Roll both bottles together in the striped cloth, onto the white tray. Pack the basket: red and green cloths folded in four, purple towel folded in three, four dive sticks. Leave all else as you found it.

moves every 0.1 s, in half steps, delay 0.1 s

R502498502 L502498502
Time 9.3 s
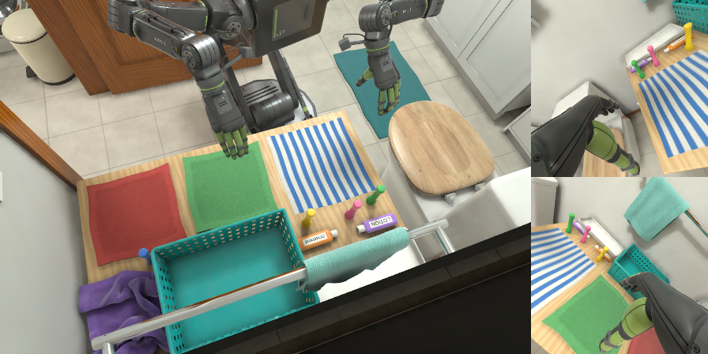C565 R486694372500600500550500413096t515488623i521606624m504606625r487607622l472604602e416660441 L585705413500600500451500587096t515512623i521394624m504394625r487393622l472396602e630676483

E490500
E466499
E433497
E401495
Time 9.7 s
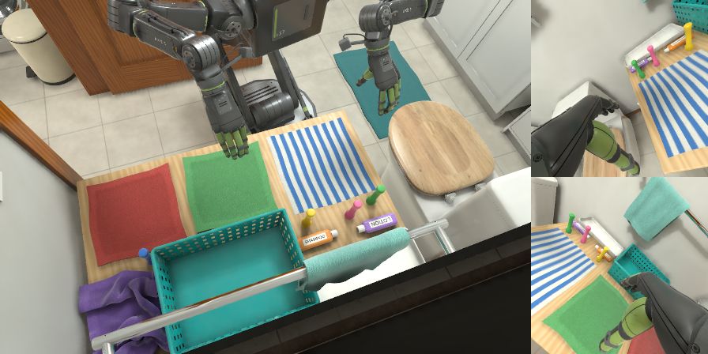C565 R486694372500600500550500413096t515488623i521606624m504606625r487607622l472604602e417660441 L585705413500600501451500587096t515512623i521394624m504394625r487393622l472396602e630676483

E378494
E370494
E379495
E404496
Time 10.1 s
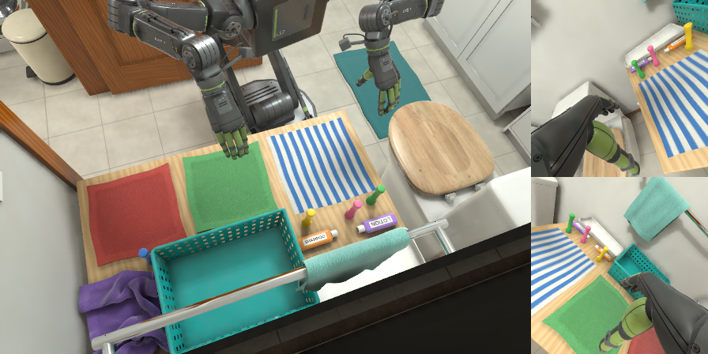C565 R486694372500600500550500413096t515488623i521606624m504606625r487607622l472604602e417660441 L585705413500600501451500587096t515512623i521394624m504394625r487393622l472396602e630676483

E439497
hold
hold
hold
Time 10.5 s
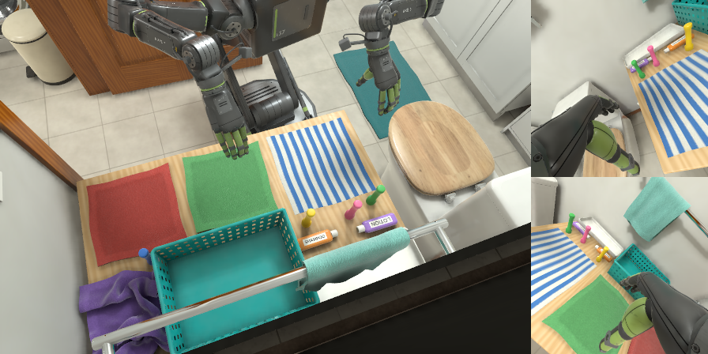C565 R486694372500600500550500413096t515488623i521606624m504606625r487607622l472604602e417660441 L585705413500600501451500587096t515512623i521394624m504394625r487393622l472396602e630676483

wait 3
R500496503
R500492503 L500494503
R501482502e500486500 L500484503e499486498
R501472502e500474500 L500472503e500472500
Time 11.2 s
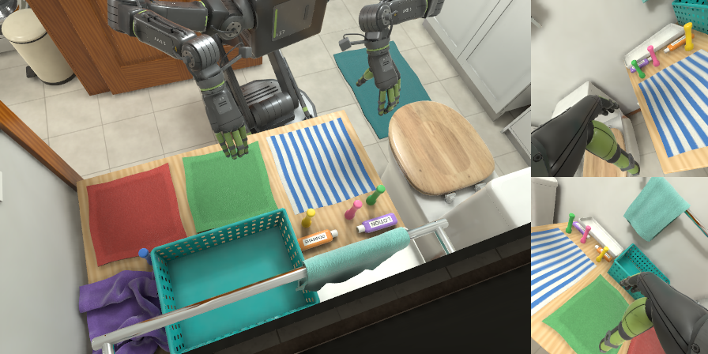C565 R486693372500600500550500413096t515488623i521606624m504606625r487607622l472604602e417659441 L585705413500600501451499587096t515512623i521394624m504394625r487393622l472396602e630675483

R503460503e500464500 L501462502e500462500
R501454504e500460500 L501454502e499460498
R500446503e501454502 L501446502e499454498
R501448502e500456500 L500450503e499454498
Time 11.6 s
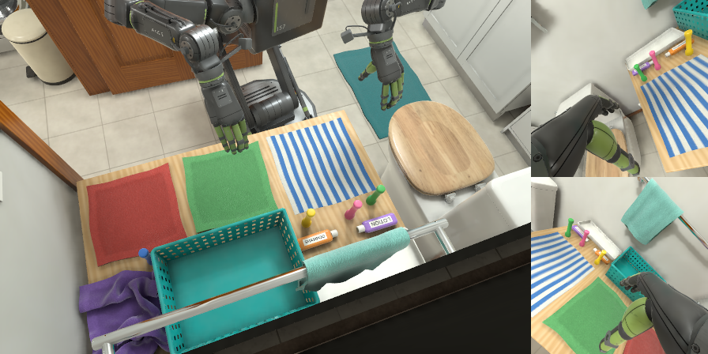C565 R486684372500600500550500413096t515488623i521606624m504606625r487607622l472604602e417650441 L585696413500600500451500587096t515512623i521394624m504394625r487393622l472396602e629666483

R501452502e500456500 L501452504e500456500
R501456502e500458500 L503454503e500456500
R500458503e498460501 L501460502e500460500
R501458504e498462501 L500460503e499460498
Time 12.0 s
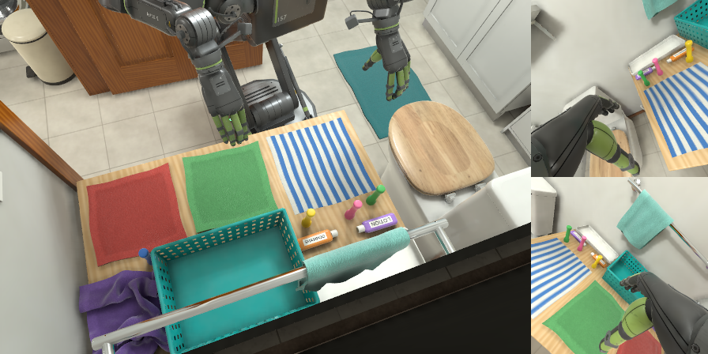C565 R486674372500600500550500413096t515488623i521606624m504606625r487607622l472604602e417640441 L585686413500600501451499587096t515512623i521394624m504394625r487393622l472396602e629656483

R501458504e500462500 L500460503e500460500
R500460503e499462498 L501460504e500462500
R501454502e500460500 L503454503e500458500
R503456503e500460500 L501456502e499458498
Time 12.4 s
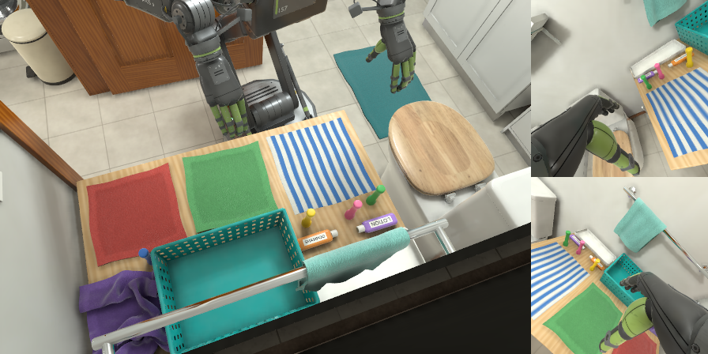C565 R486666372500600500550500413096t515488623i521606624m504606625r487607622l472604602e417632441 L585678413500600501451499587096t515512623i521394624m504394625r487393622l472396602e629648483

R501456504e500460500 L500458503e499460498
R500458503e500462500 L500458503e499460498
R500460503e499462498 L500460503e500462500
R501460504e499462498 L501460504e500462500
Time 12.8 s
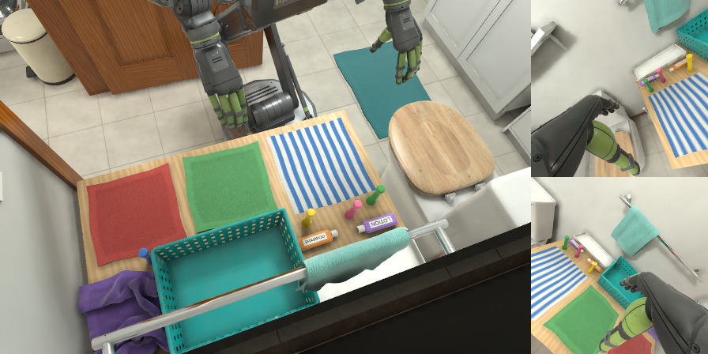C565 R486657372500600500550500413096t515488623i521606624m504606625r487607622l472604602e417623441 L585669413500600500451500587096t515512623i521394624m504394625r487393622l472396602e629639483

R503458503e499460498 L501458504e500460500
R501454502e500458500 L503456503e500458500
R500456503e500458500 L501456502e499458498
R501462504e497462500 L501462502e500462500
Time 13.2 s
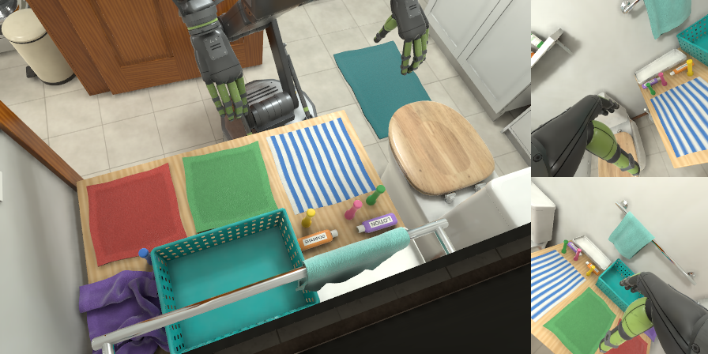C565 R486648371500600500550500413096t515488623i521606624m504606625r487607622l472604602e417614441 L585660413500600500451500587096t515512623i521394624m504394625r487393622l472396602e629630483

R501472504e496468498 L500472503e502468499
R500482503 L501484504e503482500
Le500494500
R501498504
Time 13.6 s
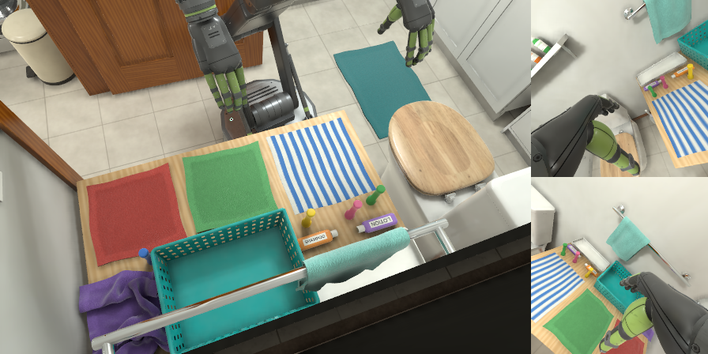C565 R486644371500600500550500413096t515488623i521606624m504606625r487607622l472604602e416610441 L585655413500600500451500587096t515512623i521394624m504394625r487393622l472396602e630626483

hold
hold
hold
B503499498
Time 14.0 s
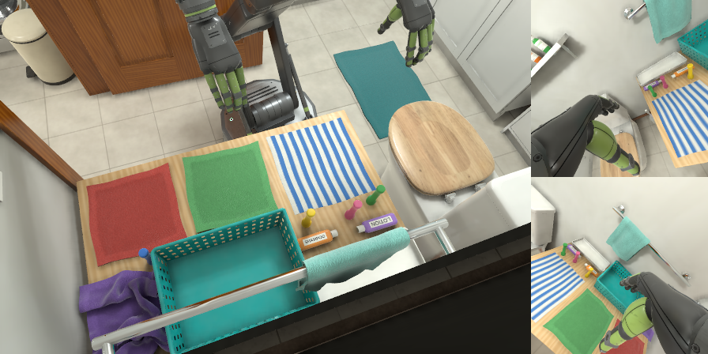C565 R486644372500600500550500413096t515488623i521606624m504606625r487607622l472604602e416610441 L585655413500600501451500587096t515512623i521394624m504394625r487393622l472396602e630626484

B511495490
B524488480
B536482470
B545478464
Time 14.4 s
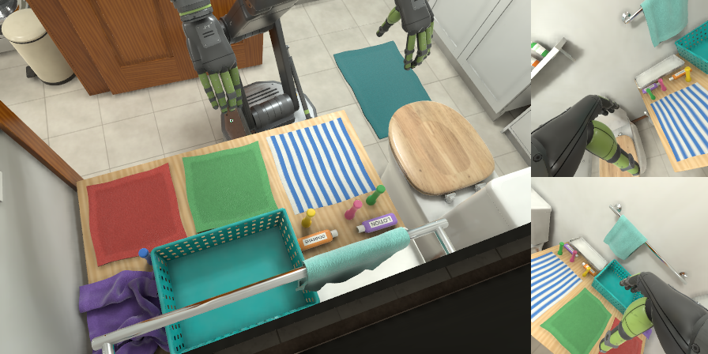C565 R481643368500600499546499411096t515488623i521606624m504606625r487607622l472604602e413610436 L581655405500600500455500589096t515512623i521394624m504394625r487393622l472396602e628626468

B548476461
B546477462
B539481467
B528486475
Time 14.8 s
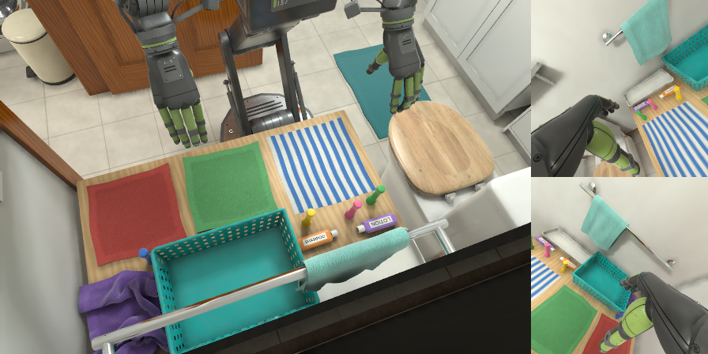C565 R465645347500600501536501407096t515488623i521606624m504606625r487607622l472604602e406610427 L569656372500600501465499594096t515512623i521394624m504394625r487393622l472396602e623626434

B515492486
L504494514
hold
hold
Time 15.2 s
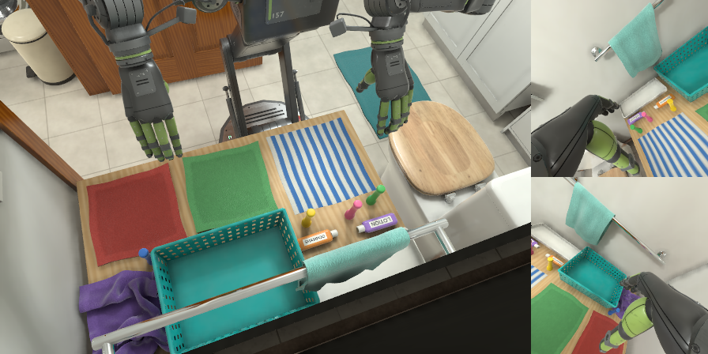C565 R459644344500600500532500405096t515488623i521606624m504606625r487607622l472604602e403610426 L564655366500600500469500595096t515512623i521394624m504394625r487393622l472396602e622625428

hold
hold
hold
hold
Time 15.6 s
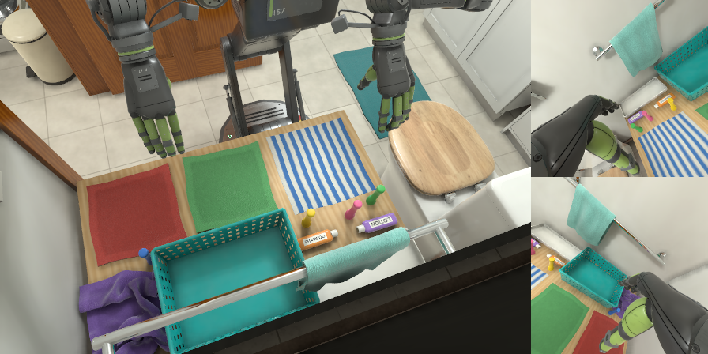C565 R459644344500600500532500405096t515488623i521606624m504606625r487607622l472604602e404610425 L564656366500600501469499595096t515512623i521394624m504394625r487393622l472396602e621626427

hold
hold
hold
E507502
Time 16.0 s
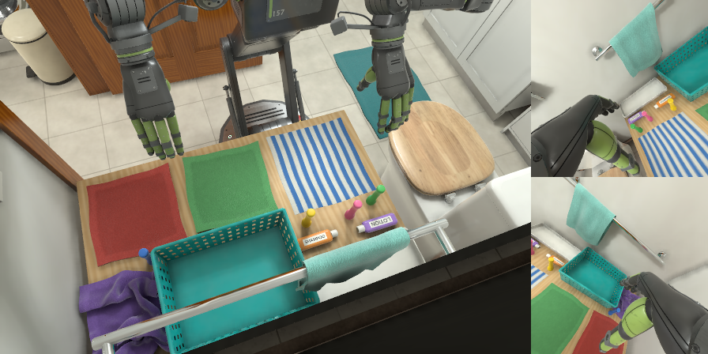C565 R459644345500600500532500405096t515488623i521606624m504606625r487607622l472604602e404610426 L564655366500600500469500595096t515512623i521394624m504394625r487393622l472396602e621626427

E528506
E559513
E592520
L501498504 E620526
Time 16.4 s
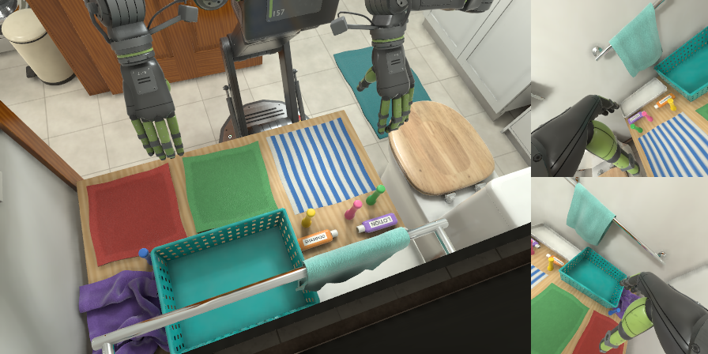C565 R459644344500600500532500405096t515488623i521606624m504606625r487607622l472604602e404610425 L564655366500600501469499595096t515512623i521394624m504394625r487393622l472396602e621626427

E639530
E646532
E642531
E625527
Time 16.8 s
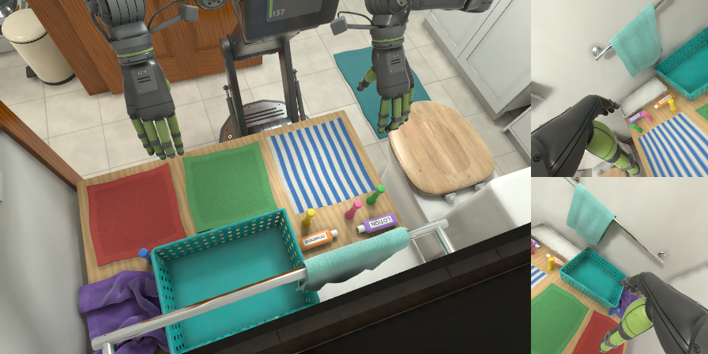C565 R459644344500600500532500405096t515488623i521606624m504606625r487607622l472604602e404610426 L564655366500600501469500595096t515512623i521394624m504394625r487393622l472396602e621626427

E597521
E561513
hold
hold
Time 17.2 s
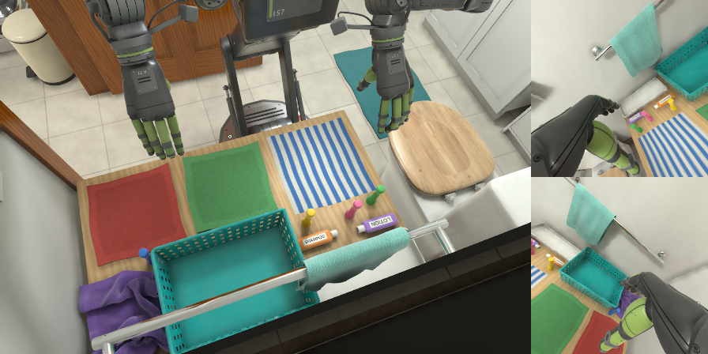C565 R459644344500600500532500405096t515488623i521606624m504606625r487607622l472604602e404610426 L564655366500600501469499595096t515512623i521394624m504394625r487393622l472396602e621626427

hold
hold
hold
hold
L510506488t500497501i500503501m500504500r500504500l500502501
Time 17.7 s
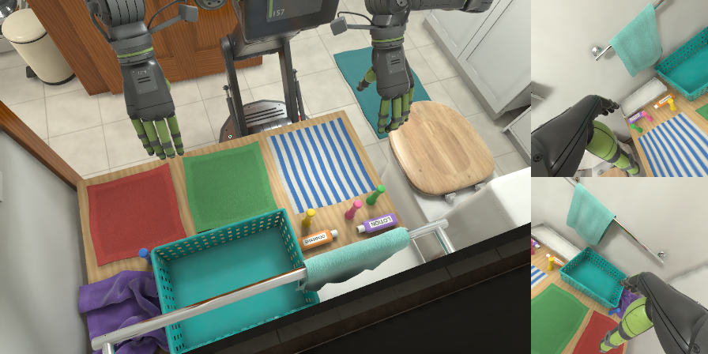C565 R459644344500600500532500405096t515488623i521606624m504606625r487607622l472604602e404610426 L564655366500600501469500595096t515512623i521394624m504394625r487393622l472396602e621626427

L518516474t500489501i500512501m500512500r500512500l500509505
L526526459502500501500t500488501m500512500r500512500
L531532448502500501500t500487500i500512500m500512500r500512500
L532538447502500501500t500489500i500510500m500512500r500512500l501511503
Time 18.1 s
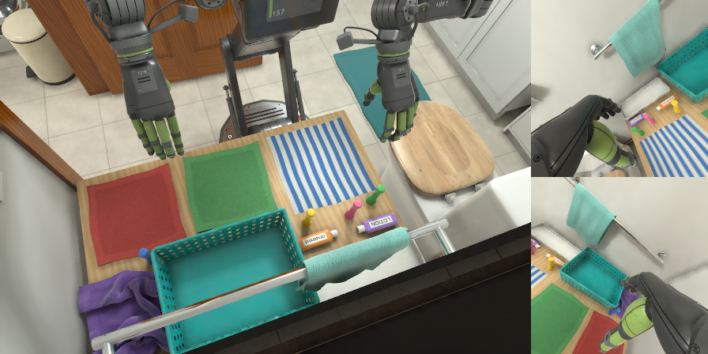C565 R459644344500600500532500405096t515488623i521606624m504606625r487607622l472604602e404610425 L569661358500600502469498595078t515500624i521407625m504406625r488406622l472405607e621630426

L530538450t500488500i500512500m500512500r500512500l501511502
L527540454502500501500t500487500i500511500m500512500r500512500l500512501
L527542456t500496500i500500499m500500499r500504500l500504499
L524544457499500502500t500487499i500505500m500503500r500504500l499503499
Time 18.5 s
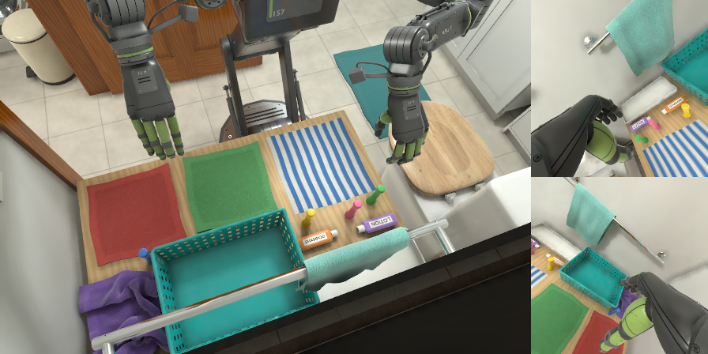C565 R459644344500600500532500405096t515488623i521606624m504606625r487607622l472604602e404610426 L575671345499600504469496595054t515487624i521418625m504418625r488419622l473418609e620635423

L523546461499500502500t500501500i500501500m500501500r500503500l500502500e492520492
L523546463502500501500t500491499i500508500m500505500r500503500
L520548466t500502500i500502500
L517548469t500493499i500504500m500501500
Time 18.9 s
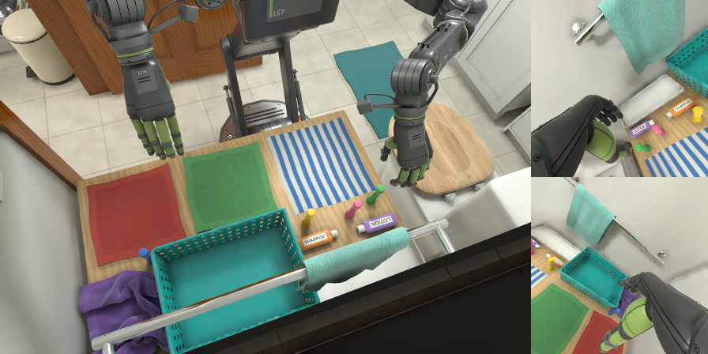C565 R459644344500600500532500405096t515488623i521606624m504606625r487607622l472604602e404610426 L579682337499600505469494595043t515481624i521423625m504422625r488422622l473420609e617640421

L518550472500500500500t500503500i500499500m500501500
L515550475501500502500
L514552479
L512554480502500501500
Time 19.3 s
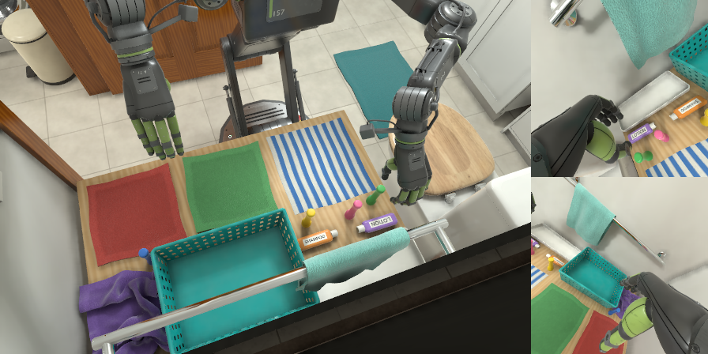C565 R459644344500600500532500405096t515488623i521606624m504606625r487607622l472604602e404610426 L582692332497600507469493595045t515483624i521423625m504422625r488422622l473420609e614646419

L509554482
L508558486502500501500
L510560488
L508564488502500501500e477526492
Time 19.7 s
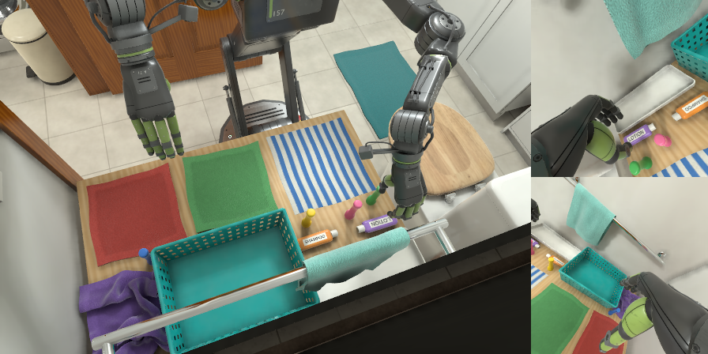C565 R459644344500600500532500405096t515488623i521606624m504606625r487607622l472604602e404610426 L584705328497600509469491595046t515483624i521423625m504422625r488422622l473420609e610653417

L507564490
L504552495
L504540499500500500500
L502520501
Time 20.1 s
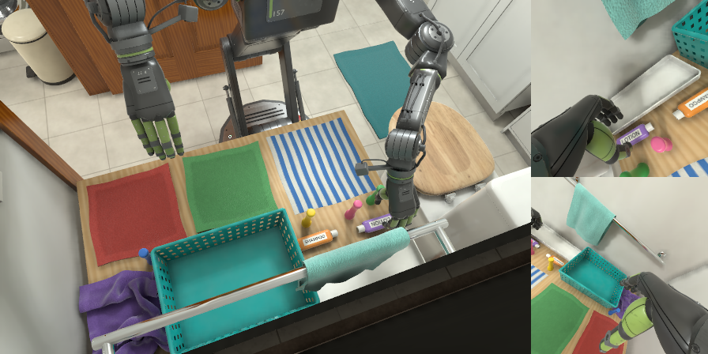C565 R459644344500600500532500405096t515488623i521606624m504606625r487607622l472604602e404610426 L584717326497599510469490595046t515483624i521423625m504422625r488422622l473420609e607658416

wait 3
R501498502
hold
L503494505
hold
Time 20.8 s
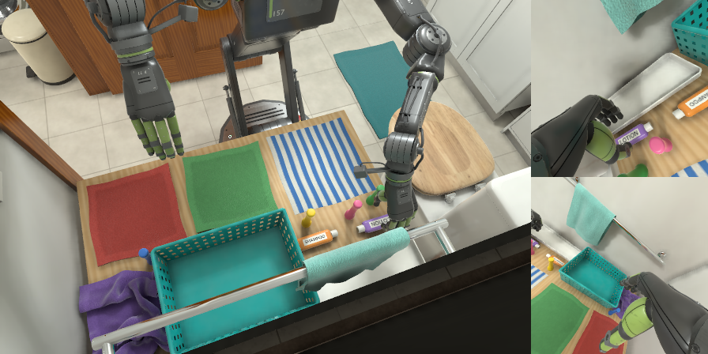C565 R459644344500600500532500405096t515488623i521606624m504606625r487607622l472604602e404610426 L584718326497599510469490595046t515483624i521423625m504422625r488422622l473420609e607659416

hold
hold
L499506502t500498500i500501500r500501500l500501500
L499514502t500493500i500503500m500501500
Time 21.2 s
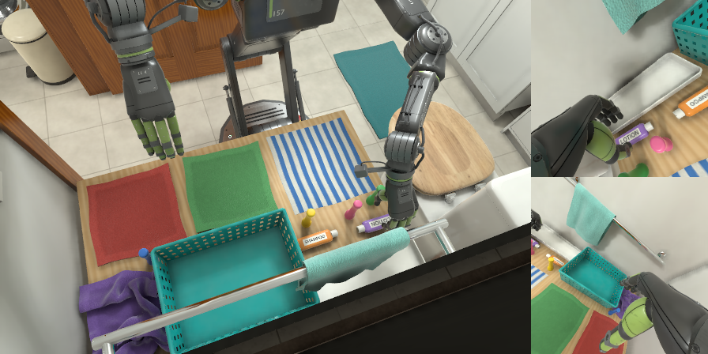C565 R459644344500600500532500405096t515488623i521606624m504606625r487607622l472604602e404610426 L585718326497599510469490595045t515483624i521423625m504422625r488422622l473420609e607659416

L499524504498498499500t500498500i500501500
L499530504496498499500t500501500m500501500
L497534503496500501500
L497532503
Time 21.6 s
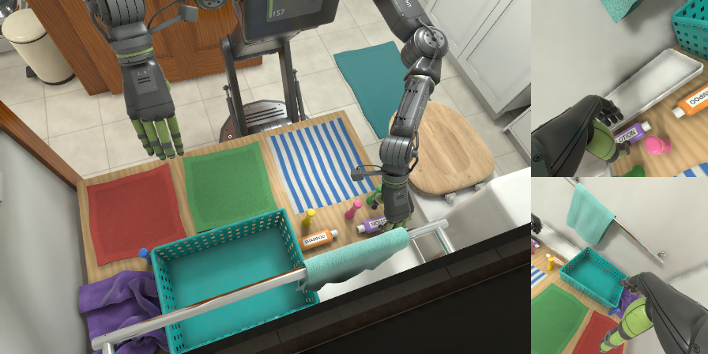C565 R459644344500600500532500405096t515488623i521606624m504606625r487607622l472604602e404610426 L584724326497600508469492595043t515481624i521424625m504423625r488423622l473421609e606662417

L499532504496500499500
L499532504
L499526504
L499518502498500499500
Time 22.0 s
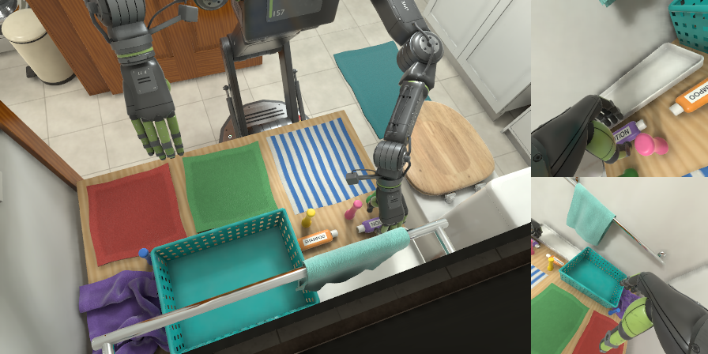C565 R459644344500600500532500405096t515488623i521606624m504606625r487607622l472604602e404610426 L583731326498600506468493595043t515482624i521424625m504423625r488423622l473421609e605666417

L499508502
hold
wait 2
L501498502
L501502502
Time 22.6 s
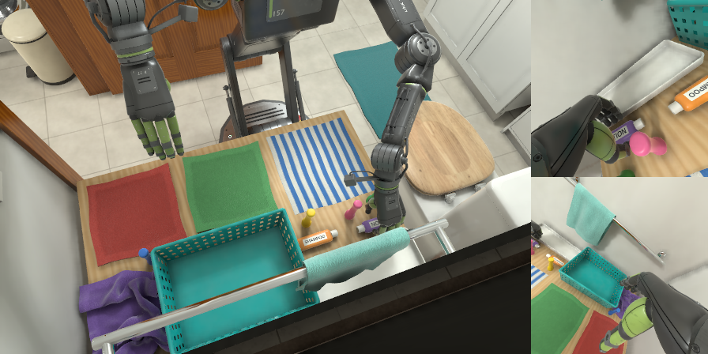C565 R459644344500600500532500405096t515488623i521606624m504606625r487607622l472604602e404610426 L583733326498600505468494595043t515482624i521424625m504423625r488423622l473421609e605667417

L501506502
L501508502
L501508502
L501508502
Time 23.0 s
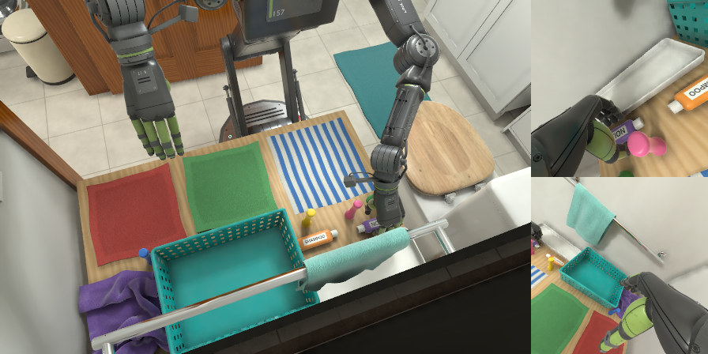C565 R459644344500600500532500405096t515488623i521606624m504606625r487607622l472604602e404610426 L583735326498600506468494595043t515482624i521424625m504423625r488423622l473421609e604668417

L501508502
L501508502
L501510504e496500499
L500510506
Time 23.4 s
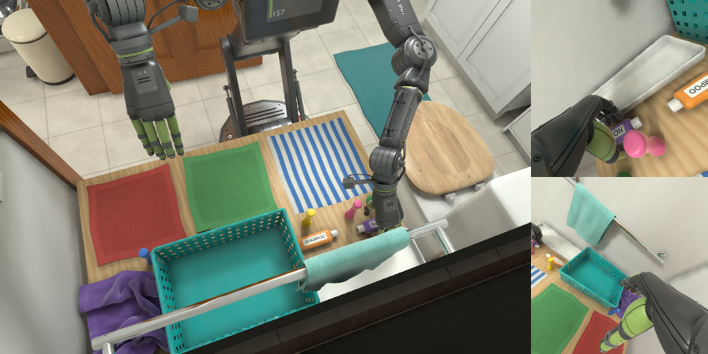C565 R459644344500600500532500405096t515488623i521606624m504606625r487607622l472604602e404610426 L583737326498600505469494595043t515482624i521424625m504424625r488423622l473421609e603669417

L502510507
L502512507m500499501
L502498501
hold
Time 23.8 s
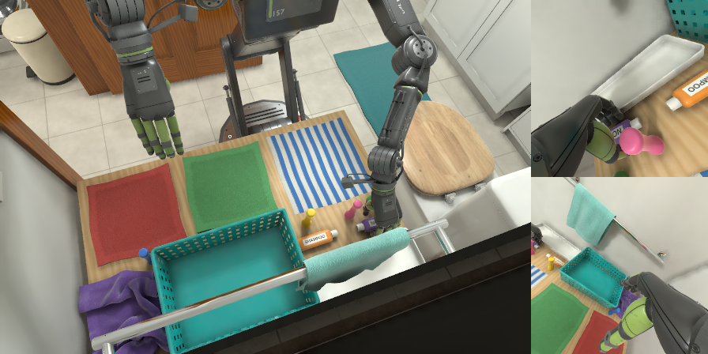C565 R459644344500600500532500405096t515488623i521606624m504606625r487607622l472604602e404610425 L583738326498600505469495595043t515482624i521424625m504425625r488423622l473421609e603669417

Lm500498501
hold
hold
hold
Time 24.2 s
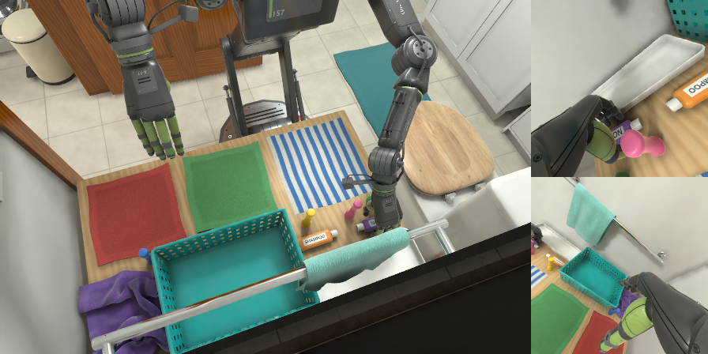C565 R459644344500600500532500405096t515488623i521606624m504606625r487607622l472604602e404610426 L583737326498600505469495595043t515482624i521424625m504424626r488423622l473421609e603669417

L503500503
L503502505m500498500
hold
L504506509
L504508509
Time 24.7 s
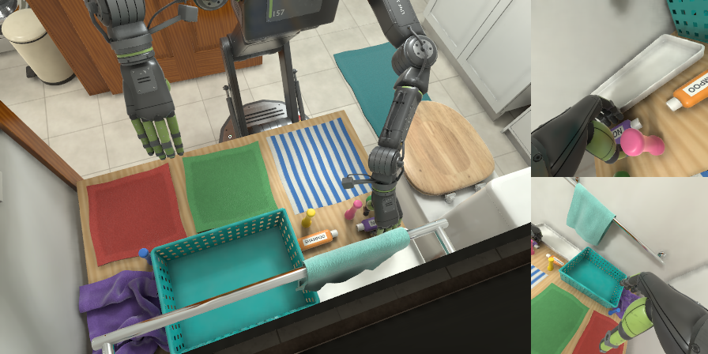C565 R459644344500600500532500405096t515488623i521606624m504606625r487607622l472604602e404610426 L583738327498600505469495595044t515482624i521424625m504423625r488423622l473421609e604669418

L501510511
L501512511
L502498501500500500500m499500500
L504498499502500501500m499502500
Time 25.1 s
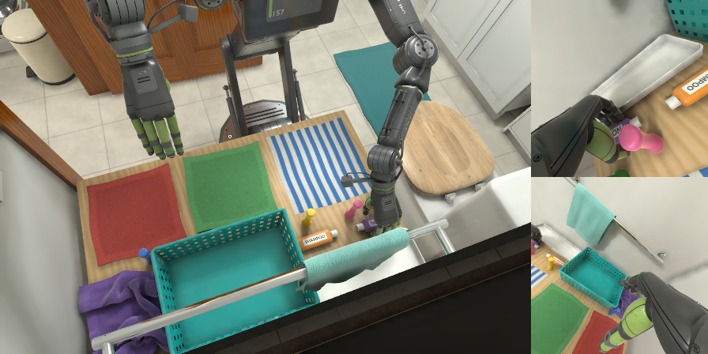C565 R459644344500600500532500405096t515488623i521606624m504606625r487607622l472604602e404610425 L583738327499600504469496595044t515482624i521424625m504422625r488423622l473421609e604669418

hold
L501498504
Lm500500501
hold
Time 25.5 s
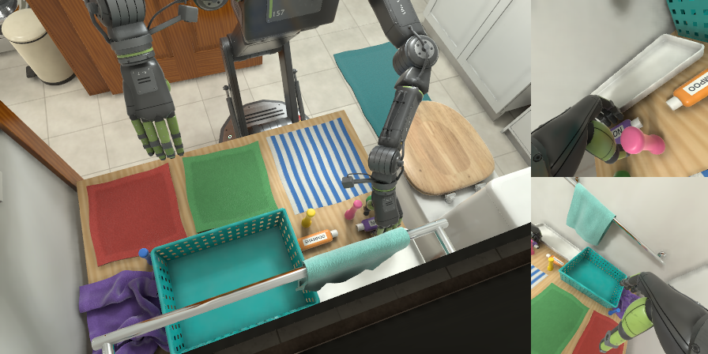C565 R459644344500600500532500405096t515488623i521606624m504606625r487607622l472604602e404610426 L583738327499600504469495595044t515482624i521424625m504423626r488423622l473421609e604669418

hold
L503500505501498502500m500501500
L502500507
L502500509m500501500
L499500510
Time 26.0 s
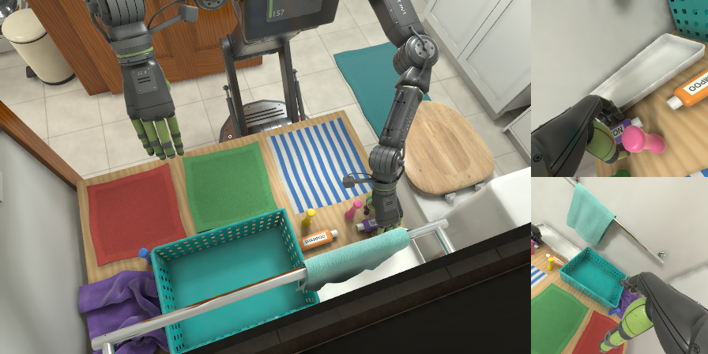C565 R459644344500600500532500405096t515488623i521606624m504606625r487607622l472604602e404610426 L584738327498600505468495595043t515482624i521424625m504424626r488423622l473421609e605669418

L497500510
L497500510m500500499
L500502508
L500504508
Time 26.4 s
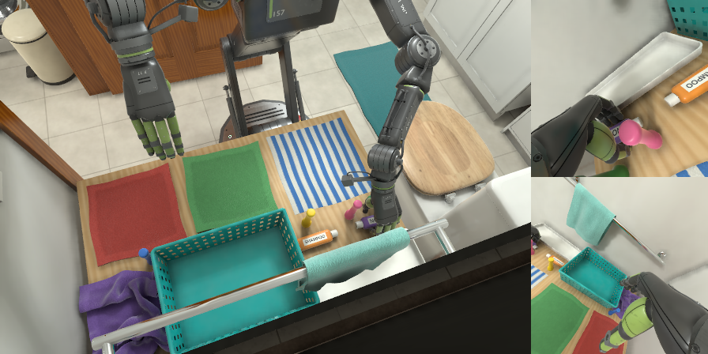C565 R459644344500600500532500405096t515488623i521606624m504606625r487607622l472604602e404610426 L583738329498600505468494595043t515482624i521424625m504424625r488423622l473421609e606670419

L500504508
L498504508
L498504506
L499504504
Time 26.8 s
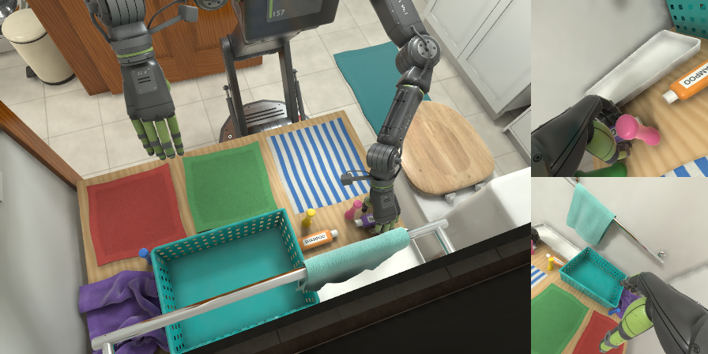C565 R459644344500600500532500405096t515488623i521606624m504606625r487607622l472604602e404610426 L583740330497600505468494595043t515482624i521424625m504424625r488423622l473421609e607670419

L501500504
hold
hold
hold
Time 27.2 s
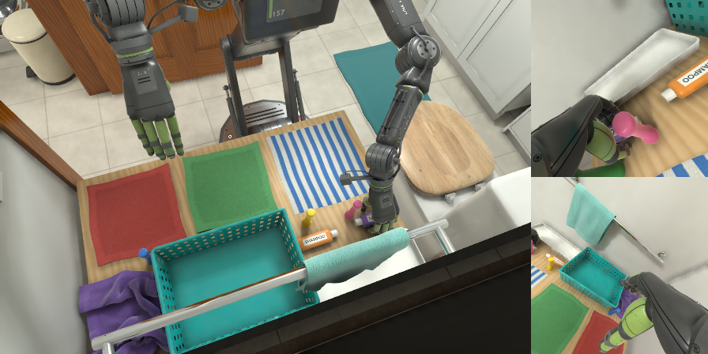C565 R459644344500600500532500405096t515488623i521606624m504606625r487607622l472604602e404610426 L583740330497600505468494595043t515482624i521424625m504424625r488423622l473421609e607671420

Lt500496500i500505500m500504500r500505500l500505500
hold
Li500505500m500504500r500505500l500505500
Lt500497500i500505500m500504500r500505500l500505500
Lt500497500i500505500m500504500r500505500l500505500
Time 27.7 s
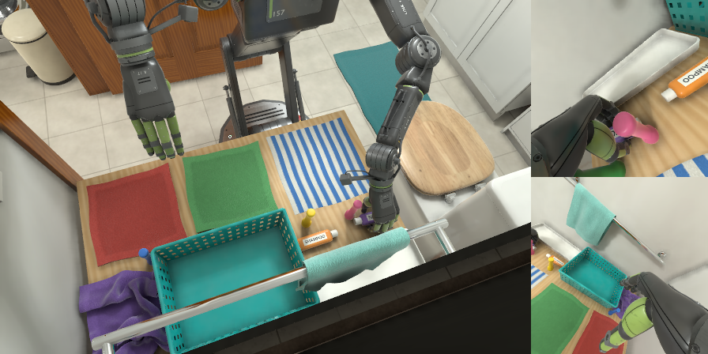C565 R459644344500600500532500405096t515488623i521606624m504606625r487607622l472604602e404610426 L583740330497600505468494595036t515479624i521429625m504428625r488428622l472426609e607671420

Lt500501500i500505500m500504500r500501500l500505500
Li500501500m500499500r500501500l500505500
Lt500494499i500502499m501500500r500501499
Lt501486498i500504499m500501499r500502499
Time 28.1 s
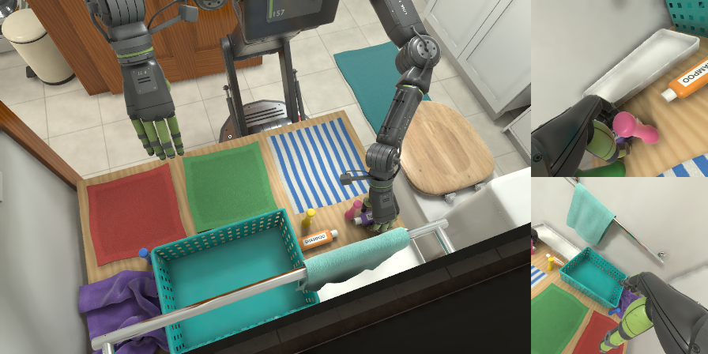C565 R459644344500600500532500405096t515488623i521606624m504606625r487607622l472604602e404610426 L583740330497600505468494595035t515481624i521432626m504430625r488430622l472433609e607671420

Lt501483497i500506498m500503499
Lt500486497i500507498
Lt500486497i500509498m500504499l500501500
hold
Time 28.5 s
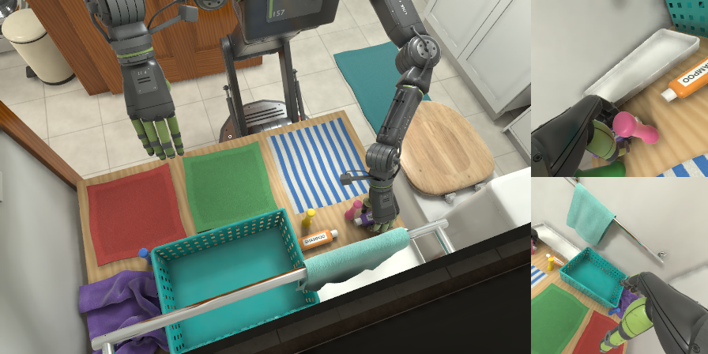C565 R459644344500600500532500405096t515488623i521606624m504606625r487607622l472604602e404610426 L583740330497600505468494595032t516477624i521431625m504430625r487430621l472434609e607671420

hold
L502492501
L503486497
L502474494501502498500
L502468494
L504460495
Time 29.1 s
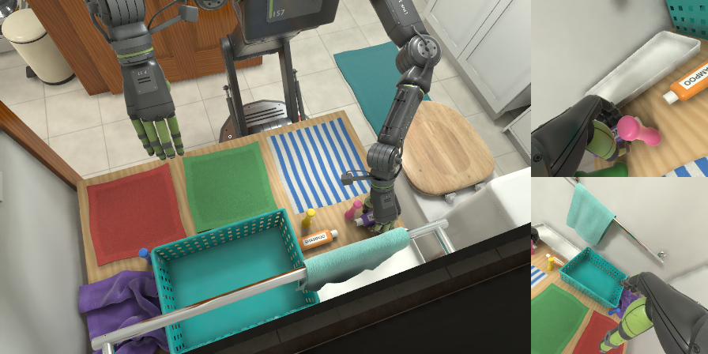C565 R459644344500600500532500405096t515488623i521606624m504606625r487607622l472604602e404610426 L583737329498600505469494595032t516477624i521431625m504430625r487430621l472434609e607669419

L504456495498500499500
L503450497
L502444499
L502438499e506466493
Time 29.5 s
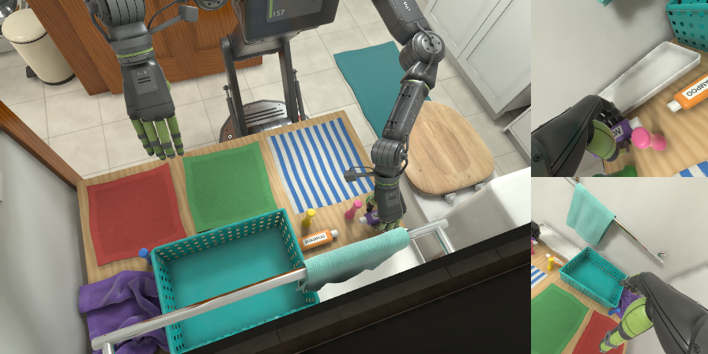C565 R459644344500600500532500405096t515488623i521606624m504606625r487607622l472604602e404610426 L583728328499600505469495595032t516477624i521431625m504430625r487430621l472435609e608664418

L502438501e506464493
L501440502
L498444508
L494446521
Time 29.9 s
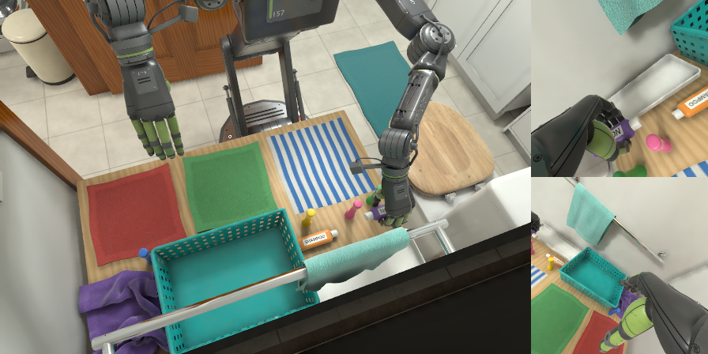C565 R459644344500600500532500405096t515488623i521606624m504606625r487607622l472604602e404610426 L583715327499600505469495595032t516477624i521431625m504430625r487430621l472435609e611657418

L490452537
L487466546
L483482553
L477494560t499486497i499509498e525494515
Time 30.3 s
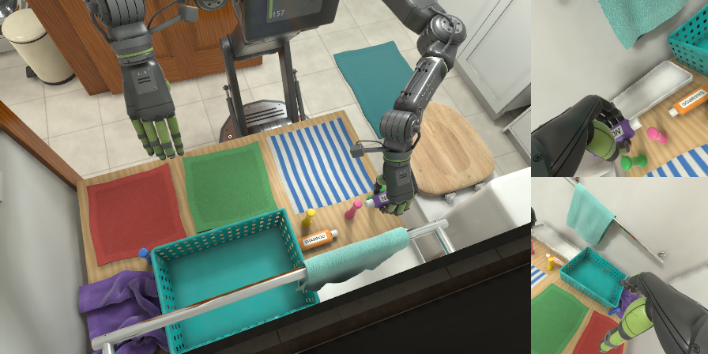C565 R459644344500600500532500405096t515488623i521606624m504606625r487607622l472604602e404610426 L581707335499600504469495595032t516477624i521431625m504430625r487430621l472435609e617654422

L470500569e526494518
L466504576
L465508580
L468510576
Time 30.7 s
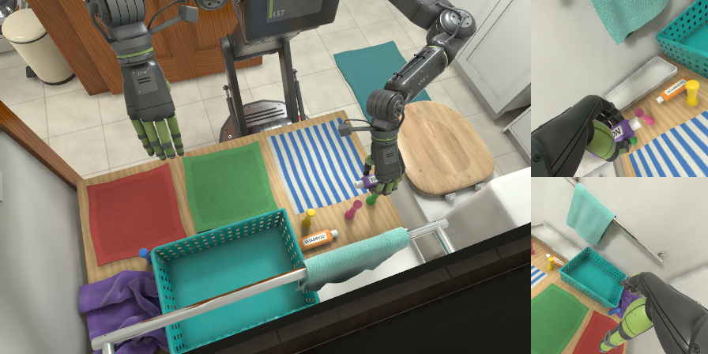C565 R459644344500600500532500405096t515488623i521606624m504606625r487607622l472604602e404610426 L574708350499600504469496595032t515477624i521431625m504430625r487430621l472435609e623655426

L471514575
L471522573
L471528573e504514507
L473538574e502518507
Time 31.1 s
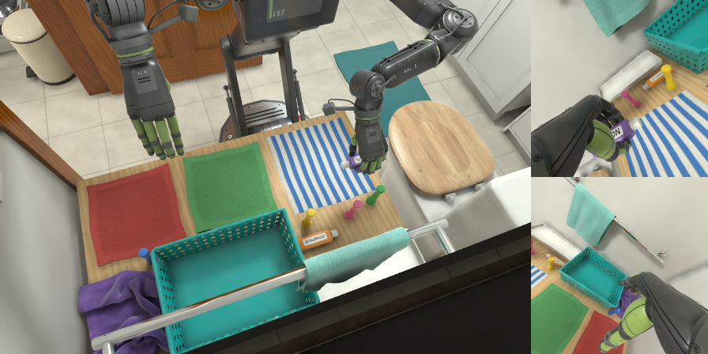C565 R459644344500600500532500405096t515488623i521606624m504606625r487607622l472604602e404610426 L568712365499600504469496595032t515477624i521431625m504430625r487430621l472435609e626658429

L474542572
L475548566
L478548556
L483546545
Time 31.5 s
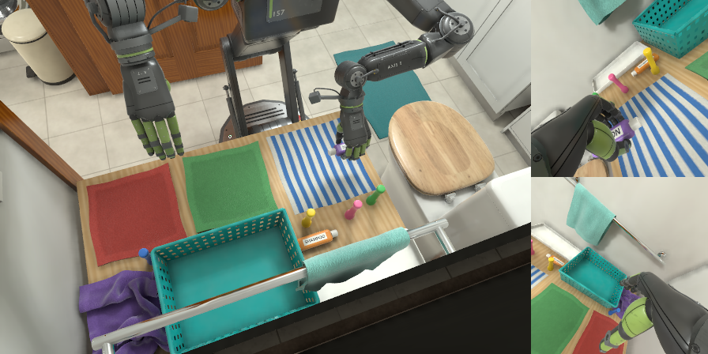C565 R459644344500600500532500405096t515488623i521606624m504606625r487607622l472604602e404610425 L562721380499600505469495595032t515477624i521431625m504430625r487430621l472435609e626665431

L488544536
L492540527
L494538521e493518502
L496532513
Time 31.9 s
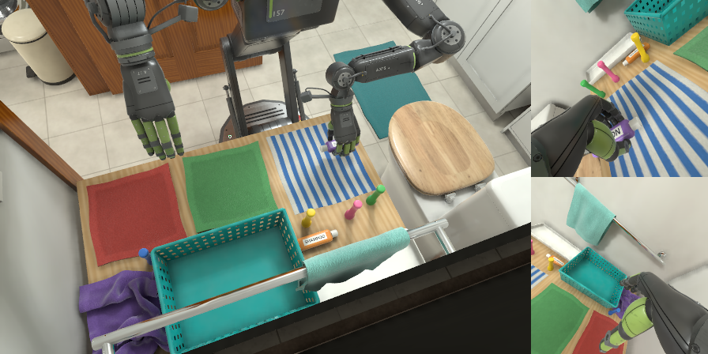C565 R459644344500600500532500405096t515488623i521606624m504606625r487607622l472604602e404610425 L559731387499600505469495595032t515477624i521431625m504430625r487430621l472435609e625671432

L500522508
L501512504
L501502502
hold
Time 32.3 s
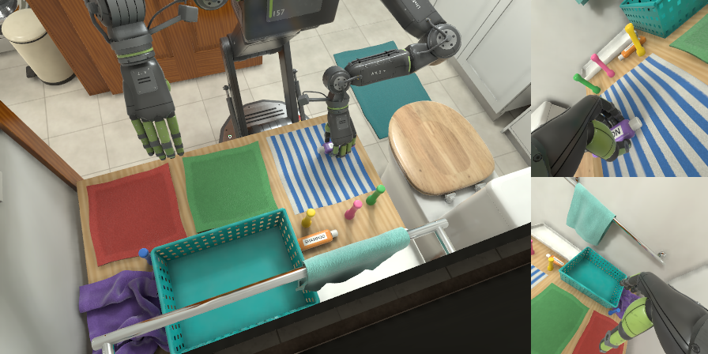C565 R459644344500600500532500405096t515488623i521606624m504606625r487607622l472604602e404610425 L559736388499600505469495595032t515477624i521431625m504430625r487430621l472435609e624672432

hold
L501498502
L501500502
L501504502
L500508500
L499508502
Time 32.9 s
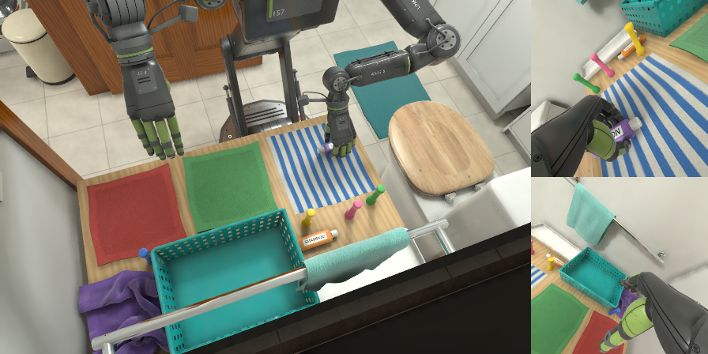C565 R459644344500600500532500405096t515488623i521606624m504606625r487607622l472604602e404610425 L559736388499600505469495595032t515477624i521431625m504430625r487430621l472435609e624673432

L499508502
L501508502
L501510502
L502508501
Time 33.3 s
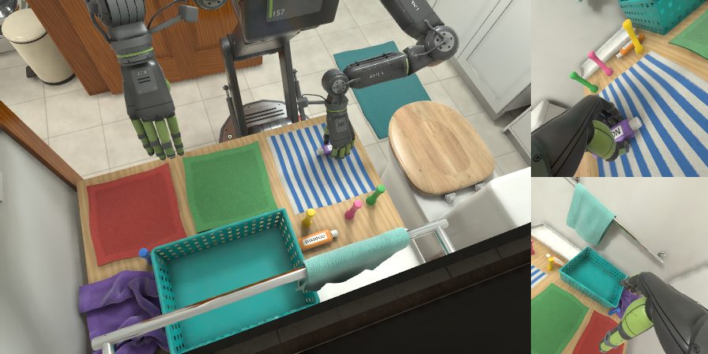C565 R459644344500600500532500405096t515488623i521606624m504606625r487607622l472604602e404610425 L559739388499600505469495595032t515477624i521431625m504430625r487430621l472435609e624674433

L500504500
L499502502
hold
L501498502
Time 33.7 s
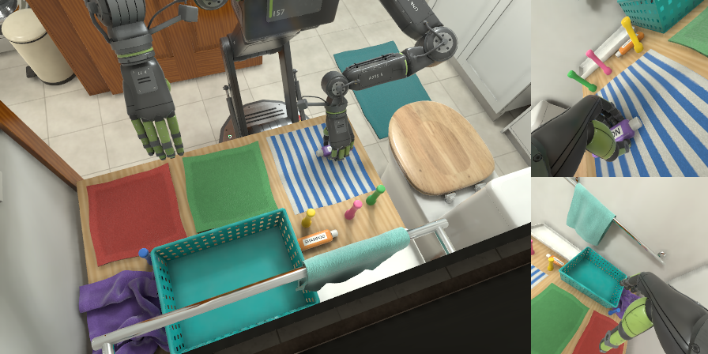C565 R459644344500600500532500405096t515488623i521606624m504606625r487607622l472604602e404610425 L559740388499600505469495595032t515477624i521431625m504430625r487430621l472435609e623675433

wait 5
Lt499488497i500508498m501504499
Lt499494499i500504499m500502500r500501500
Lt500501500i500499500m500499500r500499500
Lt500502500i500497500m500497500r500497500l500497500
Lt500504500i500495500m500495500r500495500l500495500
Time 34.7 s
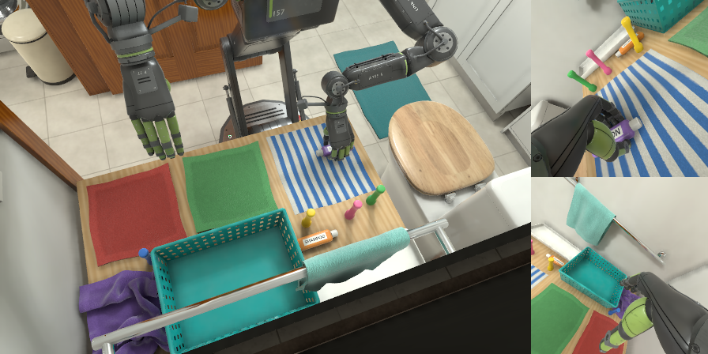C565 R459644344500600500532500405096t515488623i521606624m504606625r487607622l472604602e404610425 L559740388499600505469495595034t515479624i521430625m504430625r487429622l472435609e623675433

Lt500510500i500487500m500489500r500490500l500486500
Lt500509500i500490500m500491500r500491500l500486500
Lt500506500l501490500
Lt500501500l500494500
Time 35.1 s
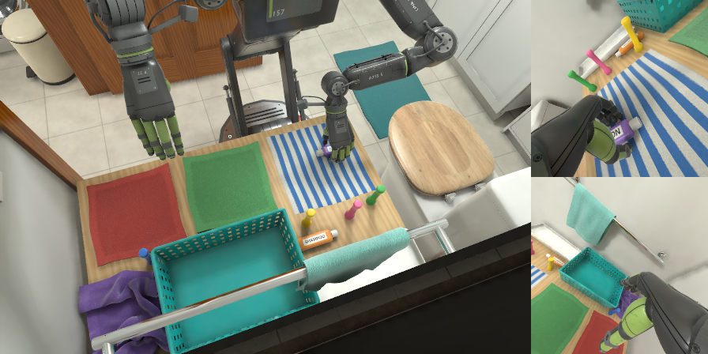C565 R459644344500600500532500405096t515488623i521606624m504606625r487607622l472604602e404610425 L559740388499600505469495595053t515488624i521419625m504419625r487419622l472420609e623675433

hold
hold
hold
L501482502t500494500i500505500m500505500r500505500l500504500
L501466504
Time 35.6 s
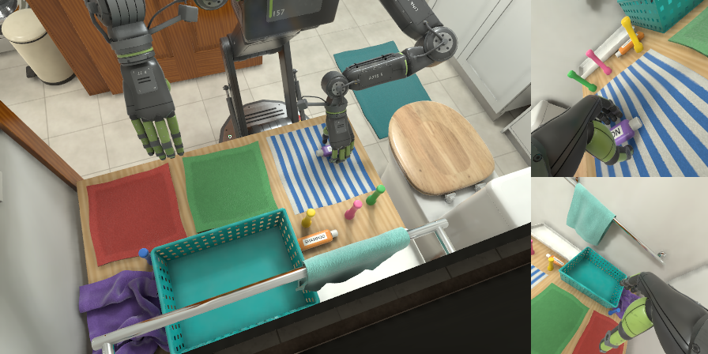C565 R459644344500600500532500405096t515488623i521606624m504606625r487607622l472604602e404610425 L559739388499600505469495595052t515487624i521419625m504419625r487419622l472417609e624674433

L503454505i500505500m500505500r500505500l500504500
L506452508t500499500i500501500m500500501r500504500l500504500
L509458513499504502500t501495500i500503500m500501500
L512468518497506503500t500498500m500502500
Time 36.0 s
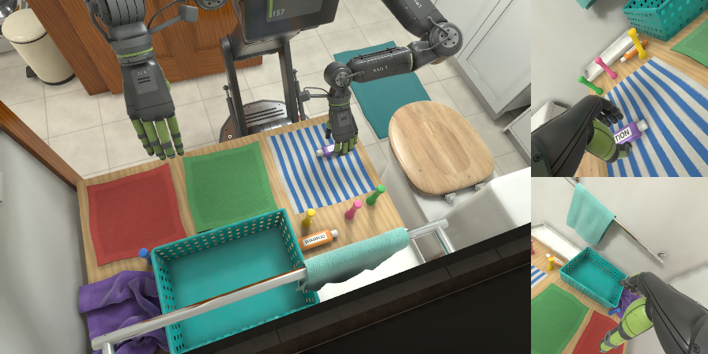C565 R459644344500600500532500405096t515488623i521606624m504606625r487607622l472604602e404610425 L560730389498600505470495595043t515482624i521424625m504423626r487425622l472423609e626670433

L516474523497508503500t500496499i500503499
L521478529497508503500t500501500i501500500m500501500e532478526
L526480534497508503500t500501500m500501500
L530480542497508503500i500499501
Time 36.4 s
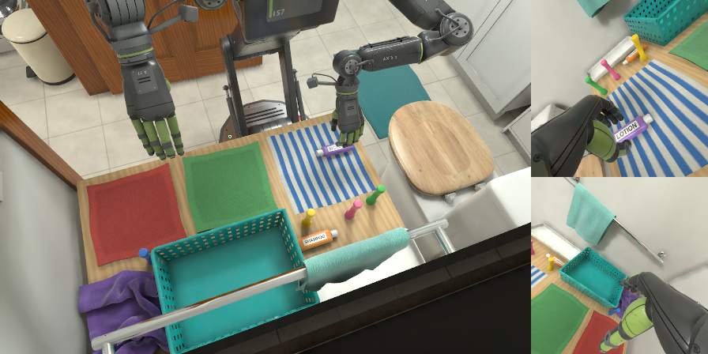C565 R459644344500600500532500405096t515488623i521606624m504606625r487607622l472604602e404610425 L564725394496600502475497597039t515480624i521426625m504425625r487426622l472423609e633666439

L537484548497508503500
L541486553496508505500
L545490560496510505500
L545492560497508503500
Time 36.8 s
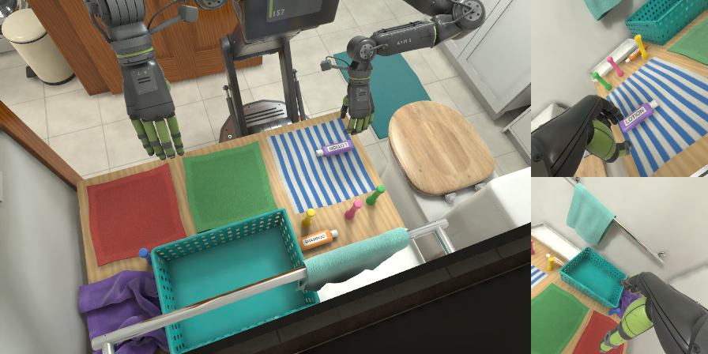C565 R459644344500600500532500405096t515488623i521606624m504606625r487607622l472604602e404610425 L572722405493600500482499598040t515480624i521425626m504426625r487426622l472423609e643664455

L534496543498506501500
L514500518
hold
hold
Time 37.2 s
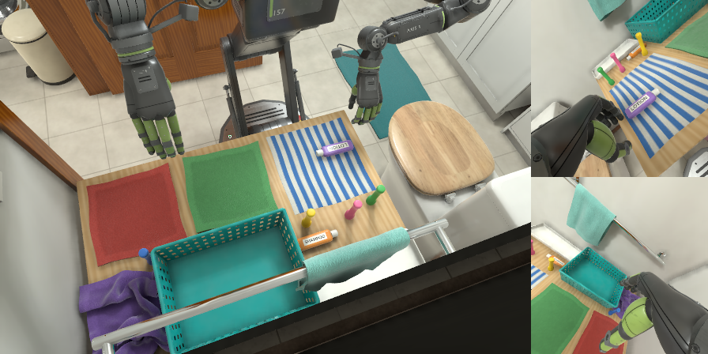C565 R460644344500600500532500405096t515488623i521606624m504606625r487607622l472604602e404610425 L576722411492600499485500599040t515480624i521426626m504426625r487426622l472423609e647662463

L502498501
hold
L501498502
R497498503
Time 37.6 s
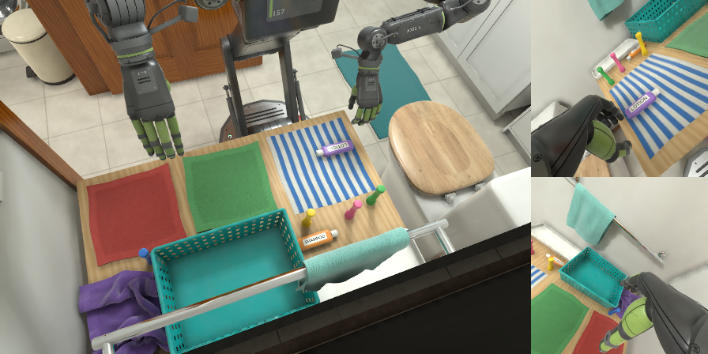C565 R459644344500600500532500405096t515488623i521606624m504606625r487607622l472604602e404610425 L576722410492600499484500599040t515480624i521426626m504426625r487426622l472423609e647662463

R488502499501504498500
R476510495502510494500
R464518494503514490500
R455526491503516488500e477542508
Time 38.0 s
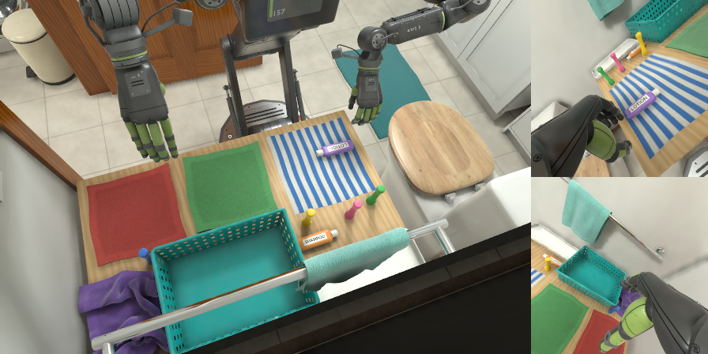C565 R455646343504600501527500404096t515488623i521606624m504606625r487607622l472604602e401614426 L576722410492600499484499599040t515480624i521426626m504426625r487426622l472423609e647662463

R449538490504518485500e476548510
R449550490507520483500
R454564487507522481500
R465576484510520480500
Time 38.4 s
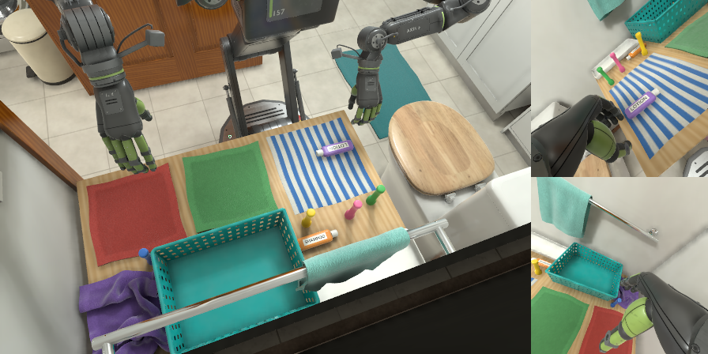C565 R444657340517598504512502401096t515488623i521606624m504606625r487607622l472604602e396628427 L576722411492600499484499599040t515480624i521426626m504426625r487426622l472423609e647662463

R482590483514518479500
R502598480517516478500e501588475
R527604478516512480500e510598463 Le500500500
R556606476517506482500e524598453
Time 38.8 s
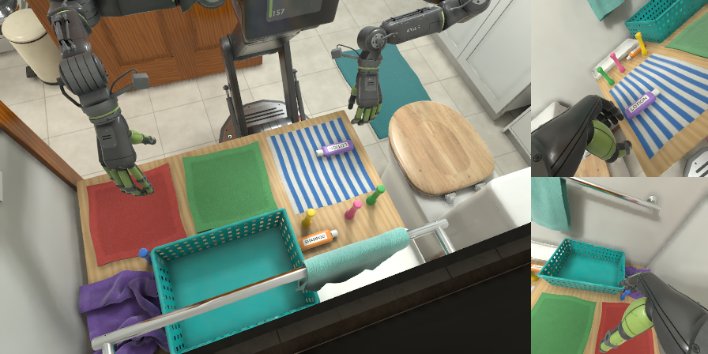C565 R444678336534593512501512401096t515488623i521606624m504606625r487607622l472604602e396648422 L576722410492600499484500599040t515480624i521426626m504426625r487426622l472423609e647662463

R588598475516500486500e541590437
R613594475517494490500e553580430
R634580479514490494500e565566423
R650562484511486499500e576550420
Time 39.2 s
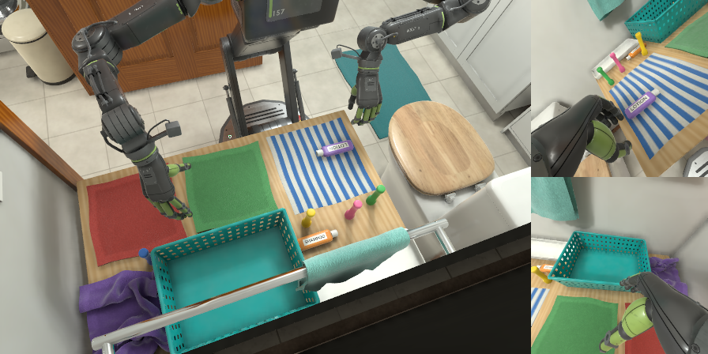C565 R467698331542587525506524403096t515488623i521606624m504606625r487607622l472604602e407665407 L576722410492600499484499599040t515480624i521426626m504426625r487426622l472423609e647662464

R659544488505482505500e585532418
R662528493499480510500e593514418
R660514501496478513500e598502424
R652502507491478516500e598486430
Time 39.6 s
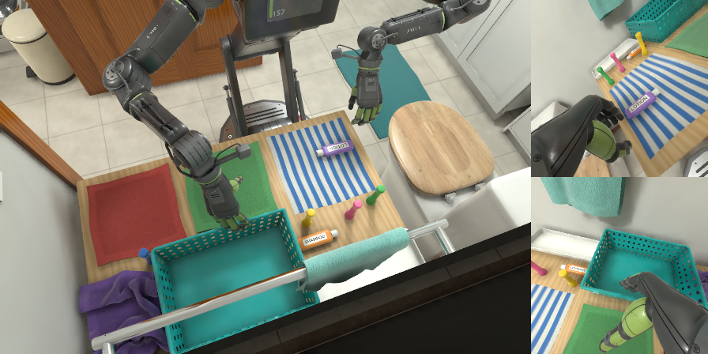C565 R501705329532589532519527406096t515488623i521606624m504606625r487607622l472604602e427669390 L576722410492600499484500599040t515480624i521426626m504426625r487426622l472423609e647662463

R637494509488480520500e596474440
R622484509484482520500e593466449
R607480509480482519500e588462458
R590478511480484519500e578456468
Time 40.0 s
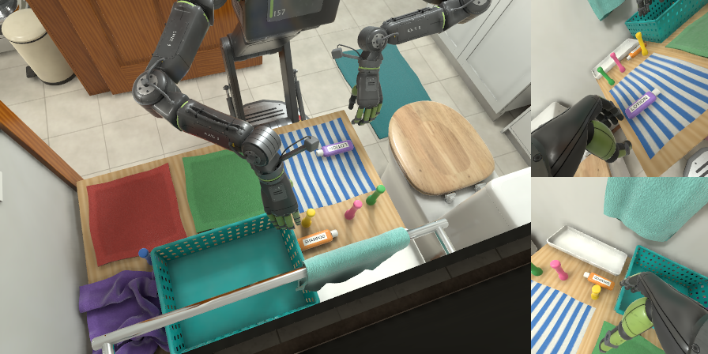C565 R528704330514596526529521407096t515488623i521606624m504606625r487607622l472604602e447662378 L576722410492600499484500599040t515480624i521426626m504426625r487426622l472423609e647662463

R574476510480488519500e569456476
R560476506481490517500e561464484
R546478505482492512500e549470489
R534482505485494508500e535476493
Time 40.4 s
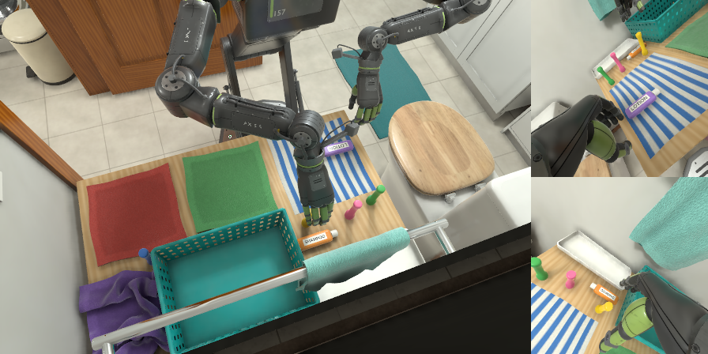C565 R541699331500599513535512407096t515488623i521606624m504606625r487607622l472604602e460654374 L576722411492600499484500599040t515480624i521426626m504426625r487426622l472423609e647662463

R522488504490496506500e524484496
R510492503495498503500e515492498
Re504494499
R498498501500500500500
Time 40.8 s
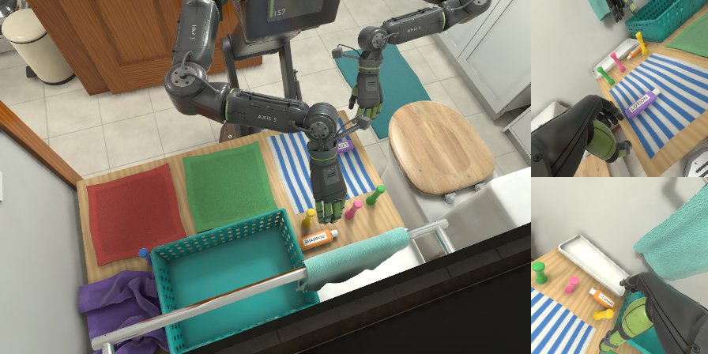C565 R544698331497600508536509407096t515488623i521606624m504606625r487607622l472604602e463651374 L576722410492600499484500599040t515480624i521426626m504426625r487426622l472423609e647662463

hold
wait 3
R498496501
R497496503
hold
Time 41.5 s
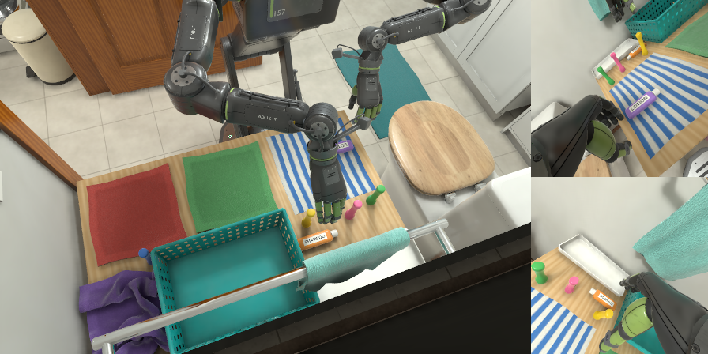C565 R544698331497600508536509407096t515488623i521606624m504606625r487607622l472604602e463651374 L576722410492600499484500599040t515480624i521426626m504426625r487426622l472423609e647662463

hold
R502502494t500502501i500498501m500498500r500498500l500498501
R507506490499500502500t500512501i500488501m500488500r500488500l500491505
R511512484499502502500t500511501
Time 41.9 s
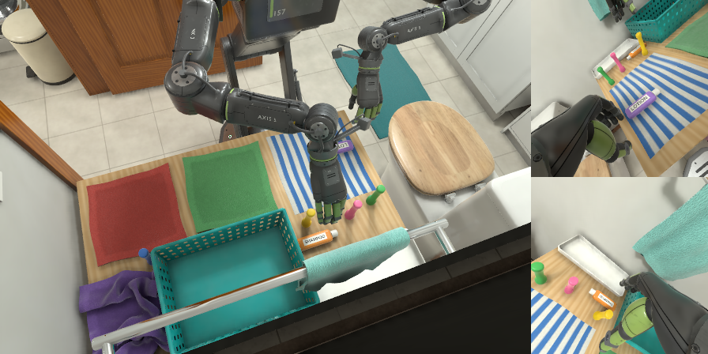C565 R545699330496600508536509407096t515491624i521602625m504603625r488603622l472602604e464651373 L576722411492600499484500599040t515480624i521426626m504426625r487426622l472423609e647662463

R514516479499502502500t500513500i500488500m500488500r500489500
R515518477499502502500t500511500i500489500m500488500r500488500l501489503
R514518479497502503500t500513500i500488500m500488500r500488500l501489502
R511520482497502503500t500513500i500488500m500488500r500488500l500488501
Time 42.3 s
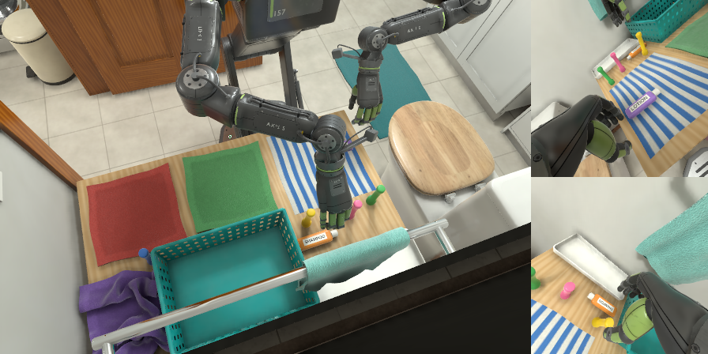C565 R548703325495600508534509406064t515507624i521585626m504586625r488587622l473587610e471653373 L576722410492600499484499599040t515480624i521426626m504426625r487426622l472423609e647662463

R511520484498502501500t500504500i500499500m500499500r500495500l500496499
R508520486499504502500t500512499i500496500m500498500r500495500l499497499
R508522488t500503500i500497500m500495500r500496500l500497500
R507524491498502501500i500495500m500495500l500497500
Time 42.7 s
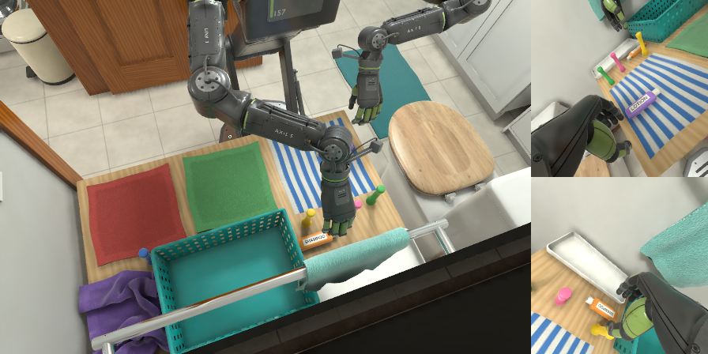C565 R551708322493599508532509406046t515519624i521579626m504581625r488579622l472581609e476655374 L576722411492600499484500599040t515480624i521426626m504426625r487426622l472423609e647662463

R502524492498502501500i500499500m500499500
R502522494t501510499i500494499m500499499
R502524494t500499500i500499500m500498500
R501526496t500498500
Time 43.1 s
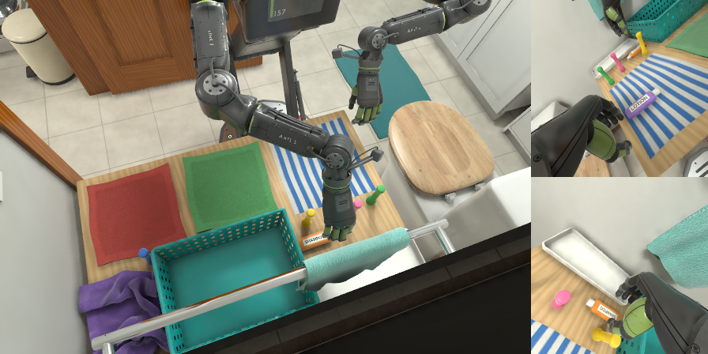C565 R552713320492599507531509405039t516522624i521574625m504578625r488577622l473579609e479658375 L576722411492600499484500599040t515480624i521426626m504426625r487426622l472423609e647662463

R499528496
R499528496
R499530498i500501500
R501530498
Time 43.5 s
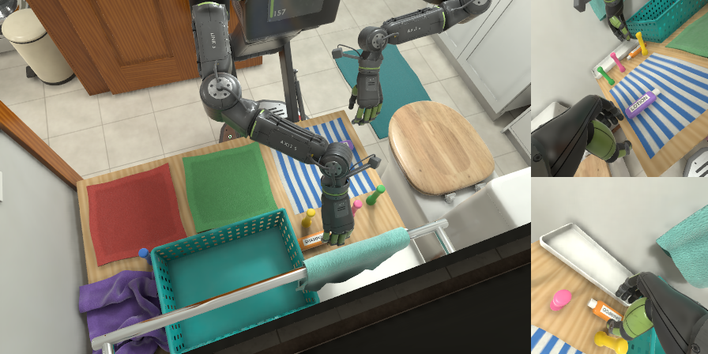C565 R552720319492599507531509405044t515517624i521576626m504576625r488577622l473579609e480661375 L576722411492600499484500599040t515480624i521426626m504426625r487426622l472423609e647662463

R500530500
R498526501
R498520501
hold
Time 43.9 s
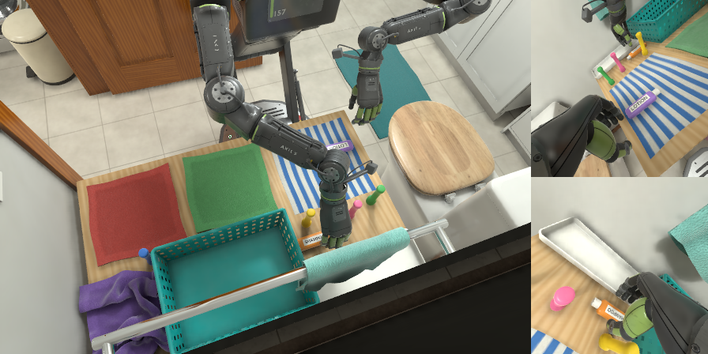C565 R552726318493599507531509405045t515517624i521577626m504576625r488577622l473579609e482664376 L576722411492600499484500599040t515480624i521426626m504426625r487426622l472423609e647662463

hold
hold
R498500501
R498502501
R498504501
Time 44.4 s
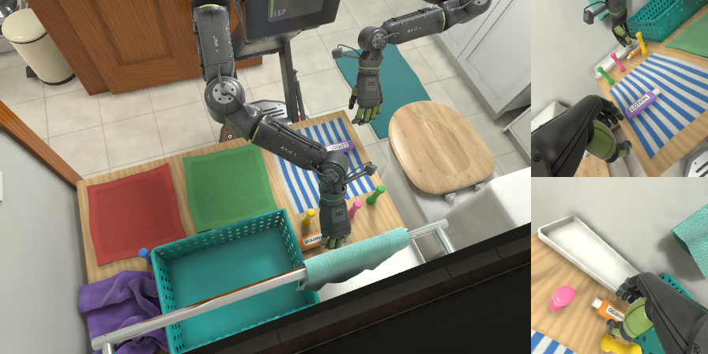C565 R552727318492599507531509405045t515517624i521577626m504576625r488577622l473579609e482665376 L576722411492600499484500599040t515480624i521426626m504426625r487426622l472423609e647662463

R498506501
R498508501
R498510501
R498508501
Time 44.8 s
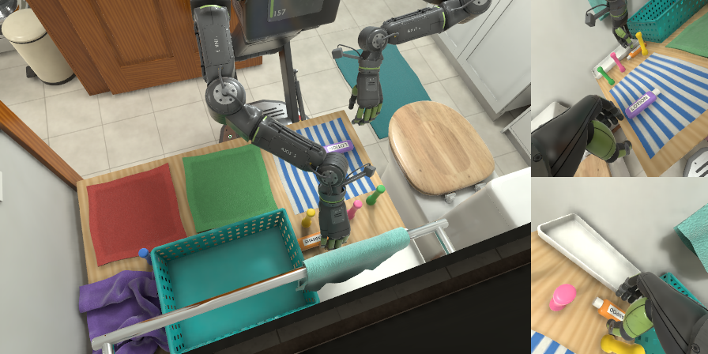C565 R552729318493599507531509405045t515517624i521577626m504576625r488577622l473579609e482666377 L576722411492600499484500599040t515480624i521426626m504426625r487426622l472423609e647662463

R496508501e504496499
R496508501e504496499
R498506501e504502501
R497508503e506508502
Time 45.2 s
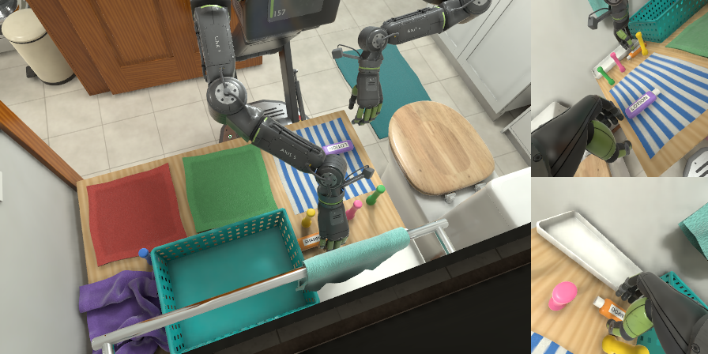C565 R552731318493599507531509405045t515517624i521577626m504576625r488577622l473579609e483666377 L576722411492600499484500599040t515480624i521426626m504426625r487426622l472423609e647662463

R498508501
R498508501
R498508501
R498508501
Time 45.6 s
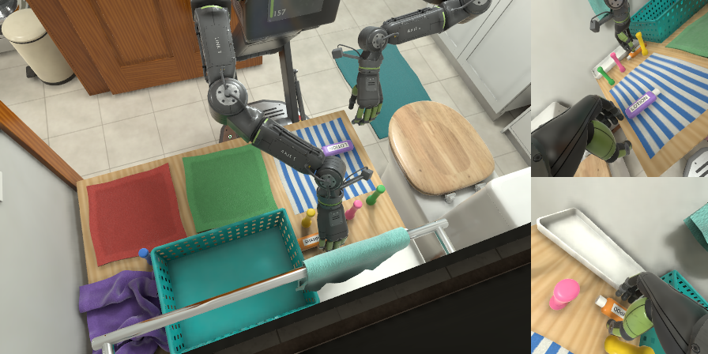C565 R552734318493599507531509405045t515517624i521577626m504576625r488577622l473579609e483667377 L576722411492600499484500599040t515480624i521426626m504426625r487426622l472423609e647662463

R498508501
R498508501
R497508503
R497510503
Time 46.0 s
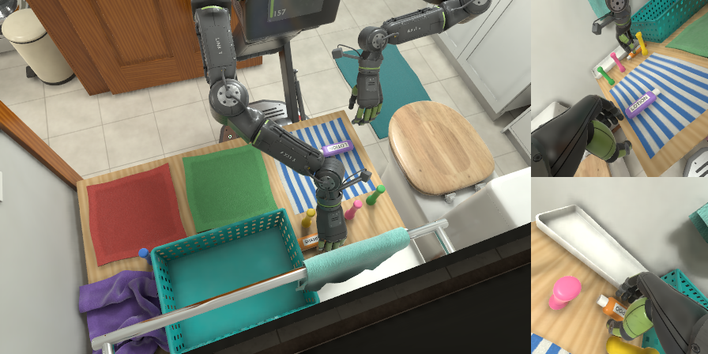C565 R552736318493599507531509405045t515517624i521577626m504576625r488577622l473579609e483668378 L576722411492600499484499599040t515480624i521426626m504426625r487426622l472423609e647662463

R497508503
R497508503
R498508506
R496508505
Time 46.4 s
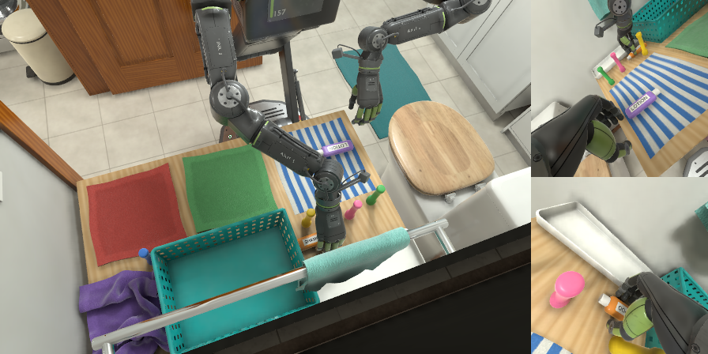C565 R551738319493599507531509405045t515517624i521577626m504577625r488577622l473579609e483669378 L576722411492600499484500599040t515480624i521426626m504426625r487426622l472423609e647662463

R496506505
R496506505
R496504505
R496502505
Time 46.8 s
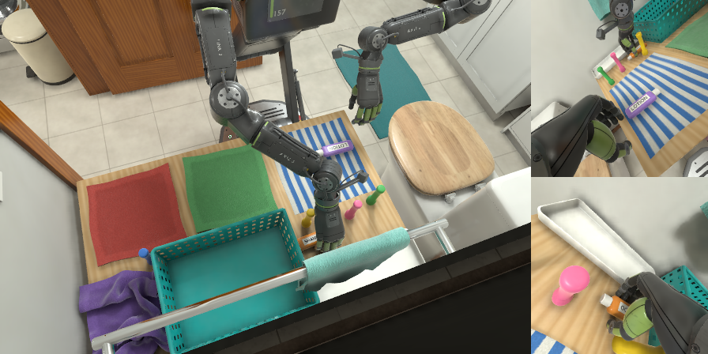C565 R551740320493599507531509405045t515517624i521577626m504577625r488577622l473579609e483670378 L576722411492600499484500599040t515480624i521426626m504426625r487426622l472423609e647662463

hold
R498498501
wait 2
Rt500505500i500495500m500495500r500495500l500494500
hold
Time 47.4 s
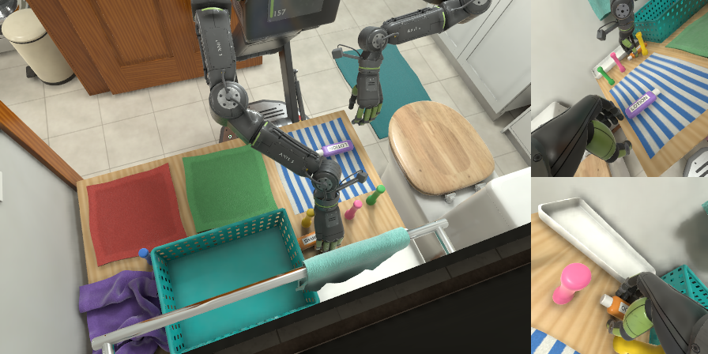C565 R551740320493599507531509405044t515517624i521577626m504576625r488577622l473579609e483670378 L576722411492600499484500599040t515480624i521426626m504426625r487426622l472423609e647662463

Ri500494500m500495500r500495500l500494500
Rt500504500i500494500m500495500r500495500l500495500
Rt500499500i500494500m500494500r500495500l500495500
Ri500494500m500499500r500494500l500495500
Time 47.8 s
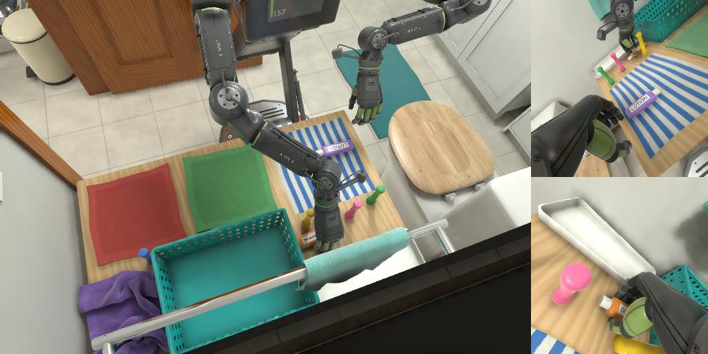C565 R551740320493599507531509405034t515521624i521570626m504571626r488571622l472571609e483670378 L576722411492600499484500599040t515480624i521426626m504426625r487426622l472423609e647662463

Rt500505499i500498499m500499499r500499500l500496500
Rt500512498i500498499m500499499r500499500
Rt501519496i500496498m500497498r500498499
Rt500516497i500494499
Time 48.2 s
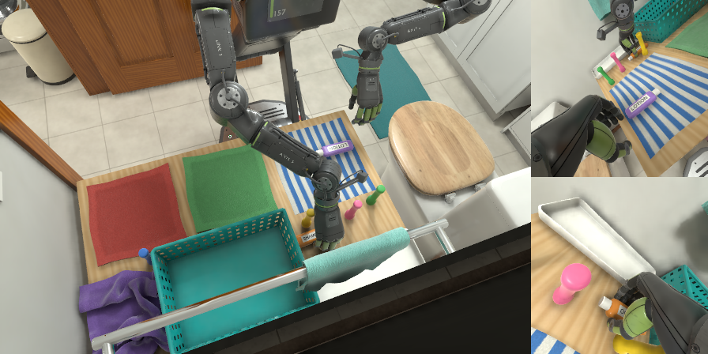C565 R551740320493599507531509405033t516521624i521569625m504570625r487570622l472567609e483670378 L576722411492600499484500599040t515480624i521426626m504426625r487426622l472423609e647662463

Ri500492498m500495499l500499500
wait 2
Rr500498499
hold
R498494501
R500488500
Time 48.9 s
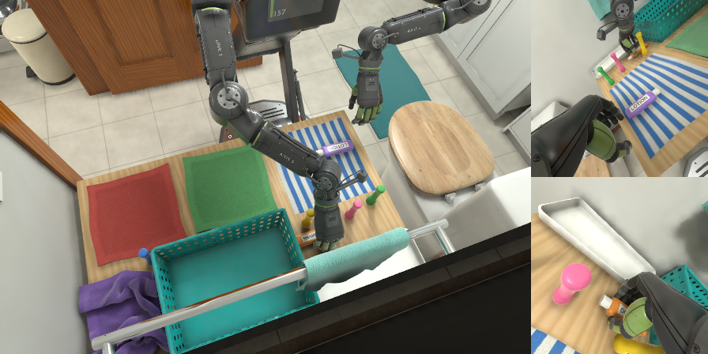C565 R551740320493599507531509405032t516522624i521568625m504569625r487569622l472566609e483670378 L576722411492600499484500599040t515480624i521426626m504426625r487426622l472423609e647662463

R501480496
R501472496
R501464496
R503458497
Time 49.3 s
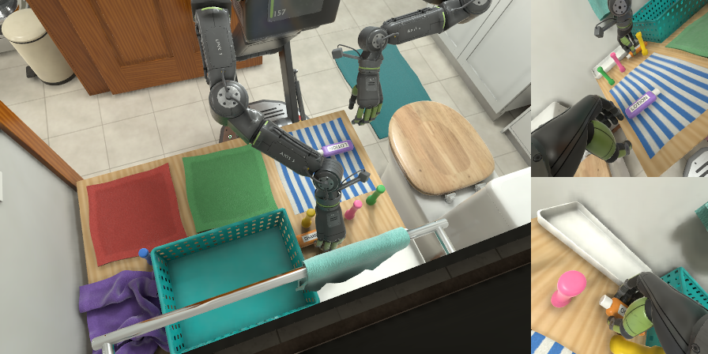C565 R552736319493599507531509405032t516522624i521568625m504569625r487569622l472566609e483668378 L576722410492600499484499599040t515480624i521426626m504426625r487426622l472423609e647662463

R503452497
R502446499
R502440499t498514497r501499500
R502440501e502466492
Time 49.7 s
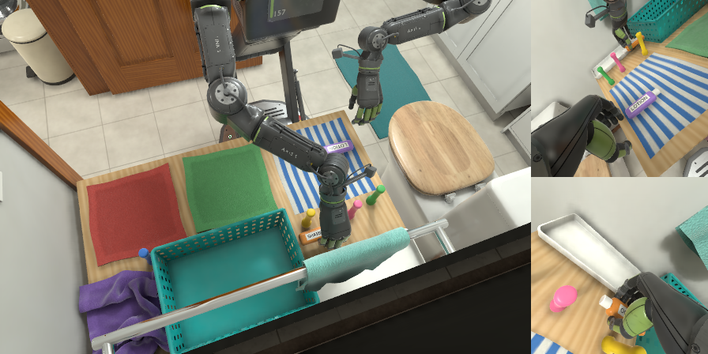C565 R553726318493600507531509405032t516522624i521568625m504569625r487569622l472566609e483663376 L576722410492600499484499599040t515480624i521426626m504426625r487426622l472423609e647662463

R501440502
R501442504
R498446516
R494448529
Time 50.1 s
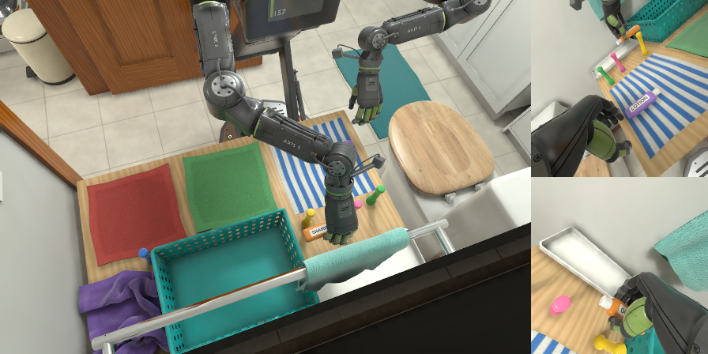C565 R554714318493600507531509405032t515522624i521568625m504569626r488570622l472566609e481657375 L576722411492600499484499599040t515480624i521426626m504426625r487426622l472423609e647662463

R489458540
R487476548
R486492558
R485500569e469500498
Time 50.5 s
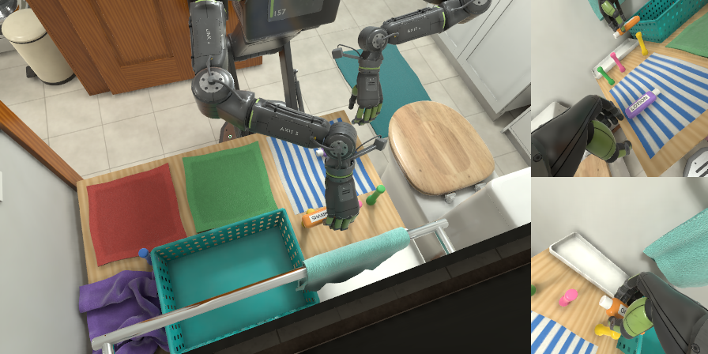C565 R552707327493600506531508405032t515522624i521568625m504569626r488570622l472566609e474655374 L576722411492600499484499599040t515480624i521426626m504426625r487426622l472423609e647662463

R483504576e469496498
R481506582
R481510584
R482510580
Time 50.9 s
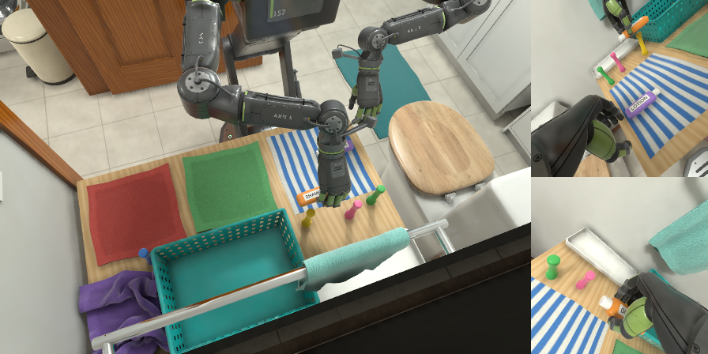C565 R548708344493600506531508405032t515522624i521568625m504569626r488570622l472566609e467656374 L576722411492600499484500599040t515480624i521426626m504426625r487426622l472423609e647662463

R481516576
R482524574499500502500t501514497m500495498
R482534574
R480542573e492526506
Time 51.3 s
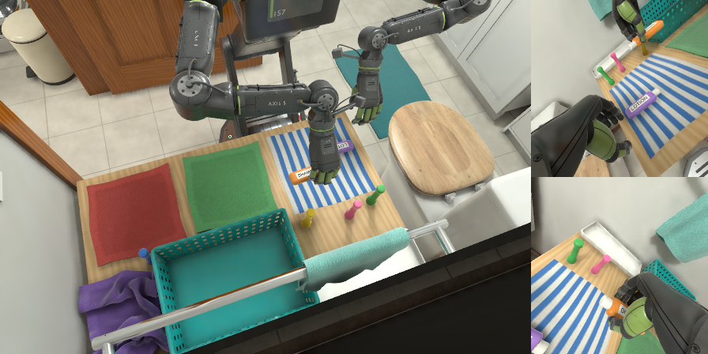C565 R545713360492600506531508405032t515522624i521568625m504569626r488570622l472566609e463660375 L576722410492600499484500599040t515480624i521426626m504426625r487426622l472423609e647662463

R481546569e492528506
R483548562e498526506
R485548552
R489544540
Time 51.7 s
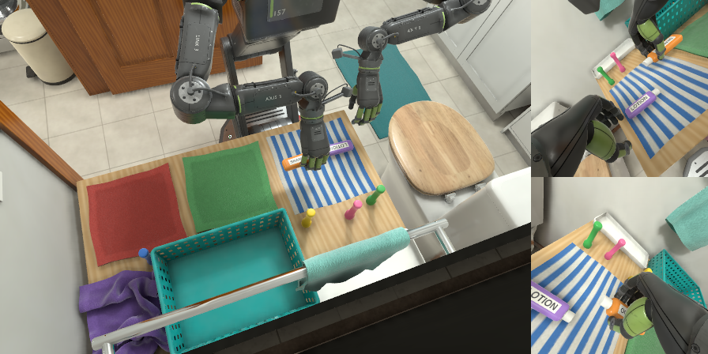C565 R541723374492599506531509405032t515522624i521568625m504569625r488570622l472566609e462666376 L576722411492600499484499599040t515480624i521426626m504426625r487426622l472423609e647662463

R491540531
R492540523
R493534517
R495526511
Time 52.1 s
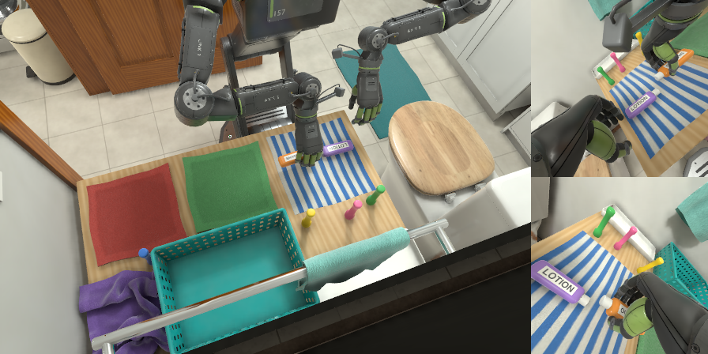C565 R539732380492599507531509405032t515522624i521568625m504569625r488570622l472566609e462672378 L576722410492600499484500599040t515480624i521426626m504426625r487426622l472423609e647662463

R498516506
R499506502
hold
R498498501
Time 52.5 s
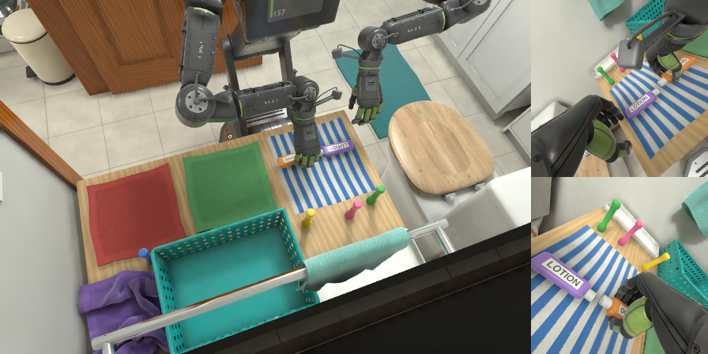C565 R539735381492599507531509405032t515522624i521568625m504569625r488570622l472566609e463673378 L576722410492600499484500599040t515480624i521426626m504426625r487426622l472423609e647662463

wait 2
R499500502
R502504501
R504506501
R503506503
R503506503
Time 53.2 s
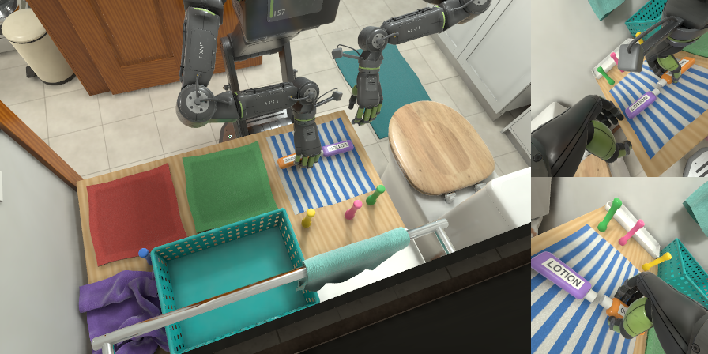C565 R540737381492599507531509405032t515522624i521568625m504569625r488570622l472566609e463674379 L576722411492600499484499599040t515480624i521426626m504426625r487426622l472423609e647662463

R501506502
R500506500
R500506500
R499508502
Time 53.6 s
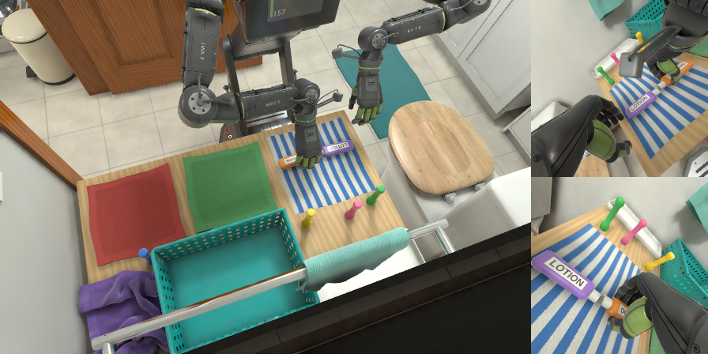C565 R540739381492599507531509405032t515522624i521568625m504569625r488570622l472566609e464675379 L576722411492600499484500599040t515480624i521426626m504426625r487426622l472423609e647662463

R499506502
R499504502
R499504502
R498498501
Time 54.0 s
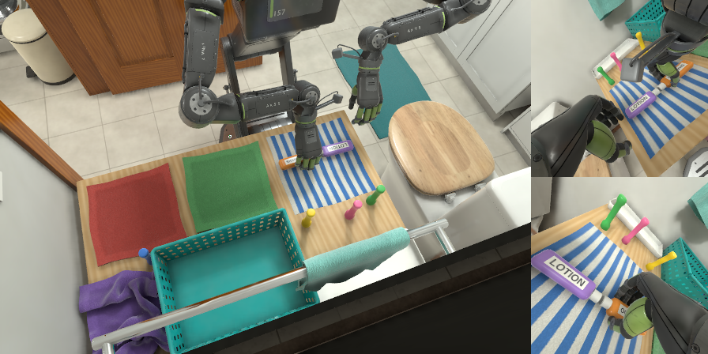C565 R541740381492599507531509405032t515522624i521568625m504569625r488570622l472566609e464676379 L576722411492600499484500599040t515480624i521426626m504426625r487426622l472423609e647662463

hold
hold
hold
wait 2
Rt500511498i499495499m501496499
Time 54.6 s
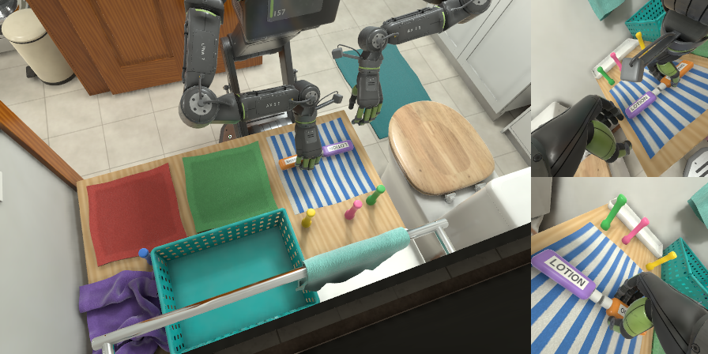C565 R541740381492599507531509405032t516522624i521569625m504569625r488570622l472566609e464676379 L576722411492600499484500599040t515480624i521426626m504426625r487426622l472423609e647662463

Rt500504500i500498500m500499500r500499500
Rt500499500i500501500m500501500r500501500l500501500
Rt500497500i500503500m500503500r500504500l500504500
Rt500495500i500505500m500505500r500506500l500506500
Rt500491500i500511500m500510500r500510500l500512500
Rt500494500i500509500l501511500
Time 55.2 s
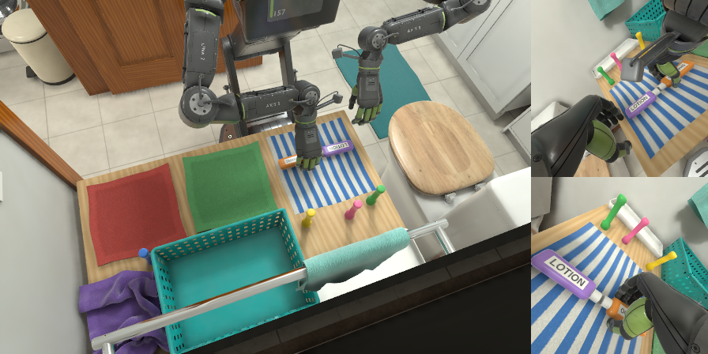C565 R541740381492599507531509405043t516516624i521574626m504575625r488576622l472572609e464676379 L576722410492600499484499599040t515480624i521426626m504426625r487426622l472423609e647662463

Rl501509500
Rl500506500
hold
hold
hold
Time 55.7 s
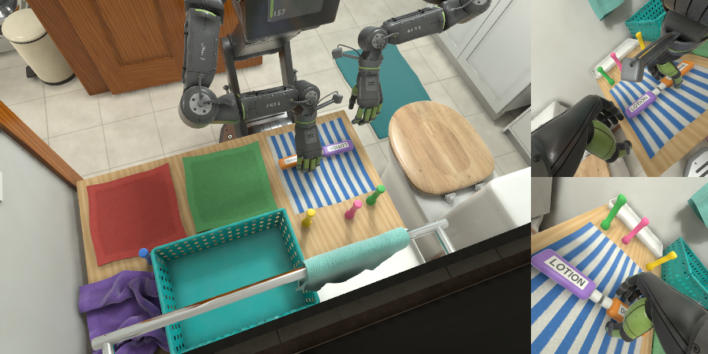C565 R541740381492599507531509405053t516513624i521580625m504580625r488581622l472583609e464676379 L576722411492600499484500599040t515480624i521426626m504426625r487426622l472423609e647662463

R497488503
R497478503
R495474503
R496474501
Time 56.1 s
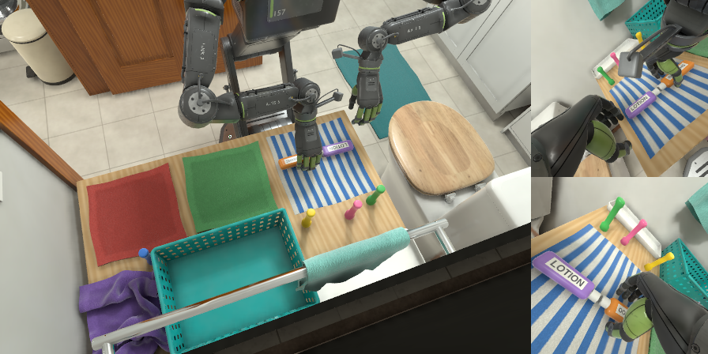C565 R540736382492599507531509405053t516513624i521580625m504580625r488581622l472583609e464675379 L576722411492600499484500599040t515480624i521426626m504426625r487426622l472423609e647662463

R496472501
R497476503
R497484503
hold
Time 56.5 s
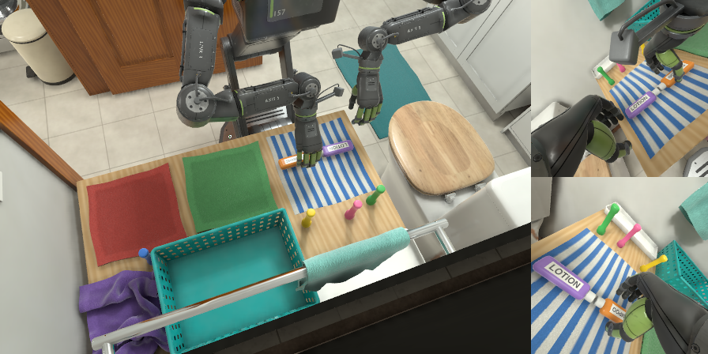C565 R540732382492599507531509405053t516513624i521580625m504580625r488581622l472583609e463673378 L576722411492600499484500599040t515480624i521426626m504426625r487426622l472423609e647662463

hold
hold
R490500507499496498500t499506500i500495500m500495500r500495500l500495500 L496500501t500498500i500503499m500501500r500502500l500503500
R482500514499494498500 L492504500501502498500t500493499i500505499m500502499
R474500520499490498500i500495500m500495500r500495500l500495500 L486508498499504496500t500498500i500502500m500501500r500502500
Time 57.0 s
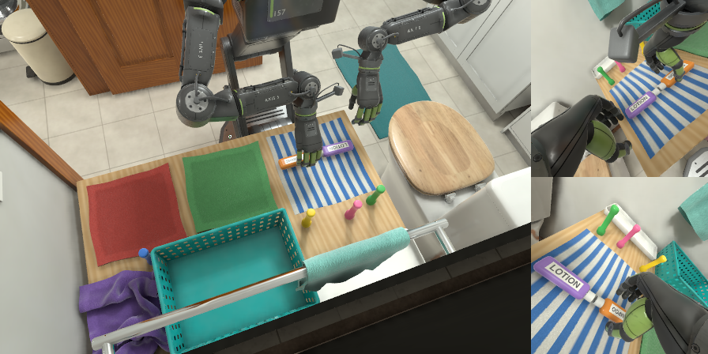C565 R539732383493600506533508406048t515515624i521578625m504578625r488579622l472580609e461673378 L576722410492600499485499599038t515480624i521427625m504426625r487427622l472425609e647663463

R471498523497488495500t500504500i500495500m500495500r500495500l500495500 L484512498499506496500t500494499i500504500m500502500
R468500524497486495500t500504500i500496500m500496500 L484514500501506496500t500500501i500501500m500500501
R470500525497486495500t500501500i500499500m500499500e463492504 L484514500501504496500t500502501i500499500m500501500
R473500524497488495500t501506499i500497499m500499499 L484516500499504496500i500498500
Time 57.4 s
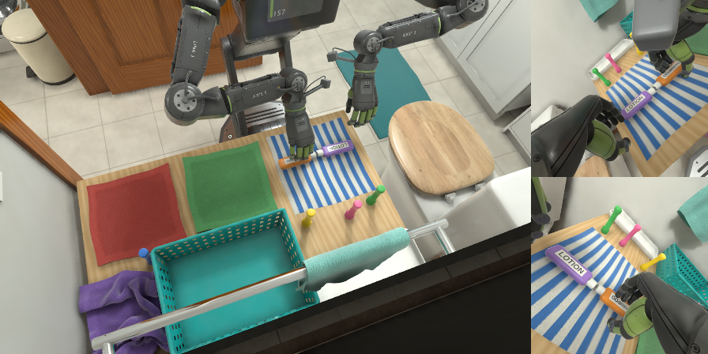C565 R533732387495600504542505409037t515520624i521572625m504572625r488573622l472575609e453673380 L573725410495600500488499599031t515475624i521431625m504428625r487428622l472426609e645666458

R475500522497488495500t500502500i500498500m500499500 L484518500499506496500t500502500
R476502520497486497500t501506499i500496500m500498500 L484518500499506496500
R478500519497486495500t500498500i500501500m500501500 L484516500499506496500
R480502519497486495500t500498500i500501500m500500501 L484518500501506496500
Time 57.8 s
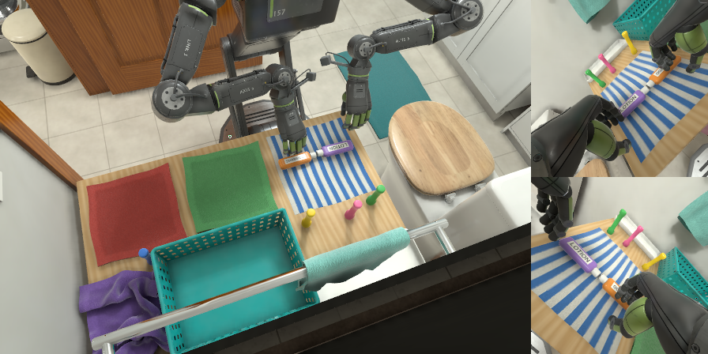C565 R528732392498600501550502414031t515525624i521570625m504571625r488572622l472574609e446672381 L570729409498600500492500600034t515478624i521429625m504428625r487428622l472426609e642669455

R484504519499488498500 L483520501501506496500
R487508517500490500500m500499500 L482522503501506498500
R489514516500492500500 L482522505500506500500
R490520514500492500500 L481522507500508500500e490512491
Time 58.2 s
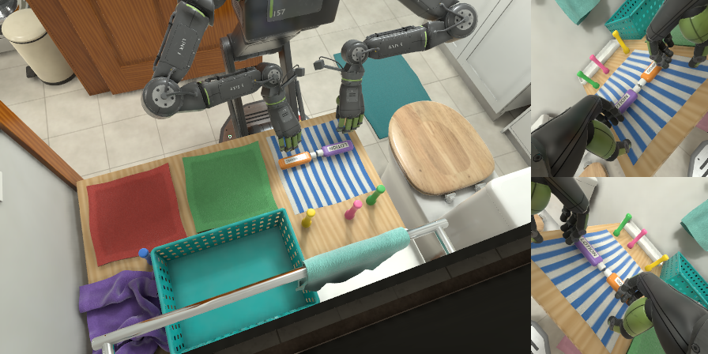C565 R525734395500600500557500418034t515522624i521571625m504571626r488572622l472574609e441673383 L566734409500600500497500600034t515478624i521429625m504428625r487428622l472426609e639673452

R490524514500492500500 L481524509500508500500e490512491
R493522510500494500500 L483520508498506499500e491512493
R493518509500496500500 L486514506498504499500
R496508505 L493508504500504500500
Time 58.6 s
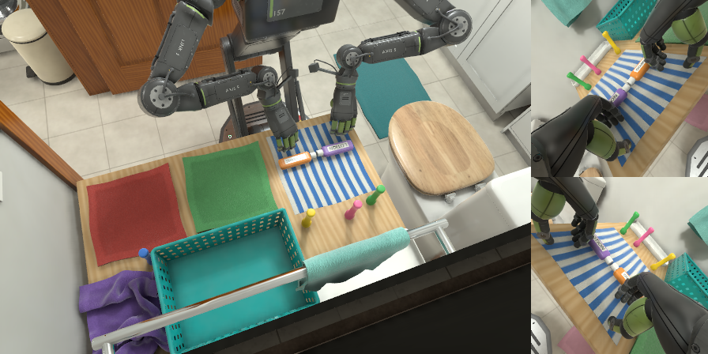C565 R523739398500600500561500421034t515522624i521571625m504571625r488572622l472574609e439675385 L563739411500600500502500600034t515478624i521429625m504428625r487428622l472426609e637675450

hold
hold
hold
hold
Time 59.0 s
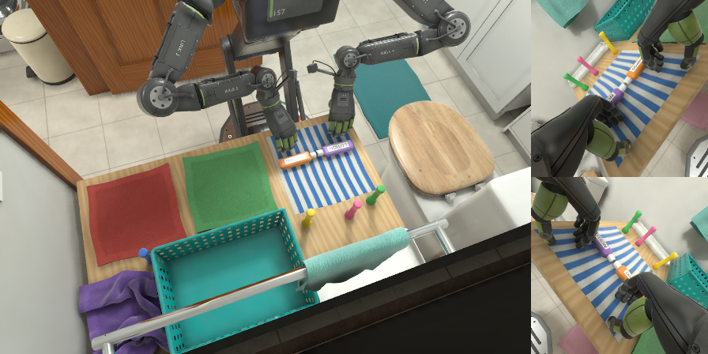C565 R523740398500600500562500421034t515522624i521571625m504571625r488572622l472574609e439675385 L562740411500600500503500600034t515478624i521429625m504428625r487428622l472426609e637675450

hold
L498498501
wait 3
R499502502 L500504500
R500510500 L501510498
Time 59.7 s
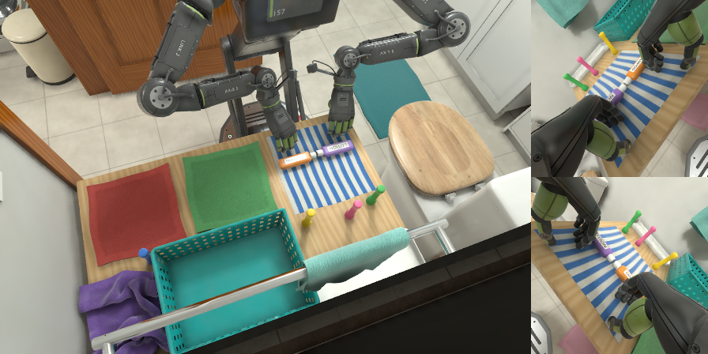C565 R523740398500600500562500421034t515522624i521571625m504571625r488572622l472574609e439675385 L562740411500600500503500600034t515478624i521429625m504428625r487428622l472426609e637676450

R500514500 L501512498
R500510500 L500508500
L500508500
R499506502t500501500i500501500 L500506500
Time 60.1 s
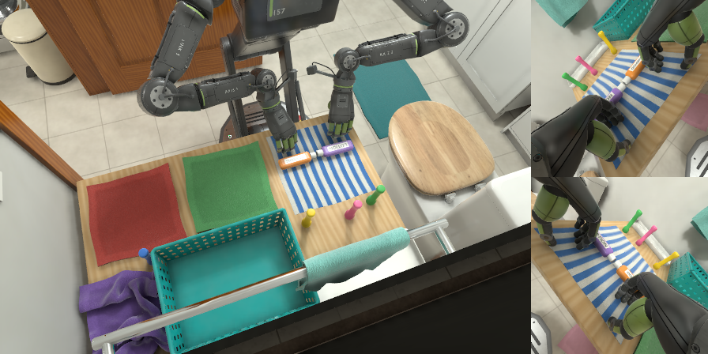C565 R523741398500600500562500421035t515521624i521571625m504571625r488572622l472574609e439675385 L562741411500600500503500600035t514479624i521429625m504428625r487428622l472426609e637676450

R499504502t500503500i500499500r500494500l500494500 L502504501t501499500
Rt501506500i500497500m500499500
hold
R498502501m500498500r500497500l501498500 L499502502
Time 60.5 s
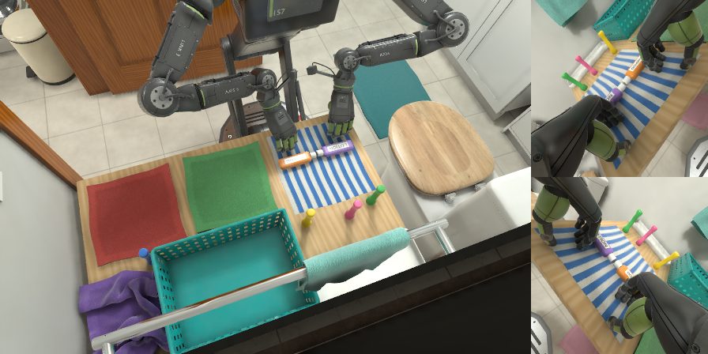C565 R523741398500600500562500421030t515524624i521570625m504570625r488567622l472569609e439676385 L562741410500600500503500600035t515479624i521429625m504429625r487428622l472426609e637676450

Ri500498500m500498500r499497500l500498500 Lt501498500
Rt500501500l500497500 Li501499500
Rr500498500 Li501499501
Rm500499500r500498500l500498500
Rt500499500 Li500499501
Lt501499500
Li500498500
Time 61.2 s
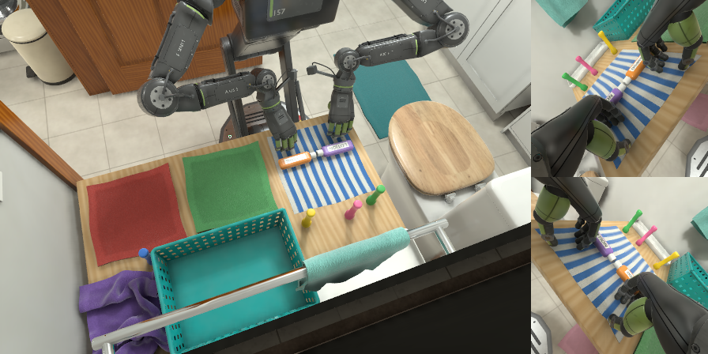C565 R523741398500600500562500421027t515526624i521568625m504568625r487562622l472565609e439675385 L562741410500600500503500600033t515477624i521430626m504428625r487428622l472426609e637676450

R498504501t500506499i500495499m500498500 Lt500495500i500506500m500504500r500505500l500505500
Rt501516496i500490498m500495499
Rt503526492i500485496m500493498 Lm500505500r500505500l500505500
Rt503524491i500486496m500492498r500499500l500498500 L501504502t500496500i500507499m500505500r500505500l500505500
R499502502t502516493i499489496m500494498r500497500l500497500 Lt500496500i500507499r500505500l500506500
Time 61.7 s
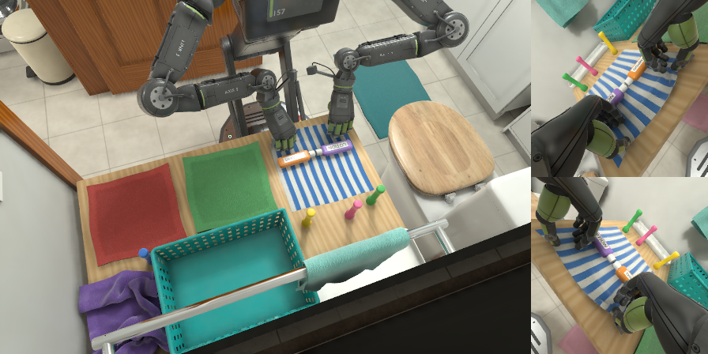C565 R523741398500600500562500421000t517547618i521558623m504561623r487562622l472565609e439676385 L562741410500600499503501600023t515473624i521434626m504434625r487434622l472432609e637676450

R499502502t501509497i499491497m500495499r500496500l500495500 Lt500496500i500507499m500505500r500505500l500506500
Ri499490497m500496499r500496500 Lt500496500i499506500m500505500r500505500l500506500
Rt501509497i500489497m500496499r500497500l501497500 Lt500496500i499505500m500505500r500505500l500506500
R498504501t501510496i500488497m500495499r500497500l501497500 Lt500495500i500505500m500505500r500505500l500506500
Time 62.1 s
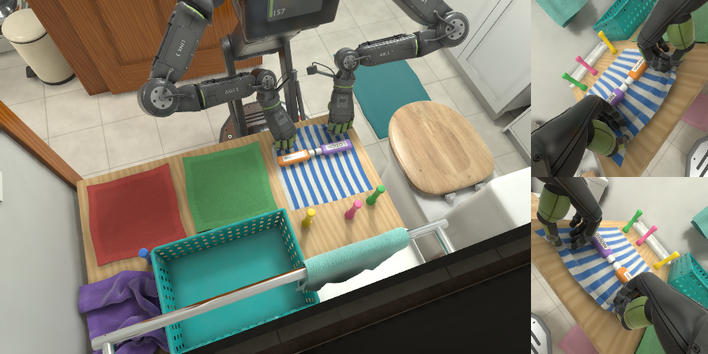C565 R523741398501600500562500421000t517548618i521557623m504557623r487558622l472560609e439676385 L562741410500600500503500600013t515469624i521441626m504440625r487440622l472440609e637676450

Rt501511495r500497500l500497500 Lt500495500i500506500m500505500r500505500l501506500
Rt501512495i499488496m501495499r500497500l500497500 Lt500495500i500506500m500505500r500505500l501506500
R497504503i499487495m501495499r500497500l500497500 Lt500495500i500507499m500505500r500505500l500506500
Rt502512495m501494499r500497500 Lt500495500i500508498m500505500r500505500l500506500
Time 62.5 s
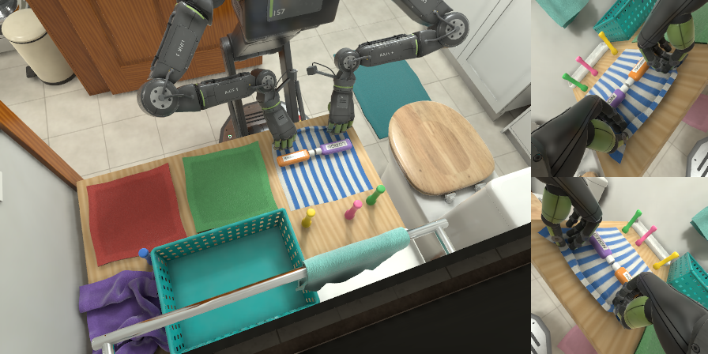C565 R523741398501600500562499421000t516550619i521556624m504555623r487554622l472556609e439676386 L562741410500600499503501600002t515463625i521446626m504446625r487446622l473447610e637676450

Rt502512494i499486495l500498500 Lt500495500i500508498m500505500r500505500
R499502504m500494498r500498500l500498500 Lt500494500m500505500r500505500
Rt502513494i499485495r500498500l500498500 Li499504499m500503500
R499504504i499485494 Lt501486495i498508497m500504498
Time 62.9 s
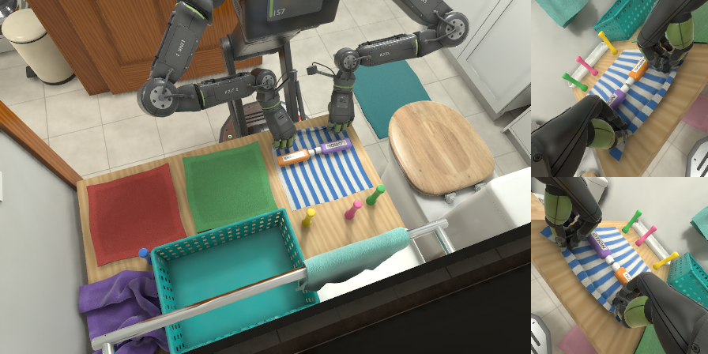C565 R523741398501600500562499421000t515550619i521555625m504554624r487552622l472554609e439676385 L562741410500600500503500600000t515461626i522449626m504449626r487452622l472451610e637676450

Rt503514493i499485494m500494497l500499500 L501504504t502475489i498515494m501507496
Ri498485494r500498500l500498500 Lt504467484i497520491m501510495
L501502502
R497502503 Li494517492
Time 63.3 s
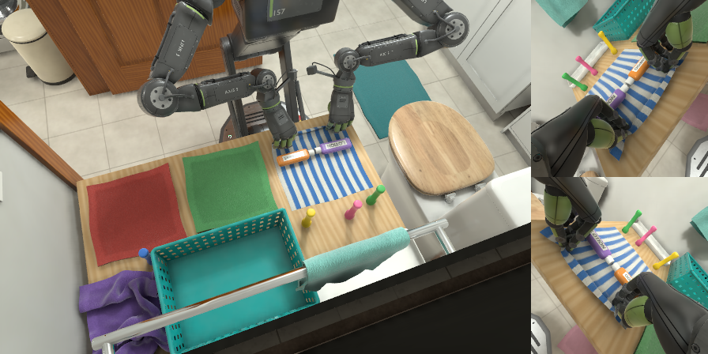C565 R523741398501600500562499421000t515550619i520555625m504553624r487550622l472551609e439676385 L562741410500600500503500600000t515459625i523450626m505450626r487453622l473451610e637676450

Rt503515493i500484493m501494497
R496504499
L499504502
Rm500493497
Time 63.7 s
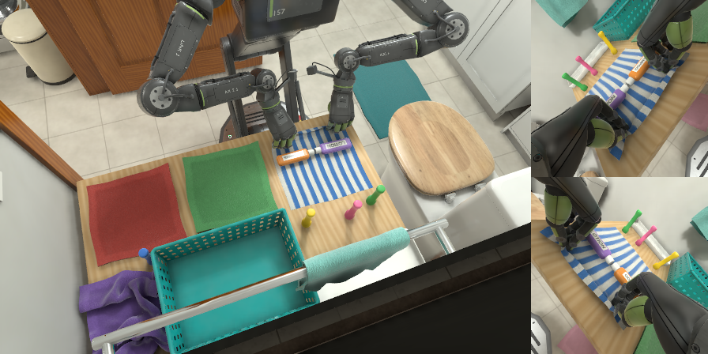C565 R523741397501600500562500421000t516550620i523554625m504553624r487549622l472551609e439676386 L562741410500600500503500600000t515459625i523450626m505450626r487453622l473451610e637676450

L501504502
hold
R499502504t503514492m501496498r500499500l500499500
Ri496485494 L501502502
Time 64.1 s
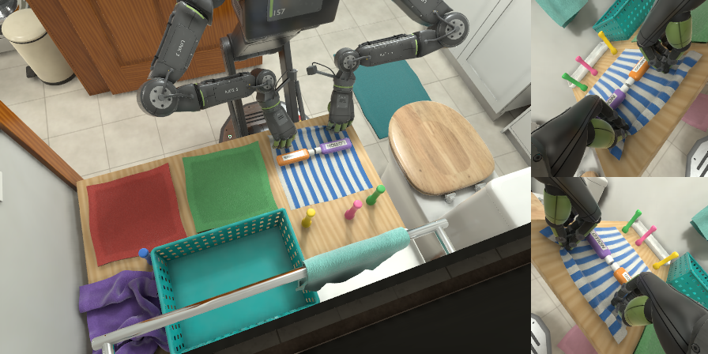C565 R523741398501600500562500421000t515551619i524554625m504550623r487549622l472551609e439676386 L562741410500600500503500600000t515459625i523450626m505450626r487453622l473451610e637676450

R500498500500500500500 L499498502
hold
Ri498483493
hold
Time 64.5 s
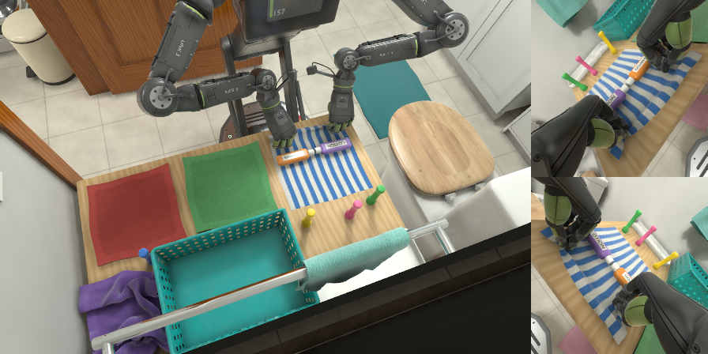C565 R523741397501600500562500421000t515551619i520556626m504550623r487548622l472550609e439675386 L562741410500600500503500600000t515459625i523450626m505450626r487453622l473451610e637676450

R499500502
Rt504515492
R500494500 L500494500
R500486500 L502486499
R501482498 L502480499
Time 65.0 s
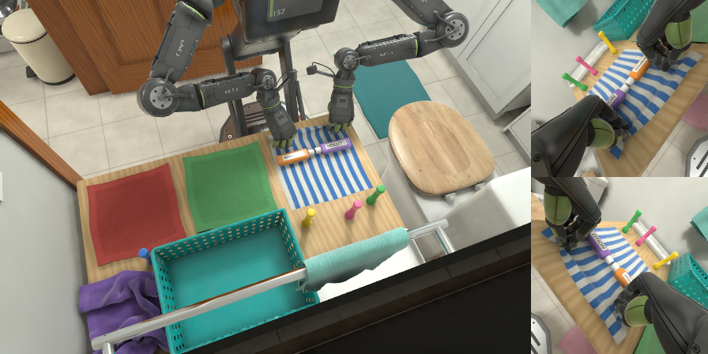C565 R523740397501600500562500421000t515550620i517557626m504550623r487548622l472550609e439675385 L562740410500600500503500600000t515458625i523450626m505450626r487453622l473451610e637676450

R501482498 L501480498
R500482500 L501482498
R500482500t503513493i503483493m500497499r500502500l500503500 L501482498
R500488500t502505497i503488496m500499500 L500486500
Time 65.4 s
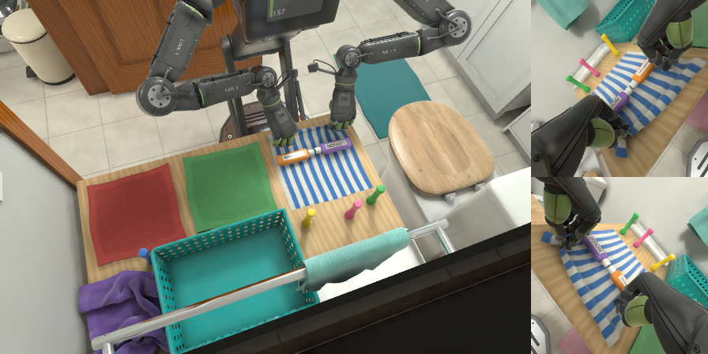C565 R523736397500600500562500421000t515550620i517557626m504550623r487548622l472550609e439673385 L563736409500600500503500600000t515458625i523450626m505450626r487453622l473451610e638674450

R500494500t501496501i503493498m499502501
Rt500490503i500498500m499503502
hold
Rt500492502i500499500
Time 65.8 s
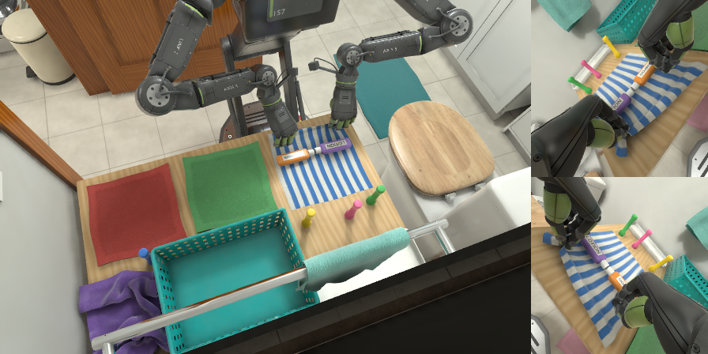C565 R523735396501600500562500421000t515546621i521555626m503551625r487550622l472553609e439673385 L563735409500600500503500600000t514458625i523450626m505450626r487453622l473451610e638674450

Rt500500499i500497499m501500500
Rt502513495i500492497m501496498
R501500502t503523489i499486493m501494496
Rt500494503i500499501m500499501
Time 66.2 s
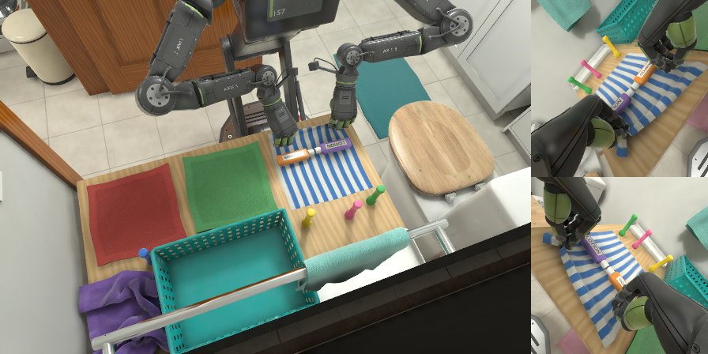C565 R523735396501600500562500421000t515545621i522552625m504551624r487550622l472553609e439673385 L563735409500600500503500600000t514458625i523450626m505450626r487453622l473451610e638674450

Rt500493503m500500501
Ri499500501
Rt500498501
Rt500491501i500509500m500510500r501507500l500509500
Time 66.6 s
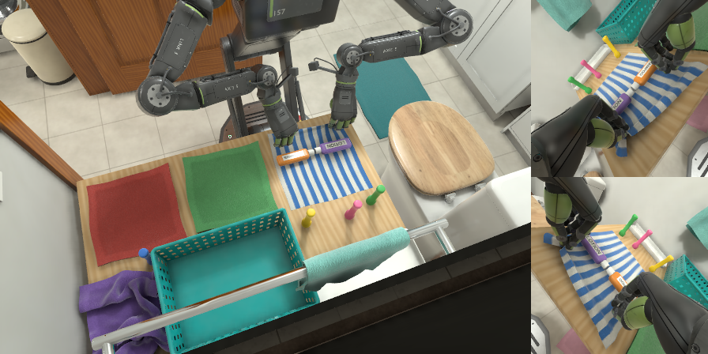C565 R523736396501600500562500421000t515539623i522552626m504551625r487550622l472553609e439673385 L563735409500600500503500600000t514458625i523450626m505449626r487453622l473451610e638674450

R499500502t500480501i500521500m500522501r499523500l500521500
R499502504498500499500t500480501i499521500m500521501r500524501l500521500
R498504506497500497500i499515499m500514500r500515499
R498504506497500497500t500495500r501506499l501506500
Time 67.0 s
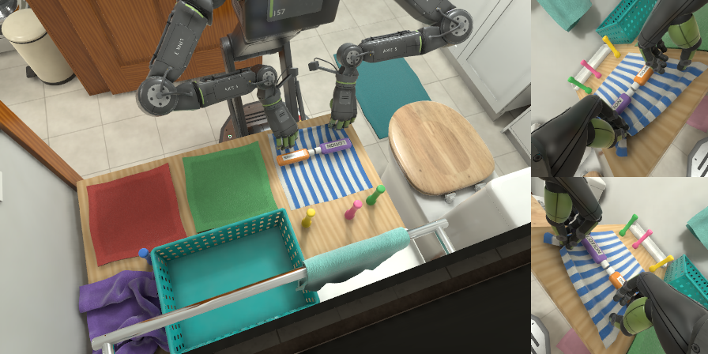C565 R523736397501600499562499421034t515522624i521571626m504571626r487572623l472573610e439674385 L563735409500600500503500600000t514458625i523450626m505449626r487453622l473451610e638674450

R496504505i500501499m500502499
R498506508496500499500
R498506508497500497500
R498504508497500497500
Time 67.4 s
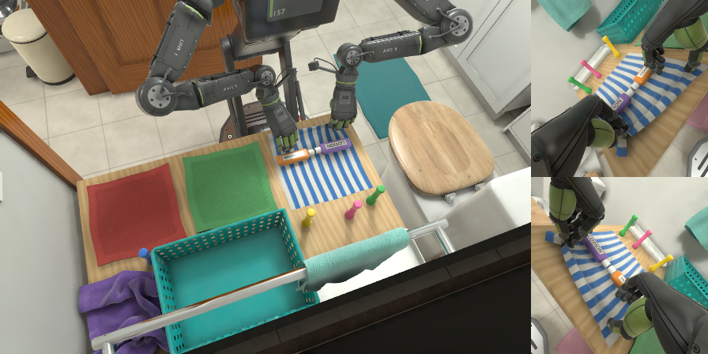C565 R523738398502600497562496421040t515519624i521574625m504574625r488574622l473576610e438676386 L563735409500600500503500600000t514458625i523450626m505449626r487453622l473451610e638674450

R496504505
R498506506496500499500
R498504506
R499502504
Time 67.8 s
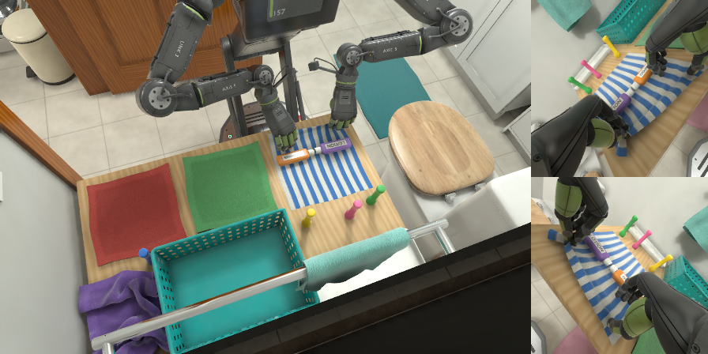C565 R523739399504600495562494421040t515519624i521574625m504574625r488574622l473576610e438678387 L563735409500600500503500600000t514458625i523450626m505449626r487453622l473451610e638674450

hold
hold
hold
R499504504
R499512504
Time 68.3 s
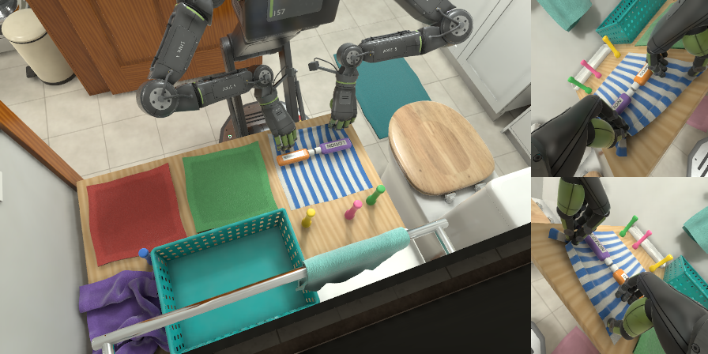C565 R523739399504600495562493421040t515519624i521574625m504574625r488574622l473576610e438678387 L563735409500600500503500600000t514458624i523450625m505449626r487453622l473451610e638674450

R499514504
R499514502
R498510501
R498508499498500499500t503500501
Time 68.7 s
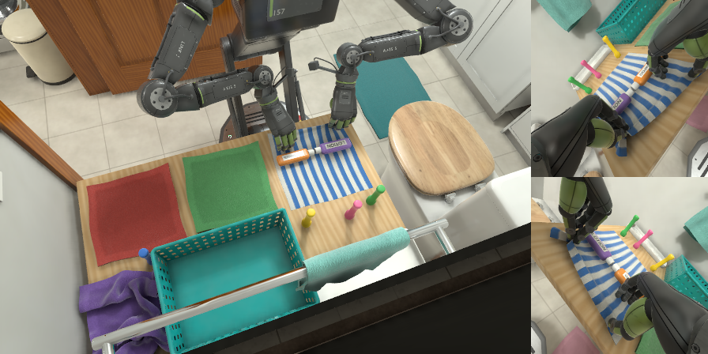C565 R523740399504600495562494422039t513520624i521574625m504574625r488574622l473576610e438678387 L562735410500600500503500600000t514458624i523451625m505449626r487453622l473451610e638674450

R498506499
R498504501t503500501
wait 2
Rt503500500
hold
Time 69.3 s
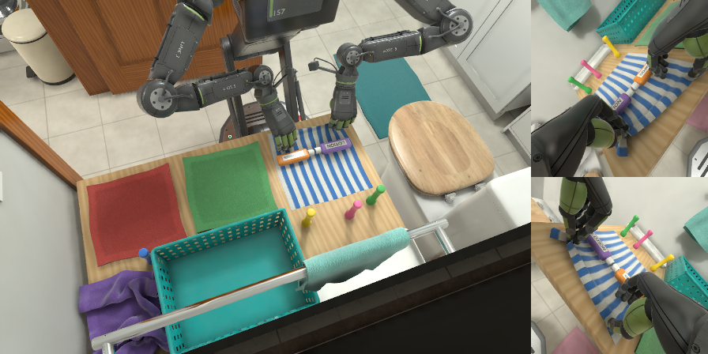C565 R523740399504600494562493422039t514520624i521574625m504574625r488574622l473576610e438678387 L562735409500600500503500600000t514458624i523450626m505449626r487453622l473451610e638674450

Rt504500500
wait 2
Rt502505500i500495500m500495500r500495500l500497500
R499504502t501504500
Rr500495500
Rt501504500i500495500m500495500r500495500l500497500
Rt501504500i500495500r500495500l500497500
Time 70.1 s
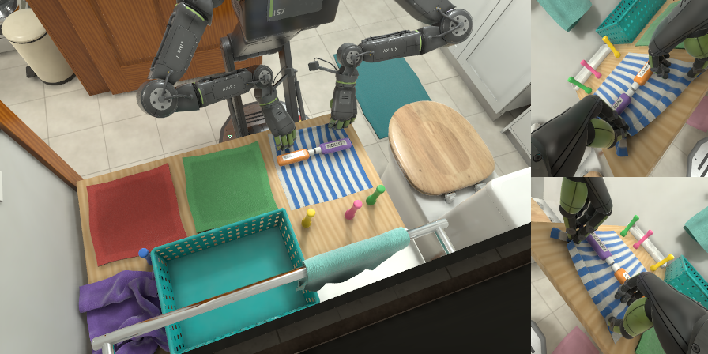C565 R523740399504600495562493422032t514522624i521569625m504569625r488569622l473574610e438679387 L563735409500600500503500600000t514458624i523450626m505449626r487453622l473451610e638674450

Rt501504500i500495500m500495500r500495500l500496500
Rt501504500i500495500m500495500r500495500l500495500
Rt501504500i500495500m500495500r500495500l500495500
Rt501505500i500495500m500495500r500495500l500494500
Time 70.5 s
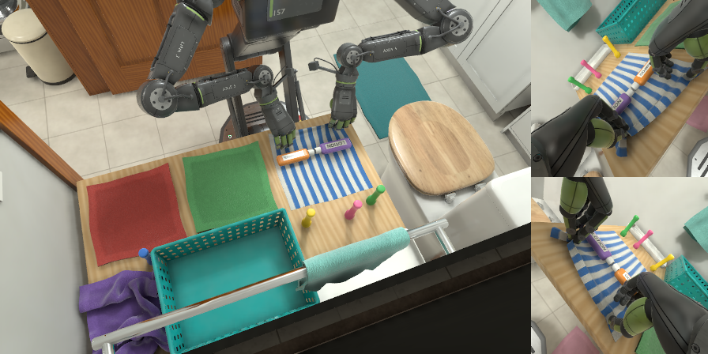C565 R523740399504600495562493422024t514524624i521563625m504563625r488563622l472568610e438679387 L563735409500600500503500600000t514458624i523450625m505449626r487453622l473451610e638674450

Rt501505500i500495500m500495500r500495500l500494499
Rt501505500i500495500m500495500r500495500l500494499
Rt500505500i500495500m500495500r500495500l500494500
Rt500505500i500495500m500495500r500495500
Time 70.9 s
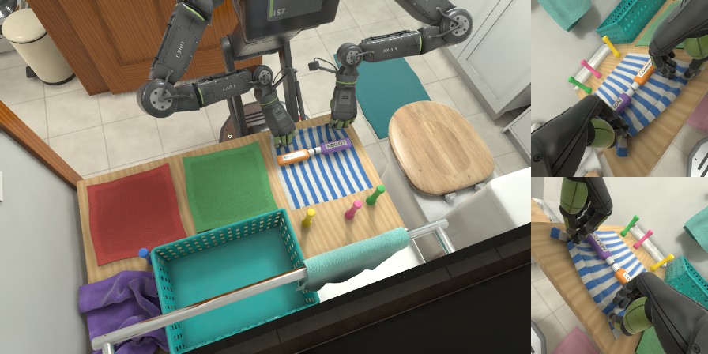C565 R523740399504600495562493422014t515528624i521557626m504557625r488557622l472561609e438679388 L563735409500600500503500600000t514458624i523450625m505449626r487453622l473451610e638674450

Rt500505500i500494500m500495500r500495500l500495500
Rt501505500i500494500m500495500r500495500l500494500
R498504499t501506500i500494499m500495500r500495500l500494500
Rt501506500m500495500r500495500l501495500
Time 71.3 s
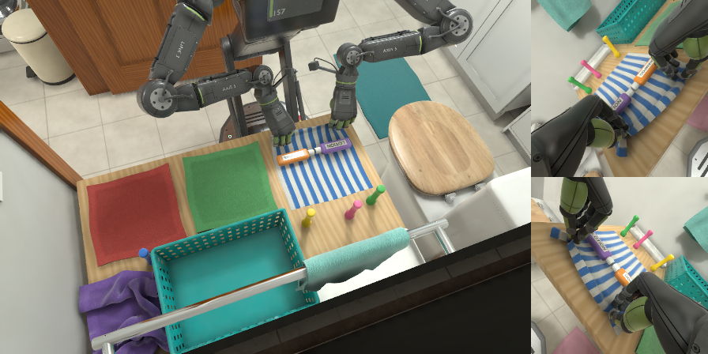C565 R523740399504600494562493422002t515533624i521550625m504551626r488551622l472555609e438679388 L563735409500600500503500600000t514458624i523450626m505449626r487453622l473451610e638674450

Rt500506500i500497499m500496500l501495500
R498506499
Rt501513496i499493497m501496498
R498506501t503525490i498487494m501492496
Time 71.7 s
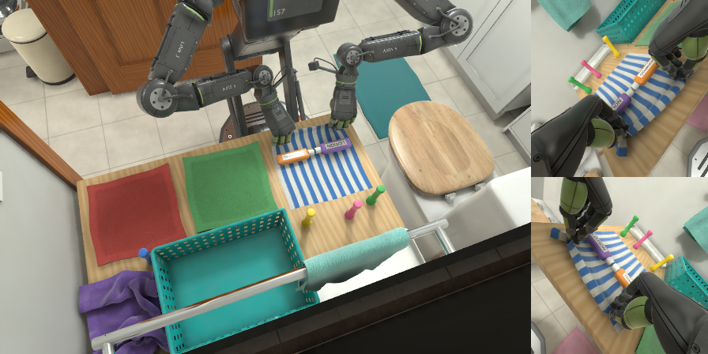C565 R523740399504600494562493422000t515535625i521548625m504548626r488547622l473549610e438679388 L563735409500600500503500600000t514458624i523450625m505449626r487453622l473451610e638674450

R498504501t504533485i498483492m501490495
hold
R498504501m501491495
hold
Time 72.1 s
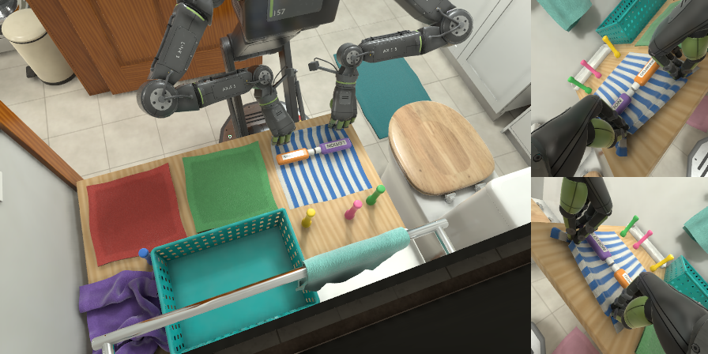C565 R523740399504600494562493422000t513538624i520547624m502547626r488547622l473549609e438679388 L563735409500600500503500600000t514458624i523450625m505449626r487453622l473451610e638674450

R498506501
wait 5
R498504499
hold
hold
hold
hold
R498506501
hold
hold
R499500498502500501500
R497498495
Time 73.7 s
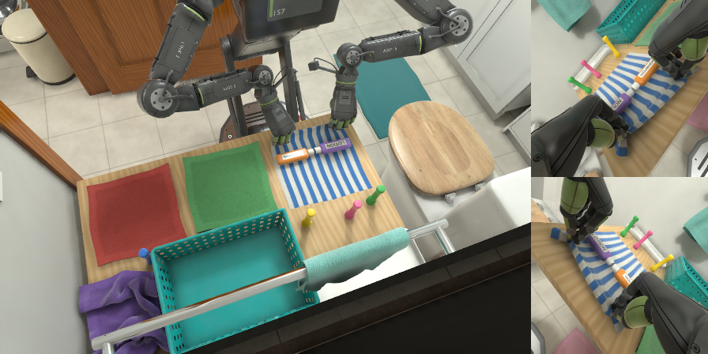C565 R523740399504600494562493422000t513538624i520547624m502547626r488547622l473549609e438679388 L562735409500600500503500600000t514458624i523450625m505449626r487453622l473451610e638674450

R498496493503500503500
R500492494503500503500
R502486494504500501500
R500484494504500501500
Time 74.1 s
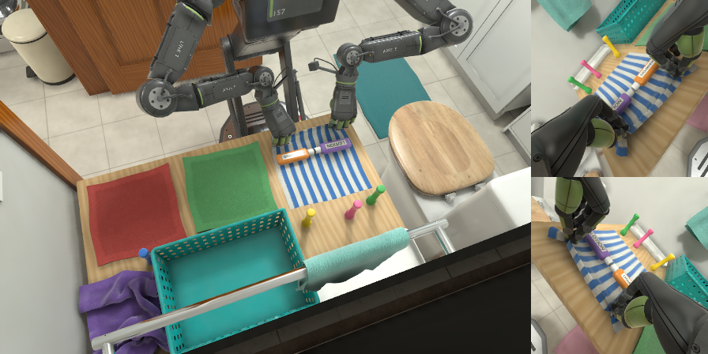C565 R523739398503600497562496422000t513540624i520547624m503544624r488547622l473549609e437677387 L563735409500600500503500600000t514458624i523450625m505449626r487453622l473451610e638674450

R500486492503500503500
R500486492503500503500
R502488494503500503500
R501490496
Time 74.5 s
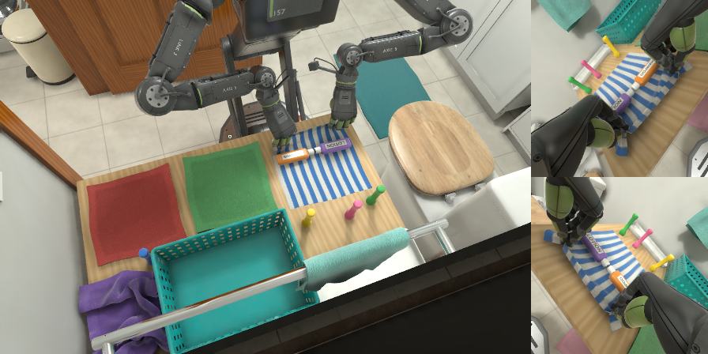C565 R523737396501600500562499422000t513540624i520547624m503543624r488547622l473549609e438674385 L563735409500600500503500600000t514458624i523450626m505449627r487453622l473451610e638674450

hold
hold
hold
R501494498501500502500 L501494496
R502488492503500503500 L505490491502500501500
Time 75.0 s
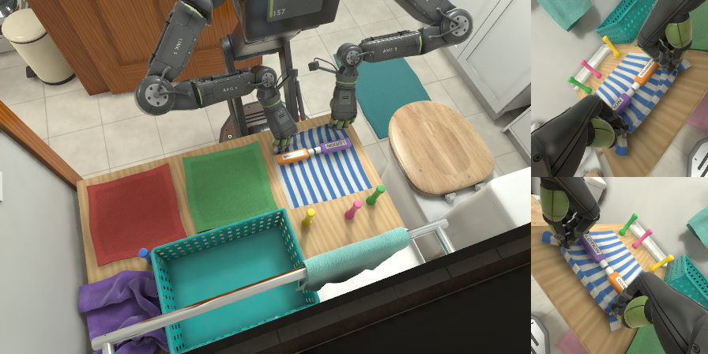C565 R523736396500600500562500422000t513540624i520547624m503543624r488547622l473549609e438673385 L563735409500600500503500600000t514458624i523450625m505449627r487453622l473451610e638673450

R504482485503500503500 L508486486506500500500
R505482483505502504500 L509484482506500500500
R505484481505502504500 L508484477506500500500
R506486479505500505500e510476488 L508488477506500500500
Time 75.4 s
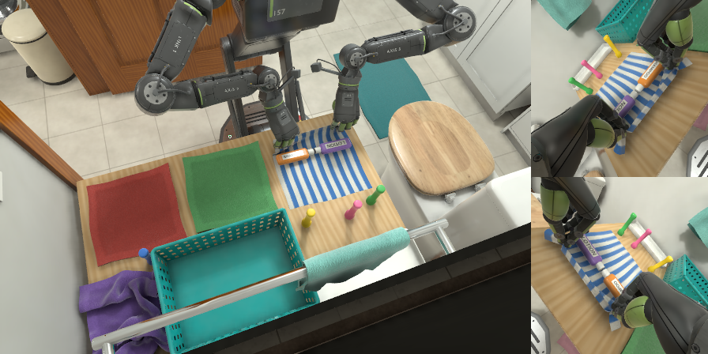C565 R524733392497600504561505421000t513540624i520547624m503543624r488547622l473549609e439670383 L564733406500600504503496600000t514457624i523450626m505449627r487453622l473451610e638670448

R506490477505500505500 L508490477508500500500
R508494477507500504500 L508494477508500500500m500511494
R508498477507500504500 L509496475508500500500
R507496475507500506500 L509496475506500500500
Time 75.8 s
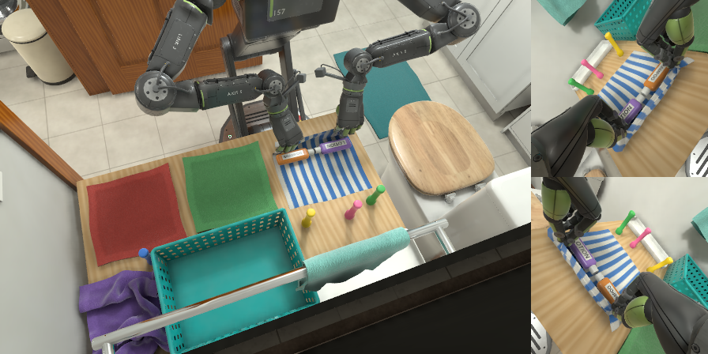C565 R526731387494599508561510422000t513540624i520547625m503543624r488547622l473549609e441666381 L566731401500599510503490599000t514457624i523450626m503449626r487453622l473451610e638666446

R508496473505500505500 L509496474506500500500
R509496475505500504500 L507498475508500500500t505470485
R509498475507500504500 L509498475508500500500e494482484
R507498475507500506500 L509498475508500500500i496518491
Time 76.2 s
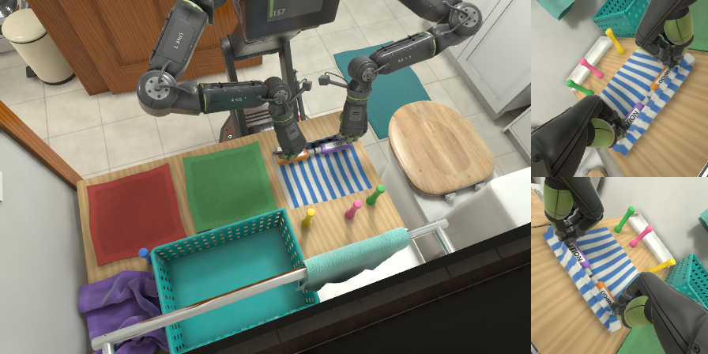C565 R527731382490599513561516422000t513540624i520547625m503543624r488547622l473549609e443664380 L568731395500599516503484599000t514457624i523450626m502451626r487453622l473451610e637664443

R507500475507500506500 L507500475509500498500
R509504475507500506500e517486490 L509502475509500498500
R509506475507500506500 L509506475508500500500i497520491
R506506477507500506500 L508508477508500500500t506471486
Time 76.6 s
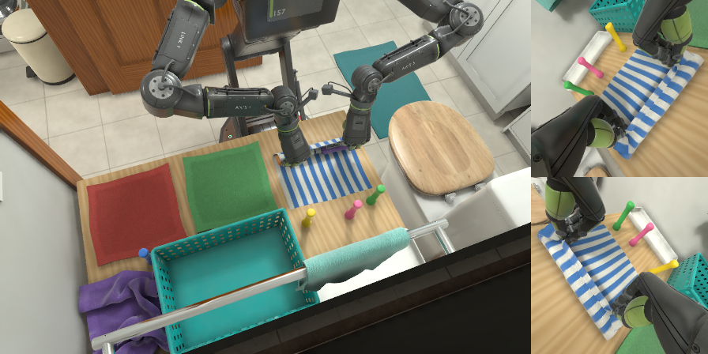C565 R529732376486597518560523423000t513540624i520547625m503543624r488547622l473549609e447662378 L569732389501597523503477597000t512456624i521448626m503454624r487453622l473451610e635662440

R505506481505500504500 L507506481506500500500
R504504487503500503500 L504504487504500499500
R502502494 L502502494
hold
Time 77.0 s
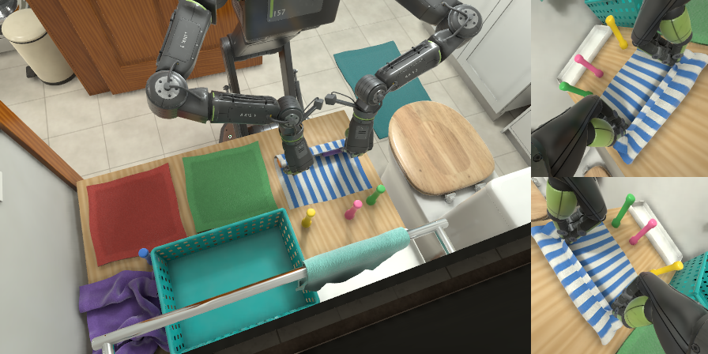C565 R530734372483596522559528424000t513540624i520547625m503543624r488547622l473549609e449662377 L571734386501596527503473596000t513454623i523448626m503453625r487453622l473451610e633662438

R499498502500500500500 L501498502500500500500
hold
hold
R500500500 L501500498
R501504498 L501504496
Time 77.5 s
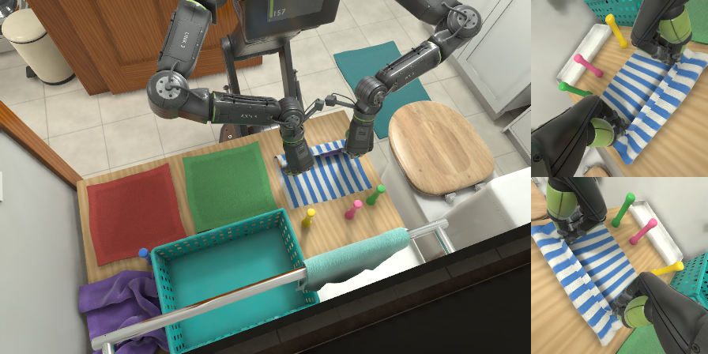C565 R531734372483596522559528424000t513540624i520547625m503543624r488547622l473549609e449662377 L571734385501596527503473596000t513453623i523448626m503453625r487453622l473451610e633662438

R502508494 L502508494
R504510495 L502510494
R503510497500498500500 L501510496
R501510498 L501510498501500498500
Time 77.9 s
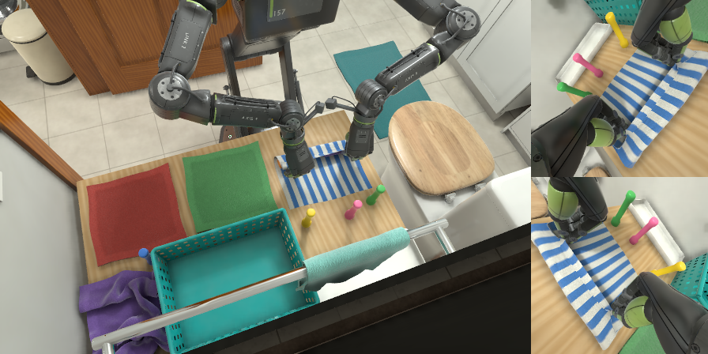C565 R531736371483596522559528424000t513540624i520547625m503543624r488547622l473549609e451663377 L571736384501596527503473596000t513453623i523448626m503453625r487453622l473451610e633663438

R500512500 L500512500
R499512502 L499514502
R499510502 L501512504
R499508502 L499506502
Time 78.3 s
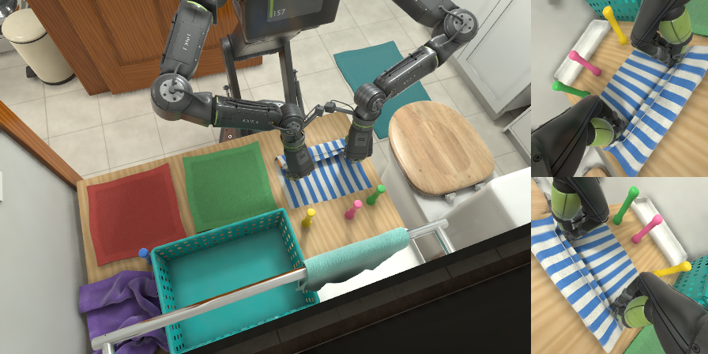C565 R531738370483596522560528425000t513540624i520547625m503543624r488547622l473549609e451664378 L571738383501596528503472596000t514449622i522453624m502452625r487453622l473451610e632665437

hold
L498500501
hold
hold
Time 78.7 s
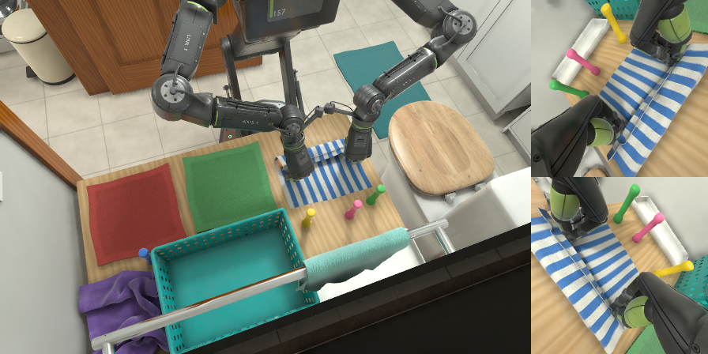C565 R531739370483596522560528425000t513540624i520547625m503543624r488547622l473549609e451665378 L571739384501596528503472596000t513449622i522453624m502452625r487453622l473451610e632665437

Rt505527487r500501500 Lt505479489i497515493
Rt504518492i500492496m501501499r499506501l499505500 Lt504489494i498506497m502503497r500495500l499495500
Rt503500499i501509502m500514502r499510501l498513501 Lt503509501i499492501m501491500r500490500l498489501
Rt502486501i500517501m500518502r500515500l499519500 Lt502522503i500483502m501482502r500478502l499482501
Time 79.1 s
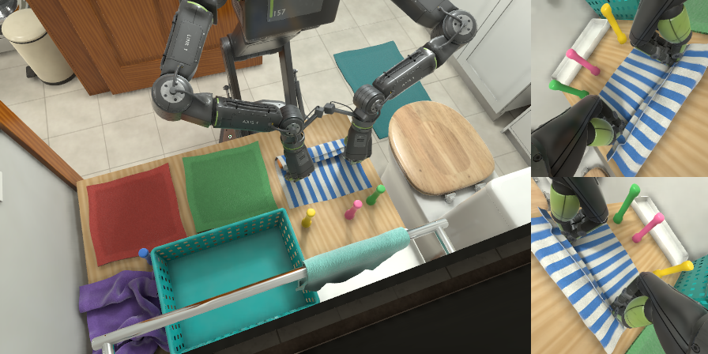C565 R531739370482596522560528425000t514542623i521549625m504547624r487552622l472553610e451665378 L571739384501596528503472596000t513449621i521452625m503450625r487449622l472447610e632665437

Rt501482502i500519501m500517502r500516499l500515500 Lt503520503i500485500m500486501r500485500l501483500
Rt500486501i500514500m501511500l501508499 Lt503522504i500483500m500490501r500490499
Rt500494500m501508500l501504499 Lt501512501i500490499m501495499l501495499
Ri500502500 Ll500499499
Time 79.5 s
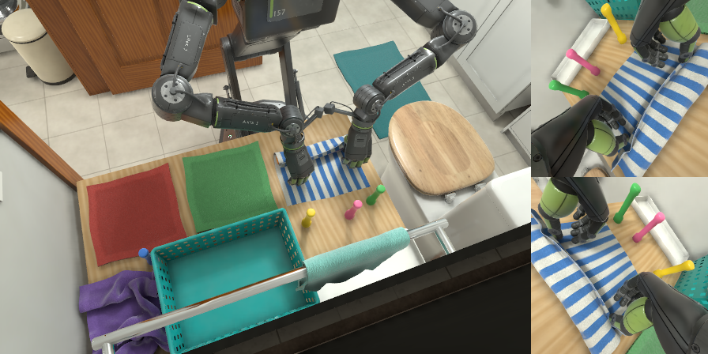C565 R531739370483596522560528425024t515527624i521567626m504565625r487567621l472568609e451665378 L571739383501596528503472596020t515470624i521435625m503436625r487433621l473430610e632665437

R499498502
hold
Lm500499500
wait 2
R499490502497500497500 L501490502496500501500
R498480501493500494500 L501482502493500502500
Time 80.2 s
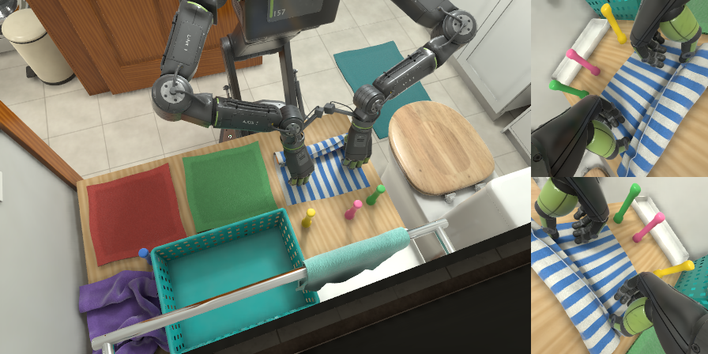C565 R531739370483596522560528425026t515526624i521568626m504568626r487567621l472570609e450665378 L571739384501596527503473596026t515474624i521433625m504433625r487433621l472430609e632665438

R497472503491500493500 L501472504489500501500
R497468503490502493500 L501468504485498500500
R496470505486500490500 L500468506484500500500
R495472509485500487500 L499472510481500501500e514492516
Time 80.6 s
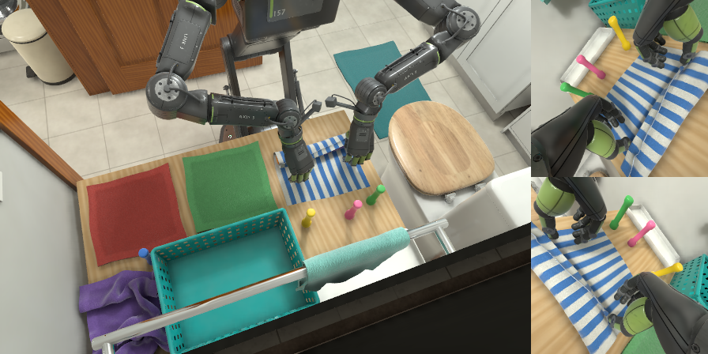C565 R531733371489599513561517423027t515526624i521568626m504568626r487567621l472570609e446663379 L572733384500599517503483598026t515474624i521433625m504432625r487433621l472430609e635664441

R493476517485500487500 L497476518481500501500
R490478522485500487500 L493478525481500501500
R491482525486500490500 L492482527482500499500
R492486523490500493500e486502506 L494486523485500500500
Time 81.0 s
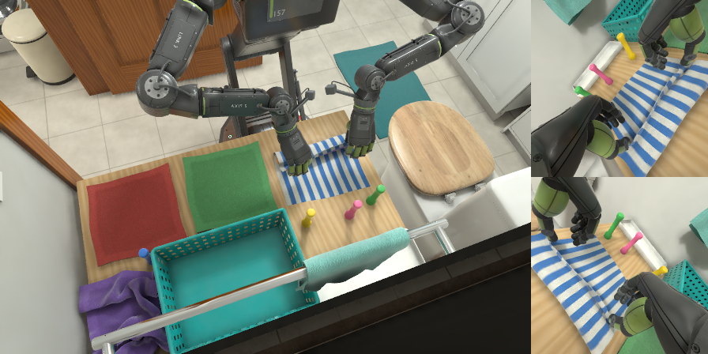C565 R530729374498600504562504422027t515526624i521568626m504568626r487567621l472570609e441664381 L571729387500600505503495600026t515474624i521433625m504432625r487433621l472430609e639664446

R494492513493500496500e493496502
Re500496500 L499496504
hold
hold
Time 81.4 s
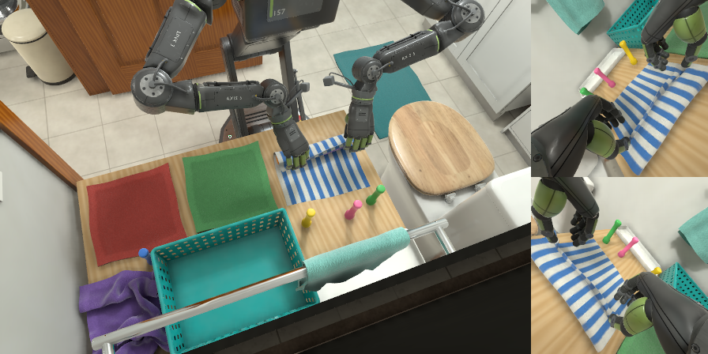C565 R529728376500600499562499421027t515526624i521568626m504568626r487567621l472570609e440664381 L570728389500600500503500600026t515474624i521433625m504432625r487433621l472430609e639664447

L501500496
L503502490
L505506483
L508508479
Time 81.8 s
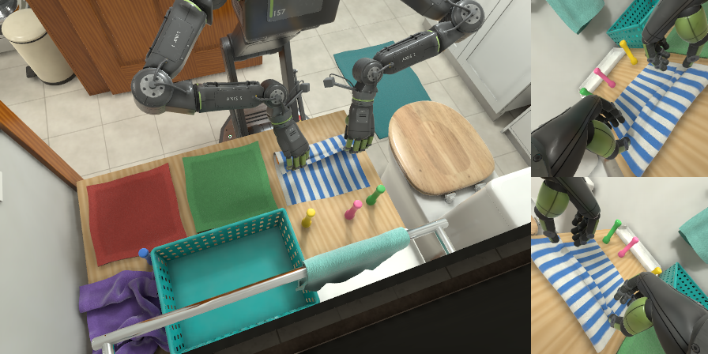C565 R529728376500600499562500422027t515526624i521568626m504568626r487567621l472570609e440664381 L571728387500600500503500600026t515474624i521433625m504432625r487433621l472430609e639664446

L508510479
L507512481
L505514483
L504518485
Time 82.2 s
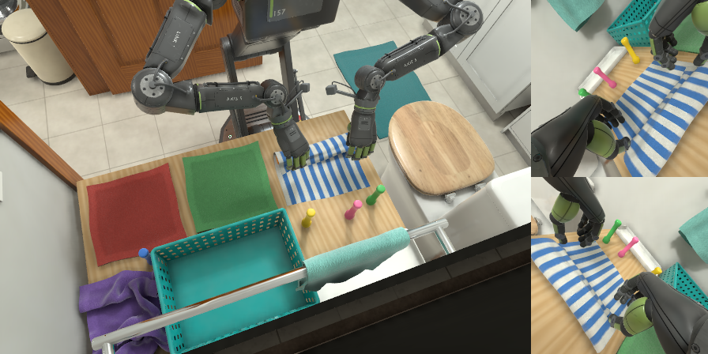C565 R529728375500600500562500422027t515526624i521568626m504568626r487567621l472570609e440664381 L572731382500600500503500600026t515474624i521433625m504432625r487433621l472430609e638665445

L506520485
L506522487
L504518485
L505514483
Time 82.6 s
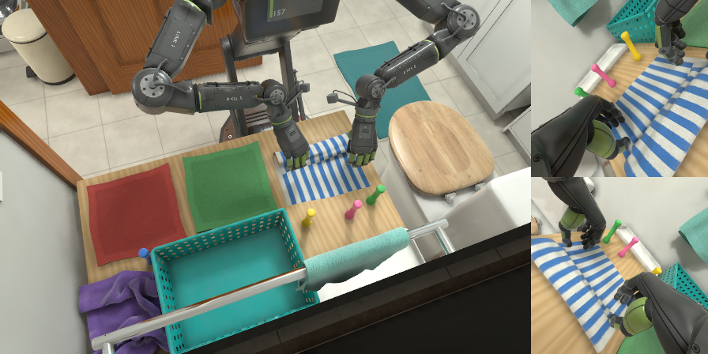C565 R529728375500600500562500422027t515526624i521568626m504568626r487567621l472570609e440664381 L573736379500600500503500600026t515474624i521433625m504432625r487433621l472430609e636668444

L508508479e494496490
L508504477
L508500477
L505496483
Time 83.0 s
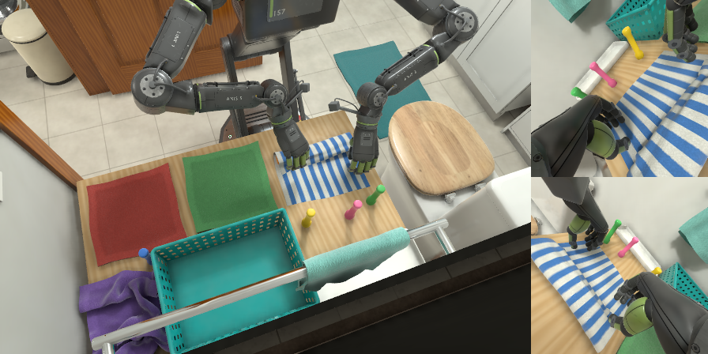C565 R529728375500600500562500422027t515526624i521568626m504568626r487567621l472570609e440664381 L575738374500600500503500600026t515474624i521433625m504432625r487433621l472430609e635667442

L504484487
L503476490
L502474494
L501478498
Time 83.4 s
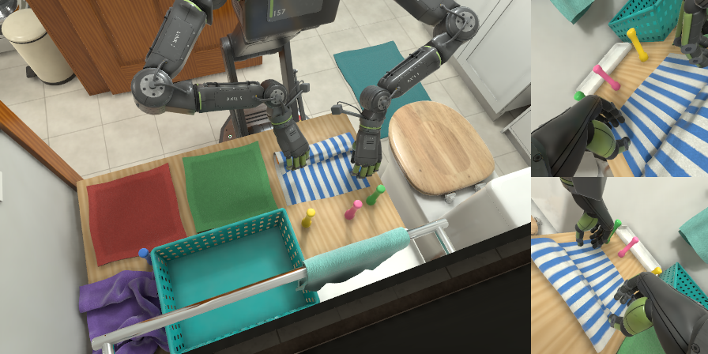C565 R529728375500600500562500422027t515526624i521568626m504568626r487567621l472570609e440664381 L576735371500600500503500600026t515474624i521433625m504432625r487433621l472430609e635665442

L502484501
hold
L499498502
hold
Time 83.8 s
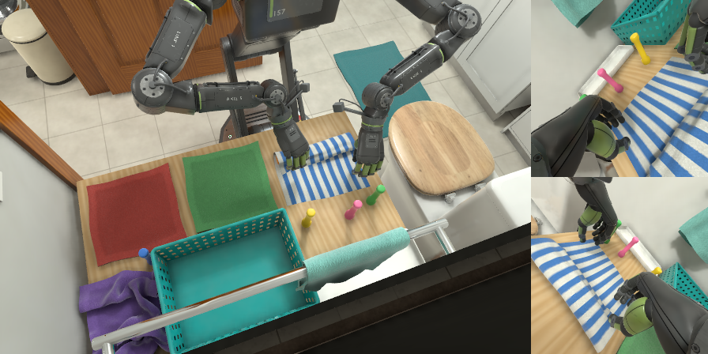C565 R529728375500600500562500422027t515526624i521568626m504568626r487567621l472570609e440664381 L576733371500600500503500600026t515474624i521433625m504432625r487433621l472430609e636664442

Rt500495500i500505500m500505500r500506500l500506500 Lt500506500i500494500m500494500r500493500l500493500
R501498502501500498500t500483500i500517500m500517500r500518500l500518500 L498496506t500518500i500482500m500486500r501484501l500482500
R501498504t500476500i500524500m500523500r501519501l499523499 L497492510498500501500t500524500i500476500m500478500r500477501l499479499
R500498506501500498500r501515501l500518498 L494486513m500481500r500482500l501485499
R500498506501500496500m500510499r500511500 L493484517499500504500r500489499
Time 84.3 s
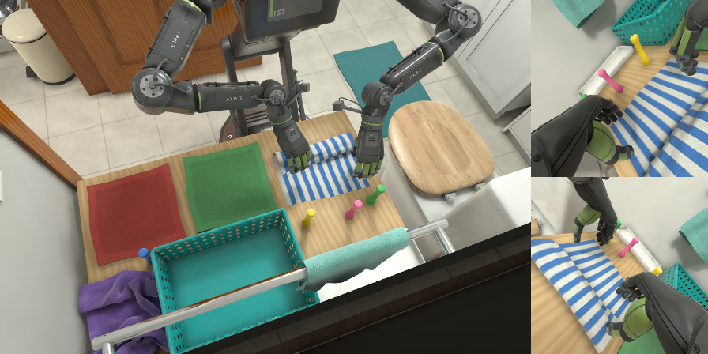C565 R529728376501600500562499422069t515505625i521590626m504589626r488586622l471592608e439664381 L575731372499600499503501600069t515495625i521410625m504412625r487411622l472409608e636664443

R501498504 L493486517
R501498504501500496500 L493488517497500503500l500498499
R500498506 L493492517
R498500506501502496500 L495496519
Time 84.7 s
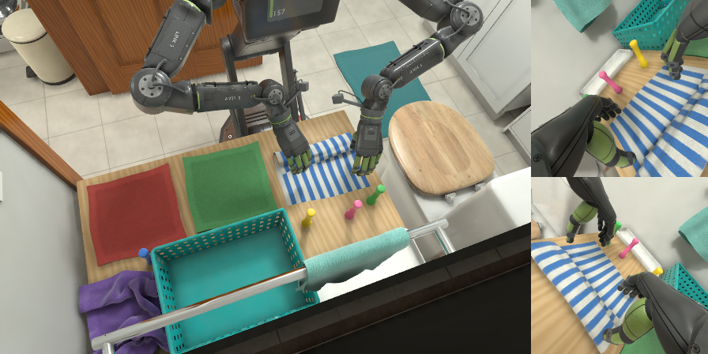C565 R530728377504600501562498422076t515501624i521592626m504592625r487593622l472594607e438665382 L574729375497600498503502600076t515499624i521408625m504408625r488407621l473407608e638664445

R498500506 L495498519499500502500e505496505
R500498506 L493498519
R500498506499500498500 L493498519498500501500
L492500521498498501500
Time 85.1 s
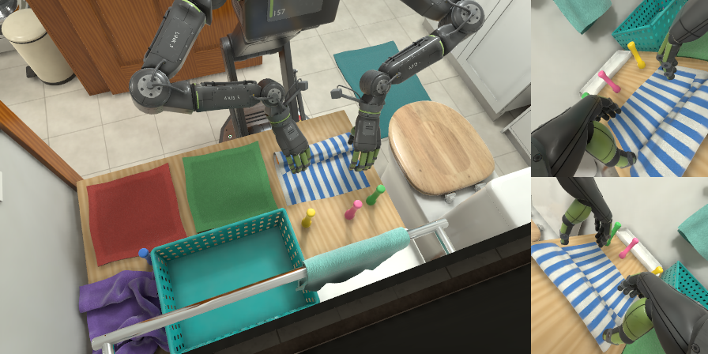C565 R530728378506600501561497421076t515501624i521592626m504592625r487593622l472594607e438665382 L573729379496600497503503600076t515499624i521408625m504408625r488407621l473406607e639664446

R499500504499502498500 L493498519
R501500504 L493498519
R500500506499502498500 L492498521498500501500
R500500506 L492498521
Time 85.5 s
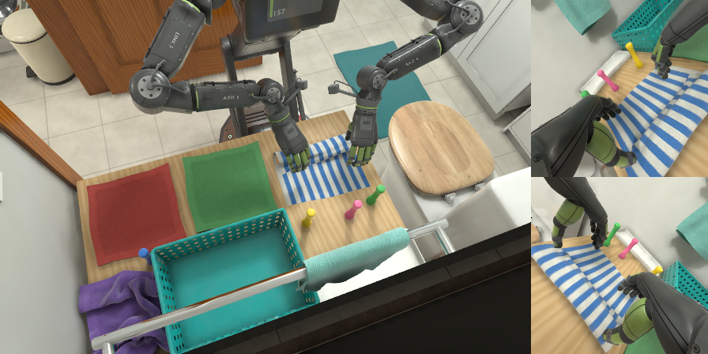C565 R530728378507600500560496420076t515501624i521592626m504592625r487593622l472594607e438666383 L571729383495600495502505600076t515499624i521408625m504408625r488407621l473406607e639666448

L494500521498498501500
R499502504499500498500 L492500521
R499502504499502498500 L492500523
R498502506 L492498523499500502500
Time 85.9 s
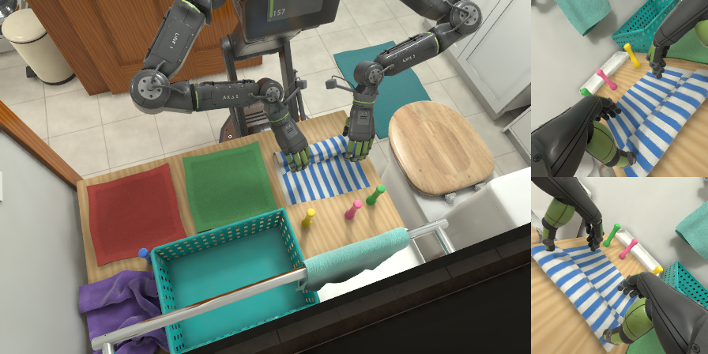C565 R530729379508600499560495420076t515501624i521592626m504592625r487593622l472594607e437667383 L570729387494600494501506600076t515499624i521408625m504408625r488407621l473406607e640667450

R500500506499500498500 L492500523498498501500
R501500504499500498500 L492500521
R499500504 L495500519
L496500513499500502500
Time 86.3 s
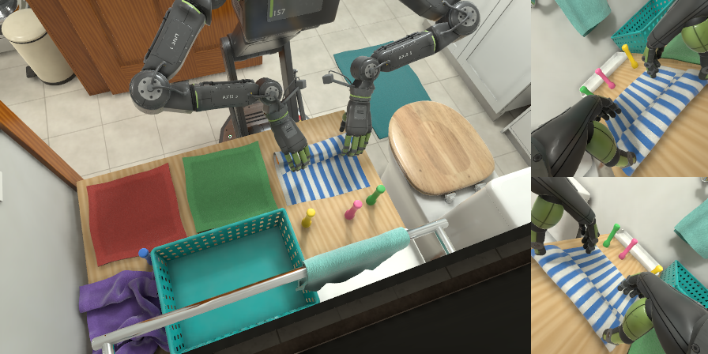C565 R530729379510600499559493420076t515501624i521592626m504592625r487593622l472594607e437668384 L568730391494600493500507600076t515499624i521408625m504408625r488407621l473406607e640669451

R499500502 L498500508
R499500502
hold
hold
hold
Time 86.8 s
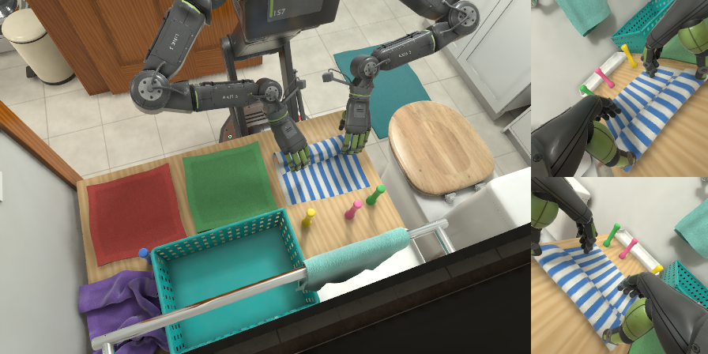C565 R530730380510600499559493420076t515501624i521592626m504592625r487593622l472594607e437669384 L568730392493599493500507600076t515499624i521408625m504408625r488407621l473406607e640669452

R499502502 L499500502e496494493
R499504502 L499504504
R499508502 L499508502
R499508502 L499510502
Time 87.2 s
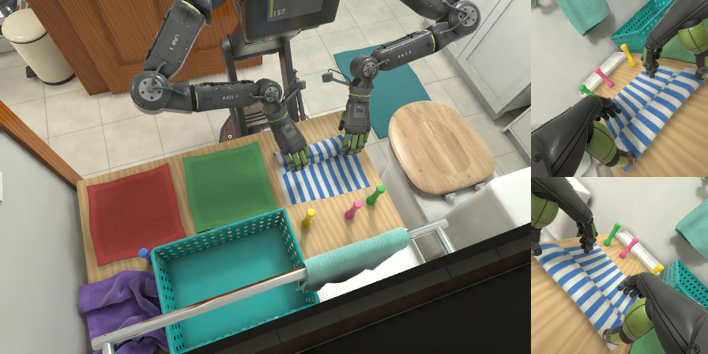C565 R530731380510600499559493420076t515501624i521592626m504592625r487593622l472594607e437669384 L568731392493599493500507600076t515499624i521408625m504408625r488407621l473406607e640669452

R499510502 L499510504
R498510501 L499510504
R497510503 L499510502
R497510503 L499510502
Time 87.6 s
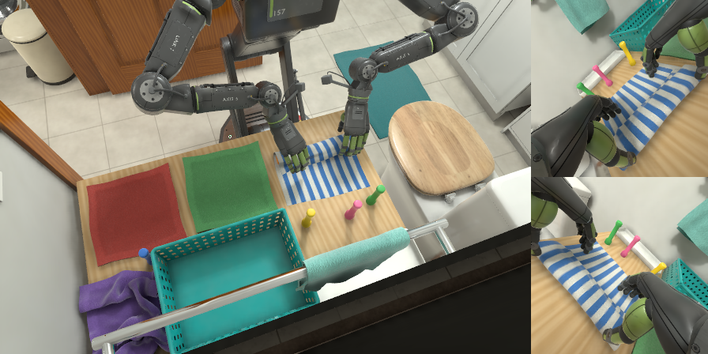C565 R530733380510600499559493420076t515501624i521592626m504592625r487593622l472594607e437671385 L568734392493599493500507600076t515499624i521408625m504408625r488407621l473406607e640671452

R499510502 L499508502
R499510502 L499508504
R499510504 L499510504
R499510504 L499510502
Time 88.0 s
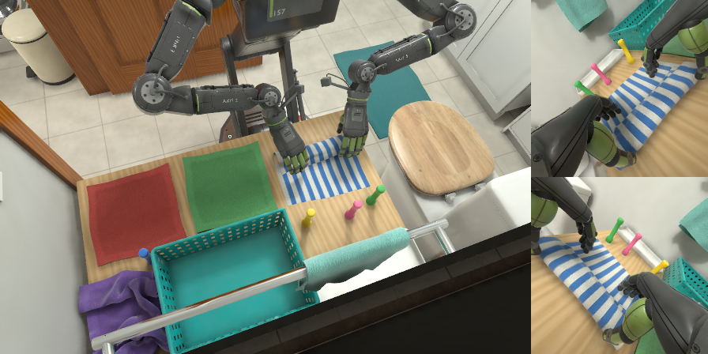C565 R530736380510600499559493420076t515501624i521592626m504592625r487593622l472594607e437672385 L568736393493599493500507600076t515499624i521408625m504408625r488407621l473406607e640672452

R499508502 L499510502
R499508502 L499510502
R499510502 L499508502
R499510502 L499508502
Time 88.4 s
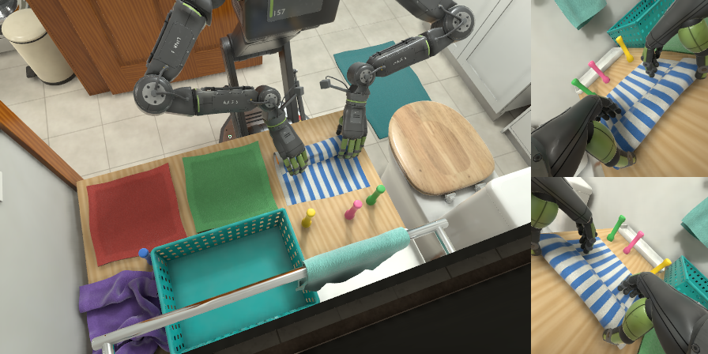C565 R530738380510600499559493420076t515501624i521592626m504592625r487593622l472594607e437674386 L568738393493599493500507600076t515499624i521408625m504408625r488407621l473406607e639673453

R499508502 L499508504
R499504502
L498500501
hold
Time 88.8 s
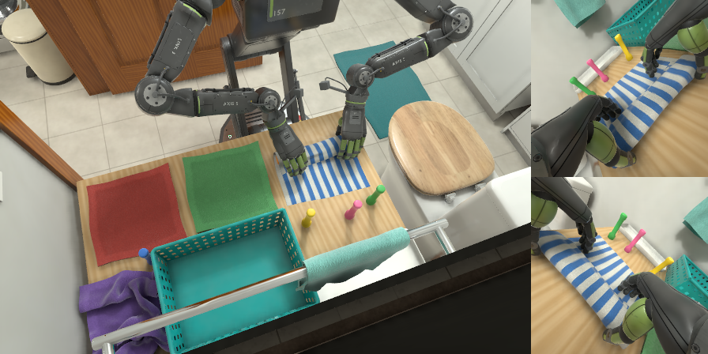C565 R530740380510600499559493420076t515501624i521592626m504592625r487593622l472594607e437674386 L568740393493599493500507600076t515499624i521408625m504408625r488407621l473406607e639674453

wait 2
R497498503t500506500i500497499m500495500r500496500l500496502 L499498502t500494500i500506500m500505500r500505500l500511502
R496500505 L499498504501500498500
R498500506502502501500i500496499m500495500r500496500 Li500506500m500505500r500505500
Rt500505500i500494500m500495500r500496500l500493501 L499498504t500495500i500506500m500505500r500505500l500506500
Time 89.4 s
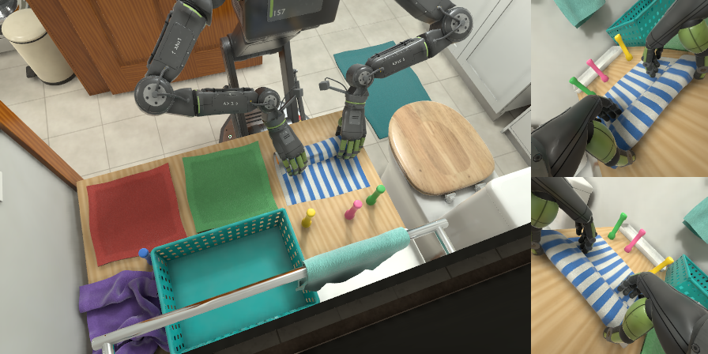C565 R529740381510600499559494420068t515506624i521589625m504588625r487590622l472591609e437675386 L567740393493600493500507600066t515494624i521413625m504412625r488411621l473416609e639674452

R499498504t500505500i500493500m500495500r500496500 L498498506502500501500t500495500i500506500m500505500r500505500l500505500
Rt500505500i500493500m500495500r500496500 Lt500495500i500506500m500505500r500505500l500505500
R498500506t500505500i500494500m500495500r500495500l500496500 L499498504t500495500i500505500m500505500r500505500l500506500
R498500506502500501500t500504500i500495500m500495500r500495500l500496500 L499500504502500499500t500496500i500505500m500505500r500505500l500505500
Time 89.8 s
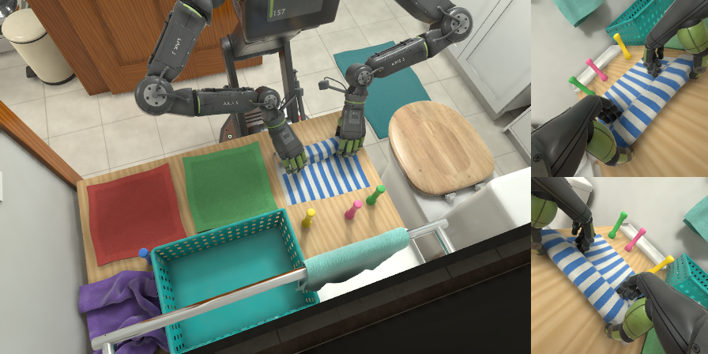C565 R529740381509600500558494419056t515511624i521582625m504582625r487585622l472584610e437675386 L567740394493600494500506600055t515489624i521420625m504418625r488417621l473422609e639674453

R498498506t500504500i500495500m500495500r500495500 L498500506t500496500i500505500m500505500r500505500l500505500
R499498504t500504500i500495500m500495500r500495500l500497500 Lt500496500i500505500m500505500r500505500l500505500
R499498504501500502500t500504500i500495500m500495500r500495500l500496500 L498498506t500496500i500505500m500505500r500505500l500505500
R498500506t500504500m500496500r500495500 L498498506502500501500t500496500i500504500m500505500r500505500l500505500
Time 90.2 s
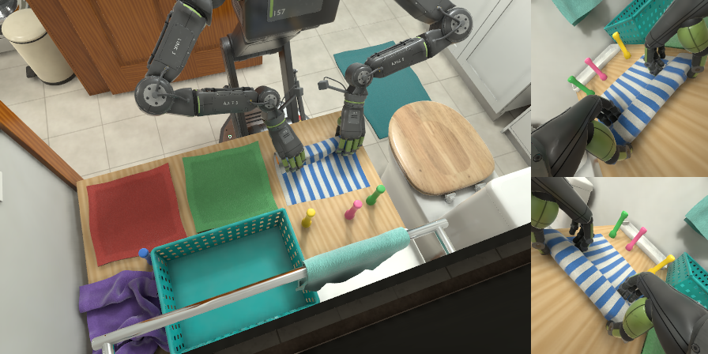C565 R529740382509600501558495419045t515516624i521576625m504576625r487579622l472580610e437675386 L567740394494600495500505600045t515484624i521425625m504424625r488423621l472428609e639674452

Rt500504500i500496500m500496500r500494500l500496500 Lt500495500i500505500m500505500r500505500l500505500
Rt500504500i500496500m500496500r500494500l500496500 Lt500495500i500505500m500505500r500505500l500505500
Rt500504500m500496500r500494500l500496500 Lt500495500i500505500m500505500r500505500l500505500
Rt500505500i500496500m500496500r500494500l501496500 Lt500494500i500506500m500505500r500505500l500505500
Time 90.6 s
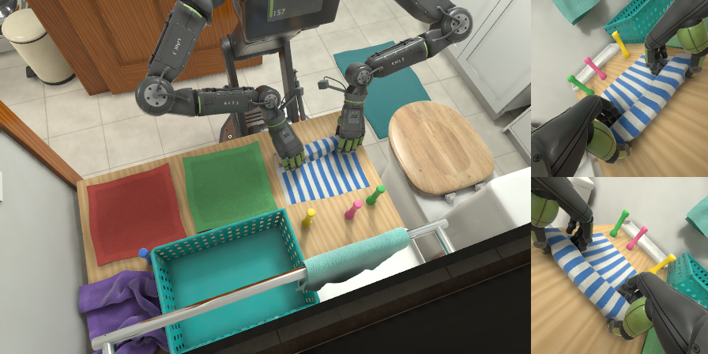C565 R529740382508600501558496419039t515518624i521573625m504571625r487572622l472574610e437675386 L567740395493600496500504600038t515482625i521428626m504430625r488429621l472435609e639674452

Rt500505500i500495500m500496500r500494500l501495500 Lt500493500i500507500m500505500r500505500l500505500
Rt500506500m500496500r500494500l500495500 Lt500498500i500503500m500506500r500505500l500505500
Rt500502500i500494500m500495500r500494500l500495500 Lm500506499r500505500l500505500
Ri500498500m500495500r500494500l500495500 Lt500497499i499502499m500507499r500505500l500505500
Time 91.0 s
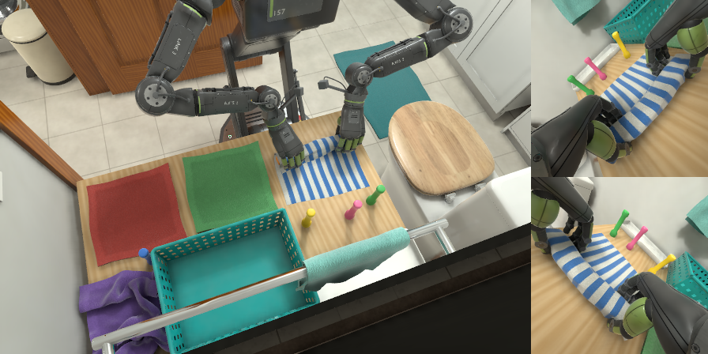C565 R529740382508600501558496419037t515518625i521572626m504568626r487565622l472569610e437675386 L567740395493600496500504600037t515483625i522429626m504433626r488435621l472441609e639674452

Rm500494499r500494499l500494500 Lm500507499r500505500l500505500
Rm500494499r500493499l500494500 Lt500495499i500504499m500502499r500503500
Rm500494499r500493499l500494500 Lt500489499i500506499m500503498l500494500
Rm500494499l500494500 Lt500484498i500508499m500504498
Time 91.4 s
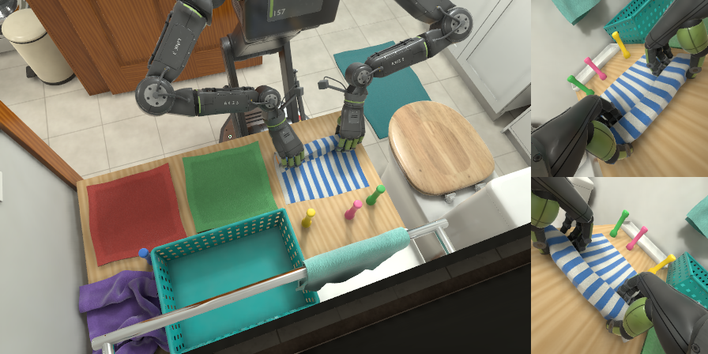C565 R529740382508600501559496419037t516515625i521571626m504565626r487560622l472562610e437675386 L567740395493600496500504600037t516485625i521431626m504435626r488439622l472446609e639674452

Rm500494499r501493499l500494500 Lt500480497i500509498m500505498
Rt499508499i500497499m500498499r501502499l500503500
Rt499514498i499494499m500497499 Li499510498
Rt499519497i499492498m500496498
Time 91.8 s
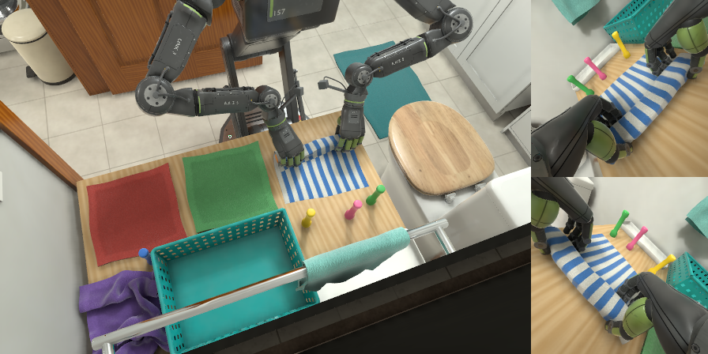C565 R529740382508600501559496419037t516515625i521570626m504564626r487559622l472558610e437675386 L567740395493600496500504600036t515484625i521431626m504435626r488439622l472439609e639674452

Rt500520496i499492498m500494498r500500499
Rr500498499 Lm501506498r500502500
hold
Rr500499500 Ll500501500
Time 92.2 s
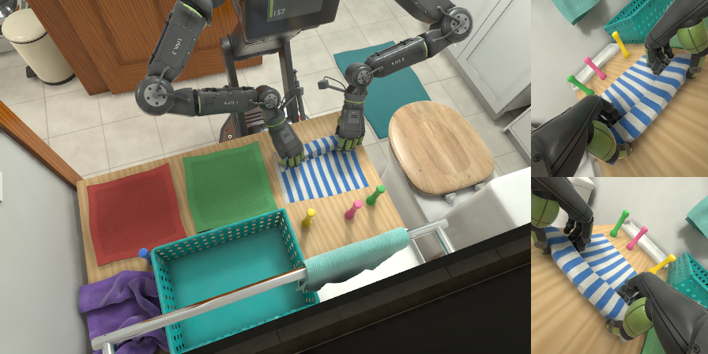C565 R529740383508600501559496419036t516516625i520570625m504565626r487561621l472562610e437675386 L567740395493600496500504600036t515484625i521431626m504435626r487439622l472439609e639674452

hold
hold
hold
Rt500519497r500498499
hold
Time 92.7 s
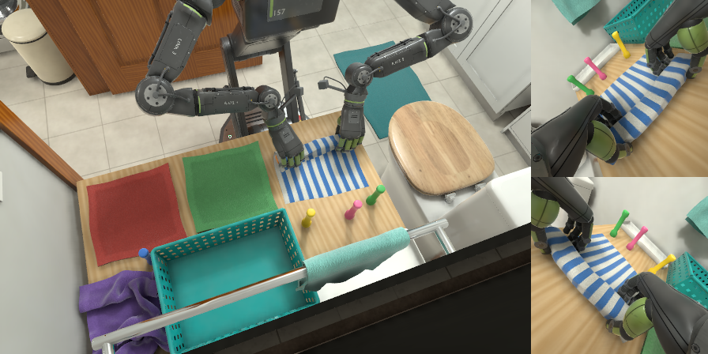C565 R529740383508600501559496419036t516516625i520570625m504565626r487561622l472562610e437675386 L567740395493600496500504600036t515484625i521432626m504435626r487439623l472440609e639674452

hold
R496498505 L498498508
R495496511e499494498 L496496513
R493496519 L495496519
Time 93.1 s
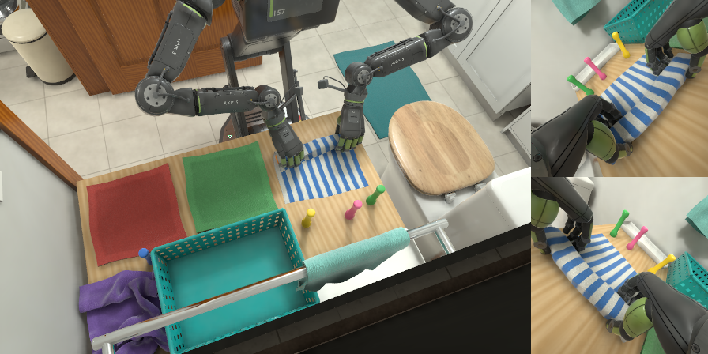C565 R528740384508600502559497419036t516516625i520570625m504565626r487561621l472562610e437674386 L567740396493600496500504600036t515484625i521432626m504435626r487439623l472440609e639675453

R494494521 L494496521
R493496525 L493496525e501500502
R492498523 L493496525e501500502
R492498523 L491498525e499504504
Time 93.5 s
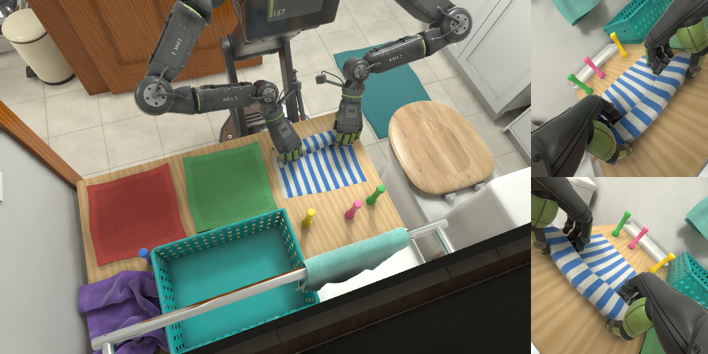C565 R527740388508600501559496419036t516516625i520570625m504565626r487561621l472562610e436675387 L565739401493600496500504600036t515484625i520432626m504435626r487439623l472440609e639675454

R494498523 L491500525e498508506
R493498525r501499500 L491498525e498508506
R493498525 L493498525t501480497e501504504
R491500525 L493498525
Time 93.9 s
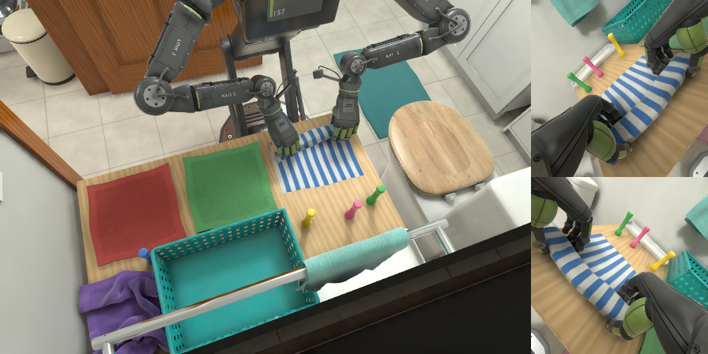C565 R525740393508600501558496419036t516516625i520570625m504565626r488561622l472562610e436677388 L564740406493600496500504600036t516484625i520432626m504435626r487439623l472440609e639677455

R491500525 L492500523
R494500521 L492500521m500507498r500503499
R495500517 L493500517i500510497
hold
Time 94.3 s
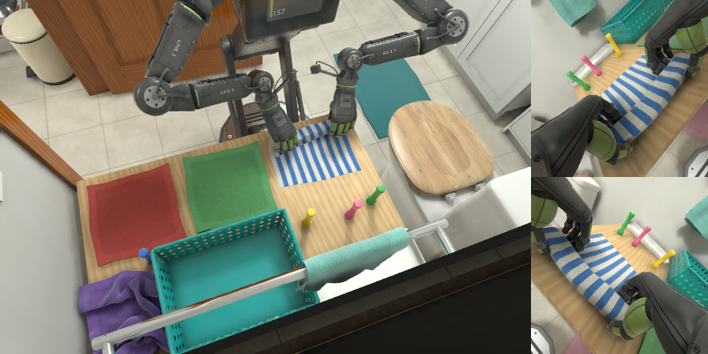C565 R524740397508600501558496419036t516517625i520570625m504565626r488561622l472562610e435678389 L562740410493600496500504600035t516484625i520432626m504435626r487439622l472440609e639678456

hold
Lt500480496i500510498
hold
L499498502
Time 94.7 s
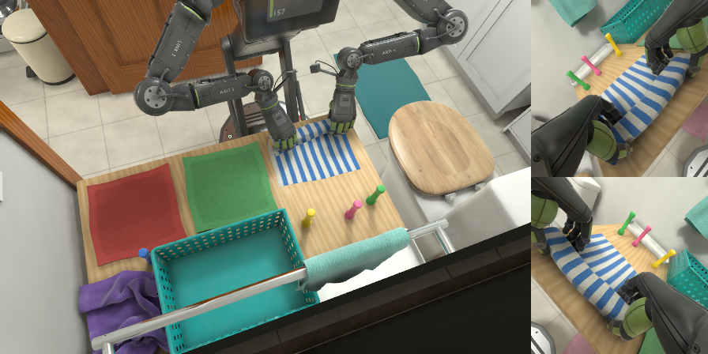C565 R524740397508600501558497419036t516517625i520570625m504565626r488561622l472562610e435678389 L562740410493600496500504600035t516484625i521432626m504435626r487439622l472440609e639678456

Rt500513498i500497499m500499498r500504500l500505500 Lt500486498i500504499m500501499r500497500l500495501
Rt499503499i500505500m500509499r500510500l499515501 Lt499496499i500494499m500491499r500488500l499485501
Rt499496499i501511500m500515499r500520500l500519500 Lt499504499i500487499m500488499r501484499l500479500
Rt499493500i501511500m500515500l501516499 Lt499506499i500487499m500486499r501486499
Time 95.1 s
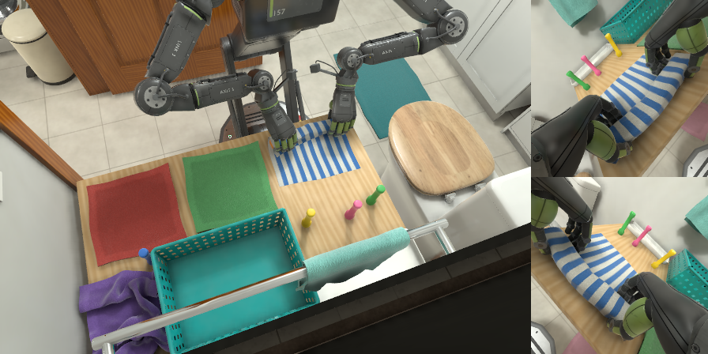C565 R524740397508600502558497419040t515519624i521575625m504573625r488571622l471575611e435678389 L562740410493600496500504600040t516482624i521426625m504428625r487429622l471426610e639678456

Rl501509499 Lt499508500m500490500r500490499l501489499
Ri500503500m500503500 Lt500503500i500497500r500493500
hold
Rr500501500
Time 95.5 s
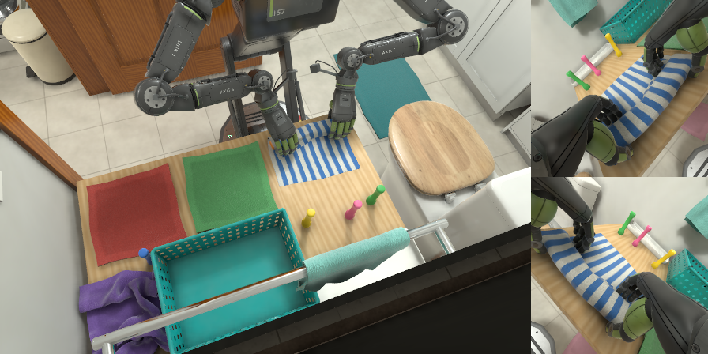C565 R524740397508600502558497419056t514511625i521582625m504582625r488582622l472584610e435678389 L562740410493600496500504600056t515488624i521417625m504418625r488418622l472415609e639678456

Li500501500
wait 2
R499490502 L499490502
R499482502 L500482500
R498472499 L502472501
R498468499 L502468501
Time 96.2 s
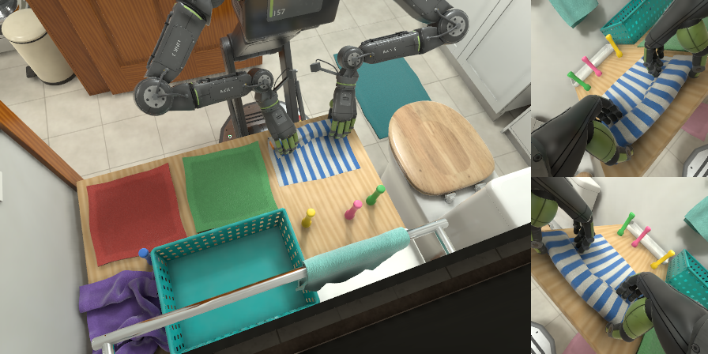C565 R524738397508600502558497419056t514511625i521582625m504582625r488582622l472584610e435677388 L562738410493600496500504600055t515488624i521418625m504418625r488418622l472415609e639677456

R496466499496498499500 L504466501497500497500
R494468498492498500500 L504468501493500496500
R488468497487496501500e493482496 L510468503489502495500
R487470496485496500500 L515472506490504493500
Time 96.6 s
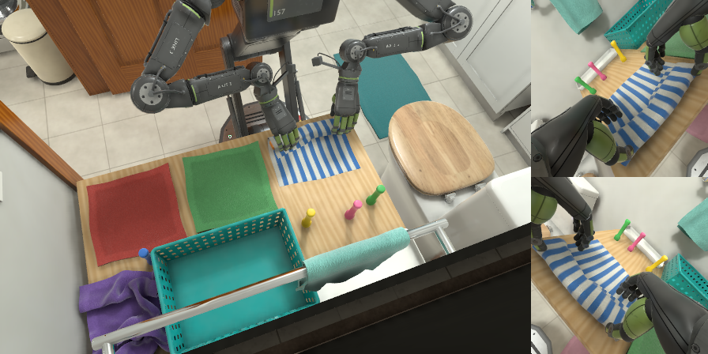C565 R523731396508600498559493420056t514511625i521582625m504582625r488582622l472584610e433674388 L563731410495600493500507600055t515488624i521418625m504418625r488418622l472415609e640675456

R487478496486496498500 L517478507490504493500
R487484494490498499500 L513482506491502493500
hold
hold
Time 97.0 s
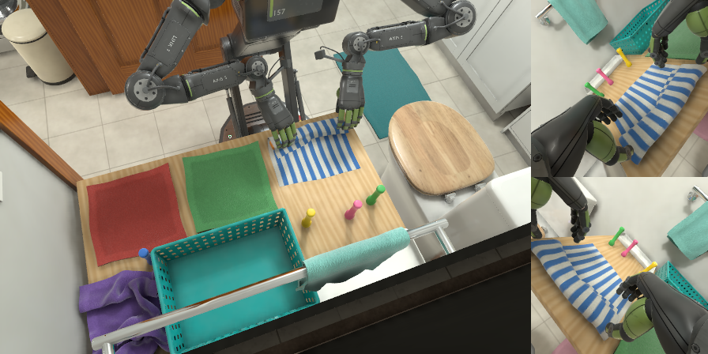C565 R520727395509599489561486422056t514511625i521582625m504582625r488582622l472584610e431672389 L567726410500599486503514599055t515488624i521418625m504418625r488418622l472415609e642673459

hold
R499498502
L499498502i500499500
Lt516492501i501490500m500496501r500499500
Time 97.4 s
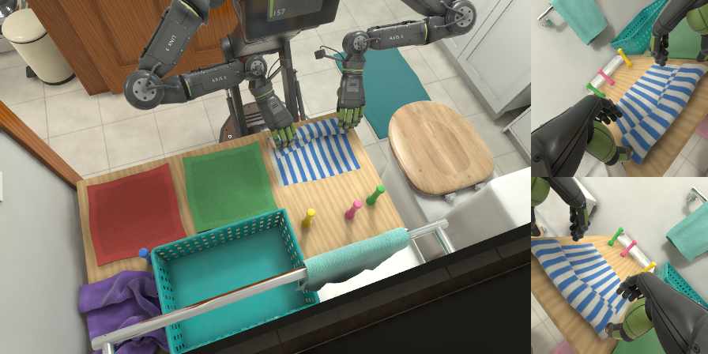C565 R520727395509599489561486422056t514511625i521582625m504582625r488582622l472584610e431672389 L567727410500599486503514599055t515488624i521418625m504418625r488418622l472415609e642673459

Lt541472494i502471495m500484501r499489500l499497499
Lt553449479i505450481m500457497r498468496l495485495
Lt539433461i505452475m500443484r496449485l491474488
Lt499430454i503471481m501452480r496454480l490469481
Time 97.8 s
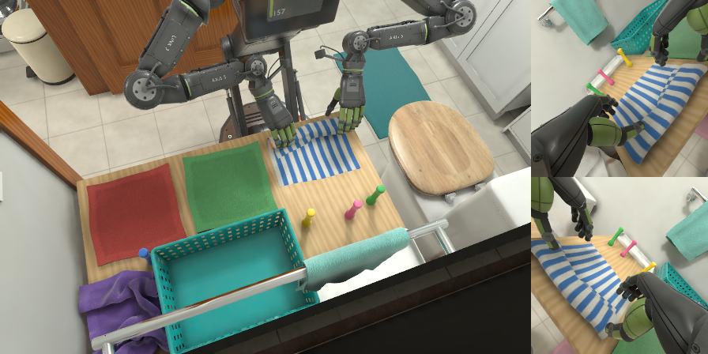C565 R520727395509599489561486422056t514511625i521582625m504582625r488582622l472584610e431672389 L567727410500599486503514599054t571443607i525371610m504377624r486387619l468401605e642673459

R499498502498498499500 Lt486453467r497474484l493478483
Lt484476483i501494494m500490491r499490491
R499498502500500500500 Lt494494496m500493493r499493493
Rt501501500 Lt497499501l499497496
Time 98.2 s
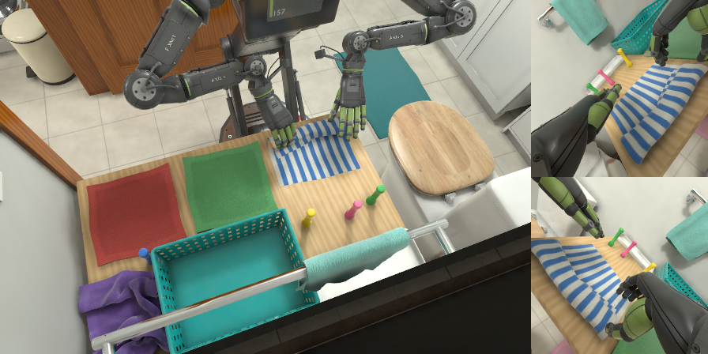C565 R520727395509599489562486423056t514511625i521582625m504582625r488582622l472584610e430672389 L567727410500599486503514599028t557396574i527357598m504350606r483358601l461380588e642673459

Rt516507501i500510499m500504501r500501500 Lt498500500i500499498
Rt543530493i502529495m500516501r499511500l499504499 Li500498498
Rt554553477i504550481m500543497r497532496l496512496 Li500499498
Rt538569460i505548475m501557484r496551485l491528486 Li500501500
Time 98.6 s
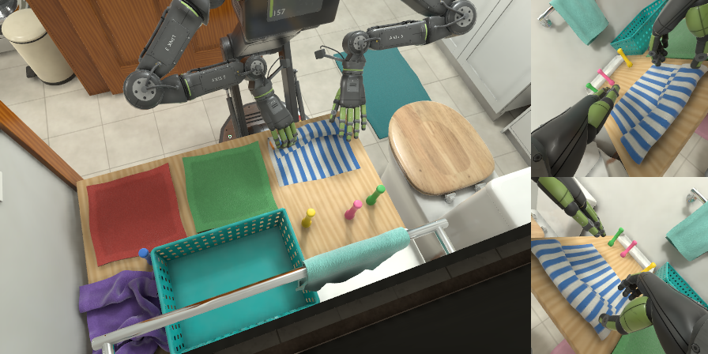C565 R520727395509599489562486422054t555536620i523610620m503600627r487595622l471588609e431672389 L567727410500599486503514599030t555396574i527355596m504347602r482355598l460377585e642673459

Rt505567454i503529481m501548480r496546480l490529482 Li500501501
Rt485545469r498526484l492525481
Rt483523485i501506494m500511491r499510491
Rt490506499m500507493r499507493l498507493
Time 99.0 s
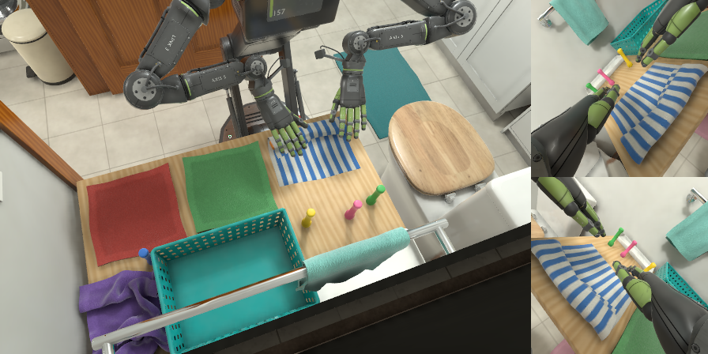C565 R520727395509599489562486422027t560602575i526640601m504648608r483639603l461620588e431672389 L567727410500599486503514599030t555396574i527356596m504347602r482355598l460377585e642673459

Rt496502500
hold
L499500504
Rt501500499m500501499
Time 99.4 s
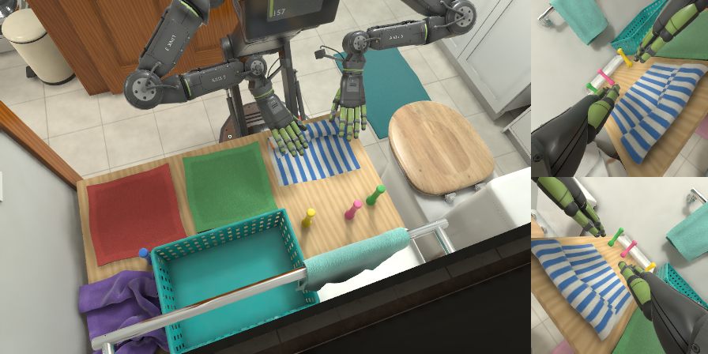C565 R520727395509599489562486422029t556604575i527643597m504653602r482645598l460623585e431672389 L567727410500599486503514599030t555396574i527356597m504347602r482355598l460377585e642673459

hold
Rt499500500
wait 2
R499500502
R498502501 L499500502
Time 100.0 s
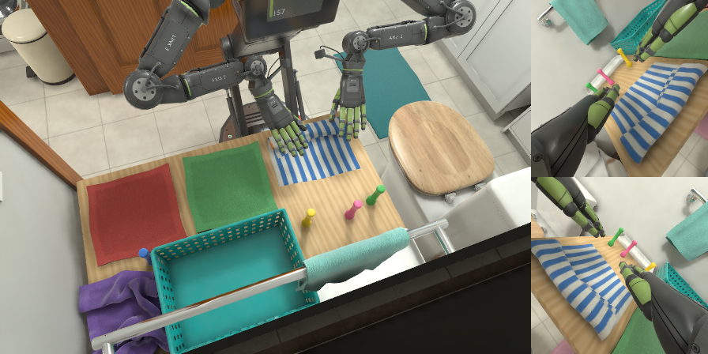C565 R520727395509599489562486422030t555604575i527643597m504654602r482645598l460623585e431672389 L567727410500599486503514599030t555396574i527356597m504347602r482355598l460377585e642673459

R497502503 L499502502
R499502504 L499504502
R499502504 L499502504
R499502502 L499502504
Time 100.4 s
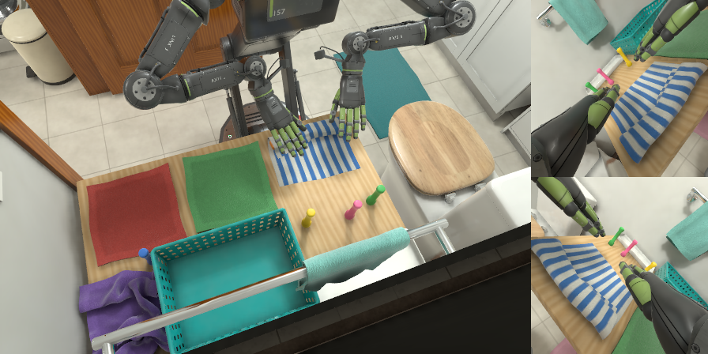C565 R520728395509599489562486422030t555604575i527643597m504654602r482645598l460623585e430673389 L567728411500599486502514599030t555396574i527356597m504347602r482355598l460377585e642674459

R498502501
R499504504 L499502502
L499502502
R499502504 L499502504
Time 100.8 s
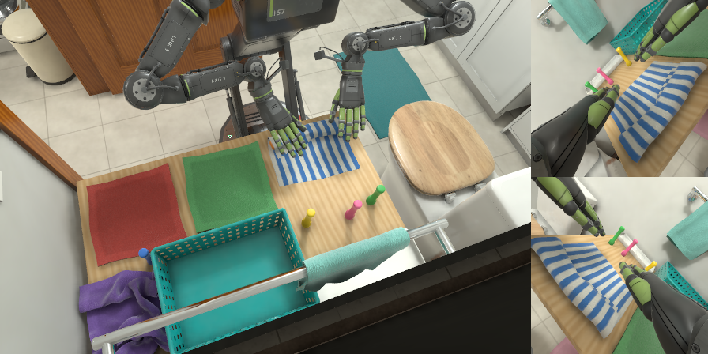C565 R520729395509599489562486422030t555604575i527643597m504654602r482645598l460623585e430674389 L567728411500599486502514599030t555396574i527356597m504347602r482355598l460377585e642674459

hold
hold
hold
R503506503497502497500 L496508501496498501500
R507516506493502496500 L491516502489498501500
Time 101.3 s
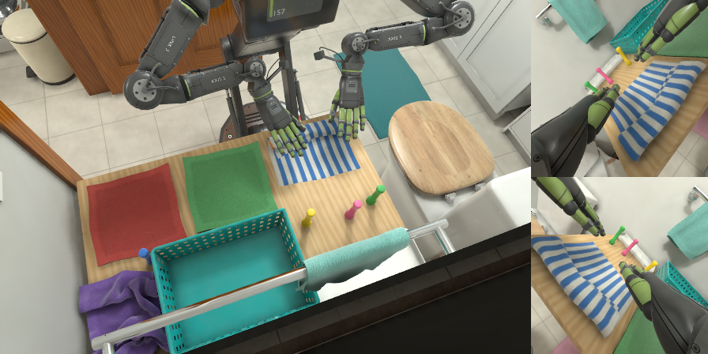C565 R520729395509599489561485422030t555604575i527643597m504654602r482645598l460623585e430674390 L566729411500599486502514599030t555396574i527356597m504347602r482355598l460377585e642675459

R509524513490504493500 L484524504487498501500
R510528517486506490500 L482530505484496500500
R507530521486506490500 L483532510484494500500
R506526522486504490500 L484528514484496500500
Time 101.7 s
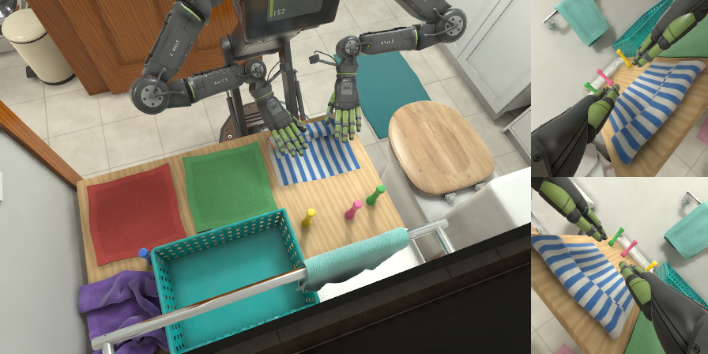C565 R522735397514597481557476422030t555604575i527643597m504654602r482645598l460623585e433683393 L563735411500597476500524597030t555396574i527356597m504347602r482355598l460377585e638684461

R501526525490502493500 L484526519485498500500
R498524529491500493500 L485524525487498501500e485528508
R495522534491500493500e506526516 L484522529490500499500
R494522538491500493500 L483522533490500499500
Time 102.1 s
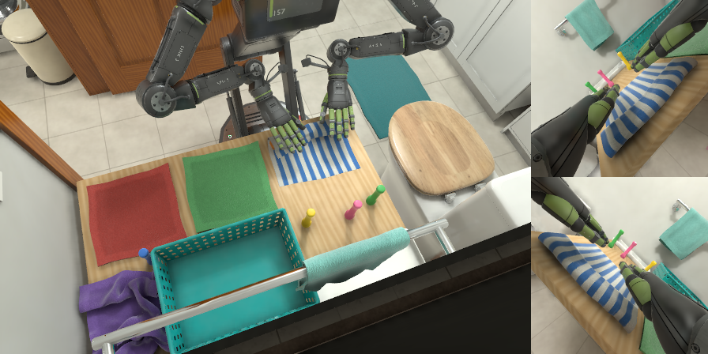C565 R522740402519594473555467423030t555604575i527643597m504654602r482645598l460623585e434690397 L560740415500594466498534594030t555396574i527356597m504347602r482355598l460377585e634690463

R491520539493500496500 L483520537492500500500
R489518539493500496500 L485518537492500500500
R490518537493500496500 L486518536492500500500
R490516535495500496500 L486516534494500500500
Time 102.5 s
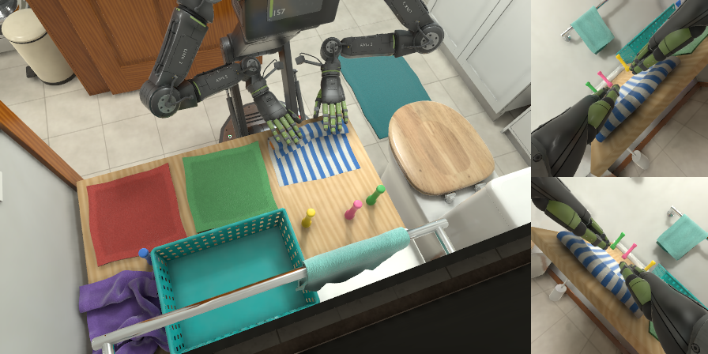C565 R520745410523592468553460425030t555604575i527643597m504654602r482645598l460623585e434696402 L557745422501592460498540592030t555396574i527356597m504347602r482355598l460377585e631697468

R491510531497500497500 L489512530
R494506521 L494508523498500499500
R497504512 L497502512
L499500504
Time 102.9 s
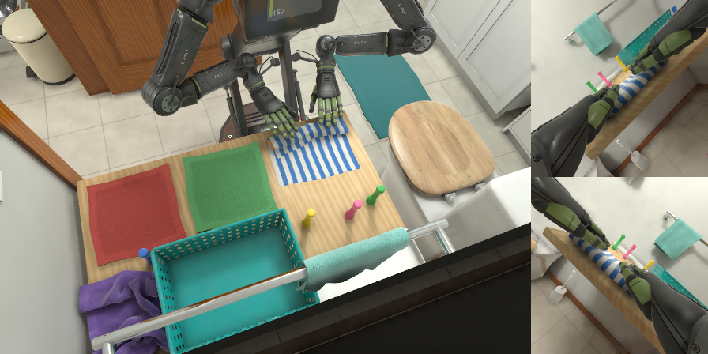C565 R519747416524591465552458426030t555604575i527643597m504654602r482645598l460623585e434699405 L555747428501590457498543590030t555396574i527356597m504347602r482355598l460377585e629699471

hold
hold
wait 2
L501500498
R499500498
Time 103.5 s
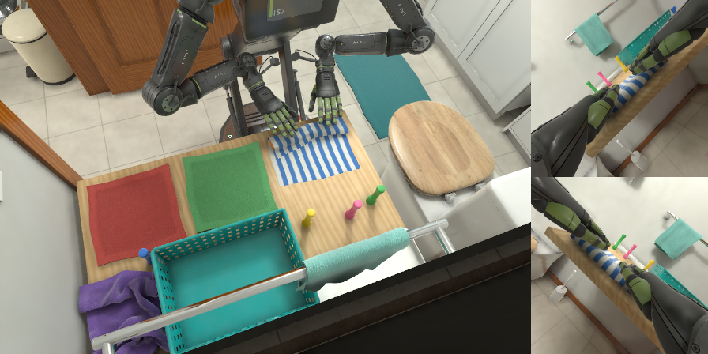C565 R519747416524591466552458426030t555604575i527643597m504654602r482645598l460623585e434699405 L555747428501591457498543590030t555396574i527356597m504347602r482355598l460377585e629699471

hold
R500498500
Re505498495
hold
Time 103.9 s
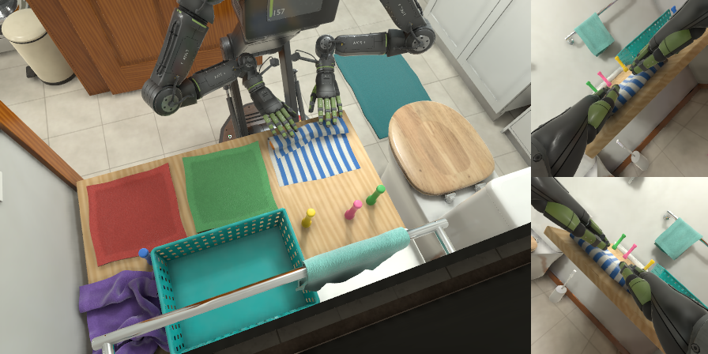C565 R519747416524591466552458426030t555604575i527643597m504654602r482645598l460623585e434699405 L555747427501590457498543590030t555396574i527356597m504347602r482355598l460377585e629699470

hold
hold
R500500500 L500500500
R500502500 L500502500
R500504500 L499504502
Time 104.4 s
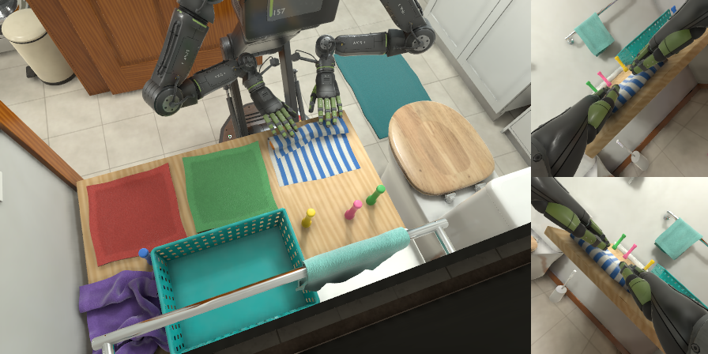C565 R519747416524591466552458426030t555604575i527643597m504654602r482645598l460623585e435699405 L555748427501591458498542590030t555396574i527356597m504347602r482355598l460377585e629699471

hold
R500502500 L500502500
R500504500 L500502500
L500504500
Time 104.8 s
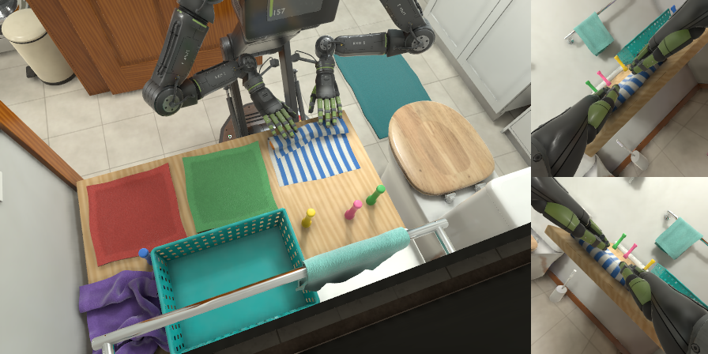C565 R519748416524591466552458426030t555604575i527643597m504654602r482645598l460623585e435699405 L555748428501591457498543590030t555396574i527356597m504347602r482355598l460377585e629700471

R499502502
R499502502 L500502500
R500504500 L500502500
R500502500 L500504500
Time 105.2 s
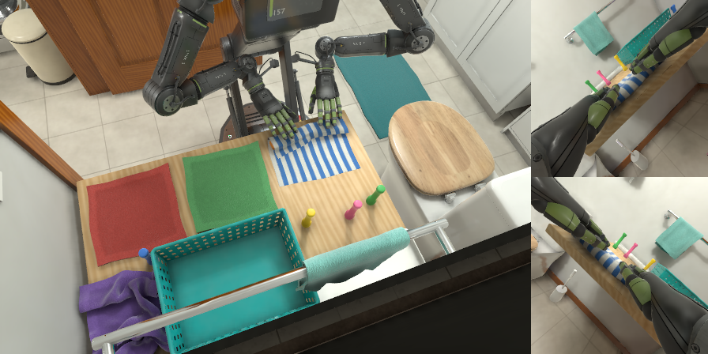C565 R519749416524591466552458426030t555604575i527643597m504654602r482645598l460623585e435699405 L555749428501591458498543590030t555396574i527356597m504347602r482355598l460377585e629700471

R500502500
hold
L499500502
hold
hold
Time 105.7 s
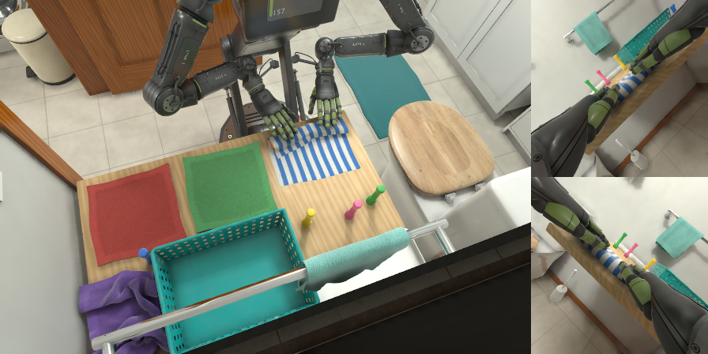C565 R519750416524591466552458426030t555604575i527643597m504654602r482645598l460623585e435699405 L555750428501591457498543590030t555396574i527356597m504347602r482355598l460377585e629700471

hold
R501502498 L501502496
R502506494 L502504492
R502506494 L502504494
L501504498
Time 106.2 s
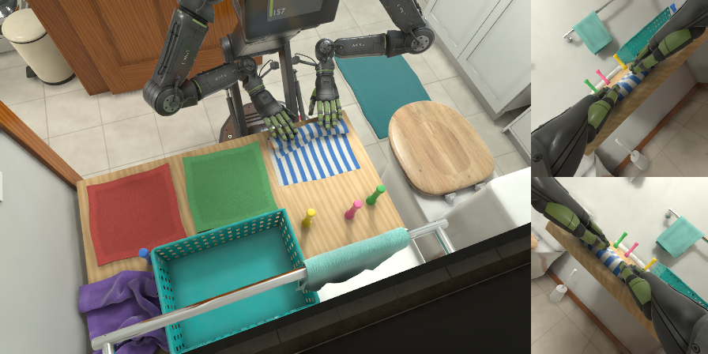C565 R519751415524591466552458426030t555604575i527643597m504654602r482645598l460623585e435699405 L555751427501591458498543590030t555396574i527356597m504347602r482355598l460377585e629700471

R500502500
R499502502 L502502501
R499502502 L501504502
R499504502 L499504502
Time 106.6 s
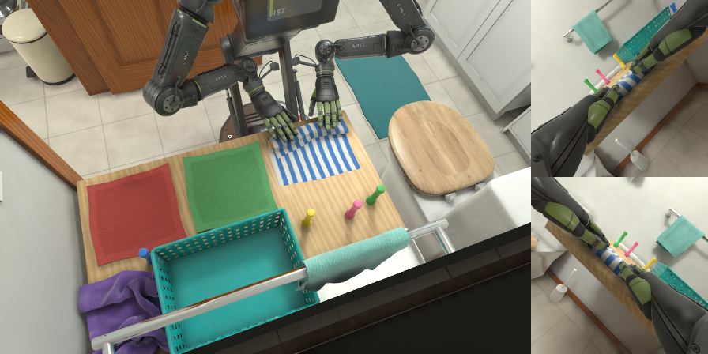C565 R519751415524591466552458426030t555604575i527643597m504654602r482645598l460623585e435699405 L555752427501591457498543590030t555396574i527356597m504347602r482355598l460377585e629700471

L500502500
R500502500 L500502500
hold
hold
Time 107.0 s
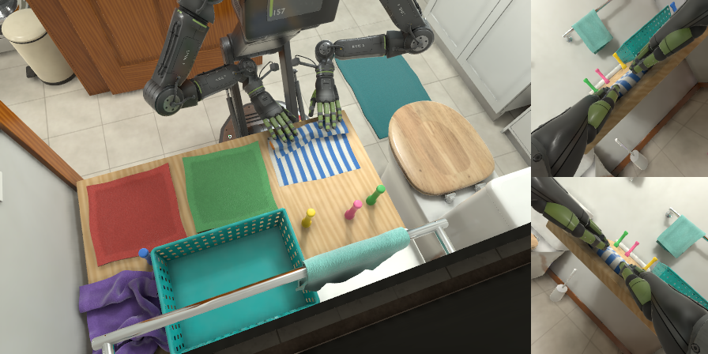C565 R519752415524591466552458426030t555604575i527644597m504654602r482645598l460623585e435699405 L555752427501590457498543590030t555396574i527356597m504346602r482355598l460377585e629700471

hold
R500502500 L500500500
Ri500499500 L500502500
R500504500 L500504500
R500504500500500500500
Rm500499501 Li500501501
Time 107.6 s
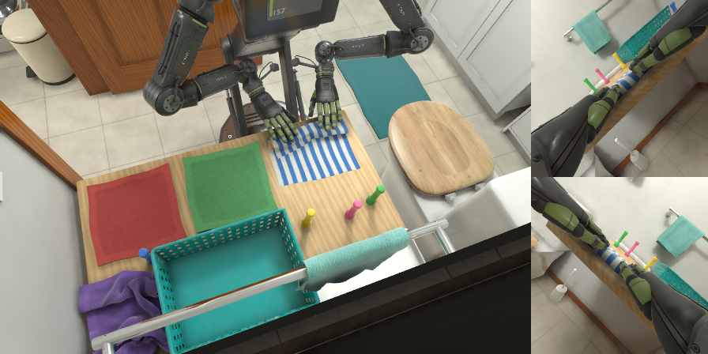C565 R519752415524590465552457426030t555604575i527644595m504654601r482645597l460623585e435700406 L555753427501590457498543590031t555396574i527356596m504346601r482354597l460377585e629700471

Ri500498502 L500502500m500502502
Rm500498502 L500504500r500501500
R499502502i500498503r500499501
L499502502i500502502r500502501
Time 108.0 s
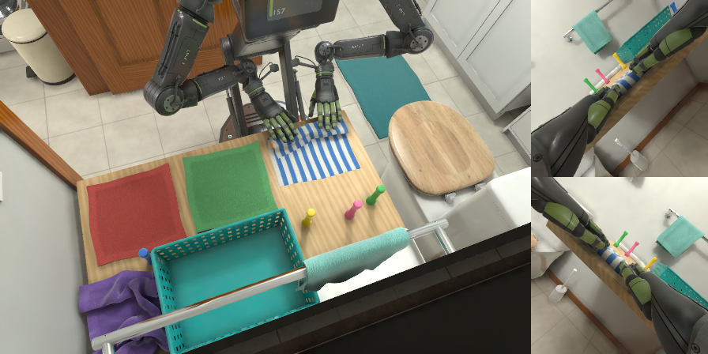C565 R519753415525590465552457426030t555604575i527644595m504654601r482646597l460623585e435700406 L555753427501590457498543590031t555396574i527356596m504346601r482355597l460377585e628700471

Rm500498503r500498501
R500502500 Lm500503503
Ri500497504
Li500502503m500503503r500501502
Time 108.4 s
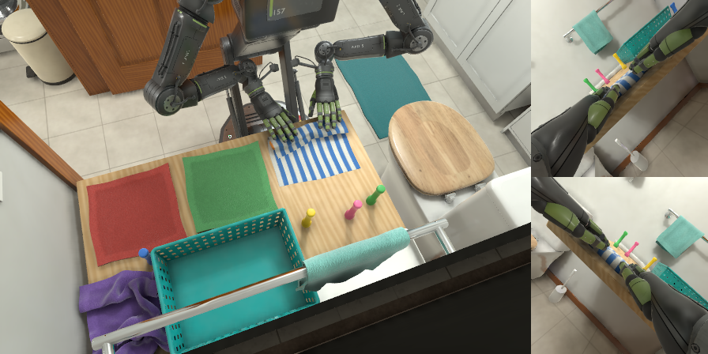C565 R519753415525590465552457426030t555604575i527644596m504654601r482645597l460623585e435700406 L555753427501590456498544590030t555396574i527356596m504346601r482355597l460377585e628700471

R501502498m500497503 L501502498m500503504
R502502494 L502502494
R503502490i500496504r501499501 L505502491
R504502485 L506502487
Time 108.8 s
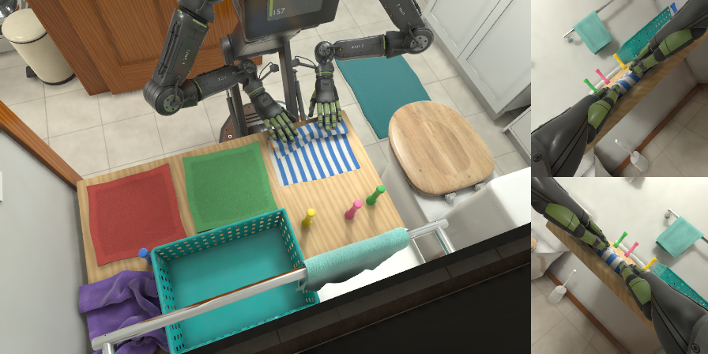C565 R519752414525590464552456426030t555604575i527644597m504653602r482644597l460623585e435700406 L555753426501590456498544590030t555396574i527356597m504347602r482355597l460377585e629700471

R503502482 L507502483
R503502482r500500501 L507502481r501501501
R505502483 L507502481
R505502481m501500500r499501500 L507502483i500503503
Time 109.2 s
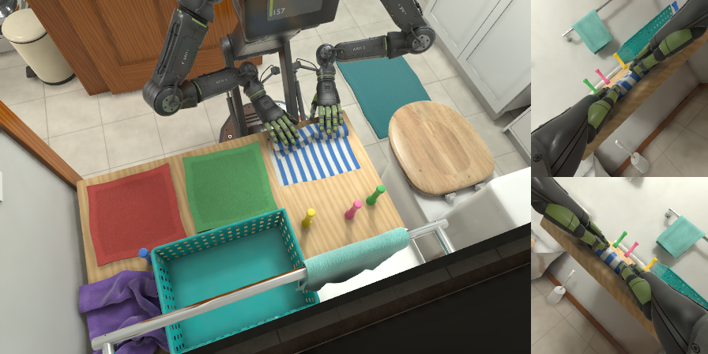C565 R521752411525590465552457426029t555604575i527644596m504652604r483644598l460623585e435698404 L556753423501590457498543590029t555396574i527356596m504349604r483356598l460377585e629699470

R505502481m500501499 L507502483m500499499r500499499
R503502482m500502498 L509502484m500498498r499499499
R503502482 L509502484
R505504483 L507502483
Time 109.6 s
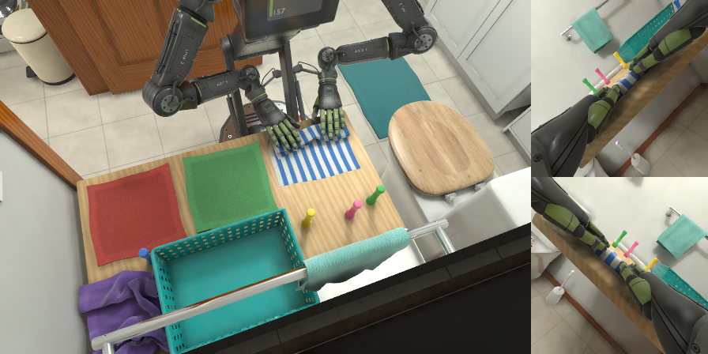C565 R522752407525590465552457426030t555604575i527644597m505653602r482645598l460623585e435697403 L557753419501590457498543590030t555396574i527356597m504347603r482355598l460377585e630698469

R505504483 L507502483i499503503
R505502483 L507502483
R505502483 L507502483i499502502
R505502483 L507502483t499499501
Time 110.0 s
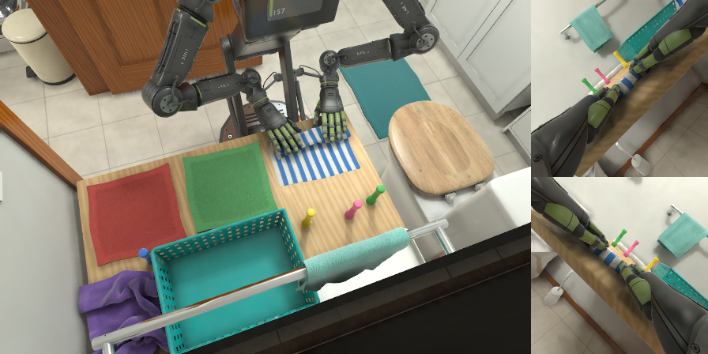C565 R523753404525590465552457426029t555604575i527643597m505653602r482645598l460623585e435696402 L559753416501590457498543590029t556396574i526358598m504347602r482355598l460377585e631697468

R505502483 L507504483
R505502483 L507504483t499500501i500501501
R505504481 L507502483
R505504481 L507502483
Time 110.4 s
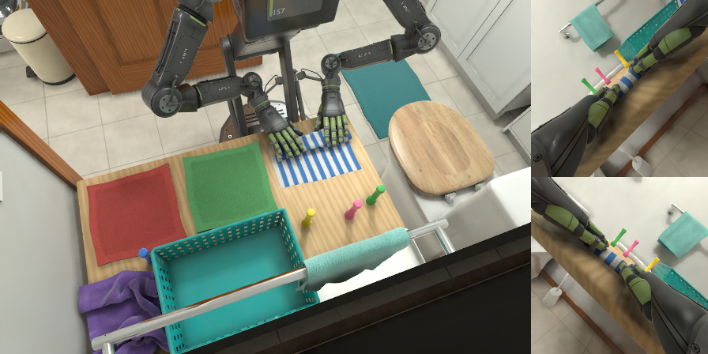C565 R524753401525590465552457426029t555604575i527643597m505653602r482645598l460623585e435695401 L560754412501590457498543590029t556396574i526357597m504347602r482355598l460377585e631696467

R505502483i499498503 L507502483i501501502
R503502482 L505504483
R502504484 L504504485
R504504487 L505502489
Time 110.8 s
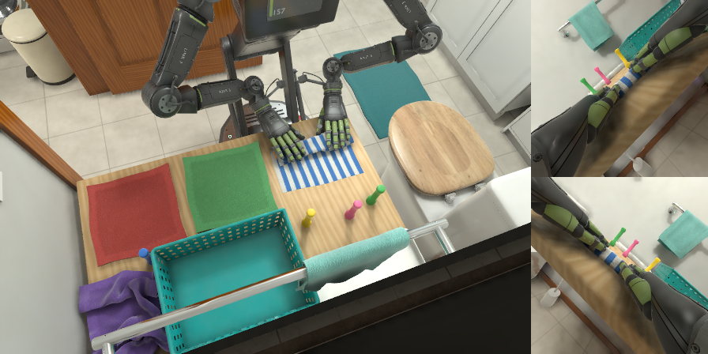C565 R525753397525590465552457426030t555604575i526644596m505653602r482645598l460623585e435694400 L561754409501590457498543590031t556397575i527355595m504347602r482355598l460377585e631696466

R503504490 L504502493i500504504
Li500504505
Ri500496504 L501502498t499499500
L501502498i499504505
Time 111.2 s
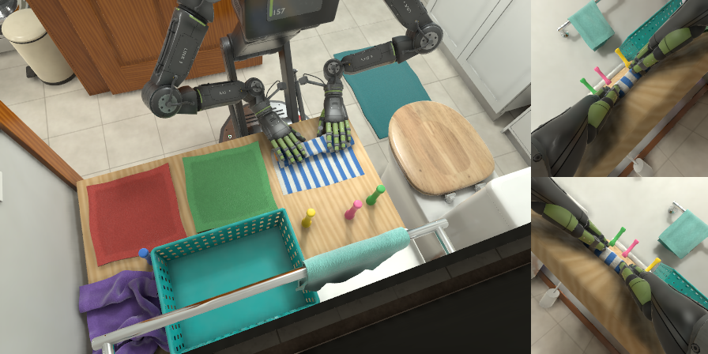C565 R525753396525590465552456426030t555604575i526644596m505653602r482645598l460623585e435694400 L561754408501590456498544590030t556396575i527355595m504347602r482355598l460377585e631695466

hold
Ri500496504 Li499505505
Lt500500499
R501502498 L501502498
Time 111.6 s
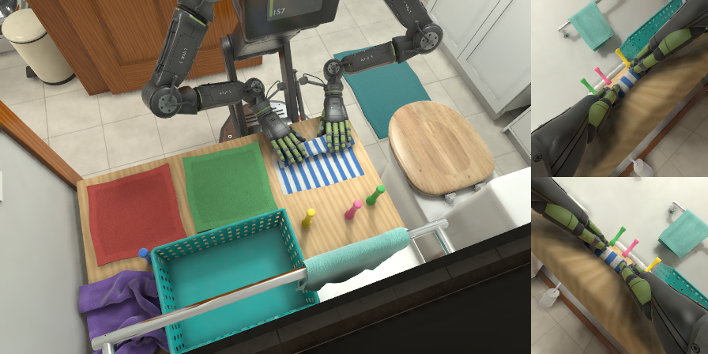C565 R525753396525590465552457426030t556604574i527644596m505653602r482645598l460623585e436694400 L561754408501590456498544590029t556396574i527356596m504347602r482355598l460377585e631695466

R502500494i500496505 L504500495t499500500
R503500490 L505500491
R504500487 L506500487i500504504
R505500483t500501500 L504502485
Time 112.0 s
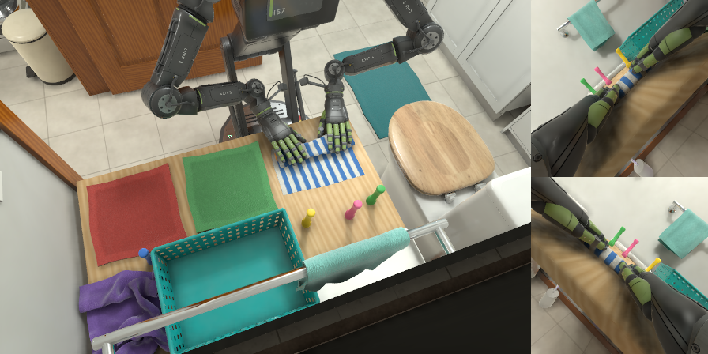C565 R526753394525590465552457426029t556604574i527643598m505653602r482645598l460623585e436694399 L562754406501590457498543590029t556396574i526358598m504347602r482355598l460377585e632695465

R505502481 L505502483i500503503
R505502481 L505502483i500502503
R505502483t499500500i500498502 L507502481
R505500483 L507500481t498500501
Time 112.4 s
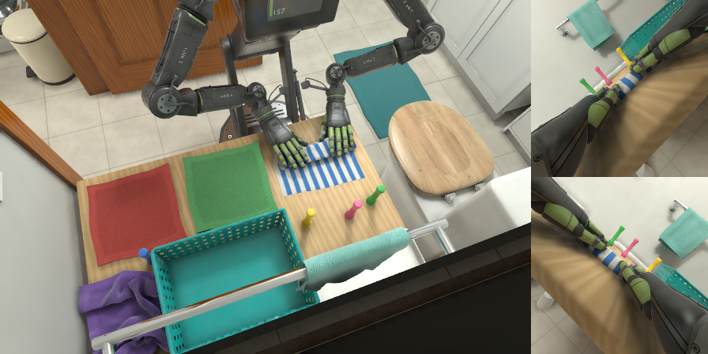C565 R527753391525590465552457426029t557604574i526642598m505653602r482645598l460623585e436693398 L563754402501590457498543590029t556396574i526357597m504347602r482355598l460377585e632694464

R505500481t498500501 L507500483t498500501i500502503
R505502481i501499501 L507502483t497499501
R505502481 L507502483t497499500
R505500483t497501501i501499501 L507502483t496499500i500503503
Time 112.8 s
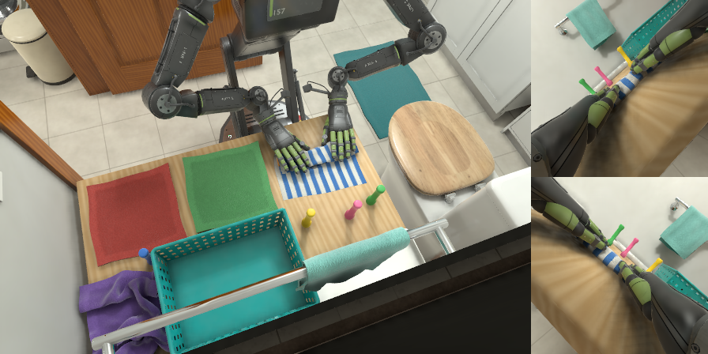C565 R528753387525590465552457426029t557604574i527643598m505653602r482645598l460623585e436692397 L564753399501590457498543590029t554396575i527356597m504347602r482355598l460377585e632693463

R505500483i500499501 L507502483i500503503
R507500483 L507502481i501503502
R507500481t498500501 L507502481
R505500481i500499501 L505500483t498499500
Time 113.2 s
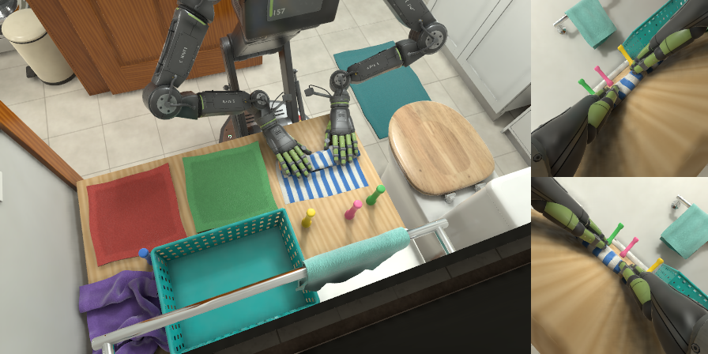C565 R530753383525590465552457426029t556604574i526643597m505653602r482645598l460623585e437691396 L566754395501590457498543590029t553396574i526358597m504347602r482355598l460377585e632692462

R505500483 L504500485i501501501
R504500485t497501500i501500501 L504500485
R503500488 L506500487
R502500492 L504500493i501501501
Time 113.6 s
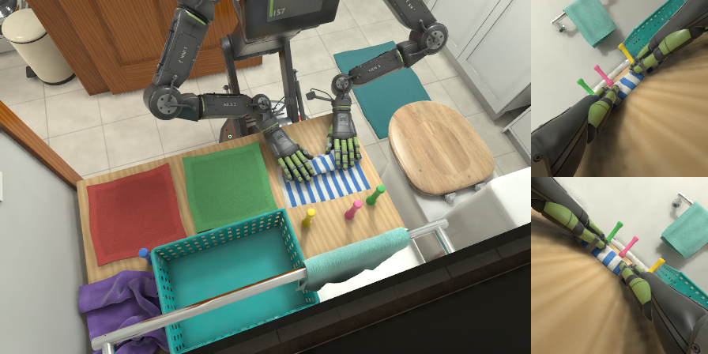C565 R531753380525590465552457426030t555604575i527645596m505653602r482645598l460623585e438691395 L567754392501590457498543590028t553395574i527357597m504347602r482355598l460377585e632692461

L501500496
hold
Ri500498502 L500500500i501501502
Lt498500500
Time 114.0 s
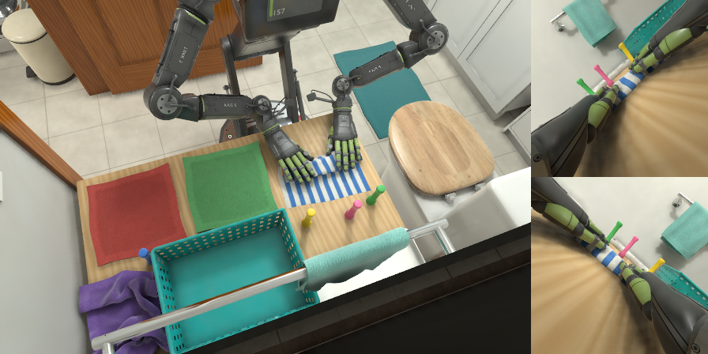C565 R531753379525590465552457426030t555604575i527645596m505653602r482645598l460623585e438690395 L567754391501590457498543590028t553395574i527357597m504347602r482355598l460377585e632692460

R499502504 L499500504
R496504507i500498500 L498500508i500501502
R494504513i500498500 L496502513
R493500519i500498499 L495502517t498499500
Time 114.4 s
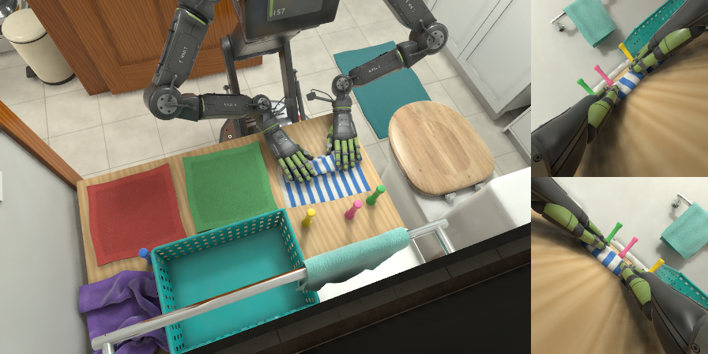C565 R530753380525590465552457426029t554604574i527643597m505653602r482645598l460623585e438691396 L566754392501590457498543590030t552395574i528355595m504347602r482355598l460377585e632692461

R492498523 L494500521t501500500i499502502
R494500523t501500500 L491500525t502500500
R494500523i501500500 L491502525t504501500
R494500523i500501501 L493502525
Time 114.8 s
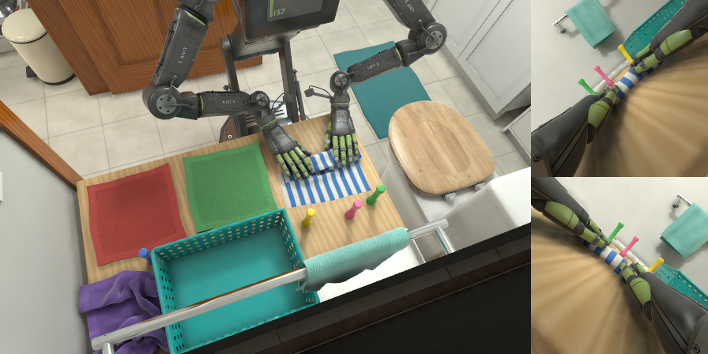C565 R529753385525591465552458426029t555604575i527643595m505654602r482645598l460623585e436692397 L565753396501590457498543590029t554395574i526355595m504347602r482355598l460377585e632693463

R492500523t501500500 L493502525
R494500523t501500500i500499503 L493502525
R494500521i500497504 L493502525i501501500
R494500521i500496505 L491502525i501501500
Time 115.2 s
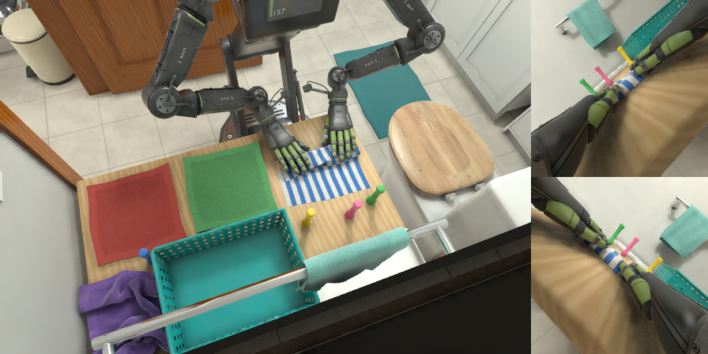C565 R528754389525590465552457426030t556604574i527645595m505653602r482645598l460623585e435694399 L564753401501590457498543590030t555396574i526356596m504347602r482355598l460377585e632694465

R492500523t501500500 L491502525i501501499
R492500523t499500500i500496505 L491502525i501500498
R492502523i500496505 L492502523i502499497
R492502523t499500500i500496505 L492502523i502498496
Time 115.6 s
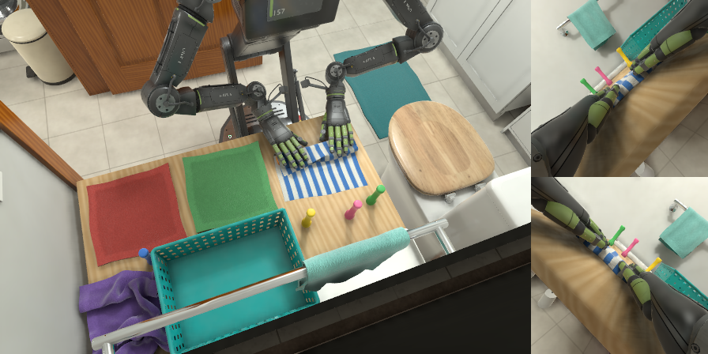C565 R526753394525590465552457426031t557603574i527645595m505653602r482645598l460623585e434695401 L562753405501590457498543590030t555396574i527355596m504347602r482355598l460377585e632696467

R492500521t499501500 L494500523i502498495
R493500517t498501500i500495506 L495500519i501497494
R494502513t499500500 L495500511i501497493
Li500497492
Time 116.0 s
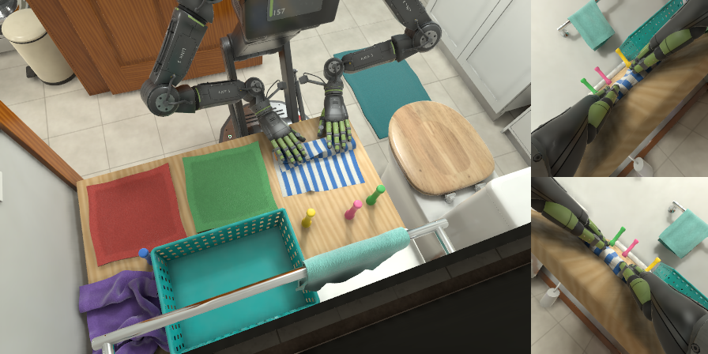C565 R525753397525590465552457426029t554604574i526644596m505653602r482645598l460623585e433696403 L561753409501590457498543590031t555396574i528354593m504347602r482355598l460377584e631697469

Rt501500500i501495505 Li499499498
Li499502503l500501501
Li499505507
Ri500495505 Ll500501502
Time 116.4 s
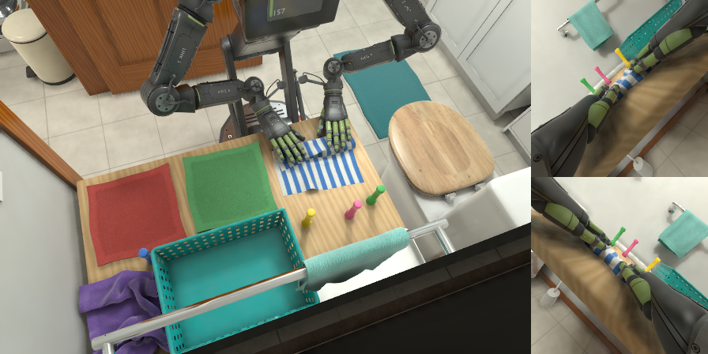C565 R525753397525590465552457426029t556604574i527644597m505654602r482645598l460623585e433696403 L561753409501590457498543590031t555396574i527354593m504347602r482355598l460377584e631697469

R500498500 L500494500
R500488500t501500500 L500484500i500502503
R501476496 L503472497l500500499
R502466492 L502462494l500498498
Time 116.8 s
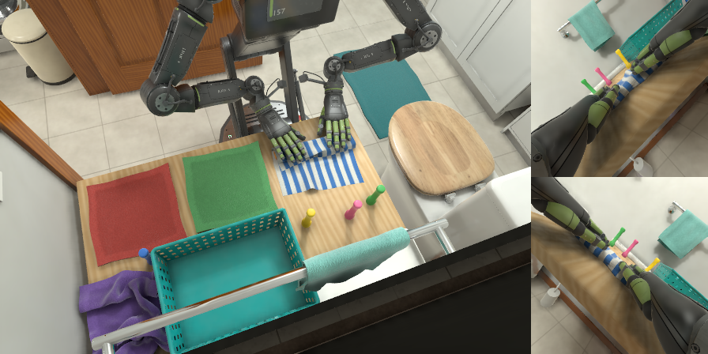C565 R525751397525591465552457426028t557604574i527639601m505653602r482645598l460623585e433695402 L561750409501590457498543590029t555396574i527356597m504347602r482355598l460378586e632696469

R503462488501500502500t497501500i500502498 L505460491502500501500l500499498
R506462487507500504500t496501500i500504496e502478478 L504462487506500500500i500500499l500501500e511480482
R507464483510500507500t497501500i500504496 L505464483510500501500l500501501e511476474
R505466481512500510500t502499500 L507464481515500500500
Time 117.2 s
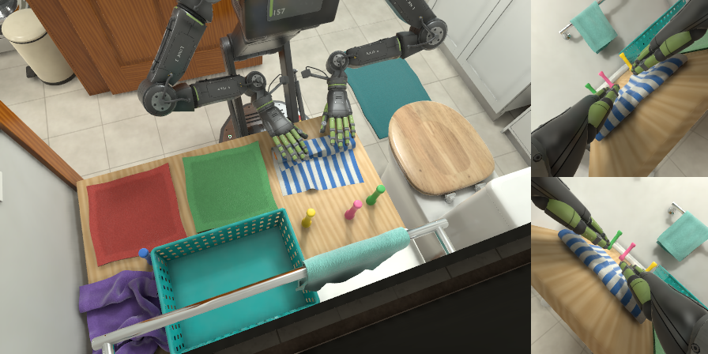C565 R526743394522593469553462424028t553605574i527642598m505654602r482645598l460623585e433691398 L562743406500592461498539592029t555396574i527357597m504347602r482355598l460378585e634692466

R505466476512500510500t502499500 L510464480516500500500
R503466474512500508500 L510464478516500500500
R504466472512500508500 L511468474515500500500
R505468468512500510500 L514468473515500500500
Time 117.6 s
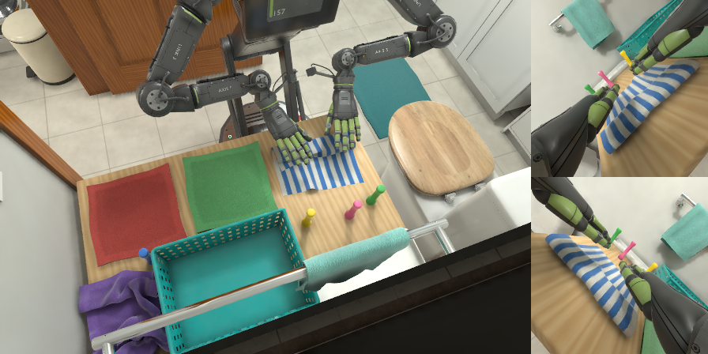C565 R527737389516596478556473421029t555604574i527643597m505654602r482645598l460623585e434685393 L564736401500596473498527596029t555396574i527357596m504347602r482355598l460377585e637686461

R507470467514500510500 L515468469516500500500
R506470462514500510500e512458472 L517470467516500500500
R507472460512500510500e510458472 L518474466515500500500
R506472458512500510500e511460476 L519474462515500500500e508460473
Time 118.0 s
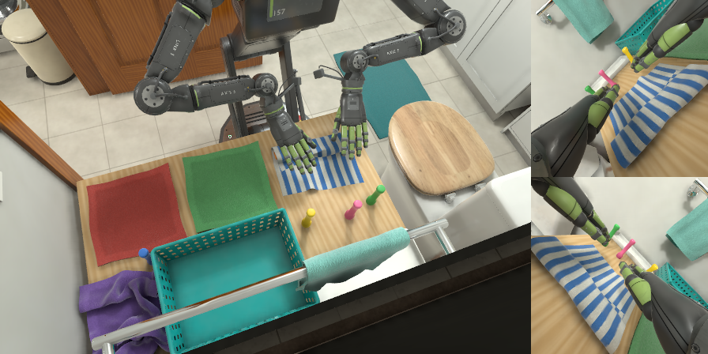C565 R528731381508599487558485420029t555604574i527643597m505654602r482645598l460623585e436676387 L568730394500599484498516599029t555396574i527357596m504347602r482355598l460377585e639678456

R504476462512500508500e509468482 L518478466514500502500e505462476
R503482468509502505500e506474487 L514482471510500501500
R502488480505502504500 L509488482506500500500
hold
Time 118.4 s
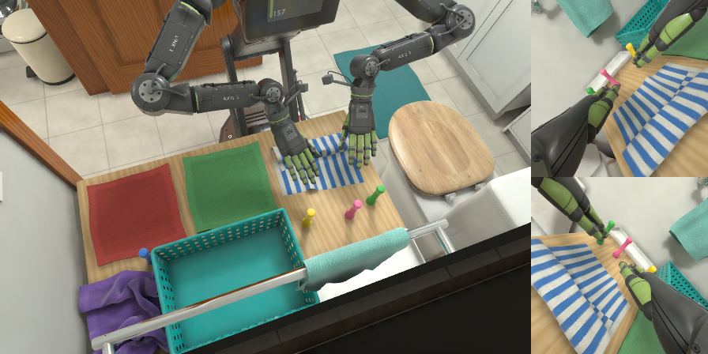C565 R529727374504600495558493418029t555604574i527643597m505654602r482645598l460623585e437671384 L571727388500600493498507600029t555396574i527357596m504347602r482355598l460377585e639672452

R500498500 L500498500
R499498502500500500500
hold
L499498502
hold
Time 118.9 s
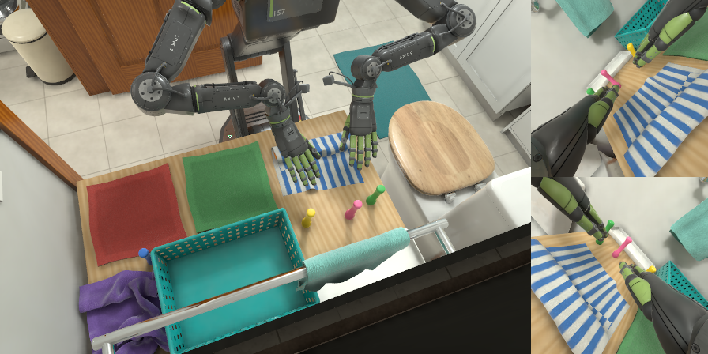C565 R529727374503600495558494418029t555604574i527643597m505654602r482645598l460623585e437670384 L571727388500600493498507600029t555396574i527357596m504347602r482355598l460377585e639672451

hold
L499496504
R499498504
hold
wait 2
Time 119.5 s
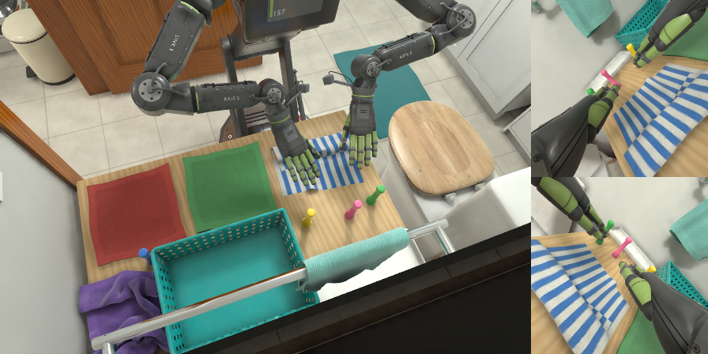C565 R529727374503600495558494418029t555604574i527643597m505654602r482645598l460623585e437670384 L571726388500600493498507600029t555396574i527357596m504347602r482355598l460377585e639672451

Lt504502501i499501502
Lt519519512i498509511m500506506r501502502
Lt522547530i496518518m500519515r502511510l502503504
Lt501576544i495527521m500532519r504524519l505509510
Lt458591540i496527517m500532515r504531520l510516515
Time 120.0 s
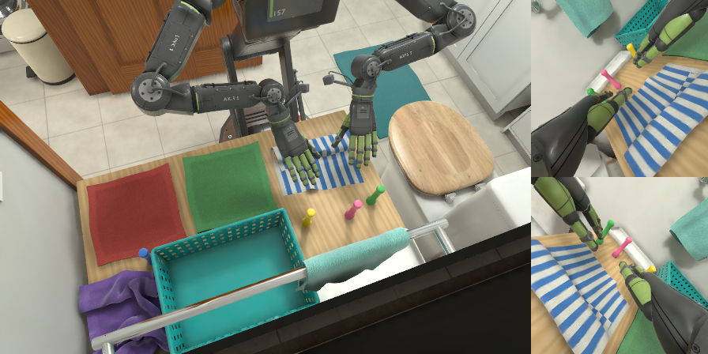C565 R529727374503600495558494418029t555604574i527643597m505654602r482645598l460623585e437670384 L571726388500600493498507600052t576436601i523373613m504365617r484366608l462380589e639672451

Lt446573523m500529509r503521512l510515513
Lt454543506i499511506r502515506
Lt475520497r501508502
hold
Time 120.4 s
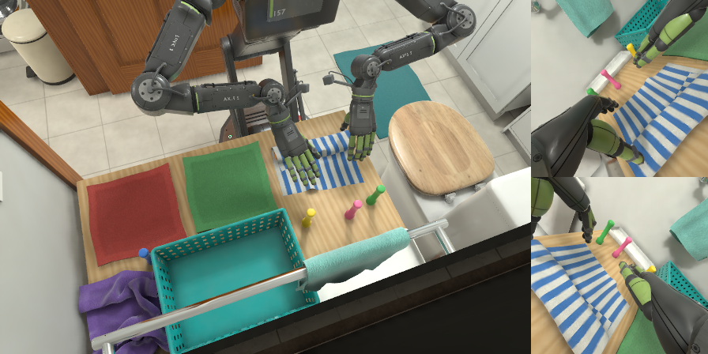C565 R529727374503600495558494418029t555604574i527643597m505654602r482645598l460623585e437670384 L571726388500600493498507600096t520508625i521393624m504393625r487391621l471395602e639672451

Rt502499501i500499501 Lr500502501
Rt517484510i498492509m500494506r501498502 Ll501501501
Rt522456528i496479519m500481515r502492508l502497503 Lt499501500l501502501
Rt504427543i495470523m499465521r503482515l506492509 Ll500501501
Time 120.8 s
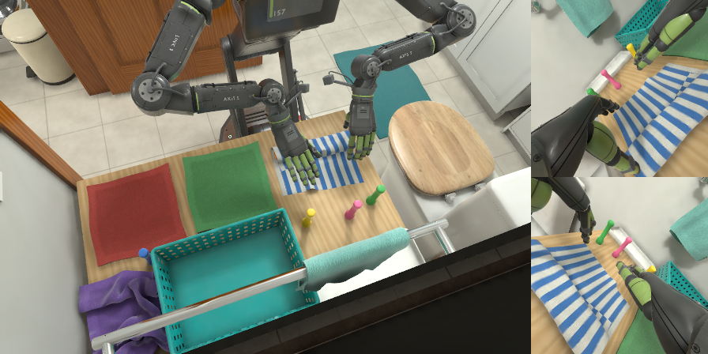C565 R529727374503600495558494418036t570590584i525635606m505647608r483642600l460622586e437670384 L571726388500600493498507600096t516512623i521395625m504394626r488393622l472396602e639672451

Rt463410542m499468515r504475518l509486514 Ll500499500
Rt442423524i498484509m500476509r503477514l510483514
Rt454457508i499491504m500485503r502485508l506489509
Rt478477497r501487505l503495504
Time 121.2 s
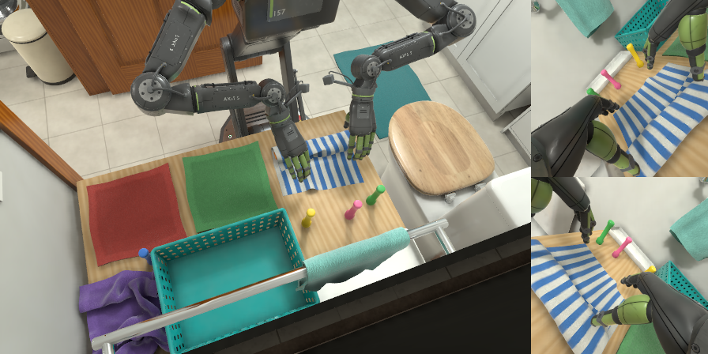C565 R529727374503600495558494418096t526497626i521609623m504612625r487615619l471605602e437670384 L571726388500600493498507600096t515512623i521395625m504394626r488393622l472397603e639672451

Rt494490497m500495500
R501498498t493508500i500488502m500487500r500483501l501492504 L501498498t500490502i500511501m500511500r500511500l500509504
R500498494t494515500i500488501m500487500r500486500l501491505 L500500492502500501500t500488502i500512501m500512500r500512500l500510505
R501498488500502500500t496516501i500486501m500488500r500489500l501490505 L501500482t500486501i500513500m500511500r500511500l500511505
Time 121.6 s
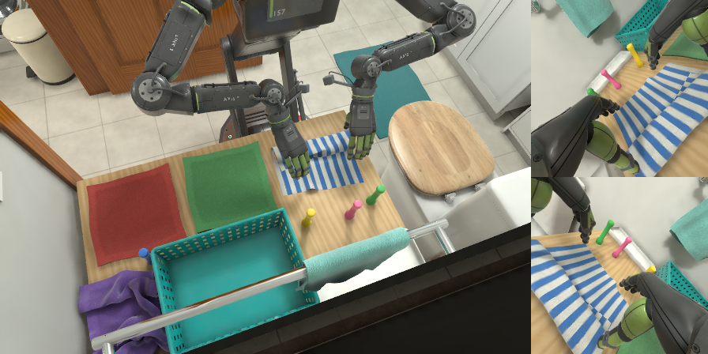C565 R529727373503600495558494419084t516498625i521597626m504598625r487598622l472596606e437670384 L571727387500600493498507600086t515505625i521405626m504402626r488402622l473406607e639672451

R501500482t499511500i500489500m500488500r500488500l501488503 L501502473t500489500i500510500m500511500r500511500l500513502
R502502480502504501500t500513500i500488500m500488500r500488500l501489502 L502502469500502500500t500491500i500511500m500511500r500512500l500512501
R502504480t500512500i500489500m500488500r500488500l500487501 L502504469t500490500i500512500m500512500r500511500l500511500
R501504482500504500500t500510500i500489500m500488500r500488500l500495500 L502504471500502500500t500490500i500511500m499512500r500511500l500503500
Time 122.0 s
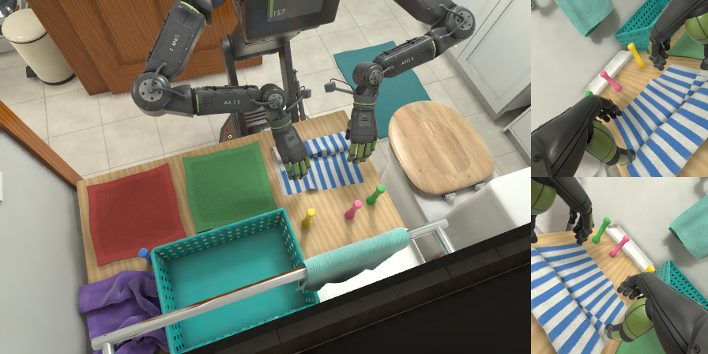C565 R529728369503600496556495417054t515514624i521583626m504584625r487584622l473583609e438670384 L572728381500600494499506600061t515492625i521418626m505415626r488415622l473420609e637672448

R500504484500504500500t500501500i500499500m500499500r500494500 L501504475502502501500t500491500i500504500m499511500r500510500l500503500
R500506484t501510498i500494499m500497499r500494500l500498500 L501506475t500492500i500505500m500506500r500505500l500502500
R502506486500502500500t500499500i500498500m500499500r500497500l500497500 L500506477t500497500m500503500r500504500
R501506488502504501500t500510498i500492499m500495499l500497500 L502508480t500497500
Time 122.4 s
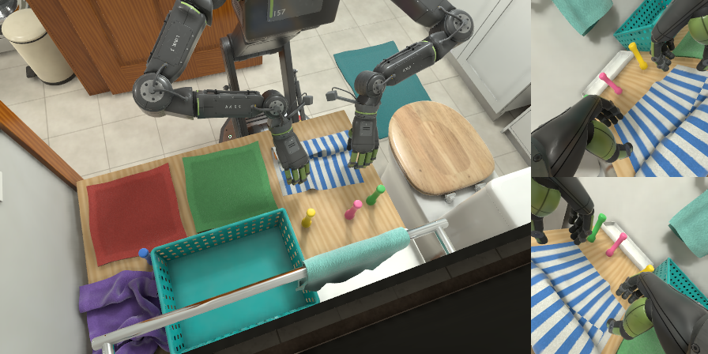C565 R529730365503600496554495416041t516521624i521576625m504579625r487576622l473578609e439671384 L572729375499600495500505600042t515482625i521425626m504425626r488424622l473423609e636672446

R501506488502504501500t499498501i500498501m500498501 L503508482502502499500t500497499i500503499m500502499
R501508488500504500500t500505500i500497500m500499500 L500510485t500498500i501500500m500501500
R501510490500504500500t501511498i500494499m500497500 L500508485i500499500
R500510492500504500500t500497500i500501500m500498500 L501510488
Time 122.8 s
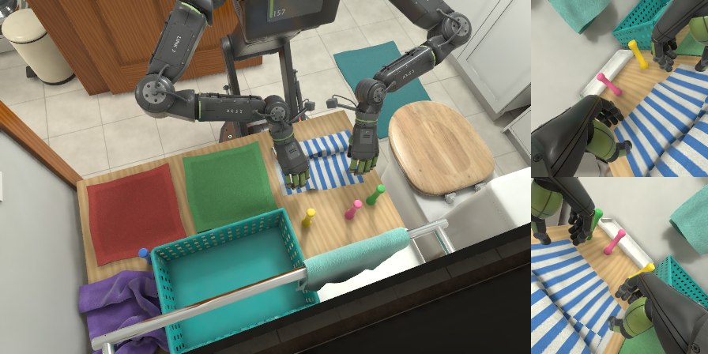C565 R530732362502600497551496414033t515525624i521572625m504576625r487575622l473577609e440672383 L572732371500600496501504600039t515480625i521426625m504426626r488425622l473423609e634673443

R500508494499504502500 L501510490500502500500e496496493
R501508496499504502500 L500512492502502501500
R501510498 L500510494
R500512500502502501500 L501512498
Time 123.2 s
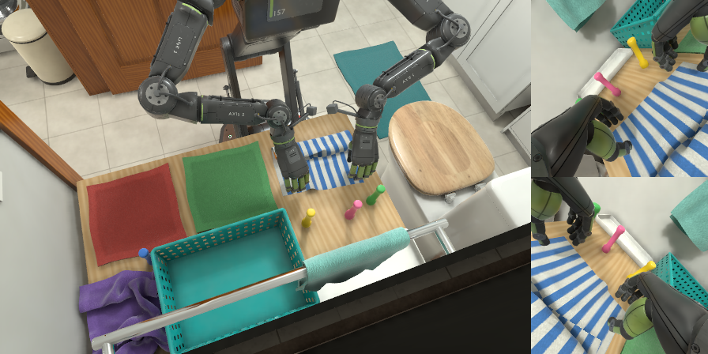C565 R530734361501600497549497413039t515520624i521574626m504575625r487575622l473577609e441673383 L572734369500600497502503600039t515480625i521426625m504426626r488425622l473423609e633672442

R500512500 L500510500500502500500
R500512500500502500500 L500512500
R498514501 L499514502
R499514502 L499514502
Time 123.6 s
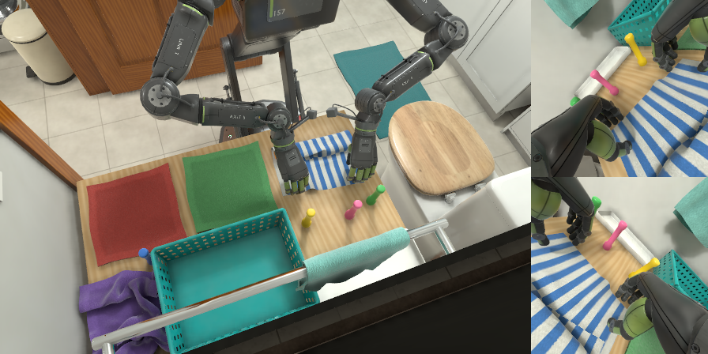C565 R530737360501600498548498412040t515519624i521574626m504575625r487575622l473577609e442674384 L572738369499600498503502600039t515480625i521426625m504426626r488425622l473423609e632674442

R499512502 L499512502
R499506502 L499508502
hold
hold
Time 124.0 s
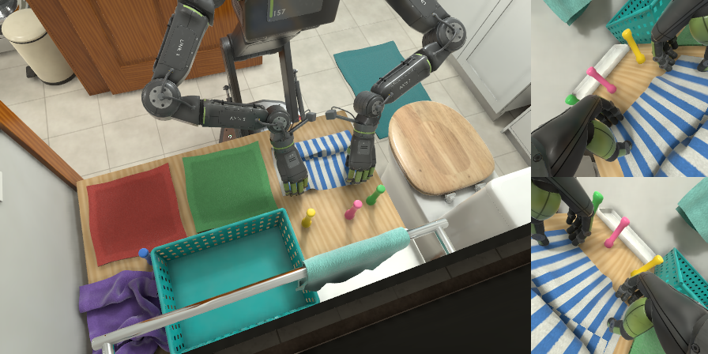C565 R530739360501600498548498412040t515519624i521574626m504575625r487575622l473577609e442675384 L572740369499600498503502600039t515480625i521426625m504426626r488425622l473423609e632675442

hold
R500502500 L501500502
R500510500 L501506502
R499514502 L502512501
R499510502 L500510500
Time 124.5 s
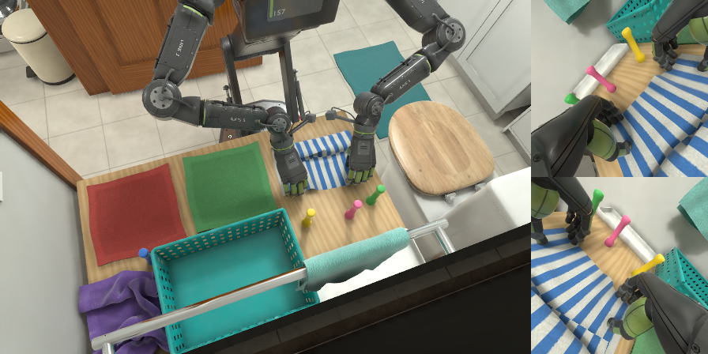C565 R530741360501600498548497412040t515519624i521574626m504575625r487575622l473577609e442676384 L573741369499600497503503600040t515481625i521426625m504426626r488425622l473423609e632676443

R499510504 L499510502
hold
R499508502t501500501
L499508502t501499500
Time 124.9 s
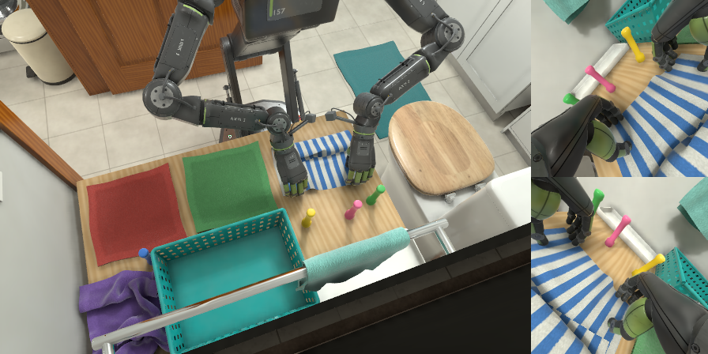C565 R530741360501600498548498412040t514519624i521574626m504575625r487575622l473577609e443676384 L572741368499600498503502600040t515481625i521426625m504426626r488425622l473423609e631676442

R499506502 Lt501499499
hold
L501506502
Lt501498500
R497506503t502501500 Lm500499500
L499506504
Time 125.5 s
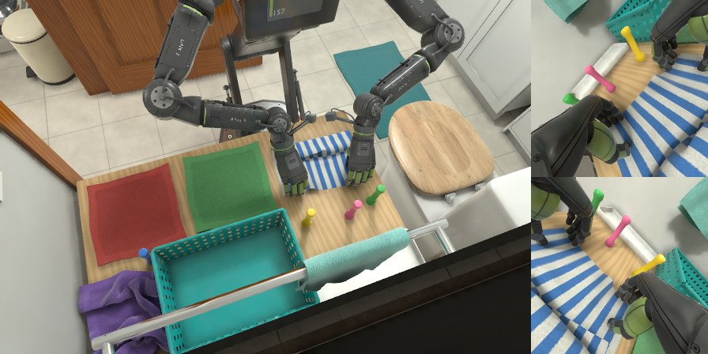C565 R530741360501600498548498412040t515519624i521574626m504575625r487575622l473577609e443676384 L573741368499600498503502600041t515482624i521426625m504426625r488425622l473423609e631676442

hold
Lt501497501
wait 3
Rt501505500i500494500m500495500r500495500l500496500 Lt501493500i500505500m500505500r500506500l500504500
Rt500505500
Ri500494500m500495500r500495500l500496500 Li500505500m500505500r500506500l500504500
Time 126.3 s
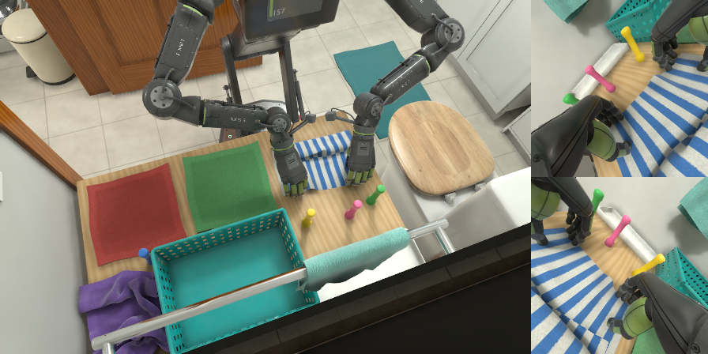C565 R530741360501600498548498412037t515520624i521572626m504572625r487573622l473575609e442676384 L572741369499600498503502600037t514480625i521428625m504428626r488428622l473425609e631676442

R499506502t500505500i500494500m500495500r500495500l500496500 Lt501493499i500505500m500505500r500506500l500505500
Rt501505500i500494500m500495500r500495500l500496500 L502506501t501493499i500505500m500505500r500506500l500505500
Rt501506500i500494500m500495500r500495500l500495500 Li500505500m500505500r500506500l500505500
Rt501506500i500493500m500495500r500495500l500495500 Lt500494500i500505500m500506500r500506500l500505500
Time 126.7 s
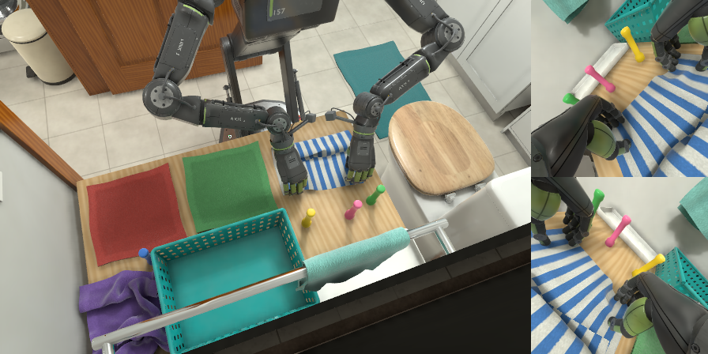C565 R530741360501600498548498412028t514522625i521564626m504566625r487566622l472570609e443676384 L573741369499600498503502600027t515476625i521434625m504434626r488436622l472431609e631676442

Rt501507500i500494500m500495500r500495500l500495500 Lt500495500i500505500m500505500r500506500l500505500
Rt501508499i500493499m500495500r500495500l500495500 Lt500494500i500505500m500506500r500506500l500505500
Rt501508499i500493499m500495500r500495500l500494500 Lt500493500i500506500m500506500r500506500l500505500
Rt501508500i500494500m500495500r500495500l500494500 Lt500493500i500506500m500506500r500506500l500506500
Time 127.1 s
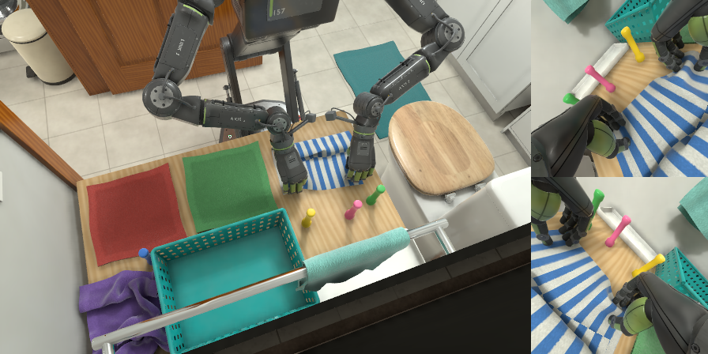C565 R530741360501600498548498412017t515526625i521557625m504560625r487560622l472564609e443676384 L572741369499600498503502600018t515473625i521440626m504441626r488443622l472437609e631676442

R500504500t500506500i500495500m500495500r500494500l500494500 Lt501492500i500506500m500506500r500506500l500506500
Rt500506500i500495500m500495500r500494500l500494500 Lt501491499i500506500m500506500r500506499l500506500
R500506500t500508499i500494499m500495500r500494500l500494500 Lt501490499i500506500m500506500r500506499l500506500
Rt501508499m500495500r500494500l500494500 Lt500490499i500507499m500506500l501506500
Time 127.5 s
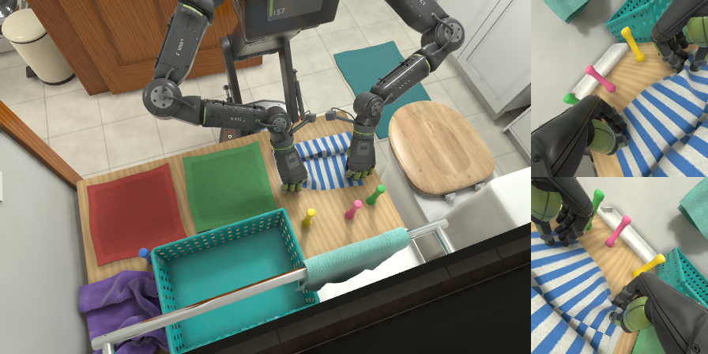C565 R530741360501600498548498412006t514531625i521551626m504554625r487554622l472556610e443676384 L573741369499600498503502600005t515468625i521447626m504448626r488450622l472444609e631676442

R498506501t501508499m500495500r500494500l501494500 Lt500491499l501506500
Rt501508500m500495500 Lt500491499m500503499
Rt501508498i500497499m500499499 Lt500491499
Rt502520493i499491496m500496497 Lt500491499
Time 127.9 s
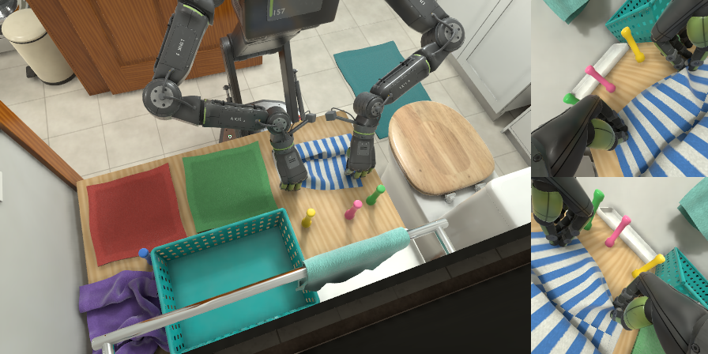C565 R530741360501600498548497412000t514535626i521548625m504549626r487547622l473550610e443676384 L572741369499600498503502600000t515462626i521451625m504453626r488453621l473450610e631676442

Rt504531487i498485493m501492496 L500508500i500501500
Rt504534485i497483492m501491496 Lt502485494i499506497m501504498
L501508502t503474489i499513495m501507497
Rt504532485 Lt504464483i498519491m501509495
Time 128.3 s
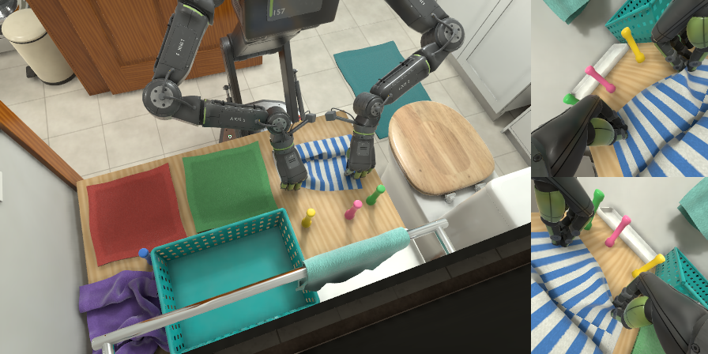C565 R530741360501600498548497412000t515537625i522548625m505549625r487547622l473549610e442676384 L572741369499600497503503600000t514459626i521451625m504453625r488453621l473451609e631676442

R499508502
Lt504468485i496517492
R499506502
L501506502
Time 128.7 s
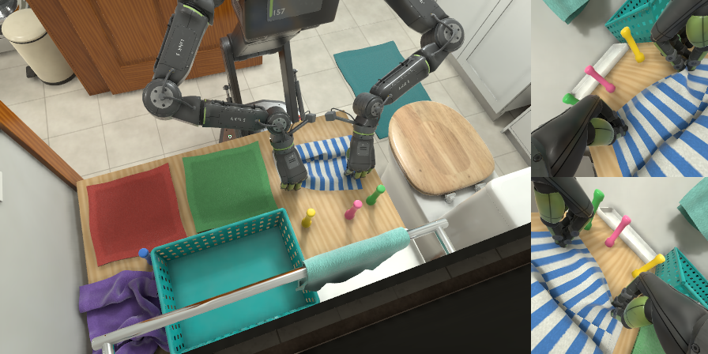C565 R530741360501600498548497412000t515537625i522548625m505549626r487547622l473549610e443676384 L572741369499600497503503600000t513454624i521451625m503454625r488453621l473451609e631676442

hold
L501508502
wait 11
R499504502 L501504504
R499500504 L503500505
R498494506 L502494507
R498490508 L499488510
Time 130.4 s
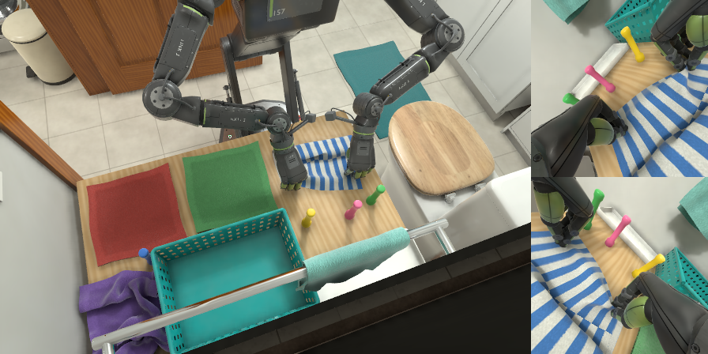C565 R530741360501600498548498412000t515537625i522548625m505549626r487547622l473549610e442676384 L573741369500600498503502600000t513454624i521451625m503453625r488453621l473451609e632676443

R497484510 L497482512500500500500
R497482510 L499480510
R499482510 L499482510
R500484508 L498484508
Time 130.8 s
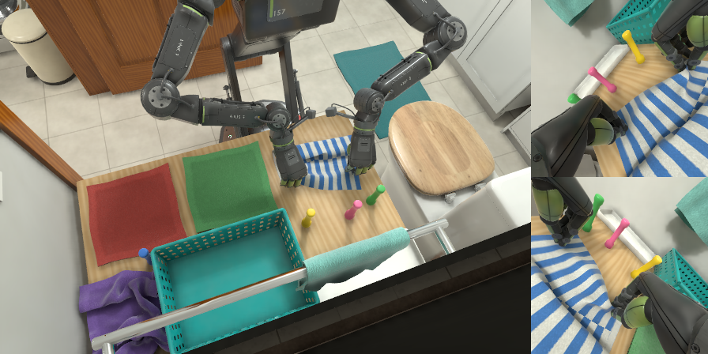C565 R530738362501600498548497412000t515537625i522548625m505549626r487547622l473549610e441675384 L572738371500600498503502600000t513454624i521451625m503453625r488453621l473451609e633675444

R499486504 L498486506t502503500i500499500m501496500r500496500l500496500
R499490504 L499488504
R499494504
L499496502t502494498i499504498m501500499
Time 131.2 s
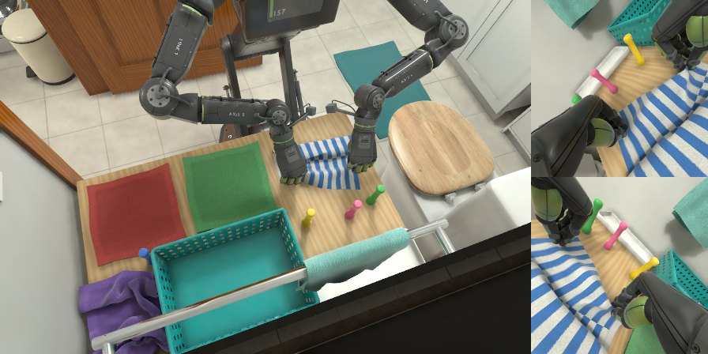C565 R529736363501600498548497412000t515537625i522548625m505549626r487547622l473549610e441675384 L572736372500600498503502600000t514457624i522449626m503450625r488450621l473447609e633674444

Lt502495499i499503499m501501500
Lt501496499
Lm500501500
L499498498t501500499i500499500m500497500r500496501l499497500
L498498493t501512500i501489501m499488500r500492500l498489501
L496498486502502501500t501519500i501482501m500482502r500481501l499480500
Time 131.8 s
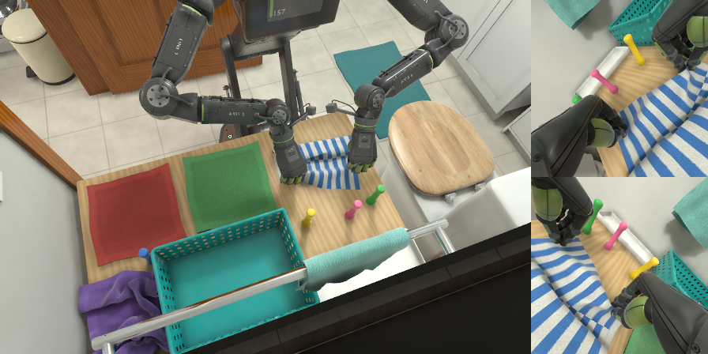C565 R529736363501600498548498412000t515537625i522548625m505549626r487547622l473549610e441675384 L572736371500600498503502600000t514457624i521448626m504448625r488447622l472446609e633674443

L494498484t500523500i500480500m500481500r500484500l501485500
L493498481502502499500t500515500i499486499m500486500r500490500l501490499
L494498484r500492500l501493499
L494498486502502499500r500494500
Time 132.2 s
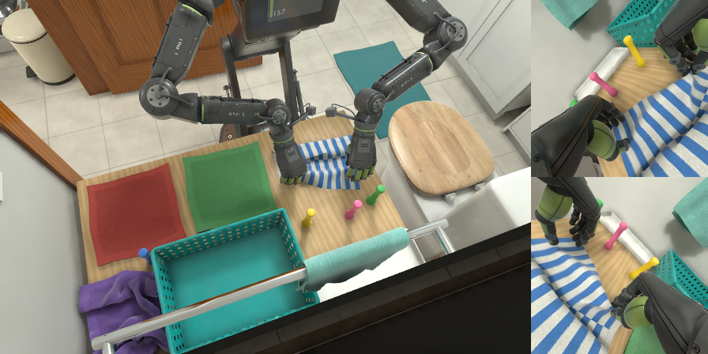C565 R529736363501600498548498412000t515537625i522548625m505549626r487547622l473549610e441675384 L571736367500600500504500600037t514479624i521427626m504428626r488431622l472428610e631674440

L497498489
L496498491502502501500
L498498493
L499498496500502500500
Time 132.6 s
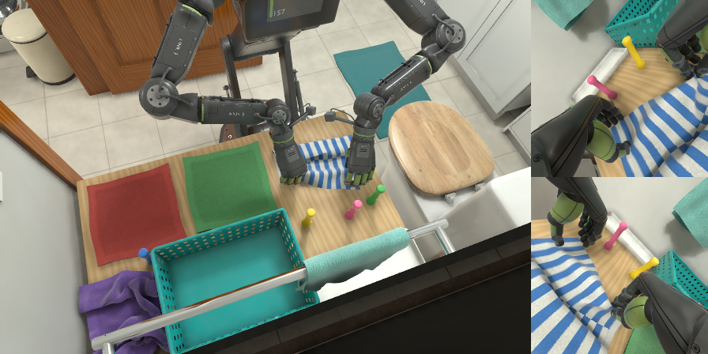C565 R529736363501600498548498412000t515537625i522548625m505549626r487547622l473549610e441675384 L570736364500600501505499600040t515481624i521426626m504426626r487425622l472423609e629673438

L501500498
L499506502
L499514504
L499516502
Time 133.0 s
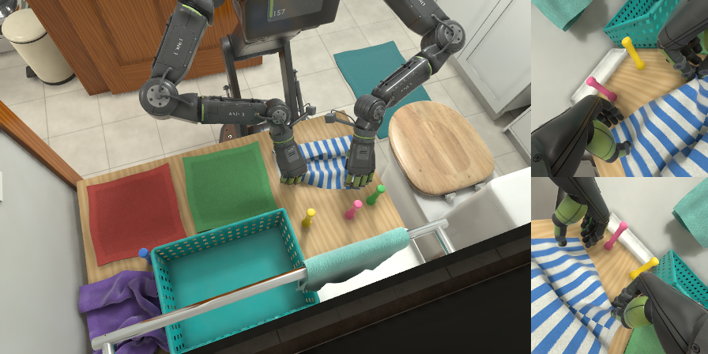C565 R529736363501600498548498412000t515537625i522548625m505549626r487547622l473549610e441675384 L570737364500600501506499600040t515481624i521426626m504426626r487425622l472423609e629674438

L499512502
L499506502
hold
hold
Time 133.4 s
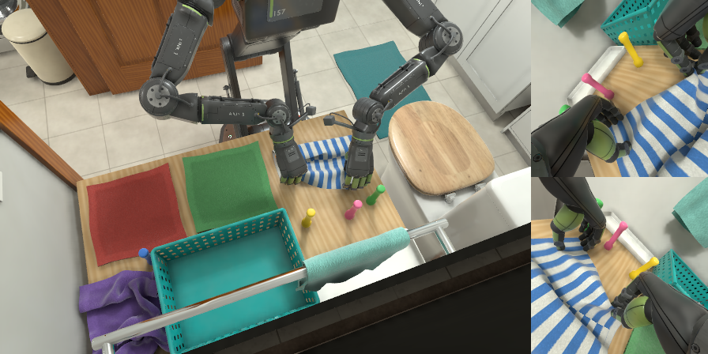C565 R529736363501600498548498412000t515537625i522548625m505549626r487547622l473549610e441675384 L570739364500600501506499600040t515481624i521426626m504426626r487425622l472423609e628675438

hold
L499504502
L500510500
L502512501
L499508502
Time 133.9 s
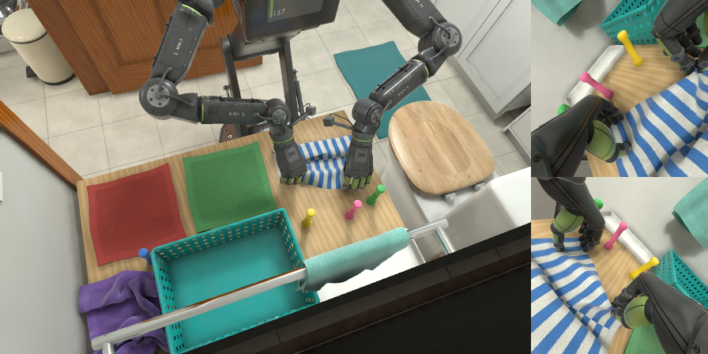C565 R529736363501600498548498412000t515537625i522548625m505549626r487547622l473549610e441675384 L570741364500600501506499600039t515481624i521426626m504426626r487425622l472423609e628676438

L501508504m500499500
L501508504502500499500
Lm501499500
hold
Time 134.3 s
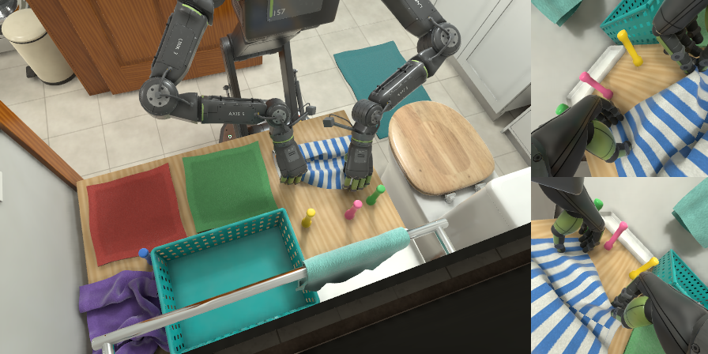C565 R529736363501600498548497412000t515537625i522548625m505549626r487547622l473549610e441675384 L570741364500600500506499600039t515481624i521427625m504427625r487425622l472423609e628676438

hold
Li500498500m500499500
hold
Lt501499500
Lm500499501
hold
Li501498501
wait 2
Lt500497500i500500501m499501501r500503500l500503500
L501506504t500495500i500504500m500505500r500505500l500506500
Li500505500r500505500
L501508504t500496500i500506500m500506500r500506500l500506500
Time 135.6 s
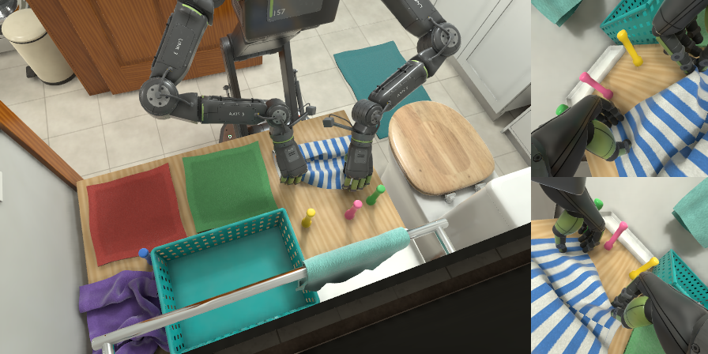C565 R529736363501600498548498412000t515537625i522548625m505549626r487547622l473549610e441675384 L570741363500600500506500600032t515477624i521428626m504430625r488429622l472428609e628676438

Lt500496500m500505500r500506500l500505500
Lt500496500i500506500m500505500r500506500l500505500
Lt500496500i500506500m500505500r500506500l500505500
Lt500496500i500506500m500505500r500506500l500505500
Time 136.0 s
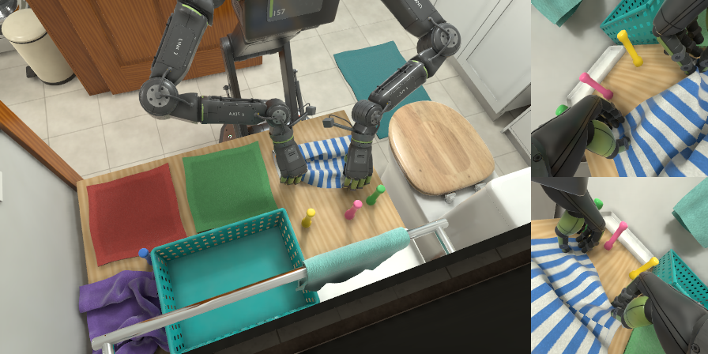C565 R529736363501600498548497412000t515537625i522548625m505549626r487547622l473549610e441675384 L570741363500600500506500600023t515472624i521434626m504436625r488436622l472434609e628676438

Lt500495500i500506500m500505500r500506500l500505500
Li500507500m500505500r500506500l500505500
Lt500495500i500507500m500505500r500506500l501505500
Lt499495500i500507500m500505500r500506500l501505500
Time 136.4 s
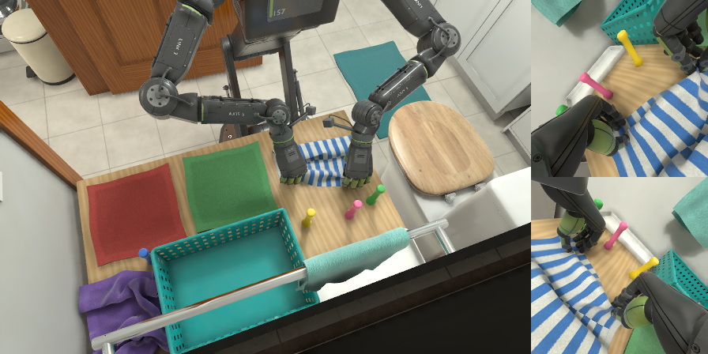C565 R529736363501600498548497412000t515537625i522548625m505549626r487547622l473549610e441675384 L570741363500600500506500600012t516468625i521440626m504442626r487444622l472441609e628676438

Lt499495500i500507500m500505500r500506500l500505500
Lt500495500i500507499m500505500r500506500l500505500
L502508507t500495500i500508499m500506500r500506499l500505500
Lt500494500i500507499m500506500l500505500
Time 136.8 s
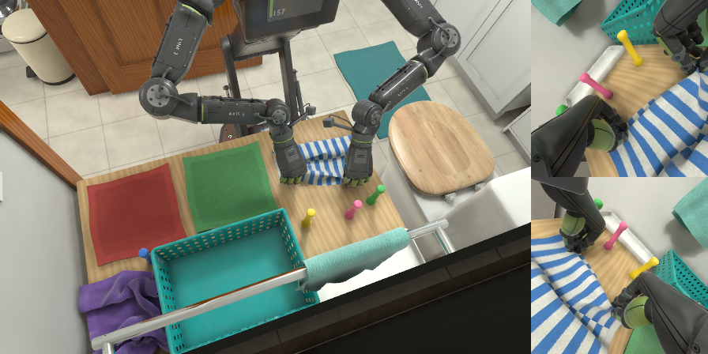C565 R529736363501600498548498412000t515537625i522548625m505549626r487547622l473549610e441675384 L570741363500600501506499600000t515463625i521448626m504448626r487451622l472447609e628676438

Lt500493500i500506499m500506500l500504500
L502508507502500501500t500492499m500501499
Lt500492499i500501500m500501500
L501506504t501484494i499507497m500504498
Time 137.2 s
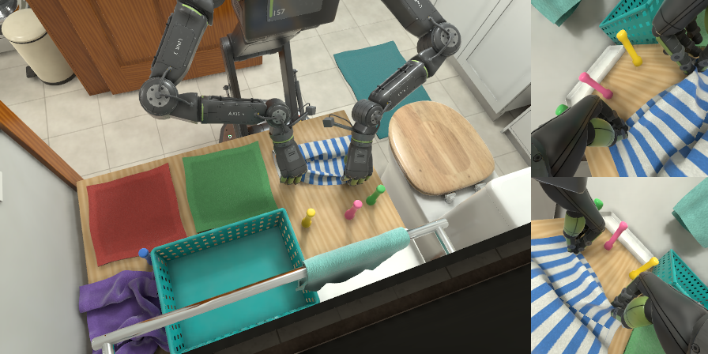C565 R529736363501600498548497412000t515537625i522548625m505549626r487547622l473549610e441675384 L570741364500600501507499600000t515459626i521451625m504451625r487453621l472451609e628676438

L501506502t503475488i498514494m501508496
Lt504466484i497518491m501511495
L503506503
Li498516492
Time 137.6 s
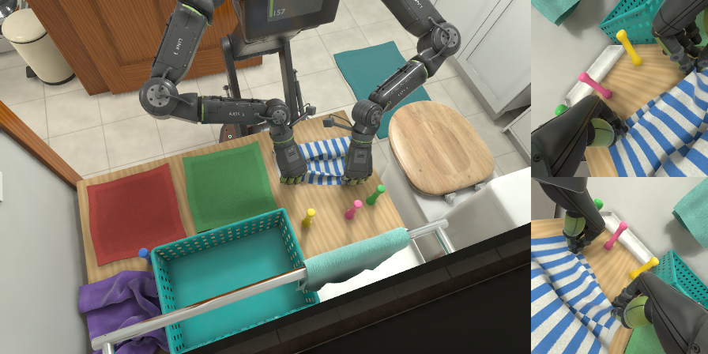C565 R529736363501600498548498412000t515537625i522548625m505549626r487547622l473549610e441675384 L570741364500600501507499600000t513456625i522453625m504452626r487453621l472451609e628676438

Li497516492
hold
hold
hold
L503508503
hold
hold
L503506503
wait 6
L503500505
L504500507
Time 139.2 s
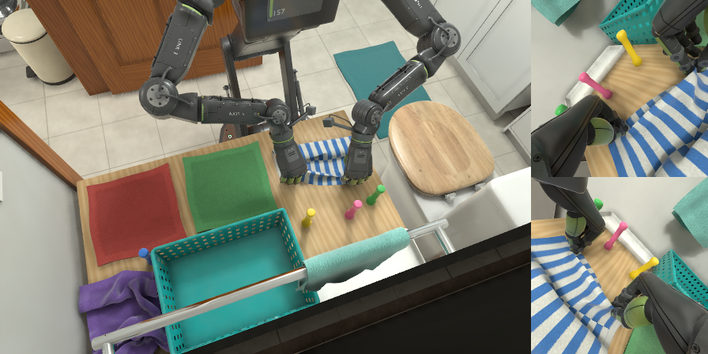C565 R529736363501600498548497412000t515537625i522548625m505549626r487547622l473549610e441675384 L570741364500600501507499600000t513454624i522452625m504452626r487453621l472451609e628676438

L503496511
L503492513
L501488513
L501486511
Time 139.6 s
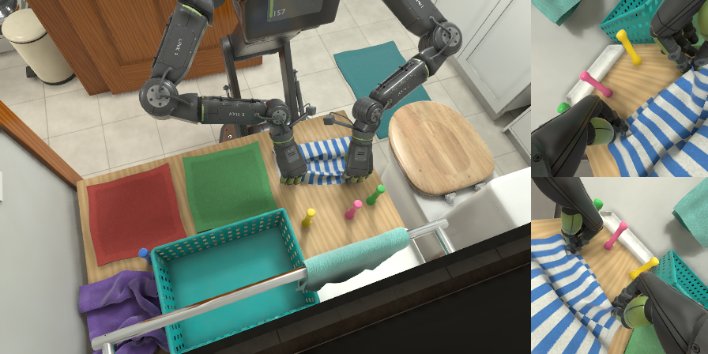C565 R529736363501600498548498412000t515537625i522548625m505549626r487547622l473549610e441675384 L570740366500600502506498600000t513454624i522452625m504451627r487453621l472451609e629676439

L501484511
L501486511
L501486511
L501486511
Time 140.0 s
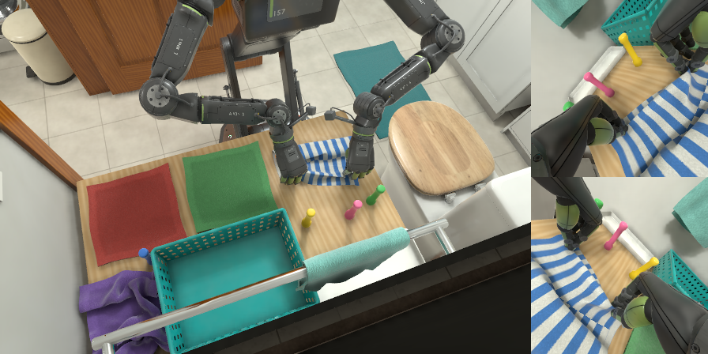C565 R529736363501600498548498412000t515537625i522548625m505549626r487547622l473549610e441675384 L570737368500600502506498600000t513454624i522452625m504451627r487453621l472451609e630675440

L501488511
L500492508
L501494504t502503500i499498500m500498498r500496500l500497500
hold
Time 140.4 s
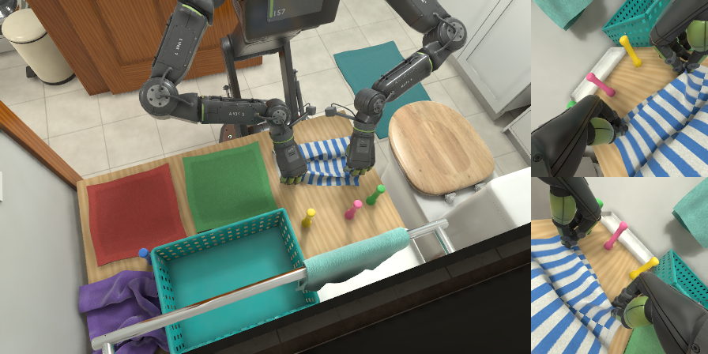C565 R529736363501600498548498412000t515537625i522548625m505549626r487547622l473549610e441675384 L571736369500600502506498600000t513454624i522450625m504451627r487453621l472450609e631674441

Lt501503500i500498500m499498499
Lt501498499i500501500m499500500
Lt501496498i500502499
Lt501500499i500499500m500498500r500496501l500496501
L498498499t501514501i501486502m499486501r500488502l498486502
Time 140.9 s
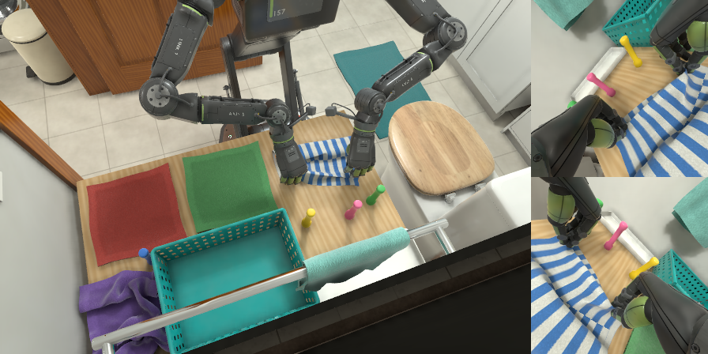C565 R529736363501600498548498412000t515537625i522548625m505549626r487547622l473549610e441675384 L571735369500600502506498600000t513457624i522448625m503449626r487449621l472447609e631674441

L497498497t501523501i502478501m499477502r500478501l499476501
L497498497500498500500t501528501i500474500m501478501r500476500l501479500
L497498497m501488499r500484499l501486499
L499498498498498499500t500511499m501491498r500491499l502491498
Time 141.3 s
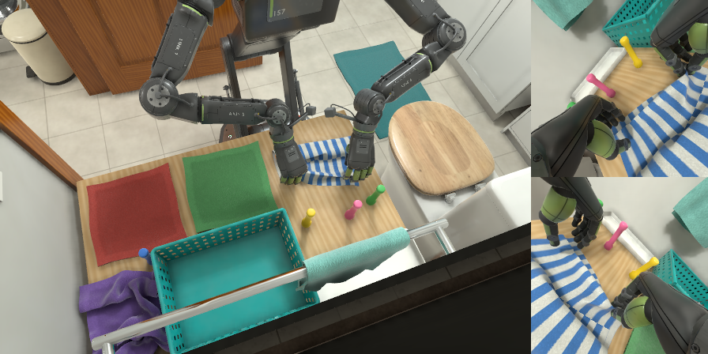C565 R529736363501600498548498412000t515537625i522548625m505549626r487547622l473549610e441675384 L570736368500600502506498600044t514483625i522423626m503425627r487424622l472423610e630674440

L498498499498498499500t501504500i499497499r500495499l501494499
L498498499
L498498499500498500500
L498498499
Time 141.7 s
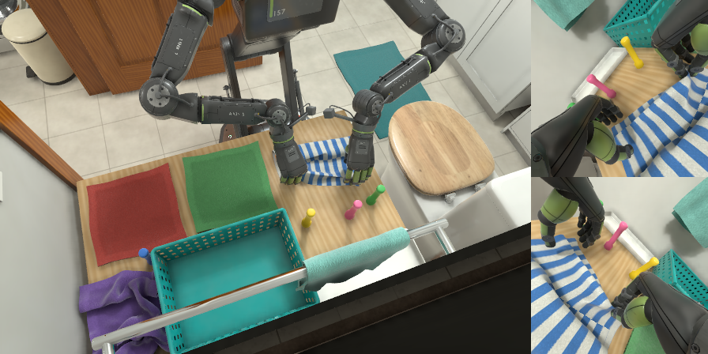C565 R529736363501600498548498412000t515537625i522548625m505549626r487547622l473549610e441675384 L570736367500600501504499600052t515487625i521420625m503420625r487419621l473417609e630674440

L498498501500498500500
L499500502
L499506502
L499512502
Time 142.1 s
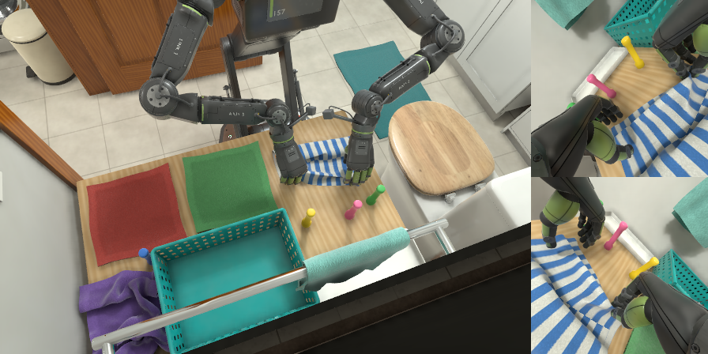C565 R529736363501600498548498412000t515537625i522548625m505549626r487547622l473549610e441675384 L570736367500600501503499600052t515487625i521420625m503420625r487419621l473417609e630675439

L499514502
L499512502
L499508502
hold
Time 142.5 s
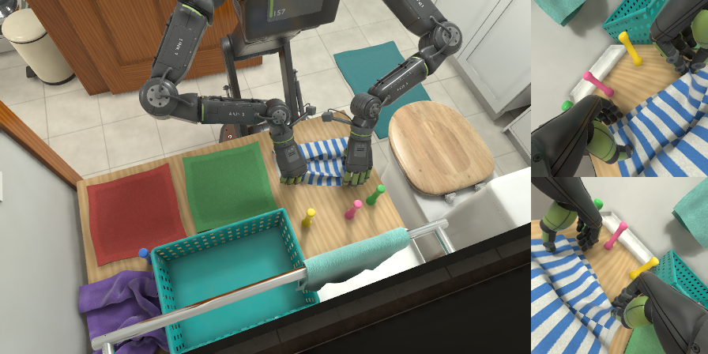C565 R529736363501600498548498412000t515537625i522548625m505549626r487547622l473549610e441675384 L570739367500600501503499600052t515487625i521420625m503420625r487419621l473417609e629676440

L501498502
hold
hold
L500502500
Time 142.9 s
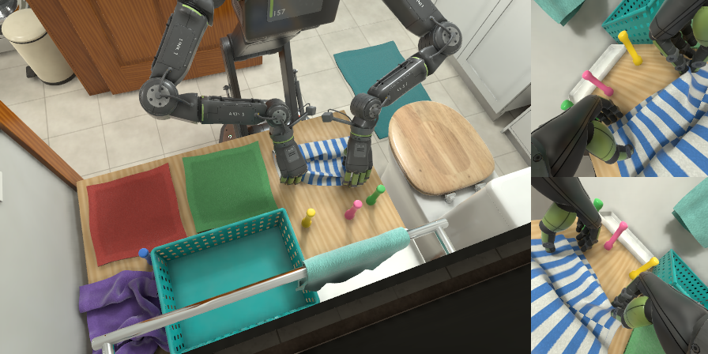C565 R529736363501600498548498412000t515537625i522548625m505549626r487547622l473549610e441675384 L570739367500600501503499600052t515487625i521420625m503420625r487419621l473417609e629676440

L500512500
L499514502
L501510502
L501508502
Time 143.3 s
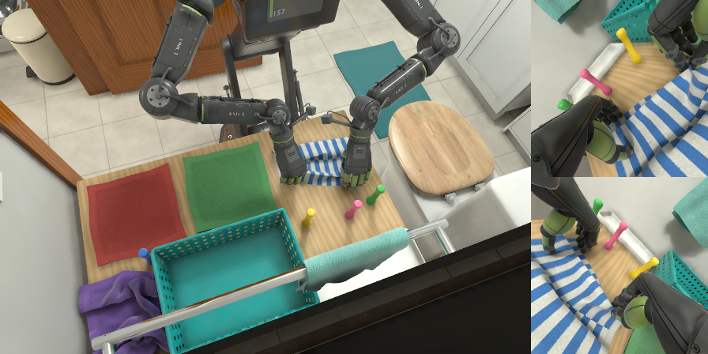C565 R529736363501600498548498412000t515537625i522548625m505549626r487547622l473549610e441675384 L570741367500600501503499600052t515487625i521420625m503420625r487419621l473417609e628678440

hold
Lt500499499m501499501
hold
hold
Lm501498501
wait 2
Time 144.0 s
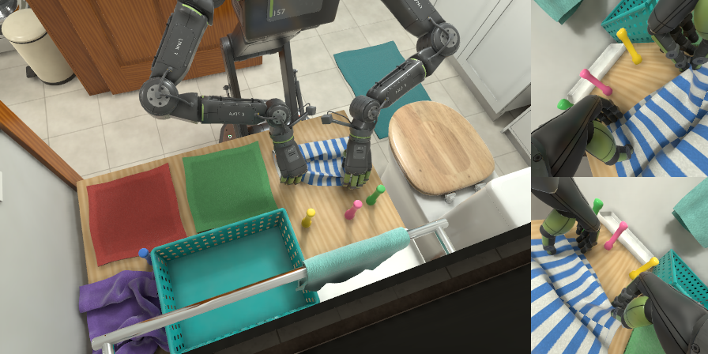C565 R529736363501600498548497412000t515537625i522548625m505549626r487547622l473549610e441675384 L570741367500600500503500600051t515487624i521420625m504421625r487419621l473417609e628678440

Li499499500m500497501
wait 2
Lt500495500i500504500m500503501r500505500l500504500
Li500505500
L501508504m500504500r500505500l500504500
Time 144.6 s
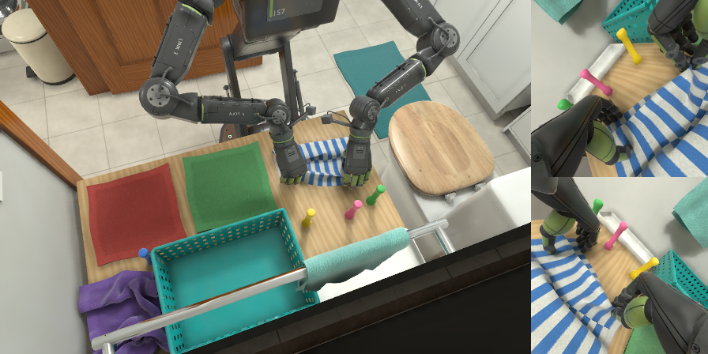C565 R529736363501600498548498412000t515537625i522548625m505549626r487547622l473549610e441675384 L570741367500600500503500600047t515484624i521422625m504422625r487422621l473420609e628678440

Lt500496500i500505500m500505500r500505500l500504500
Li500505500r500505500l500504500
Lt500496500m500504500r500505500l500504500
Lt500496500m500504500r500505500l500504500
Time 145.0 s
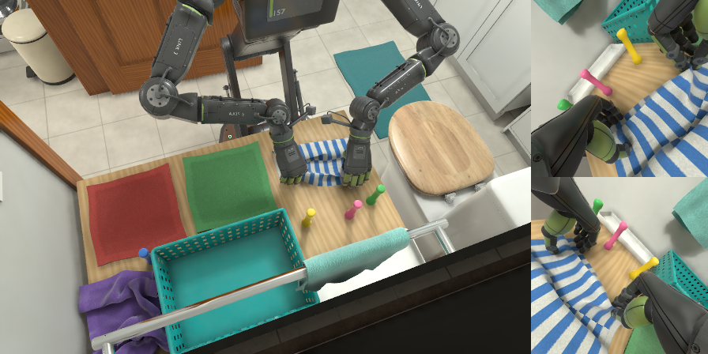C565 R529736363501600498548497412000t515537625i522548625m505549626r487547622l473549610e441675384 L570741367500600500503500600041t515482624i520425625m504427625r487428621l473425609e628678440

Lt500496500i501505500m500504500r500505500l500504500
Lt500496500m500504501r500505500l500505500
Lt500501500i500505500m500504501r500505500l500505500
L500506506i500506500m500504500r500505500l500505500
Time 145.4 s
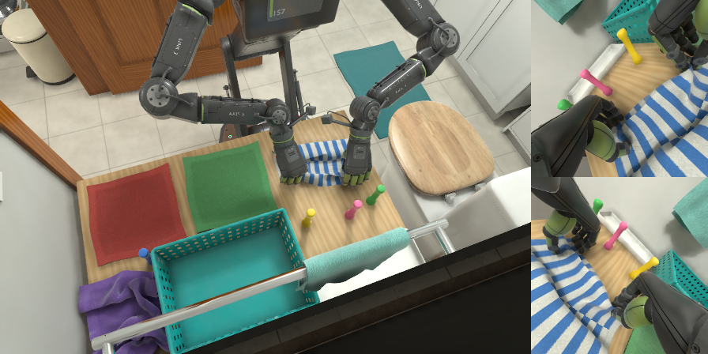C565 R529736363501600498548497412000t515537625i522548625m505549626r487547622l473549610e441675384 L570741367500600500503500600035t515479624i521428626m504431625r487434621l472430609e628678440

Li500506500m500505500r500505500l500505500
L502508507i500506500m500505500r500505500l500505500
Li500507499m500505500r500505500l500506500
L502508507i500508499m500505500r500505500l500506500
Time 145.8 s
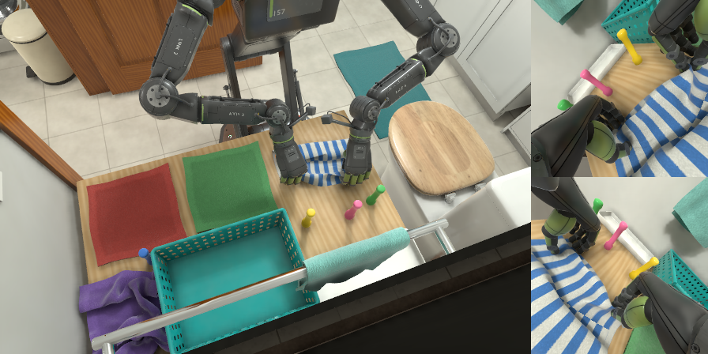C565 R529736363501600498548498412000t515537625i522548625m505549626r487547622l473549610e441675384 L570741367500600500503500600032t515482624i521431626m504437625r487440621l472437609e629678440

Lm500505500r500505500l500506500
Li500505500m500504500r500505500l500506500
Li500505500m500504500r500505500l500506500
Li500505500m500504500r500505500l500506500
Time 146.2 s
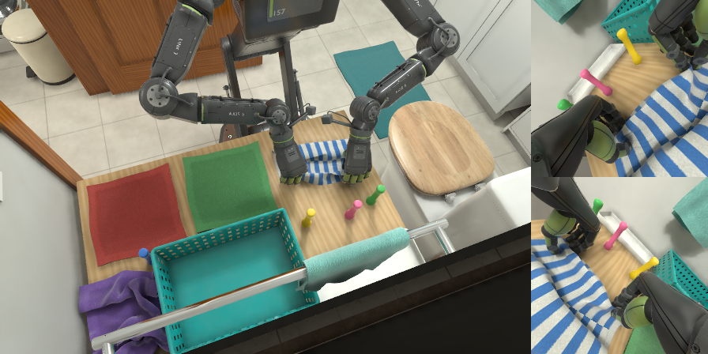C565 R529736363501600498548497412000t515537625i522548625m505549626r487547622l473549610e441675384 L570741367500600500503500600027t515481624i521436626m504443625r487446622l472444610e628678440

Li500506499m500504500r500505500l501506500
Li500507499m500504500r500505500l501505500
L500508506m500504500
Li500505500m500504500
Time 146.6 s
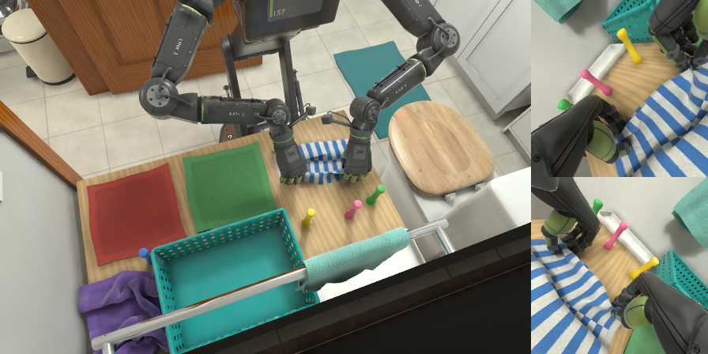C565 R529736363501600498548498412000t515537625i522548625m505549626r487547622l473549610e441675384 L570741367500600500503500600021t515481624i521443625m504448625r487452622l473450610e628678440

Li500504500m500504500
Li500504500m500504500
Li500505500
Li500505499
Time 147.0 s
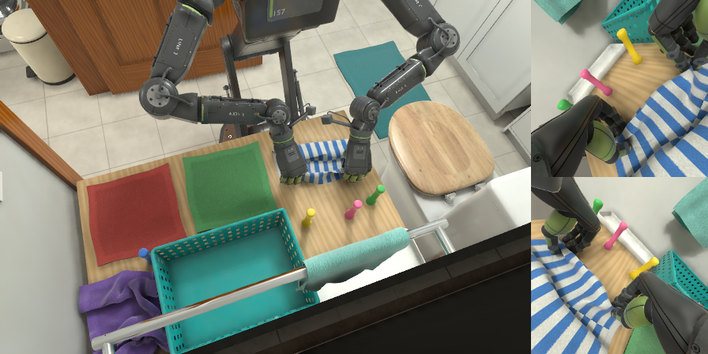C565 R529736363501600498548498412000t515537625i522548625m505549626r487547622l473549610e441675384 L570741366500600500503500600017t515482624i521446626m504453625r487453622l473451610e628678440

Li500506499
Li500506499
Lm500500501
L503508505t500491500i499500500
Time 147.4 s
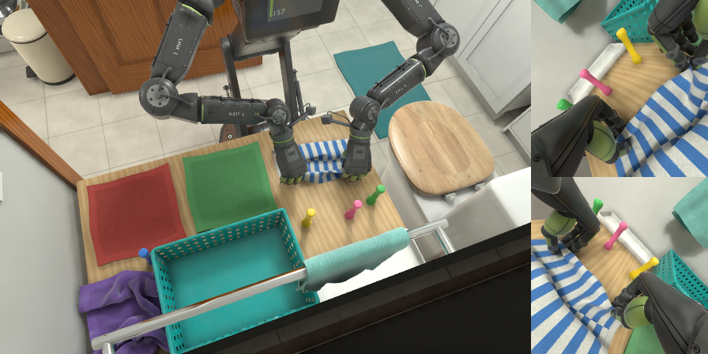C565 R529736363501600498548497412000t515537625i522548625m505549626r487547622l473549610e441675384 L570741367500600501503499600012t515481624i521452625m504454624r487453622l473451610e628678440

Lt501486499i499501499m500501500
Lt501483498i499503499
L501506502t501485497i500504498m500502499
Lt501489498
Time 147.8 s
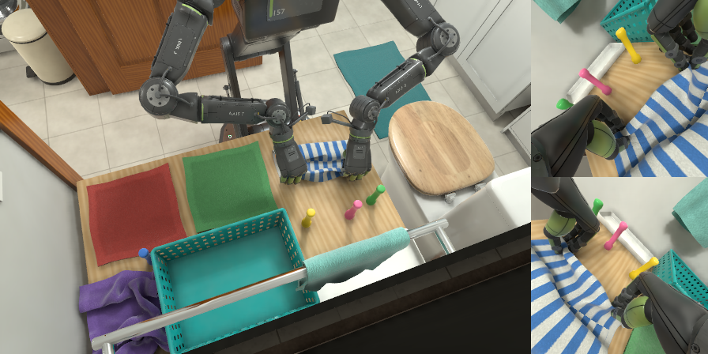C565 R529736363501600498548497412000t515537625i522548625m505549626r487547622l473549610e441675384 L570741367500600501504499600000t515469623i520454624m504455624r487453622l473451610e628678440

Li500503499
L501506502
Lt501492498i499504499
hold
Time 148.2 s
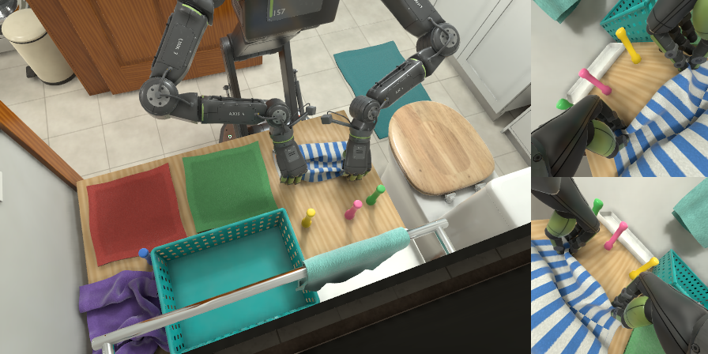C565 R529736363501600498548497412000t515537625i522548625m505549626r487547622l473549610e441675384 L569741367500600501504499600000t515469623i520454624m504456624r487453622l473451610e628678440

Lt501491498i500504498
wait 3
L502504501
hold
hold
L501506502
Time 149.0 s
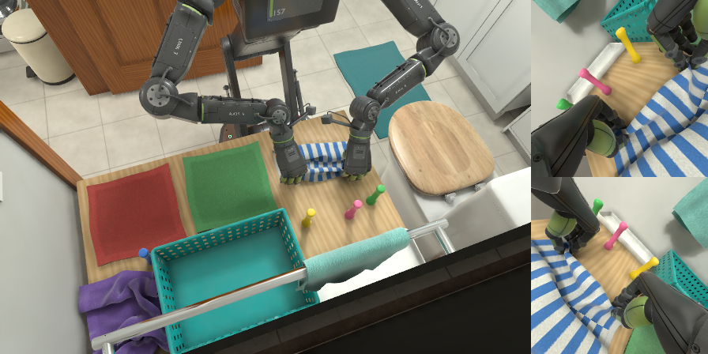C565 R529736363501600498548497412000t515537625i522548625m505549626r487547622l473549610e441675384 L570741367500600501504499600000t515468624i521454624m504456624r487453622l473451610e628678440

hold
hold
hold
hold
hold
L501504502
hold
hold
L501506502
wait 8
L501498502t501490498i499505498
L503498505498500499500t501488497i499506498
L502494507496498501500m500502499
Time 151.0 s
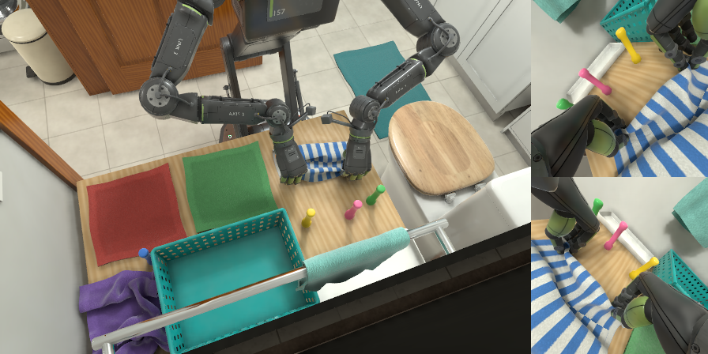C565 R529736363501600498548498412000t515537625i522548625m505549626r487547622l473549610e441675384 L570741367500600501504499600000t516467624i522454624m504456624r487453622l473451610e629678440

L502488509t501488496i498507497
L500484508496500501500
L500482508
L500484508498500499500
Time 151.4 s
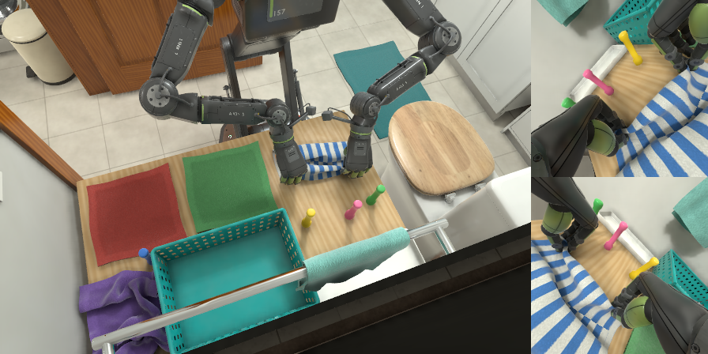C565 R529736363501600498548497412000t515537625i522548625m505549626r487547622l473549610e441675384 L570739369500600499503501600000t515466624i520453624m504456624r487453622l473451610e630678442

L500484506498500499500
L500484508496500499500
L500484508
L500488506498500501500
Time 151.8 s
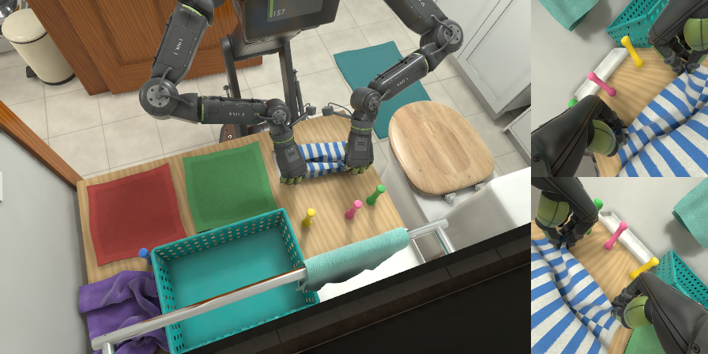C565 R529736363501600498548498412000t515537625i522548625m505549626r487547622l473549610e441675384 L570736370500600497503503600000t515466624i520453624m504456624r487453622l473451610e631677443

L501490504
L501494504
hold
hold
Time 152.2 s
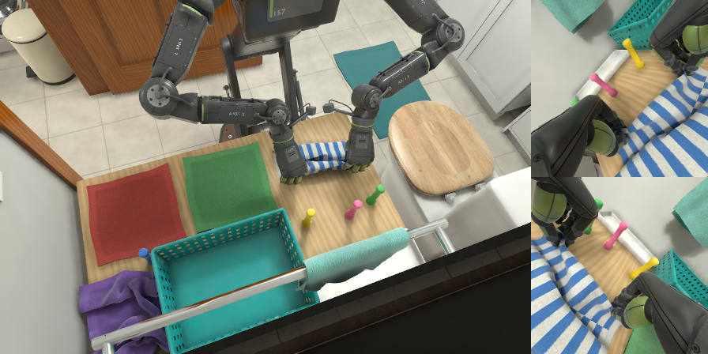C565 R529736363501600498548498412000t515537625i522548625m505549626r487547622l473549610e441675384 L570735370500600496503504600000t515466624i520453624m504456624r487453622l473451610e632677443

hold
R498492506 L500494506
R497486512498502499500 L499488510498500499500
R496480515497502497500 L500482515
R495478519497500497500 L500480516498500499500
R492478521 L501480519498500499500
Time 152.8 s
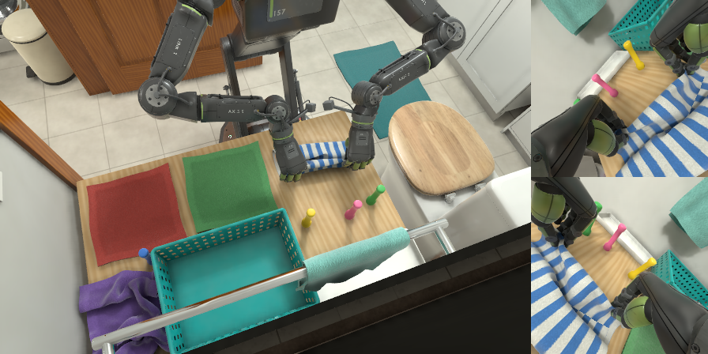C565 R529733365502600496547496412000t515537625i522548625m505549626r487547622l473549610e439674385 L570733372500600495503505600000t515466624i520453624m504456624r487453622l473451610e633676445

R492482523496500499500 L500484521498500499500
R494486523 L500488521498500499500
R493492525496500499500 L500492523496500501500
R491496525497500497500 L499496525496500501500
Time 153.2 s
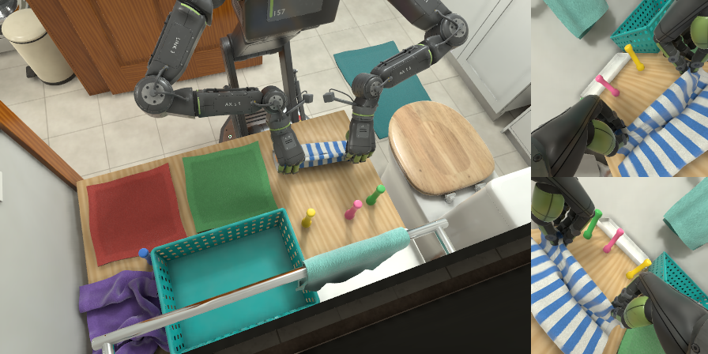C565 R527730369503600494547493412000t515537625i522548625m505549626r487547622l473549610e438674386 L570730376500600493503507600000t515466624i520453624m504456624r487453622l473451610e635676448

R491498525497500497500 L499498527496500499500
R491500526496500499500 L498500529496500499500e509500513
R491500526496500499500 L500500529496500501500
R491500526496500499500 L500498529496500501500
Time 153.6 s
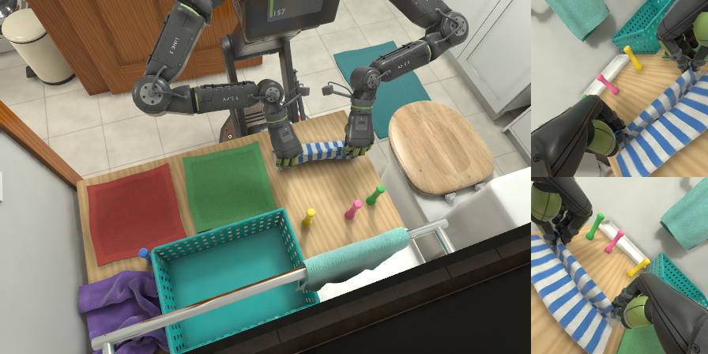C565 R526730375505600491547490412000t515537625i522548625m505549626r487547622l473549610e436676387 L570730382500599490503510599000t515466624i520453624m504456624r487453622l473451610e637676451

R490498528496500499500e494504507 L498498531496500499500
R488498528494500498500e494504507 L498500531496500499500
R489500526495500496500e493506509 L498500531496500501500
R489502526497500497500 L498502529496498499500
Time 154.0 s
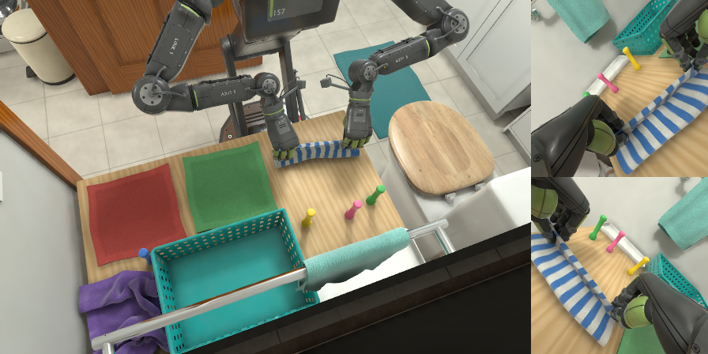C565 R524729380506599488547486413000t515537625i522548625m505549626r487547622l473549610e435678389 L569730388500599487503513599000t516466623i520453625m504456624r487453622l473451610e638678455

R489502526496500499500 L498502529494498498500
R487504525494500498500 L498506529494498498500
R487508525494500498500 L498508529496496499500
R487510525496500499500 L498508529496496499500
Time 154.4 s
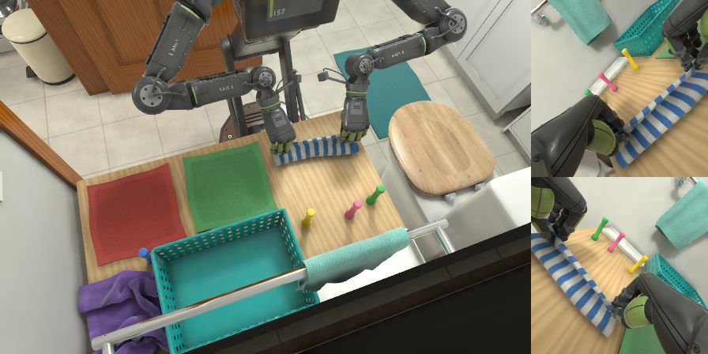C565 R522730385509598485546482413000t515537625i522549625m505549626r487547622l473549610e433681391 L568730393500599483501517599000t516466623i520452625m504456624r487453622l473451610e638681458

R487510525496500499500 L499510527494498498500
R488510522494500498500 L499512527494498498500
R488512520 L499512525496498499500
R489516518496500499500 L499514525496498499500
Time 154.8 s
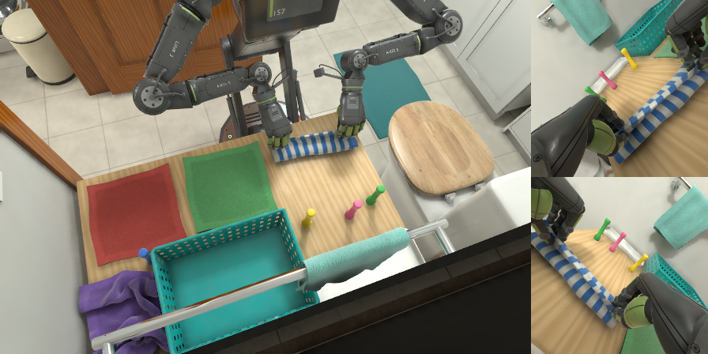C565 R521732390511598482546479414000t515537625i522549625m505549626r487547622l473549610e432684394 L567733399500598479500521598000t517466623i520452625m504456624r487453622l473451610e638684462

R491516516496500499500 L498516522496500499500
R490514514496500499500e498506508 L499514518496500499500
R493512510 L502512515
R494510507498500501500 L504508509498500499500
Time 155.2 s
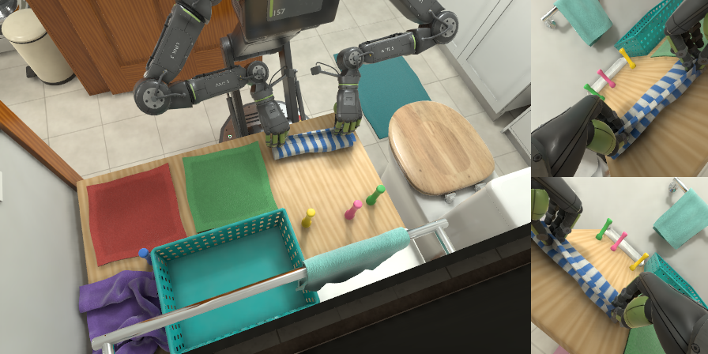C565 R520735393512597479546476414000t515537625i522549625m505549626r487547622l473549610e432686395 L566735402500597476499524597000t517466623i520452625m504456624r487453622l473451610e638686465

hold
hold
hold
hold
hold
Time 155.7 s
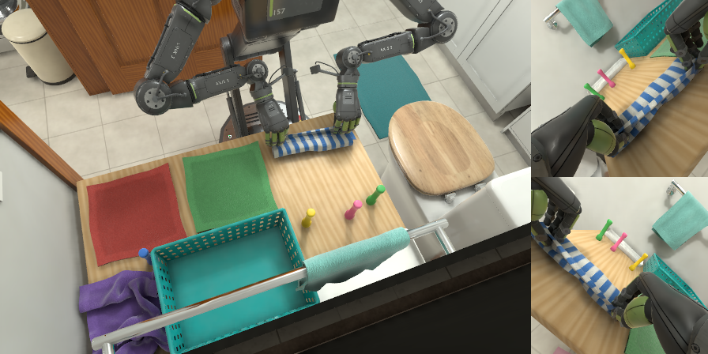C565 R520735394512597478546475415000t515537625i522549625m505549625r487547622l473549610e432686395 L565736403500597475500525597000t517466623i520452625m504456624r487453622l473451610e638687465

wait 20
R496506499 L502502501e500496494
R496504499 L499500502
R498502501 L498500501
L498498501
R498502501
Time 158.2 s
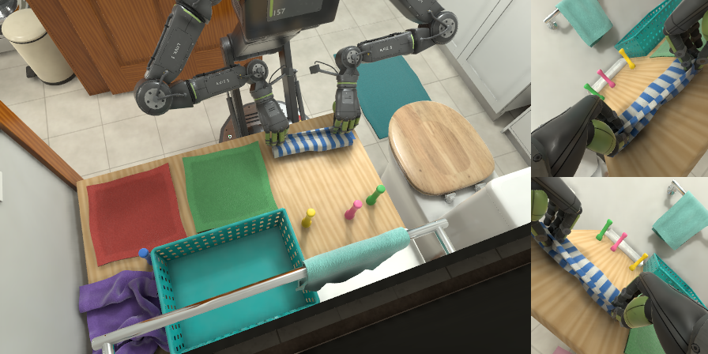C565 R519735394512597478546475415000t515537625i522549625m505549625r487547622l473549610e432686395 L565735403500597475499525597000t517466623i520452625m504456624r487453622l473451610e637687464

hold
L500500500
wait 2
Rt503521491i498492496m500499498r500506500l498505500 Lt499494498i500501499m500495501r500494501l499495500
Rt501501498i499509500m499513501r499515501l498512501 Lt499504500i501488501m500484502r500487501l497482501
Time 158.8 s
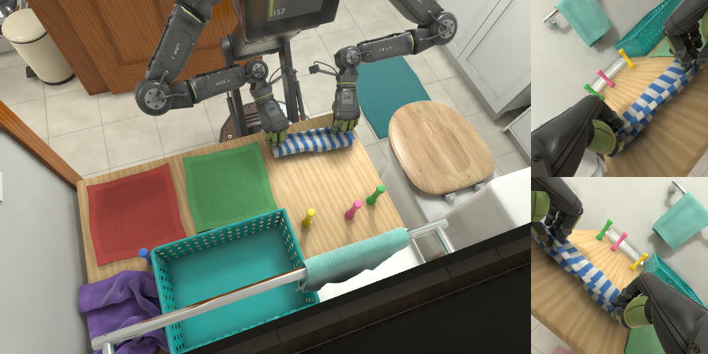C565 R519735394512597478546475415000t515537625i522549625m505549625r487547622l473550610e432686395 L565735403500597476499524597000t517466623i520452625m504456624r487453622l473451610e637687464

Rt500486500i500520500m499519501r500522500l500521500 Lt498511501i501479501m500480501r499478501l500477500
Rt500482500i499518500m500516500r500519501l500516500 Lt498514502i500481501m500478501r500485500
Rt500483501i499517500m500515499r501510499l500511499 Lt499510501i500486500m500482500r501492499
Rt500493500i499507500m500512499r501505499l501506499 Lt500504500m500491500r501494499l501497499
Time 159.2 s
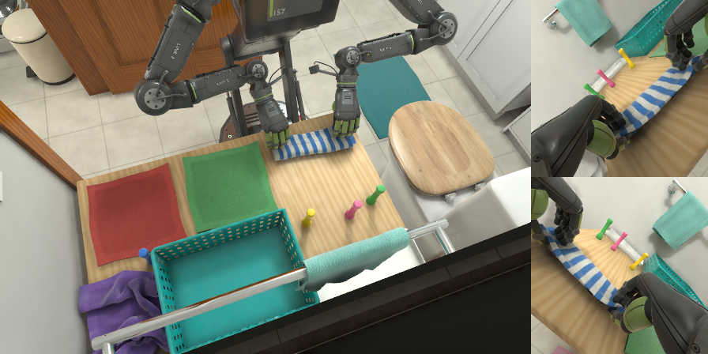C565 R519735394511597478546476415025t515526624i522567625m504566625r487569623l472569610e432686395 L565735403500597476500524597027t515476624i521433626m504434625r487433622l472429610e637687464

Rt500499500i500502500m500505500 Lm500498500
Rm500499500 Ll500499500
hold
Rm500498500
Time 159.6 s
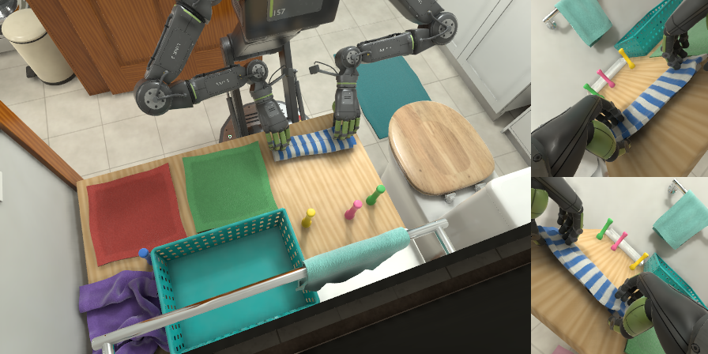C565 R519735394511597478546476415034t515523624i521571625m504572625r488572621l473573609e432686395 L565735403500597476500524597034t515478624i521429626m504429625r488428622l473427609e637686464

hold
hold
R502496501502500501500t500488500i500512500m500512500r500512500l500513500 L499496502t500512500i500488500m500488500r500488500l500488500
R502492501t500476500i500524500m500521501r500522500l500520499 L499492502502500501500t500524500i500476500m500476500r500477500l500480498
R502488501504500501500m500518501l500518498 L500488500504500501500t500522500
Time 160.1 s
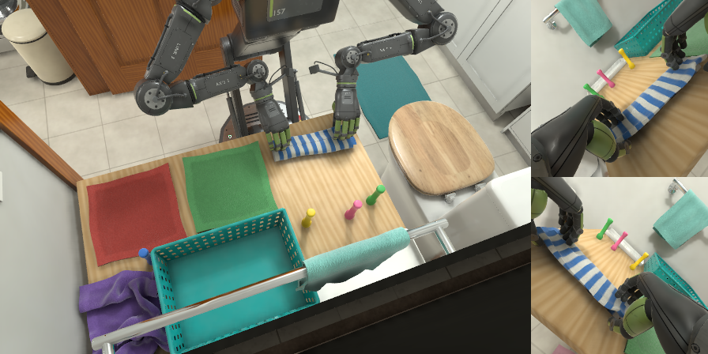C565 R519735394511597479546477414054t515513625i521582626m504581625r488582622l472585610e432686395 L565735403500597476500524597055t515488624i521418626m504418626r488418622l472416610e637686464

R501488498506498502500m500513500r500513500 L500486500506500502500r500487499
R501488498506498502500l500504498 L500488500506500502500
R502488499506498502500 L501488498506500502500l500498499
R504490499506498500500 L501488498506500502500
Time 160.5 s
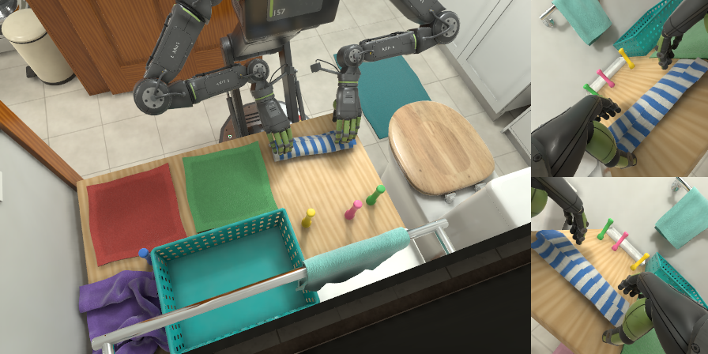C565 R520732394510598484547481414081t515499624i521595626m504594626r488595622l473593608e432684394 L565733403499598480499520598081t515501624i521405626m504405625r488405621l472406607e638684462

R505490497506498500500m500501500 L501490498506500502500l500497499
R505490497504500501500 L501490498506500502500
R505490497504500501500 L499490498504500501500l500499500
R505492497506498500500 L501492498504500501500
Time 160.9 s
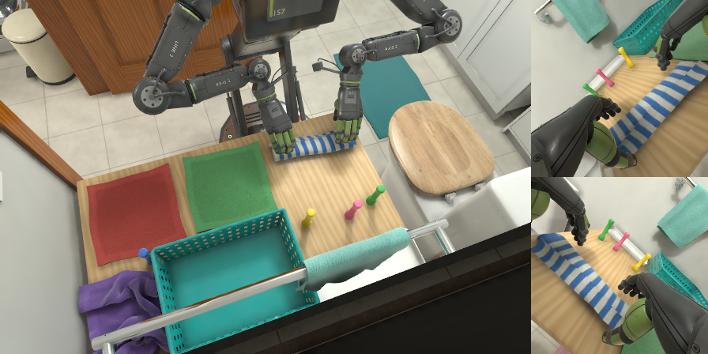C565 R521731393510599488548484414081t515499624i521595626m504595626r488595622l473593608e433682392 L565731402498599484499516599082t515502624i521405626m504405625r488405621l472403606e638683461

R505492497506498500500 L501492498505500504500
R507492498506500500500 L501492498505500504500
R509492496504500501500 L501492498503500503500
R509494496504498501500 L501494496504500501500
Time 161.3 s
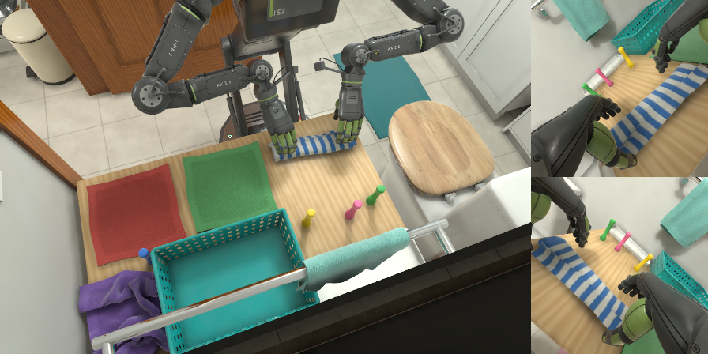C565 R523729392510599492549488414081t515499624i521595626m504595626r488595622l473593608e433681391 L565729402495599488499512599082t515502624i521405626m504405625r488405621l472404606e639681460

R509494496506498500500 L501494496506502502500
R509494496506500500500 L501494496505502504500
R509494496504500499500 L501494496503500503500
R509496496504498501500e509490490 L501496496504500501500
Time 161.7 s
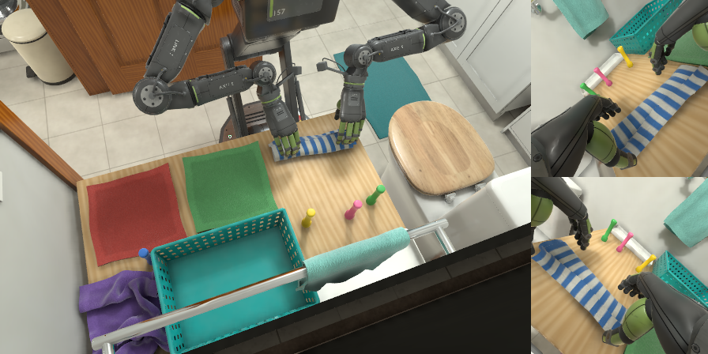C565 R525729391510599496549492413081t515499624i521595626m504595626r488595622l473593608e435680390 L565729401494599491499508600082t515502624i521405626m504405625r488405621l472404606e639680459

R507496498 L501496498504500501500
R504496499502500501500
hold
R499498502
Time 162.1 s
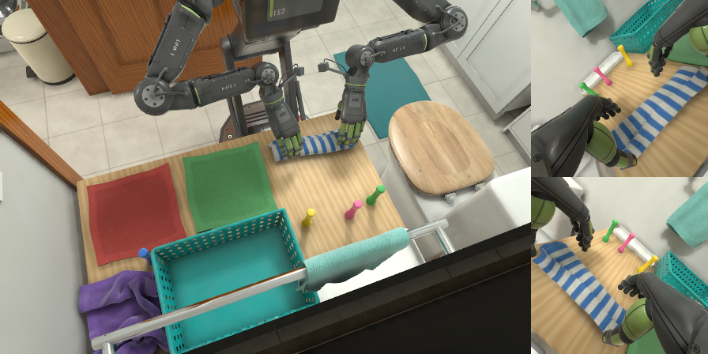C565 R526728390509600498550493414081t515499624i521595626m504595626r488595622l473593608e436679389 L566729400493600493499507600082t515502624i521405626m504405625r488405621l472404606e639679459

hold
Rt500498500i500503500m500503500r500503500l499506498 Lt500502500i500498500m500498500r500497500l500498499
R498502499 L498502499
R496506499t500498500 L499506496i500498500m500498500
R496512499 L500510494500502500500
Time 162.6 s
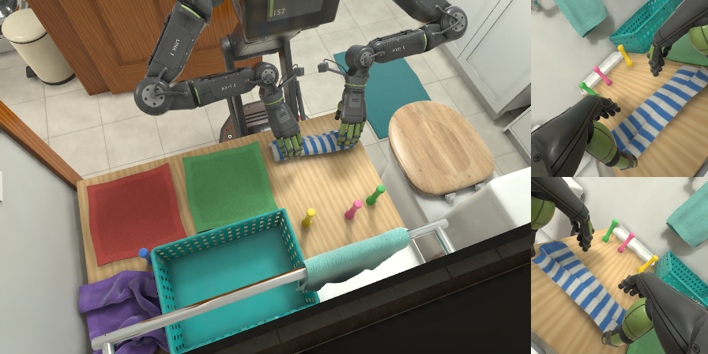C565 R525729390509600498550493414086t515497624i521598625m504598626r488598622l472596606e435679389 L565729400493600493499507600085t515503624i521403626m504403625r488402621l472403606e639679459

R497514497 L500514494500504500500
R499516498 L500516494
R498516499 L500514494502502501500
R498514499502498501500 L499514496502502501500
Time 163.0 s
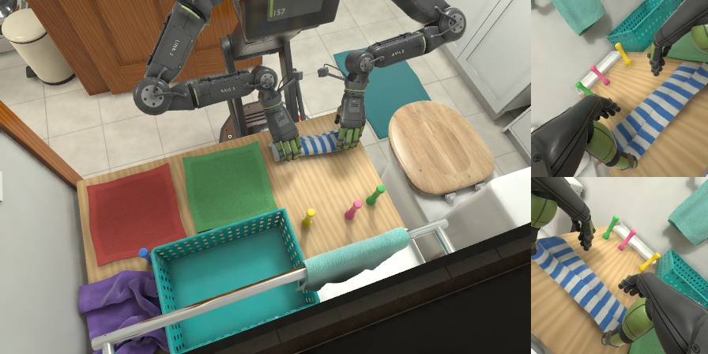C565 R525733390509600498550494414086t515496624i521598625m504598626r488598622l472597606e435680390 L566733398493600494501506600086t515504624i521402626m504403625r488402621l472403606e639680459

R499514498 L501514496500502500500e501496496
R498516499 L501516498500502500500e501498498
R499516502 L501514498
R500516500 L498516501
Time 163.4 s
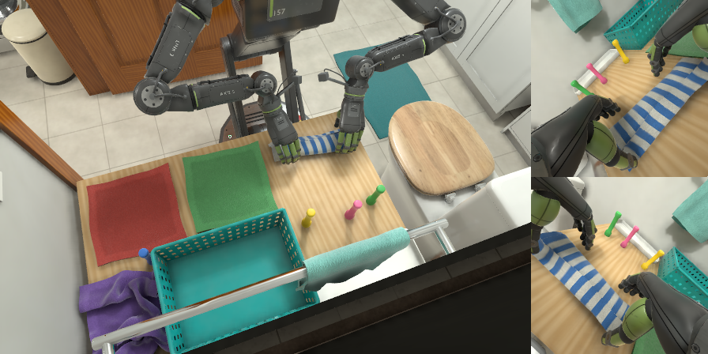C565 R525737389509600499551495414086t515496624i521598625m504598626r488598622l472597606e434681391 L566737397493600495503505600086t515504624i521402626m504403625r488402621l472403606e639680458

R500516500 L499516502
R500512500 L500512500
R499508502 L500508500
R499504502 L499504502
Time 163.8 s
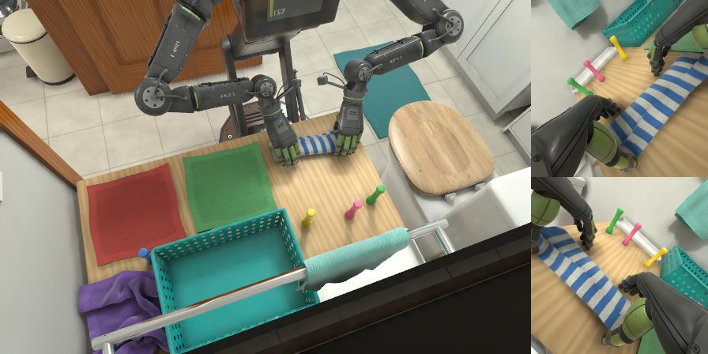C565 R525740389509600499551494414086t515496624i521598625m504598626r488598622l472597606e434682392 L566740397493600495503505600086t515504624i521402626m504403625r488402621l472403606e638682459

hold
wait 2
Rt500506500i500495500m500495500r500496500l500495502 Lt500494500i500504500m500505500r500506500l500505502
hold
Rt500506500r500496500l500495502 Lt500494500i500504500m500505500r500506500l500505502
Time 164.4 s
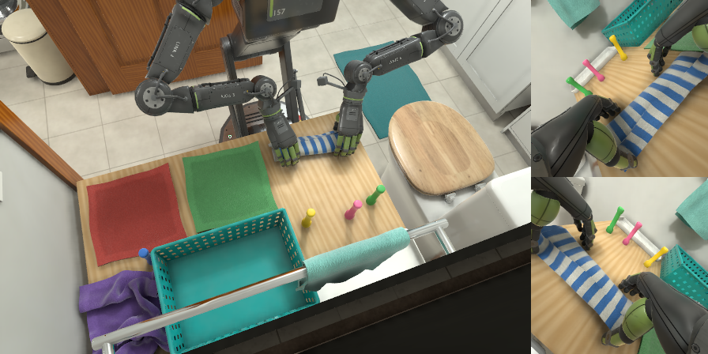C565 R525740389509600499551494414081t515499624i521595626m504595626r488596622l472593608e434682392 L566740397493600495503505600081t515501624i521405626m504405625r488405621l473406608e638682459

Rt500506500i500496500m500495500r500496500l500494501 Lt500494500i500504500m500505500r500506500l500506501
Rt500506500i500496500m500495500r500496500l500496500 Lt500494500i500504500m500505500r500506500l500504500
Rt500506500i500495500m500495500r500496500l500497500 Lt500494500i500504500m500505500r500506500l500503500
Rt500505500i500496500m500495500r500495500l499501499 Lt500495500i500504500m500505500r500506500l499499499
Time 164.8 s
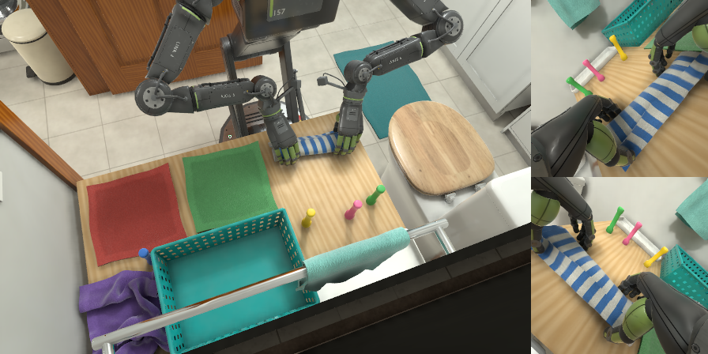C565 R525740389509600499551494414068t515506624i521590626m504589626r488591622l473584611e434682392 L566740397493600495503505600068t515493624i521410626m504411625r488412621l474416611e638682459

Rt500505500i500495500m500495500r500495500l499503498 Lt500495500i500504500m500505500r500505500l499497498
Rt500505500i500495500m500495500r500495500 Lt500495500i500504500m500505500r500505500l499497498
Rt500504500i500495500m500495500r500495500l499508498 Lt500496500i500504500m500505500r500505500l499492498
Rt500504500i500495500m500495500r500495500 Lt500496500i500504500m500505500r500505500
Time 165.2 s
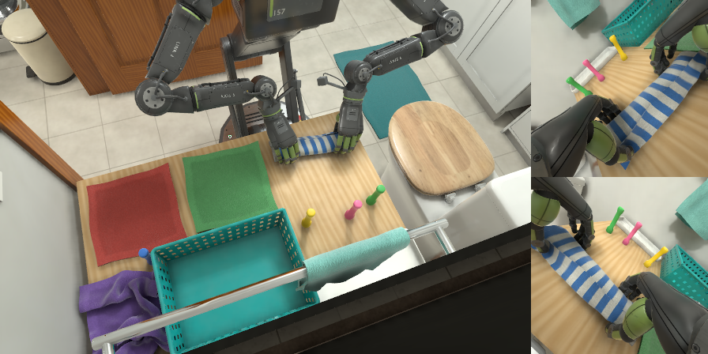C565 R525740389509600499551494414057t515512624i521584625m504583626r488585622l473583611e434682392 L566740397493600495503505600057t515488624i521414626m504417625r488419621l474418611e638682459

Rt500504500i500495500m500495500r500495500 Lt500496500i500505500m500505500r500505500
Rt500504500i500495500m500495500r500495500 Lt500496500i500505500m500505500r500505500
Rt500504500i500495500m500495500r500495500 Lt500496500i500505500m500505500r500504500
Ri500495500m500494500r500495500 Lt500496500i500505500m500505500r500504500
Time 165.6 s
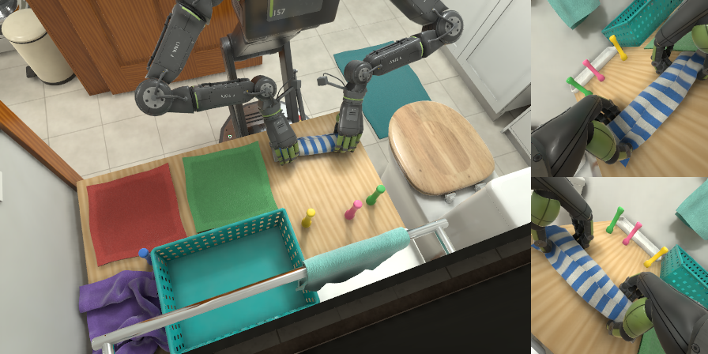C565 R525740389509600499551494414045t515517624i521578626m504577626r488578622l472590609e434682392 L566740397493600495503505600046t515483624i521421626m504424625r488425621l472410609e638682459

Rt500503500i500495500m500494500r500495500 Li500505500m500505500r500504500
Rt500499500i500494500m500494500r500495500 Lt500502500i500506500m500505500r500504500
Ri500494500m500494500r500495500 Lt500502500i500506500m500505500r500504500
Ri500494500m500494500r500495500 Li500506500m500505500r500504500
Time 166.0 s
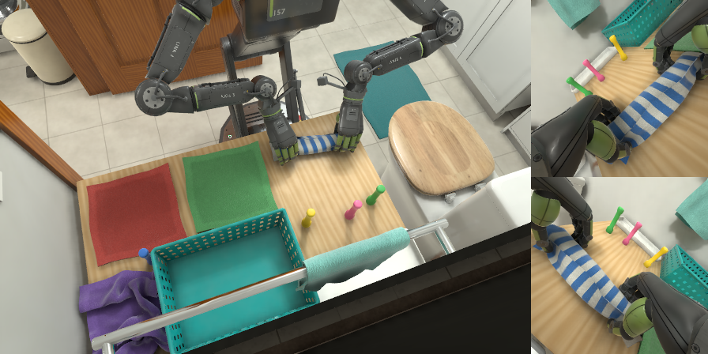C565 R525740389509600499551494414040t515516624i521573626m504570626r488572622l472590609e434682392 L566740397493600495503505600041t515484624i521426626m504429626r488430621l472410609e638682459

Ri500493499m500494499r500495500 Li500506500m500506500r500504500
Rt500501500i500493499m500494499r500495500 Li500507500m500506500r500504500
Rt500501500i500493499m500494499r500494500 Lt500499500i500507499m500506499r500504500
Rm500495500r500494500 L499500502i500508499m500506499r500504500
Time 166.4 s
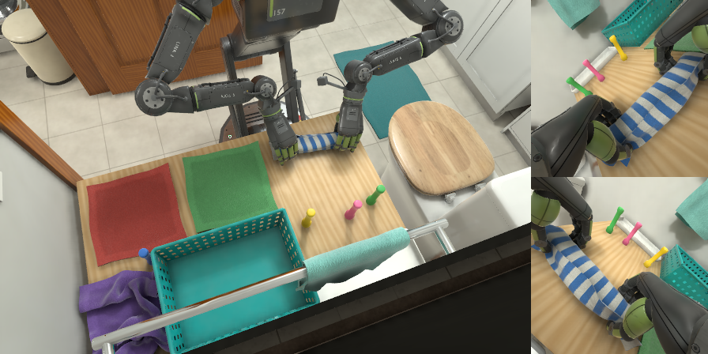C565 R525740389509600499551494414038t515513624i522569626m504565625r488567622l472590609e434682392 L566740397493600495503505600038t515486624i521431626m504434626r488434621l472410609e638682459

Rt500502500i499494500m500495500r500494500 Li500508499m500507499r500504500
Ri499494500m500494500r500494500 Lt500498500r500504500
Ri500494500m500493499r500494500 Li500502499m500506499r500504500
Rt500503500i500492499m500493499r500494500 Lt500497500m500507499r500504500
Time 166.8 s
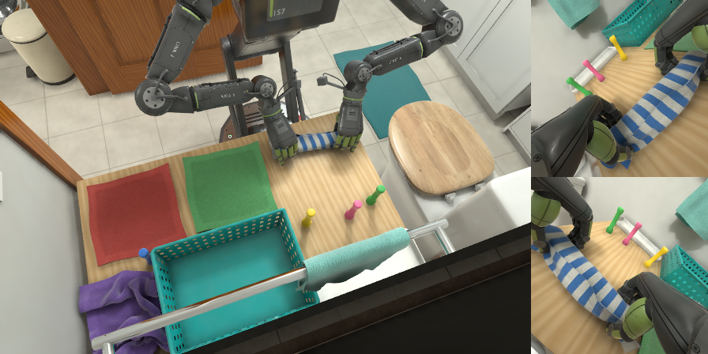C565 R525740389509600499551494414038t515511625i521566626m504562627r488560622l472590609e434682392 L566740397493600495503505600038t515489624i521435626m504438626r488439621l472410609e638682459

Ri500491499m500497499r500494499 Li499502499m500502499r500504500
Rt499504500i500493499r500494499 Lt500491499i499506499m500503498
Rt499510499i500494498m500496498r500497499 Lt500485499i499508499m500504498
Rt500516499i499492497m500495498 Lt500481498i500510498m500505498
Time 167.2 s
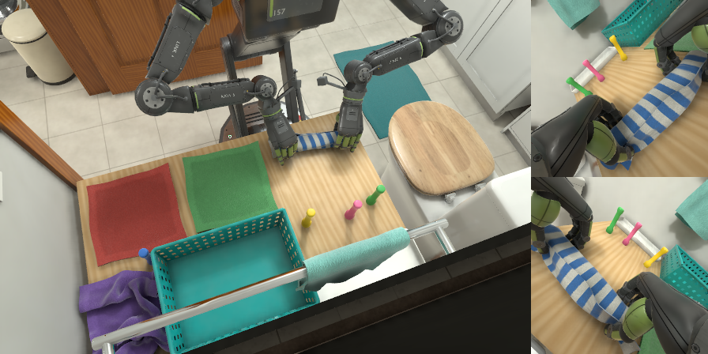C565 R525740389509600499551494414038t516508624i522563627m504559626r488555622l472590609e434682392 L566740397493600495503505600037t516489624i521435626m504438626r488441622l472410609e638682459

Rt500521498i499490496m500494498
Lt500481498i500510497m501506498r500503500
hold
hold
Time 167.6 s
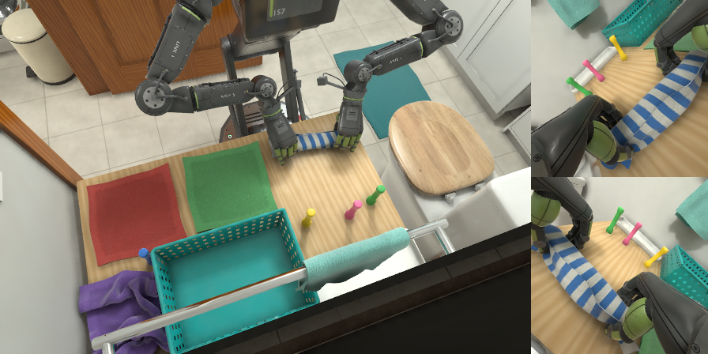C565 R525740389509600499551495414037t516509624i521563626m503558626r488555622l472590609e434682392 L566740397493600495503505600036t516489625i521436626m504439626r487441623l472410609e638682459

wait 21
R499496502 L499496502
R500490500 L499492502
R501484498 L500484500r500504499
R501478498 L500478500i499510497
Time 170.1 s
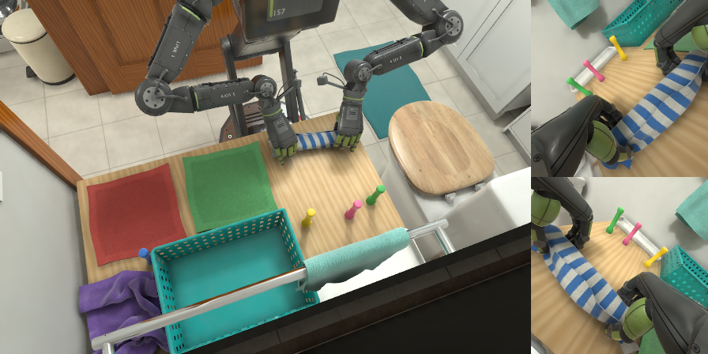C565 R525739389509600499551495414037t516508624i521563626m503558626r488555622l472590609e434682391 L566739397493600495503505600036t516489625i521436626m504439626r487441623l472410609e638682459

R501474498500498500500e499482489 L501474498500498500500
R501474496 L502474499m500506498
R502474494498496499500 L502472499498498499500r501505498
R502470492 L502470499498496499500
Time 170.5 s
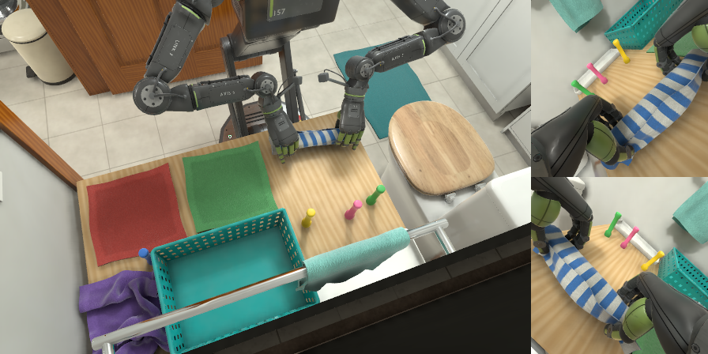C565 R525734388509600499552495415037t516508624i521563626m504558626r488555622l472590609e434679390 L566734396493600495502505600036t516489625i521436626m504439626r487441623l472410609e639680458

R503468490498496499500 L502468494498494499500t500480497
R503468488498494499500 L502468492498494499500
R505464483498494499500 L505466489498496499500
R505462481498496499500 L506464487496496499500e504480487
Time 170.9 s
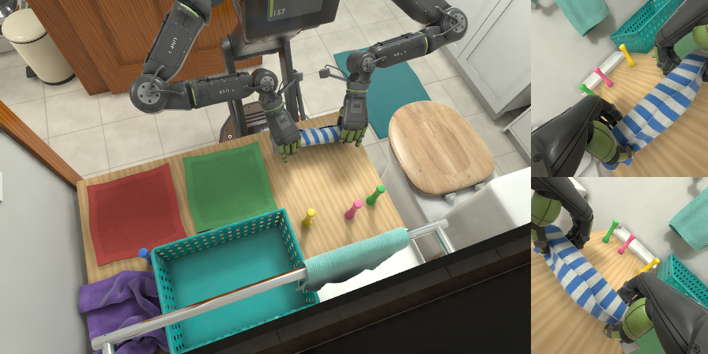C565 R527727384509600498555493417037t516508624i521563626m504558626r488555622l472590609e434675388 L567727394494600493498507600036t516489625i521436626m504439626r487442623l472410609e639678456

R508462477496496499500 L506462485496494499500
R509460475496494499500 L506460485498494499500
R508458473498494499500e499466487 L507456481498494499500
R508456471499494498500 L507456481496494499500
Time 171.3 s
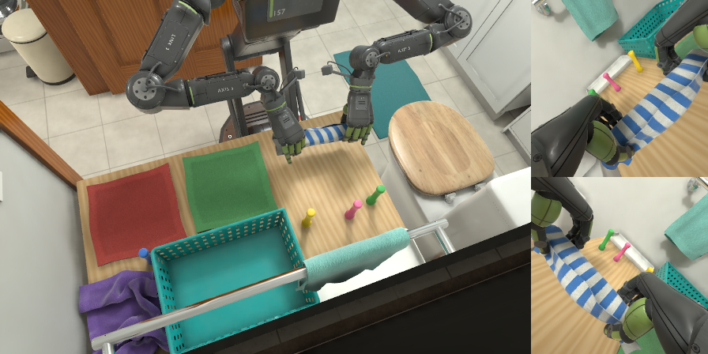C565 R528720380510599496558491419037t516508624i521563626m504558626r488555622l472590609e434669386 L568720391494599491494509599036t516489625i521436626m504439626r487442623l472410609e639674453

R507462475498496499500 L507464483
R507470481498498499500 L506472487498498499500
R505482491 L504484495500498500500
R501492498 L500492500
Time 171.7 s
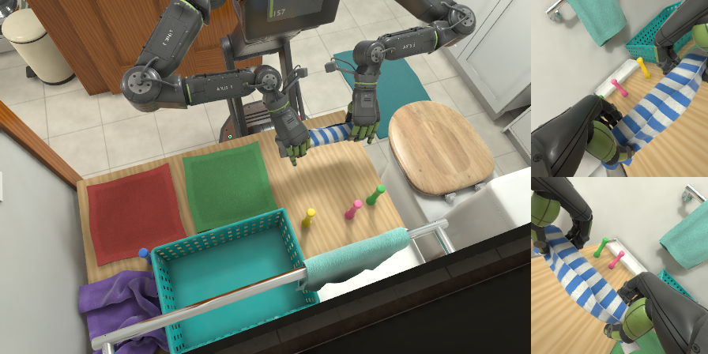C565 R530713374511599495560489421037t516508624i521562626m504558626r488555622l472590609e434665384 L569713387495599489491510599036t516489625i521436626m504439626r488442623l472410609e639671451

hold
hold
hold
B501500500
B503500500
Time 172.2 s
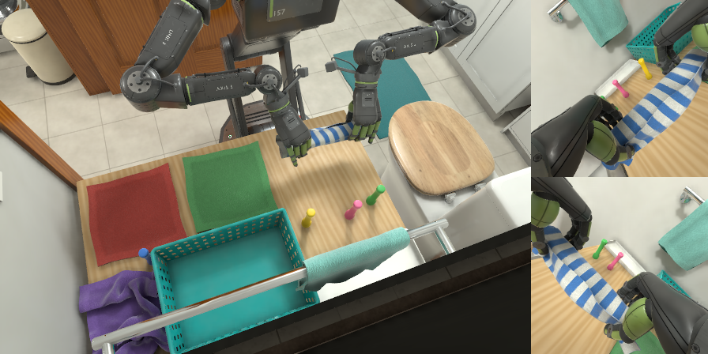C565 R530713374511599495560489421037t516508624i521562626m504558626r488555622l472590609e434665384 L569713387495599489491510599036t516489625i521436626m504439626r488442623l472410609e639671451

B506500500
B508500500
B509500500
B509500500
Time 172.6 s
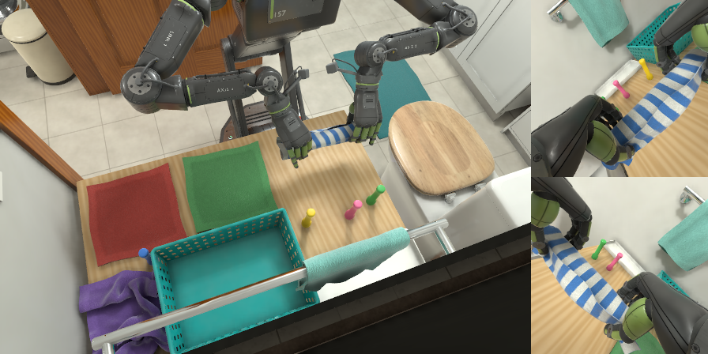C565 R531713372511599495560489421037t516508624i521562626m504558626r488555622l472590609e435665381 L570713385495599489491510599036t516489625i521436626m504439626r488442623l472410609e640671448

B509500500
B509500500
B509500500
B508500500
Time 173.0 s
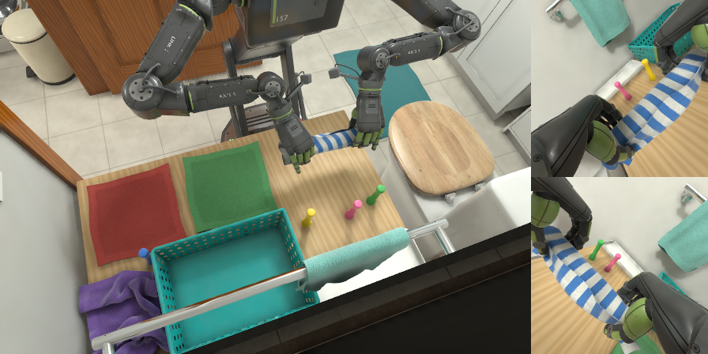C565 R532713368511599495560489421037t516508624i521562626m504558626r488555622l472590609e436665378 L571713381495599489491510599036t516489625i521436626m504439626r488442623l472410609e641671444

B505500500
B503500500
hold
hold
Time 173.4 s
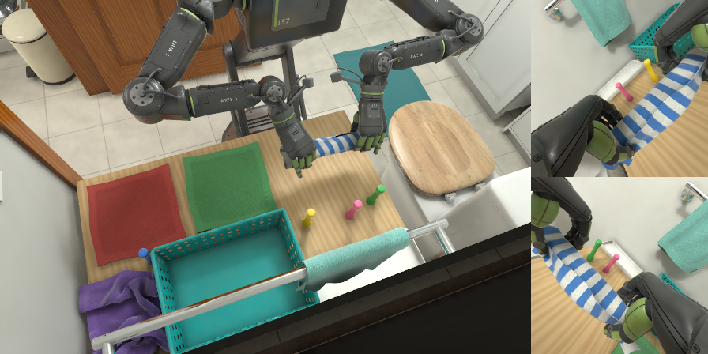C565 R533713366511599495560489421037t516508624i521562626m504558626r488555622l472590609e436665376 L572713379495599489491510599036t516489625i521436626m504439626r488442623l472410609e642671442

hold
hold
R503492490 L503492490
R508484479498500499500 L506484479498500499500
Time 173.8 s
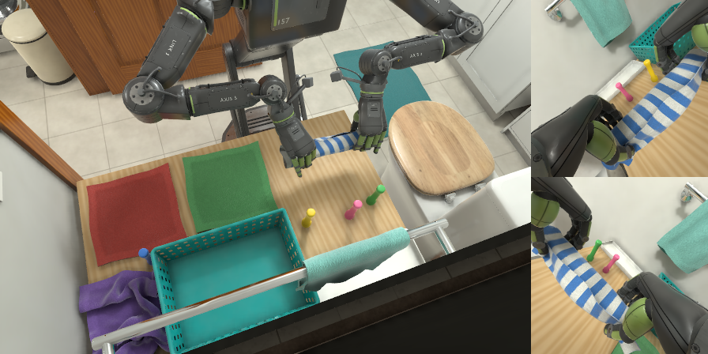C565 R533713366511599495560489421037t516508624i521562626m504558626r488555622l472590609e437665376 L572713379495599489491510599036t516489625i521436626m504439626r488442623l472410609e642671442

R512476466 L512474466496500499500
R514472458496498499500 L515472461496498499500
R515470454 L516470457496498499500
R515472454496500499500 L515472454
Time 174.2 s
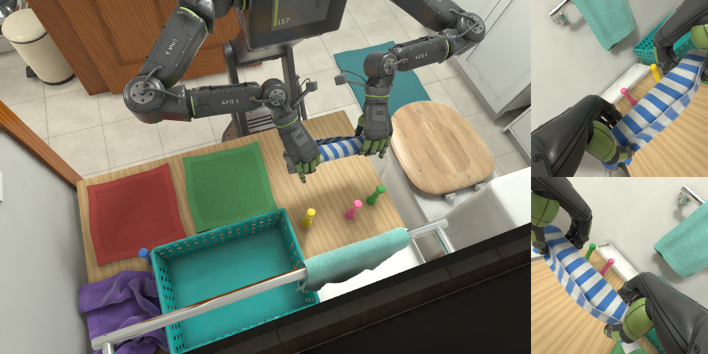C565 R536707356511599493561487422037t516508624i521562626m504558626r488555622l472590609e439662374 L575707370496599487491513599036t516489625i521436626m504439626r488442623l472410609e641668440

R515476454496500499500 L515478454496500499500
R515482454496500499500 L515482454494498498500
R515488452e515488490 L517488453e494488486
R516492450496500499500e517488490 L518492451496500499500
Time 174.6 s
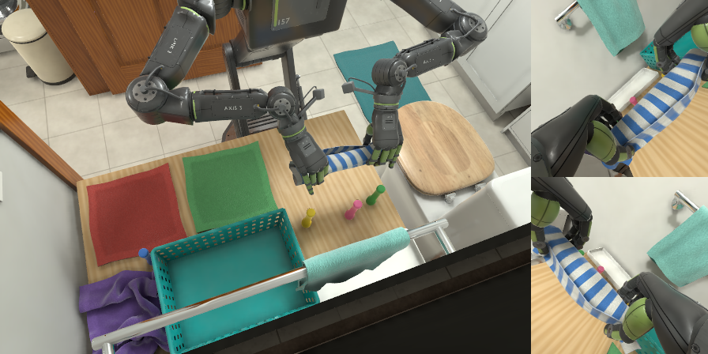C565 R539704347512599491561486422037t516508624i521562626m504558626r488555622l472590609e442660372 L578704360497599485490515598036t516489625i521436626m504439626r488442623l472410609e640666436

R516494449496500499500 L518494449496500499500
R516494449496500499500 L518494449496500499500
R517492447496500499500 L519494447496500499500
R517494447496500499500 L517496447494500498500
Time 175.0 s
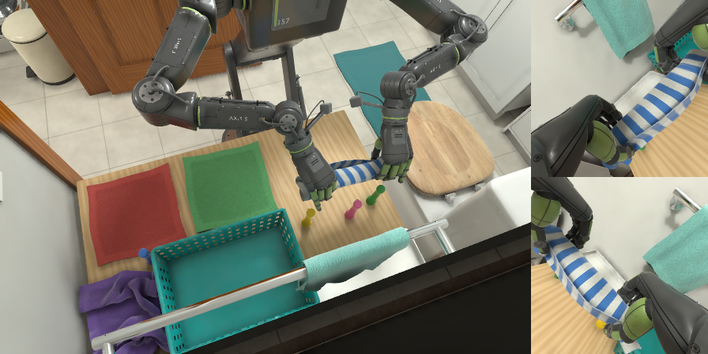C565 R543703334512599488561483422037t516508624i521562626m503558626r488555622l472590609e446659370 L582703347498598483490517598036t516489625i521436626m504439626r488442623l472410609e637665433

R517496447496500499500 L519496447
R516496449494500498500 L518494449496500499500
R516496450 L518494451496500499500e485492479
R515496454497500497500 L515496452496500499500e485490479
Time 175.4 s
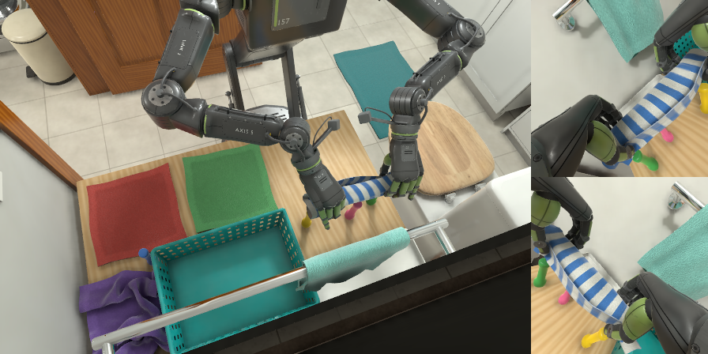C565 R547703323513598486561481423037t516508624i521562626m503558626r488555622l472590609e452659369 L586703337498598480491519598036t516489625i521436626m504439626r488442623l472410609e634665428

R512498458497500497500 L516498457494498498500
R511500460496500499500e524498494 L513500460
R512506464496500499500e526500495 L512508464496500499500
R511514468496500499500t500521498e524502496 L511514468496500499500
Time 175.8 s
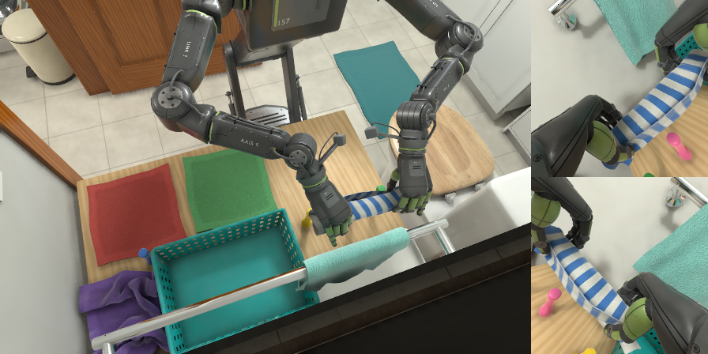C565 R550703314514598484561479423037t516508624i521562626m503558626r488555622l472590609e457659367 L589703327499597478490522597036t516489625i521436626m504439626r488442623l472410609e631664424

R509524469496500499500e526510497 L512526472496500499500
R508530471496500499500 L509530474496500499500
R508534473496500499500 L509532474496500499500
R508534473 L509532474
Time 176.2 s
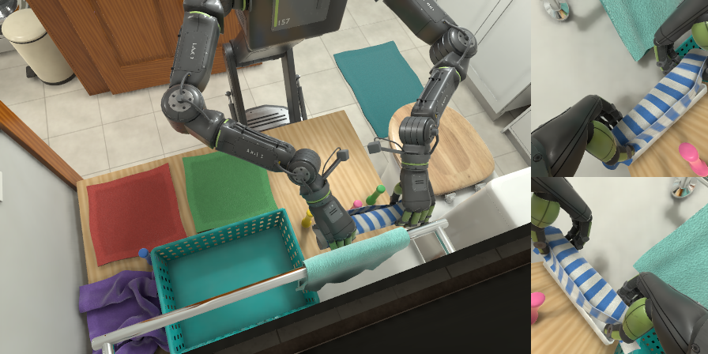C565 R553710306515597482561476424037t516508624i521562626m503558626r488555622l472590609e462662367 L592710319500597475491525596036t516489625i521436626m504439626r488442623l472410609e627667422

R509532475 L509532474
R509532475498500499500 L509532474
R508532473 L511532474
R507532475 L509534475
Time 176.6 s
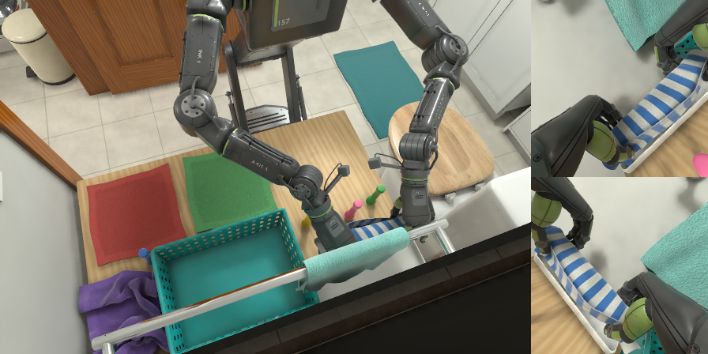C565 R554717300515597481561476424037t516508624i521562626m503558626r488555622l472590609e468665367 L593717313500597475491525596036t516489625i521436626m504439626r488442623l472410609e622670419

R506532477 L508532477
R505530481 L507530481
R504526485 L506526485
R503524488 L505526489
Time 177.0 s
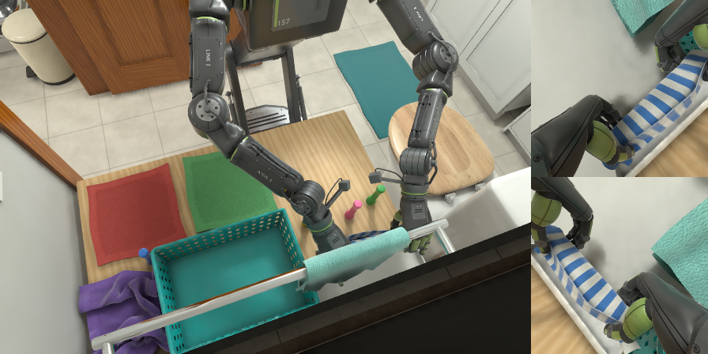C565 R556724295515597481561475424037t516508624i521562626m503558626r488555622l472590609e475668368 L595725308500597475491525596036t516489625i521436626m504439626r488442623l472410609e616672416

R503522490 L505522491
R502520492 L504520493
R501514496 L503514497
R500508500 L502510499
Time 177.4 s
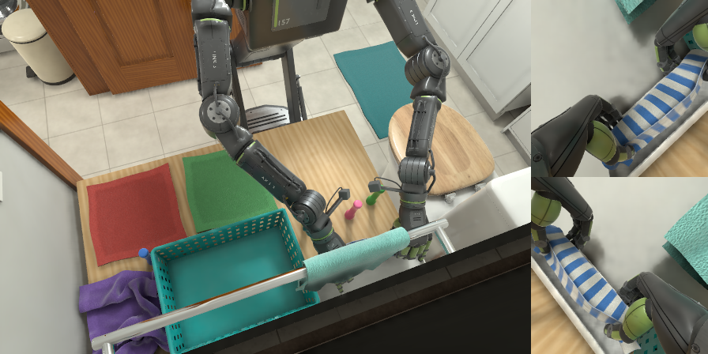C565 R557730292515597481560475424037t516508624i521562626m503558626r488555622l472590609e480671369 L596730305500597475491525596036t516489625i521436626m504439626r488442623l472410609e612674414

R499502502
L499498504
L499496504
hold
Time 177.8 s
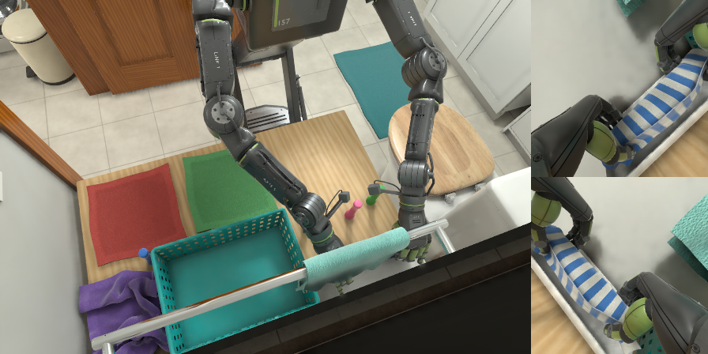C565 R557731292515597480560475424037t516508624i521562626m503558626r488555622l472590609e481671370 L596731305500597475491525596036t516489625i521436626m504439626r488442623l472410609e611674414

hold
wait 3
R499498502 L501498502
R500502500 L502502499498500499500
R502504501 L503504497
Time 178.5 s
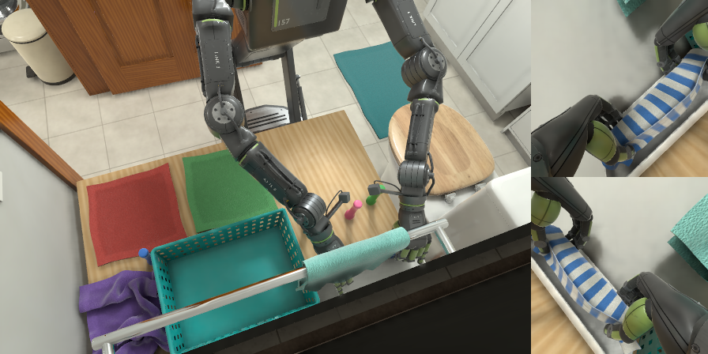C565 R558731291515597480560475424037t516508624i521562626m503558626r488555622l472590609e482671370 L597732304500597474491526596036t516489625i521436626m504439626r488442623l472410609e611674413

R502506501 L504506499
R502506501 L504506501
R501506502 L501506502
R499506504 L501506504
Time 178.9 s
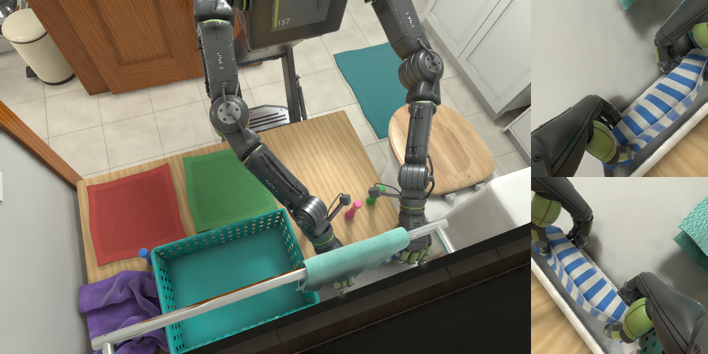C565 R558734290515597480560475424037t516508624i521562626m503558626r488555622l472590609e485672371 L597734303500597474491526596036t516489625i521436626m504439626r488442623l472410609e609675413

R498506506 L500506506
R498506508 L500508506
R498506508 L500508506
R496508507 L498508508
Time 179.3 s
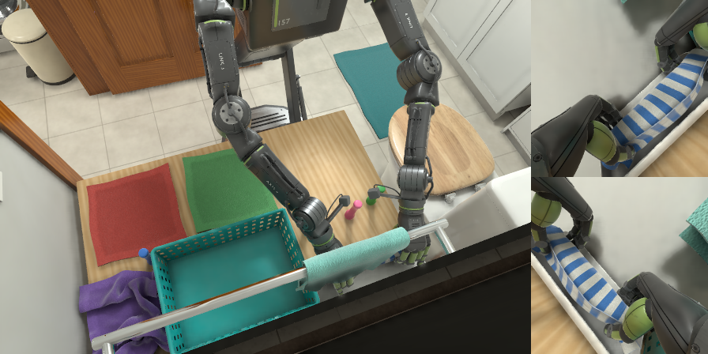C565 R558736291515597480560475424037t516508624i521562626m503558626r488555622l472590609e485673371 L598736304500597474491526596036t516489625i521436626m504439626r488442623l472410609e608676413

R496508507 L498508508
R498506508 L498506508
R497504510 L500506508
R497504510 L500506508
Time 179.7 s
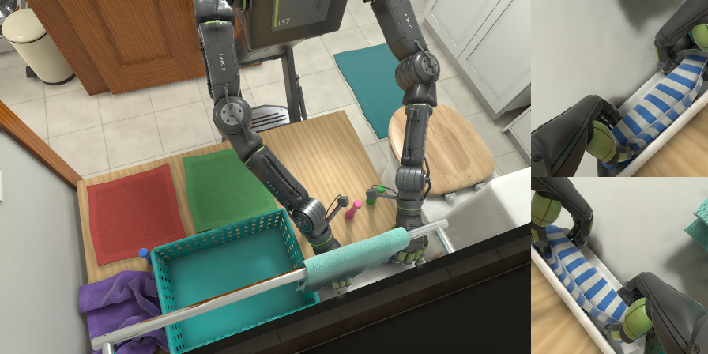C565 R558738291515597480560475424037t516508624i521562626m503558626r488555622l472590609e486674372 L597738304500597474491526596036t517489625i521436626m504439626r488442623l472410609e608677413

R499496504 L499496504
hold
hold
hold
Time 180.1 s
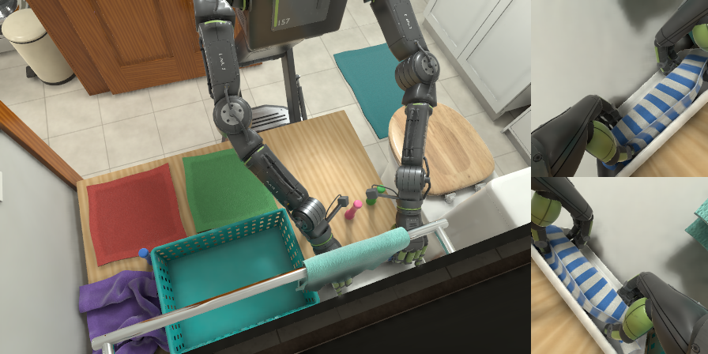C565 R558738291515597481560475424037t516509625i521563626m503558626r488556622l472590609e486674372 L597738304500597474491526596036t517489624i521436626m504439626r488442623l472410609e608677413

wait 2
R498496506 L501498504
R498496508t500518498i500494498m501498498r500502500l500499500 L500498506t499483498i500506498m500502498r500500499l500501500
R495498509t499511500i500506500m500510500r499511501l501496501 L498498508t499491500i500495500m500491500r500493500l501504501
Rt499505500i500516500m500516500r499523501l500497500 L498498508t499498500i500485500m500482500r499481500l500503500
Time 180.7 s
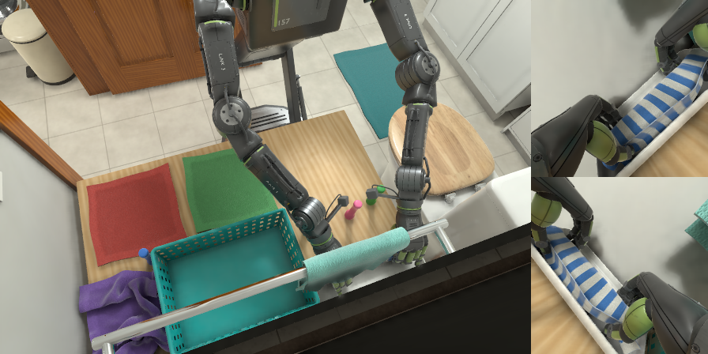C565 R558738292515597480560475424037t516509624i521564626m504560626r488557622l472589609e485674371 L597738305500597474491526596037t516488624i521435626m504438626r487441622l472411609e608677414

R498496508t499501500i500517499m500520499r499525500l501495500 L498498508t499501500i500484500m500485500r499477500l501504500
R500494508i499515499m500516499r500517499 L498496508t499504500i500486499m500487499r500483499l500502500
R498496508i500507500m500509500r501507498l500499500 Lt499503500i500494499
Ri500501500m500503500 Li500499500r501498499
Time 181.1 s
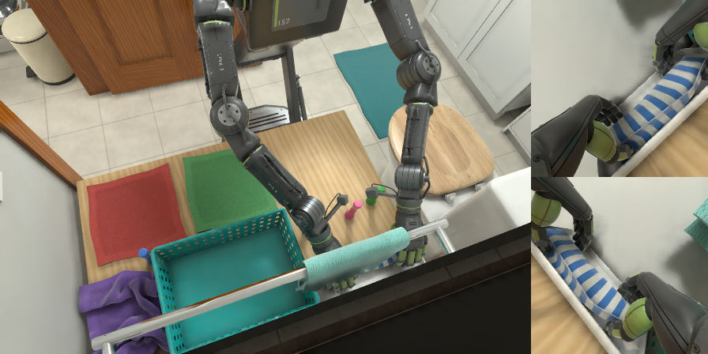C565 R558738292515597480560475424054t515512624i521583625m504581625r487582623l473584609e484675371 L597738306500597474491526596054t515488625i521417625m504420625r487418622l473415609e609678414

L497498503m500499500
hold
Li500501500
hold
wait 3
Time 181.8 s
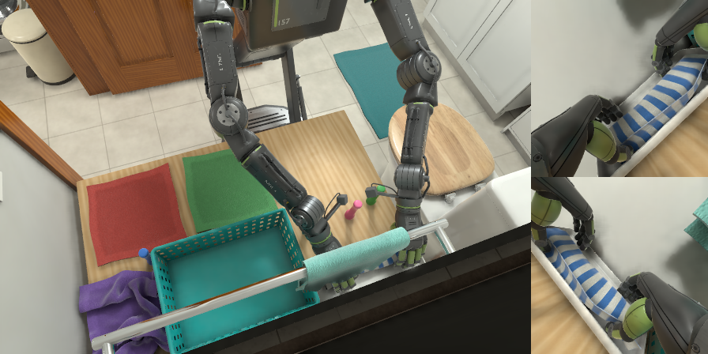C565 R558738292515597480560475424055t515512624i521582625m504582625r488583621l472585609e484675371 L597738306500597474491526596055t515488625i521418626m504418625r488417622l472415610e609678414

R498494506 Lt501500500
hold
R498496506
hold
hold
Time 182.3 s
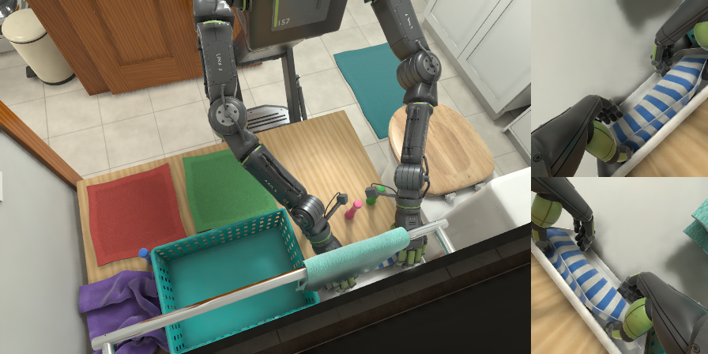C565 R558738293515597480560475424055t515512624i521582625m504582625r488583621l472585609e483675371 L597738305500597474491526596055t515488624i521418626m504418625r488417622l472415610e609678414

R499490504 L499492504
R499484504 L499484504
R498476506 L499476504498498499500
R498474508 L498472506
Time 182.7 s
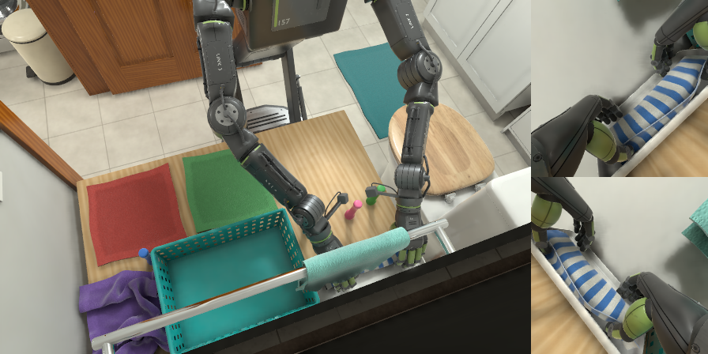C565 R558736293515597480560475424055t515512624i521582625m504582625r488583621l472585609e482674371 L597736306500597474491526596055t515488625i521418626m504418625r488417622l472415610e611677415

R496472507 L498472508
R498472506 L498472506
R498472506 L498474506
R498474508 L496474507
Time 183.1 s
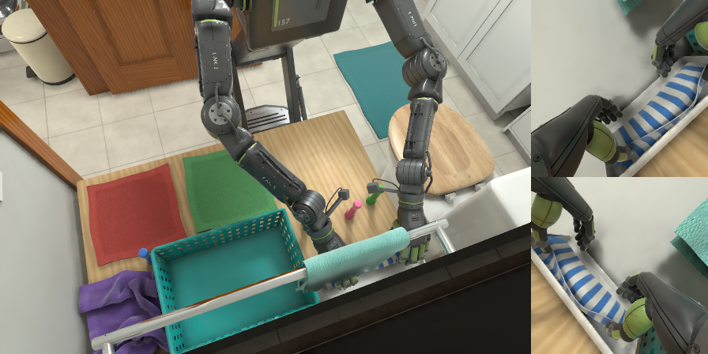C565 R557731294515597480560475424055t515512624i521582625m504582625r488583621l472585609e479671369 L597731306500596473490527596055t515488625i521418626m504418625r488417622l472415610e614675416

R497474512 L497476512
R496476513 L496476513
R494476515 L496476515
R493478517 L496476515
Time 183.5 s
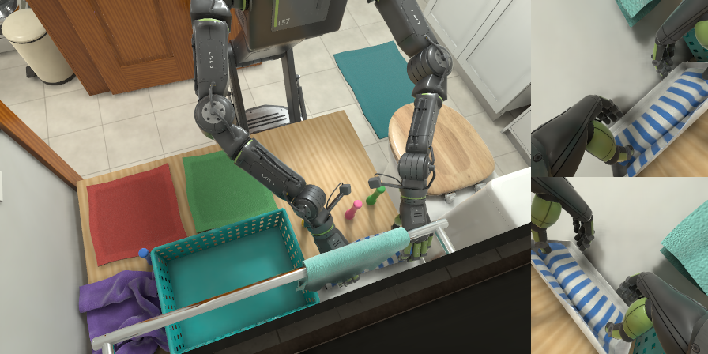C565 R557726295515597480560475424055t515512624i521582625m504582625r488583621l472585609e475670369 L596726308500596473490527596055t515488625i521418626m504418625r488417622l472415610e617674417

R494480515 L496480513
R499486512 L495486511
R498492508 L498492508
hold
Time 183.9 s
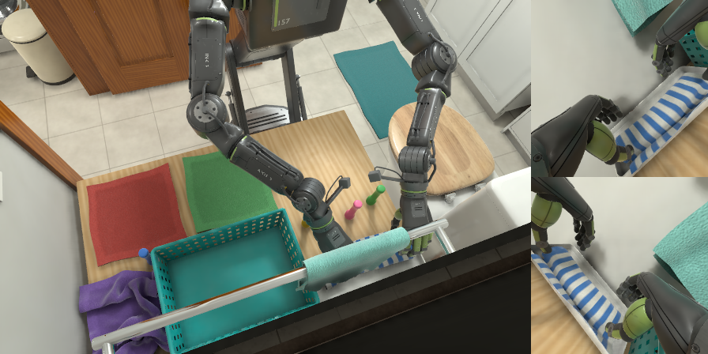C565 R556722298515597480560475424055t515512624i521582625m504582625r488583621l472585609e472669368 L595723310500596473490527596055t515488625i521418626m504418625r488417622l472415610e619674419

hold
L497498503
hold
hold
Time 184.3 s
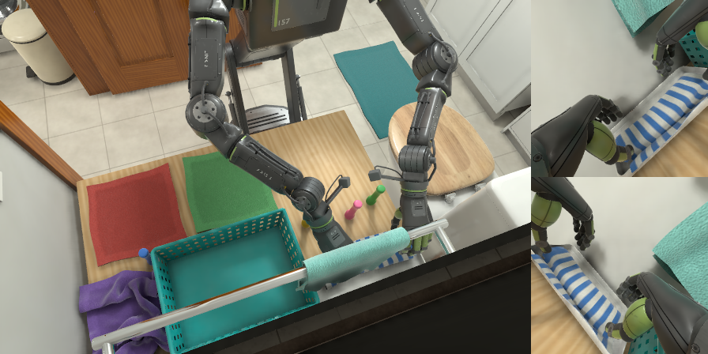C565 R556723298515597481560475424055t515512624i521582625m504582625r488583621l472585609e472669368 L595723310500596474490526596055t515488625i521418626m504418625r488417622l472415610e619674419

R501498502
hold
hold
hold
R498500499502502501500t500503500i500499500m500499500r500496500l500496500 L500500500502500501500t500498500i500501500r500504500l500504500
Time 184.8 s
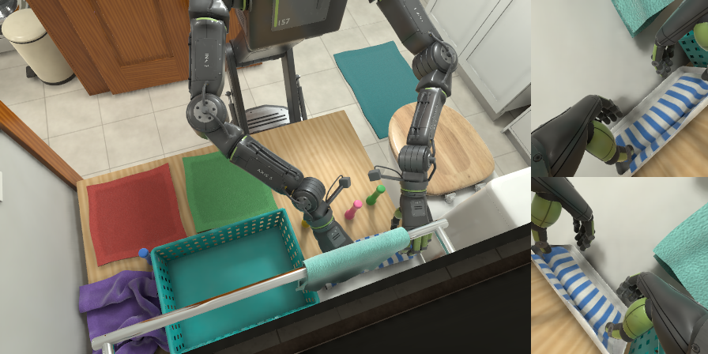C565 R556723298515597481560475424055t515512624i521582625m504582625r488583621l472585609e472669368 L595723311500596474490526596055t515488625i521418626m504418625r488417622l472415610e619674419

R499502496504504501500t500510500i500495500m500497500 L501502498504500501500t500490499i500505500m500502500
R500506494506506502500t500504500i500498500m500499500 L502506494506502502500t500497500i500502500m500501500
R498508491506506502500t500510499i500494500m500496500 L504508493508502500500t500490499i500506500m500504500
R498510491508506502500t500498500i500499500m500498500 L503508490508500500500t499503500i500501500m500502500
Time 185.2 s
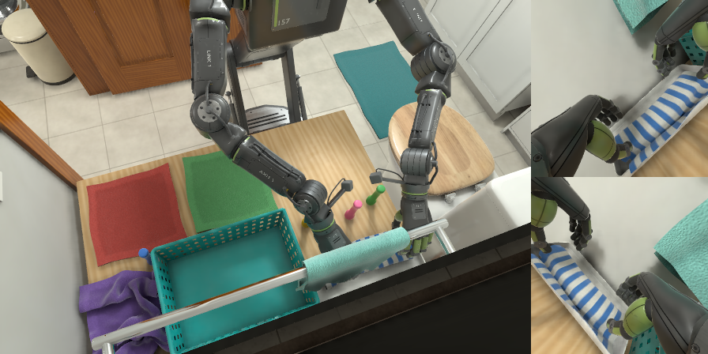C565 R556724296514598484558479421046t515518624i521579625m504580625r488579621l472581609e475669368 L596725309499598478491522597046t516482624i521422626m504420625r488421622l472419610e617673416

R498510491507508504500t500497500 L502510492508500502500m500502500
R498510493507508504500 L502510494508500502500
R497510495508508502500 L503510497508500502500i500499500
R499510498506508502500 L501510498508502500500
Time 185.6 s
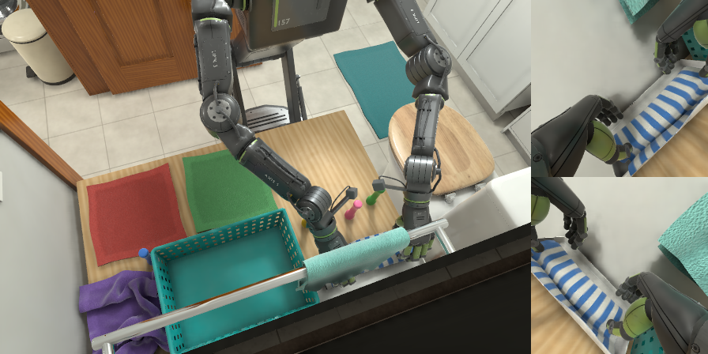C565 R556727294511599489554485417047t515516624i521578625m504578625r488579621l472581609e481669369 L596728307498599484491516598048t515485624i521422626m504422625r488421622l472419610e612672413

R500510500506506502500 L502510501508502500500
R499512502505504504500 L500510500506500502500
R498512501503502503500 L499512502504500501500
R499514504 L497514503504500501500
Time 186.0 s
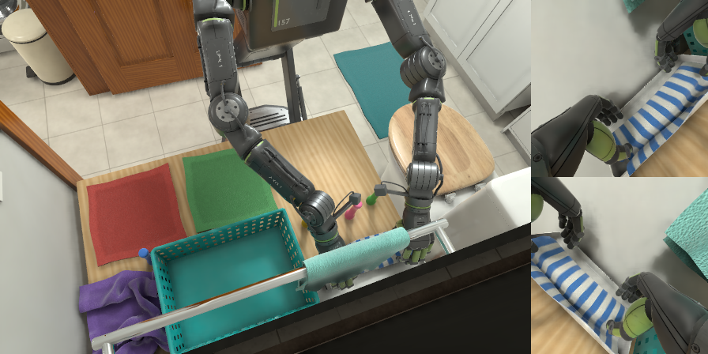C565 R556730293508599493551489415047t515516624i521578625m504578625r488579621l472581609e485669370 L597731307497599489491511599048t515485624i521422626m504422625r488421622l472419610e608672411

R498512501502500501500 L499512504
R498510501 L499510502502500499500
R499506504502500501500 L499506502
L499502504
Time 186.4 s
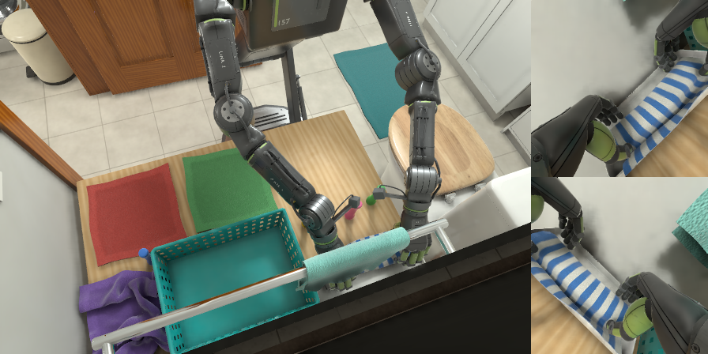C565 R556733293508600494551491415047t515516624i521578625m504578625r488579621l472581609e488671371 L597733306497600491491509599048t515485624i521422626m504422625r488421622l472419610e605672410

R499498504
hold
hold
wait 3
R496494505 L500494506
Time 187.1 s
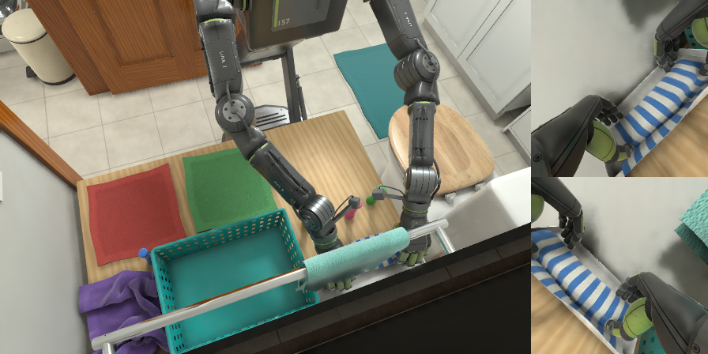C565 R556734293508600494551491415047t515516624i521578625m504578625r488579621l472581609e488671371 L597734307498600491491509599048t515485624i521422626m504422625r488421622l472419610e605672410

hold
R497496503 L499496504
hold
hold
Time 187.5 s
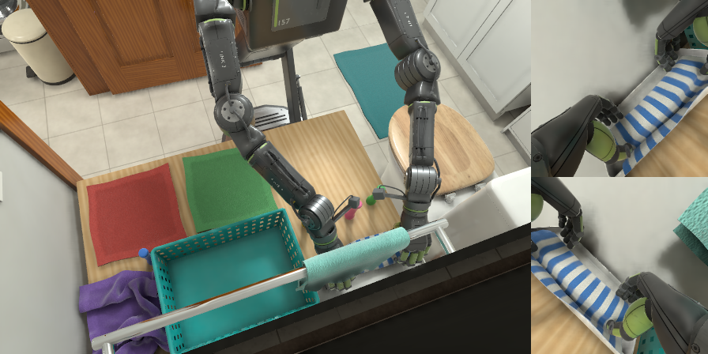C565 R555733293508600494551491415047t515516624i521578625m504578625r488579621l472581609e487671371 L597734307498600491491509599048t515485624i521422626m504422625r488421622l472419610e605672410

R499498504
R499500504 L499500504
R500502506 L498504506
R500506506 L498506506
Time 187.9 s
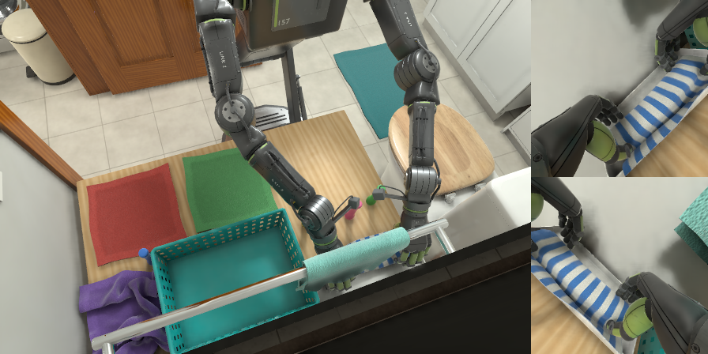C565 R555734293508600494551491415047t515516624i521578625m504578625r488579621l472581609e488671371 L597734307498600491491509599048t515485624i521422626m504422625r488421622l472419610e604672410

R499508504 L499506504
R499508504 L499506504
R498506506 L499508504
R498508506 L500508506
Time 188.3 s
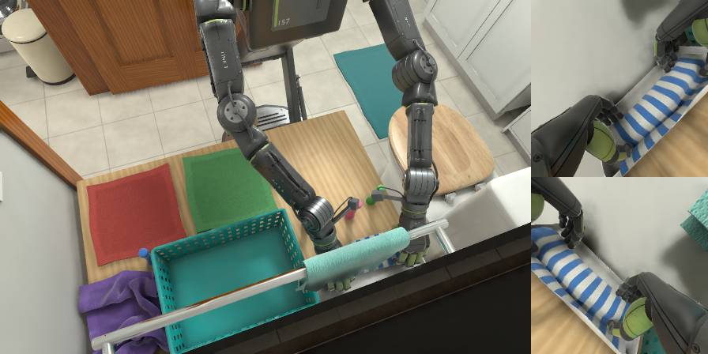C565 R556736293508600494551491415048t515516624i521578625m504578625r488579621l472581609e489672371 L597736306498600491491509599048t515485624i521422626m504422625r488421622l472419610e603673409

R496508505 L498508506
R498508506 L498508506
R499506504 L498506506
R499504504 L499504504
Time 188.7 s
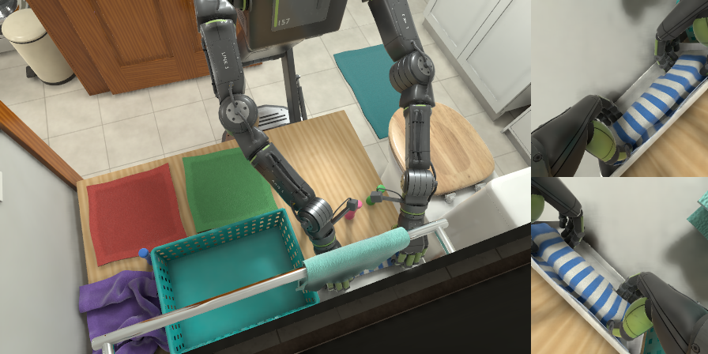C565 R556738293508600494551491415048t515516624i521578625m504578625r488579621l472581609e490673372 L597738307498600491491509599048t515485624i521422626m504422625r488421622l472419610e602674409

R499502504 L499502504
hold
Lt501500501
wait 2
Ri499499500
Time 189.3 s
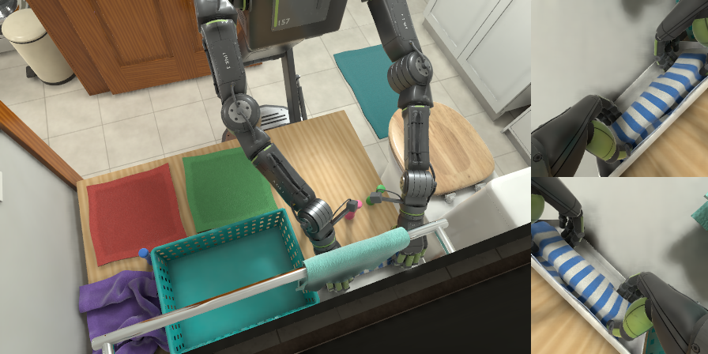C565 R556739293508600494551491415048t515515624i520578625m504578625r488579621l472581609e491673372 L597739307498600491491509599048t515484625i521422626m504422625r488421622l472419610e601674409

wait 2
R498496506 Lt500501499
hold
Ri501499500
Rt500503500i501496500m500496500r500497500l500497500 Lt500497500i500504500m500503500r500504500l500502500
Rt500505500i501495500m500495500r500495500l500496500 Lt500496500i500505500m500505500r500505500l500503500
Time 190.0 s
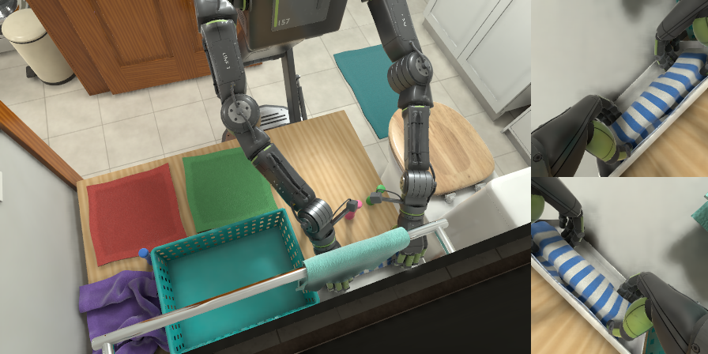C565 R556739293508600494551491415047t515516624i521578625m504578625r488578621l472580609e491673372 L597739306498600491491509599047t515484624i521422626m504422625r488422622l472419610e601674409

Rm500495500l500496500 Lt500496500i500505500r500505500
Rt500504500i500495500m500495500r500495500l500496500 Lt500496500i500506500m500505500r500505500l500503500
Rt500504500i500495500m500495500r500495500l500496500 Li500506500m500505500r500505500l500503500
Rt500504500i500495500m500494500r500495500l500495500 Lt500496500i500506499m500505500r500505500l500503500
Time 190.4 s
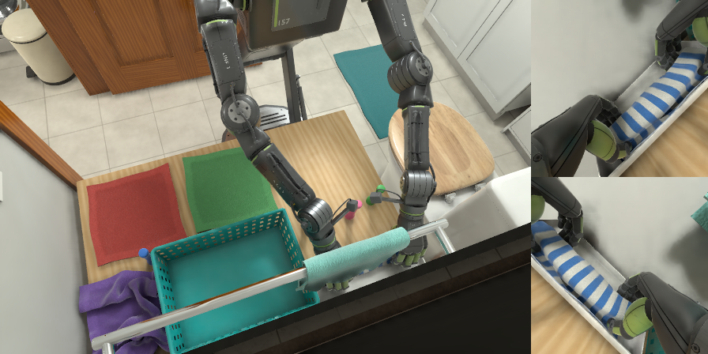C565 R556739293508600494551491415039t515518625i521574626m504572626r488572621l472575609e491673372 L597739306498600491491509599039t515482624i521426626m504428625r488429622l472423610e601674409

Rt500505500i500494500m500494500r500495500l500495500 Lt500495500i500507499m500505500r500505500l500504500
Rt500501500i500494500m500493500r500495500l500495500 Lt500499500i500507499m500505500r500505500
Ri500493499m500493499r500495500l501495500 Li500501500m500505500r500505500l500504500
Ri500492499m500492498r500495500l501495500 Lm500506500r500505500l500504500
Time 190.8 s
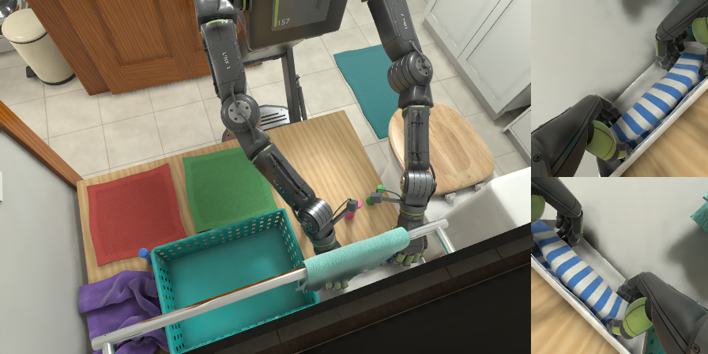C565 R556739293508600494551491415038t516516625i521570626m504568627r488567622l472569609e491673372 L597739306498600491491509599039t515484625i521429626m504432626r488434622l472427610e601674409

Ri500493499m500492498r500495500l500494500 Lm500506500r500505500l500505500
Rt499504499m500493499r500495500l500495500 Lm500507500r500506500l500506500
Rt499506499i500498499m500498499 Li500502500m500503499r500502499l500506500
Rt499512499i500496499m501497499 Lt500490499i500505499m500503498
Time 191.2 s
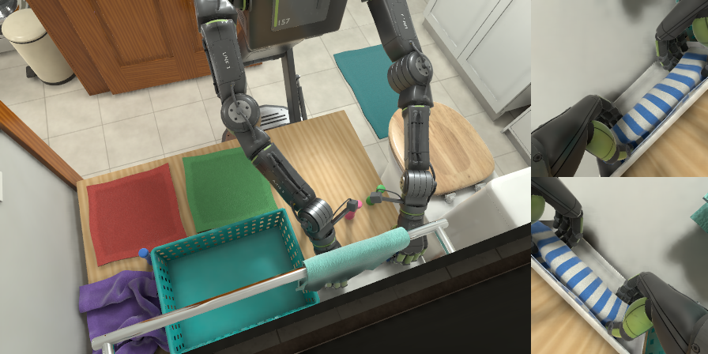C565 R556739293508600494551491415038t516513625i521567626m503565626r487563622l472563609e491673372 L597739306498600491491509599039t516486625i521429626m504435627r487438622l472434610e601674409

Rt500517498i499494499m501496498r500497499 Lt500484498i499507499m500504498r500501499
Rt500519497i499492498 Lt500481497i499508498m500506498
Rt500519497m500495498 Lt500482497
Rl500499500 Lm501506498l501501500
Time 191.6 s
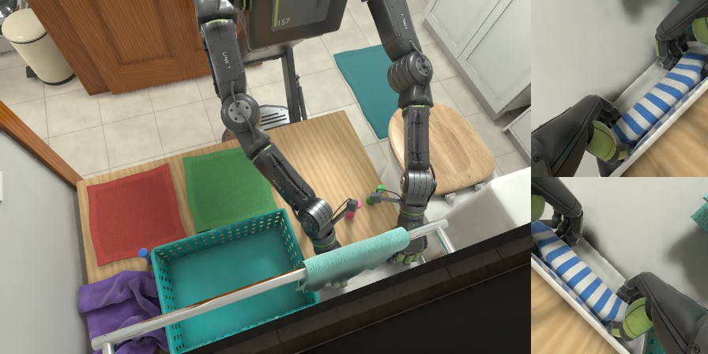C565 R556739293508600494551491415037t516514625i521568626m504565626r487563622l473562609e491673372 L597739307498600491491509599037t516485625i521431625m503434626r487437622l472436610e601674409

hold
hold
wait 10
R499492504498500499500 L499492504498500499500
R499486504496500499500 L499486504496500499500
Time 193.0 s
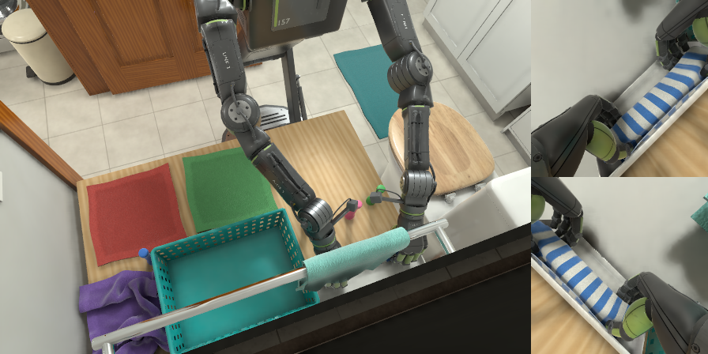C565 R556739293508600494551491415037t517514625i521568625m504565626r487563622l472561609e491673372 L597739306498600491492509599037t516484625i521431625m504434626r487437622l473437610e601674409

R498480501492500498500 L499480504494500498500
R498474501490500497500e479488492 L499474504492500498500e525492507
R499472504490500497500 L499472504490500497500
R499474504492500498500 L499472504490500497500
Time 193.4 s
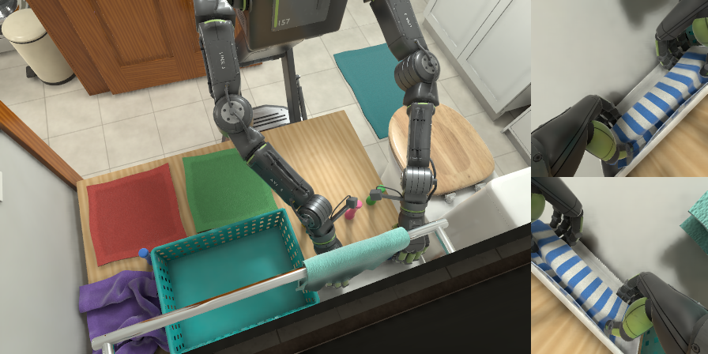C565 R556735293509599488551485415037t517514625i521568625m504565626r487563622l472561609e485671370 L597735306499599485492514599037t516484625i521431625m504434626r487437622l473437610e607673411

R499478504490500497500 L499476504490500497500t500482497
R499476502489500495500 L501478502488500497500
R498478501489500495500 L499480502488500497500
R498480499487500496500 L499480502487500496500
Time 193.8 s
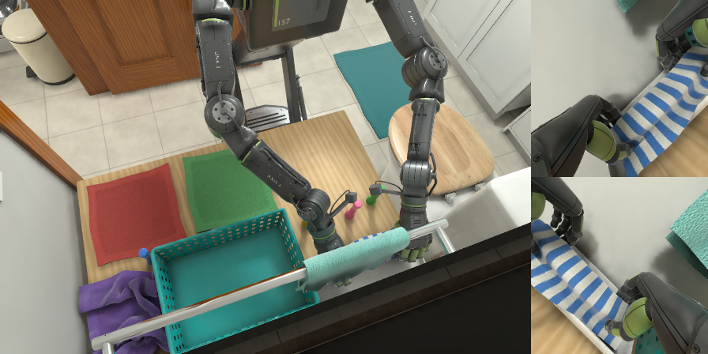C565 R556730292512597481551477417037t517514625i521568625m504565626r487563622l472561609e480671369 L597730306502597478492522597037t516484625i521431625m504434626r487437622l473437610e612673414

R500480500485500496500 L499480502485500496500
R501480502485500494500 L501480502485500496500
R499482502487500494500 L500480500487500496500
R498484499487500496500 L500480500487500496500
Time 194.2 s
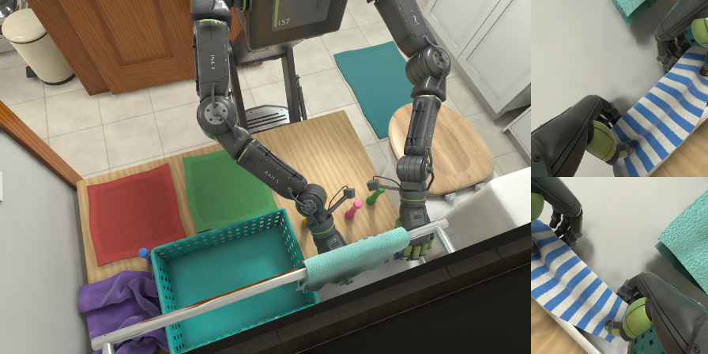C565 R556727291515594471550467420037t517514625i521568625m504565626r487563622l472561609e476672370 L598727305505594467493533594037t516485625i521431625m504434626r487437622l473437610e615675416

R501482498485500496500 L500482500485500494500e505506505
R500484500485500494500 L502484501485500494500e505506505
R499486502489500495500 L500486500488500497500
R500488500492500498500 L500490500492500498500
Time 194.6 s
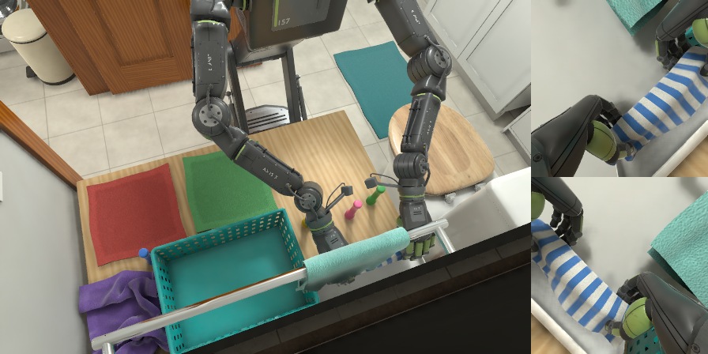C565 R556724290519590462549458424038t517514625i521568625m504565626r487563622l472561609e474675370 L598723304508591458494542590037t516485625i521431625m504434626r487437622l473437610e617677418

R500492500494500498500 L499492502494500498500
hold
hold
hold
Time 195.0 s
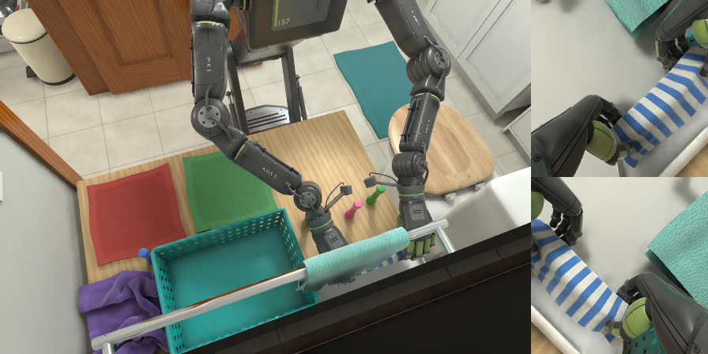C565 R557723290519589460548455425038t517514625i521568625m504565626r487563622l472561609e473676371 L598723304509589456495544589037t516485625i521431625m504434626r487437622l473437610e617677419

L499498502
hold
R499498502
hold
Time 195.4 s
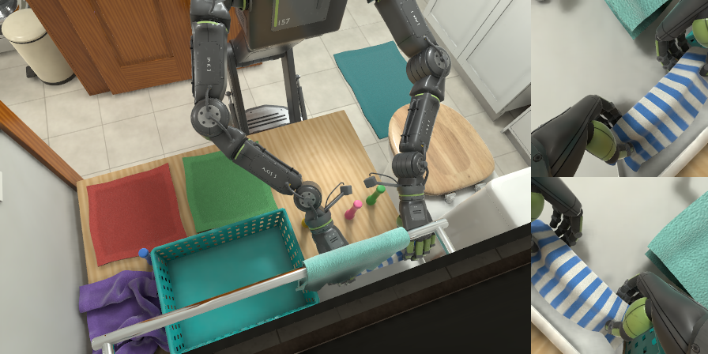C565 R557723290519589459548455425038t517514625i521568625m504565626r487563622l472561609e473676371 L598723304509589456495544589037t516485625i521431625m504434626r487437622l473437610e617677419

hold
hold
R500498500 L502498501
R502500494 L504500495
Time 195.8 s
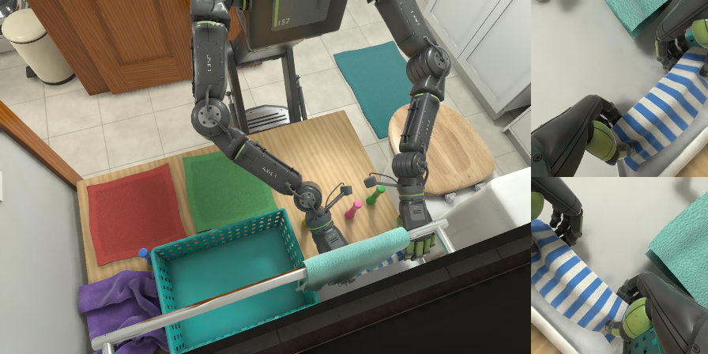C565 R557723290519589460548455425038t517514625i521568625m504565626r487563622l472561609e474676371 L598723303509589456495544589037t516485625i521431625m504434626r487437622l473437610e617677419

R504504493498502499500 L505504491498498499500
R502506492 L505506491
R502508494 L504510495499500498500
R501508496498500499500 L501508498499500498500
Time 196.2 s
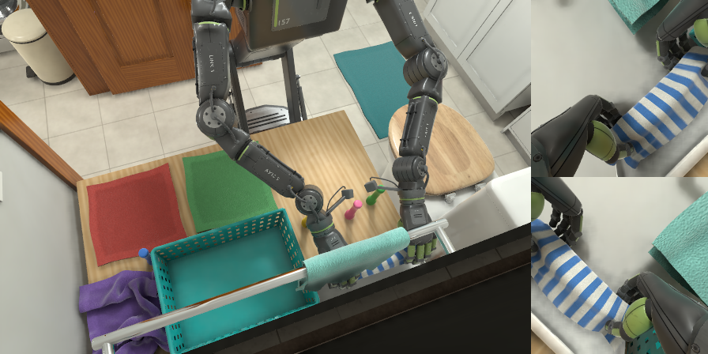C565 R558725288519589459548455425038t517514625i521568625m504565626r487563622l472561609e477676371 L599725301509589455495545589037t516485625i521431625m504434626r487437622l473437610e614678417

R499510502 L501510502
R499512504500500500500 L501510504502500501500
R496512505504500501500 L498512506
R496510507 L498510508504500501500
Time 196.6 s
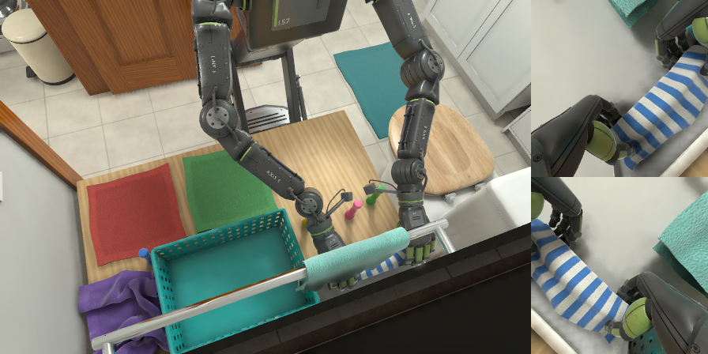C565 R558728288519589459548455424037t517514625i521568625m504565626r487563622l472561609e478678372 L599728301510589456495545589037t516485625i521431625m504434626r487437622l473437610e612679417

R495506509506500502500 L497508510506498502500
R496504513510500503500 L496502513507498504500
R496500515510500503500e500482492 L496500515509500505500
R495500517510502503500 L495500517512500503500
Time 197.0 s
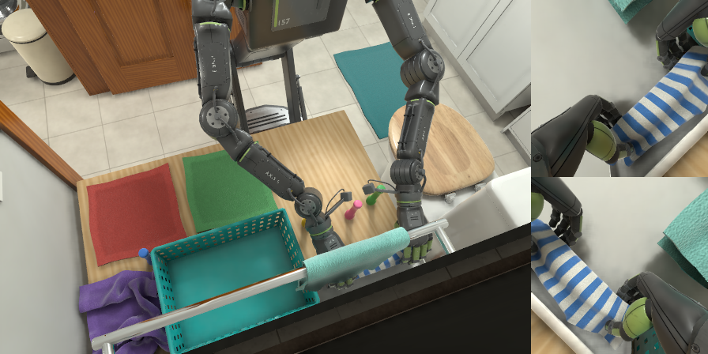C565 R557730290518592464549460422037t517514625i521568625m504565626r487563622l472561609e478676371 L598730303508592461493539592037t516484625i521431625m504434626r487437622l473437610e613678417

R493502517512502503500 L493502517512500503500
R493504517513500504500 L496504515512500503500
R494502513513500506500 L496502513513500504500
R495502511513500506500 L496502513515500506500
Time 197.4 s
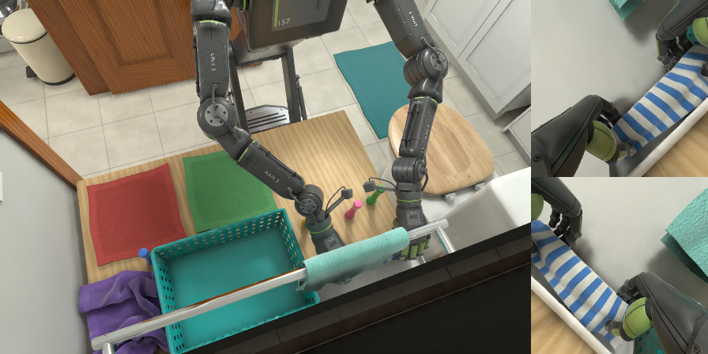C565 R556731293515595473549469419037t517514625i521568625m504565626r487563622l472561609e477673370 L597731306506595470492531595037t516484625i521431625m504434626r487437622l473437610e614676416

R495504511515500504500 L497504510515500506500
R498504508515500504500 L500506508513500504500
R499508504513500504500 L499506504512500503500e482484483
R499510502512500503500 L499508502511500505500
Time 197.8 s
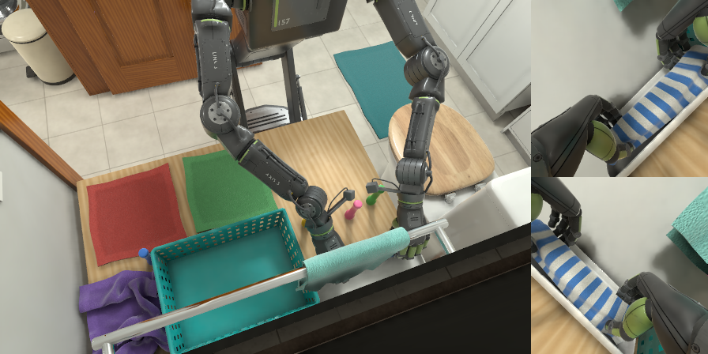C565 R555733294511598483550480416037t517514625i521568625m504565626r487563622l472561609e480671370 L597733308502598480492520598037t516484625i521431625m504434626r487437622l473437610e612673414

R500508500508500502500 L500508500509500505500
R500504500506500502500 L500506500506500502500
R499500502 L500500500
L499498504500500500500
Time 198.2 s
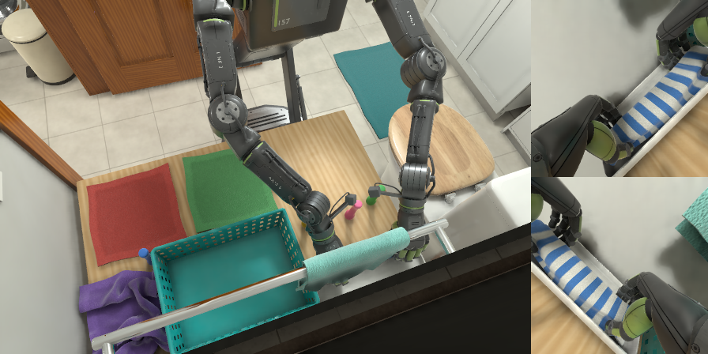C565 R556735294510599488551484415037t517514625i521568625m504565626r487563622l472561609e484671370 L597735307500599484491516598037t516484625i521431625m504434626r487437622l473437610e609673412

hold
hold
R499498504
R499502504502500501500 L499500502502500501500
R499506504 L499504502
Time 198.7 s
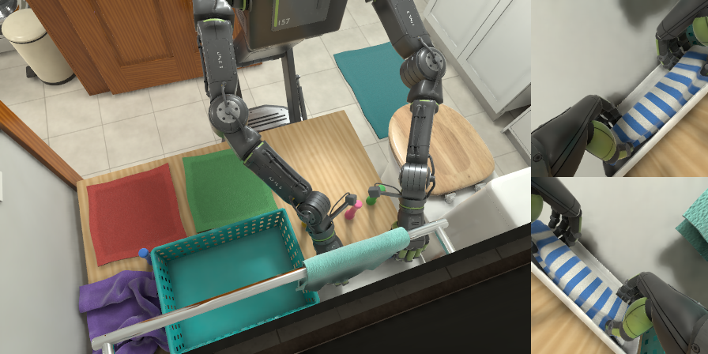C565 R556735294510599488551484415037t517514625i521568625m504565626r487563622l472561609e484671370 L597735307500599485491515598037t516484625i521431625m504434626r487437622l473437610e608673412

R499508502501500502500 L499506502502500501500
R499508502503500503500 L501508502504500501500
R499508502504500501500 L499508502m500507498
R499508504 L499508504502500501500
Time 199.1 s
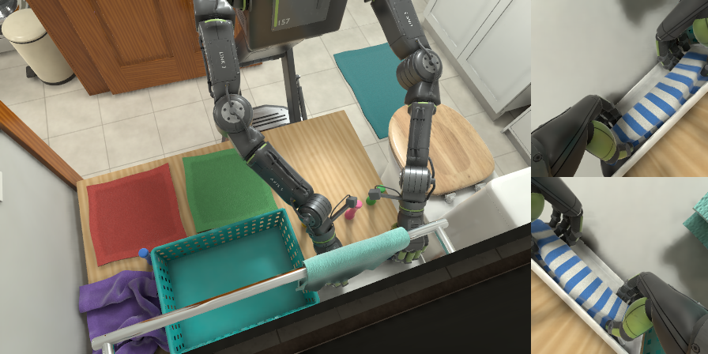C565 R556738293509599490551487415037t517514625i521568625m504565626r487563622l472561609e488672371 L597738307499599487491513599037t516484625i521431625m504434626r487437622l473437610e605673410

R497504503502500501500 L499506504502500501500
R499496504500500500500 L498496506500500500500
L498494506r500503499
R499496504
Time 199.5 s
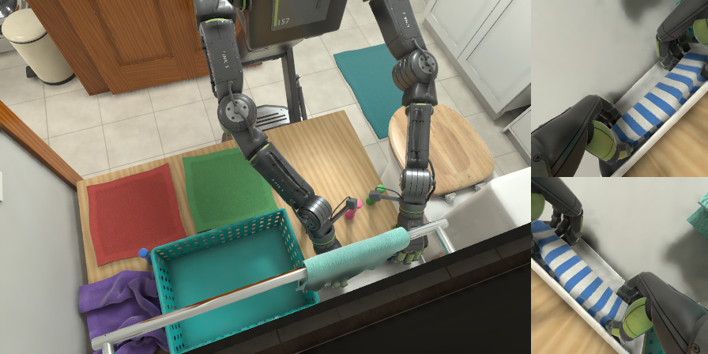C565 R556738293509599491551488415037t517515625i521568625m504566626r487563622l472561609e488672371 L597738307499599488491512599037t516484625i520431625m504434626r487437622l473437610e605673410

hold
hold
hold
R496496505t499517497i500493498m500496498r501498499l500502500 L498498506t500484498i500506499m500505498r501501500l499499500
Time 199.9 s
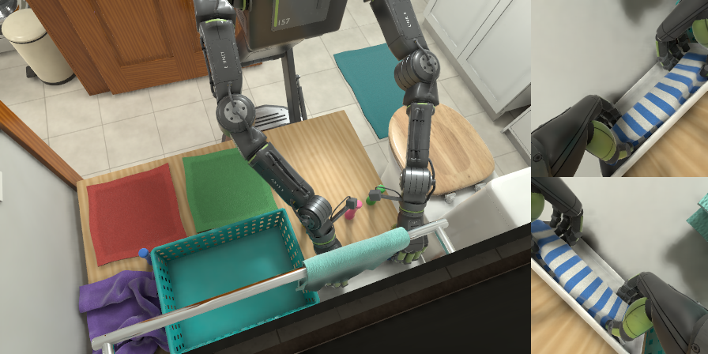C565 R556738293509599491551488415037t517515625i521568625m504566626r487563622l472561609e488672371 L597738307499599487491512599037t516484625i520431625m504434626r487437622l473437610e605673410

R496496507t499510499i500500499m500503499r500506500l499509501 L498498508t499491499i501500500m500498499r500494500l499492501
R498498508t498502500i500509500m500511499r501509500l500515501 Lt499499500i501492500m500489499r500487500l500487501
R498498508t498497500i500512500m501513499r500513500l500516500 L500496508t499504500i500489500m500488499r501489499l499483500
Ri500511500m501513500r500511499l501512499 Li500490500m501488499r501490500l501486499
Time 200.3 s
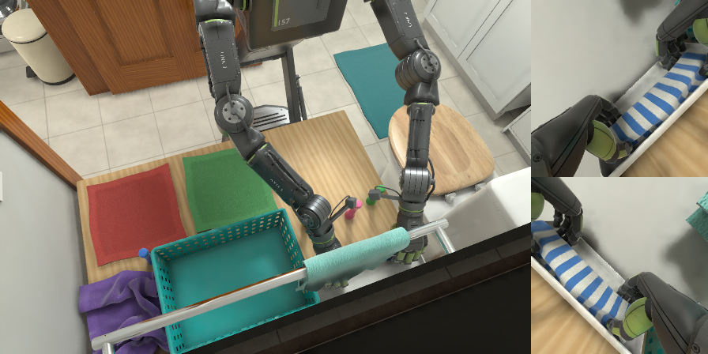C565 R556738294509599491551487415044t515517624i521576625m504575625r488572622l472575610e487672371 L597738307499599487491512599044t516483625i521424625m504425625r487426622l472425611e606673411

Ri500506500m500507500r500510499l500508499 Lm500494500r500492500
Ri500501500m500502500l500505499 Li500499500
Rt500498500r500503500
hold
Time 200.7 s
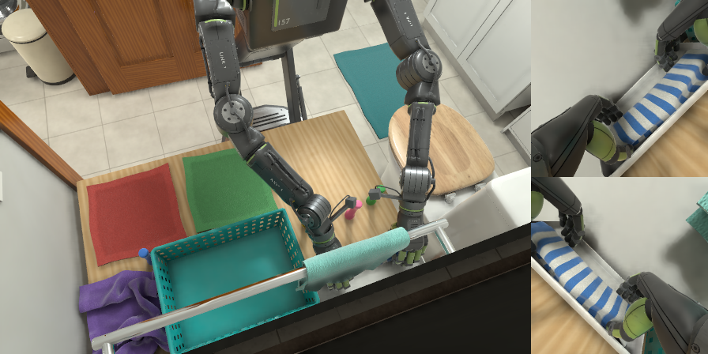C565 R555738294509599491551488415053t515513624i521581625m504581625r488582621l472583609e486672371 L597738308499599487491512599053t515487625i521419626m504419625r487418622l473416610e607673411

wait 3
Rt500501500
R498496506
hold
hold
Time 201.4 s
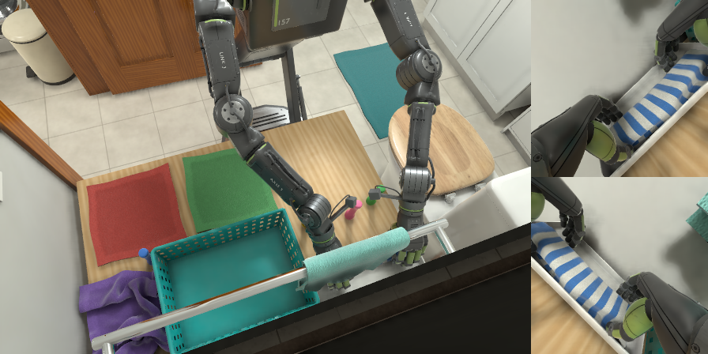C565 R556738294509599491551488415053t515513624i521581625m504581625r487582622l472584609e486672371 L597738307499599487491512599053t515487625i521419626m504419625r487418622l473416610e607673411

hold
R499490504 L499492504
R499486504498500499500 L499488504498500499500
R497480503 L499480504
R497476503 L498478506
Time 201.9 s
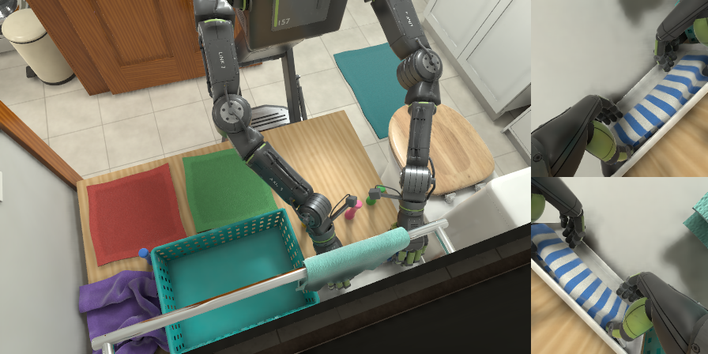C565 R556737294509599490551487415053t515513624i521581625m504581625r487582622l472584609e485671370 L597737307499599487491513599053t515487625i521419626m504419625r487418622l473416610e608673411

R497474503498500501500 L498476506
R501476504 L498476506498500499500
R499476504 L499476504
R499476504 L499478504
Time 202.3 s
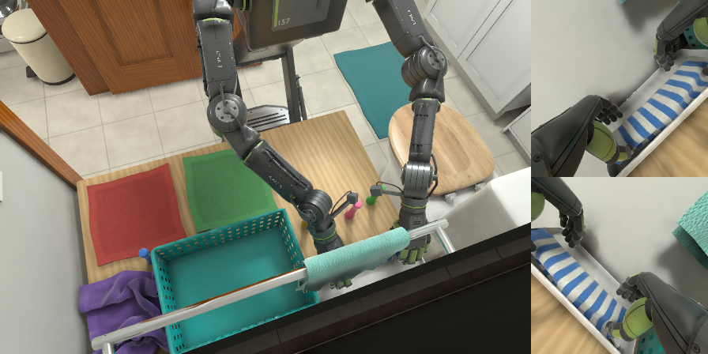C565 R556732294508599489551486415053t515513624i521581625m504581625r487582622l472584609e483669369 L597732308500599486492514599053t515487625i521419626m504419625r487418622l473416610e611671412

R496476505498500499500 L498478506498498499500
R498476506 L498478508
R498476508496500499500 L497476510498500499500
R497476510 L497476510498500499500
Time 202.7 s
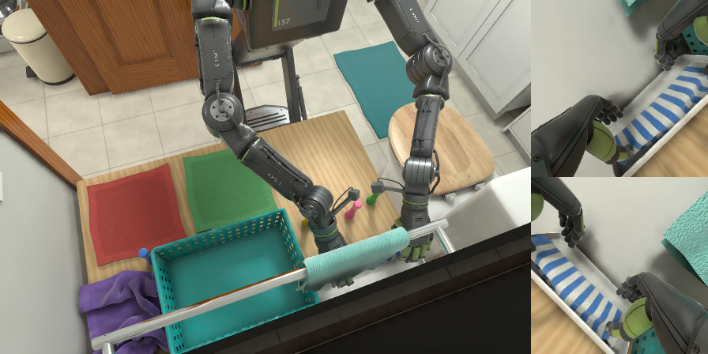C565 R555727295509599488551485415053t515513624i521581625m504581625r487582622l472584609e480667368 L597728308500599485491515598053t515487625i521419626m504419625r487418622l473416610e614670413

R495478511 L495478511499500498500
R497478512498500499500 L494478513499500498500
R496480513 L496478513
R496480515498500499500 L496478513498500499500
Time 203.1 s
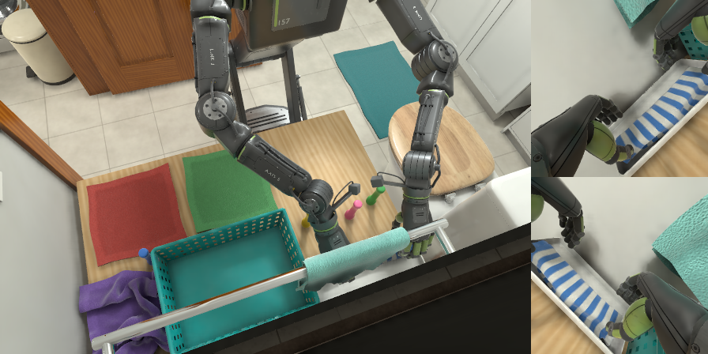C565 R555723297509599486551483416053t515513624i521581625m504581625r487582622l472584609e476666368 L596723310501599484491517598053t515487625i521419626m504419625r487418622l473416610e617668415

R496482513 L497482512498500499500
R497486510498500501500 L497486510
R498490506
L499496504
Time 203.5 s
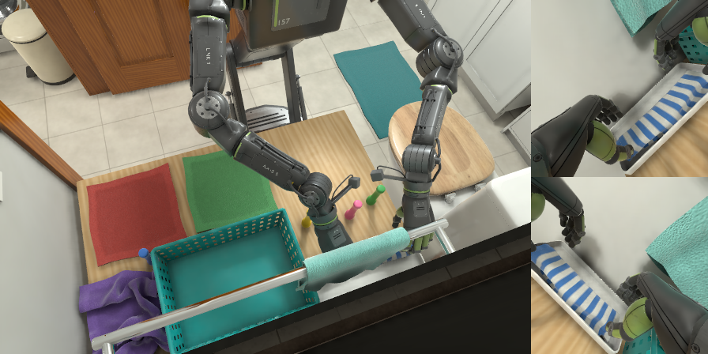C565 R554720298509598485551482416053t515513624i521581625m504581625r487582622l472584609e473665367 L595720312502598483491517598053t515487625i521419626m504419625r487418622l473416610e619668416

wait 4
L499498502
hold
hold
hold
R497484512t500499500i500501500m500501500r500501500l500501500 L495484511t500501500i500499500m500499500r500499500l500499500
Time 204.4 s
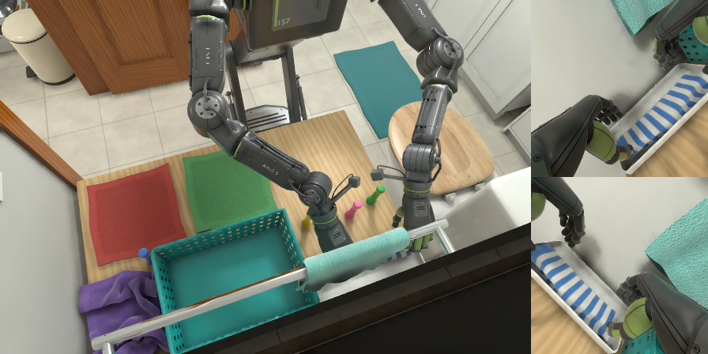C565 R554720298509598485551483416053t515513624i521581625m504581625r487582622l472584609e473665367 L595720312502598483491517598053t515487625i521419626m504419625r487418622l473416610e619668416

R492468521502500501500e483480495 L492466521e517482507
R486452529504500501500 L487450532502500501500
R482448536504500501500 L481446538504500501500
R478456542504500501500 L478454542
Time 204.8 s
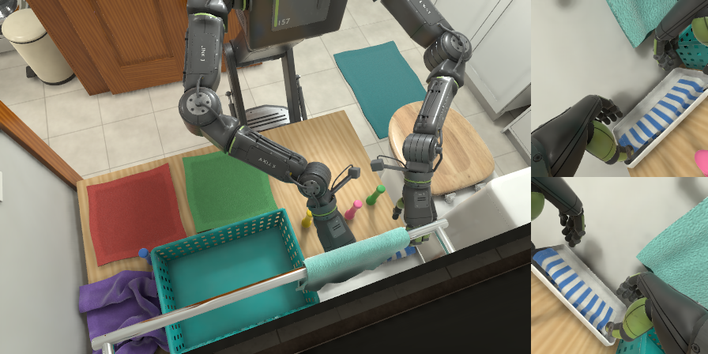C565 R551712304508599486551484416054t515512624i521582625m504582625r487582622l472584609e467660367 L593712318501599484491516598055t515488625i521418626m504418625r487418622l473415610e624663419

R476468543504500501500 L476466541504500499500
R473480544504500501500 L474480542506500500500
R469488545505502504500 L469486543
R461492549505502504500 L464490546504500501500e507494504
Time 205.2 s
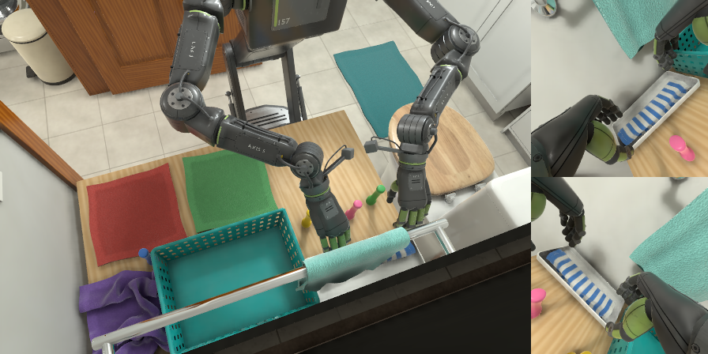C565 R545707313507599489551487415054t515512624i521582625m504582625r487582622l472584609e458659367 L587707326501599487491513599055t515488625i521418626m504418625r487418622l473415610e628662421

R456490552503502503500 L460494547506498502500
R453492551503502503500e451492511 L456494546
R453494551506502502500e451490513 L454494545504500499500
R451496551506502502500e450490515 L454494545506500500500
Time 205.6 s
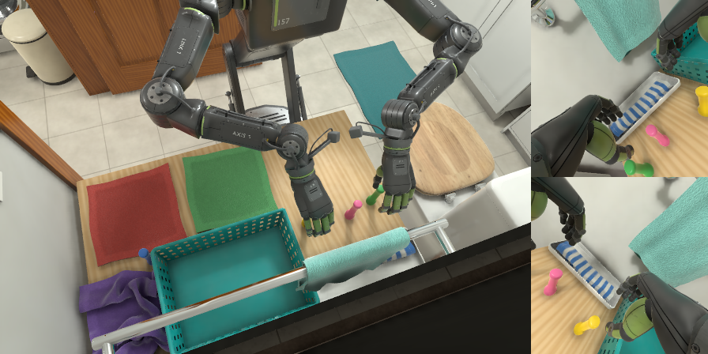C565 R534706325505600492549491414054t515512624i521582625m504582625r487582622l472584609e447657370 L577706337501600490490510599055t515488625i521418626m504418625r487418622l473415610e629662422

R449496550505500504500 L452494545
R450496546505500504500 L450496544504500501500
R451496542503502503500 L453498543506498502500
R451500540504502501500 L453500541
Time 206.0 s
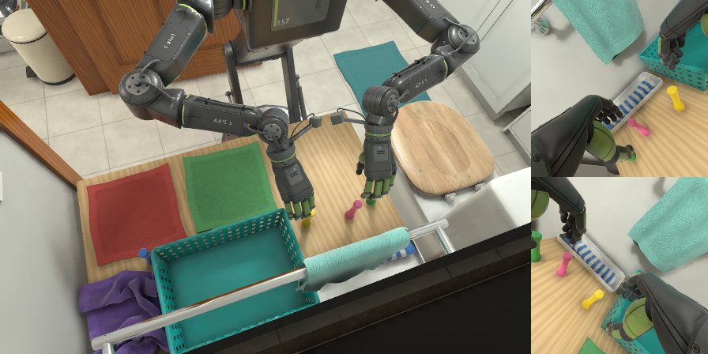C565 R525705334503600495549494413054t515512624i521582625m504582625r487582622l472584609e436656374 L568705346501600493489507599055t515488625i521418626m504418625r487418622l473415610e627662420

R450504536504502501500 L454504539504500501500e483502487
R451512534503502503500 L452512537504500499500e480500484
R450518532503502503500 L452518537504500499500e477510485
R448524531503502503500 L450522536
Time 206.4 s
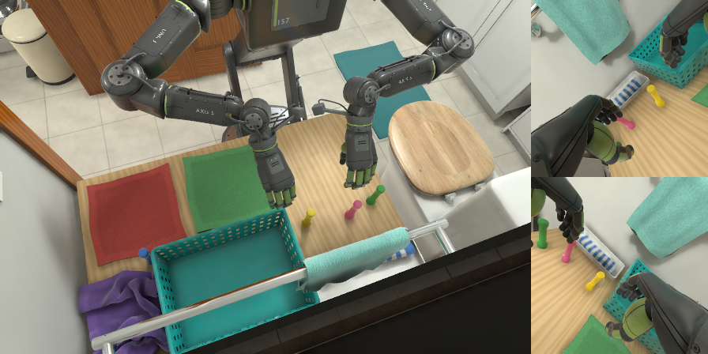C565 R514708341502600497548496412054t515512624i521582625m504582625r487582622l472584609e426656380 L558708353501600496489504599055t515488625i521418626m504418625r487418622l473415610e622664417

R448526529504502501500 L450528536504500501500
R447530527504502501500 L451532534504500501500
R448534523503502503500 L452534532504500501500
R457530519 L458528526
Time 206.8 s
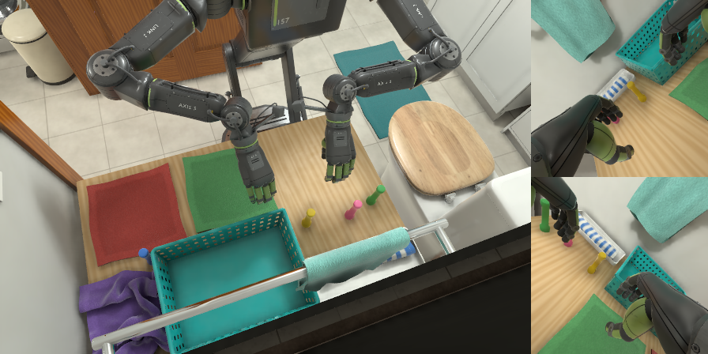C565 R502715346501600499546499411054t515512624i521582625m504582625r487582622l472584609e417656388 L547715360500600498489502599055t515488625i521418626m504418625r487418622l473415610e616669414

R467522514502502501500 L470522519
R483510508 L487510511
L496504505
hold
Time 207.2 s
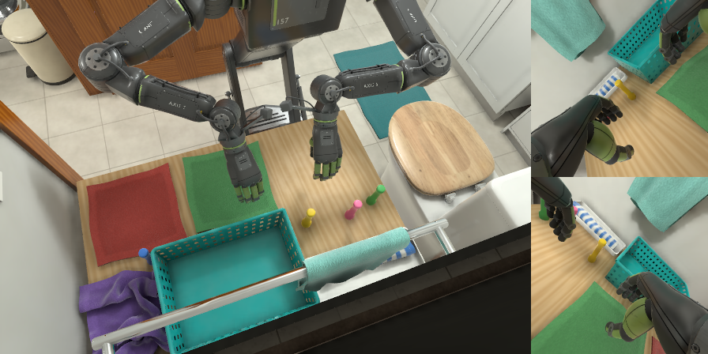C565 R497718348501600500546500411054t515512624i521582625m504582625r487582622l472584609e414656392 L542718363500600499489501599055t515488625i521418626m504418625r487418622l473415610e613672414

L501498502
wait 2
R501498502
R502498501
hold
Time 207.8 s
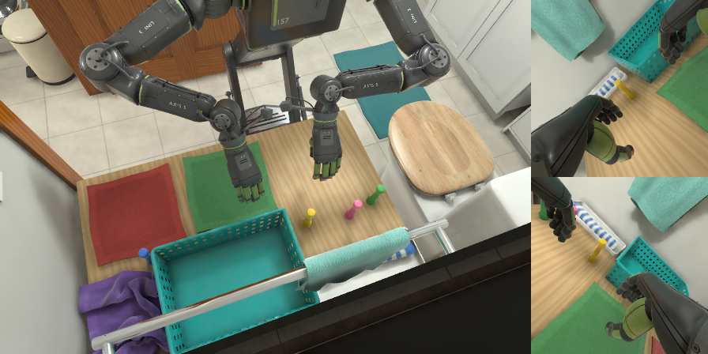C565 R497718348500600500545500411054t515512624i521582625m504582625r487582622l472584609e414656392 L542718363500600499489501599055t515488625i521418626m504418625r487418622l473415610e613672414

hold
hold
B499497500
B495487500
B489473500
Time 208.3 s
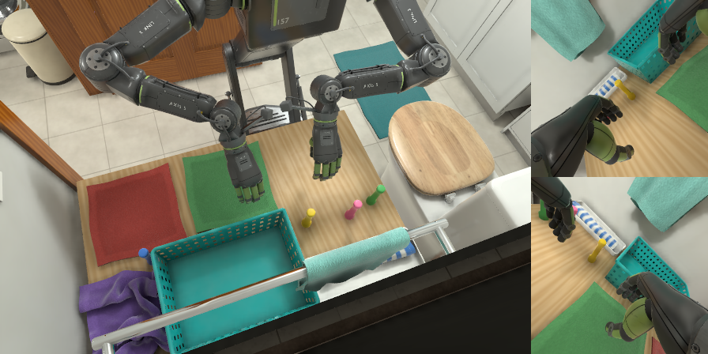C565 R497718348500600500546500411054t515512624i521582625m504582625r487582622l472584609e412656392 L542718363500600499489501599055t515488625i521418626m504418625r487418622l473415610e610672414

B484461499
L487496503501502498500 B481453499
B480450499
B481452499
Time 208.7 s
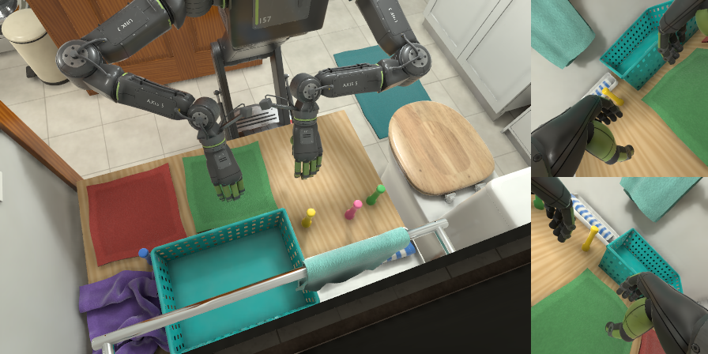C565 R478718349501600500545500411054t515512624i521582625m504582625r487582622l472584609e391656394 L522718364500600499490501599055t515488625i521418626m504418625r487418622l473415610e590671415

B484459499
B488469499
B493483500
hold
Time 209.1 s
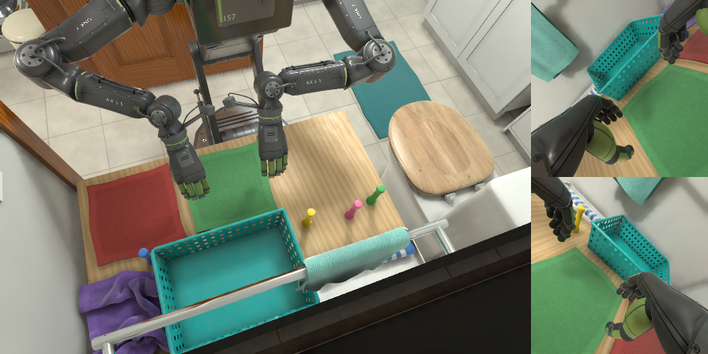C565 R459718350501600500545500411054t515512624i521582625m504582625r487582622l472584609e377657394 L504718365501600499490501599055t515488625i521418626m504418625r487418622l473415610e576671416

hold
hold
hold
R491500502500500500500
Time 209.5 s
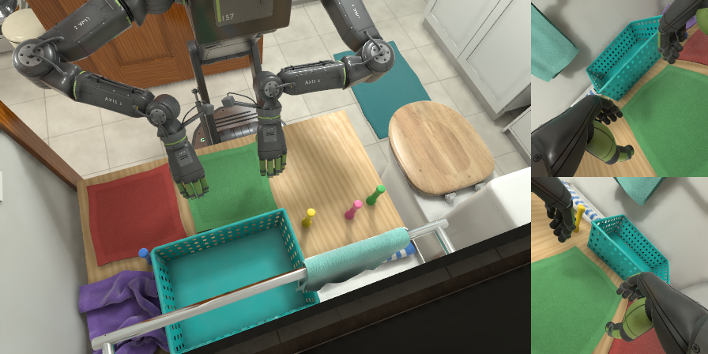C565 R461718350500600500545500411054t515512624i521582625m504582625r487582622l472584609e377656394 L506718365500600499490501599055t515488625i521418626m504418625r487418622l473415610e576671416

hold
hold
hold
hold
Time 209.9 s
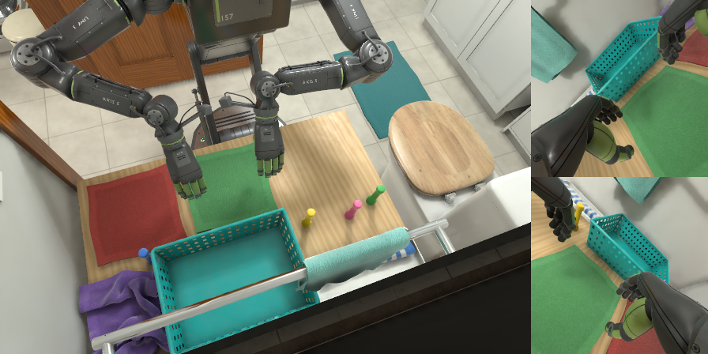C565 R460718350500600500545500411054t515512624i521582625m504582625r487582622l472584609e376656394 L504718365500600499490501599055t515488625i521418626m504418625r487418622l473415610e576671415

hold
E494500
E480500
E465500
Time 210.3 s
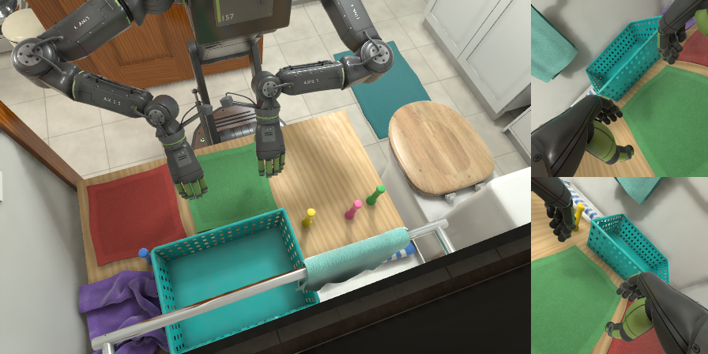C565 R460718350500600500545500411054t515512624i521582625m504582625r487582622l472584609e376656394 L505718365500600499490501599055t515488625i521418626m504418625r487418622l473415610e576671415

E464500
hold
hold
hold
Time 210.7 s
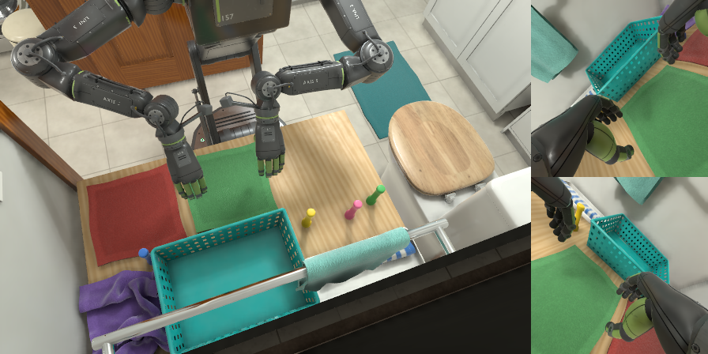C565 R460718350500600500545500411054t515512624i521582625m504582625r487582622l472584609e376656394 L505718365500600499490501599055t515488625i521418626m504418625r487418622l473415610e576671415

hold
hold
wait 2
R498510504 L500510502
R495524505 L496524500
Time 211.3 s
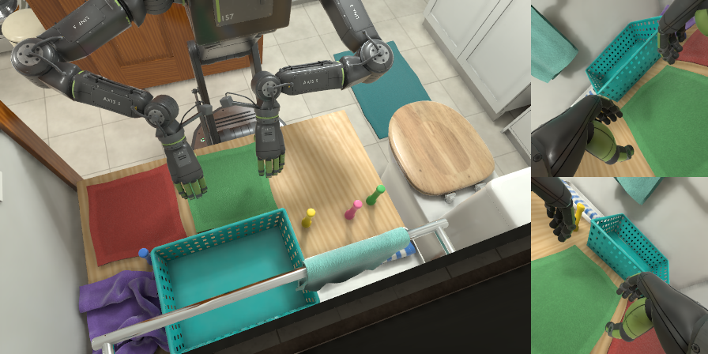C565 R460719350500600500545500411054t515512624i521582625m504582625r487582622l472584609e376657394 L505719365500600499490501599055t515488625i521418626m504418625r487418622l473415610e575672416

R493536507 L494536497
R493542507498502500500 L494542497
R493544507 L494542497500502500500
R493540507 L494538499502502500500
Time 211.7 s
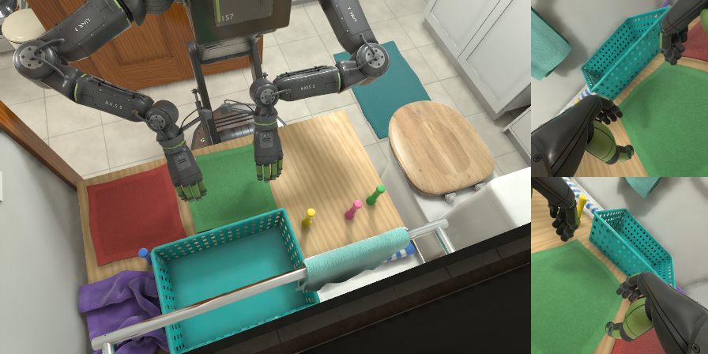C565 R458727351500600500545500411054t515512624i521582625m504582625r487582622l472584609e376660395 L503727364500600500490500600055t515488625i521418626m504418625r487418622l473415610e573677416

R495534505496500500500 L496534500
R498530504 L498530500
R500526504 L500526502e496508502
R500522502 L500522502
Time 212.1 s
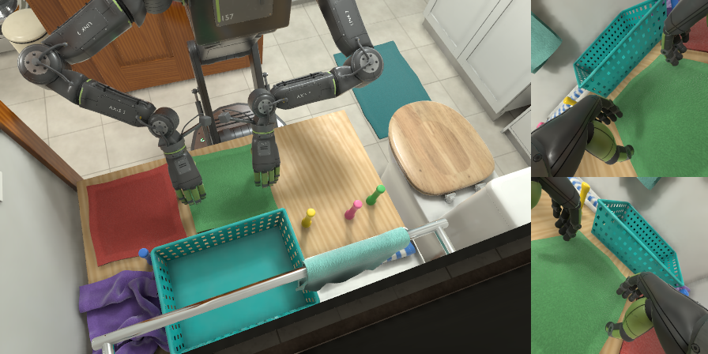C565 R457734352501600498545498411054t515512624i521582625m504582625r487582622l472584609e376663396 L502734363500600501491499600055t515488625i521418626m504418625r487418622l473415610e572680417

R502518502 L502516500
R502514502 L502514502
R500510502 L502510502
R500504502 L502506502
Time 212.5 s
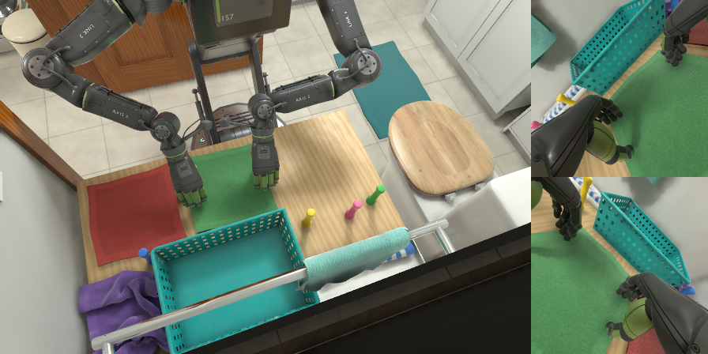C565 R457739352501600498545498410054t515512624i521582625m504582625r487582622l472584609e377664396 L502738363500600501491499600055t515488625i521418626m504418625r487418622l473415610e571681418

hold
hold
hold
R502502502 L502502504
R504508502 L500510504
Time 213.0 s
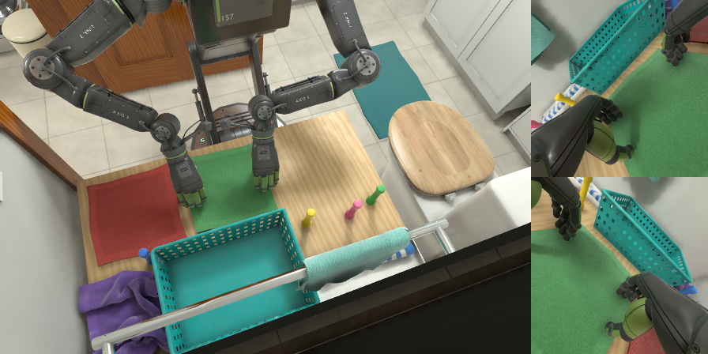C565 R457739352501600498545498410054t515512624i521582625m504582625r487582622l472584609e377665396 L502739363500600500491500600055t515488625i521418626m504418625r487418622l473415610e571682418

R504510502 L500514504
R502508502 L500510502
R500508502500502500500 L502508502
Rt502500500 Lm501500500
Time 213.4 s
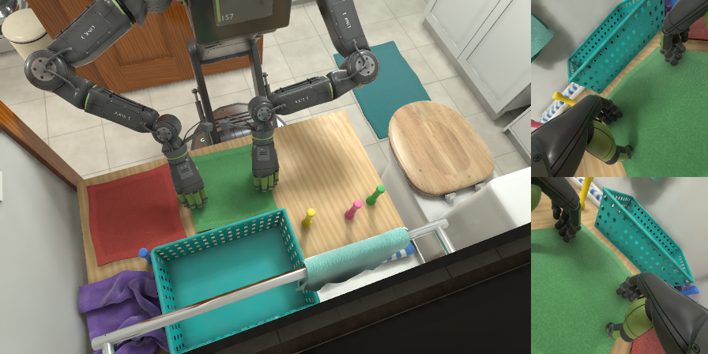C565 R458740352501600498545498410055t514512624i521582625m504582625r487582622l472584609e378665395 L502741364500600500491500600055t515488625i521418625m504418625r487418622l473415610e571682418

hold
R500506502
Rt503501500i501501500
Li500499500
L502506502
Rt504501501
Rm499501501 L502504502
Lt500499499
R500506504 Lm500499501
Rt504501500
Rm500501500 Li500498500
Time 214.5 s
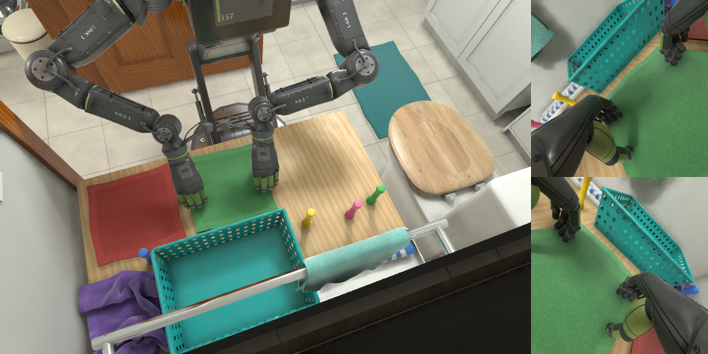C565 R458740351501600498544498410055t514511624i521582625m504582626r487582622l472584609e378666395 L502741363500600500491500600055t515489624i521419625m504418625r487418622l473415610e571683418

Rt502505500i500495500m500495500r500495500l500494500 Lt500494500i500505500m500505500r500505500l500503500
Rt501505500 L502506502t500494501
Rm500495500r500495500l500494500 Lr500505500l500503500
Ri500495500m500494500r500495500l500494500 Lt500496500i500505500m500505500r500506500l500503500
Rt501505500i500495500m500494500r500495500l501494500 Lt500496500i500505500m500505500r500506500
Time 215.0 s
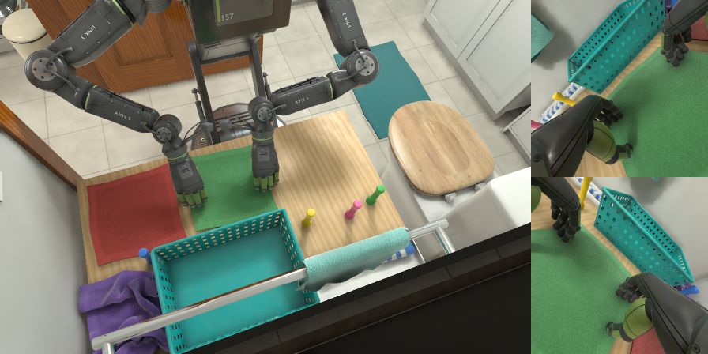C565 R458740352501600498544498410050t514512624i521578625m504578626r487577622l472578609e378666395 L502741363500600500491500600048t515485624i521422625m504422625r487423622l473419610e571683418

R500504502i500495500m500494500r500495500l501494500 L502506504t500496500i500505500m500505500r500506500l500503500
Rt501505500i500495500m500494500r500495500l500494500 Lt500496500i500505500m500505500r500506500l500503500
R498506502t501506500i500495500m500494500r500495500l500495500 Lt500495500i500505500m500505500r500506500
Ri500495500m500494500r500495500l500495500 Li500505500m500505500r500506500l500503500
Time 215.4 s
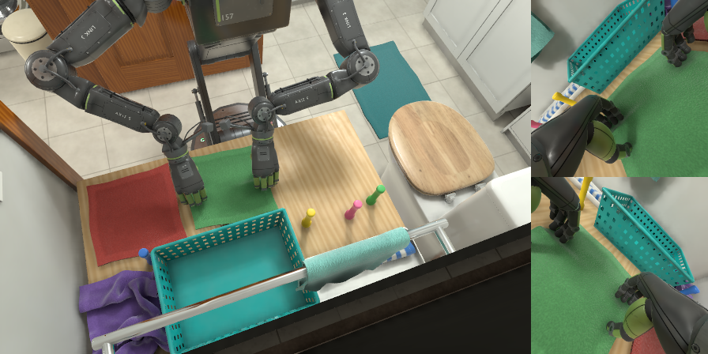C565 R458740351501600498544498410042t514514624i521572625m504571626r487571622l472570609e378666395 L502741363500600500491500600041t514483624i521426626m504428625r487430622l473422610e571683418

Rt501506500i500495500m500494500r500495500l500495500 Lt501500500i500506500m500504500r500506500l500503500
Rt501506500i500495500m500494500r500495500l500495500 Li500506500m500504500r500506500l500503500
Rt501507500i500495500m500494500r500495500l500495500 Li500506500m500504500r500506499l500503500
Rt501507500i500495500m500494499r500495500l500495500 L502508504i500507499m500504500r500506499l500504500
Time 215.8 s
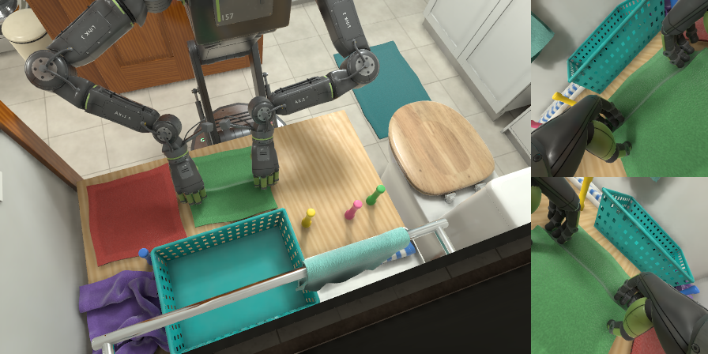C565 R458740351501600498544498410033t514517625i521566625m504564626r487565622l472564609e378666395 L502741363500600500491500600035t514482624i521431626m504433625r487438622l472426610e571683418

Rt501507500i500495500m500494499r500495500l500495500 Li500507499m500504500r500506500l500504500
Rt501508500i500495500m500494500r500495500l500495500 Li500507499m500504500r500505500l500504500
Rt501508500i500494500m500495500r500495500l500495500 Li500505500m500504500r500505500l500505500
Rt501509500i500494500m500495500r500495500l500495500 L502506504i500505500m500504500r500506500l500505500
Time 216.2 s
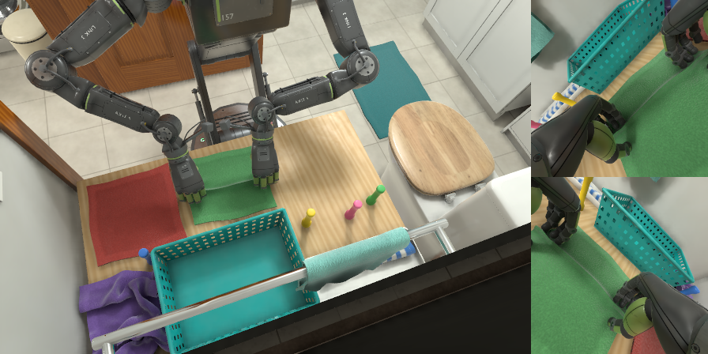C565 R458740352501600498544498410022t514522625i521560626m504558626r487559622l472558609e378666395 L502741363500600500491500600029t514482624i521438625m504437625r487444622l472431610e571683418

Rt501509500i500494500m500494500r500495500l500495500 Li500505500m500504500r500505500l500506500
Rt501509499i500494499m500494499r500495500l501495500 Li499505500m500504500r500505500l500506499
Rt501504499i500493499m500493499r500495500l501495500 Li499506500m500504500r500505500l500506499
R496506502i500494499m500493499r500494500 Li500506500m500504501r500503500l501506500
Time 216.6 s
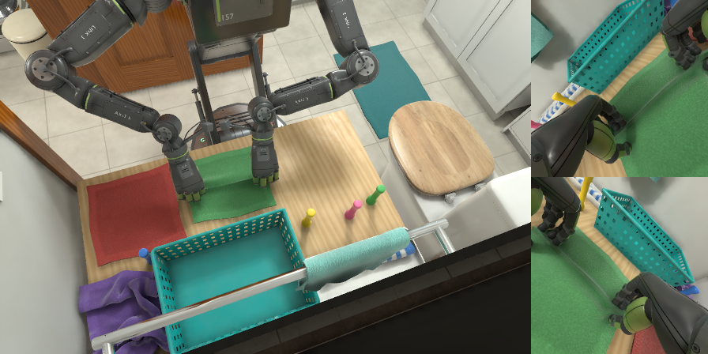C565 R458740352501600498544498410009t515528625i522553626m504552626r487552622l472551609e378666395 L502741363500600500491500600024t514482624i521443626m504443625r487451622l472439609e571683418

Ri499495499m500494499r500495500 Li500507499m500504500l501505500
Ri499495499l500499500 Li500507499m500504500l501505500
R496506504t501508499i499498499m500499499 Li500507499m500505500l500505500
Rt501513497i500496498m500498498 Ll500505500
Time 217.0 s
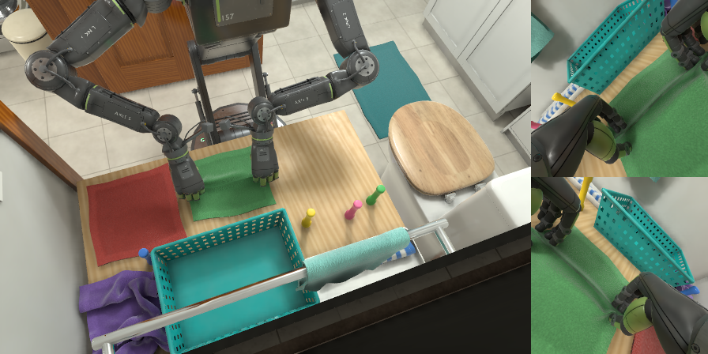C565 R458740351501600498544498410007t515527625i521550625m504549626r487547622l473549609e378666395 L502741363500600500491500600020t514483624i521448626m504447625r487453622l472444609e571683418

Rt501516496i500495497m501497498 Li500505498m500505500l500505500
R496508504m501496498 Lt500496500m500503500l500505500
Rt501516497 Lt501489499i499503499m500500499
Rm500496499 Lt501484498i499503499m500500499
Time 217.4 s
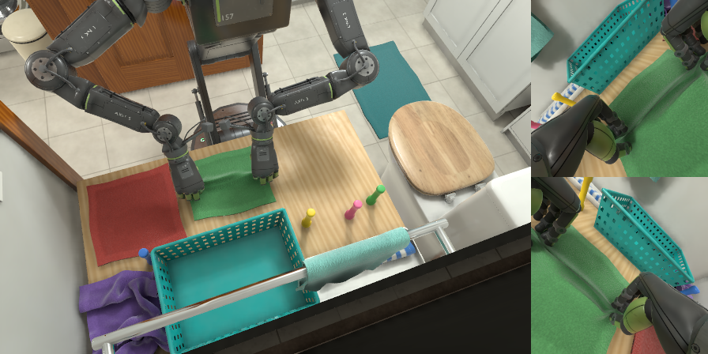C565 R458740351501600498544498410005t515528625i521548625m504549625r487547622l473549609e378666395 L502741363500600500491500600013t514482624i521455624m504452625r487453622l472450609e570683418

Ri499495499 L505508505t501483497i499504498m500501499
Rt501516496i499494498m500495498 Lt501486498m500502500
R496506502t501516496m500495498 Lm500503500
hold
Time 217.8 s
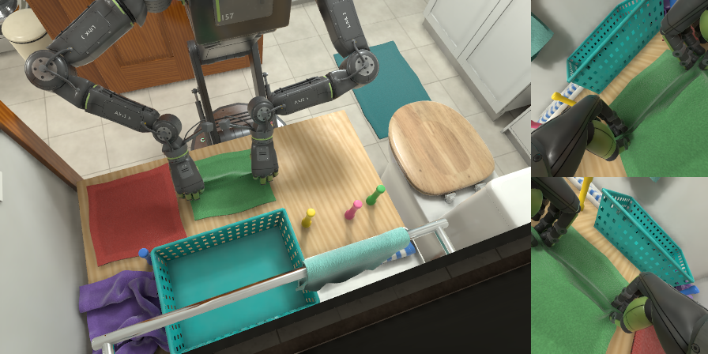C565 R458740352501600498544498410005t515530625i521550626m504549626r487547622l473549609e378666395 L502741364500600500491500600006t515473624i521453625m504451625r487453622l472452609e571683418

hold
Lt501490498
hold
L506506503
hold
R496508502
L506508503
R496506502
hold
hold
hold
hold
hold
L506506503
hold
R496508502
hold
R496506502 L506508503
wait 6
L505506505
R496508502
Lt501490498
hold
L506508503
hold
hold
R496502502t501518495i499492497 L504502502t501488497i499508497m500503499
R496498502t502521494i499490496m501494497 L504496504t501485496i499509496m500504498
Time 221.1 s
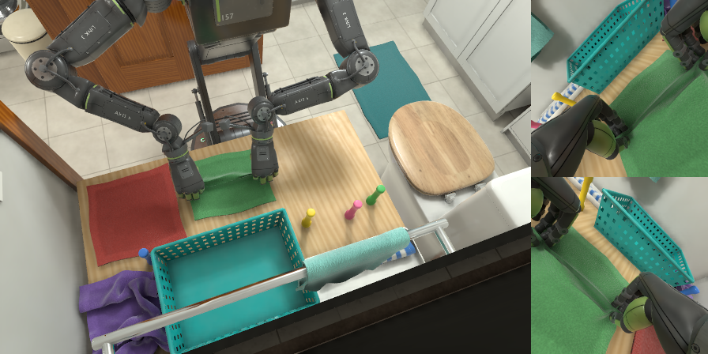C565 R458740352501600498544498410004t515530625i521550626m504548626r487547622l473549609e378666395 L502741363500600500491500600005t515472624i521452625m504452625r487453622l472452609e571683418

R494490501 L504488504t502484496
R494480501t502521494i498489496 L502480504i499509496
R496474502 L502472504
R498470502t501521493 L502468504t501484496m501505498
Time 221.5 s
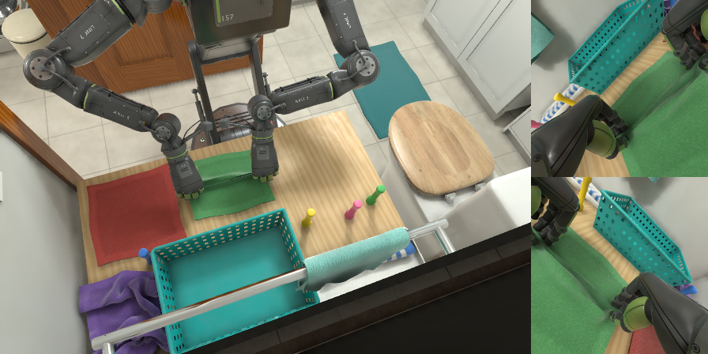C565 R458738352501600498544498410003t515531625i521550626m504549626r487547622l473549609e377664396 L502738364500600500491500600004t515471624i522452625m504452625r487453622l472452609e571681418

R498468500 L502466504
R498466500 L502466502
R500462500502498502500 L504462502
R502456500502496502500 L504456502500498500500e503476490
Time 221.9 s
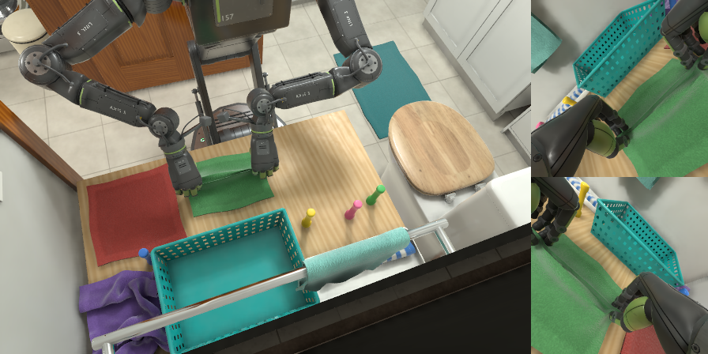C565 R457731352501600498544498410003t515531625i520550625m504549626r487547622l473549609e376661396 L502731364500600500491500600004t515471624i522451625m505452626r487453622l472452609e572679417

R502452500 L506454503500496500500e503476490
R502452498500498502500 L506456503t501484495e503476490
R504458498502498502500 L505460505500498500500
R508462499502498502500 L509464505500498500500
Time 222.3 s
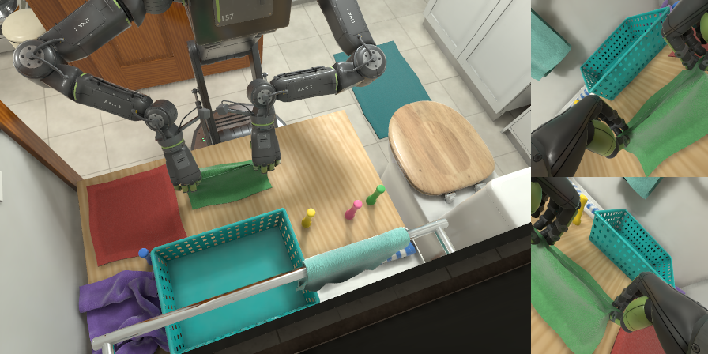C565 R458722351500600499546499411003t515531625i520550625m504548626r487547622l473549609e375658396 L502722364500600500489500599004t515471624i522451625m505452626r487453622l472452609e573674415

R518466500 L517470506
R528470503500498500500 L530472505
R542474505 L541474507500498500500
R554476506e539500462 L553476510
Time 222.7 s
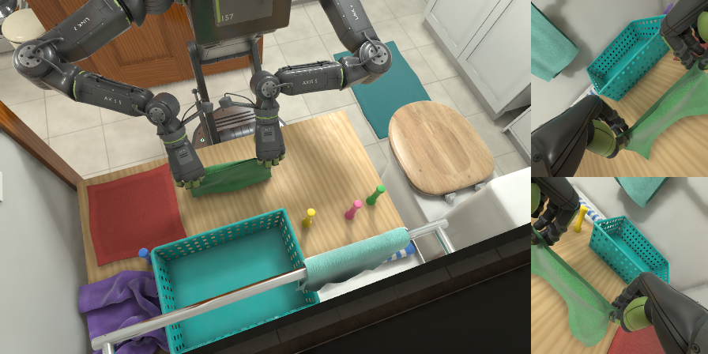C565 R463716351500600500547500412003t515531625i520550625m504548626r487547622l473549609e379658392 L507716365500600500488500599004t515471624i522451625m505452626r487453622l472452609e578671416

R562478507 L563478511
R565482510 L567482512
R563486511 L565488512
R561490511 L561490511e544484533
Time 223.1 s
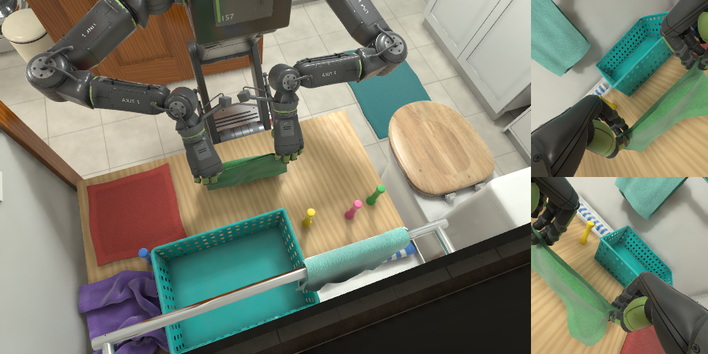C565 R476712353500600500548500412003t515531625i520550625m504548626r487547622l473549609e390659383 L520712367500600500487500599004t515471624i522451625m505452626r487453622l472452609e589669423

R557494513 L557494513
R555498513 L555496513
R553498512 L555500514
R553498512 L555500514
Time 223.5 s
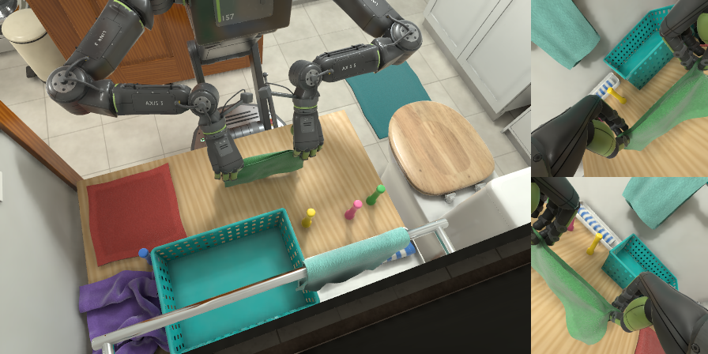C565 R488712355500600500547500412003t515531625i520550625m504548626r487547622l473549609e401662377 L532711369500600500487500599004t515471624i522451625m505452626r487453622l472452609e597667432

R553498512 L555498513
R553498512e555504480 L555496513
R553498512e559498481 L553498512
R553498512 L553498514
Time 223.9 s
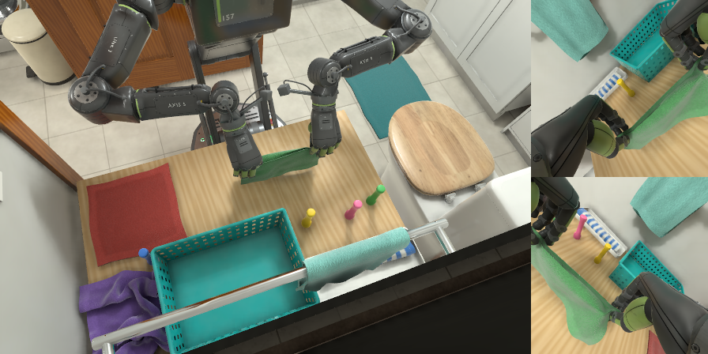C565 R500712357500600500547500412003t515531625i520550625m504548626r487547622l473549609e413663373 L544711371500600500487500599004t515471624i522451625m505452626r487453622l472452609e605665441

R553500514 L555498514
R553498514 L555498514e527484545
R553498514 L555498514e523482543
R553498514 L553498514
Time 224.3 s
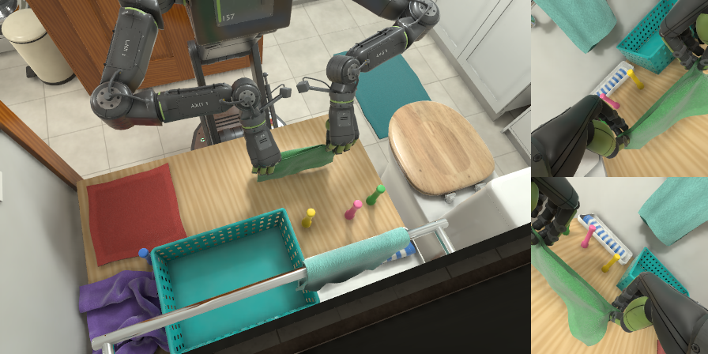C565 R512712360499600500548501412003t515531625i520550625m504548626r487547622l473549609e425664370 L555711374500600500487500599004t515471624i522451625m505452626r487453622l472452609e611662451

R553498514 L553498514
R553498514 L555496514
R552498516 L555496514
R550498516 L553498514
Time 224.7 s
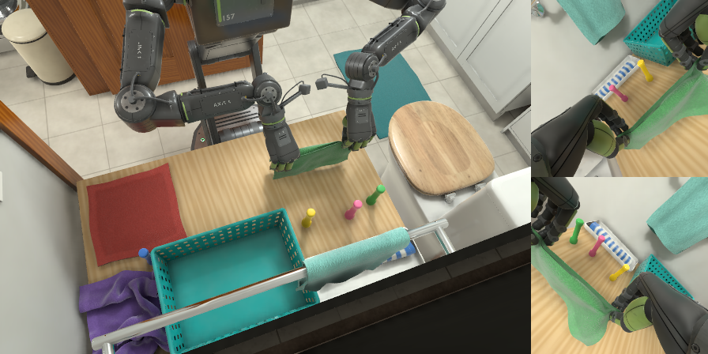C565 R524712362499600500548501412003t515531625i520550625m504548626r487547622l473549609e438666370 L567711377500600500487500599004t515471624i522451625m505452626r487453622l472452609e614660461

R541498513 L543498513
R529498509 L531498510
R513498506 L515498506
hold
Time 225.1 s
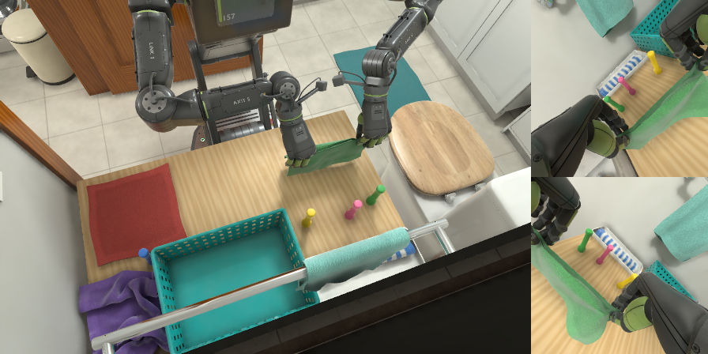C565 R532712365499600500548501412003t515531625i520550625m504548626r487547622l473549609e445666371 L576711379500600500487500599004t515471624i522451625m505452626r487453622l472452609e616658467

hold
hold
L498496502
R495498507e500492498 L497496508
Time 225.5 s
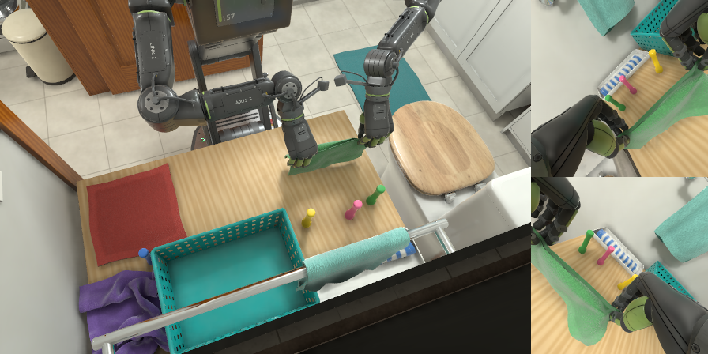C565 R532712365500600500548500412003t515531625i520550625m504548626r487547622l473549609e445666371 L576711379500600500487500599004t515471624i522451625m505452626r487453622l472452609e616658467

R492498517 L494496519
R489498529 L488498531
R485498541 L487498541
R483498544 L485498545
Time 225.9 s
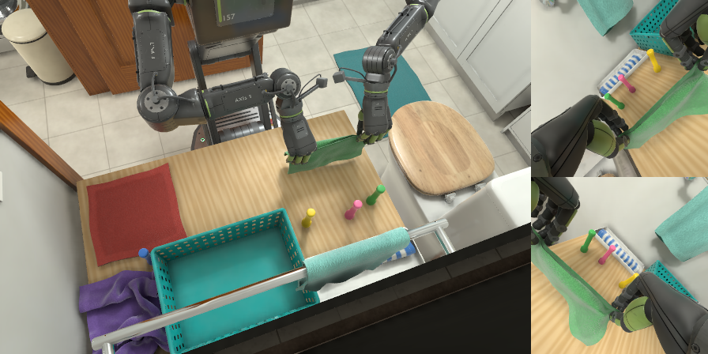C565 R531712369500600500548500412003t515531625i520550625m504548626r487547622l473549609e445666371 L575711383500600500487500599004t515471624i522451625m505452626r487453622l472452609e617658471

R483500544 L485500545
R485502543 L485500543
R485500541 L487500541
R485500539 L487500539
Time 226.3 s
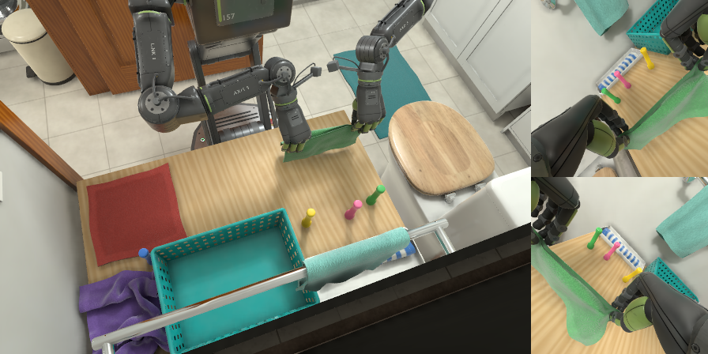C565 R528712378500600500547500412003t515531625i520550625m504548626r487547622l473549609e445668371 L572711393500600500487500599004t515471624i522451625m505452626r487453622l472452609e617657477

R486502537 L486502537
R486508537e506504503 L486506537
R486512537 L488512537
R488512531 L488514531
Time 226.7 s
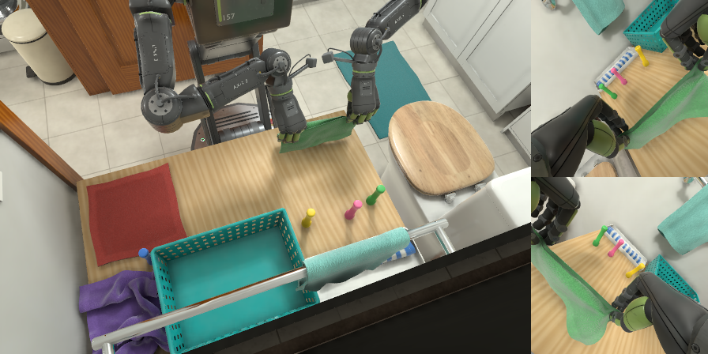C565 R526714386500600500547500412003t515531625i520550625m504548626r487547622l473549609e446670372 L569713400500600500487500599004t515471624i522451625m505452626r487453622l472452609e618656482

R489514521 L491514521502500500500
R495514505502498502500 L497512506504500500500
R499516492506500503500 L501514494506500501500
R502514482508500503500 L504514482508500503500
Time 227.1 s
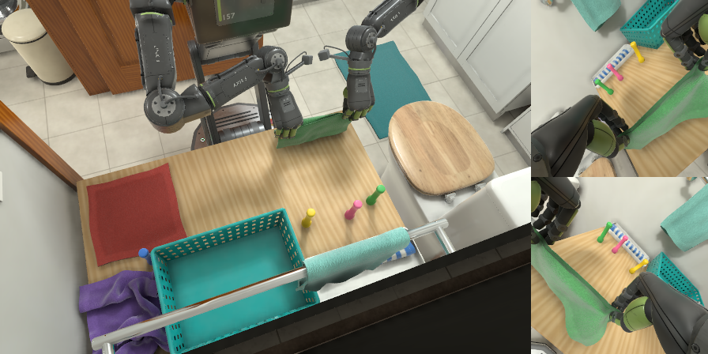C565 R525717389499600501548502412003t515531625i520550625m504548626r487547622l473549609e446672373 L568716403499600502487498599004t515471624i522451625m505452626r487453622l472452609e617657482

R505514476508500503500 L507514477510500503500
R505512472508500503500 L507512475508500501500e499504472
R505512474508500501500 L507512477508500501500e499500472
R505510474508500501500 L507510477506500503500
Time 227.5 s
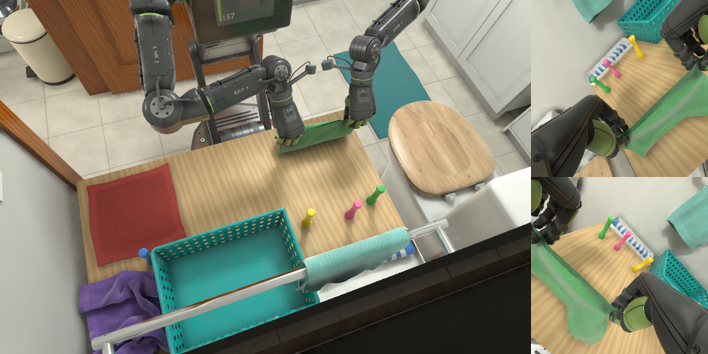C565 R526720385497600507548508412003t515531625i520550625m504548626r487547622l473549609e445673373 L570720399498600508487492599004t515471624i522452625m505452626r487453622l472452609e617658476

R505510474508500503500 L507510477506500503500
R505510476506500503500 L507508479506500501500
R505510476506500501500 L507508477506500501500
R505508474506500501500 L507508477506500503500
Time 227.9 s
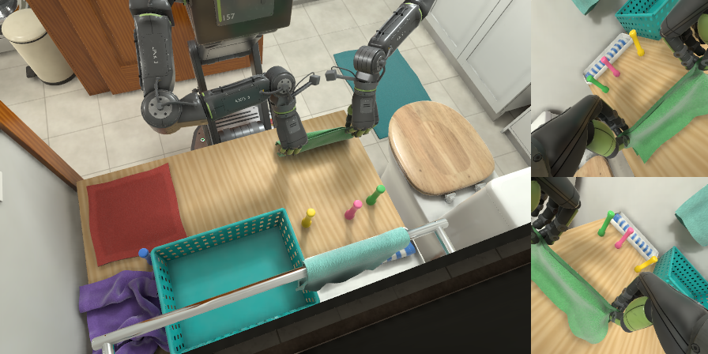C565 R528723380495599512548513413003t515531625i520550625m504548626r487547622l473549609e444673373 L572722394496599513487486598004t515471624i522452625m505453625r487453622l472452609e617660471

R505508474506500501500 L505508476506500503500
R505508476506500503500 L507508477506500501500
R505508476506500503500e504494498 L507508479506500501500
R505508476508500501500e504494498 L507510479506500503500
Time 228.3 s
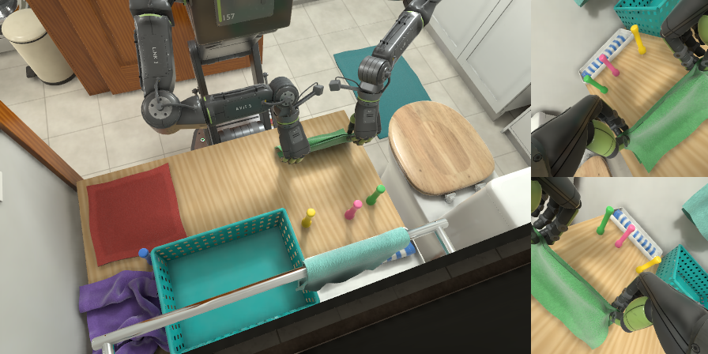C565 R530726374493598518547519414003t515530625i520549625m504548626r487547622l473549609e445673373 L573725388494598518487481597004t515471624i522452625m505453625r487453622l472452609e615661466

R505510474508500501500 L507510479506500503500
R505512476508500503500 L507512479508500501500
R505512476508500503500 L507512479508500501500
R505512476508500501500 L507514479508500503500
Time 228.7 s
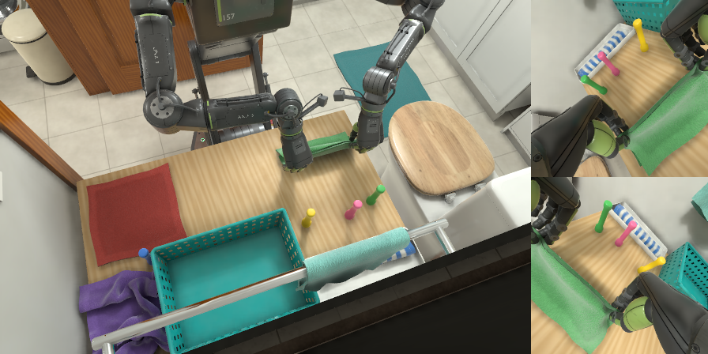C565 R531729370491597523547525415003t515530625i520549625m504548626r487547622l473549609e447673373 L575728383492597524487475596004t515471624i522452625m505453625r487453622l472452609e614662461

R505512476508500501500 L507514479508500503500
R503512476508500503500 L507514479508500501500
R505512478508500503500 L506512481508500501500
R504514480508500503500 L504512482508500503500
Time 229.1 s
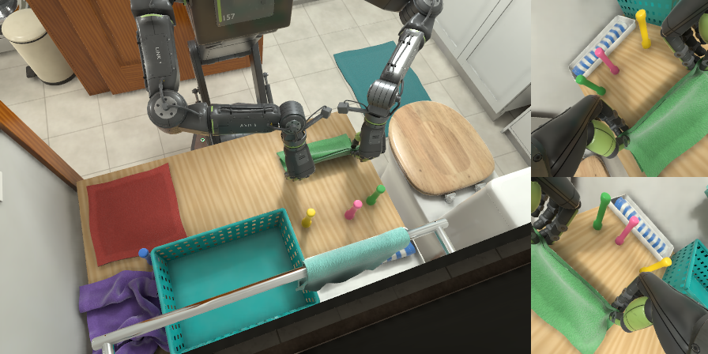C565 R532731365490595528546530417003t515530625i520549625m504548626r487547622l473549609e449674374 L576731379491595529488470595004t515471624i522452625m505453625r487453622l472452609e612664455

R502514480508500501500 L504512482508500503500
R502514480508500501500 L506514483508500501500m500505498
R502512482506500503500 L504514484506502501500
R502512484506500503500 L504512484506500501500
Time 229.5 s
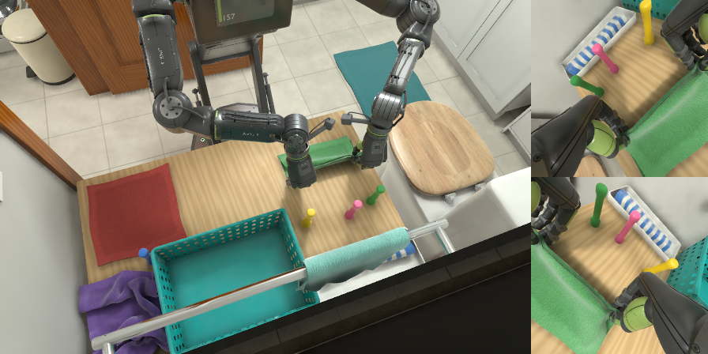C565 R534735362488593534546536418003t515530625i520549625m504548626r487547622l473549609e452674375 L578735375489593535489464593004t515471624i522452625m505453625r487453622l472452609e609666450

R502512484506500501500 L504512486506500503500
R502512486506500501500 L503512488506500503500
R501508488504500500500 L503510492504500500500
R499504492502500500500 L501504494
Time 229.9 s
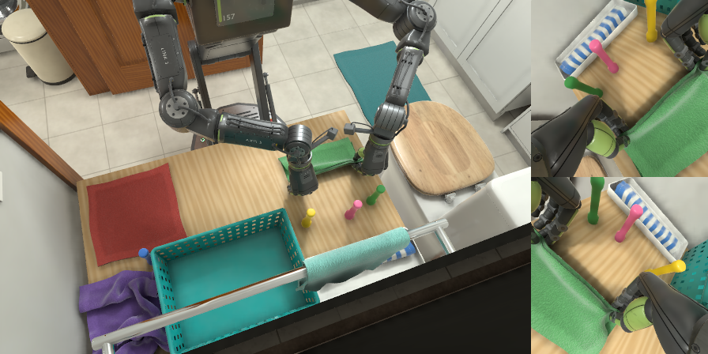C565 R535738359487592538545540420003t515530625i520549625m504548626r487547622l473549609e455675376 L579738372487591539489460591003t515472624i522452625m504454625r487453622l472452609e607667446

R498500496
L500498502
hold
hold
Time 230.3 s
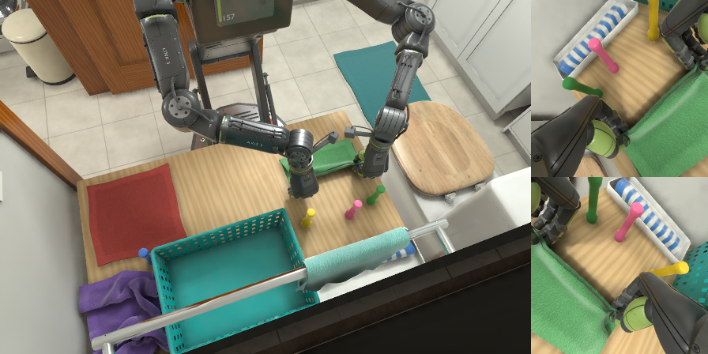C565 R535739358487591538545540420003t515530625i520549625m504548626r487547622l473549609e455675376 L579738372487591539489460591003t515472624i522453625m504454625r487453622l472452609e607667446

hold
Rt502520494i500492497m500496498r500501500l500501500 Lt501484495i498508497m500503498r500499500l500498500
Rt501511496i501502500m500505499r500507500l497508501 Lt501491498i499498500m499493500r500492501l499494501
Rt500499498i501514501m500520502r499518501l498518501 Lt500501499i500485501m499484501r500483501l498482501
Rt500493499i500521500m500521500r500519500l499519500 Lt500506500i499478500m500475502r500480501l500476500
Rt500490500i500520499m500517500 Lt500508500i499479499m500481500r501487499l501482499
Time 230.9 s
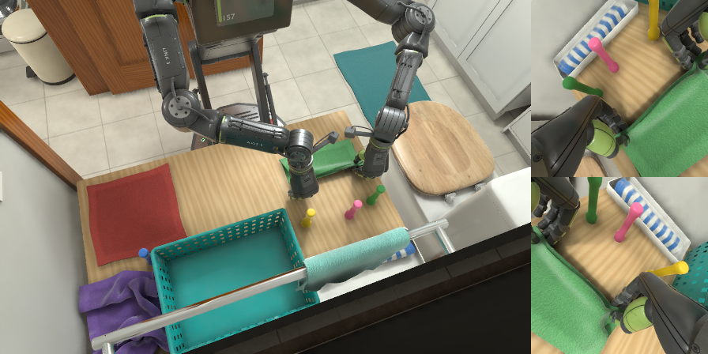C565 R535739358487591538545540420022t515528624i521563626m504566626r487564622l471566610e455675376 L579738372488591539489460591023t515474624i522436625m504434627r487435623l471432610e607667446

Ri500514499r501508499l501507499 Li499487500r501493499
Rt500497500i500505499r500506500l502505500 Lt500502500i500496500m500498498r500495499l501497499
Ri499500500r500504500 Ll501499500
Ri500499500
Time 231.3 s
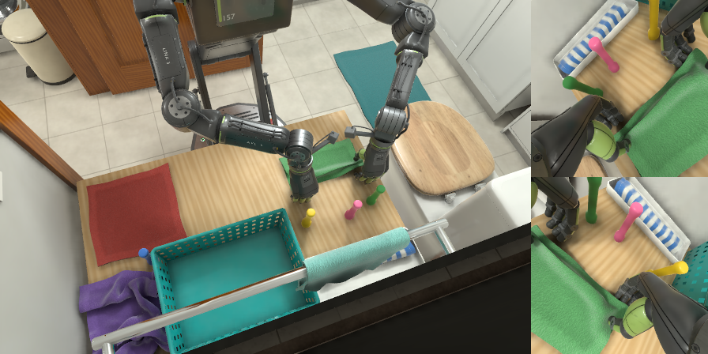C565 R535739358487591538545540420034t515522624i521572625m504571626r487571622l472572610e455675376 L579738372488591539489460591034t515478624i521428625m504429625r488430622l472426609e607667446

hold
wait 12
R496498502 L496498500
R494498501
hold
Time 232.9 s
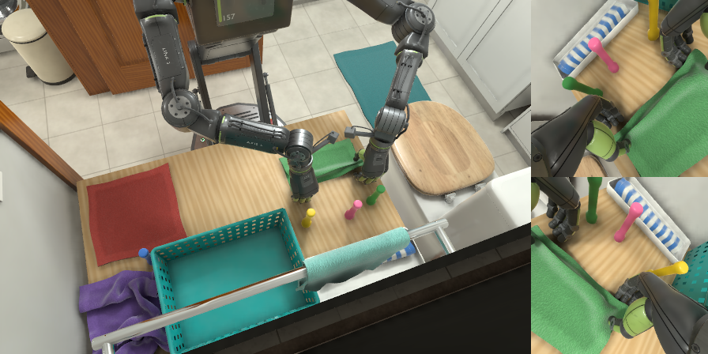C565 R535738358487591538545540420034t515522624i521571625m504571626r487571622l473573610e455675376 L579738372488591539489460591033t515477624i521429625m504429625r487429622l473426609e607668446

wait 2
R498496500 L498494500
R498492500 L498490500
R498486500 L498486500
R498482500 L498482500
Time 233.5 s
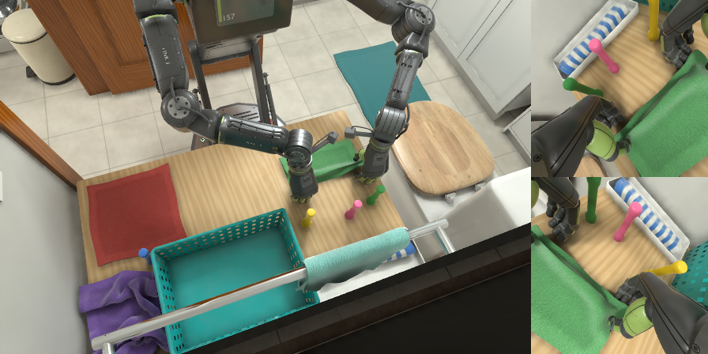C565 R535738357487591538545540420034t515522624i521571625m504571626r487571622l473573610e455675376 L579737371488591539489460591033t515477624i521429625m504429625r487429622l473426609e607667446

R498478500 L498478500
R498476500 L498476500e502484496
R498474502494500499500 L498474502494500497500
R498470504488500497500e489482491 L498470504489500495500
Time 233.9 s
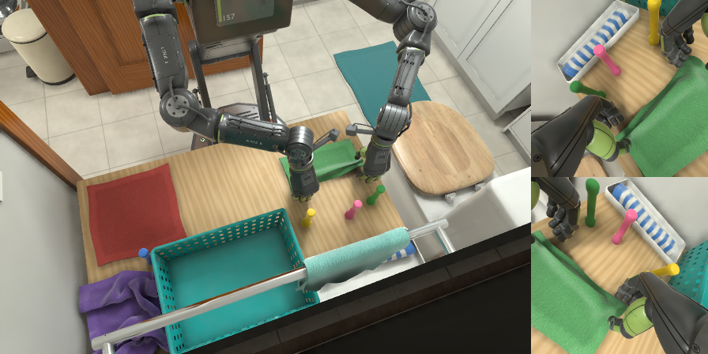C565 R535733357487592537545539420034t515522624i521571625m504571626r487571622l473573610e454673375 L579733371488592537489461592033t515477624i521429625m504429625r487429622l473426609e608664446

R497466506484498496500 L495466505487502494500
R495464505484498496500 L495464505485502494500
R495470505486500496500 L495468505487500494500
R498476504490500497500 L498474504490500497500
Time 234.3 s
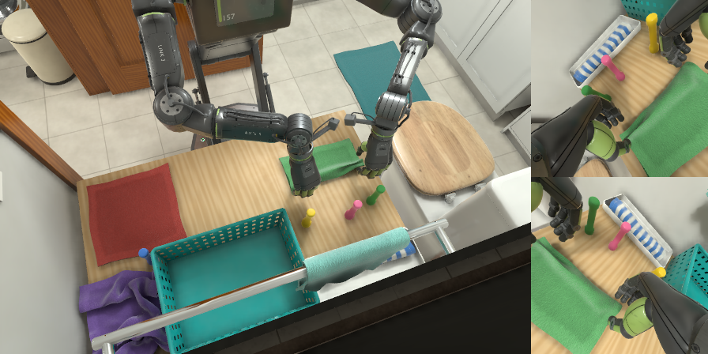C565 R534727358489595528547529417034t515522624i521571625m504571626r487571622l473573610e451669373 L579727372492596529488471595033t515477624i521429625m504429625r487429622l473426609e611662451

R500486502494500497500 L498484502
hold
R496498502500500500500
hold
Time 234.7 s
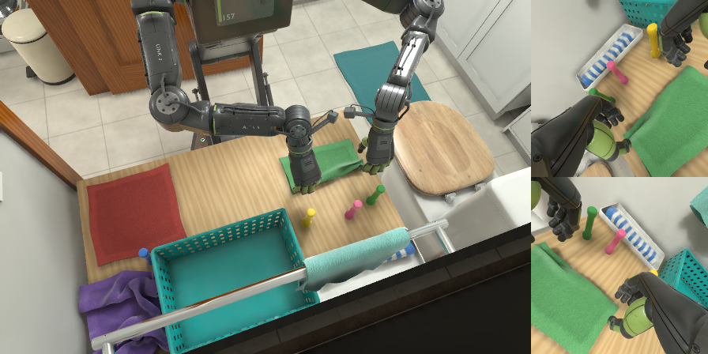C565 R535725358490597524547526416034t515522624i521571625m504571626r487571622l473573610e450669373 L579724372493596526488474596033t515477624i521429625m504429625r487429622l473426609e611661452

R494496503t500494500i500506500m500506499r500506500l500507500 L496496504t500507500i500493500m500493500r500493500l500493500
R477494505498502500500t500482500i500518500m500518499r500513501l500518499 L491496505498500498500t500511500i500489500m500489500r500489500l500492500
R455494507494504497500t500479500i500521500m500517500r500521500l500520497 L485494508494498497500l500492500
R430494510492504497500m500516500 L476494513492498497500i500495500l500495500
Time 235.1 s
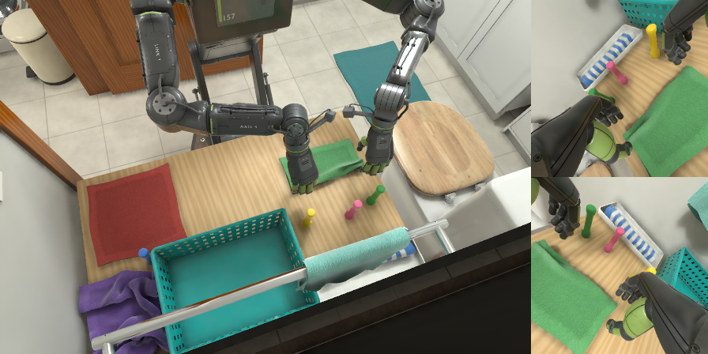C565 R530724358491597522546524414062t515508625i521587626m504585625r487584623l472590609e445669372 L578724372494597524488475596051t515486624i521419625m504420625r487420622l472419610e611661453

R412492512490506497500t500492500r500510499l500505498 L472492515492500497500l500497500
R406490511488506497500e408496497 L472492515492500497500
R407492505488506497500e407494503 L472494515490498497500
R409496499490506497500e410494510 L472496515492498497500
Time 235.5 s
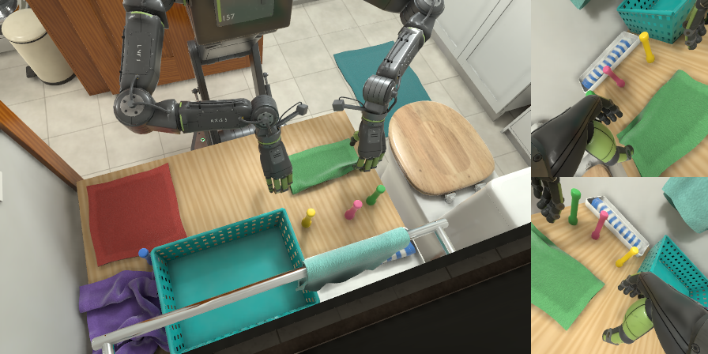C565 R511723360495599514543515411078t515500624i521593625m504593625r487594622l473592608e426669371 L572723375496598518486482597055t515488624i521418625m504418625r487418622l472416610e612662455

R410498493492506497500e412494516 L472496513492500497500
R407500487494506497500e409492521 L471498509492500497500
R399502482494504499500e404490529 L469498508494500499500
R396504480494504499500e403486537 L469498508494500499500
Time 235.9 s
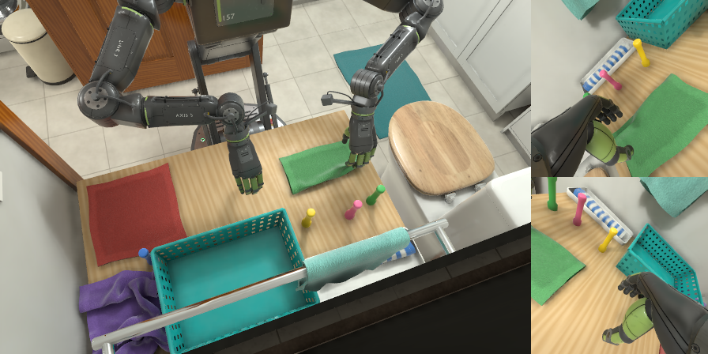C565 R491723357497600509539509408078t515500624i521593625m504593625r487594622l473593608e406667376 L566723377497599512486487598055t515488624i521418625m504418625r487418622l472416610e612663455

R394504479496504500500e406482543 L471498509494500499500
R394506479496504500500e410480550 L471498509494500499500
R396508480494504499500e415478554 L471498509494500497500
R400508478494504497500 L473498507494500497500
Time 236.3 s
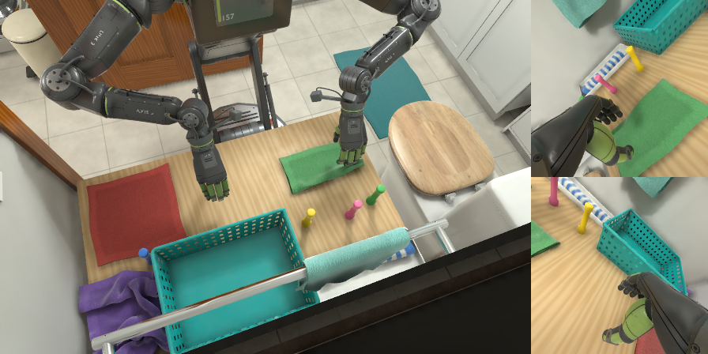C565 R469725352498600505536505407078t515500624i521593625m504593625r487594622l473593608e386663387 L560723378498600508486492599055t515488624i521418625m504418625r487418622l472416610e611665454

R404510479494504497500 L473498507494500499500
R414510480494504499500 L475498507494500499500
R422510481494504499500 L479498508494500497500
R435510484494506499500 L483500506494500497500
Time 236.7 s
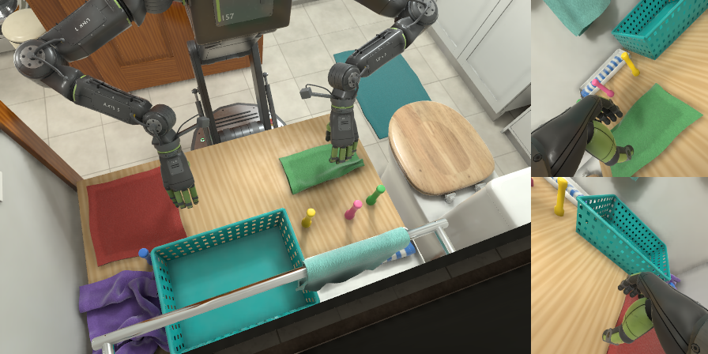C565 R450727347500600501534501406078t515500624i521593625m504593625r487594622l473593608e373659399 L555723379500600504486496599055t515488624i521418625m504418625r487418622l472416610e610667452

R445512487494506499500 L483498506494500499500
R457512489 L487498505496500500500
R465514492 L489500505
R471518493 L489500505
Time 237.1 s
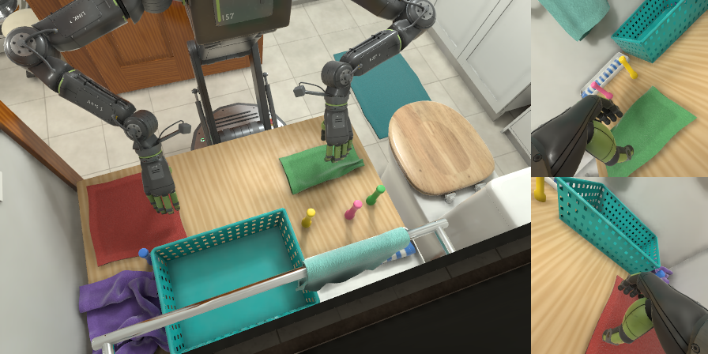C565 R440730344500600498531498405078t515500624i521593625m504593625r487594622l473593608e369657404 L552723380500600501486499599055t515488624i521418625m504418625r487418622l472416610e609668451

R473522493 L491498505
R476524495 L493498505
R482524496 L496498504
R490520499 L496498504
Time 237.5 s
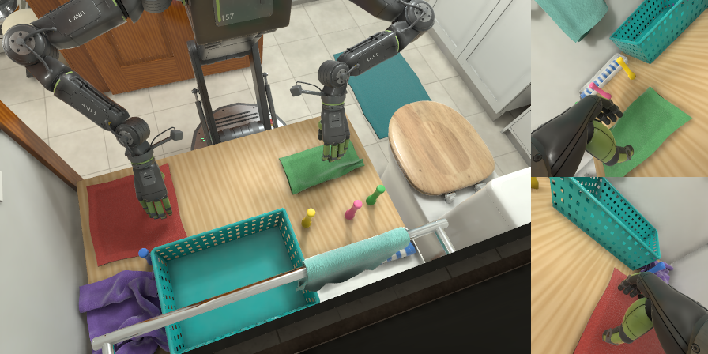C565 R435736343500600499531498405078t515500624i521593625m504593625r487594622l473593608e368657405 L550723380500600501486499599055t515488624i521418625m504418625r487418622l472416610e608669450

R498516500
R500508502
hold
hold
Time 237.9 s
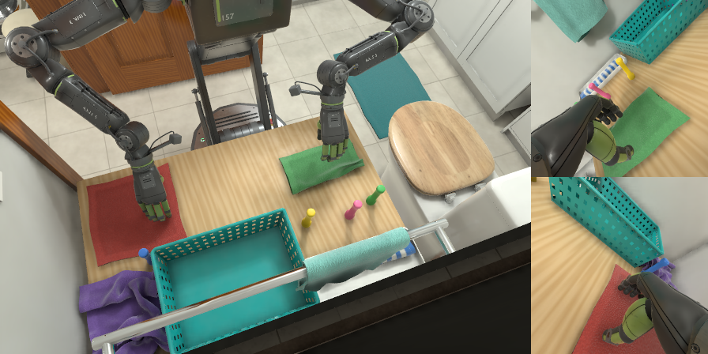C565 R434738342500600499531498405078t515500624i521593625m504593625r487594622l473593608e369658405 L550723380500600501486499599055t515488624i521418625m504418625r487418622l472416610e608669450

R502496502
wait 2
R504496500 L502500502
L504500502
R504496502
hold
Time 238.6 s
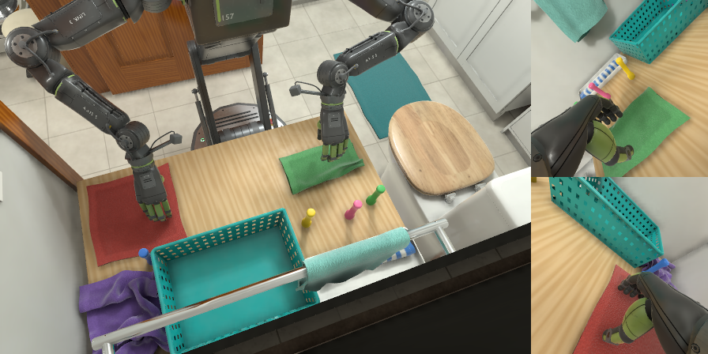C565 R435738342500600499531498405078t515500624i521593625m504593625r487594622l473593608e369658405 L550723380500600501486499599055t515488624i521418625m504418625r487418622l472416610e608669450

R502498502
hold
R500502502
R500510502
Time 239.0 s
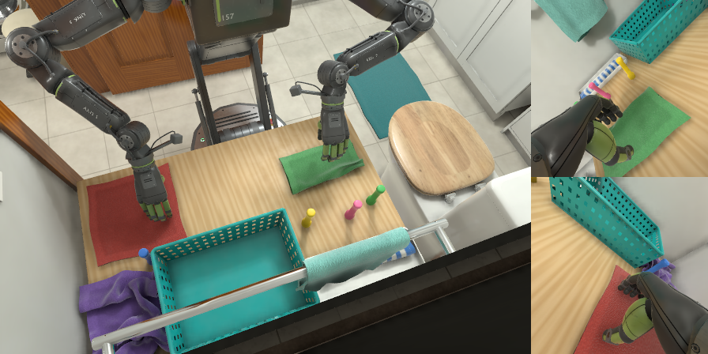C565 R435738342500600498531498405078t515500624i521593625m504593625r487594622l473593608e369658405 L550723380500600501486499599055t515488624i521418625m504418625r487418622l472416610e608669450

R500514504
R500510504
R502504502
hold
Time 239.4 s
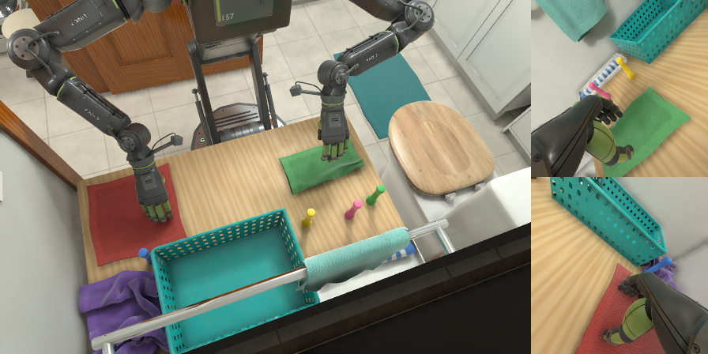C565 R435740342500600498531498405078t515500624i521593625m504593625r487594622l473593608e369659404 L550723380500600501486499599055t515488624i521418625m504418625r487418622l472416610e608669450

hold
hold
Rm501500500
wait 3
R505500505m500501501
R517500508
R533500514
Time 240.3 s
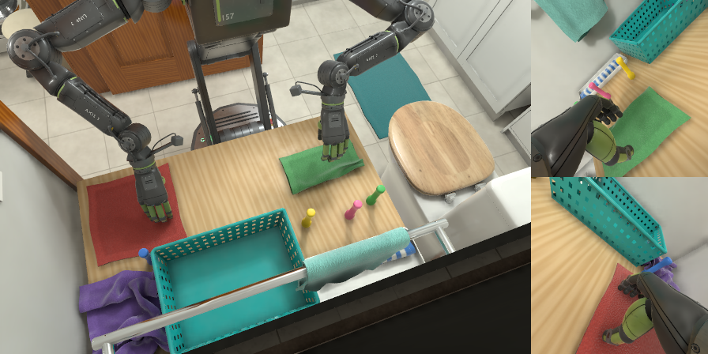C565 R435740342500600499531499405078t514500624i521593625m504593625r487594622l473593608e370660404 L550723380500600501486499599055t515488624i521418625m504418625r487418622l472416610e608669450

R546500520t502500500
R552500520
R556502521
R556502521t502500500m500500499
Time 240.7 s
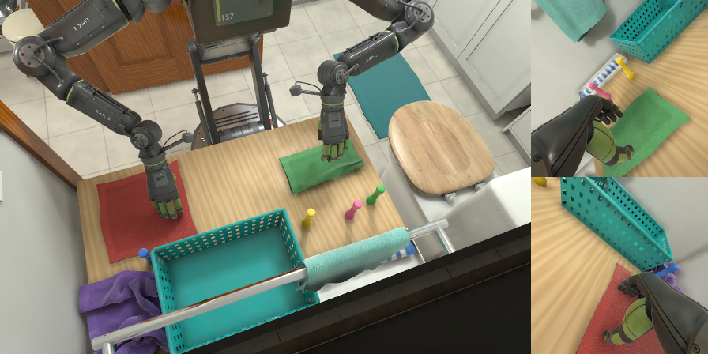C565 R444740346500600498531498405078t514500624i521593625m504594626r487594622l473593608e373663400 L550723380500600501486499599055t515488624i521418625m504418625r487418622l472416610e608669450

R556500523
R556500523
R556502521
R556500521t502501500
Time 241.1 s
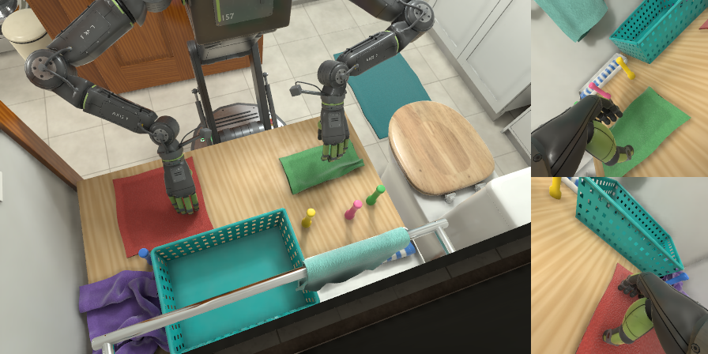C565 R456740349500600499531499405078t514500624i521593625m504594625r487594622l473593608e379669395 L550723380500600501486499599055t515488624i521418625m504418625r487418622l472416610e608669450

R556500523t503501500
R556502523
R554500520
R554500520m500500501
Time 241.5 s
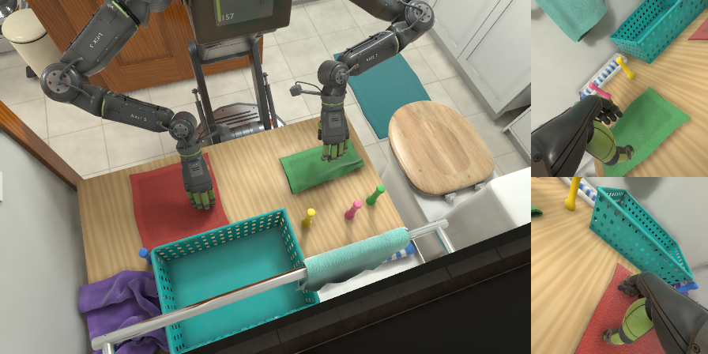C565 R467740353500600499531499405078t515500624i521593625m504594625r487594622l473593608e387674391 L550723380500600501486499599055t515488624i521418625m504418625r487418622l472416610e608669450

R556502523
R556502523t501500501
R554502522
R554502520m500499500
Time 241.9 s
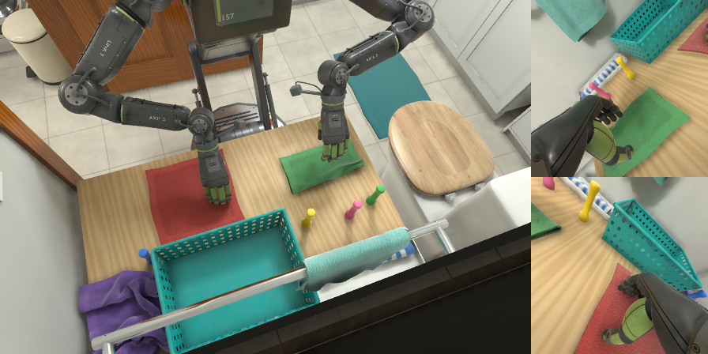C565 R478740357500600499531499405078t515500624i521593625m504594626r487594622l473593608e396680387 L550723380500600501486499599055t515488624i521418625m504418625r487418622l472416610e608669450

R554502520i500500501
R554502522
R554502522
R554502522t501501500r500495500l500497501
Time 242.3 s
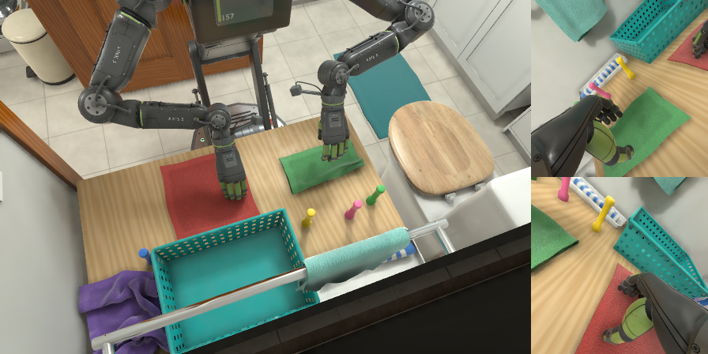C565 R489740361500600499531499405078t515500625i521593626m504593626r487594622l473593608e406685384 L550723380500600501486499599055t515488624i521418625m504418625r487418622l472416610e608669450

R554502520498500500500t501506501i500497500m500498500
R550502520t501510501i500495500m500497500
R540502517
R527502511t502507500r500499500
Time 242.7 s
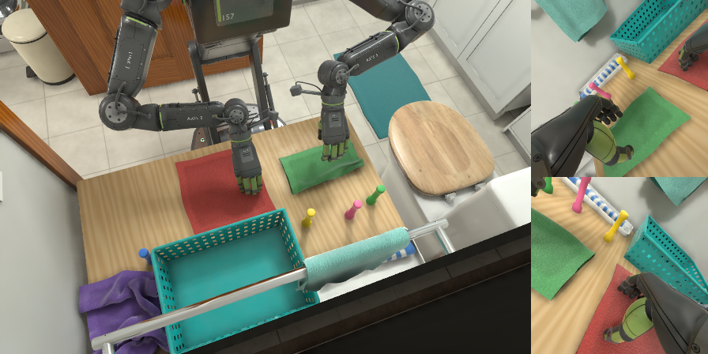C565 R500740364500600498531498405070t513505625i521590626m504591626r487589622l473588610e416689383 L550723380500600501486499599055t515488624i521418625m504418625r487418622l472416610e608669450

Rt502502500m500499500r500498500l499501500
R502502504t502499500r500497500l499500500
Rt502498500m500498500r500497500l499499500
Rt502497500m500499500
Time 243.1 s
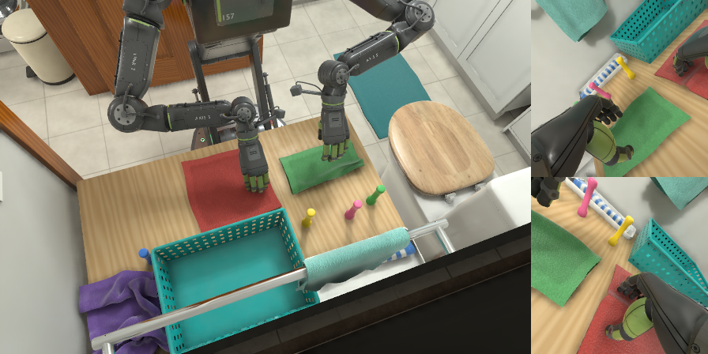C565 R503740365500600498531498405066t513508625i521588626m504590626r487587622l472588610e418689383 L550723380500600501486499599055t515488624i521418625m504418625r487418622l472416610e608669450

R500496502t502496499i500501499
R500490504r500499500
R500484504
R498478502t500496500i500504500m500504500r500508500l500503499
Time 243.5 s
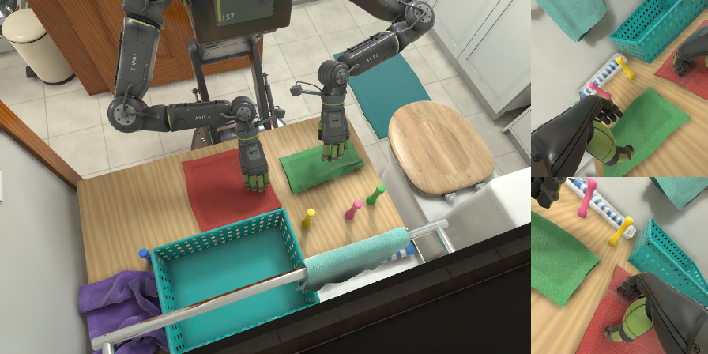C565 R503739365500600498531498405069t515505624i521589625m504589626r487585622l472587610e418689382 L550723380500600501486499599055t515488624i521418625m504418625r487418622l472416610e608669450

R498480502t500496500i500504500r500509500l500508498
hold
R500496502
hold
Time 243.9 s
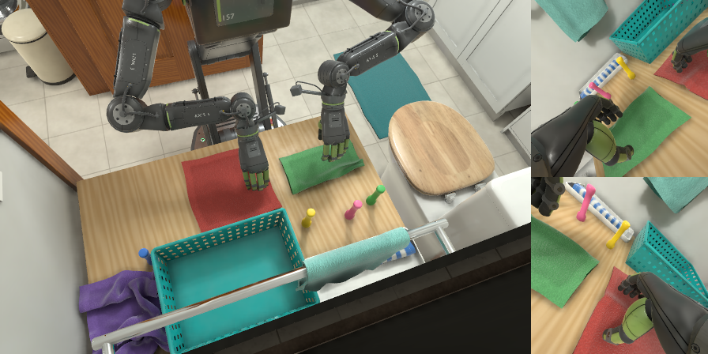C565 R503736365500600498531498405077t515501624i521593625m504593626r487594622l472594607e418688382 L550723380500600501486499599055t515488624i521418625m504418625r487418622l472416610e608669450

hold
R498498500
R496498500t500505500i500495500m500496500r500495500l500493502 L498498502
R484492496500498500500t500502500i500498500m501500500r500494500 L484500498
R471484491500496500500t500512501i500494501m500497500r500494500l500496501 L469502492
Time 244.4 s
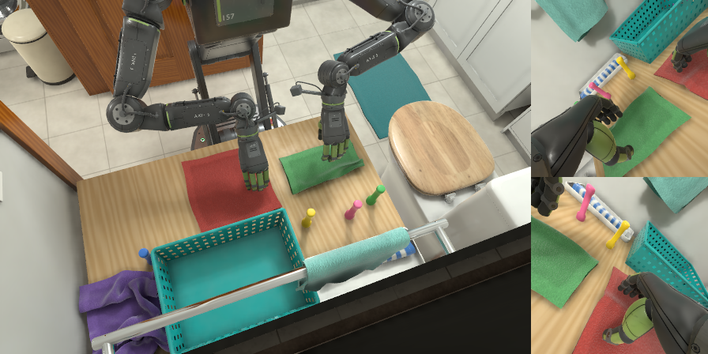C565 R502736365500600498532498405072t515503624i521590625m504591626r487590622l472589609e417688382 L549723380500600501486499599055t515488624i521418625m504418625r487418622l472416610e608669450

R454478484500494500500t500505500i500495500m500495500r500495500l500495500 L449504486
R440476479500492498500m500495500r500495500 L438508483498500500500
R434478478500492498500t500501500m500495500r500495500e428462510 L430510482
R434482478500492500500t500503500i500497500m500495500r500497500e430460512 L430510482
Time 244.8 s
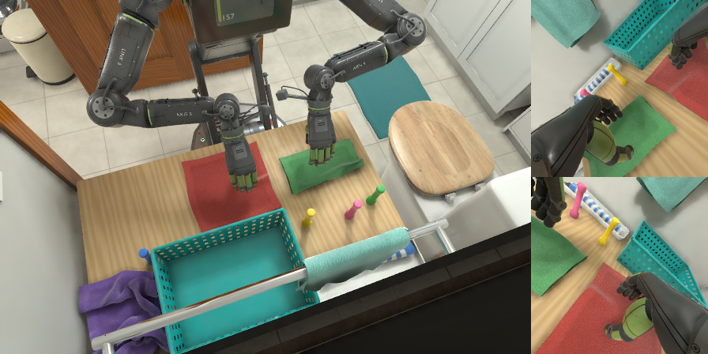C565 R490731361501600498537498407062t515509625i521585625m504586626r487584622l472584609e404681383 L537725376500600500486500599055t515488624i521418625m504418625r487418622l472416610e600674440

R434490480500492500500t500508500i500495500m500498500e433464518 L430510482
R432496480500494500500t500502500i500497500m500497500 L428512479
R428500477500494500500t500506500i500496500m500497500 L422512479e436516446
R424504477500494500500t500498500i500501500m500498500 L416512476e432514448
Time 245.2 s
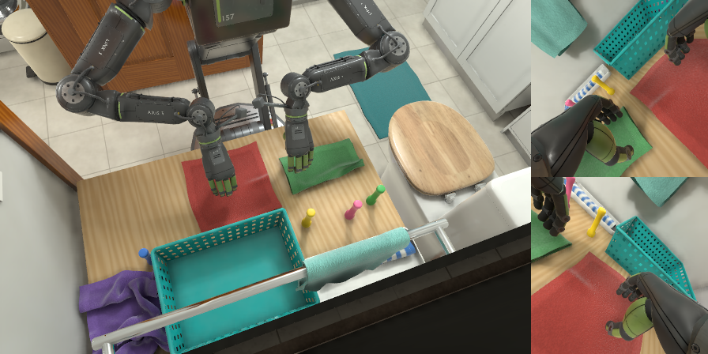C565 R476730356501600498542498409053t515514625i521581625m504582626r487583622l472584609e389674389 L521728372500600500486500599055t515488624i521418625m504418625r487418622l472416610e588679428

R426508477500494500500 L420512476e431514454
R432510480502494500500 L426514479
R447508486500494500500 L444514483
R463508490500494500500 L461516489
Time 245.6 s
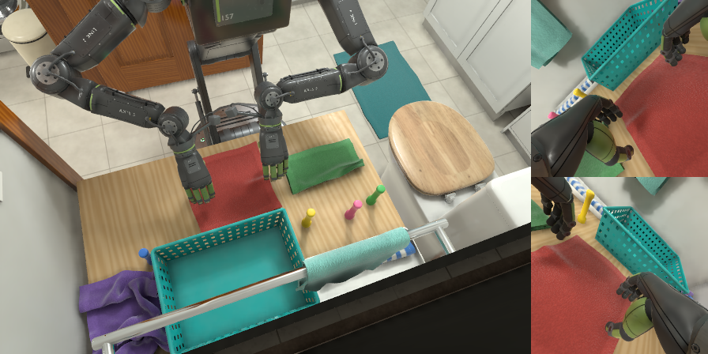C565 R461733351501600498546498411054t515512625i521582625m504581626r487583622l472584609e378667396 L505731366501600500486500599055t515488624i521418625m504418625r487418622l472416610e574682420

R480512496 L478518495
R492516499 L490520499
R500516502 L498518502
R502512502 L500512502
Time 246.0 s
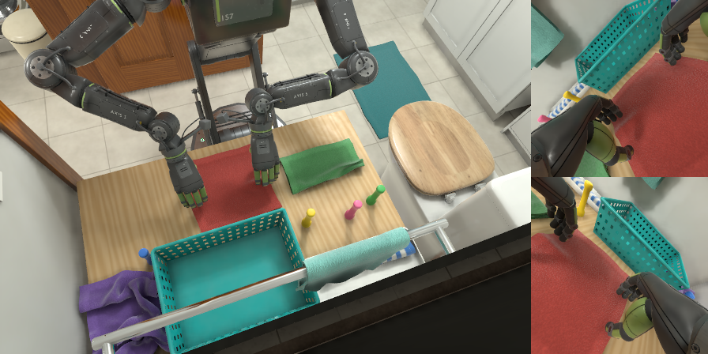C565 R458736350501600499547498412054t515512625i521582625m504581626r487583622l472584609e377667397 L502736366500600500486500599055t515488624i521418625m504418625r487418622l472416610e570685419

L500506502
hold
hold
hold
R502504502 L502504502
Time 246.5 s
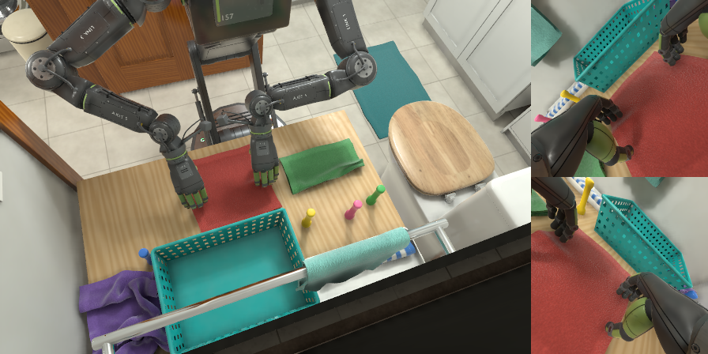C565 R458737350501600499547498412054t515512625i521582625m504581626r487583622l472584609e377668397 L502737366500600500486500599055t515488624i521418625m504418625r487418622l472416610e570685420

R502510500498500500500 L504510500
R502512500 L504512500
R502510502 L502510500500500502500
hold
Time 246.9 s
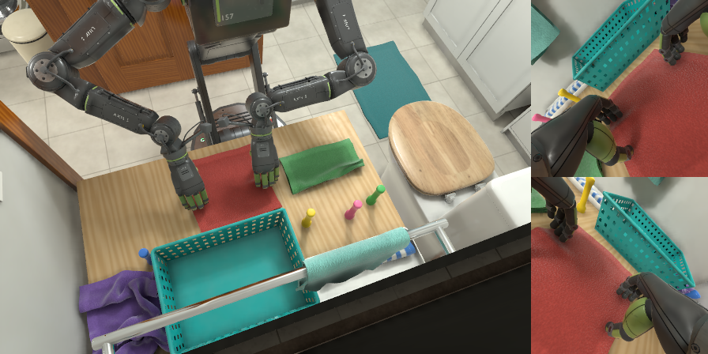C565 R458740350501600498547498412054t515512625i521582625m504581626r487583622l472584609e377669397 L502739365500600500486500599055t515488624i521418625m504418625r487418622l472416610e570686420

L502500502
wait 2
R500500502
R500504502 L502504502
R500506502t500499500 L502508502
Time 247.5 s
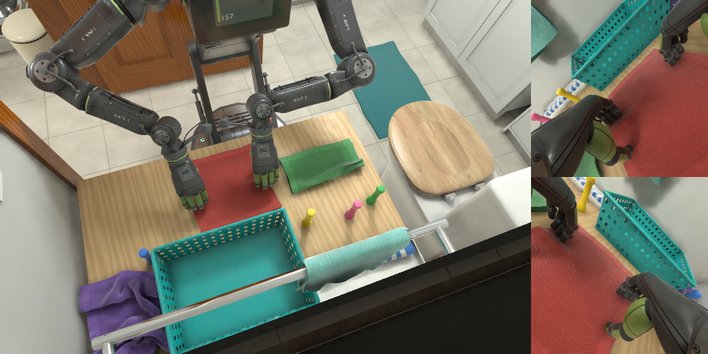C565 R458740350501600498547498412054t515512625i521582625m504581626r487583622l472584609e377669397 L502740365499600500486500599055t515488624i521418625m504418625r487418622l472416610e570687421

L500510502
Rt500499499 L500508502m500500501
R500506502 L502508502
Rm500501500
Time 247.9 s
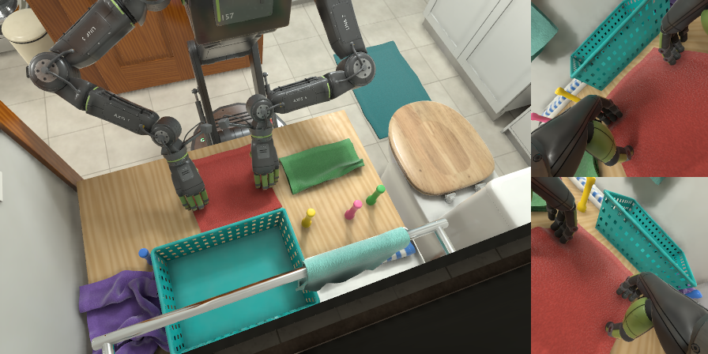C565 R458740350501600498547497412055t515512624i521582625m504582625r487583622l472584609e378669397 L502741365499600499486500599055t515489624i521419625m504419625r487418622l472416610e570687421

Lt500499501m501499501
hold
R500506504t500499501m500501500 Lm501498501
L502506502
R500506502 Lm500498501
hold
Li500499501
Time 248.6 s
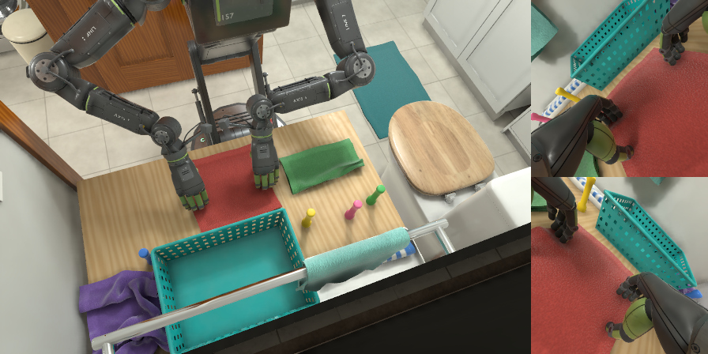C565 R458740350501600498547498412055t515512624i521582625m504582625r487583622l472584609e378669397 L502741365499600500486500599055t515489625i521419625m504419625r487418622l472416610e570687421

hold
Lm500497501
Ri501500500
Rt500504500i500495500m500496500r500495500l500494500 Lt500495499i500504499m500504500r500505500l500504500
Rm500495500 Lt500496500m500505500
Rt500505500i500495500r500495500l501494500 L502506502i500505500m500505500r500505500
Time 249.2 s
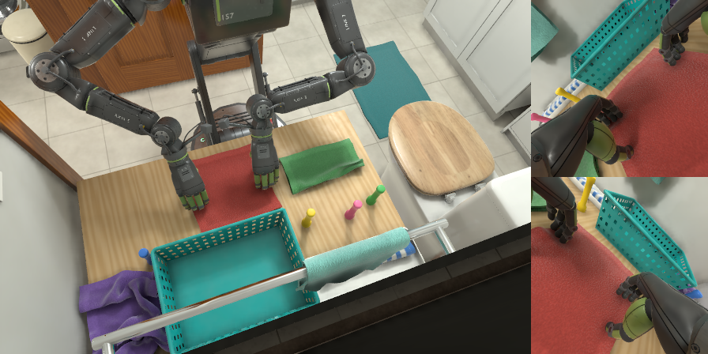C565 R458740350501600498547498412052t515512624i521579625m504579625r488579622l472579609e378669397 L502741365499600499486500599051t515487624i521421625m504420625r487421622l472419610e570687421

Ri500495500m500495500r500495500l501494500 Lt500495500i500505500m500505500r500505500l500503500
R500506502i500495500m500495500r500495500l500494500 Li500505500m500505500r500505500l500504500
Rt500505500i500495500m500495500r500495500l500494500 L502508504502500500500i500506500m500505500r500505500
Rt500501500i500495500m500495500r500495500l500495500 Lt500495500i500505500m500505500r500505500l500504500
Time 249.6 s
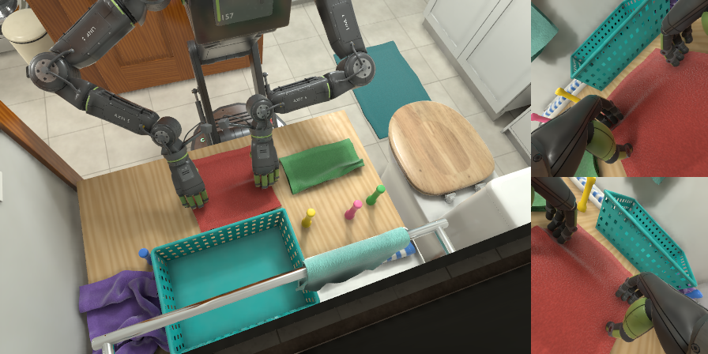C565 R458740350501600498547498412046t515513624i521574625m504574625r488573622l472573609e378669397 L502741365499600500486500599044t515484625i521425625m504426625r487427622l472423610e570687421

R500504502i500495500m500495500r500495500l500495500 L502506504t500495500i500505500m500505500r500505500l500504500
Ri500495500m500495500r500495500l500495500 Lt500495500i500506500m500505500r500505500
R500506502i500495500m500495500r500495500l500495500 Lt501494500i500506500m500505500r500505500l500504500
Ri500494500m500495500r500495500l500495500 Lt501494500i500506500m500505500r500505500l500505500
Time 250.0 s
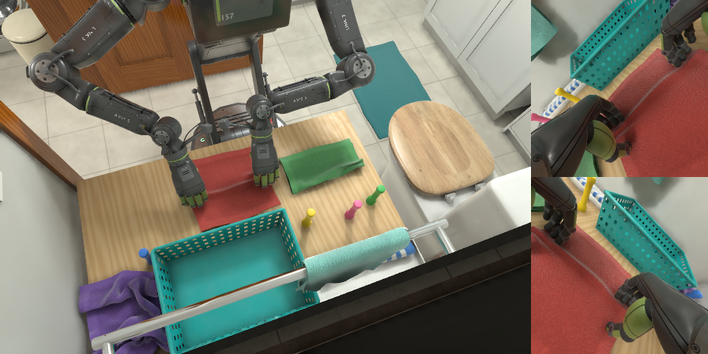C565 R459740350501600498547498412041t514512624i521569626m504569625r488567622l472567609e378669397 L502741365499600500486500599035t514481625i521430626m504431625r487433622l472427610e570687421

Rt501501500i500494500m500495500r500495500l500495500 Lt501494500i500507500m500505500r500505500
Ri500494500m500495500r500495500l500495500 Lt500494499i500507499m500505500r500505500l500505500
Ri500494500m500495500r500495500l500495500 Lt500493499i500507499m500505500r500505500l500506500
Ri500493499m500495500r500495500l500495500 Li499507499m500505500r500505500l500506500
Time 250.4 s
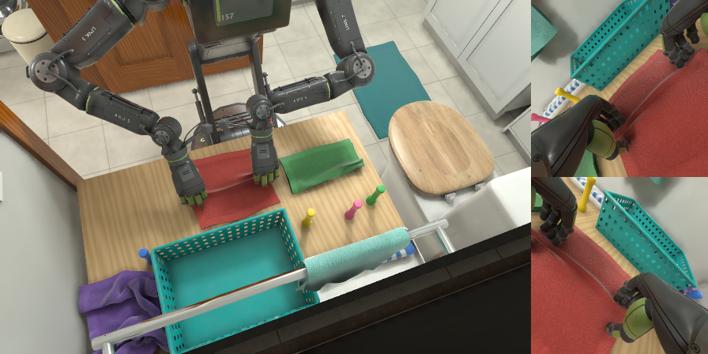C565 R459740350502600498547497412036t514512624i521563626m504563625r488561622l472560609e378669397 L502741365499600500486500599023t515475624i522437625m504437625r487439622l472434610e570687421

Ri500493499m500495500r500495500l500495500 Lt500495500m500504500r500505500l500506500
Ri500493499m500495500r500495500l500495500 L502508504t500496500i500505500m500504500r500505500l500506500
Rm500495500r500494500l500495500 Lt500496500i500505500m500504500r500505500l501506500
Ri500495500m500495500r500494500l501495500 Lt500495500i500505500m500504500r500505500l501506500
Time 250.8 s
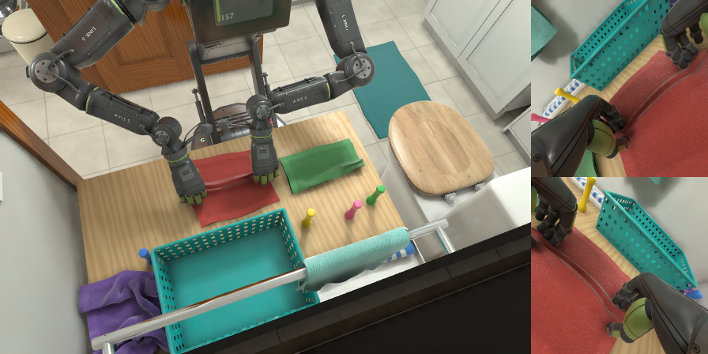C565 R459740350501600498547497412029t514513624i521556625m504557625r487555622l472554609e378669397 L502741365499600500486500599014t515471624i521441626m504442625r487445622l472441610e570687421

Ri500495500m500495500r500494500l501495500 Lt500494500i500506500m500504500r500506500l500506500
R498508502m500495500r500494500 L504506504t500494500i500506500m500504500r500506500l500506500
Ri499494499m500495500 Lt500492499i500507499m500505500l500506499
R498506504m500495500 L504508504t500497499i500508498m500505500
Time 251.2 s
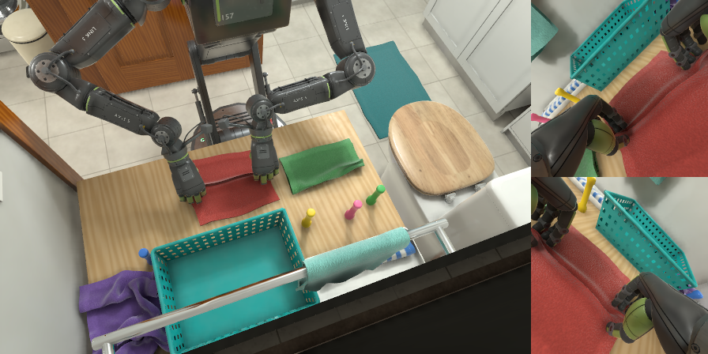C565 R459740350502600498547497412024t514512624i521551625m504551625r487548622l473549609e378669397 L502740365499600500486500599009t515469625i522446626m504445626r487452622l472449610e570687421

Ri500495499m500495500 Li499502499m500506500
Rt501513499i500499499m500499499 Lm500506499l500501500
Rt501518499i500497499m500499499 Lt501493499i499502499m500501499
Rt501520498i499495498m500498499 Lt501489498i500505499m500501499
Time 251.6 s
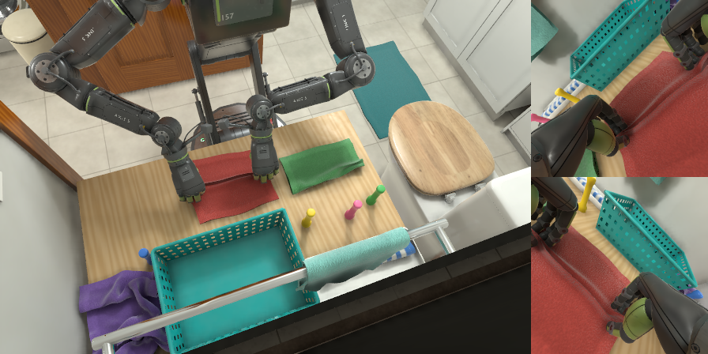C565 R459740350501600498547498412010t515521624i521546624m504548624r487547622l473549609e378669397 L502741365499600500486500599007t514470625i521448626m504448626r487453622l472451609e570687421

Rt501516498m500497499 Lt502485496i500507498m500502498
Rt501513498i500495498m500496499 Lt501485496i499508497
Rt501513498 Lt501485496m500504498
Rt501513498
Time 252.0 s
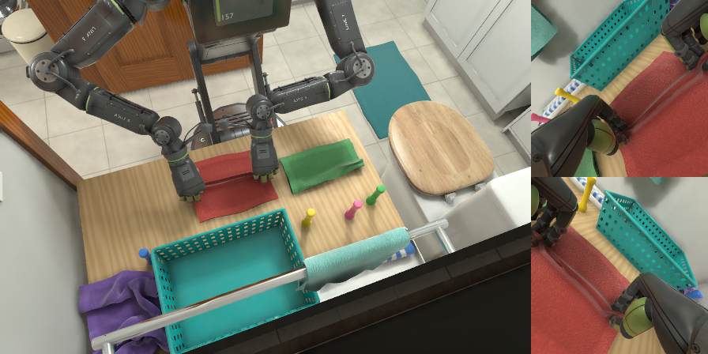C565 R459740350502600498547498412005t515525624i521544623m504546625r487547622l473549609e378669397 L502741365499600500486500599005t514468625i521448626m504448625r487453622l472451609e570687421

Ri499498499 L504506504
Rt501513498
L504508504
Rt501514497
hold
R498506500
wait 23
R498500500t502518496i499495498m500496498 L504504504t502481494i499510496m501505498
R498494502t502519495 L504498504t502480494
R498486502i500494497 L504488504i499511496
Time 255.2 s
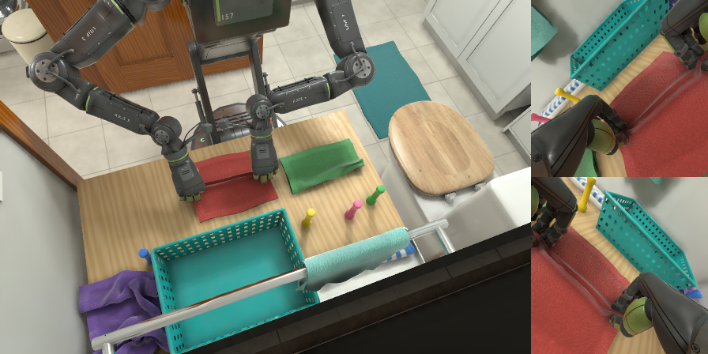C565 R459740350501600498547498412005t515526625i520545624m504546625r487547622l473549609e377669397 L502740365499600500486500599004t514467625i521448626m504447626r487453622l472451609e570687421

R500478502t502518495i500493497 L504478504
R500472504 L504472504
R497470506t501518495 L504468504m500506498
R497468506 L502466504
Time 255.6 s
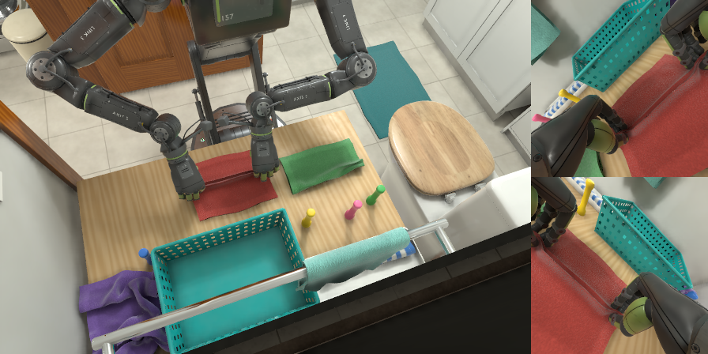C565 R459736351501600498547498412004t515527624i521546624m503546625r487547622l473549609e376667398 L502736365499600500486499599004t514467625i521448626m505447626r487453622l472451609e570685420

R499466506500500502500 L501466506m500506497
R497462510 L499464510500500498500t502480493m500506497
R496460514502500502500 L498460514
R494460519 L496460518e501480488
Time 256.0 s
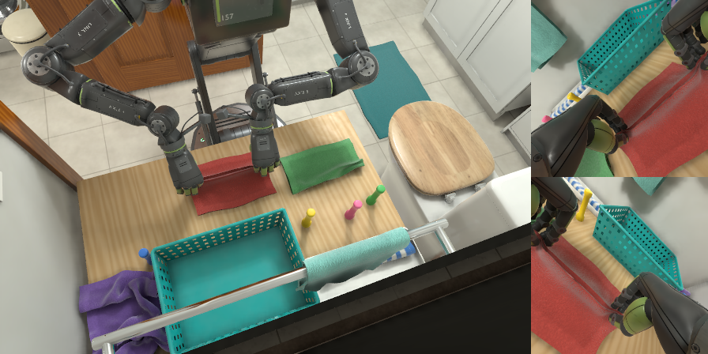C565 R458729352501600498547498412004t515527624i521546624m503547625r487547622l473549609e375664398 L502729367500600500486500599004t514467625i521448626m504448626r487453622l472451609e571683419

R493460521502500502500 L496460520
R493462523 L495462522
R493462523 L493464525
R491464527 L493466529
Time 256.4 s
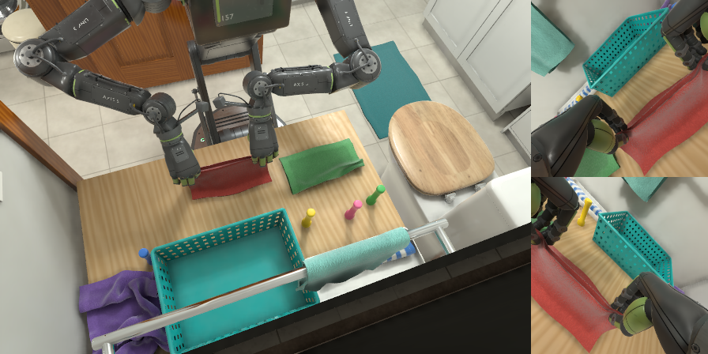C565 R457721356500600499547499412004t515527624i521546624m503546625r487547622l473549609e372661400 L500721371500600500486500599004t514467625i520448626m504448626r487453622l472451609e571680417

R490468531 L492468531
R490474535 L492474533
R490482535 L492482535
R490490535 L490492535
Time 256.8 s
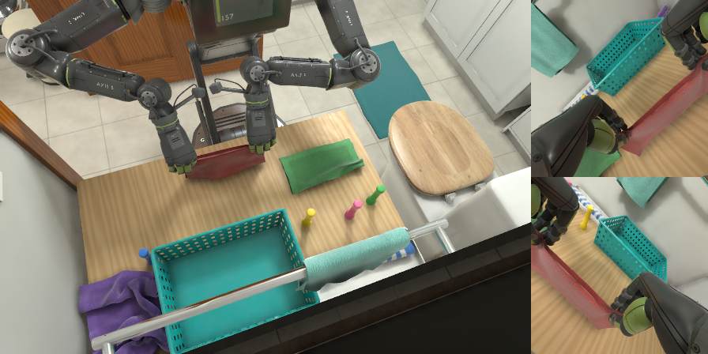C565 R455715363500600499547499412004t515527624i521546624m503546625r487547622l473549609e369657404 L498715377500600500486500599004t514467625i520448626m504448626r487453622l472451609e569679416

R490496533 L490498533
R493502527 L493502527
R493504521 L495502522
L499502512
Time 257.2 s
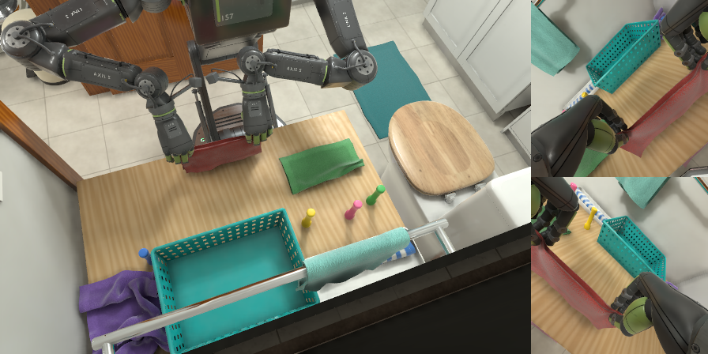C565 R453715369500600499547499412004t515527624i521546624m503546625r487547622l473549609e367656407 L496715383500600500486500599004t514467625i520448626m504448626r487453622l472451609e568681416

L501500506
R502498502
hold
hold
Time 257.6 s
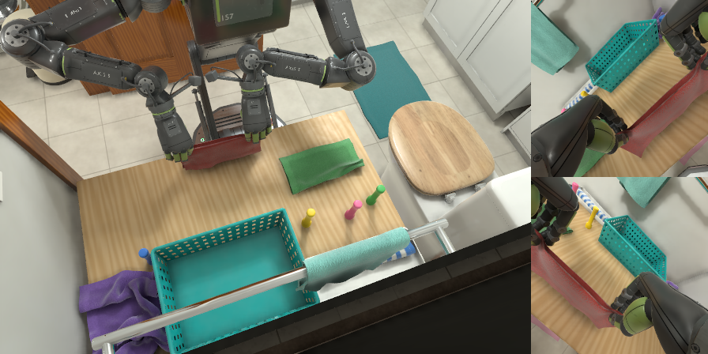C565 R452715370500600499547500412004t515527624i521546624m503546625r487547622l473549609e367656407 L496715384500600500486500599004t514467625i520448626m504448626r487453622l472451609e568681416

R502500500502500500500 L504500498502500500500
R503506494504500502500 L505504495504500500500e504492498
R506510487506500503500 L505510489506500501500
R506512483508500503500 L508514483508500503500
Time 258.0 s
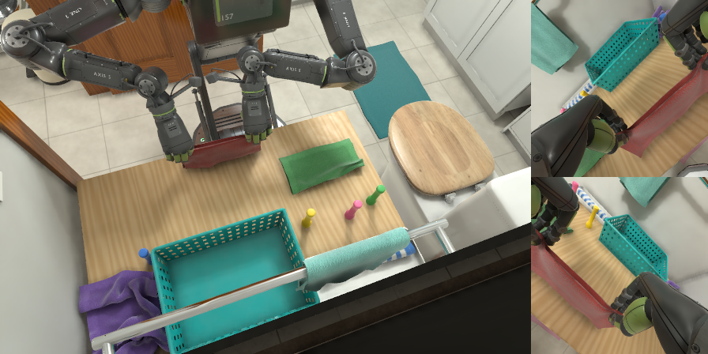C565 R453716369499600501547502412004t515527624i521546624m503546625r487547622l473549609e368657406 L496716383500600502486498599004t514467625i520448626m504448626r487453622l472451609e568680416

R506514481508500503500 L510516481508500503500
R508514481508500503500 L510514481508500503500
R508512481508500503500 L508512481508500503500
R506512481508500503500 L508512481508500503500i500512496
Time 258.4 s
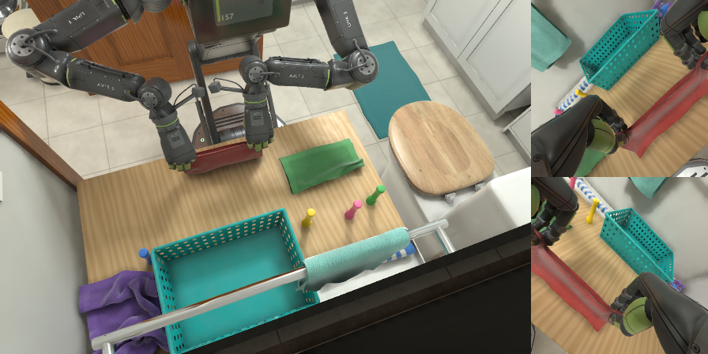C565 R454720364497600508547508412004t515527624i521546624m503546625r487547622l473549609e371659402 L498720378498600508486492599004t514467625i520448626m504448626r487453622l472451609e569681417

R508512481506500503500 L511514479508500503500
R508510481506500503500 L511512479506500503500i499511496
R508510481506498503500 L511510479506500503500
R509510479506500503500e516502480 L509510479506500503500t502479493i498511495m500507497
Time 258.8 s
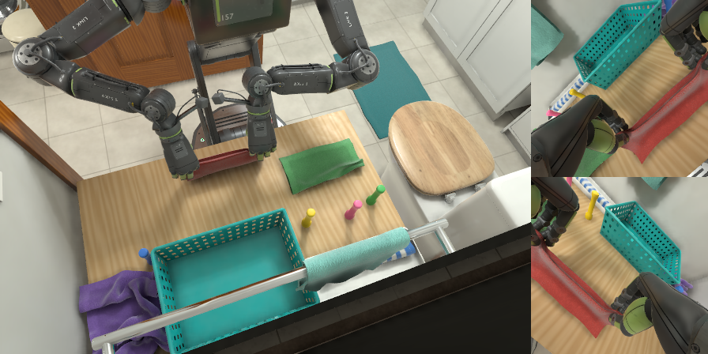C565 R456722360495599513547513413004t515527624i521546624m503546625r487547622l473549609e374662398 L499723374496599514486486598003t515467625i522449626m504448626r487453622l472451609e570681417

R509510479506500503500m501496498 L509512479506500503500
R509508479506500503500 L509512479506500503500
R509510479506500501500 L511510479508500503500i497511496
R509512479508500501500 L509510479508500503500i497511496
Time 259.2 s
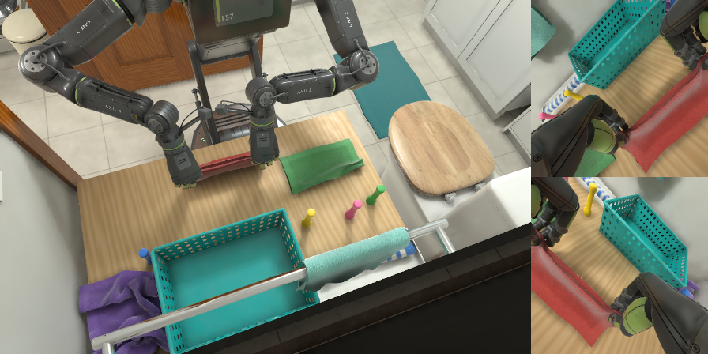C565 R457725355493598517547518413004t515527624i521546624m503546625r487547622l473549609e378663394 L501726369495598518486481597003t515467625i523449626m503449626r487453622l472451609e570682417

R507512479508500503500 L509512479506500503500
R507512479507500505500 L510514481508500503500
R508512481508500503500 L510514481508500503500
R508514481508500503500 L508514481508500503500m501505498
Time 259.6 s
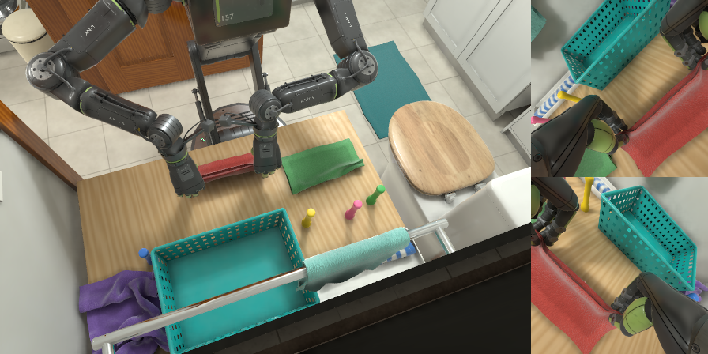C565 R459728350492597523546524415004t515527624i521546624m504546625r487547622l473549609e383665390 L502729364493597524487475596003t515468625i521450626m503449625r487453622l472451609e568682417

R506514481508500503500 L508514481508500503500e491494493
R506514481508500503500 L508514481508500503500
R508514483508500503500 L510514481508500503500
R508514485508500503500 L510514483508500503500
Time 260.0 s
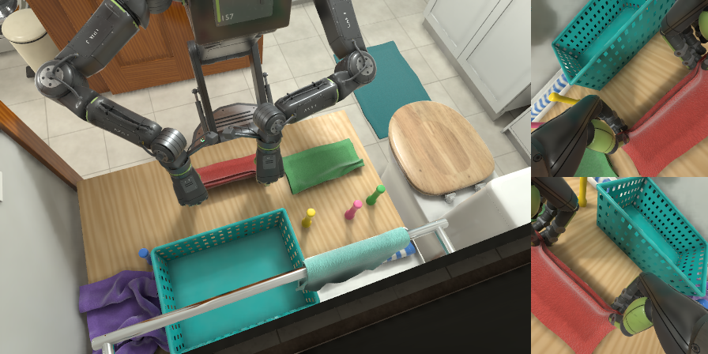C565 R460732345490595529545531416004t515527624i521546624m504546625r487547622l473549609e388667387 L504732360491595530487469594003t515468625i521450626m504449626r487453622l472451609e567681416

R506512485508500503500 L508514485508500503500
R506512485506500503500 L506514485506500503500
R506514487506500503500 L508516487506500501500
R505514489506498503500 L507514489506500501500
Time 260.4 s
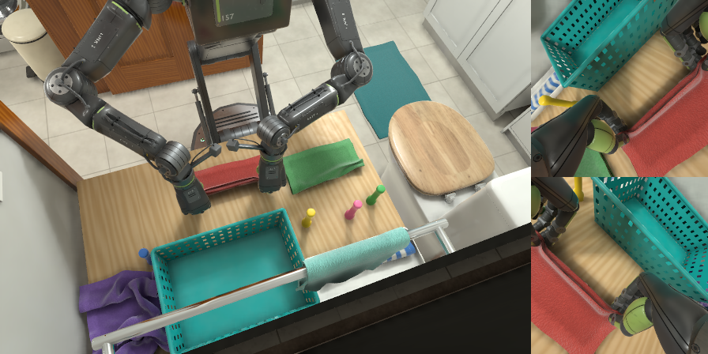C565 R462735342488593534545536418004t515527624i521546624m504546625r487547622l473549609e392669384 L505736356489593535488463592003t515468625i521450625m504450625r487453622l472451609e564681415

R503510488506500503500 L505512491506500503500
R503508492 L505510493
R502504496502500500500 L504504496502500500500
hold
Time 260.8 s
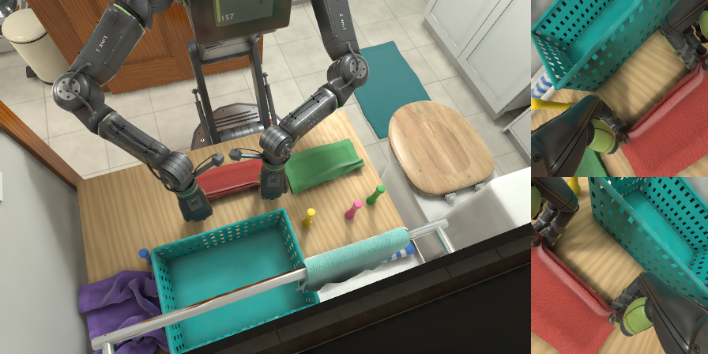C565 R462738340487592538544539420004t515527624i521546624m504546625r487547622l473549609e395670383 L506739354488591539488460591003t515468626i521450625m504450625r487453622l472451609e562681414

L502498502
hold
Li499510496
Rt501515496i499497498m501501499r500503500l499503501 Lt502482494i499506497m500501498r500497500l499497501
Rt500506498i500511502m500510500r499514501l498511501 Lt501494497i500493501m500491500r499487501l498488501
Rt500498500i500521502m500520501r499524502l498520501 Lt500506499i500483501m500482500r499476502l499481501
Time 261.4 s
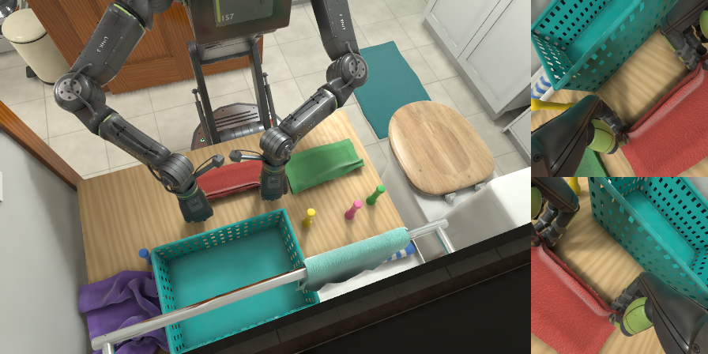C565 R462738339487592538545540420004t515528624i521547624m504547625r487549622l472551610e395670382 L506739354488591539488460591004t515468625i521449626m504448625r487451622l472450609e562681414

Rt500494500i500522501m500524502r500517500l500520500 Lt500510499i500483500m500485500r500483500l501480500
Rt500492501i500517499m500517500r501508499l501511499 Lt500513500i499484499m500487500r501492499
Ri500508499m500508499r501505498l502507499 Lt500507500i500492499m500494500r501495498l501493499
Rt500498500m500501499 Lt500502500l501497499
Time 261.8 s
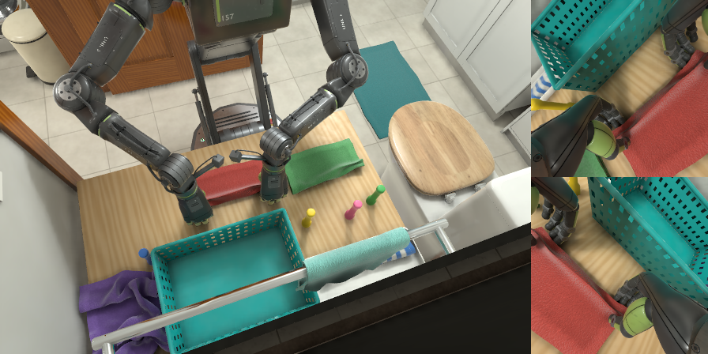C565 R462738339487592538545540420032t515523624i521570625m504571626r487568622l472570610e395670383 L506739354488591539488460591032t515477624i521430626m504431625r487433622l472429610e562681414

hold
Rr500501500 Li500501500
hold
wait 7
R502496502 L502494502
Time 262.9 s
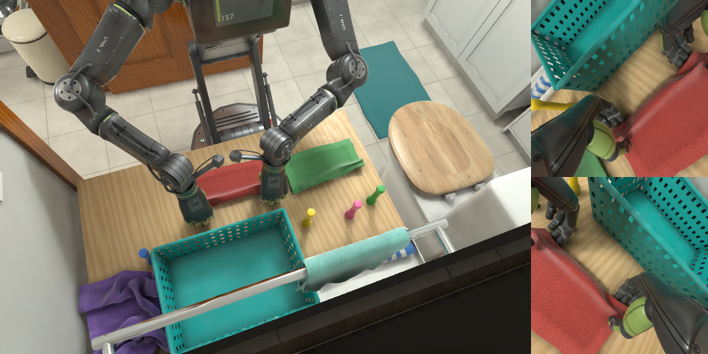C565 R462738339487592538545540420034t515522624i521571625m504571625r488572622l473574609e395670382 L506739354488591539488460591033t515478624i521429625m504429625r487428621l473427609e562681414

R502492500 L502492500
R502486500 L502488500
R502482500 L502484500
R502480500 L502480500
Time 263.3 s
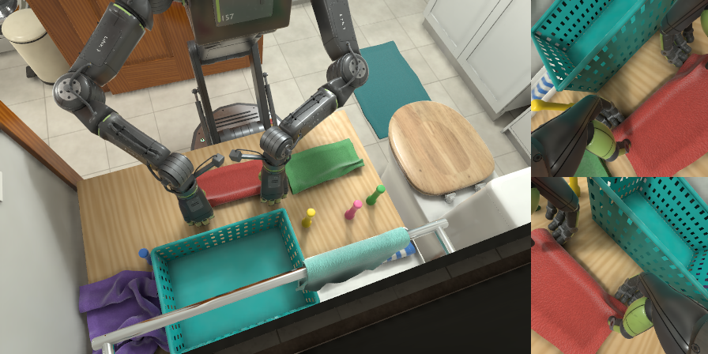C565 R462736339487592538545540420034t515522624i521571625m504571625r488572622l473574609e395669382 L506737353488591539488460591033t515478624i521429625m504429625r487428621l473427609e562681414

R502478502 L502478502
R500476504494498499500 L502476504494500497500
R500474504488494497500 L499474506488500497500
R499470508485492494500 L499470508484500496500
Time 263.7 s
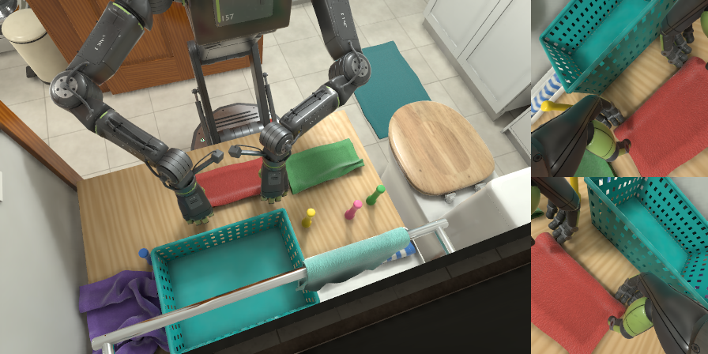C565 R462732339487593534547536419034t515522624i521571625m504571625r488572622l473574609e393667383 L506732353489593535488464592033t515478624i521429625m504429625r487428621l473427609e564679414

R499466510483492494500 L499466510483500494500
R499470510484494496500 L499470510485500494500
R499478508488496497500 L499478508488500497500e510490499
R502486504 L500486504
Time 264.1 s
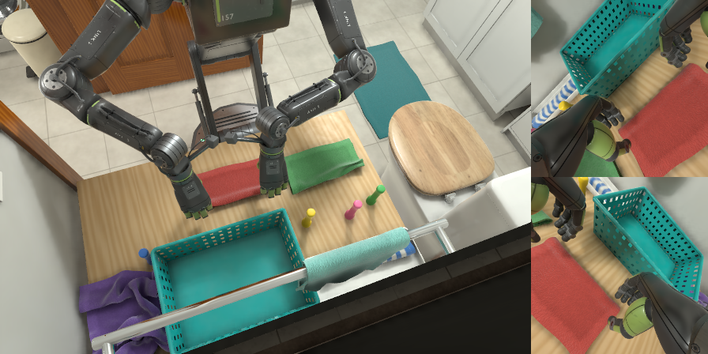C565 R462726340490597523551525418034t515522624i521571625m504571625r488572622l473574609e388665386 L506726355493597524487475596033t515478624i521429625m504429625r487428621l473427609e567678414

L502494502498500500500
hold
hold
R501496506498492500500t500493500i500507500m500507500r500507500l500507500 L516492514498500500500
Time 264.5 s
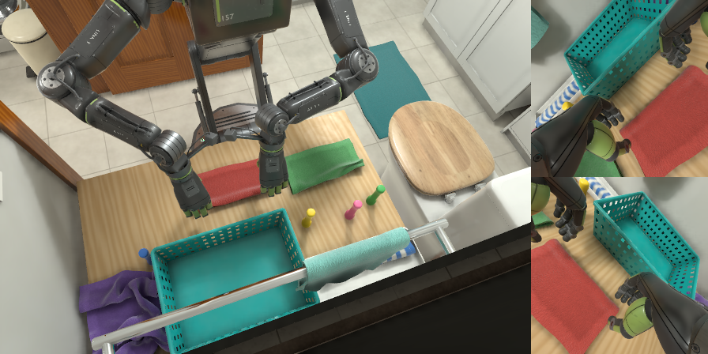C565 R462726340490597523552525418034t515522624i521571625m504571625r488572622l473574609e388665386 L506726354493597524486476596033t515478624i521429625m504429625r487428621l473427609e567677414

R503494510496484498500t500488500i500512500m500512500r500512500l500510500 L537486527494500497500
R506492517495476495500 L558480537492500497500
R508492517493470493500l500505500 L569476544490500497500
R508492519493468493500l500503500e487492509 L575474547490500497500
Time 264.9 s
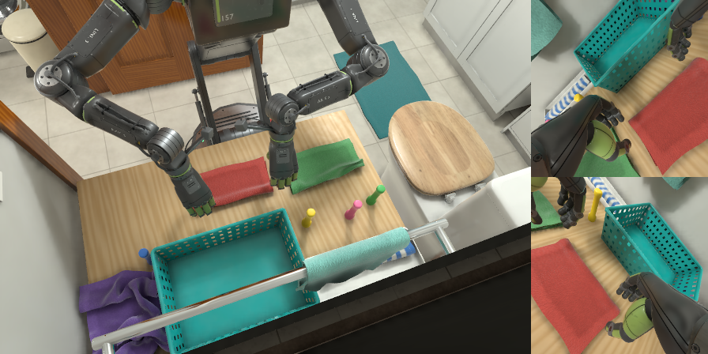C565 R463725342490598517566519427056t515511624i521583625m504583625r488583622l473584609e385665388 L517722361495598518486481597033t515478624i521429625m504429625r487428621l473427609e579677420

R508494519493468493500r500501500e489490507 L575474547490500497500e573484549
R510496517493468493500 L573474547490500497500
R510498517495468493500l500501500 L573472547491502495500
R510498517495468493500 L573472547493502495500
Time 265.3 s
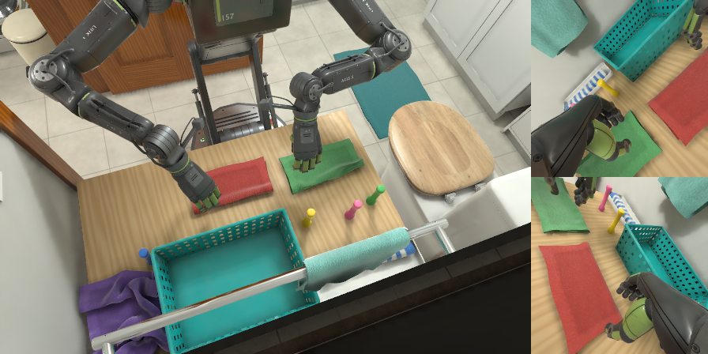C565 R465724346491599510582512444058t515510624i521583625m504583625r488584622l472586609e383663389 L533717371498599510486489598033t515478624i521429625m504429625r487428621l473427609e595674432

R512496518495468493500 L573472545490500497500
R514498518495466495500 L573472545490500499500
R516500518496466496500 L575470545492500499500
R518502518499466494500 L575468547492500499500e551464582
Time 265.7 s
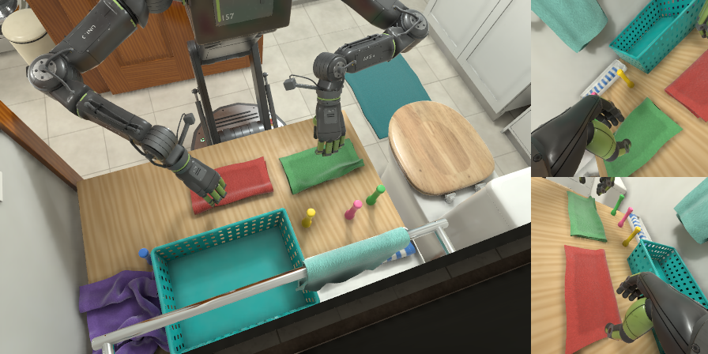C565 R468724349494600504594507465058t515510624i521583625m504583625r488584622l472586609e383664390 L548711380499600503486497599033t515478624i521429625m504429625r487428621l473427609e607670449

R520504518501466494500 L575468547490500499500e548460592
R520506518500466496500 L575466545490500497500
R520508518498466496500 L575466545492500497500
R520510518499466494500 L573468545492500499500
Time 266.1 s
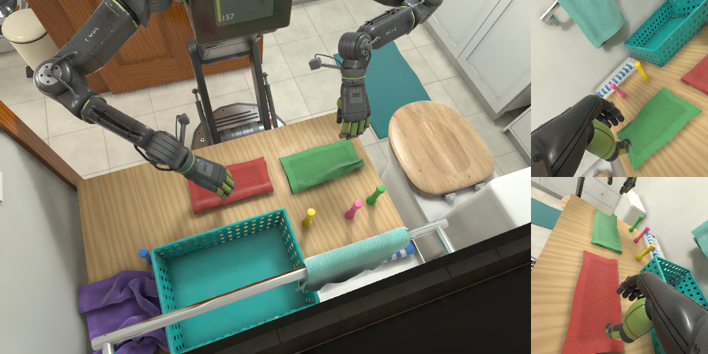C565 R472726352497600502599504490058t515510624i521583625m504583625r488584622l472586609e386666388 L565704389501600496486504599033t515478624i521429625m504429625r487428621l473427609e616661469

R520510516499468494500 L572468543492500499500
R518510514498468496500 L568468540490500499500
R514512514498466496500 L566468540490500499500
R513514512498468496500 L560472539492500499500
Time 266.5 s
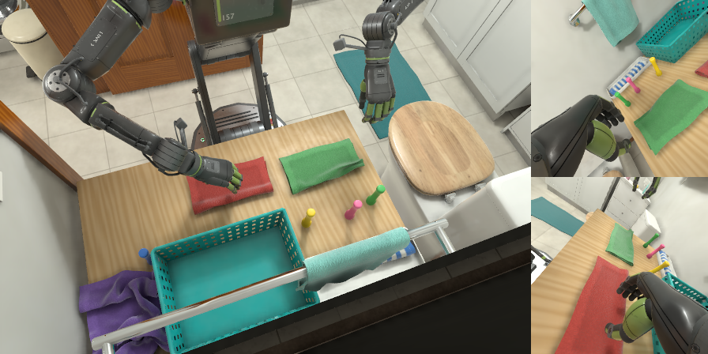C565 R476729355500600501599500515058t515510624i521583625m504583625r488584622l472586609e390670386 L580698397502599489486511598033t515478624i521429625m504429625r487428621l473427609e618651491

R509516509500474496500e519508490 L556474537492500499500
R507518507500482498500 L550476534492500499500
R504520504500488498500 L545478531494500499500
R504520504500492500500 L533482524496500500500
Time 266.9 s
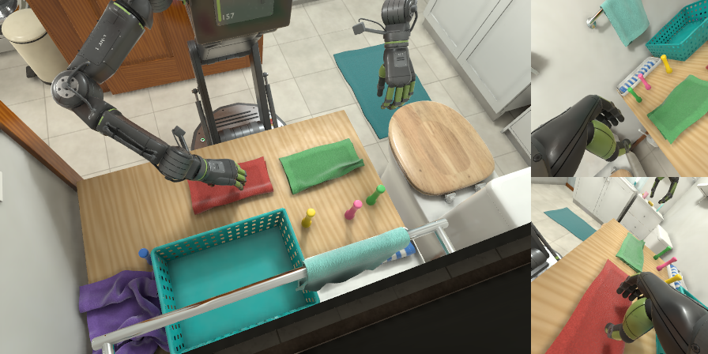C565 R478733357502600501596498529058t515510624i521583625m504583625r488584622l472586609e393672385 L591693404502599484486516598033t515478624i521429625m504429625r487428621l473427609e614642507

R502516502500496500500 L524486517
L513492510498500500500
R498502500
hold
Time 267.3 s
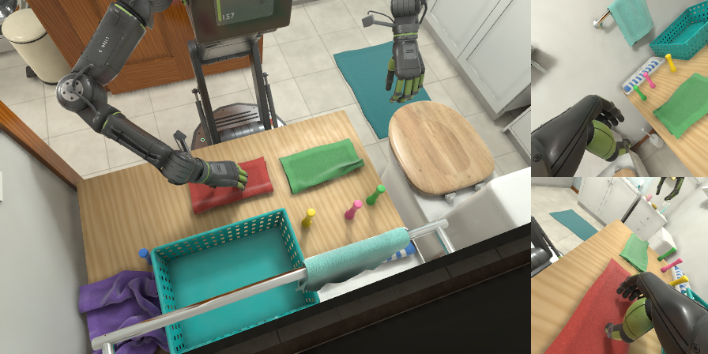C565 R479735357502600501595498531058t515510624i521583625m504583625r488584622l472586609e394673384 L595691406502598483486518597033t515478624i521429625m504429625r487428621l473427609e612639512

hold
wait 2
R498498502 L496498502
R496498502
L496498502
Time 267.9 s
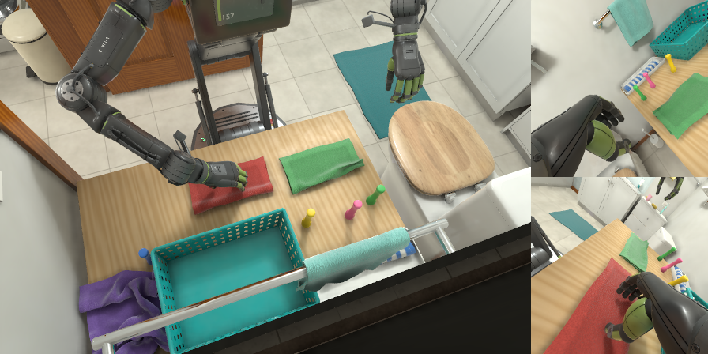C565 R478735356502600501595498531058t515510624i521583625m504583625r488584622l472586609e394673384 L594691406502598483486518597033t515478624i521429625m504429625r487428621l473427609e612640511

hold
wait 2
R500504502
R502512502
R502514502
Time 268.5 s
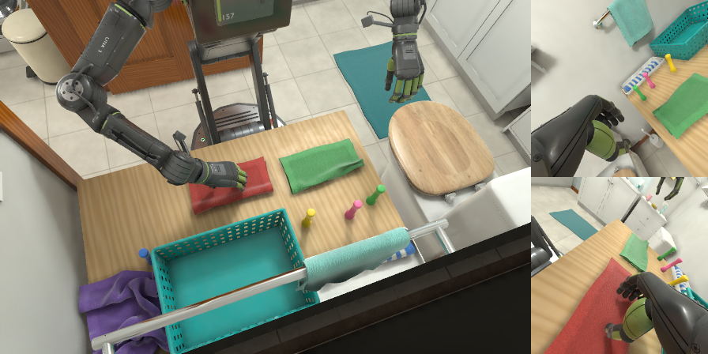C565 R478736357502600501595498531058t515510624i521583625m504583625r488584622l472586609e395674385 L594692406502598483486518597033t515478624i521429625m504429625r487428621l473427609e612640511

R502512500498500500500
R500506500
hold
hold
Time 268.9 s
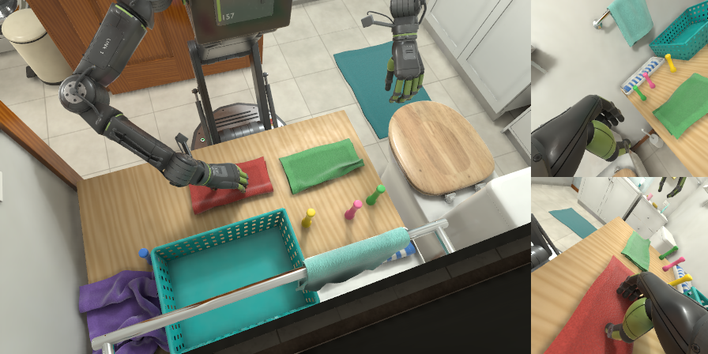C565 R479739356502600500595498531058t515510624i521583625m504583625r488584622l472586609e395675385 L594692406502598483486518597033t515478624i521429625m504429625r487428621l473427609e612640511

hold
R498504500
R496508500
R498508500
R498508502
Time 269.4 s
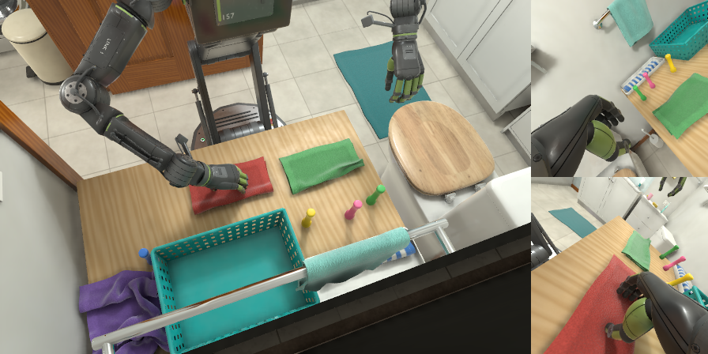C565 R479740356502600500595498531058t515510624i521583625m504583625r488584622l472586609e395675385 L594691406502598483486518597033t515478624i521429625m504429625r487428621l473427609e612640511

hold
Ri500500501
Rm500501501
Rt499500501i500501501
Ri500501500
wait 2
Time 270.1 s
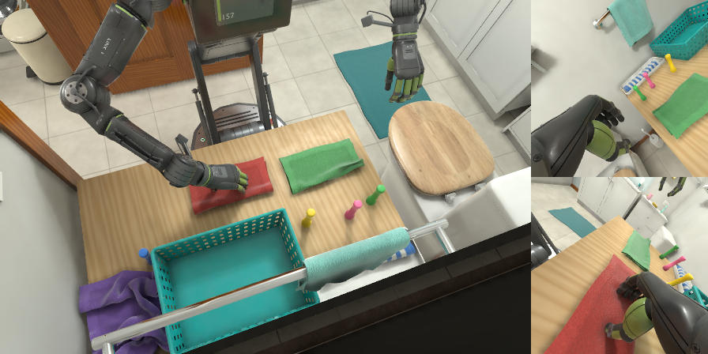C565 R479740356502600500595498531057t515511625i521583626m504583625r488584622l472586609e395675385 L594691407502598483486518597033t515478624i521429625m504429625r487428621l473427609e612640511

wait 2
Rt499503500i500496500m500495500r500495500l500496500
hold
Ri500495500m500495500r500495500l500496500
Ri500495500m500495500r500495500l500496500
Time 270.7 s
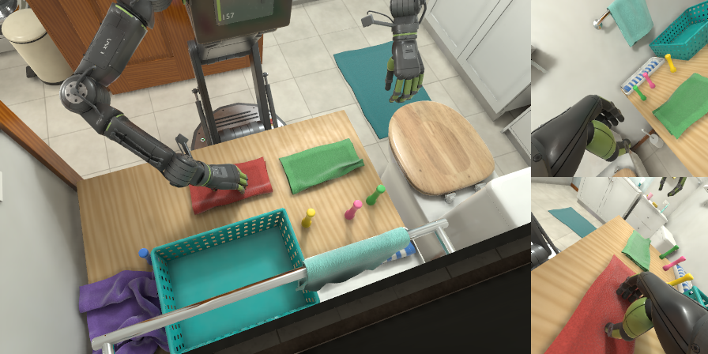C565 R479740356502600500595498531054t515511625i521580626m504580626r488579622l472582609e395675385 L594691407502598483486518597033t515478624i521429625m504429625r487428621l473427609e612640511

Ri500495500m500495500r500495500l500496500
Rt500498500i500495500m500495500r500495500l500496500
Ri500494500m500495500r500495500l500496500
Ri500494500m500495500r500495500l500496500
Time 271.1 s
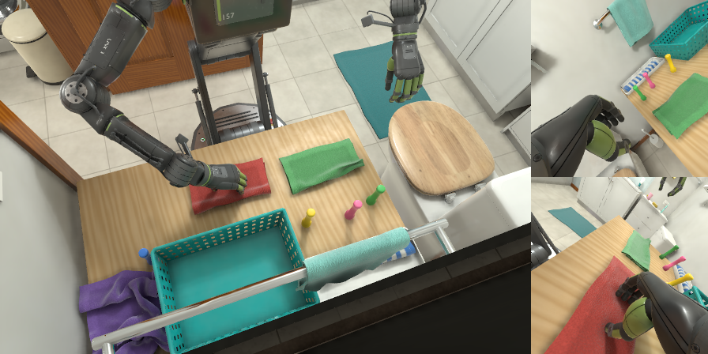C565 R479740356502600500595498531050t515510625i521575626m504575625r488574622l472577609e395675385 L594691407502598483486518597033t515478624i521429625m504429625r487428621l473427609e612640511

R496508500i500494500m500495500r500495500l500496500
Ri500494500m500495500r500495500l500496500
Ri500493500m500495500r500495500l500496500
Ri500493500m500495500r500495500l500495500
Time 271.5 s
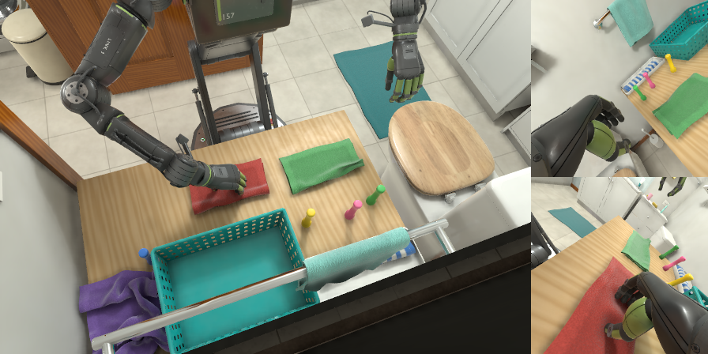C565 R479740356502600500595498531044t516510625i521569626m504569625r488567622l472572609e396675385 L594691407502598482486518597033t515478624i521429625m504429625r487428621l473427609e612640511

Ri500493499m500495500r500495500l500495500
R494506501i500492499m500495500r500495500l500495500
Ri500493499m500495500r500495500l500494500
Rm500495500r500495500l500494500
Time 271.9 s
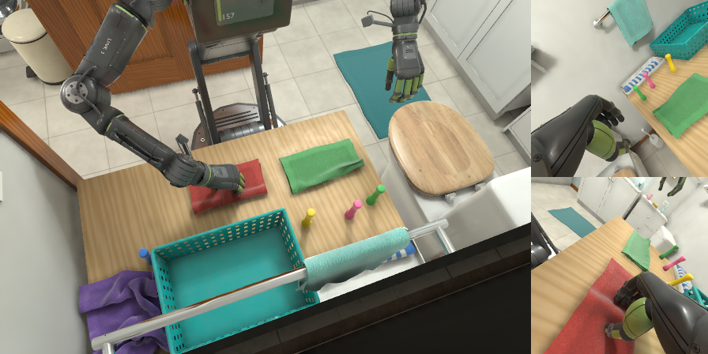C565 R479740356502600500595498531037t516510625i521561625m504563625r488561622l472566610e396675385 L594692407502598483486518597033t515478624i521429625m504429625r487428621l473427609e612640511

R496508502i500495500m500495500r500495500l501494500
Ri500495500m500495500r500495500l501494500
Ri500495500m500495500r500495500l500494500
Ri500494500m500495500r500495500l500494500
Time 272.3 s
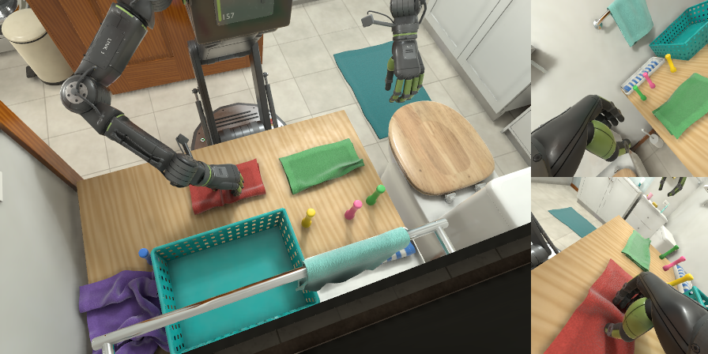C565 R479740356502600500595498531032t516510625i521556626m504557625r488555622l473558610e396675385 L594691407502598482486518597033t515478624i521429625m504429625r487428621l473427609e612640511

Ri500495500m500495500r500494500l500494500
Ri500494499m500495500r500494500l500494500
Ri500494498m500495500r500495500l500494499
R494506501i500495499m500495500
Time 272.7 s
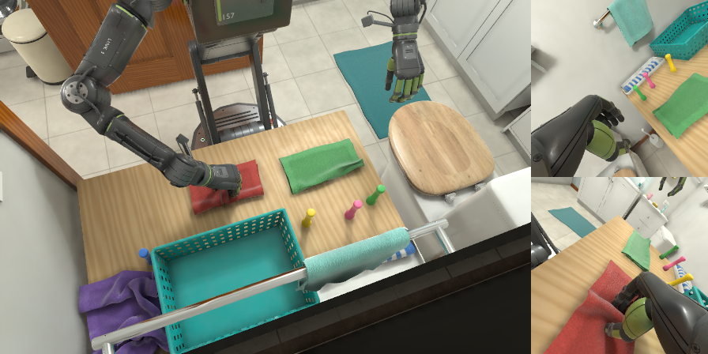C565 R479740356502600500595498531025t516510625i521549625m504551625r487548622l472550609e396675385 L594692407502598483486518597033t515478624i521429625m504429625r487428621l473427609e612640511

Rm500495500
Rt500515499i499500500m500500499
R494508501t500521498i499497499m500498499
Rt500524497i499495498m500497498
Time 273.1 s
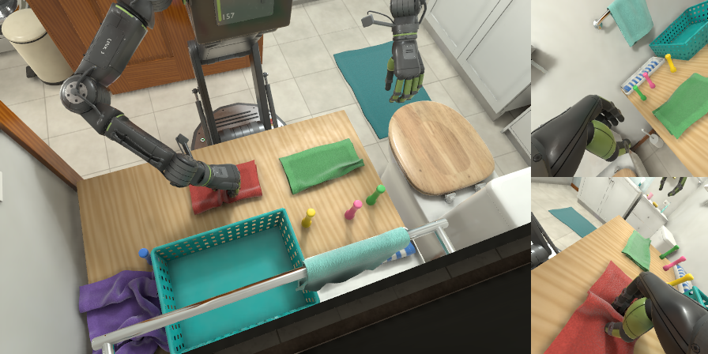C565 R479740356502600500595499531016t515516625i520546624m504549625r488547622l472549609e395675385 L594691406502598483486518597033t515478624i521429625m504429625r487428621l473427609e612640511

R498506502
Rt501515498i500495498m501495499
hold
Rt500514498
hold
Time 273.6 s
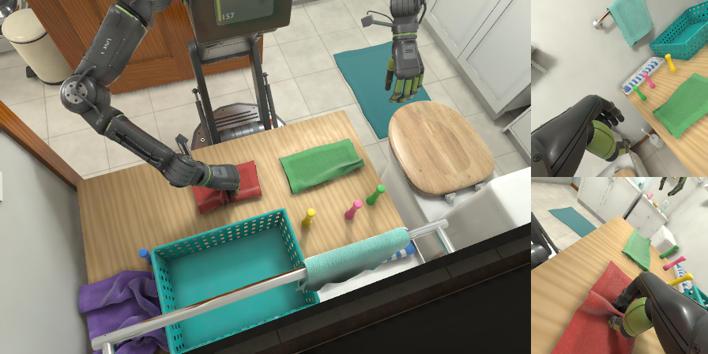C565 R479740356502600500595498531009t516524625i521548625m504547625r487547622l472549609e396675385 L594691407502598483486518597033t515478624i521429625m504429625r487428621l473427609e612640511

Rt500514497
Rt500514497
hold
hold
R498506502
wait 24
R498498502t500519496i499491497m500495498
Rt501521495i499490496
R498494502t501521494m500494497
R498484502t501522494
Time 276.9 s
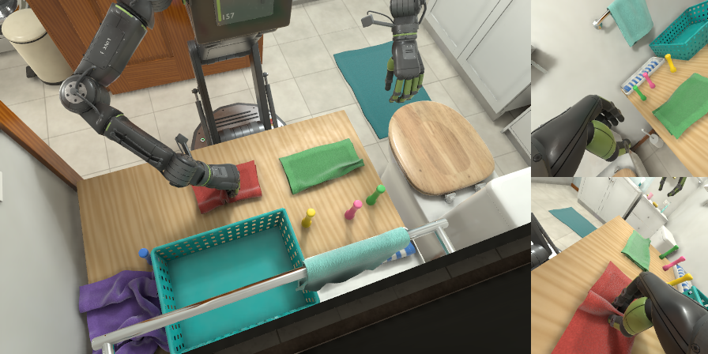C565 R479739356502600500595498531007t516525625i522547625m504547626r487548622l472549609e395675385 L594692406502598483486518597033t515478624i521429625m504429625r487428621l473427609e612640511

R498478502
R498474502
R500474502
R500472502
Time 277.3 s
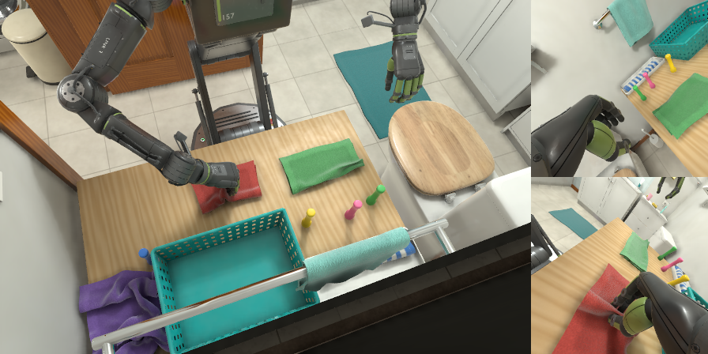C565 R479735356502600500595498531007t516525625i523547624m503547626r487548622l472549609e394673384 L594692406502598483486518597033t515478624i521429625m504429625r487428621l473427609e612640511

R498472502
R498470502
R500468500
R500468500
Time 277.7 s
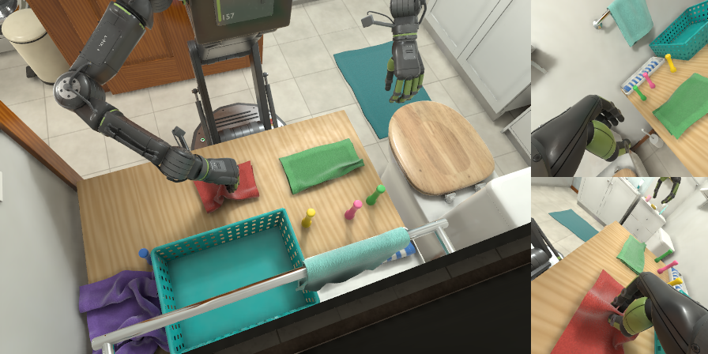C565 R479729356502600500595498531007t516525625i523547624m503547626r487548622l472549609e393671384 L594692406502598483486518597033t515478624i521429625m504429625r487428621l473427609e612640511

R498472502
R498478502
hold
hold
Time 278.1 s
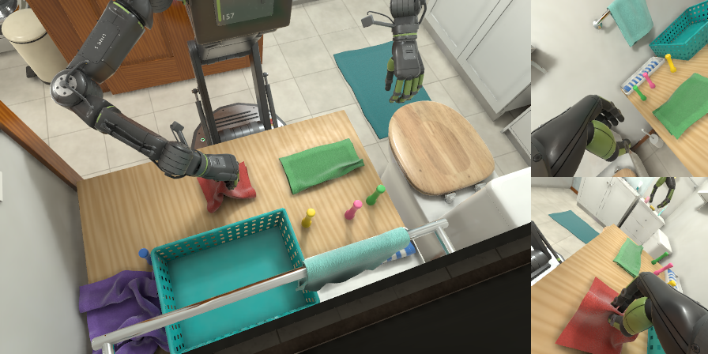C565 R479724356502600500595498531007t516525625i523547624m503547626r487548622l472549609e393669384 L594692406502598483486518597033t515478624i521429625m504429625r487428621l473427609e612640511

R498498502
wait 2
R500492502
R500482502
R498472502
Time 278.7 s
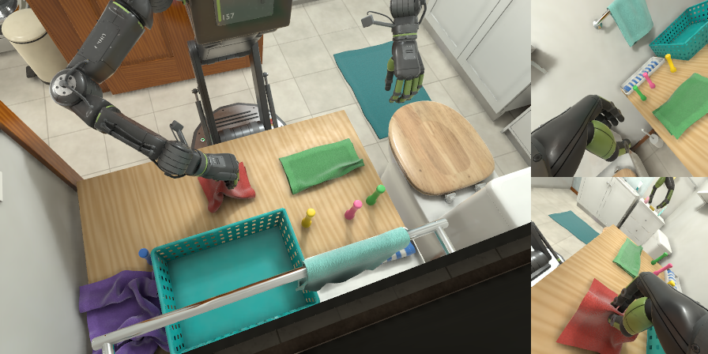C565 R479723356502600500595498531007t516525625i523547624m503547626r487548622l472549609e393669384 L594692406502598483486518597033t515478624i521429625m504429625r487428621l473427609e612640511

R498466500
R498462500
R496460500
R496460498500504500500e494480497
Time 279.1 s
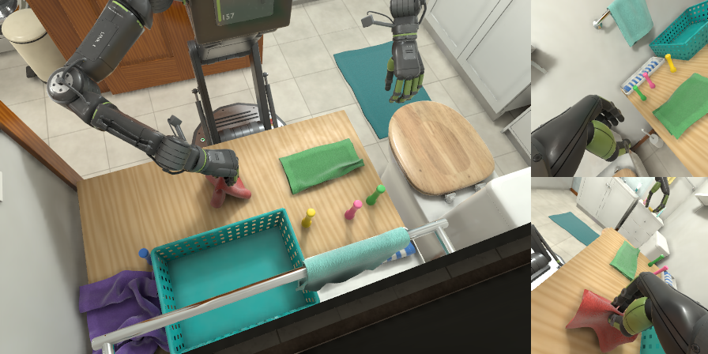C565 R479716356502600500595498531007t516525625i523547624m503547626r487548622l472549609e392666383 L594692406502598483486518597033t515478624i521429625m504429625r487428621l473427609e612640511

R495460495500510500500e490474499
R491458491500514500500e490478501
R489456487500514500500
R492462485500512500500
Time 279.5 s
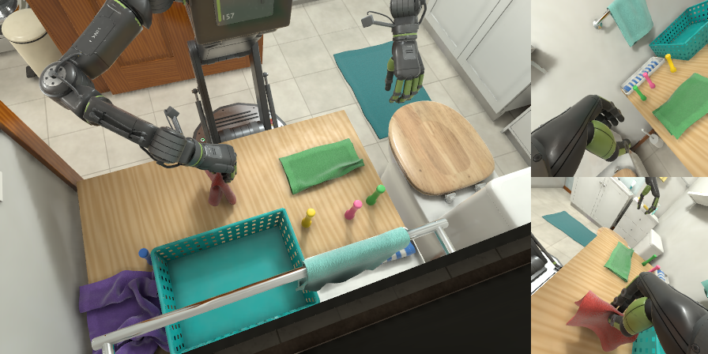C565 R478708354502600500597498524007t516525625i523547624m503547626r487548622l472549609e390662383 L594691406502598483486518597033t515478624i521429625m504429625r487428621l473427609e612640511

R493472489502510500500
R495484493
R496492498
hold
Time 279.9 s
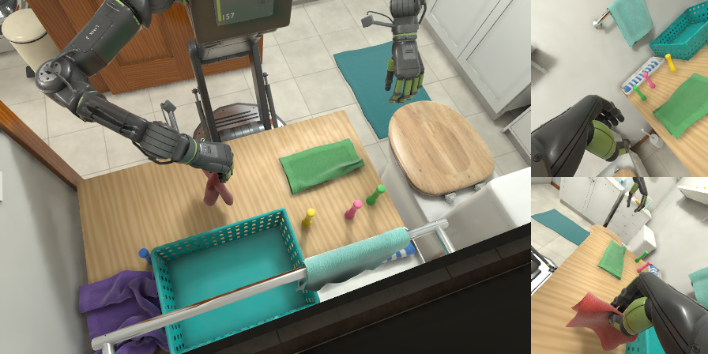C565 R476703352501600501598498518007t515525625i523547624m503547626r487548622l472549609e390660383 L594692406502598483486518597033t515478624i521429625m504429625r487428621l473427609e612640511

hold
hold
hold
hold
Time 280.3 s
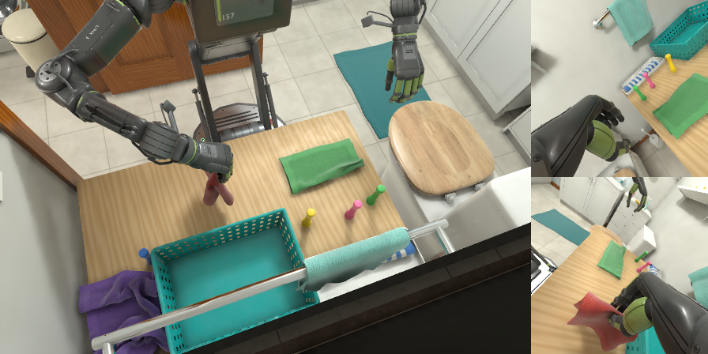C565 R476703352501600501598498518007t515525625i523547624m503547626r487548622l472549609e390660383 L594692406502598483486518597033t515478624i521429625m504429625r487428621l473427609e612640511

hold
hold
hold
hold
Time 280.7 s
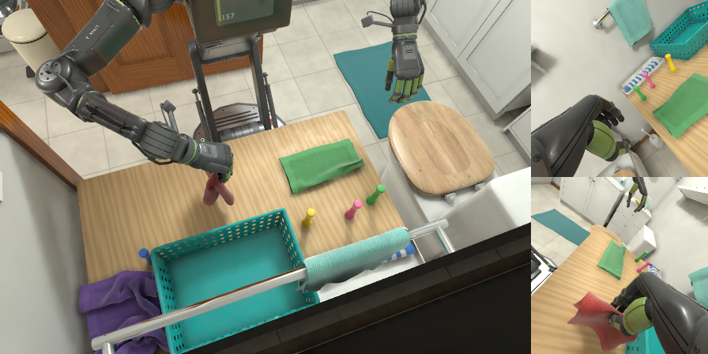C565 R477703352501600501598499519007t515525625i523547624m503547626r487548622l472549609e390660383 L594692406502598483486518597033t515478624i521429625m504429625r487428621l473427609e612640511

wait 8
R496488500498508500500
R491476495498514500500
R487462488500520500500
R486456484500526500500
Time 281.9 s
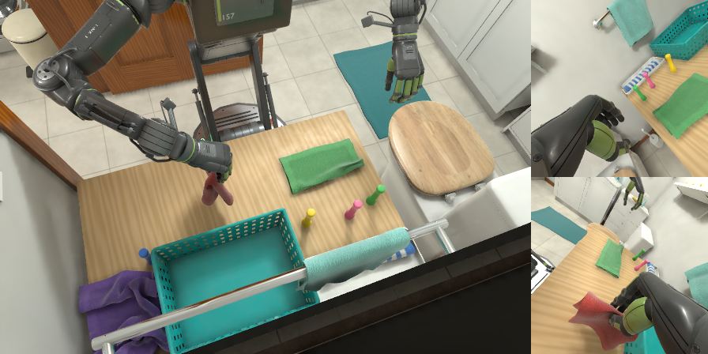C565 R475699350501600500600499510007t515525625i523547624m503547626r487548622l472549609e388658384 L594691406502598483486518597033t515478624i521429625m504429625r487428621l473427609e612640511

R486456480500528500500
R486460480500528500500
R484462480500528500500
R484466478498528502500
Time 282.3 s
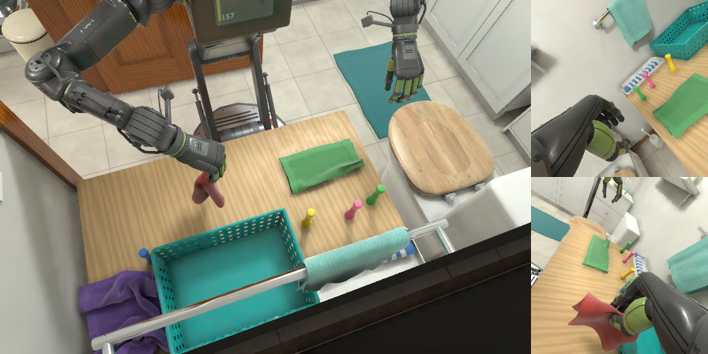C565 R473691346501600500600499491007t514525625i523546624m503547626r487548622l472549609e386655385 L594692406502598483486518597033t515478624i521429625m504429625r487428621l473427609e612640511

R487472476498526502500
R487480476500526500500
R485482474500528500500
R485484472500528500500
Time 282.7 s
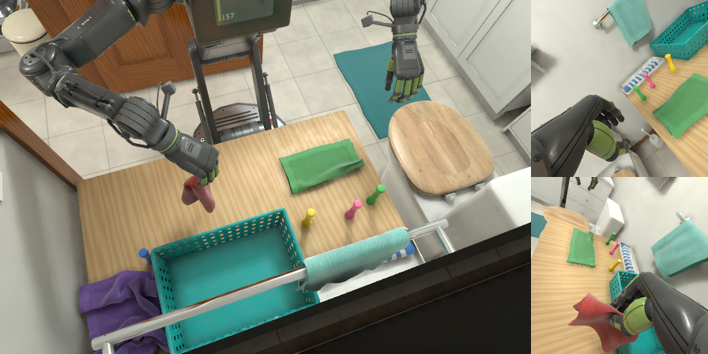C565 R470686341501600500596499472006t514525625i523546624m503547626r487548622l472549609e385653386 L594692406502598483486518597033t515478624i521429625m504429625r487428621l473427609e612640511

R485486470500528500500
R486486468498528500500
R488488468498528500500
R488488466500526500500e502486496
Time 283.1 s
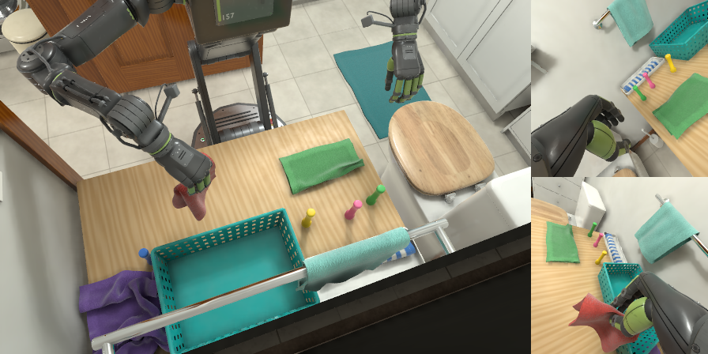C565 R467683334501600499588499452006t513525625i523546624m503547626r487548622l472549609e385651385 L594692406502598483486518597033t515478624i521429625m504429625r487428621l473427609e612640511

R488490464500526500500e507486493
R486488462500528500500
R488490462500528502500
R490492463498528502500
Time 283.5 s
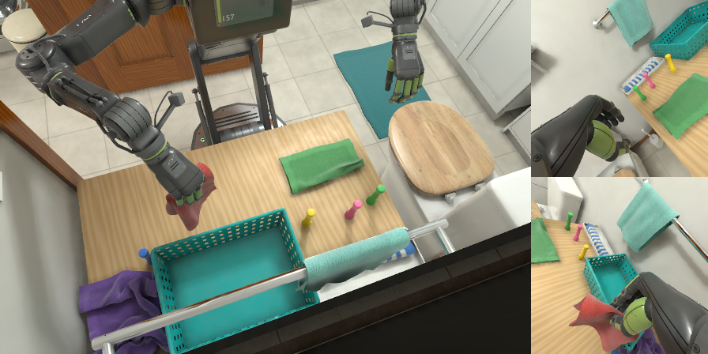C565 R465682326501600500577500436006t513525625i523546624m503547626r487548622l472549609e387649384 L594691406502598483486518597033t515478624i521429625m504429625r487428621l473427609e612640511

R493494461498528500500
R491496459500528500500
R493496457500526500500
R493498455498526500500
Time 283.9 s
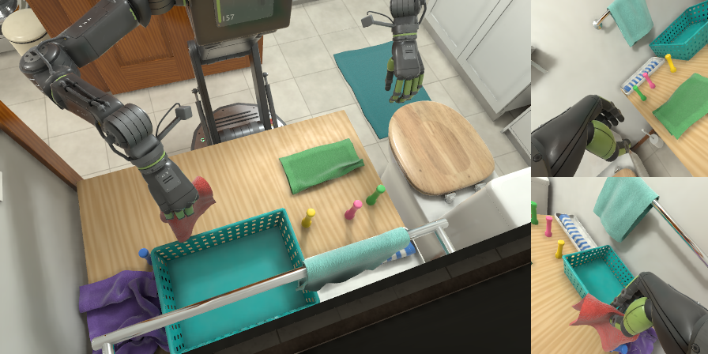C565 R463681315500600500560500420006t512525624i523546624m503547626r487548622l472549609e391649381 L594691406502598483486518597033t515478624i521429625m504429625r487428621l473427609e612640511

R497498453498528500500
R498498449500528500500
R500498446500528500500
R500500446498526500500
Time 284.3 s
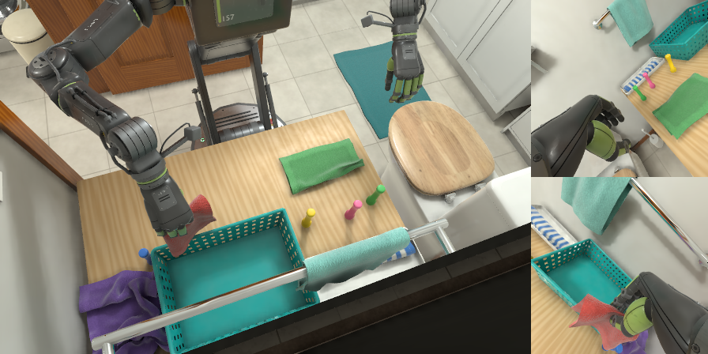C565 R463681305501600500545500411006t512525624i523546624m503547626r487548622l472549609e398648377 L594691406502598483486518597033t515478624i521429625m504429625r487428621l473427609e612640511

R501500454498522500500
R500500468500518500500
R500498484
R498498496
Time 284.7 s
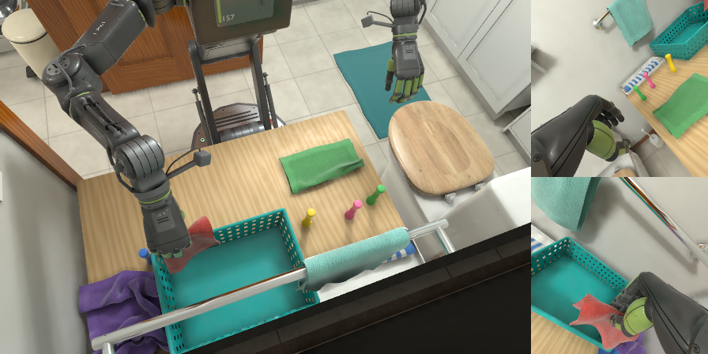C565 R463682296501600500531500405006t512525624i523546624m503547626r487548622l472549609e404648374 L594692406502598483486517597033t515478624i521429625m504429625r487428621l473427609e612640512

R498498502498500502500
hold
hold
hold
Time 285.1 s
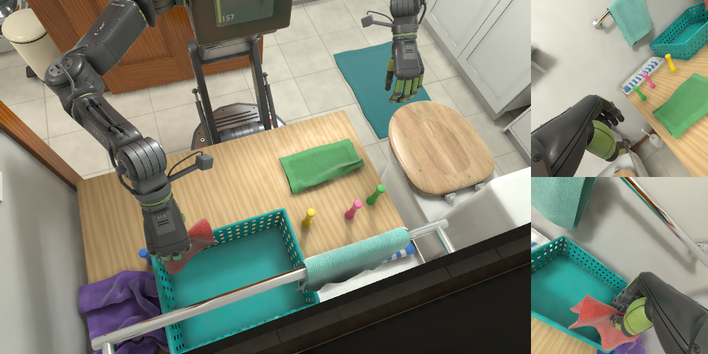C565 R463682296500600499531499405006t512525624i523546624m503547626r487548622l472549609e404648374 L594691406502598483486518597033t515478624i521429625m504429625r487428621l473427609e612640512

hold
L498500502
R498508502 L498508502
R498524502e500520500 L498524502e500520498
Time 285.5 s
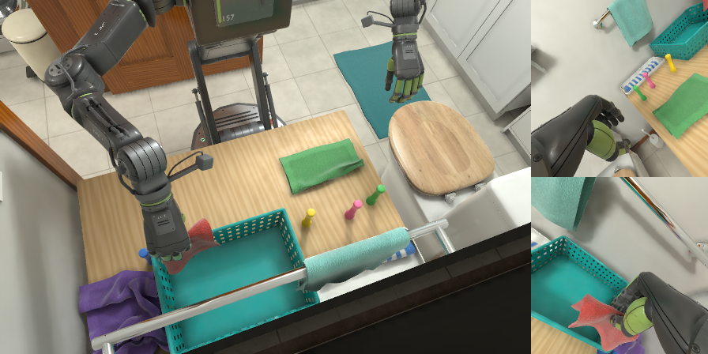C565 R463682296500600499531499405006t512525624i523546624m503547626r487548622l472549609e404648374 L594692406502598483486517597033t515478624i521429625m504429625r487428621l473427609e612640511

R498540502e500540500 L498540502e500540498
R500550502e502552500 L498550502e500552498
R500550502e500552500 L500552502e502550496
R500544502e500542500 L500544502e500538498
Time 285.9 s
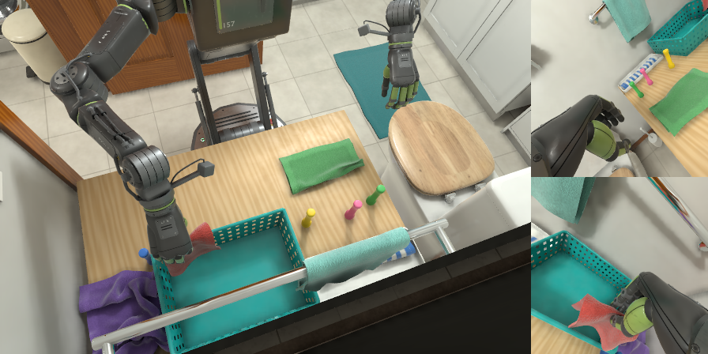C565 R463691296500600499531499405006t512525624i523546624m503547626r487548622l472549609e404658374 L594702406502598483486517597033t515478624i521429625m504429625r487428621l473427609e612650511

R498536502e500536500 L500534500e500536498
R498536502e500540500 L498538502e500542498
R498540502e502544500 L498538502e500546498
R500536500e502540500 L498536502e500540498
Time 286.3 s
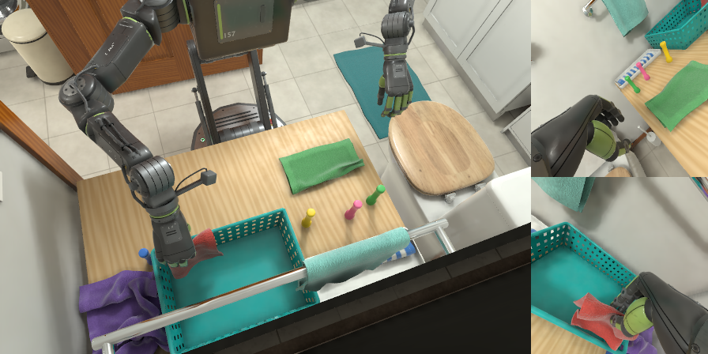C565 R463701296500600499531499405006t512525624i523546624m503547626r487548622l472549609e404667374 L594711406502598483486517597033t515478624i521429625m504429625r487428621l473427609e612658511

R500532500e502536500 L500532502e500536500
R498526502e500532500 L500530502e500534500
R498516502e500524500 L500516502e498530500
hold
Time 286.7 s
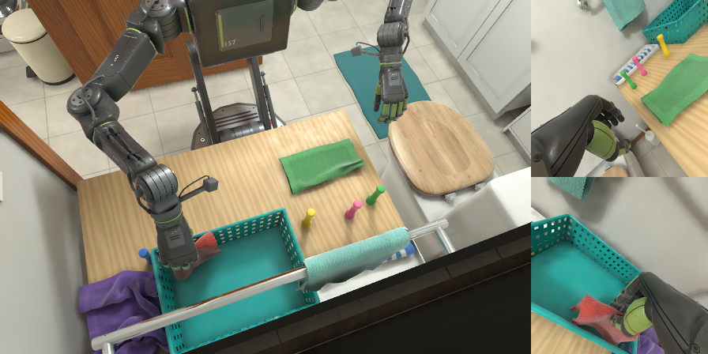C565 R463708296500600499531499405006t512525624i523546624m503547626r487548622l472549609e404673374 L594718406502598483486517597033t515478624i521429625m504429625r487428621l473427609e612666511

hold
hold
hold
hold
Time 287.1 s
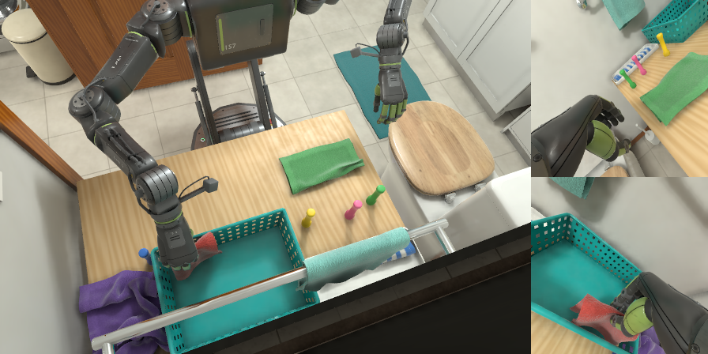C565 R463708296500600499531499405006t512525624i523546624m503547626r487548622l472549609e404673374 L594718406502598483486517597033t515478624i521429625m504429625r487428621l473427609e612666511

R500508502 L498498502
R500516502
R500524502502500498500
R500526500
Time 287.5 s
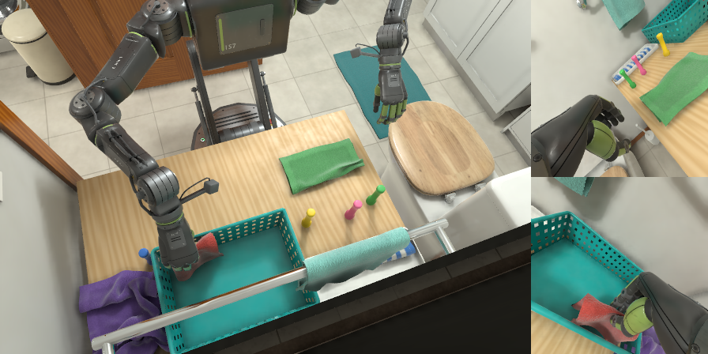C565 R463711296500600500531500405006t512525624i523546624m503547626r487548622l472549609e404675374 L594718406502598483486518597033t515478624i521429625m504429625r487428621l473427609e612666511

R500524498
R501520494
R501516490
R504512484
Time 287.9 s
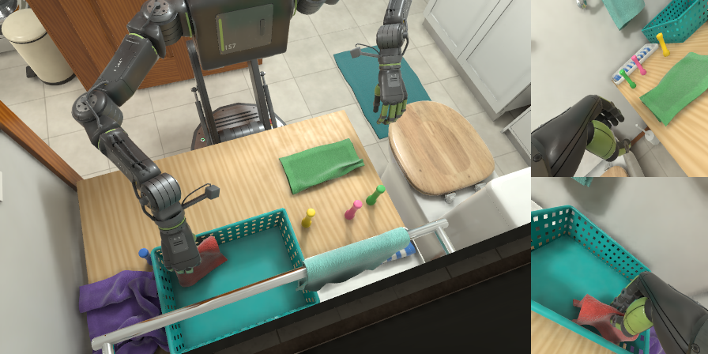C565 R464716294501600500531500405006t512525624i523546624m503547626r487548622l472549609e405677373 L594718406502598483486518597033t515478624i521429625m504429625r487428621l473427609e612666511

R506510481
R506510481
R506510481
R506508481
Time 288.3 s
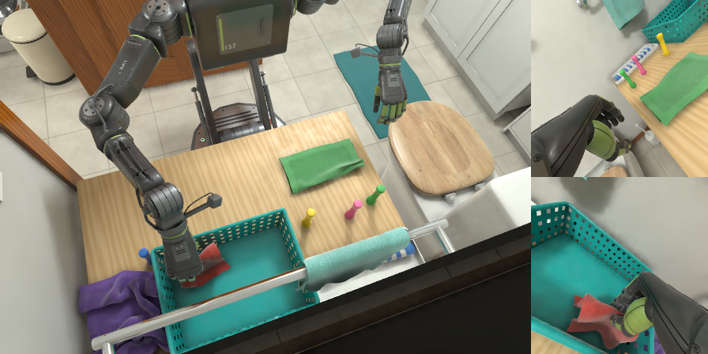C565 R465718290501600501531500405006t512525624i523546624m503547626r487548622l472549609e410678372 L594718406502598483486518597033t515478624i521429625m504429625r487428621l473427609e612666511

R506508481
R504508480
R506508481
R504506480
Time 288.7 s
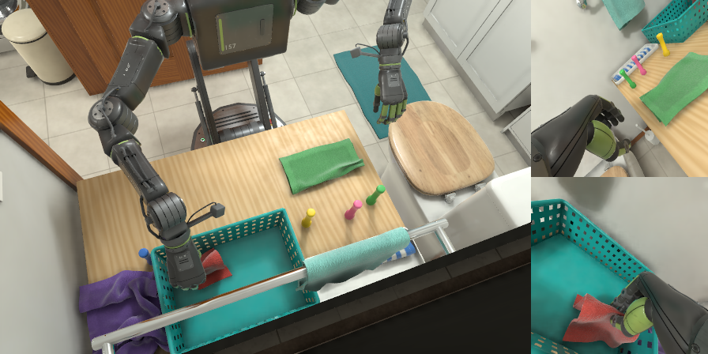C565 R467721285501600501531500405006t512525624i523546624m503547626r487548622l472549609e416678370 L594718406502598483486518597033t515478624i521429625m504429625r487428621l473427609e612666511

R506508483
R504510482
R506512483498500500500
R506512483
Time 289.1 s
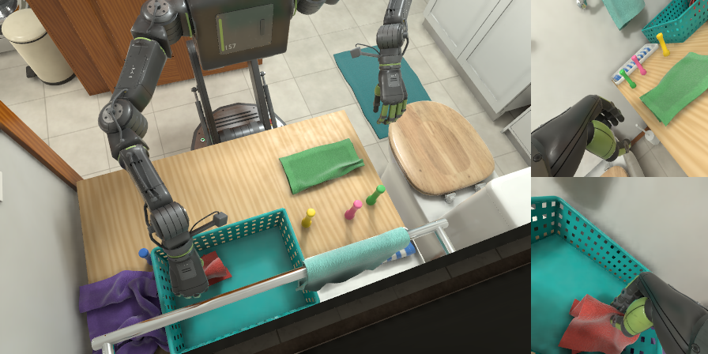C565 R468723281501600500531500405006t512525624i523546624m503547626r487548622l472549609e422679369 L594718406502598483486518597033t515478624i521429625m504429625r487428621l473427609e612666511

R504514482
R504514484498500500500
R504514486
R501516488
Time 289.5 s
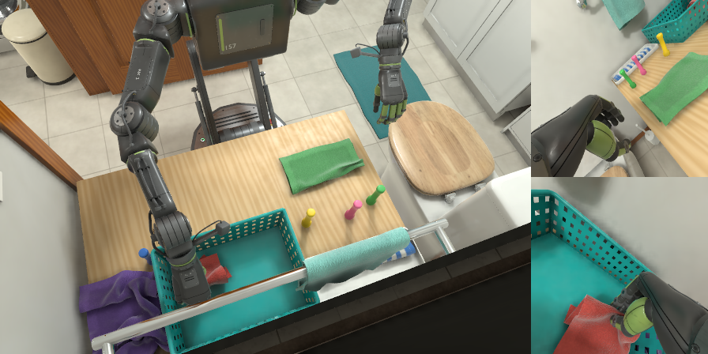C565 R470726277501600499531499405006t512525624i523546624m503547626r487548622l472549609e428680368 L594718406502598483486518597033t515478624i521429625m504429625r487428621l473427609e612666511

R503516490496500500500
R501516492
R501516492
R501516494498500498500
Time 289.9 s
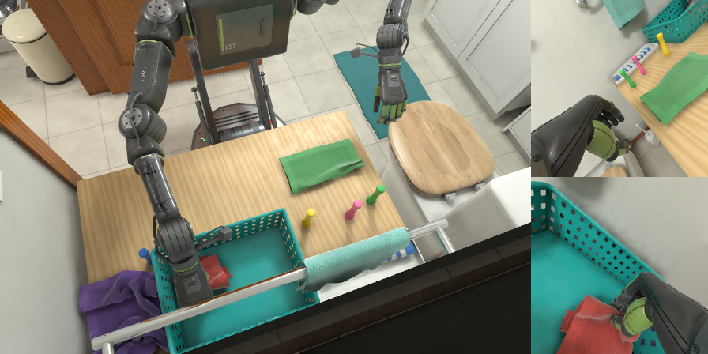C565 R470730275501600498531498405006t512525624i523546624m503547626r487548622l472549609e433681368 L594718406502598483486518597033t515478624i521429625m504429625r487428621l473427609e612666511

R503516494496500498500
R498516496
R500514498
R500508498498500500500
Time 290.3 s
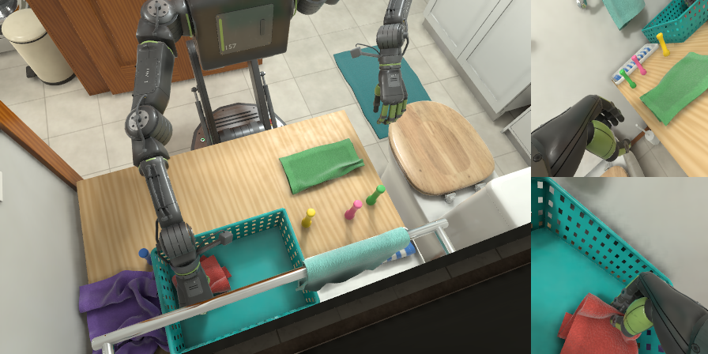C565 R471734273502600496531496405006t512526624i523546624m503548626r487548622l472549609e435683368 L594718406502598483486518597033t515478624i521429625m504429625r487428621l473427609e612666511

R500504500
hold
hold
hold
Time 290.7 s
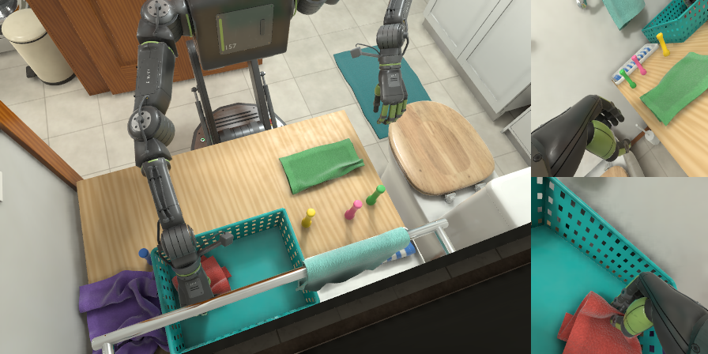C565 R471735273502600496531495405006t512526624i523546624m503548626r487548622l472549609e435683368 L594718406502598483486518597033t515478624i521429625m504429625r487428621l473427609e612666511

R498490502
R498480504
R497470506
R497466506502500500500
R497464508
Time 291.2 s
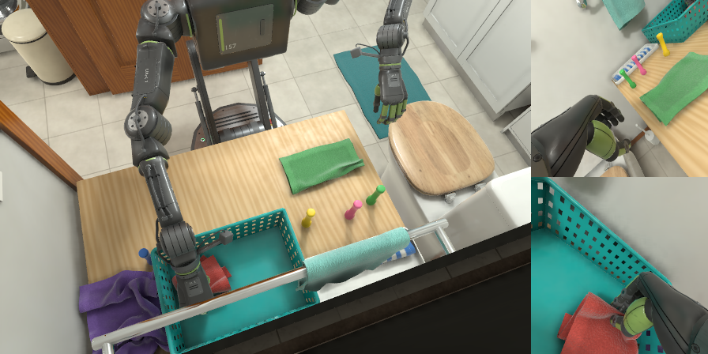C565 R471731274502600496531495405006t512526624i523546624m503548626r487548622l472549609e433681368 L594718406502598483486518597033t515478624i521429625m504429625r487428621l473427609e612666511

R499464510
R497464512502502500500
R497464512e484478498
R496466514502500500500
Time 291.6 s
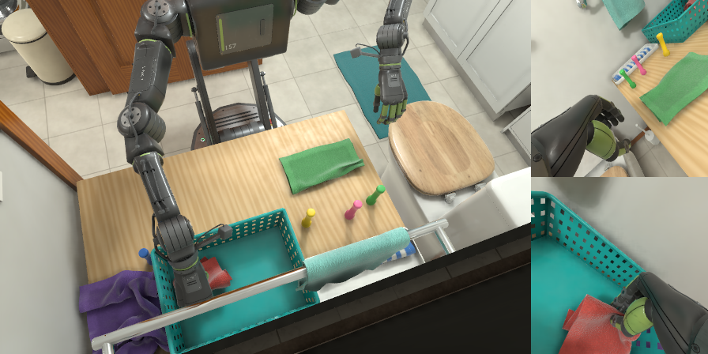C565 R471724275501600497531497405006t512525624i523546624m503548626r487548622l472549609e429678368 L594718406502598483486518597033t515478624i521429625m504429625r487428621l473427609e612666511

R494464513
R494462517502500500500
R496462520
R496464520502500500500
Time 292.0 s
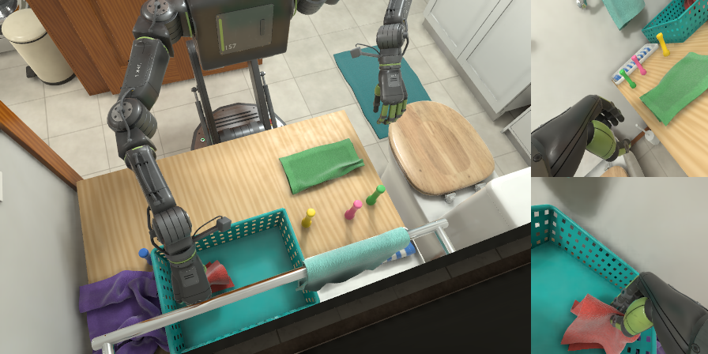C565 R470717279501600498531498405006t512525624i523546624m503548626r487548622l472549609e424675368 L594718406502598483486518597033t515478624i521429625m504429625r487428621l473427609e612666511

R495468522
R493476523502500500500
R493484523
R491490523
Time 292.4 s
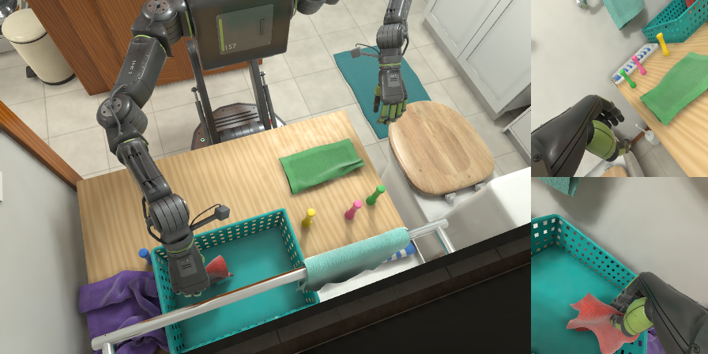C565 R469711283500600499531499405006t512525624i523546624m503547626r487548622l472549609e419673369 L594718406502598483486518597033t515478624i521429625m504429625r487428621l473427609e612666511

R491494525
R491496529
R490498531
R490498531
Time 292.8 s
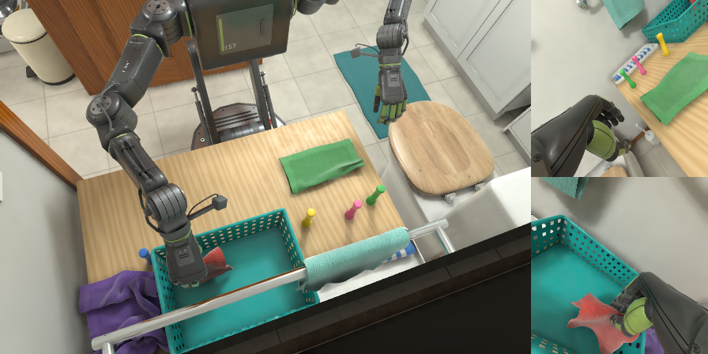C565 R468710289500600499531499405006t512525624i523546624m503547626r487548622l472549609e412674371 L594718406502598483486518597033t515478624i521429625m504429625r487428621l473427609e612666511

R490498531
R491498527
R491498521
hold
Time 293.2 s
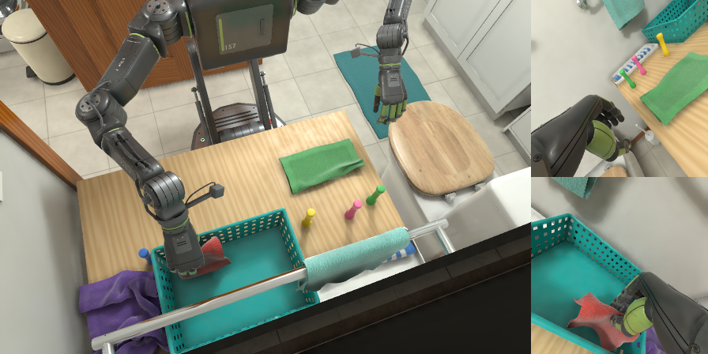C565 R466710295500600499531499405006t512525624i523546624m503547626r487548622l472549609e406675373 L594718406502598483486518597033t515478624i521429625m504429625r487428621l473427609e612666511

hold
R500498502
hold
hold
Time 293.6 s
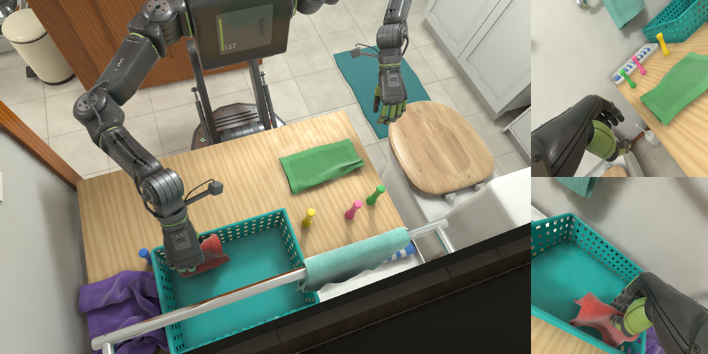C565 R466710295500600500531499405006t512525624i523546624m503547626r487548622l472549609e406675373 L594718406502598483486517597033t515478624i521429625m504429625r487428621l473427609e612666511

hold
hold
hold
hold
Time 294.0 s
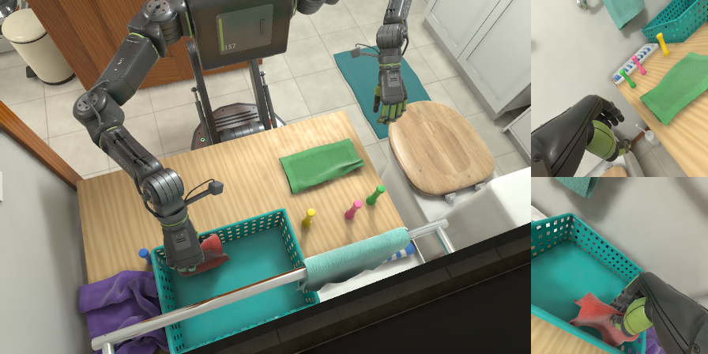C565 R466710295500600500531500405006t512525624i523546624m503547626r487548622l472549609e406675373 L594718406502598483486518597033t515478624i521429625m504429625r487428621l473427609e612666511

hold
hold
hold
hold
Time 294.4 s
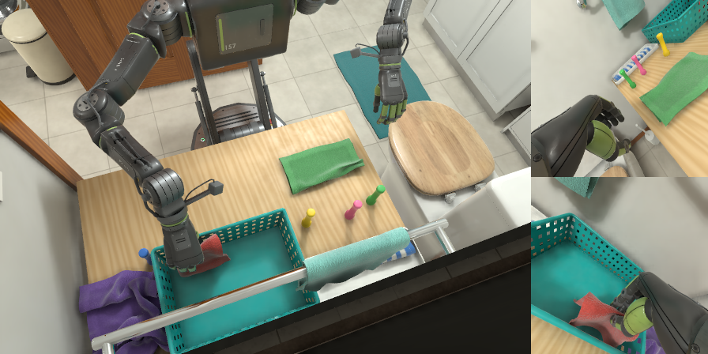C565 R466710295500600500531500405006t512525624i523546624m503547626r487548622l472549609e406675373 L594718406502598483486518597033t515478624i521429625m504429625r487428621l473427609e612666511

hold
R500498500504502500500
R500498496508502503500
R501500494513500506500
R501502494515500506500
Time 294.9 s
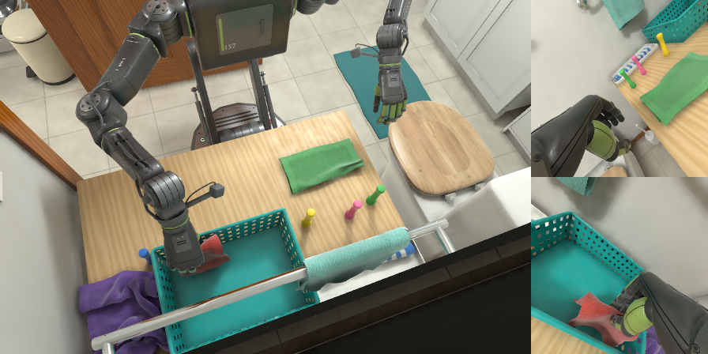C565 R466710294498600505531505405006t512525624i523546624m503547626r487548622l472549609e410674371 L594718406502598483486518597033t515478624i521429625m504429625r487428621l473427609e612666511

R503502494517500506500
R503500494517500506500
R503500494517500506500
R501502494517500506500
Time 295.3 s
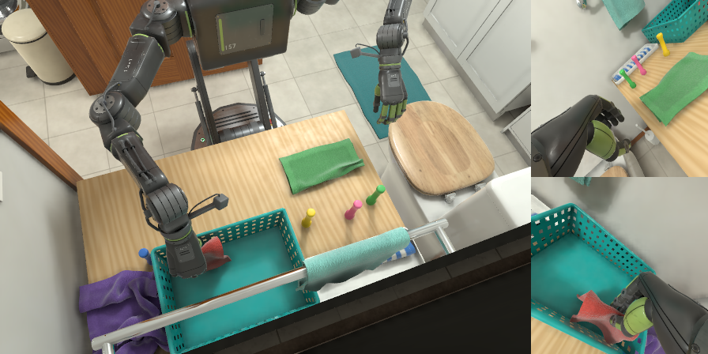C565 R467711293494598518530519407006t512525625i523545624m503547625r487548622l472549609e420671369 L594718406502598483486518597033t515478624i521429625m504429625r487428621l473427609e612666511

R501502492517500506500m501495497
R503500494518500504500
R502500496514500504500
R500500498510500503500
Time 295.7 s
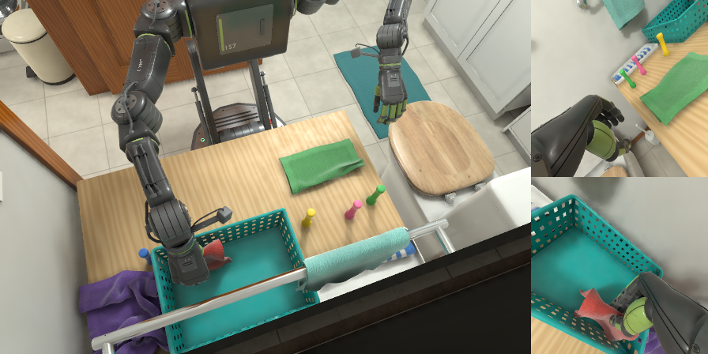C565 R467712292491595530529532410006t512525625i522545624m504547625r487548622l472549609e435668368 L594718406502598483486518597033t515478624i521429625m504429625r487428621l473427609e612666511

hold
hold
hold
hold
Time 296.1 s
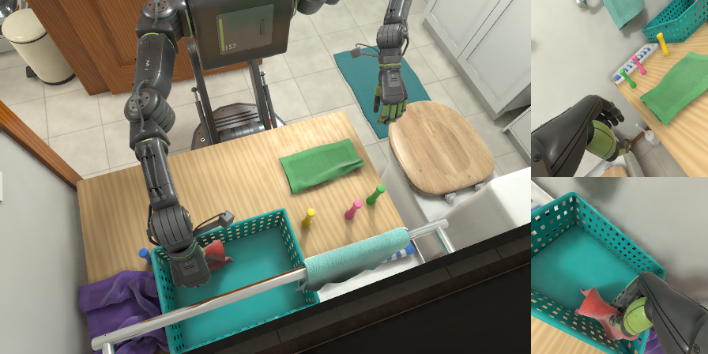C565 R467712292490594532529534411006t512525625i522545624m504547625r487548622l472549609e439667368 L594718406502598483486518597033t515478624i521429625m504429625r487428621l473427609e612666511

hold
hold
R498488504502500500500
R495476505
R497470508
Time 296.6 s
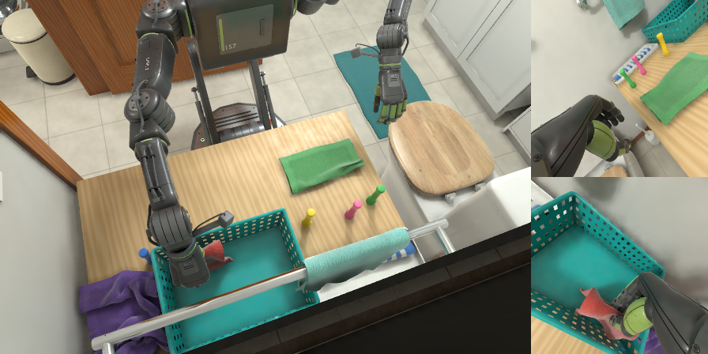C565 R467711292490594533529534411006t512525625i522545624m504547625r487548622l472549609e440665368 L594718406502598483486518597033t515478624i521429625m504429625r487428621l473427609e612666511

R497474508500500502500
R497484506
hold
hold
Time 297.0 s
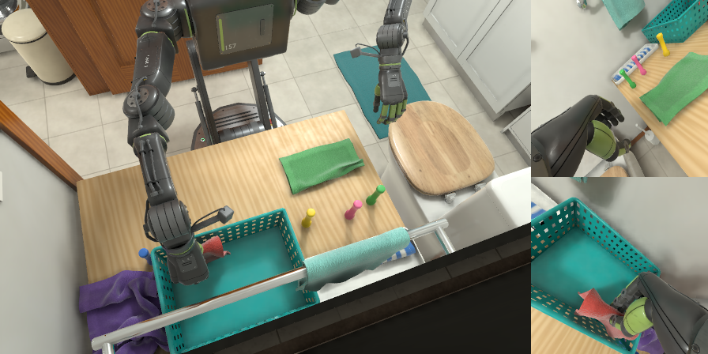C565 R467707293489594533529535411006t512525625i522545624m504547625r487548622l472549609e439664368 L594718407502598483486518597033t515478624i521429625m504429625r487428621l473427609e612666511

hold
R498482504498500498500
R495466505494500497500
R493450507489500495500
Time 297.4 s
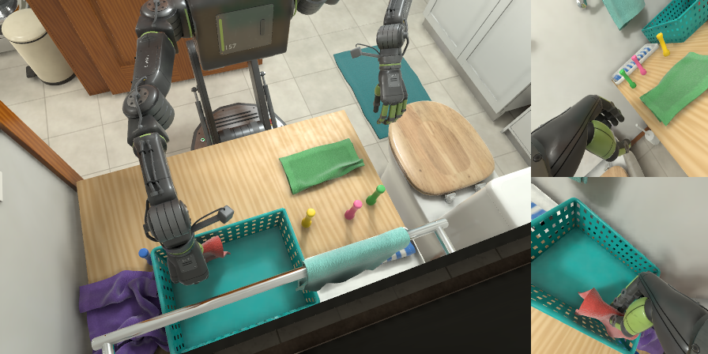C565 R467705293489594532529533410006t512525625i522545624m504547625r487548622l472549609e436663368 L594718406502598483486517597033t515478624i521429625m504429625r487428621l473427609e612666511

R493442511487500494500e441482503
R492438513487502494500
R494438517489502495500
R491440525490500497500
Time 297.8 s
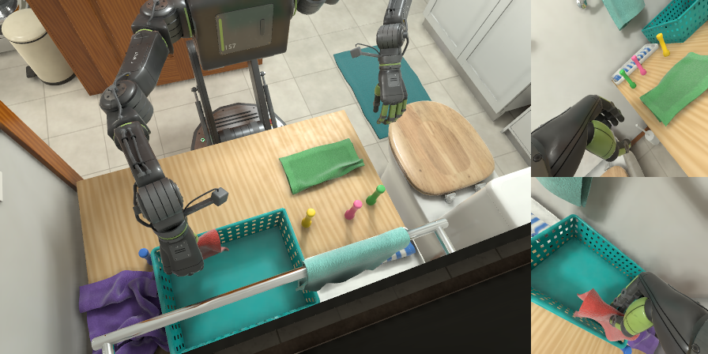C565 R466693294493597522530523407006t512525625i523545624m504547625r487548622l472549609e424660369 L594718406502598483486518597033t515478624i521429625m504429625r487428621l473427609e612666511

R488440535490500497500
R483458542492500497500
R480476548496500498500
R479492556
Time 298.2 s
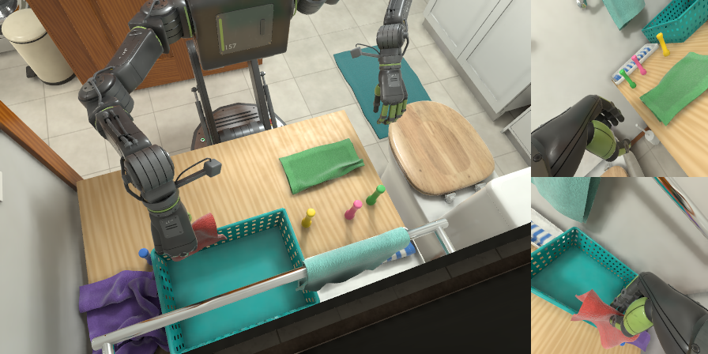C565 R464683302495599516530516406006t512525625i523546624m503548625r487548622l472549609e412659372 L594718406502598483486518597033t515478624i521429625m504429625r487428621l473427609e612666511

R479500560500500500500
R481506556502500500500
R484510547506500501500e464504516
R488528535510500503500
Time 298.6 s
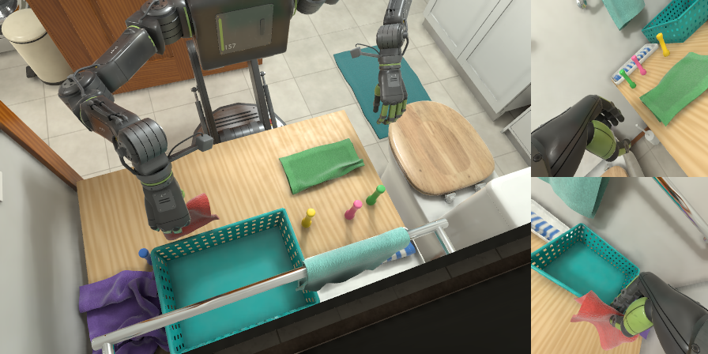C565 R460683314495599516530517406006t512525625i523546624m503548625r487548622l472549609e402661375 L594718406502598483486518597033t515478624i521429625m504429625r487428621l473427609e612666511

R491544525514500504500
R494552513514500504500
R498548502512500503500
R503544490512500503500
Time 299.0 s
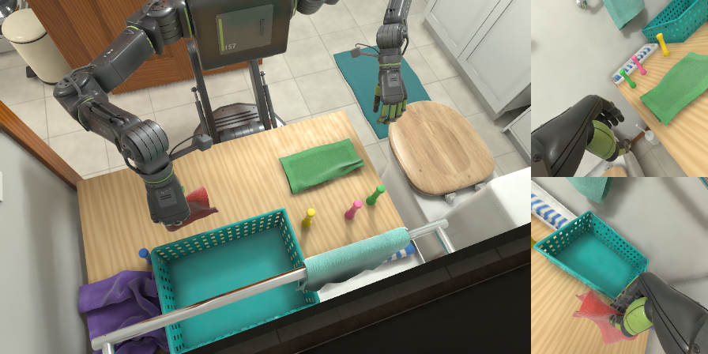C565 R458693318493597525530526408006t512525625i523545624m504547625r487548622l472549609e400665376 L594718406502598483486518597033t515478624i521429625m504429625r487428621l473427609e612666511

R506538481510500503500
R509534473508500503500
R509530471508500503500
R507526473
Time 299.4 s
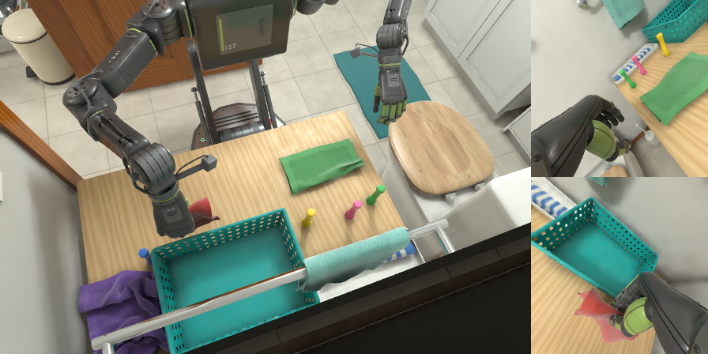C565 R460701314490594531529533410006t512525625i522545624m504547625r487548622l472549609e407667373 L594718406502598483486518597033t515478624i521429625m504429625r487428621l473427609e612666511

R507522475
R507520475500500500500
R507518475
R507518475
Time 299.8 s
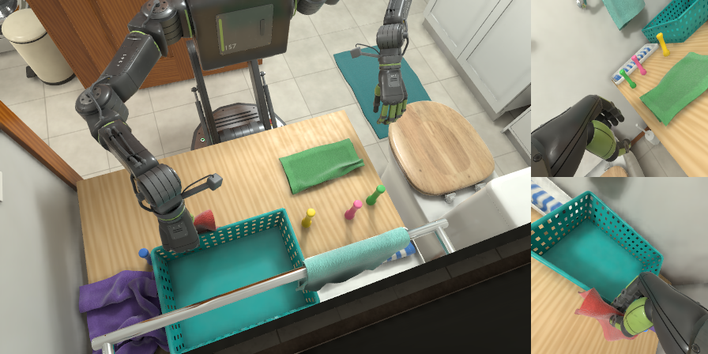C565 R462707307490594533529535411006t512525625i522545624m504547625r487548622l472549609e413669370 L594718406502598483486518597033t515478624i521429625m504429625r487428621l473427609e612666511

R509516475
R509516475
R507516475
R505516476498500500500
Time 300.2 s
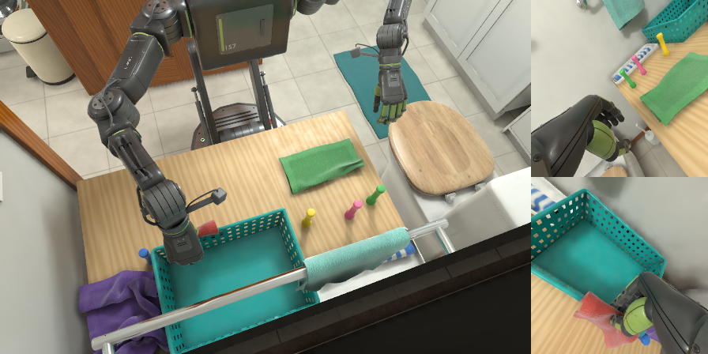C565 R464710302490594533529535411006t512525625i523545624m504547625r487548622l472549609e420669369 L594718406502598483486518597033t515478624i521429625m504429625r487428621l473427609e612666511

R507516477
R507516479498500500500
R506516481496500500500
R504512484
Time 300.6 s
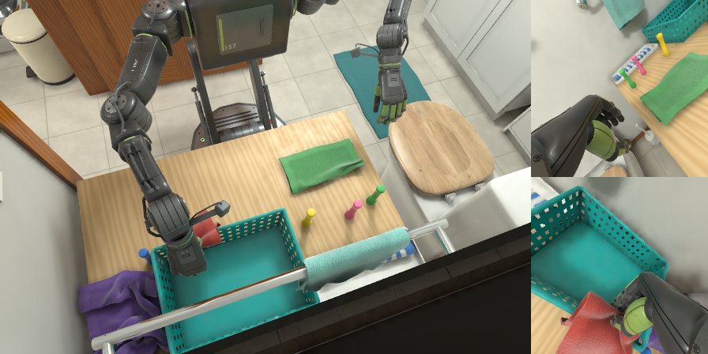C565 R466714297490594532529534411006t512525625i523546624m503547625r487548622l472549609e427670368 L594718406502598483486518597033t515478624i521429625m504429625r487428621l473427609e612666511

R501508488
R501504494
hold
hold
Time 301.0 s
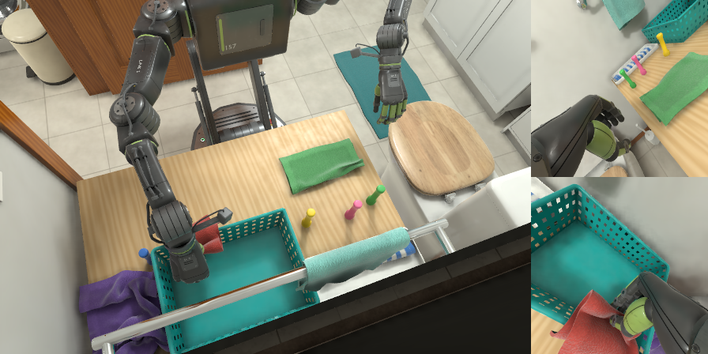C565 R466716294490594532529533410006t512525625i523546624m503547625r487548622l472549609e430671368 L594718406502598483486518597033t515478624i521429625m504429625r487428621l473427609e612666511

hold
R498504498498500500500
R501510494
R501514490496500498500
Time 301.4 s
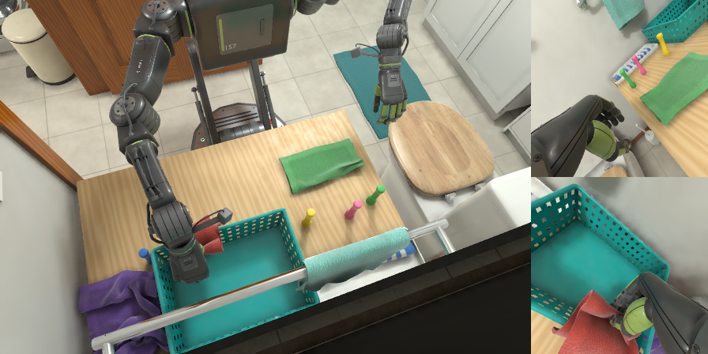C565 R466717294490595531529532410006t512525625i523546624m503547625r487548622l472549609e430671368 L594718406502598483486518597033t515478624i521429625m504429625r487428621l473427609e612666511

R503516488
R502520486494500497500
R504520486494500499500
R502520486494500499500
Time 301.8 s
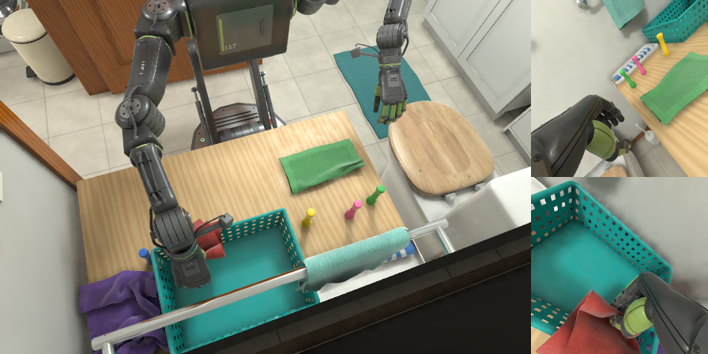C565 R467721291491596528530529409006t512525625i523546624m503547625r487548622l472549609e433673367 L594718406502598483486518597033t515478624i521429625m504429625r487428621l473427609e612666511

R504518486492500497500
R504518486490500497500
R504516484490500497500
R504516484488500497500
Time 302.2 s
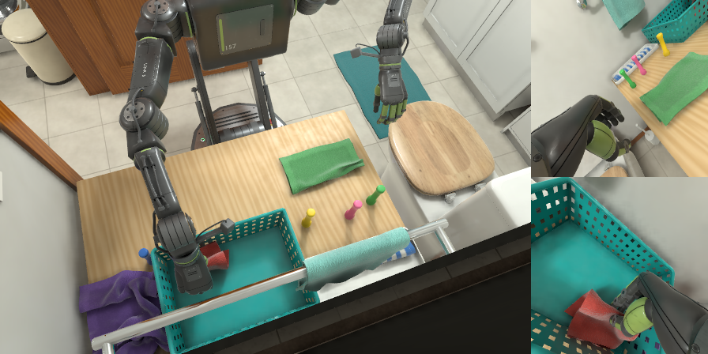C565 R469726287493597523530524408006t512525625i523545624m503547625r487548622l472549609e434676368 L594718406502598483486518597033t515478624i521429625m504429625r487428621l473427609e612666511

R504516484488500497500
R502516484488500497500
R504516484489500495500
R504514482489500495500
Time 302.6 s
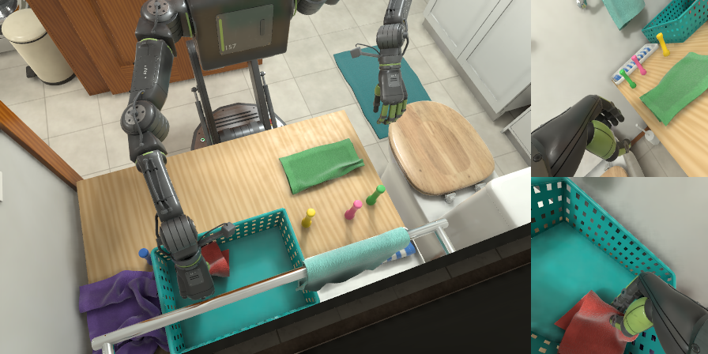C565 R470729283495599515531515406006t512525624i523546624m503548626r487548622l472549609e433679368 L594718406502598483486518597033t515478624i521429625m504429625r487428621l473427609e612666511

R504512482486500496500
R506512483486500496500
R504512480487500494500
R505510478487500494500
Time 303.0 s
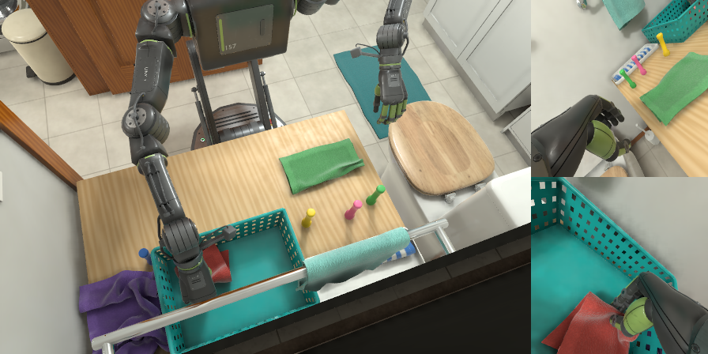C565 R472733279498600505531506405006t512526624i523546624m503548626r487548622l472549609e433681368 L594718406502598483486518597033t515478624i521429625m504429625r487428621l473427609e612666511

R504510480486500496500
R504508484488502497500
R503506488490502497500
R501502492494500497500
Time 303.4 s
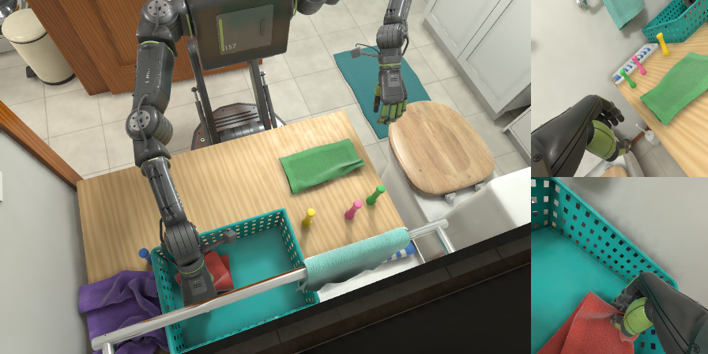C565 R473735274501600497531497405006t512526624i523546624m503548626r487548622l472549609e435683368 L594718406502598483486518597033t515478624i521429625m504429625r487428621l473427609e612666511

hold
hold
hold
Rt504518496i498494498m501496498r500501500l500502501
Rt503508498i499506501m500509500r500507500l498511502
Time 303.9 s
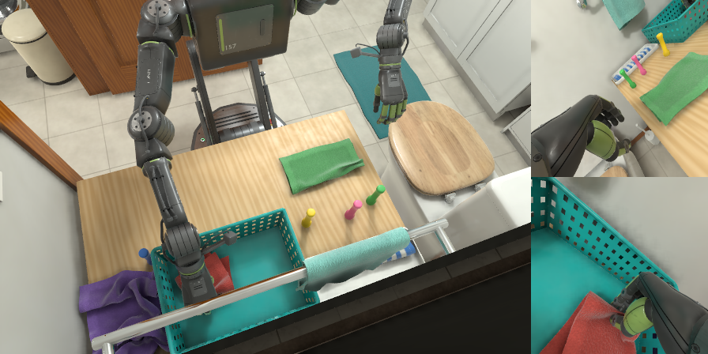C565 R473735273502600495531495405006t512526624i523547625m503549626r487549622l472549609e435683368 L594718406502598483486518597033t515478624i521429625m504429625r487428621l473427609e612666511

Rt503497500i499521502m500521500r499522500l499523501
Rt503492500i499526501m500523499r500523500l500524500
Rt502490500i499521498m501519499r501517500
Ri499514498r501509499l501508499
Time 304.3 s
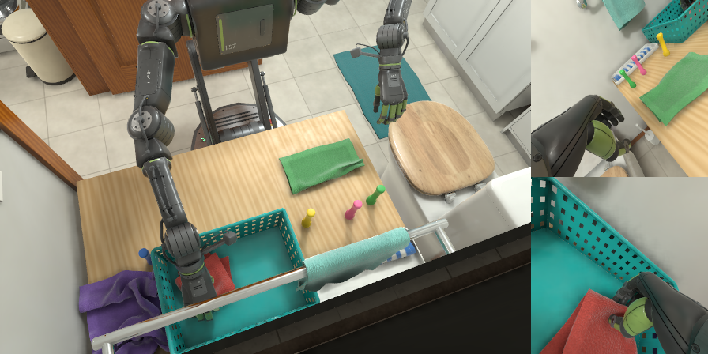C565 R473735273502600495531495405035t515521624i522570626m504571625r487571623l471574610e435683368 L594718406502598483486518597033t515478624i521429625m504429625r487428621l473427609e612666511

Rt500497500i499506499r500504499l501504499
Ri500502500m500501500r500503499
hold
hold
hold
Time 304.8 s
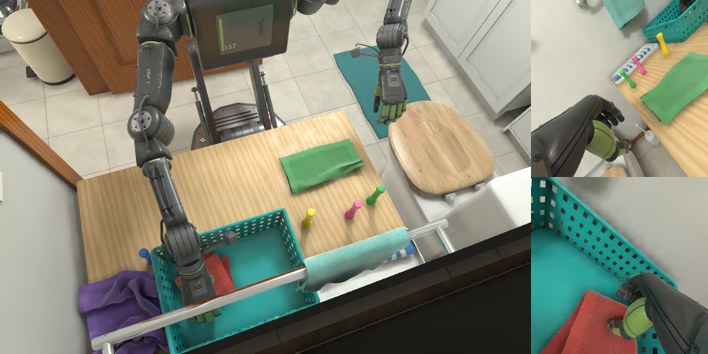C565 R473735273502600495531495405042t515518624i521575625m504576625r488576621l472578609e435683368 L594718406502598483486518597033t515478624i521429625m504429625r487428621l473427609e612666511

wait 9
R498494502
R498490502
R498484502e494488501
R500480504e492484497
R498474504t500501500
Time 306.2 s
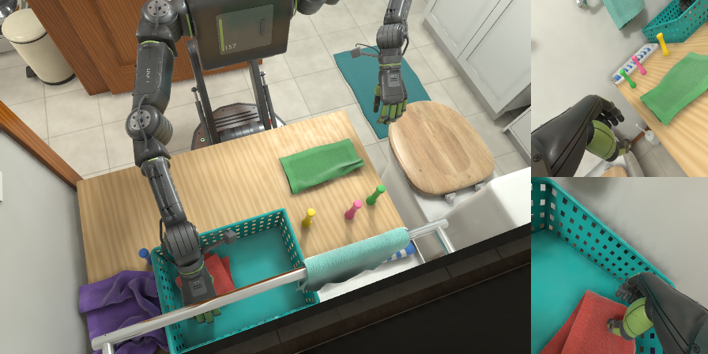C565 R473733274502600495531495405042t515518624i521575625m504576625r488576621l472578609e434681368 L594718406502598483486518597033t515478624i521429625m504429625r487428621l473427609e612666511

R498474504
R498470502
R500468504
R497464508
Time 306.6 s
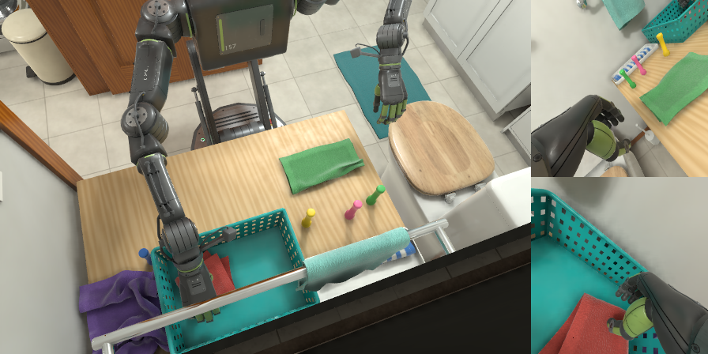C565 R473727274502600495531495405042t515519624i521575625m504576625r488576621l472578609e432679368 L594718406502598483486518597033t515478624i521429625m504429625r487428621l473427609e612666511

R497460510
R497456512
R498454514
R499458512
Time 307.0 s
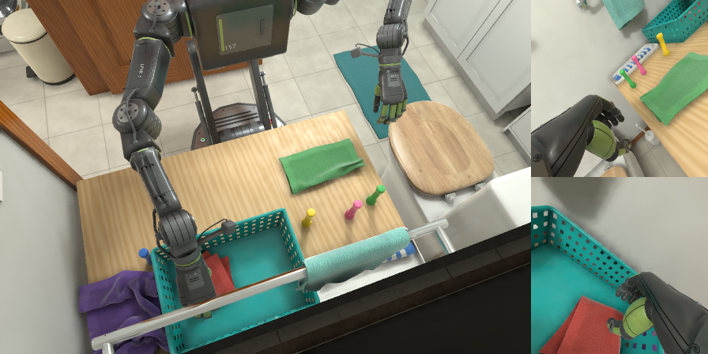C565 R473718276502600495531495405041t515519624i521575625m504576625r488576621l472578609e428675368 L594718406502598483486518597033t515478624i521429625m504429625r487428621l473427609e612666511

R499468510
R499482506
hold
hold
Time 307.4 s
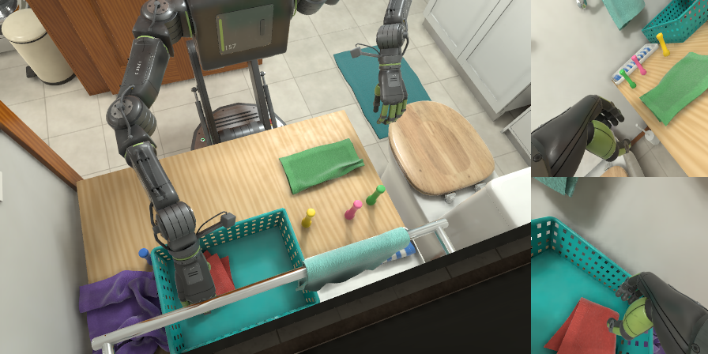C565 R473714277502600495531495405041t515519624i521575625m504576625r488576621l472578609e427673368 L594718406502598483486518597033t515478624i521429625m504429625r487428621l473427609e612666511

hold
R498484516500498500500t500491500i500508500m500508500r500508500l500507500
R498470532500494500500
R498458550502492500500
R502458565502490500500l500503500
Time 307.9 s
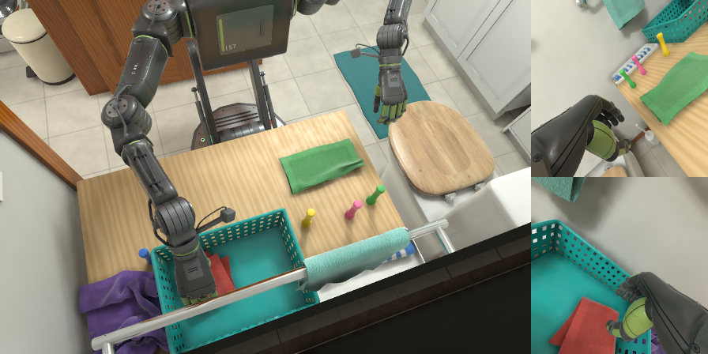C565 R473710281502600495534495406055t515512624i521582625m504582625r488583622l472584609e420672369 L594718406502598483486518597033t515478624i521429625m504429625r487428621l473427609e612666511

R507472573502484500500
R511488580502478500500e446496518
R514498588504474500500
R517500595504472500500
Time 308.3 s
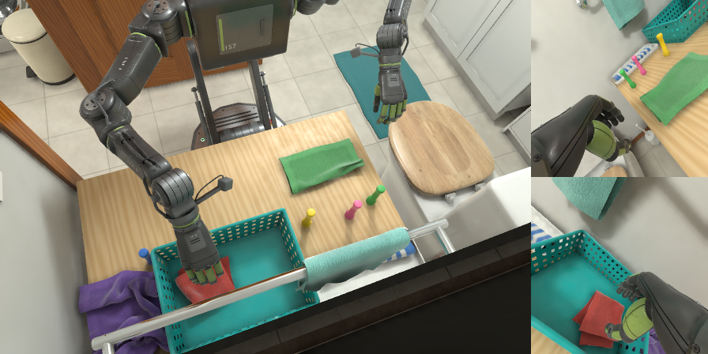C565 R475705298502600496546496411058t515510624i521583625m504583625r488584621l472586609e407671372 L594718406502598483486518597033t515478624i521429625m504429625r487428621l473427609e612666511

R525502600502470500500
R528502602502470500500
R533504599502470500500
R537504593502470500500
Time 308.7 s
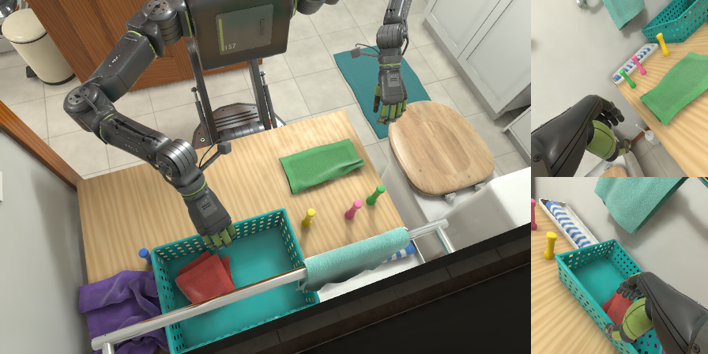C565 R482706321502600497566497425058t515510624i521583625m504583625r488584621l472586609e399673376 L594718406502598483486518597033t515478624i521429625m504429625r487428621l473427609e612666511

R543504584502468500500e500500500
R548506574502468500500e506498497
R555508567502468500500
R559514565502466500500
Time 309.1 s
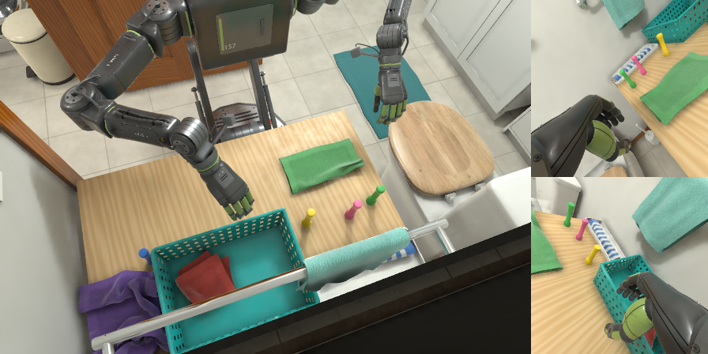C565 R490707336502600498580498439058t515510624i521583625m504583625r488584621l472586609e401674375 L594718407502598483486518597033t515478624i521429625m504429625r487428621l473427609e612666511

R563518564502466500500
R565522562500466500500
R569524561500464500500
R570526559500464498500e550510484
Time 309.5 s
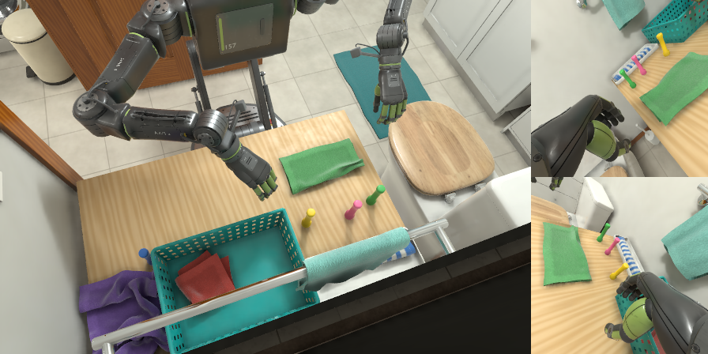C565 R504712350501600499592498462058t515510624i521583625m504583625r488584621l472586609e409677372 L594718406502598483486518597033t515478624i521429625m504429625r487428621l473427609e612666511

R570526555500466498500e558514485
R571526551500466500500e560518487
R569526546500466500500e568516488
R569526544500468498500
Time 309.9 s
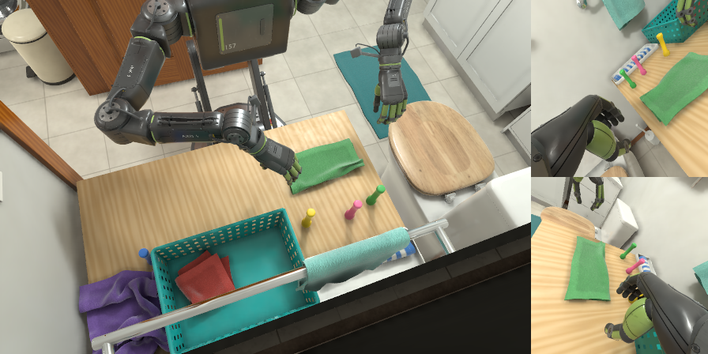C565 R522718362502600500599498490058t515510624i521583625m504583625r488584621l472586609e423680369 L594718406502598483486518597033t515478624i521429625m504429625r487428621l473427609e612666511

R571526543500470498500
R575526545500470500500
R576528541500472500500
R570530538500472500500
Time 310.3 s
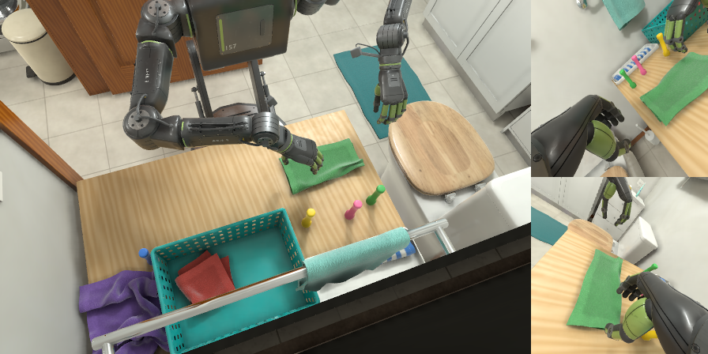C565 R536724370502600500600498510058t515510624i521583625m504583625r488584621l472586609e439684369 L594718406502598483486518597033t515478624i521429625m504429625r487428621l473427609e612666511

R557530531500472498500
R541528525500474498500
R526528515500482498500e535514510
R515526510e521508507
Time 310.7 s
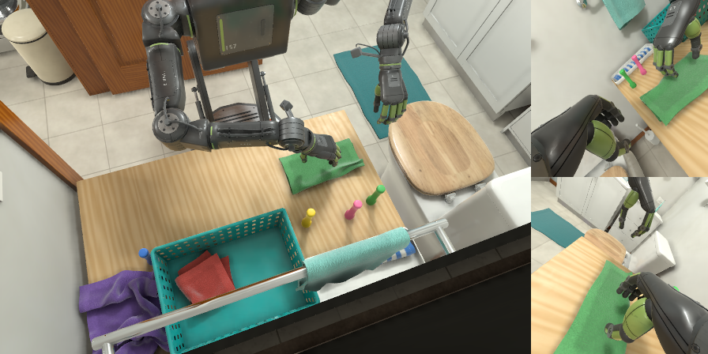C565 R548730376502600501596498529058t515510624i521583625m504583625r488584621l472586609e451688371 L594718406502598483486518597033t515478624i521429625m504429625r487428621l473427609e612666511

R507522505498498500500
R502516502500498500500
R500508502
hold
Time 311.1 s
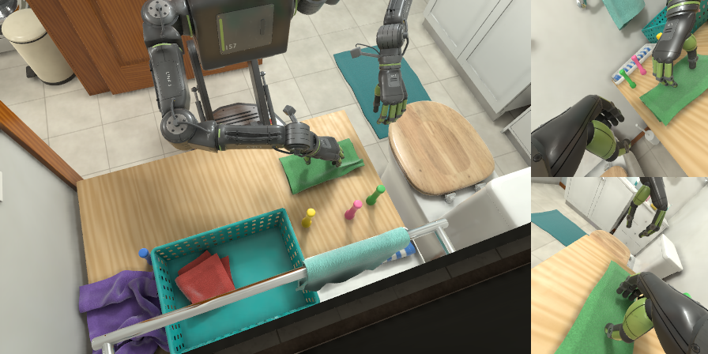C565 R550735377502600501595498531058t515510624i521583625m504583625r488584621l472586609e452690372 L594718406502598483486518597033t515478624i521429625m504429625r487428621l473427609e612666511

hold
hold
R498502500
R498510498498500500500
R498514498
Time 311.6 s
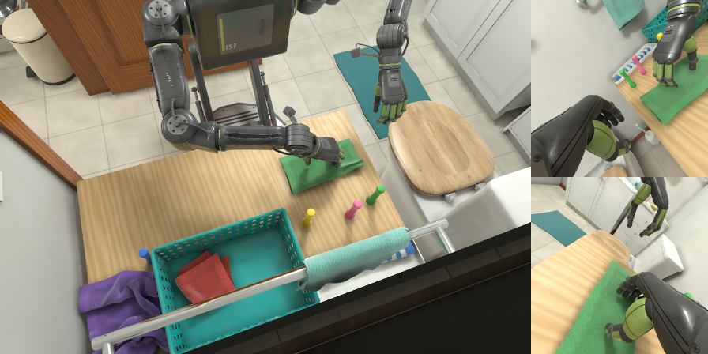C565 R550736377502600501595498531058t515510624i521583625m504583625r488584621l472586609e452691372 L594718406502598483486518597033t515478624i521429625m504429625r487428621l473427609e612666511

R498512498
hold
hold
hold
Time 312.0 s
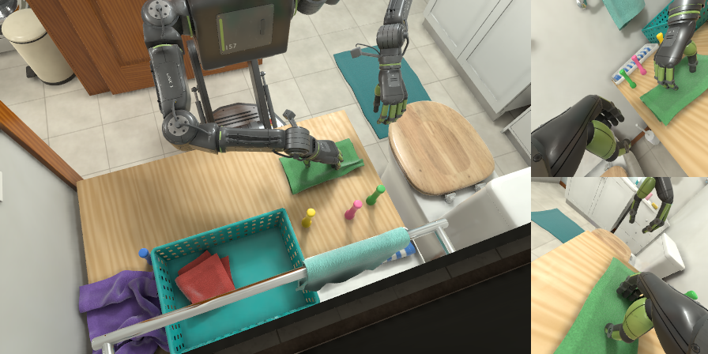C565 R550738377502600500595498531058t515510624i521583625m504583625r488584621l472586609e453692372 L594718406502598483486518597033t515478624i521429625m504429625r487428621l473427609e612666511

hold
R498498502
R500504502
R500508502
R500508502
R498508502
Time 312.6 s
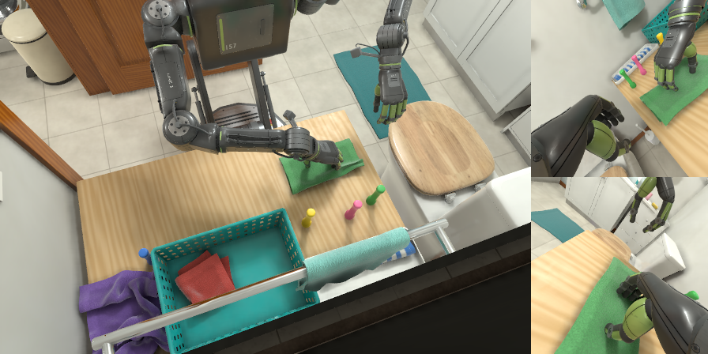C565 R551739377502600500595498531059t515509624i521583625m504583625r488584621l472586609e453692372 L594718406502598483486518597033t515478624i521429625m504429625r487428621l473427609e612666511

Rt500501500
Ri500501501
R498506502m500501501
Rt500502501i499501501
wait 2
R498508502t500503500i500502500
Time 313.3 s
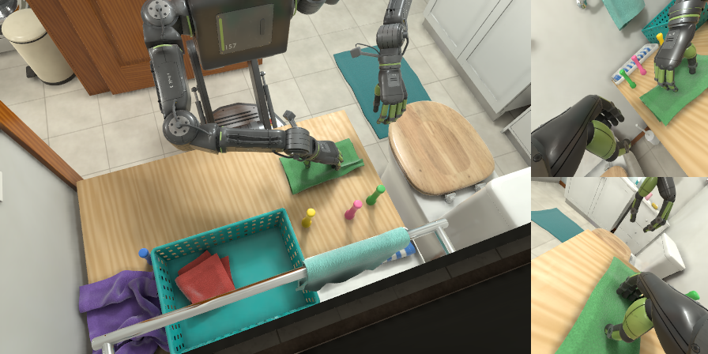C565 R551740377502600500595498531058t515509625i521583626m504583625r488584621l472586609e453692372 L594718407502598483486518597033t515478624i521429625m504429625r487428621l473427609e612666511

Rt500501500i500501500m500500501r500497500l501496500
Rt500505500i500498500m500499500r500494500l501494500
Rt500507500i500497500m500498500l500494500
Rr500496500
R496508500t501505500m500498500r500498500l500498500
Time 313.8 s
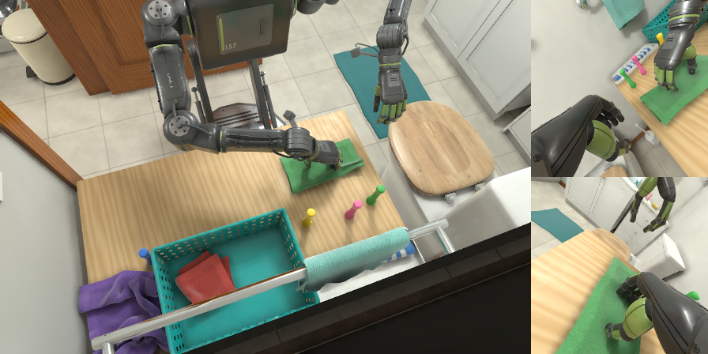C565 R551740377502600500595498531055t515511625i521581626m504581625r488578621l472580609e453692372 L594718407502598483486518597033t515478624i521429625m504429625r487428621l473427609e612666511

Rt501505499i500497499m500497499r500497500l500498500
Rt501509499i500495499m500496500l500498500
Rt501510499i500494499m500496500r500497500l500498500
Rt501509499i500494500m500496500r500497500l500497500
Rt500508499i500494500m500495500r500496500l500496500
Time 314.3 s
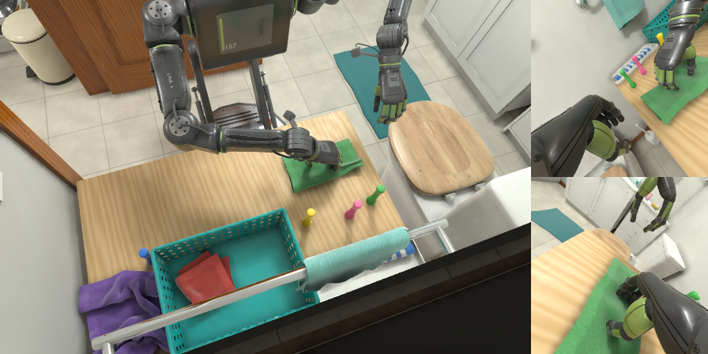C565 R551740377502600500595498531045t515518624i521577625m504578625r488575622l472577609e453693372 L594718407502598483486518597033t515478624i521429625m504429625r487428621l473427609e612666511

Rt500507499i500494500m500495500r500496500l500496500
Rt500507500m500495500r500496500l500496500
Rt500506500i500495500m500496500r500497500l500496500
Rt500506500i500495500m500496500r500497500l500496500
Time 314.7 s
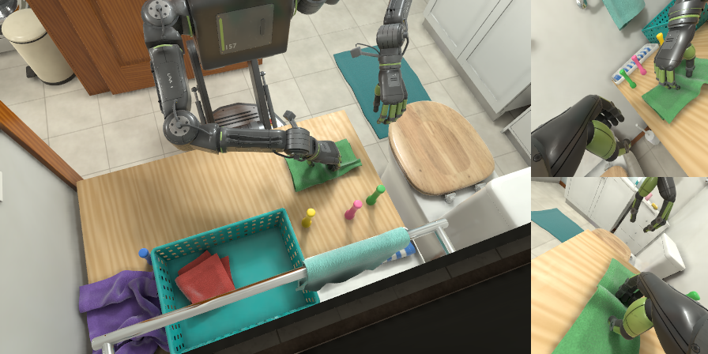C565 R551740377503600500595498531033t515524623i521572625m504573625r488570621l472572609e453693372 L594718407502598483486518597033t515478624i521429625m504429625r487428621l473427609e612666511

Rt500506499i500495499m500496500r500496500l500496500
Rt501506499i500495499m500496500r500496500l500496500
Rt501506499i500495499m500496500r500496500
R496508502l500498500
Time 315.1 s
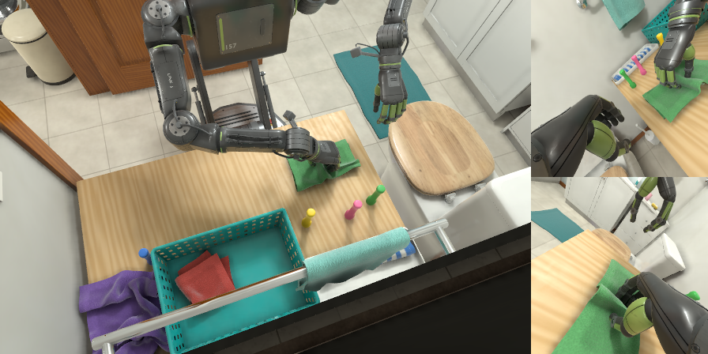C565 R551740377503600500595498531024t515529623i521568625m504568625r488565621l472567609e453693372 L594718407502598483486518597033t515478624i521429625m504429625r487428621l473427609e612666511

Ri500496500m500497500r500498500l501498500
Rt500504499i500496500m500497500r500498500l501498500
Rl500498500
R494508499t501505499i500496499m500497500r500498500l500498500
Rl500498500
hold
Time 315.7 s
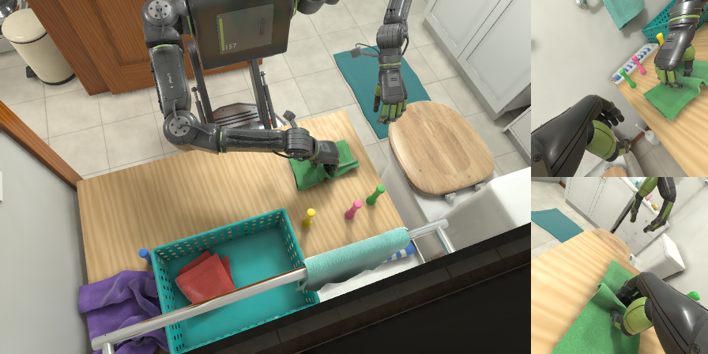C565 R551740377503600500595497531018t515532623i521564624m504565625r488561621l473563609e453693372 L594718407502598483486518597033t515478624i521429625m504429625r487428621l473427609e612666511

Ri500496500m500498500r500499500l500499500
Rr500499500l500499500
Rt500504500m500497500
Rt500505499i500496499r500498500l500499500
Ri500496499m500497499l500498500
Rt501506499i500495499m500496499r500498500
hold
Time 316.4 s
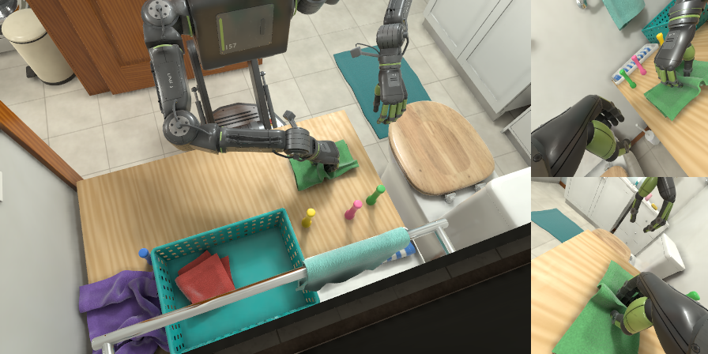C565 R551740377503600500595497531015t515533623i521563625m504562625r488559622l472560609e453693372 L594718407502598483486518597033t515478624i521429625m504429625r487428621l473427609e612666511

hold
Rt500506499i500495499r500498500l500499500
hold
Rm500497500l500499500
Ri500494499l500499500
Rt501506499r500499500l500499500
Rt501507498m500497499l500499500
R496508500i500494498r500498500l500498500
Rt500508498m500497499
hold
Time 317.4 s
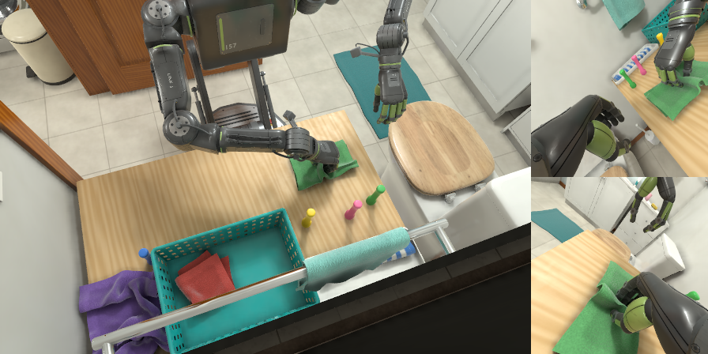C565 R551740377503600500595497531011t516534623i521561625m504560625r488555622l472557609e453693372 L594718407502598483486518597033t515478624i521429625m504429625r487428621l473427609e612666511

hold
R496498500500500500500t501511497i499492498m501496499
R494498499t501513496i499491498
R494494501t501513496m500495499
R496486502t501514495i500491497r500499500l500499500
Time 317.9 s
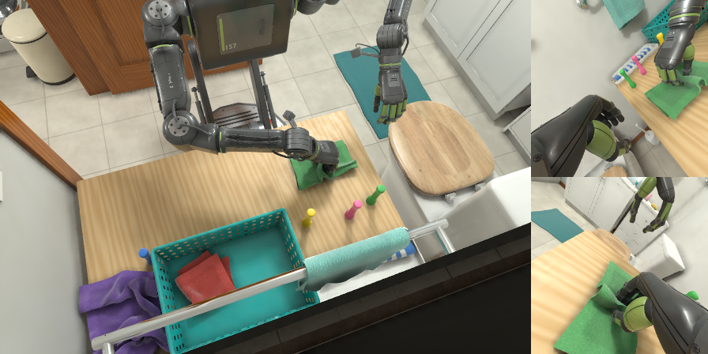C565 R550739377503600500595497531008t516536623i520560625m504559625r488555622l472557609e452692372 L594718406502598483486518597033t515478624i521429625m504429625r487428621l473427609e612666511

R496478502i500490497m500495499r500498500
R496474502l500498500
R496474500
R498474500t501515495m500495498r500499500
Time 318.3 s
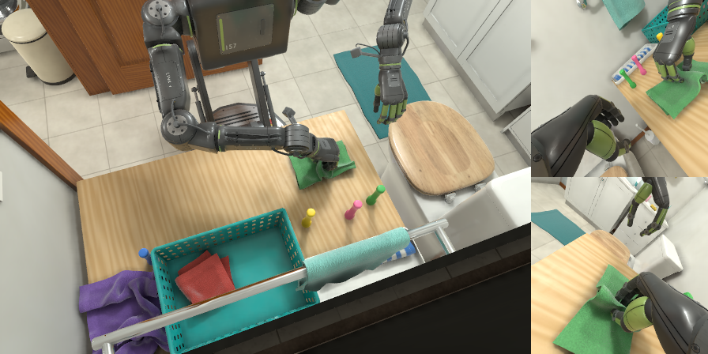C565 R550735377503600500595497531007t516536623i521559625m504558625r488553622l472555609e452690372 L594718406502598483486518597033t515478624i521429625m504429625r487428621l473427609e612666511

R498472502
R498468502i499490497
R498468500r500499500l500499500
R498468502
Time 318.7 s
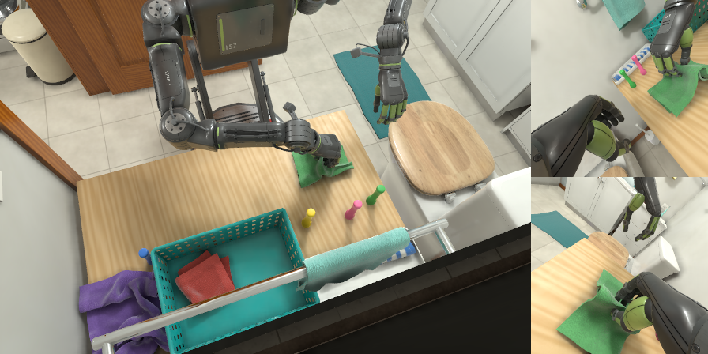C565 R550729376503600500595497531007t516536624i520559626m504557625r488553622l472555609e452687371 L594718406502598483486518597033t515478624i521429625m504429625r487428621l473427609e612666511

R498466502m501495498
R498464502t501516495
R496462502
R496462502500502502500
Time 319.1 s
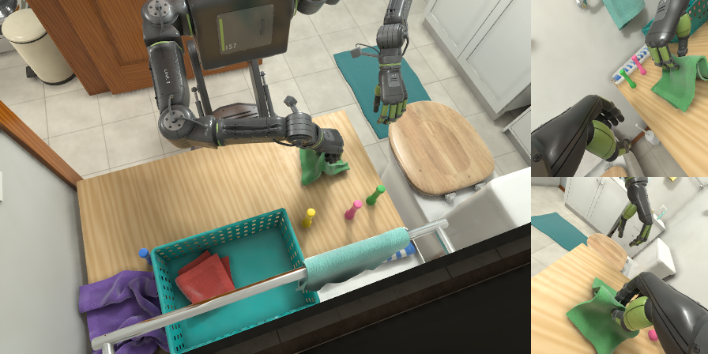C565 R550722377503600500595497531007t516536624i520559626m504557625r488552622l472554609e452684370 L594718406502598483486518597033t515478624i521429625m504429625r487428621l473427609e612666511

R496462500500504502500i500489496m500494498r500499500l501499500e502470496
R494462497500506500500
R491460495500510500500t501516494
R489458493500512500500
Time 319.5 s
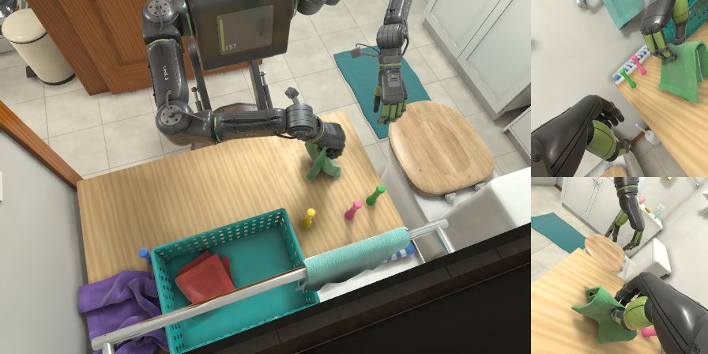C565 R549714376502600500596498527007t515536624i521559626m504557626r488551622l473553609e452678370 L594718406502598483486518597033t515478624i521429625m504429625r487428621l473427609e612667511

R485458490500512500500
R483458490500510500500
R485462490500510500500
R489472493
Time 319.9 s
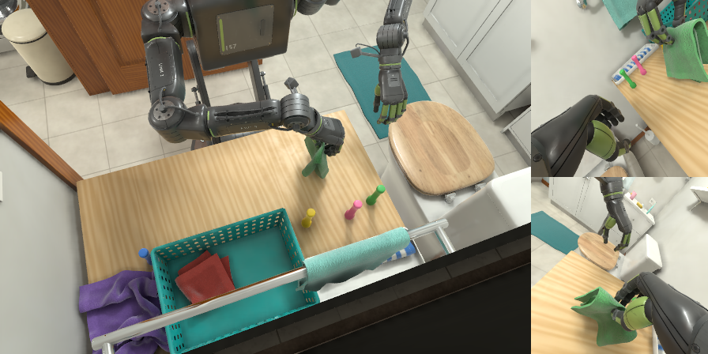C565 R546706374502600500598498519006t515536624i521559626m504557626r488551622l473553609e449674369 L594718406502598483486518597033t515478624i521429625m504429625r487428621l473427609e612667511

R492484497500504500500
R496494500
hold
hold
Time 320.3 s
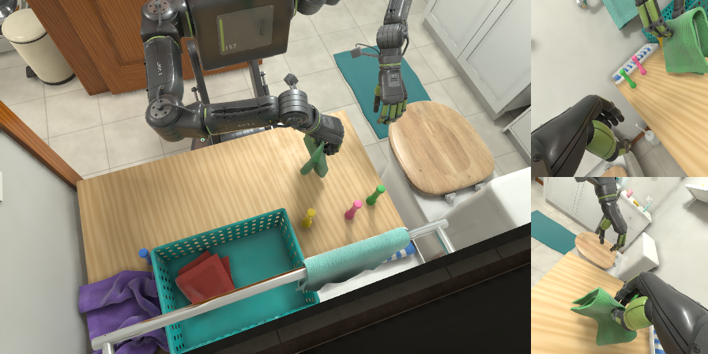C565 R546704373501600500598499517006t515536624i521559626m504557626r488551622l473553609e449673369 L594718406502598483486518597033t515478624i521429625m504429625r487428621l473427609e612667511

hold
hold
hold
hold
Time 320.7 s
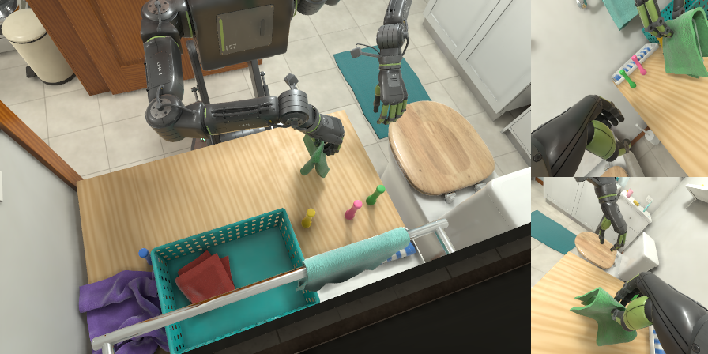C565 R546704373501600500598499517006t515536624i521559626m504557626r488551622l473553609e449673369 L594718406502598483486518597033t515478624i521429625m504429625r487428621l473427609e612667511

hold
hold
hold
hold
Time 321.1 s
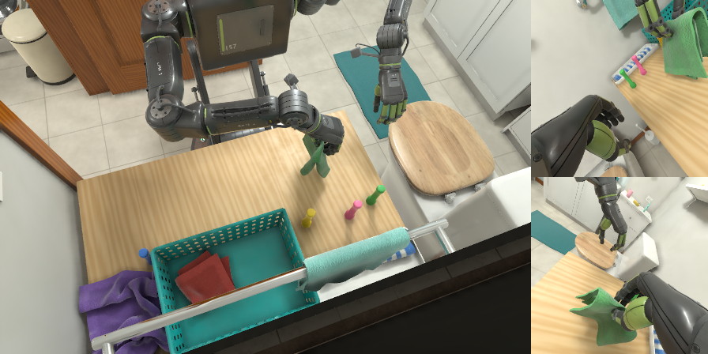C565 R546704373501600500598499517006t515536624i521559626m504557626r488551622l473553609e449673369 L594718406502598483486518597033t515478624i521429625m504429625r487428621l473427609e612667511

hold
hold
hold
hold
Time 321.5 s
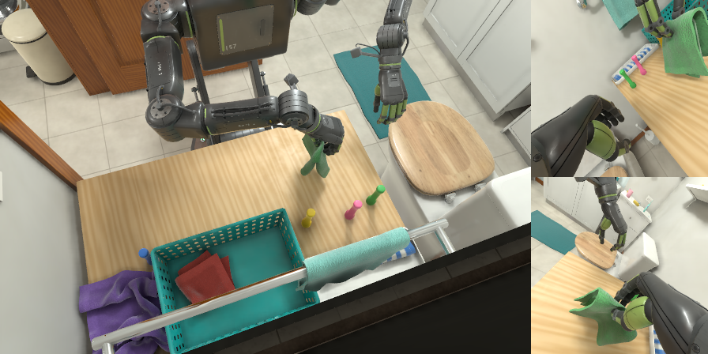C565 R546704373501600500598499517006t515536624i521559626m504557626r488551622l473553609e449673369 L594718406502598483486518597033t515478624i521429625m504429625r487428621l473427609e612667511

hold
hold
hold
hold
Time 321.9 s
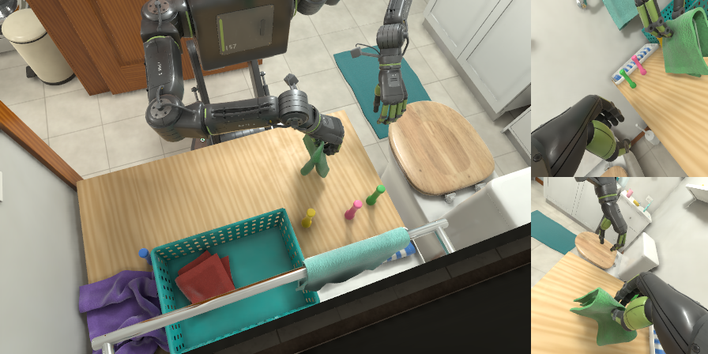C565 R546704373501600500598499517006t515536624i521559626m504557626r488551622l473553609e449673369 L594718406502598483486518597033t515478624i521429625m504429625r487428621l473427609e612667511

hold
hold
hold
hold
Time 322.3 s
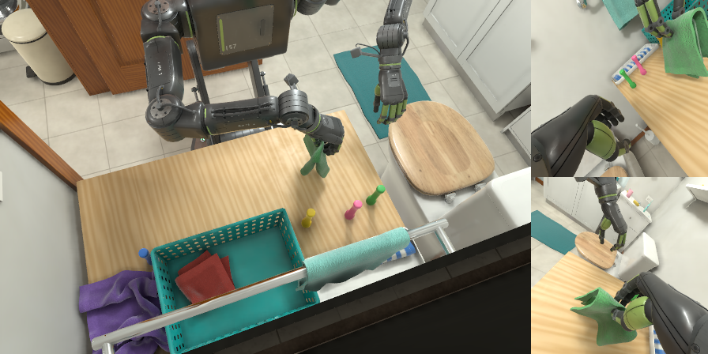C565 R546704373501600500598499517006t515536624i521559626m504557626r488551622l473553609e449673369 L594718406502598483486518597033t515478624i521429625m504429625r487428621l473427609e612667511

hold
hold
hold
hold
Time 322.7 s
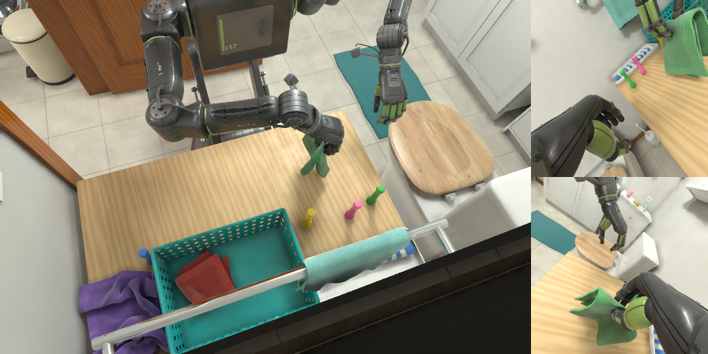C565 R546704373501600500598499517006t515536624i521559626m504557626r488551622l473553609e449673369 L594718406502598483486518597033t515478624i521429625m504429625r487428621l473427609e612667511

hold
hold
hold
hold
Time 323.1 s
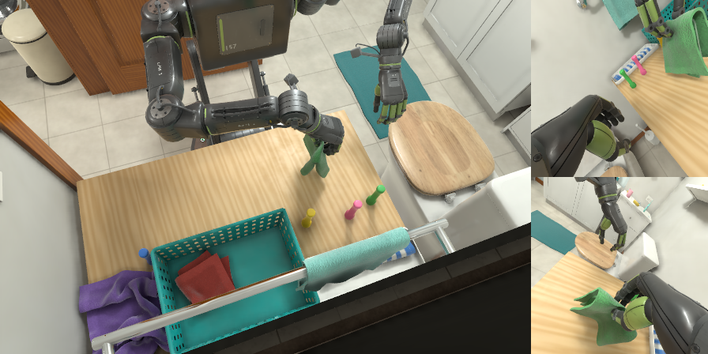C565 R546704373501600500598499517006t515536624i521559626m504557626r488551622l473553609e449673369 L594718406502598483486518597033t515478624i521429625m504429625r487428621l473427609e612667511

hold
hold
hold
hold
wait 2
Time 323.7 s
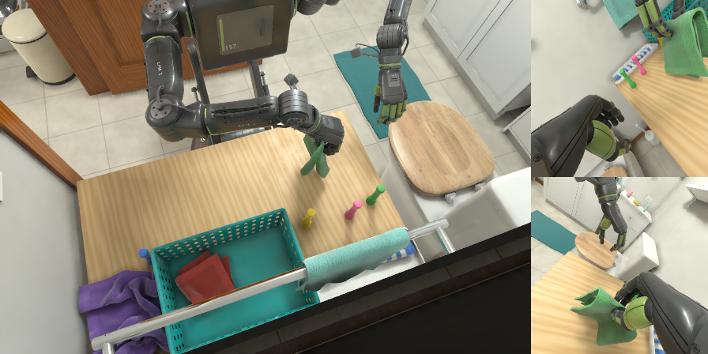C565 R546704373501600500598499517006t515536624i521559626m504557626r488551622l473553609e449673369 L594718406502598483486518597033t515478624i521429625m504429625r487428621l473427609e612667511

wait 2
R488494497500506502500
R479490493500514502500
R467488488500524502500
R462486483500528502500
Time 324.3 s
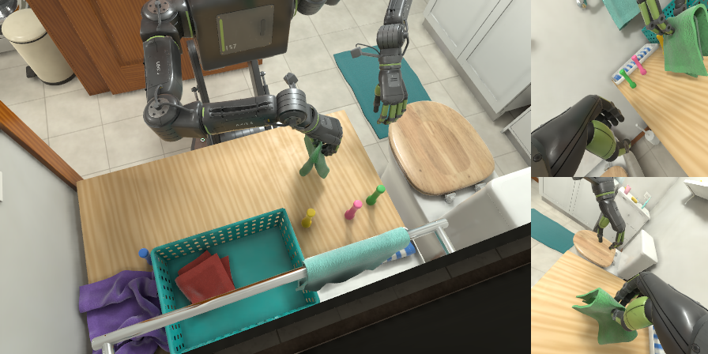C565 R543703372500600500599500510006t515536624i521558626m504557626r488551622l473553609e445671368 L594718406502598483486518597033t515478624i521429625m504429625r487428621l473427609e612667511

R458484479500530502500i499489496
R458486479500532502500e464480498
R458486481500532502500e460478499
R458486481500530502500e468482500
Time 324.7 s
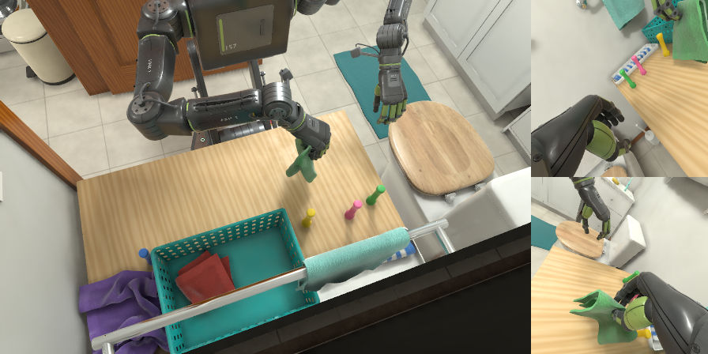C565 R534700367499600500599501487006t513536624i521558625m504557626r488551622l473553609e436667368 L594718406502598483486518597033t515478624i521429625m504429625r487428621l473427609e612666511

R456490479502530504500r500499500e466484502
R456490477502530504500
R454492477502530504500
R456492477500530504500
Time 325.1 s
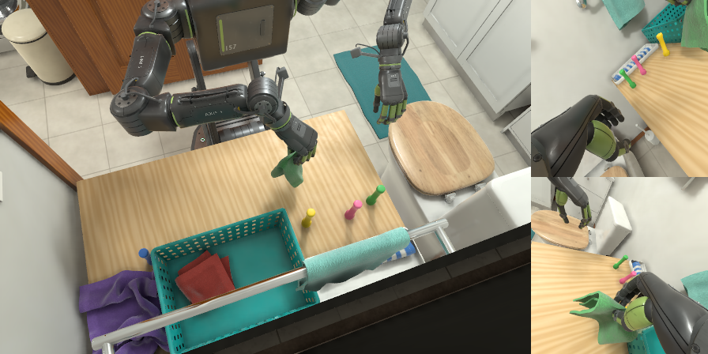C565 R524698362496600502593504463006t512536624i520557625m504557626r488551622l473553609e429665368 L594718406502598483486518597033t515478624i521429625m504429625r487428621l473427609e612667511

R454494477502530504500
R454494477504530502500
R453494474504530504500
R451494474502530504500
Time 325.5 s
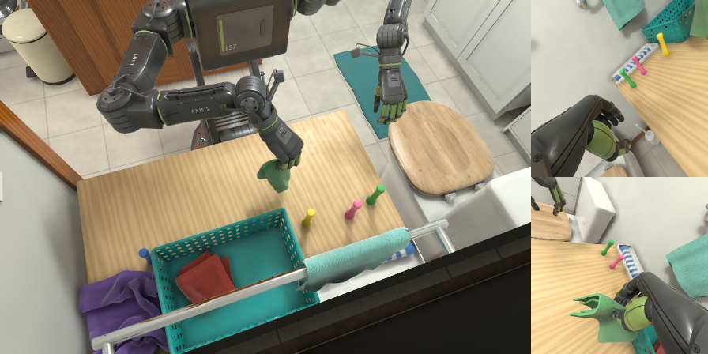C565 R516698358495600505584507446006t511536624i520557625m504557626r488551622l473553609e423663369 L594718406502598483486518597033t515478624i521429625m504429625r487428621l473427609e612667511

R453494472502532504500
R453496472504530504500
R455496471504530504500
R455496469502530504500
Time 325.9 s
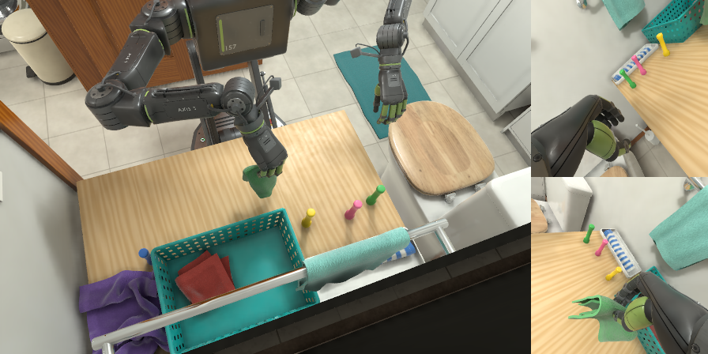C565 R506697351493599509569511429006t511536624i520557625m504557626r488551622l473553609e417662370 L594718406502598483486518597033t515478624i521429625m504429625r487428621l473427609e612667511

R457496469502530504500e485488504
R460496467504530504500e485488504
R462498459505530505500
R465504452509530505500
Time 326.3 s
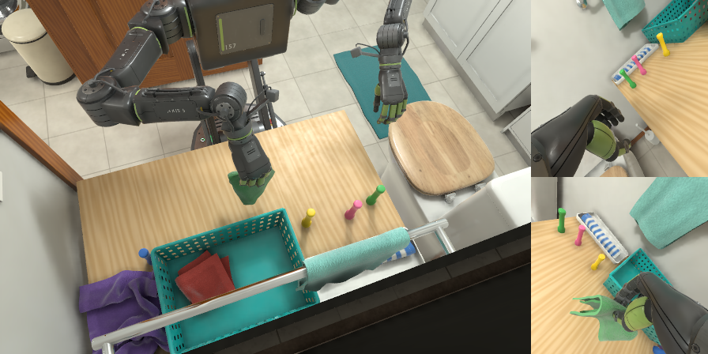C565 R498697344492599513551515415006t510536624i520556625m504557626r488551622l473553609e415660371 L594718407502598483486517597033t515478624i521429625m504429625r487428621l473427609e612666511

R472504446511528505500
R480506445511526505500
R494510449511518505500i500491497
R505514456511508505500
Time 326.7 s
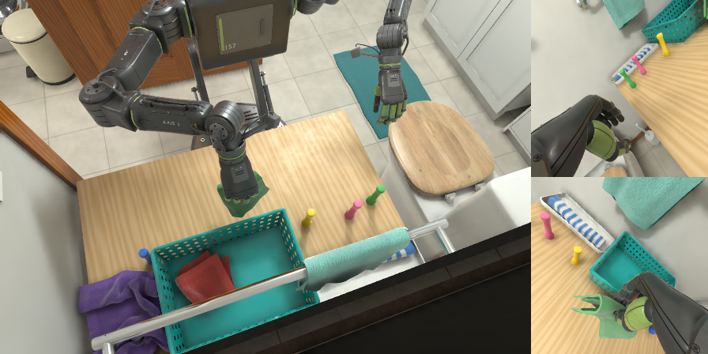C565 R493698333492597523532524408006t510536624i520556625m504557626r488551622l473553609e419661370 L594718406502598483486518597033t515478624i521429625m504429625r487428621l473427609e612666511

R511516461513502506500m500493497
R510518463512500503500t506517494l500499500
R510520467508500503500i499491497
R508520469
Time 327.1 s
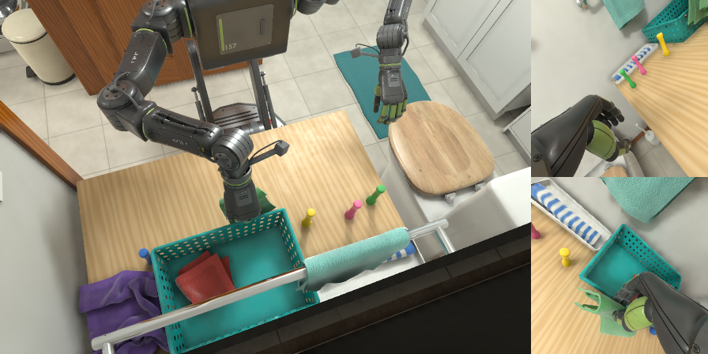C565 R495703324489594532530534411005t510536624i521556625m503557626r488551622l473552609e429662368 L594718406502598483486518597033t515478624i521429625m504429625r487428621l473427609e612666511

R507518471
R507516473t506518494
R507518475
R507518477
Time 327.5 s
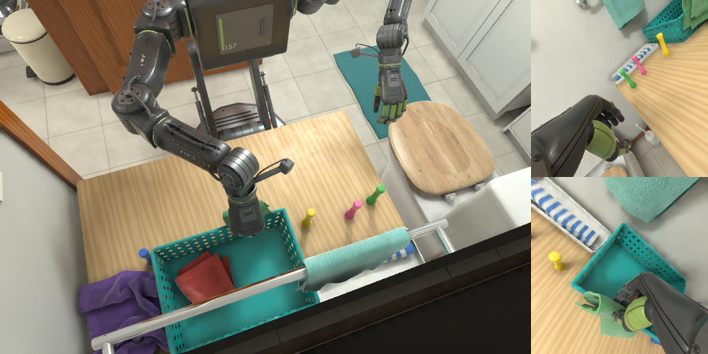C565 R498707318488594532530534411005t510535624i521555625m503556626r488551622l473552609e435664368 L594718406502598483486518597033t515478624i521429625m504429625r487428621l473427609e612666511

R507518477
R505516474
R505518476
R505518476
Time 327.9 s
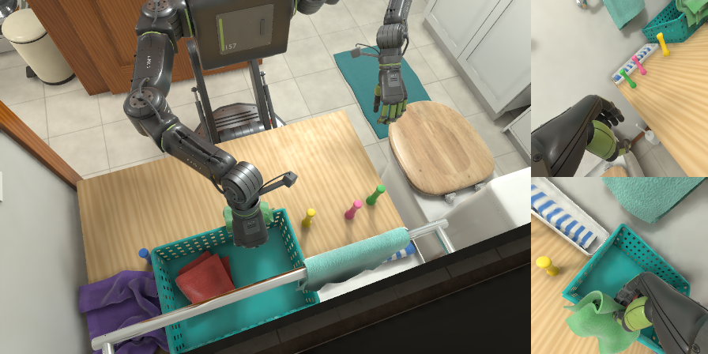C565 R499711312488594533529535411005t510535624i521556625m503556626r488551622l473552609e441666368 L594718406502598483486518597033t515478624i521429625m504429625r487428621l473427609e612666511

R507518479498500498500r500499500
R507514479
R504512482
R501508488498500500500
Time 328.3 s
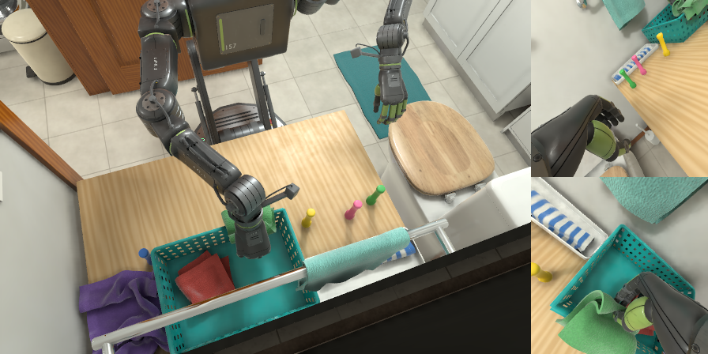C565 R501715307489594532530534411005t510536624i521556625m503556626r488550622l473552609e447668369 L594718406502598483486518597033t515478624i521429625m504429625r487428621l473427609e612666511

hold
R498500500
hold
hold
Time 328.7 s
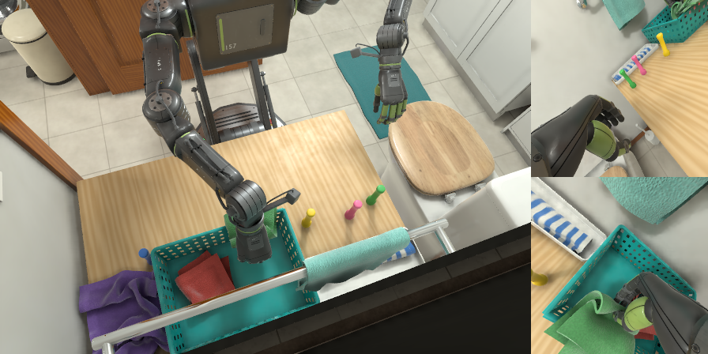C565 R501716306489594531530533411005t510536624i521556625m503556626r488550622l473552609e448668369 L594718406502598483486518597033t515478624i521429625m504429625r487428621l473427609e612666511

R500502498498500500500
R501508494
R501516492496502498500
R501518488494502497500
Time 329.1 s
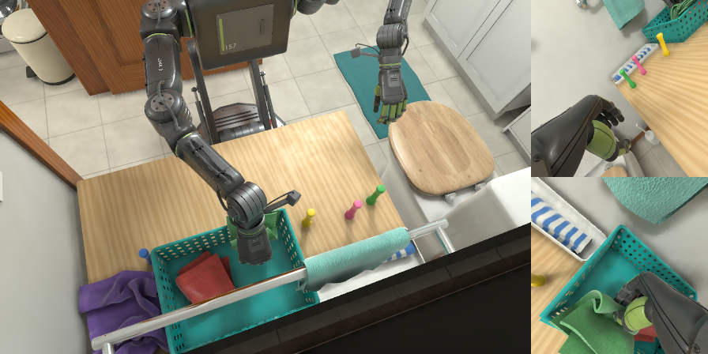C565 R502718304490595530530532410005t510536624i521556625m503556626r488550622l473552609e449669369 L594718406502598483486518597033t515478624i521429625m504429625r487428621l473427609e612666511

R502518486494500497500
R502518486494500497500
R502520486494502497500
R504518486492502497500
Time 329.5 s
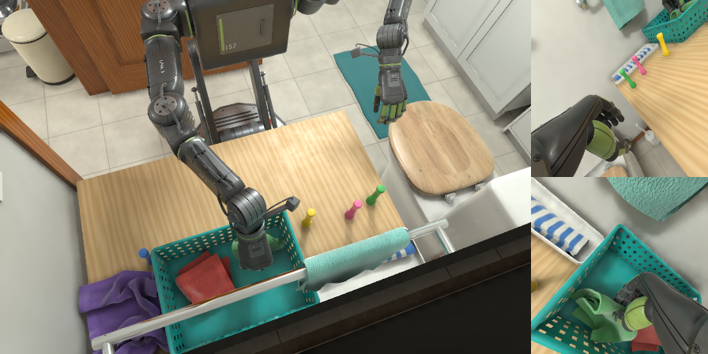C565 R503723301492596526530528409005t510536624i521556625m503556626r488550622l473552609e451672369 L594718406502598483486518597033t515478624i521429625m504429625r487428621l473427609e612666511

R504516486490500497500
R502518484488500497500
R502518484488500497500
R504516484488500497500
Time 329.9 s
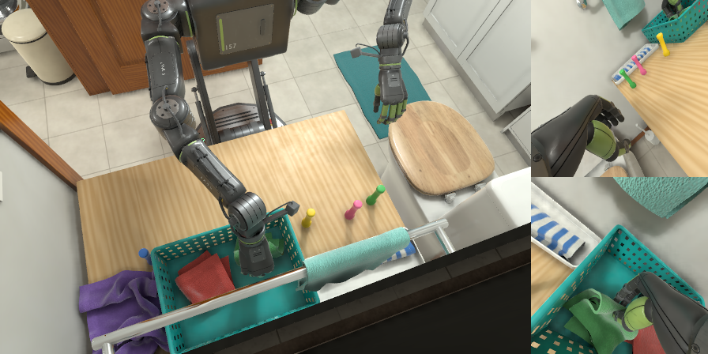C565 R504727297494598519530520407005t510536624i521556625m503557626r488550622l473552609e450675369 L594718406502598483486518597033t515478624i521429625m504429625r487428621l473427609e612666511

R504514482488500497500
R504514482488500497500e502504502
R504514482489500495500m501493497
R504510482487500494500
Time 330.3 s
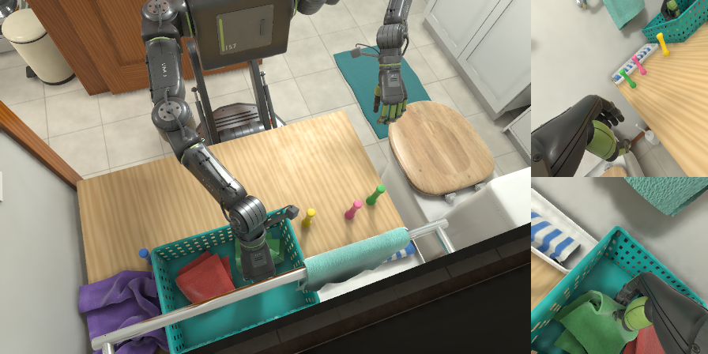C565 R506731293497599511531511406005t511536624i521556626m503557626r488550622l473552609e451676369 L594718406502598483486518597033t515478624i521429625m504429625r487428621l473427609e612666511

R504510480486500496500
R504510480486500496500
R505510478487500494500
R503508478487500494500
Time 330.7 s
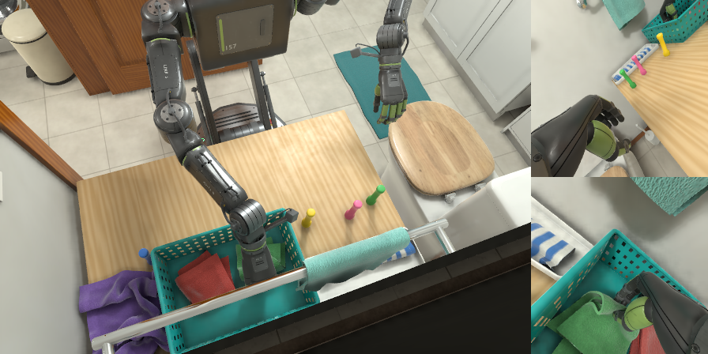C565 R507734288500600501531501405005t511537623i521556626m503557626r488550622l473552609e451679369 L594718406502598483486518597033t515478624i521429625m504429625r487428621l473427609e612666511

R504506482488500497500
R502504486490500497500
hold
hold
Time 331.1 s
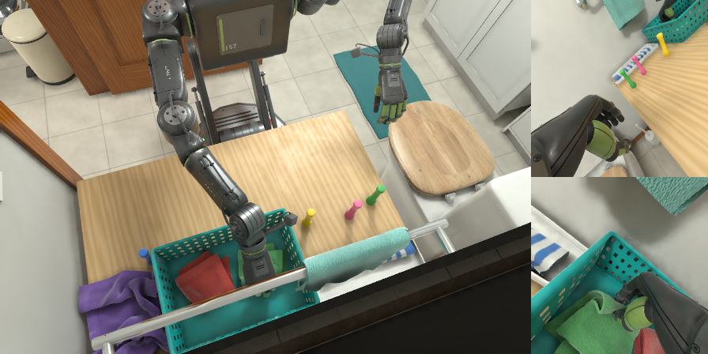C565 R508735285502600495531495405005t511537623i521557626m503557626r488550622l473552609e452680370 L594718406502598483486518597033t515478624i521429625m504429625r487428621l473427609e612666511

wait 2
Rt506513496i500493497m501496497r500502500l499502501
Rt505499499i500504499m501505499r499510500l498510501
Rt504486501i500513500m500514499r500520500l499519501
Rt504481501i499516500m500511499r500524500l500522499
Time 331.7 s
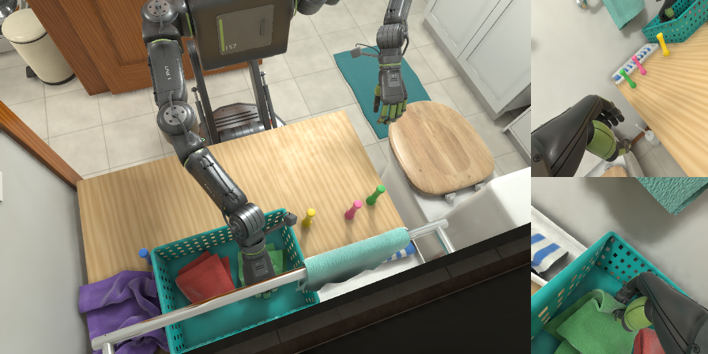C565 R508735285502600495531495405013t513534623i521562625m504562625r487560622l471561610e452680370 L594718406502598483486518597033t515478624i521429625m504429625r487428621l473427609e612666511

Rt502481501i499516500m500514500r501515499
R500498502t501490500i500508499m500507500r500507499l501508499
Rt500497500i500502500l501504500
Rt500501500r500501500l501502500
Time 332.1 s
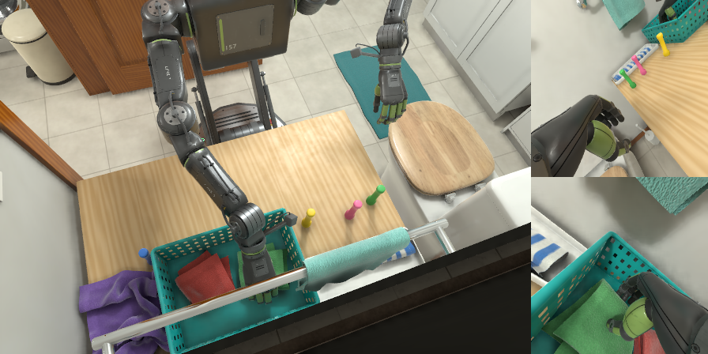C565 R508735285502600495531494405043t515517624i521576625m504575625r487575622l472578609e452680370 L594718406502598483486518597033t515478624i521429625m504429625r487428621l473427609e612666511

hold
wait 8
R498494500
R498490500
R498482502
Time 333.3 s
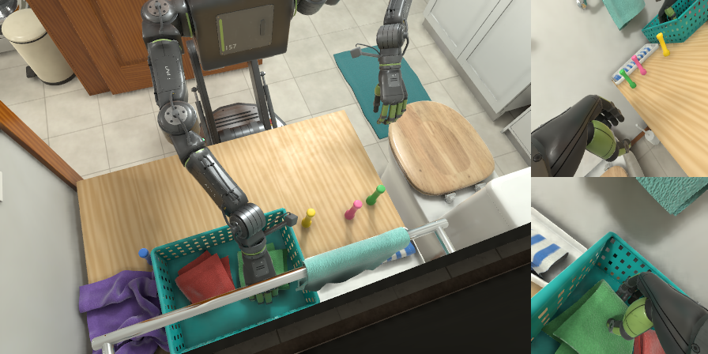C565 R509734284502600495531494405042t515518624i521575626m504575625r488575622l473578609e453680370 L594718406502598483486518597033t515478624i521429625m504429625r487428621l473427609e612666511

R496478502
R496474502
R498472502500500502500
R496468504
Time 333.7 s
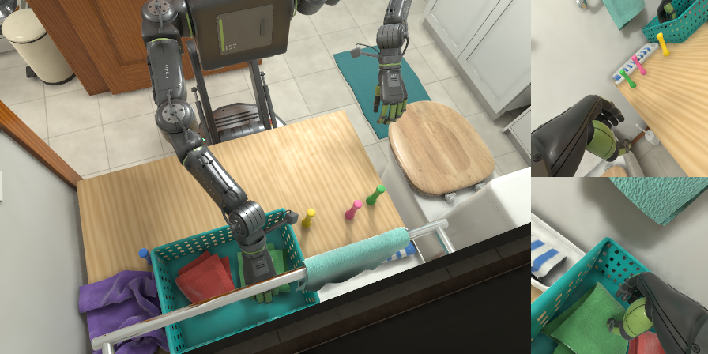C565 R508729284501600495531494405042t515518624i521575626m504575625r488575622l473578609e452677370 L594718406502598483486518597033t515478624i521429625m504429625r487428621l473427609e612666511

R493466505
R489462507
R487458511
R484454514
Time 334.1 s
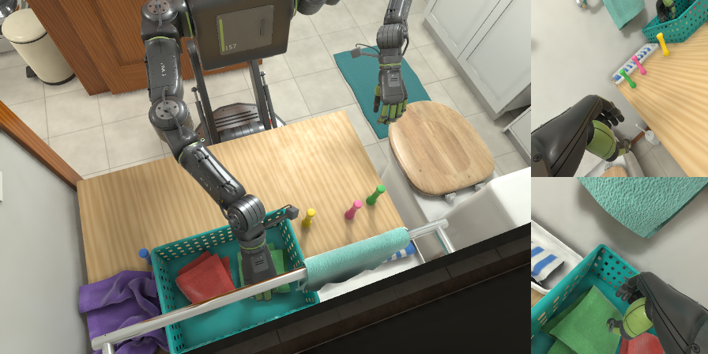C565 R507722286501600494531494405042t515518624i521575626m504575625r488575622l473578609e447674368 L594718406502598483486518597033t515478624i521429625m504429625r487428621l473427609e612666511

R482454516
R484458512e478474495
R489468511
R493482507
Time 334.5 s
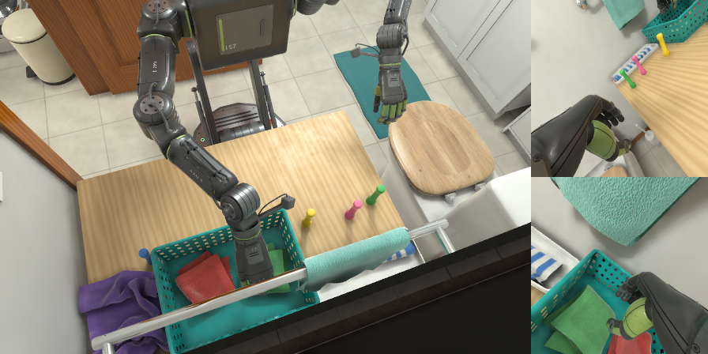C565 R504713288501600494531494405042t515518624i521575626m504575625r488575622l473578609e441669368 L594718406502598483486518597033t515478624i521429625m504429625r487428621l473427609e612666511

R496494504
hold
hold
R483482506500504498500t500494500i500506500m500506500r500506500l500506500
R466466512500506498500t500492500i500508500m500508500r500508500l500508500
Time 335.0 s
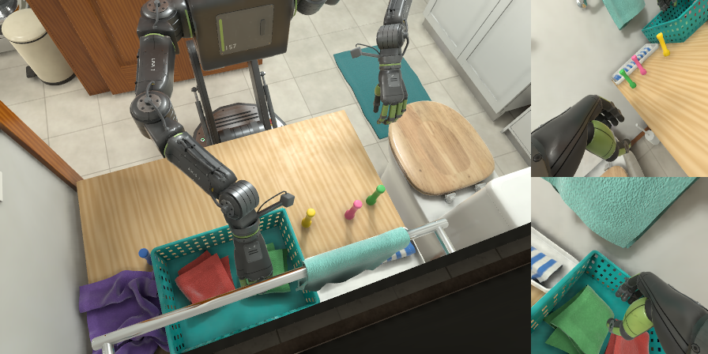C565 R504713288501600495531495405042t515518624i521575626m504575625r488576622l473578609e439668368 L594718406502598483486517597033t515478624i521429625m504429625r487428621l473427609e612666511

R450452516500508500500
R437450521502510500500
R429458522502512498500
R427470520500514498500
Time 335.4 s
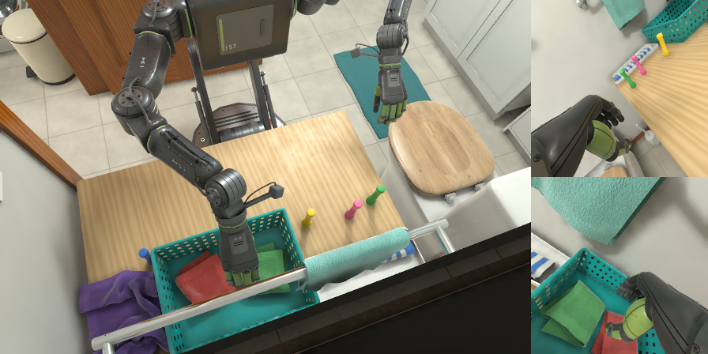C565 R493703292501600495524495403057t515511624i521583626m504583625r488583622l473586609e426664368 L594718406502598483486518597033t515478624i521429625m504429625r487428621l473427609e612666511

R423480519500516500500e434484512
R421484517502518500500
R418488516502518500500
R416490516500516500500
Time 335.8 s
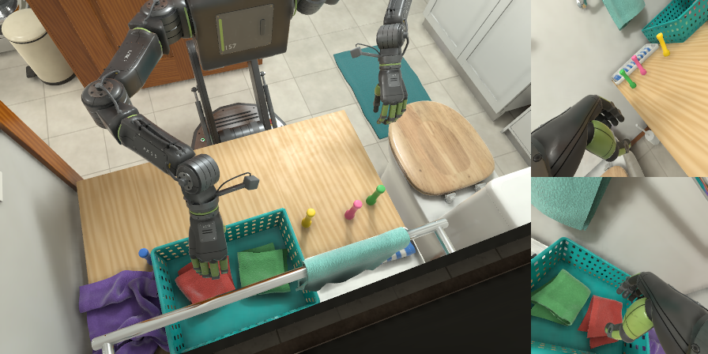C565 R476699296501600495512495401057t515510624i521583626m504583625r488583622l473586609e412661371 L594718406502598483486518597033t515478624i521429625m504429625r487428621l473427609e612666511

R414490516500516500500
R414492516502516500500
R426496513502514500500
R443498509500512500500
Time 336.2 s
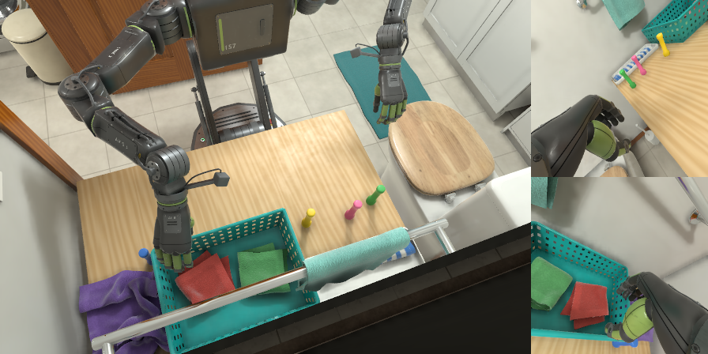C565 R458698299501600495500495400057t515510624i521583626m504583625r488583622l473586609e400662376 L594718406502598483486518597033t515478624i521429625m504429625r487428621l473427609e612666511

R469498504
R490498503
hold
hold
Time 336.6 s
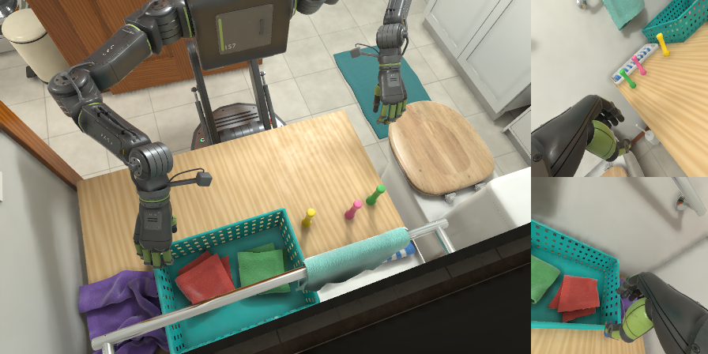C565 R453698300500600495496495400057t515510624i521583626m504583625r488583622l473586609e397663378 L594718406502598483486518597033t515478624i521429625m504429625r487428621l473427609e612666511

R484500502500504500500e494496503
R465502504500508500500e483494510
R445504506500512500500
R433506508500516500500
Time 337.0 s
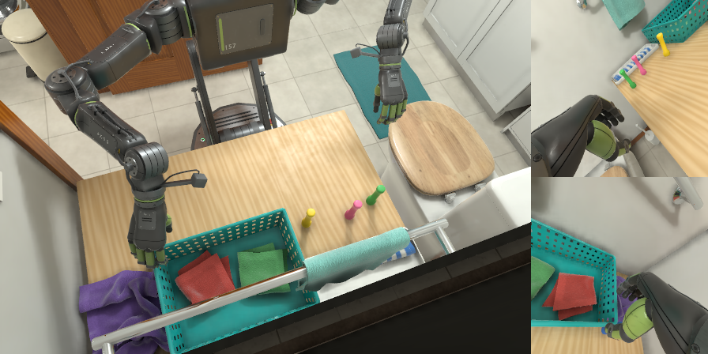C565 R446698300500600495491495401057t515510624i521583626m504583625r488583622l473586609e394662380 L594718406502598483486517597033t515478624i521429625m504429625r487428621l473427609e612666511

R429508508500516500500
R429506508500516502500
R429506508500516502500
R433506508500516500500
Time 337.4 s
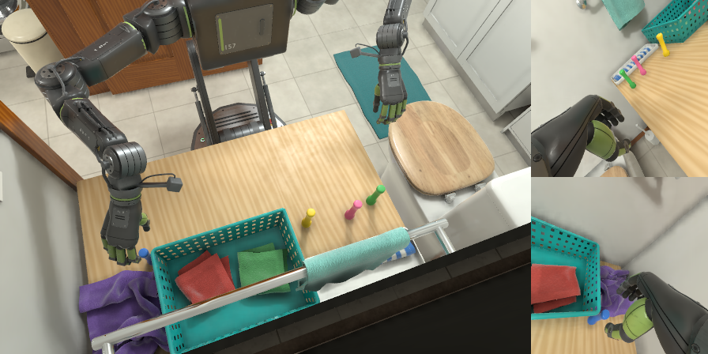C565 R431700301499600495479495402057t515510624i521583626m504583625r488583622l473586609e386664385 L594718406502598483486518597033t515478624i521429625m504429625r487428621l473427609e612666511

R443506505500514500500
R457504505500510500500
R477500503500506500500
R492498501
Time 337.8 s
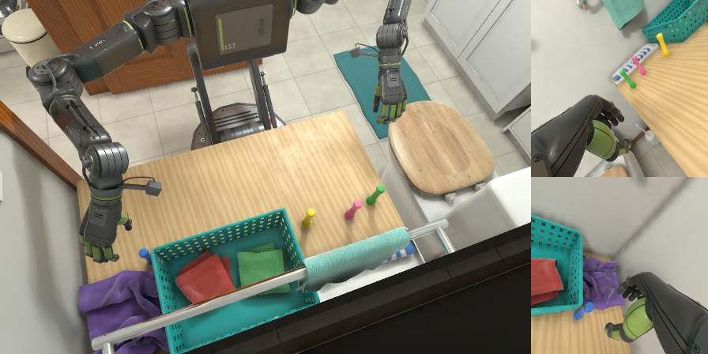C565 R422702302499600495471495404057t515510624i521583626m504583625r488583622l473586609e382665388 L594718406502598483486518597033t515478624i521429625m504429625r487428621l473427609e612666511

hold
hold
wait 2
R489506493500494502500t500506500i500496500m500495500r500495500l500495500
R478514481500486502500
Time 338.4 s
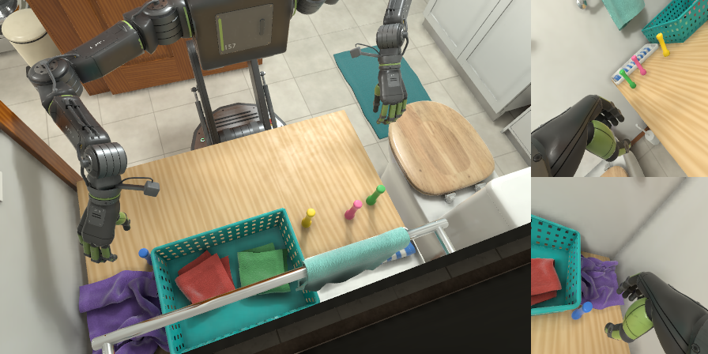C565 R422702302498600495472495404057t515510624i521583626m504583625r488583622l473586609e382665388 L594718406502598483486518597033t515478624i521429625m504429625r487428621l473427609e612666511

R467522472502480502500i500496500m500495500r500495500l500495500
R462526465502476502500i500499500m500499500e498506502
R460532465502474504500t500507499i500496499m500498499e500504500
R462532465502472504500t500502500i500498500m500499500
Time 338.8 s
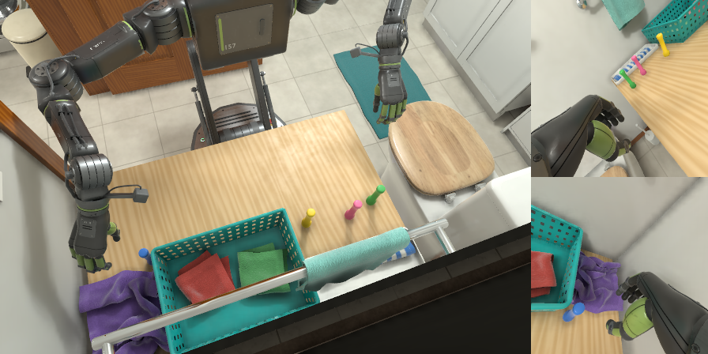C565 R414707295497600496487496401047t516516624i521579626m504578625r488578622l473580609e382667388 L594718406502598483486518597033t515478624i521429625m504429625r487428621l473427609e612666511

R470532468502472504500t500506500i500496500m500498500
R473532471500474502500t499497500i500501500m500500501
R479534471500476502500i500501500
R479536471500480502500i500501500m500501500
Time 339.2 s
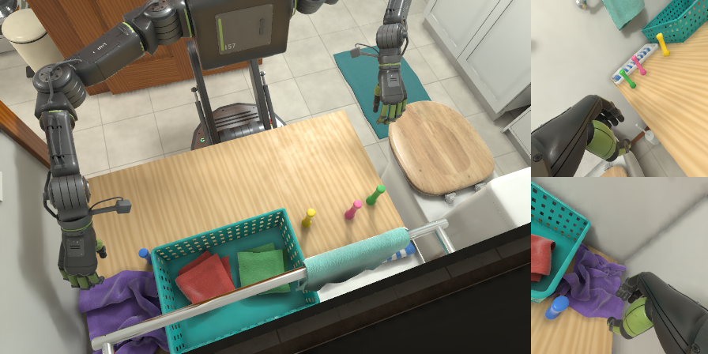C565 R408714288495600496507497400042t515520624i521576625m504576625r488578622l473580609e384670386 L594718406502598483486518597033t515478624i521429625m504429625r487428621l473427609e612666511

R483538472500480502500t500498500
R485538472500482502500
R489536477500482502500
R492534481500482502500
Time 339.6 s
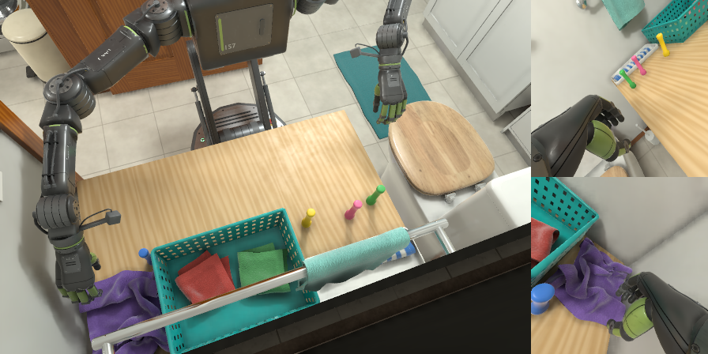C565 R404723282494600496521497402045t515517624i521577625m504577625r488578622l473580609e391674381 L594718406502598483486518597033t515478624i521429625m504429625r487428621l473427609e612666511

R493532487500486502500
R495528493500490500500
R496526498500494500500
R498524498
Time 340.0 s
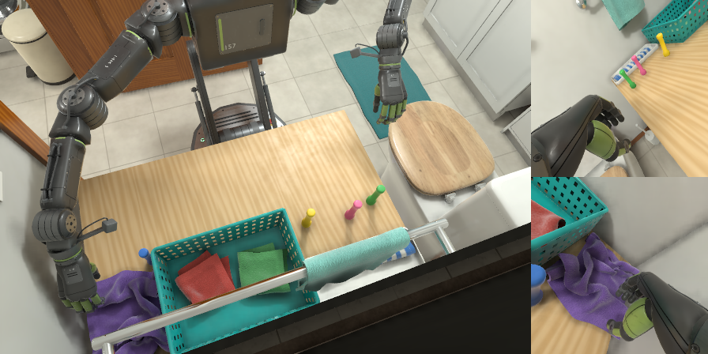C565 R403730279494600496530498405045t515517624i521577625m504577625r488578622l473580609e396678378 L594718406502598483486518597033t515478624i521429625m504429625r487428621l473427609e612666511

R498516500
R500510500
hold
R500500502500498500500
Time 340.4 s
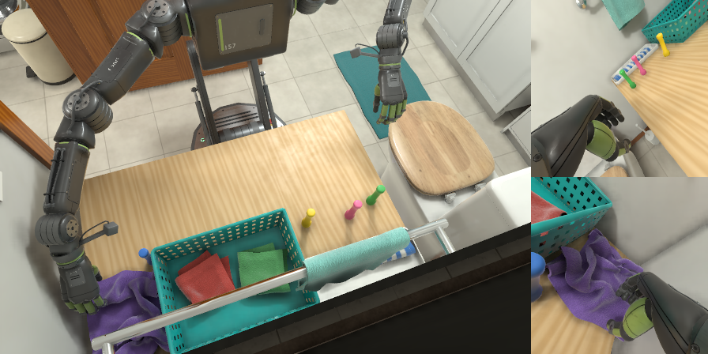C565 R402734279494600496530498405045t515517624i521577625m504577625r488578622l473580609e397680377 L594718406502598483486518597033t515478624i521429625m504429625r487428621l473427609e612666511

hold
hold
hold
hold
R500506500
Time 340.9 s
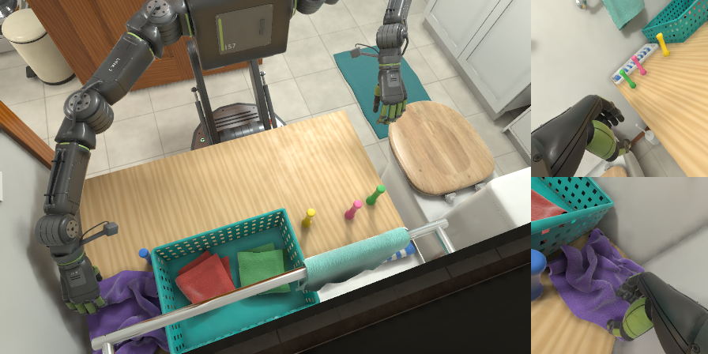C565 R402734279494600496531498405045t515517624i521577625m504577625r488578622l473580609e397680377 L594718406502598483486518597033t515478624i521429625m504429625r487428621l473427609e612666511

R500514498
R502518498
R502516498
R502510500
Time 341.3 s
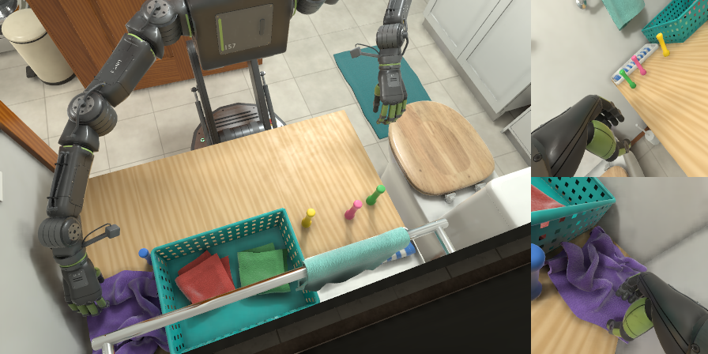C565 R403738278494600496531498405045t515517624i521577625m504577625r488578622l473580609e400681376 L594718406502598483486518597033t515478624i521429625m504429625r487428621l473427609e612666511

hold
R500498502
hold
R500500502i501501500
R500506502
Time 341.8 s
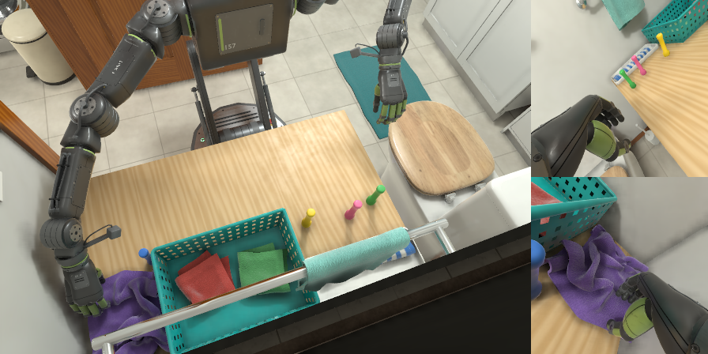C565 R403739278494600496531498405045t515517624i521577625m504577625r488578622l473580609e400682376 L594718406502598483486518597033t515478624i521429625m504429625r487428621l473427609e612666511

R498510502
R498510502
R500508502
hold
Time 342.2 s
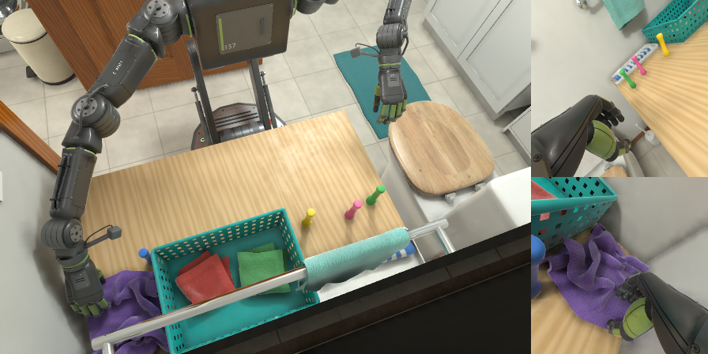C565 R403740278494600495531497405045t515516624i521576625m504577625r488578622l473580609e401683376 L594718407502598482486518597033t515478624i521429625m504429625r487428621l473427609e612666511

hold
Ri500502500
R500508502
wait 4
R500508502i500503501
Rm500501501
hold
hold
Rt500505500i500496500m500495500r500495500l500495500
Ri500495500
Rm500494500r500495500
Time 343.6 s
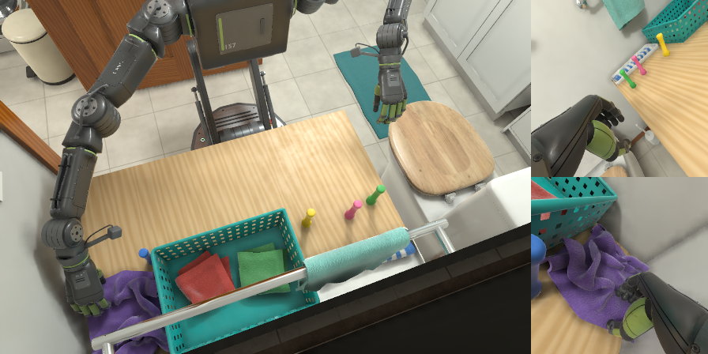C565 R403740278494600495531497405042t515518624i521575625m504576626r488576622l473577609e401683376 L594718407502598482486518597033t515478624i521429625m504429625r487428621l473427609e612666511

R498510504t500503500i500495500m500494500r500495500l500495500
Rt500503500i500495500m500494500r500495500l500495500
Rt500503500m500494499r500495500l500495500
Rt500503500i500495500m500494499r500495500l500495500
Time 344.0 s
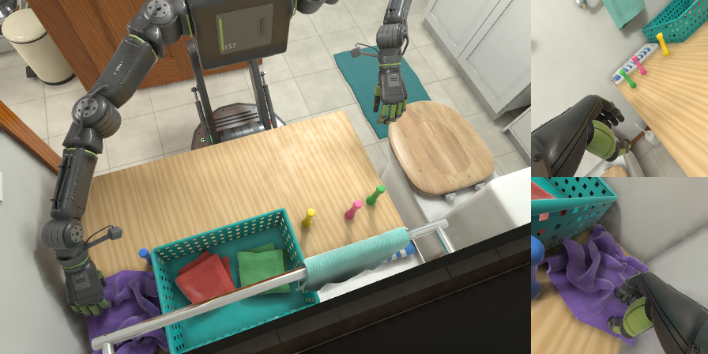C565 R403740277494600494531496405033t515523624i521571625m504570626r488569622l472571609e401683376 L594718407502598483486518597033t515478624i521429625m504429625r487428621l473427609e612666511

Rt500503500i500495500m500494500r500495500l500495500
Rt500504500r500495500l500495500
Rt500499500i500495500m500495500r500495500l500495500
Ri500495500m500494499r500495500l500495500
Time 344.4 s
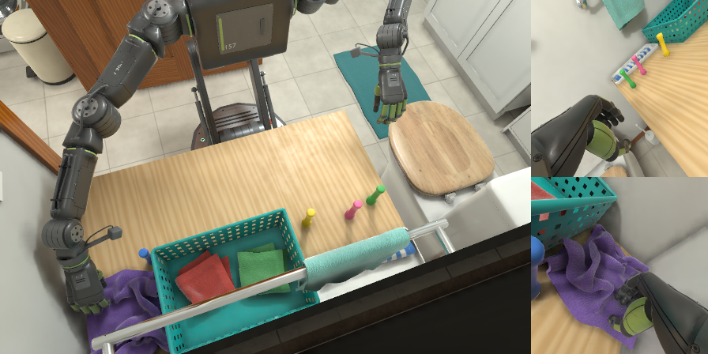C565 R403740277494600495531497405025t515526624i521567625m504565626r488563622l472565609e401683376 L594718407502598483486518597033t515478624i521429625m504429625r487428621l473427609e612666511

Ri500495500m500494499r500495500l500495500
R497508506i500495500m500494500r500495500l500495500
Ri501495500m500495500r500495500l500495500
R498510504i501495500m500495500r500495500l500495500
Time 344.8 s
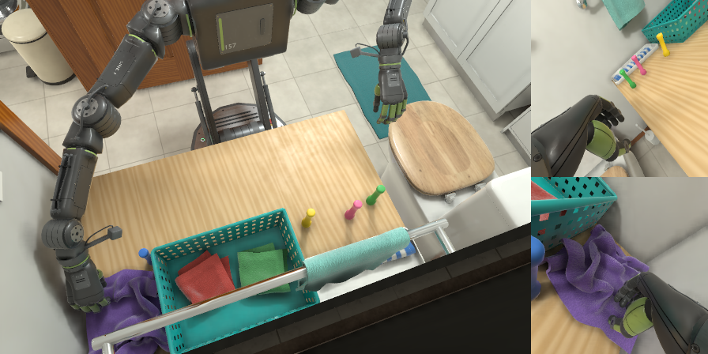C565 R403740277494600495531497405022t515524624i520562625m504559626r488557622l472559609e401683376 L594718407502598483486518597033t515478624i521429625m504429625r487428621l473427609e612666511

Ri500495500m500494500r500494500l500494500
Ri500495500m500494500r500494500l500494500
Ri500495500m500494500r500494500l501494500
Ri500495500m501494499
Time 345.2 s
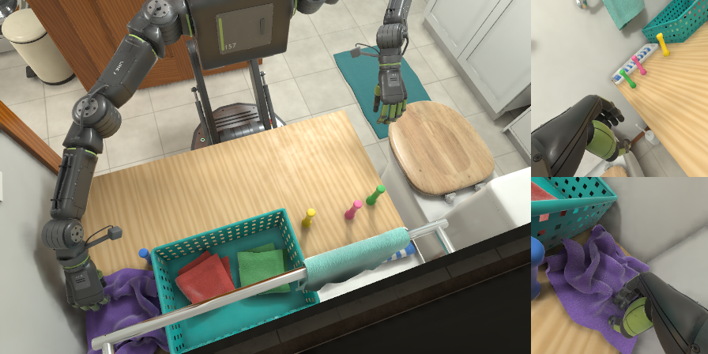C565 R403740277494600495531497405017t515523624i521557626m503554626r487551622l472552609e401683376 L594718407502598483486518597033t515478624i521429625m504429625r487428621l473427609e612666511

R495508505i500495500m501493499r500497499
Ri500494499
Ri500494499l500499500
R498510504t500506500i500498500m500499499
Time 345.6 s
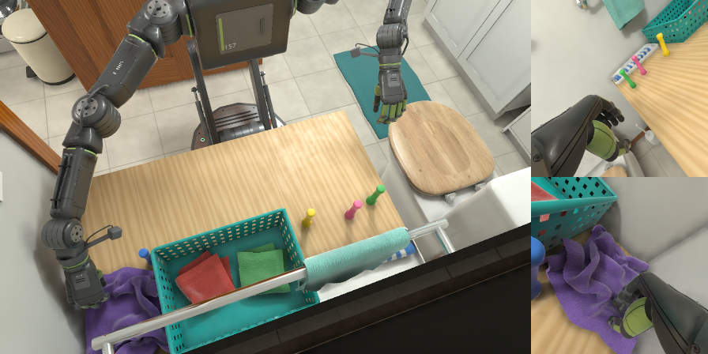C565 R403740277494600495531497405013t515522624i521551626m504549626r487547621l473549609e401683376 L594718407502598483486518597033t515478624i521429625m504429625r487428621l473427609e612666511

Rt500512499i500496499m500497499
Rt501517497i500494498m500496498
Rm500495498
Rt501513497i499493497
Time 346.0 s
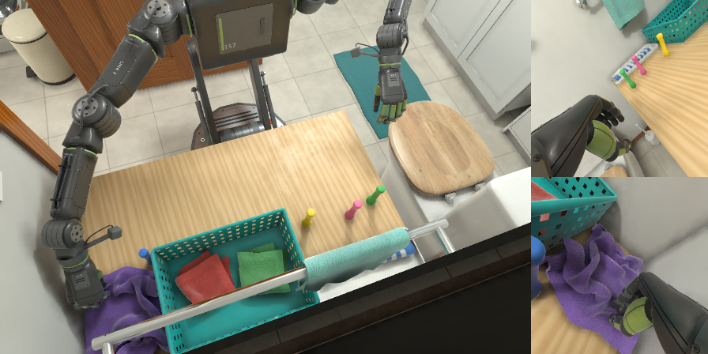C565 R403740278494600495531497405004t515529624i521549625m504548626r487547621l473549609e401683376 L594718407502598482486518597033t515478624i521429625m504429625r487428621l473427609e612666511

R498508502
hold
hold
hold
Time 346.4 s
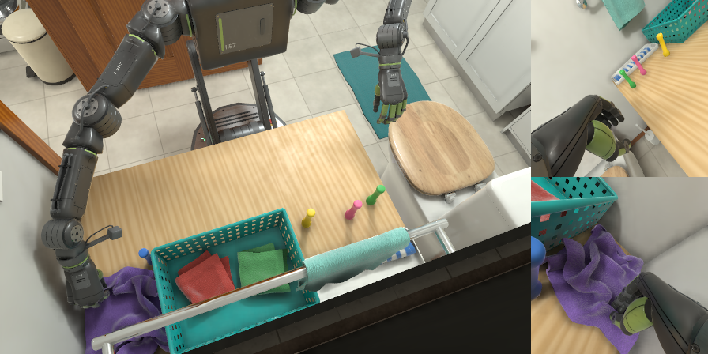C565 R403740278494600496531498405002t515531624i521548625m504548626r487547621l473549609e401683376 L594718407502598482486518597033t515478624i521429625m504429625r487428621l473427609e612666511

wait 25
R498500502t501515496i499492497m501495498
Rt501517495i499491496m501494497
R496498502
R496490502t502517495i500491496
R498482504
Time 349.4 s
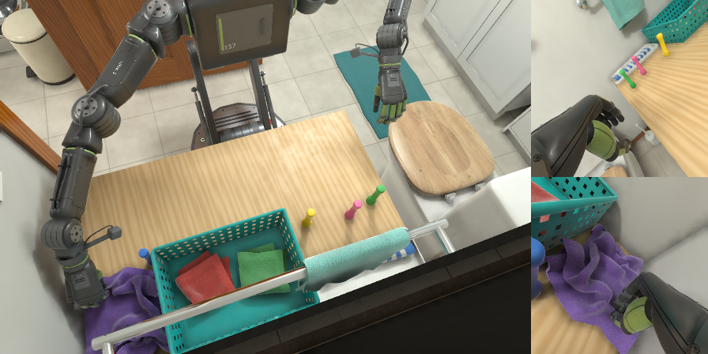C565 R403739278494600496531498405001t515532624i520548625m504548626r487547621l473549609e401682376 L594718406502598483486518597033t515478624i521429625m504429625r487428621l473427609e612666511

R498476502
R498474502
R500472502i498490496
R500470504
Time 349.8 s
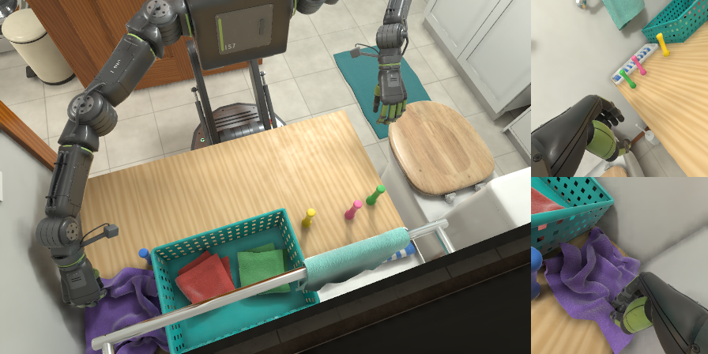C565 R402735278494600496531498405001t516532624i522548625m504548626r487547621l473549609e399680377 L594718406502598483486518597033t515478624i521429625m504429625r487428621l473427609e612666511

R500470504t501517495
R500468502t501518495i498490496
R500466502
R502462504
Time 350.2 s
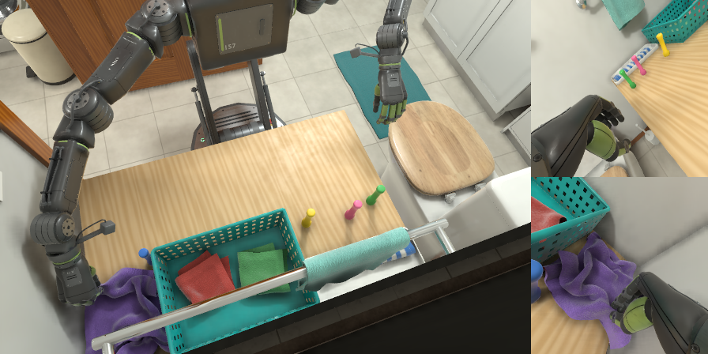C565 R402727278494600496531498405001t515532624i520548625m504548626r487547621l473549609e397677377 L594718406502598483486518597033t515478624i521429625m504429625r487428621l473427609e612666511

R502464504
R502468504
R502474504
R500484502
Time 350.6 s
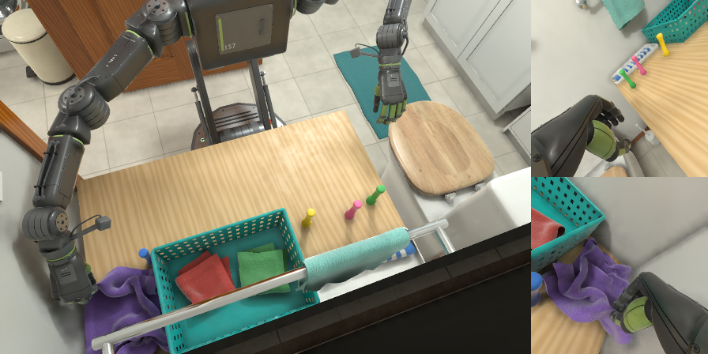C565 R403722279494600496531498405001t515532624i519548625m504548626r487547621l473549609e396674378 L594718406502598483486518597033t515478624i521429625m504429625r487428621l473427609e612666511

hold
hold
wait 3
R502498502
hold
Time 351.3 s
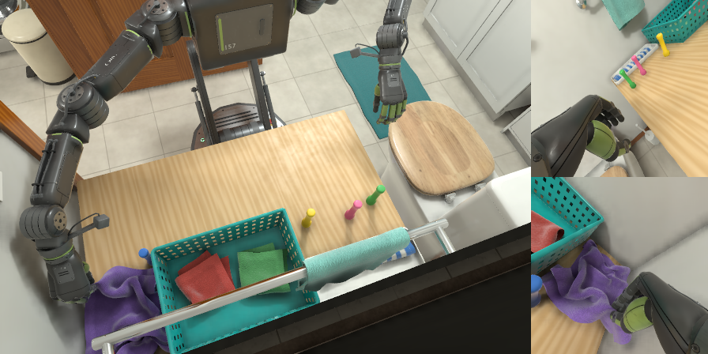C565 R403721278494600496531498405001t515532624i519548625m504548626r487547621l473549609e396674377 L594718406502598483486518597033t515478624i521429625m504429625r487428621l473427609e612666511

hold
hold
R500486502498502500500
R500472502496504500500
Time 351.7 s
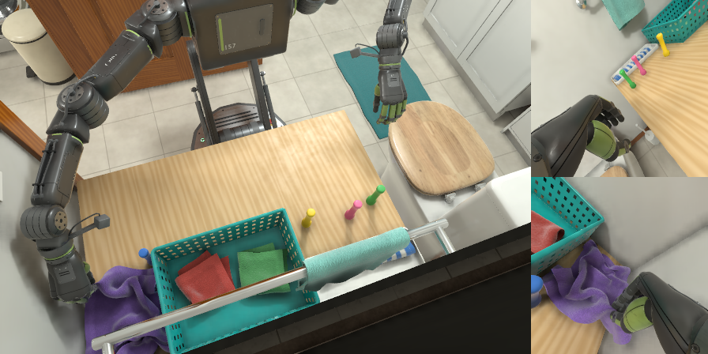C565 R403720278494600496531498405001t515532624i519548625m504548626r487547621l473549609e396674378 L594718406502598483486517597033t515478624i521429625m504429625r487428621l473427609e612666511

R500456502494504501500
R500450502494504501500
R502446502494506499500
R502446502494506499500e489474507
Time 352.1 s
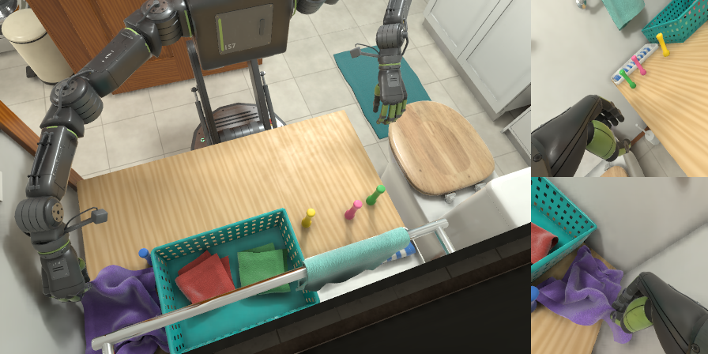C565 R403710278494599492527494404001t515532624i519548625m504548626r487547621l473549609e393671379 L594718406502598483486518597033t515478624i521429625m504429625r487428621l473427609e612666511

R502444502494506501500
R502444502494504501500
R500446504494504499500
R500446504494506499500
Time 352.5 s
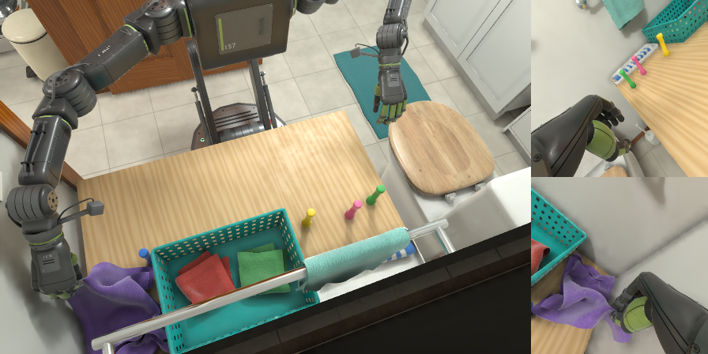C565 R403699278493599487524489404001t514532624i519548625m504548626r487547621l473549609e391666381 L594718406502598483486518597033t515478624i521429625m504429625r487428621l473427609e612666511

R502444504492506501500
R502444504492504501500
R502446504492504499500
R504446504490504499500
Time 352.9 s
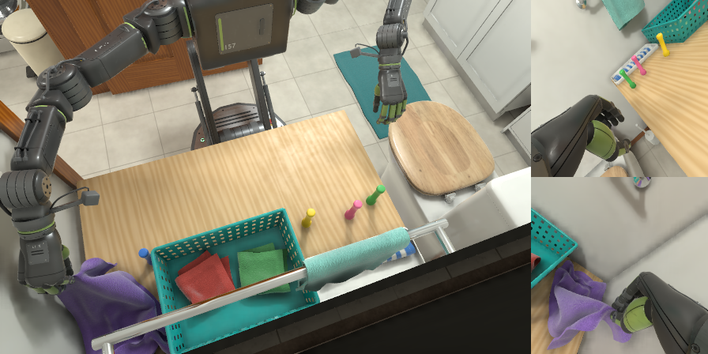C565 R403688279492598482520484403001t514532624i519548625m504549626r487547621l473549609e390662382 L594718406502598483486518597033t515478624i521429625m504429625r487428621l473427609e612666511

R503446506490506501500
R503446506490506501500
R503446506490504499500
R505446507490504499500e495480507
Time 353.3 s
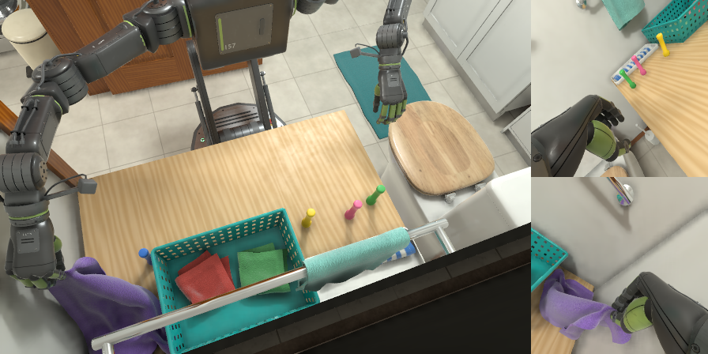C565 R404675279492596474516476404001t514532624i519548625m504549627r487547621l473549609e388660384 L594718406502598483486518597033t515478624i521429625m504429625r487428621l473427609e612666511

R505446507490504501500
R505448507490504501500
R503456506492504499500
R504466504494504499500
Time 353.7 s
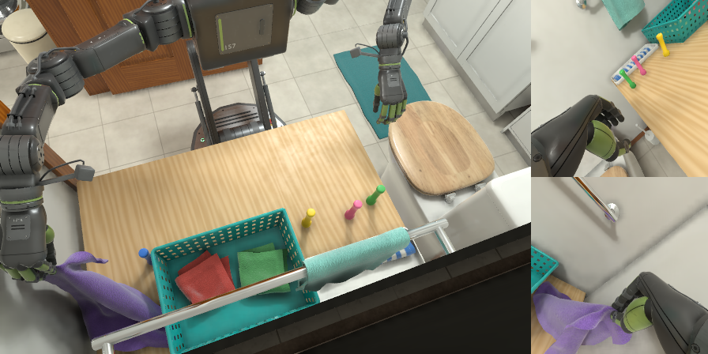C565 R405666280491595469514470406001t514532624i519548625m504549627r487547621l473549609e387656385 L594718406502598483486518597033t515478624i521429625m504429625r487428621l473427609e612666511

R502480504
R502492502
hold
hold
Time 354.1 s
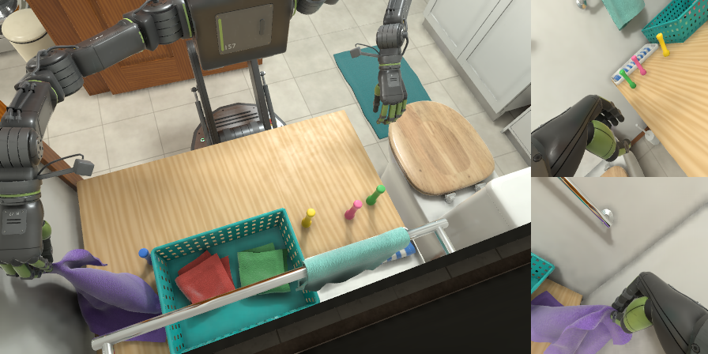C565 R405664280491594468513469406001t514532624i519548625m504549627r487547621l473549609e387656385 L594718406502598483486518597033t515478624i521429625m504429625r487428621l473427609e612666511

hold
hold
hold
hold
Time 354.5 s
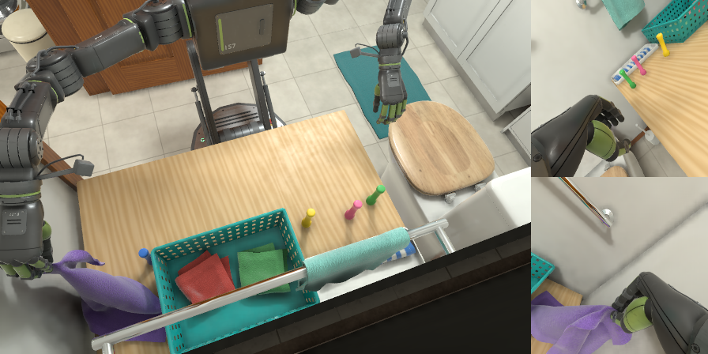C565 R405664280491594468513469406001t514532624i519548625m504549627r487547621l473549609e387656385 L594718406502598483486518597033t515478624i521429625m504429625r487428621l473427609e612666511

hold
hold
hold
hold
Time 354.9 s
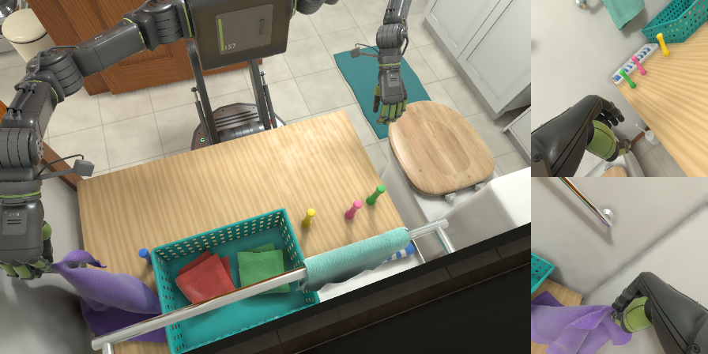C565 R405664280491594468513469406001t514532624i519548625m504549627r487547621l473549609e387656385 L594718406502598483486518597033t515478624i521429625m504429625r487428621l473427609e612666511

hold
hold
hold
hold
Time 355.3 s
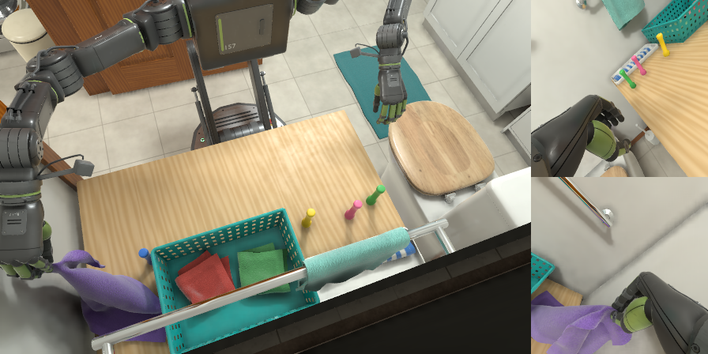C565 R405664280491594468513469406001t514532624i519548625m504549627r487547621l473549609e387656385 L594718406502598483486518597033t515478624i521429625m504429625r487428621l473427609e612666511

hold
hold
hold
hold
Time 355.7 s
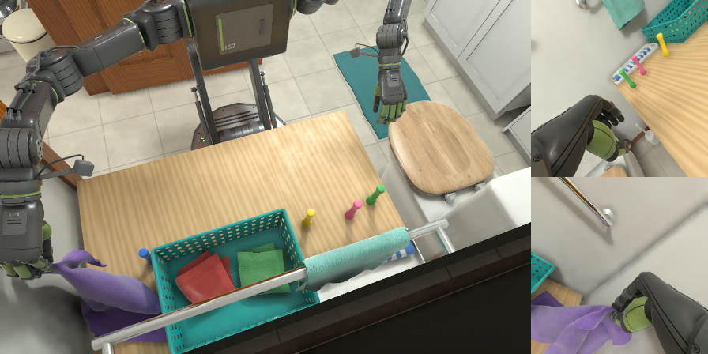C565 R405664280491594468513469406001t514532624i519548625m504549627r487547621l473549609e387656385 L594718406502598483486518597033t515478624i521429625m504429625r487428621l473427609e612666511

hold
hold
hold
hold
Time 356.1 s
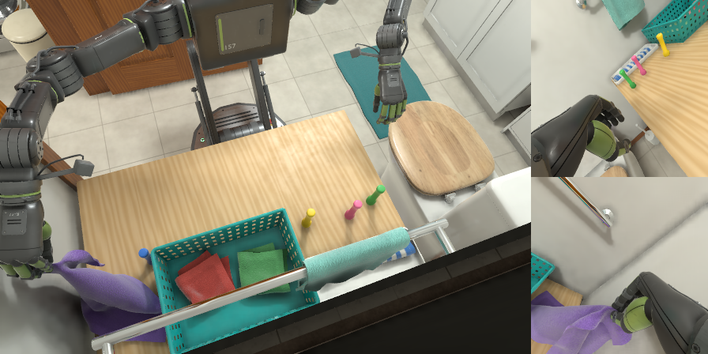C565 R405664280491594468513469406001t514532624i519548625m504549627r487547621l473549609e387656385 L594718406502598483486518597033t515478624i521429625m504429625r487428621l473427609e612666511

hold
hold
hold
hold
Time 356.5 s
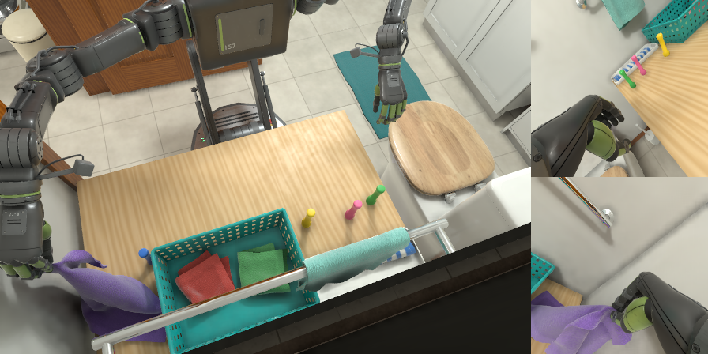C565 R405664280491594468513469406001t514532624i519548625m504549627r487547621l473549609e387656385 L594718406502598483486518597033t515478624i521429625m504429625r487428621l473427609e612666511

hold
hold
hold
hold
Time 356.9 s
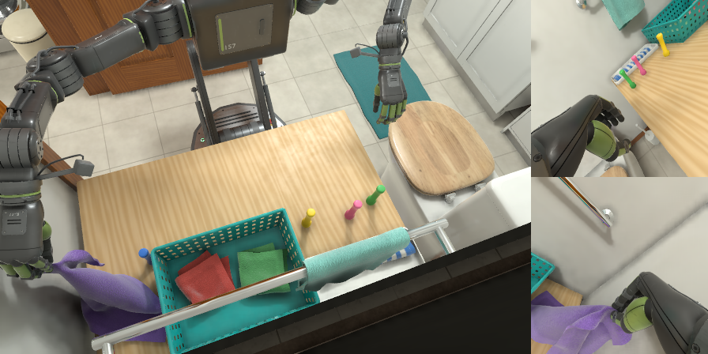C565 R405664280491594468513469406001t514532624i519548625m504549627r487547621l473549609e387656385 L594718406502598483486518597033t515478624i521429625m504429625r487428621l473427609e612666511

hold
hold
hold
hold
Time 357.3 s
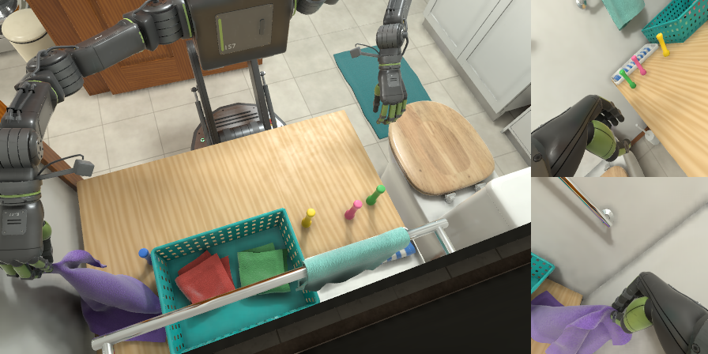C565 R405664280491594468513469406001t514532624i519548625m504549627r487547621l473549609e387656385 L594718406502598483486518597033t515478624i521429625m504429625r487428621l473427609e612666511

hold
hold
hold
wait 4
R500490502e498492502 L500492502e500494498
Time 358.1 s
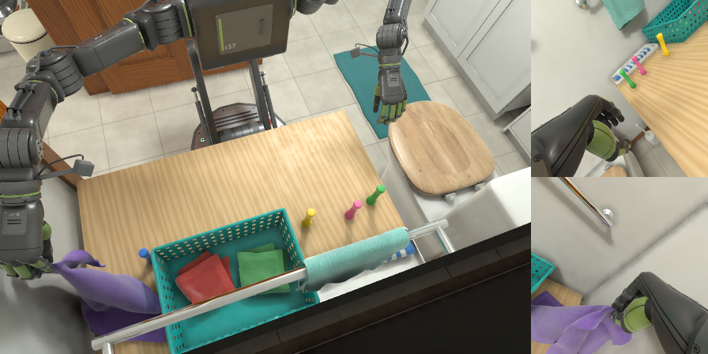C565 R405664280491594468513469406001t514532624i519548625m504549627r487547621l473549609e387656385 L594718406502598483486518597033t515478624i521429625m504429625r487428621l473427609e612666511

R500478502e498478502 L500478502e500480498
R500462502e500464502 L500464500e500464498
R500452502e502458500 L500454502e500460500
R502442502e504452498 L500444502e500456500
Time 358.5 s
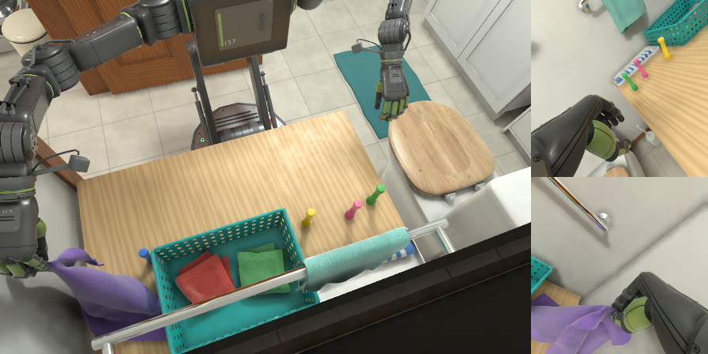C565 R405657280491594468513469406001t514532624i519548625m504549627r487547621l473549609e387649385 L594711406502598483486517598033t515478624i521429625m504429625r487428621l473427609e612660511

R502442502e504450498 L500442502e500452500
R500452502e500454500 L500454502e500454500
R500454502e500456500 L500456502e500456500
R500456502e498456502 L500456502e500456498
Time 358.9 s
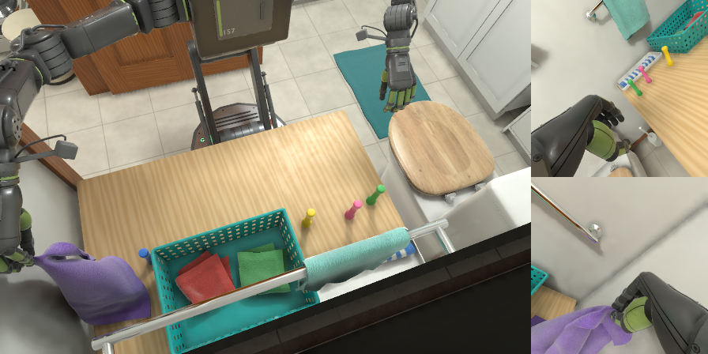C565 R406646280491594468513469406001t514532624i519548625m504549627r487547621l473549609e388639385 L594700406502598483486517597033t515478624i521429625m504429625r487428621l473427609e612650511

R500452504e500456500 L500452502e500454500
R498456504e498460502 L500458502e500458498
R500466504e496464504 L500470504e500458498
R500484502e496478504 L500484502e502474498
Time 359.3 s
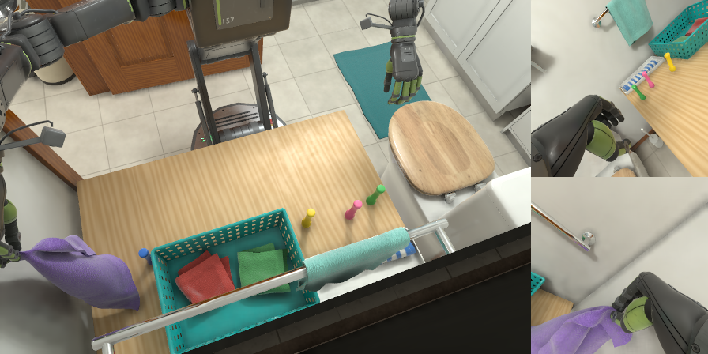C565 R406638280491594468513469406001t514532624i519548625m504549627r487547621l473549609e387630385 L594692406502598482486518597033t515478624i521429625m504429625r487428621l473427609e612640511

hold
hold
hold
hold
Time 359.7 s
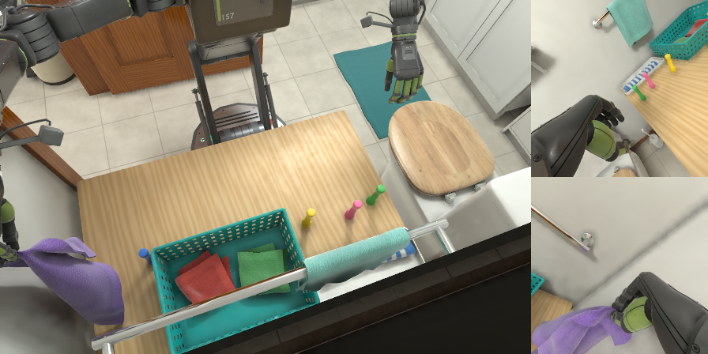C565 R405638280491594468513469406001t514532624i519548625m504549627r487547621l473549609e387629385 L594692406502598483486517597033t515478624i521429625m504429625r487428621l473427609e612640511

R502482504498500500500
R499468506496500500500
R499456510494500499500
R498450514494500499500
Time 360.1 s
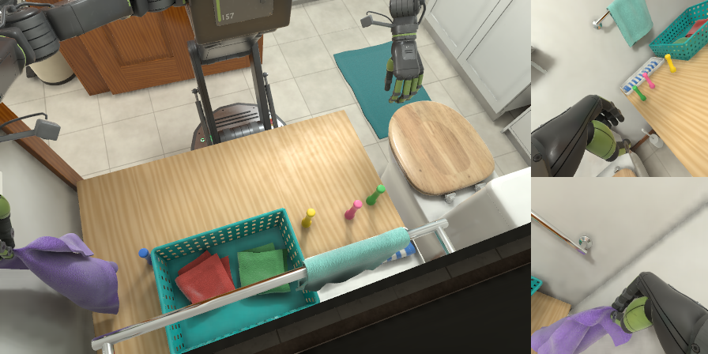C565 R405633281491593465513467407001t514532624i519548625m504549627r487547621l473549609e387628386 L594692406502598483486517597033t515478624i521429625m504429625r487428621l473427609e612640511

R500452516494500499500
R500462518492498499500
R497470522
R495478526494498497500
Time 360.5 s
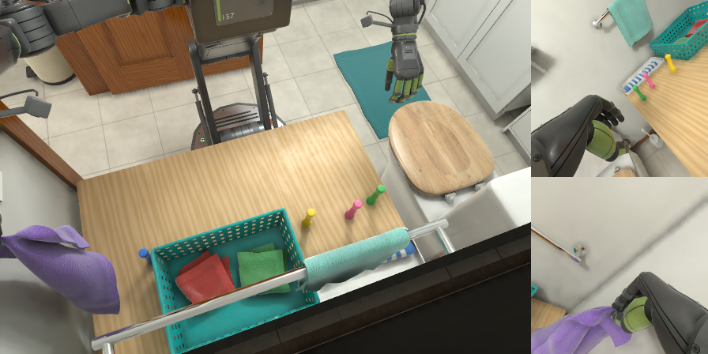C565 R405625284492592461514462408001t514532624i519548625m504549627r487547621l473549609e385626388 L594692406502598483486518597033t515478624i521429625m504429625r487428621l473427609e612640511

R496482532
R496482538496496498500
R495482544496496498500
R492486547496498498500
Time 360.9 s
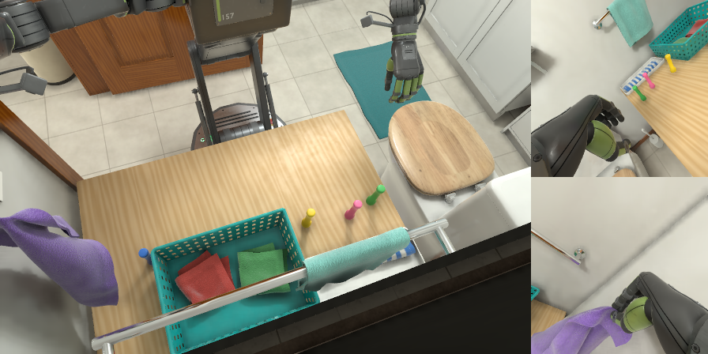C565 R404621292494590458515459410001t514532624i519548625m504549627r487547621l473549609e380628392 L594692406502598483486518597033t515478624i521429625m504429625r487428621l473427609e612640511

R494490554496498498500
R493492556496496496500
R494494550
R495496540498498498500
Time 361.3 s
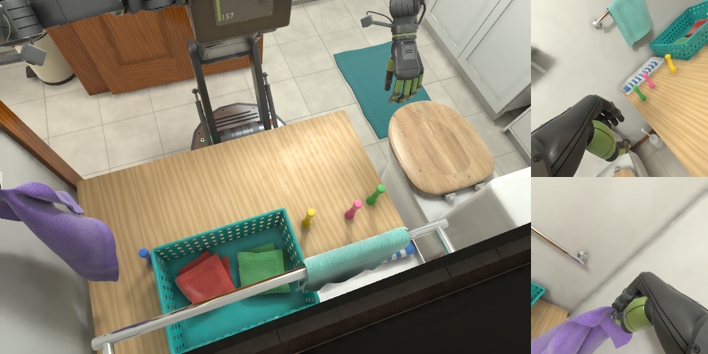C565 R403620302497590456515456411001t514533624i519548625m504549627r487547621l473549609e373632399 L594691406502598483486518597033t515478624i521429625m504429625r487428621l473427609e612640511

R497498522
R499498508
hold
hold
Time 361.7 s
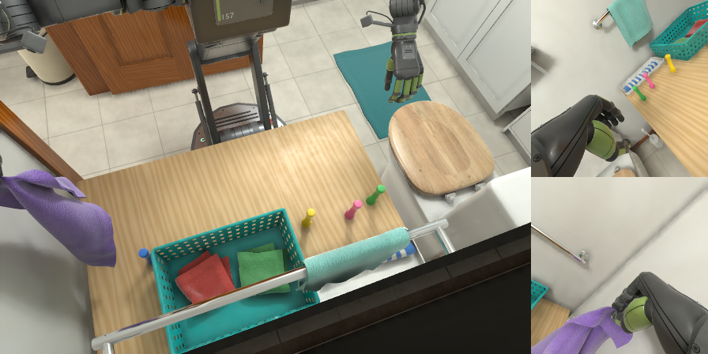C565 R403620305497589455516456412001t514533624i519548625m504549627r487547621l473549609e371632401 L594691406502598483486518597033t515478624i521429625m504429625r487428621l473427609e612640511

hold
R502496504 Lt500501500i500498500m500499500r500499500l500499500
R502496518500498500500 L500496500500500502500t500504500i500495500m500496500r500496500l500496500
R506496535500496498500 L496496498501500506500i500496500
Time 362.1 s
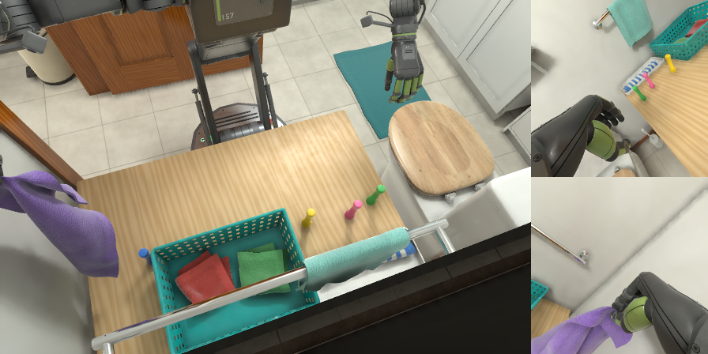C565 R403620306497589455516456412001t514533624i519548625m504549627r487547621l473549609e371633402 L594691406502598483486517597036t515478624i521428625m504428625r487427621l473425609e612640511

R512496552500494496500 L493494495501500510500
R517496558500492496500 L489494493498500514500
R526496553500492496500 L485494490498500516500
R533496544500492496500 L481492488500500516500
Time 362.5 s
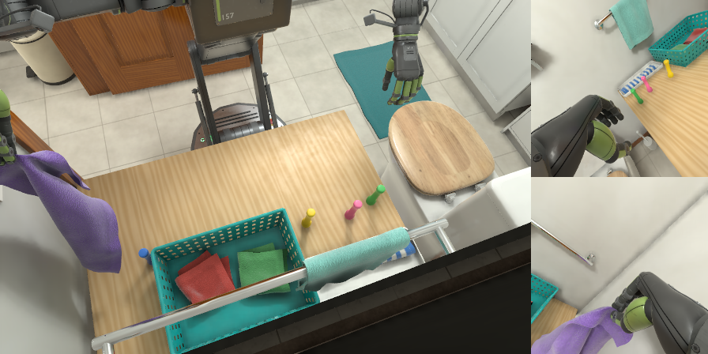C565 R407620317502589455519456412001t514533624i519548625m504549627r487547621l473549609e367635407 L591690404492598482485516597041t515481624i521425625m504425625r487424621l473423609e613641509

R542498533502494498500 L480492486500500518500
R547500528504494498500 L476492483500498520500
R554502524504494496500e502490498 L468490480499498522500
R555502525502494496500 L464490478499500522500
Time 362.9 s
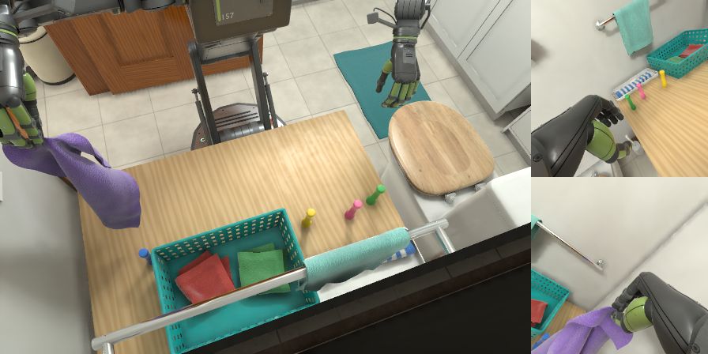C565 R417620323506590457523457412001t514533624i519548625m504549627r487547621l473549609e367635407 L585689400478596483481513597041t515481624i521425625m504425625r487424621l473423609e615643505

R557502527502494498500 L460488477497500522500
R557504527502494498500 L458488477497498524500
R559504525502494496500 L454488477499500524500
R562504523502494496500 L454488477499500522500
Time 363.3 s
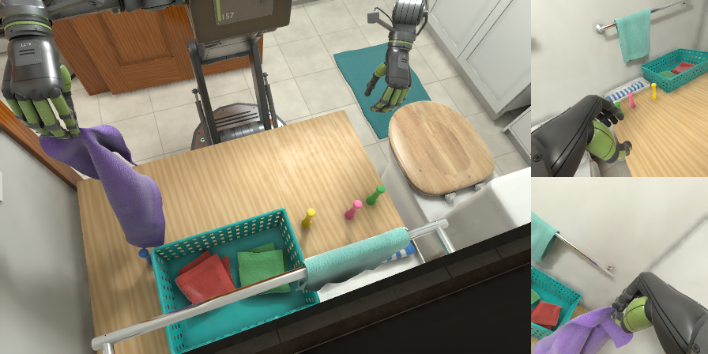C565 R430622328509591459526458413001t514533624i519548625m504549627r487547621l473549609e369633405 L575686395462591482479511597041t515481624i521425625m504425625r487424621l473423609e616646499

R562504523502494498500 L456488477497500522500
R560504523502494498500 L456488479497498522500
R560502523502494498500 L458490479497498522500
R558502521502494498500e518482482 L458490479497498522500
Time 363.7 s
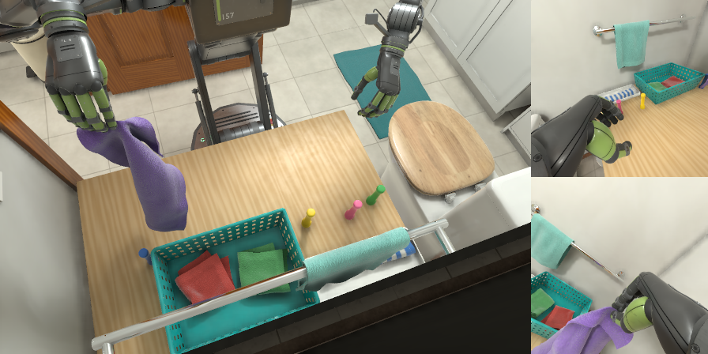C565 R443623333512591461529459413001t514533624i519548625m504549627r487547621l473549609e372631400 L565684390448583480477509597041t515481624i521425625m504425625r487424621l473423609e617650492

R558502521e520478482 L460490481497498522500
R558502521502496500500 L460490481497498522500
R560502521 L460490481497498522500
R558502519500496500500 L460488481497498522500
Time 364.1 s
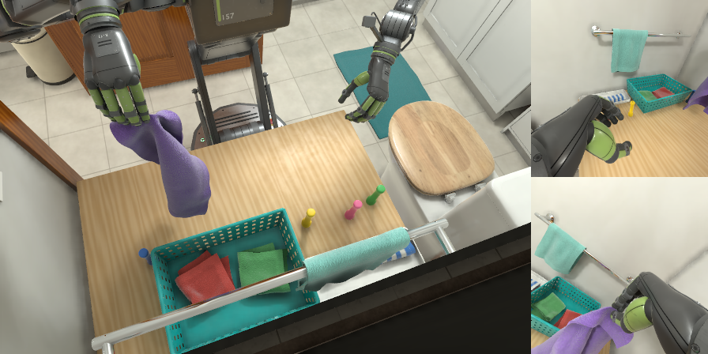C565 R456624337513592463531461414001t514533624i519548625m504549627r487547621l473549609e377626396 L556682385436573478474506596041t515481624i521425625m504425625r487424621l473423609e618654486

R558502517500494500500 L460488481498496520500
R558502517502494500500 L460490481498496520500
R558504519502496500500 L458490481495498522500
R558504517500496500500 L460490481495498522500
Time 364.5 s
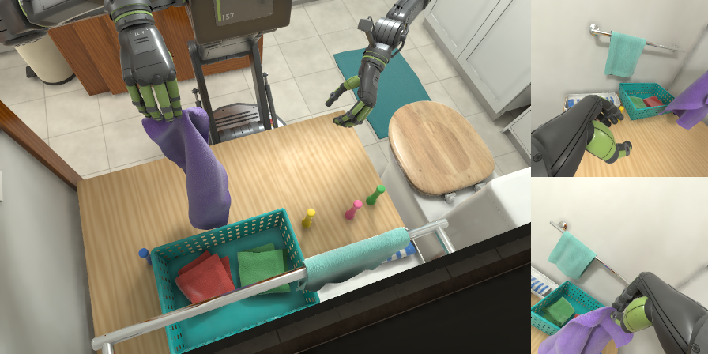C565 R468625340514592464535462414001t515533624i519548625m504549627r487547621l473549609e384623390 L547680380426562475471503596041t515481624i521425625m504425625r487424621l473423609e617658480

R561504515500496500500 L460490481497496522500e494520467
R559502515502496500500 L460492481498496520500e494520467
R547502514502496500500 L466492484498498518500
R535500510e525484489 L473494491498498514500
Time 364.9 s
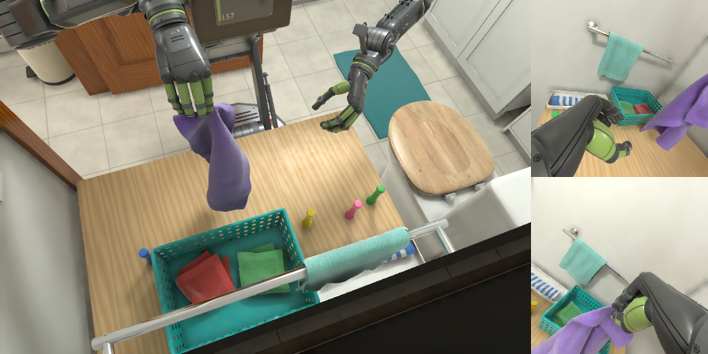C565 R481627343515593466537463415001t515533624i519548625m504549627r487547621l473549609e393619385 L539678376418550473469500595041t515481624i521425625m504425625r487424621l473423609e616663473

R519498506 L484492496
L494496501
hold
hold
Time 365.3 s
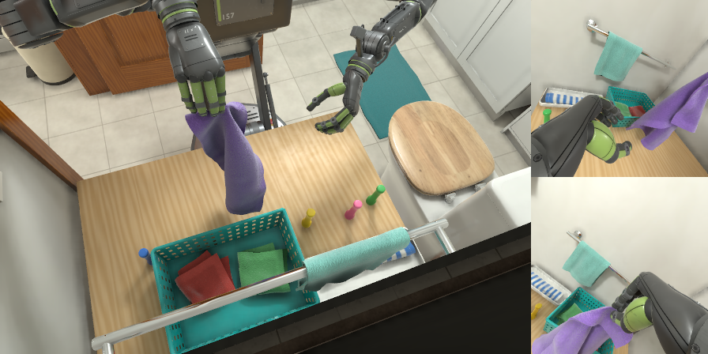C565 R483627344515593466538463415001t515533624i519548625m504549627r487547621l473549609e394618384 L537677375416547472468500595041t515481624i521425625m504425625r487424621l473423609e616664472

hold
hold
R498498502
L500498502
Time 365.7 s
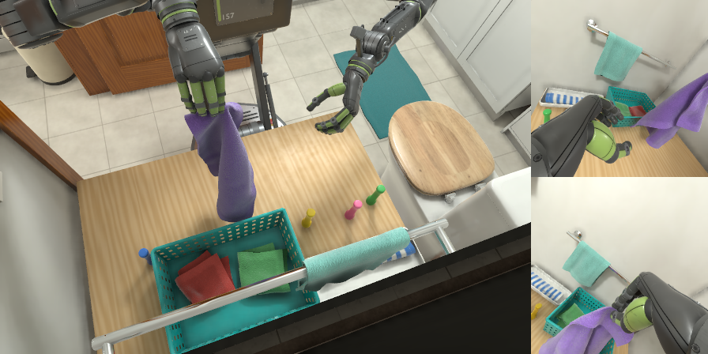C565 R483627344515593466538463415001t515533624i519548625m504549627r487547621l473549609e394618384 L537677375416547472468500595041t515481624i521425625m504425625r487424621l473423609e616664472

hold
hold
R498498502 E497492
E491470
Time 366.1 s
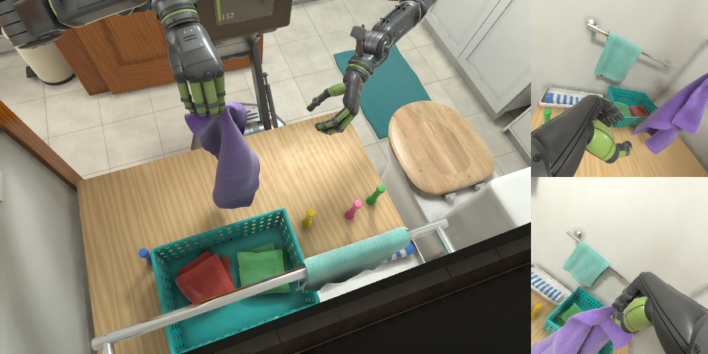C565 R483627344515593466538463415001t515533624i519548625m504549627r487547621l473549609e394618384 L537677375417547472468500595041t515481624i521425625m504425625r487424621l473423609e616664472

E483443
E478428
E480435
hold
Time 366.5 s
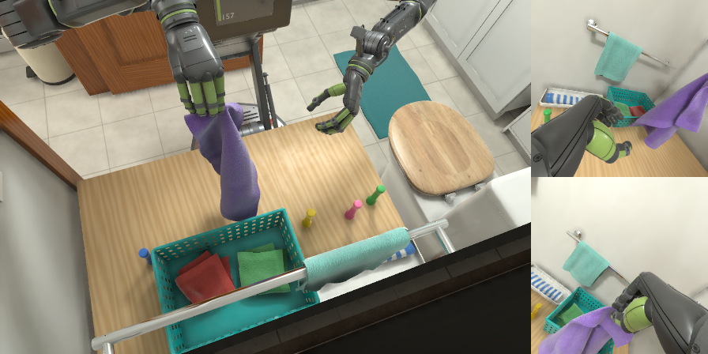C565 R483627343515593466538463415001t515533624i519548625m504549627r487547621l473549609e394618384 L537677375417547472468500595041t515481624i521425625m504425625r487424621l473423609e616664472

hold
hold
hold
hold
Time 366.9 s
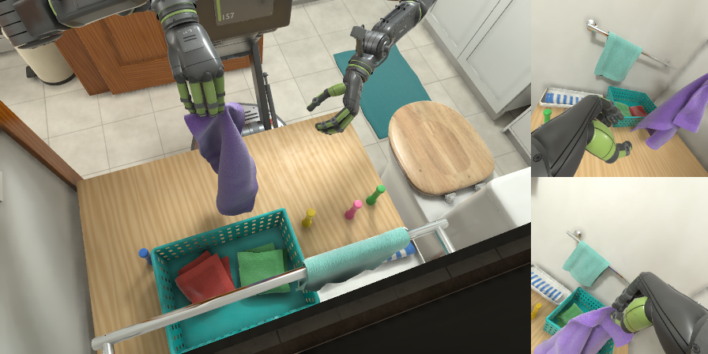C565 R483627343515593466538463415001t515533624i519548625m504549627r487547621l473549609e394618384 L537677375417547472468500595041t515481624i521425625m504425625r487424621l473423609e616664472

hold
hold
hold
hold
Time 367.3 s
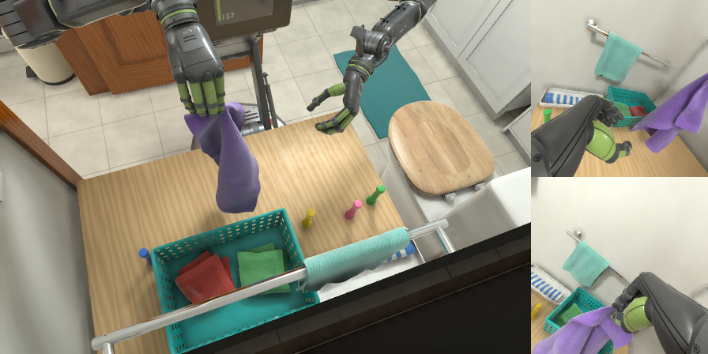C565 R483627343515593466538463415001t515533624i519548625m504549627r487547621l473549609e394618384 L537677375417547472468500595041t515481624i521425625m504425625r487424621l473423609e616664472

hold
hold
hold
hold
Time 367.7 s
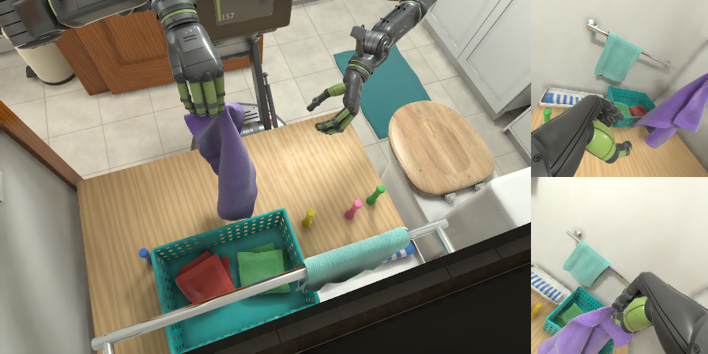C565 R483627343515593466538463415001t515533624i519548625m504549627r487547621l473549609e394618384 L537677375417547472468500595041t515481624i521425625m504425625r487424621l473423609e616664472

hold
hold
hold
hold
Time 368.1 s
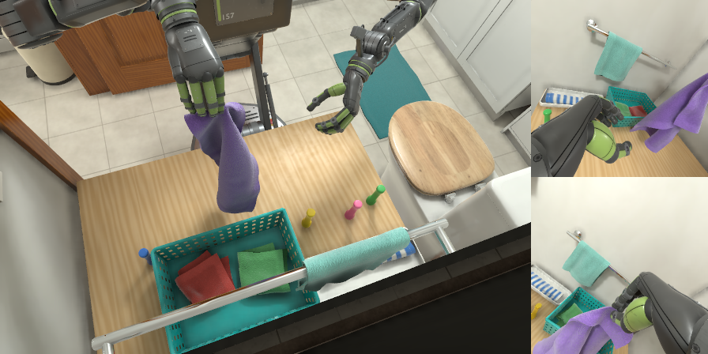C565 R483627343515593466538463415001t515533624i519548625m504549627r487547621l473549609e394618384 L537677375417547472468500595041t515481624i521425625m504425625r487424621l473423609e616664472

hold
hold
hold
hold
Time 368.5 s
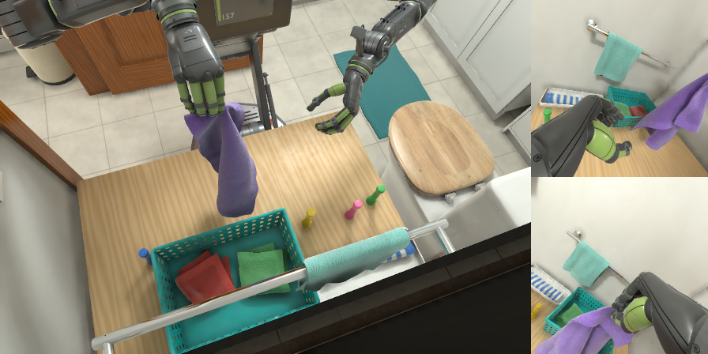C565 R483627343515593466538463415001t515533624i519548625m504549627r487547621l473549609e394618384 L537677375417547472468500595041t515481624i521425625m504425625r487424621l473423609e616664472

hold
hold
hold
hold
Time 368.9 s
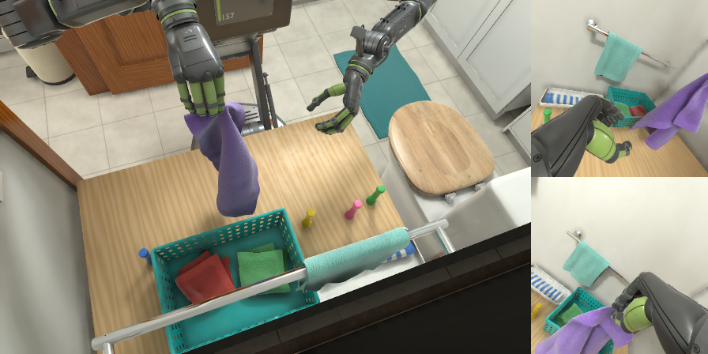C565 R483627343515593466538463415001t515533624i519548625m504549627r487547621l473549609e394618384 L537677375417547472468500595041t515481624i521425625m504425625r487424621l473423609e616664472

hold
hold
hold
hold
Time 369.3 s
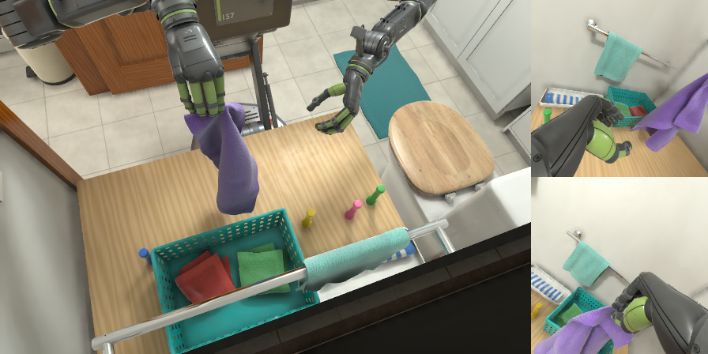C565 R483627343515593466538463415001t515533624i519548625m504549627r487547621l473549609e394618384 L537677375417547472468500595041t515481624i521425625m504425625r487424621l473423609e616664472

hold
hold
hold
hold
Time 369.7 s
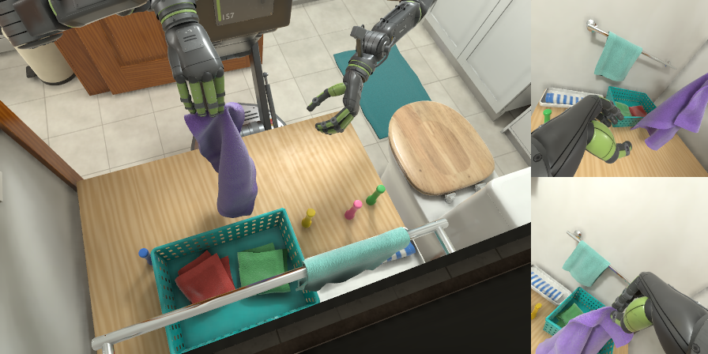C565 R483627343515593466538463415001t515533624i519548625m504549627r487547621l473549609e394618384 L537677375417547472468500595041t515481624i521425625m504425625r487424621l473423609e616664472

hold
hold
hold
hold
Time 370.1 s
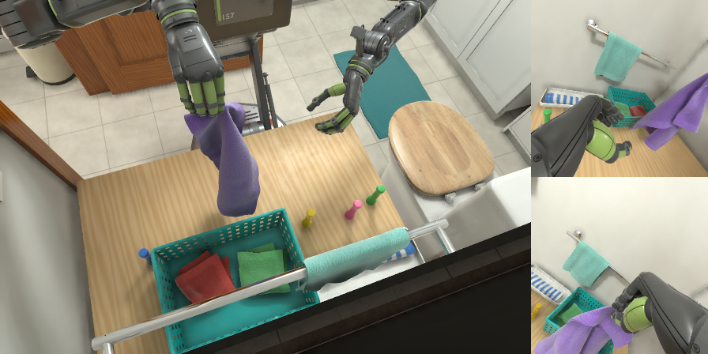C565 R483627343515593466538463415001t515533624i519548625m504549627r487547621l473549609e394618384 L537677375417547472468500595041t515481624i521425625m504425625r487424621l473423609e616664472

hold
hold
hold
hold
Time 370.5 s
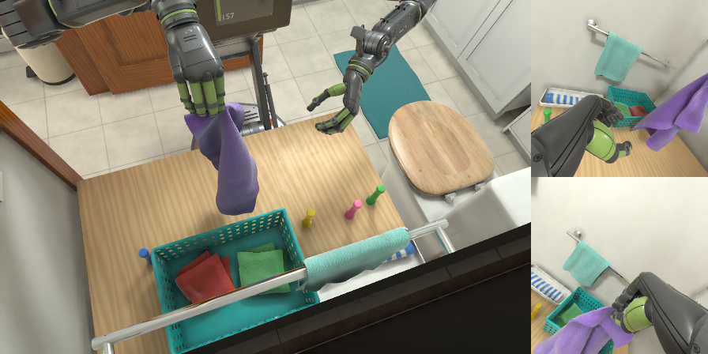C565 R483627343515593466538463415001t515533624i519548625m504549627r487547621l473549609e394618384 L537677375417547472468500595041t515481624i521425625m504425625r487424621l473423609e616664472

hold
hold
hold
hold
hold
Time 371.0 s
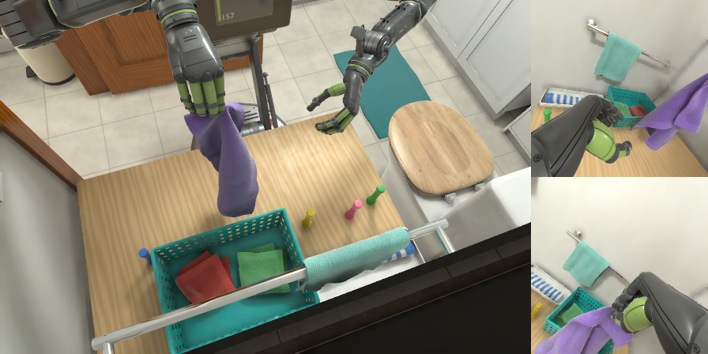C565 R483627343515593466538463415001t515533624i519548625m504549627r487547621l473549609e394618384 L537677375417547472468500595041t515481624i521425625m504425625r487424621l473423609e616664472

hold
hold
R498506504 L498502502
R496518504500498502500 L496506504500500502500
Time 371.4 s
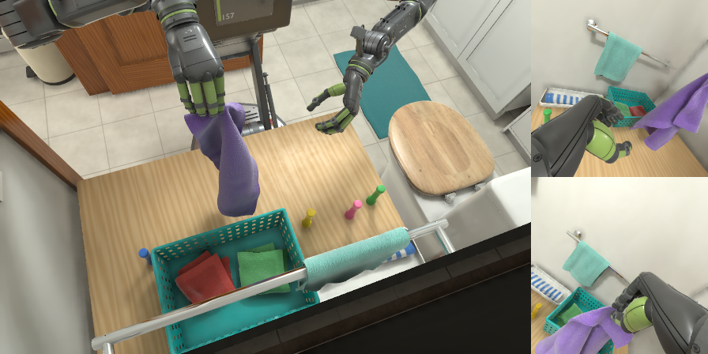C565 R483627344515593466538463415001t515533624i519548625m504549627r487547621l473549609e394618384 L537677375417547472468500595041t515481624i521425625m504425625r487424621l473423609e616664472

R494528506502498502500 L492512506498502504500
R492534506 L488516508
R490536508502500500500 L488518508500500502500
R490536508504500502500 L486518508500500504500
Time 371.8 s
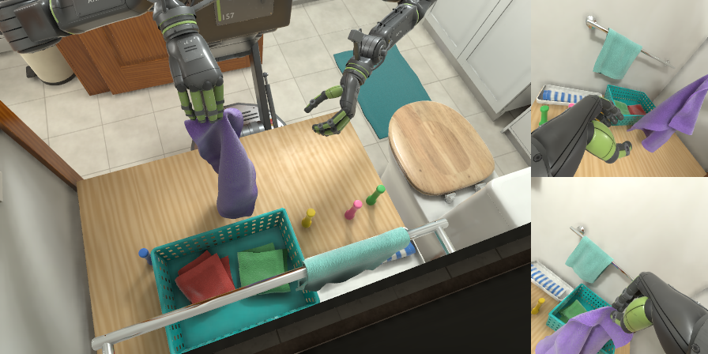C565 R482635345515593467539464415001t515533624i519548625m504549627r487547621l473549609e392622384 L535681376415545472469500595041t515481624i521425625m504425625r487424621l473423609e615667473

R488532510504500502500 L484520508498500504500
R488532512504500502500 L484520510498500504500
R484532512504500502500 L482520510
R482530514504500502500 L478522510498500504500
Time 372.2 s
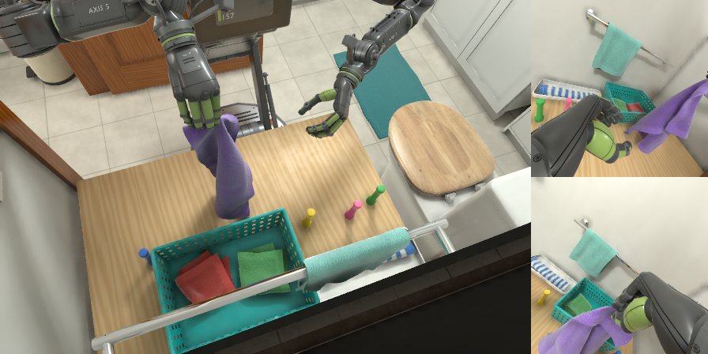C565 R478643347513595470539468414001t515532624i519548625m504549627r487547621l473549609e389625385 L531686378414542472469500595041t515481624i521425625m504425625r487424621l473423609e614671473

R480530516504500502500 L476526512
R478528518506500502500 L476526512498500504500
R476526518506500502500 L474524512
R476526518504500502500e480508518 L474524512500500504500
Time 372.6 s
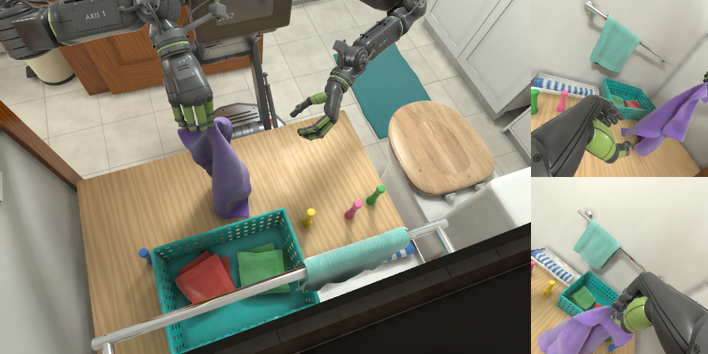C565 R474649350512596474540471413001t515532624i519548625m504549627r487547621l473549609e384628388 L526691380413540472469500595041t515481624i521425625m504425625r487424621l473423609e611679474

R478528518504500502500 L476524510
R480528518506500502500 L478524510498500504500
R482528518506500502500 L478524510498500504500
R482528518504500502500 L476524510500500504500
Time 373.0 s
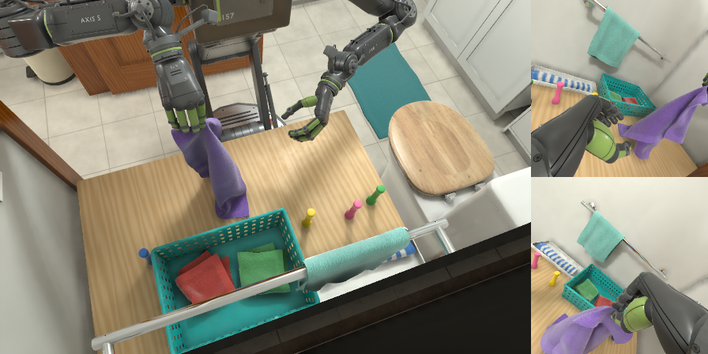C565 R470656353510597477540475412001t515532624i519548625m504549626r487547621l473549609e380631391 L521696382412537471469500595041t515481624i521425625m504425625r487424621l473423609e607686475

R480528518504500502500 L476522508500500504500
R480526518506500502500 L478522508498500504500
R484522516 L482518508
R490516512502500502500 L486512506
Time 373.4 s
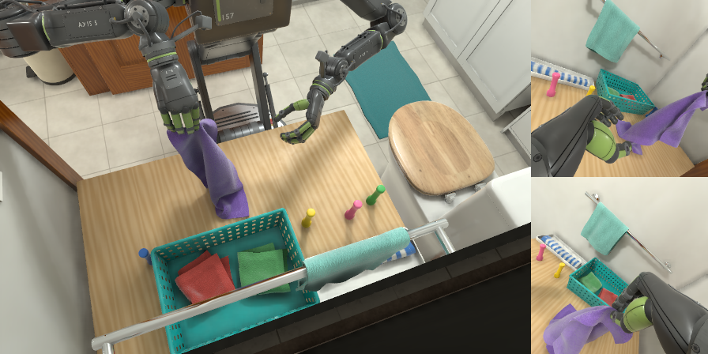C565 R466661357509598480540478411001t515532624i519548625m504549626r487547621l473549609e376634395 L516701383411535471469500595041t515481624i521425625m504425625r487424621l473423609e603692476

R496508508502500502500 L492506504500500502500
hold
R500498502
hold
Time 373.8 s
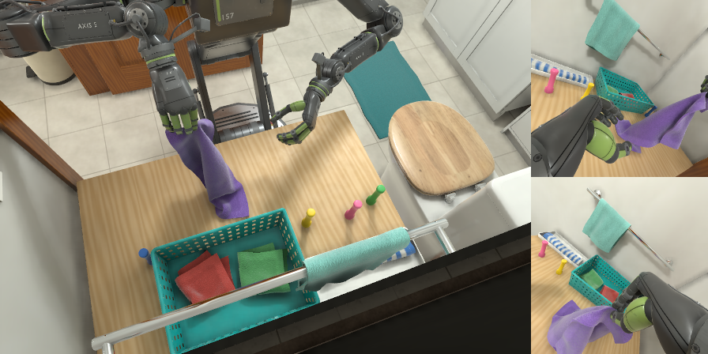C565 R465663357508598481541479411001t515532624i519548625m504549626r487547621l473549609e376634395 L515702383410534471469500595041t515481624i521425625m504425625r487424621l473423609e602694476

hold
hold
hold
hold
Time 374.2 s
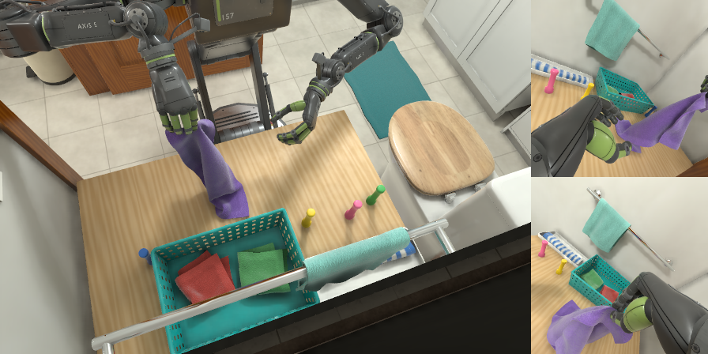C565 R465663357508598481541479411001t515532624i519548625m504549626r487547621l473549609e376634395 L515702383410534471469500595041t515481624i521425625m504425625r487424621l473423609e602694476

hold
hold
hold
hold
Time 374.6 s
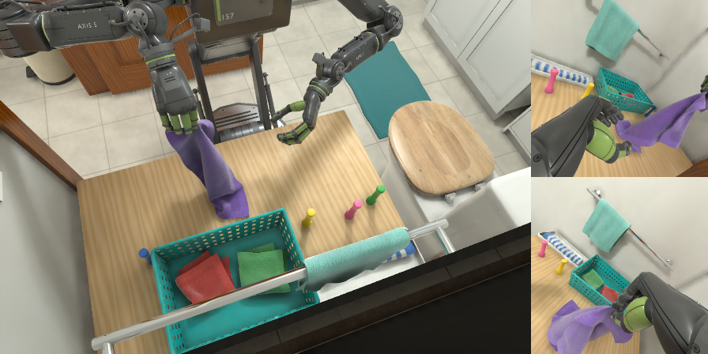C565 R465663357508598481541479411001t515532624i519548625m504549626r487547621l473549609e376634395 L515702383410534471469500595041t515481624i521425625m504425625r487424621l473423609e602694476

hold
hold
hold
hold
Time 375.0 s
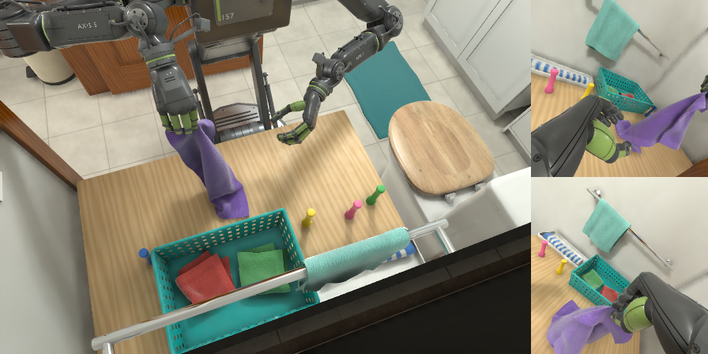C565 R465663357508598481541479411001t515532624i519548625m504549626r487547621l473549609e376634395 L515702383410534471469500595041t515481624i521425625m504425625r487424621l473423609e602694476

hold
hold
hold
hold
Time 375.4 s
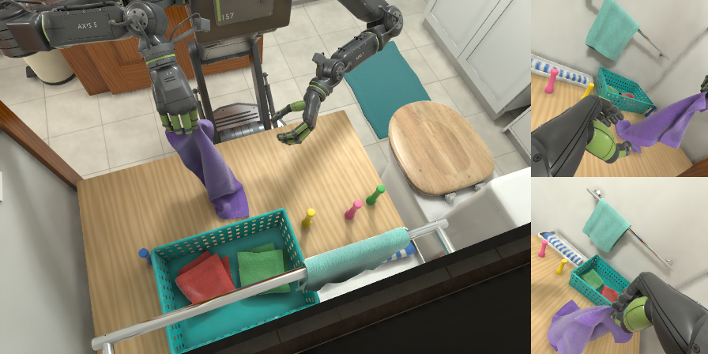C565 R465663357508598481541479411001t515532624i519548625m504549626r487547621l473549609e376634395 L515702383410534471469500595041t515481624i521425625m504425625r487424621l473423609e602694476

hold
hold
hold
hold
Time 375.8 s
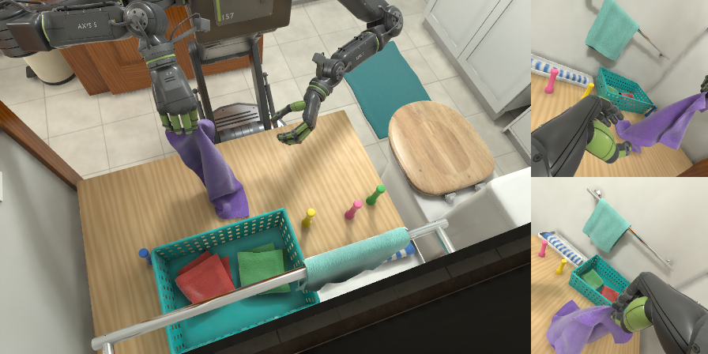C565 R465663357508598481541479411001t515532624i519548625m504549626r487547621l473549609e376634395 L515702383410534471469500595041t515481624i521425625m504425625r487424621l473423609e602694476

hold
hold
hold
hold
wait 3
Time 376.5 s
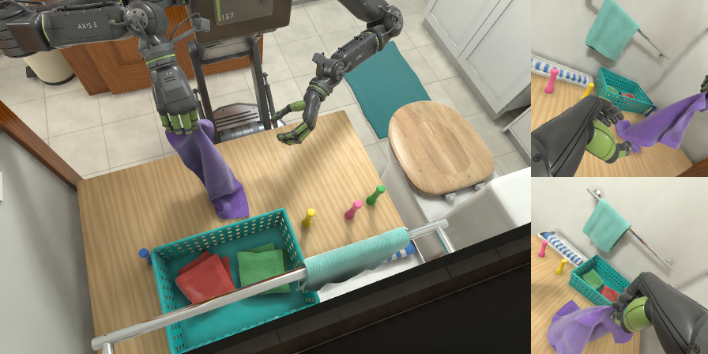C565 R465663357508598481541479411001t515532624i519548625m504549626r487547621l473549609e376634395 L515702383410534471469500595041t515481624i521425625m504425625r487424621l473423609e602694476

hold
hold
hold
R506498508 L506498504
R514498512502500502500 L512498506498504500500
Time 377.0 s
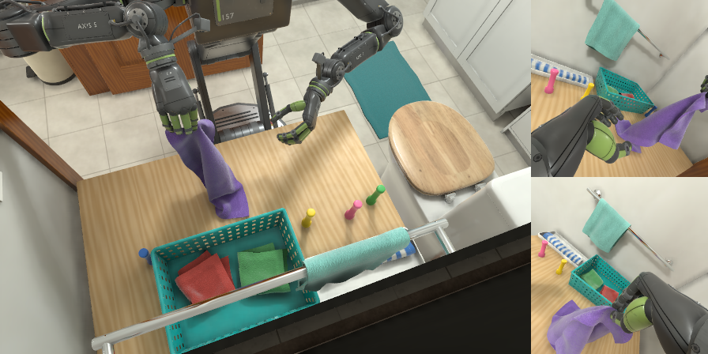C565 R465663358508598481541479411001t515532624i519548625m504549626r487547621l473549609e376634395 L516702383410534471469500595041t515481624i521425625m504425625r487424621l473423609e602693477

R524500516504498502500 L518498508498508500500
R532500521506498502500 L522500510500508498500
R532500523506498502500 L524500510500508498500
R532498523504498502500 L524498512500508500500
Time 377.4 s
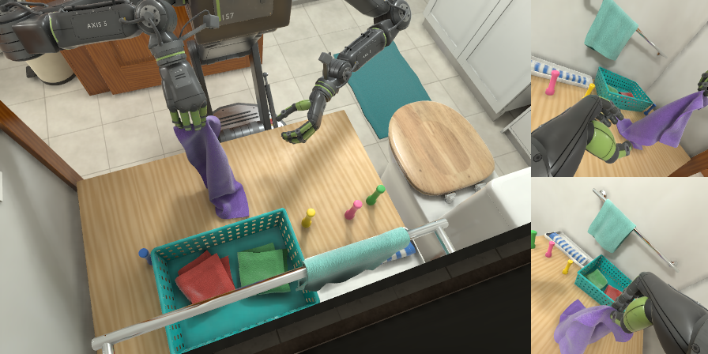C565 R471663361507599485542484411001t515532624i519548625m504549626r487547621l473549609e381632390 L520702385409535476475500597041t515481624i521425625m504425625r487424621l473423609e607686477

R530500523504498502500e530480479 L522498512500508500500
R530500523506498502500 L520498510500508500500
R530500523506498502500 L520500510500510500500
R530500521506498502500 L520500510500510500500
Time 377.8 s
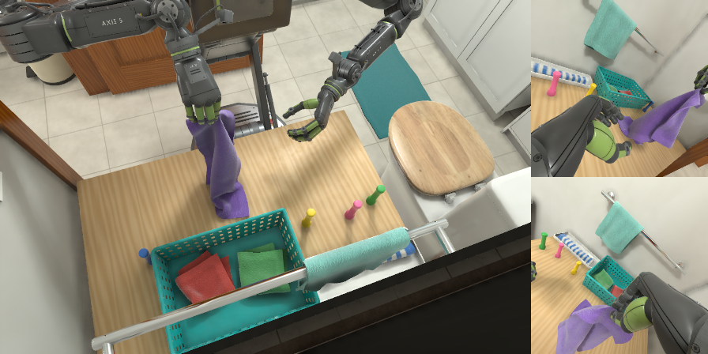C565 R478664366505599489544488411001t515532624i519548625m504549626r487547621l473549609e388628385 L524702387408534482481500598041t515481624i521425625m504425625r487424621l473423609e612676477

R530500521506498502500 L520498508500508500500
R530500523506498502500 L520498510500506500500
R530500523504498502500 L518498510498506500500
R530500521504498502500 L518500510500508498500
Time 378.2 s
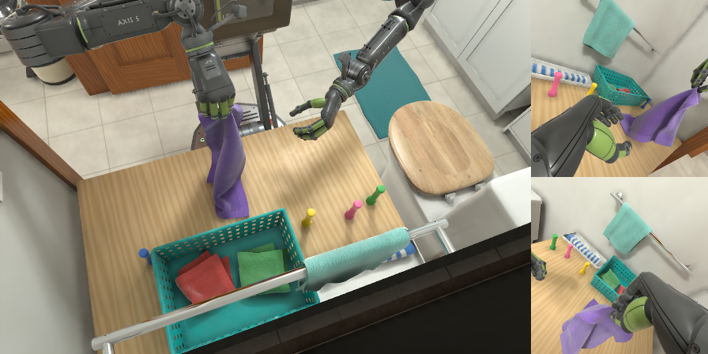C565 R484664370504600493545492411001t515532624i519548625m504548626r487547621l473549609e396626380 L529703389407534486486501599041t515481624i521425625m504425625r487424621l473423609e615666476

R530500521506498504500 L516500508500508498500
R530500523506498504500 L518500508500506500500
R530500523504498502500 L516500510500506500500
R528500520504498502500e536484491 L516500510500508500500
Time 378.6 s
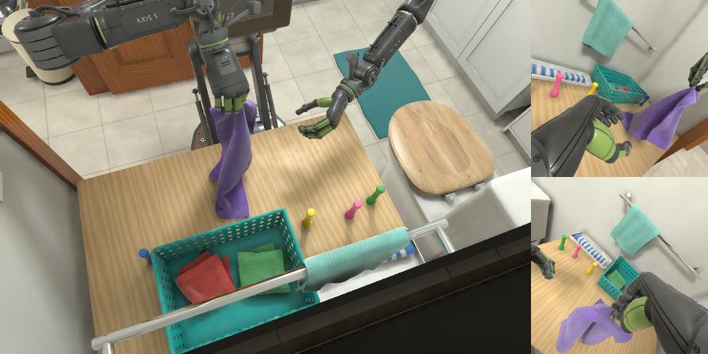C565 R491665375501600497546497411001t515532624i519548625m504548626r487547621l473549609e405623377 L533703391407534491491500600041t515481624i521425625m504425625r487424621l473423609e617657474

R522500518504498502500 L512500508500508500500
R516498514504500500500 L508500506
R508498508
hold
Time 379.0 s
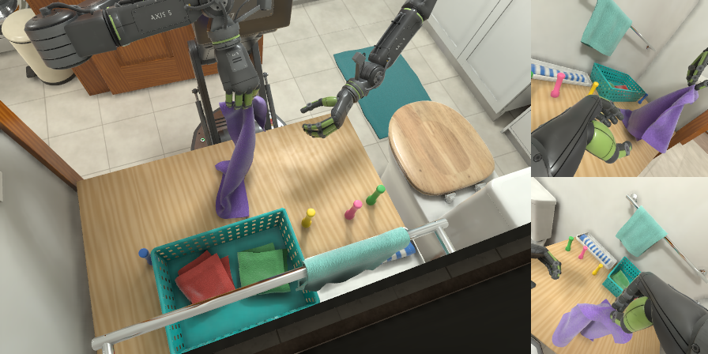C565 R495665378500600500547500412001t515532624i519548625m504548626r487547621l473549609e410621376 L535703392406534494494500600041t515481624i521425625m504425625r487424621l473423609e618654473

hold
hold
hold
hold
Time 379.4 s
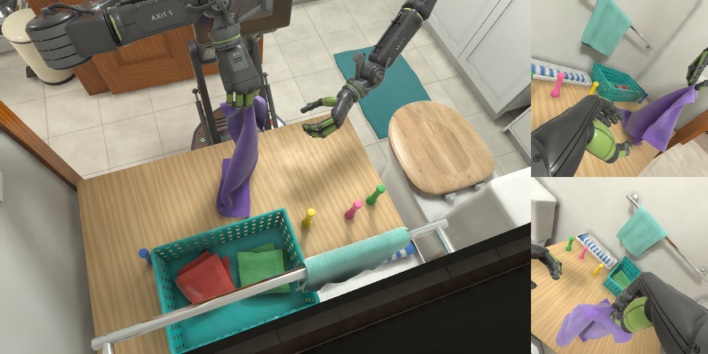C565 R495665377500600500547500412001t515532624i519548625m504548626r487547621l473549609e410621376 L535703392406534494494500600041t515481624i521425625m504425625r487424621l473423609e618654473

hold
L496496500
hold
hold
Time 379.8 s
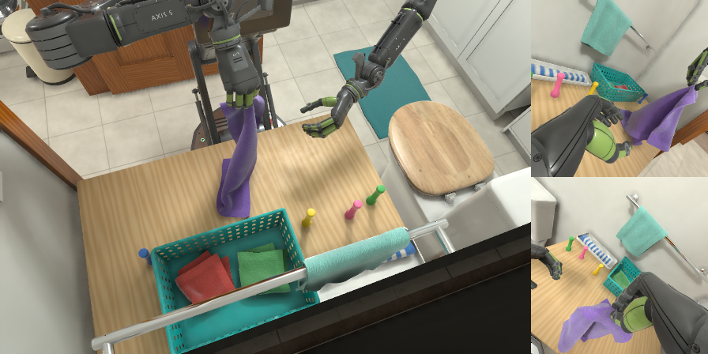C565 R495665377500600500547500412001t515532624i519548625m504548626r487547621l473549609e410621376 L535703392406534494494500600041t515481624i521425625m504425625r487424621l473423609e618654473

hold
hold
hold
hold
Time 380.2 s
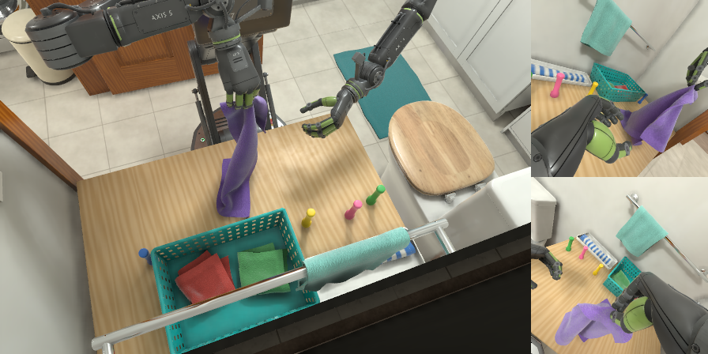C565 R495665377500600500547500412001t515532624i519548625m504548626r487547621l473549609e410621376 L535703392406534494494500600041t515481624i521425625m504425625r487424621l473423609e618654473

L494500496500506502500
L490502488500514504500
L484502478502520506500
L478504474502524510500
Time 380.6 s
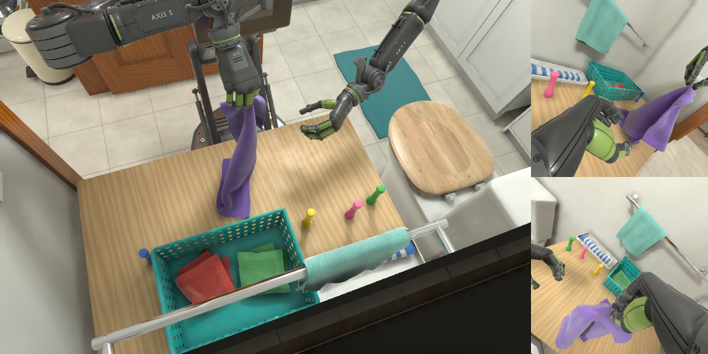C565 R495665378500600500547500412001t515532624i519548625m504548626r487547621l473549609e410621376 L533704389405531503503500600041t515481624i521425625m504425625r487424621l473423609e616652465

L476504476502528510500
L474504480502528510500
L472502480502526510500
L470504481504526510500
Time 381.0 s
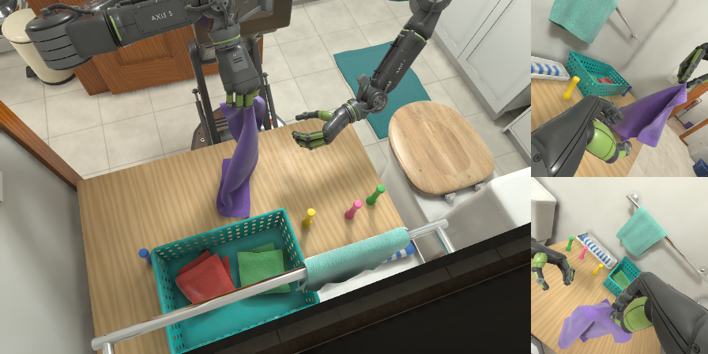C565 R495665377500600500547500412001t515532624i519548625m504548626r487547621l473549609e410621376 L528704385405523523523499597041t515481624i521425625m504425625r487424621l473423609e611651449

L468504483504526510500
L466504485502526510500
L464502487504526510500
L464502489506526512500
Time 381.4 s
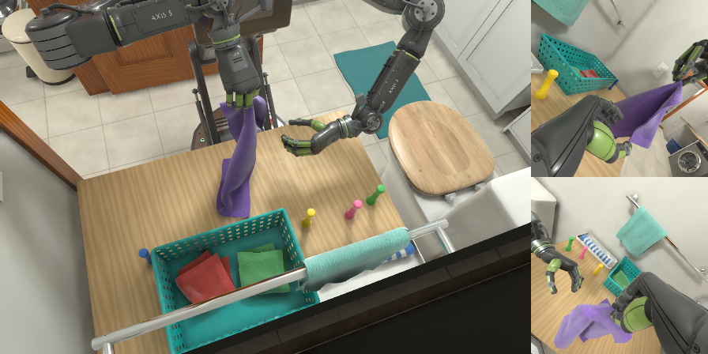C565 R495665377500600500547500412001t515532624i519548625m504548626r487547621l473549609e410621376 L522705382410515542542500591041t515481624i521425625m504425625r487424621l473423609e603654435

L462504491508526512500
L462504491506524512500
L466502493506520510500
L474502498504514506500
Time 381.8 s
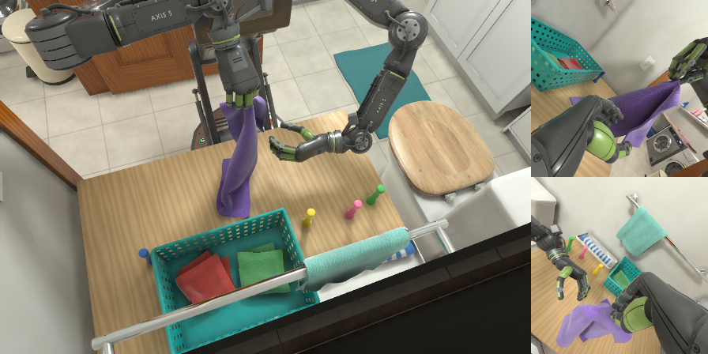C565 R494665377500600500547500412001t515532624i519548625m504548626r487547621l473549609e410621376 L514706380418505558558500582041t515481624i521425625m504425625r487424621l473423609e593659425

R500498502 L486500500502508502500
hold
hold
hold
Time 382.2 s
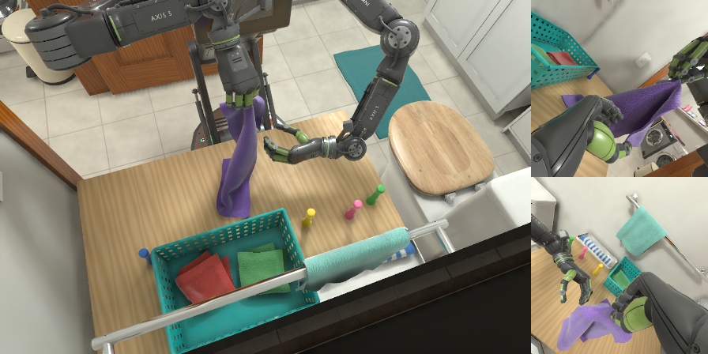C565 R494665377500600500547500412001t515532624i519548625m504548626r487547621l473549609e410621376 L513706380421504561561499580041t515481624i521425625m504425625r487424621l473423609e591660423

hold
hold
hold
L502498502
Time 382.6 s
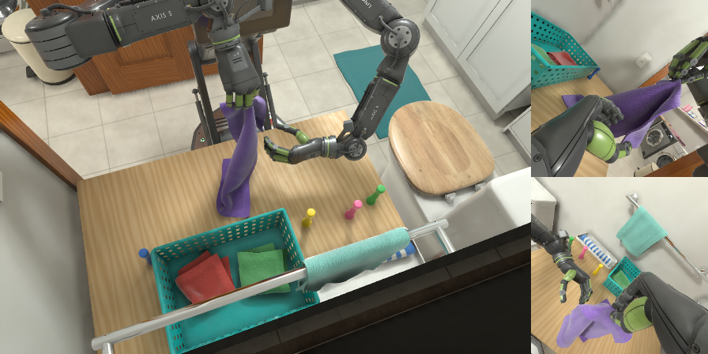C565 R494665377500600500547500412001t515532624i519548625m504548626r487547621l473549609e410621376 L513706380420504560560499580041t515481624i521425625m504425625r487424621l473423609e591660423

hold
hold
hold
hold
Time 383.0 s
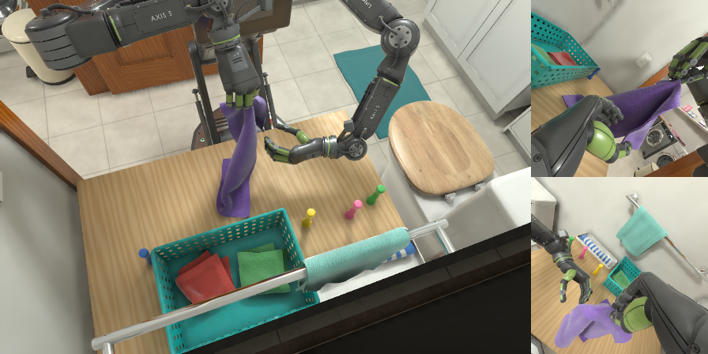C565 R494665377500600500547500412001t515532624i519548625m504548626r487547621l473549609e410621376 L513706380420504560560499580041t515481624i521425625m504425625r487424621l473423609e591660423

hold
hold
hold
hold
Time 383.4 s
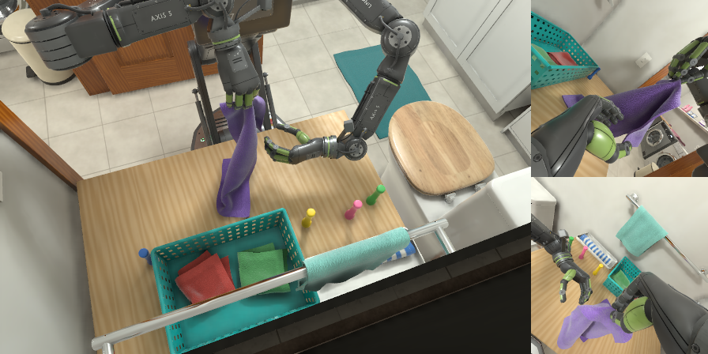C565 R494665377500600500547500412001t515532624i519548625m504548626r487547621l473549609e410621376 L513706380420504560560499580041t515481624i521425625m504425625r487424621l473423609e591660423

hold
hold
hold
hold
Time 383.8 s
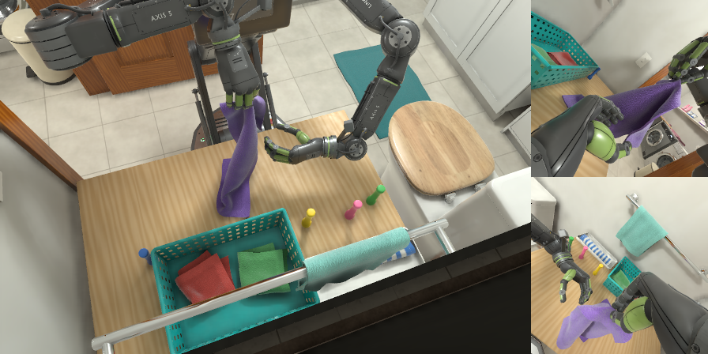C565 R494665377500600500547500412001t515532624i519548625m504548626r487547621l473549609e410621376 L513706380420504560560499580041t515481624i521425625m504425625r487424621l473423609e591660423

hold
hold
hold
hold
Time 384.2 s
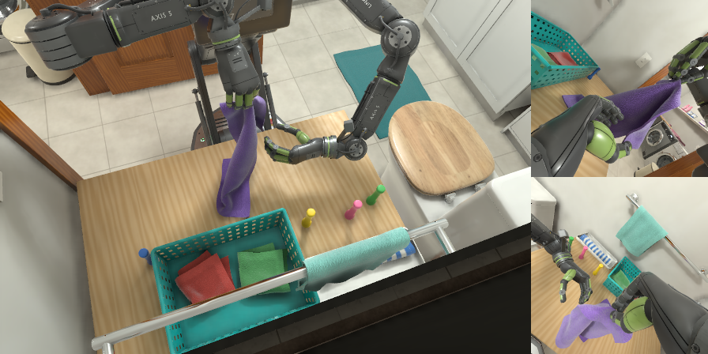C565 R494665377500600500547500412001t515532624i519548625m504548626r487547621l473549609e410621376 L513706380420504560560499580041t515481624i521425625m504425625r487424621l473423609e591660423

hold
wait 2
L496496508
L492496512
L488498516
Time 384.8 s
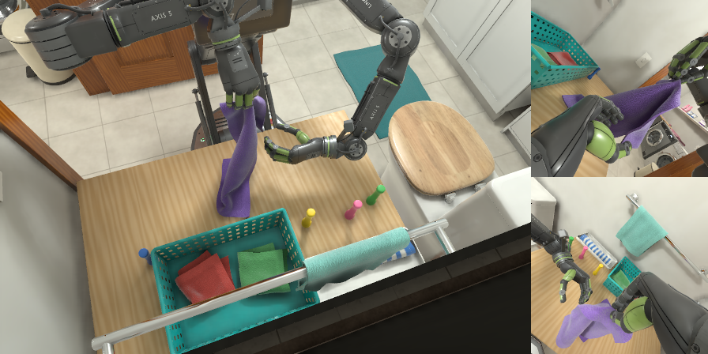C565 R494665377500600500547500412001t515532624i519548625m504548626r487547621l473549609e410621376 L513706381420504561561499580041t515481624i521425625m504425625r487424621l473423609e592660423

L486498520
L486498522
L486498522
L484498522
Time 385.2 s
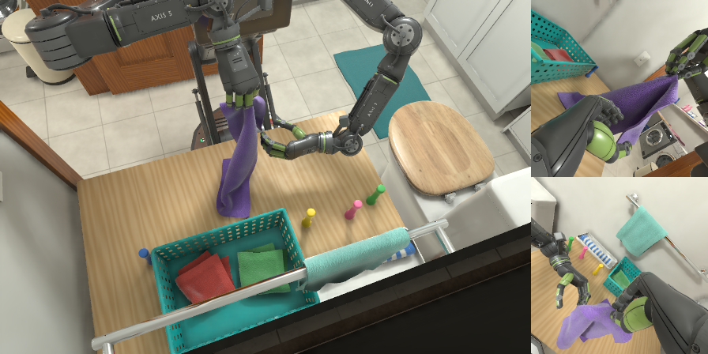C565 R494665377500600500547500412001t515532624i519548625m504548626r487547621l473549609e410621376 L510706385420504560560499580041t515481624i521425625m504425625r487424621l473423609e593660425

L484500520
L486500520
L486498522
L486498522
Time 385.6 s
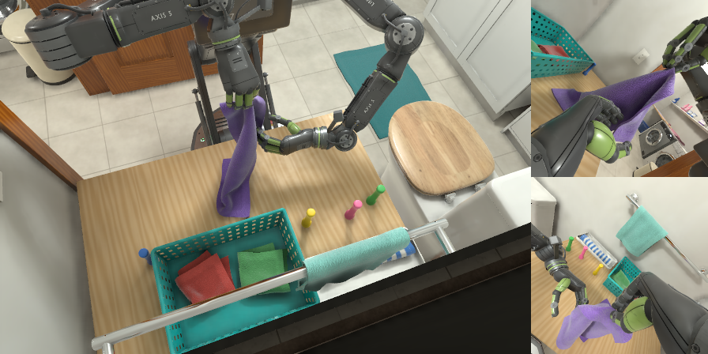C565 R494665377500600500547500412001t515532624i519548625m504548626r487547621l473549609e410621376 L506706389420504560560499580041t515481624i521425625m504425625r487424621l473423609e594660426

L486498520e500498500
L488498516e500498500
L490498512
L494498510
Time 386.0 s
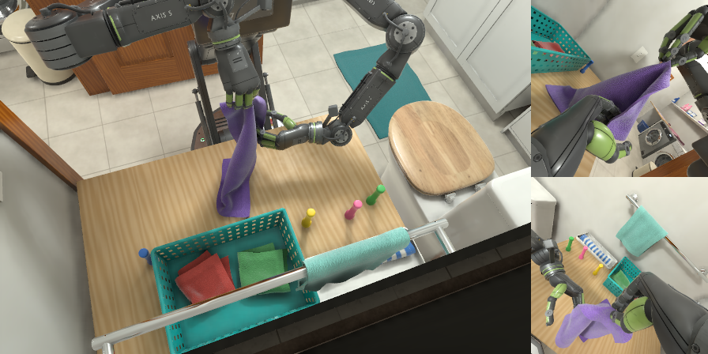C565 R494665377500600500547500412001t515532624i519548625m504548626r487547621l473549609e410621376 L504706392420504560560499580041t515481624i521425625m504425625r487424621l473423609e595660426

hold
L500498502
hold
hold
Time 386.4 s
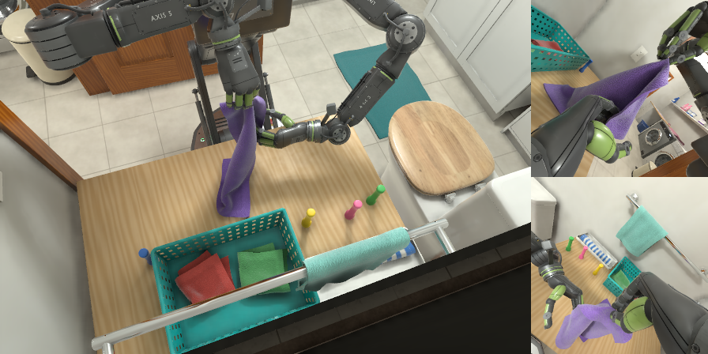C565 R494665377500600500547500412001t515532624i519548625m504548626r487547621l473549609e410621376 L503706393420504560560499580041t515481624i521425625m504425625r487424621l473423609e595660426

Lt500494500i500505500m500505500r500505500l500505500
hold
Li500505500m500505500r500505500l500505500
Lt500496500i500505500m500505500r500505500l500505500
Lt500497500i500505500m500505500r500505500l500505500
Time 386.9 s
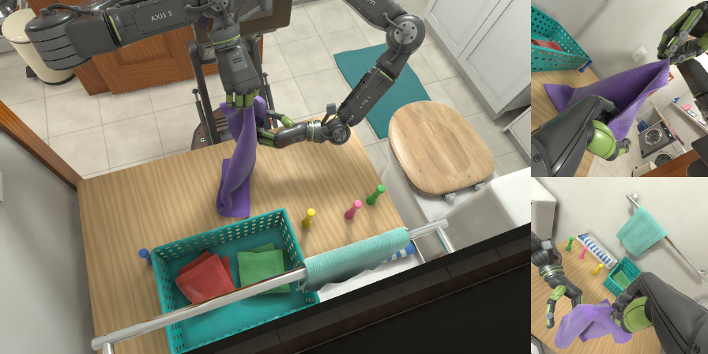C565 R494665377500600500547500412001t515532624i519548625m504548626r487547621l473549609e410621376 L503706393420504560560499580030t515476624i521430625m504430625r487429621l472428609e595660426

Lt500497500i500505500m500505500r500505500l500505500
Lt500496500i500506500m500505500r500505500l500505500
Lt500496500i500505500m500505500r500505500l500505500
Lt500496500i500506500m500505500r500505500l500505500
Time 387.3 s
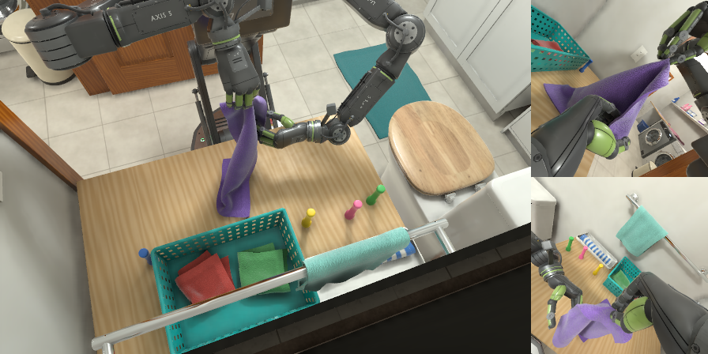C565 R494665377500600500547500412001t515532624i519548625m504548626r487547621l473549609e410621376 L503706393420504560560499580020t515472624i521437626m504436625r487436621l472434609e595660426

Lt500496500i500506500m500505500r500505500l500505500
Lt500496500i500506500m500505500r500505500l500505500
Lt500496500i500506500m500505500r500505500l500505500
Lt500496500i500506500m500506500r500505500l500505500
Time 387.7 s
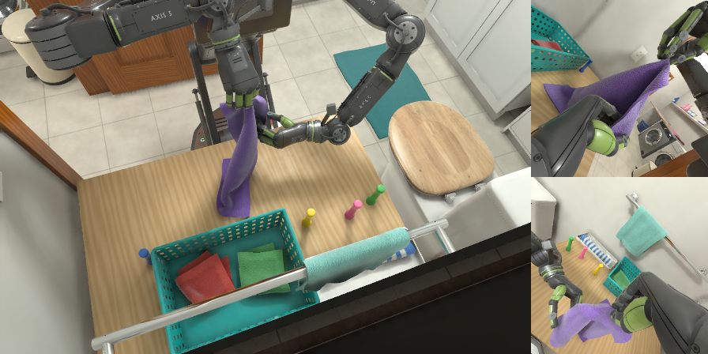C565 R494665377500600500547500412001t515532624i519548625m504548626r487547621l473549609e410621376 L503706393420504560560499580009t515467624i521444626m504442626r487442622l472441609e595660426

Lt500496500i500506499m500506500r500505500l500505500
Lt500495500i500507499m500506500r500505500l500505500
Lt500494500m500506500r500505500l501505500
Lt500493499m500505499r500505500l501505500
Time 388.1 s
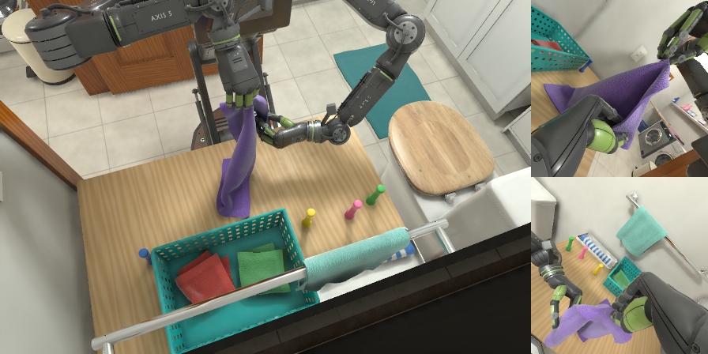C565 R494665377500600500547500412001t515532624i519548625m504548626r487547621l473549609e410621376 L503706393420504560560499580001t515465625i522448626m504449626r487449622l472447609e595660426

Lt500493498m500503498r500504500
Lt501486495i498509497m501505497r500503500
Lt502479493i498512496m501506497
Lt502478492i498513495
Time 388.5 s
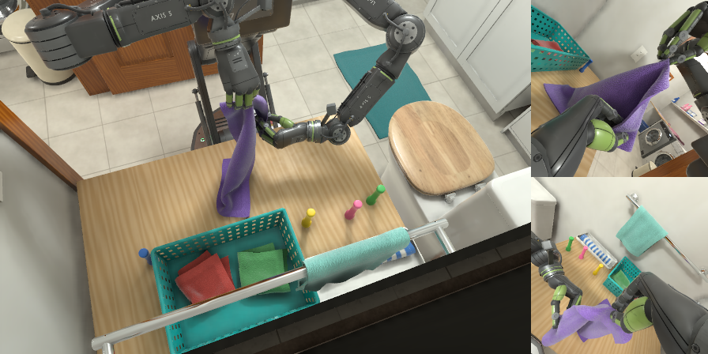C565 R494665377500600500547500412001t515532624i519548625m504548626r487547621l473549609e410621376 L503706393420504560560499580000t515464625i521448626m504451626r487453622l473451609e595660426

hold
hold
hold
hold
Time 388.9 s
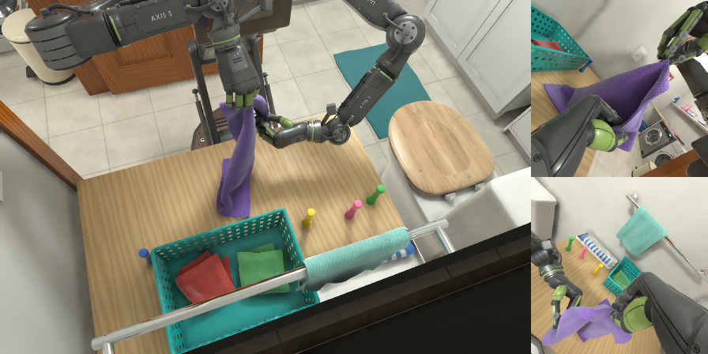C565 R494665377500600500547500412001t515532624i519548625m504548626r487547621l473549609e410621376 L503706393420504560560499580000t515464625i521448626m504451626r487453622l473451609e595660426

hold
hold
hold
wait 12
L502496502498494498500
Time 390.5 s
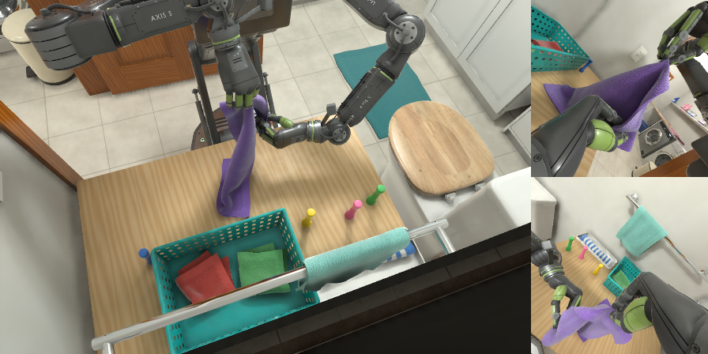C565 R494665377500600500547500412001t515532624i519548625m504548626r487547621l473549609e410621376 L503706393420504560560499580000t515464625i521448626m504451626r487453622l473451609e595660426

R498496502 L506492504494488494500
R496494500498498500500 L510488506492484488500
R496492500 L512486506492480486500
R496492500498498498500 L512484504492478484500
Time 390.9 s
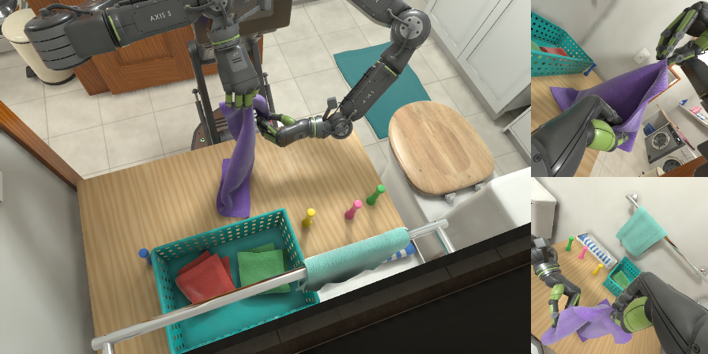C565 R494665377500600499547499412001t515532624i519548625m504548626r487547621l473549609e409621376 L504705393416511552553499585000t515464625i521448626m504451626r487453622l473451609e600656432

R496492498498500498500 L512482504492478484500
R496492498498500498500 L512482504490478484500
R496492498 L512482504490476486500
R494492498496498500500 L512480504492478484500
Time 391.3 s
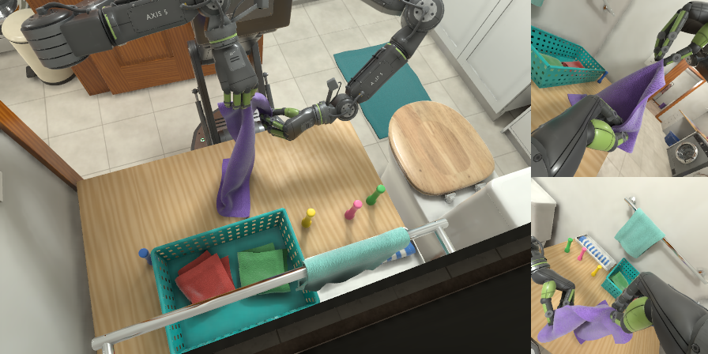C565 R493664376502600498548497412001t515532624i519548625m504548626r487547621l473549609e407621376 L507702393410525536537499593000t515464625i521448626m504450626r487453622l473451609e607653442

R494492498 L512480504494480482500
R494492498496498498500 L510476502494480480500
R494492498 L510476502496480480500
R492490498498500498500 L512474502496482480500
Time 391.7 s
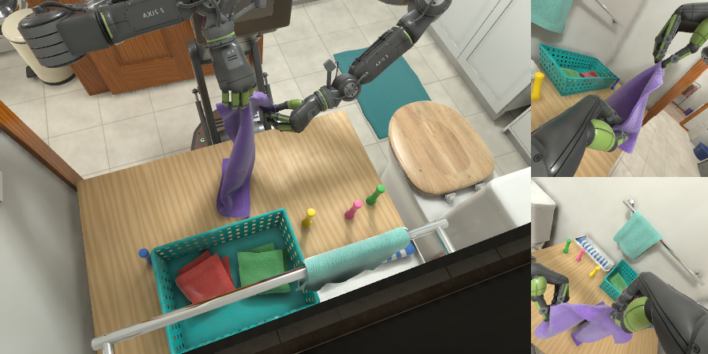C565 R492662375502600495549495413001t515532624i519548625m504548626r487547621l473549609e405621377 L510699393410538521522499597000t514464625i521448626m504450626r487453622l473451609e612649450

R492490498496500498500 L512474502496482478500
R494490496496498498500 L510472502496482478500
R494490496496498498500 L510472502496482478500
R492490496 L510470500496482478500
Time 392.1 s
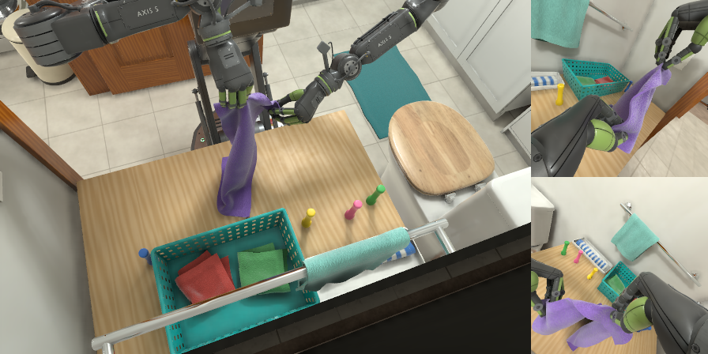C565 R491661374504600493549492413001t515532624i519548625m504548626r487547621l473549609e403621378 L512694392415553508509499600000t514463625i521448626m504450626r487453622l473451609e614643454

R492490498498498498500 L510468498496482478500
R492490496496498498500 L510466498494488476500
R492490496496498498500 L510464498494492474500
R490488496496498496500 L508462496494494474500
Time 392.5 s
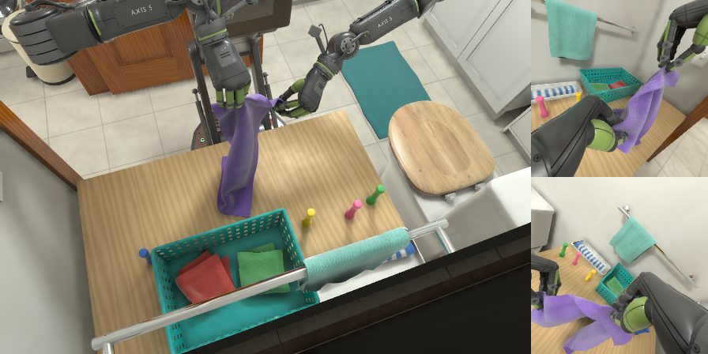C565 R490659373505599491550489414001t515532624i519548625m504548626r487547621l473549609e401622379 L515688391426567497498502600000t514463625i521448626m504450626r487453622l473451609e613634455

R490486496496498496500 L508462496494494472500
R490486496496500498500 L508460496494494472500
R490486494494500498500 L508456496494494472500
R490488494494498498500 L506456494494494474500
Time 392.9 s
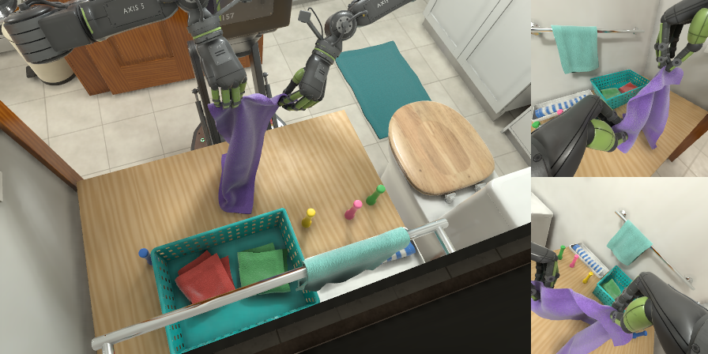C565 R488656371508599487551485415001t515532624i519548625m504548626r487547621l473549609e397622381 L519679390443582490494508599000t514463625i521448626m504450626r487453622l473451609e609621453

R490488496496498498500 L504454492492494474500
R490486494496498496500 L502452492492494474500
R490484494494498496500 L502448492492496472500
R490486494494498496500 L502448490492496472500
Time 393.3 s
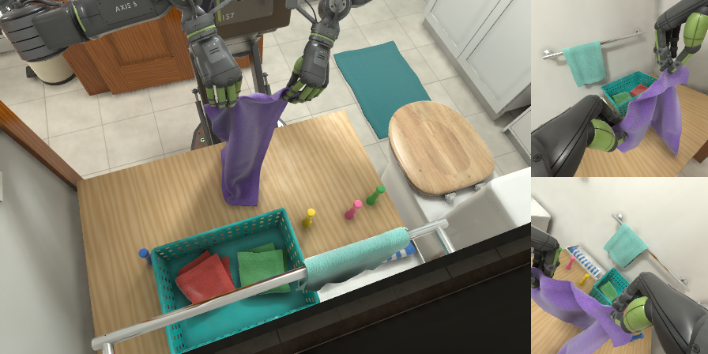C565 R486654369510598485552482416001t515532624i519548625m504549626r487547621l473549609e394623382 L520671388459590484492513599000t514463625i521448626m504450626r487453622l473451609e603608453

R488486494494498498500 L502446488492496474500e458436505
R490486494496498498500 L502448488492496476500e458440507
R490484496496498496500 L502450490492496476500
R490486496494498496500 L500450488494498480500
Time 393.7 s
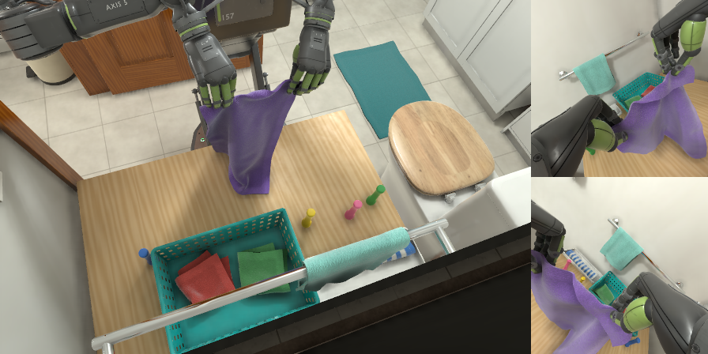C565 R484651367512597481552478418001t515532624i519548625m504549626r487547621l473549609e390624384 L521661384477595478492521598000t514463625i521448626m504450626r487453622l473451609e594595454

R490488494494498498500 L500450488494498484500
R492488494496498498500 L498450488492498484500
R492486494496498498500 L496450486492498484500
R492486496494498498500 L494452486494500486500e468470505
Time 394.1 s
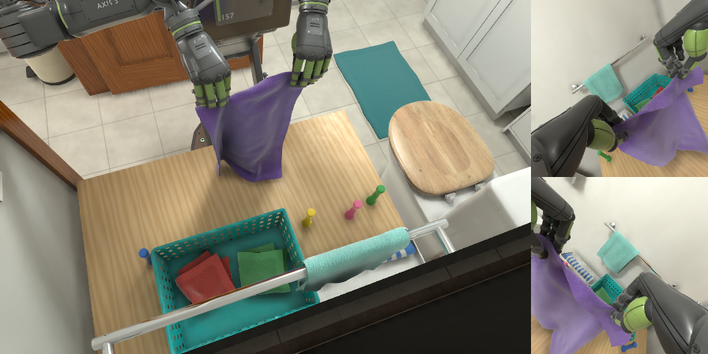C565 R482649365515596478553474419001t515532624i519548625m504549626r487547621l473549609e387626386 L522650381490596473494526596000t514463625i521448626m504450626r487453622l473451609e588589455

R492486496494498496500 L492454486494500486500e470472507
R494488496 L492460490494498488500
R494492498498498498500 L494470494494498492500
R498494500 L498482496
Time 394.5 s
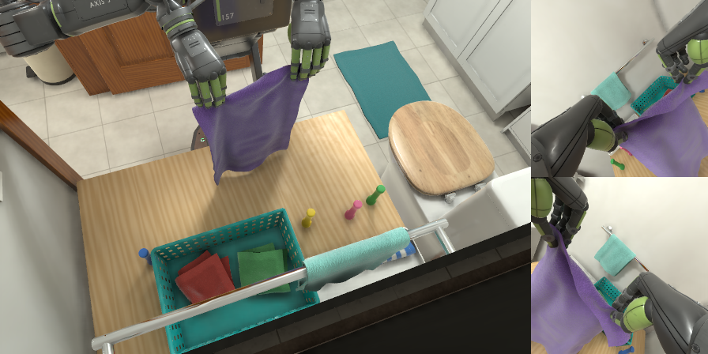C565 R480647364517595475554470421001t515533624i519548625m504549627r487547621l473549609e385627388 L520641378500595469496531595000t514463625i521448626m504450626r487453622l473451609e583584456

R502496502498500500500
L502498502500500500500
R502498504
L502498504
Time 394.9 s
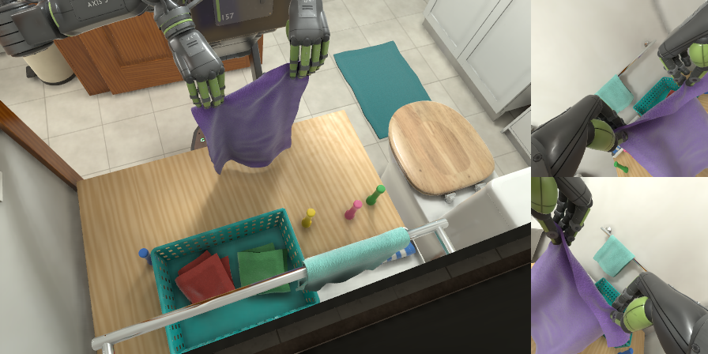C565 R481646363517595474554469421001t515533624i519548625m504549627r487547621l473549609e385627388 L520640377501595469496531595000t514463625i521448626m504450627r487453622l473451609e582584456

hold
hold
hold
hold
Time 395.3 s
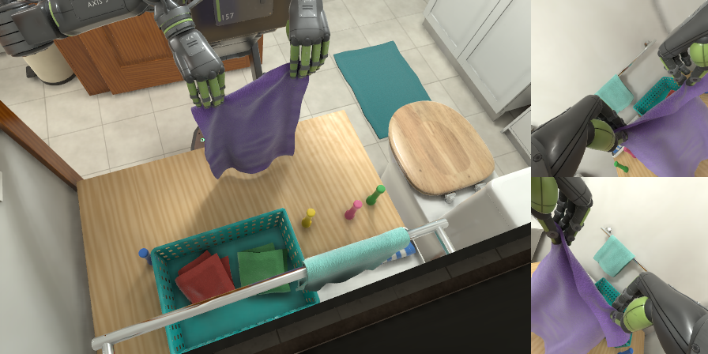C565 R480646364517595474554469421001t515533624i519548625m504549627r487547621l473549609e385627388 L520640377501595469496531595000t514463625i521448626m504450627r487453622l473451609e582584456

R502498504 L504498502
R504498504
hold
hold
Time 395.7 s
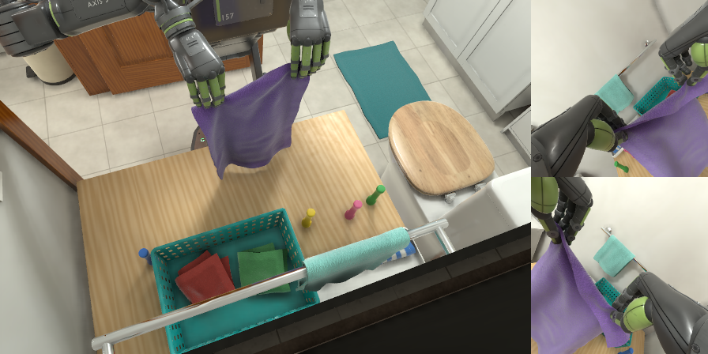C565 R481646364517595474554469421001t515533624i519548625m504549627r487547621l473549609e385627388 L521640377501595469496531595000t514463625i521448626m504450627r487453622l473451609e583584456

hold
hold
hold
hold
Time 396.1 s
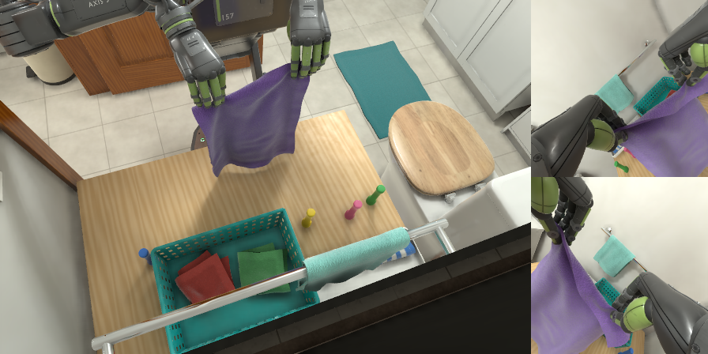C565 R481646364517595474554469421001t515533624i519548625m504549627r487547621l473549609e385627388 L521640377501595469496531595000t514463625i521448626m504450627r487453622l473451609e583584456

hold
hold
hold
hold
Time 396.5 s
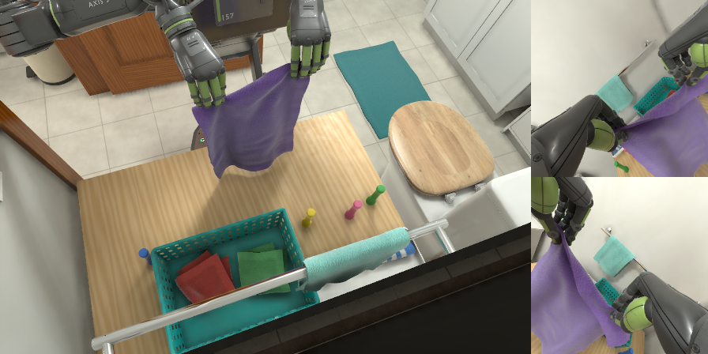C565 R481646364517595474554469421001t515533624i519548625m504549627r487547621l473549609e385627388 L521640377501595469496531595000t514463625i521448626m504450627r487453622l473451609e583584456

hold
hold
hold
hold
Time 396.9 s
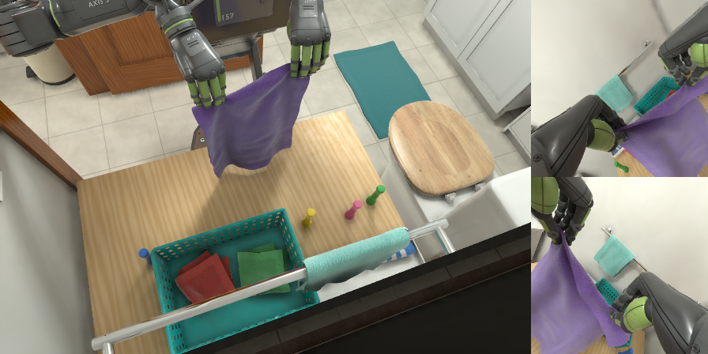C565 R481646364517595474554469421001t515533624i519548625m504549627r487547621l473549609e385627388 L521640377501595469496531595000t514463625i521448626m504450627r487453622l473451609e583584456

hold
hold
hold
hold
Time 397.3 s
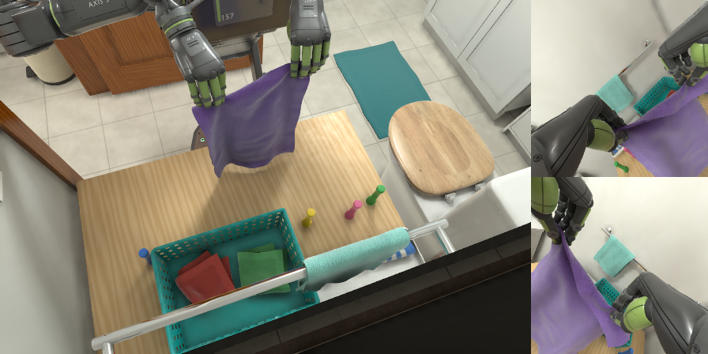C565 R481646364517595474554469421001t515533624i519548625m504549627r487547621l473549609e385627388 L521640377501595469496531595000t514463625i521448626m504450627r487453622l473451609e583584456

hold
hold
hold
hold
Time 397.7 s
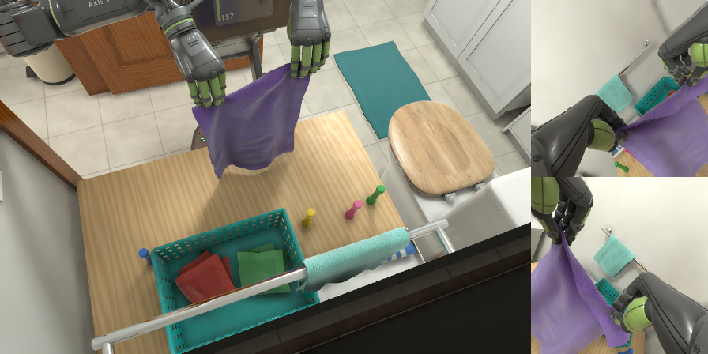C565 R481646364517595474554469421001t515533624i519548625m504549627r487547621l473549609e385627388 L521640377501595469496531595000t514463625i521448626m504450627r487453622l473451609e583584456

hold
hold
hold
hold
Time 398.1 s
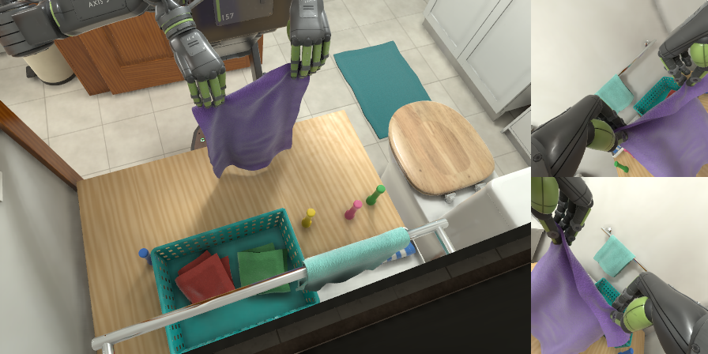C565 R481646364517595474554469421001t515533624i519548625m504549627r487547621l473549609e385627388 L521640377501595469496531595000t514463625i521448626m504450627r487453622l473451609e583584456

hold
hold
hold
hold
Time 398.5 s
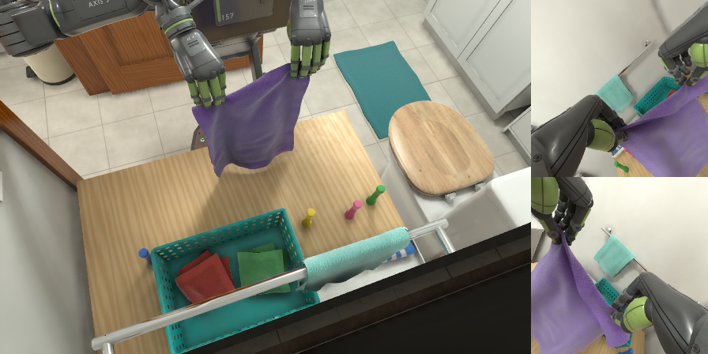C565 R481646364517595474554469421001t515533624i519548625m504549627r487547621l473549609e385627388 L521640377501595469496531595000t514463625i521448626m504450627r487453622l473451609e583584456

hold
hold
hold
hold
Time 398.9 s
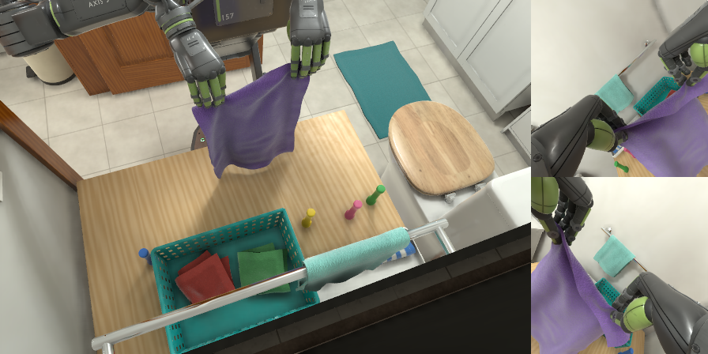C565 R481646364517595474554469421001t515533624i519548625m504549627r487547621l473549609e385627388 L521640377501595469496531595000t514463625i521448626m504450627r487453622l473451609e583584456

hold
hold
hold
hold
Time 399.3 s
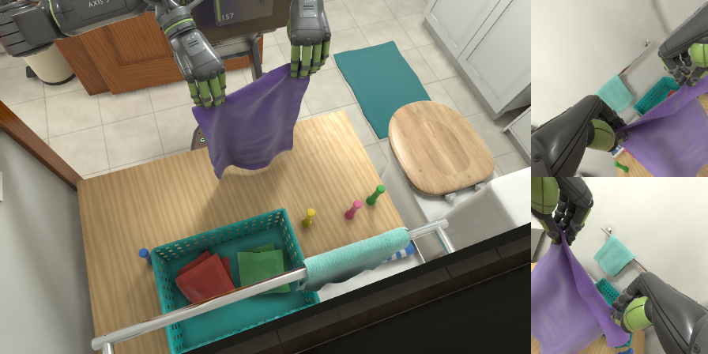C565 R481646364517595474554469421001t515533624i519548625m504549627r487547621l473549609e385627388 L521640377501595469496531595000t514463625i521448626m504450627r487453622l473451609e583584456

hold
hold
hold
hold
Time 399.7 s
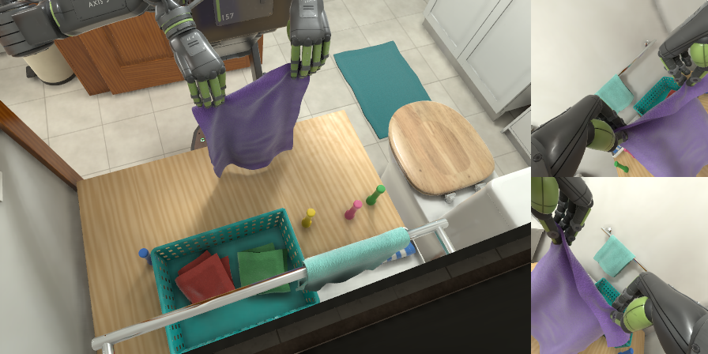C565 R481646364517595474554469421001t515533624i519548625m504549627r487547621l473549609e385627388 L521640377501595469496531595000t514463625i521448626m504450627r487453622l473451609e583584456

hold
R496496506502502502500 L496498506502502500500
R490496510504504502500 L492496510504502500500
R486494512506506504500 L486494514508502500500
R482494514508506504500 L482494516510502500500
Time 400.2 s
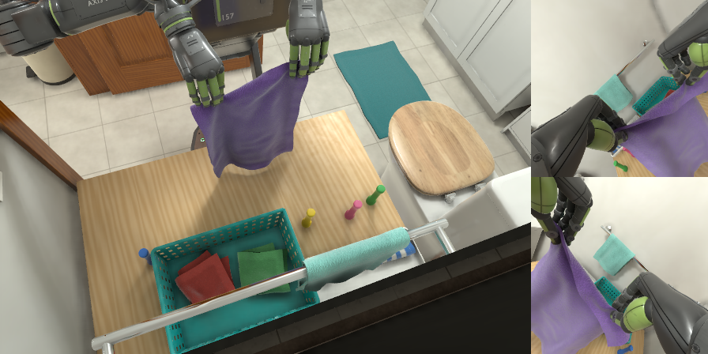C565 R479646365516596476552471420001t515532624i519548625m504549627r487547621l473549609e385626388 L520640378501596471497529596000t514463625i521448626m504450626r487453622l473451609e582583456

R480494516510508504500 L482494516510504500500
R478494516510508506500 L482494514510504498500
R480494516510508506500 L482494514510504498500
R480494516510508506500e494486510 L482496516510504500500
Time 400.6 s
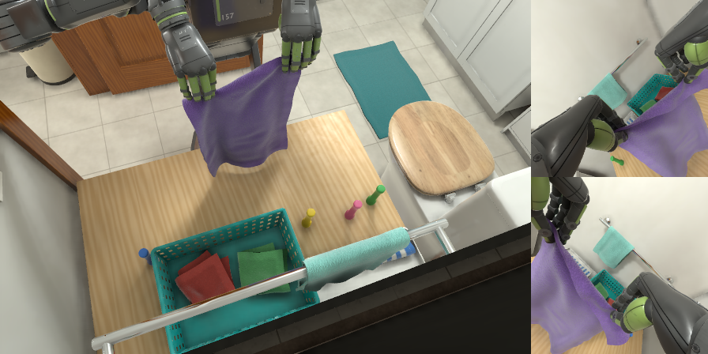C565 R474646368511598482549479415001t515532624i519548625m504549626r487547621l473549609e384624390 L515639381501598479500521598000t514463625i521448626m504450626r487453622l473451609e580582455

R480494516508508506500 L482494516510504500500
R480492516508508506500 L482494516510504500500
R480494516510508504500 L482496516512504500500e486492496
R482494514510508504500 L482496516512502500500e486492496
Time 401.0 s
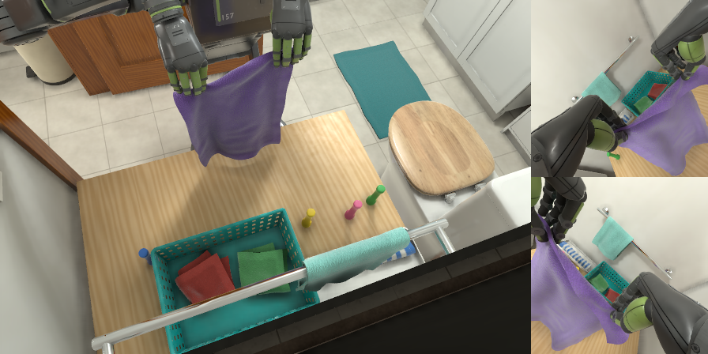C565 R470645371506599488544487411001t515532624i519548625m504549626r487547621l473549609e383622392 L511639384500599486502514599000t514463625i521448626m504450626r487453622l473451609e577581454

R482494514510508506500 L482494516510502500500
R482494516508506506500 L482494516510504500500
R484494514508506504500 L486494514508504500500
R488496510506504504500 L492496512506502500500
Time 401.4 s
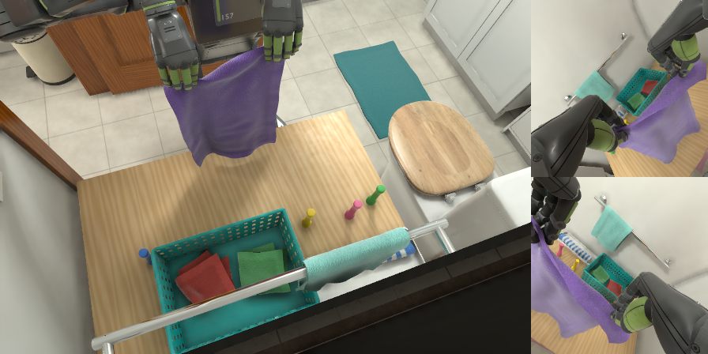C565 R465644373502600495540494408001t515532624i519548625m504549626r487547621l473549609e382621392 L507638387500600494505506600000t514463625i521448626m504450626r487453622l473451609e575581452

L496498508
hold
R502498504
hold
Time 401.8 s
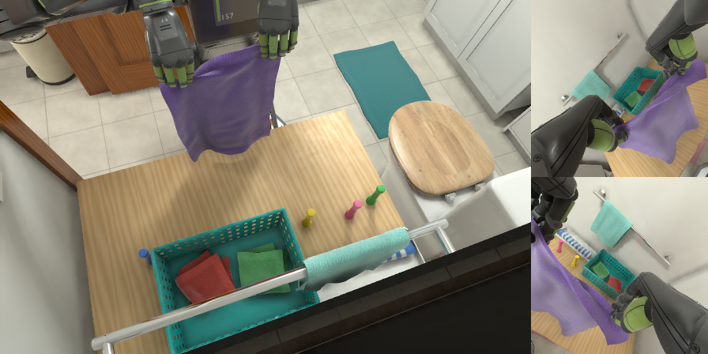C565 R464644374501600497538497408001t515532624i519548625m504549626r487547621l473549609e382621393 L506638388500600496505504600000t514463625i521448626m504450626r487453622l473451609e574580451

hold
hold
hold
E500505
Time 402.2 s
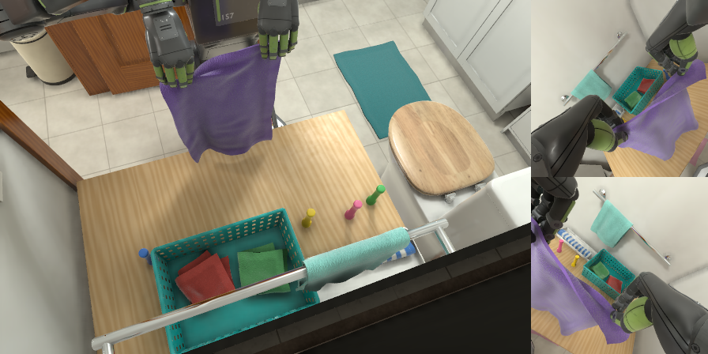C565 R464644374501600497538497408001t515532624i519548625m504548626r487547621l473549609e382621393 L506638388500600496505504600000t514463625i521448626m504450626r487453622l473451609e574580451

R502496504500502500500 E500523
E500548
E500563
E500557
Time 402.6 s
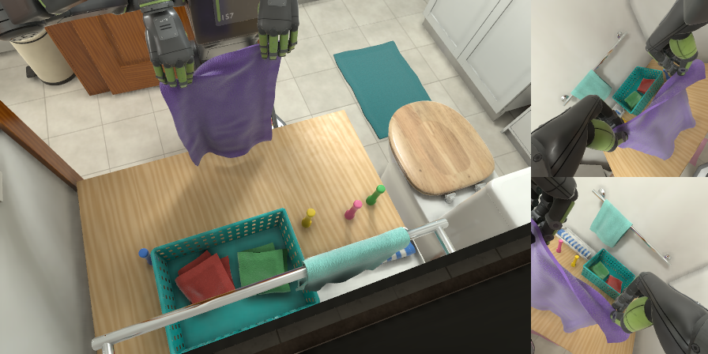C565 R464644374501600497538497407001t515532624i519548625m504548626r487547621l473549609e382621393 L506638388500600496505504600000t514463625i521448626m504450626r487453622l473451609e574580451

hold
hold
hold
hold
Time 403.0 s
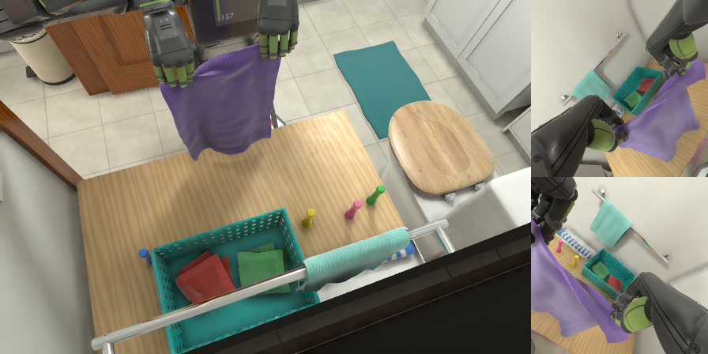C565 R464644374501600497538497407001t515532624i519548625m504549626r487547621l473549609e382621393 L506638388500600496505504600000t514463625i521448626m504450626r487453622l473451609e574580451

hold
hold
hold
hold
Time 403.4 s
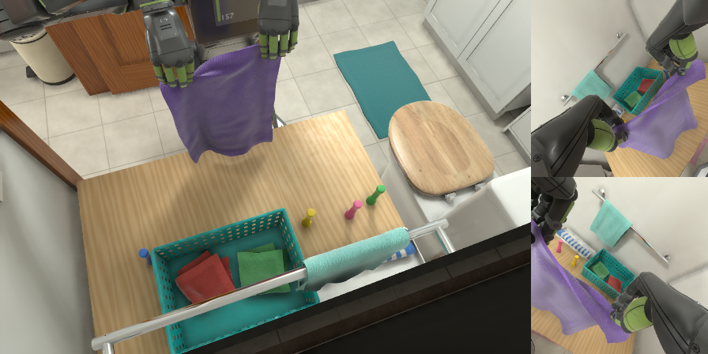C565 R464644374501600497538497407001t515532624i519548625m504548626r487547621l473549609e382621393 L506638388500600496505504600000t514463625i521448626m504450626r487453622l473451609e574580451

hold
hold
hold
hold
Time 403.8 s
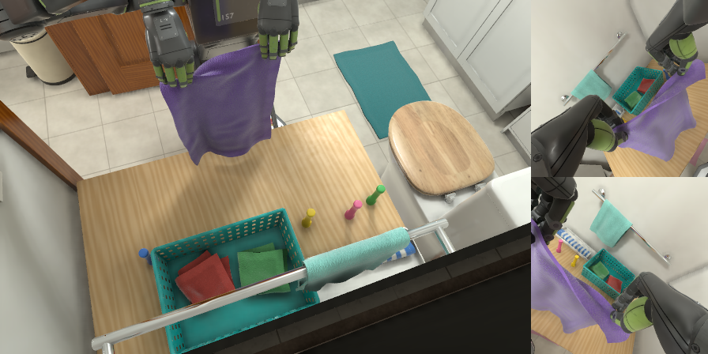C565 R464644374501600497538497407001t515532624i519548625m504548626r487547621l473549609e382621393 L506638388500600496505504600000t514463625i521448626m504450626r487453622l473451609e574580451

hold
hold
hold
hold
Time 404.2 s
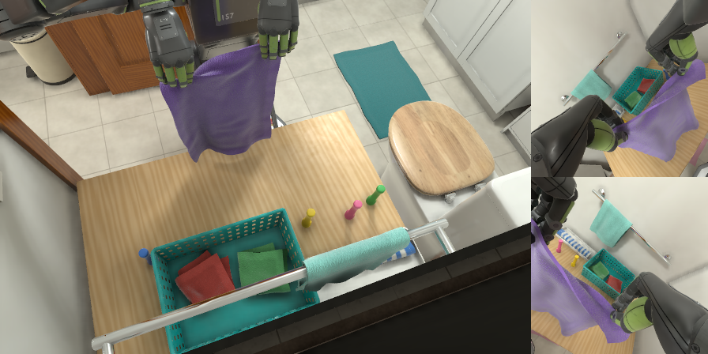C565 R464644374501600497538497407001t515532624i519548625m504548626r487547621l473549609e382621393 L506638388500600496505504600000t514463625i521448626m504450626r487453622l473451609e574580451

hold
hold
hold
hold
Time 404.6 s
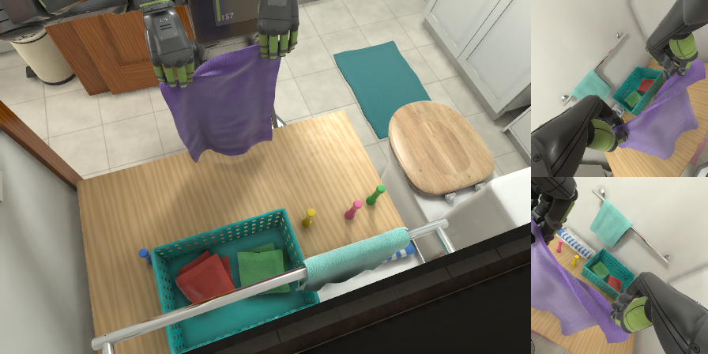C565 R464644374501600497538497407001t515532624i519548625m504548626r487547621l473549609e382621393 L506638388500600496505504600000t514463625i521448626m504450626r487453622l473451609e574580451

hold
hold
hold
hold
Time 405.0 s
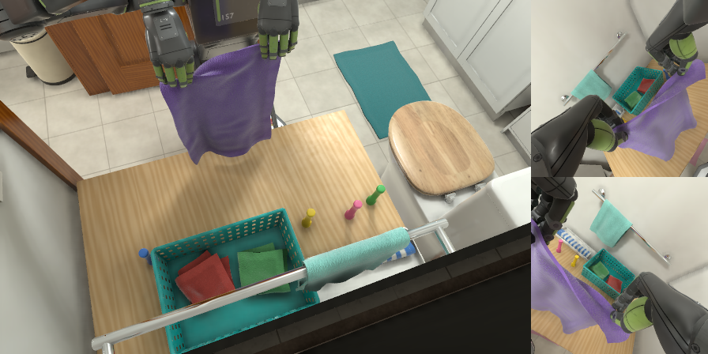C565 R464644374501600497538497407001t515532624i519548625m504548626r487547621l473549609e382621393 L506638388500600496505504600000t514463625i521448626m504450626r487453622l473451609e574580451

hold
hold
hold
hold
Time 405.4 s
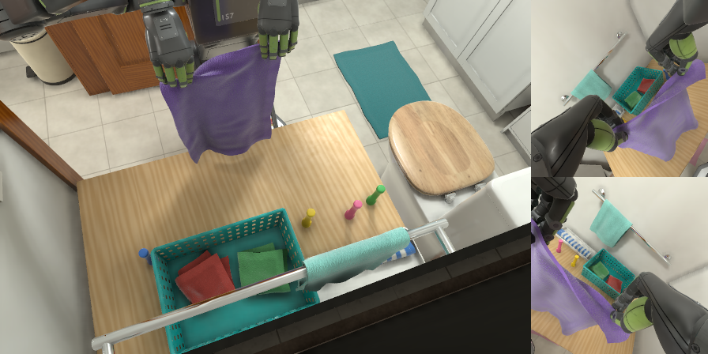C565 R464644374501600497538497407001t515532624i519548625m504549626r487547621l473549609e382621393 L506638388500600496505504600000t514463625i521448626m504450626r487453622l473451609e574580451

hold
hold
hold
hold
hold
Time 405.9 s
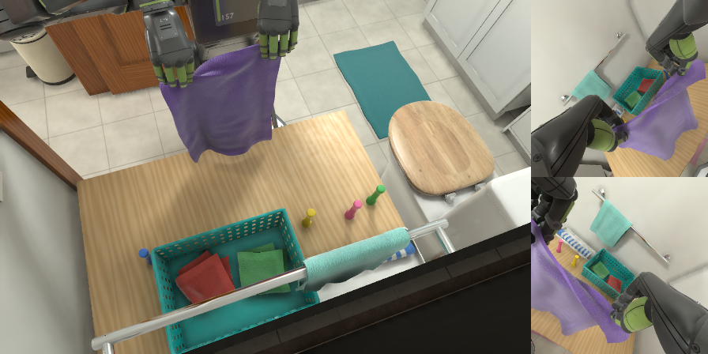C565 R464644374501600497538497407001t515532624i519548625m504548626r487547621l473549609e382621393 L506638388500600496505504600000t514463625i521448626m504450626r487453622l473451609e574580451

hold
hold
hold
R502506500 L504506500502500500500
R504514494502500500500 L504514496
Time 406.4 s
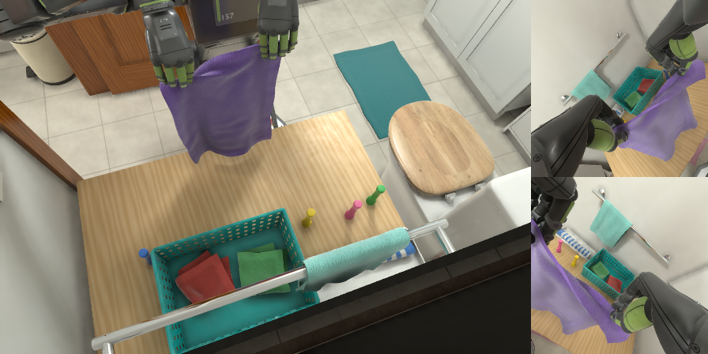C565 R464645374501600497538497407001t515532624i519548625m504549626r487547621l473549609e382621392 L506639388500600497505503600000t514463625i521448626m504450626r487453622l473451609e574581451

R506522488504500500500 L506520488504500502500
R508524482504500502500 L508524482504500502500
R510522478506500502500 L510522476504500502500
R512518474506500502500 L512518474506500502500
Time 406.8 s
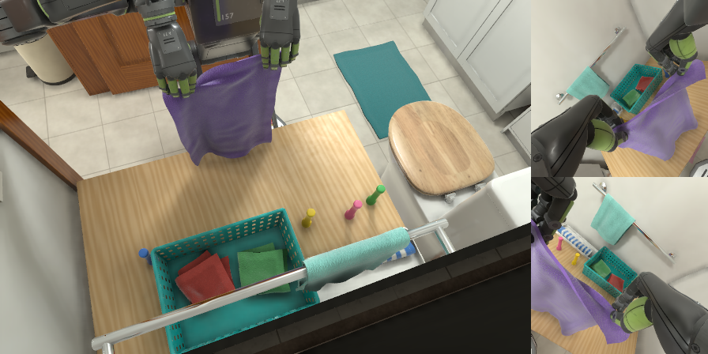C565 R465650370500600501538501407001t515532624i519548625m504548626r487547621l473549609e383624391 L507644384499600500505500600000t514463625i521448626m504450626r487453622l473451609e575583447

R513514468506500502500 L515514470506500502500
R515512466506500502500 L515512466506500502500e500514478
R515512466504500502500 L513512464506500502500e498514478
R513512466504500502500 L513512466506500502500e500516476
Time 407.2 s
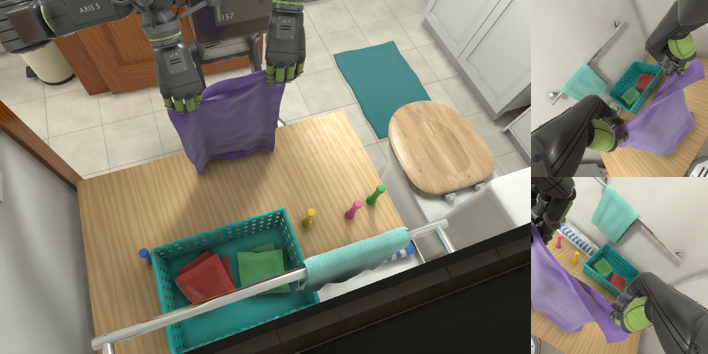C565 R468653362498600505538506408001t515532624i519548625m504548626r487547621l473549609e386625387 L509647376497600505505495600000t514463625i521448626m504450626r487453622l473451609e575587442

R513514466504500502500 L515514468504500502500
R513514466 L515516468
R513516468502500500500 L513518468502500500500
R513518470502500500500 L513518468502500500500
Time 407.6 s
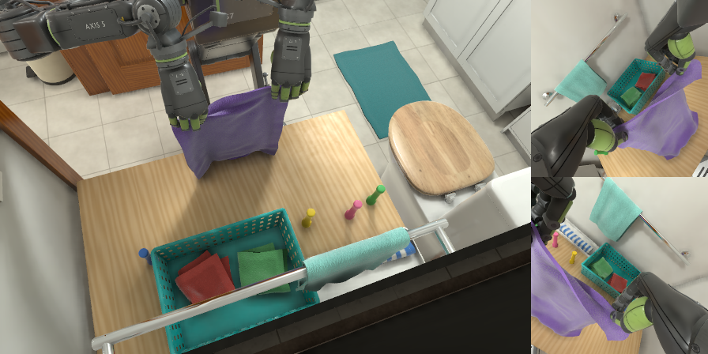C565 R471657354497600508538509408001t515532624i519548625m504548626r487547621l473549609e389627385 L512651368497600508505492600000t514463625i521449626m504450626r487453622l473451609e576590437

R513520470502500502500 L513518470502500502500
R512520472502500502500 L512518472502500502500
R512518472 L510520472
R510520474e510504492 L510522474
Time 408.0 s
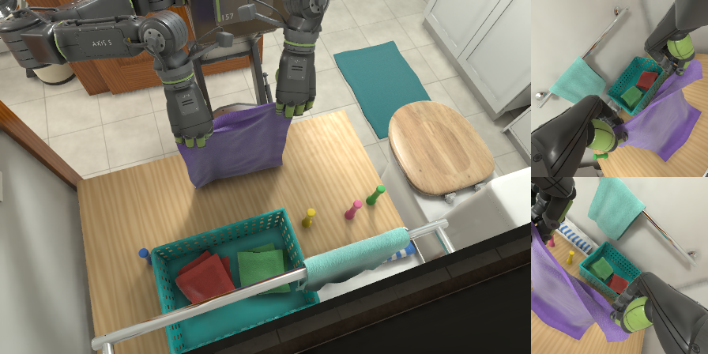C565 R473661348496599510538511408001t515532624i519548625m504548626r487547621l473549609e392628382 L514655362496599510505491599000t514463625i521449626m504450626r487453622l473451609e576595432

R508522476500500500500 L510520476
R508520478 L510522478
R510522478 L510522478e494514484
R510522478 L510524478e492512486
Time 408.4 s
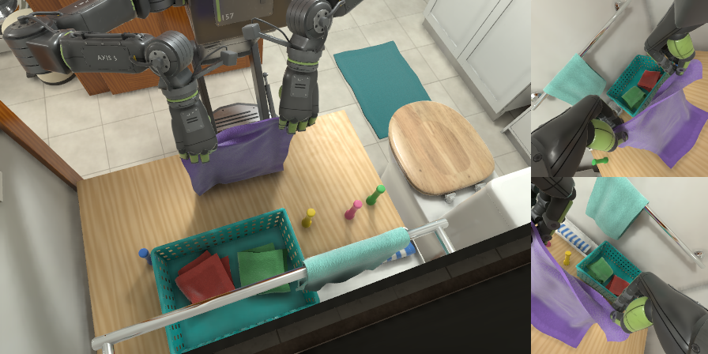C565 R474667342497599510538511408001t515532624i519548625m504548626r487547621l473549609e394630380 L516661356496599510505491599000t514463625i521449626m504450626r487453622l473451609e575598428

R508524480 L508522480
R508524484 L508524484
R506524486498500500500 L506524486
R506524486 L506524488498500500500
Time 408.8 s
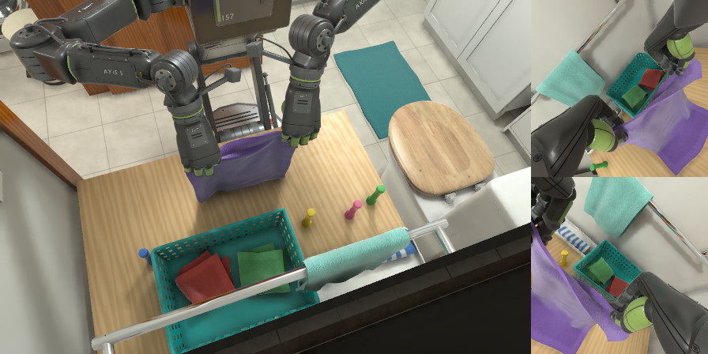C565 R476672338497599510538511408001t515532624i519548625m504548626r487547621l473549609e396633379 L517666352496599510505491599000t514463625i521449626m504450626r487453622l473451609e575601426

R506524488496500498500 L506526488
R506526490 L506526490496500498500
R504526492496500500500 L506526492
R504524492 L504526494
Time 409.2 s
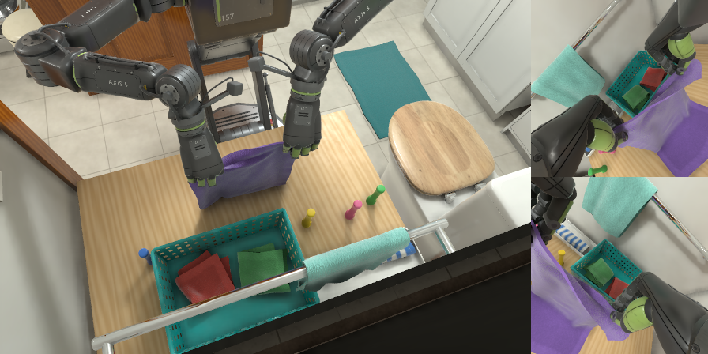C565 R477678335497600508538508408001t515532624i519548625m504548626r487547621l473549609e396635378 L518672349497600508506493600000t514463625i521449626m504450626r487453622l473451609e574604423

R504520494498500500500 L504522494498500500500
R504516498498500498500 L504516498
L502506502498500500500
R500500502
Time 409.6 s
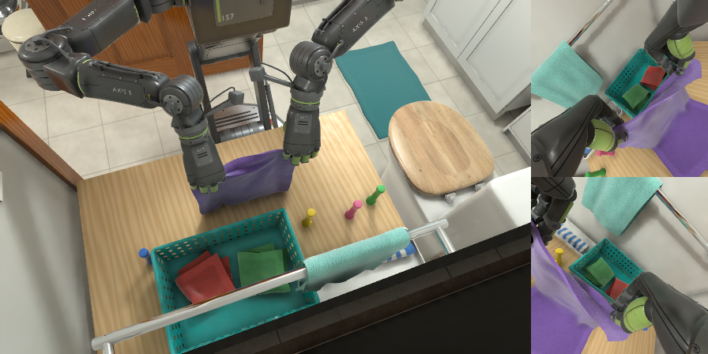C565 R477682333498600507538507408001t515532624i519548625m504548626r487547621l473549609e396637378 L519676347497600507505493600000t514463625i521449626m504450626r487453622l473451609e574606422

hold
hold
L502498502
hold
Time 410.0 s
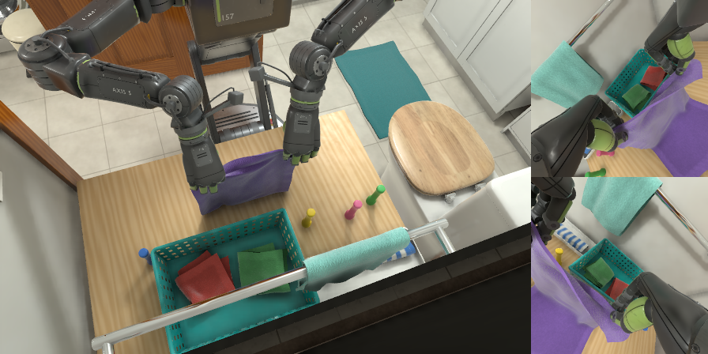C565 R477682333498600507538507408001t515532624i519548625m504548626r487547621l473549609e396637378 L519676347497600506505494600000t514463625i521448626m504450626r487453622l473451609e574606422

R500500506 L500502504498500500500
R500506510498500500500e498494502 L500508508
R496514516494500500500e492500504 L498514514496500498500e496492502
R494516518492502500500 L498518518492500498500
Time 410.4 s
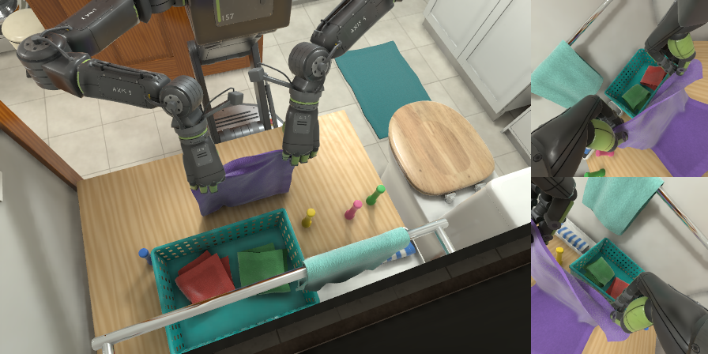C565 R477684335498600505538505408001t515532624i519548625m504548626r487547621l473549609e395637379 L519678348497600505505495600000t514463625i521448626m504450626r487453622l473451609e574605422

R494522522494502500500 L494520520492500498500
R496522522494500498500 L496522522494500498500
R494520522494500498500 L496520522494500498500
R494520522494500500500 L496520522494500500500
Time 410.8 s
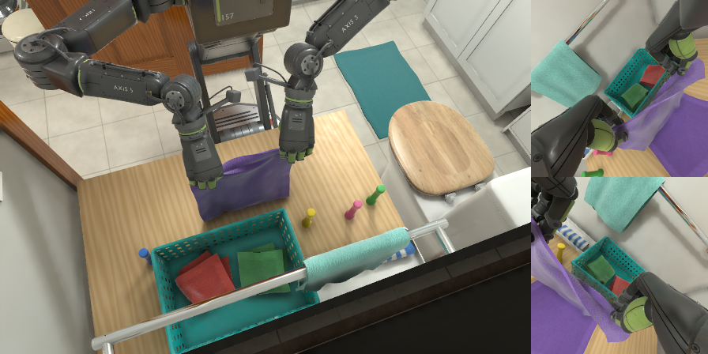C565 R475689339499600501537501407001t515532624i519548625m504548626r487547621l473549609e392640380 L517683352499600500505500600000t514463625i521448626m504450626r487453622l473451609e574604423

R496520524494500500500 L494520524494500500500
R494520524496500498500 L496520524496500498500
R494518524496500498500 L494518524496500498500
R494518524494500498500 L494520526494500498500e494502496
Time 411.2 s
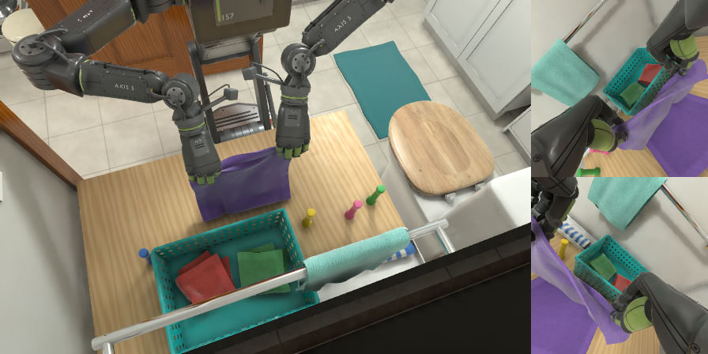C565 R474694343501600497537497407001t515532624i519548625m504549626r487547621l473549609e389642382 L516688356500600496505504600000t514463625i521448626m504450626r487453622l473451609e574605422

R494520524 L494520526e494502496
R494520524496500500500 L494518526496500498500
R494518524494500500500 L494520526496500500500
R494518524494500500500 L496520524494500500500
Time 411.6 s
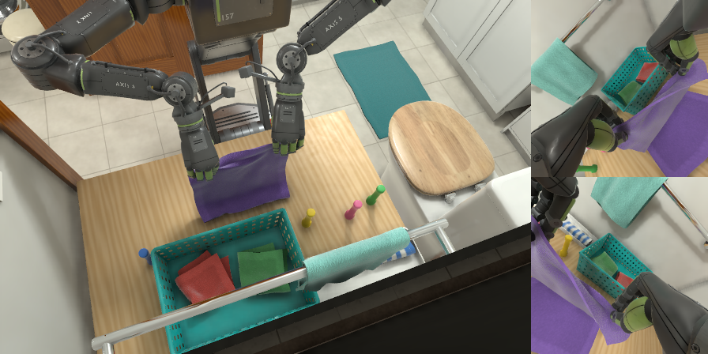C565 R472699348501600493537493408001t515532624i519548625m504549626r487547621l473549609e386645384 L514693362501600492505508600000t514463625i521448626m504450626r487453622l473451609e573606421

R494520524496500498500 L496520524
R494520524 L494520524498500498500e510528488
R494518524498500500500 L494520524498500498500e510534486
R496518524496500500500 L496518524
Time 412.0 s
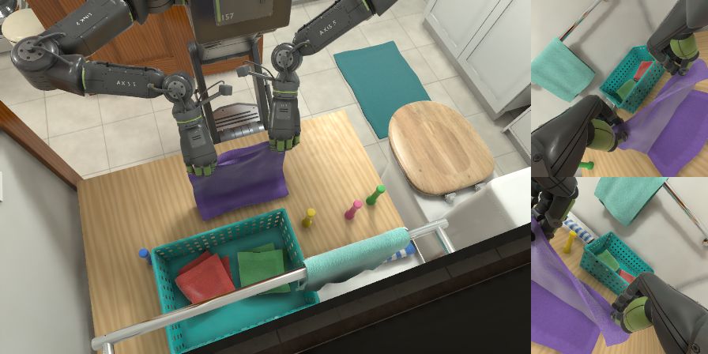C565 R471703352502600491537491408001t515532624i519548625m504549626r487547621l473549609e384648386 L513697366502599490505510599000t514463625i521448626m504450626r487453622l473451609e575611419

R494520524 L494518524496500500500
R494520526498500500500 L494520526
R494518526496500500500 L494520526498500498500
R494518524 L494520524498500498500
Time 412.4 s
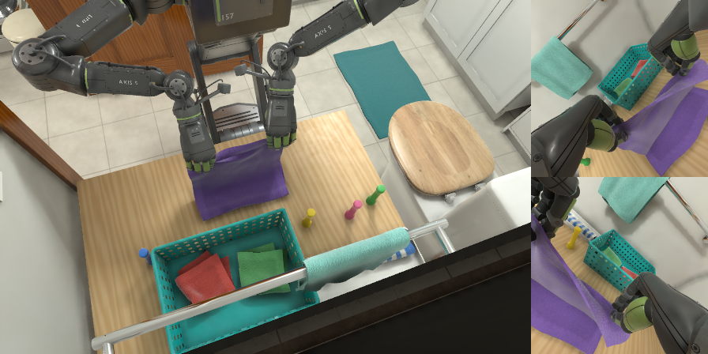C565 R469707357503599489537488408001t515532624i519548625m504549626r487547621l473549609e383650387 L511701371503599488505512599000t514463625i521448626m504450626r487453622l473451609e574614417

R494518524498500498500 L494520524496500500500e508538488
R494520524 L496518524e514542490
R496520524 L496518524
R494518524 L494518524
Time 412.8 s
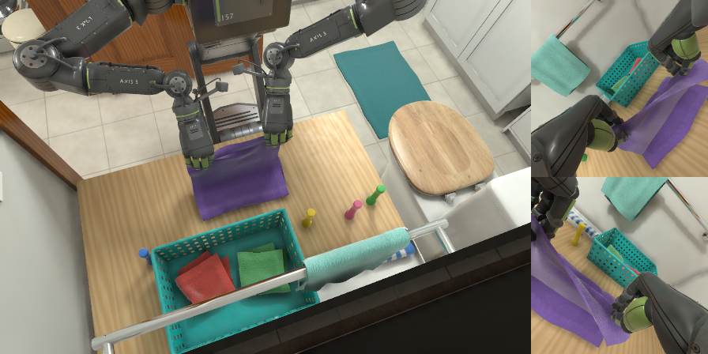C565 R468712362504599488537487408001t515532624i519548625m504549626r487547621l473549609e381653389 L510706375503599486505514599000t514463625i521448626m504450626r487453622l473451609e575621415

R492518524500500502500e498504504 L494520526502500500500e494526490
R494518524e498502502 L494518526e504538492
R496514522 L496516522e508538494
R498512518502500500500 L498512518
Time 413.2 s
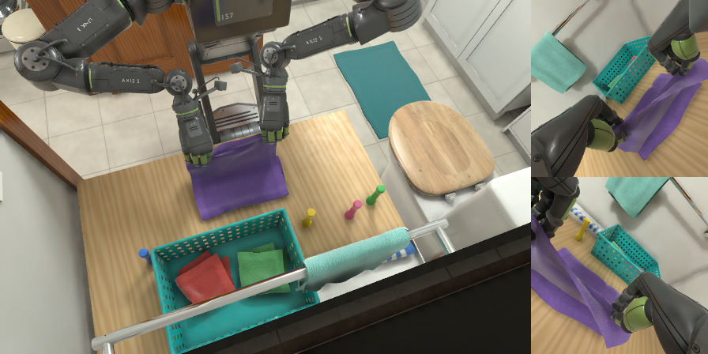C565 R466716366503599488537488408001t515532624i519548625m504549626r487547621l473549609e381654389 L508710380503599487505513599000t514463625i521448626m504450626r487453622l473451609e576628413

R498506512 L498506512
hold
L500500502502500500500
L502498502
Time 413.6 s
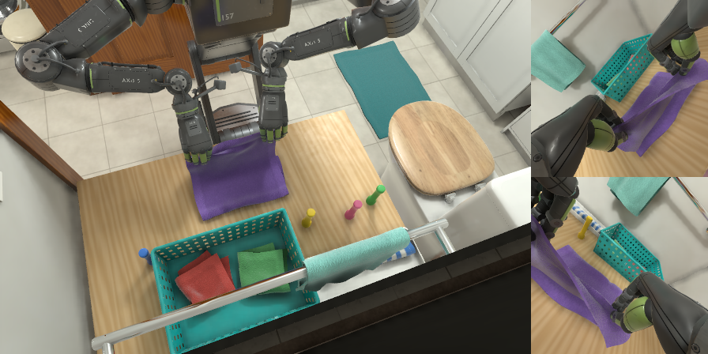C565 R466717368503599489537489408001t515532624i519548625m504549626r487547621l473549609e380655390 L508711381503599488505512599000t514463625i521448626m504450626r487453622l473451609e575629412

R502498502
hold
hold
R500504504502500502500 L502504504500500502500
R500510504504500502500 L502508504504500502500
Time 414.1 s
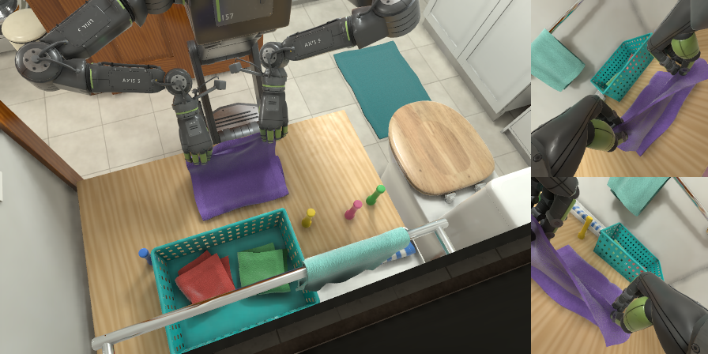C565 R466717368503599489537489408001t515532624i519548625m504549626r487547621l473549609e380655390 L508711381503599488505512599000t514463625i521448626m504450626r487453622l473451609e576630412

R502514502508498502500 L502514502508500502500
R504516498510498504500 L502516498510500504500
R504514490512500504500 L506518492512500504500
R506512486512500504500 L508516486512500504500
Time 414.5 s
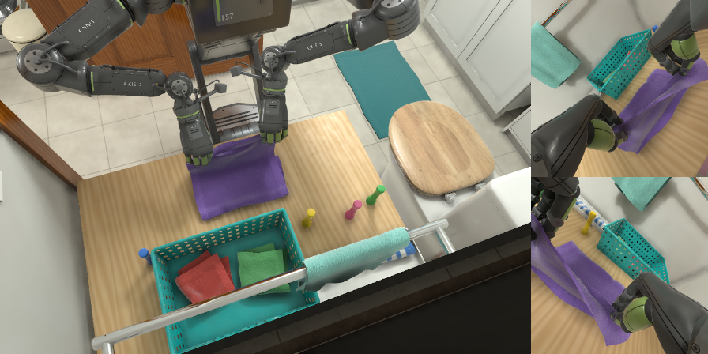C565 R466721367501600495538495408001t515532624i519548625m504549626r487547621l473549609e382655389 L508715381500600494505506600000t514463625i521448626m504450626r487453622l473451609e577632413

R506512486512500504500 L508514482512500504500
R506510486512500504500 L508514482512500504500
R506510486510500504500 L508514484512500504500
R506510486510500504500 L508514484510500504500e500500500
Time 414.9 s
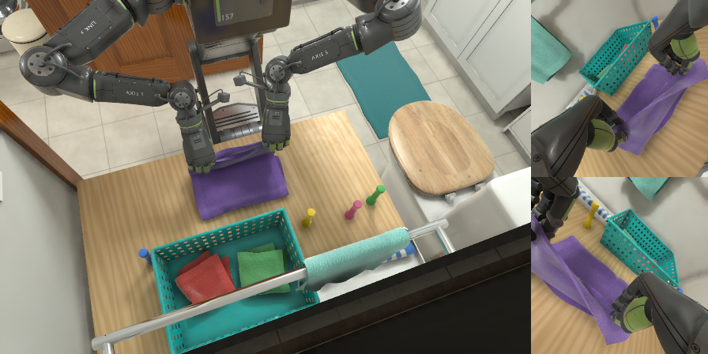C565 R467724364498600505538505408001t515532624i519548625m504548626r487547621l473549609e385655386 L509718377497600504505497600000t514463625i521448626m504450626r487453622l473451609e579633413

R506510488510500502500 L508514484508500504500
R506508488508500502500 L508512482508500502500
R506508488508500504500 L508514484510500502500
R506508486510500504500 L506512484510500504500
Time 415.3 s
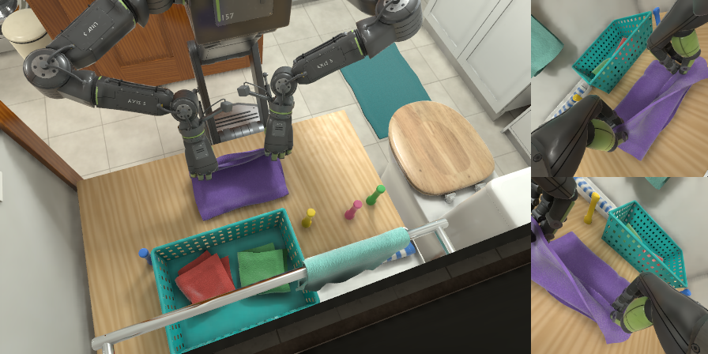C565 R468726361495599512538512408001t515532624i519548625m504548626r487547621l473549609e387655384 L511722373495599511505490599000t514463625i521449626m504450626r487453622l473451609e578633413

R504510486510500502500 L506512482508500504500
R506510486508500502500 L508512482508500502500
R504508488508500504500 L508514484510500502500
R506508488508500504500e518494486 L506514484510500504500
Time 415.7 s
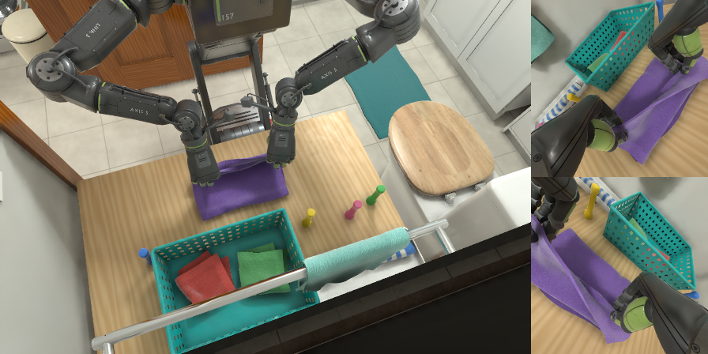C565 R469729358493598519537520409001t515532624i519548625m504548626r487547621l473549609e390655382 L512725369493598518505483598000t514463625i521449626m504450626r487453622l473451609e578635412

R506508488508502502500 L506512482508500504500
R506506488508500502500 L508512482506500502500
R506506490508500502500 L508512482506500502500
R506508490508500502500 L508512484506500502500
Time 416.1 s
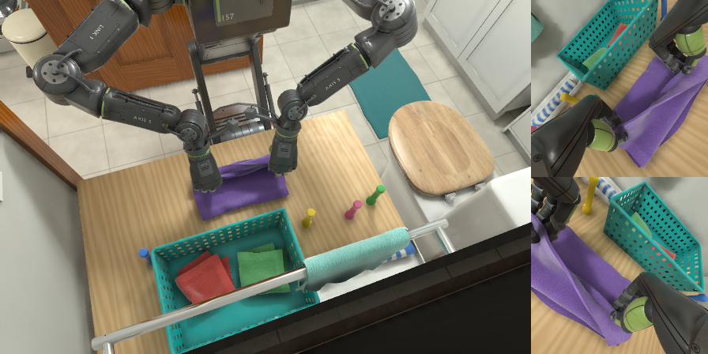C565 R470731355491596525537526411001t515532624i519548625m504548626r487547621l473549609e394654380 L513728365491597524506477597000t514464625i521449626m504450626r487453622l473451609e577638412

R504508488508500502500 L506512484508500504500
R506508488508500502500 L506512484508500504500
R506508488506500502500 L508512482506500502500e496528496
R504508490506500504500 L508514484506500502500e496532496
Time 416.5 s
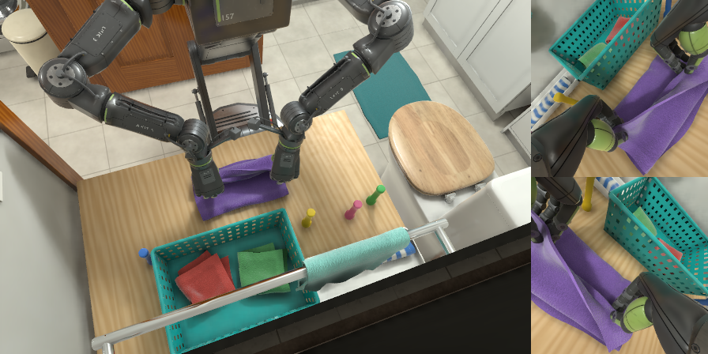C565 R471733352489594531536533413001t515532624i519548625m504548626r487547621l473549609e397655378 L514732361488595530507471595000t514464625i521449626m504451626r487453622l473451609e576642411

R504506490508500504500 L508514484508500502500e496528496
R504506490508500502500 L506512486508500502500
R504504492506500502500 L506510488506500502500
R504502494504500502500t502518494 L506508490504500502500
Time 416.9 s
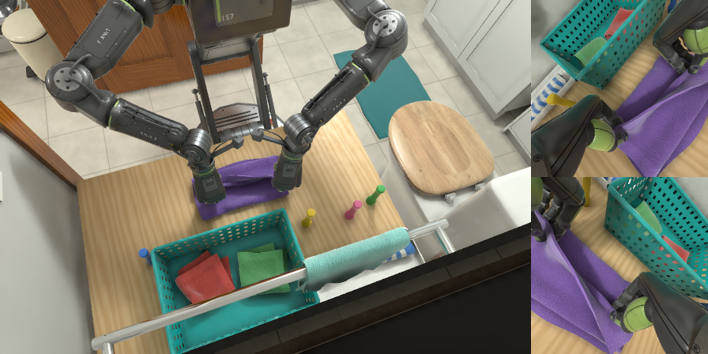C565 R472735350488592536535538415001t515532624i519548625m504548626r487547621l473549609e400656376 L515735358487593535507466594000t514464625i521449626m504451626r487453622l473451609e575647410

R502500498
hold
hold
Rt502517494m500494497l500501500
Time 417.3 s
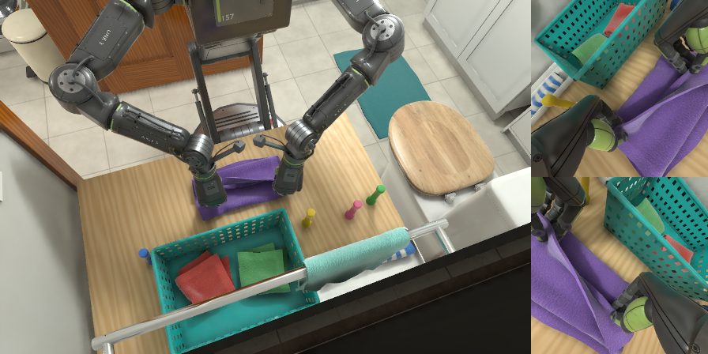C565 R472736349487592537535539415001t515532624i519548625m504548626r487547621l473549609e401656376 L516735357486592536507464593000t514464625i521449626m504451626r487453622l473451609e575648410

Rt501511496i501498499m500502498r499507501l499505501
Rt501498499i502512502m500513500r499516502l497519501
Rt500489500i502523502m500523500r499527502l499525500
Rt500487500i501527500m500519500r500518500l500518500
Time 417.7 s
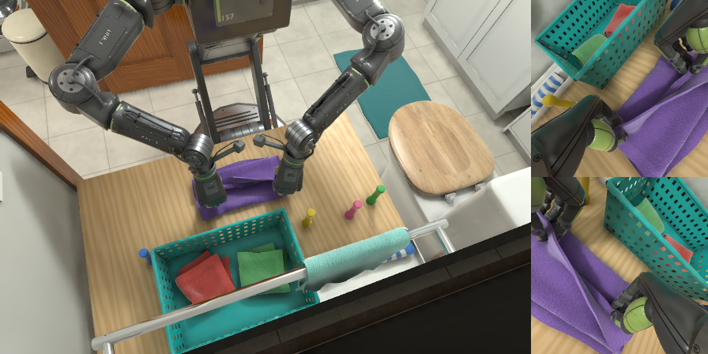C565 R472736349487592537535539415012t515530624i521556627m504559626r486562623l470564611e401656376 L516735357486592536507465593000t514464625i521449626m504451626r487453622l473451609e575648410

Rr502509499l501509499
Rt500495500i500509498m500507499r501505498l502505499
Rm500504500
hold
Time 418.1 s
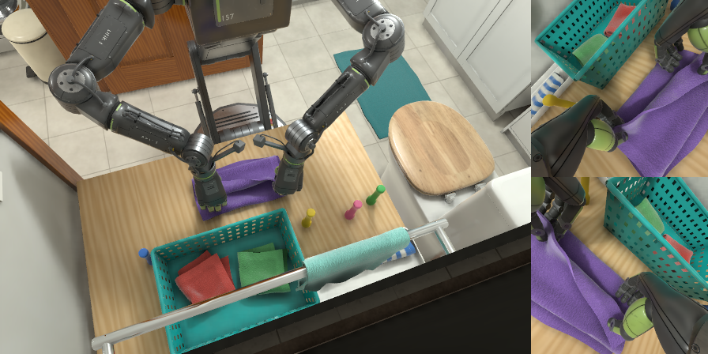C565 R472736349487592537535539415040t515519624i521575625m504573625r488574621l472575609e401656376 L516735357486592536507465593000t514464625i521449626m504451626r487453622l473451609e575648410

Rr500501500l500501500
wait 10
R502496502
R502492500
R502486500
R502482500
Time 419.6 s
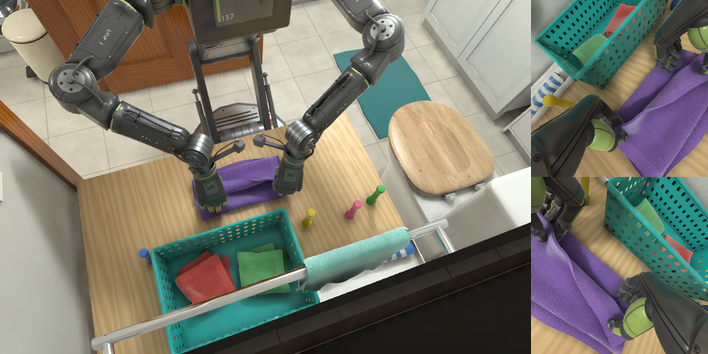C565 R472735349487592537535539415040t515519624i521575625m504574625r487575621l472576609e401655376 L516735357486592536507465593000t514464625i521449626m504451626r487453622l473451609e575648410

R502480500
R502478500
R500476502496500498500
R500472504490500498500
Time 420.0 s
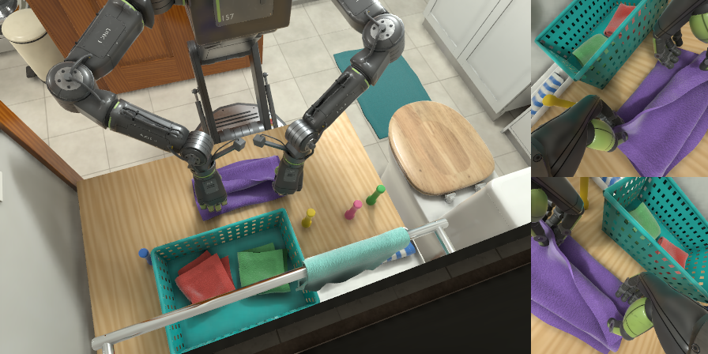C565 R472731349487592537535539415040t515519624i521575625m504574625r487575621l472576609e400654376 L516735357486592536507465593000t514464625i521449626m504451626r487453622l473451609e575648410

R498468504486500498500
R496466504484500496500e484484508
R496468502486500496500e484484508
R498476502490500498500e492488504
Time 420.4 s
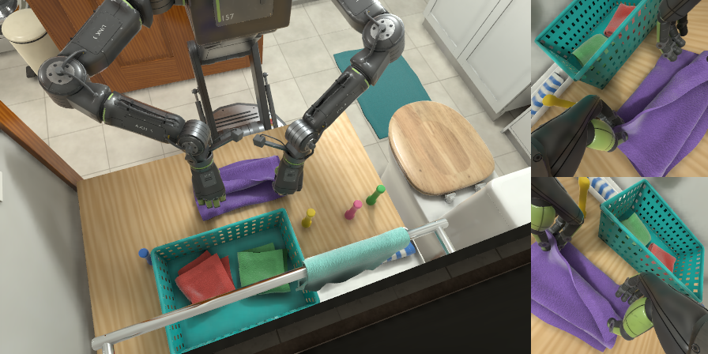C565 R471725349490596527536529411040t515519624i521575625m504574625r487575621l472576609e396650378 L516735357486592536507465593000t514464625i521449626m504451626r487453622l473451609e575648410

R500486504e496496502
R500494502498500500500
hold
hold
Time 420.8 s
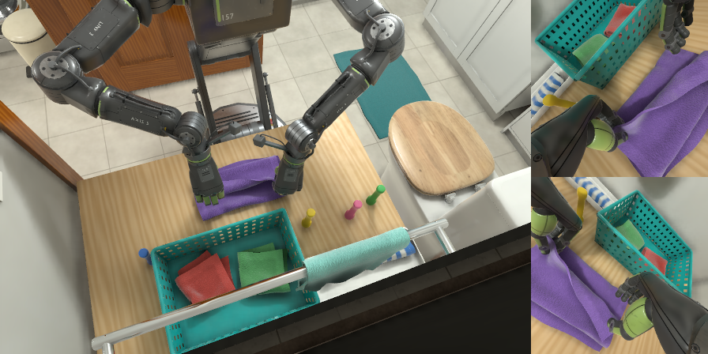C565 R471723348490597524536526410040t515519624i521575625m504574625r487575621l472576609e395650378 L516735357486592536507465593000t514464625i521449626m504451626r487453622l473451609e574648410

Lt503480493
Lt502485495i500507497m500502498r500496500l499497500
Lt501496498i500495500m500494499r500490500l499491501
Lt501503499i500491499m500491498r500486500l499488501
Lt501506499i500489500m500489499l500489500
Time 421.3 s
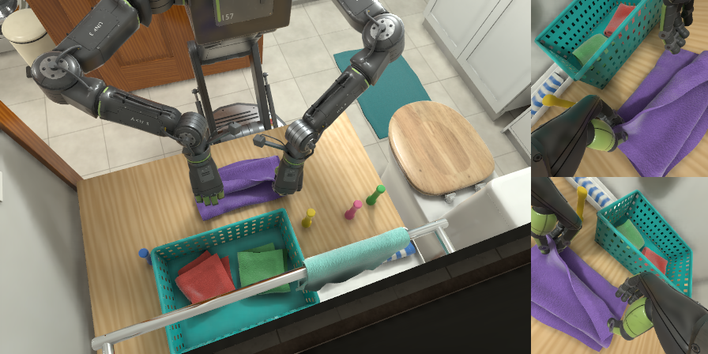C565 R471723348490597524536526411040t515519624i521575625m504574625r487575621l472576609e395650378 L516735357486592536507465593001t515462624i521446626m504447625r487447622l472446610e574648410

Lt500507500i500491499r500493500
Lt500504501i500497500l501496499
Lt500501501m500499501
hold
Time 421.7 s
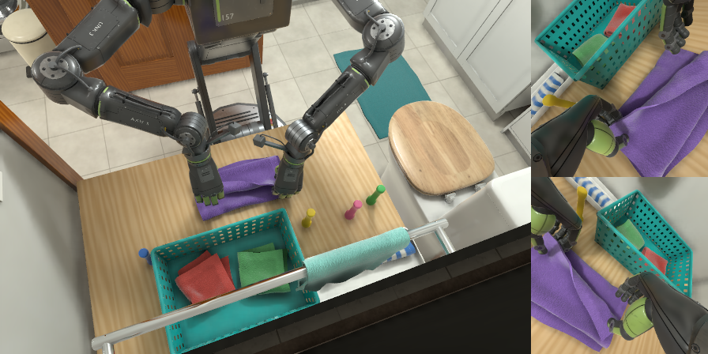C565 R471723348490597524536526411040t515519624i521575625m504574625r487575621l472576609e395650378 L516735357486592536507465593016t515469624i521437625m504438625r487438622l472437609e574648410

Lt500499500
hold
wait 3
R496496502 L496498500
R490496500498500500500 L490498498
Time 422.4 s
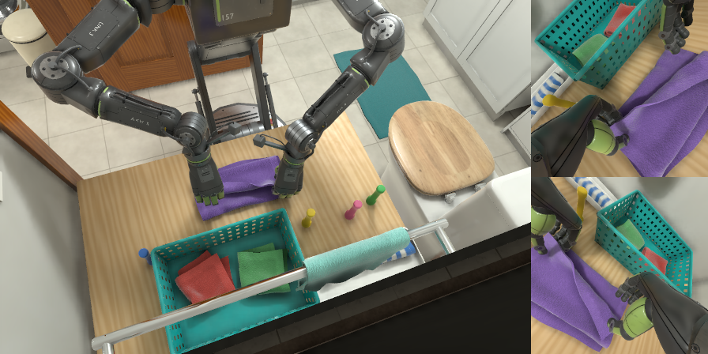C565 R471723348490597524536526411040t515519624i521575625m504574625r487575621l472576609e395650379 L516735357486592536507465593015t515468625i521438625m504438626r487438622l473436609e574648410

R482496498 L484498498498500498500
R476498498498500498500 L480498498
R474496498496500498500 L478498496498498498500
R476496498 L478498496
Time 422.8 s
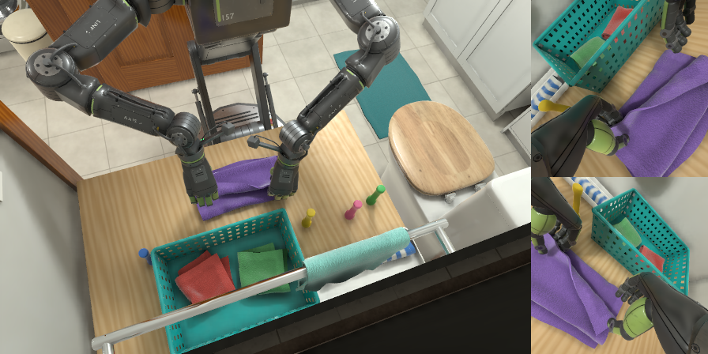C565 R466722347491597522537524410040t515519624i521575625m504574625r487575621l472576609e390650381 L511736355487593535506465594015t515468625i521438625m504438626r487438622l473436609e571648408

R478496498496500500500 L478498496498500500500
R478496498 L480498496496500498500
R476496498496500498500 L478498496
R474496498 L480498496
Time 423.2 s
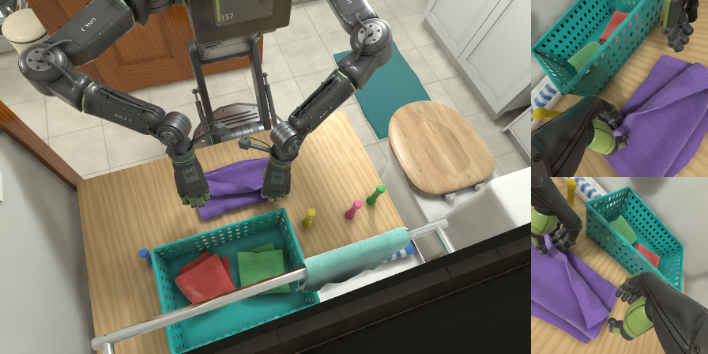C565 R461722346492598520537521409040t515519624i521575625m504574625r487575621l472576609e386650385 L507736354488593534506467594015t515468625i521438625m504438626r487438622l473436609e566649407

R476498498498500500500 L478500496498498500500
R476498498498500500500 L480500496
R476496498496500498500 L480498496498500498500e474500492
R476496498 L480498496498500498500e472496492
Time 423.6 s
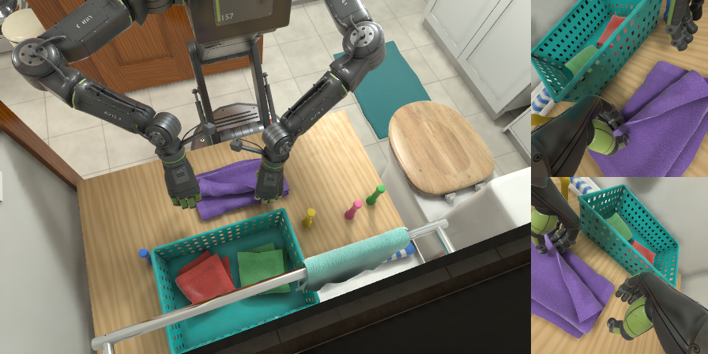C565 R455722345493598518537519409040t515519624i521575625m504574625r487575621l472576609e381650388 L502736352489594533505468595015t515468625i521438625m504438626r487438622l473436609e562649405

R476496498496500500500 L478498498496500498500
R476496498496500500500 L478496496
R476498498 L478498496
R476496498498500498500 L478498496498498500500e480516496
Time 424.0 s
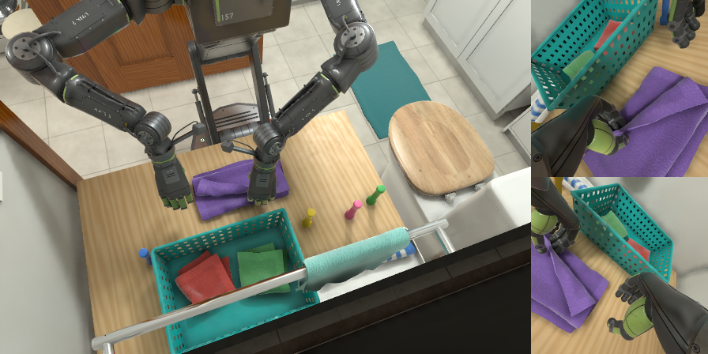C565 R450722344493599516537517409040t515519624i521575625m504574625r487575621l472576609e378649392 L497736351490594531504469595015t515468625i521438625m504438626r487438622l473436609e557649404

R476496498496500498500 L478498496498498498500e482522498
R478496498 L480498498498500498500e482520498
R482496498498500500500 L484498498e484518498
R486498498498500500500 L488498498498500500500e486514498
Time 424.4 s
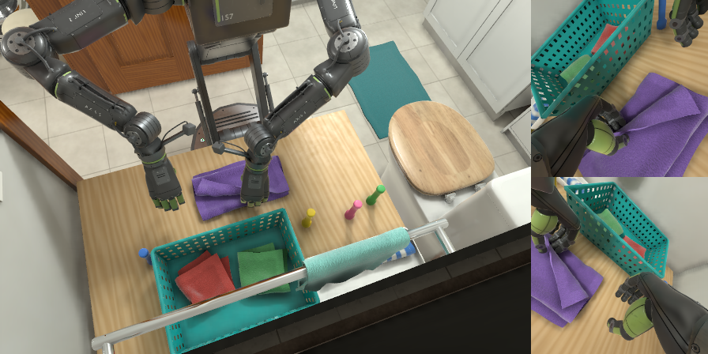C565 R445721343495599514537515408040t515519624i521575625m504574625r487575621l472576609e375649395 L493736349490595530503470595015t515468625i521438625m504438626r487438622l473436609e554653403

Le494512500
R498496502
hold
hold
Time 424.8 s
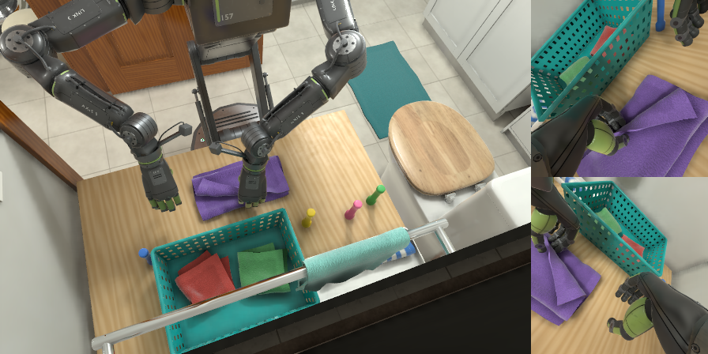C565 R444721342494599513537514408040t515519624i521575625m504574625r487575621l472576609e374649396 L492736349491595530503471596015t515468625i521438625m504438626r487438622l473436609e554654403

R496498502 L494498500
R490496500498500498500 L488498498498498500500
R484496500 L482498498e484516500
R482496498496500498500 L480498496496498500500e482522500
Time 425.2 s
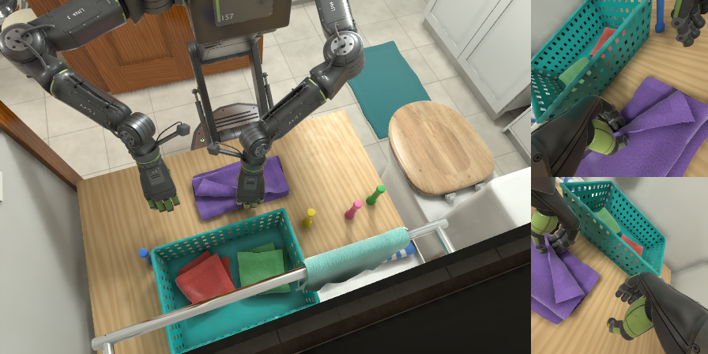C565 R442721342495599512537513408040t515519624i521575625m504574625r487575621l472576609e373649398 L489736348490595529503471596015t515468625i521438625m504438626r487438622l473436609e552655403

R480496498 L478498496e478520500
R478496498496500500500 L476498496496498500500e476518500
R478498498496500500500 L476498496e474518500
R478496498496500498500 L478498494498498500500e472518500
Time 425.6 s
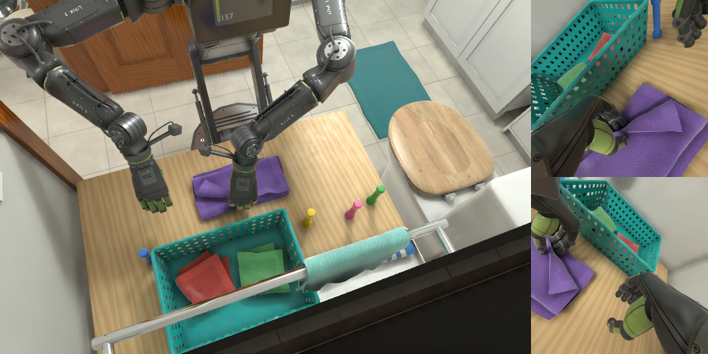C565 R437721341496599510537510408040t515519624i521575625m504574625r487575621l472576609e370649401 L484736347490596527501473596015t515468625i521438625m504438626r487438622l473436609e547659403

R478496498496500498500 L478496494496498500500e476518502
R476496500 L478498496496498500500
R478496500496500500500 L478498496
R478496498496500498500 L478498494496498500500e470514501
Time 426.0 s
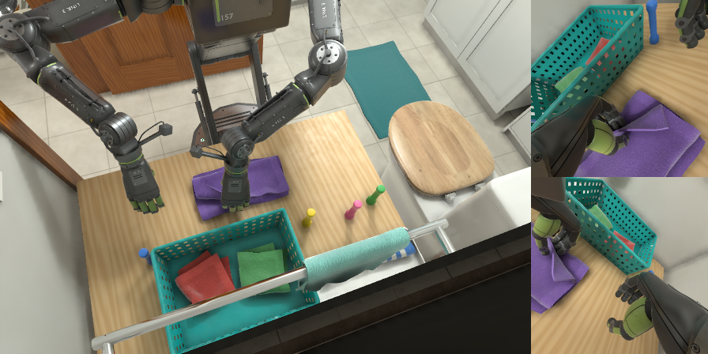C565 R432721340497600507537508408040t515519624i521575625m504574625r487575621l472576609e367648405 L479736345490596525500475597015t515468625i521438625m504438626r487438622l473436609e542662403

R478496498496502498500 L478498492496496500500e472520506
R476496498 L478498492496496500500e468516503
R476496498498502500500 L480496492496498500500e470512503
R476496498498504500500 L478496492496498500500e468512505
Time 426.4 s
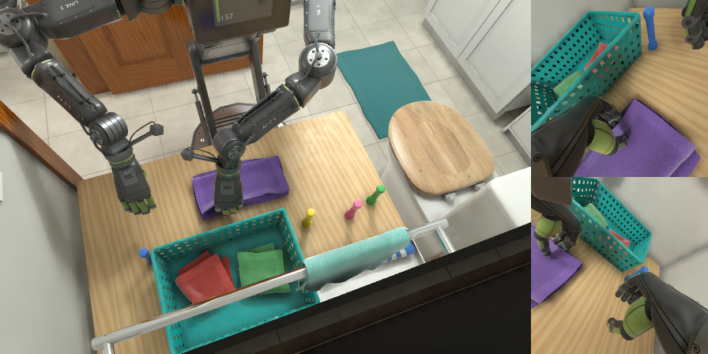C565 R427721339498600505536505407040t515519624i521575625m504574625r487575621l472576609e365648408 L474736342490597522498478597015t515468625i521438625m504438626r487438622l473436609e537665404

R476496500 L480498492496498500500e468512505
R478496500498502500500 L480498492496498502500e470510505
R480496500496502498500 L484498492496498500500e468510505
R486496500 L488496494496498500500e474510506
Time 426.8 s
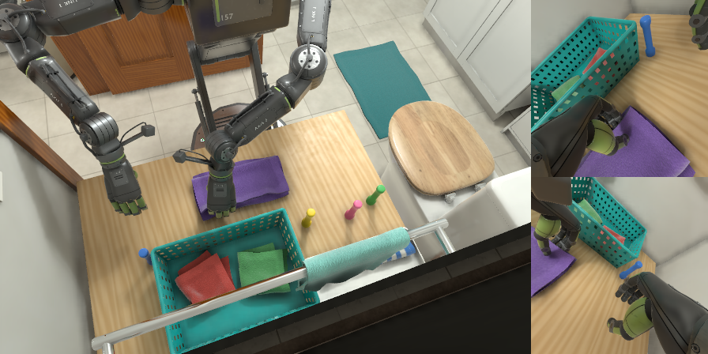C565 R422720338499600503535504406040t515519624i521575625m504574625r487575621l472576609e364648411 L470736340489597519496480598015t515468625i521438625m504438626r487438622l473436609e531667405

R494498500 L494498498
L500498502
R502498502
hold
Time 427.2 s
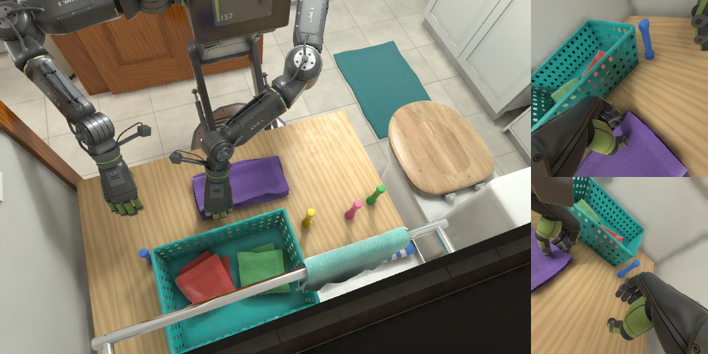C565 R421720337499600503535503406040t515519624i521575625m504574625r487575621l472576609e364647412 L469736339489598518496481598015t515468625i521438625m504438626r487438622l473436609e530668406

hold
L502496500498500500500
L504496496496500500500
L506494494494498498500e494510504
L506492494492498498500e498512504
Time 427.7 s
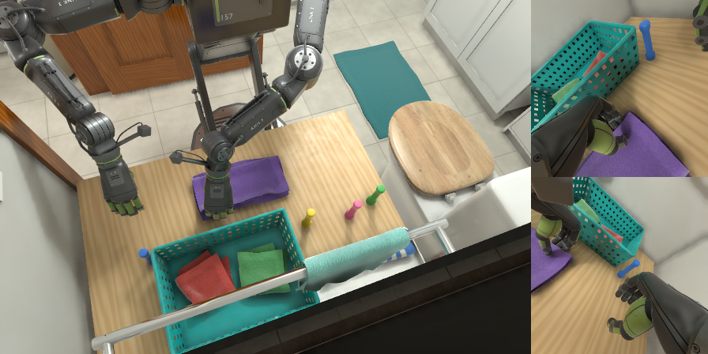C565 R421720337499600503534503406040t515519624i521575625m504574625r487575621l472576609e364647412 L469736338489598516496483598015t515468625i521438625m504438626r487438622l473436609e530669406

L504490496492498498500
L504486500492498498500
L502482502492498496500
L504478502492498496500
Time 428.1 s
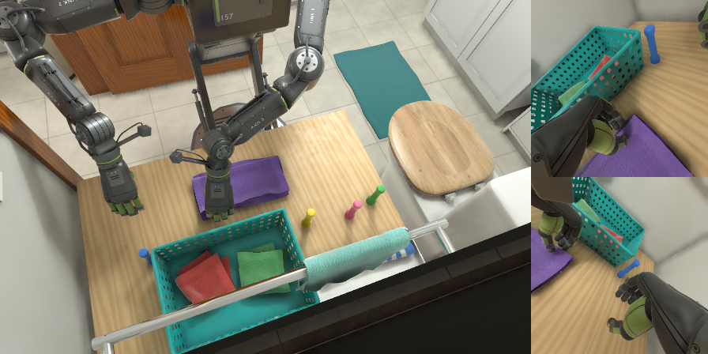C565 R421720337499600503534503406040t515519624i521575625m504574625r487575621l472576609e364647412 L470734337491599511494489599015t515468625i521438625m504438626r487438622l473436609e531669406

L504472504494498496500
L506468506494498496500
L504470506494498498500e504500498
L504476504496498498500e502506502
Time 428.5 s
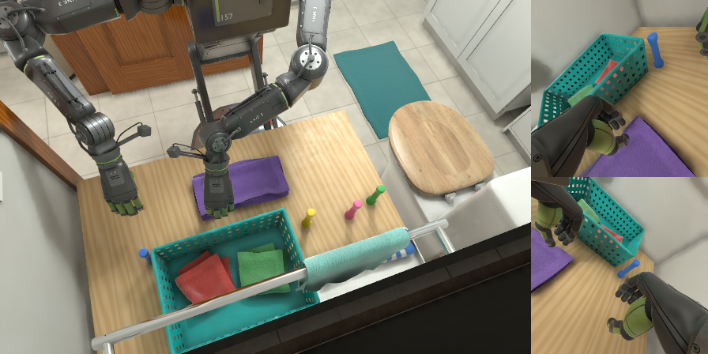C565 R421720337499600503534503406040t515519624i521575625m504574625r487575621l472576609e364647412 L471729337494600506492494599015t515468625i521438625m504438626r487438622l473436609e534667405

L504488504e496506502
hold
L502498502
hold
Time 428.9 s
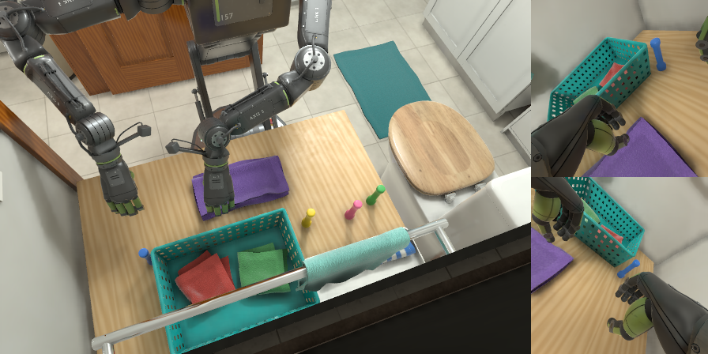C565 R421720337499600503534503406040t515519624i521575625m504574625r487575621l472576609e364647412 L471727337495600505491495599015t515468625i521438625m504438626r487438622l473436609e534668405

R504496504t500495500i500505500m500506500r500505500l500505500 L502496504t500506500i500495500m500495500r500494500l500494500
R514492504 L512486510498498500500t500517500i500483500m500485500r500487500l499485500
R528486504498498500500 L526476516498498498500t500517500m500485500l500486500
R546480507498494500500m500501500 L540466525496498496500i500488500m500488500r500489500l500490500
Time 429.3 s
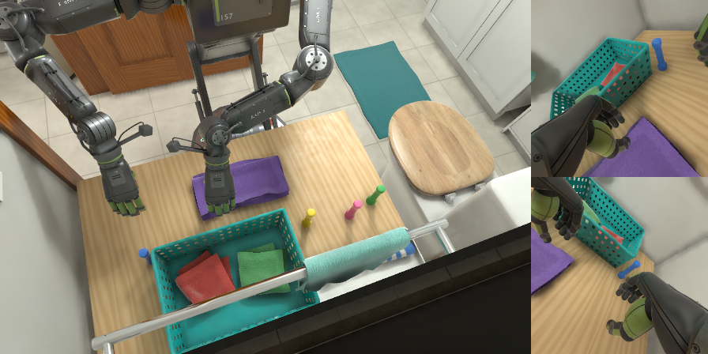C565 R423719338499600503535503406049t515515624i521579625m504579625r487579621l472581609e364647411 L473724338495600504490496599040t515481625i521425625m504426626r487427622l472424609e538667405

R558476509498494500500 L547462531496498496500r500493500l500495500
R562476509496494500500 L553462533496496496500l500497500
R562478511496494500500 L553466533498496496500e554482501
R562480511498494500500 L553470533498498496500e554480503
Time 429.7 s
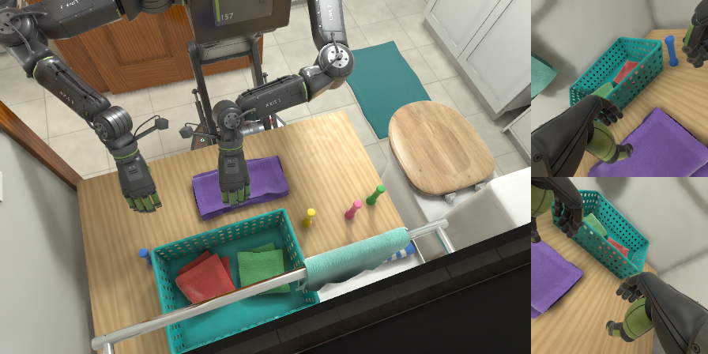C565 R438715339499600500540501408050t515514624i521579625m504579625r487579621l472581609e367648406 L486716345499600500488500599050t515486625i521421625m504421626r487420622l472419609e551664405

R564482511498494498500e523496464 L555474531
R566484511498494498500 L557478531500498498500
R568484511498496500500 L557480531
R570486513498496500500 L559482531
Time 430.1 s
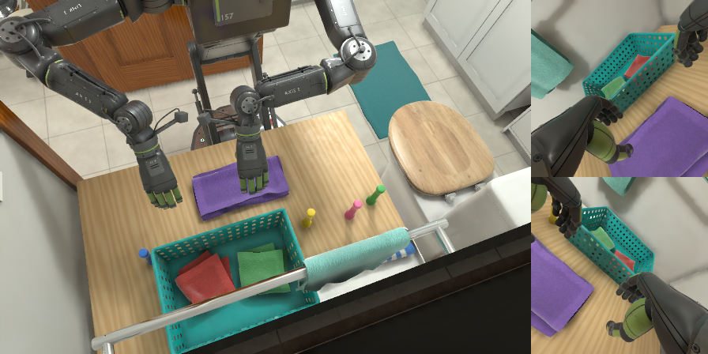C565 R452712341500600499543499410050t515514624i521579625m504579625r487579621l472581609e373647398 L498712351500600500487500599050t515486625i521421625m504421626r487420622l472419609e564662408

R570486513498496500500 L560482529
R570486513498496500500 L559484531502498500500
R570488513498496498500e543496459 L560488529e554490525
R560492513498496498500 L552492525e546490523
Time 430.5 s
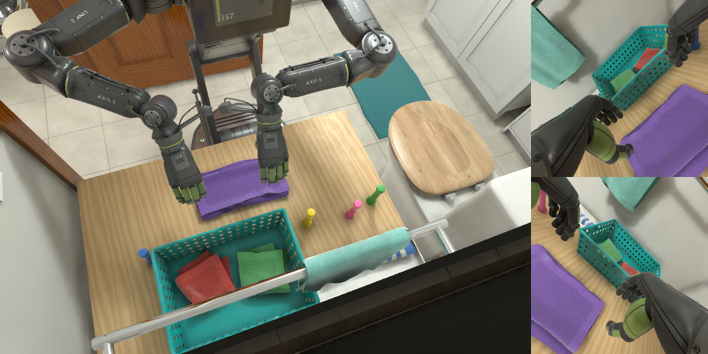C565 R465710343501600498546498411050t515514624i521579625m504579625r487579621l472581609e381648389 L509709357500600500486500599050t515486625i521421625m504421626r487420622l472419609e577660413

R544494509500496500500 L538496519500500500500
R524496506500498500500 L520498510
hold
hold
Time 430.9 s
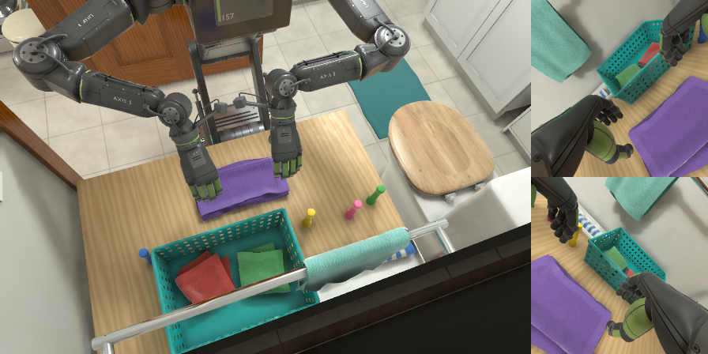C565 R471709345501600498547498412050t515514624i521579625m504579625r487579621l472581609e385648385 L514709359500600500486500599050t515486625i521421625m504421626r487420622l472419609e581660416

hold
hold
R502506502e502508498 L502506504e500508500
R502520502e502524498 L502522504e500522500
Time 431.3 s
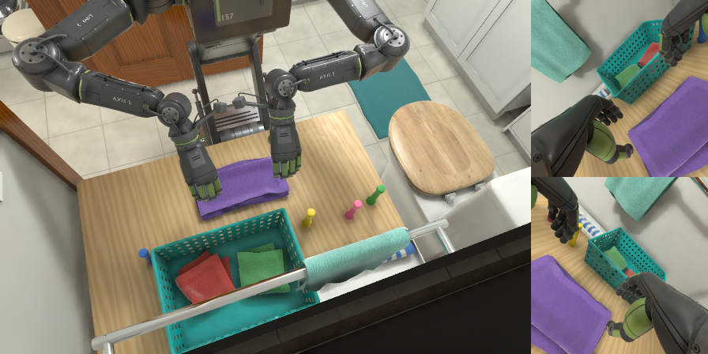C565 R471710344501600498547498412050t515514624i521579625m504579625r487579621l472581609e385648385 L514710359500600500486500599050t515486625i521421625m504421626r487420622l472419609e581660415

R502536502e502538498 L502538502e500538500
R500548502e502546498 L502548502e500548500
R500552502e502550498 L500552502e498552500
R500548502e502548500 L500548502e498550500
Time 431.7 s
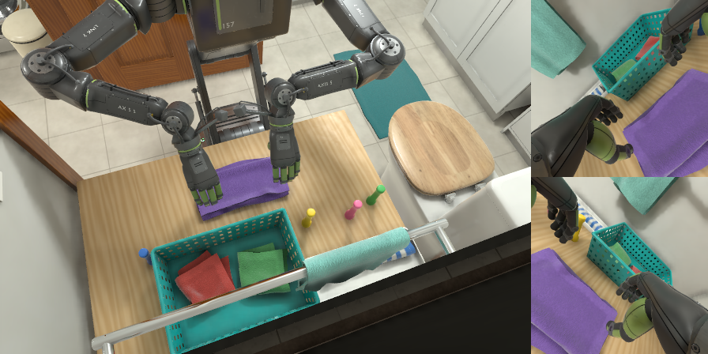C565 R470720344501600498547498412050t515514624i521579625m504579625r487579621l472581609e385657385 L514720359500600501486499599050t515486625i521421625m504421626r487420622l472419609e581670416

R502538502e500542500 L500538502e500542500
R502536502e500540500 L502536502e500540500
R502536504e500540500 L502536502e500538500
R500536504e500538500 L502536502e500538500
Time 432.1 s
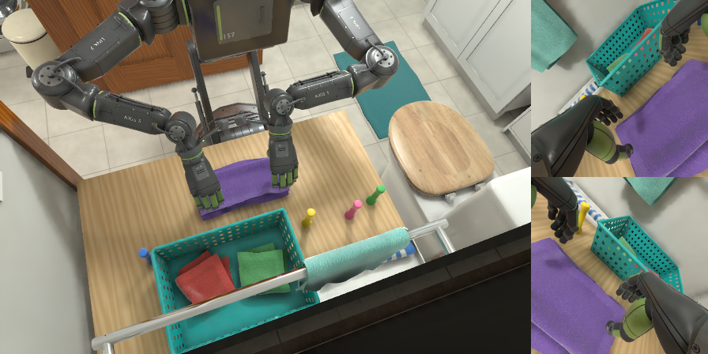C565 R471729345501600498547498412050t515514624i521579625m504579625r487579621l472581609e385666385 L514729359500600501486499599050t515486625i521421625m504421626r487420622l472419609e581679416

R500528502e500534500 L502528502e500534498
Re500524500 Le500522498
R502500502 L500500502
L500496502
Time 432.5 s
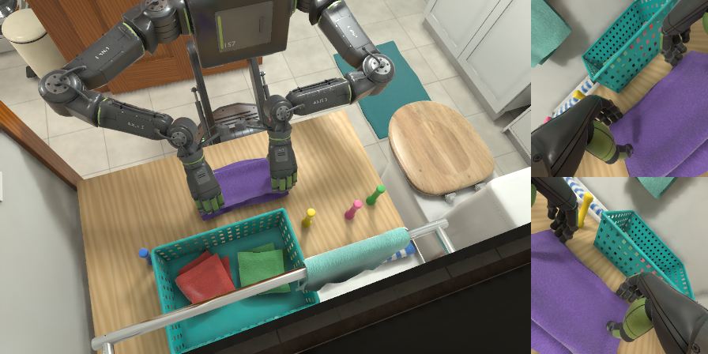C565 R470733344501600498547498412050t515514624i521579625m504579625r487579621l472581609e385671385 L514733359500600500486500599050t515486625i521421625m504421626r487420622l472419609e581684415

hold
hold
R500508504 L500508504
R498516508 L500518506
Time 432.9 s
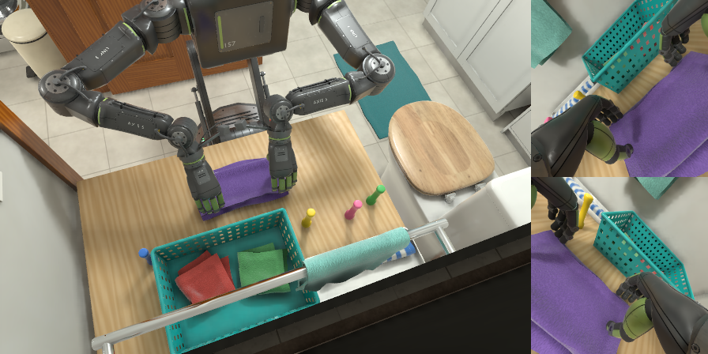C565 R470734345501600498547498412050t515514624i521579625m504579625r487579621l472581609e385672385 L514734359500600501486499599050t515486625i521421625m504421626r487420622l472419609e581684415

R496520508 L498522508
R498520506 L498518506
R500512506 L498512506
hold
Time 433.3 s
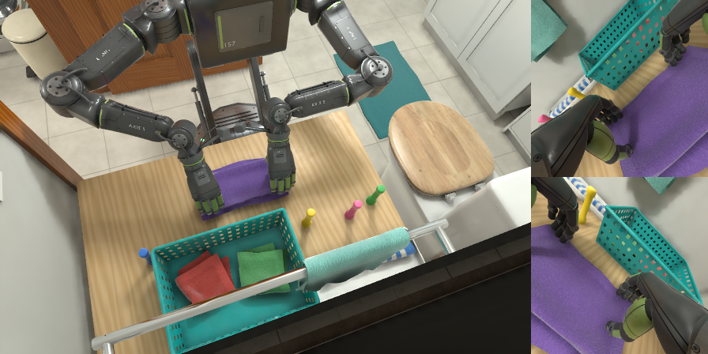C565 R470738346501600498547498412050t515514624i521579625m504579625r487579621l472581609e385674385 L513738360500600501486499599050t515486625i521421625m504421626r487420622l472419609e581687416

R500498502 L502498502
hold
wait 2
R502500502 L502502502
R502504502 L500506502
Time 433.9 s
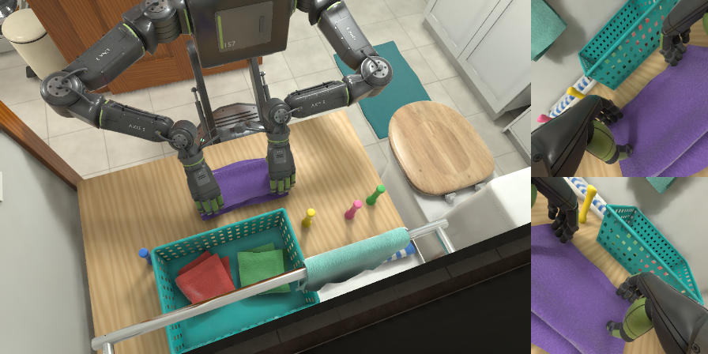C565 R470738346501600498547498412050t515514624i521579625m504579625r487579621l472581609e385674385 L514738360500600500486499599050t515486625i521421625m504421626r487420622l472419609e581687416

R502508502 L500508502
R502508502 L500508502
R500508502 L502508502
R500508502
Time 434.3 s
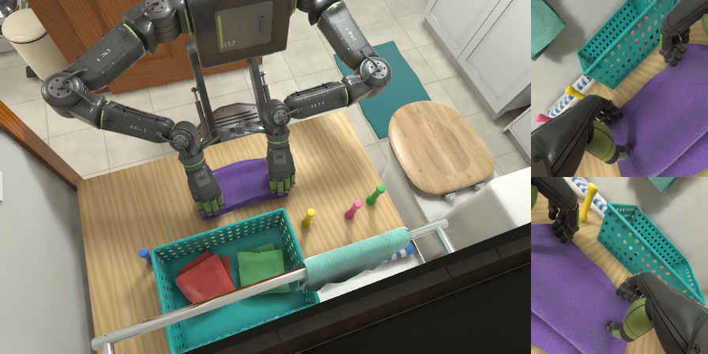C565 R470739346501600498547498412050t515514624i521579625m504579625r487579621l472581609e385674385 L513739360500600500486500599050t515486625i521421625m504421625r487420622l472419609e581688416

R500506502t501500501 L502506504m501499500
Ri500500501 Lt500499499
Rm501501501 L500506502
L500506502m500499500
Lt501499500
Rt501500500m500501500 L502506502
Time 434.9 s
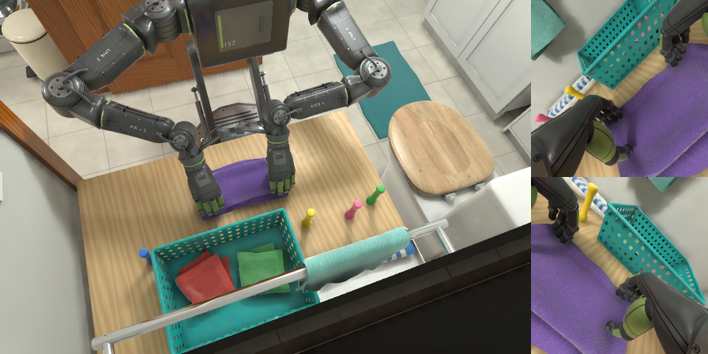C565 R470739346501600498547498412050t515514625i521579626m504579625r487579621l472581609e385674385 L513739360500600500486500599050t515486624i521421625m504421625r487420622l472419609e581688416

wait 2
Rt500505500i500494500m500495500r500495500l500496500 Lt501495500i500505500m500504500r500505500l500505500
hold
Ri500494499r500495500l500496500 L502508504m500504500r500505500l500505500
Rt500505500i500493499m500495500r500495500l500496500 Lt500495500i500505500m500504500r500505500l500505500
Rt501505500i500493500m500495500r500495500l500496500 L502506504i500505500m500504501r500505500l500505500
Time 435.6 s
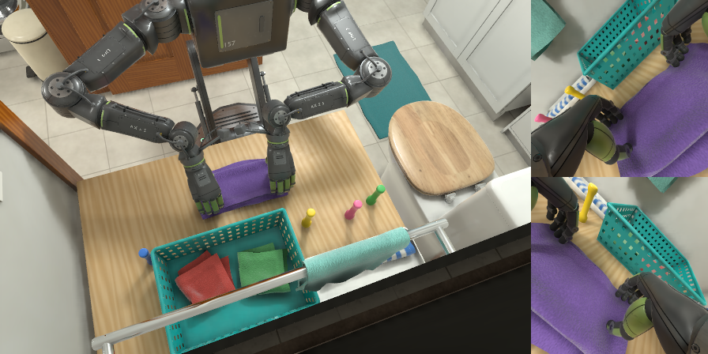C565 R470739346501600498547498412043t514516625i521574626m504574625r487575621l472577609e385674385 L514739360500600500486500599045t515484624i521424625m504424625r487425622l472424609e581688416

Rt501506500i500495500m500495500r500495500l500496500 Lt500501501i500505500m500504501r500505500l500505500
R500508502t501506500i500495500m500495500r500495500l500495500 Li500505500m500504501r500505500l500505500
Rt501507499i500493499m500495500r500495500l500495500 Lt500501500i500506500m500505500r500506500l500505500
R500506502t500507499m500495500r500495500l500495500 L500508504i500506500m500505500r500506500l500505500
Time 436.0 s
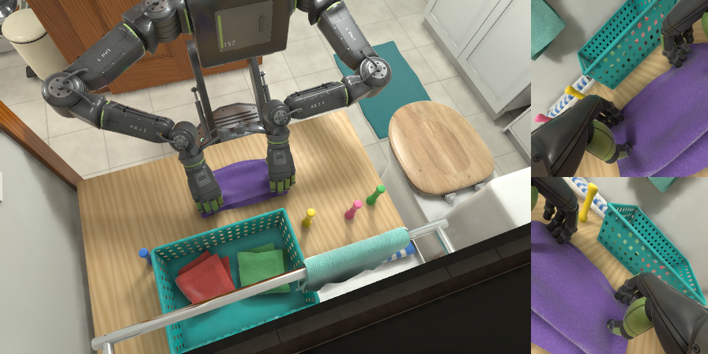C565 R470739346501600498547498412036t514517625i521569626m504569625r487568621l472572609e385674385 L514739360500600500486500599040t515484625i521429626m504429625r487431622l472430609e581688416

Rt501508499i500494500m500495500r500495500l500495500 Li500506500m500505500r500506500l500505500
Ri500495500m500495500r500495500l500494500 Li500506500m500505500r500506500l500505500
Ri500495500m500495500r500495500l500494500 Li500507499m500505500r500506500l501505500
Rt500506500i500493500m500495500r500495500l501494500 Li500507499m500505500r500506499l501505500
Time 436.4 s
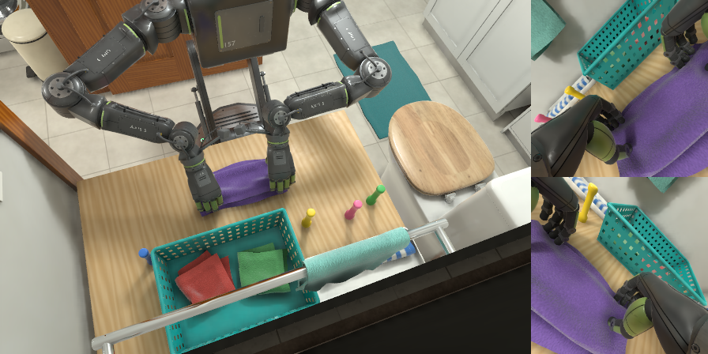C565 R470739345501600498547498412026t515522624i521564626m504563625r487563621l472565609e385674385 L513739359500600500486500599034t514484624i521435626m504435625r487437622l472436609e581688416

Rm500495500r500495500l501494500 Li500507499m500504500r500506499l500505500
Rt500501500i500493499m500495500r500495500l500494500 Li500505500m500504500r500506500l500505500
R498506504i500492499m500495500r500495500l500494500 Li500505500m500504500r500505500l500505500
Ri500492499m500494499r500495500l500494500 Li500505500m500504501r500506500l500505500
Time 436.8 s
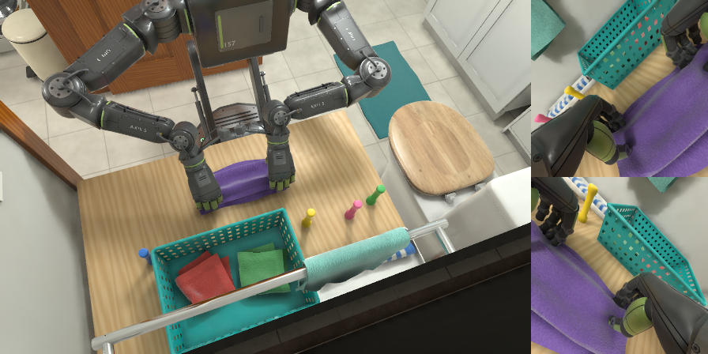C565 R470739345501600498547497412021t515522625i521558626m504559626r487557622l472557610e385674385 L513739359500600500486500599028t514484624i521441626m504441625r487443622l472443609e581688416

Rm500494500r500494500l500494500 L502508506i500506500m500504501r500507499l500505500
R498506504i499497499m500494500r500494500l500494500 Li500506499m500504500l500505500
Rm500494500r500494500 Li500507499m500505500r501506499l500505500
Rm500493499r500495499 L502508506i500507499m500505500
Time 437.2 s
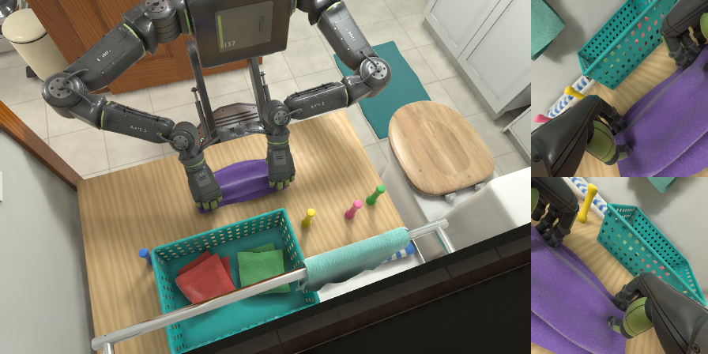C565 R470739345501600498547497412018t515521625i521554626m504554626r487551622l472550610e385674385 L513739359500600500486500599024t515485624i521446626m504446625r487449622l472449609e581688416

Rt500506500m500498499 Lm500505500
Rt500511499i500495499m500497498 Li499505498m500505500
Rt500516497i500492498m501496497 Lt500491500i499503499m500501499
R498506504t500517497m501495498 Lt500485499i499504499m500502499
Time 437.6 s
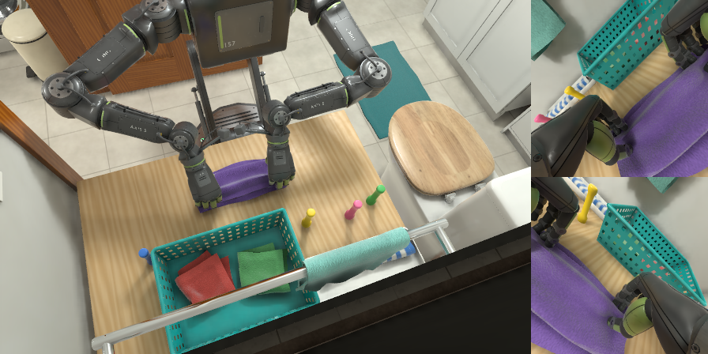C565 R470739345501600498547497412016t516522625i521554626m504552626r487548622l472549610e385674385 L513739359500600500486500599021t515486624i521451625m504450626r488452622l472451609e581688416

Ri499492497m500494498 Lt501481498i499507498m500503498
Rt500515497 Lt501482498i499508497
Ri499491497 Lt501483497m501505498
Rm501495498 Lt500484497m501505499
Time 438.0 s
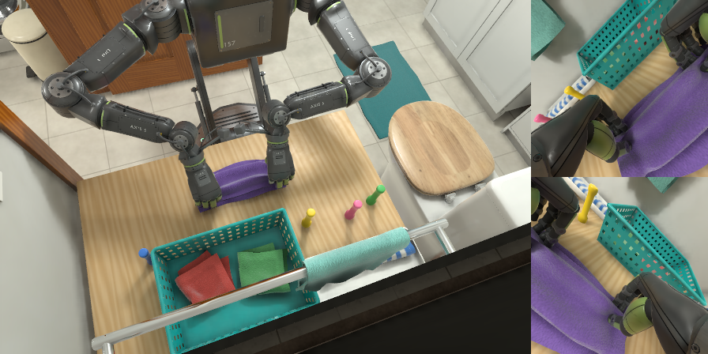C565 R470739346501600498547498412011t516525625i520553626m503550626r487548622l472549610e385674385 L513739360499600500486500599014t516480625i521451625m504450625r488452621l472451609e581688416

Lt500484497m501506499
R498508502t500515496 L504506504t500484497
Lt500483497
R498506502m500495498 L504508504i500507497
hold
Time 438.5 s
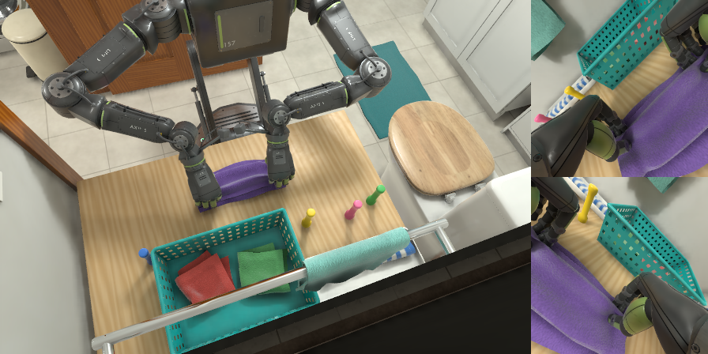C565 R470739346501600498547498412010t516525625i521552626m504550626r487548622l472549610e385674385 L513739360500600500486500599012t516479625i521451625m504451626r488453621l472451609e581688416

Rt500515497
hold
Rm501495498
Rt500516496i500491497
Rm501494498
hold
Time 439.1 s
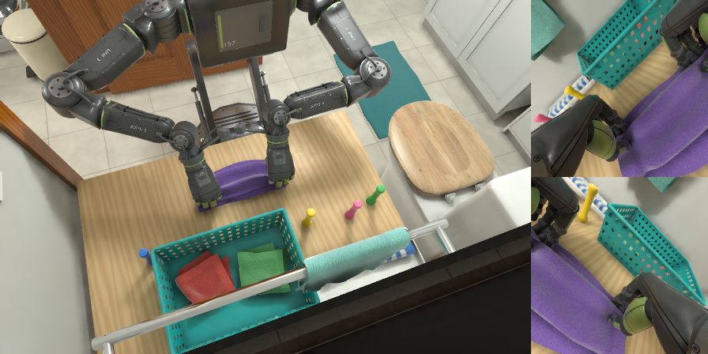C565 R470739346501600498547498412010t516525625i522551626m504550626r487548622l472549610e385674385 L513739360500600500486500599012t516479625i522451625m504451626r488453621l472451609e581688416

hold
hold
L504506504
Rt500517496
hold
L504508502
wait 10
R498502504t500522495i498489496m500493497 L504504504t500479495i498510496m500506497
R498498504t501525493i498487495m501492496 L504498504t501476494i498511495m500507496
R498490502t501525493m501492496 L504492504t501476494i498512495
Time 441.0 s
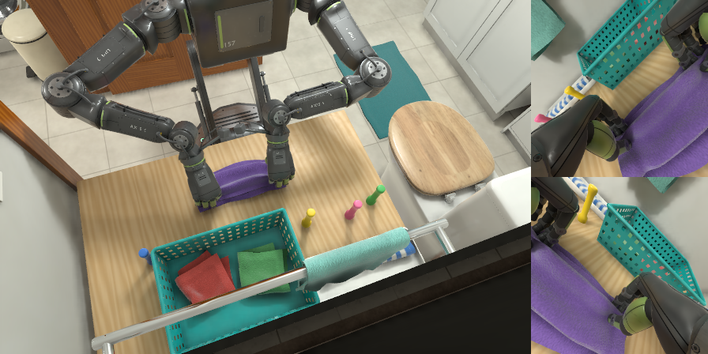C565 R470739346501600498547498412008t516526625i521550626m504549626r487547622l472549610e385674385 L513739360499600500486499599011t516478625i522452625m504452626r488453621l472451609e581688416

R498482502t501525492 L504484504t501475494
R500476502t501526492i498487495 L504478504
R500474502 L502474502i496510496
R502472502 L502472502
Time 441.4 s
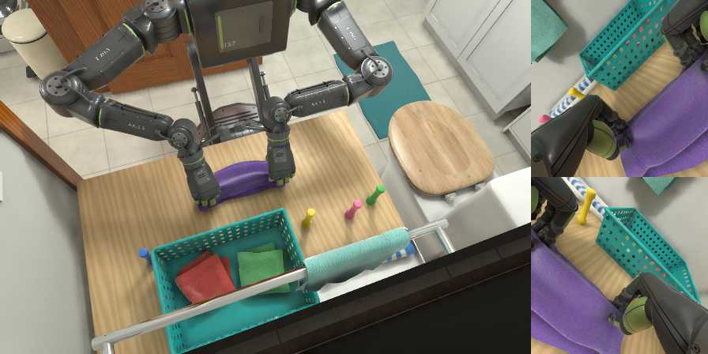C565 R470735346501600498547498412008t516527625i522550625m504549627r487547622l472549610e384673386 L513735360500600501486499599009t517476625i524453625m504452626r488453621l472451609e581686416

R502470502 L500470502
R500466502 L502468502t500476493
R500464502 L500466502
R502462502 L502464502
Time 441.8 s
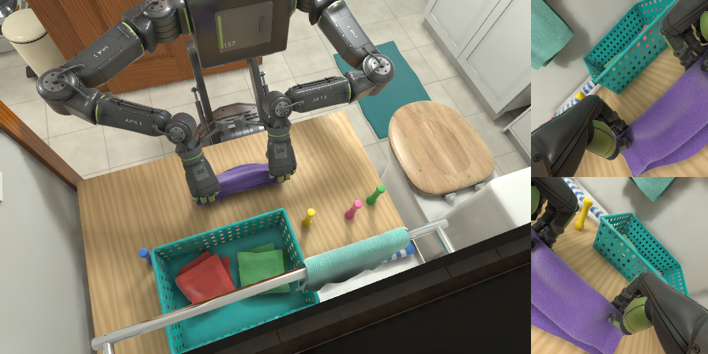C565 R470727346501600498547498412008t516527625i522550625m504549627r487547622l472549610e384670386 L513728360500600500486499599009t517476625i523452625m504452626r488453621l472451609e581683415

R500462502 L502462502
R500466502 L502466502e500476496
R502474502 L502474502
R502484502 L500486504
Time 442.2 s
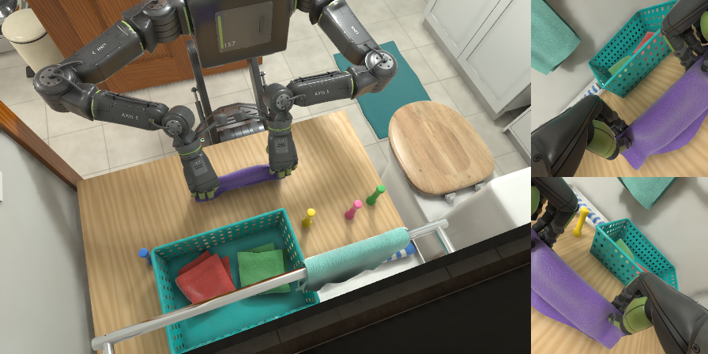C565 R470722346501600498547498412008t516527625i522550625m504549627r487547622l472549610e383668386 L513722360500600500486500599009t517476625i523452625m504452626r488453621l472451609e581679414

hold
L502498502
R500498502
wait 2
R502486500 L502486500
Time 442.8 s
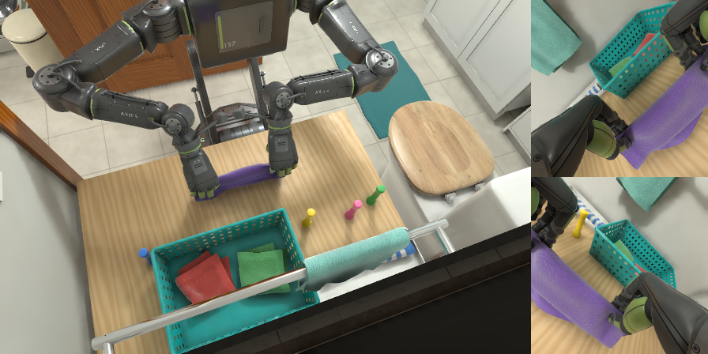C565 R470721346501600498547498412008t516527625i522550625m504549627r487547622l472549610e383668386 L513722360500600500486500599009t517476625i523452625m504452626r488453621l472451609e581678414

R502474496e500482500 L502474498
R502460494 L502460494
R500454492 L502454492
R502448490 L502448490
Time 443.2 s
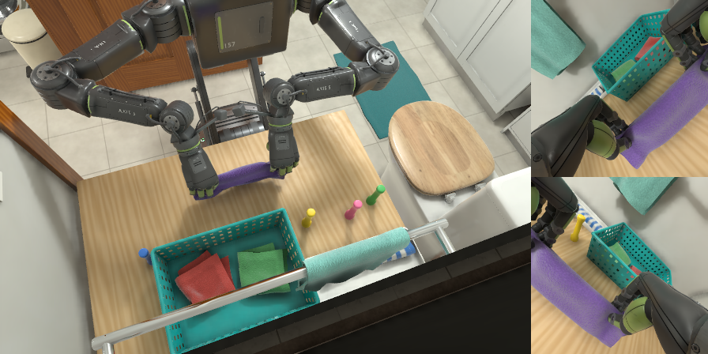C565 R470714344501600498547498412008t516527625i522550625m504549627r487547622l472549610e384664386 L514714358500600500486500599009t517476625i523452625m504452626r488453621l472451609e581675414

R502450492 L502450492
R502448492 L502450492
R502450492 L502452492
R502458494 L502458492e496474498
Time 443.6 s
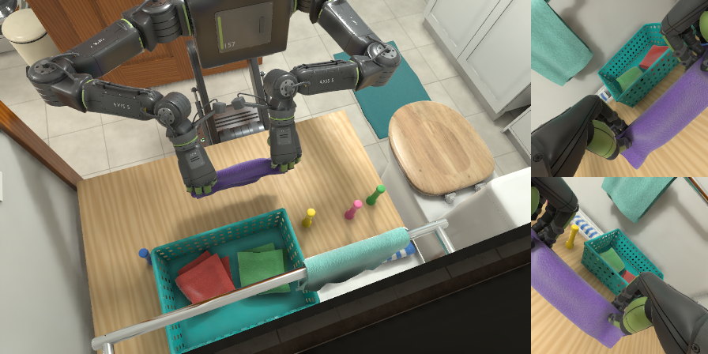C565 R470704341501600498547498412008t516527625i522550625m504549627r487547622l472549610e385661386 L514704356500600500486500599009t517476625i523452625m504452626r488453621l472451609e579670413

R500470496e504490498 L502468496e496478498
R500482498e500496500 L502482498
Re500500500
R502496502
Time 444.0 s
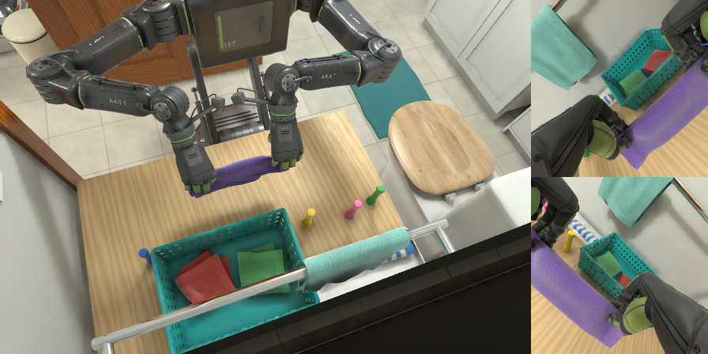C565 R470700340501600498547498412008t516527625i522550625m504549627r487547622l472549610e385659385 L514700355500600501486499599009t517476625i523452625m504452626r488453621l472451609e579667412

hold
L502498504
hold
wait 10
B500499498
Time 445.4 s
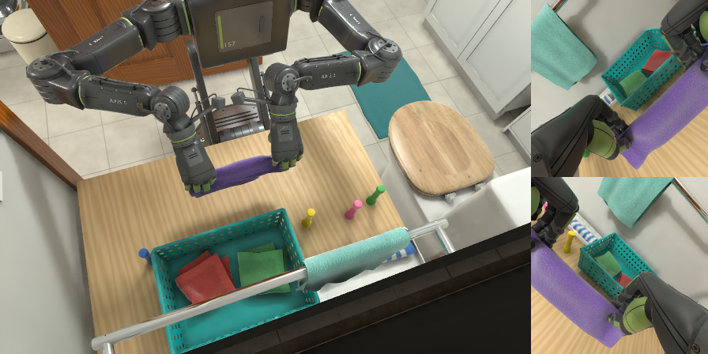C565 R470700340501600498547498412008t516527625i522550625m504549627r487547622l472549610e385659385 L514700355500600500486500599009t517476625i523452625m504452626r488453621l472451609e579667412

B502496487
B504490470
B506485455
B506484451
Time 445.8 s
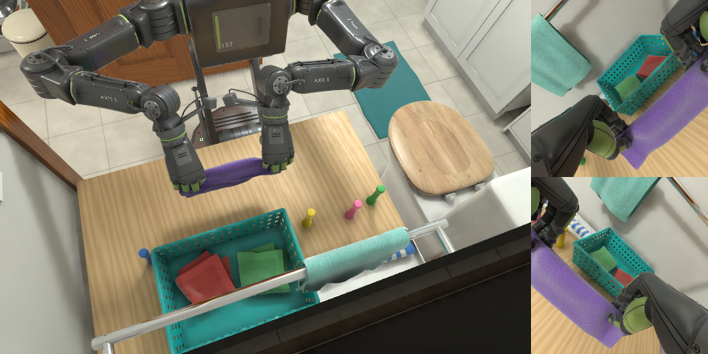C565 R458700340500600498540498408008t516527625i522549625m504550627r487548622l472549610e376659391 L502700351499600500493500600009t517476625i523452625m504452626r488453621l472451609e571667403

B505487458
B503492476
R507494507500498500500
hold
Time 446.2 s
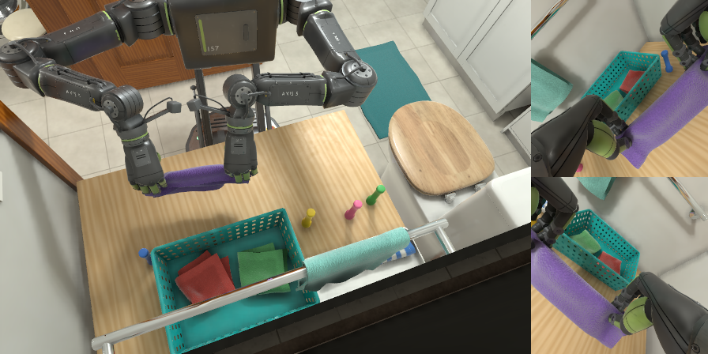C565 R442700339501600498533498406008t516527625i522549625m504550627r487548622l472549610e366659397 L487700347500600500502499600009t518476625i523452625m504452626r488453621l472451609e562667393

hold
hold
hold
hold
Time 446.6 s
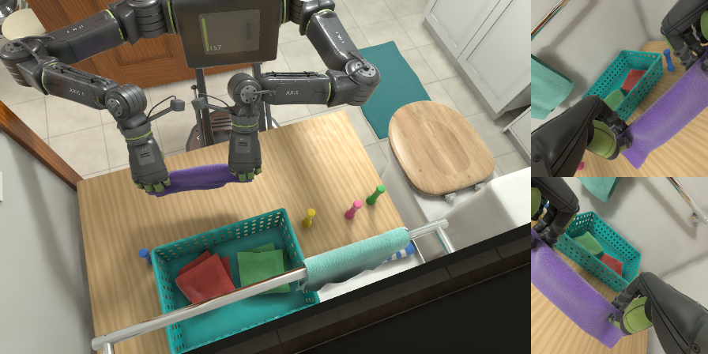C565 R443700340501600498533498406008t516527625i522549625m504550627r487548622l472549610e366660397 L489700347500600501501499600009t518476625i523452625m504452626r488453621l472451609e562667393

hold
hold
hold
hold
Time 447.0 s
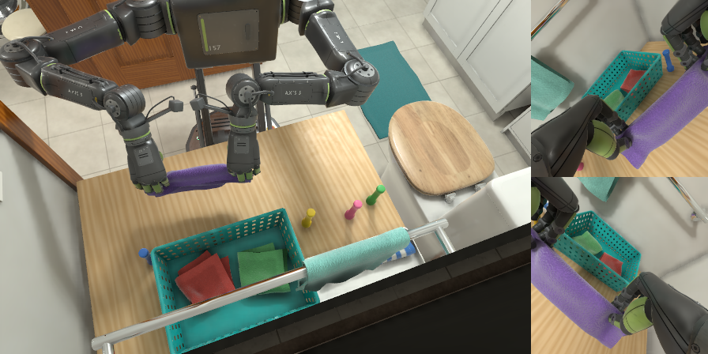C565 R443700340501600498533498406008t516527625i522549625m504550627r487548622l472549610e366660397 L489700347500600500501500600009t518476625i523452625m504452626r488453621l472451609e562667393

R500498502 L500498502
hold
R505498495502498500500 L506498497502498500500
R512498484504496501500 L511498492504496501500
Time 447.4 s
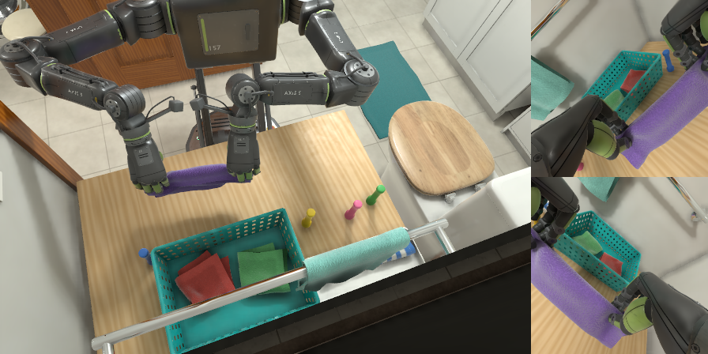C565 R443700339501600499534498406008t516527625i522549625m504550627r487548622l472549610e367660397 L489700346500600501501499600009t518476625i523452625m504452626r488453621l472451609e561667393

R520498469504494501500 L516498486506494501500
R525498460506492501500 L519500477507492503500
R524498456508490503500 L520500473508490503500
R524498456508490503500 L520500473508490503500
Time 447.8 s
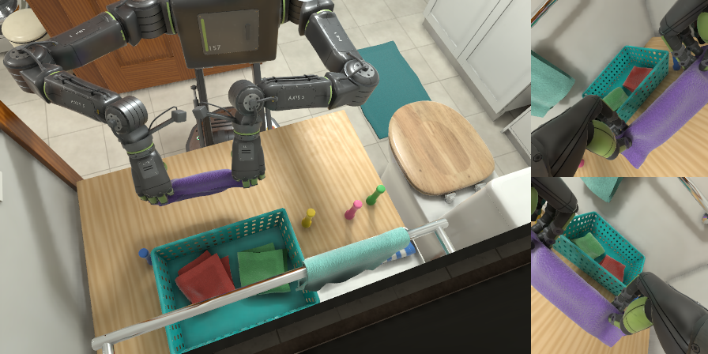C565 R448700331499600504539504408008t516527625i522549625m504549627r487548622l472549610e373659391 L492701342498600506495494600009t517476625i523453625m504452626r488453621l472451609e561667393

R522498458508490503500 L518498473508490503500
R521500461508490501500 L516500471508490503500
R519500461508492501500 L516502471508492503500
R516500459507494503500 L514502470508494501500t500475493
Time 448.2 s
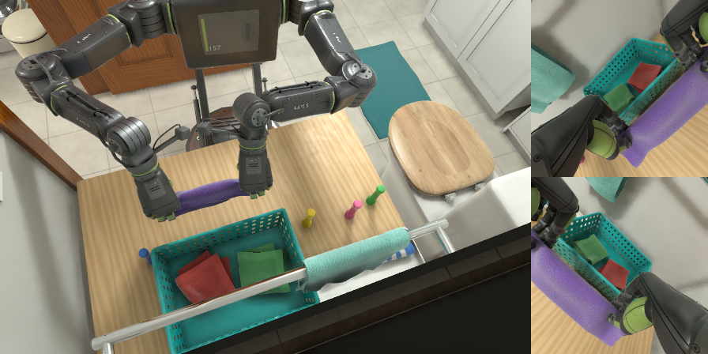C565 R452701322497599511545511411008t516527625i522549625m504549626r487547622l472549610e382659384 L495701335496599513488487598009t517476625i523453625m504452626r488453621l472451609e559667393

R515502462507496503500e543492476 L515504466506496501500
R513506464504498501500 L515506464506498501500
R513506464504500501500 L515508464507500503500
R513508464506500501500 L515508464505500503500
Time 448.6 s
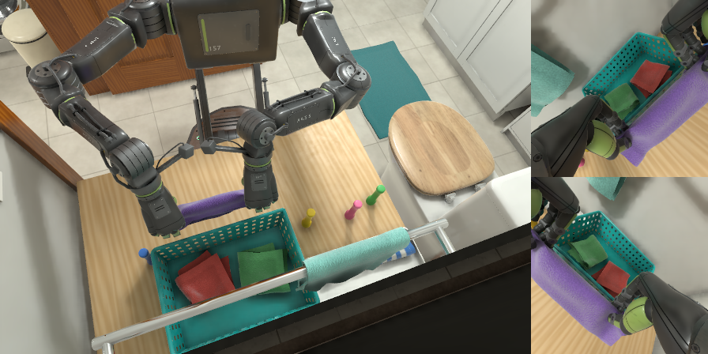C565 R455702313496599515547515413007t516527625i522549625m504549626r487547621l472549610e391658379 L498703327494598518487481597009t516476625i523453625m504452626r488453621l472451609e555667391

R513510466507500503500 L515510466504500501500
R514512470505500503500 L514512468504500501500
R512510472502500502500 L512512470504500501500
R511510474 L512512474
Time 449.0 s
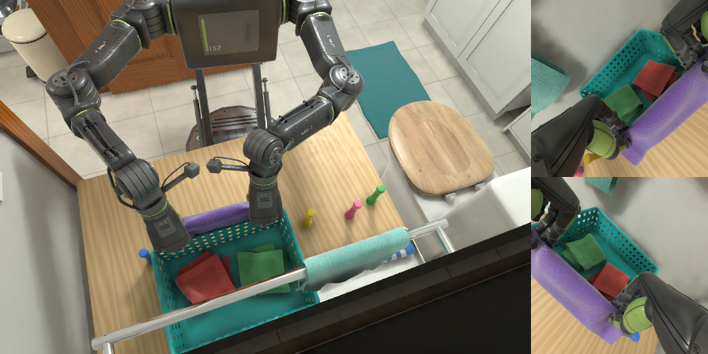C565 R457705305494598519546520414007t516526625i522549625m504549626r487547621l472549610e400660375 L501706320493597522487477596009t516476625i523453624m504452625r488453621l472451609e551668390

R509512477 L509512477
R509514477 L511514478
R509514479 L509516479
R509516480 L509516479
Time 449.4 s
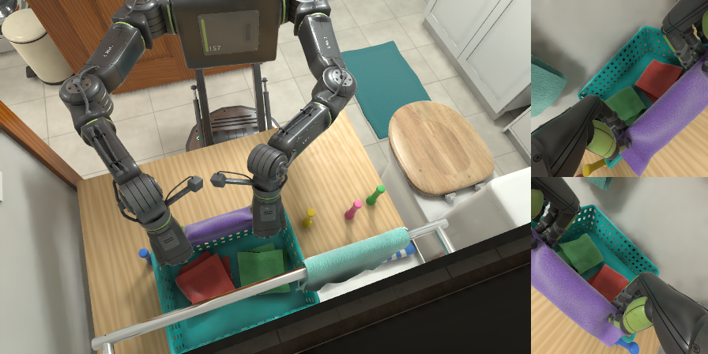C565 R459709300494598519546520414007t516526625i522549625m504549626r487547621l472549610e406662373 L502709314493597522487477596008t516476625i523453625m504452626r488453621l472451609e547669389

R508516483 L509516480498500500500
R508516483496500501500 L508516485496500499500
R506516485494500499500 L508518487494500499500
R506516487494500499500 L508518487494500499500
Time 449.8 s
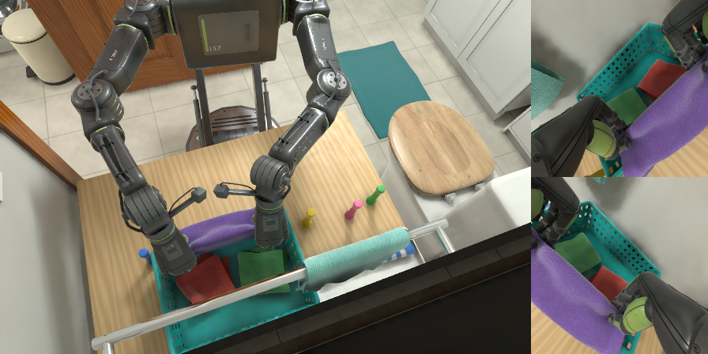C565 R460713295494598517547518413007t516527625i522549625m504549626r487547621l472549610e411664372 L504713310493598520487479597008t516476625i523453625m504452626r488453621l472451609e544671389

R506516487494500499500 L508518487493500497500
R506516487493500497500 L506516487493500497500
R504518487493500497500 L506516487492500497500
R506516485492500497500 L506516487492500497500
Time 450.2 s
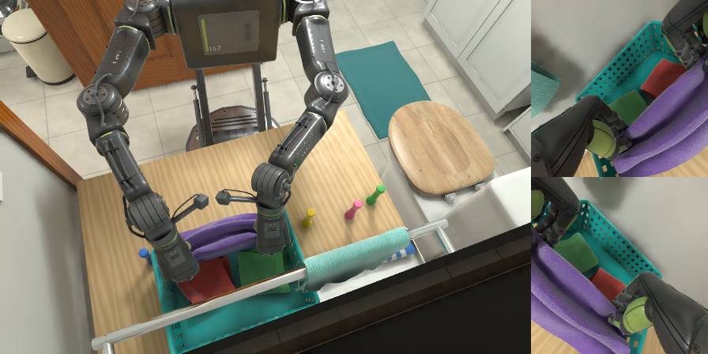C565 R461717292496599513547513413007t516527625i522549625m504549626r487547621l472549610e413667372 L505717306495599515486484598008t516476625i523453625m504452626r488453621l472451609e543673389

R508516485490500497500 L506516487492500497500e496506503
R506514487490500497500 L506516487490500497500e498506500
R506516487490500497500 L508514485490500497500e494508499
R506516485490500497500 L508516485490500497500e492510497
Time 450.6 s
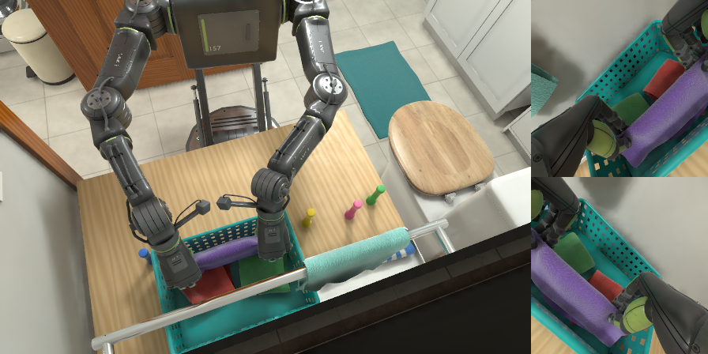C565 R463721288498600506547506412007t516527625i522549625m504549626r487547622l472549610e413670372 L506722302497600509486491599008t516476625i523453625m504452626r488453621l472451609e543674389

R506514485490500497500 L508514485490500497500
R506512485490500497500 L508514485490500497500
R506510485489500495500 L508512485490500497500
R506510485489500495500 L508512487489500495500
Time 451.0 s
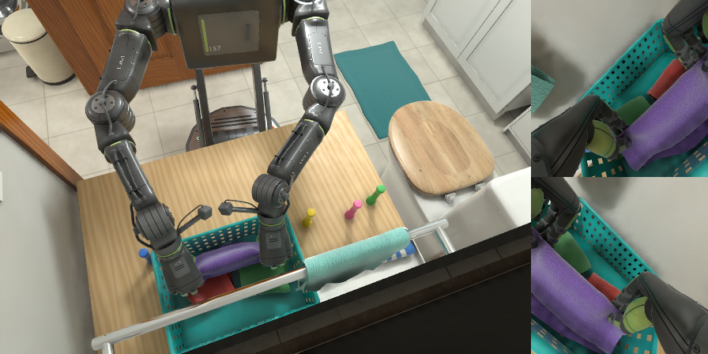C565 R464725283501600498547498412007t516527625i522550625m504549627r487547622l472549610e415673371 L508725298499600502486498599008t516475625i523452625m503451626r488453621l472451609e542676389

R506510485488500498500 L508510485487500496500
R508510485488500498500 L508510485487500496500
R508510485489500495500 L508508485488500498500
R506508485489500495500 L508508485490500497500
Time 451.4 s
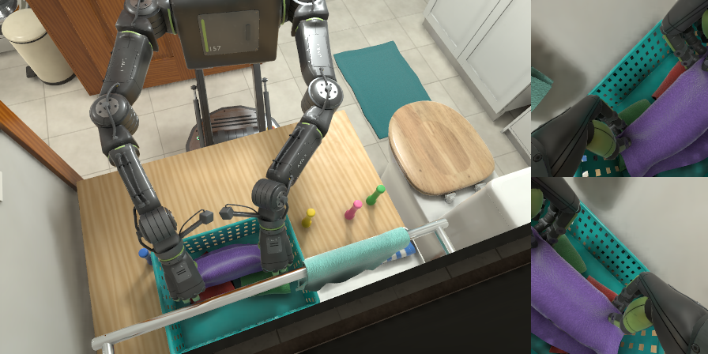C565 R466727279503600491547490412007t516527625i522550626m504550627r487547622l472549610e417676371 L509728293502600493486507599008t516475625i523452625m503451626r488453621l472451609e542678389

R506506487490500497500 L508508487490500497500
R505504489492500497500 L505504489492500497500
R503500495494500499500 L503500495
L502498500498500498500
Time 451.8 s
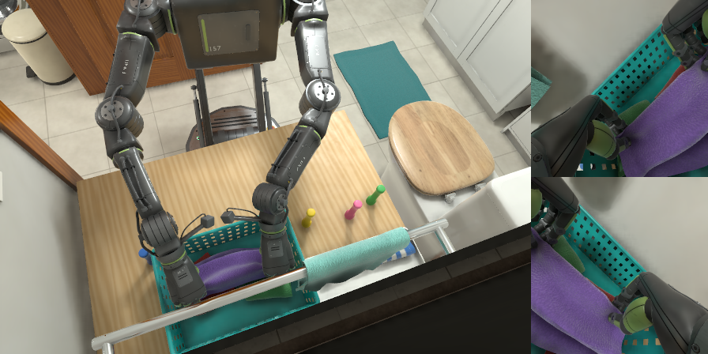C565 R467729276505599485546484413007t517528625i522550626m504550627r487547622l472549610e418678371 L510729290504599488486512598008t516475625i523452625m503451626r488453621l472451609e540679389

hold
hold
R500500502 L503500504
R500504502 L503504504
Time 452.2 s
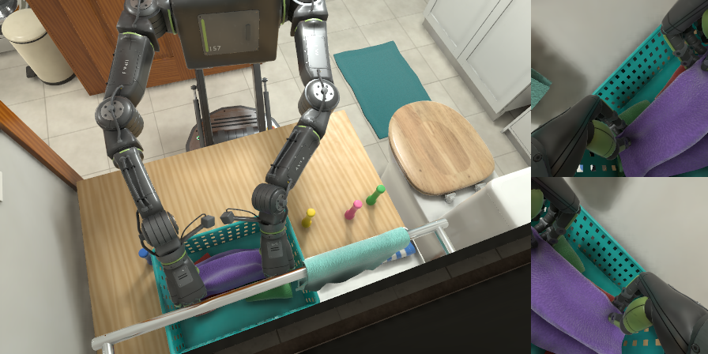C565 R466729276505599485546484413007t517528625i522550626m504550627r487547622l472549610e418678371 L510729290504599488486513598008t516475625i523452625m503451626r488453621l472451609e540679389

R501506504 L502506502
R501506504502500500500 L502508502
R500508502 L503508504
R502508502 L503508504500500502500
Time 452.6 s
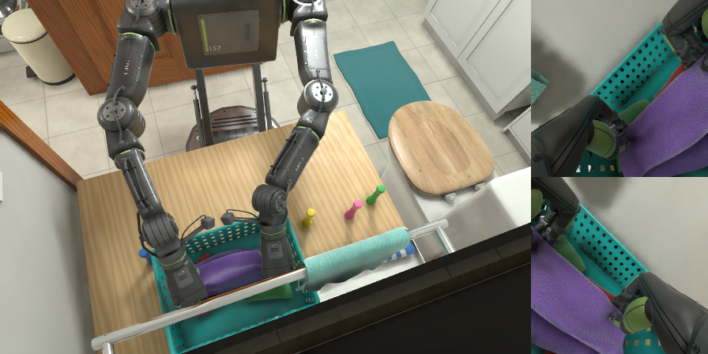C565 R467730276505599486546485413007t517528625i522550626m504550627r487547622l472549610e420679371 L510731290504599488486513598008t516474625i523452625m503451626r488453621l472451609e539680389

R501494504 L503496504500500500500
hold
hold
R501500504
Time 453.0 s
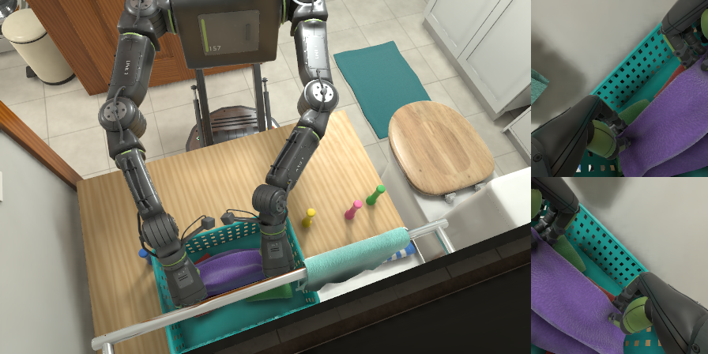C565 R467730276505599486546485413007t517528625i522550626m504550627r487547622l472549610e419678371 L510730290504599488486513598008t516475625i523452625m503451626r488453621l472451609e540680389

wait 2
Lt500477494l500499500
Rt500515496i499498499m500502498r499508502l498507501 Lt500486497i498501500m500498499r499491502l498492502
Rt499496499i500519502m499518500r498523502l497520502 Lt499503500i499483503m500479502r498476503l497478502
Rt498484499i500530500m500532500r499533501l500533500 Lt499514500i499468501m501468500r499465501l499471501
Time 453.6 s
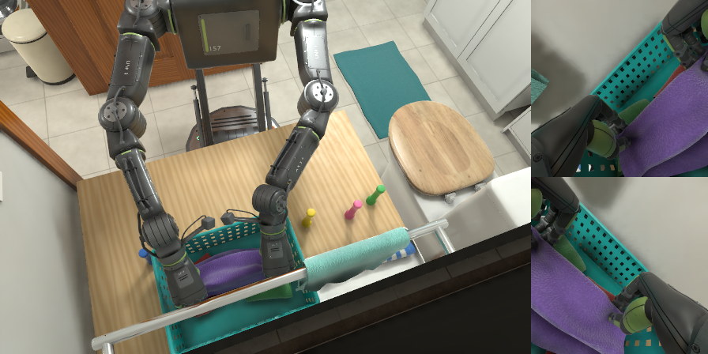C565 R467730276505599486546485413011t516529625i522556627m504556627r486555623l470556611e419679371 L510730290504599488486512598012t516473625i523446627m503445627r487444623l470443611e540680389

Rt498480500i499529498m500524499r500528499l501525500 Lt499518500i500472500m501474499r500476499l502473498
Rt499481499m501512498r502515498l502515499 Lt499518499i498481498m501487497r502489498
Rt500487499i499507499m500506498r502506498l502508498 Lt499513498i498491498m500494498r501495498l502491498
Rt500492499 L501498504i499497499
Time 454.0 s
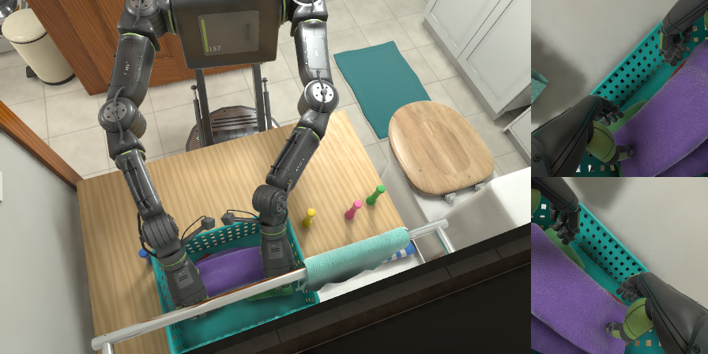C565 R467730276505599486546485413058t515508624i521584625m504579625r487582622l471582610e419679371 L510731290504599488486513598057t515491624i521418626m504420625r488420622l472416609e540680389

Rt500501500
Rt500505501 Lt499502500
Lt500500501
Lt500499501
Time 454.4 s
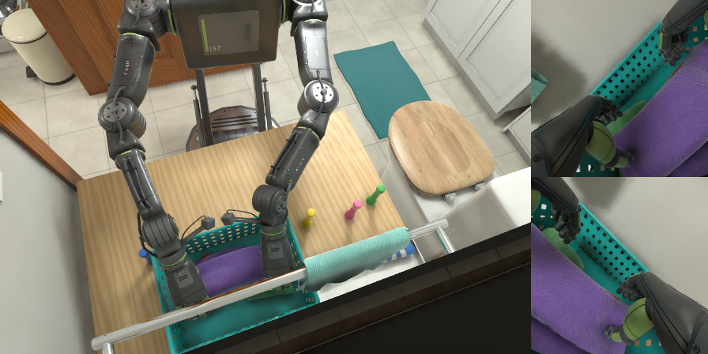C565 R467730276505599486546485413059t515509624i521583625m504583625r488584621l473586609e419679371 L510731290504599488486513598062t515494623i521417626m504417625r487417621l472414609e540680389

Lt500498501
Lt500498501
Lt500497501
Lt500497500
Lt500497500
Lt500497500
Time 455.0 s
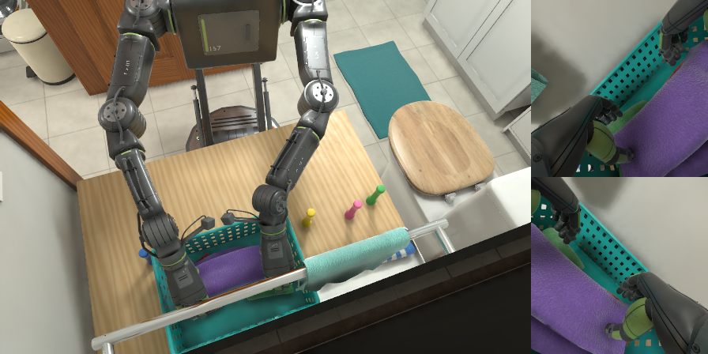C565 R467730276505599486546485413058t515510625i521583625m504583625r488584621l473586609e419679371 L510731290504599488486512598059t515491625i521417626m504417625r487417621l472414609e540680389

Lt500497500
hold
hold
hold
hold
hold
Lt501499500
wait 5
R499496504 L501498504
hold
hold
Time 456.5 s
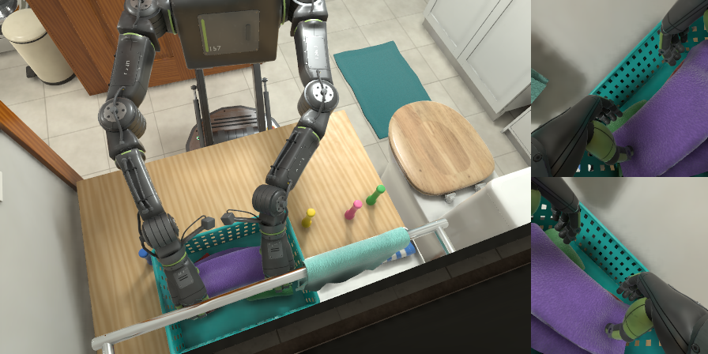C565 R466730276505599486546485413058t515510625i521583625m504583625r488584621l473586609e419679371 L510731290504599488486513598057t515489624i521417626m504417625r487417621l472414609e540680389

hold
R501494504 L500494502
R503490504 L500492502
R502484502 L500486502
R502480502 L502480502
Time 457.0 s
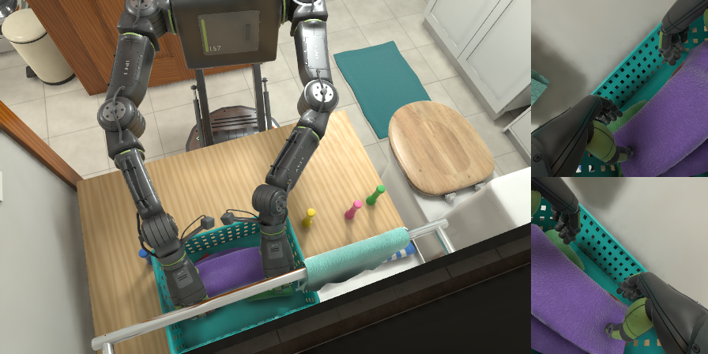C565 R467729276505599486546485413058t515510625i521583625m504583625r488584621l473586609e419678371 L510729290504599488486512598057t515489624i521417626m504417625r487417621l472414609e540680389

R501476504 L502474502
R501474504 L503474504t500500499
R501470504 L503472504t500501500
R501468506 L501468506
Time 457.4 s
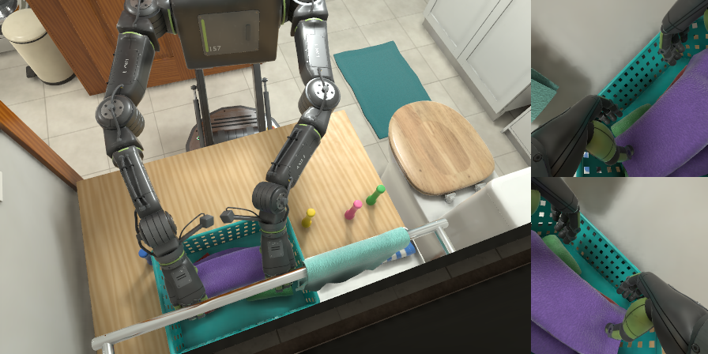C565 R467724275505599486546485413058t515510625i521583625m504583625r488584621l473586609e419675371 L510724290504599488486513598057t515489624i521417626m504417625r487417621l472414609e540677389

R499464510 L499462508
R498458512 L499458510
R498452514 L498454514
R496452515 L498452516
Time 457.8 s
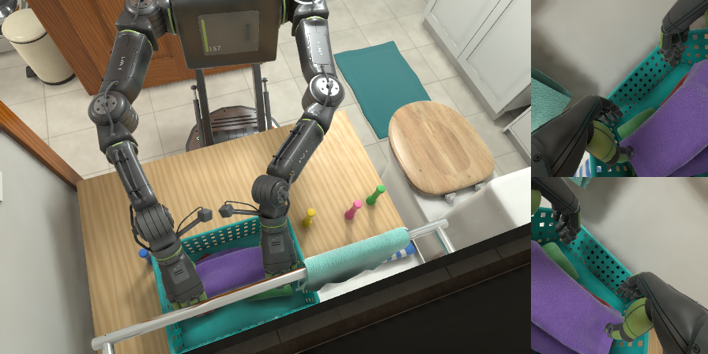C565 R466716277505599485546485413058t515510625i521583625m504583625r488584621l473586609e415672371 L510716291504599488486513598057t515490624i521417626m504417625r487417621l472414609e543674389

R498456514 L498456514
R498466512 L497466510
R499480508 L499480506
hold
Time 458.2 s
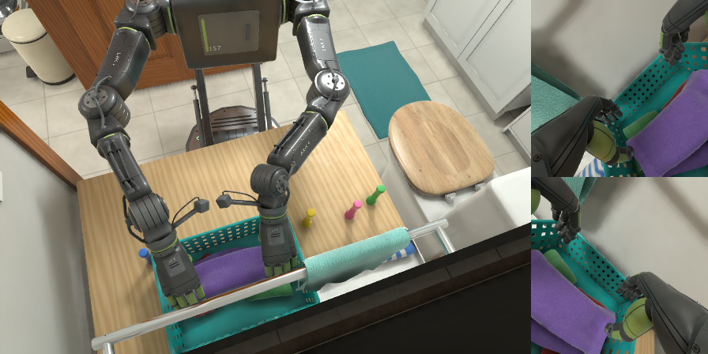C565 R465709279505599485547485413058t515510625i521583625m504583625r488584621l473586609e412668372 L509709293504599488486513598057t515490624i521417626m504417625r487417621l472414609e544670389

hold
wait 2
R503508504502498502500t500493500i500507500m500508500r500508500l500505500 L498508502502502502500t500508500i500492500m500492500r500492500l501495500
R502522502504496501500 L494522501504504501500
R502534498508496503500i500506500 L492534497507504503500
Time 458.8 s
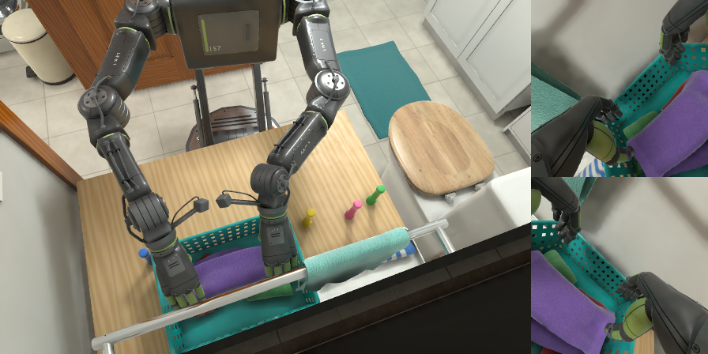C565 R465710279505599487547486413064t515507625i521587626m504587625r487587621l472589609e414670371 L509711293504599489487511599065t515493625i521413626m504413625r487413621l472411609e543672389

R499540496509496505500t500497500l500502499 L491538495507506503500t500502500l500498499
R502538498509494505500l500502499 L493538497507506503500
R502534502508494503500 L496534501506504501500
R503528504 L498528502504502501500
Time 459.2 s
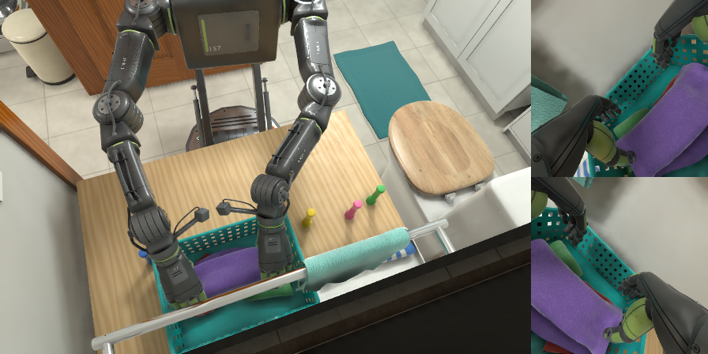C565 R465719278502600494551493414073t515503625i521590626m504591625r487591621l473589609e423673371 L507719292501600494491506599073t515497625i521409626m504409625r487409621l473411609e537675388

R501526506502500502500 L501526504
R499524504502500502500 L501524504
R501522504 L501522504500500500500
R503518506 L501520504
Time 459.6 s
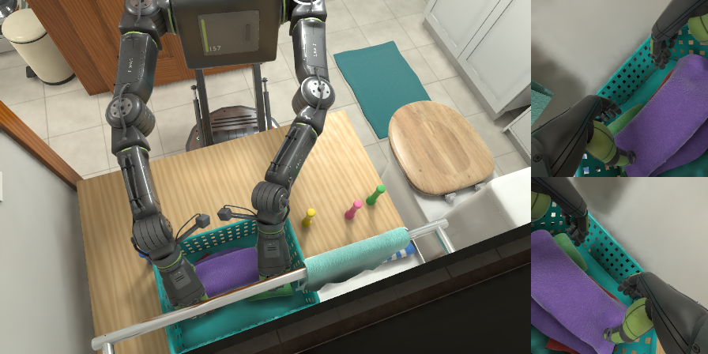C565 R465725277502600496552496414073t515503625i521590626m504591625r487591621l473589609e428675371 L506725291501600496491504600073t515497625i521409626m504409625r487409621l473411609e536677389

R501516506 L501516504502500502500
R501510506 L501510504
R501504506 L503504504
R501500506500500502500
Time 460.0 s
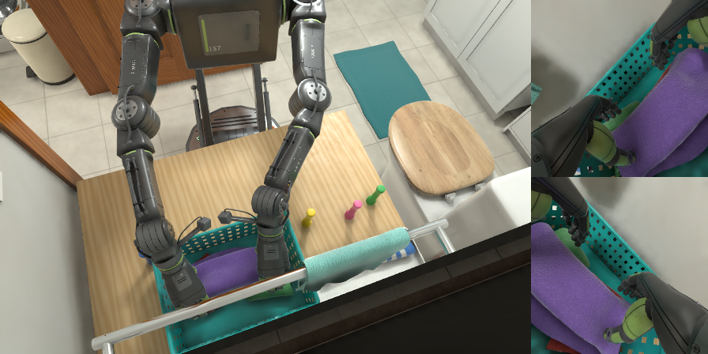C565 R465729277502600496552496414073t515503625i521590626m504591625r487591621l473589609e428677371 L506729291500600497491503600073t515497625i521409626m504409625r487409621l473411609e534679389

hold
R501496506500500500500 L501498504
hold
hold
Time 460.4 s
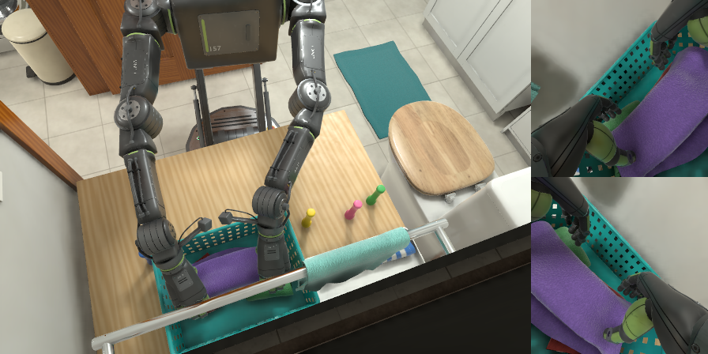C565 R465729277501600497552496414073t515503625i521590626m504591625r487591621l473589609e430676371 L506729291500600497491503600073t515497625i521409626m504409625r487409621l473411609e534679389

hold
hold
R501496508 L503496506
hold
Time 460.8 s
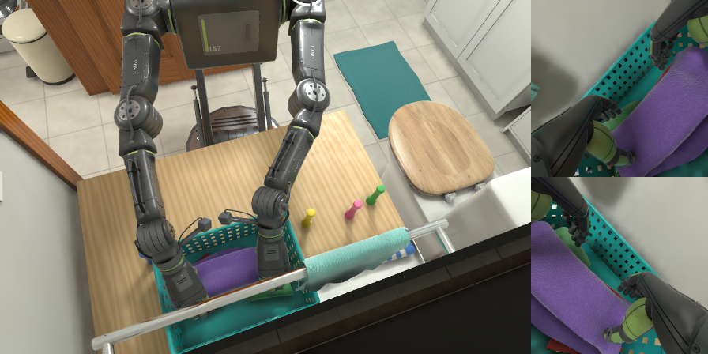C565 R466729277501600497552496414073t515503625i521590626m504591625r487591621l473589609e429676371 L506729291500600497491503600073t515497625i521409626m504409625r487409621l473411609e534679389

hold
L501498506
hold
hold
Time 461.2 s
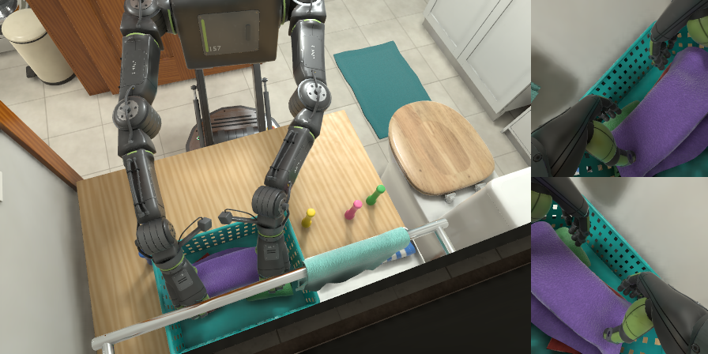C565 R465729278501600497552497414073t515503625i521590626m504591625r487591621l473589609e429677371 L506729292500600497491503600073t515497625i521409626m504409625r487409621l473411609e534679389

R497496510502500500500 L501496508502500500500
R496496515502500502500 L501496510
R496496517504500501500 L498496512504500501500
R497496519506500501500 L498498516506500501500
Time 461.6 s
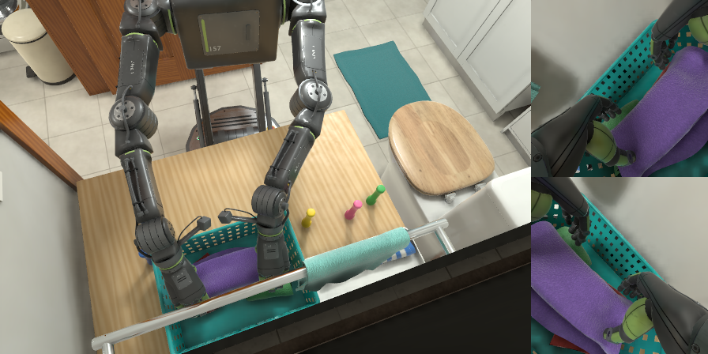C565 R465729279501600499552499414073t515503625i521590626m504591625r487591621l473589609e426677371 L506729293500600499491501600073t515497625i521409626m504409625r487409621l473411609e535679389

R494496517507500503500 L498496516506500501500
R494496517507500503500 L498496516504500501500
R497494519507500503500 L498496516504500501500e506492499
R497494519504500501500 L499496518506500501500
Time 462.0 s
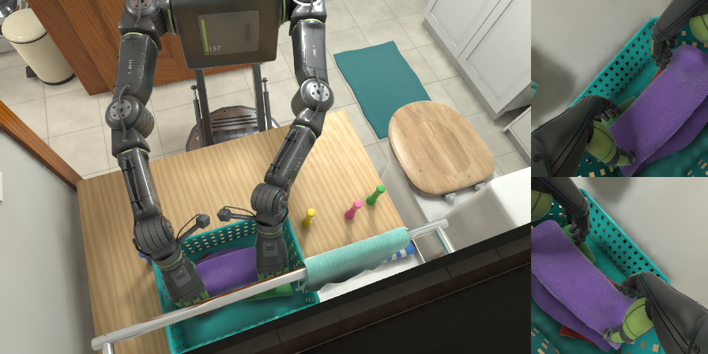C565 R464729283498600504552504415073t515503625i521590625m504591625r487591621l473589609e424676371 L505729296499600504491496600073t515497625i521409626m504409625r487409621l473411609e537678389

R497496519504500501500e490492497 L496494517507500503500
R495498519507500503500 L496496517507500503500
R497494519507500503500 L499498518507500503500
R497494519506500501500 L499496518507500503500
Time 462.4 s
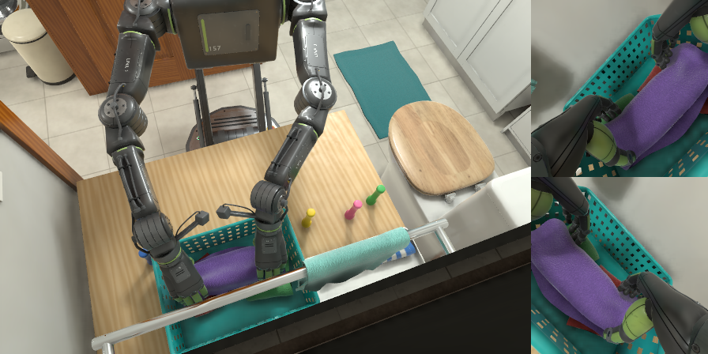C565 R463729285497600508552508415073t515503625i521590625m504591625r487591621l473589609e421674371 L504728299497600508491492599073t515497625i521409626m504409625r487409621l473411609e538677389

R497494519506500501500 L496496517506500501500
R497494519506500501500 L494494517506500501500
R496494515506502501500 L496494515506500501500
R498494512504500501500 L500494512504500501500
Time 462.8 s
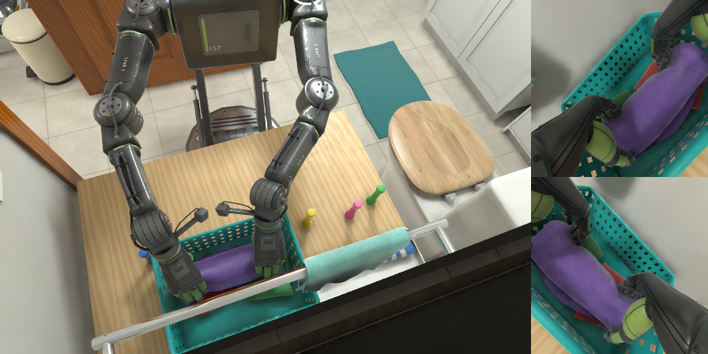C565 R461728288496599512551512415073t515503625i521591625m504591625r487591621l473589609e418674371 L504728302497599513491487599073t515497625i521409626m504409625r487409621l473411609e539677389

R501496508502500502500 L499496508
hold
hold
hold
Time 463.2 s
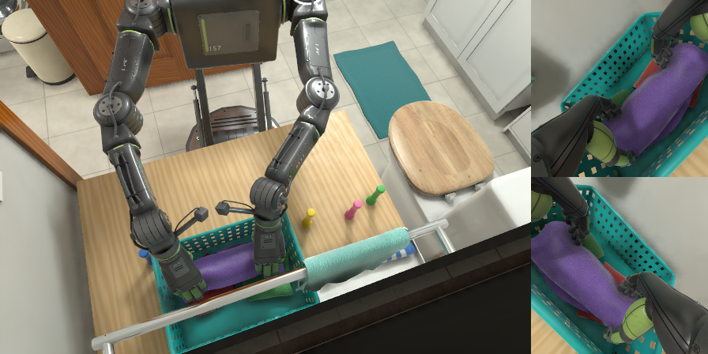C565 R461728289496599513551514415073t515503625i521591625m504591625r487591621l473589609e419673371 L503728302496599513492486599073t515497625i521409626m504409625r487409621l473411609e539677389

hold
hold
R501498504
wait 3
R502494502 L502494502
R502490498 L502490500
R503482495 L504482497
R505478495 L503476495500500502500
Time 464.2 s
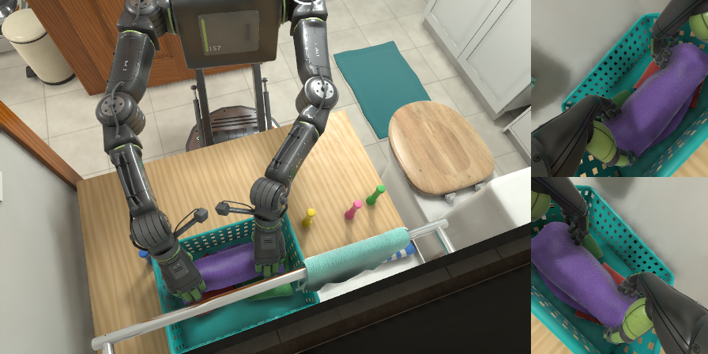C565 R462726288496599514551514415073t515503625i521591625m504591625r487591621l473589609e422673371 L503726302496599513492486599073t515497625i521409626m504409625r487409621l473411609e538676389

R504472497 L503472495
R502468502 L504470497
R500466502 L502468502
R501464504 L501464504e498472500
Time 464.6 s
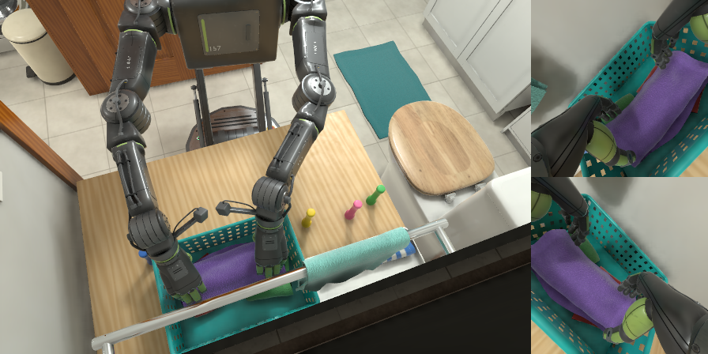C565 R462720286496599513551514415073t515503625i521591625m504591625r487591621l473589609e425670371 L504720300495599514492486599073t515497625i521409626m504409625r487409621l473411609e536673388

R501460506 L501460504e496470501
R503456506 L503456504
R501462506 L501462504
R501470506 L503470504
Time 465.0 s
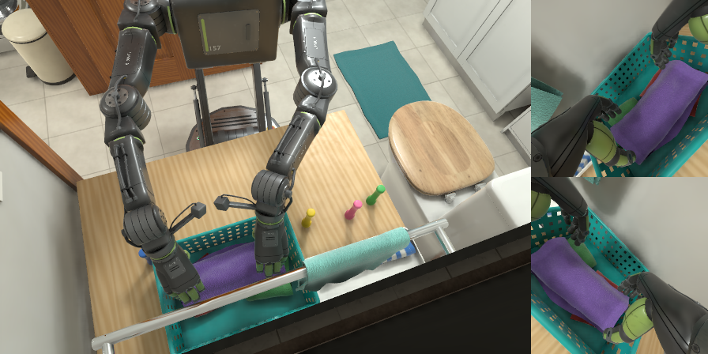C565 R462712287496599513551514415073t515503625i521591625m504591625r487591621l473589609e426665371 L504712300495599514492486599073t515497625i521409626m504409625r487409621l473411609e535667388

R501482504 L503482504
hold
R501498506
L501498506
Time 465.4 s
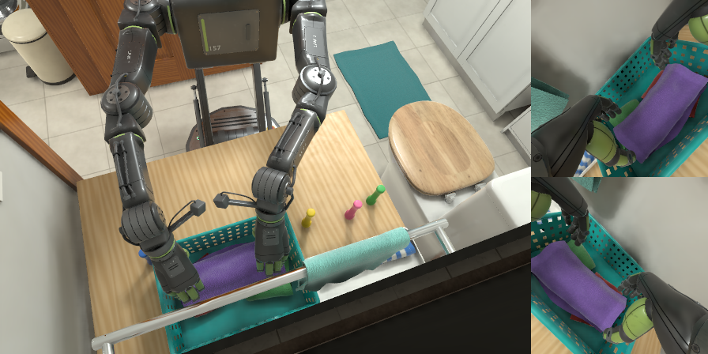C565 R462710286496599513551514415073t515503625i521591625m504591625r487591621l473589609e427664371 L504710300495599514492486599073t515497625i521409626m504409625r487409621l473411609e535666388

hold
hold
R503504495496500499500t500505500i500495500m500494500r500494500l499496500 L505506493494500499500t500495500i500505500m500506500r500506500l499503500
R506510487489498495500t500511500i500489500m500489500r500488500l499496500 L510514482490500497500t500489500i500511500m500512500r500511500l499503500
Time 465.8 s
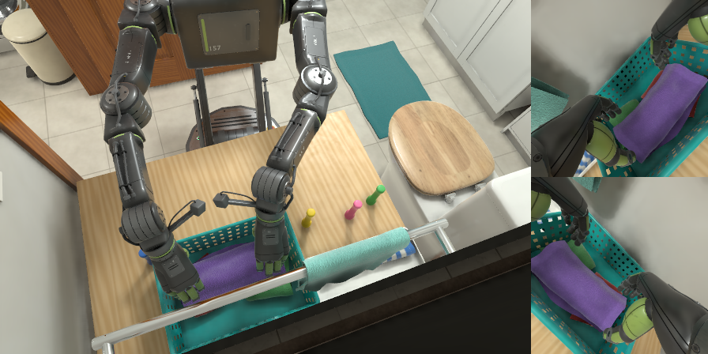C565 R463711285496599511551512415068t515505625i521588625m504588625r488588621l473586610e427665371 L504711299496599511492489599068t515495625i521412626m504412625r487412621l473414610e535666388

R509518480485498494500t500511500l499498500 L511522476485500494500t500493500i500506500m500507500r500505500l499501500
R509524475481500495500t500503500i500499500m500499500r500495500l500499499 L511526474481500493500t500492500i500503500m500501500r500504500l499501499
R509526477481500495500t501512499i500494500m500497500r500498500l500499498 L509528479481500495500t500498500i500503500m500502500r500503500l499497498
R508526485483500494500t500501500i500498500m500499500 L512528482483500496500t500494500i500505500l499501498
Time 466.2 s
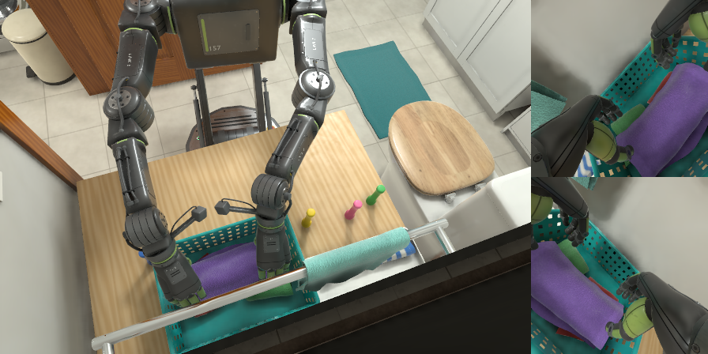C565 R464716279500600500552500415054t515513625i521582626m504582625r488580621l473581611e426669371 L506717293500600500491500600054t515487625i521417626m504417625r487418621l473419611e535670388

R507526489487500496500t501510499i500492499m500495500 L508528487487500496500t501484498i500510499m500507500
R505528491492500497500t500497500i500501500m500499500 L505528489492500497500t500496500i500502500m500501500
R505526495494500499500 L503526493494500499500t500504500i500499500m500501500
R504526499496500499500 L504524499494500499500m500499500
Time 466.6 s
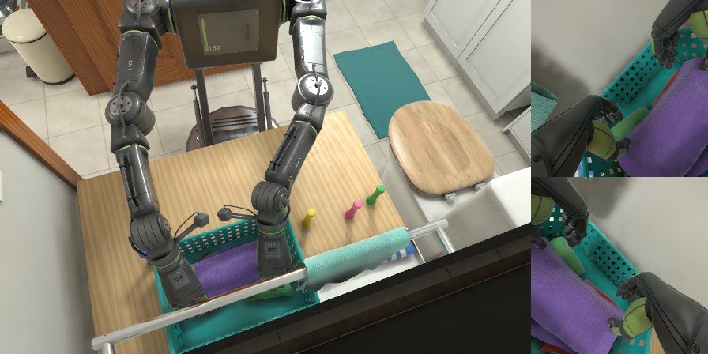C565 R466722276502600493552493415047t515517624i521578625m504579625r488580621l473582609e426674371 L507723289502600493492507599043t515480624i521423625m504421625r487420621l472419609e535674388

R502522502496500499500 L504520501i500498500
R501518504 L503520504
R499516506 L501516504
R501514506 L501514504
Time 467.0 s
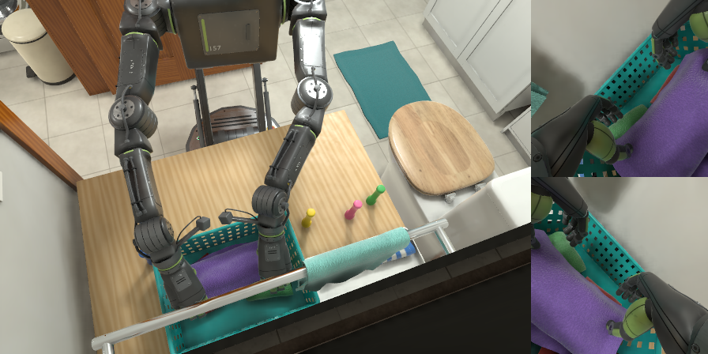C565 R466727276503600492552491415049t515515624i521579626m504579625r488580621l473582609e427676371 L507728289502600491492509599050t515486624i521421625m504421625r487420621l472418609e535677389

R501510506 L503512504
R501506506 L501508504
hold
L501498506
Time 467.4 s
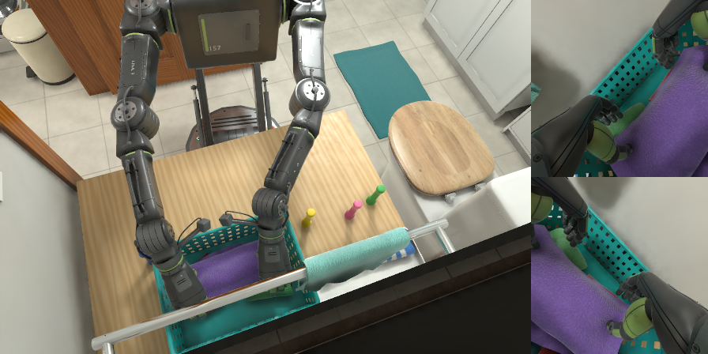C565 R466729276503600492552491415049t515515624i521579626m504579625r488580621l473582609e427677371 L507730289502600491492509599050t515486624i521421625m504421625r487420621l472418609e534678389

hold
hold
Lt499500500
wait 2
R501496508
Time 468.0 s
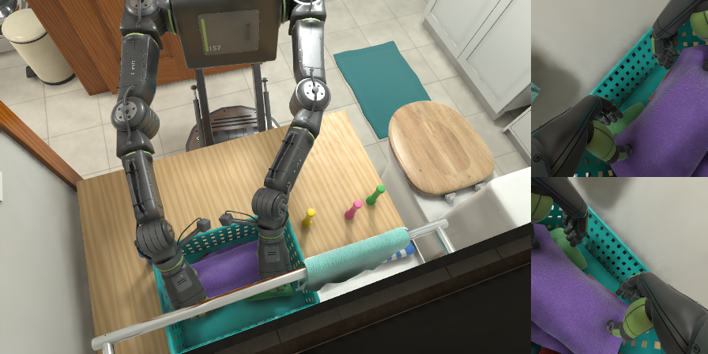C565 R466729276503600492552491415049t515515624i521579626m504579625r488580621l473582609e427677371 L508730289503600492492509599049t515486624i521421625m504421625r487420621l472418609e534678389

hold
hold
hold
R499496508502500500500 L501496508502500500500
R499496510504500501500 L499496510504500501500
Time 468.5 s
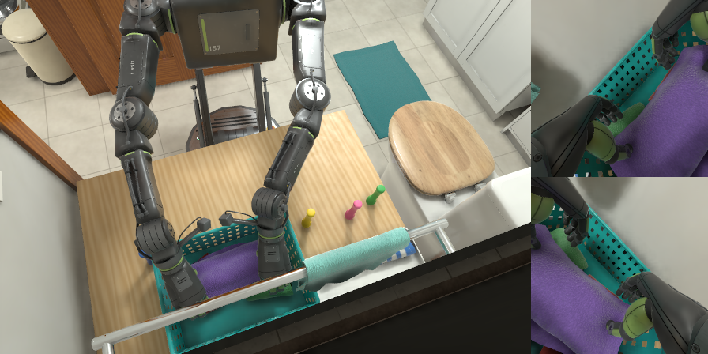C565 R466729276503600492552492415049t515515624i521579626m504579625r488580621l473582609e426677371 L508730289503600492492508599049t515485624i521421625m504421625r487420621l472418609e534678389

R498494514507502503500 L498496512507500503500
R498494516508502503500 L498496516507500503500t501500500
R496494517508500503500 L497496519508500503500
R499496518508500503500 L496496517508500503500
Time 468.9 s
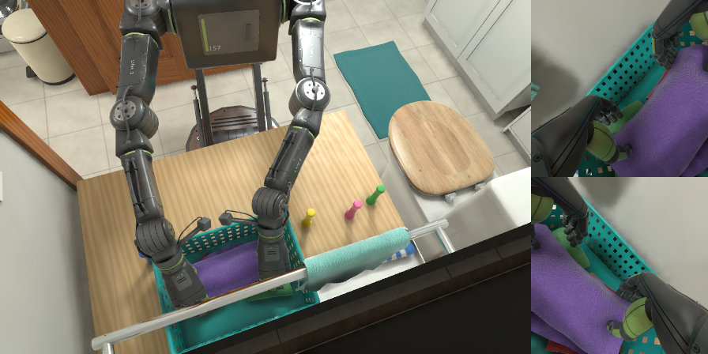C565 R465729278501600497551497414049t515515624i521579626m504579625r488580621l473582609e428676371 L507730291501600496492504600049t515485624i521421625m504421625r487420621l472418609e534677389

R497494519508500503500 L496496517508500503500
R495494519508500503500 L496496517508500503500
R497494519508500503500 L499496518508500503500
R497496519509500505500 L498496516508500503500
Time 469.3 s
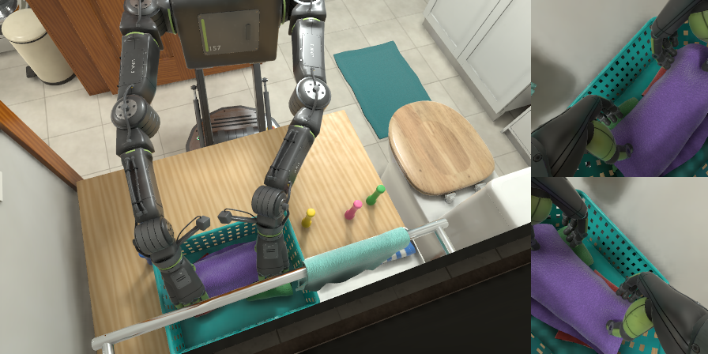C565 R464729281499600504551503414049t515515624i521579626m504579625r488580621l473582609e428675371 L506729294499600503491497600049t515485624i521421625m504421625r487420621l472418609e534677389

R499496518508500503500 L498494516508500503500
R499494518508500503500 L496494517508500503500
R497494519508500503500 L497494519508500503500
R497494519508500503500 L497496519508500503500
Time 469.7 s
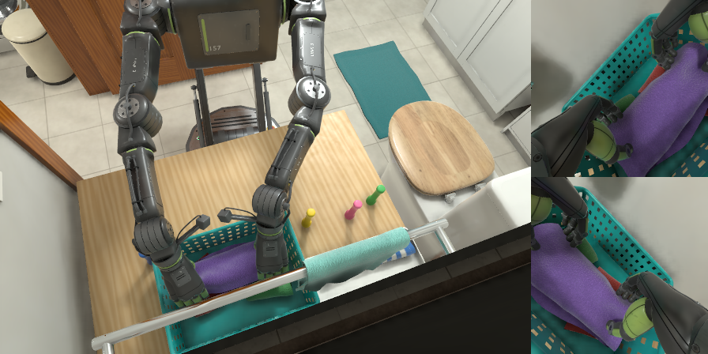C565 R463728284497599510551510415049t515515624i521579626m504579625r488580621l473582609e431674371 L505729297497599510492490599049t515485624i521421625m504421625r487420621l472418609e533676388

R495494519508500503500 L498496516508500503500
R497494521508500503500 L498494516508500503500
R497496519507500503500e523496503 L498494514508500503500
R496496515505500503500e531494504 L500496512
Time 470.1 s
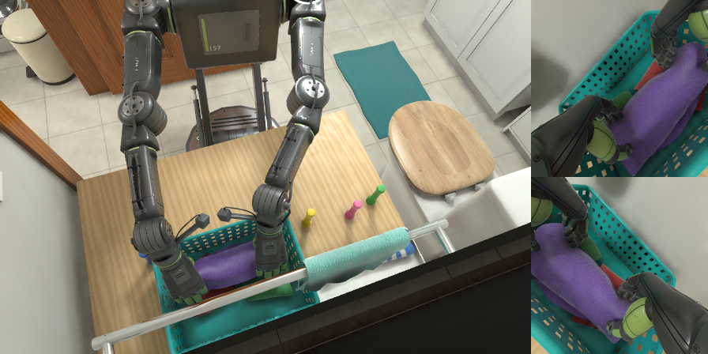C565 R462728286495599516551517416049t515515624i521580626m504579625r488580621l473582609e434672371 L504728300495599516492484598049t515485624i521421625m504421625r487420621l472418609e532675388

Re523496503
L503498506502498500500
R501498508500500500500
L499498506500500500500
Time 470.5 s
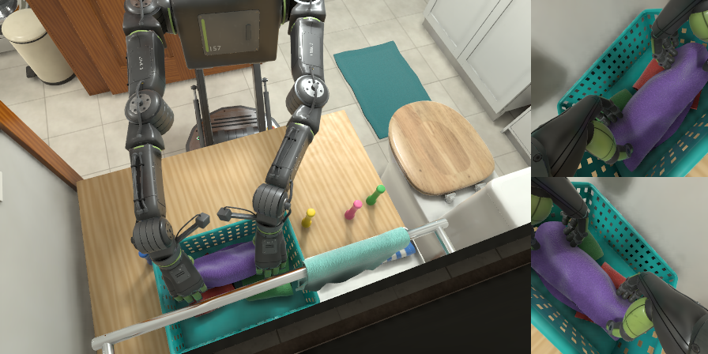C565 R462727287494598518551519416049t515515624i521580626m504579625r488580621l473582609e437671372 L504728301494598518491481598049t515485624i521421625m504421625r487420621l472418609e530675388

L501498506
hold
hold
R499494506 L501494504
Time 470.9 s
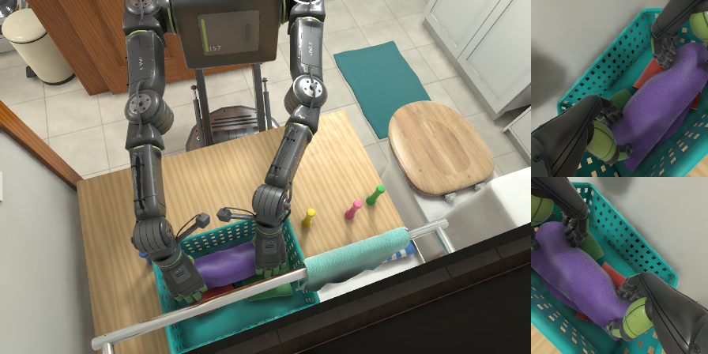C565 R462728287494598518551519416049t515515624i521580626m504579625r488580621l473582609e437671372 L504728301494598518491481598049t515485624i521421625m504421625r487420621l472418609e531675388

R499490506e484502498 L501488504
R499482506e477500497 L501480504498500500500e504488499
R499478506498500500500e482496499 L503476504e508486499
R501472506e486492498 L503470504498500500500e504486497
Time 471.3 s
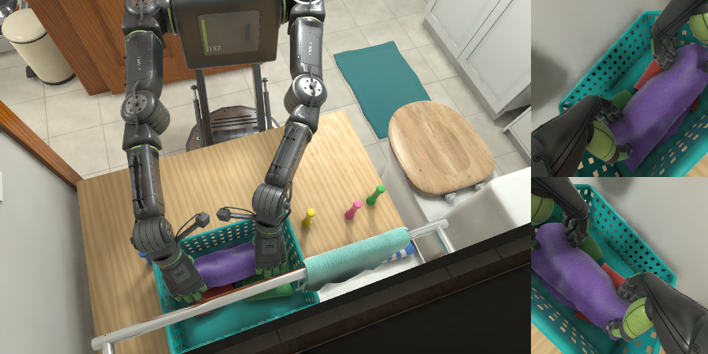C565 R462725287494598518551518416049t515515624i521579626m504579625r488580621l473582609e434671371 L504726300494598517491482598049t515485624i521421625m504421625r487420621l472418609e532673388

R501472506e484488498 L503468504498502500500e502486500
R499468506498500498500 L503466506
R499464506496500499500 L503462506498500498500
R501460508496500499500 L501460506496500499500
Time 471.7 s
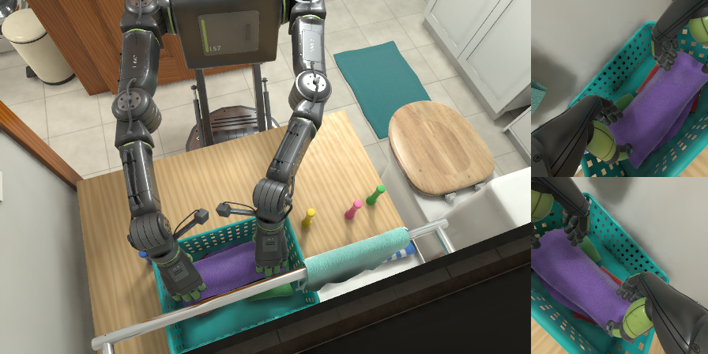C565 R462719287495599516551517416049t515515624i521579626m504579625r488580621l473582609e428668371 L504719300495599516492483598049t515485624i521421625m504421625r487420621l472418609e534669388

R499458506 L501458504496500499500
R501460506498500498500 L501462506496500499500
R503468506 L501468506
R499482506498500500500
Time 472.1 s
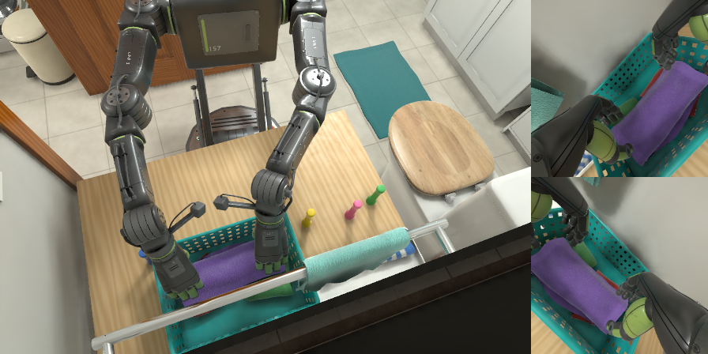C565 R462712287496599514551514415049t515515624i521579626m504579625r488580621l473582609e425665371 L504712300496599513492486599049t515485624i521421625m504421625r487420621l472418609e536666388

L501492504
hold
hold
E502500
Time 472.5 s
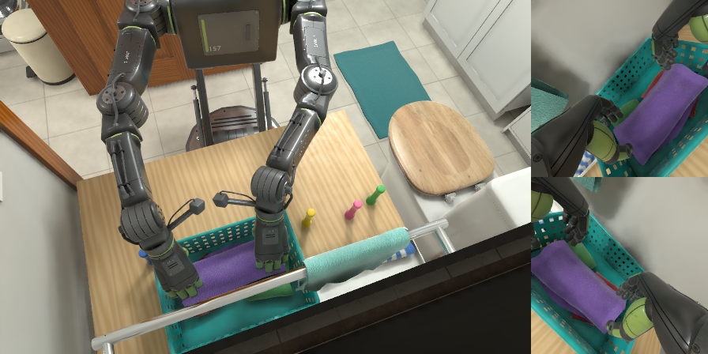C565 R462710287496599513551514415049t515515624i521579626m504579625r488580621l473582609e424665371 L504710300496599513492486599049t515485624i521421625m504421625r487420621l472418609e536666388

E519497
E548491
E579484
E597480
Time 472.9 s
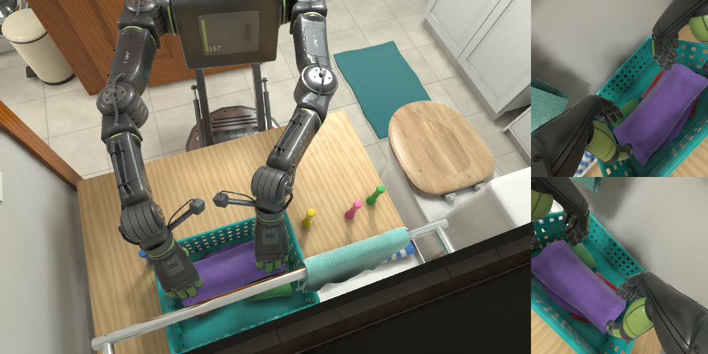C565 R462710287496599514551514415049t515515624i521579626m504579625r488580621l473582609e424665371 L504710300496599513492486599049t515485624i521421625m504421625r487420621l472418609e536666388

E592481
E566487
hold
hold
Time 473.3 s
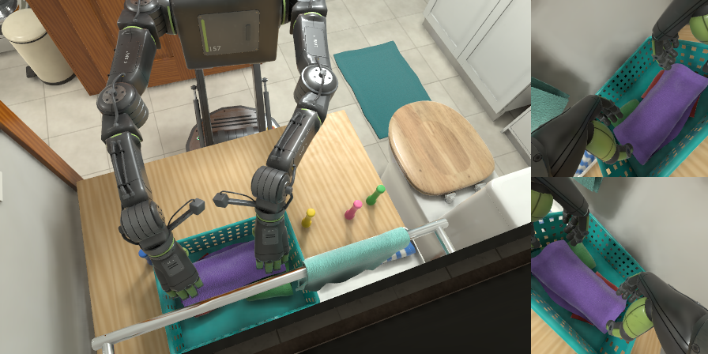C565 R462710287495599514551514415049t515515624i521579626m504579625r488580621l473582609e424665371 L504710300496599513492486599049t515485624i521421625m504421625r487420621l472418609e536666388

hold
hold
hold
hold
R497480507499506497500 L505482510499498504500
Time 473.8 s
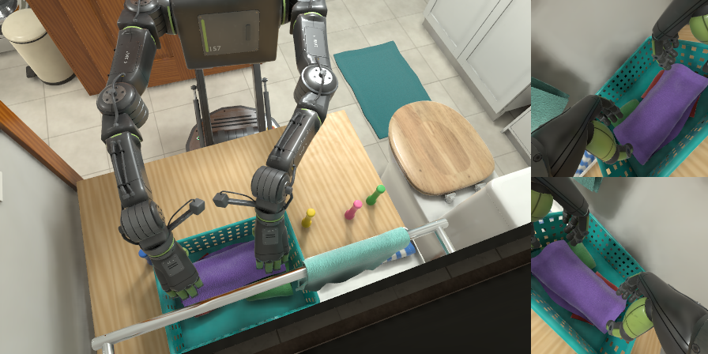C565 R462710287495599514551514415049t515515624i521579626m504579625r488580621l473582609e424665371 L504710300496599513492486599049t515485624i521421625m504421625r487420621l472418609e536666388

R491464514498512493500 L509462521495498507500
R483448517497520490500 L517444530491498512500
R480442520498524489500 L523438534493496514500e579482517
R478448519499526487500 L530444535493496514500
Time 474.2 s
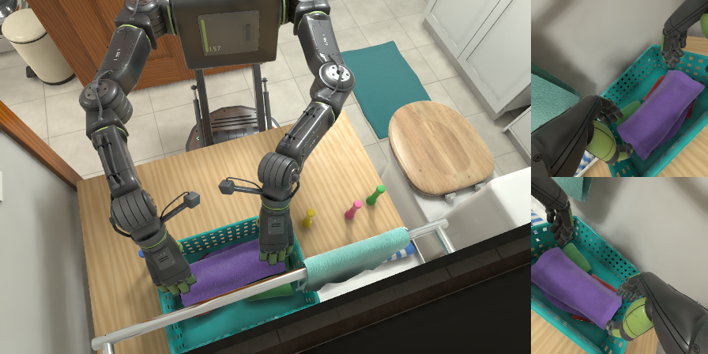C565 R459701290504599512540510409049t515515624i521579626m504579625r488580621l473582609e412661372 L506700305488599508491491599049t515485624i521421625m504421625r487420621l472418609e550663390

R476466519499524487500 L532460533492496516500
R476484519497524484500 L539478534493496519500
R474494518498524482500 L547488535494494521500
R471500519498522482500e441506521 L554494537494494521500
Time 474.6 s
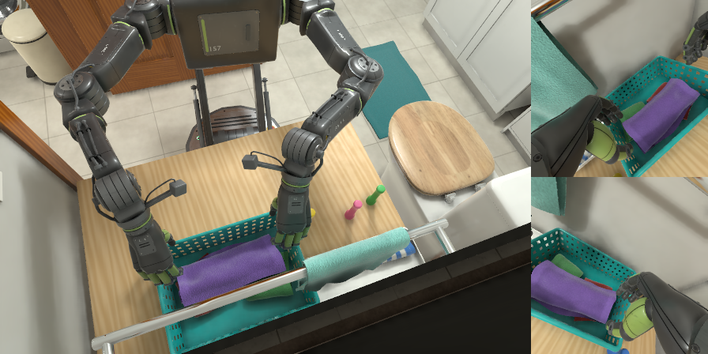C565 R454697293517598509524504403049t515515624i521579626m504579625r488580621l473582609e399662376 L514695312475597502488495599049t515485624i521421625m504421625r487420621l472418609e567665396

R471500519496522482500 L560494540494494521500
R471502519496522482500 L568494541494494521500
R470504518498522482500 L574496543494494521500
R470504518498522482500 L576498541494494521500
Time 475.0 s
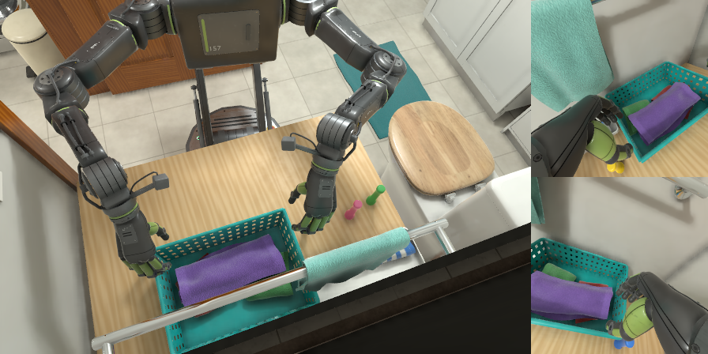C565 R448697297531595503508500400049t515515624i521579626m504579625r488580621l473582609e386663381 L527694320461592496484498599049t515485624i521421625m504421625r487420621l472418609e585671407

R468504518498522482500 L579498540494494521500e566522568
R468504518498522482500 L583498542493494523500e561518570
R468506518496522482500 L583498542493494523500e555520574
R468508516496522483500 L583498542494494521500e547520573
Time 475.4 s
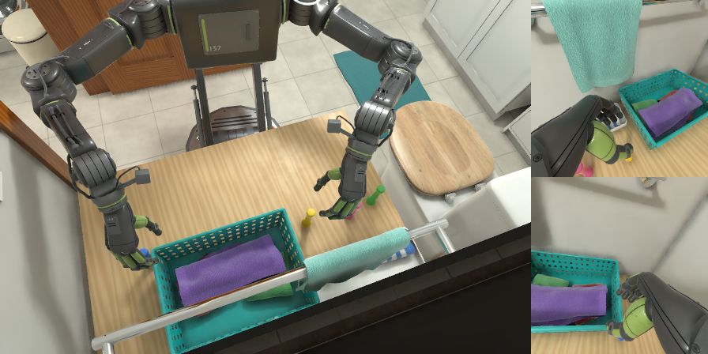C565 R442698300544590495491498400049t515515624i521579626m504579625r488580621l473582609e376666387 L544693328446584489479499598049t515485624i521421625m504421625r487420621l472418609e599675423

R469508514497522484500 L581498539494494521500e541516573
R471510515498522482500 L580500538494494521500e535510571
R472508513496522482500 L577500535494494521500
R472508511496522482500 L572500531494494521500
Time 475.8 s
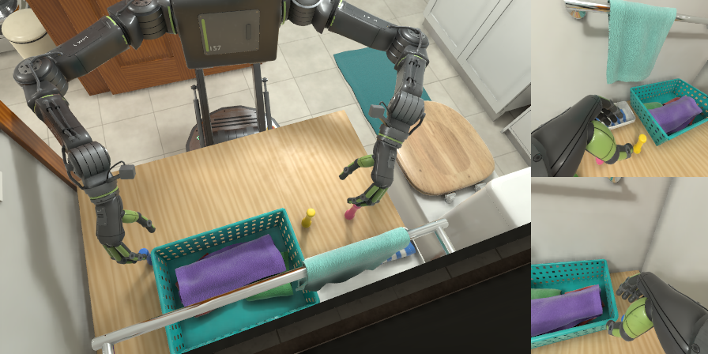C565 R435701302554582483473498404049t515515624i521579626m504579625r488580621l473582609e369669394 L563693337433572482474500597049t515485624i521421625m504421625r487420621l472418609e607678439

R473512509496520482500 L569502528494494521500
R476516506494518481500 L563508526493496519500
R478522507491514478500 L559518524494496517500
R476528506488512476500 L557532524494494515500
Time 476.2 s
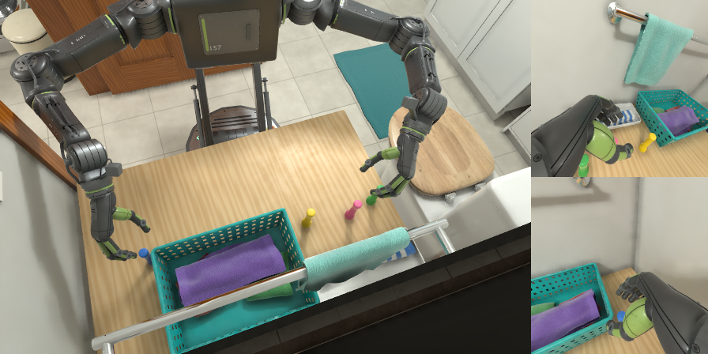C565 R431704303563573474462499407049t515515624i521579626m504579625r488580621l473582609e364673399 L575695341425562477471501596049t515485624i521421625m504421625r487420621l472418609e610680450

R476534506488510476500 L555544523496494516500
R479540505488510476500 L554556522496496516500
R479546505488512476500 L552564520494496515500
R482550504488512476500 L551572519494494515500
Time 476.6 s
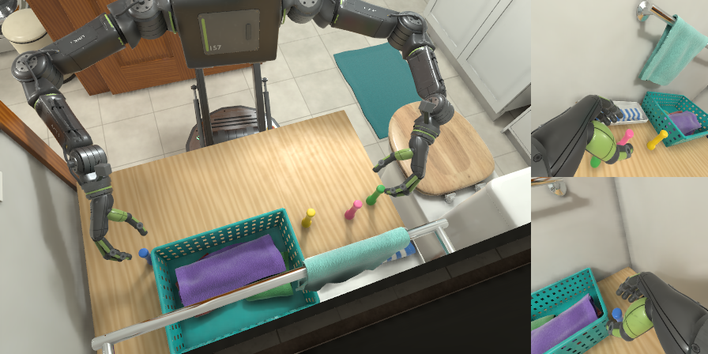C565 R427713304573557461454498411049t515515624i521579626m504579625r488580621l473582609e360679406 L588708346419551471467500594049t515485624i521421625m504421625r487420621l472418609e611684457

R483550504489510477500 L548572520494494515500
R486544503491508479500 L539562517496496511500
R489532502493508485500 L527546512497498507500
R493516502 L512522507498500506500
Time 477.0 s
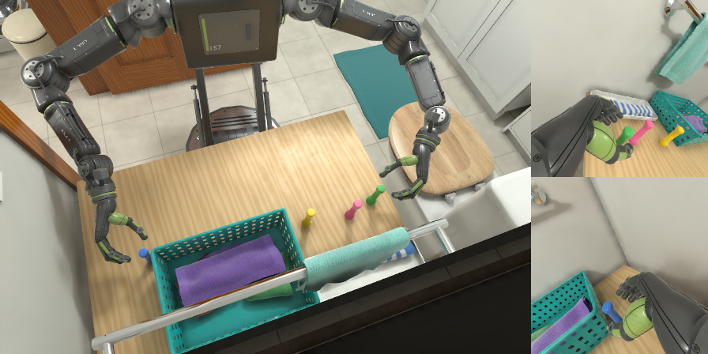C565 R425721304577545454449500414049t515515624i521579626m504579625r488580621l473582609e359688409 L595720348417544468464500593049t515485624i521421625m504421625r487420621l472418609e609690459

R496504500499502497500 L503506503
R497498501498500499500 L497498501500500500500
R499498502
hold
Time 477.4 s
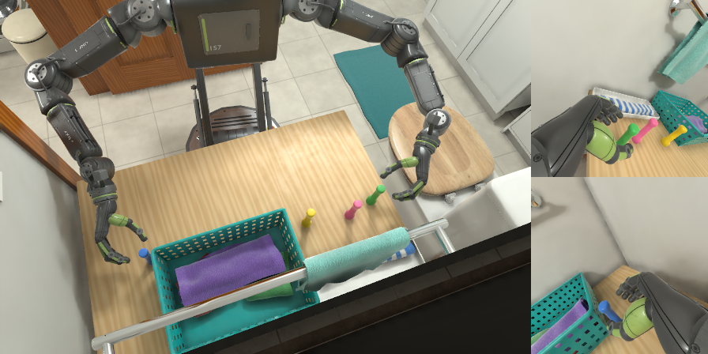C565 R424721304577544454448500414049t515515624i521579626m504579625r488580621l473582609e359689410 L595720348416543467464500593049t515485624i521421625m504421625r487420621l472418609e609691459

hold
L499498502
R500498500 L498498499
R499498497 L496498499
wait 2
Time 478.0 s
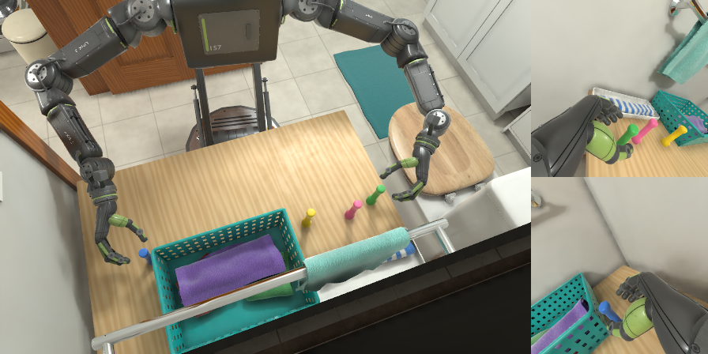C565 R424721303577544454448500414049t515515624i521579626m504579625r488580621l473582609e360689409 L595721348416543467464500593049t515485624i521421625m504421625r487420621l472418609e609691459

hold
R505510498 L492510499
R515520495 L482520496
R518526492 L477528493
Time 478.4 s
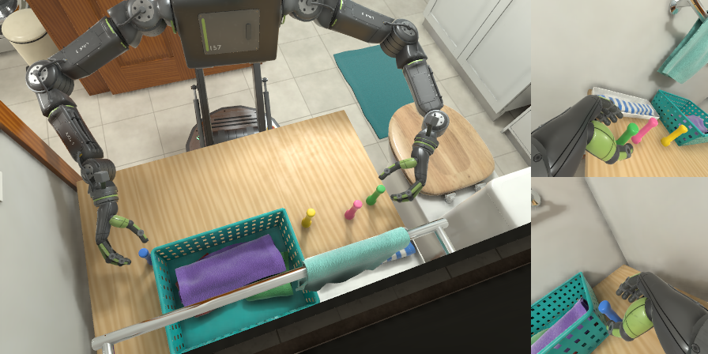C565 R426724303577544454449500414049t515515624i521579626m504579625r488580621l473582609e361691408 L593723347416543468464500593049t515485624i521421625m504421625r487420621l472418609e609693458

R519524490 L477526493
R518524492e516516485 L477526493
R517520494 L481522495501500498500
R510512497 L488514498
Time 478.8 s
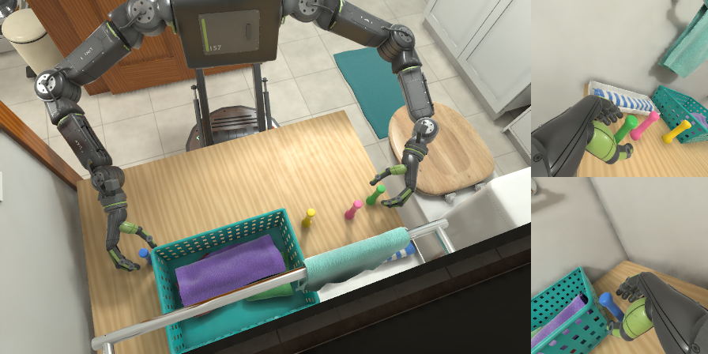C565 R430729300577544454449500414049t515515624i521579626m504579625r488580621l473582609e364695406 L589729346416544468464500593049t515485624i521421625m504421625r487420621l472418609e607696457

hold
hold
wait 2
Rt500505500i500495500m500495500r500495500l500494500 Lt500495500i500505500m500505500r500505500l500506500
hold
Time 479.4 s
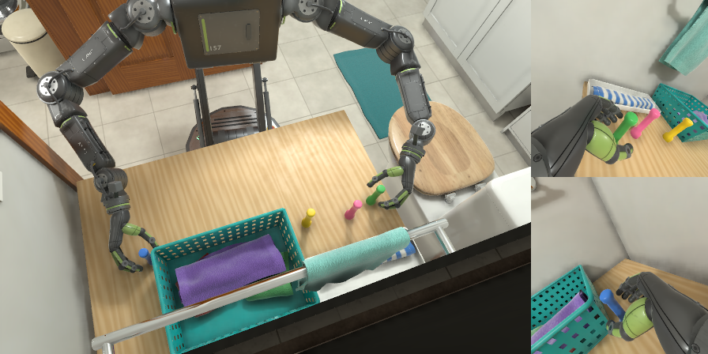C565 R430730300577544454448500414048t515515624i521579626m504579625r488579621l473580609e365696406 L588730345416544468464500593048t515485624i521422625m504422625r487421621l472420609e607696457

Ri500495500m500495500r500495500 Li500505500m500505500r500505500l500506500
Rt500504500i500494500m500495500r500495500l500495500 Lt500496500i500505500m500505500r500505500l500506500
Rt500504500i500494500m500495500r500495500l500495500 Lt500496500i500505500m500505500r500505500l500506500
Ri500494500m500495500r500495500l500495500 Lt500496500i500505500m500505500r500505500l500506500
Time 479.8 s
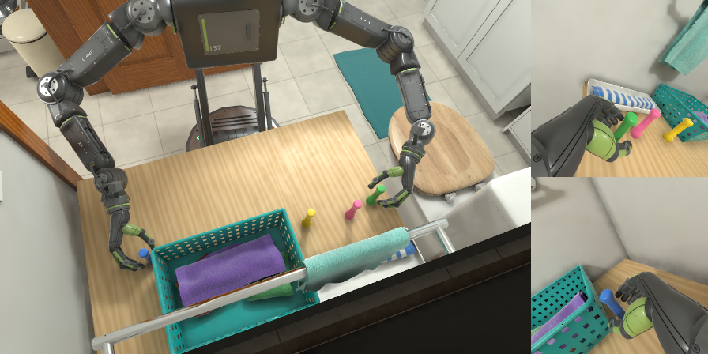C565 R430730300577544454448500414035t515521624i521571626m504572625r488572621l473573609e365696406 L588730345416544468464500593035t515479624i521428625m504429625r487428621l472428609e607696457

Rt500504500i500494500m500495500r500495500l500495500 Lt500496500i500505500m500505500r500505500l500505500
Rt500504500i500494500m500495500r500495500l500495500 Lt499496500i500505500m500505500r500505500l500505500
Rt500504500i500494500m500495500r500495500l500495500 Lt499495500i500505500m500505500r500505500l500505500
Rt500505500i500494500m500495500r500495500l500495500 Lt500495500i500505500m500505500r500505500l501505500
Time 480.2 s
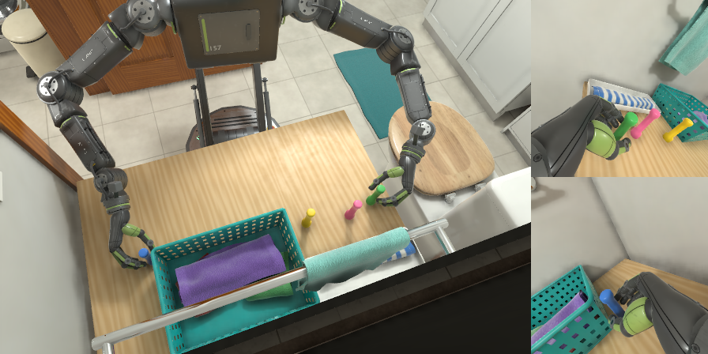C565 R430730300577544454448500414024t516526624i521564626m504565625r488566621l473567609e365696406 L588730345416544468464500593025t515474625i521435626m504435625r487434621l472434609e607696457

Rt499505500i500494500m500495500r500495500l500495500 Lt500495500i500506500m500505500r500505500l501505500
Rt499505500i500494500m500495500r500495500l500496500 Lt500495500i500506500m500505500r500505500l500505500
Rt500505500i500494500m500495500r500495500l500496500 Lt500495500i500506500m500505500r500505500l500505500
Rt500499500i500498499m500495500r500495500l500495500 Lt500499500i500506500m500502500r500505500l500505500
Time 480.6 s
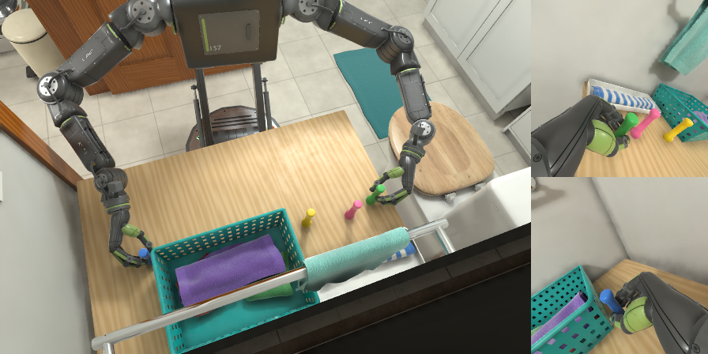C565 R430730300577544454448500414014t515529625i521558627m504559626r488559622l473561609e365696406 L588730345416544468464500593014t515470625i521441626m504440626r487441622l472441609e607696457

Rt500502499i500496499m500499500r500493500l500493500 Lt500496499i500502499r500506500
Rt500508498i500495498m500500499r500494500 Lt501491497i499503498m500501499
Rt501515496i500493498m500500499 Lt501485496i499505498m500502499
Rt501517495i499492497m500498498 Lt501486496i499507498m500503499
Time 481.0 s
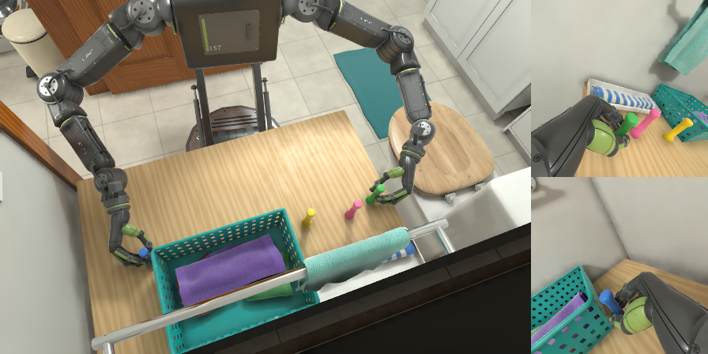C565 R430730300577544454448500414013t515530624i521557626m504559625r488553622l472555609e365696406 L588730345416544468464500593013t515468624i521441626m504440626r487446622l473444609e607696457

Rt501515496m500497499r500498499 Li500508497m500505498r500501500l500501500
Ri499491497m500496499l500499500 Li500509497r500502500
Rt501513496
Lr500502499
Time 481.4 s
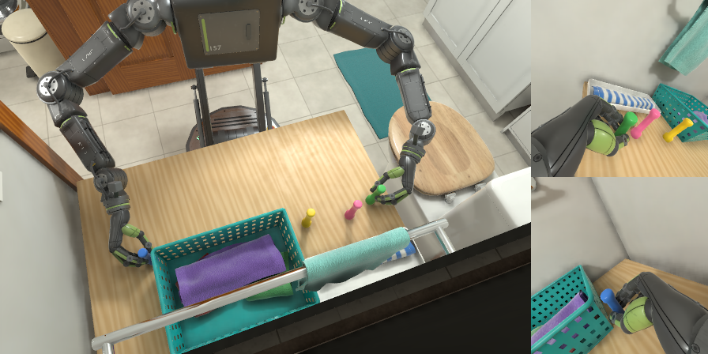C565 R430730300577544454448500414012t515531624i521558626m504559625r487553622l472554609e365696405 L588730345416544468464500593012t515468624i521442626m504440625r487446622l472445609e607696457

hold
hold
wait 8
R496480505 L499478502t499487496r501502499
R493458508 L500456504
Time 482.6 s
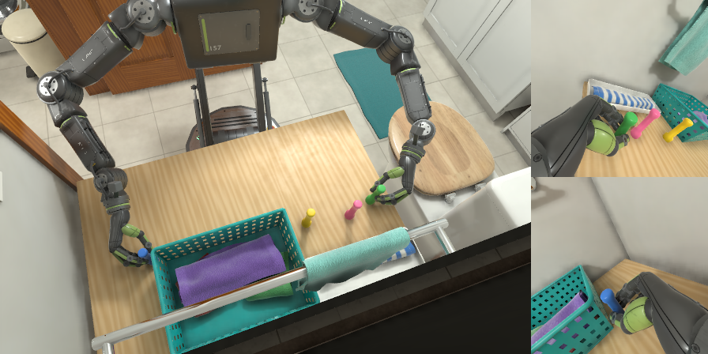C565 R430729300577544454449500414012t515531624i521558626m504559625r487552621l472554609e364695406 L588729345416544468464500593012t515468624i521442626m504440625r487447621l472445609e607696457

R491436512 L502436507
R493426512502498501500 L500428506e512462507
R497422507506494507500 L499426504500502500500e511460506
R501422503507490515500 L497432503501504496500
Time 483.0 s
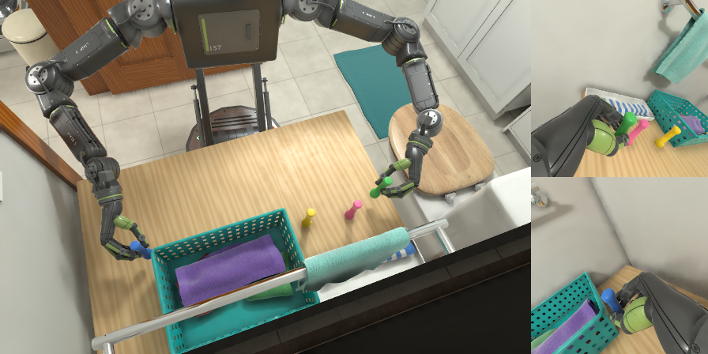C565 R429714302577546456450500414012t515531624i521558626m504559625r487552621l472554609e361685406 L588714346416544468464500593012t515468624i521442626m504440625r488447621l472445609e610688459

R508426501511484521500 L494438500503504493500
R515426499512480524500 L490438498503504493500
R519430501514480526500 L489444500503504493500
R523442502513480528500e520456469 L487452500503506493500
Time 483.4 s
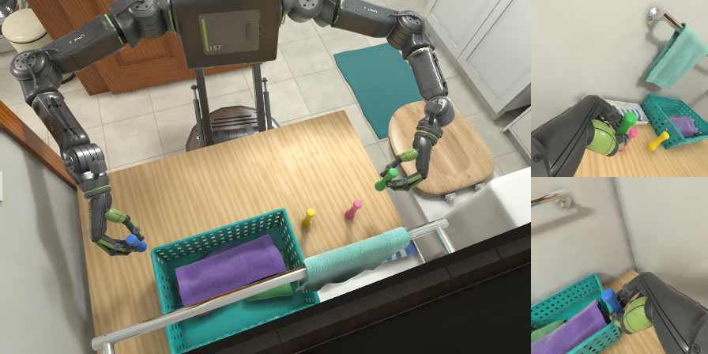C565 R431700302572562469461500408012t515531624i521558626m504559625r487552621l472554609e362673402 L587702346418550472467500594012t515468624i521442626m504440625r488447621l472445609e611683458

R523460502509478527500e521464472 L485466499503506493500e499494491
R522476500506474524500e523476472 L486476497501504492500e500492489
R522488500502472522500e525484473 L486482497501504492500
R522488498499472521500t500513497m501496498 L484482498501504492500
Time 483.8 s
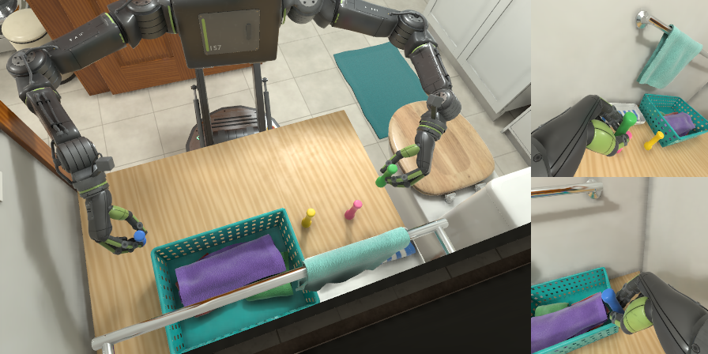C565 R436695302563576485478499402012t515531624i521558626m504559625r487552621l472554609e367667396 L584697345420555475471500596012t515468624i521442626m504440625r488447621l472445609e611681456

R523492496499472521500 L482486497503504493500
R524490494499472521500 L484486498501506492500
R526492495499472521500 L484488498502506490500
R526492493499472521500 L482488497501504492500
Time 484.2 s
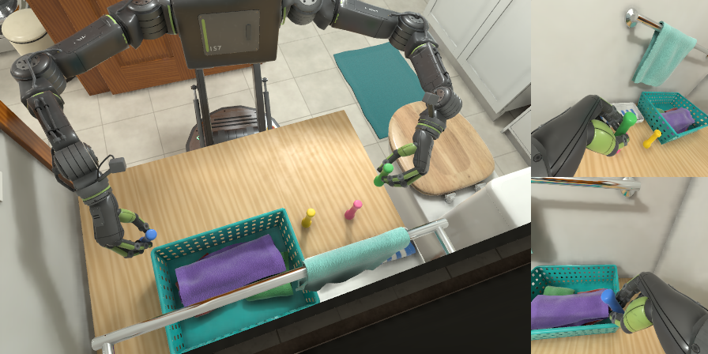C565 R441694301552585496499496400012t515531625i521557626m504559625r487552621l472554609e373665390 L581695345423560479474501597012t515468624i521442626m504440625r488447621l472445609e611680453

R526492493499470521500 L480488497501504492500
R527492491499470521500 L480488497503504493500
R527492491499472521500 L480490497503504493500
R529494492499472521500 L478490496501506492500
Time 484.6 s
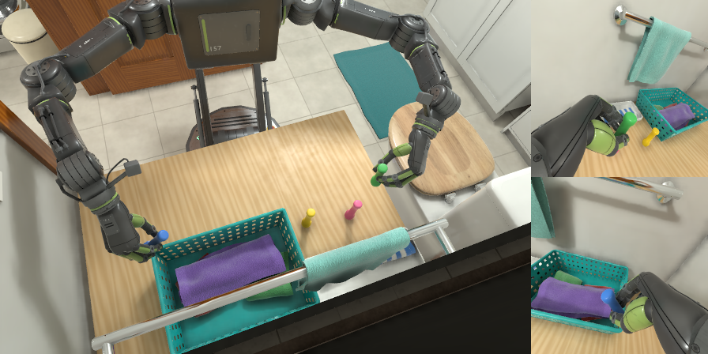C565 R446693299538592505521497402012t515531625i521557626m504559625r487552621l472554609e382663384 L577693343426565482477500597012t515468624i521442626m504440625r488447621l472445609e610680450

R528494493499472519500 L478490496501506492500
R526494493499472519500 L479490494501504492500
R525494490499472521500 L478492496501504492500
R522494491499474521500 L478494496503504493500
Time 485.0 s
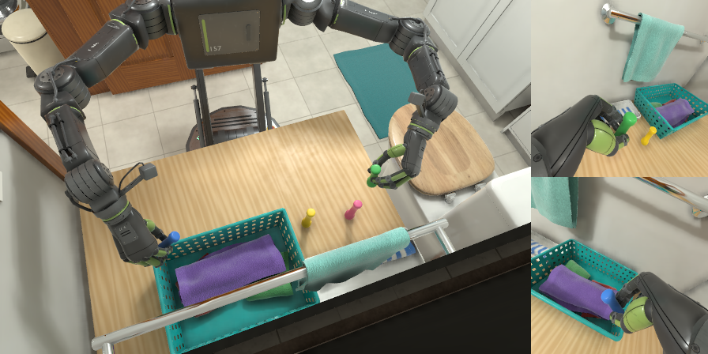C565 R452693297522597511541501409012t515531625i521557626m504559625r487552621l472554609e393661378 L573692342429569486481501598012t515468624i521442626m504440625r488447621l472445609e609679447

R514496497500484513500 L488494498502502494500
hold
L497496503
hold
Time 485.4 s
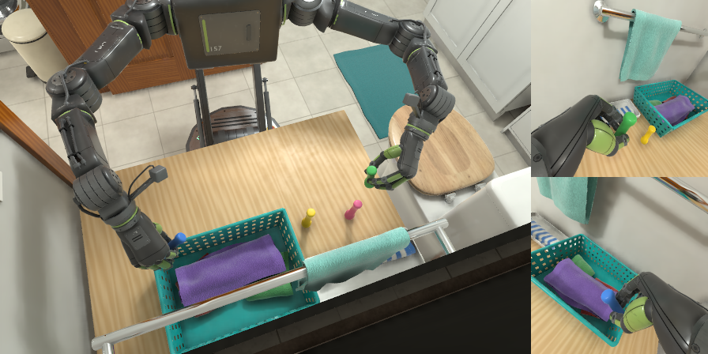C565 R453693296516598512548504412012t515531625i521557626m504559625r487552621l472554609e398660376 L572692342431571487482500598012t515468624i521442626m504440625r488447621l472445609e609679445

R497498501500500500500
hold
R504498500500494504500 L494496500501502498500
R514496497500482513500 L484494498500504494500
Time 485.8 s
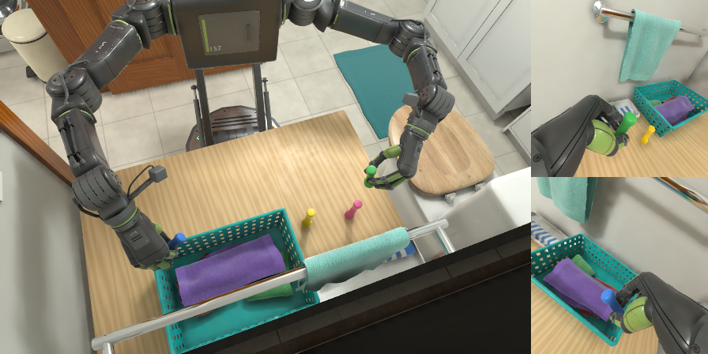C565 R454693296514598513549504413012t515531625i521557626m504559625r487552621l472554609e399660376 L571692342431572488482500598012t515468624i521442626m504440625r488447621l472445609e609679445

R521496495499474519500 L478494496501504492500
R521496495499470521500 L479496494501504492500
R518496496497470520500 L479496494501506492500
R516496497494470515500 L476494495501506492500
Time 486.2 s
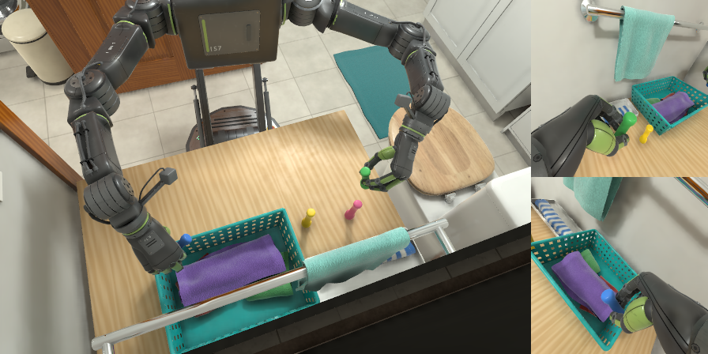C565 R458693294497599513565512425012t515531625i521557626m504559625r487552621l472554609e413657373 L567692340435576491486500599012t515468624i521442626m504440625r488447621l472445609e607679441

R513500499491470512500 L476496495501506492500
R511502498488470508500 L476496495502506490500
R511506500485468505500 L477494493500508489500
R511508500485468505500 L475496493499508491500
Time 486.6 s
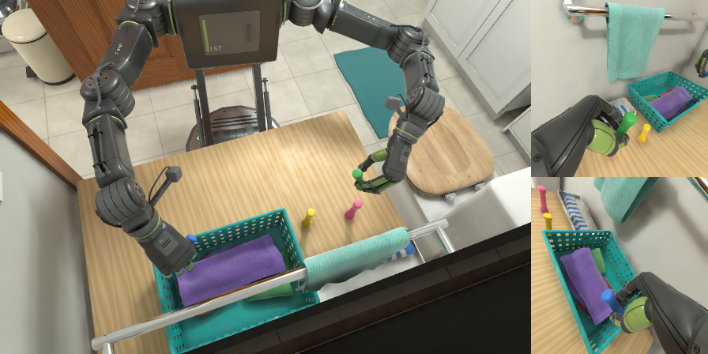C565 R461694293488599501581511443012t515531625i521557626m504559625r487552621l472554609e418657372 L562692339441580495492500600012t515468624i521442626m504440625r488447621l472445609e606678437

R509510499485468505500e505502498 L475496493499508491500
R511510500485468505500 L477496493499508491500
R509510499486468503500 L477496493500508489500
R508516501488468504500 L475496493500506489500
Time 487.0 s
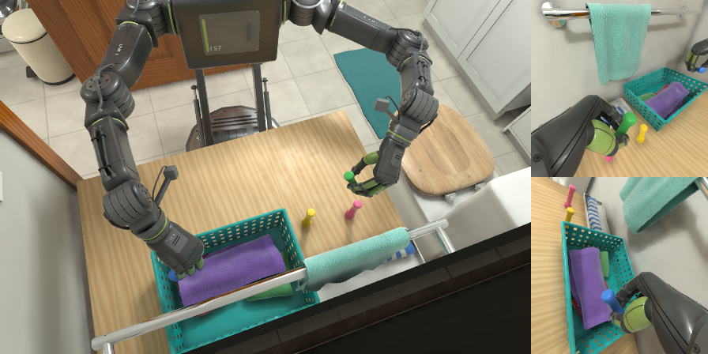C565 R463696292485598489591509460012t515531625i521557626m504559625r487552621l472554609e418658372 L558692337445584498497501600012t515468624i521442626m504440625r488447621l472445609e604677432

R508518501487468506500 L476496491499506491500m501506497r500501500
R508520501485468505500 L476496491501508492500
R508520501486468503500 L476496491501508492500
R504522501488468504500 L473494492500508489500
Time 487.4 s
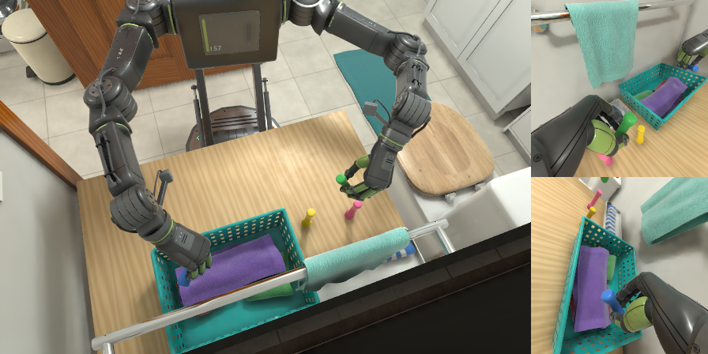C565 R465701291486596476598510482012t515531625i521557626m504559625r487552621l472554609e418662371 L554691335451587501502501600012t515468624i521442626m504440625r488447622l472445609e601676427

R504522501487468506500 L475496493500508489500
R504522501485468505500 L476496491499508491500e487486478
R504524501485468505500 L476496491499506491500e485490477
R502524501485470505500 L474496490499508491500e482494474
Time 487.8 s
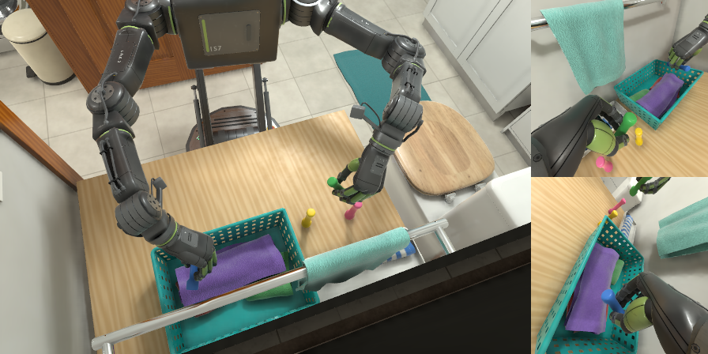C565 R467707290490592461599514507012t515531625i521557626m504559625r487552621l472554609e418666371 L548691332458591503509501600012t515468624i521442626m504441625r488447622l472445609e598674422

R502522501488472504500 L476496491499508491500
R499520502490478503500 L481498493500504494500
R501510503493484502500 L488498498500502496500t500488496m500505498r500502499
R499502504
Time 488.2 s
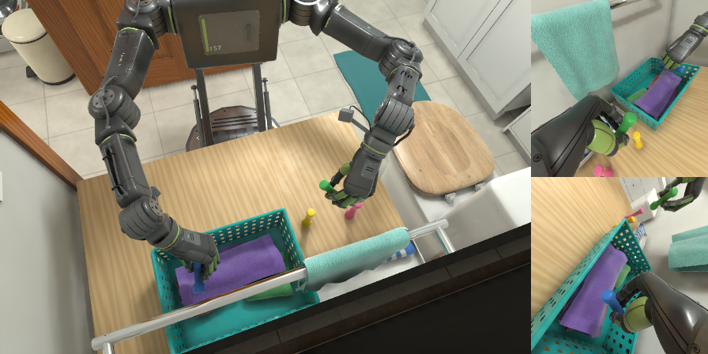C565 R467710289494589454597517520012t515531625i521557626m504559625r487552621l472554609e418668371 L545692331462592504512500599012t515468624i521442626m504441625r488447622l472445609e596673419

L497496503
R499498504
hold
R499512502
R499538502
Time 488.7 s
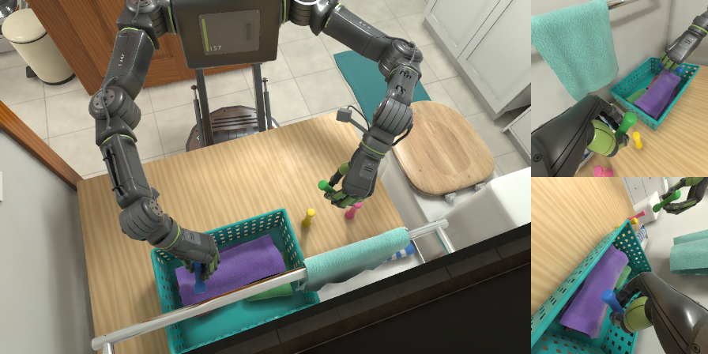C565 R467711289494589454596517521012t515531625i521557626m504559625r487552621l472554609e418669371 L545691331462593504512500599012t515468624i521442625m504441625r487447621l472445609e596673419

R500558500
R498564499499500502500
R498548499
R499522502
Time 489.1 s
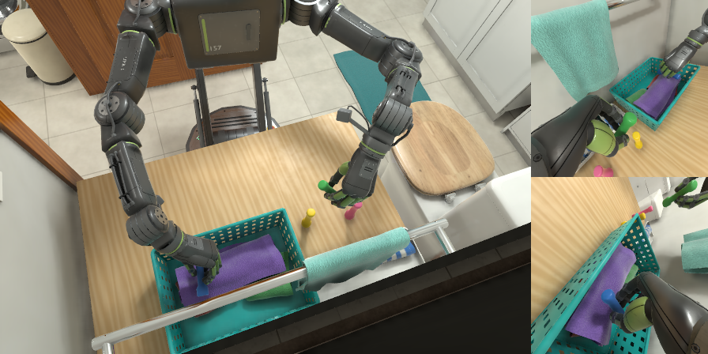C565 R467723288493589454596518521012t515531625i521557626m504559625r487552621l472554609e420675371 L545691331462593504512500599012t515468624i521442625m504441625r487447621l472445609e596673419

hold
hold
hold
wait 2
R498496506
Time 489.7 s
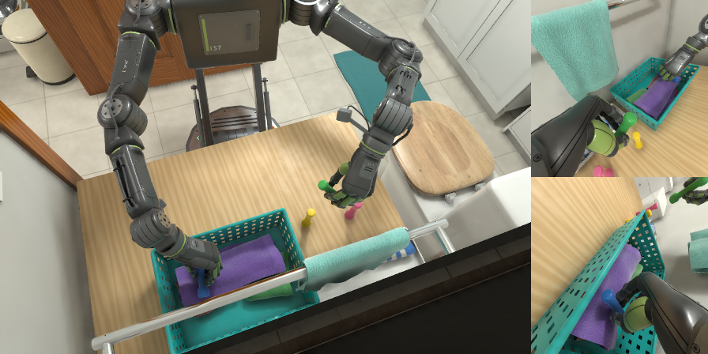C565 R468725288493589454596518520012t515531625i521557626m504559625r487552621l472554609e420676371 L545691331462593504512500599012t515468624i521442625m504441625r487447621l472445609e596673419

hold
hold
Rt501514495i500492497
hold
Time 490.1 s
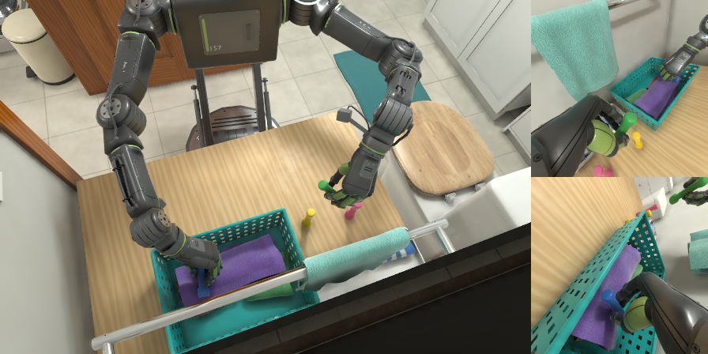C565 R468724289493588454596518521012t515531625i521557626m504559625r487552621l472554609e419676371 L545691331462593504512500599012t515468624i521442625m504441625r487447621l472445609e596673419

hold
R499500504
R499504504
R497506501
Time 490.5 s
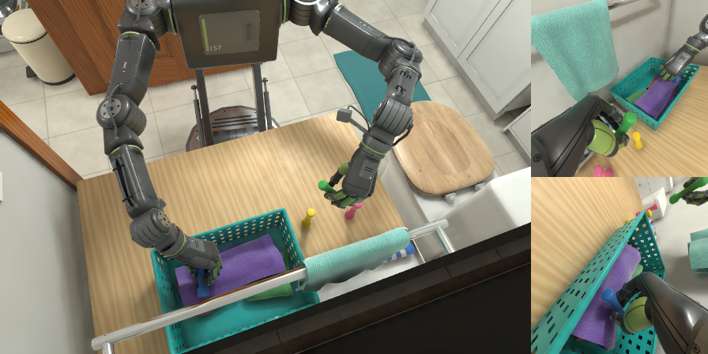C565 R468725289493589454596518521012t515531624i522557626m504559625r487552621l472554609e419676371 L545691331462593504512500599012t515468624i521442625m504441625r487447621l472445609e596673419

R497506501
R499508504
R499508504
R499508504
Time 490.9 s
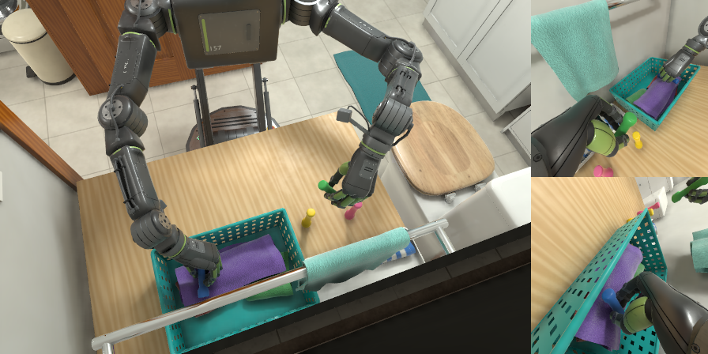C565 R467727288493589454596518521012t515531624i522557626m505559625r487552621l472554609e420677371 L545691331462593504512500599012t515468624i521442625m504441625r487447621l472445609e596673419

R499508504
R499510504
R499510504
R499510504501502498500
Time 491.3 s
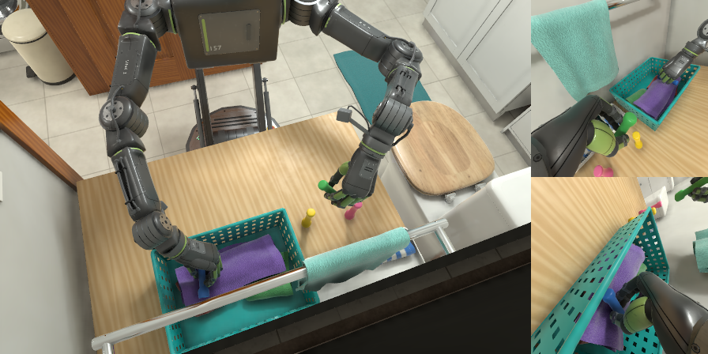C565 R467729288493588454596518520012t515531624i522557626m505559625r487552621l472554609e420678371 L545691331462593504512500599012t515468624i521442625m504441625r487447621l472445609e596673419

R499510504
R497494503500500500500
hold
hold
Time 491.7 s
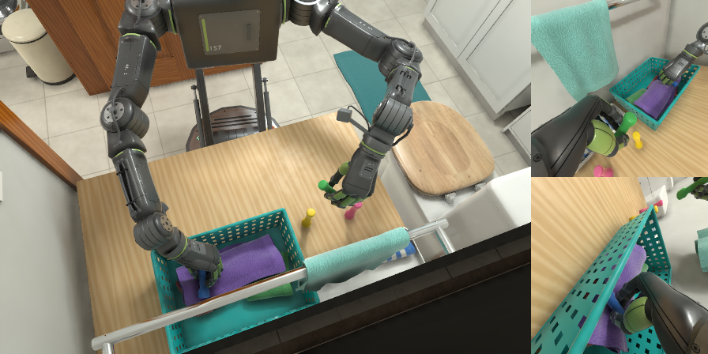C565 R467730288494588454596517520012t515531624i522557626m505559625r487552621l472554609e420678371 L545691331462593504512500599012t515468624i521442625m504441625r487447621l472445609e596673419

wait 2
R499498504
hold
R499502504
R499504504
R499504504
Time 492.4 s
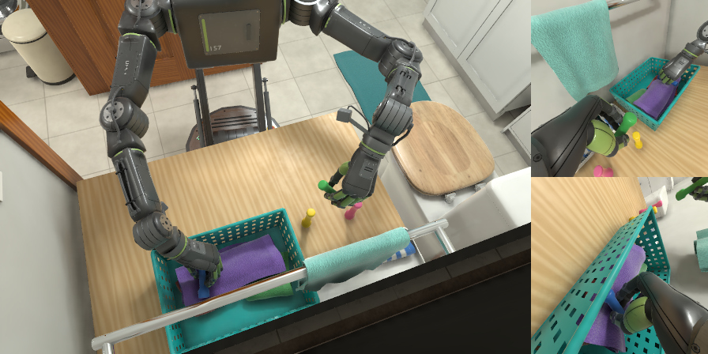C565 R467730288494588454596517520012t515531624i522557626m505559625r487552621l472554609e420679371 L545691331462593504512500599012t515468624i521442625m504441625r487447621l472445609e596673419

R499504504
R499506504
R499506504
R499504504
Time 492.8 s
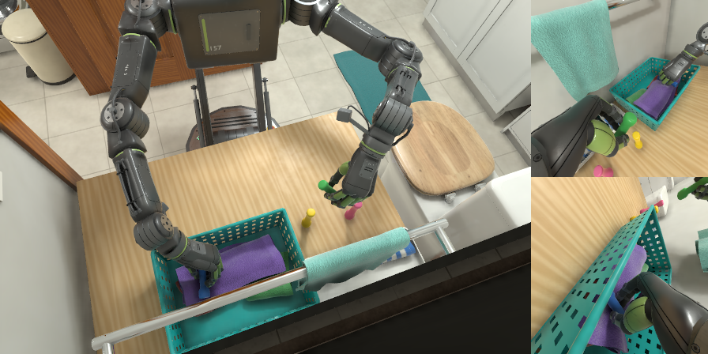C565 R468731288494588454596517520012t515531624i522557626m505559625r487552621l472554609e420679372 L545691331462593504512500599012t515468624i521442625m504441625r487447621l472445609e596673419

hold
Lt501488497
hold
Rt501513496m500498499r501500500l500501500
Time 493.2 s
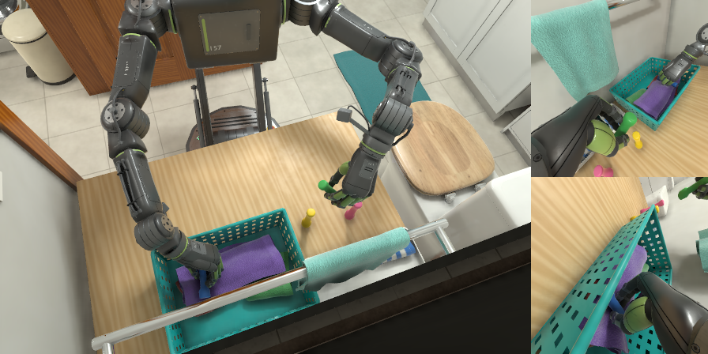C565 R468731288494588454596517520012t515531624i522557626m505559625r487552621l472554609e420680372 L545691331462593504512500599012t515469624i521442625m504441625r487447621l472445609e596673419

Rt500506498i499499499m500503500r500504500l499507501
Rt500496500i500510500m499510500r500515501l499515501
Rt500490501i500511500r500519501l500519500
Rt500488501i500512500m500513501r499517501
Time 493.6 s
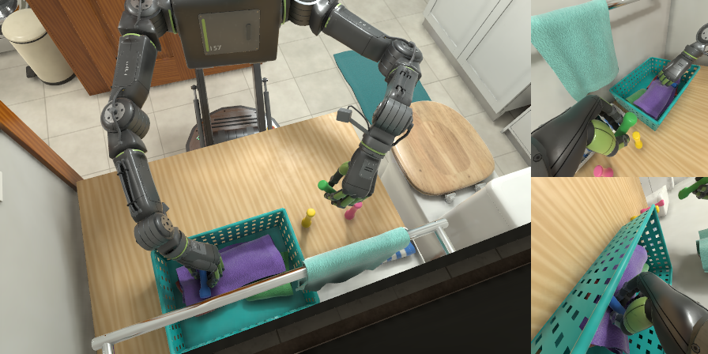C565 R467732288494588454596517520021t515528624i521563625m504565624r487565622l471567610e420680372 L545691331462593504512500599012t515469624i521442625m504441625r487447621l472445609e595673419

Rt500492501i500514500m500511501r500509499l501508499
Rt500497500i500512500m500509501r500503499
Ri500510499l500502500
Ri500507500l500501500
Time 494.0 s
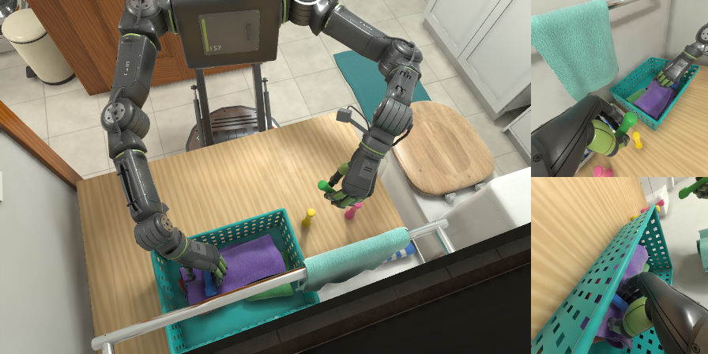C565 R467732288494589454596517520040t515520625i521575625m504576625r487574621l472575609e420680372 L545691331462593504512500599012t515469624i521442625m504441625r487447621l472445609e595673419

hold
Rt500504500m500501500r500498500l500498500
Rt500508498i500498500m500498499
Rt501512498i500495500m500497499
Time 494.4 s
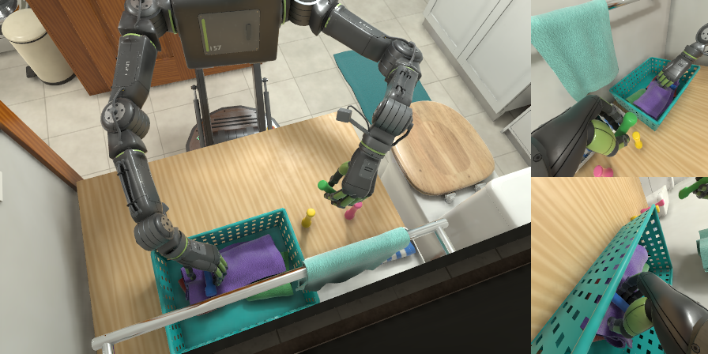C565 R468732288494589454596517520038t515524624i521577625m504576625r487572621l472574609e420680372 L545691331462593504512500599012t515469624i521442625m504441625r487447621l472445609e596673419

Ri500495500
Rt500504499
Rt499500500m500499500r500498500l500498500
Rt499498501
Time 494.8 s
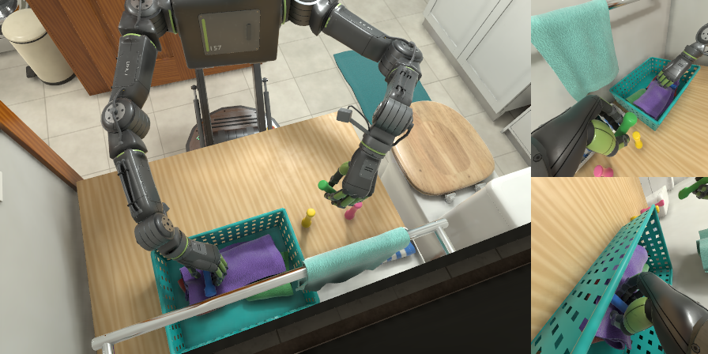C565 R468732289494589454596517520027t516531623i521573625m504573624r487571621l472573609e420680372 L545691331462593504512500599012t515469624i521442625m504441625r487447621l472445609e596673419

Rt499497501i500500501
Rt500497501r500499500l500499500
Rr500499500l500499500
Rt500498501m500499501r500498500l500498500
hold
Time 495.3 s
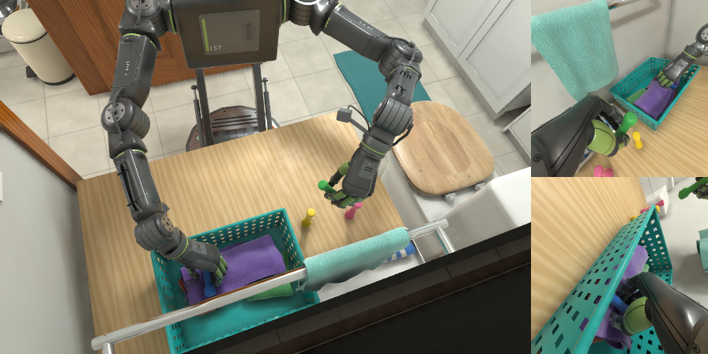C565 R468732289494589454596517520030t515528624i521574626m504573624r487569621l472571609e420680372 L545691331462593504512500599012t515469624i521442625m504441625r487447621l472445609e596673419

hold
Rt500501500i500499500m500499500r500499500l501499500
Rm500499500r500499500
Rl500499500
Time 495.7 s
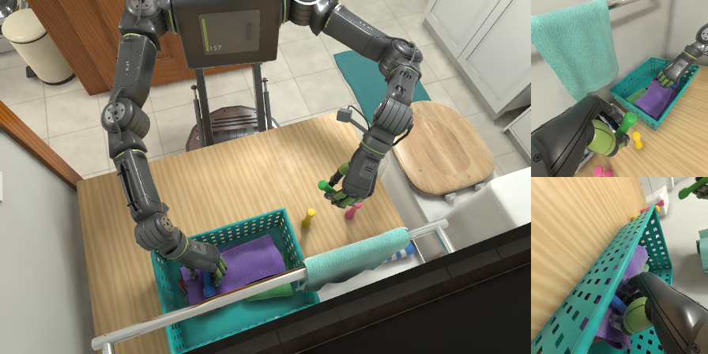C565 R468732288494589454596517520030t515528624i521573626m504572625r487568621l472570609e420680372 L545691331462593504512500599012t515469624i521442625m504441625r487447621l472445609e596673419

Rm500499500r500499500l500499500
hold
R499482502 L492496499500502496500
R497462501500498500500m500499500 L487496495499506491500
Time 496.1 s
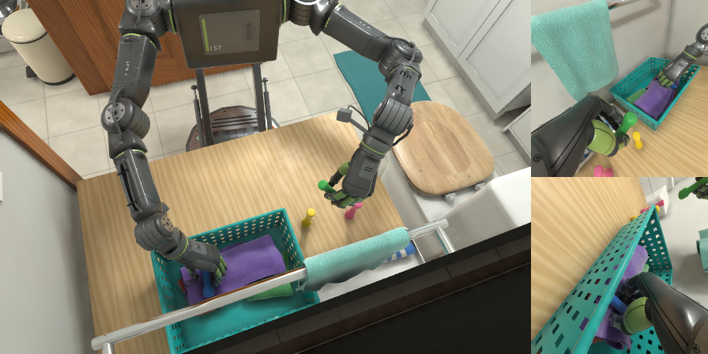C565 R468732289494589454596517520029t515528624i521573626m504571625r487567621l472569609e420679371 L545691331463593504512500599012t515469624i521442625m504441625r487447621l472445609e595673418

R497438501t500494500i500498500m501500500r500505500l500505500 L476496489499512487500
R497424503t500492500i500500499m500502500r500507500l500507500 L467498485497516484500
R494420504503502499500t500493500i500501500 L460498481494518481500
R492424505503506497500 L458498480493518480500t499487496
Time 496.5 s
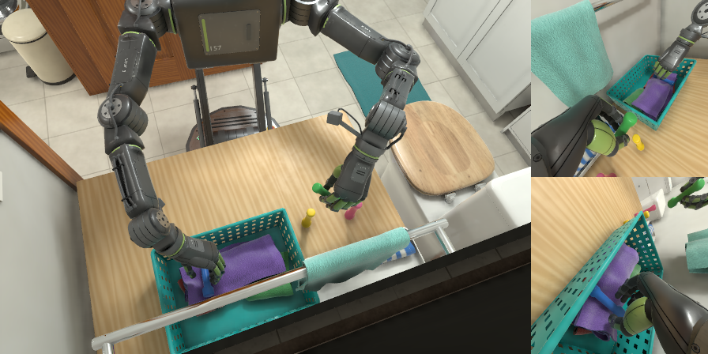C565 R467719288494589454596517521034t515522624i521572625m504572625r487572621l472574609e420672371 L540692328473596506522500598012t515469624i521442625m504441625r487447621l472445609e590671412

R479430509504510495500 L453498476493522480500
R461434513506512496500 L450500475491524479500
R446442518508514495500e452474508 L444500473489526479500
R443448521507514494500e443476511 L443500470489526479500
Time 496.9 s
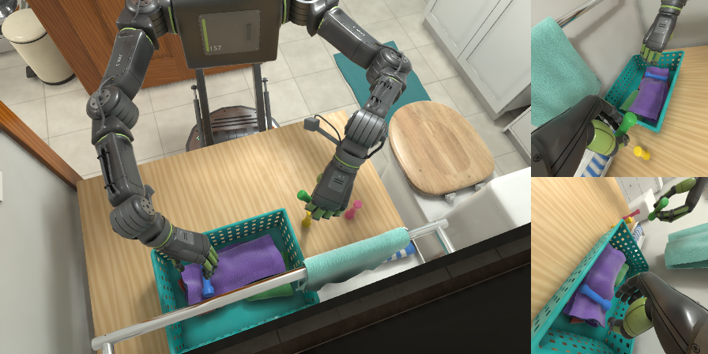C565 R462704290493591458598514514037t515521624i521573626m504573625r487574621l472575609e412666372 L531692322488599503538501593012t515469624i521442625m504441625r487447621l472445609e581669404

R441460525507516494500 L443502470488526481500
R445472526509516493500 L442504472487526484500
R445482526509518493500 L442506472484526485500
R446486531509518493500 L443506470484526485500
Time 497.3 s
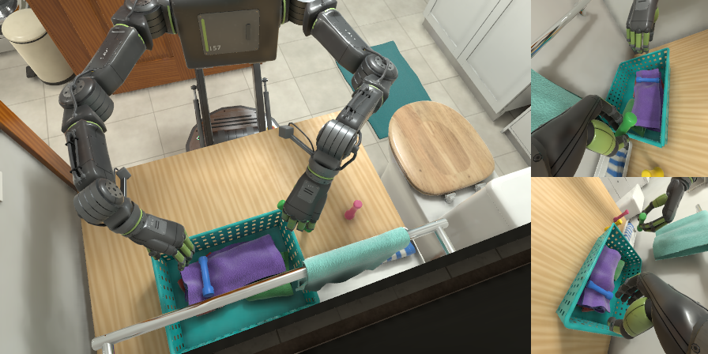C565 R449697295494593464600508503038t515521624i521573626m504573625r487574621l472575609e399665375 L519693315502600495556503583012t515469624i521442625m504441625r487447621l472445609e570668397

R445486533509520493500 L443508470484526485500
R446488535509520493500 L442508472483528487500
R452490536509520493500 L442512472483528487500
R459492534509518493500 L442514472483528487500e441496480
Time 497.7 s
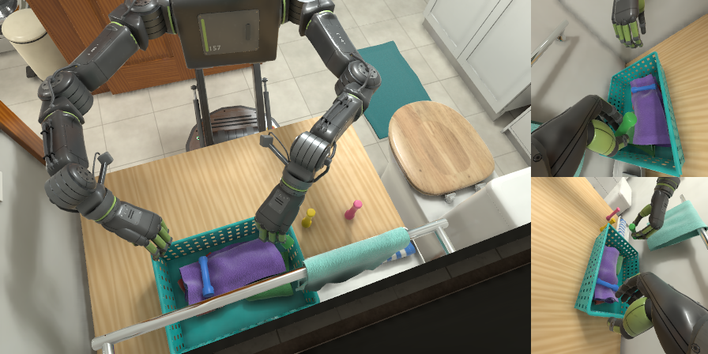C565 R437695302494596471599503489038t515521624i521573626m504573625r487574621l472575609e385666381 L507696307510598482572505569012t515469624i521442625m504441625r487447621l472445609e558668392

R472494530508516495500 L438516470483528487500
R481496527508514496500 L435518469484526492500
R486498525505512498500 L430530470483528494500
R489498524505510498500 L430538470483528494500
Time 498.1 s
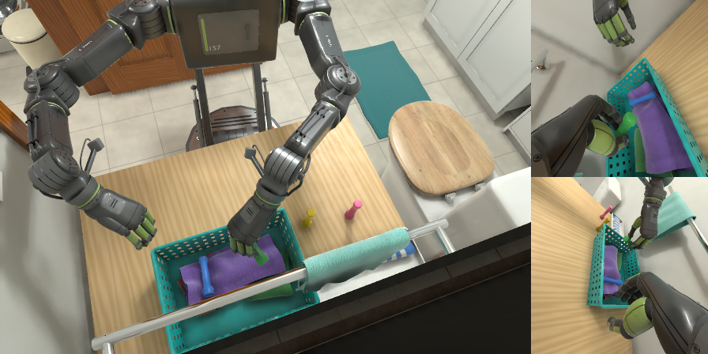C565 R431694308495597478597500476038t515521624i521573626m504573625r487574621l472575609e378667386 L491701299512594467586506550012t515469624i521442625m504441625r487447621l472445609e544669389

R492498521503508499500 L443544476485526494500e428506492
R496496518503508499500 L463548486487524495500e453506500
R497496514 L488556493489516496500e477516498
R500496511 L497568501e491530501
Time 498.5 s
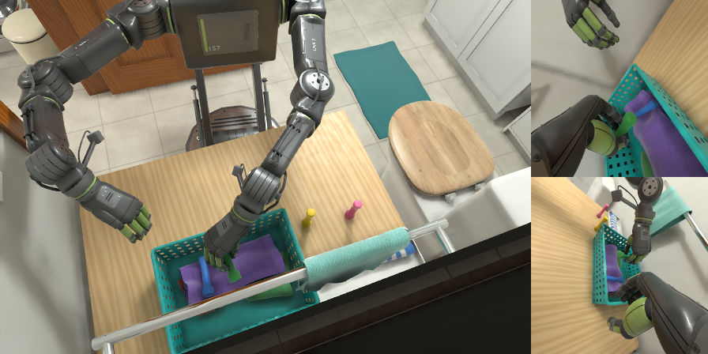C565 R429694312495598480596499471038t515521624i521573626m504573625r487574621l472575609e375667388 L481710294510590458593507535012t515469624i521442625m504441625r487447621l472445609e533671388

R501498509e497496501 L503564503
Re497494503 L502554505
L500532504
hold
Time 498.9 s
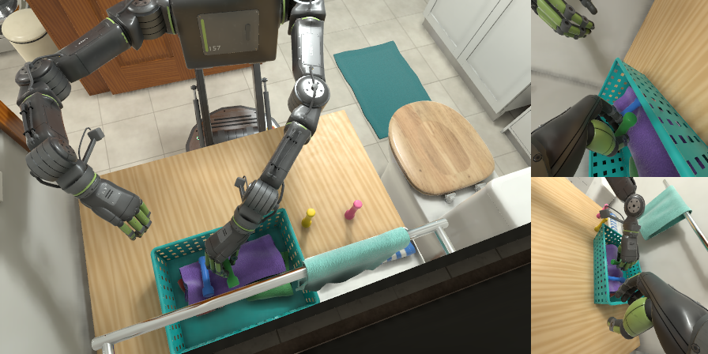C565 R429694313495598480596499471038t515521624i521573626m504573625r487574621l472575609e374667389 L481723294509590457594507534012t515469624i521442625m504441625r487447621l472445609e533677389

hold
hold
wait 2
L502496505
R504496501 L504496506
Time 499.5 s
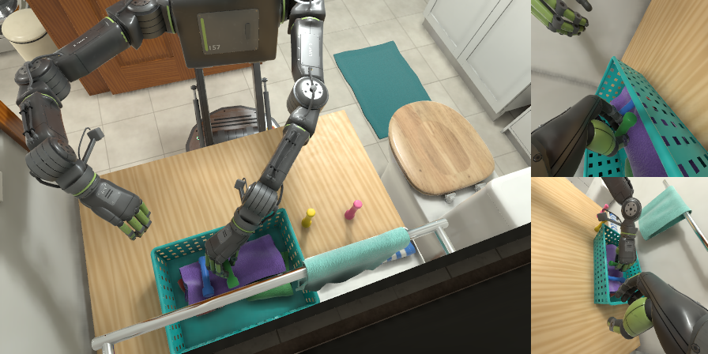C565 R429694313495598480596499471038t515521624i521573626m504573625r487574621l472575609e374667389 L481724294509590456594507534012t515469624i521442625m504441625r487447621l472445609e533677389

R506496502 L504496506
hold
hold
hold
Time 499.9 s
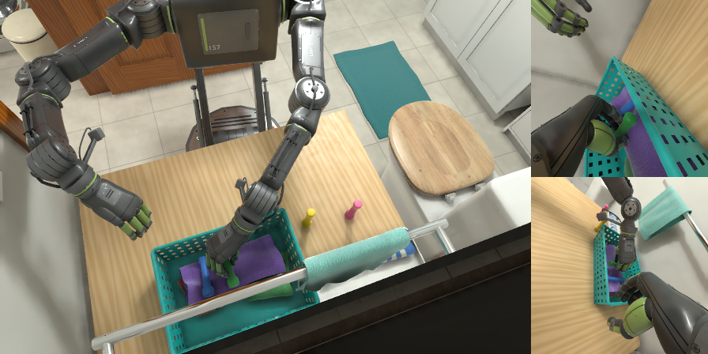C565 R430694313495598480596499471038t515521624i521573626m504573625r487574621l472575609e374667389 L482724294510590456594507534012t515469624i521442625m504441625r487447621l472445609e534677389

hold
L502500505
L502504505
L502508505
L500508504
L500508506
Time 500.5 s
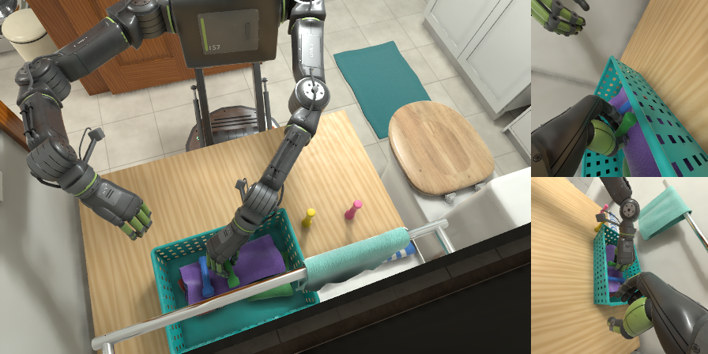C565 R430694313495598480596499471038t515521624i521573626m504573625r487574621l472575609e374667389 L482726294509590457594507534012t515469624i521442625m504441625r487447621l472445609e534678389

L502506507
L502508505
L502508505t501486496m500504499
L502508505501500503500
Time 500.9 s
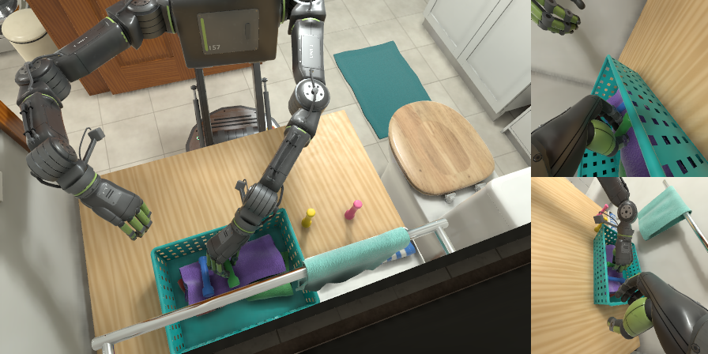C565 R430694313495598480596499471038t515521624i521573626m504573625r487574621l472575609e374667389 L482728295509590456594507534012t515469624i521442625m504441625r487447621l472445609e534680389

L502508505
L500510506
L500508506
L502508505
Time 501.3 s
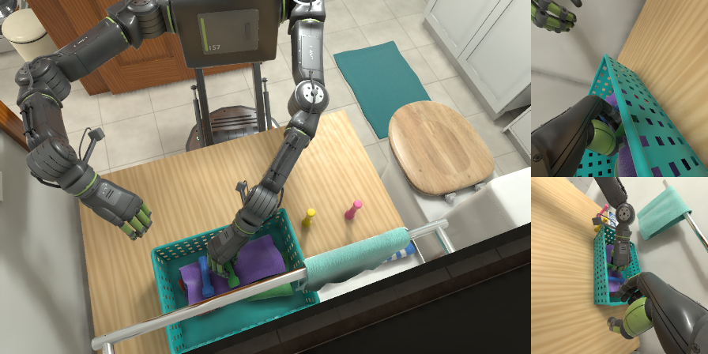C565 R430694313495598480596499471038t515521624i521573626m504573625r487574621l472575609e374667389 L481731295509590457594507534012t515468624i521442626m504441626r487447621l472445609e534681389

L502508505
L502506505
hold
L500500504
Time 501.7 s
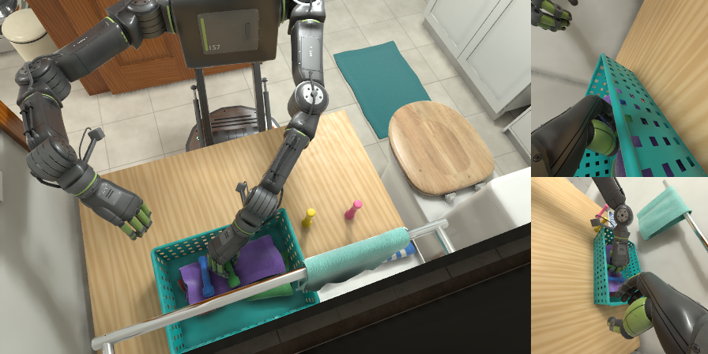C565 R430694313495598480596499471038t515521624i521573626m504573625r487574621l472575609e374667389 L481732295509590457594507534012t515468624i521442626m504441625r487447621l472445609e534682389

L500500504
hold
Ll500501500
Lt500490497i499504498m500501499r500497500l499497501
Lt500500499i500495500m500494500r499490501l498489501
Lt500508500i500487500m500493499r500481502l501487500
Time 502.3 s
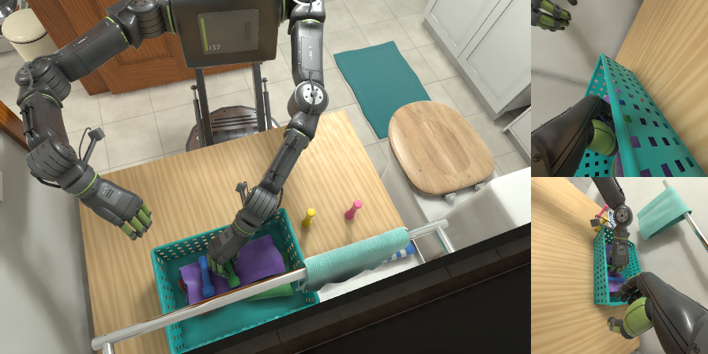C565 R430694313495598480596499471038t515521624i521573626m504573625r487574621l472575609e374667389 L481732295509590457594507534013t515468624i521440625m504439625r487444621l471442610e534682389

Lt500511500i500489500m500489500r501487500l501488500
Lt500512501i500488500m500491500r501492499l501492500
Lt500509501i500491500r500496499l500493500
Lt500506500
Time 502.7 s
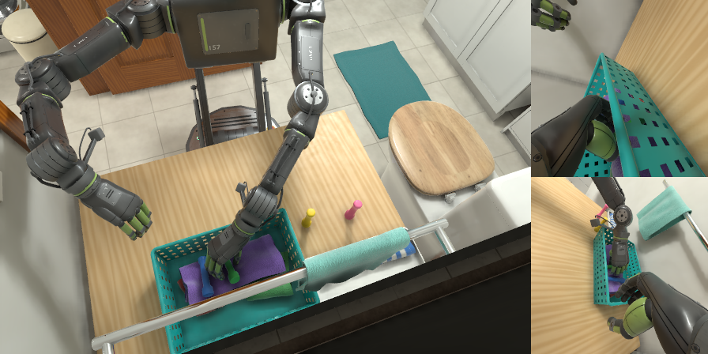C565 R430694313495598480596499471038t515521624i521573626m504573625r487574621l472575609e374667389 L481733295509590457594507534036t515479624i521428625m504429625r488430621l472429610e534682389

hold
Lr500499500
Li500496500r500501500l500501500
Lt500494500i500501500m500501500r500504500l500504500
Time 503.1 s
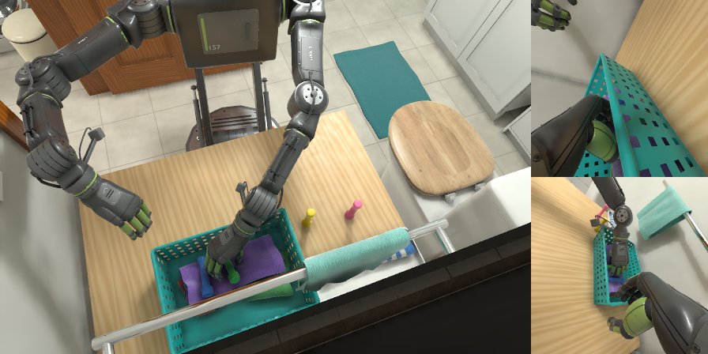C565 R430694313495598480596499471038t515521624i521573626m504573625r487574621l472575609e374667389 L481733295509590457594507534040t515481624i521425625m504428625r487428622l472426610e534682389

Lt500489499i500504500m500502500
Lt501485498i500507499m500503499
Lt501490498
Lt500496500m500502500r500502500l500502500
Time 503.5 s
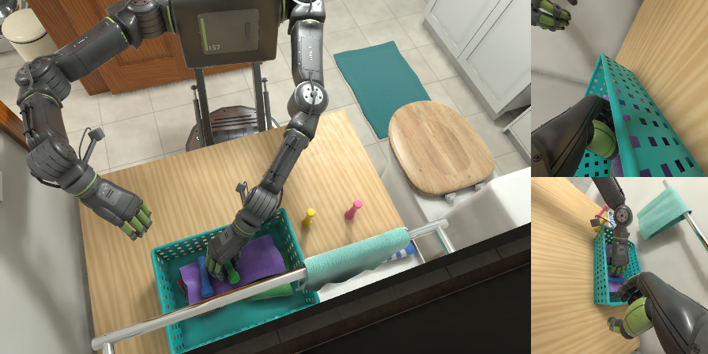C565 R430694313495598480596499471038t515521624i521573626m504573625r487574621l472575609e374667389 L481733295509590457594507534023t516469623i521430624m504431624r487432622l472430610e534682389

Lt500501501r500503500l500503500
Lt499503501i500500501
Lm500501501r500503500l500503500
Lt500503501
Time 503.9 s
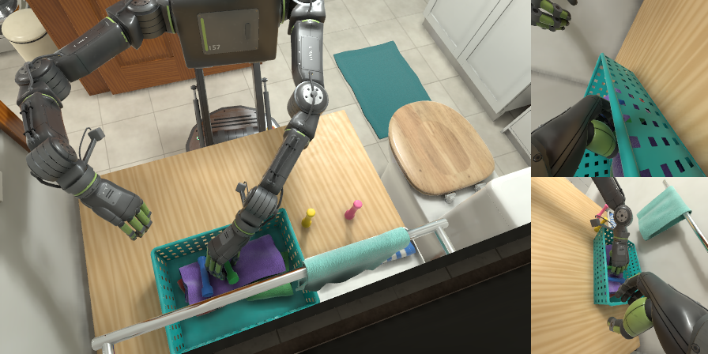C565 R430694313495598480596499471038t515521624i521573626m504573625r487574621l472575609e374667389 L481733295509590457594507534024t515471624i521431625m504432625r487435622l472433610e534682389

Lt500501500m500501500
Li500501500m500502500r500501500l500501499
Lr500501500l500501499
Lt500501500
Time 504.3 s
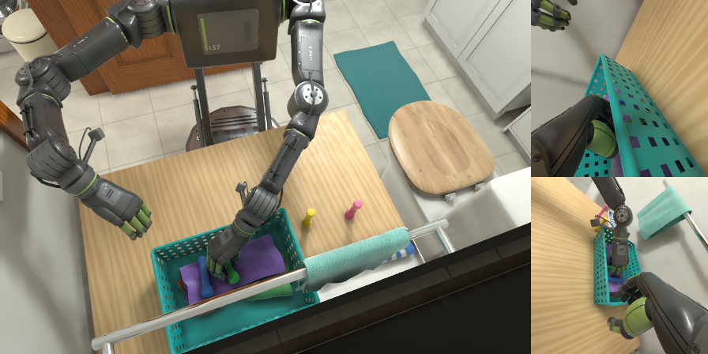C565 R430694313495598480596499471038t515521624i521573626m504573625r487574621l472575609e374667389 L481733295509590457594507534024t515471624i521431625m504433625r487437622l472435609e534682389

L503482503t500502501i500499500m500499500r500499500l500499501
L503458503t500507501i500495500m500493500r500492501l500492501
L503432503t500512501i500490500m500489500r500490500l500486501
L503414503t500512500i500491500m500489500r500486500
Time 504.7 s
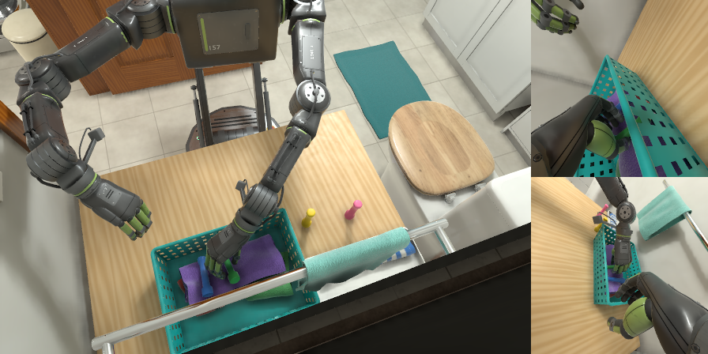C565 R430694313495598480596499471038t515521624i521573626m504573625r487574621l472575609e374667389 L482723295509590457594507534039t515480625i521425625m504426626r487429622l472425610e535678389

L504416506502494501500i500494500l501490499
L510428508507486503500r500493500
L522438515512480507500
L541444522515474510500
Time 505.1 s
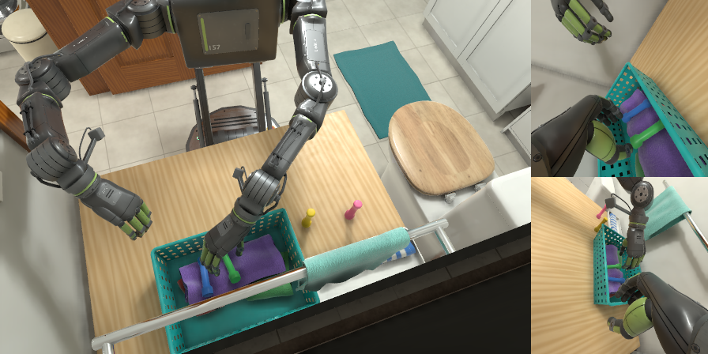C565 R429694313495598480596499471038t515521624i521573626m504573625r487574621l472575609e374667389 L484710297510592462590508543049t515485624i521421625m504421625r487420622l473418609e539670388

L557452530517472511500e559462507
L566458535517472511500
L570464537518470509500
L566470535518470509500
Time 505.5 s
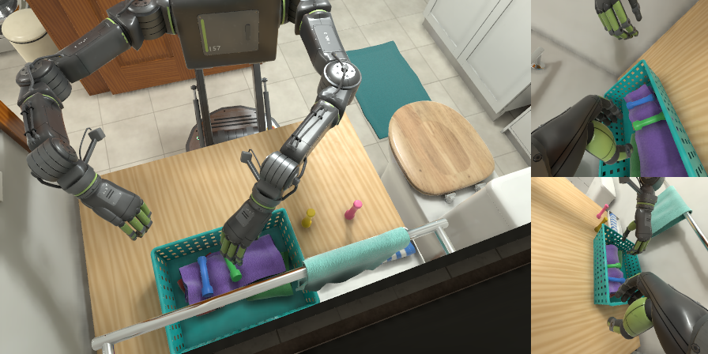C565 R430694313495598480596499471038t515521624i521573626m504573625r487574621l472575609e374667389 L497701304510597476578507562049t515486624i521421625m504421625r487420622l473418609e554662391

L563480532518474513500
L560486529516476521500
R501498503 L559492526514478525500
L560492527512478524500
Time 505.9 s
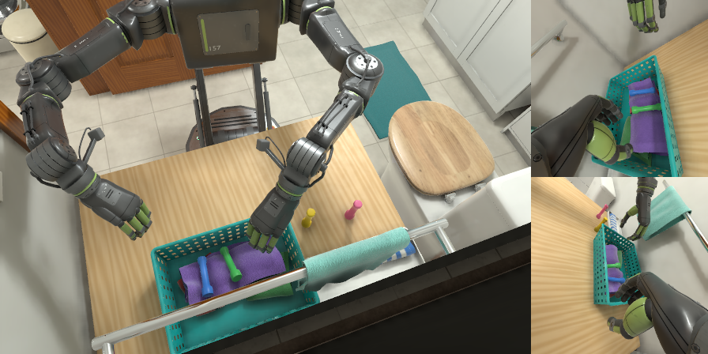C565 R429694313495598480596499471038t515521624i521573626m504573625r487574621l472575609e374667389 L509698310500599489564508576049t515486624i521421625m504421625r487420622l473418609e566662396

L560490529512478524500e557504530
L558492528512478524500
L556494527512478526500
L557494526514478526500
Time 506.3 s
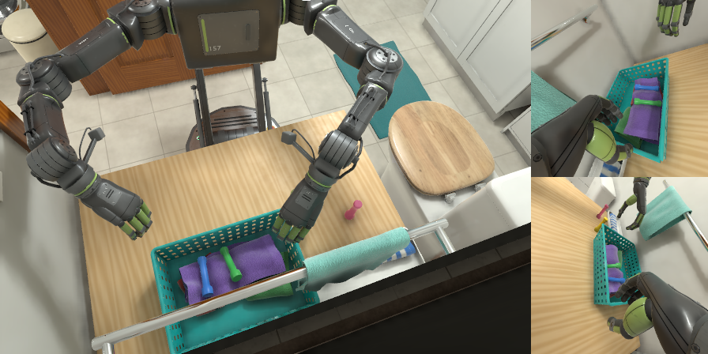C565 R429694313495598480596499471038t515521624i521573626m504573625r487574621l472575609e374667389 L521697316483598497549512587049t515486624i521421625m504421625r487420622l473418609e579664403

L559496526514478525500
L559494526512478524500
L559496526512478524500
L559496526512478524500
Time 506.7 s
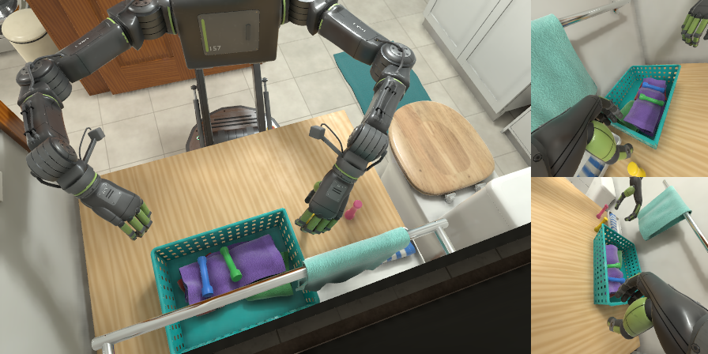C565 R430694313495598480596499471038t515521624i521573626m504573625r487574621l472575609e374667389 L533696321465594502532510594049t515486624i521421625m504421625r487420622l473418609e589667411

L557498526512478524500e536510541
L557498524512478526500e535508539
L557498524512478526500
L560500523514478525500
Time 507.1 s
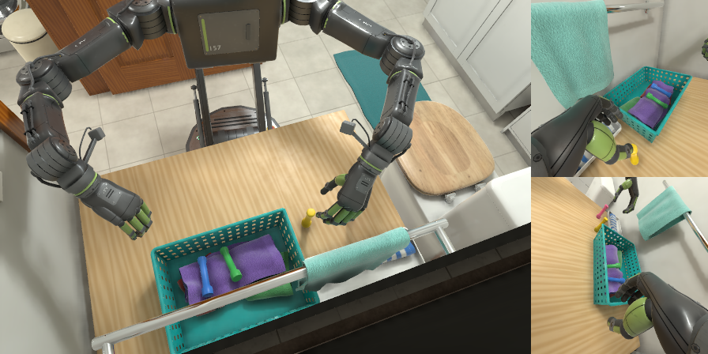C565 R430694313495598480596499471038t515521624i521573626m504573625r487574621l472575609e374667389 L546695327446584502512505599049t515486624i521421625m504421625r487420622l473418609e597670420

L560502523510478525500
L560506523505478526500
L564516524501480526500
L570526524498480527500
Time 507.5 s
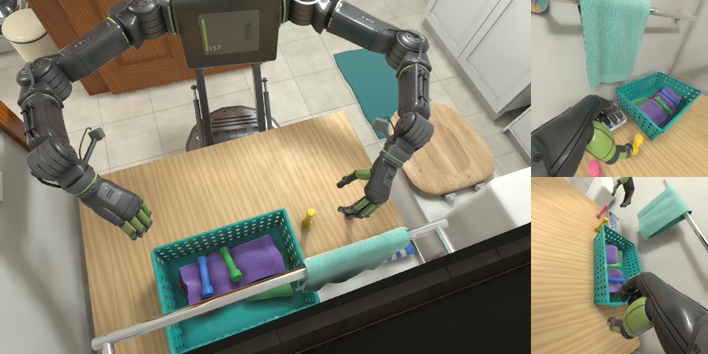C565 R430694313495598480596499471038t515521624i521573626m504573625r487574621l472575609e374667389 L557697330433574497497502600049t515486624i521421625m504421625r487420622l473418609e603674430

L574540526498480529500
L569548526496480528500e520528555
L564554524496478528500
L554558520496478528500
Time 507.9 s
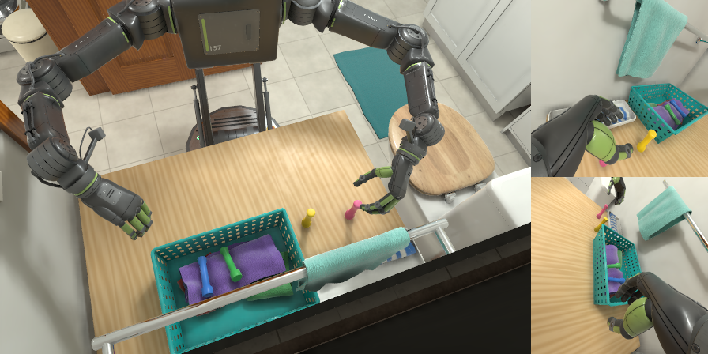C565 R430694313495598480596499471038t515521624i521573626m504573625r487574621l472575609e374667389 L571706335420558483481502598049t515486624i521421625m504421625r487420622l473418609e608681443

L537556514496480526500
L520552510497484520500
L507548505497490514500
L496544500
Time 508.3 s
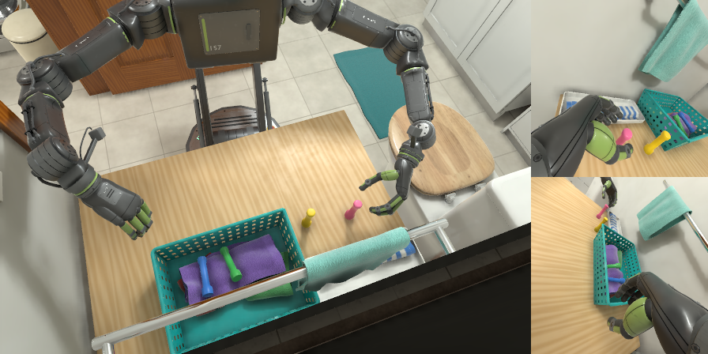C565 R430694313495598480596500471038t515521624i521573626m504573625r487574621l472575609e374667389 L577718336415544472469500595049t515486624i521421625m504421625r487420622l473418609e608688448

L486544497
L479544494
L474538495
L474530495
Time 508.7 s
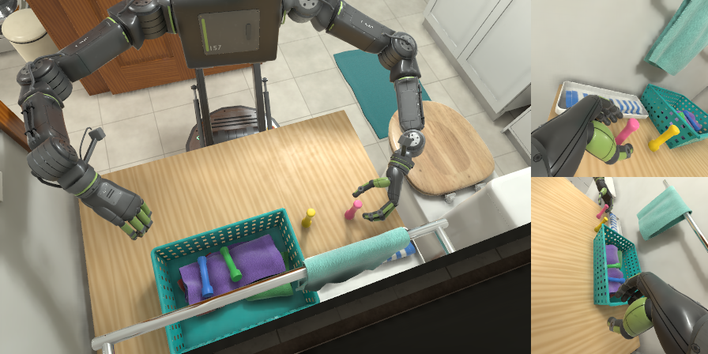C565 R430694313495598480596500471038t515521624i521573626m504573625r487574621l472575609e374667389 L573727335414543472469500595049t515486624i521421625m504421625r487420622l473418609e605694446

L482518496
hold
hold
hold
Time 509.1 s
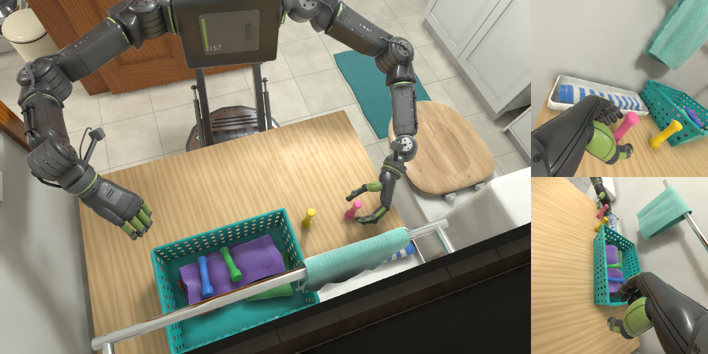C565 R430694313495598480596500471038t515521624i521573626m504573625r487574621l472575609e374667389 L571730334414544472469500595049t515486624i521421625m504421625r487420622l473418609e605696445

hold
hold
L496498500
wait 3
Lt500494500i500505500m500505500r500505500l500505500
hold
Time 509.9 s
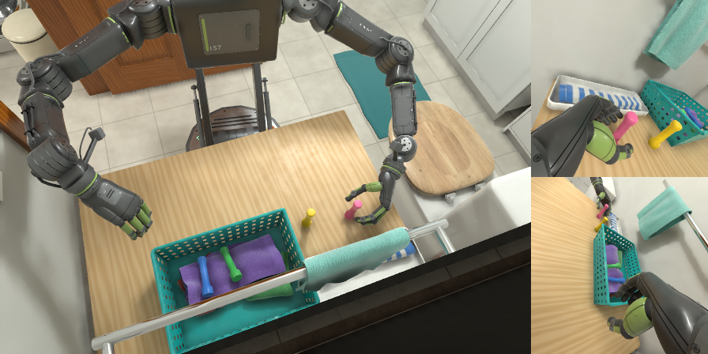C565 R430694313495598480596500471038t515521624i521573626m504573625r487574621l472575609e374667389 L571730334414544472469500595049t515486624i521421625m504421625r487420622l473418609e605696445

Lt500494500i500505500m500505500r500505500l500505500
Lt500496500i500505500m500505500r500505500l500505500
Lt500496500i500505500m500505500r500506500l500505500
Lt500496500i500504500m500505500r500506500l500505500
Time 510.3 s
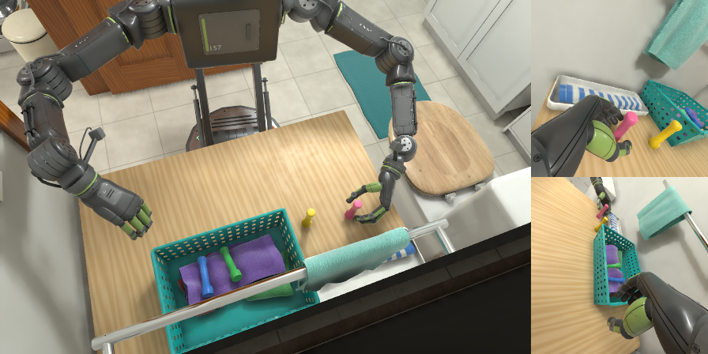C565 R430694313495598480596500471038t515521624i521573626m504573625r487574621l472575609e374667389 L571730334414544472469500595036t515479624i521428625m504428625r487427622l473425609e605696445

Lt500496500i500505500m500505500r500506500l500505500
Lt500496500i500505500m500505500r500506500l500505500
Lt500496500m500505500r500506500l500505500
Lt500496500i500505500m500506500r500506500l500505500
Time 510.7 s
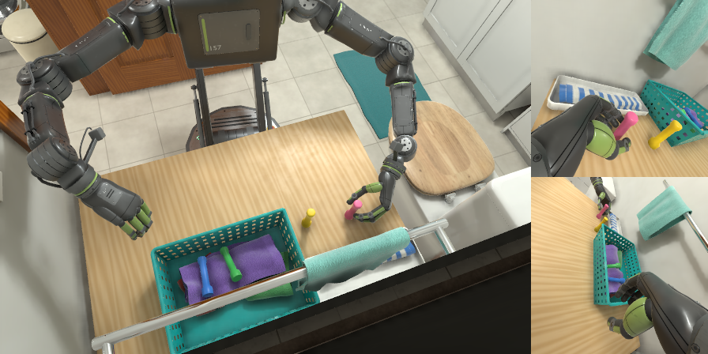C565 R430694313495598480596500471038t515521624i521573626m504573625r487574621l472575609e374667389 L571730334414544472469500595025t515474624i521434625m504434626r487435622l473431609e605696445

Lt499496500i500505500m500506500r500506500l500505500
Lt499495500i500505500m500506500r500506500l500505500
Lt500495500i500505500m500506500r500506500l500505500
Lt500500499i500505500m500501500r500506500l500505500
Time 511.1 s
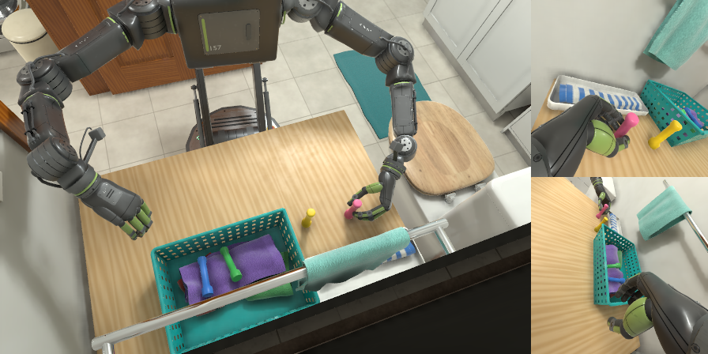C565 R430694313495598480596500471038t515521624i521573626m504573625r487574621l472575609e374667389 L571730334414544472469500595015t515470625i521439625m504440626r487442622l473437609e605696445

Li500505500m500500499r500506500l500505500
Lt500494498i500501499m500503498r500503500l500506500
Lt501487497i500502498m500505498
Lt502483496i500504498m500505498
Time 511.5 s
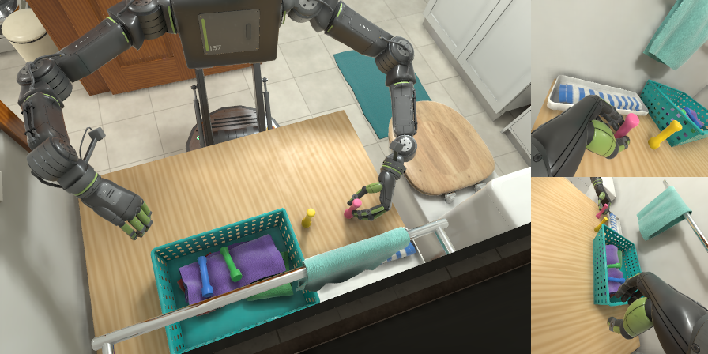C565 R430694313495598480596500471038t515521624i521573626m504573625r487574621l472575609e374667389 L571730334414544472469500595014t515471624i521442625m504441625r487447622l472444609e605696445

Lt501485496i500506498m501505498r500501499
Lm501506498
Lt500487497i499507498
Lm500507498r501502499
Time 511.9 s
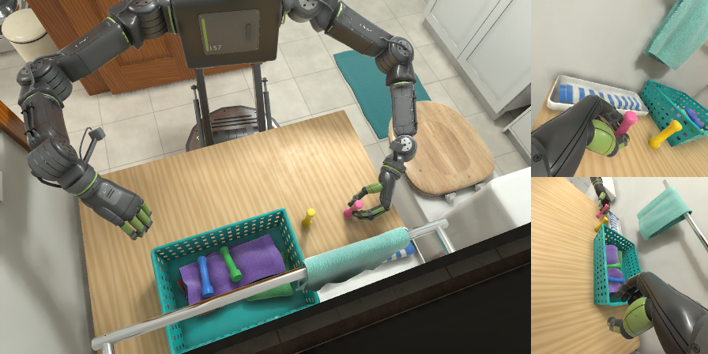C565 R430694313495598480596500471038t515521624i521573626m504573625r487574621l472575609e374667389 L571730334414544472469500595012t516468624i521441625m504441626r487447622l472445609e605696445

hold
hold
hold
hold
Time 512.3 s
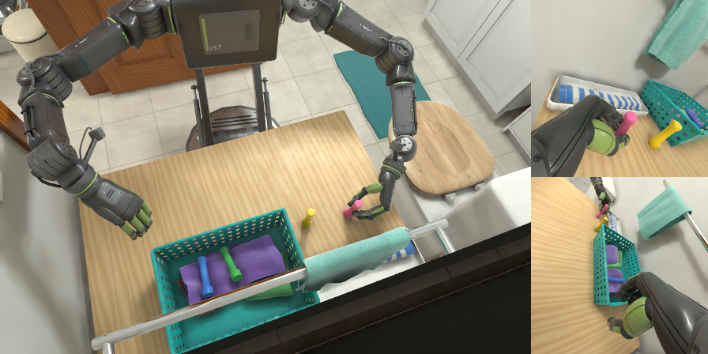C565 R430694313495598480596500471038t515521624i521573626m504573625r487574621l472575609e374667389 L571730334414544472469500595012t516468625i521441625m503441626r488448621l472445609e605695445

hold
L499498502
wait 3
Lt499487496m501507497r500501500
hold
hold
L501480503
L500460504
L500436506
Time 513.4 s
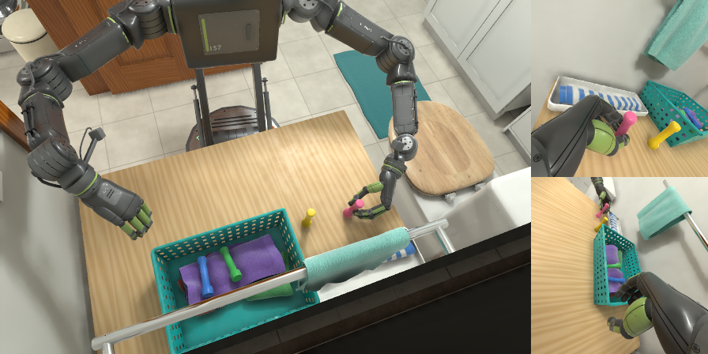C565 R430694313495598480596500471038t515521624i521573626m504573625r487574621l472575609e374667389 L571726334414544472469500595012t516468625i521441625m504441626r488448622l472445609e605693446

L497420507501500498500
L493406506504504491500
L487400501504508482500
L475402497507512475500
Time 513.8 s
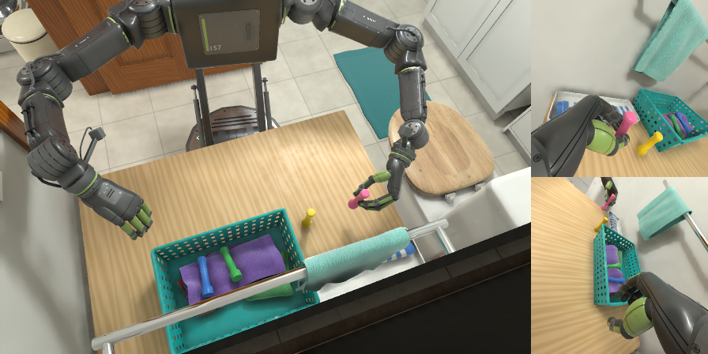C565 R430694313495598480596500471038t515521624i521573626m504573625r487574621l472575609e374667389 L570708335417550475472500596012t516468625i521441625m504441626r488448622l472445609e608683446

L465414496508516473500
L459438491504518472500
L458466486502520471500
L455482483502522473500
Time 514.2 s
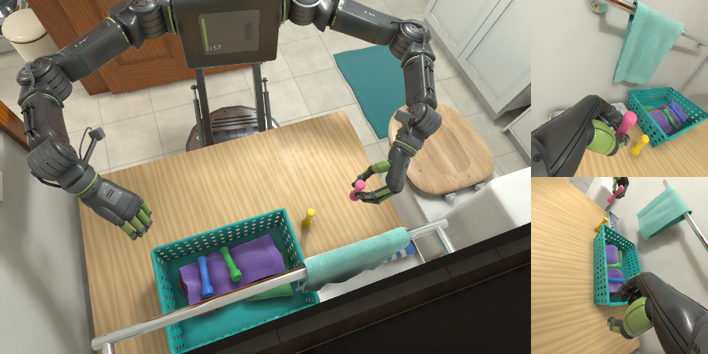C565 R430694313495598480596500471038t515521624i521573626m504573625r487574621l472575609e374667389 L562696333427567488485501599012t516468625i521441625m504441626r488448622l472445609e607675438

L453486482500522472500
L447486482500522472500
L443486481500522472500
L442488478500524472500e465472440
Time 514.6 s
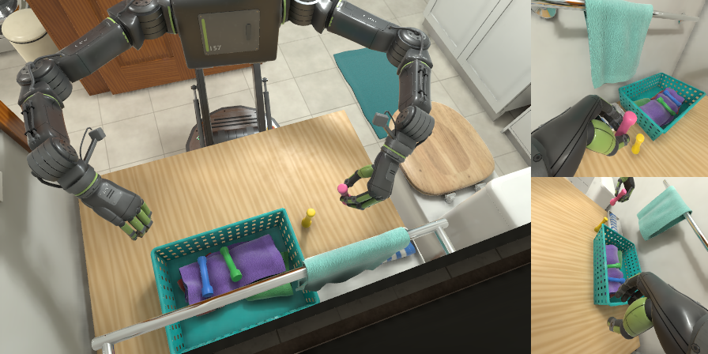C565 R430694313495598480596500471038t515521624i521573626m504573625r487574621l472575609e374667389 L552694330441581499502502600012t516468625i521441625m504441626r488448622l472445609e601672426

L442490478500522472500
L440492477500522472500t498487496m500508496
L440494477500522472500
L442494478500522472500
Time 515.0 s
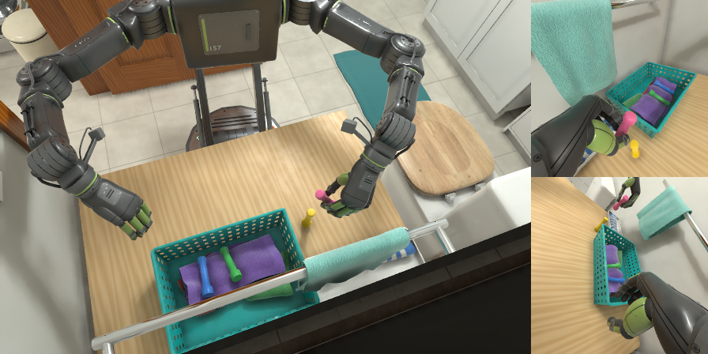C565 R430694313495598480596500471038t515521624i521573626m504573625r487574621l472575609e374667389 L540693325460591508519500598012t515468625i521441625m503442626r488448622l472445609e592666414

L446492480497522473500
L448494480495524474500
L452498480492524476500
L454500481489524479500
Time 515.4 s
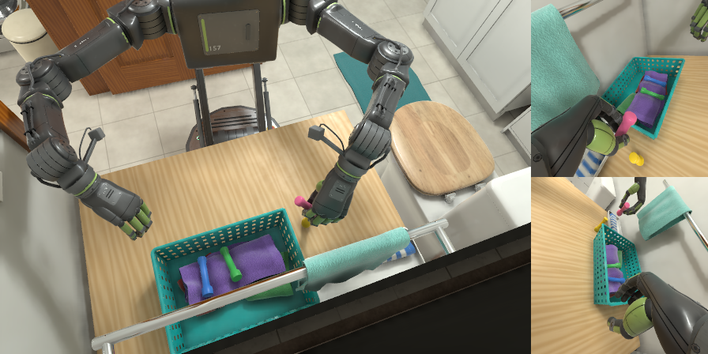C565 R430694313495598480596499471038t515521624i521573626m504573625r487574621l472575609e374667389 L529693320480597510536497593012t515468625i521441625m503442626r488448622l472445609e580662404

L454502481488526481500
L454504481486526480500e455488472
L456506479486526480500
L458506480486526480500
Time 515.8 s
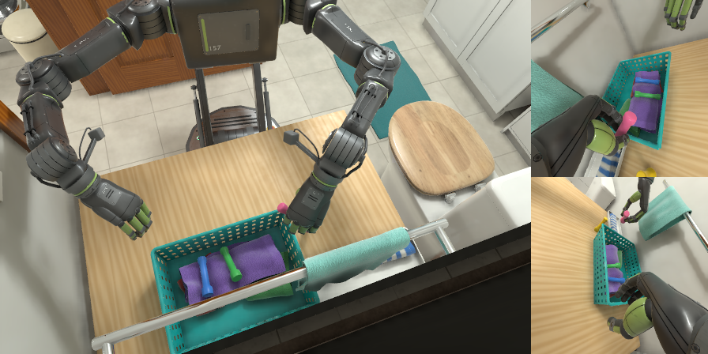C565 R430694313495598480596499471038t515521624i521573626m504573625r487574621l472575609e374667389 L520694314496600503553499585012t515468625i521441625m503442626r488448622l472445609e571660398

L458510480486526480500
L459512478487524478500
L459512478489524479500
L459514478488526481500
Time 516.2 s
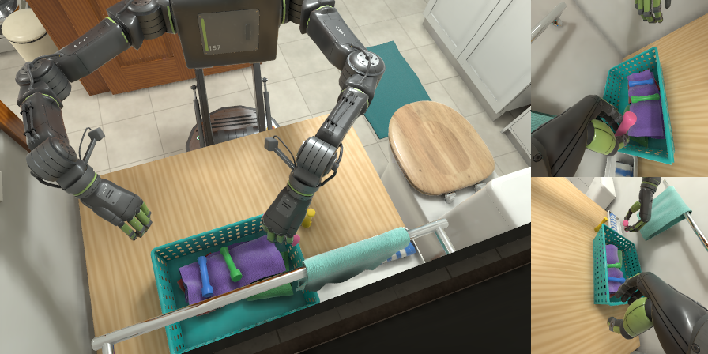C565 R429694313495598480596499471038t515521624i521573626m504573625r487574621l472575609e374667389 L511697309512599494568496574012t515468625i521441625m503442626r488448622l472445609e560660393

L460516481486526480500
L460520481485526482500
L458522480485528484500
L457532478484528485500
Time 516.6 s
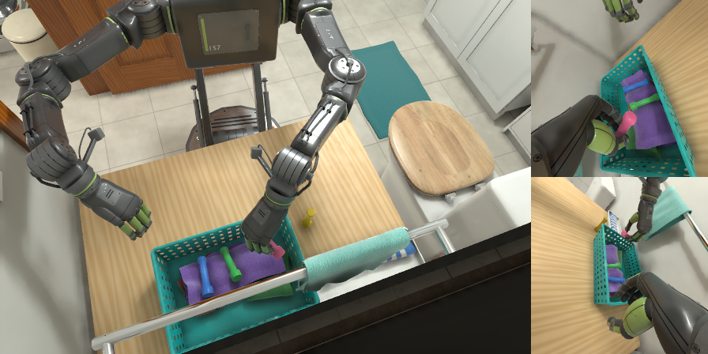C565 R429694313495598480596499471038t515521624i521573626m504573625r487574621l472575609e374667389 L503702303523595480580493559012t515468625i521441625m503442626r488448622l472445609e549662390

L459542478482528487500
L469552486485524488500
L483554494486520491500
L494558498491512495500e497530501
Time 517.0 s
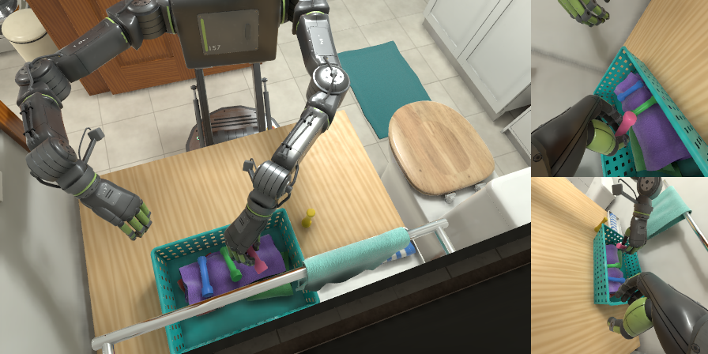C565 R429694313495598480596499471038t515521624i521573626m504573625r487574621l472575609e374667389 L496714299526590464590491543012t515468625i521441625m503442626r488448622l472445609e544668389

L501562503e496528499
L501554503
L500542504
L500520504
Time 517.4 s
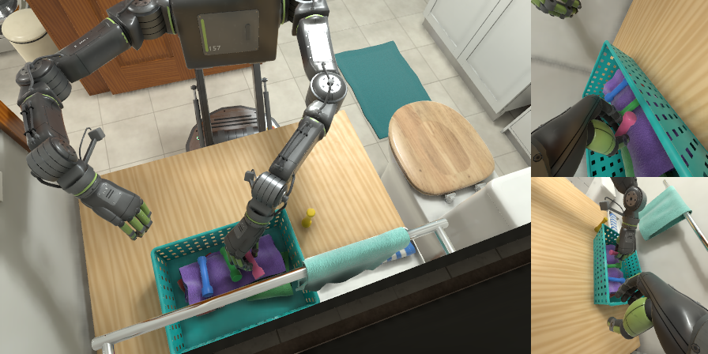C565 R430694313495598480596499471038t515521624i521573626m504573625r487574621l472575609e374667389 L496724298526589464590491543012t515468625i521441625m503442626r488448622l472445609e543674389

Lt497488496m501508496
hold
hold
hold
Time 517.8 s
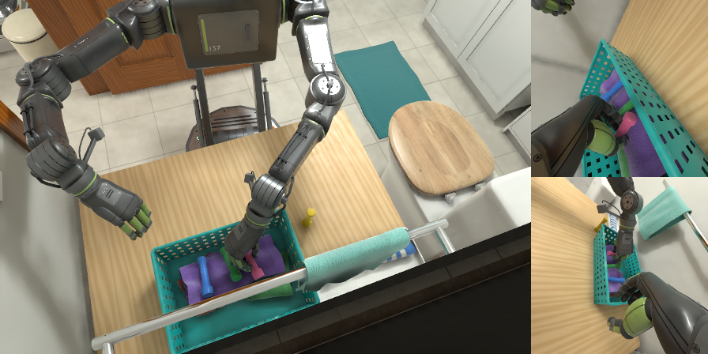C565 R430694313495598480596499471038t515521624i521573626m504573625r487574621l472575609e374667389 L495725299526589464590491543012t514469625i521442625m504442626r488448622l472445609e544674389

hold
L503498503
hold
hold
L503496503
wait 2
L500500504t499487496i500505498
L500504504500502500500
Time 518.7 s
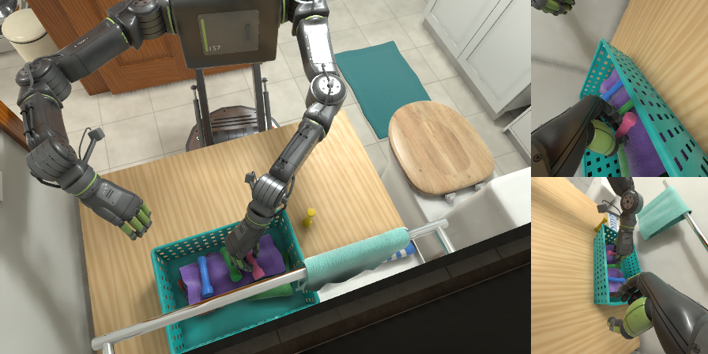C565 R429694313495598480596499471038t515521624i521573626m504573625r487574621l472575609e374667389 L496725299526589464590491543012t514469624i521442625m504442626r488448622l472445609e544674389

L503506503
L501508503
L500508504
L500510504
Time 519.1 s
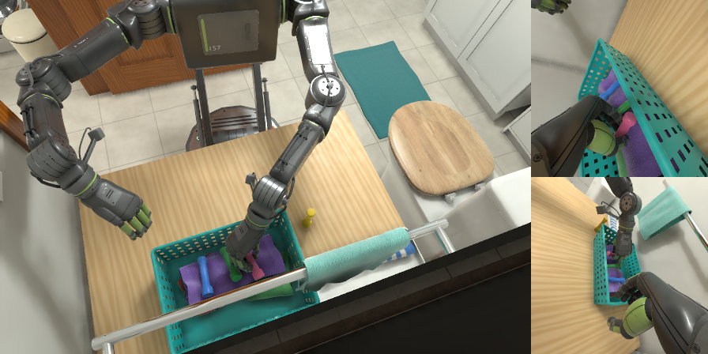C565 R429694313495598480596499471038t515521624i521573626m504573625r487574621l472575609e374667389 L496728299526590464590491542012t514469624i521442625m504442626r488448622l472445609e544676389

L502510505
L502510505
L501508503t502485496i500506498m501505498
L501508503499500502500
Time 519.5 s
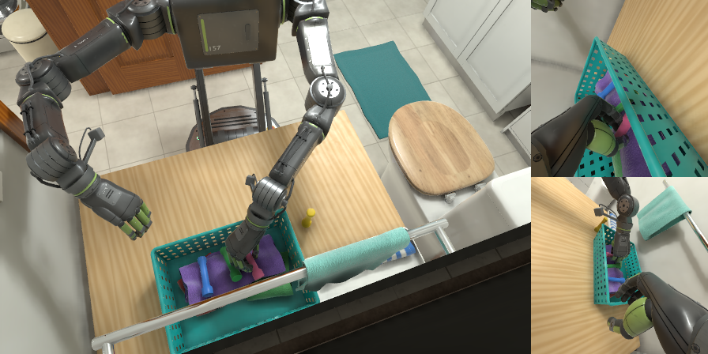C565 R430694313495598480596499471038t515521624i521573626m504573625r487574621l472575609e374667389 L496730299526590464590491542012t515469624i521442625m504442626r488448622l472445609e544677389

L500508504
L502506505
L503504503
L501502503
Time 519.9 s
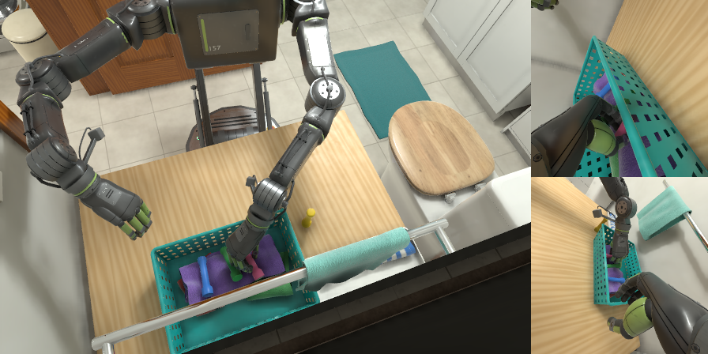C565 R429694313495598480596499471038t515521624i521573626m504573625r487574621l472575609e374667389 L496732299525590463590492542012t516468624i521441625m504442626r488448622l472445609e544678389

hold
hold
hold
Lt500489497i499504499m500503499r500498500l500498500
Lt499498499i500496500m500495500r500493500l498490501
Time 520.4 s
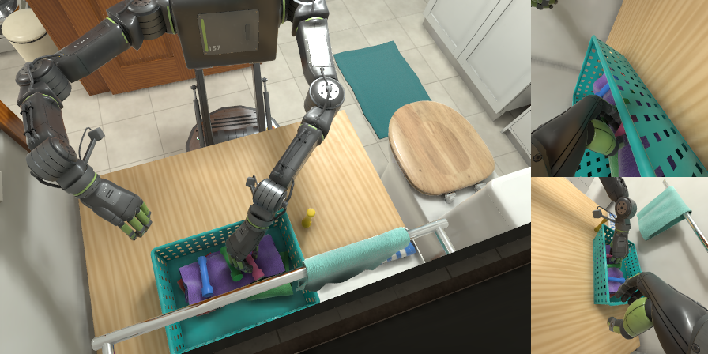C565 R429694313495598480596499471038t515521624i521573626m504573625r487574621l472575609e374667389 L496732299525590464590492542012t516468624i521441625m504441626r488448622l472445609e544678389

Lt499507500i500489500m500490500r499483501l500487501
Lt499510500i500489500m500492499r500486500l500487500
Lt499511500i500489500m500489499
Lt500506500i500492500m500491499r500493499l501493499
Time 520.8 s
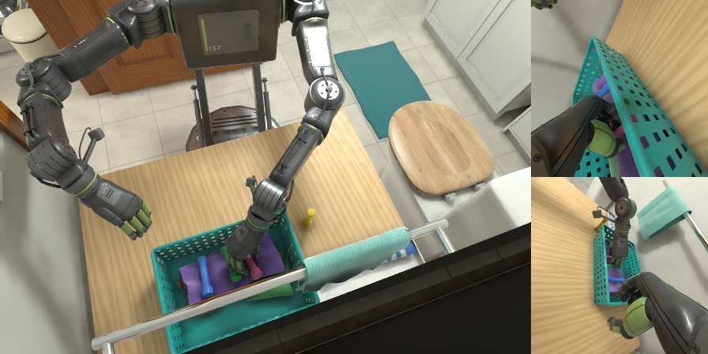C565 R430694313495598480596499471038t515521624i521573626m504573625r487574621l472575609e374667389 L496732299525590464590491542027t515475624i521432625m504433625r487433622l472432610e544678389

Lt500502500i500494500m500493500r500495500
hold
hold
Lt500496500m500498501r500502500l500502500
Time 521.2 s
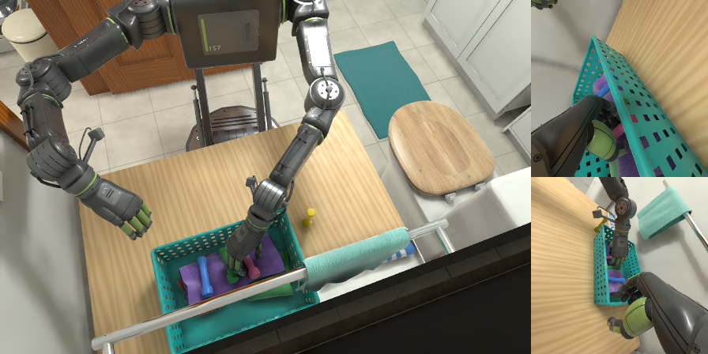C565 R430694313495598480596499471038t515521624i521573626m504573625r487574621l472575609e374667389 L496732299525590464590492542037t515478624i521426625m504427625r488428622l473427609e544678389

Lt501492499i500503500m500500501
Lt501489498i500505500m500501500
Lt500492499r500502500l500501500
Lt500497500m500501500r500502500l500502500
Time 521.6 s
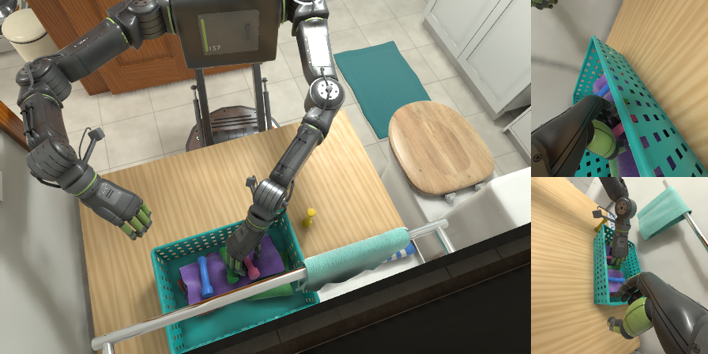C565 R429694313495598480596499471038t515521624i521573626m504573625r487574621l472575609e374667389 L496732299525590464590492542027t516470623i521428625m504427625r488430622l473428609e544678389

Lt500501500m500501500r500503500
Lm500501500l500503500
Lt500502500r500502500
Lt500502501
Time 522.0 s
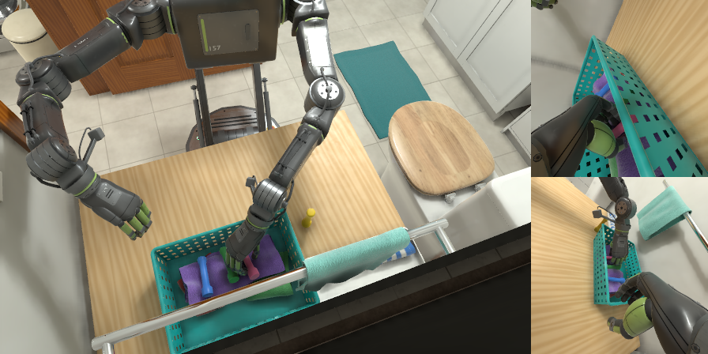C565 R429694313495598480596499471038t515521624i521573626m504573625r487574621l472575609e374667389 L496732299525590464590492542025t516470623i521430625m504429625r488433622l473431609e544678389

hold
Lt500502501i500499500
L503480503t500503500m500499500r500498500l500498500
L503456503t500508500i500495500m500496500r500493500l500493501
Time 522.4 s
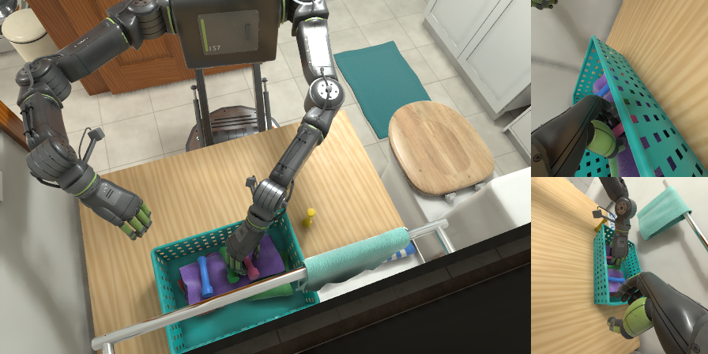C565 R429694313495598480596499471038t515521624i521573626m504573625r487574621l472575609e374667389 L496732299525590464590491542027t515471624i521429625m504429625r488434622l473432609e544678389

L501430503t500512500i500493500m500493500r500489500l500488500
L501414503t500511500i500493500r500489500
L504418506503494503500l500493499
Re503500497 L506434507508486507500m500498500l500497500e492460499
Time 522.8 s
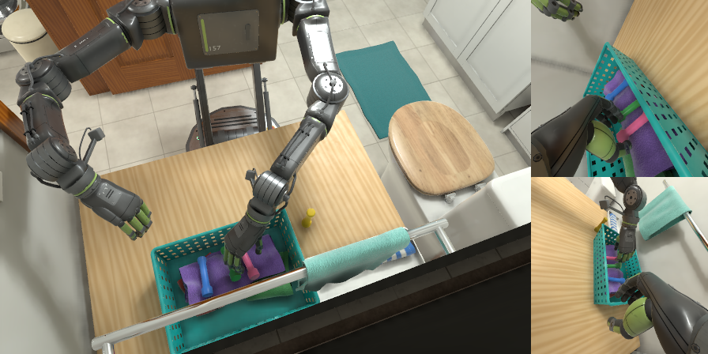C565 R430694313495598480596499471038t515521624i521573626m504573625r487574621l472575609e374667389 L496717299525590464590492542046t515483624i521422625m504422625r488423622l473421609e545670389

L514446508513480511500
L523452513516474515500
L532458518517472517500
L537462520517472517500
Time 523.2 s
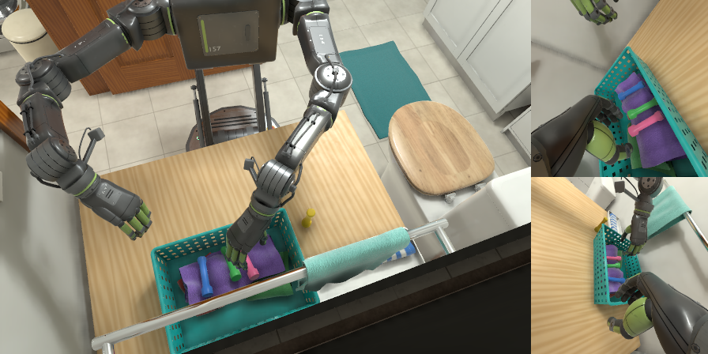C565 R429694313495598480596499471038t515521624i521573626m504573625r487574621l472575609e374667389 L499706301522595477583494556048t515485624i521421625m504421625r488421622l472418609e547664390

L540468524518472515500
L541472526518474515500
L540480524515474516500
L539488521515474518500
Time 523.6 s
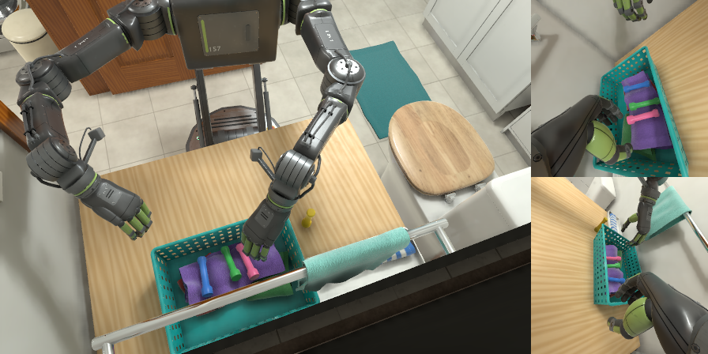C565 R430694313495598480596499471038t515521624i521573626m504573625r487574621l472575609e374667389 L507700306513599493570495571048t515485624i521421625m504421625r488421622l472418609e555661392

L537492520514476520500
L537494522512478524500
L537496522511478528500e551512519
L538496523508478529500e555514523
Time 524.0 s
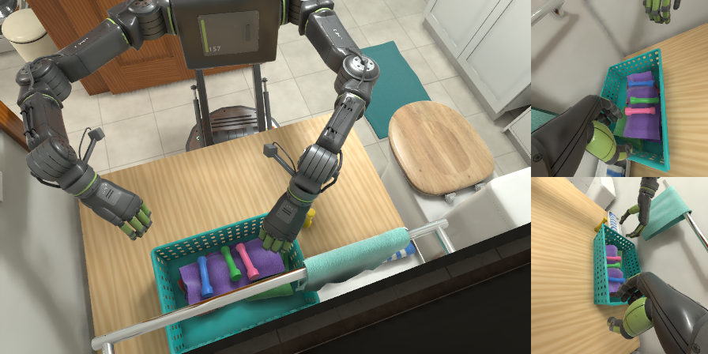C565 R429694313495598480596499471038t515521624i521573626m504573625r487574621l472575609e374667389 L514699311497600504557498582048t515485624i521421625m504421625r488421622l472418609e565663395

L538496523509480527500e552514526
L538500525509480527500
L536498524509478527500
L538500525511478528500
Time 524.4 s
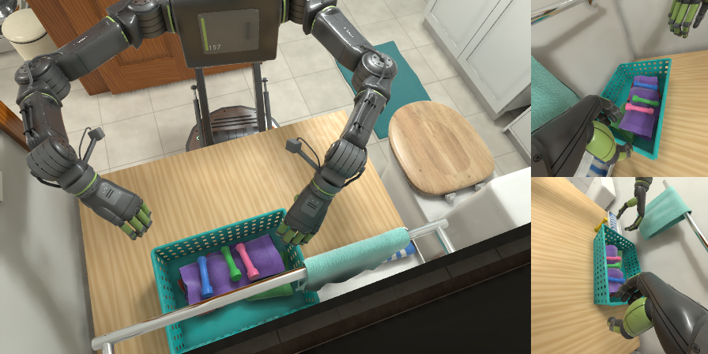C565 R430694313495598480596499471038t515521624i521573626m504573625r487574621l472575609e374666389 L522699316474596509541503591048t515485624i521421625m504421625r488421622l472418609e577667401

L538496523510480530500
L538500523509480527500
L535500522509478527500
L533498521509478527500
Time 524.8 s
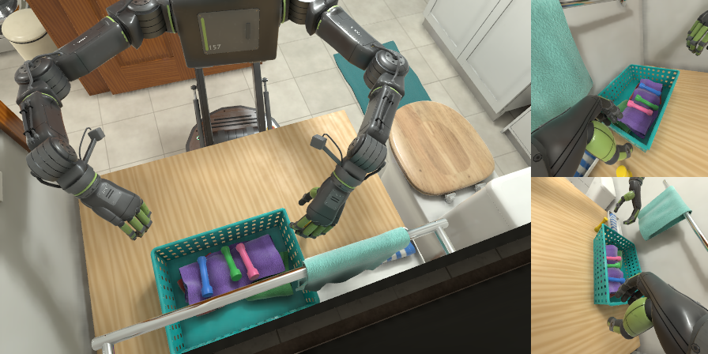C565 R430694313495598480596499471038t515521624i521573626m504573625r487574621l472575609e374666389 L528699320456589510528503596048t515485624i521421625m504421625r488421622l472418609e586671409

L533500519509478527500
L533502519509480527500
L533506519507480528500
L534514517502480529500
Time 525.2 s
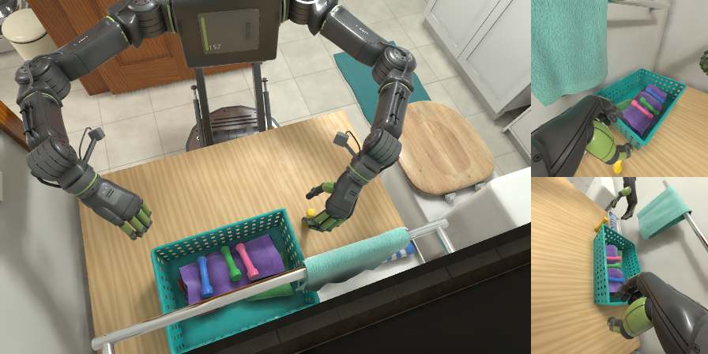C565 R430694313495598480596499471038t515521624i521573626m504573625r487574621l472575609e374666389 L534699324437578507512501599048t515485624i521421625m504421625r488421622l472418609e594676417

L534528517500482530500e531530544
L534540517499482532500e527538547
L532550516500480530500
L529552515500480530500
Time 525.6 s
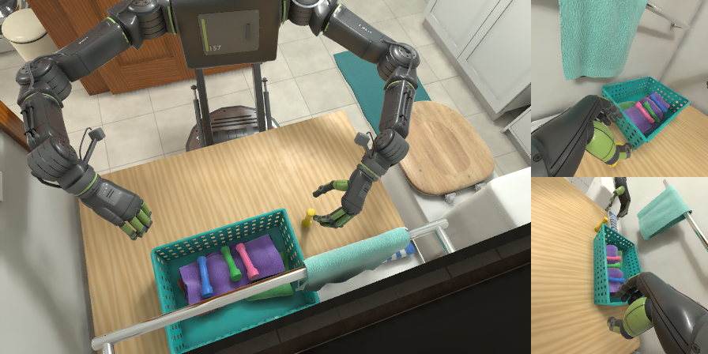C565 R430694313495598480596499471038t515521624i521573626m504573625r487574621l472575609e374667389 L541705327421561496497502600048t515485624i521421625m504421625r488421622l472418609e600684427

L520554514500482528500
L511552511499484525500
L502550507498490516500
L492546504
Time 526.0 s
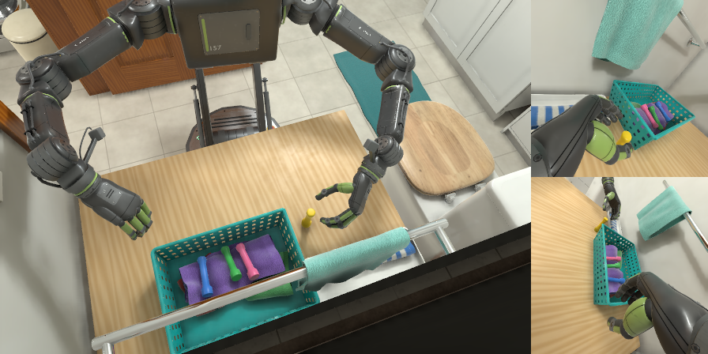C565 R430694313495598480596499471038t515521624i521573626m504573625r487574621l472575609e374667389 L544718328412545485483500599048t515485624i521421625m504421625r488421622l472418609e600694434

L485544499
L480544497500500500500
L477538498
L479530499
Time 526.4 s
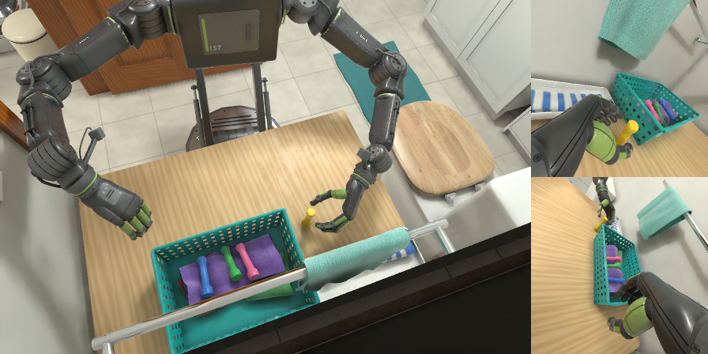C565 R430694313495598480596499471038t515521624i521573626m504573625r487574621l472575609e374667389 L541726328411544485483500599048t515485624i521421625m504421625r488421622l472418609e597700432

L485518499
hold
hold
hold
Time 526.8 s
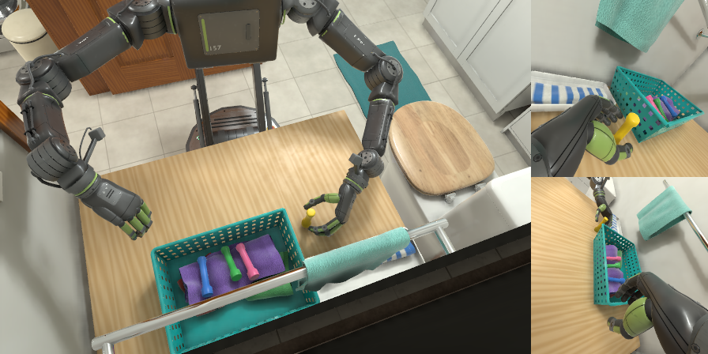C565 R430694313495598480596499471038t515521624i521573626m504573625r487574621l472575609e374667389 L539730327412544485483500599048t515485624i521421625m504421625r488421622l472418609e596701432

hold
L499498502
hold
L497498501
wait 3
Lt500495500i500505500m500504500r500505500l500504500
hold
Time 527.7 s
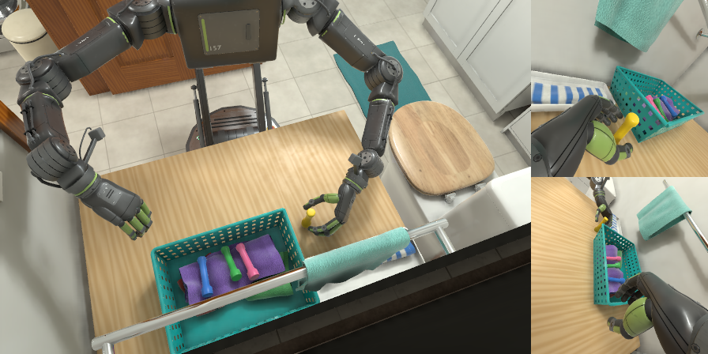C565 R430694313495598480596499471038t515521624i521573626m504573625r487574621l472575609e374667389 L539730327412544485483500599047t515484624i521422625m504422625r488422622l472419609e596701432

Lt500495500m500504500r500505500l500504500
Lt500496500i500505500m500504500r500505500l500504500
Li500505500m500504500r500505500l500504500
Lt500497500m500504500r500505500l500504500
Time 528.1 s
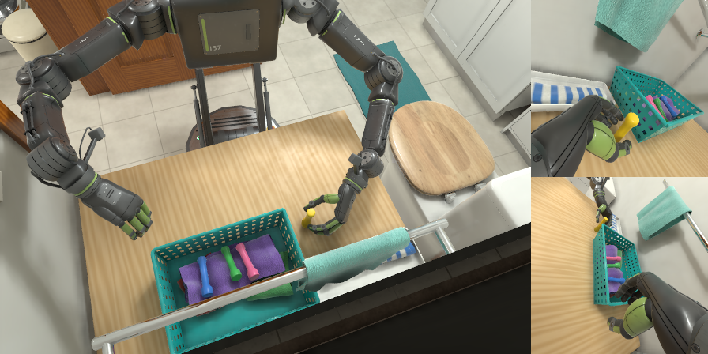C565 R430694313495598480596499471038t515521624i521573626m504573625r487574621l472575609e374667389 L539730327411544485483500599035t515478624i521429625m504427625r488429622l472425609e596701432

Lt500497500i500505500m500504500r500505500l500505500
Lt500497500i500504500m500504500r500505500l500505500
Lt500497500i500505500m500504500r500505500l500505500
Lt499497500i500505500m500504500r500505500l500505500
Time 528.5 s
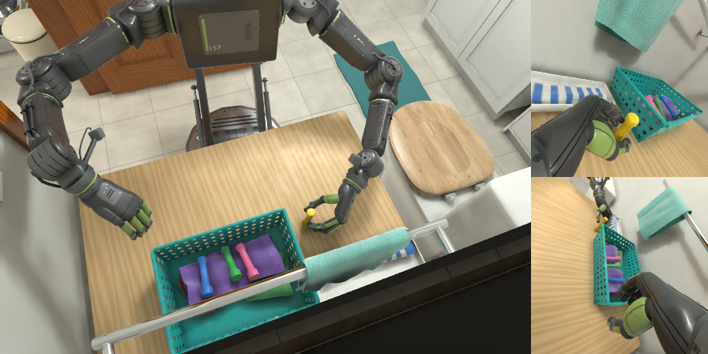C565 R430694313495598480596499471038t515521624i521573626m504573625r487574621l472575609e374667389 L539730327411544485483500599027t516475624i521434625m504432625r488435622l472431609e596701432

Lt499496500i500505500m500504500r500505500l500505500
Li500505500m500504500r500505500l500505500
Lt500502500i500505500m500504500r500505500l500506500
Li500505500m500504500r500505500l500506500
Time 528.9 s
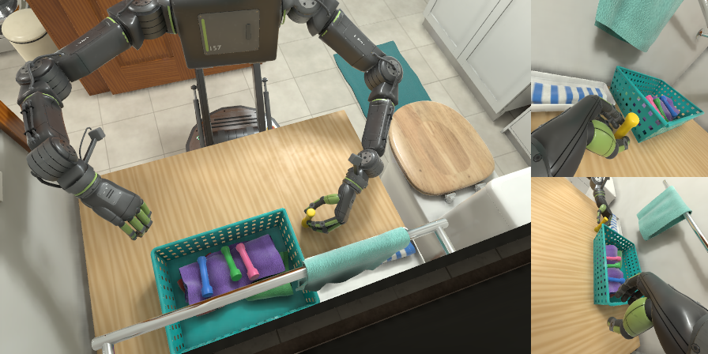C565 R430694313495598480596499471038t515521624i521573626m504573625r487574621l472575609e374667389 L539730327412544485483500599019t515472624i521440625m504437625r488441622l472437609e596701432

Li500505500m500504500r500505500l500506500
Li500505500m500504500r500505500l500506500
Li500506500m500504500r500505500l500506500
Lm500504500r500504500
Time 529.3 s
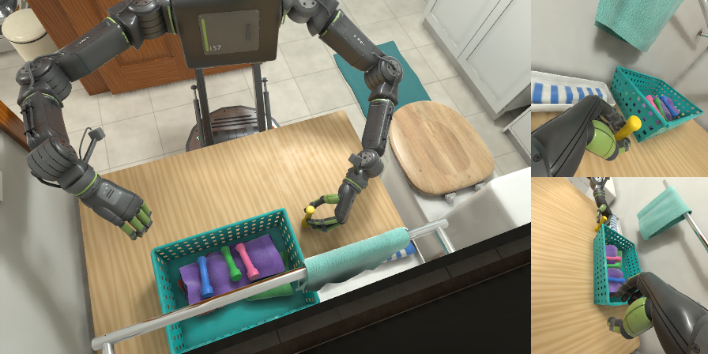C565 R430694313495598480596499471038t515521624i521573626m504573625r487574621l472575609e374667389 L539730327412544485483500599017t515476624i521445626m504442625r488447622l472444610e596701432

Li500501499m500504500
Li500500499m500504500
Lm500504500
Lt500495500i500501500m500499500r500502500l501502500
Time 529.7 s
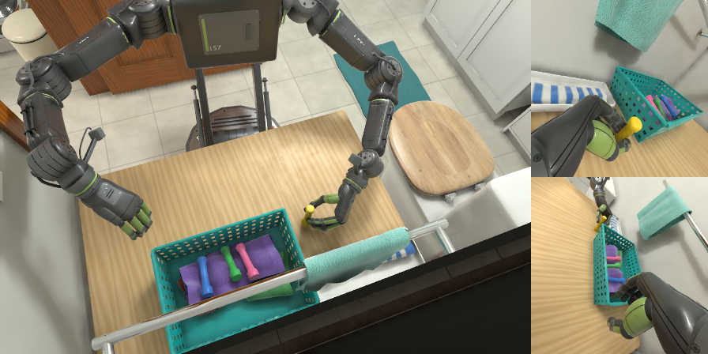C565 R430694313495598480596499471038t515521624i521573626m504573625r487574621l472575609e374667389 L539730327412544485483500599016t515477624i521446625m504446625r488449622l472447609e596701432

Lt501490499i500504499m500500499
Lt501485497i499507498m500501499
Lt501485497i499509497m500504498
Lt501487497
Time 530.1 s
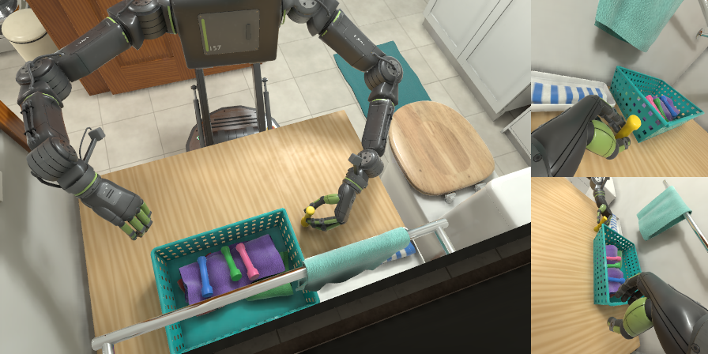C565 R430694313495598480596499471038t515521624i521573626m504573625r487574621l472575609e374667389 L539730327412544485483500599013t515473624i521445626m504444625r488451622l473449609e596701432

Lt501486497i499512496m500506498r500502500l500502500
hold
hold
hold
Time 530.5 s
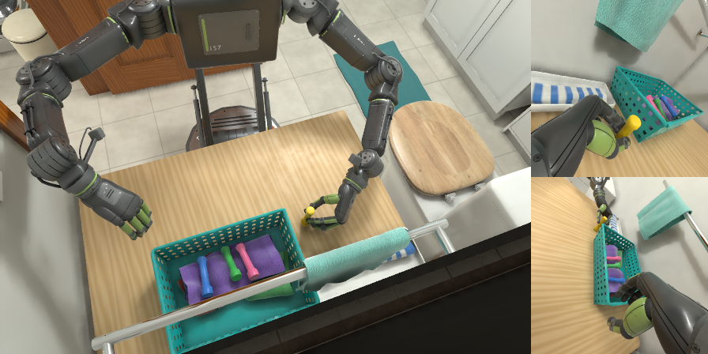C565 R430694313495598480596499471038t515521624i521573626m504573625r487574621l472575609e374667389 L539730327411544485483500599012t515474625i521447626m504446625r487453622l473450609e596701432

hold
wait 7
L501480503
L502460505e515470501
L502438505500498500500
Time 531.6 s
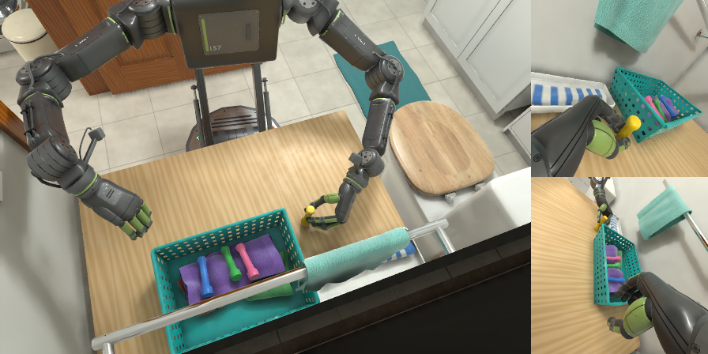C565 R430694313495598480596500471038t515521624i521573626m504573625r487574621l472575609e374667389 L539726327411544485483500599012t515474625i521447626m504446625r487453622l473450609e598699432

L502424507
L497414503501504492500t500485496i500510496
L494410500503508482500
L489410496504512474500
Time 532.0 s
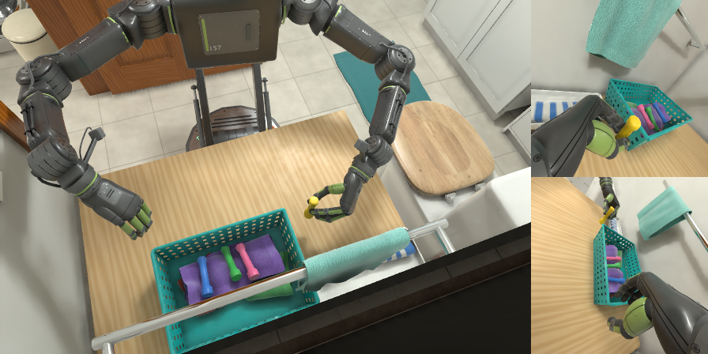C565 R430694313495598480596500471038t515521624i521573626m504573625r487574621l472575609e374667389 L538709328414550487485500599012t514474625i521447626m504446625r487453622l473450609e601687430

L485418494503514469500
L481442493501516468500e484448462
L479462492500516470500e479460460
L476478489500518472500e473472458
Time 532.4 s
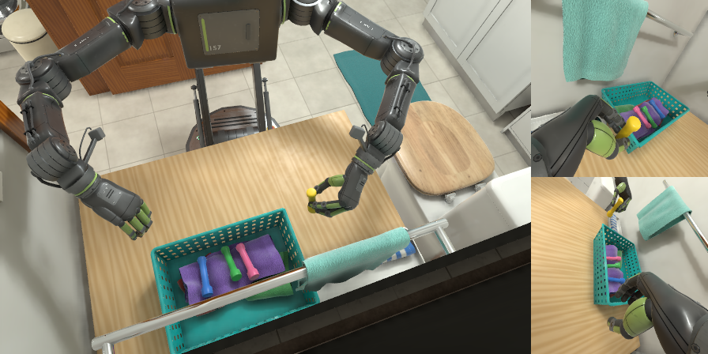C565 R430694313495598480596499471038t515521624i521573626m504573625r487574621l472575609e374666389 L535697326427568497496501600012t514474625i522447626m504446625r487453622l473451609e598675423

L474486488500520472500e468472454
L471486485499522474500
L470486484497522473500
L470490484498520471500
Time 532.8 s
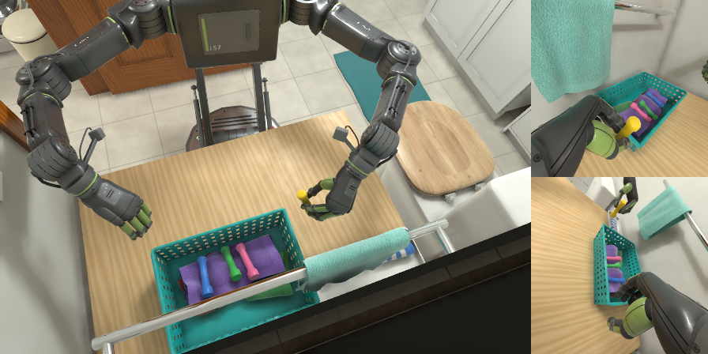C565 R430694313495598480596500471038t515521624i521573626m504573625r487574621l472575609e374667389 L530696323442581507512500599012t514474625i522447626m504446625r487453622l473451609e591670413

L470490484498520471500
L470490484498520471500
L470492484497520473500
L472494483497520473500
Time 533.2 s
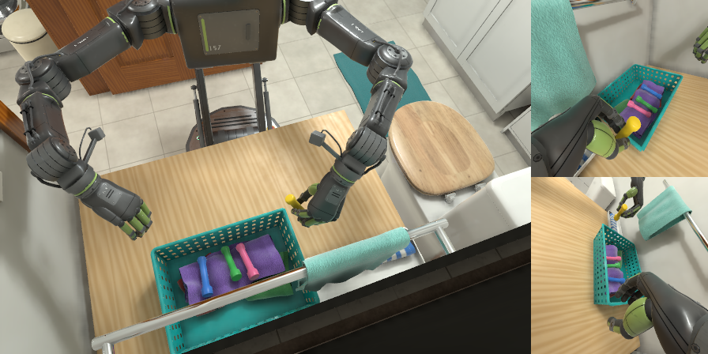C565 R430694313495598480596499471038t515521624i521573626m504573625r487574621l472575609e374667389 L524695319462592513527498596012t514474625i522447626m504446625r487453622l473451609e581665404

L473496486497520473500t502484496
L473496486493522474500
L475500486489522477500
L477502487487522478500
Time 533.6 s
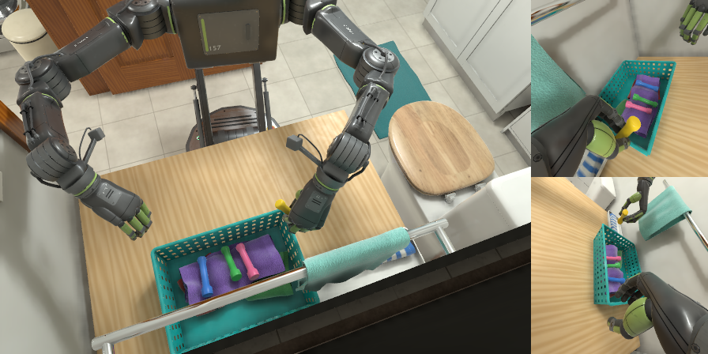C565 R429694313495598480596499471038t515521624i521573626m504573625r487574621l472575609e374667389 L519695316482598513542495591012t514474625i522447626m504446625r487453622l473451609e571661398

L478504485487522478500
L478504485488524476500
L477506487488524476500
L479508488487522478500
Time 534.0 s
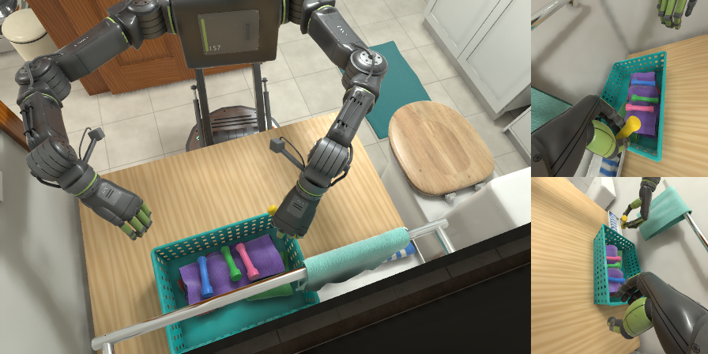C565 R429694313495598480596499471038t515521624i521573626m504573625r487574621l472575609e374667389 L515696312501600506556494583012t514474625i522447626m504446625r487453622l473451609e563659394

L482510487487522478500
L482512487488522476500
L481514489489524477500
L483514489489524479500
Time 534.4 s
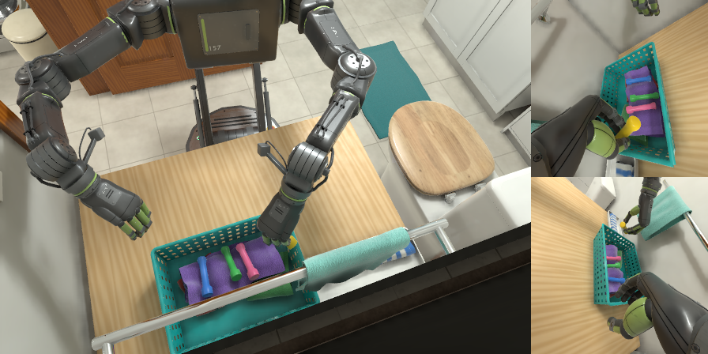C565 R429694313495598480596499471038t515521624i521573626m504573625r487574621l472575609e374667389 L511700308518598495568491573012t514474625i522447626m504446625r487453622l473451609e556659392

L483518489486524480500e472500489
L485524488484524481500
L485530488483524483500
L488540491482526485500
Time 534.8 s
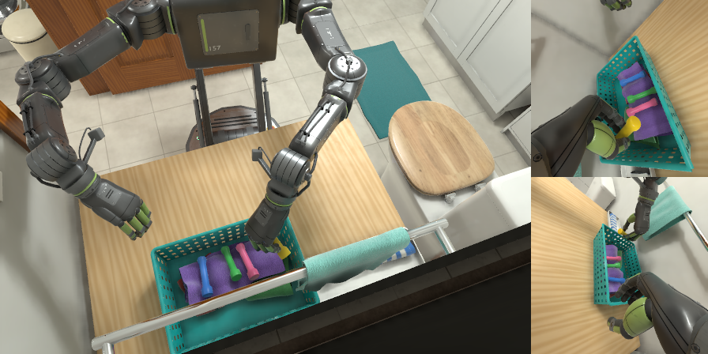C565 R429694313495598480596499471038t515521624i521573626m504573625r487574621l472575609e374667389 L508705304530593480579487560012t514474625i522447626m504446625r487453622l473451609e552661391

L491546495483524487500
L498554499488516491500
L499556502
L501552503
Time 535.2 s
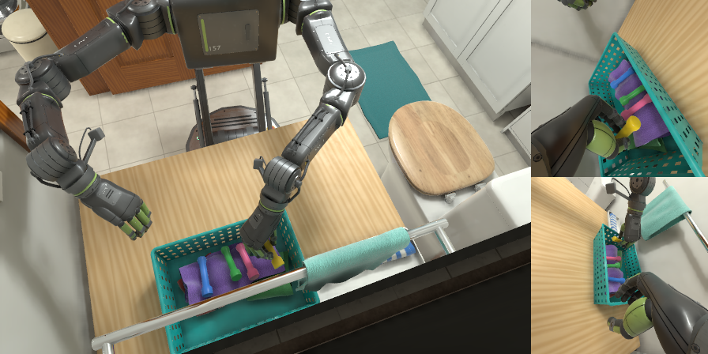C565 R430694313495598480596499471038t515521624i521573626m504573625r487574621l472575609e374667389 L506716303533589469585486551012t514474625i522447626m504446625r487453622l473451609e554667391

L501540503500500500500
L500522504
hold
hold
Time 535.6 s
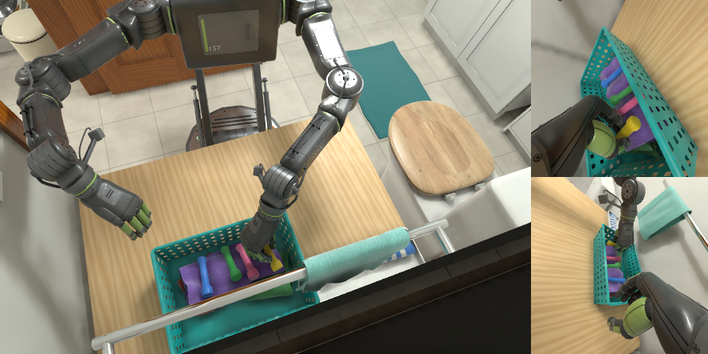C565 R429694313495598480596499471038t515521624i521573626m504573625r487574621l472575609e374667389 L506722303533589469585486551012t514474625i522447626m504446625r487453622l473451609e553670391

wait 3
L503496503
hold
hold
Lt503485496i498511496
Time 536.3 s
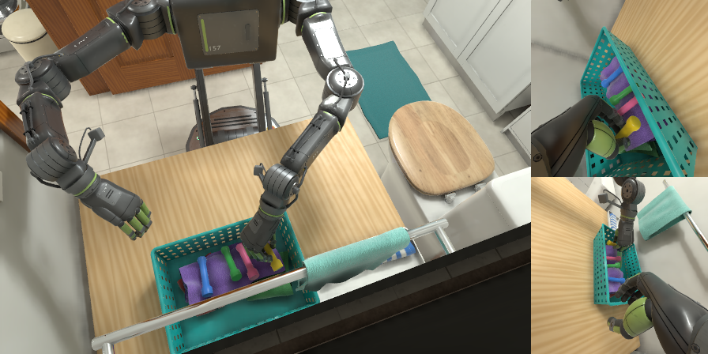C565 R429694313495598480596499471038t515521624i521573626m504573625r487574621l472575609e374667389 L506722303533589469585486551012t514474625i522447626m504446625r487453622l473451609e554670391

hold
hold
L503500503
L503504503
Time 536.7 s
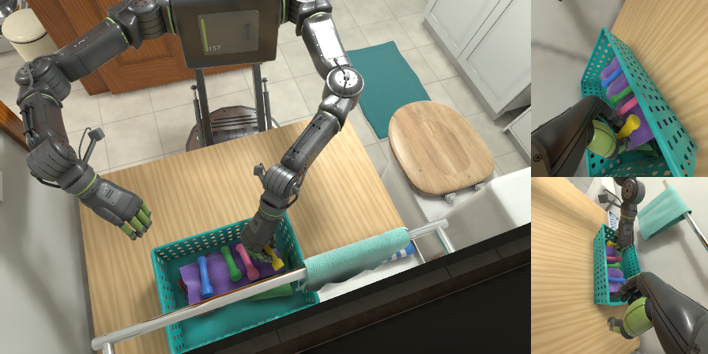C565 R429694313495598480596499471038t515521624i521573626m504573625r487574621l472575609e374667389 L506722303533589469585486551012t516474625i520446626m504446625r488453622l473451609e554670391

L501508503
L501508503t500485496
L501508503
L501510503e494500498
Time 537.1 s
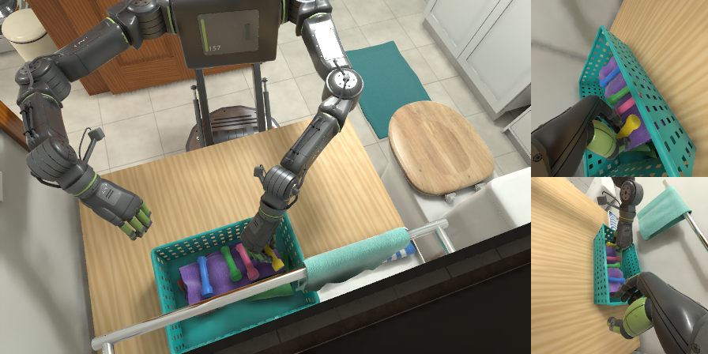C565 R429694313495598480596499471038t515521624i521573626m504573625r487574621l472575609e374667389 L507724303533589469585486551012t515474624i520446626m504446625r488453622l473451609e554671391

L501510503
L501508503
L501508503
L501508503
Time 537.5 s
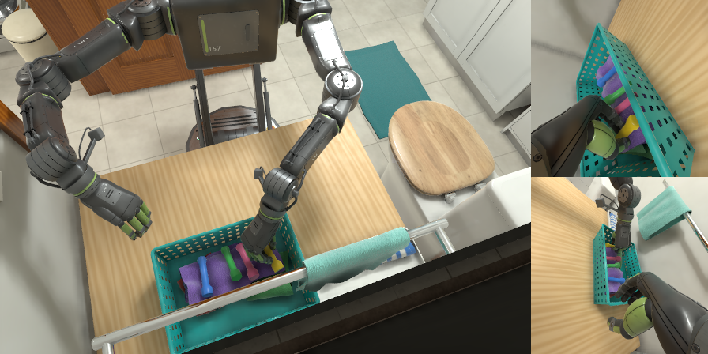C565 R429694313495598480596499471038t515521624i521573626m504573625r487574621l472575609e374667389 L507727303533589469585486551012t515474624i520447626m504446625r488453622l473451609e553672391

L501508503
L501510503
L501510503
L501508503
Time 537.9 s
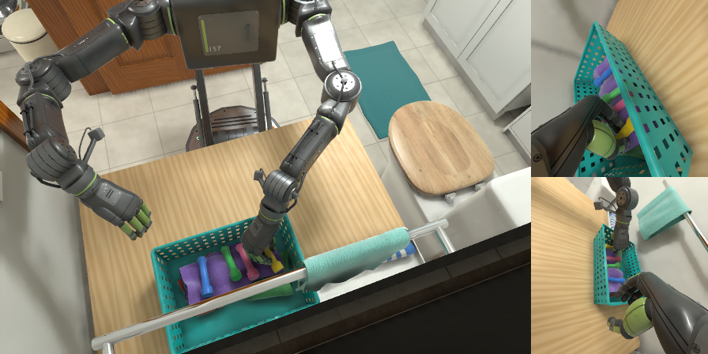C565 R430694313495598480596499471038t515521624i521573626m504573625r487574621l472575609e374667389 L507730303533589469585486551012t515474624i520447626m504446625r488453622l473451609e553673391

L501506503t501483496i500511496m500505498l500501500
L500504504
L500502504r500502499
L503500503
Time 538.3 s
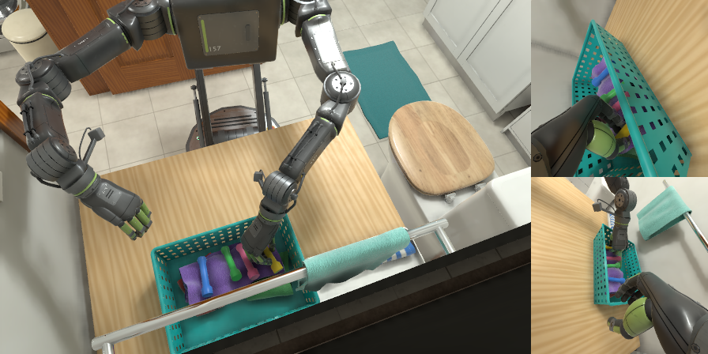C565 R429694313495598480596499471038t515521624i521573626m504573625r487574621l472575609e374667389 L506731303533589469585486551012t515474625i522447626m503446625r487453622l473451609e553674391

hold
hold
Lt501482496r501501499l500499500
Lt501488497i499504498m501499499r500496500l499495501
Lt500499499i500491500m500490500r499482501l498482501
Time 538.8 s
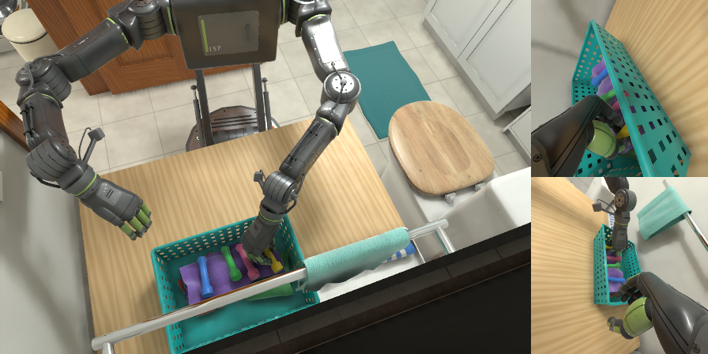C565 R429694313495598480596499471038t515521624i521573626m504573625r487574621l472575609e374667389 L507731303533589469585486551012t515474625i522446626m503446625r487452621l472450610e553674391

Lt500506499i500483499m500486500r499479501l499475500
Lt500508500i500484500m500481501r500481500l500482500
Li499483498m501487500r501490499l501492499
Li499488499m501494500r501493499l501495499
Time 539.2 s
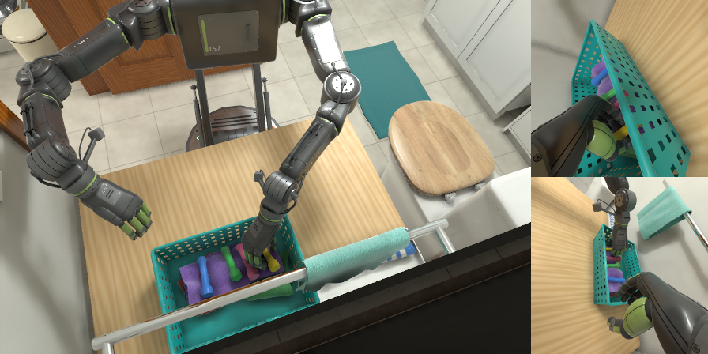C565 R430694313495598480596499471038t515521624i521573626m504573625r487574621l472575609e374667389 L507731303533589469585486551033t515478624i521431626m504430626r487431622l471428610e553674391

Lt500501500i499490498l501496499
hold
Li500497500
Li500499501
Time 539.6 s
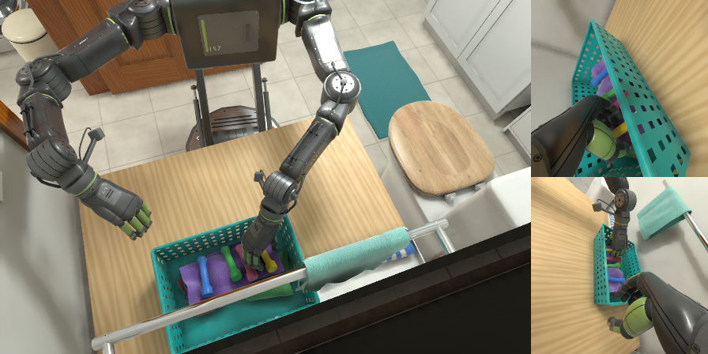C565 R430694313495598480596499471038t515521624i521573626m504573625r487574621l472575609e374667389 L507731303533589469585486551041t515480624i520421624m504427625r487426621l472424609e553674391

Li501501501
Li501502501
Li501502501
Li500503501
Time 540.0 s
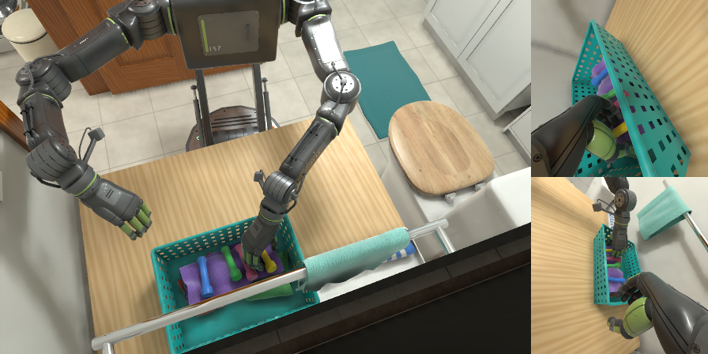C565 R429694313495598480596499471038t515521624i521573626m504573625r487574621l472575609e374667389 L507731303533589469585486551041t515480624i521423625m504427625r487426621l472424609e553674391

hold
Li500503500
Li500503500
hold
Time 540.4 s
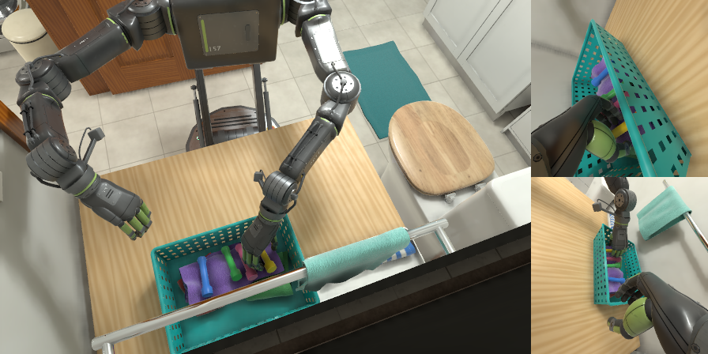C565 R429694313495598480596499471038t515521624i521573626m504573625r487574621l472575609e374667389 L506731303533589469585486551039t515480624i521425626m504427625r488426621l472424609e553674391

Li500502500
hold
hold
L499478502
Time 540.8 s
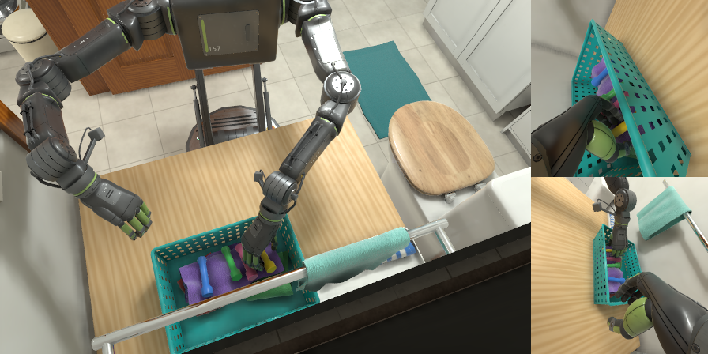C565 R429694313495598480596499471038t515521624i521573626m504573625r487574621l472575609e374667389 L507731303533589469585486551039t515480624i521427626m504427625r487426621l472424609e553674391

L497454501
L496432500500502500500
L497424501
L499428502502496501500i500499500
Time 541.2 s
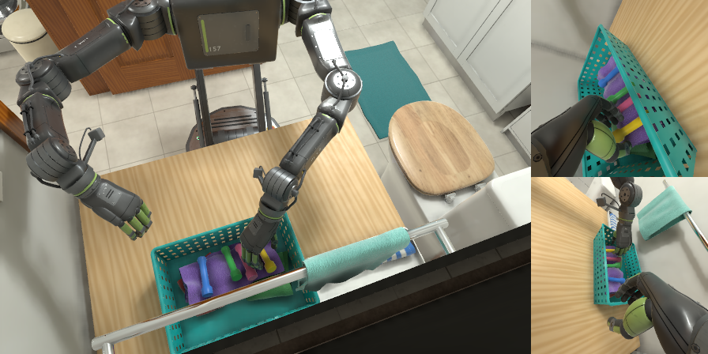C565 R430694313495598480596499471038t515521624i521573626m504573625r487574621l472575609e374667389 L506721302533589469585486551038t515480624i521427626m504427625r488426621l472424609e553669391

L502438505503490503500e492462499
L505446508507482509500
L511450511510474512500
L515458516510472512500
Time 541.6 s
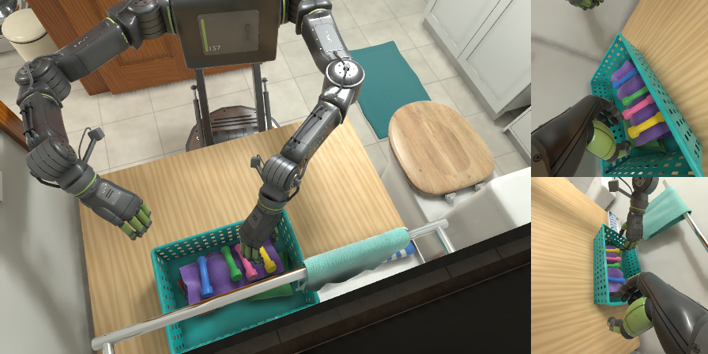C565 R429694313495598480596499471038t515521624i521573626m504573625r487574621l472575609e374667389 L506709303532592476580487558039t515480624i521426626m504427625r488426621l472424609e552661391

L516462521510472512500
L517468523510472512500
L515472523510470514500
L515478523508470514500
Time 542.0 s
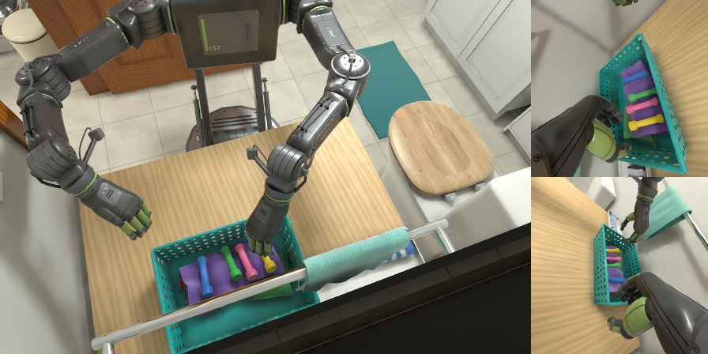C565 R430694313495598480596499471038t515521624i521573626m504573625r487574621l472575609e374667389 L509701308527596489567489573039t515480624i521426626m504427625r488426621l472424609e556658392

L514480520506472513500
L514482520506470513500
L511484521506470513500
L513486522506470513500
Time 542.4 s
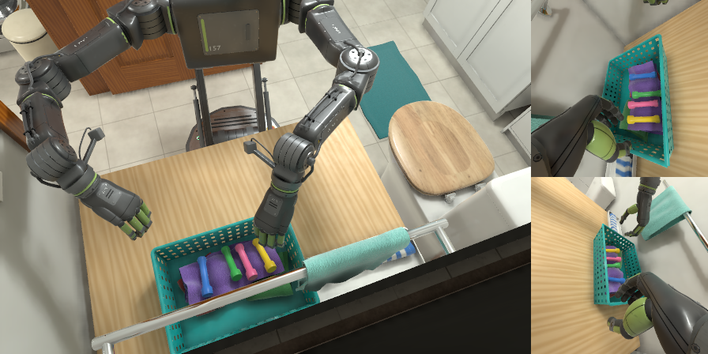C565 R430694313495598480596499471038t515521624i521573626m504573625r487574621l472575609e374667389 L511698312519598499550491586039t515480624i521426626m504427625r488426621l472424609e561655394

L513488522505472515500e520488510
L512488524505470515500
L512490524506472513500
L511494521505476510500
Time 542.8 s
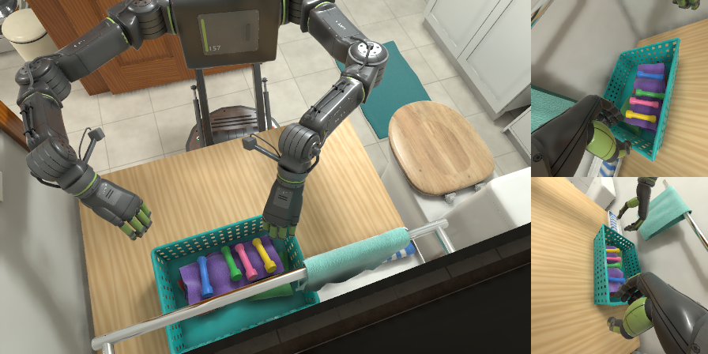C565 R429694313495598480596499471038t515521624i521573626m504573625r487574621l472575609e374667389 L514696317507600507529492595039t515480624i521426626m504427625r488426621l472424609e566653397

L507496515504482508500
L505498508500490504500
hold
L501498503
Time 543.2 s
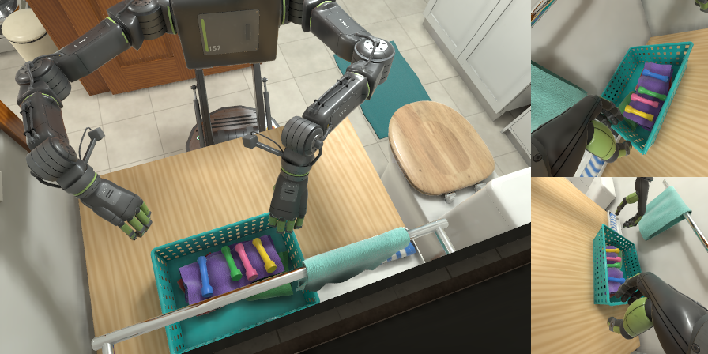C565 R429694313495598480596499471038t515521624i521573626m504573625r487574621l472575609e374667389 L514695319502600508521492597039t515480624i521426626m504427625r488426621l472424609e568653398

hold
Rt500495500i500505500m500505500r500505500l500505500 L502498505t500506500i500494500m500494500r500494500l500494500
R502496505t500483500i500517500m500516500r500517500l501514500 L506496513t500517500i500482500m500484500r500485501l500483499
R504496508500502500500t500472500i500527500m500522501r500523502l500522496 L511494523497498501500t500525501i500472500m500474501r500473501l500476495
R503494510t500474499i500527498m500526500r500522501l500519494 L515494529t501522500i500477499m500478501r500476501l500480493
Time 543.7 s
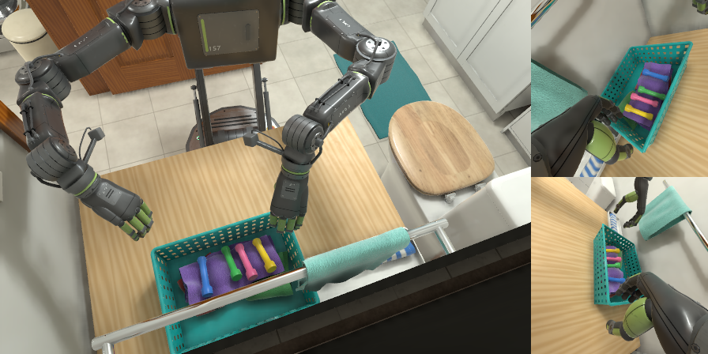C565 R430694313495598480596499471067t515506625i521590627m504587626r487589622l473590609e374667389 L515695321502600508521492598070t515495625i521409627m504412626r487411623l472408608e570653399

R503494510501502498500t500483498m500520499r500515499l499514493 L514494531497498501500t500517498m500482499r500483499l500488494
R503494510501502498500t500492498r500511498 L512494530497498501500i500495499r500492499
R504496508501504498500r500507499l499506497 L513494528496498500500r500496499
R504496508l499505497 L513496528496498500500
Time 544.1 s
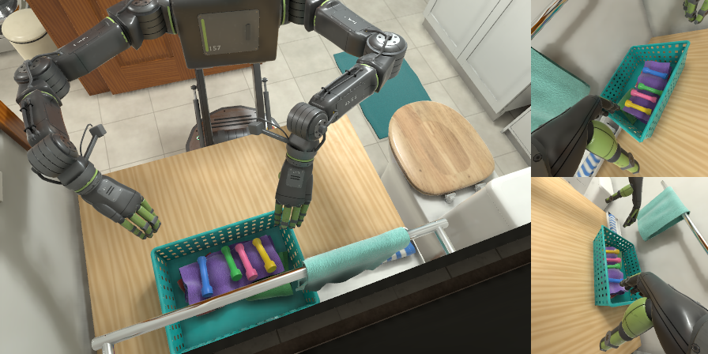C565 R430694315495598481595498469096t515488623i521605624m504606625r487606621l472601604e373667390 L518694327501600505519495598096t515512623i521396625m504394625r487394622l472398603e576652403

R503496510500502500500 L515496529497498501500
R503494510500502500500 L515494529497498501500
R504494508 L513494528497498501500e521492519
R504494508499502497500 L513494528497498501500
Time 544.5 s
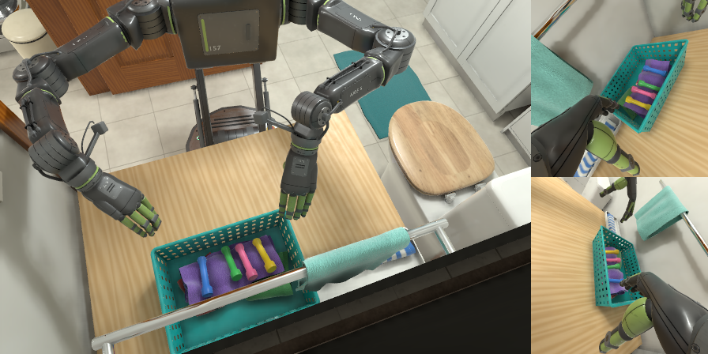C565 R430693316495598481595498468096t515487623i521605624m504607625r487607622l472601604e372667391 L520694333501600503518497598096t515512623i521395624m504394625r487393622l472397603e582652407

R503496510 L513494528497498501500
R501496509501502498500 L513494528497498501500
R504496508 L513494528497498501500
R504496508500504500500 L513496528497498501500
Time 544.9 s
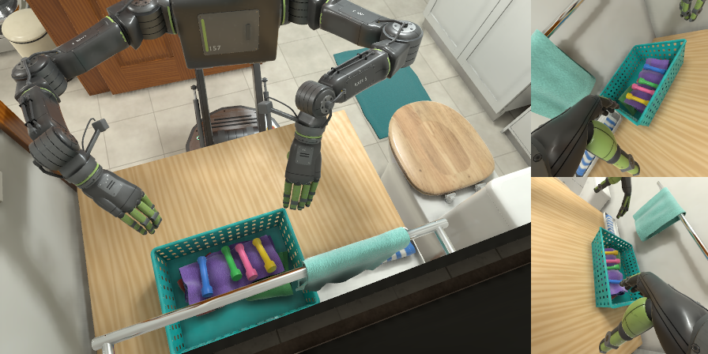C565 R431693317497598481594497466096t515487623i521605624m504607625r487607622l472601604e371667392 L523693339500600501516500599096t515512623i521395624m504394625r487393622l472397603e586651411

R503494510500504500500 L513496528496498500500
R503494510501502498500 L513494528
R503494510501502498500 L512494530498498499500
R502496507 L512496530497496501500
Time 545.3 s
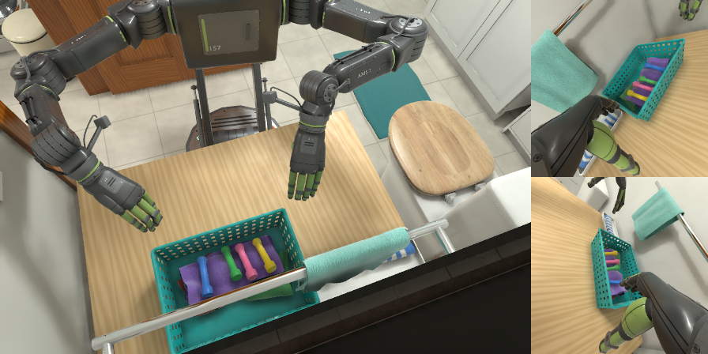C565 R431692319497598482593496464096t515487623i521605624m504607625r487607622l472601604e370667393 L525692344500600498515502599096t515512623i521395624m504394625r487393622l472397603e591651416

R502496507500502500500 L513496528
R504496508501502498500 L513494528497498501500
R504496508 L512494526
R502496507 L508496518498500499500
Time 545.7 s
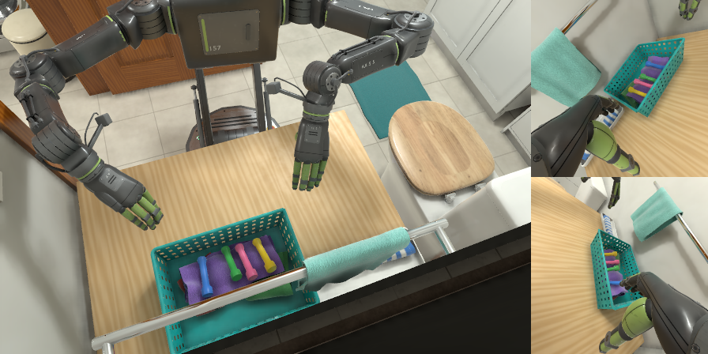C565 R432692320498598482593495463096t515487623i521605624m504607625r487607622l472601604e369667393 L528691350499600496513504599096t515512623i521395624m504394625r487393622l472397603e594652420

L504498508498500499500
hold
hold
hold
R501498503498502499500
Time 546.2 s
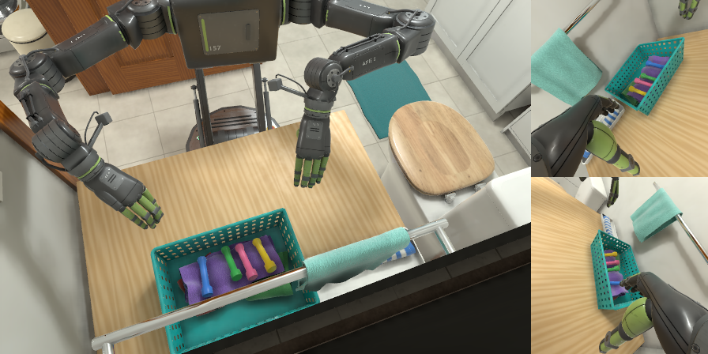C565 R432692320498598482593495463096t515487623i521605624m504607625r487607622l472601604e369667394 L528691350499600495513505599096t515512623i521395624m504394625r487393622l472397603e595652421

hold
R499498502500500500500
hold
hold
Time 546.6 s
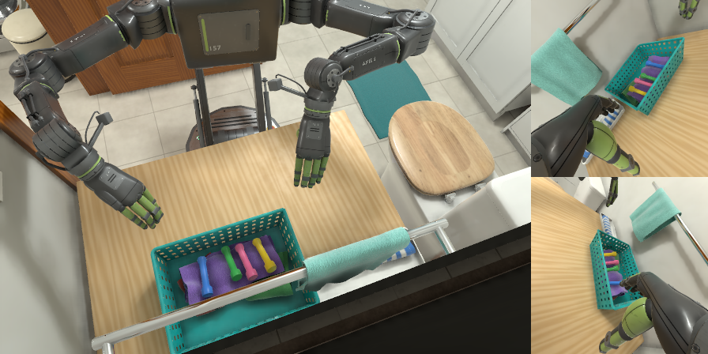C565 R431692320498598482593495463096t515487623i521605624m504607625r487607622l472601604e369667394 L528691350499600495513505599096t515512623i521395624m504394625r487393622l472397603e595652421

hold
hold
hold
hold
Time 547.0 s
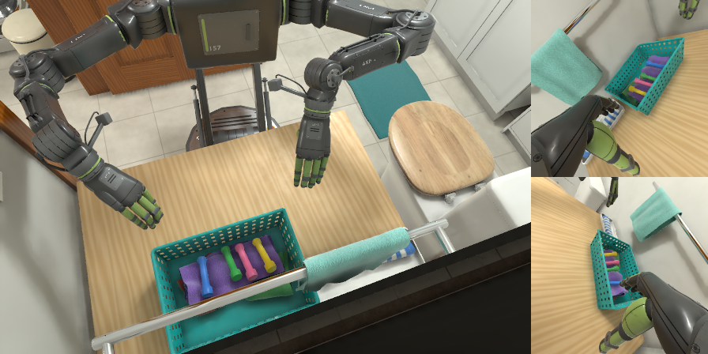C565 R431692320498598482593495463096t515487623i521605624m504607625r487607622l472601604e369667394 L528691350499600495513505599096t515512623i521395624m504394625r487393622l472397603e595652421

hold
hold
hold
hold
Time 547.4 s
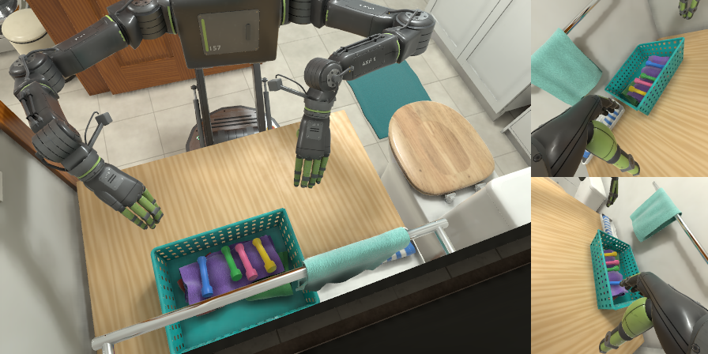C565 R431692320498598482593495463096t515487623i521605624m504607625r487607622l472601604e369667394 L528691350499600495513505599096t515512623i521395624m504394625r487393622l472397603e595652421

done
